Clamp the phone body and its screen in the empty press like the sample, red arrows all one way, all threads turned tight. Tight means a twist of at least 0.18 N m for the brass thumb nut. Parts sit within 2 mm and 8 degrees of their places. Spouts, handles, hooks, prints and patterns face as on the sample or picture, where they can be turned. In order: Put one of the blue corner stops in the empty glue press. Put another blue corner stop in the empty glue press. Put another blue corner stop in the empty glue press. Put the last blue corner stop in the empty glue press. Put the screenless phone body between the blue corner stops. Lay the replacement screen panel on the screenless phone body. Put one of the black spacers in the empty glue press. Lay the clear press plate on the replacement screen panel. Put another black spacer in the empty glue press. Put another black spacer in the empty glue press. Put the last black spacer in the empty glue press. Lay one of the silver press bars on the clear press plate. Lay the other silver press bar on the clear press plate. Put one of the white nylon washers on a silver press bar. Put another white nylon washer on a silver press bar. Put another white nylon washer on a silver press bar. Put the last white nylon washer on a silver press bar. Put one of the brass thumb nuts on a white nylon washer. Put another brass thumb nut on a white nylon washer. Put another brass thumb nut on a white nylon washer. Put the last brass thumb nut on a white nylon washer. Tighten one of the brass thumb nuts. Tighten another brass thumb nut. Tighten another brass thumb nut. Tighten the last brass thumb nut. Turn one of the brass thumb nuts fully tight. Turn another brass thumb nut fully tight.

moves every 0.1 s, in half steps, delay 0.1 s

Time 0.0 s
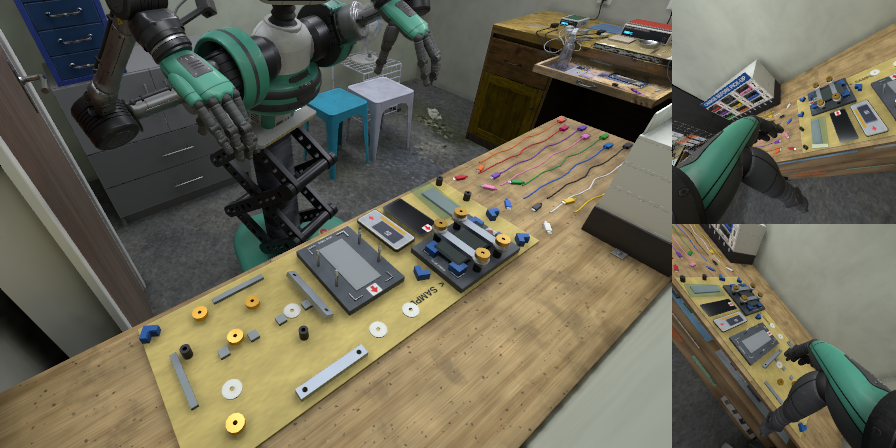C542 R453574388500600500582500443096t515488623i521606624m504606625r487607622l472604602e380584428 L534572451500600501417500556096t515512623i521394624m504394625r487393622l472396602e549551537

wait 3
Re493492506 L500502500e501496504
R500502500e488486510 Le499490504
Re485482513 Le500486506
Re485482513 Le500486506
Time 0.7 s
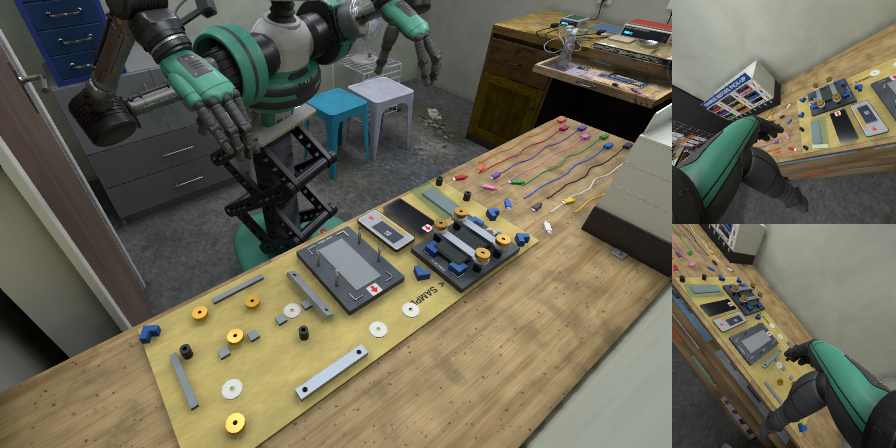C542 R453574388500600500582500443096t515488623i521606624m504606625r487607622l472604602e379583429 L534572451500600501417500556096t515512623i521394624m504394625r487393622l472396602e549549538

Re483476515 L500500500e498480509
Re482474516 L502504499e498480507
Re482470516 Le498478509
Re482468517 Le498478509
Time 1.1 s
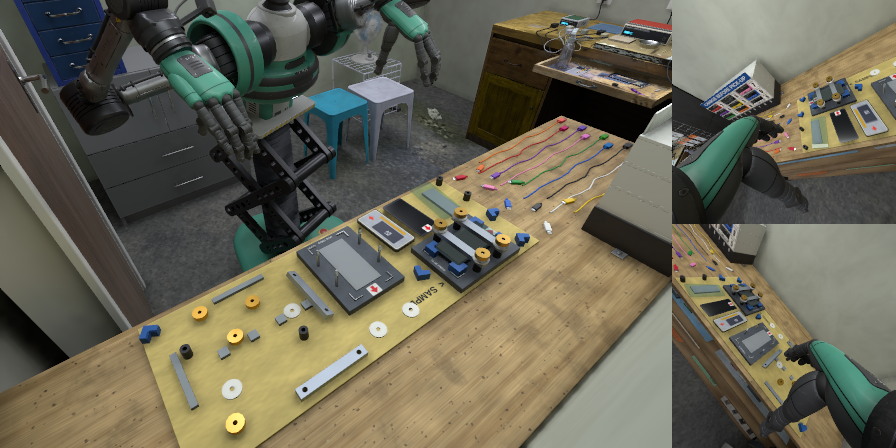C542 R453574388499600500582501443096t515488623i521606624m504606625r487607622l472604602e375577433 L534572451500600501417500556096t515512623i521394624m504394625r487393622l472396602e549545540

Re480466518 Le496474509
Re482466517 Le496474509
R500502500e482466516 Le498474507
Re485468514 Le496476507
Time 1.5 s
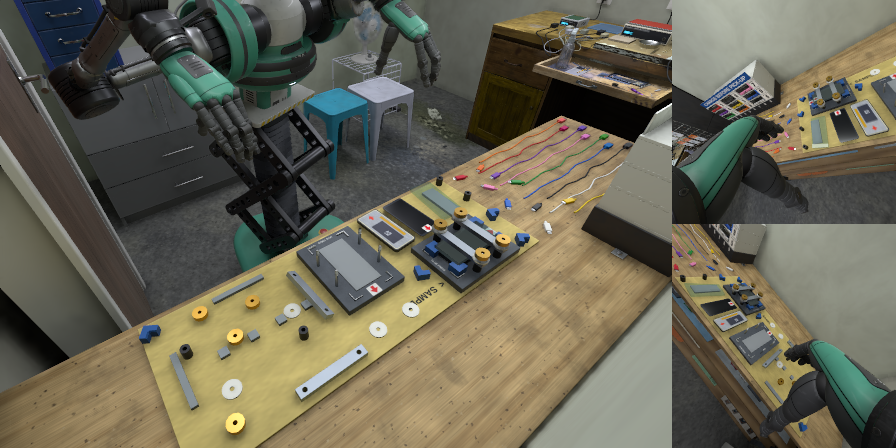C542 R453574389500600500582500443096t515488623i521606624m504606625r487607622l472604602e371571436 L534572451500600501417500556096t515512623i521394624m504394625r487393622l472396602e548541541

Re485466514 L502502499e496476507
Re483460515 Le494472508
Re485464514 Le495476505
Re487466512 Le496478507
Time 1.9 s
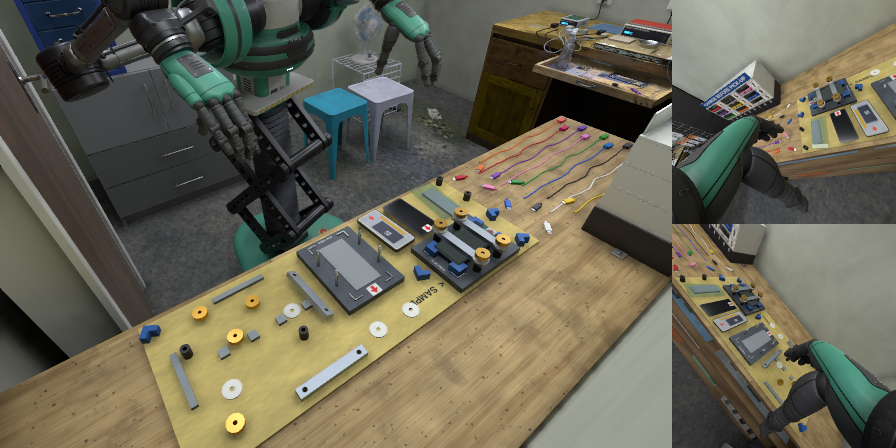C542 R453575389499600500582501443096t515488623i521606624m504606625r487607622l472604602e367562440 L534572451500600501417499556096t515512623i521394624m504394625r487393622l472396602e547534543

Re489466511 Le495476505
Re489464511 L500500500e495476504
Re489458511 Le495470504
R500500500e489456511 Le495472504
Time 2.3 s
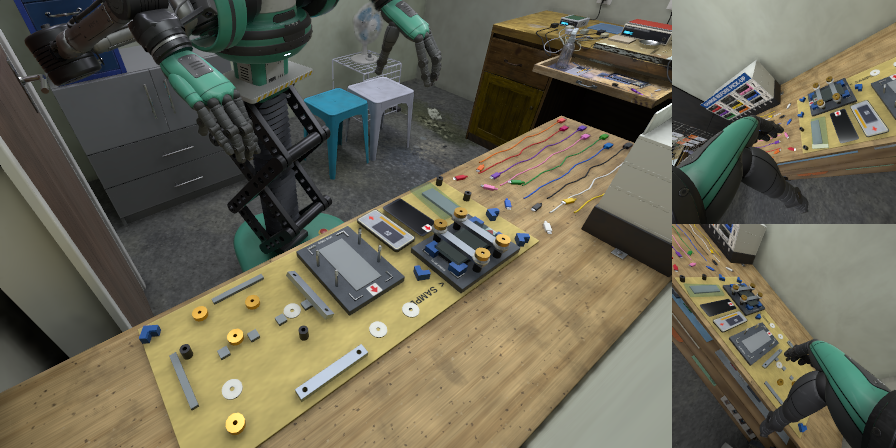C542 R453574388499600500582501443096t515488623i521606624m504606625r487607622l472604602e365554442 L534572451500600501417500556096t515512623i521394624m504394625r487393622l472396602e546528544

Re488456510 Le495472504
Re492462508 Le497476503
R500500500e493472506 L502500499e496482501
Re495474505 Le498482501
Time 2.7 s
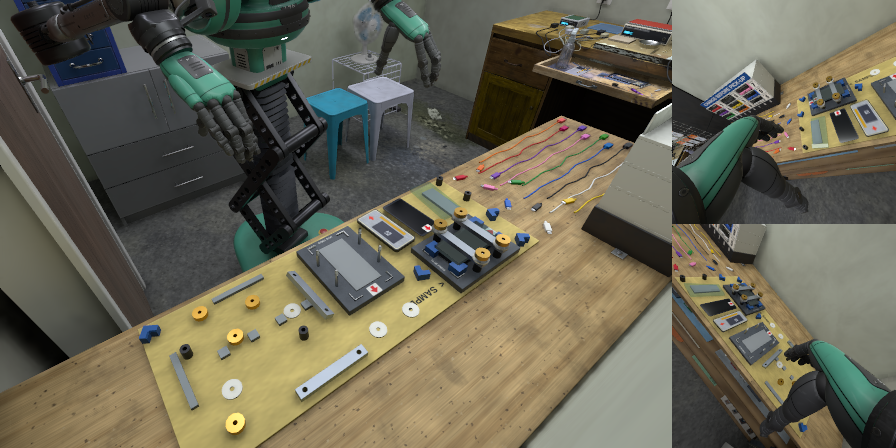C542 R453574388500600500583500444096t515488623i521606624m504606625r487607622l472604602e363545444 L534571451500600501417500556096t515512623i521394624m504394625r487393622l472396602e545523545

hold
R500494500e497482503 Le498488501
Re495484504 L501500502
hold
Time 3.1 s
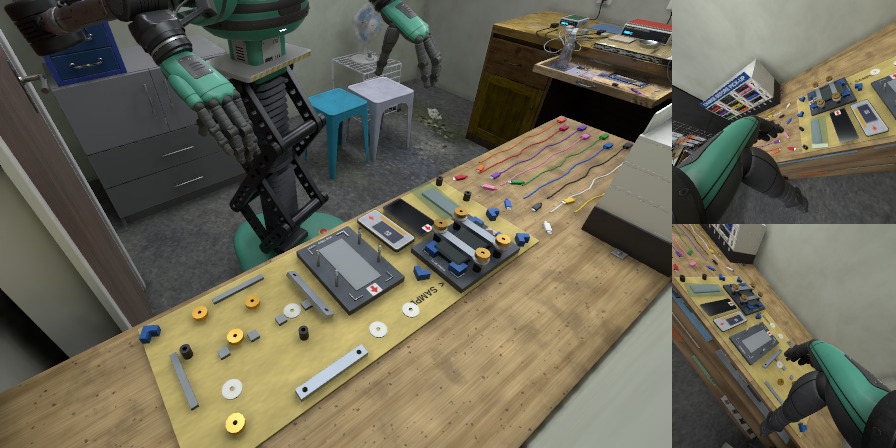C542 R453574388500600500583500443096t515488623i521606624m504606625r487607622l472604602e362543444 L534572451500600501417499556096t515512623i521394624m504394625r487393622l472396602e544521545

hold
hold
hold
hold
hold
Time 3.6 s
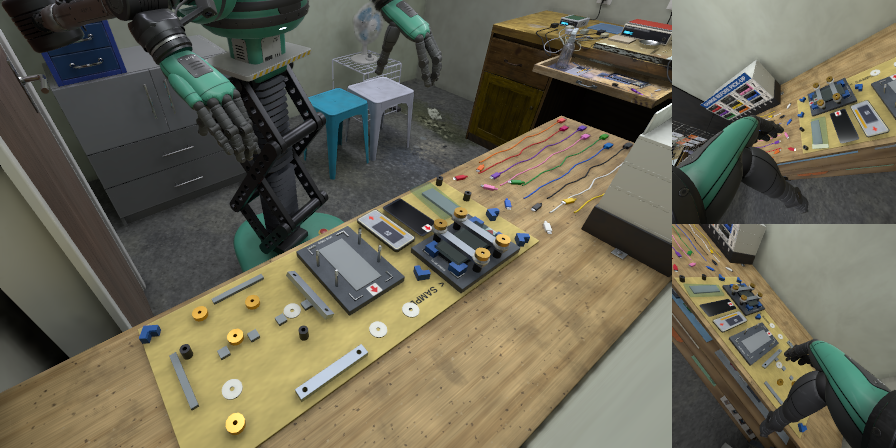C542 R453574388500600500583500443096t515488623i521606624m504606625r487607622l472604602e362541444 L534572451500600501417499556096t515512623i521394624m504394625r487393622l472396602e544520545

Re506516498
Re510536499
Re511544501
Re515544500
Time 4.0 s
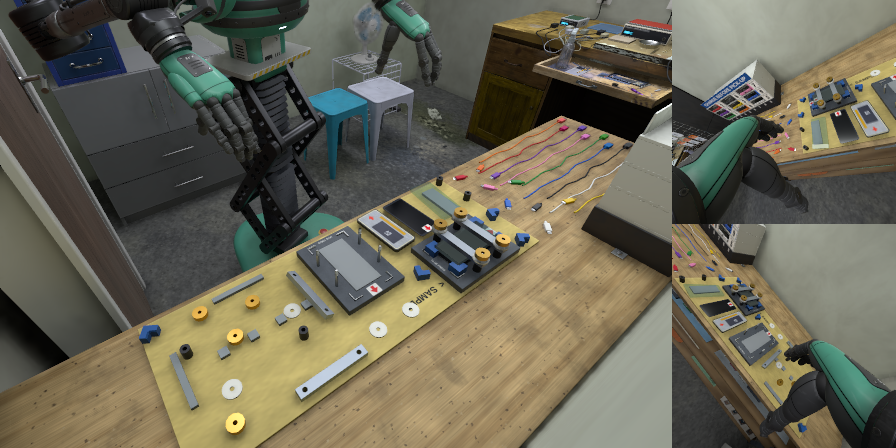C542 R453574389500600500582500443096t515488623i521606624m504606625r487607622l472604602e364547444 L534571451500600501417500556096t515512623i521394624m504394625r487393622l472396602e544520545

R498498499e516544500
Re519546501
Re523548500
Re529548498
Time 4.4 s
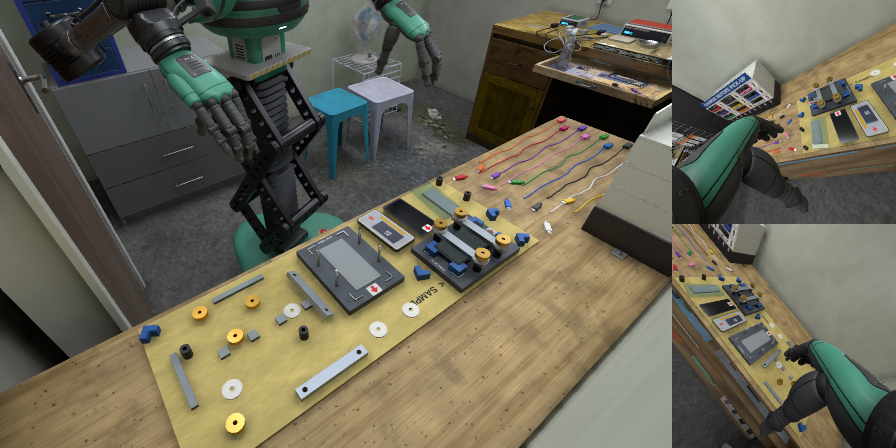C542 R453574388500600500583500444096t515488623i521606624m504606625r487607622l472604602e368557444 L534571451500600501417500556096t515512623i521394624m504394625r487393622l472396602e544520545

Re529550500
R498498501500502500500e534550501
Re538550502
Re542548503
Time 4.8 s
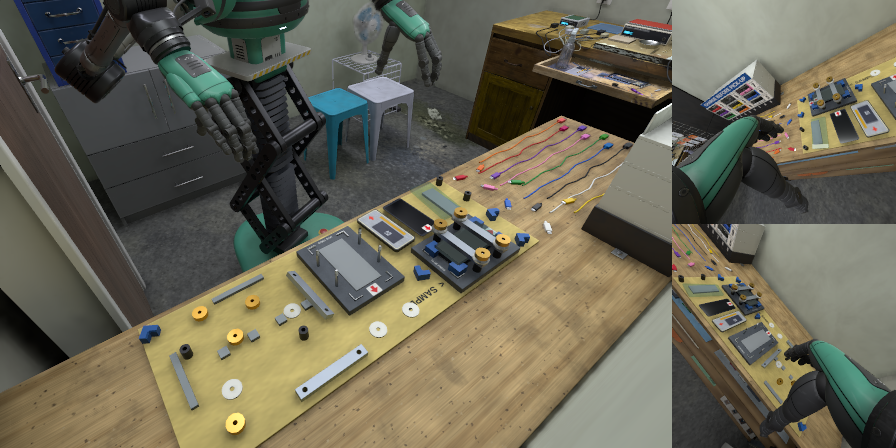C542 R453574389500600500582500443096t515488623i521606624m504606625r487607622l472604602e375568445 L534572451500600501417500556096t515512623i521394624m504394625r487393622l472396602e544520545

R500498500e530532502
Re513512501
hold
hold
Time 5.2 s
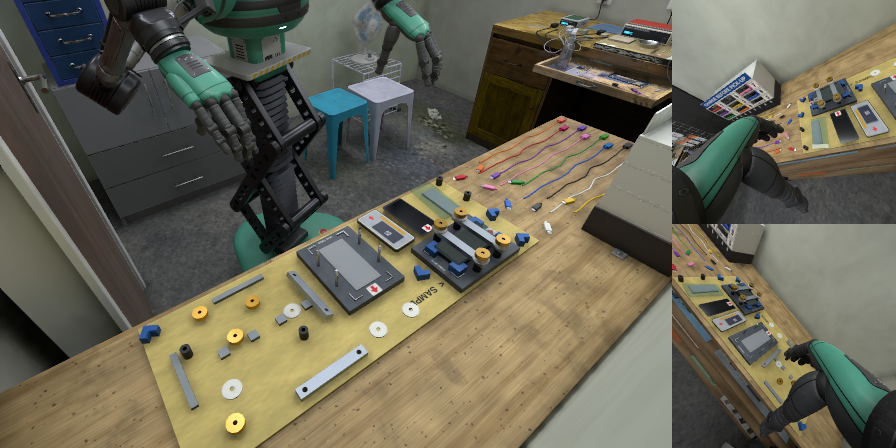C542 R453574389500600500582500443096t515488623i521606624m504606625r487607622l472604602e379572445 L534571451500600501417500556096t515512623i521394624m504394625r487393622l472396602e544520545

Re510510499
Re534532503
R499500498e557548505
R499498498e568550506
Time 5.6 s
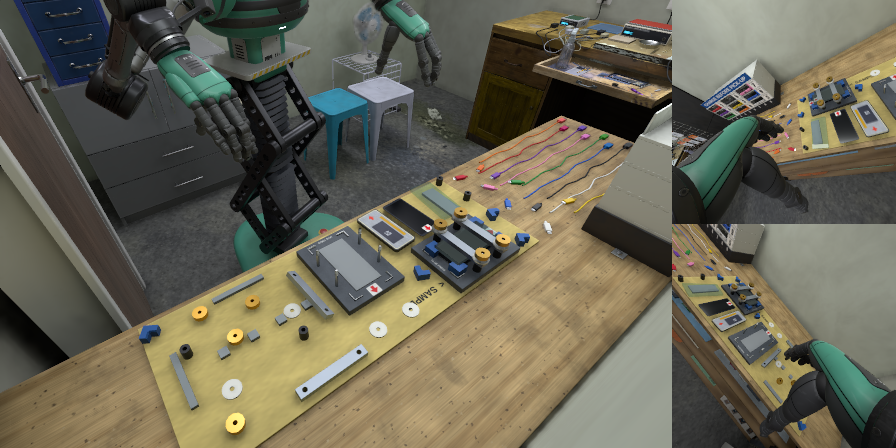C542 R453574388500600500582500443096t515488623i521606624m504606625r487607622l472604602e386578445 L534571451500600501417500556096t515512623i521394624m504394625r487393622l472396602e544520545

Re572546505
Re576540506
Re579536507
R498500501e581528508
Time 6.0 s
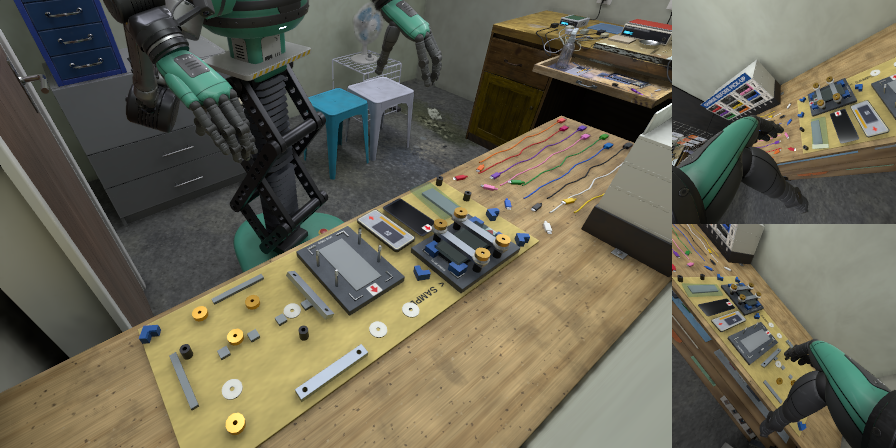C542 R453574388500600500582500443096t515488623i521606624m504606625r487607622l472604602e402587447 L534571451500600501417500556096t515512623i521394624m504394625r487393622l472396602e544520545

Re569520508
hold
hold
hold
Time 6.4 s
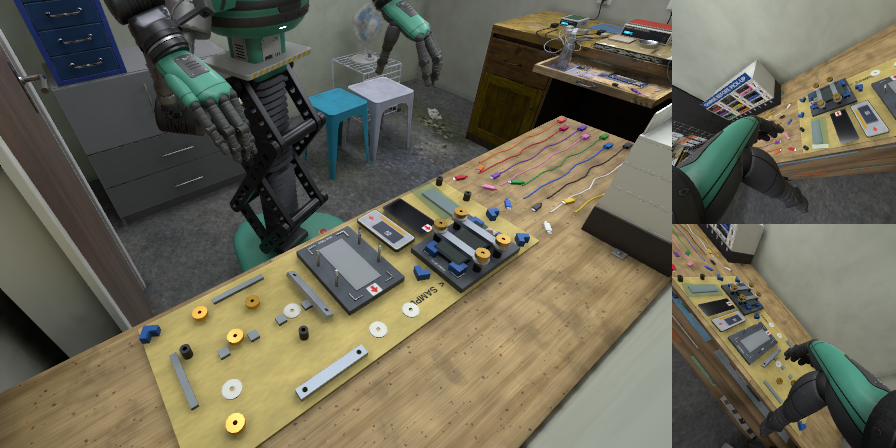C542 R453574388500600500582500443096t515488623i521606624m504606625r487607622l472604602e411589448 L534572451500600501417500556096t515512623i521394624m504394625r487393622l472396602e544520545

hold
hold
R502498501
hold
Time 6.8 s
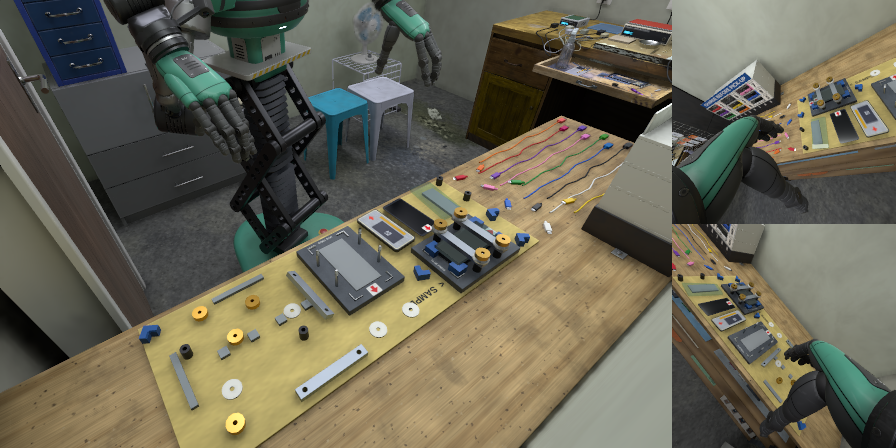C542 R453574388500600500582501443096t515488623i521606624m504606625r487607622l472604602e411589448 L534571451500600501417500556096t515512623i521394624m504394625r487393622l472396602e544520545

hold
hold
R502500501498506501500
R507500502498514501500e490502503
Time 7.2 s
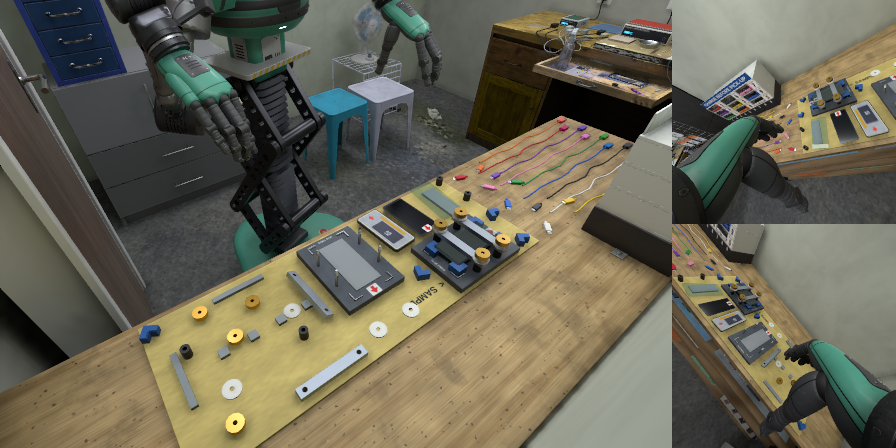C542 R453574389500600500581500442096t515488623i521606624m504606625r487607622l472604602e411589448 L534571451500600501417500556096t515512623i521394624m504394625r487393622l472396602e544520545

R512498505500524500500e480500503
R517498508500530500500e471496502
R521498509500536500500e465492500
R524500510500540500500e461486494
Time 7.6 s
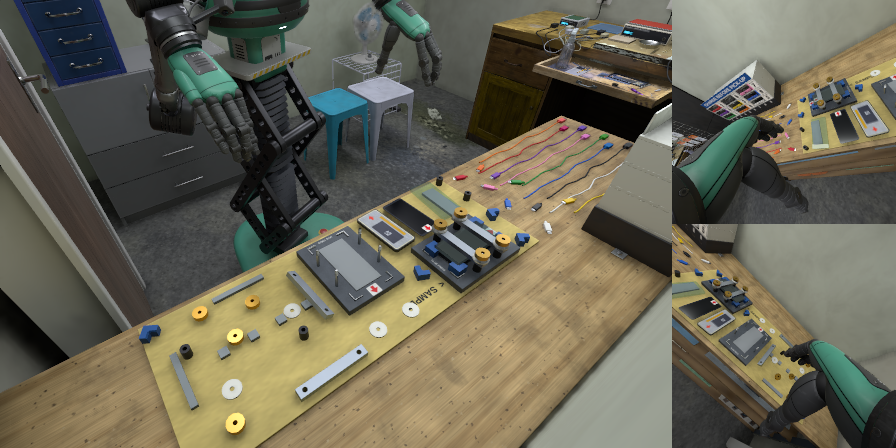C542 R456574390499600500567501426096t515488623i521606624m504606625r487607622l472604602e405588448 L534571451500600501417500556096t515512623i521394624m504394625r487393622l472396602e544520545

R522500511499540498500e466484489
R519500509499534498500e475484486
R514500506500526500500e490490488
R511498503500518500500e500494494
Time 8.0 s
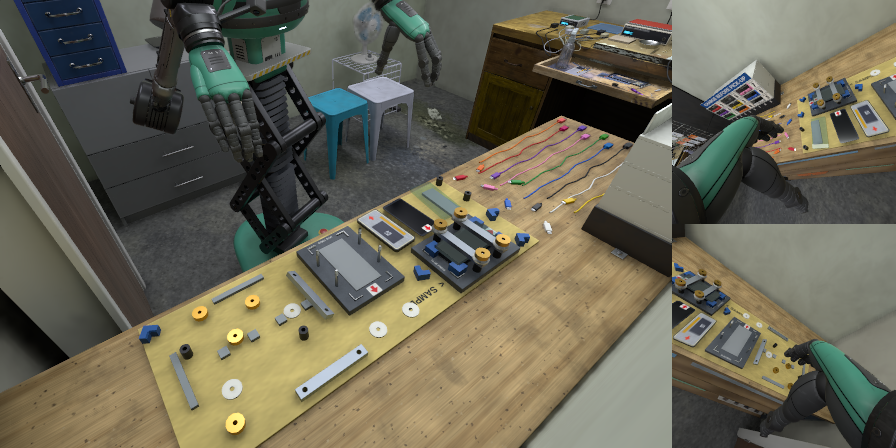C542 R460574392499600500546500411096t515488623i521606624m504606625r487607622l472604602e400585446 L534571451500600501417500556096t515512623i521394624m504394625r487393622l472396602e544520545

hold
R500498500500502500500
hold
R500500500
hold
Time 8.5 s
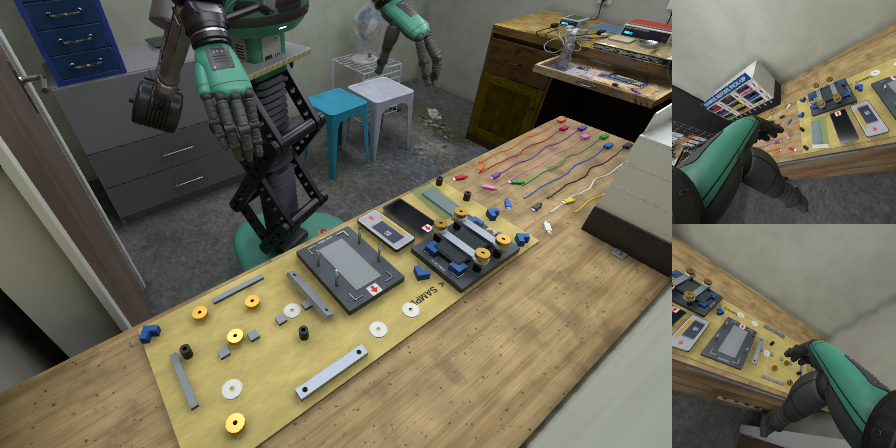C542 R461574392499600500543500410096t515488623i521606624m504606625r487607622l472604602e400585445 L534571451500600501417500556096t515512623i521394624m504394625r487393622l472396602e544520545

B503498497
B509495491
B516492485
B523488479
B528485474
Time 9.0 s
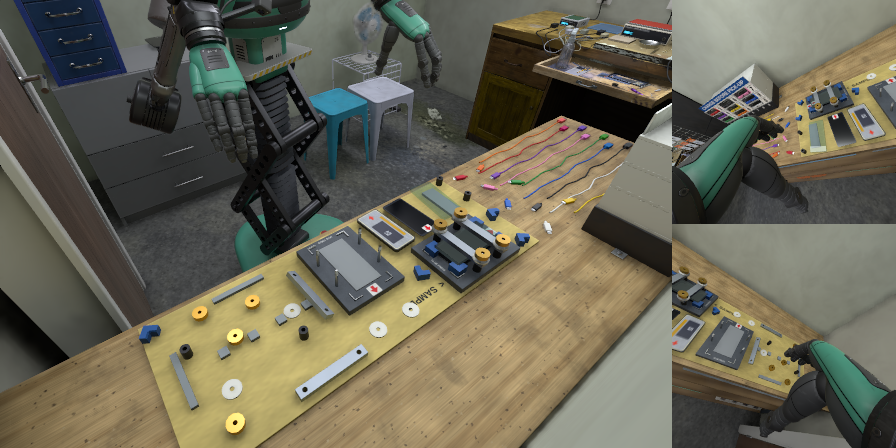C542 R458574388499600499540500408096t515488623i521606624m504606625r487607622l472604602e400585441 L533571444500600500419500559096t515512623i521394624m504394625r487393622l472396602e548520535

B533482470
B536480466
B538478463
B539478462
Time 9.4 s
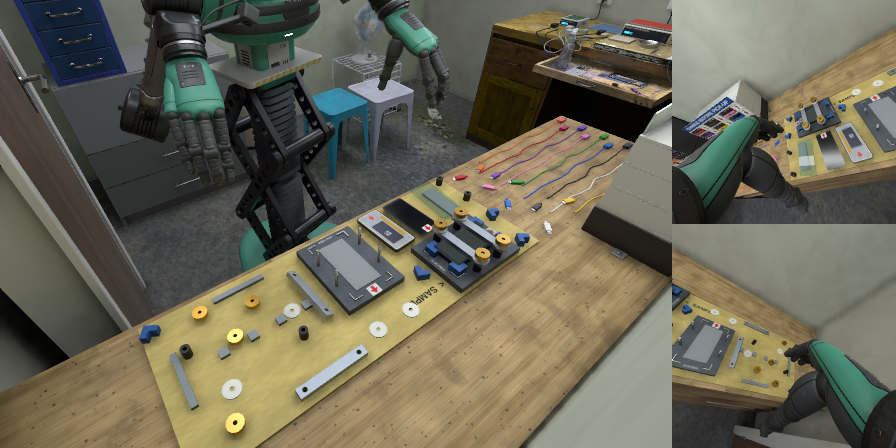C542 R452574372499600500531500405096t515488623i521606624m504606625r487607622l472604602e398585431 L532571421500600501425500566096t515512623i521394624m504394625r487393622l472396602e554520509

B540478462
B540478462
B538478464
B535480467
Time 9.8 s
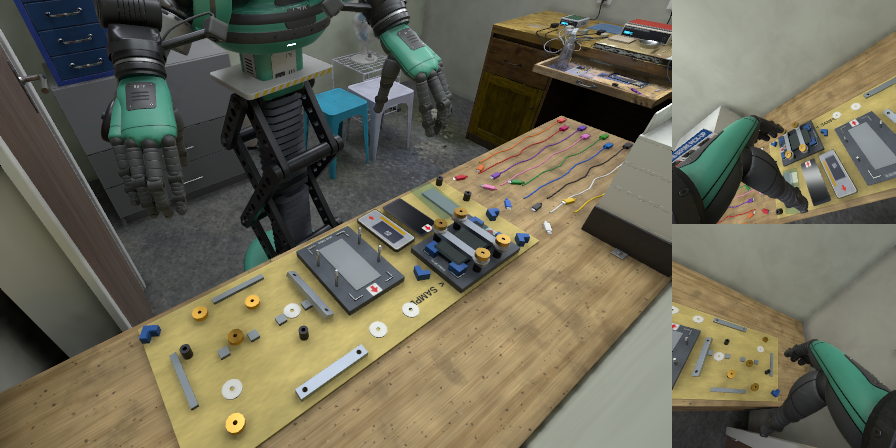C542 R441574354499600500520500402096t515488623i521606624m504606625r487607622l472604602e394585419 L526572394500600501433499574096t515512623i521394624m504394625r487393622l472396602e559520479

B532483470
B527486474
B521489480
B515492486
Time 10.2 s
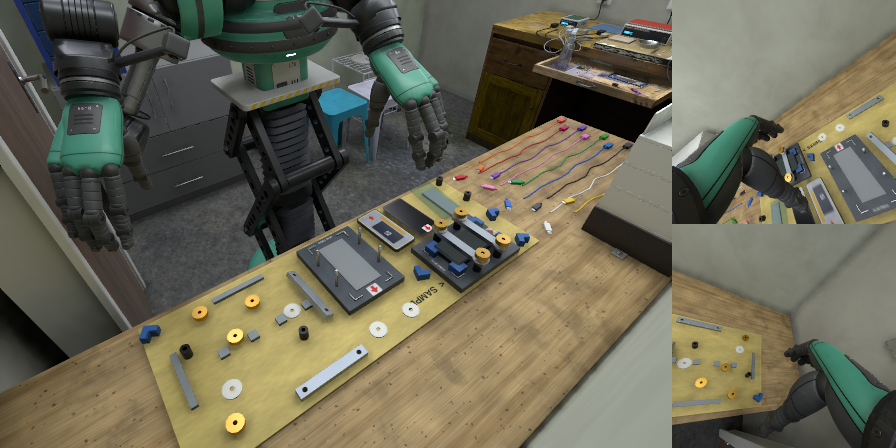C542 R432575341499600500512500401096t515488623i521606624m504606625r487607622l472604602e391585411 L520572374500600501440499580096t515512623i521394624m504394625r487393622l472396602e560520459

B508495492
hold
hold
hold
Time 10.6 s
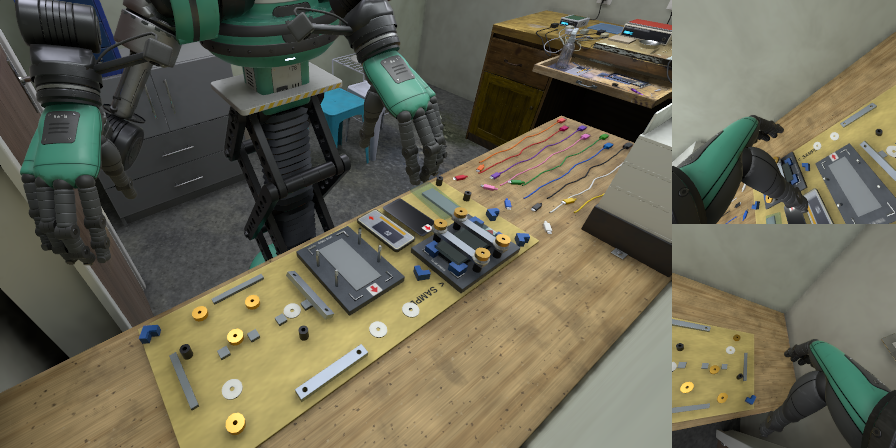C542 R429574339499600500510500401096t515488623i521606624m504606625r487607622l472604602e390585410 L518572369500600501441499581096t515512623i521394624m504394625r487393622l472396602e560520455

hold
hold
hold
hold
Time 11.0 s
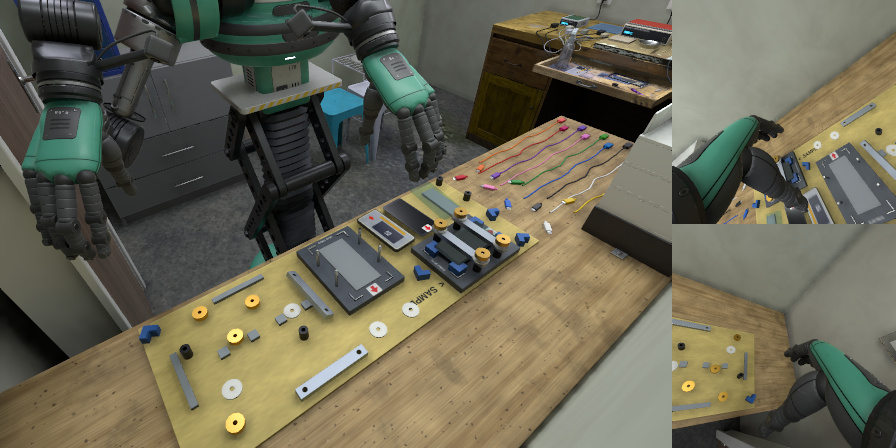C542 R430574339499600500510500401096t515488623i521606624m504606625r487607622l472604602e390585410 L518571370500600501441500581096t515512623i521394624m504394625r487393622l472396602e560520455

hold
hold
hold
Rm500499500
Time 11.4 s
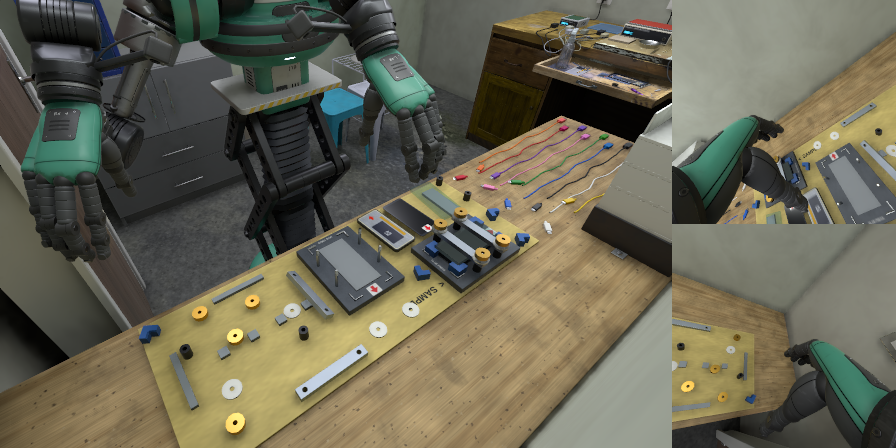C542 R430574339499600500510500401096t515488623i521606624m504606625r487607622l472604602e390585410 L518571370500600501441500581096t515512623i521394624m504394625r487393622l472396602e560520455

Ri498500500m500488501r500494501l500499500
Ri496500500m500457488r500467498l502482507
Ri495500500m502442464r502439474l505451500
Rm502457455r502445453l507438474
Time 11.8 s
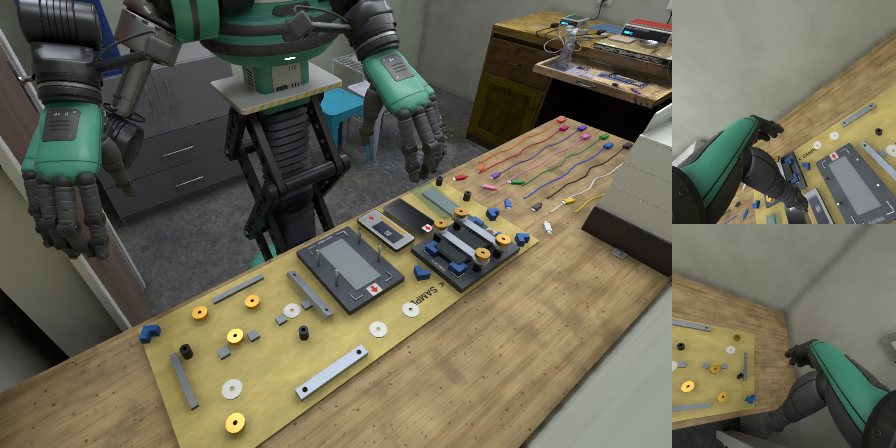C542 R430574339499600500510500401087t515488623i518605624m504575620r487584622l473593607e390585410 L518571370500600501441500581096t515512623i521394624m504394625r487393622l472396602e560520455

Ri498500500m502481466r504470452l505457454
Rr502495472l503486462
Rm500498493r500500489l501500481
Rm500500495r500500495l501501493
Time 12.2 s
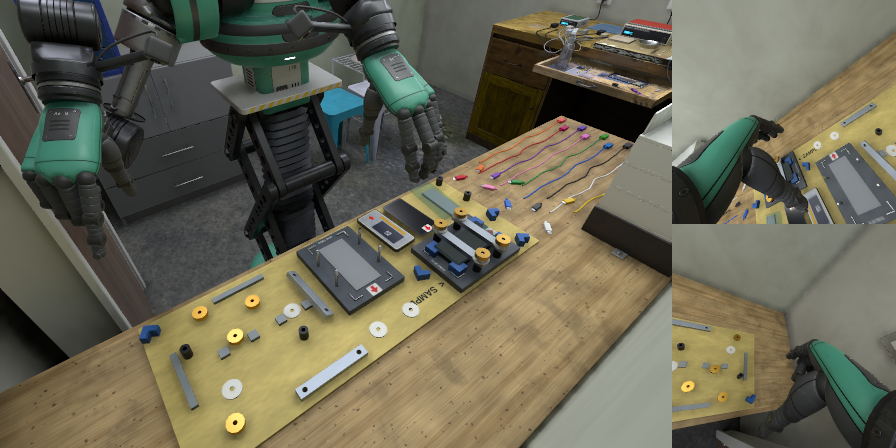C542 R430574339499600500510500401071t515488623i515605624m506544578r490540570l478539565e390585410 L518571370500600501441500581096t515512623i521394624m504394625r487393622l472396602e560520455

hold
Li498500500m500512501r500507501l500501501
Li496500500m500543488r500533498l502518507
Li495500500m502558464r502561474l505549500
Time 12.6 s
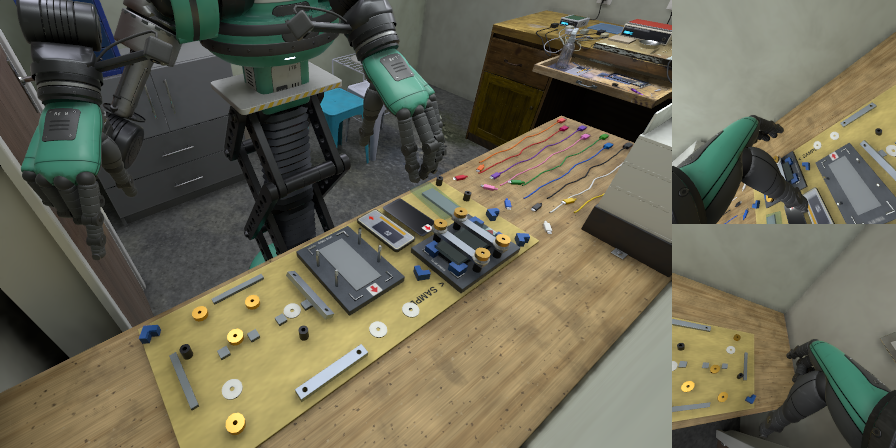C542 R430574339499600500510500401072t515488623i515606624m506544574r490540566l479539560e390585410 L518571370500600501441500581096t515512623i520394624m504402626r487398622l472397603e560520455

Lm502543455r502554453l507562474
Li498500500m502519466r504530452l505542454
Ll504516462
Lm500502493r500501491l501501483
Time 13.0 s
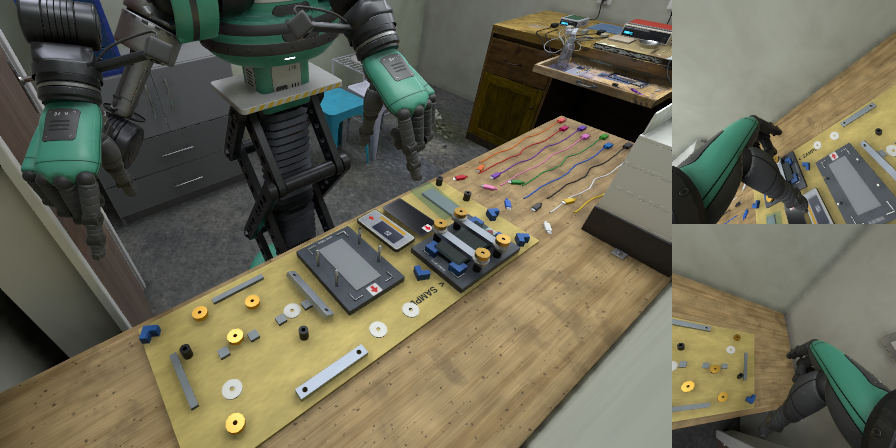C542 R430574339499600500510500401072t515488623i515606624m506544574r490540566l479539560e390585410 L518571370500600501441500581072t515512623i516395624m506456580r490460574l478462572e560520455

Lm500500495r500500498l500499493
Rt500505501i500496501 Lr500500498
R498500501t500510502i500490502 Lr500500498l500499497
R496502499t500511501i500488501 Lr500500498
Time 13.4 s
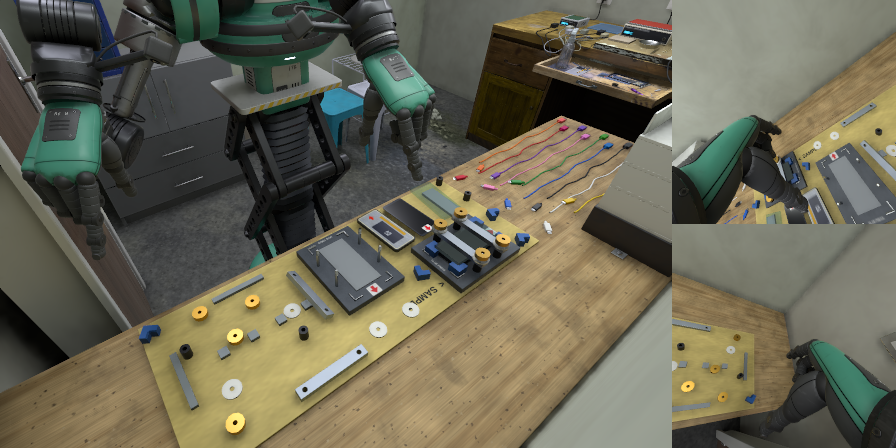C542 R430574339499600500510500401067t515491624i515603625m506544574r490540566l479539560e390585410 L518571370500600501441500581072t515512623i515394624m506456574r490461569l478461560e560520455

R493506496t500513500i500487500
R490518494502502499500t500510500i500489500 Lr500499499
R488534493t500511500i500488500 Lr500499499
R486552494500502500500t500512500i500488500
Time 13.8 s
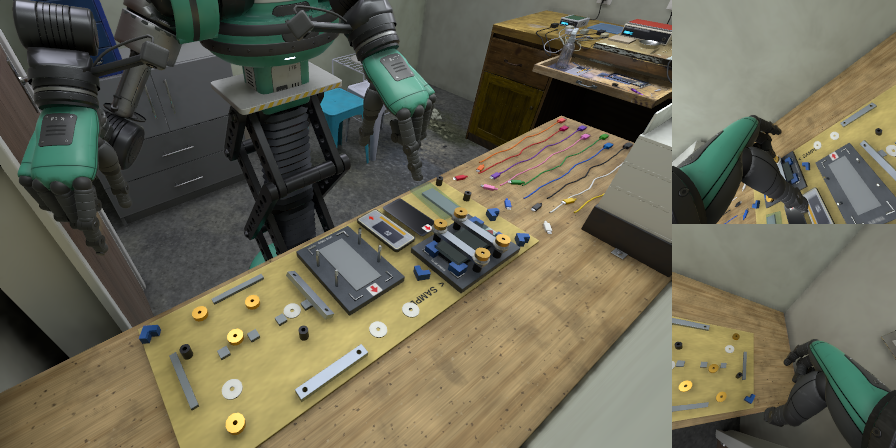C542 R428577338500600501509501400044t515505625i516586625m506544574r490540566l479539560e390586413 L518571370500600501441500581072t515512623i515394624m506456574r490460567l478461560e560520455

R486566494t500511500i500488500
R488576493t500510500i500495500
R488584493498502501500t500508500i500495500
R486590494t500501499i500495499
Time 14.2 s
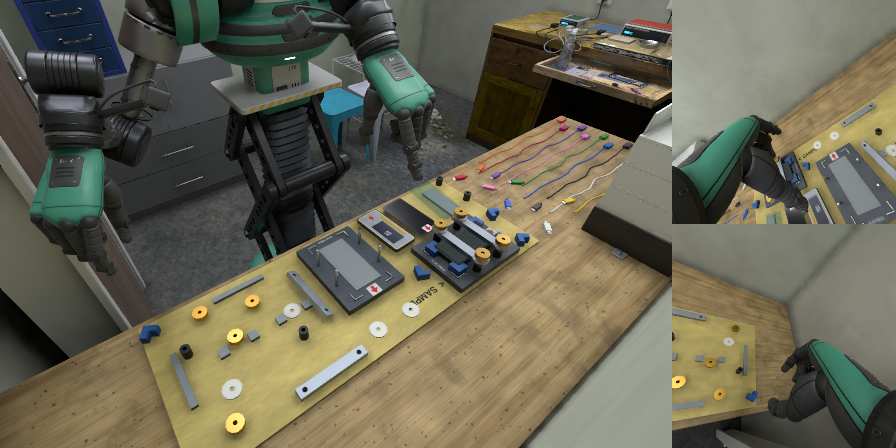C542 R425592337499600501509501400025t515519625i516575626m506544574r490540566l479539560e390591423 L518571370500600501441500581072t515512623i515394624m506456574r490460566l478461560e560520455

R486592494500502500500t501515496i502480495m500500498r500501498l500500498
R488590493t500502500i499499500m500500501r500501500l500499500
R488586495500502500500t501514498i501490498m500500499r500500499l500500499
R488578495t499495501i498509502m500500501r500500501l500500501
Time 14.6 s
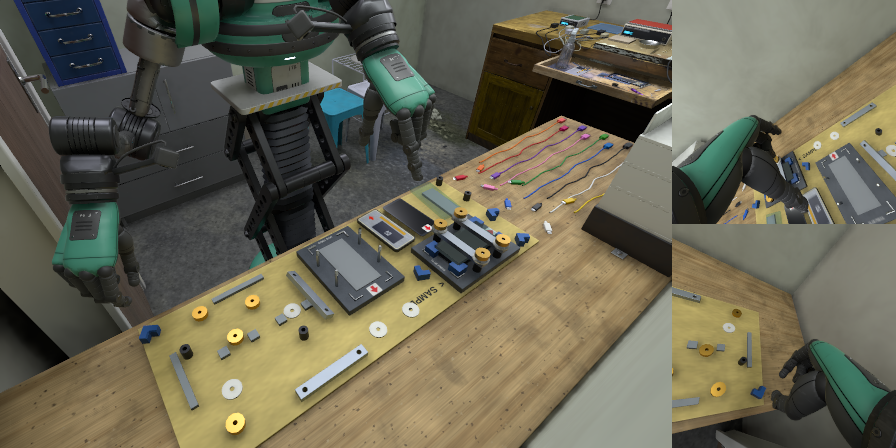C542 R422611335499600501507501400012t516527623i516565624m506544574r490541565l479539559e390594432 L518571370500600501441500581072t515512623i515394624m506456574r490460566l478461560e560520455

R491568496t499495501i499506501
R493552498m500500501
R496536499
R499520498
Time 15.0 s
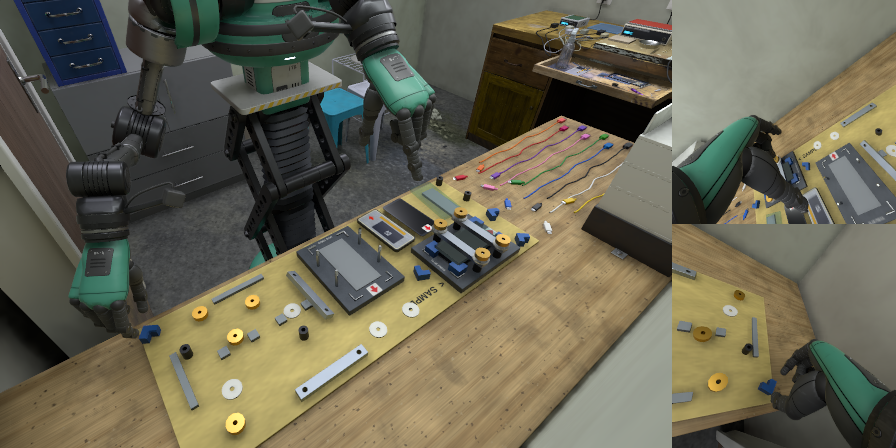C542 R420625335499600501507501400018t515524624i515570625m506544574r490541566l479539560e391595436 L518571370500600501441500581072t515512623i515394624m506456574r490460566l478461560e560520455

R500508500
hold
hold
hold
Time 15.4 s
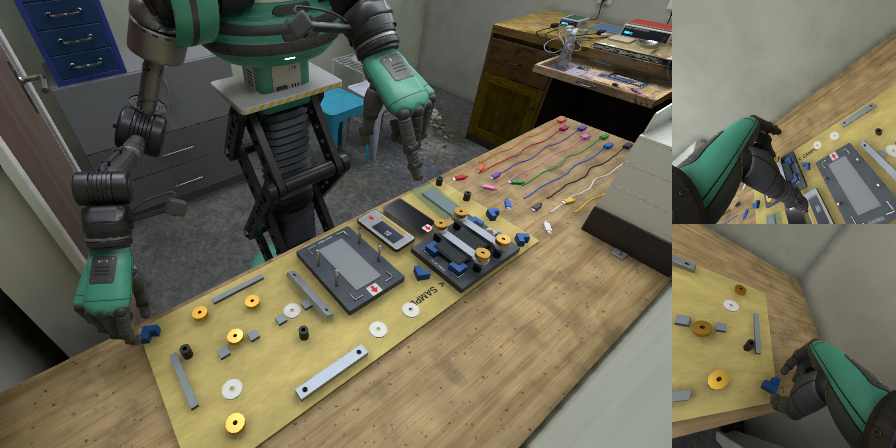C542 R420627335499600501507501400019t515523624i515570625m506544574r490541566l479539560e391595437 L518571370500600501441500581072t515512623i515394624m506456574r490460566l478461560e560520455

hold
R499508498499500498500
R499516498
R500520500
R500518500498498501500t501504500i500498500
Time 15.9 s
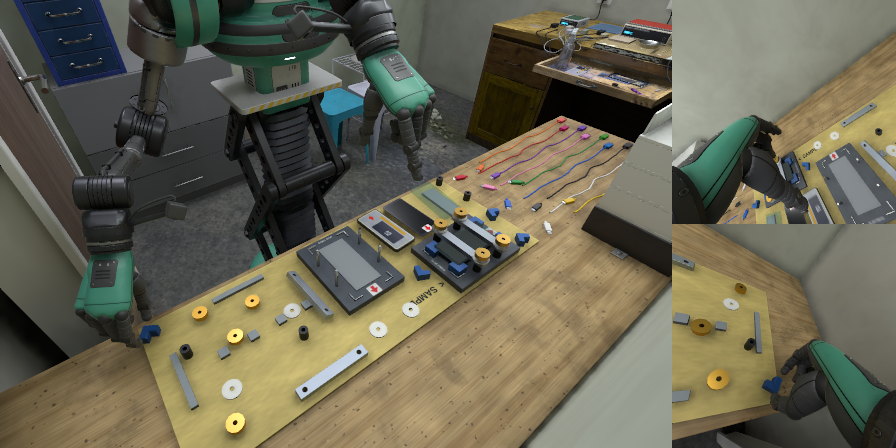C542 R420630334500600501507501400019t515523624i515571625m506544574r490541566l479539560e392596437 L518571370500600501441500581072t515512623i515394624m506456574r490460566l478461560e560520455

R500512500t501506500i500496500
R500506500
Rt500505500i500496500
Rt500504500i500496500
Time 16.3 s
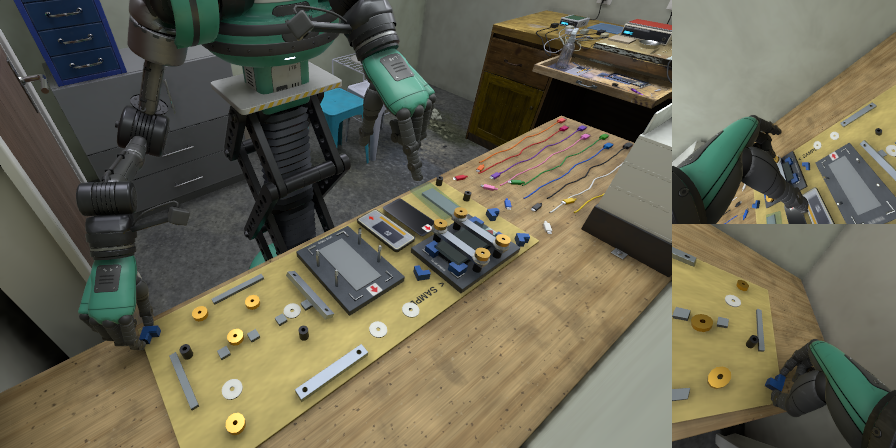C542 R420631334500600500508500400011t515529624i515567625m506544574r490541566l479539560e392596438 L518571370500600501441500581072t515512623i515394624m506456574r490460566l478461560e560520455

Rt500504500i500496500
Rt500502499i500497499
Rt500508498i501492498m500500498r500500498l500500498
Rt501513496i502487496m500500497r500500497l501500497
R500498500m500500497
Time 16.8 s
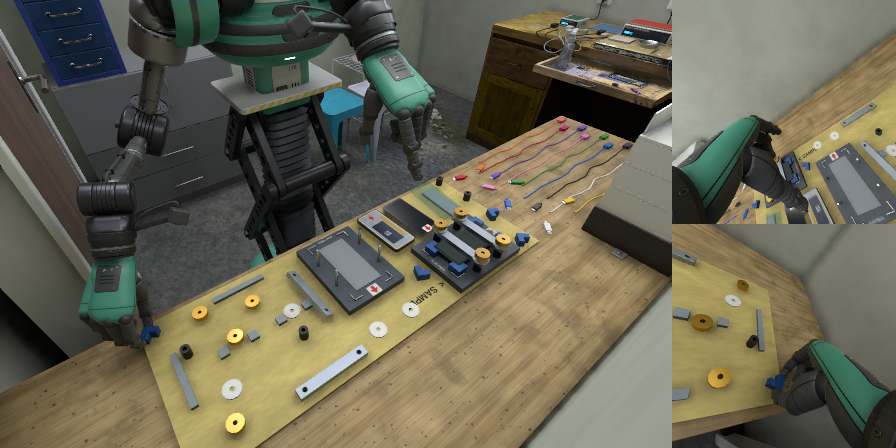C542 R420631334500600500508500400009t515530624i515565625m506544573r490541565l478539559e392596438 L518571370500600501441500581072t515512623i515394624m506456574r490460566l478461560e560520455

R502490501t501514496i501486496m500500497r500500497l501501497
R507480502500496500500m500500497r500500497
R531468506500478500500i502487496m500500497l500500498
R561456512500458500500m500500497r500500497l500500498
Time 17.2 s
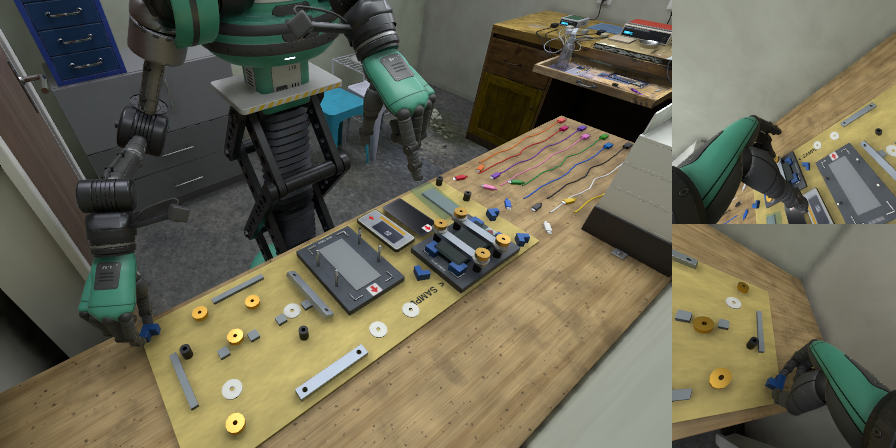C542 R421629335500600500511500401008t515531624i515564625m506544569r490540561l479540555e391595437 L518571370500600501441500581072t515512623i515394624m506456574r490460566l478461560e560520455

R599448520500432500500
R630446526502410499500m500500497r500501497l500501498
R646452532502400499500
R650460531500396500500m500500497r500501498l500501498
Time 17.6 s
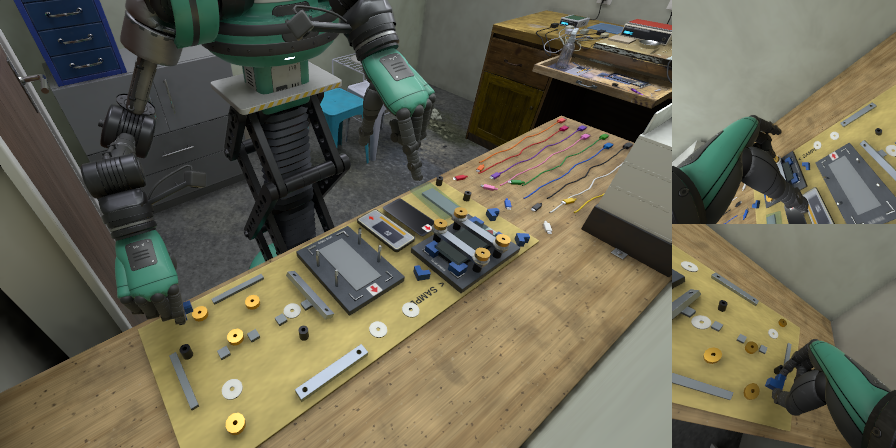C542 R444618339499600500560501420008t515531624i516564625m506544566r490541558l479540553e387590424 L518571370500600501441500581072t515512623i515394624m506456574r490460566l478461560e560520455

R650474531500394500500
R650486531501394498500e572480401
R650494531501396498500m500501499r499501499l500501499e603486409
R652498530501398498500e626482415
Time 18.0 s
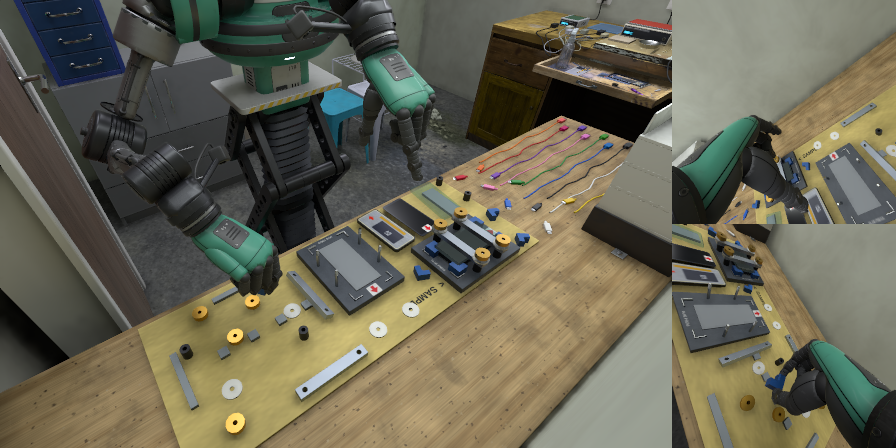C542 R476614346499600500599501485008t515531624i516564625m506544563r490541557l478541551e401585403 L518571370500600501441500581072t515512623i515394624m506456574r490460566l478461560e560520455

R639502528501406498500
R620504522499418498500
R588516517499438498500
R556528513499460498500
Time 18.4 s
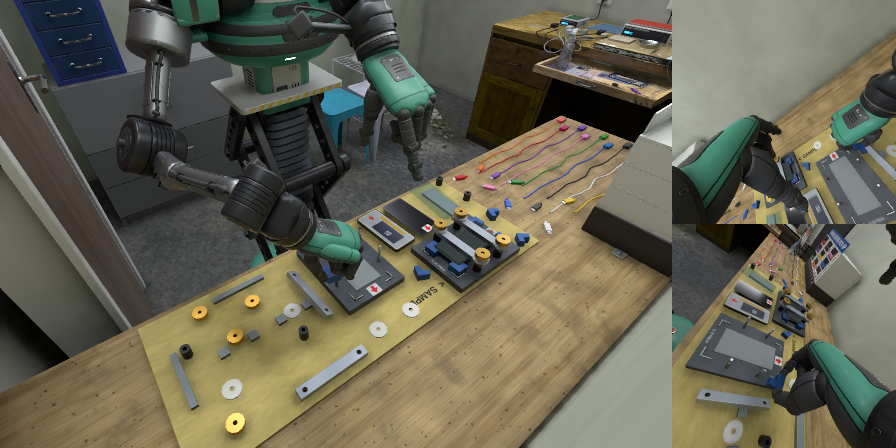C542 R503615351499600500588501548009t515531624i516564625m506545563r490542556l478542551e426579391 L518571370500600501441500581072t515512623i515394624m506456574r490460566l478461560e560520455

R527536507499482498500
R509538502499494498500
R502532499
R500522500
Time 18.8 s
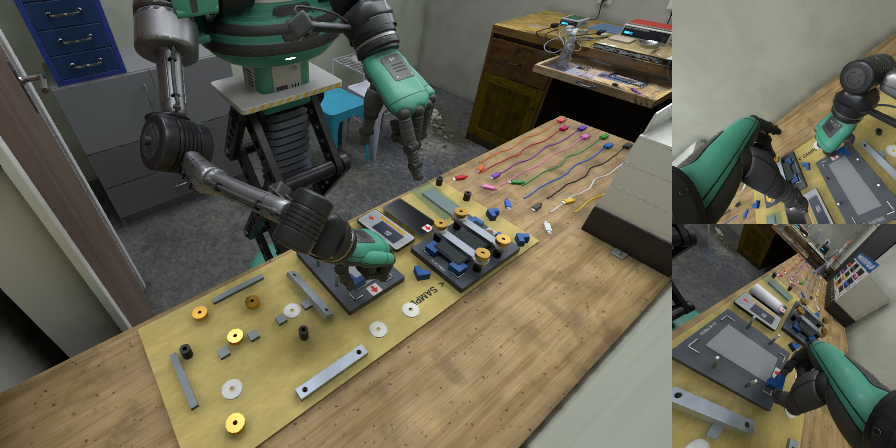C542 R509623353500600500580500559009t515531624i516564625m506545563r490542556l478542551e431579392 L518571370500600501441500581072t515512623i515394624m506456574r490460566l478461560e560520455

R500510500
hold
hold
hold
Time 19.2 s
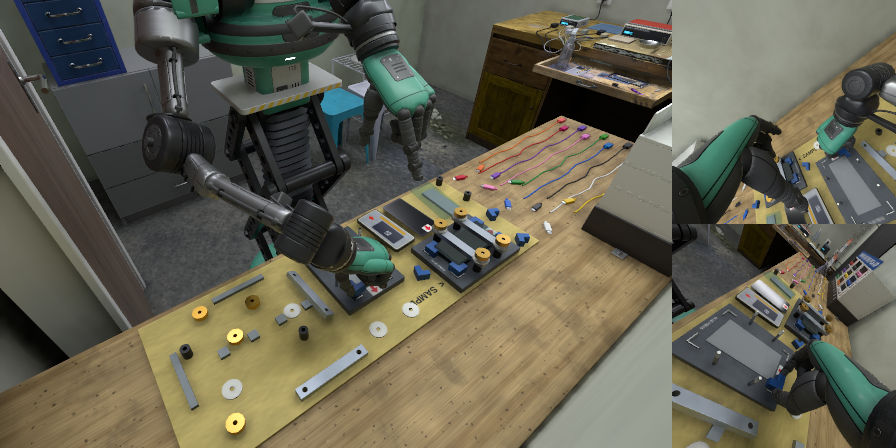C542 R509625353500600499581500559009t515531624i516564625m506545563r490542556l478542551e431579392 L518571370500600501441500581072t515512623i515394624m506456574r490460566l478461560e560520455

hold
R501504502488506501500
R501510504476510505500
R500510508474506503500
R501506510478502502500
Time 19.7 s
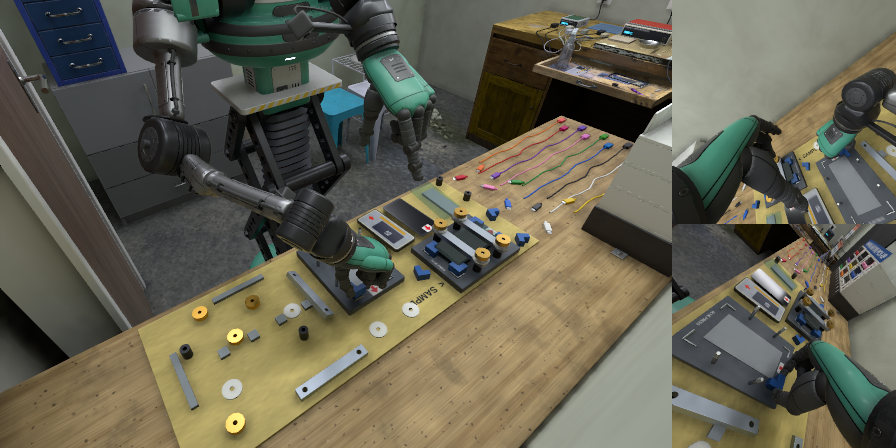C542 R509626353498599489583508555009t515531624i516564625m506545563r490542556l478542551e428581393 L518571370500600501441499581072t515512623i515394624m506456574r490460566l478461560e560520455

R500504508486500502500
R500504508
R501502504508500498500t502514496r500501500
R500502500518500497500
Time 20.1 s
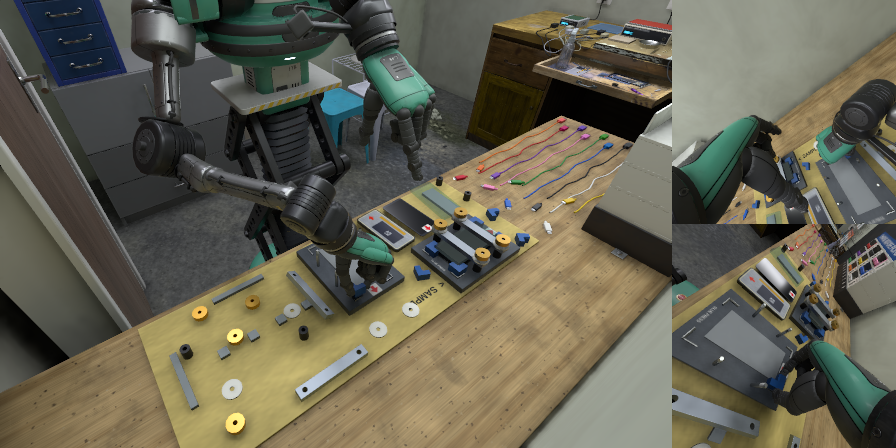C542 R509627354497598481583513554009t515531624i516564625m506545563r490542556l478542551e425583395 L518571370500600501441500581072t515512623i515394624m506456574r490460566l478461560e560520455

R499502498524500497500
R498504494524500497500t502511497i501491498
R498504494518500497500t501504499i501497499
R499500496510500497500t500499500i500501500
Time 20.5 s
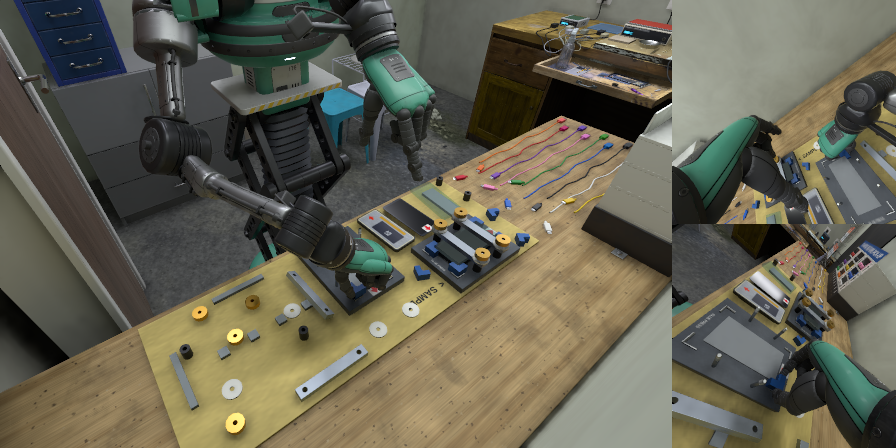C542 R509627353500600498583501555009t515530624i515565625m506545563r490543556l478542551e429581393 L518571370500600501441500581072t515512623i515394624m506456574r490460566l478461560e560520455

R499498498506500498500t500499500i500501500
Rt500498500i500502500
Rt500498500i500502500
Rt500494500i500504500m500500502r500499501l500499501
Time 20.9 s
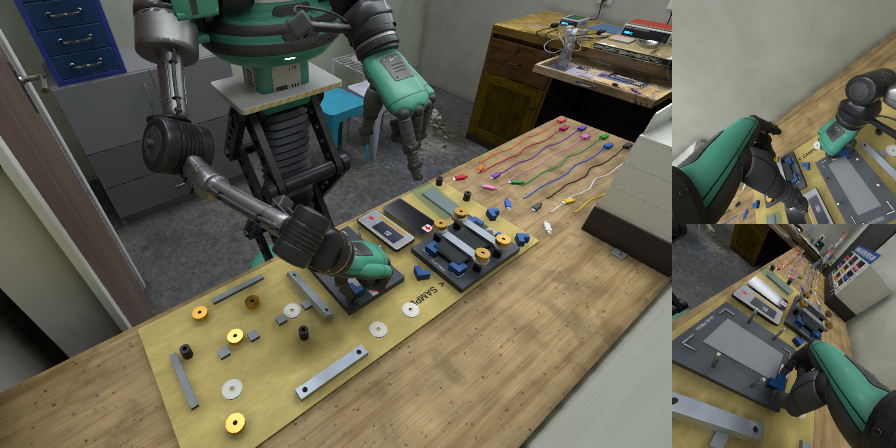C542 R509627353500600500583499555013t515528624i515567625m506545563r490543556l478542551e430580393 L518571370500600501441500581072t515512623i515394624m506456574r490460566l478461560e560520455

Rm500499506r500500503
Rm500498507r500498506l501498505
R500498500m500499507r500499504l501499503 Lt500497501i500502501
R500494500m500500505r500497504l501499506 L507500504500496500500t500492502i500508502
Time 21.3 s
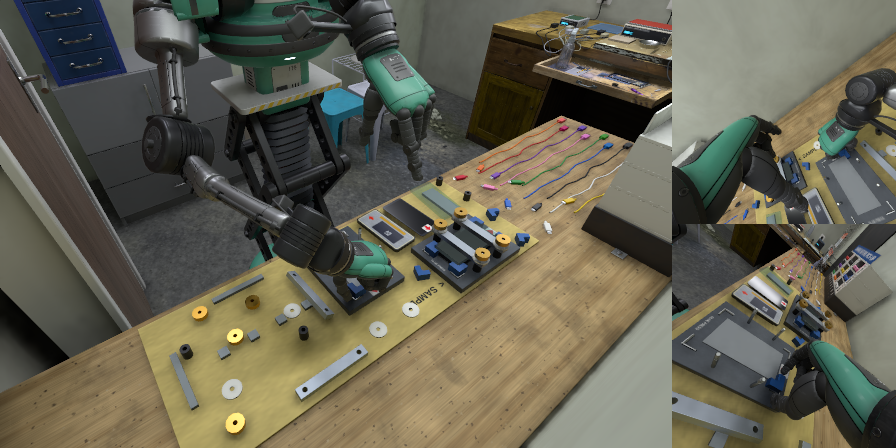C542 R509627353500600500583499555019t515523624i515571625m506543570r490541561l478540555e430580393 L518571370500600501441500581072t515512623i515395624m506456574r490460566l478461560e560520455

R498488499m500500502r500498503 L518500512500492500500t500489501i500512501
R491478498500504500500m500500502r500499503l500499504 L542508525500482500500t500488500i500511500
R476470496500510500500m500500502 L565518540500470500500t500490500i500507499
R443466489500524500500r500501501 L583536552500460500500t500489500i500508500
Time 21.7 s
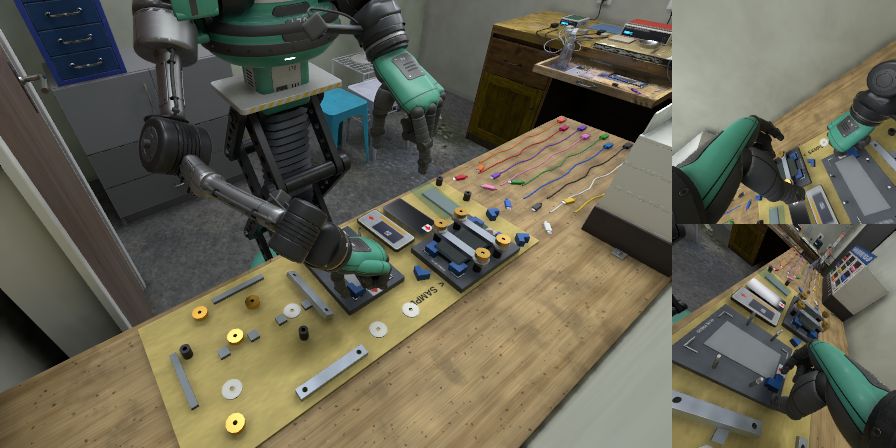C542 R507623352500600500585500552019t515523624i515571625m506543573r490539565l478539559e427580393 L527573375500600500431500572050t515498624i516410625m506456574r490460566l478461560e564521459

R407464480500540500500r500501501 L593552557502456499500t500487500i500512500
R380462473500552500500 L595568558502456499500t500489500i500511500
R369464470501558502500r500500501 L595578558500454500500t500490500i500510500
R364468467501558502500 L598586560500454500500t500491500i500505500
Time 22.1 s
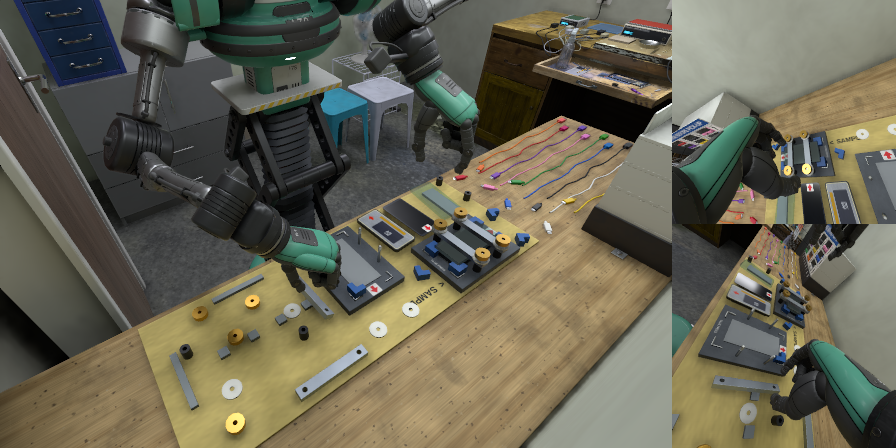C542 R483615347500600500598500519019t515523624i515571625m506543574r490540566l478539559e404583398 L547587387500600500411500546030t515484625i516422626m506456574r490460566l478461560e573526469

R365474469500558500500e400494551 L598592560502456499500i500505500
R369484470502558499500e414496557 L597596558502454499500t500498500i500505500
R375494471502556501500e431496557 L597594558500454500500t500497499i500505499
R395500475501546502500 L595590557500456500500t501484496i501518496m500500498r500500497l500500498
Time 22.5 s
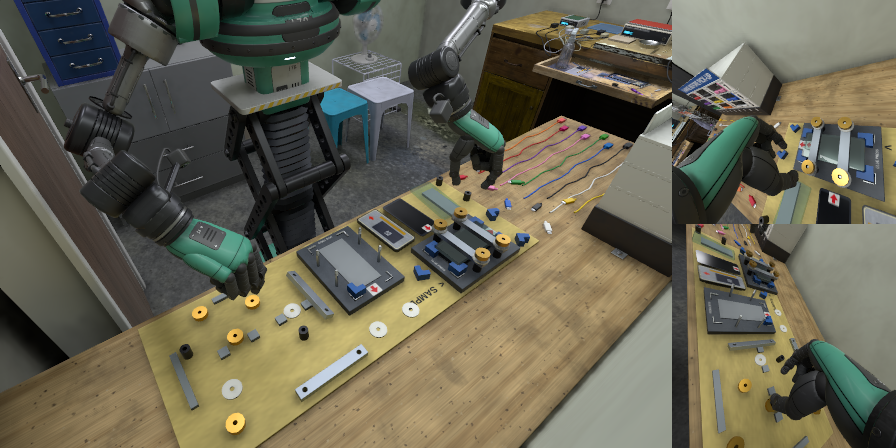C542 R458611341501600500598499481019t515523624i515571625m506543574r490540566l478539559e388582407 L565605398499600501402499518022t515479625i516428626m506456574r490460566l478461560e577533476

R420500481501534502500 L590582554499460498500t500496499i500505499m500501500r500500499l501500500
R451502489501522502500 L573574546501466498500t501489497i501511497m500500498r500500498l501500498
R476502494501510502500 L557560534502474499500t499508502i499491502m500500502r500500501l500500501
L535542519500484500500
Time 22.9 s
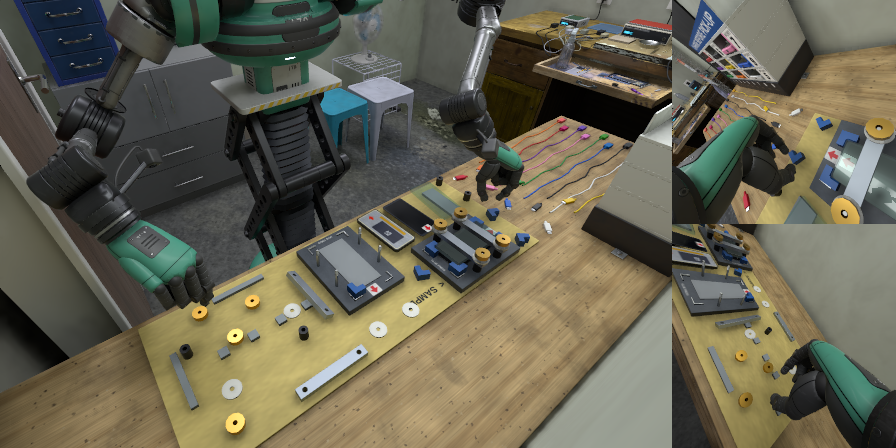C542 R443611338500600500591500459019t515523624i515571625m506543574r490540566l478539559e380581415 L584623410499600501401500488006t516468622i516438623m506457573r490460565l479461558e579542483

R498502499500500500500 L515528510500492500500m500500502
R500500500 L505512503
hold
hold
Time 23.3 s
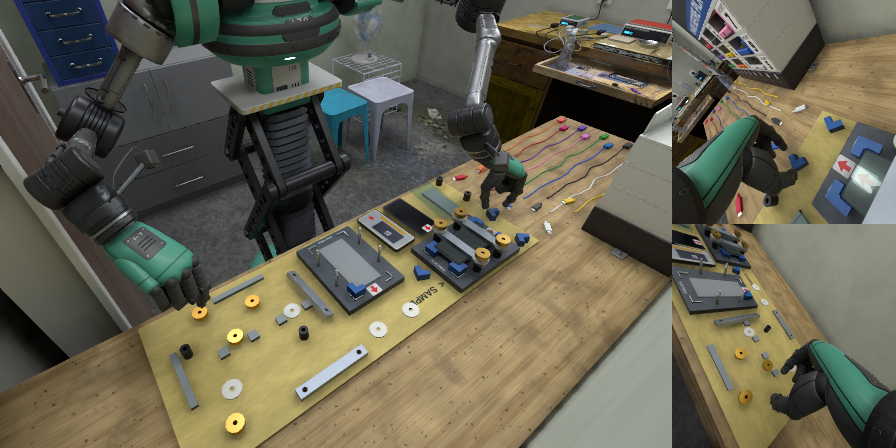C542 R443612337500600500591500459019t515523624i515571625m506543574r490540566l478539559e380581415 L586627411499600501401500485019t515477624i515430625m506456574r490460566l478461559e579544483

L498500501
hold
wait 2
L498506499499498498500
L497514497
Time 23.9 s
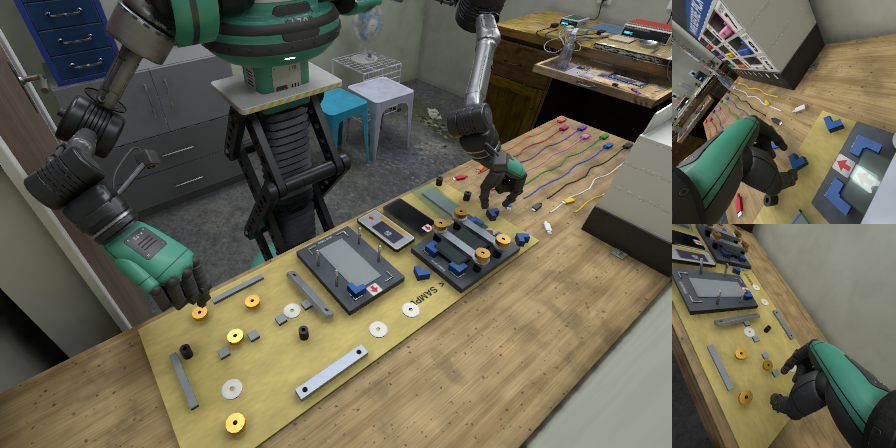C542 R443612337500600500591500459019t515523624i515571625m506543574r490540566l478539559e380581415 L586627411500600501401500484019t515477624i515430625m506456574r490460566l478461559e579544482

L498520499
L500518500t500496500i499503500
L500512500t501494500i500505500
Lt500494500i500505500
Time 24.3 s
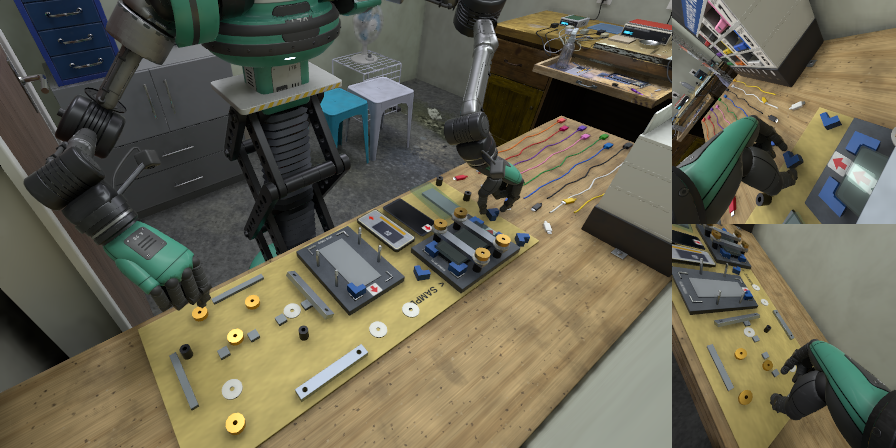C542 R443612337500600500591500459019t515523624i515571625m506543574r490540566l478539559e380581415 L585631411500600501401500484015t515474624i515432626m506457574r490460566l478461559e578546481

L500500500t500495500i500506500
L500500500t500496500i500505500
Lt500498499i500503499
Lt501492497i501508497m500500498r500500498l501500499
Lt501487496i502513496m500500497r500500497l501500497
Lt501486496i502513496m500500497
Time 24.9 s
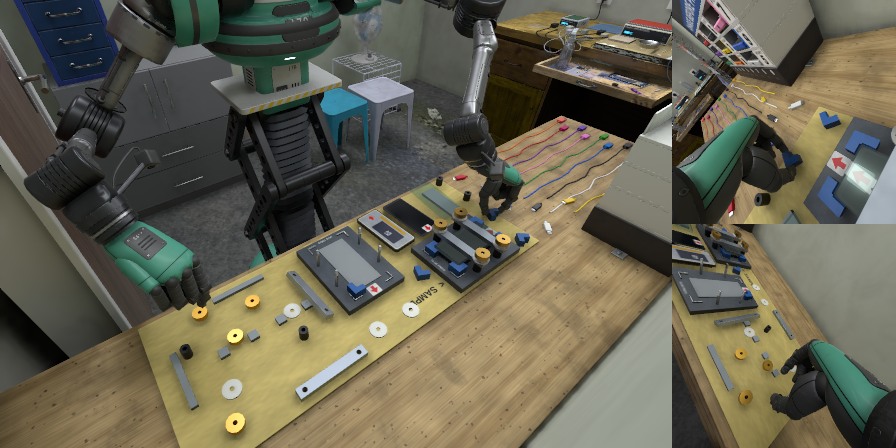C542 R443612337500600500591500459019t515523624i515571625m506543574r490540566l478539559e380581415 L585631411500600501401500484009t515470624i515436625m506456573r490460564l479461558e578546481

L500498500i502513496m500500497r500500497l501500497
L500490500m500500497r500500497
L498480501m500500497l500500498
L491466498500504500500m500500497r500500497l500500498
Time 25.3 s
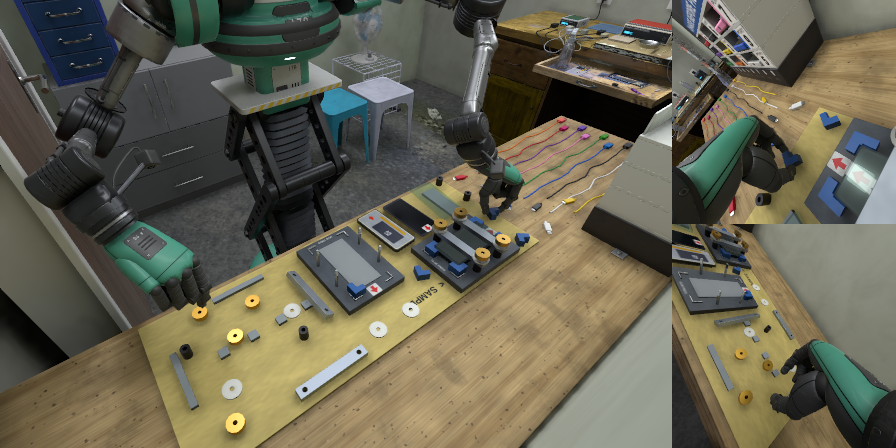C542 R443612337500600500591500459019t515523624i515571625m506543574r490540566l478539559e380581415 L585629411500600501401500484009t515470624i515436625m506456569r490460561l479461555e578545481

L480456495500508500500
L451448487500520500500m500500497r500499497l500499498
L420446481500530500500
L395450473500538500500m500500497l500499498
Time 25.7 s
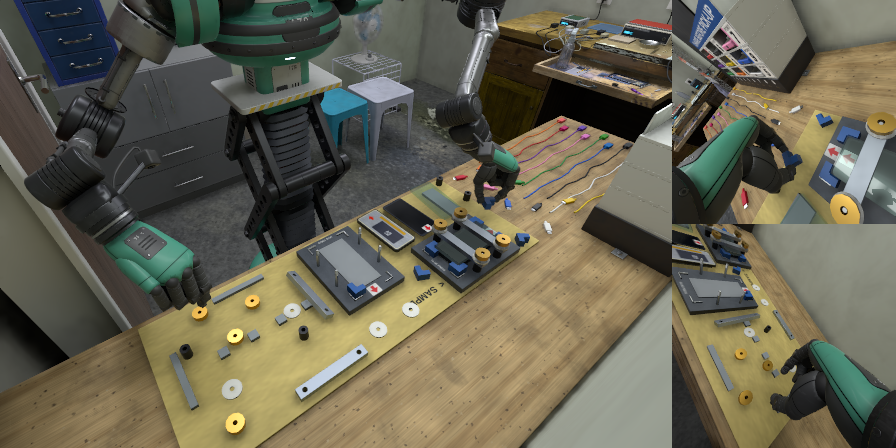C542 R443612337500600500591500459019t515523624i515571625m506543574r490540566l478539559e380581415 L575619408500600500400501498009t515470624i515436625m506456566r490459558l479460553e579540482

L384458470500544500500
L379472469500546500500m500499498r500499499l500499499
L379484469500546500500
L379494469501546502500
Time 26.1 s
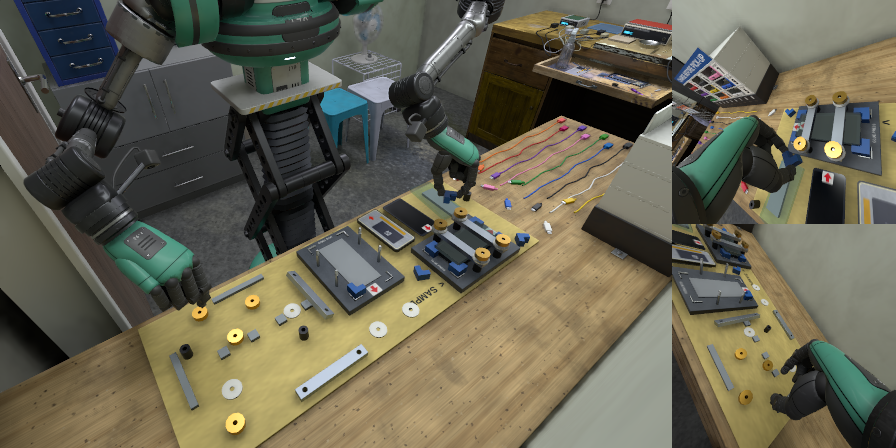C542 R443612337500600500591500459019t515523624i515571625m506543574r490540566l478539559e380581415 L550612402501600500405501530010t515470624i515436625m506455563r490459557l478459551e575538474

L382498471501546502500r499499499
L380500471500546500500
L379500469500544500500
L384504470500544500500
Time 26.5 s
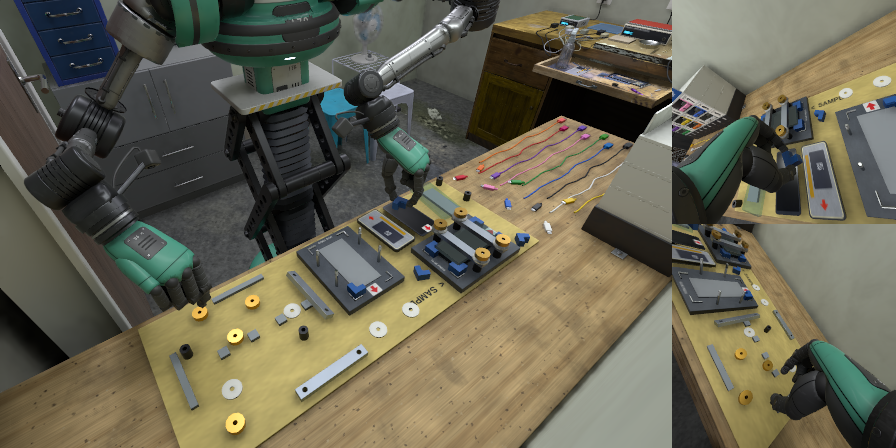C542 R443612337500600500591500459019t515523624i515571625m506543574r490540566l478539559e380581415 L524612395501600501420500560010t515470624i515436625m506455563r490458556l478458551e567538462

L391512473501542502500
L409524478499534502500
L431536482498526501500
L460542490500516500500
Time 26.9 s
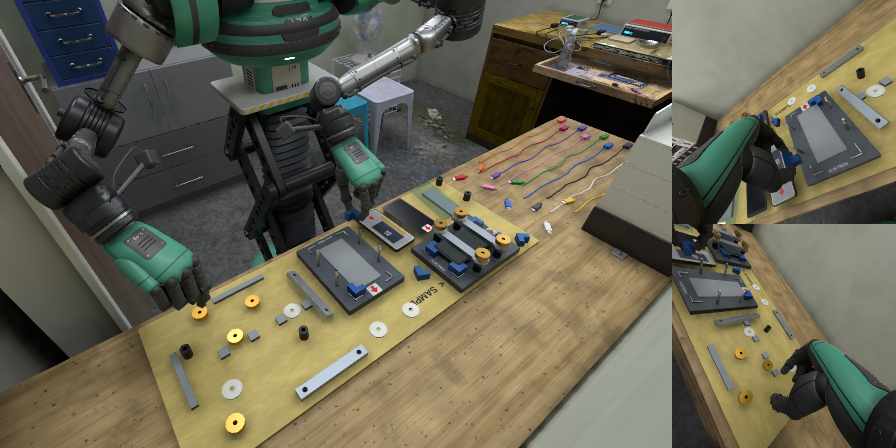C542 R443612337500600500591500459019t515523624i515571625m506543574r490540566l478539559e380581415 L506616391501600500437500577010t515470624i515436625m506455563r490458556l478458551e559540455

L480540495501508502500
L493532498
L500524500
hold
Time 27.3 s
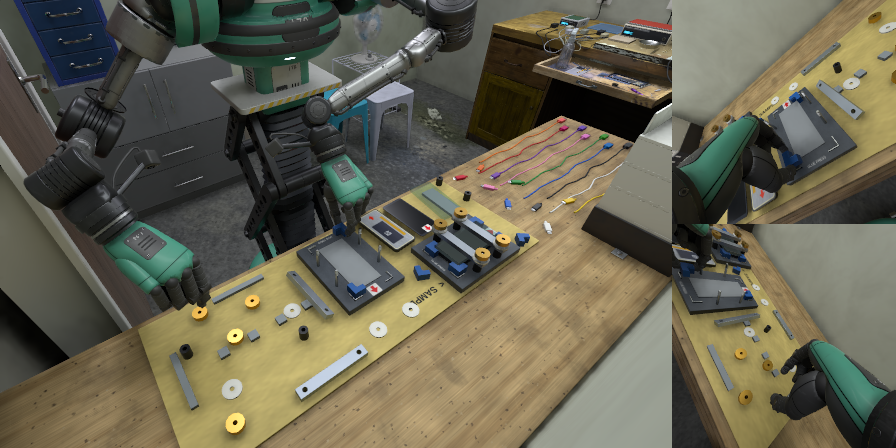C542 R443612337500600500591500459019t515523624i515571625m506543574r490540566l478539559e380581415 L502624390500600501441499581010t515470624i515436625m506455563r490458556l478458551e555545452

hold
hold
hold
L500500500
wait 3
L502504499512500497500
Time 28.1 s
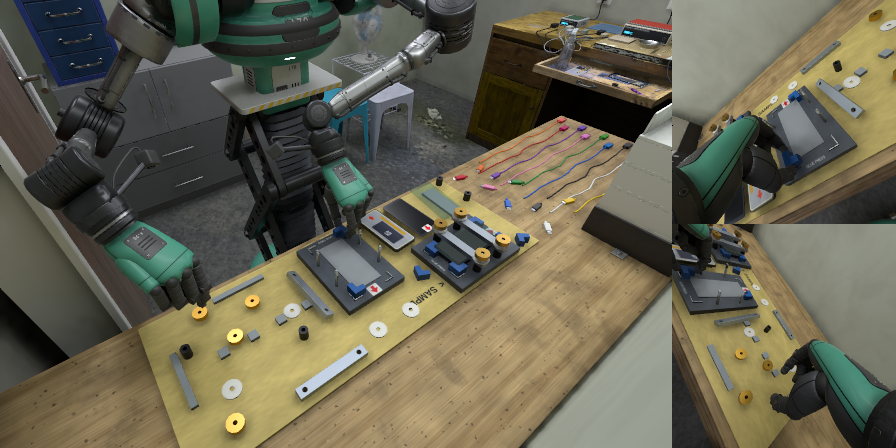C542 R443612337500600500591500459019t515523624i515571625m506543574r490540566l478539559e380581415 L502625389500600501441499581010t515470624i515436625m506455563r490458556l478458551e555545453

L502508499524500495500
L499508496528500496500
L498508494524500497500
L498504494514500498500
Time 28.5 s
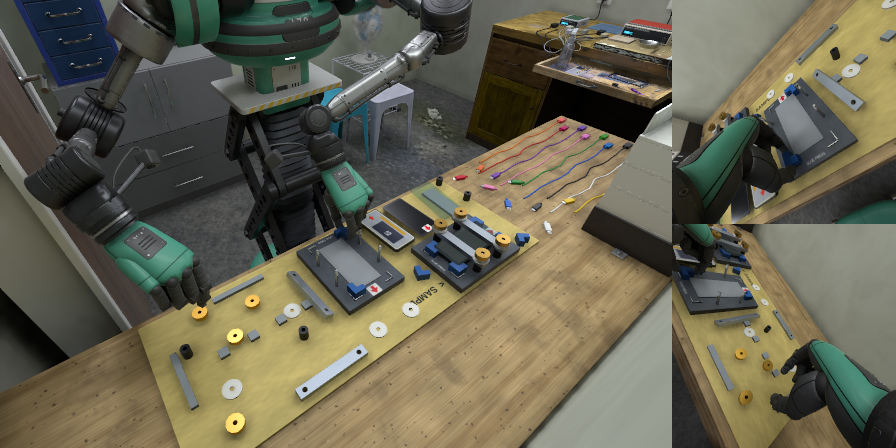C542 R443612337500600500591500459019t515523624i515571625m506543574r490540566l478539559e380581415 L502626390503599516441488580010t515470624i515436625m506455563r490458556l478458551e550545449

L500504494
L501502496492500500500
L500502500482500503500
L501502504476500505500
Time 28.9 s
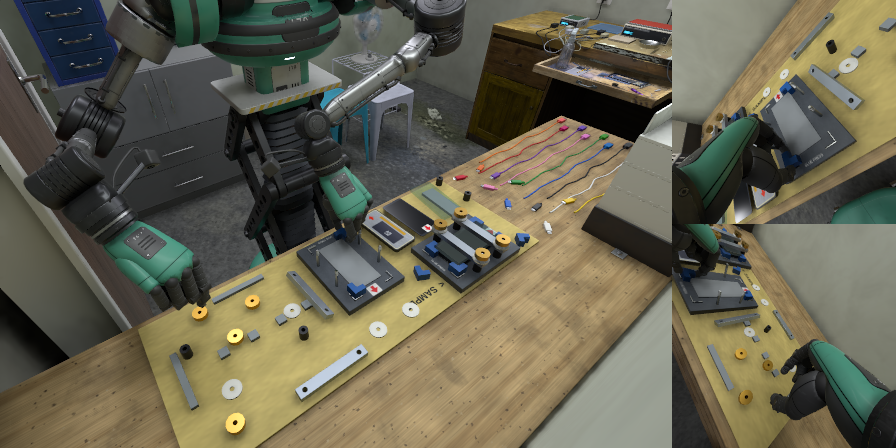C542 R443612337500600500591500459019t515523624i515571625m506543574r490540566l478539559e380581415 L502627389503599517441488580010t514470624i515437625m506455563r490458556l478458551e550545450

L502504506474500505500t502490497i501509497r500499500
L502504506480498503500t501497499i500503499r500499500
L502502506488498503500t500501500i500499500r500501500
Lt500501500i500499500r500501500
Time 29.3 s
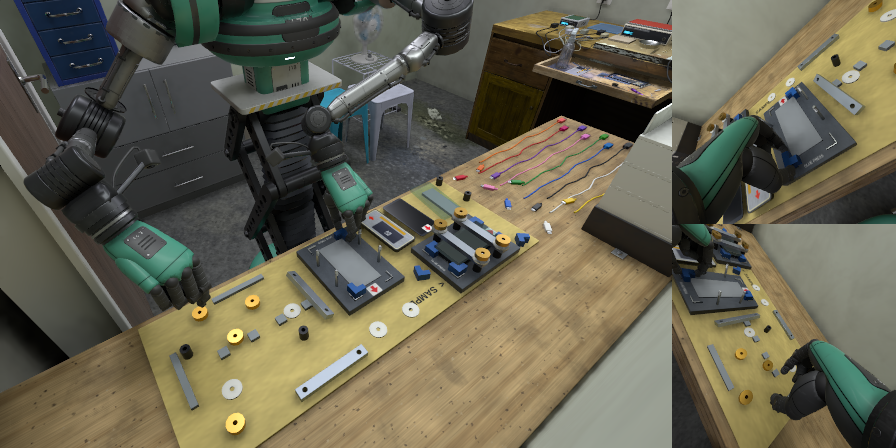C542 R443612337500600500591500459019t515523624i515571625m506543574r490540566l478539559e380581415 L502627389501600502441499581011t514471624i515435625m506455563r490457556l478458551e554546452

L502500501498500501500t500502500i500499500
Lt500502500i500498500
Lt500504500i500496500
Li500497500
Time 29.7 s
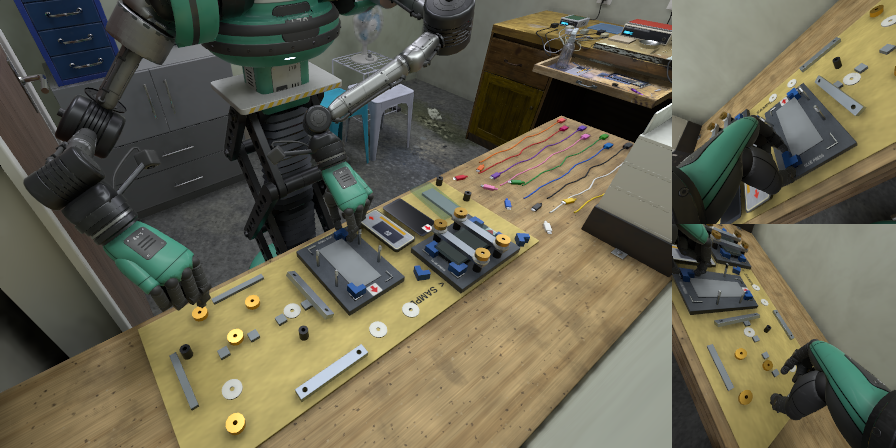C542 R443612337500600500591500459019t515523624i515571625m506543574r490540566l478539559e380581415 L502627390500600500441500581014t514473624i515433625m506455563r490458556l478458551e554546452

hold
L500498500
L500490500
L502478499
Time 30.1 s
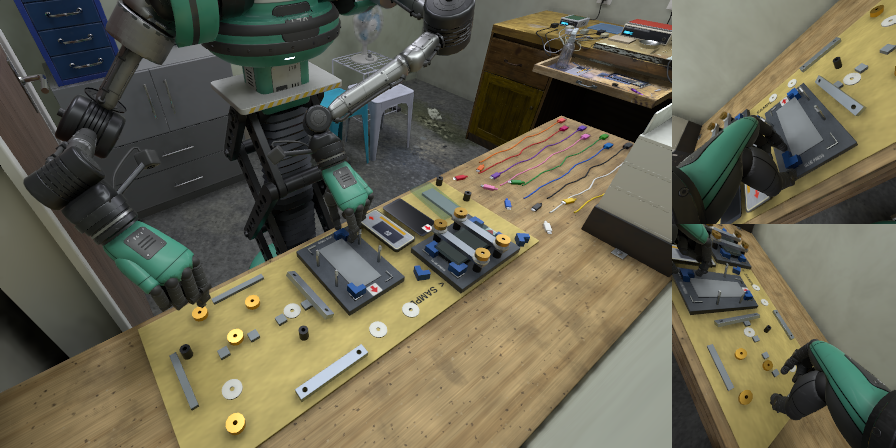C542 R443612337500600500591500459019t515523624i515571625m506543574r490540566l478539559e380581415 L502627390500600500441500581018t514476624i515431625m506455563r490458556l478458551e554545452

L504462499500504500500t501501500m500501504r500500503l500501501e514486506
L512446497500508500500i500499500m500502507r500501504l501502505
L529432492500516500500m500502507r500503504l500501504
L546420485500526500500i500499500m500500503r500501506l500501503
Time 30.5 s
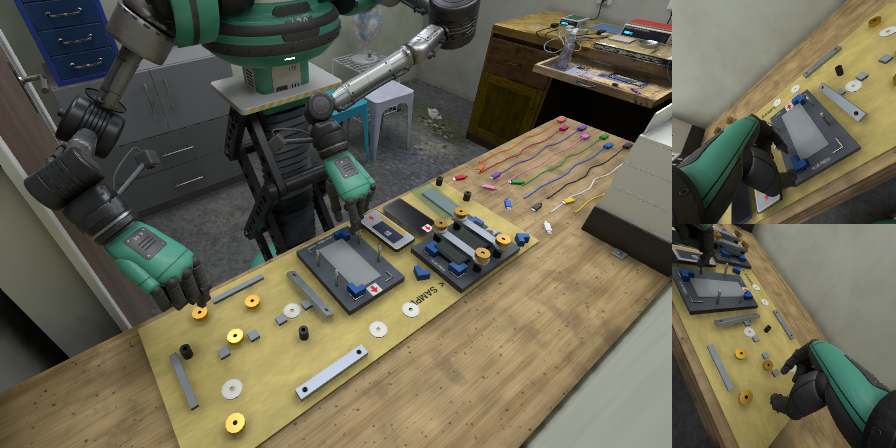C542 R443612337500600500591500459019t515523624i515571625m506543574r490540566l478539559e380581415 L504618389500600500444500583018t514477624i515430625m506457568r490459560l478460554e559540455

L559416481500536500500m500500502l500500502
L567412479501540502500m500500502
L567414479501540502500m500500502r500500502l501500502
L563418480500538500500m500500502
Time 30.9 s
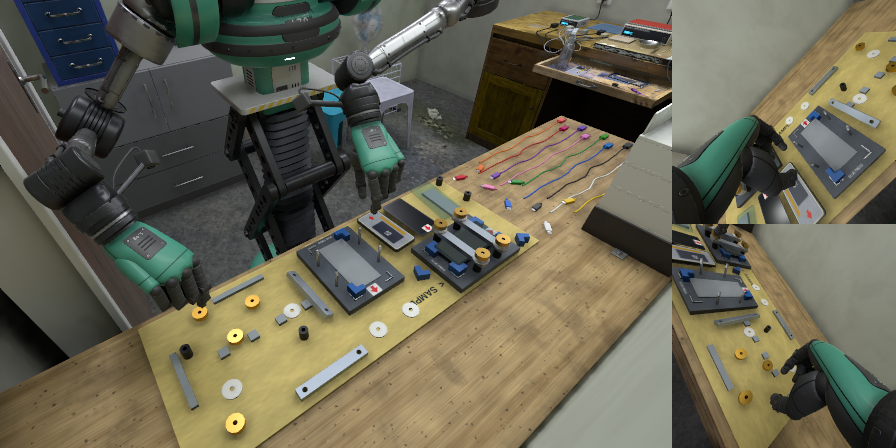C542 R443612337500600500591500459019t515523624i515571625m506543574r490540566l478539559e380581415 L517600385500600501468499595019t515477624i515429625m506458571r490460564l478460557e571527466

L553426483499532498500m500500502l500500502
L540436487500524500500m500499502r500500501l500500502
L525456493500514500500
L512472497500506500500
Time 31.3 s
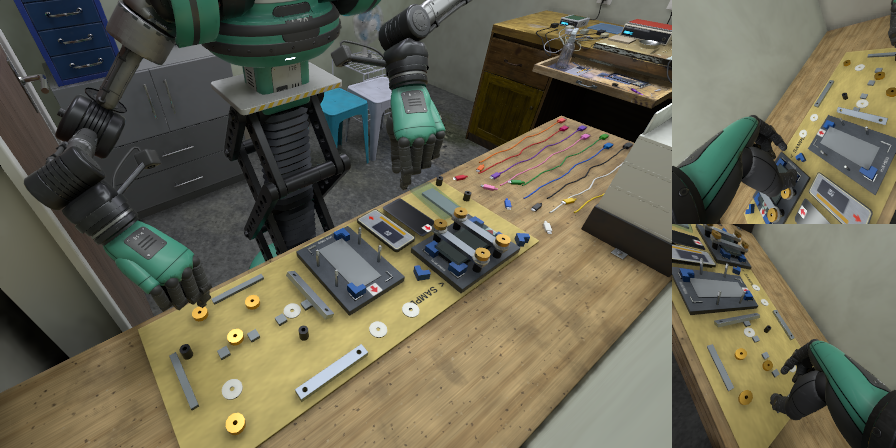C542 R443612337500600500591500459019t515523624i515571625m506543574r490540566l478539559e380581415 L527585382500600501488499599019t514477624i515429625m506457573r490460566l478461559e575521474

L504486499
hold
hold
hold
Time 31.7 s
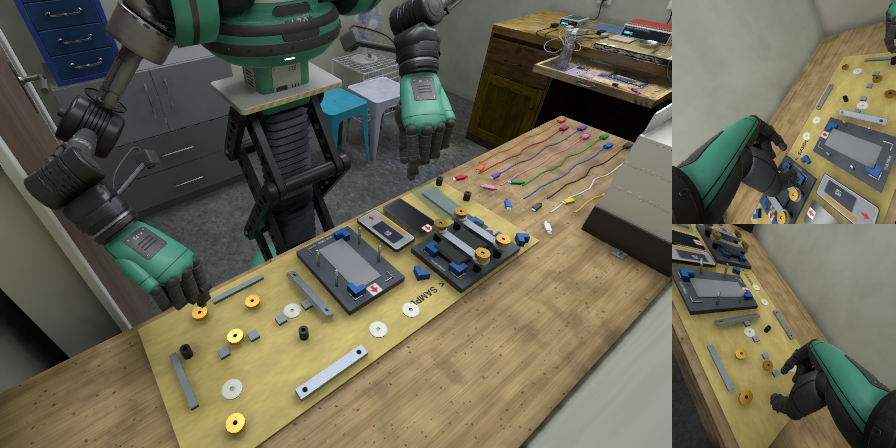C542 R443612337500600500591500459019t515523624i515571625m506543574r490540566l478539559e380581415 L528583381500600501490499599019t514477624i515429625m506457574r490460566l478461560e575520474

L498500501
L496500501501500504500
L490502503500496508500
L486504502501492512500
L480504503503488518500e499504498
L474504503503484526500e500500500
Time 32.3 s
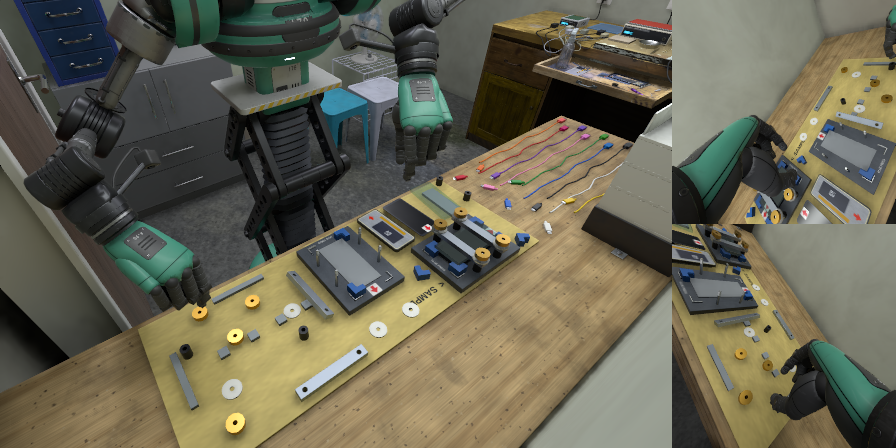C542 R443612337500600500591500459019t515523624i515571625m506543574r490540566l478539559e380581415 L525584382493600502486497599019t515477624i515429625m506457574r490460566l478461560e575521474

L466504505504480530500
L462504506506478536500
L458502506507474542500e502514501
L456500506510470545500e502512501
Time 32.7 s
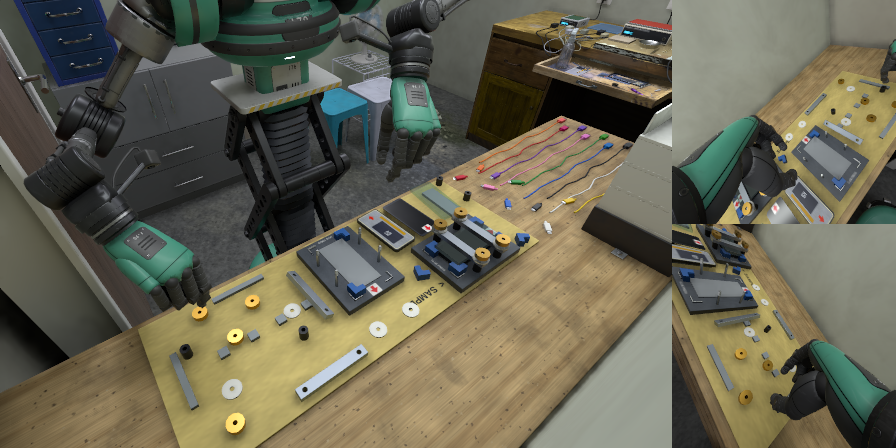C542 R443612337500600500591500459019t515523624i515571625m506543574r490540566l478539559e380581415 L517584383469595502472489595019t515477624i515429625m506457574r490460566l478461560e576523474

L450498508512466551500e499512498
L448496506516462556500e502518501
L449490504521460559500e503516503
L450490506524456562500e499520498
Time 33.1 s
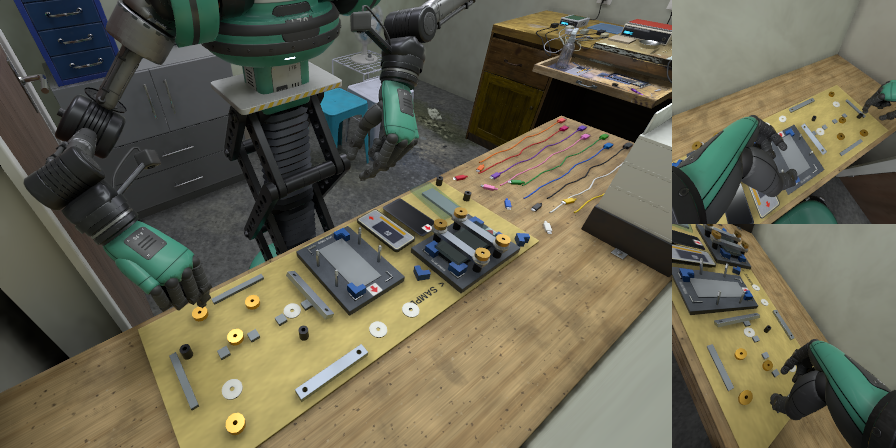C542 R443612337500600500591500459019t515523624i515571625m506543574r490540566l478539559e380581415 L506583384440580499458469585019t515477624i515429625m506457574r490460566l478461560e576526474

L449484504529452565500e500518500
L451484503533450567500e500524500
L454478500538448570500e501522502
L461478501543448573500e501522502
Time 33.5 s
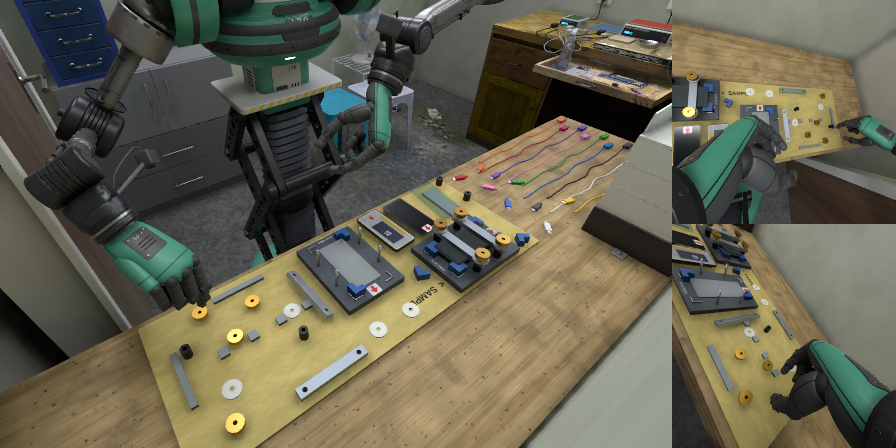C542 R443612337500600500591500459019t515523624i515571625m506543574r490540566l478539559e380581415 L493578384410541483457428554019t515477624i515429625m506457574r490460566l478461560e576531474

L465476500548446574500
L468478498555446576500
L474478497561446578500
L478482496566446579500
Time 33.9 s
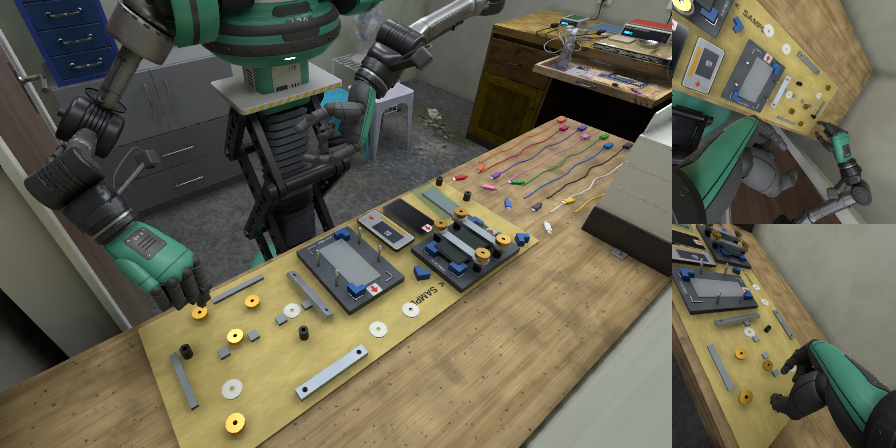C542 R443612337500600500591500459019t515523624i515571625m506543574r490540566l478539559e380581415 L485572382412502453493401509019t515477624i515429625m506457574r490460566l478461560e576537475

L482484497570448578500
L485488500574452579500
L488490501577454580500
L488494501581456581500
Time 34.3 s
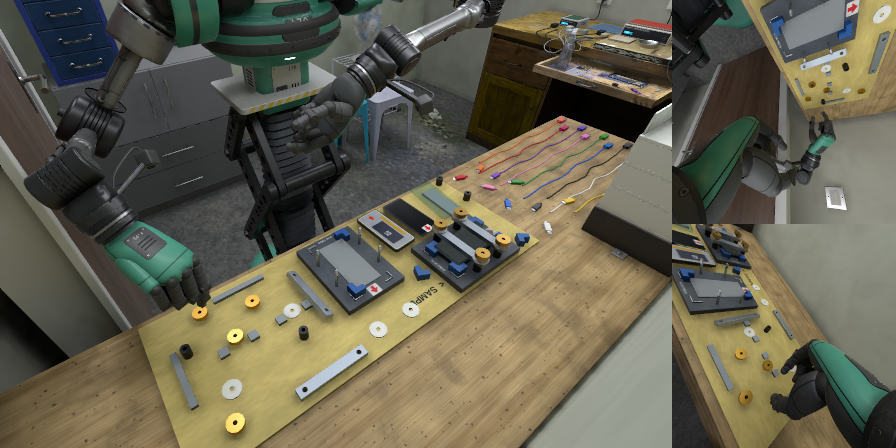C542 R443612337500600500591500459019t515523624i515571625m506543574r490540566l478539559e380581415 L483568381440493421552421467019t515477624i515429625m506457574r490460566l478461560e576542476

L488494503583458583500e498528507
L490486501583458589500e496532509
L505454480571456597500e497530511
L534422451544450590500e498522509
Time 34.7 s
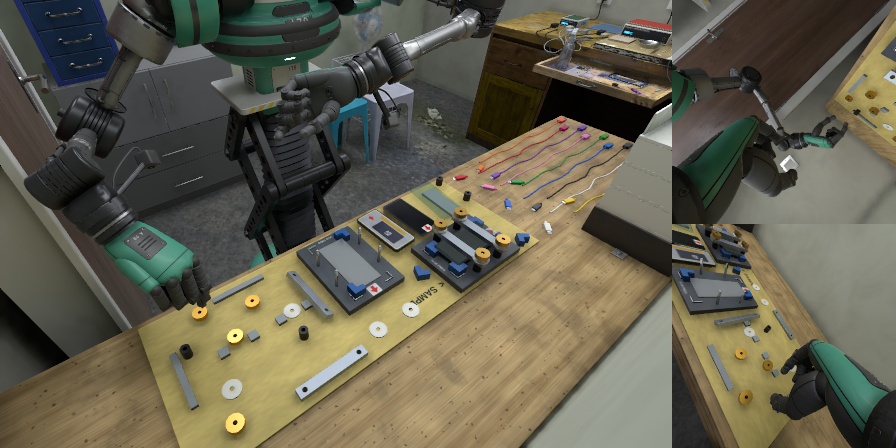C542 R443612337500600500591500459019t515523624i515571625m506543574r490540566l478539559e380581415 L481566380466518408593494464019t515477624i515429625m506457574r490460566l478461560e575547477

L566414432520442571500e500516506
L587428432514438556500e500514506
L600452441517438547500e500510506
L602480455526442541500e500510506
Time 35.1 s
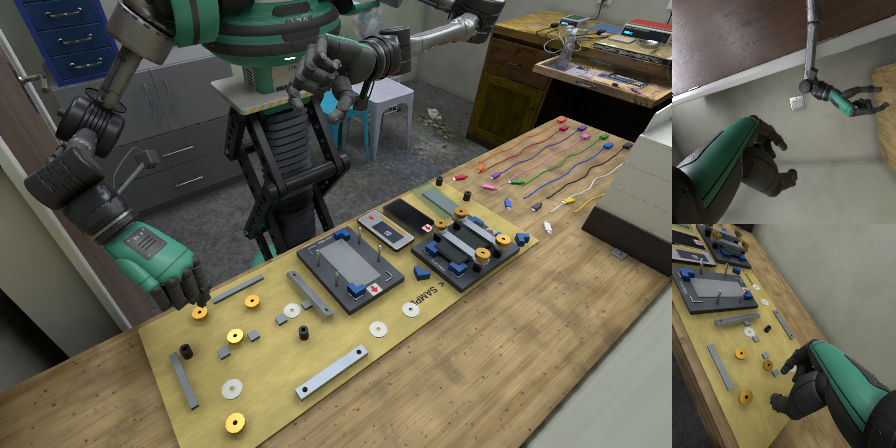C542 R443612337500600500591500459019t515523624i515571625m506543574r490540566l478539559e380581415 L497551366495526404589546508019t515477624i515429625m506457574r490460566l478461560e575549478

L600502470531446535500e500512506
L591522485537450529500e500510506
L581538498542454525500e499508504
L567548510547458528500e496510499
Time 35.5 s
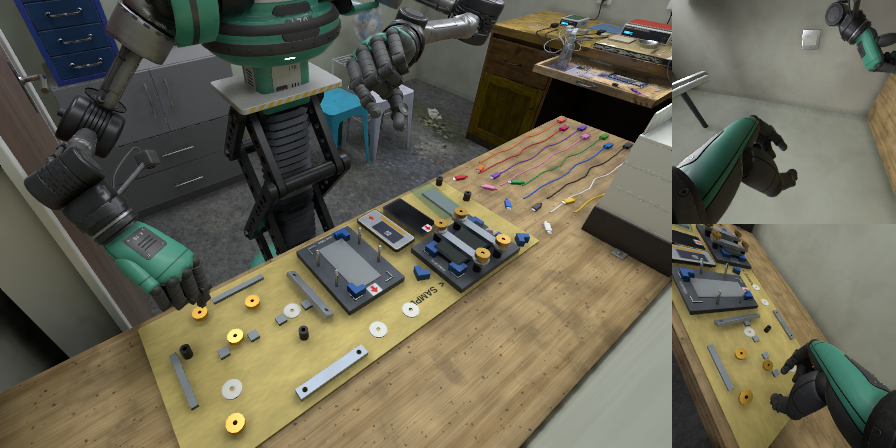C542 R443612337500600500591500459019t515523624i515571625m506543574r490540566l478539559e380581415 L518554360521552417563557552019t515477624i515429625m506457574r490460566l478461560e575550480

L552554516548460532500e492516494
L536554519545462535500e486522487
L525554522543464534500e483522484
L515552525540466532500e483522484
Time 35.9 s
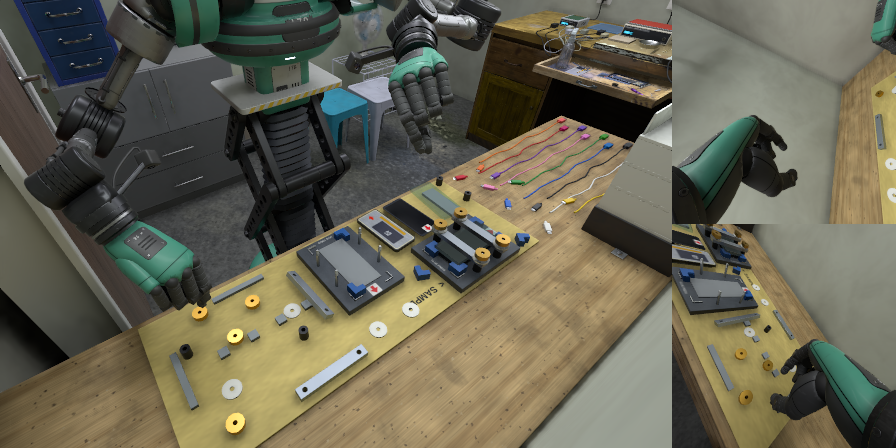C542 R443612337500600500591500459019t515523624i515571625m506543574r490540566l478539559e380581415 L528566365524582447531545584019t515477624i515429625m506457574r490460566l478461560e573555478

L510546528539470528500e484520486
L503540532537474527500e484518488
L499534534534478524500e487514491
L497530532530482519500e488514493
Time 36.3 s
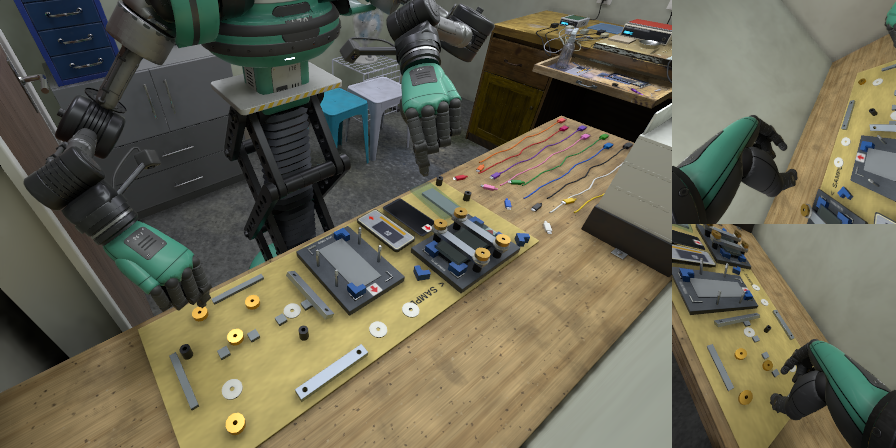C542 R443612337500600500591500459019t515523624i515571625m506543574r490540566l478539559e380581415 L530577373513596477504523597019t515477624i515429625m506457574r490460566l478461560e570559476

L498524530525486516500e490512494
L495520526522490512500e492510494
L495514520517492510500e492508494
L496510516512494507500
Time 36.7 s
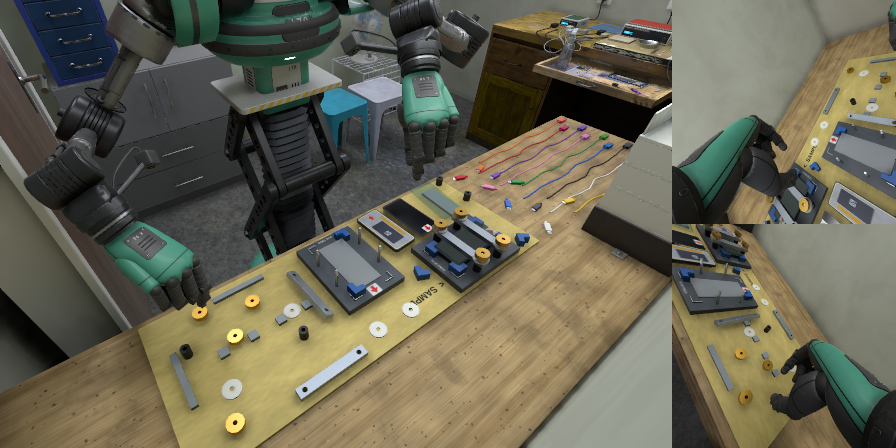C542 R443612337500600500591500459019t515523624i515571625m506543574r490540566l478539559e380581415 L529581379504600494494506600019t515477624i515429625m506457574r490460566l478461560e568561475

L496506509508496506500
L499502504505498503500
hold
hold
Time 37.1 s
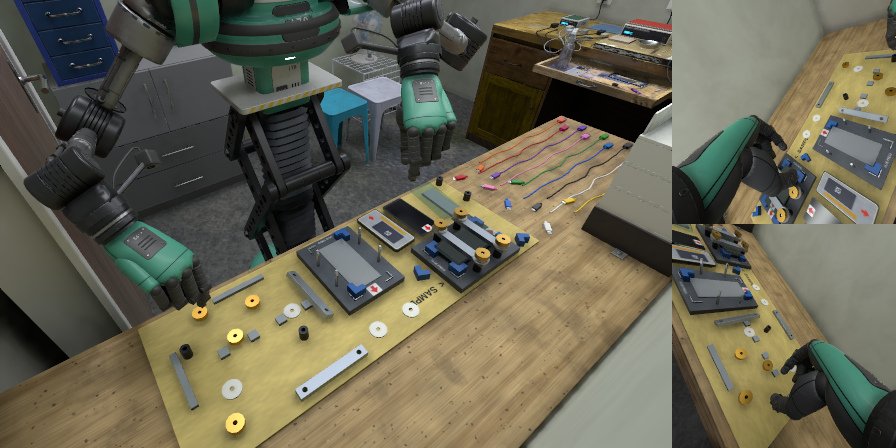C542 R443612337500600500591500459019t515523624i515571625m506543574r490540566l478539559e380581415 L528583381500600501490499599019t515477624i515429625m506457574r490460566l478461560e568561474

hold
L500510500
L503522495501498502500
L509538487
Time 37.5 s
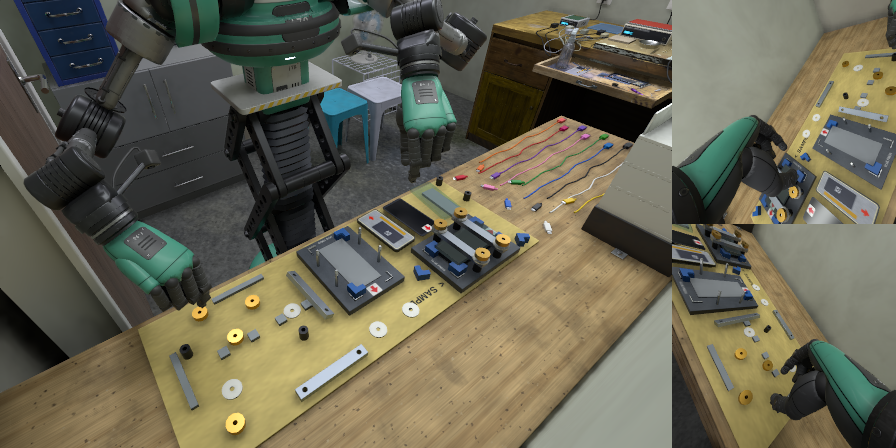C542 R443612337500600500591500459019t515523624i515571625m506543574r490540566l478539559e380581415 L528585381500600501489499599019t515477624i515429625m506457574r490460566l478461560e567562475

L513552480
L514566475500496500500
L515576473
L517582470498496501500
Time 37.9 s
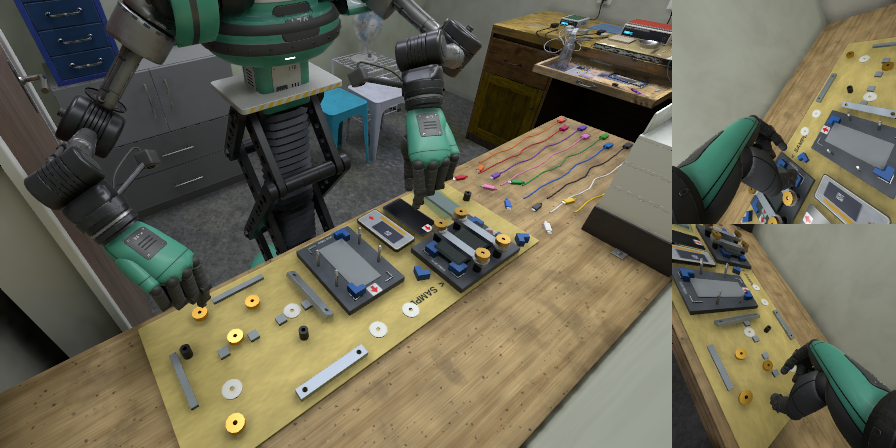C542 R443612337500600500591500459019t515523624i515571625m506543574r490540566l478539559e380581415 L531599376499600502487498599019t515477624i515429625m506457574r490460566l478461560e565567475

L517584470498496501500
L515584473499496498500
L516578475499496498500
L512570478498496501500
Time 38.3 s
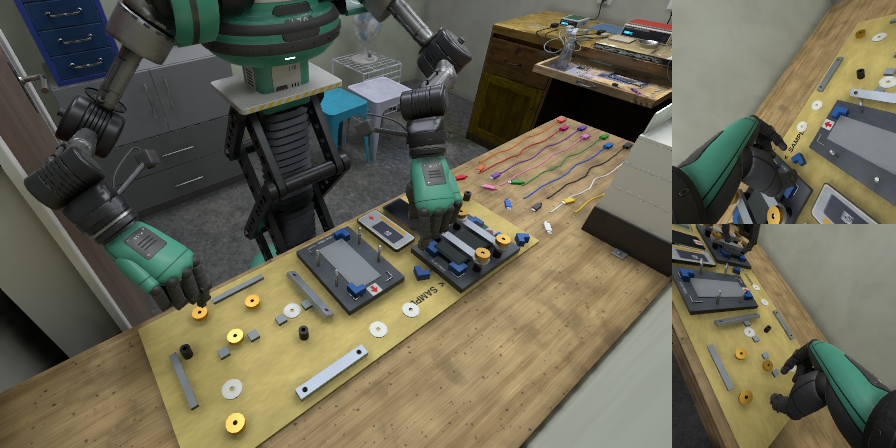C542 R443612337500600500591500459019t515523624i515571625m506543574r490540566l478539559e380581415 L534616370499600502485498599019t515477624i515429625m506457574r490460566l478461560e560571473

L510560485498496501500
L508544492
L503526495
L501510498
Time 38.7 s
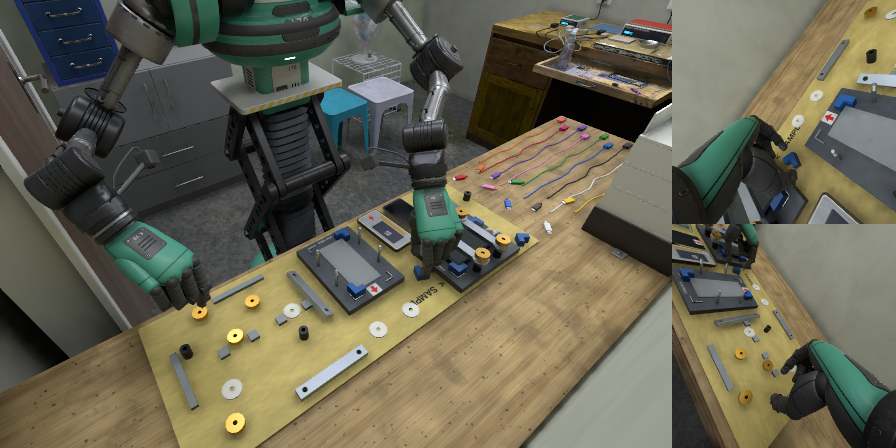C542 R443612337500600500591500459019t515523624i515571625m506543574r490540566l478539559e380581415 L536626367499600501483499599019t515477624i515429625m506457574r490460566l478461560e557574472

L500504500
hold
hold
hold
L502506499498500499500e504496499
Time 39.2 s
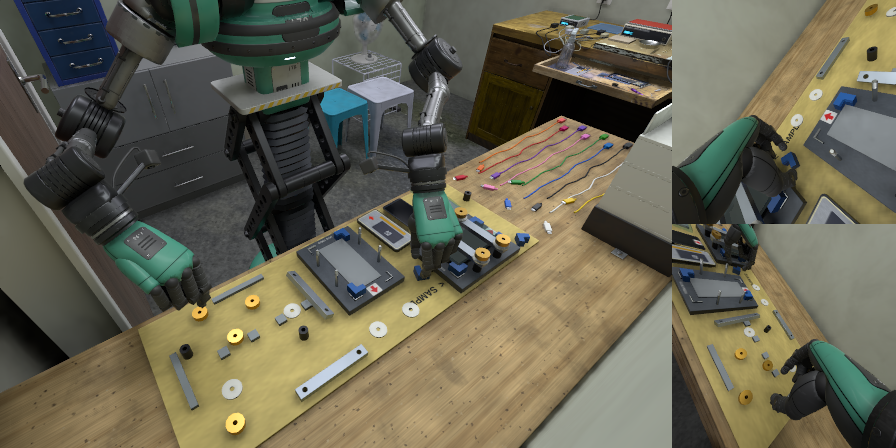C542 R443612337500600500591500459019t515523624i515571625m506543574r490540566l478539559e380581415 L536627367499600501483499599019t515477624i515429625m506457574r490460566l478461560e556574472

L501514498
L501518498
L499516498t501499500i500502500
L502512499t501496500i500504500
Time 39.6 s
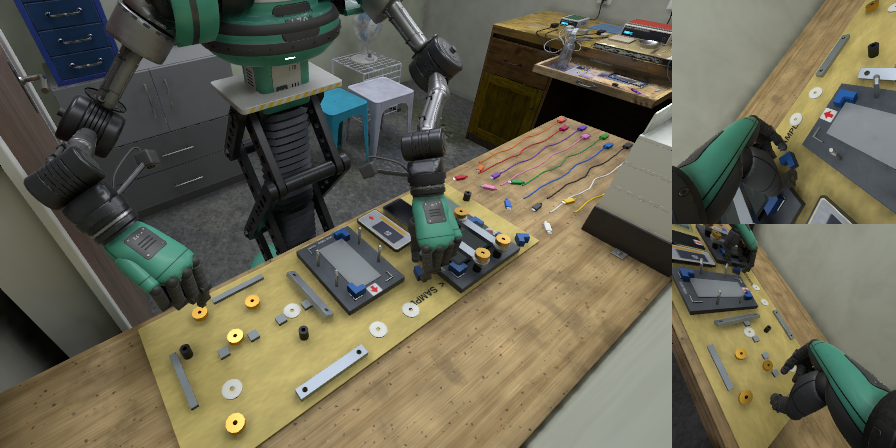C542 R443612337500600500591500459019t515523624i515571625m506543574r490540566l478539559e380581415 L536630366499600500483500599019t515477624i515429625m506457574r490460566l478461560e556574472

L500506500i500504500
Li500504500
Lt500497500i500504500
Li500504500
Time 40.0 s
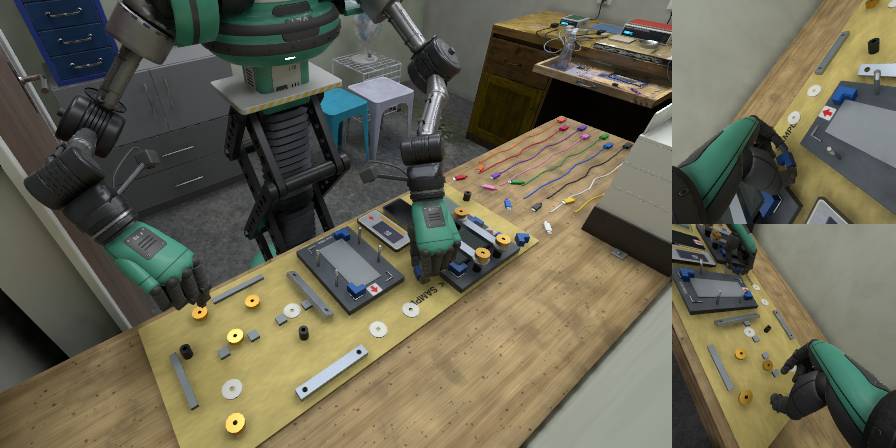C542 R443612337500600500591500459019t515523624i515571625m506543574r490540566l478539559e380581415 L536631366499600500483500599013t515473624i515434625m506457574r490460566l478461560e556575472

Lt499497500i500505500
Lt500499500i500503499
Lt500494499i501507498m500500498r500499498l501500498
Lt501488497i502512496m500500497r500500497
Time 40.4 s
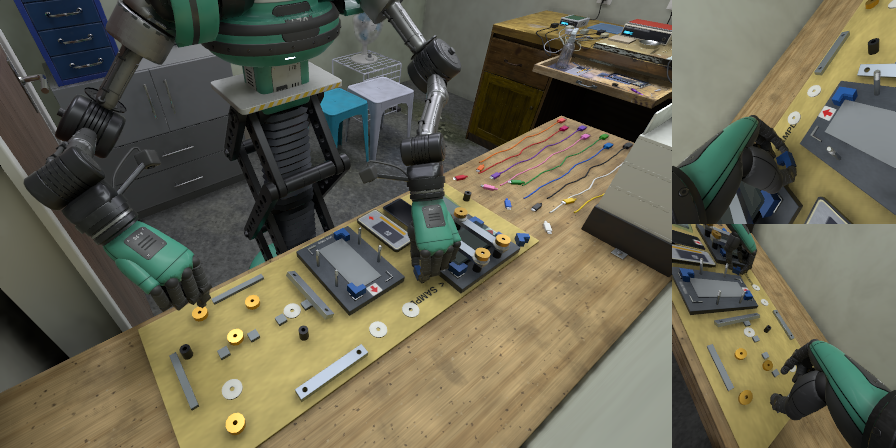C542 R443612337500600500591500459019t515523624i515571625m506543574r490540566l478539559e380581415 L536631366499600500483500599011t515472624i515436625m506457574r490460566l478461560e556575472

L501492502t501486496i502512496m500500497r500500497l501500497
L500480500t501486496i502513496m500500497r500500497
L502466499m500500497r500500497l500500498
L500456500m500500497r500500497l500500498
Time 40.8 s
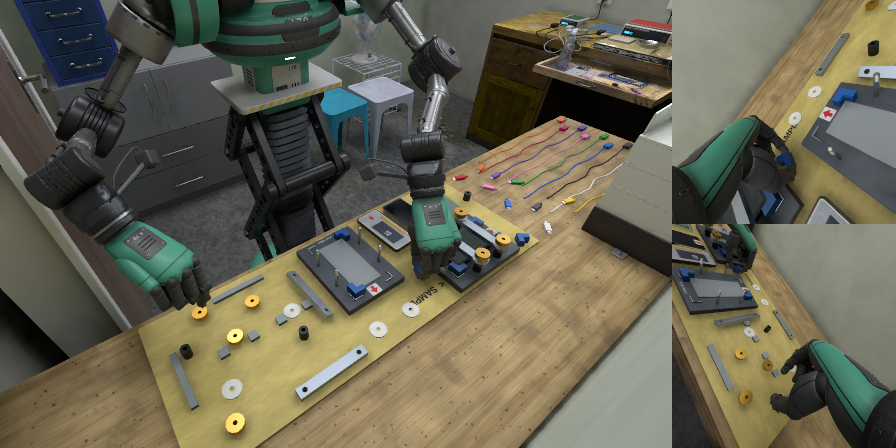C542 R443612337500600500591500459019t515523624i515571625m506543574r490540566l478539559e380581415 L536629366499600500483500599009t515471624i515437625m507456571r490460563l479460557e556574472

L490450503500506500500m500500497r500500497l500500498
L477450506500516500500
L444456516500536500500m500500497r500499497l500499498
L411464525500558500500
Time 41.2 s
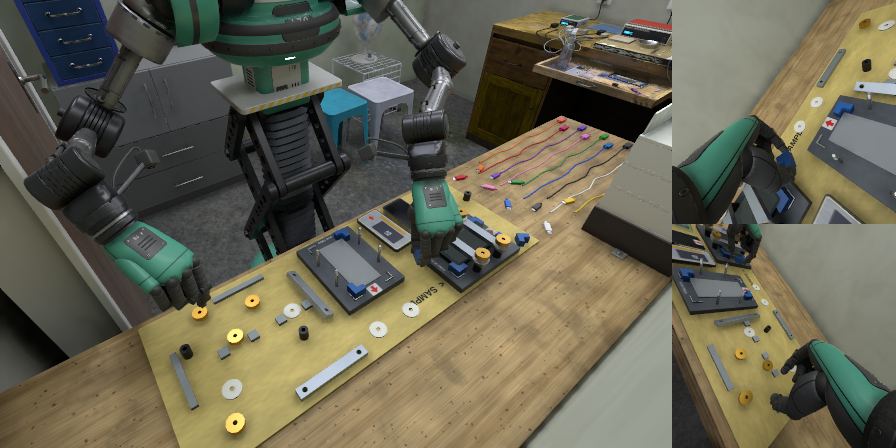C542 R443612337500600500591500459019t515523624i515571625m506543574r490540566l478539559e380581415 L533618367500600500491500600009t515471624i515437625m507456567r490460559l479460554e559571473

L387480534502574499500t502487496m500500497r500499498l500499498
L375496535502582499500
L371514536501584502500e483498478
L377528535501580502500m500499499r500499499l500499499e473502472
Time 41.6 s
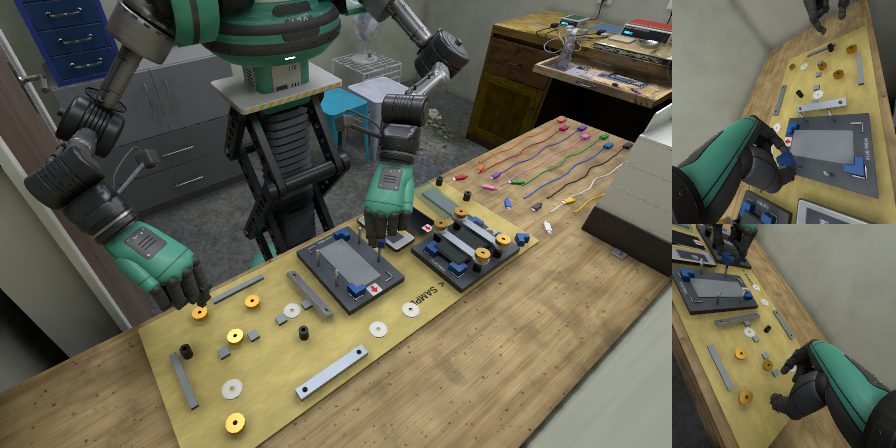C542 R443612337500600500591500459019t515523624i515571625m506543574r490540566l478539559e380581415 L508615375501600500544499590009t516471624i515437625m507456563r490459557l478459552e558570470

L398536529501568502500e468508474
L421538522501552502500e467510478
L452534513501532502500r499499499
L477524506501514502500
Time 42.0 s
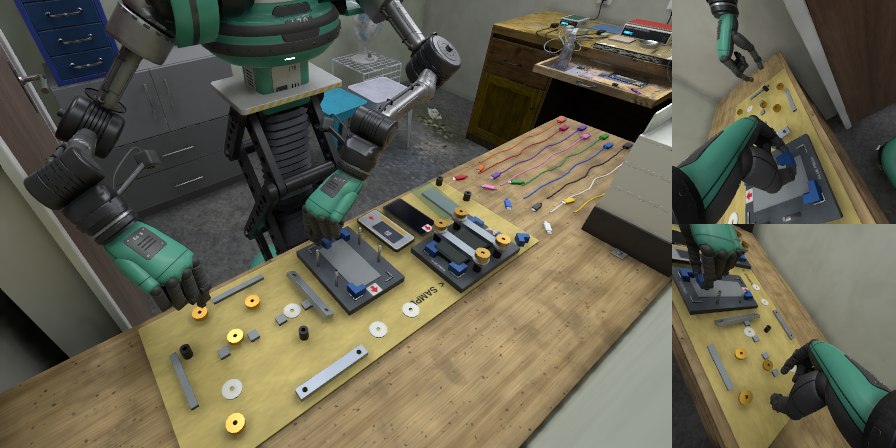C542 R443612337500600500591500459019t515523624i515571625m506543574r490540566l478539559e380581415 L489622380500600500579500561010t516471624i515437625m507455563r490458556l478458551e551572465

L493512504500504500500
hold
L500500500
hold
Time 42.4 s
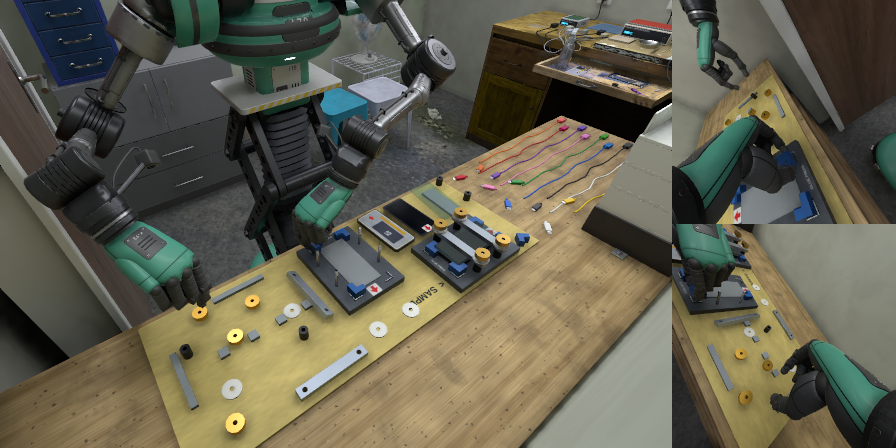C542 R443612337500600500591500459019t515523624i515571625m506543574r490540566l478539559e380581415 L487625381500600500581500559010t516471624i515437625m507455563r490458556l478458551e551573465

hold
hold
L502502499502500514500
L504506499503500526500
L506510500504500528500
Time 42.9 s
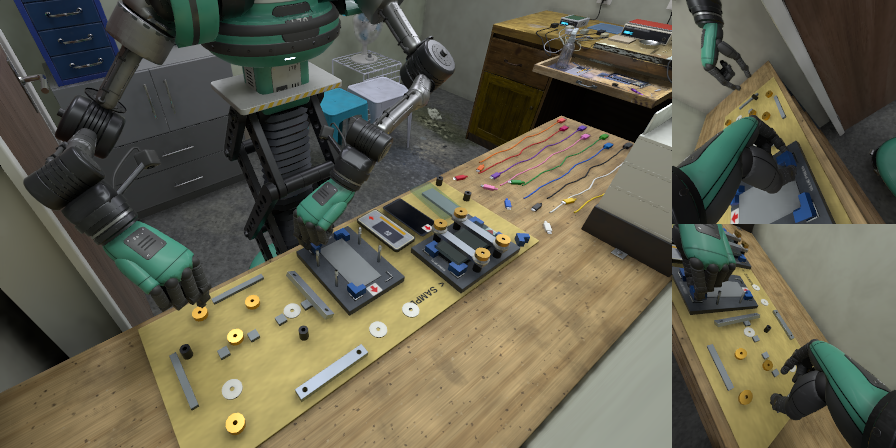C542 R443612337500600500591500459019t515523624i515571625m506543574r490540566l478539559e380581415 L487626381491600502581506559010t516471624i515437625m507455563r490458556l478458551e550574466

L506508498503500524500
L506504498502500516500
L506502498
L504502499500500492500
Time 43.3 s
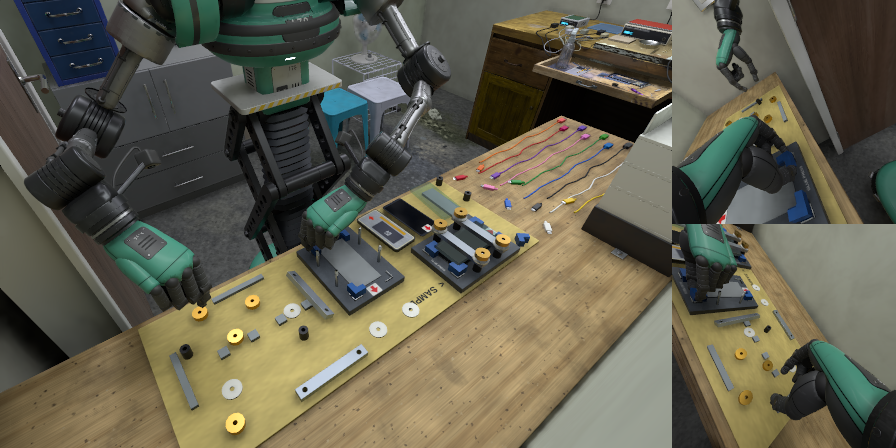C542 R443612337500600500591500459019t515523624i515571625m506543574r490540566l478539559e380581415 L488626380479598504579515559010t516471624i515437625m507455563r490458556l478458551e549577468

L500502500497500480500
L498502501495500474500
L496504501495500476500t500490497i502510497
L496502501497500482500t500497499i500503499
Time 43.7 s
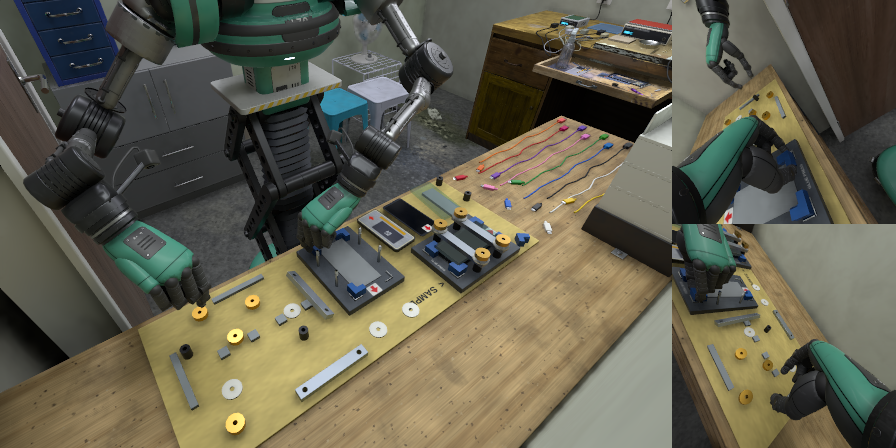C542 R443612337500600500591500459019t515523624i515571625m506543574r490540566l478539559e380581415 L488627381494600501581504558010t516470624i516437625m507455563r490458556l478458551e550574466

L496502501499500488500t500501500i500499500
L498500501t500502500
L498498501t500502500i500499500
Lt500502500i500498500
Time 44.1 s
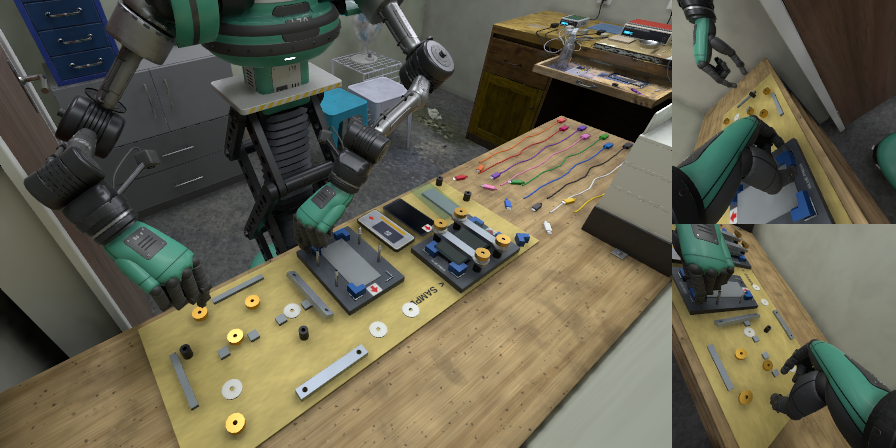C542 R443612337500600500591500459019t515523624i515571625m506543574r490540566l478539559e380581415 L487627381500600500581500558013t516473624i515435625m507455563r490458556l478458551e550573465

Lt500503500i500496500
Li500496500m500500501r500500501l500500501
Lm500501505r500500503l501502503
Lt499502501m500502507r500501504l501503504
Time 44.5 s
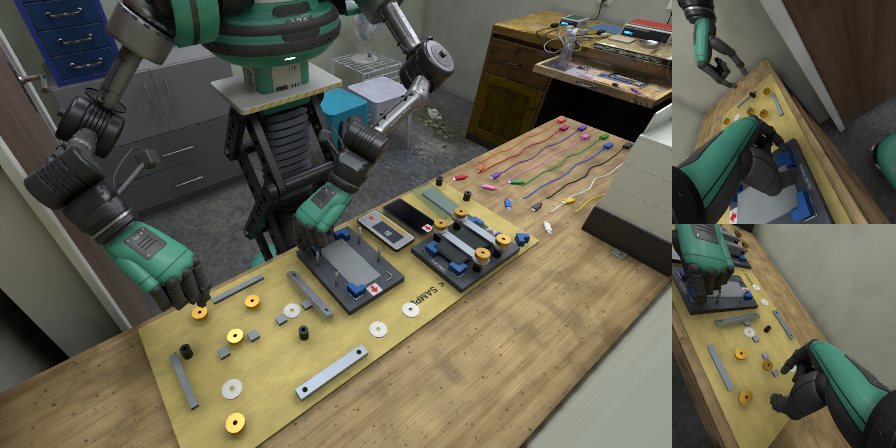C542 R443612337500600500591500459019t515523624i515571625m506543574r490540566l478539559e380581415 L487627381499600500581500558017t516475624i515431625m507456564r490458557l478459552e550573465

Rt500496501i500505501m500500504 Li500499500m500501507r500502507l500501504
Rt500486502i502514502m499504521 Lm499500506r500500504l500500503
Rt500474501i505526501m498526543 Lr500500503l500500503
Rt501471498i505528498m499555544 Lr500500502
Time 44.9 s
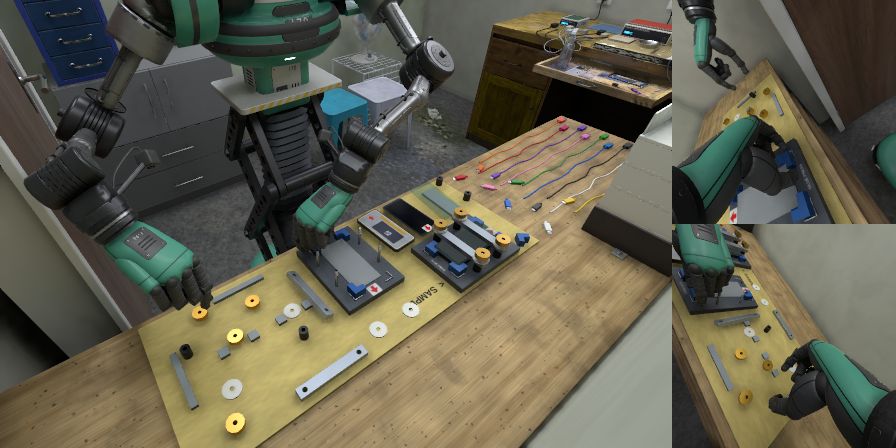C542 R443612337500600500591500459033t514514626i516581627m506544588r490540566l478539559e380581415 L487627381499600500581500558019t515477625i515429625m506457572r490459563l478460556e550573465

Rt501479496i506520497m501553527 Lm500500502r500500502
Rm502538507 Lr500500502l501500501
Rt500496499m501516500 Ll501500501
Lr500501501
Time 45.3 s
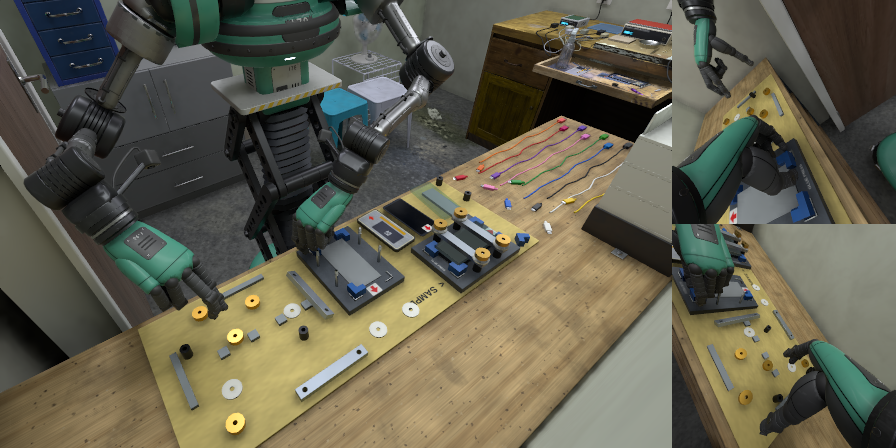C542 R443612337500600500591500459096t515488623i523604625m506604625r490540566l478539559e380581415 L487627381499600500581501558019t515477625i516429625m506457574r490459565l479461559e550573465

Ll500500501
R502500501t500508502i501497501m500496500 L500496500
R508500506500494500500t500512502i501491501m500490500 L500490500
R518498514500484500500t500513501i500489500m500488500 L504480499500498500500
R542498532500462500500t500511500i500491499m500488500 L513468501500492500500
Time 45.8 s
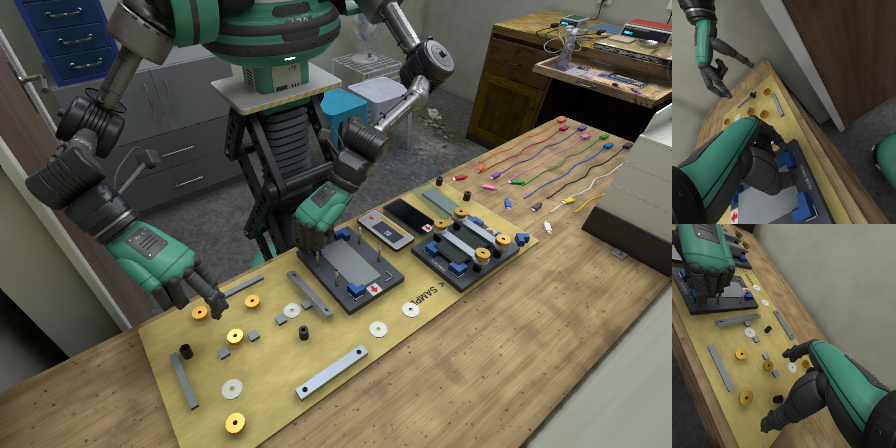C542 R444612338500600500593500462086t515497625i524597626m506599625r490540566l478539559e381581415 L487626381499600500581501558019t515477625i516429625m506457574r490460566l478461559e551573465

R567498548500442500500t500505500i500495500m501500500 L530460504500480500500
R586500561500426500500t500504500i500499500m500496500r500500499 L569458508500456500500
R594500567500418500500t500502500i500497500m500497500r500501500 L608458509502432499500
R596498569500418500500i500497500m500495500r500500501 L637468514502414501500
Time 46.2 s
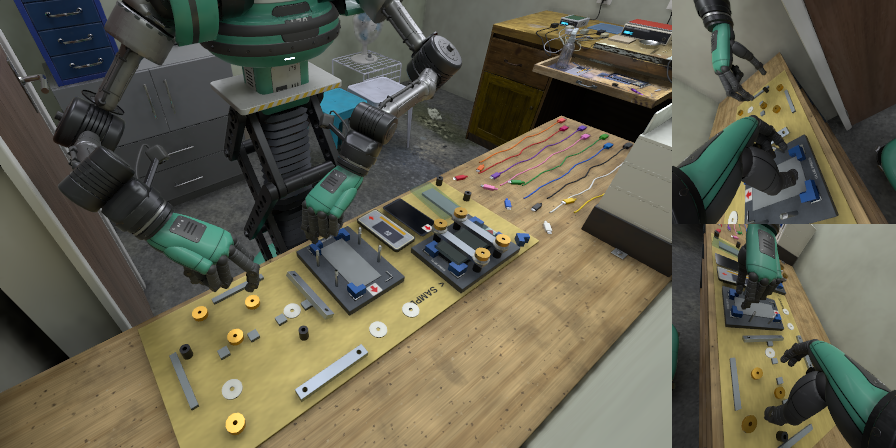C542 R459612349500600500600500507071t515505625i524591626m506592625r490540566l478539559e386580406 L498617382500600500565500576019t515477625i516429625m506457574r490460566l478461559e559571473

R589498564502424499500i500499500m500499500r500500501 L649480514500404500500
R573498552502436499500t500507500i500497500m500497500r500500498l501500499 L654492515500400500500
R554498539501452498500t499500500i500499500m500499500r500500499l501500500 L653498513502400499500e524500547
R531500522499472498500t500505500i500497500m500496500r500500499l500500499 L653500513502398499500e515498531
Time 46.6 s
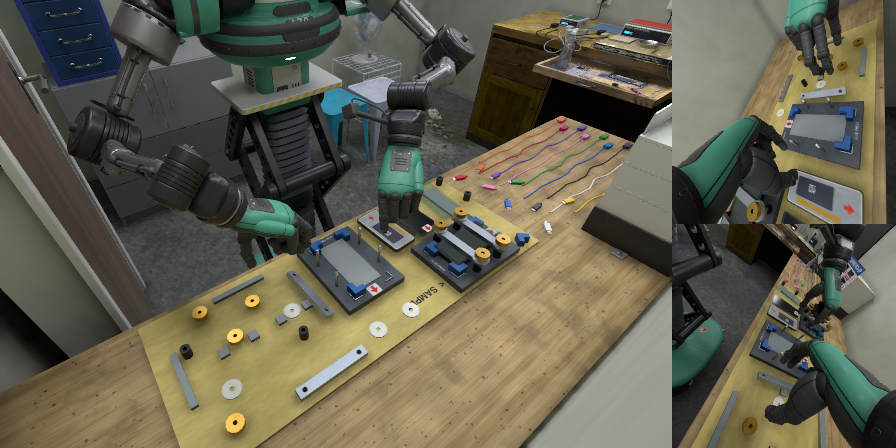C542 R475611360499600500585500552066t515507625i524588626m506589625r490540566l478539559e396580399 L525614384499600500510500599019t515477625i516429625m506457574r490460566l478461559e566572484

R515500510500486500500t500497500i500501500m500499500r500500501l500500501 L653502513501398498500
R505500505i500501500 L651508514501398498500
Ri500501500m500501500 L651518514502400499500
L649530514502402499500
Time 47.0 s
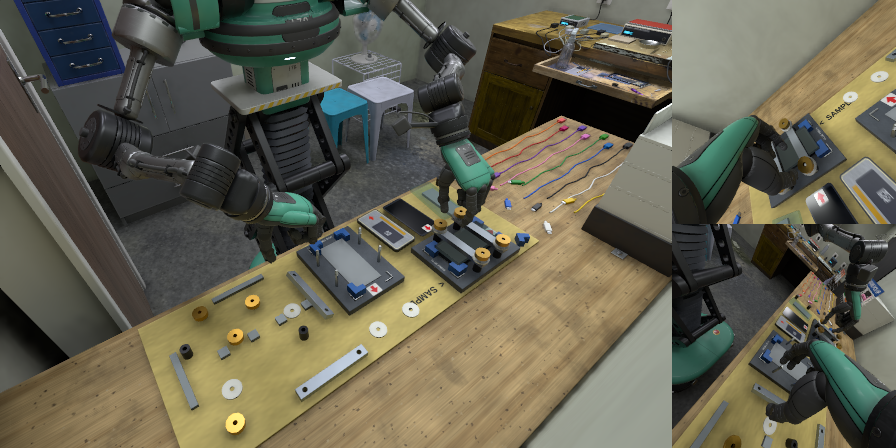C542 R479611364500600500577500564065t515507625i524587626m506586625r490540566l479539560e401580397 L562614387499600499433500574019t515477625i516429625m506457574r490460566l478461559e567572488

L639540513502408499500e483498461
L613546510501424498500
L585544507501444498500
L550536507502466499500
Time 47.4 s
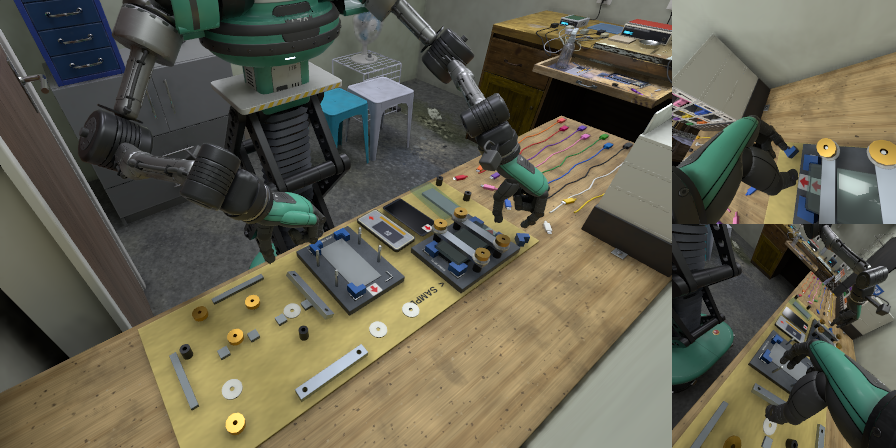C542 R480611364500600500577500563065t515507625i524587626m506587625r490540566l479539560e401580397 L589622389499600499402499522019t515477625i516429625m506457574r490460566l478461559e564572480

L522524504502482499500
L507514502
hold
hold
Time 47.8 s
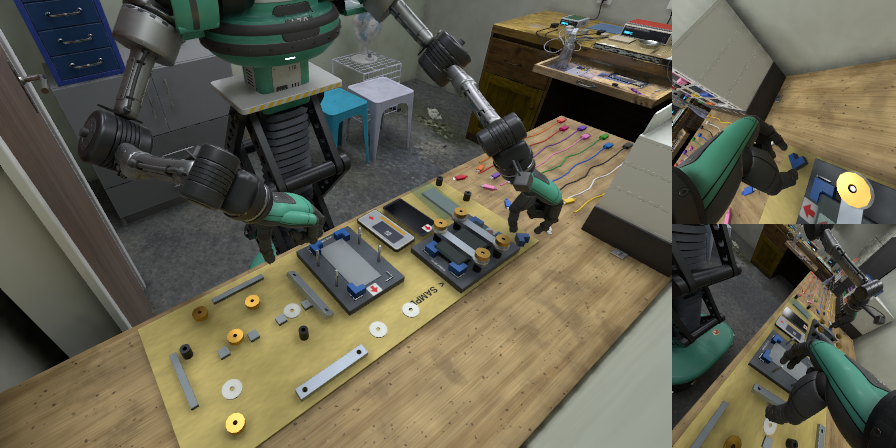C542 R479611364500600500577500563065t515507625i524587626m506587625r490540566l479539560e401580397 L594627389499600500401499510019t515477625i516429625m506457574r490460566l478461559e562572478

L498500499
hold
hold
hold
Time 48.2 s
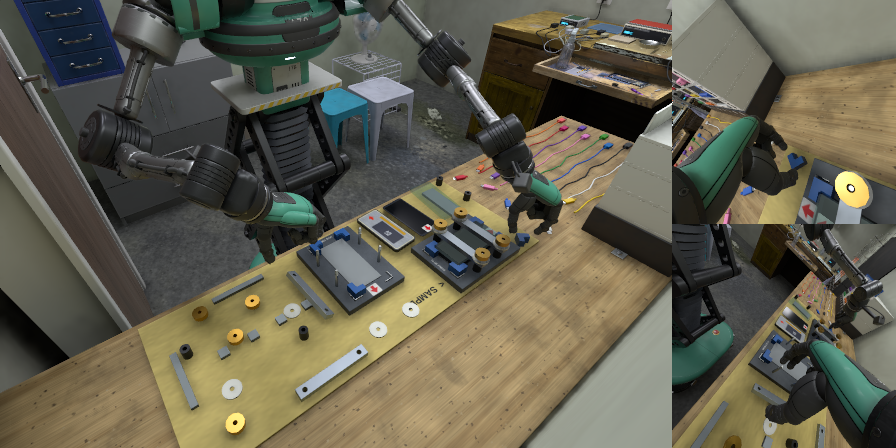C542 R479611364500600500577500563065t515507625i524587626m506587625r490540566l479539560e401580397 L594627389500600500401500510019t515477625i516429625m506457574r490460566l478461559e562572477

L500506500
L498514499499500498500
L498518499
L500516500t500496500i500502500
L500510500t500494500i500504500
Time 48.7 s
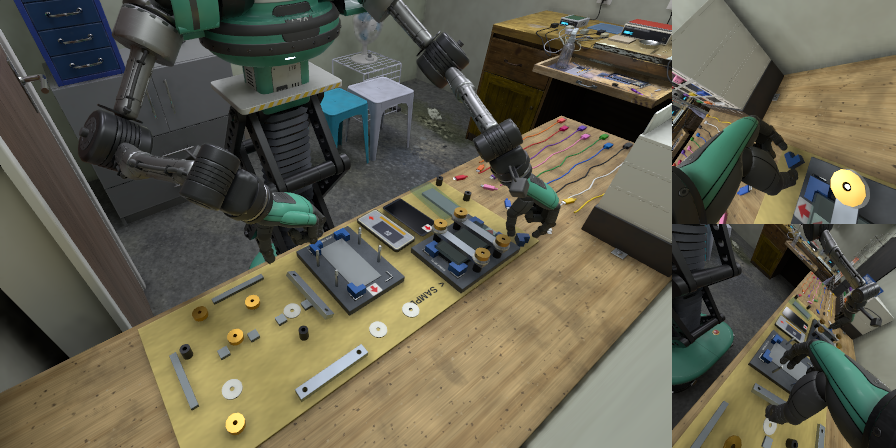C542 R480611364500600500577500563065t515507625i524587626m506587625r490540566l479539560e401580397 L594629389500600500401500510019t515477625i516429625m506457574r490460566l478461559e561573477

L500504500
Lt500495500i500504500
L500500500t500495500i500504500
Li500505500
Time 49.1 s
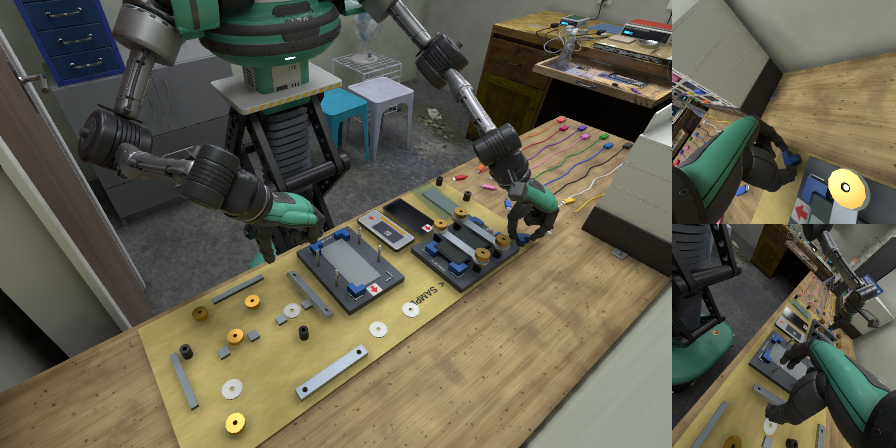C542 R480611364500600500577500563065t515507625i524587626m506587625r490540566l479539560e401580397 L594631389500600500401500510010t515470625i516433626m506457574r490460566l478461559e561573477

Lt500497499i500503499
Lt501492497i501508497m500500498r500500498l501500498
Lt501487496i502513496m500500497r500500497
L500498500t501486495m500500497r500500497l501500497
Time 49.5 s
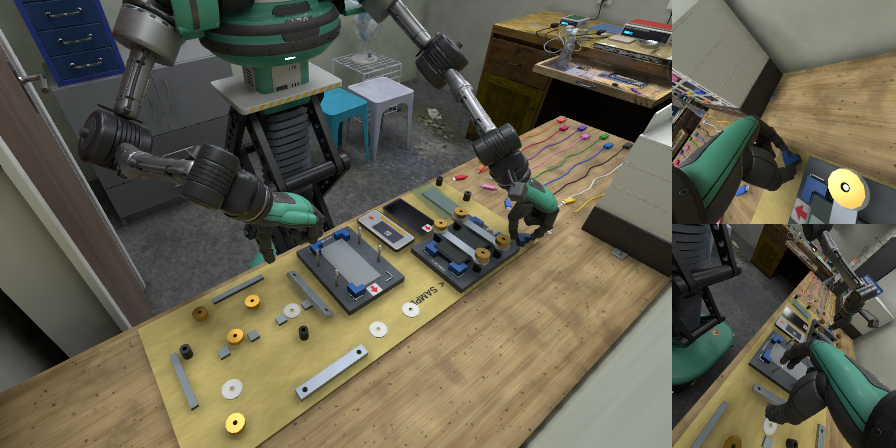C542 R480611364500600500577500563065t515507625i524587626m506587625r490540566l479539560e401580397 L594631389500600500401500510009t515469624i516435625m506457573r490460564l479461558e561573477

L500490500i501513497m500500497r500500497
L500480500t501487496i501513496m500500497r500500497l501500498
L500466500m500500497r500500497l500500498
L496456499500504500500i502514496m500500497r500500497l500500498
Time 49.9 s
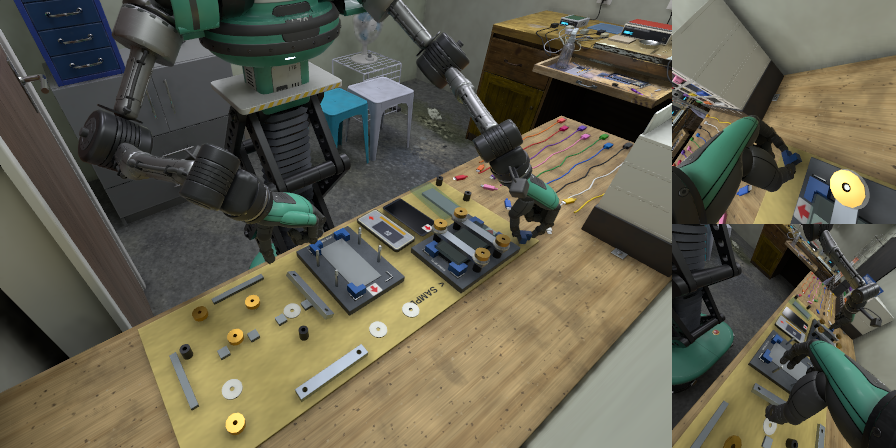C542 R480611364500600500577500563065t515507625i524587626m506587625r490540566l479539560e401580397 L594627389500600500401500510008t515468624i515435625m506457569r490460561l479460555e562572477

L477448492500522500500
L451446482500544500500m500500497r500499497l500499498e523490525
L422450472500572500500e525490528
L400458463501594502500m500500497l500499498e522490527
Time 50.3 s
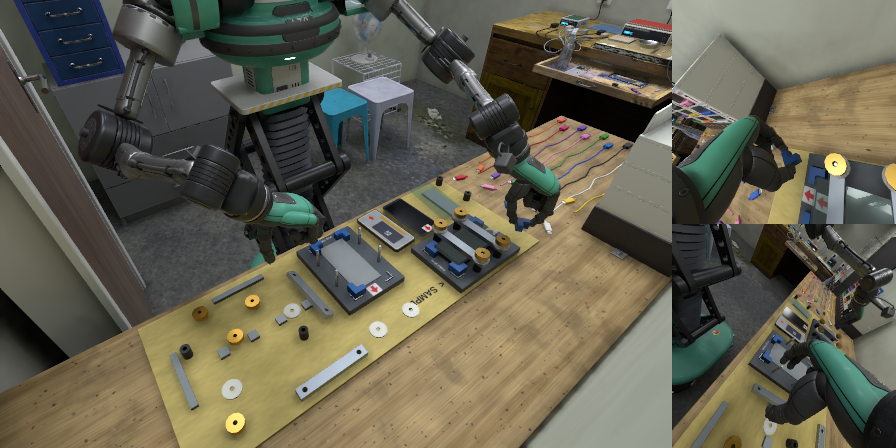C542 R480612364500600500577500563065t515507625i524587626m506587625r490540566l479539560e401580397 L587617386501600500405501533008t515468624i515435625m506457566r490460558l478460553e565571480

L389470458501604502500e516490518
L384484456500608500500m500499498r500499499l500499499e510490507
L384494456498610501500
L384500456499610502500
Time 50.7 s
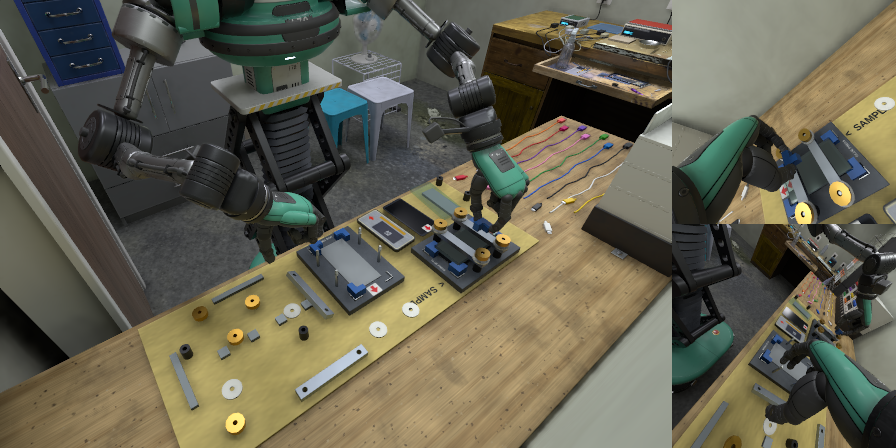C542 R479611364500600500577500563065t515507625i524587626m506587625r490540566l479539560e401580397 L560612377501600501464500593008t515468624i515435625m506456563r490459557l478459551e568568483

L383504454499610502500m500499500r499498499
L383512454501610502500
L386524455499606502500
L393534457499600502500
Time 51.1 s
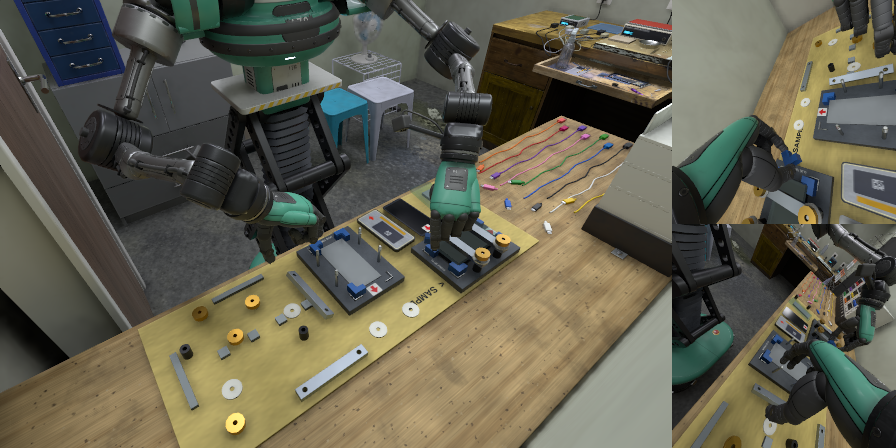C542 R480611364500600500577500563065t515507625i524587626m506587625r490540566l479539560e401580397 L536615368501600501541499591009t515468624i515435625m506455563r490457556l478458551e562566471

L409540465499584502500
L430540474498566501500
L456534485498540501500
L479522493498520501500
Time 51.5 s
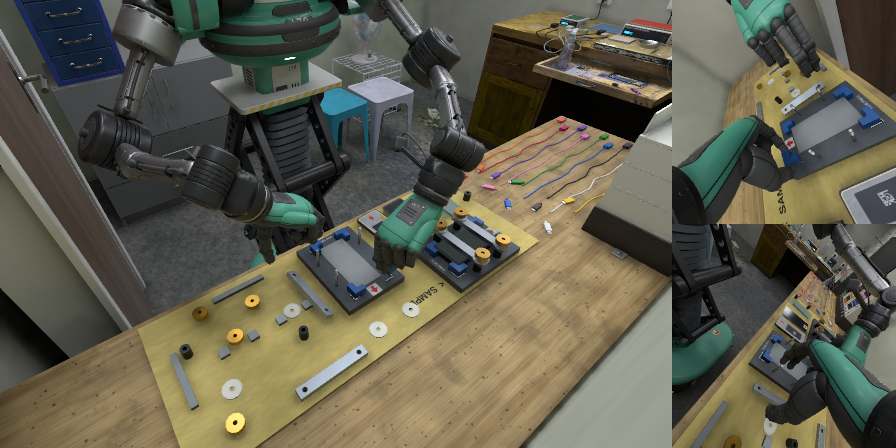C542 R479611364500600500577500563065t515507625i524587626m506587625r490540566l479539560e401580397 L520623362500600500579500561009t515468624i515435625m506455563r489457556l478458551e547565456

L496512499
hold
L500500500
hold
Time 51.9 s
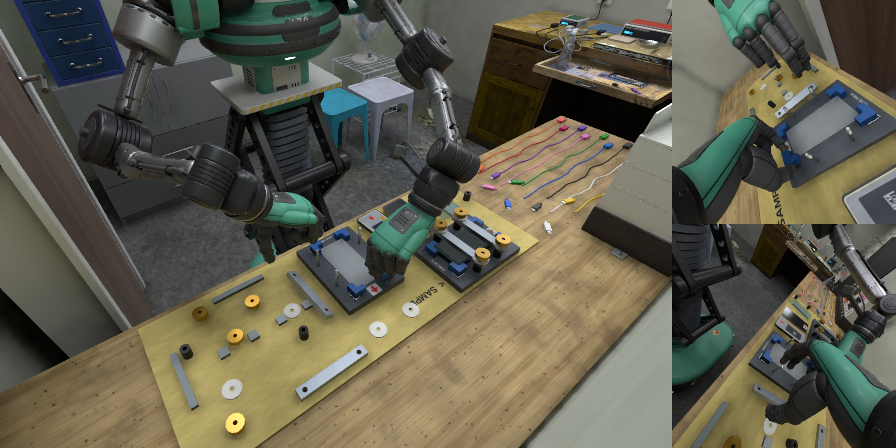C542 R480611364500600500577500563065t515507625i524587626m506587625r490540566l479539560e401580397 L520625362500600500581500558009t515468624i515435625m506455563r489457556l478458551e546565455

hold
hold
hold
L500502500499500488500
L498506501497500476500
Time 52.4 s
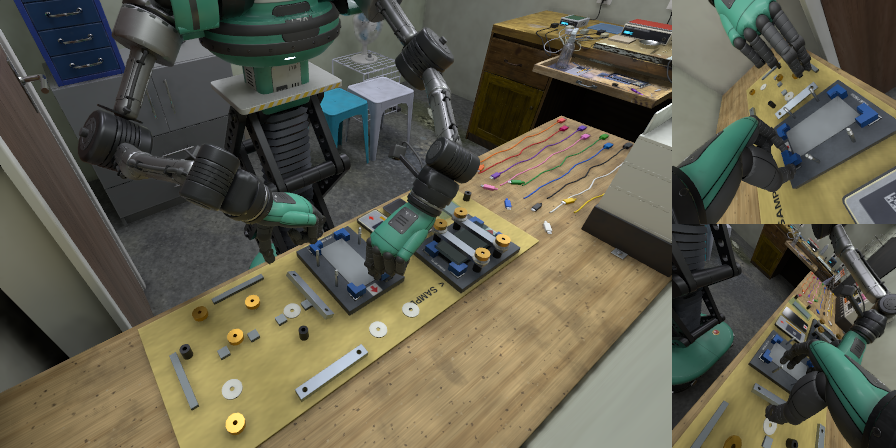C542 R479611364500600500577500563065t515507625i524587626m506587625r490540566l479539560e401580397 L520625361500600500581500559009t515468624i515435625m506455563r489457556l478458551e546565455

L496508501496500472500
L494508502495500476500
L492504502498500486500
L492504502
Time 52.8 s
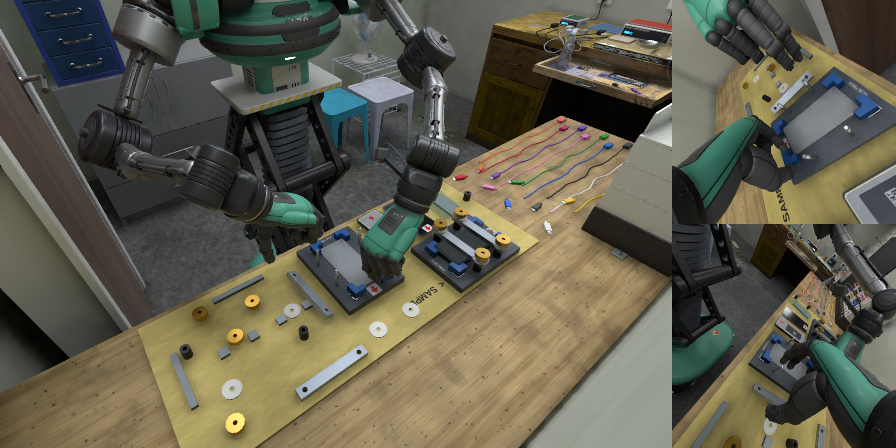C542 R479611364500600500577500563065t515507625i524587626m506587625r490540566l479539560e401580397 L519626362519598497580487559009t515468624i515435625m506455563r489457556l478458551e547564456

L494504502502500508500
L499502502503500518500
L504502501503500524500
L506504498503500524500t501491497i502510497
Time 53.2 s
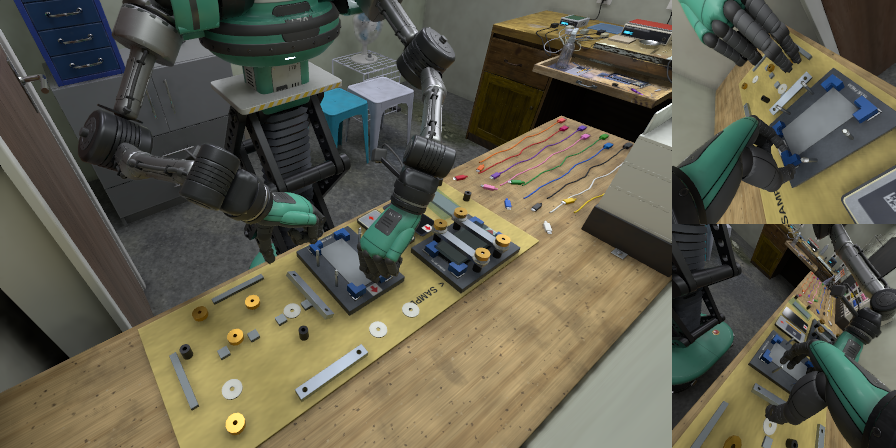C542 R480611364500600500577500563065t515507625i524587626m506587625r490540566l479539560e401580397 L519627362512599498580491559009t515469624i515435625m506455563r489457556l478458551e546565456

L506502498503500518500t500497499i500504499
L504500499503500512500t500501500i500499500
L504500499i500498500
L502498499t500501500i500498500
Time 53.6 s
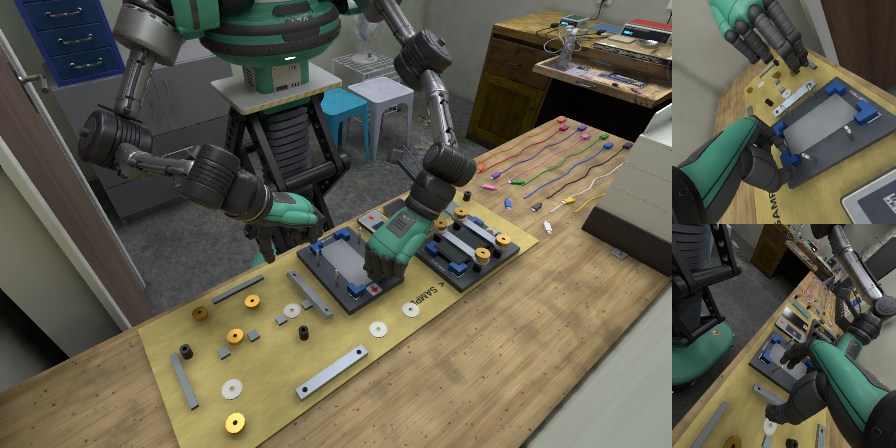C542 R479611364500600500577500563065t515507625i524587626m506587625r490540566l479539560e401580397 L519627362501600500581499559011t515470624i515434625m506455563r489457556l478458551e544565455

Lt500502500i500498500
Lt500504500i500496500
Lt500505500i500497500m500500501r500501501l500500501
L500498500m500501505r500502504l501502503
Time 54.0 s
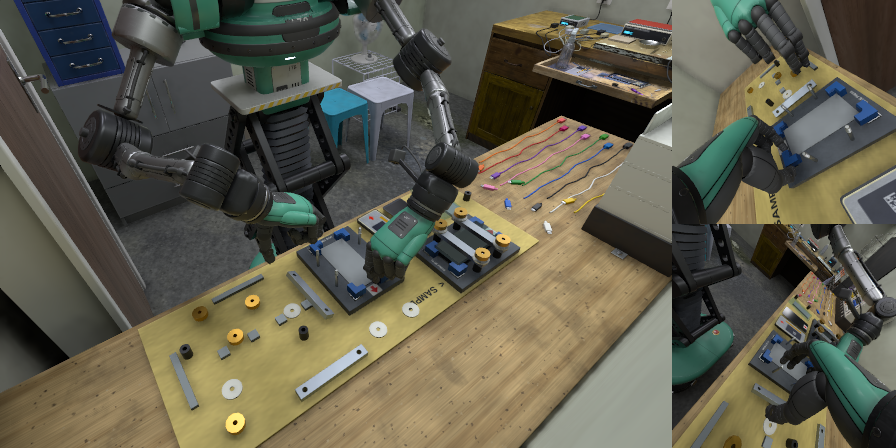C542 R480611364500600500577500563065t515507625i524587626m506587625r490540566l479539560e401580397 L520627362500600501581500559016t515473624i515430625m506455563r489457556l478458551e544565455

Lm500500506r500501503l500501503
Lm500500506r500501506l501502505
L500496500t501501500m500500506l500500503
L500492500m500501504r500500504l500500503
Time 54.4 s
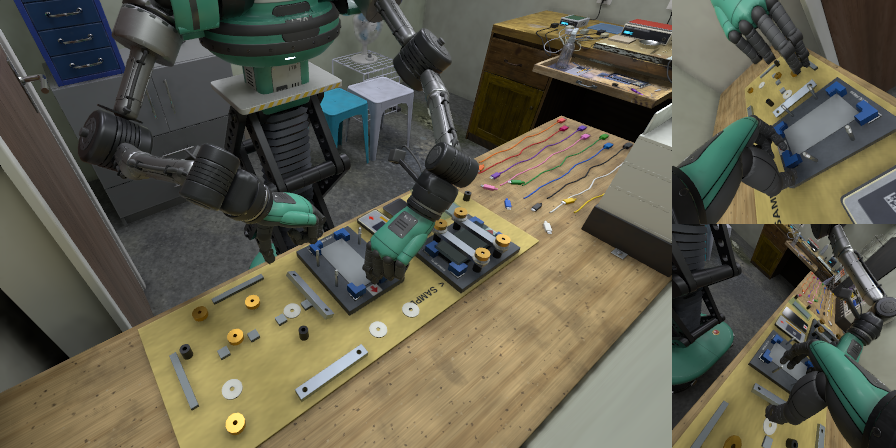C542 R479611364500600500577500563065t515507625i524587626m506587625r490540566l479539560e401580397 L520627361500600501581499559019t515476624i515429625m506455570r490459561l478460556e544565455

L504484505m500501503r500500502l500500502
L508474512500498500500r500500502
R503500503m500499500 L522468533500490500500m500500501l501500501e556506543
R510498507t500504500i500498500m500497500r500500499l500500499 L541464565500482500500r500500502l501500501e584512578
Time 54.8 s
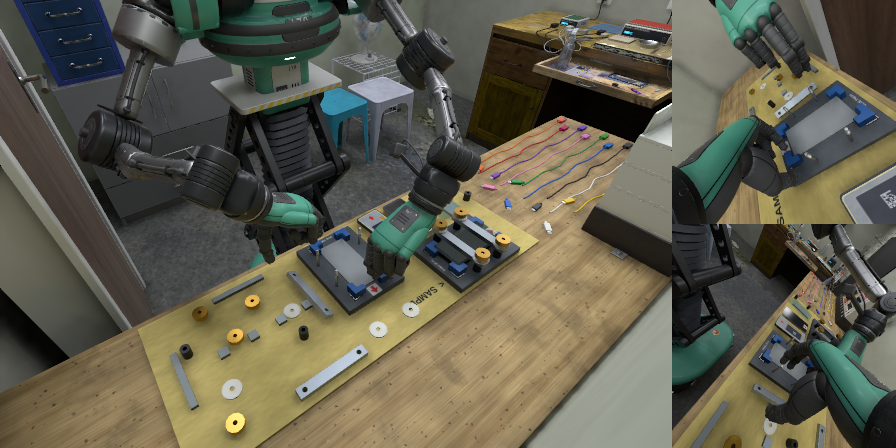C542 R479611364500600500577500563065t515507625i524587626m506587625r490540566l479539560e401580397 L520623363500600500581499559019t515477624i515429625m506457573r490459564l478460558e547565457

R529498523t500500499m500499500r499500500l501500500e518512505 L558464596500476500500r500501501e597514610
R553498541t500502500m500498500r500500499 L569462614501472502500
R574500556t500499500m500501500r500500501 L573466621501470502500
R586498563 L573470621502470501500
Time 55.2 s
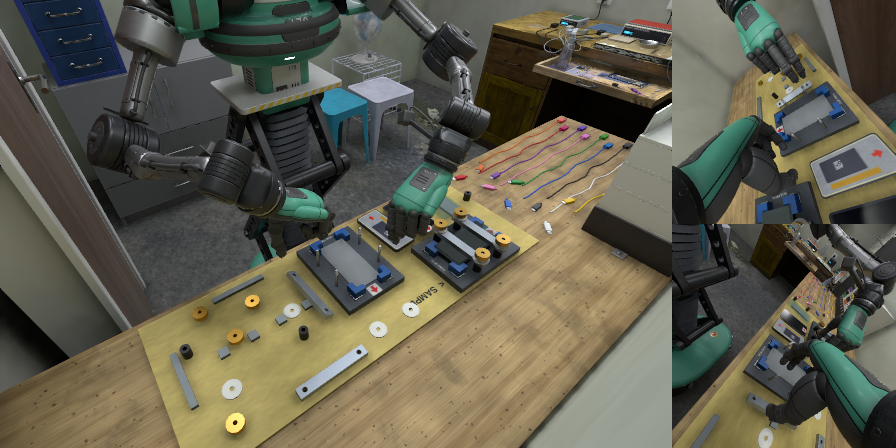C542 R485611368500600500577500563062t515508624i524586626m506585625r490540566l479539560e405582398 L531616381500600500570500572019t515477624i515429625m506457574r490460566l479460559e566567478

R591500566 L573480619502470501500
R594498567 L572488615502470501500
R594504567 L564496603502474499500
R591516566 L550498582502478499500
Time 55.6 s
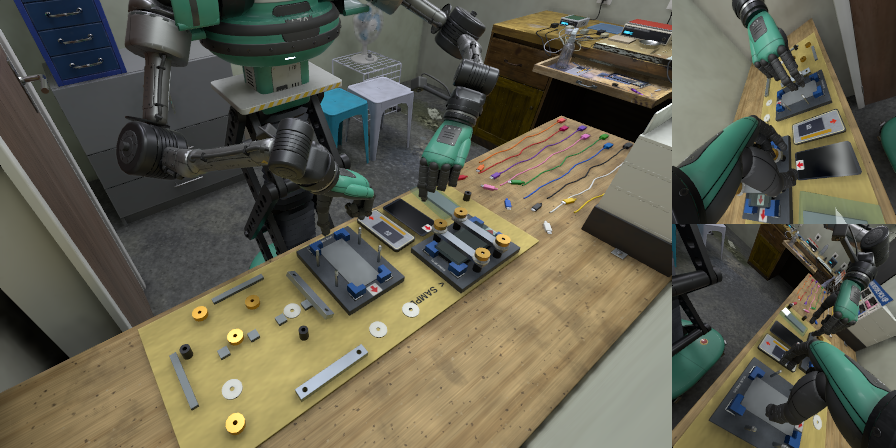C542 R505611382500600500577500564063t515508625i524586626m506586625r490540566l479539560e417586399 L546611406499600500552500585019t515477624i515429625m506457574r490460566l479460559e577564507

R579528559 L535500557502486501500
R562540545 L519500530501492502500
R542546530 L509500510
R521546517 L502500501
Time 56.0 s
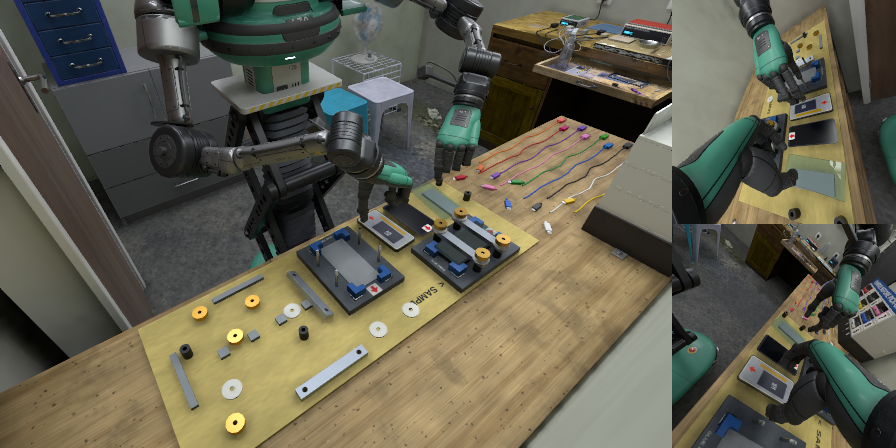C542 R523618396499600500577500564063t515508625i524586626m506586625r490540566l479539560e430589403 L554611419499600500542500591019t515477624i515429625m506457574r490460566l479460559e579558523

R508540506 L500500500502500499500
R502530501
R500518500
R500508500
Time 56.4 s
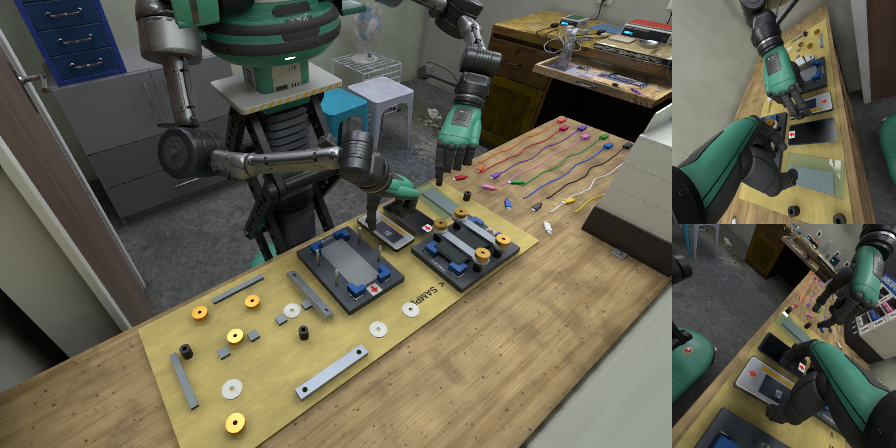C542 R525626397500600500577500564063t515508625i524586626m506586625r490540566l479539560e430590405 L554611419499600501541500591019t515477624i515429625m506457574r490460566l479460559e579558523

hold
hold
hold
hold
R498508501499500498500
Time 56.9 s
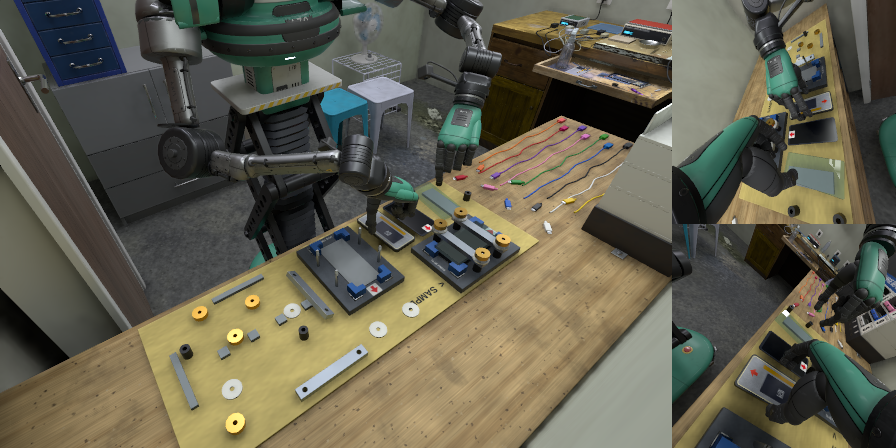C542 R525626397500600500577500564063t515508625i524586626m506586625r490540566l479539560e430590405 L554611419499600501541500591019t515477624i515429625m506457574r490460566l479460559e579558522

R498516501
R499520498
R499518498t500502500i500498500m500497500
R500514500t500507500i500492500m500495500
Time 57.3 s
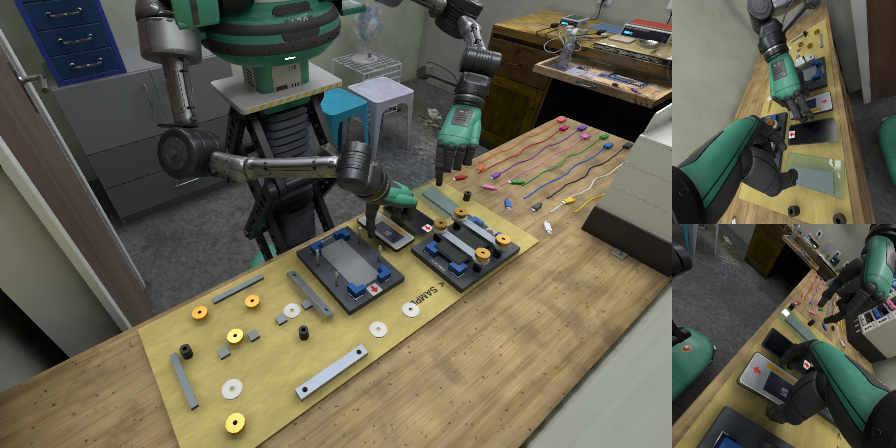C542 R525630397501600500577499564062t515508625i524585626m506585625r490540566l479539560e430591406 L554611419499600501541500591019t515477624i515429625m506457574r490460566l479460559e579558522

Rt500509500i500496500m500495500
Rt500504500i500495500m500495500
Rt500501500i500499500m500499500
Rt500506499i500496499m500497499r500500498l500500499
Rt501513498i499494499m500495498r500500497l500500497
R500498500t501515498i499493499m500494498
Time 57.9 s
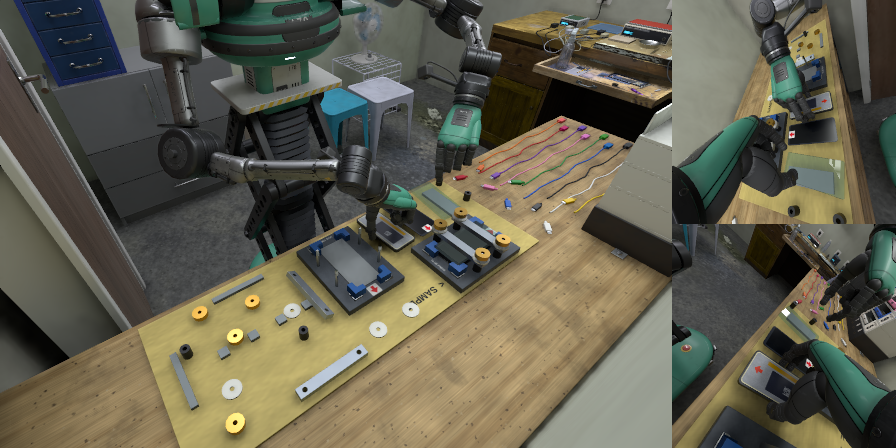C542 R525631397501600500577499564055t515511624i524581625m506581625r490540566l479539559e430591406 L554611419499600501541500591019t515477624i515429625m506457574r490460566l479460559e579558522

R500494500t501516499i499492500m500492499r500500497l501500497
R500488500i500491499r500500497l501501497
R500486500r500500497
R500488500t501515498r500500497l500500498
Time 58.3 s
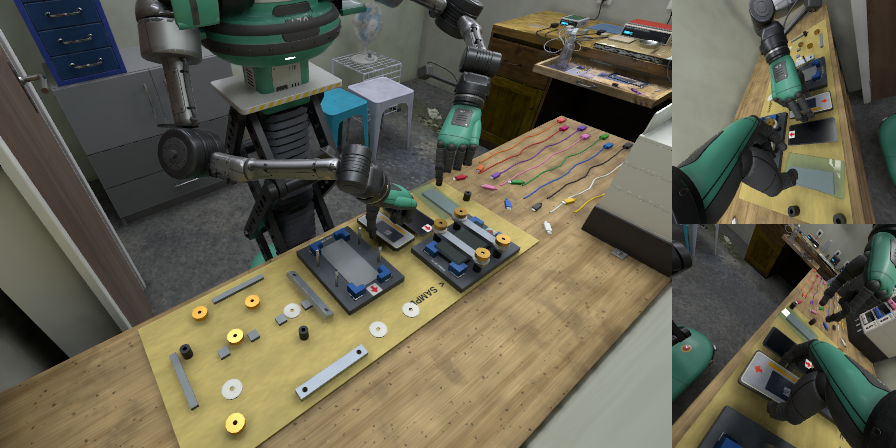C542 R525629397501600500577499564054t515512625i524580625m506581625r490540562l479540555e430591405 L554611419499600501541500591019t515477624i515429625m506457574r490460566l479460559e579558522

R500492500t501516498r500500497l500500498
hold
hold
R500498500r500501498l500501498
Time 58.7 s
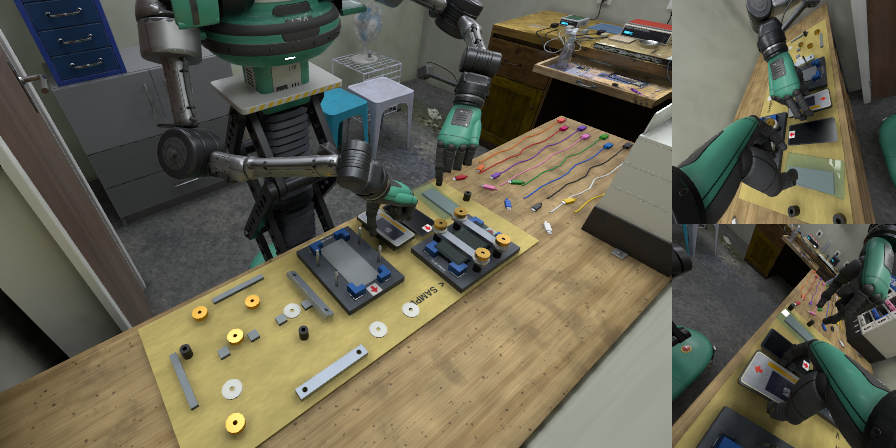C542 R525628397501600500577499564054t515512625i524580625m506580625r490540558l479540553e430590405 L554611419499600501541500591019t515477624i515429625m506457574r490460566l479460559e579558522

hold
hold
Rr499501499l500501499 Lt500504501i500495501m499500504
Lt499515502i500484502m499496521
Lt500526501i504476501m498475543
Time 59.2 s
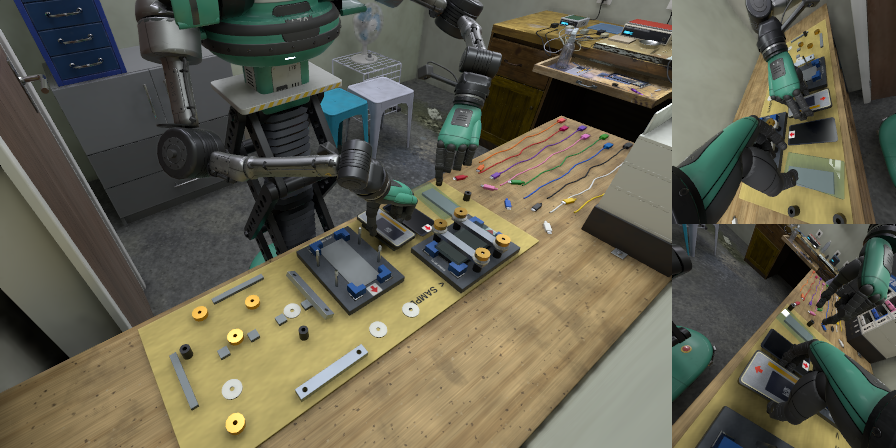C542 R525628397501600500577499564054t515512625i524580625m506580625r490541556l478541551e430590405 L554611419499600501541500591028t515482625i515422627m506457581r490460566l479460559e579558522

Rr500502499 Lt500529498i506475499m498452544
Lt500521497i506482497m501443527
Li505490498m502464508
Lm502481501
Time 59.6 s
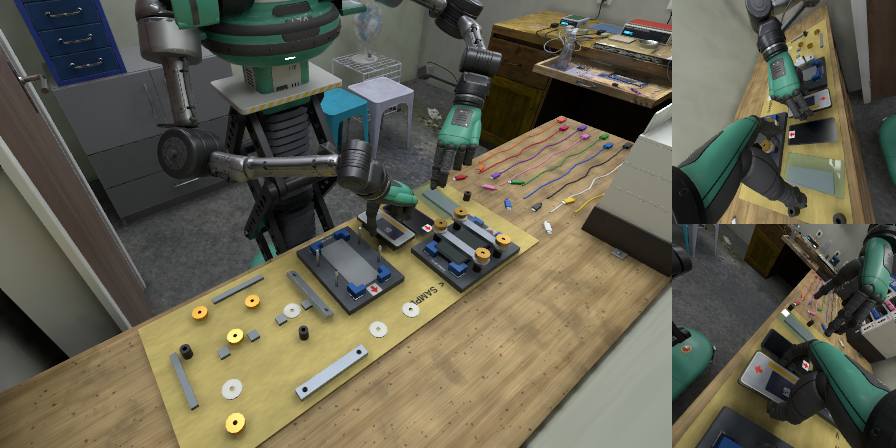C542 R525628397501600500577499564054t515512625i524580625m506580625r490543556l478542551e430590405 L554611419499600501541500591096t515511623i522398626m505400625r490460566l479460559e579558522

Lm501493500
Li501497499
Re495494489
Re484478465 Le504492501
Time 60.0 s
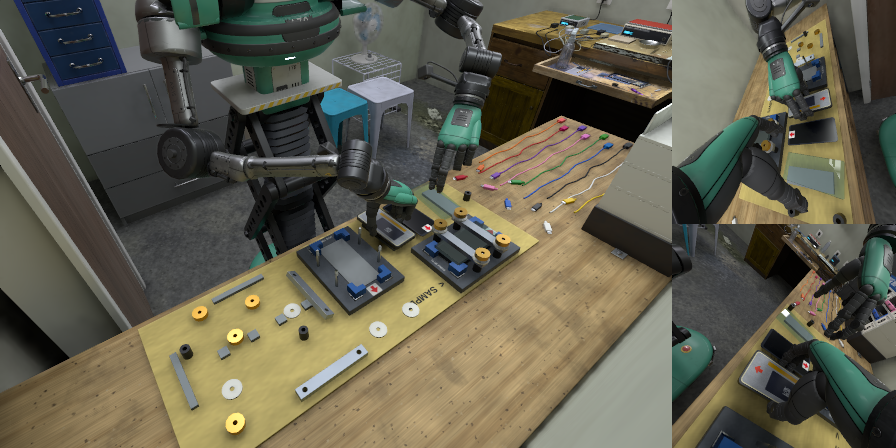C542 R525628397501600500577499564054t515512625i524580625m506580625r490543556l478542551e429590404 L554611419499600501541500591096t515512623i524395625m506394625r490460566l479460559e579558522

Re479462448
Re481456445
R500498500e484454450
Re489452453
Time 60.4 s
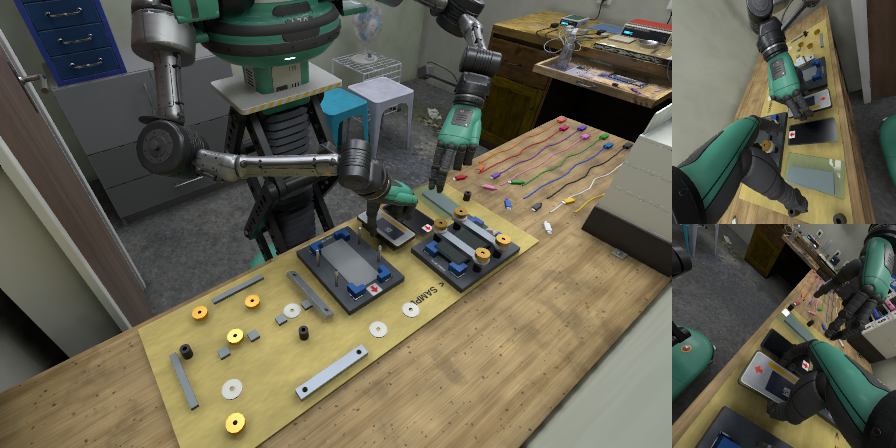C542 R525628397501600499577500564054t515512625i524580625m506580625r490543556l478542551e426581393 L554611419499600501541500591096t515512623i524394624m506394625r490460566l479460559e579557522

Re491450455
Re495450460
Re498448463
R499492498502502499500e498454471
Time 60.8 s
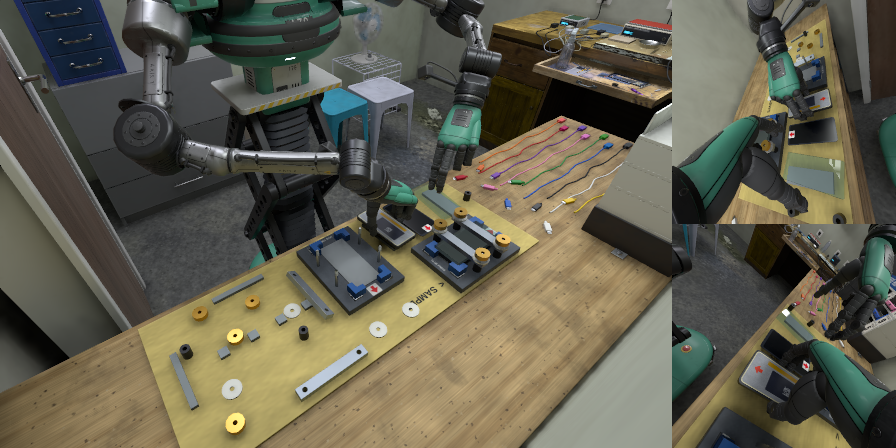C542 R525628397501600499577500564054t515512625i524580625m506580625r490543556l478542551e425570385 L554611419499600501541500591096t515512623i524394624m506394625r490460566l479460559e579557522

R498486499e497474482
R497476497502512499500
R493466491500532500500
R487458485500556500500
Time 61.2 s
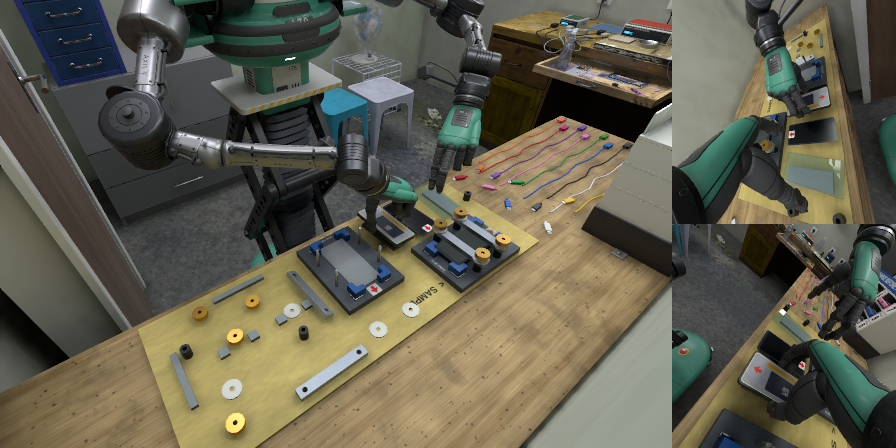C542 R524624396501600500584499554035t516523623i524574624m506575624r490543556l478542551e422566382 L554611419499600501541500591096t515512623i524394624m506394625r490460566l479460559e579557522

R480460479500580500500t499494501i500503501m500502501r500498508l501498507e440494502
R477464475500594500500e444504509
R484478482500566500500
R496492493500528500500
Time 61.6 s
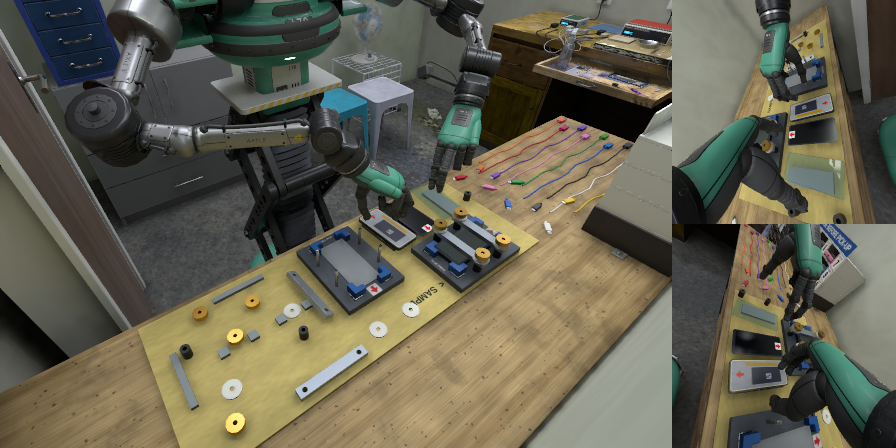C542 R520616392501600500600499502043t515518624i524576625m506576625r490541563l479539557e411566383 L554611419499600501541500591096t515512623i524394624m506394625r490460566l479460559e579557522

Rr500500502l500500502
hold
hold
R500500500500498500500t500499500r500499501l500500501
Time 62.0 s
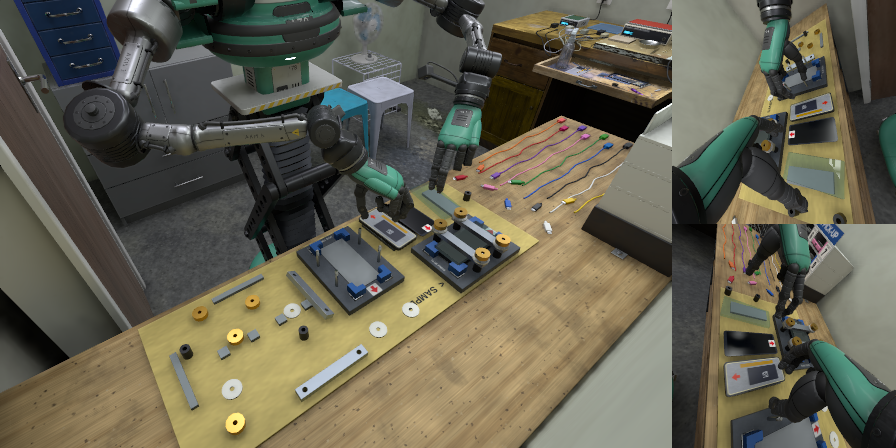C542 R521616391501600500600499499044t515518624i524576625m506576625r490541565l479539559e411566383 L554611419499600501541500591096t515512623i524394624m506394625r490460566l479460559e579557522

R501504504500490500500t500494500i500506500m500506500
R505512509500478500500t500490500i500509500m500509500
R513522515501452502500i500508500m500508500
R519528522501428502500
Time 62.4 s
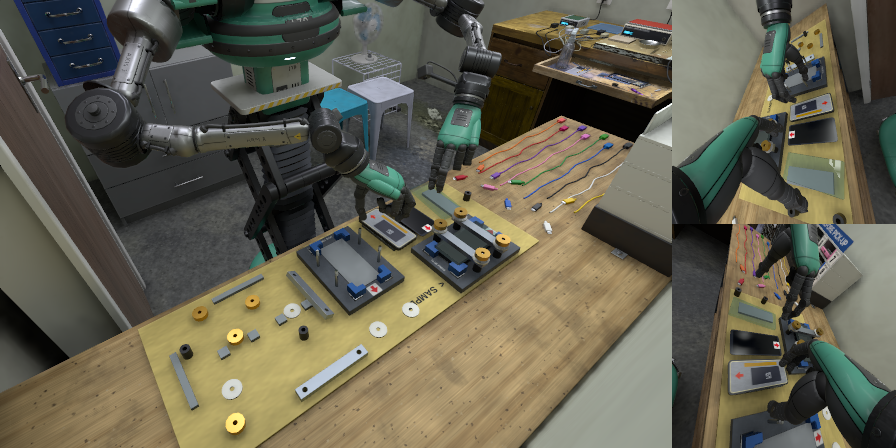C542 R522619393500600500598500518060t515509624i524584625m506584625r490540566l478539560e414566382 L554611419499600501541500591096t515512623i524394624m506394625r490460566l479460559e579557522

R520530526500422500500
R517530522499430498500
R511522516501452498500
R505516509502476499500
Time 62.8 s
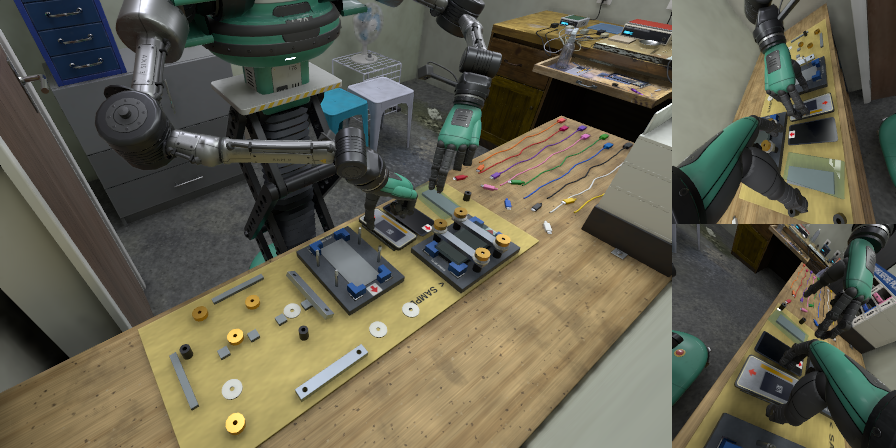C542 R525625398500600500579500562063t515508624i524585625m506586625r490540566l478539560e425567382 L554611419499600501541500591096t515512623i524394624m506394625r490460566l479460559e579557522

R501508504500492500500
hold
hold
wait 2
R499508498
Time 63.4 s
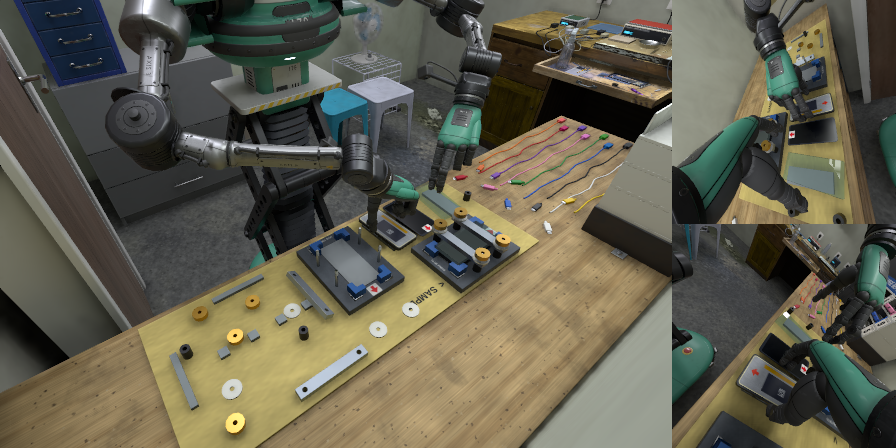C542 R525626398500600500576500565063t515508624i524585625m506586625r490540566l478539560e426568383 L554611419499600501541500591096t515512623i524394624m506394625r490460566l479460559e579557522

R499516496498498501500
R499520498
R499516498
R498510499
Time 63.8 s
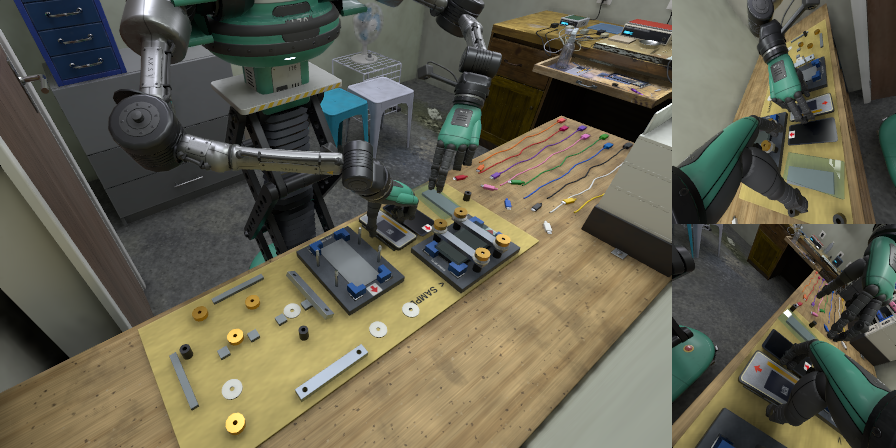C542 R525630398500600500576500565063t515508624i524586625m506586625r490540566l478539560e426569384 L554611419499600501541500591096t515512623i524394624m506394625r490460566l479460559e579557522

R495502495
R494500493
R494500493
hold
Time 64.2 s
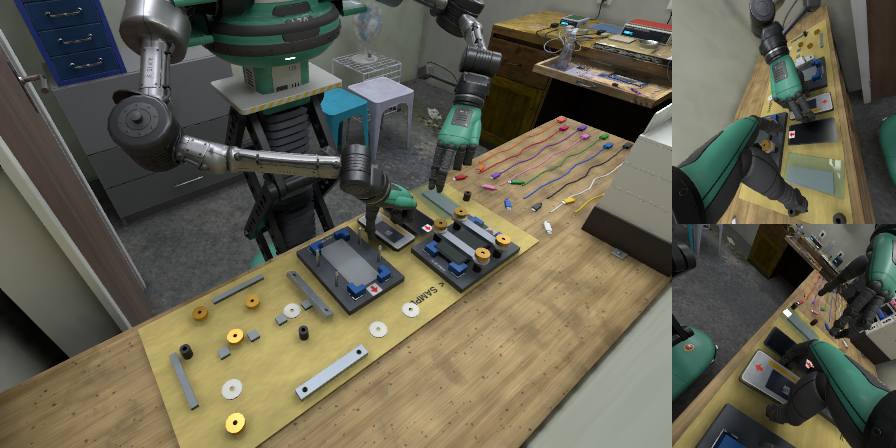C542 R524631397500600500576500565063t515508624i524586625m506586625r490540566l478539560e425569384 L554611419499600501541500591096t515512623i524394624m506394625r490460566l479460559e579557522

R498502499t500504500i500497500m500497500
Rt500506500i500495500m500495500
R500502500i500495500m500495500
R500502500t500505500i500495500m500495500
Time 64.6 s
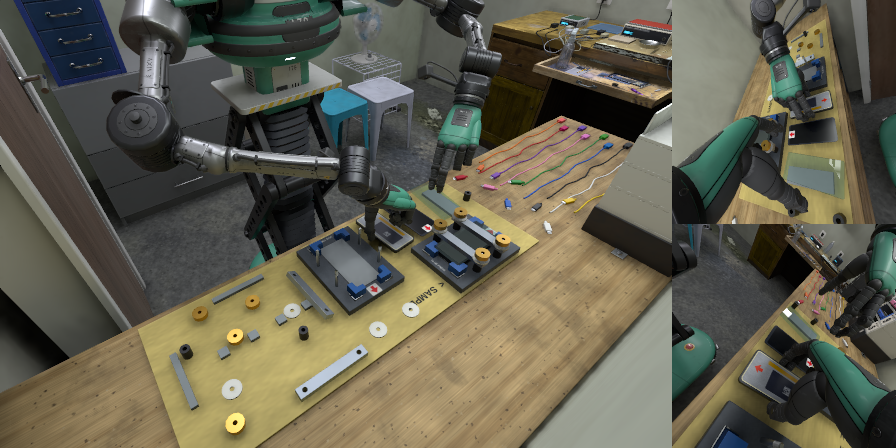C542 R524631396500600500576500565057t515511624i524583625m506583625r490540566l478539560e425569384 L554611419499600501541500591096t515512623i524394624m506394625r490460566l479460559e579557522

Rt500503500i500499500m500499500
Rt501509499i500497500m500497499r500500498l501500498
Rt501515499i499494500m500495499r500500497
R498498501m500494499r500500497l501500497
R500494500t501516498i499492499m500492499r500500497
R500490500t501515498r500500497l501500498
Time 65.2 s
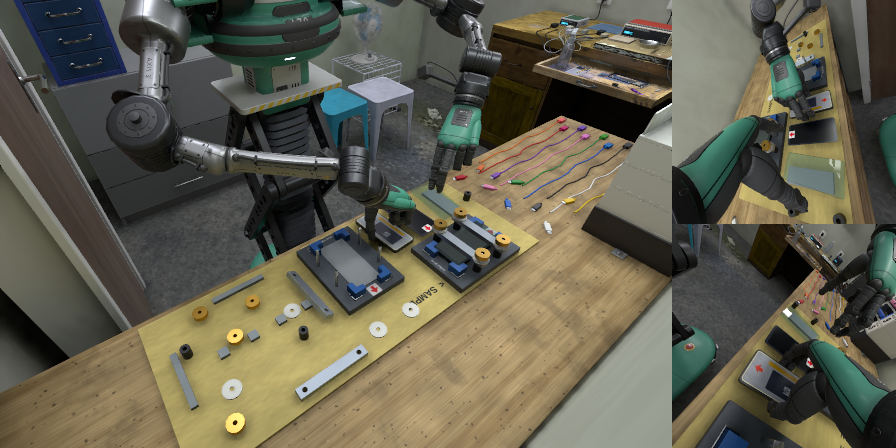C542 R524631396500600500576500565054t515513624i523582626m506582625r490540562l479539557e425569384 L554611419499600501541500591096t515512623i524394624m506394625r490460566l479460559e579557522

R501486502r500500497l500500498
R500488500r500500497l500500498
R500492500
R500494500r500501497l500501498
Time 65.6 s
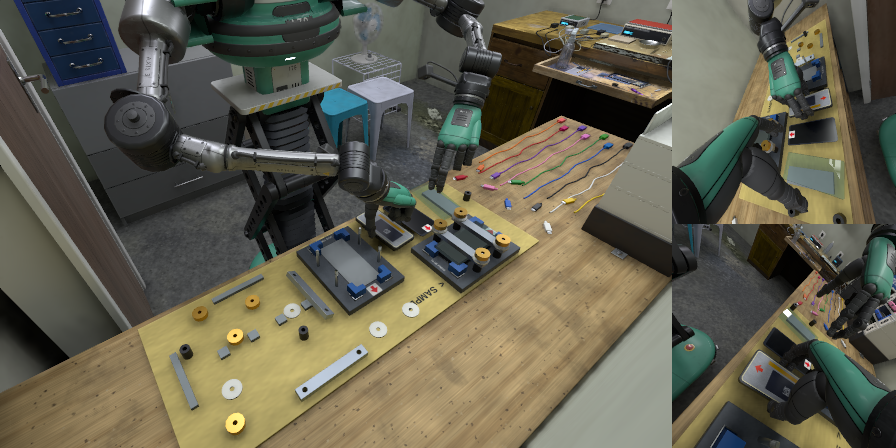C542 R524629396500600500576500565054t515513624i523581625m506581625r490540559l479539554e425568383 L554611419499600501541500591096t515512623i524394624m506394625r490460566l479460559e579557522

hold
hold
Rr500501499l500501498
R500498500
R500492500500502500500
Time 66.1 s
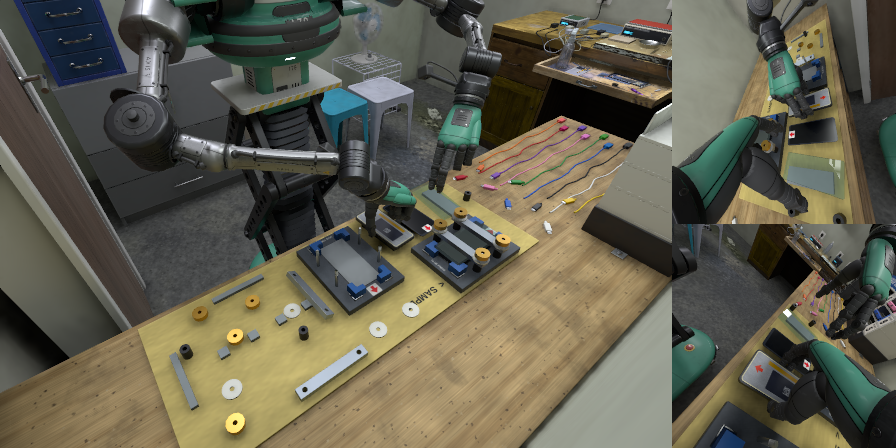C542 R524628396500600500576500565054t515513624i523581625m506581625r490541557l478541551e425568383 L554611419499600501541500591096t515512623i524394624m506394625r490460566l479460559e579557522

R499482498500506500500r499501499
R494468493500524500500
R489458489500546500500
R484458482500572500500
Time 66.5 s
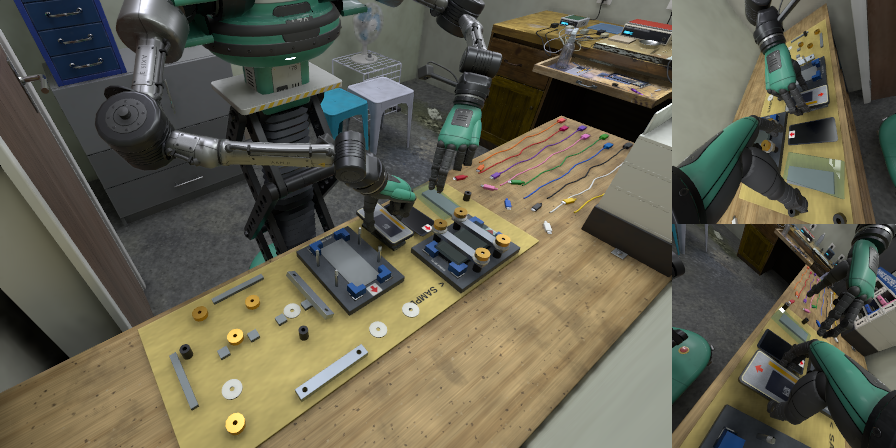C542 R523622395500600499586500551054t515513624i523581625m506581625r490542556l478541551e420566382 L554611419499600501541500591096t515512623i524394624m506394625r490460566l479460559e579557522

R481460476500590500500
R478468475499600498500e449508512
R478478475500604500500
R478488473500608500500
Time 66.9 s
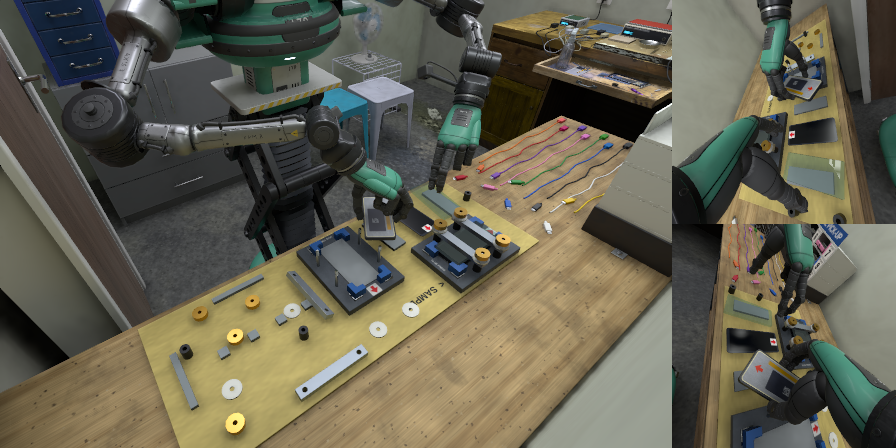C542 R519616390500600499600500492054t515513624i523581625m506581625r490542556l478541551e411566383 L554611419499600501541500591096t515512623i524394624m506394625r490460566l479460559e579557522

R479496470500612500500
R479500469500616500500
R476500467500618500500
R475500470498616501500e568540527
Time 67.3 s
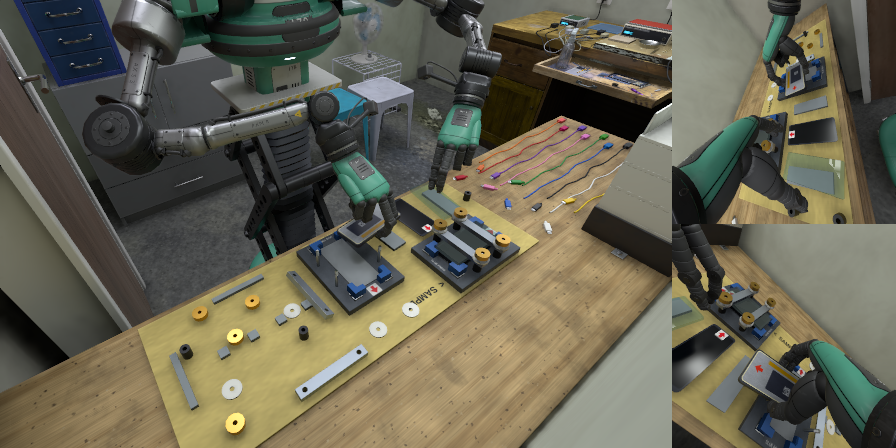C542 R514615384501600501562500422054t515513624i523581625m506581625r490542556l478541551e412573388 L554611419499600501541500591096t515512623i524394624m506394625r490460566l479460559e579557522

R475500470499616502500e578534526
R481502476501594504500
R487502489501562504500
R492502494501538502500e531506508
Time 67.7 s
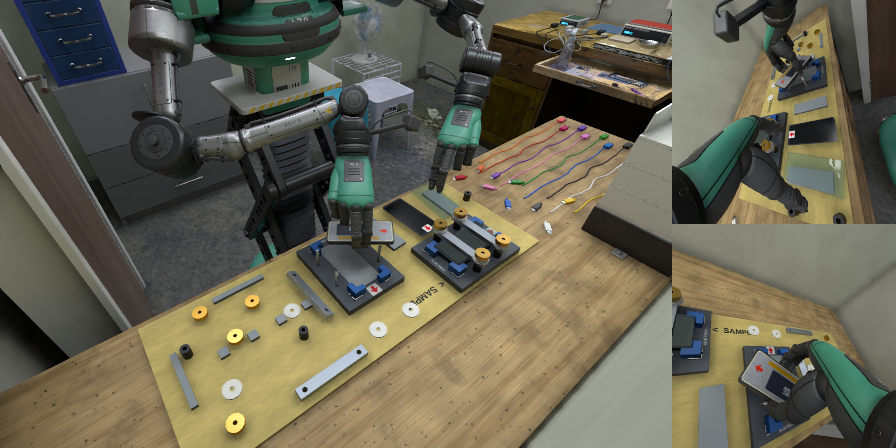C542 R510615378501600500489500401054t515513624i523581625m506581625r490542556l478541551e428582394 L554611419499600501541500591096t515512623i524394624m506394625r490460566l479460559e579557522

R497500497500530500500e524468475
R494500493501530502500e522424438
R490498488501532502500e522414438
R489500489501532502500e523430456
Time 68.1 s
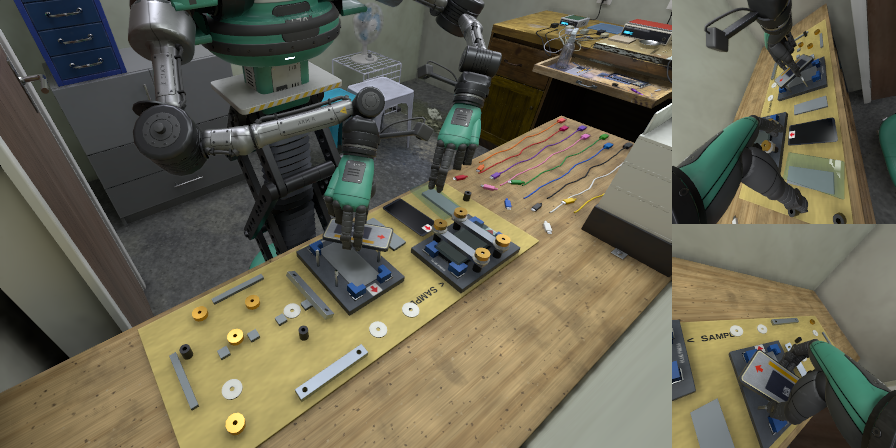C542 R509615376501600499467500406054t515513624i523581625m506581625r490542556l478541551e432570385 L554611419499600501541500591096t515512623i524394624m506394625r490460566l479460559e579557522

R491500490502536501500e527440470
R487508485502556501500e539436475
R484516482500572500500e543446484
R487526483500562500500e532476497
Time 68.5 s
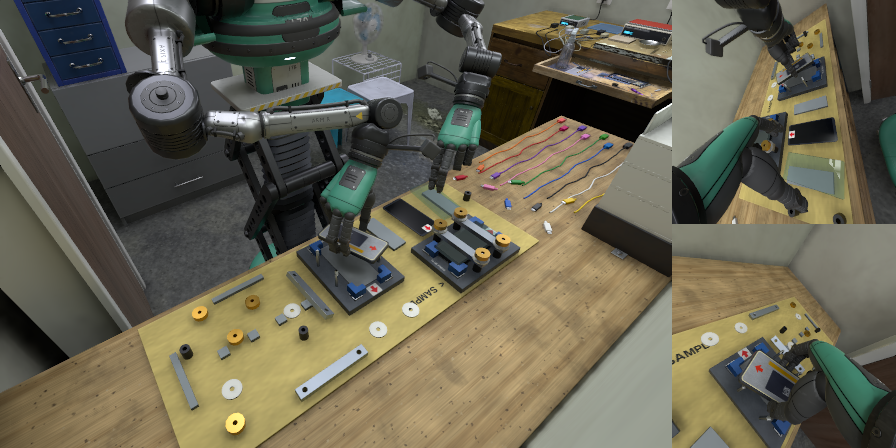C542 R506617373500600499433500426054t515513624i523581625m506581625r490542556l478541551e440558380 L554611419499600501541500591096t515512623i524394624m506394625r490460566l479460559e579557522

R490532488502540501500
R496526495502518499500
R498518499500506500500t500515498i500493499r500501500
hold
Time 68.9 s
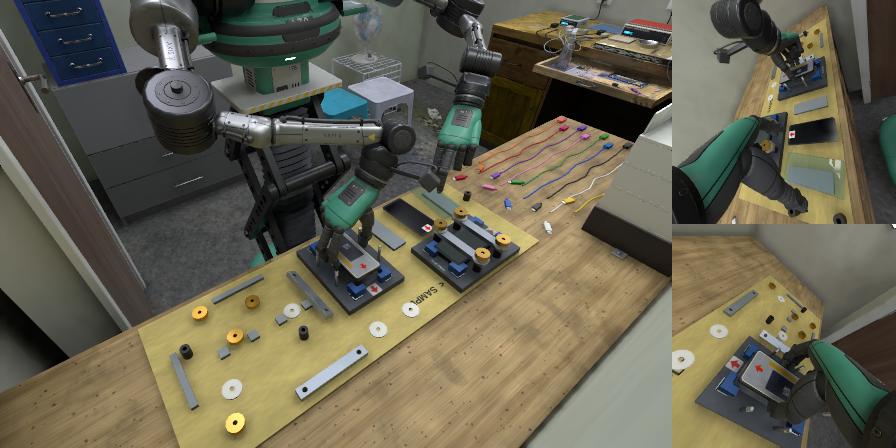C542 R505623371500600500420500440054t515513624i523581625m506581625r490542556l478541551e442559381 L554611419499600501541500591096t515512623i524394624m506394625r490460566l479460559e579557522

R501502502
hold
hold
hold
R500500500
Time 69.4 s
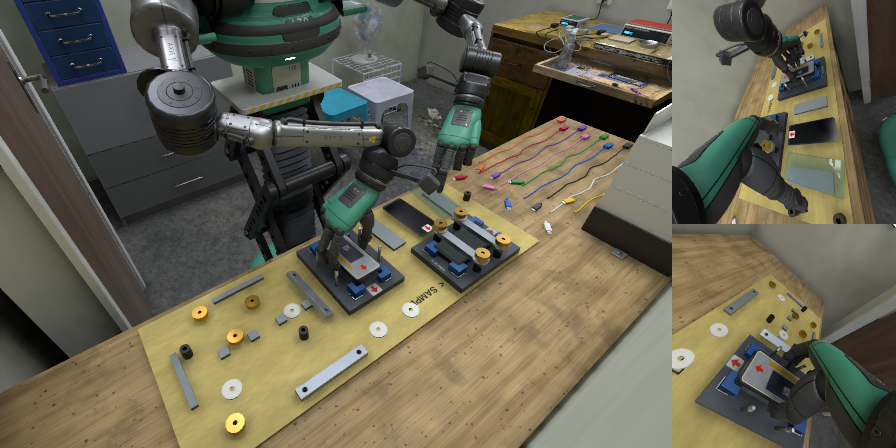C542 R505624371500600500420500439054t514513624i524581625m507581625r490543556l478541551e443559381 L554611419499600501541500591096t515512623i524394624m506394625r490460566l479460559e579557522

R500502500499502498500
R501504502
R500506500
R500506500
R500508500
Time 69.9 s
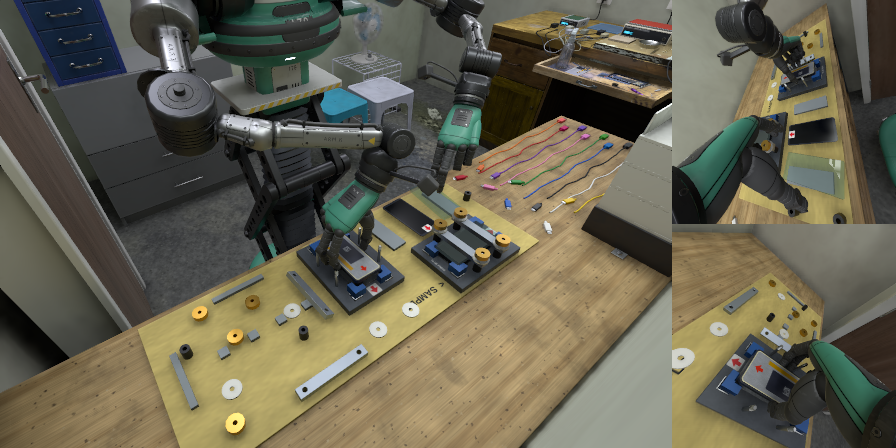C542 R505625371500600500420500440054t514513624i524581625m507581625r490543556l478541551e443560382 L554611419499600501541500591096t515512623i524394624m506394625r490460566l479460559e579557522

R500512500
R500514500t501512499i500495500m499494499
R498510501t500504500i500498500m500498500
R498504501t500499500i500501500m500501500
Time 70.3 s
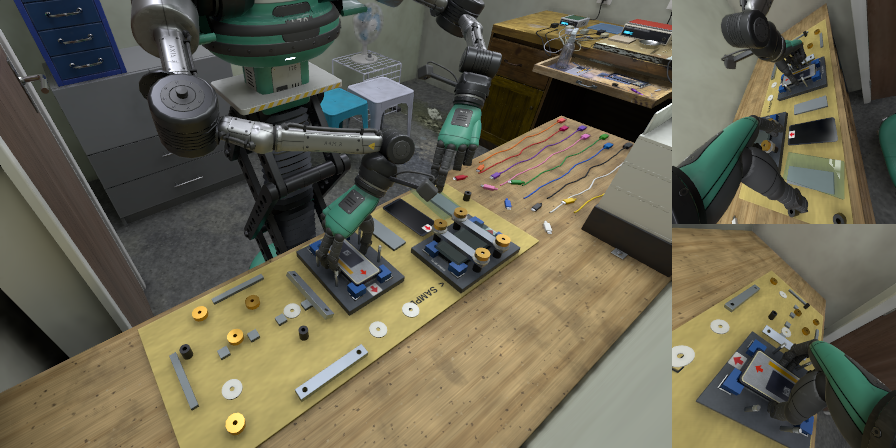C542 R505628371500600500420500440054t514512624i524582625m506582625r490543556l478541551e443561382 L554611419499600501541500591096t515512623i524394624m506394625r490460566l479460559e579557522

Rt500499500i500501500m500501500
Rt500499500i500502500m500502500
R500498500t500498500i500503500m500503500
Rt500495500i500505500m500505500r500499501l500499501
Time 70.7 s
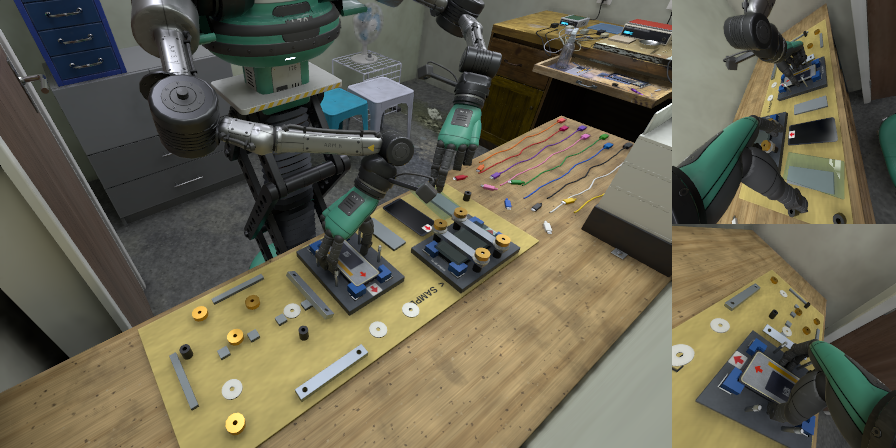C542 R505628371500600500420500440059t514510624i524584625m506584625r490543556l478541551e443561382 L554611419499600501541500591096t515512623i524394624m506394625r490460566l479460559e579557522

Ri500503500r500498504l501498503
Rt500498500m500502500l501498505
Rr500499507 L498502501t500493501i500503501m500503500
R500492500t501500500 L492508494500506500500t500487501i500509501m500508500
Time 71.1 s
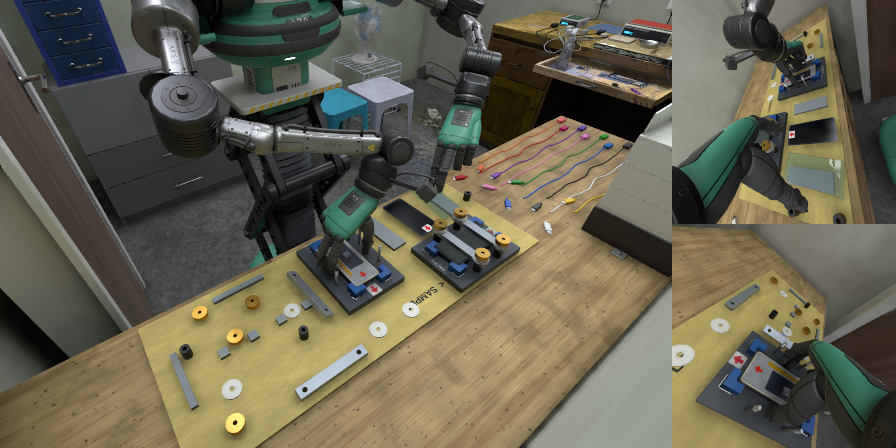C542 R505628371500600500420500440066t514506624i524587625m506587625r490541560l479539555e443561382 L554611419499600501541500591096t515512623i524395624m506394625r490460566l479460559e579557522

R500480500r500500504l500500502 L482518486500516500500t500485501i500512501m500512500
R499468498r500500502 L461532472500534500500t500488500i500510500m500512500
R497460497500498500500t500503500i500496500m500497500r500500502l500500503e494476487 L441544460500550500500t500494500i500509499m500512500
R491454482500490500500t500508500i500491500m500492500e486460479 L438548457500552500500t500495500i500501500m500502500
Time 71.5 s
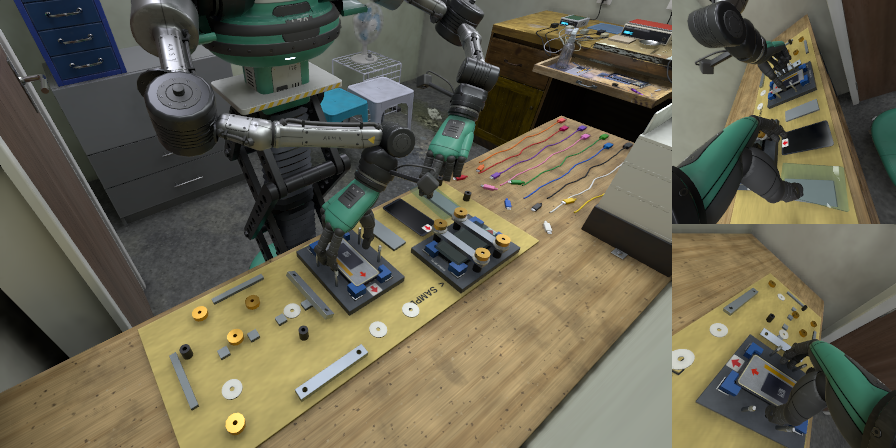C542 R505623371501600500420500440066t515506624i524587625m506587625r490540565l478539557e442560382 L548616415499600501557500582073t515495624i524408626m506407625r490460566l479460559e578561517

R482452466501480502500t500512500i500487500m500488500e472446473 L446546461498546501500t501491500i500504500m500504500r500499498l500500499
R470460444501470502500t500511500i500487500m500488500e451446472 L464536475498530501500t500499500r500499500l500501500
R459472428500460500500t500510500i500488500m500488500e433456475 L480526487500516500500t500502500r500500501
R455490419500454500500t500510500i500495500e422466482 L493512496
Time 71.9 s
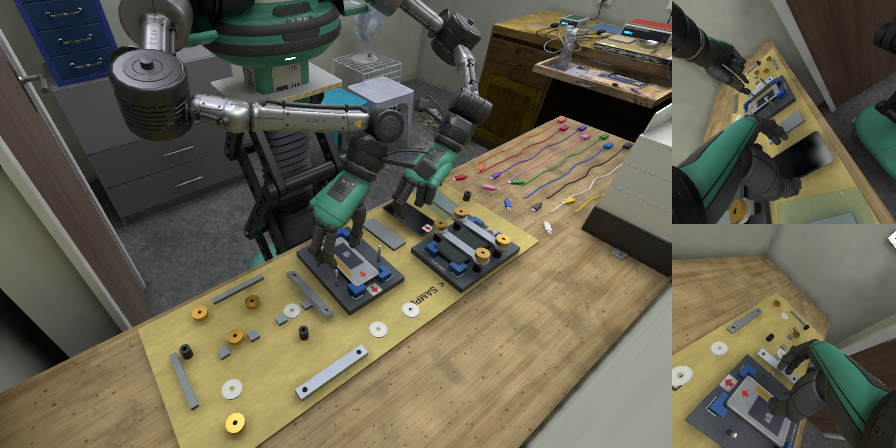C542 R499613360500600500435500424037t515520625i524570625m506572626r490540566l478539559e432548375 L539626408499600501579500562063t515491624i524413626m506413625r490460566l478461559e574569502

R454508417500454500500t500509500i500496500m500494500
R456524419500456500500t500504500i500497500m500496500
R459538422500456500500t500500499i500499500m500499499
R465544435500464500500t500505499i499497500m500496499r500500499l501500499
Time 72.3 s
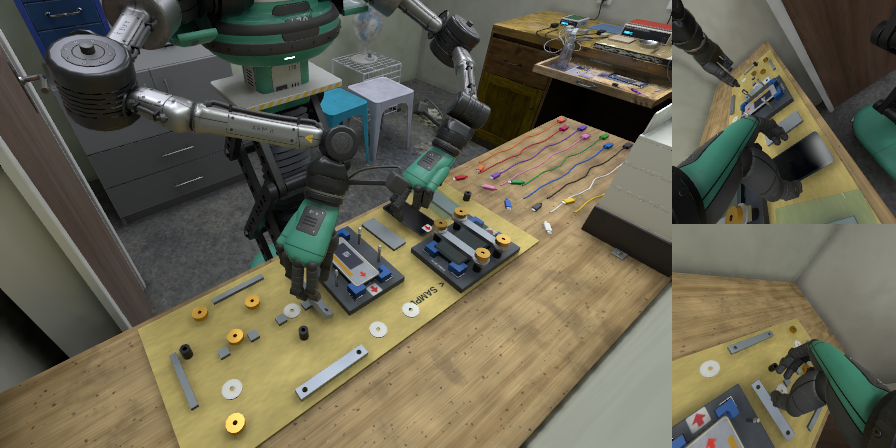C542 R490618342499600501464500407024t515527624i524566625m506566625r490540566l478539559e417545374 L538626408499600501579500562065t515493624i524413626m506413625r490460566l478461559e573569501

R474542451499472498500t500502500i500499500m500499500r500499500l501500500
R486534471499484498500t500504500i500498500m500498500r500500499
R492526486498492499500t500499500i500501500m500501500r500500501l500500501
Rm500501500
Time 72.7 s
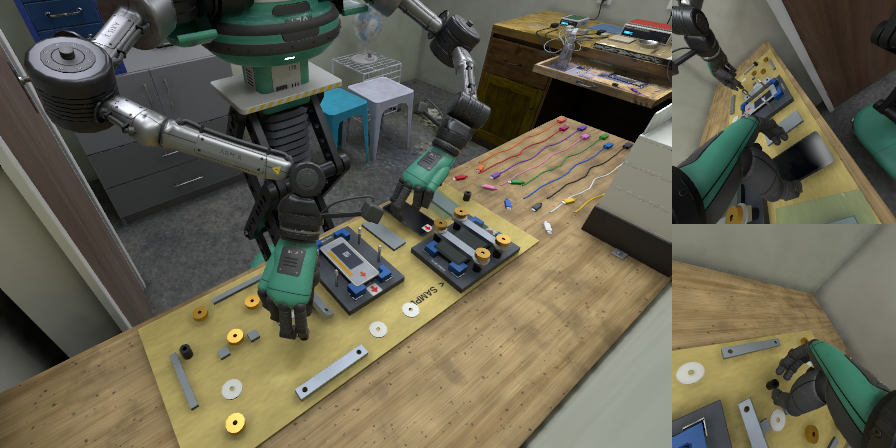C542 R486626335500600500477500403019t515530624i524565625m506564625r490540566l479539559e412546375 L538626408499600501579500562065t515493624i524413626m506413625r490460566l478461559e573569501

R500504500500500500500i500501500
hold
Rr500500499 L500500500
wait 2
L500510500
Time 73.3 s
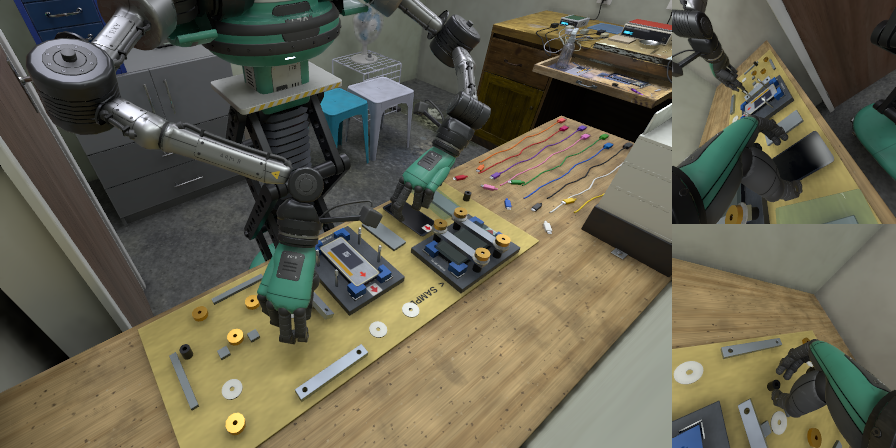C542 R486626335500600500477500403022t515529624i524566625m506565625r490540566l479539560e412546375 L538626408499600501579500562065t515493624i524413626m506413625r490460566l478461559e573569501

L498520501498500499500
L498524501
L500522500
L500518500499500502500
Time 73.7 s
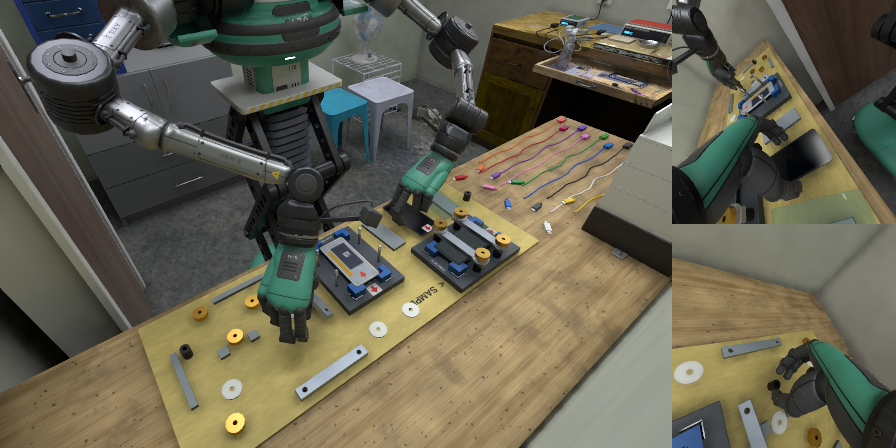C542 R486626335500600500477500403022t515529624i524566625m506565625r490540566l479539560e412546375 L538630408500600500579500562065t515493624i524413626m506413625r490460566l478461559e572571501

L500510500
L501504502
hold
Lt500495500i500504500m500505500
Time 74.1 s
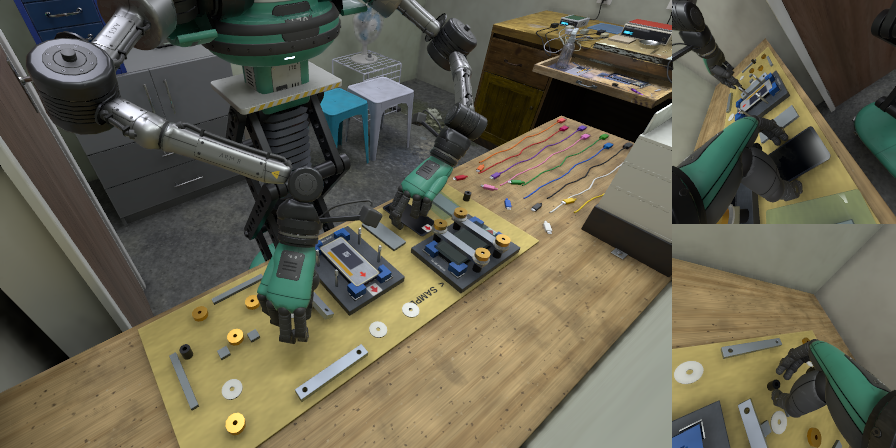C542 R486626335500600500477500403022t515529624i524566625m506565625r490540566l479539560e412546375 L538632408499600499579501562065t515493624i524413626m506413625r490460566l478461559e572571502

L500506500
Li500504500
L501506502i500504500m500505500
Lm500505500
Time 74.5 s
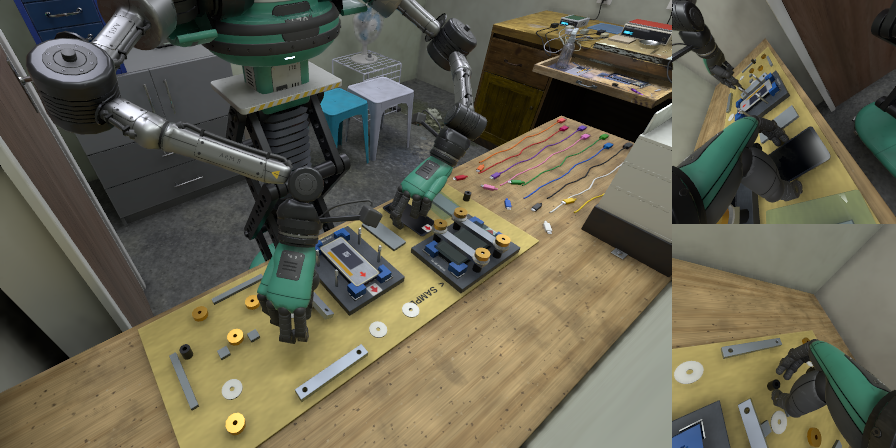C542 R486626335500600500477500403022t515529624i524566625m506565625r490540566l479539560e413546375 L538632408499600499579501562062t515493624i524418626m506415625r490460566l478461559e572571502

Lt500499500m500505500
Lt500495500m500502499r500500499
Lt500494500r500500497l501499498
Lt500493500i500502500m500501500
Lr500500497l501500497
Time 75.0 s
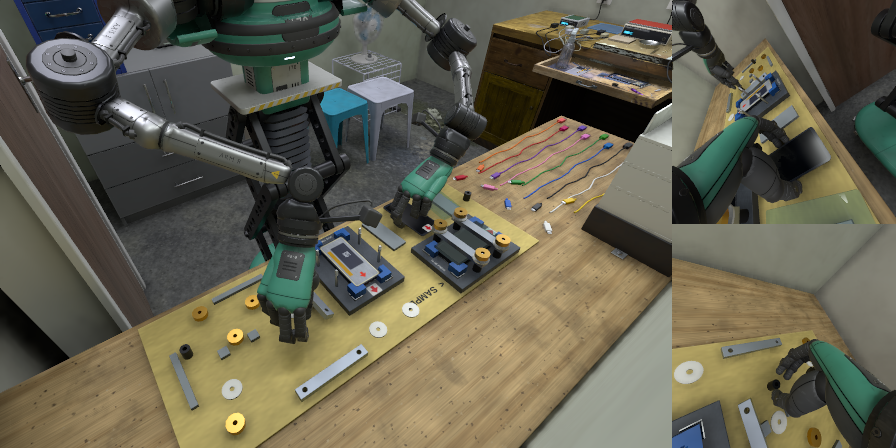C542 R486626335500600500477500403022t515529624i524566625m506565625r490540566l479539560e413546375 L538632408499600499579501562059t515493624i524419626m506418625r490460564l479461558e572571502

L500504500r500499497l500500498
hold
hold
hold
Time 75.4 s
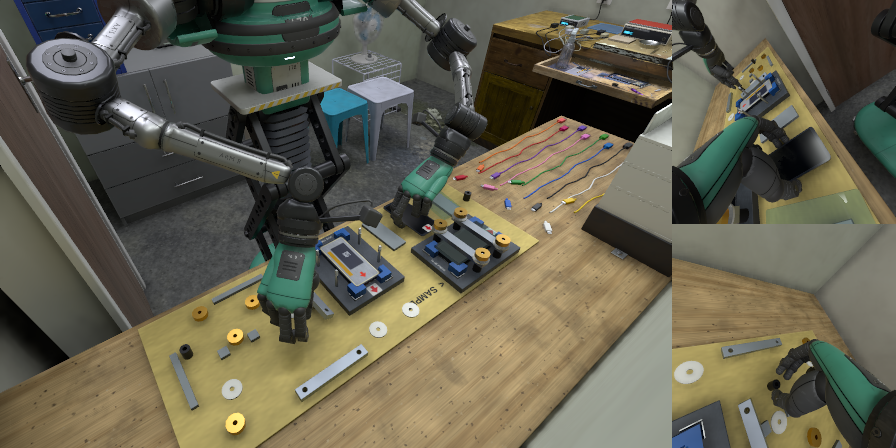C542 R486626335500600500477500403022t515529624i524566625m506565625r490540566l479539560e412546375 L538632408499600500579501562057t515491624i524419626m506419625r490459561l478461556e572571502

L500502500
hold
L500500500
L500496500
L500492500502500499500t500495500i500503500m500502500l500499499
L500486500
L498486501
hold
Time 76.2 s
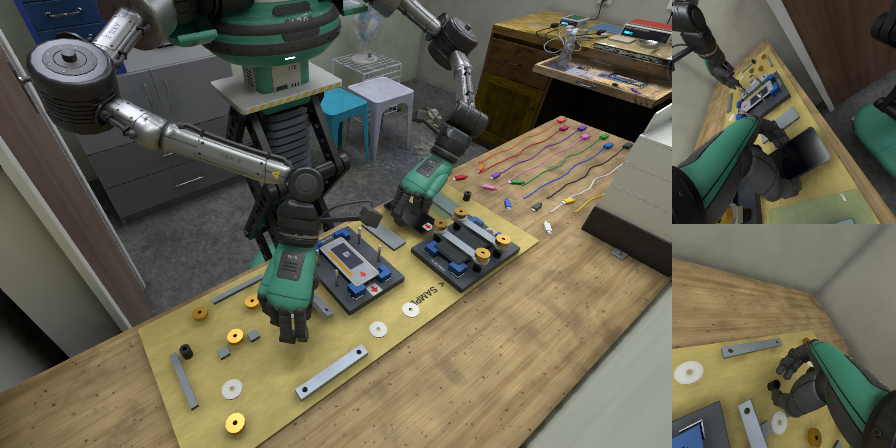C542 R486626335500600500477500403022t515529624i524566625m506565625r490540566l479539560e412546375 L538630408499600501579500562056t515490624i524420626m506419625r490459561l478460555e573570501

L500496500
hold
L500498500
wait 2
R498490501 L498490501
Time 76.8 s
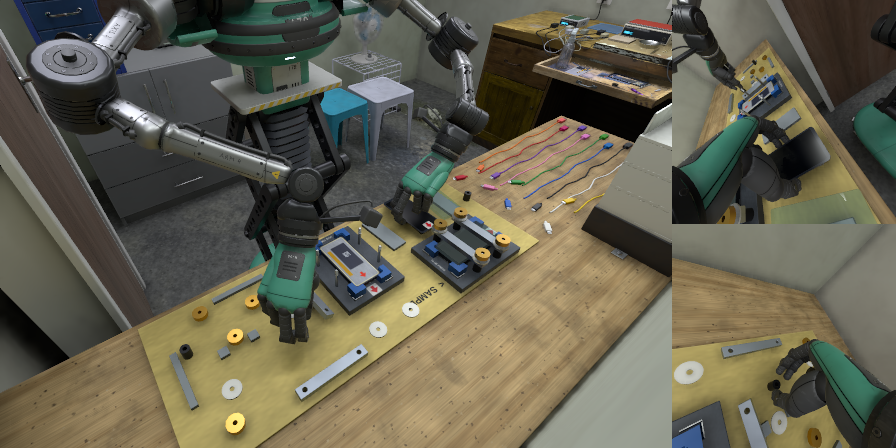C542 R486626335500600500477500403022t515529624i524566625m506565625r490540566l479539560e412546375 L538629408499600501579500562056t515490624i524420626m506419625r490459561l478460555e573570501

R498480499 L497480497
R495466495 L485468483
R490456494 L469460469500502500500
R488452493 L451454449
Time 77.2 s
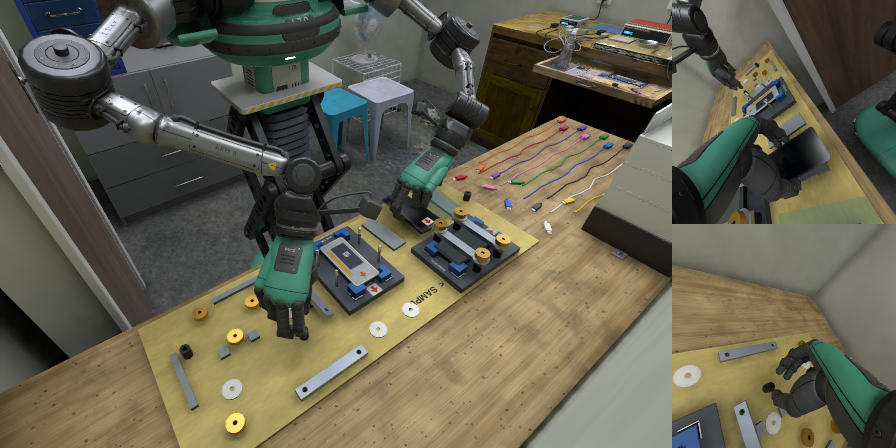C542 R485621334500600500477500403022t515529624i524566625m506565625r490540566l479539560e411545375 L536624405499600500579501562056t515490624i524420626m506419625r490459561l478460555e573569500

R490456493 L436456433
R495464495 L427464425499502498500
R498476499 L426474423
R499486498 L427486425e458494416
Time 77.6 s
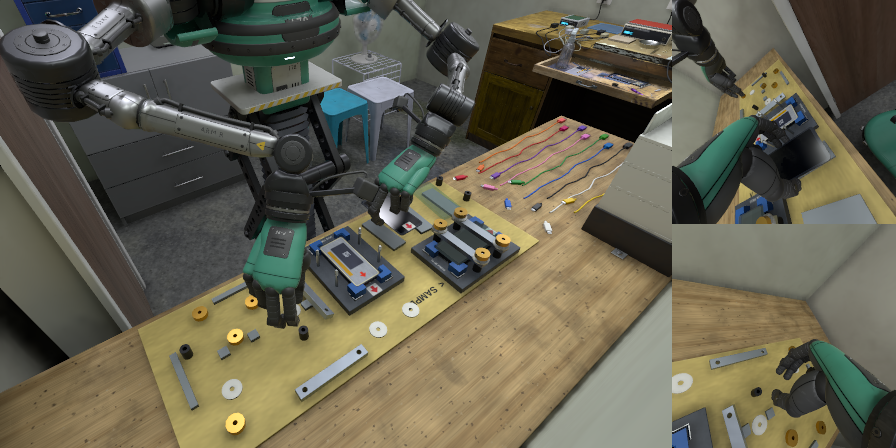C542 R483612333500600500477500403022t515529624i524566625m506565625r490540566l479539560e407541375 L521616389500600501580500560056t515490624i524420626m506419625r490459561l478460555e566569481

R500494500 L428496427e453494420
L434508433498502501500e447498430
L442520441e446500442
L459528457
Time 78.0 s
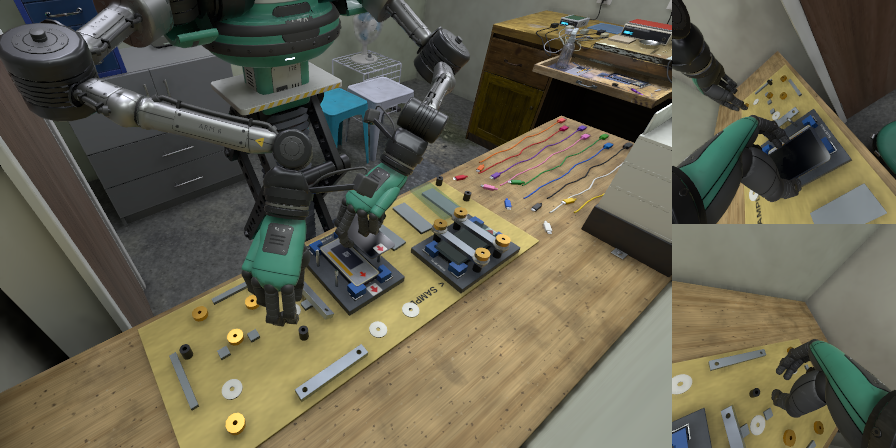C542 R483611333500600500477500403022t515529624i524566625m506565625r490540566l479539560e407541375 L506617375500600501581500559056t515490624i524420626m506419625r490459561l478460555e555568465

L474534474t501495500i499504499l501500500
L489530489
L496522495
hold
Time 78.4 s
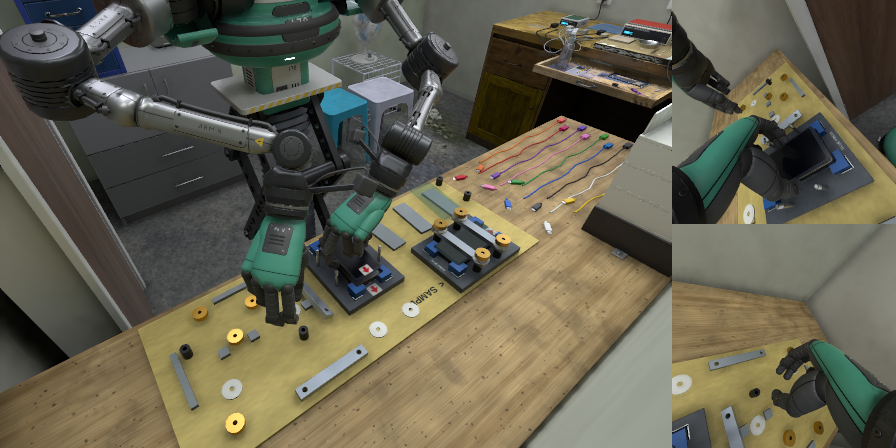C542 R483611333500600500477500403022t515529624i524566625m506565625r490540566l479539560e407541375 L503623371500600500580500559056t515490624i523420625m506419625r490459561l479460555e550570462

hold
L501500502
hold
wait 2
L500504500
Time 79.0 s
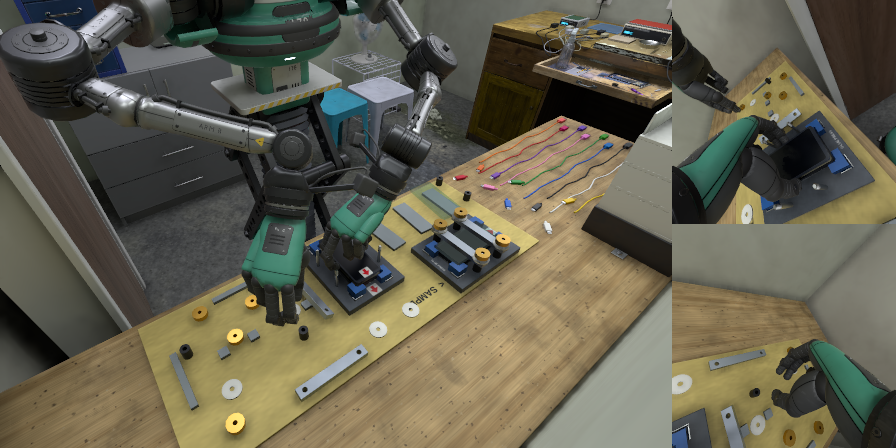C542 R483611333500600500477500403022t515529624i524566625m506565625r490540566l479539560e407541375 L503624371500600500580500559056t515490624i523420625m506419625r490459561l479460555e550570462

L499508498
L499510498
L500508500
L501508502502500499500
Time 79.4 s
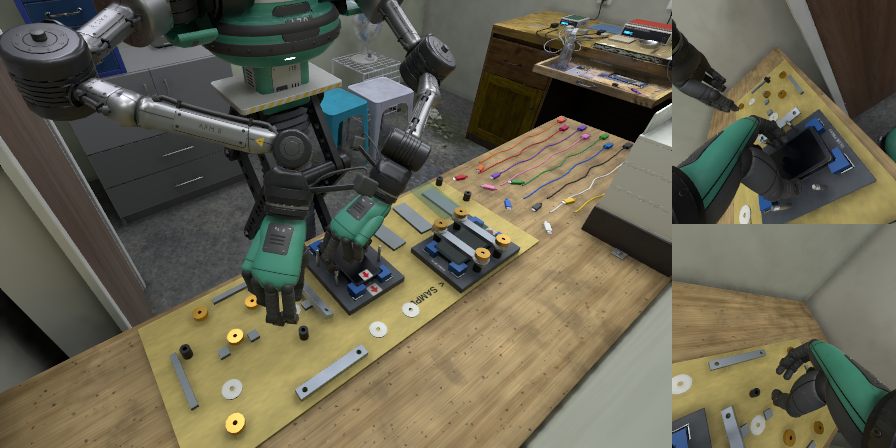C542 R483611333500600500477500403022t515529624i524566625m506565625r490540566l479539560e407541375 L503626370500600500580500559056t515490624i523420625m506419625r490459561l479460555e549570462

L501508502t500496500i500502500
L500506500t500499500i500501500m500501500
Lt500501500i500499500m500499500
Lt500501500i500499500m500498500
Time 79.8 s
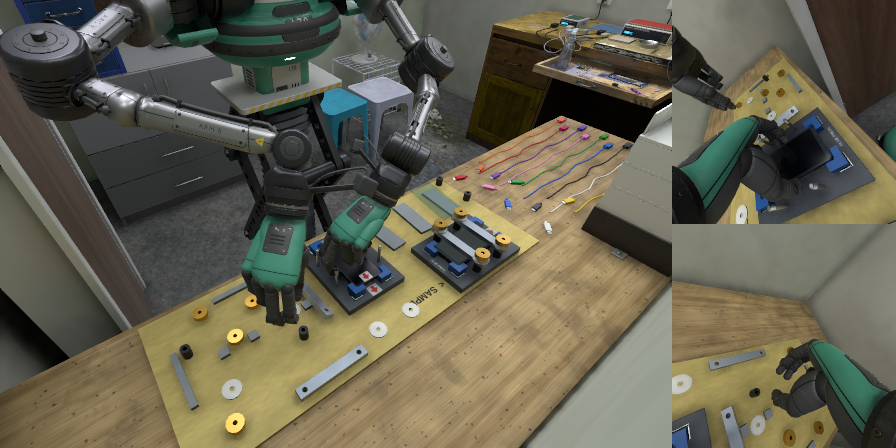C542 R483611333500600500477500403022t515529624i524566625m506565625r490540566l479539560e407541375 L503627371500600501580500559057t515491624i523420625m506419625r490459561l479460555e549571462

Lt500502500i500498500m500497500
L500498500t500503500i500497500m500497500
Lt500504500i500496500m500496500
Lt500502500i500495500m500496500r500500502l500500502
hold
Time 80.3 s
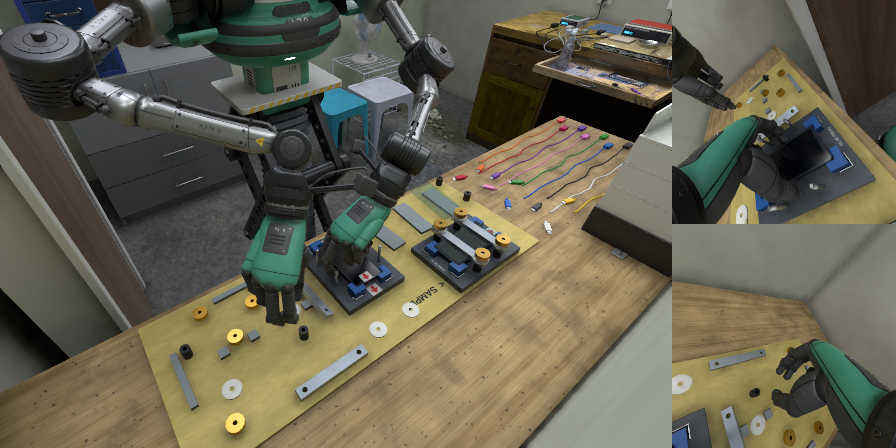C542 R483611333500600500477500403022t515529624i524566625m506565625r490540566l479539560e407541375 L503627371500600501580500559065t515494624i523416625m506415625r490459561l479460555e549571462

L501498502t500499500r500500502
L501490502r500500502l500500502
R500500500 L502482501r500500502
R502508501500496500500 L508470506
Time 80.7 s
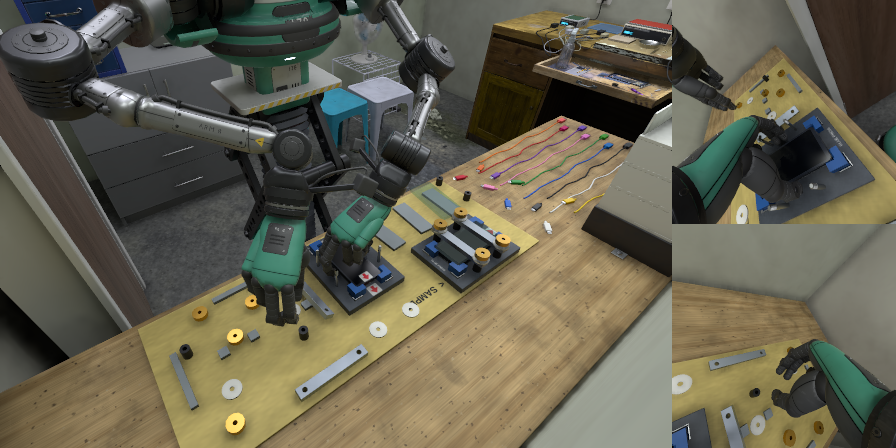C542 R483611333500600500477500403022t515529624i524566625m506565625r490540566l479539560e407541375 L503626371500600501581500559067t515494624i524413625m506413625r490459564l478460558e549570462

R503518503500488500500 L518462520500502500500r500501501l500501501
R505530505500476500500 L544458546500504500500r500501501
R508540506498464501500 L574462573501506502500
R509546510498462501500e488506503 L595474594501508502500l501500501e577494591
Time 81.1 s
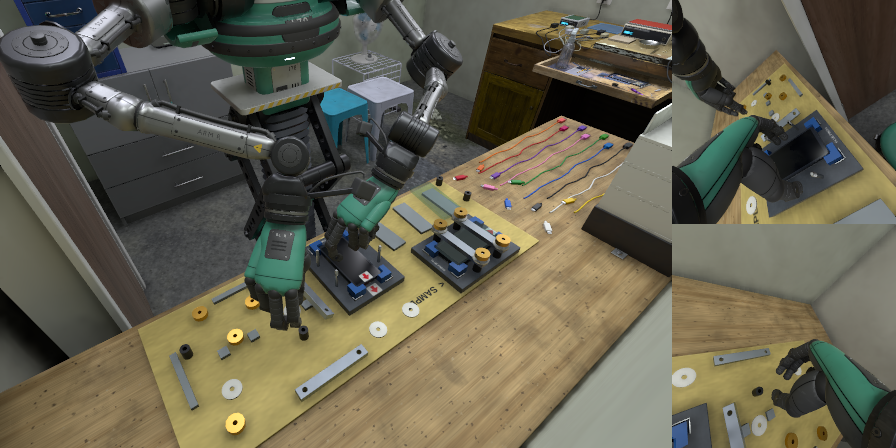C542 R484616333499600500490500401022t515529624i524566625m506565625r490540566l479539560e405543375 L510618377500600500582500558066t515494624i524413625m506413625r490460566l478461559e559569470

R508544508500466500500 L604486606501508502500e575490604
R505534505499478498500 L607498609502508499500
R501526502499490498500 L607508609502510499500
R500512500500496500500 L605520608502510501500
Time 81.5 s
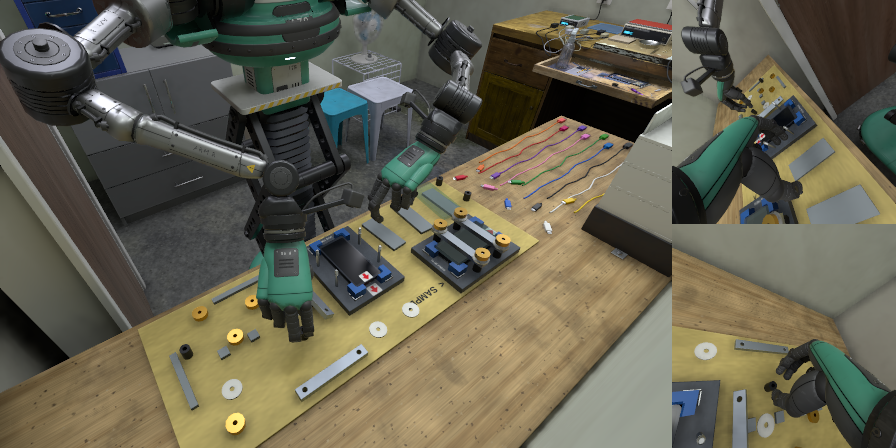C542 R486625335500600500511500401022t515529624i524566625m506565625r490540566l479539560e404544376 L531615399500600500585500553066t515494624i524413625m506413625r490460566l479461560e573567494

L599532601502508501500
R500498500 L584538584502508501500
L564540565502506499500
L538534539
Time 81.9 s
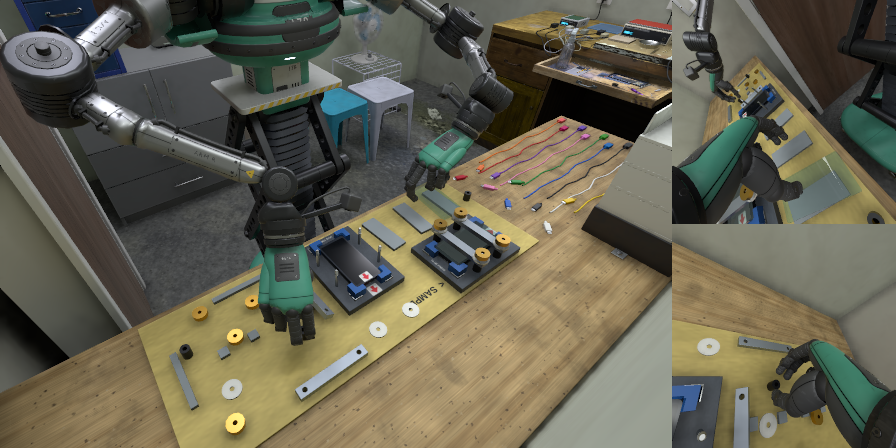C542 R486626335499600500512500401022t515529624i524566625m506565625r490540566l479539560e404545376 L551622419499600500588501548066t515494624i524413625m506413625r490460566l479461560e577565511

L517524518
L506512507
R500500500 L503504503500502500500
hold
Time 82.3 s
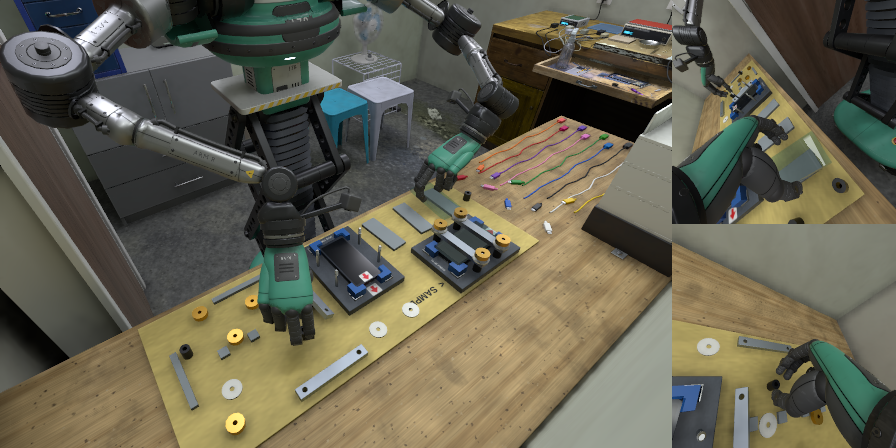C542 R486626335499600500512500401022t515529624i524566625m506565625r490540566l479539560e404545376 L554626423500600501588500547066t515494624i524413625m506413625r490460566l479461560e576565513

hold
hold
R500508500
R500518500502500499500
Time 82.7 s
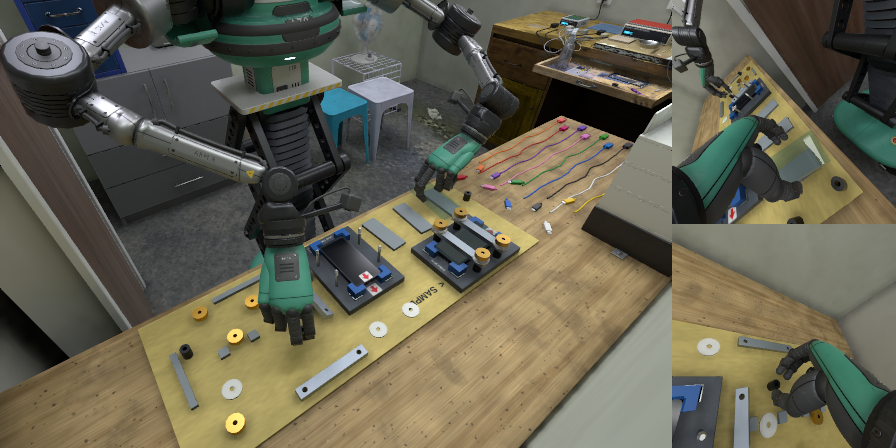C542 R486626335499600500512500401022t515529624i524566625m506565625r490540566l479539560e405545376 L554626423499600501588500547066t515494624i524413625m506413625r490460566l479461560e576565513

R500524500
R500522500t500501500i500498500m500498500
R501514502t500504500i500495500m500496500
R500506500m500496500
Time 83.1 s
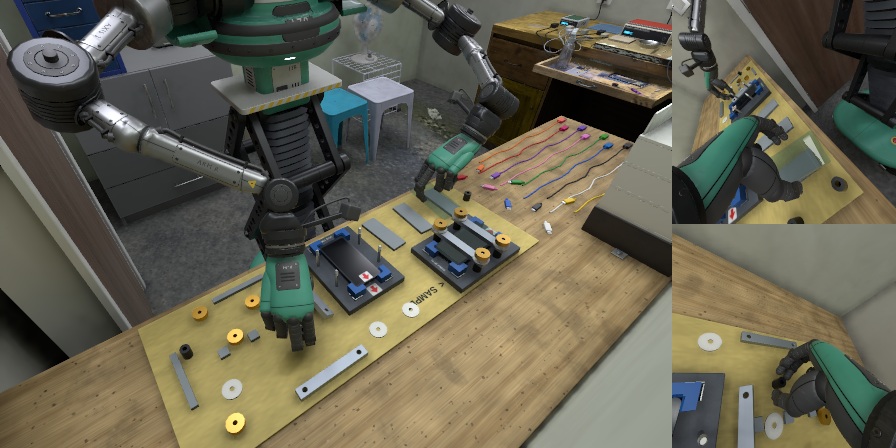C542 R486631335499600501512501401020t515529624i524565625m506564625r490540566l479539560e406546376 L554626423499600501589500547066t515494624i524413625m506413625r490460566l479461560e576565513

Ri500495500m500495500
Rt500503500i500495500m500495500
Ri500495500m500495500
Rt500498500i500495500m500495500
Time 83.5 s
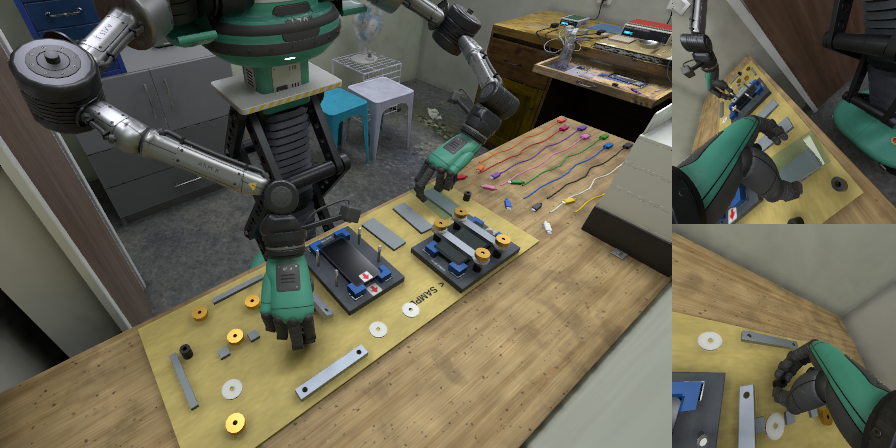C542 R486631335499600501512501401011t515533624i524559626m506559625r490540566l479539560e406547376 L554626423499600501589500547066t515494624i524413625m506413625r490460566l479461560e576565513

Rt500502499i499499499m500499499
Rt500508498i499498499m500499499r500500498l500500498
R500498500t501514496i499498498m500498498r500500497l501500497
R500490500t501512497i499496498m499496498r500500497
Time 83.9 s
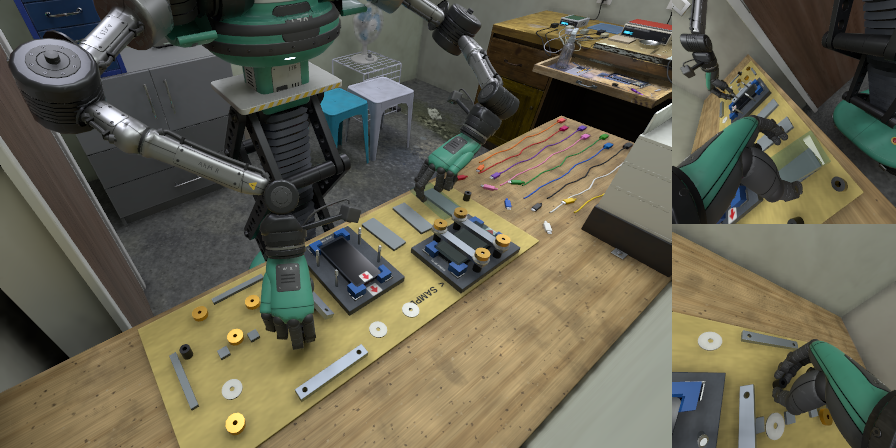C542 R486631335499600501512501401009t515533624i524557625m507558625r490540565l478539559e406547376 L554626423499600501589500547066t515494624i524413625m506413625r490460566l479461560e576565513

R502480501500498500500i499494498m499495497r500500497l501501497
R507468509500494500500t500508498m500494498r500500497
R516458518500486500500r500500497l500500498
R537452542500466500500m500495498r500500497l500500498e491480498
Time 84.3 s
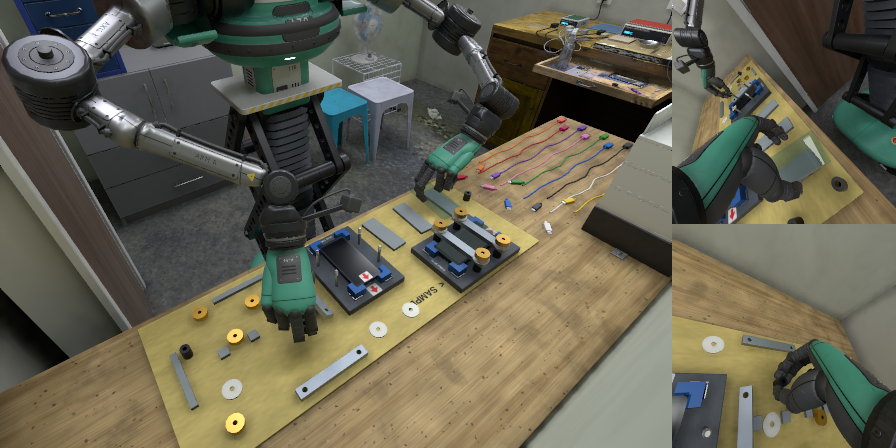C542 R487625337500600501517501401007t516535624i524557625m506557625r490540561l479540555e404545376 L554626423499600501589500547066t515494624i523413625m506413625r490460566l479461560e576565513

R560450566500446500500e499478496
R576458587500432500500t500509497r500501497l500501498e507480494
R585466597500424500500e517486493
R588480598500422500500e529492492
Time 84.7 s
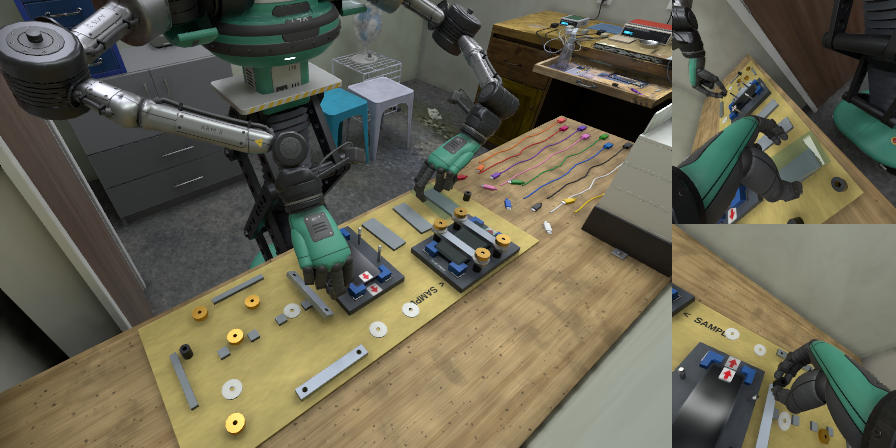C542 R502616354499600500560501420007t516534624i524557625m506557625r490541558l478540552e406541375 L554627423499600501589500547066t515494624i524413625m506413625r490460566l479461560e576565513

R582490593501426498500m500496498r500501499l500501499e539494491
R568500579501438498500
R552500558501454498500
R533502535500472500500t499509497r499501499l500501499
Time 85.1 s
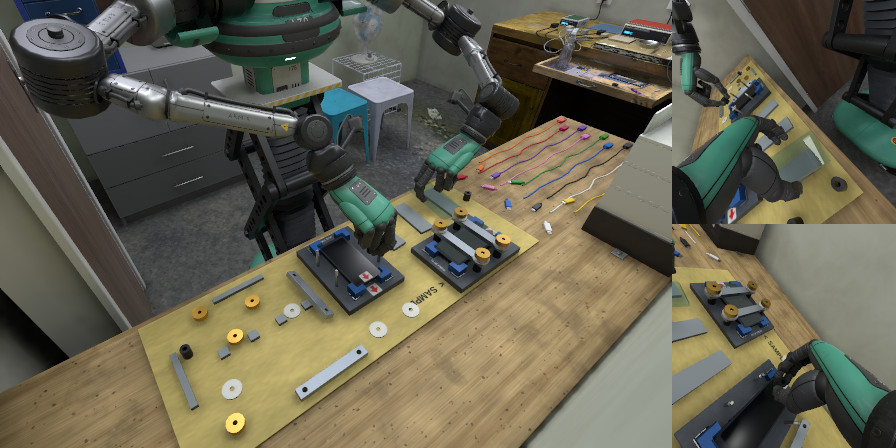C542 R517615371500600500589500455007t516535624i524557625m506557625r490542557l478541552e413540373 L554627423499600501589500547066t515494624i524413625m506413625r490460566l479461560e576565513

R515502517500486500500
R506502507
hold
R500500500502500499500
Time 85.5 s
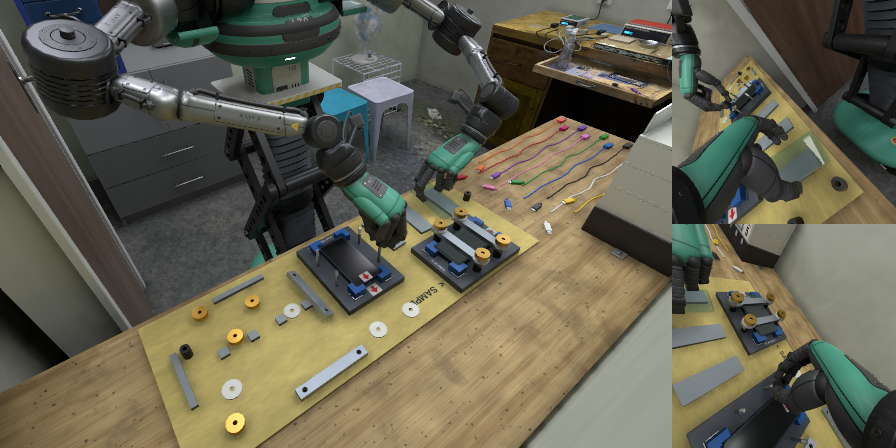C542 R519615373500600500592500460007t516535624i524557625m506557625r490542556l478542551e415540373 L554626423499600501589500547066t515494624i524413625m506413625r490460566l479461560e576565513

hold
hold
R498504501 L499506498
R498510501 L499514498500498500500
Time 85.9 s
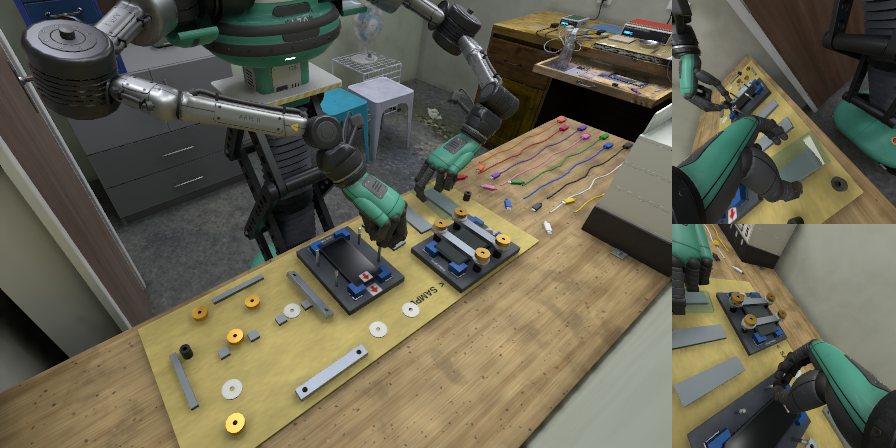C542 R519616373500600500592500460007t516535624i524557625m506557625r490542556l478542551e415540373 L554627423499600501588500547066t515494624i524413625m506413625r490460566l479461560e576565513

R499512498 L499518498
R500510500 L500516500t500497500i500503500m500503500e501500496
R500506500 L500512500t500491500i500509500m500508500
Lt500498500i500501500m500501500
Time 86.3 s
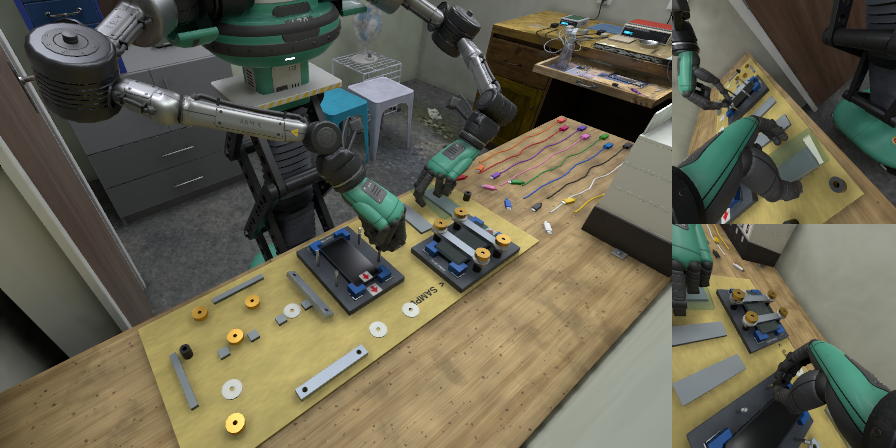C542 R519618373500600500592500460007t516535624i524557625m506557625r490542556l478542551e415541373 L554630423499600501588500547063t515492624i523414625m506414625r490460566l479461560e576566512

Lt500494500i500503500m500503499r500500499l500500499
Lt501490499i500504500m500504499r500500497l500500497
Lt501488499i500506500m500506499
Lt501489499i500507500m500506500r500500497l501500497
L500496500t500489499m500507499r500500497l501499498
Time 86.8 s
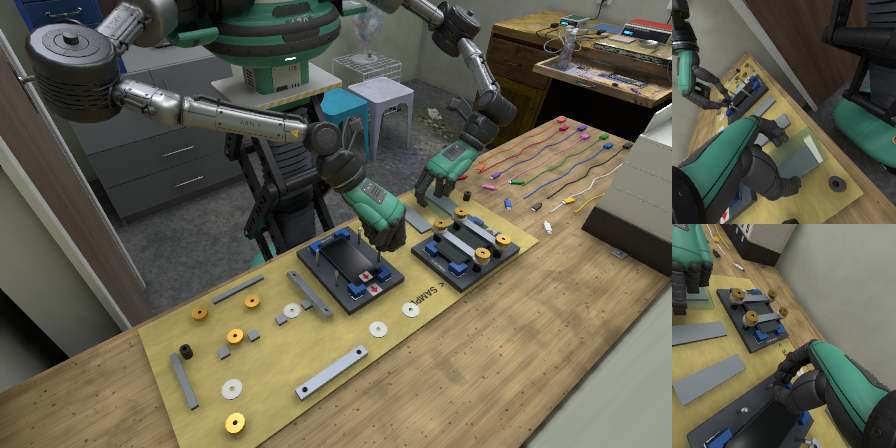C542 R519618373500600500592500460007t516535624i524557625m506557625r490542556l478542551e416542373 L554631423499600501588500547055t515487624i524418625m507417625r490460563l479461557e576566512

L500494500l501499498
L500488500r500500497l500500498
L500486500
L500488500r500499497l500500498
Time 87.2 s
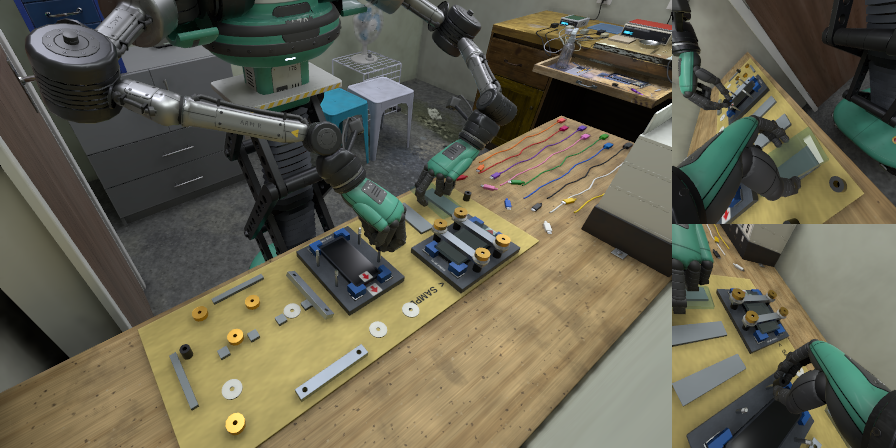C542 R519618373500600500592500460007t516535624i524557625m506557625r490542556l478542551e416542373 L554629423499600501588500547054t515487624i524418626m507418625r490460560l479460554e576565512

hold
L500496500
Lt501488499r500499498l500499498
hold
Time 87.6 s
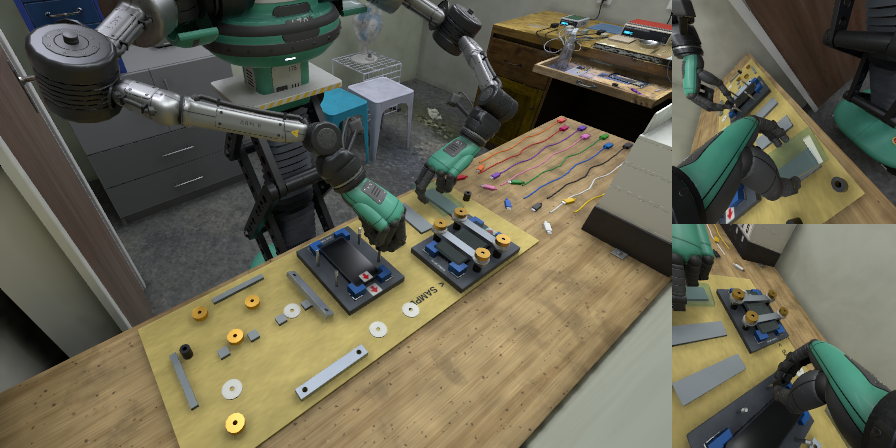C542 R519618373500600500592500460007t516535624i524557625m506557625r490542556l478542551e416542373 L554628423499600501588500547054t515487624i524418626m507418625r490459558l479460553e577565512

hold
Lr499498499l500499499
Re493526506
Re487546512
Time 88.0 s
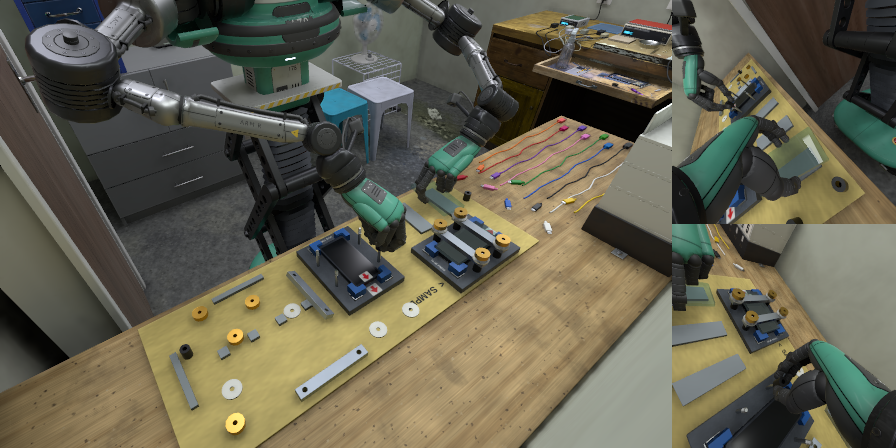C542 R519618373500600500592500461007t516535624i524557625m506557625r490542556l478542551e415543374 L555628423499600501588500547054t515487624i524418626m507418625r490457555l478458551e577565512

R498502501498500501500e485550514
Re487546514
Re490548515
Re491548519
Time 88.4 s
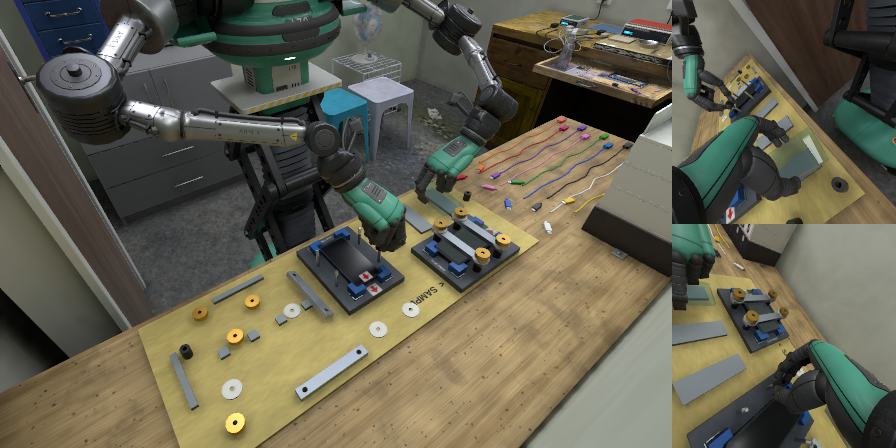C542 R519618373500600500592500460007t516535624i524557625m506557625r490542556l478542551e412554377 L554628423499600501588500547054t515487624i524418626m507418625r490457555l478458551e577565512

Re492540517
hold
hold
R499498498
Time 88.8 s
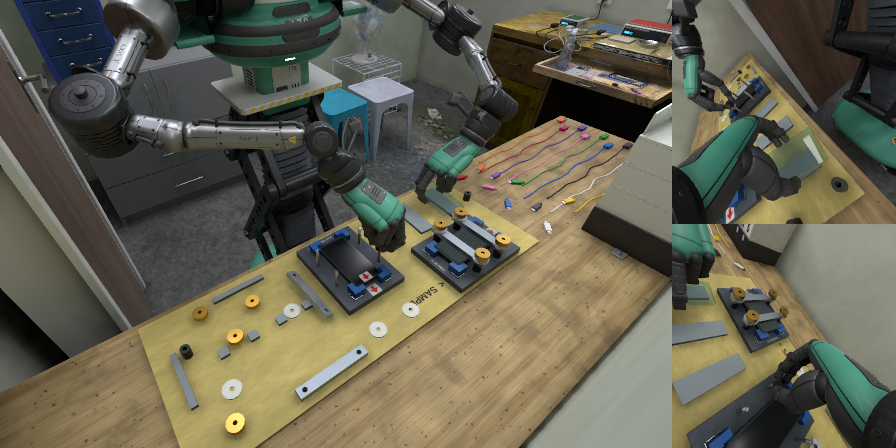C542 R519618373500600500592500460007t516535624i524557625m506557625r490542556l478542551e411559379 L554628423499600501588500547054t515487624i524418626m507418625r490457555l478458551e577565512

hold
hold
Re500510506
Re498530515
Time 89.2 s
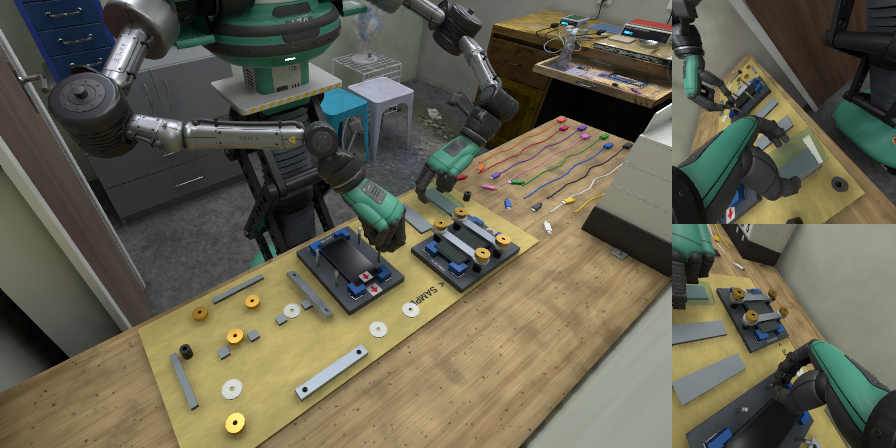C542 R519618373500600500592500460007t516535624i524557625m506557625r490542556l478542551e411560380 L555628423499600501588500547054t515487624i524418626m507418625r490457555l478458551e577565512

R501500502e498544523
Re499550527
Rt498509497r500501500e500550531
Re503550532
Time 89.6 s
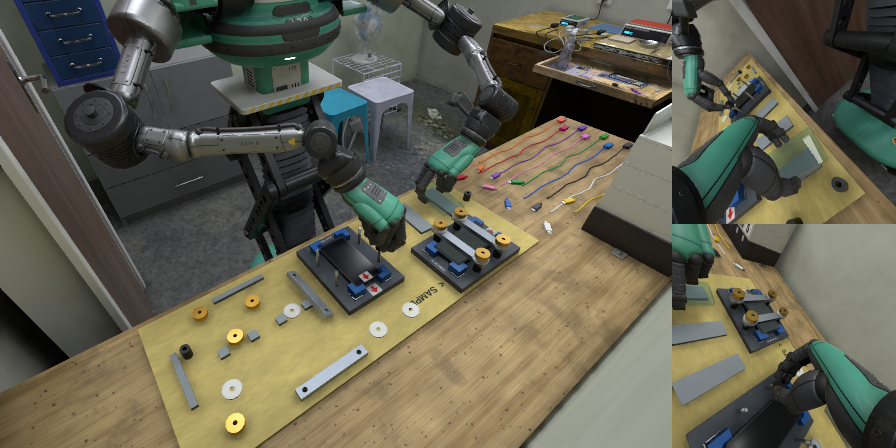C542 R519618373500600500592500460007t515535624i524557625m506557625r490542556l478542551e411570385 L554628423499600501588500547054t515487624i524418626m507418625r490457555l478458551e577565512

Re506550536
Re507542531
R498500501
Rt499505499i499497499m500497499
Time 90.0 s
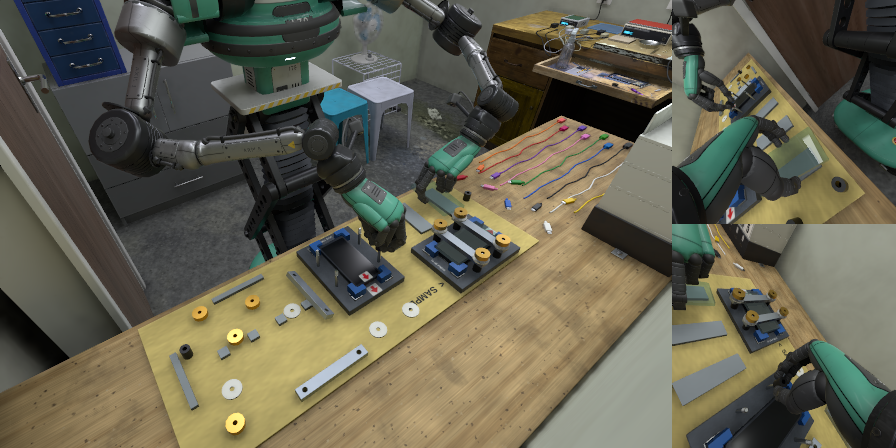C542 R519618373500600500592500460007t514535624i524557625m506557625r490543556l478542551e412577390 L554628423499600501588500547054t515487624i524418626m507418625r490457555l478458551e577565512

hold
hold
Rt500506498e505514511
R500500500500498500500e511534530
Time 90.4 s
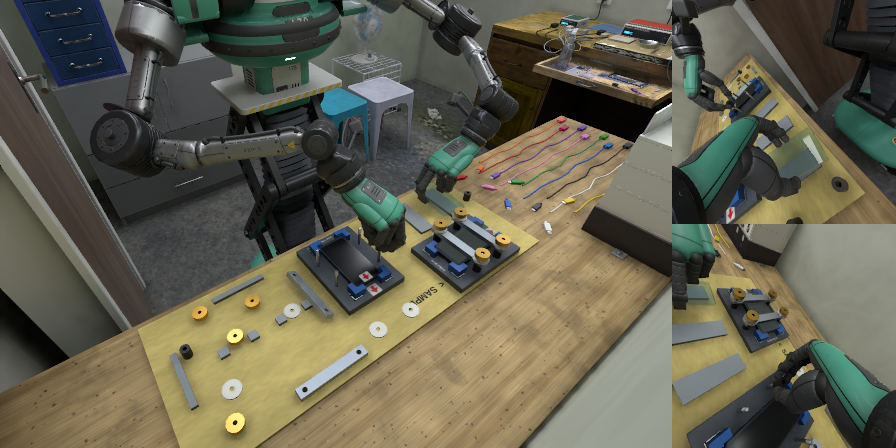C542 R519618373500600500592500460008t514534624i523557625m506558625r490543556l478542551e412579392 L554628423499600501588500547054t515487624i524418626m507418625r490457555l478458551e577565512

Re519548547
Rt500507498e523550554
Rm500496498e528548556
Re531546558
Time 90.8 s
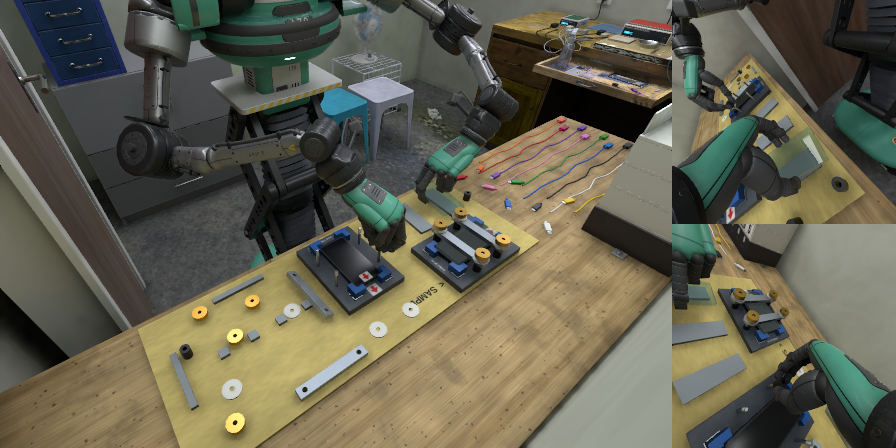C542 R519618373500600500592500461008t514534624i523557625m506557625r490543556l478542551e417589402 L554628423499600501588500547054t515487624i524418626m507418625r490457555l478458551e577565512

Re533538557
Rt501508498i499496499
hold
L498500501
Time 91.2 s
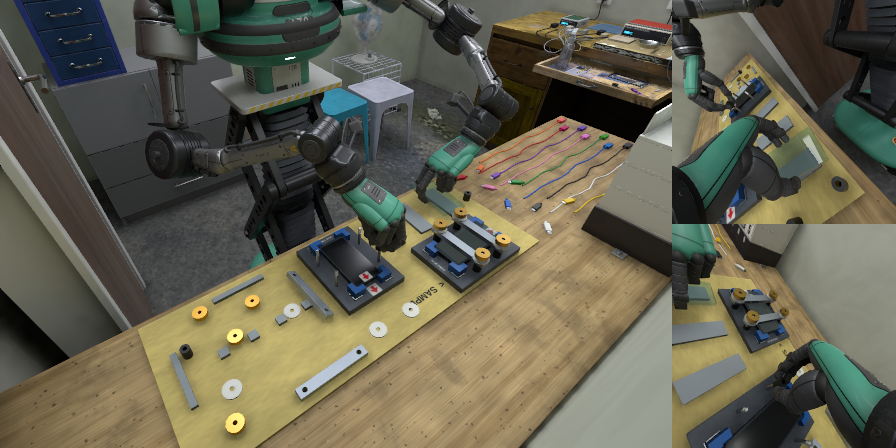C542 R519618373500600500592500461008t515534624i523557625m506557625r490543556l478542551e421594410 L555628423499600501588500547054t515487624i524418626m507418625r490457555l478458551e577565512

hold
hold
R501506502500502500500t500509497i499494498m500495498 Lt502486499i499507499
R502512501t500511497 Lt502485498i499508499
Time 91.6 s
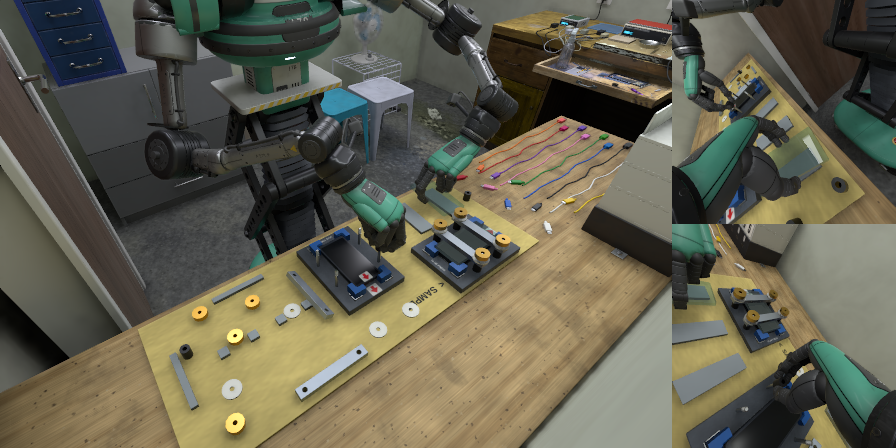C542 R519618373500600500592500460007t515535624i523557625m506557625r490543556l478542551e421594410 L554628423499600501588500547054t515487624i524418626m507418625r490457555l478458551e577565512

R502518501t500511496m499494497
R500522500t501512496
R500524500 Lm500507499
R500524500t501509497i499495498m500496498 Lt500485498
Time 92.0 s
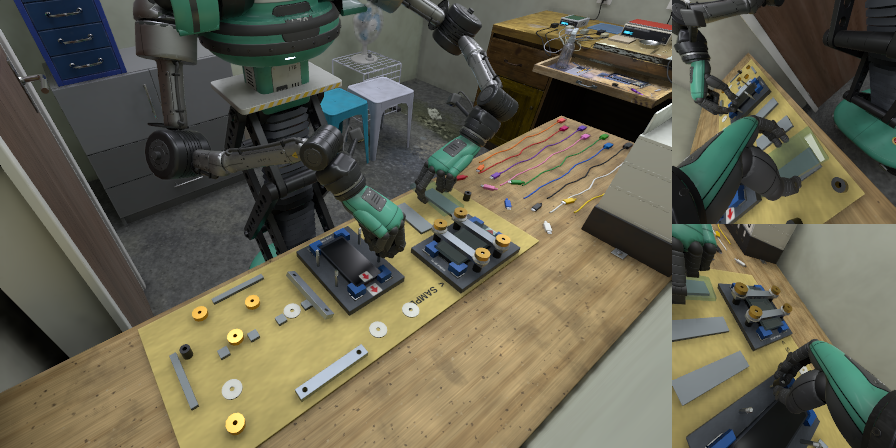C542 R519623373500600500592500460006t515535624i524557625m506557625r490543556l478542551e420594411 L554628423499600501588500547054t516487624i524418625m507418625r490457555l478458551e577565512

R500520500t500503499i500498499m500499499
R500518500t500499500i500501500m500501500
R500512500t500499500i500502500m500502500
Rt500498500i500502500m500502500
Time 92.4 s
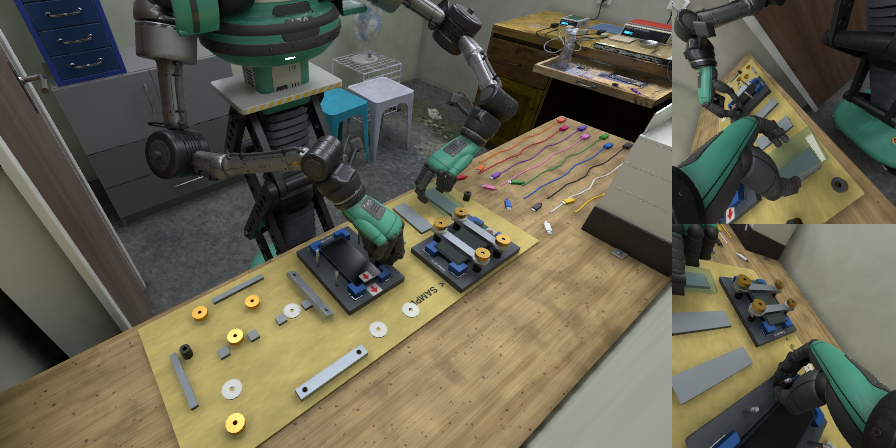C542 R519627373500600500592500460009t515533624i524558625m506558625r490543556l478542551e420595412 L554628423499600501588500547054t515487624i524418625m507418625r490457555l478458551e577565512

Rt500498500i500502500m500503500
Rt500497500i500503500m500503500 L499498498
R500492500i500505500m500504500r500499502l500499501 L495490495
R500480500r500500504l501498505 L486480487
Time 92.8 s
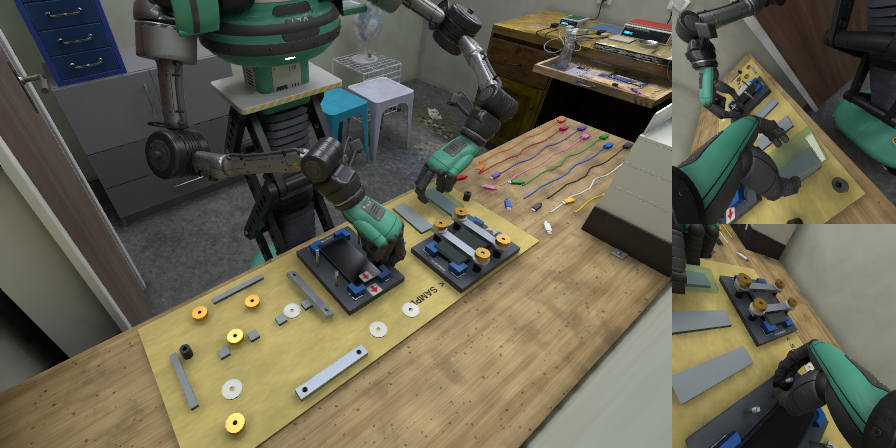C542 R519626373500600500592500460016t515530624i524562625m506562625r490543556l478542551e420595412 L554627422499600501588500547054t515487624i524418625m507418625r490457555l478458551e577565512

R500466500r500499504l500499503e510500497 L466468466500498500500
R498458499t500498501i500502500m501502501r500497504l501498505 L444458447500496500500
R491452496r500498504l500500503 L429452433500494500500
R478452488501502502500r500498504 L421450425500494500500
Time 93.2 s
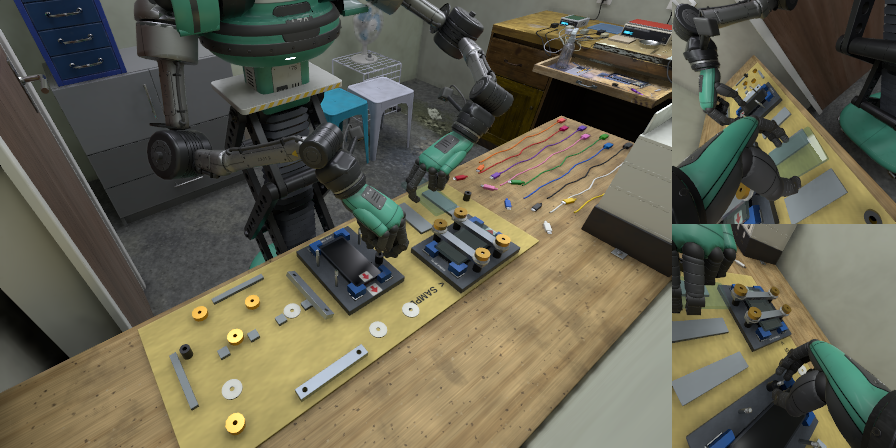C542 R519618373500600500592500460021t515529625i524565625m506565625r490540562l478540557e421594411 L544619412499600501587500550054t515487624i524418625m507418625r490457555l478458551e576566503

R448458471501506502500r500500502l500500502 L418456421500494500500
R415466455500508500500r500500502 L418466421500492500500
R391480445500508500500 L418480421500492500500
R379492438500508500500r500500502l501500501 L418490421498494499500e462500417
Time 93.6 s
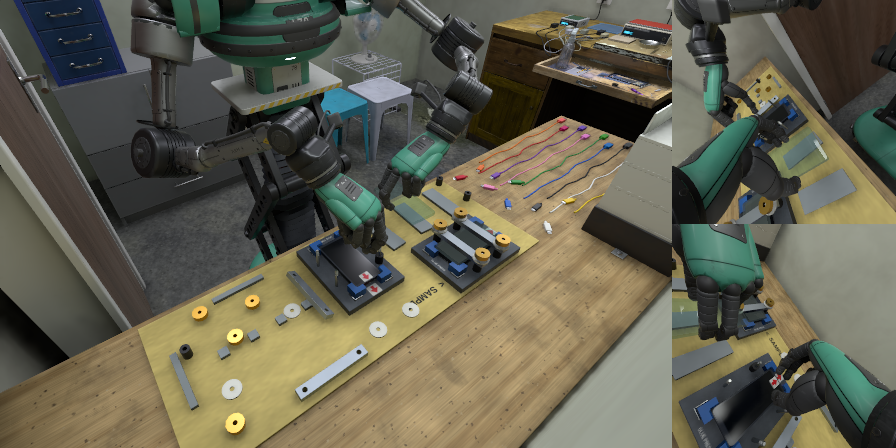C542 R503611364500600500589500455022t515528625i524565625m507565625r490540565l478540558e410592409 L526612395499600502584500554054t515487624i524418625m507418625r490457555l478458551e570568485

R376498435502510499500 L418500423498494499500e456498419
R376500435500510500500l501499501 L421506425498494501500
R378500436501510502500e432478515 L428520429498494501500
R386498441501510502500 L437530439498494501500
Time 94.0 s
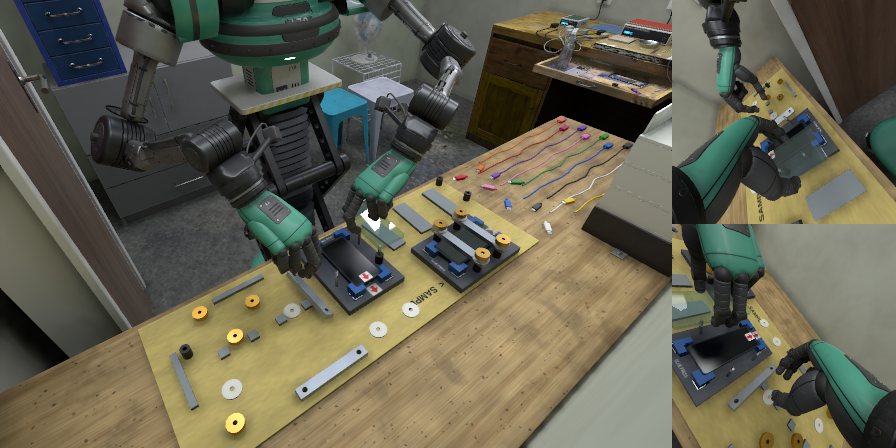C542 R476611350500600500586500449022t515528625i524565625m507565625r490540566l479539560e392587411 L509614379500600501582500557054t515487624i524418625m507418625r490457555l478458551e559568468

R405500450501508502500 L455538457
R429500462500506500500 L472540475499498498500
R458498476500504500500 L489534489
R480498489 L499524496
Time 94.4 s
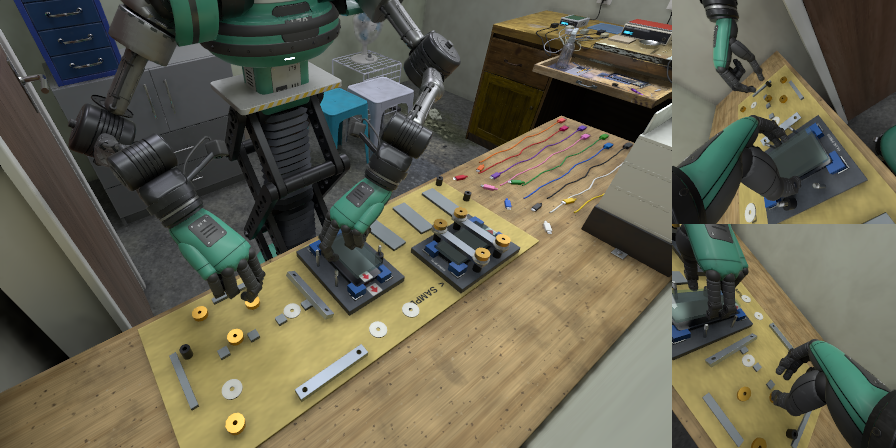C542 R460611341501600501583500445022t515528625i524565625m507565625r490540566l479539560e385584413 L502621372500600501581499559054t515487624i524418625m507418625r490457555l478458551e551569462

R493500498 L502512499
hold
hold
hold
hold
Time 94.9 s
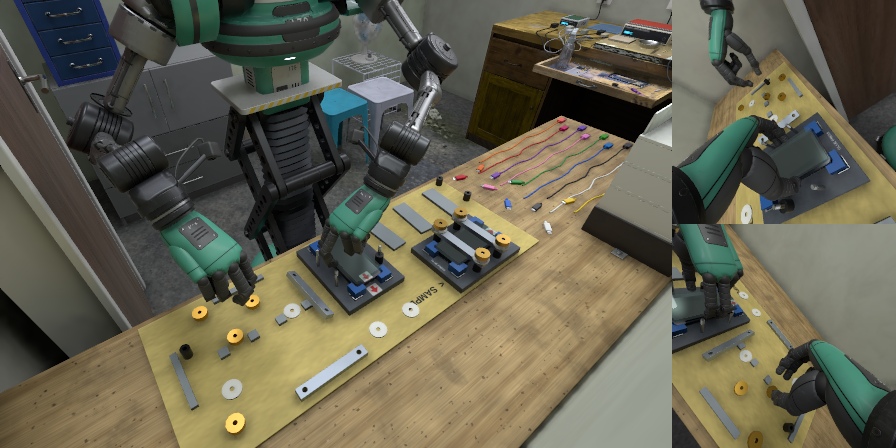C542 R459611341500600501583500444022t515528625i524565625m507565625r490540566l479539560e385584413 L502623372500600501581499559054t515487624i524418625m507418625r490457555l478458551e550570462

L501502502499500502500
L502502501499502502500
L502504499
L500504500
L498506501
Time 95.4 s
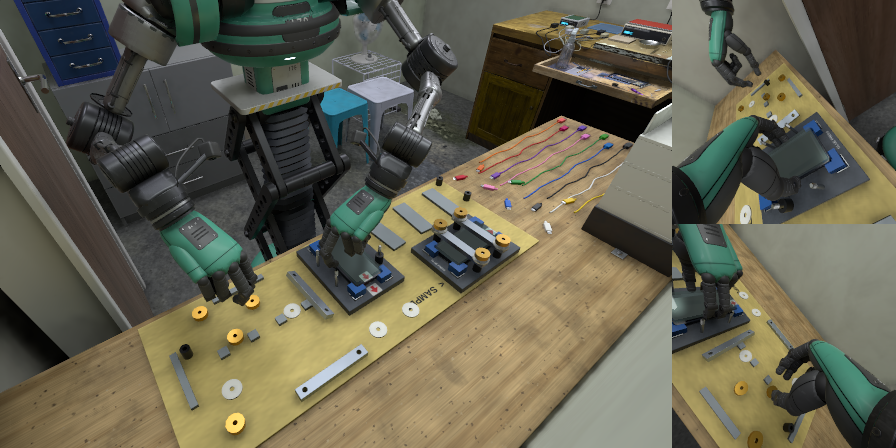C542 R459611341500600501583500444022t515528625i524565625m507565625r490540566l479539560e385584413 L503624372499600500581501558054t515487624i524418625m507418625r490457555l478458551e550570463

L500508500t500489499i499506499m499505499
Lt500496500i500502500m500502500
L500502500t500501500i500499500m500499500
Lt500501500i500499500
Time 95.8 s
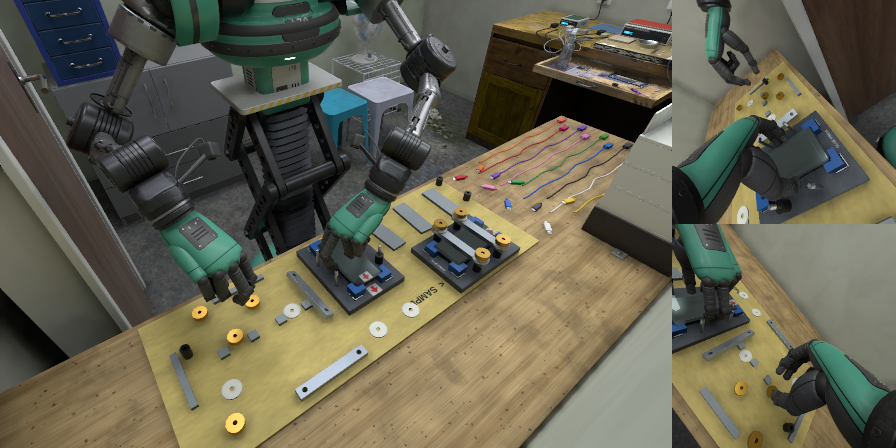C542 R459611341500600501583500444022t515528625i524565625m507565625r490540566l479539560e385584413 L502625372499600500581500558055t515488624i523418625m506418625r490457555l478458551e550571463

Lt500502500i500498500m500498500
Lt500502500i500497500m500497500
Lt500505500i500495500m500495500r500501501l500501501
Lt500504500i500497500m500497500r500501502l501503503
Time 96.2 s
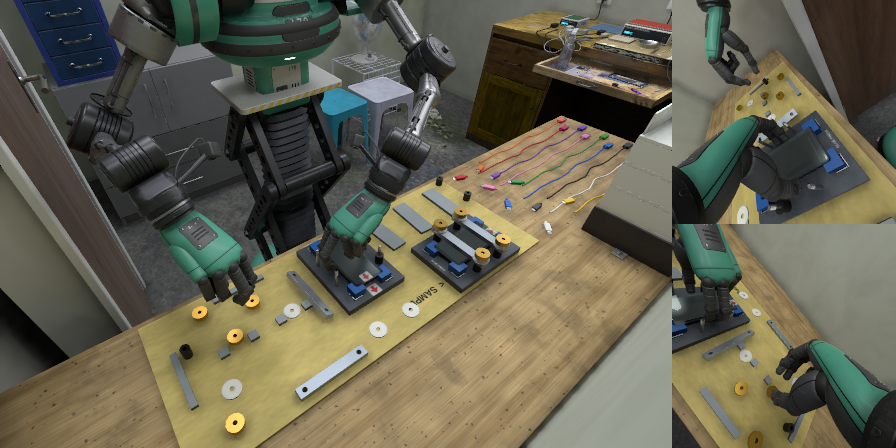C542 R459611341500600501583500444022t515528625i524565625m507565625r490540566l479539560e385584413 L502625372499600500581500558062t515491624i524414625m507414625r490457556l478458551e550571463

Lr500501505l500501504
Lr500501504l501502504
Lr500501506l501501506
Lr500501505l501501504
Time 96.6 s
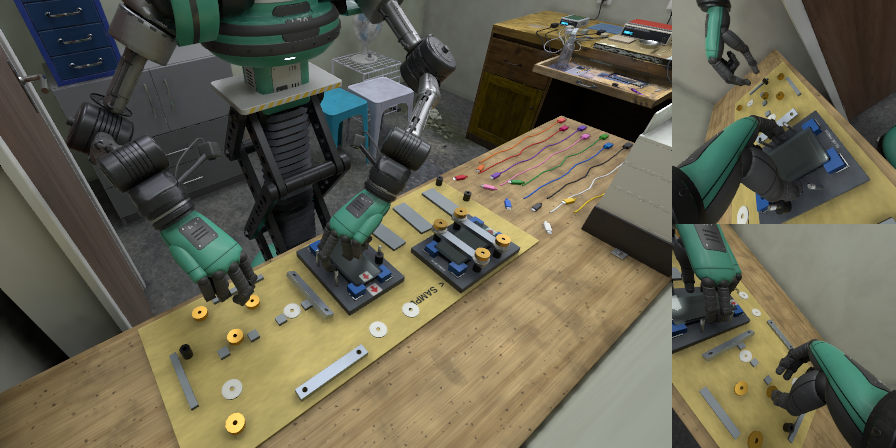C542 R459611341500600501583500444022t515528625i524565625m507565625r490540566l479539560e385584413 L502625372499600500581500558066t515494624i524413625m507413625r490459560l478461555e550571463

L500498500r500501505
Lr500500502l500500501
Lr500500501l500500501
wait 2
R490508494500510500500 L502490501
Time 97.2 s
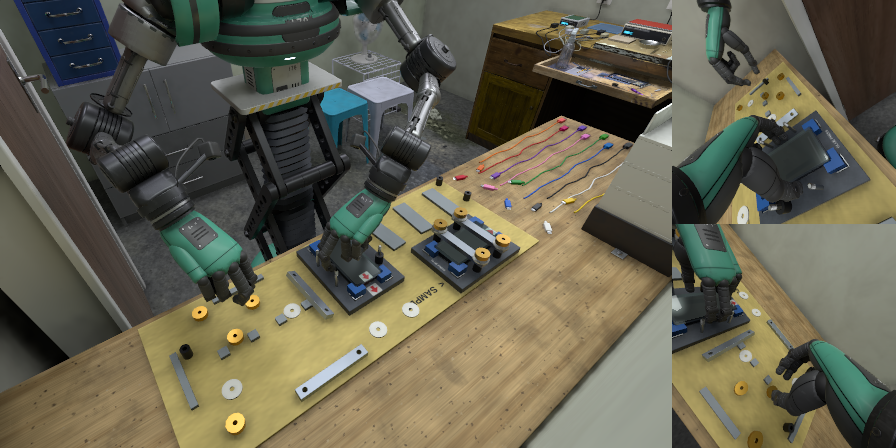C542 R459611341500600501583500444022t515528625i524565625m507565625r490540566l479539560e385584413 L502625372499600500581500558067t515494624i524413625m507413625r490460566l478461559e550571463

R477518484498524501500 L507482504500498500500
R453532465498548501500 L524472518500490500500
R432540450500570500500 L545468535500480500500t500497500i500503500m500503500
R427546448500576500500 L574470556500470500500t500492500i500509500m500508500
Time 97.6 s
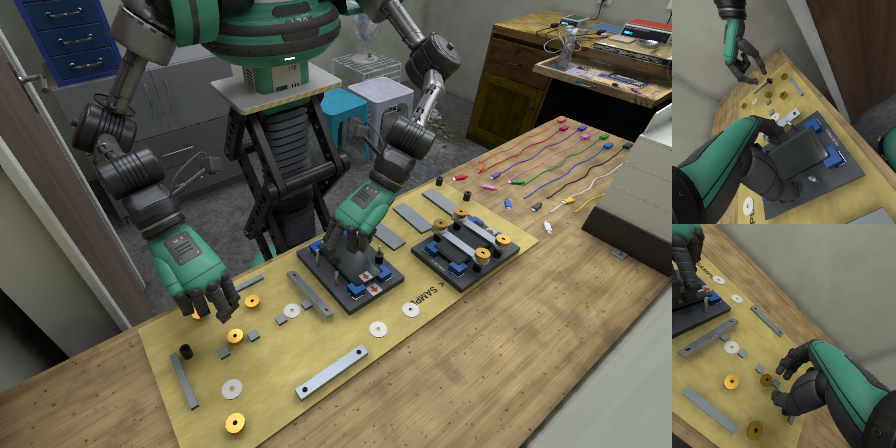C542 R449618334500600501561501421022t515528625i524565625m507565625r490540566l479539560e385586418 L507620376499600500577501564066t515494624i524413625m507413625r490460566l478461559e556570468

R435544454498568501500 L597478572500460500500t500488500i500512500m500512500e578496599
R456536471499546502500 L610488581501454502500t500489500i500512500m500512500e573492612
R477524486499524502500 L612496583501454502500t500490500i500512500m500512500e560490618
R492512494498510501500 L611502585502454499500t500490500i500510500m500510500e547484616
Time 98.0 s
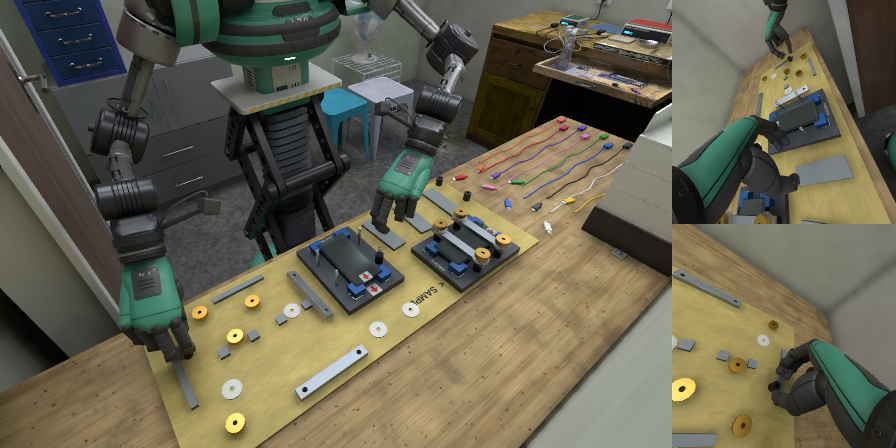C542 R440625327500600501531501405022t515528625i524565625m507565625r490540566l479539560e388590421 L526617390499600499556501583041t515482624i524426625m507426625r490460566l478461559e568570485

L611502583502454499500t500491500i500505500m500505500
L612500583502454501500t500497500i500503500m500503500
L612504583502454501500i500501500
L608514580502454499500t500496499i500504499m499504499
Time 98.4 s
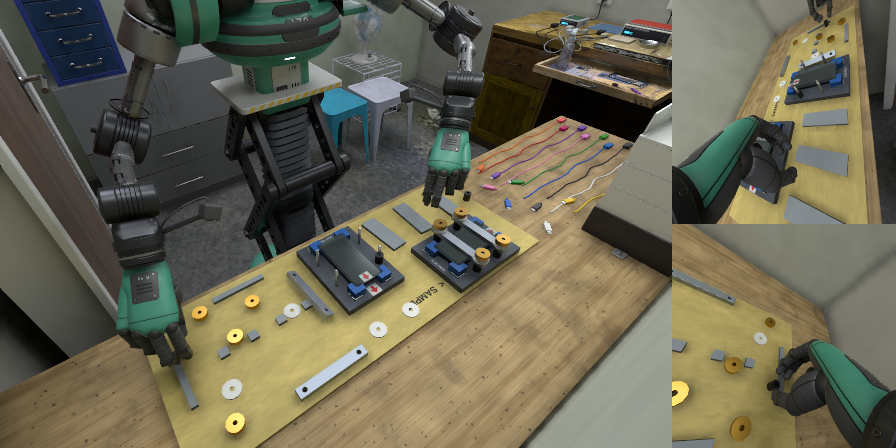C542 R439626327500600500528500404022t515528625i524565625m507565625r490540566l479539560e389590422 L553617410498600500520501598025t515474625i524434625m507434625r490460566l478461559e577563516

L602524575502458499500t500498500i500501500m500501500
L584530564502464499500t500495499i500502500m500502499
L565534548500472500500t499500500i500499500m500499500
L539532528499484498500t500501500i500499500
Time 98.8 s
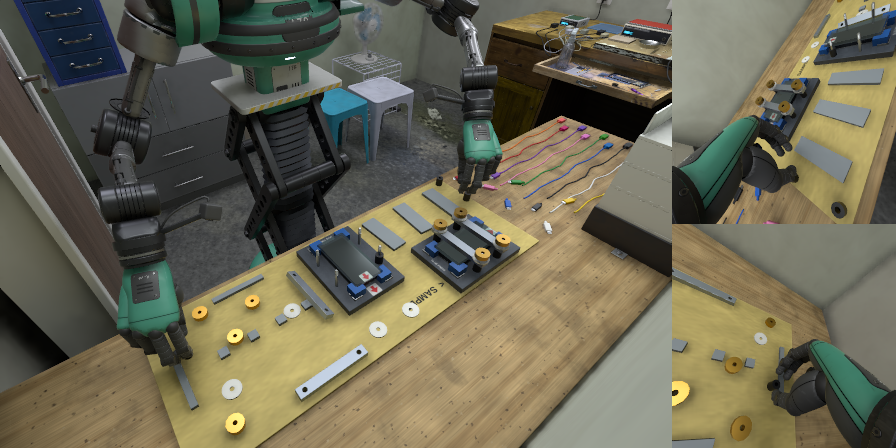C542 R439626327500600500528500404022t515528625i524565625m507565625r490540566l479539560e389590422 L571623423498600500493500600019t515470624i524436625m506436625r490460566l478461559e578557530

L520522513501492498500
L505510505
hold
hold
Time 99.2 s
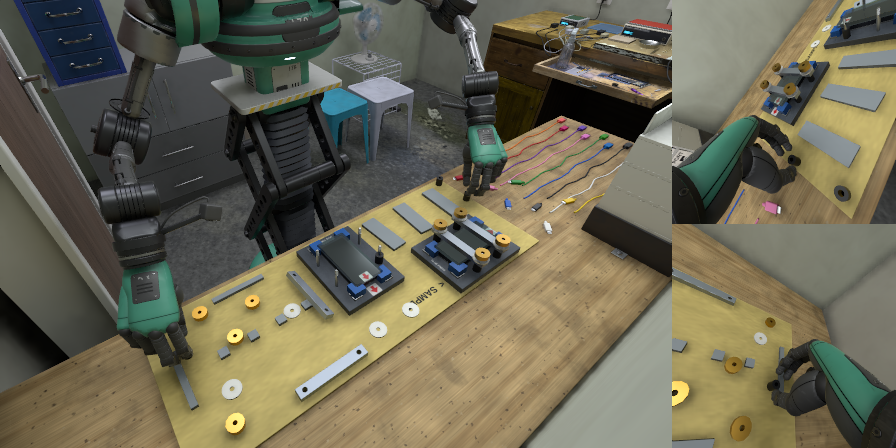C542 R439626327500600500528500404022t515528625i524565625m507565625r490540566l479539560e389590422 L574626425499600500490500599022t515472624i524435625m506435625r490460566l478461559e577557531

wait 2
R499508498502500499500
R498514499
R498518501
R500518500t500504500i500498500m500497500 L500500500
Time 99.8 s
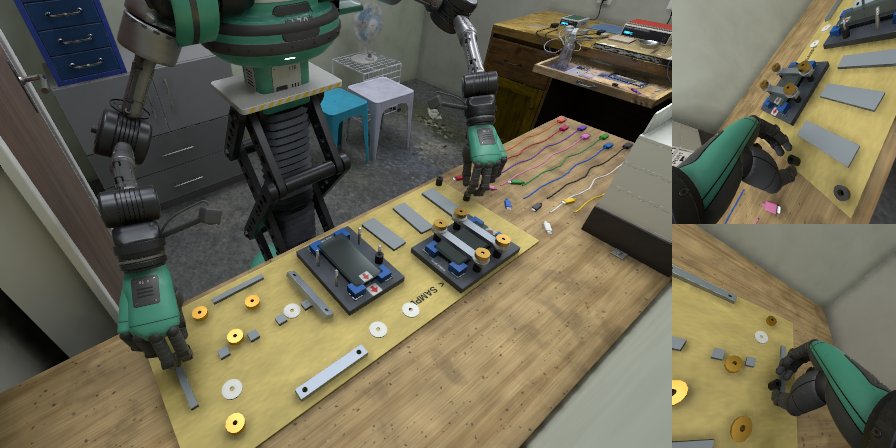C542 R439628327500600501528501404022t515528625i524565625m507565625r490540566l479539560e389590422 L574626425499600500490500599022t515472624i524435625m506435625r490460566l478461559e577557531

R500512500t500507500i500495500m500495500
R500504500m500494500
Rt500506500i500495500m500494500
Rt500506500i500495500m500494500
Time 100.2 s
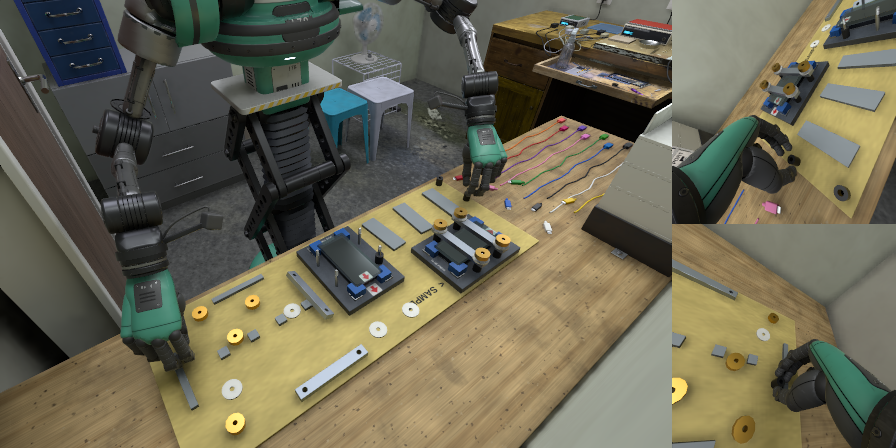C542 R439630327500600501528501404010t515534625i524561625m507559626r490540566l479539560e390591422 L574626425499600500490500599022t515472624i524435625m506435625r490460566l478461559e577557531

Rt500501500i500495500m500497500
Rt501505498i499499499m499498498r500501499
Rt501510496i499498498m499496497r500501498l500501498
Rt501515495i499496498m499495497r500500497l500500497
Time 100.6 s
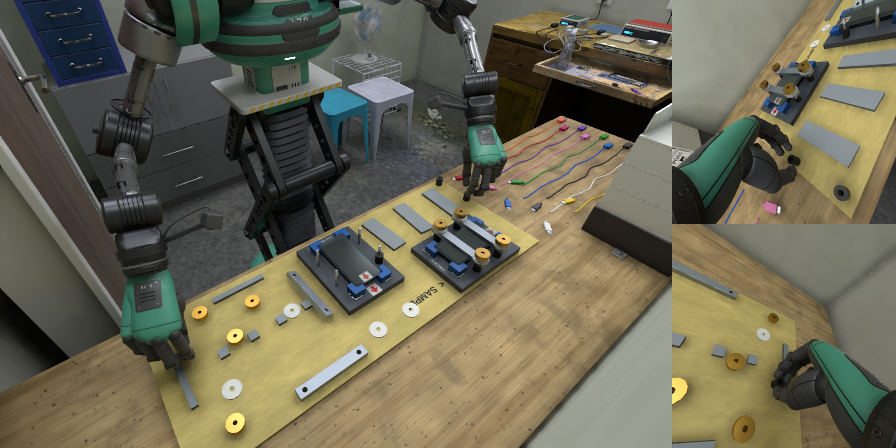C542 R439630327500600501528501404008t515536625i524559625m506557625r490540565l479539559e390591422 L574626425499600500490500599022t515472624i524435625m506435625r490460566l478461559e577557531

Rt501513496m500495498r500500497l501500497
R502494501t500511496i499494498r500500497l501500497
R505488505r500500497
R524478520500496500500r500500497l500500498
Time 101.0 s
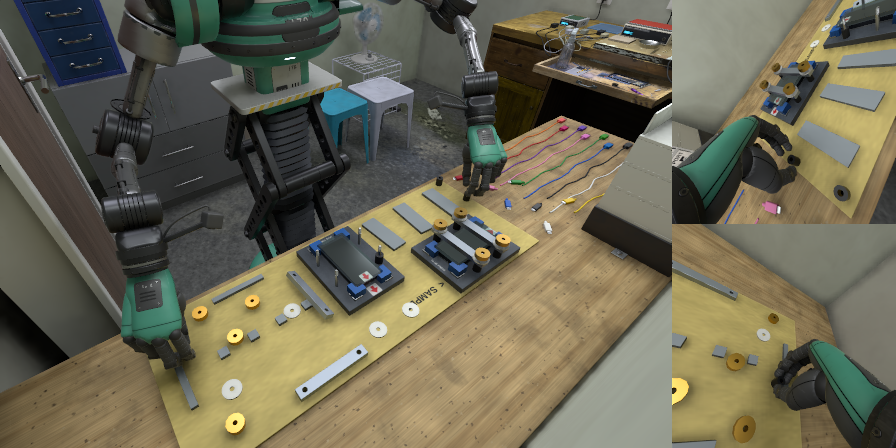C542 R440629327500600501528501404006t515537624i524559625m506558625r490540562l479539556e390591422 L574626425499600500490500599022t515472624i524435625m506435625r490460566l478461559e577557531

R547472541500490500500r500500497l500500498
R580466569500484500500
R603462587500480500500r500501497l500501498
R615460599500478500500
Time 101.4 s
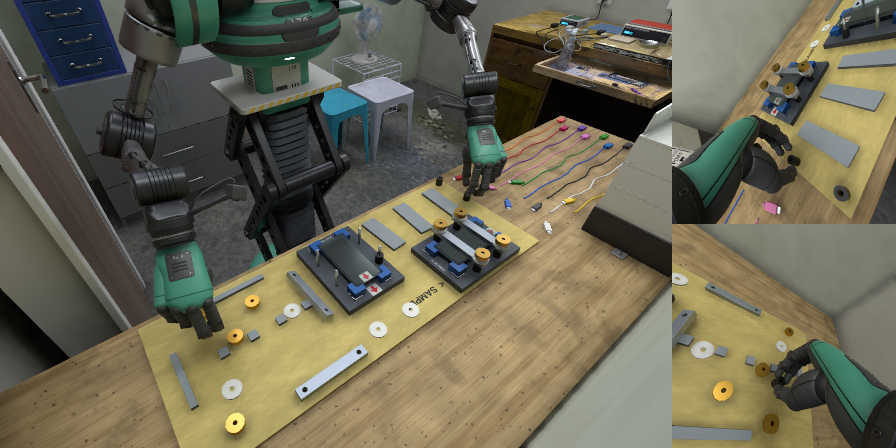C542 R455622340500600500538500408006t515537624i524559625m506557625r490540559l479540553e391592425 L574626425499600500490500599022t515472624i524435625m506435625r490460566l478461559e577557531

R617462600502476499500 L500500500
R614468597502476499500r500501499l500501499
R609474592502478499500
R591482578500482500500
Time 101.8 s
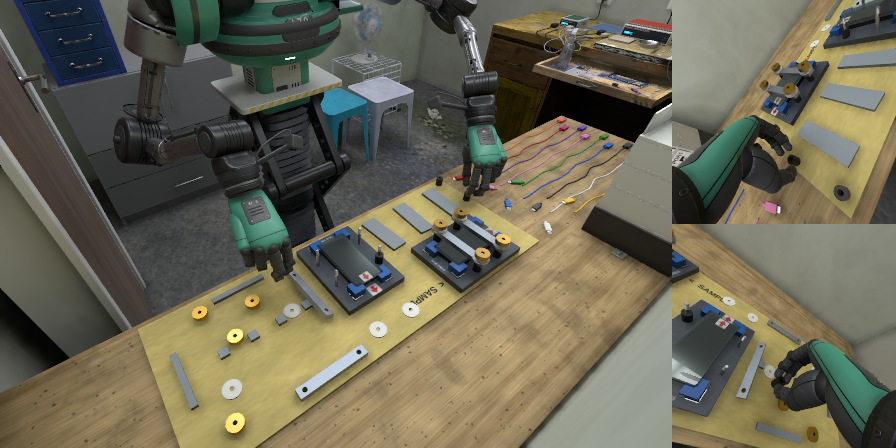C542 R480615361500600500553500415006t515537624i524559625m506557625r490541557l478541552e399596424 L574626425499600500490500599022t515472624i524435625m506435625r490460566l478461559e577557531

R569492560500486500500r499501499l500501499
R541498536502492499500
R519500515502496499500
R507500504
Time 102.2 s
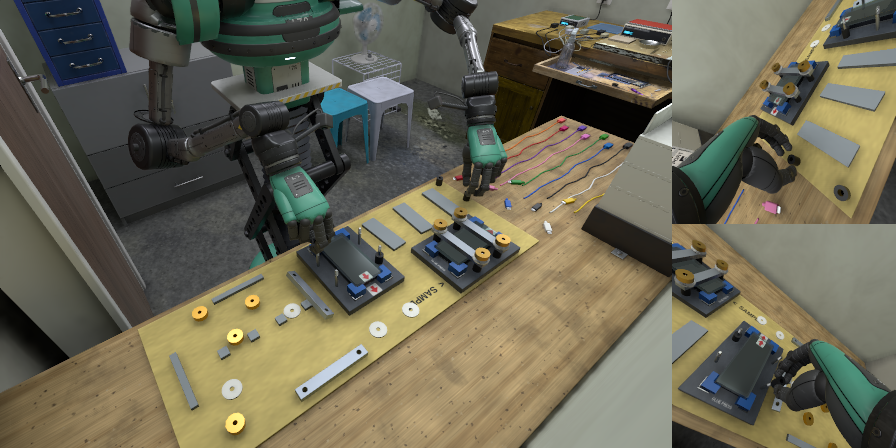C542 R490614370500600500559501419006t515537624i524559625m506557625r490542556l478542551e405597424 L574626425499600500490500599022t515472624i524435625m506435625r490460566l478461559e577557531

hold
hold
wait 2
R498502501 L499508498
R498504501 L499516498
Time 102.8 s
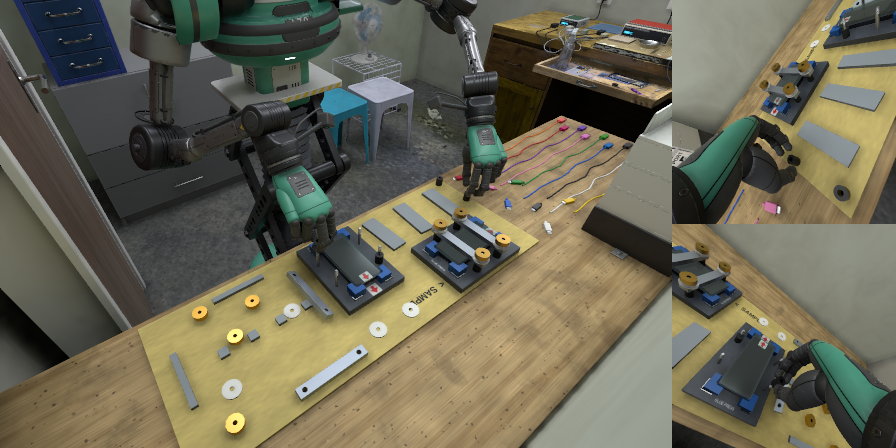C542 R490614370500600501559501419006t515537624i524559625m506557625r490542556l478542551e405597424 L574626425499600500490500599022t515472624i524435625m506435625r490460566l478461559e577557531

R498504501 L498520499
R500506500 L500520500t500498500i500502500m500502500
R500508500 L500514500t500496500i500504500m500504500
R500510500 Lt500496500i500504500
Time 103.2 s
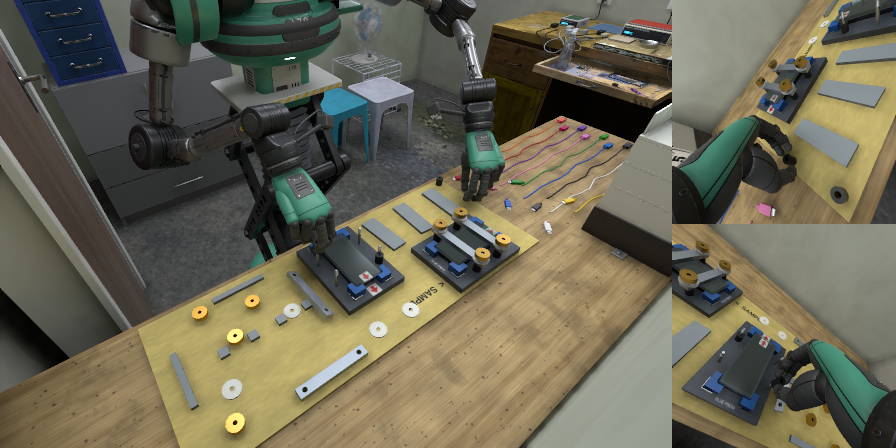C542 R490615370500600501559501419006t515537624i524559625m506557625r490542556l478542551e404598425 L574631425499600500490500599020t515471624i524436625m506436625r490460566l478461559e577559530

Lt500496500i500505500m500504500
L500500500t500496500i500505500m500504500
Li500505500m500504500
Lt500496500i500505500m500504500
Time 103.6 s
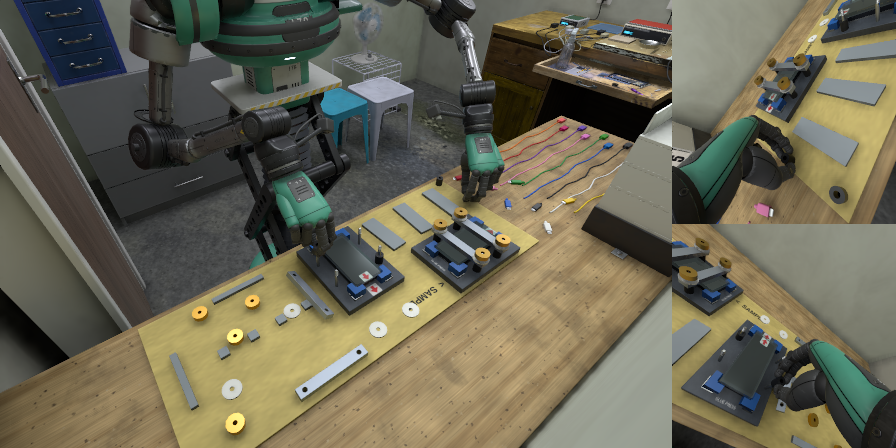C542 R490616370500600501559501419006t515537624i524559625m506557625r490542556l478542551e404598425 L574631425499600500490500599010t515466624i524442625m506441625r490460566l478461559e576559530

Rt499510497m500494497r500501500 Lt500499500i500501500m500501500
Lt500494498i499502499m500502499r500500499l501500499
R501502502 Lt501490497i498504498m500503498r500500497l501500497
R501508502 Lt501489496m500504498
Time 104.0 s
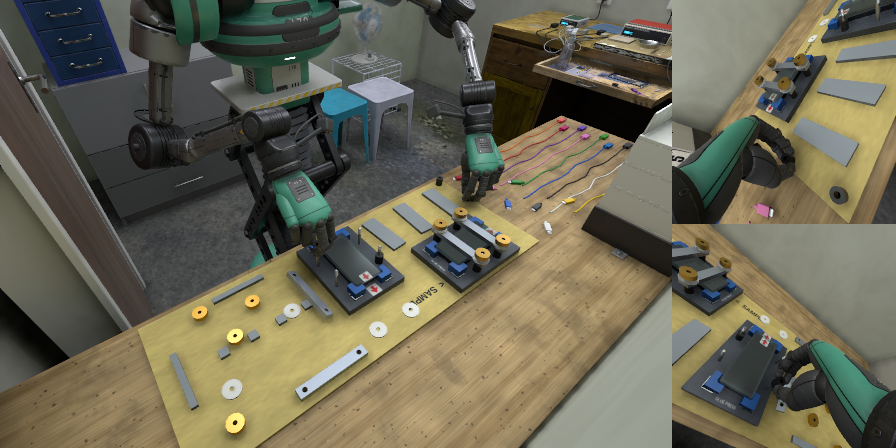C542 R490616370500600501559501419006t514536624i524559625m506557625r490543556l478542551e404598425 L574631425499600500490500599008t515466624i524443626m506442625r490460565l479461559e576559530

R500514500 Lt501489497i499506498m500506498r500500497l501500497
R500520500 Lr500500497l501499497
R498522501
R500524500 Lr500500497l500500498
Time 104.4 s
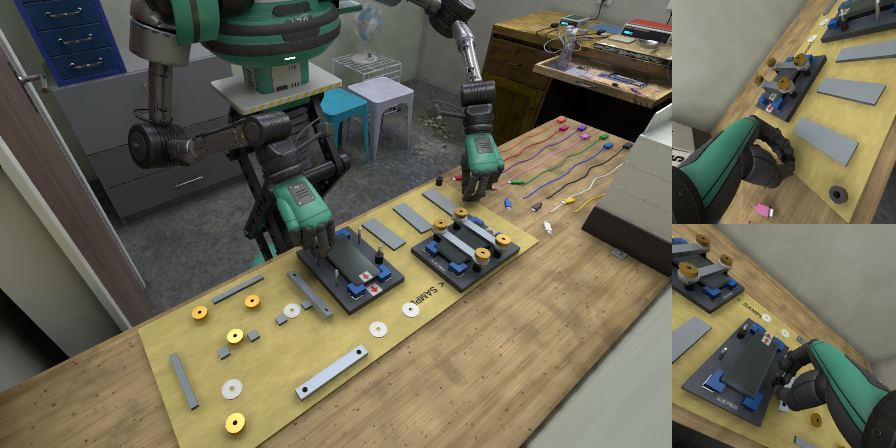C542 R490620370500600501559501419007t514536624i524559625m506557625r490543556l478542551e403598427 L574631425499600500490500599007t515465624i524443625m507442625r490460561l479461555e576559530

R500524500t500508497i499496499m500496498 Ll500500498
R500522500t500503500i500499500m500499500 Lr500499497
R500518500t500499500i500501500m500501500 L499498498
R500510500t500499500i500501500m500501500 L492490494l500499499
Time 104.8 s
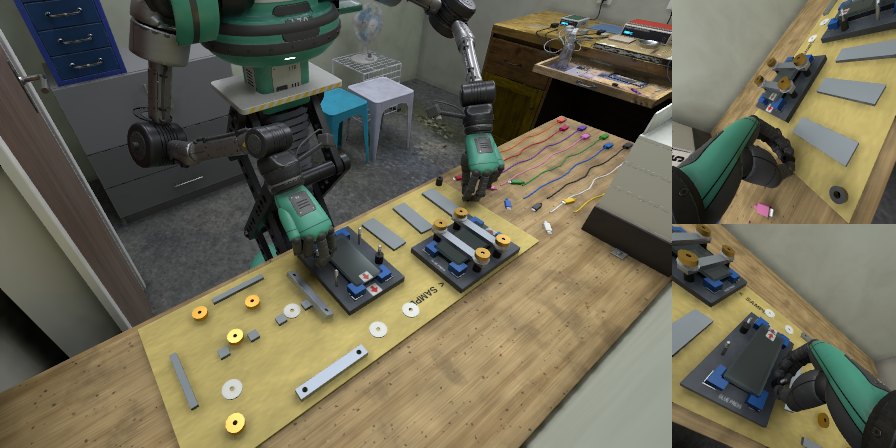C542 R490624370500600501559501419007t514536624i524559625m507558625r490543556l478542551e403598428 L574631425499600500490500599007t515465624i524443625m507442625r490460559l479460553e576559530

R500504500t500498500i500502500m500502500 L481482483
Rt500498500i500503500m500502500 L453468459r500499499l500499499
R499500498499498498500t500495500i500505500m500505500r500499501l500499501 L426456436e499530444
R493492491r500497503 L404450417e494540419
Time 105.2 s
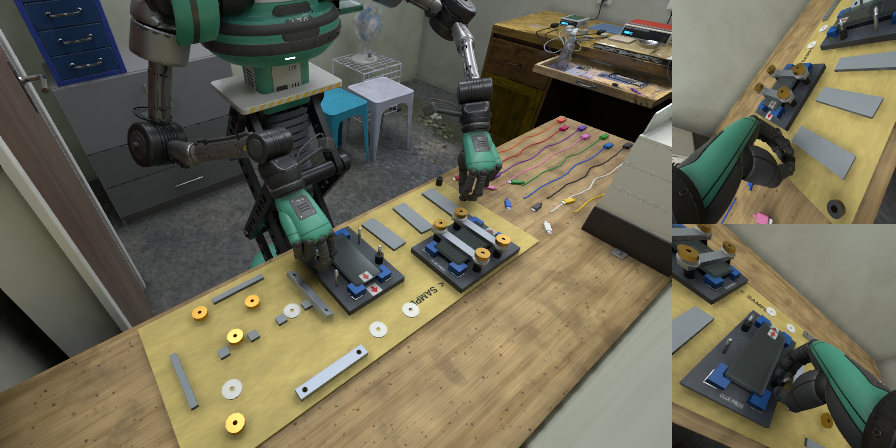C542 R490625370500600501559501419013t514533625i524562625m507560625r490543556l478542551e402598428 L567626419499600500490500599007t515465624i524443625m507442625r490458557l478459551e576563524

R485482477500494500500t501497500i499501500r500498506l500499504 L393450405r499499499l500499499
R470468444500486500500l501497505 L388454403
R450460412500480500500t501498500i500501500m500502500r500500503l501498506 L388462405500502500500
R436454389500474500500t500496500i500504500m500504500r500500502 L388476403
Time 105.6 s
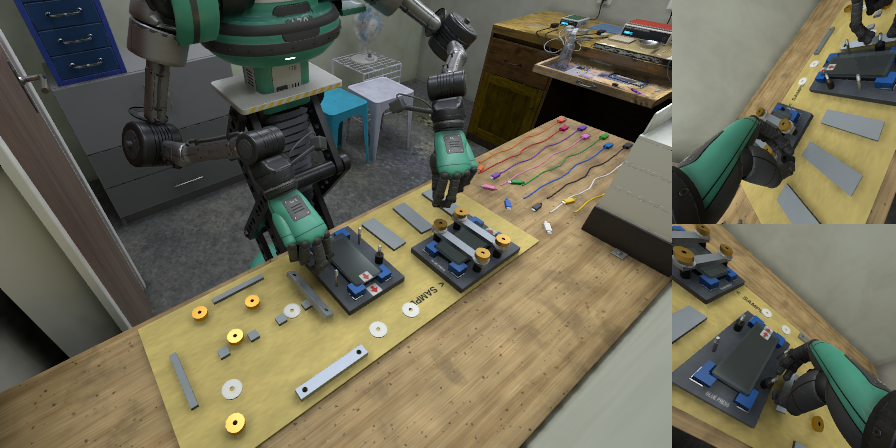C542 R485621362500600500565500424020t515529625i524564625m507564625r490540562l478539555e398594421 L544616399499600500490500600007t515465624i524443625m507442625r490458556l478458551e571573500

R428454377500470500500r500500502l500501503 L388490403
R426460371500468500500r500500502l501500502 L388496405e434512383
R427470373499468498500r500500502e496454435 L388498405e427502389
R428484377499470498500r500500502 L391500408e419494396
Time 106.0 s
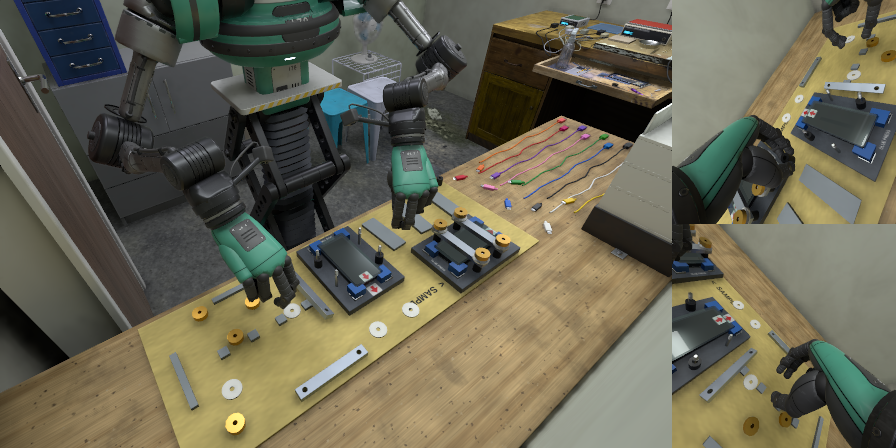C542 R472614339499600501578501438027t515526625i524568625m507568625r490540564l478539559e394586409 L524614381499600500491499600007t515465624i524443625m507442625r490457556l478458551e561576481

R432494384500472500500 L397500413
R444498404498476501500 L415500426
R457500429498482501500 L437500445e445478445
R475502457498490501500 L462504469e474478466
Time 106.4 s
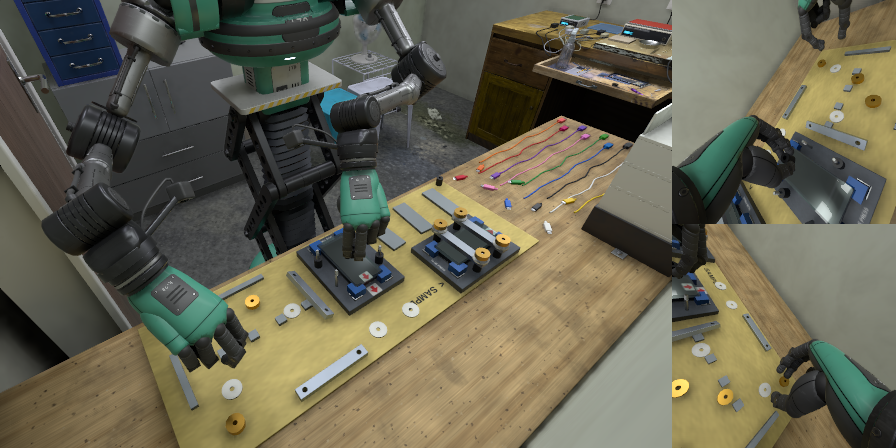C542 R457612313500600501590500457027t515526625i524568625m507568625r490540566l479539560e399575393 L501614361500600501491499600007t515465624i524443625m507442625r490457556l478458551e541572458

R488500480500494500500 L484506486e493484483
L496506495
R500498500498500501500
hold
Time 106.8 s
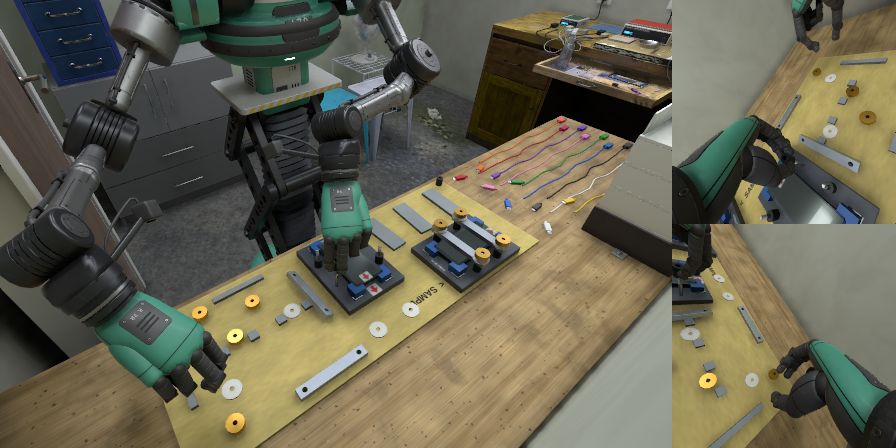C542 R455612308500600501592500460027t515526625i524568625m507568625r490540566l479539560e401574391 L497615358499600500491500600007t515465624i524443625m507442625r490457556l478458551e539570455

hold
hold
hold
L502502501
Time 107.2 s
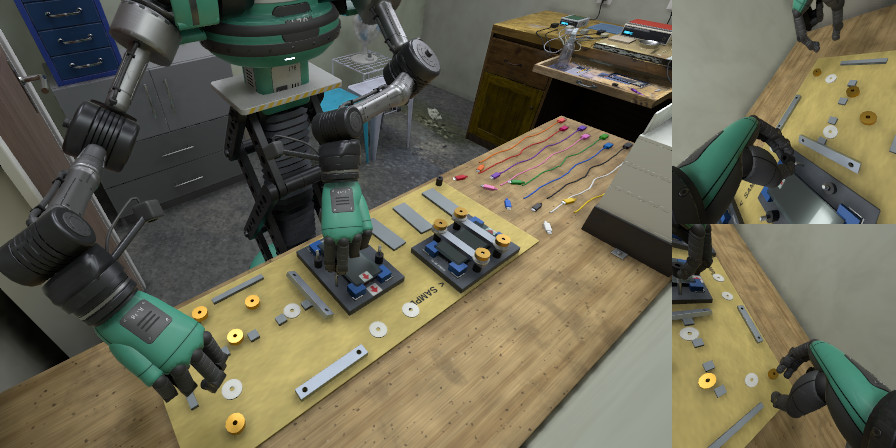C542 R455612308500600500592500460027t515526625i524568625m507568625r490540566l479539560e400574391 L497615358499600500491500600007t515465624i524443625m507442625r490457556l478458551e540570456

L502504501e508490498
L500506500e509486495
L499506498e507488496
L500510500m499506497r500499500
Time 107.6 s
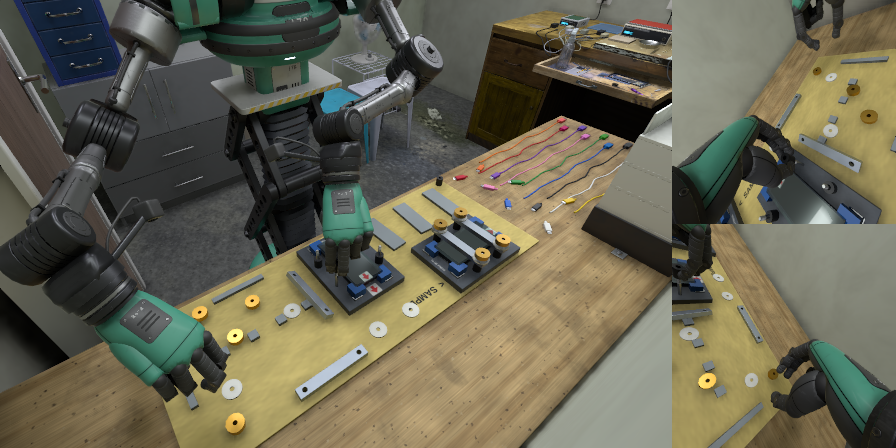C542 R455612308500600500592500460027t515526625i524568625m507568625r490540566l479539560e400574391 L497616358499600500491500600007t515465624i524443625m507442625r490457556l478458551e541568455

L500510500
hold
hold
hold
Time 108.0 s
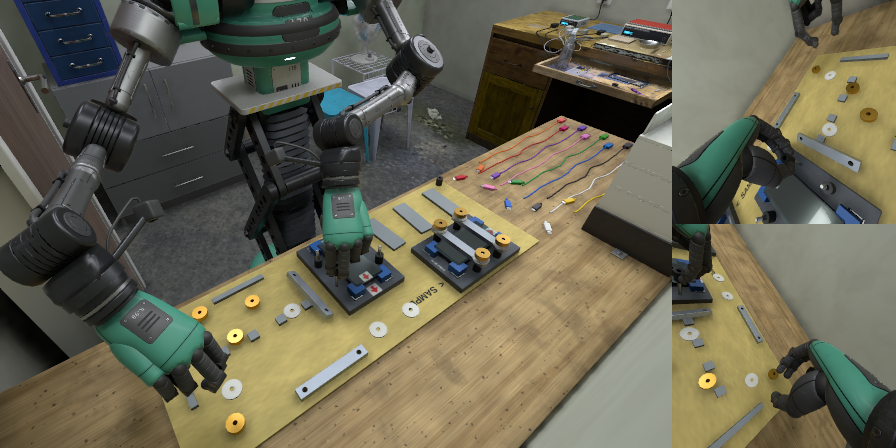C542 R455612308500600500592500460027t515526625i524568625m507568625r490540566l479539560e400574391 L497618358499600500491500600007t515465624i524443625m506443625r490457556l478458550e541568455

L501506502
L501514502e503494497
L500522500e503492497
L500522500e501494496
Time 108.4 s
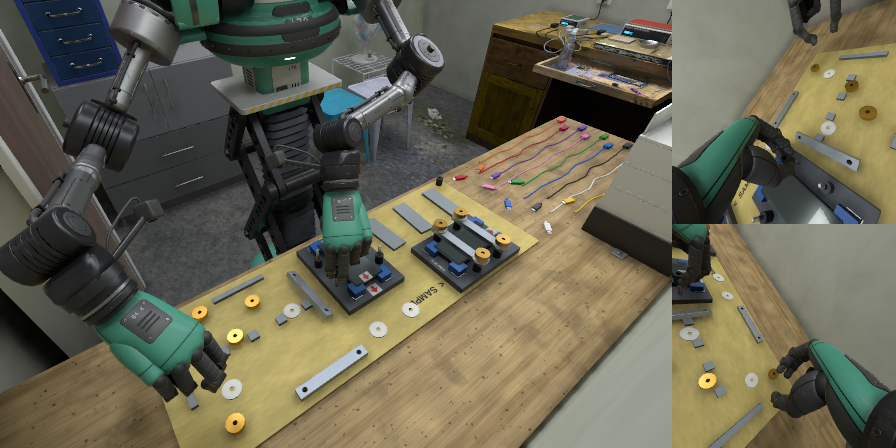C542 R455612308500600500592500460027t515526625i524568625m507568625r490540566l479539560e400574391 L497620358499600500491500600007t515465624i524443625m506443625r490457556l478458550e541568455

L500522500e501496498
L502522499t501492498i499504499m500504498e501496496
L500520500t500497499i500501499m500501499e499494496
L500518500t500501500i500499500m500499500e501494496
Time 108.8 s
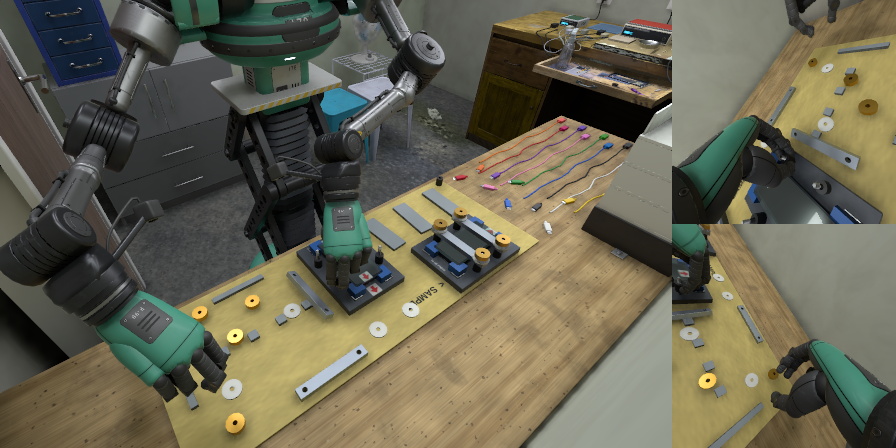C542 R455612308500600500592500460027t515526625i524568625m507568625r490540566l479539560e400574391 L497625358499600500491500600008t516465624i524443626m506443625r490457556l478458550e541567454

L500510500t500501500i500499500m500499500e503492495
Lt500502500i500498500m500498500e503492495
Lt500502500i500497500m500497500
Lt500505500i500494500m500495500r500501501l500501501
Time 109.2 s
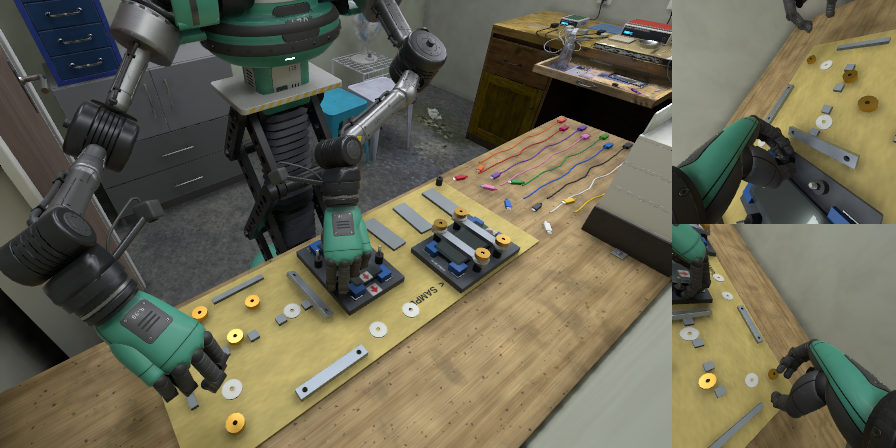C542 R455612308500600500592500460027t515526625i524568625m507568625r490540566l479539560e400574391 L497627358499600500491500600012t515467625i524441625m506441625r490457556l478458550e542565453

L500492500t500503500r500500503l501503503
L500482500r500501504l500501504
L500470500r500503505l500501503
L501460502499498498500t500501500i500499500m500498500r500502506l501500505
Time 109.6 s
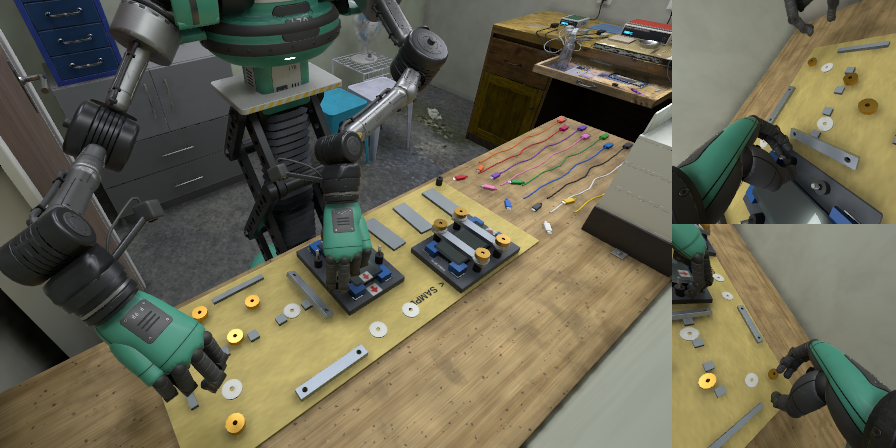C542 R455612308500600500592500460027t515526625i524568625m507568625r490540566l479539560e400574391 L497623358499600500491500600020t515471625i524436626m506436625r490459560l478460554e543564453

L507456509
L517458522500500500500l501500504
L539468551r500500502e564492536
L564480580e586496563
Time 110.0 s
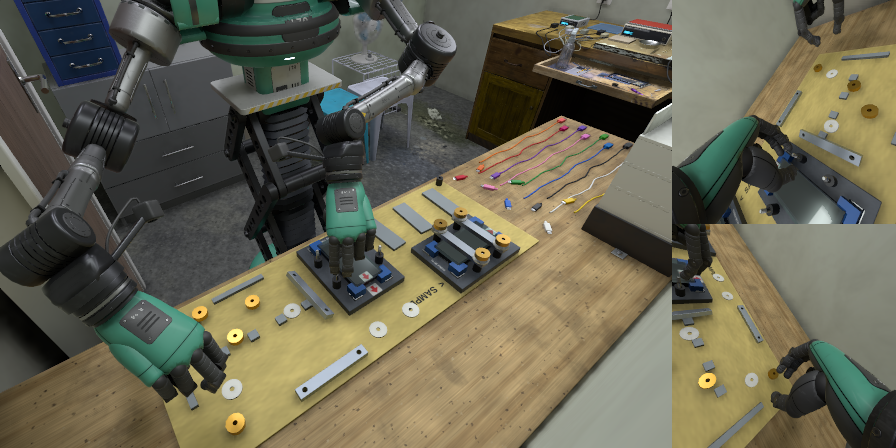C542 R455612308500600500592500460027t515526625i524568625m507568625r490540566l479539560e400574391 L501615363500600499490501600022t515471624i524435626m506434625r490459565l479461559e551562457

L581492604e598500589
L589498616e594498607
L592504622e588492621
L594502621e575482628
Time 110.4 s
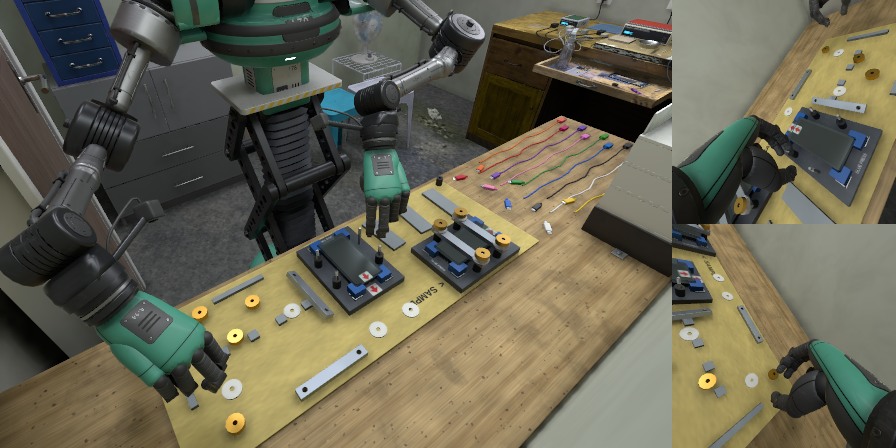C542 R455612308500600500592500460027t515526625i524568625m507568625r490540566l479539560e400574391 L519614386500600499490501600022t515471624i524435626m506434625r490460566l479461559e570561479

L592502622e563474636
L592502622e550464642
L592506622e535456646
L592512622e518448647
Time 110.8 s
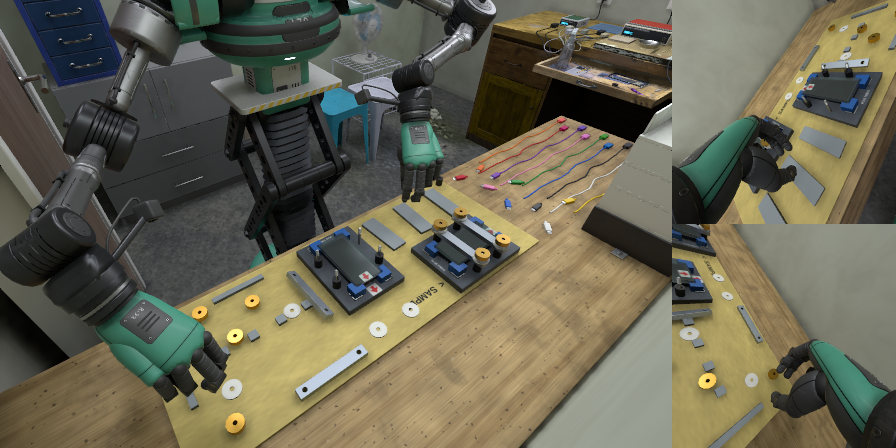C542 R455612308500600500592500460027t515526625i524568625m507568625r490540566l479539560e400574391 L539614412499600499490501600022t515471624i524435626m506434625r490460566l479461559e581554509

L591522618
L585532611
L572538592
L553540570
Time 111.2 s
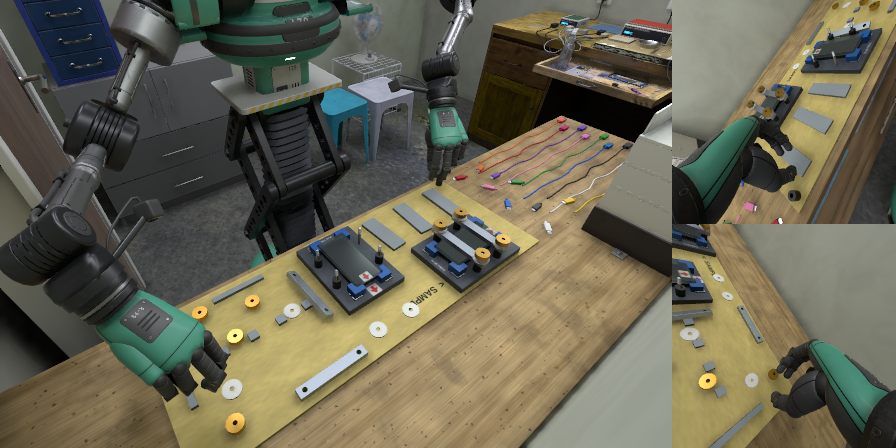C542 R455612309500600500592500460027t515526625i524568625m507568625r490540566l479539560e400574391 L556620435499600499490501600022t515471625i524435626m506434625r490460566l479461559e580543535

L532534541
L518524520
L506512507
L501504502
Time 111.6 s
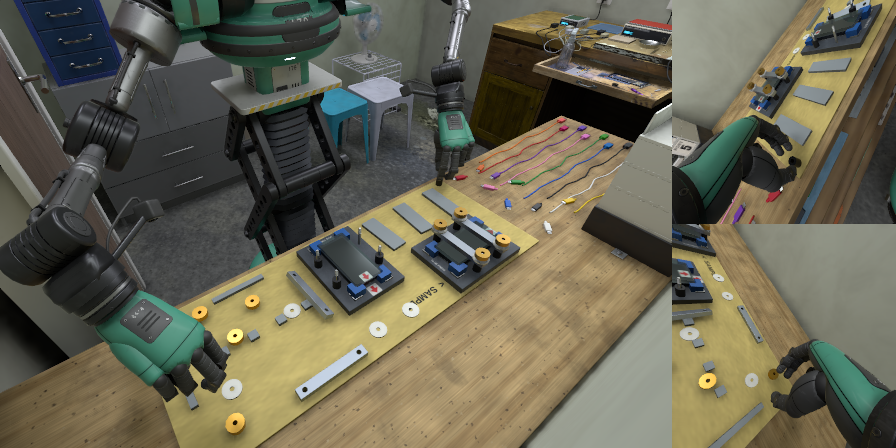C542 R455612308500600500592500460027t515526625i524568625m507568625r490540566l479539560e400574391 L561626441499600500490500600022t515471625i524435626m506434625r490460566l479461559e578541540

hold
hold
hold
L499510498
L499518498
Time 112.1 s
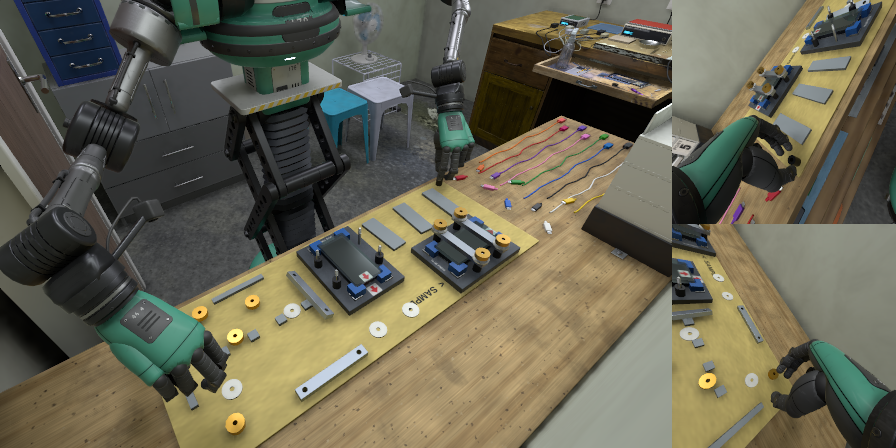C542 R455612308500600500592500460027t515526625i524568625m507568625r490540566l479539560e400574391 L561626441499600500490500600022t515471625i524435626m506434625r490460566l479461559e579542539

L500522500
L500522500t500497500i500503500m500502500
L500514500t500495500i500506500m500504500
L500506500t500495500m500504500
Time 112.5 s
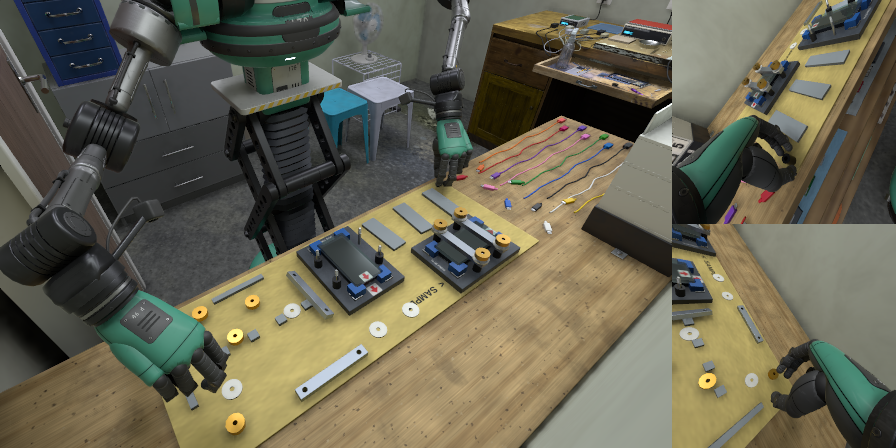C542 R455612308500600500592500460027t515526625i524568625m507568625r490540566l479539560e400574391 L561631441499600500490500600017t515469625i524438626m506436625r490460566l479461559e579544538

Lt500495500i500506500m500505500
Lt500495500i500506500m500505500
Lt499500500i499501500m500505500
Lt500498499i499502499m501500500
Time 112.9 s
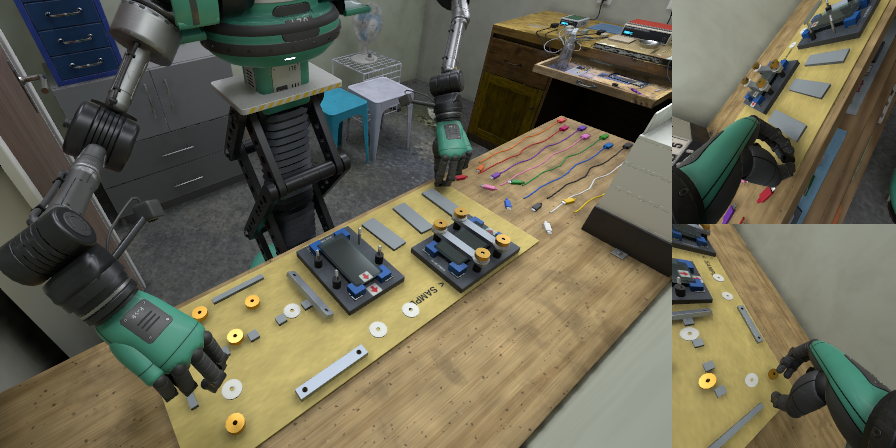C542 R455612308500600500592500460027t515526625i524568625m507568625r490540566l479539560e400574391 L561631441499600500490500600010t515466625i525442626m506441626r490460566l479461559e579544538

Lt501493498i499504499m500501499r500500499
Lt501488496i499506498m500503498r500500497l500500498
Lt501490497
R509500502500502500500 L498494499i499506498m500504498r500500497l501500497
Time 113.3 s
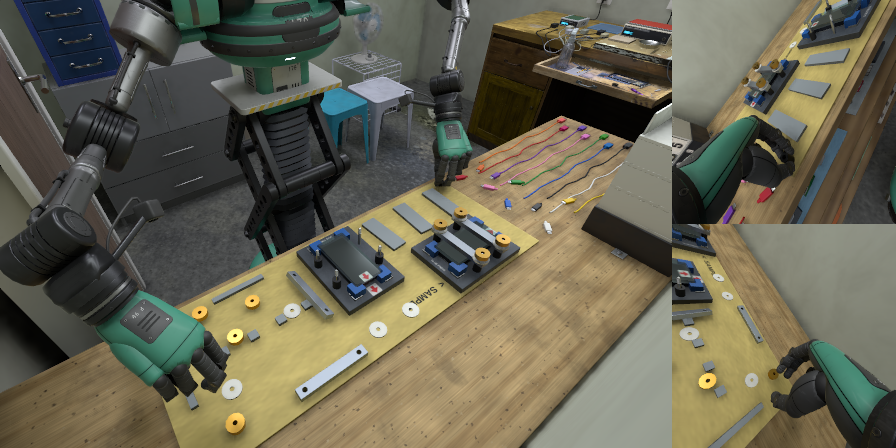C542 R455612308500600500592500460027t515526625i524568625m507568625r490540566l479539560e400574391 L561631441499600500490500600008t515464624i524443626m506441625r490460564l479461558e579544538

R520504505500508500500 L495488495502498499500r500500497
R549510511500518500500 L481480478502494499500l501499498
R578518518500526500500 L461472457500488500500t500492498r500500497l500500498
R600526524500534500500 L434466429500482500500e512542432
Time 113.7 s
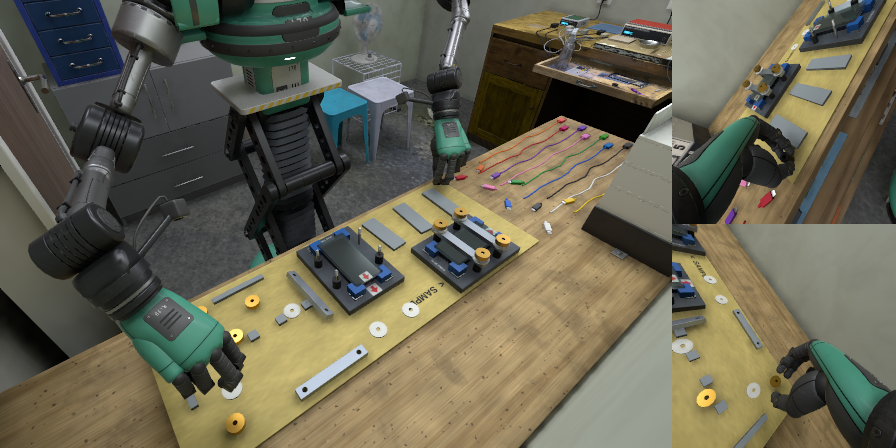C542 R465614311500600500586500449027t515526625i524568625m507568625r490540566l479539560e404577393 L556627436499600501486499599007t515465624i525444626m506441625r490460561l479460555e580546534

R609534527500538500500 L414462410500476500500r500499497l500500498e510558393
R611538527500540500500 L405460398499474498500e498566368
R606536524500538500500 L402462395499472498500t501490497m500505498r500499498l500499498e481568352
R588532519499530498500 L400466395500472500500t501489496r500499498l500499498e463562344
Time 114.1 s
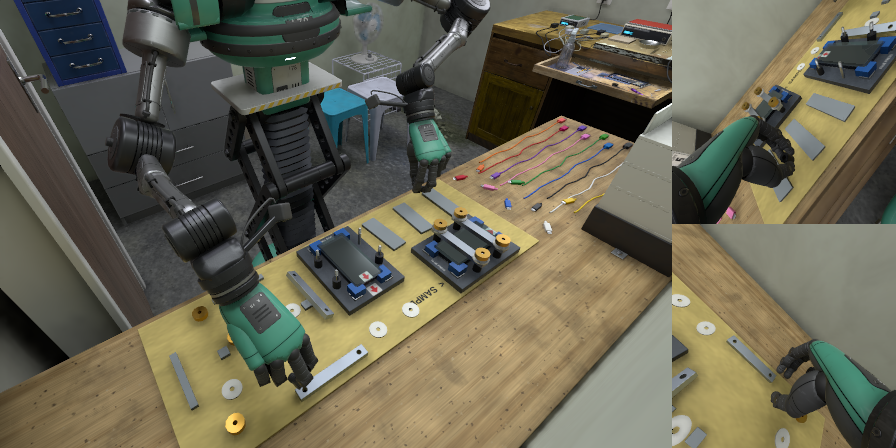C542 R488621316500600501569501427027t515526625i524568625m507568625r490540566l479539560e416583396 L537619415499600500467499595007t515465624i524444626m506441625r490459558l479460553e579559508

R565532517500524500500 L401474397500472500500t501488496i498506498e444552343
R540522510498514501500 L401482399499474498500r500499499l500499499e427542352
R518514505498506501500 L407490404499474498500t501489497m500506498r500499499e415530368
R505508503 L422496420498478501500e419518398
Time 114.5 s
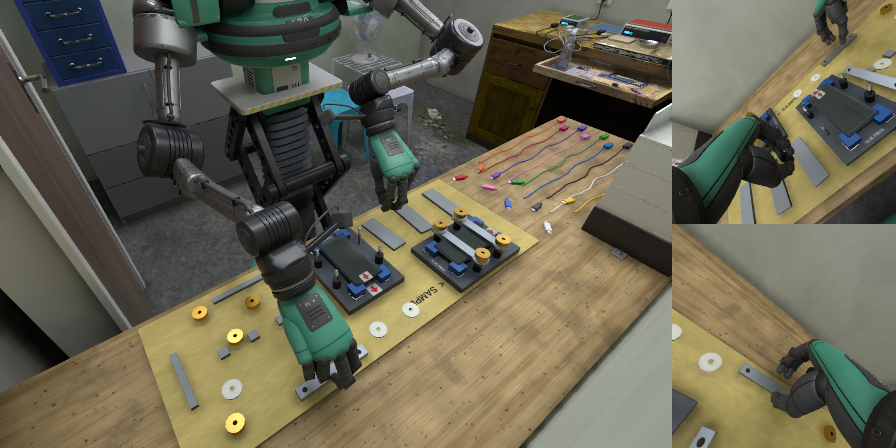C542 R498626319500600500560500420027t515526625i524568625m507568625r490540566l479539560e424585398 L518616394500600501449499586007t515464624i524444626m506441625r490458556l478458551e565569477

L440496440498484501500
L464500467
L483502484500496500500t501491497i499505498m499505498
L496502495t501492498m499504498
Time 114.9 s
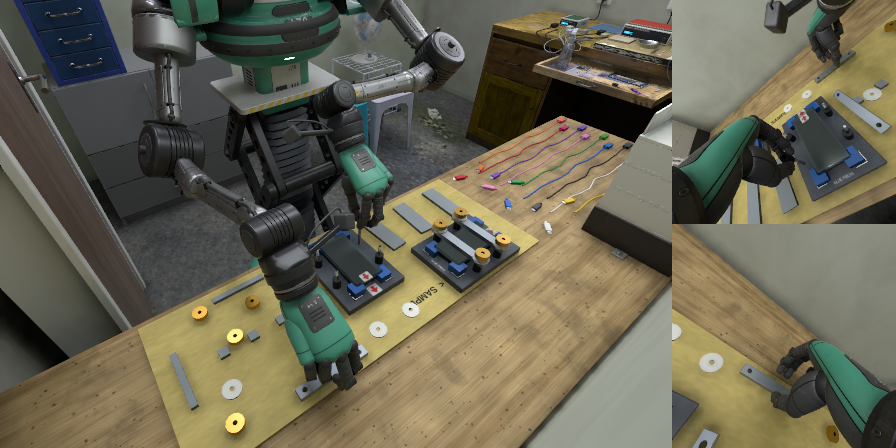C542 R498627319500600500560500420027t515526625i524568625m507568625r490540566l479539560e424585398 L509615385500600501442499581007t515464624i524444626m506441625r490457556l478458551e555570466

hold
hold
Li499504499
hold
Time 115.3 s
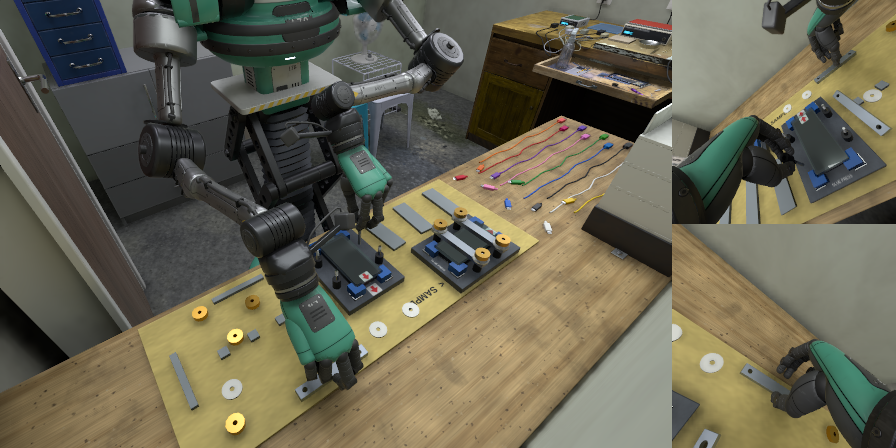C542 R498627319500600500560500420027t515526625i524568625m507568625r490540566l479539560e424585398 L509616385500600501442499581007t515465625i524444626m506442625r490457556l478458551e555570466

hold
R498510501500502500500 L500502500498500501500
R498520499 L498506501
R498524501 L498508501
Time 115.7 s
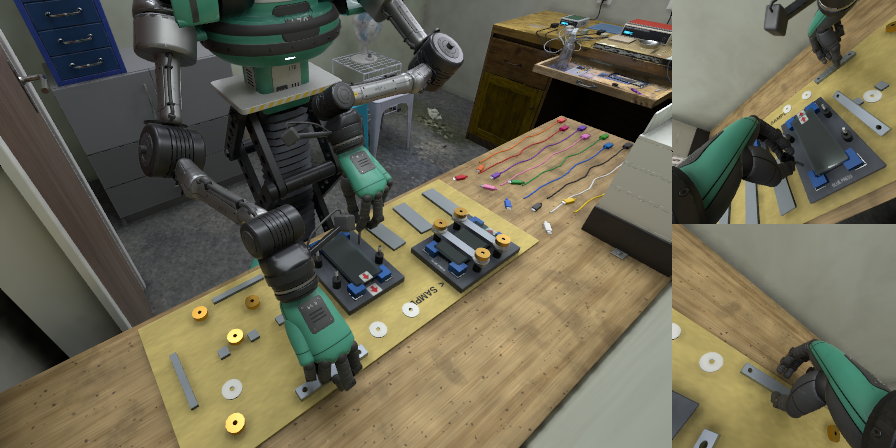C542 R498629319500600500559500419027t515526625i524568625m507568625r490540566l479539560e424586398 L508616385499600500442500581007t516464625i524443626m506442625r490457556l478458551e555570466

R500520500t500504500i500498500m500497500 L500510500499502498500
R500514500t500506500i500496500m500495500
R500506500t500506500m500495500 L500502500500500500500
Rt500505500i500496500m500495500 L500500500
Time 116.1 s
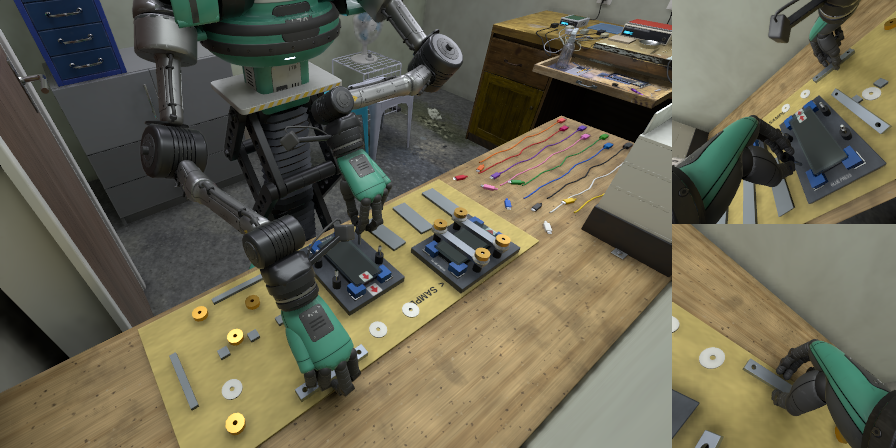C542 R498632319500600500559500419019t515530625i524565625m507564625r490540566l479539560e424586399 L508618385500600500442500582007t516465625i524443626m506442625r490457556l478458551e554571467

Rt500505500i500496500m500495500
Rt500503500i500496501m500499500
Rt500501499i500496500
Rt501506498i500499499m499497498
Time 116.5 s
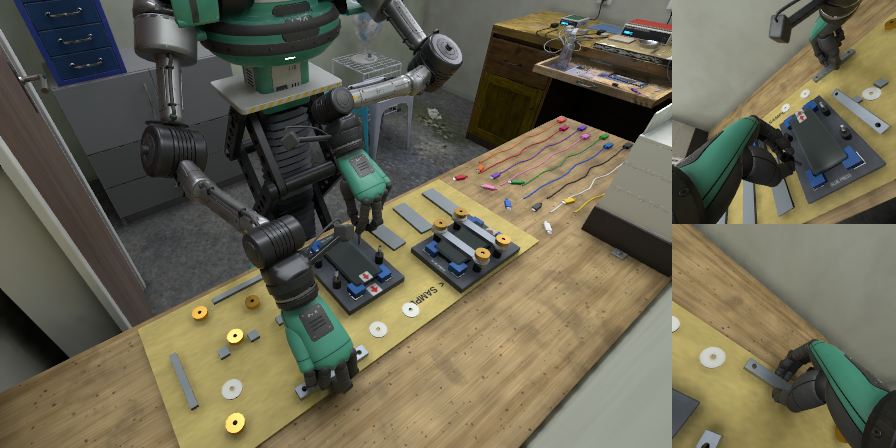C542 R498632319500600500559500419015t515531625i524562626m507562626r490540566l479539560e424586399 L508618385500600500442500582007t516465625i524443626m506442625r490457556l478458551e554571467

Rt501510497i499498498m499494498r500500499l500500498 Lt499492497
Rt501515496i499496498m499493497r500500497l500500497 L500500500t499491497i499505498
Rt502517495i499494498m500492497l501500497 L500506500t499490497i499506498
Rt501516495r500500497l501501497 L500514500t500490497
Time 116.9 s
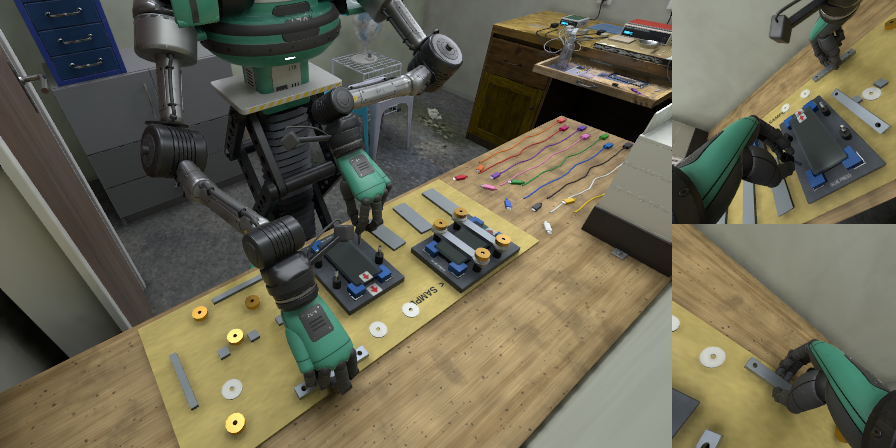C542 R498632319500600500559500419013t515533624i524562625m506561625r490540563l479539557e424586399 L508618385500600500442500582007t515464624i524444626m506441625r490457556l478458551e554571467

Ri499493498r500500497 L500520500
Rl500500498 L500524500i498504499
Rr500500497l500500498 L500526500
L500524500t501492498i499503499
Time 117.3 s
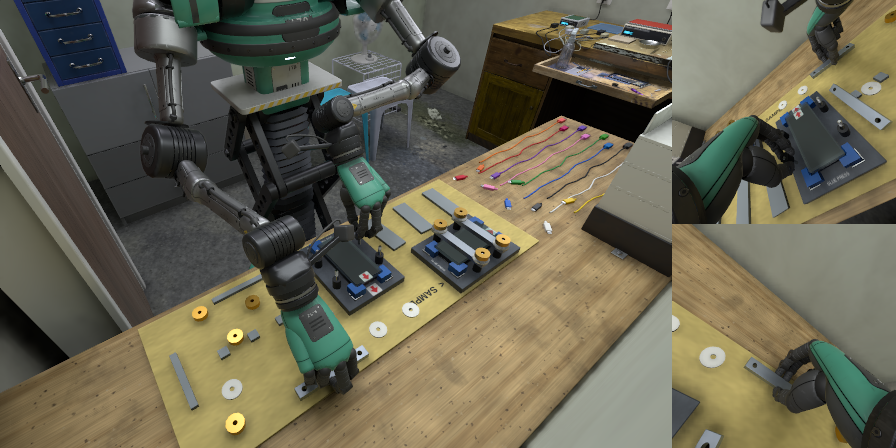C542 R498632319500600500559500419013t515533624i524562625m507561625r490540560l479539554e424586399 L508623385500600500442500582007t515464624i524444626m506441625r490457556l478458551e553573468

Rr500501497l500501498 L502520499t500497499i500502499m500501499
L502518499t500501500i501500500m500499500
L500512500t500501500i500499500m500498500
Rr500501499l500501499 Lt500501500i500498500m500498500
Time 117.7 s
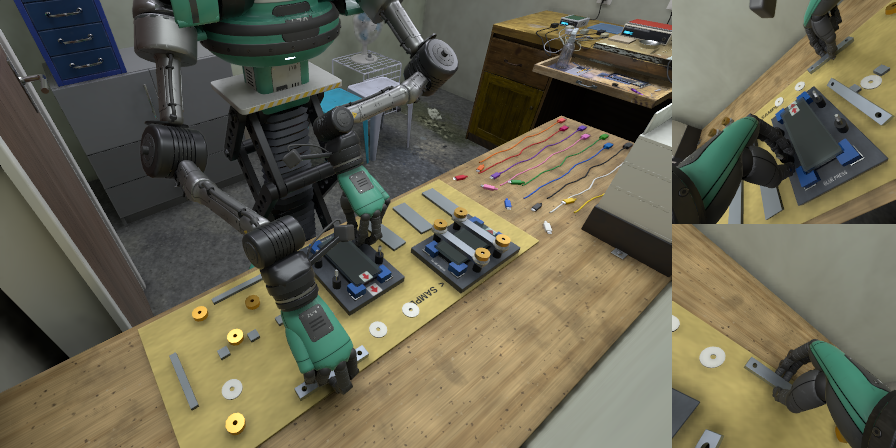C542 R498632319500600500559500419013t515533624i524562625m507561625r490541558l479540552e424586399 L508627385500600500442500582010t515466625i525444626m506440625r490457556l478458551e553574468

L500500500t500502500i500497500m500497500
L500498500t500505499i500493499m500495500r500501501l500501501
Rr499501499l500501499 L502490499t500504500i500493500r500503503l500500503
R501498502 L506480500500504500500m501499500r500502506l500501503
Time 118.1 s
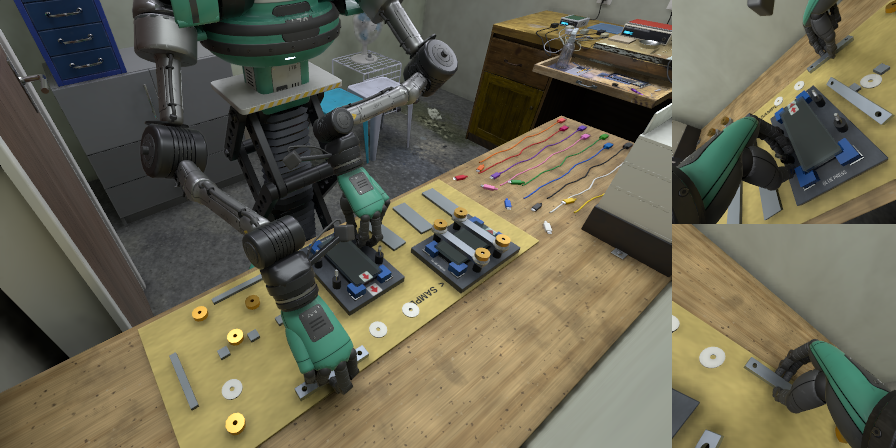C542 R498632319500600500559500419013t515533624i524562625m507561625r490542557l478542551e424586399 L508626384500600500442500582019t515470624i524437625m506435625r490459557l478459552e553574468

R502492508 L531468506500514500500i499498500l501503504e540476516
R506482521 L561458510500528500500r500500503l501502505e568464537
R515466552 L600452518500546500500r500500502e592450570
R522454585 L631452522501562502500r500500502l500499503e599436595
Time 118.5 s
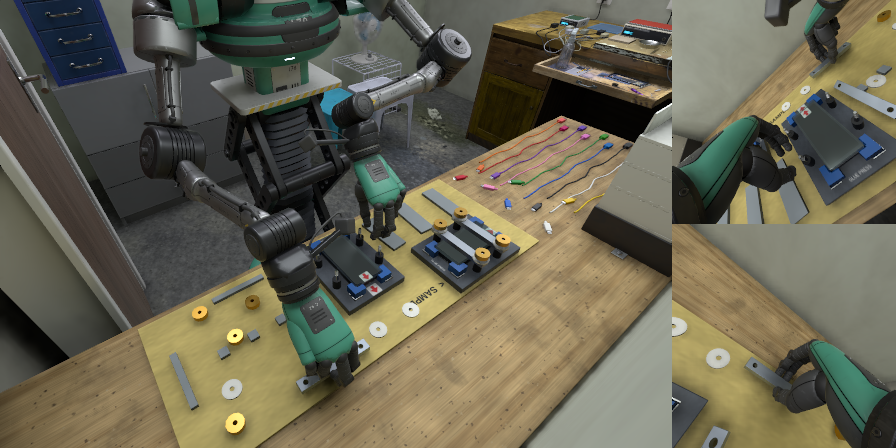C542 R499629324500600500559500419013t515533624i524562625m507561625r490542556l478542551e423588401 L521619386500600500460500592021t514471625i524435625m507436625r490460562l479461558e566567476

R528448608 L646456525501570502500r500500502l500500502e589428604
R531448618 L646466525500570500500r500500502e566430594
R527456613 L635480522500564500500r500500502e543442571
R524466601 L625490517501558502500e527452544
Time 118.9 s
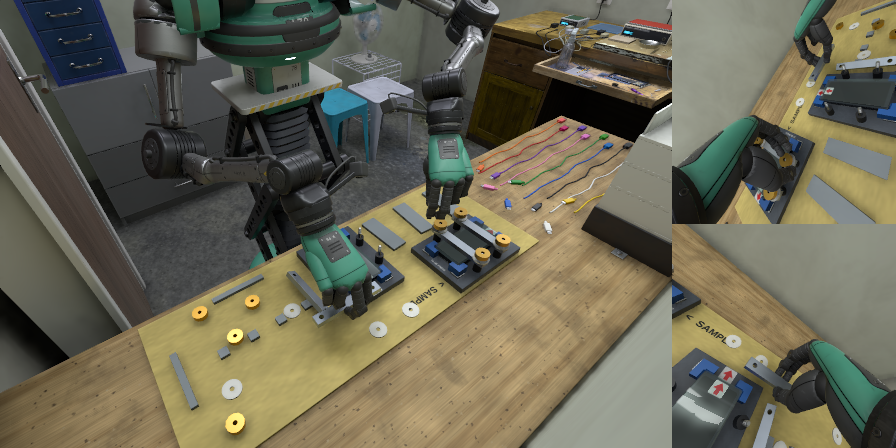C542 R505617347500600499559499419013t515533624i524562625m507561625r490542556l478542551e420593409 L551612392500600501509499600021t514471625i523435625m507436625r490460565l478461560e580552495

R523480589 L610498515501550502500
R521488575 L594496511498542501500
R516496556 L563498509498532501500
R509502531 L533500507498518501500
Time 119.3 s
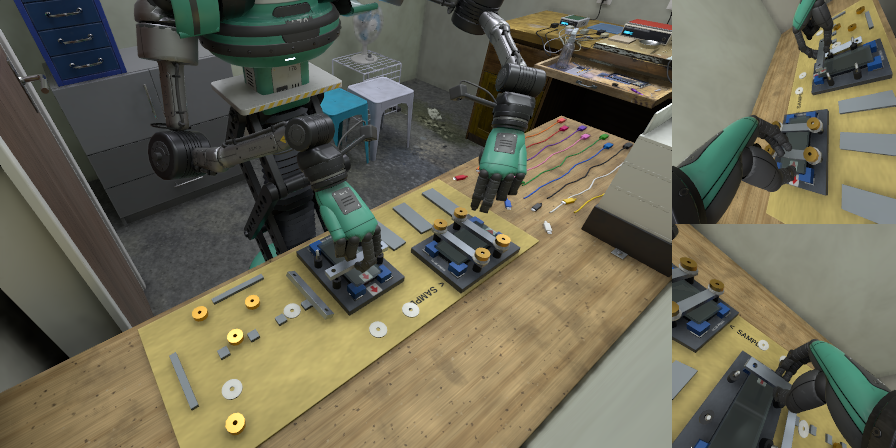C542 R509615363500600500559500419013t515533624i524562625m507561625r490542556l478542551e420596414 L571611394499600500538500592021t514471625i523435625m507436625r490460566l478461560e582550498

R501504512502500499500 L511500503500508500500
L502500501
R500500500
hold
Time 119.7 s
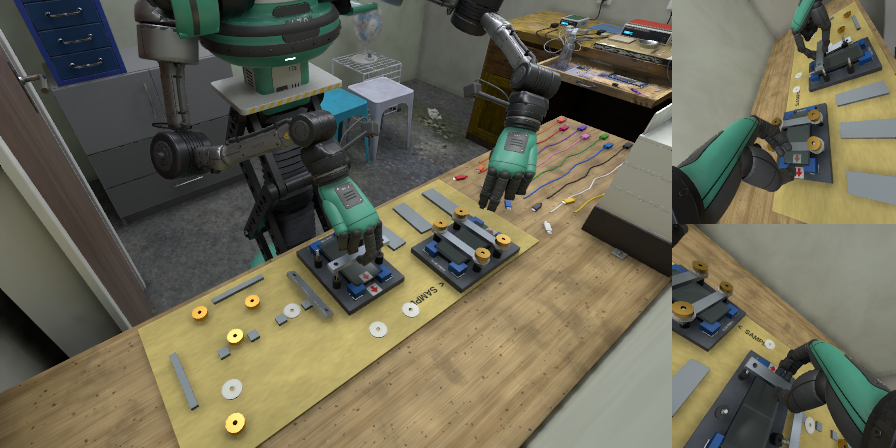C542 R509615365500600501559500419013t515533624i524562625m507561625r490542556l478542551e420596415 L572611394499600500542500591021t514471625i523435625m507436625r490460566l478461560e582550498

hold
R501500502
R499502502500496500500
R499502502501492502500
R498504501t500515495r500501499
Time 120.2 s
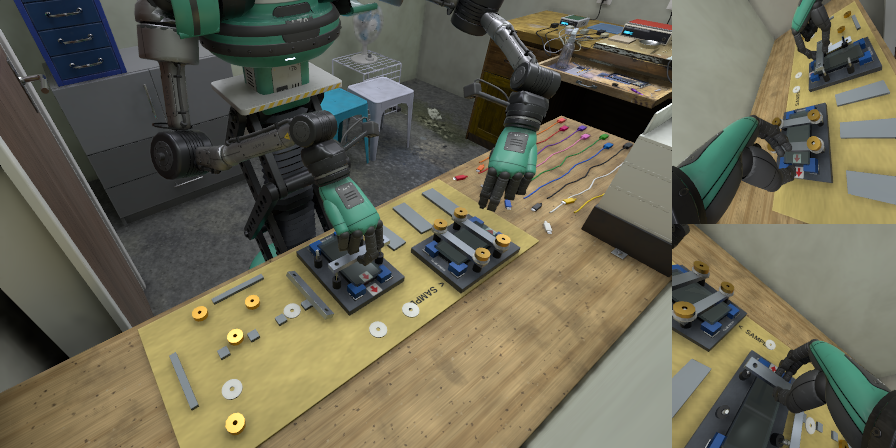C542 R509616365500600501560500420013t515533624i524562625m507561625r490542556l478542551e420596414 L572611395499600500542500591021t514471625i523435625m507436625r490460566l478461560e582550498

R498506501500498500500
R500508500
R500508500
R500506500
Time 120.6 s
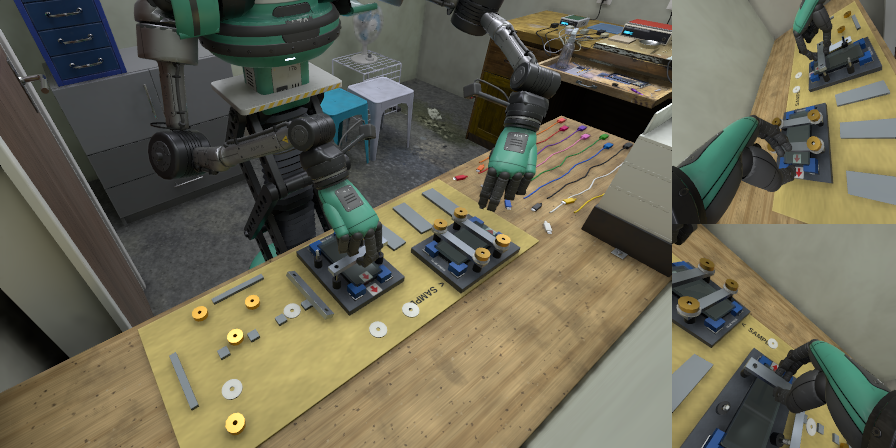C542 R509617365500600501562501421013t514533624i524562625m507561625r490543556l478542551e419596415 L572611395499600500542500591021t514471625i523435625m507436625r490460566l478461560e582550498

hold
hold
hold
R501508502
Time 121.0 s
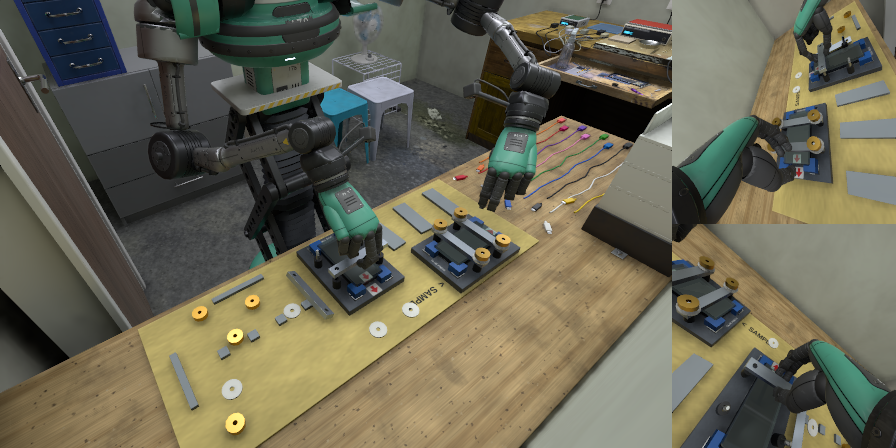C542 R509618365500600501562501421013t514533624i524562625m507561625r490543556l478542551e419597415 L572611395499600500542500591021t514471625i523435625m507436625r490460566l478461560e582550498

R499516502t500511497i499495499m500494498
R498518501t500504499i500498499m500498499
R500516500t500499500i500501500m500501500
R500512500t500499500m500501500
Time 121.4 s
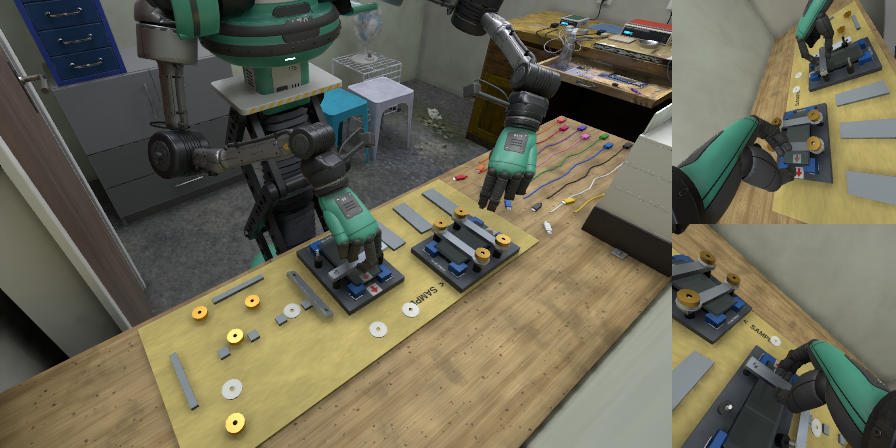C542 R509621365500600501562501421015t514532625i524562625m507562626r490543556l478542551e419597416 L572611395499600500542500591021t514471625i523435625m507436625r490460566l478461560e582550498

Rt500498500i500502500m500502500
R500502500t500498500i500502500m500502500
Rt500494500i500505500m500505500r500499501l500499501
R497492497499498498500r500499502l501498504
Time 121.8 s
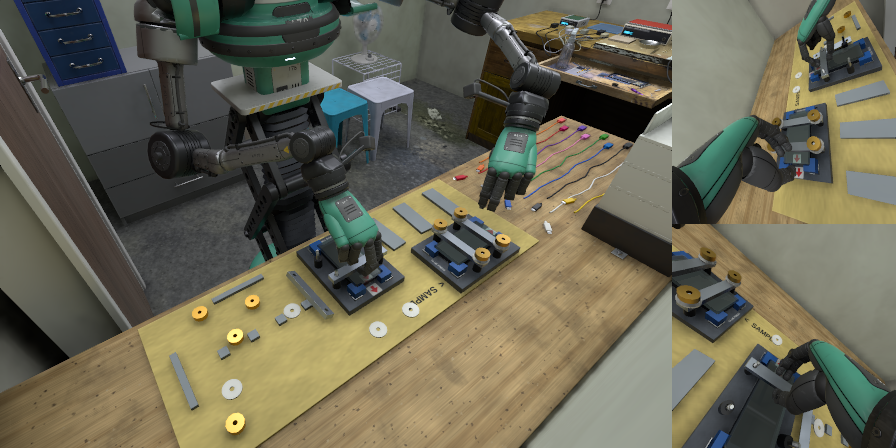C542 R509622365500600501562501421019t514530625i524565625m507564626r490543556l478542551e418597416 L572611395499600500542500591021t514471625i523435625m507436625r490460566l478461560e582550498

R493482490499496498500i500502500r500498506l500499503
R485474477501492498500r500499504l501498505
R477470463505486495500t501505499i500498500m499496499r500499508l501498506
R472474452504482493500t501507499i500496500m499494499l501499505
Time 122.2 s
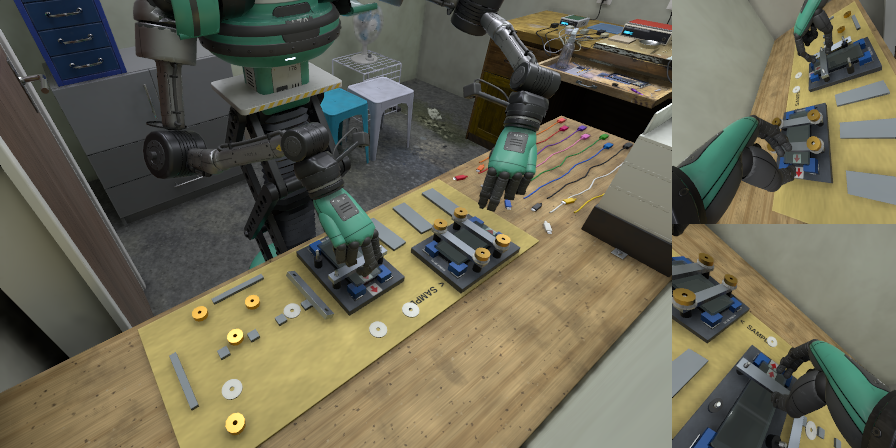C542 R506618361502600502567500425026t514526624i524567625m507567626r490541562l478539557e416595413 L572611395499600500542500591021t514471625i523435625m507436625r490460566l478461560e582550498

R468482447504480493500t501506500i500496500m500494500
R466492445504480491500i500496500m500495500r500500501
R466502445504480491500t500502500i500496500m500495500
R466518447504480493500t500504500i500496500m500495500
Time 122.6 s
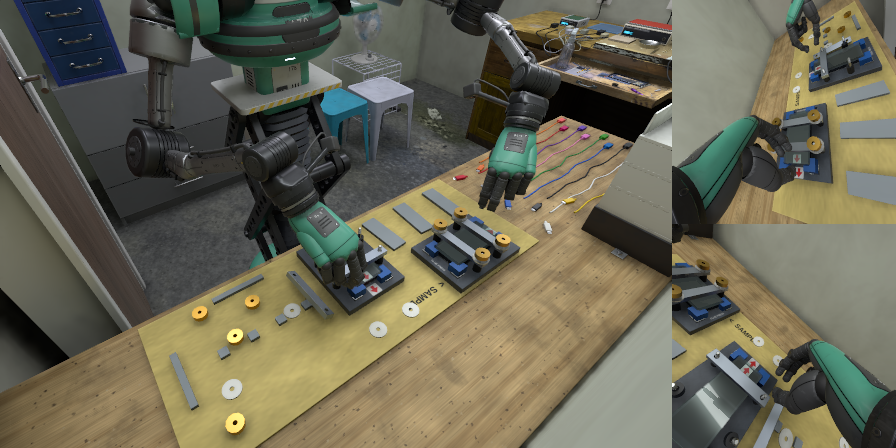C542 R500616349507600506577498436014t515532624i524562625m506560625r490540566l479539560e410591408 L572611395499600500542500591021t514471625i523435625m507436625r490460566l478461560e582550498

R467530449502480493500i500496500m500495500
R474538458502484493500t500504500i500495500m500495500
R481538468501488496500t500504500i500495500m500495500
R489530482t500504500i500495500m500495500
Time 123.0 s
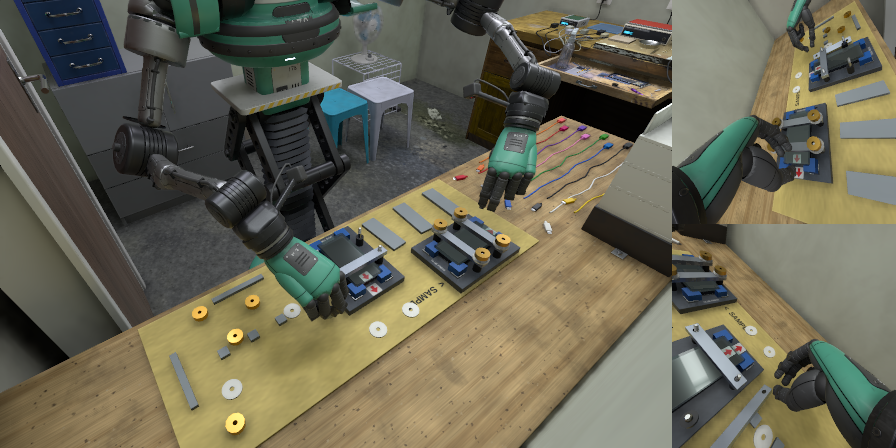C542 R494624340511599509584496446003t515537624i524556625m506554625r490540566l479539560e408589405 L572611395499600500542500591021t514471625i523435625m507436625r490460566l478461560e582550498

R493522491t500504500i500495500
R498512499500498500500t500504500i500495500
Rt500501500i500499500
Rt500505498i499497499m500497498r500500499l500500499
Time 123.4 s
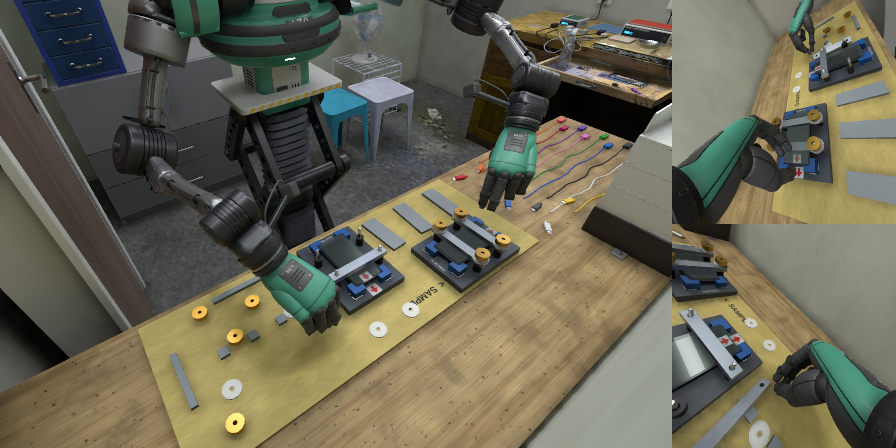C542 R493627339511599509585495448000t516540625i524552626m506551626r490540566l479539560e408589405 L572611395499600500542500591021t514471625i523435625m507436625r490460566l478461560e582550498

Rt500511496i498495498m500495497r500500497l500500497
Rt501514494i498493497m499493496l501500497
Rt500505498i499497499m499498499r500500497l501501497
Rt500502500i500499500r500500497l501501498
Rt500502500m500499500l500500498
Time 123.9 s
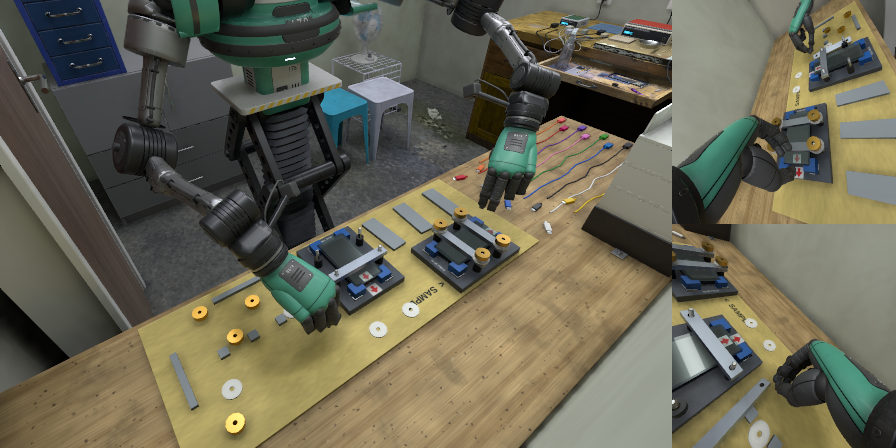C542 R493627339511599509585495448000t515542623i523551625m506549625r490540562l479540556e408589405 L572611395499600500542500591021t514471625i523435625m507436625r490460566l478461560e582550498

R500502500r500500498l500500498
R500510500t500501499i500500499m500501499r500501500l501500500
R501518502499502498500t500498500i500503500m500504500r500500502l500500502
R499520502t500495500i500506500m500507500r500498503
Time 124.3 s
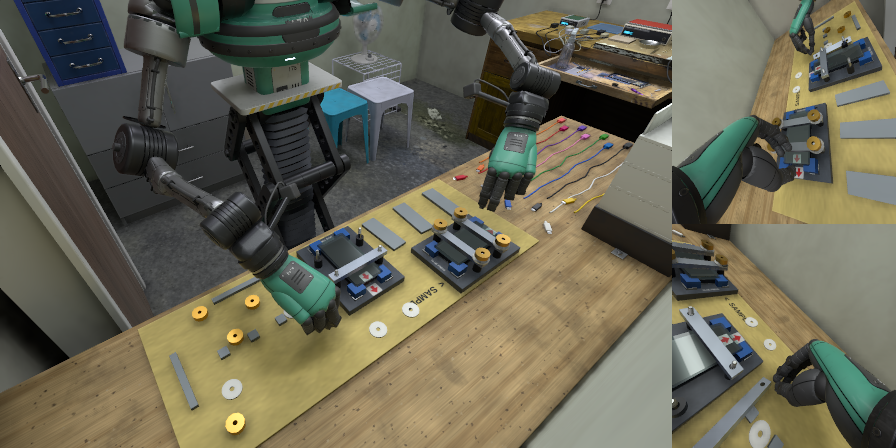C542 R493629339511599509585495447000t515541624i524552625m506551625r490541561l479540555e408590406 L572611395499600500542500591021t514471625i523435625m507436625r490460566l478461560e582550498

R498518501r500499503
R500512500r500500502l500500502
R501508504
R504504507498494501500r500500502l500500502
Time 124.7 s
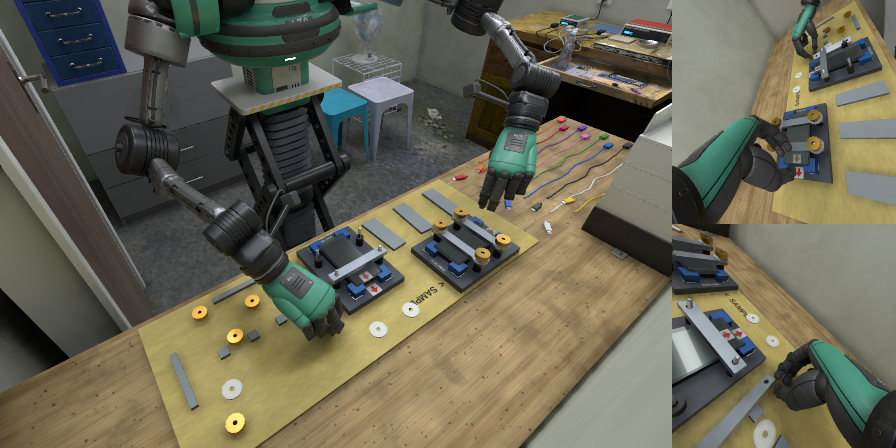C542 R493632340512599508585495447005t515537624i524557625m506557625r490540564l478540558e408590406 L572611395499600500542500591021t514471625i523435625m507436625r490460566l478461560e582550498

R507502510498488501500r500500502
R510500512499486498500
R510500514501486496500
R506500515500488494500l501499501
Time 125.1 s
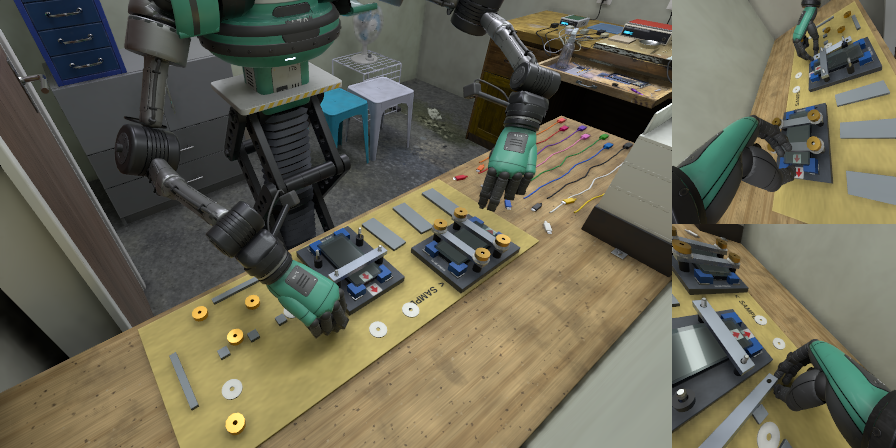C542 R495632342512599509589493455005t515537624i524557625m506557625r490540566l478540559e408590406 L572611395499600500542500591021t514471625i523435625m507436625r490460566l478461560e582550498

R502500514501490496500
R498500515501492498500
R496500516
R492500517500496500500i500499500
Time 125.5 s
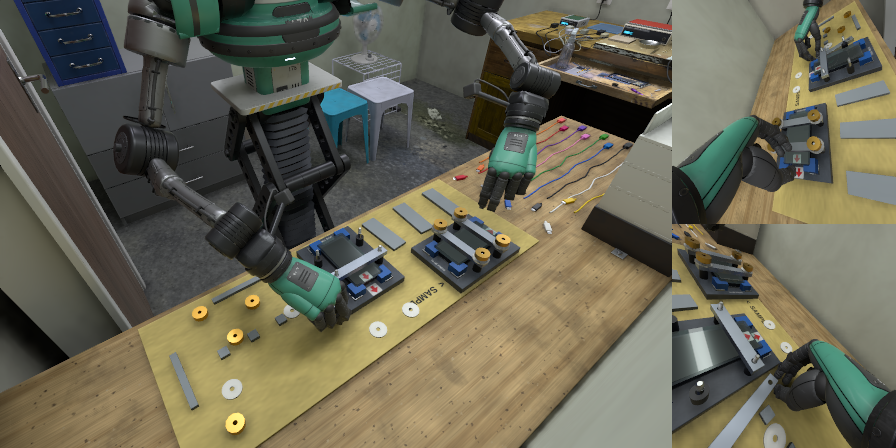C542 R495632345514599510591491460005t515537624i524558626m506557625r490540566l479539560e407590407 L572611395499600500542500591021t514471625i523435625m507436625r490460566l478461560e582550498

R490500515500496500500
R491500513
R493500510
R494500508t500499501i500499499
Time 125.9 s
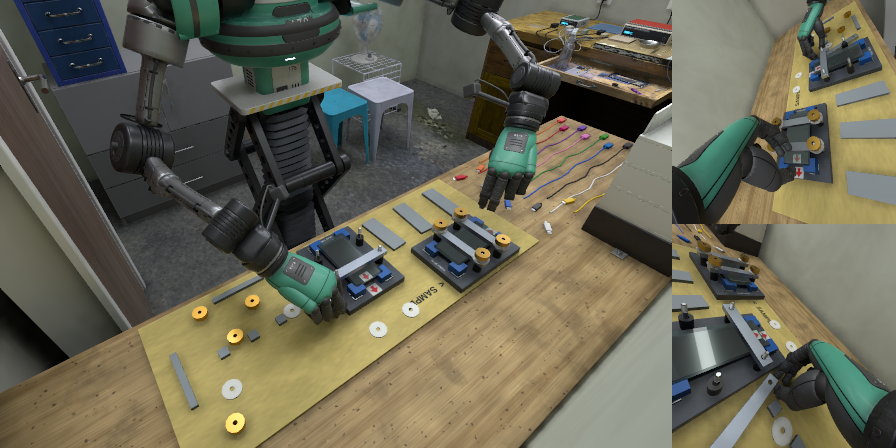C542 R494632348514599510592491462005t515537624i524558626m506557625r490540566l479539560e405590408 L572611395499600500542500591021t514471625i523435625m507436625r490460566l478461560e582550498

hold
R498496501i500499499
R499490498
R501480496
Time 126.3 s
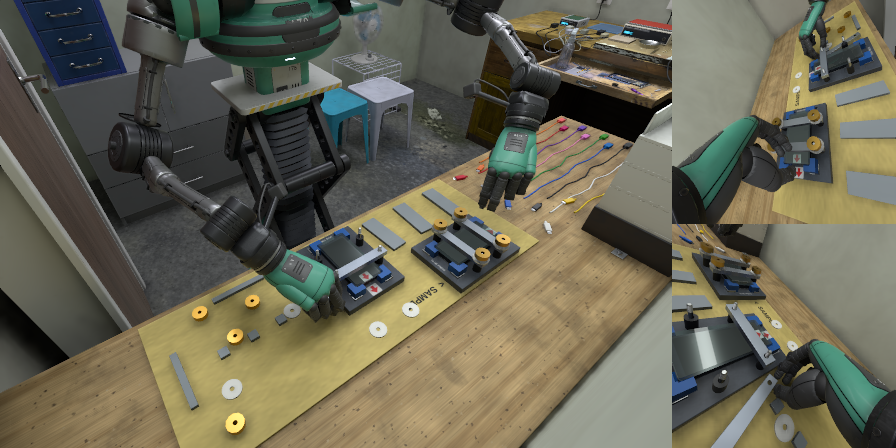C542 R493631348514599510592491462005t515537625i524557625m506557625r490540566l479539560e403590409 L572611395499600500542500591021t514471625i523435625m507436625r490460566l478461560e582550498

R499476496t500497500i500503501m500503501
R498482501497506505500t500492500i500509501m500508501
R495492505496518509500t500490499i500511500m500510500
R492496515499544513500i500508500e497516532
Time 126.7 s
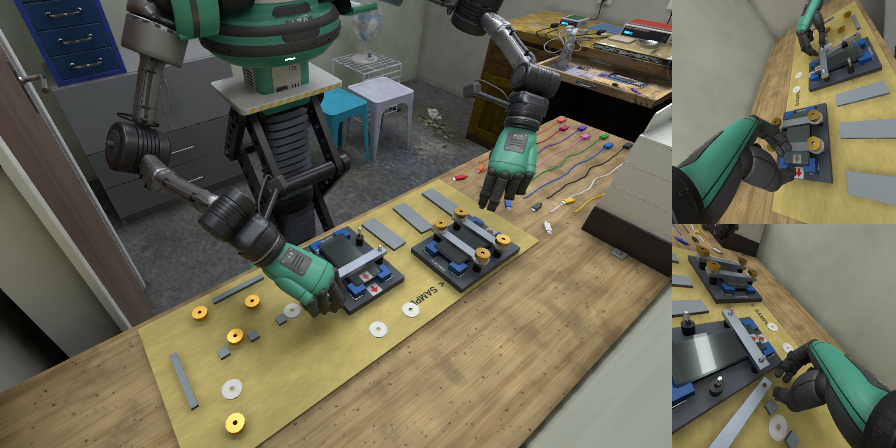C542 R492628348511599508590494456019t515530625i524564625m506564626r490540566l479539560e403590409 L572611395499600500542500591021t514471625i523435625m507436625r490460566l478461560e582550498

R486494523503570512500t500496500e506530552
R480492526503592512500e523538566
R478494527501602512500
R478494527499608513500
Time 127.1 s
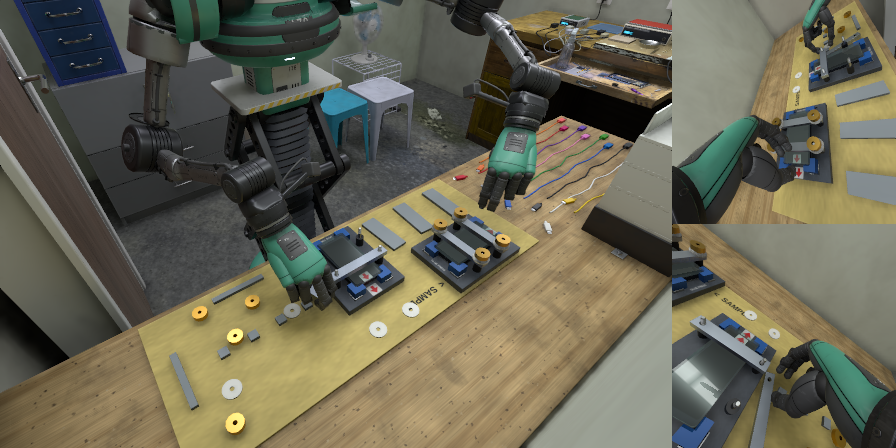C542 R488626353507600505548501412027t515526625i524568625m506568625r490540566l479539560e407597421 L572611395499600500542500591021t514471625i523435625m507436625r490460566l478461560e582550498

R479496529499608513500
R479498529499606511500e567514525
R481498528498600509500e551500490
R481500522498584507500e545498483
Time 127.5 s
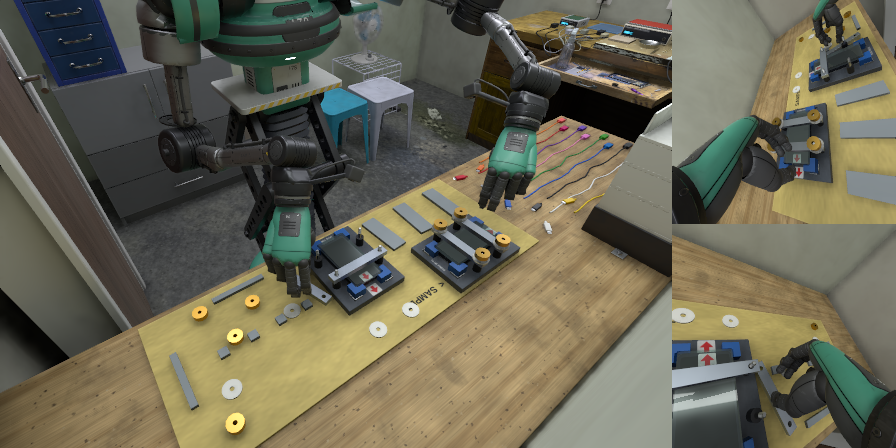C542 R484626359502600501474502404027t515526625i524568625m506568625r490540566l479539560e420601427 L572611395499600500542500591021t514471625i523435625m507436625r490460566l478461560e582550498

R486502516500564506500e545500496
R493504510501540504500 L500498500
R497502505501520502500
hold
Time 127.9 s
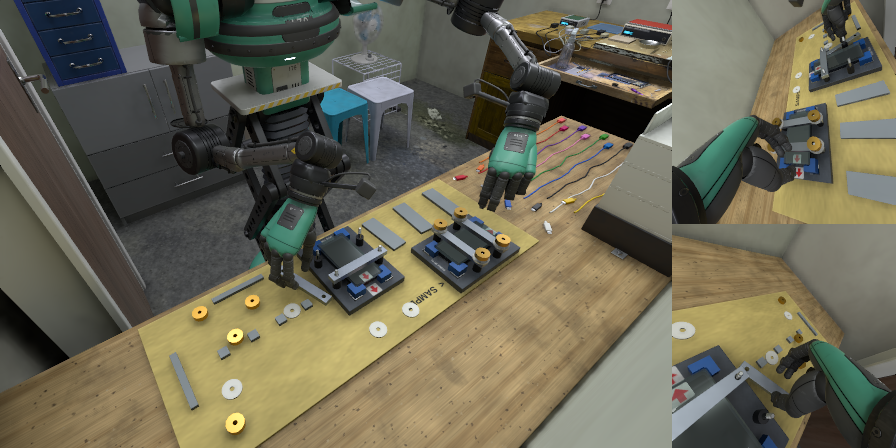C542 R482626361500600500444501417027t515526625i524568625m506568625r490540566l479539560e426601427 L572611395499600500542500591021t514471625i523435625m507436625r490460566l478461560e582550498

hold
R500500500500500500500
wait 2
R499506504501502502500t500501500i500498500m500499500
R496510507501506502500
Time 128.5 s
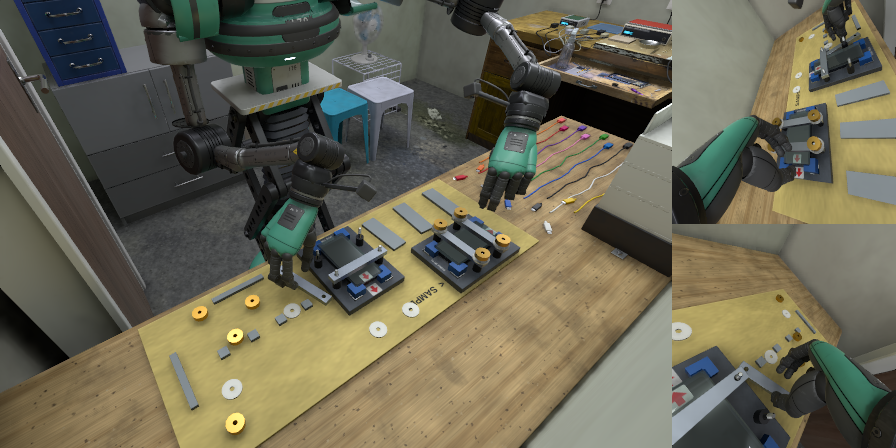C542 R482626361500600500443500418027t515526625i524568625m506568625r490540566l479539560e427601427 L572611395499600500542500591021t514471625i523435625m507436625r490460566l478461560e582550498

R496514507500506500500i500499500
R498516507500504500500
R499516504
R499514502t500504500i500497500m500497500
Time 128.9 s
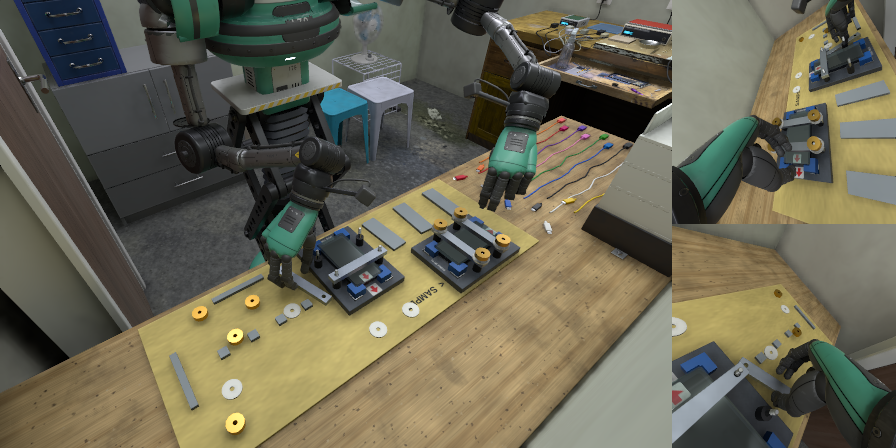C542 R481629363500600500440500420025t515527625i524566625m506567625r490540566l479539560e427601429 L572611395499600500542500591021t514471625i523435625m507436625r490460566l478461560e582550498

R500510500t500506500i500495500m500495500
Ri500495500
R500500500t500505500i500494500m500495500
Rt500501500i500499500m500495500
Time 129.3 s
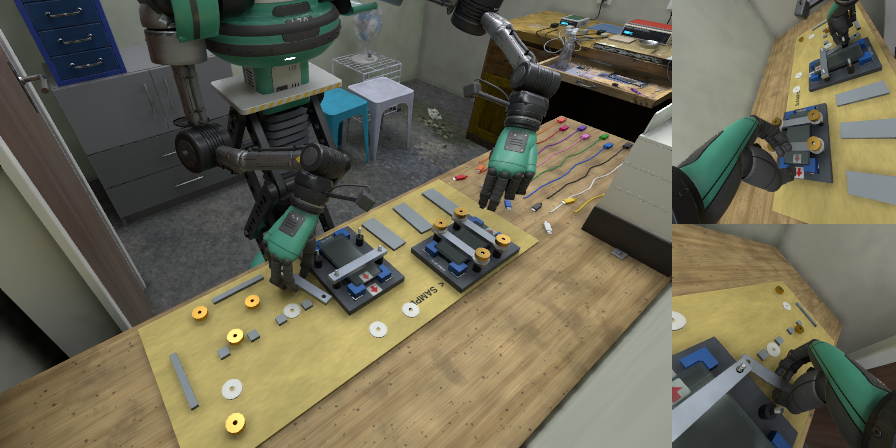C542 R481631363499600500440500420016t515531625i524562626m506563625r490540566l479539560e426601429 L572611395499600500542500591021t514471625i523435625m507436625r490460566l478461560e582550498

Rt501504499i499498499m500499499
Rt501510497i499496498m500498498r500501498l500501498
Rt502516495i499493498m500496497r500500497l500500497
Rt501516495m500494498r500500497l501500497
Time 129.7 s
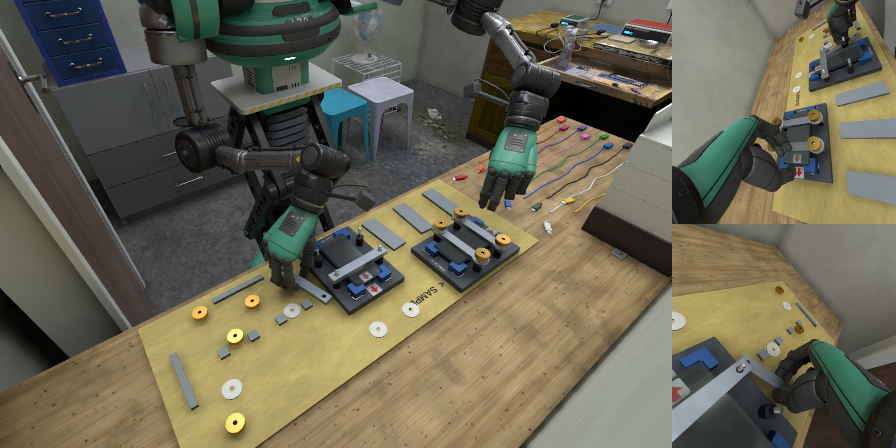C542 R481632363499600501440500420014t515532625i524561625m506562625r490540565l479539559e426601429 L572611395499600500542500591021t514471625i523435625m507436625r490460566l478461560e582550498

Ri499492497m500493497r500500497l501500497
Rr500500497 Lt500504501i500494502m499503498
Rr500500497l500500498 Lt500516502i498481503m499515486
Ri498493498r500500497l500500498 Lt500530501i497468501m499520469
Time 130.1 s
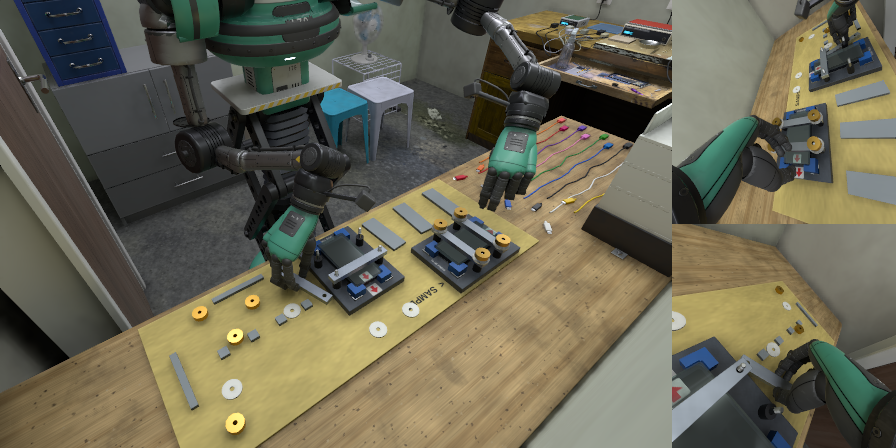C542 R481632363499600500440500420013t515533624i524561625m507562625r490540562l479539555e426601429 L572611395499600500542500591024t514473625i524432627m506438623r490460566l478461560e582550498

Lt501534498i494468497m500513461
Rr500501497l500501498 Lt501525496i494479495m501505466
Li495491497m501500482
Lm500501492
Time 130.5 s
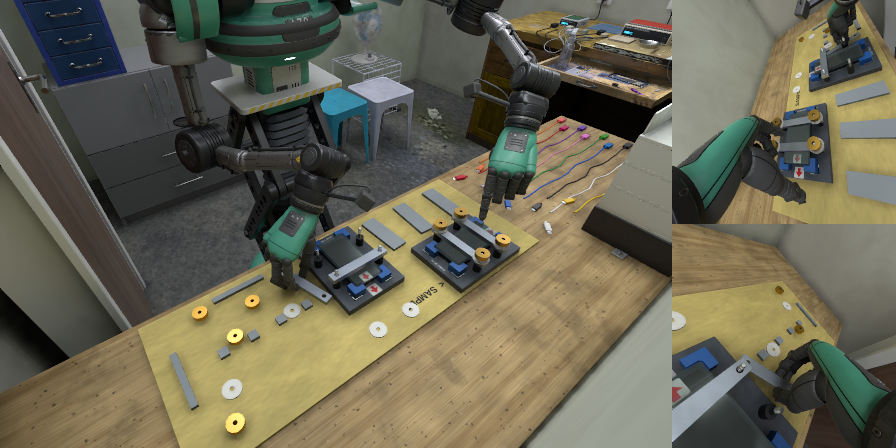C542 R481632363499600500440500420013t515533624i523561625m507561625r491540558l479540553e426601429 L572611395499600500542500591067t515509624i517398625m506456579r490460566l478461560e582550498

Rr499501499l500501499 Li499497499
Lt500501500
R500498500 Lt500492501i500503501
R500490500r500501499l500501499 L497500497t500486501i500509501
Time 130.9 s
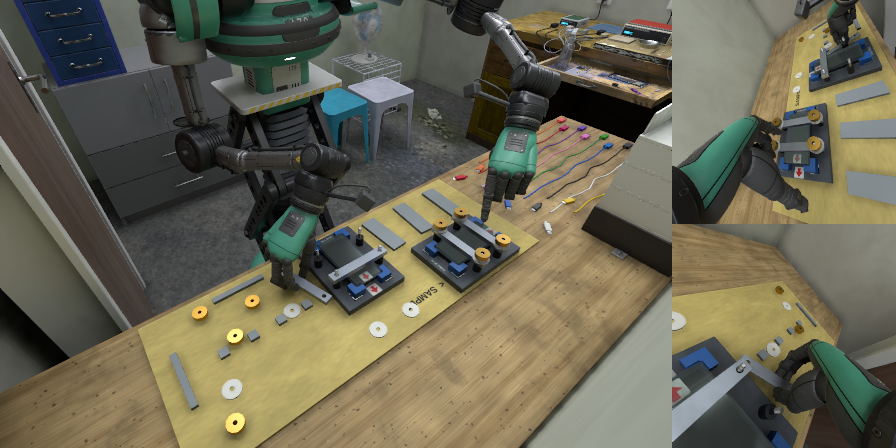C542 R481632363499600500440500420013t515533624i523561625m507561625r490541557l478541552e426601429 L572611395499600500542500591071t515512623i515395624m506457574r490460566l478461560e582550498

R500478500 L492500494t500485499i500512501
R500466500 L480500487t500489494i500512498
R500456500r500502499 L469500478t500489488i500512490
R500448500 L461498472t500489485i500513483
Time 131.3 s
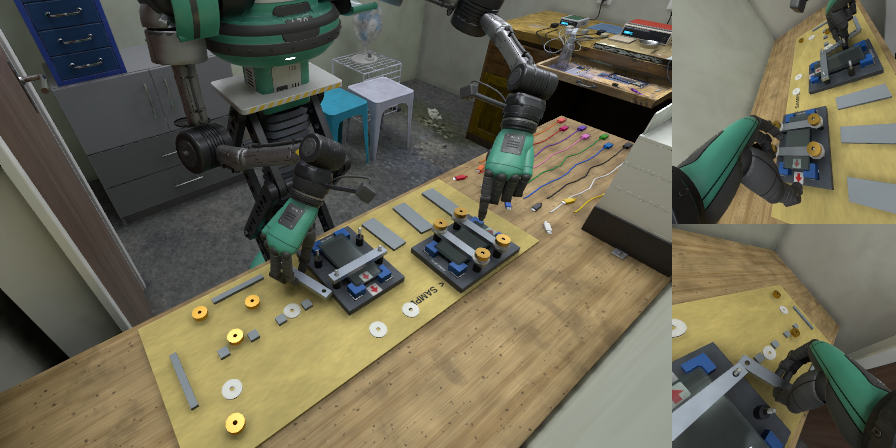C542 R481625363500600500440500420013t515533624i523561625m507561625r490542556l478542551e428601428 L568611392499600500542500591042t516492618i515413622m506457574r490460566l478461560e581550495

R502446501500494500500 L456498471t501490488i501511485
R513452509500474500500 L456500471i501508492
R524460518500450500500e471498485 L456500469i500503498e491496467
R535474528500422500500e449498487 L456498469t500498499
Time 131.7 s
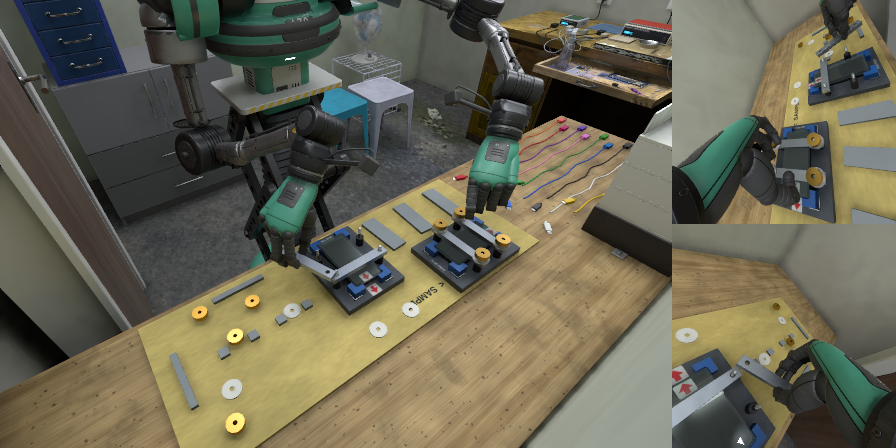C542 R484615364500600500456500410013t515533624i523561625m507561625r490543556l478542551e426600425 L559612385499600501542500591026t517482607i516425608m506457574r490460566l478461560e579551488

R545488535502402499500e435496489 L456498469t500496499i500502499m500500499r500500499l500500499
R550496538502394499500e430492486 L456498469t500498500i500502500m500499500r500500501l501500500
R548498537501396498500 L456498469t500499500i500503500r499500500
R540502530501412498500 L456500471t500496499i501505499m500500497r500499498l500499498
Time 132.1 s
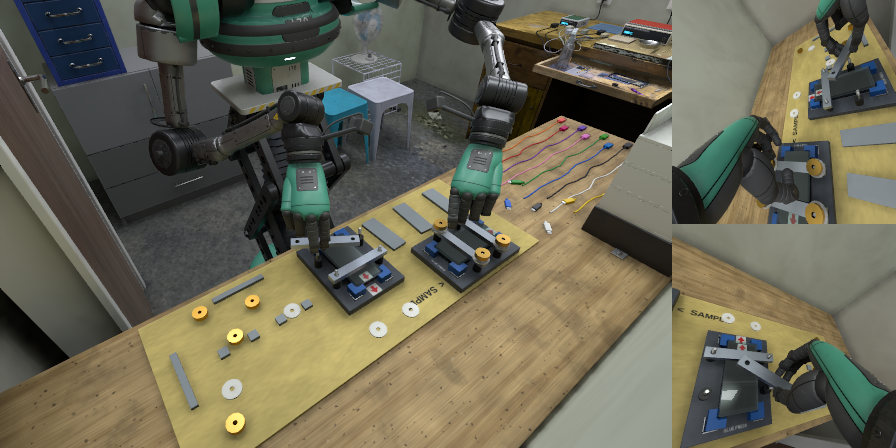C542 R493613372499600500528501404013t515533624i523561625m507561625r490543556l478542551e413598422 L550611378499600500542500591023t516479606i517427607m506456574r490460566l479461560e576551481

R529506523499434498500 L461500473t500501500i500499500m501500500r500499500l500499500
R518512514499460498500 L469500478t500501500m500500501r500500501l500500501
R510512507501482498500 L477500484t500502501m500500502l500501501
R502508501502494499500 L485500490
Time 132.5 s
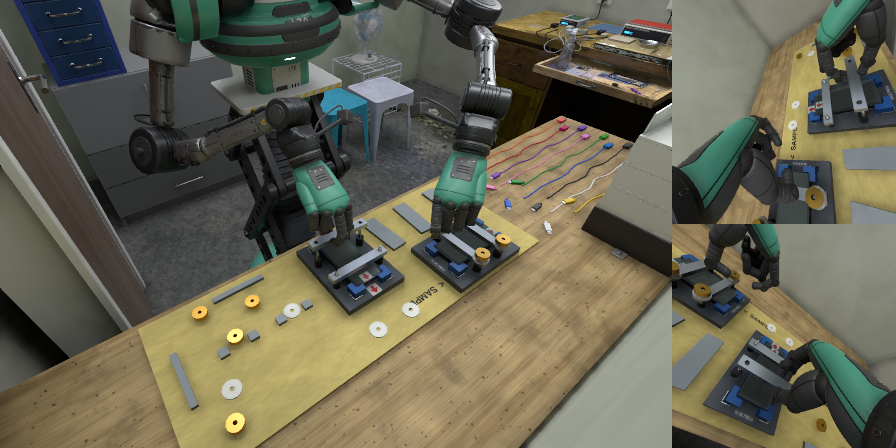C542 R498615375500600500558500419013t515533624i523561625m507561625r490543556l478542551e408597420 L543611374500600500542500591023t516479606i517426607m506456574r490460566l479461560e573551476

hold
R500500500
hold
hold
hold
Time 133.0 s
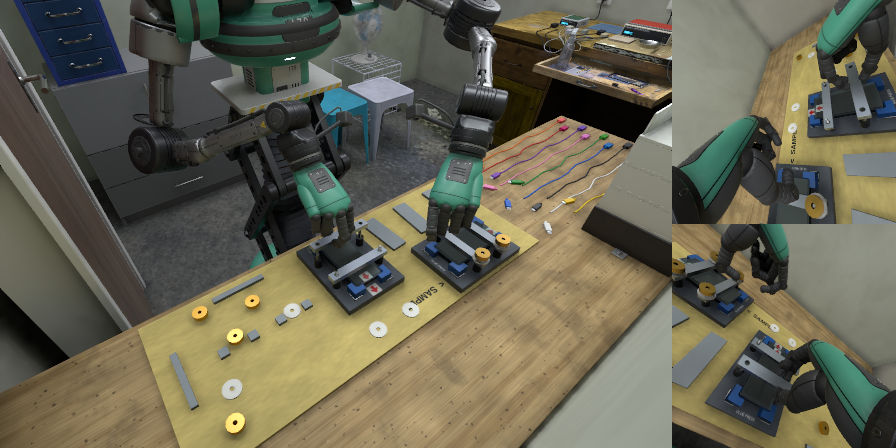C542 R498616375500600500559501419013t515533624i523561625m507561625r490543556l478542551e407597420 L542611373500600500542500591023t516479607i517426607m506456574r490460566l478461559e573551475

R498500501499502498500
R499502502
R499504502500502500500
R501506502
R500508500
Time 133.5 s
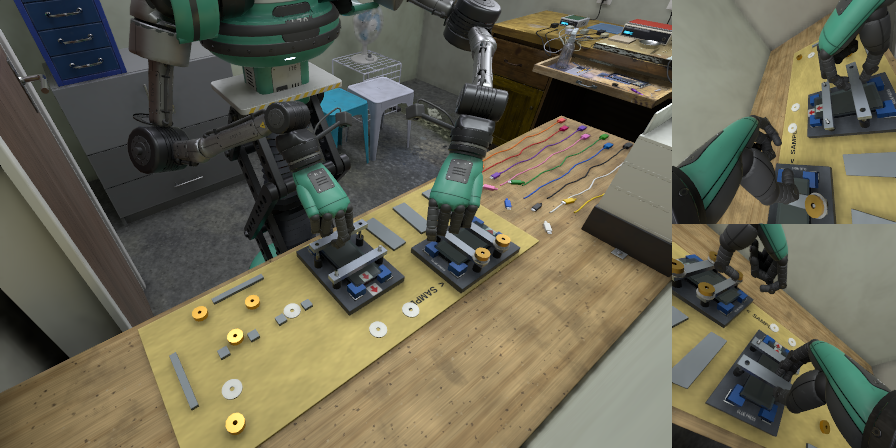C542 R498616376500600500558500418013t515533624i523561625m507561625r490543556l478542551e407597420 L542611373500600500542500591023t516479607i517426607m506456574r490460566l478461559e573551475

R500510500
hold
hold
hold
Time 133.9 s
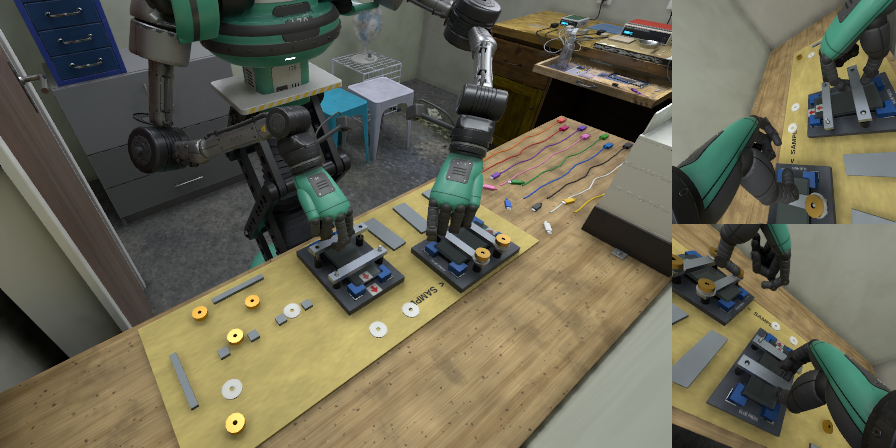C542 R498618376500600500558500418013t515533624i523561625m507561625r490543556l478542551e407597421 L542611373500600500542500591023t516479607i517426607m506456574r490460566l478461559e573551475

hold
R500508500
R500516500t501511497i500495499m499495499
R500518500t500504499i500498499m500498499
R500516500t500499500i500501500m500501500
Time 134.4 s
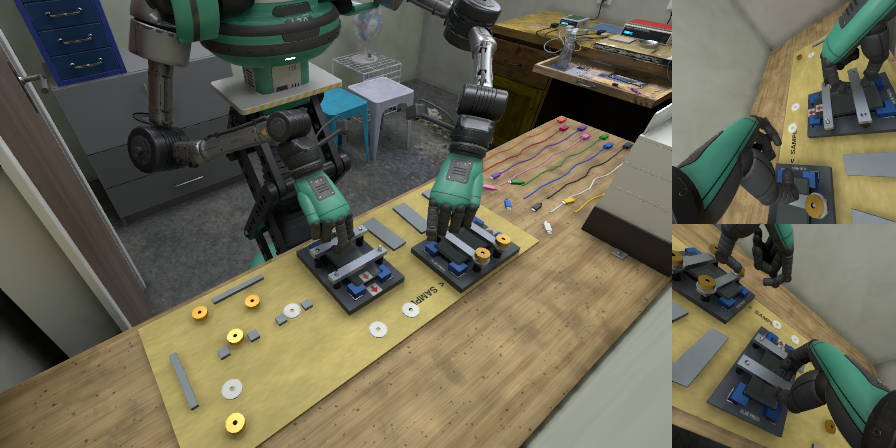C542 R498620376500600500558500418014t515533624i524562626m506562625r490543556l478542551e406597421 L542611373500600500542500591023t516479607i517426607m506456574r490460566l478461559e573551475

R500512500t500499500
Rt500498500i499502500m500502500
Rt500498500i500503500m500502500
Rt500494500i500505500m500505500r500499501l500499501
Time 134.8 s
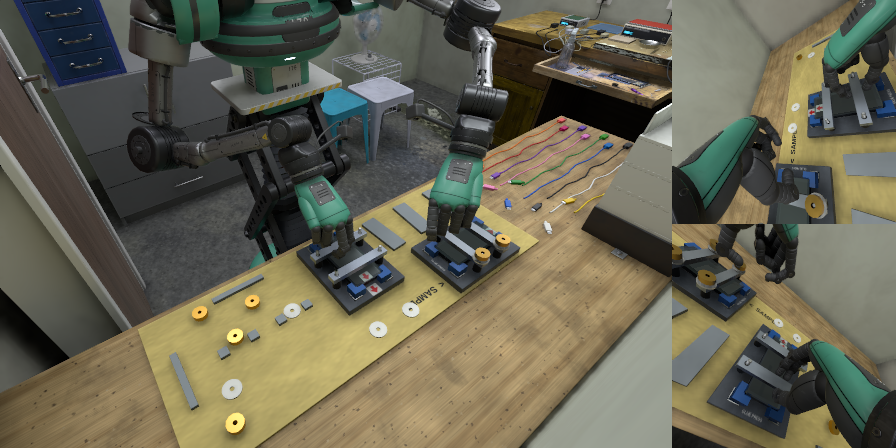C542 R498622376500600500558500418019t514530625i523564625m506564625r490543556l478542551e406597422 L542611373500600500542500591023t516479607i517426607m506456574r490460566l478461559e573551475

R498492494500496500500t500495500m500504500r500499502l500500503
R500482484500490500500r500498506l500499503 L498500499
R499470459500478500500t501499500r500499504l501498506 L496504493500496500500
R498464434500464500500r500498506l501499503 L491512482500490500500
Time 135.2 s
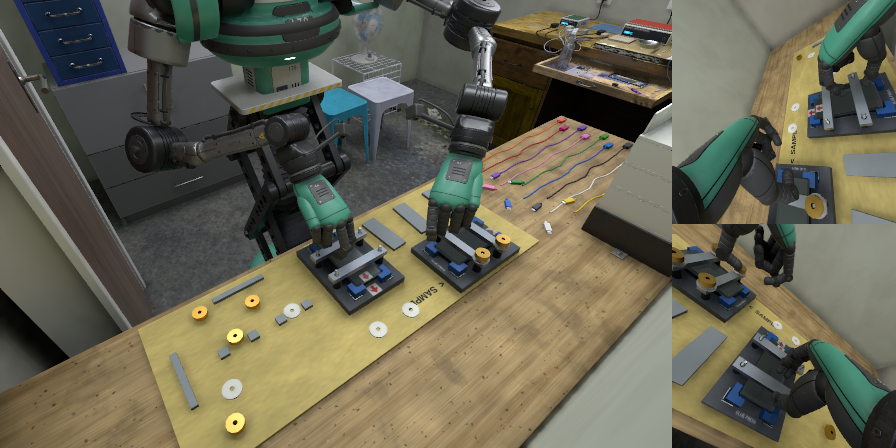C542 R498619372500600500564500423027t514525625i523568626m506568625r490541560l478541555e405595418 L542612372500600500541500591023t516479607i517426607m506456574r490460566l478461559e572552474

R497462416500452500500r500499505l500500503 L482528457500476500500
R497462407500448500500l500500502 L469540434500462500500
R496472404499448498500 L461550420499452498500
R497484409499450498500r500500501 L459554414499450498500
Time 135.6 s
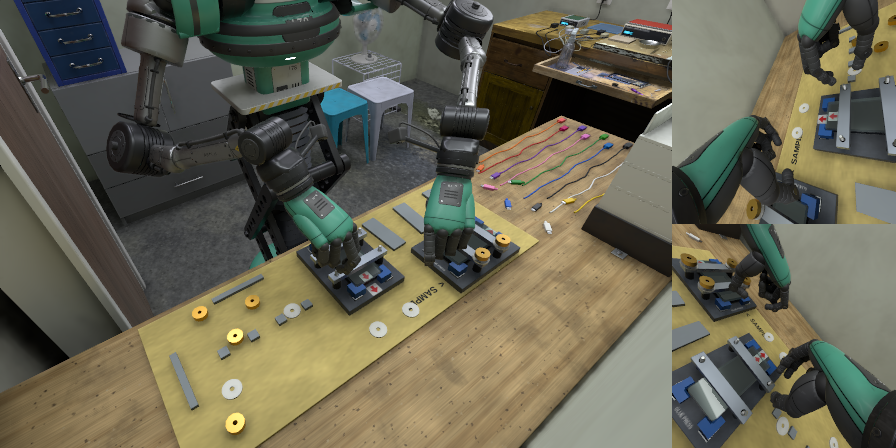C542 R498612355499600500585501448027t515525625i523568626m506568625r490540565l478540558e405589406 L537618363499600501522500598023t516479607i517426607m506456574r490460566l478461559e567554468

R497492424499458498500l500499501 L465552427499456498500
R497496445499468498500 L474548443498466499500
R497500468500480500500 L486536464498478499500
R500500485500490500500l501500501 L493524483
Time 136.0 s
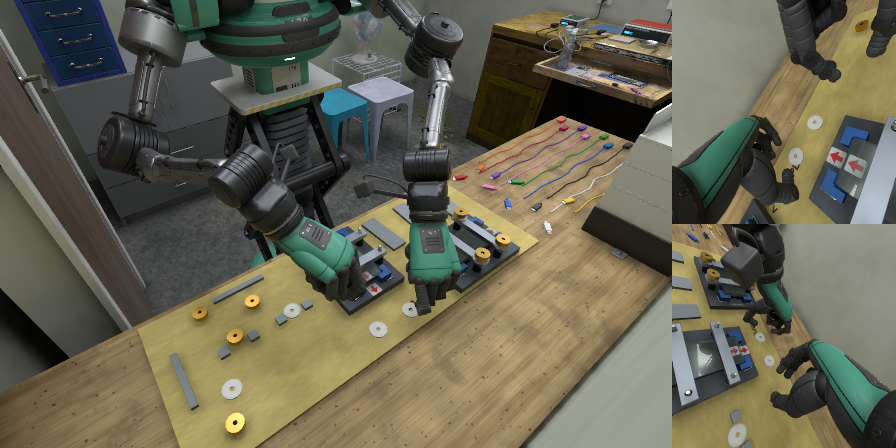C542 R497611340500600500597500475027t515525625i523568626m506568625r490540566l478539559e410581395 L530630347500600501492499600023t516479607i517426607m506456574r490460566l478461559e546558452

L499512496498496499500
R500498500 L500504500
hold
hold
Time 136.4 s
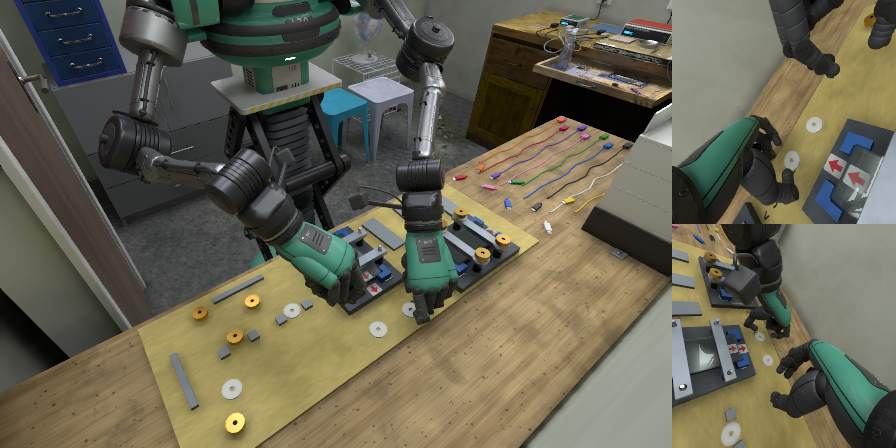C542 R497611339500600500597500476027t515525625i523568626m506568625r490540566l479539560e410581395 L530631347500600499490501600023t516479607i517426607m506456574r490460566l478461559e544559451

hold
L500510500
L500520500502500501500
L500526500
L500524500t500497500i500502500
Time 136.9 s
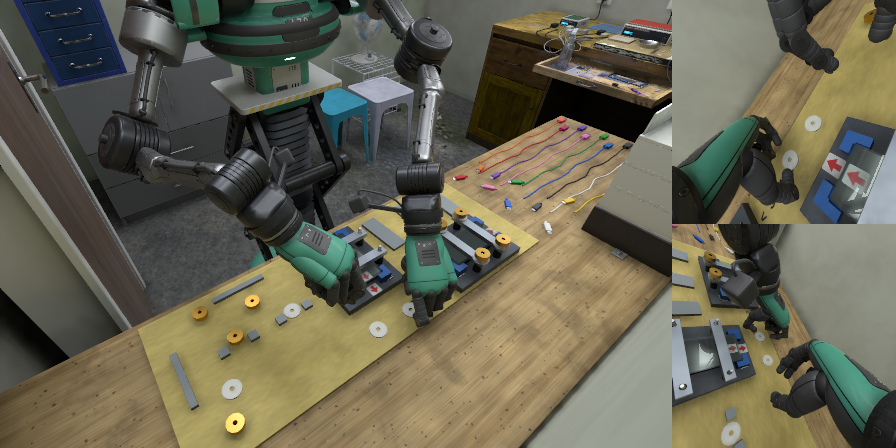C542 R497611339500600500597500476027t515525625i523568626m506568625r490540566l479539560e410581395 L530634347500600500490499600023t516479607i517426607m506456574r490460566l478461559e541560450

L500516500t501495500i501505501
hold
Li501505501
Lt500498500i500505500
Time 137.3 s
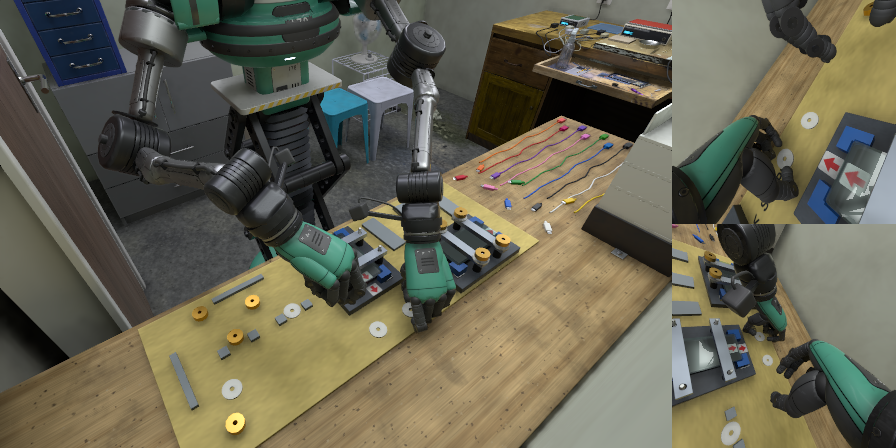C542 R497611339500600500597500476027t515525625i523568626m506568625r490540566l479539560e410581395 L530637346500600500490500600018t517475607i517429608m506456574r490460566l478461559e540561450

L501504502i500505500
Lt500498500i500505500
Lt501498500i501505500
Lt500501499i500501499
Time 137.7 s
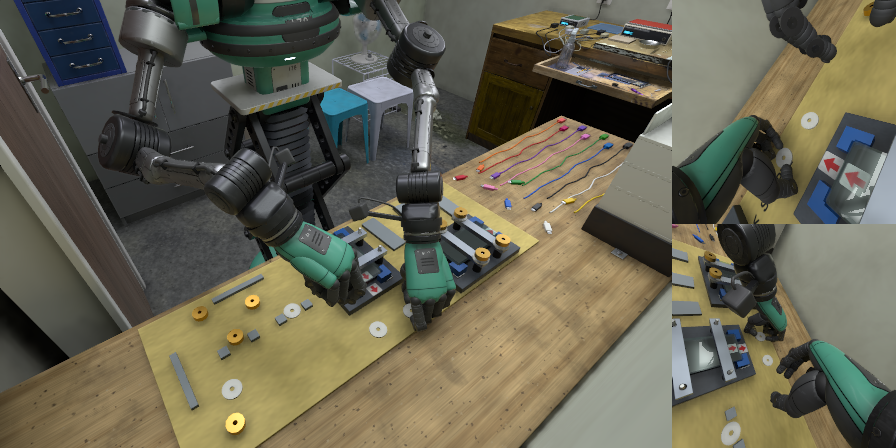C542 R497611339500600500597500476027t515525625i523568626m506568625r490540566l479539560e410581395 L530637346500600500490500600014t517474607i517433608m506456574r490460566l478461559e540561450

Lt500498498i501503498m500500498r500500498l501499499
Lt500497498i501504498m500500497r500500497l501500497
Lm500500497l501500497
Rt500496500i500506501m500496498 Lm500500497r500500497l501500497
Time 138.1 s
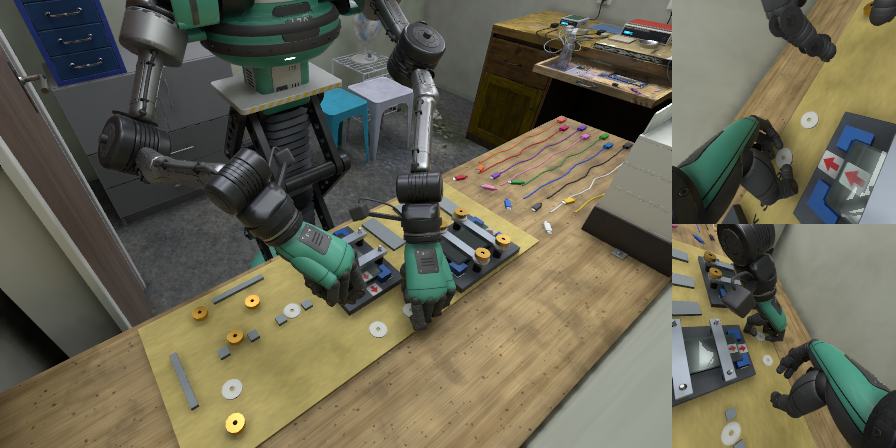C542 R497611339500600500597500476027t515525625i523568626m506568625r490540566l479539560e410581395 L530637346500600500490500600014t518474606i518433607m506456572r490460565l479461558e540561450

Rt500485502i498518502m499484486 Lm500500497r500500497
Rt500472501i497529501m499477469 Lm500500497l500500498
Rt500469498i495529497m500482458 Lm500500497r500500497l500500498
Rt500477496i494519496m501492466
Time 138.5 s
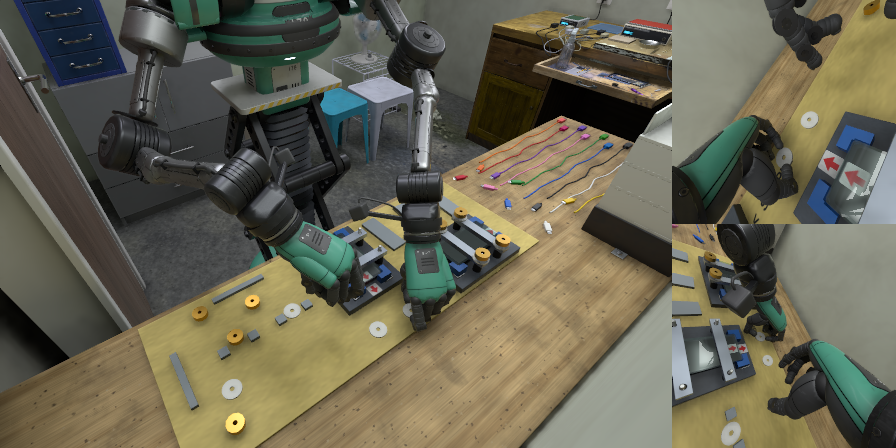C542 R497611339500600500597500476043t515510627i522587628m505551609r490540566l479539560e410581395 L530637346500600500490500600014t518473606i518433607m506456569r490460561l479461555e540561450

Ri495508497m501498484 Lm500500497r500499498l500499498
Rm500499494
Rm500500497
Lm500499499r500499499l500499499
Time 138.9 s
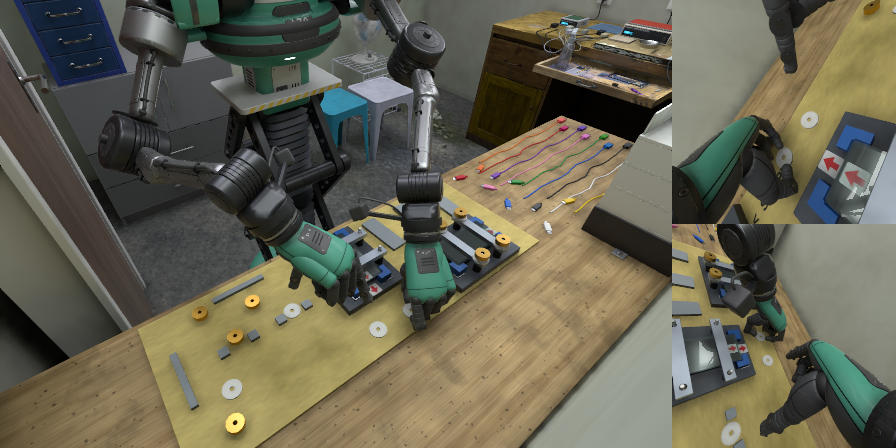C542 R497611339500600500597500476071t515488623i515604624m506543575r490540566l479539560e410581395 L530637346500600500490500600014t518473606i518433607m506456565r490459558l479460553e540561450

Rt500508502i499497501m500501499 L500500500
R498500501t500514502i499492501 L500492500
R495502504500502500500t500515500i500488501 L501482502
R485508506500504500500t500512496i500488498 L501468502e526482505
R474514511500506500500t500510490i500489492 L497456505
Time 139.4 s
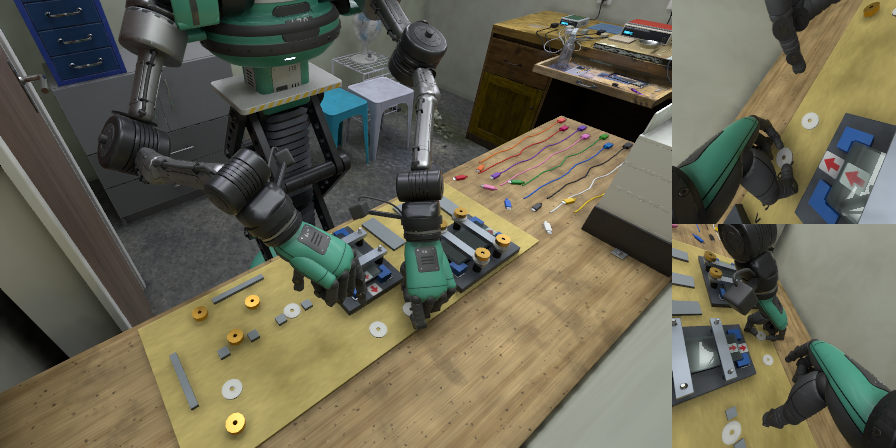C542 R496612340500600500597500475051t515502624i515593626m506544574r490540566l479539560e409581395 L530635347500600501490499600014t518473606i518433608m506455564r490459558l478459552e543559451

R467524515500508500500t501511484i501488484 L484448523
R465532516500510500500t501509487i501490485 L472446547
R463540515500510500500t500508491i501491490 L458454578
R465542516500510500500t499502499i499500501m500500499r500500499l500500499 L444462603500500500500
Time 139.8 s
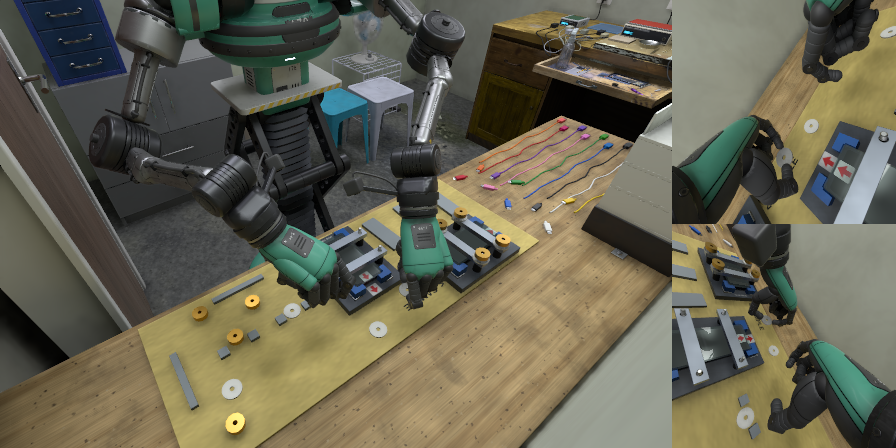C542 R489618343500600500595500469030t516516608i516577609m506544574r490540566l479539560e401584401 L526624354500600500490500600014t518473606i518433608m506455564r490459558l478459552e556556457

R465542516500510500500t500504499i500501500m501500500r499500500l500500499 L438476613e557500555
R467542515500510500500t500501499i500498499m500500501 L439490608e542502546
R470540511500508500500t501503498i501494496m500500499r500500499 L449498591e527506536
R477534508500506500500t501503499i501494498m500500497r500500497l500500497 L459502570e515510525
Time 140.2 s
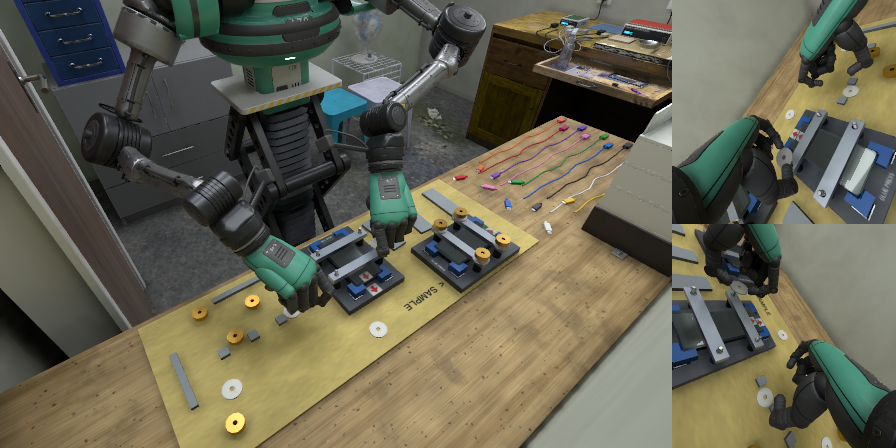C542 R482627346500600500592500462025t516519607i516575608m506544575r490540566l479539559e394585407 L514620377500600499490501600014t518473606i518433608m506455564r490459558l478459552e565557468

R487524504t500499500i500499500m500500499r500500501l500500501 L475504542e508508514
R494516502501502502500t500500501i500502501m500500501 L488510522
Rr500500502l500500502
hold
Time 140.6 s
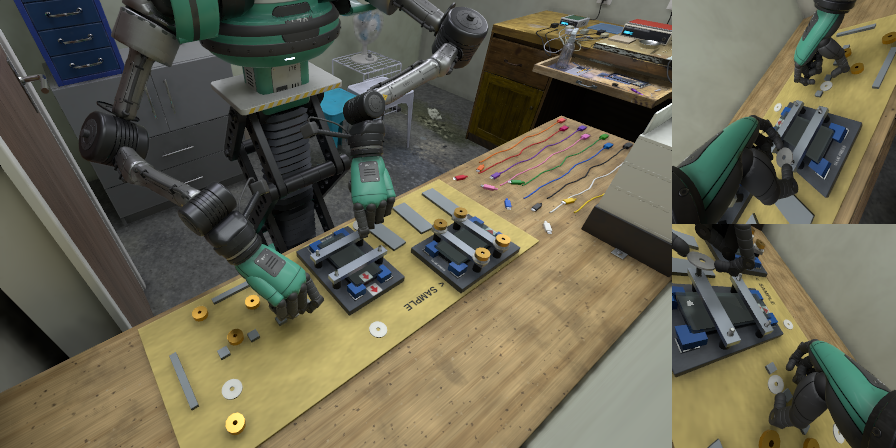C542 R479631347500600500592500460023t516520606i517572607m506544573r490540566l478539559e393586409 L509620385500600500490500600014t518473606i518433608m506455564r490459558l478459552e566559470

R500500500 L498500501
Rt500500499
hold
hold
hold
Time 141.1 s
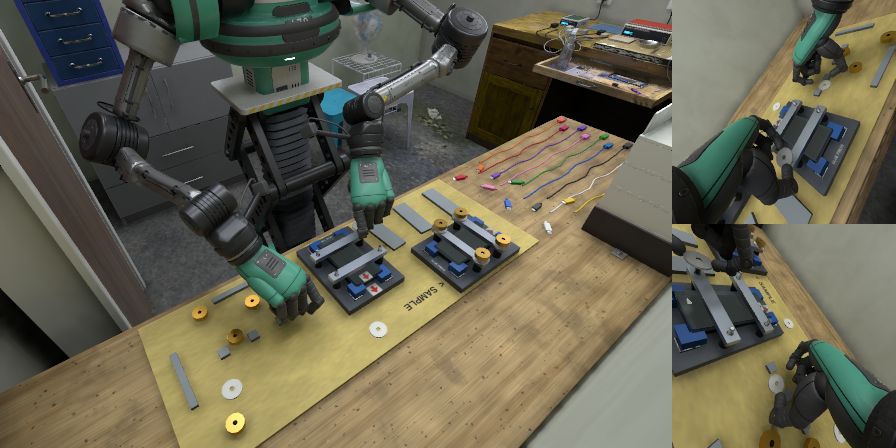C542 R479632347500600500592500460023t516521606i517574608m506544574r490540566l478539560e393586409 L509621385499600501490499600014t518473606i518433608m506455564r490459558l478459552e566559470

R501510502 L501502502
R501520502498500499500 L501504502
R500526500 L501506502
R502524499500500500500t500502500i500497500 L501506502
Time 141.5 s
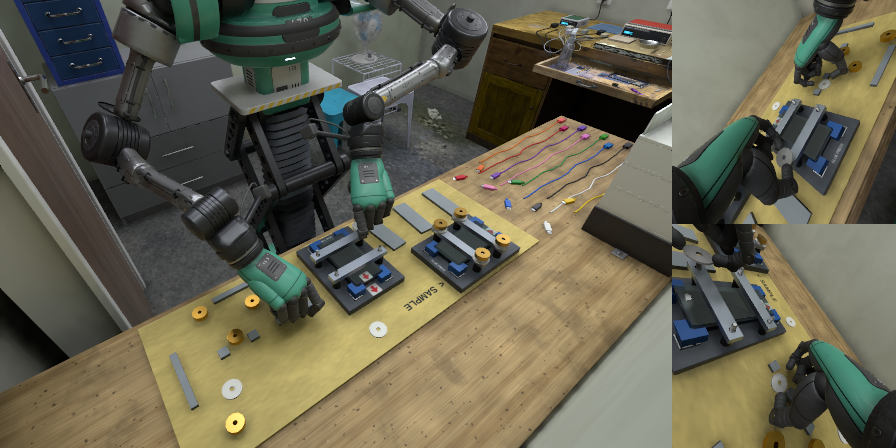C542 R479635347500600499592499460023t516521606i517574608m506544574r490540566l478539560e393587410 L509621385499600501490499600014t518473606i518433608m506455564r490459558l478459552e566559470

R502516501t500505500i500495500 L500508500
R500506500i500495500 L500508500
Rt501503500i501495500 L498506501
Rt501502500i501495500
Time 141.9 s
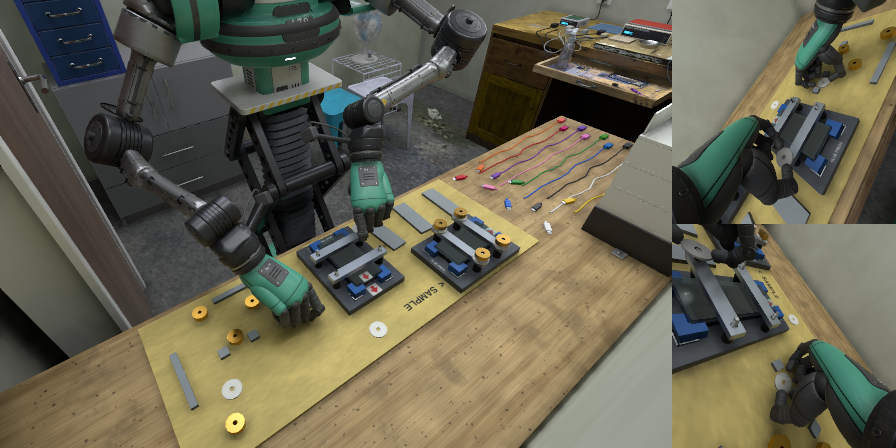C542 R480637347500600500592500460016t517525606i517569607m506544574r490540566l478539560e394587410 L509623385499600501490499600014t518473606i518433608m506455564r490459558l478459552e566560470

Ri501495500
Rt500502500i500496500
Rt500503501i500496501
Rt499500500i500499500
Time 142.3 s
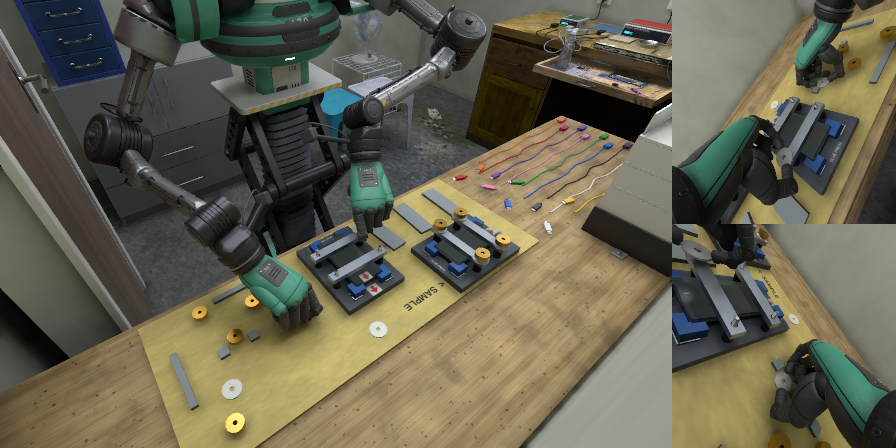C542 R480637347500600500592500460013t517526606i518565607m506544574r490540566l478539560e394587410 L509623385499600501490499600014t518473606i518433608m506455564r490459558l478459552e566560470

Rt500502499i500497499m500500497r500500497l501500497
R498504501
Rt501504499i501496499m500500497r500500497 L500500500i500504499r500499500
Rm500500497r500500497l501501498 L500506500t500499500i500501500
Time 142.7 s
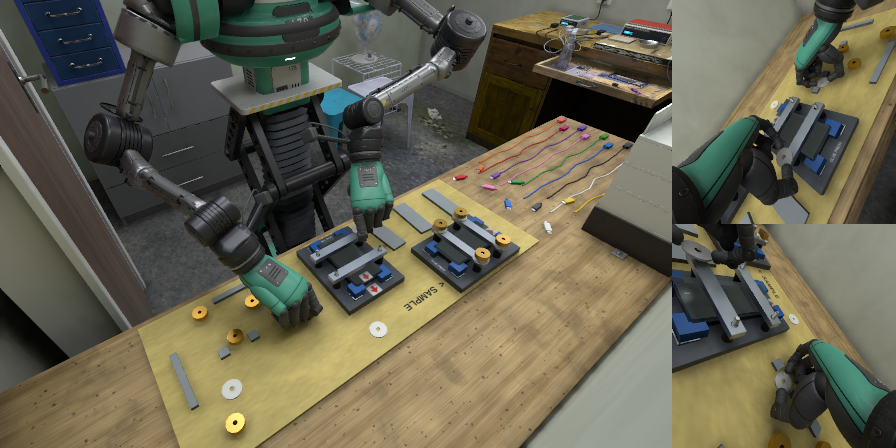C542 R479637347500600500592500460013t517527607i517566607m506544571r490540563l479539557e394587410 L509623385499600501490499600014t518473606i518433608m506455564r490459558l478459552e566560470

Ri501495499m500500497l501501498 L500512500t500501500i500499500r500501500
Rm500500497r500500497l500500498 L500510500t500502500r500501500
R500502500m500500497r500500497l500500498 L500506500t500503500i500497500
R500494500 Lt499506500i499494500m500501504r500500502l500500502
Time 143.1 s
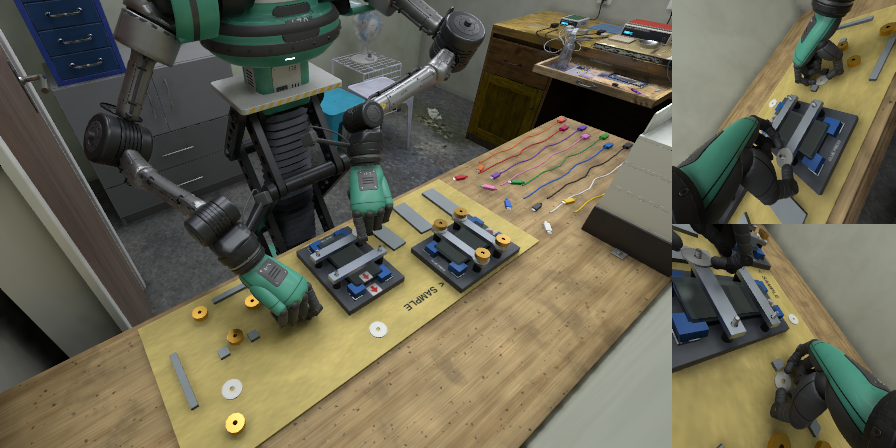C542 R479637347500600500592500460012t517527607i518565608m506544567r490540560l479540554e394587410 L509625385499600501490499600017t518475606i518432608m506455564r491459558l478459552e565561470

R501484502m500501498r500501498l500501498 L502498499m500501507l500501503
R502468508 L508492506t499503500m500501507r500501506
R507456517 L521486517m500500505l501502503
R518450536m500500499r500502499 L553480539m500500503r500500504l501501503e543478548
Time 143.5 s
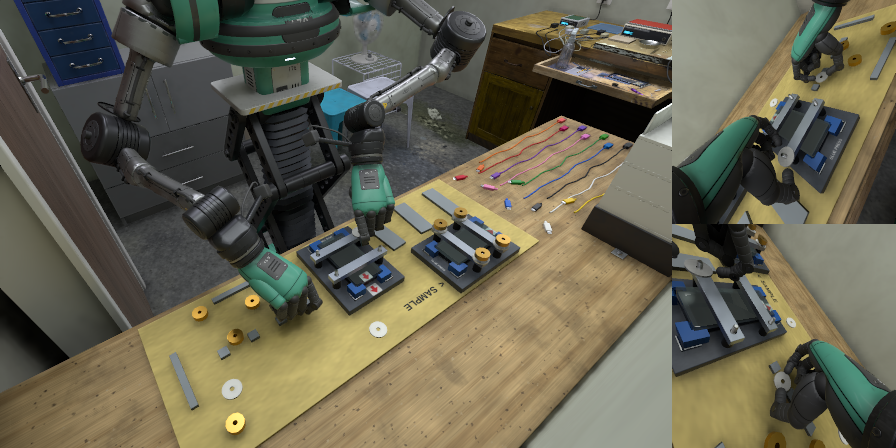C542 R480631348500600500592500460013t518527607i518565608m506545565r490541558l478541553e392586409 L511624387499600501490499600023t517480606i517427608m506457572r491460563l478460555e567560472

R526448557 L586474561m500500502r500500502l501501503e559466579
R533454574 L609468577r499500502l500500502e568458608
R536462577 L619464585l500500502e562450624
R532476568 L620466587e547448630
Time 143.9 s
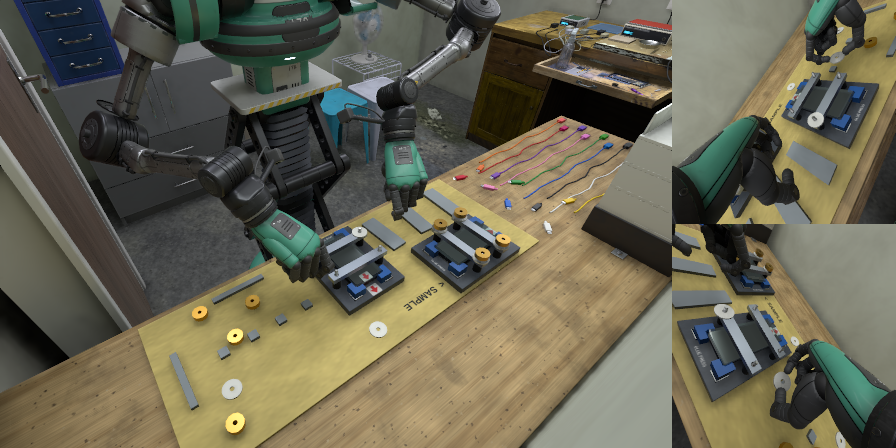C542 R487621362500600499591500460013t518527607i518565608m506545564r490542557l478541552e392587412 L532618402499600500490500600023t517480606i517427608m506457574r490460566l479461558e580552493

R524488549 L614466582e532446628
R514500529 L594474569
R506506515 L571482553
L544490529
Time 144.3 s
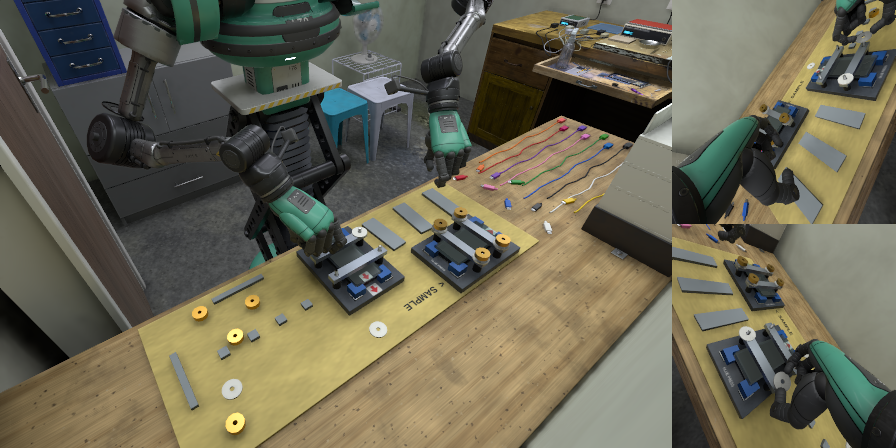C542 R490620370500600500591500460013t518527607i518565608m506545564r490542557l478541552e393589414 L552612417499600500490500600023t517480606i517427608m506457574r490460566l479461559e584543516

R500502500 L522496512
L509500504
L502500501
R500500500
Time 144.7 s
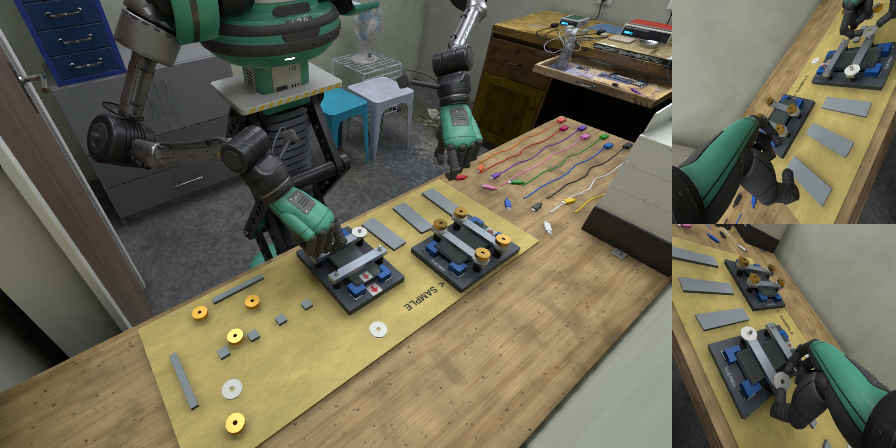C542 R490621370500600500592500460013t518527607i518565608m506545564r490542557l478541552e393589414 L555612418499600501490499600023t517480606i517427608m506457574r490460566l479461559e584542519

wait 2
R499502498
R501504496
R501504498
R500504500
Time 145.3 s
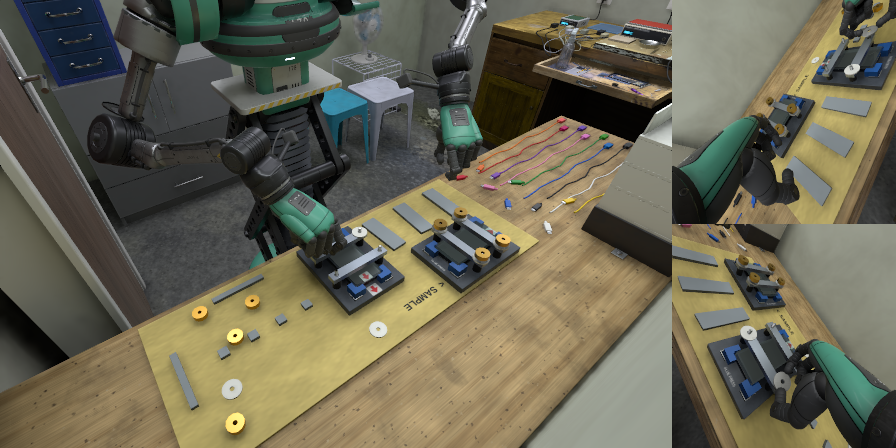C542 R490621369500600500592500460013t518527607i518565608m506545564r490542557l478541552e393589414 L555612418499600501490499600023t517480606i517427608m506457574r490460566l479461559e584542519

R500506500
R500508500
R500506500
hold
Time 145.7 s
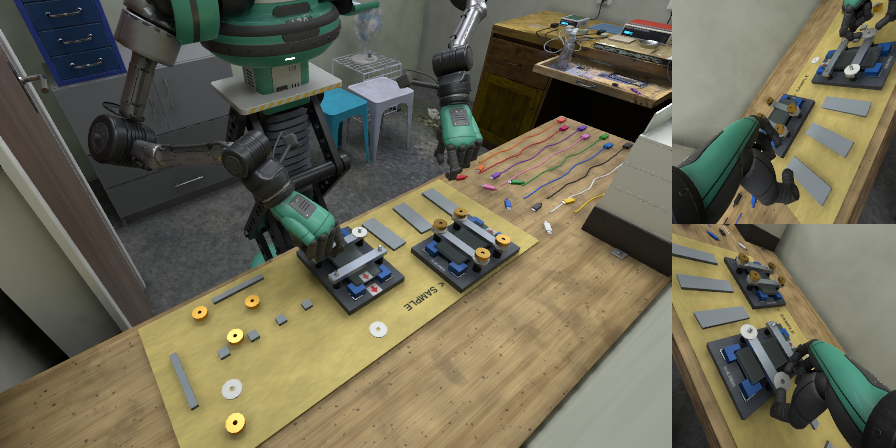C542 R490623369500600500592500460013t518527607i518565608m506545564r490542557l478541552e393589414 L555612418499600501490499600023t517480606i517427608m506457574r490460566l479461559e584542519

hold
hold
R500506500t499502499i500498499
R500512500t500499500i500499500
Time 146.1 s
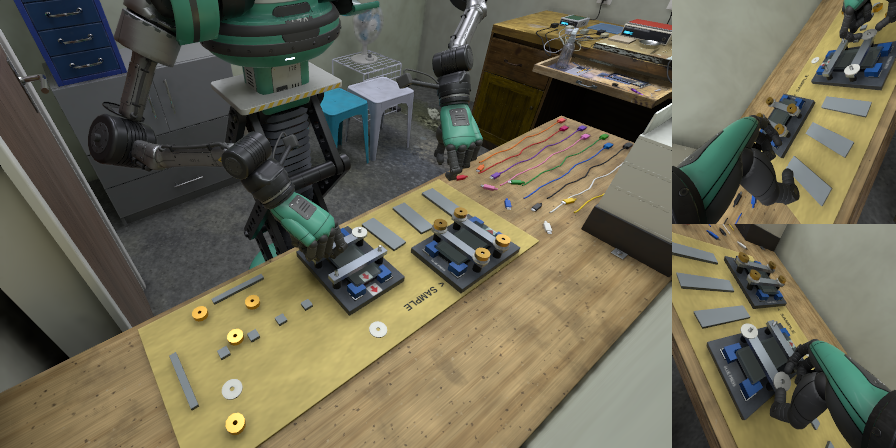C542 R490623369500600500592500460013t518527607i518565608m506545564r490542557l478541552e393589414 L555612418499600501490499600023t517480606i517427608m506457574r490460566l479461559e584542519

R500512500i500501500
Rt500498500i500502500
Rt500497500i500505500m500500501r500500501l500500501
Rt499493501i499508500m500499505r500499504
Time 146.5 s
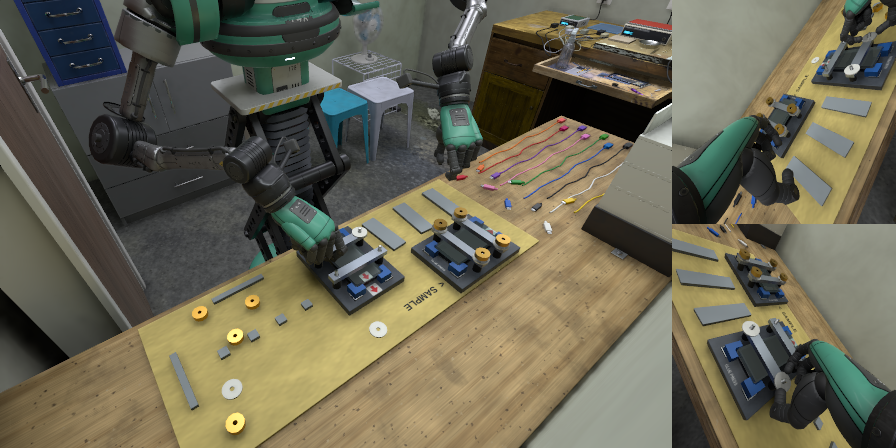C542 R490625369500600500592500460015t518525607i518566608m506545564r490542557l478541552e393589415 L555612418499600501490499600023t517480606i517427608m506457574r490460566l479461559e584542519

R500492500t499495499m500499507l501498503
R505486495m500499507r500500504l501498503
R520480476502496499500r500501503l501498503
R540480451502492499500m500500503r500500502l500500502
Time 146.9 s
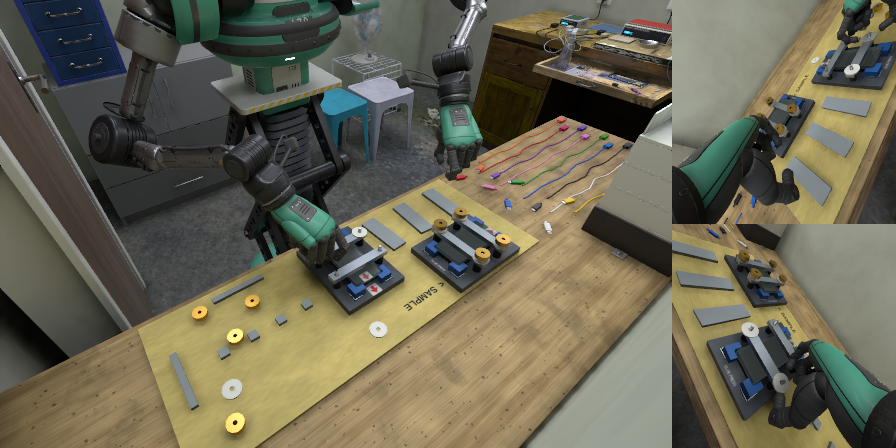C542 R491623368500600500592500460023t517520606i517574608m506543572r490541562l479539556e395589412 L555612418499600501490499600023t517480606i517427608m506457574r490460566l479461559e584542519

R565488420500488500500i500500499r500500502l500500502
R583500398500484500500
R585514395500484500500r500499502l500500502
R577526406498486499500
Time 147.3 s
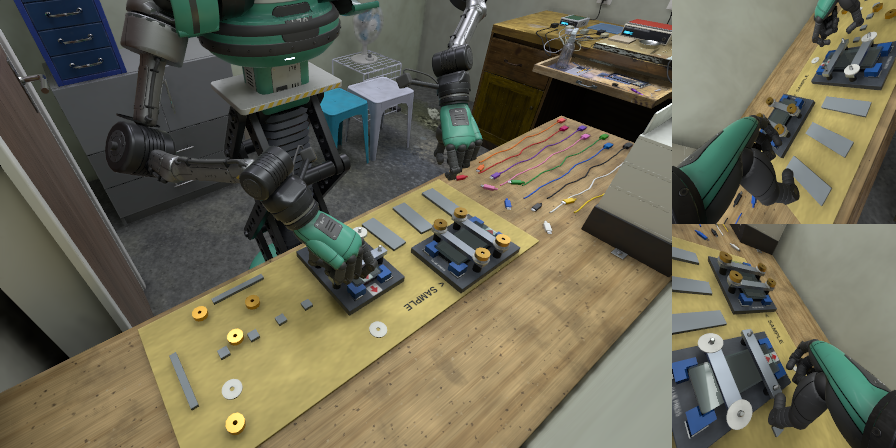C542 R503622353500600501595500468023t517520606i517574607m506543574r490542564l479539558e410587402 L555612418499600501490499600023t517480606i517427608m506457574r490460566l479461559e584542519

R556534432498490499500
R534538457498494499500
R517532479
R504524493
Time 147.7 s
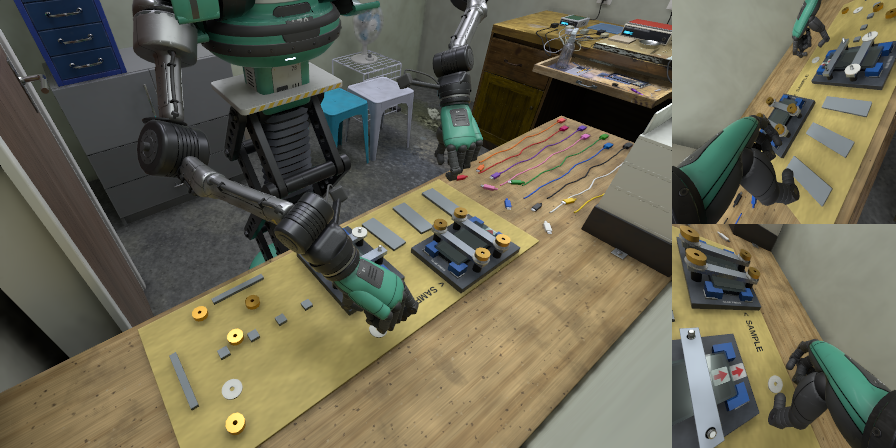C542 R516629338500600501597501476023t517520606i517574607m506543574r490541566l479539559e429582394 L555612418499600501490499600023t517480606i517427608m506457574r490460566l479461559e584542519

R499512498
hold
hold
hold
hold
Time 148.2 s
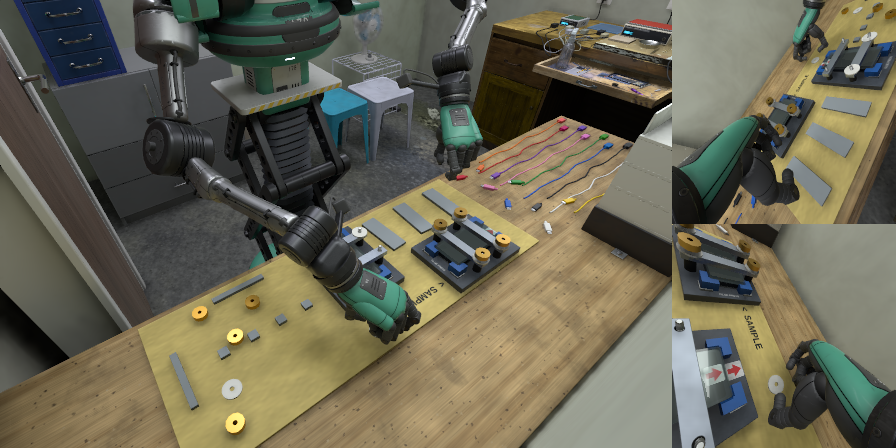C542 R517631337500600500597500476023t517520606i517574607m506543574r490541566l479539559e429582395 L555612418499600501490499600023t517480606i517427608m506457574r490460566l479461559e584542519

R500510500500498500500
R501522502
R501526502
R498524501t500502500i500498500
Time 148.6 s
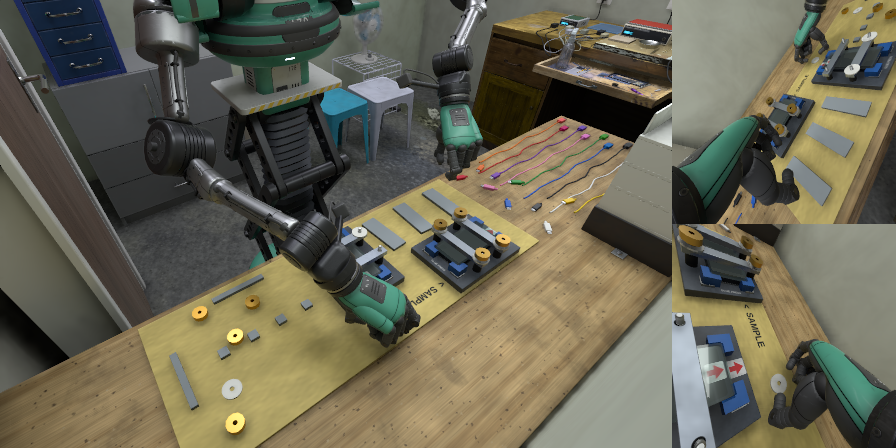C542 R517635337500600500597500477023t517520606i517574607m506543574r490541566l479539559e430583395 L555612418499600501490499600023t517480606i517427608m506457574r490460566l479461559e584542519

R500514500t500504500i500495500
R500508500
Rt500504500i500496500
Ri500496501
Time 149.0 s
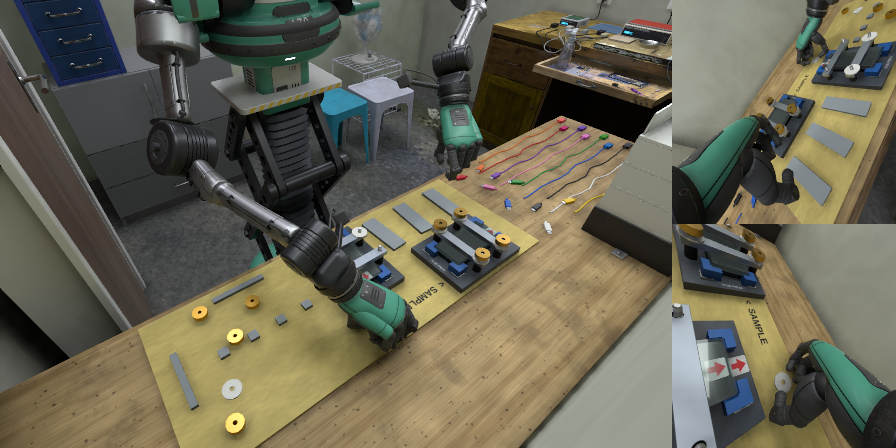C542 R517637337500600500597500477017t517524606i517569607m506543574r490541566l479539559e430583396 L555612418499600501490499600023t517480606i517427608m506457574r490460566l479461559e584542519

Ri500496501
Rt500502500i500496500
Rt501503500i501495500
Rt501503500i501495500
Rt501503500
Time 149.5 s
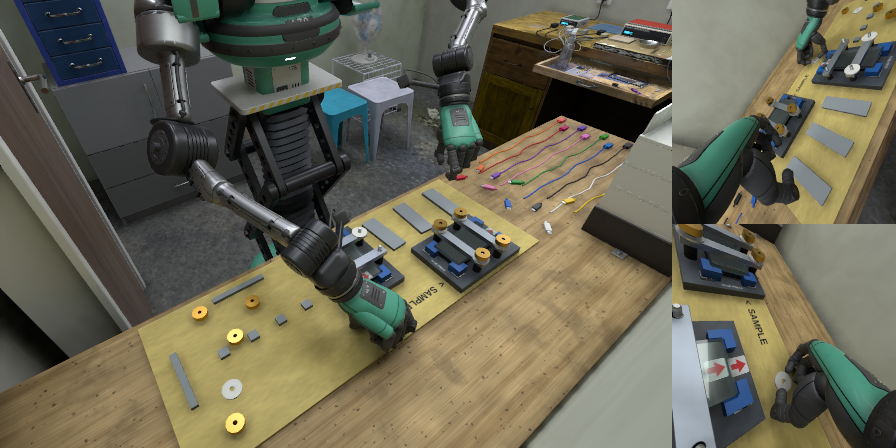C542 R517637337500600500597500477013t517527606i518566607m506543574r490541566l479539559e430583396 L555612418499600501490499600023t517480606i517427608m506457574r490460566l479461559e584542519

Rt500500499i500498499
R497502503t500502498i500497498m500500497r500500497l501501498
R497496503
R499484502t500504499i501496499m500500497l501500497
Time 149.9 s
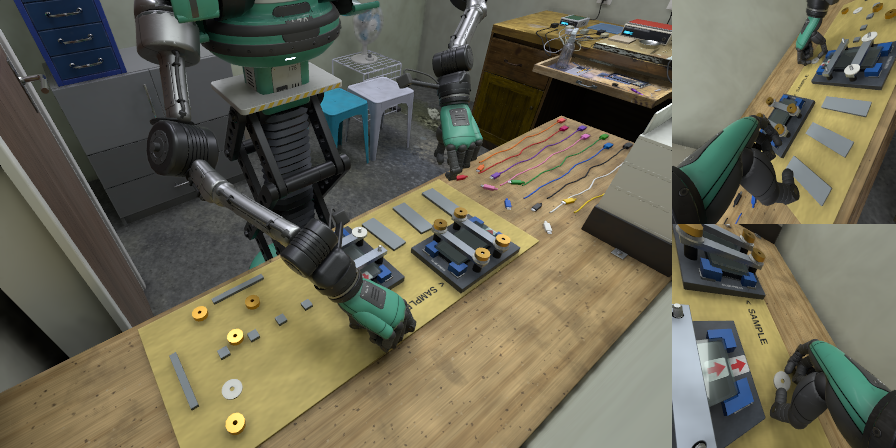C542 R517637337500600500597500477012t518527606i517566607m506543572r490541564l479539558e430583396 L555612418499600501490499600023t517480606i517427608m506457574r490460566l479461559e584542519

R500468508m500500497r500500497l500500498
R502454522m500500497l500500498
R503450555m500500497r499500497l500500498
R505448586
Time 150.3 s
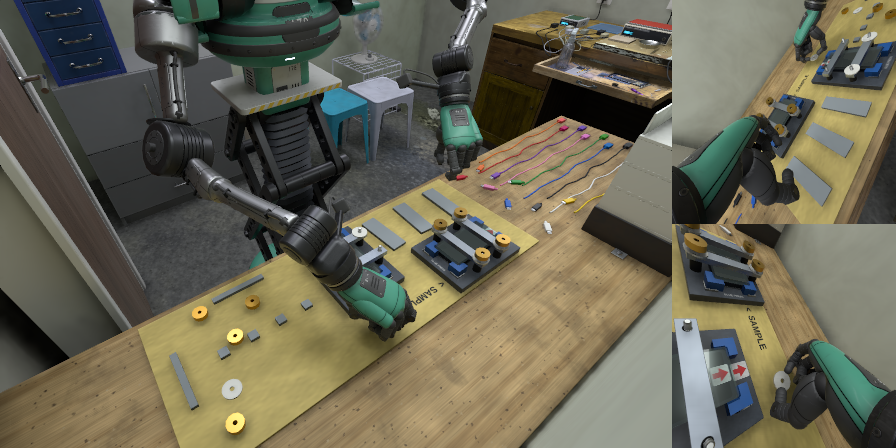C542 R517630341500600500597500477012t518527607i518566608m506543569r491541561l479539555e426584396 L555612418499600501490499600023t517480606i517427608m506457574r490460566l479461559e584542519

R508454610m500500497r500501498l500501498
R510462616
R508476602
R507490577m500501499r499501499l500501499
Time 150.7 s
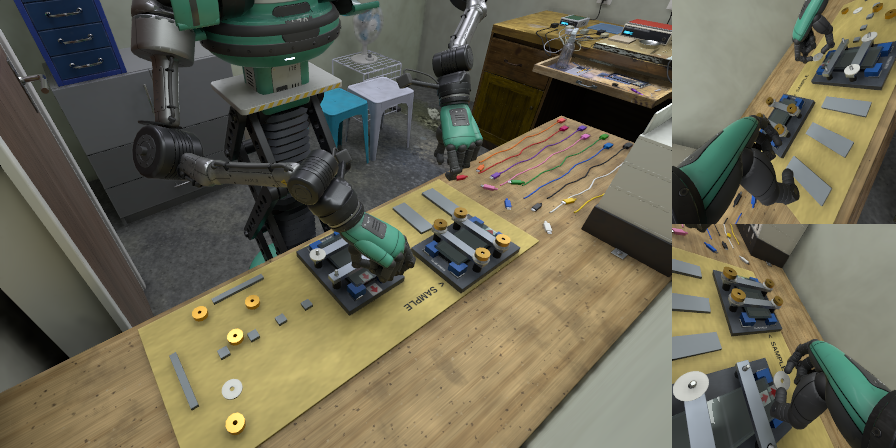C542 R518620363501600499597499477012t518527607i518566608m506543566r490541559l479540553e419589403 L555612418499600501490499600023t517480606i517427608m506457574r490460566l479461559e584542519

R505500546
R502504522
R500504508
R501502502
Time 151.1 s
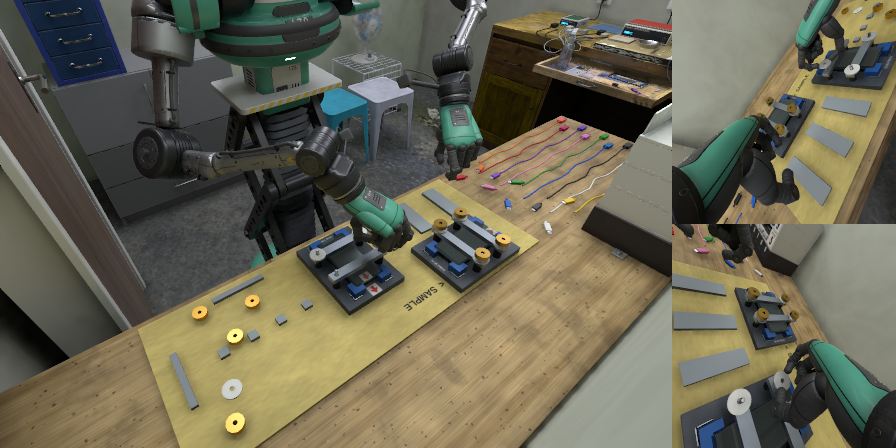C542 R519620372500600500597500477012t518527607i518566608m506544565r489542558l478541552e418591405 L555612418499600501490499600023t517480606i517427608m506457574r490460566l479461559e584542519

hold
hold
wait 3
R499500498
R501502496
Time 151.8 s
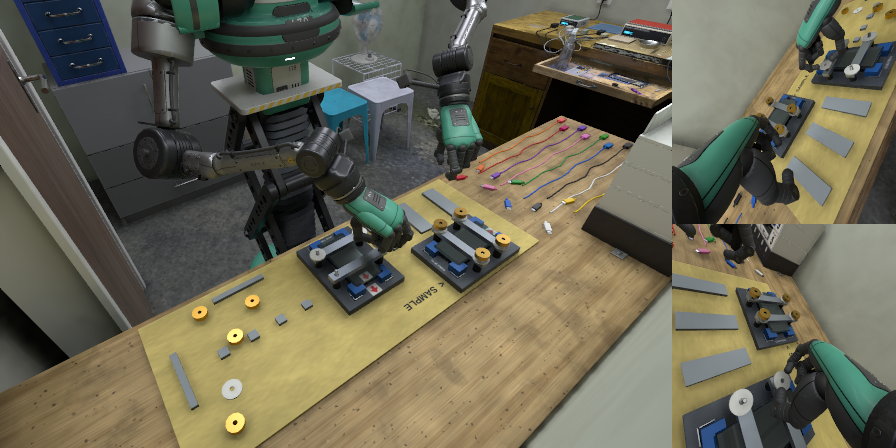C542 R519621372500600500597500477012t518527607i518566608m506544565r489542558l478541552e418591405 L555612418499600501490499600023t517480606i517427608m506457574r490460566l479461559e584542519

R501504496
R500506500
R500508500
R500508500
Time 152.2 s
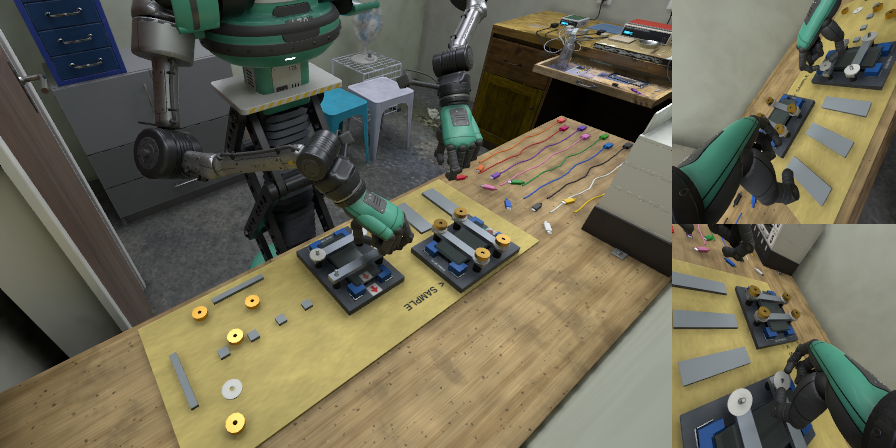C542 R519622372500600500597500477012t518527607i518566608m506544565r489542558l478541552e418591405 L555612418499600501490499600023t517480606i517427608m506457574r490460566l479461559e584542519

R500506500
hold
hold
hold
R500506500t499501499i500498499
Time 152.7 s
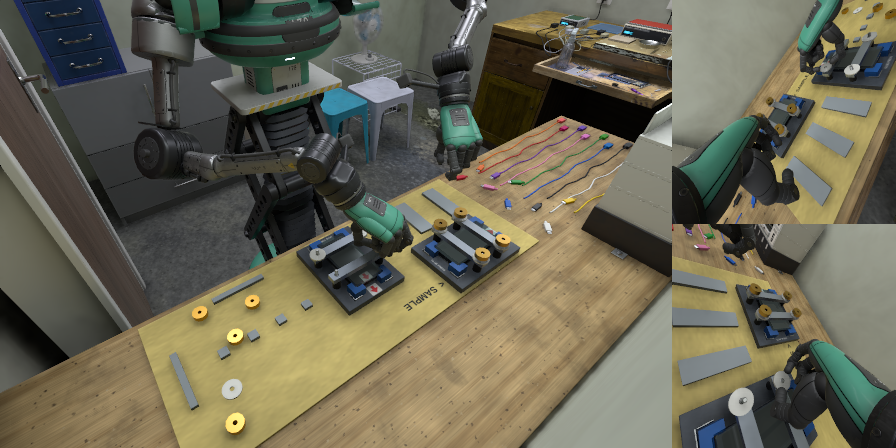C542 R519623372500600500597500477012t518527607i518566608m506544565r489542558l478541552e418591405 L555612418499600501490499600023t517480606i517427608m506457574r490460566l479461559e584542519

R500512500t499500500i500499500
R498510501t500499500i500501500
R500504500t500498500i500502500
Rt500497500i500503500
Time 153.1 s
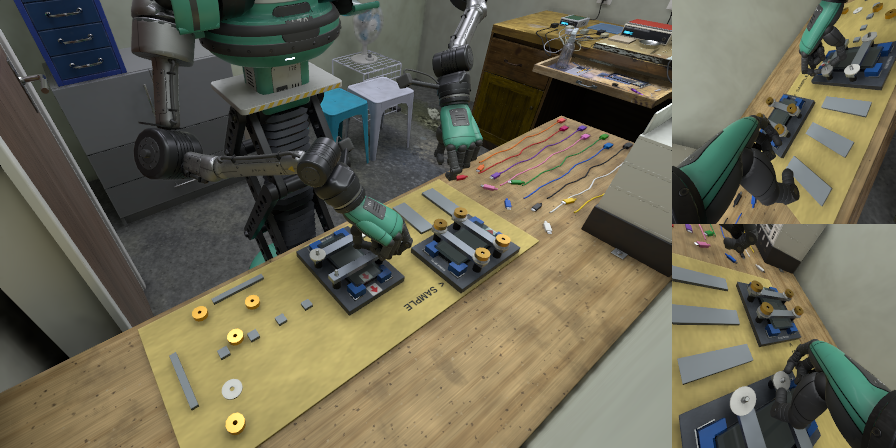C542 R519625372500600500597500477013t517527607i518566608m506544565r489542558l478541552e418591406 L555612418499600501490499600023t517480606i517427608m506457574r490460566l479461559e584542519

R500500500t499494501i499507500m500499504r500500502l500500502
R492494494t499495500m500500506l501497503
R481488483m500500506r500498506l501498504
R457482458m500500505l500499502e475490492
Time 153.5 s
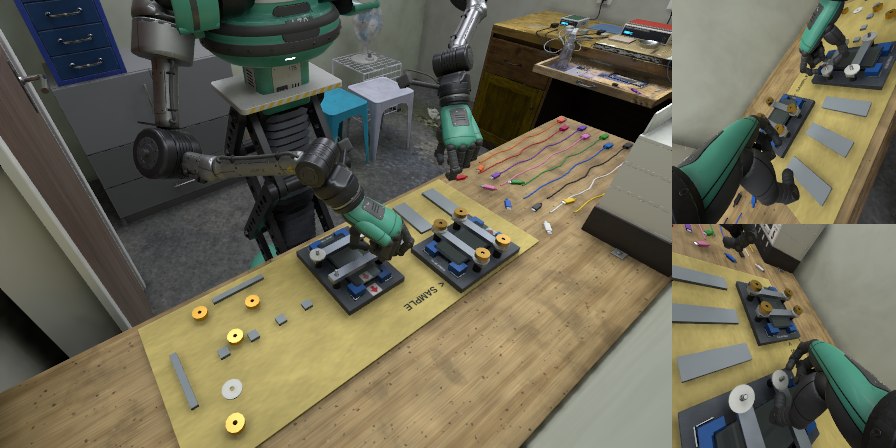C542 R518624370500600500597500477023t516521607i517573608m506544570r490541561l479539555e417591405 L555612418499600501490499600023t517480606i517427608m506457574r490460566l479461559e584542519

R434480433r500499505l500500502
R413478412m500500502r500500502l500500502
R402482403r500500502
R401490399m500500501l501500502
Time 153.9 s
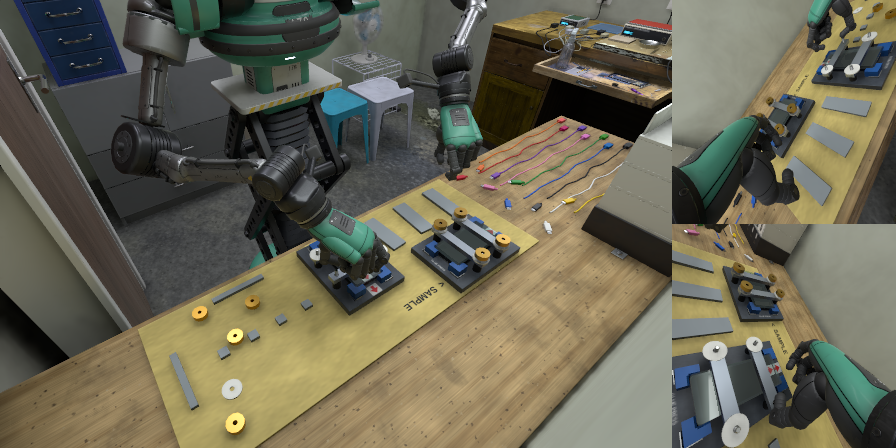C542 R503620355500600500597500477023t516521607i517574608m506544573r490540565l478539558e410587402 L555612418499600501490499600023t517480606i517427608m506457574r490460566l479461559e584542519

R401504399
R401516399
R401524399
R402530403
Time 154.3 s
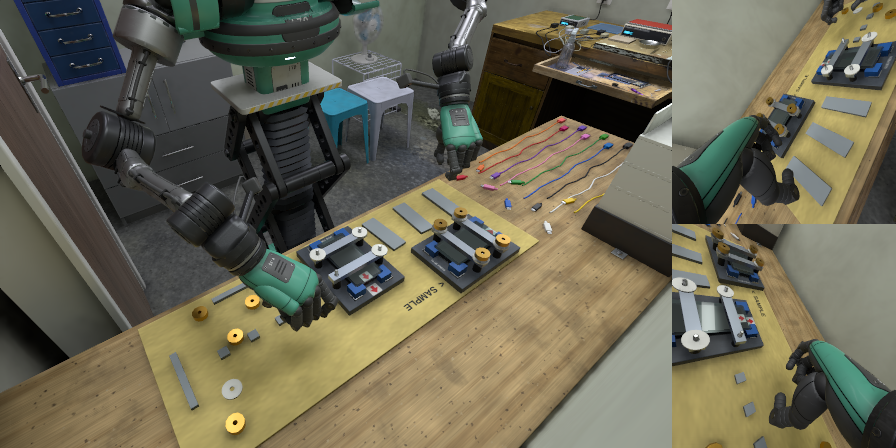C542 R479623331500600501597500477023t516521607i517574608m506544574r490540566l479539559e401580397 L555612418499600501490499600023t517480606i517427608m506457574r490460566l479461559e584542519

R408534407
R425532424
R445530443
R466524468
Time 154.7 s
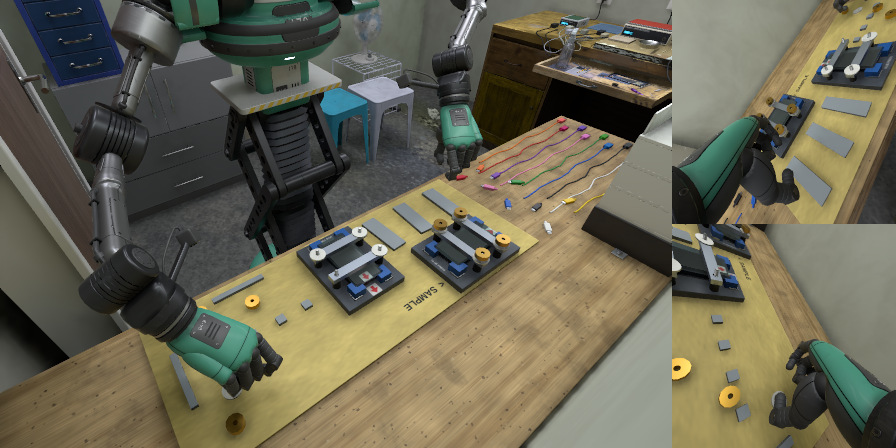C542 R463630314500600501597500477023t516521607i517574608m506544574r490540566l479539559e404576392 L555612418499600501490499600023t517480606i517427608m506457574r490460566l479461559e584542519

R483514484
R494506493
hold
hold
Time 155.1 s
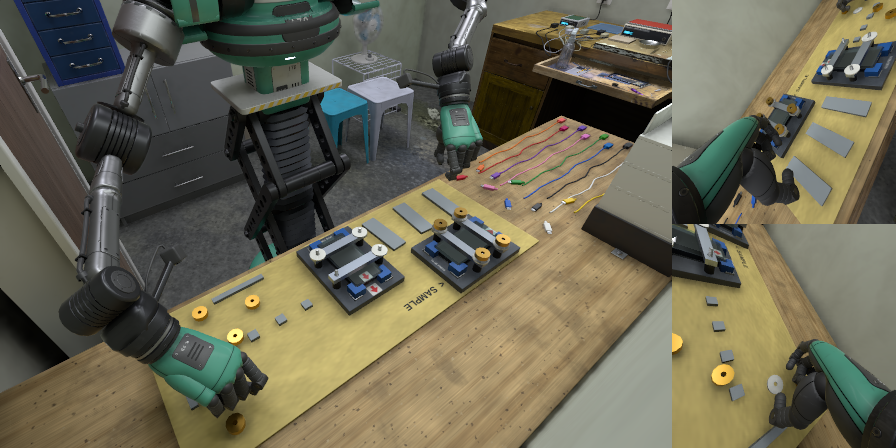C542 R461632312500600500597500477023t516521607i517574608m506544574r490540566l479539559e405575391 L555612418499600501490499600023t517480606i517427608m506457574r490460566l479461559e584542519

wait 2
R499510502
R499520502
R501526502
R501524502t501503500i500497500
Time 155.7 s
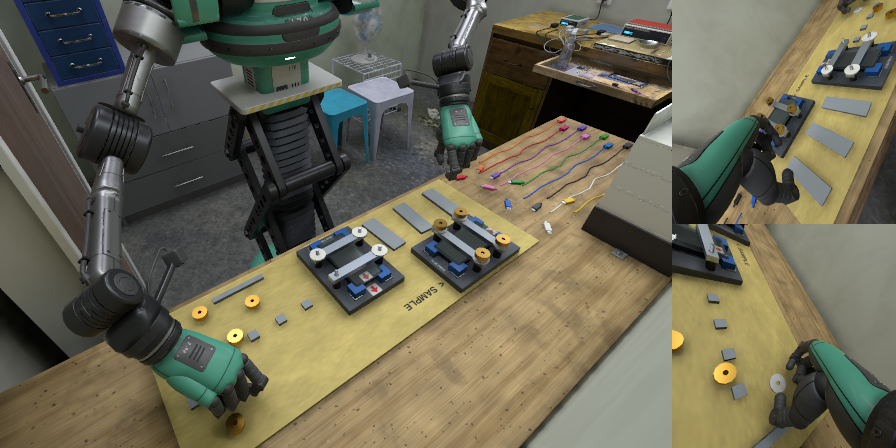C542 R460635312500600500597500477023t516521607i517574608m506544574r490540566l479539559e406576391 L555612418499600501490499600023t517480606i517427608m506457574r490460566l479461559e584542519

R501516502t501505500i500495500
R500506500
R498504501t500503500i500495500
R498504501i501495500
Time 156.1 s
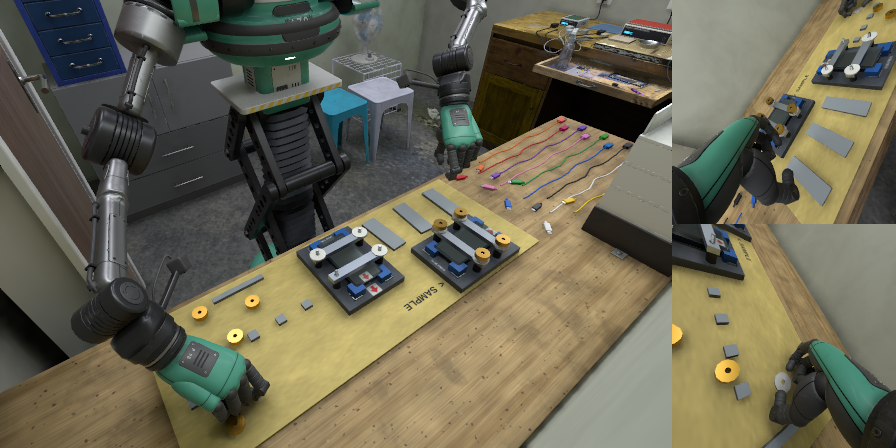C542 R461637312500600500597500477017t517525607i517570608m506544574r490540566l479539559e407576391 L555612418499600501490499600023t517480606i517427608m506457574r490460566l479461559e584542519

Rt500501500
Rt500502500i500495501
Rt500503500i500496501
Rt500504500i500495500
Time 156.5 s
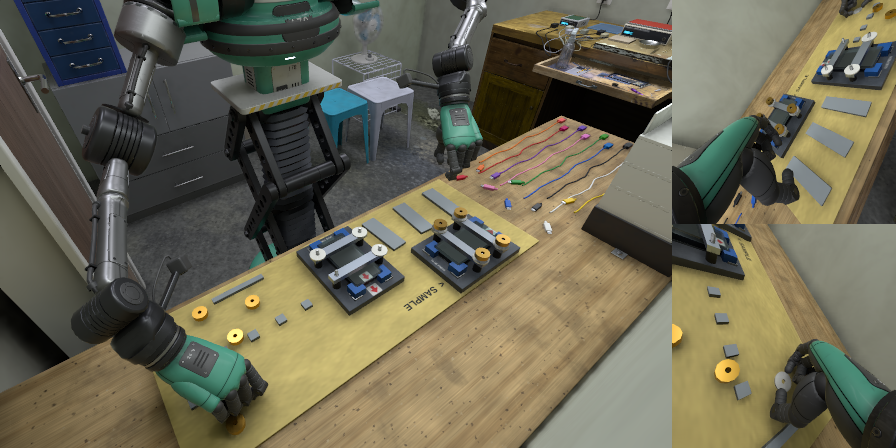C542 R461637312500600500597500477013t517526606i518566607m506544574r490540566l479539559e407576391 L555612418499600501490499600023t517480606i517427608m506457574r490460566l479461559e584542519

Rt500501499i500499499
Rt501503498i501497498m500500497r500500497l500500498
hold
R499498502t501504499i501495499m500500497r500500497l501500497
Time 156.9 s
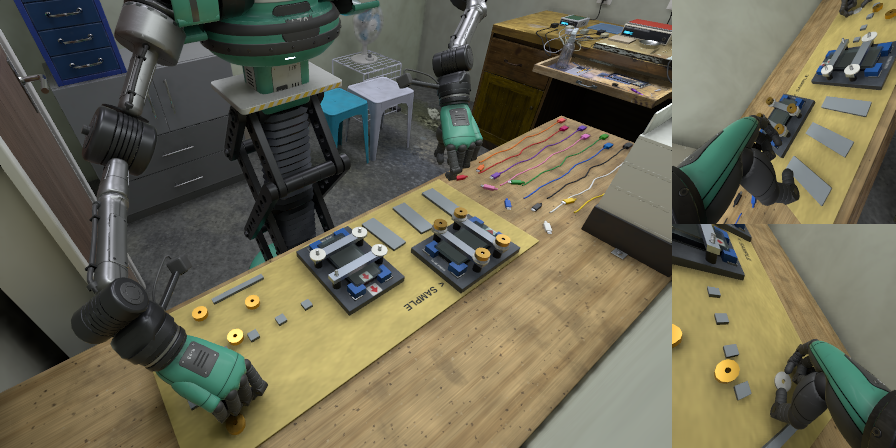C542 R461637312500600500597500477012t517527606i518566607m506544572r490540564l478539558e407576391 L555612418499600501490499600023t517480606i517427608m506457574r490460566l479461559e584542519

R504492507t500503499m500500497r500500497
R519480522m500500497r500500497l501501498
R537470542m500500497r500500497l500500498
R559464571
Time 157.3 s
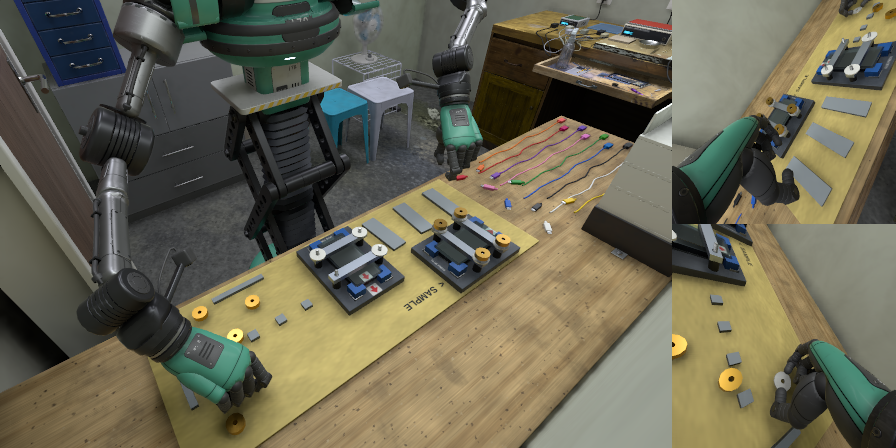C542 R463635315500600500597500477012t518527607i518565608m506544569r490540561l479540555e405577392 L555612418499600501490499600023t517480606i517427608m506457574r490460566l479461559e584542519

R578460592m500500497r500501497l500501498
R587460602
R590460606
R589464604
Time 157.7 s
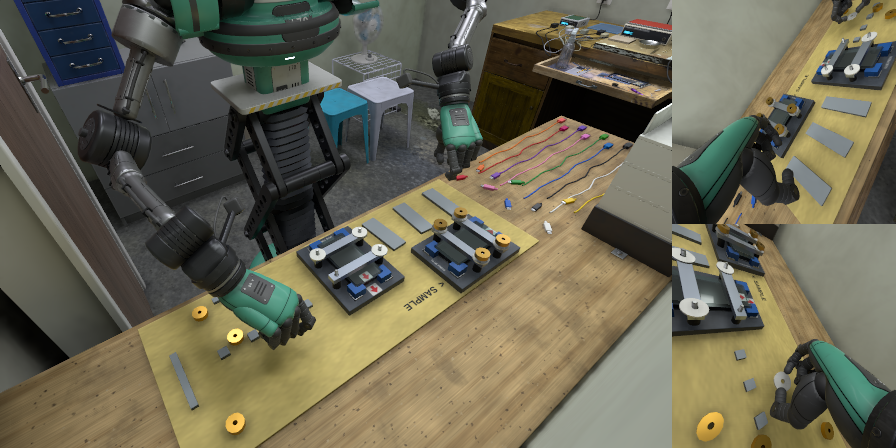C542 R482625338500600500597500477012t518527607i518565608m507544565r490541558l478541553e399582400 L555612418499600501490499600023t517480606i517427608m506457574r490460566l479461559e584542519

R583470597m500501499r500501499l500501499
R570480580
R552488560
R533498536
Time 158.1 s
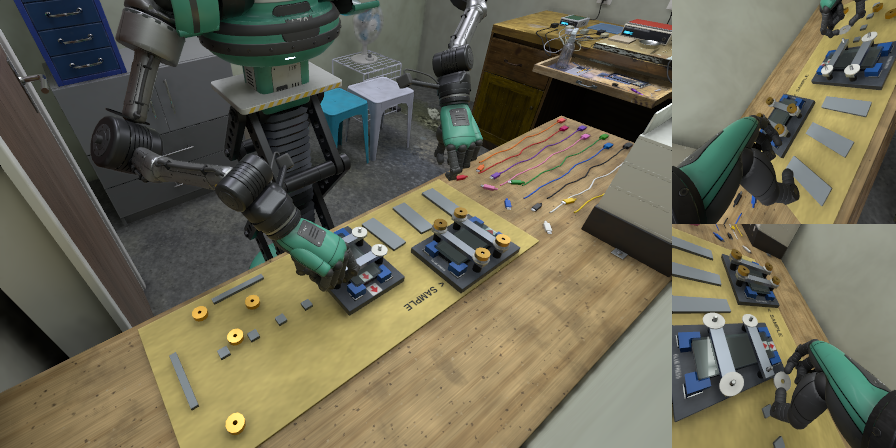C542 R497620355500600500597500477013t518527607i518565608m506545565r490541558l478542552e403585402 L555612418499600501490499600023t517480606i517427608m506457574r490460566l479461559e584542519

R515504517
hold
R501502502
hold
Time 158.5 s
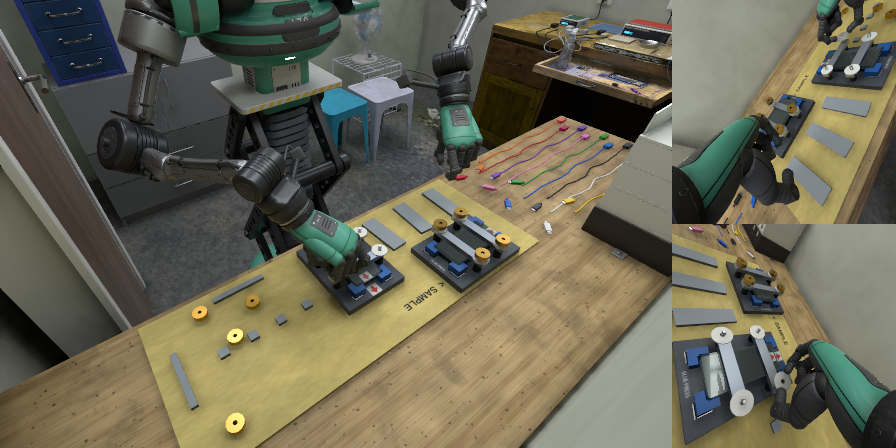C542 R499621357500600500597500477013t518527607i518565608m506545565r490541558l478542552e404586403 L555612418499600501490499600023t517480606i517427608m506457574r490460566l479461559e584542519

hold
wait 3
R499500498500502500500
R499502496
hold
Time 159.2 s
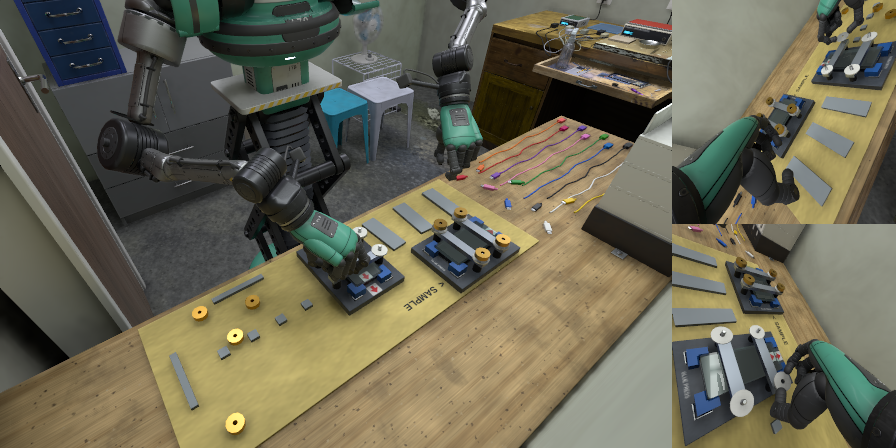C542 R499621357500600500597500476013t518527607i518565608m506545565r490541558l478542552e404586403 L555612418499600501490499600023t517480606i517427608m506457574r490460566l479461559e584542519

R500504500
R500506500
R498508501
R500506500
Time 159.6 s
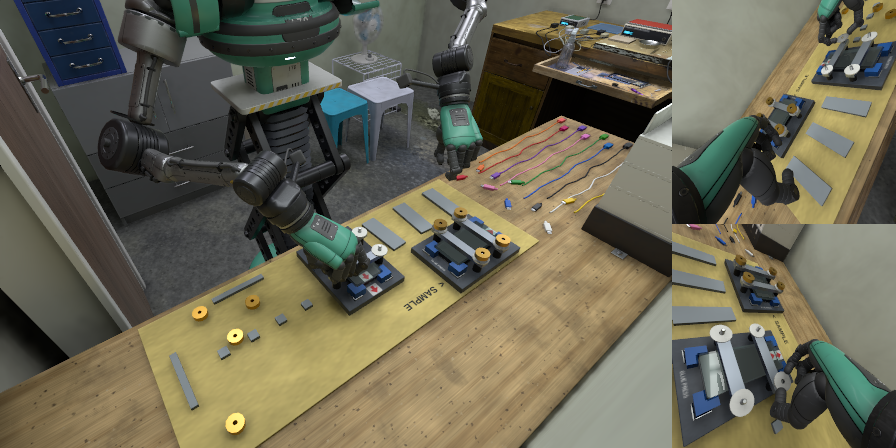C542 R499623357500600500597500476013t518527607i518565608m506545565r490541558l478542552e404587403 L555612418499600501490499600023t517480606i517427608m506457574r490460566l479461559e584542519

R500502500
hold
hold
R500506500i500496498r500501500
R500512500t500501500i500499500
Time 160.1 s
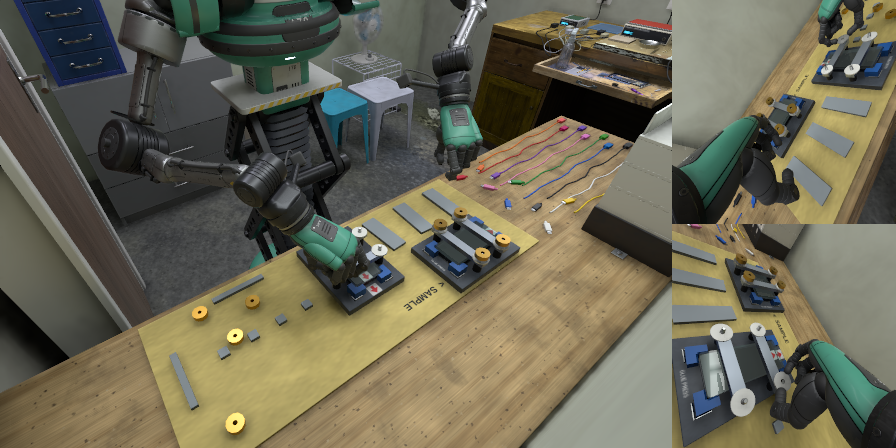C542 R499623357500600500597500476013t518527607i518565608m506545565r490542558l478542552e404587403 L555612418499600501490499600023t517480606i517427608m506457574r490460566l479461559e584542519

R500512500t500499500i500501500r500499500
Rt500498500r500499500
Rt500497500i500503500
R498498501t499494500i499507500m500499504r500500502l501498502
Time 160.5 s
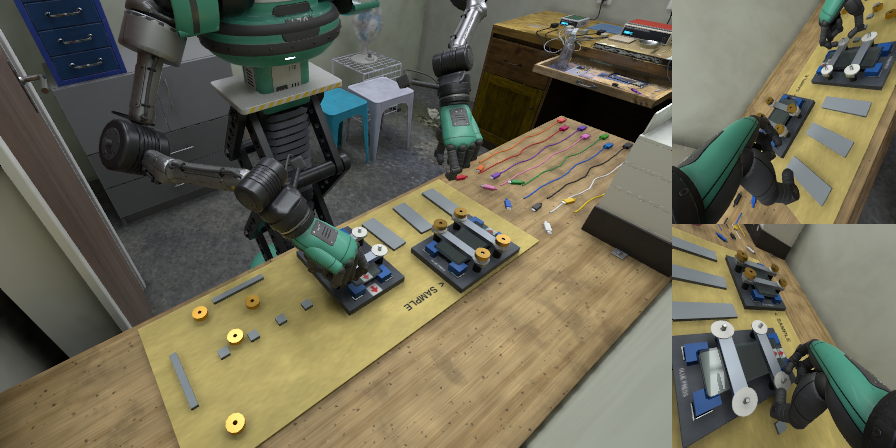C542 R499625357500600500597500476015t518526607i518566608m506545565r490541558l478542552e404587404 L555612418499600501490499600023t517480606i517427608m506457574r490460566l479461559e584542519

R487488499i499507500m500500506r500498503l500499503
R474474497i499505499m500500506r500499506l500500504
R454460492m500500505l500499503e468488498
R443452489m500499504l500500502
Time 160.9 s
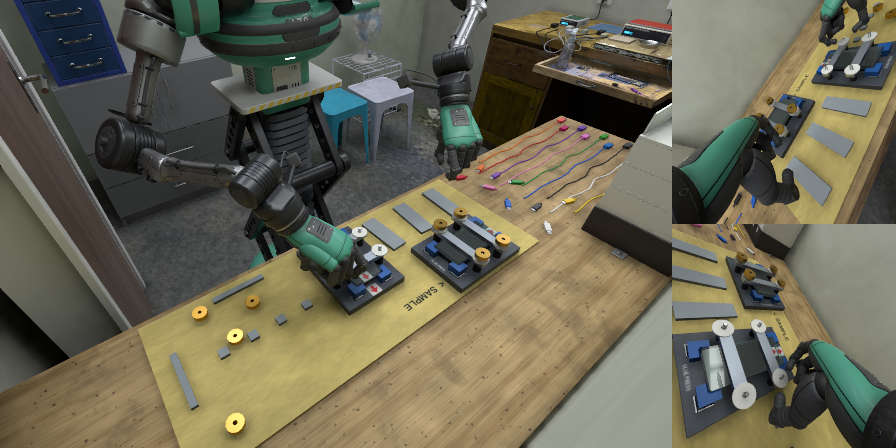C542 R495621357500600500597500476023t517520607i517573608m506544571r490540562l478541556e400585404 L555612418499600501490499600023t517480606i517427608m506457574r490460566l479461559e584542519

R454456492501500502500t500500499r500500502l500500502
R474466495r500500502l500500502
R489482499
Rl501499502
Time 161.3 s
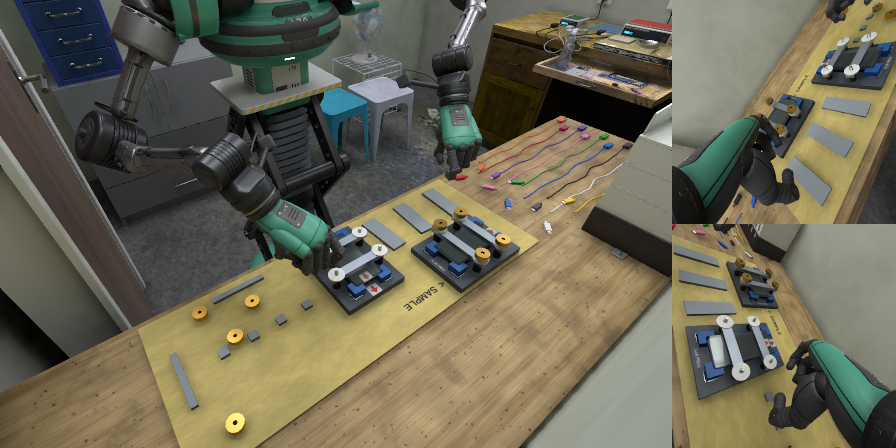C542 R487613355500600500597500476023t517520606i516574607m506543574r490540565l478540558e395582403 L555611418499600501490499600023t517480606i517427608m506457574r490460566l479461559e584542519

hold
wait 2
Rt500498504i500503506m499500504
Rt502490513i501513515m499505523
Rt500479517i503524516m498528544
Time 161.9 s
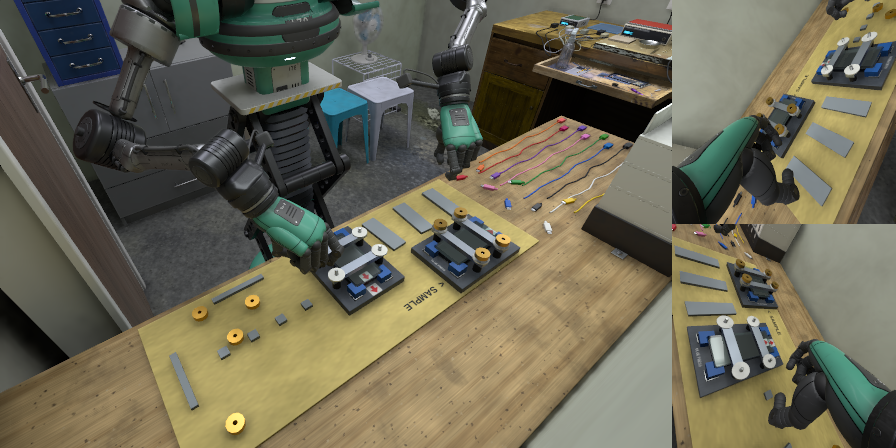C542 R487613355499600500597501476025t517519609i516576612m506543577r490540566l479539560e395582403 L555612418499600501490499600023t517480606i517427608m506457574r490460566l479461559e584542519

Rt499472512i504524510m499552544
Rt499478504i506516502m500551526
Rt498489499i505507499m503537506
Rt498496499m502517500
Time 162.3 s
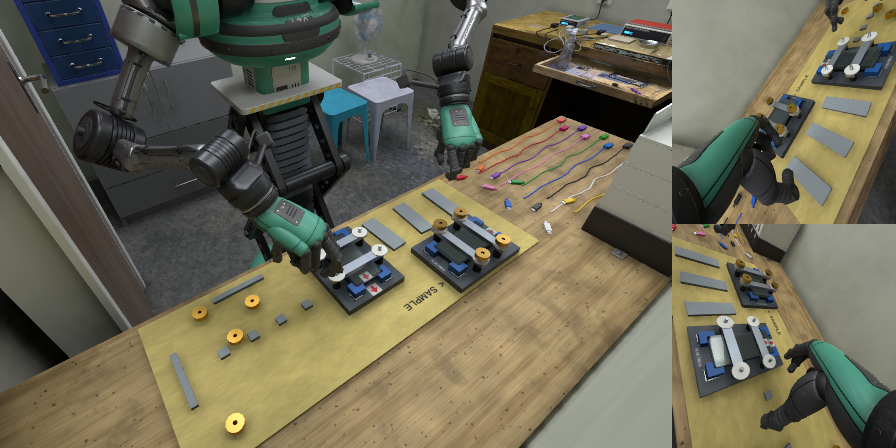C542 R487613355499600500597501476094t517490624i522604625m505595626r490540566l479539560e395582403 L555612418499600501490499600023t517480606i517427608m506457574r490460566l479461559e584542519

hold
Rt500506501i500497501m500498500
R498500499t500513501i500489501m500490500
R493500498t500513501i500484501m500488500
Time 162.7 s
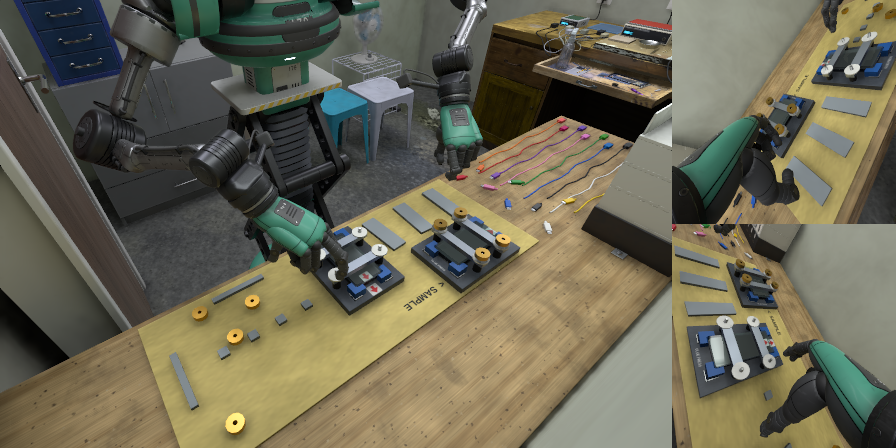C542 R487613355499600500597501476096t515492624i524603625m506603625r490540566l479539560e395582403 L555612418499600501490499600023t517480606i517427608m506457574r490460566l479461559e584542519

R482500497499500498500t500512500m500488500
R472502495t500513500i500489500m500488500
R463508496t500513500i500488500m500488500
R461512494t500513500i500488500m500488500
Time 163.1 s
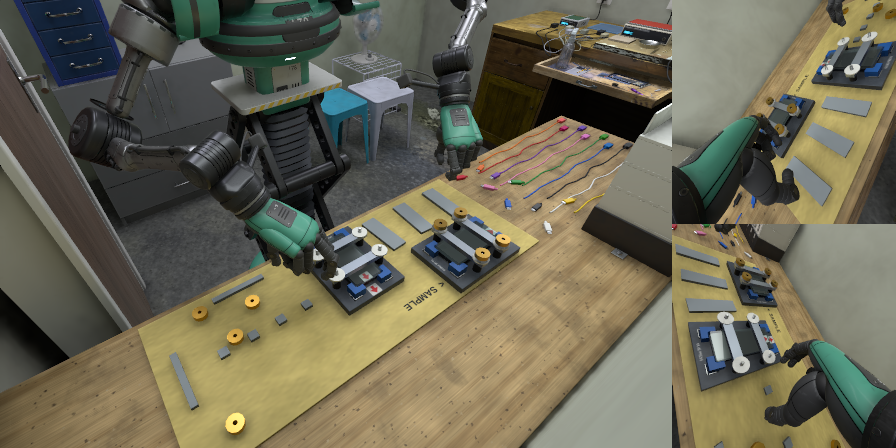C542 R482614354500600500597500476063t515509624i524586625m506587625r490540566l479539560e390581405 L555612418499600501490499600023t517480606i517427608m506457574r490460566l479461559e584542519

R458518491t500511500i500488500m500488500
R456522492t500509500i500495500m500489500
R456524492t500502500i500495500m500495500
R459526493t500502500i500497500m500496500
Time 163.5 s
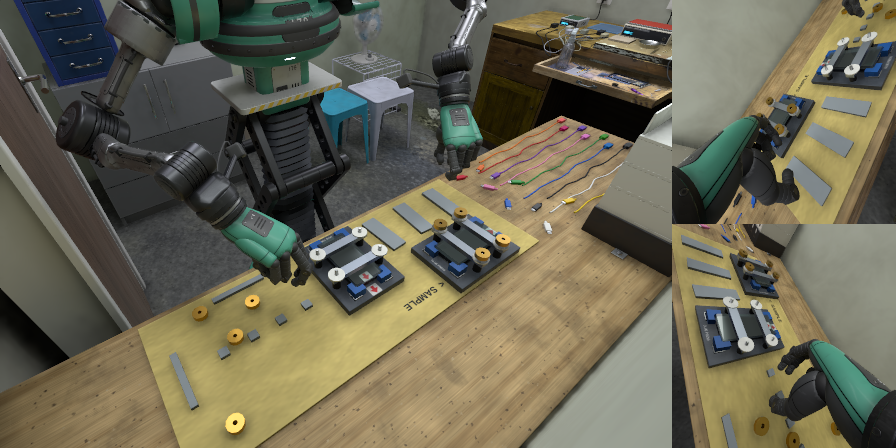C542 R474617353500600500597500476038t515521624i524573625m506574625r490540566l479539560e385580407 L555612418499600501490499600023t517480606i517427608m506457574r490460566l479461559e584542519

R459528493
R459528493t500500499
R465524493t500501500
R474520495t500501500
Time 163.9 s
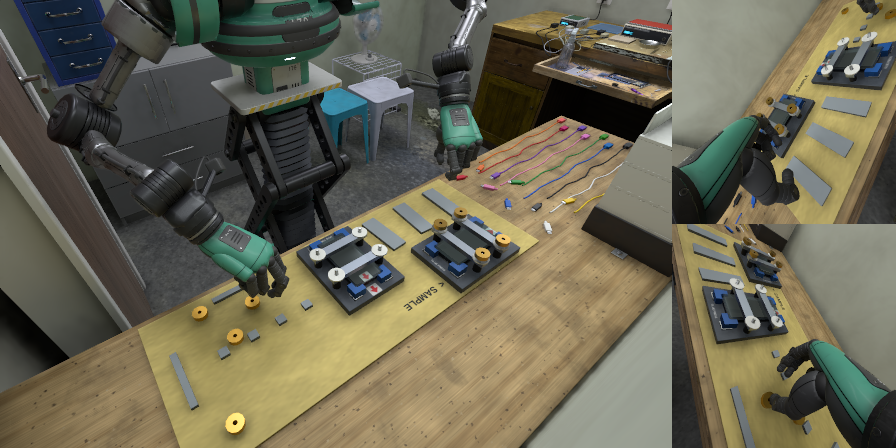C542 R464624351500600500597500476033t515522624i524570625m506570625r490540566l479539560e380578412 L555612418499600501490499600023t517480606i517427608m506457574r490460566l479461559e584542519

R485514498
R492510500
hold
R500502500
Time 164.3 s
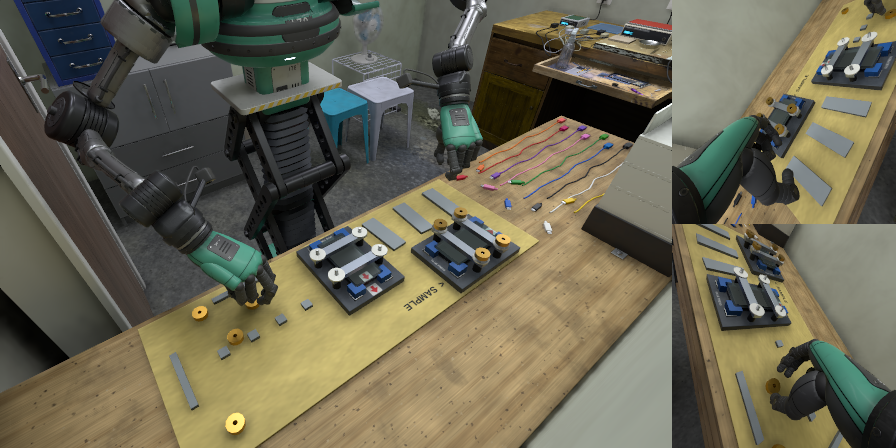C542 R461627350500600500597500476032t515523624i524570625m506570625r490540566l479539560e379578413 L555612418499600501490499600023t517480606i517427608m506457574r490460566l479461559e584542519

hold
hold
hold
R500508500501498502500
R500518500
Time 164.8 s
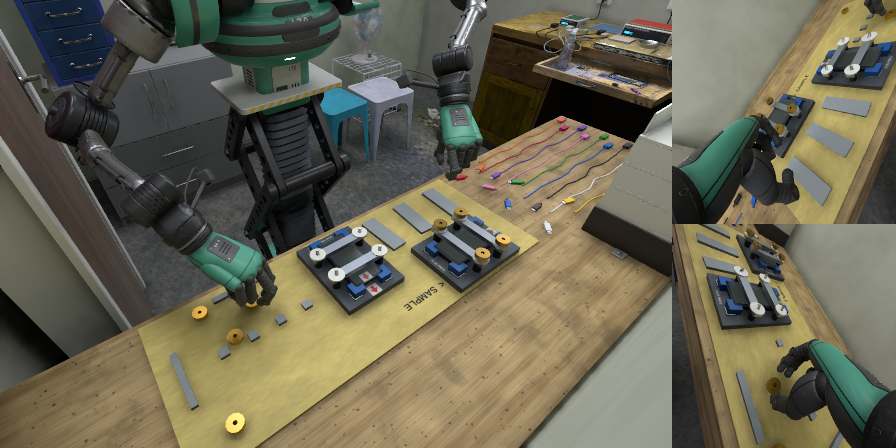C542 R461627350500600500597500476032t515523624i524570625m506570625r490540566l479539560e379579413 L555612418499600501490499600023t517480606i517427608m506457574r490460566l479461559e584542519

R500524500
R500522500t500502500i500497500m500497500
R500514500t500504500i500495500m500495500
Rt500504500i500495500m500495500
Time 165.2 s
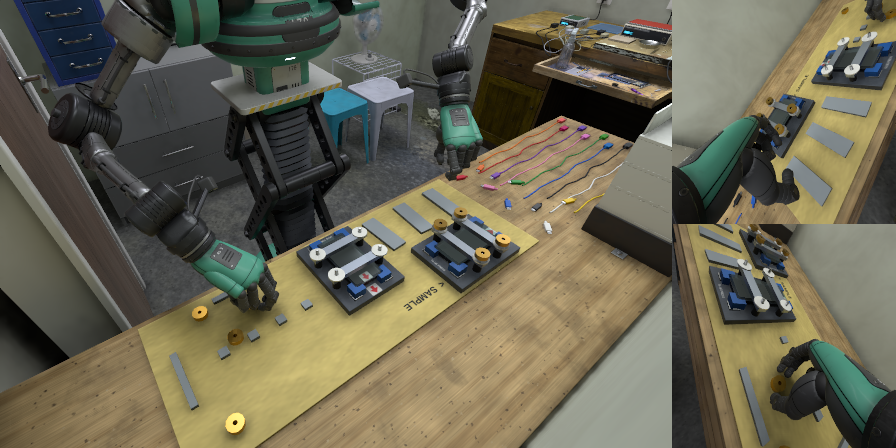C542 R461632350499600500597501476029t515524624i524569625m506569626r490540566l479539560e380580413 L555612418499600501490499600023t517480606i517427608m506457574r490460566l479461559e584542519

Rt500504500i500495500m500495500
Rt500504500i500495500m500495500
R500500500t500504500i500495500m500495500
Rt500499500i500500499m500494500
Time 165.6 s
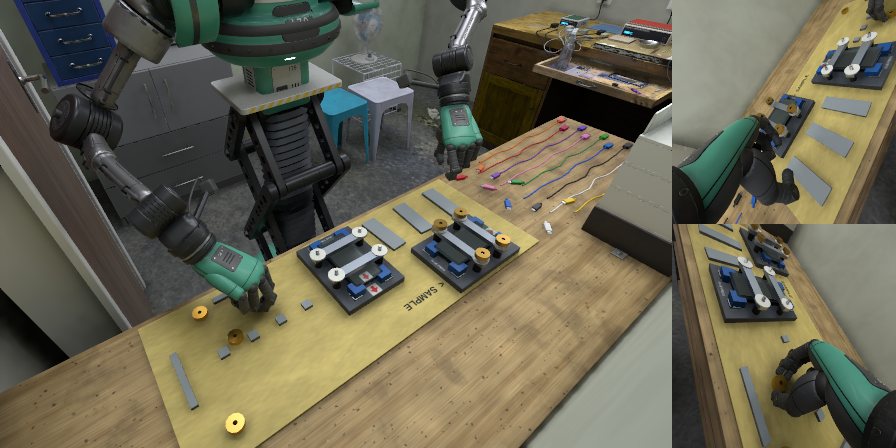C542 R461632350499600500597501476020t515528625i524563626m506563626r490540566l479539560e380580413 L555612418499600501490499600023t517480606i517427608m506457574r490460566l479461559e584542519

Rt500505499i500497499m500498499l500500499
Rt501512497i499495498m500497497r500500498l500500498
Rt501510497i499496499m500499498r500500497l501500497
R501492502t501510497i499496499m500497498r500500497
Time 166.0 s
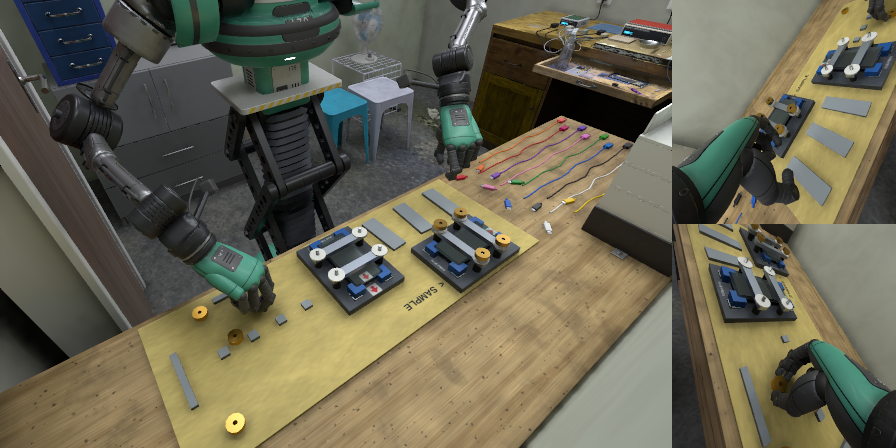C542 R461632350499600500597501476018t515528624i524562625m506561625r490540565l479539558e380580413 L555612418499600501490499600023t517480606i517427608m506457574r490460566l479461559e584542519

R505480505i499494499m500496499r500500497l501500497
R523466516r500500497
R547454533t501509498i499493498m500495498r500500497l500500498
R575446554t501510498r500500497l500500498
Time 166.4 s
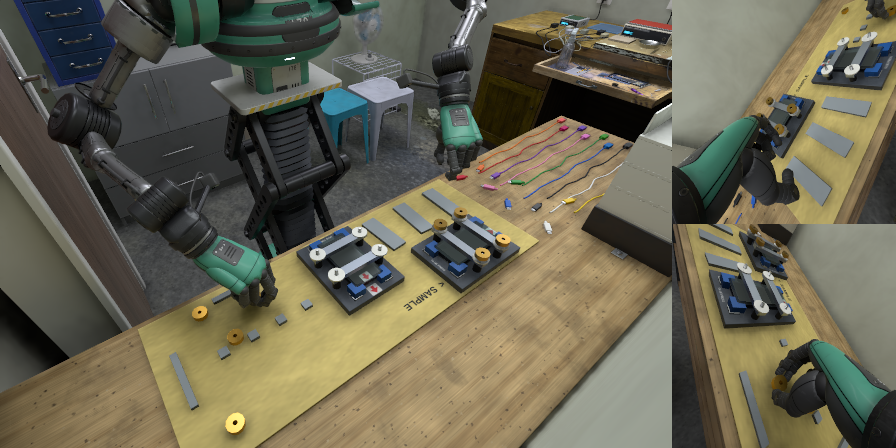C542 R465627353499600500597501476018t515529624i524563626m506562625r491540561l479539555e380579412 L555612418499600501490499600023t517480606i517427608m506457574r490460566l479461559e584542519

R600444569l500500498e542524488
R611448577t501511497r500501498l500501498e560534485
R614454580t501512497e572536484
R611468579r499501498l500501499e580536488
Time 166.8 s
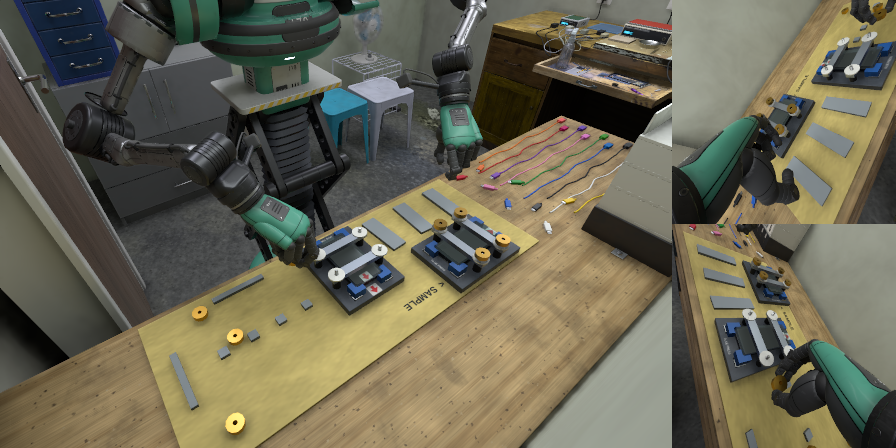C542 R486616367499600500597501476018t515529624i524562625m507561625r491540558l479540553e392585409 L555612418499600501490499600023t517480606i517427608m506457574r490460566l479461559e584542519

R604480575t501513497r499501499l500501499
R586498561i499493498
R565512546t502514496m499495498r500502499l500501499
R539518528
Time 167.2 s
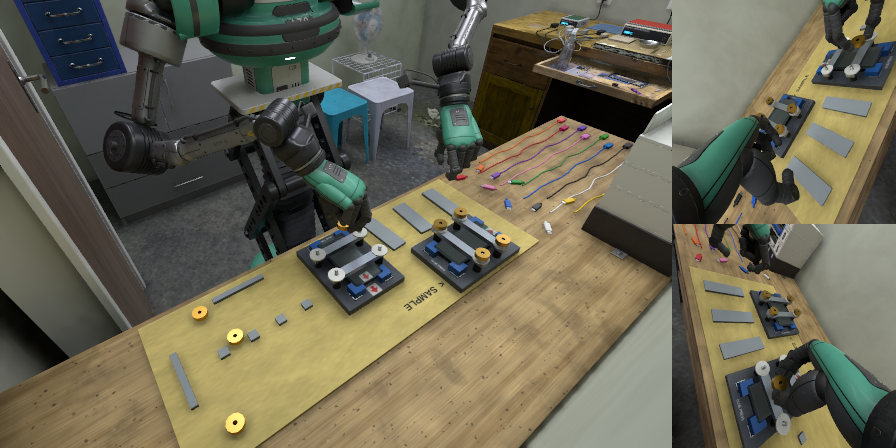C542 R506613382499600500597501477018t515529624i524562625m507561625r490541557l478541552e407591408 L555612418499600501490499600023t517480606i517427608m506457574r490460566l479461559e584542519

R518516514
R505508505499500498500i499492497r500501499
hold
R500500500
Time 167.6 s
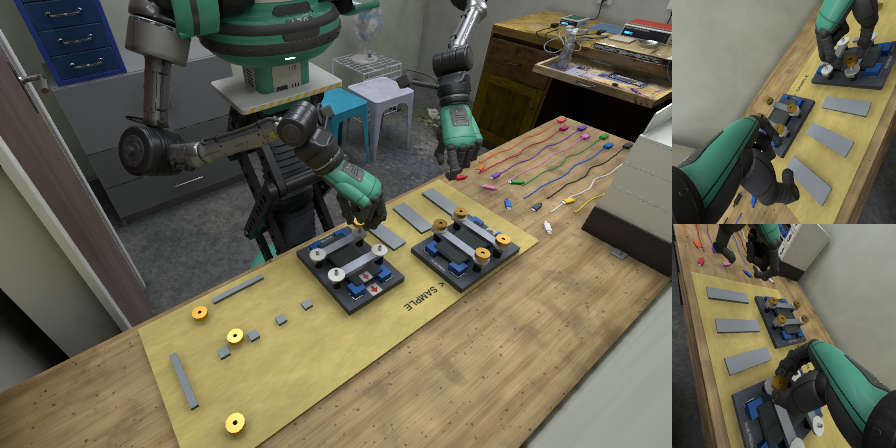C542 R510615385500600500597500476017t515530624i524563625m506561625r490543556l478542551e409592409 L555612418499600501490499600023t517480606i517427608m506457574r490460566l479461559e584542519

hold
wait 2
R500500500
R500502500
R500504500
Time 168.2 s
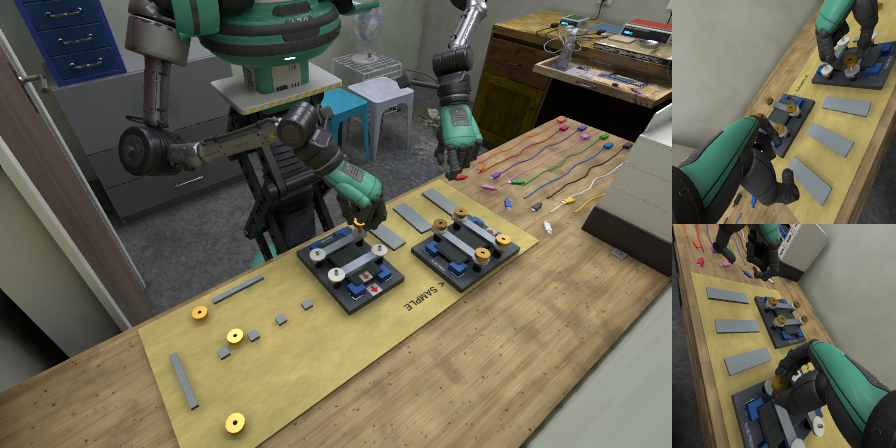C542 R510616385500600500597500476017t515530624i524563625m506561625r490543556l478542551e409592410 L555612418499600501490499600023t517480606i517427608m506457574r490460566l479461559e584542519

R500506500
R500508500
R500508500
R500508500
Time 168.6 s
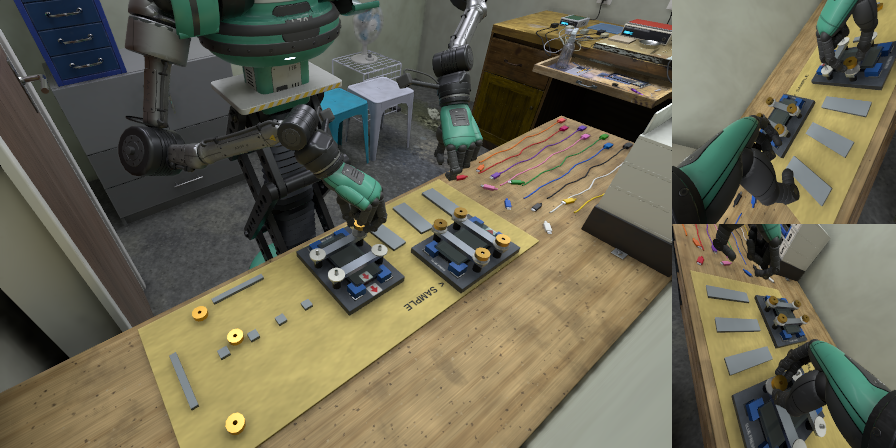C542 R511617385500600500597500477017t515530624i524563625m506561625r490543556l478542551e409592410 L555612418499600501490499600023t517480606i517427608m506457574r490460566l479461559e584542519

R500506500
hold
hold
R499500502500526500500
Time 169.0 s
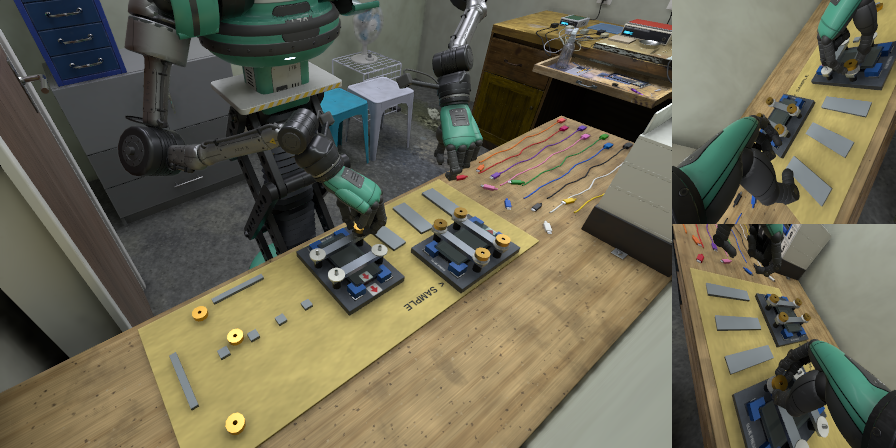C542 R511618385500600500597500476017t515530624i524562625m506561625r490543556l478542551e409592410 L555612418499600501490499600023t517480606i517427608m506457574r490460566l479461559e584542519

R499500502500554500500t502510497i499494498m500496499
R499500502500584500500t501503499i499498499m500499499
R501500502500602500500t501499500i500501500m500501500
R501500502498594501500t501499500i500501500
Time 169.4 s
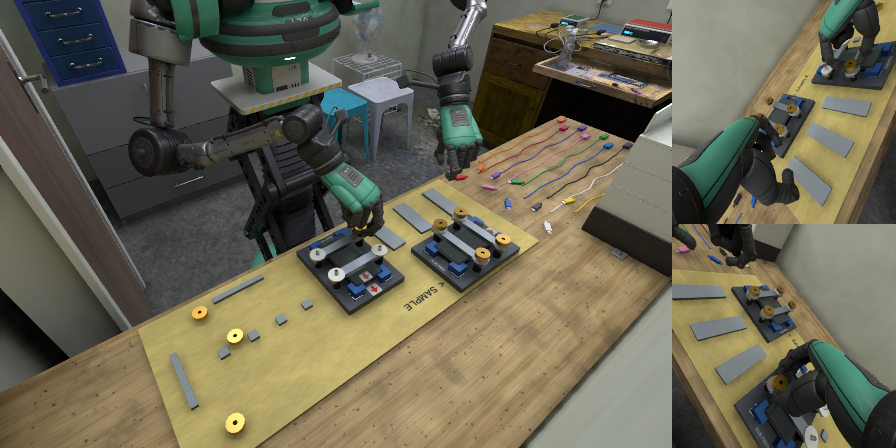C542 R510618385500600501583500444018t514529624i524563625m506562625r490543556l478542551e411596417 L555612418499600501490499600023t517480606i517427608m506457574r490460566l479461559e584542519

R501500502498572501500t501498500i500502500m500501500
R501500502498540501500t501498500i500503500m500502500
R498498501501514502500t500495500i500505500m500506499r500499501l500499501
R498494499t500496500i500505500m500507499r500499502
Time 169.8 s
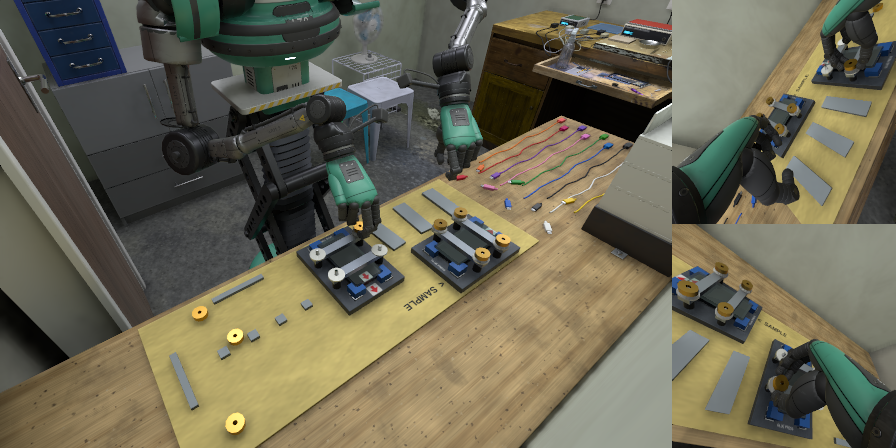C542 R511618385501600500543500410024t515526624i524566625m506566625r490543556l478542551e422600427 L555612418499600501490499600023t517480606i517427608m506457574r490460566l479461559e584542519

R493490496m500505500r500498506l501498505
R473484485500496500500m500501500r500499504l501499504
R446482470500492500500
R411484450500486500500r500498503l501499503
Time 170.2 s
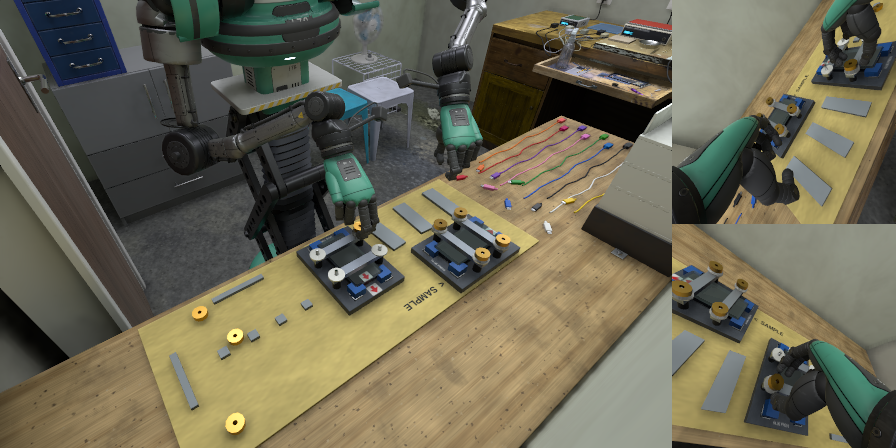C542 R507616383500600501545500410032t515523624i524570625m506571625r490541561l479540555e417600425 L555612418499600501490499600023t517480606i517427608m506457574r490460566l479461559e584542519

R384490435500482500500r500498503
R371498426500482500500r500499503
R369506425500482500500r500500502l500500502
R369516427500480500500
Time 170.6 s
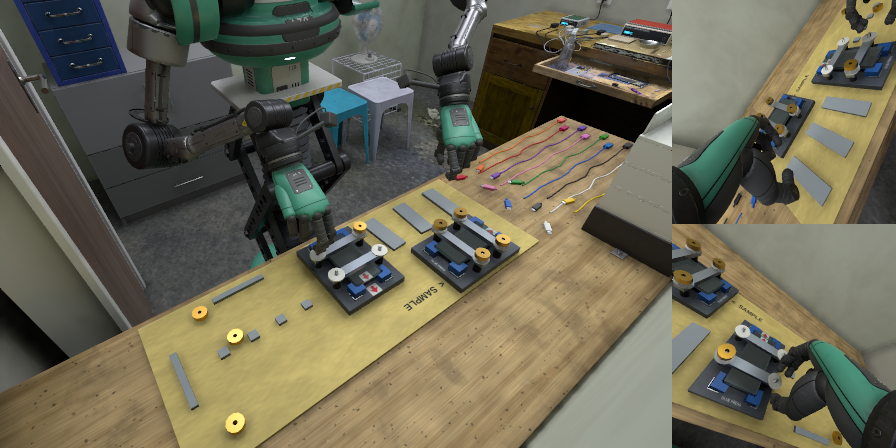C542 R482615369500600501555500417032t515523624i524570625m506570625r490539564l479539558e393593424 L555612418499600501490499600023t517480606i517427608m506457574r490460566l479461559e584542519

R371524426500480500500r500501501
R373530425500482500500r500501501
R379532430500482500500
R399532443498486501500
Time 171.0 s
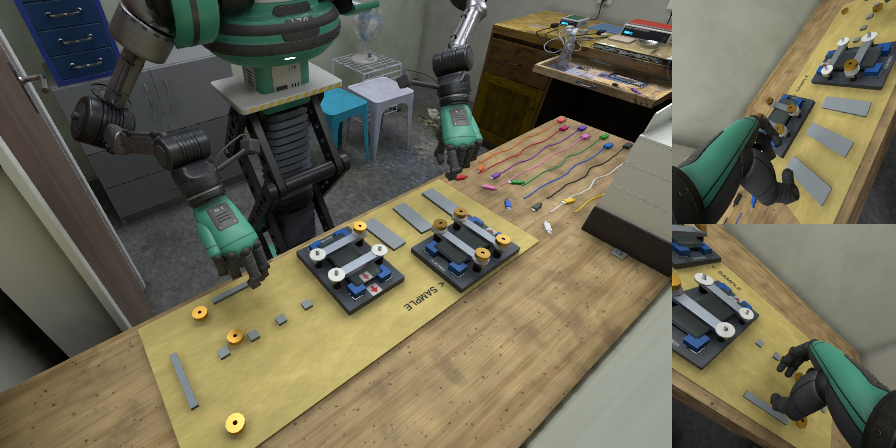C542 R454621353500600501567500426032t515523624i524570625m506570625r490540565l479539559e374581426 L555612418499600501490499600023t517480606i517427608m506457574r490460566l479461559e584542519

R424528457498490501500
R453522474500494500500
R478514488500496500500
R493508498
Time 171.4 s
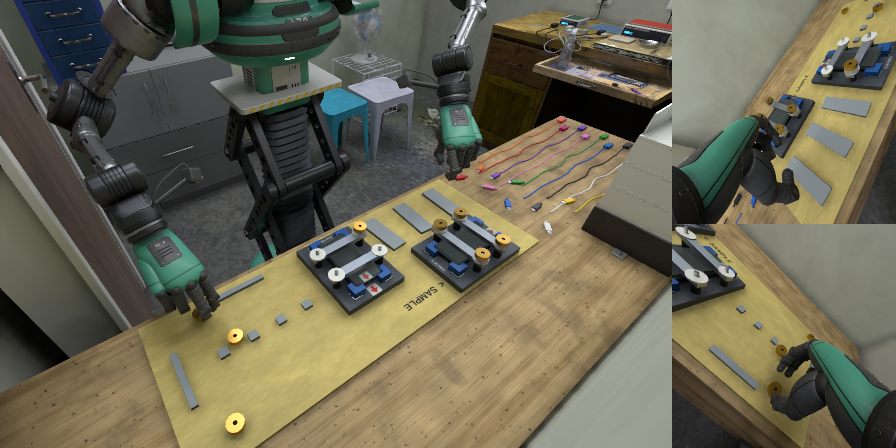C542 R440626345500600500572500430032t515523624i524570625m506570625r490540566l479539559e371578427 L555612418499600501490499600023t517480606i517427608m506457574r490460566l479461559e584542519

hold
hold
hold
hold
R500510500
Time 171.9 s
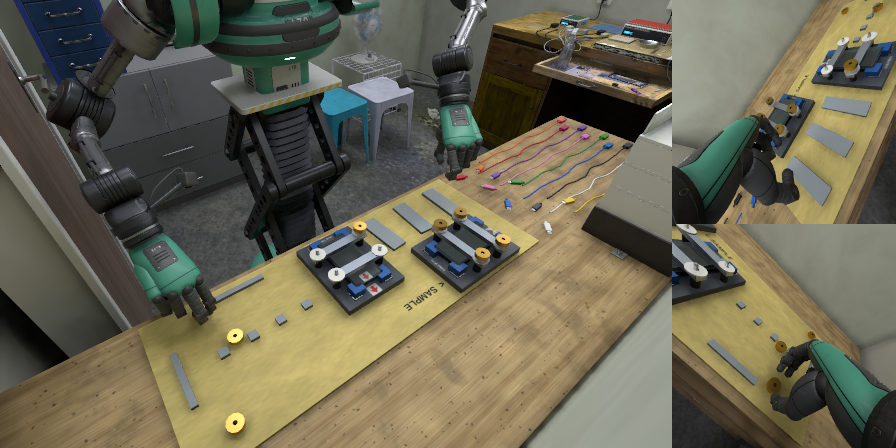C542 R439627345500600500572500431032t515523624i524570625m506570625r490540566l479539559e371578427 L555612418499600501490499600023t517480606i517427608m506457574r490460566l479461559e584542519

R500518500501500502500
R500522500
R500520500t500502500i500498500m501498500
R500514500t500504500i500496500m501496500
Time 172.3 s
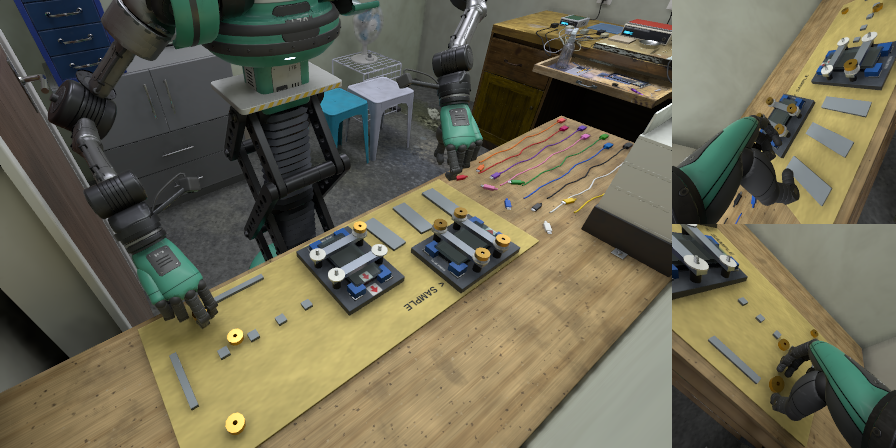C542 R439631345499600500572501431032t515523624i524570625m506570625r490540566l479539559e372579427 L555612418499600501490499600023t517480606i517427608m506457574r490460566l479461559e584542519

R500506500
R500502500t500503500i500496500m500496500
Rt500503500i500496500m500496500
Rt500503500i500496500m500496500
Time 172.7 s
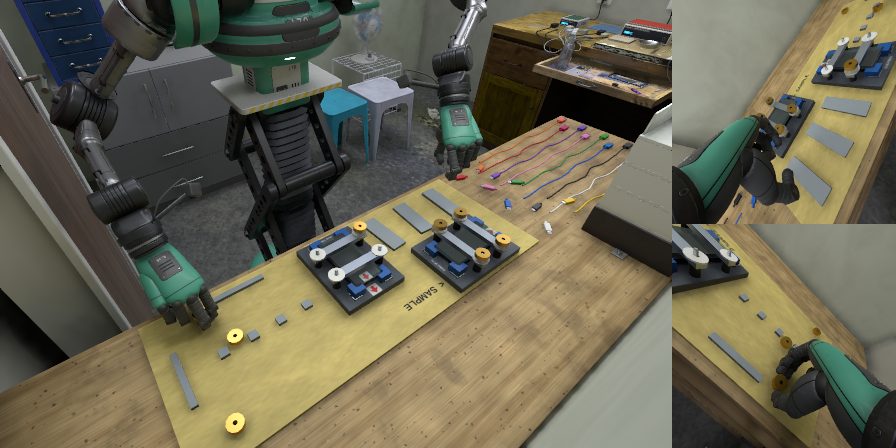C542 R439632344499600500572501431023t515527624i524565625m507566625r490540566l479539559e372579427 L555612418499600501490499600023t517480606i517427608m506457574r490460566l479461559e584542519

Rt500503500i499496500m500496500
Rt500498500i499496500m500501500
Rt500503500i499499500m499499500
R502498501t501510498i499498499m499497499r500500498l500501498
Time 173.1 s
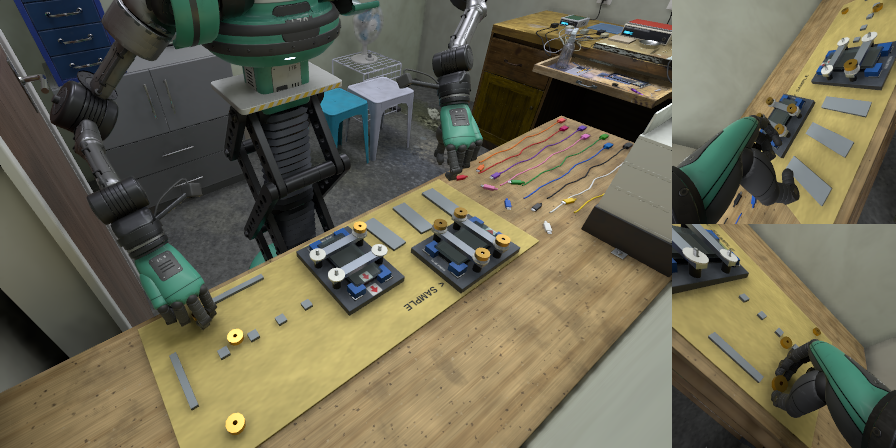C542 R439632344499600500572501431021t515526624i524562626m507564625r490540566l479539559e372579427 L555612418499600501490499600023t517480606i517427608m506457574r490460566l479461559e584542519

R510492506t501512497m500496498r500500497l501500497
R524482512500496500500t501508498i500497499m500497499l501500497
R556468528500488500500t501508498i500495499m500496498r500500497l501500497
R589456544500482500500m500495498r500500497e519510478
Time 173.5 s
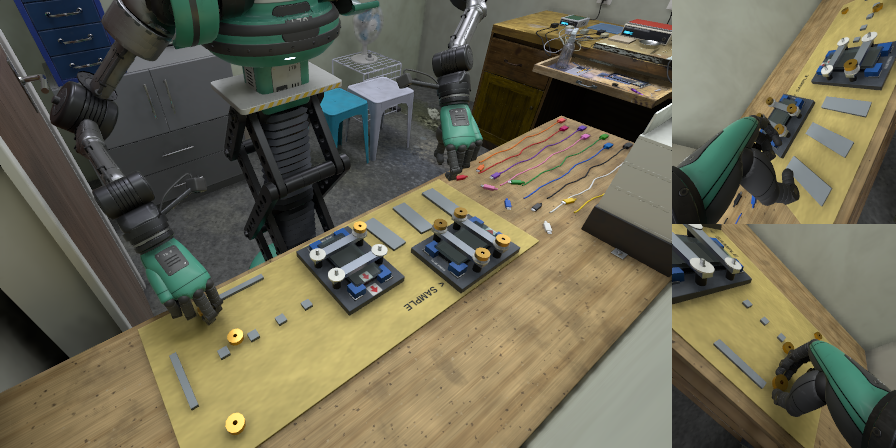C542 R443630346499600500574501432019t515530624i524563625m506564625r491540563l479539556e372579427 L555612418499600501490499600023t517480606i517427608m506457574r490460566l479461559e584542519

R616450559500478500500t500509498i499494498m500493498l500500498
R630450565499474498500r499500497l500500498
R630456565501474498500t500511497i499494498l500500498
R623464561502476499500t501514496r500501497l500501498
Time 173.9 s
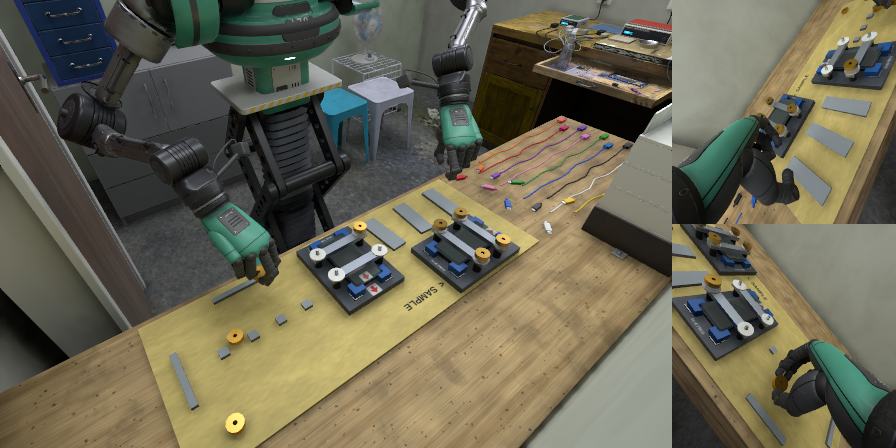C542 R468619359500600500584500446018t515529624i524562625m507563625r490540559l479539554e378582420 L555612418499600501490499600023t517480606i517427608m506457574r490460566l479461559e584542519

R601478551500480500500m499493498r500501498
R578490541499484498500m499493497l500501499
R548500524501490498500r500501499l500501499
R522502512
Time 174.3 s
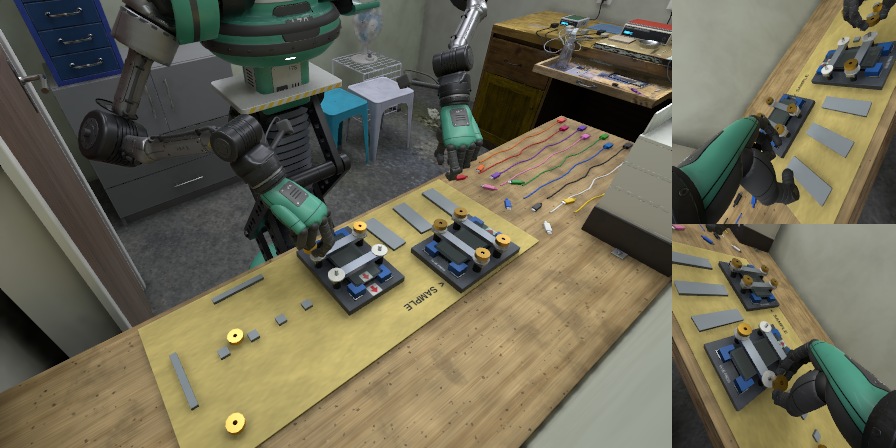C542 R489615369500600500591500459017t515529624i524562625m506563625r490541557l479541552e392587411 L555612418499600501490499600023t517480606i517427608m506457574r490460566l479461559e584542519

R507502504500498500500
Rr499501499l500501499
hold
R500500500501500498500
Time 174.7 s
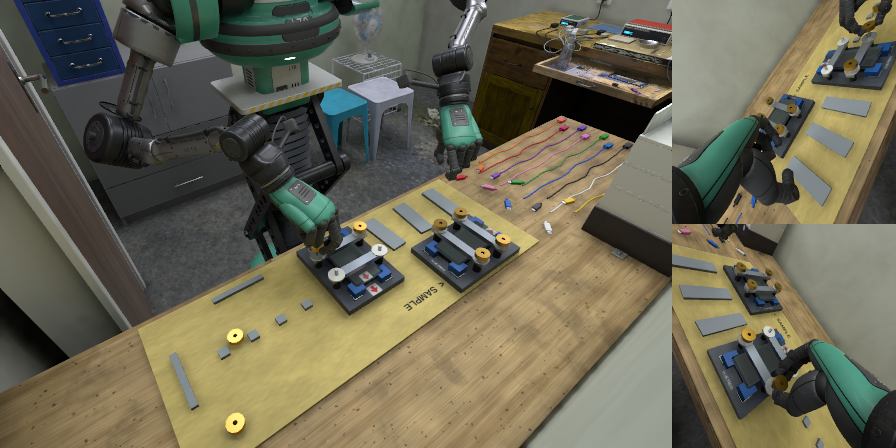C542 R490616370500600500591500459017t515529624i524562625m506563625r490542556l478542551e393587411 L555612418499600501490499600023t517480606i517427608m506457574r490460566l479461559e584542519

hold
R498500501500500500500
hold
hold
R500504500
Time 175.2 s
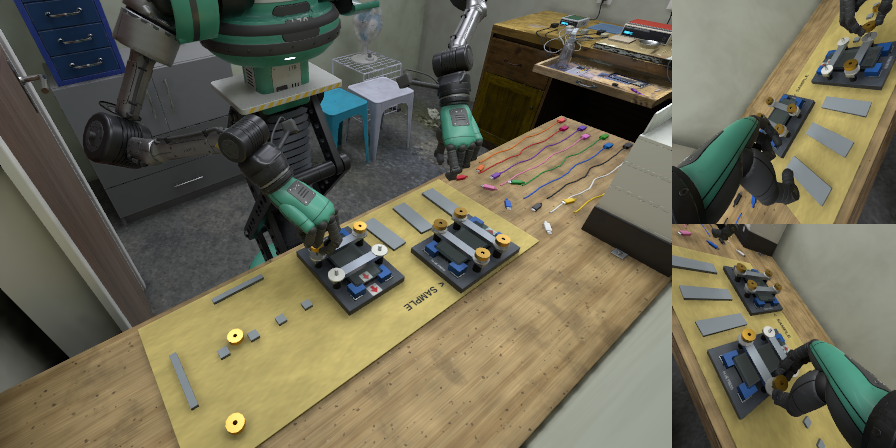C542 R490616370500600500591500459017t515529624i524562625m506563625r490542556l478542551e393587411 L555612418499600501490499600023t517480606i517427608m506457574r490460566l479461559e584542519

R500508500
R500508500
R500508500
R501508502
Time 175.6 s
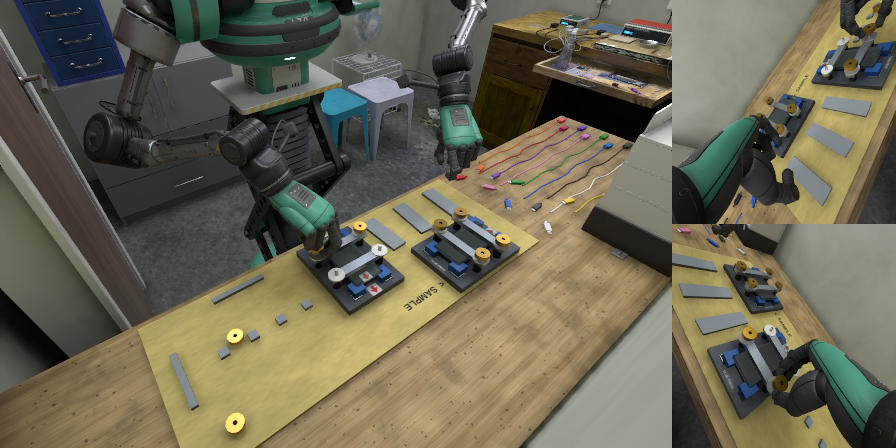C542 R490618370500600500591500459017t515529624i524562625m506563625r490542556l478542551e393587412 L555612418499600501490499600023t517480606i517427608m506457574r490460566l479461559e584542519

R501508502
hold
hold
R498498501499524502500e512516520
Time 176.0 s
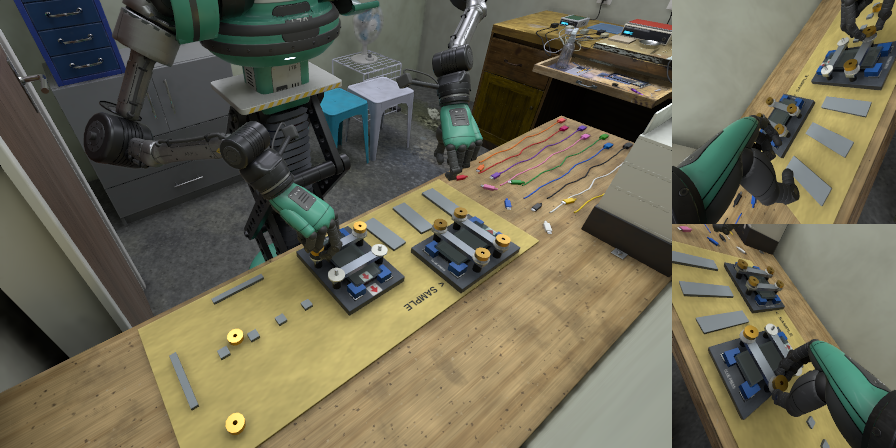C542 R490619370500600500591500459017t515529624i524562625m506562625r490542556l478542551e393588412 L555612418499600501490499600023t517480606i517427608m506457574r490460566l479461559e584542519

R498498501499554502500t500510497i499496499m500495498r500501500
R498500501500584500500t500503499i500498499m500498499
R498500501500602500500t500499500i500501500m500500499r500499500
R500498500498594501500t501498500m500501500r500499500
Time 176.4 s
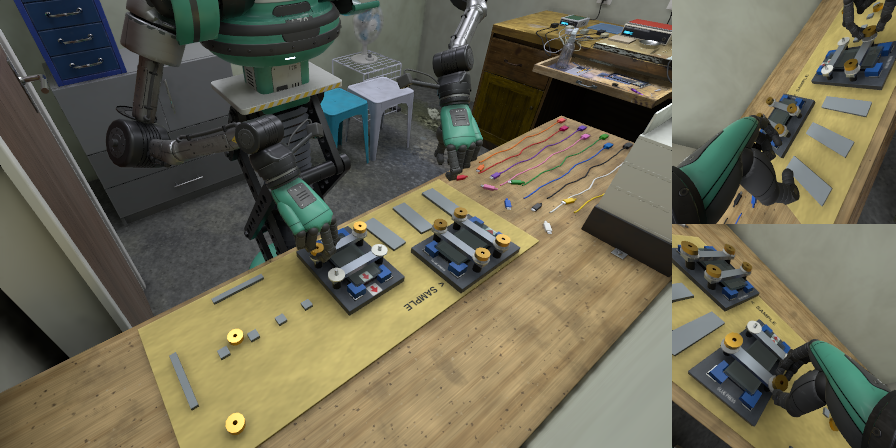C542 R490619370500600501556501417019t514529624i524563625m506564625r490542556l478542551e401596422 L555612418499600501490499600023t517480606i517427608m506457574r490460566l479461559e584542519

R500498500498570501500t501498500i499501500m500501500
R500498500499538502500t500497500i499502500m500502500
Rt500495500i500505500m500505500r500500501l500499501
R500492500t500496500i500506500m500505500r500499504l501497503
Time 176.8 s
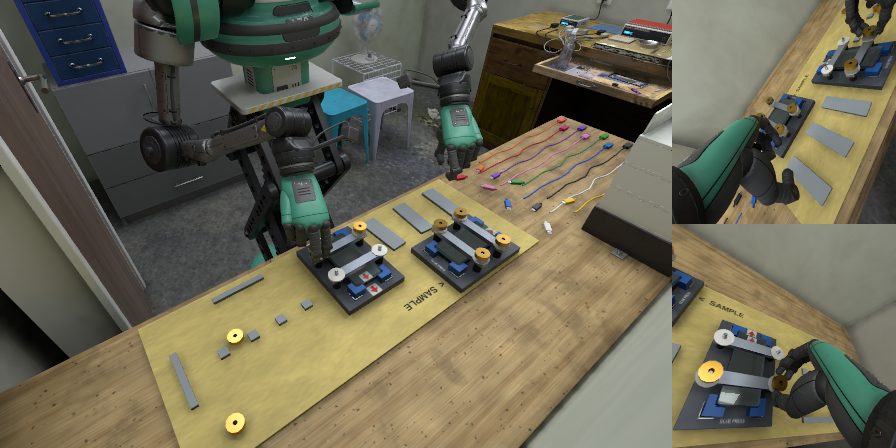C542 R490618370500600500526500404024t515526624i524565625m506566625r490542556l478542550e410599426 L555612418499600501490499600023t517480606i517427608m506457574r490460566l479461559e584542519

R495484495500498500500i500504500r500499507l500499504
R479478477500494500500r500499506l501498504
R460476453500486500500l501499505
R433488423500478500500r500500502
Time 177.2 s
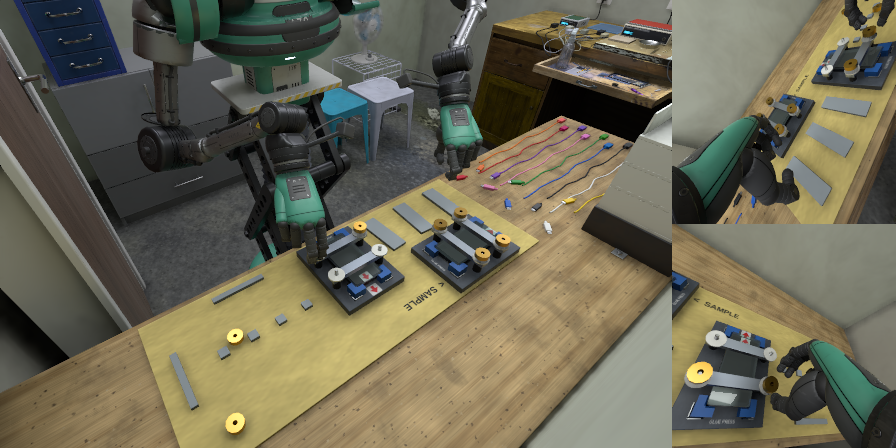C542 R486614365499600500531500405032t515523624i524570625m506570625r490540563l479539556e407598423 L555612419499600501490499600023t517480606i517427608m506457574r490460566l479461559e584542519

R412506400502472499500r500500502l500501503
R403524390502468499500r500500502l500500502
R406534395499470498500r500500502
R419540412498476499500
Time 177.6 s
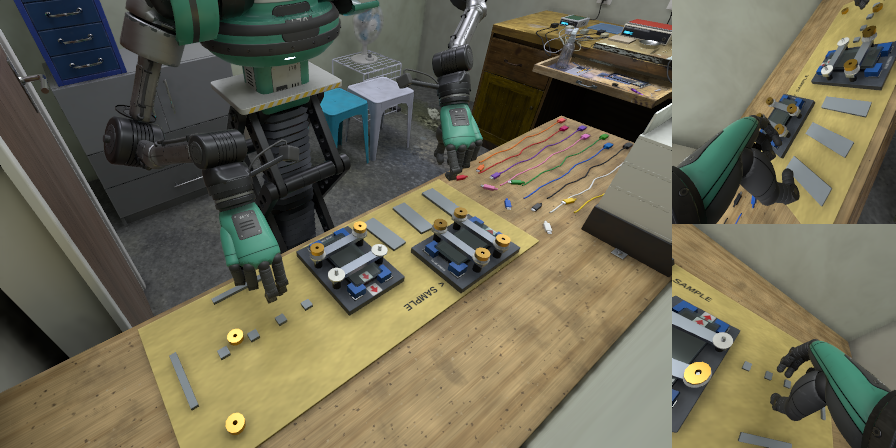C542 R467619343499600501551501414032t515523624i524570625m506570625r490540565l479539559e393590418 L555612418499600501490499600023t517480606i517427608m506457574r490460566l479461559e584542519

R440540434498482501500
R464534460500488500500
R482524480
R494514493498498501500
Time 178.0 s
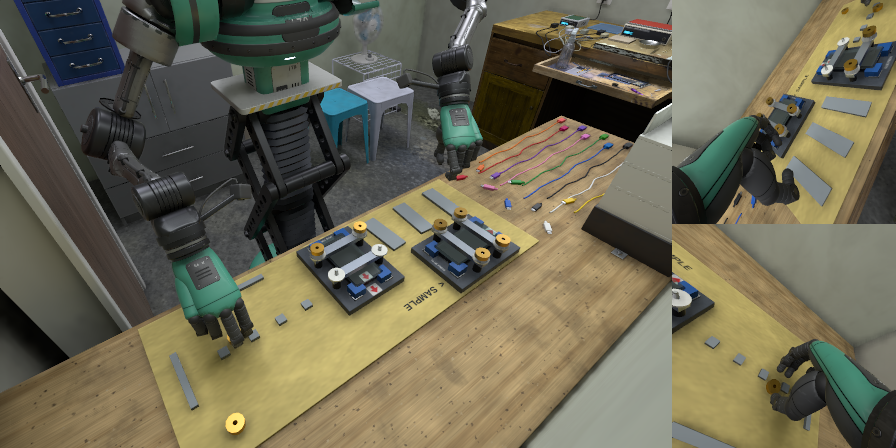C542 R458626333500600501559501419032t515523624i524570625m506570625r490540566l479539560e389587415 L555612418499600501490499600023t517480606i517427608m506457574r490460566l479461559e584542519

hold
R501500502
hold
hold
R501510502
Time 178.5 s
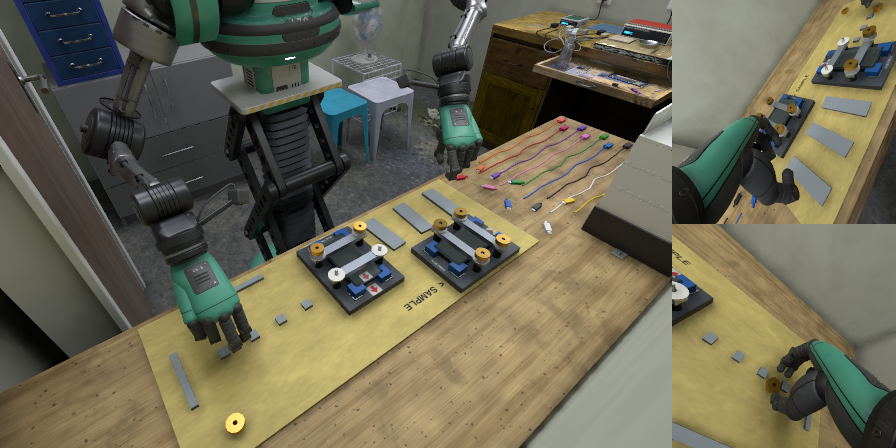C542 R457627333499600500559501419032t515523624i524570625m506570625r490540566l479539560e388587416 L555612418499600501490499600023t517480606i517427608m506457574r490460566l479461559e584542519

R501520502501500498500
R501524502
R500520500t500502500i500498500m501498500
R500514500t500504500i500495500m501496500
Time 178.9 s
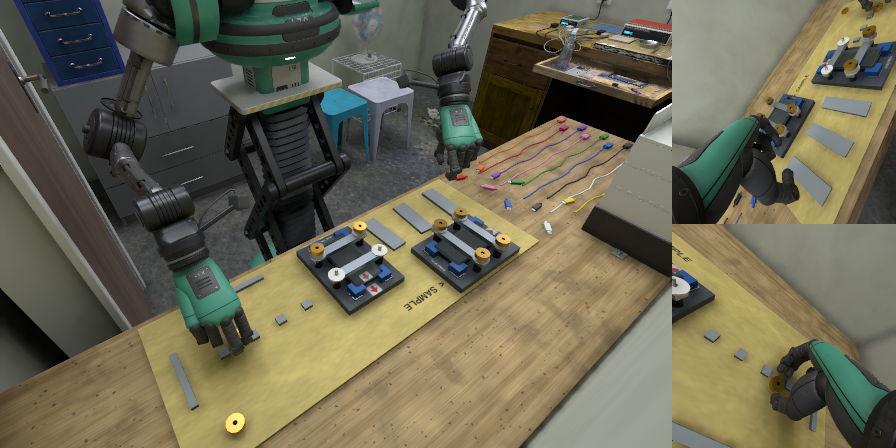C542 R458631333500600501559500419032t515523624i524570625m506570625r490540566l479539560e389588417 L555612418499600501490499600023t517480606i517427608m506457574r490460566l479461559e584542519

R500506500m500496500
Rt500504500i500495500m500496500
Ri500495500m500496500
Rt500503500i500495500m500496500
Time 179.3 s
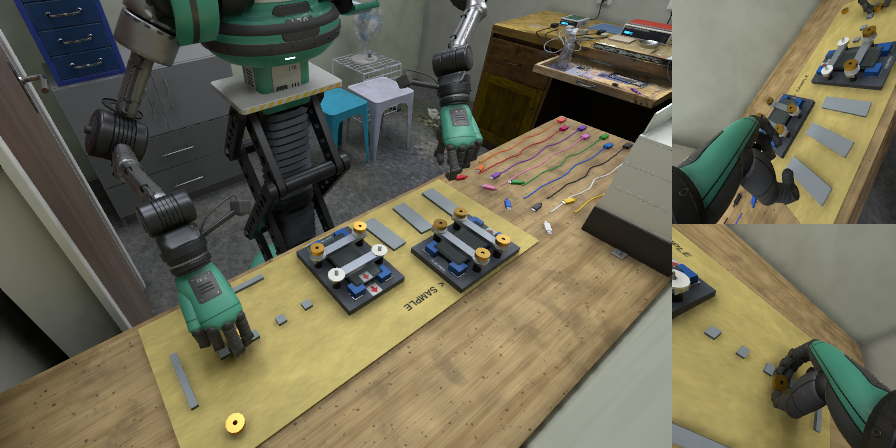C542 R458632333500600501559500419022t515528624i524564625m506565625r490540566l479539560e389588417 L555612418499600501490499600023t517480606i517427608m506457574r490460566l479461559e584542519

Rt500498500i500500499m500495500
Rt501500500i500499500m499500500
Rt501506499i499497499m500499499r500500499
R500498500t501510498i499495499m500498499r500500497l501500497
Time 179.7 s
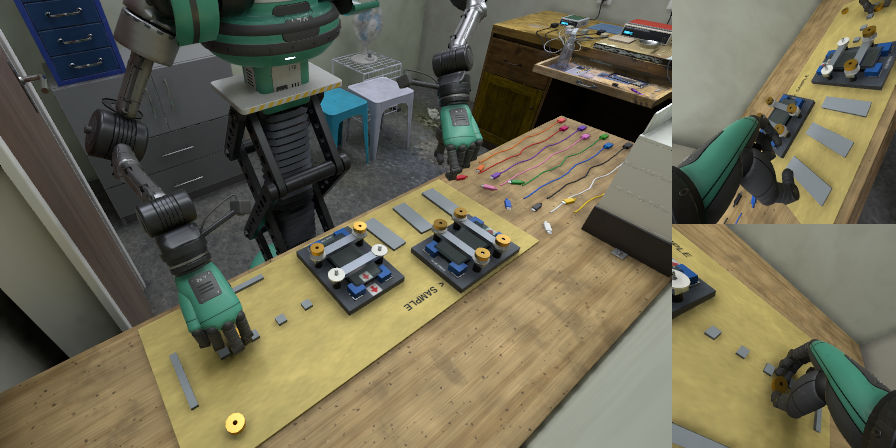C542 R458632333500600501559500419021t515526624i524563625m506562625r490540566l479539560e389588417 L555612418499600501490499600023t517480606i517427608m506457574r490460566l479461559e584542519

R502492501t500507499i499496499m500498499
R507480504500498500500t500507499i500495499m500497499r500500497
R527466515500490500500t500508498m500496498r500500497l501500497
R552456531500482500500t501509497i499494498
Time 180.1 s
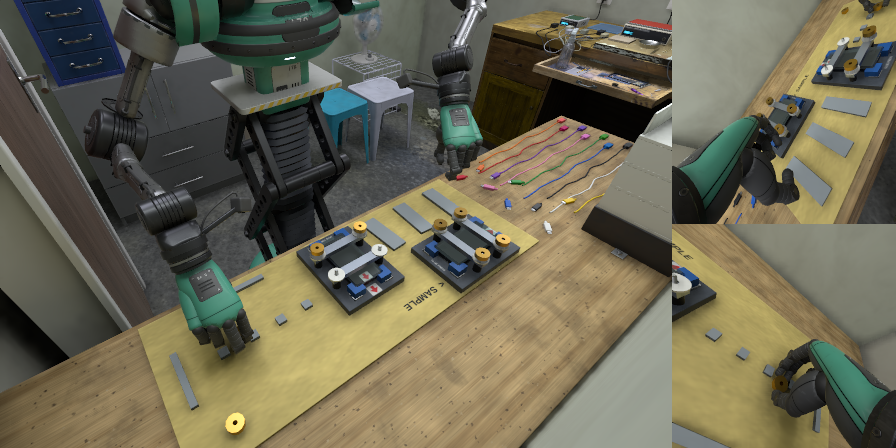C542 R459629334500600501560500420019t515528624i524562625m506562625r490540563l479539557e389588416 L555612418499600501490499600023t517480606i517427608m506457574r490460566l479461559e584542519

R585452551500470500500t501511497i499493498m500495498r500500497l500500498
R610450565500460500500r500501497l500500498
R621456570500456500500
R619464568500456500500t501513497i498493498m500495498r500501498l500501498
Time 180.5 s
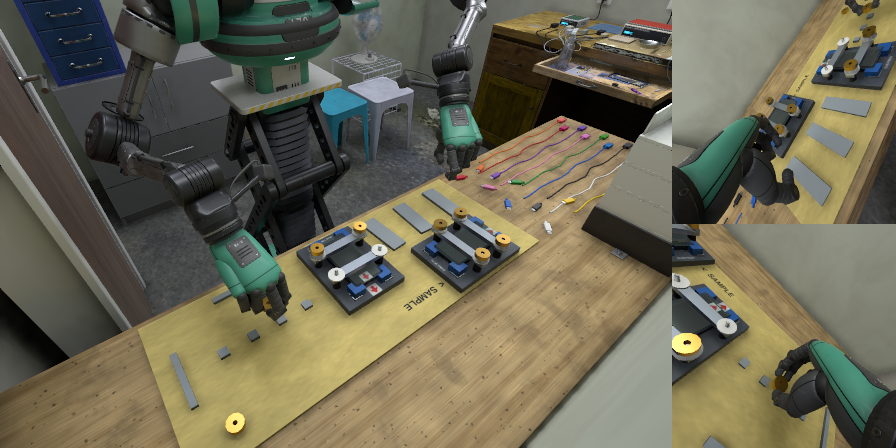C542 R478619345500600500577500437018t515528624i524561625m506562624r490540559l479539554e396588410 L555612418499600501490499600023t517480606i517427608m506457574r490460566l479461559e584542519

R600478559500462500500t502514497i498492498m499494499r500501498
R575490545502472499500t502515496m499494498l500501499
R545500527501484498500r499501499l500501499
R520502513501492498500t501514496r499501499l500501499
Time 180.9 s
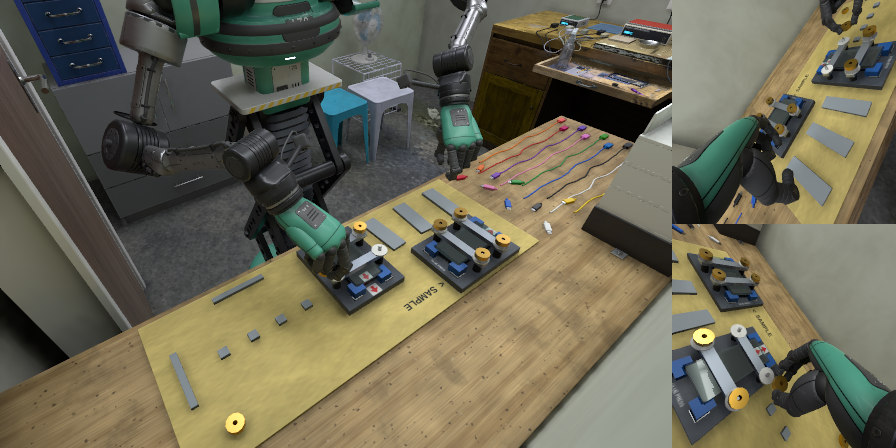C542 R496615356499600500590501456017t515529624i524562626m506561625r490541557l479540552e404588406 L555612418499600501490499600023t517480606i517427608m506457574r490460566l479461559e584542519

R505502505
hold
hold
R500500500
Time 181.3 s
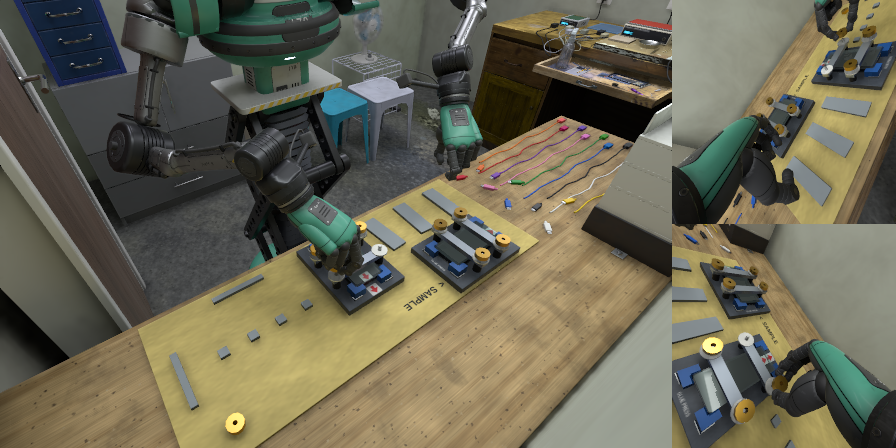C542 R499616358500600501591500460017t515529624i524562626m506561625r490542556l478541551e406589406 L555612418499600501490499600023t517480606i517427608m506457574r490460566l479461559e584542519

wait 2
R502502501
R502504501498500501500
R502504499
R500504500
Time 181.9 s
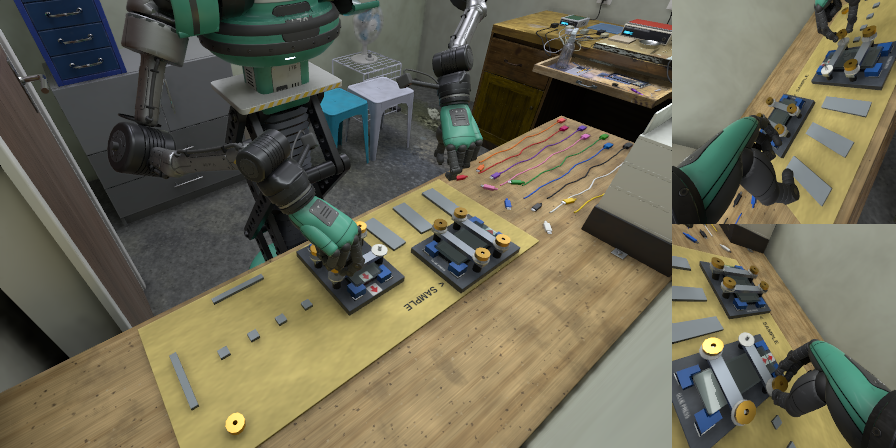C542 R499616358500600500591500460017t515529624i524562626m506561625r490542556l478541551e406589406 L555612418499600501490499600023t517480606i517427608m506457574r490460566l479461559e584542519

R500506500
R500508500
R500508500
R500506500
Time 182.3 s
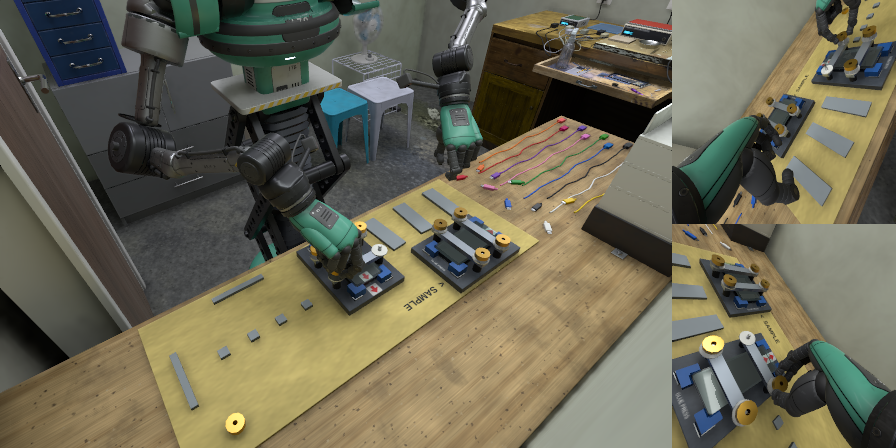C542 R499618358500600500591500460017t515529624i524561626m506561625r490542556l478541551e406589406 L555612418499600501490499600023t517480606i517427608m506457574r490460566l479461559e584542519

R500504500i499491497r500501499l500501500
hold
hold
R498500501500524500500
R498500501500554500500t500511497i498494498m500496499
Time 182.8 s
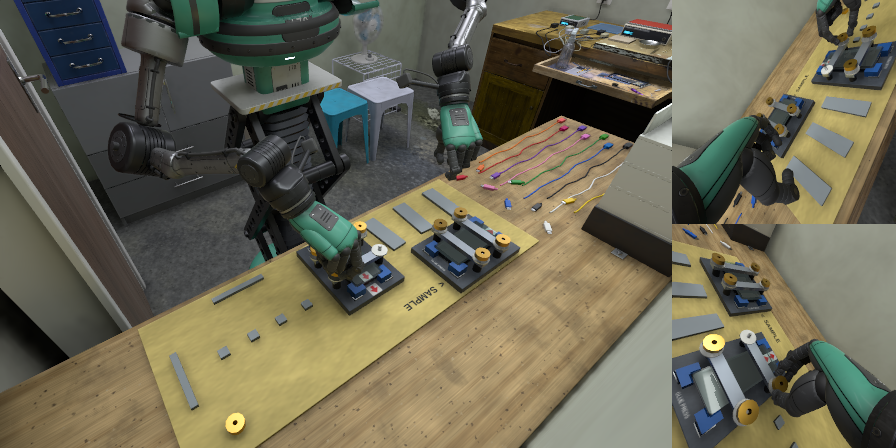C542 R499619358500600500591500458017t515529624i525560625m505561625r490543556l478542551e406590408 L555612418499600501490499600023t517480606i517427608m506457574r490460566l479461559e584542519

R498502501500584500500t500504499i499498499m500499499e538536546
R498500501500602500500t501499500i500501500m500500499
R498500501500594500500t501498500i500501500m500501500
R500500500499570502500t501497500i500501500m500501500
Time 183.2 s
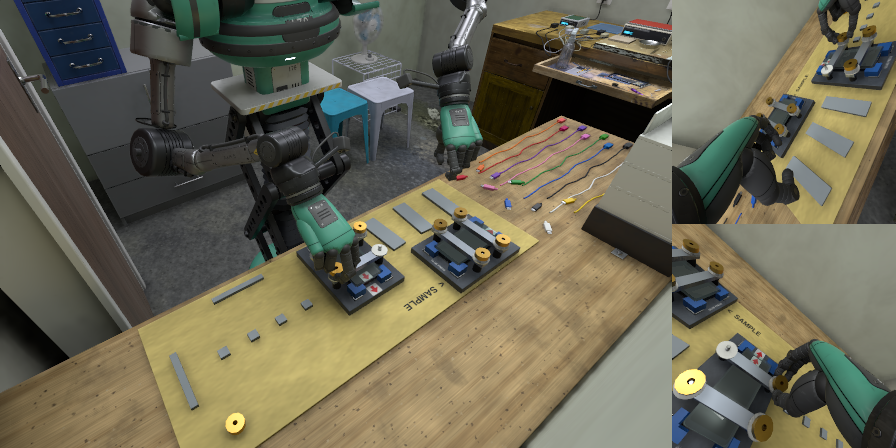C542 R499618358501600500549500413020t514528624i525563626m505563625r490543556l478542551e416597417 L555612419499600501490499600023t517480606i517427608m506457574r490460566l479461559e584542519

R500500500499538502500t500497500i500501500m500501500
Rt500495500i500507500m500506500r500499501l500499501
R501494502500502500500t500497500i499507500m500506500r500499502l500500503
R500490500r500498506l500499504
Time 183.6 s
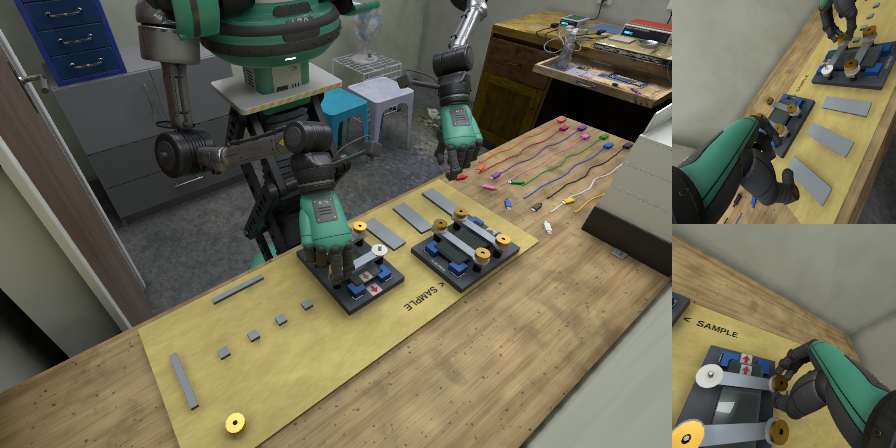C542 R499618358500600500526500404028t515524624i525567626m505567625r490542556l478541551e421598419 L555612418499600501490499600023t517480606i517427608m506457574r490460566l479461559e584542519

R496482493500498500500m501502500r500499504l501497504
R488478479500494500500l501498505
R469478448500486500500r500498503
R450484418500478500500r500498503
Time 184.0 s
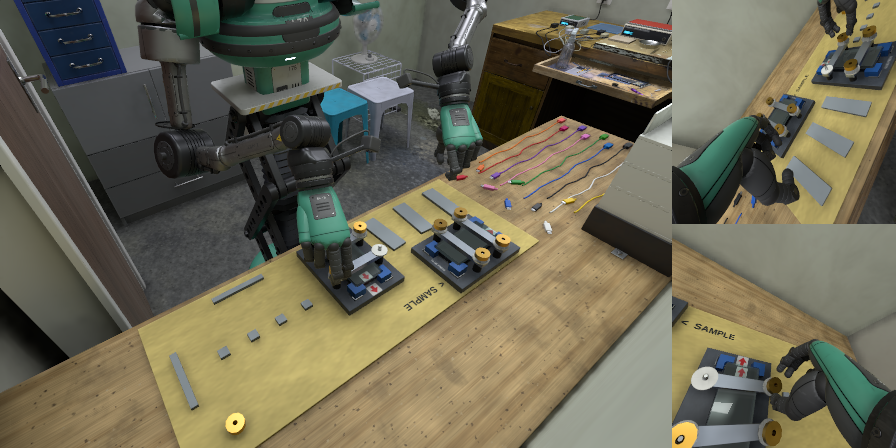C542 R497615355500600500529500404032t515523624i524570626m506570625r490541561l478539557e419597415 L555612418499600501490499600023t517480606i517427608m506457574r490460566l479461559e584542519

R438496397500472500500r500499503l501500502
R430508385500468500500
R427518379500468500500r500501501
R427526379500468500500r500501501
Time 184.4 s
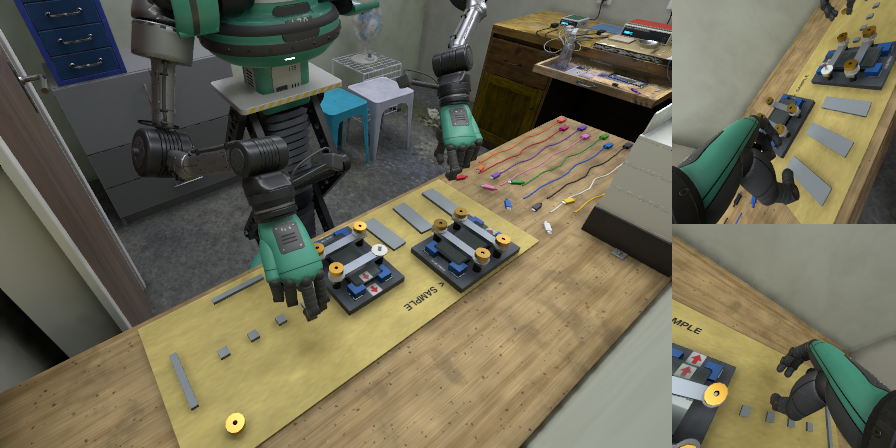C542 R484615332499600500549500413032t515523624i524570626m506570625r490539564l479539559e410590405 L555612418499600501490499600023t517480606i517427608m506457574r490460566l479461559e584542519

R430532383499468498500r500501501
R433536388499470498500
R443534408498476499500r500500501
R458530431498482501500
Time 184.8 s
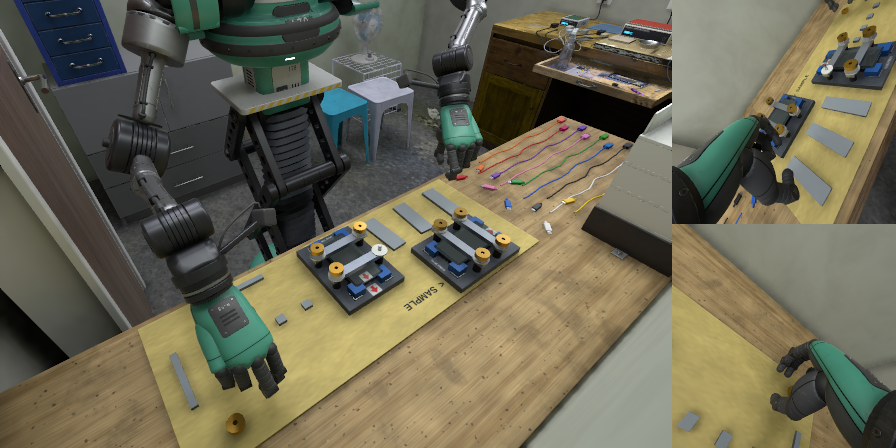C542 R470622308500600501567501426032t515523624i524570626m506570625r490540565l479539560e410581395 L555612418499600501490499600023t517480606i517427608m506457574r490460566l479461559e584542519

R474524458498488501500
R488516480
R496508495
hold
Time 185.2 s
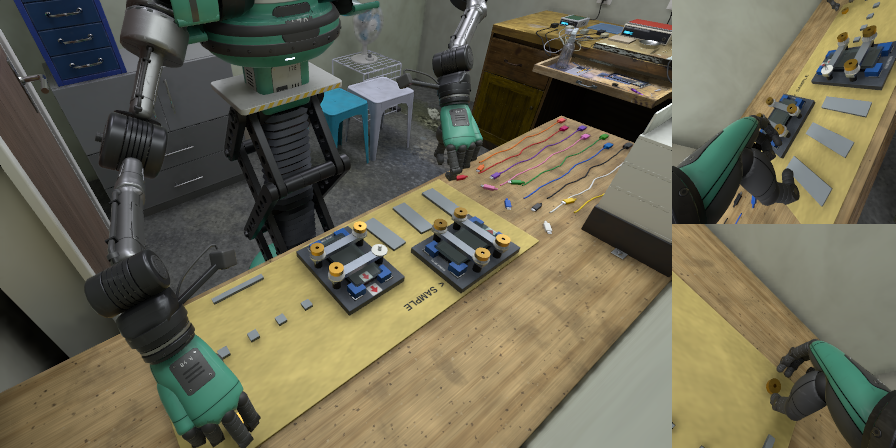C542 R465627300500600500572500431032t515523624i524570626m506570625r490540566l479539560e412578391 L555612418499600501490499600023t517480606i517427608m506457574r490460566l479461559e584542519

hold
hold
hold
R500510500500498500500
R500520500
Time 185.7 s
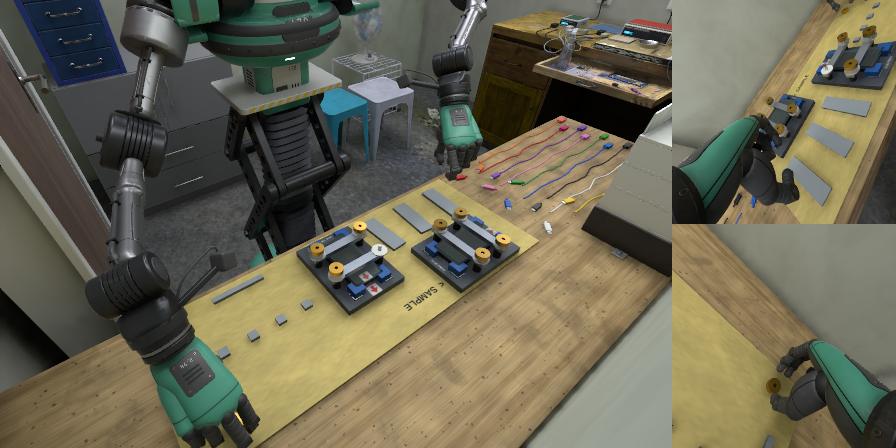C542 R465627300500600500572500431032t515523624i524570626m506570625r490540566l479539560e412578392 L555612418499600501490499600023t517480606i517427608m506457574r490460566l479461559e584542519

R500524500
R500522500t500502500i500496499m500498500
R498514501t500504500i500494499m500496500
R498506501t500504500i500495500m500496500
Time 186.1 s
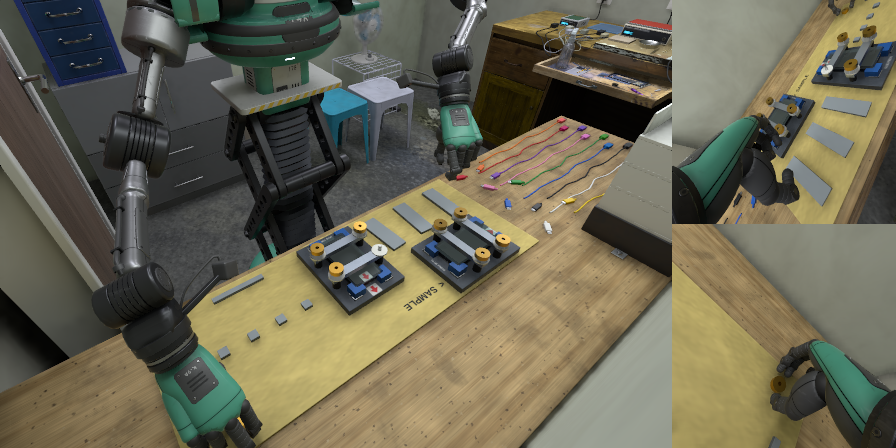C542 R465632300500600500573500431030t515524624i524568625m506569625r490540566l479539560e413579392 L555612418499600501490499600023t517480606i517427608m506457574r490460566l479461559e584542519

Rt500504500i500496500m500496500
R500500500t500503500i500496500m500496500
Rt500503500i500495500m500496500
Rt500499500i500501500m500495500
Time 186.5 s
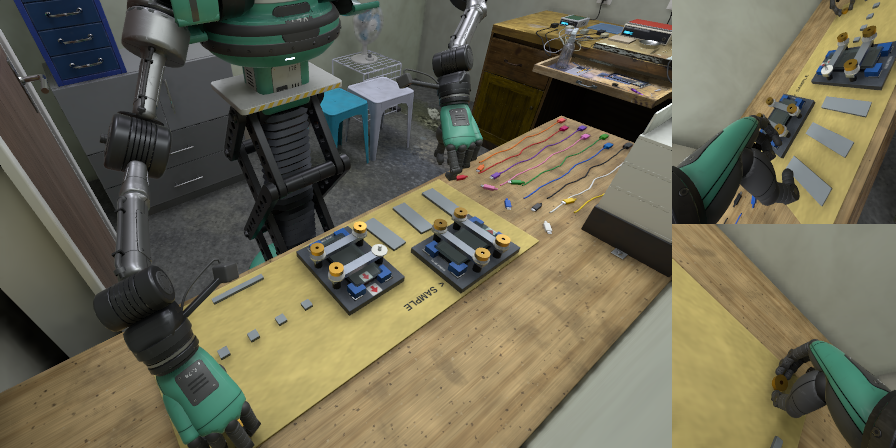C542 R465632300500600500573500431021t515527624i524564625m506565625r490540566l479539560e413579392 L555612418499600501490499600023t517480606i517427608m506457574r490460566l479461559e584542519

Rm500495500
Rt500502500i499498500m499500500
R501498502t501509498i499495499m500499499r500500499l500500499
R507490509t501515497i499492498m500497498r500500497l500500497
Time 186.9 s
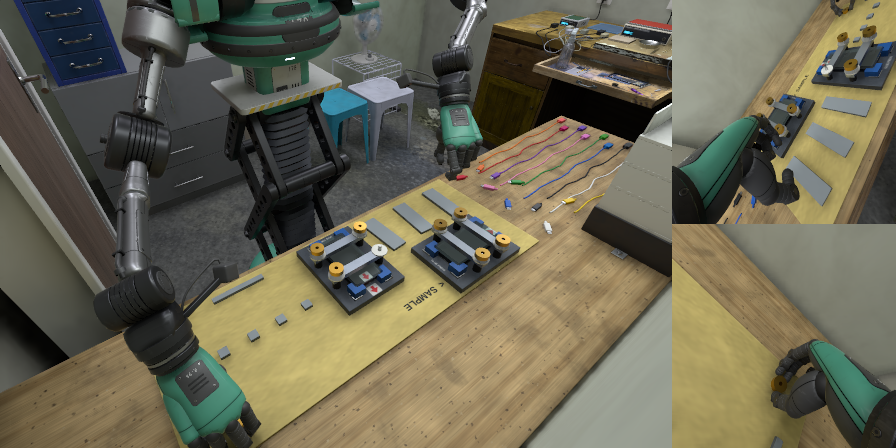C542 R465632300500600500573500431020t515526624i524563626m506561625r490540566l479539560e413579392 L555612418499600501490499600023t517480606i517427608m506457574r490460566l479461559e584542519

R516482520500496500500l501500497
R539468551500492500500t501509498r500500497
R562456582500488500500r500500497l501501497
R580448606501486502500t502510497
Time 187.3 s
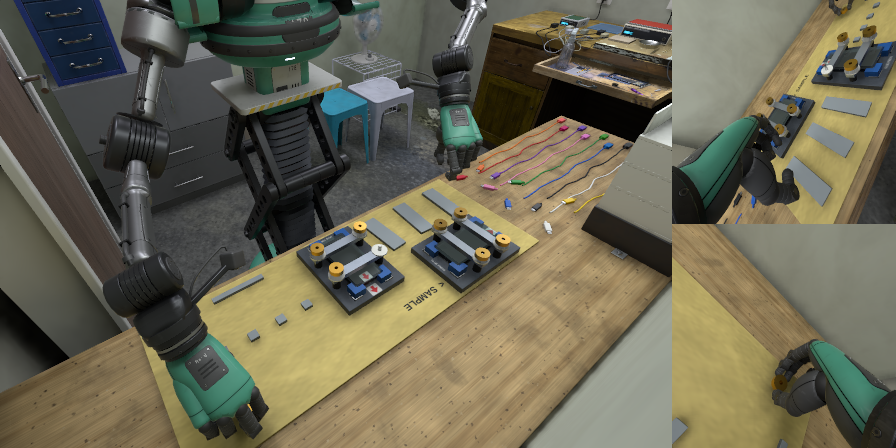C542 R471628308500600500575500434018t514529624i524562625m506561625r490540562l479539557e410582396 L555612418499600501490499600023t517480606i517427608m506457574r490460566l479461559e584542519

R590446620502484501500t502511497i499493498m500496498r500500497l500500498
R593450625502482499500t502513497i499492498m500495498r500501497l500500498
R593460625502482499500l500500498
R595474625502482499500t502513496r500501498l500501498
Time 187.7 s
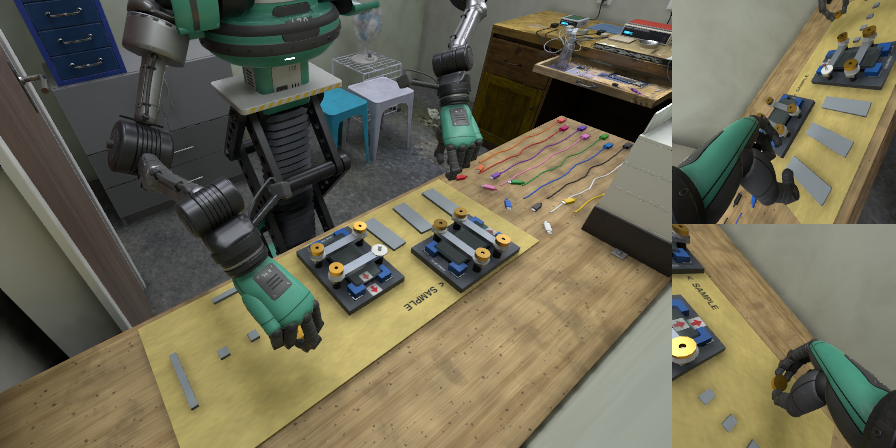C542 R489617333499600499582500443017t515529624i524562626m507561625r490540559l479540553e410587402 L555612418499600501490499600023t517480606i517427608m506457574r490460566l479461559e584542519

R595486623502482499500i498492497m499495498r500501498
R592494620502484499500l500501499
R586498613502484499500
R570502595500486500500r499501499l500501499
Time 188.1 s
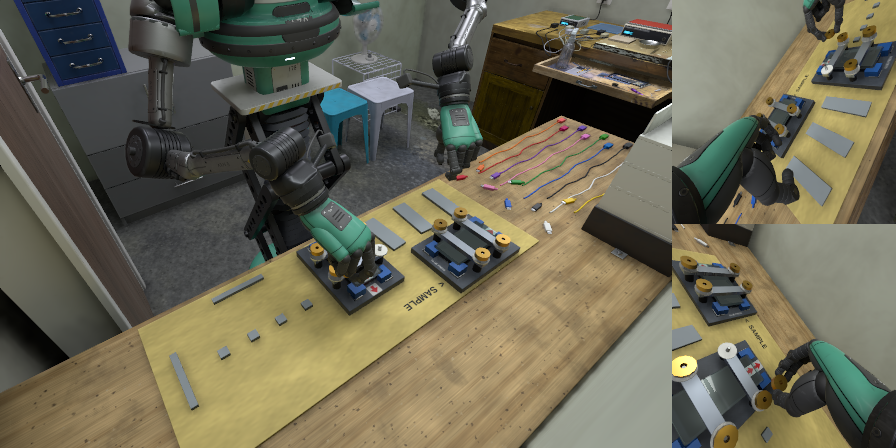C542 R506614356499600500588500453017t515529624i524562625m506561625r490541557l479541552e415591405 L555612418499600501490499600023t517480606i517427608m506457574r490460566l479461559e584542519

R553506572500490500500
R533510543502494499500t502511497m500496498r499501499
R516510520t501509498i499494498m500497499r500501499
R504508507
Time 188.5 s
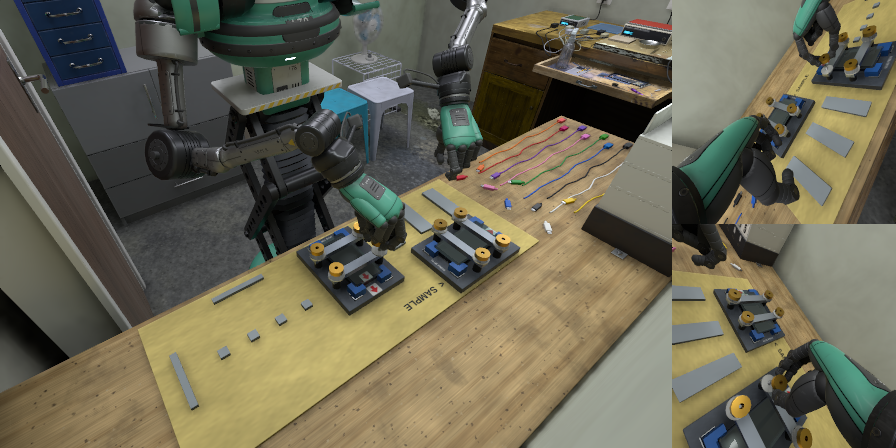C542 R518615372499600500592501460017t515529624i524562625m506561625r490542556l478542551e422593409 L555612418499600501490499600023t517480606i517427608m506457574r490460566l479461559e584542519

Rm500498499r500501500
hold
hold
hold
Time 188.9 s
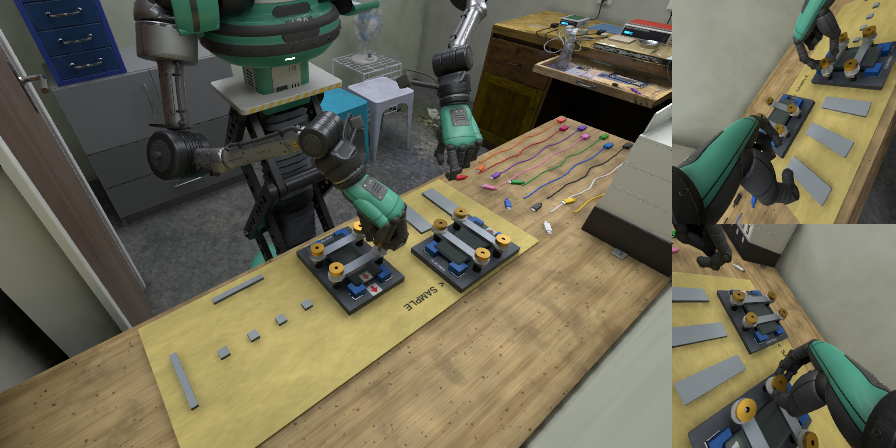C542 R519616373500600500592500460018t514529624i524562625m506561625r490543556l478542551e422594409 L555612418499600501490499600023t517480606i517427608m506457574r490460566l479461559e584542519

R501500498499500498500
R501502498
R499504498
R499504498
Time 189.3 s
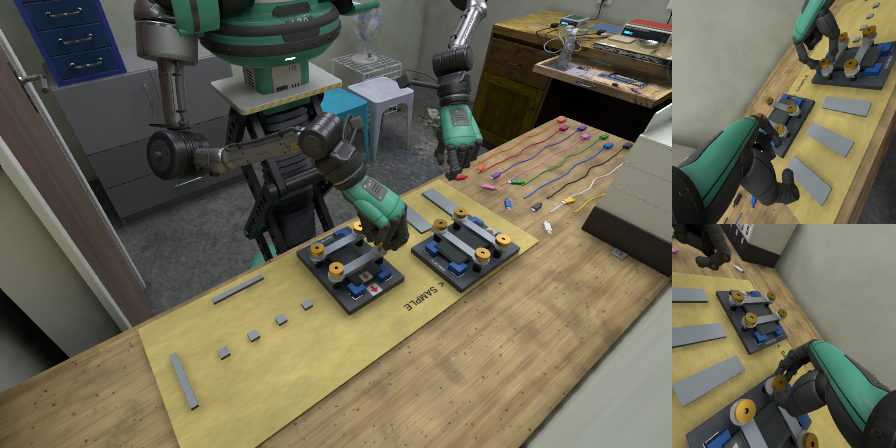C542 R519616373500600500592500460018t514529624i524562625m506561625r490543556l478542551e422594410 L555612418499600501490499600023t517480606i517427608m506457574r490460566l479461559e584542519

R500506500
R500508500
R500508500
R500506500
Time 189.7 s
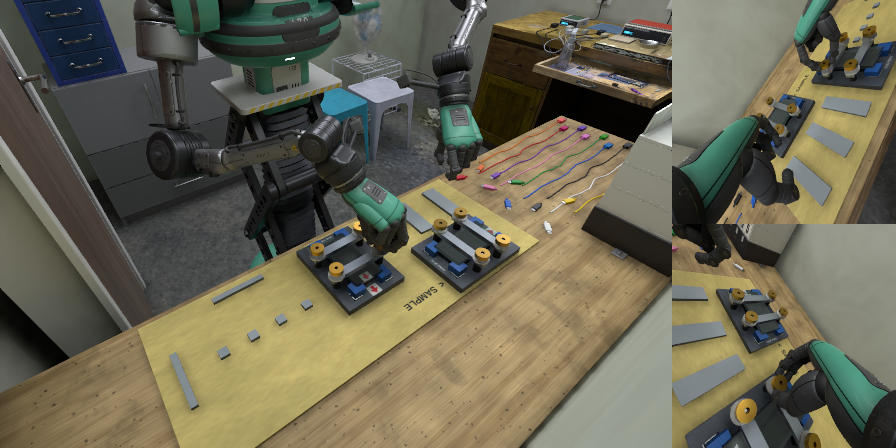C542 R519618372500600500592500460018t514529624i524562625m506561625r490543556l478542551e421594410 L555612418499600501490499600023t517480606i517427608m506457574r490460566l479461559e584542519

hold
hold
hold
Lt500502504i500496505m500500504
Lt502510513i501486514m499495523
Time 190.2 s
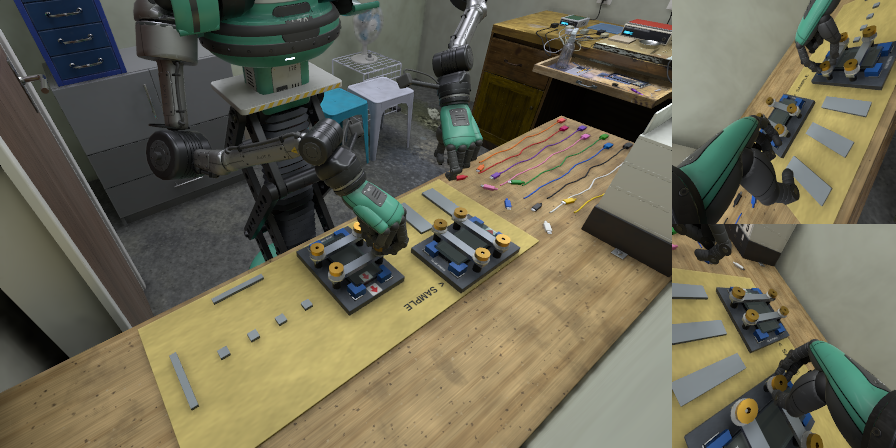C542 R519619372500600500592500460018t514529624i524562625m506561625r490543556l478542551e421594410 L555612418499600501490499600024t517480607i517426609m506457575r490460566l479461559e584542519

Lt500521517i502475516m499472544
Lt499528512i504474509m500448544
Lt499522504i506486503m501445526
Lt498512499i505495500m501466506
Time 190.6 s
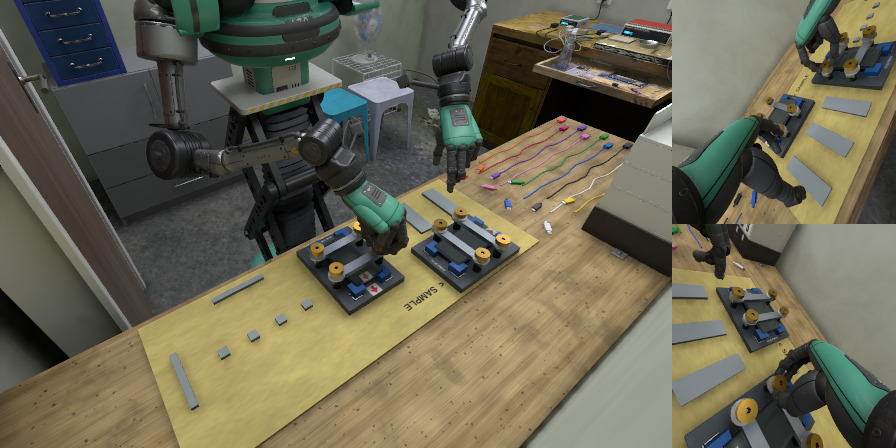C542 R519619372500600500592500460018t514529624i524562625m506561625r490543556l478542551e421594410 L555612418499600501490499600091t517508624i521396624m505410626r490460566l479461559e584542519

Li503498500m501484500
hold
R500500500498504501500t502512497i499492498m500496499 Lt499499500i500501500m500498500
R499498502498524501500t503518495i498489497m500493498
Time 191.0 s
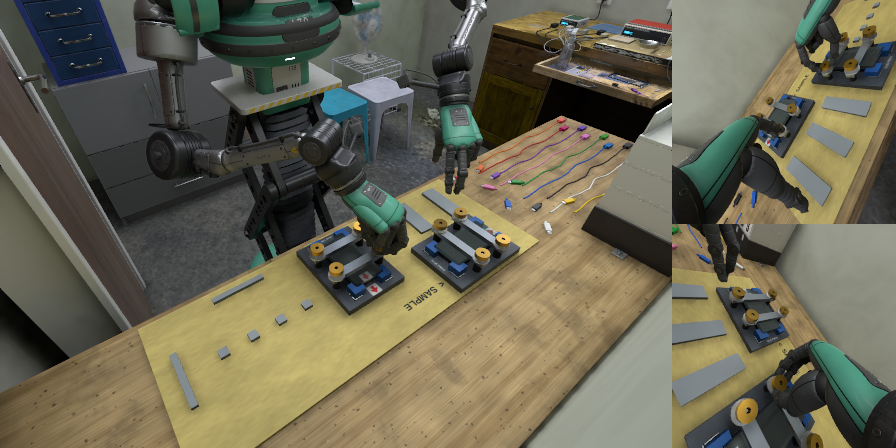C542 R519619372500600500591500459017t514529624i524562625m506561625r490543556l478542551e421594410 L555612418499600501490499600096t515512623i523396625m506394626r490460566l479461559e584542519

R499498504500550500500t502514496i498492498m500495498
R499500504502582499500t501504499i499497499m500498499
R501500504500602500500t501498500i500500499m500500499e547510526
R501498504500594500500t501498500i500501499m500501499e543494496
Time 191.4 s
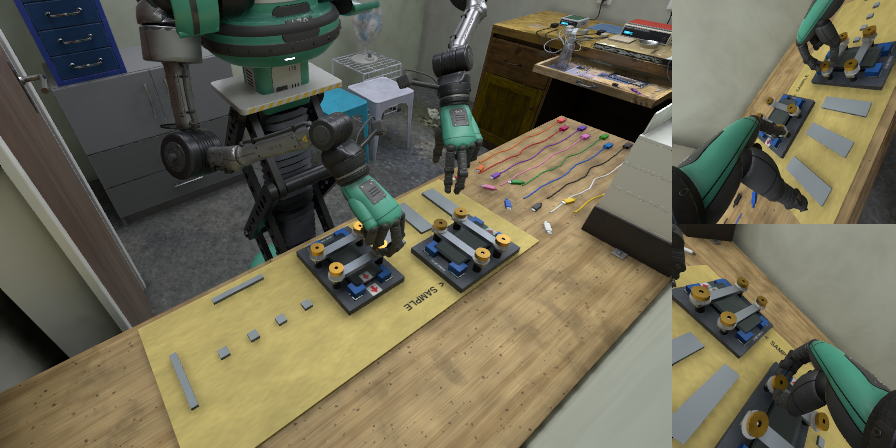C542 R519618373500600500557500418019t513529624i524563625m506562625r490543556l478542551e427597417 L555612418499600501490499600096t515511623i523400626m506395625r490460566l479461559e584542519

R501498502498572501500t501497500i500502500m500501500e534486480
R500498500498540501500t501497500i500502500m500501500
Rt500495500i500506500m500505500r500499501l500499501 Lt500493501i501498499m500503500
R496492499501494502500t500497500m500506500r500499502 L498500501500498500500t500488501i501504499m500508500
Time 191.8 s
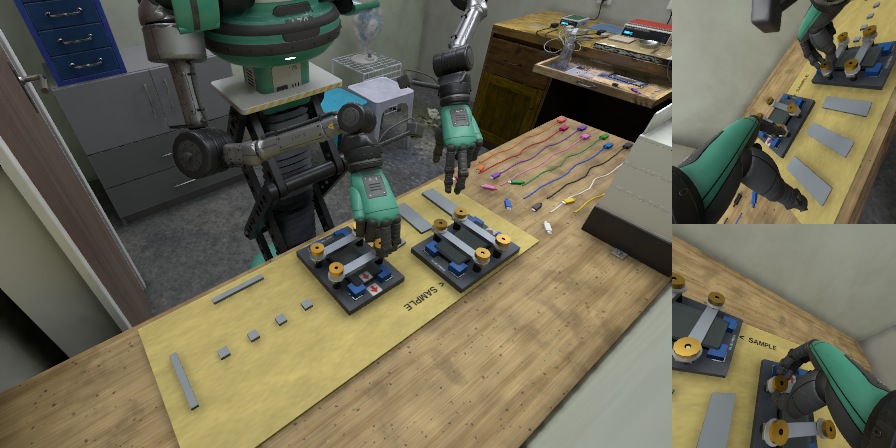C542 R519618373501600499527499404026t515525624i524566625m506566625r490543556l478541551e432596415 L555612418499600501490499600096t515509624i523401626m506396625r490460566l479461559e584542519

R493484496501480502500r500498506l501498505 L495500497500494500500t500485501i501507499m500512500
R482478486500452500500r500499504l501499504e449488466 L482498486501486502500t500488500i500507499m500512500
R471478477502422499500i500501500r500499507 L466498474500478500500t500488500i500508499m500512500
R461484472502400499500l501499503 L451498466500472500500t500487500i500511500m500512500
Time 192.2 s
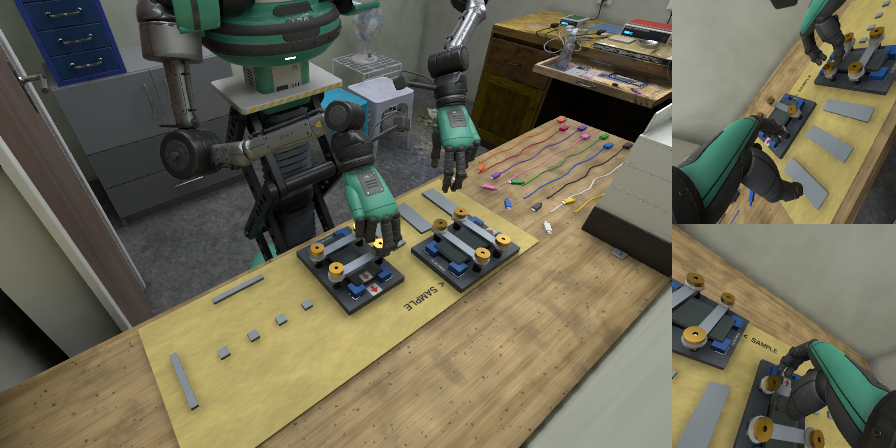C542 R516614370500600500557500418032t514523624i524570625m506571625r490541562l478540556e422593409 L552612416498600501480499598067t515492624i524410625m506410625r490460566l479461559e584544514

R461492472500388500500r500499503 L444498462500468500500t500487500i500512500m500512500
R461496472500382500500r500500502l500499502 L443498458500466500500t500489500i500512500m500512500
R463496473502382499500l500500502 L443500458499466498500t500497500i500512500m500511500
R468496474501382498500 L443500458499468498500t501496499i500503499m500503499r500500499e474524406
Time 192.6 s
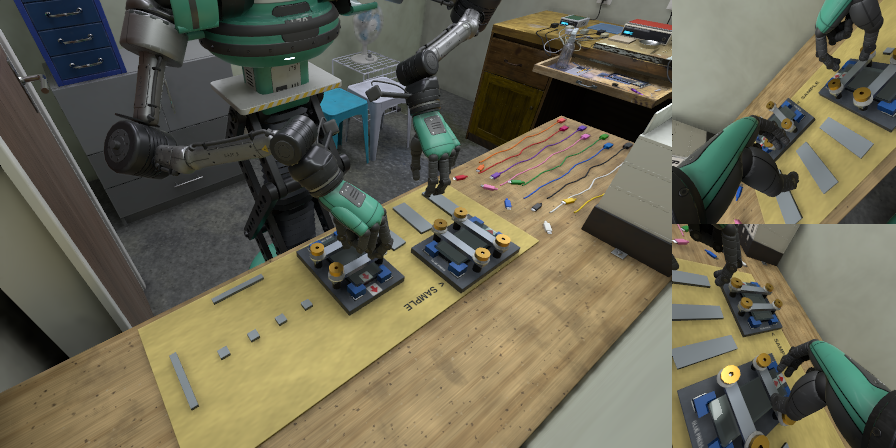C542 R508614365498600499599501488032t514523624i524571625m506571625r490540566l479539558e408582397 L540611407499600500457499590039t515479625i524425626m506426625r490460566l479461559e581551498

R472498475501382498500t501500500 L438500457500468500500t500501500i500501500m500501500r501500500
R475498476501382498500 L438500455500466500500t500498500i500502500m500502500
R476496482502382499500 L436500456500466500500t501488498i499509499m500508499r500500498l500500499
R479498485502386499500 L436500456500468500500t500499500i500503500m500502500r499500500l500500501
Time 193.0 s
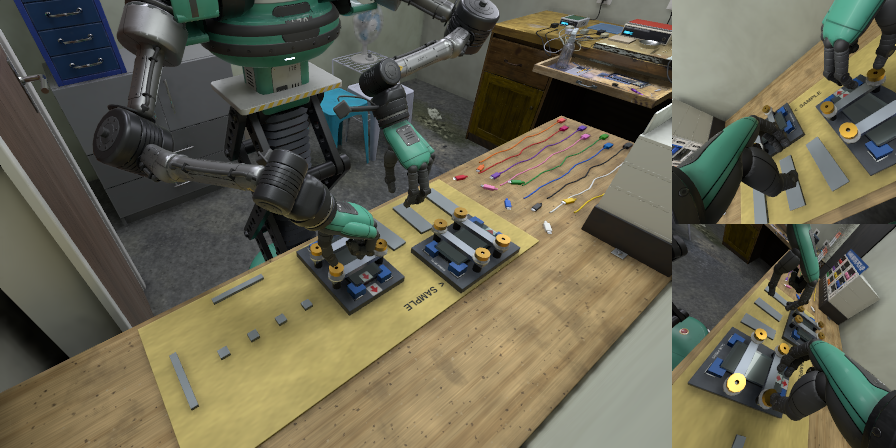C542 R502614360500600499574501567032t515523624i524571625m506571625r490540566l479539559e418574387 L526612398499600500436499577031t515476624i524430625m506430625r490460566l479461559e572557478

R484502488502392499500 L436500456500468500500t500491498i500504499m500504499r500500499l500500499e433518415
R490510493501408502500 L438500457500470500500t499505501i500497501m500497501r500500501l500500501
R495518495501430502500 L444504462500474500500
R497520497501456502500 L456512471500482500500
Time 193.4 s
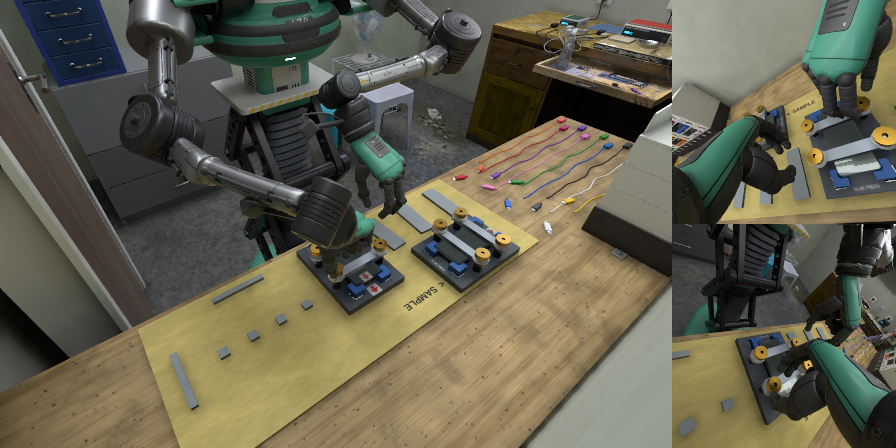C542 R500616358501600500516500599032t515523624i524571625m506571625r490540566l479539559e434567383 L514612388499600500421499561030t515474624i523430625m506430625r490460566l478461559e558561462

R498516499500478500500t500502500i500498500m500498500 L469520480499488498500
R498508501t500503500i500499500r500500499 L482524488
Rt501511498i499496499m500495498r500500497l500501498 L490524493
Rt500503500i500497500m500496500r500499500l500501500 L495520497
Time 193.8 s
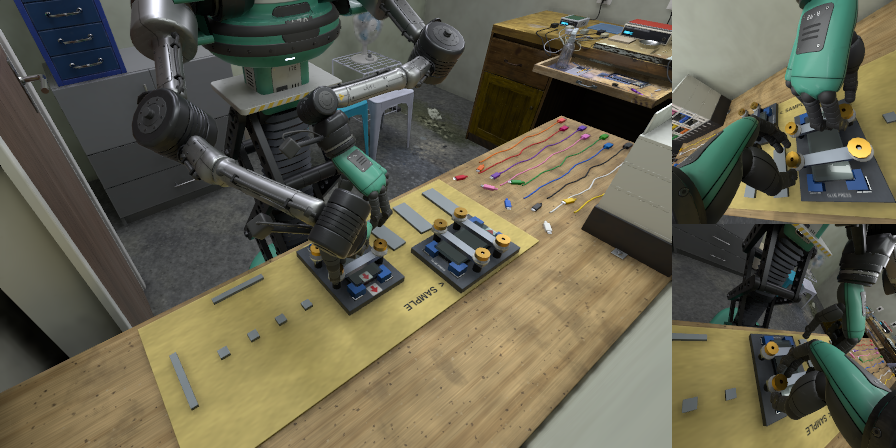C542 R499619358501600500506500600029t515525624i524569625m506569625r490540566l479539559e437566383 L509616385500600500418500557033t515477624i523429626m506429625r490460566l478461560e552563458

Rt500502501i500497501m500496501r500500501l500500501 L498514499t500499500i500502500m500502500
R500500500t499495501i500498501m500500501 Lt501495499i500503499m500502499l501500499
Ri500496500m500502500 L500498500t500497500i500503500m500502500l501500500
Rt500507498i500497499m500496498r500500499l501500499 L500498500t500496500i500505500m500505500
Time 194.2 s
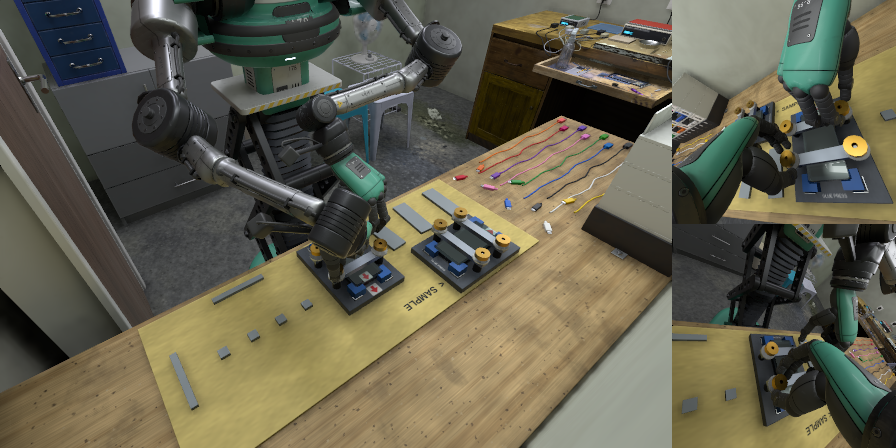C542 R499619358501600500507500600025t515526624i524566626m506567625r490540566l478539560e437566383 L509618385500600500418500557027t515473624i523432625m506431625r490460566l479461559e550564458

R500500500t502519495i499492498m499490497r500500497l501500497 L500500500
Rt503528491i498488496m499486495 Lt500497500i500505500m500505500
Rt502521493m499489496r500500497l501500497 Li500502499m500501499
Rm500489496r500500497l501500497 Lt501489497i499506498m500505498r500500498l500499498
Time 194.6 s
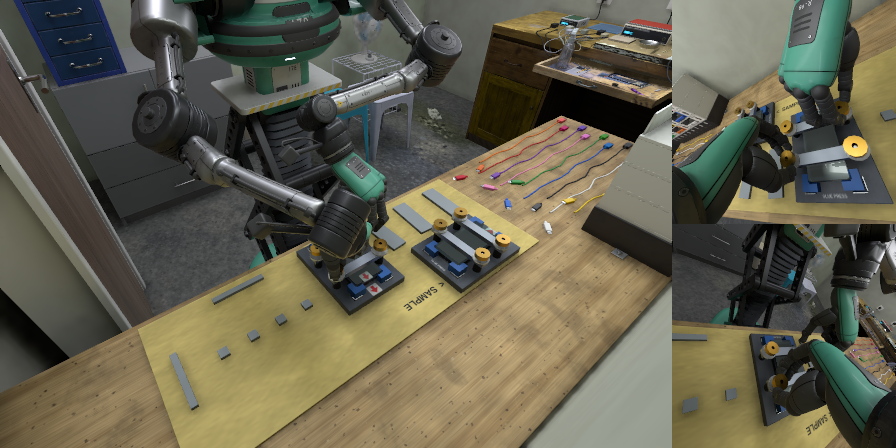C542 R499619357501600500507500600016t516532623i524564625m505563625r490540563l479539557e437566383 L509619385500600500418500557021t515471624i523436626m506435625r490460566l479461560e550564458

Rt502521492i498488496r500500497 Lt502479493i499510497m500510496r500500497l500500497
Rm500489495r500500497l500500498 Lt503475490i498513496m500513495
Rt502522492m500488495r500500497l500500498 Lr500500497l501500497
R501500502501514502500t502523491l500500498 L501500502500514500500t502476491i498514496m500513495r500500497
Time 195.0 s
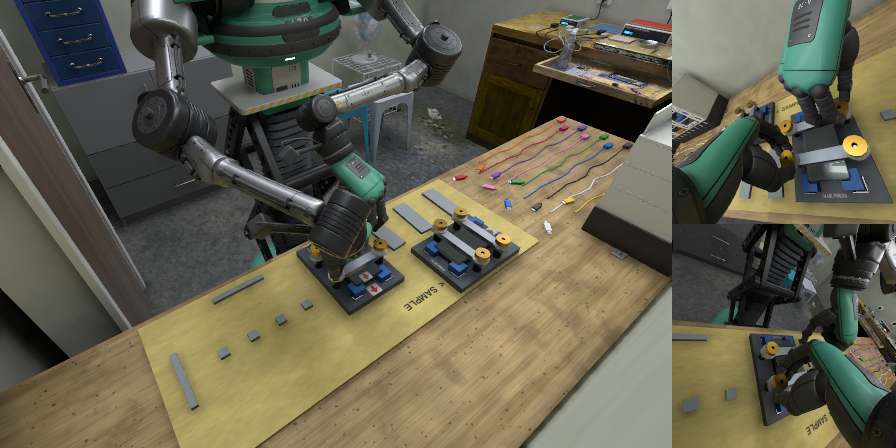C542 R499619357501600500507500600016t515532623i524564625m506563625r490540559l479539554e437566383 L509619385500600500418500557017t515468623i523437625m506436625r490460563l479461556e550564458

R501500504501540502500r500501498l500501498 L501500502501538502500l501499498e534482517
R501500504500570500500 L502500501501568502500r500500497l500500498
R501500504500596500500t502522491r499501499e407536516 L502500501500598500500t502477492i498512496l500500498
R499500502500614500500 L501500502500614500500t502480493i498509496m499509496r500499497l500500498e575460552
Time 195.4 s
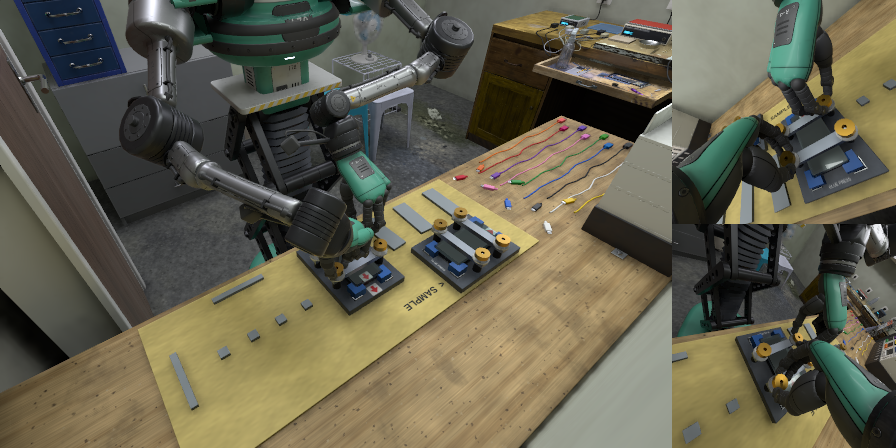C542 R499619358499600499551501586016t515532624i524563625m506563625r490541558l479540552e425571385 L509619385499600501453499588017t515469624i524438625m506437625r490460559l479460553e561559464

R499502502499618498500t501521492i498490497m500490496r500501499l500501499 L501500504501618502500t501483494i498508497m499508497l500499498
R501500502499610498500 L501500502501610502500t501486496i499507498m500507498e546446531
R501500502499592498500t502523492i498489497r500501499l500501499 L501500502499592502500t501485495m500508497r500499499l500499499e528442511
R501500502499580498500 L502500501499580502500t501481494i498511497m500510496l500499499
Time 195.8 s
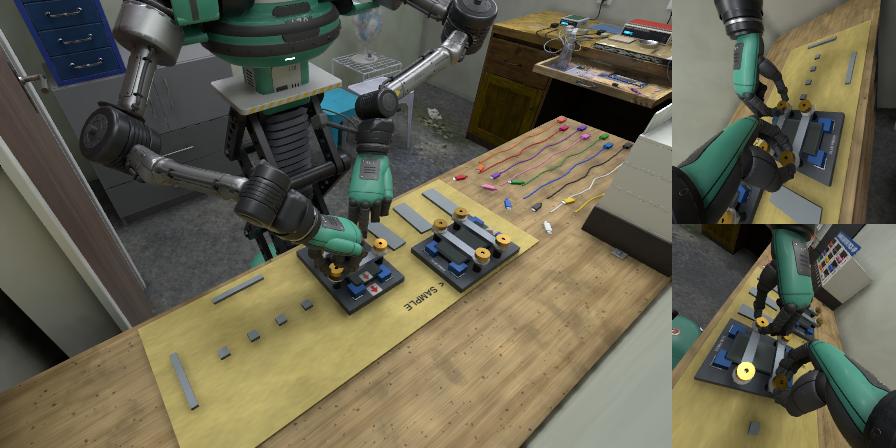C542 R499619358499600500595501531016t514532623i524563625m506563625r490541557l478541551e408576390 L509619386500600501522499598017t516469624i524437625m506436625r490459557l479460552e570551470

R501500502499574498500 L502502501501574502500t501482494i498510497r499499499
R501500502500572500500t503521493i498491497r500501499 L502500499501572502500r499499499
R502500501500570500500t503519493m500491496 L502500499500570500500t501483494i498509497
R502500501500570500500t502515495i499493498m500493497 L502500499500570500500t501486496i499507498m500508498
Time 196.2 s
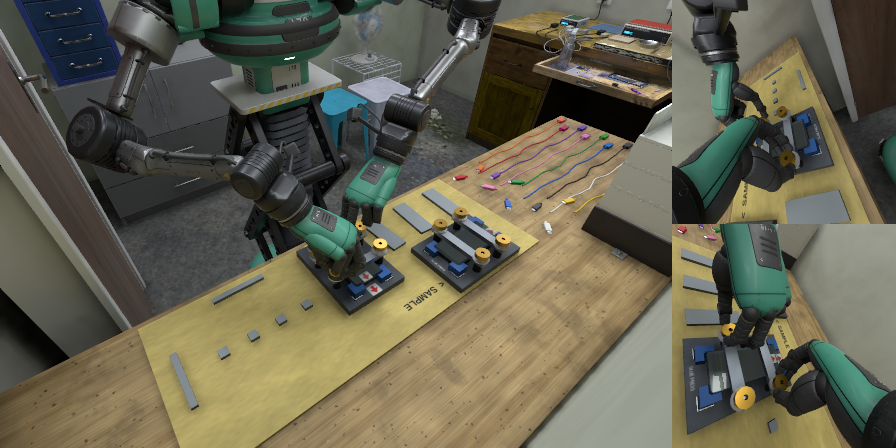C542 R499619358500600500596500471016t514532624i524563625m506563625r490542556l478541551e399579397 L509619386500600501573499568017t516468624i524438625m506436625r490458556l478459551e570545468

R501500502500568500500t501506498i500497499m500497499 L502500499501568502500t500495499i499503499m500503499
R501500502500560500500t500499500i500501500m500501500r500499501 L500500500499560502500t499500500i500499500m500499500
R502500499500518500500 L500500500498518501500t499501500
R500500500501468502500t501499500i500502500m500501500 L500500500500468500500t499501500i500498500m500498500
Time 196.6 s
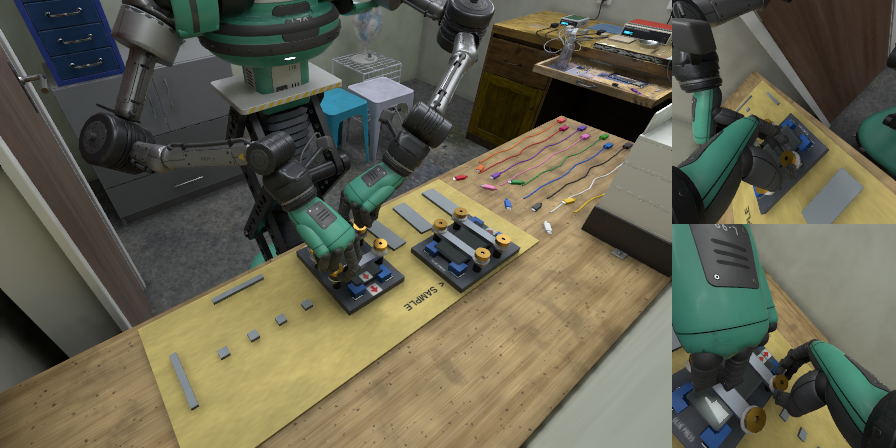C542 R499619358501600500580499440020t513529624i524564625m506565625r490542556l478541551e400583400 L509619385499600501592501538020t516470624i524436625m506435625r490458556l478459551e566550465

R500500500501436502500t501499500i500503500m500502500 L501500502502438499500t500502500i500498500m500497500
R500500500500426500500t500497500i500503500m500503500e499476473 L501502502502428499500t500503500i500497500m500497500e525482524
R499500498500424500500 L501502502500424500500e516512529
R499500498500418500500 L499502502500418500500m500500499e503556534
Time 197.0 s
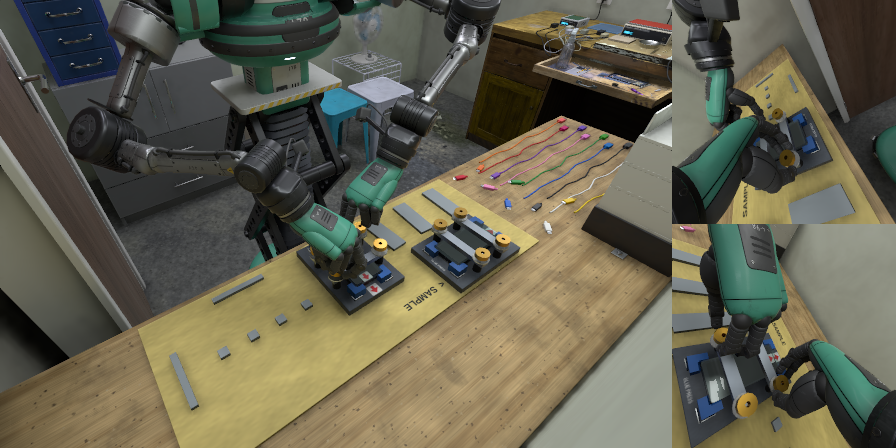C542 R499619358500600500598500479025t514527624i524567625m506567625r490542557l478541551e399578396 L509619386499600502568499573025t516473624i524433626m506432625r490458556l478459551e570547469

R499498498502412499500t500499500r500499502l500500502 L499498502500412500500i500499500m500501500r500501502l500501501e489570528
R500500500502406499500i500501500r500499504l500499503 L500500500499404498500t500501500m501500500r500501504l500501504
R499498498500396500500t501499500l501498506 L501498498501392498500l500501503
R502500499500386500500r500500506l500499504 L499500498501384498500
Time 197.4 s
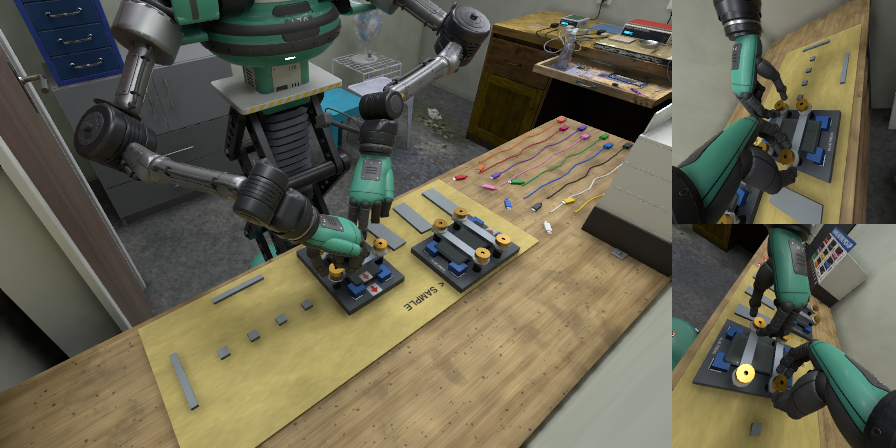C542 R499619358499600500585501553027t514526624i524568625m506568625r490541560l478540554e411574388 L509619386499600502498498600027t515474624i524432626m506432625r490459560l478460554e567562473

R502500499500380500500t501499501l500500503 L499500498499380498500r500500502l501500502e430544451
R502498499500386500500t500502501i500496500m500496500r500500505l500499504 L500500500499386498500t500497500i500505500m500504500r500501506l501501506
R500498500500408500500t500504500i500495500m500495500l501499503 L498498501501406498500t500496500i500506500m500505500l501501505
R500498500501442502500t500506500i500495500 L497498503501440498500
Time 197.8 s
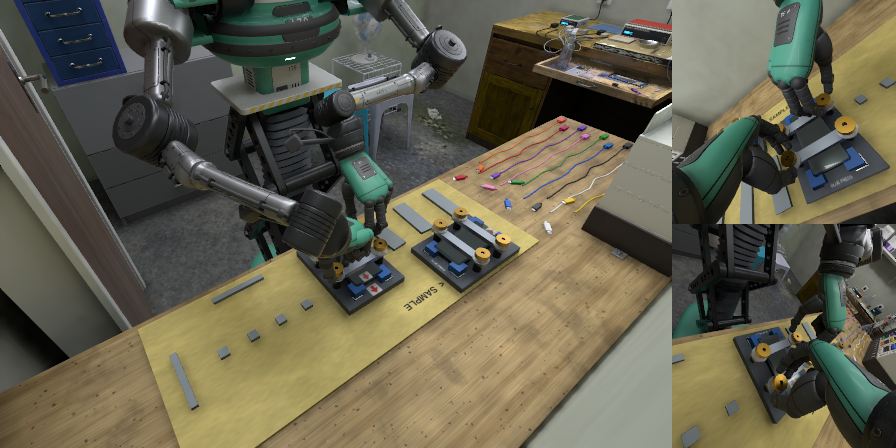C542 R499619358501600500522500598023t515527625i524565625m506565625r490540566l479539559e432567383 L509619385498600500428499569023t515473624i524436626m507435625r490460565l479461559e552570464

R498500501501496502500t501505499i500498500 L497500503501496498500t500499500i499501500m499500500
R499500502498548501500t501514496i499495498m500495498r500500498l500500498 L501500502502548499500t501491497i499505498m500503498r500500499l500500499e538482518
R499502502498588501500t502524491i498490496m500490495r500500497 L501500502502588499500t502481494i498511496m500508496r500500497l500500497
R499500502500612500500t504527490i498488496m500488495l501500497 L501500504500610500500t502474490i498515495m500511495l501500497e578462549
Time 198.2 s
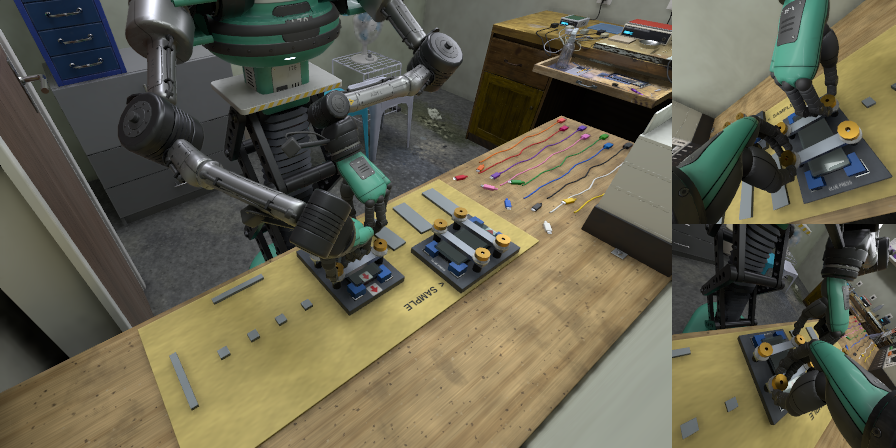C542 R499619358500600499545501589018t514530624i524563625m506563625r491540565l479539558e426569384 L509619385499600501447499585018t515470624i524437625m506438624r490460564l478461558e557568467

R499498502500620500500t504527490i498488496m500488495r500500497 L501500504501620502500r500500497
R499498502500616500500t505526490r500500497l501501497 L499500504501616502500t502475491i498516495m499510497r500500497l501499498
R499498504499602498500 L499498502499602502500t502476491m499510496l501499498e539442514
R499498504499590498500t505524491m499489495r499500497l500500498 L501500504499590502500t503477492r500500497l500500498
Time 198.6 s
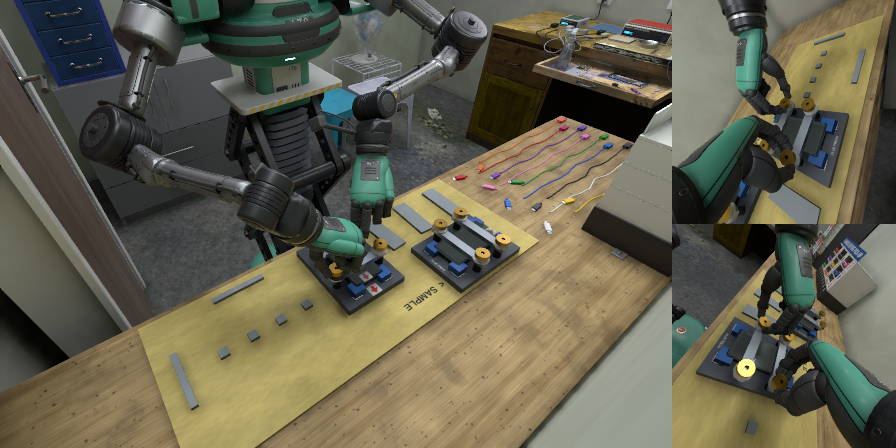C542 R499619358499600500593501536016t514531624i524563625m507562624r491540561l479540555e409575389 L509619385500600501517499599016t515468623i524436626m506438624r490460561l479460555e567561473

R501498504499584498500t505523492i498489497m499490496l500500498 L501500504501584502500t503480493i497514495m500510496l500500498
R502498506499582498500t505521493i498490497m499491496r500500497l500500498e475532538 L501498502501582502500t503483494i497512496m500508497r500499497l500500498
R502498506499580498500t504520493r500501497l500501498 L501498502501580502500t503486495i498511496m500507497l500499498
R502498506500578500500t502512496i499494498m500495498r500500499l500500499e504538538 L501498502501578502500t501491497i499507498m500504498r500500499l500500499
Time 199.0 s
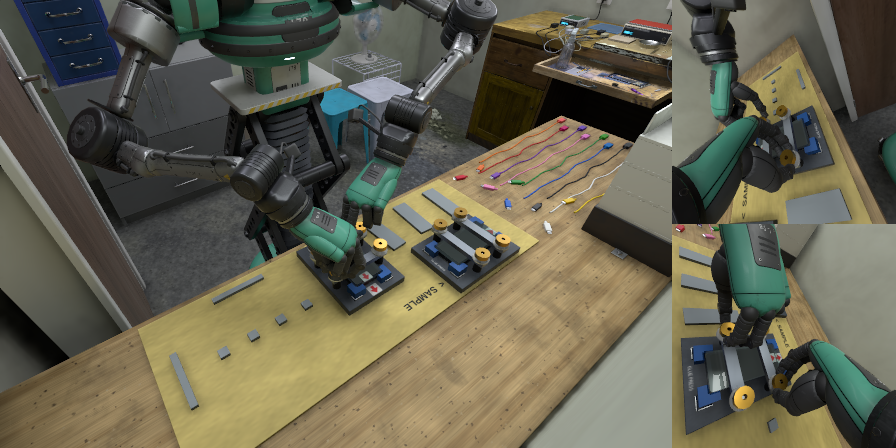C542 R499619358500600500597500476017t515531624i523564625m506562624r490540558l479540553e399578396 L509619385500600501570499571017t515468623i524436626m506438624r490460558l479460553e570552471

R504498505498574501500t500502500i500499500m500499500r500500501l500500501 L499498502501572502500t500498500i500501500m500501500r500501501l500500501
R503498503498550501500t500499500i500501500m500501500 L499498504499548502500t499500500i500499500m500499500
R501498504500498500500t500499500i500502500m500501500 L499498504501498502500t499501500i500499500m500499500
R501500502500452500500t501499500i500502500m500502500r500500501 L501500504502452499500t500501500i500498500m500498500
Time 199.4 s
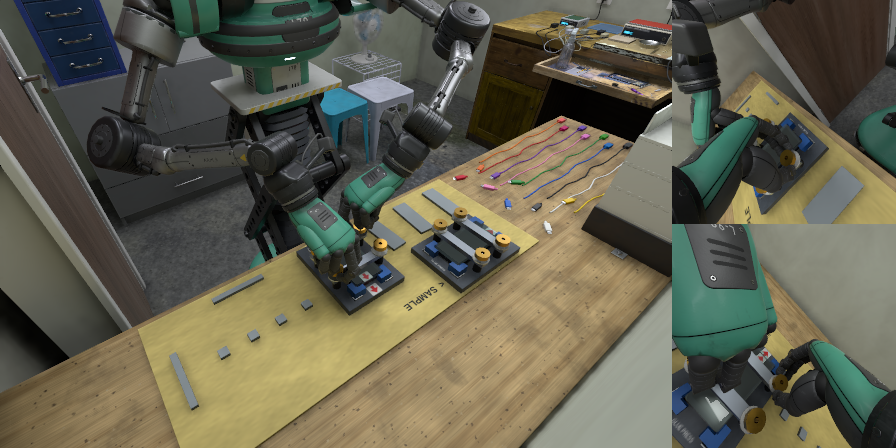C542 R499619358500600501582501442021t514528624i523565625m506565625r490540559l479540553e401584402 L509619385499600501591500541021t514470624i524434626m506436625r490460559l478460553e566555467

R500498500500428500500t501498500i500503500m500502500 L501500502502428499500t500502500i500498500m500498500
R500498500499420498500t500498500m500503500 L501500504500420500500t500503500i500497500m500498500e525494530
R499498498499416498500i500501500 L499502504500416500500m500499499e510534535
R499498498500412500500t500499500m500501500 L499502502502410499500e492558529
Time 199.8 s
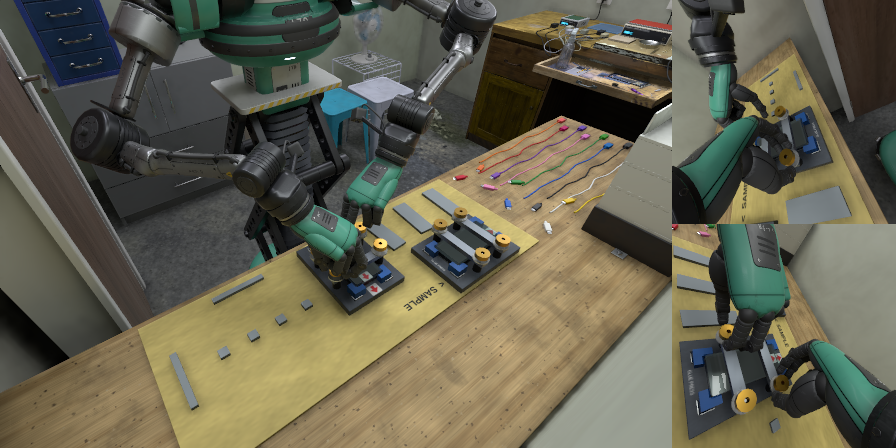C542 R499619358499600500600501495026t514526624i523567625m506568625r490540560l479540553e401578395 L509620386499600502556499583027t514473624i524431626m506431625r490460559l478460553e570556474

R500498500502406499500t500499500r500500502l501499502 L500500500500404500500
R502498499502396499500t501499500i500501500r500500504l500499504 L500498500499394498500
R501500498500386500500m500501500r500500504 L498500499499386498500
R501498498499382498500r500501503l500500503 L499498496499380498500r500500501
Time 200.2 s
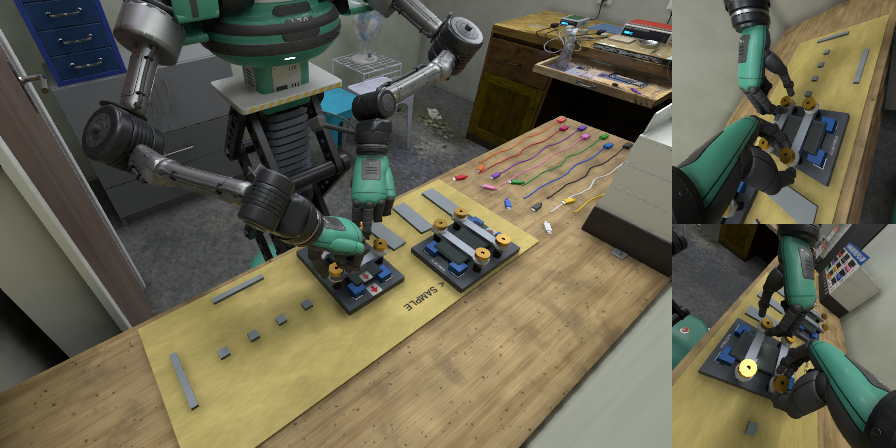C542 R499619358499600500576501565027t515525624i523568625m506568625r490540563l479539557e415573387 L509619386498600501483498599028t514473624i524430626m506432624r490460559l478460553e563567473

R502498499502382499500t500502500i500499500m500498500r500500503l500500503 L499498498501382498500t501499500i500505499m500500501r500500507l501501506e420538445
R500498500500400500500t500505500i500496500m500496500 L496498501501400498500t501496500i500507499m500503501
R500498500500424500500m500496500 L497500503501424498500t501497501r500499505
R501500502501458502500t500504500i500496500m500496500 L499500502501456498500t501502500m500504500
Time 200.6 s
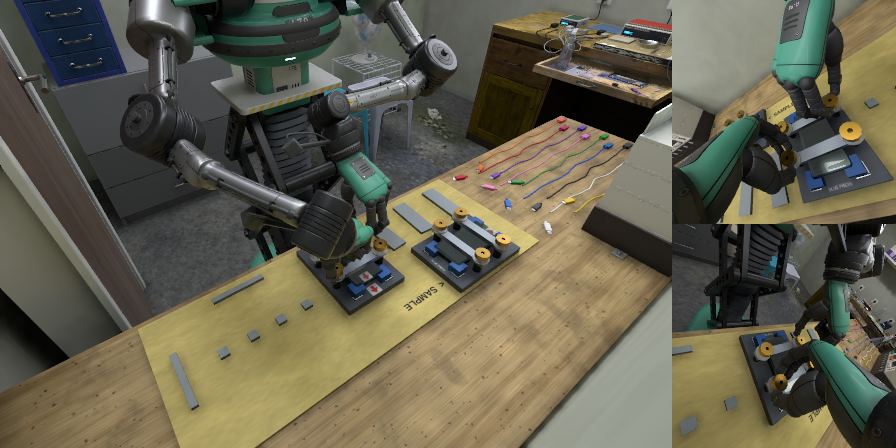C542 R499619358501600501513499599021t515529624i524566625m506565625r490540566l478539560e435566383 L509619385498600500422499563022t514472624i524435625m506434625r490460566l479461559e548574464

R501498502499484502500t500505498i500498499m500498499 Lt501497499m500501499
Rt501516495i499494498m500494497r500500498l501501498 Lt502486496i498507498m500505498r500500498l500500498
R500500500t502526490i498490496m500490495r500500497 L499500502502500499500t502476492i498512496m499509496r500500497
Rt503526490i498489496m500489495l501500497 Li498513495l501500497
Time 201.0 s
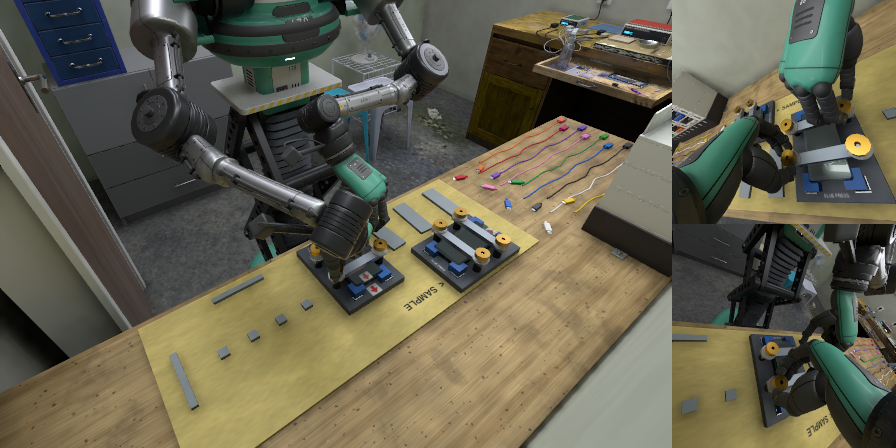C542 R499619358500600500506500600018t515531624i523564625m506564624r490540565l479539559e437565383 L509619385499600500418499557018t515470623i524435625m506438624r490460565l479461558e546574463

R501498502500504500500i499489496m500488495r500500497l500500498 L500498500500502500500t501483495i498512496m500505498r500500497
R501498502500524500500i499489497r500500497l500500498 L500496500500524500500t502484495r500500497l501499497
R501498502500550500500l500500498 L498496499498552501500r500500497e545482519
R499498504500582500500r500500497l501501498 L498496499498582501500i498512497r500500497l500500498
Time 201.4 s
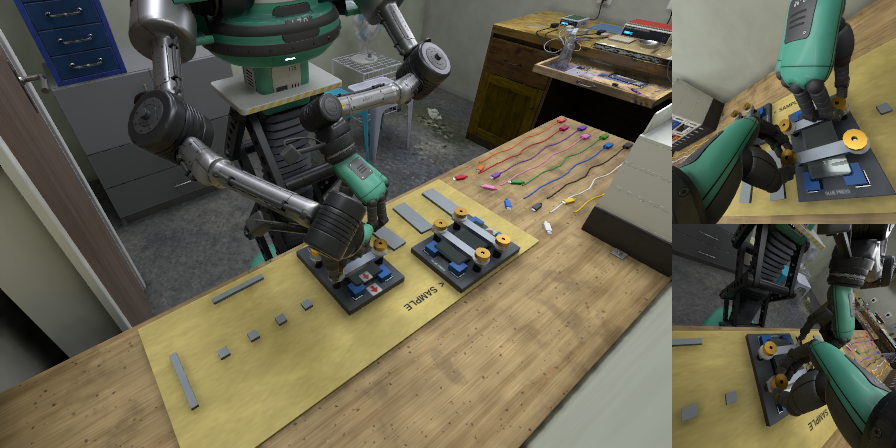C542 R499619358499600500524500597016t516532624i524563625m506563624r491540561l479540555e432567383 L509619385499600501429499571017t514469624i524436625m506439623r490460561l480460555e551573465

R499500504500606500500 L498496499498606501500t503480493i498513496m500506498r500500497l500500498
R499500502499618498500m500490496r499500497l500501498 L498496501500618500500t504478492i498514496m500507497l500500498e576458547
R499498502499618498500t502524491i498491497r499501498l500500498 L499496502501618502500t504475491i497515495m500509497r499499498
R499498504499608498500t502523491m500491496l500500498 L498496501499608502500t504476491l500499499
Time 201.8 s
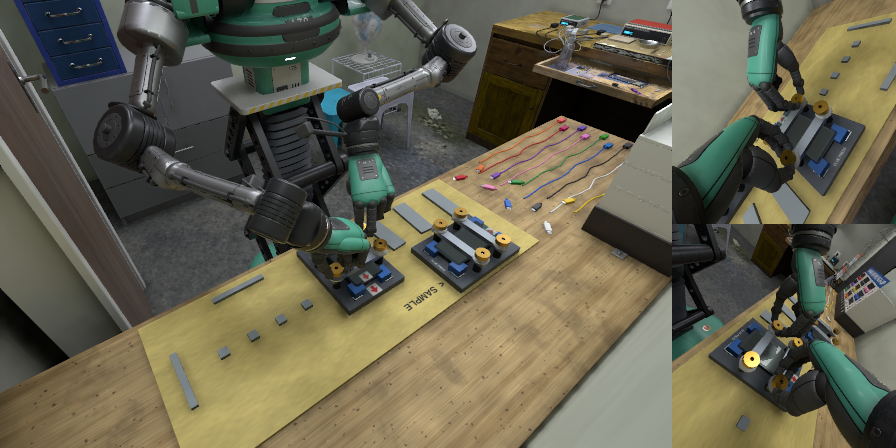C542 R499619358499600500587501548016t515531624i524563625m506563624r490540558l479541553e411575389 L509619385500600502503498600016t514468623i525436626m506438624r490460558l479460552e566564474

R501498504499596498500t503522492m499491496r500501499l500501498 L498498501499596502500t504478492e530454504
R501498504500590500500t503520493i498492498m499491497r500501499 L497498503499588502500t504481493i498513496m500507497r500499499l500499499
R501498502500586500500r500501499 L498496501501586502500t504483494i498511496m500506497e502464479
R501498502498582499500r500501499 L498496501501584502500t503485495i498510497m500505498r500499499l500499499
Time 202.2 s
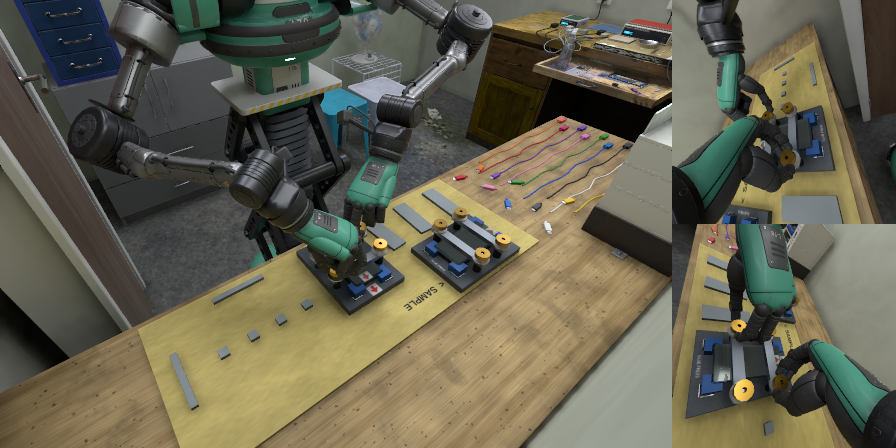C542 R499619358499600501600501490016t514532624i524563625m506563625r490541557l478542551e401577394 L509619385500600501558499581017t514468624i524436626m506438624r490459557l478459552e570558474

R501500502498580499500t502512496i499495498m500495498 L499496502501580502500t502491498i499506499m500503499
R502500501498574501500t500502500i500499500m500499500r500500501 L497496503501574502500t499498500i500502500m500501500l500500501
R502498501498548501500t500499500i500501500m500501500r500499501 L497498503501548502500t499500500i500500499m500499500r500501501l500501501
R501498502498496501500t500499500i500502500m500502500 L497498505500496500500t499501500i500499500m500499500
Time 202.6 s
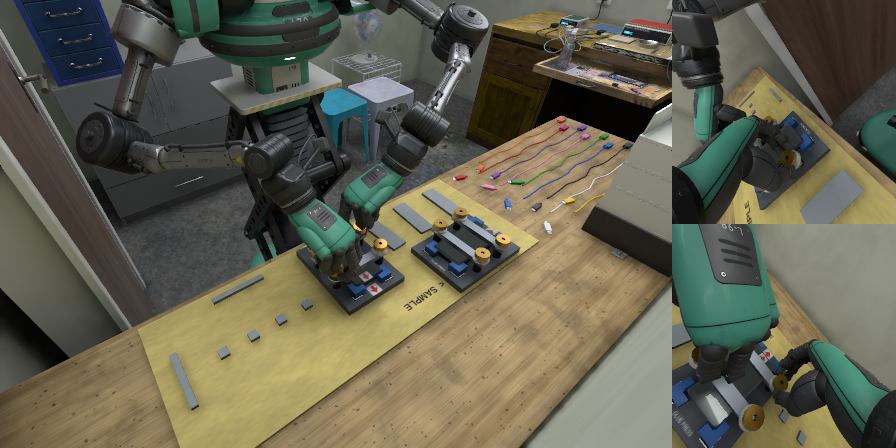C542 R499619358501600500579500438019t513529624i524563625m505564625r490541557l478542551e400583400 L509619385499600501593500537020t514471624i524435626m506438625r490458557l478459552e564557466

R499500502501452502500t501499500i500503500 L499498504500452500500t500501499i500498500m500498500
R498500501501426502500t501499500i500503500m500503500 L501500504500428500500t500501499i500497500m500497500
R500500500500418500500t500498500 L501502504500418500500t501503499m500497499e520510536
R499498498499414498500 L501500502500414500500t500502500i500498500m500497499e509526531
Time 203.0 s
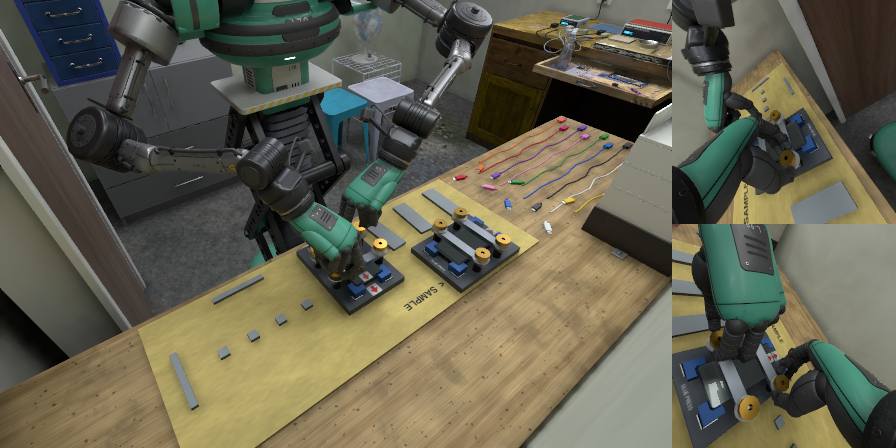C542 R499619358500600500598500480024t514528624i524567625m505567625r490541557l478542551e399577395 L509619386500600501567499574025t514472623i524432626m506434625r490459557l478459552e569557473

R499500498500412500500m500500499 L498500501500412500500
R499500496502410499500t500499500r500500501l500499501 L498500501500410500500i500499500
R501500498502402499500t500498500i500501500m501500500r500499504 L500500500499400498500m500501500
R502498499500390500500t501498500m501501501l500498505 L499500498501388498500t501501500m500501501r500500503l501500502
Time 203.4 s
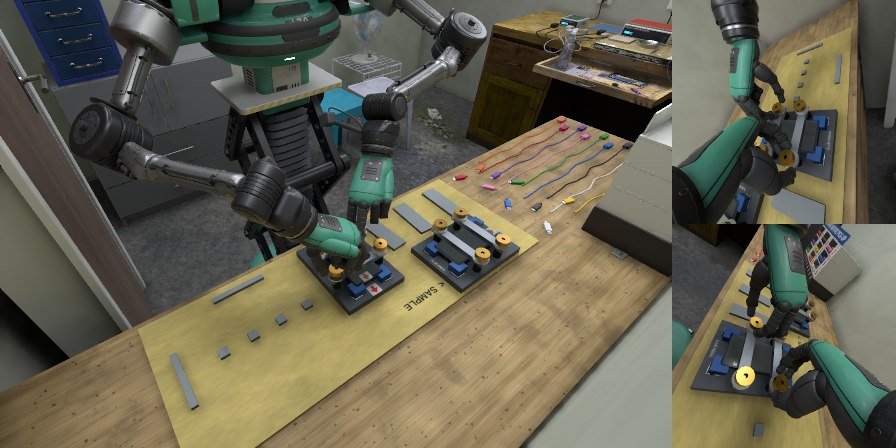C542 R499619358500600500593500537025t514527624i524567625m505567624r490541558l478541552e405575390 L509619386499600501516499599028t514474624i524431626m506432624r490459557l478459552e568562475

R502498499500382500500r500500506l500499504 L499498498499382498500m500500501l500500503
R502498499500382500500t501501500i500499500m500500501r500500506l501499507 L498498501499382498500t501500501i500502500m500499501r500500508l501502507e419538448
R500498500500398500500t500504500i500496500m500495500 L498500501501398498500t501497501i500506500m500504501
R500498500501424502500 L498500501501422498500r500500505
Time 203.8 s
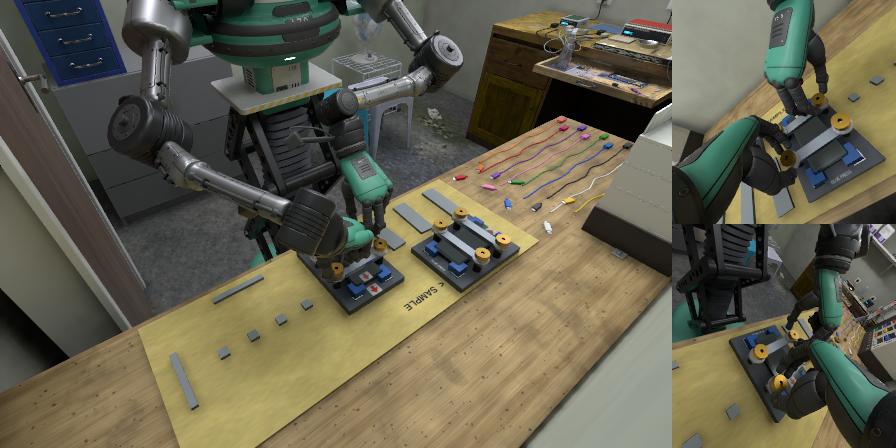C542 R499619358501600500527500596025t515526624i524566625m506567626r490540566l479539559e431567383 L509619385499600500432499573026t515474624i524433626m506433625r490460564l479461558e551573466

R498500501501476502500t500504500i500496500 L499500502501474498500t500495500i500505500m500505500
R500500500498530501500t500501500i499500500m500499500 L499500502502530499500t500493499i499504499m500503499r499500500
R498502501498574501500t501510497i499497499m500496498r500500498l500500499 L501500502502576499500t501484495i499508497m500507496r500500497l500499498e563478532
R499500502498604501500t503519494i498492497m499492496r500500497l500500497 L501500502500604500500t502475491i498512496m500511495l501500497
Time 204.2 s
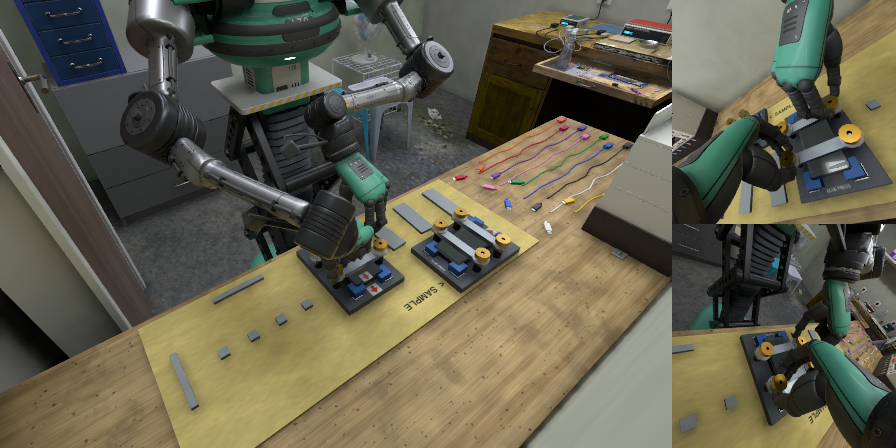C542 R499619358500600500538500592020t514529624i523564625m506563625r490540566l479539560e428568383 L509619385499600500441499580019t516470625i524437625m506437625r490460565l479461559e553572467

R497500503500618500500t504526490i498488496m499488494 L501500504500616500500t501478492i498510497m500509496r500500497l501500497e580458548
R499498502500620500500r500500497l501500497 L501500504500620500500t501478492i498511497m499510496r500500497l501500498
R499498502500610500500t504525491i499488496m500487495r500500497 L502498501501612502500t501479493r500500497l500500498e552444523
R499498502499598498500l501501498 L502500501501598502500t500481493r500500497l500500498e536442502
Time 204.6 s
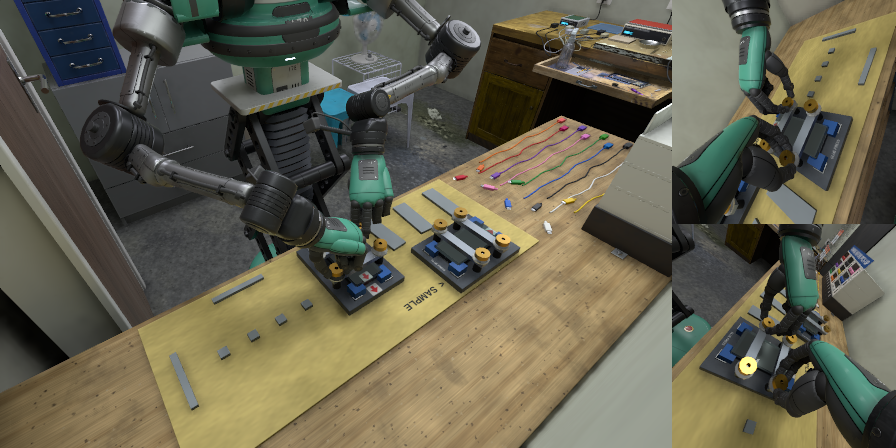C542 R499619358499600500594501533017t514531623i523563624m506563624r491540562l479539556e406574390 L509619385500600501520499598017t516468624i524437625m506436625r490460561l479461555e567563475

R501498504499590498500r500500497l500500498e447518534 L502500501499590502500t500482494i498510496m500509496r500500497l500500498
R501498504499586498500t505524491l500500498e473534543 L502498501499586502500t500484495i499509497m500508497l500499498
R501498504499584498500t506524491r500500497l500500498 L502498499501584502500t500486495i499508497r500499497l500499498
R501498504499582498500t504516495i498493498m500491497r500500499 L502498499501582502500t500491497i499505498m500505498r500500499
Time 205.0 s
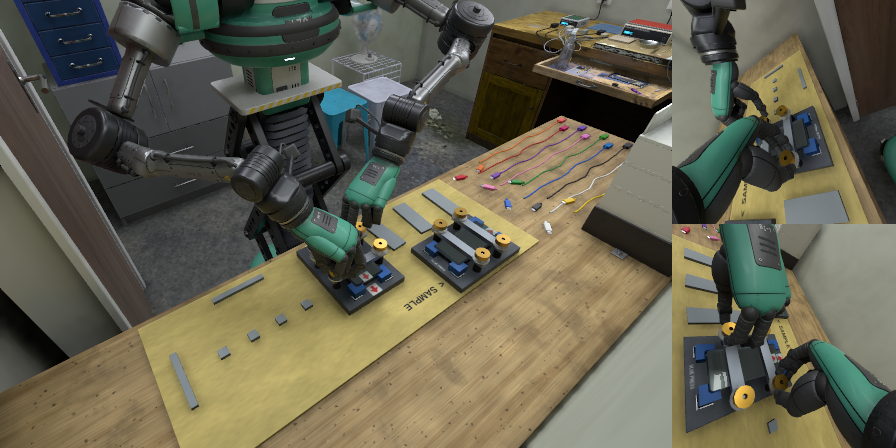C542 R499619358500600501595500470016t513531623i524562624m506563625r491540559l479540553e399580397 L509619385500600501574499567017t516469624i524437625m506436625r490460558l479460553e569555471

R501498504500574500500t501504499i499498499m500498499r500500501l500500501 L502498499499576502500t500498500i499501500m500501500r500500501l500501501
R501498504498552501500t500499500i500501500m500501500 L500498500499552502500t500501500i500499500m500499500l500501501
R503498503498504501500t500498500i500501500m500501500 L500498500501502502500i500499500m500499500
R501500502500456500500t501498500i500502500m500501500 L501498502502454499500t499501500i500498500m500498500
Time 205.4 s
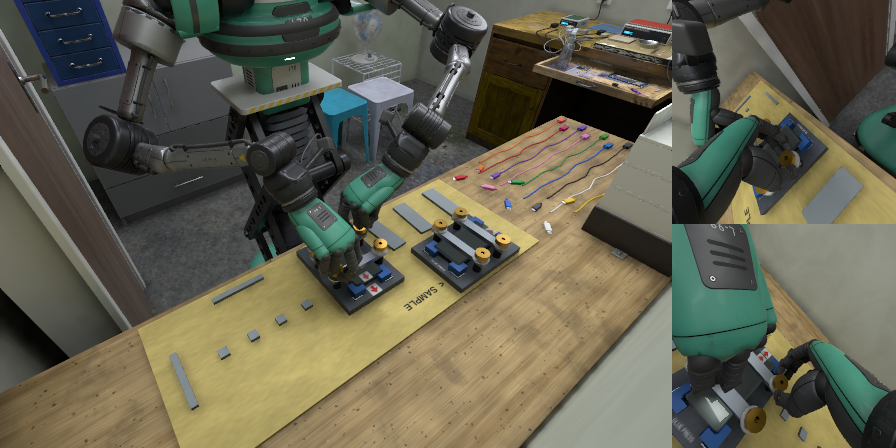C542 R499619358500600500581500441020t512529624i524564625m506565625r491540560l479540554e400583401 L509619385500600501592500540021t516471624i524435625m506435625r490460559l478461553e565557467

R500500500500426500500t501498500i500503500m500502500e491472474 L501500502502426499500t499502500i500498500m500497500
R499498498500416500500t500498500i500501500m500502499 L499502502500416500500t500503500i500497500m500497500e519514538
R499498498500412500500 L501500502500414500500e508534535
R499498498500412500500t500499500i500501500m500501500r500500502l500500502 L501500502500412500500m500499500l501500501
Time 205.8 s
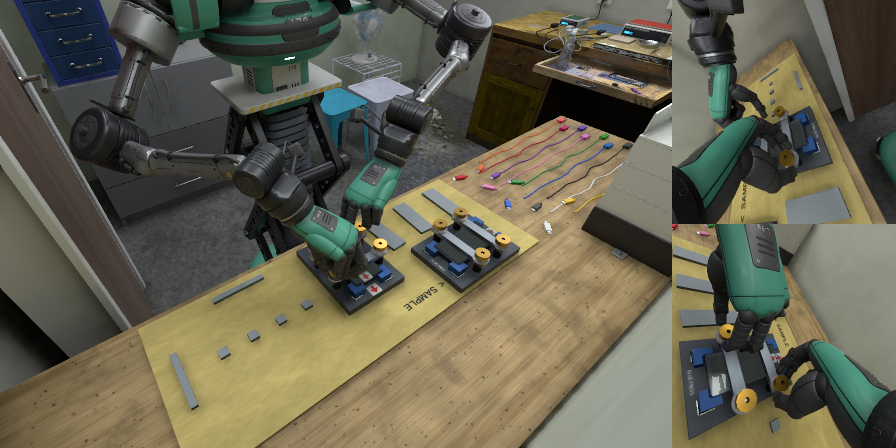C542 R499619358499600500600501496024t513527624i524565625m506567624r491540560l479540554e401578395 L509619386499600502555499584027t515473624i524432625m506431625r490460559l478461553e569559475

R499498498501410498500t501499501r500501504 L500500500499410498500t500501500r500500502l500500503
R502498499502402499500t502499501i500502501m500501501 L498500499499400498500l500500503
R502498499500390500500r499500503l500500502 L498500499499388498500r500500502l500500503
R502498499500382500500i499501500 L498500501499382498500r500500502
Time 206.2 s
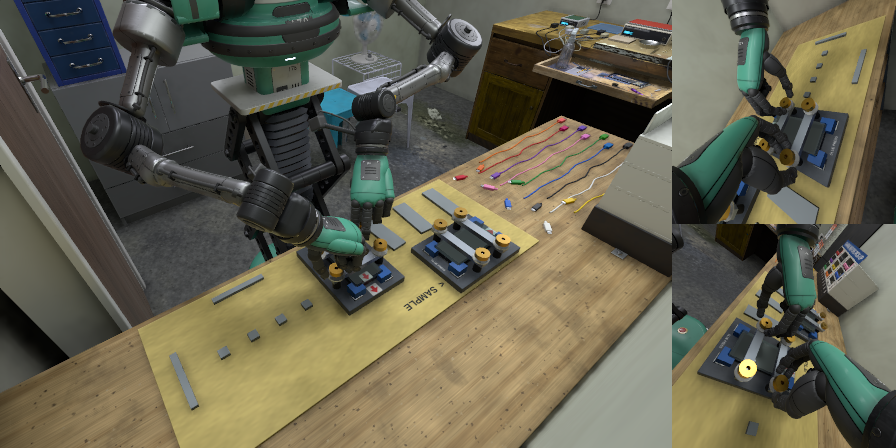C542 R499619358499600500578501563027t514526624i524568625m506568625r490540564l479540557e415574387 L509619386499600501485499599028t515474624i524432625m506431625r490460561l478461556e563568474

R501498498502382499500t501502500i499498500m500498500r500500502l500499503 L499498498499380498500t500499500i500502500m501502500r500500505l501500503e419538448
R501498498500398500500t501506500i500495500m500495500 L498498501501398498500t500496500i500505500m501505500
R500498500500422500500i500496500m500495500r500500501 L498498501501422498500i500505500
R499500502501454502500t500503500i500499500m500498500 L497502503501452498500t499496500i500504500m500504500
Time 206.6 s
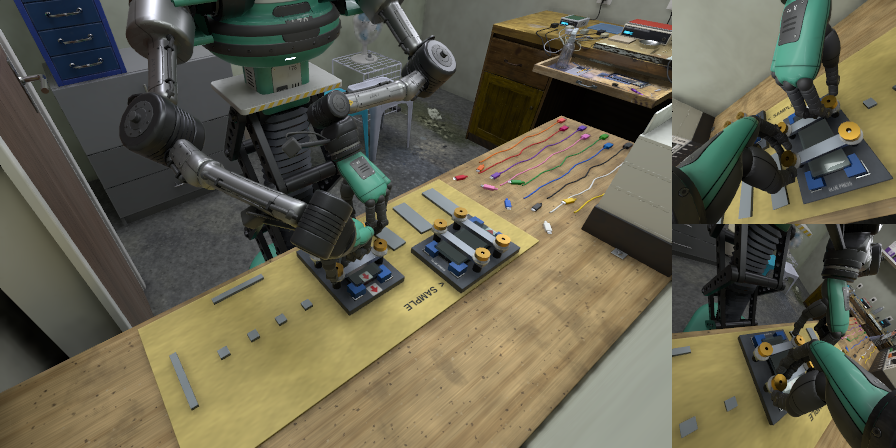C542 R499619358501600501515499599020t515529625i524565626m506564626r490540566l478539559e434566383 L509619385499600499423499564022t515472624i524435626m507435625r490460566l479461559e548575465

R501500502499482502500t501511497i499496499m500496498r500500499l501501499 Lt500493498i499504499m500503499r500500499
R500500500t502521493i499491497m500492496r500500497l501501497 Lt502483494i498508497m499507496r500500497l500500498
Rt501518494i499492498m500493497 L501500502502500499500t503475490i498514495m499512494
R501498502500502500500t502520493i499491497m500493497r500500497l501500497 L501500502502502499500t503477492i498513496m499510496r500500497l501500497
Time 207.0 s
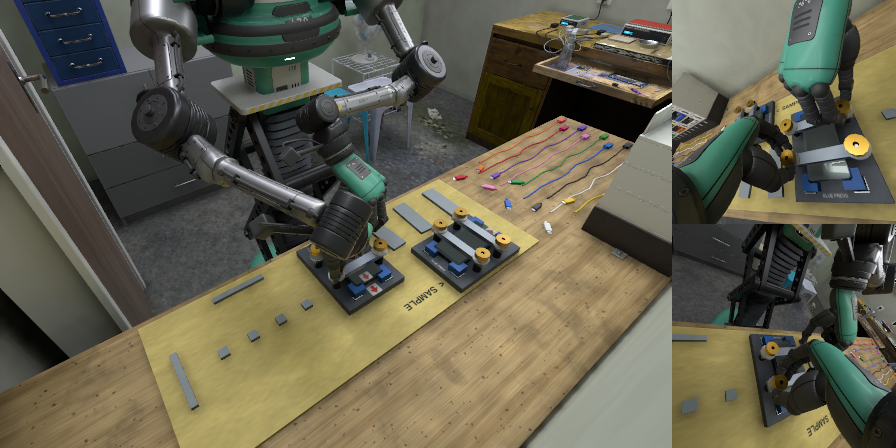C542 R499619358500600500506500600017t515531624i524564625m506563624r490540564l479540558e437565383 L509619385500600500418500557017t515469623i523436625m506437624r490460564l479461558e545575463

R501498502500522500500t501514495i499493498m500495498r500500497 L500498500500522500500t503484495i499511497m500507498r500500497
R499500502499548498500t501515495r500500497l500500498 L500496500500548500500l501499498
R499500502499580498500r500500497l500500498 L500496500501578502500t503482494r500500497l500500498e565476534
R499500502500604500500t503517494i498492497m499494497r500500497l500500498 L498498501501604502500t502485495i498510497m500505498l500500498
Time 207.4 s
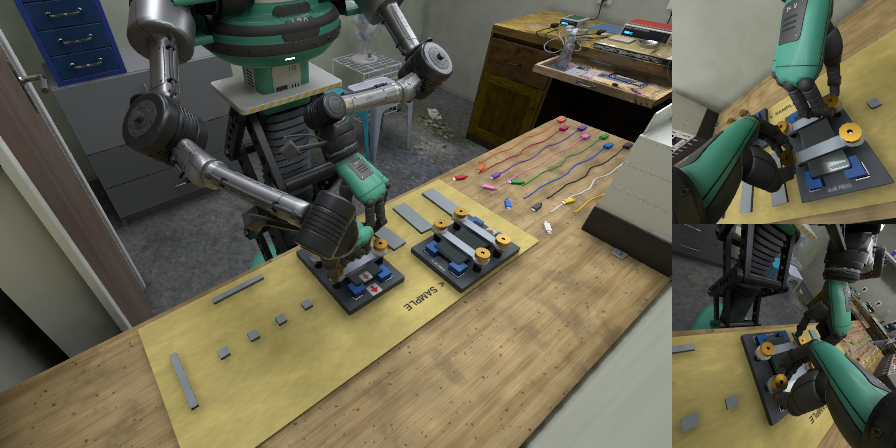C542 R499619358500600500539500592017t514531624i524563625m507563624r490540560l479540554e428569384 L509619385500600501441499580017t515469624i524436625m506438625r491460561l479460555e553573468

R499500502500616500500t504521493i498491497m499492497l500501498 L498498501501616502500r500500497l500500498e580458548
R499498502500618500500t504524491i498489496m499491496r500501498l500501498 L499498502499618502500t502483495m500506498l500499498
R499498502499610498500t505525490m500491496 L499498502499610502500t503482494i498511496m500507497r499499498l500499498e552446521
R501498502499598498500t505527490i498487496m500489496r500501499l500501499 L499498502501598502500t503481494i498512496m500508497
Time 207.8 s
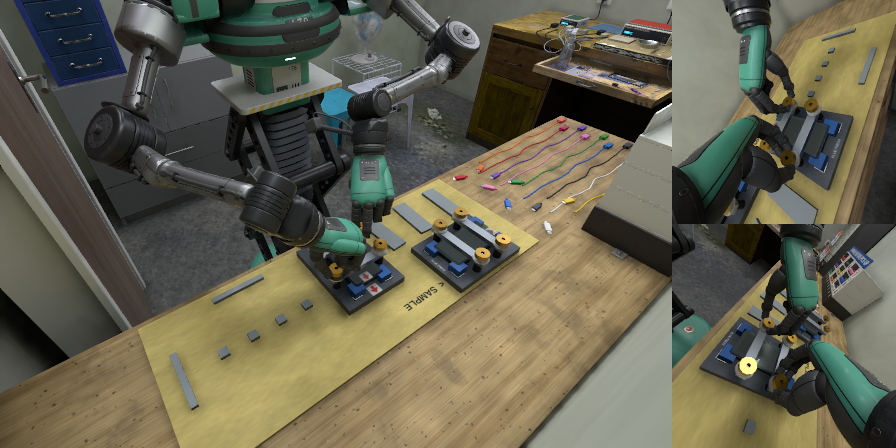C542 R499619358499600500594501533016t514531624i524563625m506562624r491541558l479541552e407576391 L509619385500600501520499598017t515469624i524436625m506438625r490460558l479460552e567563475

R501498504499590498500r499501499l500501499 L498498501501590502500t503482494l500499499e518452489
R501498504499588498500 L498498501501586504500r500499499l500499499
R501498504500586500500t505525491i498488496m499490496r499501499 L499498502501584502500m500507497
R501498504500582500500t503514496i499493498m500494498 L499498502499582502500t501489497i499507498m500504498
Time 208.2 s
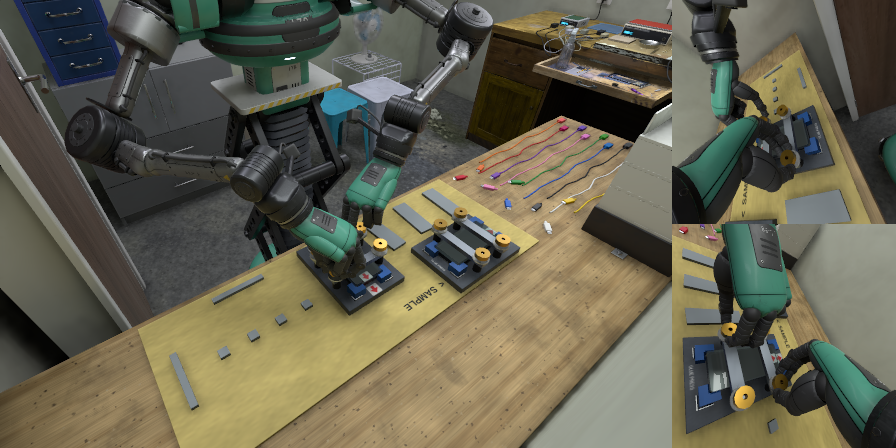C542 R499619358500600501597500477016t514531624i524563625m506562624r490541557l478542551e399577395 L509619385500600502569499572017t515469624i523436625m506438625r490459557l478459551e569557473

R501498504498574501500t500502500i500499500m500499500r501500500 L499498502501576502500t500498500i500501500m500501500r500500501
R501498504498550501500t500499500i500501500m500501500 L499498502501550502500t500501500i500499500m500499500r500501501l500501501
R501500502498498501500t500499500i500502500m500501500 L499498502500498500500t500501500i500499500m500499500
R501500502498452501500t501499500i500502500m500501500 L499498504500450500500t500501500i500498500m500498500
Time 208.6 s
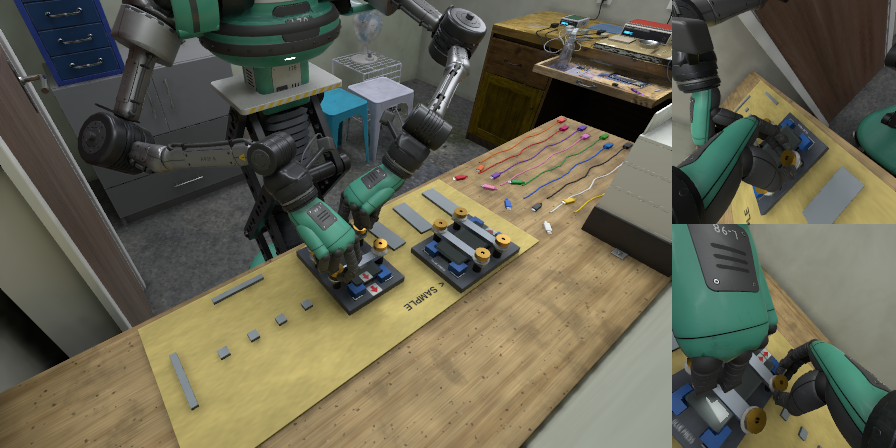C542 R499619358500600501579500439020t513529624i524564625m506564625r491542557l478542551e400582400 L509619385500600501593500537020t515471624i524435626m506437625r490459557l478459552e564558467

R501500502500424500500t501498500i500503500m500502500e492472473 L499500504500424500500t500502500i500497500m500497500
R500498500500414500500t501497500m500503500 L499500504500416500500m500497500e519516538
R499498498500412500500i500501500m500503499 L501500502499412498500
R499498498500410500500t500498500m500501500r499499502l500499501 L500500500499408498500e493536521
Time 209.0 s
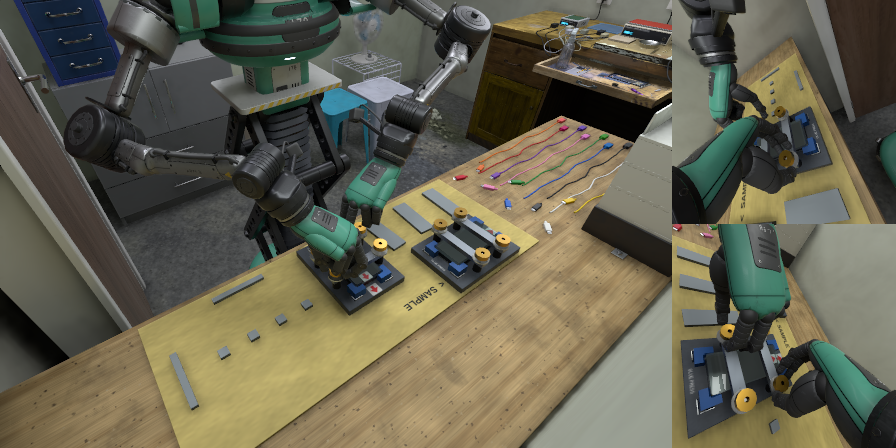C542 R499619358499600500600501497026t514526624i524567625m506567625r491542557l478542551e400576393 L509619386500600502553499585026t515473624i524432626m506432625r490459557l478460552e569560475

R499500498502406499500t500499500m500501500 L500500500500406500500m500501499
R500500500502396499500t501499500i500501500r500499506l500498505 L500500500500396500500r500500501l501500501
R502498499502388499500r500500504 L498498499499386498500
R502498499499382498500r500500503 L498498499499382496500r500500501e429544453
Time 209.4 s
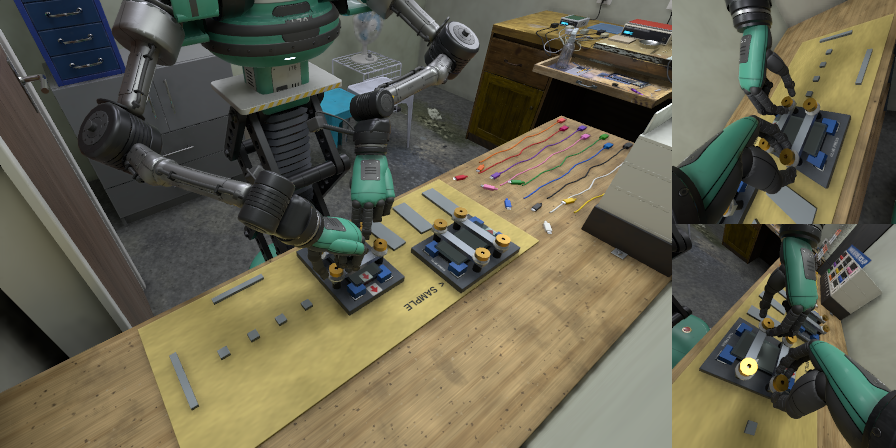C542 R499619358500600500575500566028t515525624i524568625m506568625r490540562l478539555e415572386 L509619386498600501481498598026t515473624i524432626m506433625r490459558l479460553e562570474

R502498499500384500500t500503500i500498500m500498500r500500504l501500504 L499498498501384498500t500498500i500503500m500501501r500500508l500501507
R500498500500402500500t500505500i500495500m500496500r500500504 L498500501501402498500t500496500i500506500m500503501
R500498500501432502500t500505500 L497500503501430498500m500504501
R498500501499486502500t500504500i500496500m500496500l500500501 L499500502501484498500t501498499i500501499m500501499
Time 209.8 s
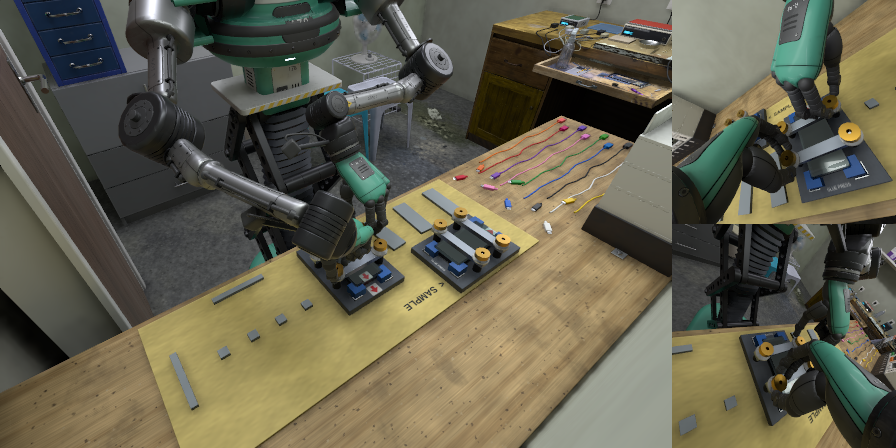C542 R499619358501600501514499599021t515528624i524564625m506565625r490540566l479539559e434566382 L509619385499600500422499563021t514471624i524435626m506435626r490460566l478461559e547576465

R501500502498540501500t500507498i499498499m500498499 L501500502501540498500t502489497i499505498m500504498r500500498l501500499e533484514
R499502502498582501500t501517494i498493497m500494497r500500497l500500498 L501500502500582500500t502480493i498510497m500509496r500500497l501500497
R499500502500606500500t503526490i498489496m500489495 L501500502501608502500i499509497m500508497
R499500502500618500500t504523492m500491496r500500497l501500497 L501500502501620502500t500479493i499510497m500509497r500500497l501500497e579456546
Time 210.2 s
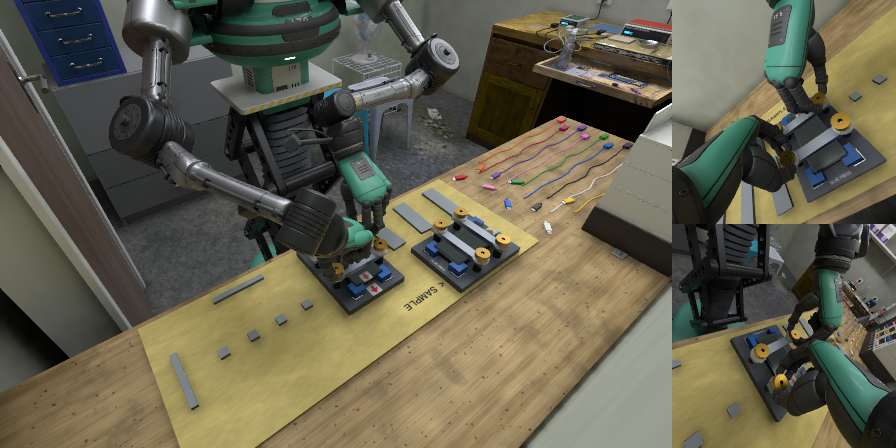C542 R499619358500600500560500580017t514531624i524563625m506563624r490540564l479539558e421571385 L509619385499600501462499592018t516469623i523436625m506436625r490460563l479461557e558572471

R501498502500618500500t505525491i498489497m500490496r500500497l501501497 L501500502500620500500t501477491i499511496m499510495r500500497
R501498502499608498500r500500497 L501498502499608502500t501476490i498511496m499511495l500500498
R501498502499598498500r500500497l500500498 L502498501499598504500t501477491r500500497l500500498
R501498504499592498500t505523491i498489496r500500497l500500498e454520536 L502498501499594502500l500500498e517458487
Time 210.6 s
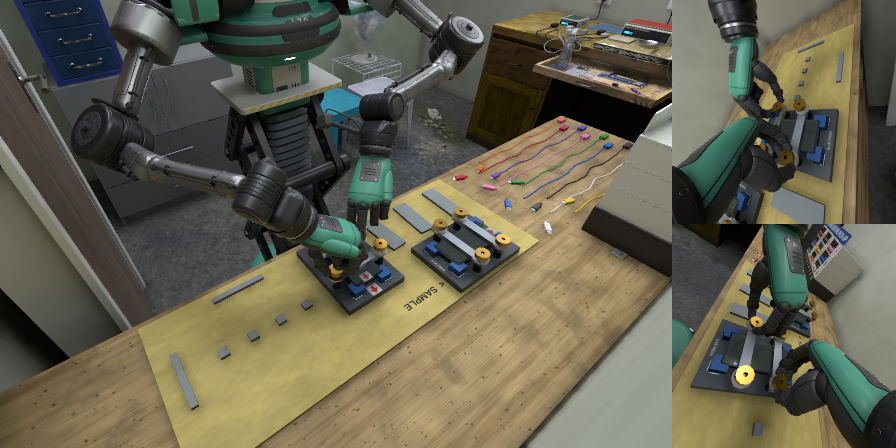C542 R499619358499600500598501521016t514532624i524563625m506563624r490540561l479540555e405575390 L509620386500600502531498595017t516467623i524436625m506436624r490460561l479461555e567564475

R501500504499588498500e476534542 L502498499499590502500
R503500503500586500500t504519493i498490497m499491497l500500498 L502498499501586502500t500479492m500511496r500500498l500500498
R503498503500580500500t502509498i499495499m500496499l500500499 L500498500501580502500t500489497i499505499m500505499r500500499l500500499
R503498503498572501500t500500501i500501500m501500500r500500501l500500501 L500498500501572502500t501500500i500499500m500500501r500500501l500500501
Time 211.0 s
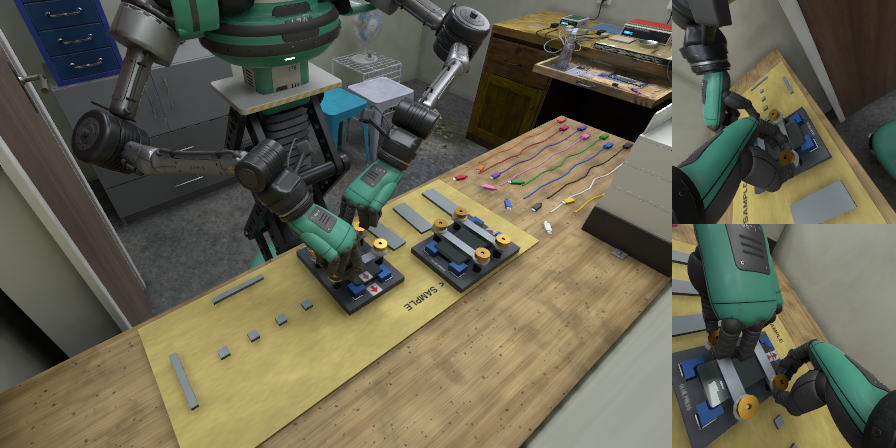C542 R499619358500600501588500452017t514531624i524563625m506564625r490540558l479540552e399582399 L509620385500600501586499551017t516468623i523436625m506435625r491460558l479460552e566558470

R502498501498534501500t500499500i500501500m501501500 L498498501501534502500t500501500m500499500
R501500502498480501500t501499500i500502500m500502500 L498498501500482500500t500501500i500499500m500498500e511492509
R501500502500442500500t501499499i500502500m500502499 L501500502500442500500t500501499i500498500m500498499
R498500501500424500500t501498499i500503500m500503499 L501500502500422500500m500498499
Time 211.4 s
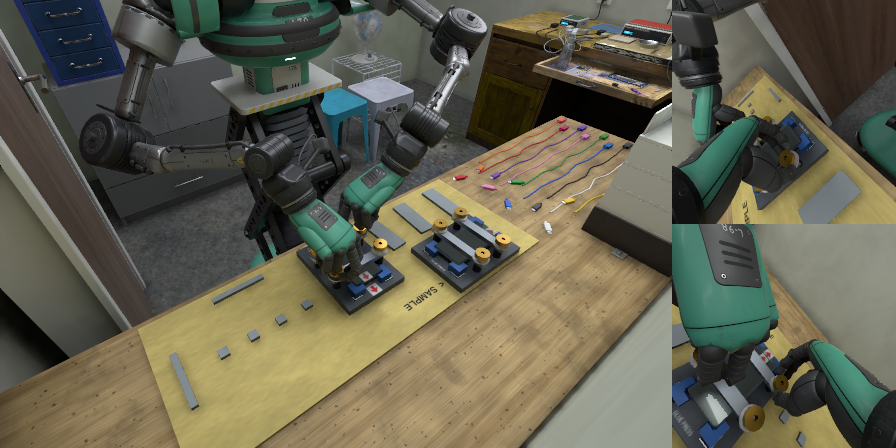C542 R499619359500600500590500456022t514529624i524565625m506566625r490540559l478540554e399581399 L509620385500600502584499555022t516470624i523434625m506433625r491460560l479460554e567558470

R499498498500416500500 L501500502500416500500t500501500i500498500e521502531
R499500496500414500500m500500501 L500500500500414500500
R499500496500412500500t500498501r500500502l500500502 L500500500500412500500m500501500
R500500500500408500500i500501500m500500501r500501503l500499504 L498498501499408498500t500501500
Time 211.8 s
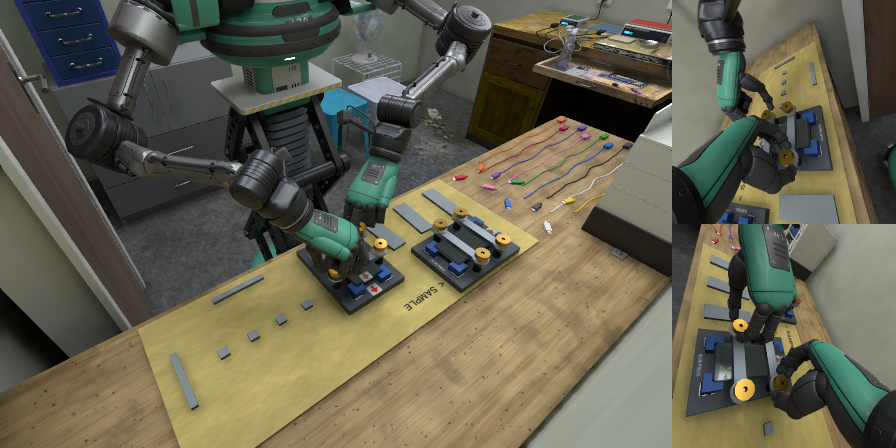C542 R499619358500600500599501517026t514526624i524567625m507568625r491540560l478540554e403576392 L509620386499600502536498593024t516471624i524432625m506432624r491460560l479460554e569560475

R502498499500398500500r500500504 L498500501499398498500t500502500i500501500m500500501r500500502l500500502
R502498499502388499500t501499500r500500504l501499503 L499500498499386498500
R502498499502382499500r500500502 L499500498501380498500
R502498499500384500500t501504500i500498500m500497500r499500502l500500502 L499498498501384498500t499499501i500502500m501502500r499500505l500500504e416536447
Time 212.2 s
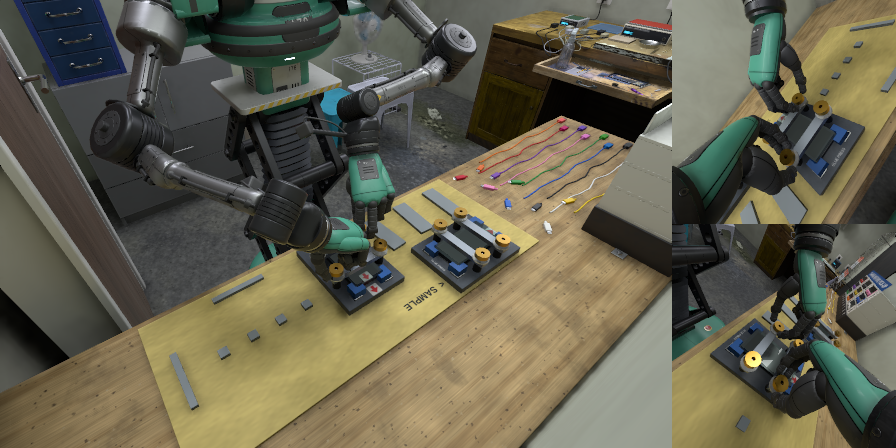C542 R499619358500600500557500582028t515525624i524568625m507568625r491540565l479539559e422571385 L509619385498600501458498591026t516473624i524433625m506432625r491460561l478461556e559570470

R502498499500404500500t500505500i500496500m500495500 L498498501501404498500t499498501i500504500m501505500
R500498500500430500500t500505500r500500501 L499500502501430496500t499497500
R498500501499464502500t500499500i500496500m500497500 L499502502501462498500t500499500i500500501m500501500r500500501
R498500501499488502500t501507498i499499499m500498499l501500499 Lt501488497i499504499m500504498r500500499l501500499
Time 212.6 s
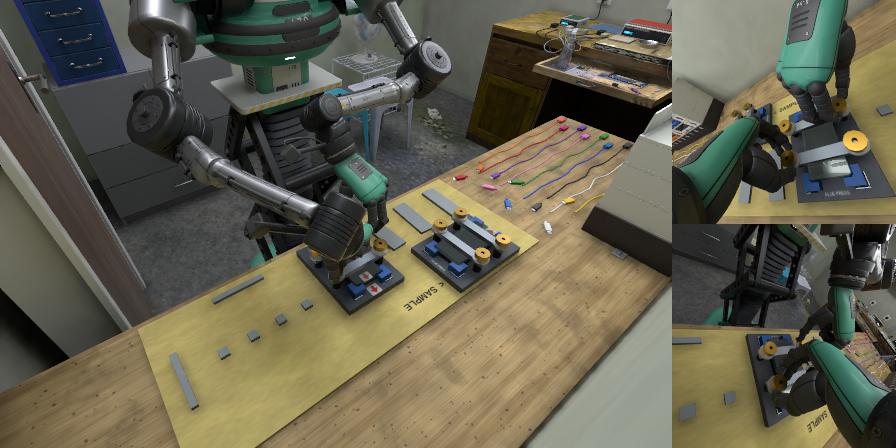C542 R499619358501600500508499600021t515528625i524565625m507564625r490540566l478539560e436565383 L509619385499600500418499558021t514471624i524435626m506436625r490460566l478461559e546574463

Rt502517495i499494498m499494497r500500497l501500497 L499500502502498499500t503479493i499510497m499509496r500500497l501500497
R500500500t502520494i499493498m499493497 Lt503474490i498514495m499511495
Rt502520494i499492498m500492497r500500497l501500497 Lr500500497l501500497
R501498502500506500500t503522492i498490497m500490496r500500497l501501497 L500498500500506500500t504475491i498515495m500511496r500500497
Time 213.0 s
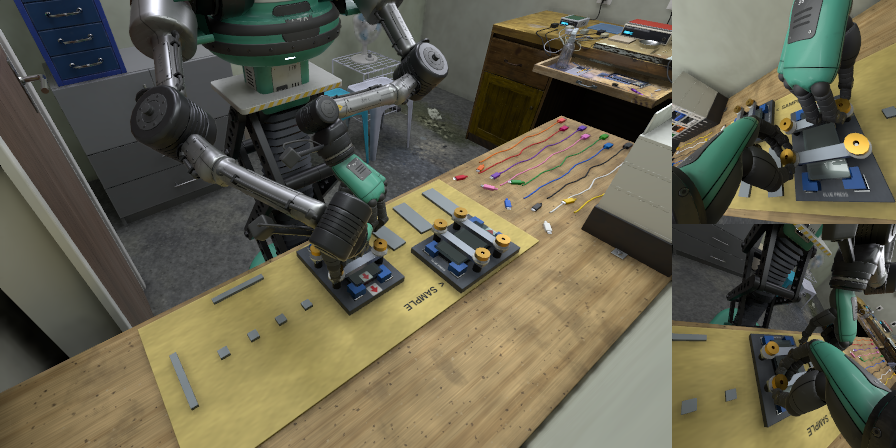C542 R499619358500600500507500600017t515531624i524564625m506563624r490540563l479539557e437565383 L509619385499600501418499557016t514468623i524436625m506438624r490460563l479461556e546574463

R501498502500530500500t503523492 L499496498500530500500l501499498
R499498502498558501500t503524490i498489496m499490495r500500497l500500498 L499496498498558501500r500500497l500500498e550482521
R499500502498586501500t503525490r500500497l500500498 L499496498498588501500t504477492i498513496m499509496l500500498
R499500502499608498500t503524491l500500498 L498496499500608500500t504481494i498510497m499507497r500499497l500500498
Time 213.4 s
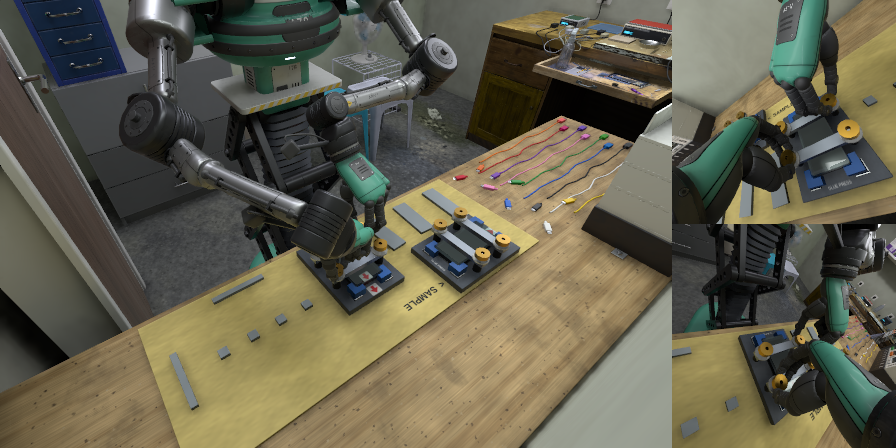C542 R499619358499600499535501594016t514531624i523563625m506562624r491540560l479540554e431567383 L509619385500600501438499578016t514468624i524437625m506438624r490460560l479460554e551572465

R499498502499618498500m500491496r500501498l500501498 L498498501501618502500t503484495i498508498m500505498l500499498e575456545
R499498502499618498500t503525490 L498498501499618502500t503487496i498507498m500504499r500499498
R499498502501606498500 L498498501499606502500t503488497i499507498m501503499r500499499l500499499
R499498502501594498500t504524491i499490497r499501499l500501499 L498498501499594502500t502490497r500499499l500499499
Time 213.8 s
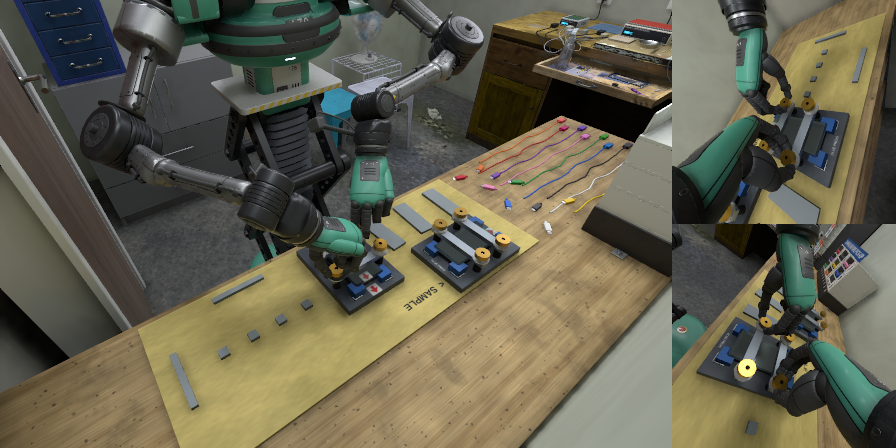C542 R499619358499600500596501528016t513531624i523563624m506562624r491541557l479540552e405576391 L509620385501600501525498597017t515469624i523436626m506438625r490459557l478459552e568561474

R501498502499588498500e455516531 L498498501499588502500e515454486
R501498504498586499500e479534543 L498498501501586502500r500499499
R501498504498584499500r500501499 L499496502501584502500t502488496i499508497r500498499
R501498504500580500500t502512496i499495498m500495498 L499496502501578502500t501494498i499504499m500502499r500499500
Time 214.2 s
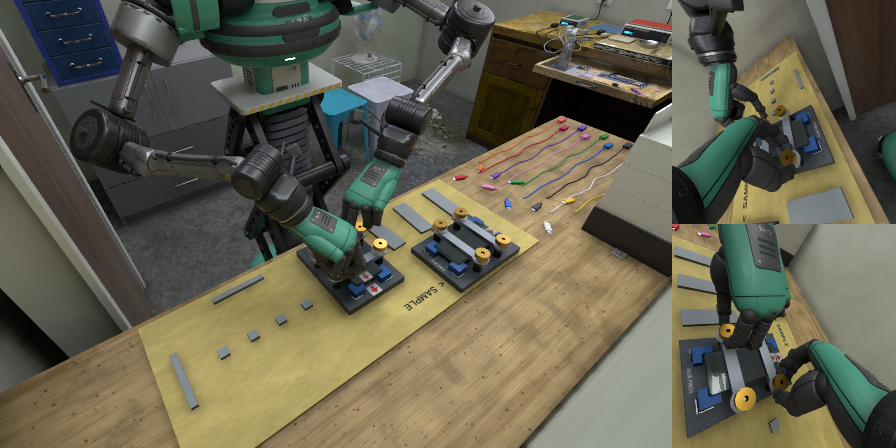C542 R499619358500600500594500466016t514531624i523564625m506562624r490542556l478541551e399581399 L509620385501600501577499563018t515469624i524436625m507438625r490458556l478458551e568555470

R503498503500572500500t500499500i500499500m500499500r500499500 L497498503501572502500t499500500i500501500m499500500r500501501
R502498501i500501500m500501500r500499501 L497496503501540502500t500501500i500499500m500499500
R501498502498486501500t501499500i500502500m500501500 L499498504500486500500t500501500i500498500m500498500r500501500
R499498502498444501500t501499500i500503500m500502500 L501500504500444500500t500501500i500497500m501497500
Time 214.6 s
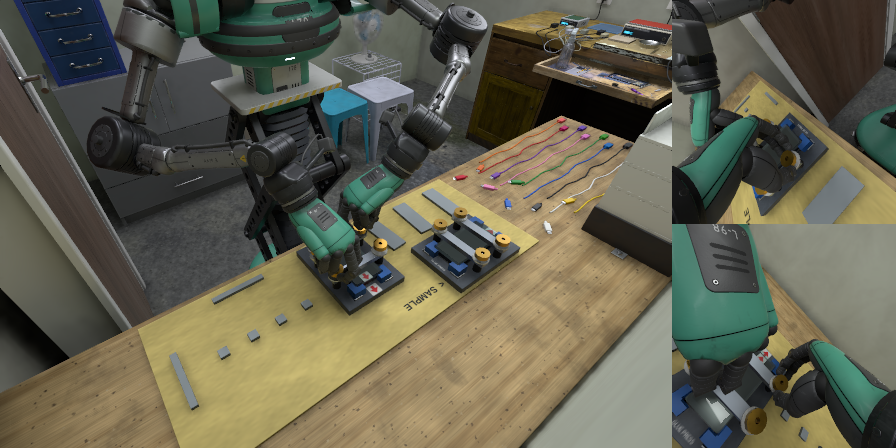C542 R499619358500600500583500444021t513529624i523565625m506564625r490541557l478541551e400584401 L509619385500600501590499543021t515472624i524435625m506436625r490459557l478458551e565556467

R500498500500424500500t501498500i500503500m500502500e492472471 L501500504500424500500t500502500i500497500m500497500
R500500500500418500500m500502499 L501500502500418500500t500503500m500497500e518514536
R499500498500414500500i500501500 L501500502500414500500
R499498498500412500500t500498500i500499500m500501500r500500502l500499502 L499500502500412500500i500499500
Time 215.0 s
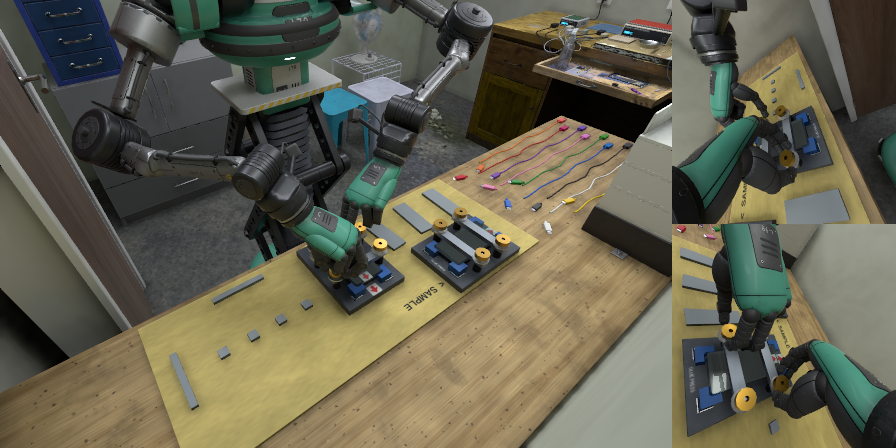C542 R499619358500600500600500499025t514527624i523568625m506567624r490541557l478541551e401578395 L509620386499600502552499585028t514474624i524432625m506432625r490459557l478458551e569558474

R500498500502410499500t501498500i500500501m500501501l500499503 L498500501499410498500
R500500500500400500500m500501501r500499505 L499500498499398498500r500500503l500501503
R501500498500388500500m500501501l501499505 L499498498499386498500r500501504
R501498498500382500500i500501500 L498500499499380498500l501503504
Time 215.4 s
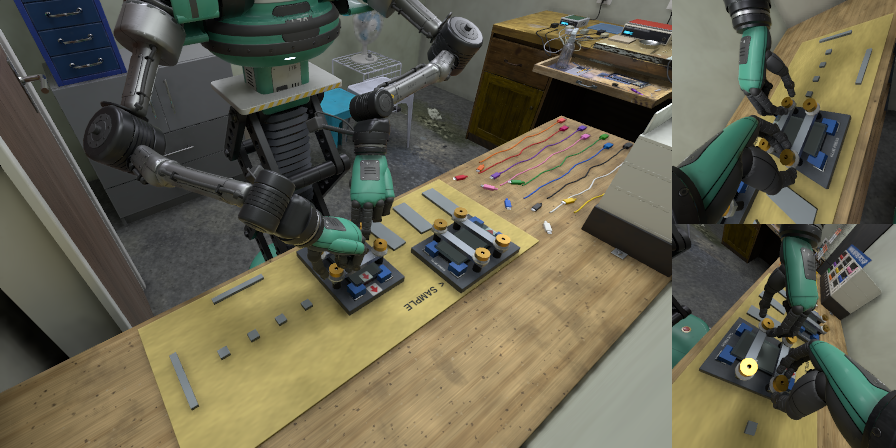C542 R499620358500600500575501566027t514525624i523568626m506568625r490540562l478540555e416574387 L509619385499600501482499598028t515475624i524431626m506432625r490459559l478459553e563567473

R502498499500384500500t501501501i500497500m500498501r500500505l501499505 L498500499499382498500t500498500i500503500m500502500r500501507l501502506
R500498500500402500500t501503501i500494500m500495500r500500504 L498500501501402498500t500496500i500505500m500505500
R500498500501432502500t500504501m500495500 L499500502501432498500i500506500
R501500502501486502500t500505500i500499500 L499500502501486498500t500496500m500504500e489498489
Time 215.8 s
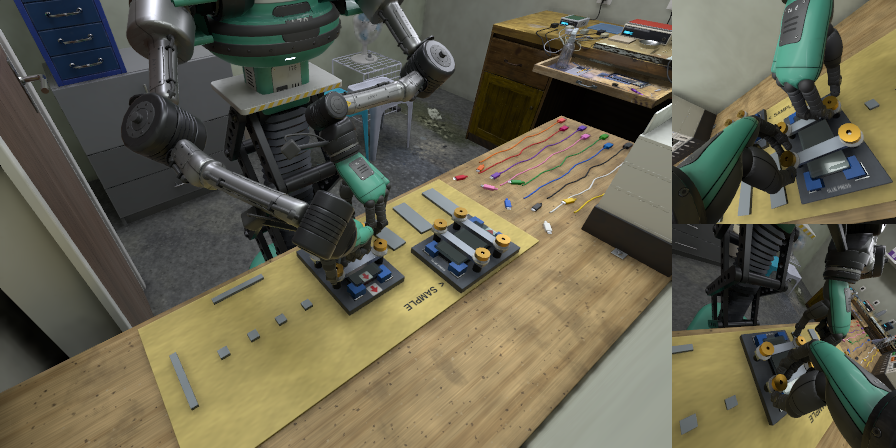C542 R499619358501600500519500598023t515527625i524565626m506565626r490540566l479539560e432568383 L509619385499600500425499567023t515472624i524434626m506435625r490460565l479461559e550574466

R498500501499540502500t500506498i500496498m500497498r500500499l500500499 L499500502502538499500t501496499i500502499m500502499
R498500501498582501500t501513496i499493498m500495498r500500497l500500497 L501500502502582499500t502487496i499506497m500506497r500499498l500499498
R498500501500608500500i499492498m500494497 L501500502502608499500t502478492i498510496m499510495r500500497l501500497e580466548
R498500501499618498500t503517494i498491497m500492496r500500497l501500497 L501500504500618500500t501475490i498512496m499512495l501499497
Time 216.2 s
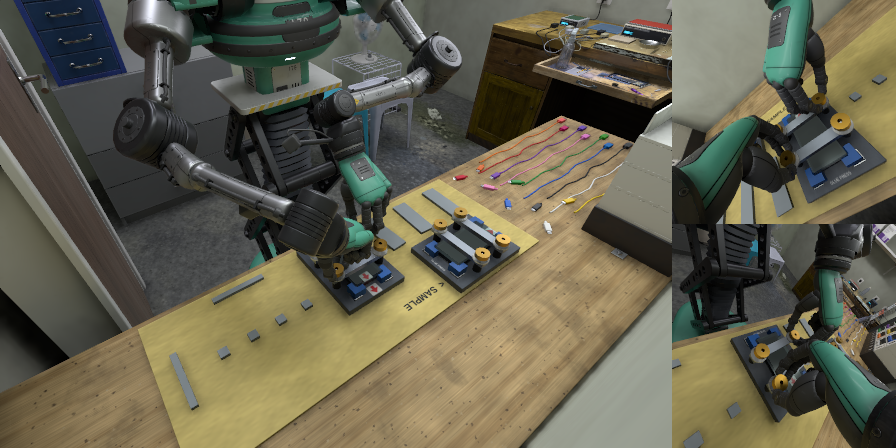C542 R499619358500600500551501586018t514530624i524563625m506563625r490540564l479539558e427570384 L509619385500600501453499588018t516470624i524437625m506436625r490460565l479461558e554572468

R499500502499618498500t504522492i498488496m500489495r500500497l501501497 L503500503501618502500i498513496r500500497l501499497
R499498502499608498500r500500497 L502498501501608502500m500512495r500500497e549442518
R501498502500596500500t504523492i498487496r500500497l500500498 L502498501501596502500t499477491l500500498
R501498502500588500500t505522492i498488496r500500497l500500498 L502498501501588504500r499500497l500500498
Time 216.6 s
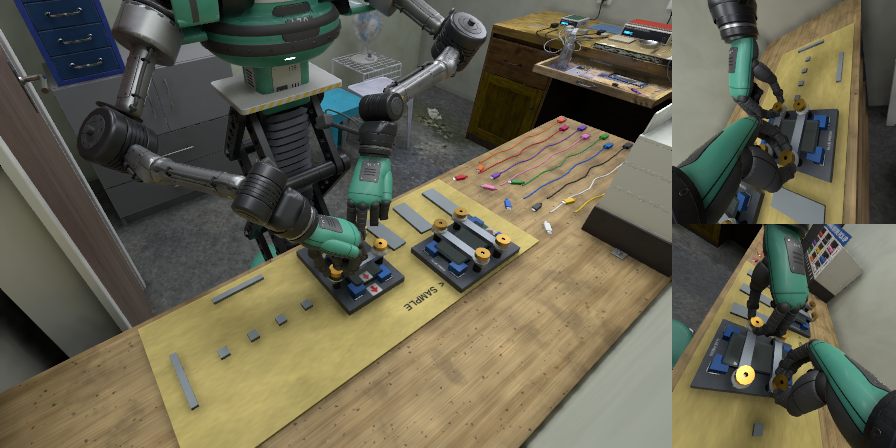C542 R499620358499600500599501513016t514531624i524562625m506563624r490540560l479540554e403577393 L509620385501600502539498592017t517468623i523437625m506436625r491460561l479460554e569559474

R501498502499586498500t505521492m499490496l500500498 L502498499499586504500
R501498504498584499500t504519493i497490496m499491496r500501498l500501498 L502498499499584502500r500499497l500499498
R501498504498578501500t502511497i498494498m500495498r500500499l500500499 L502498499499580502500t500487496i499507498m500507497r500500499l500500499
R501498504500572500500t500501500i500499500m501499500r500500501l500500501 L502498499501574502500t500499500i500501500m500501500r500500501l500500501
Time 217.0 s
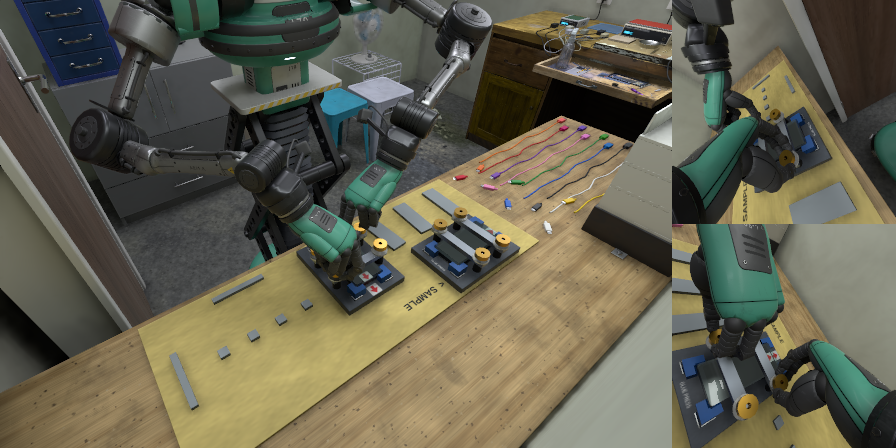C542 R499619358500600500589500454017t514531624i524563625m506563624r491540558l479540552e399581399 L509620385500600501584499554017t516468623i524437625m506436625r490460558l479459552e567557470

R501498502500544500500t500499500i501500500m501501500 L500498500501544502500t500501500i500499500m500499500
R501498502498492501500t500498500i500501500m500501500 L500498500500492500500t500501500i500499500m500499500e507492502
R501500502498446501500t501498500i500502500m500501500 L501498502500448500500t499501500i500498500m500498500e527484523
R501500502500422500500t501498500i500503500m500502500 L501500502500424500500t499502500i500497500m500497500e528492534
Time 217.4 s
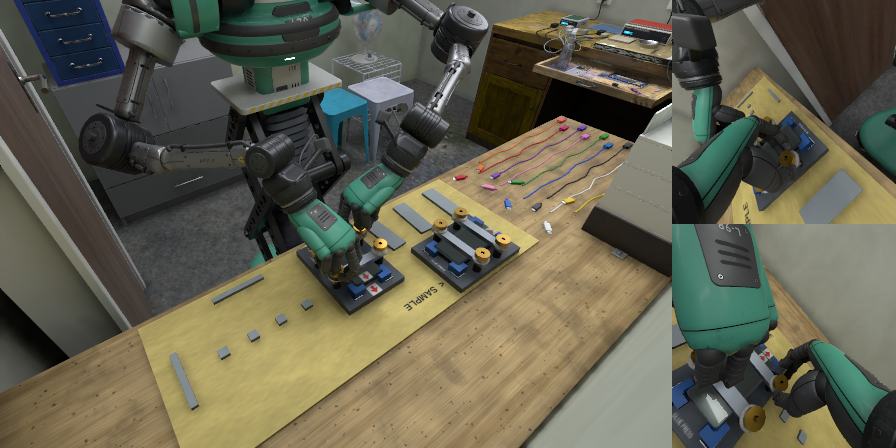C542 R499619358500600500585500447021t514529624i525564625m506565625r491540559l479540553e400583400 L509620385500600501588499547021t516471624i524435625m506434625r490460559l478460554e565557467

R500498500500414500500t500498500i500503500m500502499e506472469 L501500502500414500500e517520539
R499498498500412500500m500502499 L501502502500412500500
R499500498502412499500t500498500i500502500m500501500r500500502l500500502 L501502502500412500500m500501500
R499498498502410499500i499501500m500501501 L498498501500410500500m500501500r500500501l501501501
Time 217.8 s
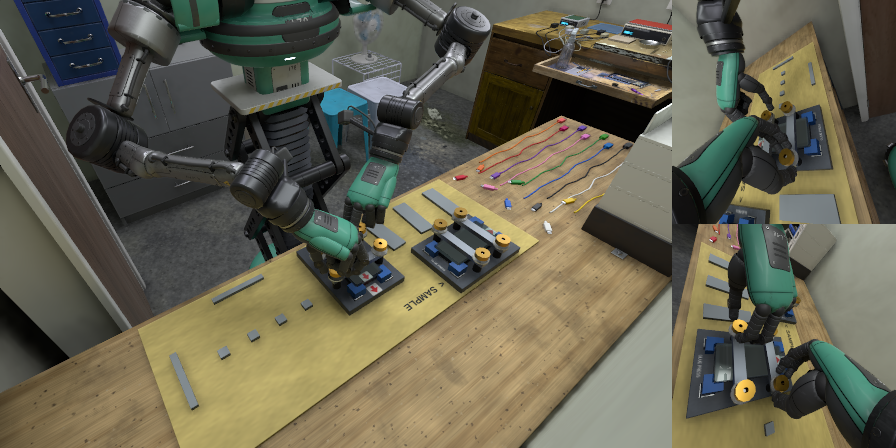C542 R499619358500600500600500507025t514527624i525567625m506568624r491540559l479540554e400577394 L509620386500600502545499589026t516472624i524432625m506432625r490460559l478460554e569559475

R499500498500400500500t501499501i499501500r499501504 L498498499499398498500
R502500499500388500500r499500504l500500502 L499500498499386498500
R502498499500382500500r500500504 L499500498499380498500i499501500
R502498499500384500500t500503500i500497500m500497500r500500503l501499504 L500500500501382498500t500499500i500502500m500502500r500500506l500500505
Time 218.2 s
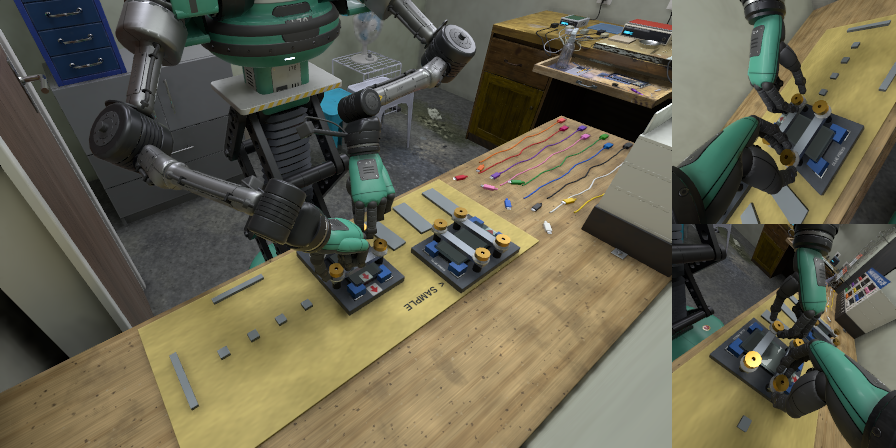C542 R499620358500600500559500581028t515525625i524568625m506568625r490540564l478540557e421571385 L509620385498600501460499592025t515472624i524432625m506433625r490460560l479461554e559571471

R502498499500402500500t500506500i500495500m500495500 L498500501501402498500t500497500i500504500m500505500
R500498500500428500500i500495500m500495500 L498500501501426498500i500504500l500500504e437514460
R500498500499460502500t500504499i500499500m500500499 L499500502501460498500t500502500i500501500m500501500
Rt501512496i499496498m500497498r500500498l500500498 L499498502501486498500t501492498i499504499m500503499r500500499l500500499
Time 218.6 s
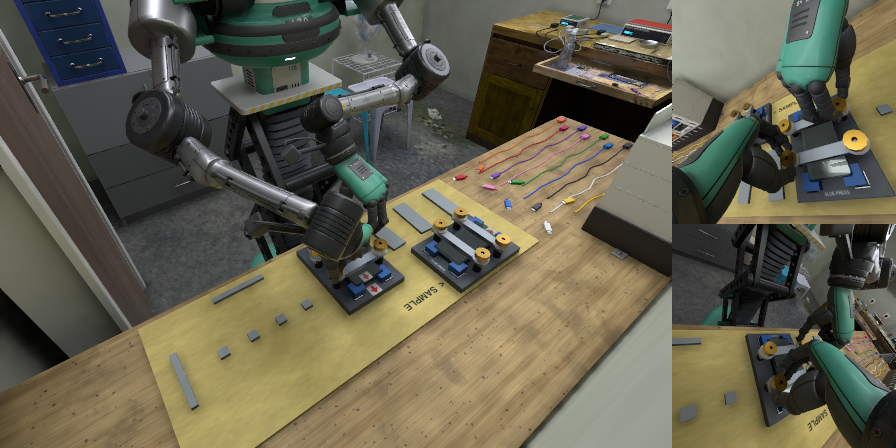C542 R499619358501600500508500600020t515529625i524565626m506564625r490540566l479539560e436565383 L509619385499600500418499558021t515472624i524435625m506437625r490460566l479461559e546575463

Rt502519493i499492497m499493497r500500497 Lt502481494i499508497m500508496r500500497l500500497
R501500502500500500500t502523491i498489496m499491496l501500497 L498500501t502478493i499511497m499509496
Rt503524491i498488496m499491496r500500497l501501497 Li499511496r500500497l501499497
R499498502t503526490i498487496m500490496r500500497 Lt503478492i498512496m499510496r500500497
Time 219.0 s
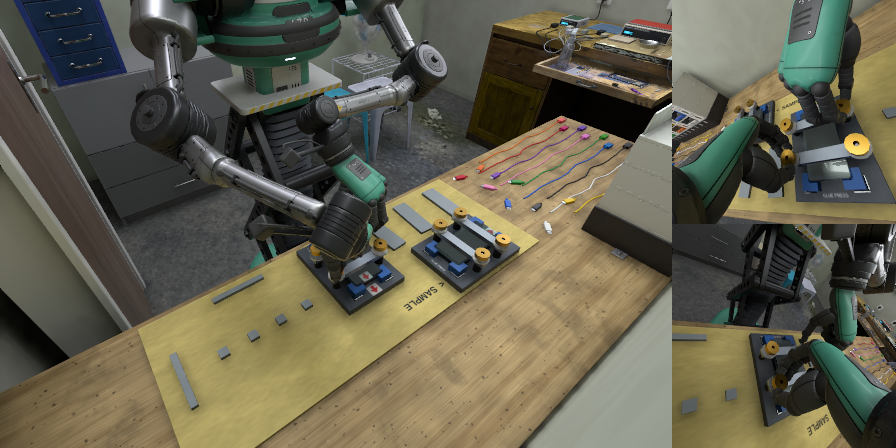C542 R499620358500600500507500600017t514531624i523564625m505563624r490540563l479539556e437565383 L509619385500600500418500557017t514469623i524436625m506438624r490460563l479460556e546575463

R499498502500504500500t504526490r500500497l500500498 L500498500500504500500t504477492i498513496r500500497l501499498
R499498502500526500500r500500497l500500498 L500498500500526500500t504476491i498514496m500511496r500500497l500500498
R499498502500554500500l500500498 L499496498500554500500t504475491r500500497l500500498
R499500502500586500500t504525490r500501497l500501498 L498496499498586501500m500510496l500500498e569476539
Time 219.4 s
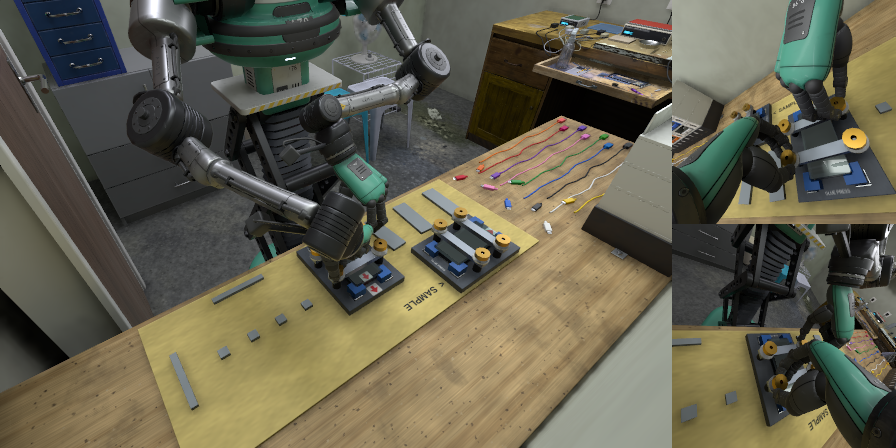C542 R499619358500600500526500597016t514531624i523563625m506562624r490540559l479540553e432567383 L509619385500600501430499572016t515469624i524437625m506439624r490460559l479460554e550574465

R499500502500608500500t504524491i498489496m500491497l500501498 L498498499499608502500t503477492i498512496m500508496r500499498l500499498
R499498502500618500500 L498498501501618502500t503481494i498509497m500506497
R499498502500618500500t504522492i499490497m500492497r500501498l500501499 L498498501501618502500t503485496i498508498m500505498r499499498l500499499e564450534
R499498504499608498500t504521493m499493497l500501499 L498498501499606502500t503488497i499507498m500504499r499499499l500499499e550440515
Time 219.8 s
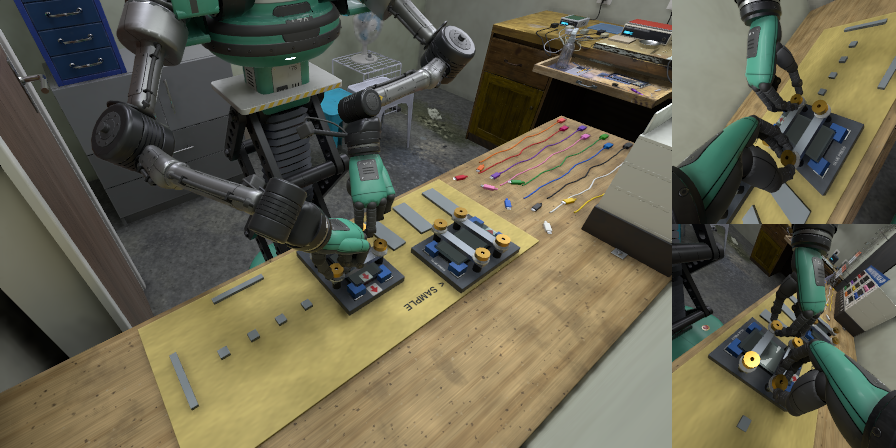C542 R499620358499600500588501548017t514531624i523563625m506562624r490541557l478541552e410575389 L509620385500600502505498600017t514469624i524436625m506438625r490459557l478459552e565565474

R499498504499598498500t504520493r499501499 L499498502499594502500t503489497i499507498
R499498504499592498500t503519493i498491497r499502499 L499498502501590502500t502491498i499506498m501503499r500498499
R501498504499588498500t503518494m500494497e472530541 L498498501501588502500
R501498504499586498500t504519494m500493497r500501500 L498498501501586502500i499507498
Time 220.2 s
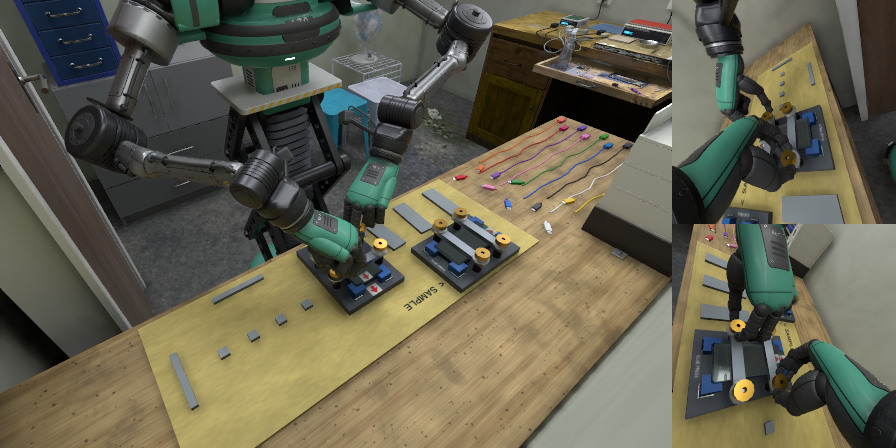C542 R499619358499600500598501482017t514531624i523563625m505562624r490543556l478542551e399578396 L509620385501600501566499575018t515470624i523436625m506438625r490457556l478458551e569556472

R501498504499582498500t502510498i500495499m500497499e505540540 L499498502499580502500t501495499i500503499m500502499
R501498504498574501500t501500500i501500500m500499500r500499500 L499498502499572502500t500499500i500500501m499500500r500501500
R501498504498540501500t500499500i500501500m500501500 Lt500501500i500499500m499499500
R501498502500488500500t500499500i500502500m500501500 L499498504500488500500t500501500i500498500m500498500
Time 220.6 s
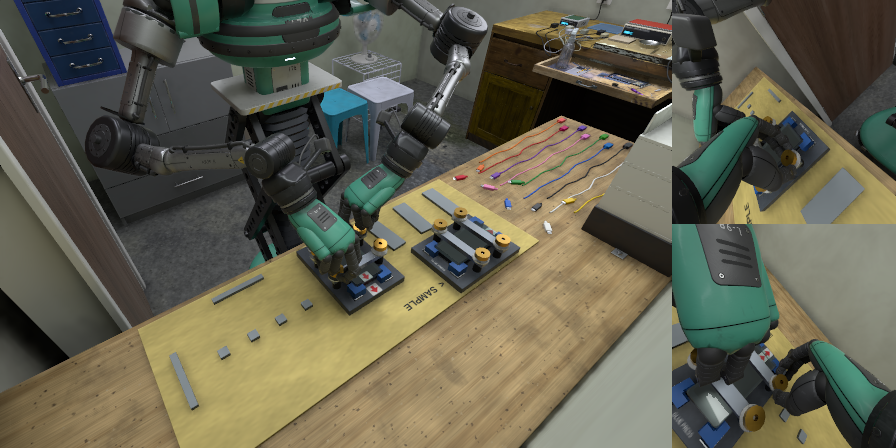C542 R499619358500600500579500439020t513529624i524564625m506564624r490542556l478542551e401585402 L509619385500600501593500537020t515471625i524435626m506437625r490458556l478458551e564558467

R501500502500444500500t501499500i500502500m500502500 L499500504502444499500t500502499i500498499m500497500
R500498500500422500500t501498500i500503500m500502500 L499500504500422500500t500502500i500497500m500497500
R498498499499414498500i500502500m500502500 L499500502500414500500t500503500i500497500m500497500e517518537
R499498498499412498500i500501500 L500500500500412500500t500502500m500498500
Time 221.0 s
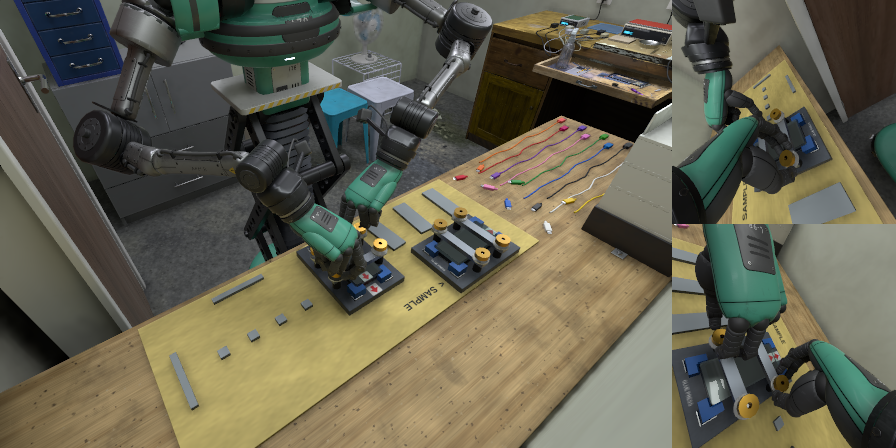C542 R499619358499600500597501477024t514528624i524567625m506566625r490542556l478542551e399581398 L509620386500600501570499571025t515473624i524432626m506433625r490458556l478458551e568556471

R499498498500412500500t500498500r500500501l500500501 L500500500500410500500
R499498498502410499500r500500503l500498504 L500500500499408498500r500500501l500500501
R500500500502398499500i500501500m501501500r500499504l500499503 L498500501499398498500m500499500r500500503l500501501
R502500499500386500500t501499500r500498507l501498505 L498500499499386498500i500501500r500501504l501502505
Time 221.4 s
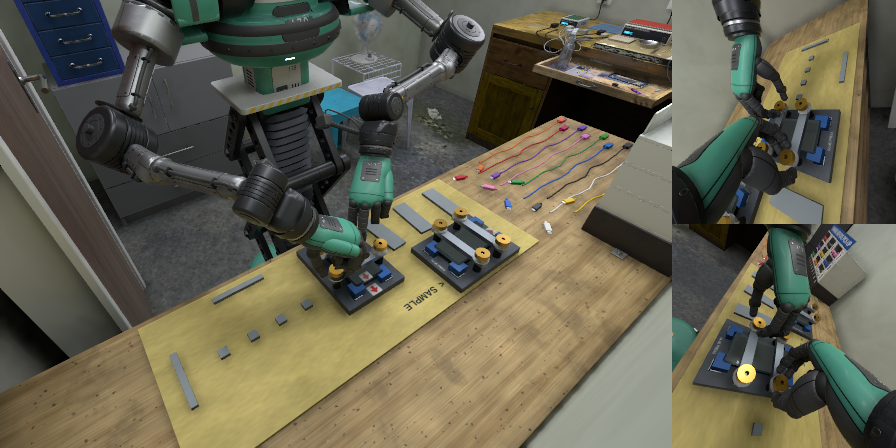C542 R499620358500600500586500551027t514526624i524568625m506567625r490542559l478540554e411575389 L509620386499600501501499600028t515474624i524431626m506432625r490458557l478458552e565566475

R502498499500382500500m500501501r500500504l501500503 L499498498499380498500r500501507l501503504
R502498499500386500500t501503500i500497500m500498501r500499505l501499505 L499498498499384498500t500498500i500504500m501504500r500501507l501502507
R502498499500406500500t500505500i500496500m500496500 L498500501501404498500t500496500i500506500m501505500
R500498500500436500500i500496500m500495500r500499503 L499500502501436498500m500505500l500500503e445512466
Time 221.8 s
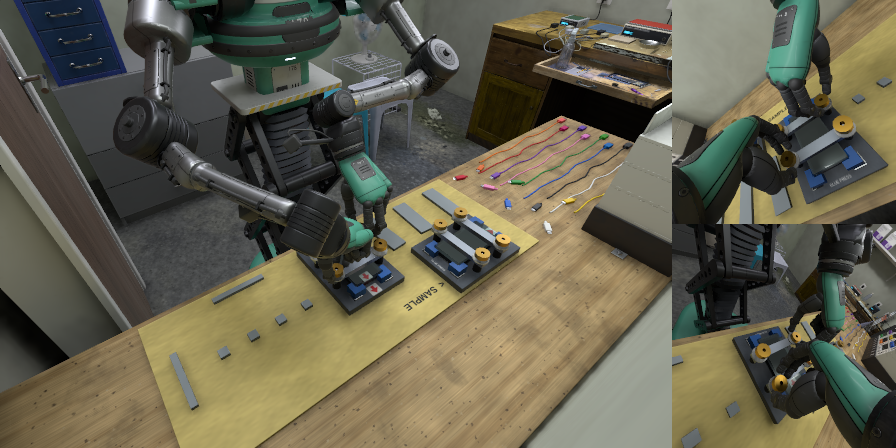C542 R499619358501600500523500597023t515528624i524566625m506566625r490540565l479539559e432568383 L509619385499600500429499570023t515473624i524434626m507434626r490460565l479461559e549575466

R498500501501492502500t499500500i500501500m500499500r500500501 L499500502501490498500t500496501m500503500
R498500501499544502500t500508498i499498499m500497499r500500499l500500499 L499500502502544499500t500495499i499503499m500504499
R498502501498586501500t502519494i499493498m500492496r500500497l500500497 L501500504502586499500t501485495i499508497m500508496r500500498l500500498e569476539
R499500502498608501500t503524492i498489497m499489495l501500497 L501500502500608500500t502477491i498513495m499512494r500500497l501500497
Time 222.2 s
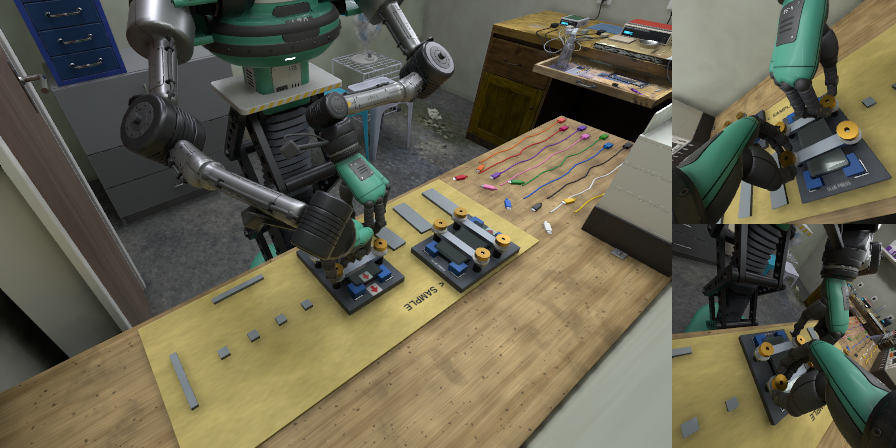C542 R499619358500600500535500594019t514530624i523565625m506564625r490540565l478539559e431568383 L509619385499600500438499578019t516470625i524436626m507436626r490460566l479461560e550574466

R499500502500618500500t504524490i498488496m499489495r500500497 L501500502500618500500t501482494i499510497m499510496
R499498502499618498500r500500497l501501498 L501498504501618502500t500479493i498512497m499511496r500500497l501499497e564450534
R499498504499608498500t505525491i498486496m500489496l501501498 L503498503501608502500t500476491i498513496m500513495r500500497
R501498504499598498500r500500497l500500498 L502498501501598502500t500477492l500500498
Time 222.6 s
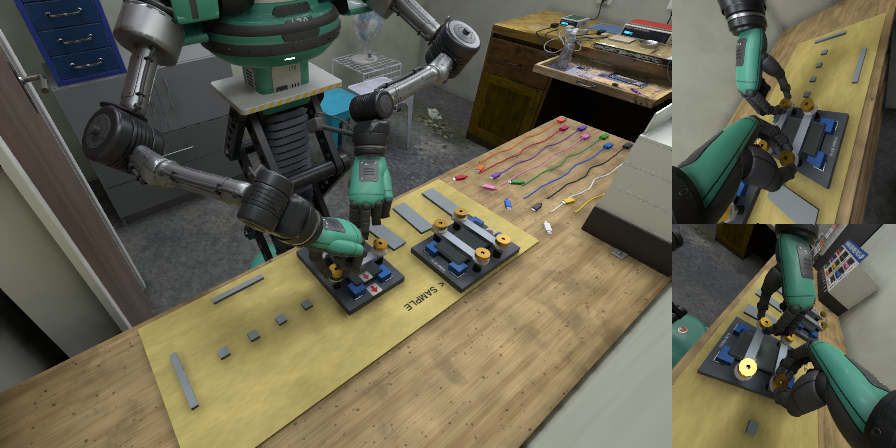C542 R499620358499600500593501536016t514532623i523564625m505563624r490540561l479540556e410575390 L509620385500600502516498599017t516468624i524437626m506436625r490460562l479460556e565566475

R501498504499592498500l500500498 L502498501499592502500t500481493i498512496m500512495r500500497l500500498e515458487
R501498504499588498500t505524491i499487496r500501497l500500498 L502498501499588504500t500484495i498510497m499510497l500500498
R501500504500586500500t504519494i499489497m500491497r500500498 L502498499501586502500t499488496i499507498m499508497
R501500504498580501500t502509498i499495499m500496499r500500499 L502498499501580502500t500494499i500503499m500504499
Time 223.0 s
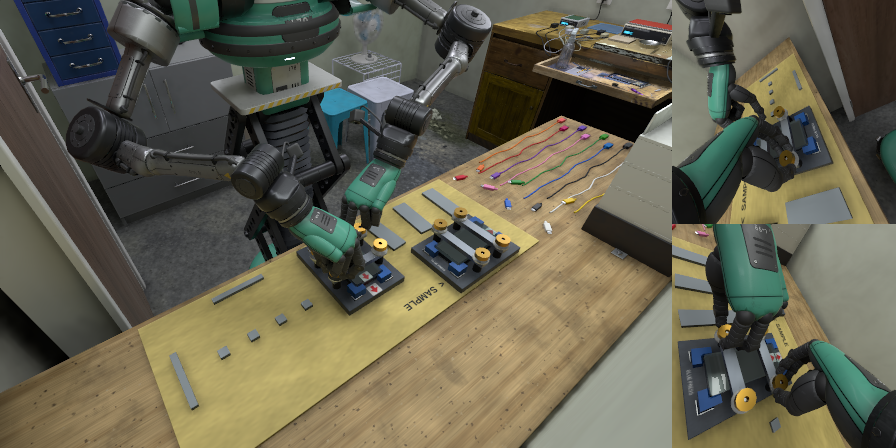C542 R499619358500600501593500464016t514532624i524564625m506563625r490540558l479540553e398579397 L509620385500600501578499562017t516469624i524438626m506436626r490460559l479460553e568558471

R501498504498570501500t500499500i499500500m500500499r500500502l500500501 L502498499501572502500t500499500i501500500m501500500r500500501l500500501
R501500502500530500500t500499500i499501500m500501500 L500498500501530502500t500501500i500499500m501499500
R501500502500478500500t501498500i499502500r500500501 L501498502500476500500t500501500i499499500m500498500e514492513
R501500502498438501500t501498500i500502500m500502500 L501500502500438500500t499502500i499498500r500500501
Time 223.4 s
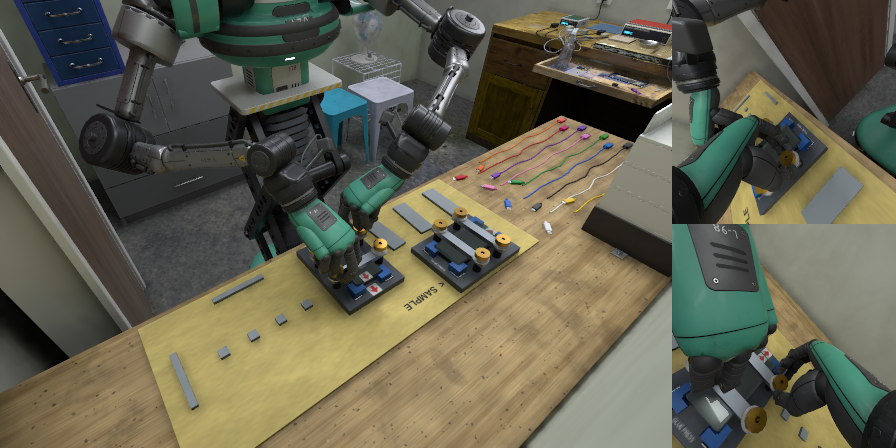C542 R499619358500600501584500446021t513529624i523566626m505564625r490540560l478540554e399582399 L509620385500600501590499545021t516471624i524436626m507434626r490460560l479460554e565558468

R501500502500420500500t500497500i500503500m500503500e496472472 L501500502500420500500t500503499i500496499m500497499e527502538
R500500500500414500500m500503499 L501500502500412500500m500497499e513526538
R499498498500410500500i500500499 L501500502500410500500t500502500i500497500
R499496498502408499500t501498500m500501500r500500502l500500502 L501500502500408500500m500499500r500500501l500500501
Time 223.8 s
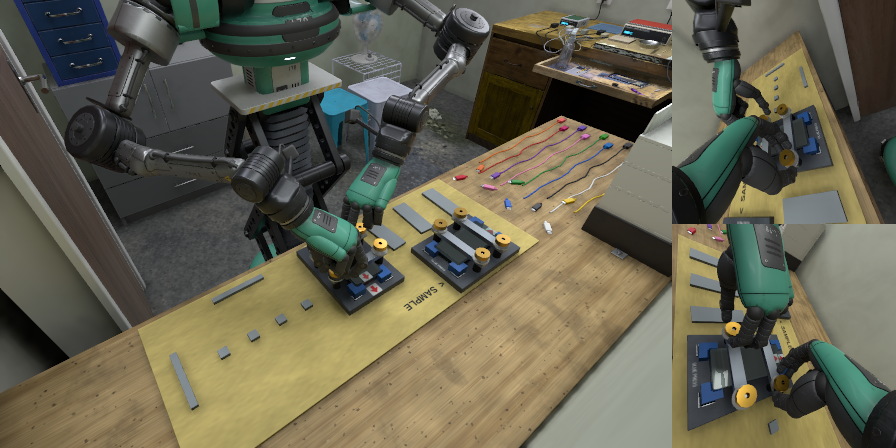C542 R499620358499600499600501504026t514527624i523568625m505568624r490540560l478540554e401576393 L509620386500600502547499588028t516474624i524432625m507431625r491460560l479460554e569561475

R501498498502404499500i501500500r500500504l501499503 L498500501499402498500m500501500r500500502l500501503
R501500498499394498500i500501501m501500501r500500504l501498503 L498500499499392498500t499501500i500501500m500501500r500499503l500501504
R502500499499384498500r500501503l501499503 L498500499499384498500r500500503
R502498499500380500500r500500502l500500502 L498498499499380498500
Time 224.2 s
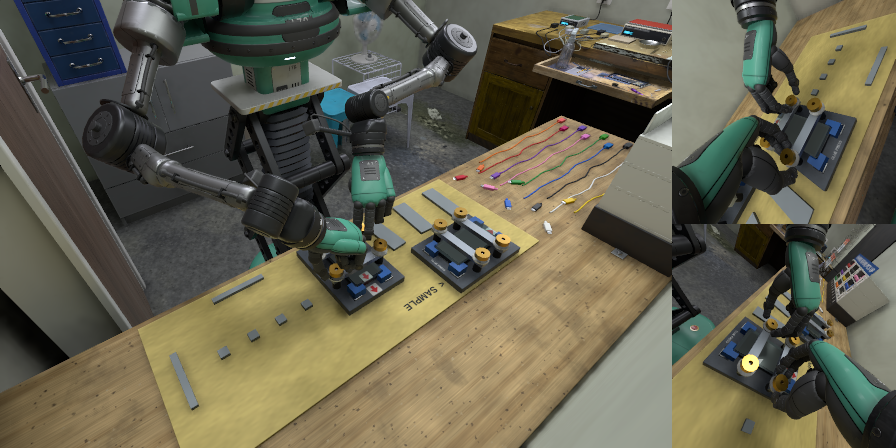C542 R499620358500600499569500573028t514525624i523568626m506568625r490540564l479538557e417572386 L509620385499600501473499596029t515475624i524431626m507431625r491459563l478461558e560571473

R500498500501390502500t501504500i500495500m500495500r500500502l500501502 L498498499501390498500t500496500i500505500m500505500r499500503l500500502e416532447
R500498500501412502500i500494500 L498500501501410498500i500506500
R500498500501440502500m500495500 L499500502501440498500m500505500
R501498502500472500500t500499500i500499499m500499499 L497500503501472498500t500501500i499501500m499500500
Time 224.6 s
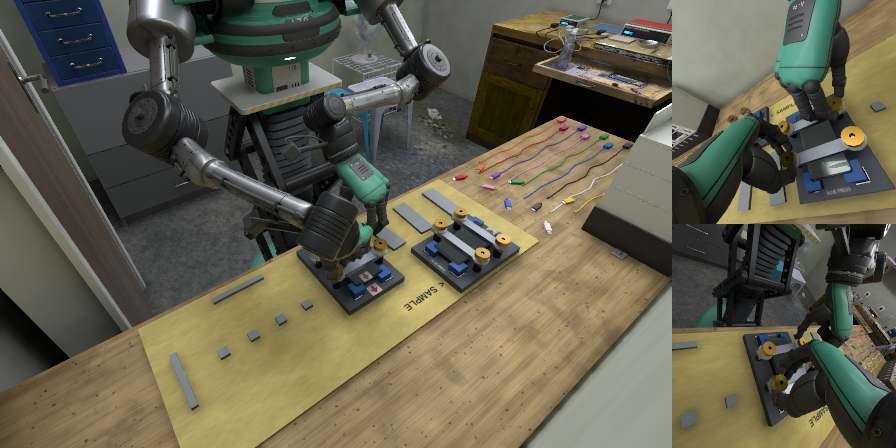C542 R499619358500600501510499599021t516528624i523564626m506564626r490540566l479539559e436565383 L509619385499600499420500560021t515472624i524436626m507436625r490460566l478461560e546576465

R501500502498492501500t500509498i500495498m500496498r500500499l500500499 L499500502t501491498i499505499m500503499r500500499l501499499
Rt501520494i499490497m500492496r500500497l500500497 L499500502502498499500t502481494i498510496m499508496r500500497l501500497
Rt502528490i498487496m499488495 Lt503473490i498514494m500512494l501500497
Rt502526490r500500497l501501497 Lt502482494i498511496m500508497r500500497l501500497
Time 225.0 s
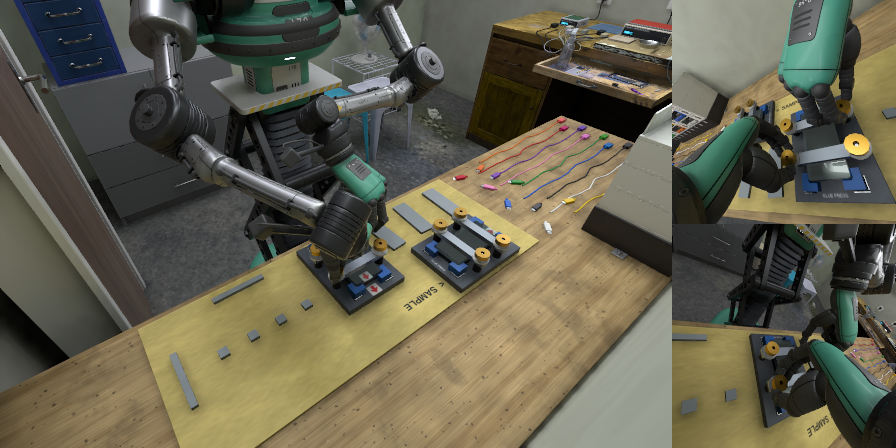C542 R499620358500600500506500600017t515530624i524562625m506562624r491540563l479539557e436565383 L509619385500600500418500557017t515469623i524437625m506438624r490460564l479461557e544576464

R500498500500512500500t502524492r500500497l501501498 L500498500500512500500t502485495i498510497m500506498r500500497l501499497
R500498500500538500500t502518494i499490497m500492497l501501498 L499498498500538500500
R501500502500568500500r500500497l500500498 L499498498500568500500r500500497l500500498e558482527
R498500501500594500500t502516495i499491498m500493498l500500498 L499498498501594502500l500500498
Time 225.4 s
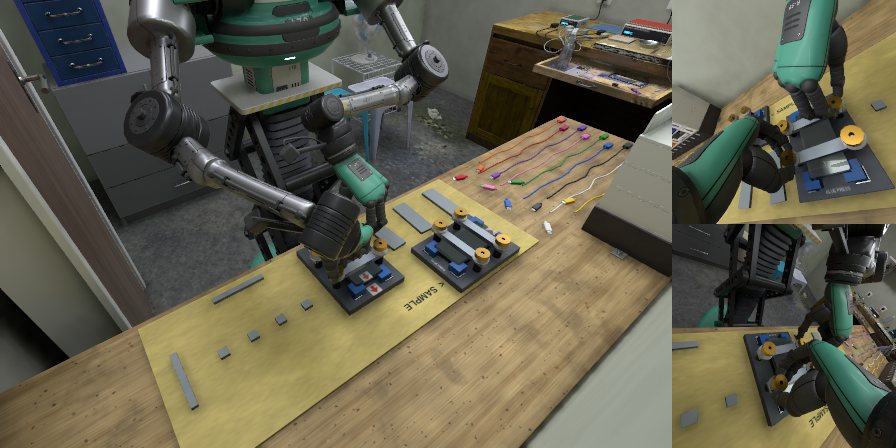C542 R499620358500600500533500595017t515530624i524562625m506562624r491540560l479540554e430568383 L509620385500600501436500576017t515470623i523437625m506438624r490460560l479460554e551575467

R498500501500612500500i498492498r499501497l500500498 L498498501501612502500t503482494r500499497l500500498e582462548
R498500501500618500500t503518494m500492497l500501498 L498498501499618502500l500499498
R498500501499614498500 L498498501499614502500t503480493i499512496m500508497r500499498
R498500501499604498500t503517495r500501499l500501499 L498498501499604502500t503477492i498513496m500509496r500499498l500499499
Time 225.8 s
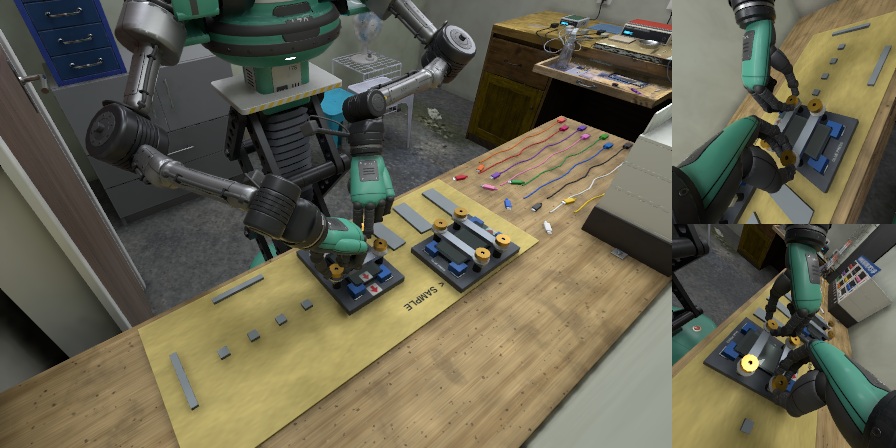C542 R499620358499600500592501540017t515530624i523562625m506562625r490541557l479541552e408575390 L509620385500600501513499599017t515469623i524436625m506438624r490459558l478459552e566566475

R499500502500596500500t502515495m500493497l500501499 L498498501501596502500t503476491i498514495l500499499
R501500502500590500500t502515496i499493498r500501499e465526539 L498498501501590502500t503477491r500499499e511456480
R499500502500586500500t502514496r500501499 L498498501501586502500t503478492r500498499
R499500502500584500500t501511497i499495498m500495498e499536540 L499498502501584502500t502483495i498510497m499507497r500499500
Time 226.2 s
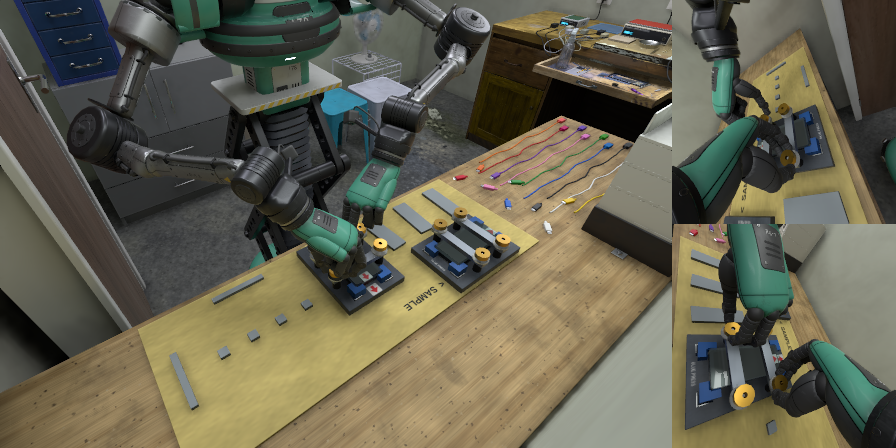C542 R499619358500600500596500474018t515530624i524562626m506563625r490542556l478542551e399579397 L509620385501600501572499570017t515469623i524437625m506438624r490458556l478459551e568558472

R501500502500578500500t501504499i500498499m500498499 L499498502501578502500t500494498i499503499m500502499r500501500
R501500502500562500500t500499500i500501500m499500500r500499501 L499498502499562502500t500501500i500499500m500499500
R499500502501512502500i500501500m500501500 L499498502501514502500t500501500i500499500m501499500
R499500502501462502500t501498500i500502500m500501500 L499498502500462500500t500501500i500498500m500498500
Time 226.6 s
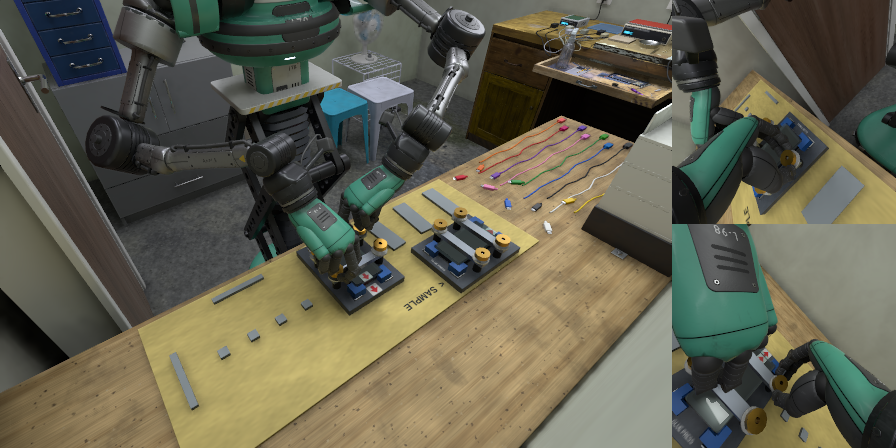C542 R499619358501600500578499438020t514528624i524563625m506564625r490541557l478542551e401584402 L509620385500600501593500536020t515471624i523435625m506437624r490458556l478459551e564559467

R498500501501432502500t500497500i500503500m500502500 L499500502499432498500t500501500i500498500m500498500
R498500501500420500500t500496500i499504500m500503500 L499500502499420498500t501502500i500498500m500498500
R499500498500414500500t500499500 L499500502500416500500
R499500498500412500500i500501500m500502499 L499500502500412500500t500501500i500499500
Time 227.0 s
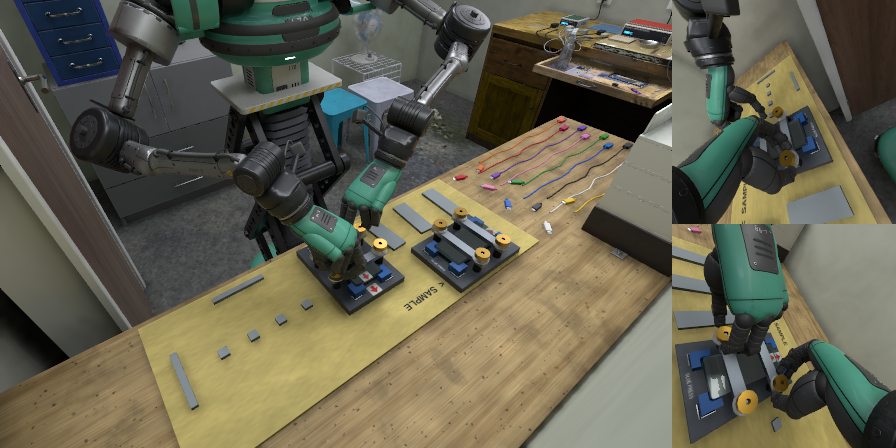C542 R499620358499600500600501491028t515525624i523568625m506567625r490541557l478542551e400578395 L509620385500600502559499581025t515473624i523433625m506433625r490458556l478459551e569558473

R500500500502412499500i500501500m500501500r500500501l500499501 L501500502500412500500m500500499
R502500499502406499500r500498503 L500498500500404500500
R502498499502394499500i500501500r500499506l501498505 L498498499499392498500
R502498499500384500500r500500504l500499503 L499498498499382498500
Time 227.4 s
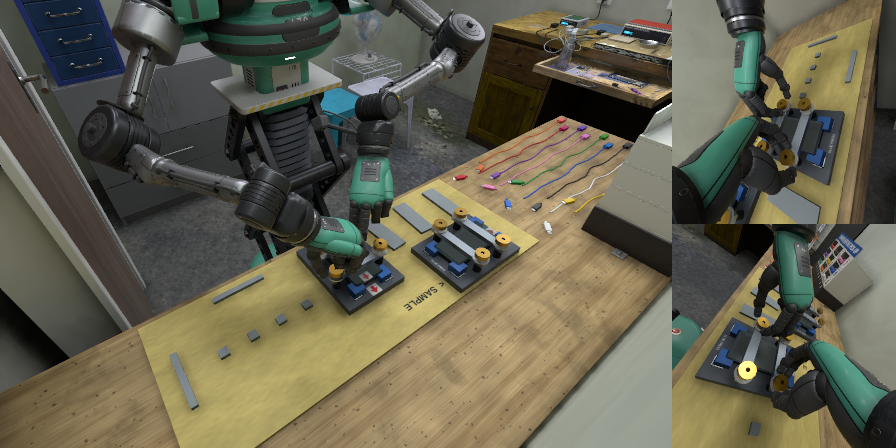C542 R499620358500600500587500549028t515526624i523568625m506569625r490540559l478541552e408575390 L509620386499600502503498600026t515473624i523432625m507433624r490458556l478459551e567563475

R501498498500380500500t500499500r500500503l501498504 L499500498499380498500m500501500
R502498499500392500500t500504500i500495500m500495500r500500504l500499505 L498500501499392498500t500497501i500505500m500497501r500501510l501502509
R500498500500414500500 L498500501501412498500e427522454
Ri500495500m500495500 L499500502501456498500t500496500
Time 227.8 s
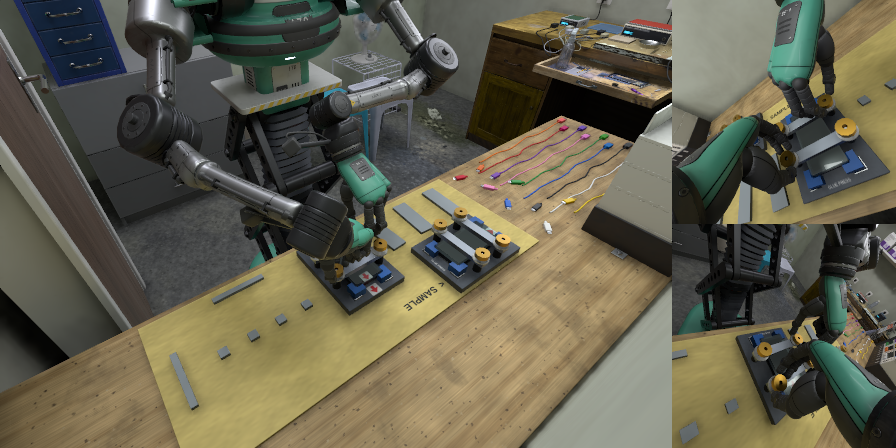C542 R499620358501600500518500598022t515528624i523565626m506565625r490540565l478539559e434567383 L509619385499600500425499566024t515472625i524436626m507431625r490460564l479461558e549573465

R498500501501514502500t500501500i500499500m500499500 L499500502501514498500t501494498i500502499m500503499r500500502l500500501
R498500501499564502500t501509498i500495498m500496498r500501499l501500499 L501500502502564499500t501487496i499506498m499508498r500500497l500500498
R498500501498598501500t502519494i499490497m500491496r500500497l501500497 L501500502502596499500t501485495i499508497m499509498e575470544
R498500501500614500500t503526490i498486495m499487494 L502500501500614500500t500483494i499509497m500507498l501500497
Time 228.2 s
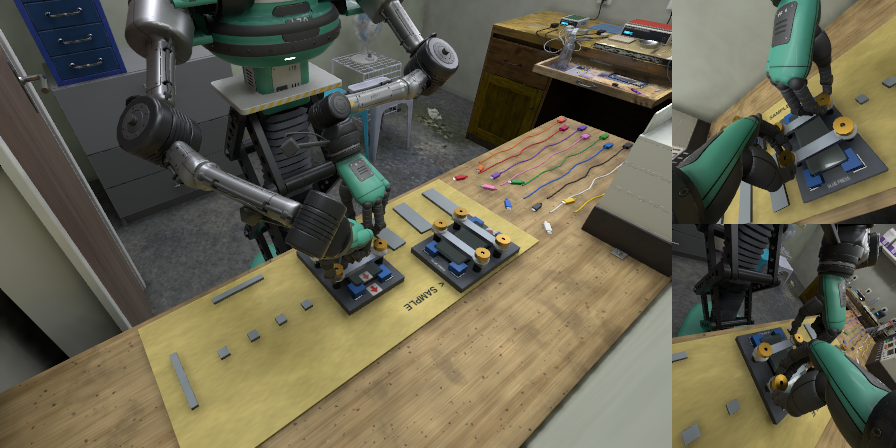C542 R499620358500600500551501586018t514530624i524563625m506563625r490540565l479539559e424571385 L508620385500600501452499588018t516468624i524437625m506435624r490460563l479461558e557571469

R498500501500620500500r500500497l501500497 L503500503501620502500t500481494i498510497m500507498r500500497
R501498502499614498500t505525491i498486496m499487495r500500497l501500497 L504498501501614502500t500479492i498511497m500508497l501499498e556450530
R501498502499602498500i498486495 L504498501501602502500t501477491i498512496m500510496r500500497l500500498
R501498502499592498500t505524491m500488495r500500497l500500498 L504500499501592502500t500477491r500500497l500500498
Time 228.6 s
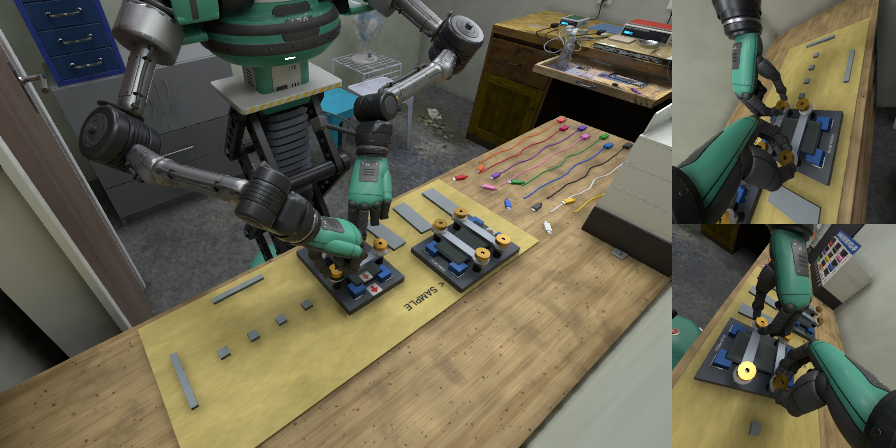C542 R499620358499600500598501521016t514531624i524563625m505562625r491540561l480539555e404576392 L508620386500600502531498595016t516467623i523437625m506435624r490460561l479460555e568561474

R501498502499588498500t505521492i497488496m500490496l500500498 L504498499499588502500t500476491i498514496m500512496l500500498e510460483
R501498502500584500500t504518494i498490497m500492497r499501497 L504498499499584502500r500499497l500499498
R501498502500582500500t503513496i498493498m500494498 L503498497499582502500t500481493i498511497m499509497r500499498
R501500502498576501500t501505499i500497499m500497499r500500501 L501498498501576502500t500492498i499504499m500504499r499500500l501500500
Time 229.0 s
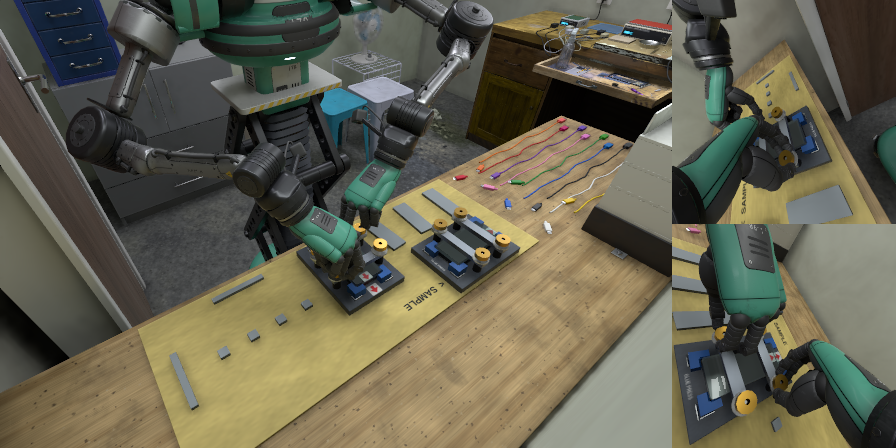C542 R499620358500600501592501461017t514531624i524563625m506563625r490540558l479539553e398579397 L509620386501600501581499559016t516467624i524437625m506435624r491459557l479459553e568556470

R501498502498564499500t500499500i500499500m500500499l500500501 L501498498501564502500t500501500i500500499m500500499r500501502l500501501
R501498502498520501500t500499500i501500500m500501500 L501498498501520502500t500501500i500499500m500499500
R501500502500468500500t501499500i500501500 L499498498501468502500t500501499i500498499m500498499
R501500502500434500500t501498500i500502500m500501500 L500498500500434500500t499501500i500498500m500497500e531484531
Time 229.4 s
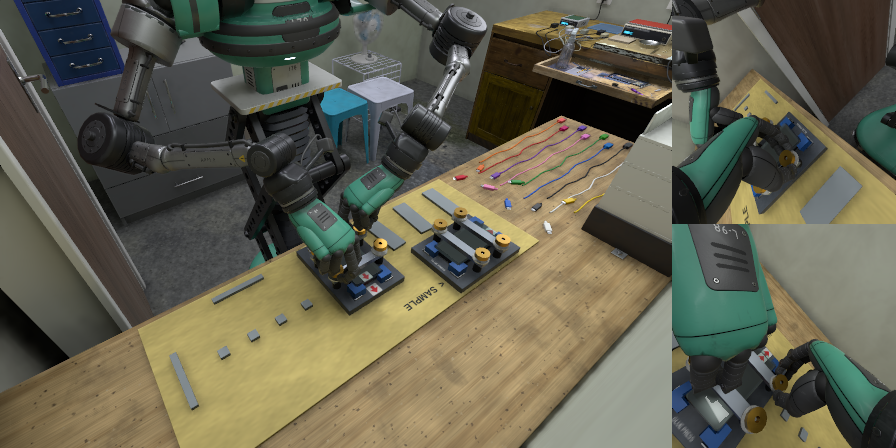C542 R499620358500600500585500448020t513529624i525564626m506564625r491540560l479539554e399581399 L509620385500600502588499547021t517470624i524435625m506434624r491460559l478460554e566557468

R500498500500420500500t501497500i500504500m500503500e499474473 L499500502500420500500t499501500i500498500e527500536
R499498498500416500500m500503499 L499500502500416500500e514524536
R500500500500414500500t500498500i500502500 L501500502500414500500i500499500m500501500
R500498500499412498500t500499500m500501500r500500502l500500502 L502500499499412498500t500501500m500502500l500500501
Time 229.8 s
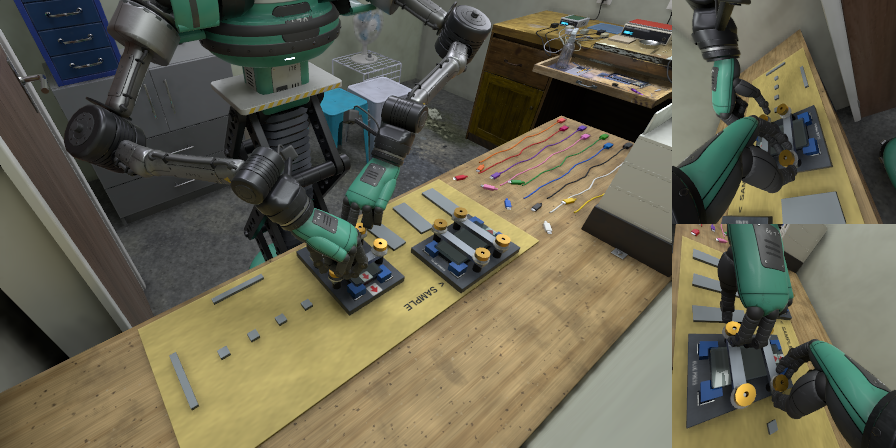C542 R499620358499600500600501497026t514526624i525568626m506567625r491540560l479539554e399577394 L509620386499600502553499584024t516471624i524433625m506432624r491460559l478460554e569558474

R499498498501406498500t501499500r500501503 L499500498499404498500t500502500r500500501
R499500498502394499500i499500500r500500504 L498500499499392498500
R502500499500384500500m501500500r499501503l500500502 L498500499499384498500l501500501
R502498499500382500500r499500502 L500500500499380498500t500501500r500500501
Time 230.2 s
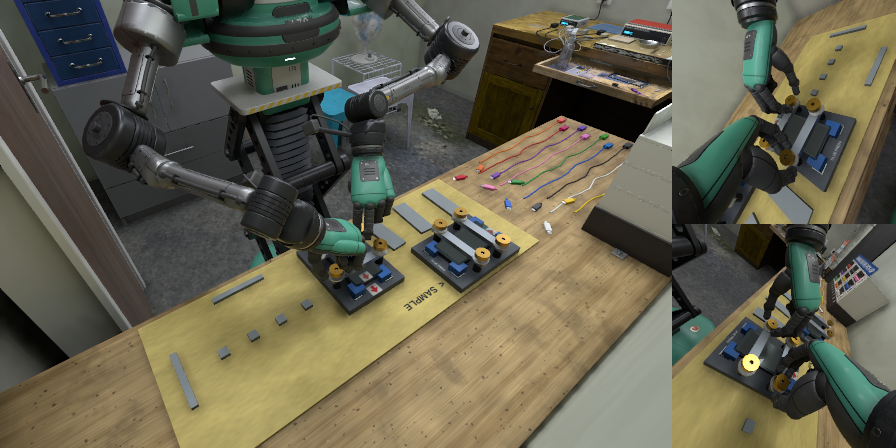C542 R499620358500600500568500573028t515525624i524568626m506568625r490540564l479539556e418572386 L509620385498600501473499596025t516473624i524432625m506433624r491460560l478461555e561569472

R502498499500390500500t500504501i500494500m501496501r500500503l500500503 L500500500501390498500t499496500i500505500m500503501r499500506l500500505
R502498499500412500500m500495501 L498500501501410498500t499496500e427520454
R501498502499440502500t500504500m500495500 L497500503501440498500m500503501
R498498501499472502500i499498499m500498499 L499500502501472498500t501495499i499502499m500501499
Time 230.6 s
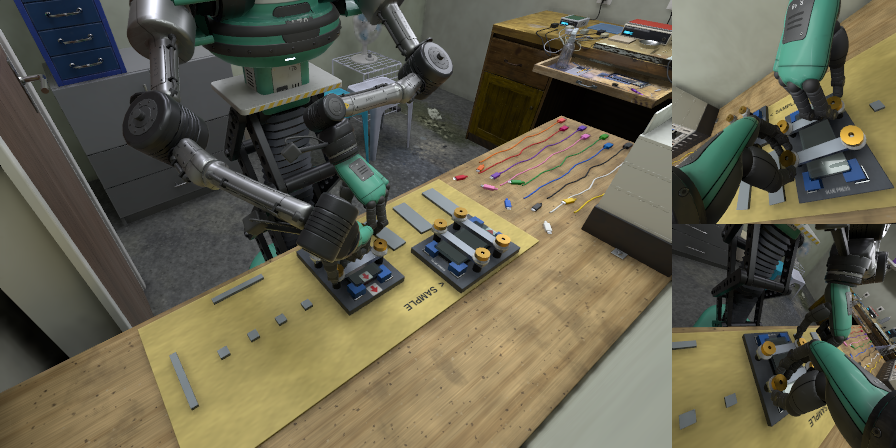C542 R499620358500600500510500599021t515528625i524564626m507564626r490540566l478539559e435565383 L509620385499600500420499560020t514471624i524436626m506436625r490460566l478461559e547575464

Rt501509497i499496498m500497497r500500498l501500499 L501500502503492497500t503485495i498507497m500505497r500499498l501500498
Rt501515496i499493498m499494497r500500497l501500497 Lt504476491i498512496m499510495r500500497
Rt502520493i499490497m499491496 Lt504475491i498513496m499510496l501499497
R501498502500510500500t502523491i498488496m499489495r500500497l501500497 L500498500500510500500t504475491i498514496m500510496r500500497
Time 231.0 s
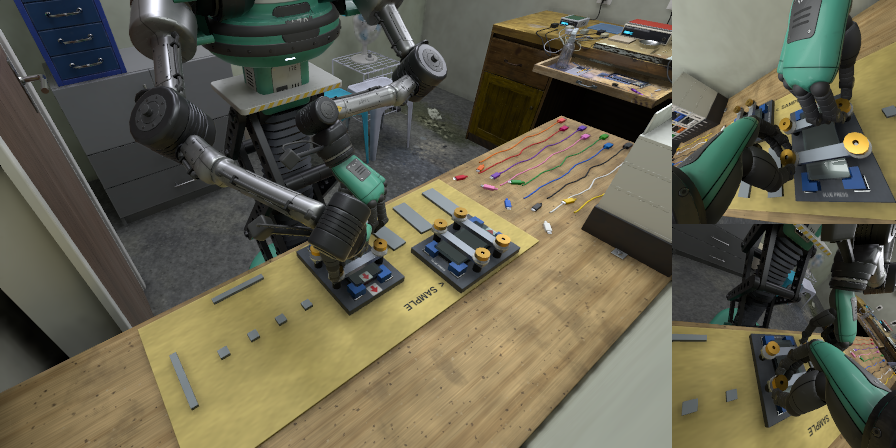C542 R499620358500600500507500600018t515530624i524563625m506564625r490540564l479539557e436565383 L509620385500600501418499557017t515468623i524436625m506438624r490460564l479460558e546575463

R501498502500530500500t502524491i498487496m500487495r500500497 L499496498498532501500i498515495m500510496r500500497l501500498
R502500501500556500500l500501498 L499496498498558501500t504475490l500500498
R502500501500582500500t502525491r500500497l500500498 L499496498500582500500t504476491i498514496m500509497r500500497l500500498e566474536
R500500500498598501500t502523491i498489496m499489495l500500498 L498496499501598502500t503478492i498512496m500507497l500500498
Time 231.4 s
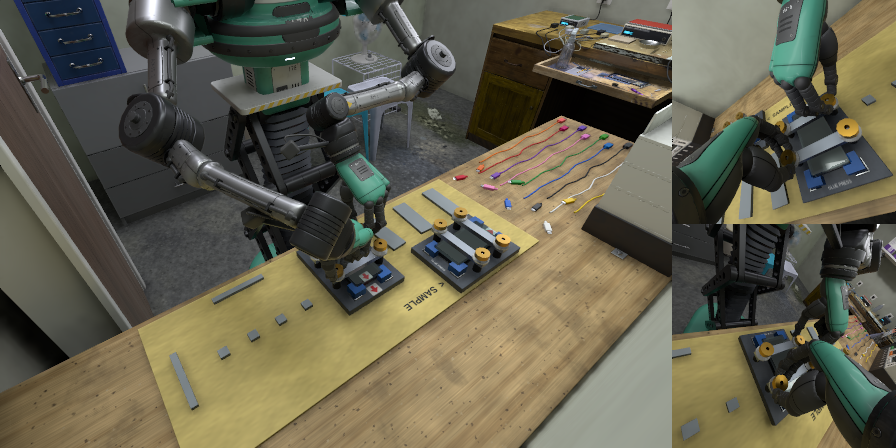C542 R499620358499600500544500590016t515530624i524561625m507563625r491540561l479540554e426570384 L509620385500600501445499584016t515468624i524436625m506438624r490460560l479460555e555572468

R500500500499604498500t502520493i498492497m499491496r500500497l500501498 L498498499501604502500t503480493i498511496m500506497r500499497l500499498
R500500500499604498500t504516495i498494498m499492497 L498498499499604502500t503483494i499509497m500505498l500499498e557458534
R500498500500604500500t506514496i498495498m500494498r499501498l500501499 L498498501499604502500t503485495m500504498r500499498l500499498
R502498499500596500500t504508498i499497499m500496499r500500499 L498498501501596502500t501492498i499505499m500503499r500500499l500500499
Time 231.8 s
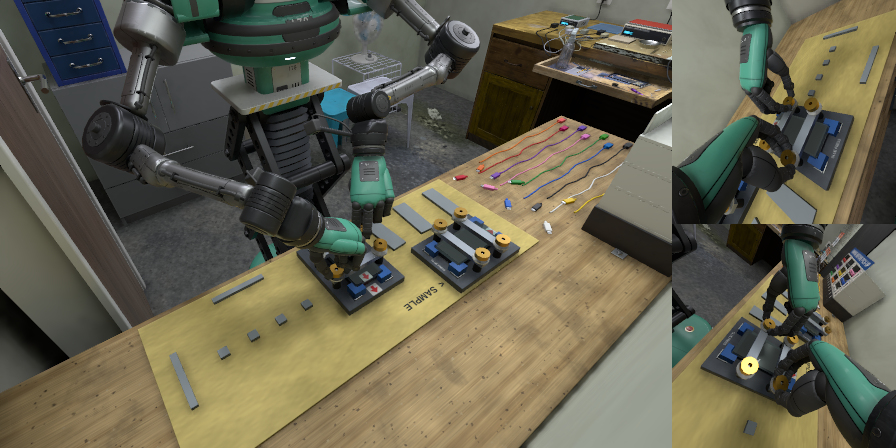C542 R499620358499600500594501534016t511531623i524561625m506564625r490540558l479541552e407575390 L509620385500600501519499598017t515468624i524436625m506438624r490459557l478459552e567563475

R502498499499578498500t501501500i500499500m500499500r500500501l500499501 L498498499501576502500t500499500i500501500m500501500r500501501l500501501
R499498498499542498500t501499500i500501500m500501500l500499501 L498498501499540502500t499501500i499500500m500499500
R499500502500492500500t502499500m500502500 L499498502499494502500t499501500i500499500r500500501
R499500502500450500500t502498500i500501500m500503500 L499500502500450500500t499501500i500498500m500498500
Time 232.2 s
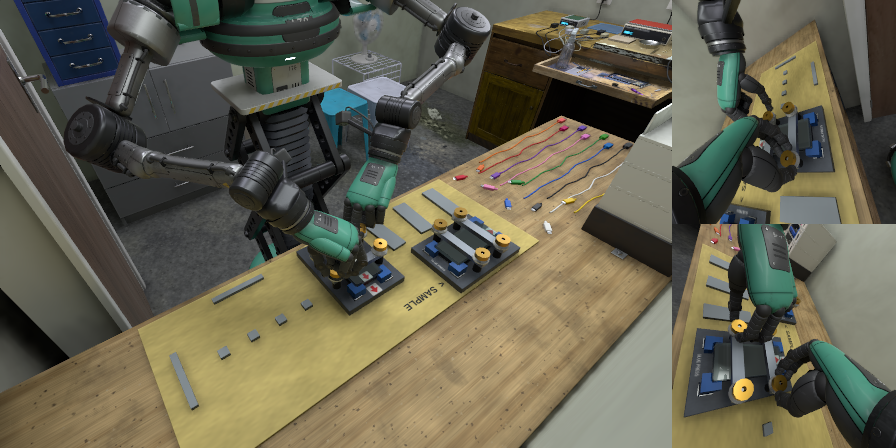C542 R499619358500600500600500505020t510529624i525563625m506565625r490540559l478540553e401576393 L509620385500600501547500589021t515471624i523434626m506436625r490460558l478460553e569560475

R500502500500418500500t501497500i500502500m500503500 L498500501502418499500t500502500i500498500m500498500e482528497
R499502498500402500500t501496500i500503500 L498500501500402500500t500503500i500497500m500497500
R501498498502398499500t500498500 L499500498499396498500i500499499m500498499
R502498499500396500500t501499500i500502500r500500501l501500501 L501498498499394498500m500498499
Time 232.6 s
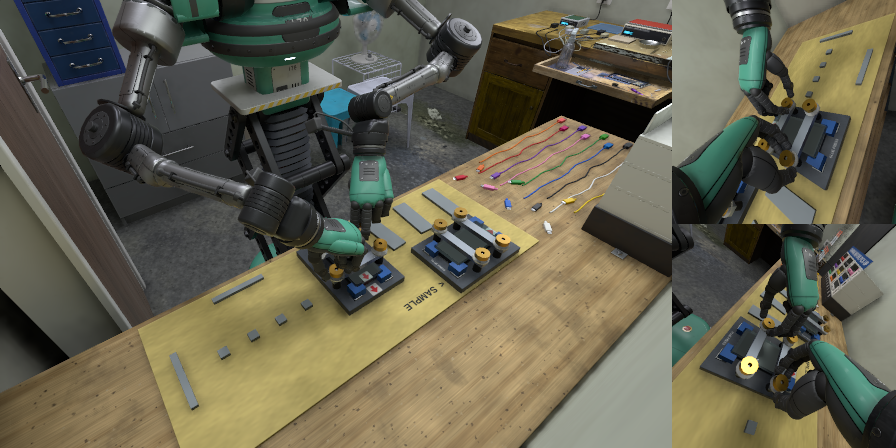C542 R499620358500600500576500565026t512525624i525566625m506568625r490540559l478540553e415573387 L508620385499600501483499599027t515474624i524432625m506433625r490460558l478460553e563567473

R502498501500396500500t502500500i499502500r500500503l500500502 L500498500499394498500m500500499r500500501l500500501e429532453
R501498502501406502500t503505501i499496500m500495500r500500507l500499507 L500498500499402498500t500495500i500503501m500502501r500500508l501501507
R500498500501424502500t503504501 L500498500499422496500
R500500500501448502500t502504500 L501500502501446498500i500504500m500503501
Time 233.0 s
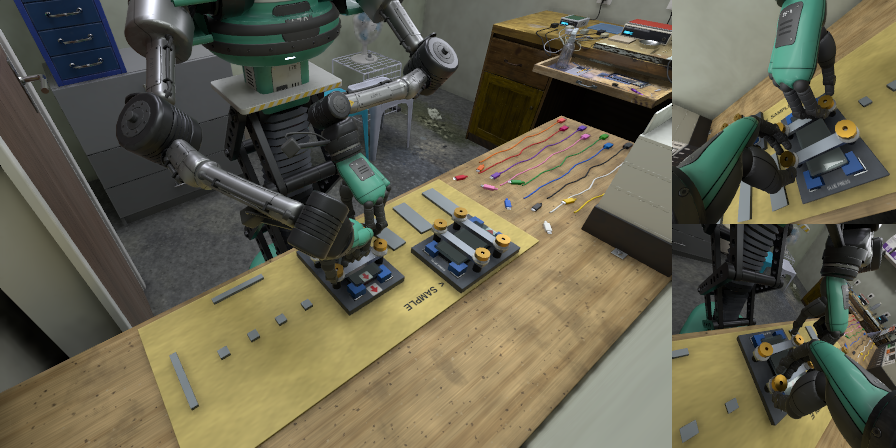C542 R499620358500600500518499598021t514528625i524564625m506564625r491540565l478539559e434566383 L509619385499600500425499566022t514471624i524434626m506434625r490460565l479461559e549573464

R500498500498474501500t501504499m500499499 L501500502501474498500t501500500i500501500m500501501
Rt501515495i499494498m500494497r500500498l501501498 Lt501491498i499505499m500503499r500500499l500500499
Rt501523492i498490496m499490495r500500497 Lt503480493i499509497m500508496r500500497l500500497
Rt500518494i498492497m499492497l501501497 Lt503472489i498514495m500512494l501500497
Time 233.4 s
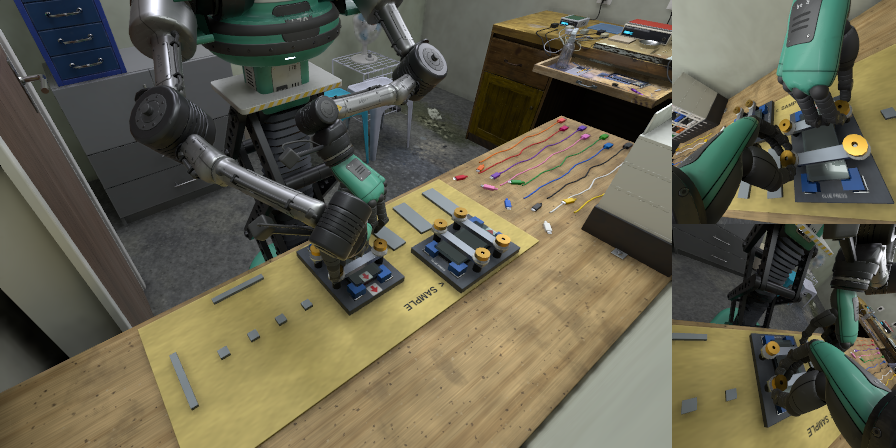C542 R499620358500600500506500600018t516530624i524563625m506564625r490540565l479539559e436565383 L509619385500600500418499557019t515469624i524436625m506435625r490460565l479461559e546574463

Rt500518494i499491497m500490496r500500497l501500497 Lt503477491i498512496m500510496r500500497l501499497
Rm500491497r500500497 Lt503477491r500500497
R502498501l500500498 Ll500500498
Ri498492498r499500497l500500498 Lr500500497l500500498
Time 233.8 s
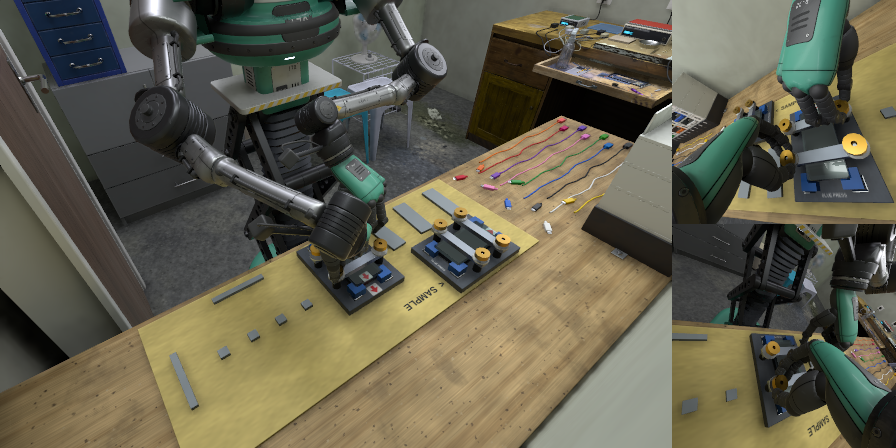C542 R499620358500600500506500600017t515531624i524562625m506563625r491540561l479539555e436565383 L508620385500600500418500557017t515468624i524437625m506436624r490460561l479460555e546574463

R502496501 Ll500500498
Rt499518495r500501497l500501498 Lt502479492i498511496m500509496r500499497l500499498
Rt500520493i499491497m500490496l500501498 Lt502480493i498510497m500508497l500499498
R502498501500504500500t500524491i498488496m500488495r500501498 L500498500500502500500t502477491i498512496m500509496l500499498
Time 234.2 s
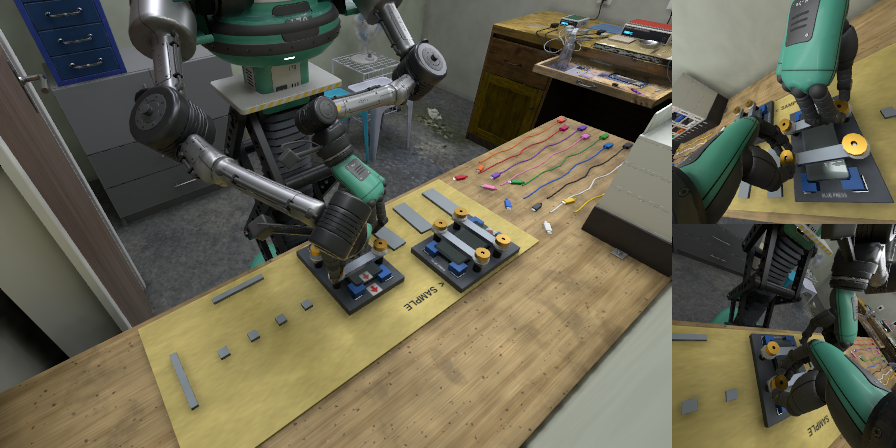C542 R499620358500600500507500600017t515530624i523562625m506563625r490541558l479540553e437565383 L508620385500600500418500557017t515468624i524437625m506436624r490459558l479459553e546574463

R502498499500522500500t503537482i497482493m499482491r499501499l500501499 L501498502500520500500t504466484i497517494m499515493r500499499
R502498499500546500500t503541479i497480492m499480490r499501499 L501498502498546501500t506461479i497521492m499518491l500499499e545488521
R499500498500576500500t504541479i497479491m499478489r500501499l500501499 L501498504499576502500t505461479i497521491r499499499
R498500499500598500500t505539480r500502499e400532515 L501500504501598502500t504459478i497523491m500519491r499499499
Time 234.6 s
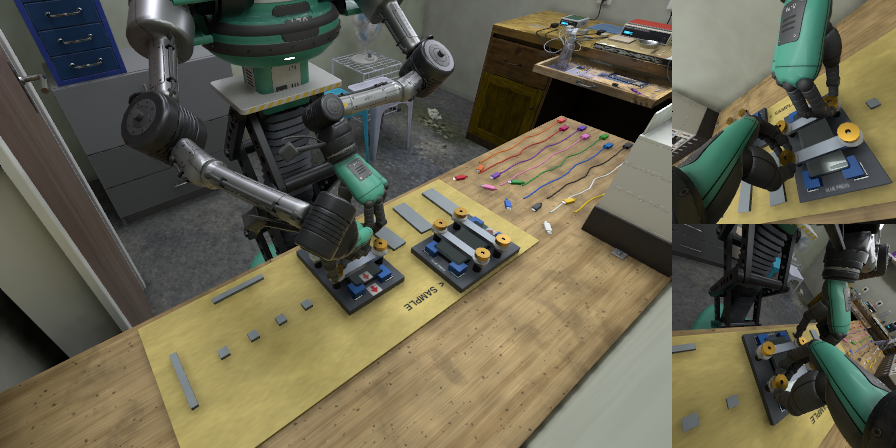C542 R499620358499600500538500592014t511533623i526560625m507563625r490542556l478541551e428569384 L508620385499600500440500580015t517466623i524437625m505437624r490458557l478458551e554572467

R496500501500608500500t507536483i495483493m498480491 L501500504500610500500t503460479
R496500501499610498500t510530487i494487495m498483493 L504500505500610500500t502462480i495522491r500499499e568452541
R498498499499594498500t515525491i495492497m499485494 L505500503501594502500t501466483i494520492m502516493
R499498498499574498500t518519494i496495498m500487495 L504500501501574502500t499471486i494519493m503515493
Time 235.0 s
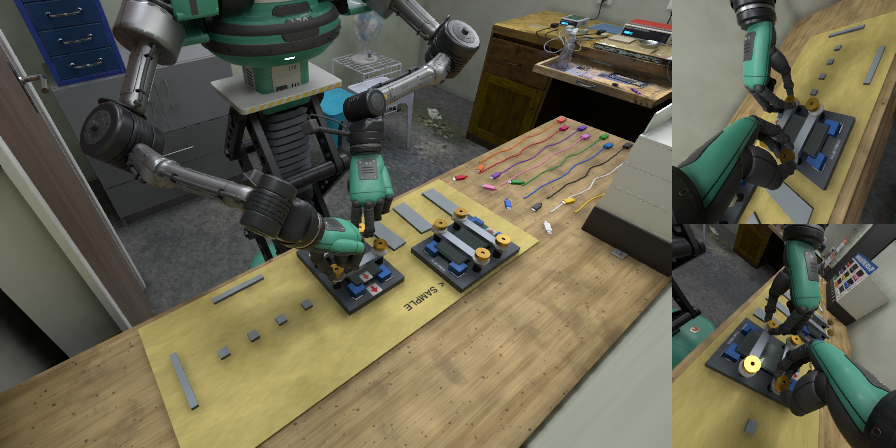C542 R498620359500600501591500542011t502535622i525557624m506565626r490543556l478542551e407574389 L509620386500600501510499599013t519464623i525435626m503438624r490457556l478458551e567563475

R501498496498560501500t520515496i497496499m500487495 L502500501501562502500t497474488i496518493m503513494
R501498496498556501500t521514497i498497499m499488496 L501500502501556502500t495476489i496518494m501512495
R498500499498556501500t519513497m499487495 L501500502501554502500t494477490i496518494m501511495
R497500505500554500500t517513497i498491497 L501500502501554502500t492478490i496519493
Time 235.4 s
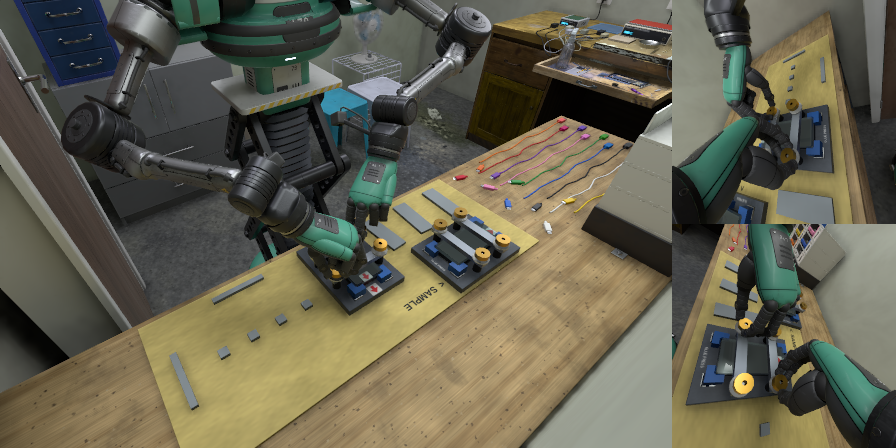C542 R499620358501600500600499501014t507534623i525563626m506562625r490543556l478542551e399575392 L510620386500600501550499587014t521465623i526435626m505438624r490457556l478458551e570558475

R496500507501554502500t516512497i497491497m500492497 L501500502500554500500t491478491m501510496
R497502505499554502500t511515495i496489496m500491496 L501500502500554500500t491477490
R499502504499554502500t509520493i496487495m500487494 L499500502500554500500t491474489i495521493m501512495
R496502501499554502500t501521492i497486495m499483492 L499500502500556500500i495521492
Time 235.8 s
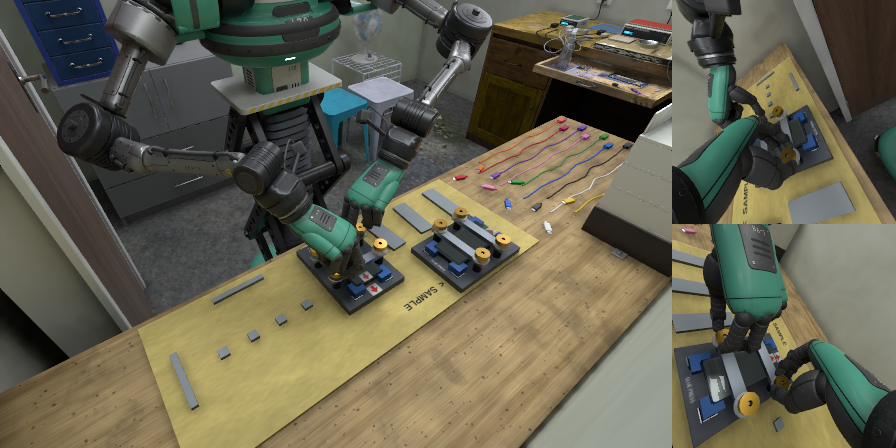C542 R499619359501600500593500463014t521534624i523561625m506565626r490543556l478542551e397577396 L510620385500600500578500562014t520465623i526434626m505438624r490457556l478458551e568557472

R496502501499554502500t500527488i497484494m499480490 L499500502502556499500t491473488e477500469
R493500498499552502500t495521491i498485494m499478489 L499500502502554499500t490474488
R491500496499536502500t495520490i498489495m500482492 L499500502502536499500t489476489
Rt494513494i499489496m502483493 L496500507502516499500t498480491i495521493m501509496
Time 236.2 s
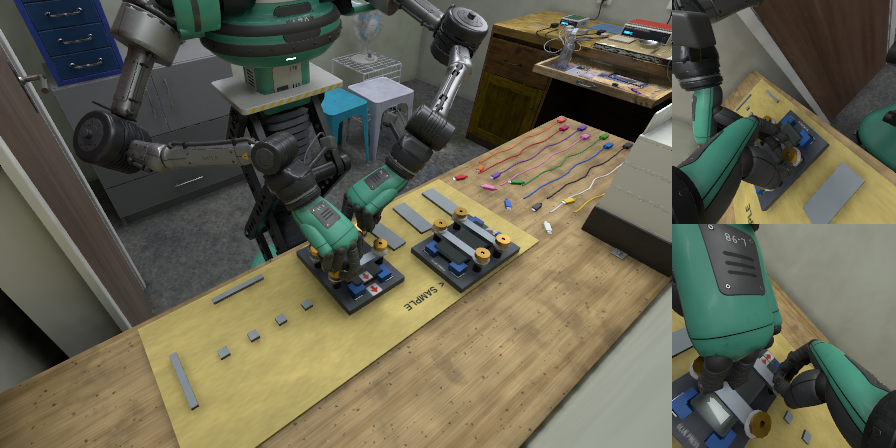C542 R501619359502600501576499435000t524551618i522555623m502561625r490543556l478542551e399582399 L510620384499600500595501533004t506457620i526434626m506442623r490457556l478458551e563558466

Rt494506497i499492497m503486494 Lt508488497i495522493
Rt493503500i500493498m501488496 Lt512491498i496517495m500507497
Rt492498502i499495499m500490497 Lt512493499i497515496m499506498
Rt491496502i499496499m500492497 Lt511496499i497513496m499504498
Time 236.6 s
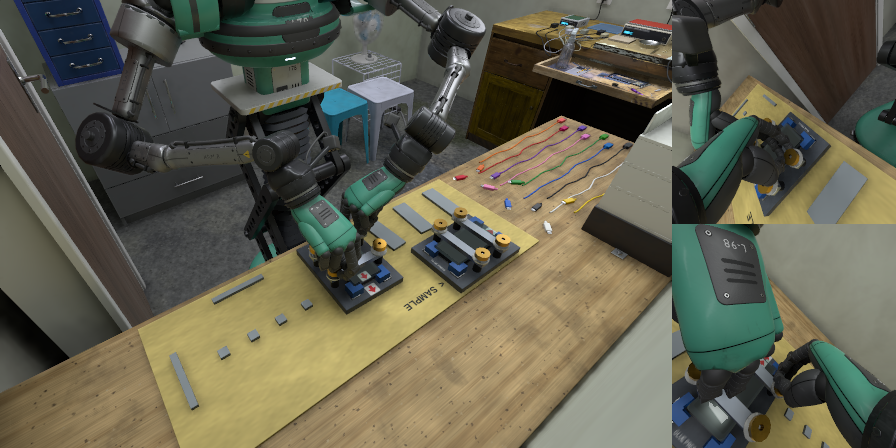C542 R500619359502600500575499434000t525550619i524558625m506560626r490543556l478542551e399582399 L510619384500600500595500531000t505452619i525436626m506442624r490457556l478458551e563557465

Rt491494502i499496498m500493497 Lt510500501i498511497m500503499
R489502497t491491504i500497499m500495498 L503500510t510505503i498509497m500501499
R489496497t491490504i500498499m500496498 L505494509t509508504i499507498m500500499
R491488496t491490505i500499500m500497499r500499501l500500501 L504488507
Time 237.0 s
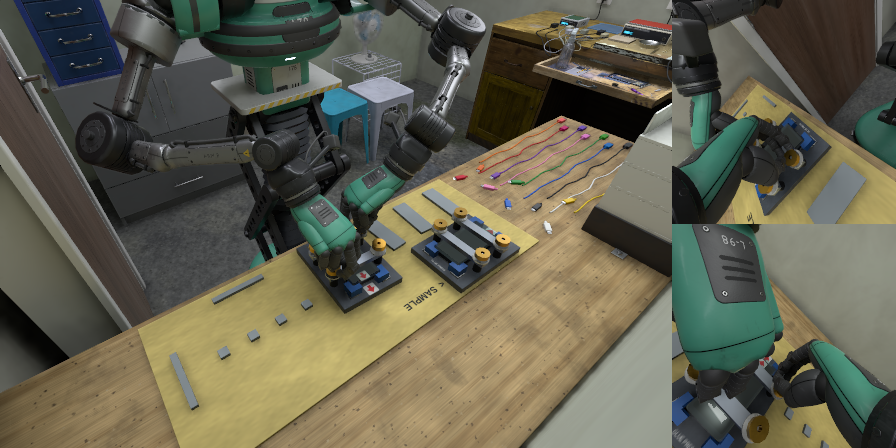C542 R500619360501600501575499434000t525548619i523558625m506560625r490543556l478542551e399582399 L510619384500600500595500530000t506453619i524436626m506440624r490457556l478458551e563557465

R491480496t491488504i500501500m500499499r500500503l501499503 L504482507t509510504i499505498m500499500r500502502l500500501
R493480496499490502500t490486503i500504500m500504500r500499505l501497504 L502482506502490499500t506511503i499502499m500496502r500502506l501501504
R499490496501466502500t495483502i500512501m500512501r500498505l501498507 L494488502502464499500t502516502i500491500m501490502l501504506
R502498493501444502500t498486501i500512500m500512501r500499504 L494494500500442500500t500514501m500490501r500501504l501502506
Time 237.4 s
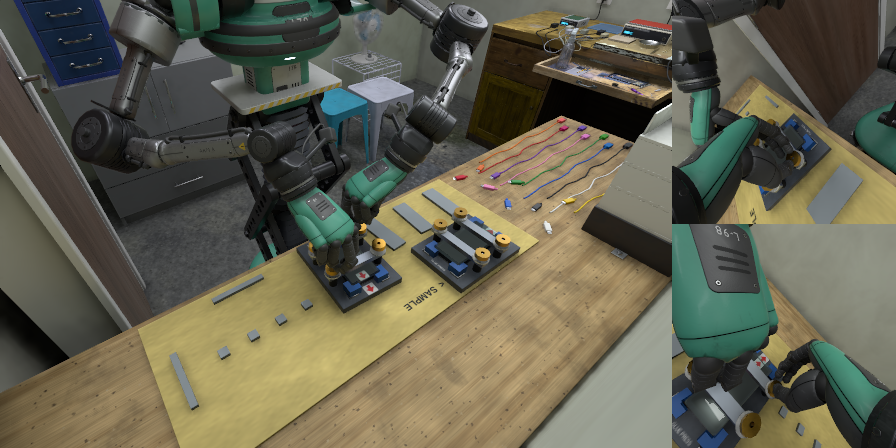C542 R499615359500600500581500442016t516532624i523563625m506563625r490542561l479539556e398579397 L510616385500600501591499541016t515468624i524437625m506436625r490459561l479460555e566556467

R503500495500434500500 L496498501500434500500m500493500r500500502l500501504e528482527
R501498498500434500500r500500502l500500502 L498498501500434500500t500504500r500500502l500500502
R499498498500434500500r500500502 L498500501500434500500r500500502l500500502
R498500501502434499500 L498500501500434500500r500500502
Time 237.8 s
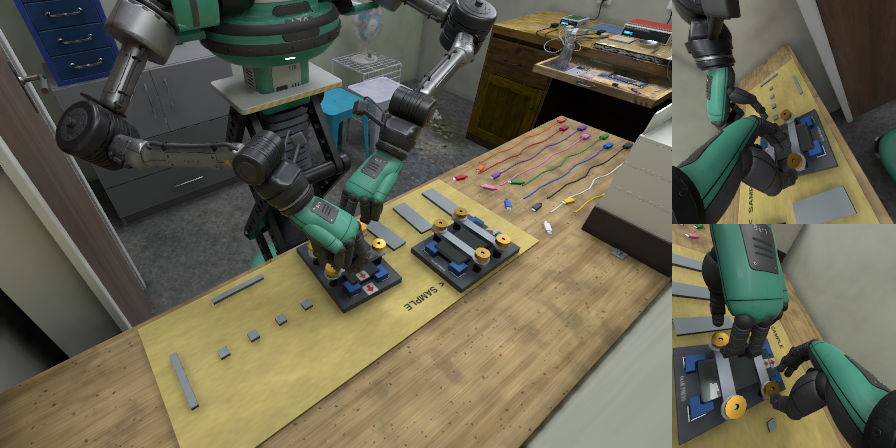C542 R499615358500600500599500486033t515523624i523571625m506571626r490541564l479539560e398574392 L509615385500600501562499579032t515477624i524430625m506429625r490460564l478461559e570553472

R500500500502434499500r500499501 L498500501500434500500r500500502
R500504500500444500500r500499501 L500504500500444500500
R500514500499468498500 L500512500498468501500
R498520501t500505500i500497500m500495500r500500501 L499520502t500496500i500504500m500504500
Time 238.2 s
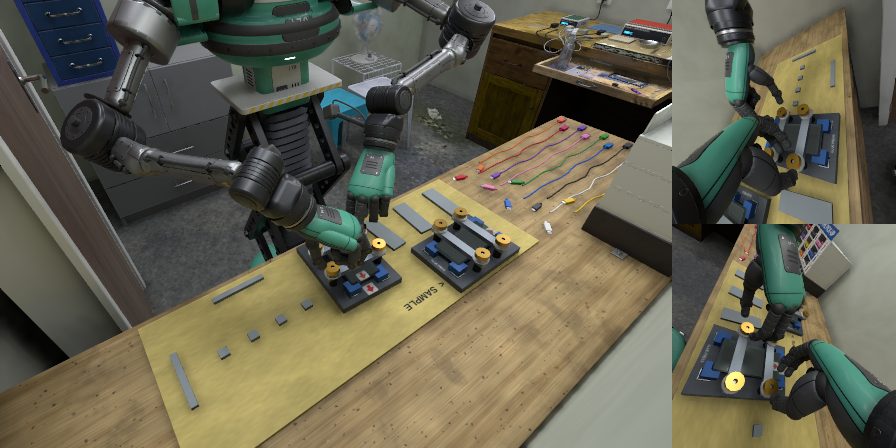C542 R499617358500600500597500524033t515523624i523571625m506571626r490540565l479539560e403573390 L509617385499600501529500596033t515477624i524430625m506429625r490460566l478461560e570556473

R498518501t500510500i500491500m500489500 L501520504t500490500i500510500m500510500
R496514499t500503499i500499500m500498499 L501514504t501492499i499504499m500504499l500500499
Rt501506498i500500499m500499498r500500499l500500499 L501508504t502477493i498511497m500510496r500500498l501500497
R496504501501508502500t502509497i500499499m500499498r500500498l500500498 L501504504500508500500t505464483i497516493m499515492r500500497
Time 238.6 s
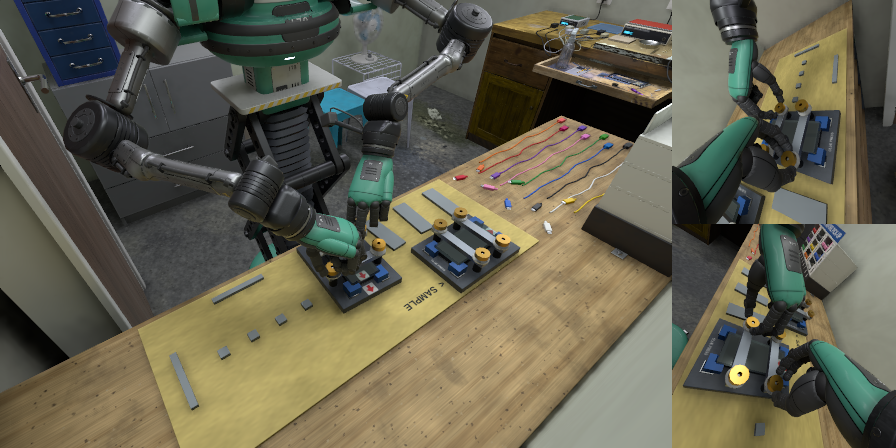C542 R498619358501600500597499524024t514527624i523567625m506566625r490541566l479539560e403574390 L509620386500600500528500596019t515470624i523436625m506436624r490460565l479461559e570557474

R499502502501528502500t502511498i500495499m500494499r500500497l500500497 L502502501502528499500t506460479i497520492m499518491
R501500504500546500500t502511498i500494499 L502500501502546499500t506462481r500500497l501500497
R502498506499552498500t503511498r500500498 L502500499501552502500t506462480i497523491m500518491r500500497
R502498506499554498500t504512498m500498500l501501499 L502500499501552502500t504464481i498523491m500516492
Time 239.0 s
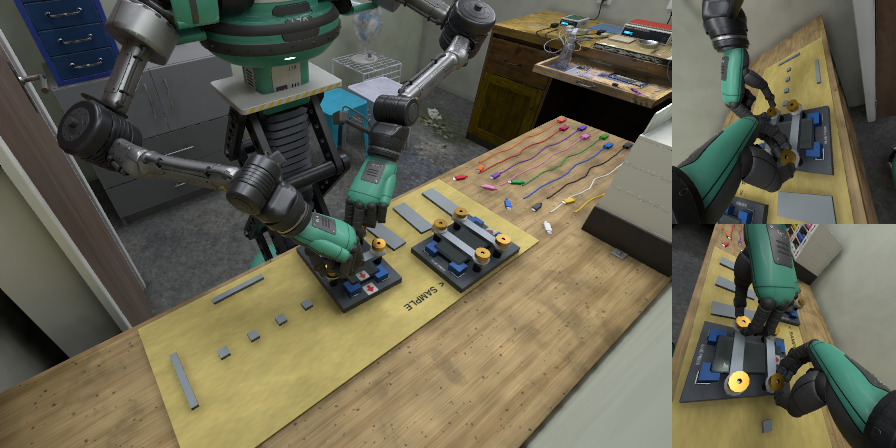C542 R498620358500600500600500497015t511531623i524564624m506560624r490540563l478539557e398574393 L510620386500600501554499584015t517467623i523435625m505439623r490460561l479461555e571554473

R504498507500554500500t506512497i499496499m500498499 L502500501500552500500m500514493r500500497l500500498
R504498507500554500500t507513496r500501499 L501500502500554500500t500462480i497525490m500514493l500500498
R507500509500554500500t508514496i499495499m500498499l500500499 L501500498498554501500t499464481i495522491m501515493r500499497l500500498
R508498508499554498500t508515496i499494499 L501498498498554501500t497465481l500499498
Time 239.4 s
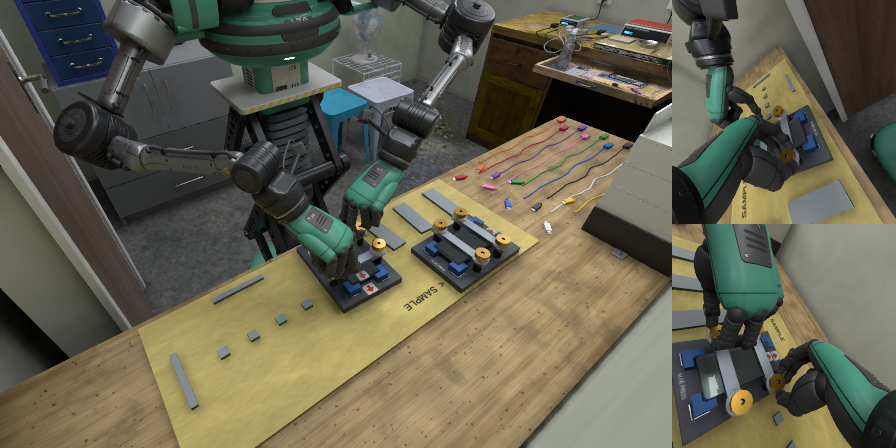C542 R497620358499600500591501459014t510532623i523563624m506558623r490541562l479540556e396576396 L510620386500600501581499558012t522465623i526436625m504441623r490460558l479461553e568554470

R508498508499554498500t509516495m499498499r500500499 L500498500500554500500i495523490m502512494e475504470
R508498508499546498500t510518495m499498499l500500499 L500498500500548500500t492467483i494523491m502511495r499499499l500499499
R510498507499526498500t512519494i499494498m500497499 L499498502501528502500t489469485i494523491m502509496l500499499
Rt512520493i499494498 Lt486471486i495523491m501506496r500499499
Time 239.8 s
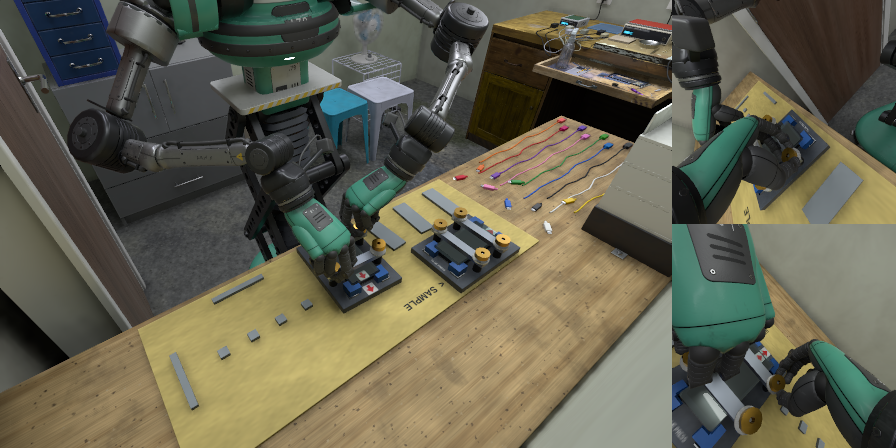C542 R497620358500600500575500434013t508532623i523562624m506558623r490541561l478540555e397580399 L510620385500600501595500532010t527464622i525435625m505444623r490459557l479459551e565555466

Rt513522493i499493498m500497499r500500499 Lt483474487i496519493m501504497r500499499l500499499
Rt514523492 Lt481477489i496517494m501503498r500498499
R508498508502498499500t509514496i499496499m500498499 L497496505t491486495i498510497m501502499r500499500
R507496510502494499500t502502500i500499500m501500500r500500501 L493496504499498498500t499497500i501503500m500501500r500501500
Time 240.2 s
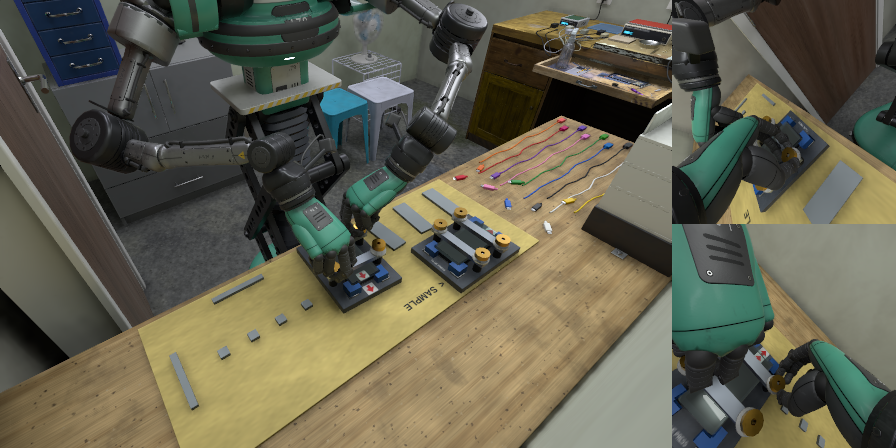C542 R497620358500600500575500434012t508532623i523562624m506557623r490541560l478540555e398580399 L510620385499600501595500532012t525465623i525433626m504443623r490457556l478458550e564556465

R505496511499484498500t500499500i500501500m500501500 L491496505499484498500t502500500i501500500m500500499l500501501
R503496512499460498500t501499500i500501500m500502500 L493496506500460500500t501500499i500499500m500498500
R502498508500438500500t502499500i500502500m500502500 L496498507500440500500t500500499i500498500m500497500
R502498506502426499500t502498500i500502500m500502500 L496498507500428500500t500500499i500497500m500497500e530476527
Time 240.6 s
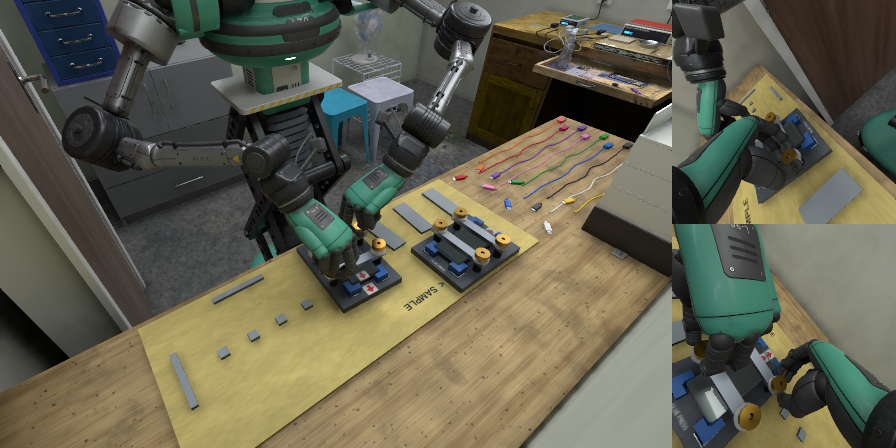C542 R498620359499600500590500456018t506529623i523564625m506561623r490541561l478540555e396576396 L510620385500600501583499555016t527468623i526433626m504442623r490458556l478459551e568554469

R499498504502422499500t502497500i500504500m500503500 L495498505500424500500t497506501i500495500m501491501r500501502l501500501
R498498501499422498500t502497500i500502500m500502499 L497498503500422500500t492507501i499498500m501489502r500501506l501502503
R498498499499424498500t508500501i501498501m500503502r500499505l500499505e532496481 L497498503499420498500t488504502i498507500m502495502r500501510l501502508
R498498499502422499500t507500501i501498501m500503502 L499500502498420499500t491502501i498507500m502498501
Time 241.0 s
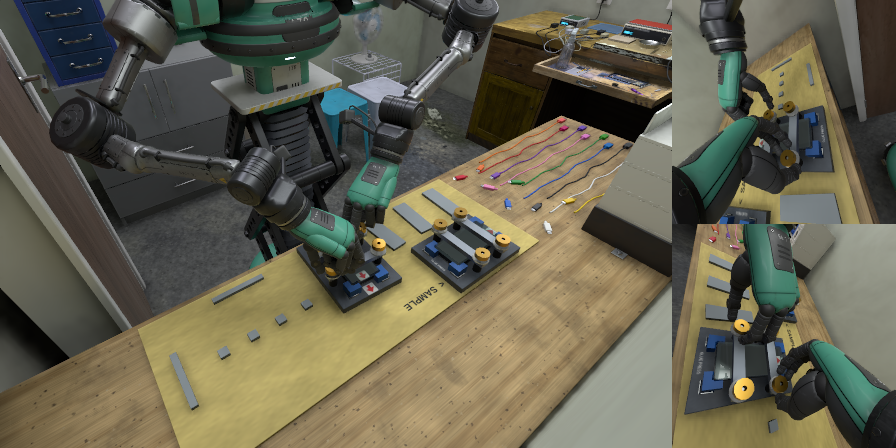C542 R497620359500600500599500511024t510526623i523566625m506564624r490541562l478540556e399573391 L509620386500600502541498591028t519474624i525431626m505432625r490460562l479461555e571552472

R498500501502434499500t505500501i500496501m500503502 L499498502496434499500t496500500i499507499m501499500r500500504
R498500499499464498500t502504499i500498499m500498499 L499498504498464501500t500494499m500502499
R496500499500496500500t502522493i498489496m500489496r500501498l501500498 L501500504500496500500t502477493i498511496m499511496r500500498l500499499
R496500501500526500500t504537485i497482493m499482492r500500497 L501500504500526500500t504463484i497519493m499518493r500500497l501500497
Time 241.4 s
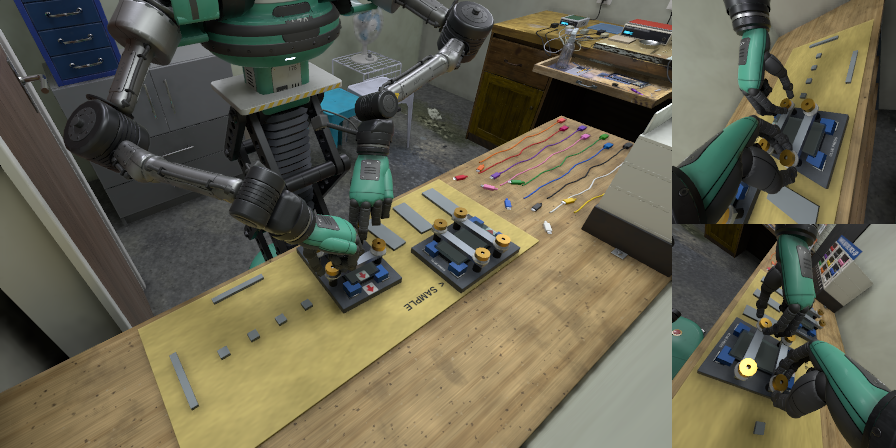C542 R497620359500600501592500539018t515531623i524563625m506565625r490540565l478539559e404573389 L509620386499600501513499599018t516468623i524436625m506434624r490460566l479461559e569556473

R497498503498546501500t505539480i497478491m499479490l501501497 L503500503499546498500t505462480i496523491m499520491r500500497l501500497
R499498502498554501500m499479490r500500497l501500497 L503500503499554498500r500500497l501499497
R499498502500554500500i496478491m500478490r500500497 L502500501500554500500t501464481i497524490r500500497l501499497
R499498504500552500500t508536481l500500498 L504500501501554502500t499465481i498525490r500500497
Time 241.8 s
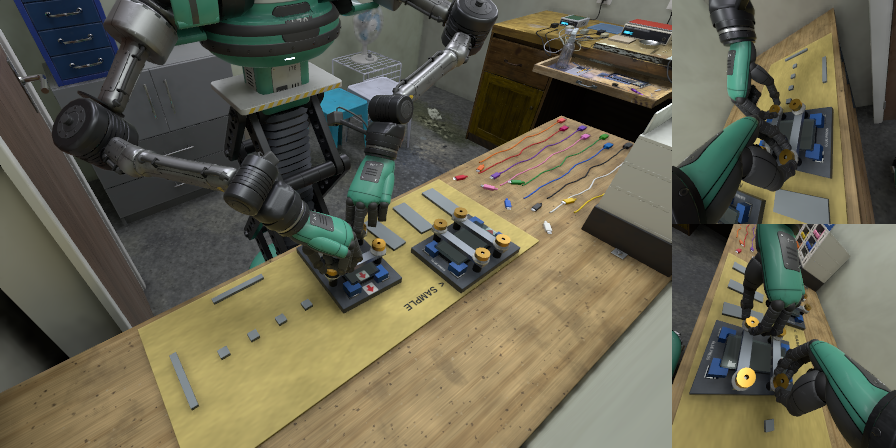C542 R497620359500600500600500504013t512535622i527561625m506564625r491540561l479539555e397573392 L509620386500600501546499589014t522465623i523435625m505437624r490460562l479460555e571552473

R501498504500552500500t509531485i494482493m499480491r499500497l500500498 L503498503500554500500t497465481m501516492r500500497l500500498
R502498506500554500500t511532484m496481491l500500498 L504498501500554500500
R500498506500554500500t512529487i494486494m496482492r500501497l500501498 L504498499500556500500t493468483i494521491m501517492r500499497l500500498
R501498504500552500500t512525490i495487495m499484493l500501498 L504498501500556500500t491469484l500499498
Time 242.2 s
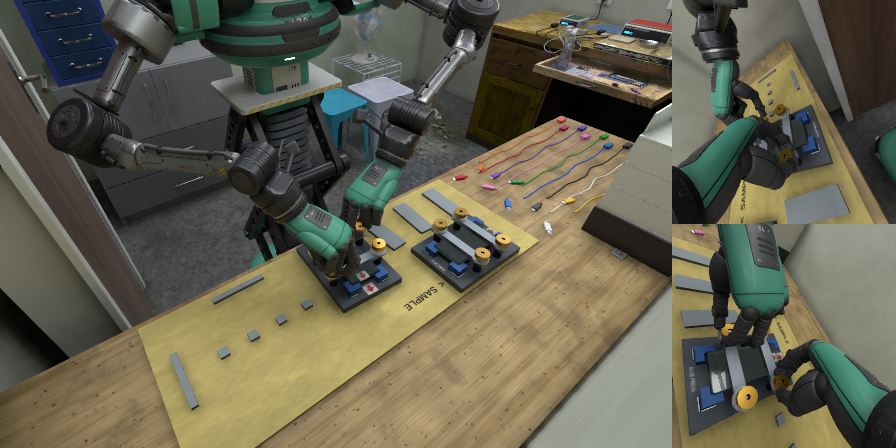C542 R497620360501600500594500466013t511534623i526561625m505565625r490540558l479540553e394575395 L510620386500600501576499565010t527462622i525437625m505438623r490460559l479460553e570551470

R501498504501544502500t511523491r500501498 L502498501500548500500t488471485m501515493
R501498504499526502500m501485494r499501499l500501499 L502498501500528500500t494470484i497523491m501516493r499499499
Rt509523491m500486494 Lt492471486i497523492l500499499
Rt509524490m499486493r500502499l500501499 L504498505500504500500t491473487m501513494r499499499
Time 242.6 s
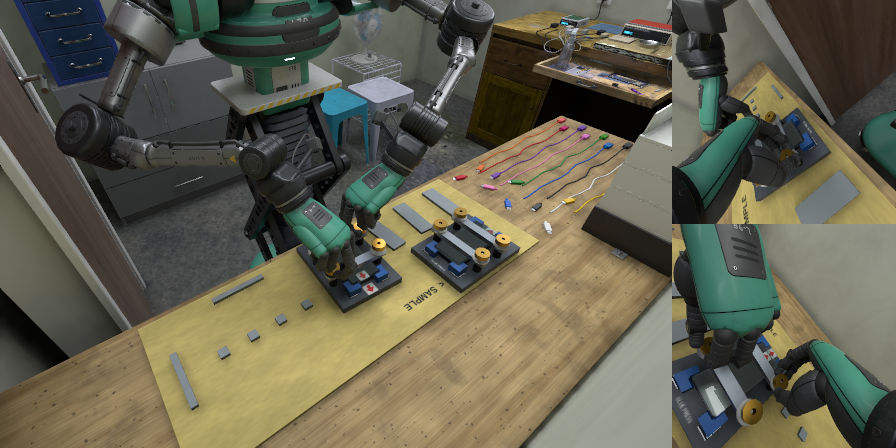C542 R497620360500600500585500447015t513533623i525562625m506564625r490541557l478541551e395577397 L510620386500600501588500548001t531455619i524437625m504441623r490458557l479459551e567553468

R499498504500500500500t509526489i496484494m499485493 L504498505t489481491i497521493m502512495r500499499
Rt509529487i495482493m500484492 Lt488485494i499520494m502510496r500498499
R501498502t510531485i495481492m500483492 Lt487490496i499517495m502507497
Rt509532485i495480492 Lt486494498i497513496m501505498
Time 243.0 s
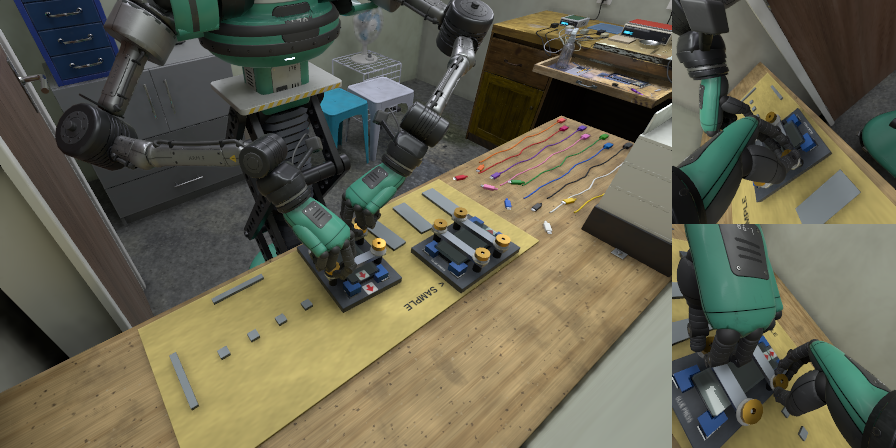C542 R497620360500600500585500447015t515533623i524562625m505563624r490543556l478542551e395577397 L510620386500600502588500547000t532455620i526438626m505442624r490457556l478458551e567553468

Rt509533484m500483492 Lt485497499i497511496m501503498
Rt507531486i497480492m501485493 Lt485498500i497511497m501503499
R502498499t503516495i499490497m501493497 L504496505t485501501i498509497m502502499
R504496499t499500500i499500500m499500500 L503490503t488503502i498508498m501501499
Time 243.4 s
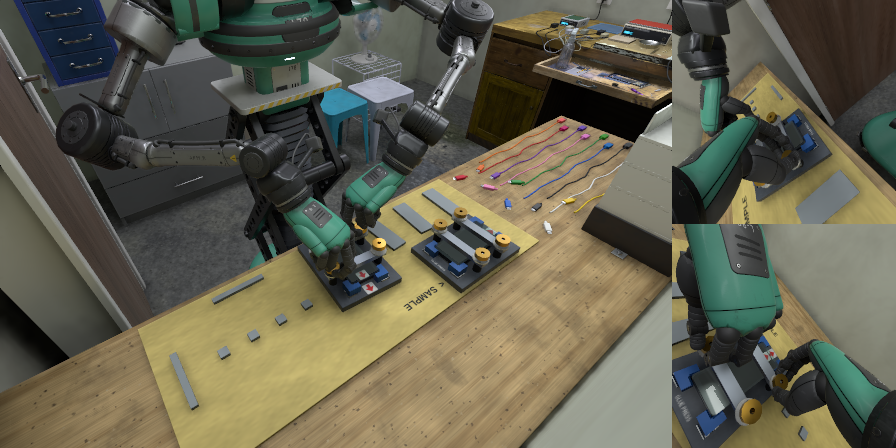C542 R497620360500600500585500447015t517532623i525562625m505562624r490543556l478542551e395577397 L509619386499600502588500547004t528458621i524440626m505438625r490457556l478458550e567553468

R504496499500498500500t499499500i499501500m499501500 L508484498t491503502i499504499r500501501l500500501
R504498499500494500500t500499500i499502500m500502500 L507478496t492505502i500501499m500503499r500500503l500501503e506484500
R503498497500482500500t500499499i500502499m500502499 L505482496498486501500t491511502i500493500m501496500r500502508l501502507e512480505
R502500499500464500500t500498500i500503500m500504500 L499488496498462501500t493516501i500486500m501491500r500502508l501502505
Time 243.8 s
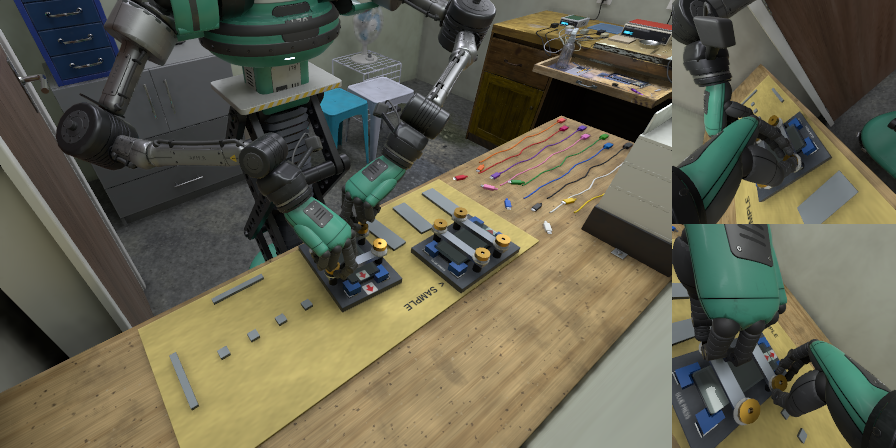C542 R497619360500600500587500450020t516529624i524565626m504564625r490543556l478542551e395577397 L510616386500600501588499548007t520462623i523443625m506439625r490457558l478459553e568551468

R500500500500452500500t500495500i500506500m500507501r500498503l500499501 L495494497500448500500i500488501r500502506
R498498501500446500500t499494500m501505501r500498507l501498505 L496498499500444500500r500501503l500500502
R498500499500444500500m502503501r500500505l500499504 L498500501500442500500l500500502
R499500498502442499500t499498500r500500503l500499503 L499500502500442500500
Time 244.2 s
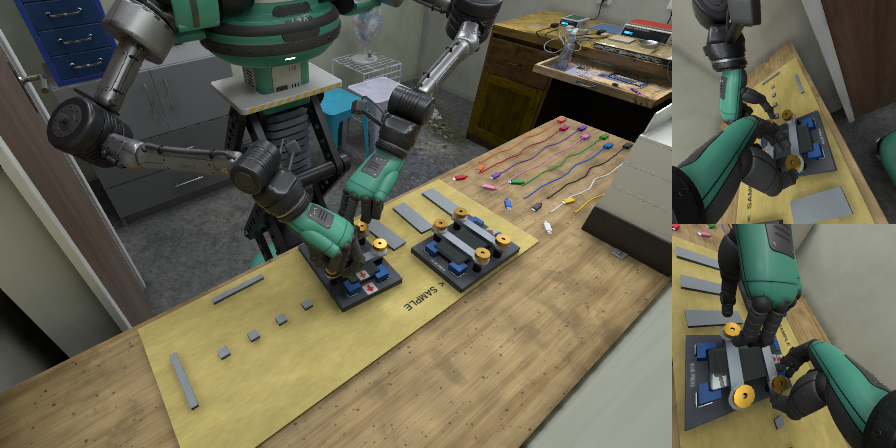C542 R497619360500600500599500489033t515522624i524571625m505570625r490541561l478540555e396573392 L509616386500600501560499580033t516477624i524429626m507430625r490460566l478461558e572546471

R502500499502442499500r500500502l501498503 L498498501500442500500l500500501
R500498500500442500500 L500500500500442500500l500500501
R500498500499456498500r500500502l501499502 L502506499498456501500
Ri500499500m500499500r500499503l500501503 L500516500500478500500i500501500
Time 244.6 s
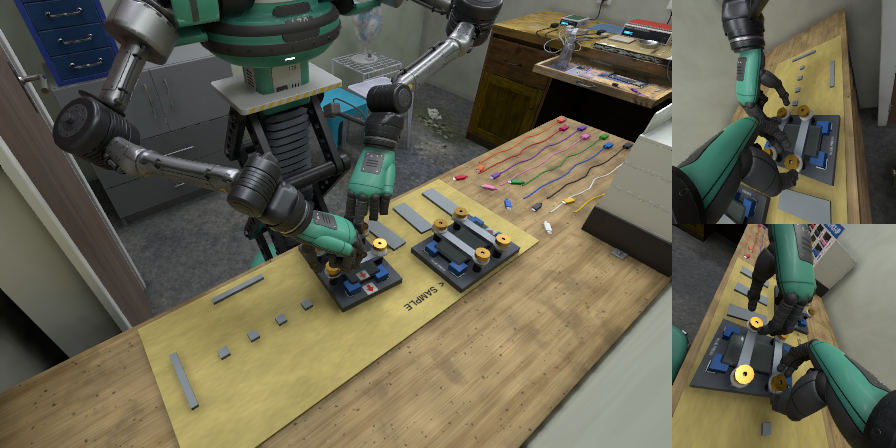C542 R498619360500600500596500528034t515522624i524571625m506571626r490541564l479538557e401572389 L509616386499600501525499597033t515478624i524429626m507430625r490460566l478461559e572549472

R498500501500496500500t500505501i500494500m500493500l500501502 L498520501t500494500i500507500m500506500
R496500501t500511501i500489500m500494500 L499518502t500489500i500506500m500510500
R494500502i500495500m500494500 L499512504i500506500m500504500
R494502502i499497500m500499500 L500506506t500496500i500506500
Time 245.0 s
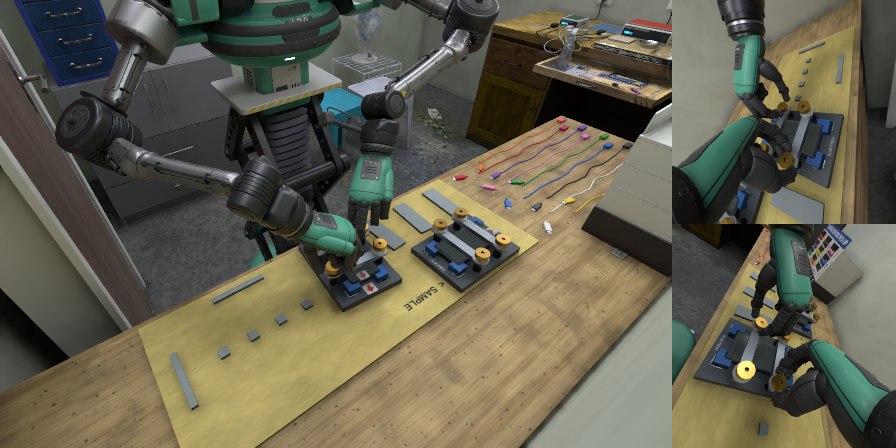C542 R497619360501600500596499530021t515529625i524564626m506566626r490540566l479539559e401572389 L509619386499600501523499597021t515471624i524435626m507435625r490460566l478461559e571551471

R494502502500514500500t501508497i498494498m500494498 L500504506500514500500t500493498i499505499m499506498
R497502503501534502500t503522491i498485495m500486494r500500497l500500498 L501502504500536500500t502477491i498512495m499516494r500500497l501500498
R497502503501548502500t504532485i497480493m499481491 L503500503500548500500t504464481i497520491m499523489
R499500502500554500500t505531486m499481491r500500497l501500497 L503500503500552500500t504463480i497521491m499524488r500500497l501499497e504468491
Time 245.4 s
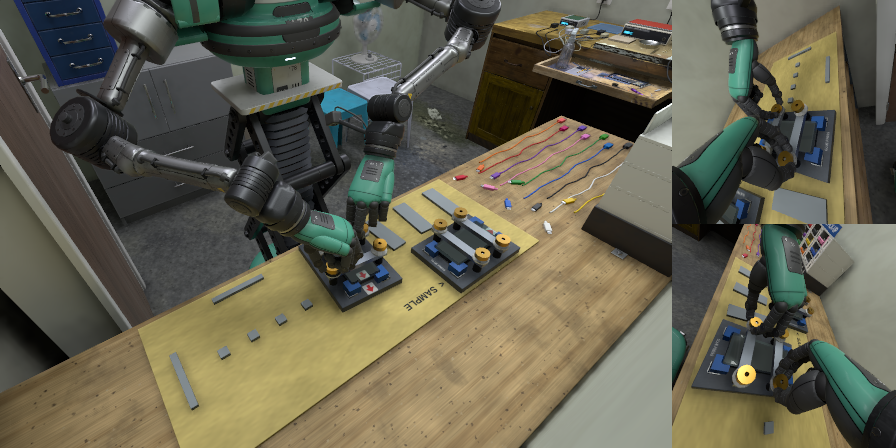C542 R497620360500600501599500514016t513533624i525563625m506565626r490540564l479539558e399572390 L509620387499600501539499592015t518466623i523438625m506435625r490460564l479461558e571550472

R499498502498554501500t507533484i496481493m499480491r500500497 L502500501500554500500t501463480m499525488r500500497
R499498502498554501500l501501497 L502498501500554500500t498465481l500500498
R499500502500554500500t511530486i496483493m499481491r500500497 L502498501500554500500t496467482r500500497l500500498
R501500502500554500500t511527488i496484494m499482492r500500497l500500498 L507498496500554500500t493473485i497515493l500500498
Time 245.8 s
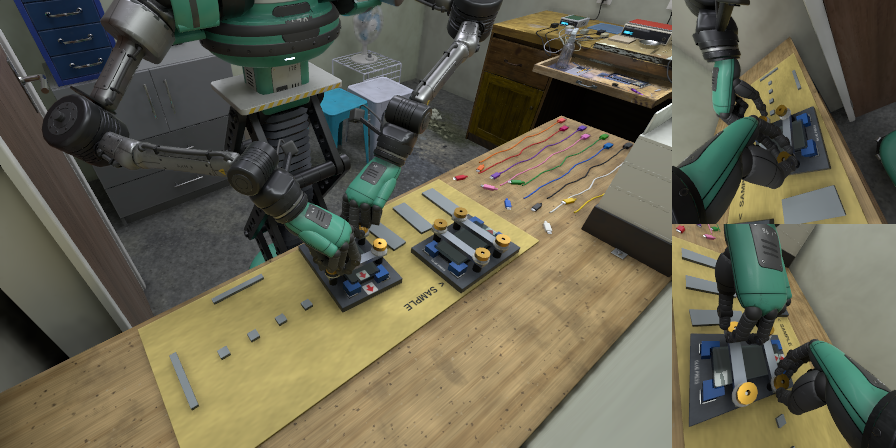C542 R497620361501600500596500471014t509535623i525561625m505566626r491540561l479540555e393573394 L509620387500600501574499568004t524459621i524442624m499439624r490460561l479460555e571546469

R501498502499554502500t512524490i497486495m500484493l500500498 L507498496500554500500t490478489i497514494m506517492r500499497l500499498
R501498502499554502500t512522491i497487495r499501497l500500498 L505496496500554500500t487482491i497514494l500499498
R500498500500542500500t512521492l500501498 L504496499501540502500t493480491i498514495m505513494r500499498l500499498
Rt512520493i496488496m500485494 L509496495498518501500t494483493i499508498m503514495r500499498l500499498
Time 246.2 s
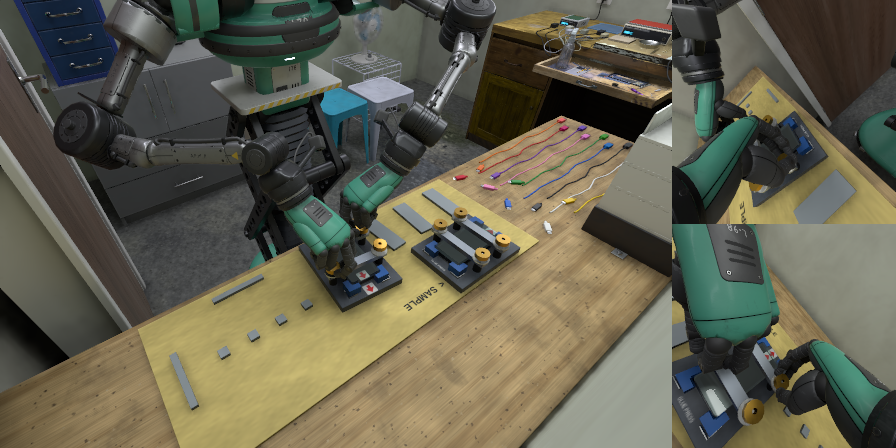C542 R497620361501600500579500439014t510534623i525561625m506565625r490541557l479540552e395577397 L509620387499600501593500538000t525457620i523446623m504439624r490459558l478459552e567551466

Rt512520493r500501499l500501499 Lt493487494i499505498m502512495
Rt512520493m499486494r500502499l500501499 L505496496500502500500t492491497i499504499m501511496r499499499
Rt512520493i497489496 Lt491496499i499502500m500509497r499499499
Rt512520493 Lt491499500i500499500m500507497
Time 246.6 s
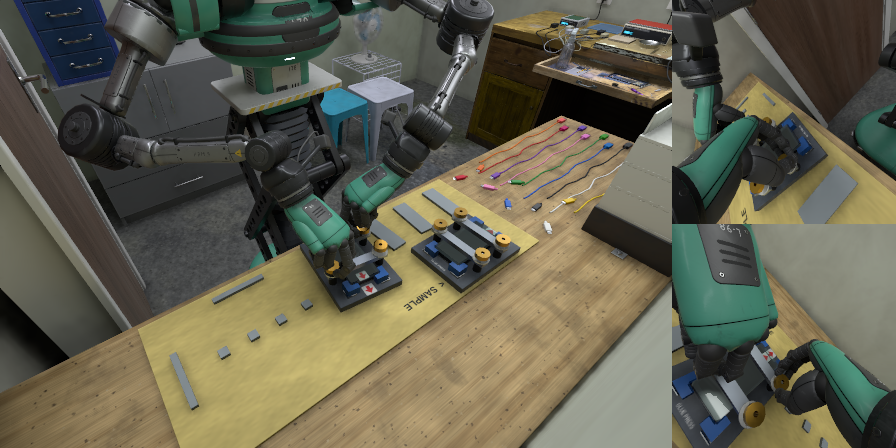C542 R497619361501600500578500438015t512533624i525561625m505565625r490542556l478541551e395578397 L510620387499600501594500535002t525458621i523445624m505438626r490458556l478458551e566551466

Lt491502501i500498501m501505498r500499499
Rt512523491i497487495 Lt491503501i501497501m501504499r500499500
Rt511524490m500486494 Lt491504501r500500501l501501501
R499500498m500485494 Li500498501m500503499r500501502l501501502
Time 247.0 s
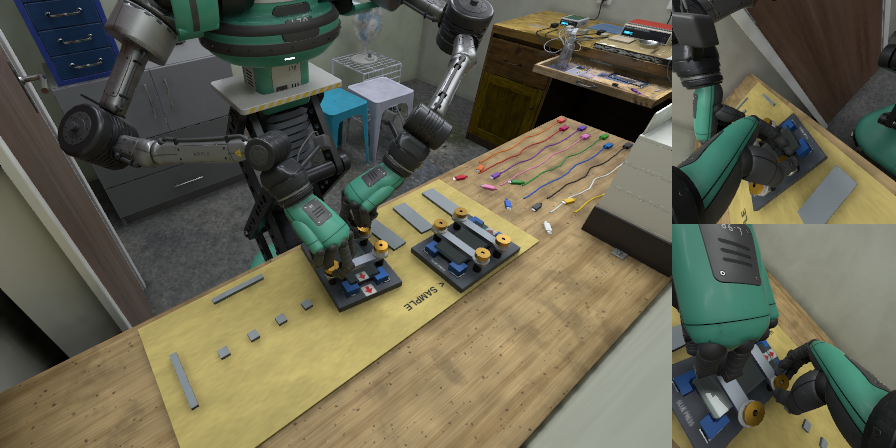C542 R497619361500600500578500438015t513533624i525561625m505565625r490542556l478541551e395578397 L510620387499600501594500535006t522462623i523443625m507439626r490457556l478458551e566551466

Rt511525489i497486494m501485493 Lt493504501i500498500r500501503l501501503
Rt511526489m501484493 Lt494504501m500502499r500501503
Rt511528488i496485494 Lm500501499r500501503l500501503
Rt511530487i496484494m499483492 Lt495500500i500501500m500503499
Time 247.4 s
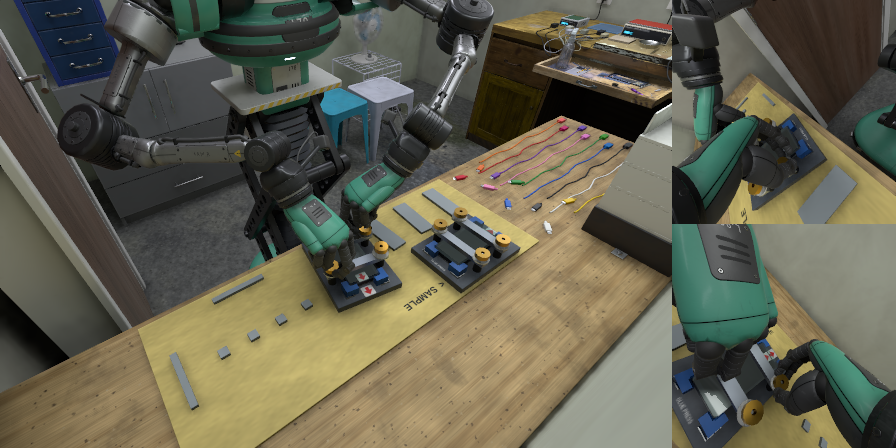C542 R497620361500600500578500438015t514532624i525561625m507564625r490542556l478541551e395578397 L510620387499600501594500535009t520464624i523441625m507439625r490459560l479460554e566551466

Lt496495498i500504499m499505498l501500500
Lt496492498i499505499m499507498r500499498l501499498
Rt510527488i496486494m500485493 Lr500500498l500500498
R503500497500498500500t505513496i498494498m500493497 L501498496500496500500t496496498i500499500m500504498r500500499l500500499
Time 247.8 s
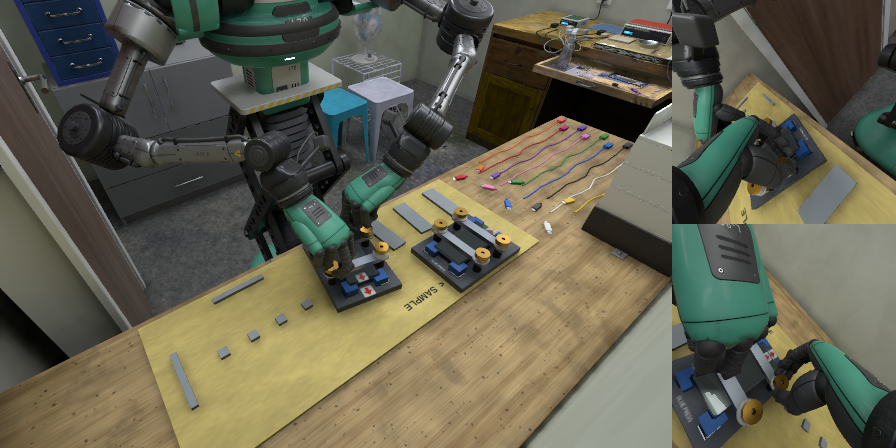C542 R497620361500600500578500438015t514532624i525561625m506564625r490542556l478541551e395577397 L510620387499600501594500535005t519463623i523446624m506440625r490459559l479459554e566551466

R505498495500494500500t500499500i500501500m500501500 L498498492500492500500t496504500i501492501m500497499r500500502l501501502
R504498493500478500500 L498498492499476498500t496511501i501487502m500492500r500500502l501502503
R503498495500456500500t501500500i500502500m500502500 L498496492499454498500t496512501i501488501m500490500r500501506l500501505e518476514
R501500496500440500500t501500499i500503500m500503500 L501498496499438498500t496511501m500493501e523462514
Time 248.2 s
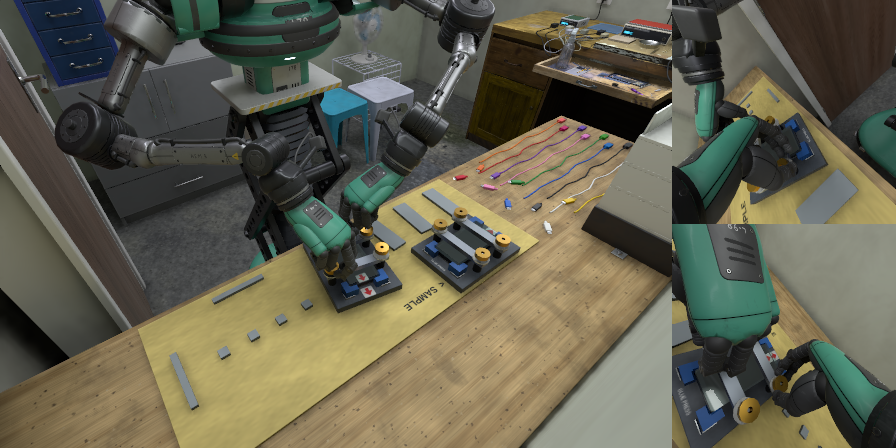C542 R497620360500600500588500452020t514528624i525562625m506565625r490542556l478541551e395575395 L509620386500600502586499552023t517472624i524434625m506434625r490460562l479461557e568549467

R501498496500432500500t500498499i500504500m500504500 L500500500500432500500t497507500i500497500
R499498498500430500500t499496499i500506500m500504500r500500503l500500503 L499500502501430502500t499502500e516492518
R499498498499430498500t500499500i498500500m501499500r500498509l501498508 L499500502501430502500t500496500m500501500
R498500501501428498500t500499500i498496500m501496500r500498509l501498508 L501500502500428500500t501493500i500505500m500505500
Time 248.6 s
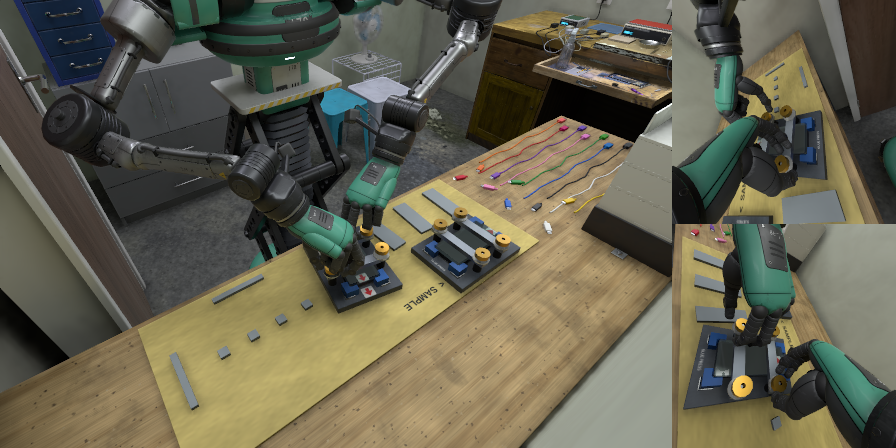C542 R497620360500600500600500501028t514525624i525567625m506569625r490542560l478541554e396571391 L509620386499600502550498587031t515477624i524431625m506431625r490460566l478461559e571546470

R496500501502430499500t501499501i499496500 L501500502498428499500m500505500
R496500501500450500500i500496500m500495500 L501498502498448499500t500495500i500505500m500501500
R496500499500478500500i500501500m500495500 L504500505t500496500i500505500
R494502502500510500500t500503500i500499500m500499500 L505502505500510500500t500496500i500504500
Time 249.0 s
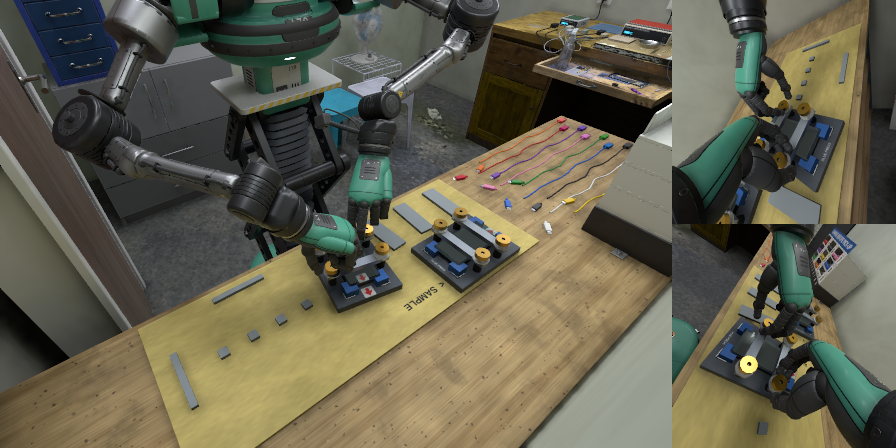C542 R497620360501600500593499536026t515524624i524565626m507565626r490540566l479539559e402571388 L509620387499600501517499599022t515470624i524437625m507429627r490460566l478461559e571551471

R497502503501536502500t501515496i499493498m499494497r500500499l500500499 L507502502502536499500t500499499i500501499m499505498
R497502503501550502500t503530489i498484495m499486493r500500497l500500497 L506502500502548499500t501488496i499505498m499512496r500500499l501500499
R497500503498554501500t505539480i496478491m499479489 L506502500500552500500t503474489i498512495m499519493r500500497l501500497
R499500502498556501500r500500497l501500497 L504500501500554500500t505463480i497518492m499525489
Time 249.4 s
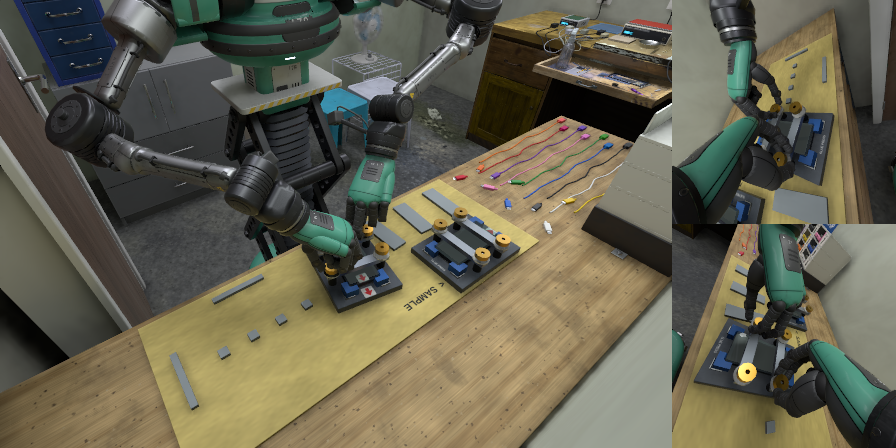C542 R497620360500600500600500506016t513532622i524562625m507564625r490540563l479539557e396570391 L509620387499600501546499589004t517457621i523444623m506432625r490460564l479461558e572546471

R500498500500556500500t508537482i496478491m498477489r500500497l501501498 L504500501500554500500r500500497l501500497
R498498501500554500500t511537481l501501498 L508498500500552500500t503477486i497515494m499522490r500500497l501499498
R501500502498554501500r500500497l500500498e493518519 L510498499500552500500t502482490m499519491l500499498
R501500502498556501500t514535482i496480492l500500498 L510500499500552500500t502486492i498516494m499516493r500500497l500500498
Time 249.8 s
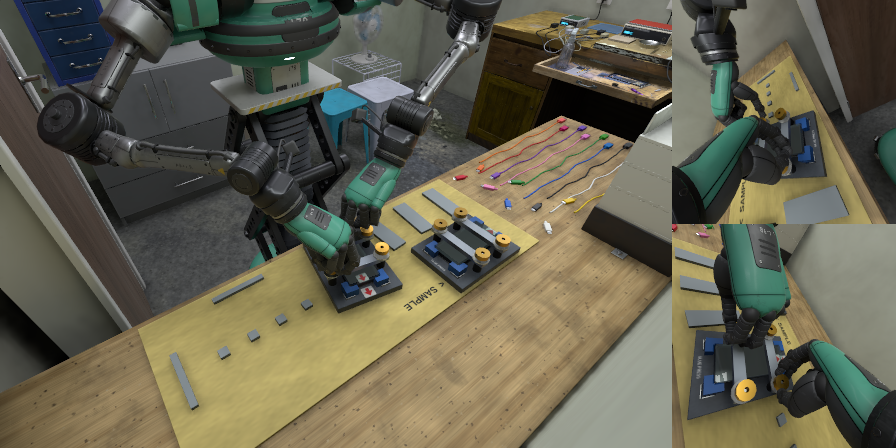C542 R497620361500600501595500468014t507533622i525560625m507565625r490540560l479540554e393572394 L509620387500600502576499564000t516447617i522443624m507441623r490460561l479460555e570546469

R501498502498556501500t516533484i496482493m498477489r500501497l500500498 L512498497500552500500t502490495i499514495m499512495l500500498
R501498502500540500500t518531485i496484493m498478489l500501498 L510498497499538502500t501496499i499511497m499508497r500499497l500499498
R501498502500520500500t518529486m502481491 Lt500502502i498507499m499505499l500499498
Rt516527488m506489495r499501498l500501499 Lt499505503i499505499m499502500
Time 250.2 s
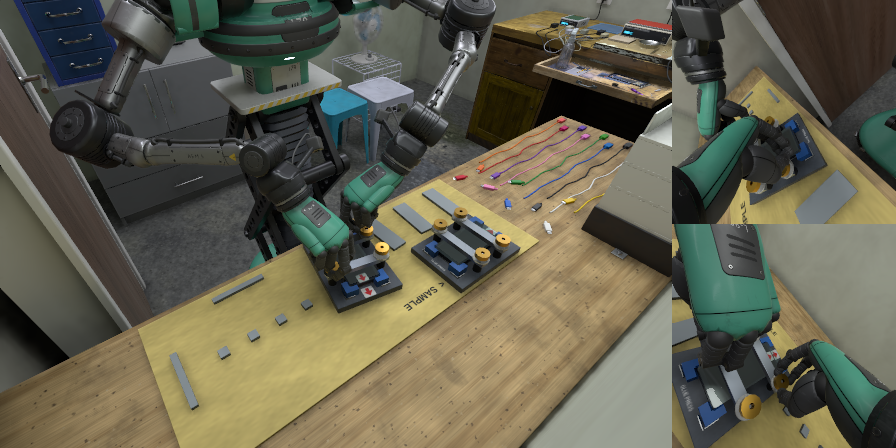C542 R497620361501600500582500443011t515534622i526560625m501560624r490541557l479541552e394576396 L509620387499600501591500542000t517448618i524443625m507443624r490459558l479459552e567550467

Rt508526489l500501499 L510500497500500500500t499507504i499505499r499499499l500499499
Rt505525489i494482493m501486493r500501499 Lt498508504i499504499m500501500
Rt504523491i494483493m501487494 L510502497t498510504i499503499m500500501r500498500l500500501
R505498503t502511497i497492498m501494498 Lr500499502l501501502
R506498498501498502500t501500500i501500500m500501500 Lt497509503r500500503l501501503
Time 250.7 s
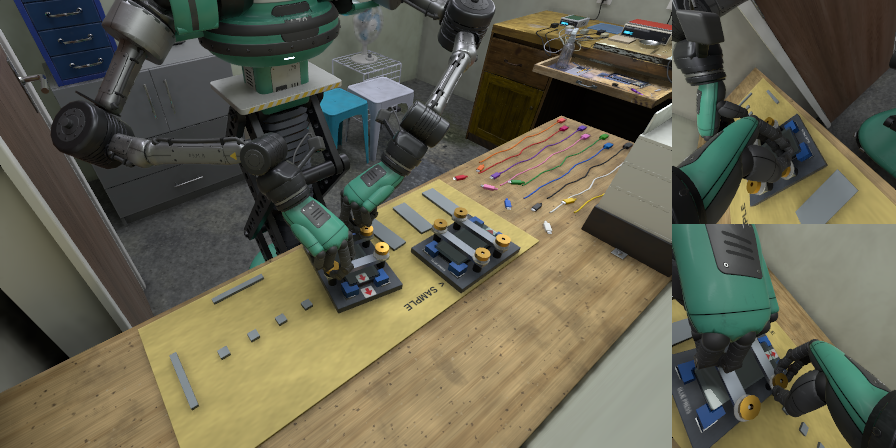C542 R497620360500600500582500443014t517533623i526562625m505562625r490542556l478542551e394576396 L509620387499600501591500542000t518451620i524443626m506442625r490458557l478459552e567550467

R506498498500496500500t501500500i501501500r499500500 L510496497t497509503r500501504l501501503
R506498498500494500500t501500499i501502500m500502500 L509488495t497509503r500501503
R504498499500490500500t501500499i500502500m500502500 L509480495t497510504i500501500m500499500l500500502
R504498499500488500500t501498499i500504500m500504500 L509476495t497509503m500500499r500501503l500500502
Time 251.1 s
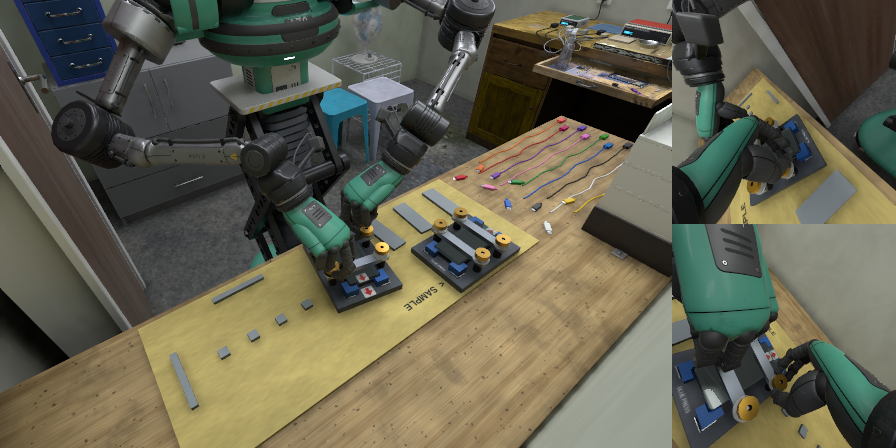C542 R497619360500600500584500445018t517530623i527564625m505563625r490542556l478542551e395575396 L509619387499600502591500542000t518454621i524444625m506442626r490459561l479460555e567550467

R502500499500490500500t500495500i499506500m501507500r500499504l500500503 L507482494499496498500t497514502i500493500m500495500r500501504l500501504
R502500499500494500500t499494501i498505500m501505500l501498505 L503490495500488500500m500496500r500501503e506484500
R500494500500496500500t498495501i498503500r500499507l500499503 L504494491500468500500m500496500r500500502l500500502e512478505
R498486501500496500500t498498501i498501500l501498505 L510494483500444500500t500508500i500492500m500493500r500500501l500500501e515468508
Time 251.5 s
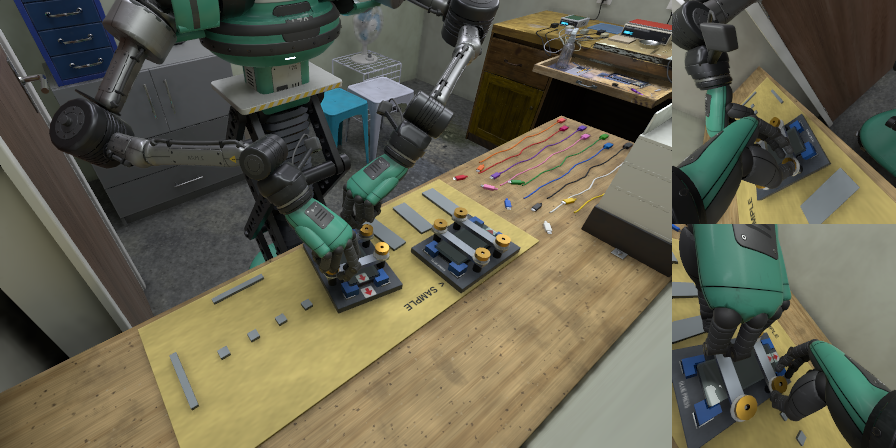C542 R498619360500600500587500451031t517524623i526570625m505570625r490541560l478540555e395575395 L511616386500600502588499548015t515468624i524438625m506438625r490460565l479461559e569546467

R495480505500486500500r500499505 L511492478498428501500t500508500i500492500m500492500e514462506
R493478512500470500500m501500500r500500502 L511492480500424500500m500493500e508488508
R490480517500452500500m501501500r500500502l500500502 L509496481500422500500e502534514
R484486525500424500500 L512496476500412500500e490556509
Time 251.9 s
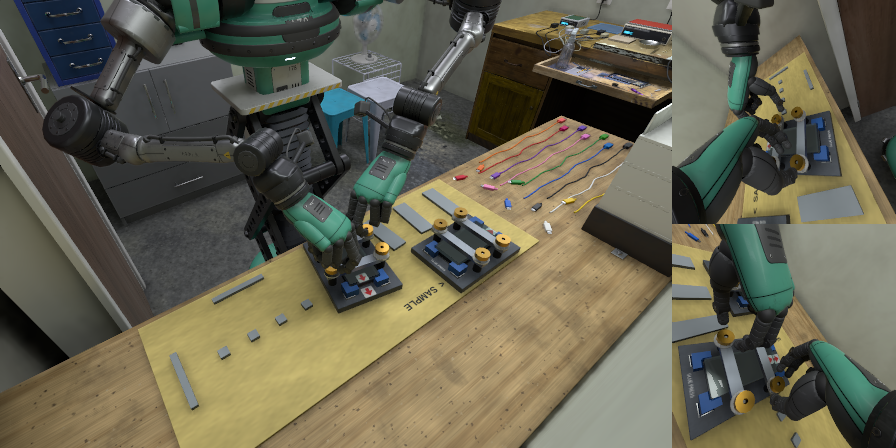C542 R496615361500600500594500466032t515523624i524570625m506570625r490540565l479539559e392570393 L513614382500600502553499585031t515476624i524430625m506430625r490460566l478461560e571545469

R478494533502402499500 L515496473500406500500e479550493
R476496534502392499500 L515496473499406498500e470534475
R478498533502396499500 L511500474499412498500e461528465
R483500530502414499500 L509502479499426498500e461520465
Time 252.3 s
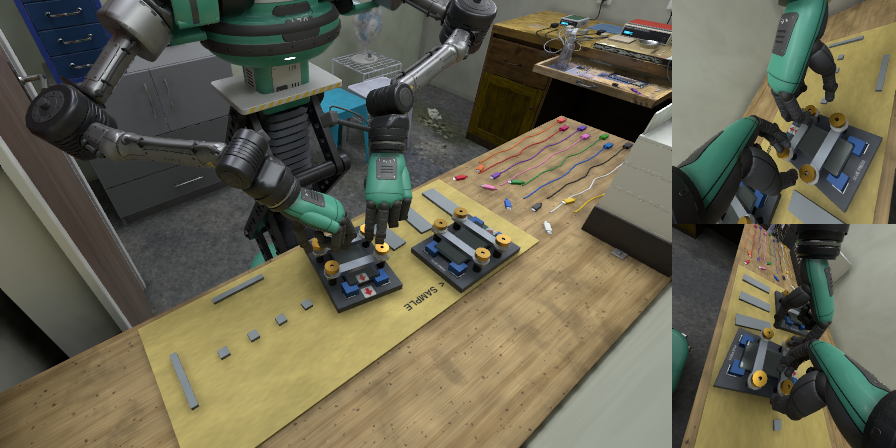C542 R492614368500600499594500535033t515523624i524570625m507571625r490540566l478539560e394567389 L516614376499600501490499599033t515477624i524430625m506429625r490460566l478461560e566553466

R488498522502438499500 L506502486499446498500e467512472
R491500513502462501500 L505504495500468500500
R496500507501482502500 L503502497500484500500
R499500502500494500500 L502502499
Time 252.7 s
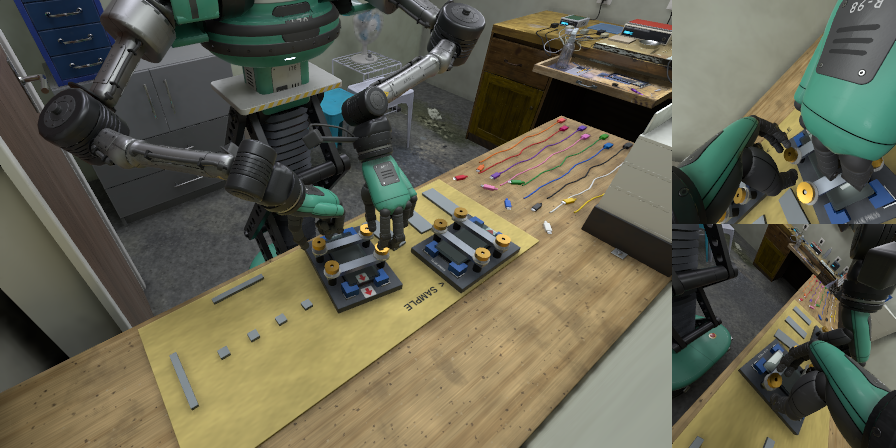C542 R490614372500600500574500568033t515523624i524570625m507571625r490540566l478539560e399568388 L517614373499600500458499591033t515477624i524430625m506429625r490460566l478461560e561555462

hold
R500500500
hold
hold
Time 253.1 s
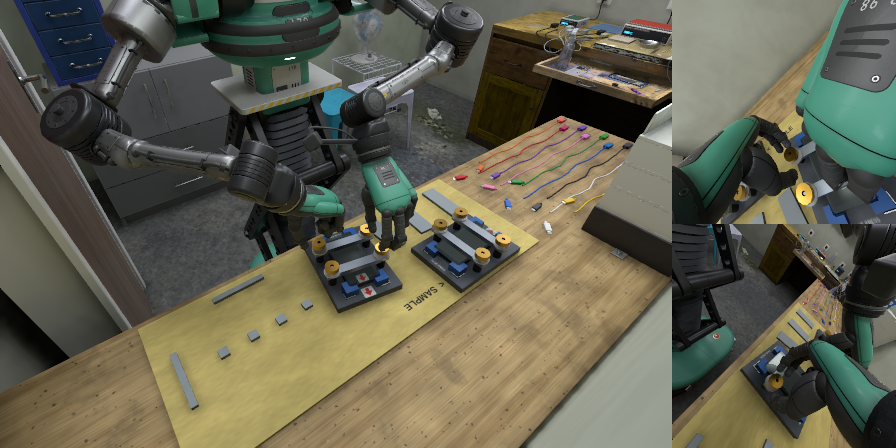C542 R489614372501600500572500570033t515523624i524570625m507571625r490540566l478539560e399568388 L517615373499600500456499590033t515477624i524430625m506429625r490460566l478461560e561555461

R506506507 L504504491
R511514509501500502500t500502500i500498500m500498500 L508510483501502498500t500499500i500502500m500502500
R508518508t501506499i499497499r500500499l501500499 L507514488t500494499i500503499m500503499l500500499
R503518503t500502500i500498500r501500500l501500500 L503516495t500498500i500502500m500502500l501500500
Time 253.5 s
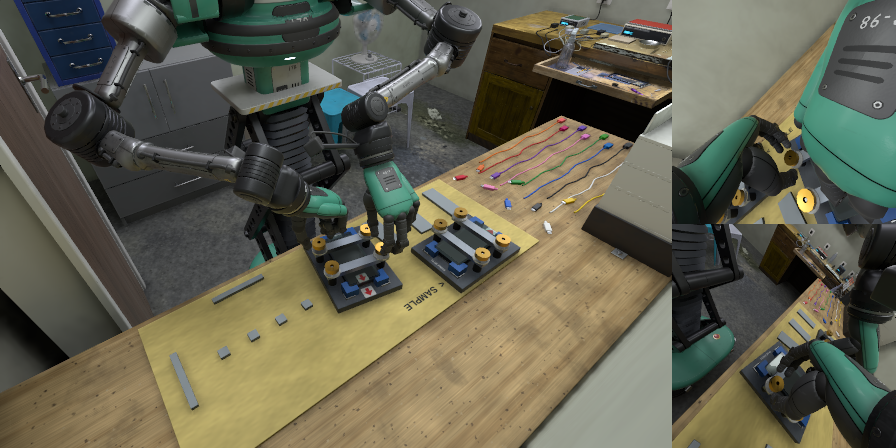C542 R491616373500600500572500570031t515524624i524569625m507570625r490540566l478539560e400569388 L518616371500600501456499590031t515476624i524431625m506430625r490460566l478461560e560555461

R500514500t500504500i500496500m500496500 L500514500t500496500i500504500m500504500
R498508501500504500500 L498508501498504501500
R498502501500526500500t500503500i500496500m500496500 L500504500500526500500t500497500i500504500m500504500
R500500500500552500500t500501500i500497500m500496500r499500500 L502502501500552500500t500497500i500503500m500504500e528484519
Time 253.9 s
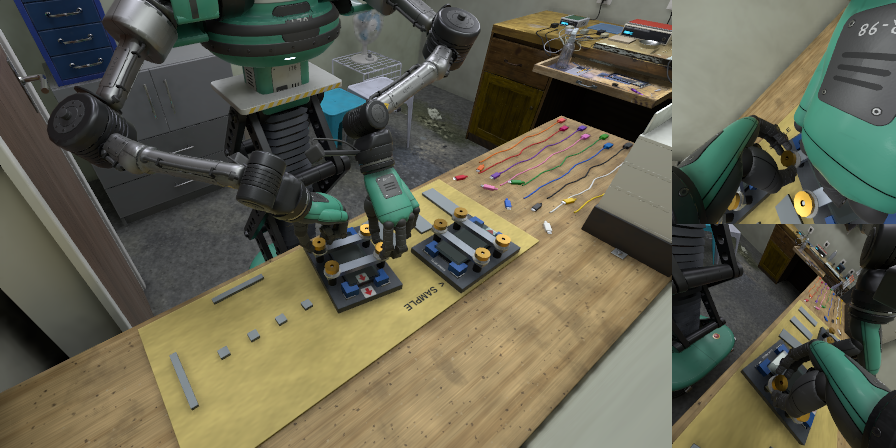C542 R491619373499600501577500564022t515528624i524565625m507565625r491540566l479539560e399570389 L518619370500600501464499593022t515472624i524435625m506434625r490460566l479461560e560556461

R501500502498576501500t501507498i499497499m500498499r499500499l500500499 L502500501501574502500t500495499m500502499
R499500502498590501500t502517495i499493498m499494497r500500497l500500497 L501500502501588502500t501485495i499507498m500506497r500500498l500500498e532464518
R501498502499588498500t503526490i498489496m499489495r500500497e453510538 L499500502501590502500t502476491i498513495m499510495r500500497l500500497
R501498502499580498500t503524491i498489496r500500497l501500497e477544552 L500498500501582502500t502477491i498514495m499511496
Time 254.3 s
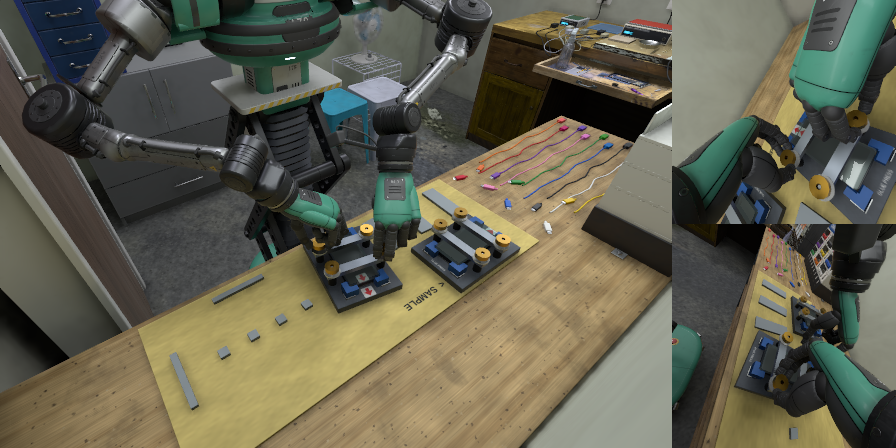C542 R491619374499600500600501509017t515531623i524563625m506564624r490540564l479539557e387568394 L519619371501600502522498598017t515468623i524435625m506437624r490460564l479461558e566550465

R501498502499574498500t503525491i498488496m500488495r500500497l501501498e495562557 L500496500501576502500t503477492i498516495m499512496r500500497l501500497
R502498501500574500500r500500497l501501498 L500496500499574502500t503477491m500511496r500500497
R502498501501576502500r500500497l500500498e514548544 L500498500499576502500t503476491l501499498
R501498502499578502500r500500497l500500498 L501498502500578500500t503477491i497514495m500509496r500500497l500500498
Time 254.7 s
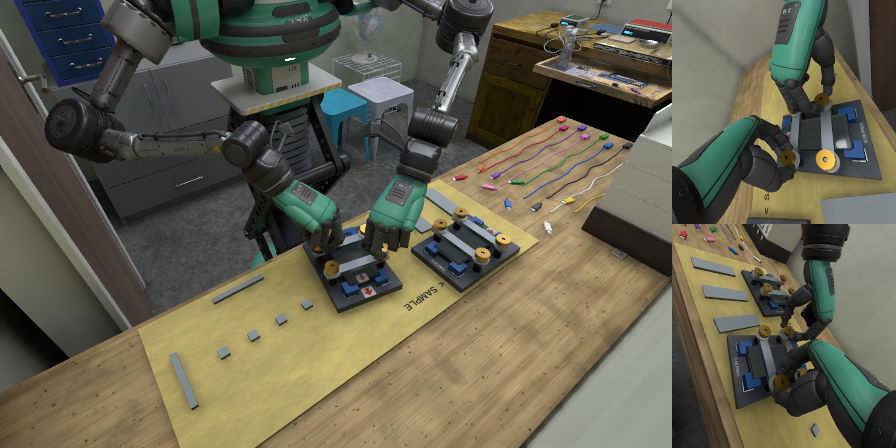C542 R491619374500600501590501456016t515531624i524562625m506564624r490540560l479540554e387580405 L519619370500600502570499572016t515468623i525436625m506438624r490460561l479461555e564551462

R501498502498578501500t502516495i499493498m499492497r500500499 L499496502500578500500t502485495i498509497m500506497r500500499
R501498502498574501500t501504499i500498499m500498499r500500501l500500501 L499498502500574500500t500497499i500502499m500502499r500500501l500500501
R501498502500552500500t500499500i500501500m500501500 L499498502501554502500t500501500i501500500m500499500
R501498502501502502500t500499500i500501500 L499498502500502500500t500501500i500499500m500499500
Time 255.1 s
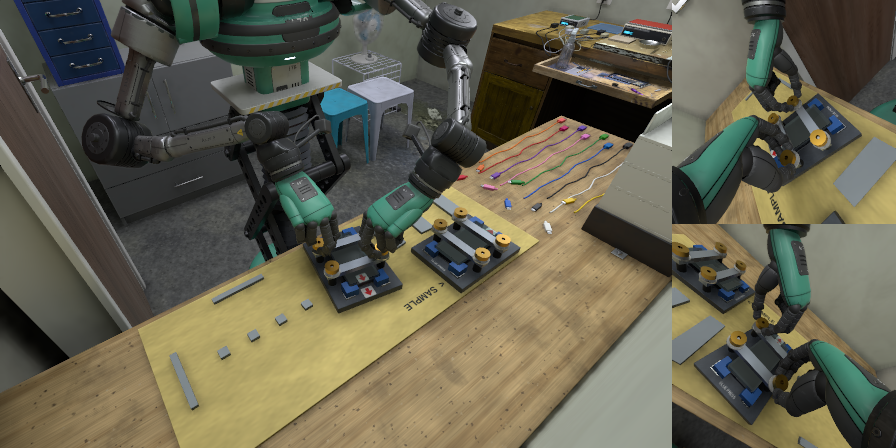C542 R491619374501600500558500418019t514530624i524563625m506565625r490540560l479540554e395589413 L519619370500600501596499530019t515470624i525435625m505437624r491460561l479460555e553554454

R501500502501456502500t501498500i499502500m500502500 L501498502499456498500t500501500i500498500m500498500
R500500500501432502500t500498500i500503500m500502500 L501498502499432498500t500501500i500497500m500498500e559490546
R500500500500422500500 L501498502498422499500t501502500i500497500m500498500
R499500498502420499500i500501500m500500499 L501500502498420501500
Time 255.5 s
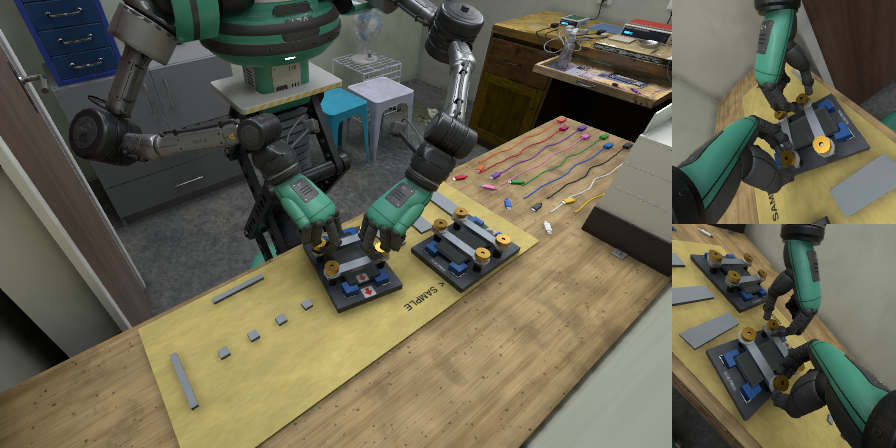C542 R491619374499600500582501443024t515528624i524566625m506567625r490540561l479540555e390584408 L519619371501600502579498561023t515471624i525433625m506434625r491460561l479460555e560553460

R498498499502422499500m500499500 L498500501501422502500t500501500e527486523
R498498499502422499500t500499500m500499500r500500501l501500501 L499502502500424500500m500500499e510518520
R500500500502420499500i500501500m500501501r500500502l500500502 L499502502500420500500e494556522
R500500500502408499500t500498500r500500503l500499502 L502500501500408500500t500501500r500500501l500501501e477570515
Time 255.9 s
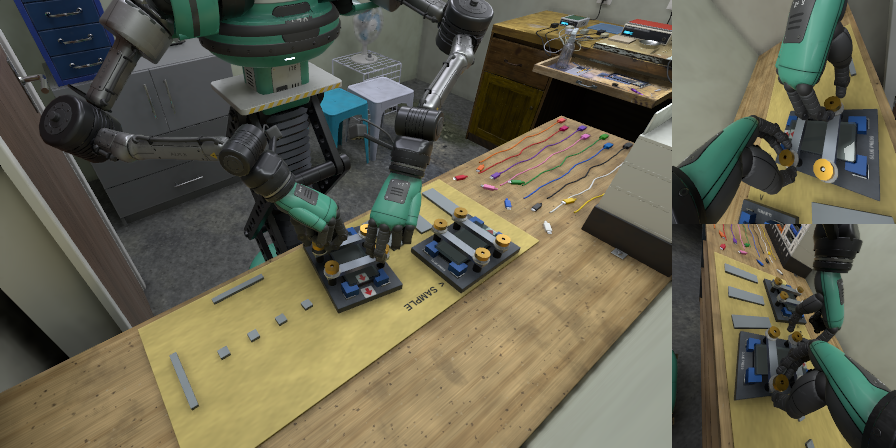C542 R491619374499600500600501497024t514527624i524566625m506566625r490540561l479540555e387575400 L518619371500600502534498594026t515473624i525431625m506433624r491460561l479460555e566552465

R500500500502398499500t501501501i500500501m500499501r500500505l500499504 L502500499499398498500t500500501i499502500m501500501r499500505l500501504
R501496498501408498500t501504500i500497500m500496500 L501498498499406498500t500497500i499505500m501498501
R502498499501430498500i500496500m500495500 L499500498499428498500t500496500i499505500r500499503
R501500502502480499500i500499500m500498500 L500500500499480498500t500498500i499501500m500501500
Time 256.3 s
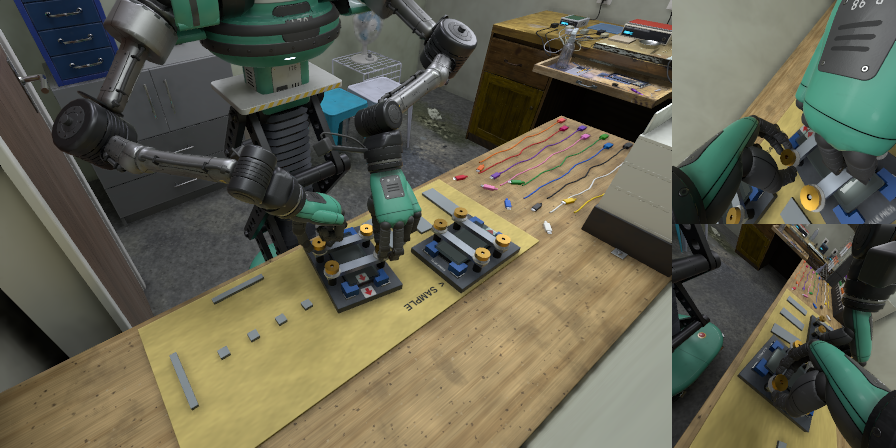C542 R491619373500600500577500564021t515529624i524565625m506564625r490540566l479539559e400574392 L518619371499600501464499593024t515471624i524434626m506431625r490460566l479461559e558564465

R499500502501534502500t501510497i499496499m500496498r500501498l500501499 L501500502501532498500t501491498i499504499m500506499r500499499l500499499
R499498502501572502500t501521493i499491497m500492496r500500497l501500497 L503500503502570499500t502481494i499509497m499511497r500500497l501500498
R499498502500590500500t503527490i498487495m499488494l501500497 L501500502502592501500t502475490i498513495m499512495l501500497e538464516
R501498502498594499500t504525491i498488496r500500497l501500497e448500535 L501498502501596502500i498514495r500500497l501499497
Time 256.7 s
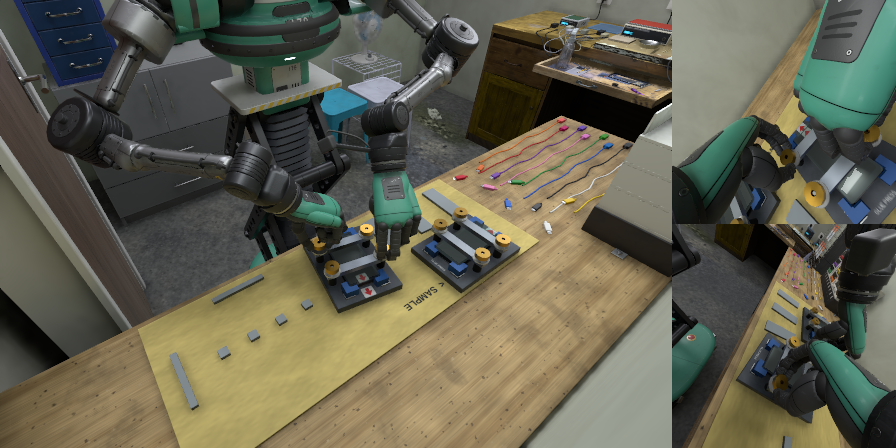C542 R491619373499600501594501535017t514531623i524564625m506564625r491540564l479539558e395574394 L518619371500600502496498600017t516467623i524434625m506436624r490460564l479461558e561563467

R503498503498590499500t505525491i498488496m499487495r500500497e469526546 L500498500499590502500t502477491i498517495m500511496r500500497l501500497
R503498503499586498500m500488495l500500498e489542551 L500496500499584502500r500500497l500500498
R502498501500584500500r499500497l500500498 L500496500501584502500t502477491r500500497l500500498
R501498502500584500500l500500498 L500498500501584502500i497515495r500500497l500500498
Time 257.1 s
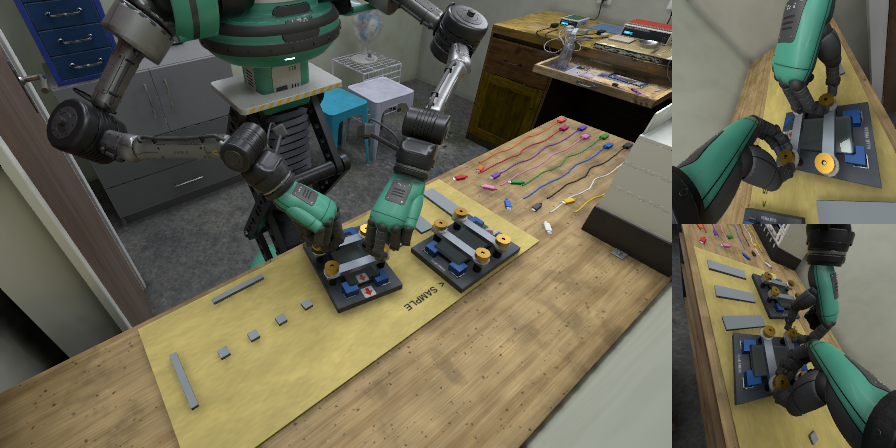C542 R491619374499600501593501464016t514531624i524563624m506562624r490540561l479539554e388580405 L519619371501600502563498577016t515467623i525436625m505437624r490460560l479461554e563557465

R501498504498584501500t504520493i498491498m500491497r500500498 L500498500501584502500t502481493i497512496m500508497
R503498503498580501500t501509498i499496499m500496499r501500500 L498496501501580502500t501492498i499505499m500503499r499500500l501500500
R502498501498568501500t500499500i500500499m500500499r500500502l500500501 L498496501499568502500t500500499i501500500m500499500r500500502l500500501
R501498502498524501500t500499500i500501500m500501500 L499498502498524501500t500501500i501499500m500499500
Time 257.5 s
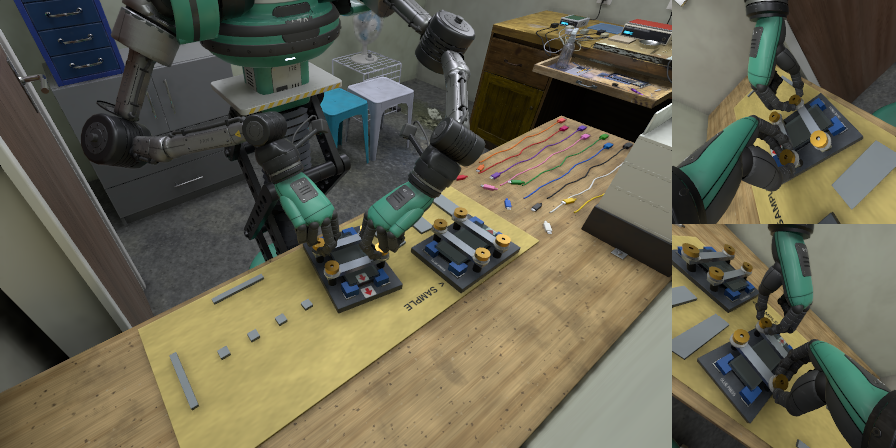C542 R491619374500600501559501420018t513530624i524563625m506563625r491540560l479539553e395589413 L519619370500600501595500531018t515469624i525435625m505436625r490460559l479461553e552557455

R501498502500472500500t501499500i500502500m500501500r500500501 L499498502499472498500t500501500i500498500m500498500l500500501e529500523
R501498502500436500500t501499500i500502500m500502500 L501498502501436498500i500497500m500497500
R501500502500422500500t500498500i500503500m500502500 L501500502499420498500t501501500i500496500m500497500
R500500500500416500500t500498500i500501500m500502499 L501500502498416499500i500498500
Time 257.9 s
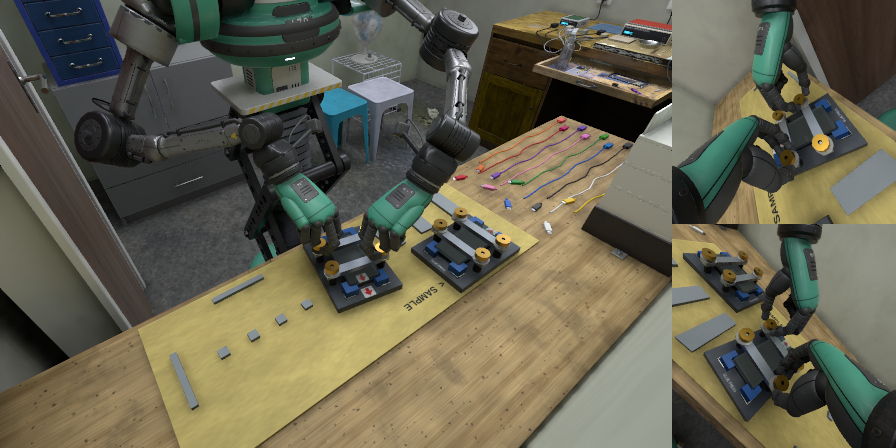C542 R491619374499600500584501446023t514528624i524566625m506566625r491540561l479539554e389583407 L519619371501600502577498563023t515470624i525432625m505433625r491460560l479461554e561557462

R499498498502416499500 L499500502498416501500m500501500e529510538
R499498496502416499500t500498500r500500501l500500501e500466463 L499502502501416502500t500502500m500501500l500500501e503544534
R497500497502412499500i500501500r500500502l500500502 L501502502500410500500e477574529
R498500499502400499500m500501501l501499502 L502502501501398498500
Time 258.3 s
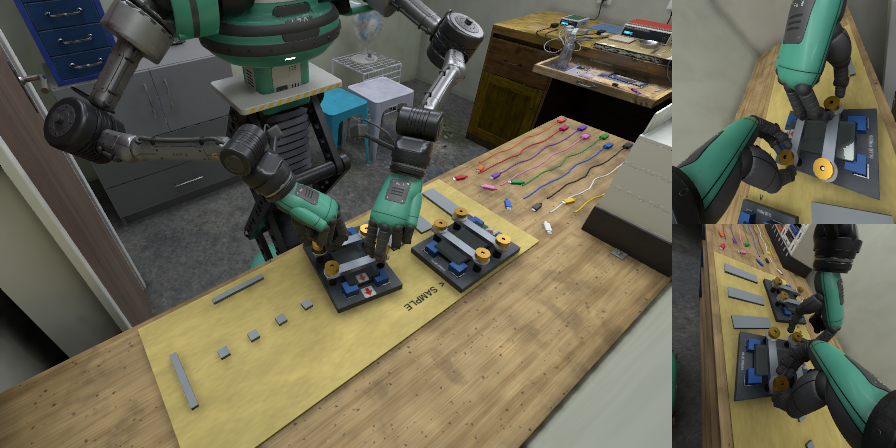C542 R491619374499600500600501498025t514526624i524566625m506567624r491540561l479539555e388576401 L518619371500600502534499594025t515472624i525431625m505433625r491460560l479461555e564560468

R499498498501396498500t501503500i500499501m501499501r499500504l500500504 L502500501499394498500t500498501i499504500m501502501r499500506l500500505
R502496499501408498500t501505501i500497501m501497501 L502500499499408498500t500497501i499506500m501499501
R502498499502432499500t501504500i500496500m501496500 L500500500499430498500t500501500i499501500m501500500
R502500499502462499500t501501500i500498500m500499500 L502500501501460498500t500494498i498504499m500503499r500499500l501500500
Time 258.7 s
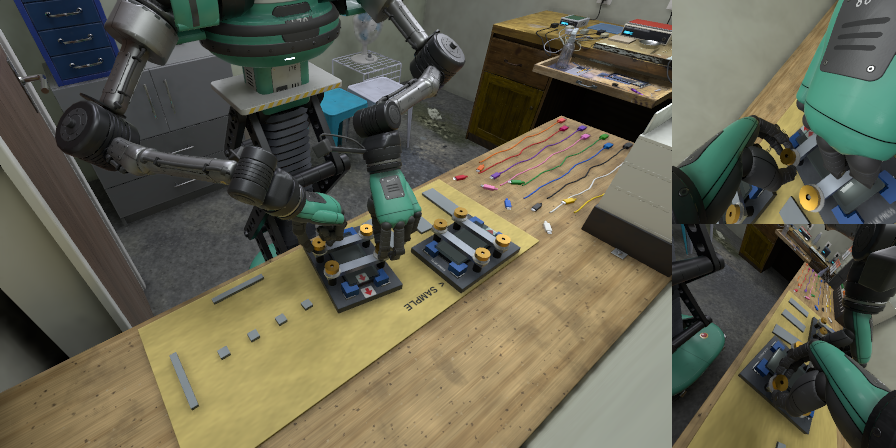C542 R491619373500600500576500565021t515529625i524565626m507566625r490540566l478539559e401575392 L518619371499600501462499592023t515471625i525433626m506432626r490460566l478461560e554572467

Rt501509497i499495498m500496498r500501499l501500500 L501500502t501485495i498508497m500508497r500500497l501500497
Rt501519494i498490497m499492497r500500497l501500497 Lt502475491i498513496m500512495
Rt502527489i498487495m499488494 Lt502481493i498511496m500507496r500500497
R501498502t502526490m499489495r500500497 Lt502480493i498514496m500507497r500500497l501500498
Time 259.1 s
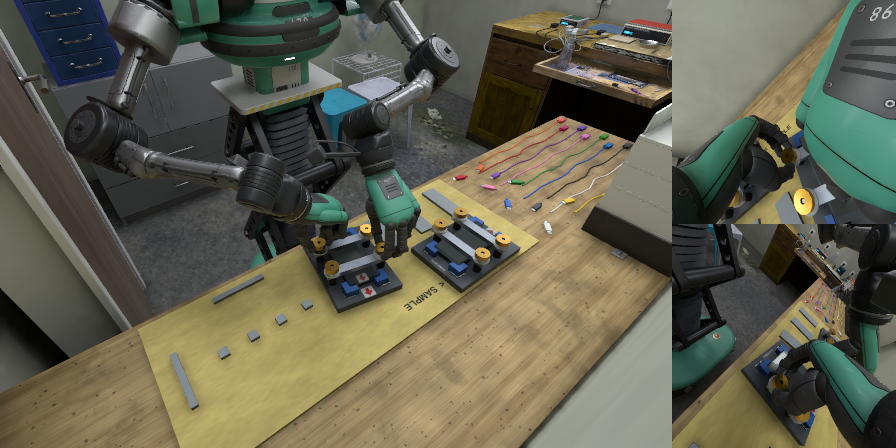C542 R491619373500600501572499570017t515531624i524563625m506563624r490540563l479539557e402575391 L519619371500600501456499590016t515467623i524434625m506438623r490460563l479461557e553572466

Rt502524491i498488496m500490496r500500497l501500498 Lt502485495i498512497m499505499l501499498
R501498502498518501500t502526490i498487496m500489496l501501498 L498498499500518500500i499512497r500500497l501499498
R501496502498542501500r500500497l500501498 L497496497498544501500l500500498
R501498502498570501500t502525490i498488496m500490496l500500498 L497496497499570502500i499511497r500499497l500500498
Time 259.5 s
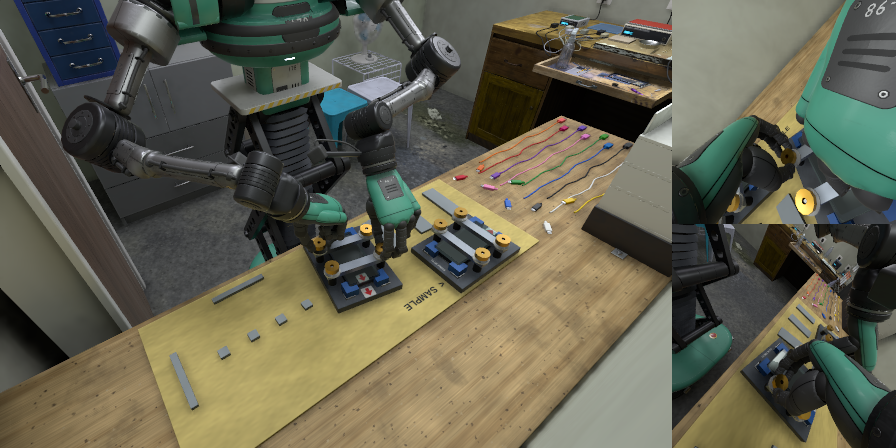C542 R491619373500600500581500559016t514531624i525562625m506563624r490540560l479540554e399575393 L519619371500600501470499595016t514467623i524435625m505438624r490460560l479460554e555571468

R501498502500592500500t503523492i497490497m500491497r500501497l500500498 L498496499501592502500t504483494l500500498
R501498502500602500500t503517495i498493498m500494498l500501498e444502538 L496496499501602502500
R501498502499598498500t504516495m500495498r500501498l500501498 L496496499499600502500t504480493i498513496m500507497r500499498l500499498
R501498502498594499500t504513496i499495498m500496498r500501499 L496496501499594502500t505478492e505470482
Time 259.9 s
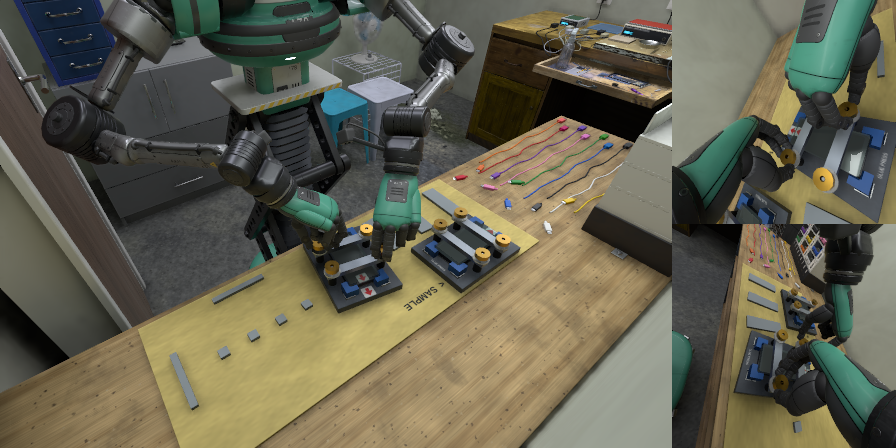C542 R491619374499600501600501493017t513531624i524562625m506563625r490541557l478541552e387575400 L519619370501600501538498593016t514467623i524435625m505438624r490459557l479460552e561565469

R501498502498592501500t504512497i499496499m500497499r500501499l500501499 L496496501501592502500t505479492r500499499
R501498502498592501500m500496499r500501499e523554545 L496496501501592502500t505480493r500498499l500499500e471480454
R501498502498590501500t502508498i499497499m500497499 L496496501501590502500t503487496i499508498m500504498r500499500
R501498502498580501500t500502500i500499500m500499500r500500501l500499500 L497496503501580502500t500497499i500502500m500501500r500501500l500501500
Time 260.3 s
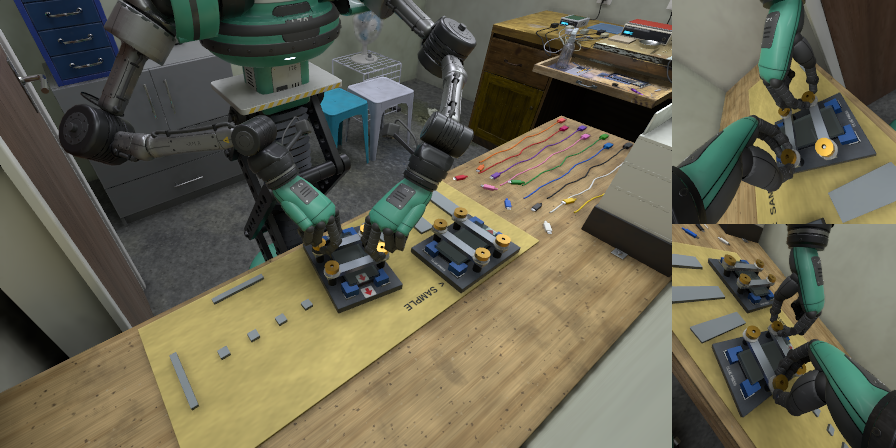C542 R491619374500600501574501433017t513531624i524563625m506564625r490542556l478542551e391584409 L519619370501600501587499550016t514468624i524435625m505439624r490457556l478458551e556561460

R501498502498556501500t500499500i500500499m500501500r500499501 L495496504501554502500t499500500i500499500m500499500l500501500
R501498502498504501500t500499500i500501500 L497496505500504500500t499501500i500499500m500498500
R498500501501454502500t501498500i500502500m500502500 L499498504502454499500t500500499i500498500m500497500e541508536
R498500501501422502500t500498499i500503500m500502499 L501500504502424499500t500501499i500497500m500497500
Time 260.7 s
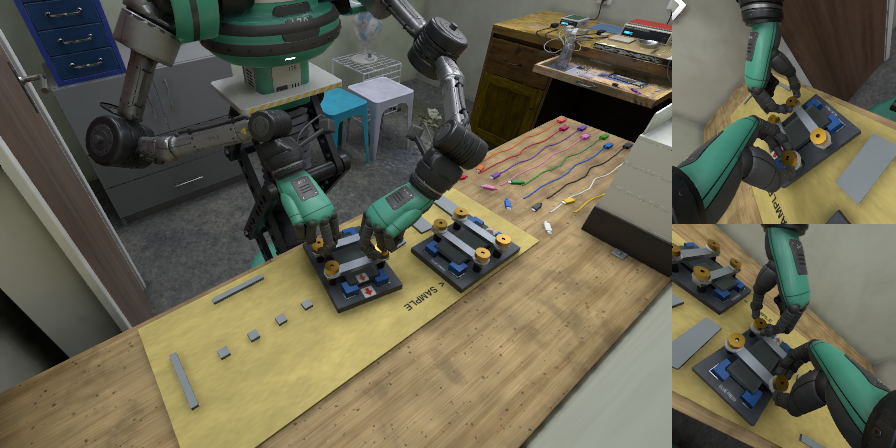C542 R491619374500600500564500424021t513528624i525564625m506565625r490541557l478541551e394588412 L519619370501600500593499538020t513470624i524434626m505437624r490459556l478459551e552560456

R498500501500410500500t500497499i500503500m500503499 L499502504500410500500m500497500
R499498498499406498500t500498500 L497502505500406500500t501502500e529532552
R499498498502404499500t501498500i500502500m500501500r500500502l501500501 L497502503500406500500t501501500e496562545
R499500496502402499500i499502500m500500501r500499506l501499505 L500500500500402500500e477562529
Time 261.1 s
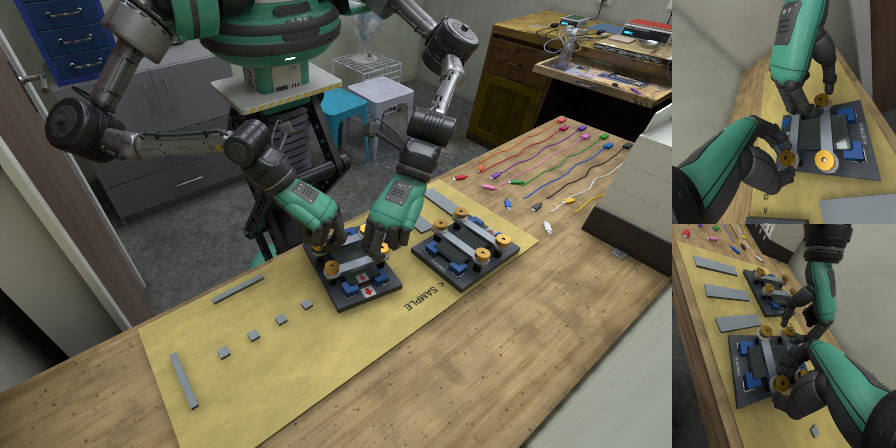C542 R491619374499600500599501487027t513526624i525567625m506568624r490541558l478541551e387575400 L518619371500600501544499590025t514472623i524431626m505433624r490459556l478459551e560567469

R499500496502398499500 L502500499499396498500
R499498498502396499500t501502501i499498501m500499501r500500507l500499507 L502500499499394498500t501500501i500504500m501501501r500501510l501502508
R502498499501408498500t501504500i500496500m500496500 L500502500499408498500t501498501i500506500m501503501
R502498499501434498500t501504500i500495500m500495500 L500500500499432498500l501501507
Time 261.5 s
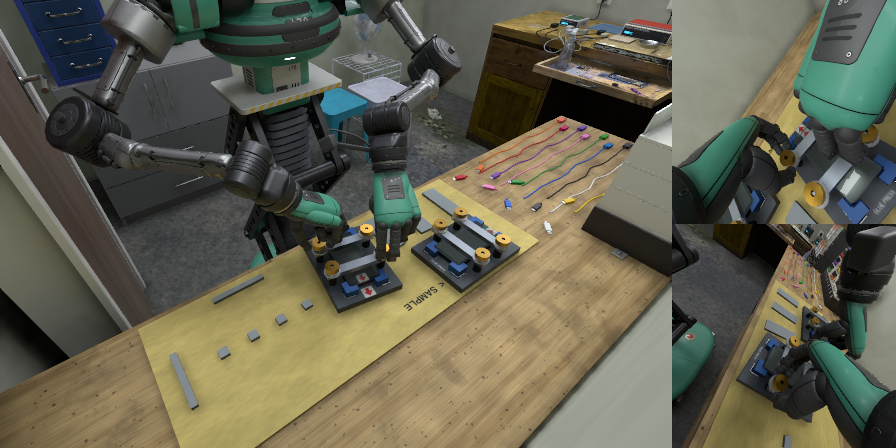C542 R491619374500600499583500556025t514527624i524566626m506567625r491540566l478539559e397573392 L518619370499600500474500596023t515472624i524434626m506434625r490460564l479461557e553575469

R500498500502486499500i500498500m500498500 L501500502501484498500t501500500i499502499m501500500
R499498502501540502500t501507499i499496499m500498499r500500499l501500499 L501500504502538499500t501493498i499504498m500503498r500500499l500499500
R499500502499580502500t502515495i499492497m500495497r500500497l501500497 L503500503502580499500t502483495i498509497m499508497r500500497l500500498
R499500502498602501500t502517495i499491497m500494497e436498537 L501500504502602499500t503474490i498515495m499512495l501500497
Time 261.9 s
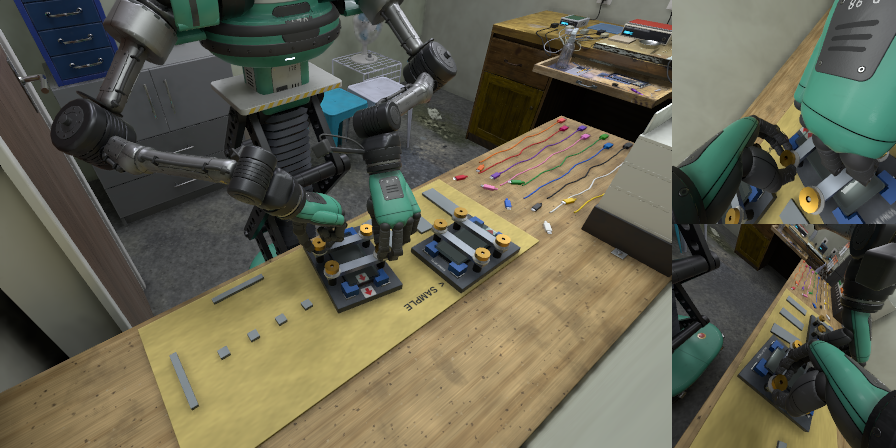C542 R491619373499600500592501539018t514530624i524564625m506563624r491540565l479539558e394573394 L518619370500600501491499600018t516469624i524435625m506436625r490460565l479461559e555574471

R501498504499604498500t503518494i499491497m500493497r500500497l501500497e452520551 L502498501501606502500r500500497l501500497
R501498504499600498500t504520493i498489497m500492497r499500497e476538555 L502498499501602502500t501477491i498516495m500512495r500500497
R501498504499598498500t505523491i498488496m500491496l500500498 L500498500501598502500r500500497l500500498e500466469
R503498503498596501500t506524491m499490496r500500497l500500498 L500498500501596502500r500500497l500500498e483464453
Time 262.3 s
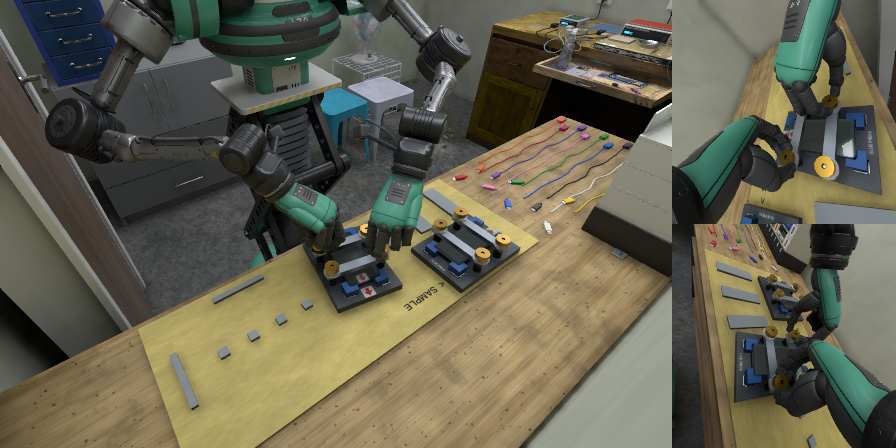C542 R491619374500600501594501467016t513532623i524563625m506563624r490540562l479539555e387579404 L518619371501600501561498579016t516468623i525437625m506437624r490460561l479461556e559567468

R503498503498594501500t505519494i498490497m499492497 L502498499501594502500t501481493i498511496m500509496
R503498503498586501500t502507498i499496499m500497499r500501500l501500500 L500496500499584502500t501493498i499504499m500504499r500500501l501500500
R503498503498568501500t500499500i500501500m501501500r500500502l500500501 L500496500499568502500t501500500i500499500m500499500l500500502
R502498501498520501500t500499500i500501500m501502500 L498498501500520500500t501501500i500498500m500499500
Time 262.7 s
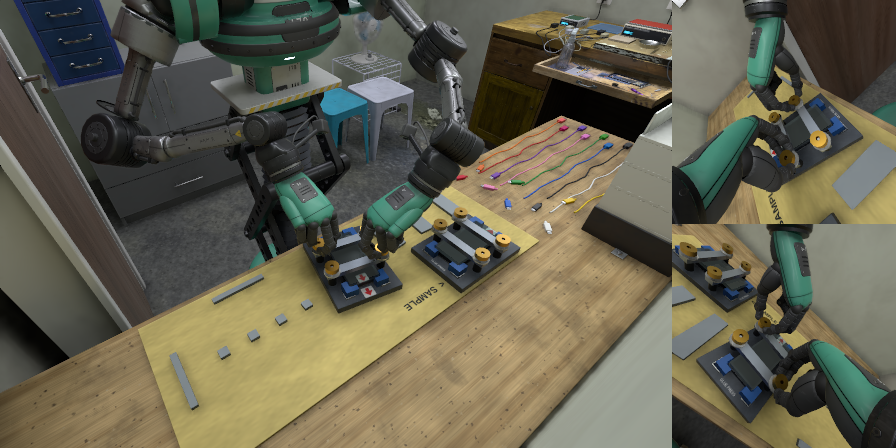C542 R491619374500600501559501419018t512530623i524564625m506564624r490540561l479539555e395589413 L519619370500600501595500531018t516469624i525436625m505436625r491460561l479461555e550561456

R501498502500468500500t501499500i500502500m500502500l500500501 L500498500500466500500t500501500i500498500m500498500l500500501e530508527
R499500502500428500500t501499500i500503500m500502500 L501500502499428498500t500501500i500497500m500497500
R500500500500410500500 L501500504499410498500i500497500e553524564
R499498498502404499500 L499502504500404500500t500501500m500499500e529540560
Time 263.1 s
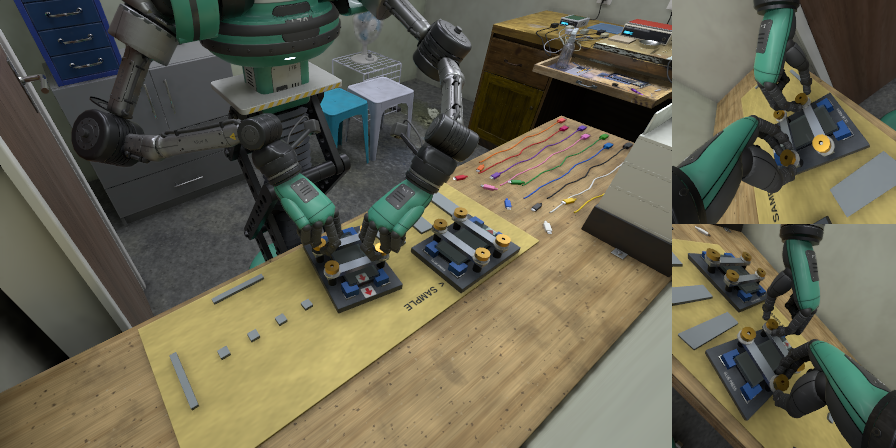C542 R491619374499600500582501443023t513529624i524566625m506567625r490540562l479539556e391585409 L519619370501600501580498560023t516471624i525433625m505434625r491460561l479461556e556562461

R499498498502404499500e493456454 L499500502500402500500t500502500r500500501
R499498496501402498500 L498500501500402500500e497532528
R499498498502398499500 L498500501500398500500
R499498498502396499500t502500501m500500501r500500504l500500504 L500500500499394498500t499500500i499502500m501501500r499500504l500500504
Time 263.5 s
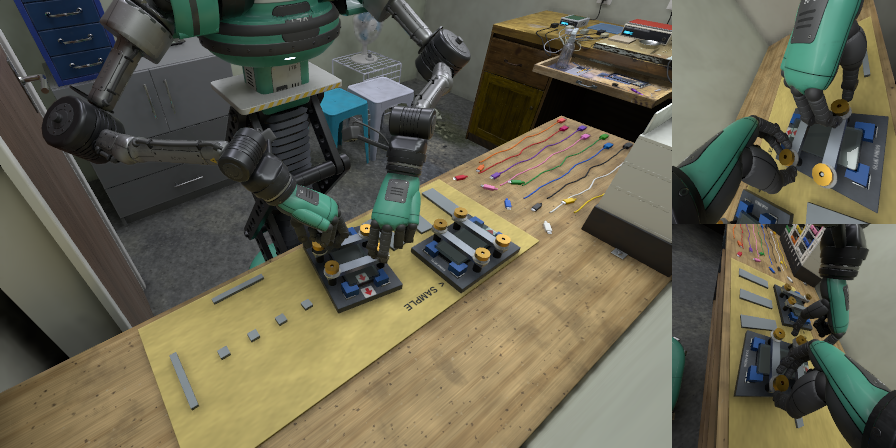C542 R491619374499600500598501520024t513528624i524567625m506567624r490540562l479539556e391574397 L518619371499600502511498599026t516473624i525432625m505433625r491460562l479461556e558571471

R502498499501406498500t502503501i500496501m500497501 L499500498499406498500t499496500i499505500m501499500
R502498499501426498500m500496501 L499500498499426498500
R500498500500476500500t501501500i500496500 L500500500499474498500t500501500i499500500m500500501
R501500502501530502500t501506498i500499499m500499499 L502500501501528498500t501494498i499503499m500504499r500499499l500500499
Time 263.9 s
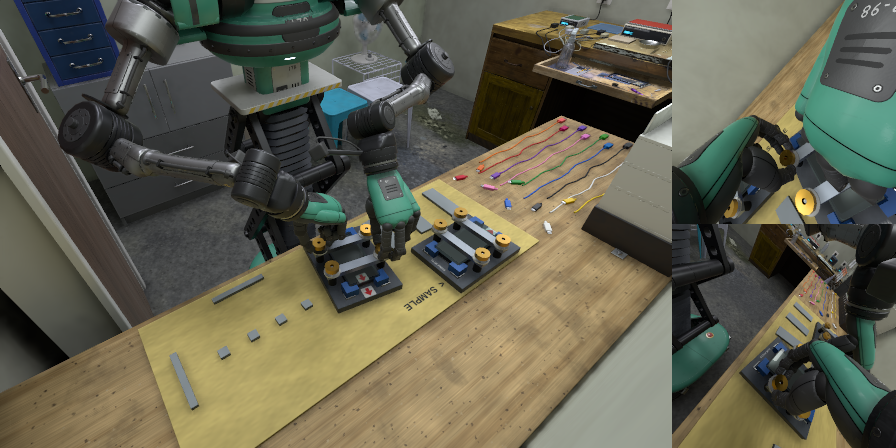C542 R491619373500600500577500564020t515529625i524564626m506564626r490540566l479539559e400574392 L518619370499600500463500593022t515471624i524435626m506432625r490460566l479461560e551576468

R499500502501574502500t501511497i499497498m500497498r500500497l500500497 L503500503502574499500t502484495i499507497m500509497r500500497l500500497
R499500502500598500500t502515496i499495498m500495497l501500497e436500537 L501500504501600502500t503475491i498513496m499512495l501500497
R501500504498604499500t504521493i498491497m499491496r500500497 L502498501501606502500i498513496m499511496r500500497
R501498504498602499500t505525490i498488496m499488495r500500497l501501498 L502498499501602502500t501478492i498514496m500512496r500500497l501499498
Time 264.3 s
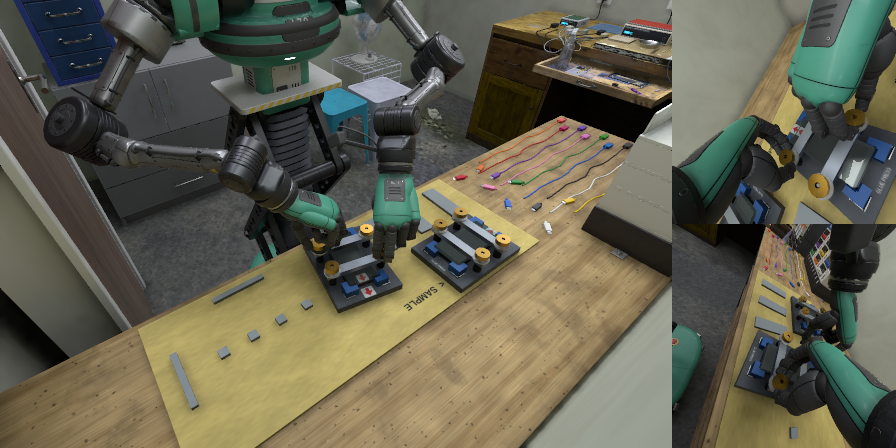C542 R491619373499600500600501506017t513531624i523564625m506563624r491540563l479539557e389574398 L518619371501600502526498597017t517467623i524435625m505435624r490460563l479461557e559570471

R503498503499598498500t505525490l500500498e487528541 L502498499499598502500m500512495l501499498e505462472
R504498505499596498500t505526490i498486496m500488495r500500497l500500498 L500498500499596502500r500500497l500500498
R503498503498596501500t504523492i499488497m500490496l500500498 L500496500499596502500t501480492i498512496m500511496l500500498e469468442
R503498503498588501500t502511497i499495498m500495498r500500499l500501500 L500496500501588504500t500491497i499505498m500505498r500500499l500500499
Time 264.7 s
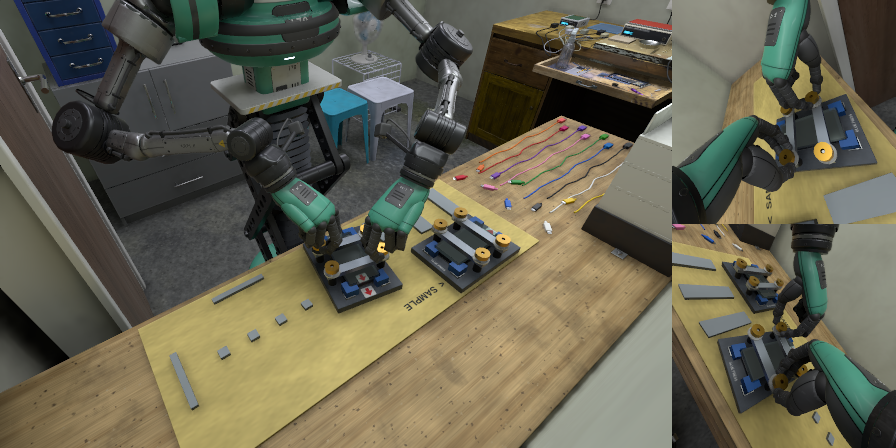C542 R490619374499600501580501440016t514532624i523564625m506563624r491540560l479540554e389582407 L519619370501600501582498557016t516467623i524436625m505436624r490460560l479460554e556563462

R503498503498574501500t501500500i500501500m499500500r500500501l500500501 L498496499501574502500t501500500i500499500m501500500r500500501l500500501
R503498503500530500500t501499500i500502500m500501500 L498496501499530502500t501501500i500499500m500499500
R502498501500476500500t501499500i500502500m500502500 L499496502500476500500t500501500i500498500m500498500
R501498502500436500500t501499500i500503500m500502500r500500501 L501500502499434498500t500500499i500497500m500497500r500500501
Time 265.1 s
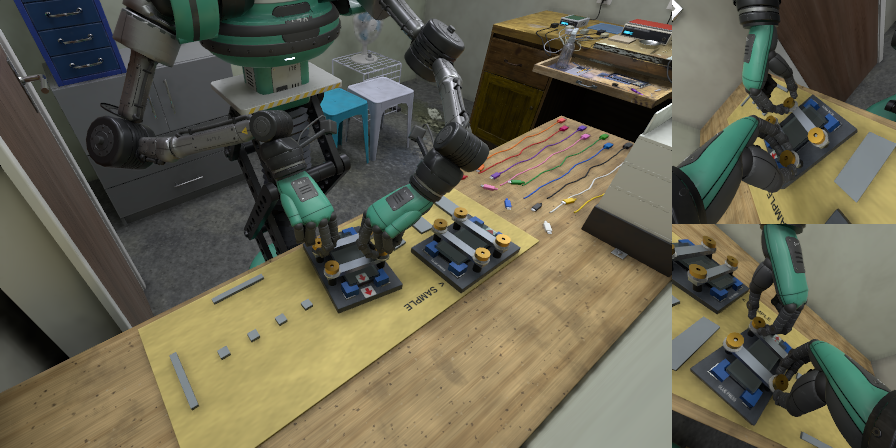C542 R491619374500600501561501421020t513529624i523565625m506564625r491540561l479540555e395588412 L519619370500600501594500533021t516470624i524435625m506434625r490460560l478460555e550560456

R501498502500414500500t501499500m500502500 L501500502499412498500t500501500
R500498500500402500500i500501500 L499502504500404500500t500501500m500499500e534536561
R499498498502400499500i500499500m500501499 L499502502500400500500m500501500e504554553
R499498496501400498500t500498500i500499500l501500501 L501502502500398500500
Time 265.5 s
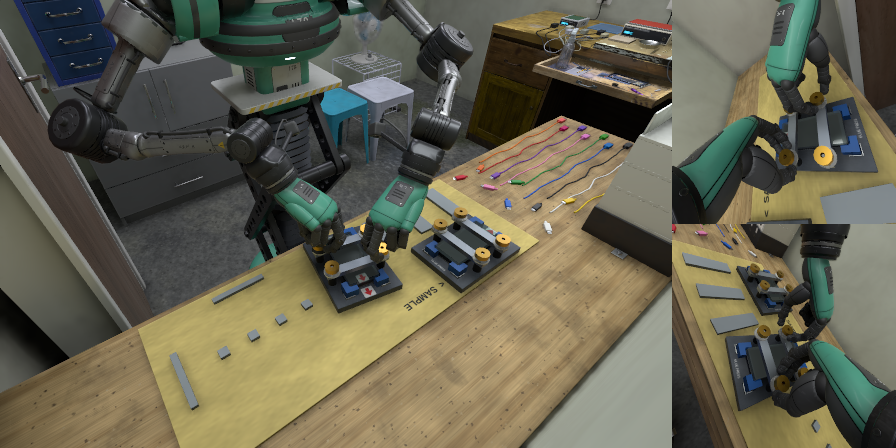C542 R491619374498600500598502481024t514528624i523567625m506567625r491540561l479540555e387575400 L518619371500600502549498587024t516471624i524433625m506432625r490460561l478460555e559569470

R499500496501396498500 L502500499499394498500
R499498496502392499500t501501500m501501501r499501505l500499504 L500500500499392498500t499501500i499499500m501500500r500500505l501501504
R502498499502402499500t501504500i500496500m501498501 L500500500499402498500i499500500
R502498501501422498500m501497501 L500500500499422498500t500493498i499504499m500503499r500499502l500500502
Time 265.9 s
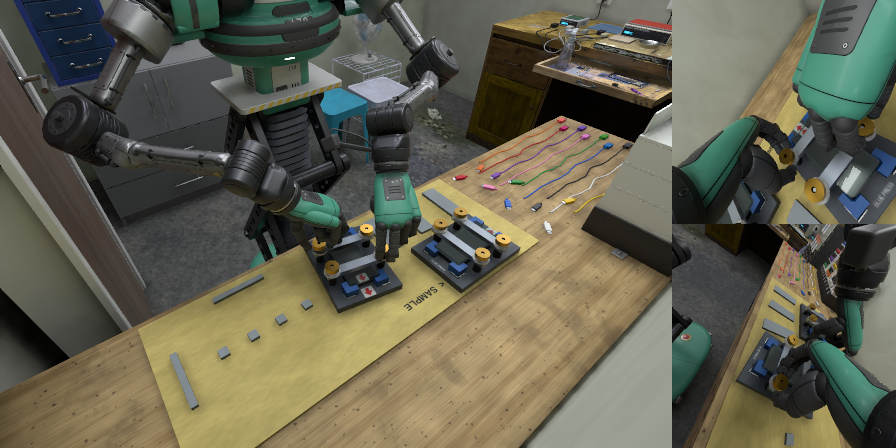C542 R491619373499600499585501553023t515528624i523566625m506568625r490540565l479539559e397573392 L518619371499600501476499597025t515472624i524431625m507432625r490460565l479461558e552576470

R501498502502454499500t500499500m500496500r500500501 L500500500501452498500t501483495i499509498m499509497r500499498l500499498
R500498500502482499500t500503499i500499500m500499500 L500500500501480498500t502475491i499513496m499513495r500500497l501500497
Rt501514496i499494498m500496498r500500498l500501499 Lm500509497r500500497l501499497
Rt502525492i499489497m499491496r500500497l501500497 Lt502483494i498510497m500505498r500500497
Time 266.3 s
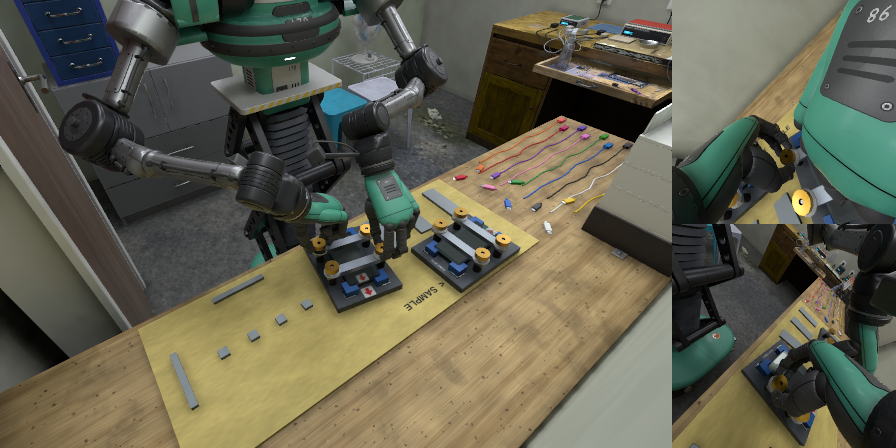C542 R491619374500600500572499570021t515529624i524564625m506565625r490540566l479539559e401573391 L518619371500600501456499590017t515467623i524434625m506437623r490460563l479461556e548578468

Rt503527490i498487495m499489495r500500497l501501497 L502500499500502500500t502486496i498509498m500504499r500500497l500500498
R502500501499522502500t503523492i498488496m499491496r500500497 L502498499500522500500r500500497l500500498
R502500501499548502500m500492497r500500497l501501498 L499496498500548500500t502484495l500500498
R501500502500578500500t503520493i499490497m500494498r500500497l500500498 L499496498501578502500t502480493i498511497m500506498r500499497l500499498
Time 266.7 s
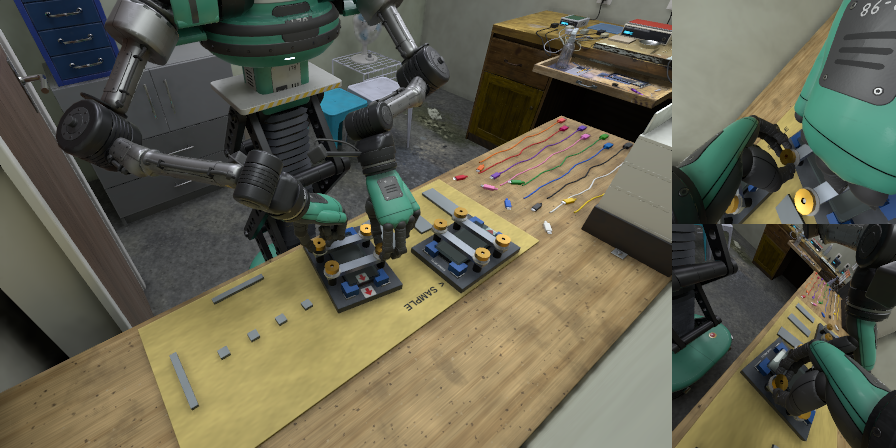C542 R491619373499600500582501557017t514531624i523563625m506562624r490540562l479540556e398573392 L518619371500600501471499596017t515468623i524434625m506437624r490460559l479460553e551577470

R501500502499600498500r500500497l500500498e433498535 L499496498501600502500t503477491i498512496m500508497l500499498
R501500504498606499500t504523491i498489496m500493497r500500497l500500498e449516548 L499496498499608502500t503480493i498511497m500507498
R501500504498602501500l500501498e471534554 L499496498499604502500t503478491i498513496m500508497r499499499l500499499
R502500501500600500500r500501498l500501498 L499496498499600502500t503477491
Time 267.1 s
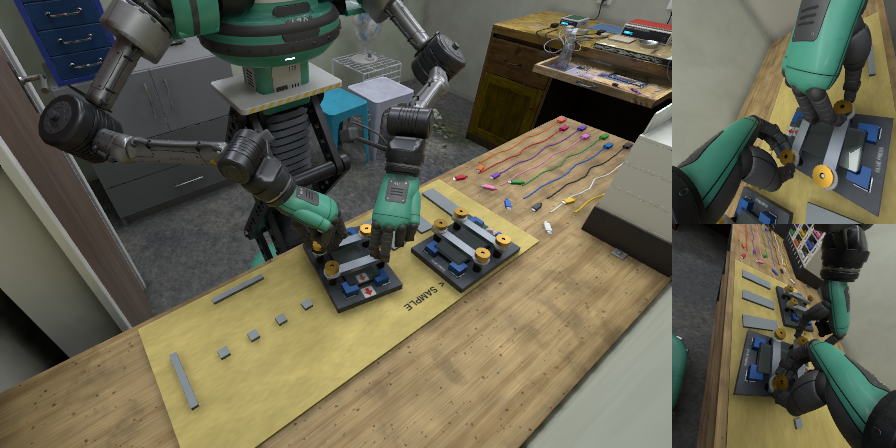C542 R491619374499600500600501495017t514531624i524563625m506563624r490540559l479540553e388574398 L519619371501600501536498593017t516467623i523434625m505437624r490459557l478459552e558572471

R502500501499600498500t505524491i498488496m500492497r500501498l500501498e515554554 L498498499499600502500r500498499e485462452
R502500501498598499500t504520493i499490497m500493497 L498496499499598502500t501481493i499510497m500506497
R502498501498588501500t502508498i500496499m500497499r500500501l500500501 L498496499501588502500t500493498i500504499m500502499r500501500
R502498501498570501500t500499500i500501500m500501500r500499501 L496496501501570502500t500501500i500499500m500499500
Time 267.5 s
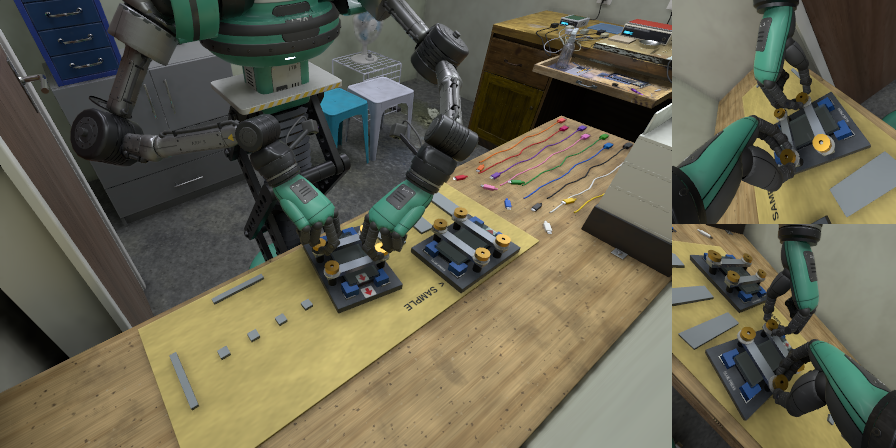C542 R491619374500600500573500431017t514531624i523563625m506563624r490541557l478541551e390584409 L519619370501600501588499548017t516467623i524434625m505437624r490457556l478458551e555564462

R501498502498520501500t500499500i500502500m500501500 L496496501501520502500t500501500m500499500
R501500502501466502500t501499500i500502500m500502500 L499498502500466500500t500501500i499498500m500498500
R498500501501426502500t501499500i500503500m500502500 L501500504499426498500t500500499i500497500m500498500e556524559
R500500500501406502500t501498500m500502500 L499502504499406498500m500498500e552530566
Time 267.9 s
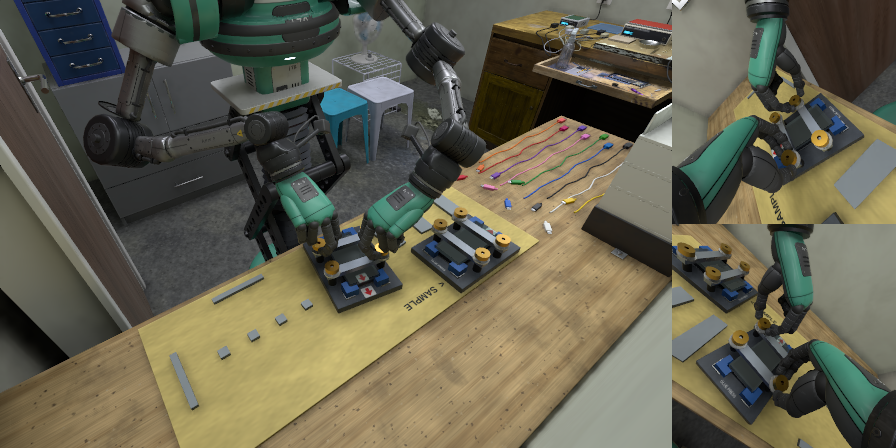C542 R491619374500600500572501430022t513528624i524565625m506565624r490540558l478541553e393588412 L519619370501600501588499547022t516470624i523432625m505435624r490459556l478458551e551563458

R499500498500400500500i500501500 L497502505500400500500i501500500e521550561
R497498497502400499500r500500501 L497500503501400502500i500502500e499554548
R497498497502400499500t500499500r500500502l501499502 L500500500500398500500
R499500498502396499500i500501500m500501500r500500503l501498503 L500500500499396498500
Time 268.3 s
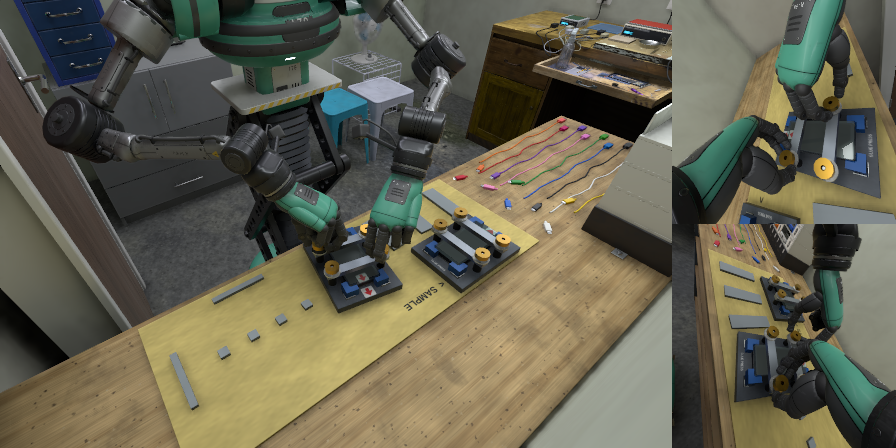C542 R491619374499600500600501504025t514527624i524567625m506567624r490540559l478541553e389574398 L518619371499600501527499596023t516471623i523432625m505433624r490459556l478458551e557573472

R502500499502394499500t501502501i500499501m500499501r500500507l501498506 L500500500499396498500t499501501m501498501r500501510l501503508
R502498499501408498500t501504501i500497501m500497501l500499505 L500500500499408498500t499499501i500503500e459518480
R500498500502434499500t501505500i500496500 L502500499499432498500
R500498500502486499500t501503499i500499499m500500499 L502500499501484498500t500498500i500503500l500500502
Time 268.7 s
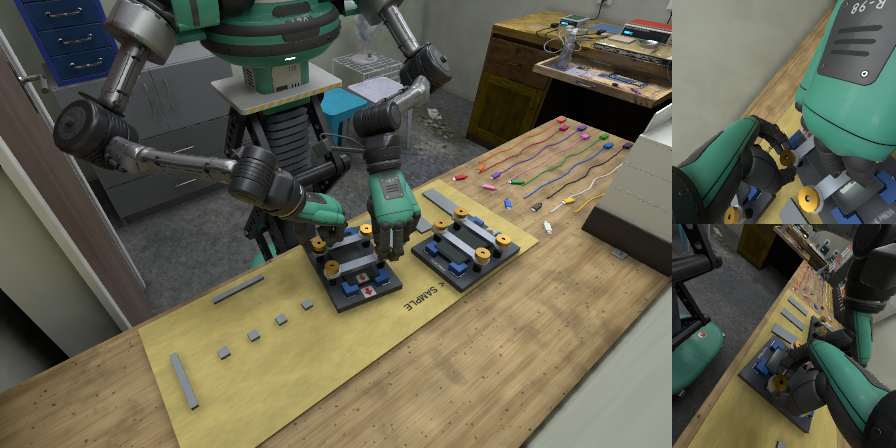C542 R491619373500600499580500560022t515528625i524565626m506565625r490540565l479539559e397574393 L518619370499600500468500595023t515471624i523434625m506432625r490460565l479461558e551577470

R501500502500538500500t501510497i499496498m500497498r500501499l500501499 L501502502502538499500t500497499i500501500m500502499
R499500502500580500500t502518494i499492497m500494497r500500497l501500497e444502530 L502500501502580499500t501489497i499504499m500506498r500499498l500499498
R499498504500602500500t503526490i498487496m500489496l501500497 L502500501500602500500t502481494i499508498m500510497r500500497
R501498504500608500500r500500497l501500497 L504498501500608500500t502475491i498512496m500511496r500500497l501500497
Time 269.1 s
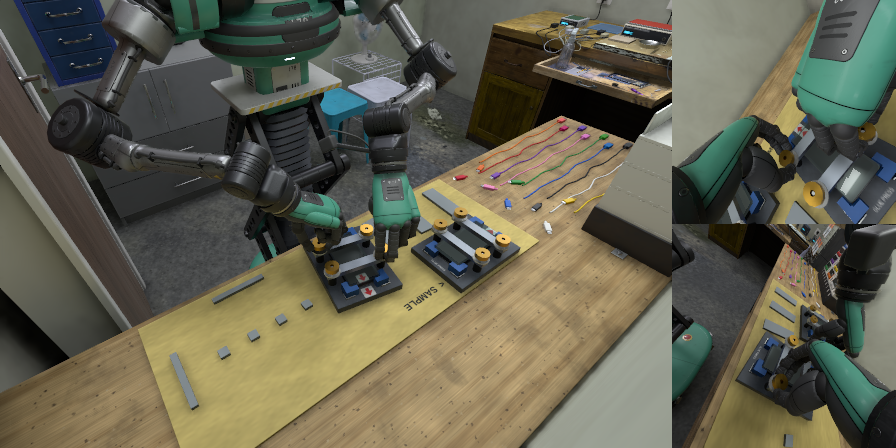C542 R491619373499600500598501521017t513532623i524564625m506563624r491540563l479539557e390574397 L518619371500600501511499599018t516468623i523436625m506435624r490460564l479460558e556574471

R503498503500604500500t505525491i498487496m499489496r500500497e470516540 L504498499501604502500r500500497l501499498
R503498503498600499500i498487496l500500498 L504498499499602502500t501476491i499513496m499512496r500500497l501499498e503460466
R503498503498600499500t506525490r500500497l500500498 L503498497499600502500i499513496r500500497l500500498e486458450
R503498503498598501500t505518494i499491497m500493497r500500498 L503496497499596502500t500483494i499509497m500508497l500500499
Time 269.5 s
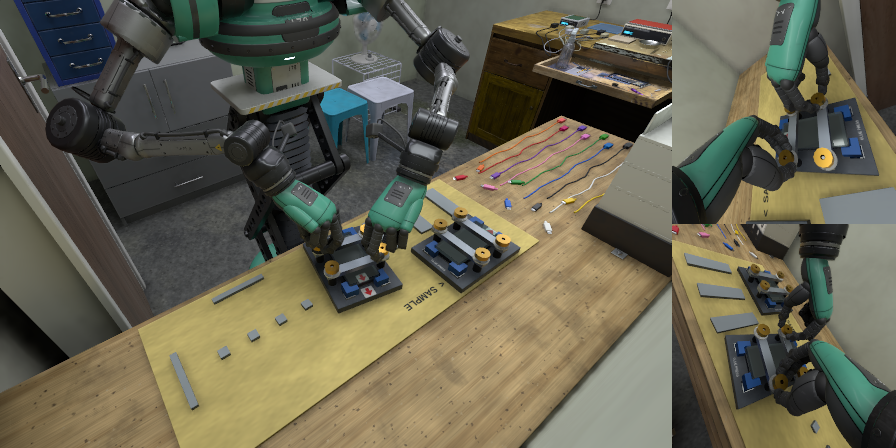C542 R491619374499600500586501449016t513532624i523563625m505562624r491540560l479539554e388580405 L518619371501600501575498566016t517467624i524437625m506436624r490460561l479460555e557566465

R502498501500586500500t501505499i500497499m501498499r500500501l500500501 L501496498499586502500t500495498i499502499m501502499r500500501l500500501
R502498501500562500500t500499500i500501500m500501500 L499496498499562502500t500501500i499499500m501499500
R502498501498508501500t500499500m500501500 L499496498501510502500t499501500i499498500m500498500
R502498501498458501500t500499500i500502500m500502500 L500498500500458500500t499501500i499498500m500498500
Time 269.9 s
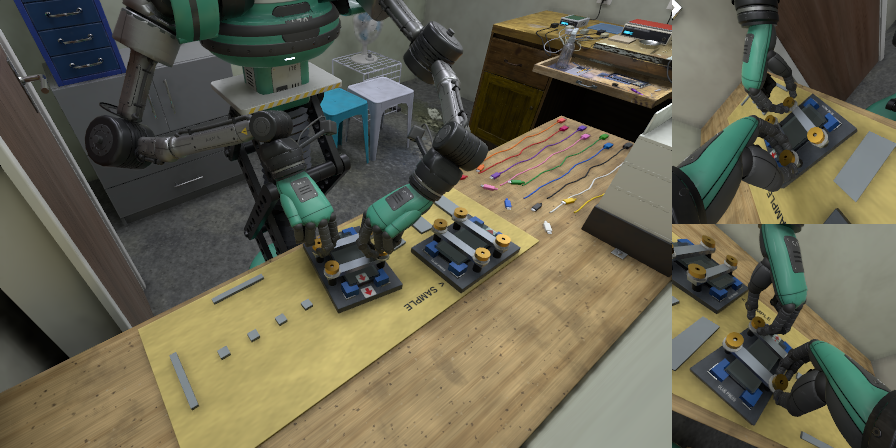C542 R491619374500600501560501420020t512529624i524564625m505564624r491540561l479539555e394588411 L519619370500600501595499532021t518470624i523435625m507434625r490460562l479460556e550562456

R501498502500422500500t501499500i500503500m500502500 L501500502500422500500t499501500i500498500m500498500e554520558
R500498500502404499500t501498500m500503500 L499500502500404500500e545530564
R499498498502400499500i500501500 L497502503500400500500e516550558
R499500496502400499500i500499500 L499502502500400500500m500501500
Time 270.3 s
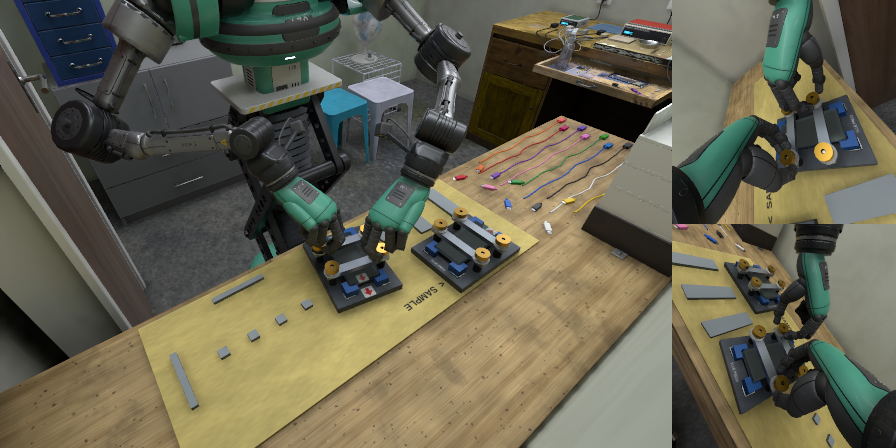C542 R491619374499600500596501472025t513527624i524567625m505567624r491540561l479539555e387576401 L518619371501600501557499582024t517471624i523432625m507432625r490460562l479460556e558569469

R499498496501400498500t501498500i500500501r500500502l500500502 L500500500500398500500t500501500i500501500r500500501e484540525
R499498496501396498500i500501500e545496467 L500500500500394500500t499502500r500500502l500500501
R499498498502398499500t502504500i500498500m501498501r499500504l500500504 L498500501500396500500t498498500i501499500m500499500r500500504l500501504e461526488
R502498501502412499500i500495500m501497501 L500500500499412498500t499495499i500502500m500501500r500500503l500501503
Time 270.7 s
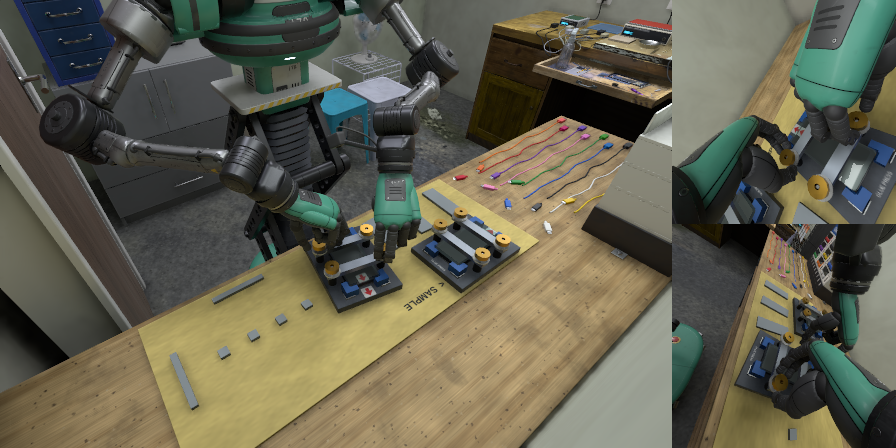C542 R491619373499600500589501545025t514526624i524567625m506567625r490540564l479539558e395573394 L518619371499600500485499599024t516471624i523433625m507433625r490460564l479460557e553577471

R502498501502442499500i500496500m501496500 L500498500501442498500t500486496i499506498m499506498r500500499l500501500
R501500502500496500500t500502500i500500499m500500499 L500500500501496498500t502477492i499511497m499511496r500500497l501500497
R500500500500548500500t501513496i499496498m500496498r500501499l500500499 L500500500502548499500t503474490i499512496m499511496
R501500502500586500500t502523492i498491497m499491496r500500497l501500497 L502500501502586499500r500500497l501499497e548470516
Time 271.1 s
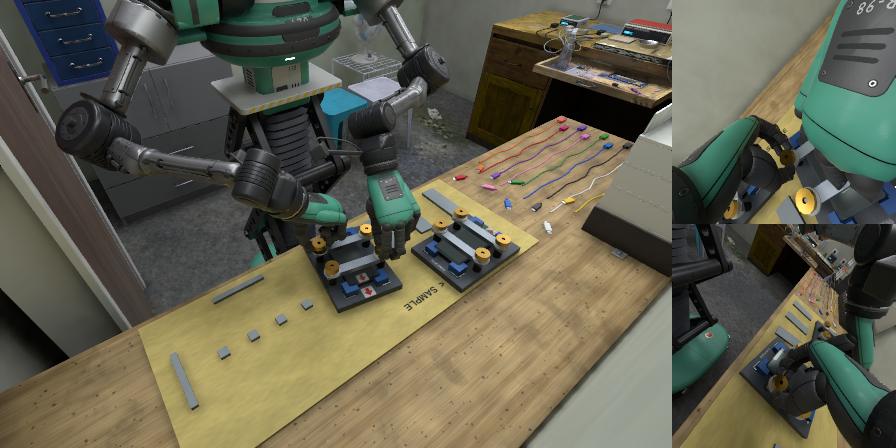C542 R491619373500600500586500552020t515529624i524564625m506565624r490540565l478539559e397573393 L518619371500600500477500597017t515468623i524435624m506436624r490460563l479461556e552577471

R501500504500604500500t503527490i498488497m499489496 L500500500502606501500t503475490i498512497r500500497
R503500503499606498500t503525491r500500497l501501497e455520548 L500498500501606502500t503478492i498511497m500508497l500500498
R502500501498602499500t504526490i499488496m500488495r500500497e480544555 L500500500499602502500t503476490i498513496m500510496r500500497l500500498
R501498502498600501500m500489496l500500498 L498500501501600502500t503476491l500500498
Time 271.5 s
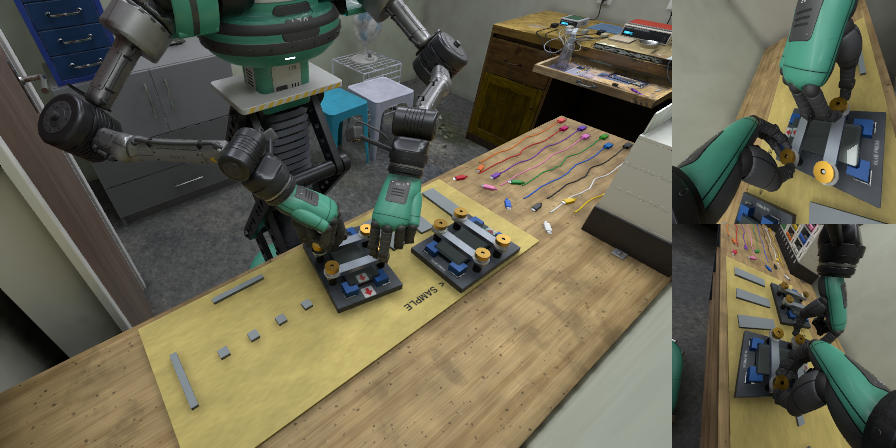C542 R491619374500600501599501489017t514530624i523562625m506563624r490540562l479540556e388574399 L519619371500600501542499591017t515467623i523434625m505436624r490460560l479460554e558571471

R502500501498600501500r500500497l500500498 L498498499501600502500r500499497l500499498e476460444
R502500501498596501500t503516495i499494498m500493497r500500499 L498498499501594502500t502485495i499508498m500506498r500500499l500500499
R501498502498584501500t501503499i499499500m500499499r500500501l500500501 L496498501499582502500t500497499i500501500m500501500r500500501l500500501
R501498502498552501500t500499500i500501500m500501500 L497498503499552502500t500501500i500499500m500499500
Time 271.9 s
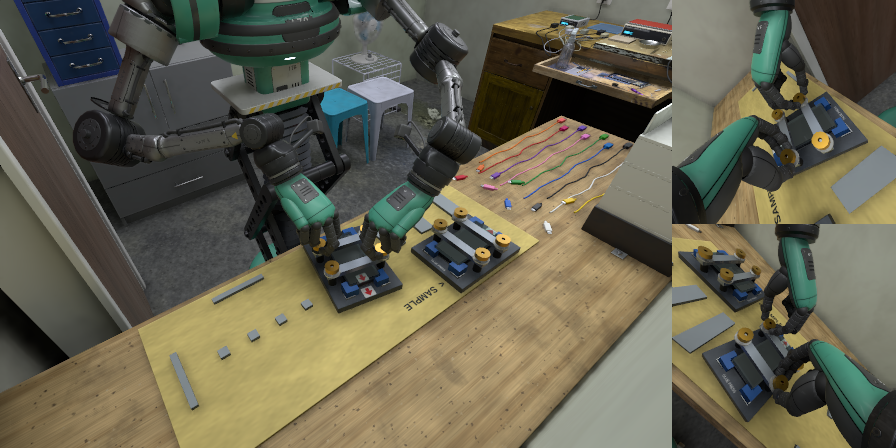C542 R491619374500600501563501423018t513530624i524562625m507564624r490540560l478540554e394588411 L519619370500600501593499537018t515468624i523434625m505436624r491460558l479460552e551562457

R501500502500498500500t500499500i500502500 L497498503500498500500t500501500i500498500m500498500
R500500500500448500500t500498500i500502500m500501500 L499498502501448498500t500500499i500497500m500497500
R498500501500416500500t500498500i500503500m500502500 L501500504501416498500t500500499i500498500
R498498501500402500500t500498500 L499502504500402500500i500501500e541536565
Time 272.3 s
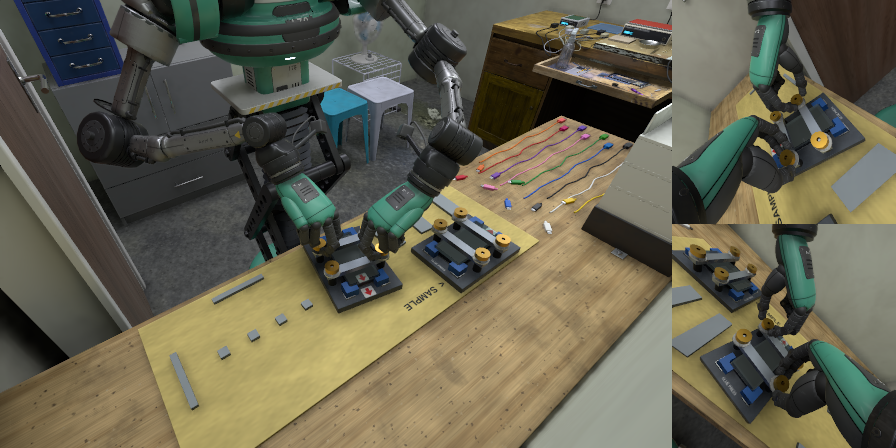C542 R491619374499600500582501442023t514527624i524564625m506566625r490540561l478540555e389583408 L519619370501600502580498560023t514470623i523432625m505433624r491460559l479460553e556565463

R497498497500400500500e482446449 L499502502498400501500e514550556
R499498496502400499500 L500500500500400500500
R499498498502398499500i500501500r500500501l501500501 L500500500499398498500
R499498496502394499500t501499500i500502500r500500502l500500502 L500500500499394498500
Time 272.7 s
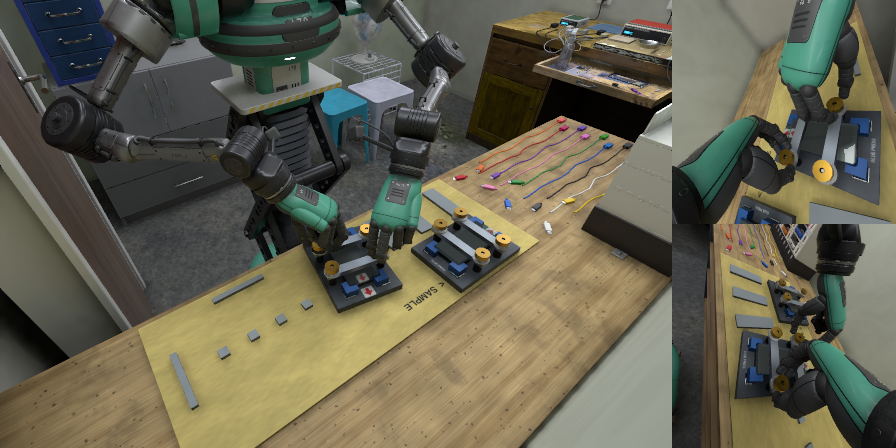C542 R491619374498600499599502512025t514526624i524566625m506567625r490540561l478540556e389574398 L518619371499600502519498598023t514470623i523433625m505433624r491460559l479460553e557573472

R501498498501400498500t501505501i500498501m500496501r500500505l500499504 L500500500499398498500t501500501i500499500m501498501r500500507l500501506
R502498499501416498500t501504501 L502500499499414498500e459516478
R502498501502440499500t501504500m500496500 L502500499499442498500t500499501
R500498500502470501500t501505499m500498499 L500500500501472498500t500498500i500502500m500502500
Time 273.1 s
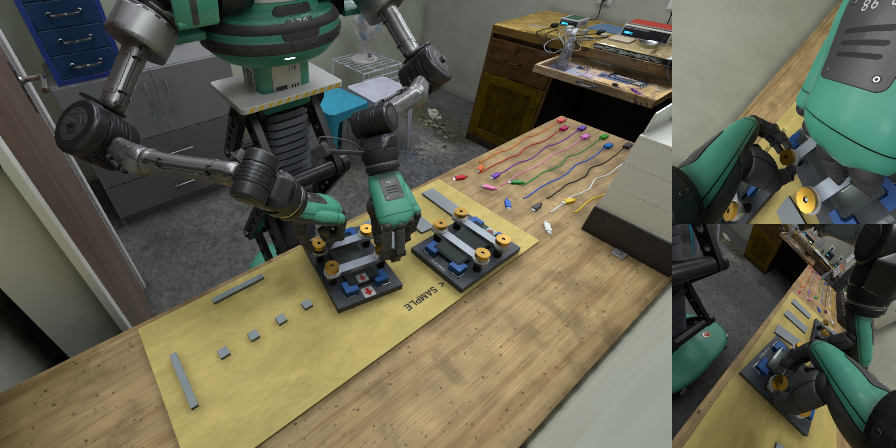C542 R491619373500600499577500564021t515529625i524565626m506565626r490540566l478539559e399574392 L518619370499600500463499593024t515471624i523432625m506431625r491460565l478461559e550577470

Rt501515495i499495498m500494497r500501498l501501498 L501500502t501487496i499507499m500507498r499500498l501500499
R501500502500500500500t500517494i499494497r500500497 Lt503477492i499512497m500512496r500500497l501500497
Rt499513495i499495498r500500497l501501497 Lt502482494i499509498m500508497r500500497
Rt499517495i499493498m499492497r500500497 Li499510498r500500497l501500497
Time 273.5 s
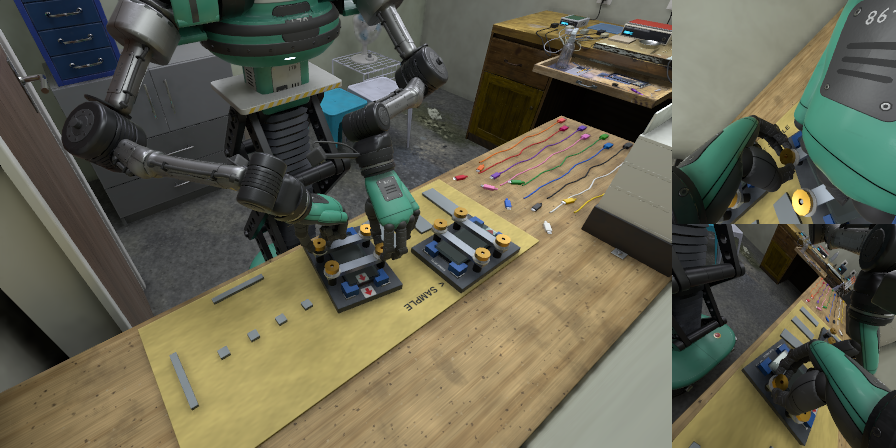C542 R491619373500600500572500570018t516531624i524563624m507564625r490540564l479540558e402574391 L518619371500600501457499590018t514467623i524434625m506436624r490460563l479461557e548578468

R502498501500512500500t501525491i498489497m499488495r500500497l500500498 L499498498500512500500t503484495r500500497
R502498501500538500500t501528490i498488497m499487495r500500497l500500498 L499496496498536501500i499509497r500500497l500500498
R500498500500568500500r500500497l500500498 L499494496498564501500t503482494i499509497m499506498r500500497l500500498
R500498500498592501500t501526490i499490497m500488495l500501498e435500535 L499496498500592500500t504479492i499510496m499507497l500500498
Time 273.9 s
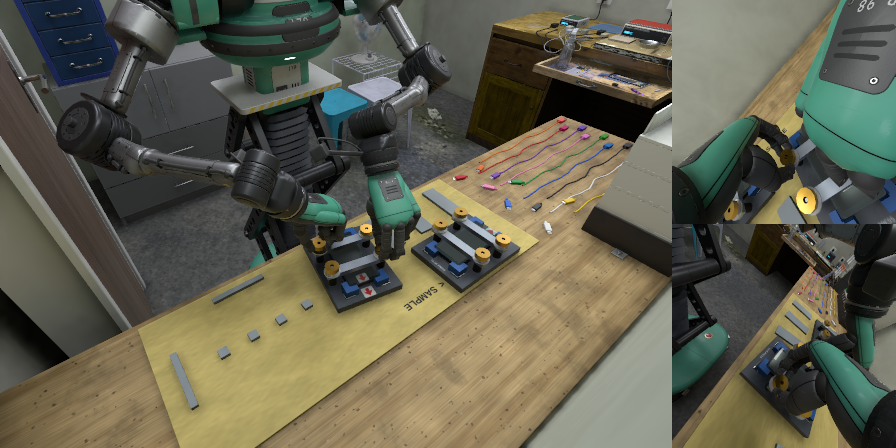C542 R491619374499600500587501549016t515531624i523562625m506563625r490540560l479540555e396574393 L518619370500600501480499598017t514468624i524435625m506436624r490460560l479461554e552576470

R502498499498606499500t501521492i499493497m500491496r500501497l500501498 L499496498501606502500t504475490i498512496m500509497r500499498l500499498
R502498501499604498500t500516495i499495498m500492497l500501498e460524551 L499496498499606502500i498513496
R502498501499600498500t500514496i499497499m500494498l500501498e487546558 L498496499499602502500t503475490i498514496m500509497r499499498l500499499
R502498501499600498500t500514496r500501499 L498496499499600502500l500499499e495462460
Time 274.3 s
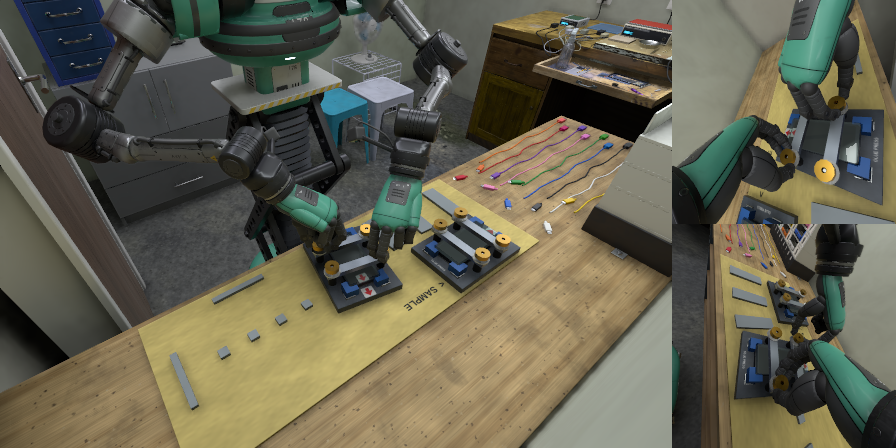C542 R491619374500600501599501485017t514531624i524562625m506564625r490541557l478541552e388576400 L519620370501600501545499589017t515467623i523435625m506437624r491459558l479460552e558571470

R500498500498600501500t501514496 L498496501501600502500
R500498500498594501500t501507499i500499500m500497499 L498494501501592502500t502487496i499507498m500504498
R500498500498580501500t501500500i500499500m500499500r500499500l500500501 L496494501501578502500t500501500i500500499m501500500r501500501l500501501
Rt501499500i500501500m500501500 Lt500501500i500499500m500499500
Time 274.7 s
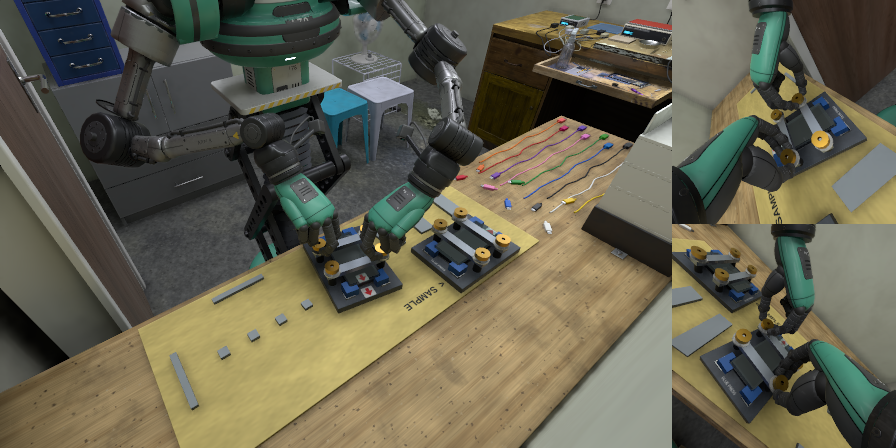C542 R491619374501600500561500421019t513529625i524562625m507564626r490542557l478542552e395590414 L519619370500600501594499535018t515469624i523435625m506437624r490459557l478459552e550562457

R501500502501486502500t501499500i500502500 L499496502498488501500t500501500i500498500m500498500e516500512
R499500502501442502500t500499500i500503500m500502500 L501500502499442498500t500500499m500497500
R498500501501416502500t500498500i500503500m500503500 L499502504500414500500t500501500i500497500m500497500
R499500498500404500500t500497500 L497502505500404500500i500499500e534542563
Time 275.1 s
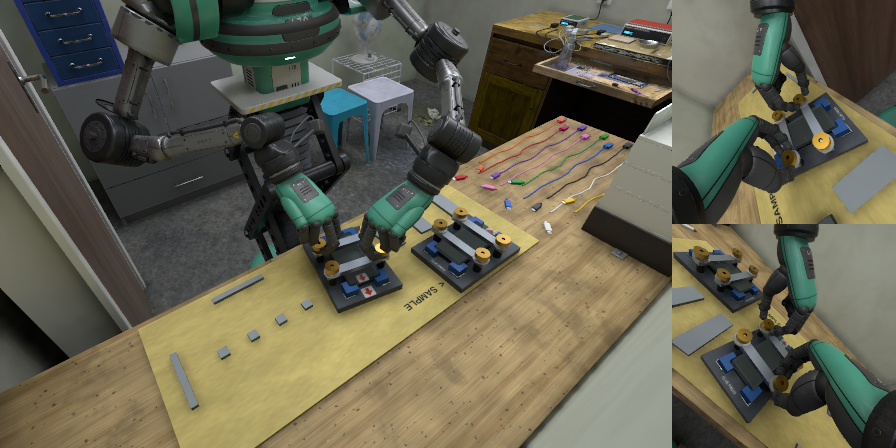C542 R491619374499600500583501444023t514527625i524565625m507567626r490541557l478542552e390584409 L519619370501600501578499562024t514471624i524432625m506434625r491459558l478460552e557564463

R499500498500400500500t500497500r500500502l500499501 L499502502500402500500t501501500i500501500e509554554
R498500499502400499500t501498499i500502500l501498503e504464453 L500500500500400500500m500501500
R499498496502396499500r500500505l500499503 L500500500500396500500t500502500i500501500r500500501l501500501
R499498498502392499500t501500500l501499505 L500500500499394498500i500499500m500499500r500502503l500500503
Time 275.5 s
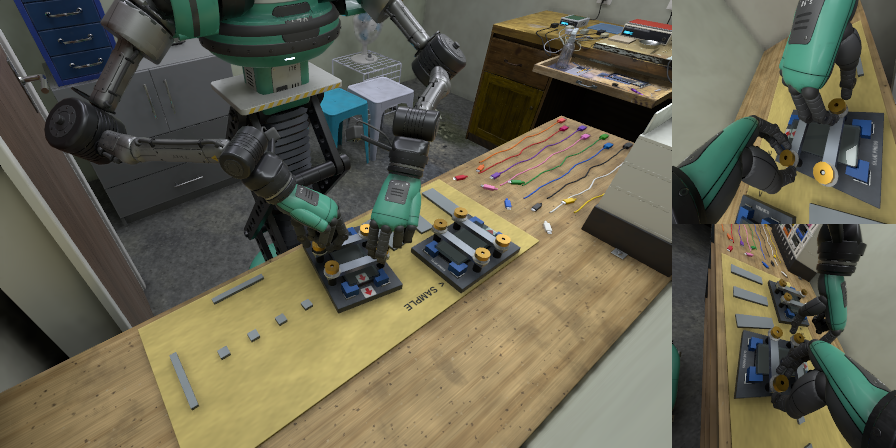C542 R491619374499600499599501514028t514525624i524567625m507568626r490541560l478540555e390575398 L518619371499600501517499599025t515472624i523433625m506433625r491459558l478460553e557573472

R502498499501400498500t501504500i500496500m500494499r500500506l501499505 L499500498499402498500t500497501i500504501m500504501r499501508l501501507
R502498499503418497500i500496500 L499498498499418498500i500504500m500499500e459516478
R501498502t500505500i500496500m500495500 Lt500496500i500505500
R501498502500514500500t500504500i500497500m499500500 L501500502499512498500t501492498i500504499m500503499r500499501
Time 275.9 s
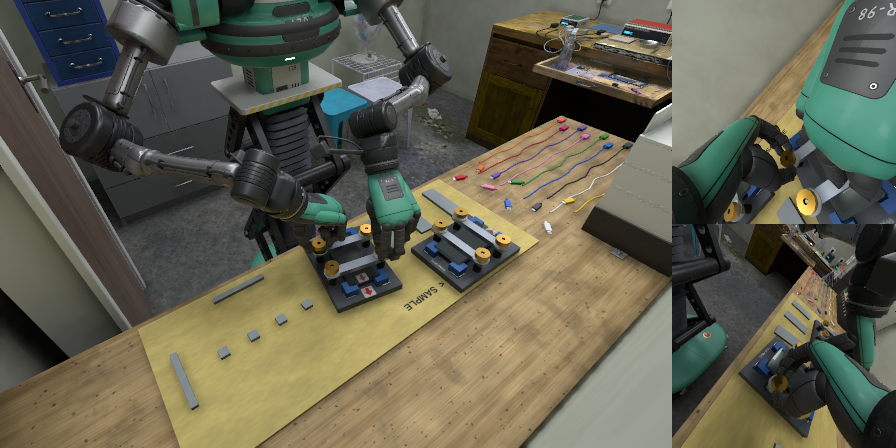C542 R491619373501600500577500564021t515528624i524565625m507564625r491540565l479539559e399575393 L518619370499600500464500593022t515471625i524435626m506434625r490460565l479461559e550577469

R499500502499562502500t500505499i499498500m500498499 L502502501502560499500t502482494i499508497m500510497r500499498l500500498
R499500502501594502500t502515496i499494498m499493497r499500498l500500498 L503502503502594499500t503473489i498513495m499514495r500500497
R499500502500606500500t503520493i498491497m500490496r500500497e440502540 L502500501500608500500r500500497l501500497
R501500502499604498500t504521492i498490496m499489495l501500497 L504500499501606502500t502475490i498514495m500513495r500500497l501499497
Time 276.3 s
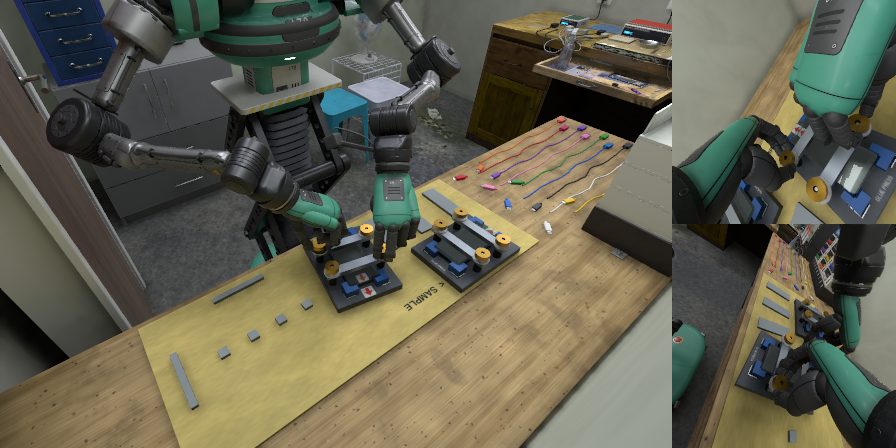C542 R491619374499600500599501510017t514531624i524563625m506563625r490540564l479539558e389575398 L518619371500600501521499598016t516467623i524437625m505436624r490460563l479461557e557572471

R501498502499600498500t504523491i498488496m500488495r500500497 L504498499501602502500r500500497
R501498502498600499500t504524491r500500497l501500497e505544548 L501498498499600502500t500476490r500500497l500500498e493460458
R502498501498600501500t504522492l500500498 L501498498499600502500t499478492i497513496m500511496l500500498
R502498501500592500500t502511497i499494498m499494498r500500499l500500499 L500498500499592502500t499489497i498506499m500505499l500500499
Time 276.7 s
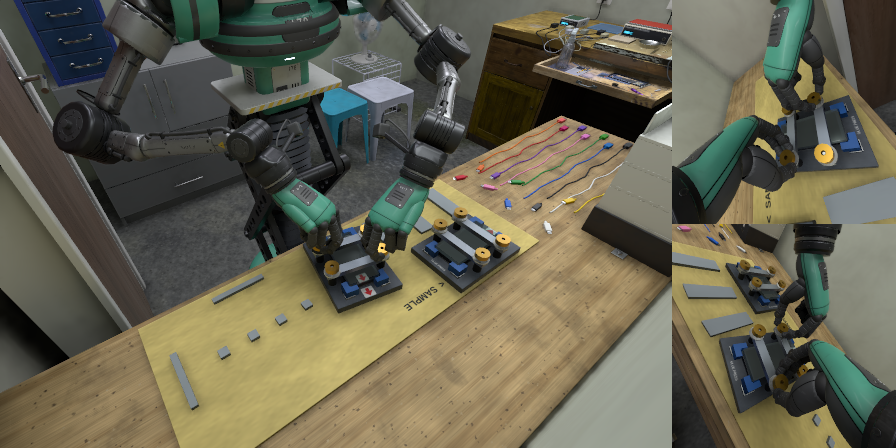C542 R491619374500600500581500441016t514531623i524563625m506563625r491540560l479539555e389583408 L519619370501600501581499559016t517468624i525437625m506437624r490460560l479460554e556565463

R502498501500578500500t501500500i499500500m499500500r500500502l500500502 L500498500501578502500t500499500i500499500m500499500r500500501l500500501
R501498502498536501500t500499500i500501500m499501500r500500502 L500498500500534500500t500501500
R501498502498480501500t500499500i500502500m500502500 L500498500500480500500t500501499i500499499m500498499e519502515
R501498502499438502500t501499500i500502500m500502500 L501498502500438500500t500501500i500498500m500498500r500500501
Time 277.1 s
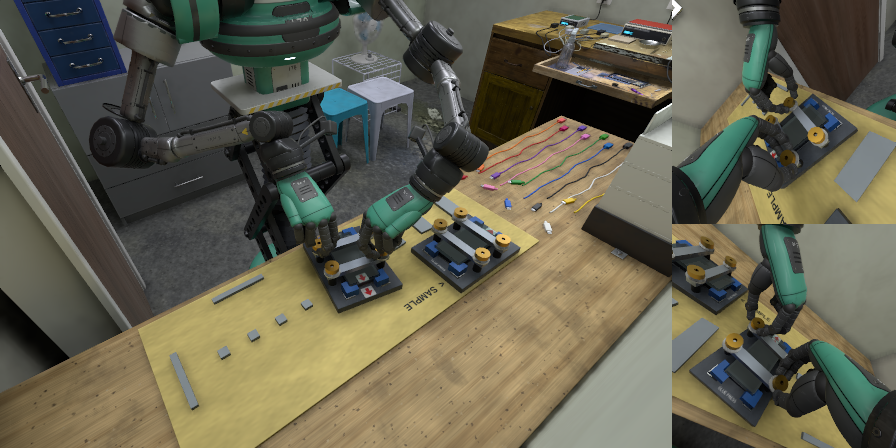C542 R491619374500600500564500423021t513529624i524565625m505564625r491540562l479539557e393588412 L519619370501600501593499537021t517470624i525435625m506435624r490460561l479460555e551562458

R501498502501414502500t500498500i500502500m500502500 L499500502500414500500t500502500i500497500m500497500
R500500500502404499500 L497502503500404500500t500502500m500498500e532542562
R499500496502400499500 L499502502500402500500i500499500e506554552
R499500496502400499500m500501500 L500500500500400500500t499502500r500500501l501500501
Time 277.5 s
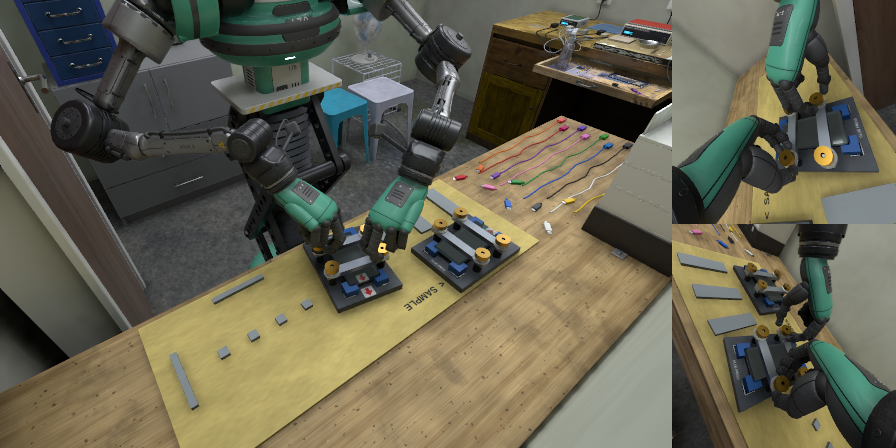C542 R491619374499600500598501479024t514527624i524567625m505566625r491540562l479539557e387576401 L518620371500600501550499586026t517472624i525432625m506432624r490460561l479460555e558570470

R499498496501398498500t501500500r500500501l500500501e531484462 L500500500500396500500m500501500
R499498498501394498500i500501500m501500500r499500504l500500503 L500500500499394498500t498501500i499500500m500498501r500500504l500501504
R502498499502402499500t501504500i500496500m501496500 L500498500499402498500t498496500i499505500m500503501r500500504e460522482
R502496499502420499500 L499498498499418498500l500500503
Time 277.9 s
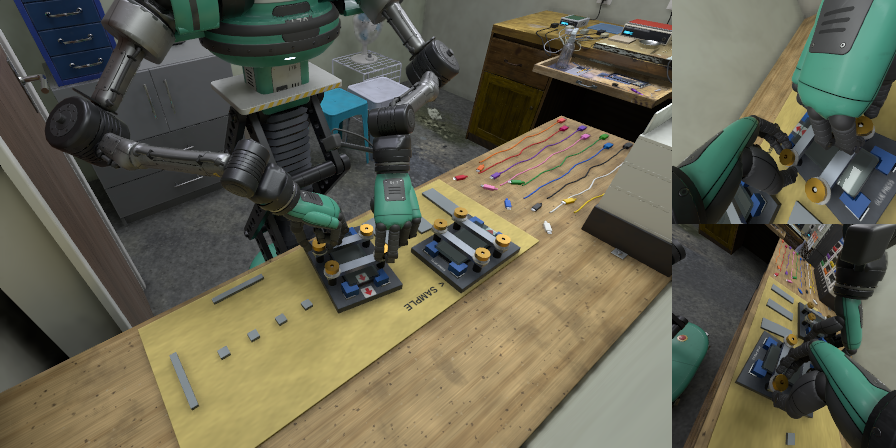C542 R491619373500600499586500551023t514528624i524566625m506566625r490540565l479539559e396574393 L518619371499600500479499598026t515473624i524433625m506432625r490460565l479461559e553576470

R500498500502464499500 L499500498499462498500i499502500m500505500
R501500502500520500500t501505499m500498499l500500499 L501500502502518499500t500499500i499501500m500501500
R499500502498566501500t502515496i499493498m500494497r500500497l500500497 L503500503502566499500t502489497i499505499m500504498r500499498l500500498
R499500502500596500500t503525491i498488496m499489495 L501500502502596499500t502480493i499510497m500508496r500500497
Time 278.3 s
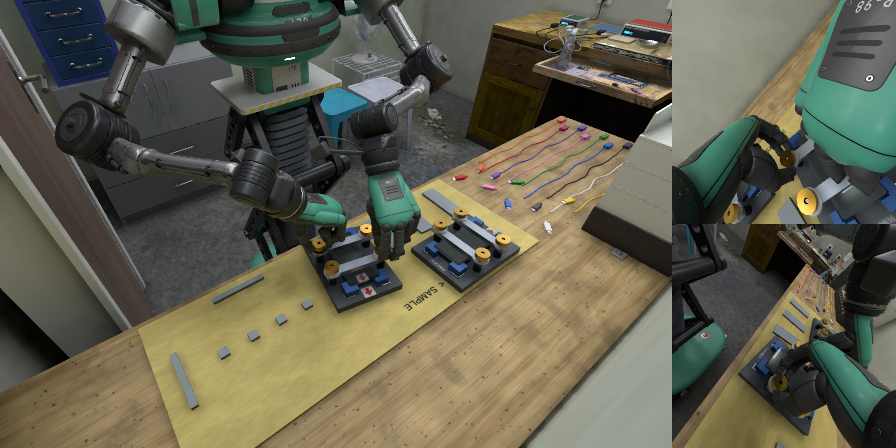C542 R491619373500600500585500553019t514530624i524564625m506563625r490540566l479539559e398574392 L518619370499600501475499597021t515470624i524434626m506436625r490460566l479461560e551577469

R501500504500606500500t504525490m499489495r500500497l501501497e442502537 L501500502500608500500t502475490i498514495m500511495l501500497
R502498506499604498500t505526490i498486495m499488495r500500497l501501498e467530553 L500498500499606502500t501477491i498514495r500500497l501499497
R504498505499602498500l501501498 L500498500501602502500t502477491i498515495m500512495r500500497e509462473
R503498503499600498500r500500497l500500498e512556559 L500498500501602502500r500500497l500500498e491458455
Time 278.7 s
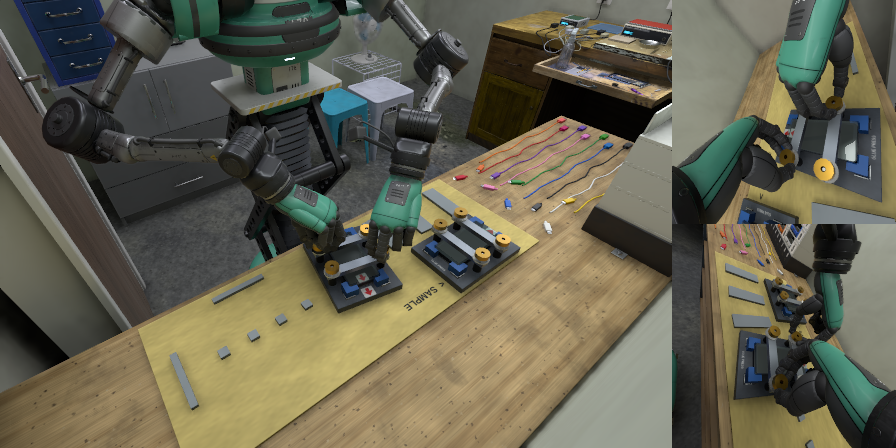C542 R491619374500600500596501472015t512532623i524563625m505562624r490540561l479540555e387578403 L519620370501600501556498583016t515467623i524436625m506437624r491460561l479460556e559568468

R503498503498600501500t506522492i498489496m500490496l500500498 L500498500501600504500t502479492i498513496m500511496l500500498
R503498503498592501500t503510498i499495499m500496499r500500499l500500499 L500496500499590502500t501490497i498505498m500505498r500500499l500500499
R503498503498576499500t501500500i500501500m500501500r500500502l500500501 L498496501499574502500t501500500i499499500m500499500r500500501l500500501
R503498503500530500500t500499500m500501500r500500502 L498496501498530501500t500501500i500498500m500499500
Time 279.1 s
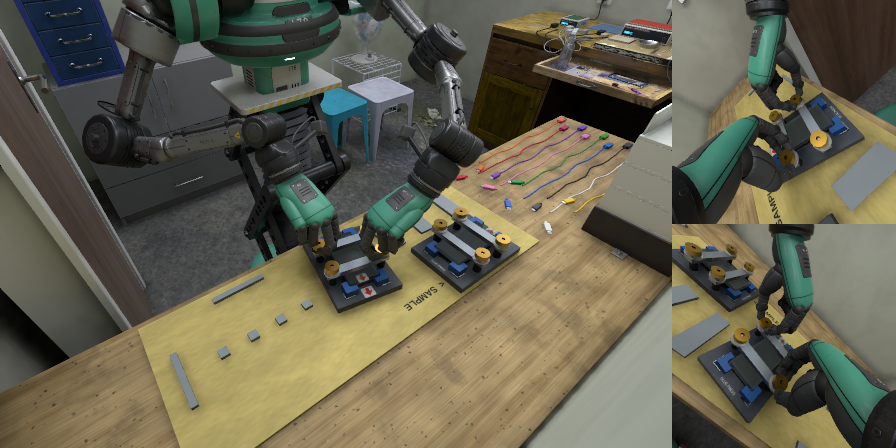C542 R491619374500600500560500420018t511530624i524563625m506563625r490540560l478540554e395590414 L519620370500600501595499532018t515469624i524435625m506436625r491460560l479460554e550562456

R501498502500476500500t501499500i500502500m500502500 L499498502500476500500t500501500i500498500m500498500e524504520
R501500502500436500500t501499500i500503500m500502500 L502500501499434498500t500500499i500497500m500498500r500500501
R501500502500414500500t501498500i500503500m500503500 L501500504499412498500t500501500m500498500
R500498500500404500500m500502499 L499502504500404500500e530540562
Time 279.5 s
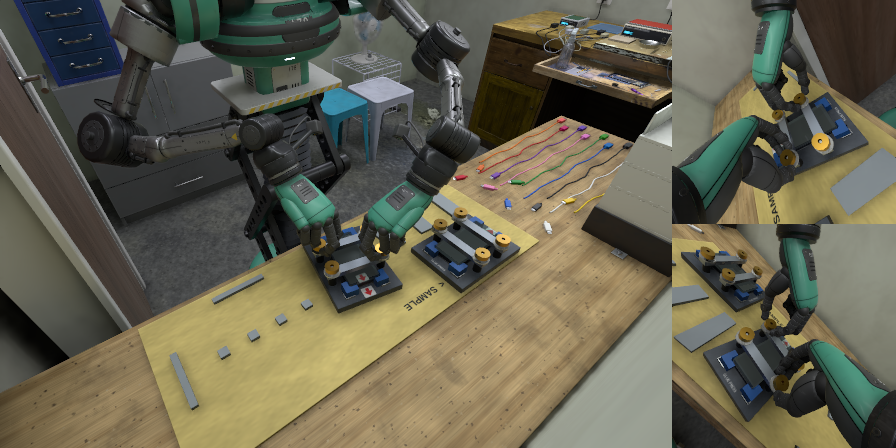C542 R491619374499600500585501447023t512528624i524566625m505566625r490540562l478540555e389583408 L519620371501600501576498565023t515471623i524433625m506433625r491460561l479460555e558564464

R499498498500402500500 L499500502501402502500e510546549
R499498496501404498500t500499500r500500501l501500501 L500500500500402500500m500501500
R499500496502400499500t500499500 L502500499499400498500m500502499
R499498496502396499500t503500500i499501500m501502501r500500504l501499504 L500500500499396498500m500500501r500500502l500500502
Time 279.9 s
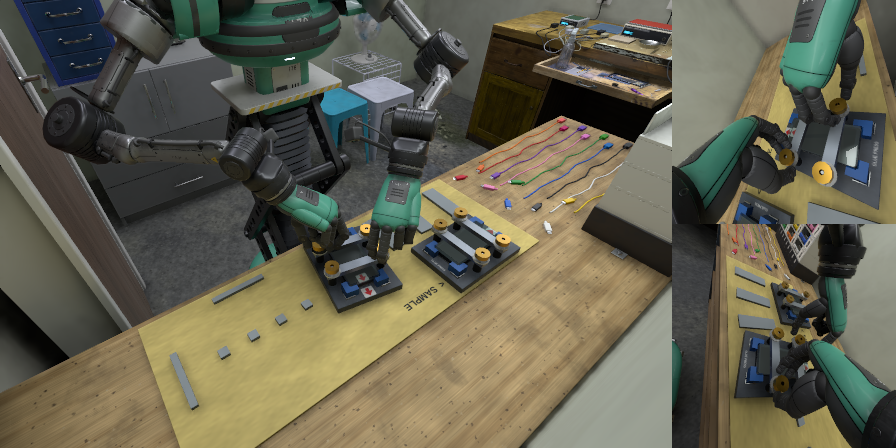C542 R491620374499600499599501516025t512527624i524567625m505567624r490540562l479540556e390575398 L518620371500600501515499599024t514472624i524432625m506433625r491460562l479460556e558572471

R501498498502404499500t503504500i499496500m501498501 L500500500499402498500t501497500i499504500m500504500r499500505l500501504
R502498499501420498500i500496500l500499503 L500500500499418498500
R501498502502446499500m500496500 L500500500499446498500t501501500i499500500m501500500
R501498502t501500500i500501500m500501500 Lt501493498i499503499m500502499r500499499l501500500
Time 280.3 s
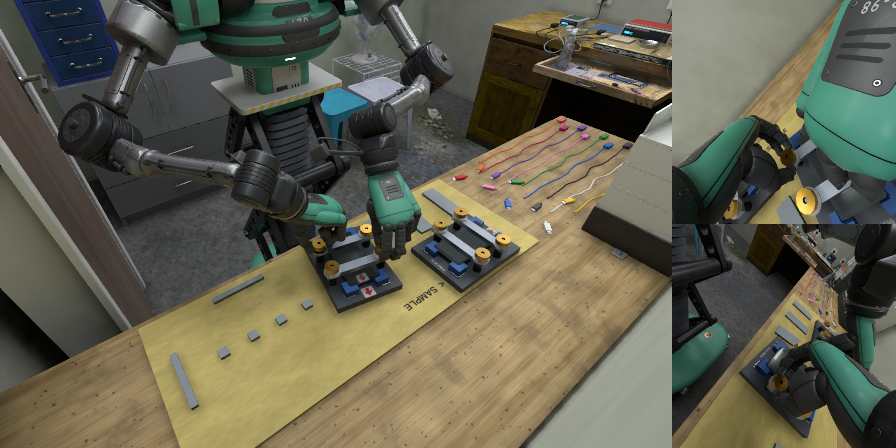C542 R491619373500600500573500568021t515529624i524565625m506565625r490540566l479539560e401575391 L518619370499600500458500591021t515470624i524434625m506436625r490460566l478461559e550577468

Rt501511497i499496499m500496499r500501499l500500499 L501500502502494499500t502483495i499508498m500506497r500500497l501500497
R501498502500500500500t502521493i498490497m499492497r500500497l501500497 Lt502481494i499509497m499509496
Rt503527490i498487496m499488495 Lt501486496i499508498m500506498r500500497
Rm500491496r500500497l501501497 Lt501485495i499510497m500506498r500500497l501499497
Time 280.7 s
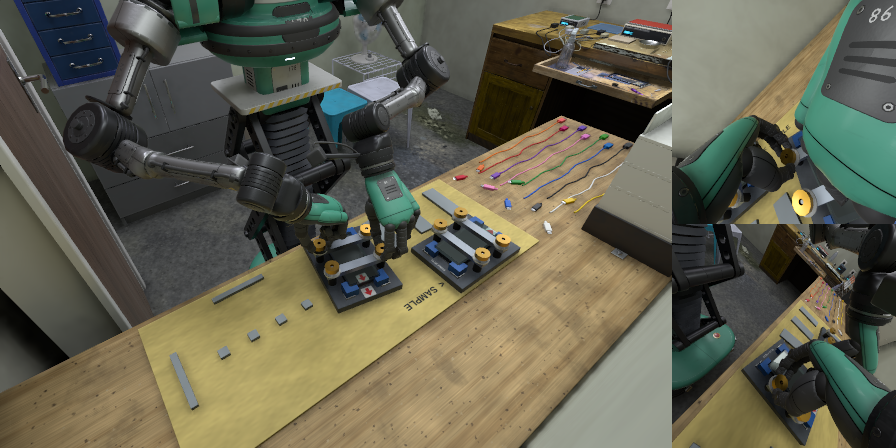C542 R491619373500600500572500570017t515531624i523564625m506563624r490540563l479539557e402575391 L518620371500600501456499590017t515468623i523434625m506438624r490460563l479461557e549577468

R501498502500516500500t503526490i498487496m500490496r500500497l501500497 L499496498500518500500t502484495
R501498502500542500500l500500498 L497496497498544501500t502483494m500506498r500500497
R501498502498572501500t504526490r500500497l500500498 L497494497498572501500r500499497l500500498
R501500502498598501500l500500498e434500539 L498496499498596501500t503480493i499510497m500507497l500500498
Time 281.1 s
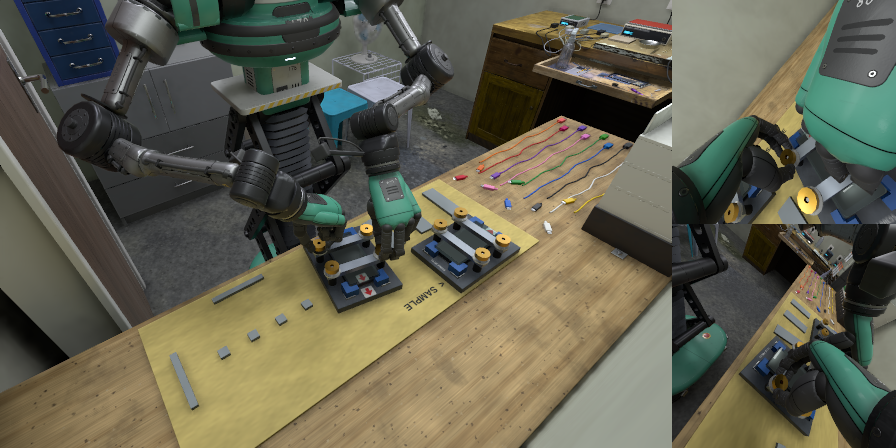C542 R491619373499600500585500553016t514531624i523563625m506562624r490540561l479539555e399575393 L518620370500600501476499597017t514468624i524435625m506438624r490460560l479460554e551576469

R501500502499606498500t504524491i499489496m500492496r500501497l500501498 L498496499499606502500t504476491i498513496m499509496r500499497
R501498502499602498500t504523492i499489497m500492497l500501498 L498496499501602502500t504475490m499510496l500499498
R501500502499598498500t504522492i499490497m500493497e482526540 L498496499501598502500t504474490i498514496m500511496r500499498
R502500501498598499500t505521493r500501499l500501499 L498496499499598502500m500510496
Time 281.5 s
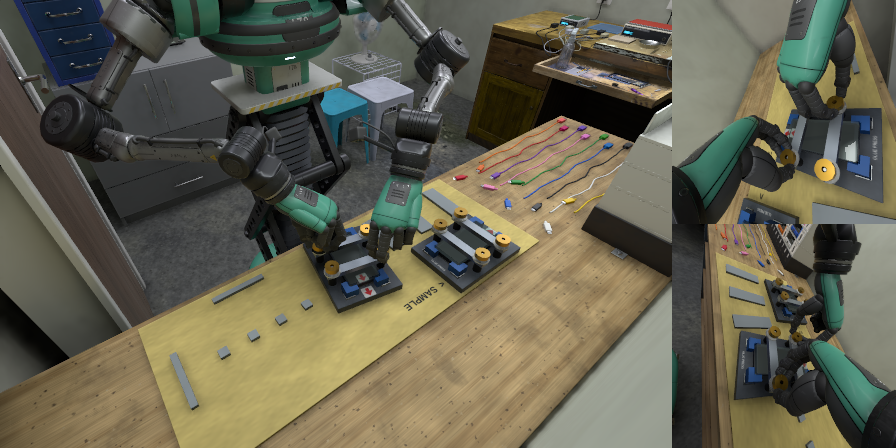C542 R491619374500600501596501474017t513531624i524563625m506563624r490541557l478540552e387577402 L519620370501600501555498583016t514468624i523435625m506439624r490459557l479459551e558568468

R502498501498600501500t505519494i498492498m499494498 L498496501499598502500t504475490i498513496m500509496l500499500
R502498501498592501500t502509498i499496499m500497499 L498496501501592502500t502488496i499506498m500504498
R502498501498578499500t499500500i500499500m501500500r500499500l500499500 L496496501501578502500t500500499i500500499m499500500l500501500
R501498502498536501500t500499500i500501500m500501500 L497496503498536501500t500501500i500499500m500499500l500501500
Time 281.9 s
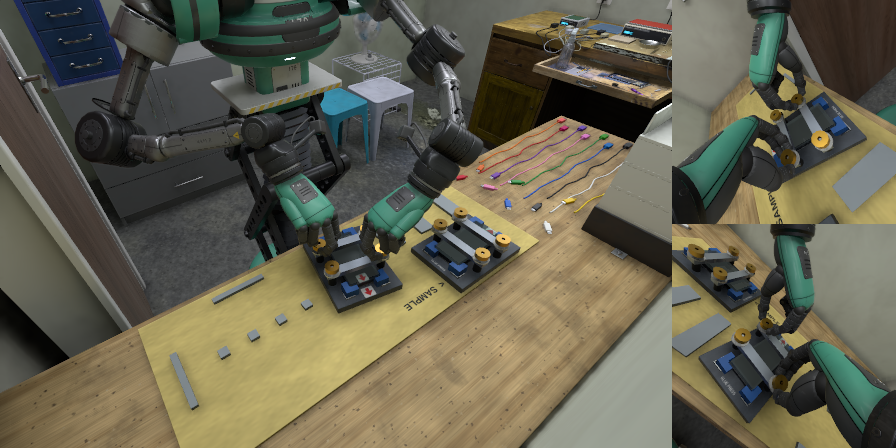C542 R491619374500600500561500420019t513529624i524563625m507563624r490541557l478541552e394588412 L519620370500600501594499533018t514469624i523435625m506438624r490459556l478459551e549562456

R501500502500482500500t501499500i500502500m500502500 L499496502500482500500t500501500i500498500m500498500
R501500502500438500500t501499500i500503500m500502500 L501500504502438499500t500500499i500497501m500497500
R498500501500414500500t501498500i500504500m500503500 L501500504500414500500t500501500i500497500m500497500
R498498499500404500500i500502500 L499502504499404498500i500499500
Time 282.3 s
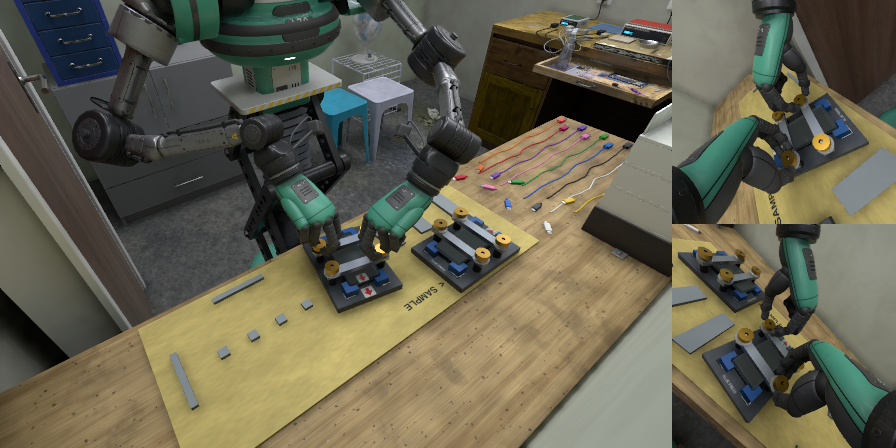C542 R491619374500600500584500446024t513528624i524566625m507566625r491540557l478540552e388582407 L519619370500600501578499563023t514472624i523432625m506435624r490459556l478460551e556566464

R499498498500404500500 L499502502500402500500i500501500
R499498498500404500500t501498500i500501500r500500502l501500502 L498500501500402500500
R499498496502400499500m500501500r500501505l501499505e529484463 L498500501500400500500i500501500e486532516
R499498496502396499500t501499500r500500505l500500504 L498500501500396500500t501502500m500499500r500501502l501500502
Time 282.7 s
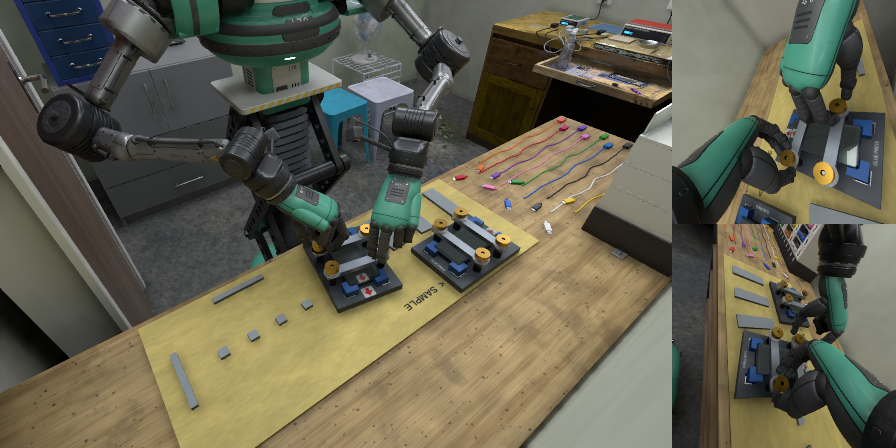C542 R491619374499600499599501514027t514525624i524568625m506568625r491540559l479540554e389573397 L518619371500600501517499599024t514472624i523433625m506434624r490459556l478460551e558571471

R502498499501402498500t501505500i500496500m500496501r499500507l500499506 L500500500500402500500t501496500i500504500m501503501r500501510l501501508
R502498499501418498500m500496501 L501498498499416498500m501499500
Rt501505500i500495500m500496500r500500503 Lt501500500i500499500m500499500
R501500502500514500500t501503499i499500500m500500499 L501502502501512498500t502493498i500502499m500502499r500500501l500500501
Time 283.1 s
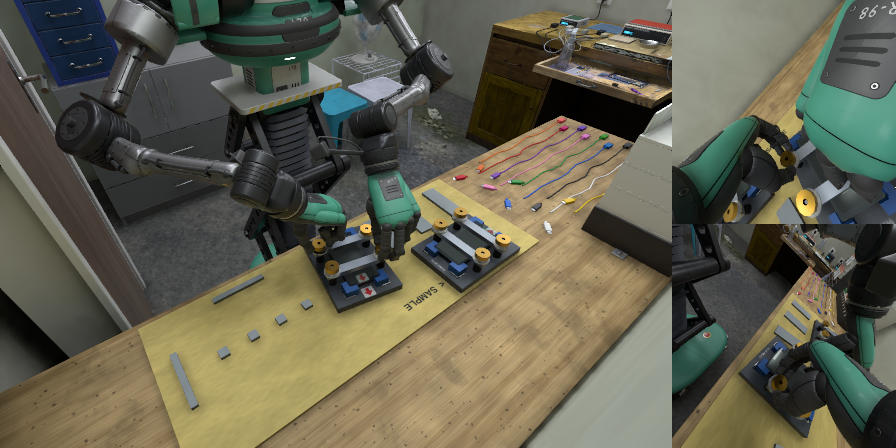C542 R491619373501600500576500565020t515529624i524564625m506564625r490540566l478539560e400574392 L518619370499600500462500593022t514472624i524435625m507433625r490460566l479461559e550577468

R499500502501562502500t501512496i499495498m500496497r500500498l501501498 L501502502502562499500t503482494i499507497m499508497r500500497l500500498
R499500502501594502500t503522492i498490496m499491496r500500497 L502500501502594499500t503476492i499511497m499511496e549470518
R501500504500606500500t504526491i498488496m499489496r500500497l501500497e440502540 L502498501500606500500t502476491i498511497m500511496r500500497l501500497
R502498506499602498500t505525491i498487496m499489496r500500497l501500497e463528554 L504498499499604502500t501476491i498512497m500512496r500500497
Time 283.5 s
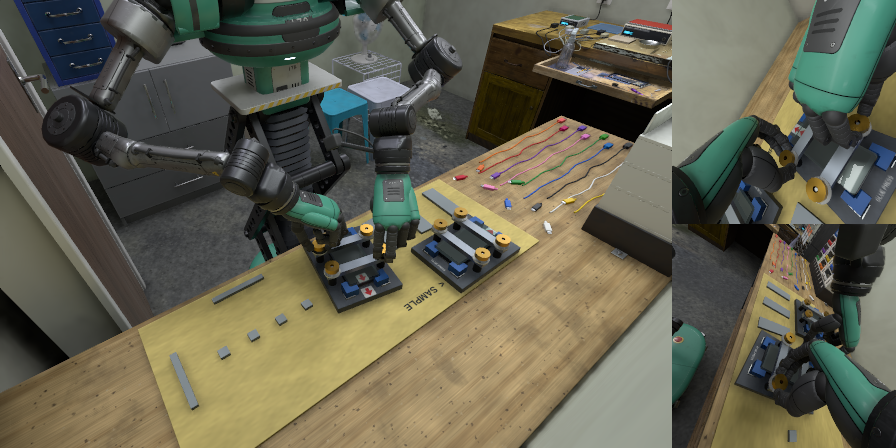C542 R491620373499600500598501520017t513531623i523563625m506563624r490540564l479540558e392573395 L518620371501600501511499599017t517468623i524437625m505436624r490460563l479461557e556573471

R501498504499598498500r500500497 L502498499499598502500i498513496l501499498
R503498503499596498500r500500497l500500498e504550553 L502498499501596502500r500500497l500500498e491468461
R503498503498596501500r500500497l500500498 L501498498501596502500i498512496l500500498
R503498503498592501500t503514496i499493498m500494498r500500499l500500499 L501498498501592502500t500486496i499507498m500506498r500500499l500500499
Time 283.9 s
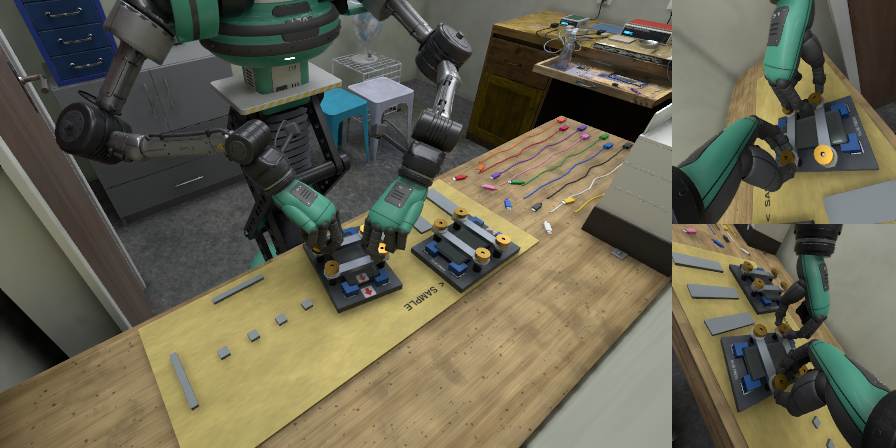C542 R491619374500600501583501444016t512531623i523563625m505562624r490540560l479539554e389584408 L519620370501600501579499561016t517468624i524437625m505437624r491460560l479460554e557565464

R503498503498580499500t500501500i500499500m500499500r500500501l500500501 L499498498501580502500t500499500i500501500m500501500r500500501l500500501
R503498503499546498500t500499500i500501500m500501500 L499498498501546502500t500501500i500499500m500499500e466474460
R502498501500494500500t501499500i500502500m500501500 L500498500501492502500t499501500i500498500m500498500
R502500501499446502500t501499500i500502500m500502500r500500501 L500498500500446500500t499501500i499498500m500497500
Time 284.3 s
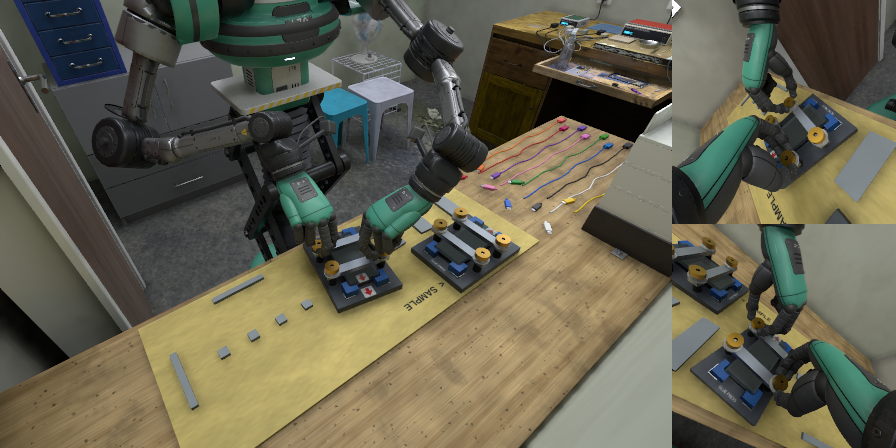C542 R491619374500600501562500422020t511529624i523565625m505564625r490540561l479539555e394589413 L519619370501600501594499535021t518471624i524435625m505435625r491460561l479460555e551561457

R500500500498418501500t501498500i500503500 L501500502500418500500t499501500i499498500m500497500
R500498500500406500500i500501500m500502500 L499500504500406500500i499498500m500499500e538534562
R498498499502404499500m500501499 L497500503500402500500e519540553
R499498496502404499500 L498500501500402500500t500501500r500500501
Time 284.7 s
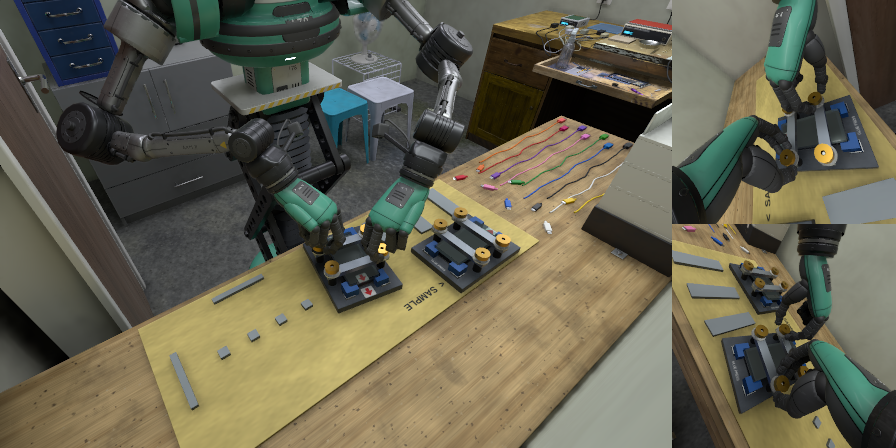C542 R491619374499600500597501475024t512527624i523566625m505566625r491540561l479539555e387578403 L518619371500600501554499584024t517471624i523432625m505433625r491460561l479460555e559568469

R499498496501402498500t501499500r500500501l501500501 L500502500500402500500t500502500l500500501
R499498496501396498500i500501500m500501501r500500502l500500502 L498500501500398500500r500500501
R499498498502400499500t503504500i501497500m501498501r500500504l500500504 L498500501499398498500t498497500i500504500m501503500r499500505l500501505
R502498499502414499500 L499498498499412498500i500505500m501504500
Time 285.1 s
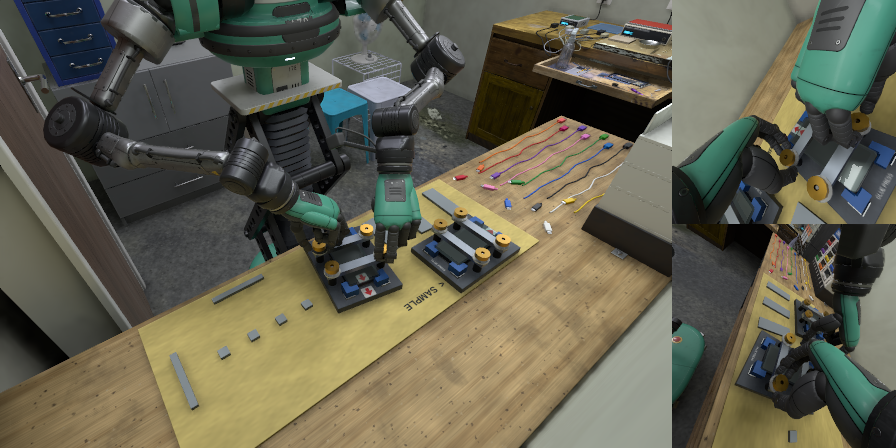C542 R491620374500600500592500539025t513526624i523567625m505567625r491540563l479539557e392574396 L518619371499600501493499600025t517473624i523432625m505433625r491460562l479460556e557572471

R502498499502448499500i500496500m501496500 L499500498499448498500l500500503
R500498500500502500500t501504500i499499500m500499500 L500500500501502498500t500496499i500501499m500501499r500499500
R501500502498552501500t501514496i499494498m500495498r499501498l500500498 L501502504502552499500t502484495i499505498m500505497r500500497l501499498
R499500504498588501500t502524491i498489496m499491495r500500497e439502536 L501500504502588499500t503475491i499509497m499510496
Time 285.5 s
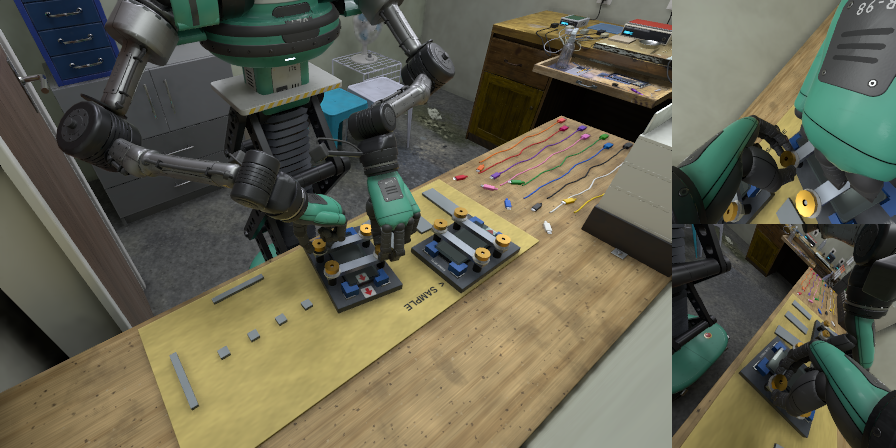C542 R491619373500600500586500551019t515529624i524564625m506564625r490540565l479539559e396574393 L518620370500600501479499598019t516469624i523436625m506435624r490460565l479461559e553575470

R501500504500604500500t503525490i498489496m499489495r500500497l501500497 L502500501500604500500t502475490i499511496m499511495r500500497l501500497
R502498501499604498500t504523492m499490496r500500497 L502500499501604502500t501477491m500512495r500500497l501500497
R502498501499600498500t504524491m500489496r500500497l501501498 L502498499501600502500t501476491i498513496m500514495r500500497
R502498501499596498500r500500497l500500498e498540544 L501498498501598502500r500500497l500500498e494468464
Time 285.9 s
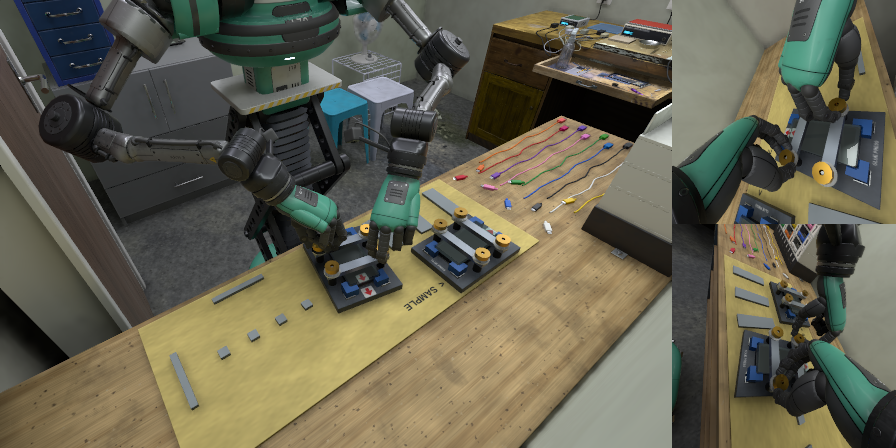C542 R491619374500600500599500487017t514531624i523563625m506564624r490540562l479539556e388575399 L518620371501600501542498591016t517467623i524436624m506435624r490460562l479460556e559570470

R502498501500596500500t504526490i499487496m500487495r500500497l500500498 L501498498501596504500r500499497l500500498e477464448
R502498501498592501500t503517495i499492498m500491497r500500499l500500499 L502496499499592502500t500484495i499508498m500508497r500500499
R502498501498582501500t501504499i499498499m500498499r500500501l500500501 L499496498499582502500t500496499i500502500m500501500r500500501l500500501
R502498501498556501500t500499500i499501500m499500500 L499496498501556502500t499500500i500499500m500499500
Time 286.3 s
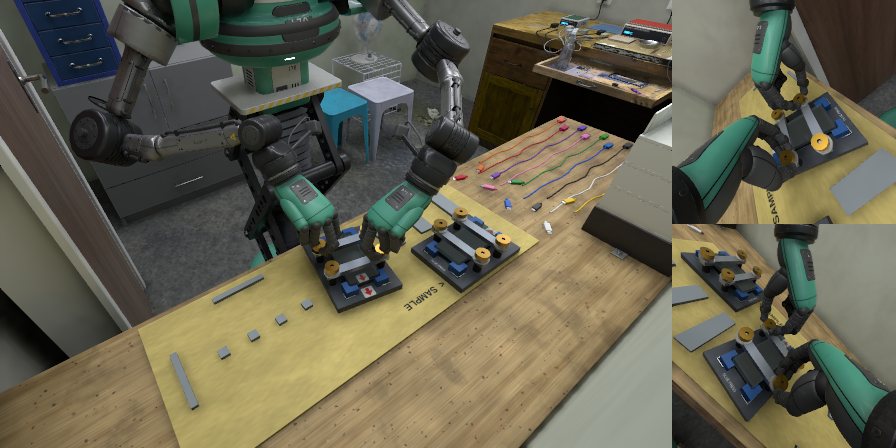C542 R491619374500600500570500428017t514531624i524562625m506564625r490540559l479540554e390584409 L519620370501600500590499544017t517468624i524436625m506436625r490460559l479460554e555563461

R502498501500504500500t501499500i500502500m499501500 L498498501501504502500t499501500i500499500m500498500
R500500500501454502500t501498500i500503500m500502500 L500498500500454500500t499501499i500498499m500497499
R498500501499420502500i500503500 L501500502500420500500t499501499i500497499e558516559
R498500501500406500500t500499500i500501500 L499502504500406500500m500498500e546526562
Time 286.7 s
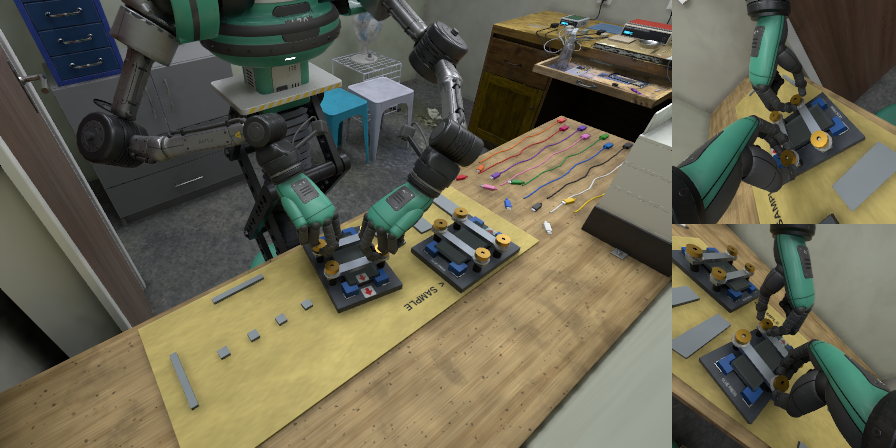C542 R491619374499600500580501440023t514528624i523566625m506566625r490540561l479540555e389583408 L519620370501600501582499558023t517471624i524433625m506433624r490460561l478460555e556563462

R499498496500402500500 L499502504500404500500t500501500m500500501e523538554
R499498496502404499500 L498500501500404500500t500501500r500500501
R499498496501402498500t500498500i500501500r500500501l501500501 L500500500500402500500t499503501i500500501m501500500r500500502l500500502
R499500498501398498500r500500502l501500502 L498500501500396500500
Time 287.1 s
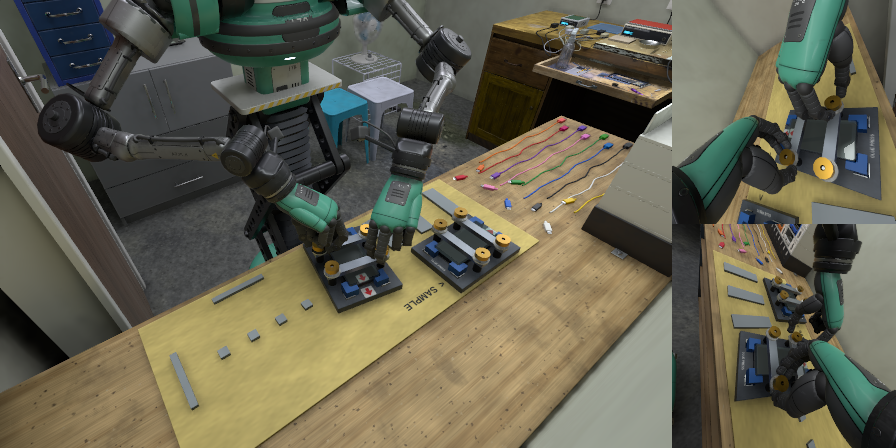C542 R491619374499600500600501507024t514527624i523566625m506567625r490540561l479540555e388573397 L518620371500600501525499597025t516472624i524432625m506433625r490460561l478460556e559570471

R499500498502398499500t501503500i500499500m500497500r500500505l500499504 L500500500500396500500t499499501m500503500r500500505l501501504
R502498499502410499500t501504500i500497500m500496500 L499500498499410498500t499496500i500504500m500504500r500500504
R502496499502430499500t501504500m500496500l500500502 L500500500501432498500t499495500i500505500m500504500
R500498500500462500500t500499500i500497500 L500500500501462498500m500503500
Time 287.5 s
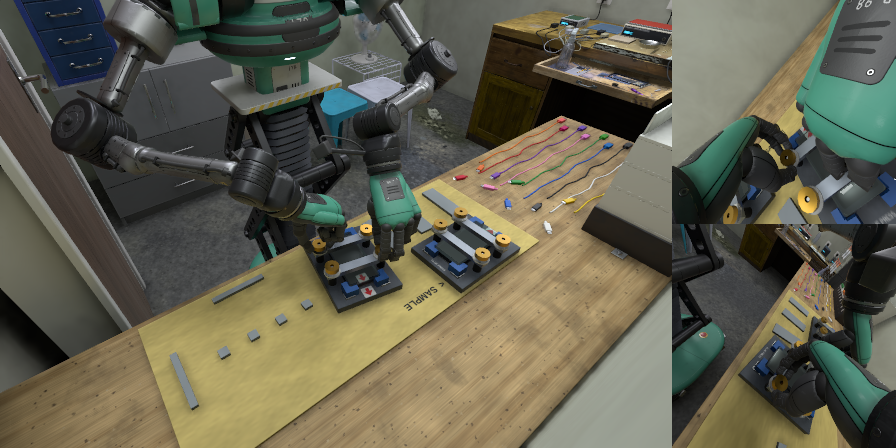C542 R491619373500600500575500566021t516528624i523564625m506564625r491540566l479539559e400573391 L518619370499600500462500592021t515471624i524435625m506435625r490460566l479461560e551576468

R500498500500488500500t500510497m500497498r500500499l500500499 Lt501494498i499501499m500503499l500499499
Rt501521493i499493497m500492496r500500497l500500497 Lt502483495i498505498m500508497r500500497l500500498
Rt502528490i498489496m500489495l501500497 Lt503474490i498510496m499512494l501500497
R501498502500506500500t501526490m500488495r500500497 L501500502500506500500t503475490i498512496r500500497l501500497
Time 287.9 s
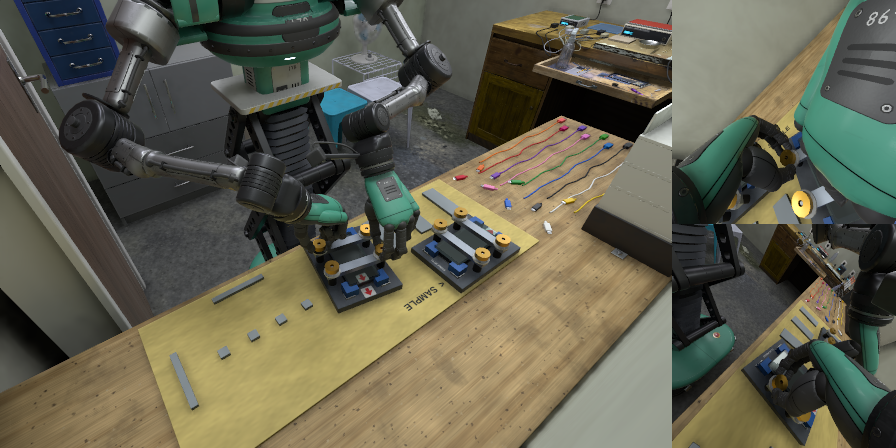C542 R491620373500600500572500570017t516531624i523563624m506563624r491540563l479539557e401573391 L518620370500600500457500590018t515468624i524436625m506436625r490460564l479461558e550576467

R502498501500530500500i499489497r500500497l501501498 L500498500500528500500t503475490r500500497
R502500501500558500500m499487495l500500498 L499496498500556500500t503475490i498513496m500512495r500500497l500500497
R501500502500584500500r500500497l500500498e440500531 L499496498501584502500r500500497
R501500502500602500500l500500498 L499496498501602502500r500500497l500500498
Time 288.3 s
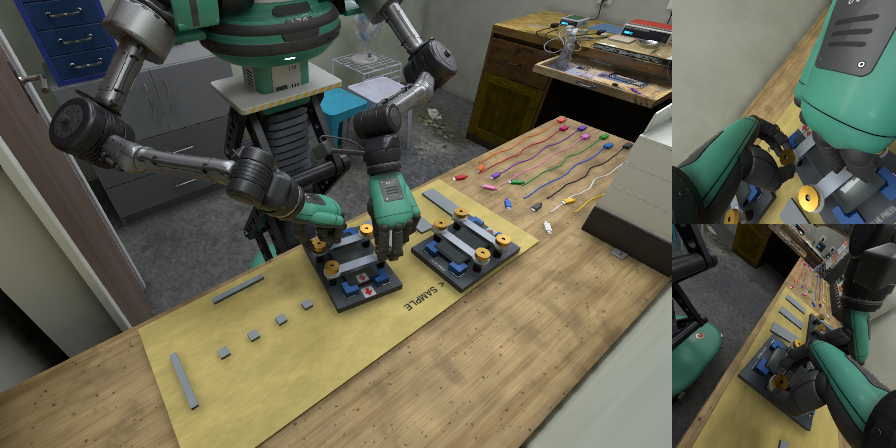C542 R491620374500600500593500537016t515531624i524562625m506563625r491540560l479539555e393573394 L518620371500600501493499600016t515468624i524436625m505437624r490460560l479461554e556573470

R503500503500604500500t502524491i498491497m499488495r499501497l500501498e455518548 L500496500499604502500i498512496r500499497l500499498
R501500502499600498500t502523491i498492497m500489495l500501498e478538554 L500498500499600502500t502476491
R501500502499598498500t503522493i498493498m500490496 L500498500501596502500t502477492i498511497m500511496l500499498e497468468
R502500501498596501500t503520493i499494498r500501499l500501499 L500496500500596500500t502478492r499499499l500499499e480466452
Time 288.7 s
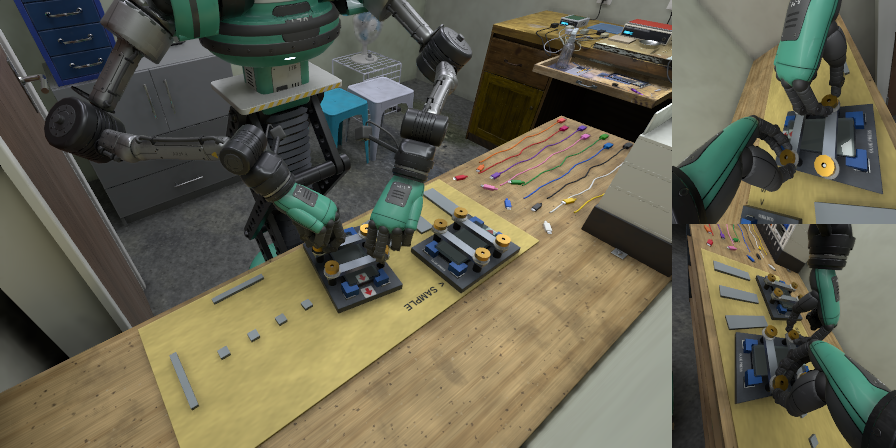C542 R491619374500600501596500473017t514531624i524562624m506564625r490541557l479540552e387577402 L519620370500600501555499584016t515468624i524436625m505437624r491459558l479460552e560568469

R502500499498594501500t502515495i499495498m499492497 L499496498499594502500t501483495i499508498m500508497
R502500499498584501500t501505498i500498499m500497499 L498496501499584502500t500494499i500503499m500503499r500499500
R501500502500564500500t500499500i500501500m500501500r500499501l500499501 L498496501499564502500t500501500i500500499m500500499r501501501l500501501
R501498502501514502500i500501500 L498498501500514500500i500499499m500499499
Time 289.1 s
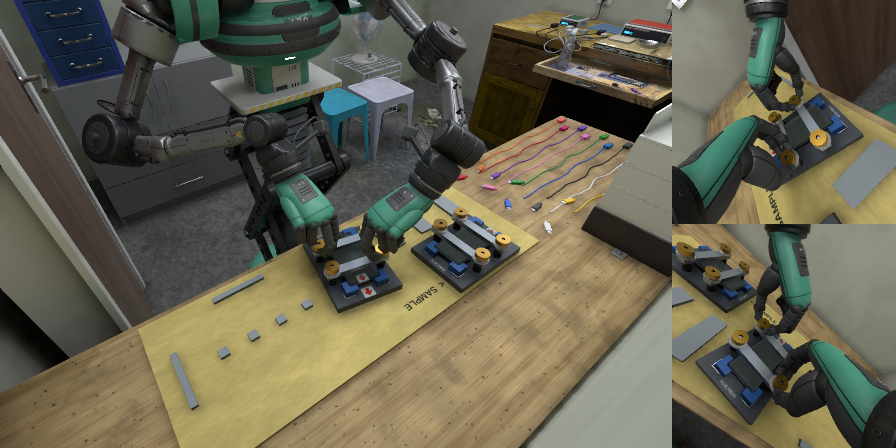C542 R491619374501600501558500419019t514529624i524563624m506564625r490541557l478541552e395589413 L519620370500600501595500531019t515470625i524436625m505436625r490459557l478459552e550561456

R501500502499462502500t501499500i500502500m500502500 L499498502499462498500t500501499i500498500m500498499e535510530
R498500501498426501500t500499500i500503500m500502500 L501500504499426498500t500501499i500497500m500497500
R498500501500408500500t500498500m500503500 L499500504500410500500t500502499i500497500e550524561
R497498497500402500500i500501500 L499502502500404500500i500497500e526538555
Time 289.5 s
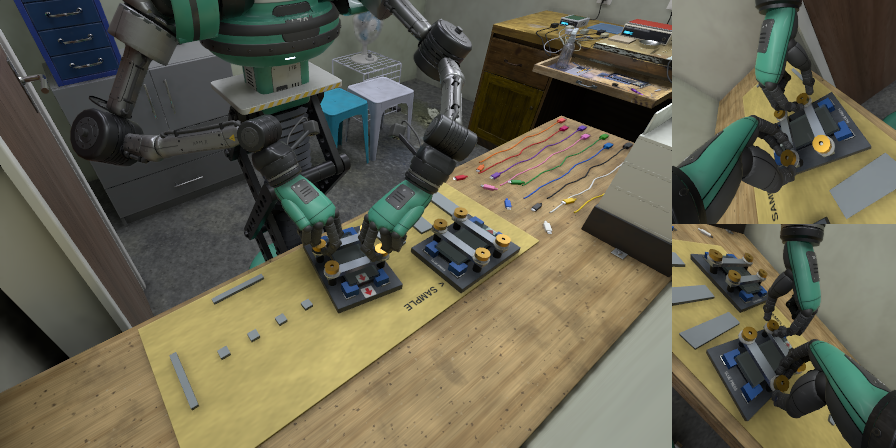C542 R491619374500600500588500452024t514528624i524566624m506567625r490540558l478540553e388581406 L519620371501600501573499569024t515472624i524432624m505434624r491460558l478460553e558564465

R499498496502404499500t500498500e495456452 L498502501500402500500t500503500i500499500r500500501l501500501
R499500496502404499500i500501500r500500503l501500502 L498500501500402500500i500501501m501499501r500500502
R499500498502398499500i500502501r500500504 L498500501500398500500l500500502
R499498498502394499500t501501500i500501501m500498500r500500508l501499507 L500500500500396500500t500500501i499500501m501500501r499500507l500501506
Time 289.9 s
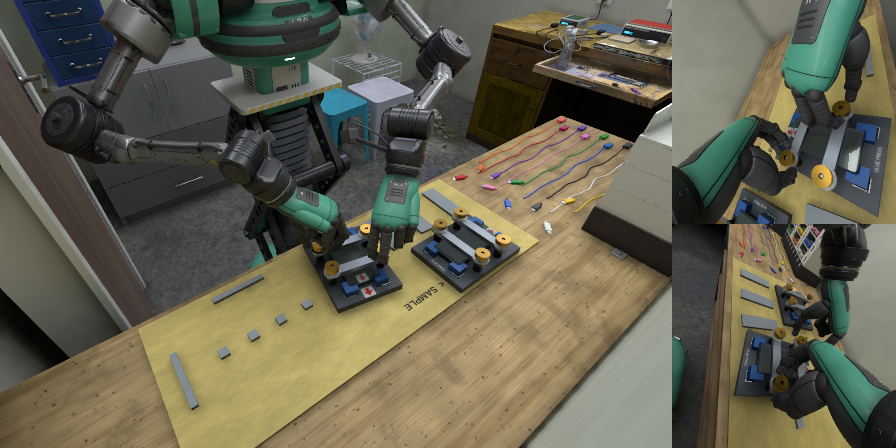C542 R491620374499600500599501512026t514526624i524566624m506568625r490540559l478540554e388575399 L518620371500600501519499598027t515474624i524432625m506433625r491460559l479460553e560569471

R502498499501406498500t501504501i500497501m500496501r500500506 L500500500499408498500t500497501i499505500m500505500
R502498499501430498500i500495500m500496500 L500500500499428498500m500505500
R501500502502482499500t500504500m500496500l500500501 L500500500499478498500t500495500i500505500
R501500502501534502500t500505498m500497499 L501500502502532499500t500495499i500502499m500502499
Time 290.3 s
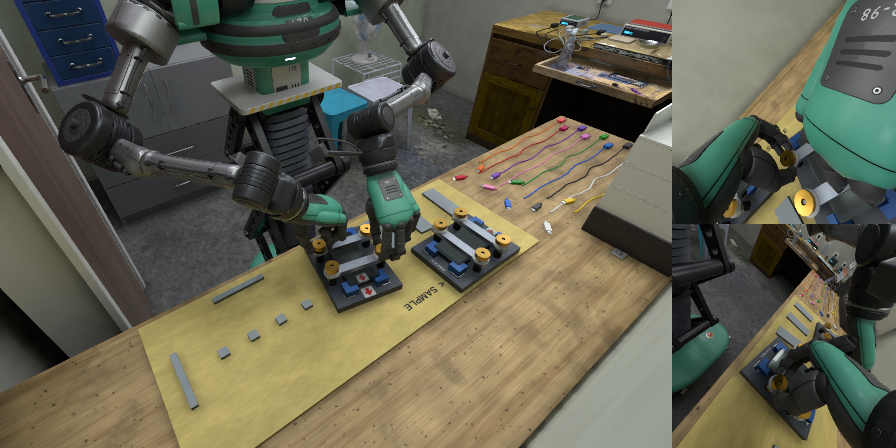C542 R491620373501600500578499563021t515528625i524564626m506564625r490540566l479539560e400574392 L518619370499600499463500593021t515471625i524436626m506435626r490460566l479461559e552575468

R499500502499574502500t501514495i499494498m500494497r500500497l500500497 L501500504502576499500t501486496i499506498m500506497r500500498l500499498
R499498502500596500500t502517494i498492497m500493496l501500497e436498537 L501500502502598499500t502477492i498511496m500511495r500500497l501500497
R501498504499602498500t503519494i498491497m500492496r500500497e445506542 L502500501500604500500t501476490i498513495m500513494l501499497
R501498504499600498500t504521493i498489496m499490496r500500497l501501497e471532554 L502500501501600502500t501477491r500500497l501499497
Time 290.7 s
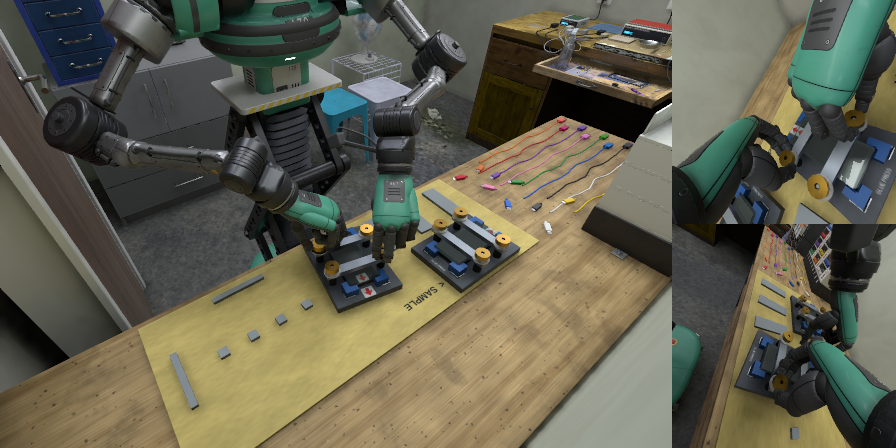C542 R491620374499600500599500514017t513531623i524563625m506563624r490540564l479539557e391574396 L518620371500600501517499599017t517468624i523437625m506436625r490460564l479461557e558571471

R501498504499596498500t505524491i498488496m499489496r500500497 L502498499501596502500t501476490i498514495m499515494r500500497
R503498503500596500500t506525491r500500497l500500498e514554556 L502498499501596502500i498513496l500500498e484470457
R502498501498596501500t505523492l500500498 L502498499501596502500t500478492i499512497m499513495r500500498l500500498
R502496501498588501500t502511497i499495498m500495498r500500499l500500499 L502496499499588502500t500490497i500505499m500505498r500500499l500500499
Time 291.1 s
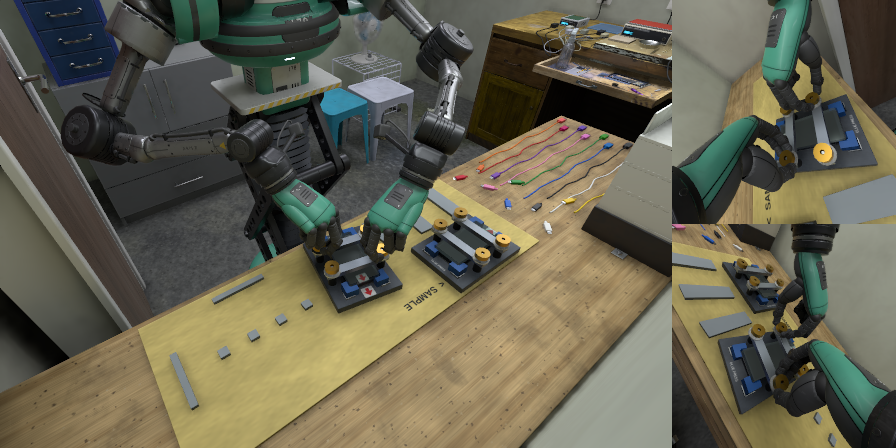C542 R491620374500600501580500439016t513531624i524563625m505562625r491540560l479540554e390585410 L519620370501600501582498557016t517468624i524437625m506437625r490460560l479460554e556563462

R502496501498574501500t500499500i500501500m500501500r500500501l500500501 L500496500499574504500t499500500i500500499m501499500r500500501l500500501
R502498501500530500500t500499500i500501500m500501500 L500498500501530502500t500501500i499499500m501499500
R501498502501476502500t500499500i500502500m500502500 L500498500502476499500t500501500i499498500m500498500e521502517
R501498502499434502500t501499500i500502500m500502500 L501498502501434498500t500501500i500498500m500498500
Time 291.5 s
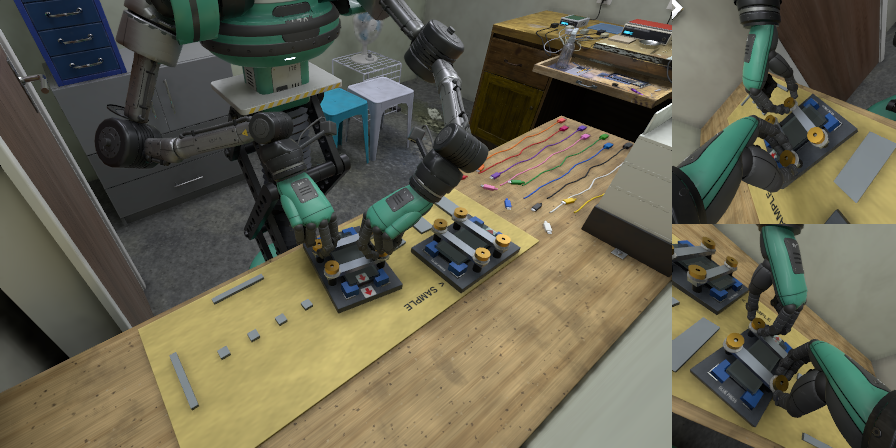C542 R491619374500600501565500424021t513529624i524564625m505565625r491540561l479540555e394589414 L519620370500600501592499538021t517471624i523435625m507434625r490460561l478460555e552561458

R501500502500412500500t500498500i500502500 L501500502500412500500t499502499i500498499m500498499
R499498498500404500500m500501499 L499502502498404501500m500498499e534536561
R499498496500404500500i500501500 L499502502500404500500t500501500i500499500m500499500
R499498496501404498500 L498500501500404500500e500532531
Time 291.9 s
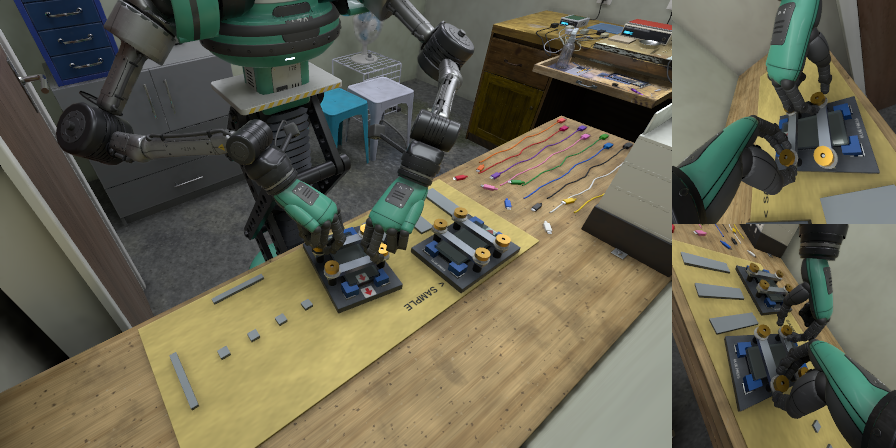C542 R491619374499600499596501472024t513527624i524566625m505566624r491540561l479540555e388581406 L518620371500600501556499583025t516472623i524433624m506432624r490460561l478460555e559565467

R499500496502400499500t501499500i500501500m501501501r500500502l500500502 L498500501500400500500t500501500r500500502l501500501
R499500498502394499500t502500500m501502501r499500505l500499504e554498462 L498500501500394500500t498502501i500498501r500500504l500501504
R500498500502402499500t502504501i500497501m501497501 L500500500499402498500t498497500i500503500m500505500r500500505l500501505
R502498501502420499500 L500500500499418498500i500504500r500500503
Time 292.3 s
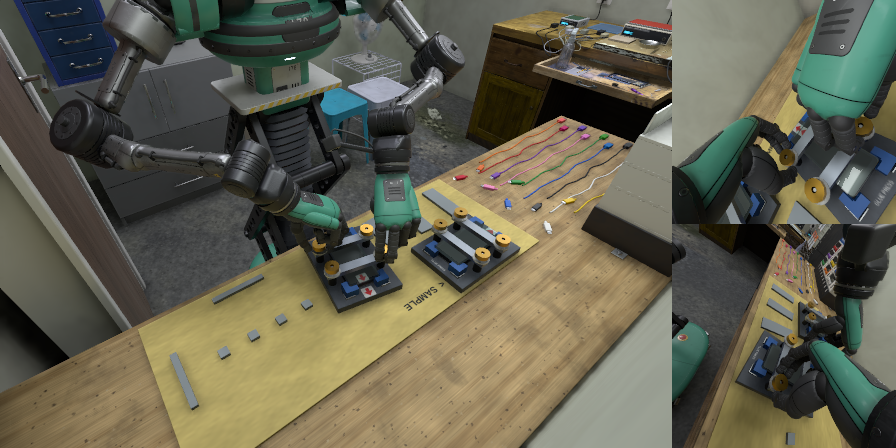C542 R491620374500600499586500551024t515527624i524567625m506567625r490540565l478539559e397576394 L518620371499600501479499598026t515473624i524432625m506433625r490460565l478461558e555574470

R500498500502464499500t500504500i500496500m500495500 L500500500499462498500t500496500i500505500m500505500
R500500500502516499500t500507498i499497499m500497499r500501500 L500500500502516499500t500501500i500499500m500501500
R501500502500562500500t501517494i499492497m500494497r500501498l501501498 L501500502502562499500t501490497i499504499m500505498r500500498l501500498
R499500502498592501500t502520493i498490497m500492496r500500498 L501500502502592499500t502481493i499508497m499508496
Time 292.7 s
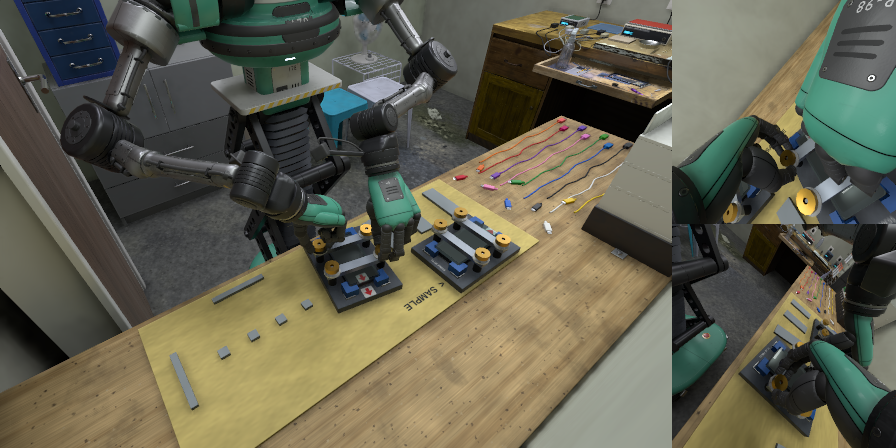C542 R491620373500600500588500547018t514530624i524564625m506563625r490540565l479539559e396576395 L518620370500600501482499598021t515471624i524435625m506436625r490460566l479461560e555574470

R501498504500594500500t502509498i499496499m500497499r500500499l500500499 L501500502500594500500t500491498i500504499m500504499r500500499l500500499
R503496503499578498500t501498501i500501501m500501501r500500502l500499501 L500498500499578502500t499503501i500500501m500499500r500500501l499500502
R502496501499534498500t502497501i500502501m500502501r500500502 L500498500499534502500t499504501i500499500m501498501e512482497
R501498502500482500500t502498500i500503500m500503500l500500501 L501500502501482502500t500504500i500498500m500497500r500500501l500500501
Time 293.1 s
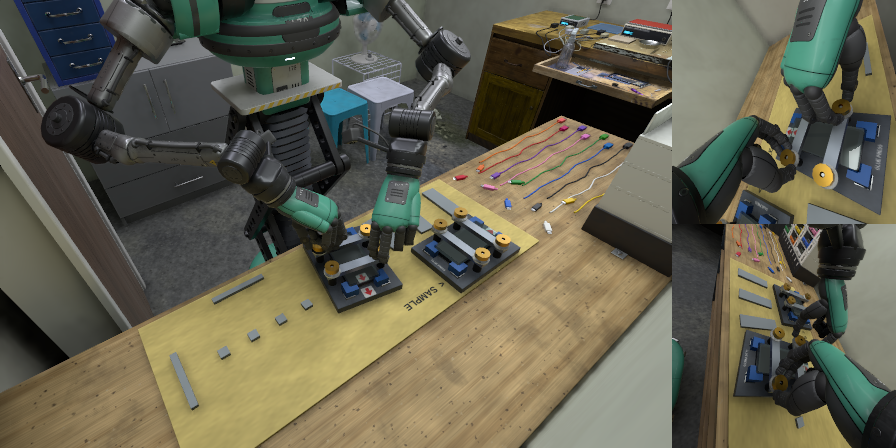C542 R491619374500600500600500498021t513528625i524565626m506564625r490540566l479539558e388575400 L518620370500600500533500595022t515471624i524434626m506435625r490460565l478461560e560569471

R500500500500438500500t502498500i500503500m500503500 L499500502502438499500t500504500i500497499m500497500
R499502498500408500500t501501500i500501500m500501500l500500501 L498502501502408499500t500500501i500501500m500501500
R499500498500406500500t500507498i500496499m500497499 L500500500499404498500t500496500i500504500m500501500
R502498499500422500500t501517495i499490497m500492497r500500498l501501499 L499498498498420499500t500495500m500501500
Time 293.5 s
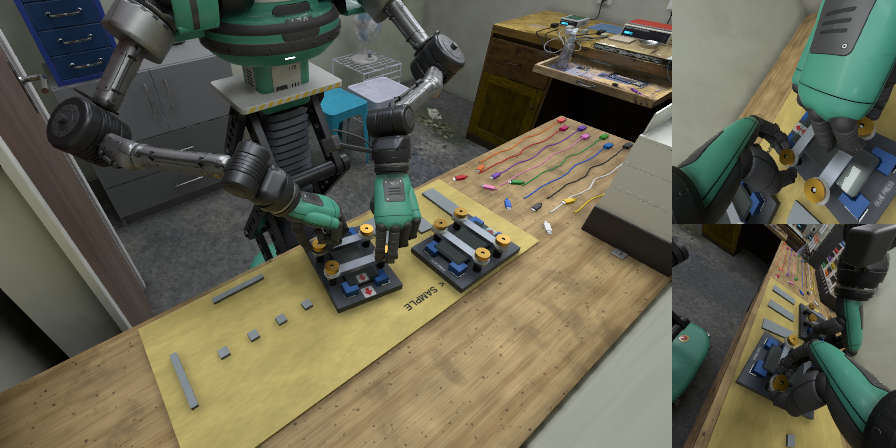C542 R491620374500600500586500552022t515528625i524566626m506566625r490540566l478539559e397574394 L518620371499600501478499597024t515472625i524433625m506433626r490460566l478461560e554573469

R502498499500450500500t500502500i500498500m500499500r501500500l501500500 L500498500499450498500i499501500m500502499
Rt500511497i499495499m500497499r500500499l501500499 L501500502499478498500t501489497i499504499m500506498r500499499l501499498
R501496502500496500500t501521493i498490497m499492497r500500497l500500498 Lt502480493i498509497m499510496r500500497
R501498502t502528489i498486495m499488495l501500497 Lt502482494l501500497
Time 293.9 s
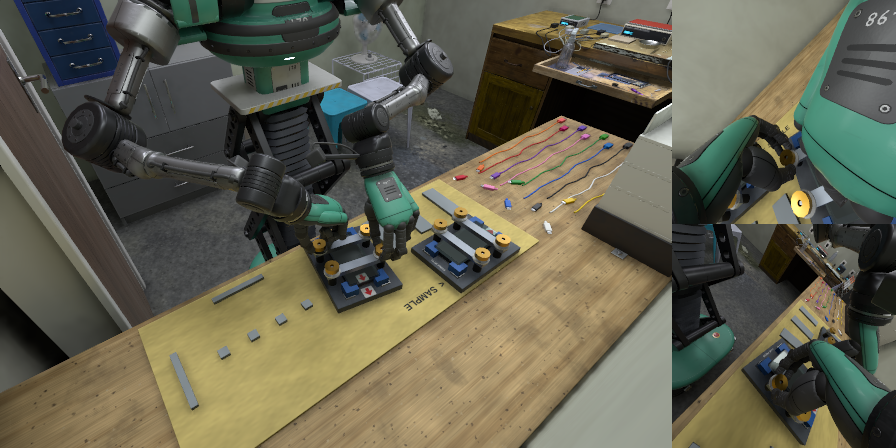C542 R491620373500600500572500570018t516530624i524564625m506563624r490540564l479539558e402574391 L518620371500600500456500590018t515468624i524435625m506436625r490460564l479460558e550575467

Rm499490495r500500497 L500498500t502482494i499510497m500510497r500500497l501500497
R501498502500516500500t505539481i497480492m499484492r500500497l501501498 L500496500500514500500t504473489i498515495m500513495r500500497
R500498500500538500500t506541478i497479491m499483491l500500498 L500496500500538500500t504469486i498516494m500514494r500500497l500500498
R498498501500566500500t506542478i496478491m500482492r500500497l500500498 L501496502501566502500t504468485i497517494r500500497l500500498
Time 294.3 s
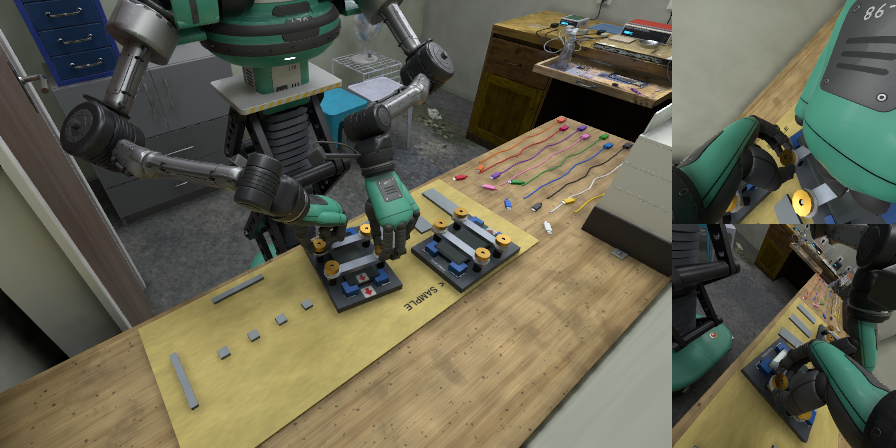C542 R491620373500600500580500560015t515532624i524563625m505562624r490540561l479540555e399574393 L518620371500600501468499595016t515468624i524436625m506438624r491460561l479460555e552575469

R497500503500588500500t505539481i496479492m501484493r500501497l500500498e435500535 L501496504501590502500t504467485m499515494l500500498e549470519
R495500505500588500500t504532486i496482493m501488495l500501498 L501496504499590502500i497518494m499515493r500499497l500499498
R495500505500574500500t504533485i498481493m499486494r500501498l500501498 L501498504499574502500t504464482i497521492m499518492l500499498
R497500505500562500500 L501498504500560500500t504462480i497524491m500519491r499499498
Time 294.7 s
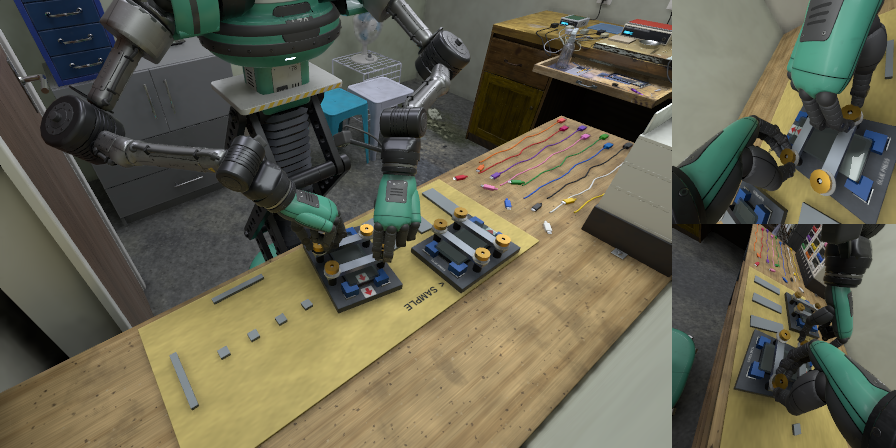C542 R490620373500600501599500510016t514532624i523564625m506563624r490541558l479540553e389574398 L519620371500600501521499598016t516466624i523434625m506438625r491460558l479460553e559570471

R497500505498556501500r499501499l500501499 L501498504500554500500t504464481i498523491m500518491r499499499l500499499
R497500505498552501500t506531486i497482493m500487494 L501498504501554502500t503465482i498522491m499517491l500499499
R497500505501552502500t506529488i497483494r500501499l500501499 L499498504501554502500t502467484i497521492m498516492r500498499
R500500506501554502500t506528488m500488495r500501499 L501498504500554500500t502470486i496519493m499515493
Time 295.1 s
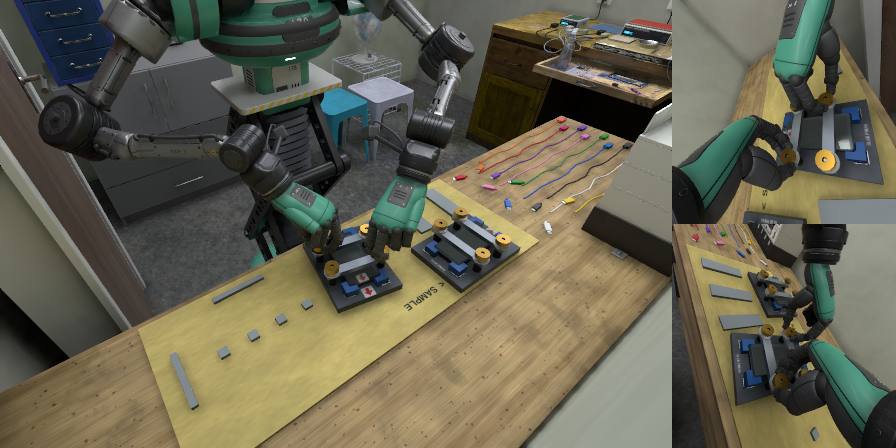C542 R490620374501600500595499470015t514533624i524564625m506563624r490542557l478541551e385575402 L519620370500600500558500581015t516466624i525434625m506438625r490459556l478459551e560567469

R500500506499554502500 L501496504502554499500t501471487m500514494
R500500506499552502500t506528489r500501499 L501498504502554499500t501472488i497518494
R500500506501552502500 L501498504502554501500m500513494
R502500508501554502500e536544533 L503498503502554499500t501473488m500513494
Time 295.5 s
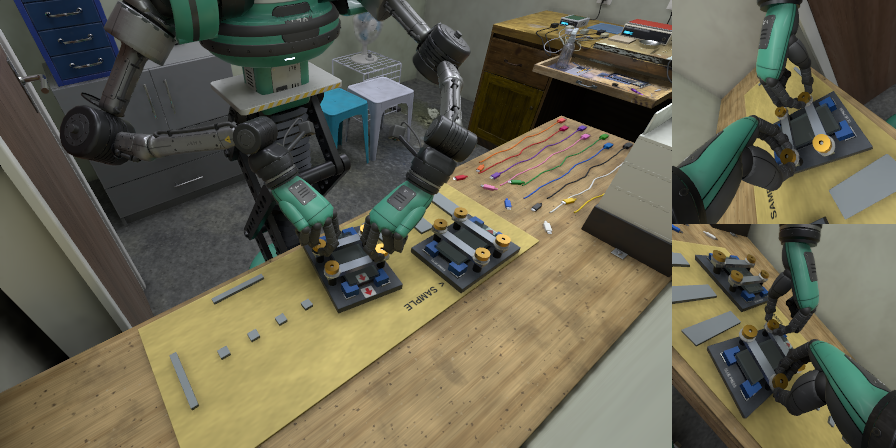C542 R490620374501600500574500432016t514532624i525564625m506563625r490543556l478542551e389584409 L519620370500600500587500549016t516466624i524434626m506438625r490457556l478458551e554564461

R502500508501554502500e543544534 L502498501502552499500t500474489
R502500508501540502500 L501498504500540500500
L502498506500520500500
Rt508527489
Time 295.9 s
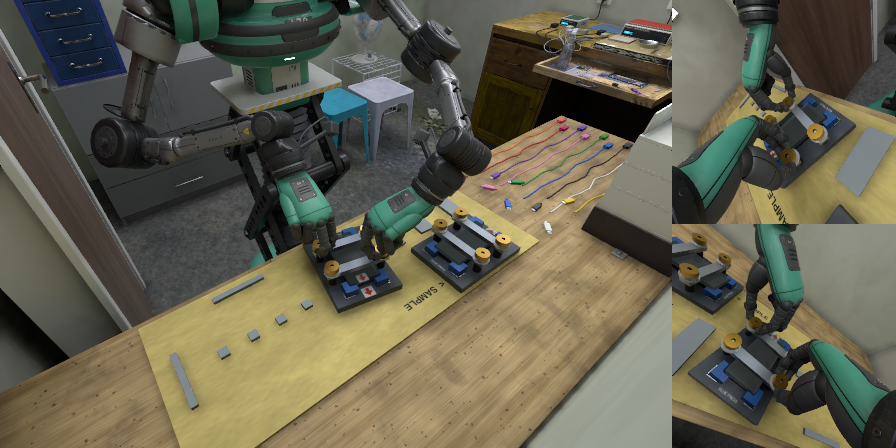C542 R491619374501600500552500415016t513533624i525563625m506564625r490543556l478542551e396590414 L520620369500600500597500524016t517466624i524434626m506438625r490457556l478458551e548560454

hold
R500500506500500500500t508525490i497485495m500488495 Lt498474489
R501498504500498500500t504513496i498492498m500494498 L499496504502498499500t499487496i499509498m500506498
R504498499501494502500t499500500i500499500m500500501 L497496505502494499500t500501500i500499500m500500501
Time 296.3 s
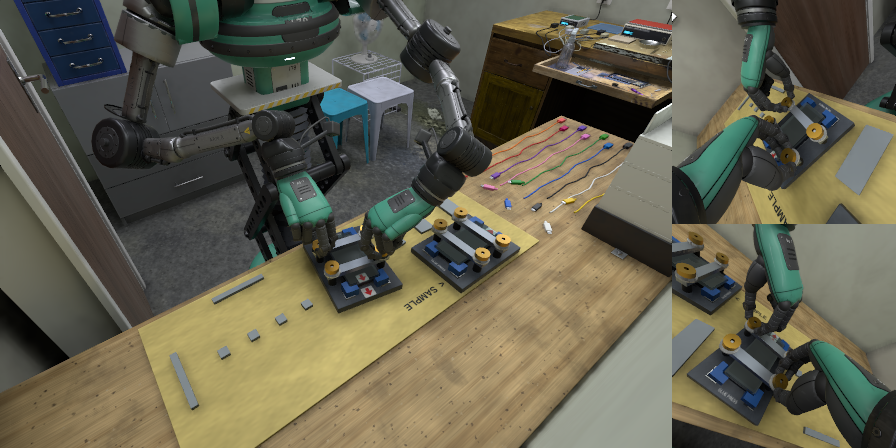C542 R490619374501600500552500415016t513532624i524564626m506564625r490543556l478542551e395590414 L519620369500600500597500524016t517467624i524434626m506438625r490457556l478458551e548560454

R504498499501476502500t499499500i500501500m500501500 L495496504502476499500m500499500
R502498499501450502500t500499500i500502500m500502500 L495496504502450499500t500501500i500498500m500498500
R500500500500432500500i500503499m500503499 L497498505500432500500t500500499i500498500m500498499e555520555
R499500498500424500500t500499500i500504500m500503500 L497500505500424500500t500502499i500496500m500497499
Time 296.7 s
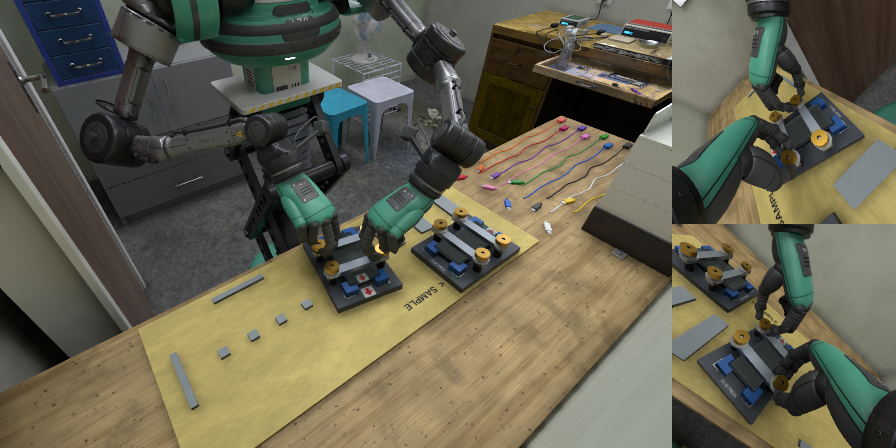C542 R491619374500600500572500430021t513529625i524565626m505565625r490543556l478542551e393587411 L519619370500600501588499547021t517470624i524432626m506436625r490457556l478458551e552563458

R498500499500420500500t501495499i500504500m500505500r500499502l500499501 L497500503500420500500t500506500m500495500r500502503l500501503
R498498499500418500500t502497499i499500500m501501500r500498506l500498505 L498500501500420500500t498504500i499502499m501498500r500502506l501502508
R497500497500418500500t502501500i499495500m501496500r500498510l501498509 L499500502500420500500t498498501i499507500m501504501r500502510l501502508
R497500497502420499500t501499500m501493500 L499502504500420500500i500506500m500504500r500501507
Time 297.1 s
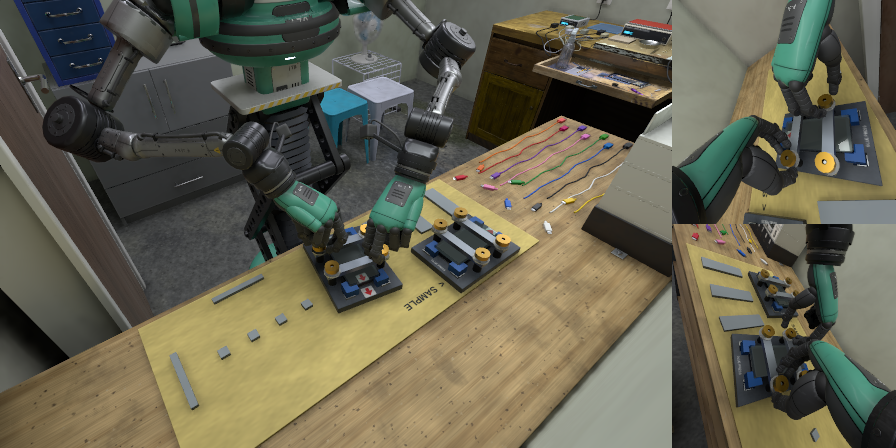C542 R491619374500600500599500489026t514526624i524567625m506568625r490541561l478539556e387574400 L518619371500600501541499591026t515474624i524432625m507433625r490460562l479461558e561566469

R496500499501440498500i500495500m500496500 L501502504498438501500i500505500m500505500
R496500499501472498500t500498500i500499500m500495500 L501502504t500495500i500501499m500500499
R494502502500506500500t501507499i500496499m500498499 L504500505500506500500t501490497i499506498m500506497l500500499
R495502504501534502500t502522494i498489496m499491496r500500498l500500498 L503500503502534499500t503474490i498515495m499514494r500500498l500500498
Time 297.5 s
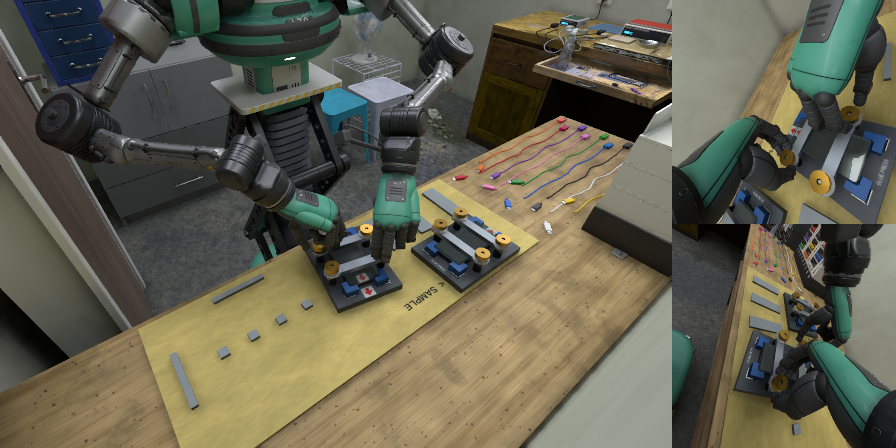C542 R491619374501600500599499513023t515526624i524565626m506564626r490540566l479539560e388573397 L518620371499600500519500598020t515468624i524434625m507434625r490460566l479461560e561568471

R497502503501550502500t504535486i497481493m499484492r500500497 L502500501502550499500t505463480i496524491m498523489r500500497l500500497
R497500503500554500500t505538481i496477490m499479489l501500497 L502498501500554500500t505462479i496526490m499523489r500500497
R497500503500554500500t507537481r500500497 L502498501500554500500i496527490r500500497l501499497
R499500502501554502500i496477490m499478489r500500497l501501498e501528527 L501498502501554502500t502464480i497528489m500520490r500500497
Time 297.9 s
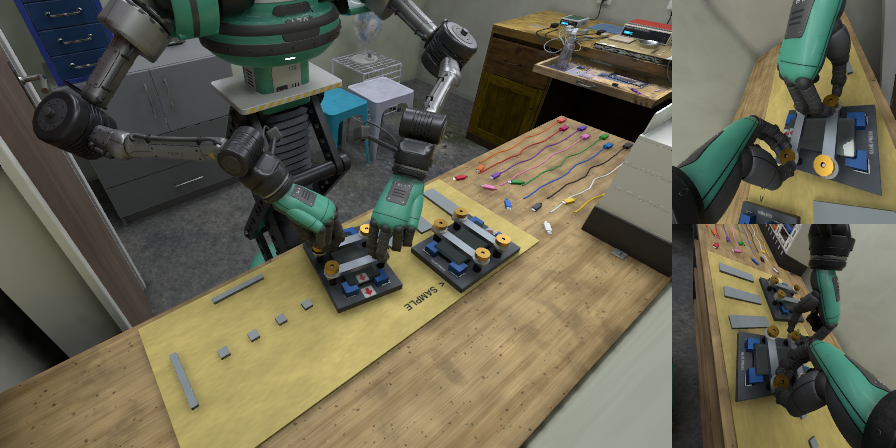C542 R490620374501600501597499476016t512533623i523563625m507564625r490540563l479539557e385574401 L520620370500600500552500585015t520465623i524433626m510437625r490460562l479460556e562565469

R499500502499556502500t510537481i497477491l500500498 L495498505501556502500r500500497l501499498
R497500505498556501500r500500497l500500498 L496498507500556500500t498466483i496526490m497517492r500500497l500500498
R497500505500554500500t513537481i497480492l500500498 L499498502500556500500t498472487i490516494m501514494l500500498
R499500504501554502500t515534483i495482493r500501497l500501498 L499498498500556500500t497481492i490510496m503512495r500499497l500500498
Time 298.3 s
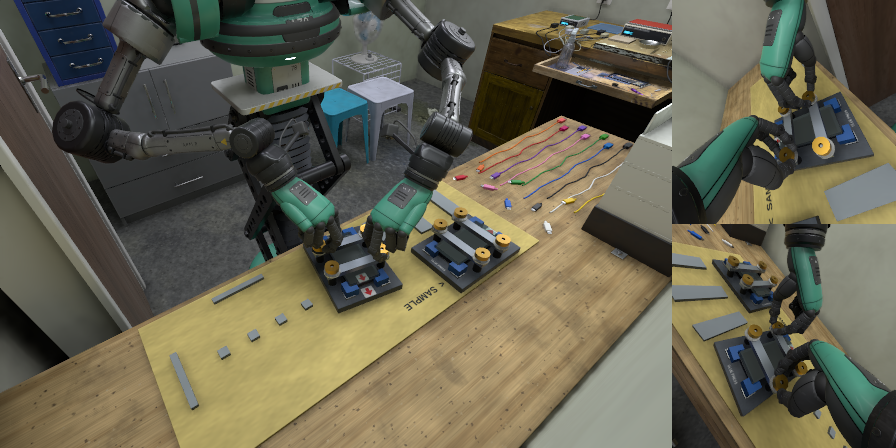C542 R491620374501600500580499440014t507534622i526560625m512565625r490540559l479540554e388581407 L520620371500600501581500558010t519462622i530439625m503437625r491460559l479460553e557564463

R500500506501556502500t516530486i495485494m493479490l500501498 L499498496500554500500t496484493l500499498
R500500506500556500500t517528488i496486495m493480491l500501498 L499498496502554499500t498484493i494512496m503511495
R497500505500540500500t518527489m495481492r499501498 L498498499502540499500t497485494r499499499l500499499
R497500505501520502500t516527489m499484493l500501499 L497498503500520500500t496482493i496516495m502509496
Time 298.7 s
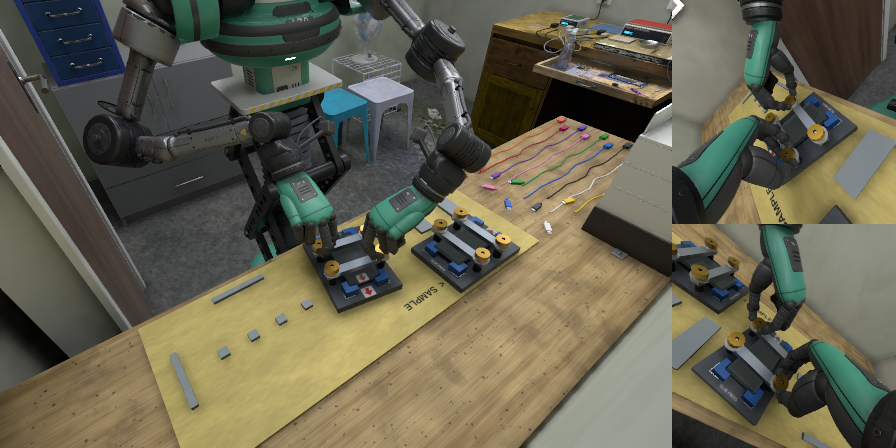C542 R491619374501600500554499416015t511532623i524562626m505563625r490541557l479541552e394589412 L520620370500600501597500526013t523464623i526433626m504439624r490459557l479459551e548560454

R500500506t514527489m500486494r499501499l500501499 Lt495477490i495518494m501509496r499498499
Rt512526489m501489495r500501499 Lt495474488i495519494m501510496
Rt512523491i497484494m501491496 Lt497475489
R504500505500498500500t506512496i498492497m501496498 L495496504500498500500t497488496i498509498m501505498
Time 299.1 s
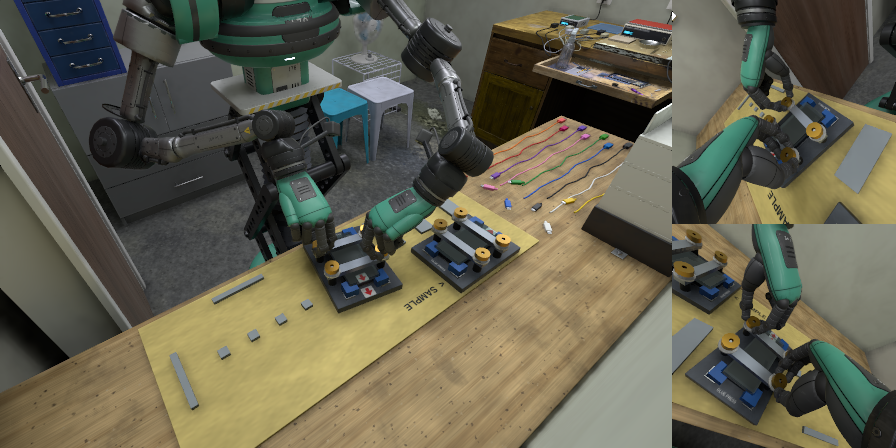C542 R490619374500600500552500414014t513533623i525563626m505561624r490542556l478542551e395589413 L520620370500600500597500524012t524463623i526433626m504440624r490458556l478458551e548560454

R505498503500492500500t499500500i499500500m499500500r500499500 L493496504500494500500t500501500i501500500m500499500r500501500
R506498500500472500500t500499500i500501500m499501500 L491496505500472500500t499501500i501499500m500498500
R504498501500442500500t500499500i500502500m500501500 L493496504502442499500t499501500i500498500m500497500e550516546
R503500503500420500500t501500500i500503500m500502500 L495498504500420500500t500500499i500497500m500497500
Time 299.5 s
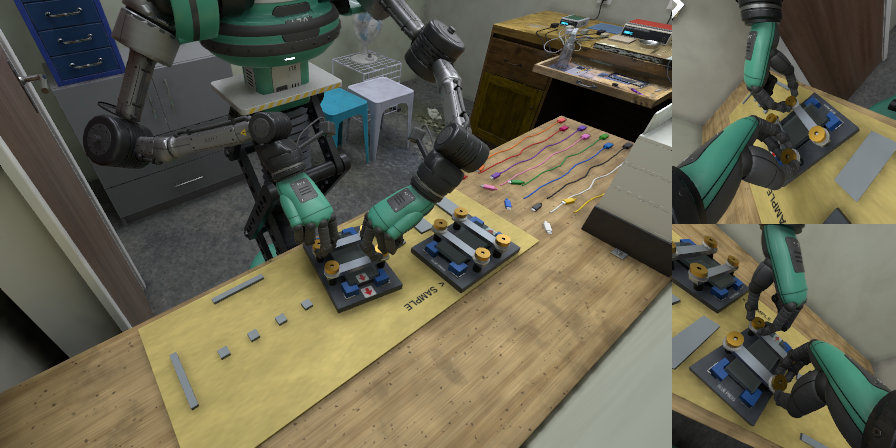C542 R491619374500600500569500428019t512529623i525564626m504563625r490542556l478542551e391585409 L519620370500600501590499544018t523468624i526433626m504438625r490458556l478458551e553562459

R500498500502412499500t501499499i500504500m500503499 L497498503500412500500t501501500i500496500m500497500
R499498498502410499500t502495500i500505500m501506500r500498502l501498502 L497498503500408500500t497506500i499498500m501494500r500500503l500501501
R499498498501410498500t502495501i499503500m501507501r500499506l500499503 L498500501498408501500t493508500i498500499m502494500r500501504l501502506
R499500498501410498500t502496501i499501500m502504501r500499505l501498506 L498500501498410501500t493506500m502496500r500501507l500501504
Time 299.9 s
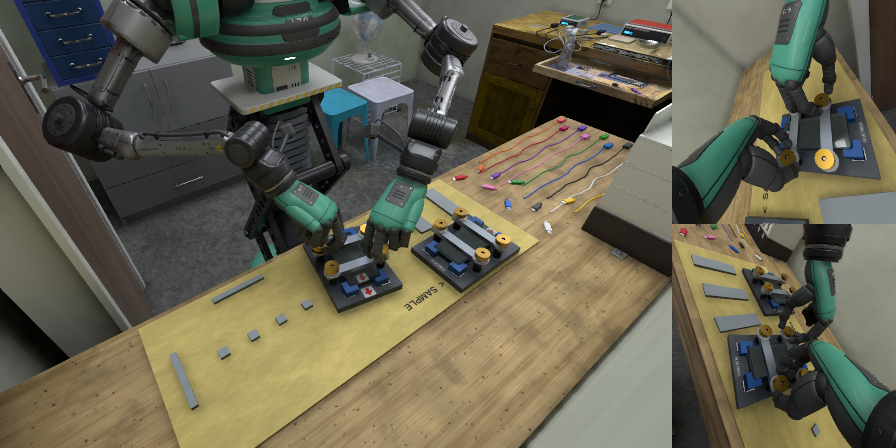C542 R491620374499600500597501477027t513526623i525569626m504567624r490540557l478541552e387576402 L519620371500600502552498586025t522471624i526429626m504433625r490459558l478459552e561563467

R499498498501408498500t501499501m501500501l500499504 L498498501500410500500t495503501l500501502
R499498498500408500500t501505500i500494500m501494500r500500506l501499505 L496500501500408500500t497495501i499505500m501505501r500500505l500501504
R499500498500406500500m501495500r500500505 L496500501499406498500t498491500i499506500m501509500
R499500496502426499500t500505500i500494500m500494500 L499500502499426498500t499495500m500505500
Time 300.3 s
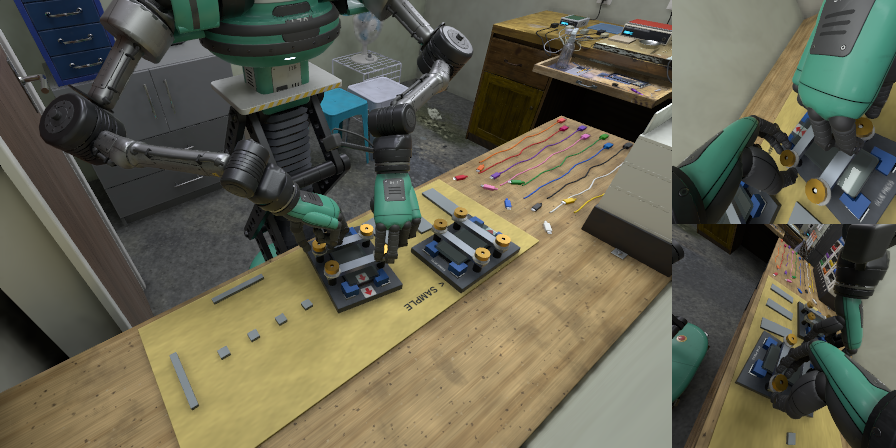C542 R491620374500600499591501542025t515526624i524567626m506567625r490540564l479539558e392572394 L518620371499600501488499599026t515473624i524433625m506433625r490460565l478461558e560567469

R497500497502464499500t500504500i500495500m500495500l500500501 L499500504499462498500t500496500i499500500m500500499r500500501
R496500499500502500500i500498499m500499499 L500500506500500500500t502493498i499504499m499506498
R496500501500532500500t500499500i499496499m500498499 L499500504500532500500t503477491i499512496m499513494r500500497l501499498
R496500501500548500500t501515495i498489496m500490496r500500499l500500499 L501500502500548500500t504469486i498519494m499519492
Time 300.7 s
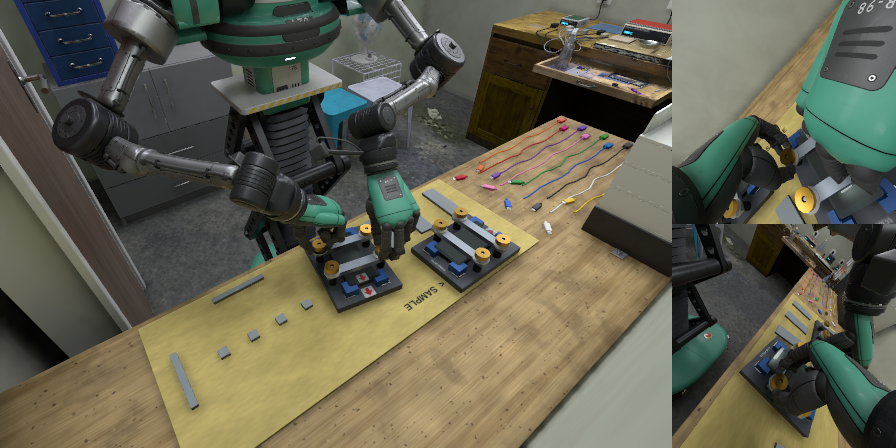C542 R491620373500600501583499555020t515529624i524565626m506565626r490540566l479539560e397573392 L518620371499600500473500596018t515467624i524434625m506435625r490460565l478461559e557570468

R496500501498552501500t504531487i497481493m499482492r500500497l500500497 L501500502502552499500t504467484i497521492m499520491l501499497e528480511
R496500501498554501500t506542478i496476490m499476488l501500497 L499500502500552500500t504465482i496524491m500520491r500500497
R496498499500554500500t507540479i496478491r500500497 L499500502500554500500t504463480i497525490m500519490l500500498
R498498501500554500500r500500497l501501498 L499498502501554502500i498526490m500518491r500500497l500500498
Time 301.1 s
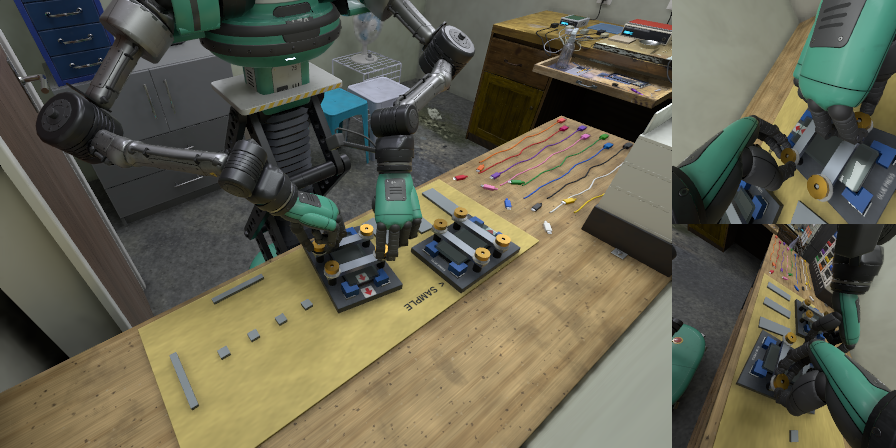C542 R490620374500600501598500521011t512534623i525562625m499559624r490540563l479539557e389571396 L519620371500600500510500599014t519465623i523433626m505440624r490460561l479460556e562566470

R500498500498554501500t509537480i495477490m506483491l500500498 L497498503501554502500t500464480m500516491r500500497l500500498
R501498502498554501500t510534483i495480492m506484492r500500497l500500498e481508522 L499498502500554500500t499466482i494523491m502515492l500499498
R501498504499552498500t511528487i494483493m504485493r500500497l500500498 L498498501501554502500t497470485i493521492m502514493r500499497l500499498
R499498504500552500500t511523491i493487495m499486494l500501498 L496498501501554502500t494473487i494520492m501512494l500499498
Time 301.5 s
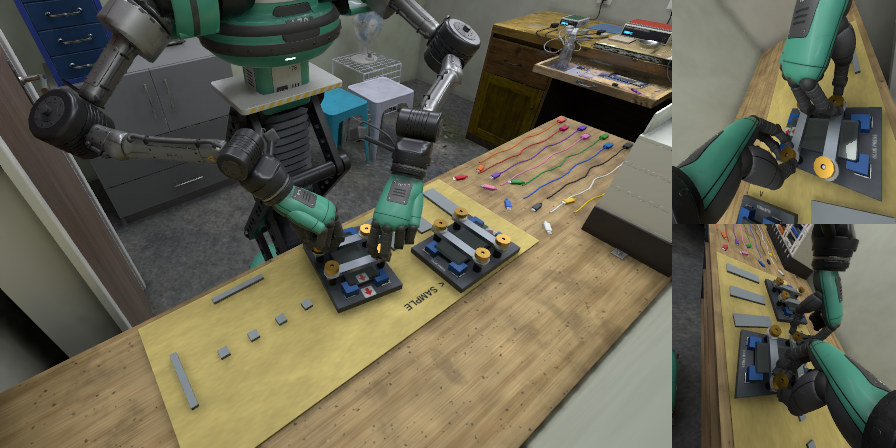C542 R490620374501600501598500482011t508535622i528559625m506564625r490540560l479540554e385572400 L519620371500600501547499588011t523463622i525434626m503441623r490459558l478459553e563563469

R499498504500554500500t513518494i494490496m499488495r500501497l500501498 L496498501500554500500t491476489i496520493m502510496l500499498
R499498502498554501500t515514496i495491497m501489496l500501498 L496498501500554500500t489478490i496521492m502508496r500499499
R498498501500554500500t516513496i495492497m501489496 L496498501501554502500t487480490m502507496
R500498500501554502500t516513496r499501499l500501499 L495498504502554501500t486481491i496520493m502506497r500499499
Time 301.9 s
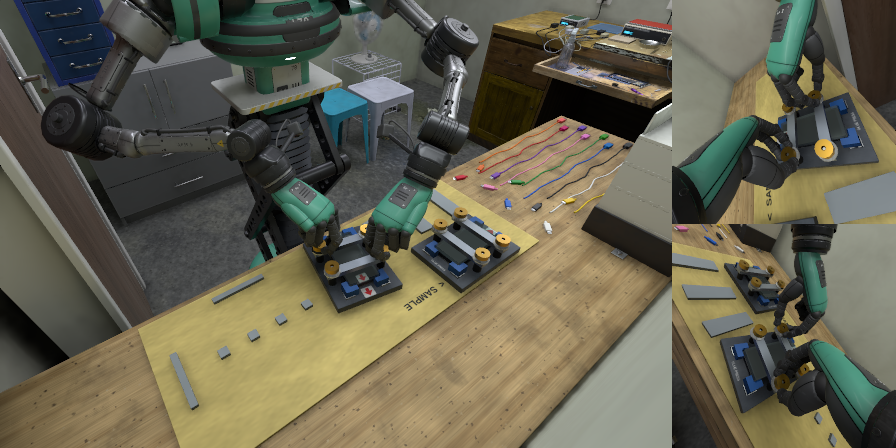C542 R490620374501600500584499446015t509533623i526561625m506565626r490541557l478541552e386578405 L520620370500600500576500565011t524463622i526432626m504442624r490458557l478458551e559562464

R499500504501552502500t515515495i496489496m499486495 L495498504502556499500t485481491i496522492m502505497r499499499
R500500508500542500500t515522492i497485495m498486494r500502499 L495498505500544500500t486476488i495524491m502507496
Rt515526489i496483493m499487494 L494498508500524500500t493473487i495526490
Rt508530487i496482493m500485493 Lt505479492i495528490m500506498
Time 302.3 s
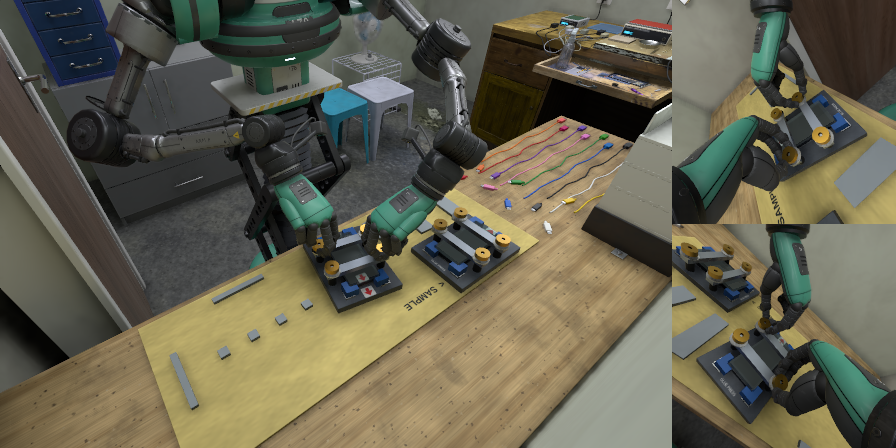C542 R491620374501600500566500425015t517531624i524562625m505562625r490542556l478542551e390584408 L520620369500600500591500541002t505457619i524433625m506446622r489457556l478458551e553561458

Rt507533485i496481492m500484492 Lt513479491i497527490m500504499
Rt507535483i496480491m499483491 Li497526491m500503500
R499498504t504518493i498490496m500491496 L497494513t510485494i497519494m501499500
R501496502t501500500i500500501m501500500 L497488513t510491497i496514496m500502498
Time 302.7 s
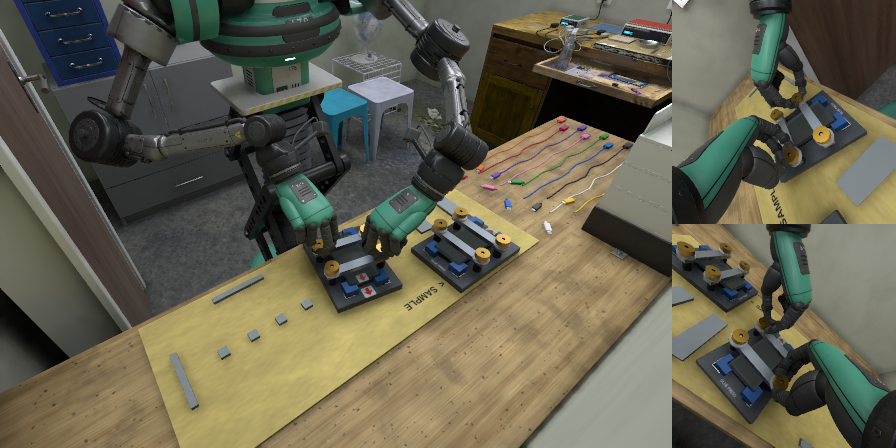C542 R491620374501600500566500425015t516532624i524562625m504562625r490543556l478542551e391584408 L520620369500600500591500541003t507457620i525433626m506446624r489457556l478458551e553561458

R502496499t501499500i500501500m501501500 L497480513t505496499i499508498m500502499
R500496500500496500500t501499500i500502500m500502500 L495474512t499500500i501501500m500501500
R501498502500474500500t501500499i500502499m500502500 L494478510502480499500t497502500i501500500m500499500e525492516
R501498502498442501500t501499500i500503500m500503500 L491486507502444499500t497503500i502497500
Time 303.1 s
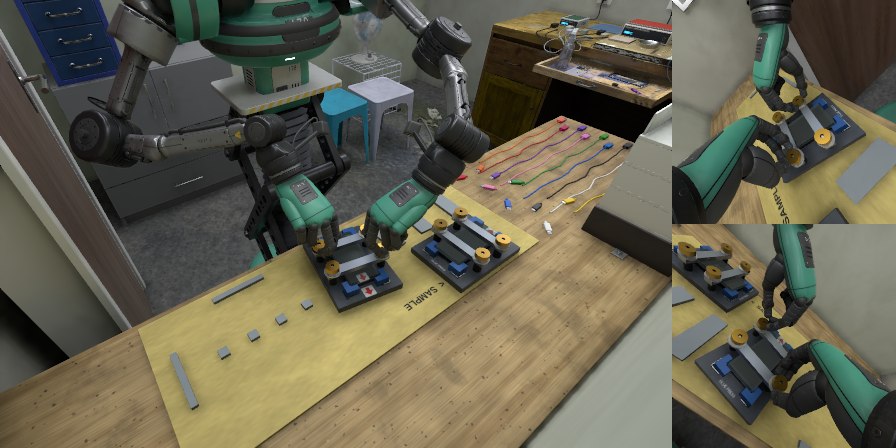C542 R491620374500600501569500428021t516528624i525564625m506564625r490543556l478542551e391584408 L520617370500600501591499542002t509457620i525435626m506445624r489457556l478458551e554560458

R501498502500420500500t500494500i499507500m500506500r500500503l500498502 L496492501500416500500t502510502i500494499m500491500r500500503l501502502
R500498500502412499500t499494500m500506500r500499504l501497503 L496498501501408502500t505516503i499492499m500486501r500501504l500501503e533514545
R499498498502410499500t498496500r500498507l501498505 L498500501501408502500t506515504i498495500r500502507l501502506e515522533
R499500498502410499500m501502500 L498500499500408500500t505510502i498500500m500493501l500500504
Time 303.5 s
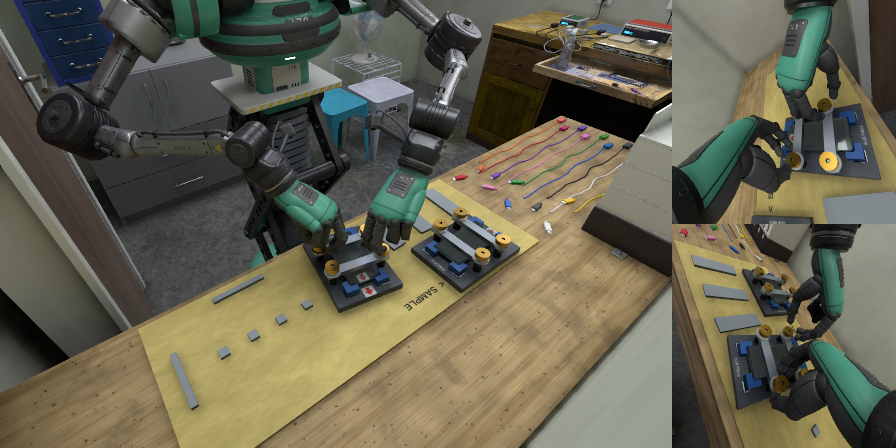C542 R491619374499600500597501477032t516523624i524570625m506570625r490542559l479539554e386574400 L519615371500600501552499585024t511469623i525427625m506434624r490458559l478460553e562561467

R499500498501408498500r499500504 L498500499499408498500t503505501r500500503l500500502
R500498500501406498500r500500502l500500502 L498500501499406498500r500500502l500500502
R500496500501418498500r500500502 L500502500500418500500r500500502
R501498502502454499500l500500502 L502512499500454500500
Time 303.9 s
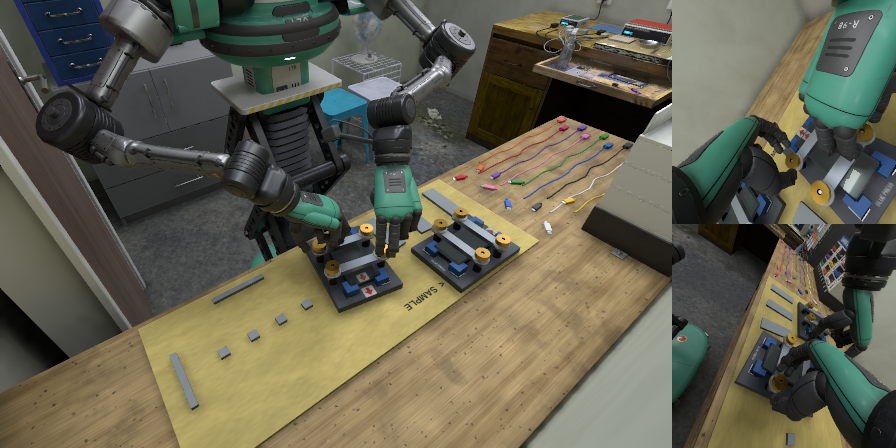C542 R491619373500600500588500548033t515522624i524571625m507571625r490541564l479539558e395571392 L518615371499600501482499598032t514476624i524429625m506430625r490459564l478460558e559567468

R500500500500486500500t500503500i500496500m500496500r500500502l500500502 L500522500t501495500i500504500m501504500r500500502l501501502
R498500501t500509500i500490500m500491500 L499520502501498498500t501491500i500510500m501509500
R496500499t500502500i500499500m500499500 L497514505t501497500i500501500m500501500l501500501
R496502499500500500500t501515497i499493498m499494498r500500498l501500499 L495508505500500500500t501484496i499507498m499507498r500500498l500499498
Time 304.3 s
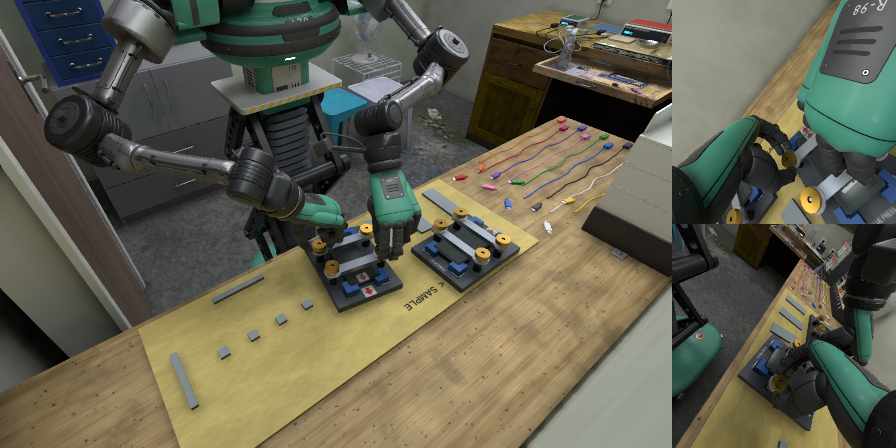C542 R491620374500600500585500553022t515528624i524565626m507566625r490541566l478539559e396572392 L518619371500600501475499597021t515471624i524435625m507434625r490459566l479461560e557569467

R495502497500508500500t503529489i498486495m499487494r500500497l501500497 L497504505500508500500t503470487i498513495m499514493r500500497l501500497
R498500499500528500500t505540480i497478492m499480491 L499502502500528500500t505460479i497521492m499521490l501500497
R498500501500544500500i497478492m499481491r500500497l501500497 L501500502500544500500t504468484i498517494m499519491r500500497l501499497
R499498502500550500500t507537480i496477491m499479490r500500497 L502500501500550500500t502476489i498512496m500515494r500500497l501500497
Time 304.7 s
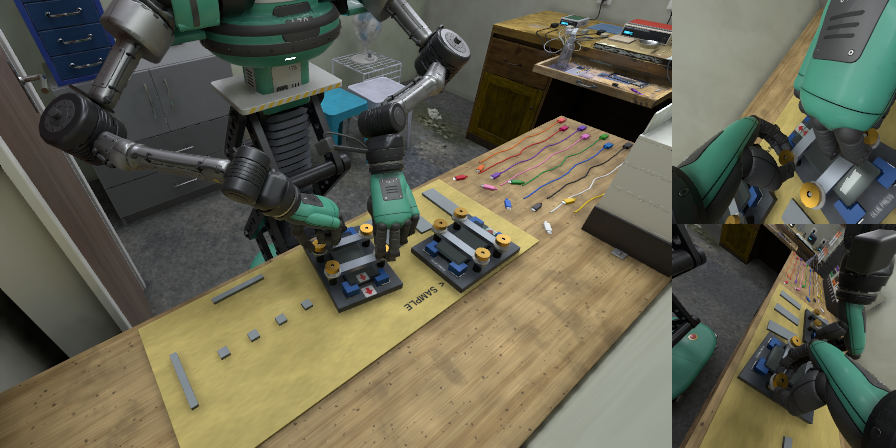C542 R490620373500600500593499538015t512534623i524564625m506565624r490541563l479539556e392571393 L518620371500600501493499600015t518465623i524436624m505435624r490460563l479460556e560568469

R499498502500552500500l500500498e470498519 L502500501501552502500t500474488i498514495m501516493l500500498
R500500500498552501500t512536481r500500497l500500498 L502500501501552502500t499471486i497517494m501517493r500500497l500500498
R498498499498554501500t515537480i498480492l500500498 L501500502501552502500t497467483i497520493m500518492l500500498
R498498499500554500500 L499500502500552500500t496466481i497521492m499518491r500499497l500499498
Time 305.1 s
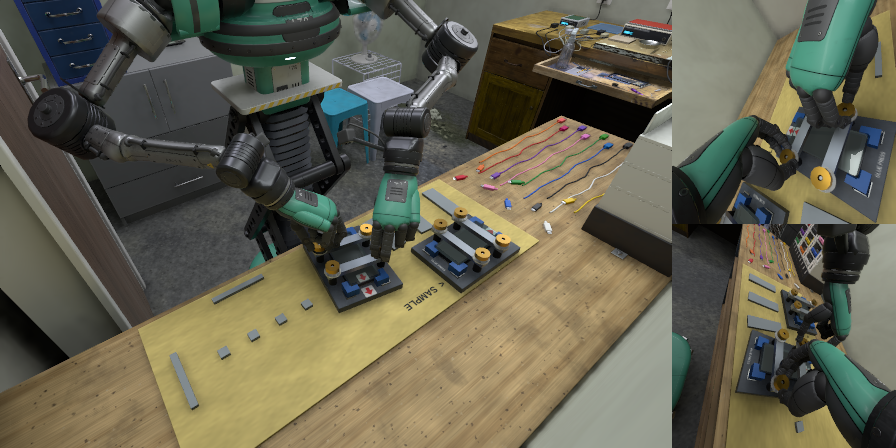C542 R490620374500600500600500501015t506534622i523562624m507566625r491540560l479539554e386570397 L519620371500600501530499595014t524464622i523434625m506437624r490460559l479460553e563564470

R498500499500554500500t518536481i497482493r500501497l500501498 L499500502500554500500t493466482m499517492l500499498
R498500499498554501500t514534482i496485494 L501500502500554500500t491467482i499523491r500499498
R500498500498554501500t515532484m499479490 L502498501501554502500
R499500498501554502500t515531485i496486494r499501499l500501499 L502498499502554501500t488471483m502517491r500499499l500499499
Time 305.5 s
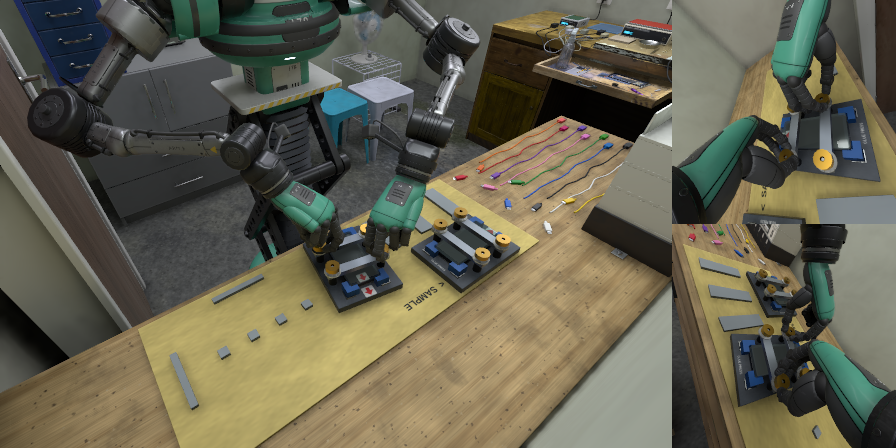C542 R490620375501600500593499463013t508535622i525560624m507567625r491541557l479540552e384573401 L519620371500600500564500577008t527460621i525436625m503438623r490459557l478459552e562563467

R499500498501554502500t517530486 L500498500502554499500
R499498498499554502500t518529486i496488495r499501499 L500498500500554500500t494469482i496522492m503518492r500499499
R499500498499554502500t520528487r500501499l500501500 L501496502500554500500
R498500501501554502500i495489496m496479491 L501496502502554499500t491471484r500499499
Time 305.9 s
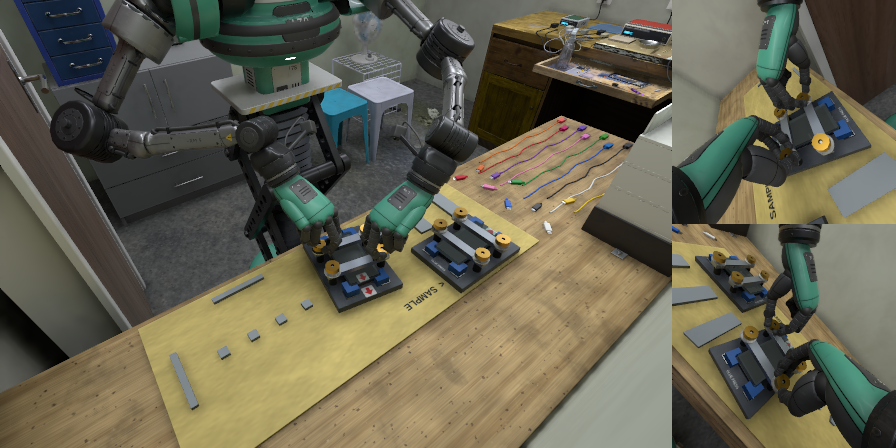C542 R491620375501600501573500432013t507534622i526559624m509566625r490542556l478541551e388581406 L520620370500600500587500548000t534452618i526435625m506443623r490458556l478458551e555562461

R498498501501548502500t521529487 L498498509502548499500t487478489i494522492m499514493
R496498499499528502500t522529487 L499498511502528499500t484487495i495519494m499510495
Ri496490496m498480491 Lt482495500i496515496m500504498
Rt494519491i498488496m499480493 Lt482504504i499512498m502500500
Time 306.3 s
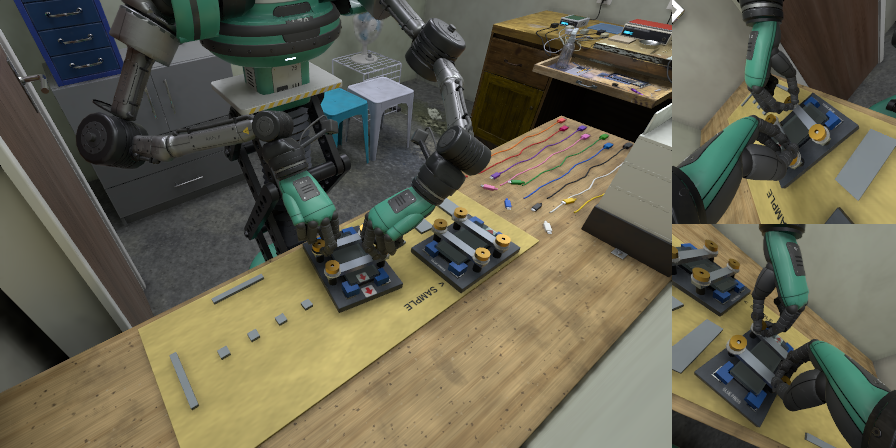C542 R492619374501600500557499418000t528552616i522558624m507562624r490543556l478542551e393586408 L519620370499600501596501529000t536446616i524435626m505447623r490457556l478458551e550560455

R489500505501502502500t491508497m499485494 Lt481509506i499510498m501498501
Rt491506498i499487496 L503498510t480511506i499508498m501497501
Rt491504499i499488496m498487495 Lt480513506i499507498m501496501
R490500509t489497503i499492498m498490497r500501499l500501499 L505496509t480514507i499506499m501495501r500500502l501500501
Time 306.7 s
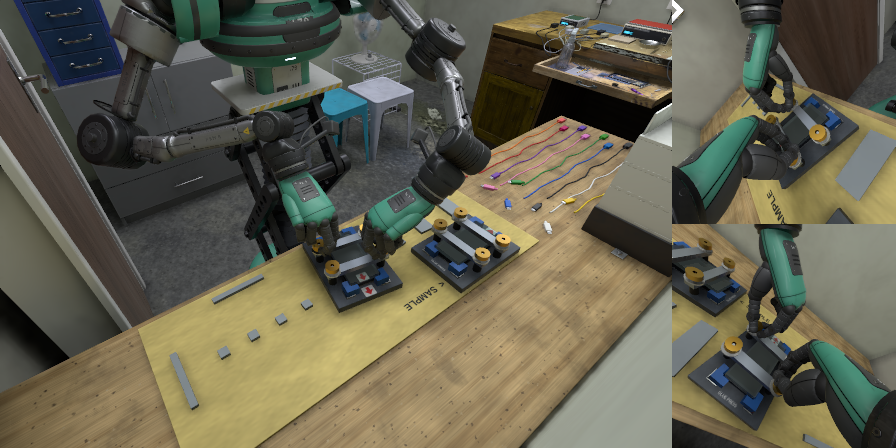C542 R492619374501600500556499417000t528553617i523558625m507561625r490543556l478542551e393586408 L519620370499600501596501529000t536448617i524435626m505446623r490457556l478458551e550560455

R490492509t489491505i500495499m499493498 L505490509t480515507i499505499r500501503l501501503
R490486509m500494498r499500500l501500500 L505482509t481515507m501496501r500502502e514488504
R491482507t491487505i500498499m500495498r500499502l500500502 L511478503t485515505i500501499m501500500r500502503l501501504
R497486503502488501500t493486504i500502500m500499499r500498506l501497505 L510480497499490498500t488515504i500498500m501500499r500502504l500501503
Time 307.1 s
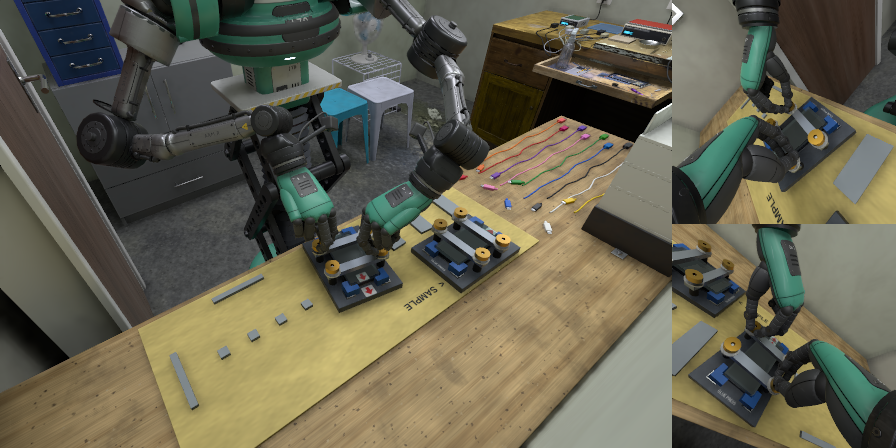C542 R491616375501600499556499417002t518544622i524558625m507564627r490543556l478542551e393585408 L519617371500600501596500528006t524459623i524439625m506437626r490459559l479459554e552558456

R501490498502462501500t497481503i500511500m500505498r500498509l501498506 L502488493499462498500t491517502i500491500m501493499r500501507
R503494495501438502500t497483502i500513501m500510500r500498507 L495494495499440498500t497513500i500491500m500491499l500500502
R501496498501430502500t499489500r500499505l500500502 L494498502500430500500t498508500m500493500l500500502
R500498500500428500500i500504500r500500502l500500502 L497498503500430500500
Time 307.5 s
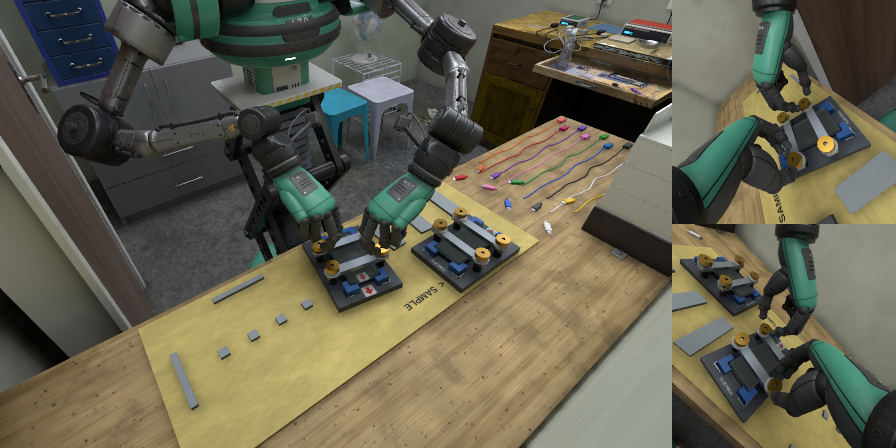C542 R491615374500600500582500443030t515524625i524569626m506570626r490540565l479540557e388578403 L519615370500600501579499562031t515476624i524430625m506430625r490460566l479460557e559560463

R500500500502428499500r500500501 L500498500500430500500l500500502
R500500500502428499500l500500502 L500500500500428500500
R499500498501428498500 L498500501500428500500
R500504500501438498500l500499501 L498502501500440500500l500501501e504502507
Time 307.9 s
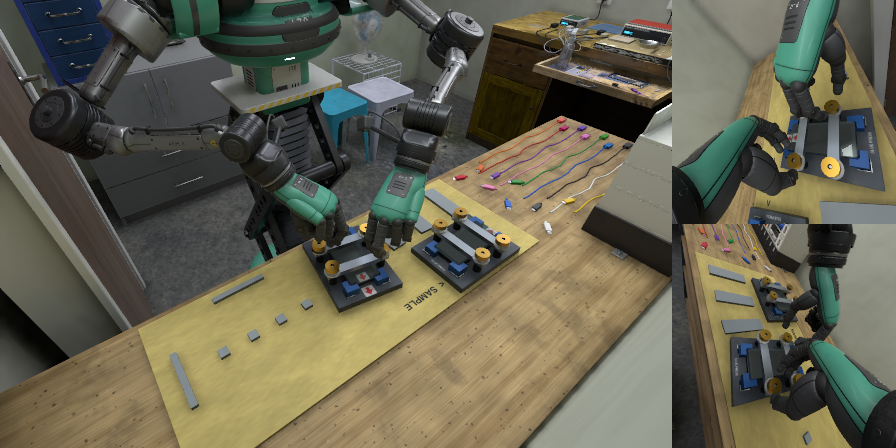C542 R491615374500600500600500492032t515523624i524571625m506571626r490540566l478540559e386571397 L518615370500600501538499593033t515477625i524430625m506429625r490460566l478460559e564560468

R500512500499466498500 L500512500500466500500
R499520502500490500500t500504500i500496500m500495499 L500520500t500495500i500504500m500504500
R497520503t500509500i500490500m500494499l501500500 L499522504t500494500i500509500m500510500l501500500
R496514501t500510500i500493500 L500514506i500510500m500507500
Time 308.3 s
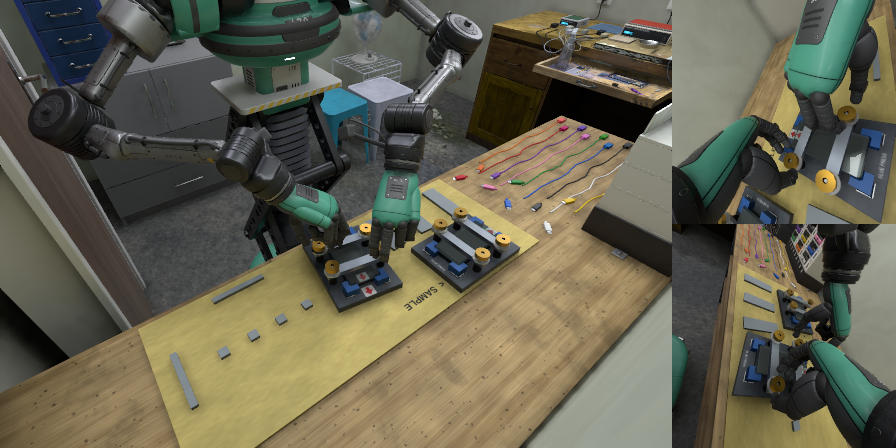C542 R491619374500600500600500508025t515527624i524566625m506567625r490540566l478539559e387571396 L518619371500600501524499597025t515473625i524433625m506434625r490460566l478461560e563562469

R496508499t500503500i500495500m500495500 L499506504t500495500i500505500m500505500
R496502501500508500500t500497500i500499500 L499504504500508500500t500500499i500501500m500501500
R496502501500528500500t501511497i499492498m500495498r500500499 L499504504500528500500t501486496i498507498m500507497r500500499l500500499
R499502502500546500500t503529489i497484494m499488494r500500497l500500498 L501502504500546500500t503471488i497516494m499515493r500500497l500500497
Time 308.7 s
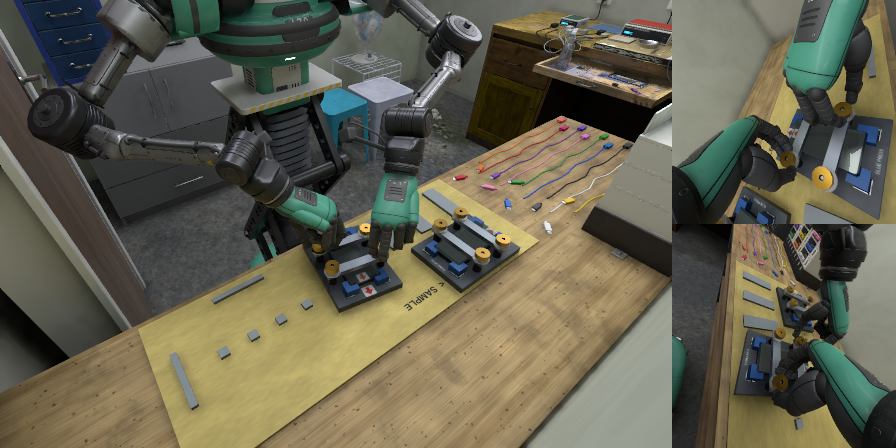C542 R490620374501600500600499499019t515529624i524564626m507565626r490540566l479539559e386571397 L518620371500600500532500595019t515470624i524436626m506436625r490460566l479461559e564562469

R499500502500552500500t505542479i496477490m499480489 L503500503501552502500t505459479i496524489m499522488
R499500502500554500500t506540479m499479490r500500497l501500497 L502500501501554502500i496525489m499522489r500500497l501500497
R498500501500554500500t508539479i496478491m498478489r500500497 L501500502500554500500t503463481r500500497l501499498
R498498501501554502500i496480492m496477489l501501498 L499500504502554499500t499463481r500500497l501499498
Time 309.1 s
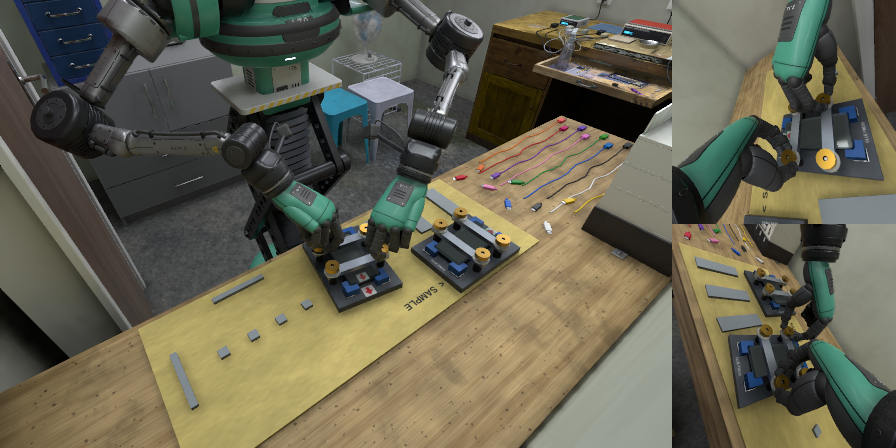C542 R491620375501600501592499461014t510533623i525560624m508566625r490540562l479539556e385574402 L519620371500600500565500576015t522467623i520435626m508439624r490460562l479460556e562561466

R498498501499554502500t511537481i496483493m497477489r500500497l500500498 L498500507502556501500t496464481m498518491r500500497l500500498
R500498500498554501500t512533484i495484493m501482491l500500498 L500500506502556499500t493465482m498516492r500500497l500500498
R501498502498552501500t513528488i494486494m502486494r500501497l500500498 L498500509500556500500t490467484m498514493l500500498
R501498504498544501500t513525490i495487495m498487495r500501497l500501498 L500498508500548500500t487468485m499512494r499499498l500499498
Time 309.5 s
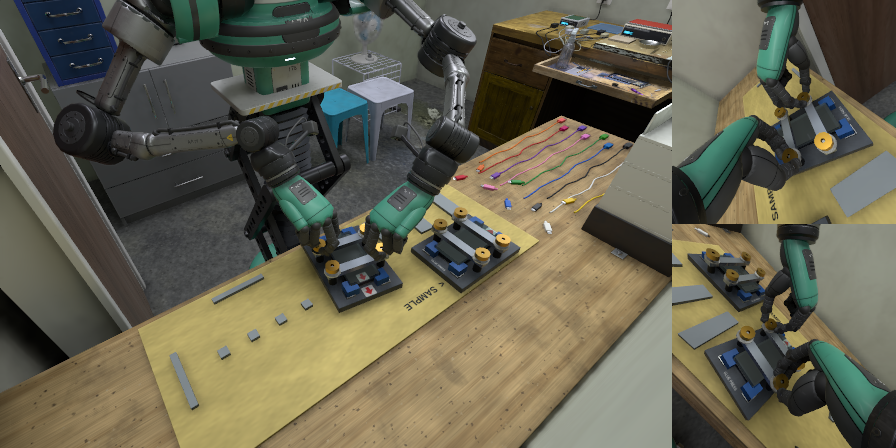C542 R491620375501600501571500429012t507535622i526560625m505565625r490540559l479540554e389582407 L519620370500600500589500547012t527465622i517434625m504443623r491460559l479460553e556560460

R500498500501526502500t516522492i496488496m500487495l500501498 L500498508502528501500t486470485
R498498499501510502500t517521492i496489496m500485493r500501498 L500498506502512499500t484473486i503528488l500499499
Rt518520493i496491497m500485494l500501499 Lt481474487m501510495r500499499l500499499
Rm500486494r499501499l500501499 Lt481475487i503528489m501509495
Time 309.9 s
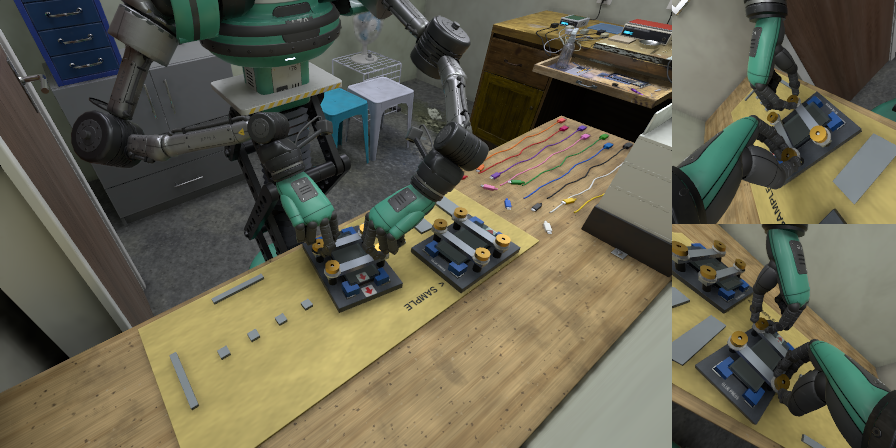C542 R491620375501600501562500422013t507534623i526559625m506566625r490541557l478541552e391585408 L520620370500600501593500536011t527464622i517433625m504443623r490459557l478459552e553559457

R498498499t511512497i498494498m500491497r500501500 L498498509500502500500t491484494i503520493m501506497
R501498496500496500500t501502500i499499500m500498500r500500501l500499500 L495496505500498500500t498497499i499503499m501501499
R500498494500484500500t499500500i500501500m500501500 L495496505502486499500t500501500i493499500m500499500r500501501l500501501e515496510
R500498494498460501500t500500499i500502500m500502500r500499500l500499501 L495496505502462499500t499501500i495498500m500499500
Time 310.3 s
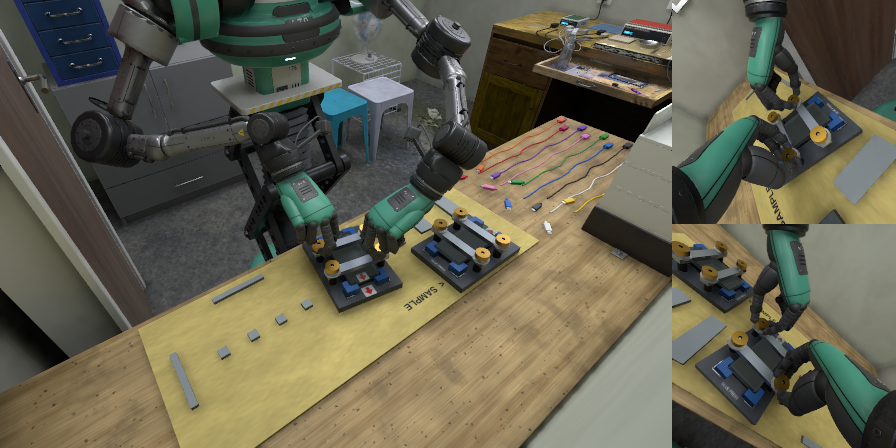C542 R491619374501600501566500425016t506531623i526560625m506566625r490542557l478541551e391583407 L520620370501600501591499541013t529465622i520433626m504442624r490459557l478459551e555559458

R499498496498440501500t501500499i500502500m500503500 L495496505500442500500t499501500i497498500m500499500
R500498500500428500500t500500499i500502499m500503500 L495498505500430500500t499502500i499498500m500498500
R498498501502422499500t508500501i497499500m500495500r500499509l501499508 L495498505501426502500t488500501i506503499m503499501r500500508l501502507
R498498499502420499500t508499501i497500500m500495500 L495498505499424502500t490483495i505512497m502508497r500500507l501501506
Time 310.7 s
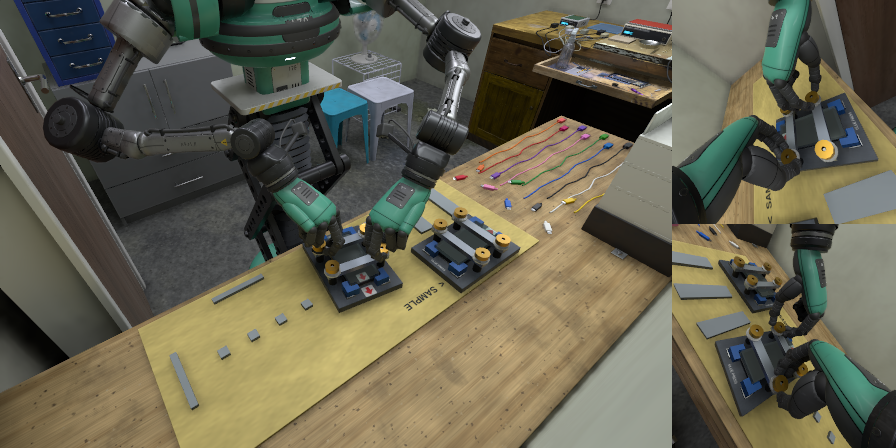C542 R491620374499600500594501465021t508529623i526562625m506568625r490540559l478540554e386574400 L519620371500600501562499579019t525468623i519431626m504438625r490460559l478460554e563560466

R498498499501434498500i498501501m500495500 L495500505498434501500t496467485i502520493m501517492r500499502l501500502
R496498499501462498500t502504499i499497499m500498499 L495500505500462500500t504459478i498522492m499523488r500500497l501499498
R494500502499496498500t501522493i498488496m500491496r500501499l500500498 L498500507500496500500r500500497e504494501
R497500503500526500500t503536484i497480492m500484492r500500497 L497500505500528500500t508460478r500500497l500500498
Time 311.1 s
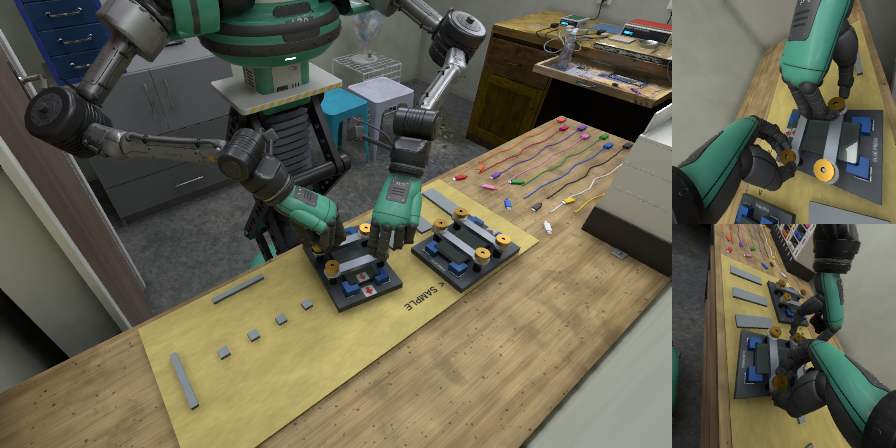C542 R490620374500600500600500493018t515530623i524563625m506564625r490540566l479539559e385570397 L519620371500600500537500593016t519467624i523434625m509437625r490460561l479460555e565559469

R497498505500544500500t504541480i496476490m499480490l501500497 L496500507500546500500t507460477m495524487l500500498
R499498502500552500500r500500497l501501497e498524523 L494500508502552501500t505462479i497520493r500499497l500500498
R499498502500554500500m499479490r500500497 L494500508502554501500t503464481m496522488l500499498
R499498502498554501500t508538481r500500497l500500498 L494500508502556501500t502466482m497520489r500499498l500499498
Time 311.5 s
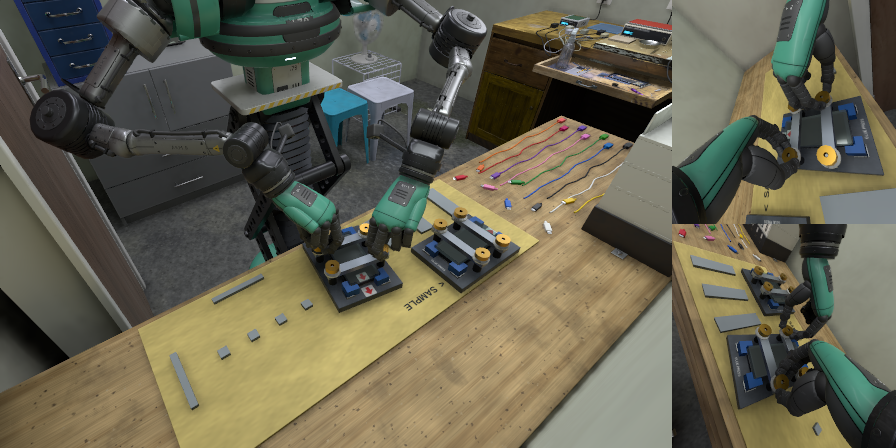C542 R491620374500600501591500459014t509533623i524561625m505564625r490540562l479540555e385574401 L520620371500600501566500575013t526464623i521432625m505441624r490459558l479460553e563558466

R499498502498552501500t510535483i497480492m500481491r500500497l500500498 L494500508502556501500t500468483m500515492
R499498502498552501500t511532486i497483494m498482492l500500498 L497498505500554500500t500470484i499523492m504510496r499499498l500499499
R498498501500554500500t513527489i497486495m498484493r500501497l500501498 L497498505500554500500t499473486l500499499
R496498501501554502500t514523491i497490496m499486494l500501498 L496498507502554499500t496475488m502510495r499499499
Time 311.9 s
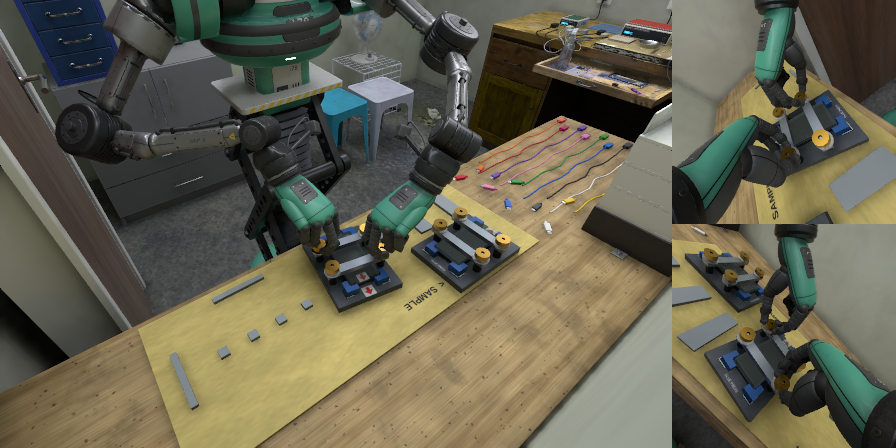C542 R491620375501600501569500427012t504534622i525558625m506565625r491540558l479540553e389582407 L520620370500600500590500544007t531460621i523431626m504445623r490458556l478458551e556559459

R496498501499546502500t516519494i497492497m499488495 L494498510502548501500t494478489i498523492m501508495
R496498501499526502500t517517495i497494497m499488495r499501499l500501499 L495498512502528501500t492481491i498519494m501505496r500499500
R494498500t517516496i497495498m499489496l500501499 Lt487483492i499516495m501504497
Rt518515496i497496498m500487495r499501499 Lt487484493m501503498
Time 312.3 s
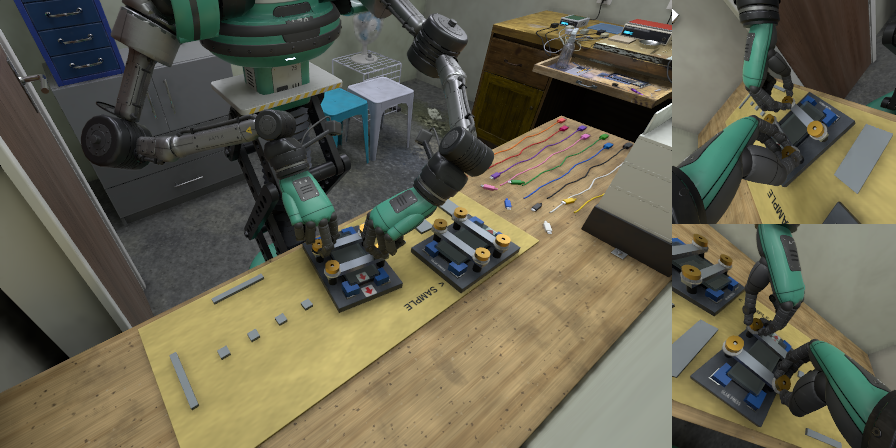C542 R491620375501600501553500415013t504534622i525557624m506566625r490542557l478542551e394587410 L520620370500600500597500525005t533458620i522431626m505447622r490457556l478458551e550557454

Rt518517495i497495498m500486494r500501499
R494498500499506502500t518520493i497493497m500485493 L496496514502500499500t487483492m501505497
R494498500498518501500t518523492i497491497m499483493 L494496514502488499500t488482492i499518495
R494498500500530500500t519525490i497490496m499482492r500501500 L494496514502478499500
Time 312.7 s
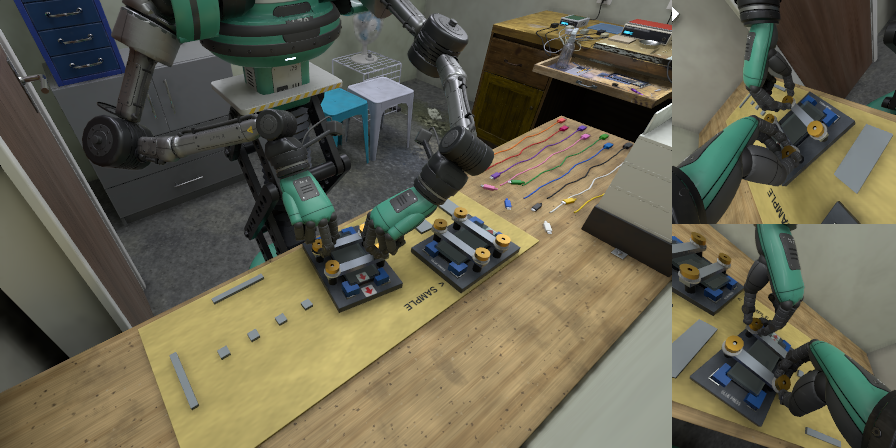C542 R491620375501600500549500413013t505533622i525558624m507566625r490542556l478542551e395588410 L520620370500600500596500529006t532459621i522430626m505446622r490457556l478458551e552558456

R494498500501534502500t519527488i496489495m499481491 L494496514502472499500t488481491m501506497e535502528
R494498500499532502500t518527488 L492496515502472501500t488480491
R491498498499522502500t505527488i497489496m498477490 L491498513502484501500
Rt495520490i498488495m498480492 L494496510502494499500
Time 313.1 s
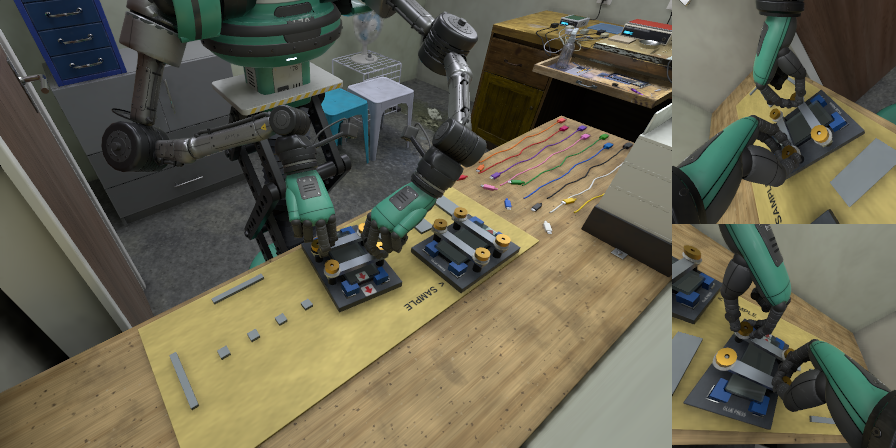C542 R492620374501600500530500405000t525550617i523555623m506563624r490543556l478542551e401591412 L520620371499600500589500546008t530460621i523430626m505444623r490457556l478458551e557559460

Rt495514494 L494496508
Rt494511495i498488495m501484493
R488498508t493505499i498491497m501487495 Lt490481491i498517495
R490492507t492498501i499494498m500490496
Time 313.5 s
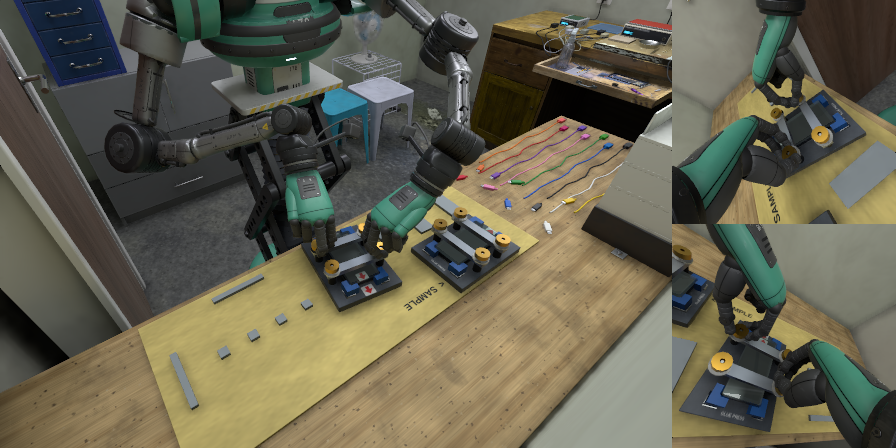C542 R492619374501600500529500404000t526551618i524556624m507562625r490543556l478542551e401591412 L520620371500600500588500547008t530460621i524430626m505444623r490457556l478458551e558559460

R490486507t492496503i499495499m499491497 L494498508
R490478507t491492503i499499499m499494497r500499502l500499501 Lt490482492m500507496
R488476508501496502500t490486505i500504501m500497499r500499503l501498505 L494496508t495487495i499511497m500505497
R486484502501490502500t492478505i501512501m500507500r500498508l500499505 L491496505502496499500t498496499i500503500m500501500
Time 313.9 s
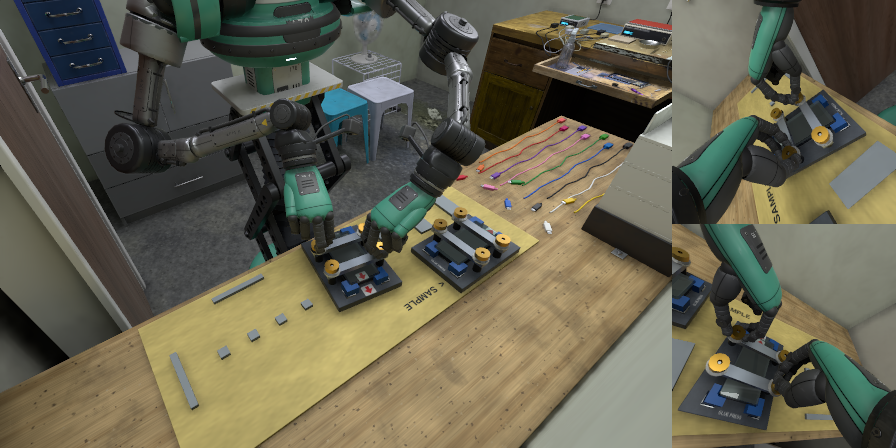C542 R491616374500600500530500405000t519543621i523557624m506559624r490542558l478541552e401591412 L520620371500600501588500547008t530461621i524431626m505445623r490457556l478458551e557559460

R487492489500478500500t496488503i501506501m500504501r500499505l500499504 L490496501502486499500t500501500i500499500m501499500
R488494480500452500500t498489501i500509500m500508501 L490496501500460500500t500501500i500498500m501498500
R491494474502426499500t499492500i500507500m500506500r500500502l500500502 L492496502500438500500t499500499i500497500m500497500
R493494469502408499500 L491496505500426500500t499500499i500497500m500497500
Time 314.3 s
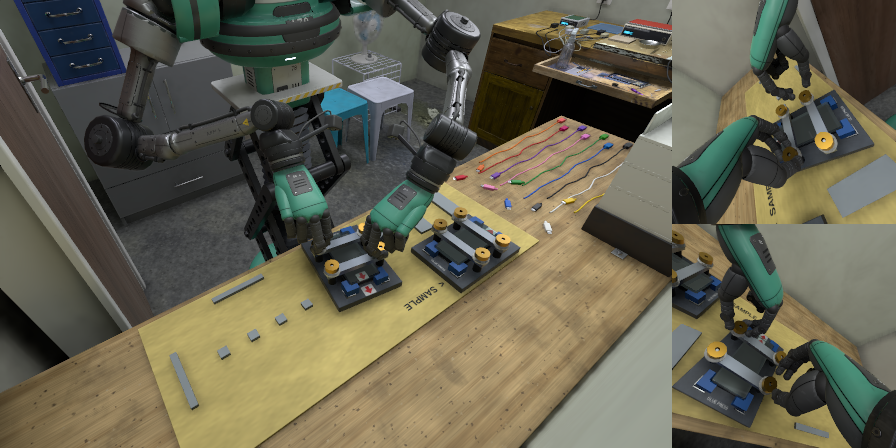C542 R488615371499600501559501419026t515526624i524568625m506568625r490541563l478540557e392584407 L520620371501600501573499569015t531465622i524429626m505443623r490457556l478458551e561558464

R497494466502400499500i500503500m500503500r500500502 L490498503500422500500t496506500i500494500m500490501r500501502l500501501e521508530
R500496465499398498500r500500502l501500501 L494498500499434502500t491510502i500496500m501488502l501502503
R505496465501400496500e501448450 L498498499498450501500t489512502i500499500m501487502r500502506l501502506
R507498465501400498500r500499501 L500494500500472500500t490506501i500503500m501495501r500501504l500500504
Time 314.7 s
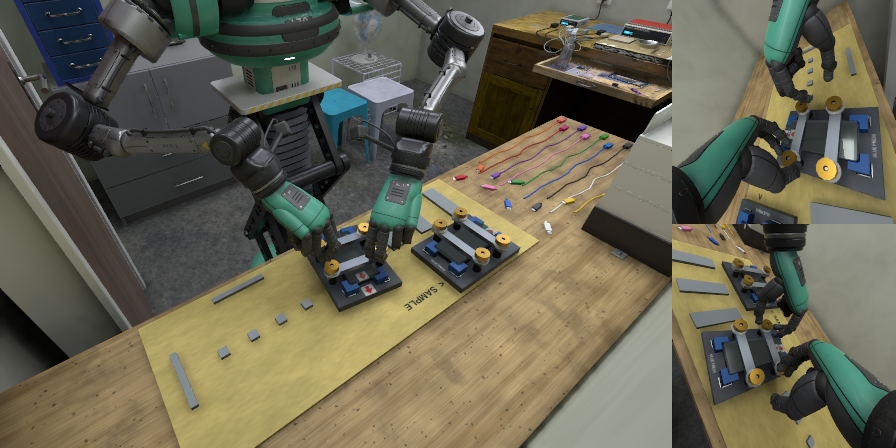C542 R488615364499600500598501480033t514523624i524571625m506571625r490541566l479540558e387571397 L518620371500600501533499594033t522475624i524424626m506430625r490459559l479460554e564560468

R509498466501400498500l500499501 L500490500500490500500t493502500i500505499l500501502
R512498476501412498500 L500484500i500504500m500502500r500500502l500500502
R512498484501432498500 L499480504500496500500i500501500m500499500r500501505l501501503
R510500493499456498500 L499480527500478500500t499495500i499502500m500502500r500500503
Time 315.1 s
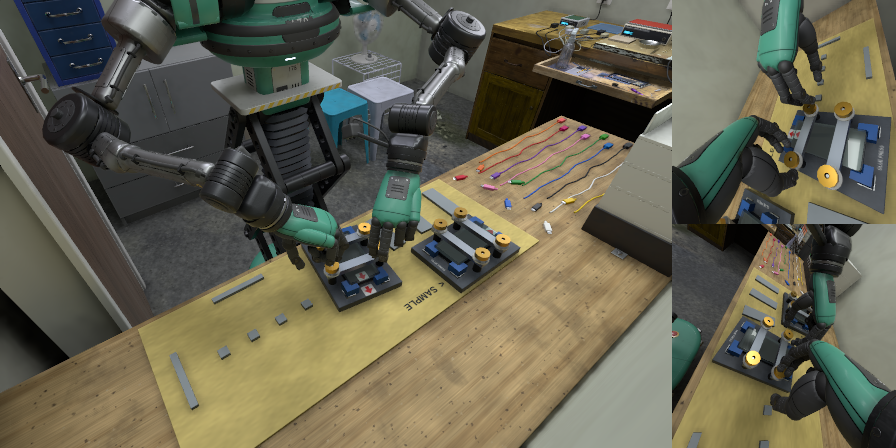C542 R490615358500600501591500541033t514523624i524571625m506571625r490540566l478539559e400571389 L518617371499600501528499596034t516477624i524429625m506429625r490460564l478460558e565559469

R510502499499476498500 L502484553500458500500t499500500i500501500m500500501r500500502
R511500503 L499490571499444498500m500501500r500500501l500500501
R512500507 L495494572499440498500
R514500506 L496500553500452500500
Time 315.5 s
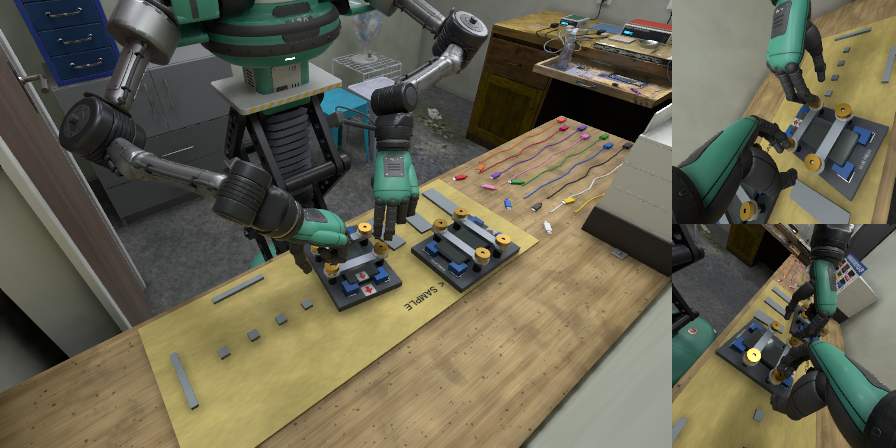C542 R493615358501600500586499551033t514523624i524571625m506571625r490540566l478539559e404571388 L518614384500600500491500600032t515477624i524430625m506430625r490460566l478461560e569563477

R517500508 L498504532502472499500
R512500505 L497504513502488499500m500499500
L494502502
L486500494
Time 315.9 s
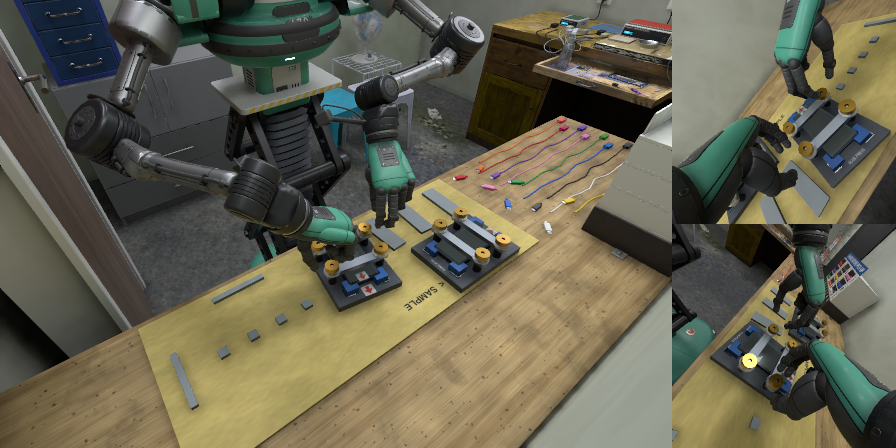C542 R495615359500600500586499551033t514523624i524571625m506571625r490540566l478539559e406572388 L518615388499600500478500598033t515477624i524430625m506429625r490460566l478461560e568565478

L481500491
L486500494
L493500498
hold
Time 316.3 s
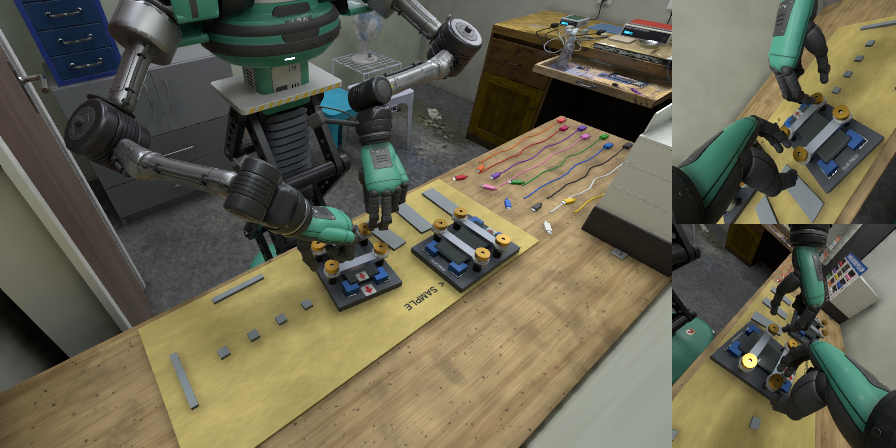C542 R495615359501600500586499551033t514523624i524571625m506571625r490540566l478539559e406572388 L515615387499600501478499598033t515477624i524430625m506429625r490460566l478461560e566565476

hold
R507506504499500502500 L486506494
R512514507t501502500i500498500m500498500 L471514487t500498500i500502500m500502500e482504480
R510518506t501507499i499497500m500496499r500500499 L476518488t501496500i500503500e485504483
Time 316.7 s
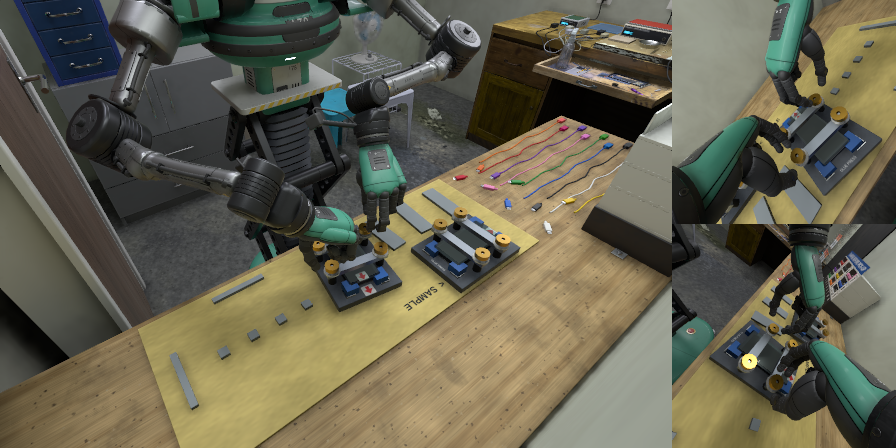C542 R497617360499600500586501551032t515523624i524570625m506570625r490540566l478539559e407572388 L512616386499600501478499598032t515477624i524430625m506429625r490460566l478461560e564566474

R505518503t500502500i500498500m500498500r500501500 L492516494t501487497i499507498m500507498r500500498l501500498
R501514502500498500500t500504500i500495500m500495500 L500514500t500498500i500504500m500504500r500499500l501500500
R500508500 L501508502t500502501i500504500m500504500r500500501
R498504499t500503500i500495500m500495500 L501506502t500505501m500503501r500500501l500500501
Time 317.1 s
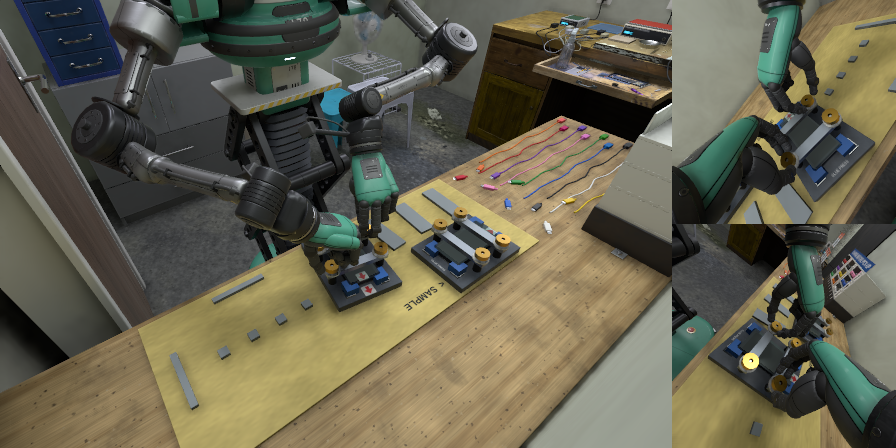C542 R497620360499600500586501552022t515528624i524565625m506565625r490541566l478539559e408573389 L511619385499600501478499598023t515473624i524435625m506434625r490459566l479461559e563567473

Rt500501500i500495500m500495500r500499500 L499504504i500504500m500504500
R495500497t501510498i499495499m500495498r500500499 Lt500493499i499503499m500502499
R493502498500504500500t503526490i498488495m499488494r500500497l501500498 L498502507500502500500t502475492i498511496m499510495r500500497l500500498
R493502498500522500500t505539480i497480491m499480489 L498502507500516500500t504461483i497519492m499518491
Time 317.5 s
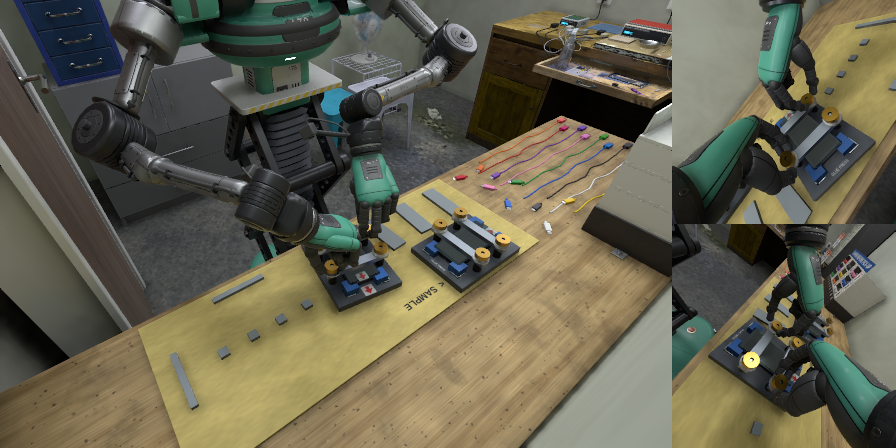C542 R497620360500600500586500551017t516531624i524563625m506564625r490541565l479539559e407573389 L511620385499600500479500598019t515469623i524436625m506436625r490460565l479461559e563567473

R496500499500542500500t505538480i497478491m499478489r500500497l501501497 L499500504500532500500t505462481i497523491m499521490r500500497l501500497
R496500501500550500500t504537481i496477491m498476488r500500497 L501500504500540500500i496524491m499522490r500500497
R496500501500552500500t505537480i495479491l500500498 L501500502501540502500i495522491m500522489r500500497l501499497
R496500501498554501500t507537481i495481492r500500497l500500498 L502500501500540500500r500500497
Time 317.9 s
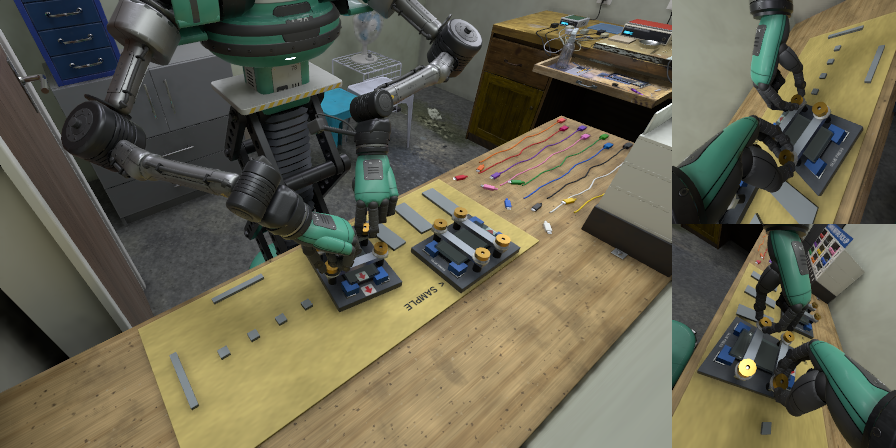C542 R496620361500600500598500520013t511534623i525561625m504564625r490541561l479540556e400574392 L511620386499600500504500600013t517465622i524438625m501438624r490460562l479461556e567565476

R498500501498554501500t510533484i496482493m501479490l500500498 L502500501500540500500r500500497l500500498e518474503
R498498501500552500500t511530486i495483493m503482491r500500497l500501498 L497500503501540502500t499466482m499518491l500500498
R498498501500552500500t512528488i495485494m501484492l500501498 L495500504501540502500t495468484m498516492r500499497l500500498
R497498503498552501500t512525490i494486495m498484493r500501498l500501498 L495498505500542500500t493469485i496523491m499514493l500499498
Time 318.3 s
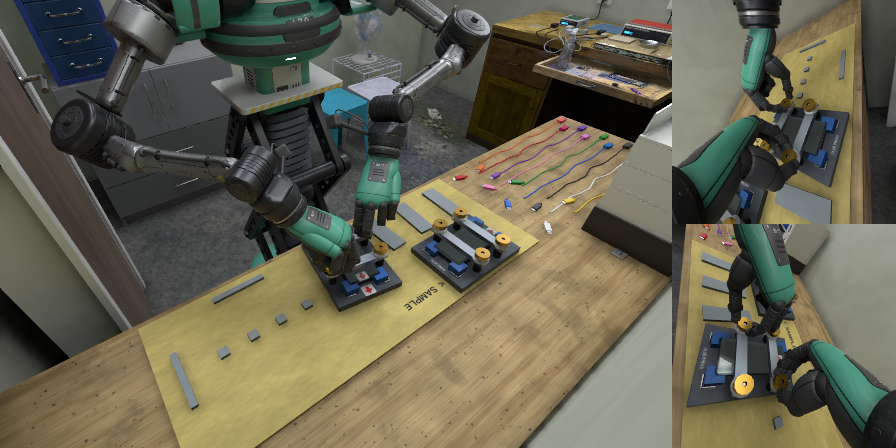C542 R497620361500600501598500482013t508534622i526560625m507564625r490540558l479541553e394575395 L512620386499600500532500595013t524466622i524436625m505440624r490460558l479460553e570560477

R496498501498550501500t515522492i495488496m498485494l500501498 L495498505500540500500t492471486i496522491m500512494
R498498499500534500500t516520493m499485494r499501498 L495500504500526500500t490473487r499499499l500499499
Rt517520493i496490496m500484493r499501499 Lt489474488l500499499
Ri497488495m500484493 Lt488475488r500499499
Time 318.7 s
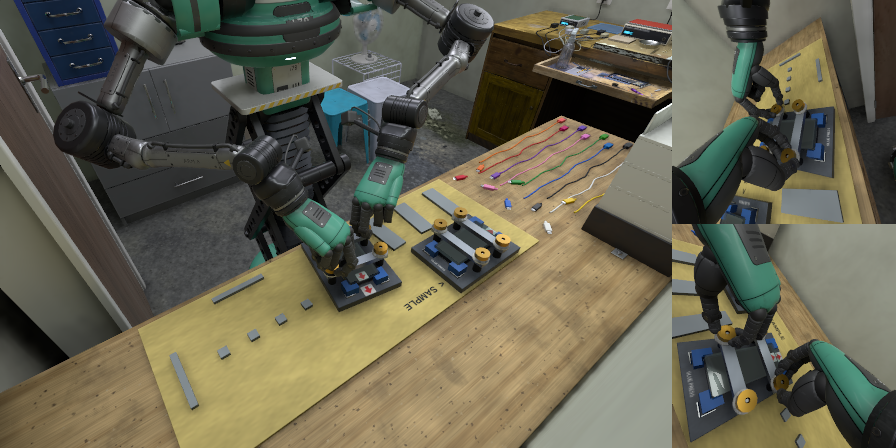C542 R497620361500600500591500459015t510533623i524562625m506564625r490542556l478542551e394577397 L512620386499600500548501588012t524465622i522434626m504441623r490458557l478459552e571558476

Rt515521492i497487495r500502499 Lt487474487i499524490r500498499
Rt512517494i498489496m499488495r500501499 L495498504t494480492i499519494m501509496r500499499
R501500502501498502500t504506499i499496499m500496499 L494498500502498499500t496493498i499506499m501503499r499500500
R502498499501488502500t500499500i500501500m500501500r500499500 L493496496502494499500t500501500i498499500m500499500r500501501
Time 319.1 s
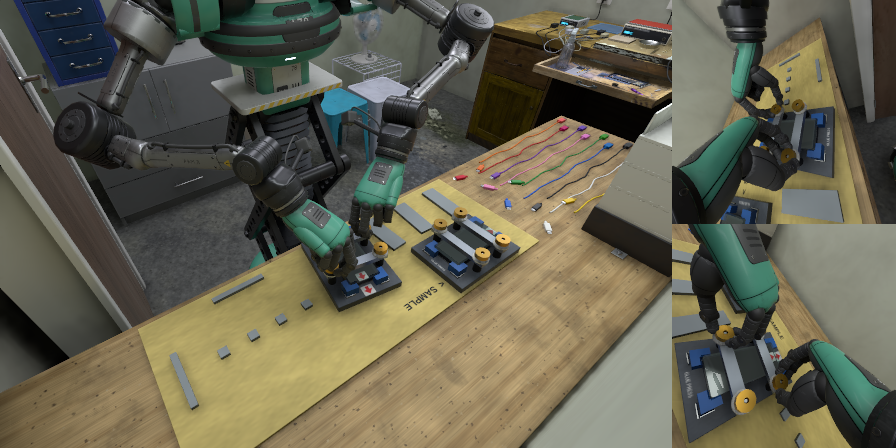C542 R497620361500600500592500460016t510532623i524563625m507564625r490543556l478542551e394577397 L512620385499600501547500588013t525466623i523435626m504442624r490457556l478458551e571558476

R500498500500464500500t500499500m500502500 L493498496500482500500t499501500i499498500m500498500
R500498500500440500500t501499500i500502500m500502500 L493498498500470500500t499501500i499497500m500497500
R500500500500426500500t501498500i500502500m500503500 L494498500500460500500t499500499i499497500m500497500
R499500498500420500500t505499501i499499500m500497500r500498510l501497509 L496498499500454500500t490503501i501504499m503496501r500502509l501503508
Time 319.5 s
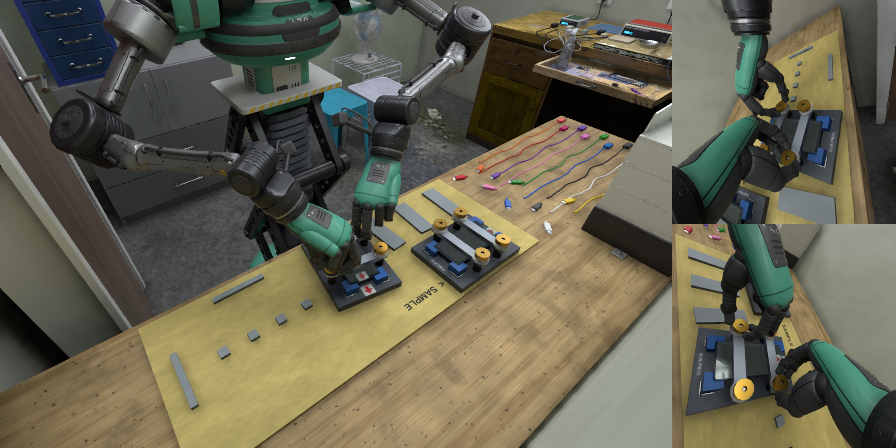C542 R497620361499600500600501497022t510529623i524566625m507567626r490542556l478542551e396573393 L511620385499600501528499596020t524470623i522432626m503438624r490458557l478458551e569560476

R498500499502416499500t505499501i499499500m500494500 L496498501500452500500t491503501i502506499
R497498497502422499500t504499501m500497500 L497498503499456498500t493503501m502497501
R495500497500450500500t503515496i499492498m499493497r500501501l500501501 L497500505499472498500i500504500
R494500500500484500500t504532487i498483494m499485492r500500497l500500498 L497500505500492500500t500485496i499506498m500507498r500499500l500499500
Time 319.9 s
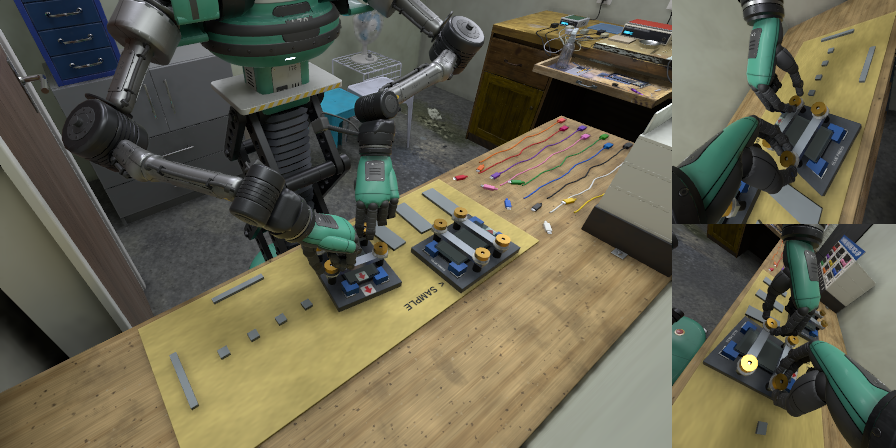C542 R497620360500600500588500547019t515530624i524565626m506565626r490540566l479539560e405572388 L511620385499600501500499600023t516473624i524436625m506434625r490460565l479461559e566564475

R494500502500518500500t505541478i497476490m499479488l501500497 L499500504500510500500t503468488i497514495m499515494r500500497l500499498e507490502
R495500504500542500500t505539479r500500497l501500497 L501500504500522500500t505459479i497521491m499521490r500500497l501500497e513484503
R495498504498554501500t506539479i496476490m499478489r500500497 L501500504500528500500t505462480r500500497l501500497
R497498503498556501500i495478491r500500497l500500497 L501498502500530500500t504462480i496522491m500521490r500500497
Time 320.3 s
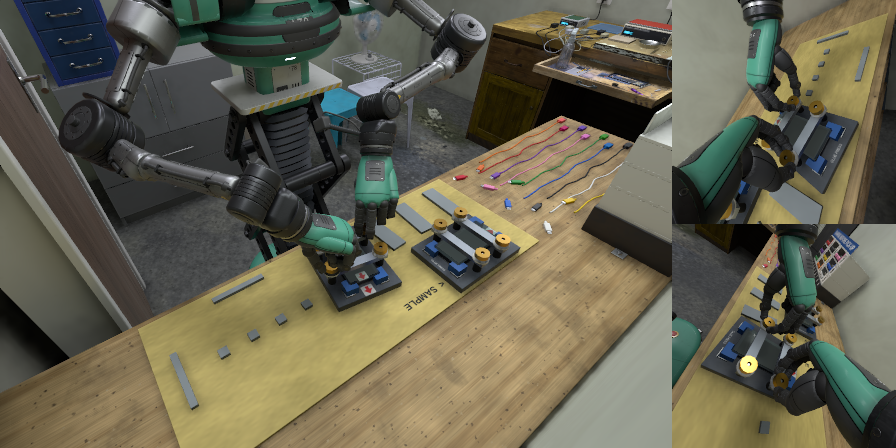C542 R496620360500600500597500526015t513534623i527562625m508566625r490540562l479539556e400573390 L511620386499600501512499599014t518466623i526438625m505436624r490460563l479461556e568562476

R497498503500554500500t508537480m497476488r500500497l500500498 L500498500500528500500r500500497l500500498
R497498503500554500500t509535482i493483493m495479490r500501497l500501498 L498498501500528500500t501463481r500500497l500500498
R497498503498554501500t511531486i495486495m494481492r500501497l500501498 L499500502500528500500t500464481r500499497l500499498
R496498501498556501500t514528487i496488495m495481492l500501498 L501500502500530500500t499465482i497520491m497520490l500499498
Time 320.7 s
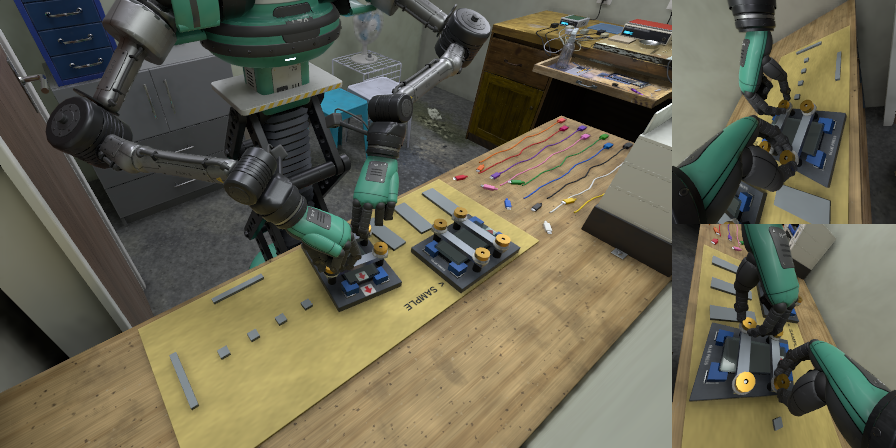C542 R496620361500600501599501488013t508535622i525561625m506567625r490541558l479540553e394573393 L511620386499600501532500595015t520466623i523437625m508436625r490460559l479460554e570560476

R498500499498556501500t515526489m499480491r500501498l500501498 L502500501500530500500t498467484i497519492m497519491r500499498l500499498
R499500498498552501500i496487495 L502500501500526500500t497469485i498519493m498518492
R499498496498534501500t516525489m500481492r499501499l500501499 L502500501500516500500i498518493r499499498l500499499
R496498495498516501500t517526488m500479491r499502499 Lt495471486i498519493m501517492l500499499
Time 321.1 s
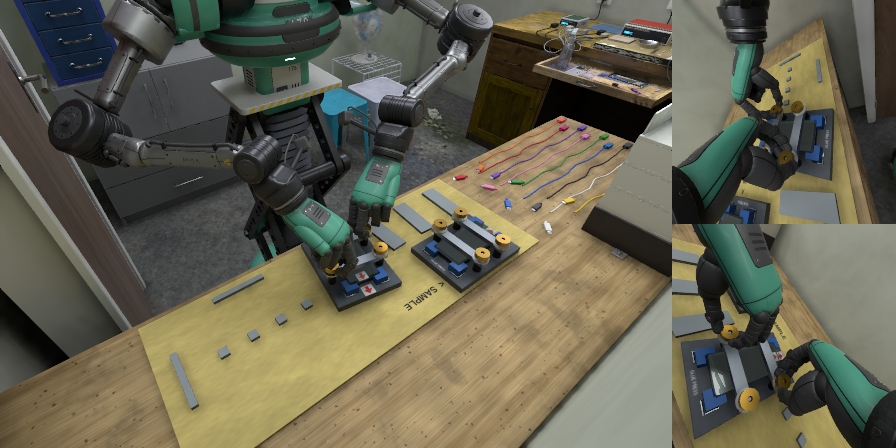C542 R496620362500600500590500457013t508535622i525560624m505567625r490542556l478541551e393576396 L511620386499600500548500588013t521465623i524438625m504437625r490459557l478459552e570558475

Li497517493r500499499
Lt494472487r500498499
Rt514520493i497491497m500484494 Lt496479492i497513496m500513495r500499500
R500498492500500500500t505507498i499497499m500494498 L503498497502496499500t498492498i499504499m500505499
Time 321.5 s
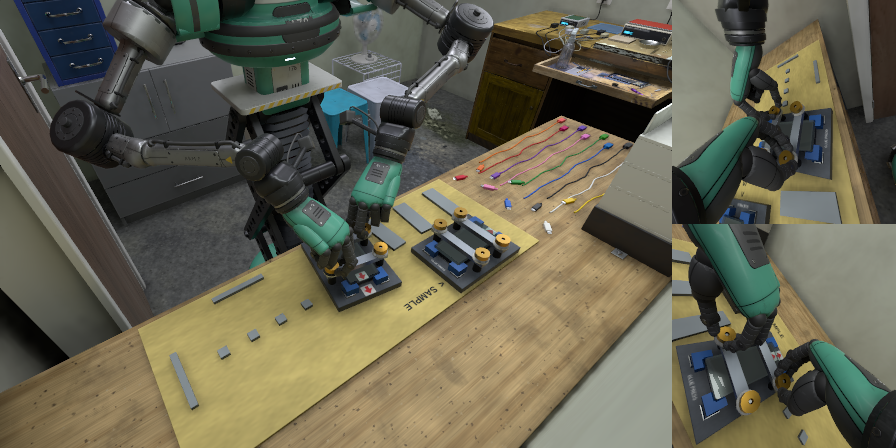C542 R496620362500600500590500456013t508535622i525560624m505567625r490543556l478542551e393576396 L511620386499600500549500587013t521466623i525439625m505437625r490457556l478458551e571558476

R504498491500492500500t500499500i500501500m501500500r500499500 L502498493502490499500t500501500i500499500m499500500r500501500
R502498491500466500500t500499500m500502500 L500498494500476500500i500499500m500499500e497500497
R500498492500436500500t501499500i500503500m500503500 L501498496500460500500t499501500i499498500m500498500
R500498494499418498500t501499500i500503500m500503500 L501500498500450500500t499500499i499497500m500497500
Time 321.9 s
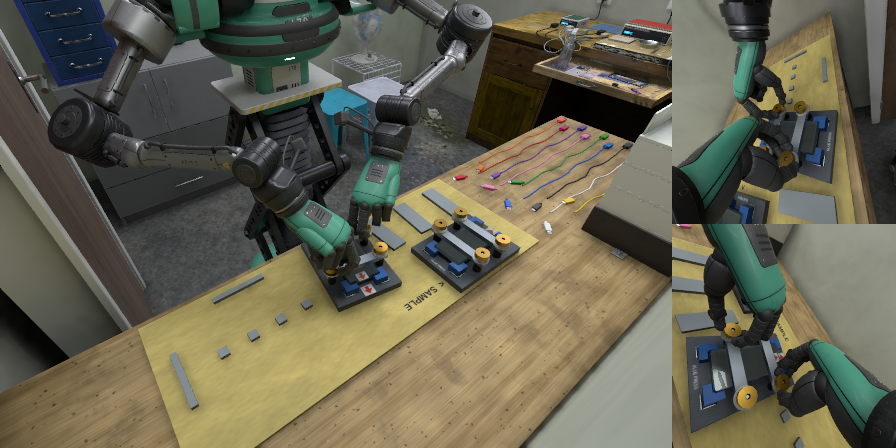C542 R496620361498600501598502481018t508532623i526562625m506569625r490542556l478542551e394573393 L511620385499600501533500594019t521470624i525436625m505435625r490458556l478458551e570558475

R500498494499412498500t507498502i498501501m501497500r500498510l501498509 L498500499500446500500t494501500i499503500m501503500r500502510l501502509
R501498496499410498500t507498502i498501501m501495500 L498500501499444498500t495493499i499504499m501504499l501502508
R499498496501416498500m500495500 L499500502499448498500t499475492i498512496m501512495r500500505l500501505
R498500499501446498500m500494500 L499500504500466500500t504461482i497518493m500518491r500499498l500500498
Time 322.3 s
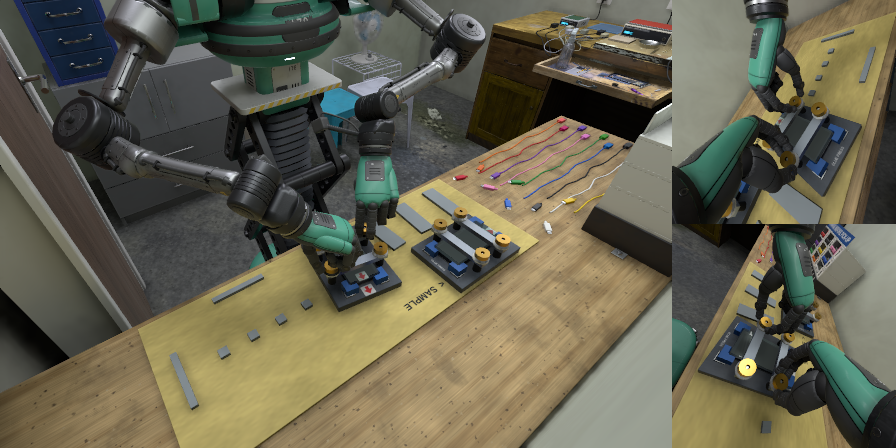C542 R496620360499600500590500543021t514529625i524566626m506566626r490540565l479539559e404571388 L511620385499600500494500600018t516469624i524438625m506436625r490460565l479461558e566564474

R496500499500482500500t501509497i499494498m500496498 L499500504500490500500t506458478i497520492m499520490r500500497
R496500501498516501500t503526490i498485495m499488494r500501498l500500498 L501500504500512500500t507459478i496521491m499521489r500500497l501499498
R494500502498540501500t505539481i496477491m499481490r500500497 L501500502500526500500t508460478r500500497l501499498
R496498501500550500500t507541478i496475490m499479489r500500497l501500497 L501500502502532499500t507461479l501499498
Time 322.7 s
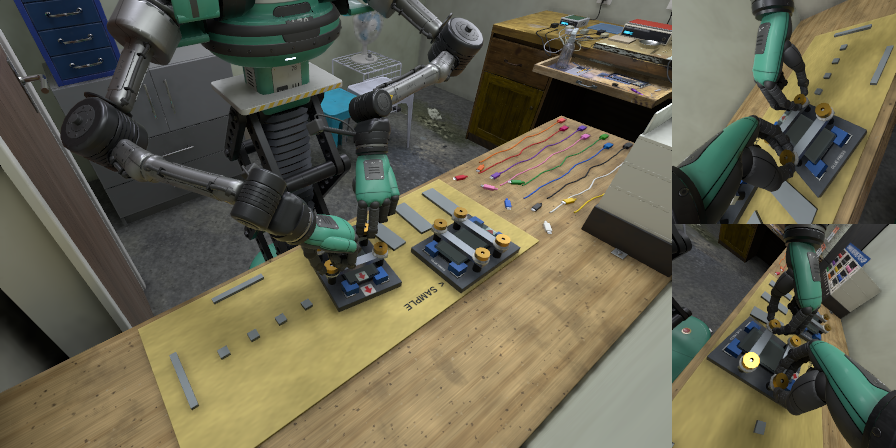C542 R496620360500600500592500539016t512534623i524564625m506565625r490541564l479540558e402571389 L511620386499600500498500600016t518468624i525438625m509436625r490460561l479460555e567564475

R496498501500552500500r500500497 L499500502502536499500t504463481i495519493m496519491r500499497l500500498e516478504
R496498501498552501500t512539479i496478491r500500497l501501498 L497500503500536500500t502466484i496518494m495518492l500500498
R497498503498552501500t513537481i494480492r500500497l500500498 L501500504500534500500t502469486i497516494m495518492r500499498l500500498
R497498505498552501500t514531484i493481492m499481491r500500497l500500498e474506518 L503502503500534500500t502471487m498517493r499499498
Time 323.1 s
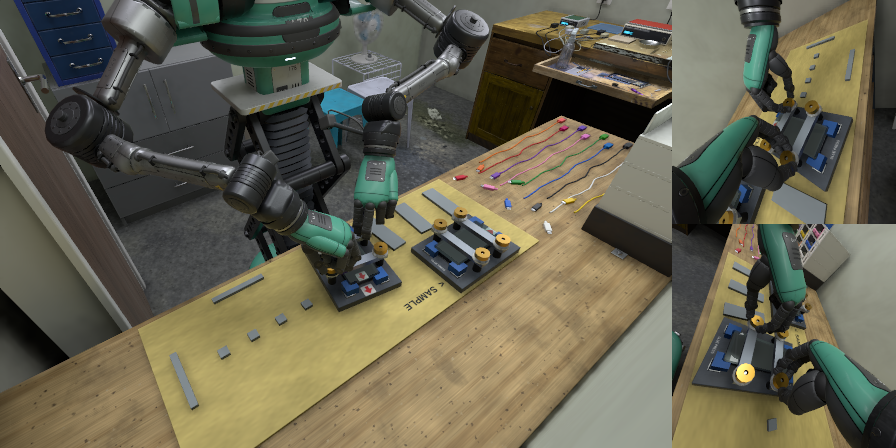C542 R496620360499600500600501503010t507537622i528562625m505564624r490540561l479540555e396571391 L511620386499600501523500597015t519467624i524438625m505436625r490459558l479459553e569560476

R500498506498552501500t516527488i493483493m500485494l500500498 L503502503500534500500t501473488i498514494m500515493l500499499
R499498504498554501500t518523490i493484494m501487495r500501497l500501498 L503500503500534500500t499474489i498514495m500513494r499499499l500499499
R499496502499550498500t519521492i494485495l500501498 L502500501500532500500t498473488i498516494m500514493r500499499
R500496500498532499500t520520493i495485495m500489496l500501498 L502500501500522500500t498469485i497518493m500516492e503484495
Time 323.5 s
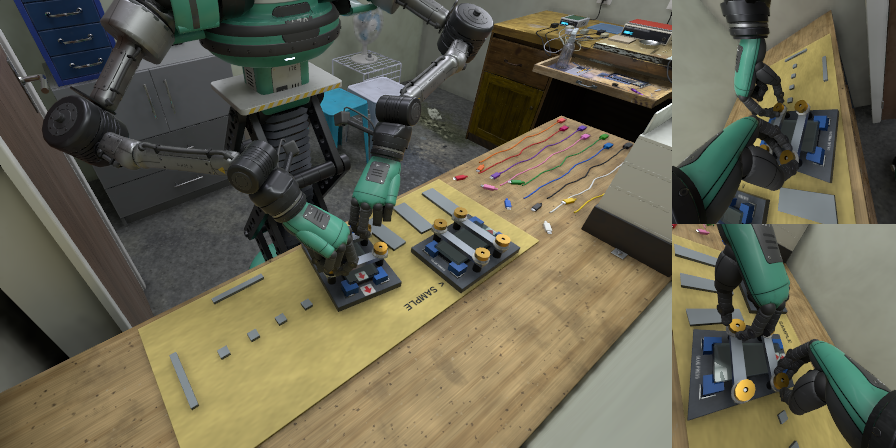C542 R496620361500600501595500468014t510535623i526563625m506566625r490541557l478541553e393573395 L511620386499600501545500589014t522466623i524437625m505438624r490458556l478458551e571557475

R499498498498514501500t515519493i496486495m500489496r500501499l500501498 Lt497468485i497520493
Rt514519493i496487495m500487495 Lt496468484i497521492m501516492
Rt513519493r500501499
R499498498498504501500t513522491i495486495m500486494r499501499 Lt495470485i497520492m500516493
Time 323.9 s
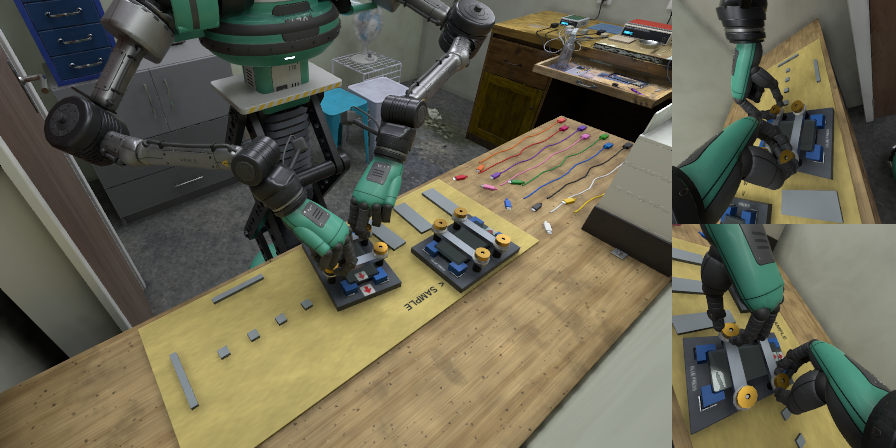C542 R496620362500600500593501463015t513534624i526562625m506566625r490542556l478542551e393574395 L512620386499600500549500587013t523465623i524437625m506437624r490457556l478458551e571556475

R499498498498516501500t513524490i495485494m500485494 L501500504500504500500
R500498500499528498500t513526489i495484494 L501500504500508500500t494471487i497519493m500515494
R500498500499534498500t514528487i495483493m500483493r500501500 L503500503502510499500
R497498497498534501500t502526488m500481491 L503500503502510499500t493473487m501515493
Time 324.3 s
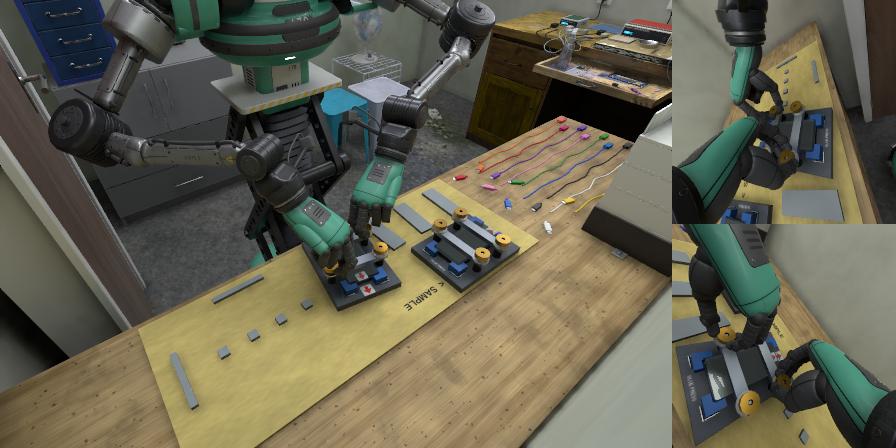C542 R497620362500600501586500450000t527546619i523558624m506565625r490543556l478542551e394576397 L512620386499600500552500585013t523465623i523436626m506437625r490457556l478458551e571556475

R493498496498524501500t492516492i498488495m500484493 Lt492474488m500515493
Rt492510496i499486495m499485494 L501500504t490476490i498519493m500514494
Rt492507497i499487496 Lt490477490i498518493m500513494
Rt491505498i498488496m500487495 Lt489478490
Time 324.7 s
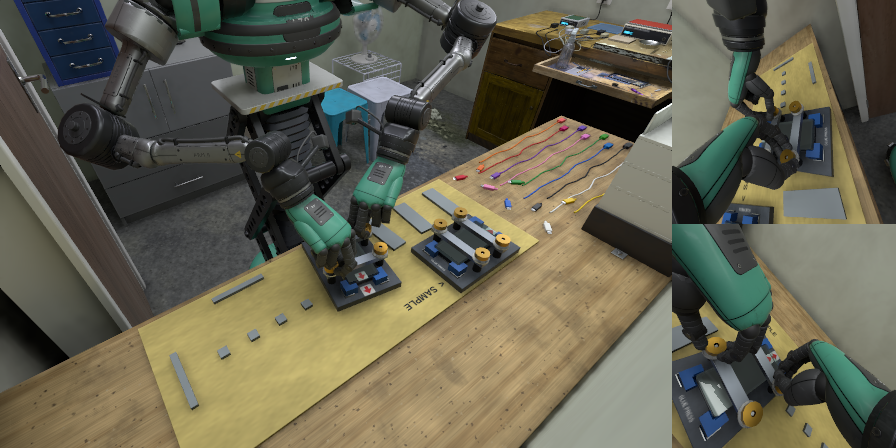C542 R498620362501600500581500441000t527553617i524559625m505563625r490543556l478542551e395577398 L512620386499600500554500584014t523465623i524436626m506437625r490457556l478458551e571555475

R489498499t490499501i498491497m500490496r500500499 Lt488479491i498516494m500512495
R489492499t489493504i499494499m500493498 Lt488477490i497517494
R487486499t492491505i500495499m500494498 Lt495482493i498513496m500510496
R487478499t491488505i500497499m500495498r500499502l500499501 L498500501502500499500t497493498i499505499m500504499
R489476499t490484505i500500499m500496498r500498507l501499503 L497498497500494500500t500501500i500499500m500499500
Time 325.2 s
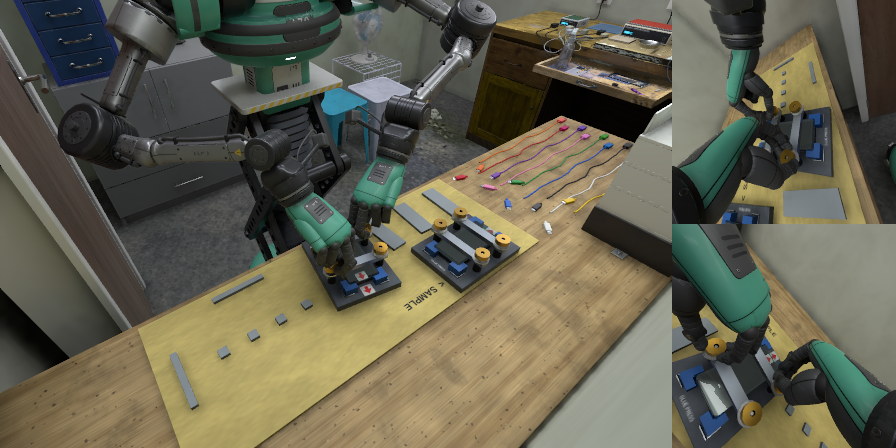C542 R497618362500600500581500441000t527551619i524560626m506565626r490543555l478542551e394577397 L512620386499600501554500584014t524465623i524436625m506437625r490457556l478458551e571555475

R487474497501504502500t490478505i500507500m500503500r500498506l501498507 L496498499500478500500t499501500
R486472496500512500500t495489503i500504501m500499500r500499508l501499505 L496498499500462500500t499501500i500497500m500497500
R477462484500530500500t498489501i500508500m500506500 L498500501500452500500t500501500i500497500m500497500
R461452473500546500500t499490500i500509500m500508500r500499503l500500502 L498500501500450500500t499505500i500494500m500494500r500501501l500501501
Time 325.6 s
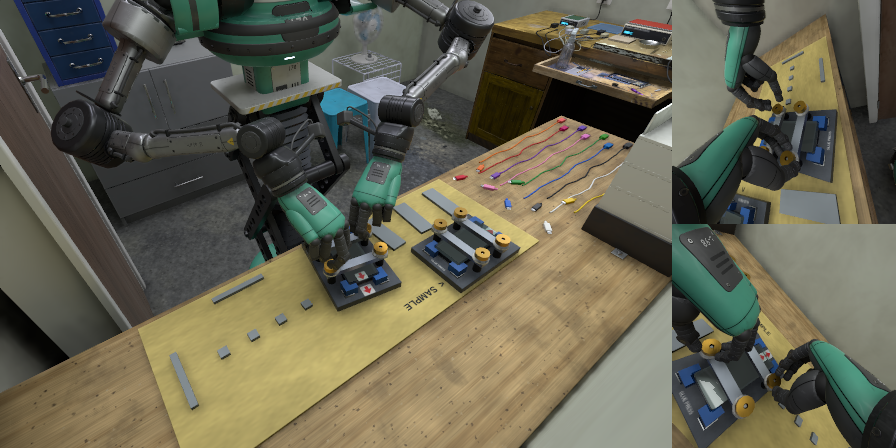C542 R494614361500600500578501438018t516531624i524564626m506565626r490541563l479540557e393576397 L511620385499600501540500592019t523469624i524434625m506435625r490457556l478458551e570557475

R450442468500558500500r500500501 L498498499499458498500t495508500i500496500r500503503l500501504
R445438468498562501500l500500502 L498496501499470498500t493507500r500502506l500501503
R454438469498554501500i500501500 L501490504500484500500l501501506
R466444476500542500500 L503480512500494500500t496501500m501500500r500500503
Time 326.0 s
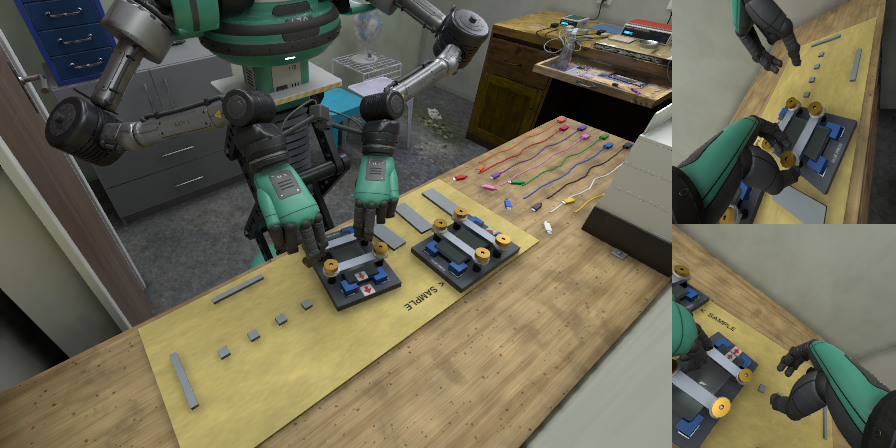C542 R483601354500600500544500410035t515522624i524572626m506572626r490540566l478540559e392574396 L511619386499600500509500600032t518476624i524429626m506430625r490460560l478460554e568561475

R480458487501526502500l500499501 L507464525r500500502l501501504
R490472494501512502500 L511450540t499502500i499498500m500498500r500500502e530472525
R498484499 L513438553m500498500r500500502
L514432558r500500502
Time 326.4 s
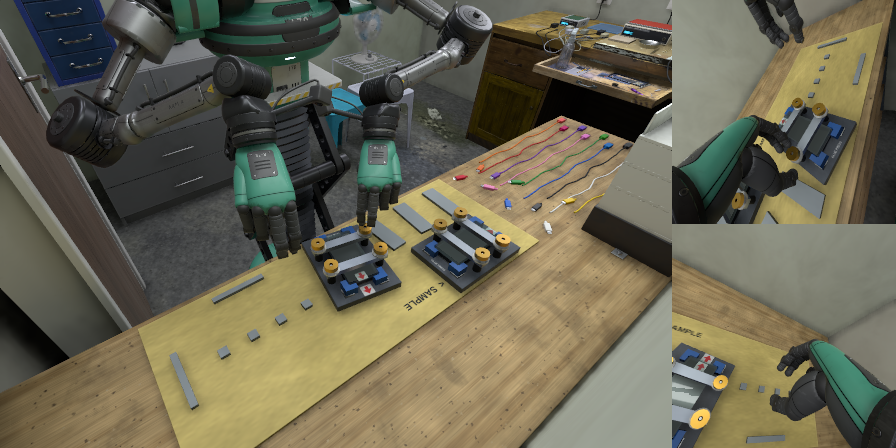C542 R480593351500600500528501404036t515521624i524572626m506573626r490540566l478539560e394573394 L513611392499600500508500600034t515478624i524428626m506429625r490460564l479461559e574556481

L514428558r500500502
L514428556
L511434547
L510442535
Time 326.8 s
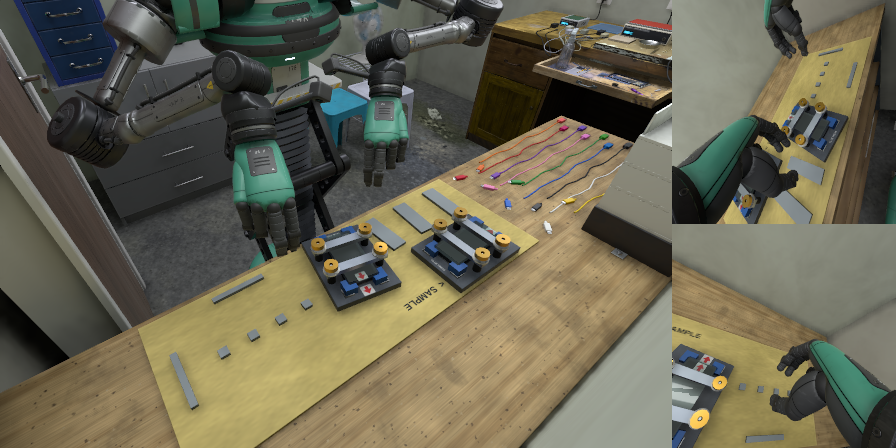C542 R480592351500600501528501404036t515521624i524572626m506573626r490540566l478539560e394573394 L516596404499600500508500600036t515479624i523427626m506428625r490460566l479461559e580550489

L506458521
L503472510
L501486502
hold
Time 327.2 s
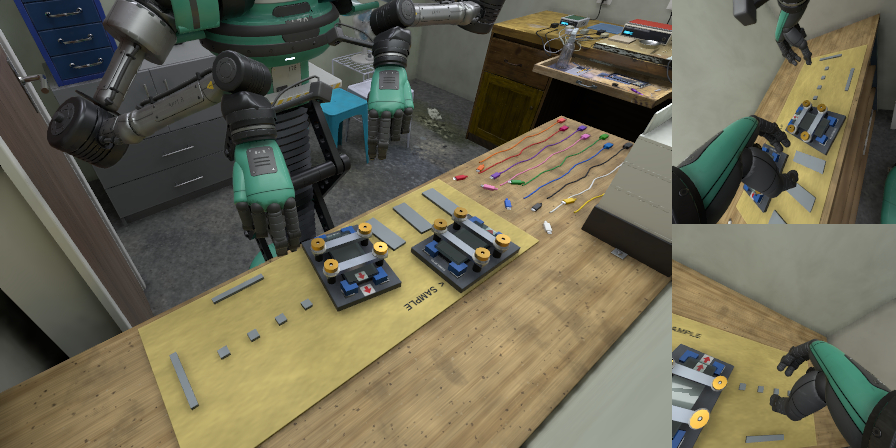C542 R480593351500600500528501404036t515521624i524572626m506573626r490540566l478539560e394573394 L517588408499600500508500600036t515479624i523427626m506428625r490460566l479461559e581547491

hold
hold
hold
hold
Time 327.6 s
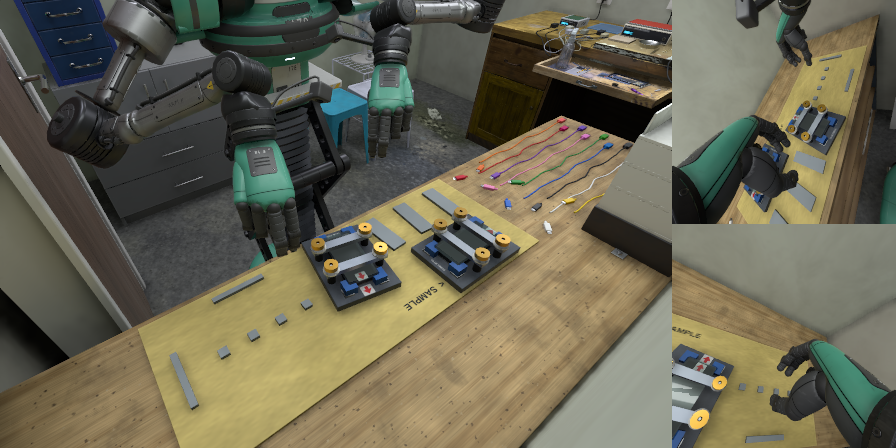C542 R480593351500600500529501404036t515521624i524572626m506573626r490540566l478539560e394573394 L517588408499600500508500600036t515479624i523427626m506428625r490460566l479461559e581547491

hold
hold
hold
hold
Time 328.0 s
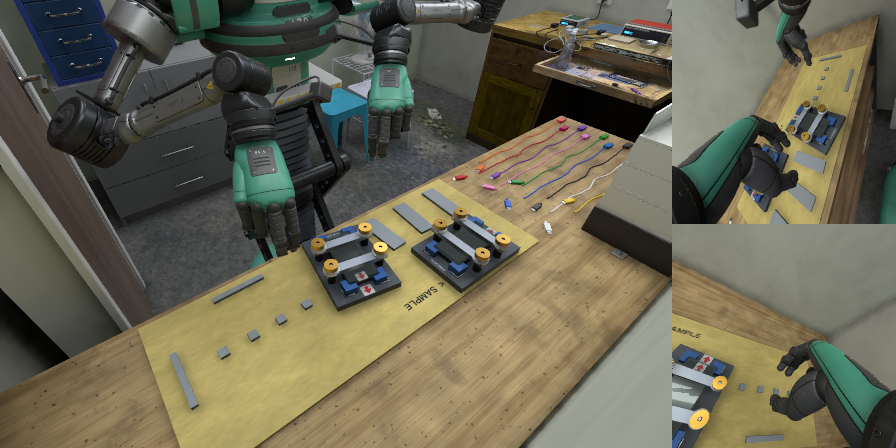C542 R480593351500600500529501404036t515521624i524572626m506573626r490540566l478539560e394573394 L517588408499600501508500600036t515479624i523427626m506428625r490460566l479461559e581547491

done
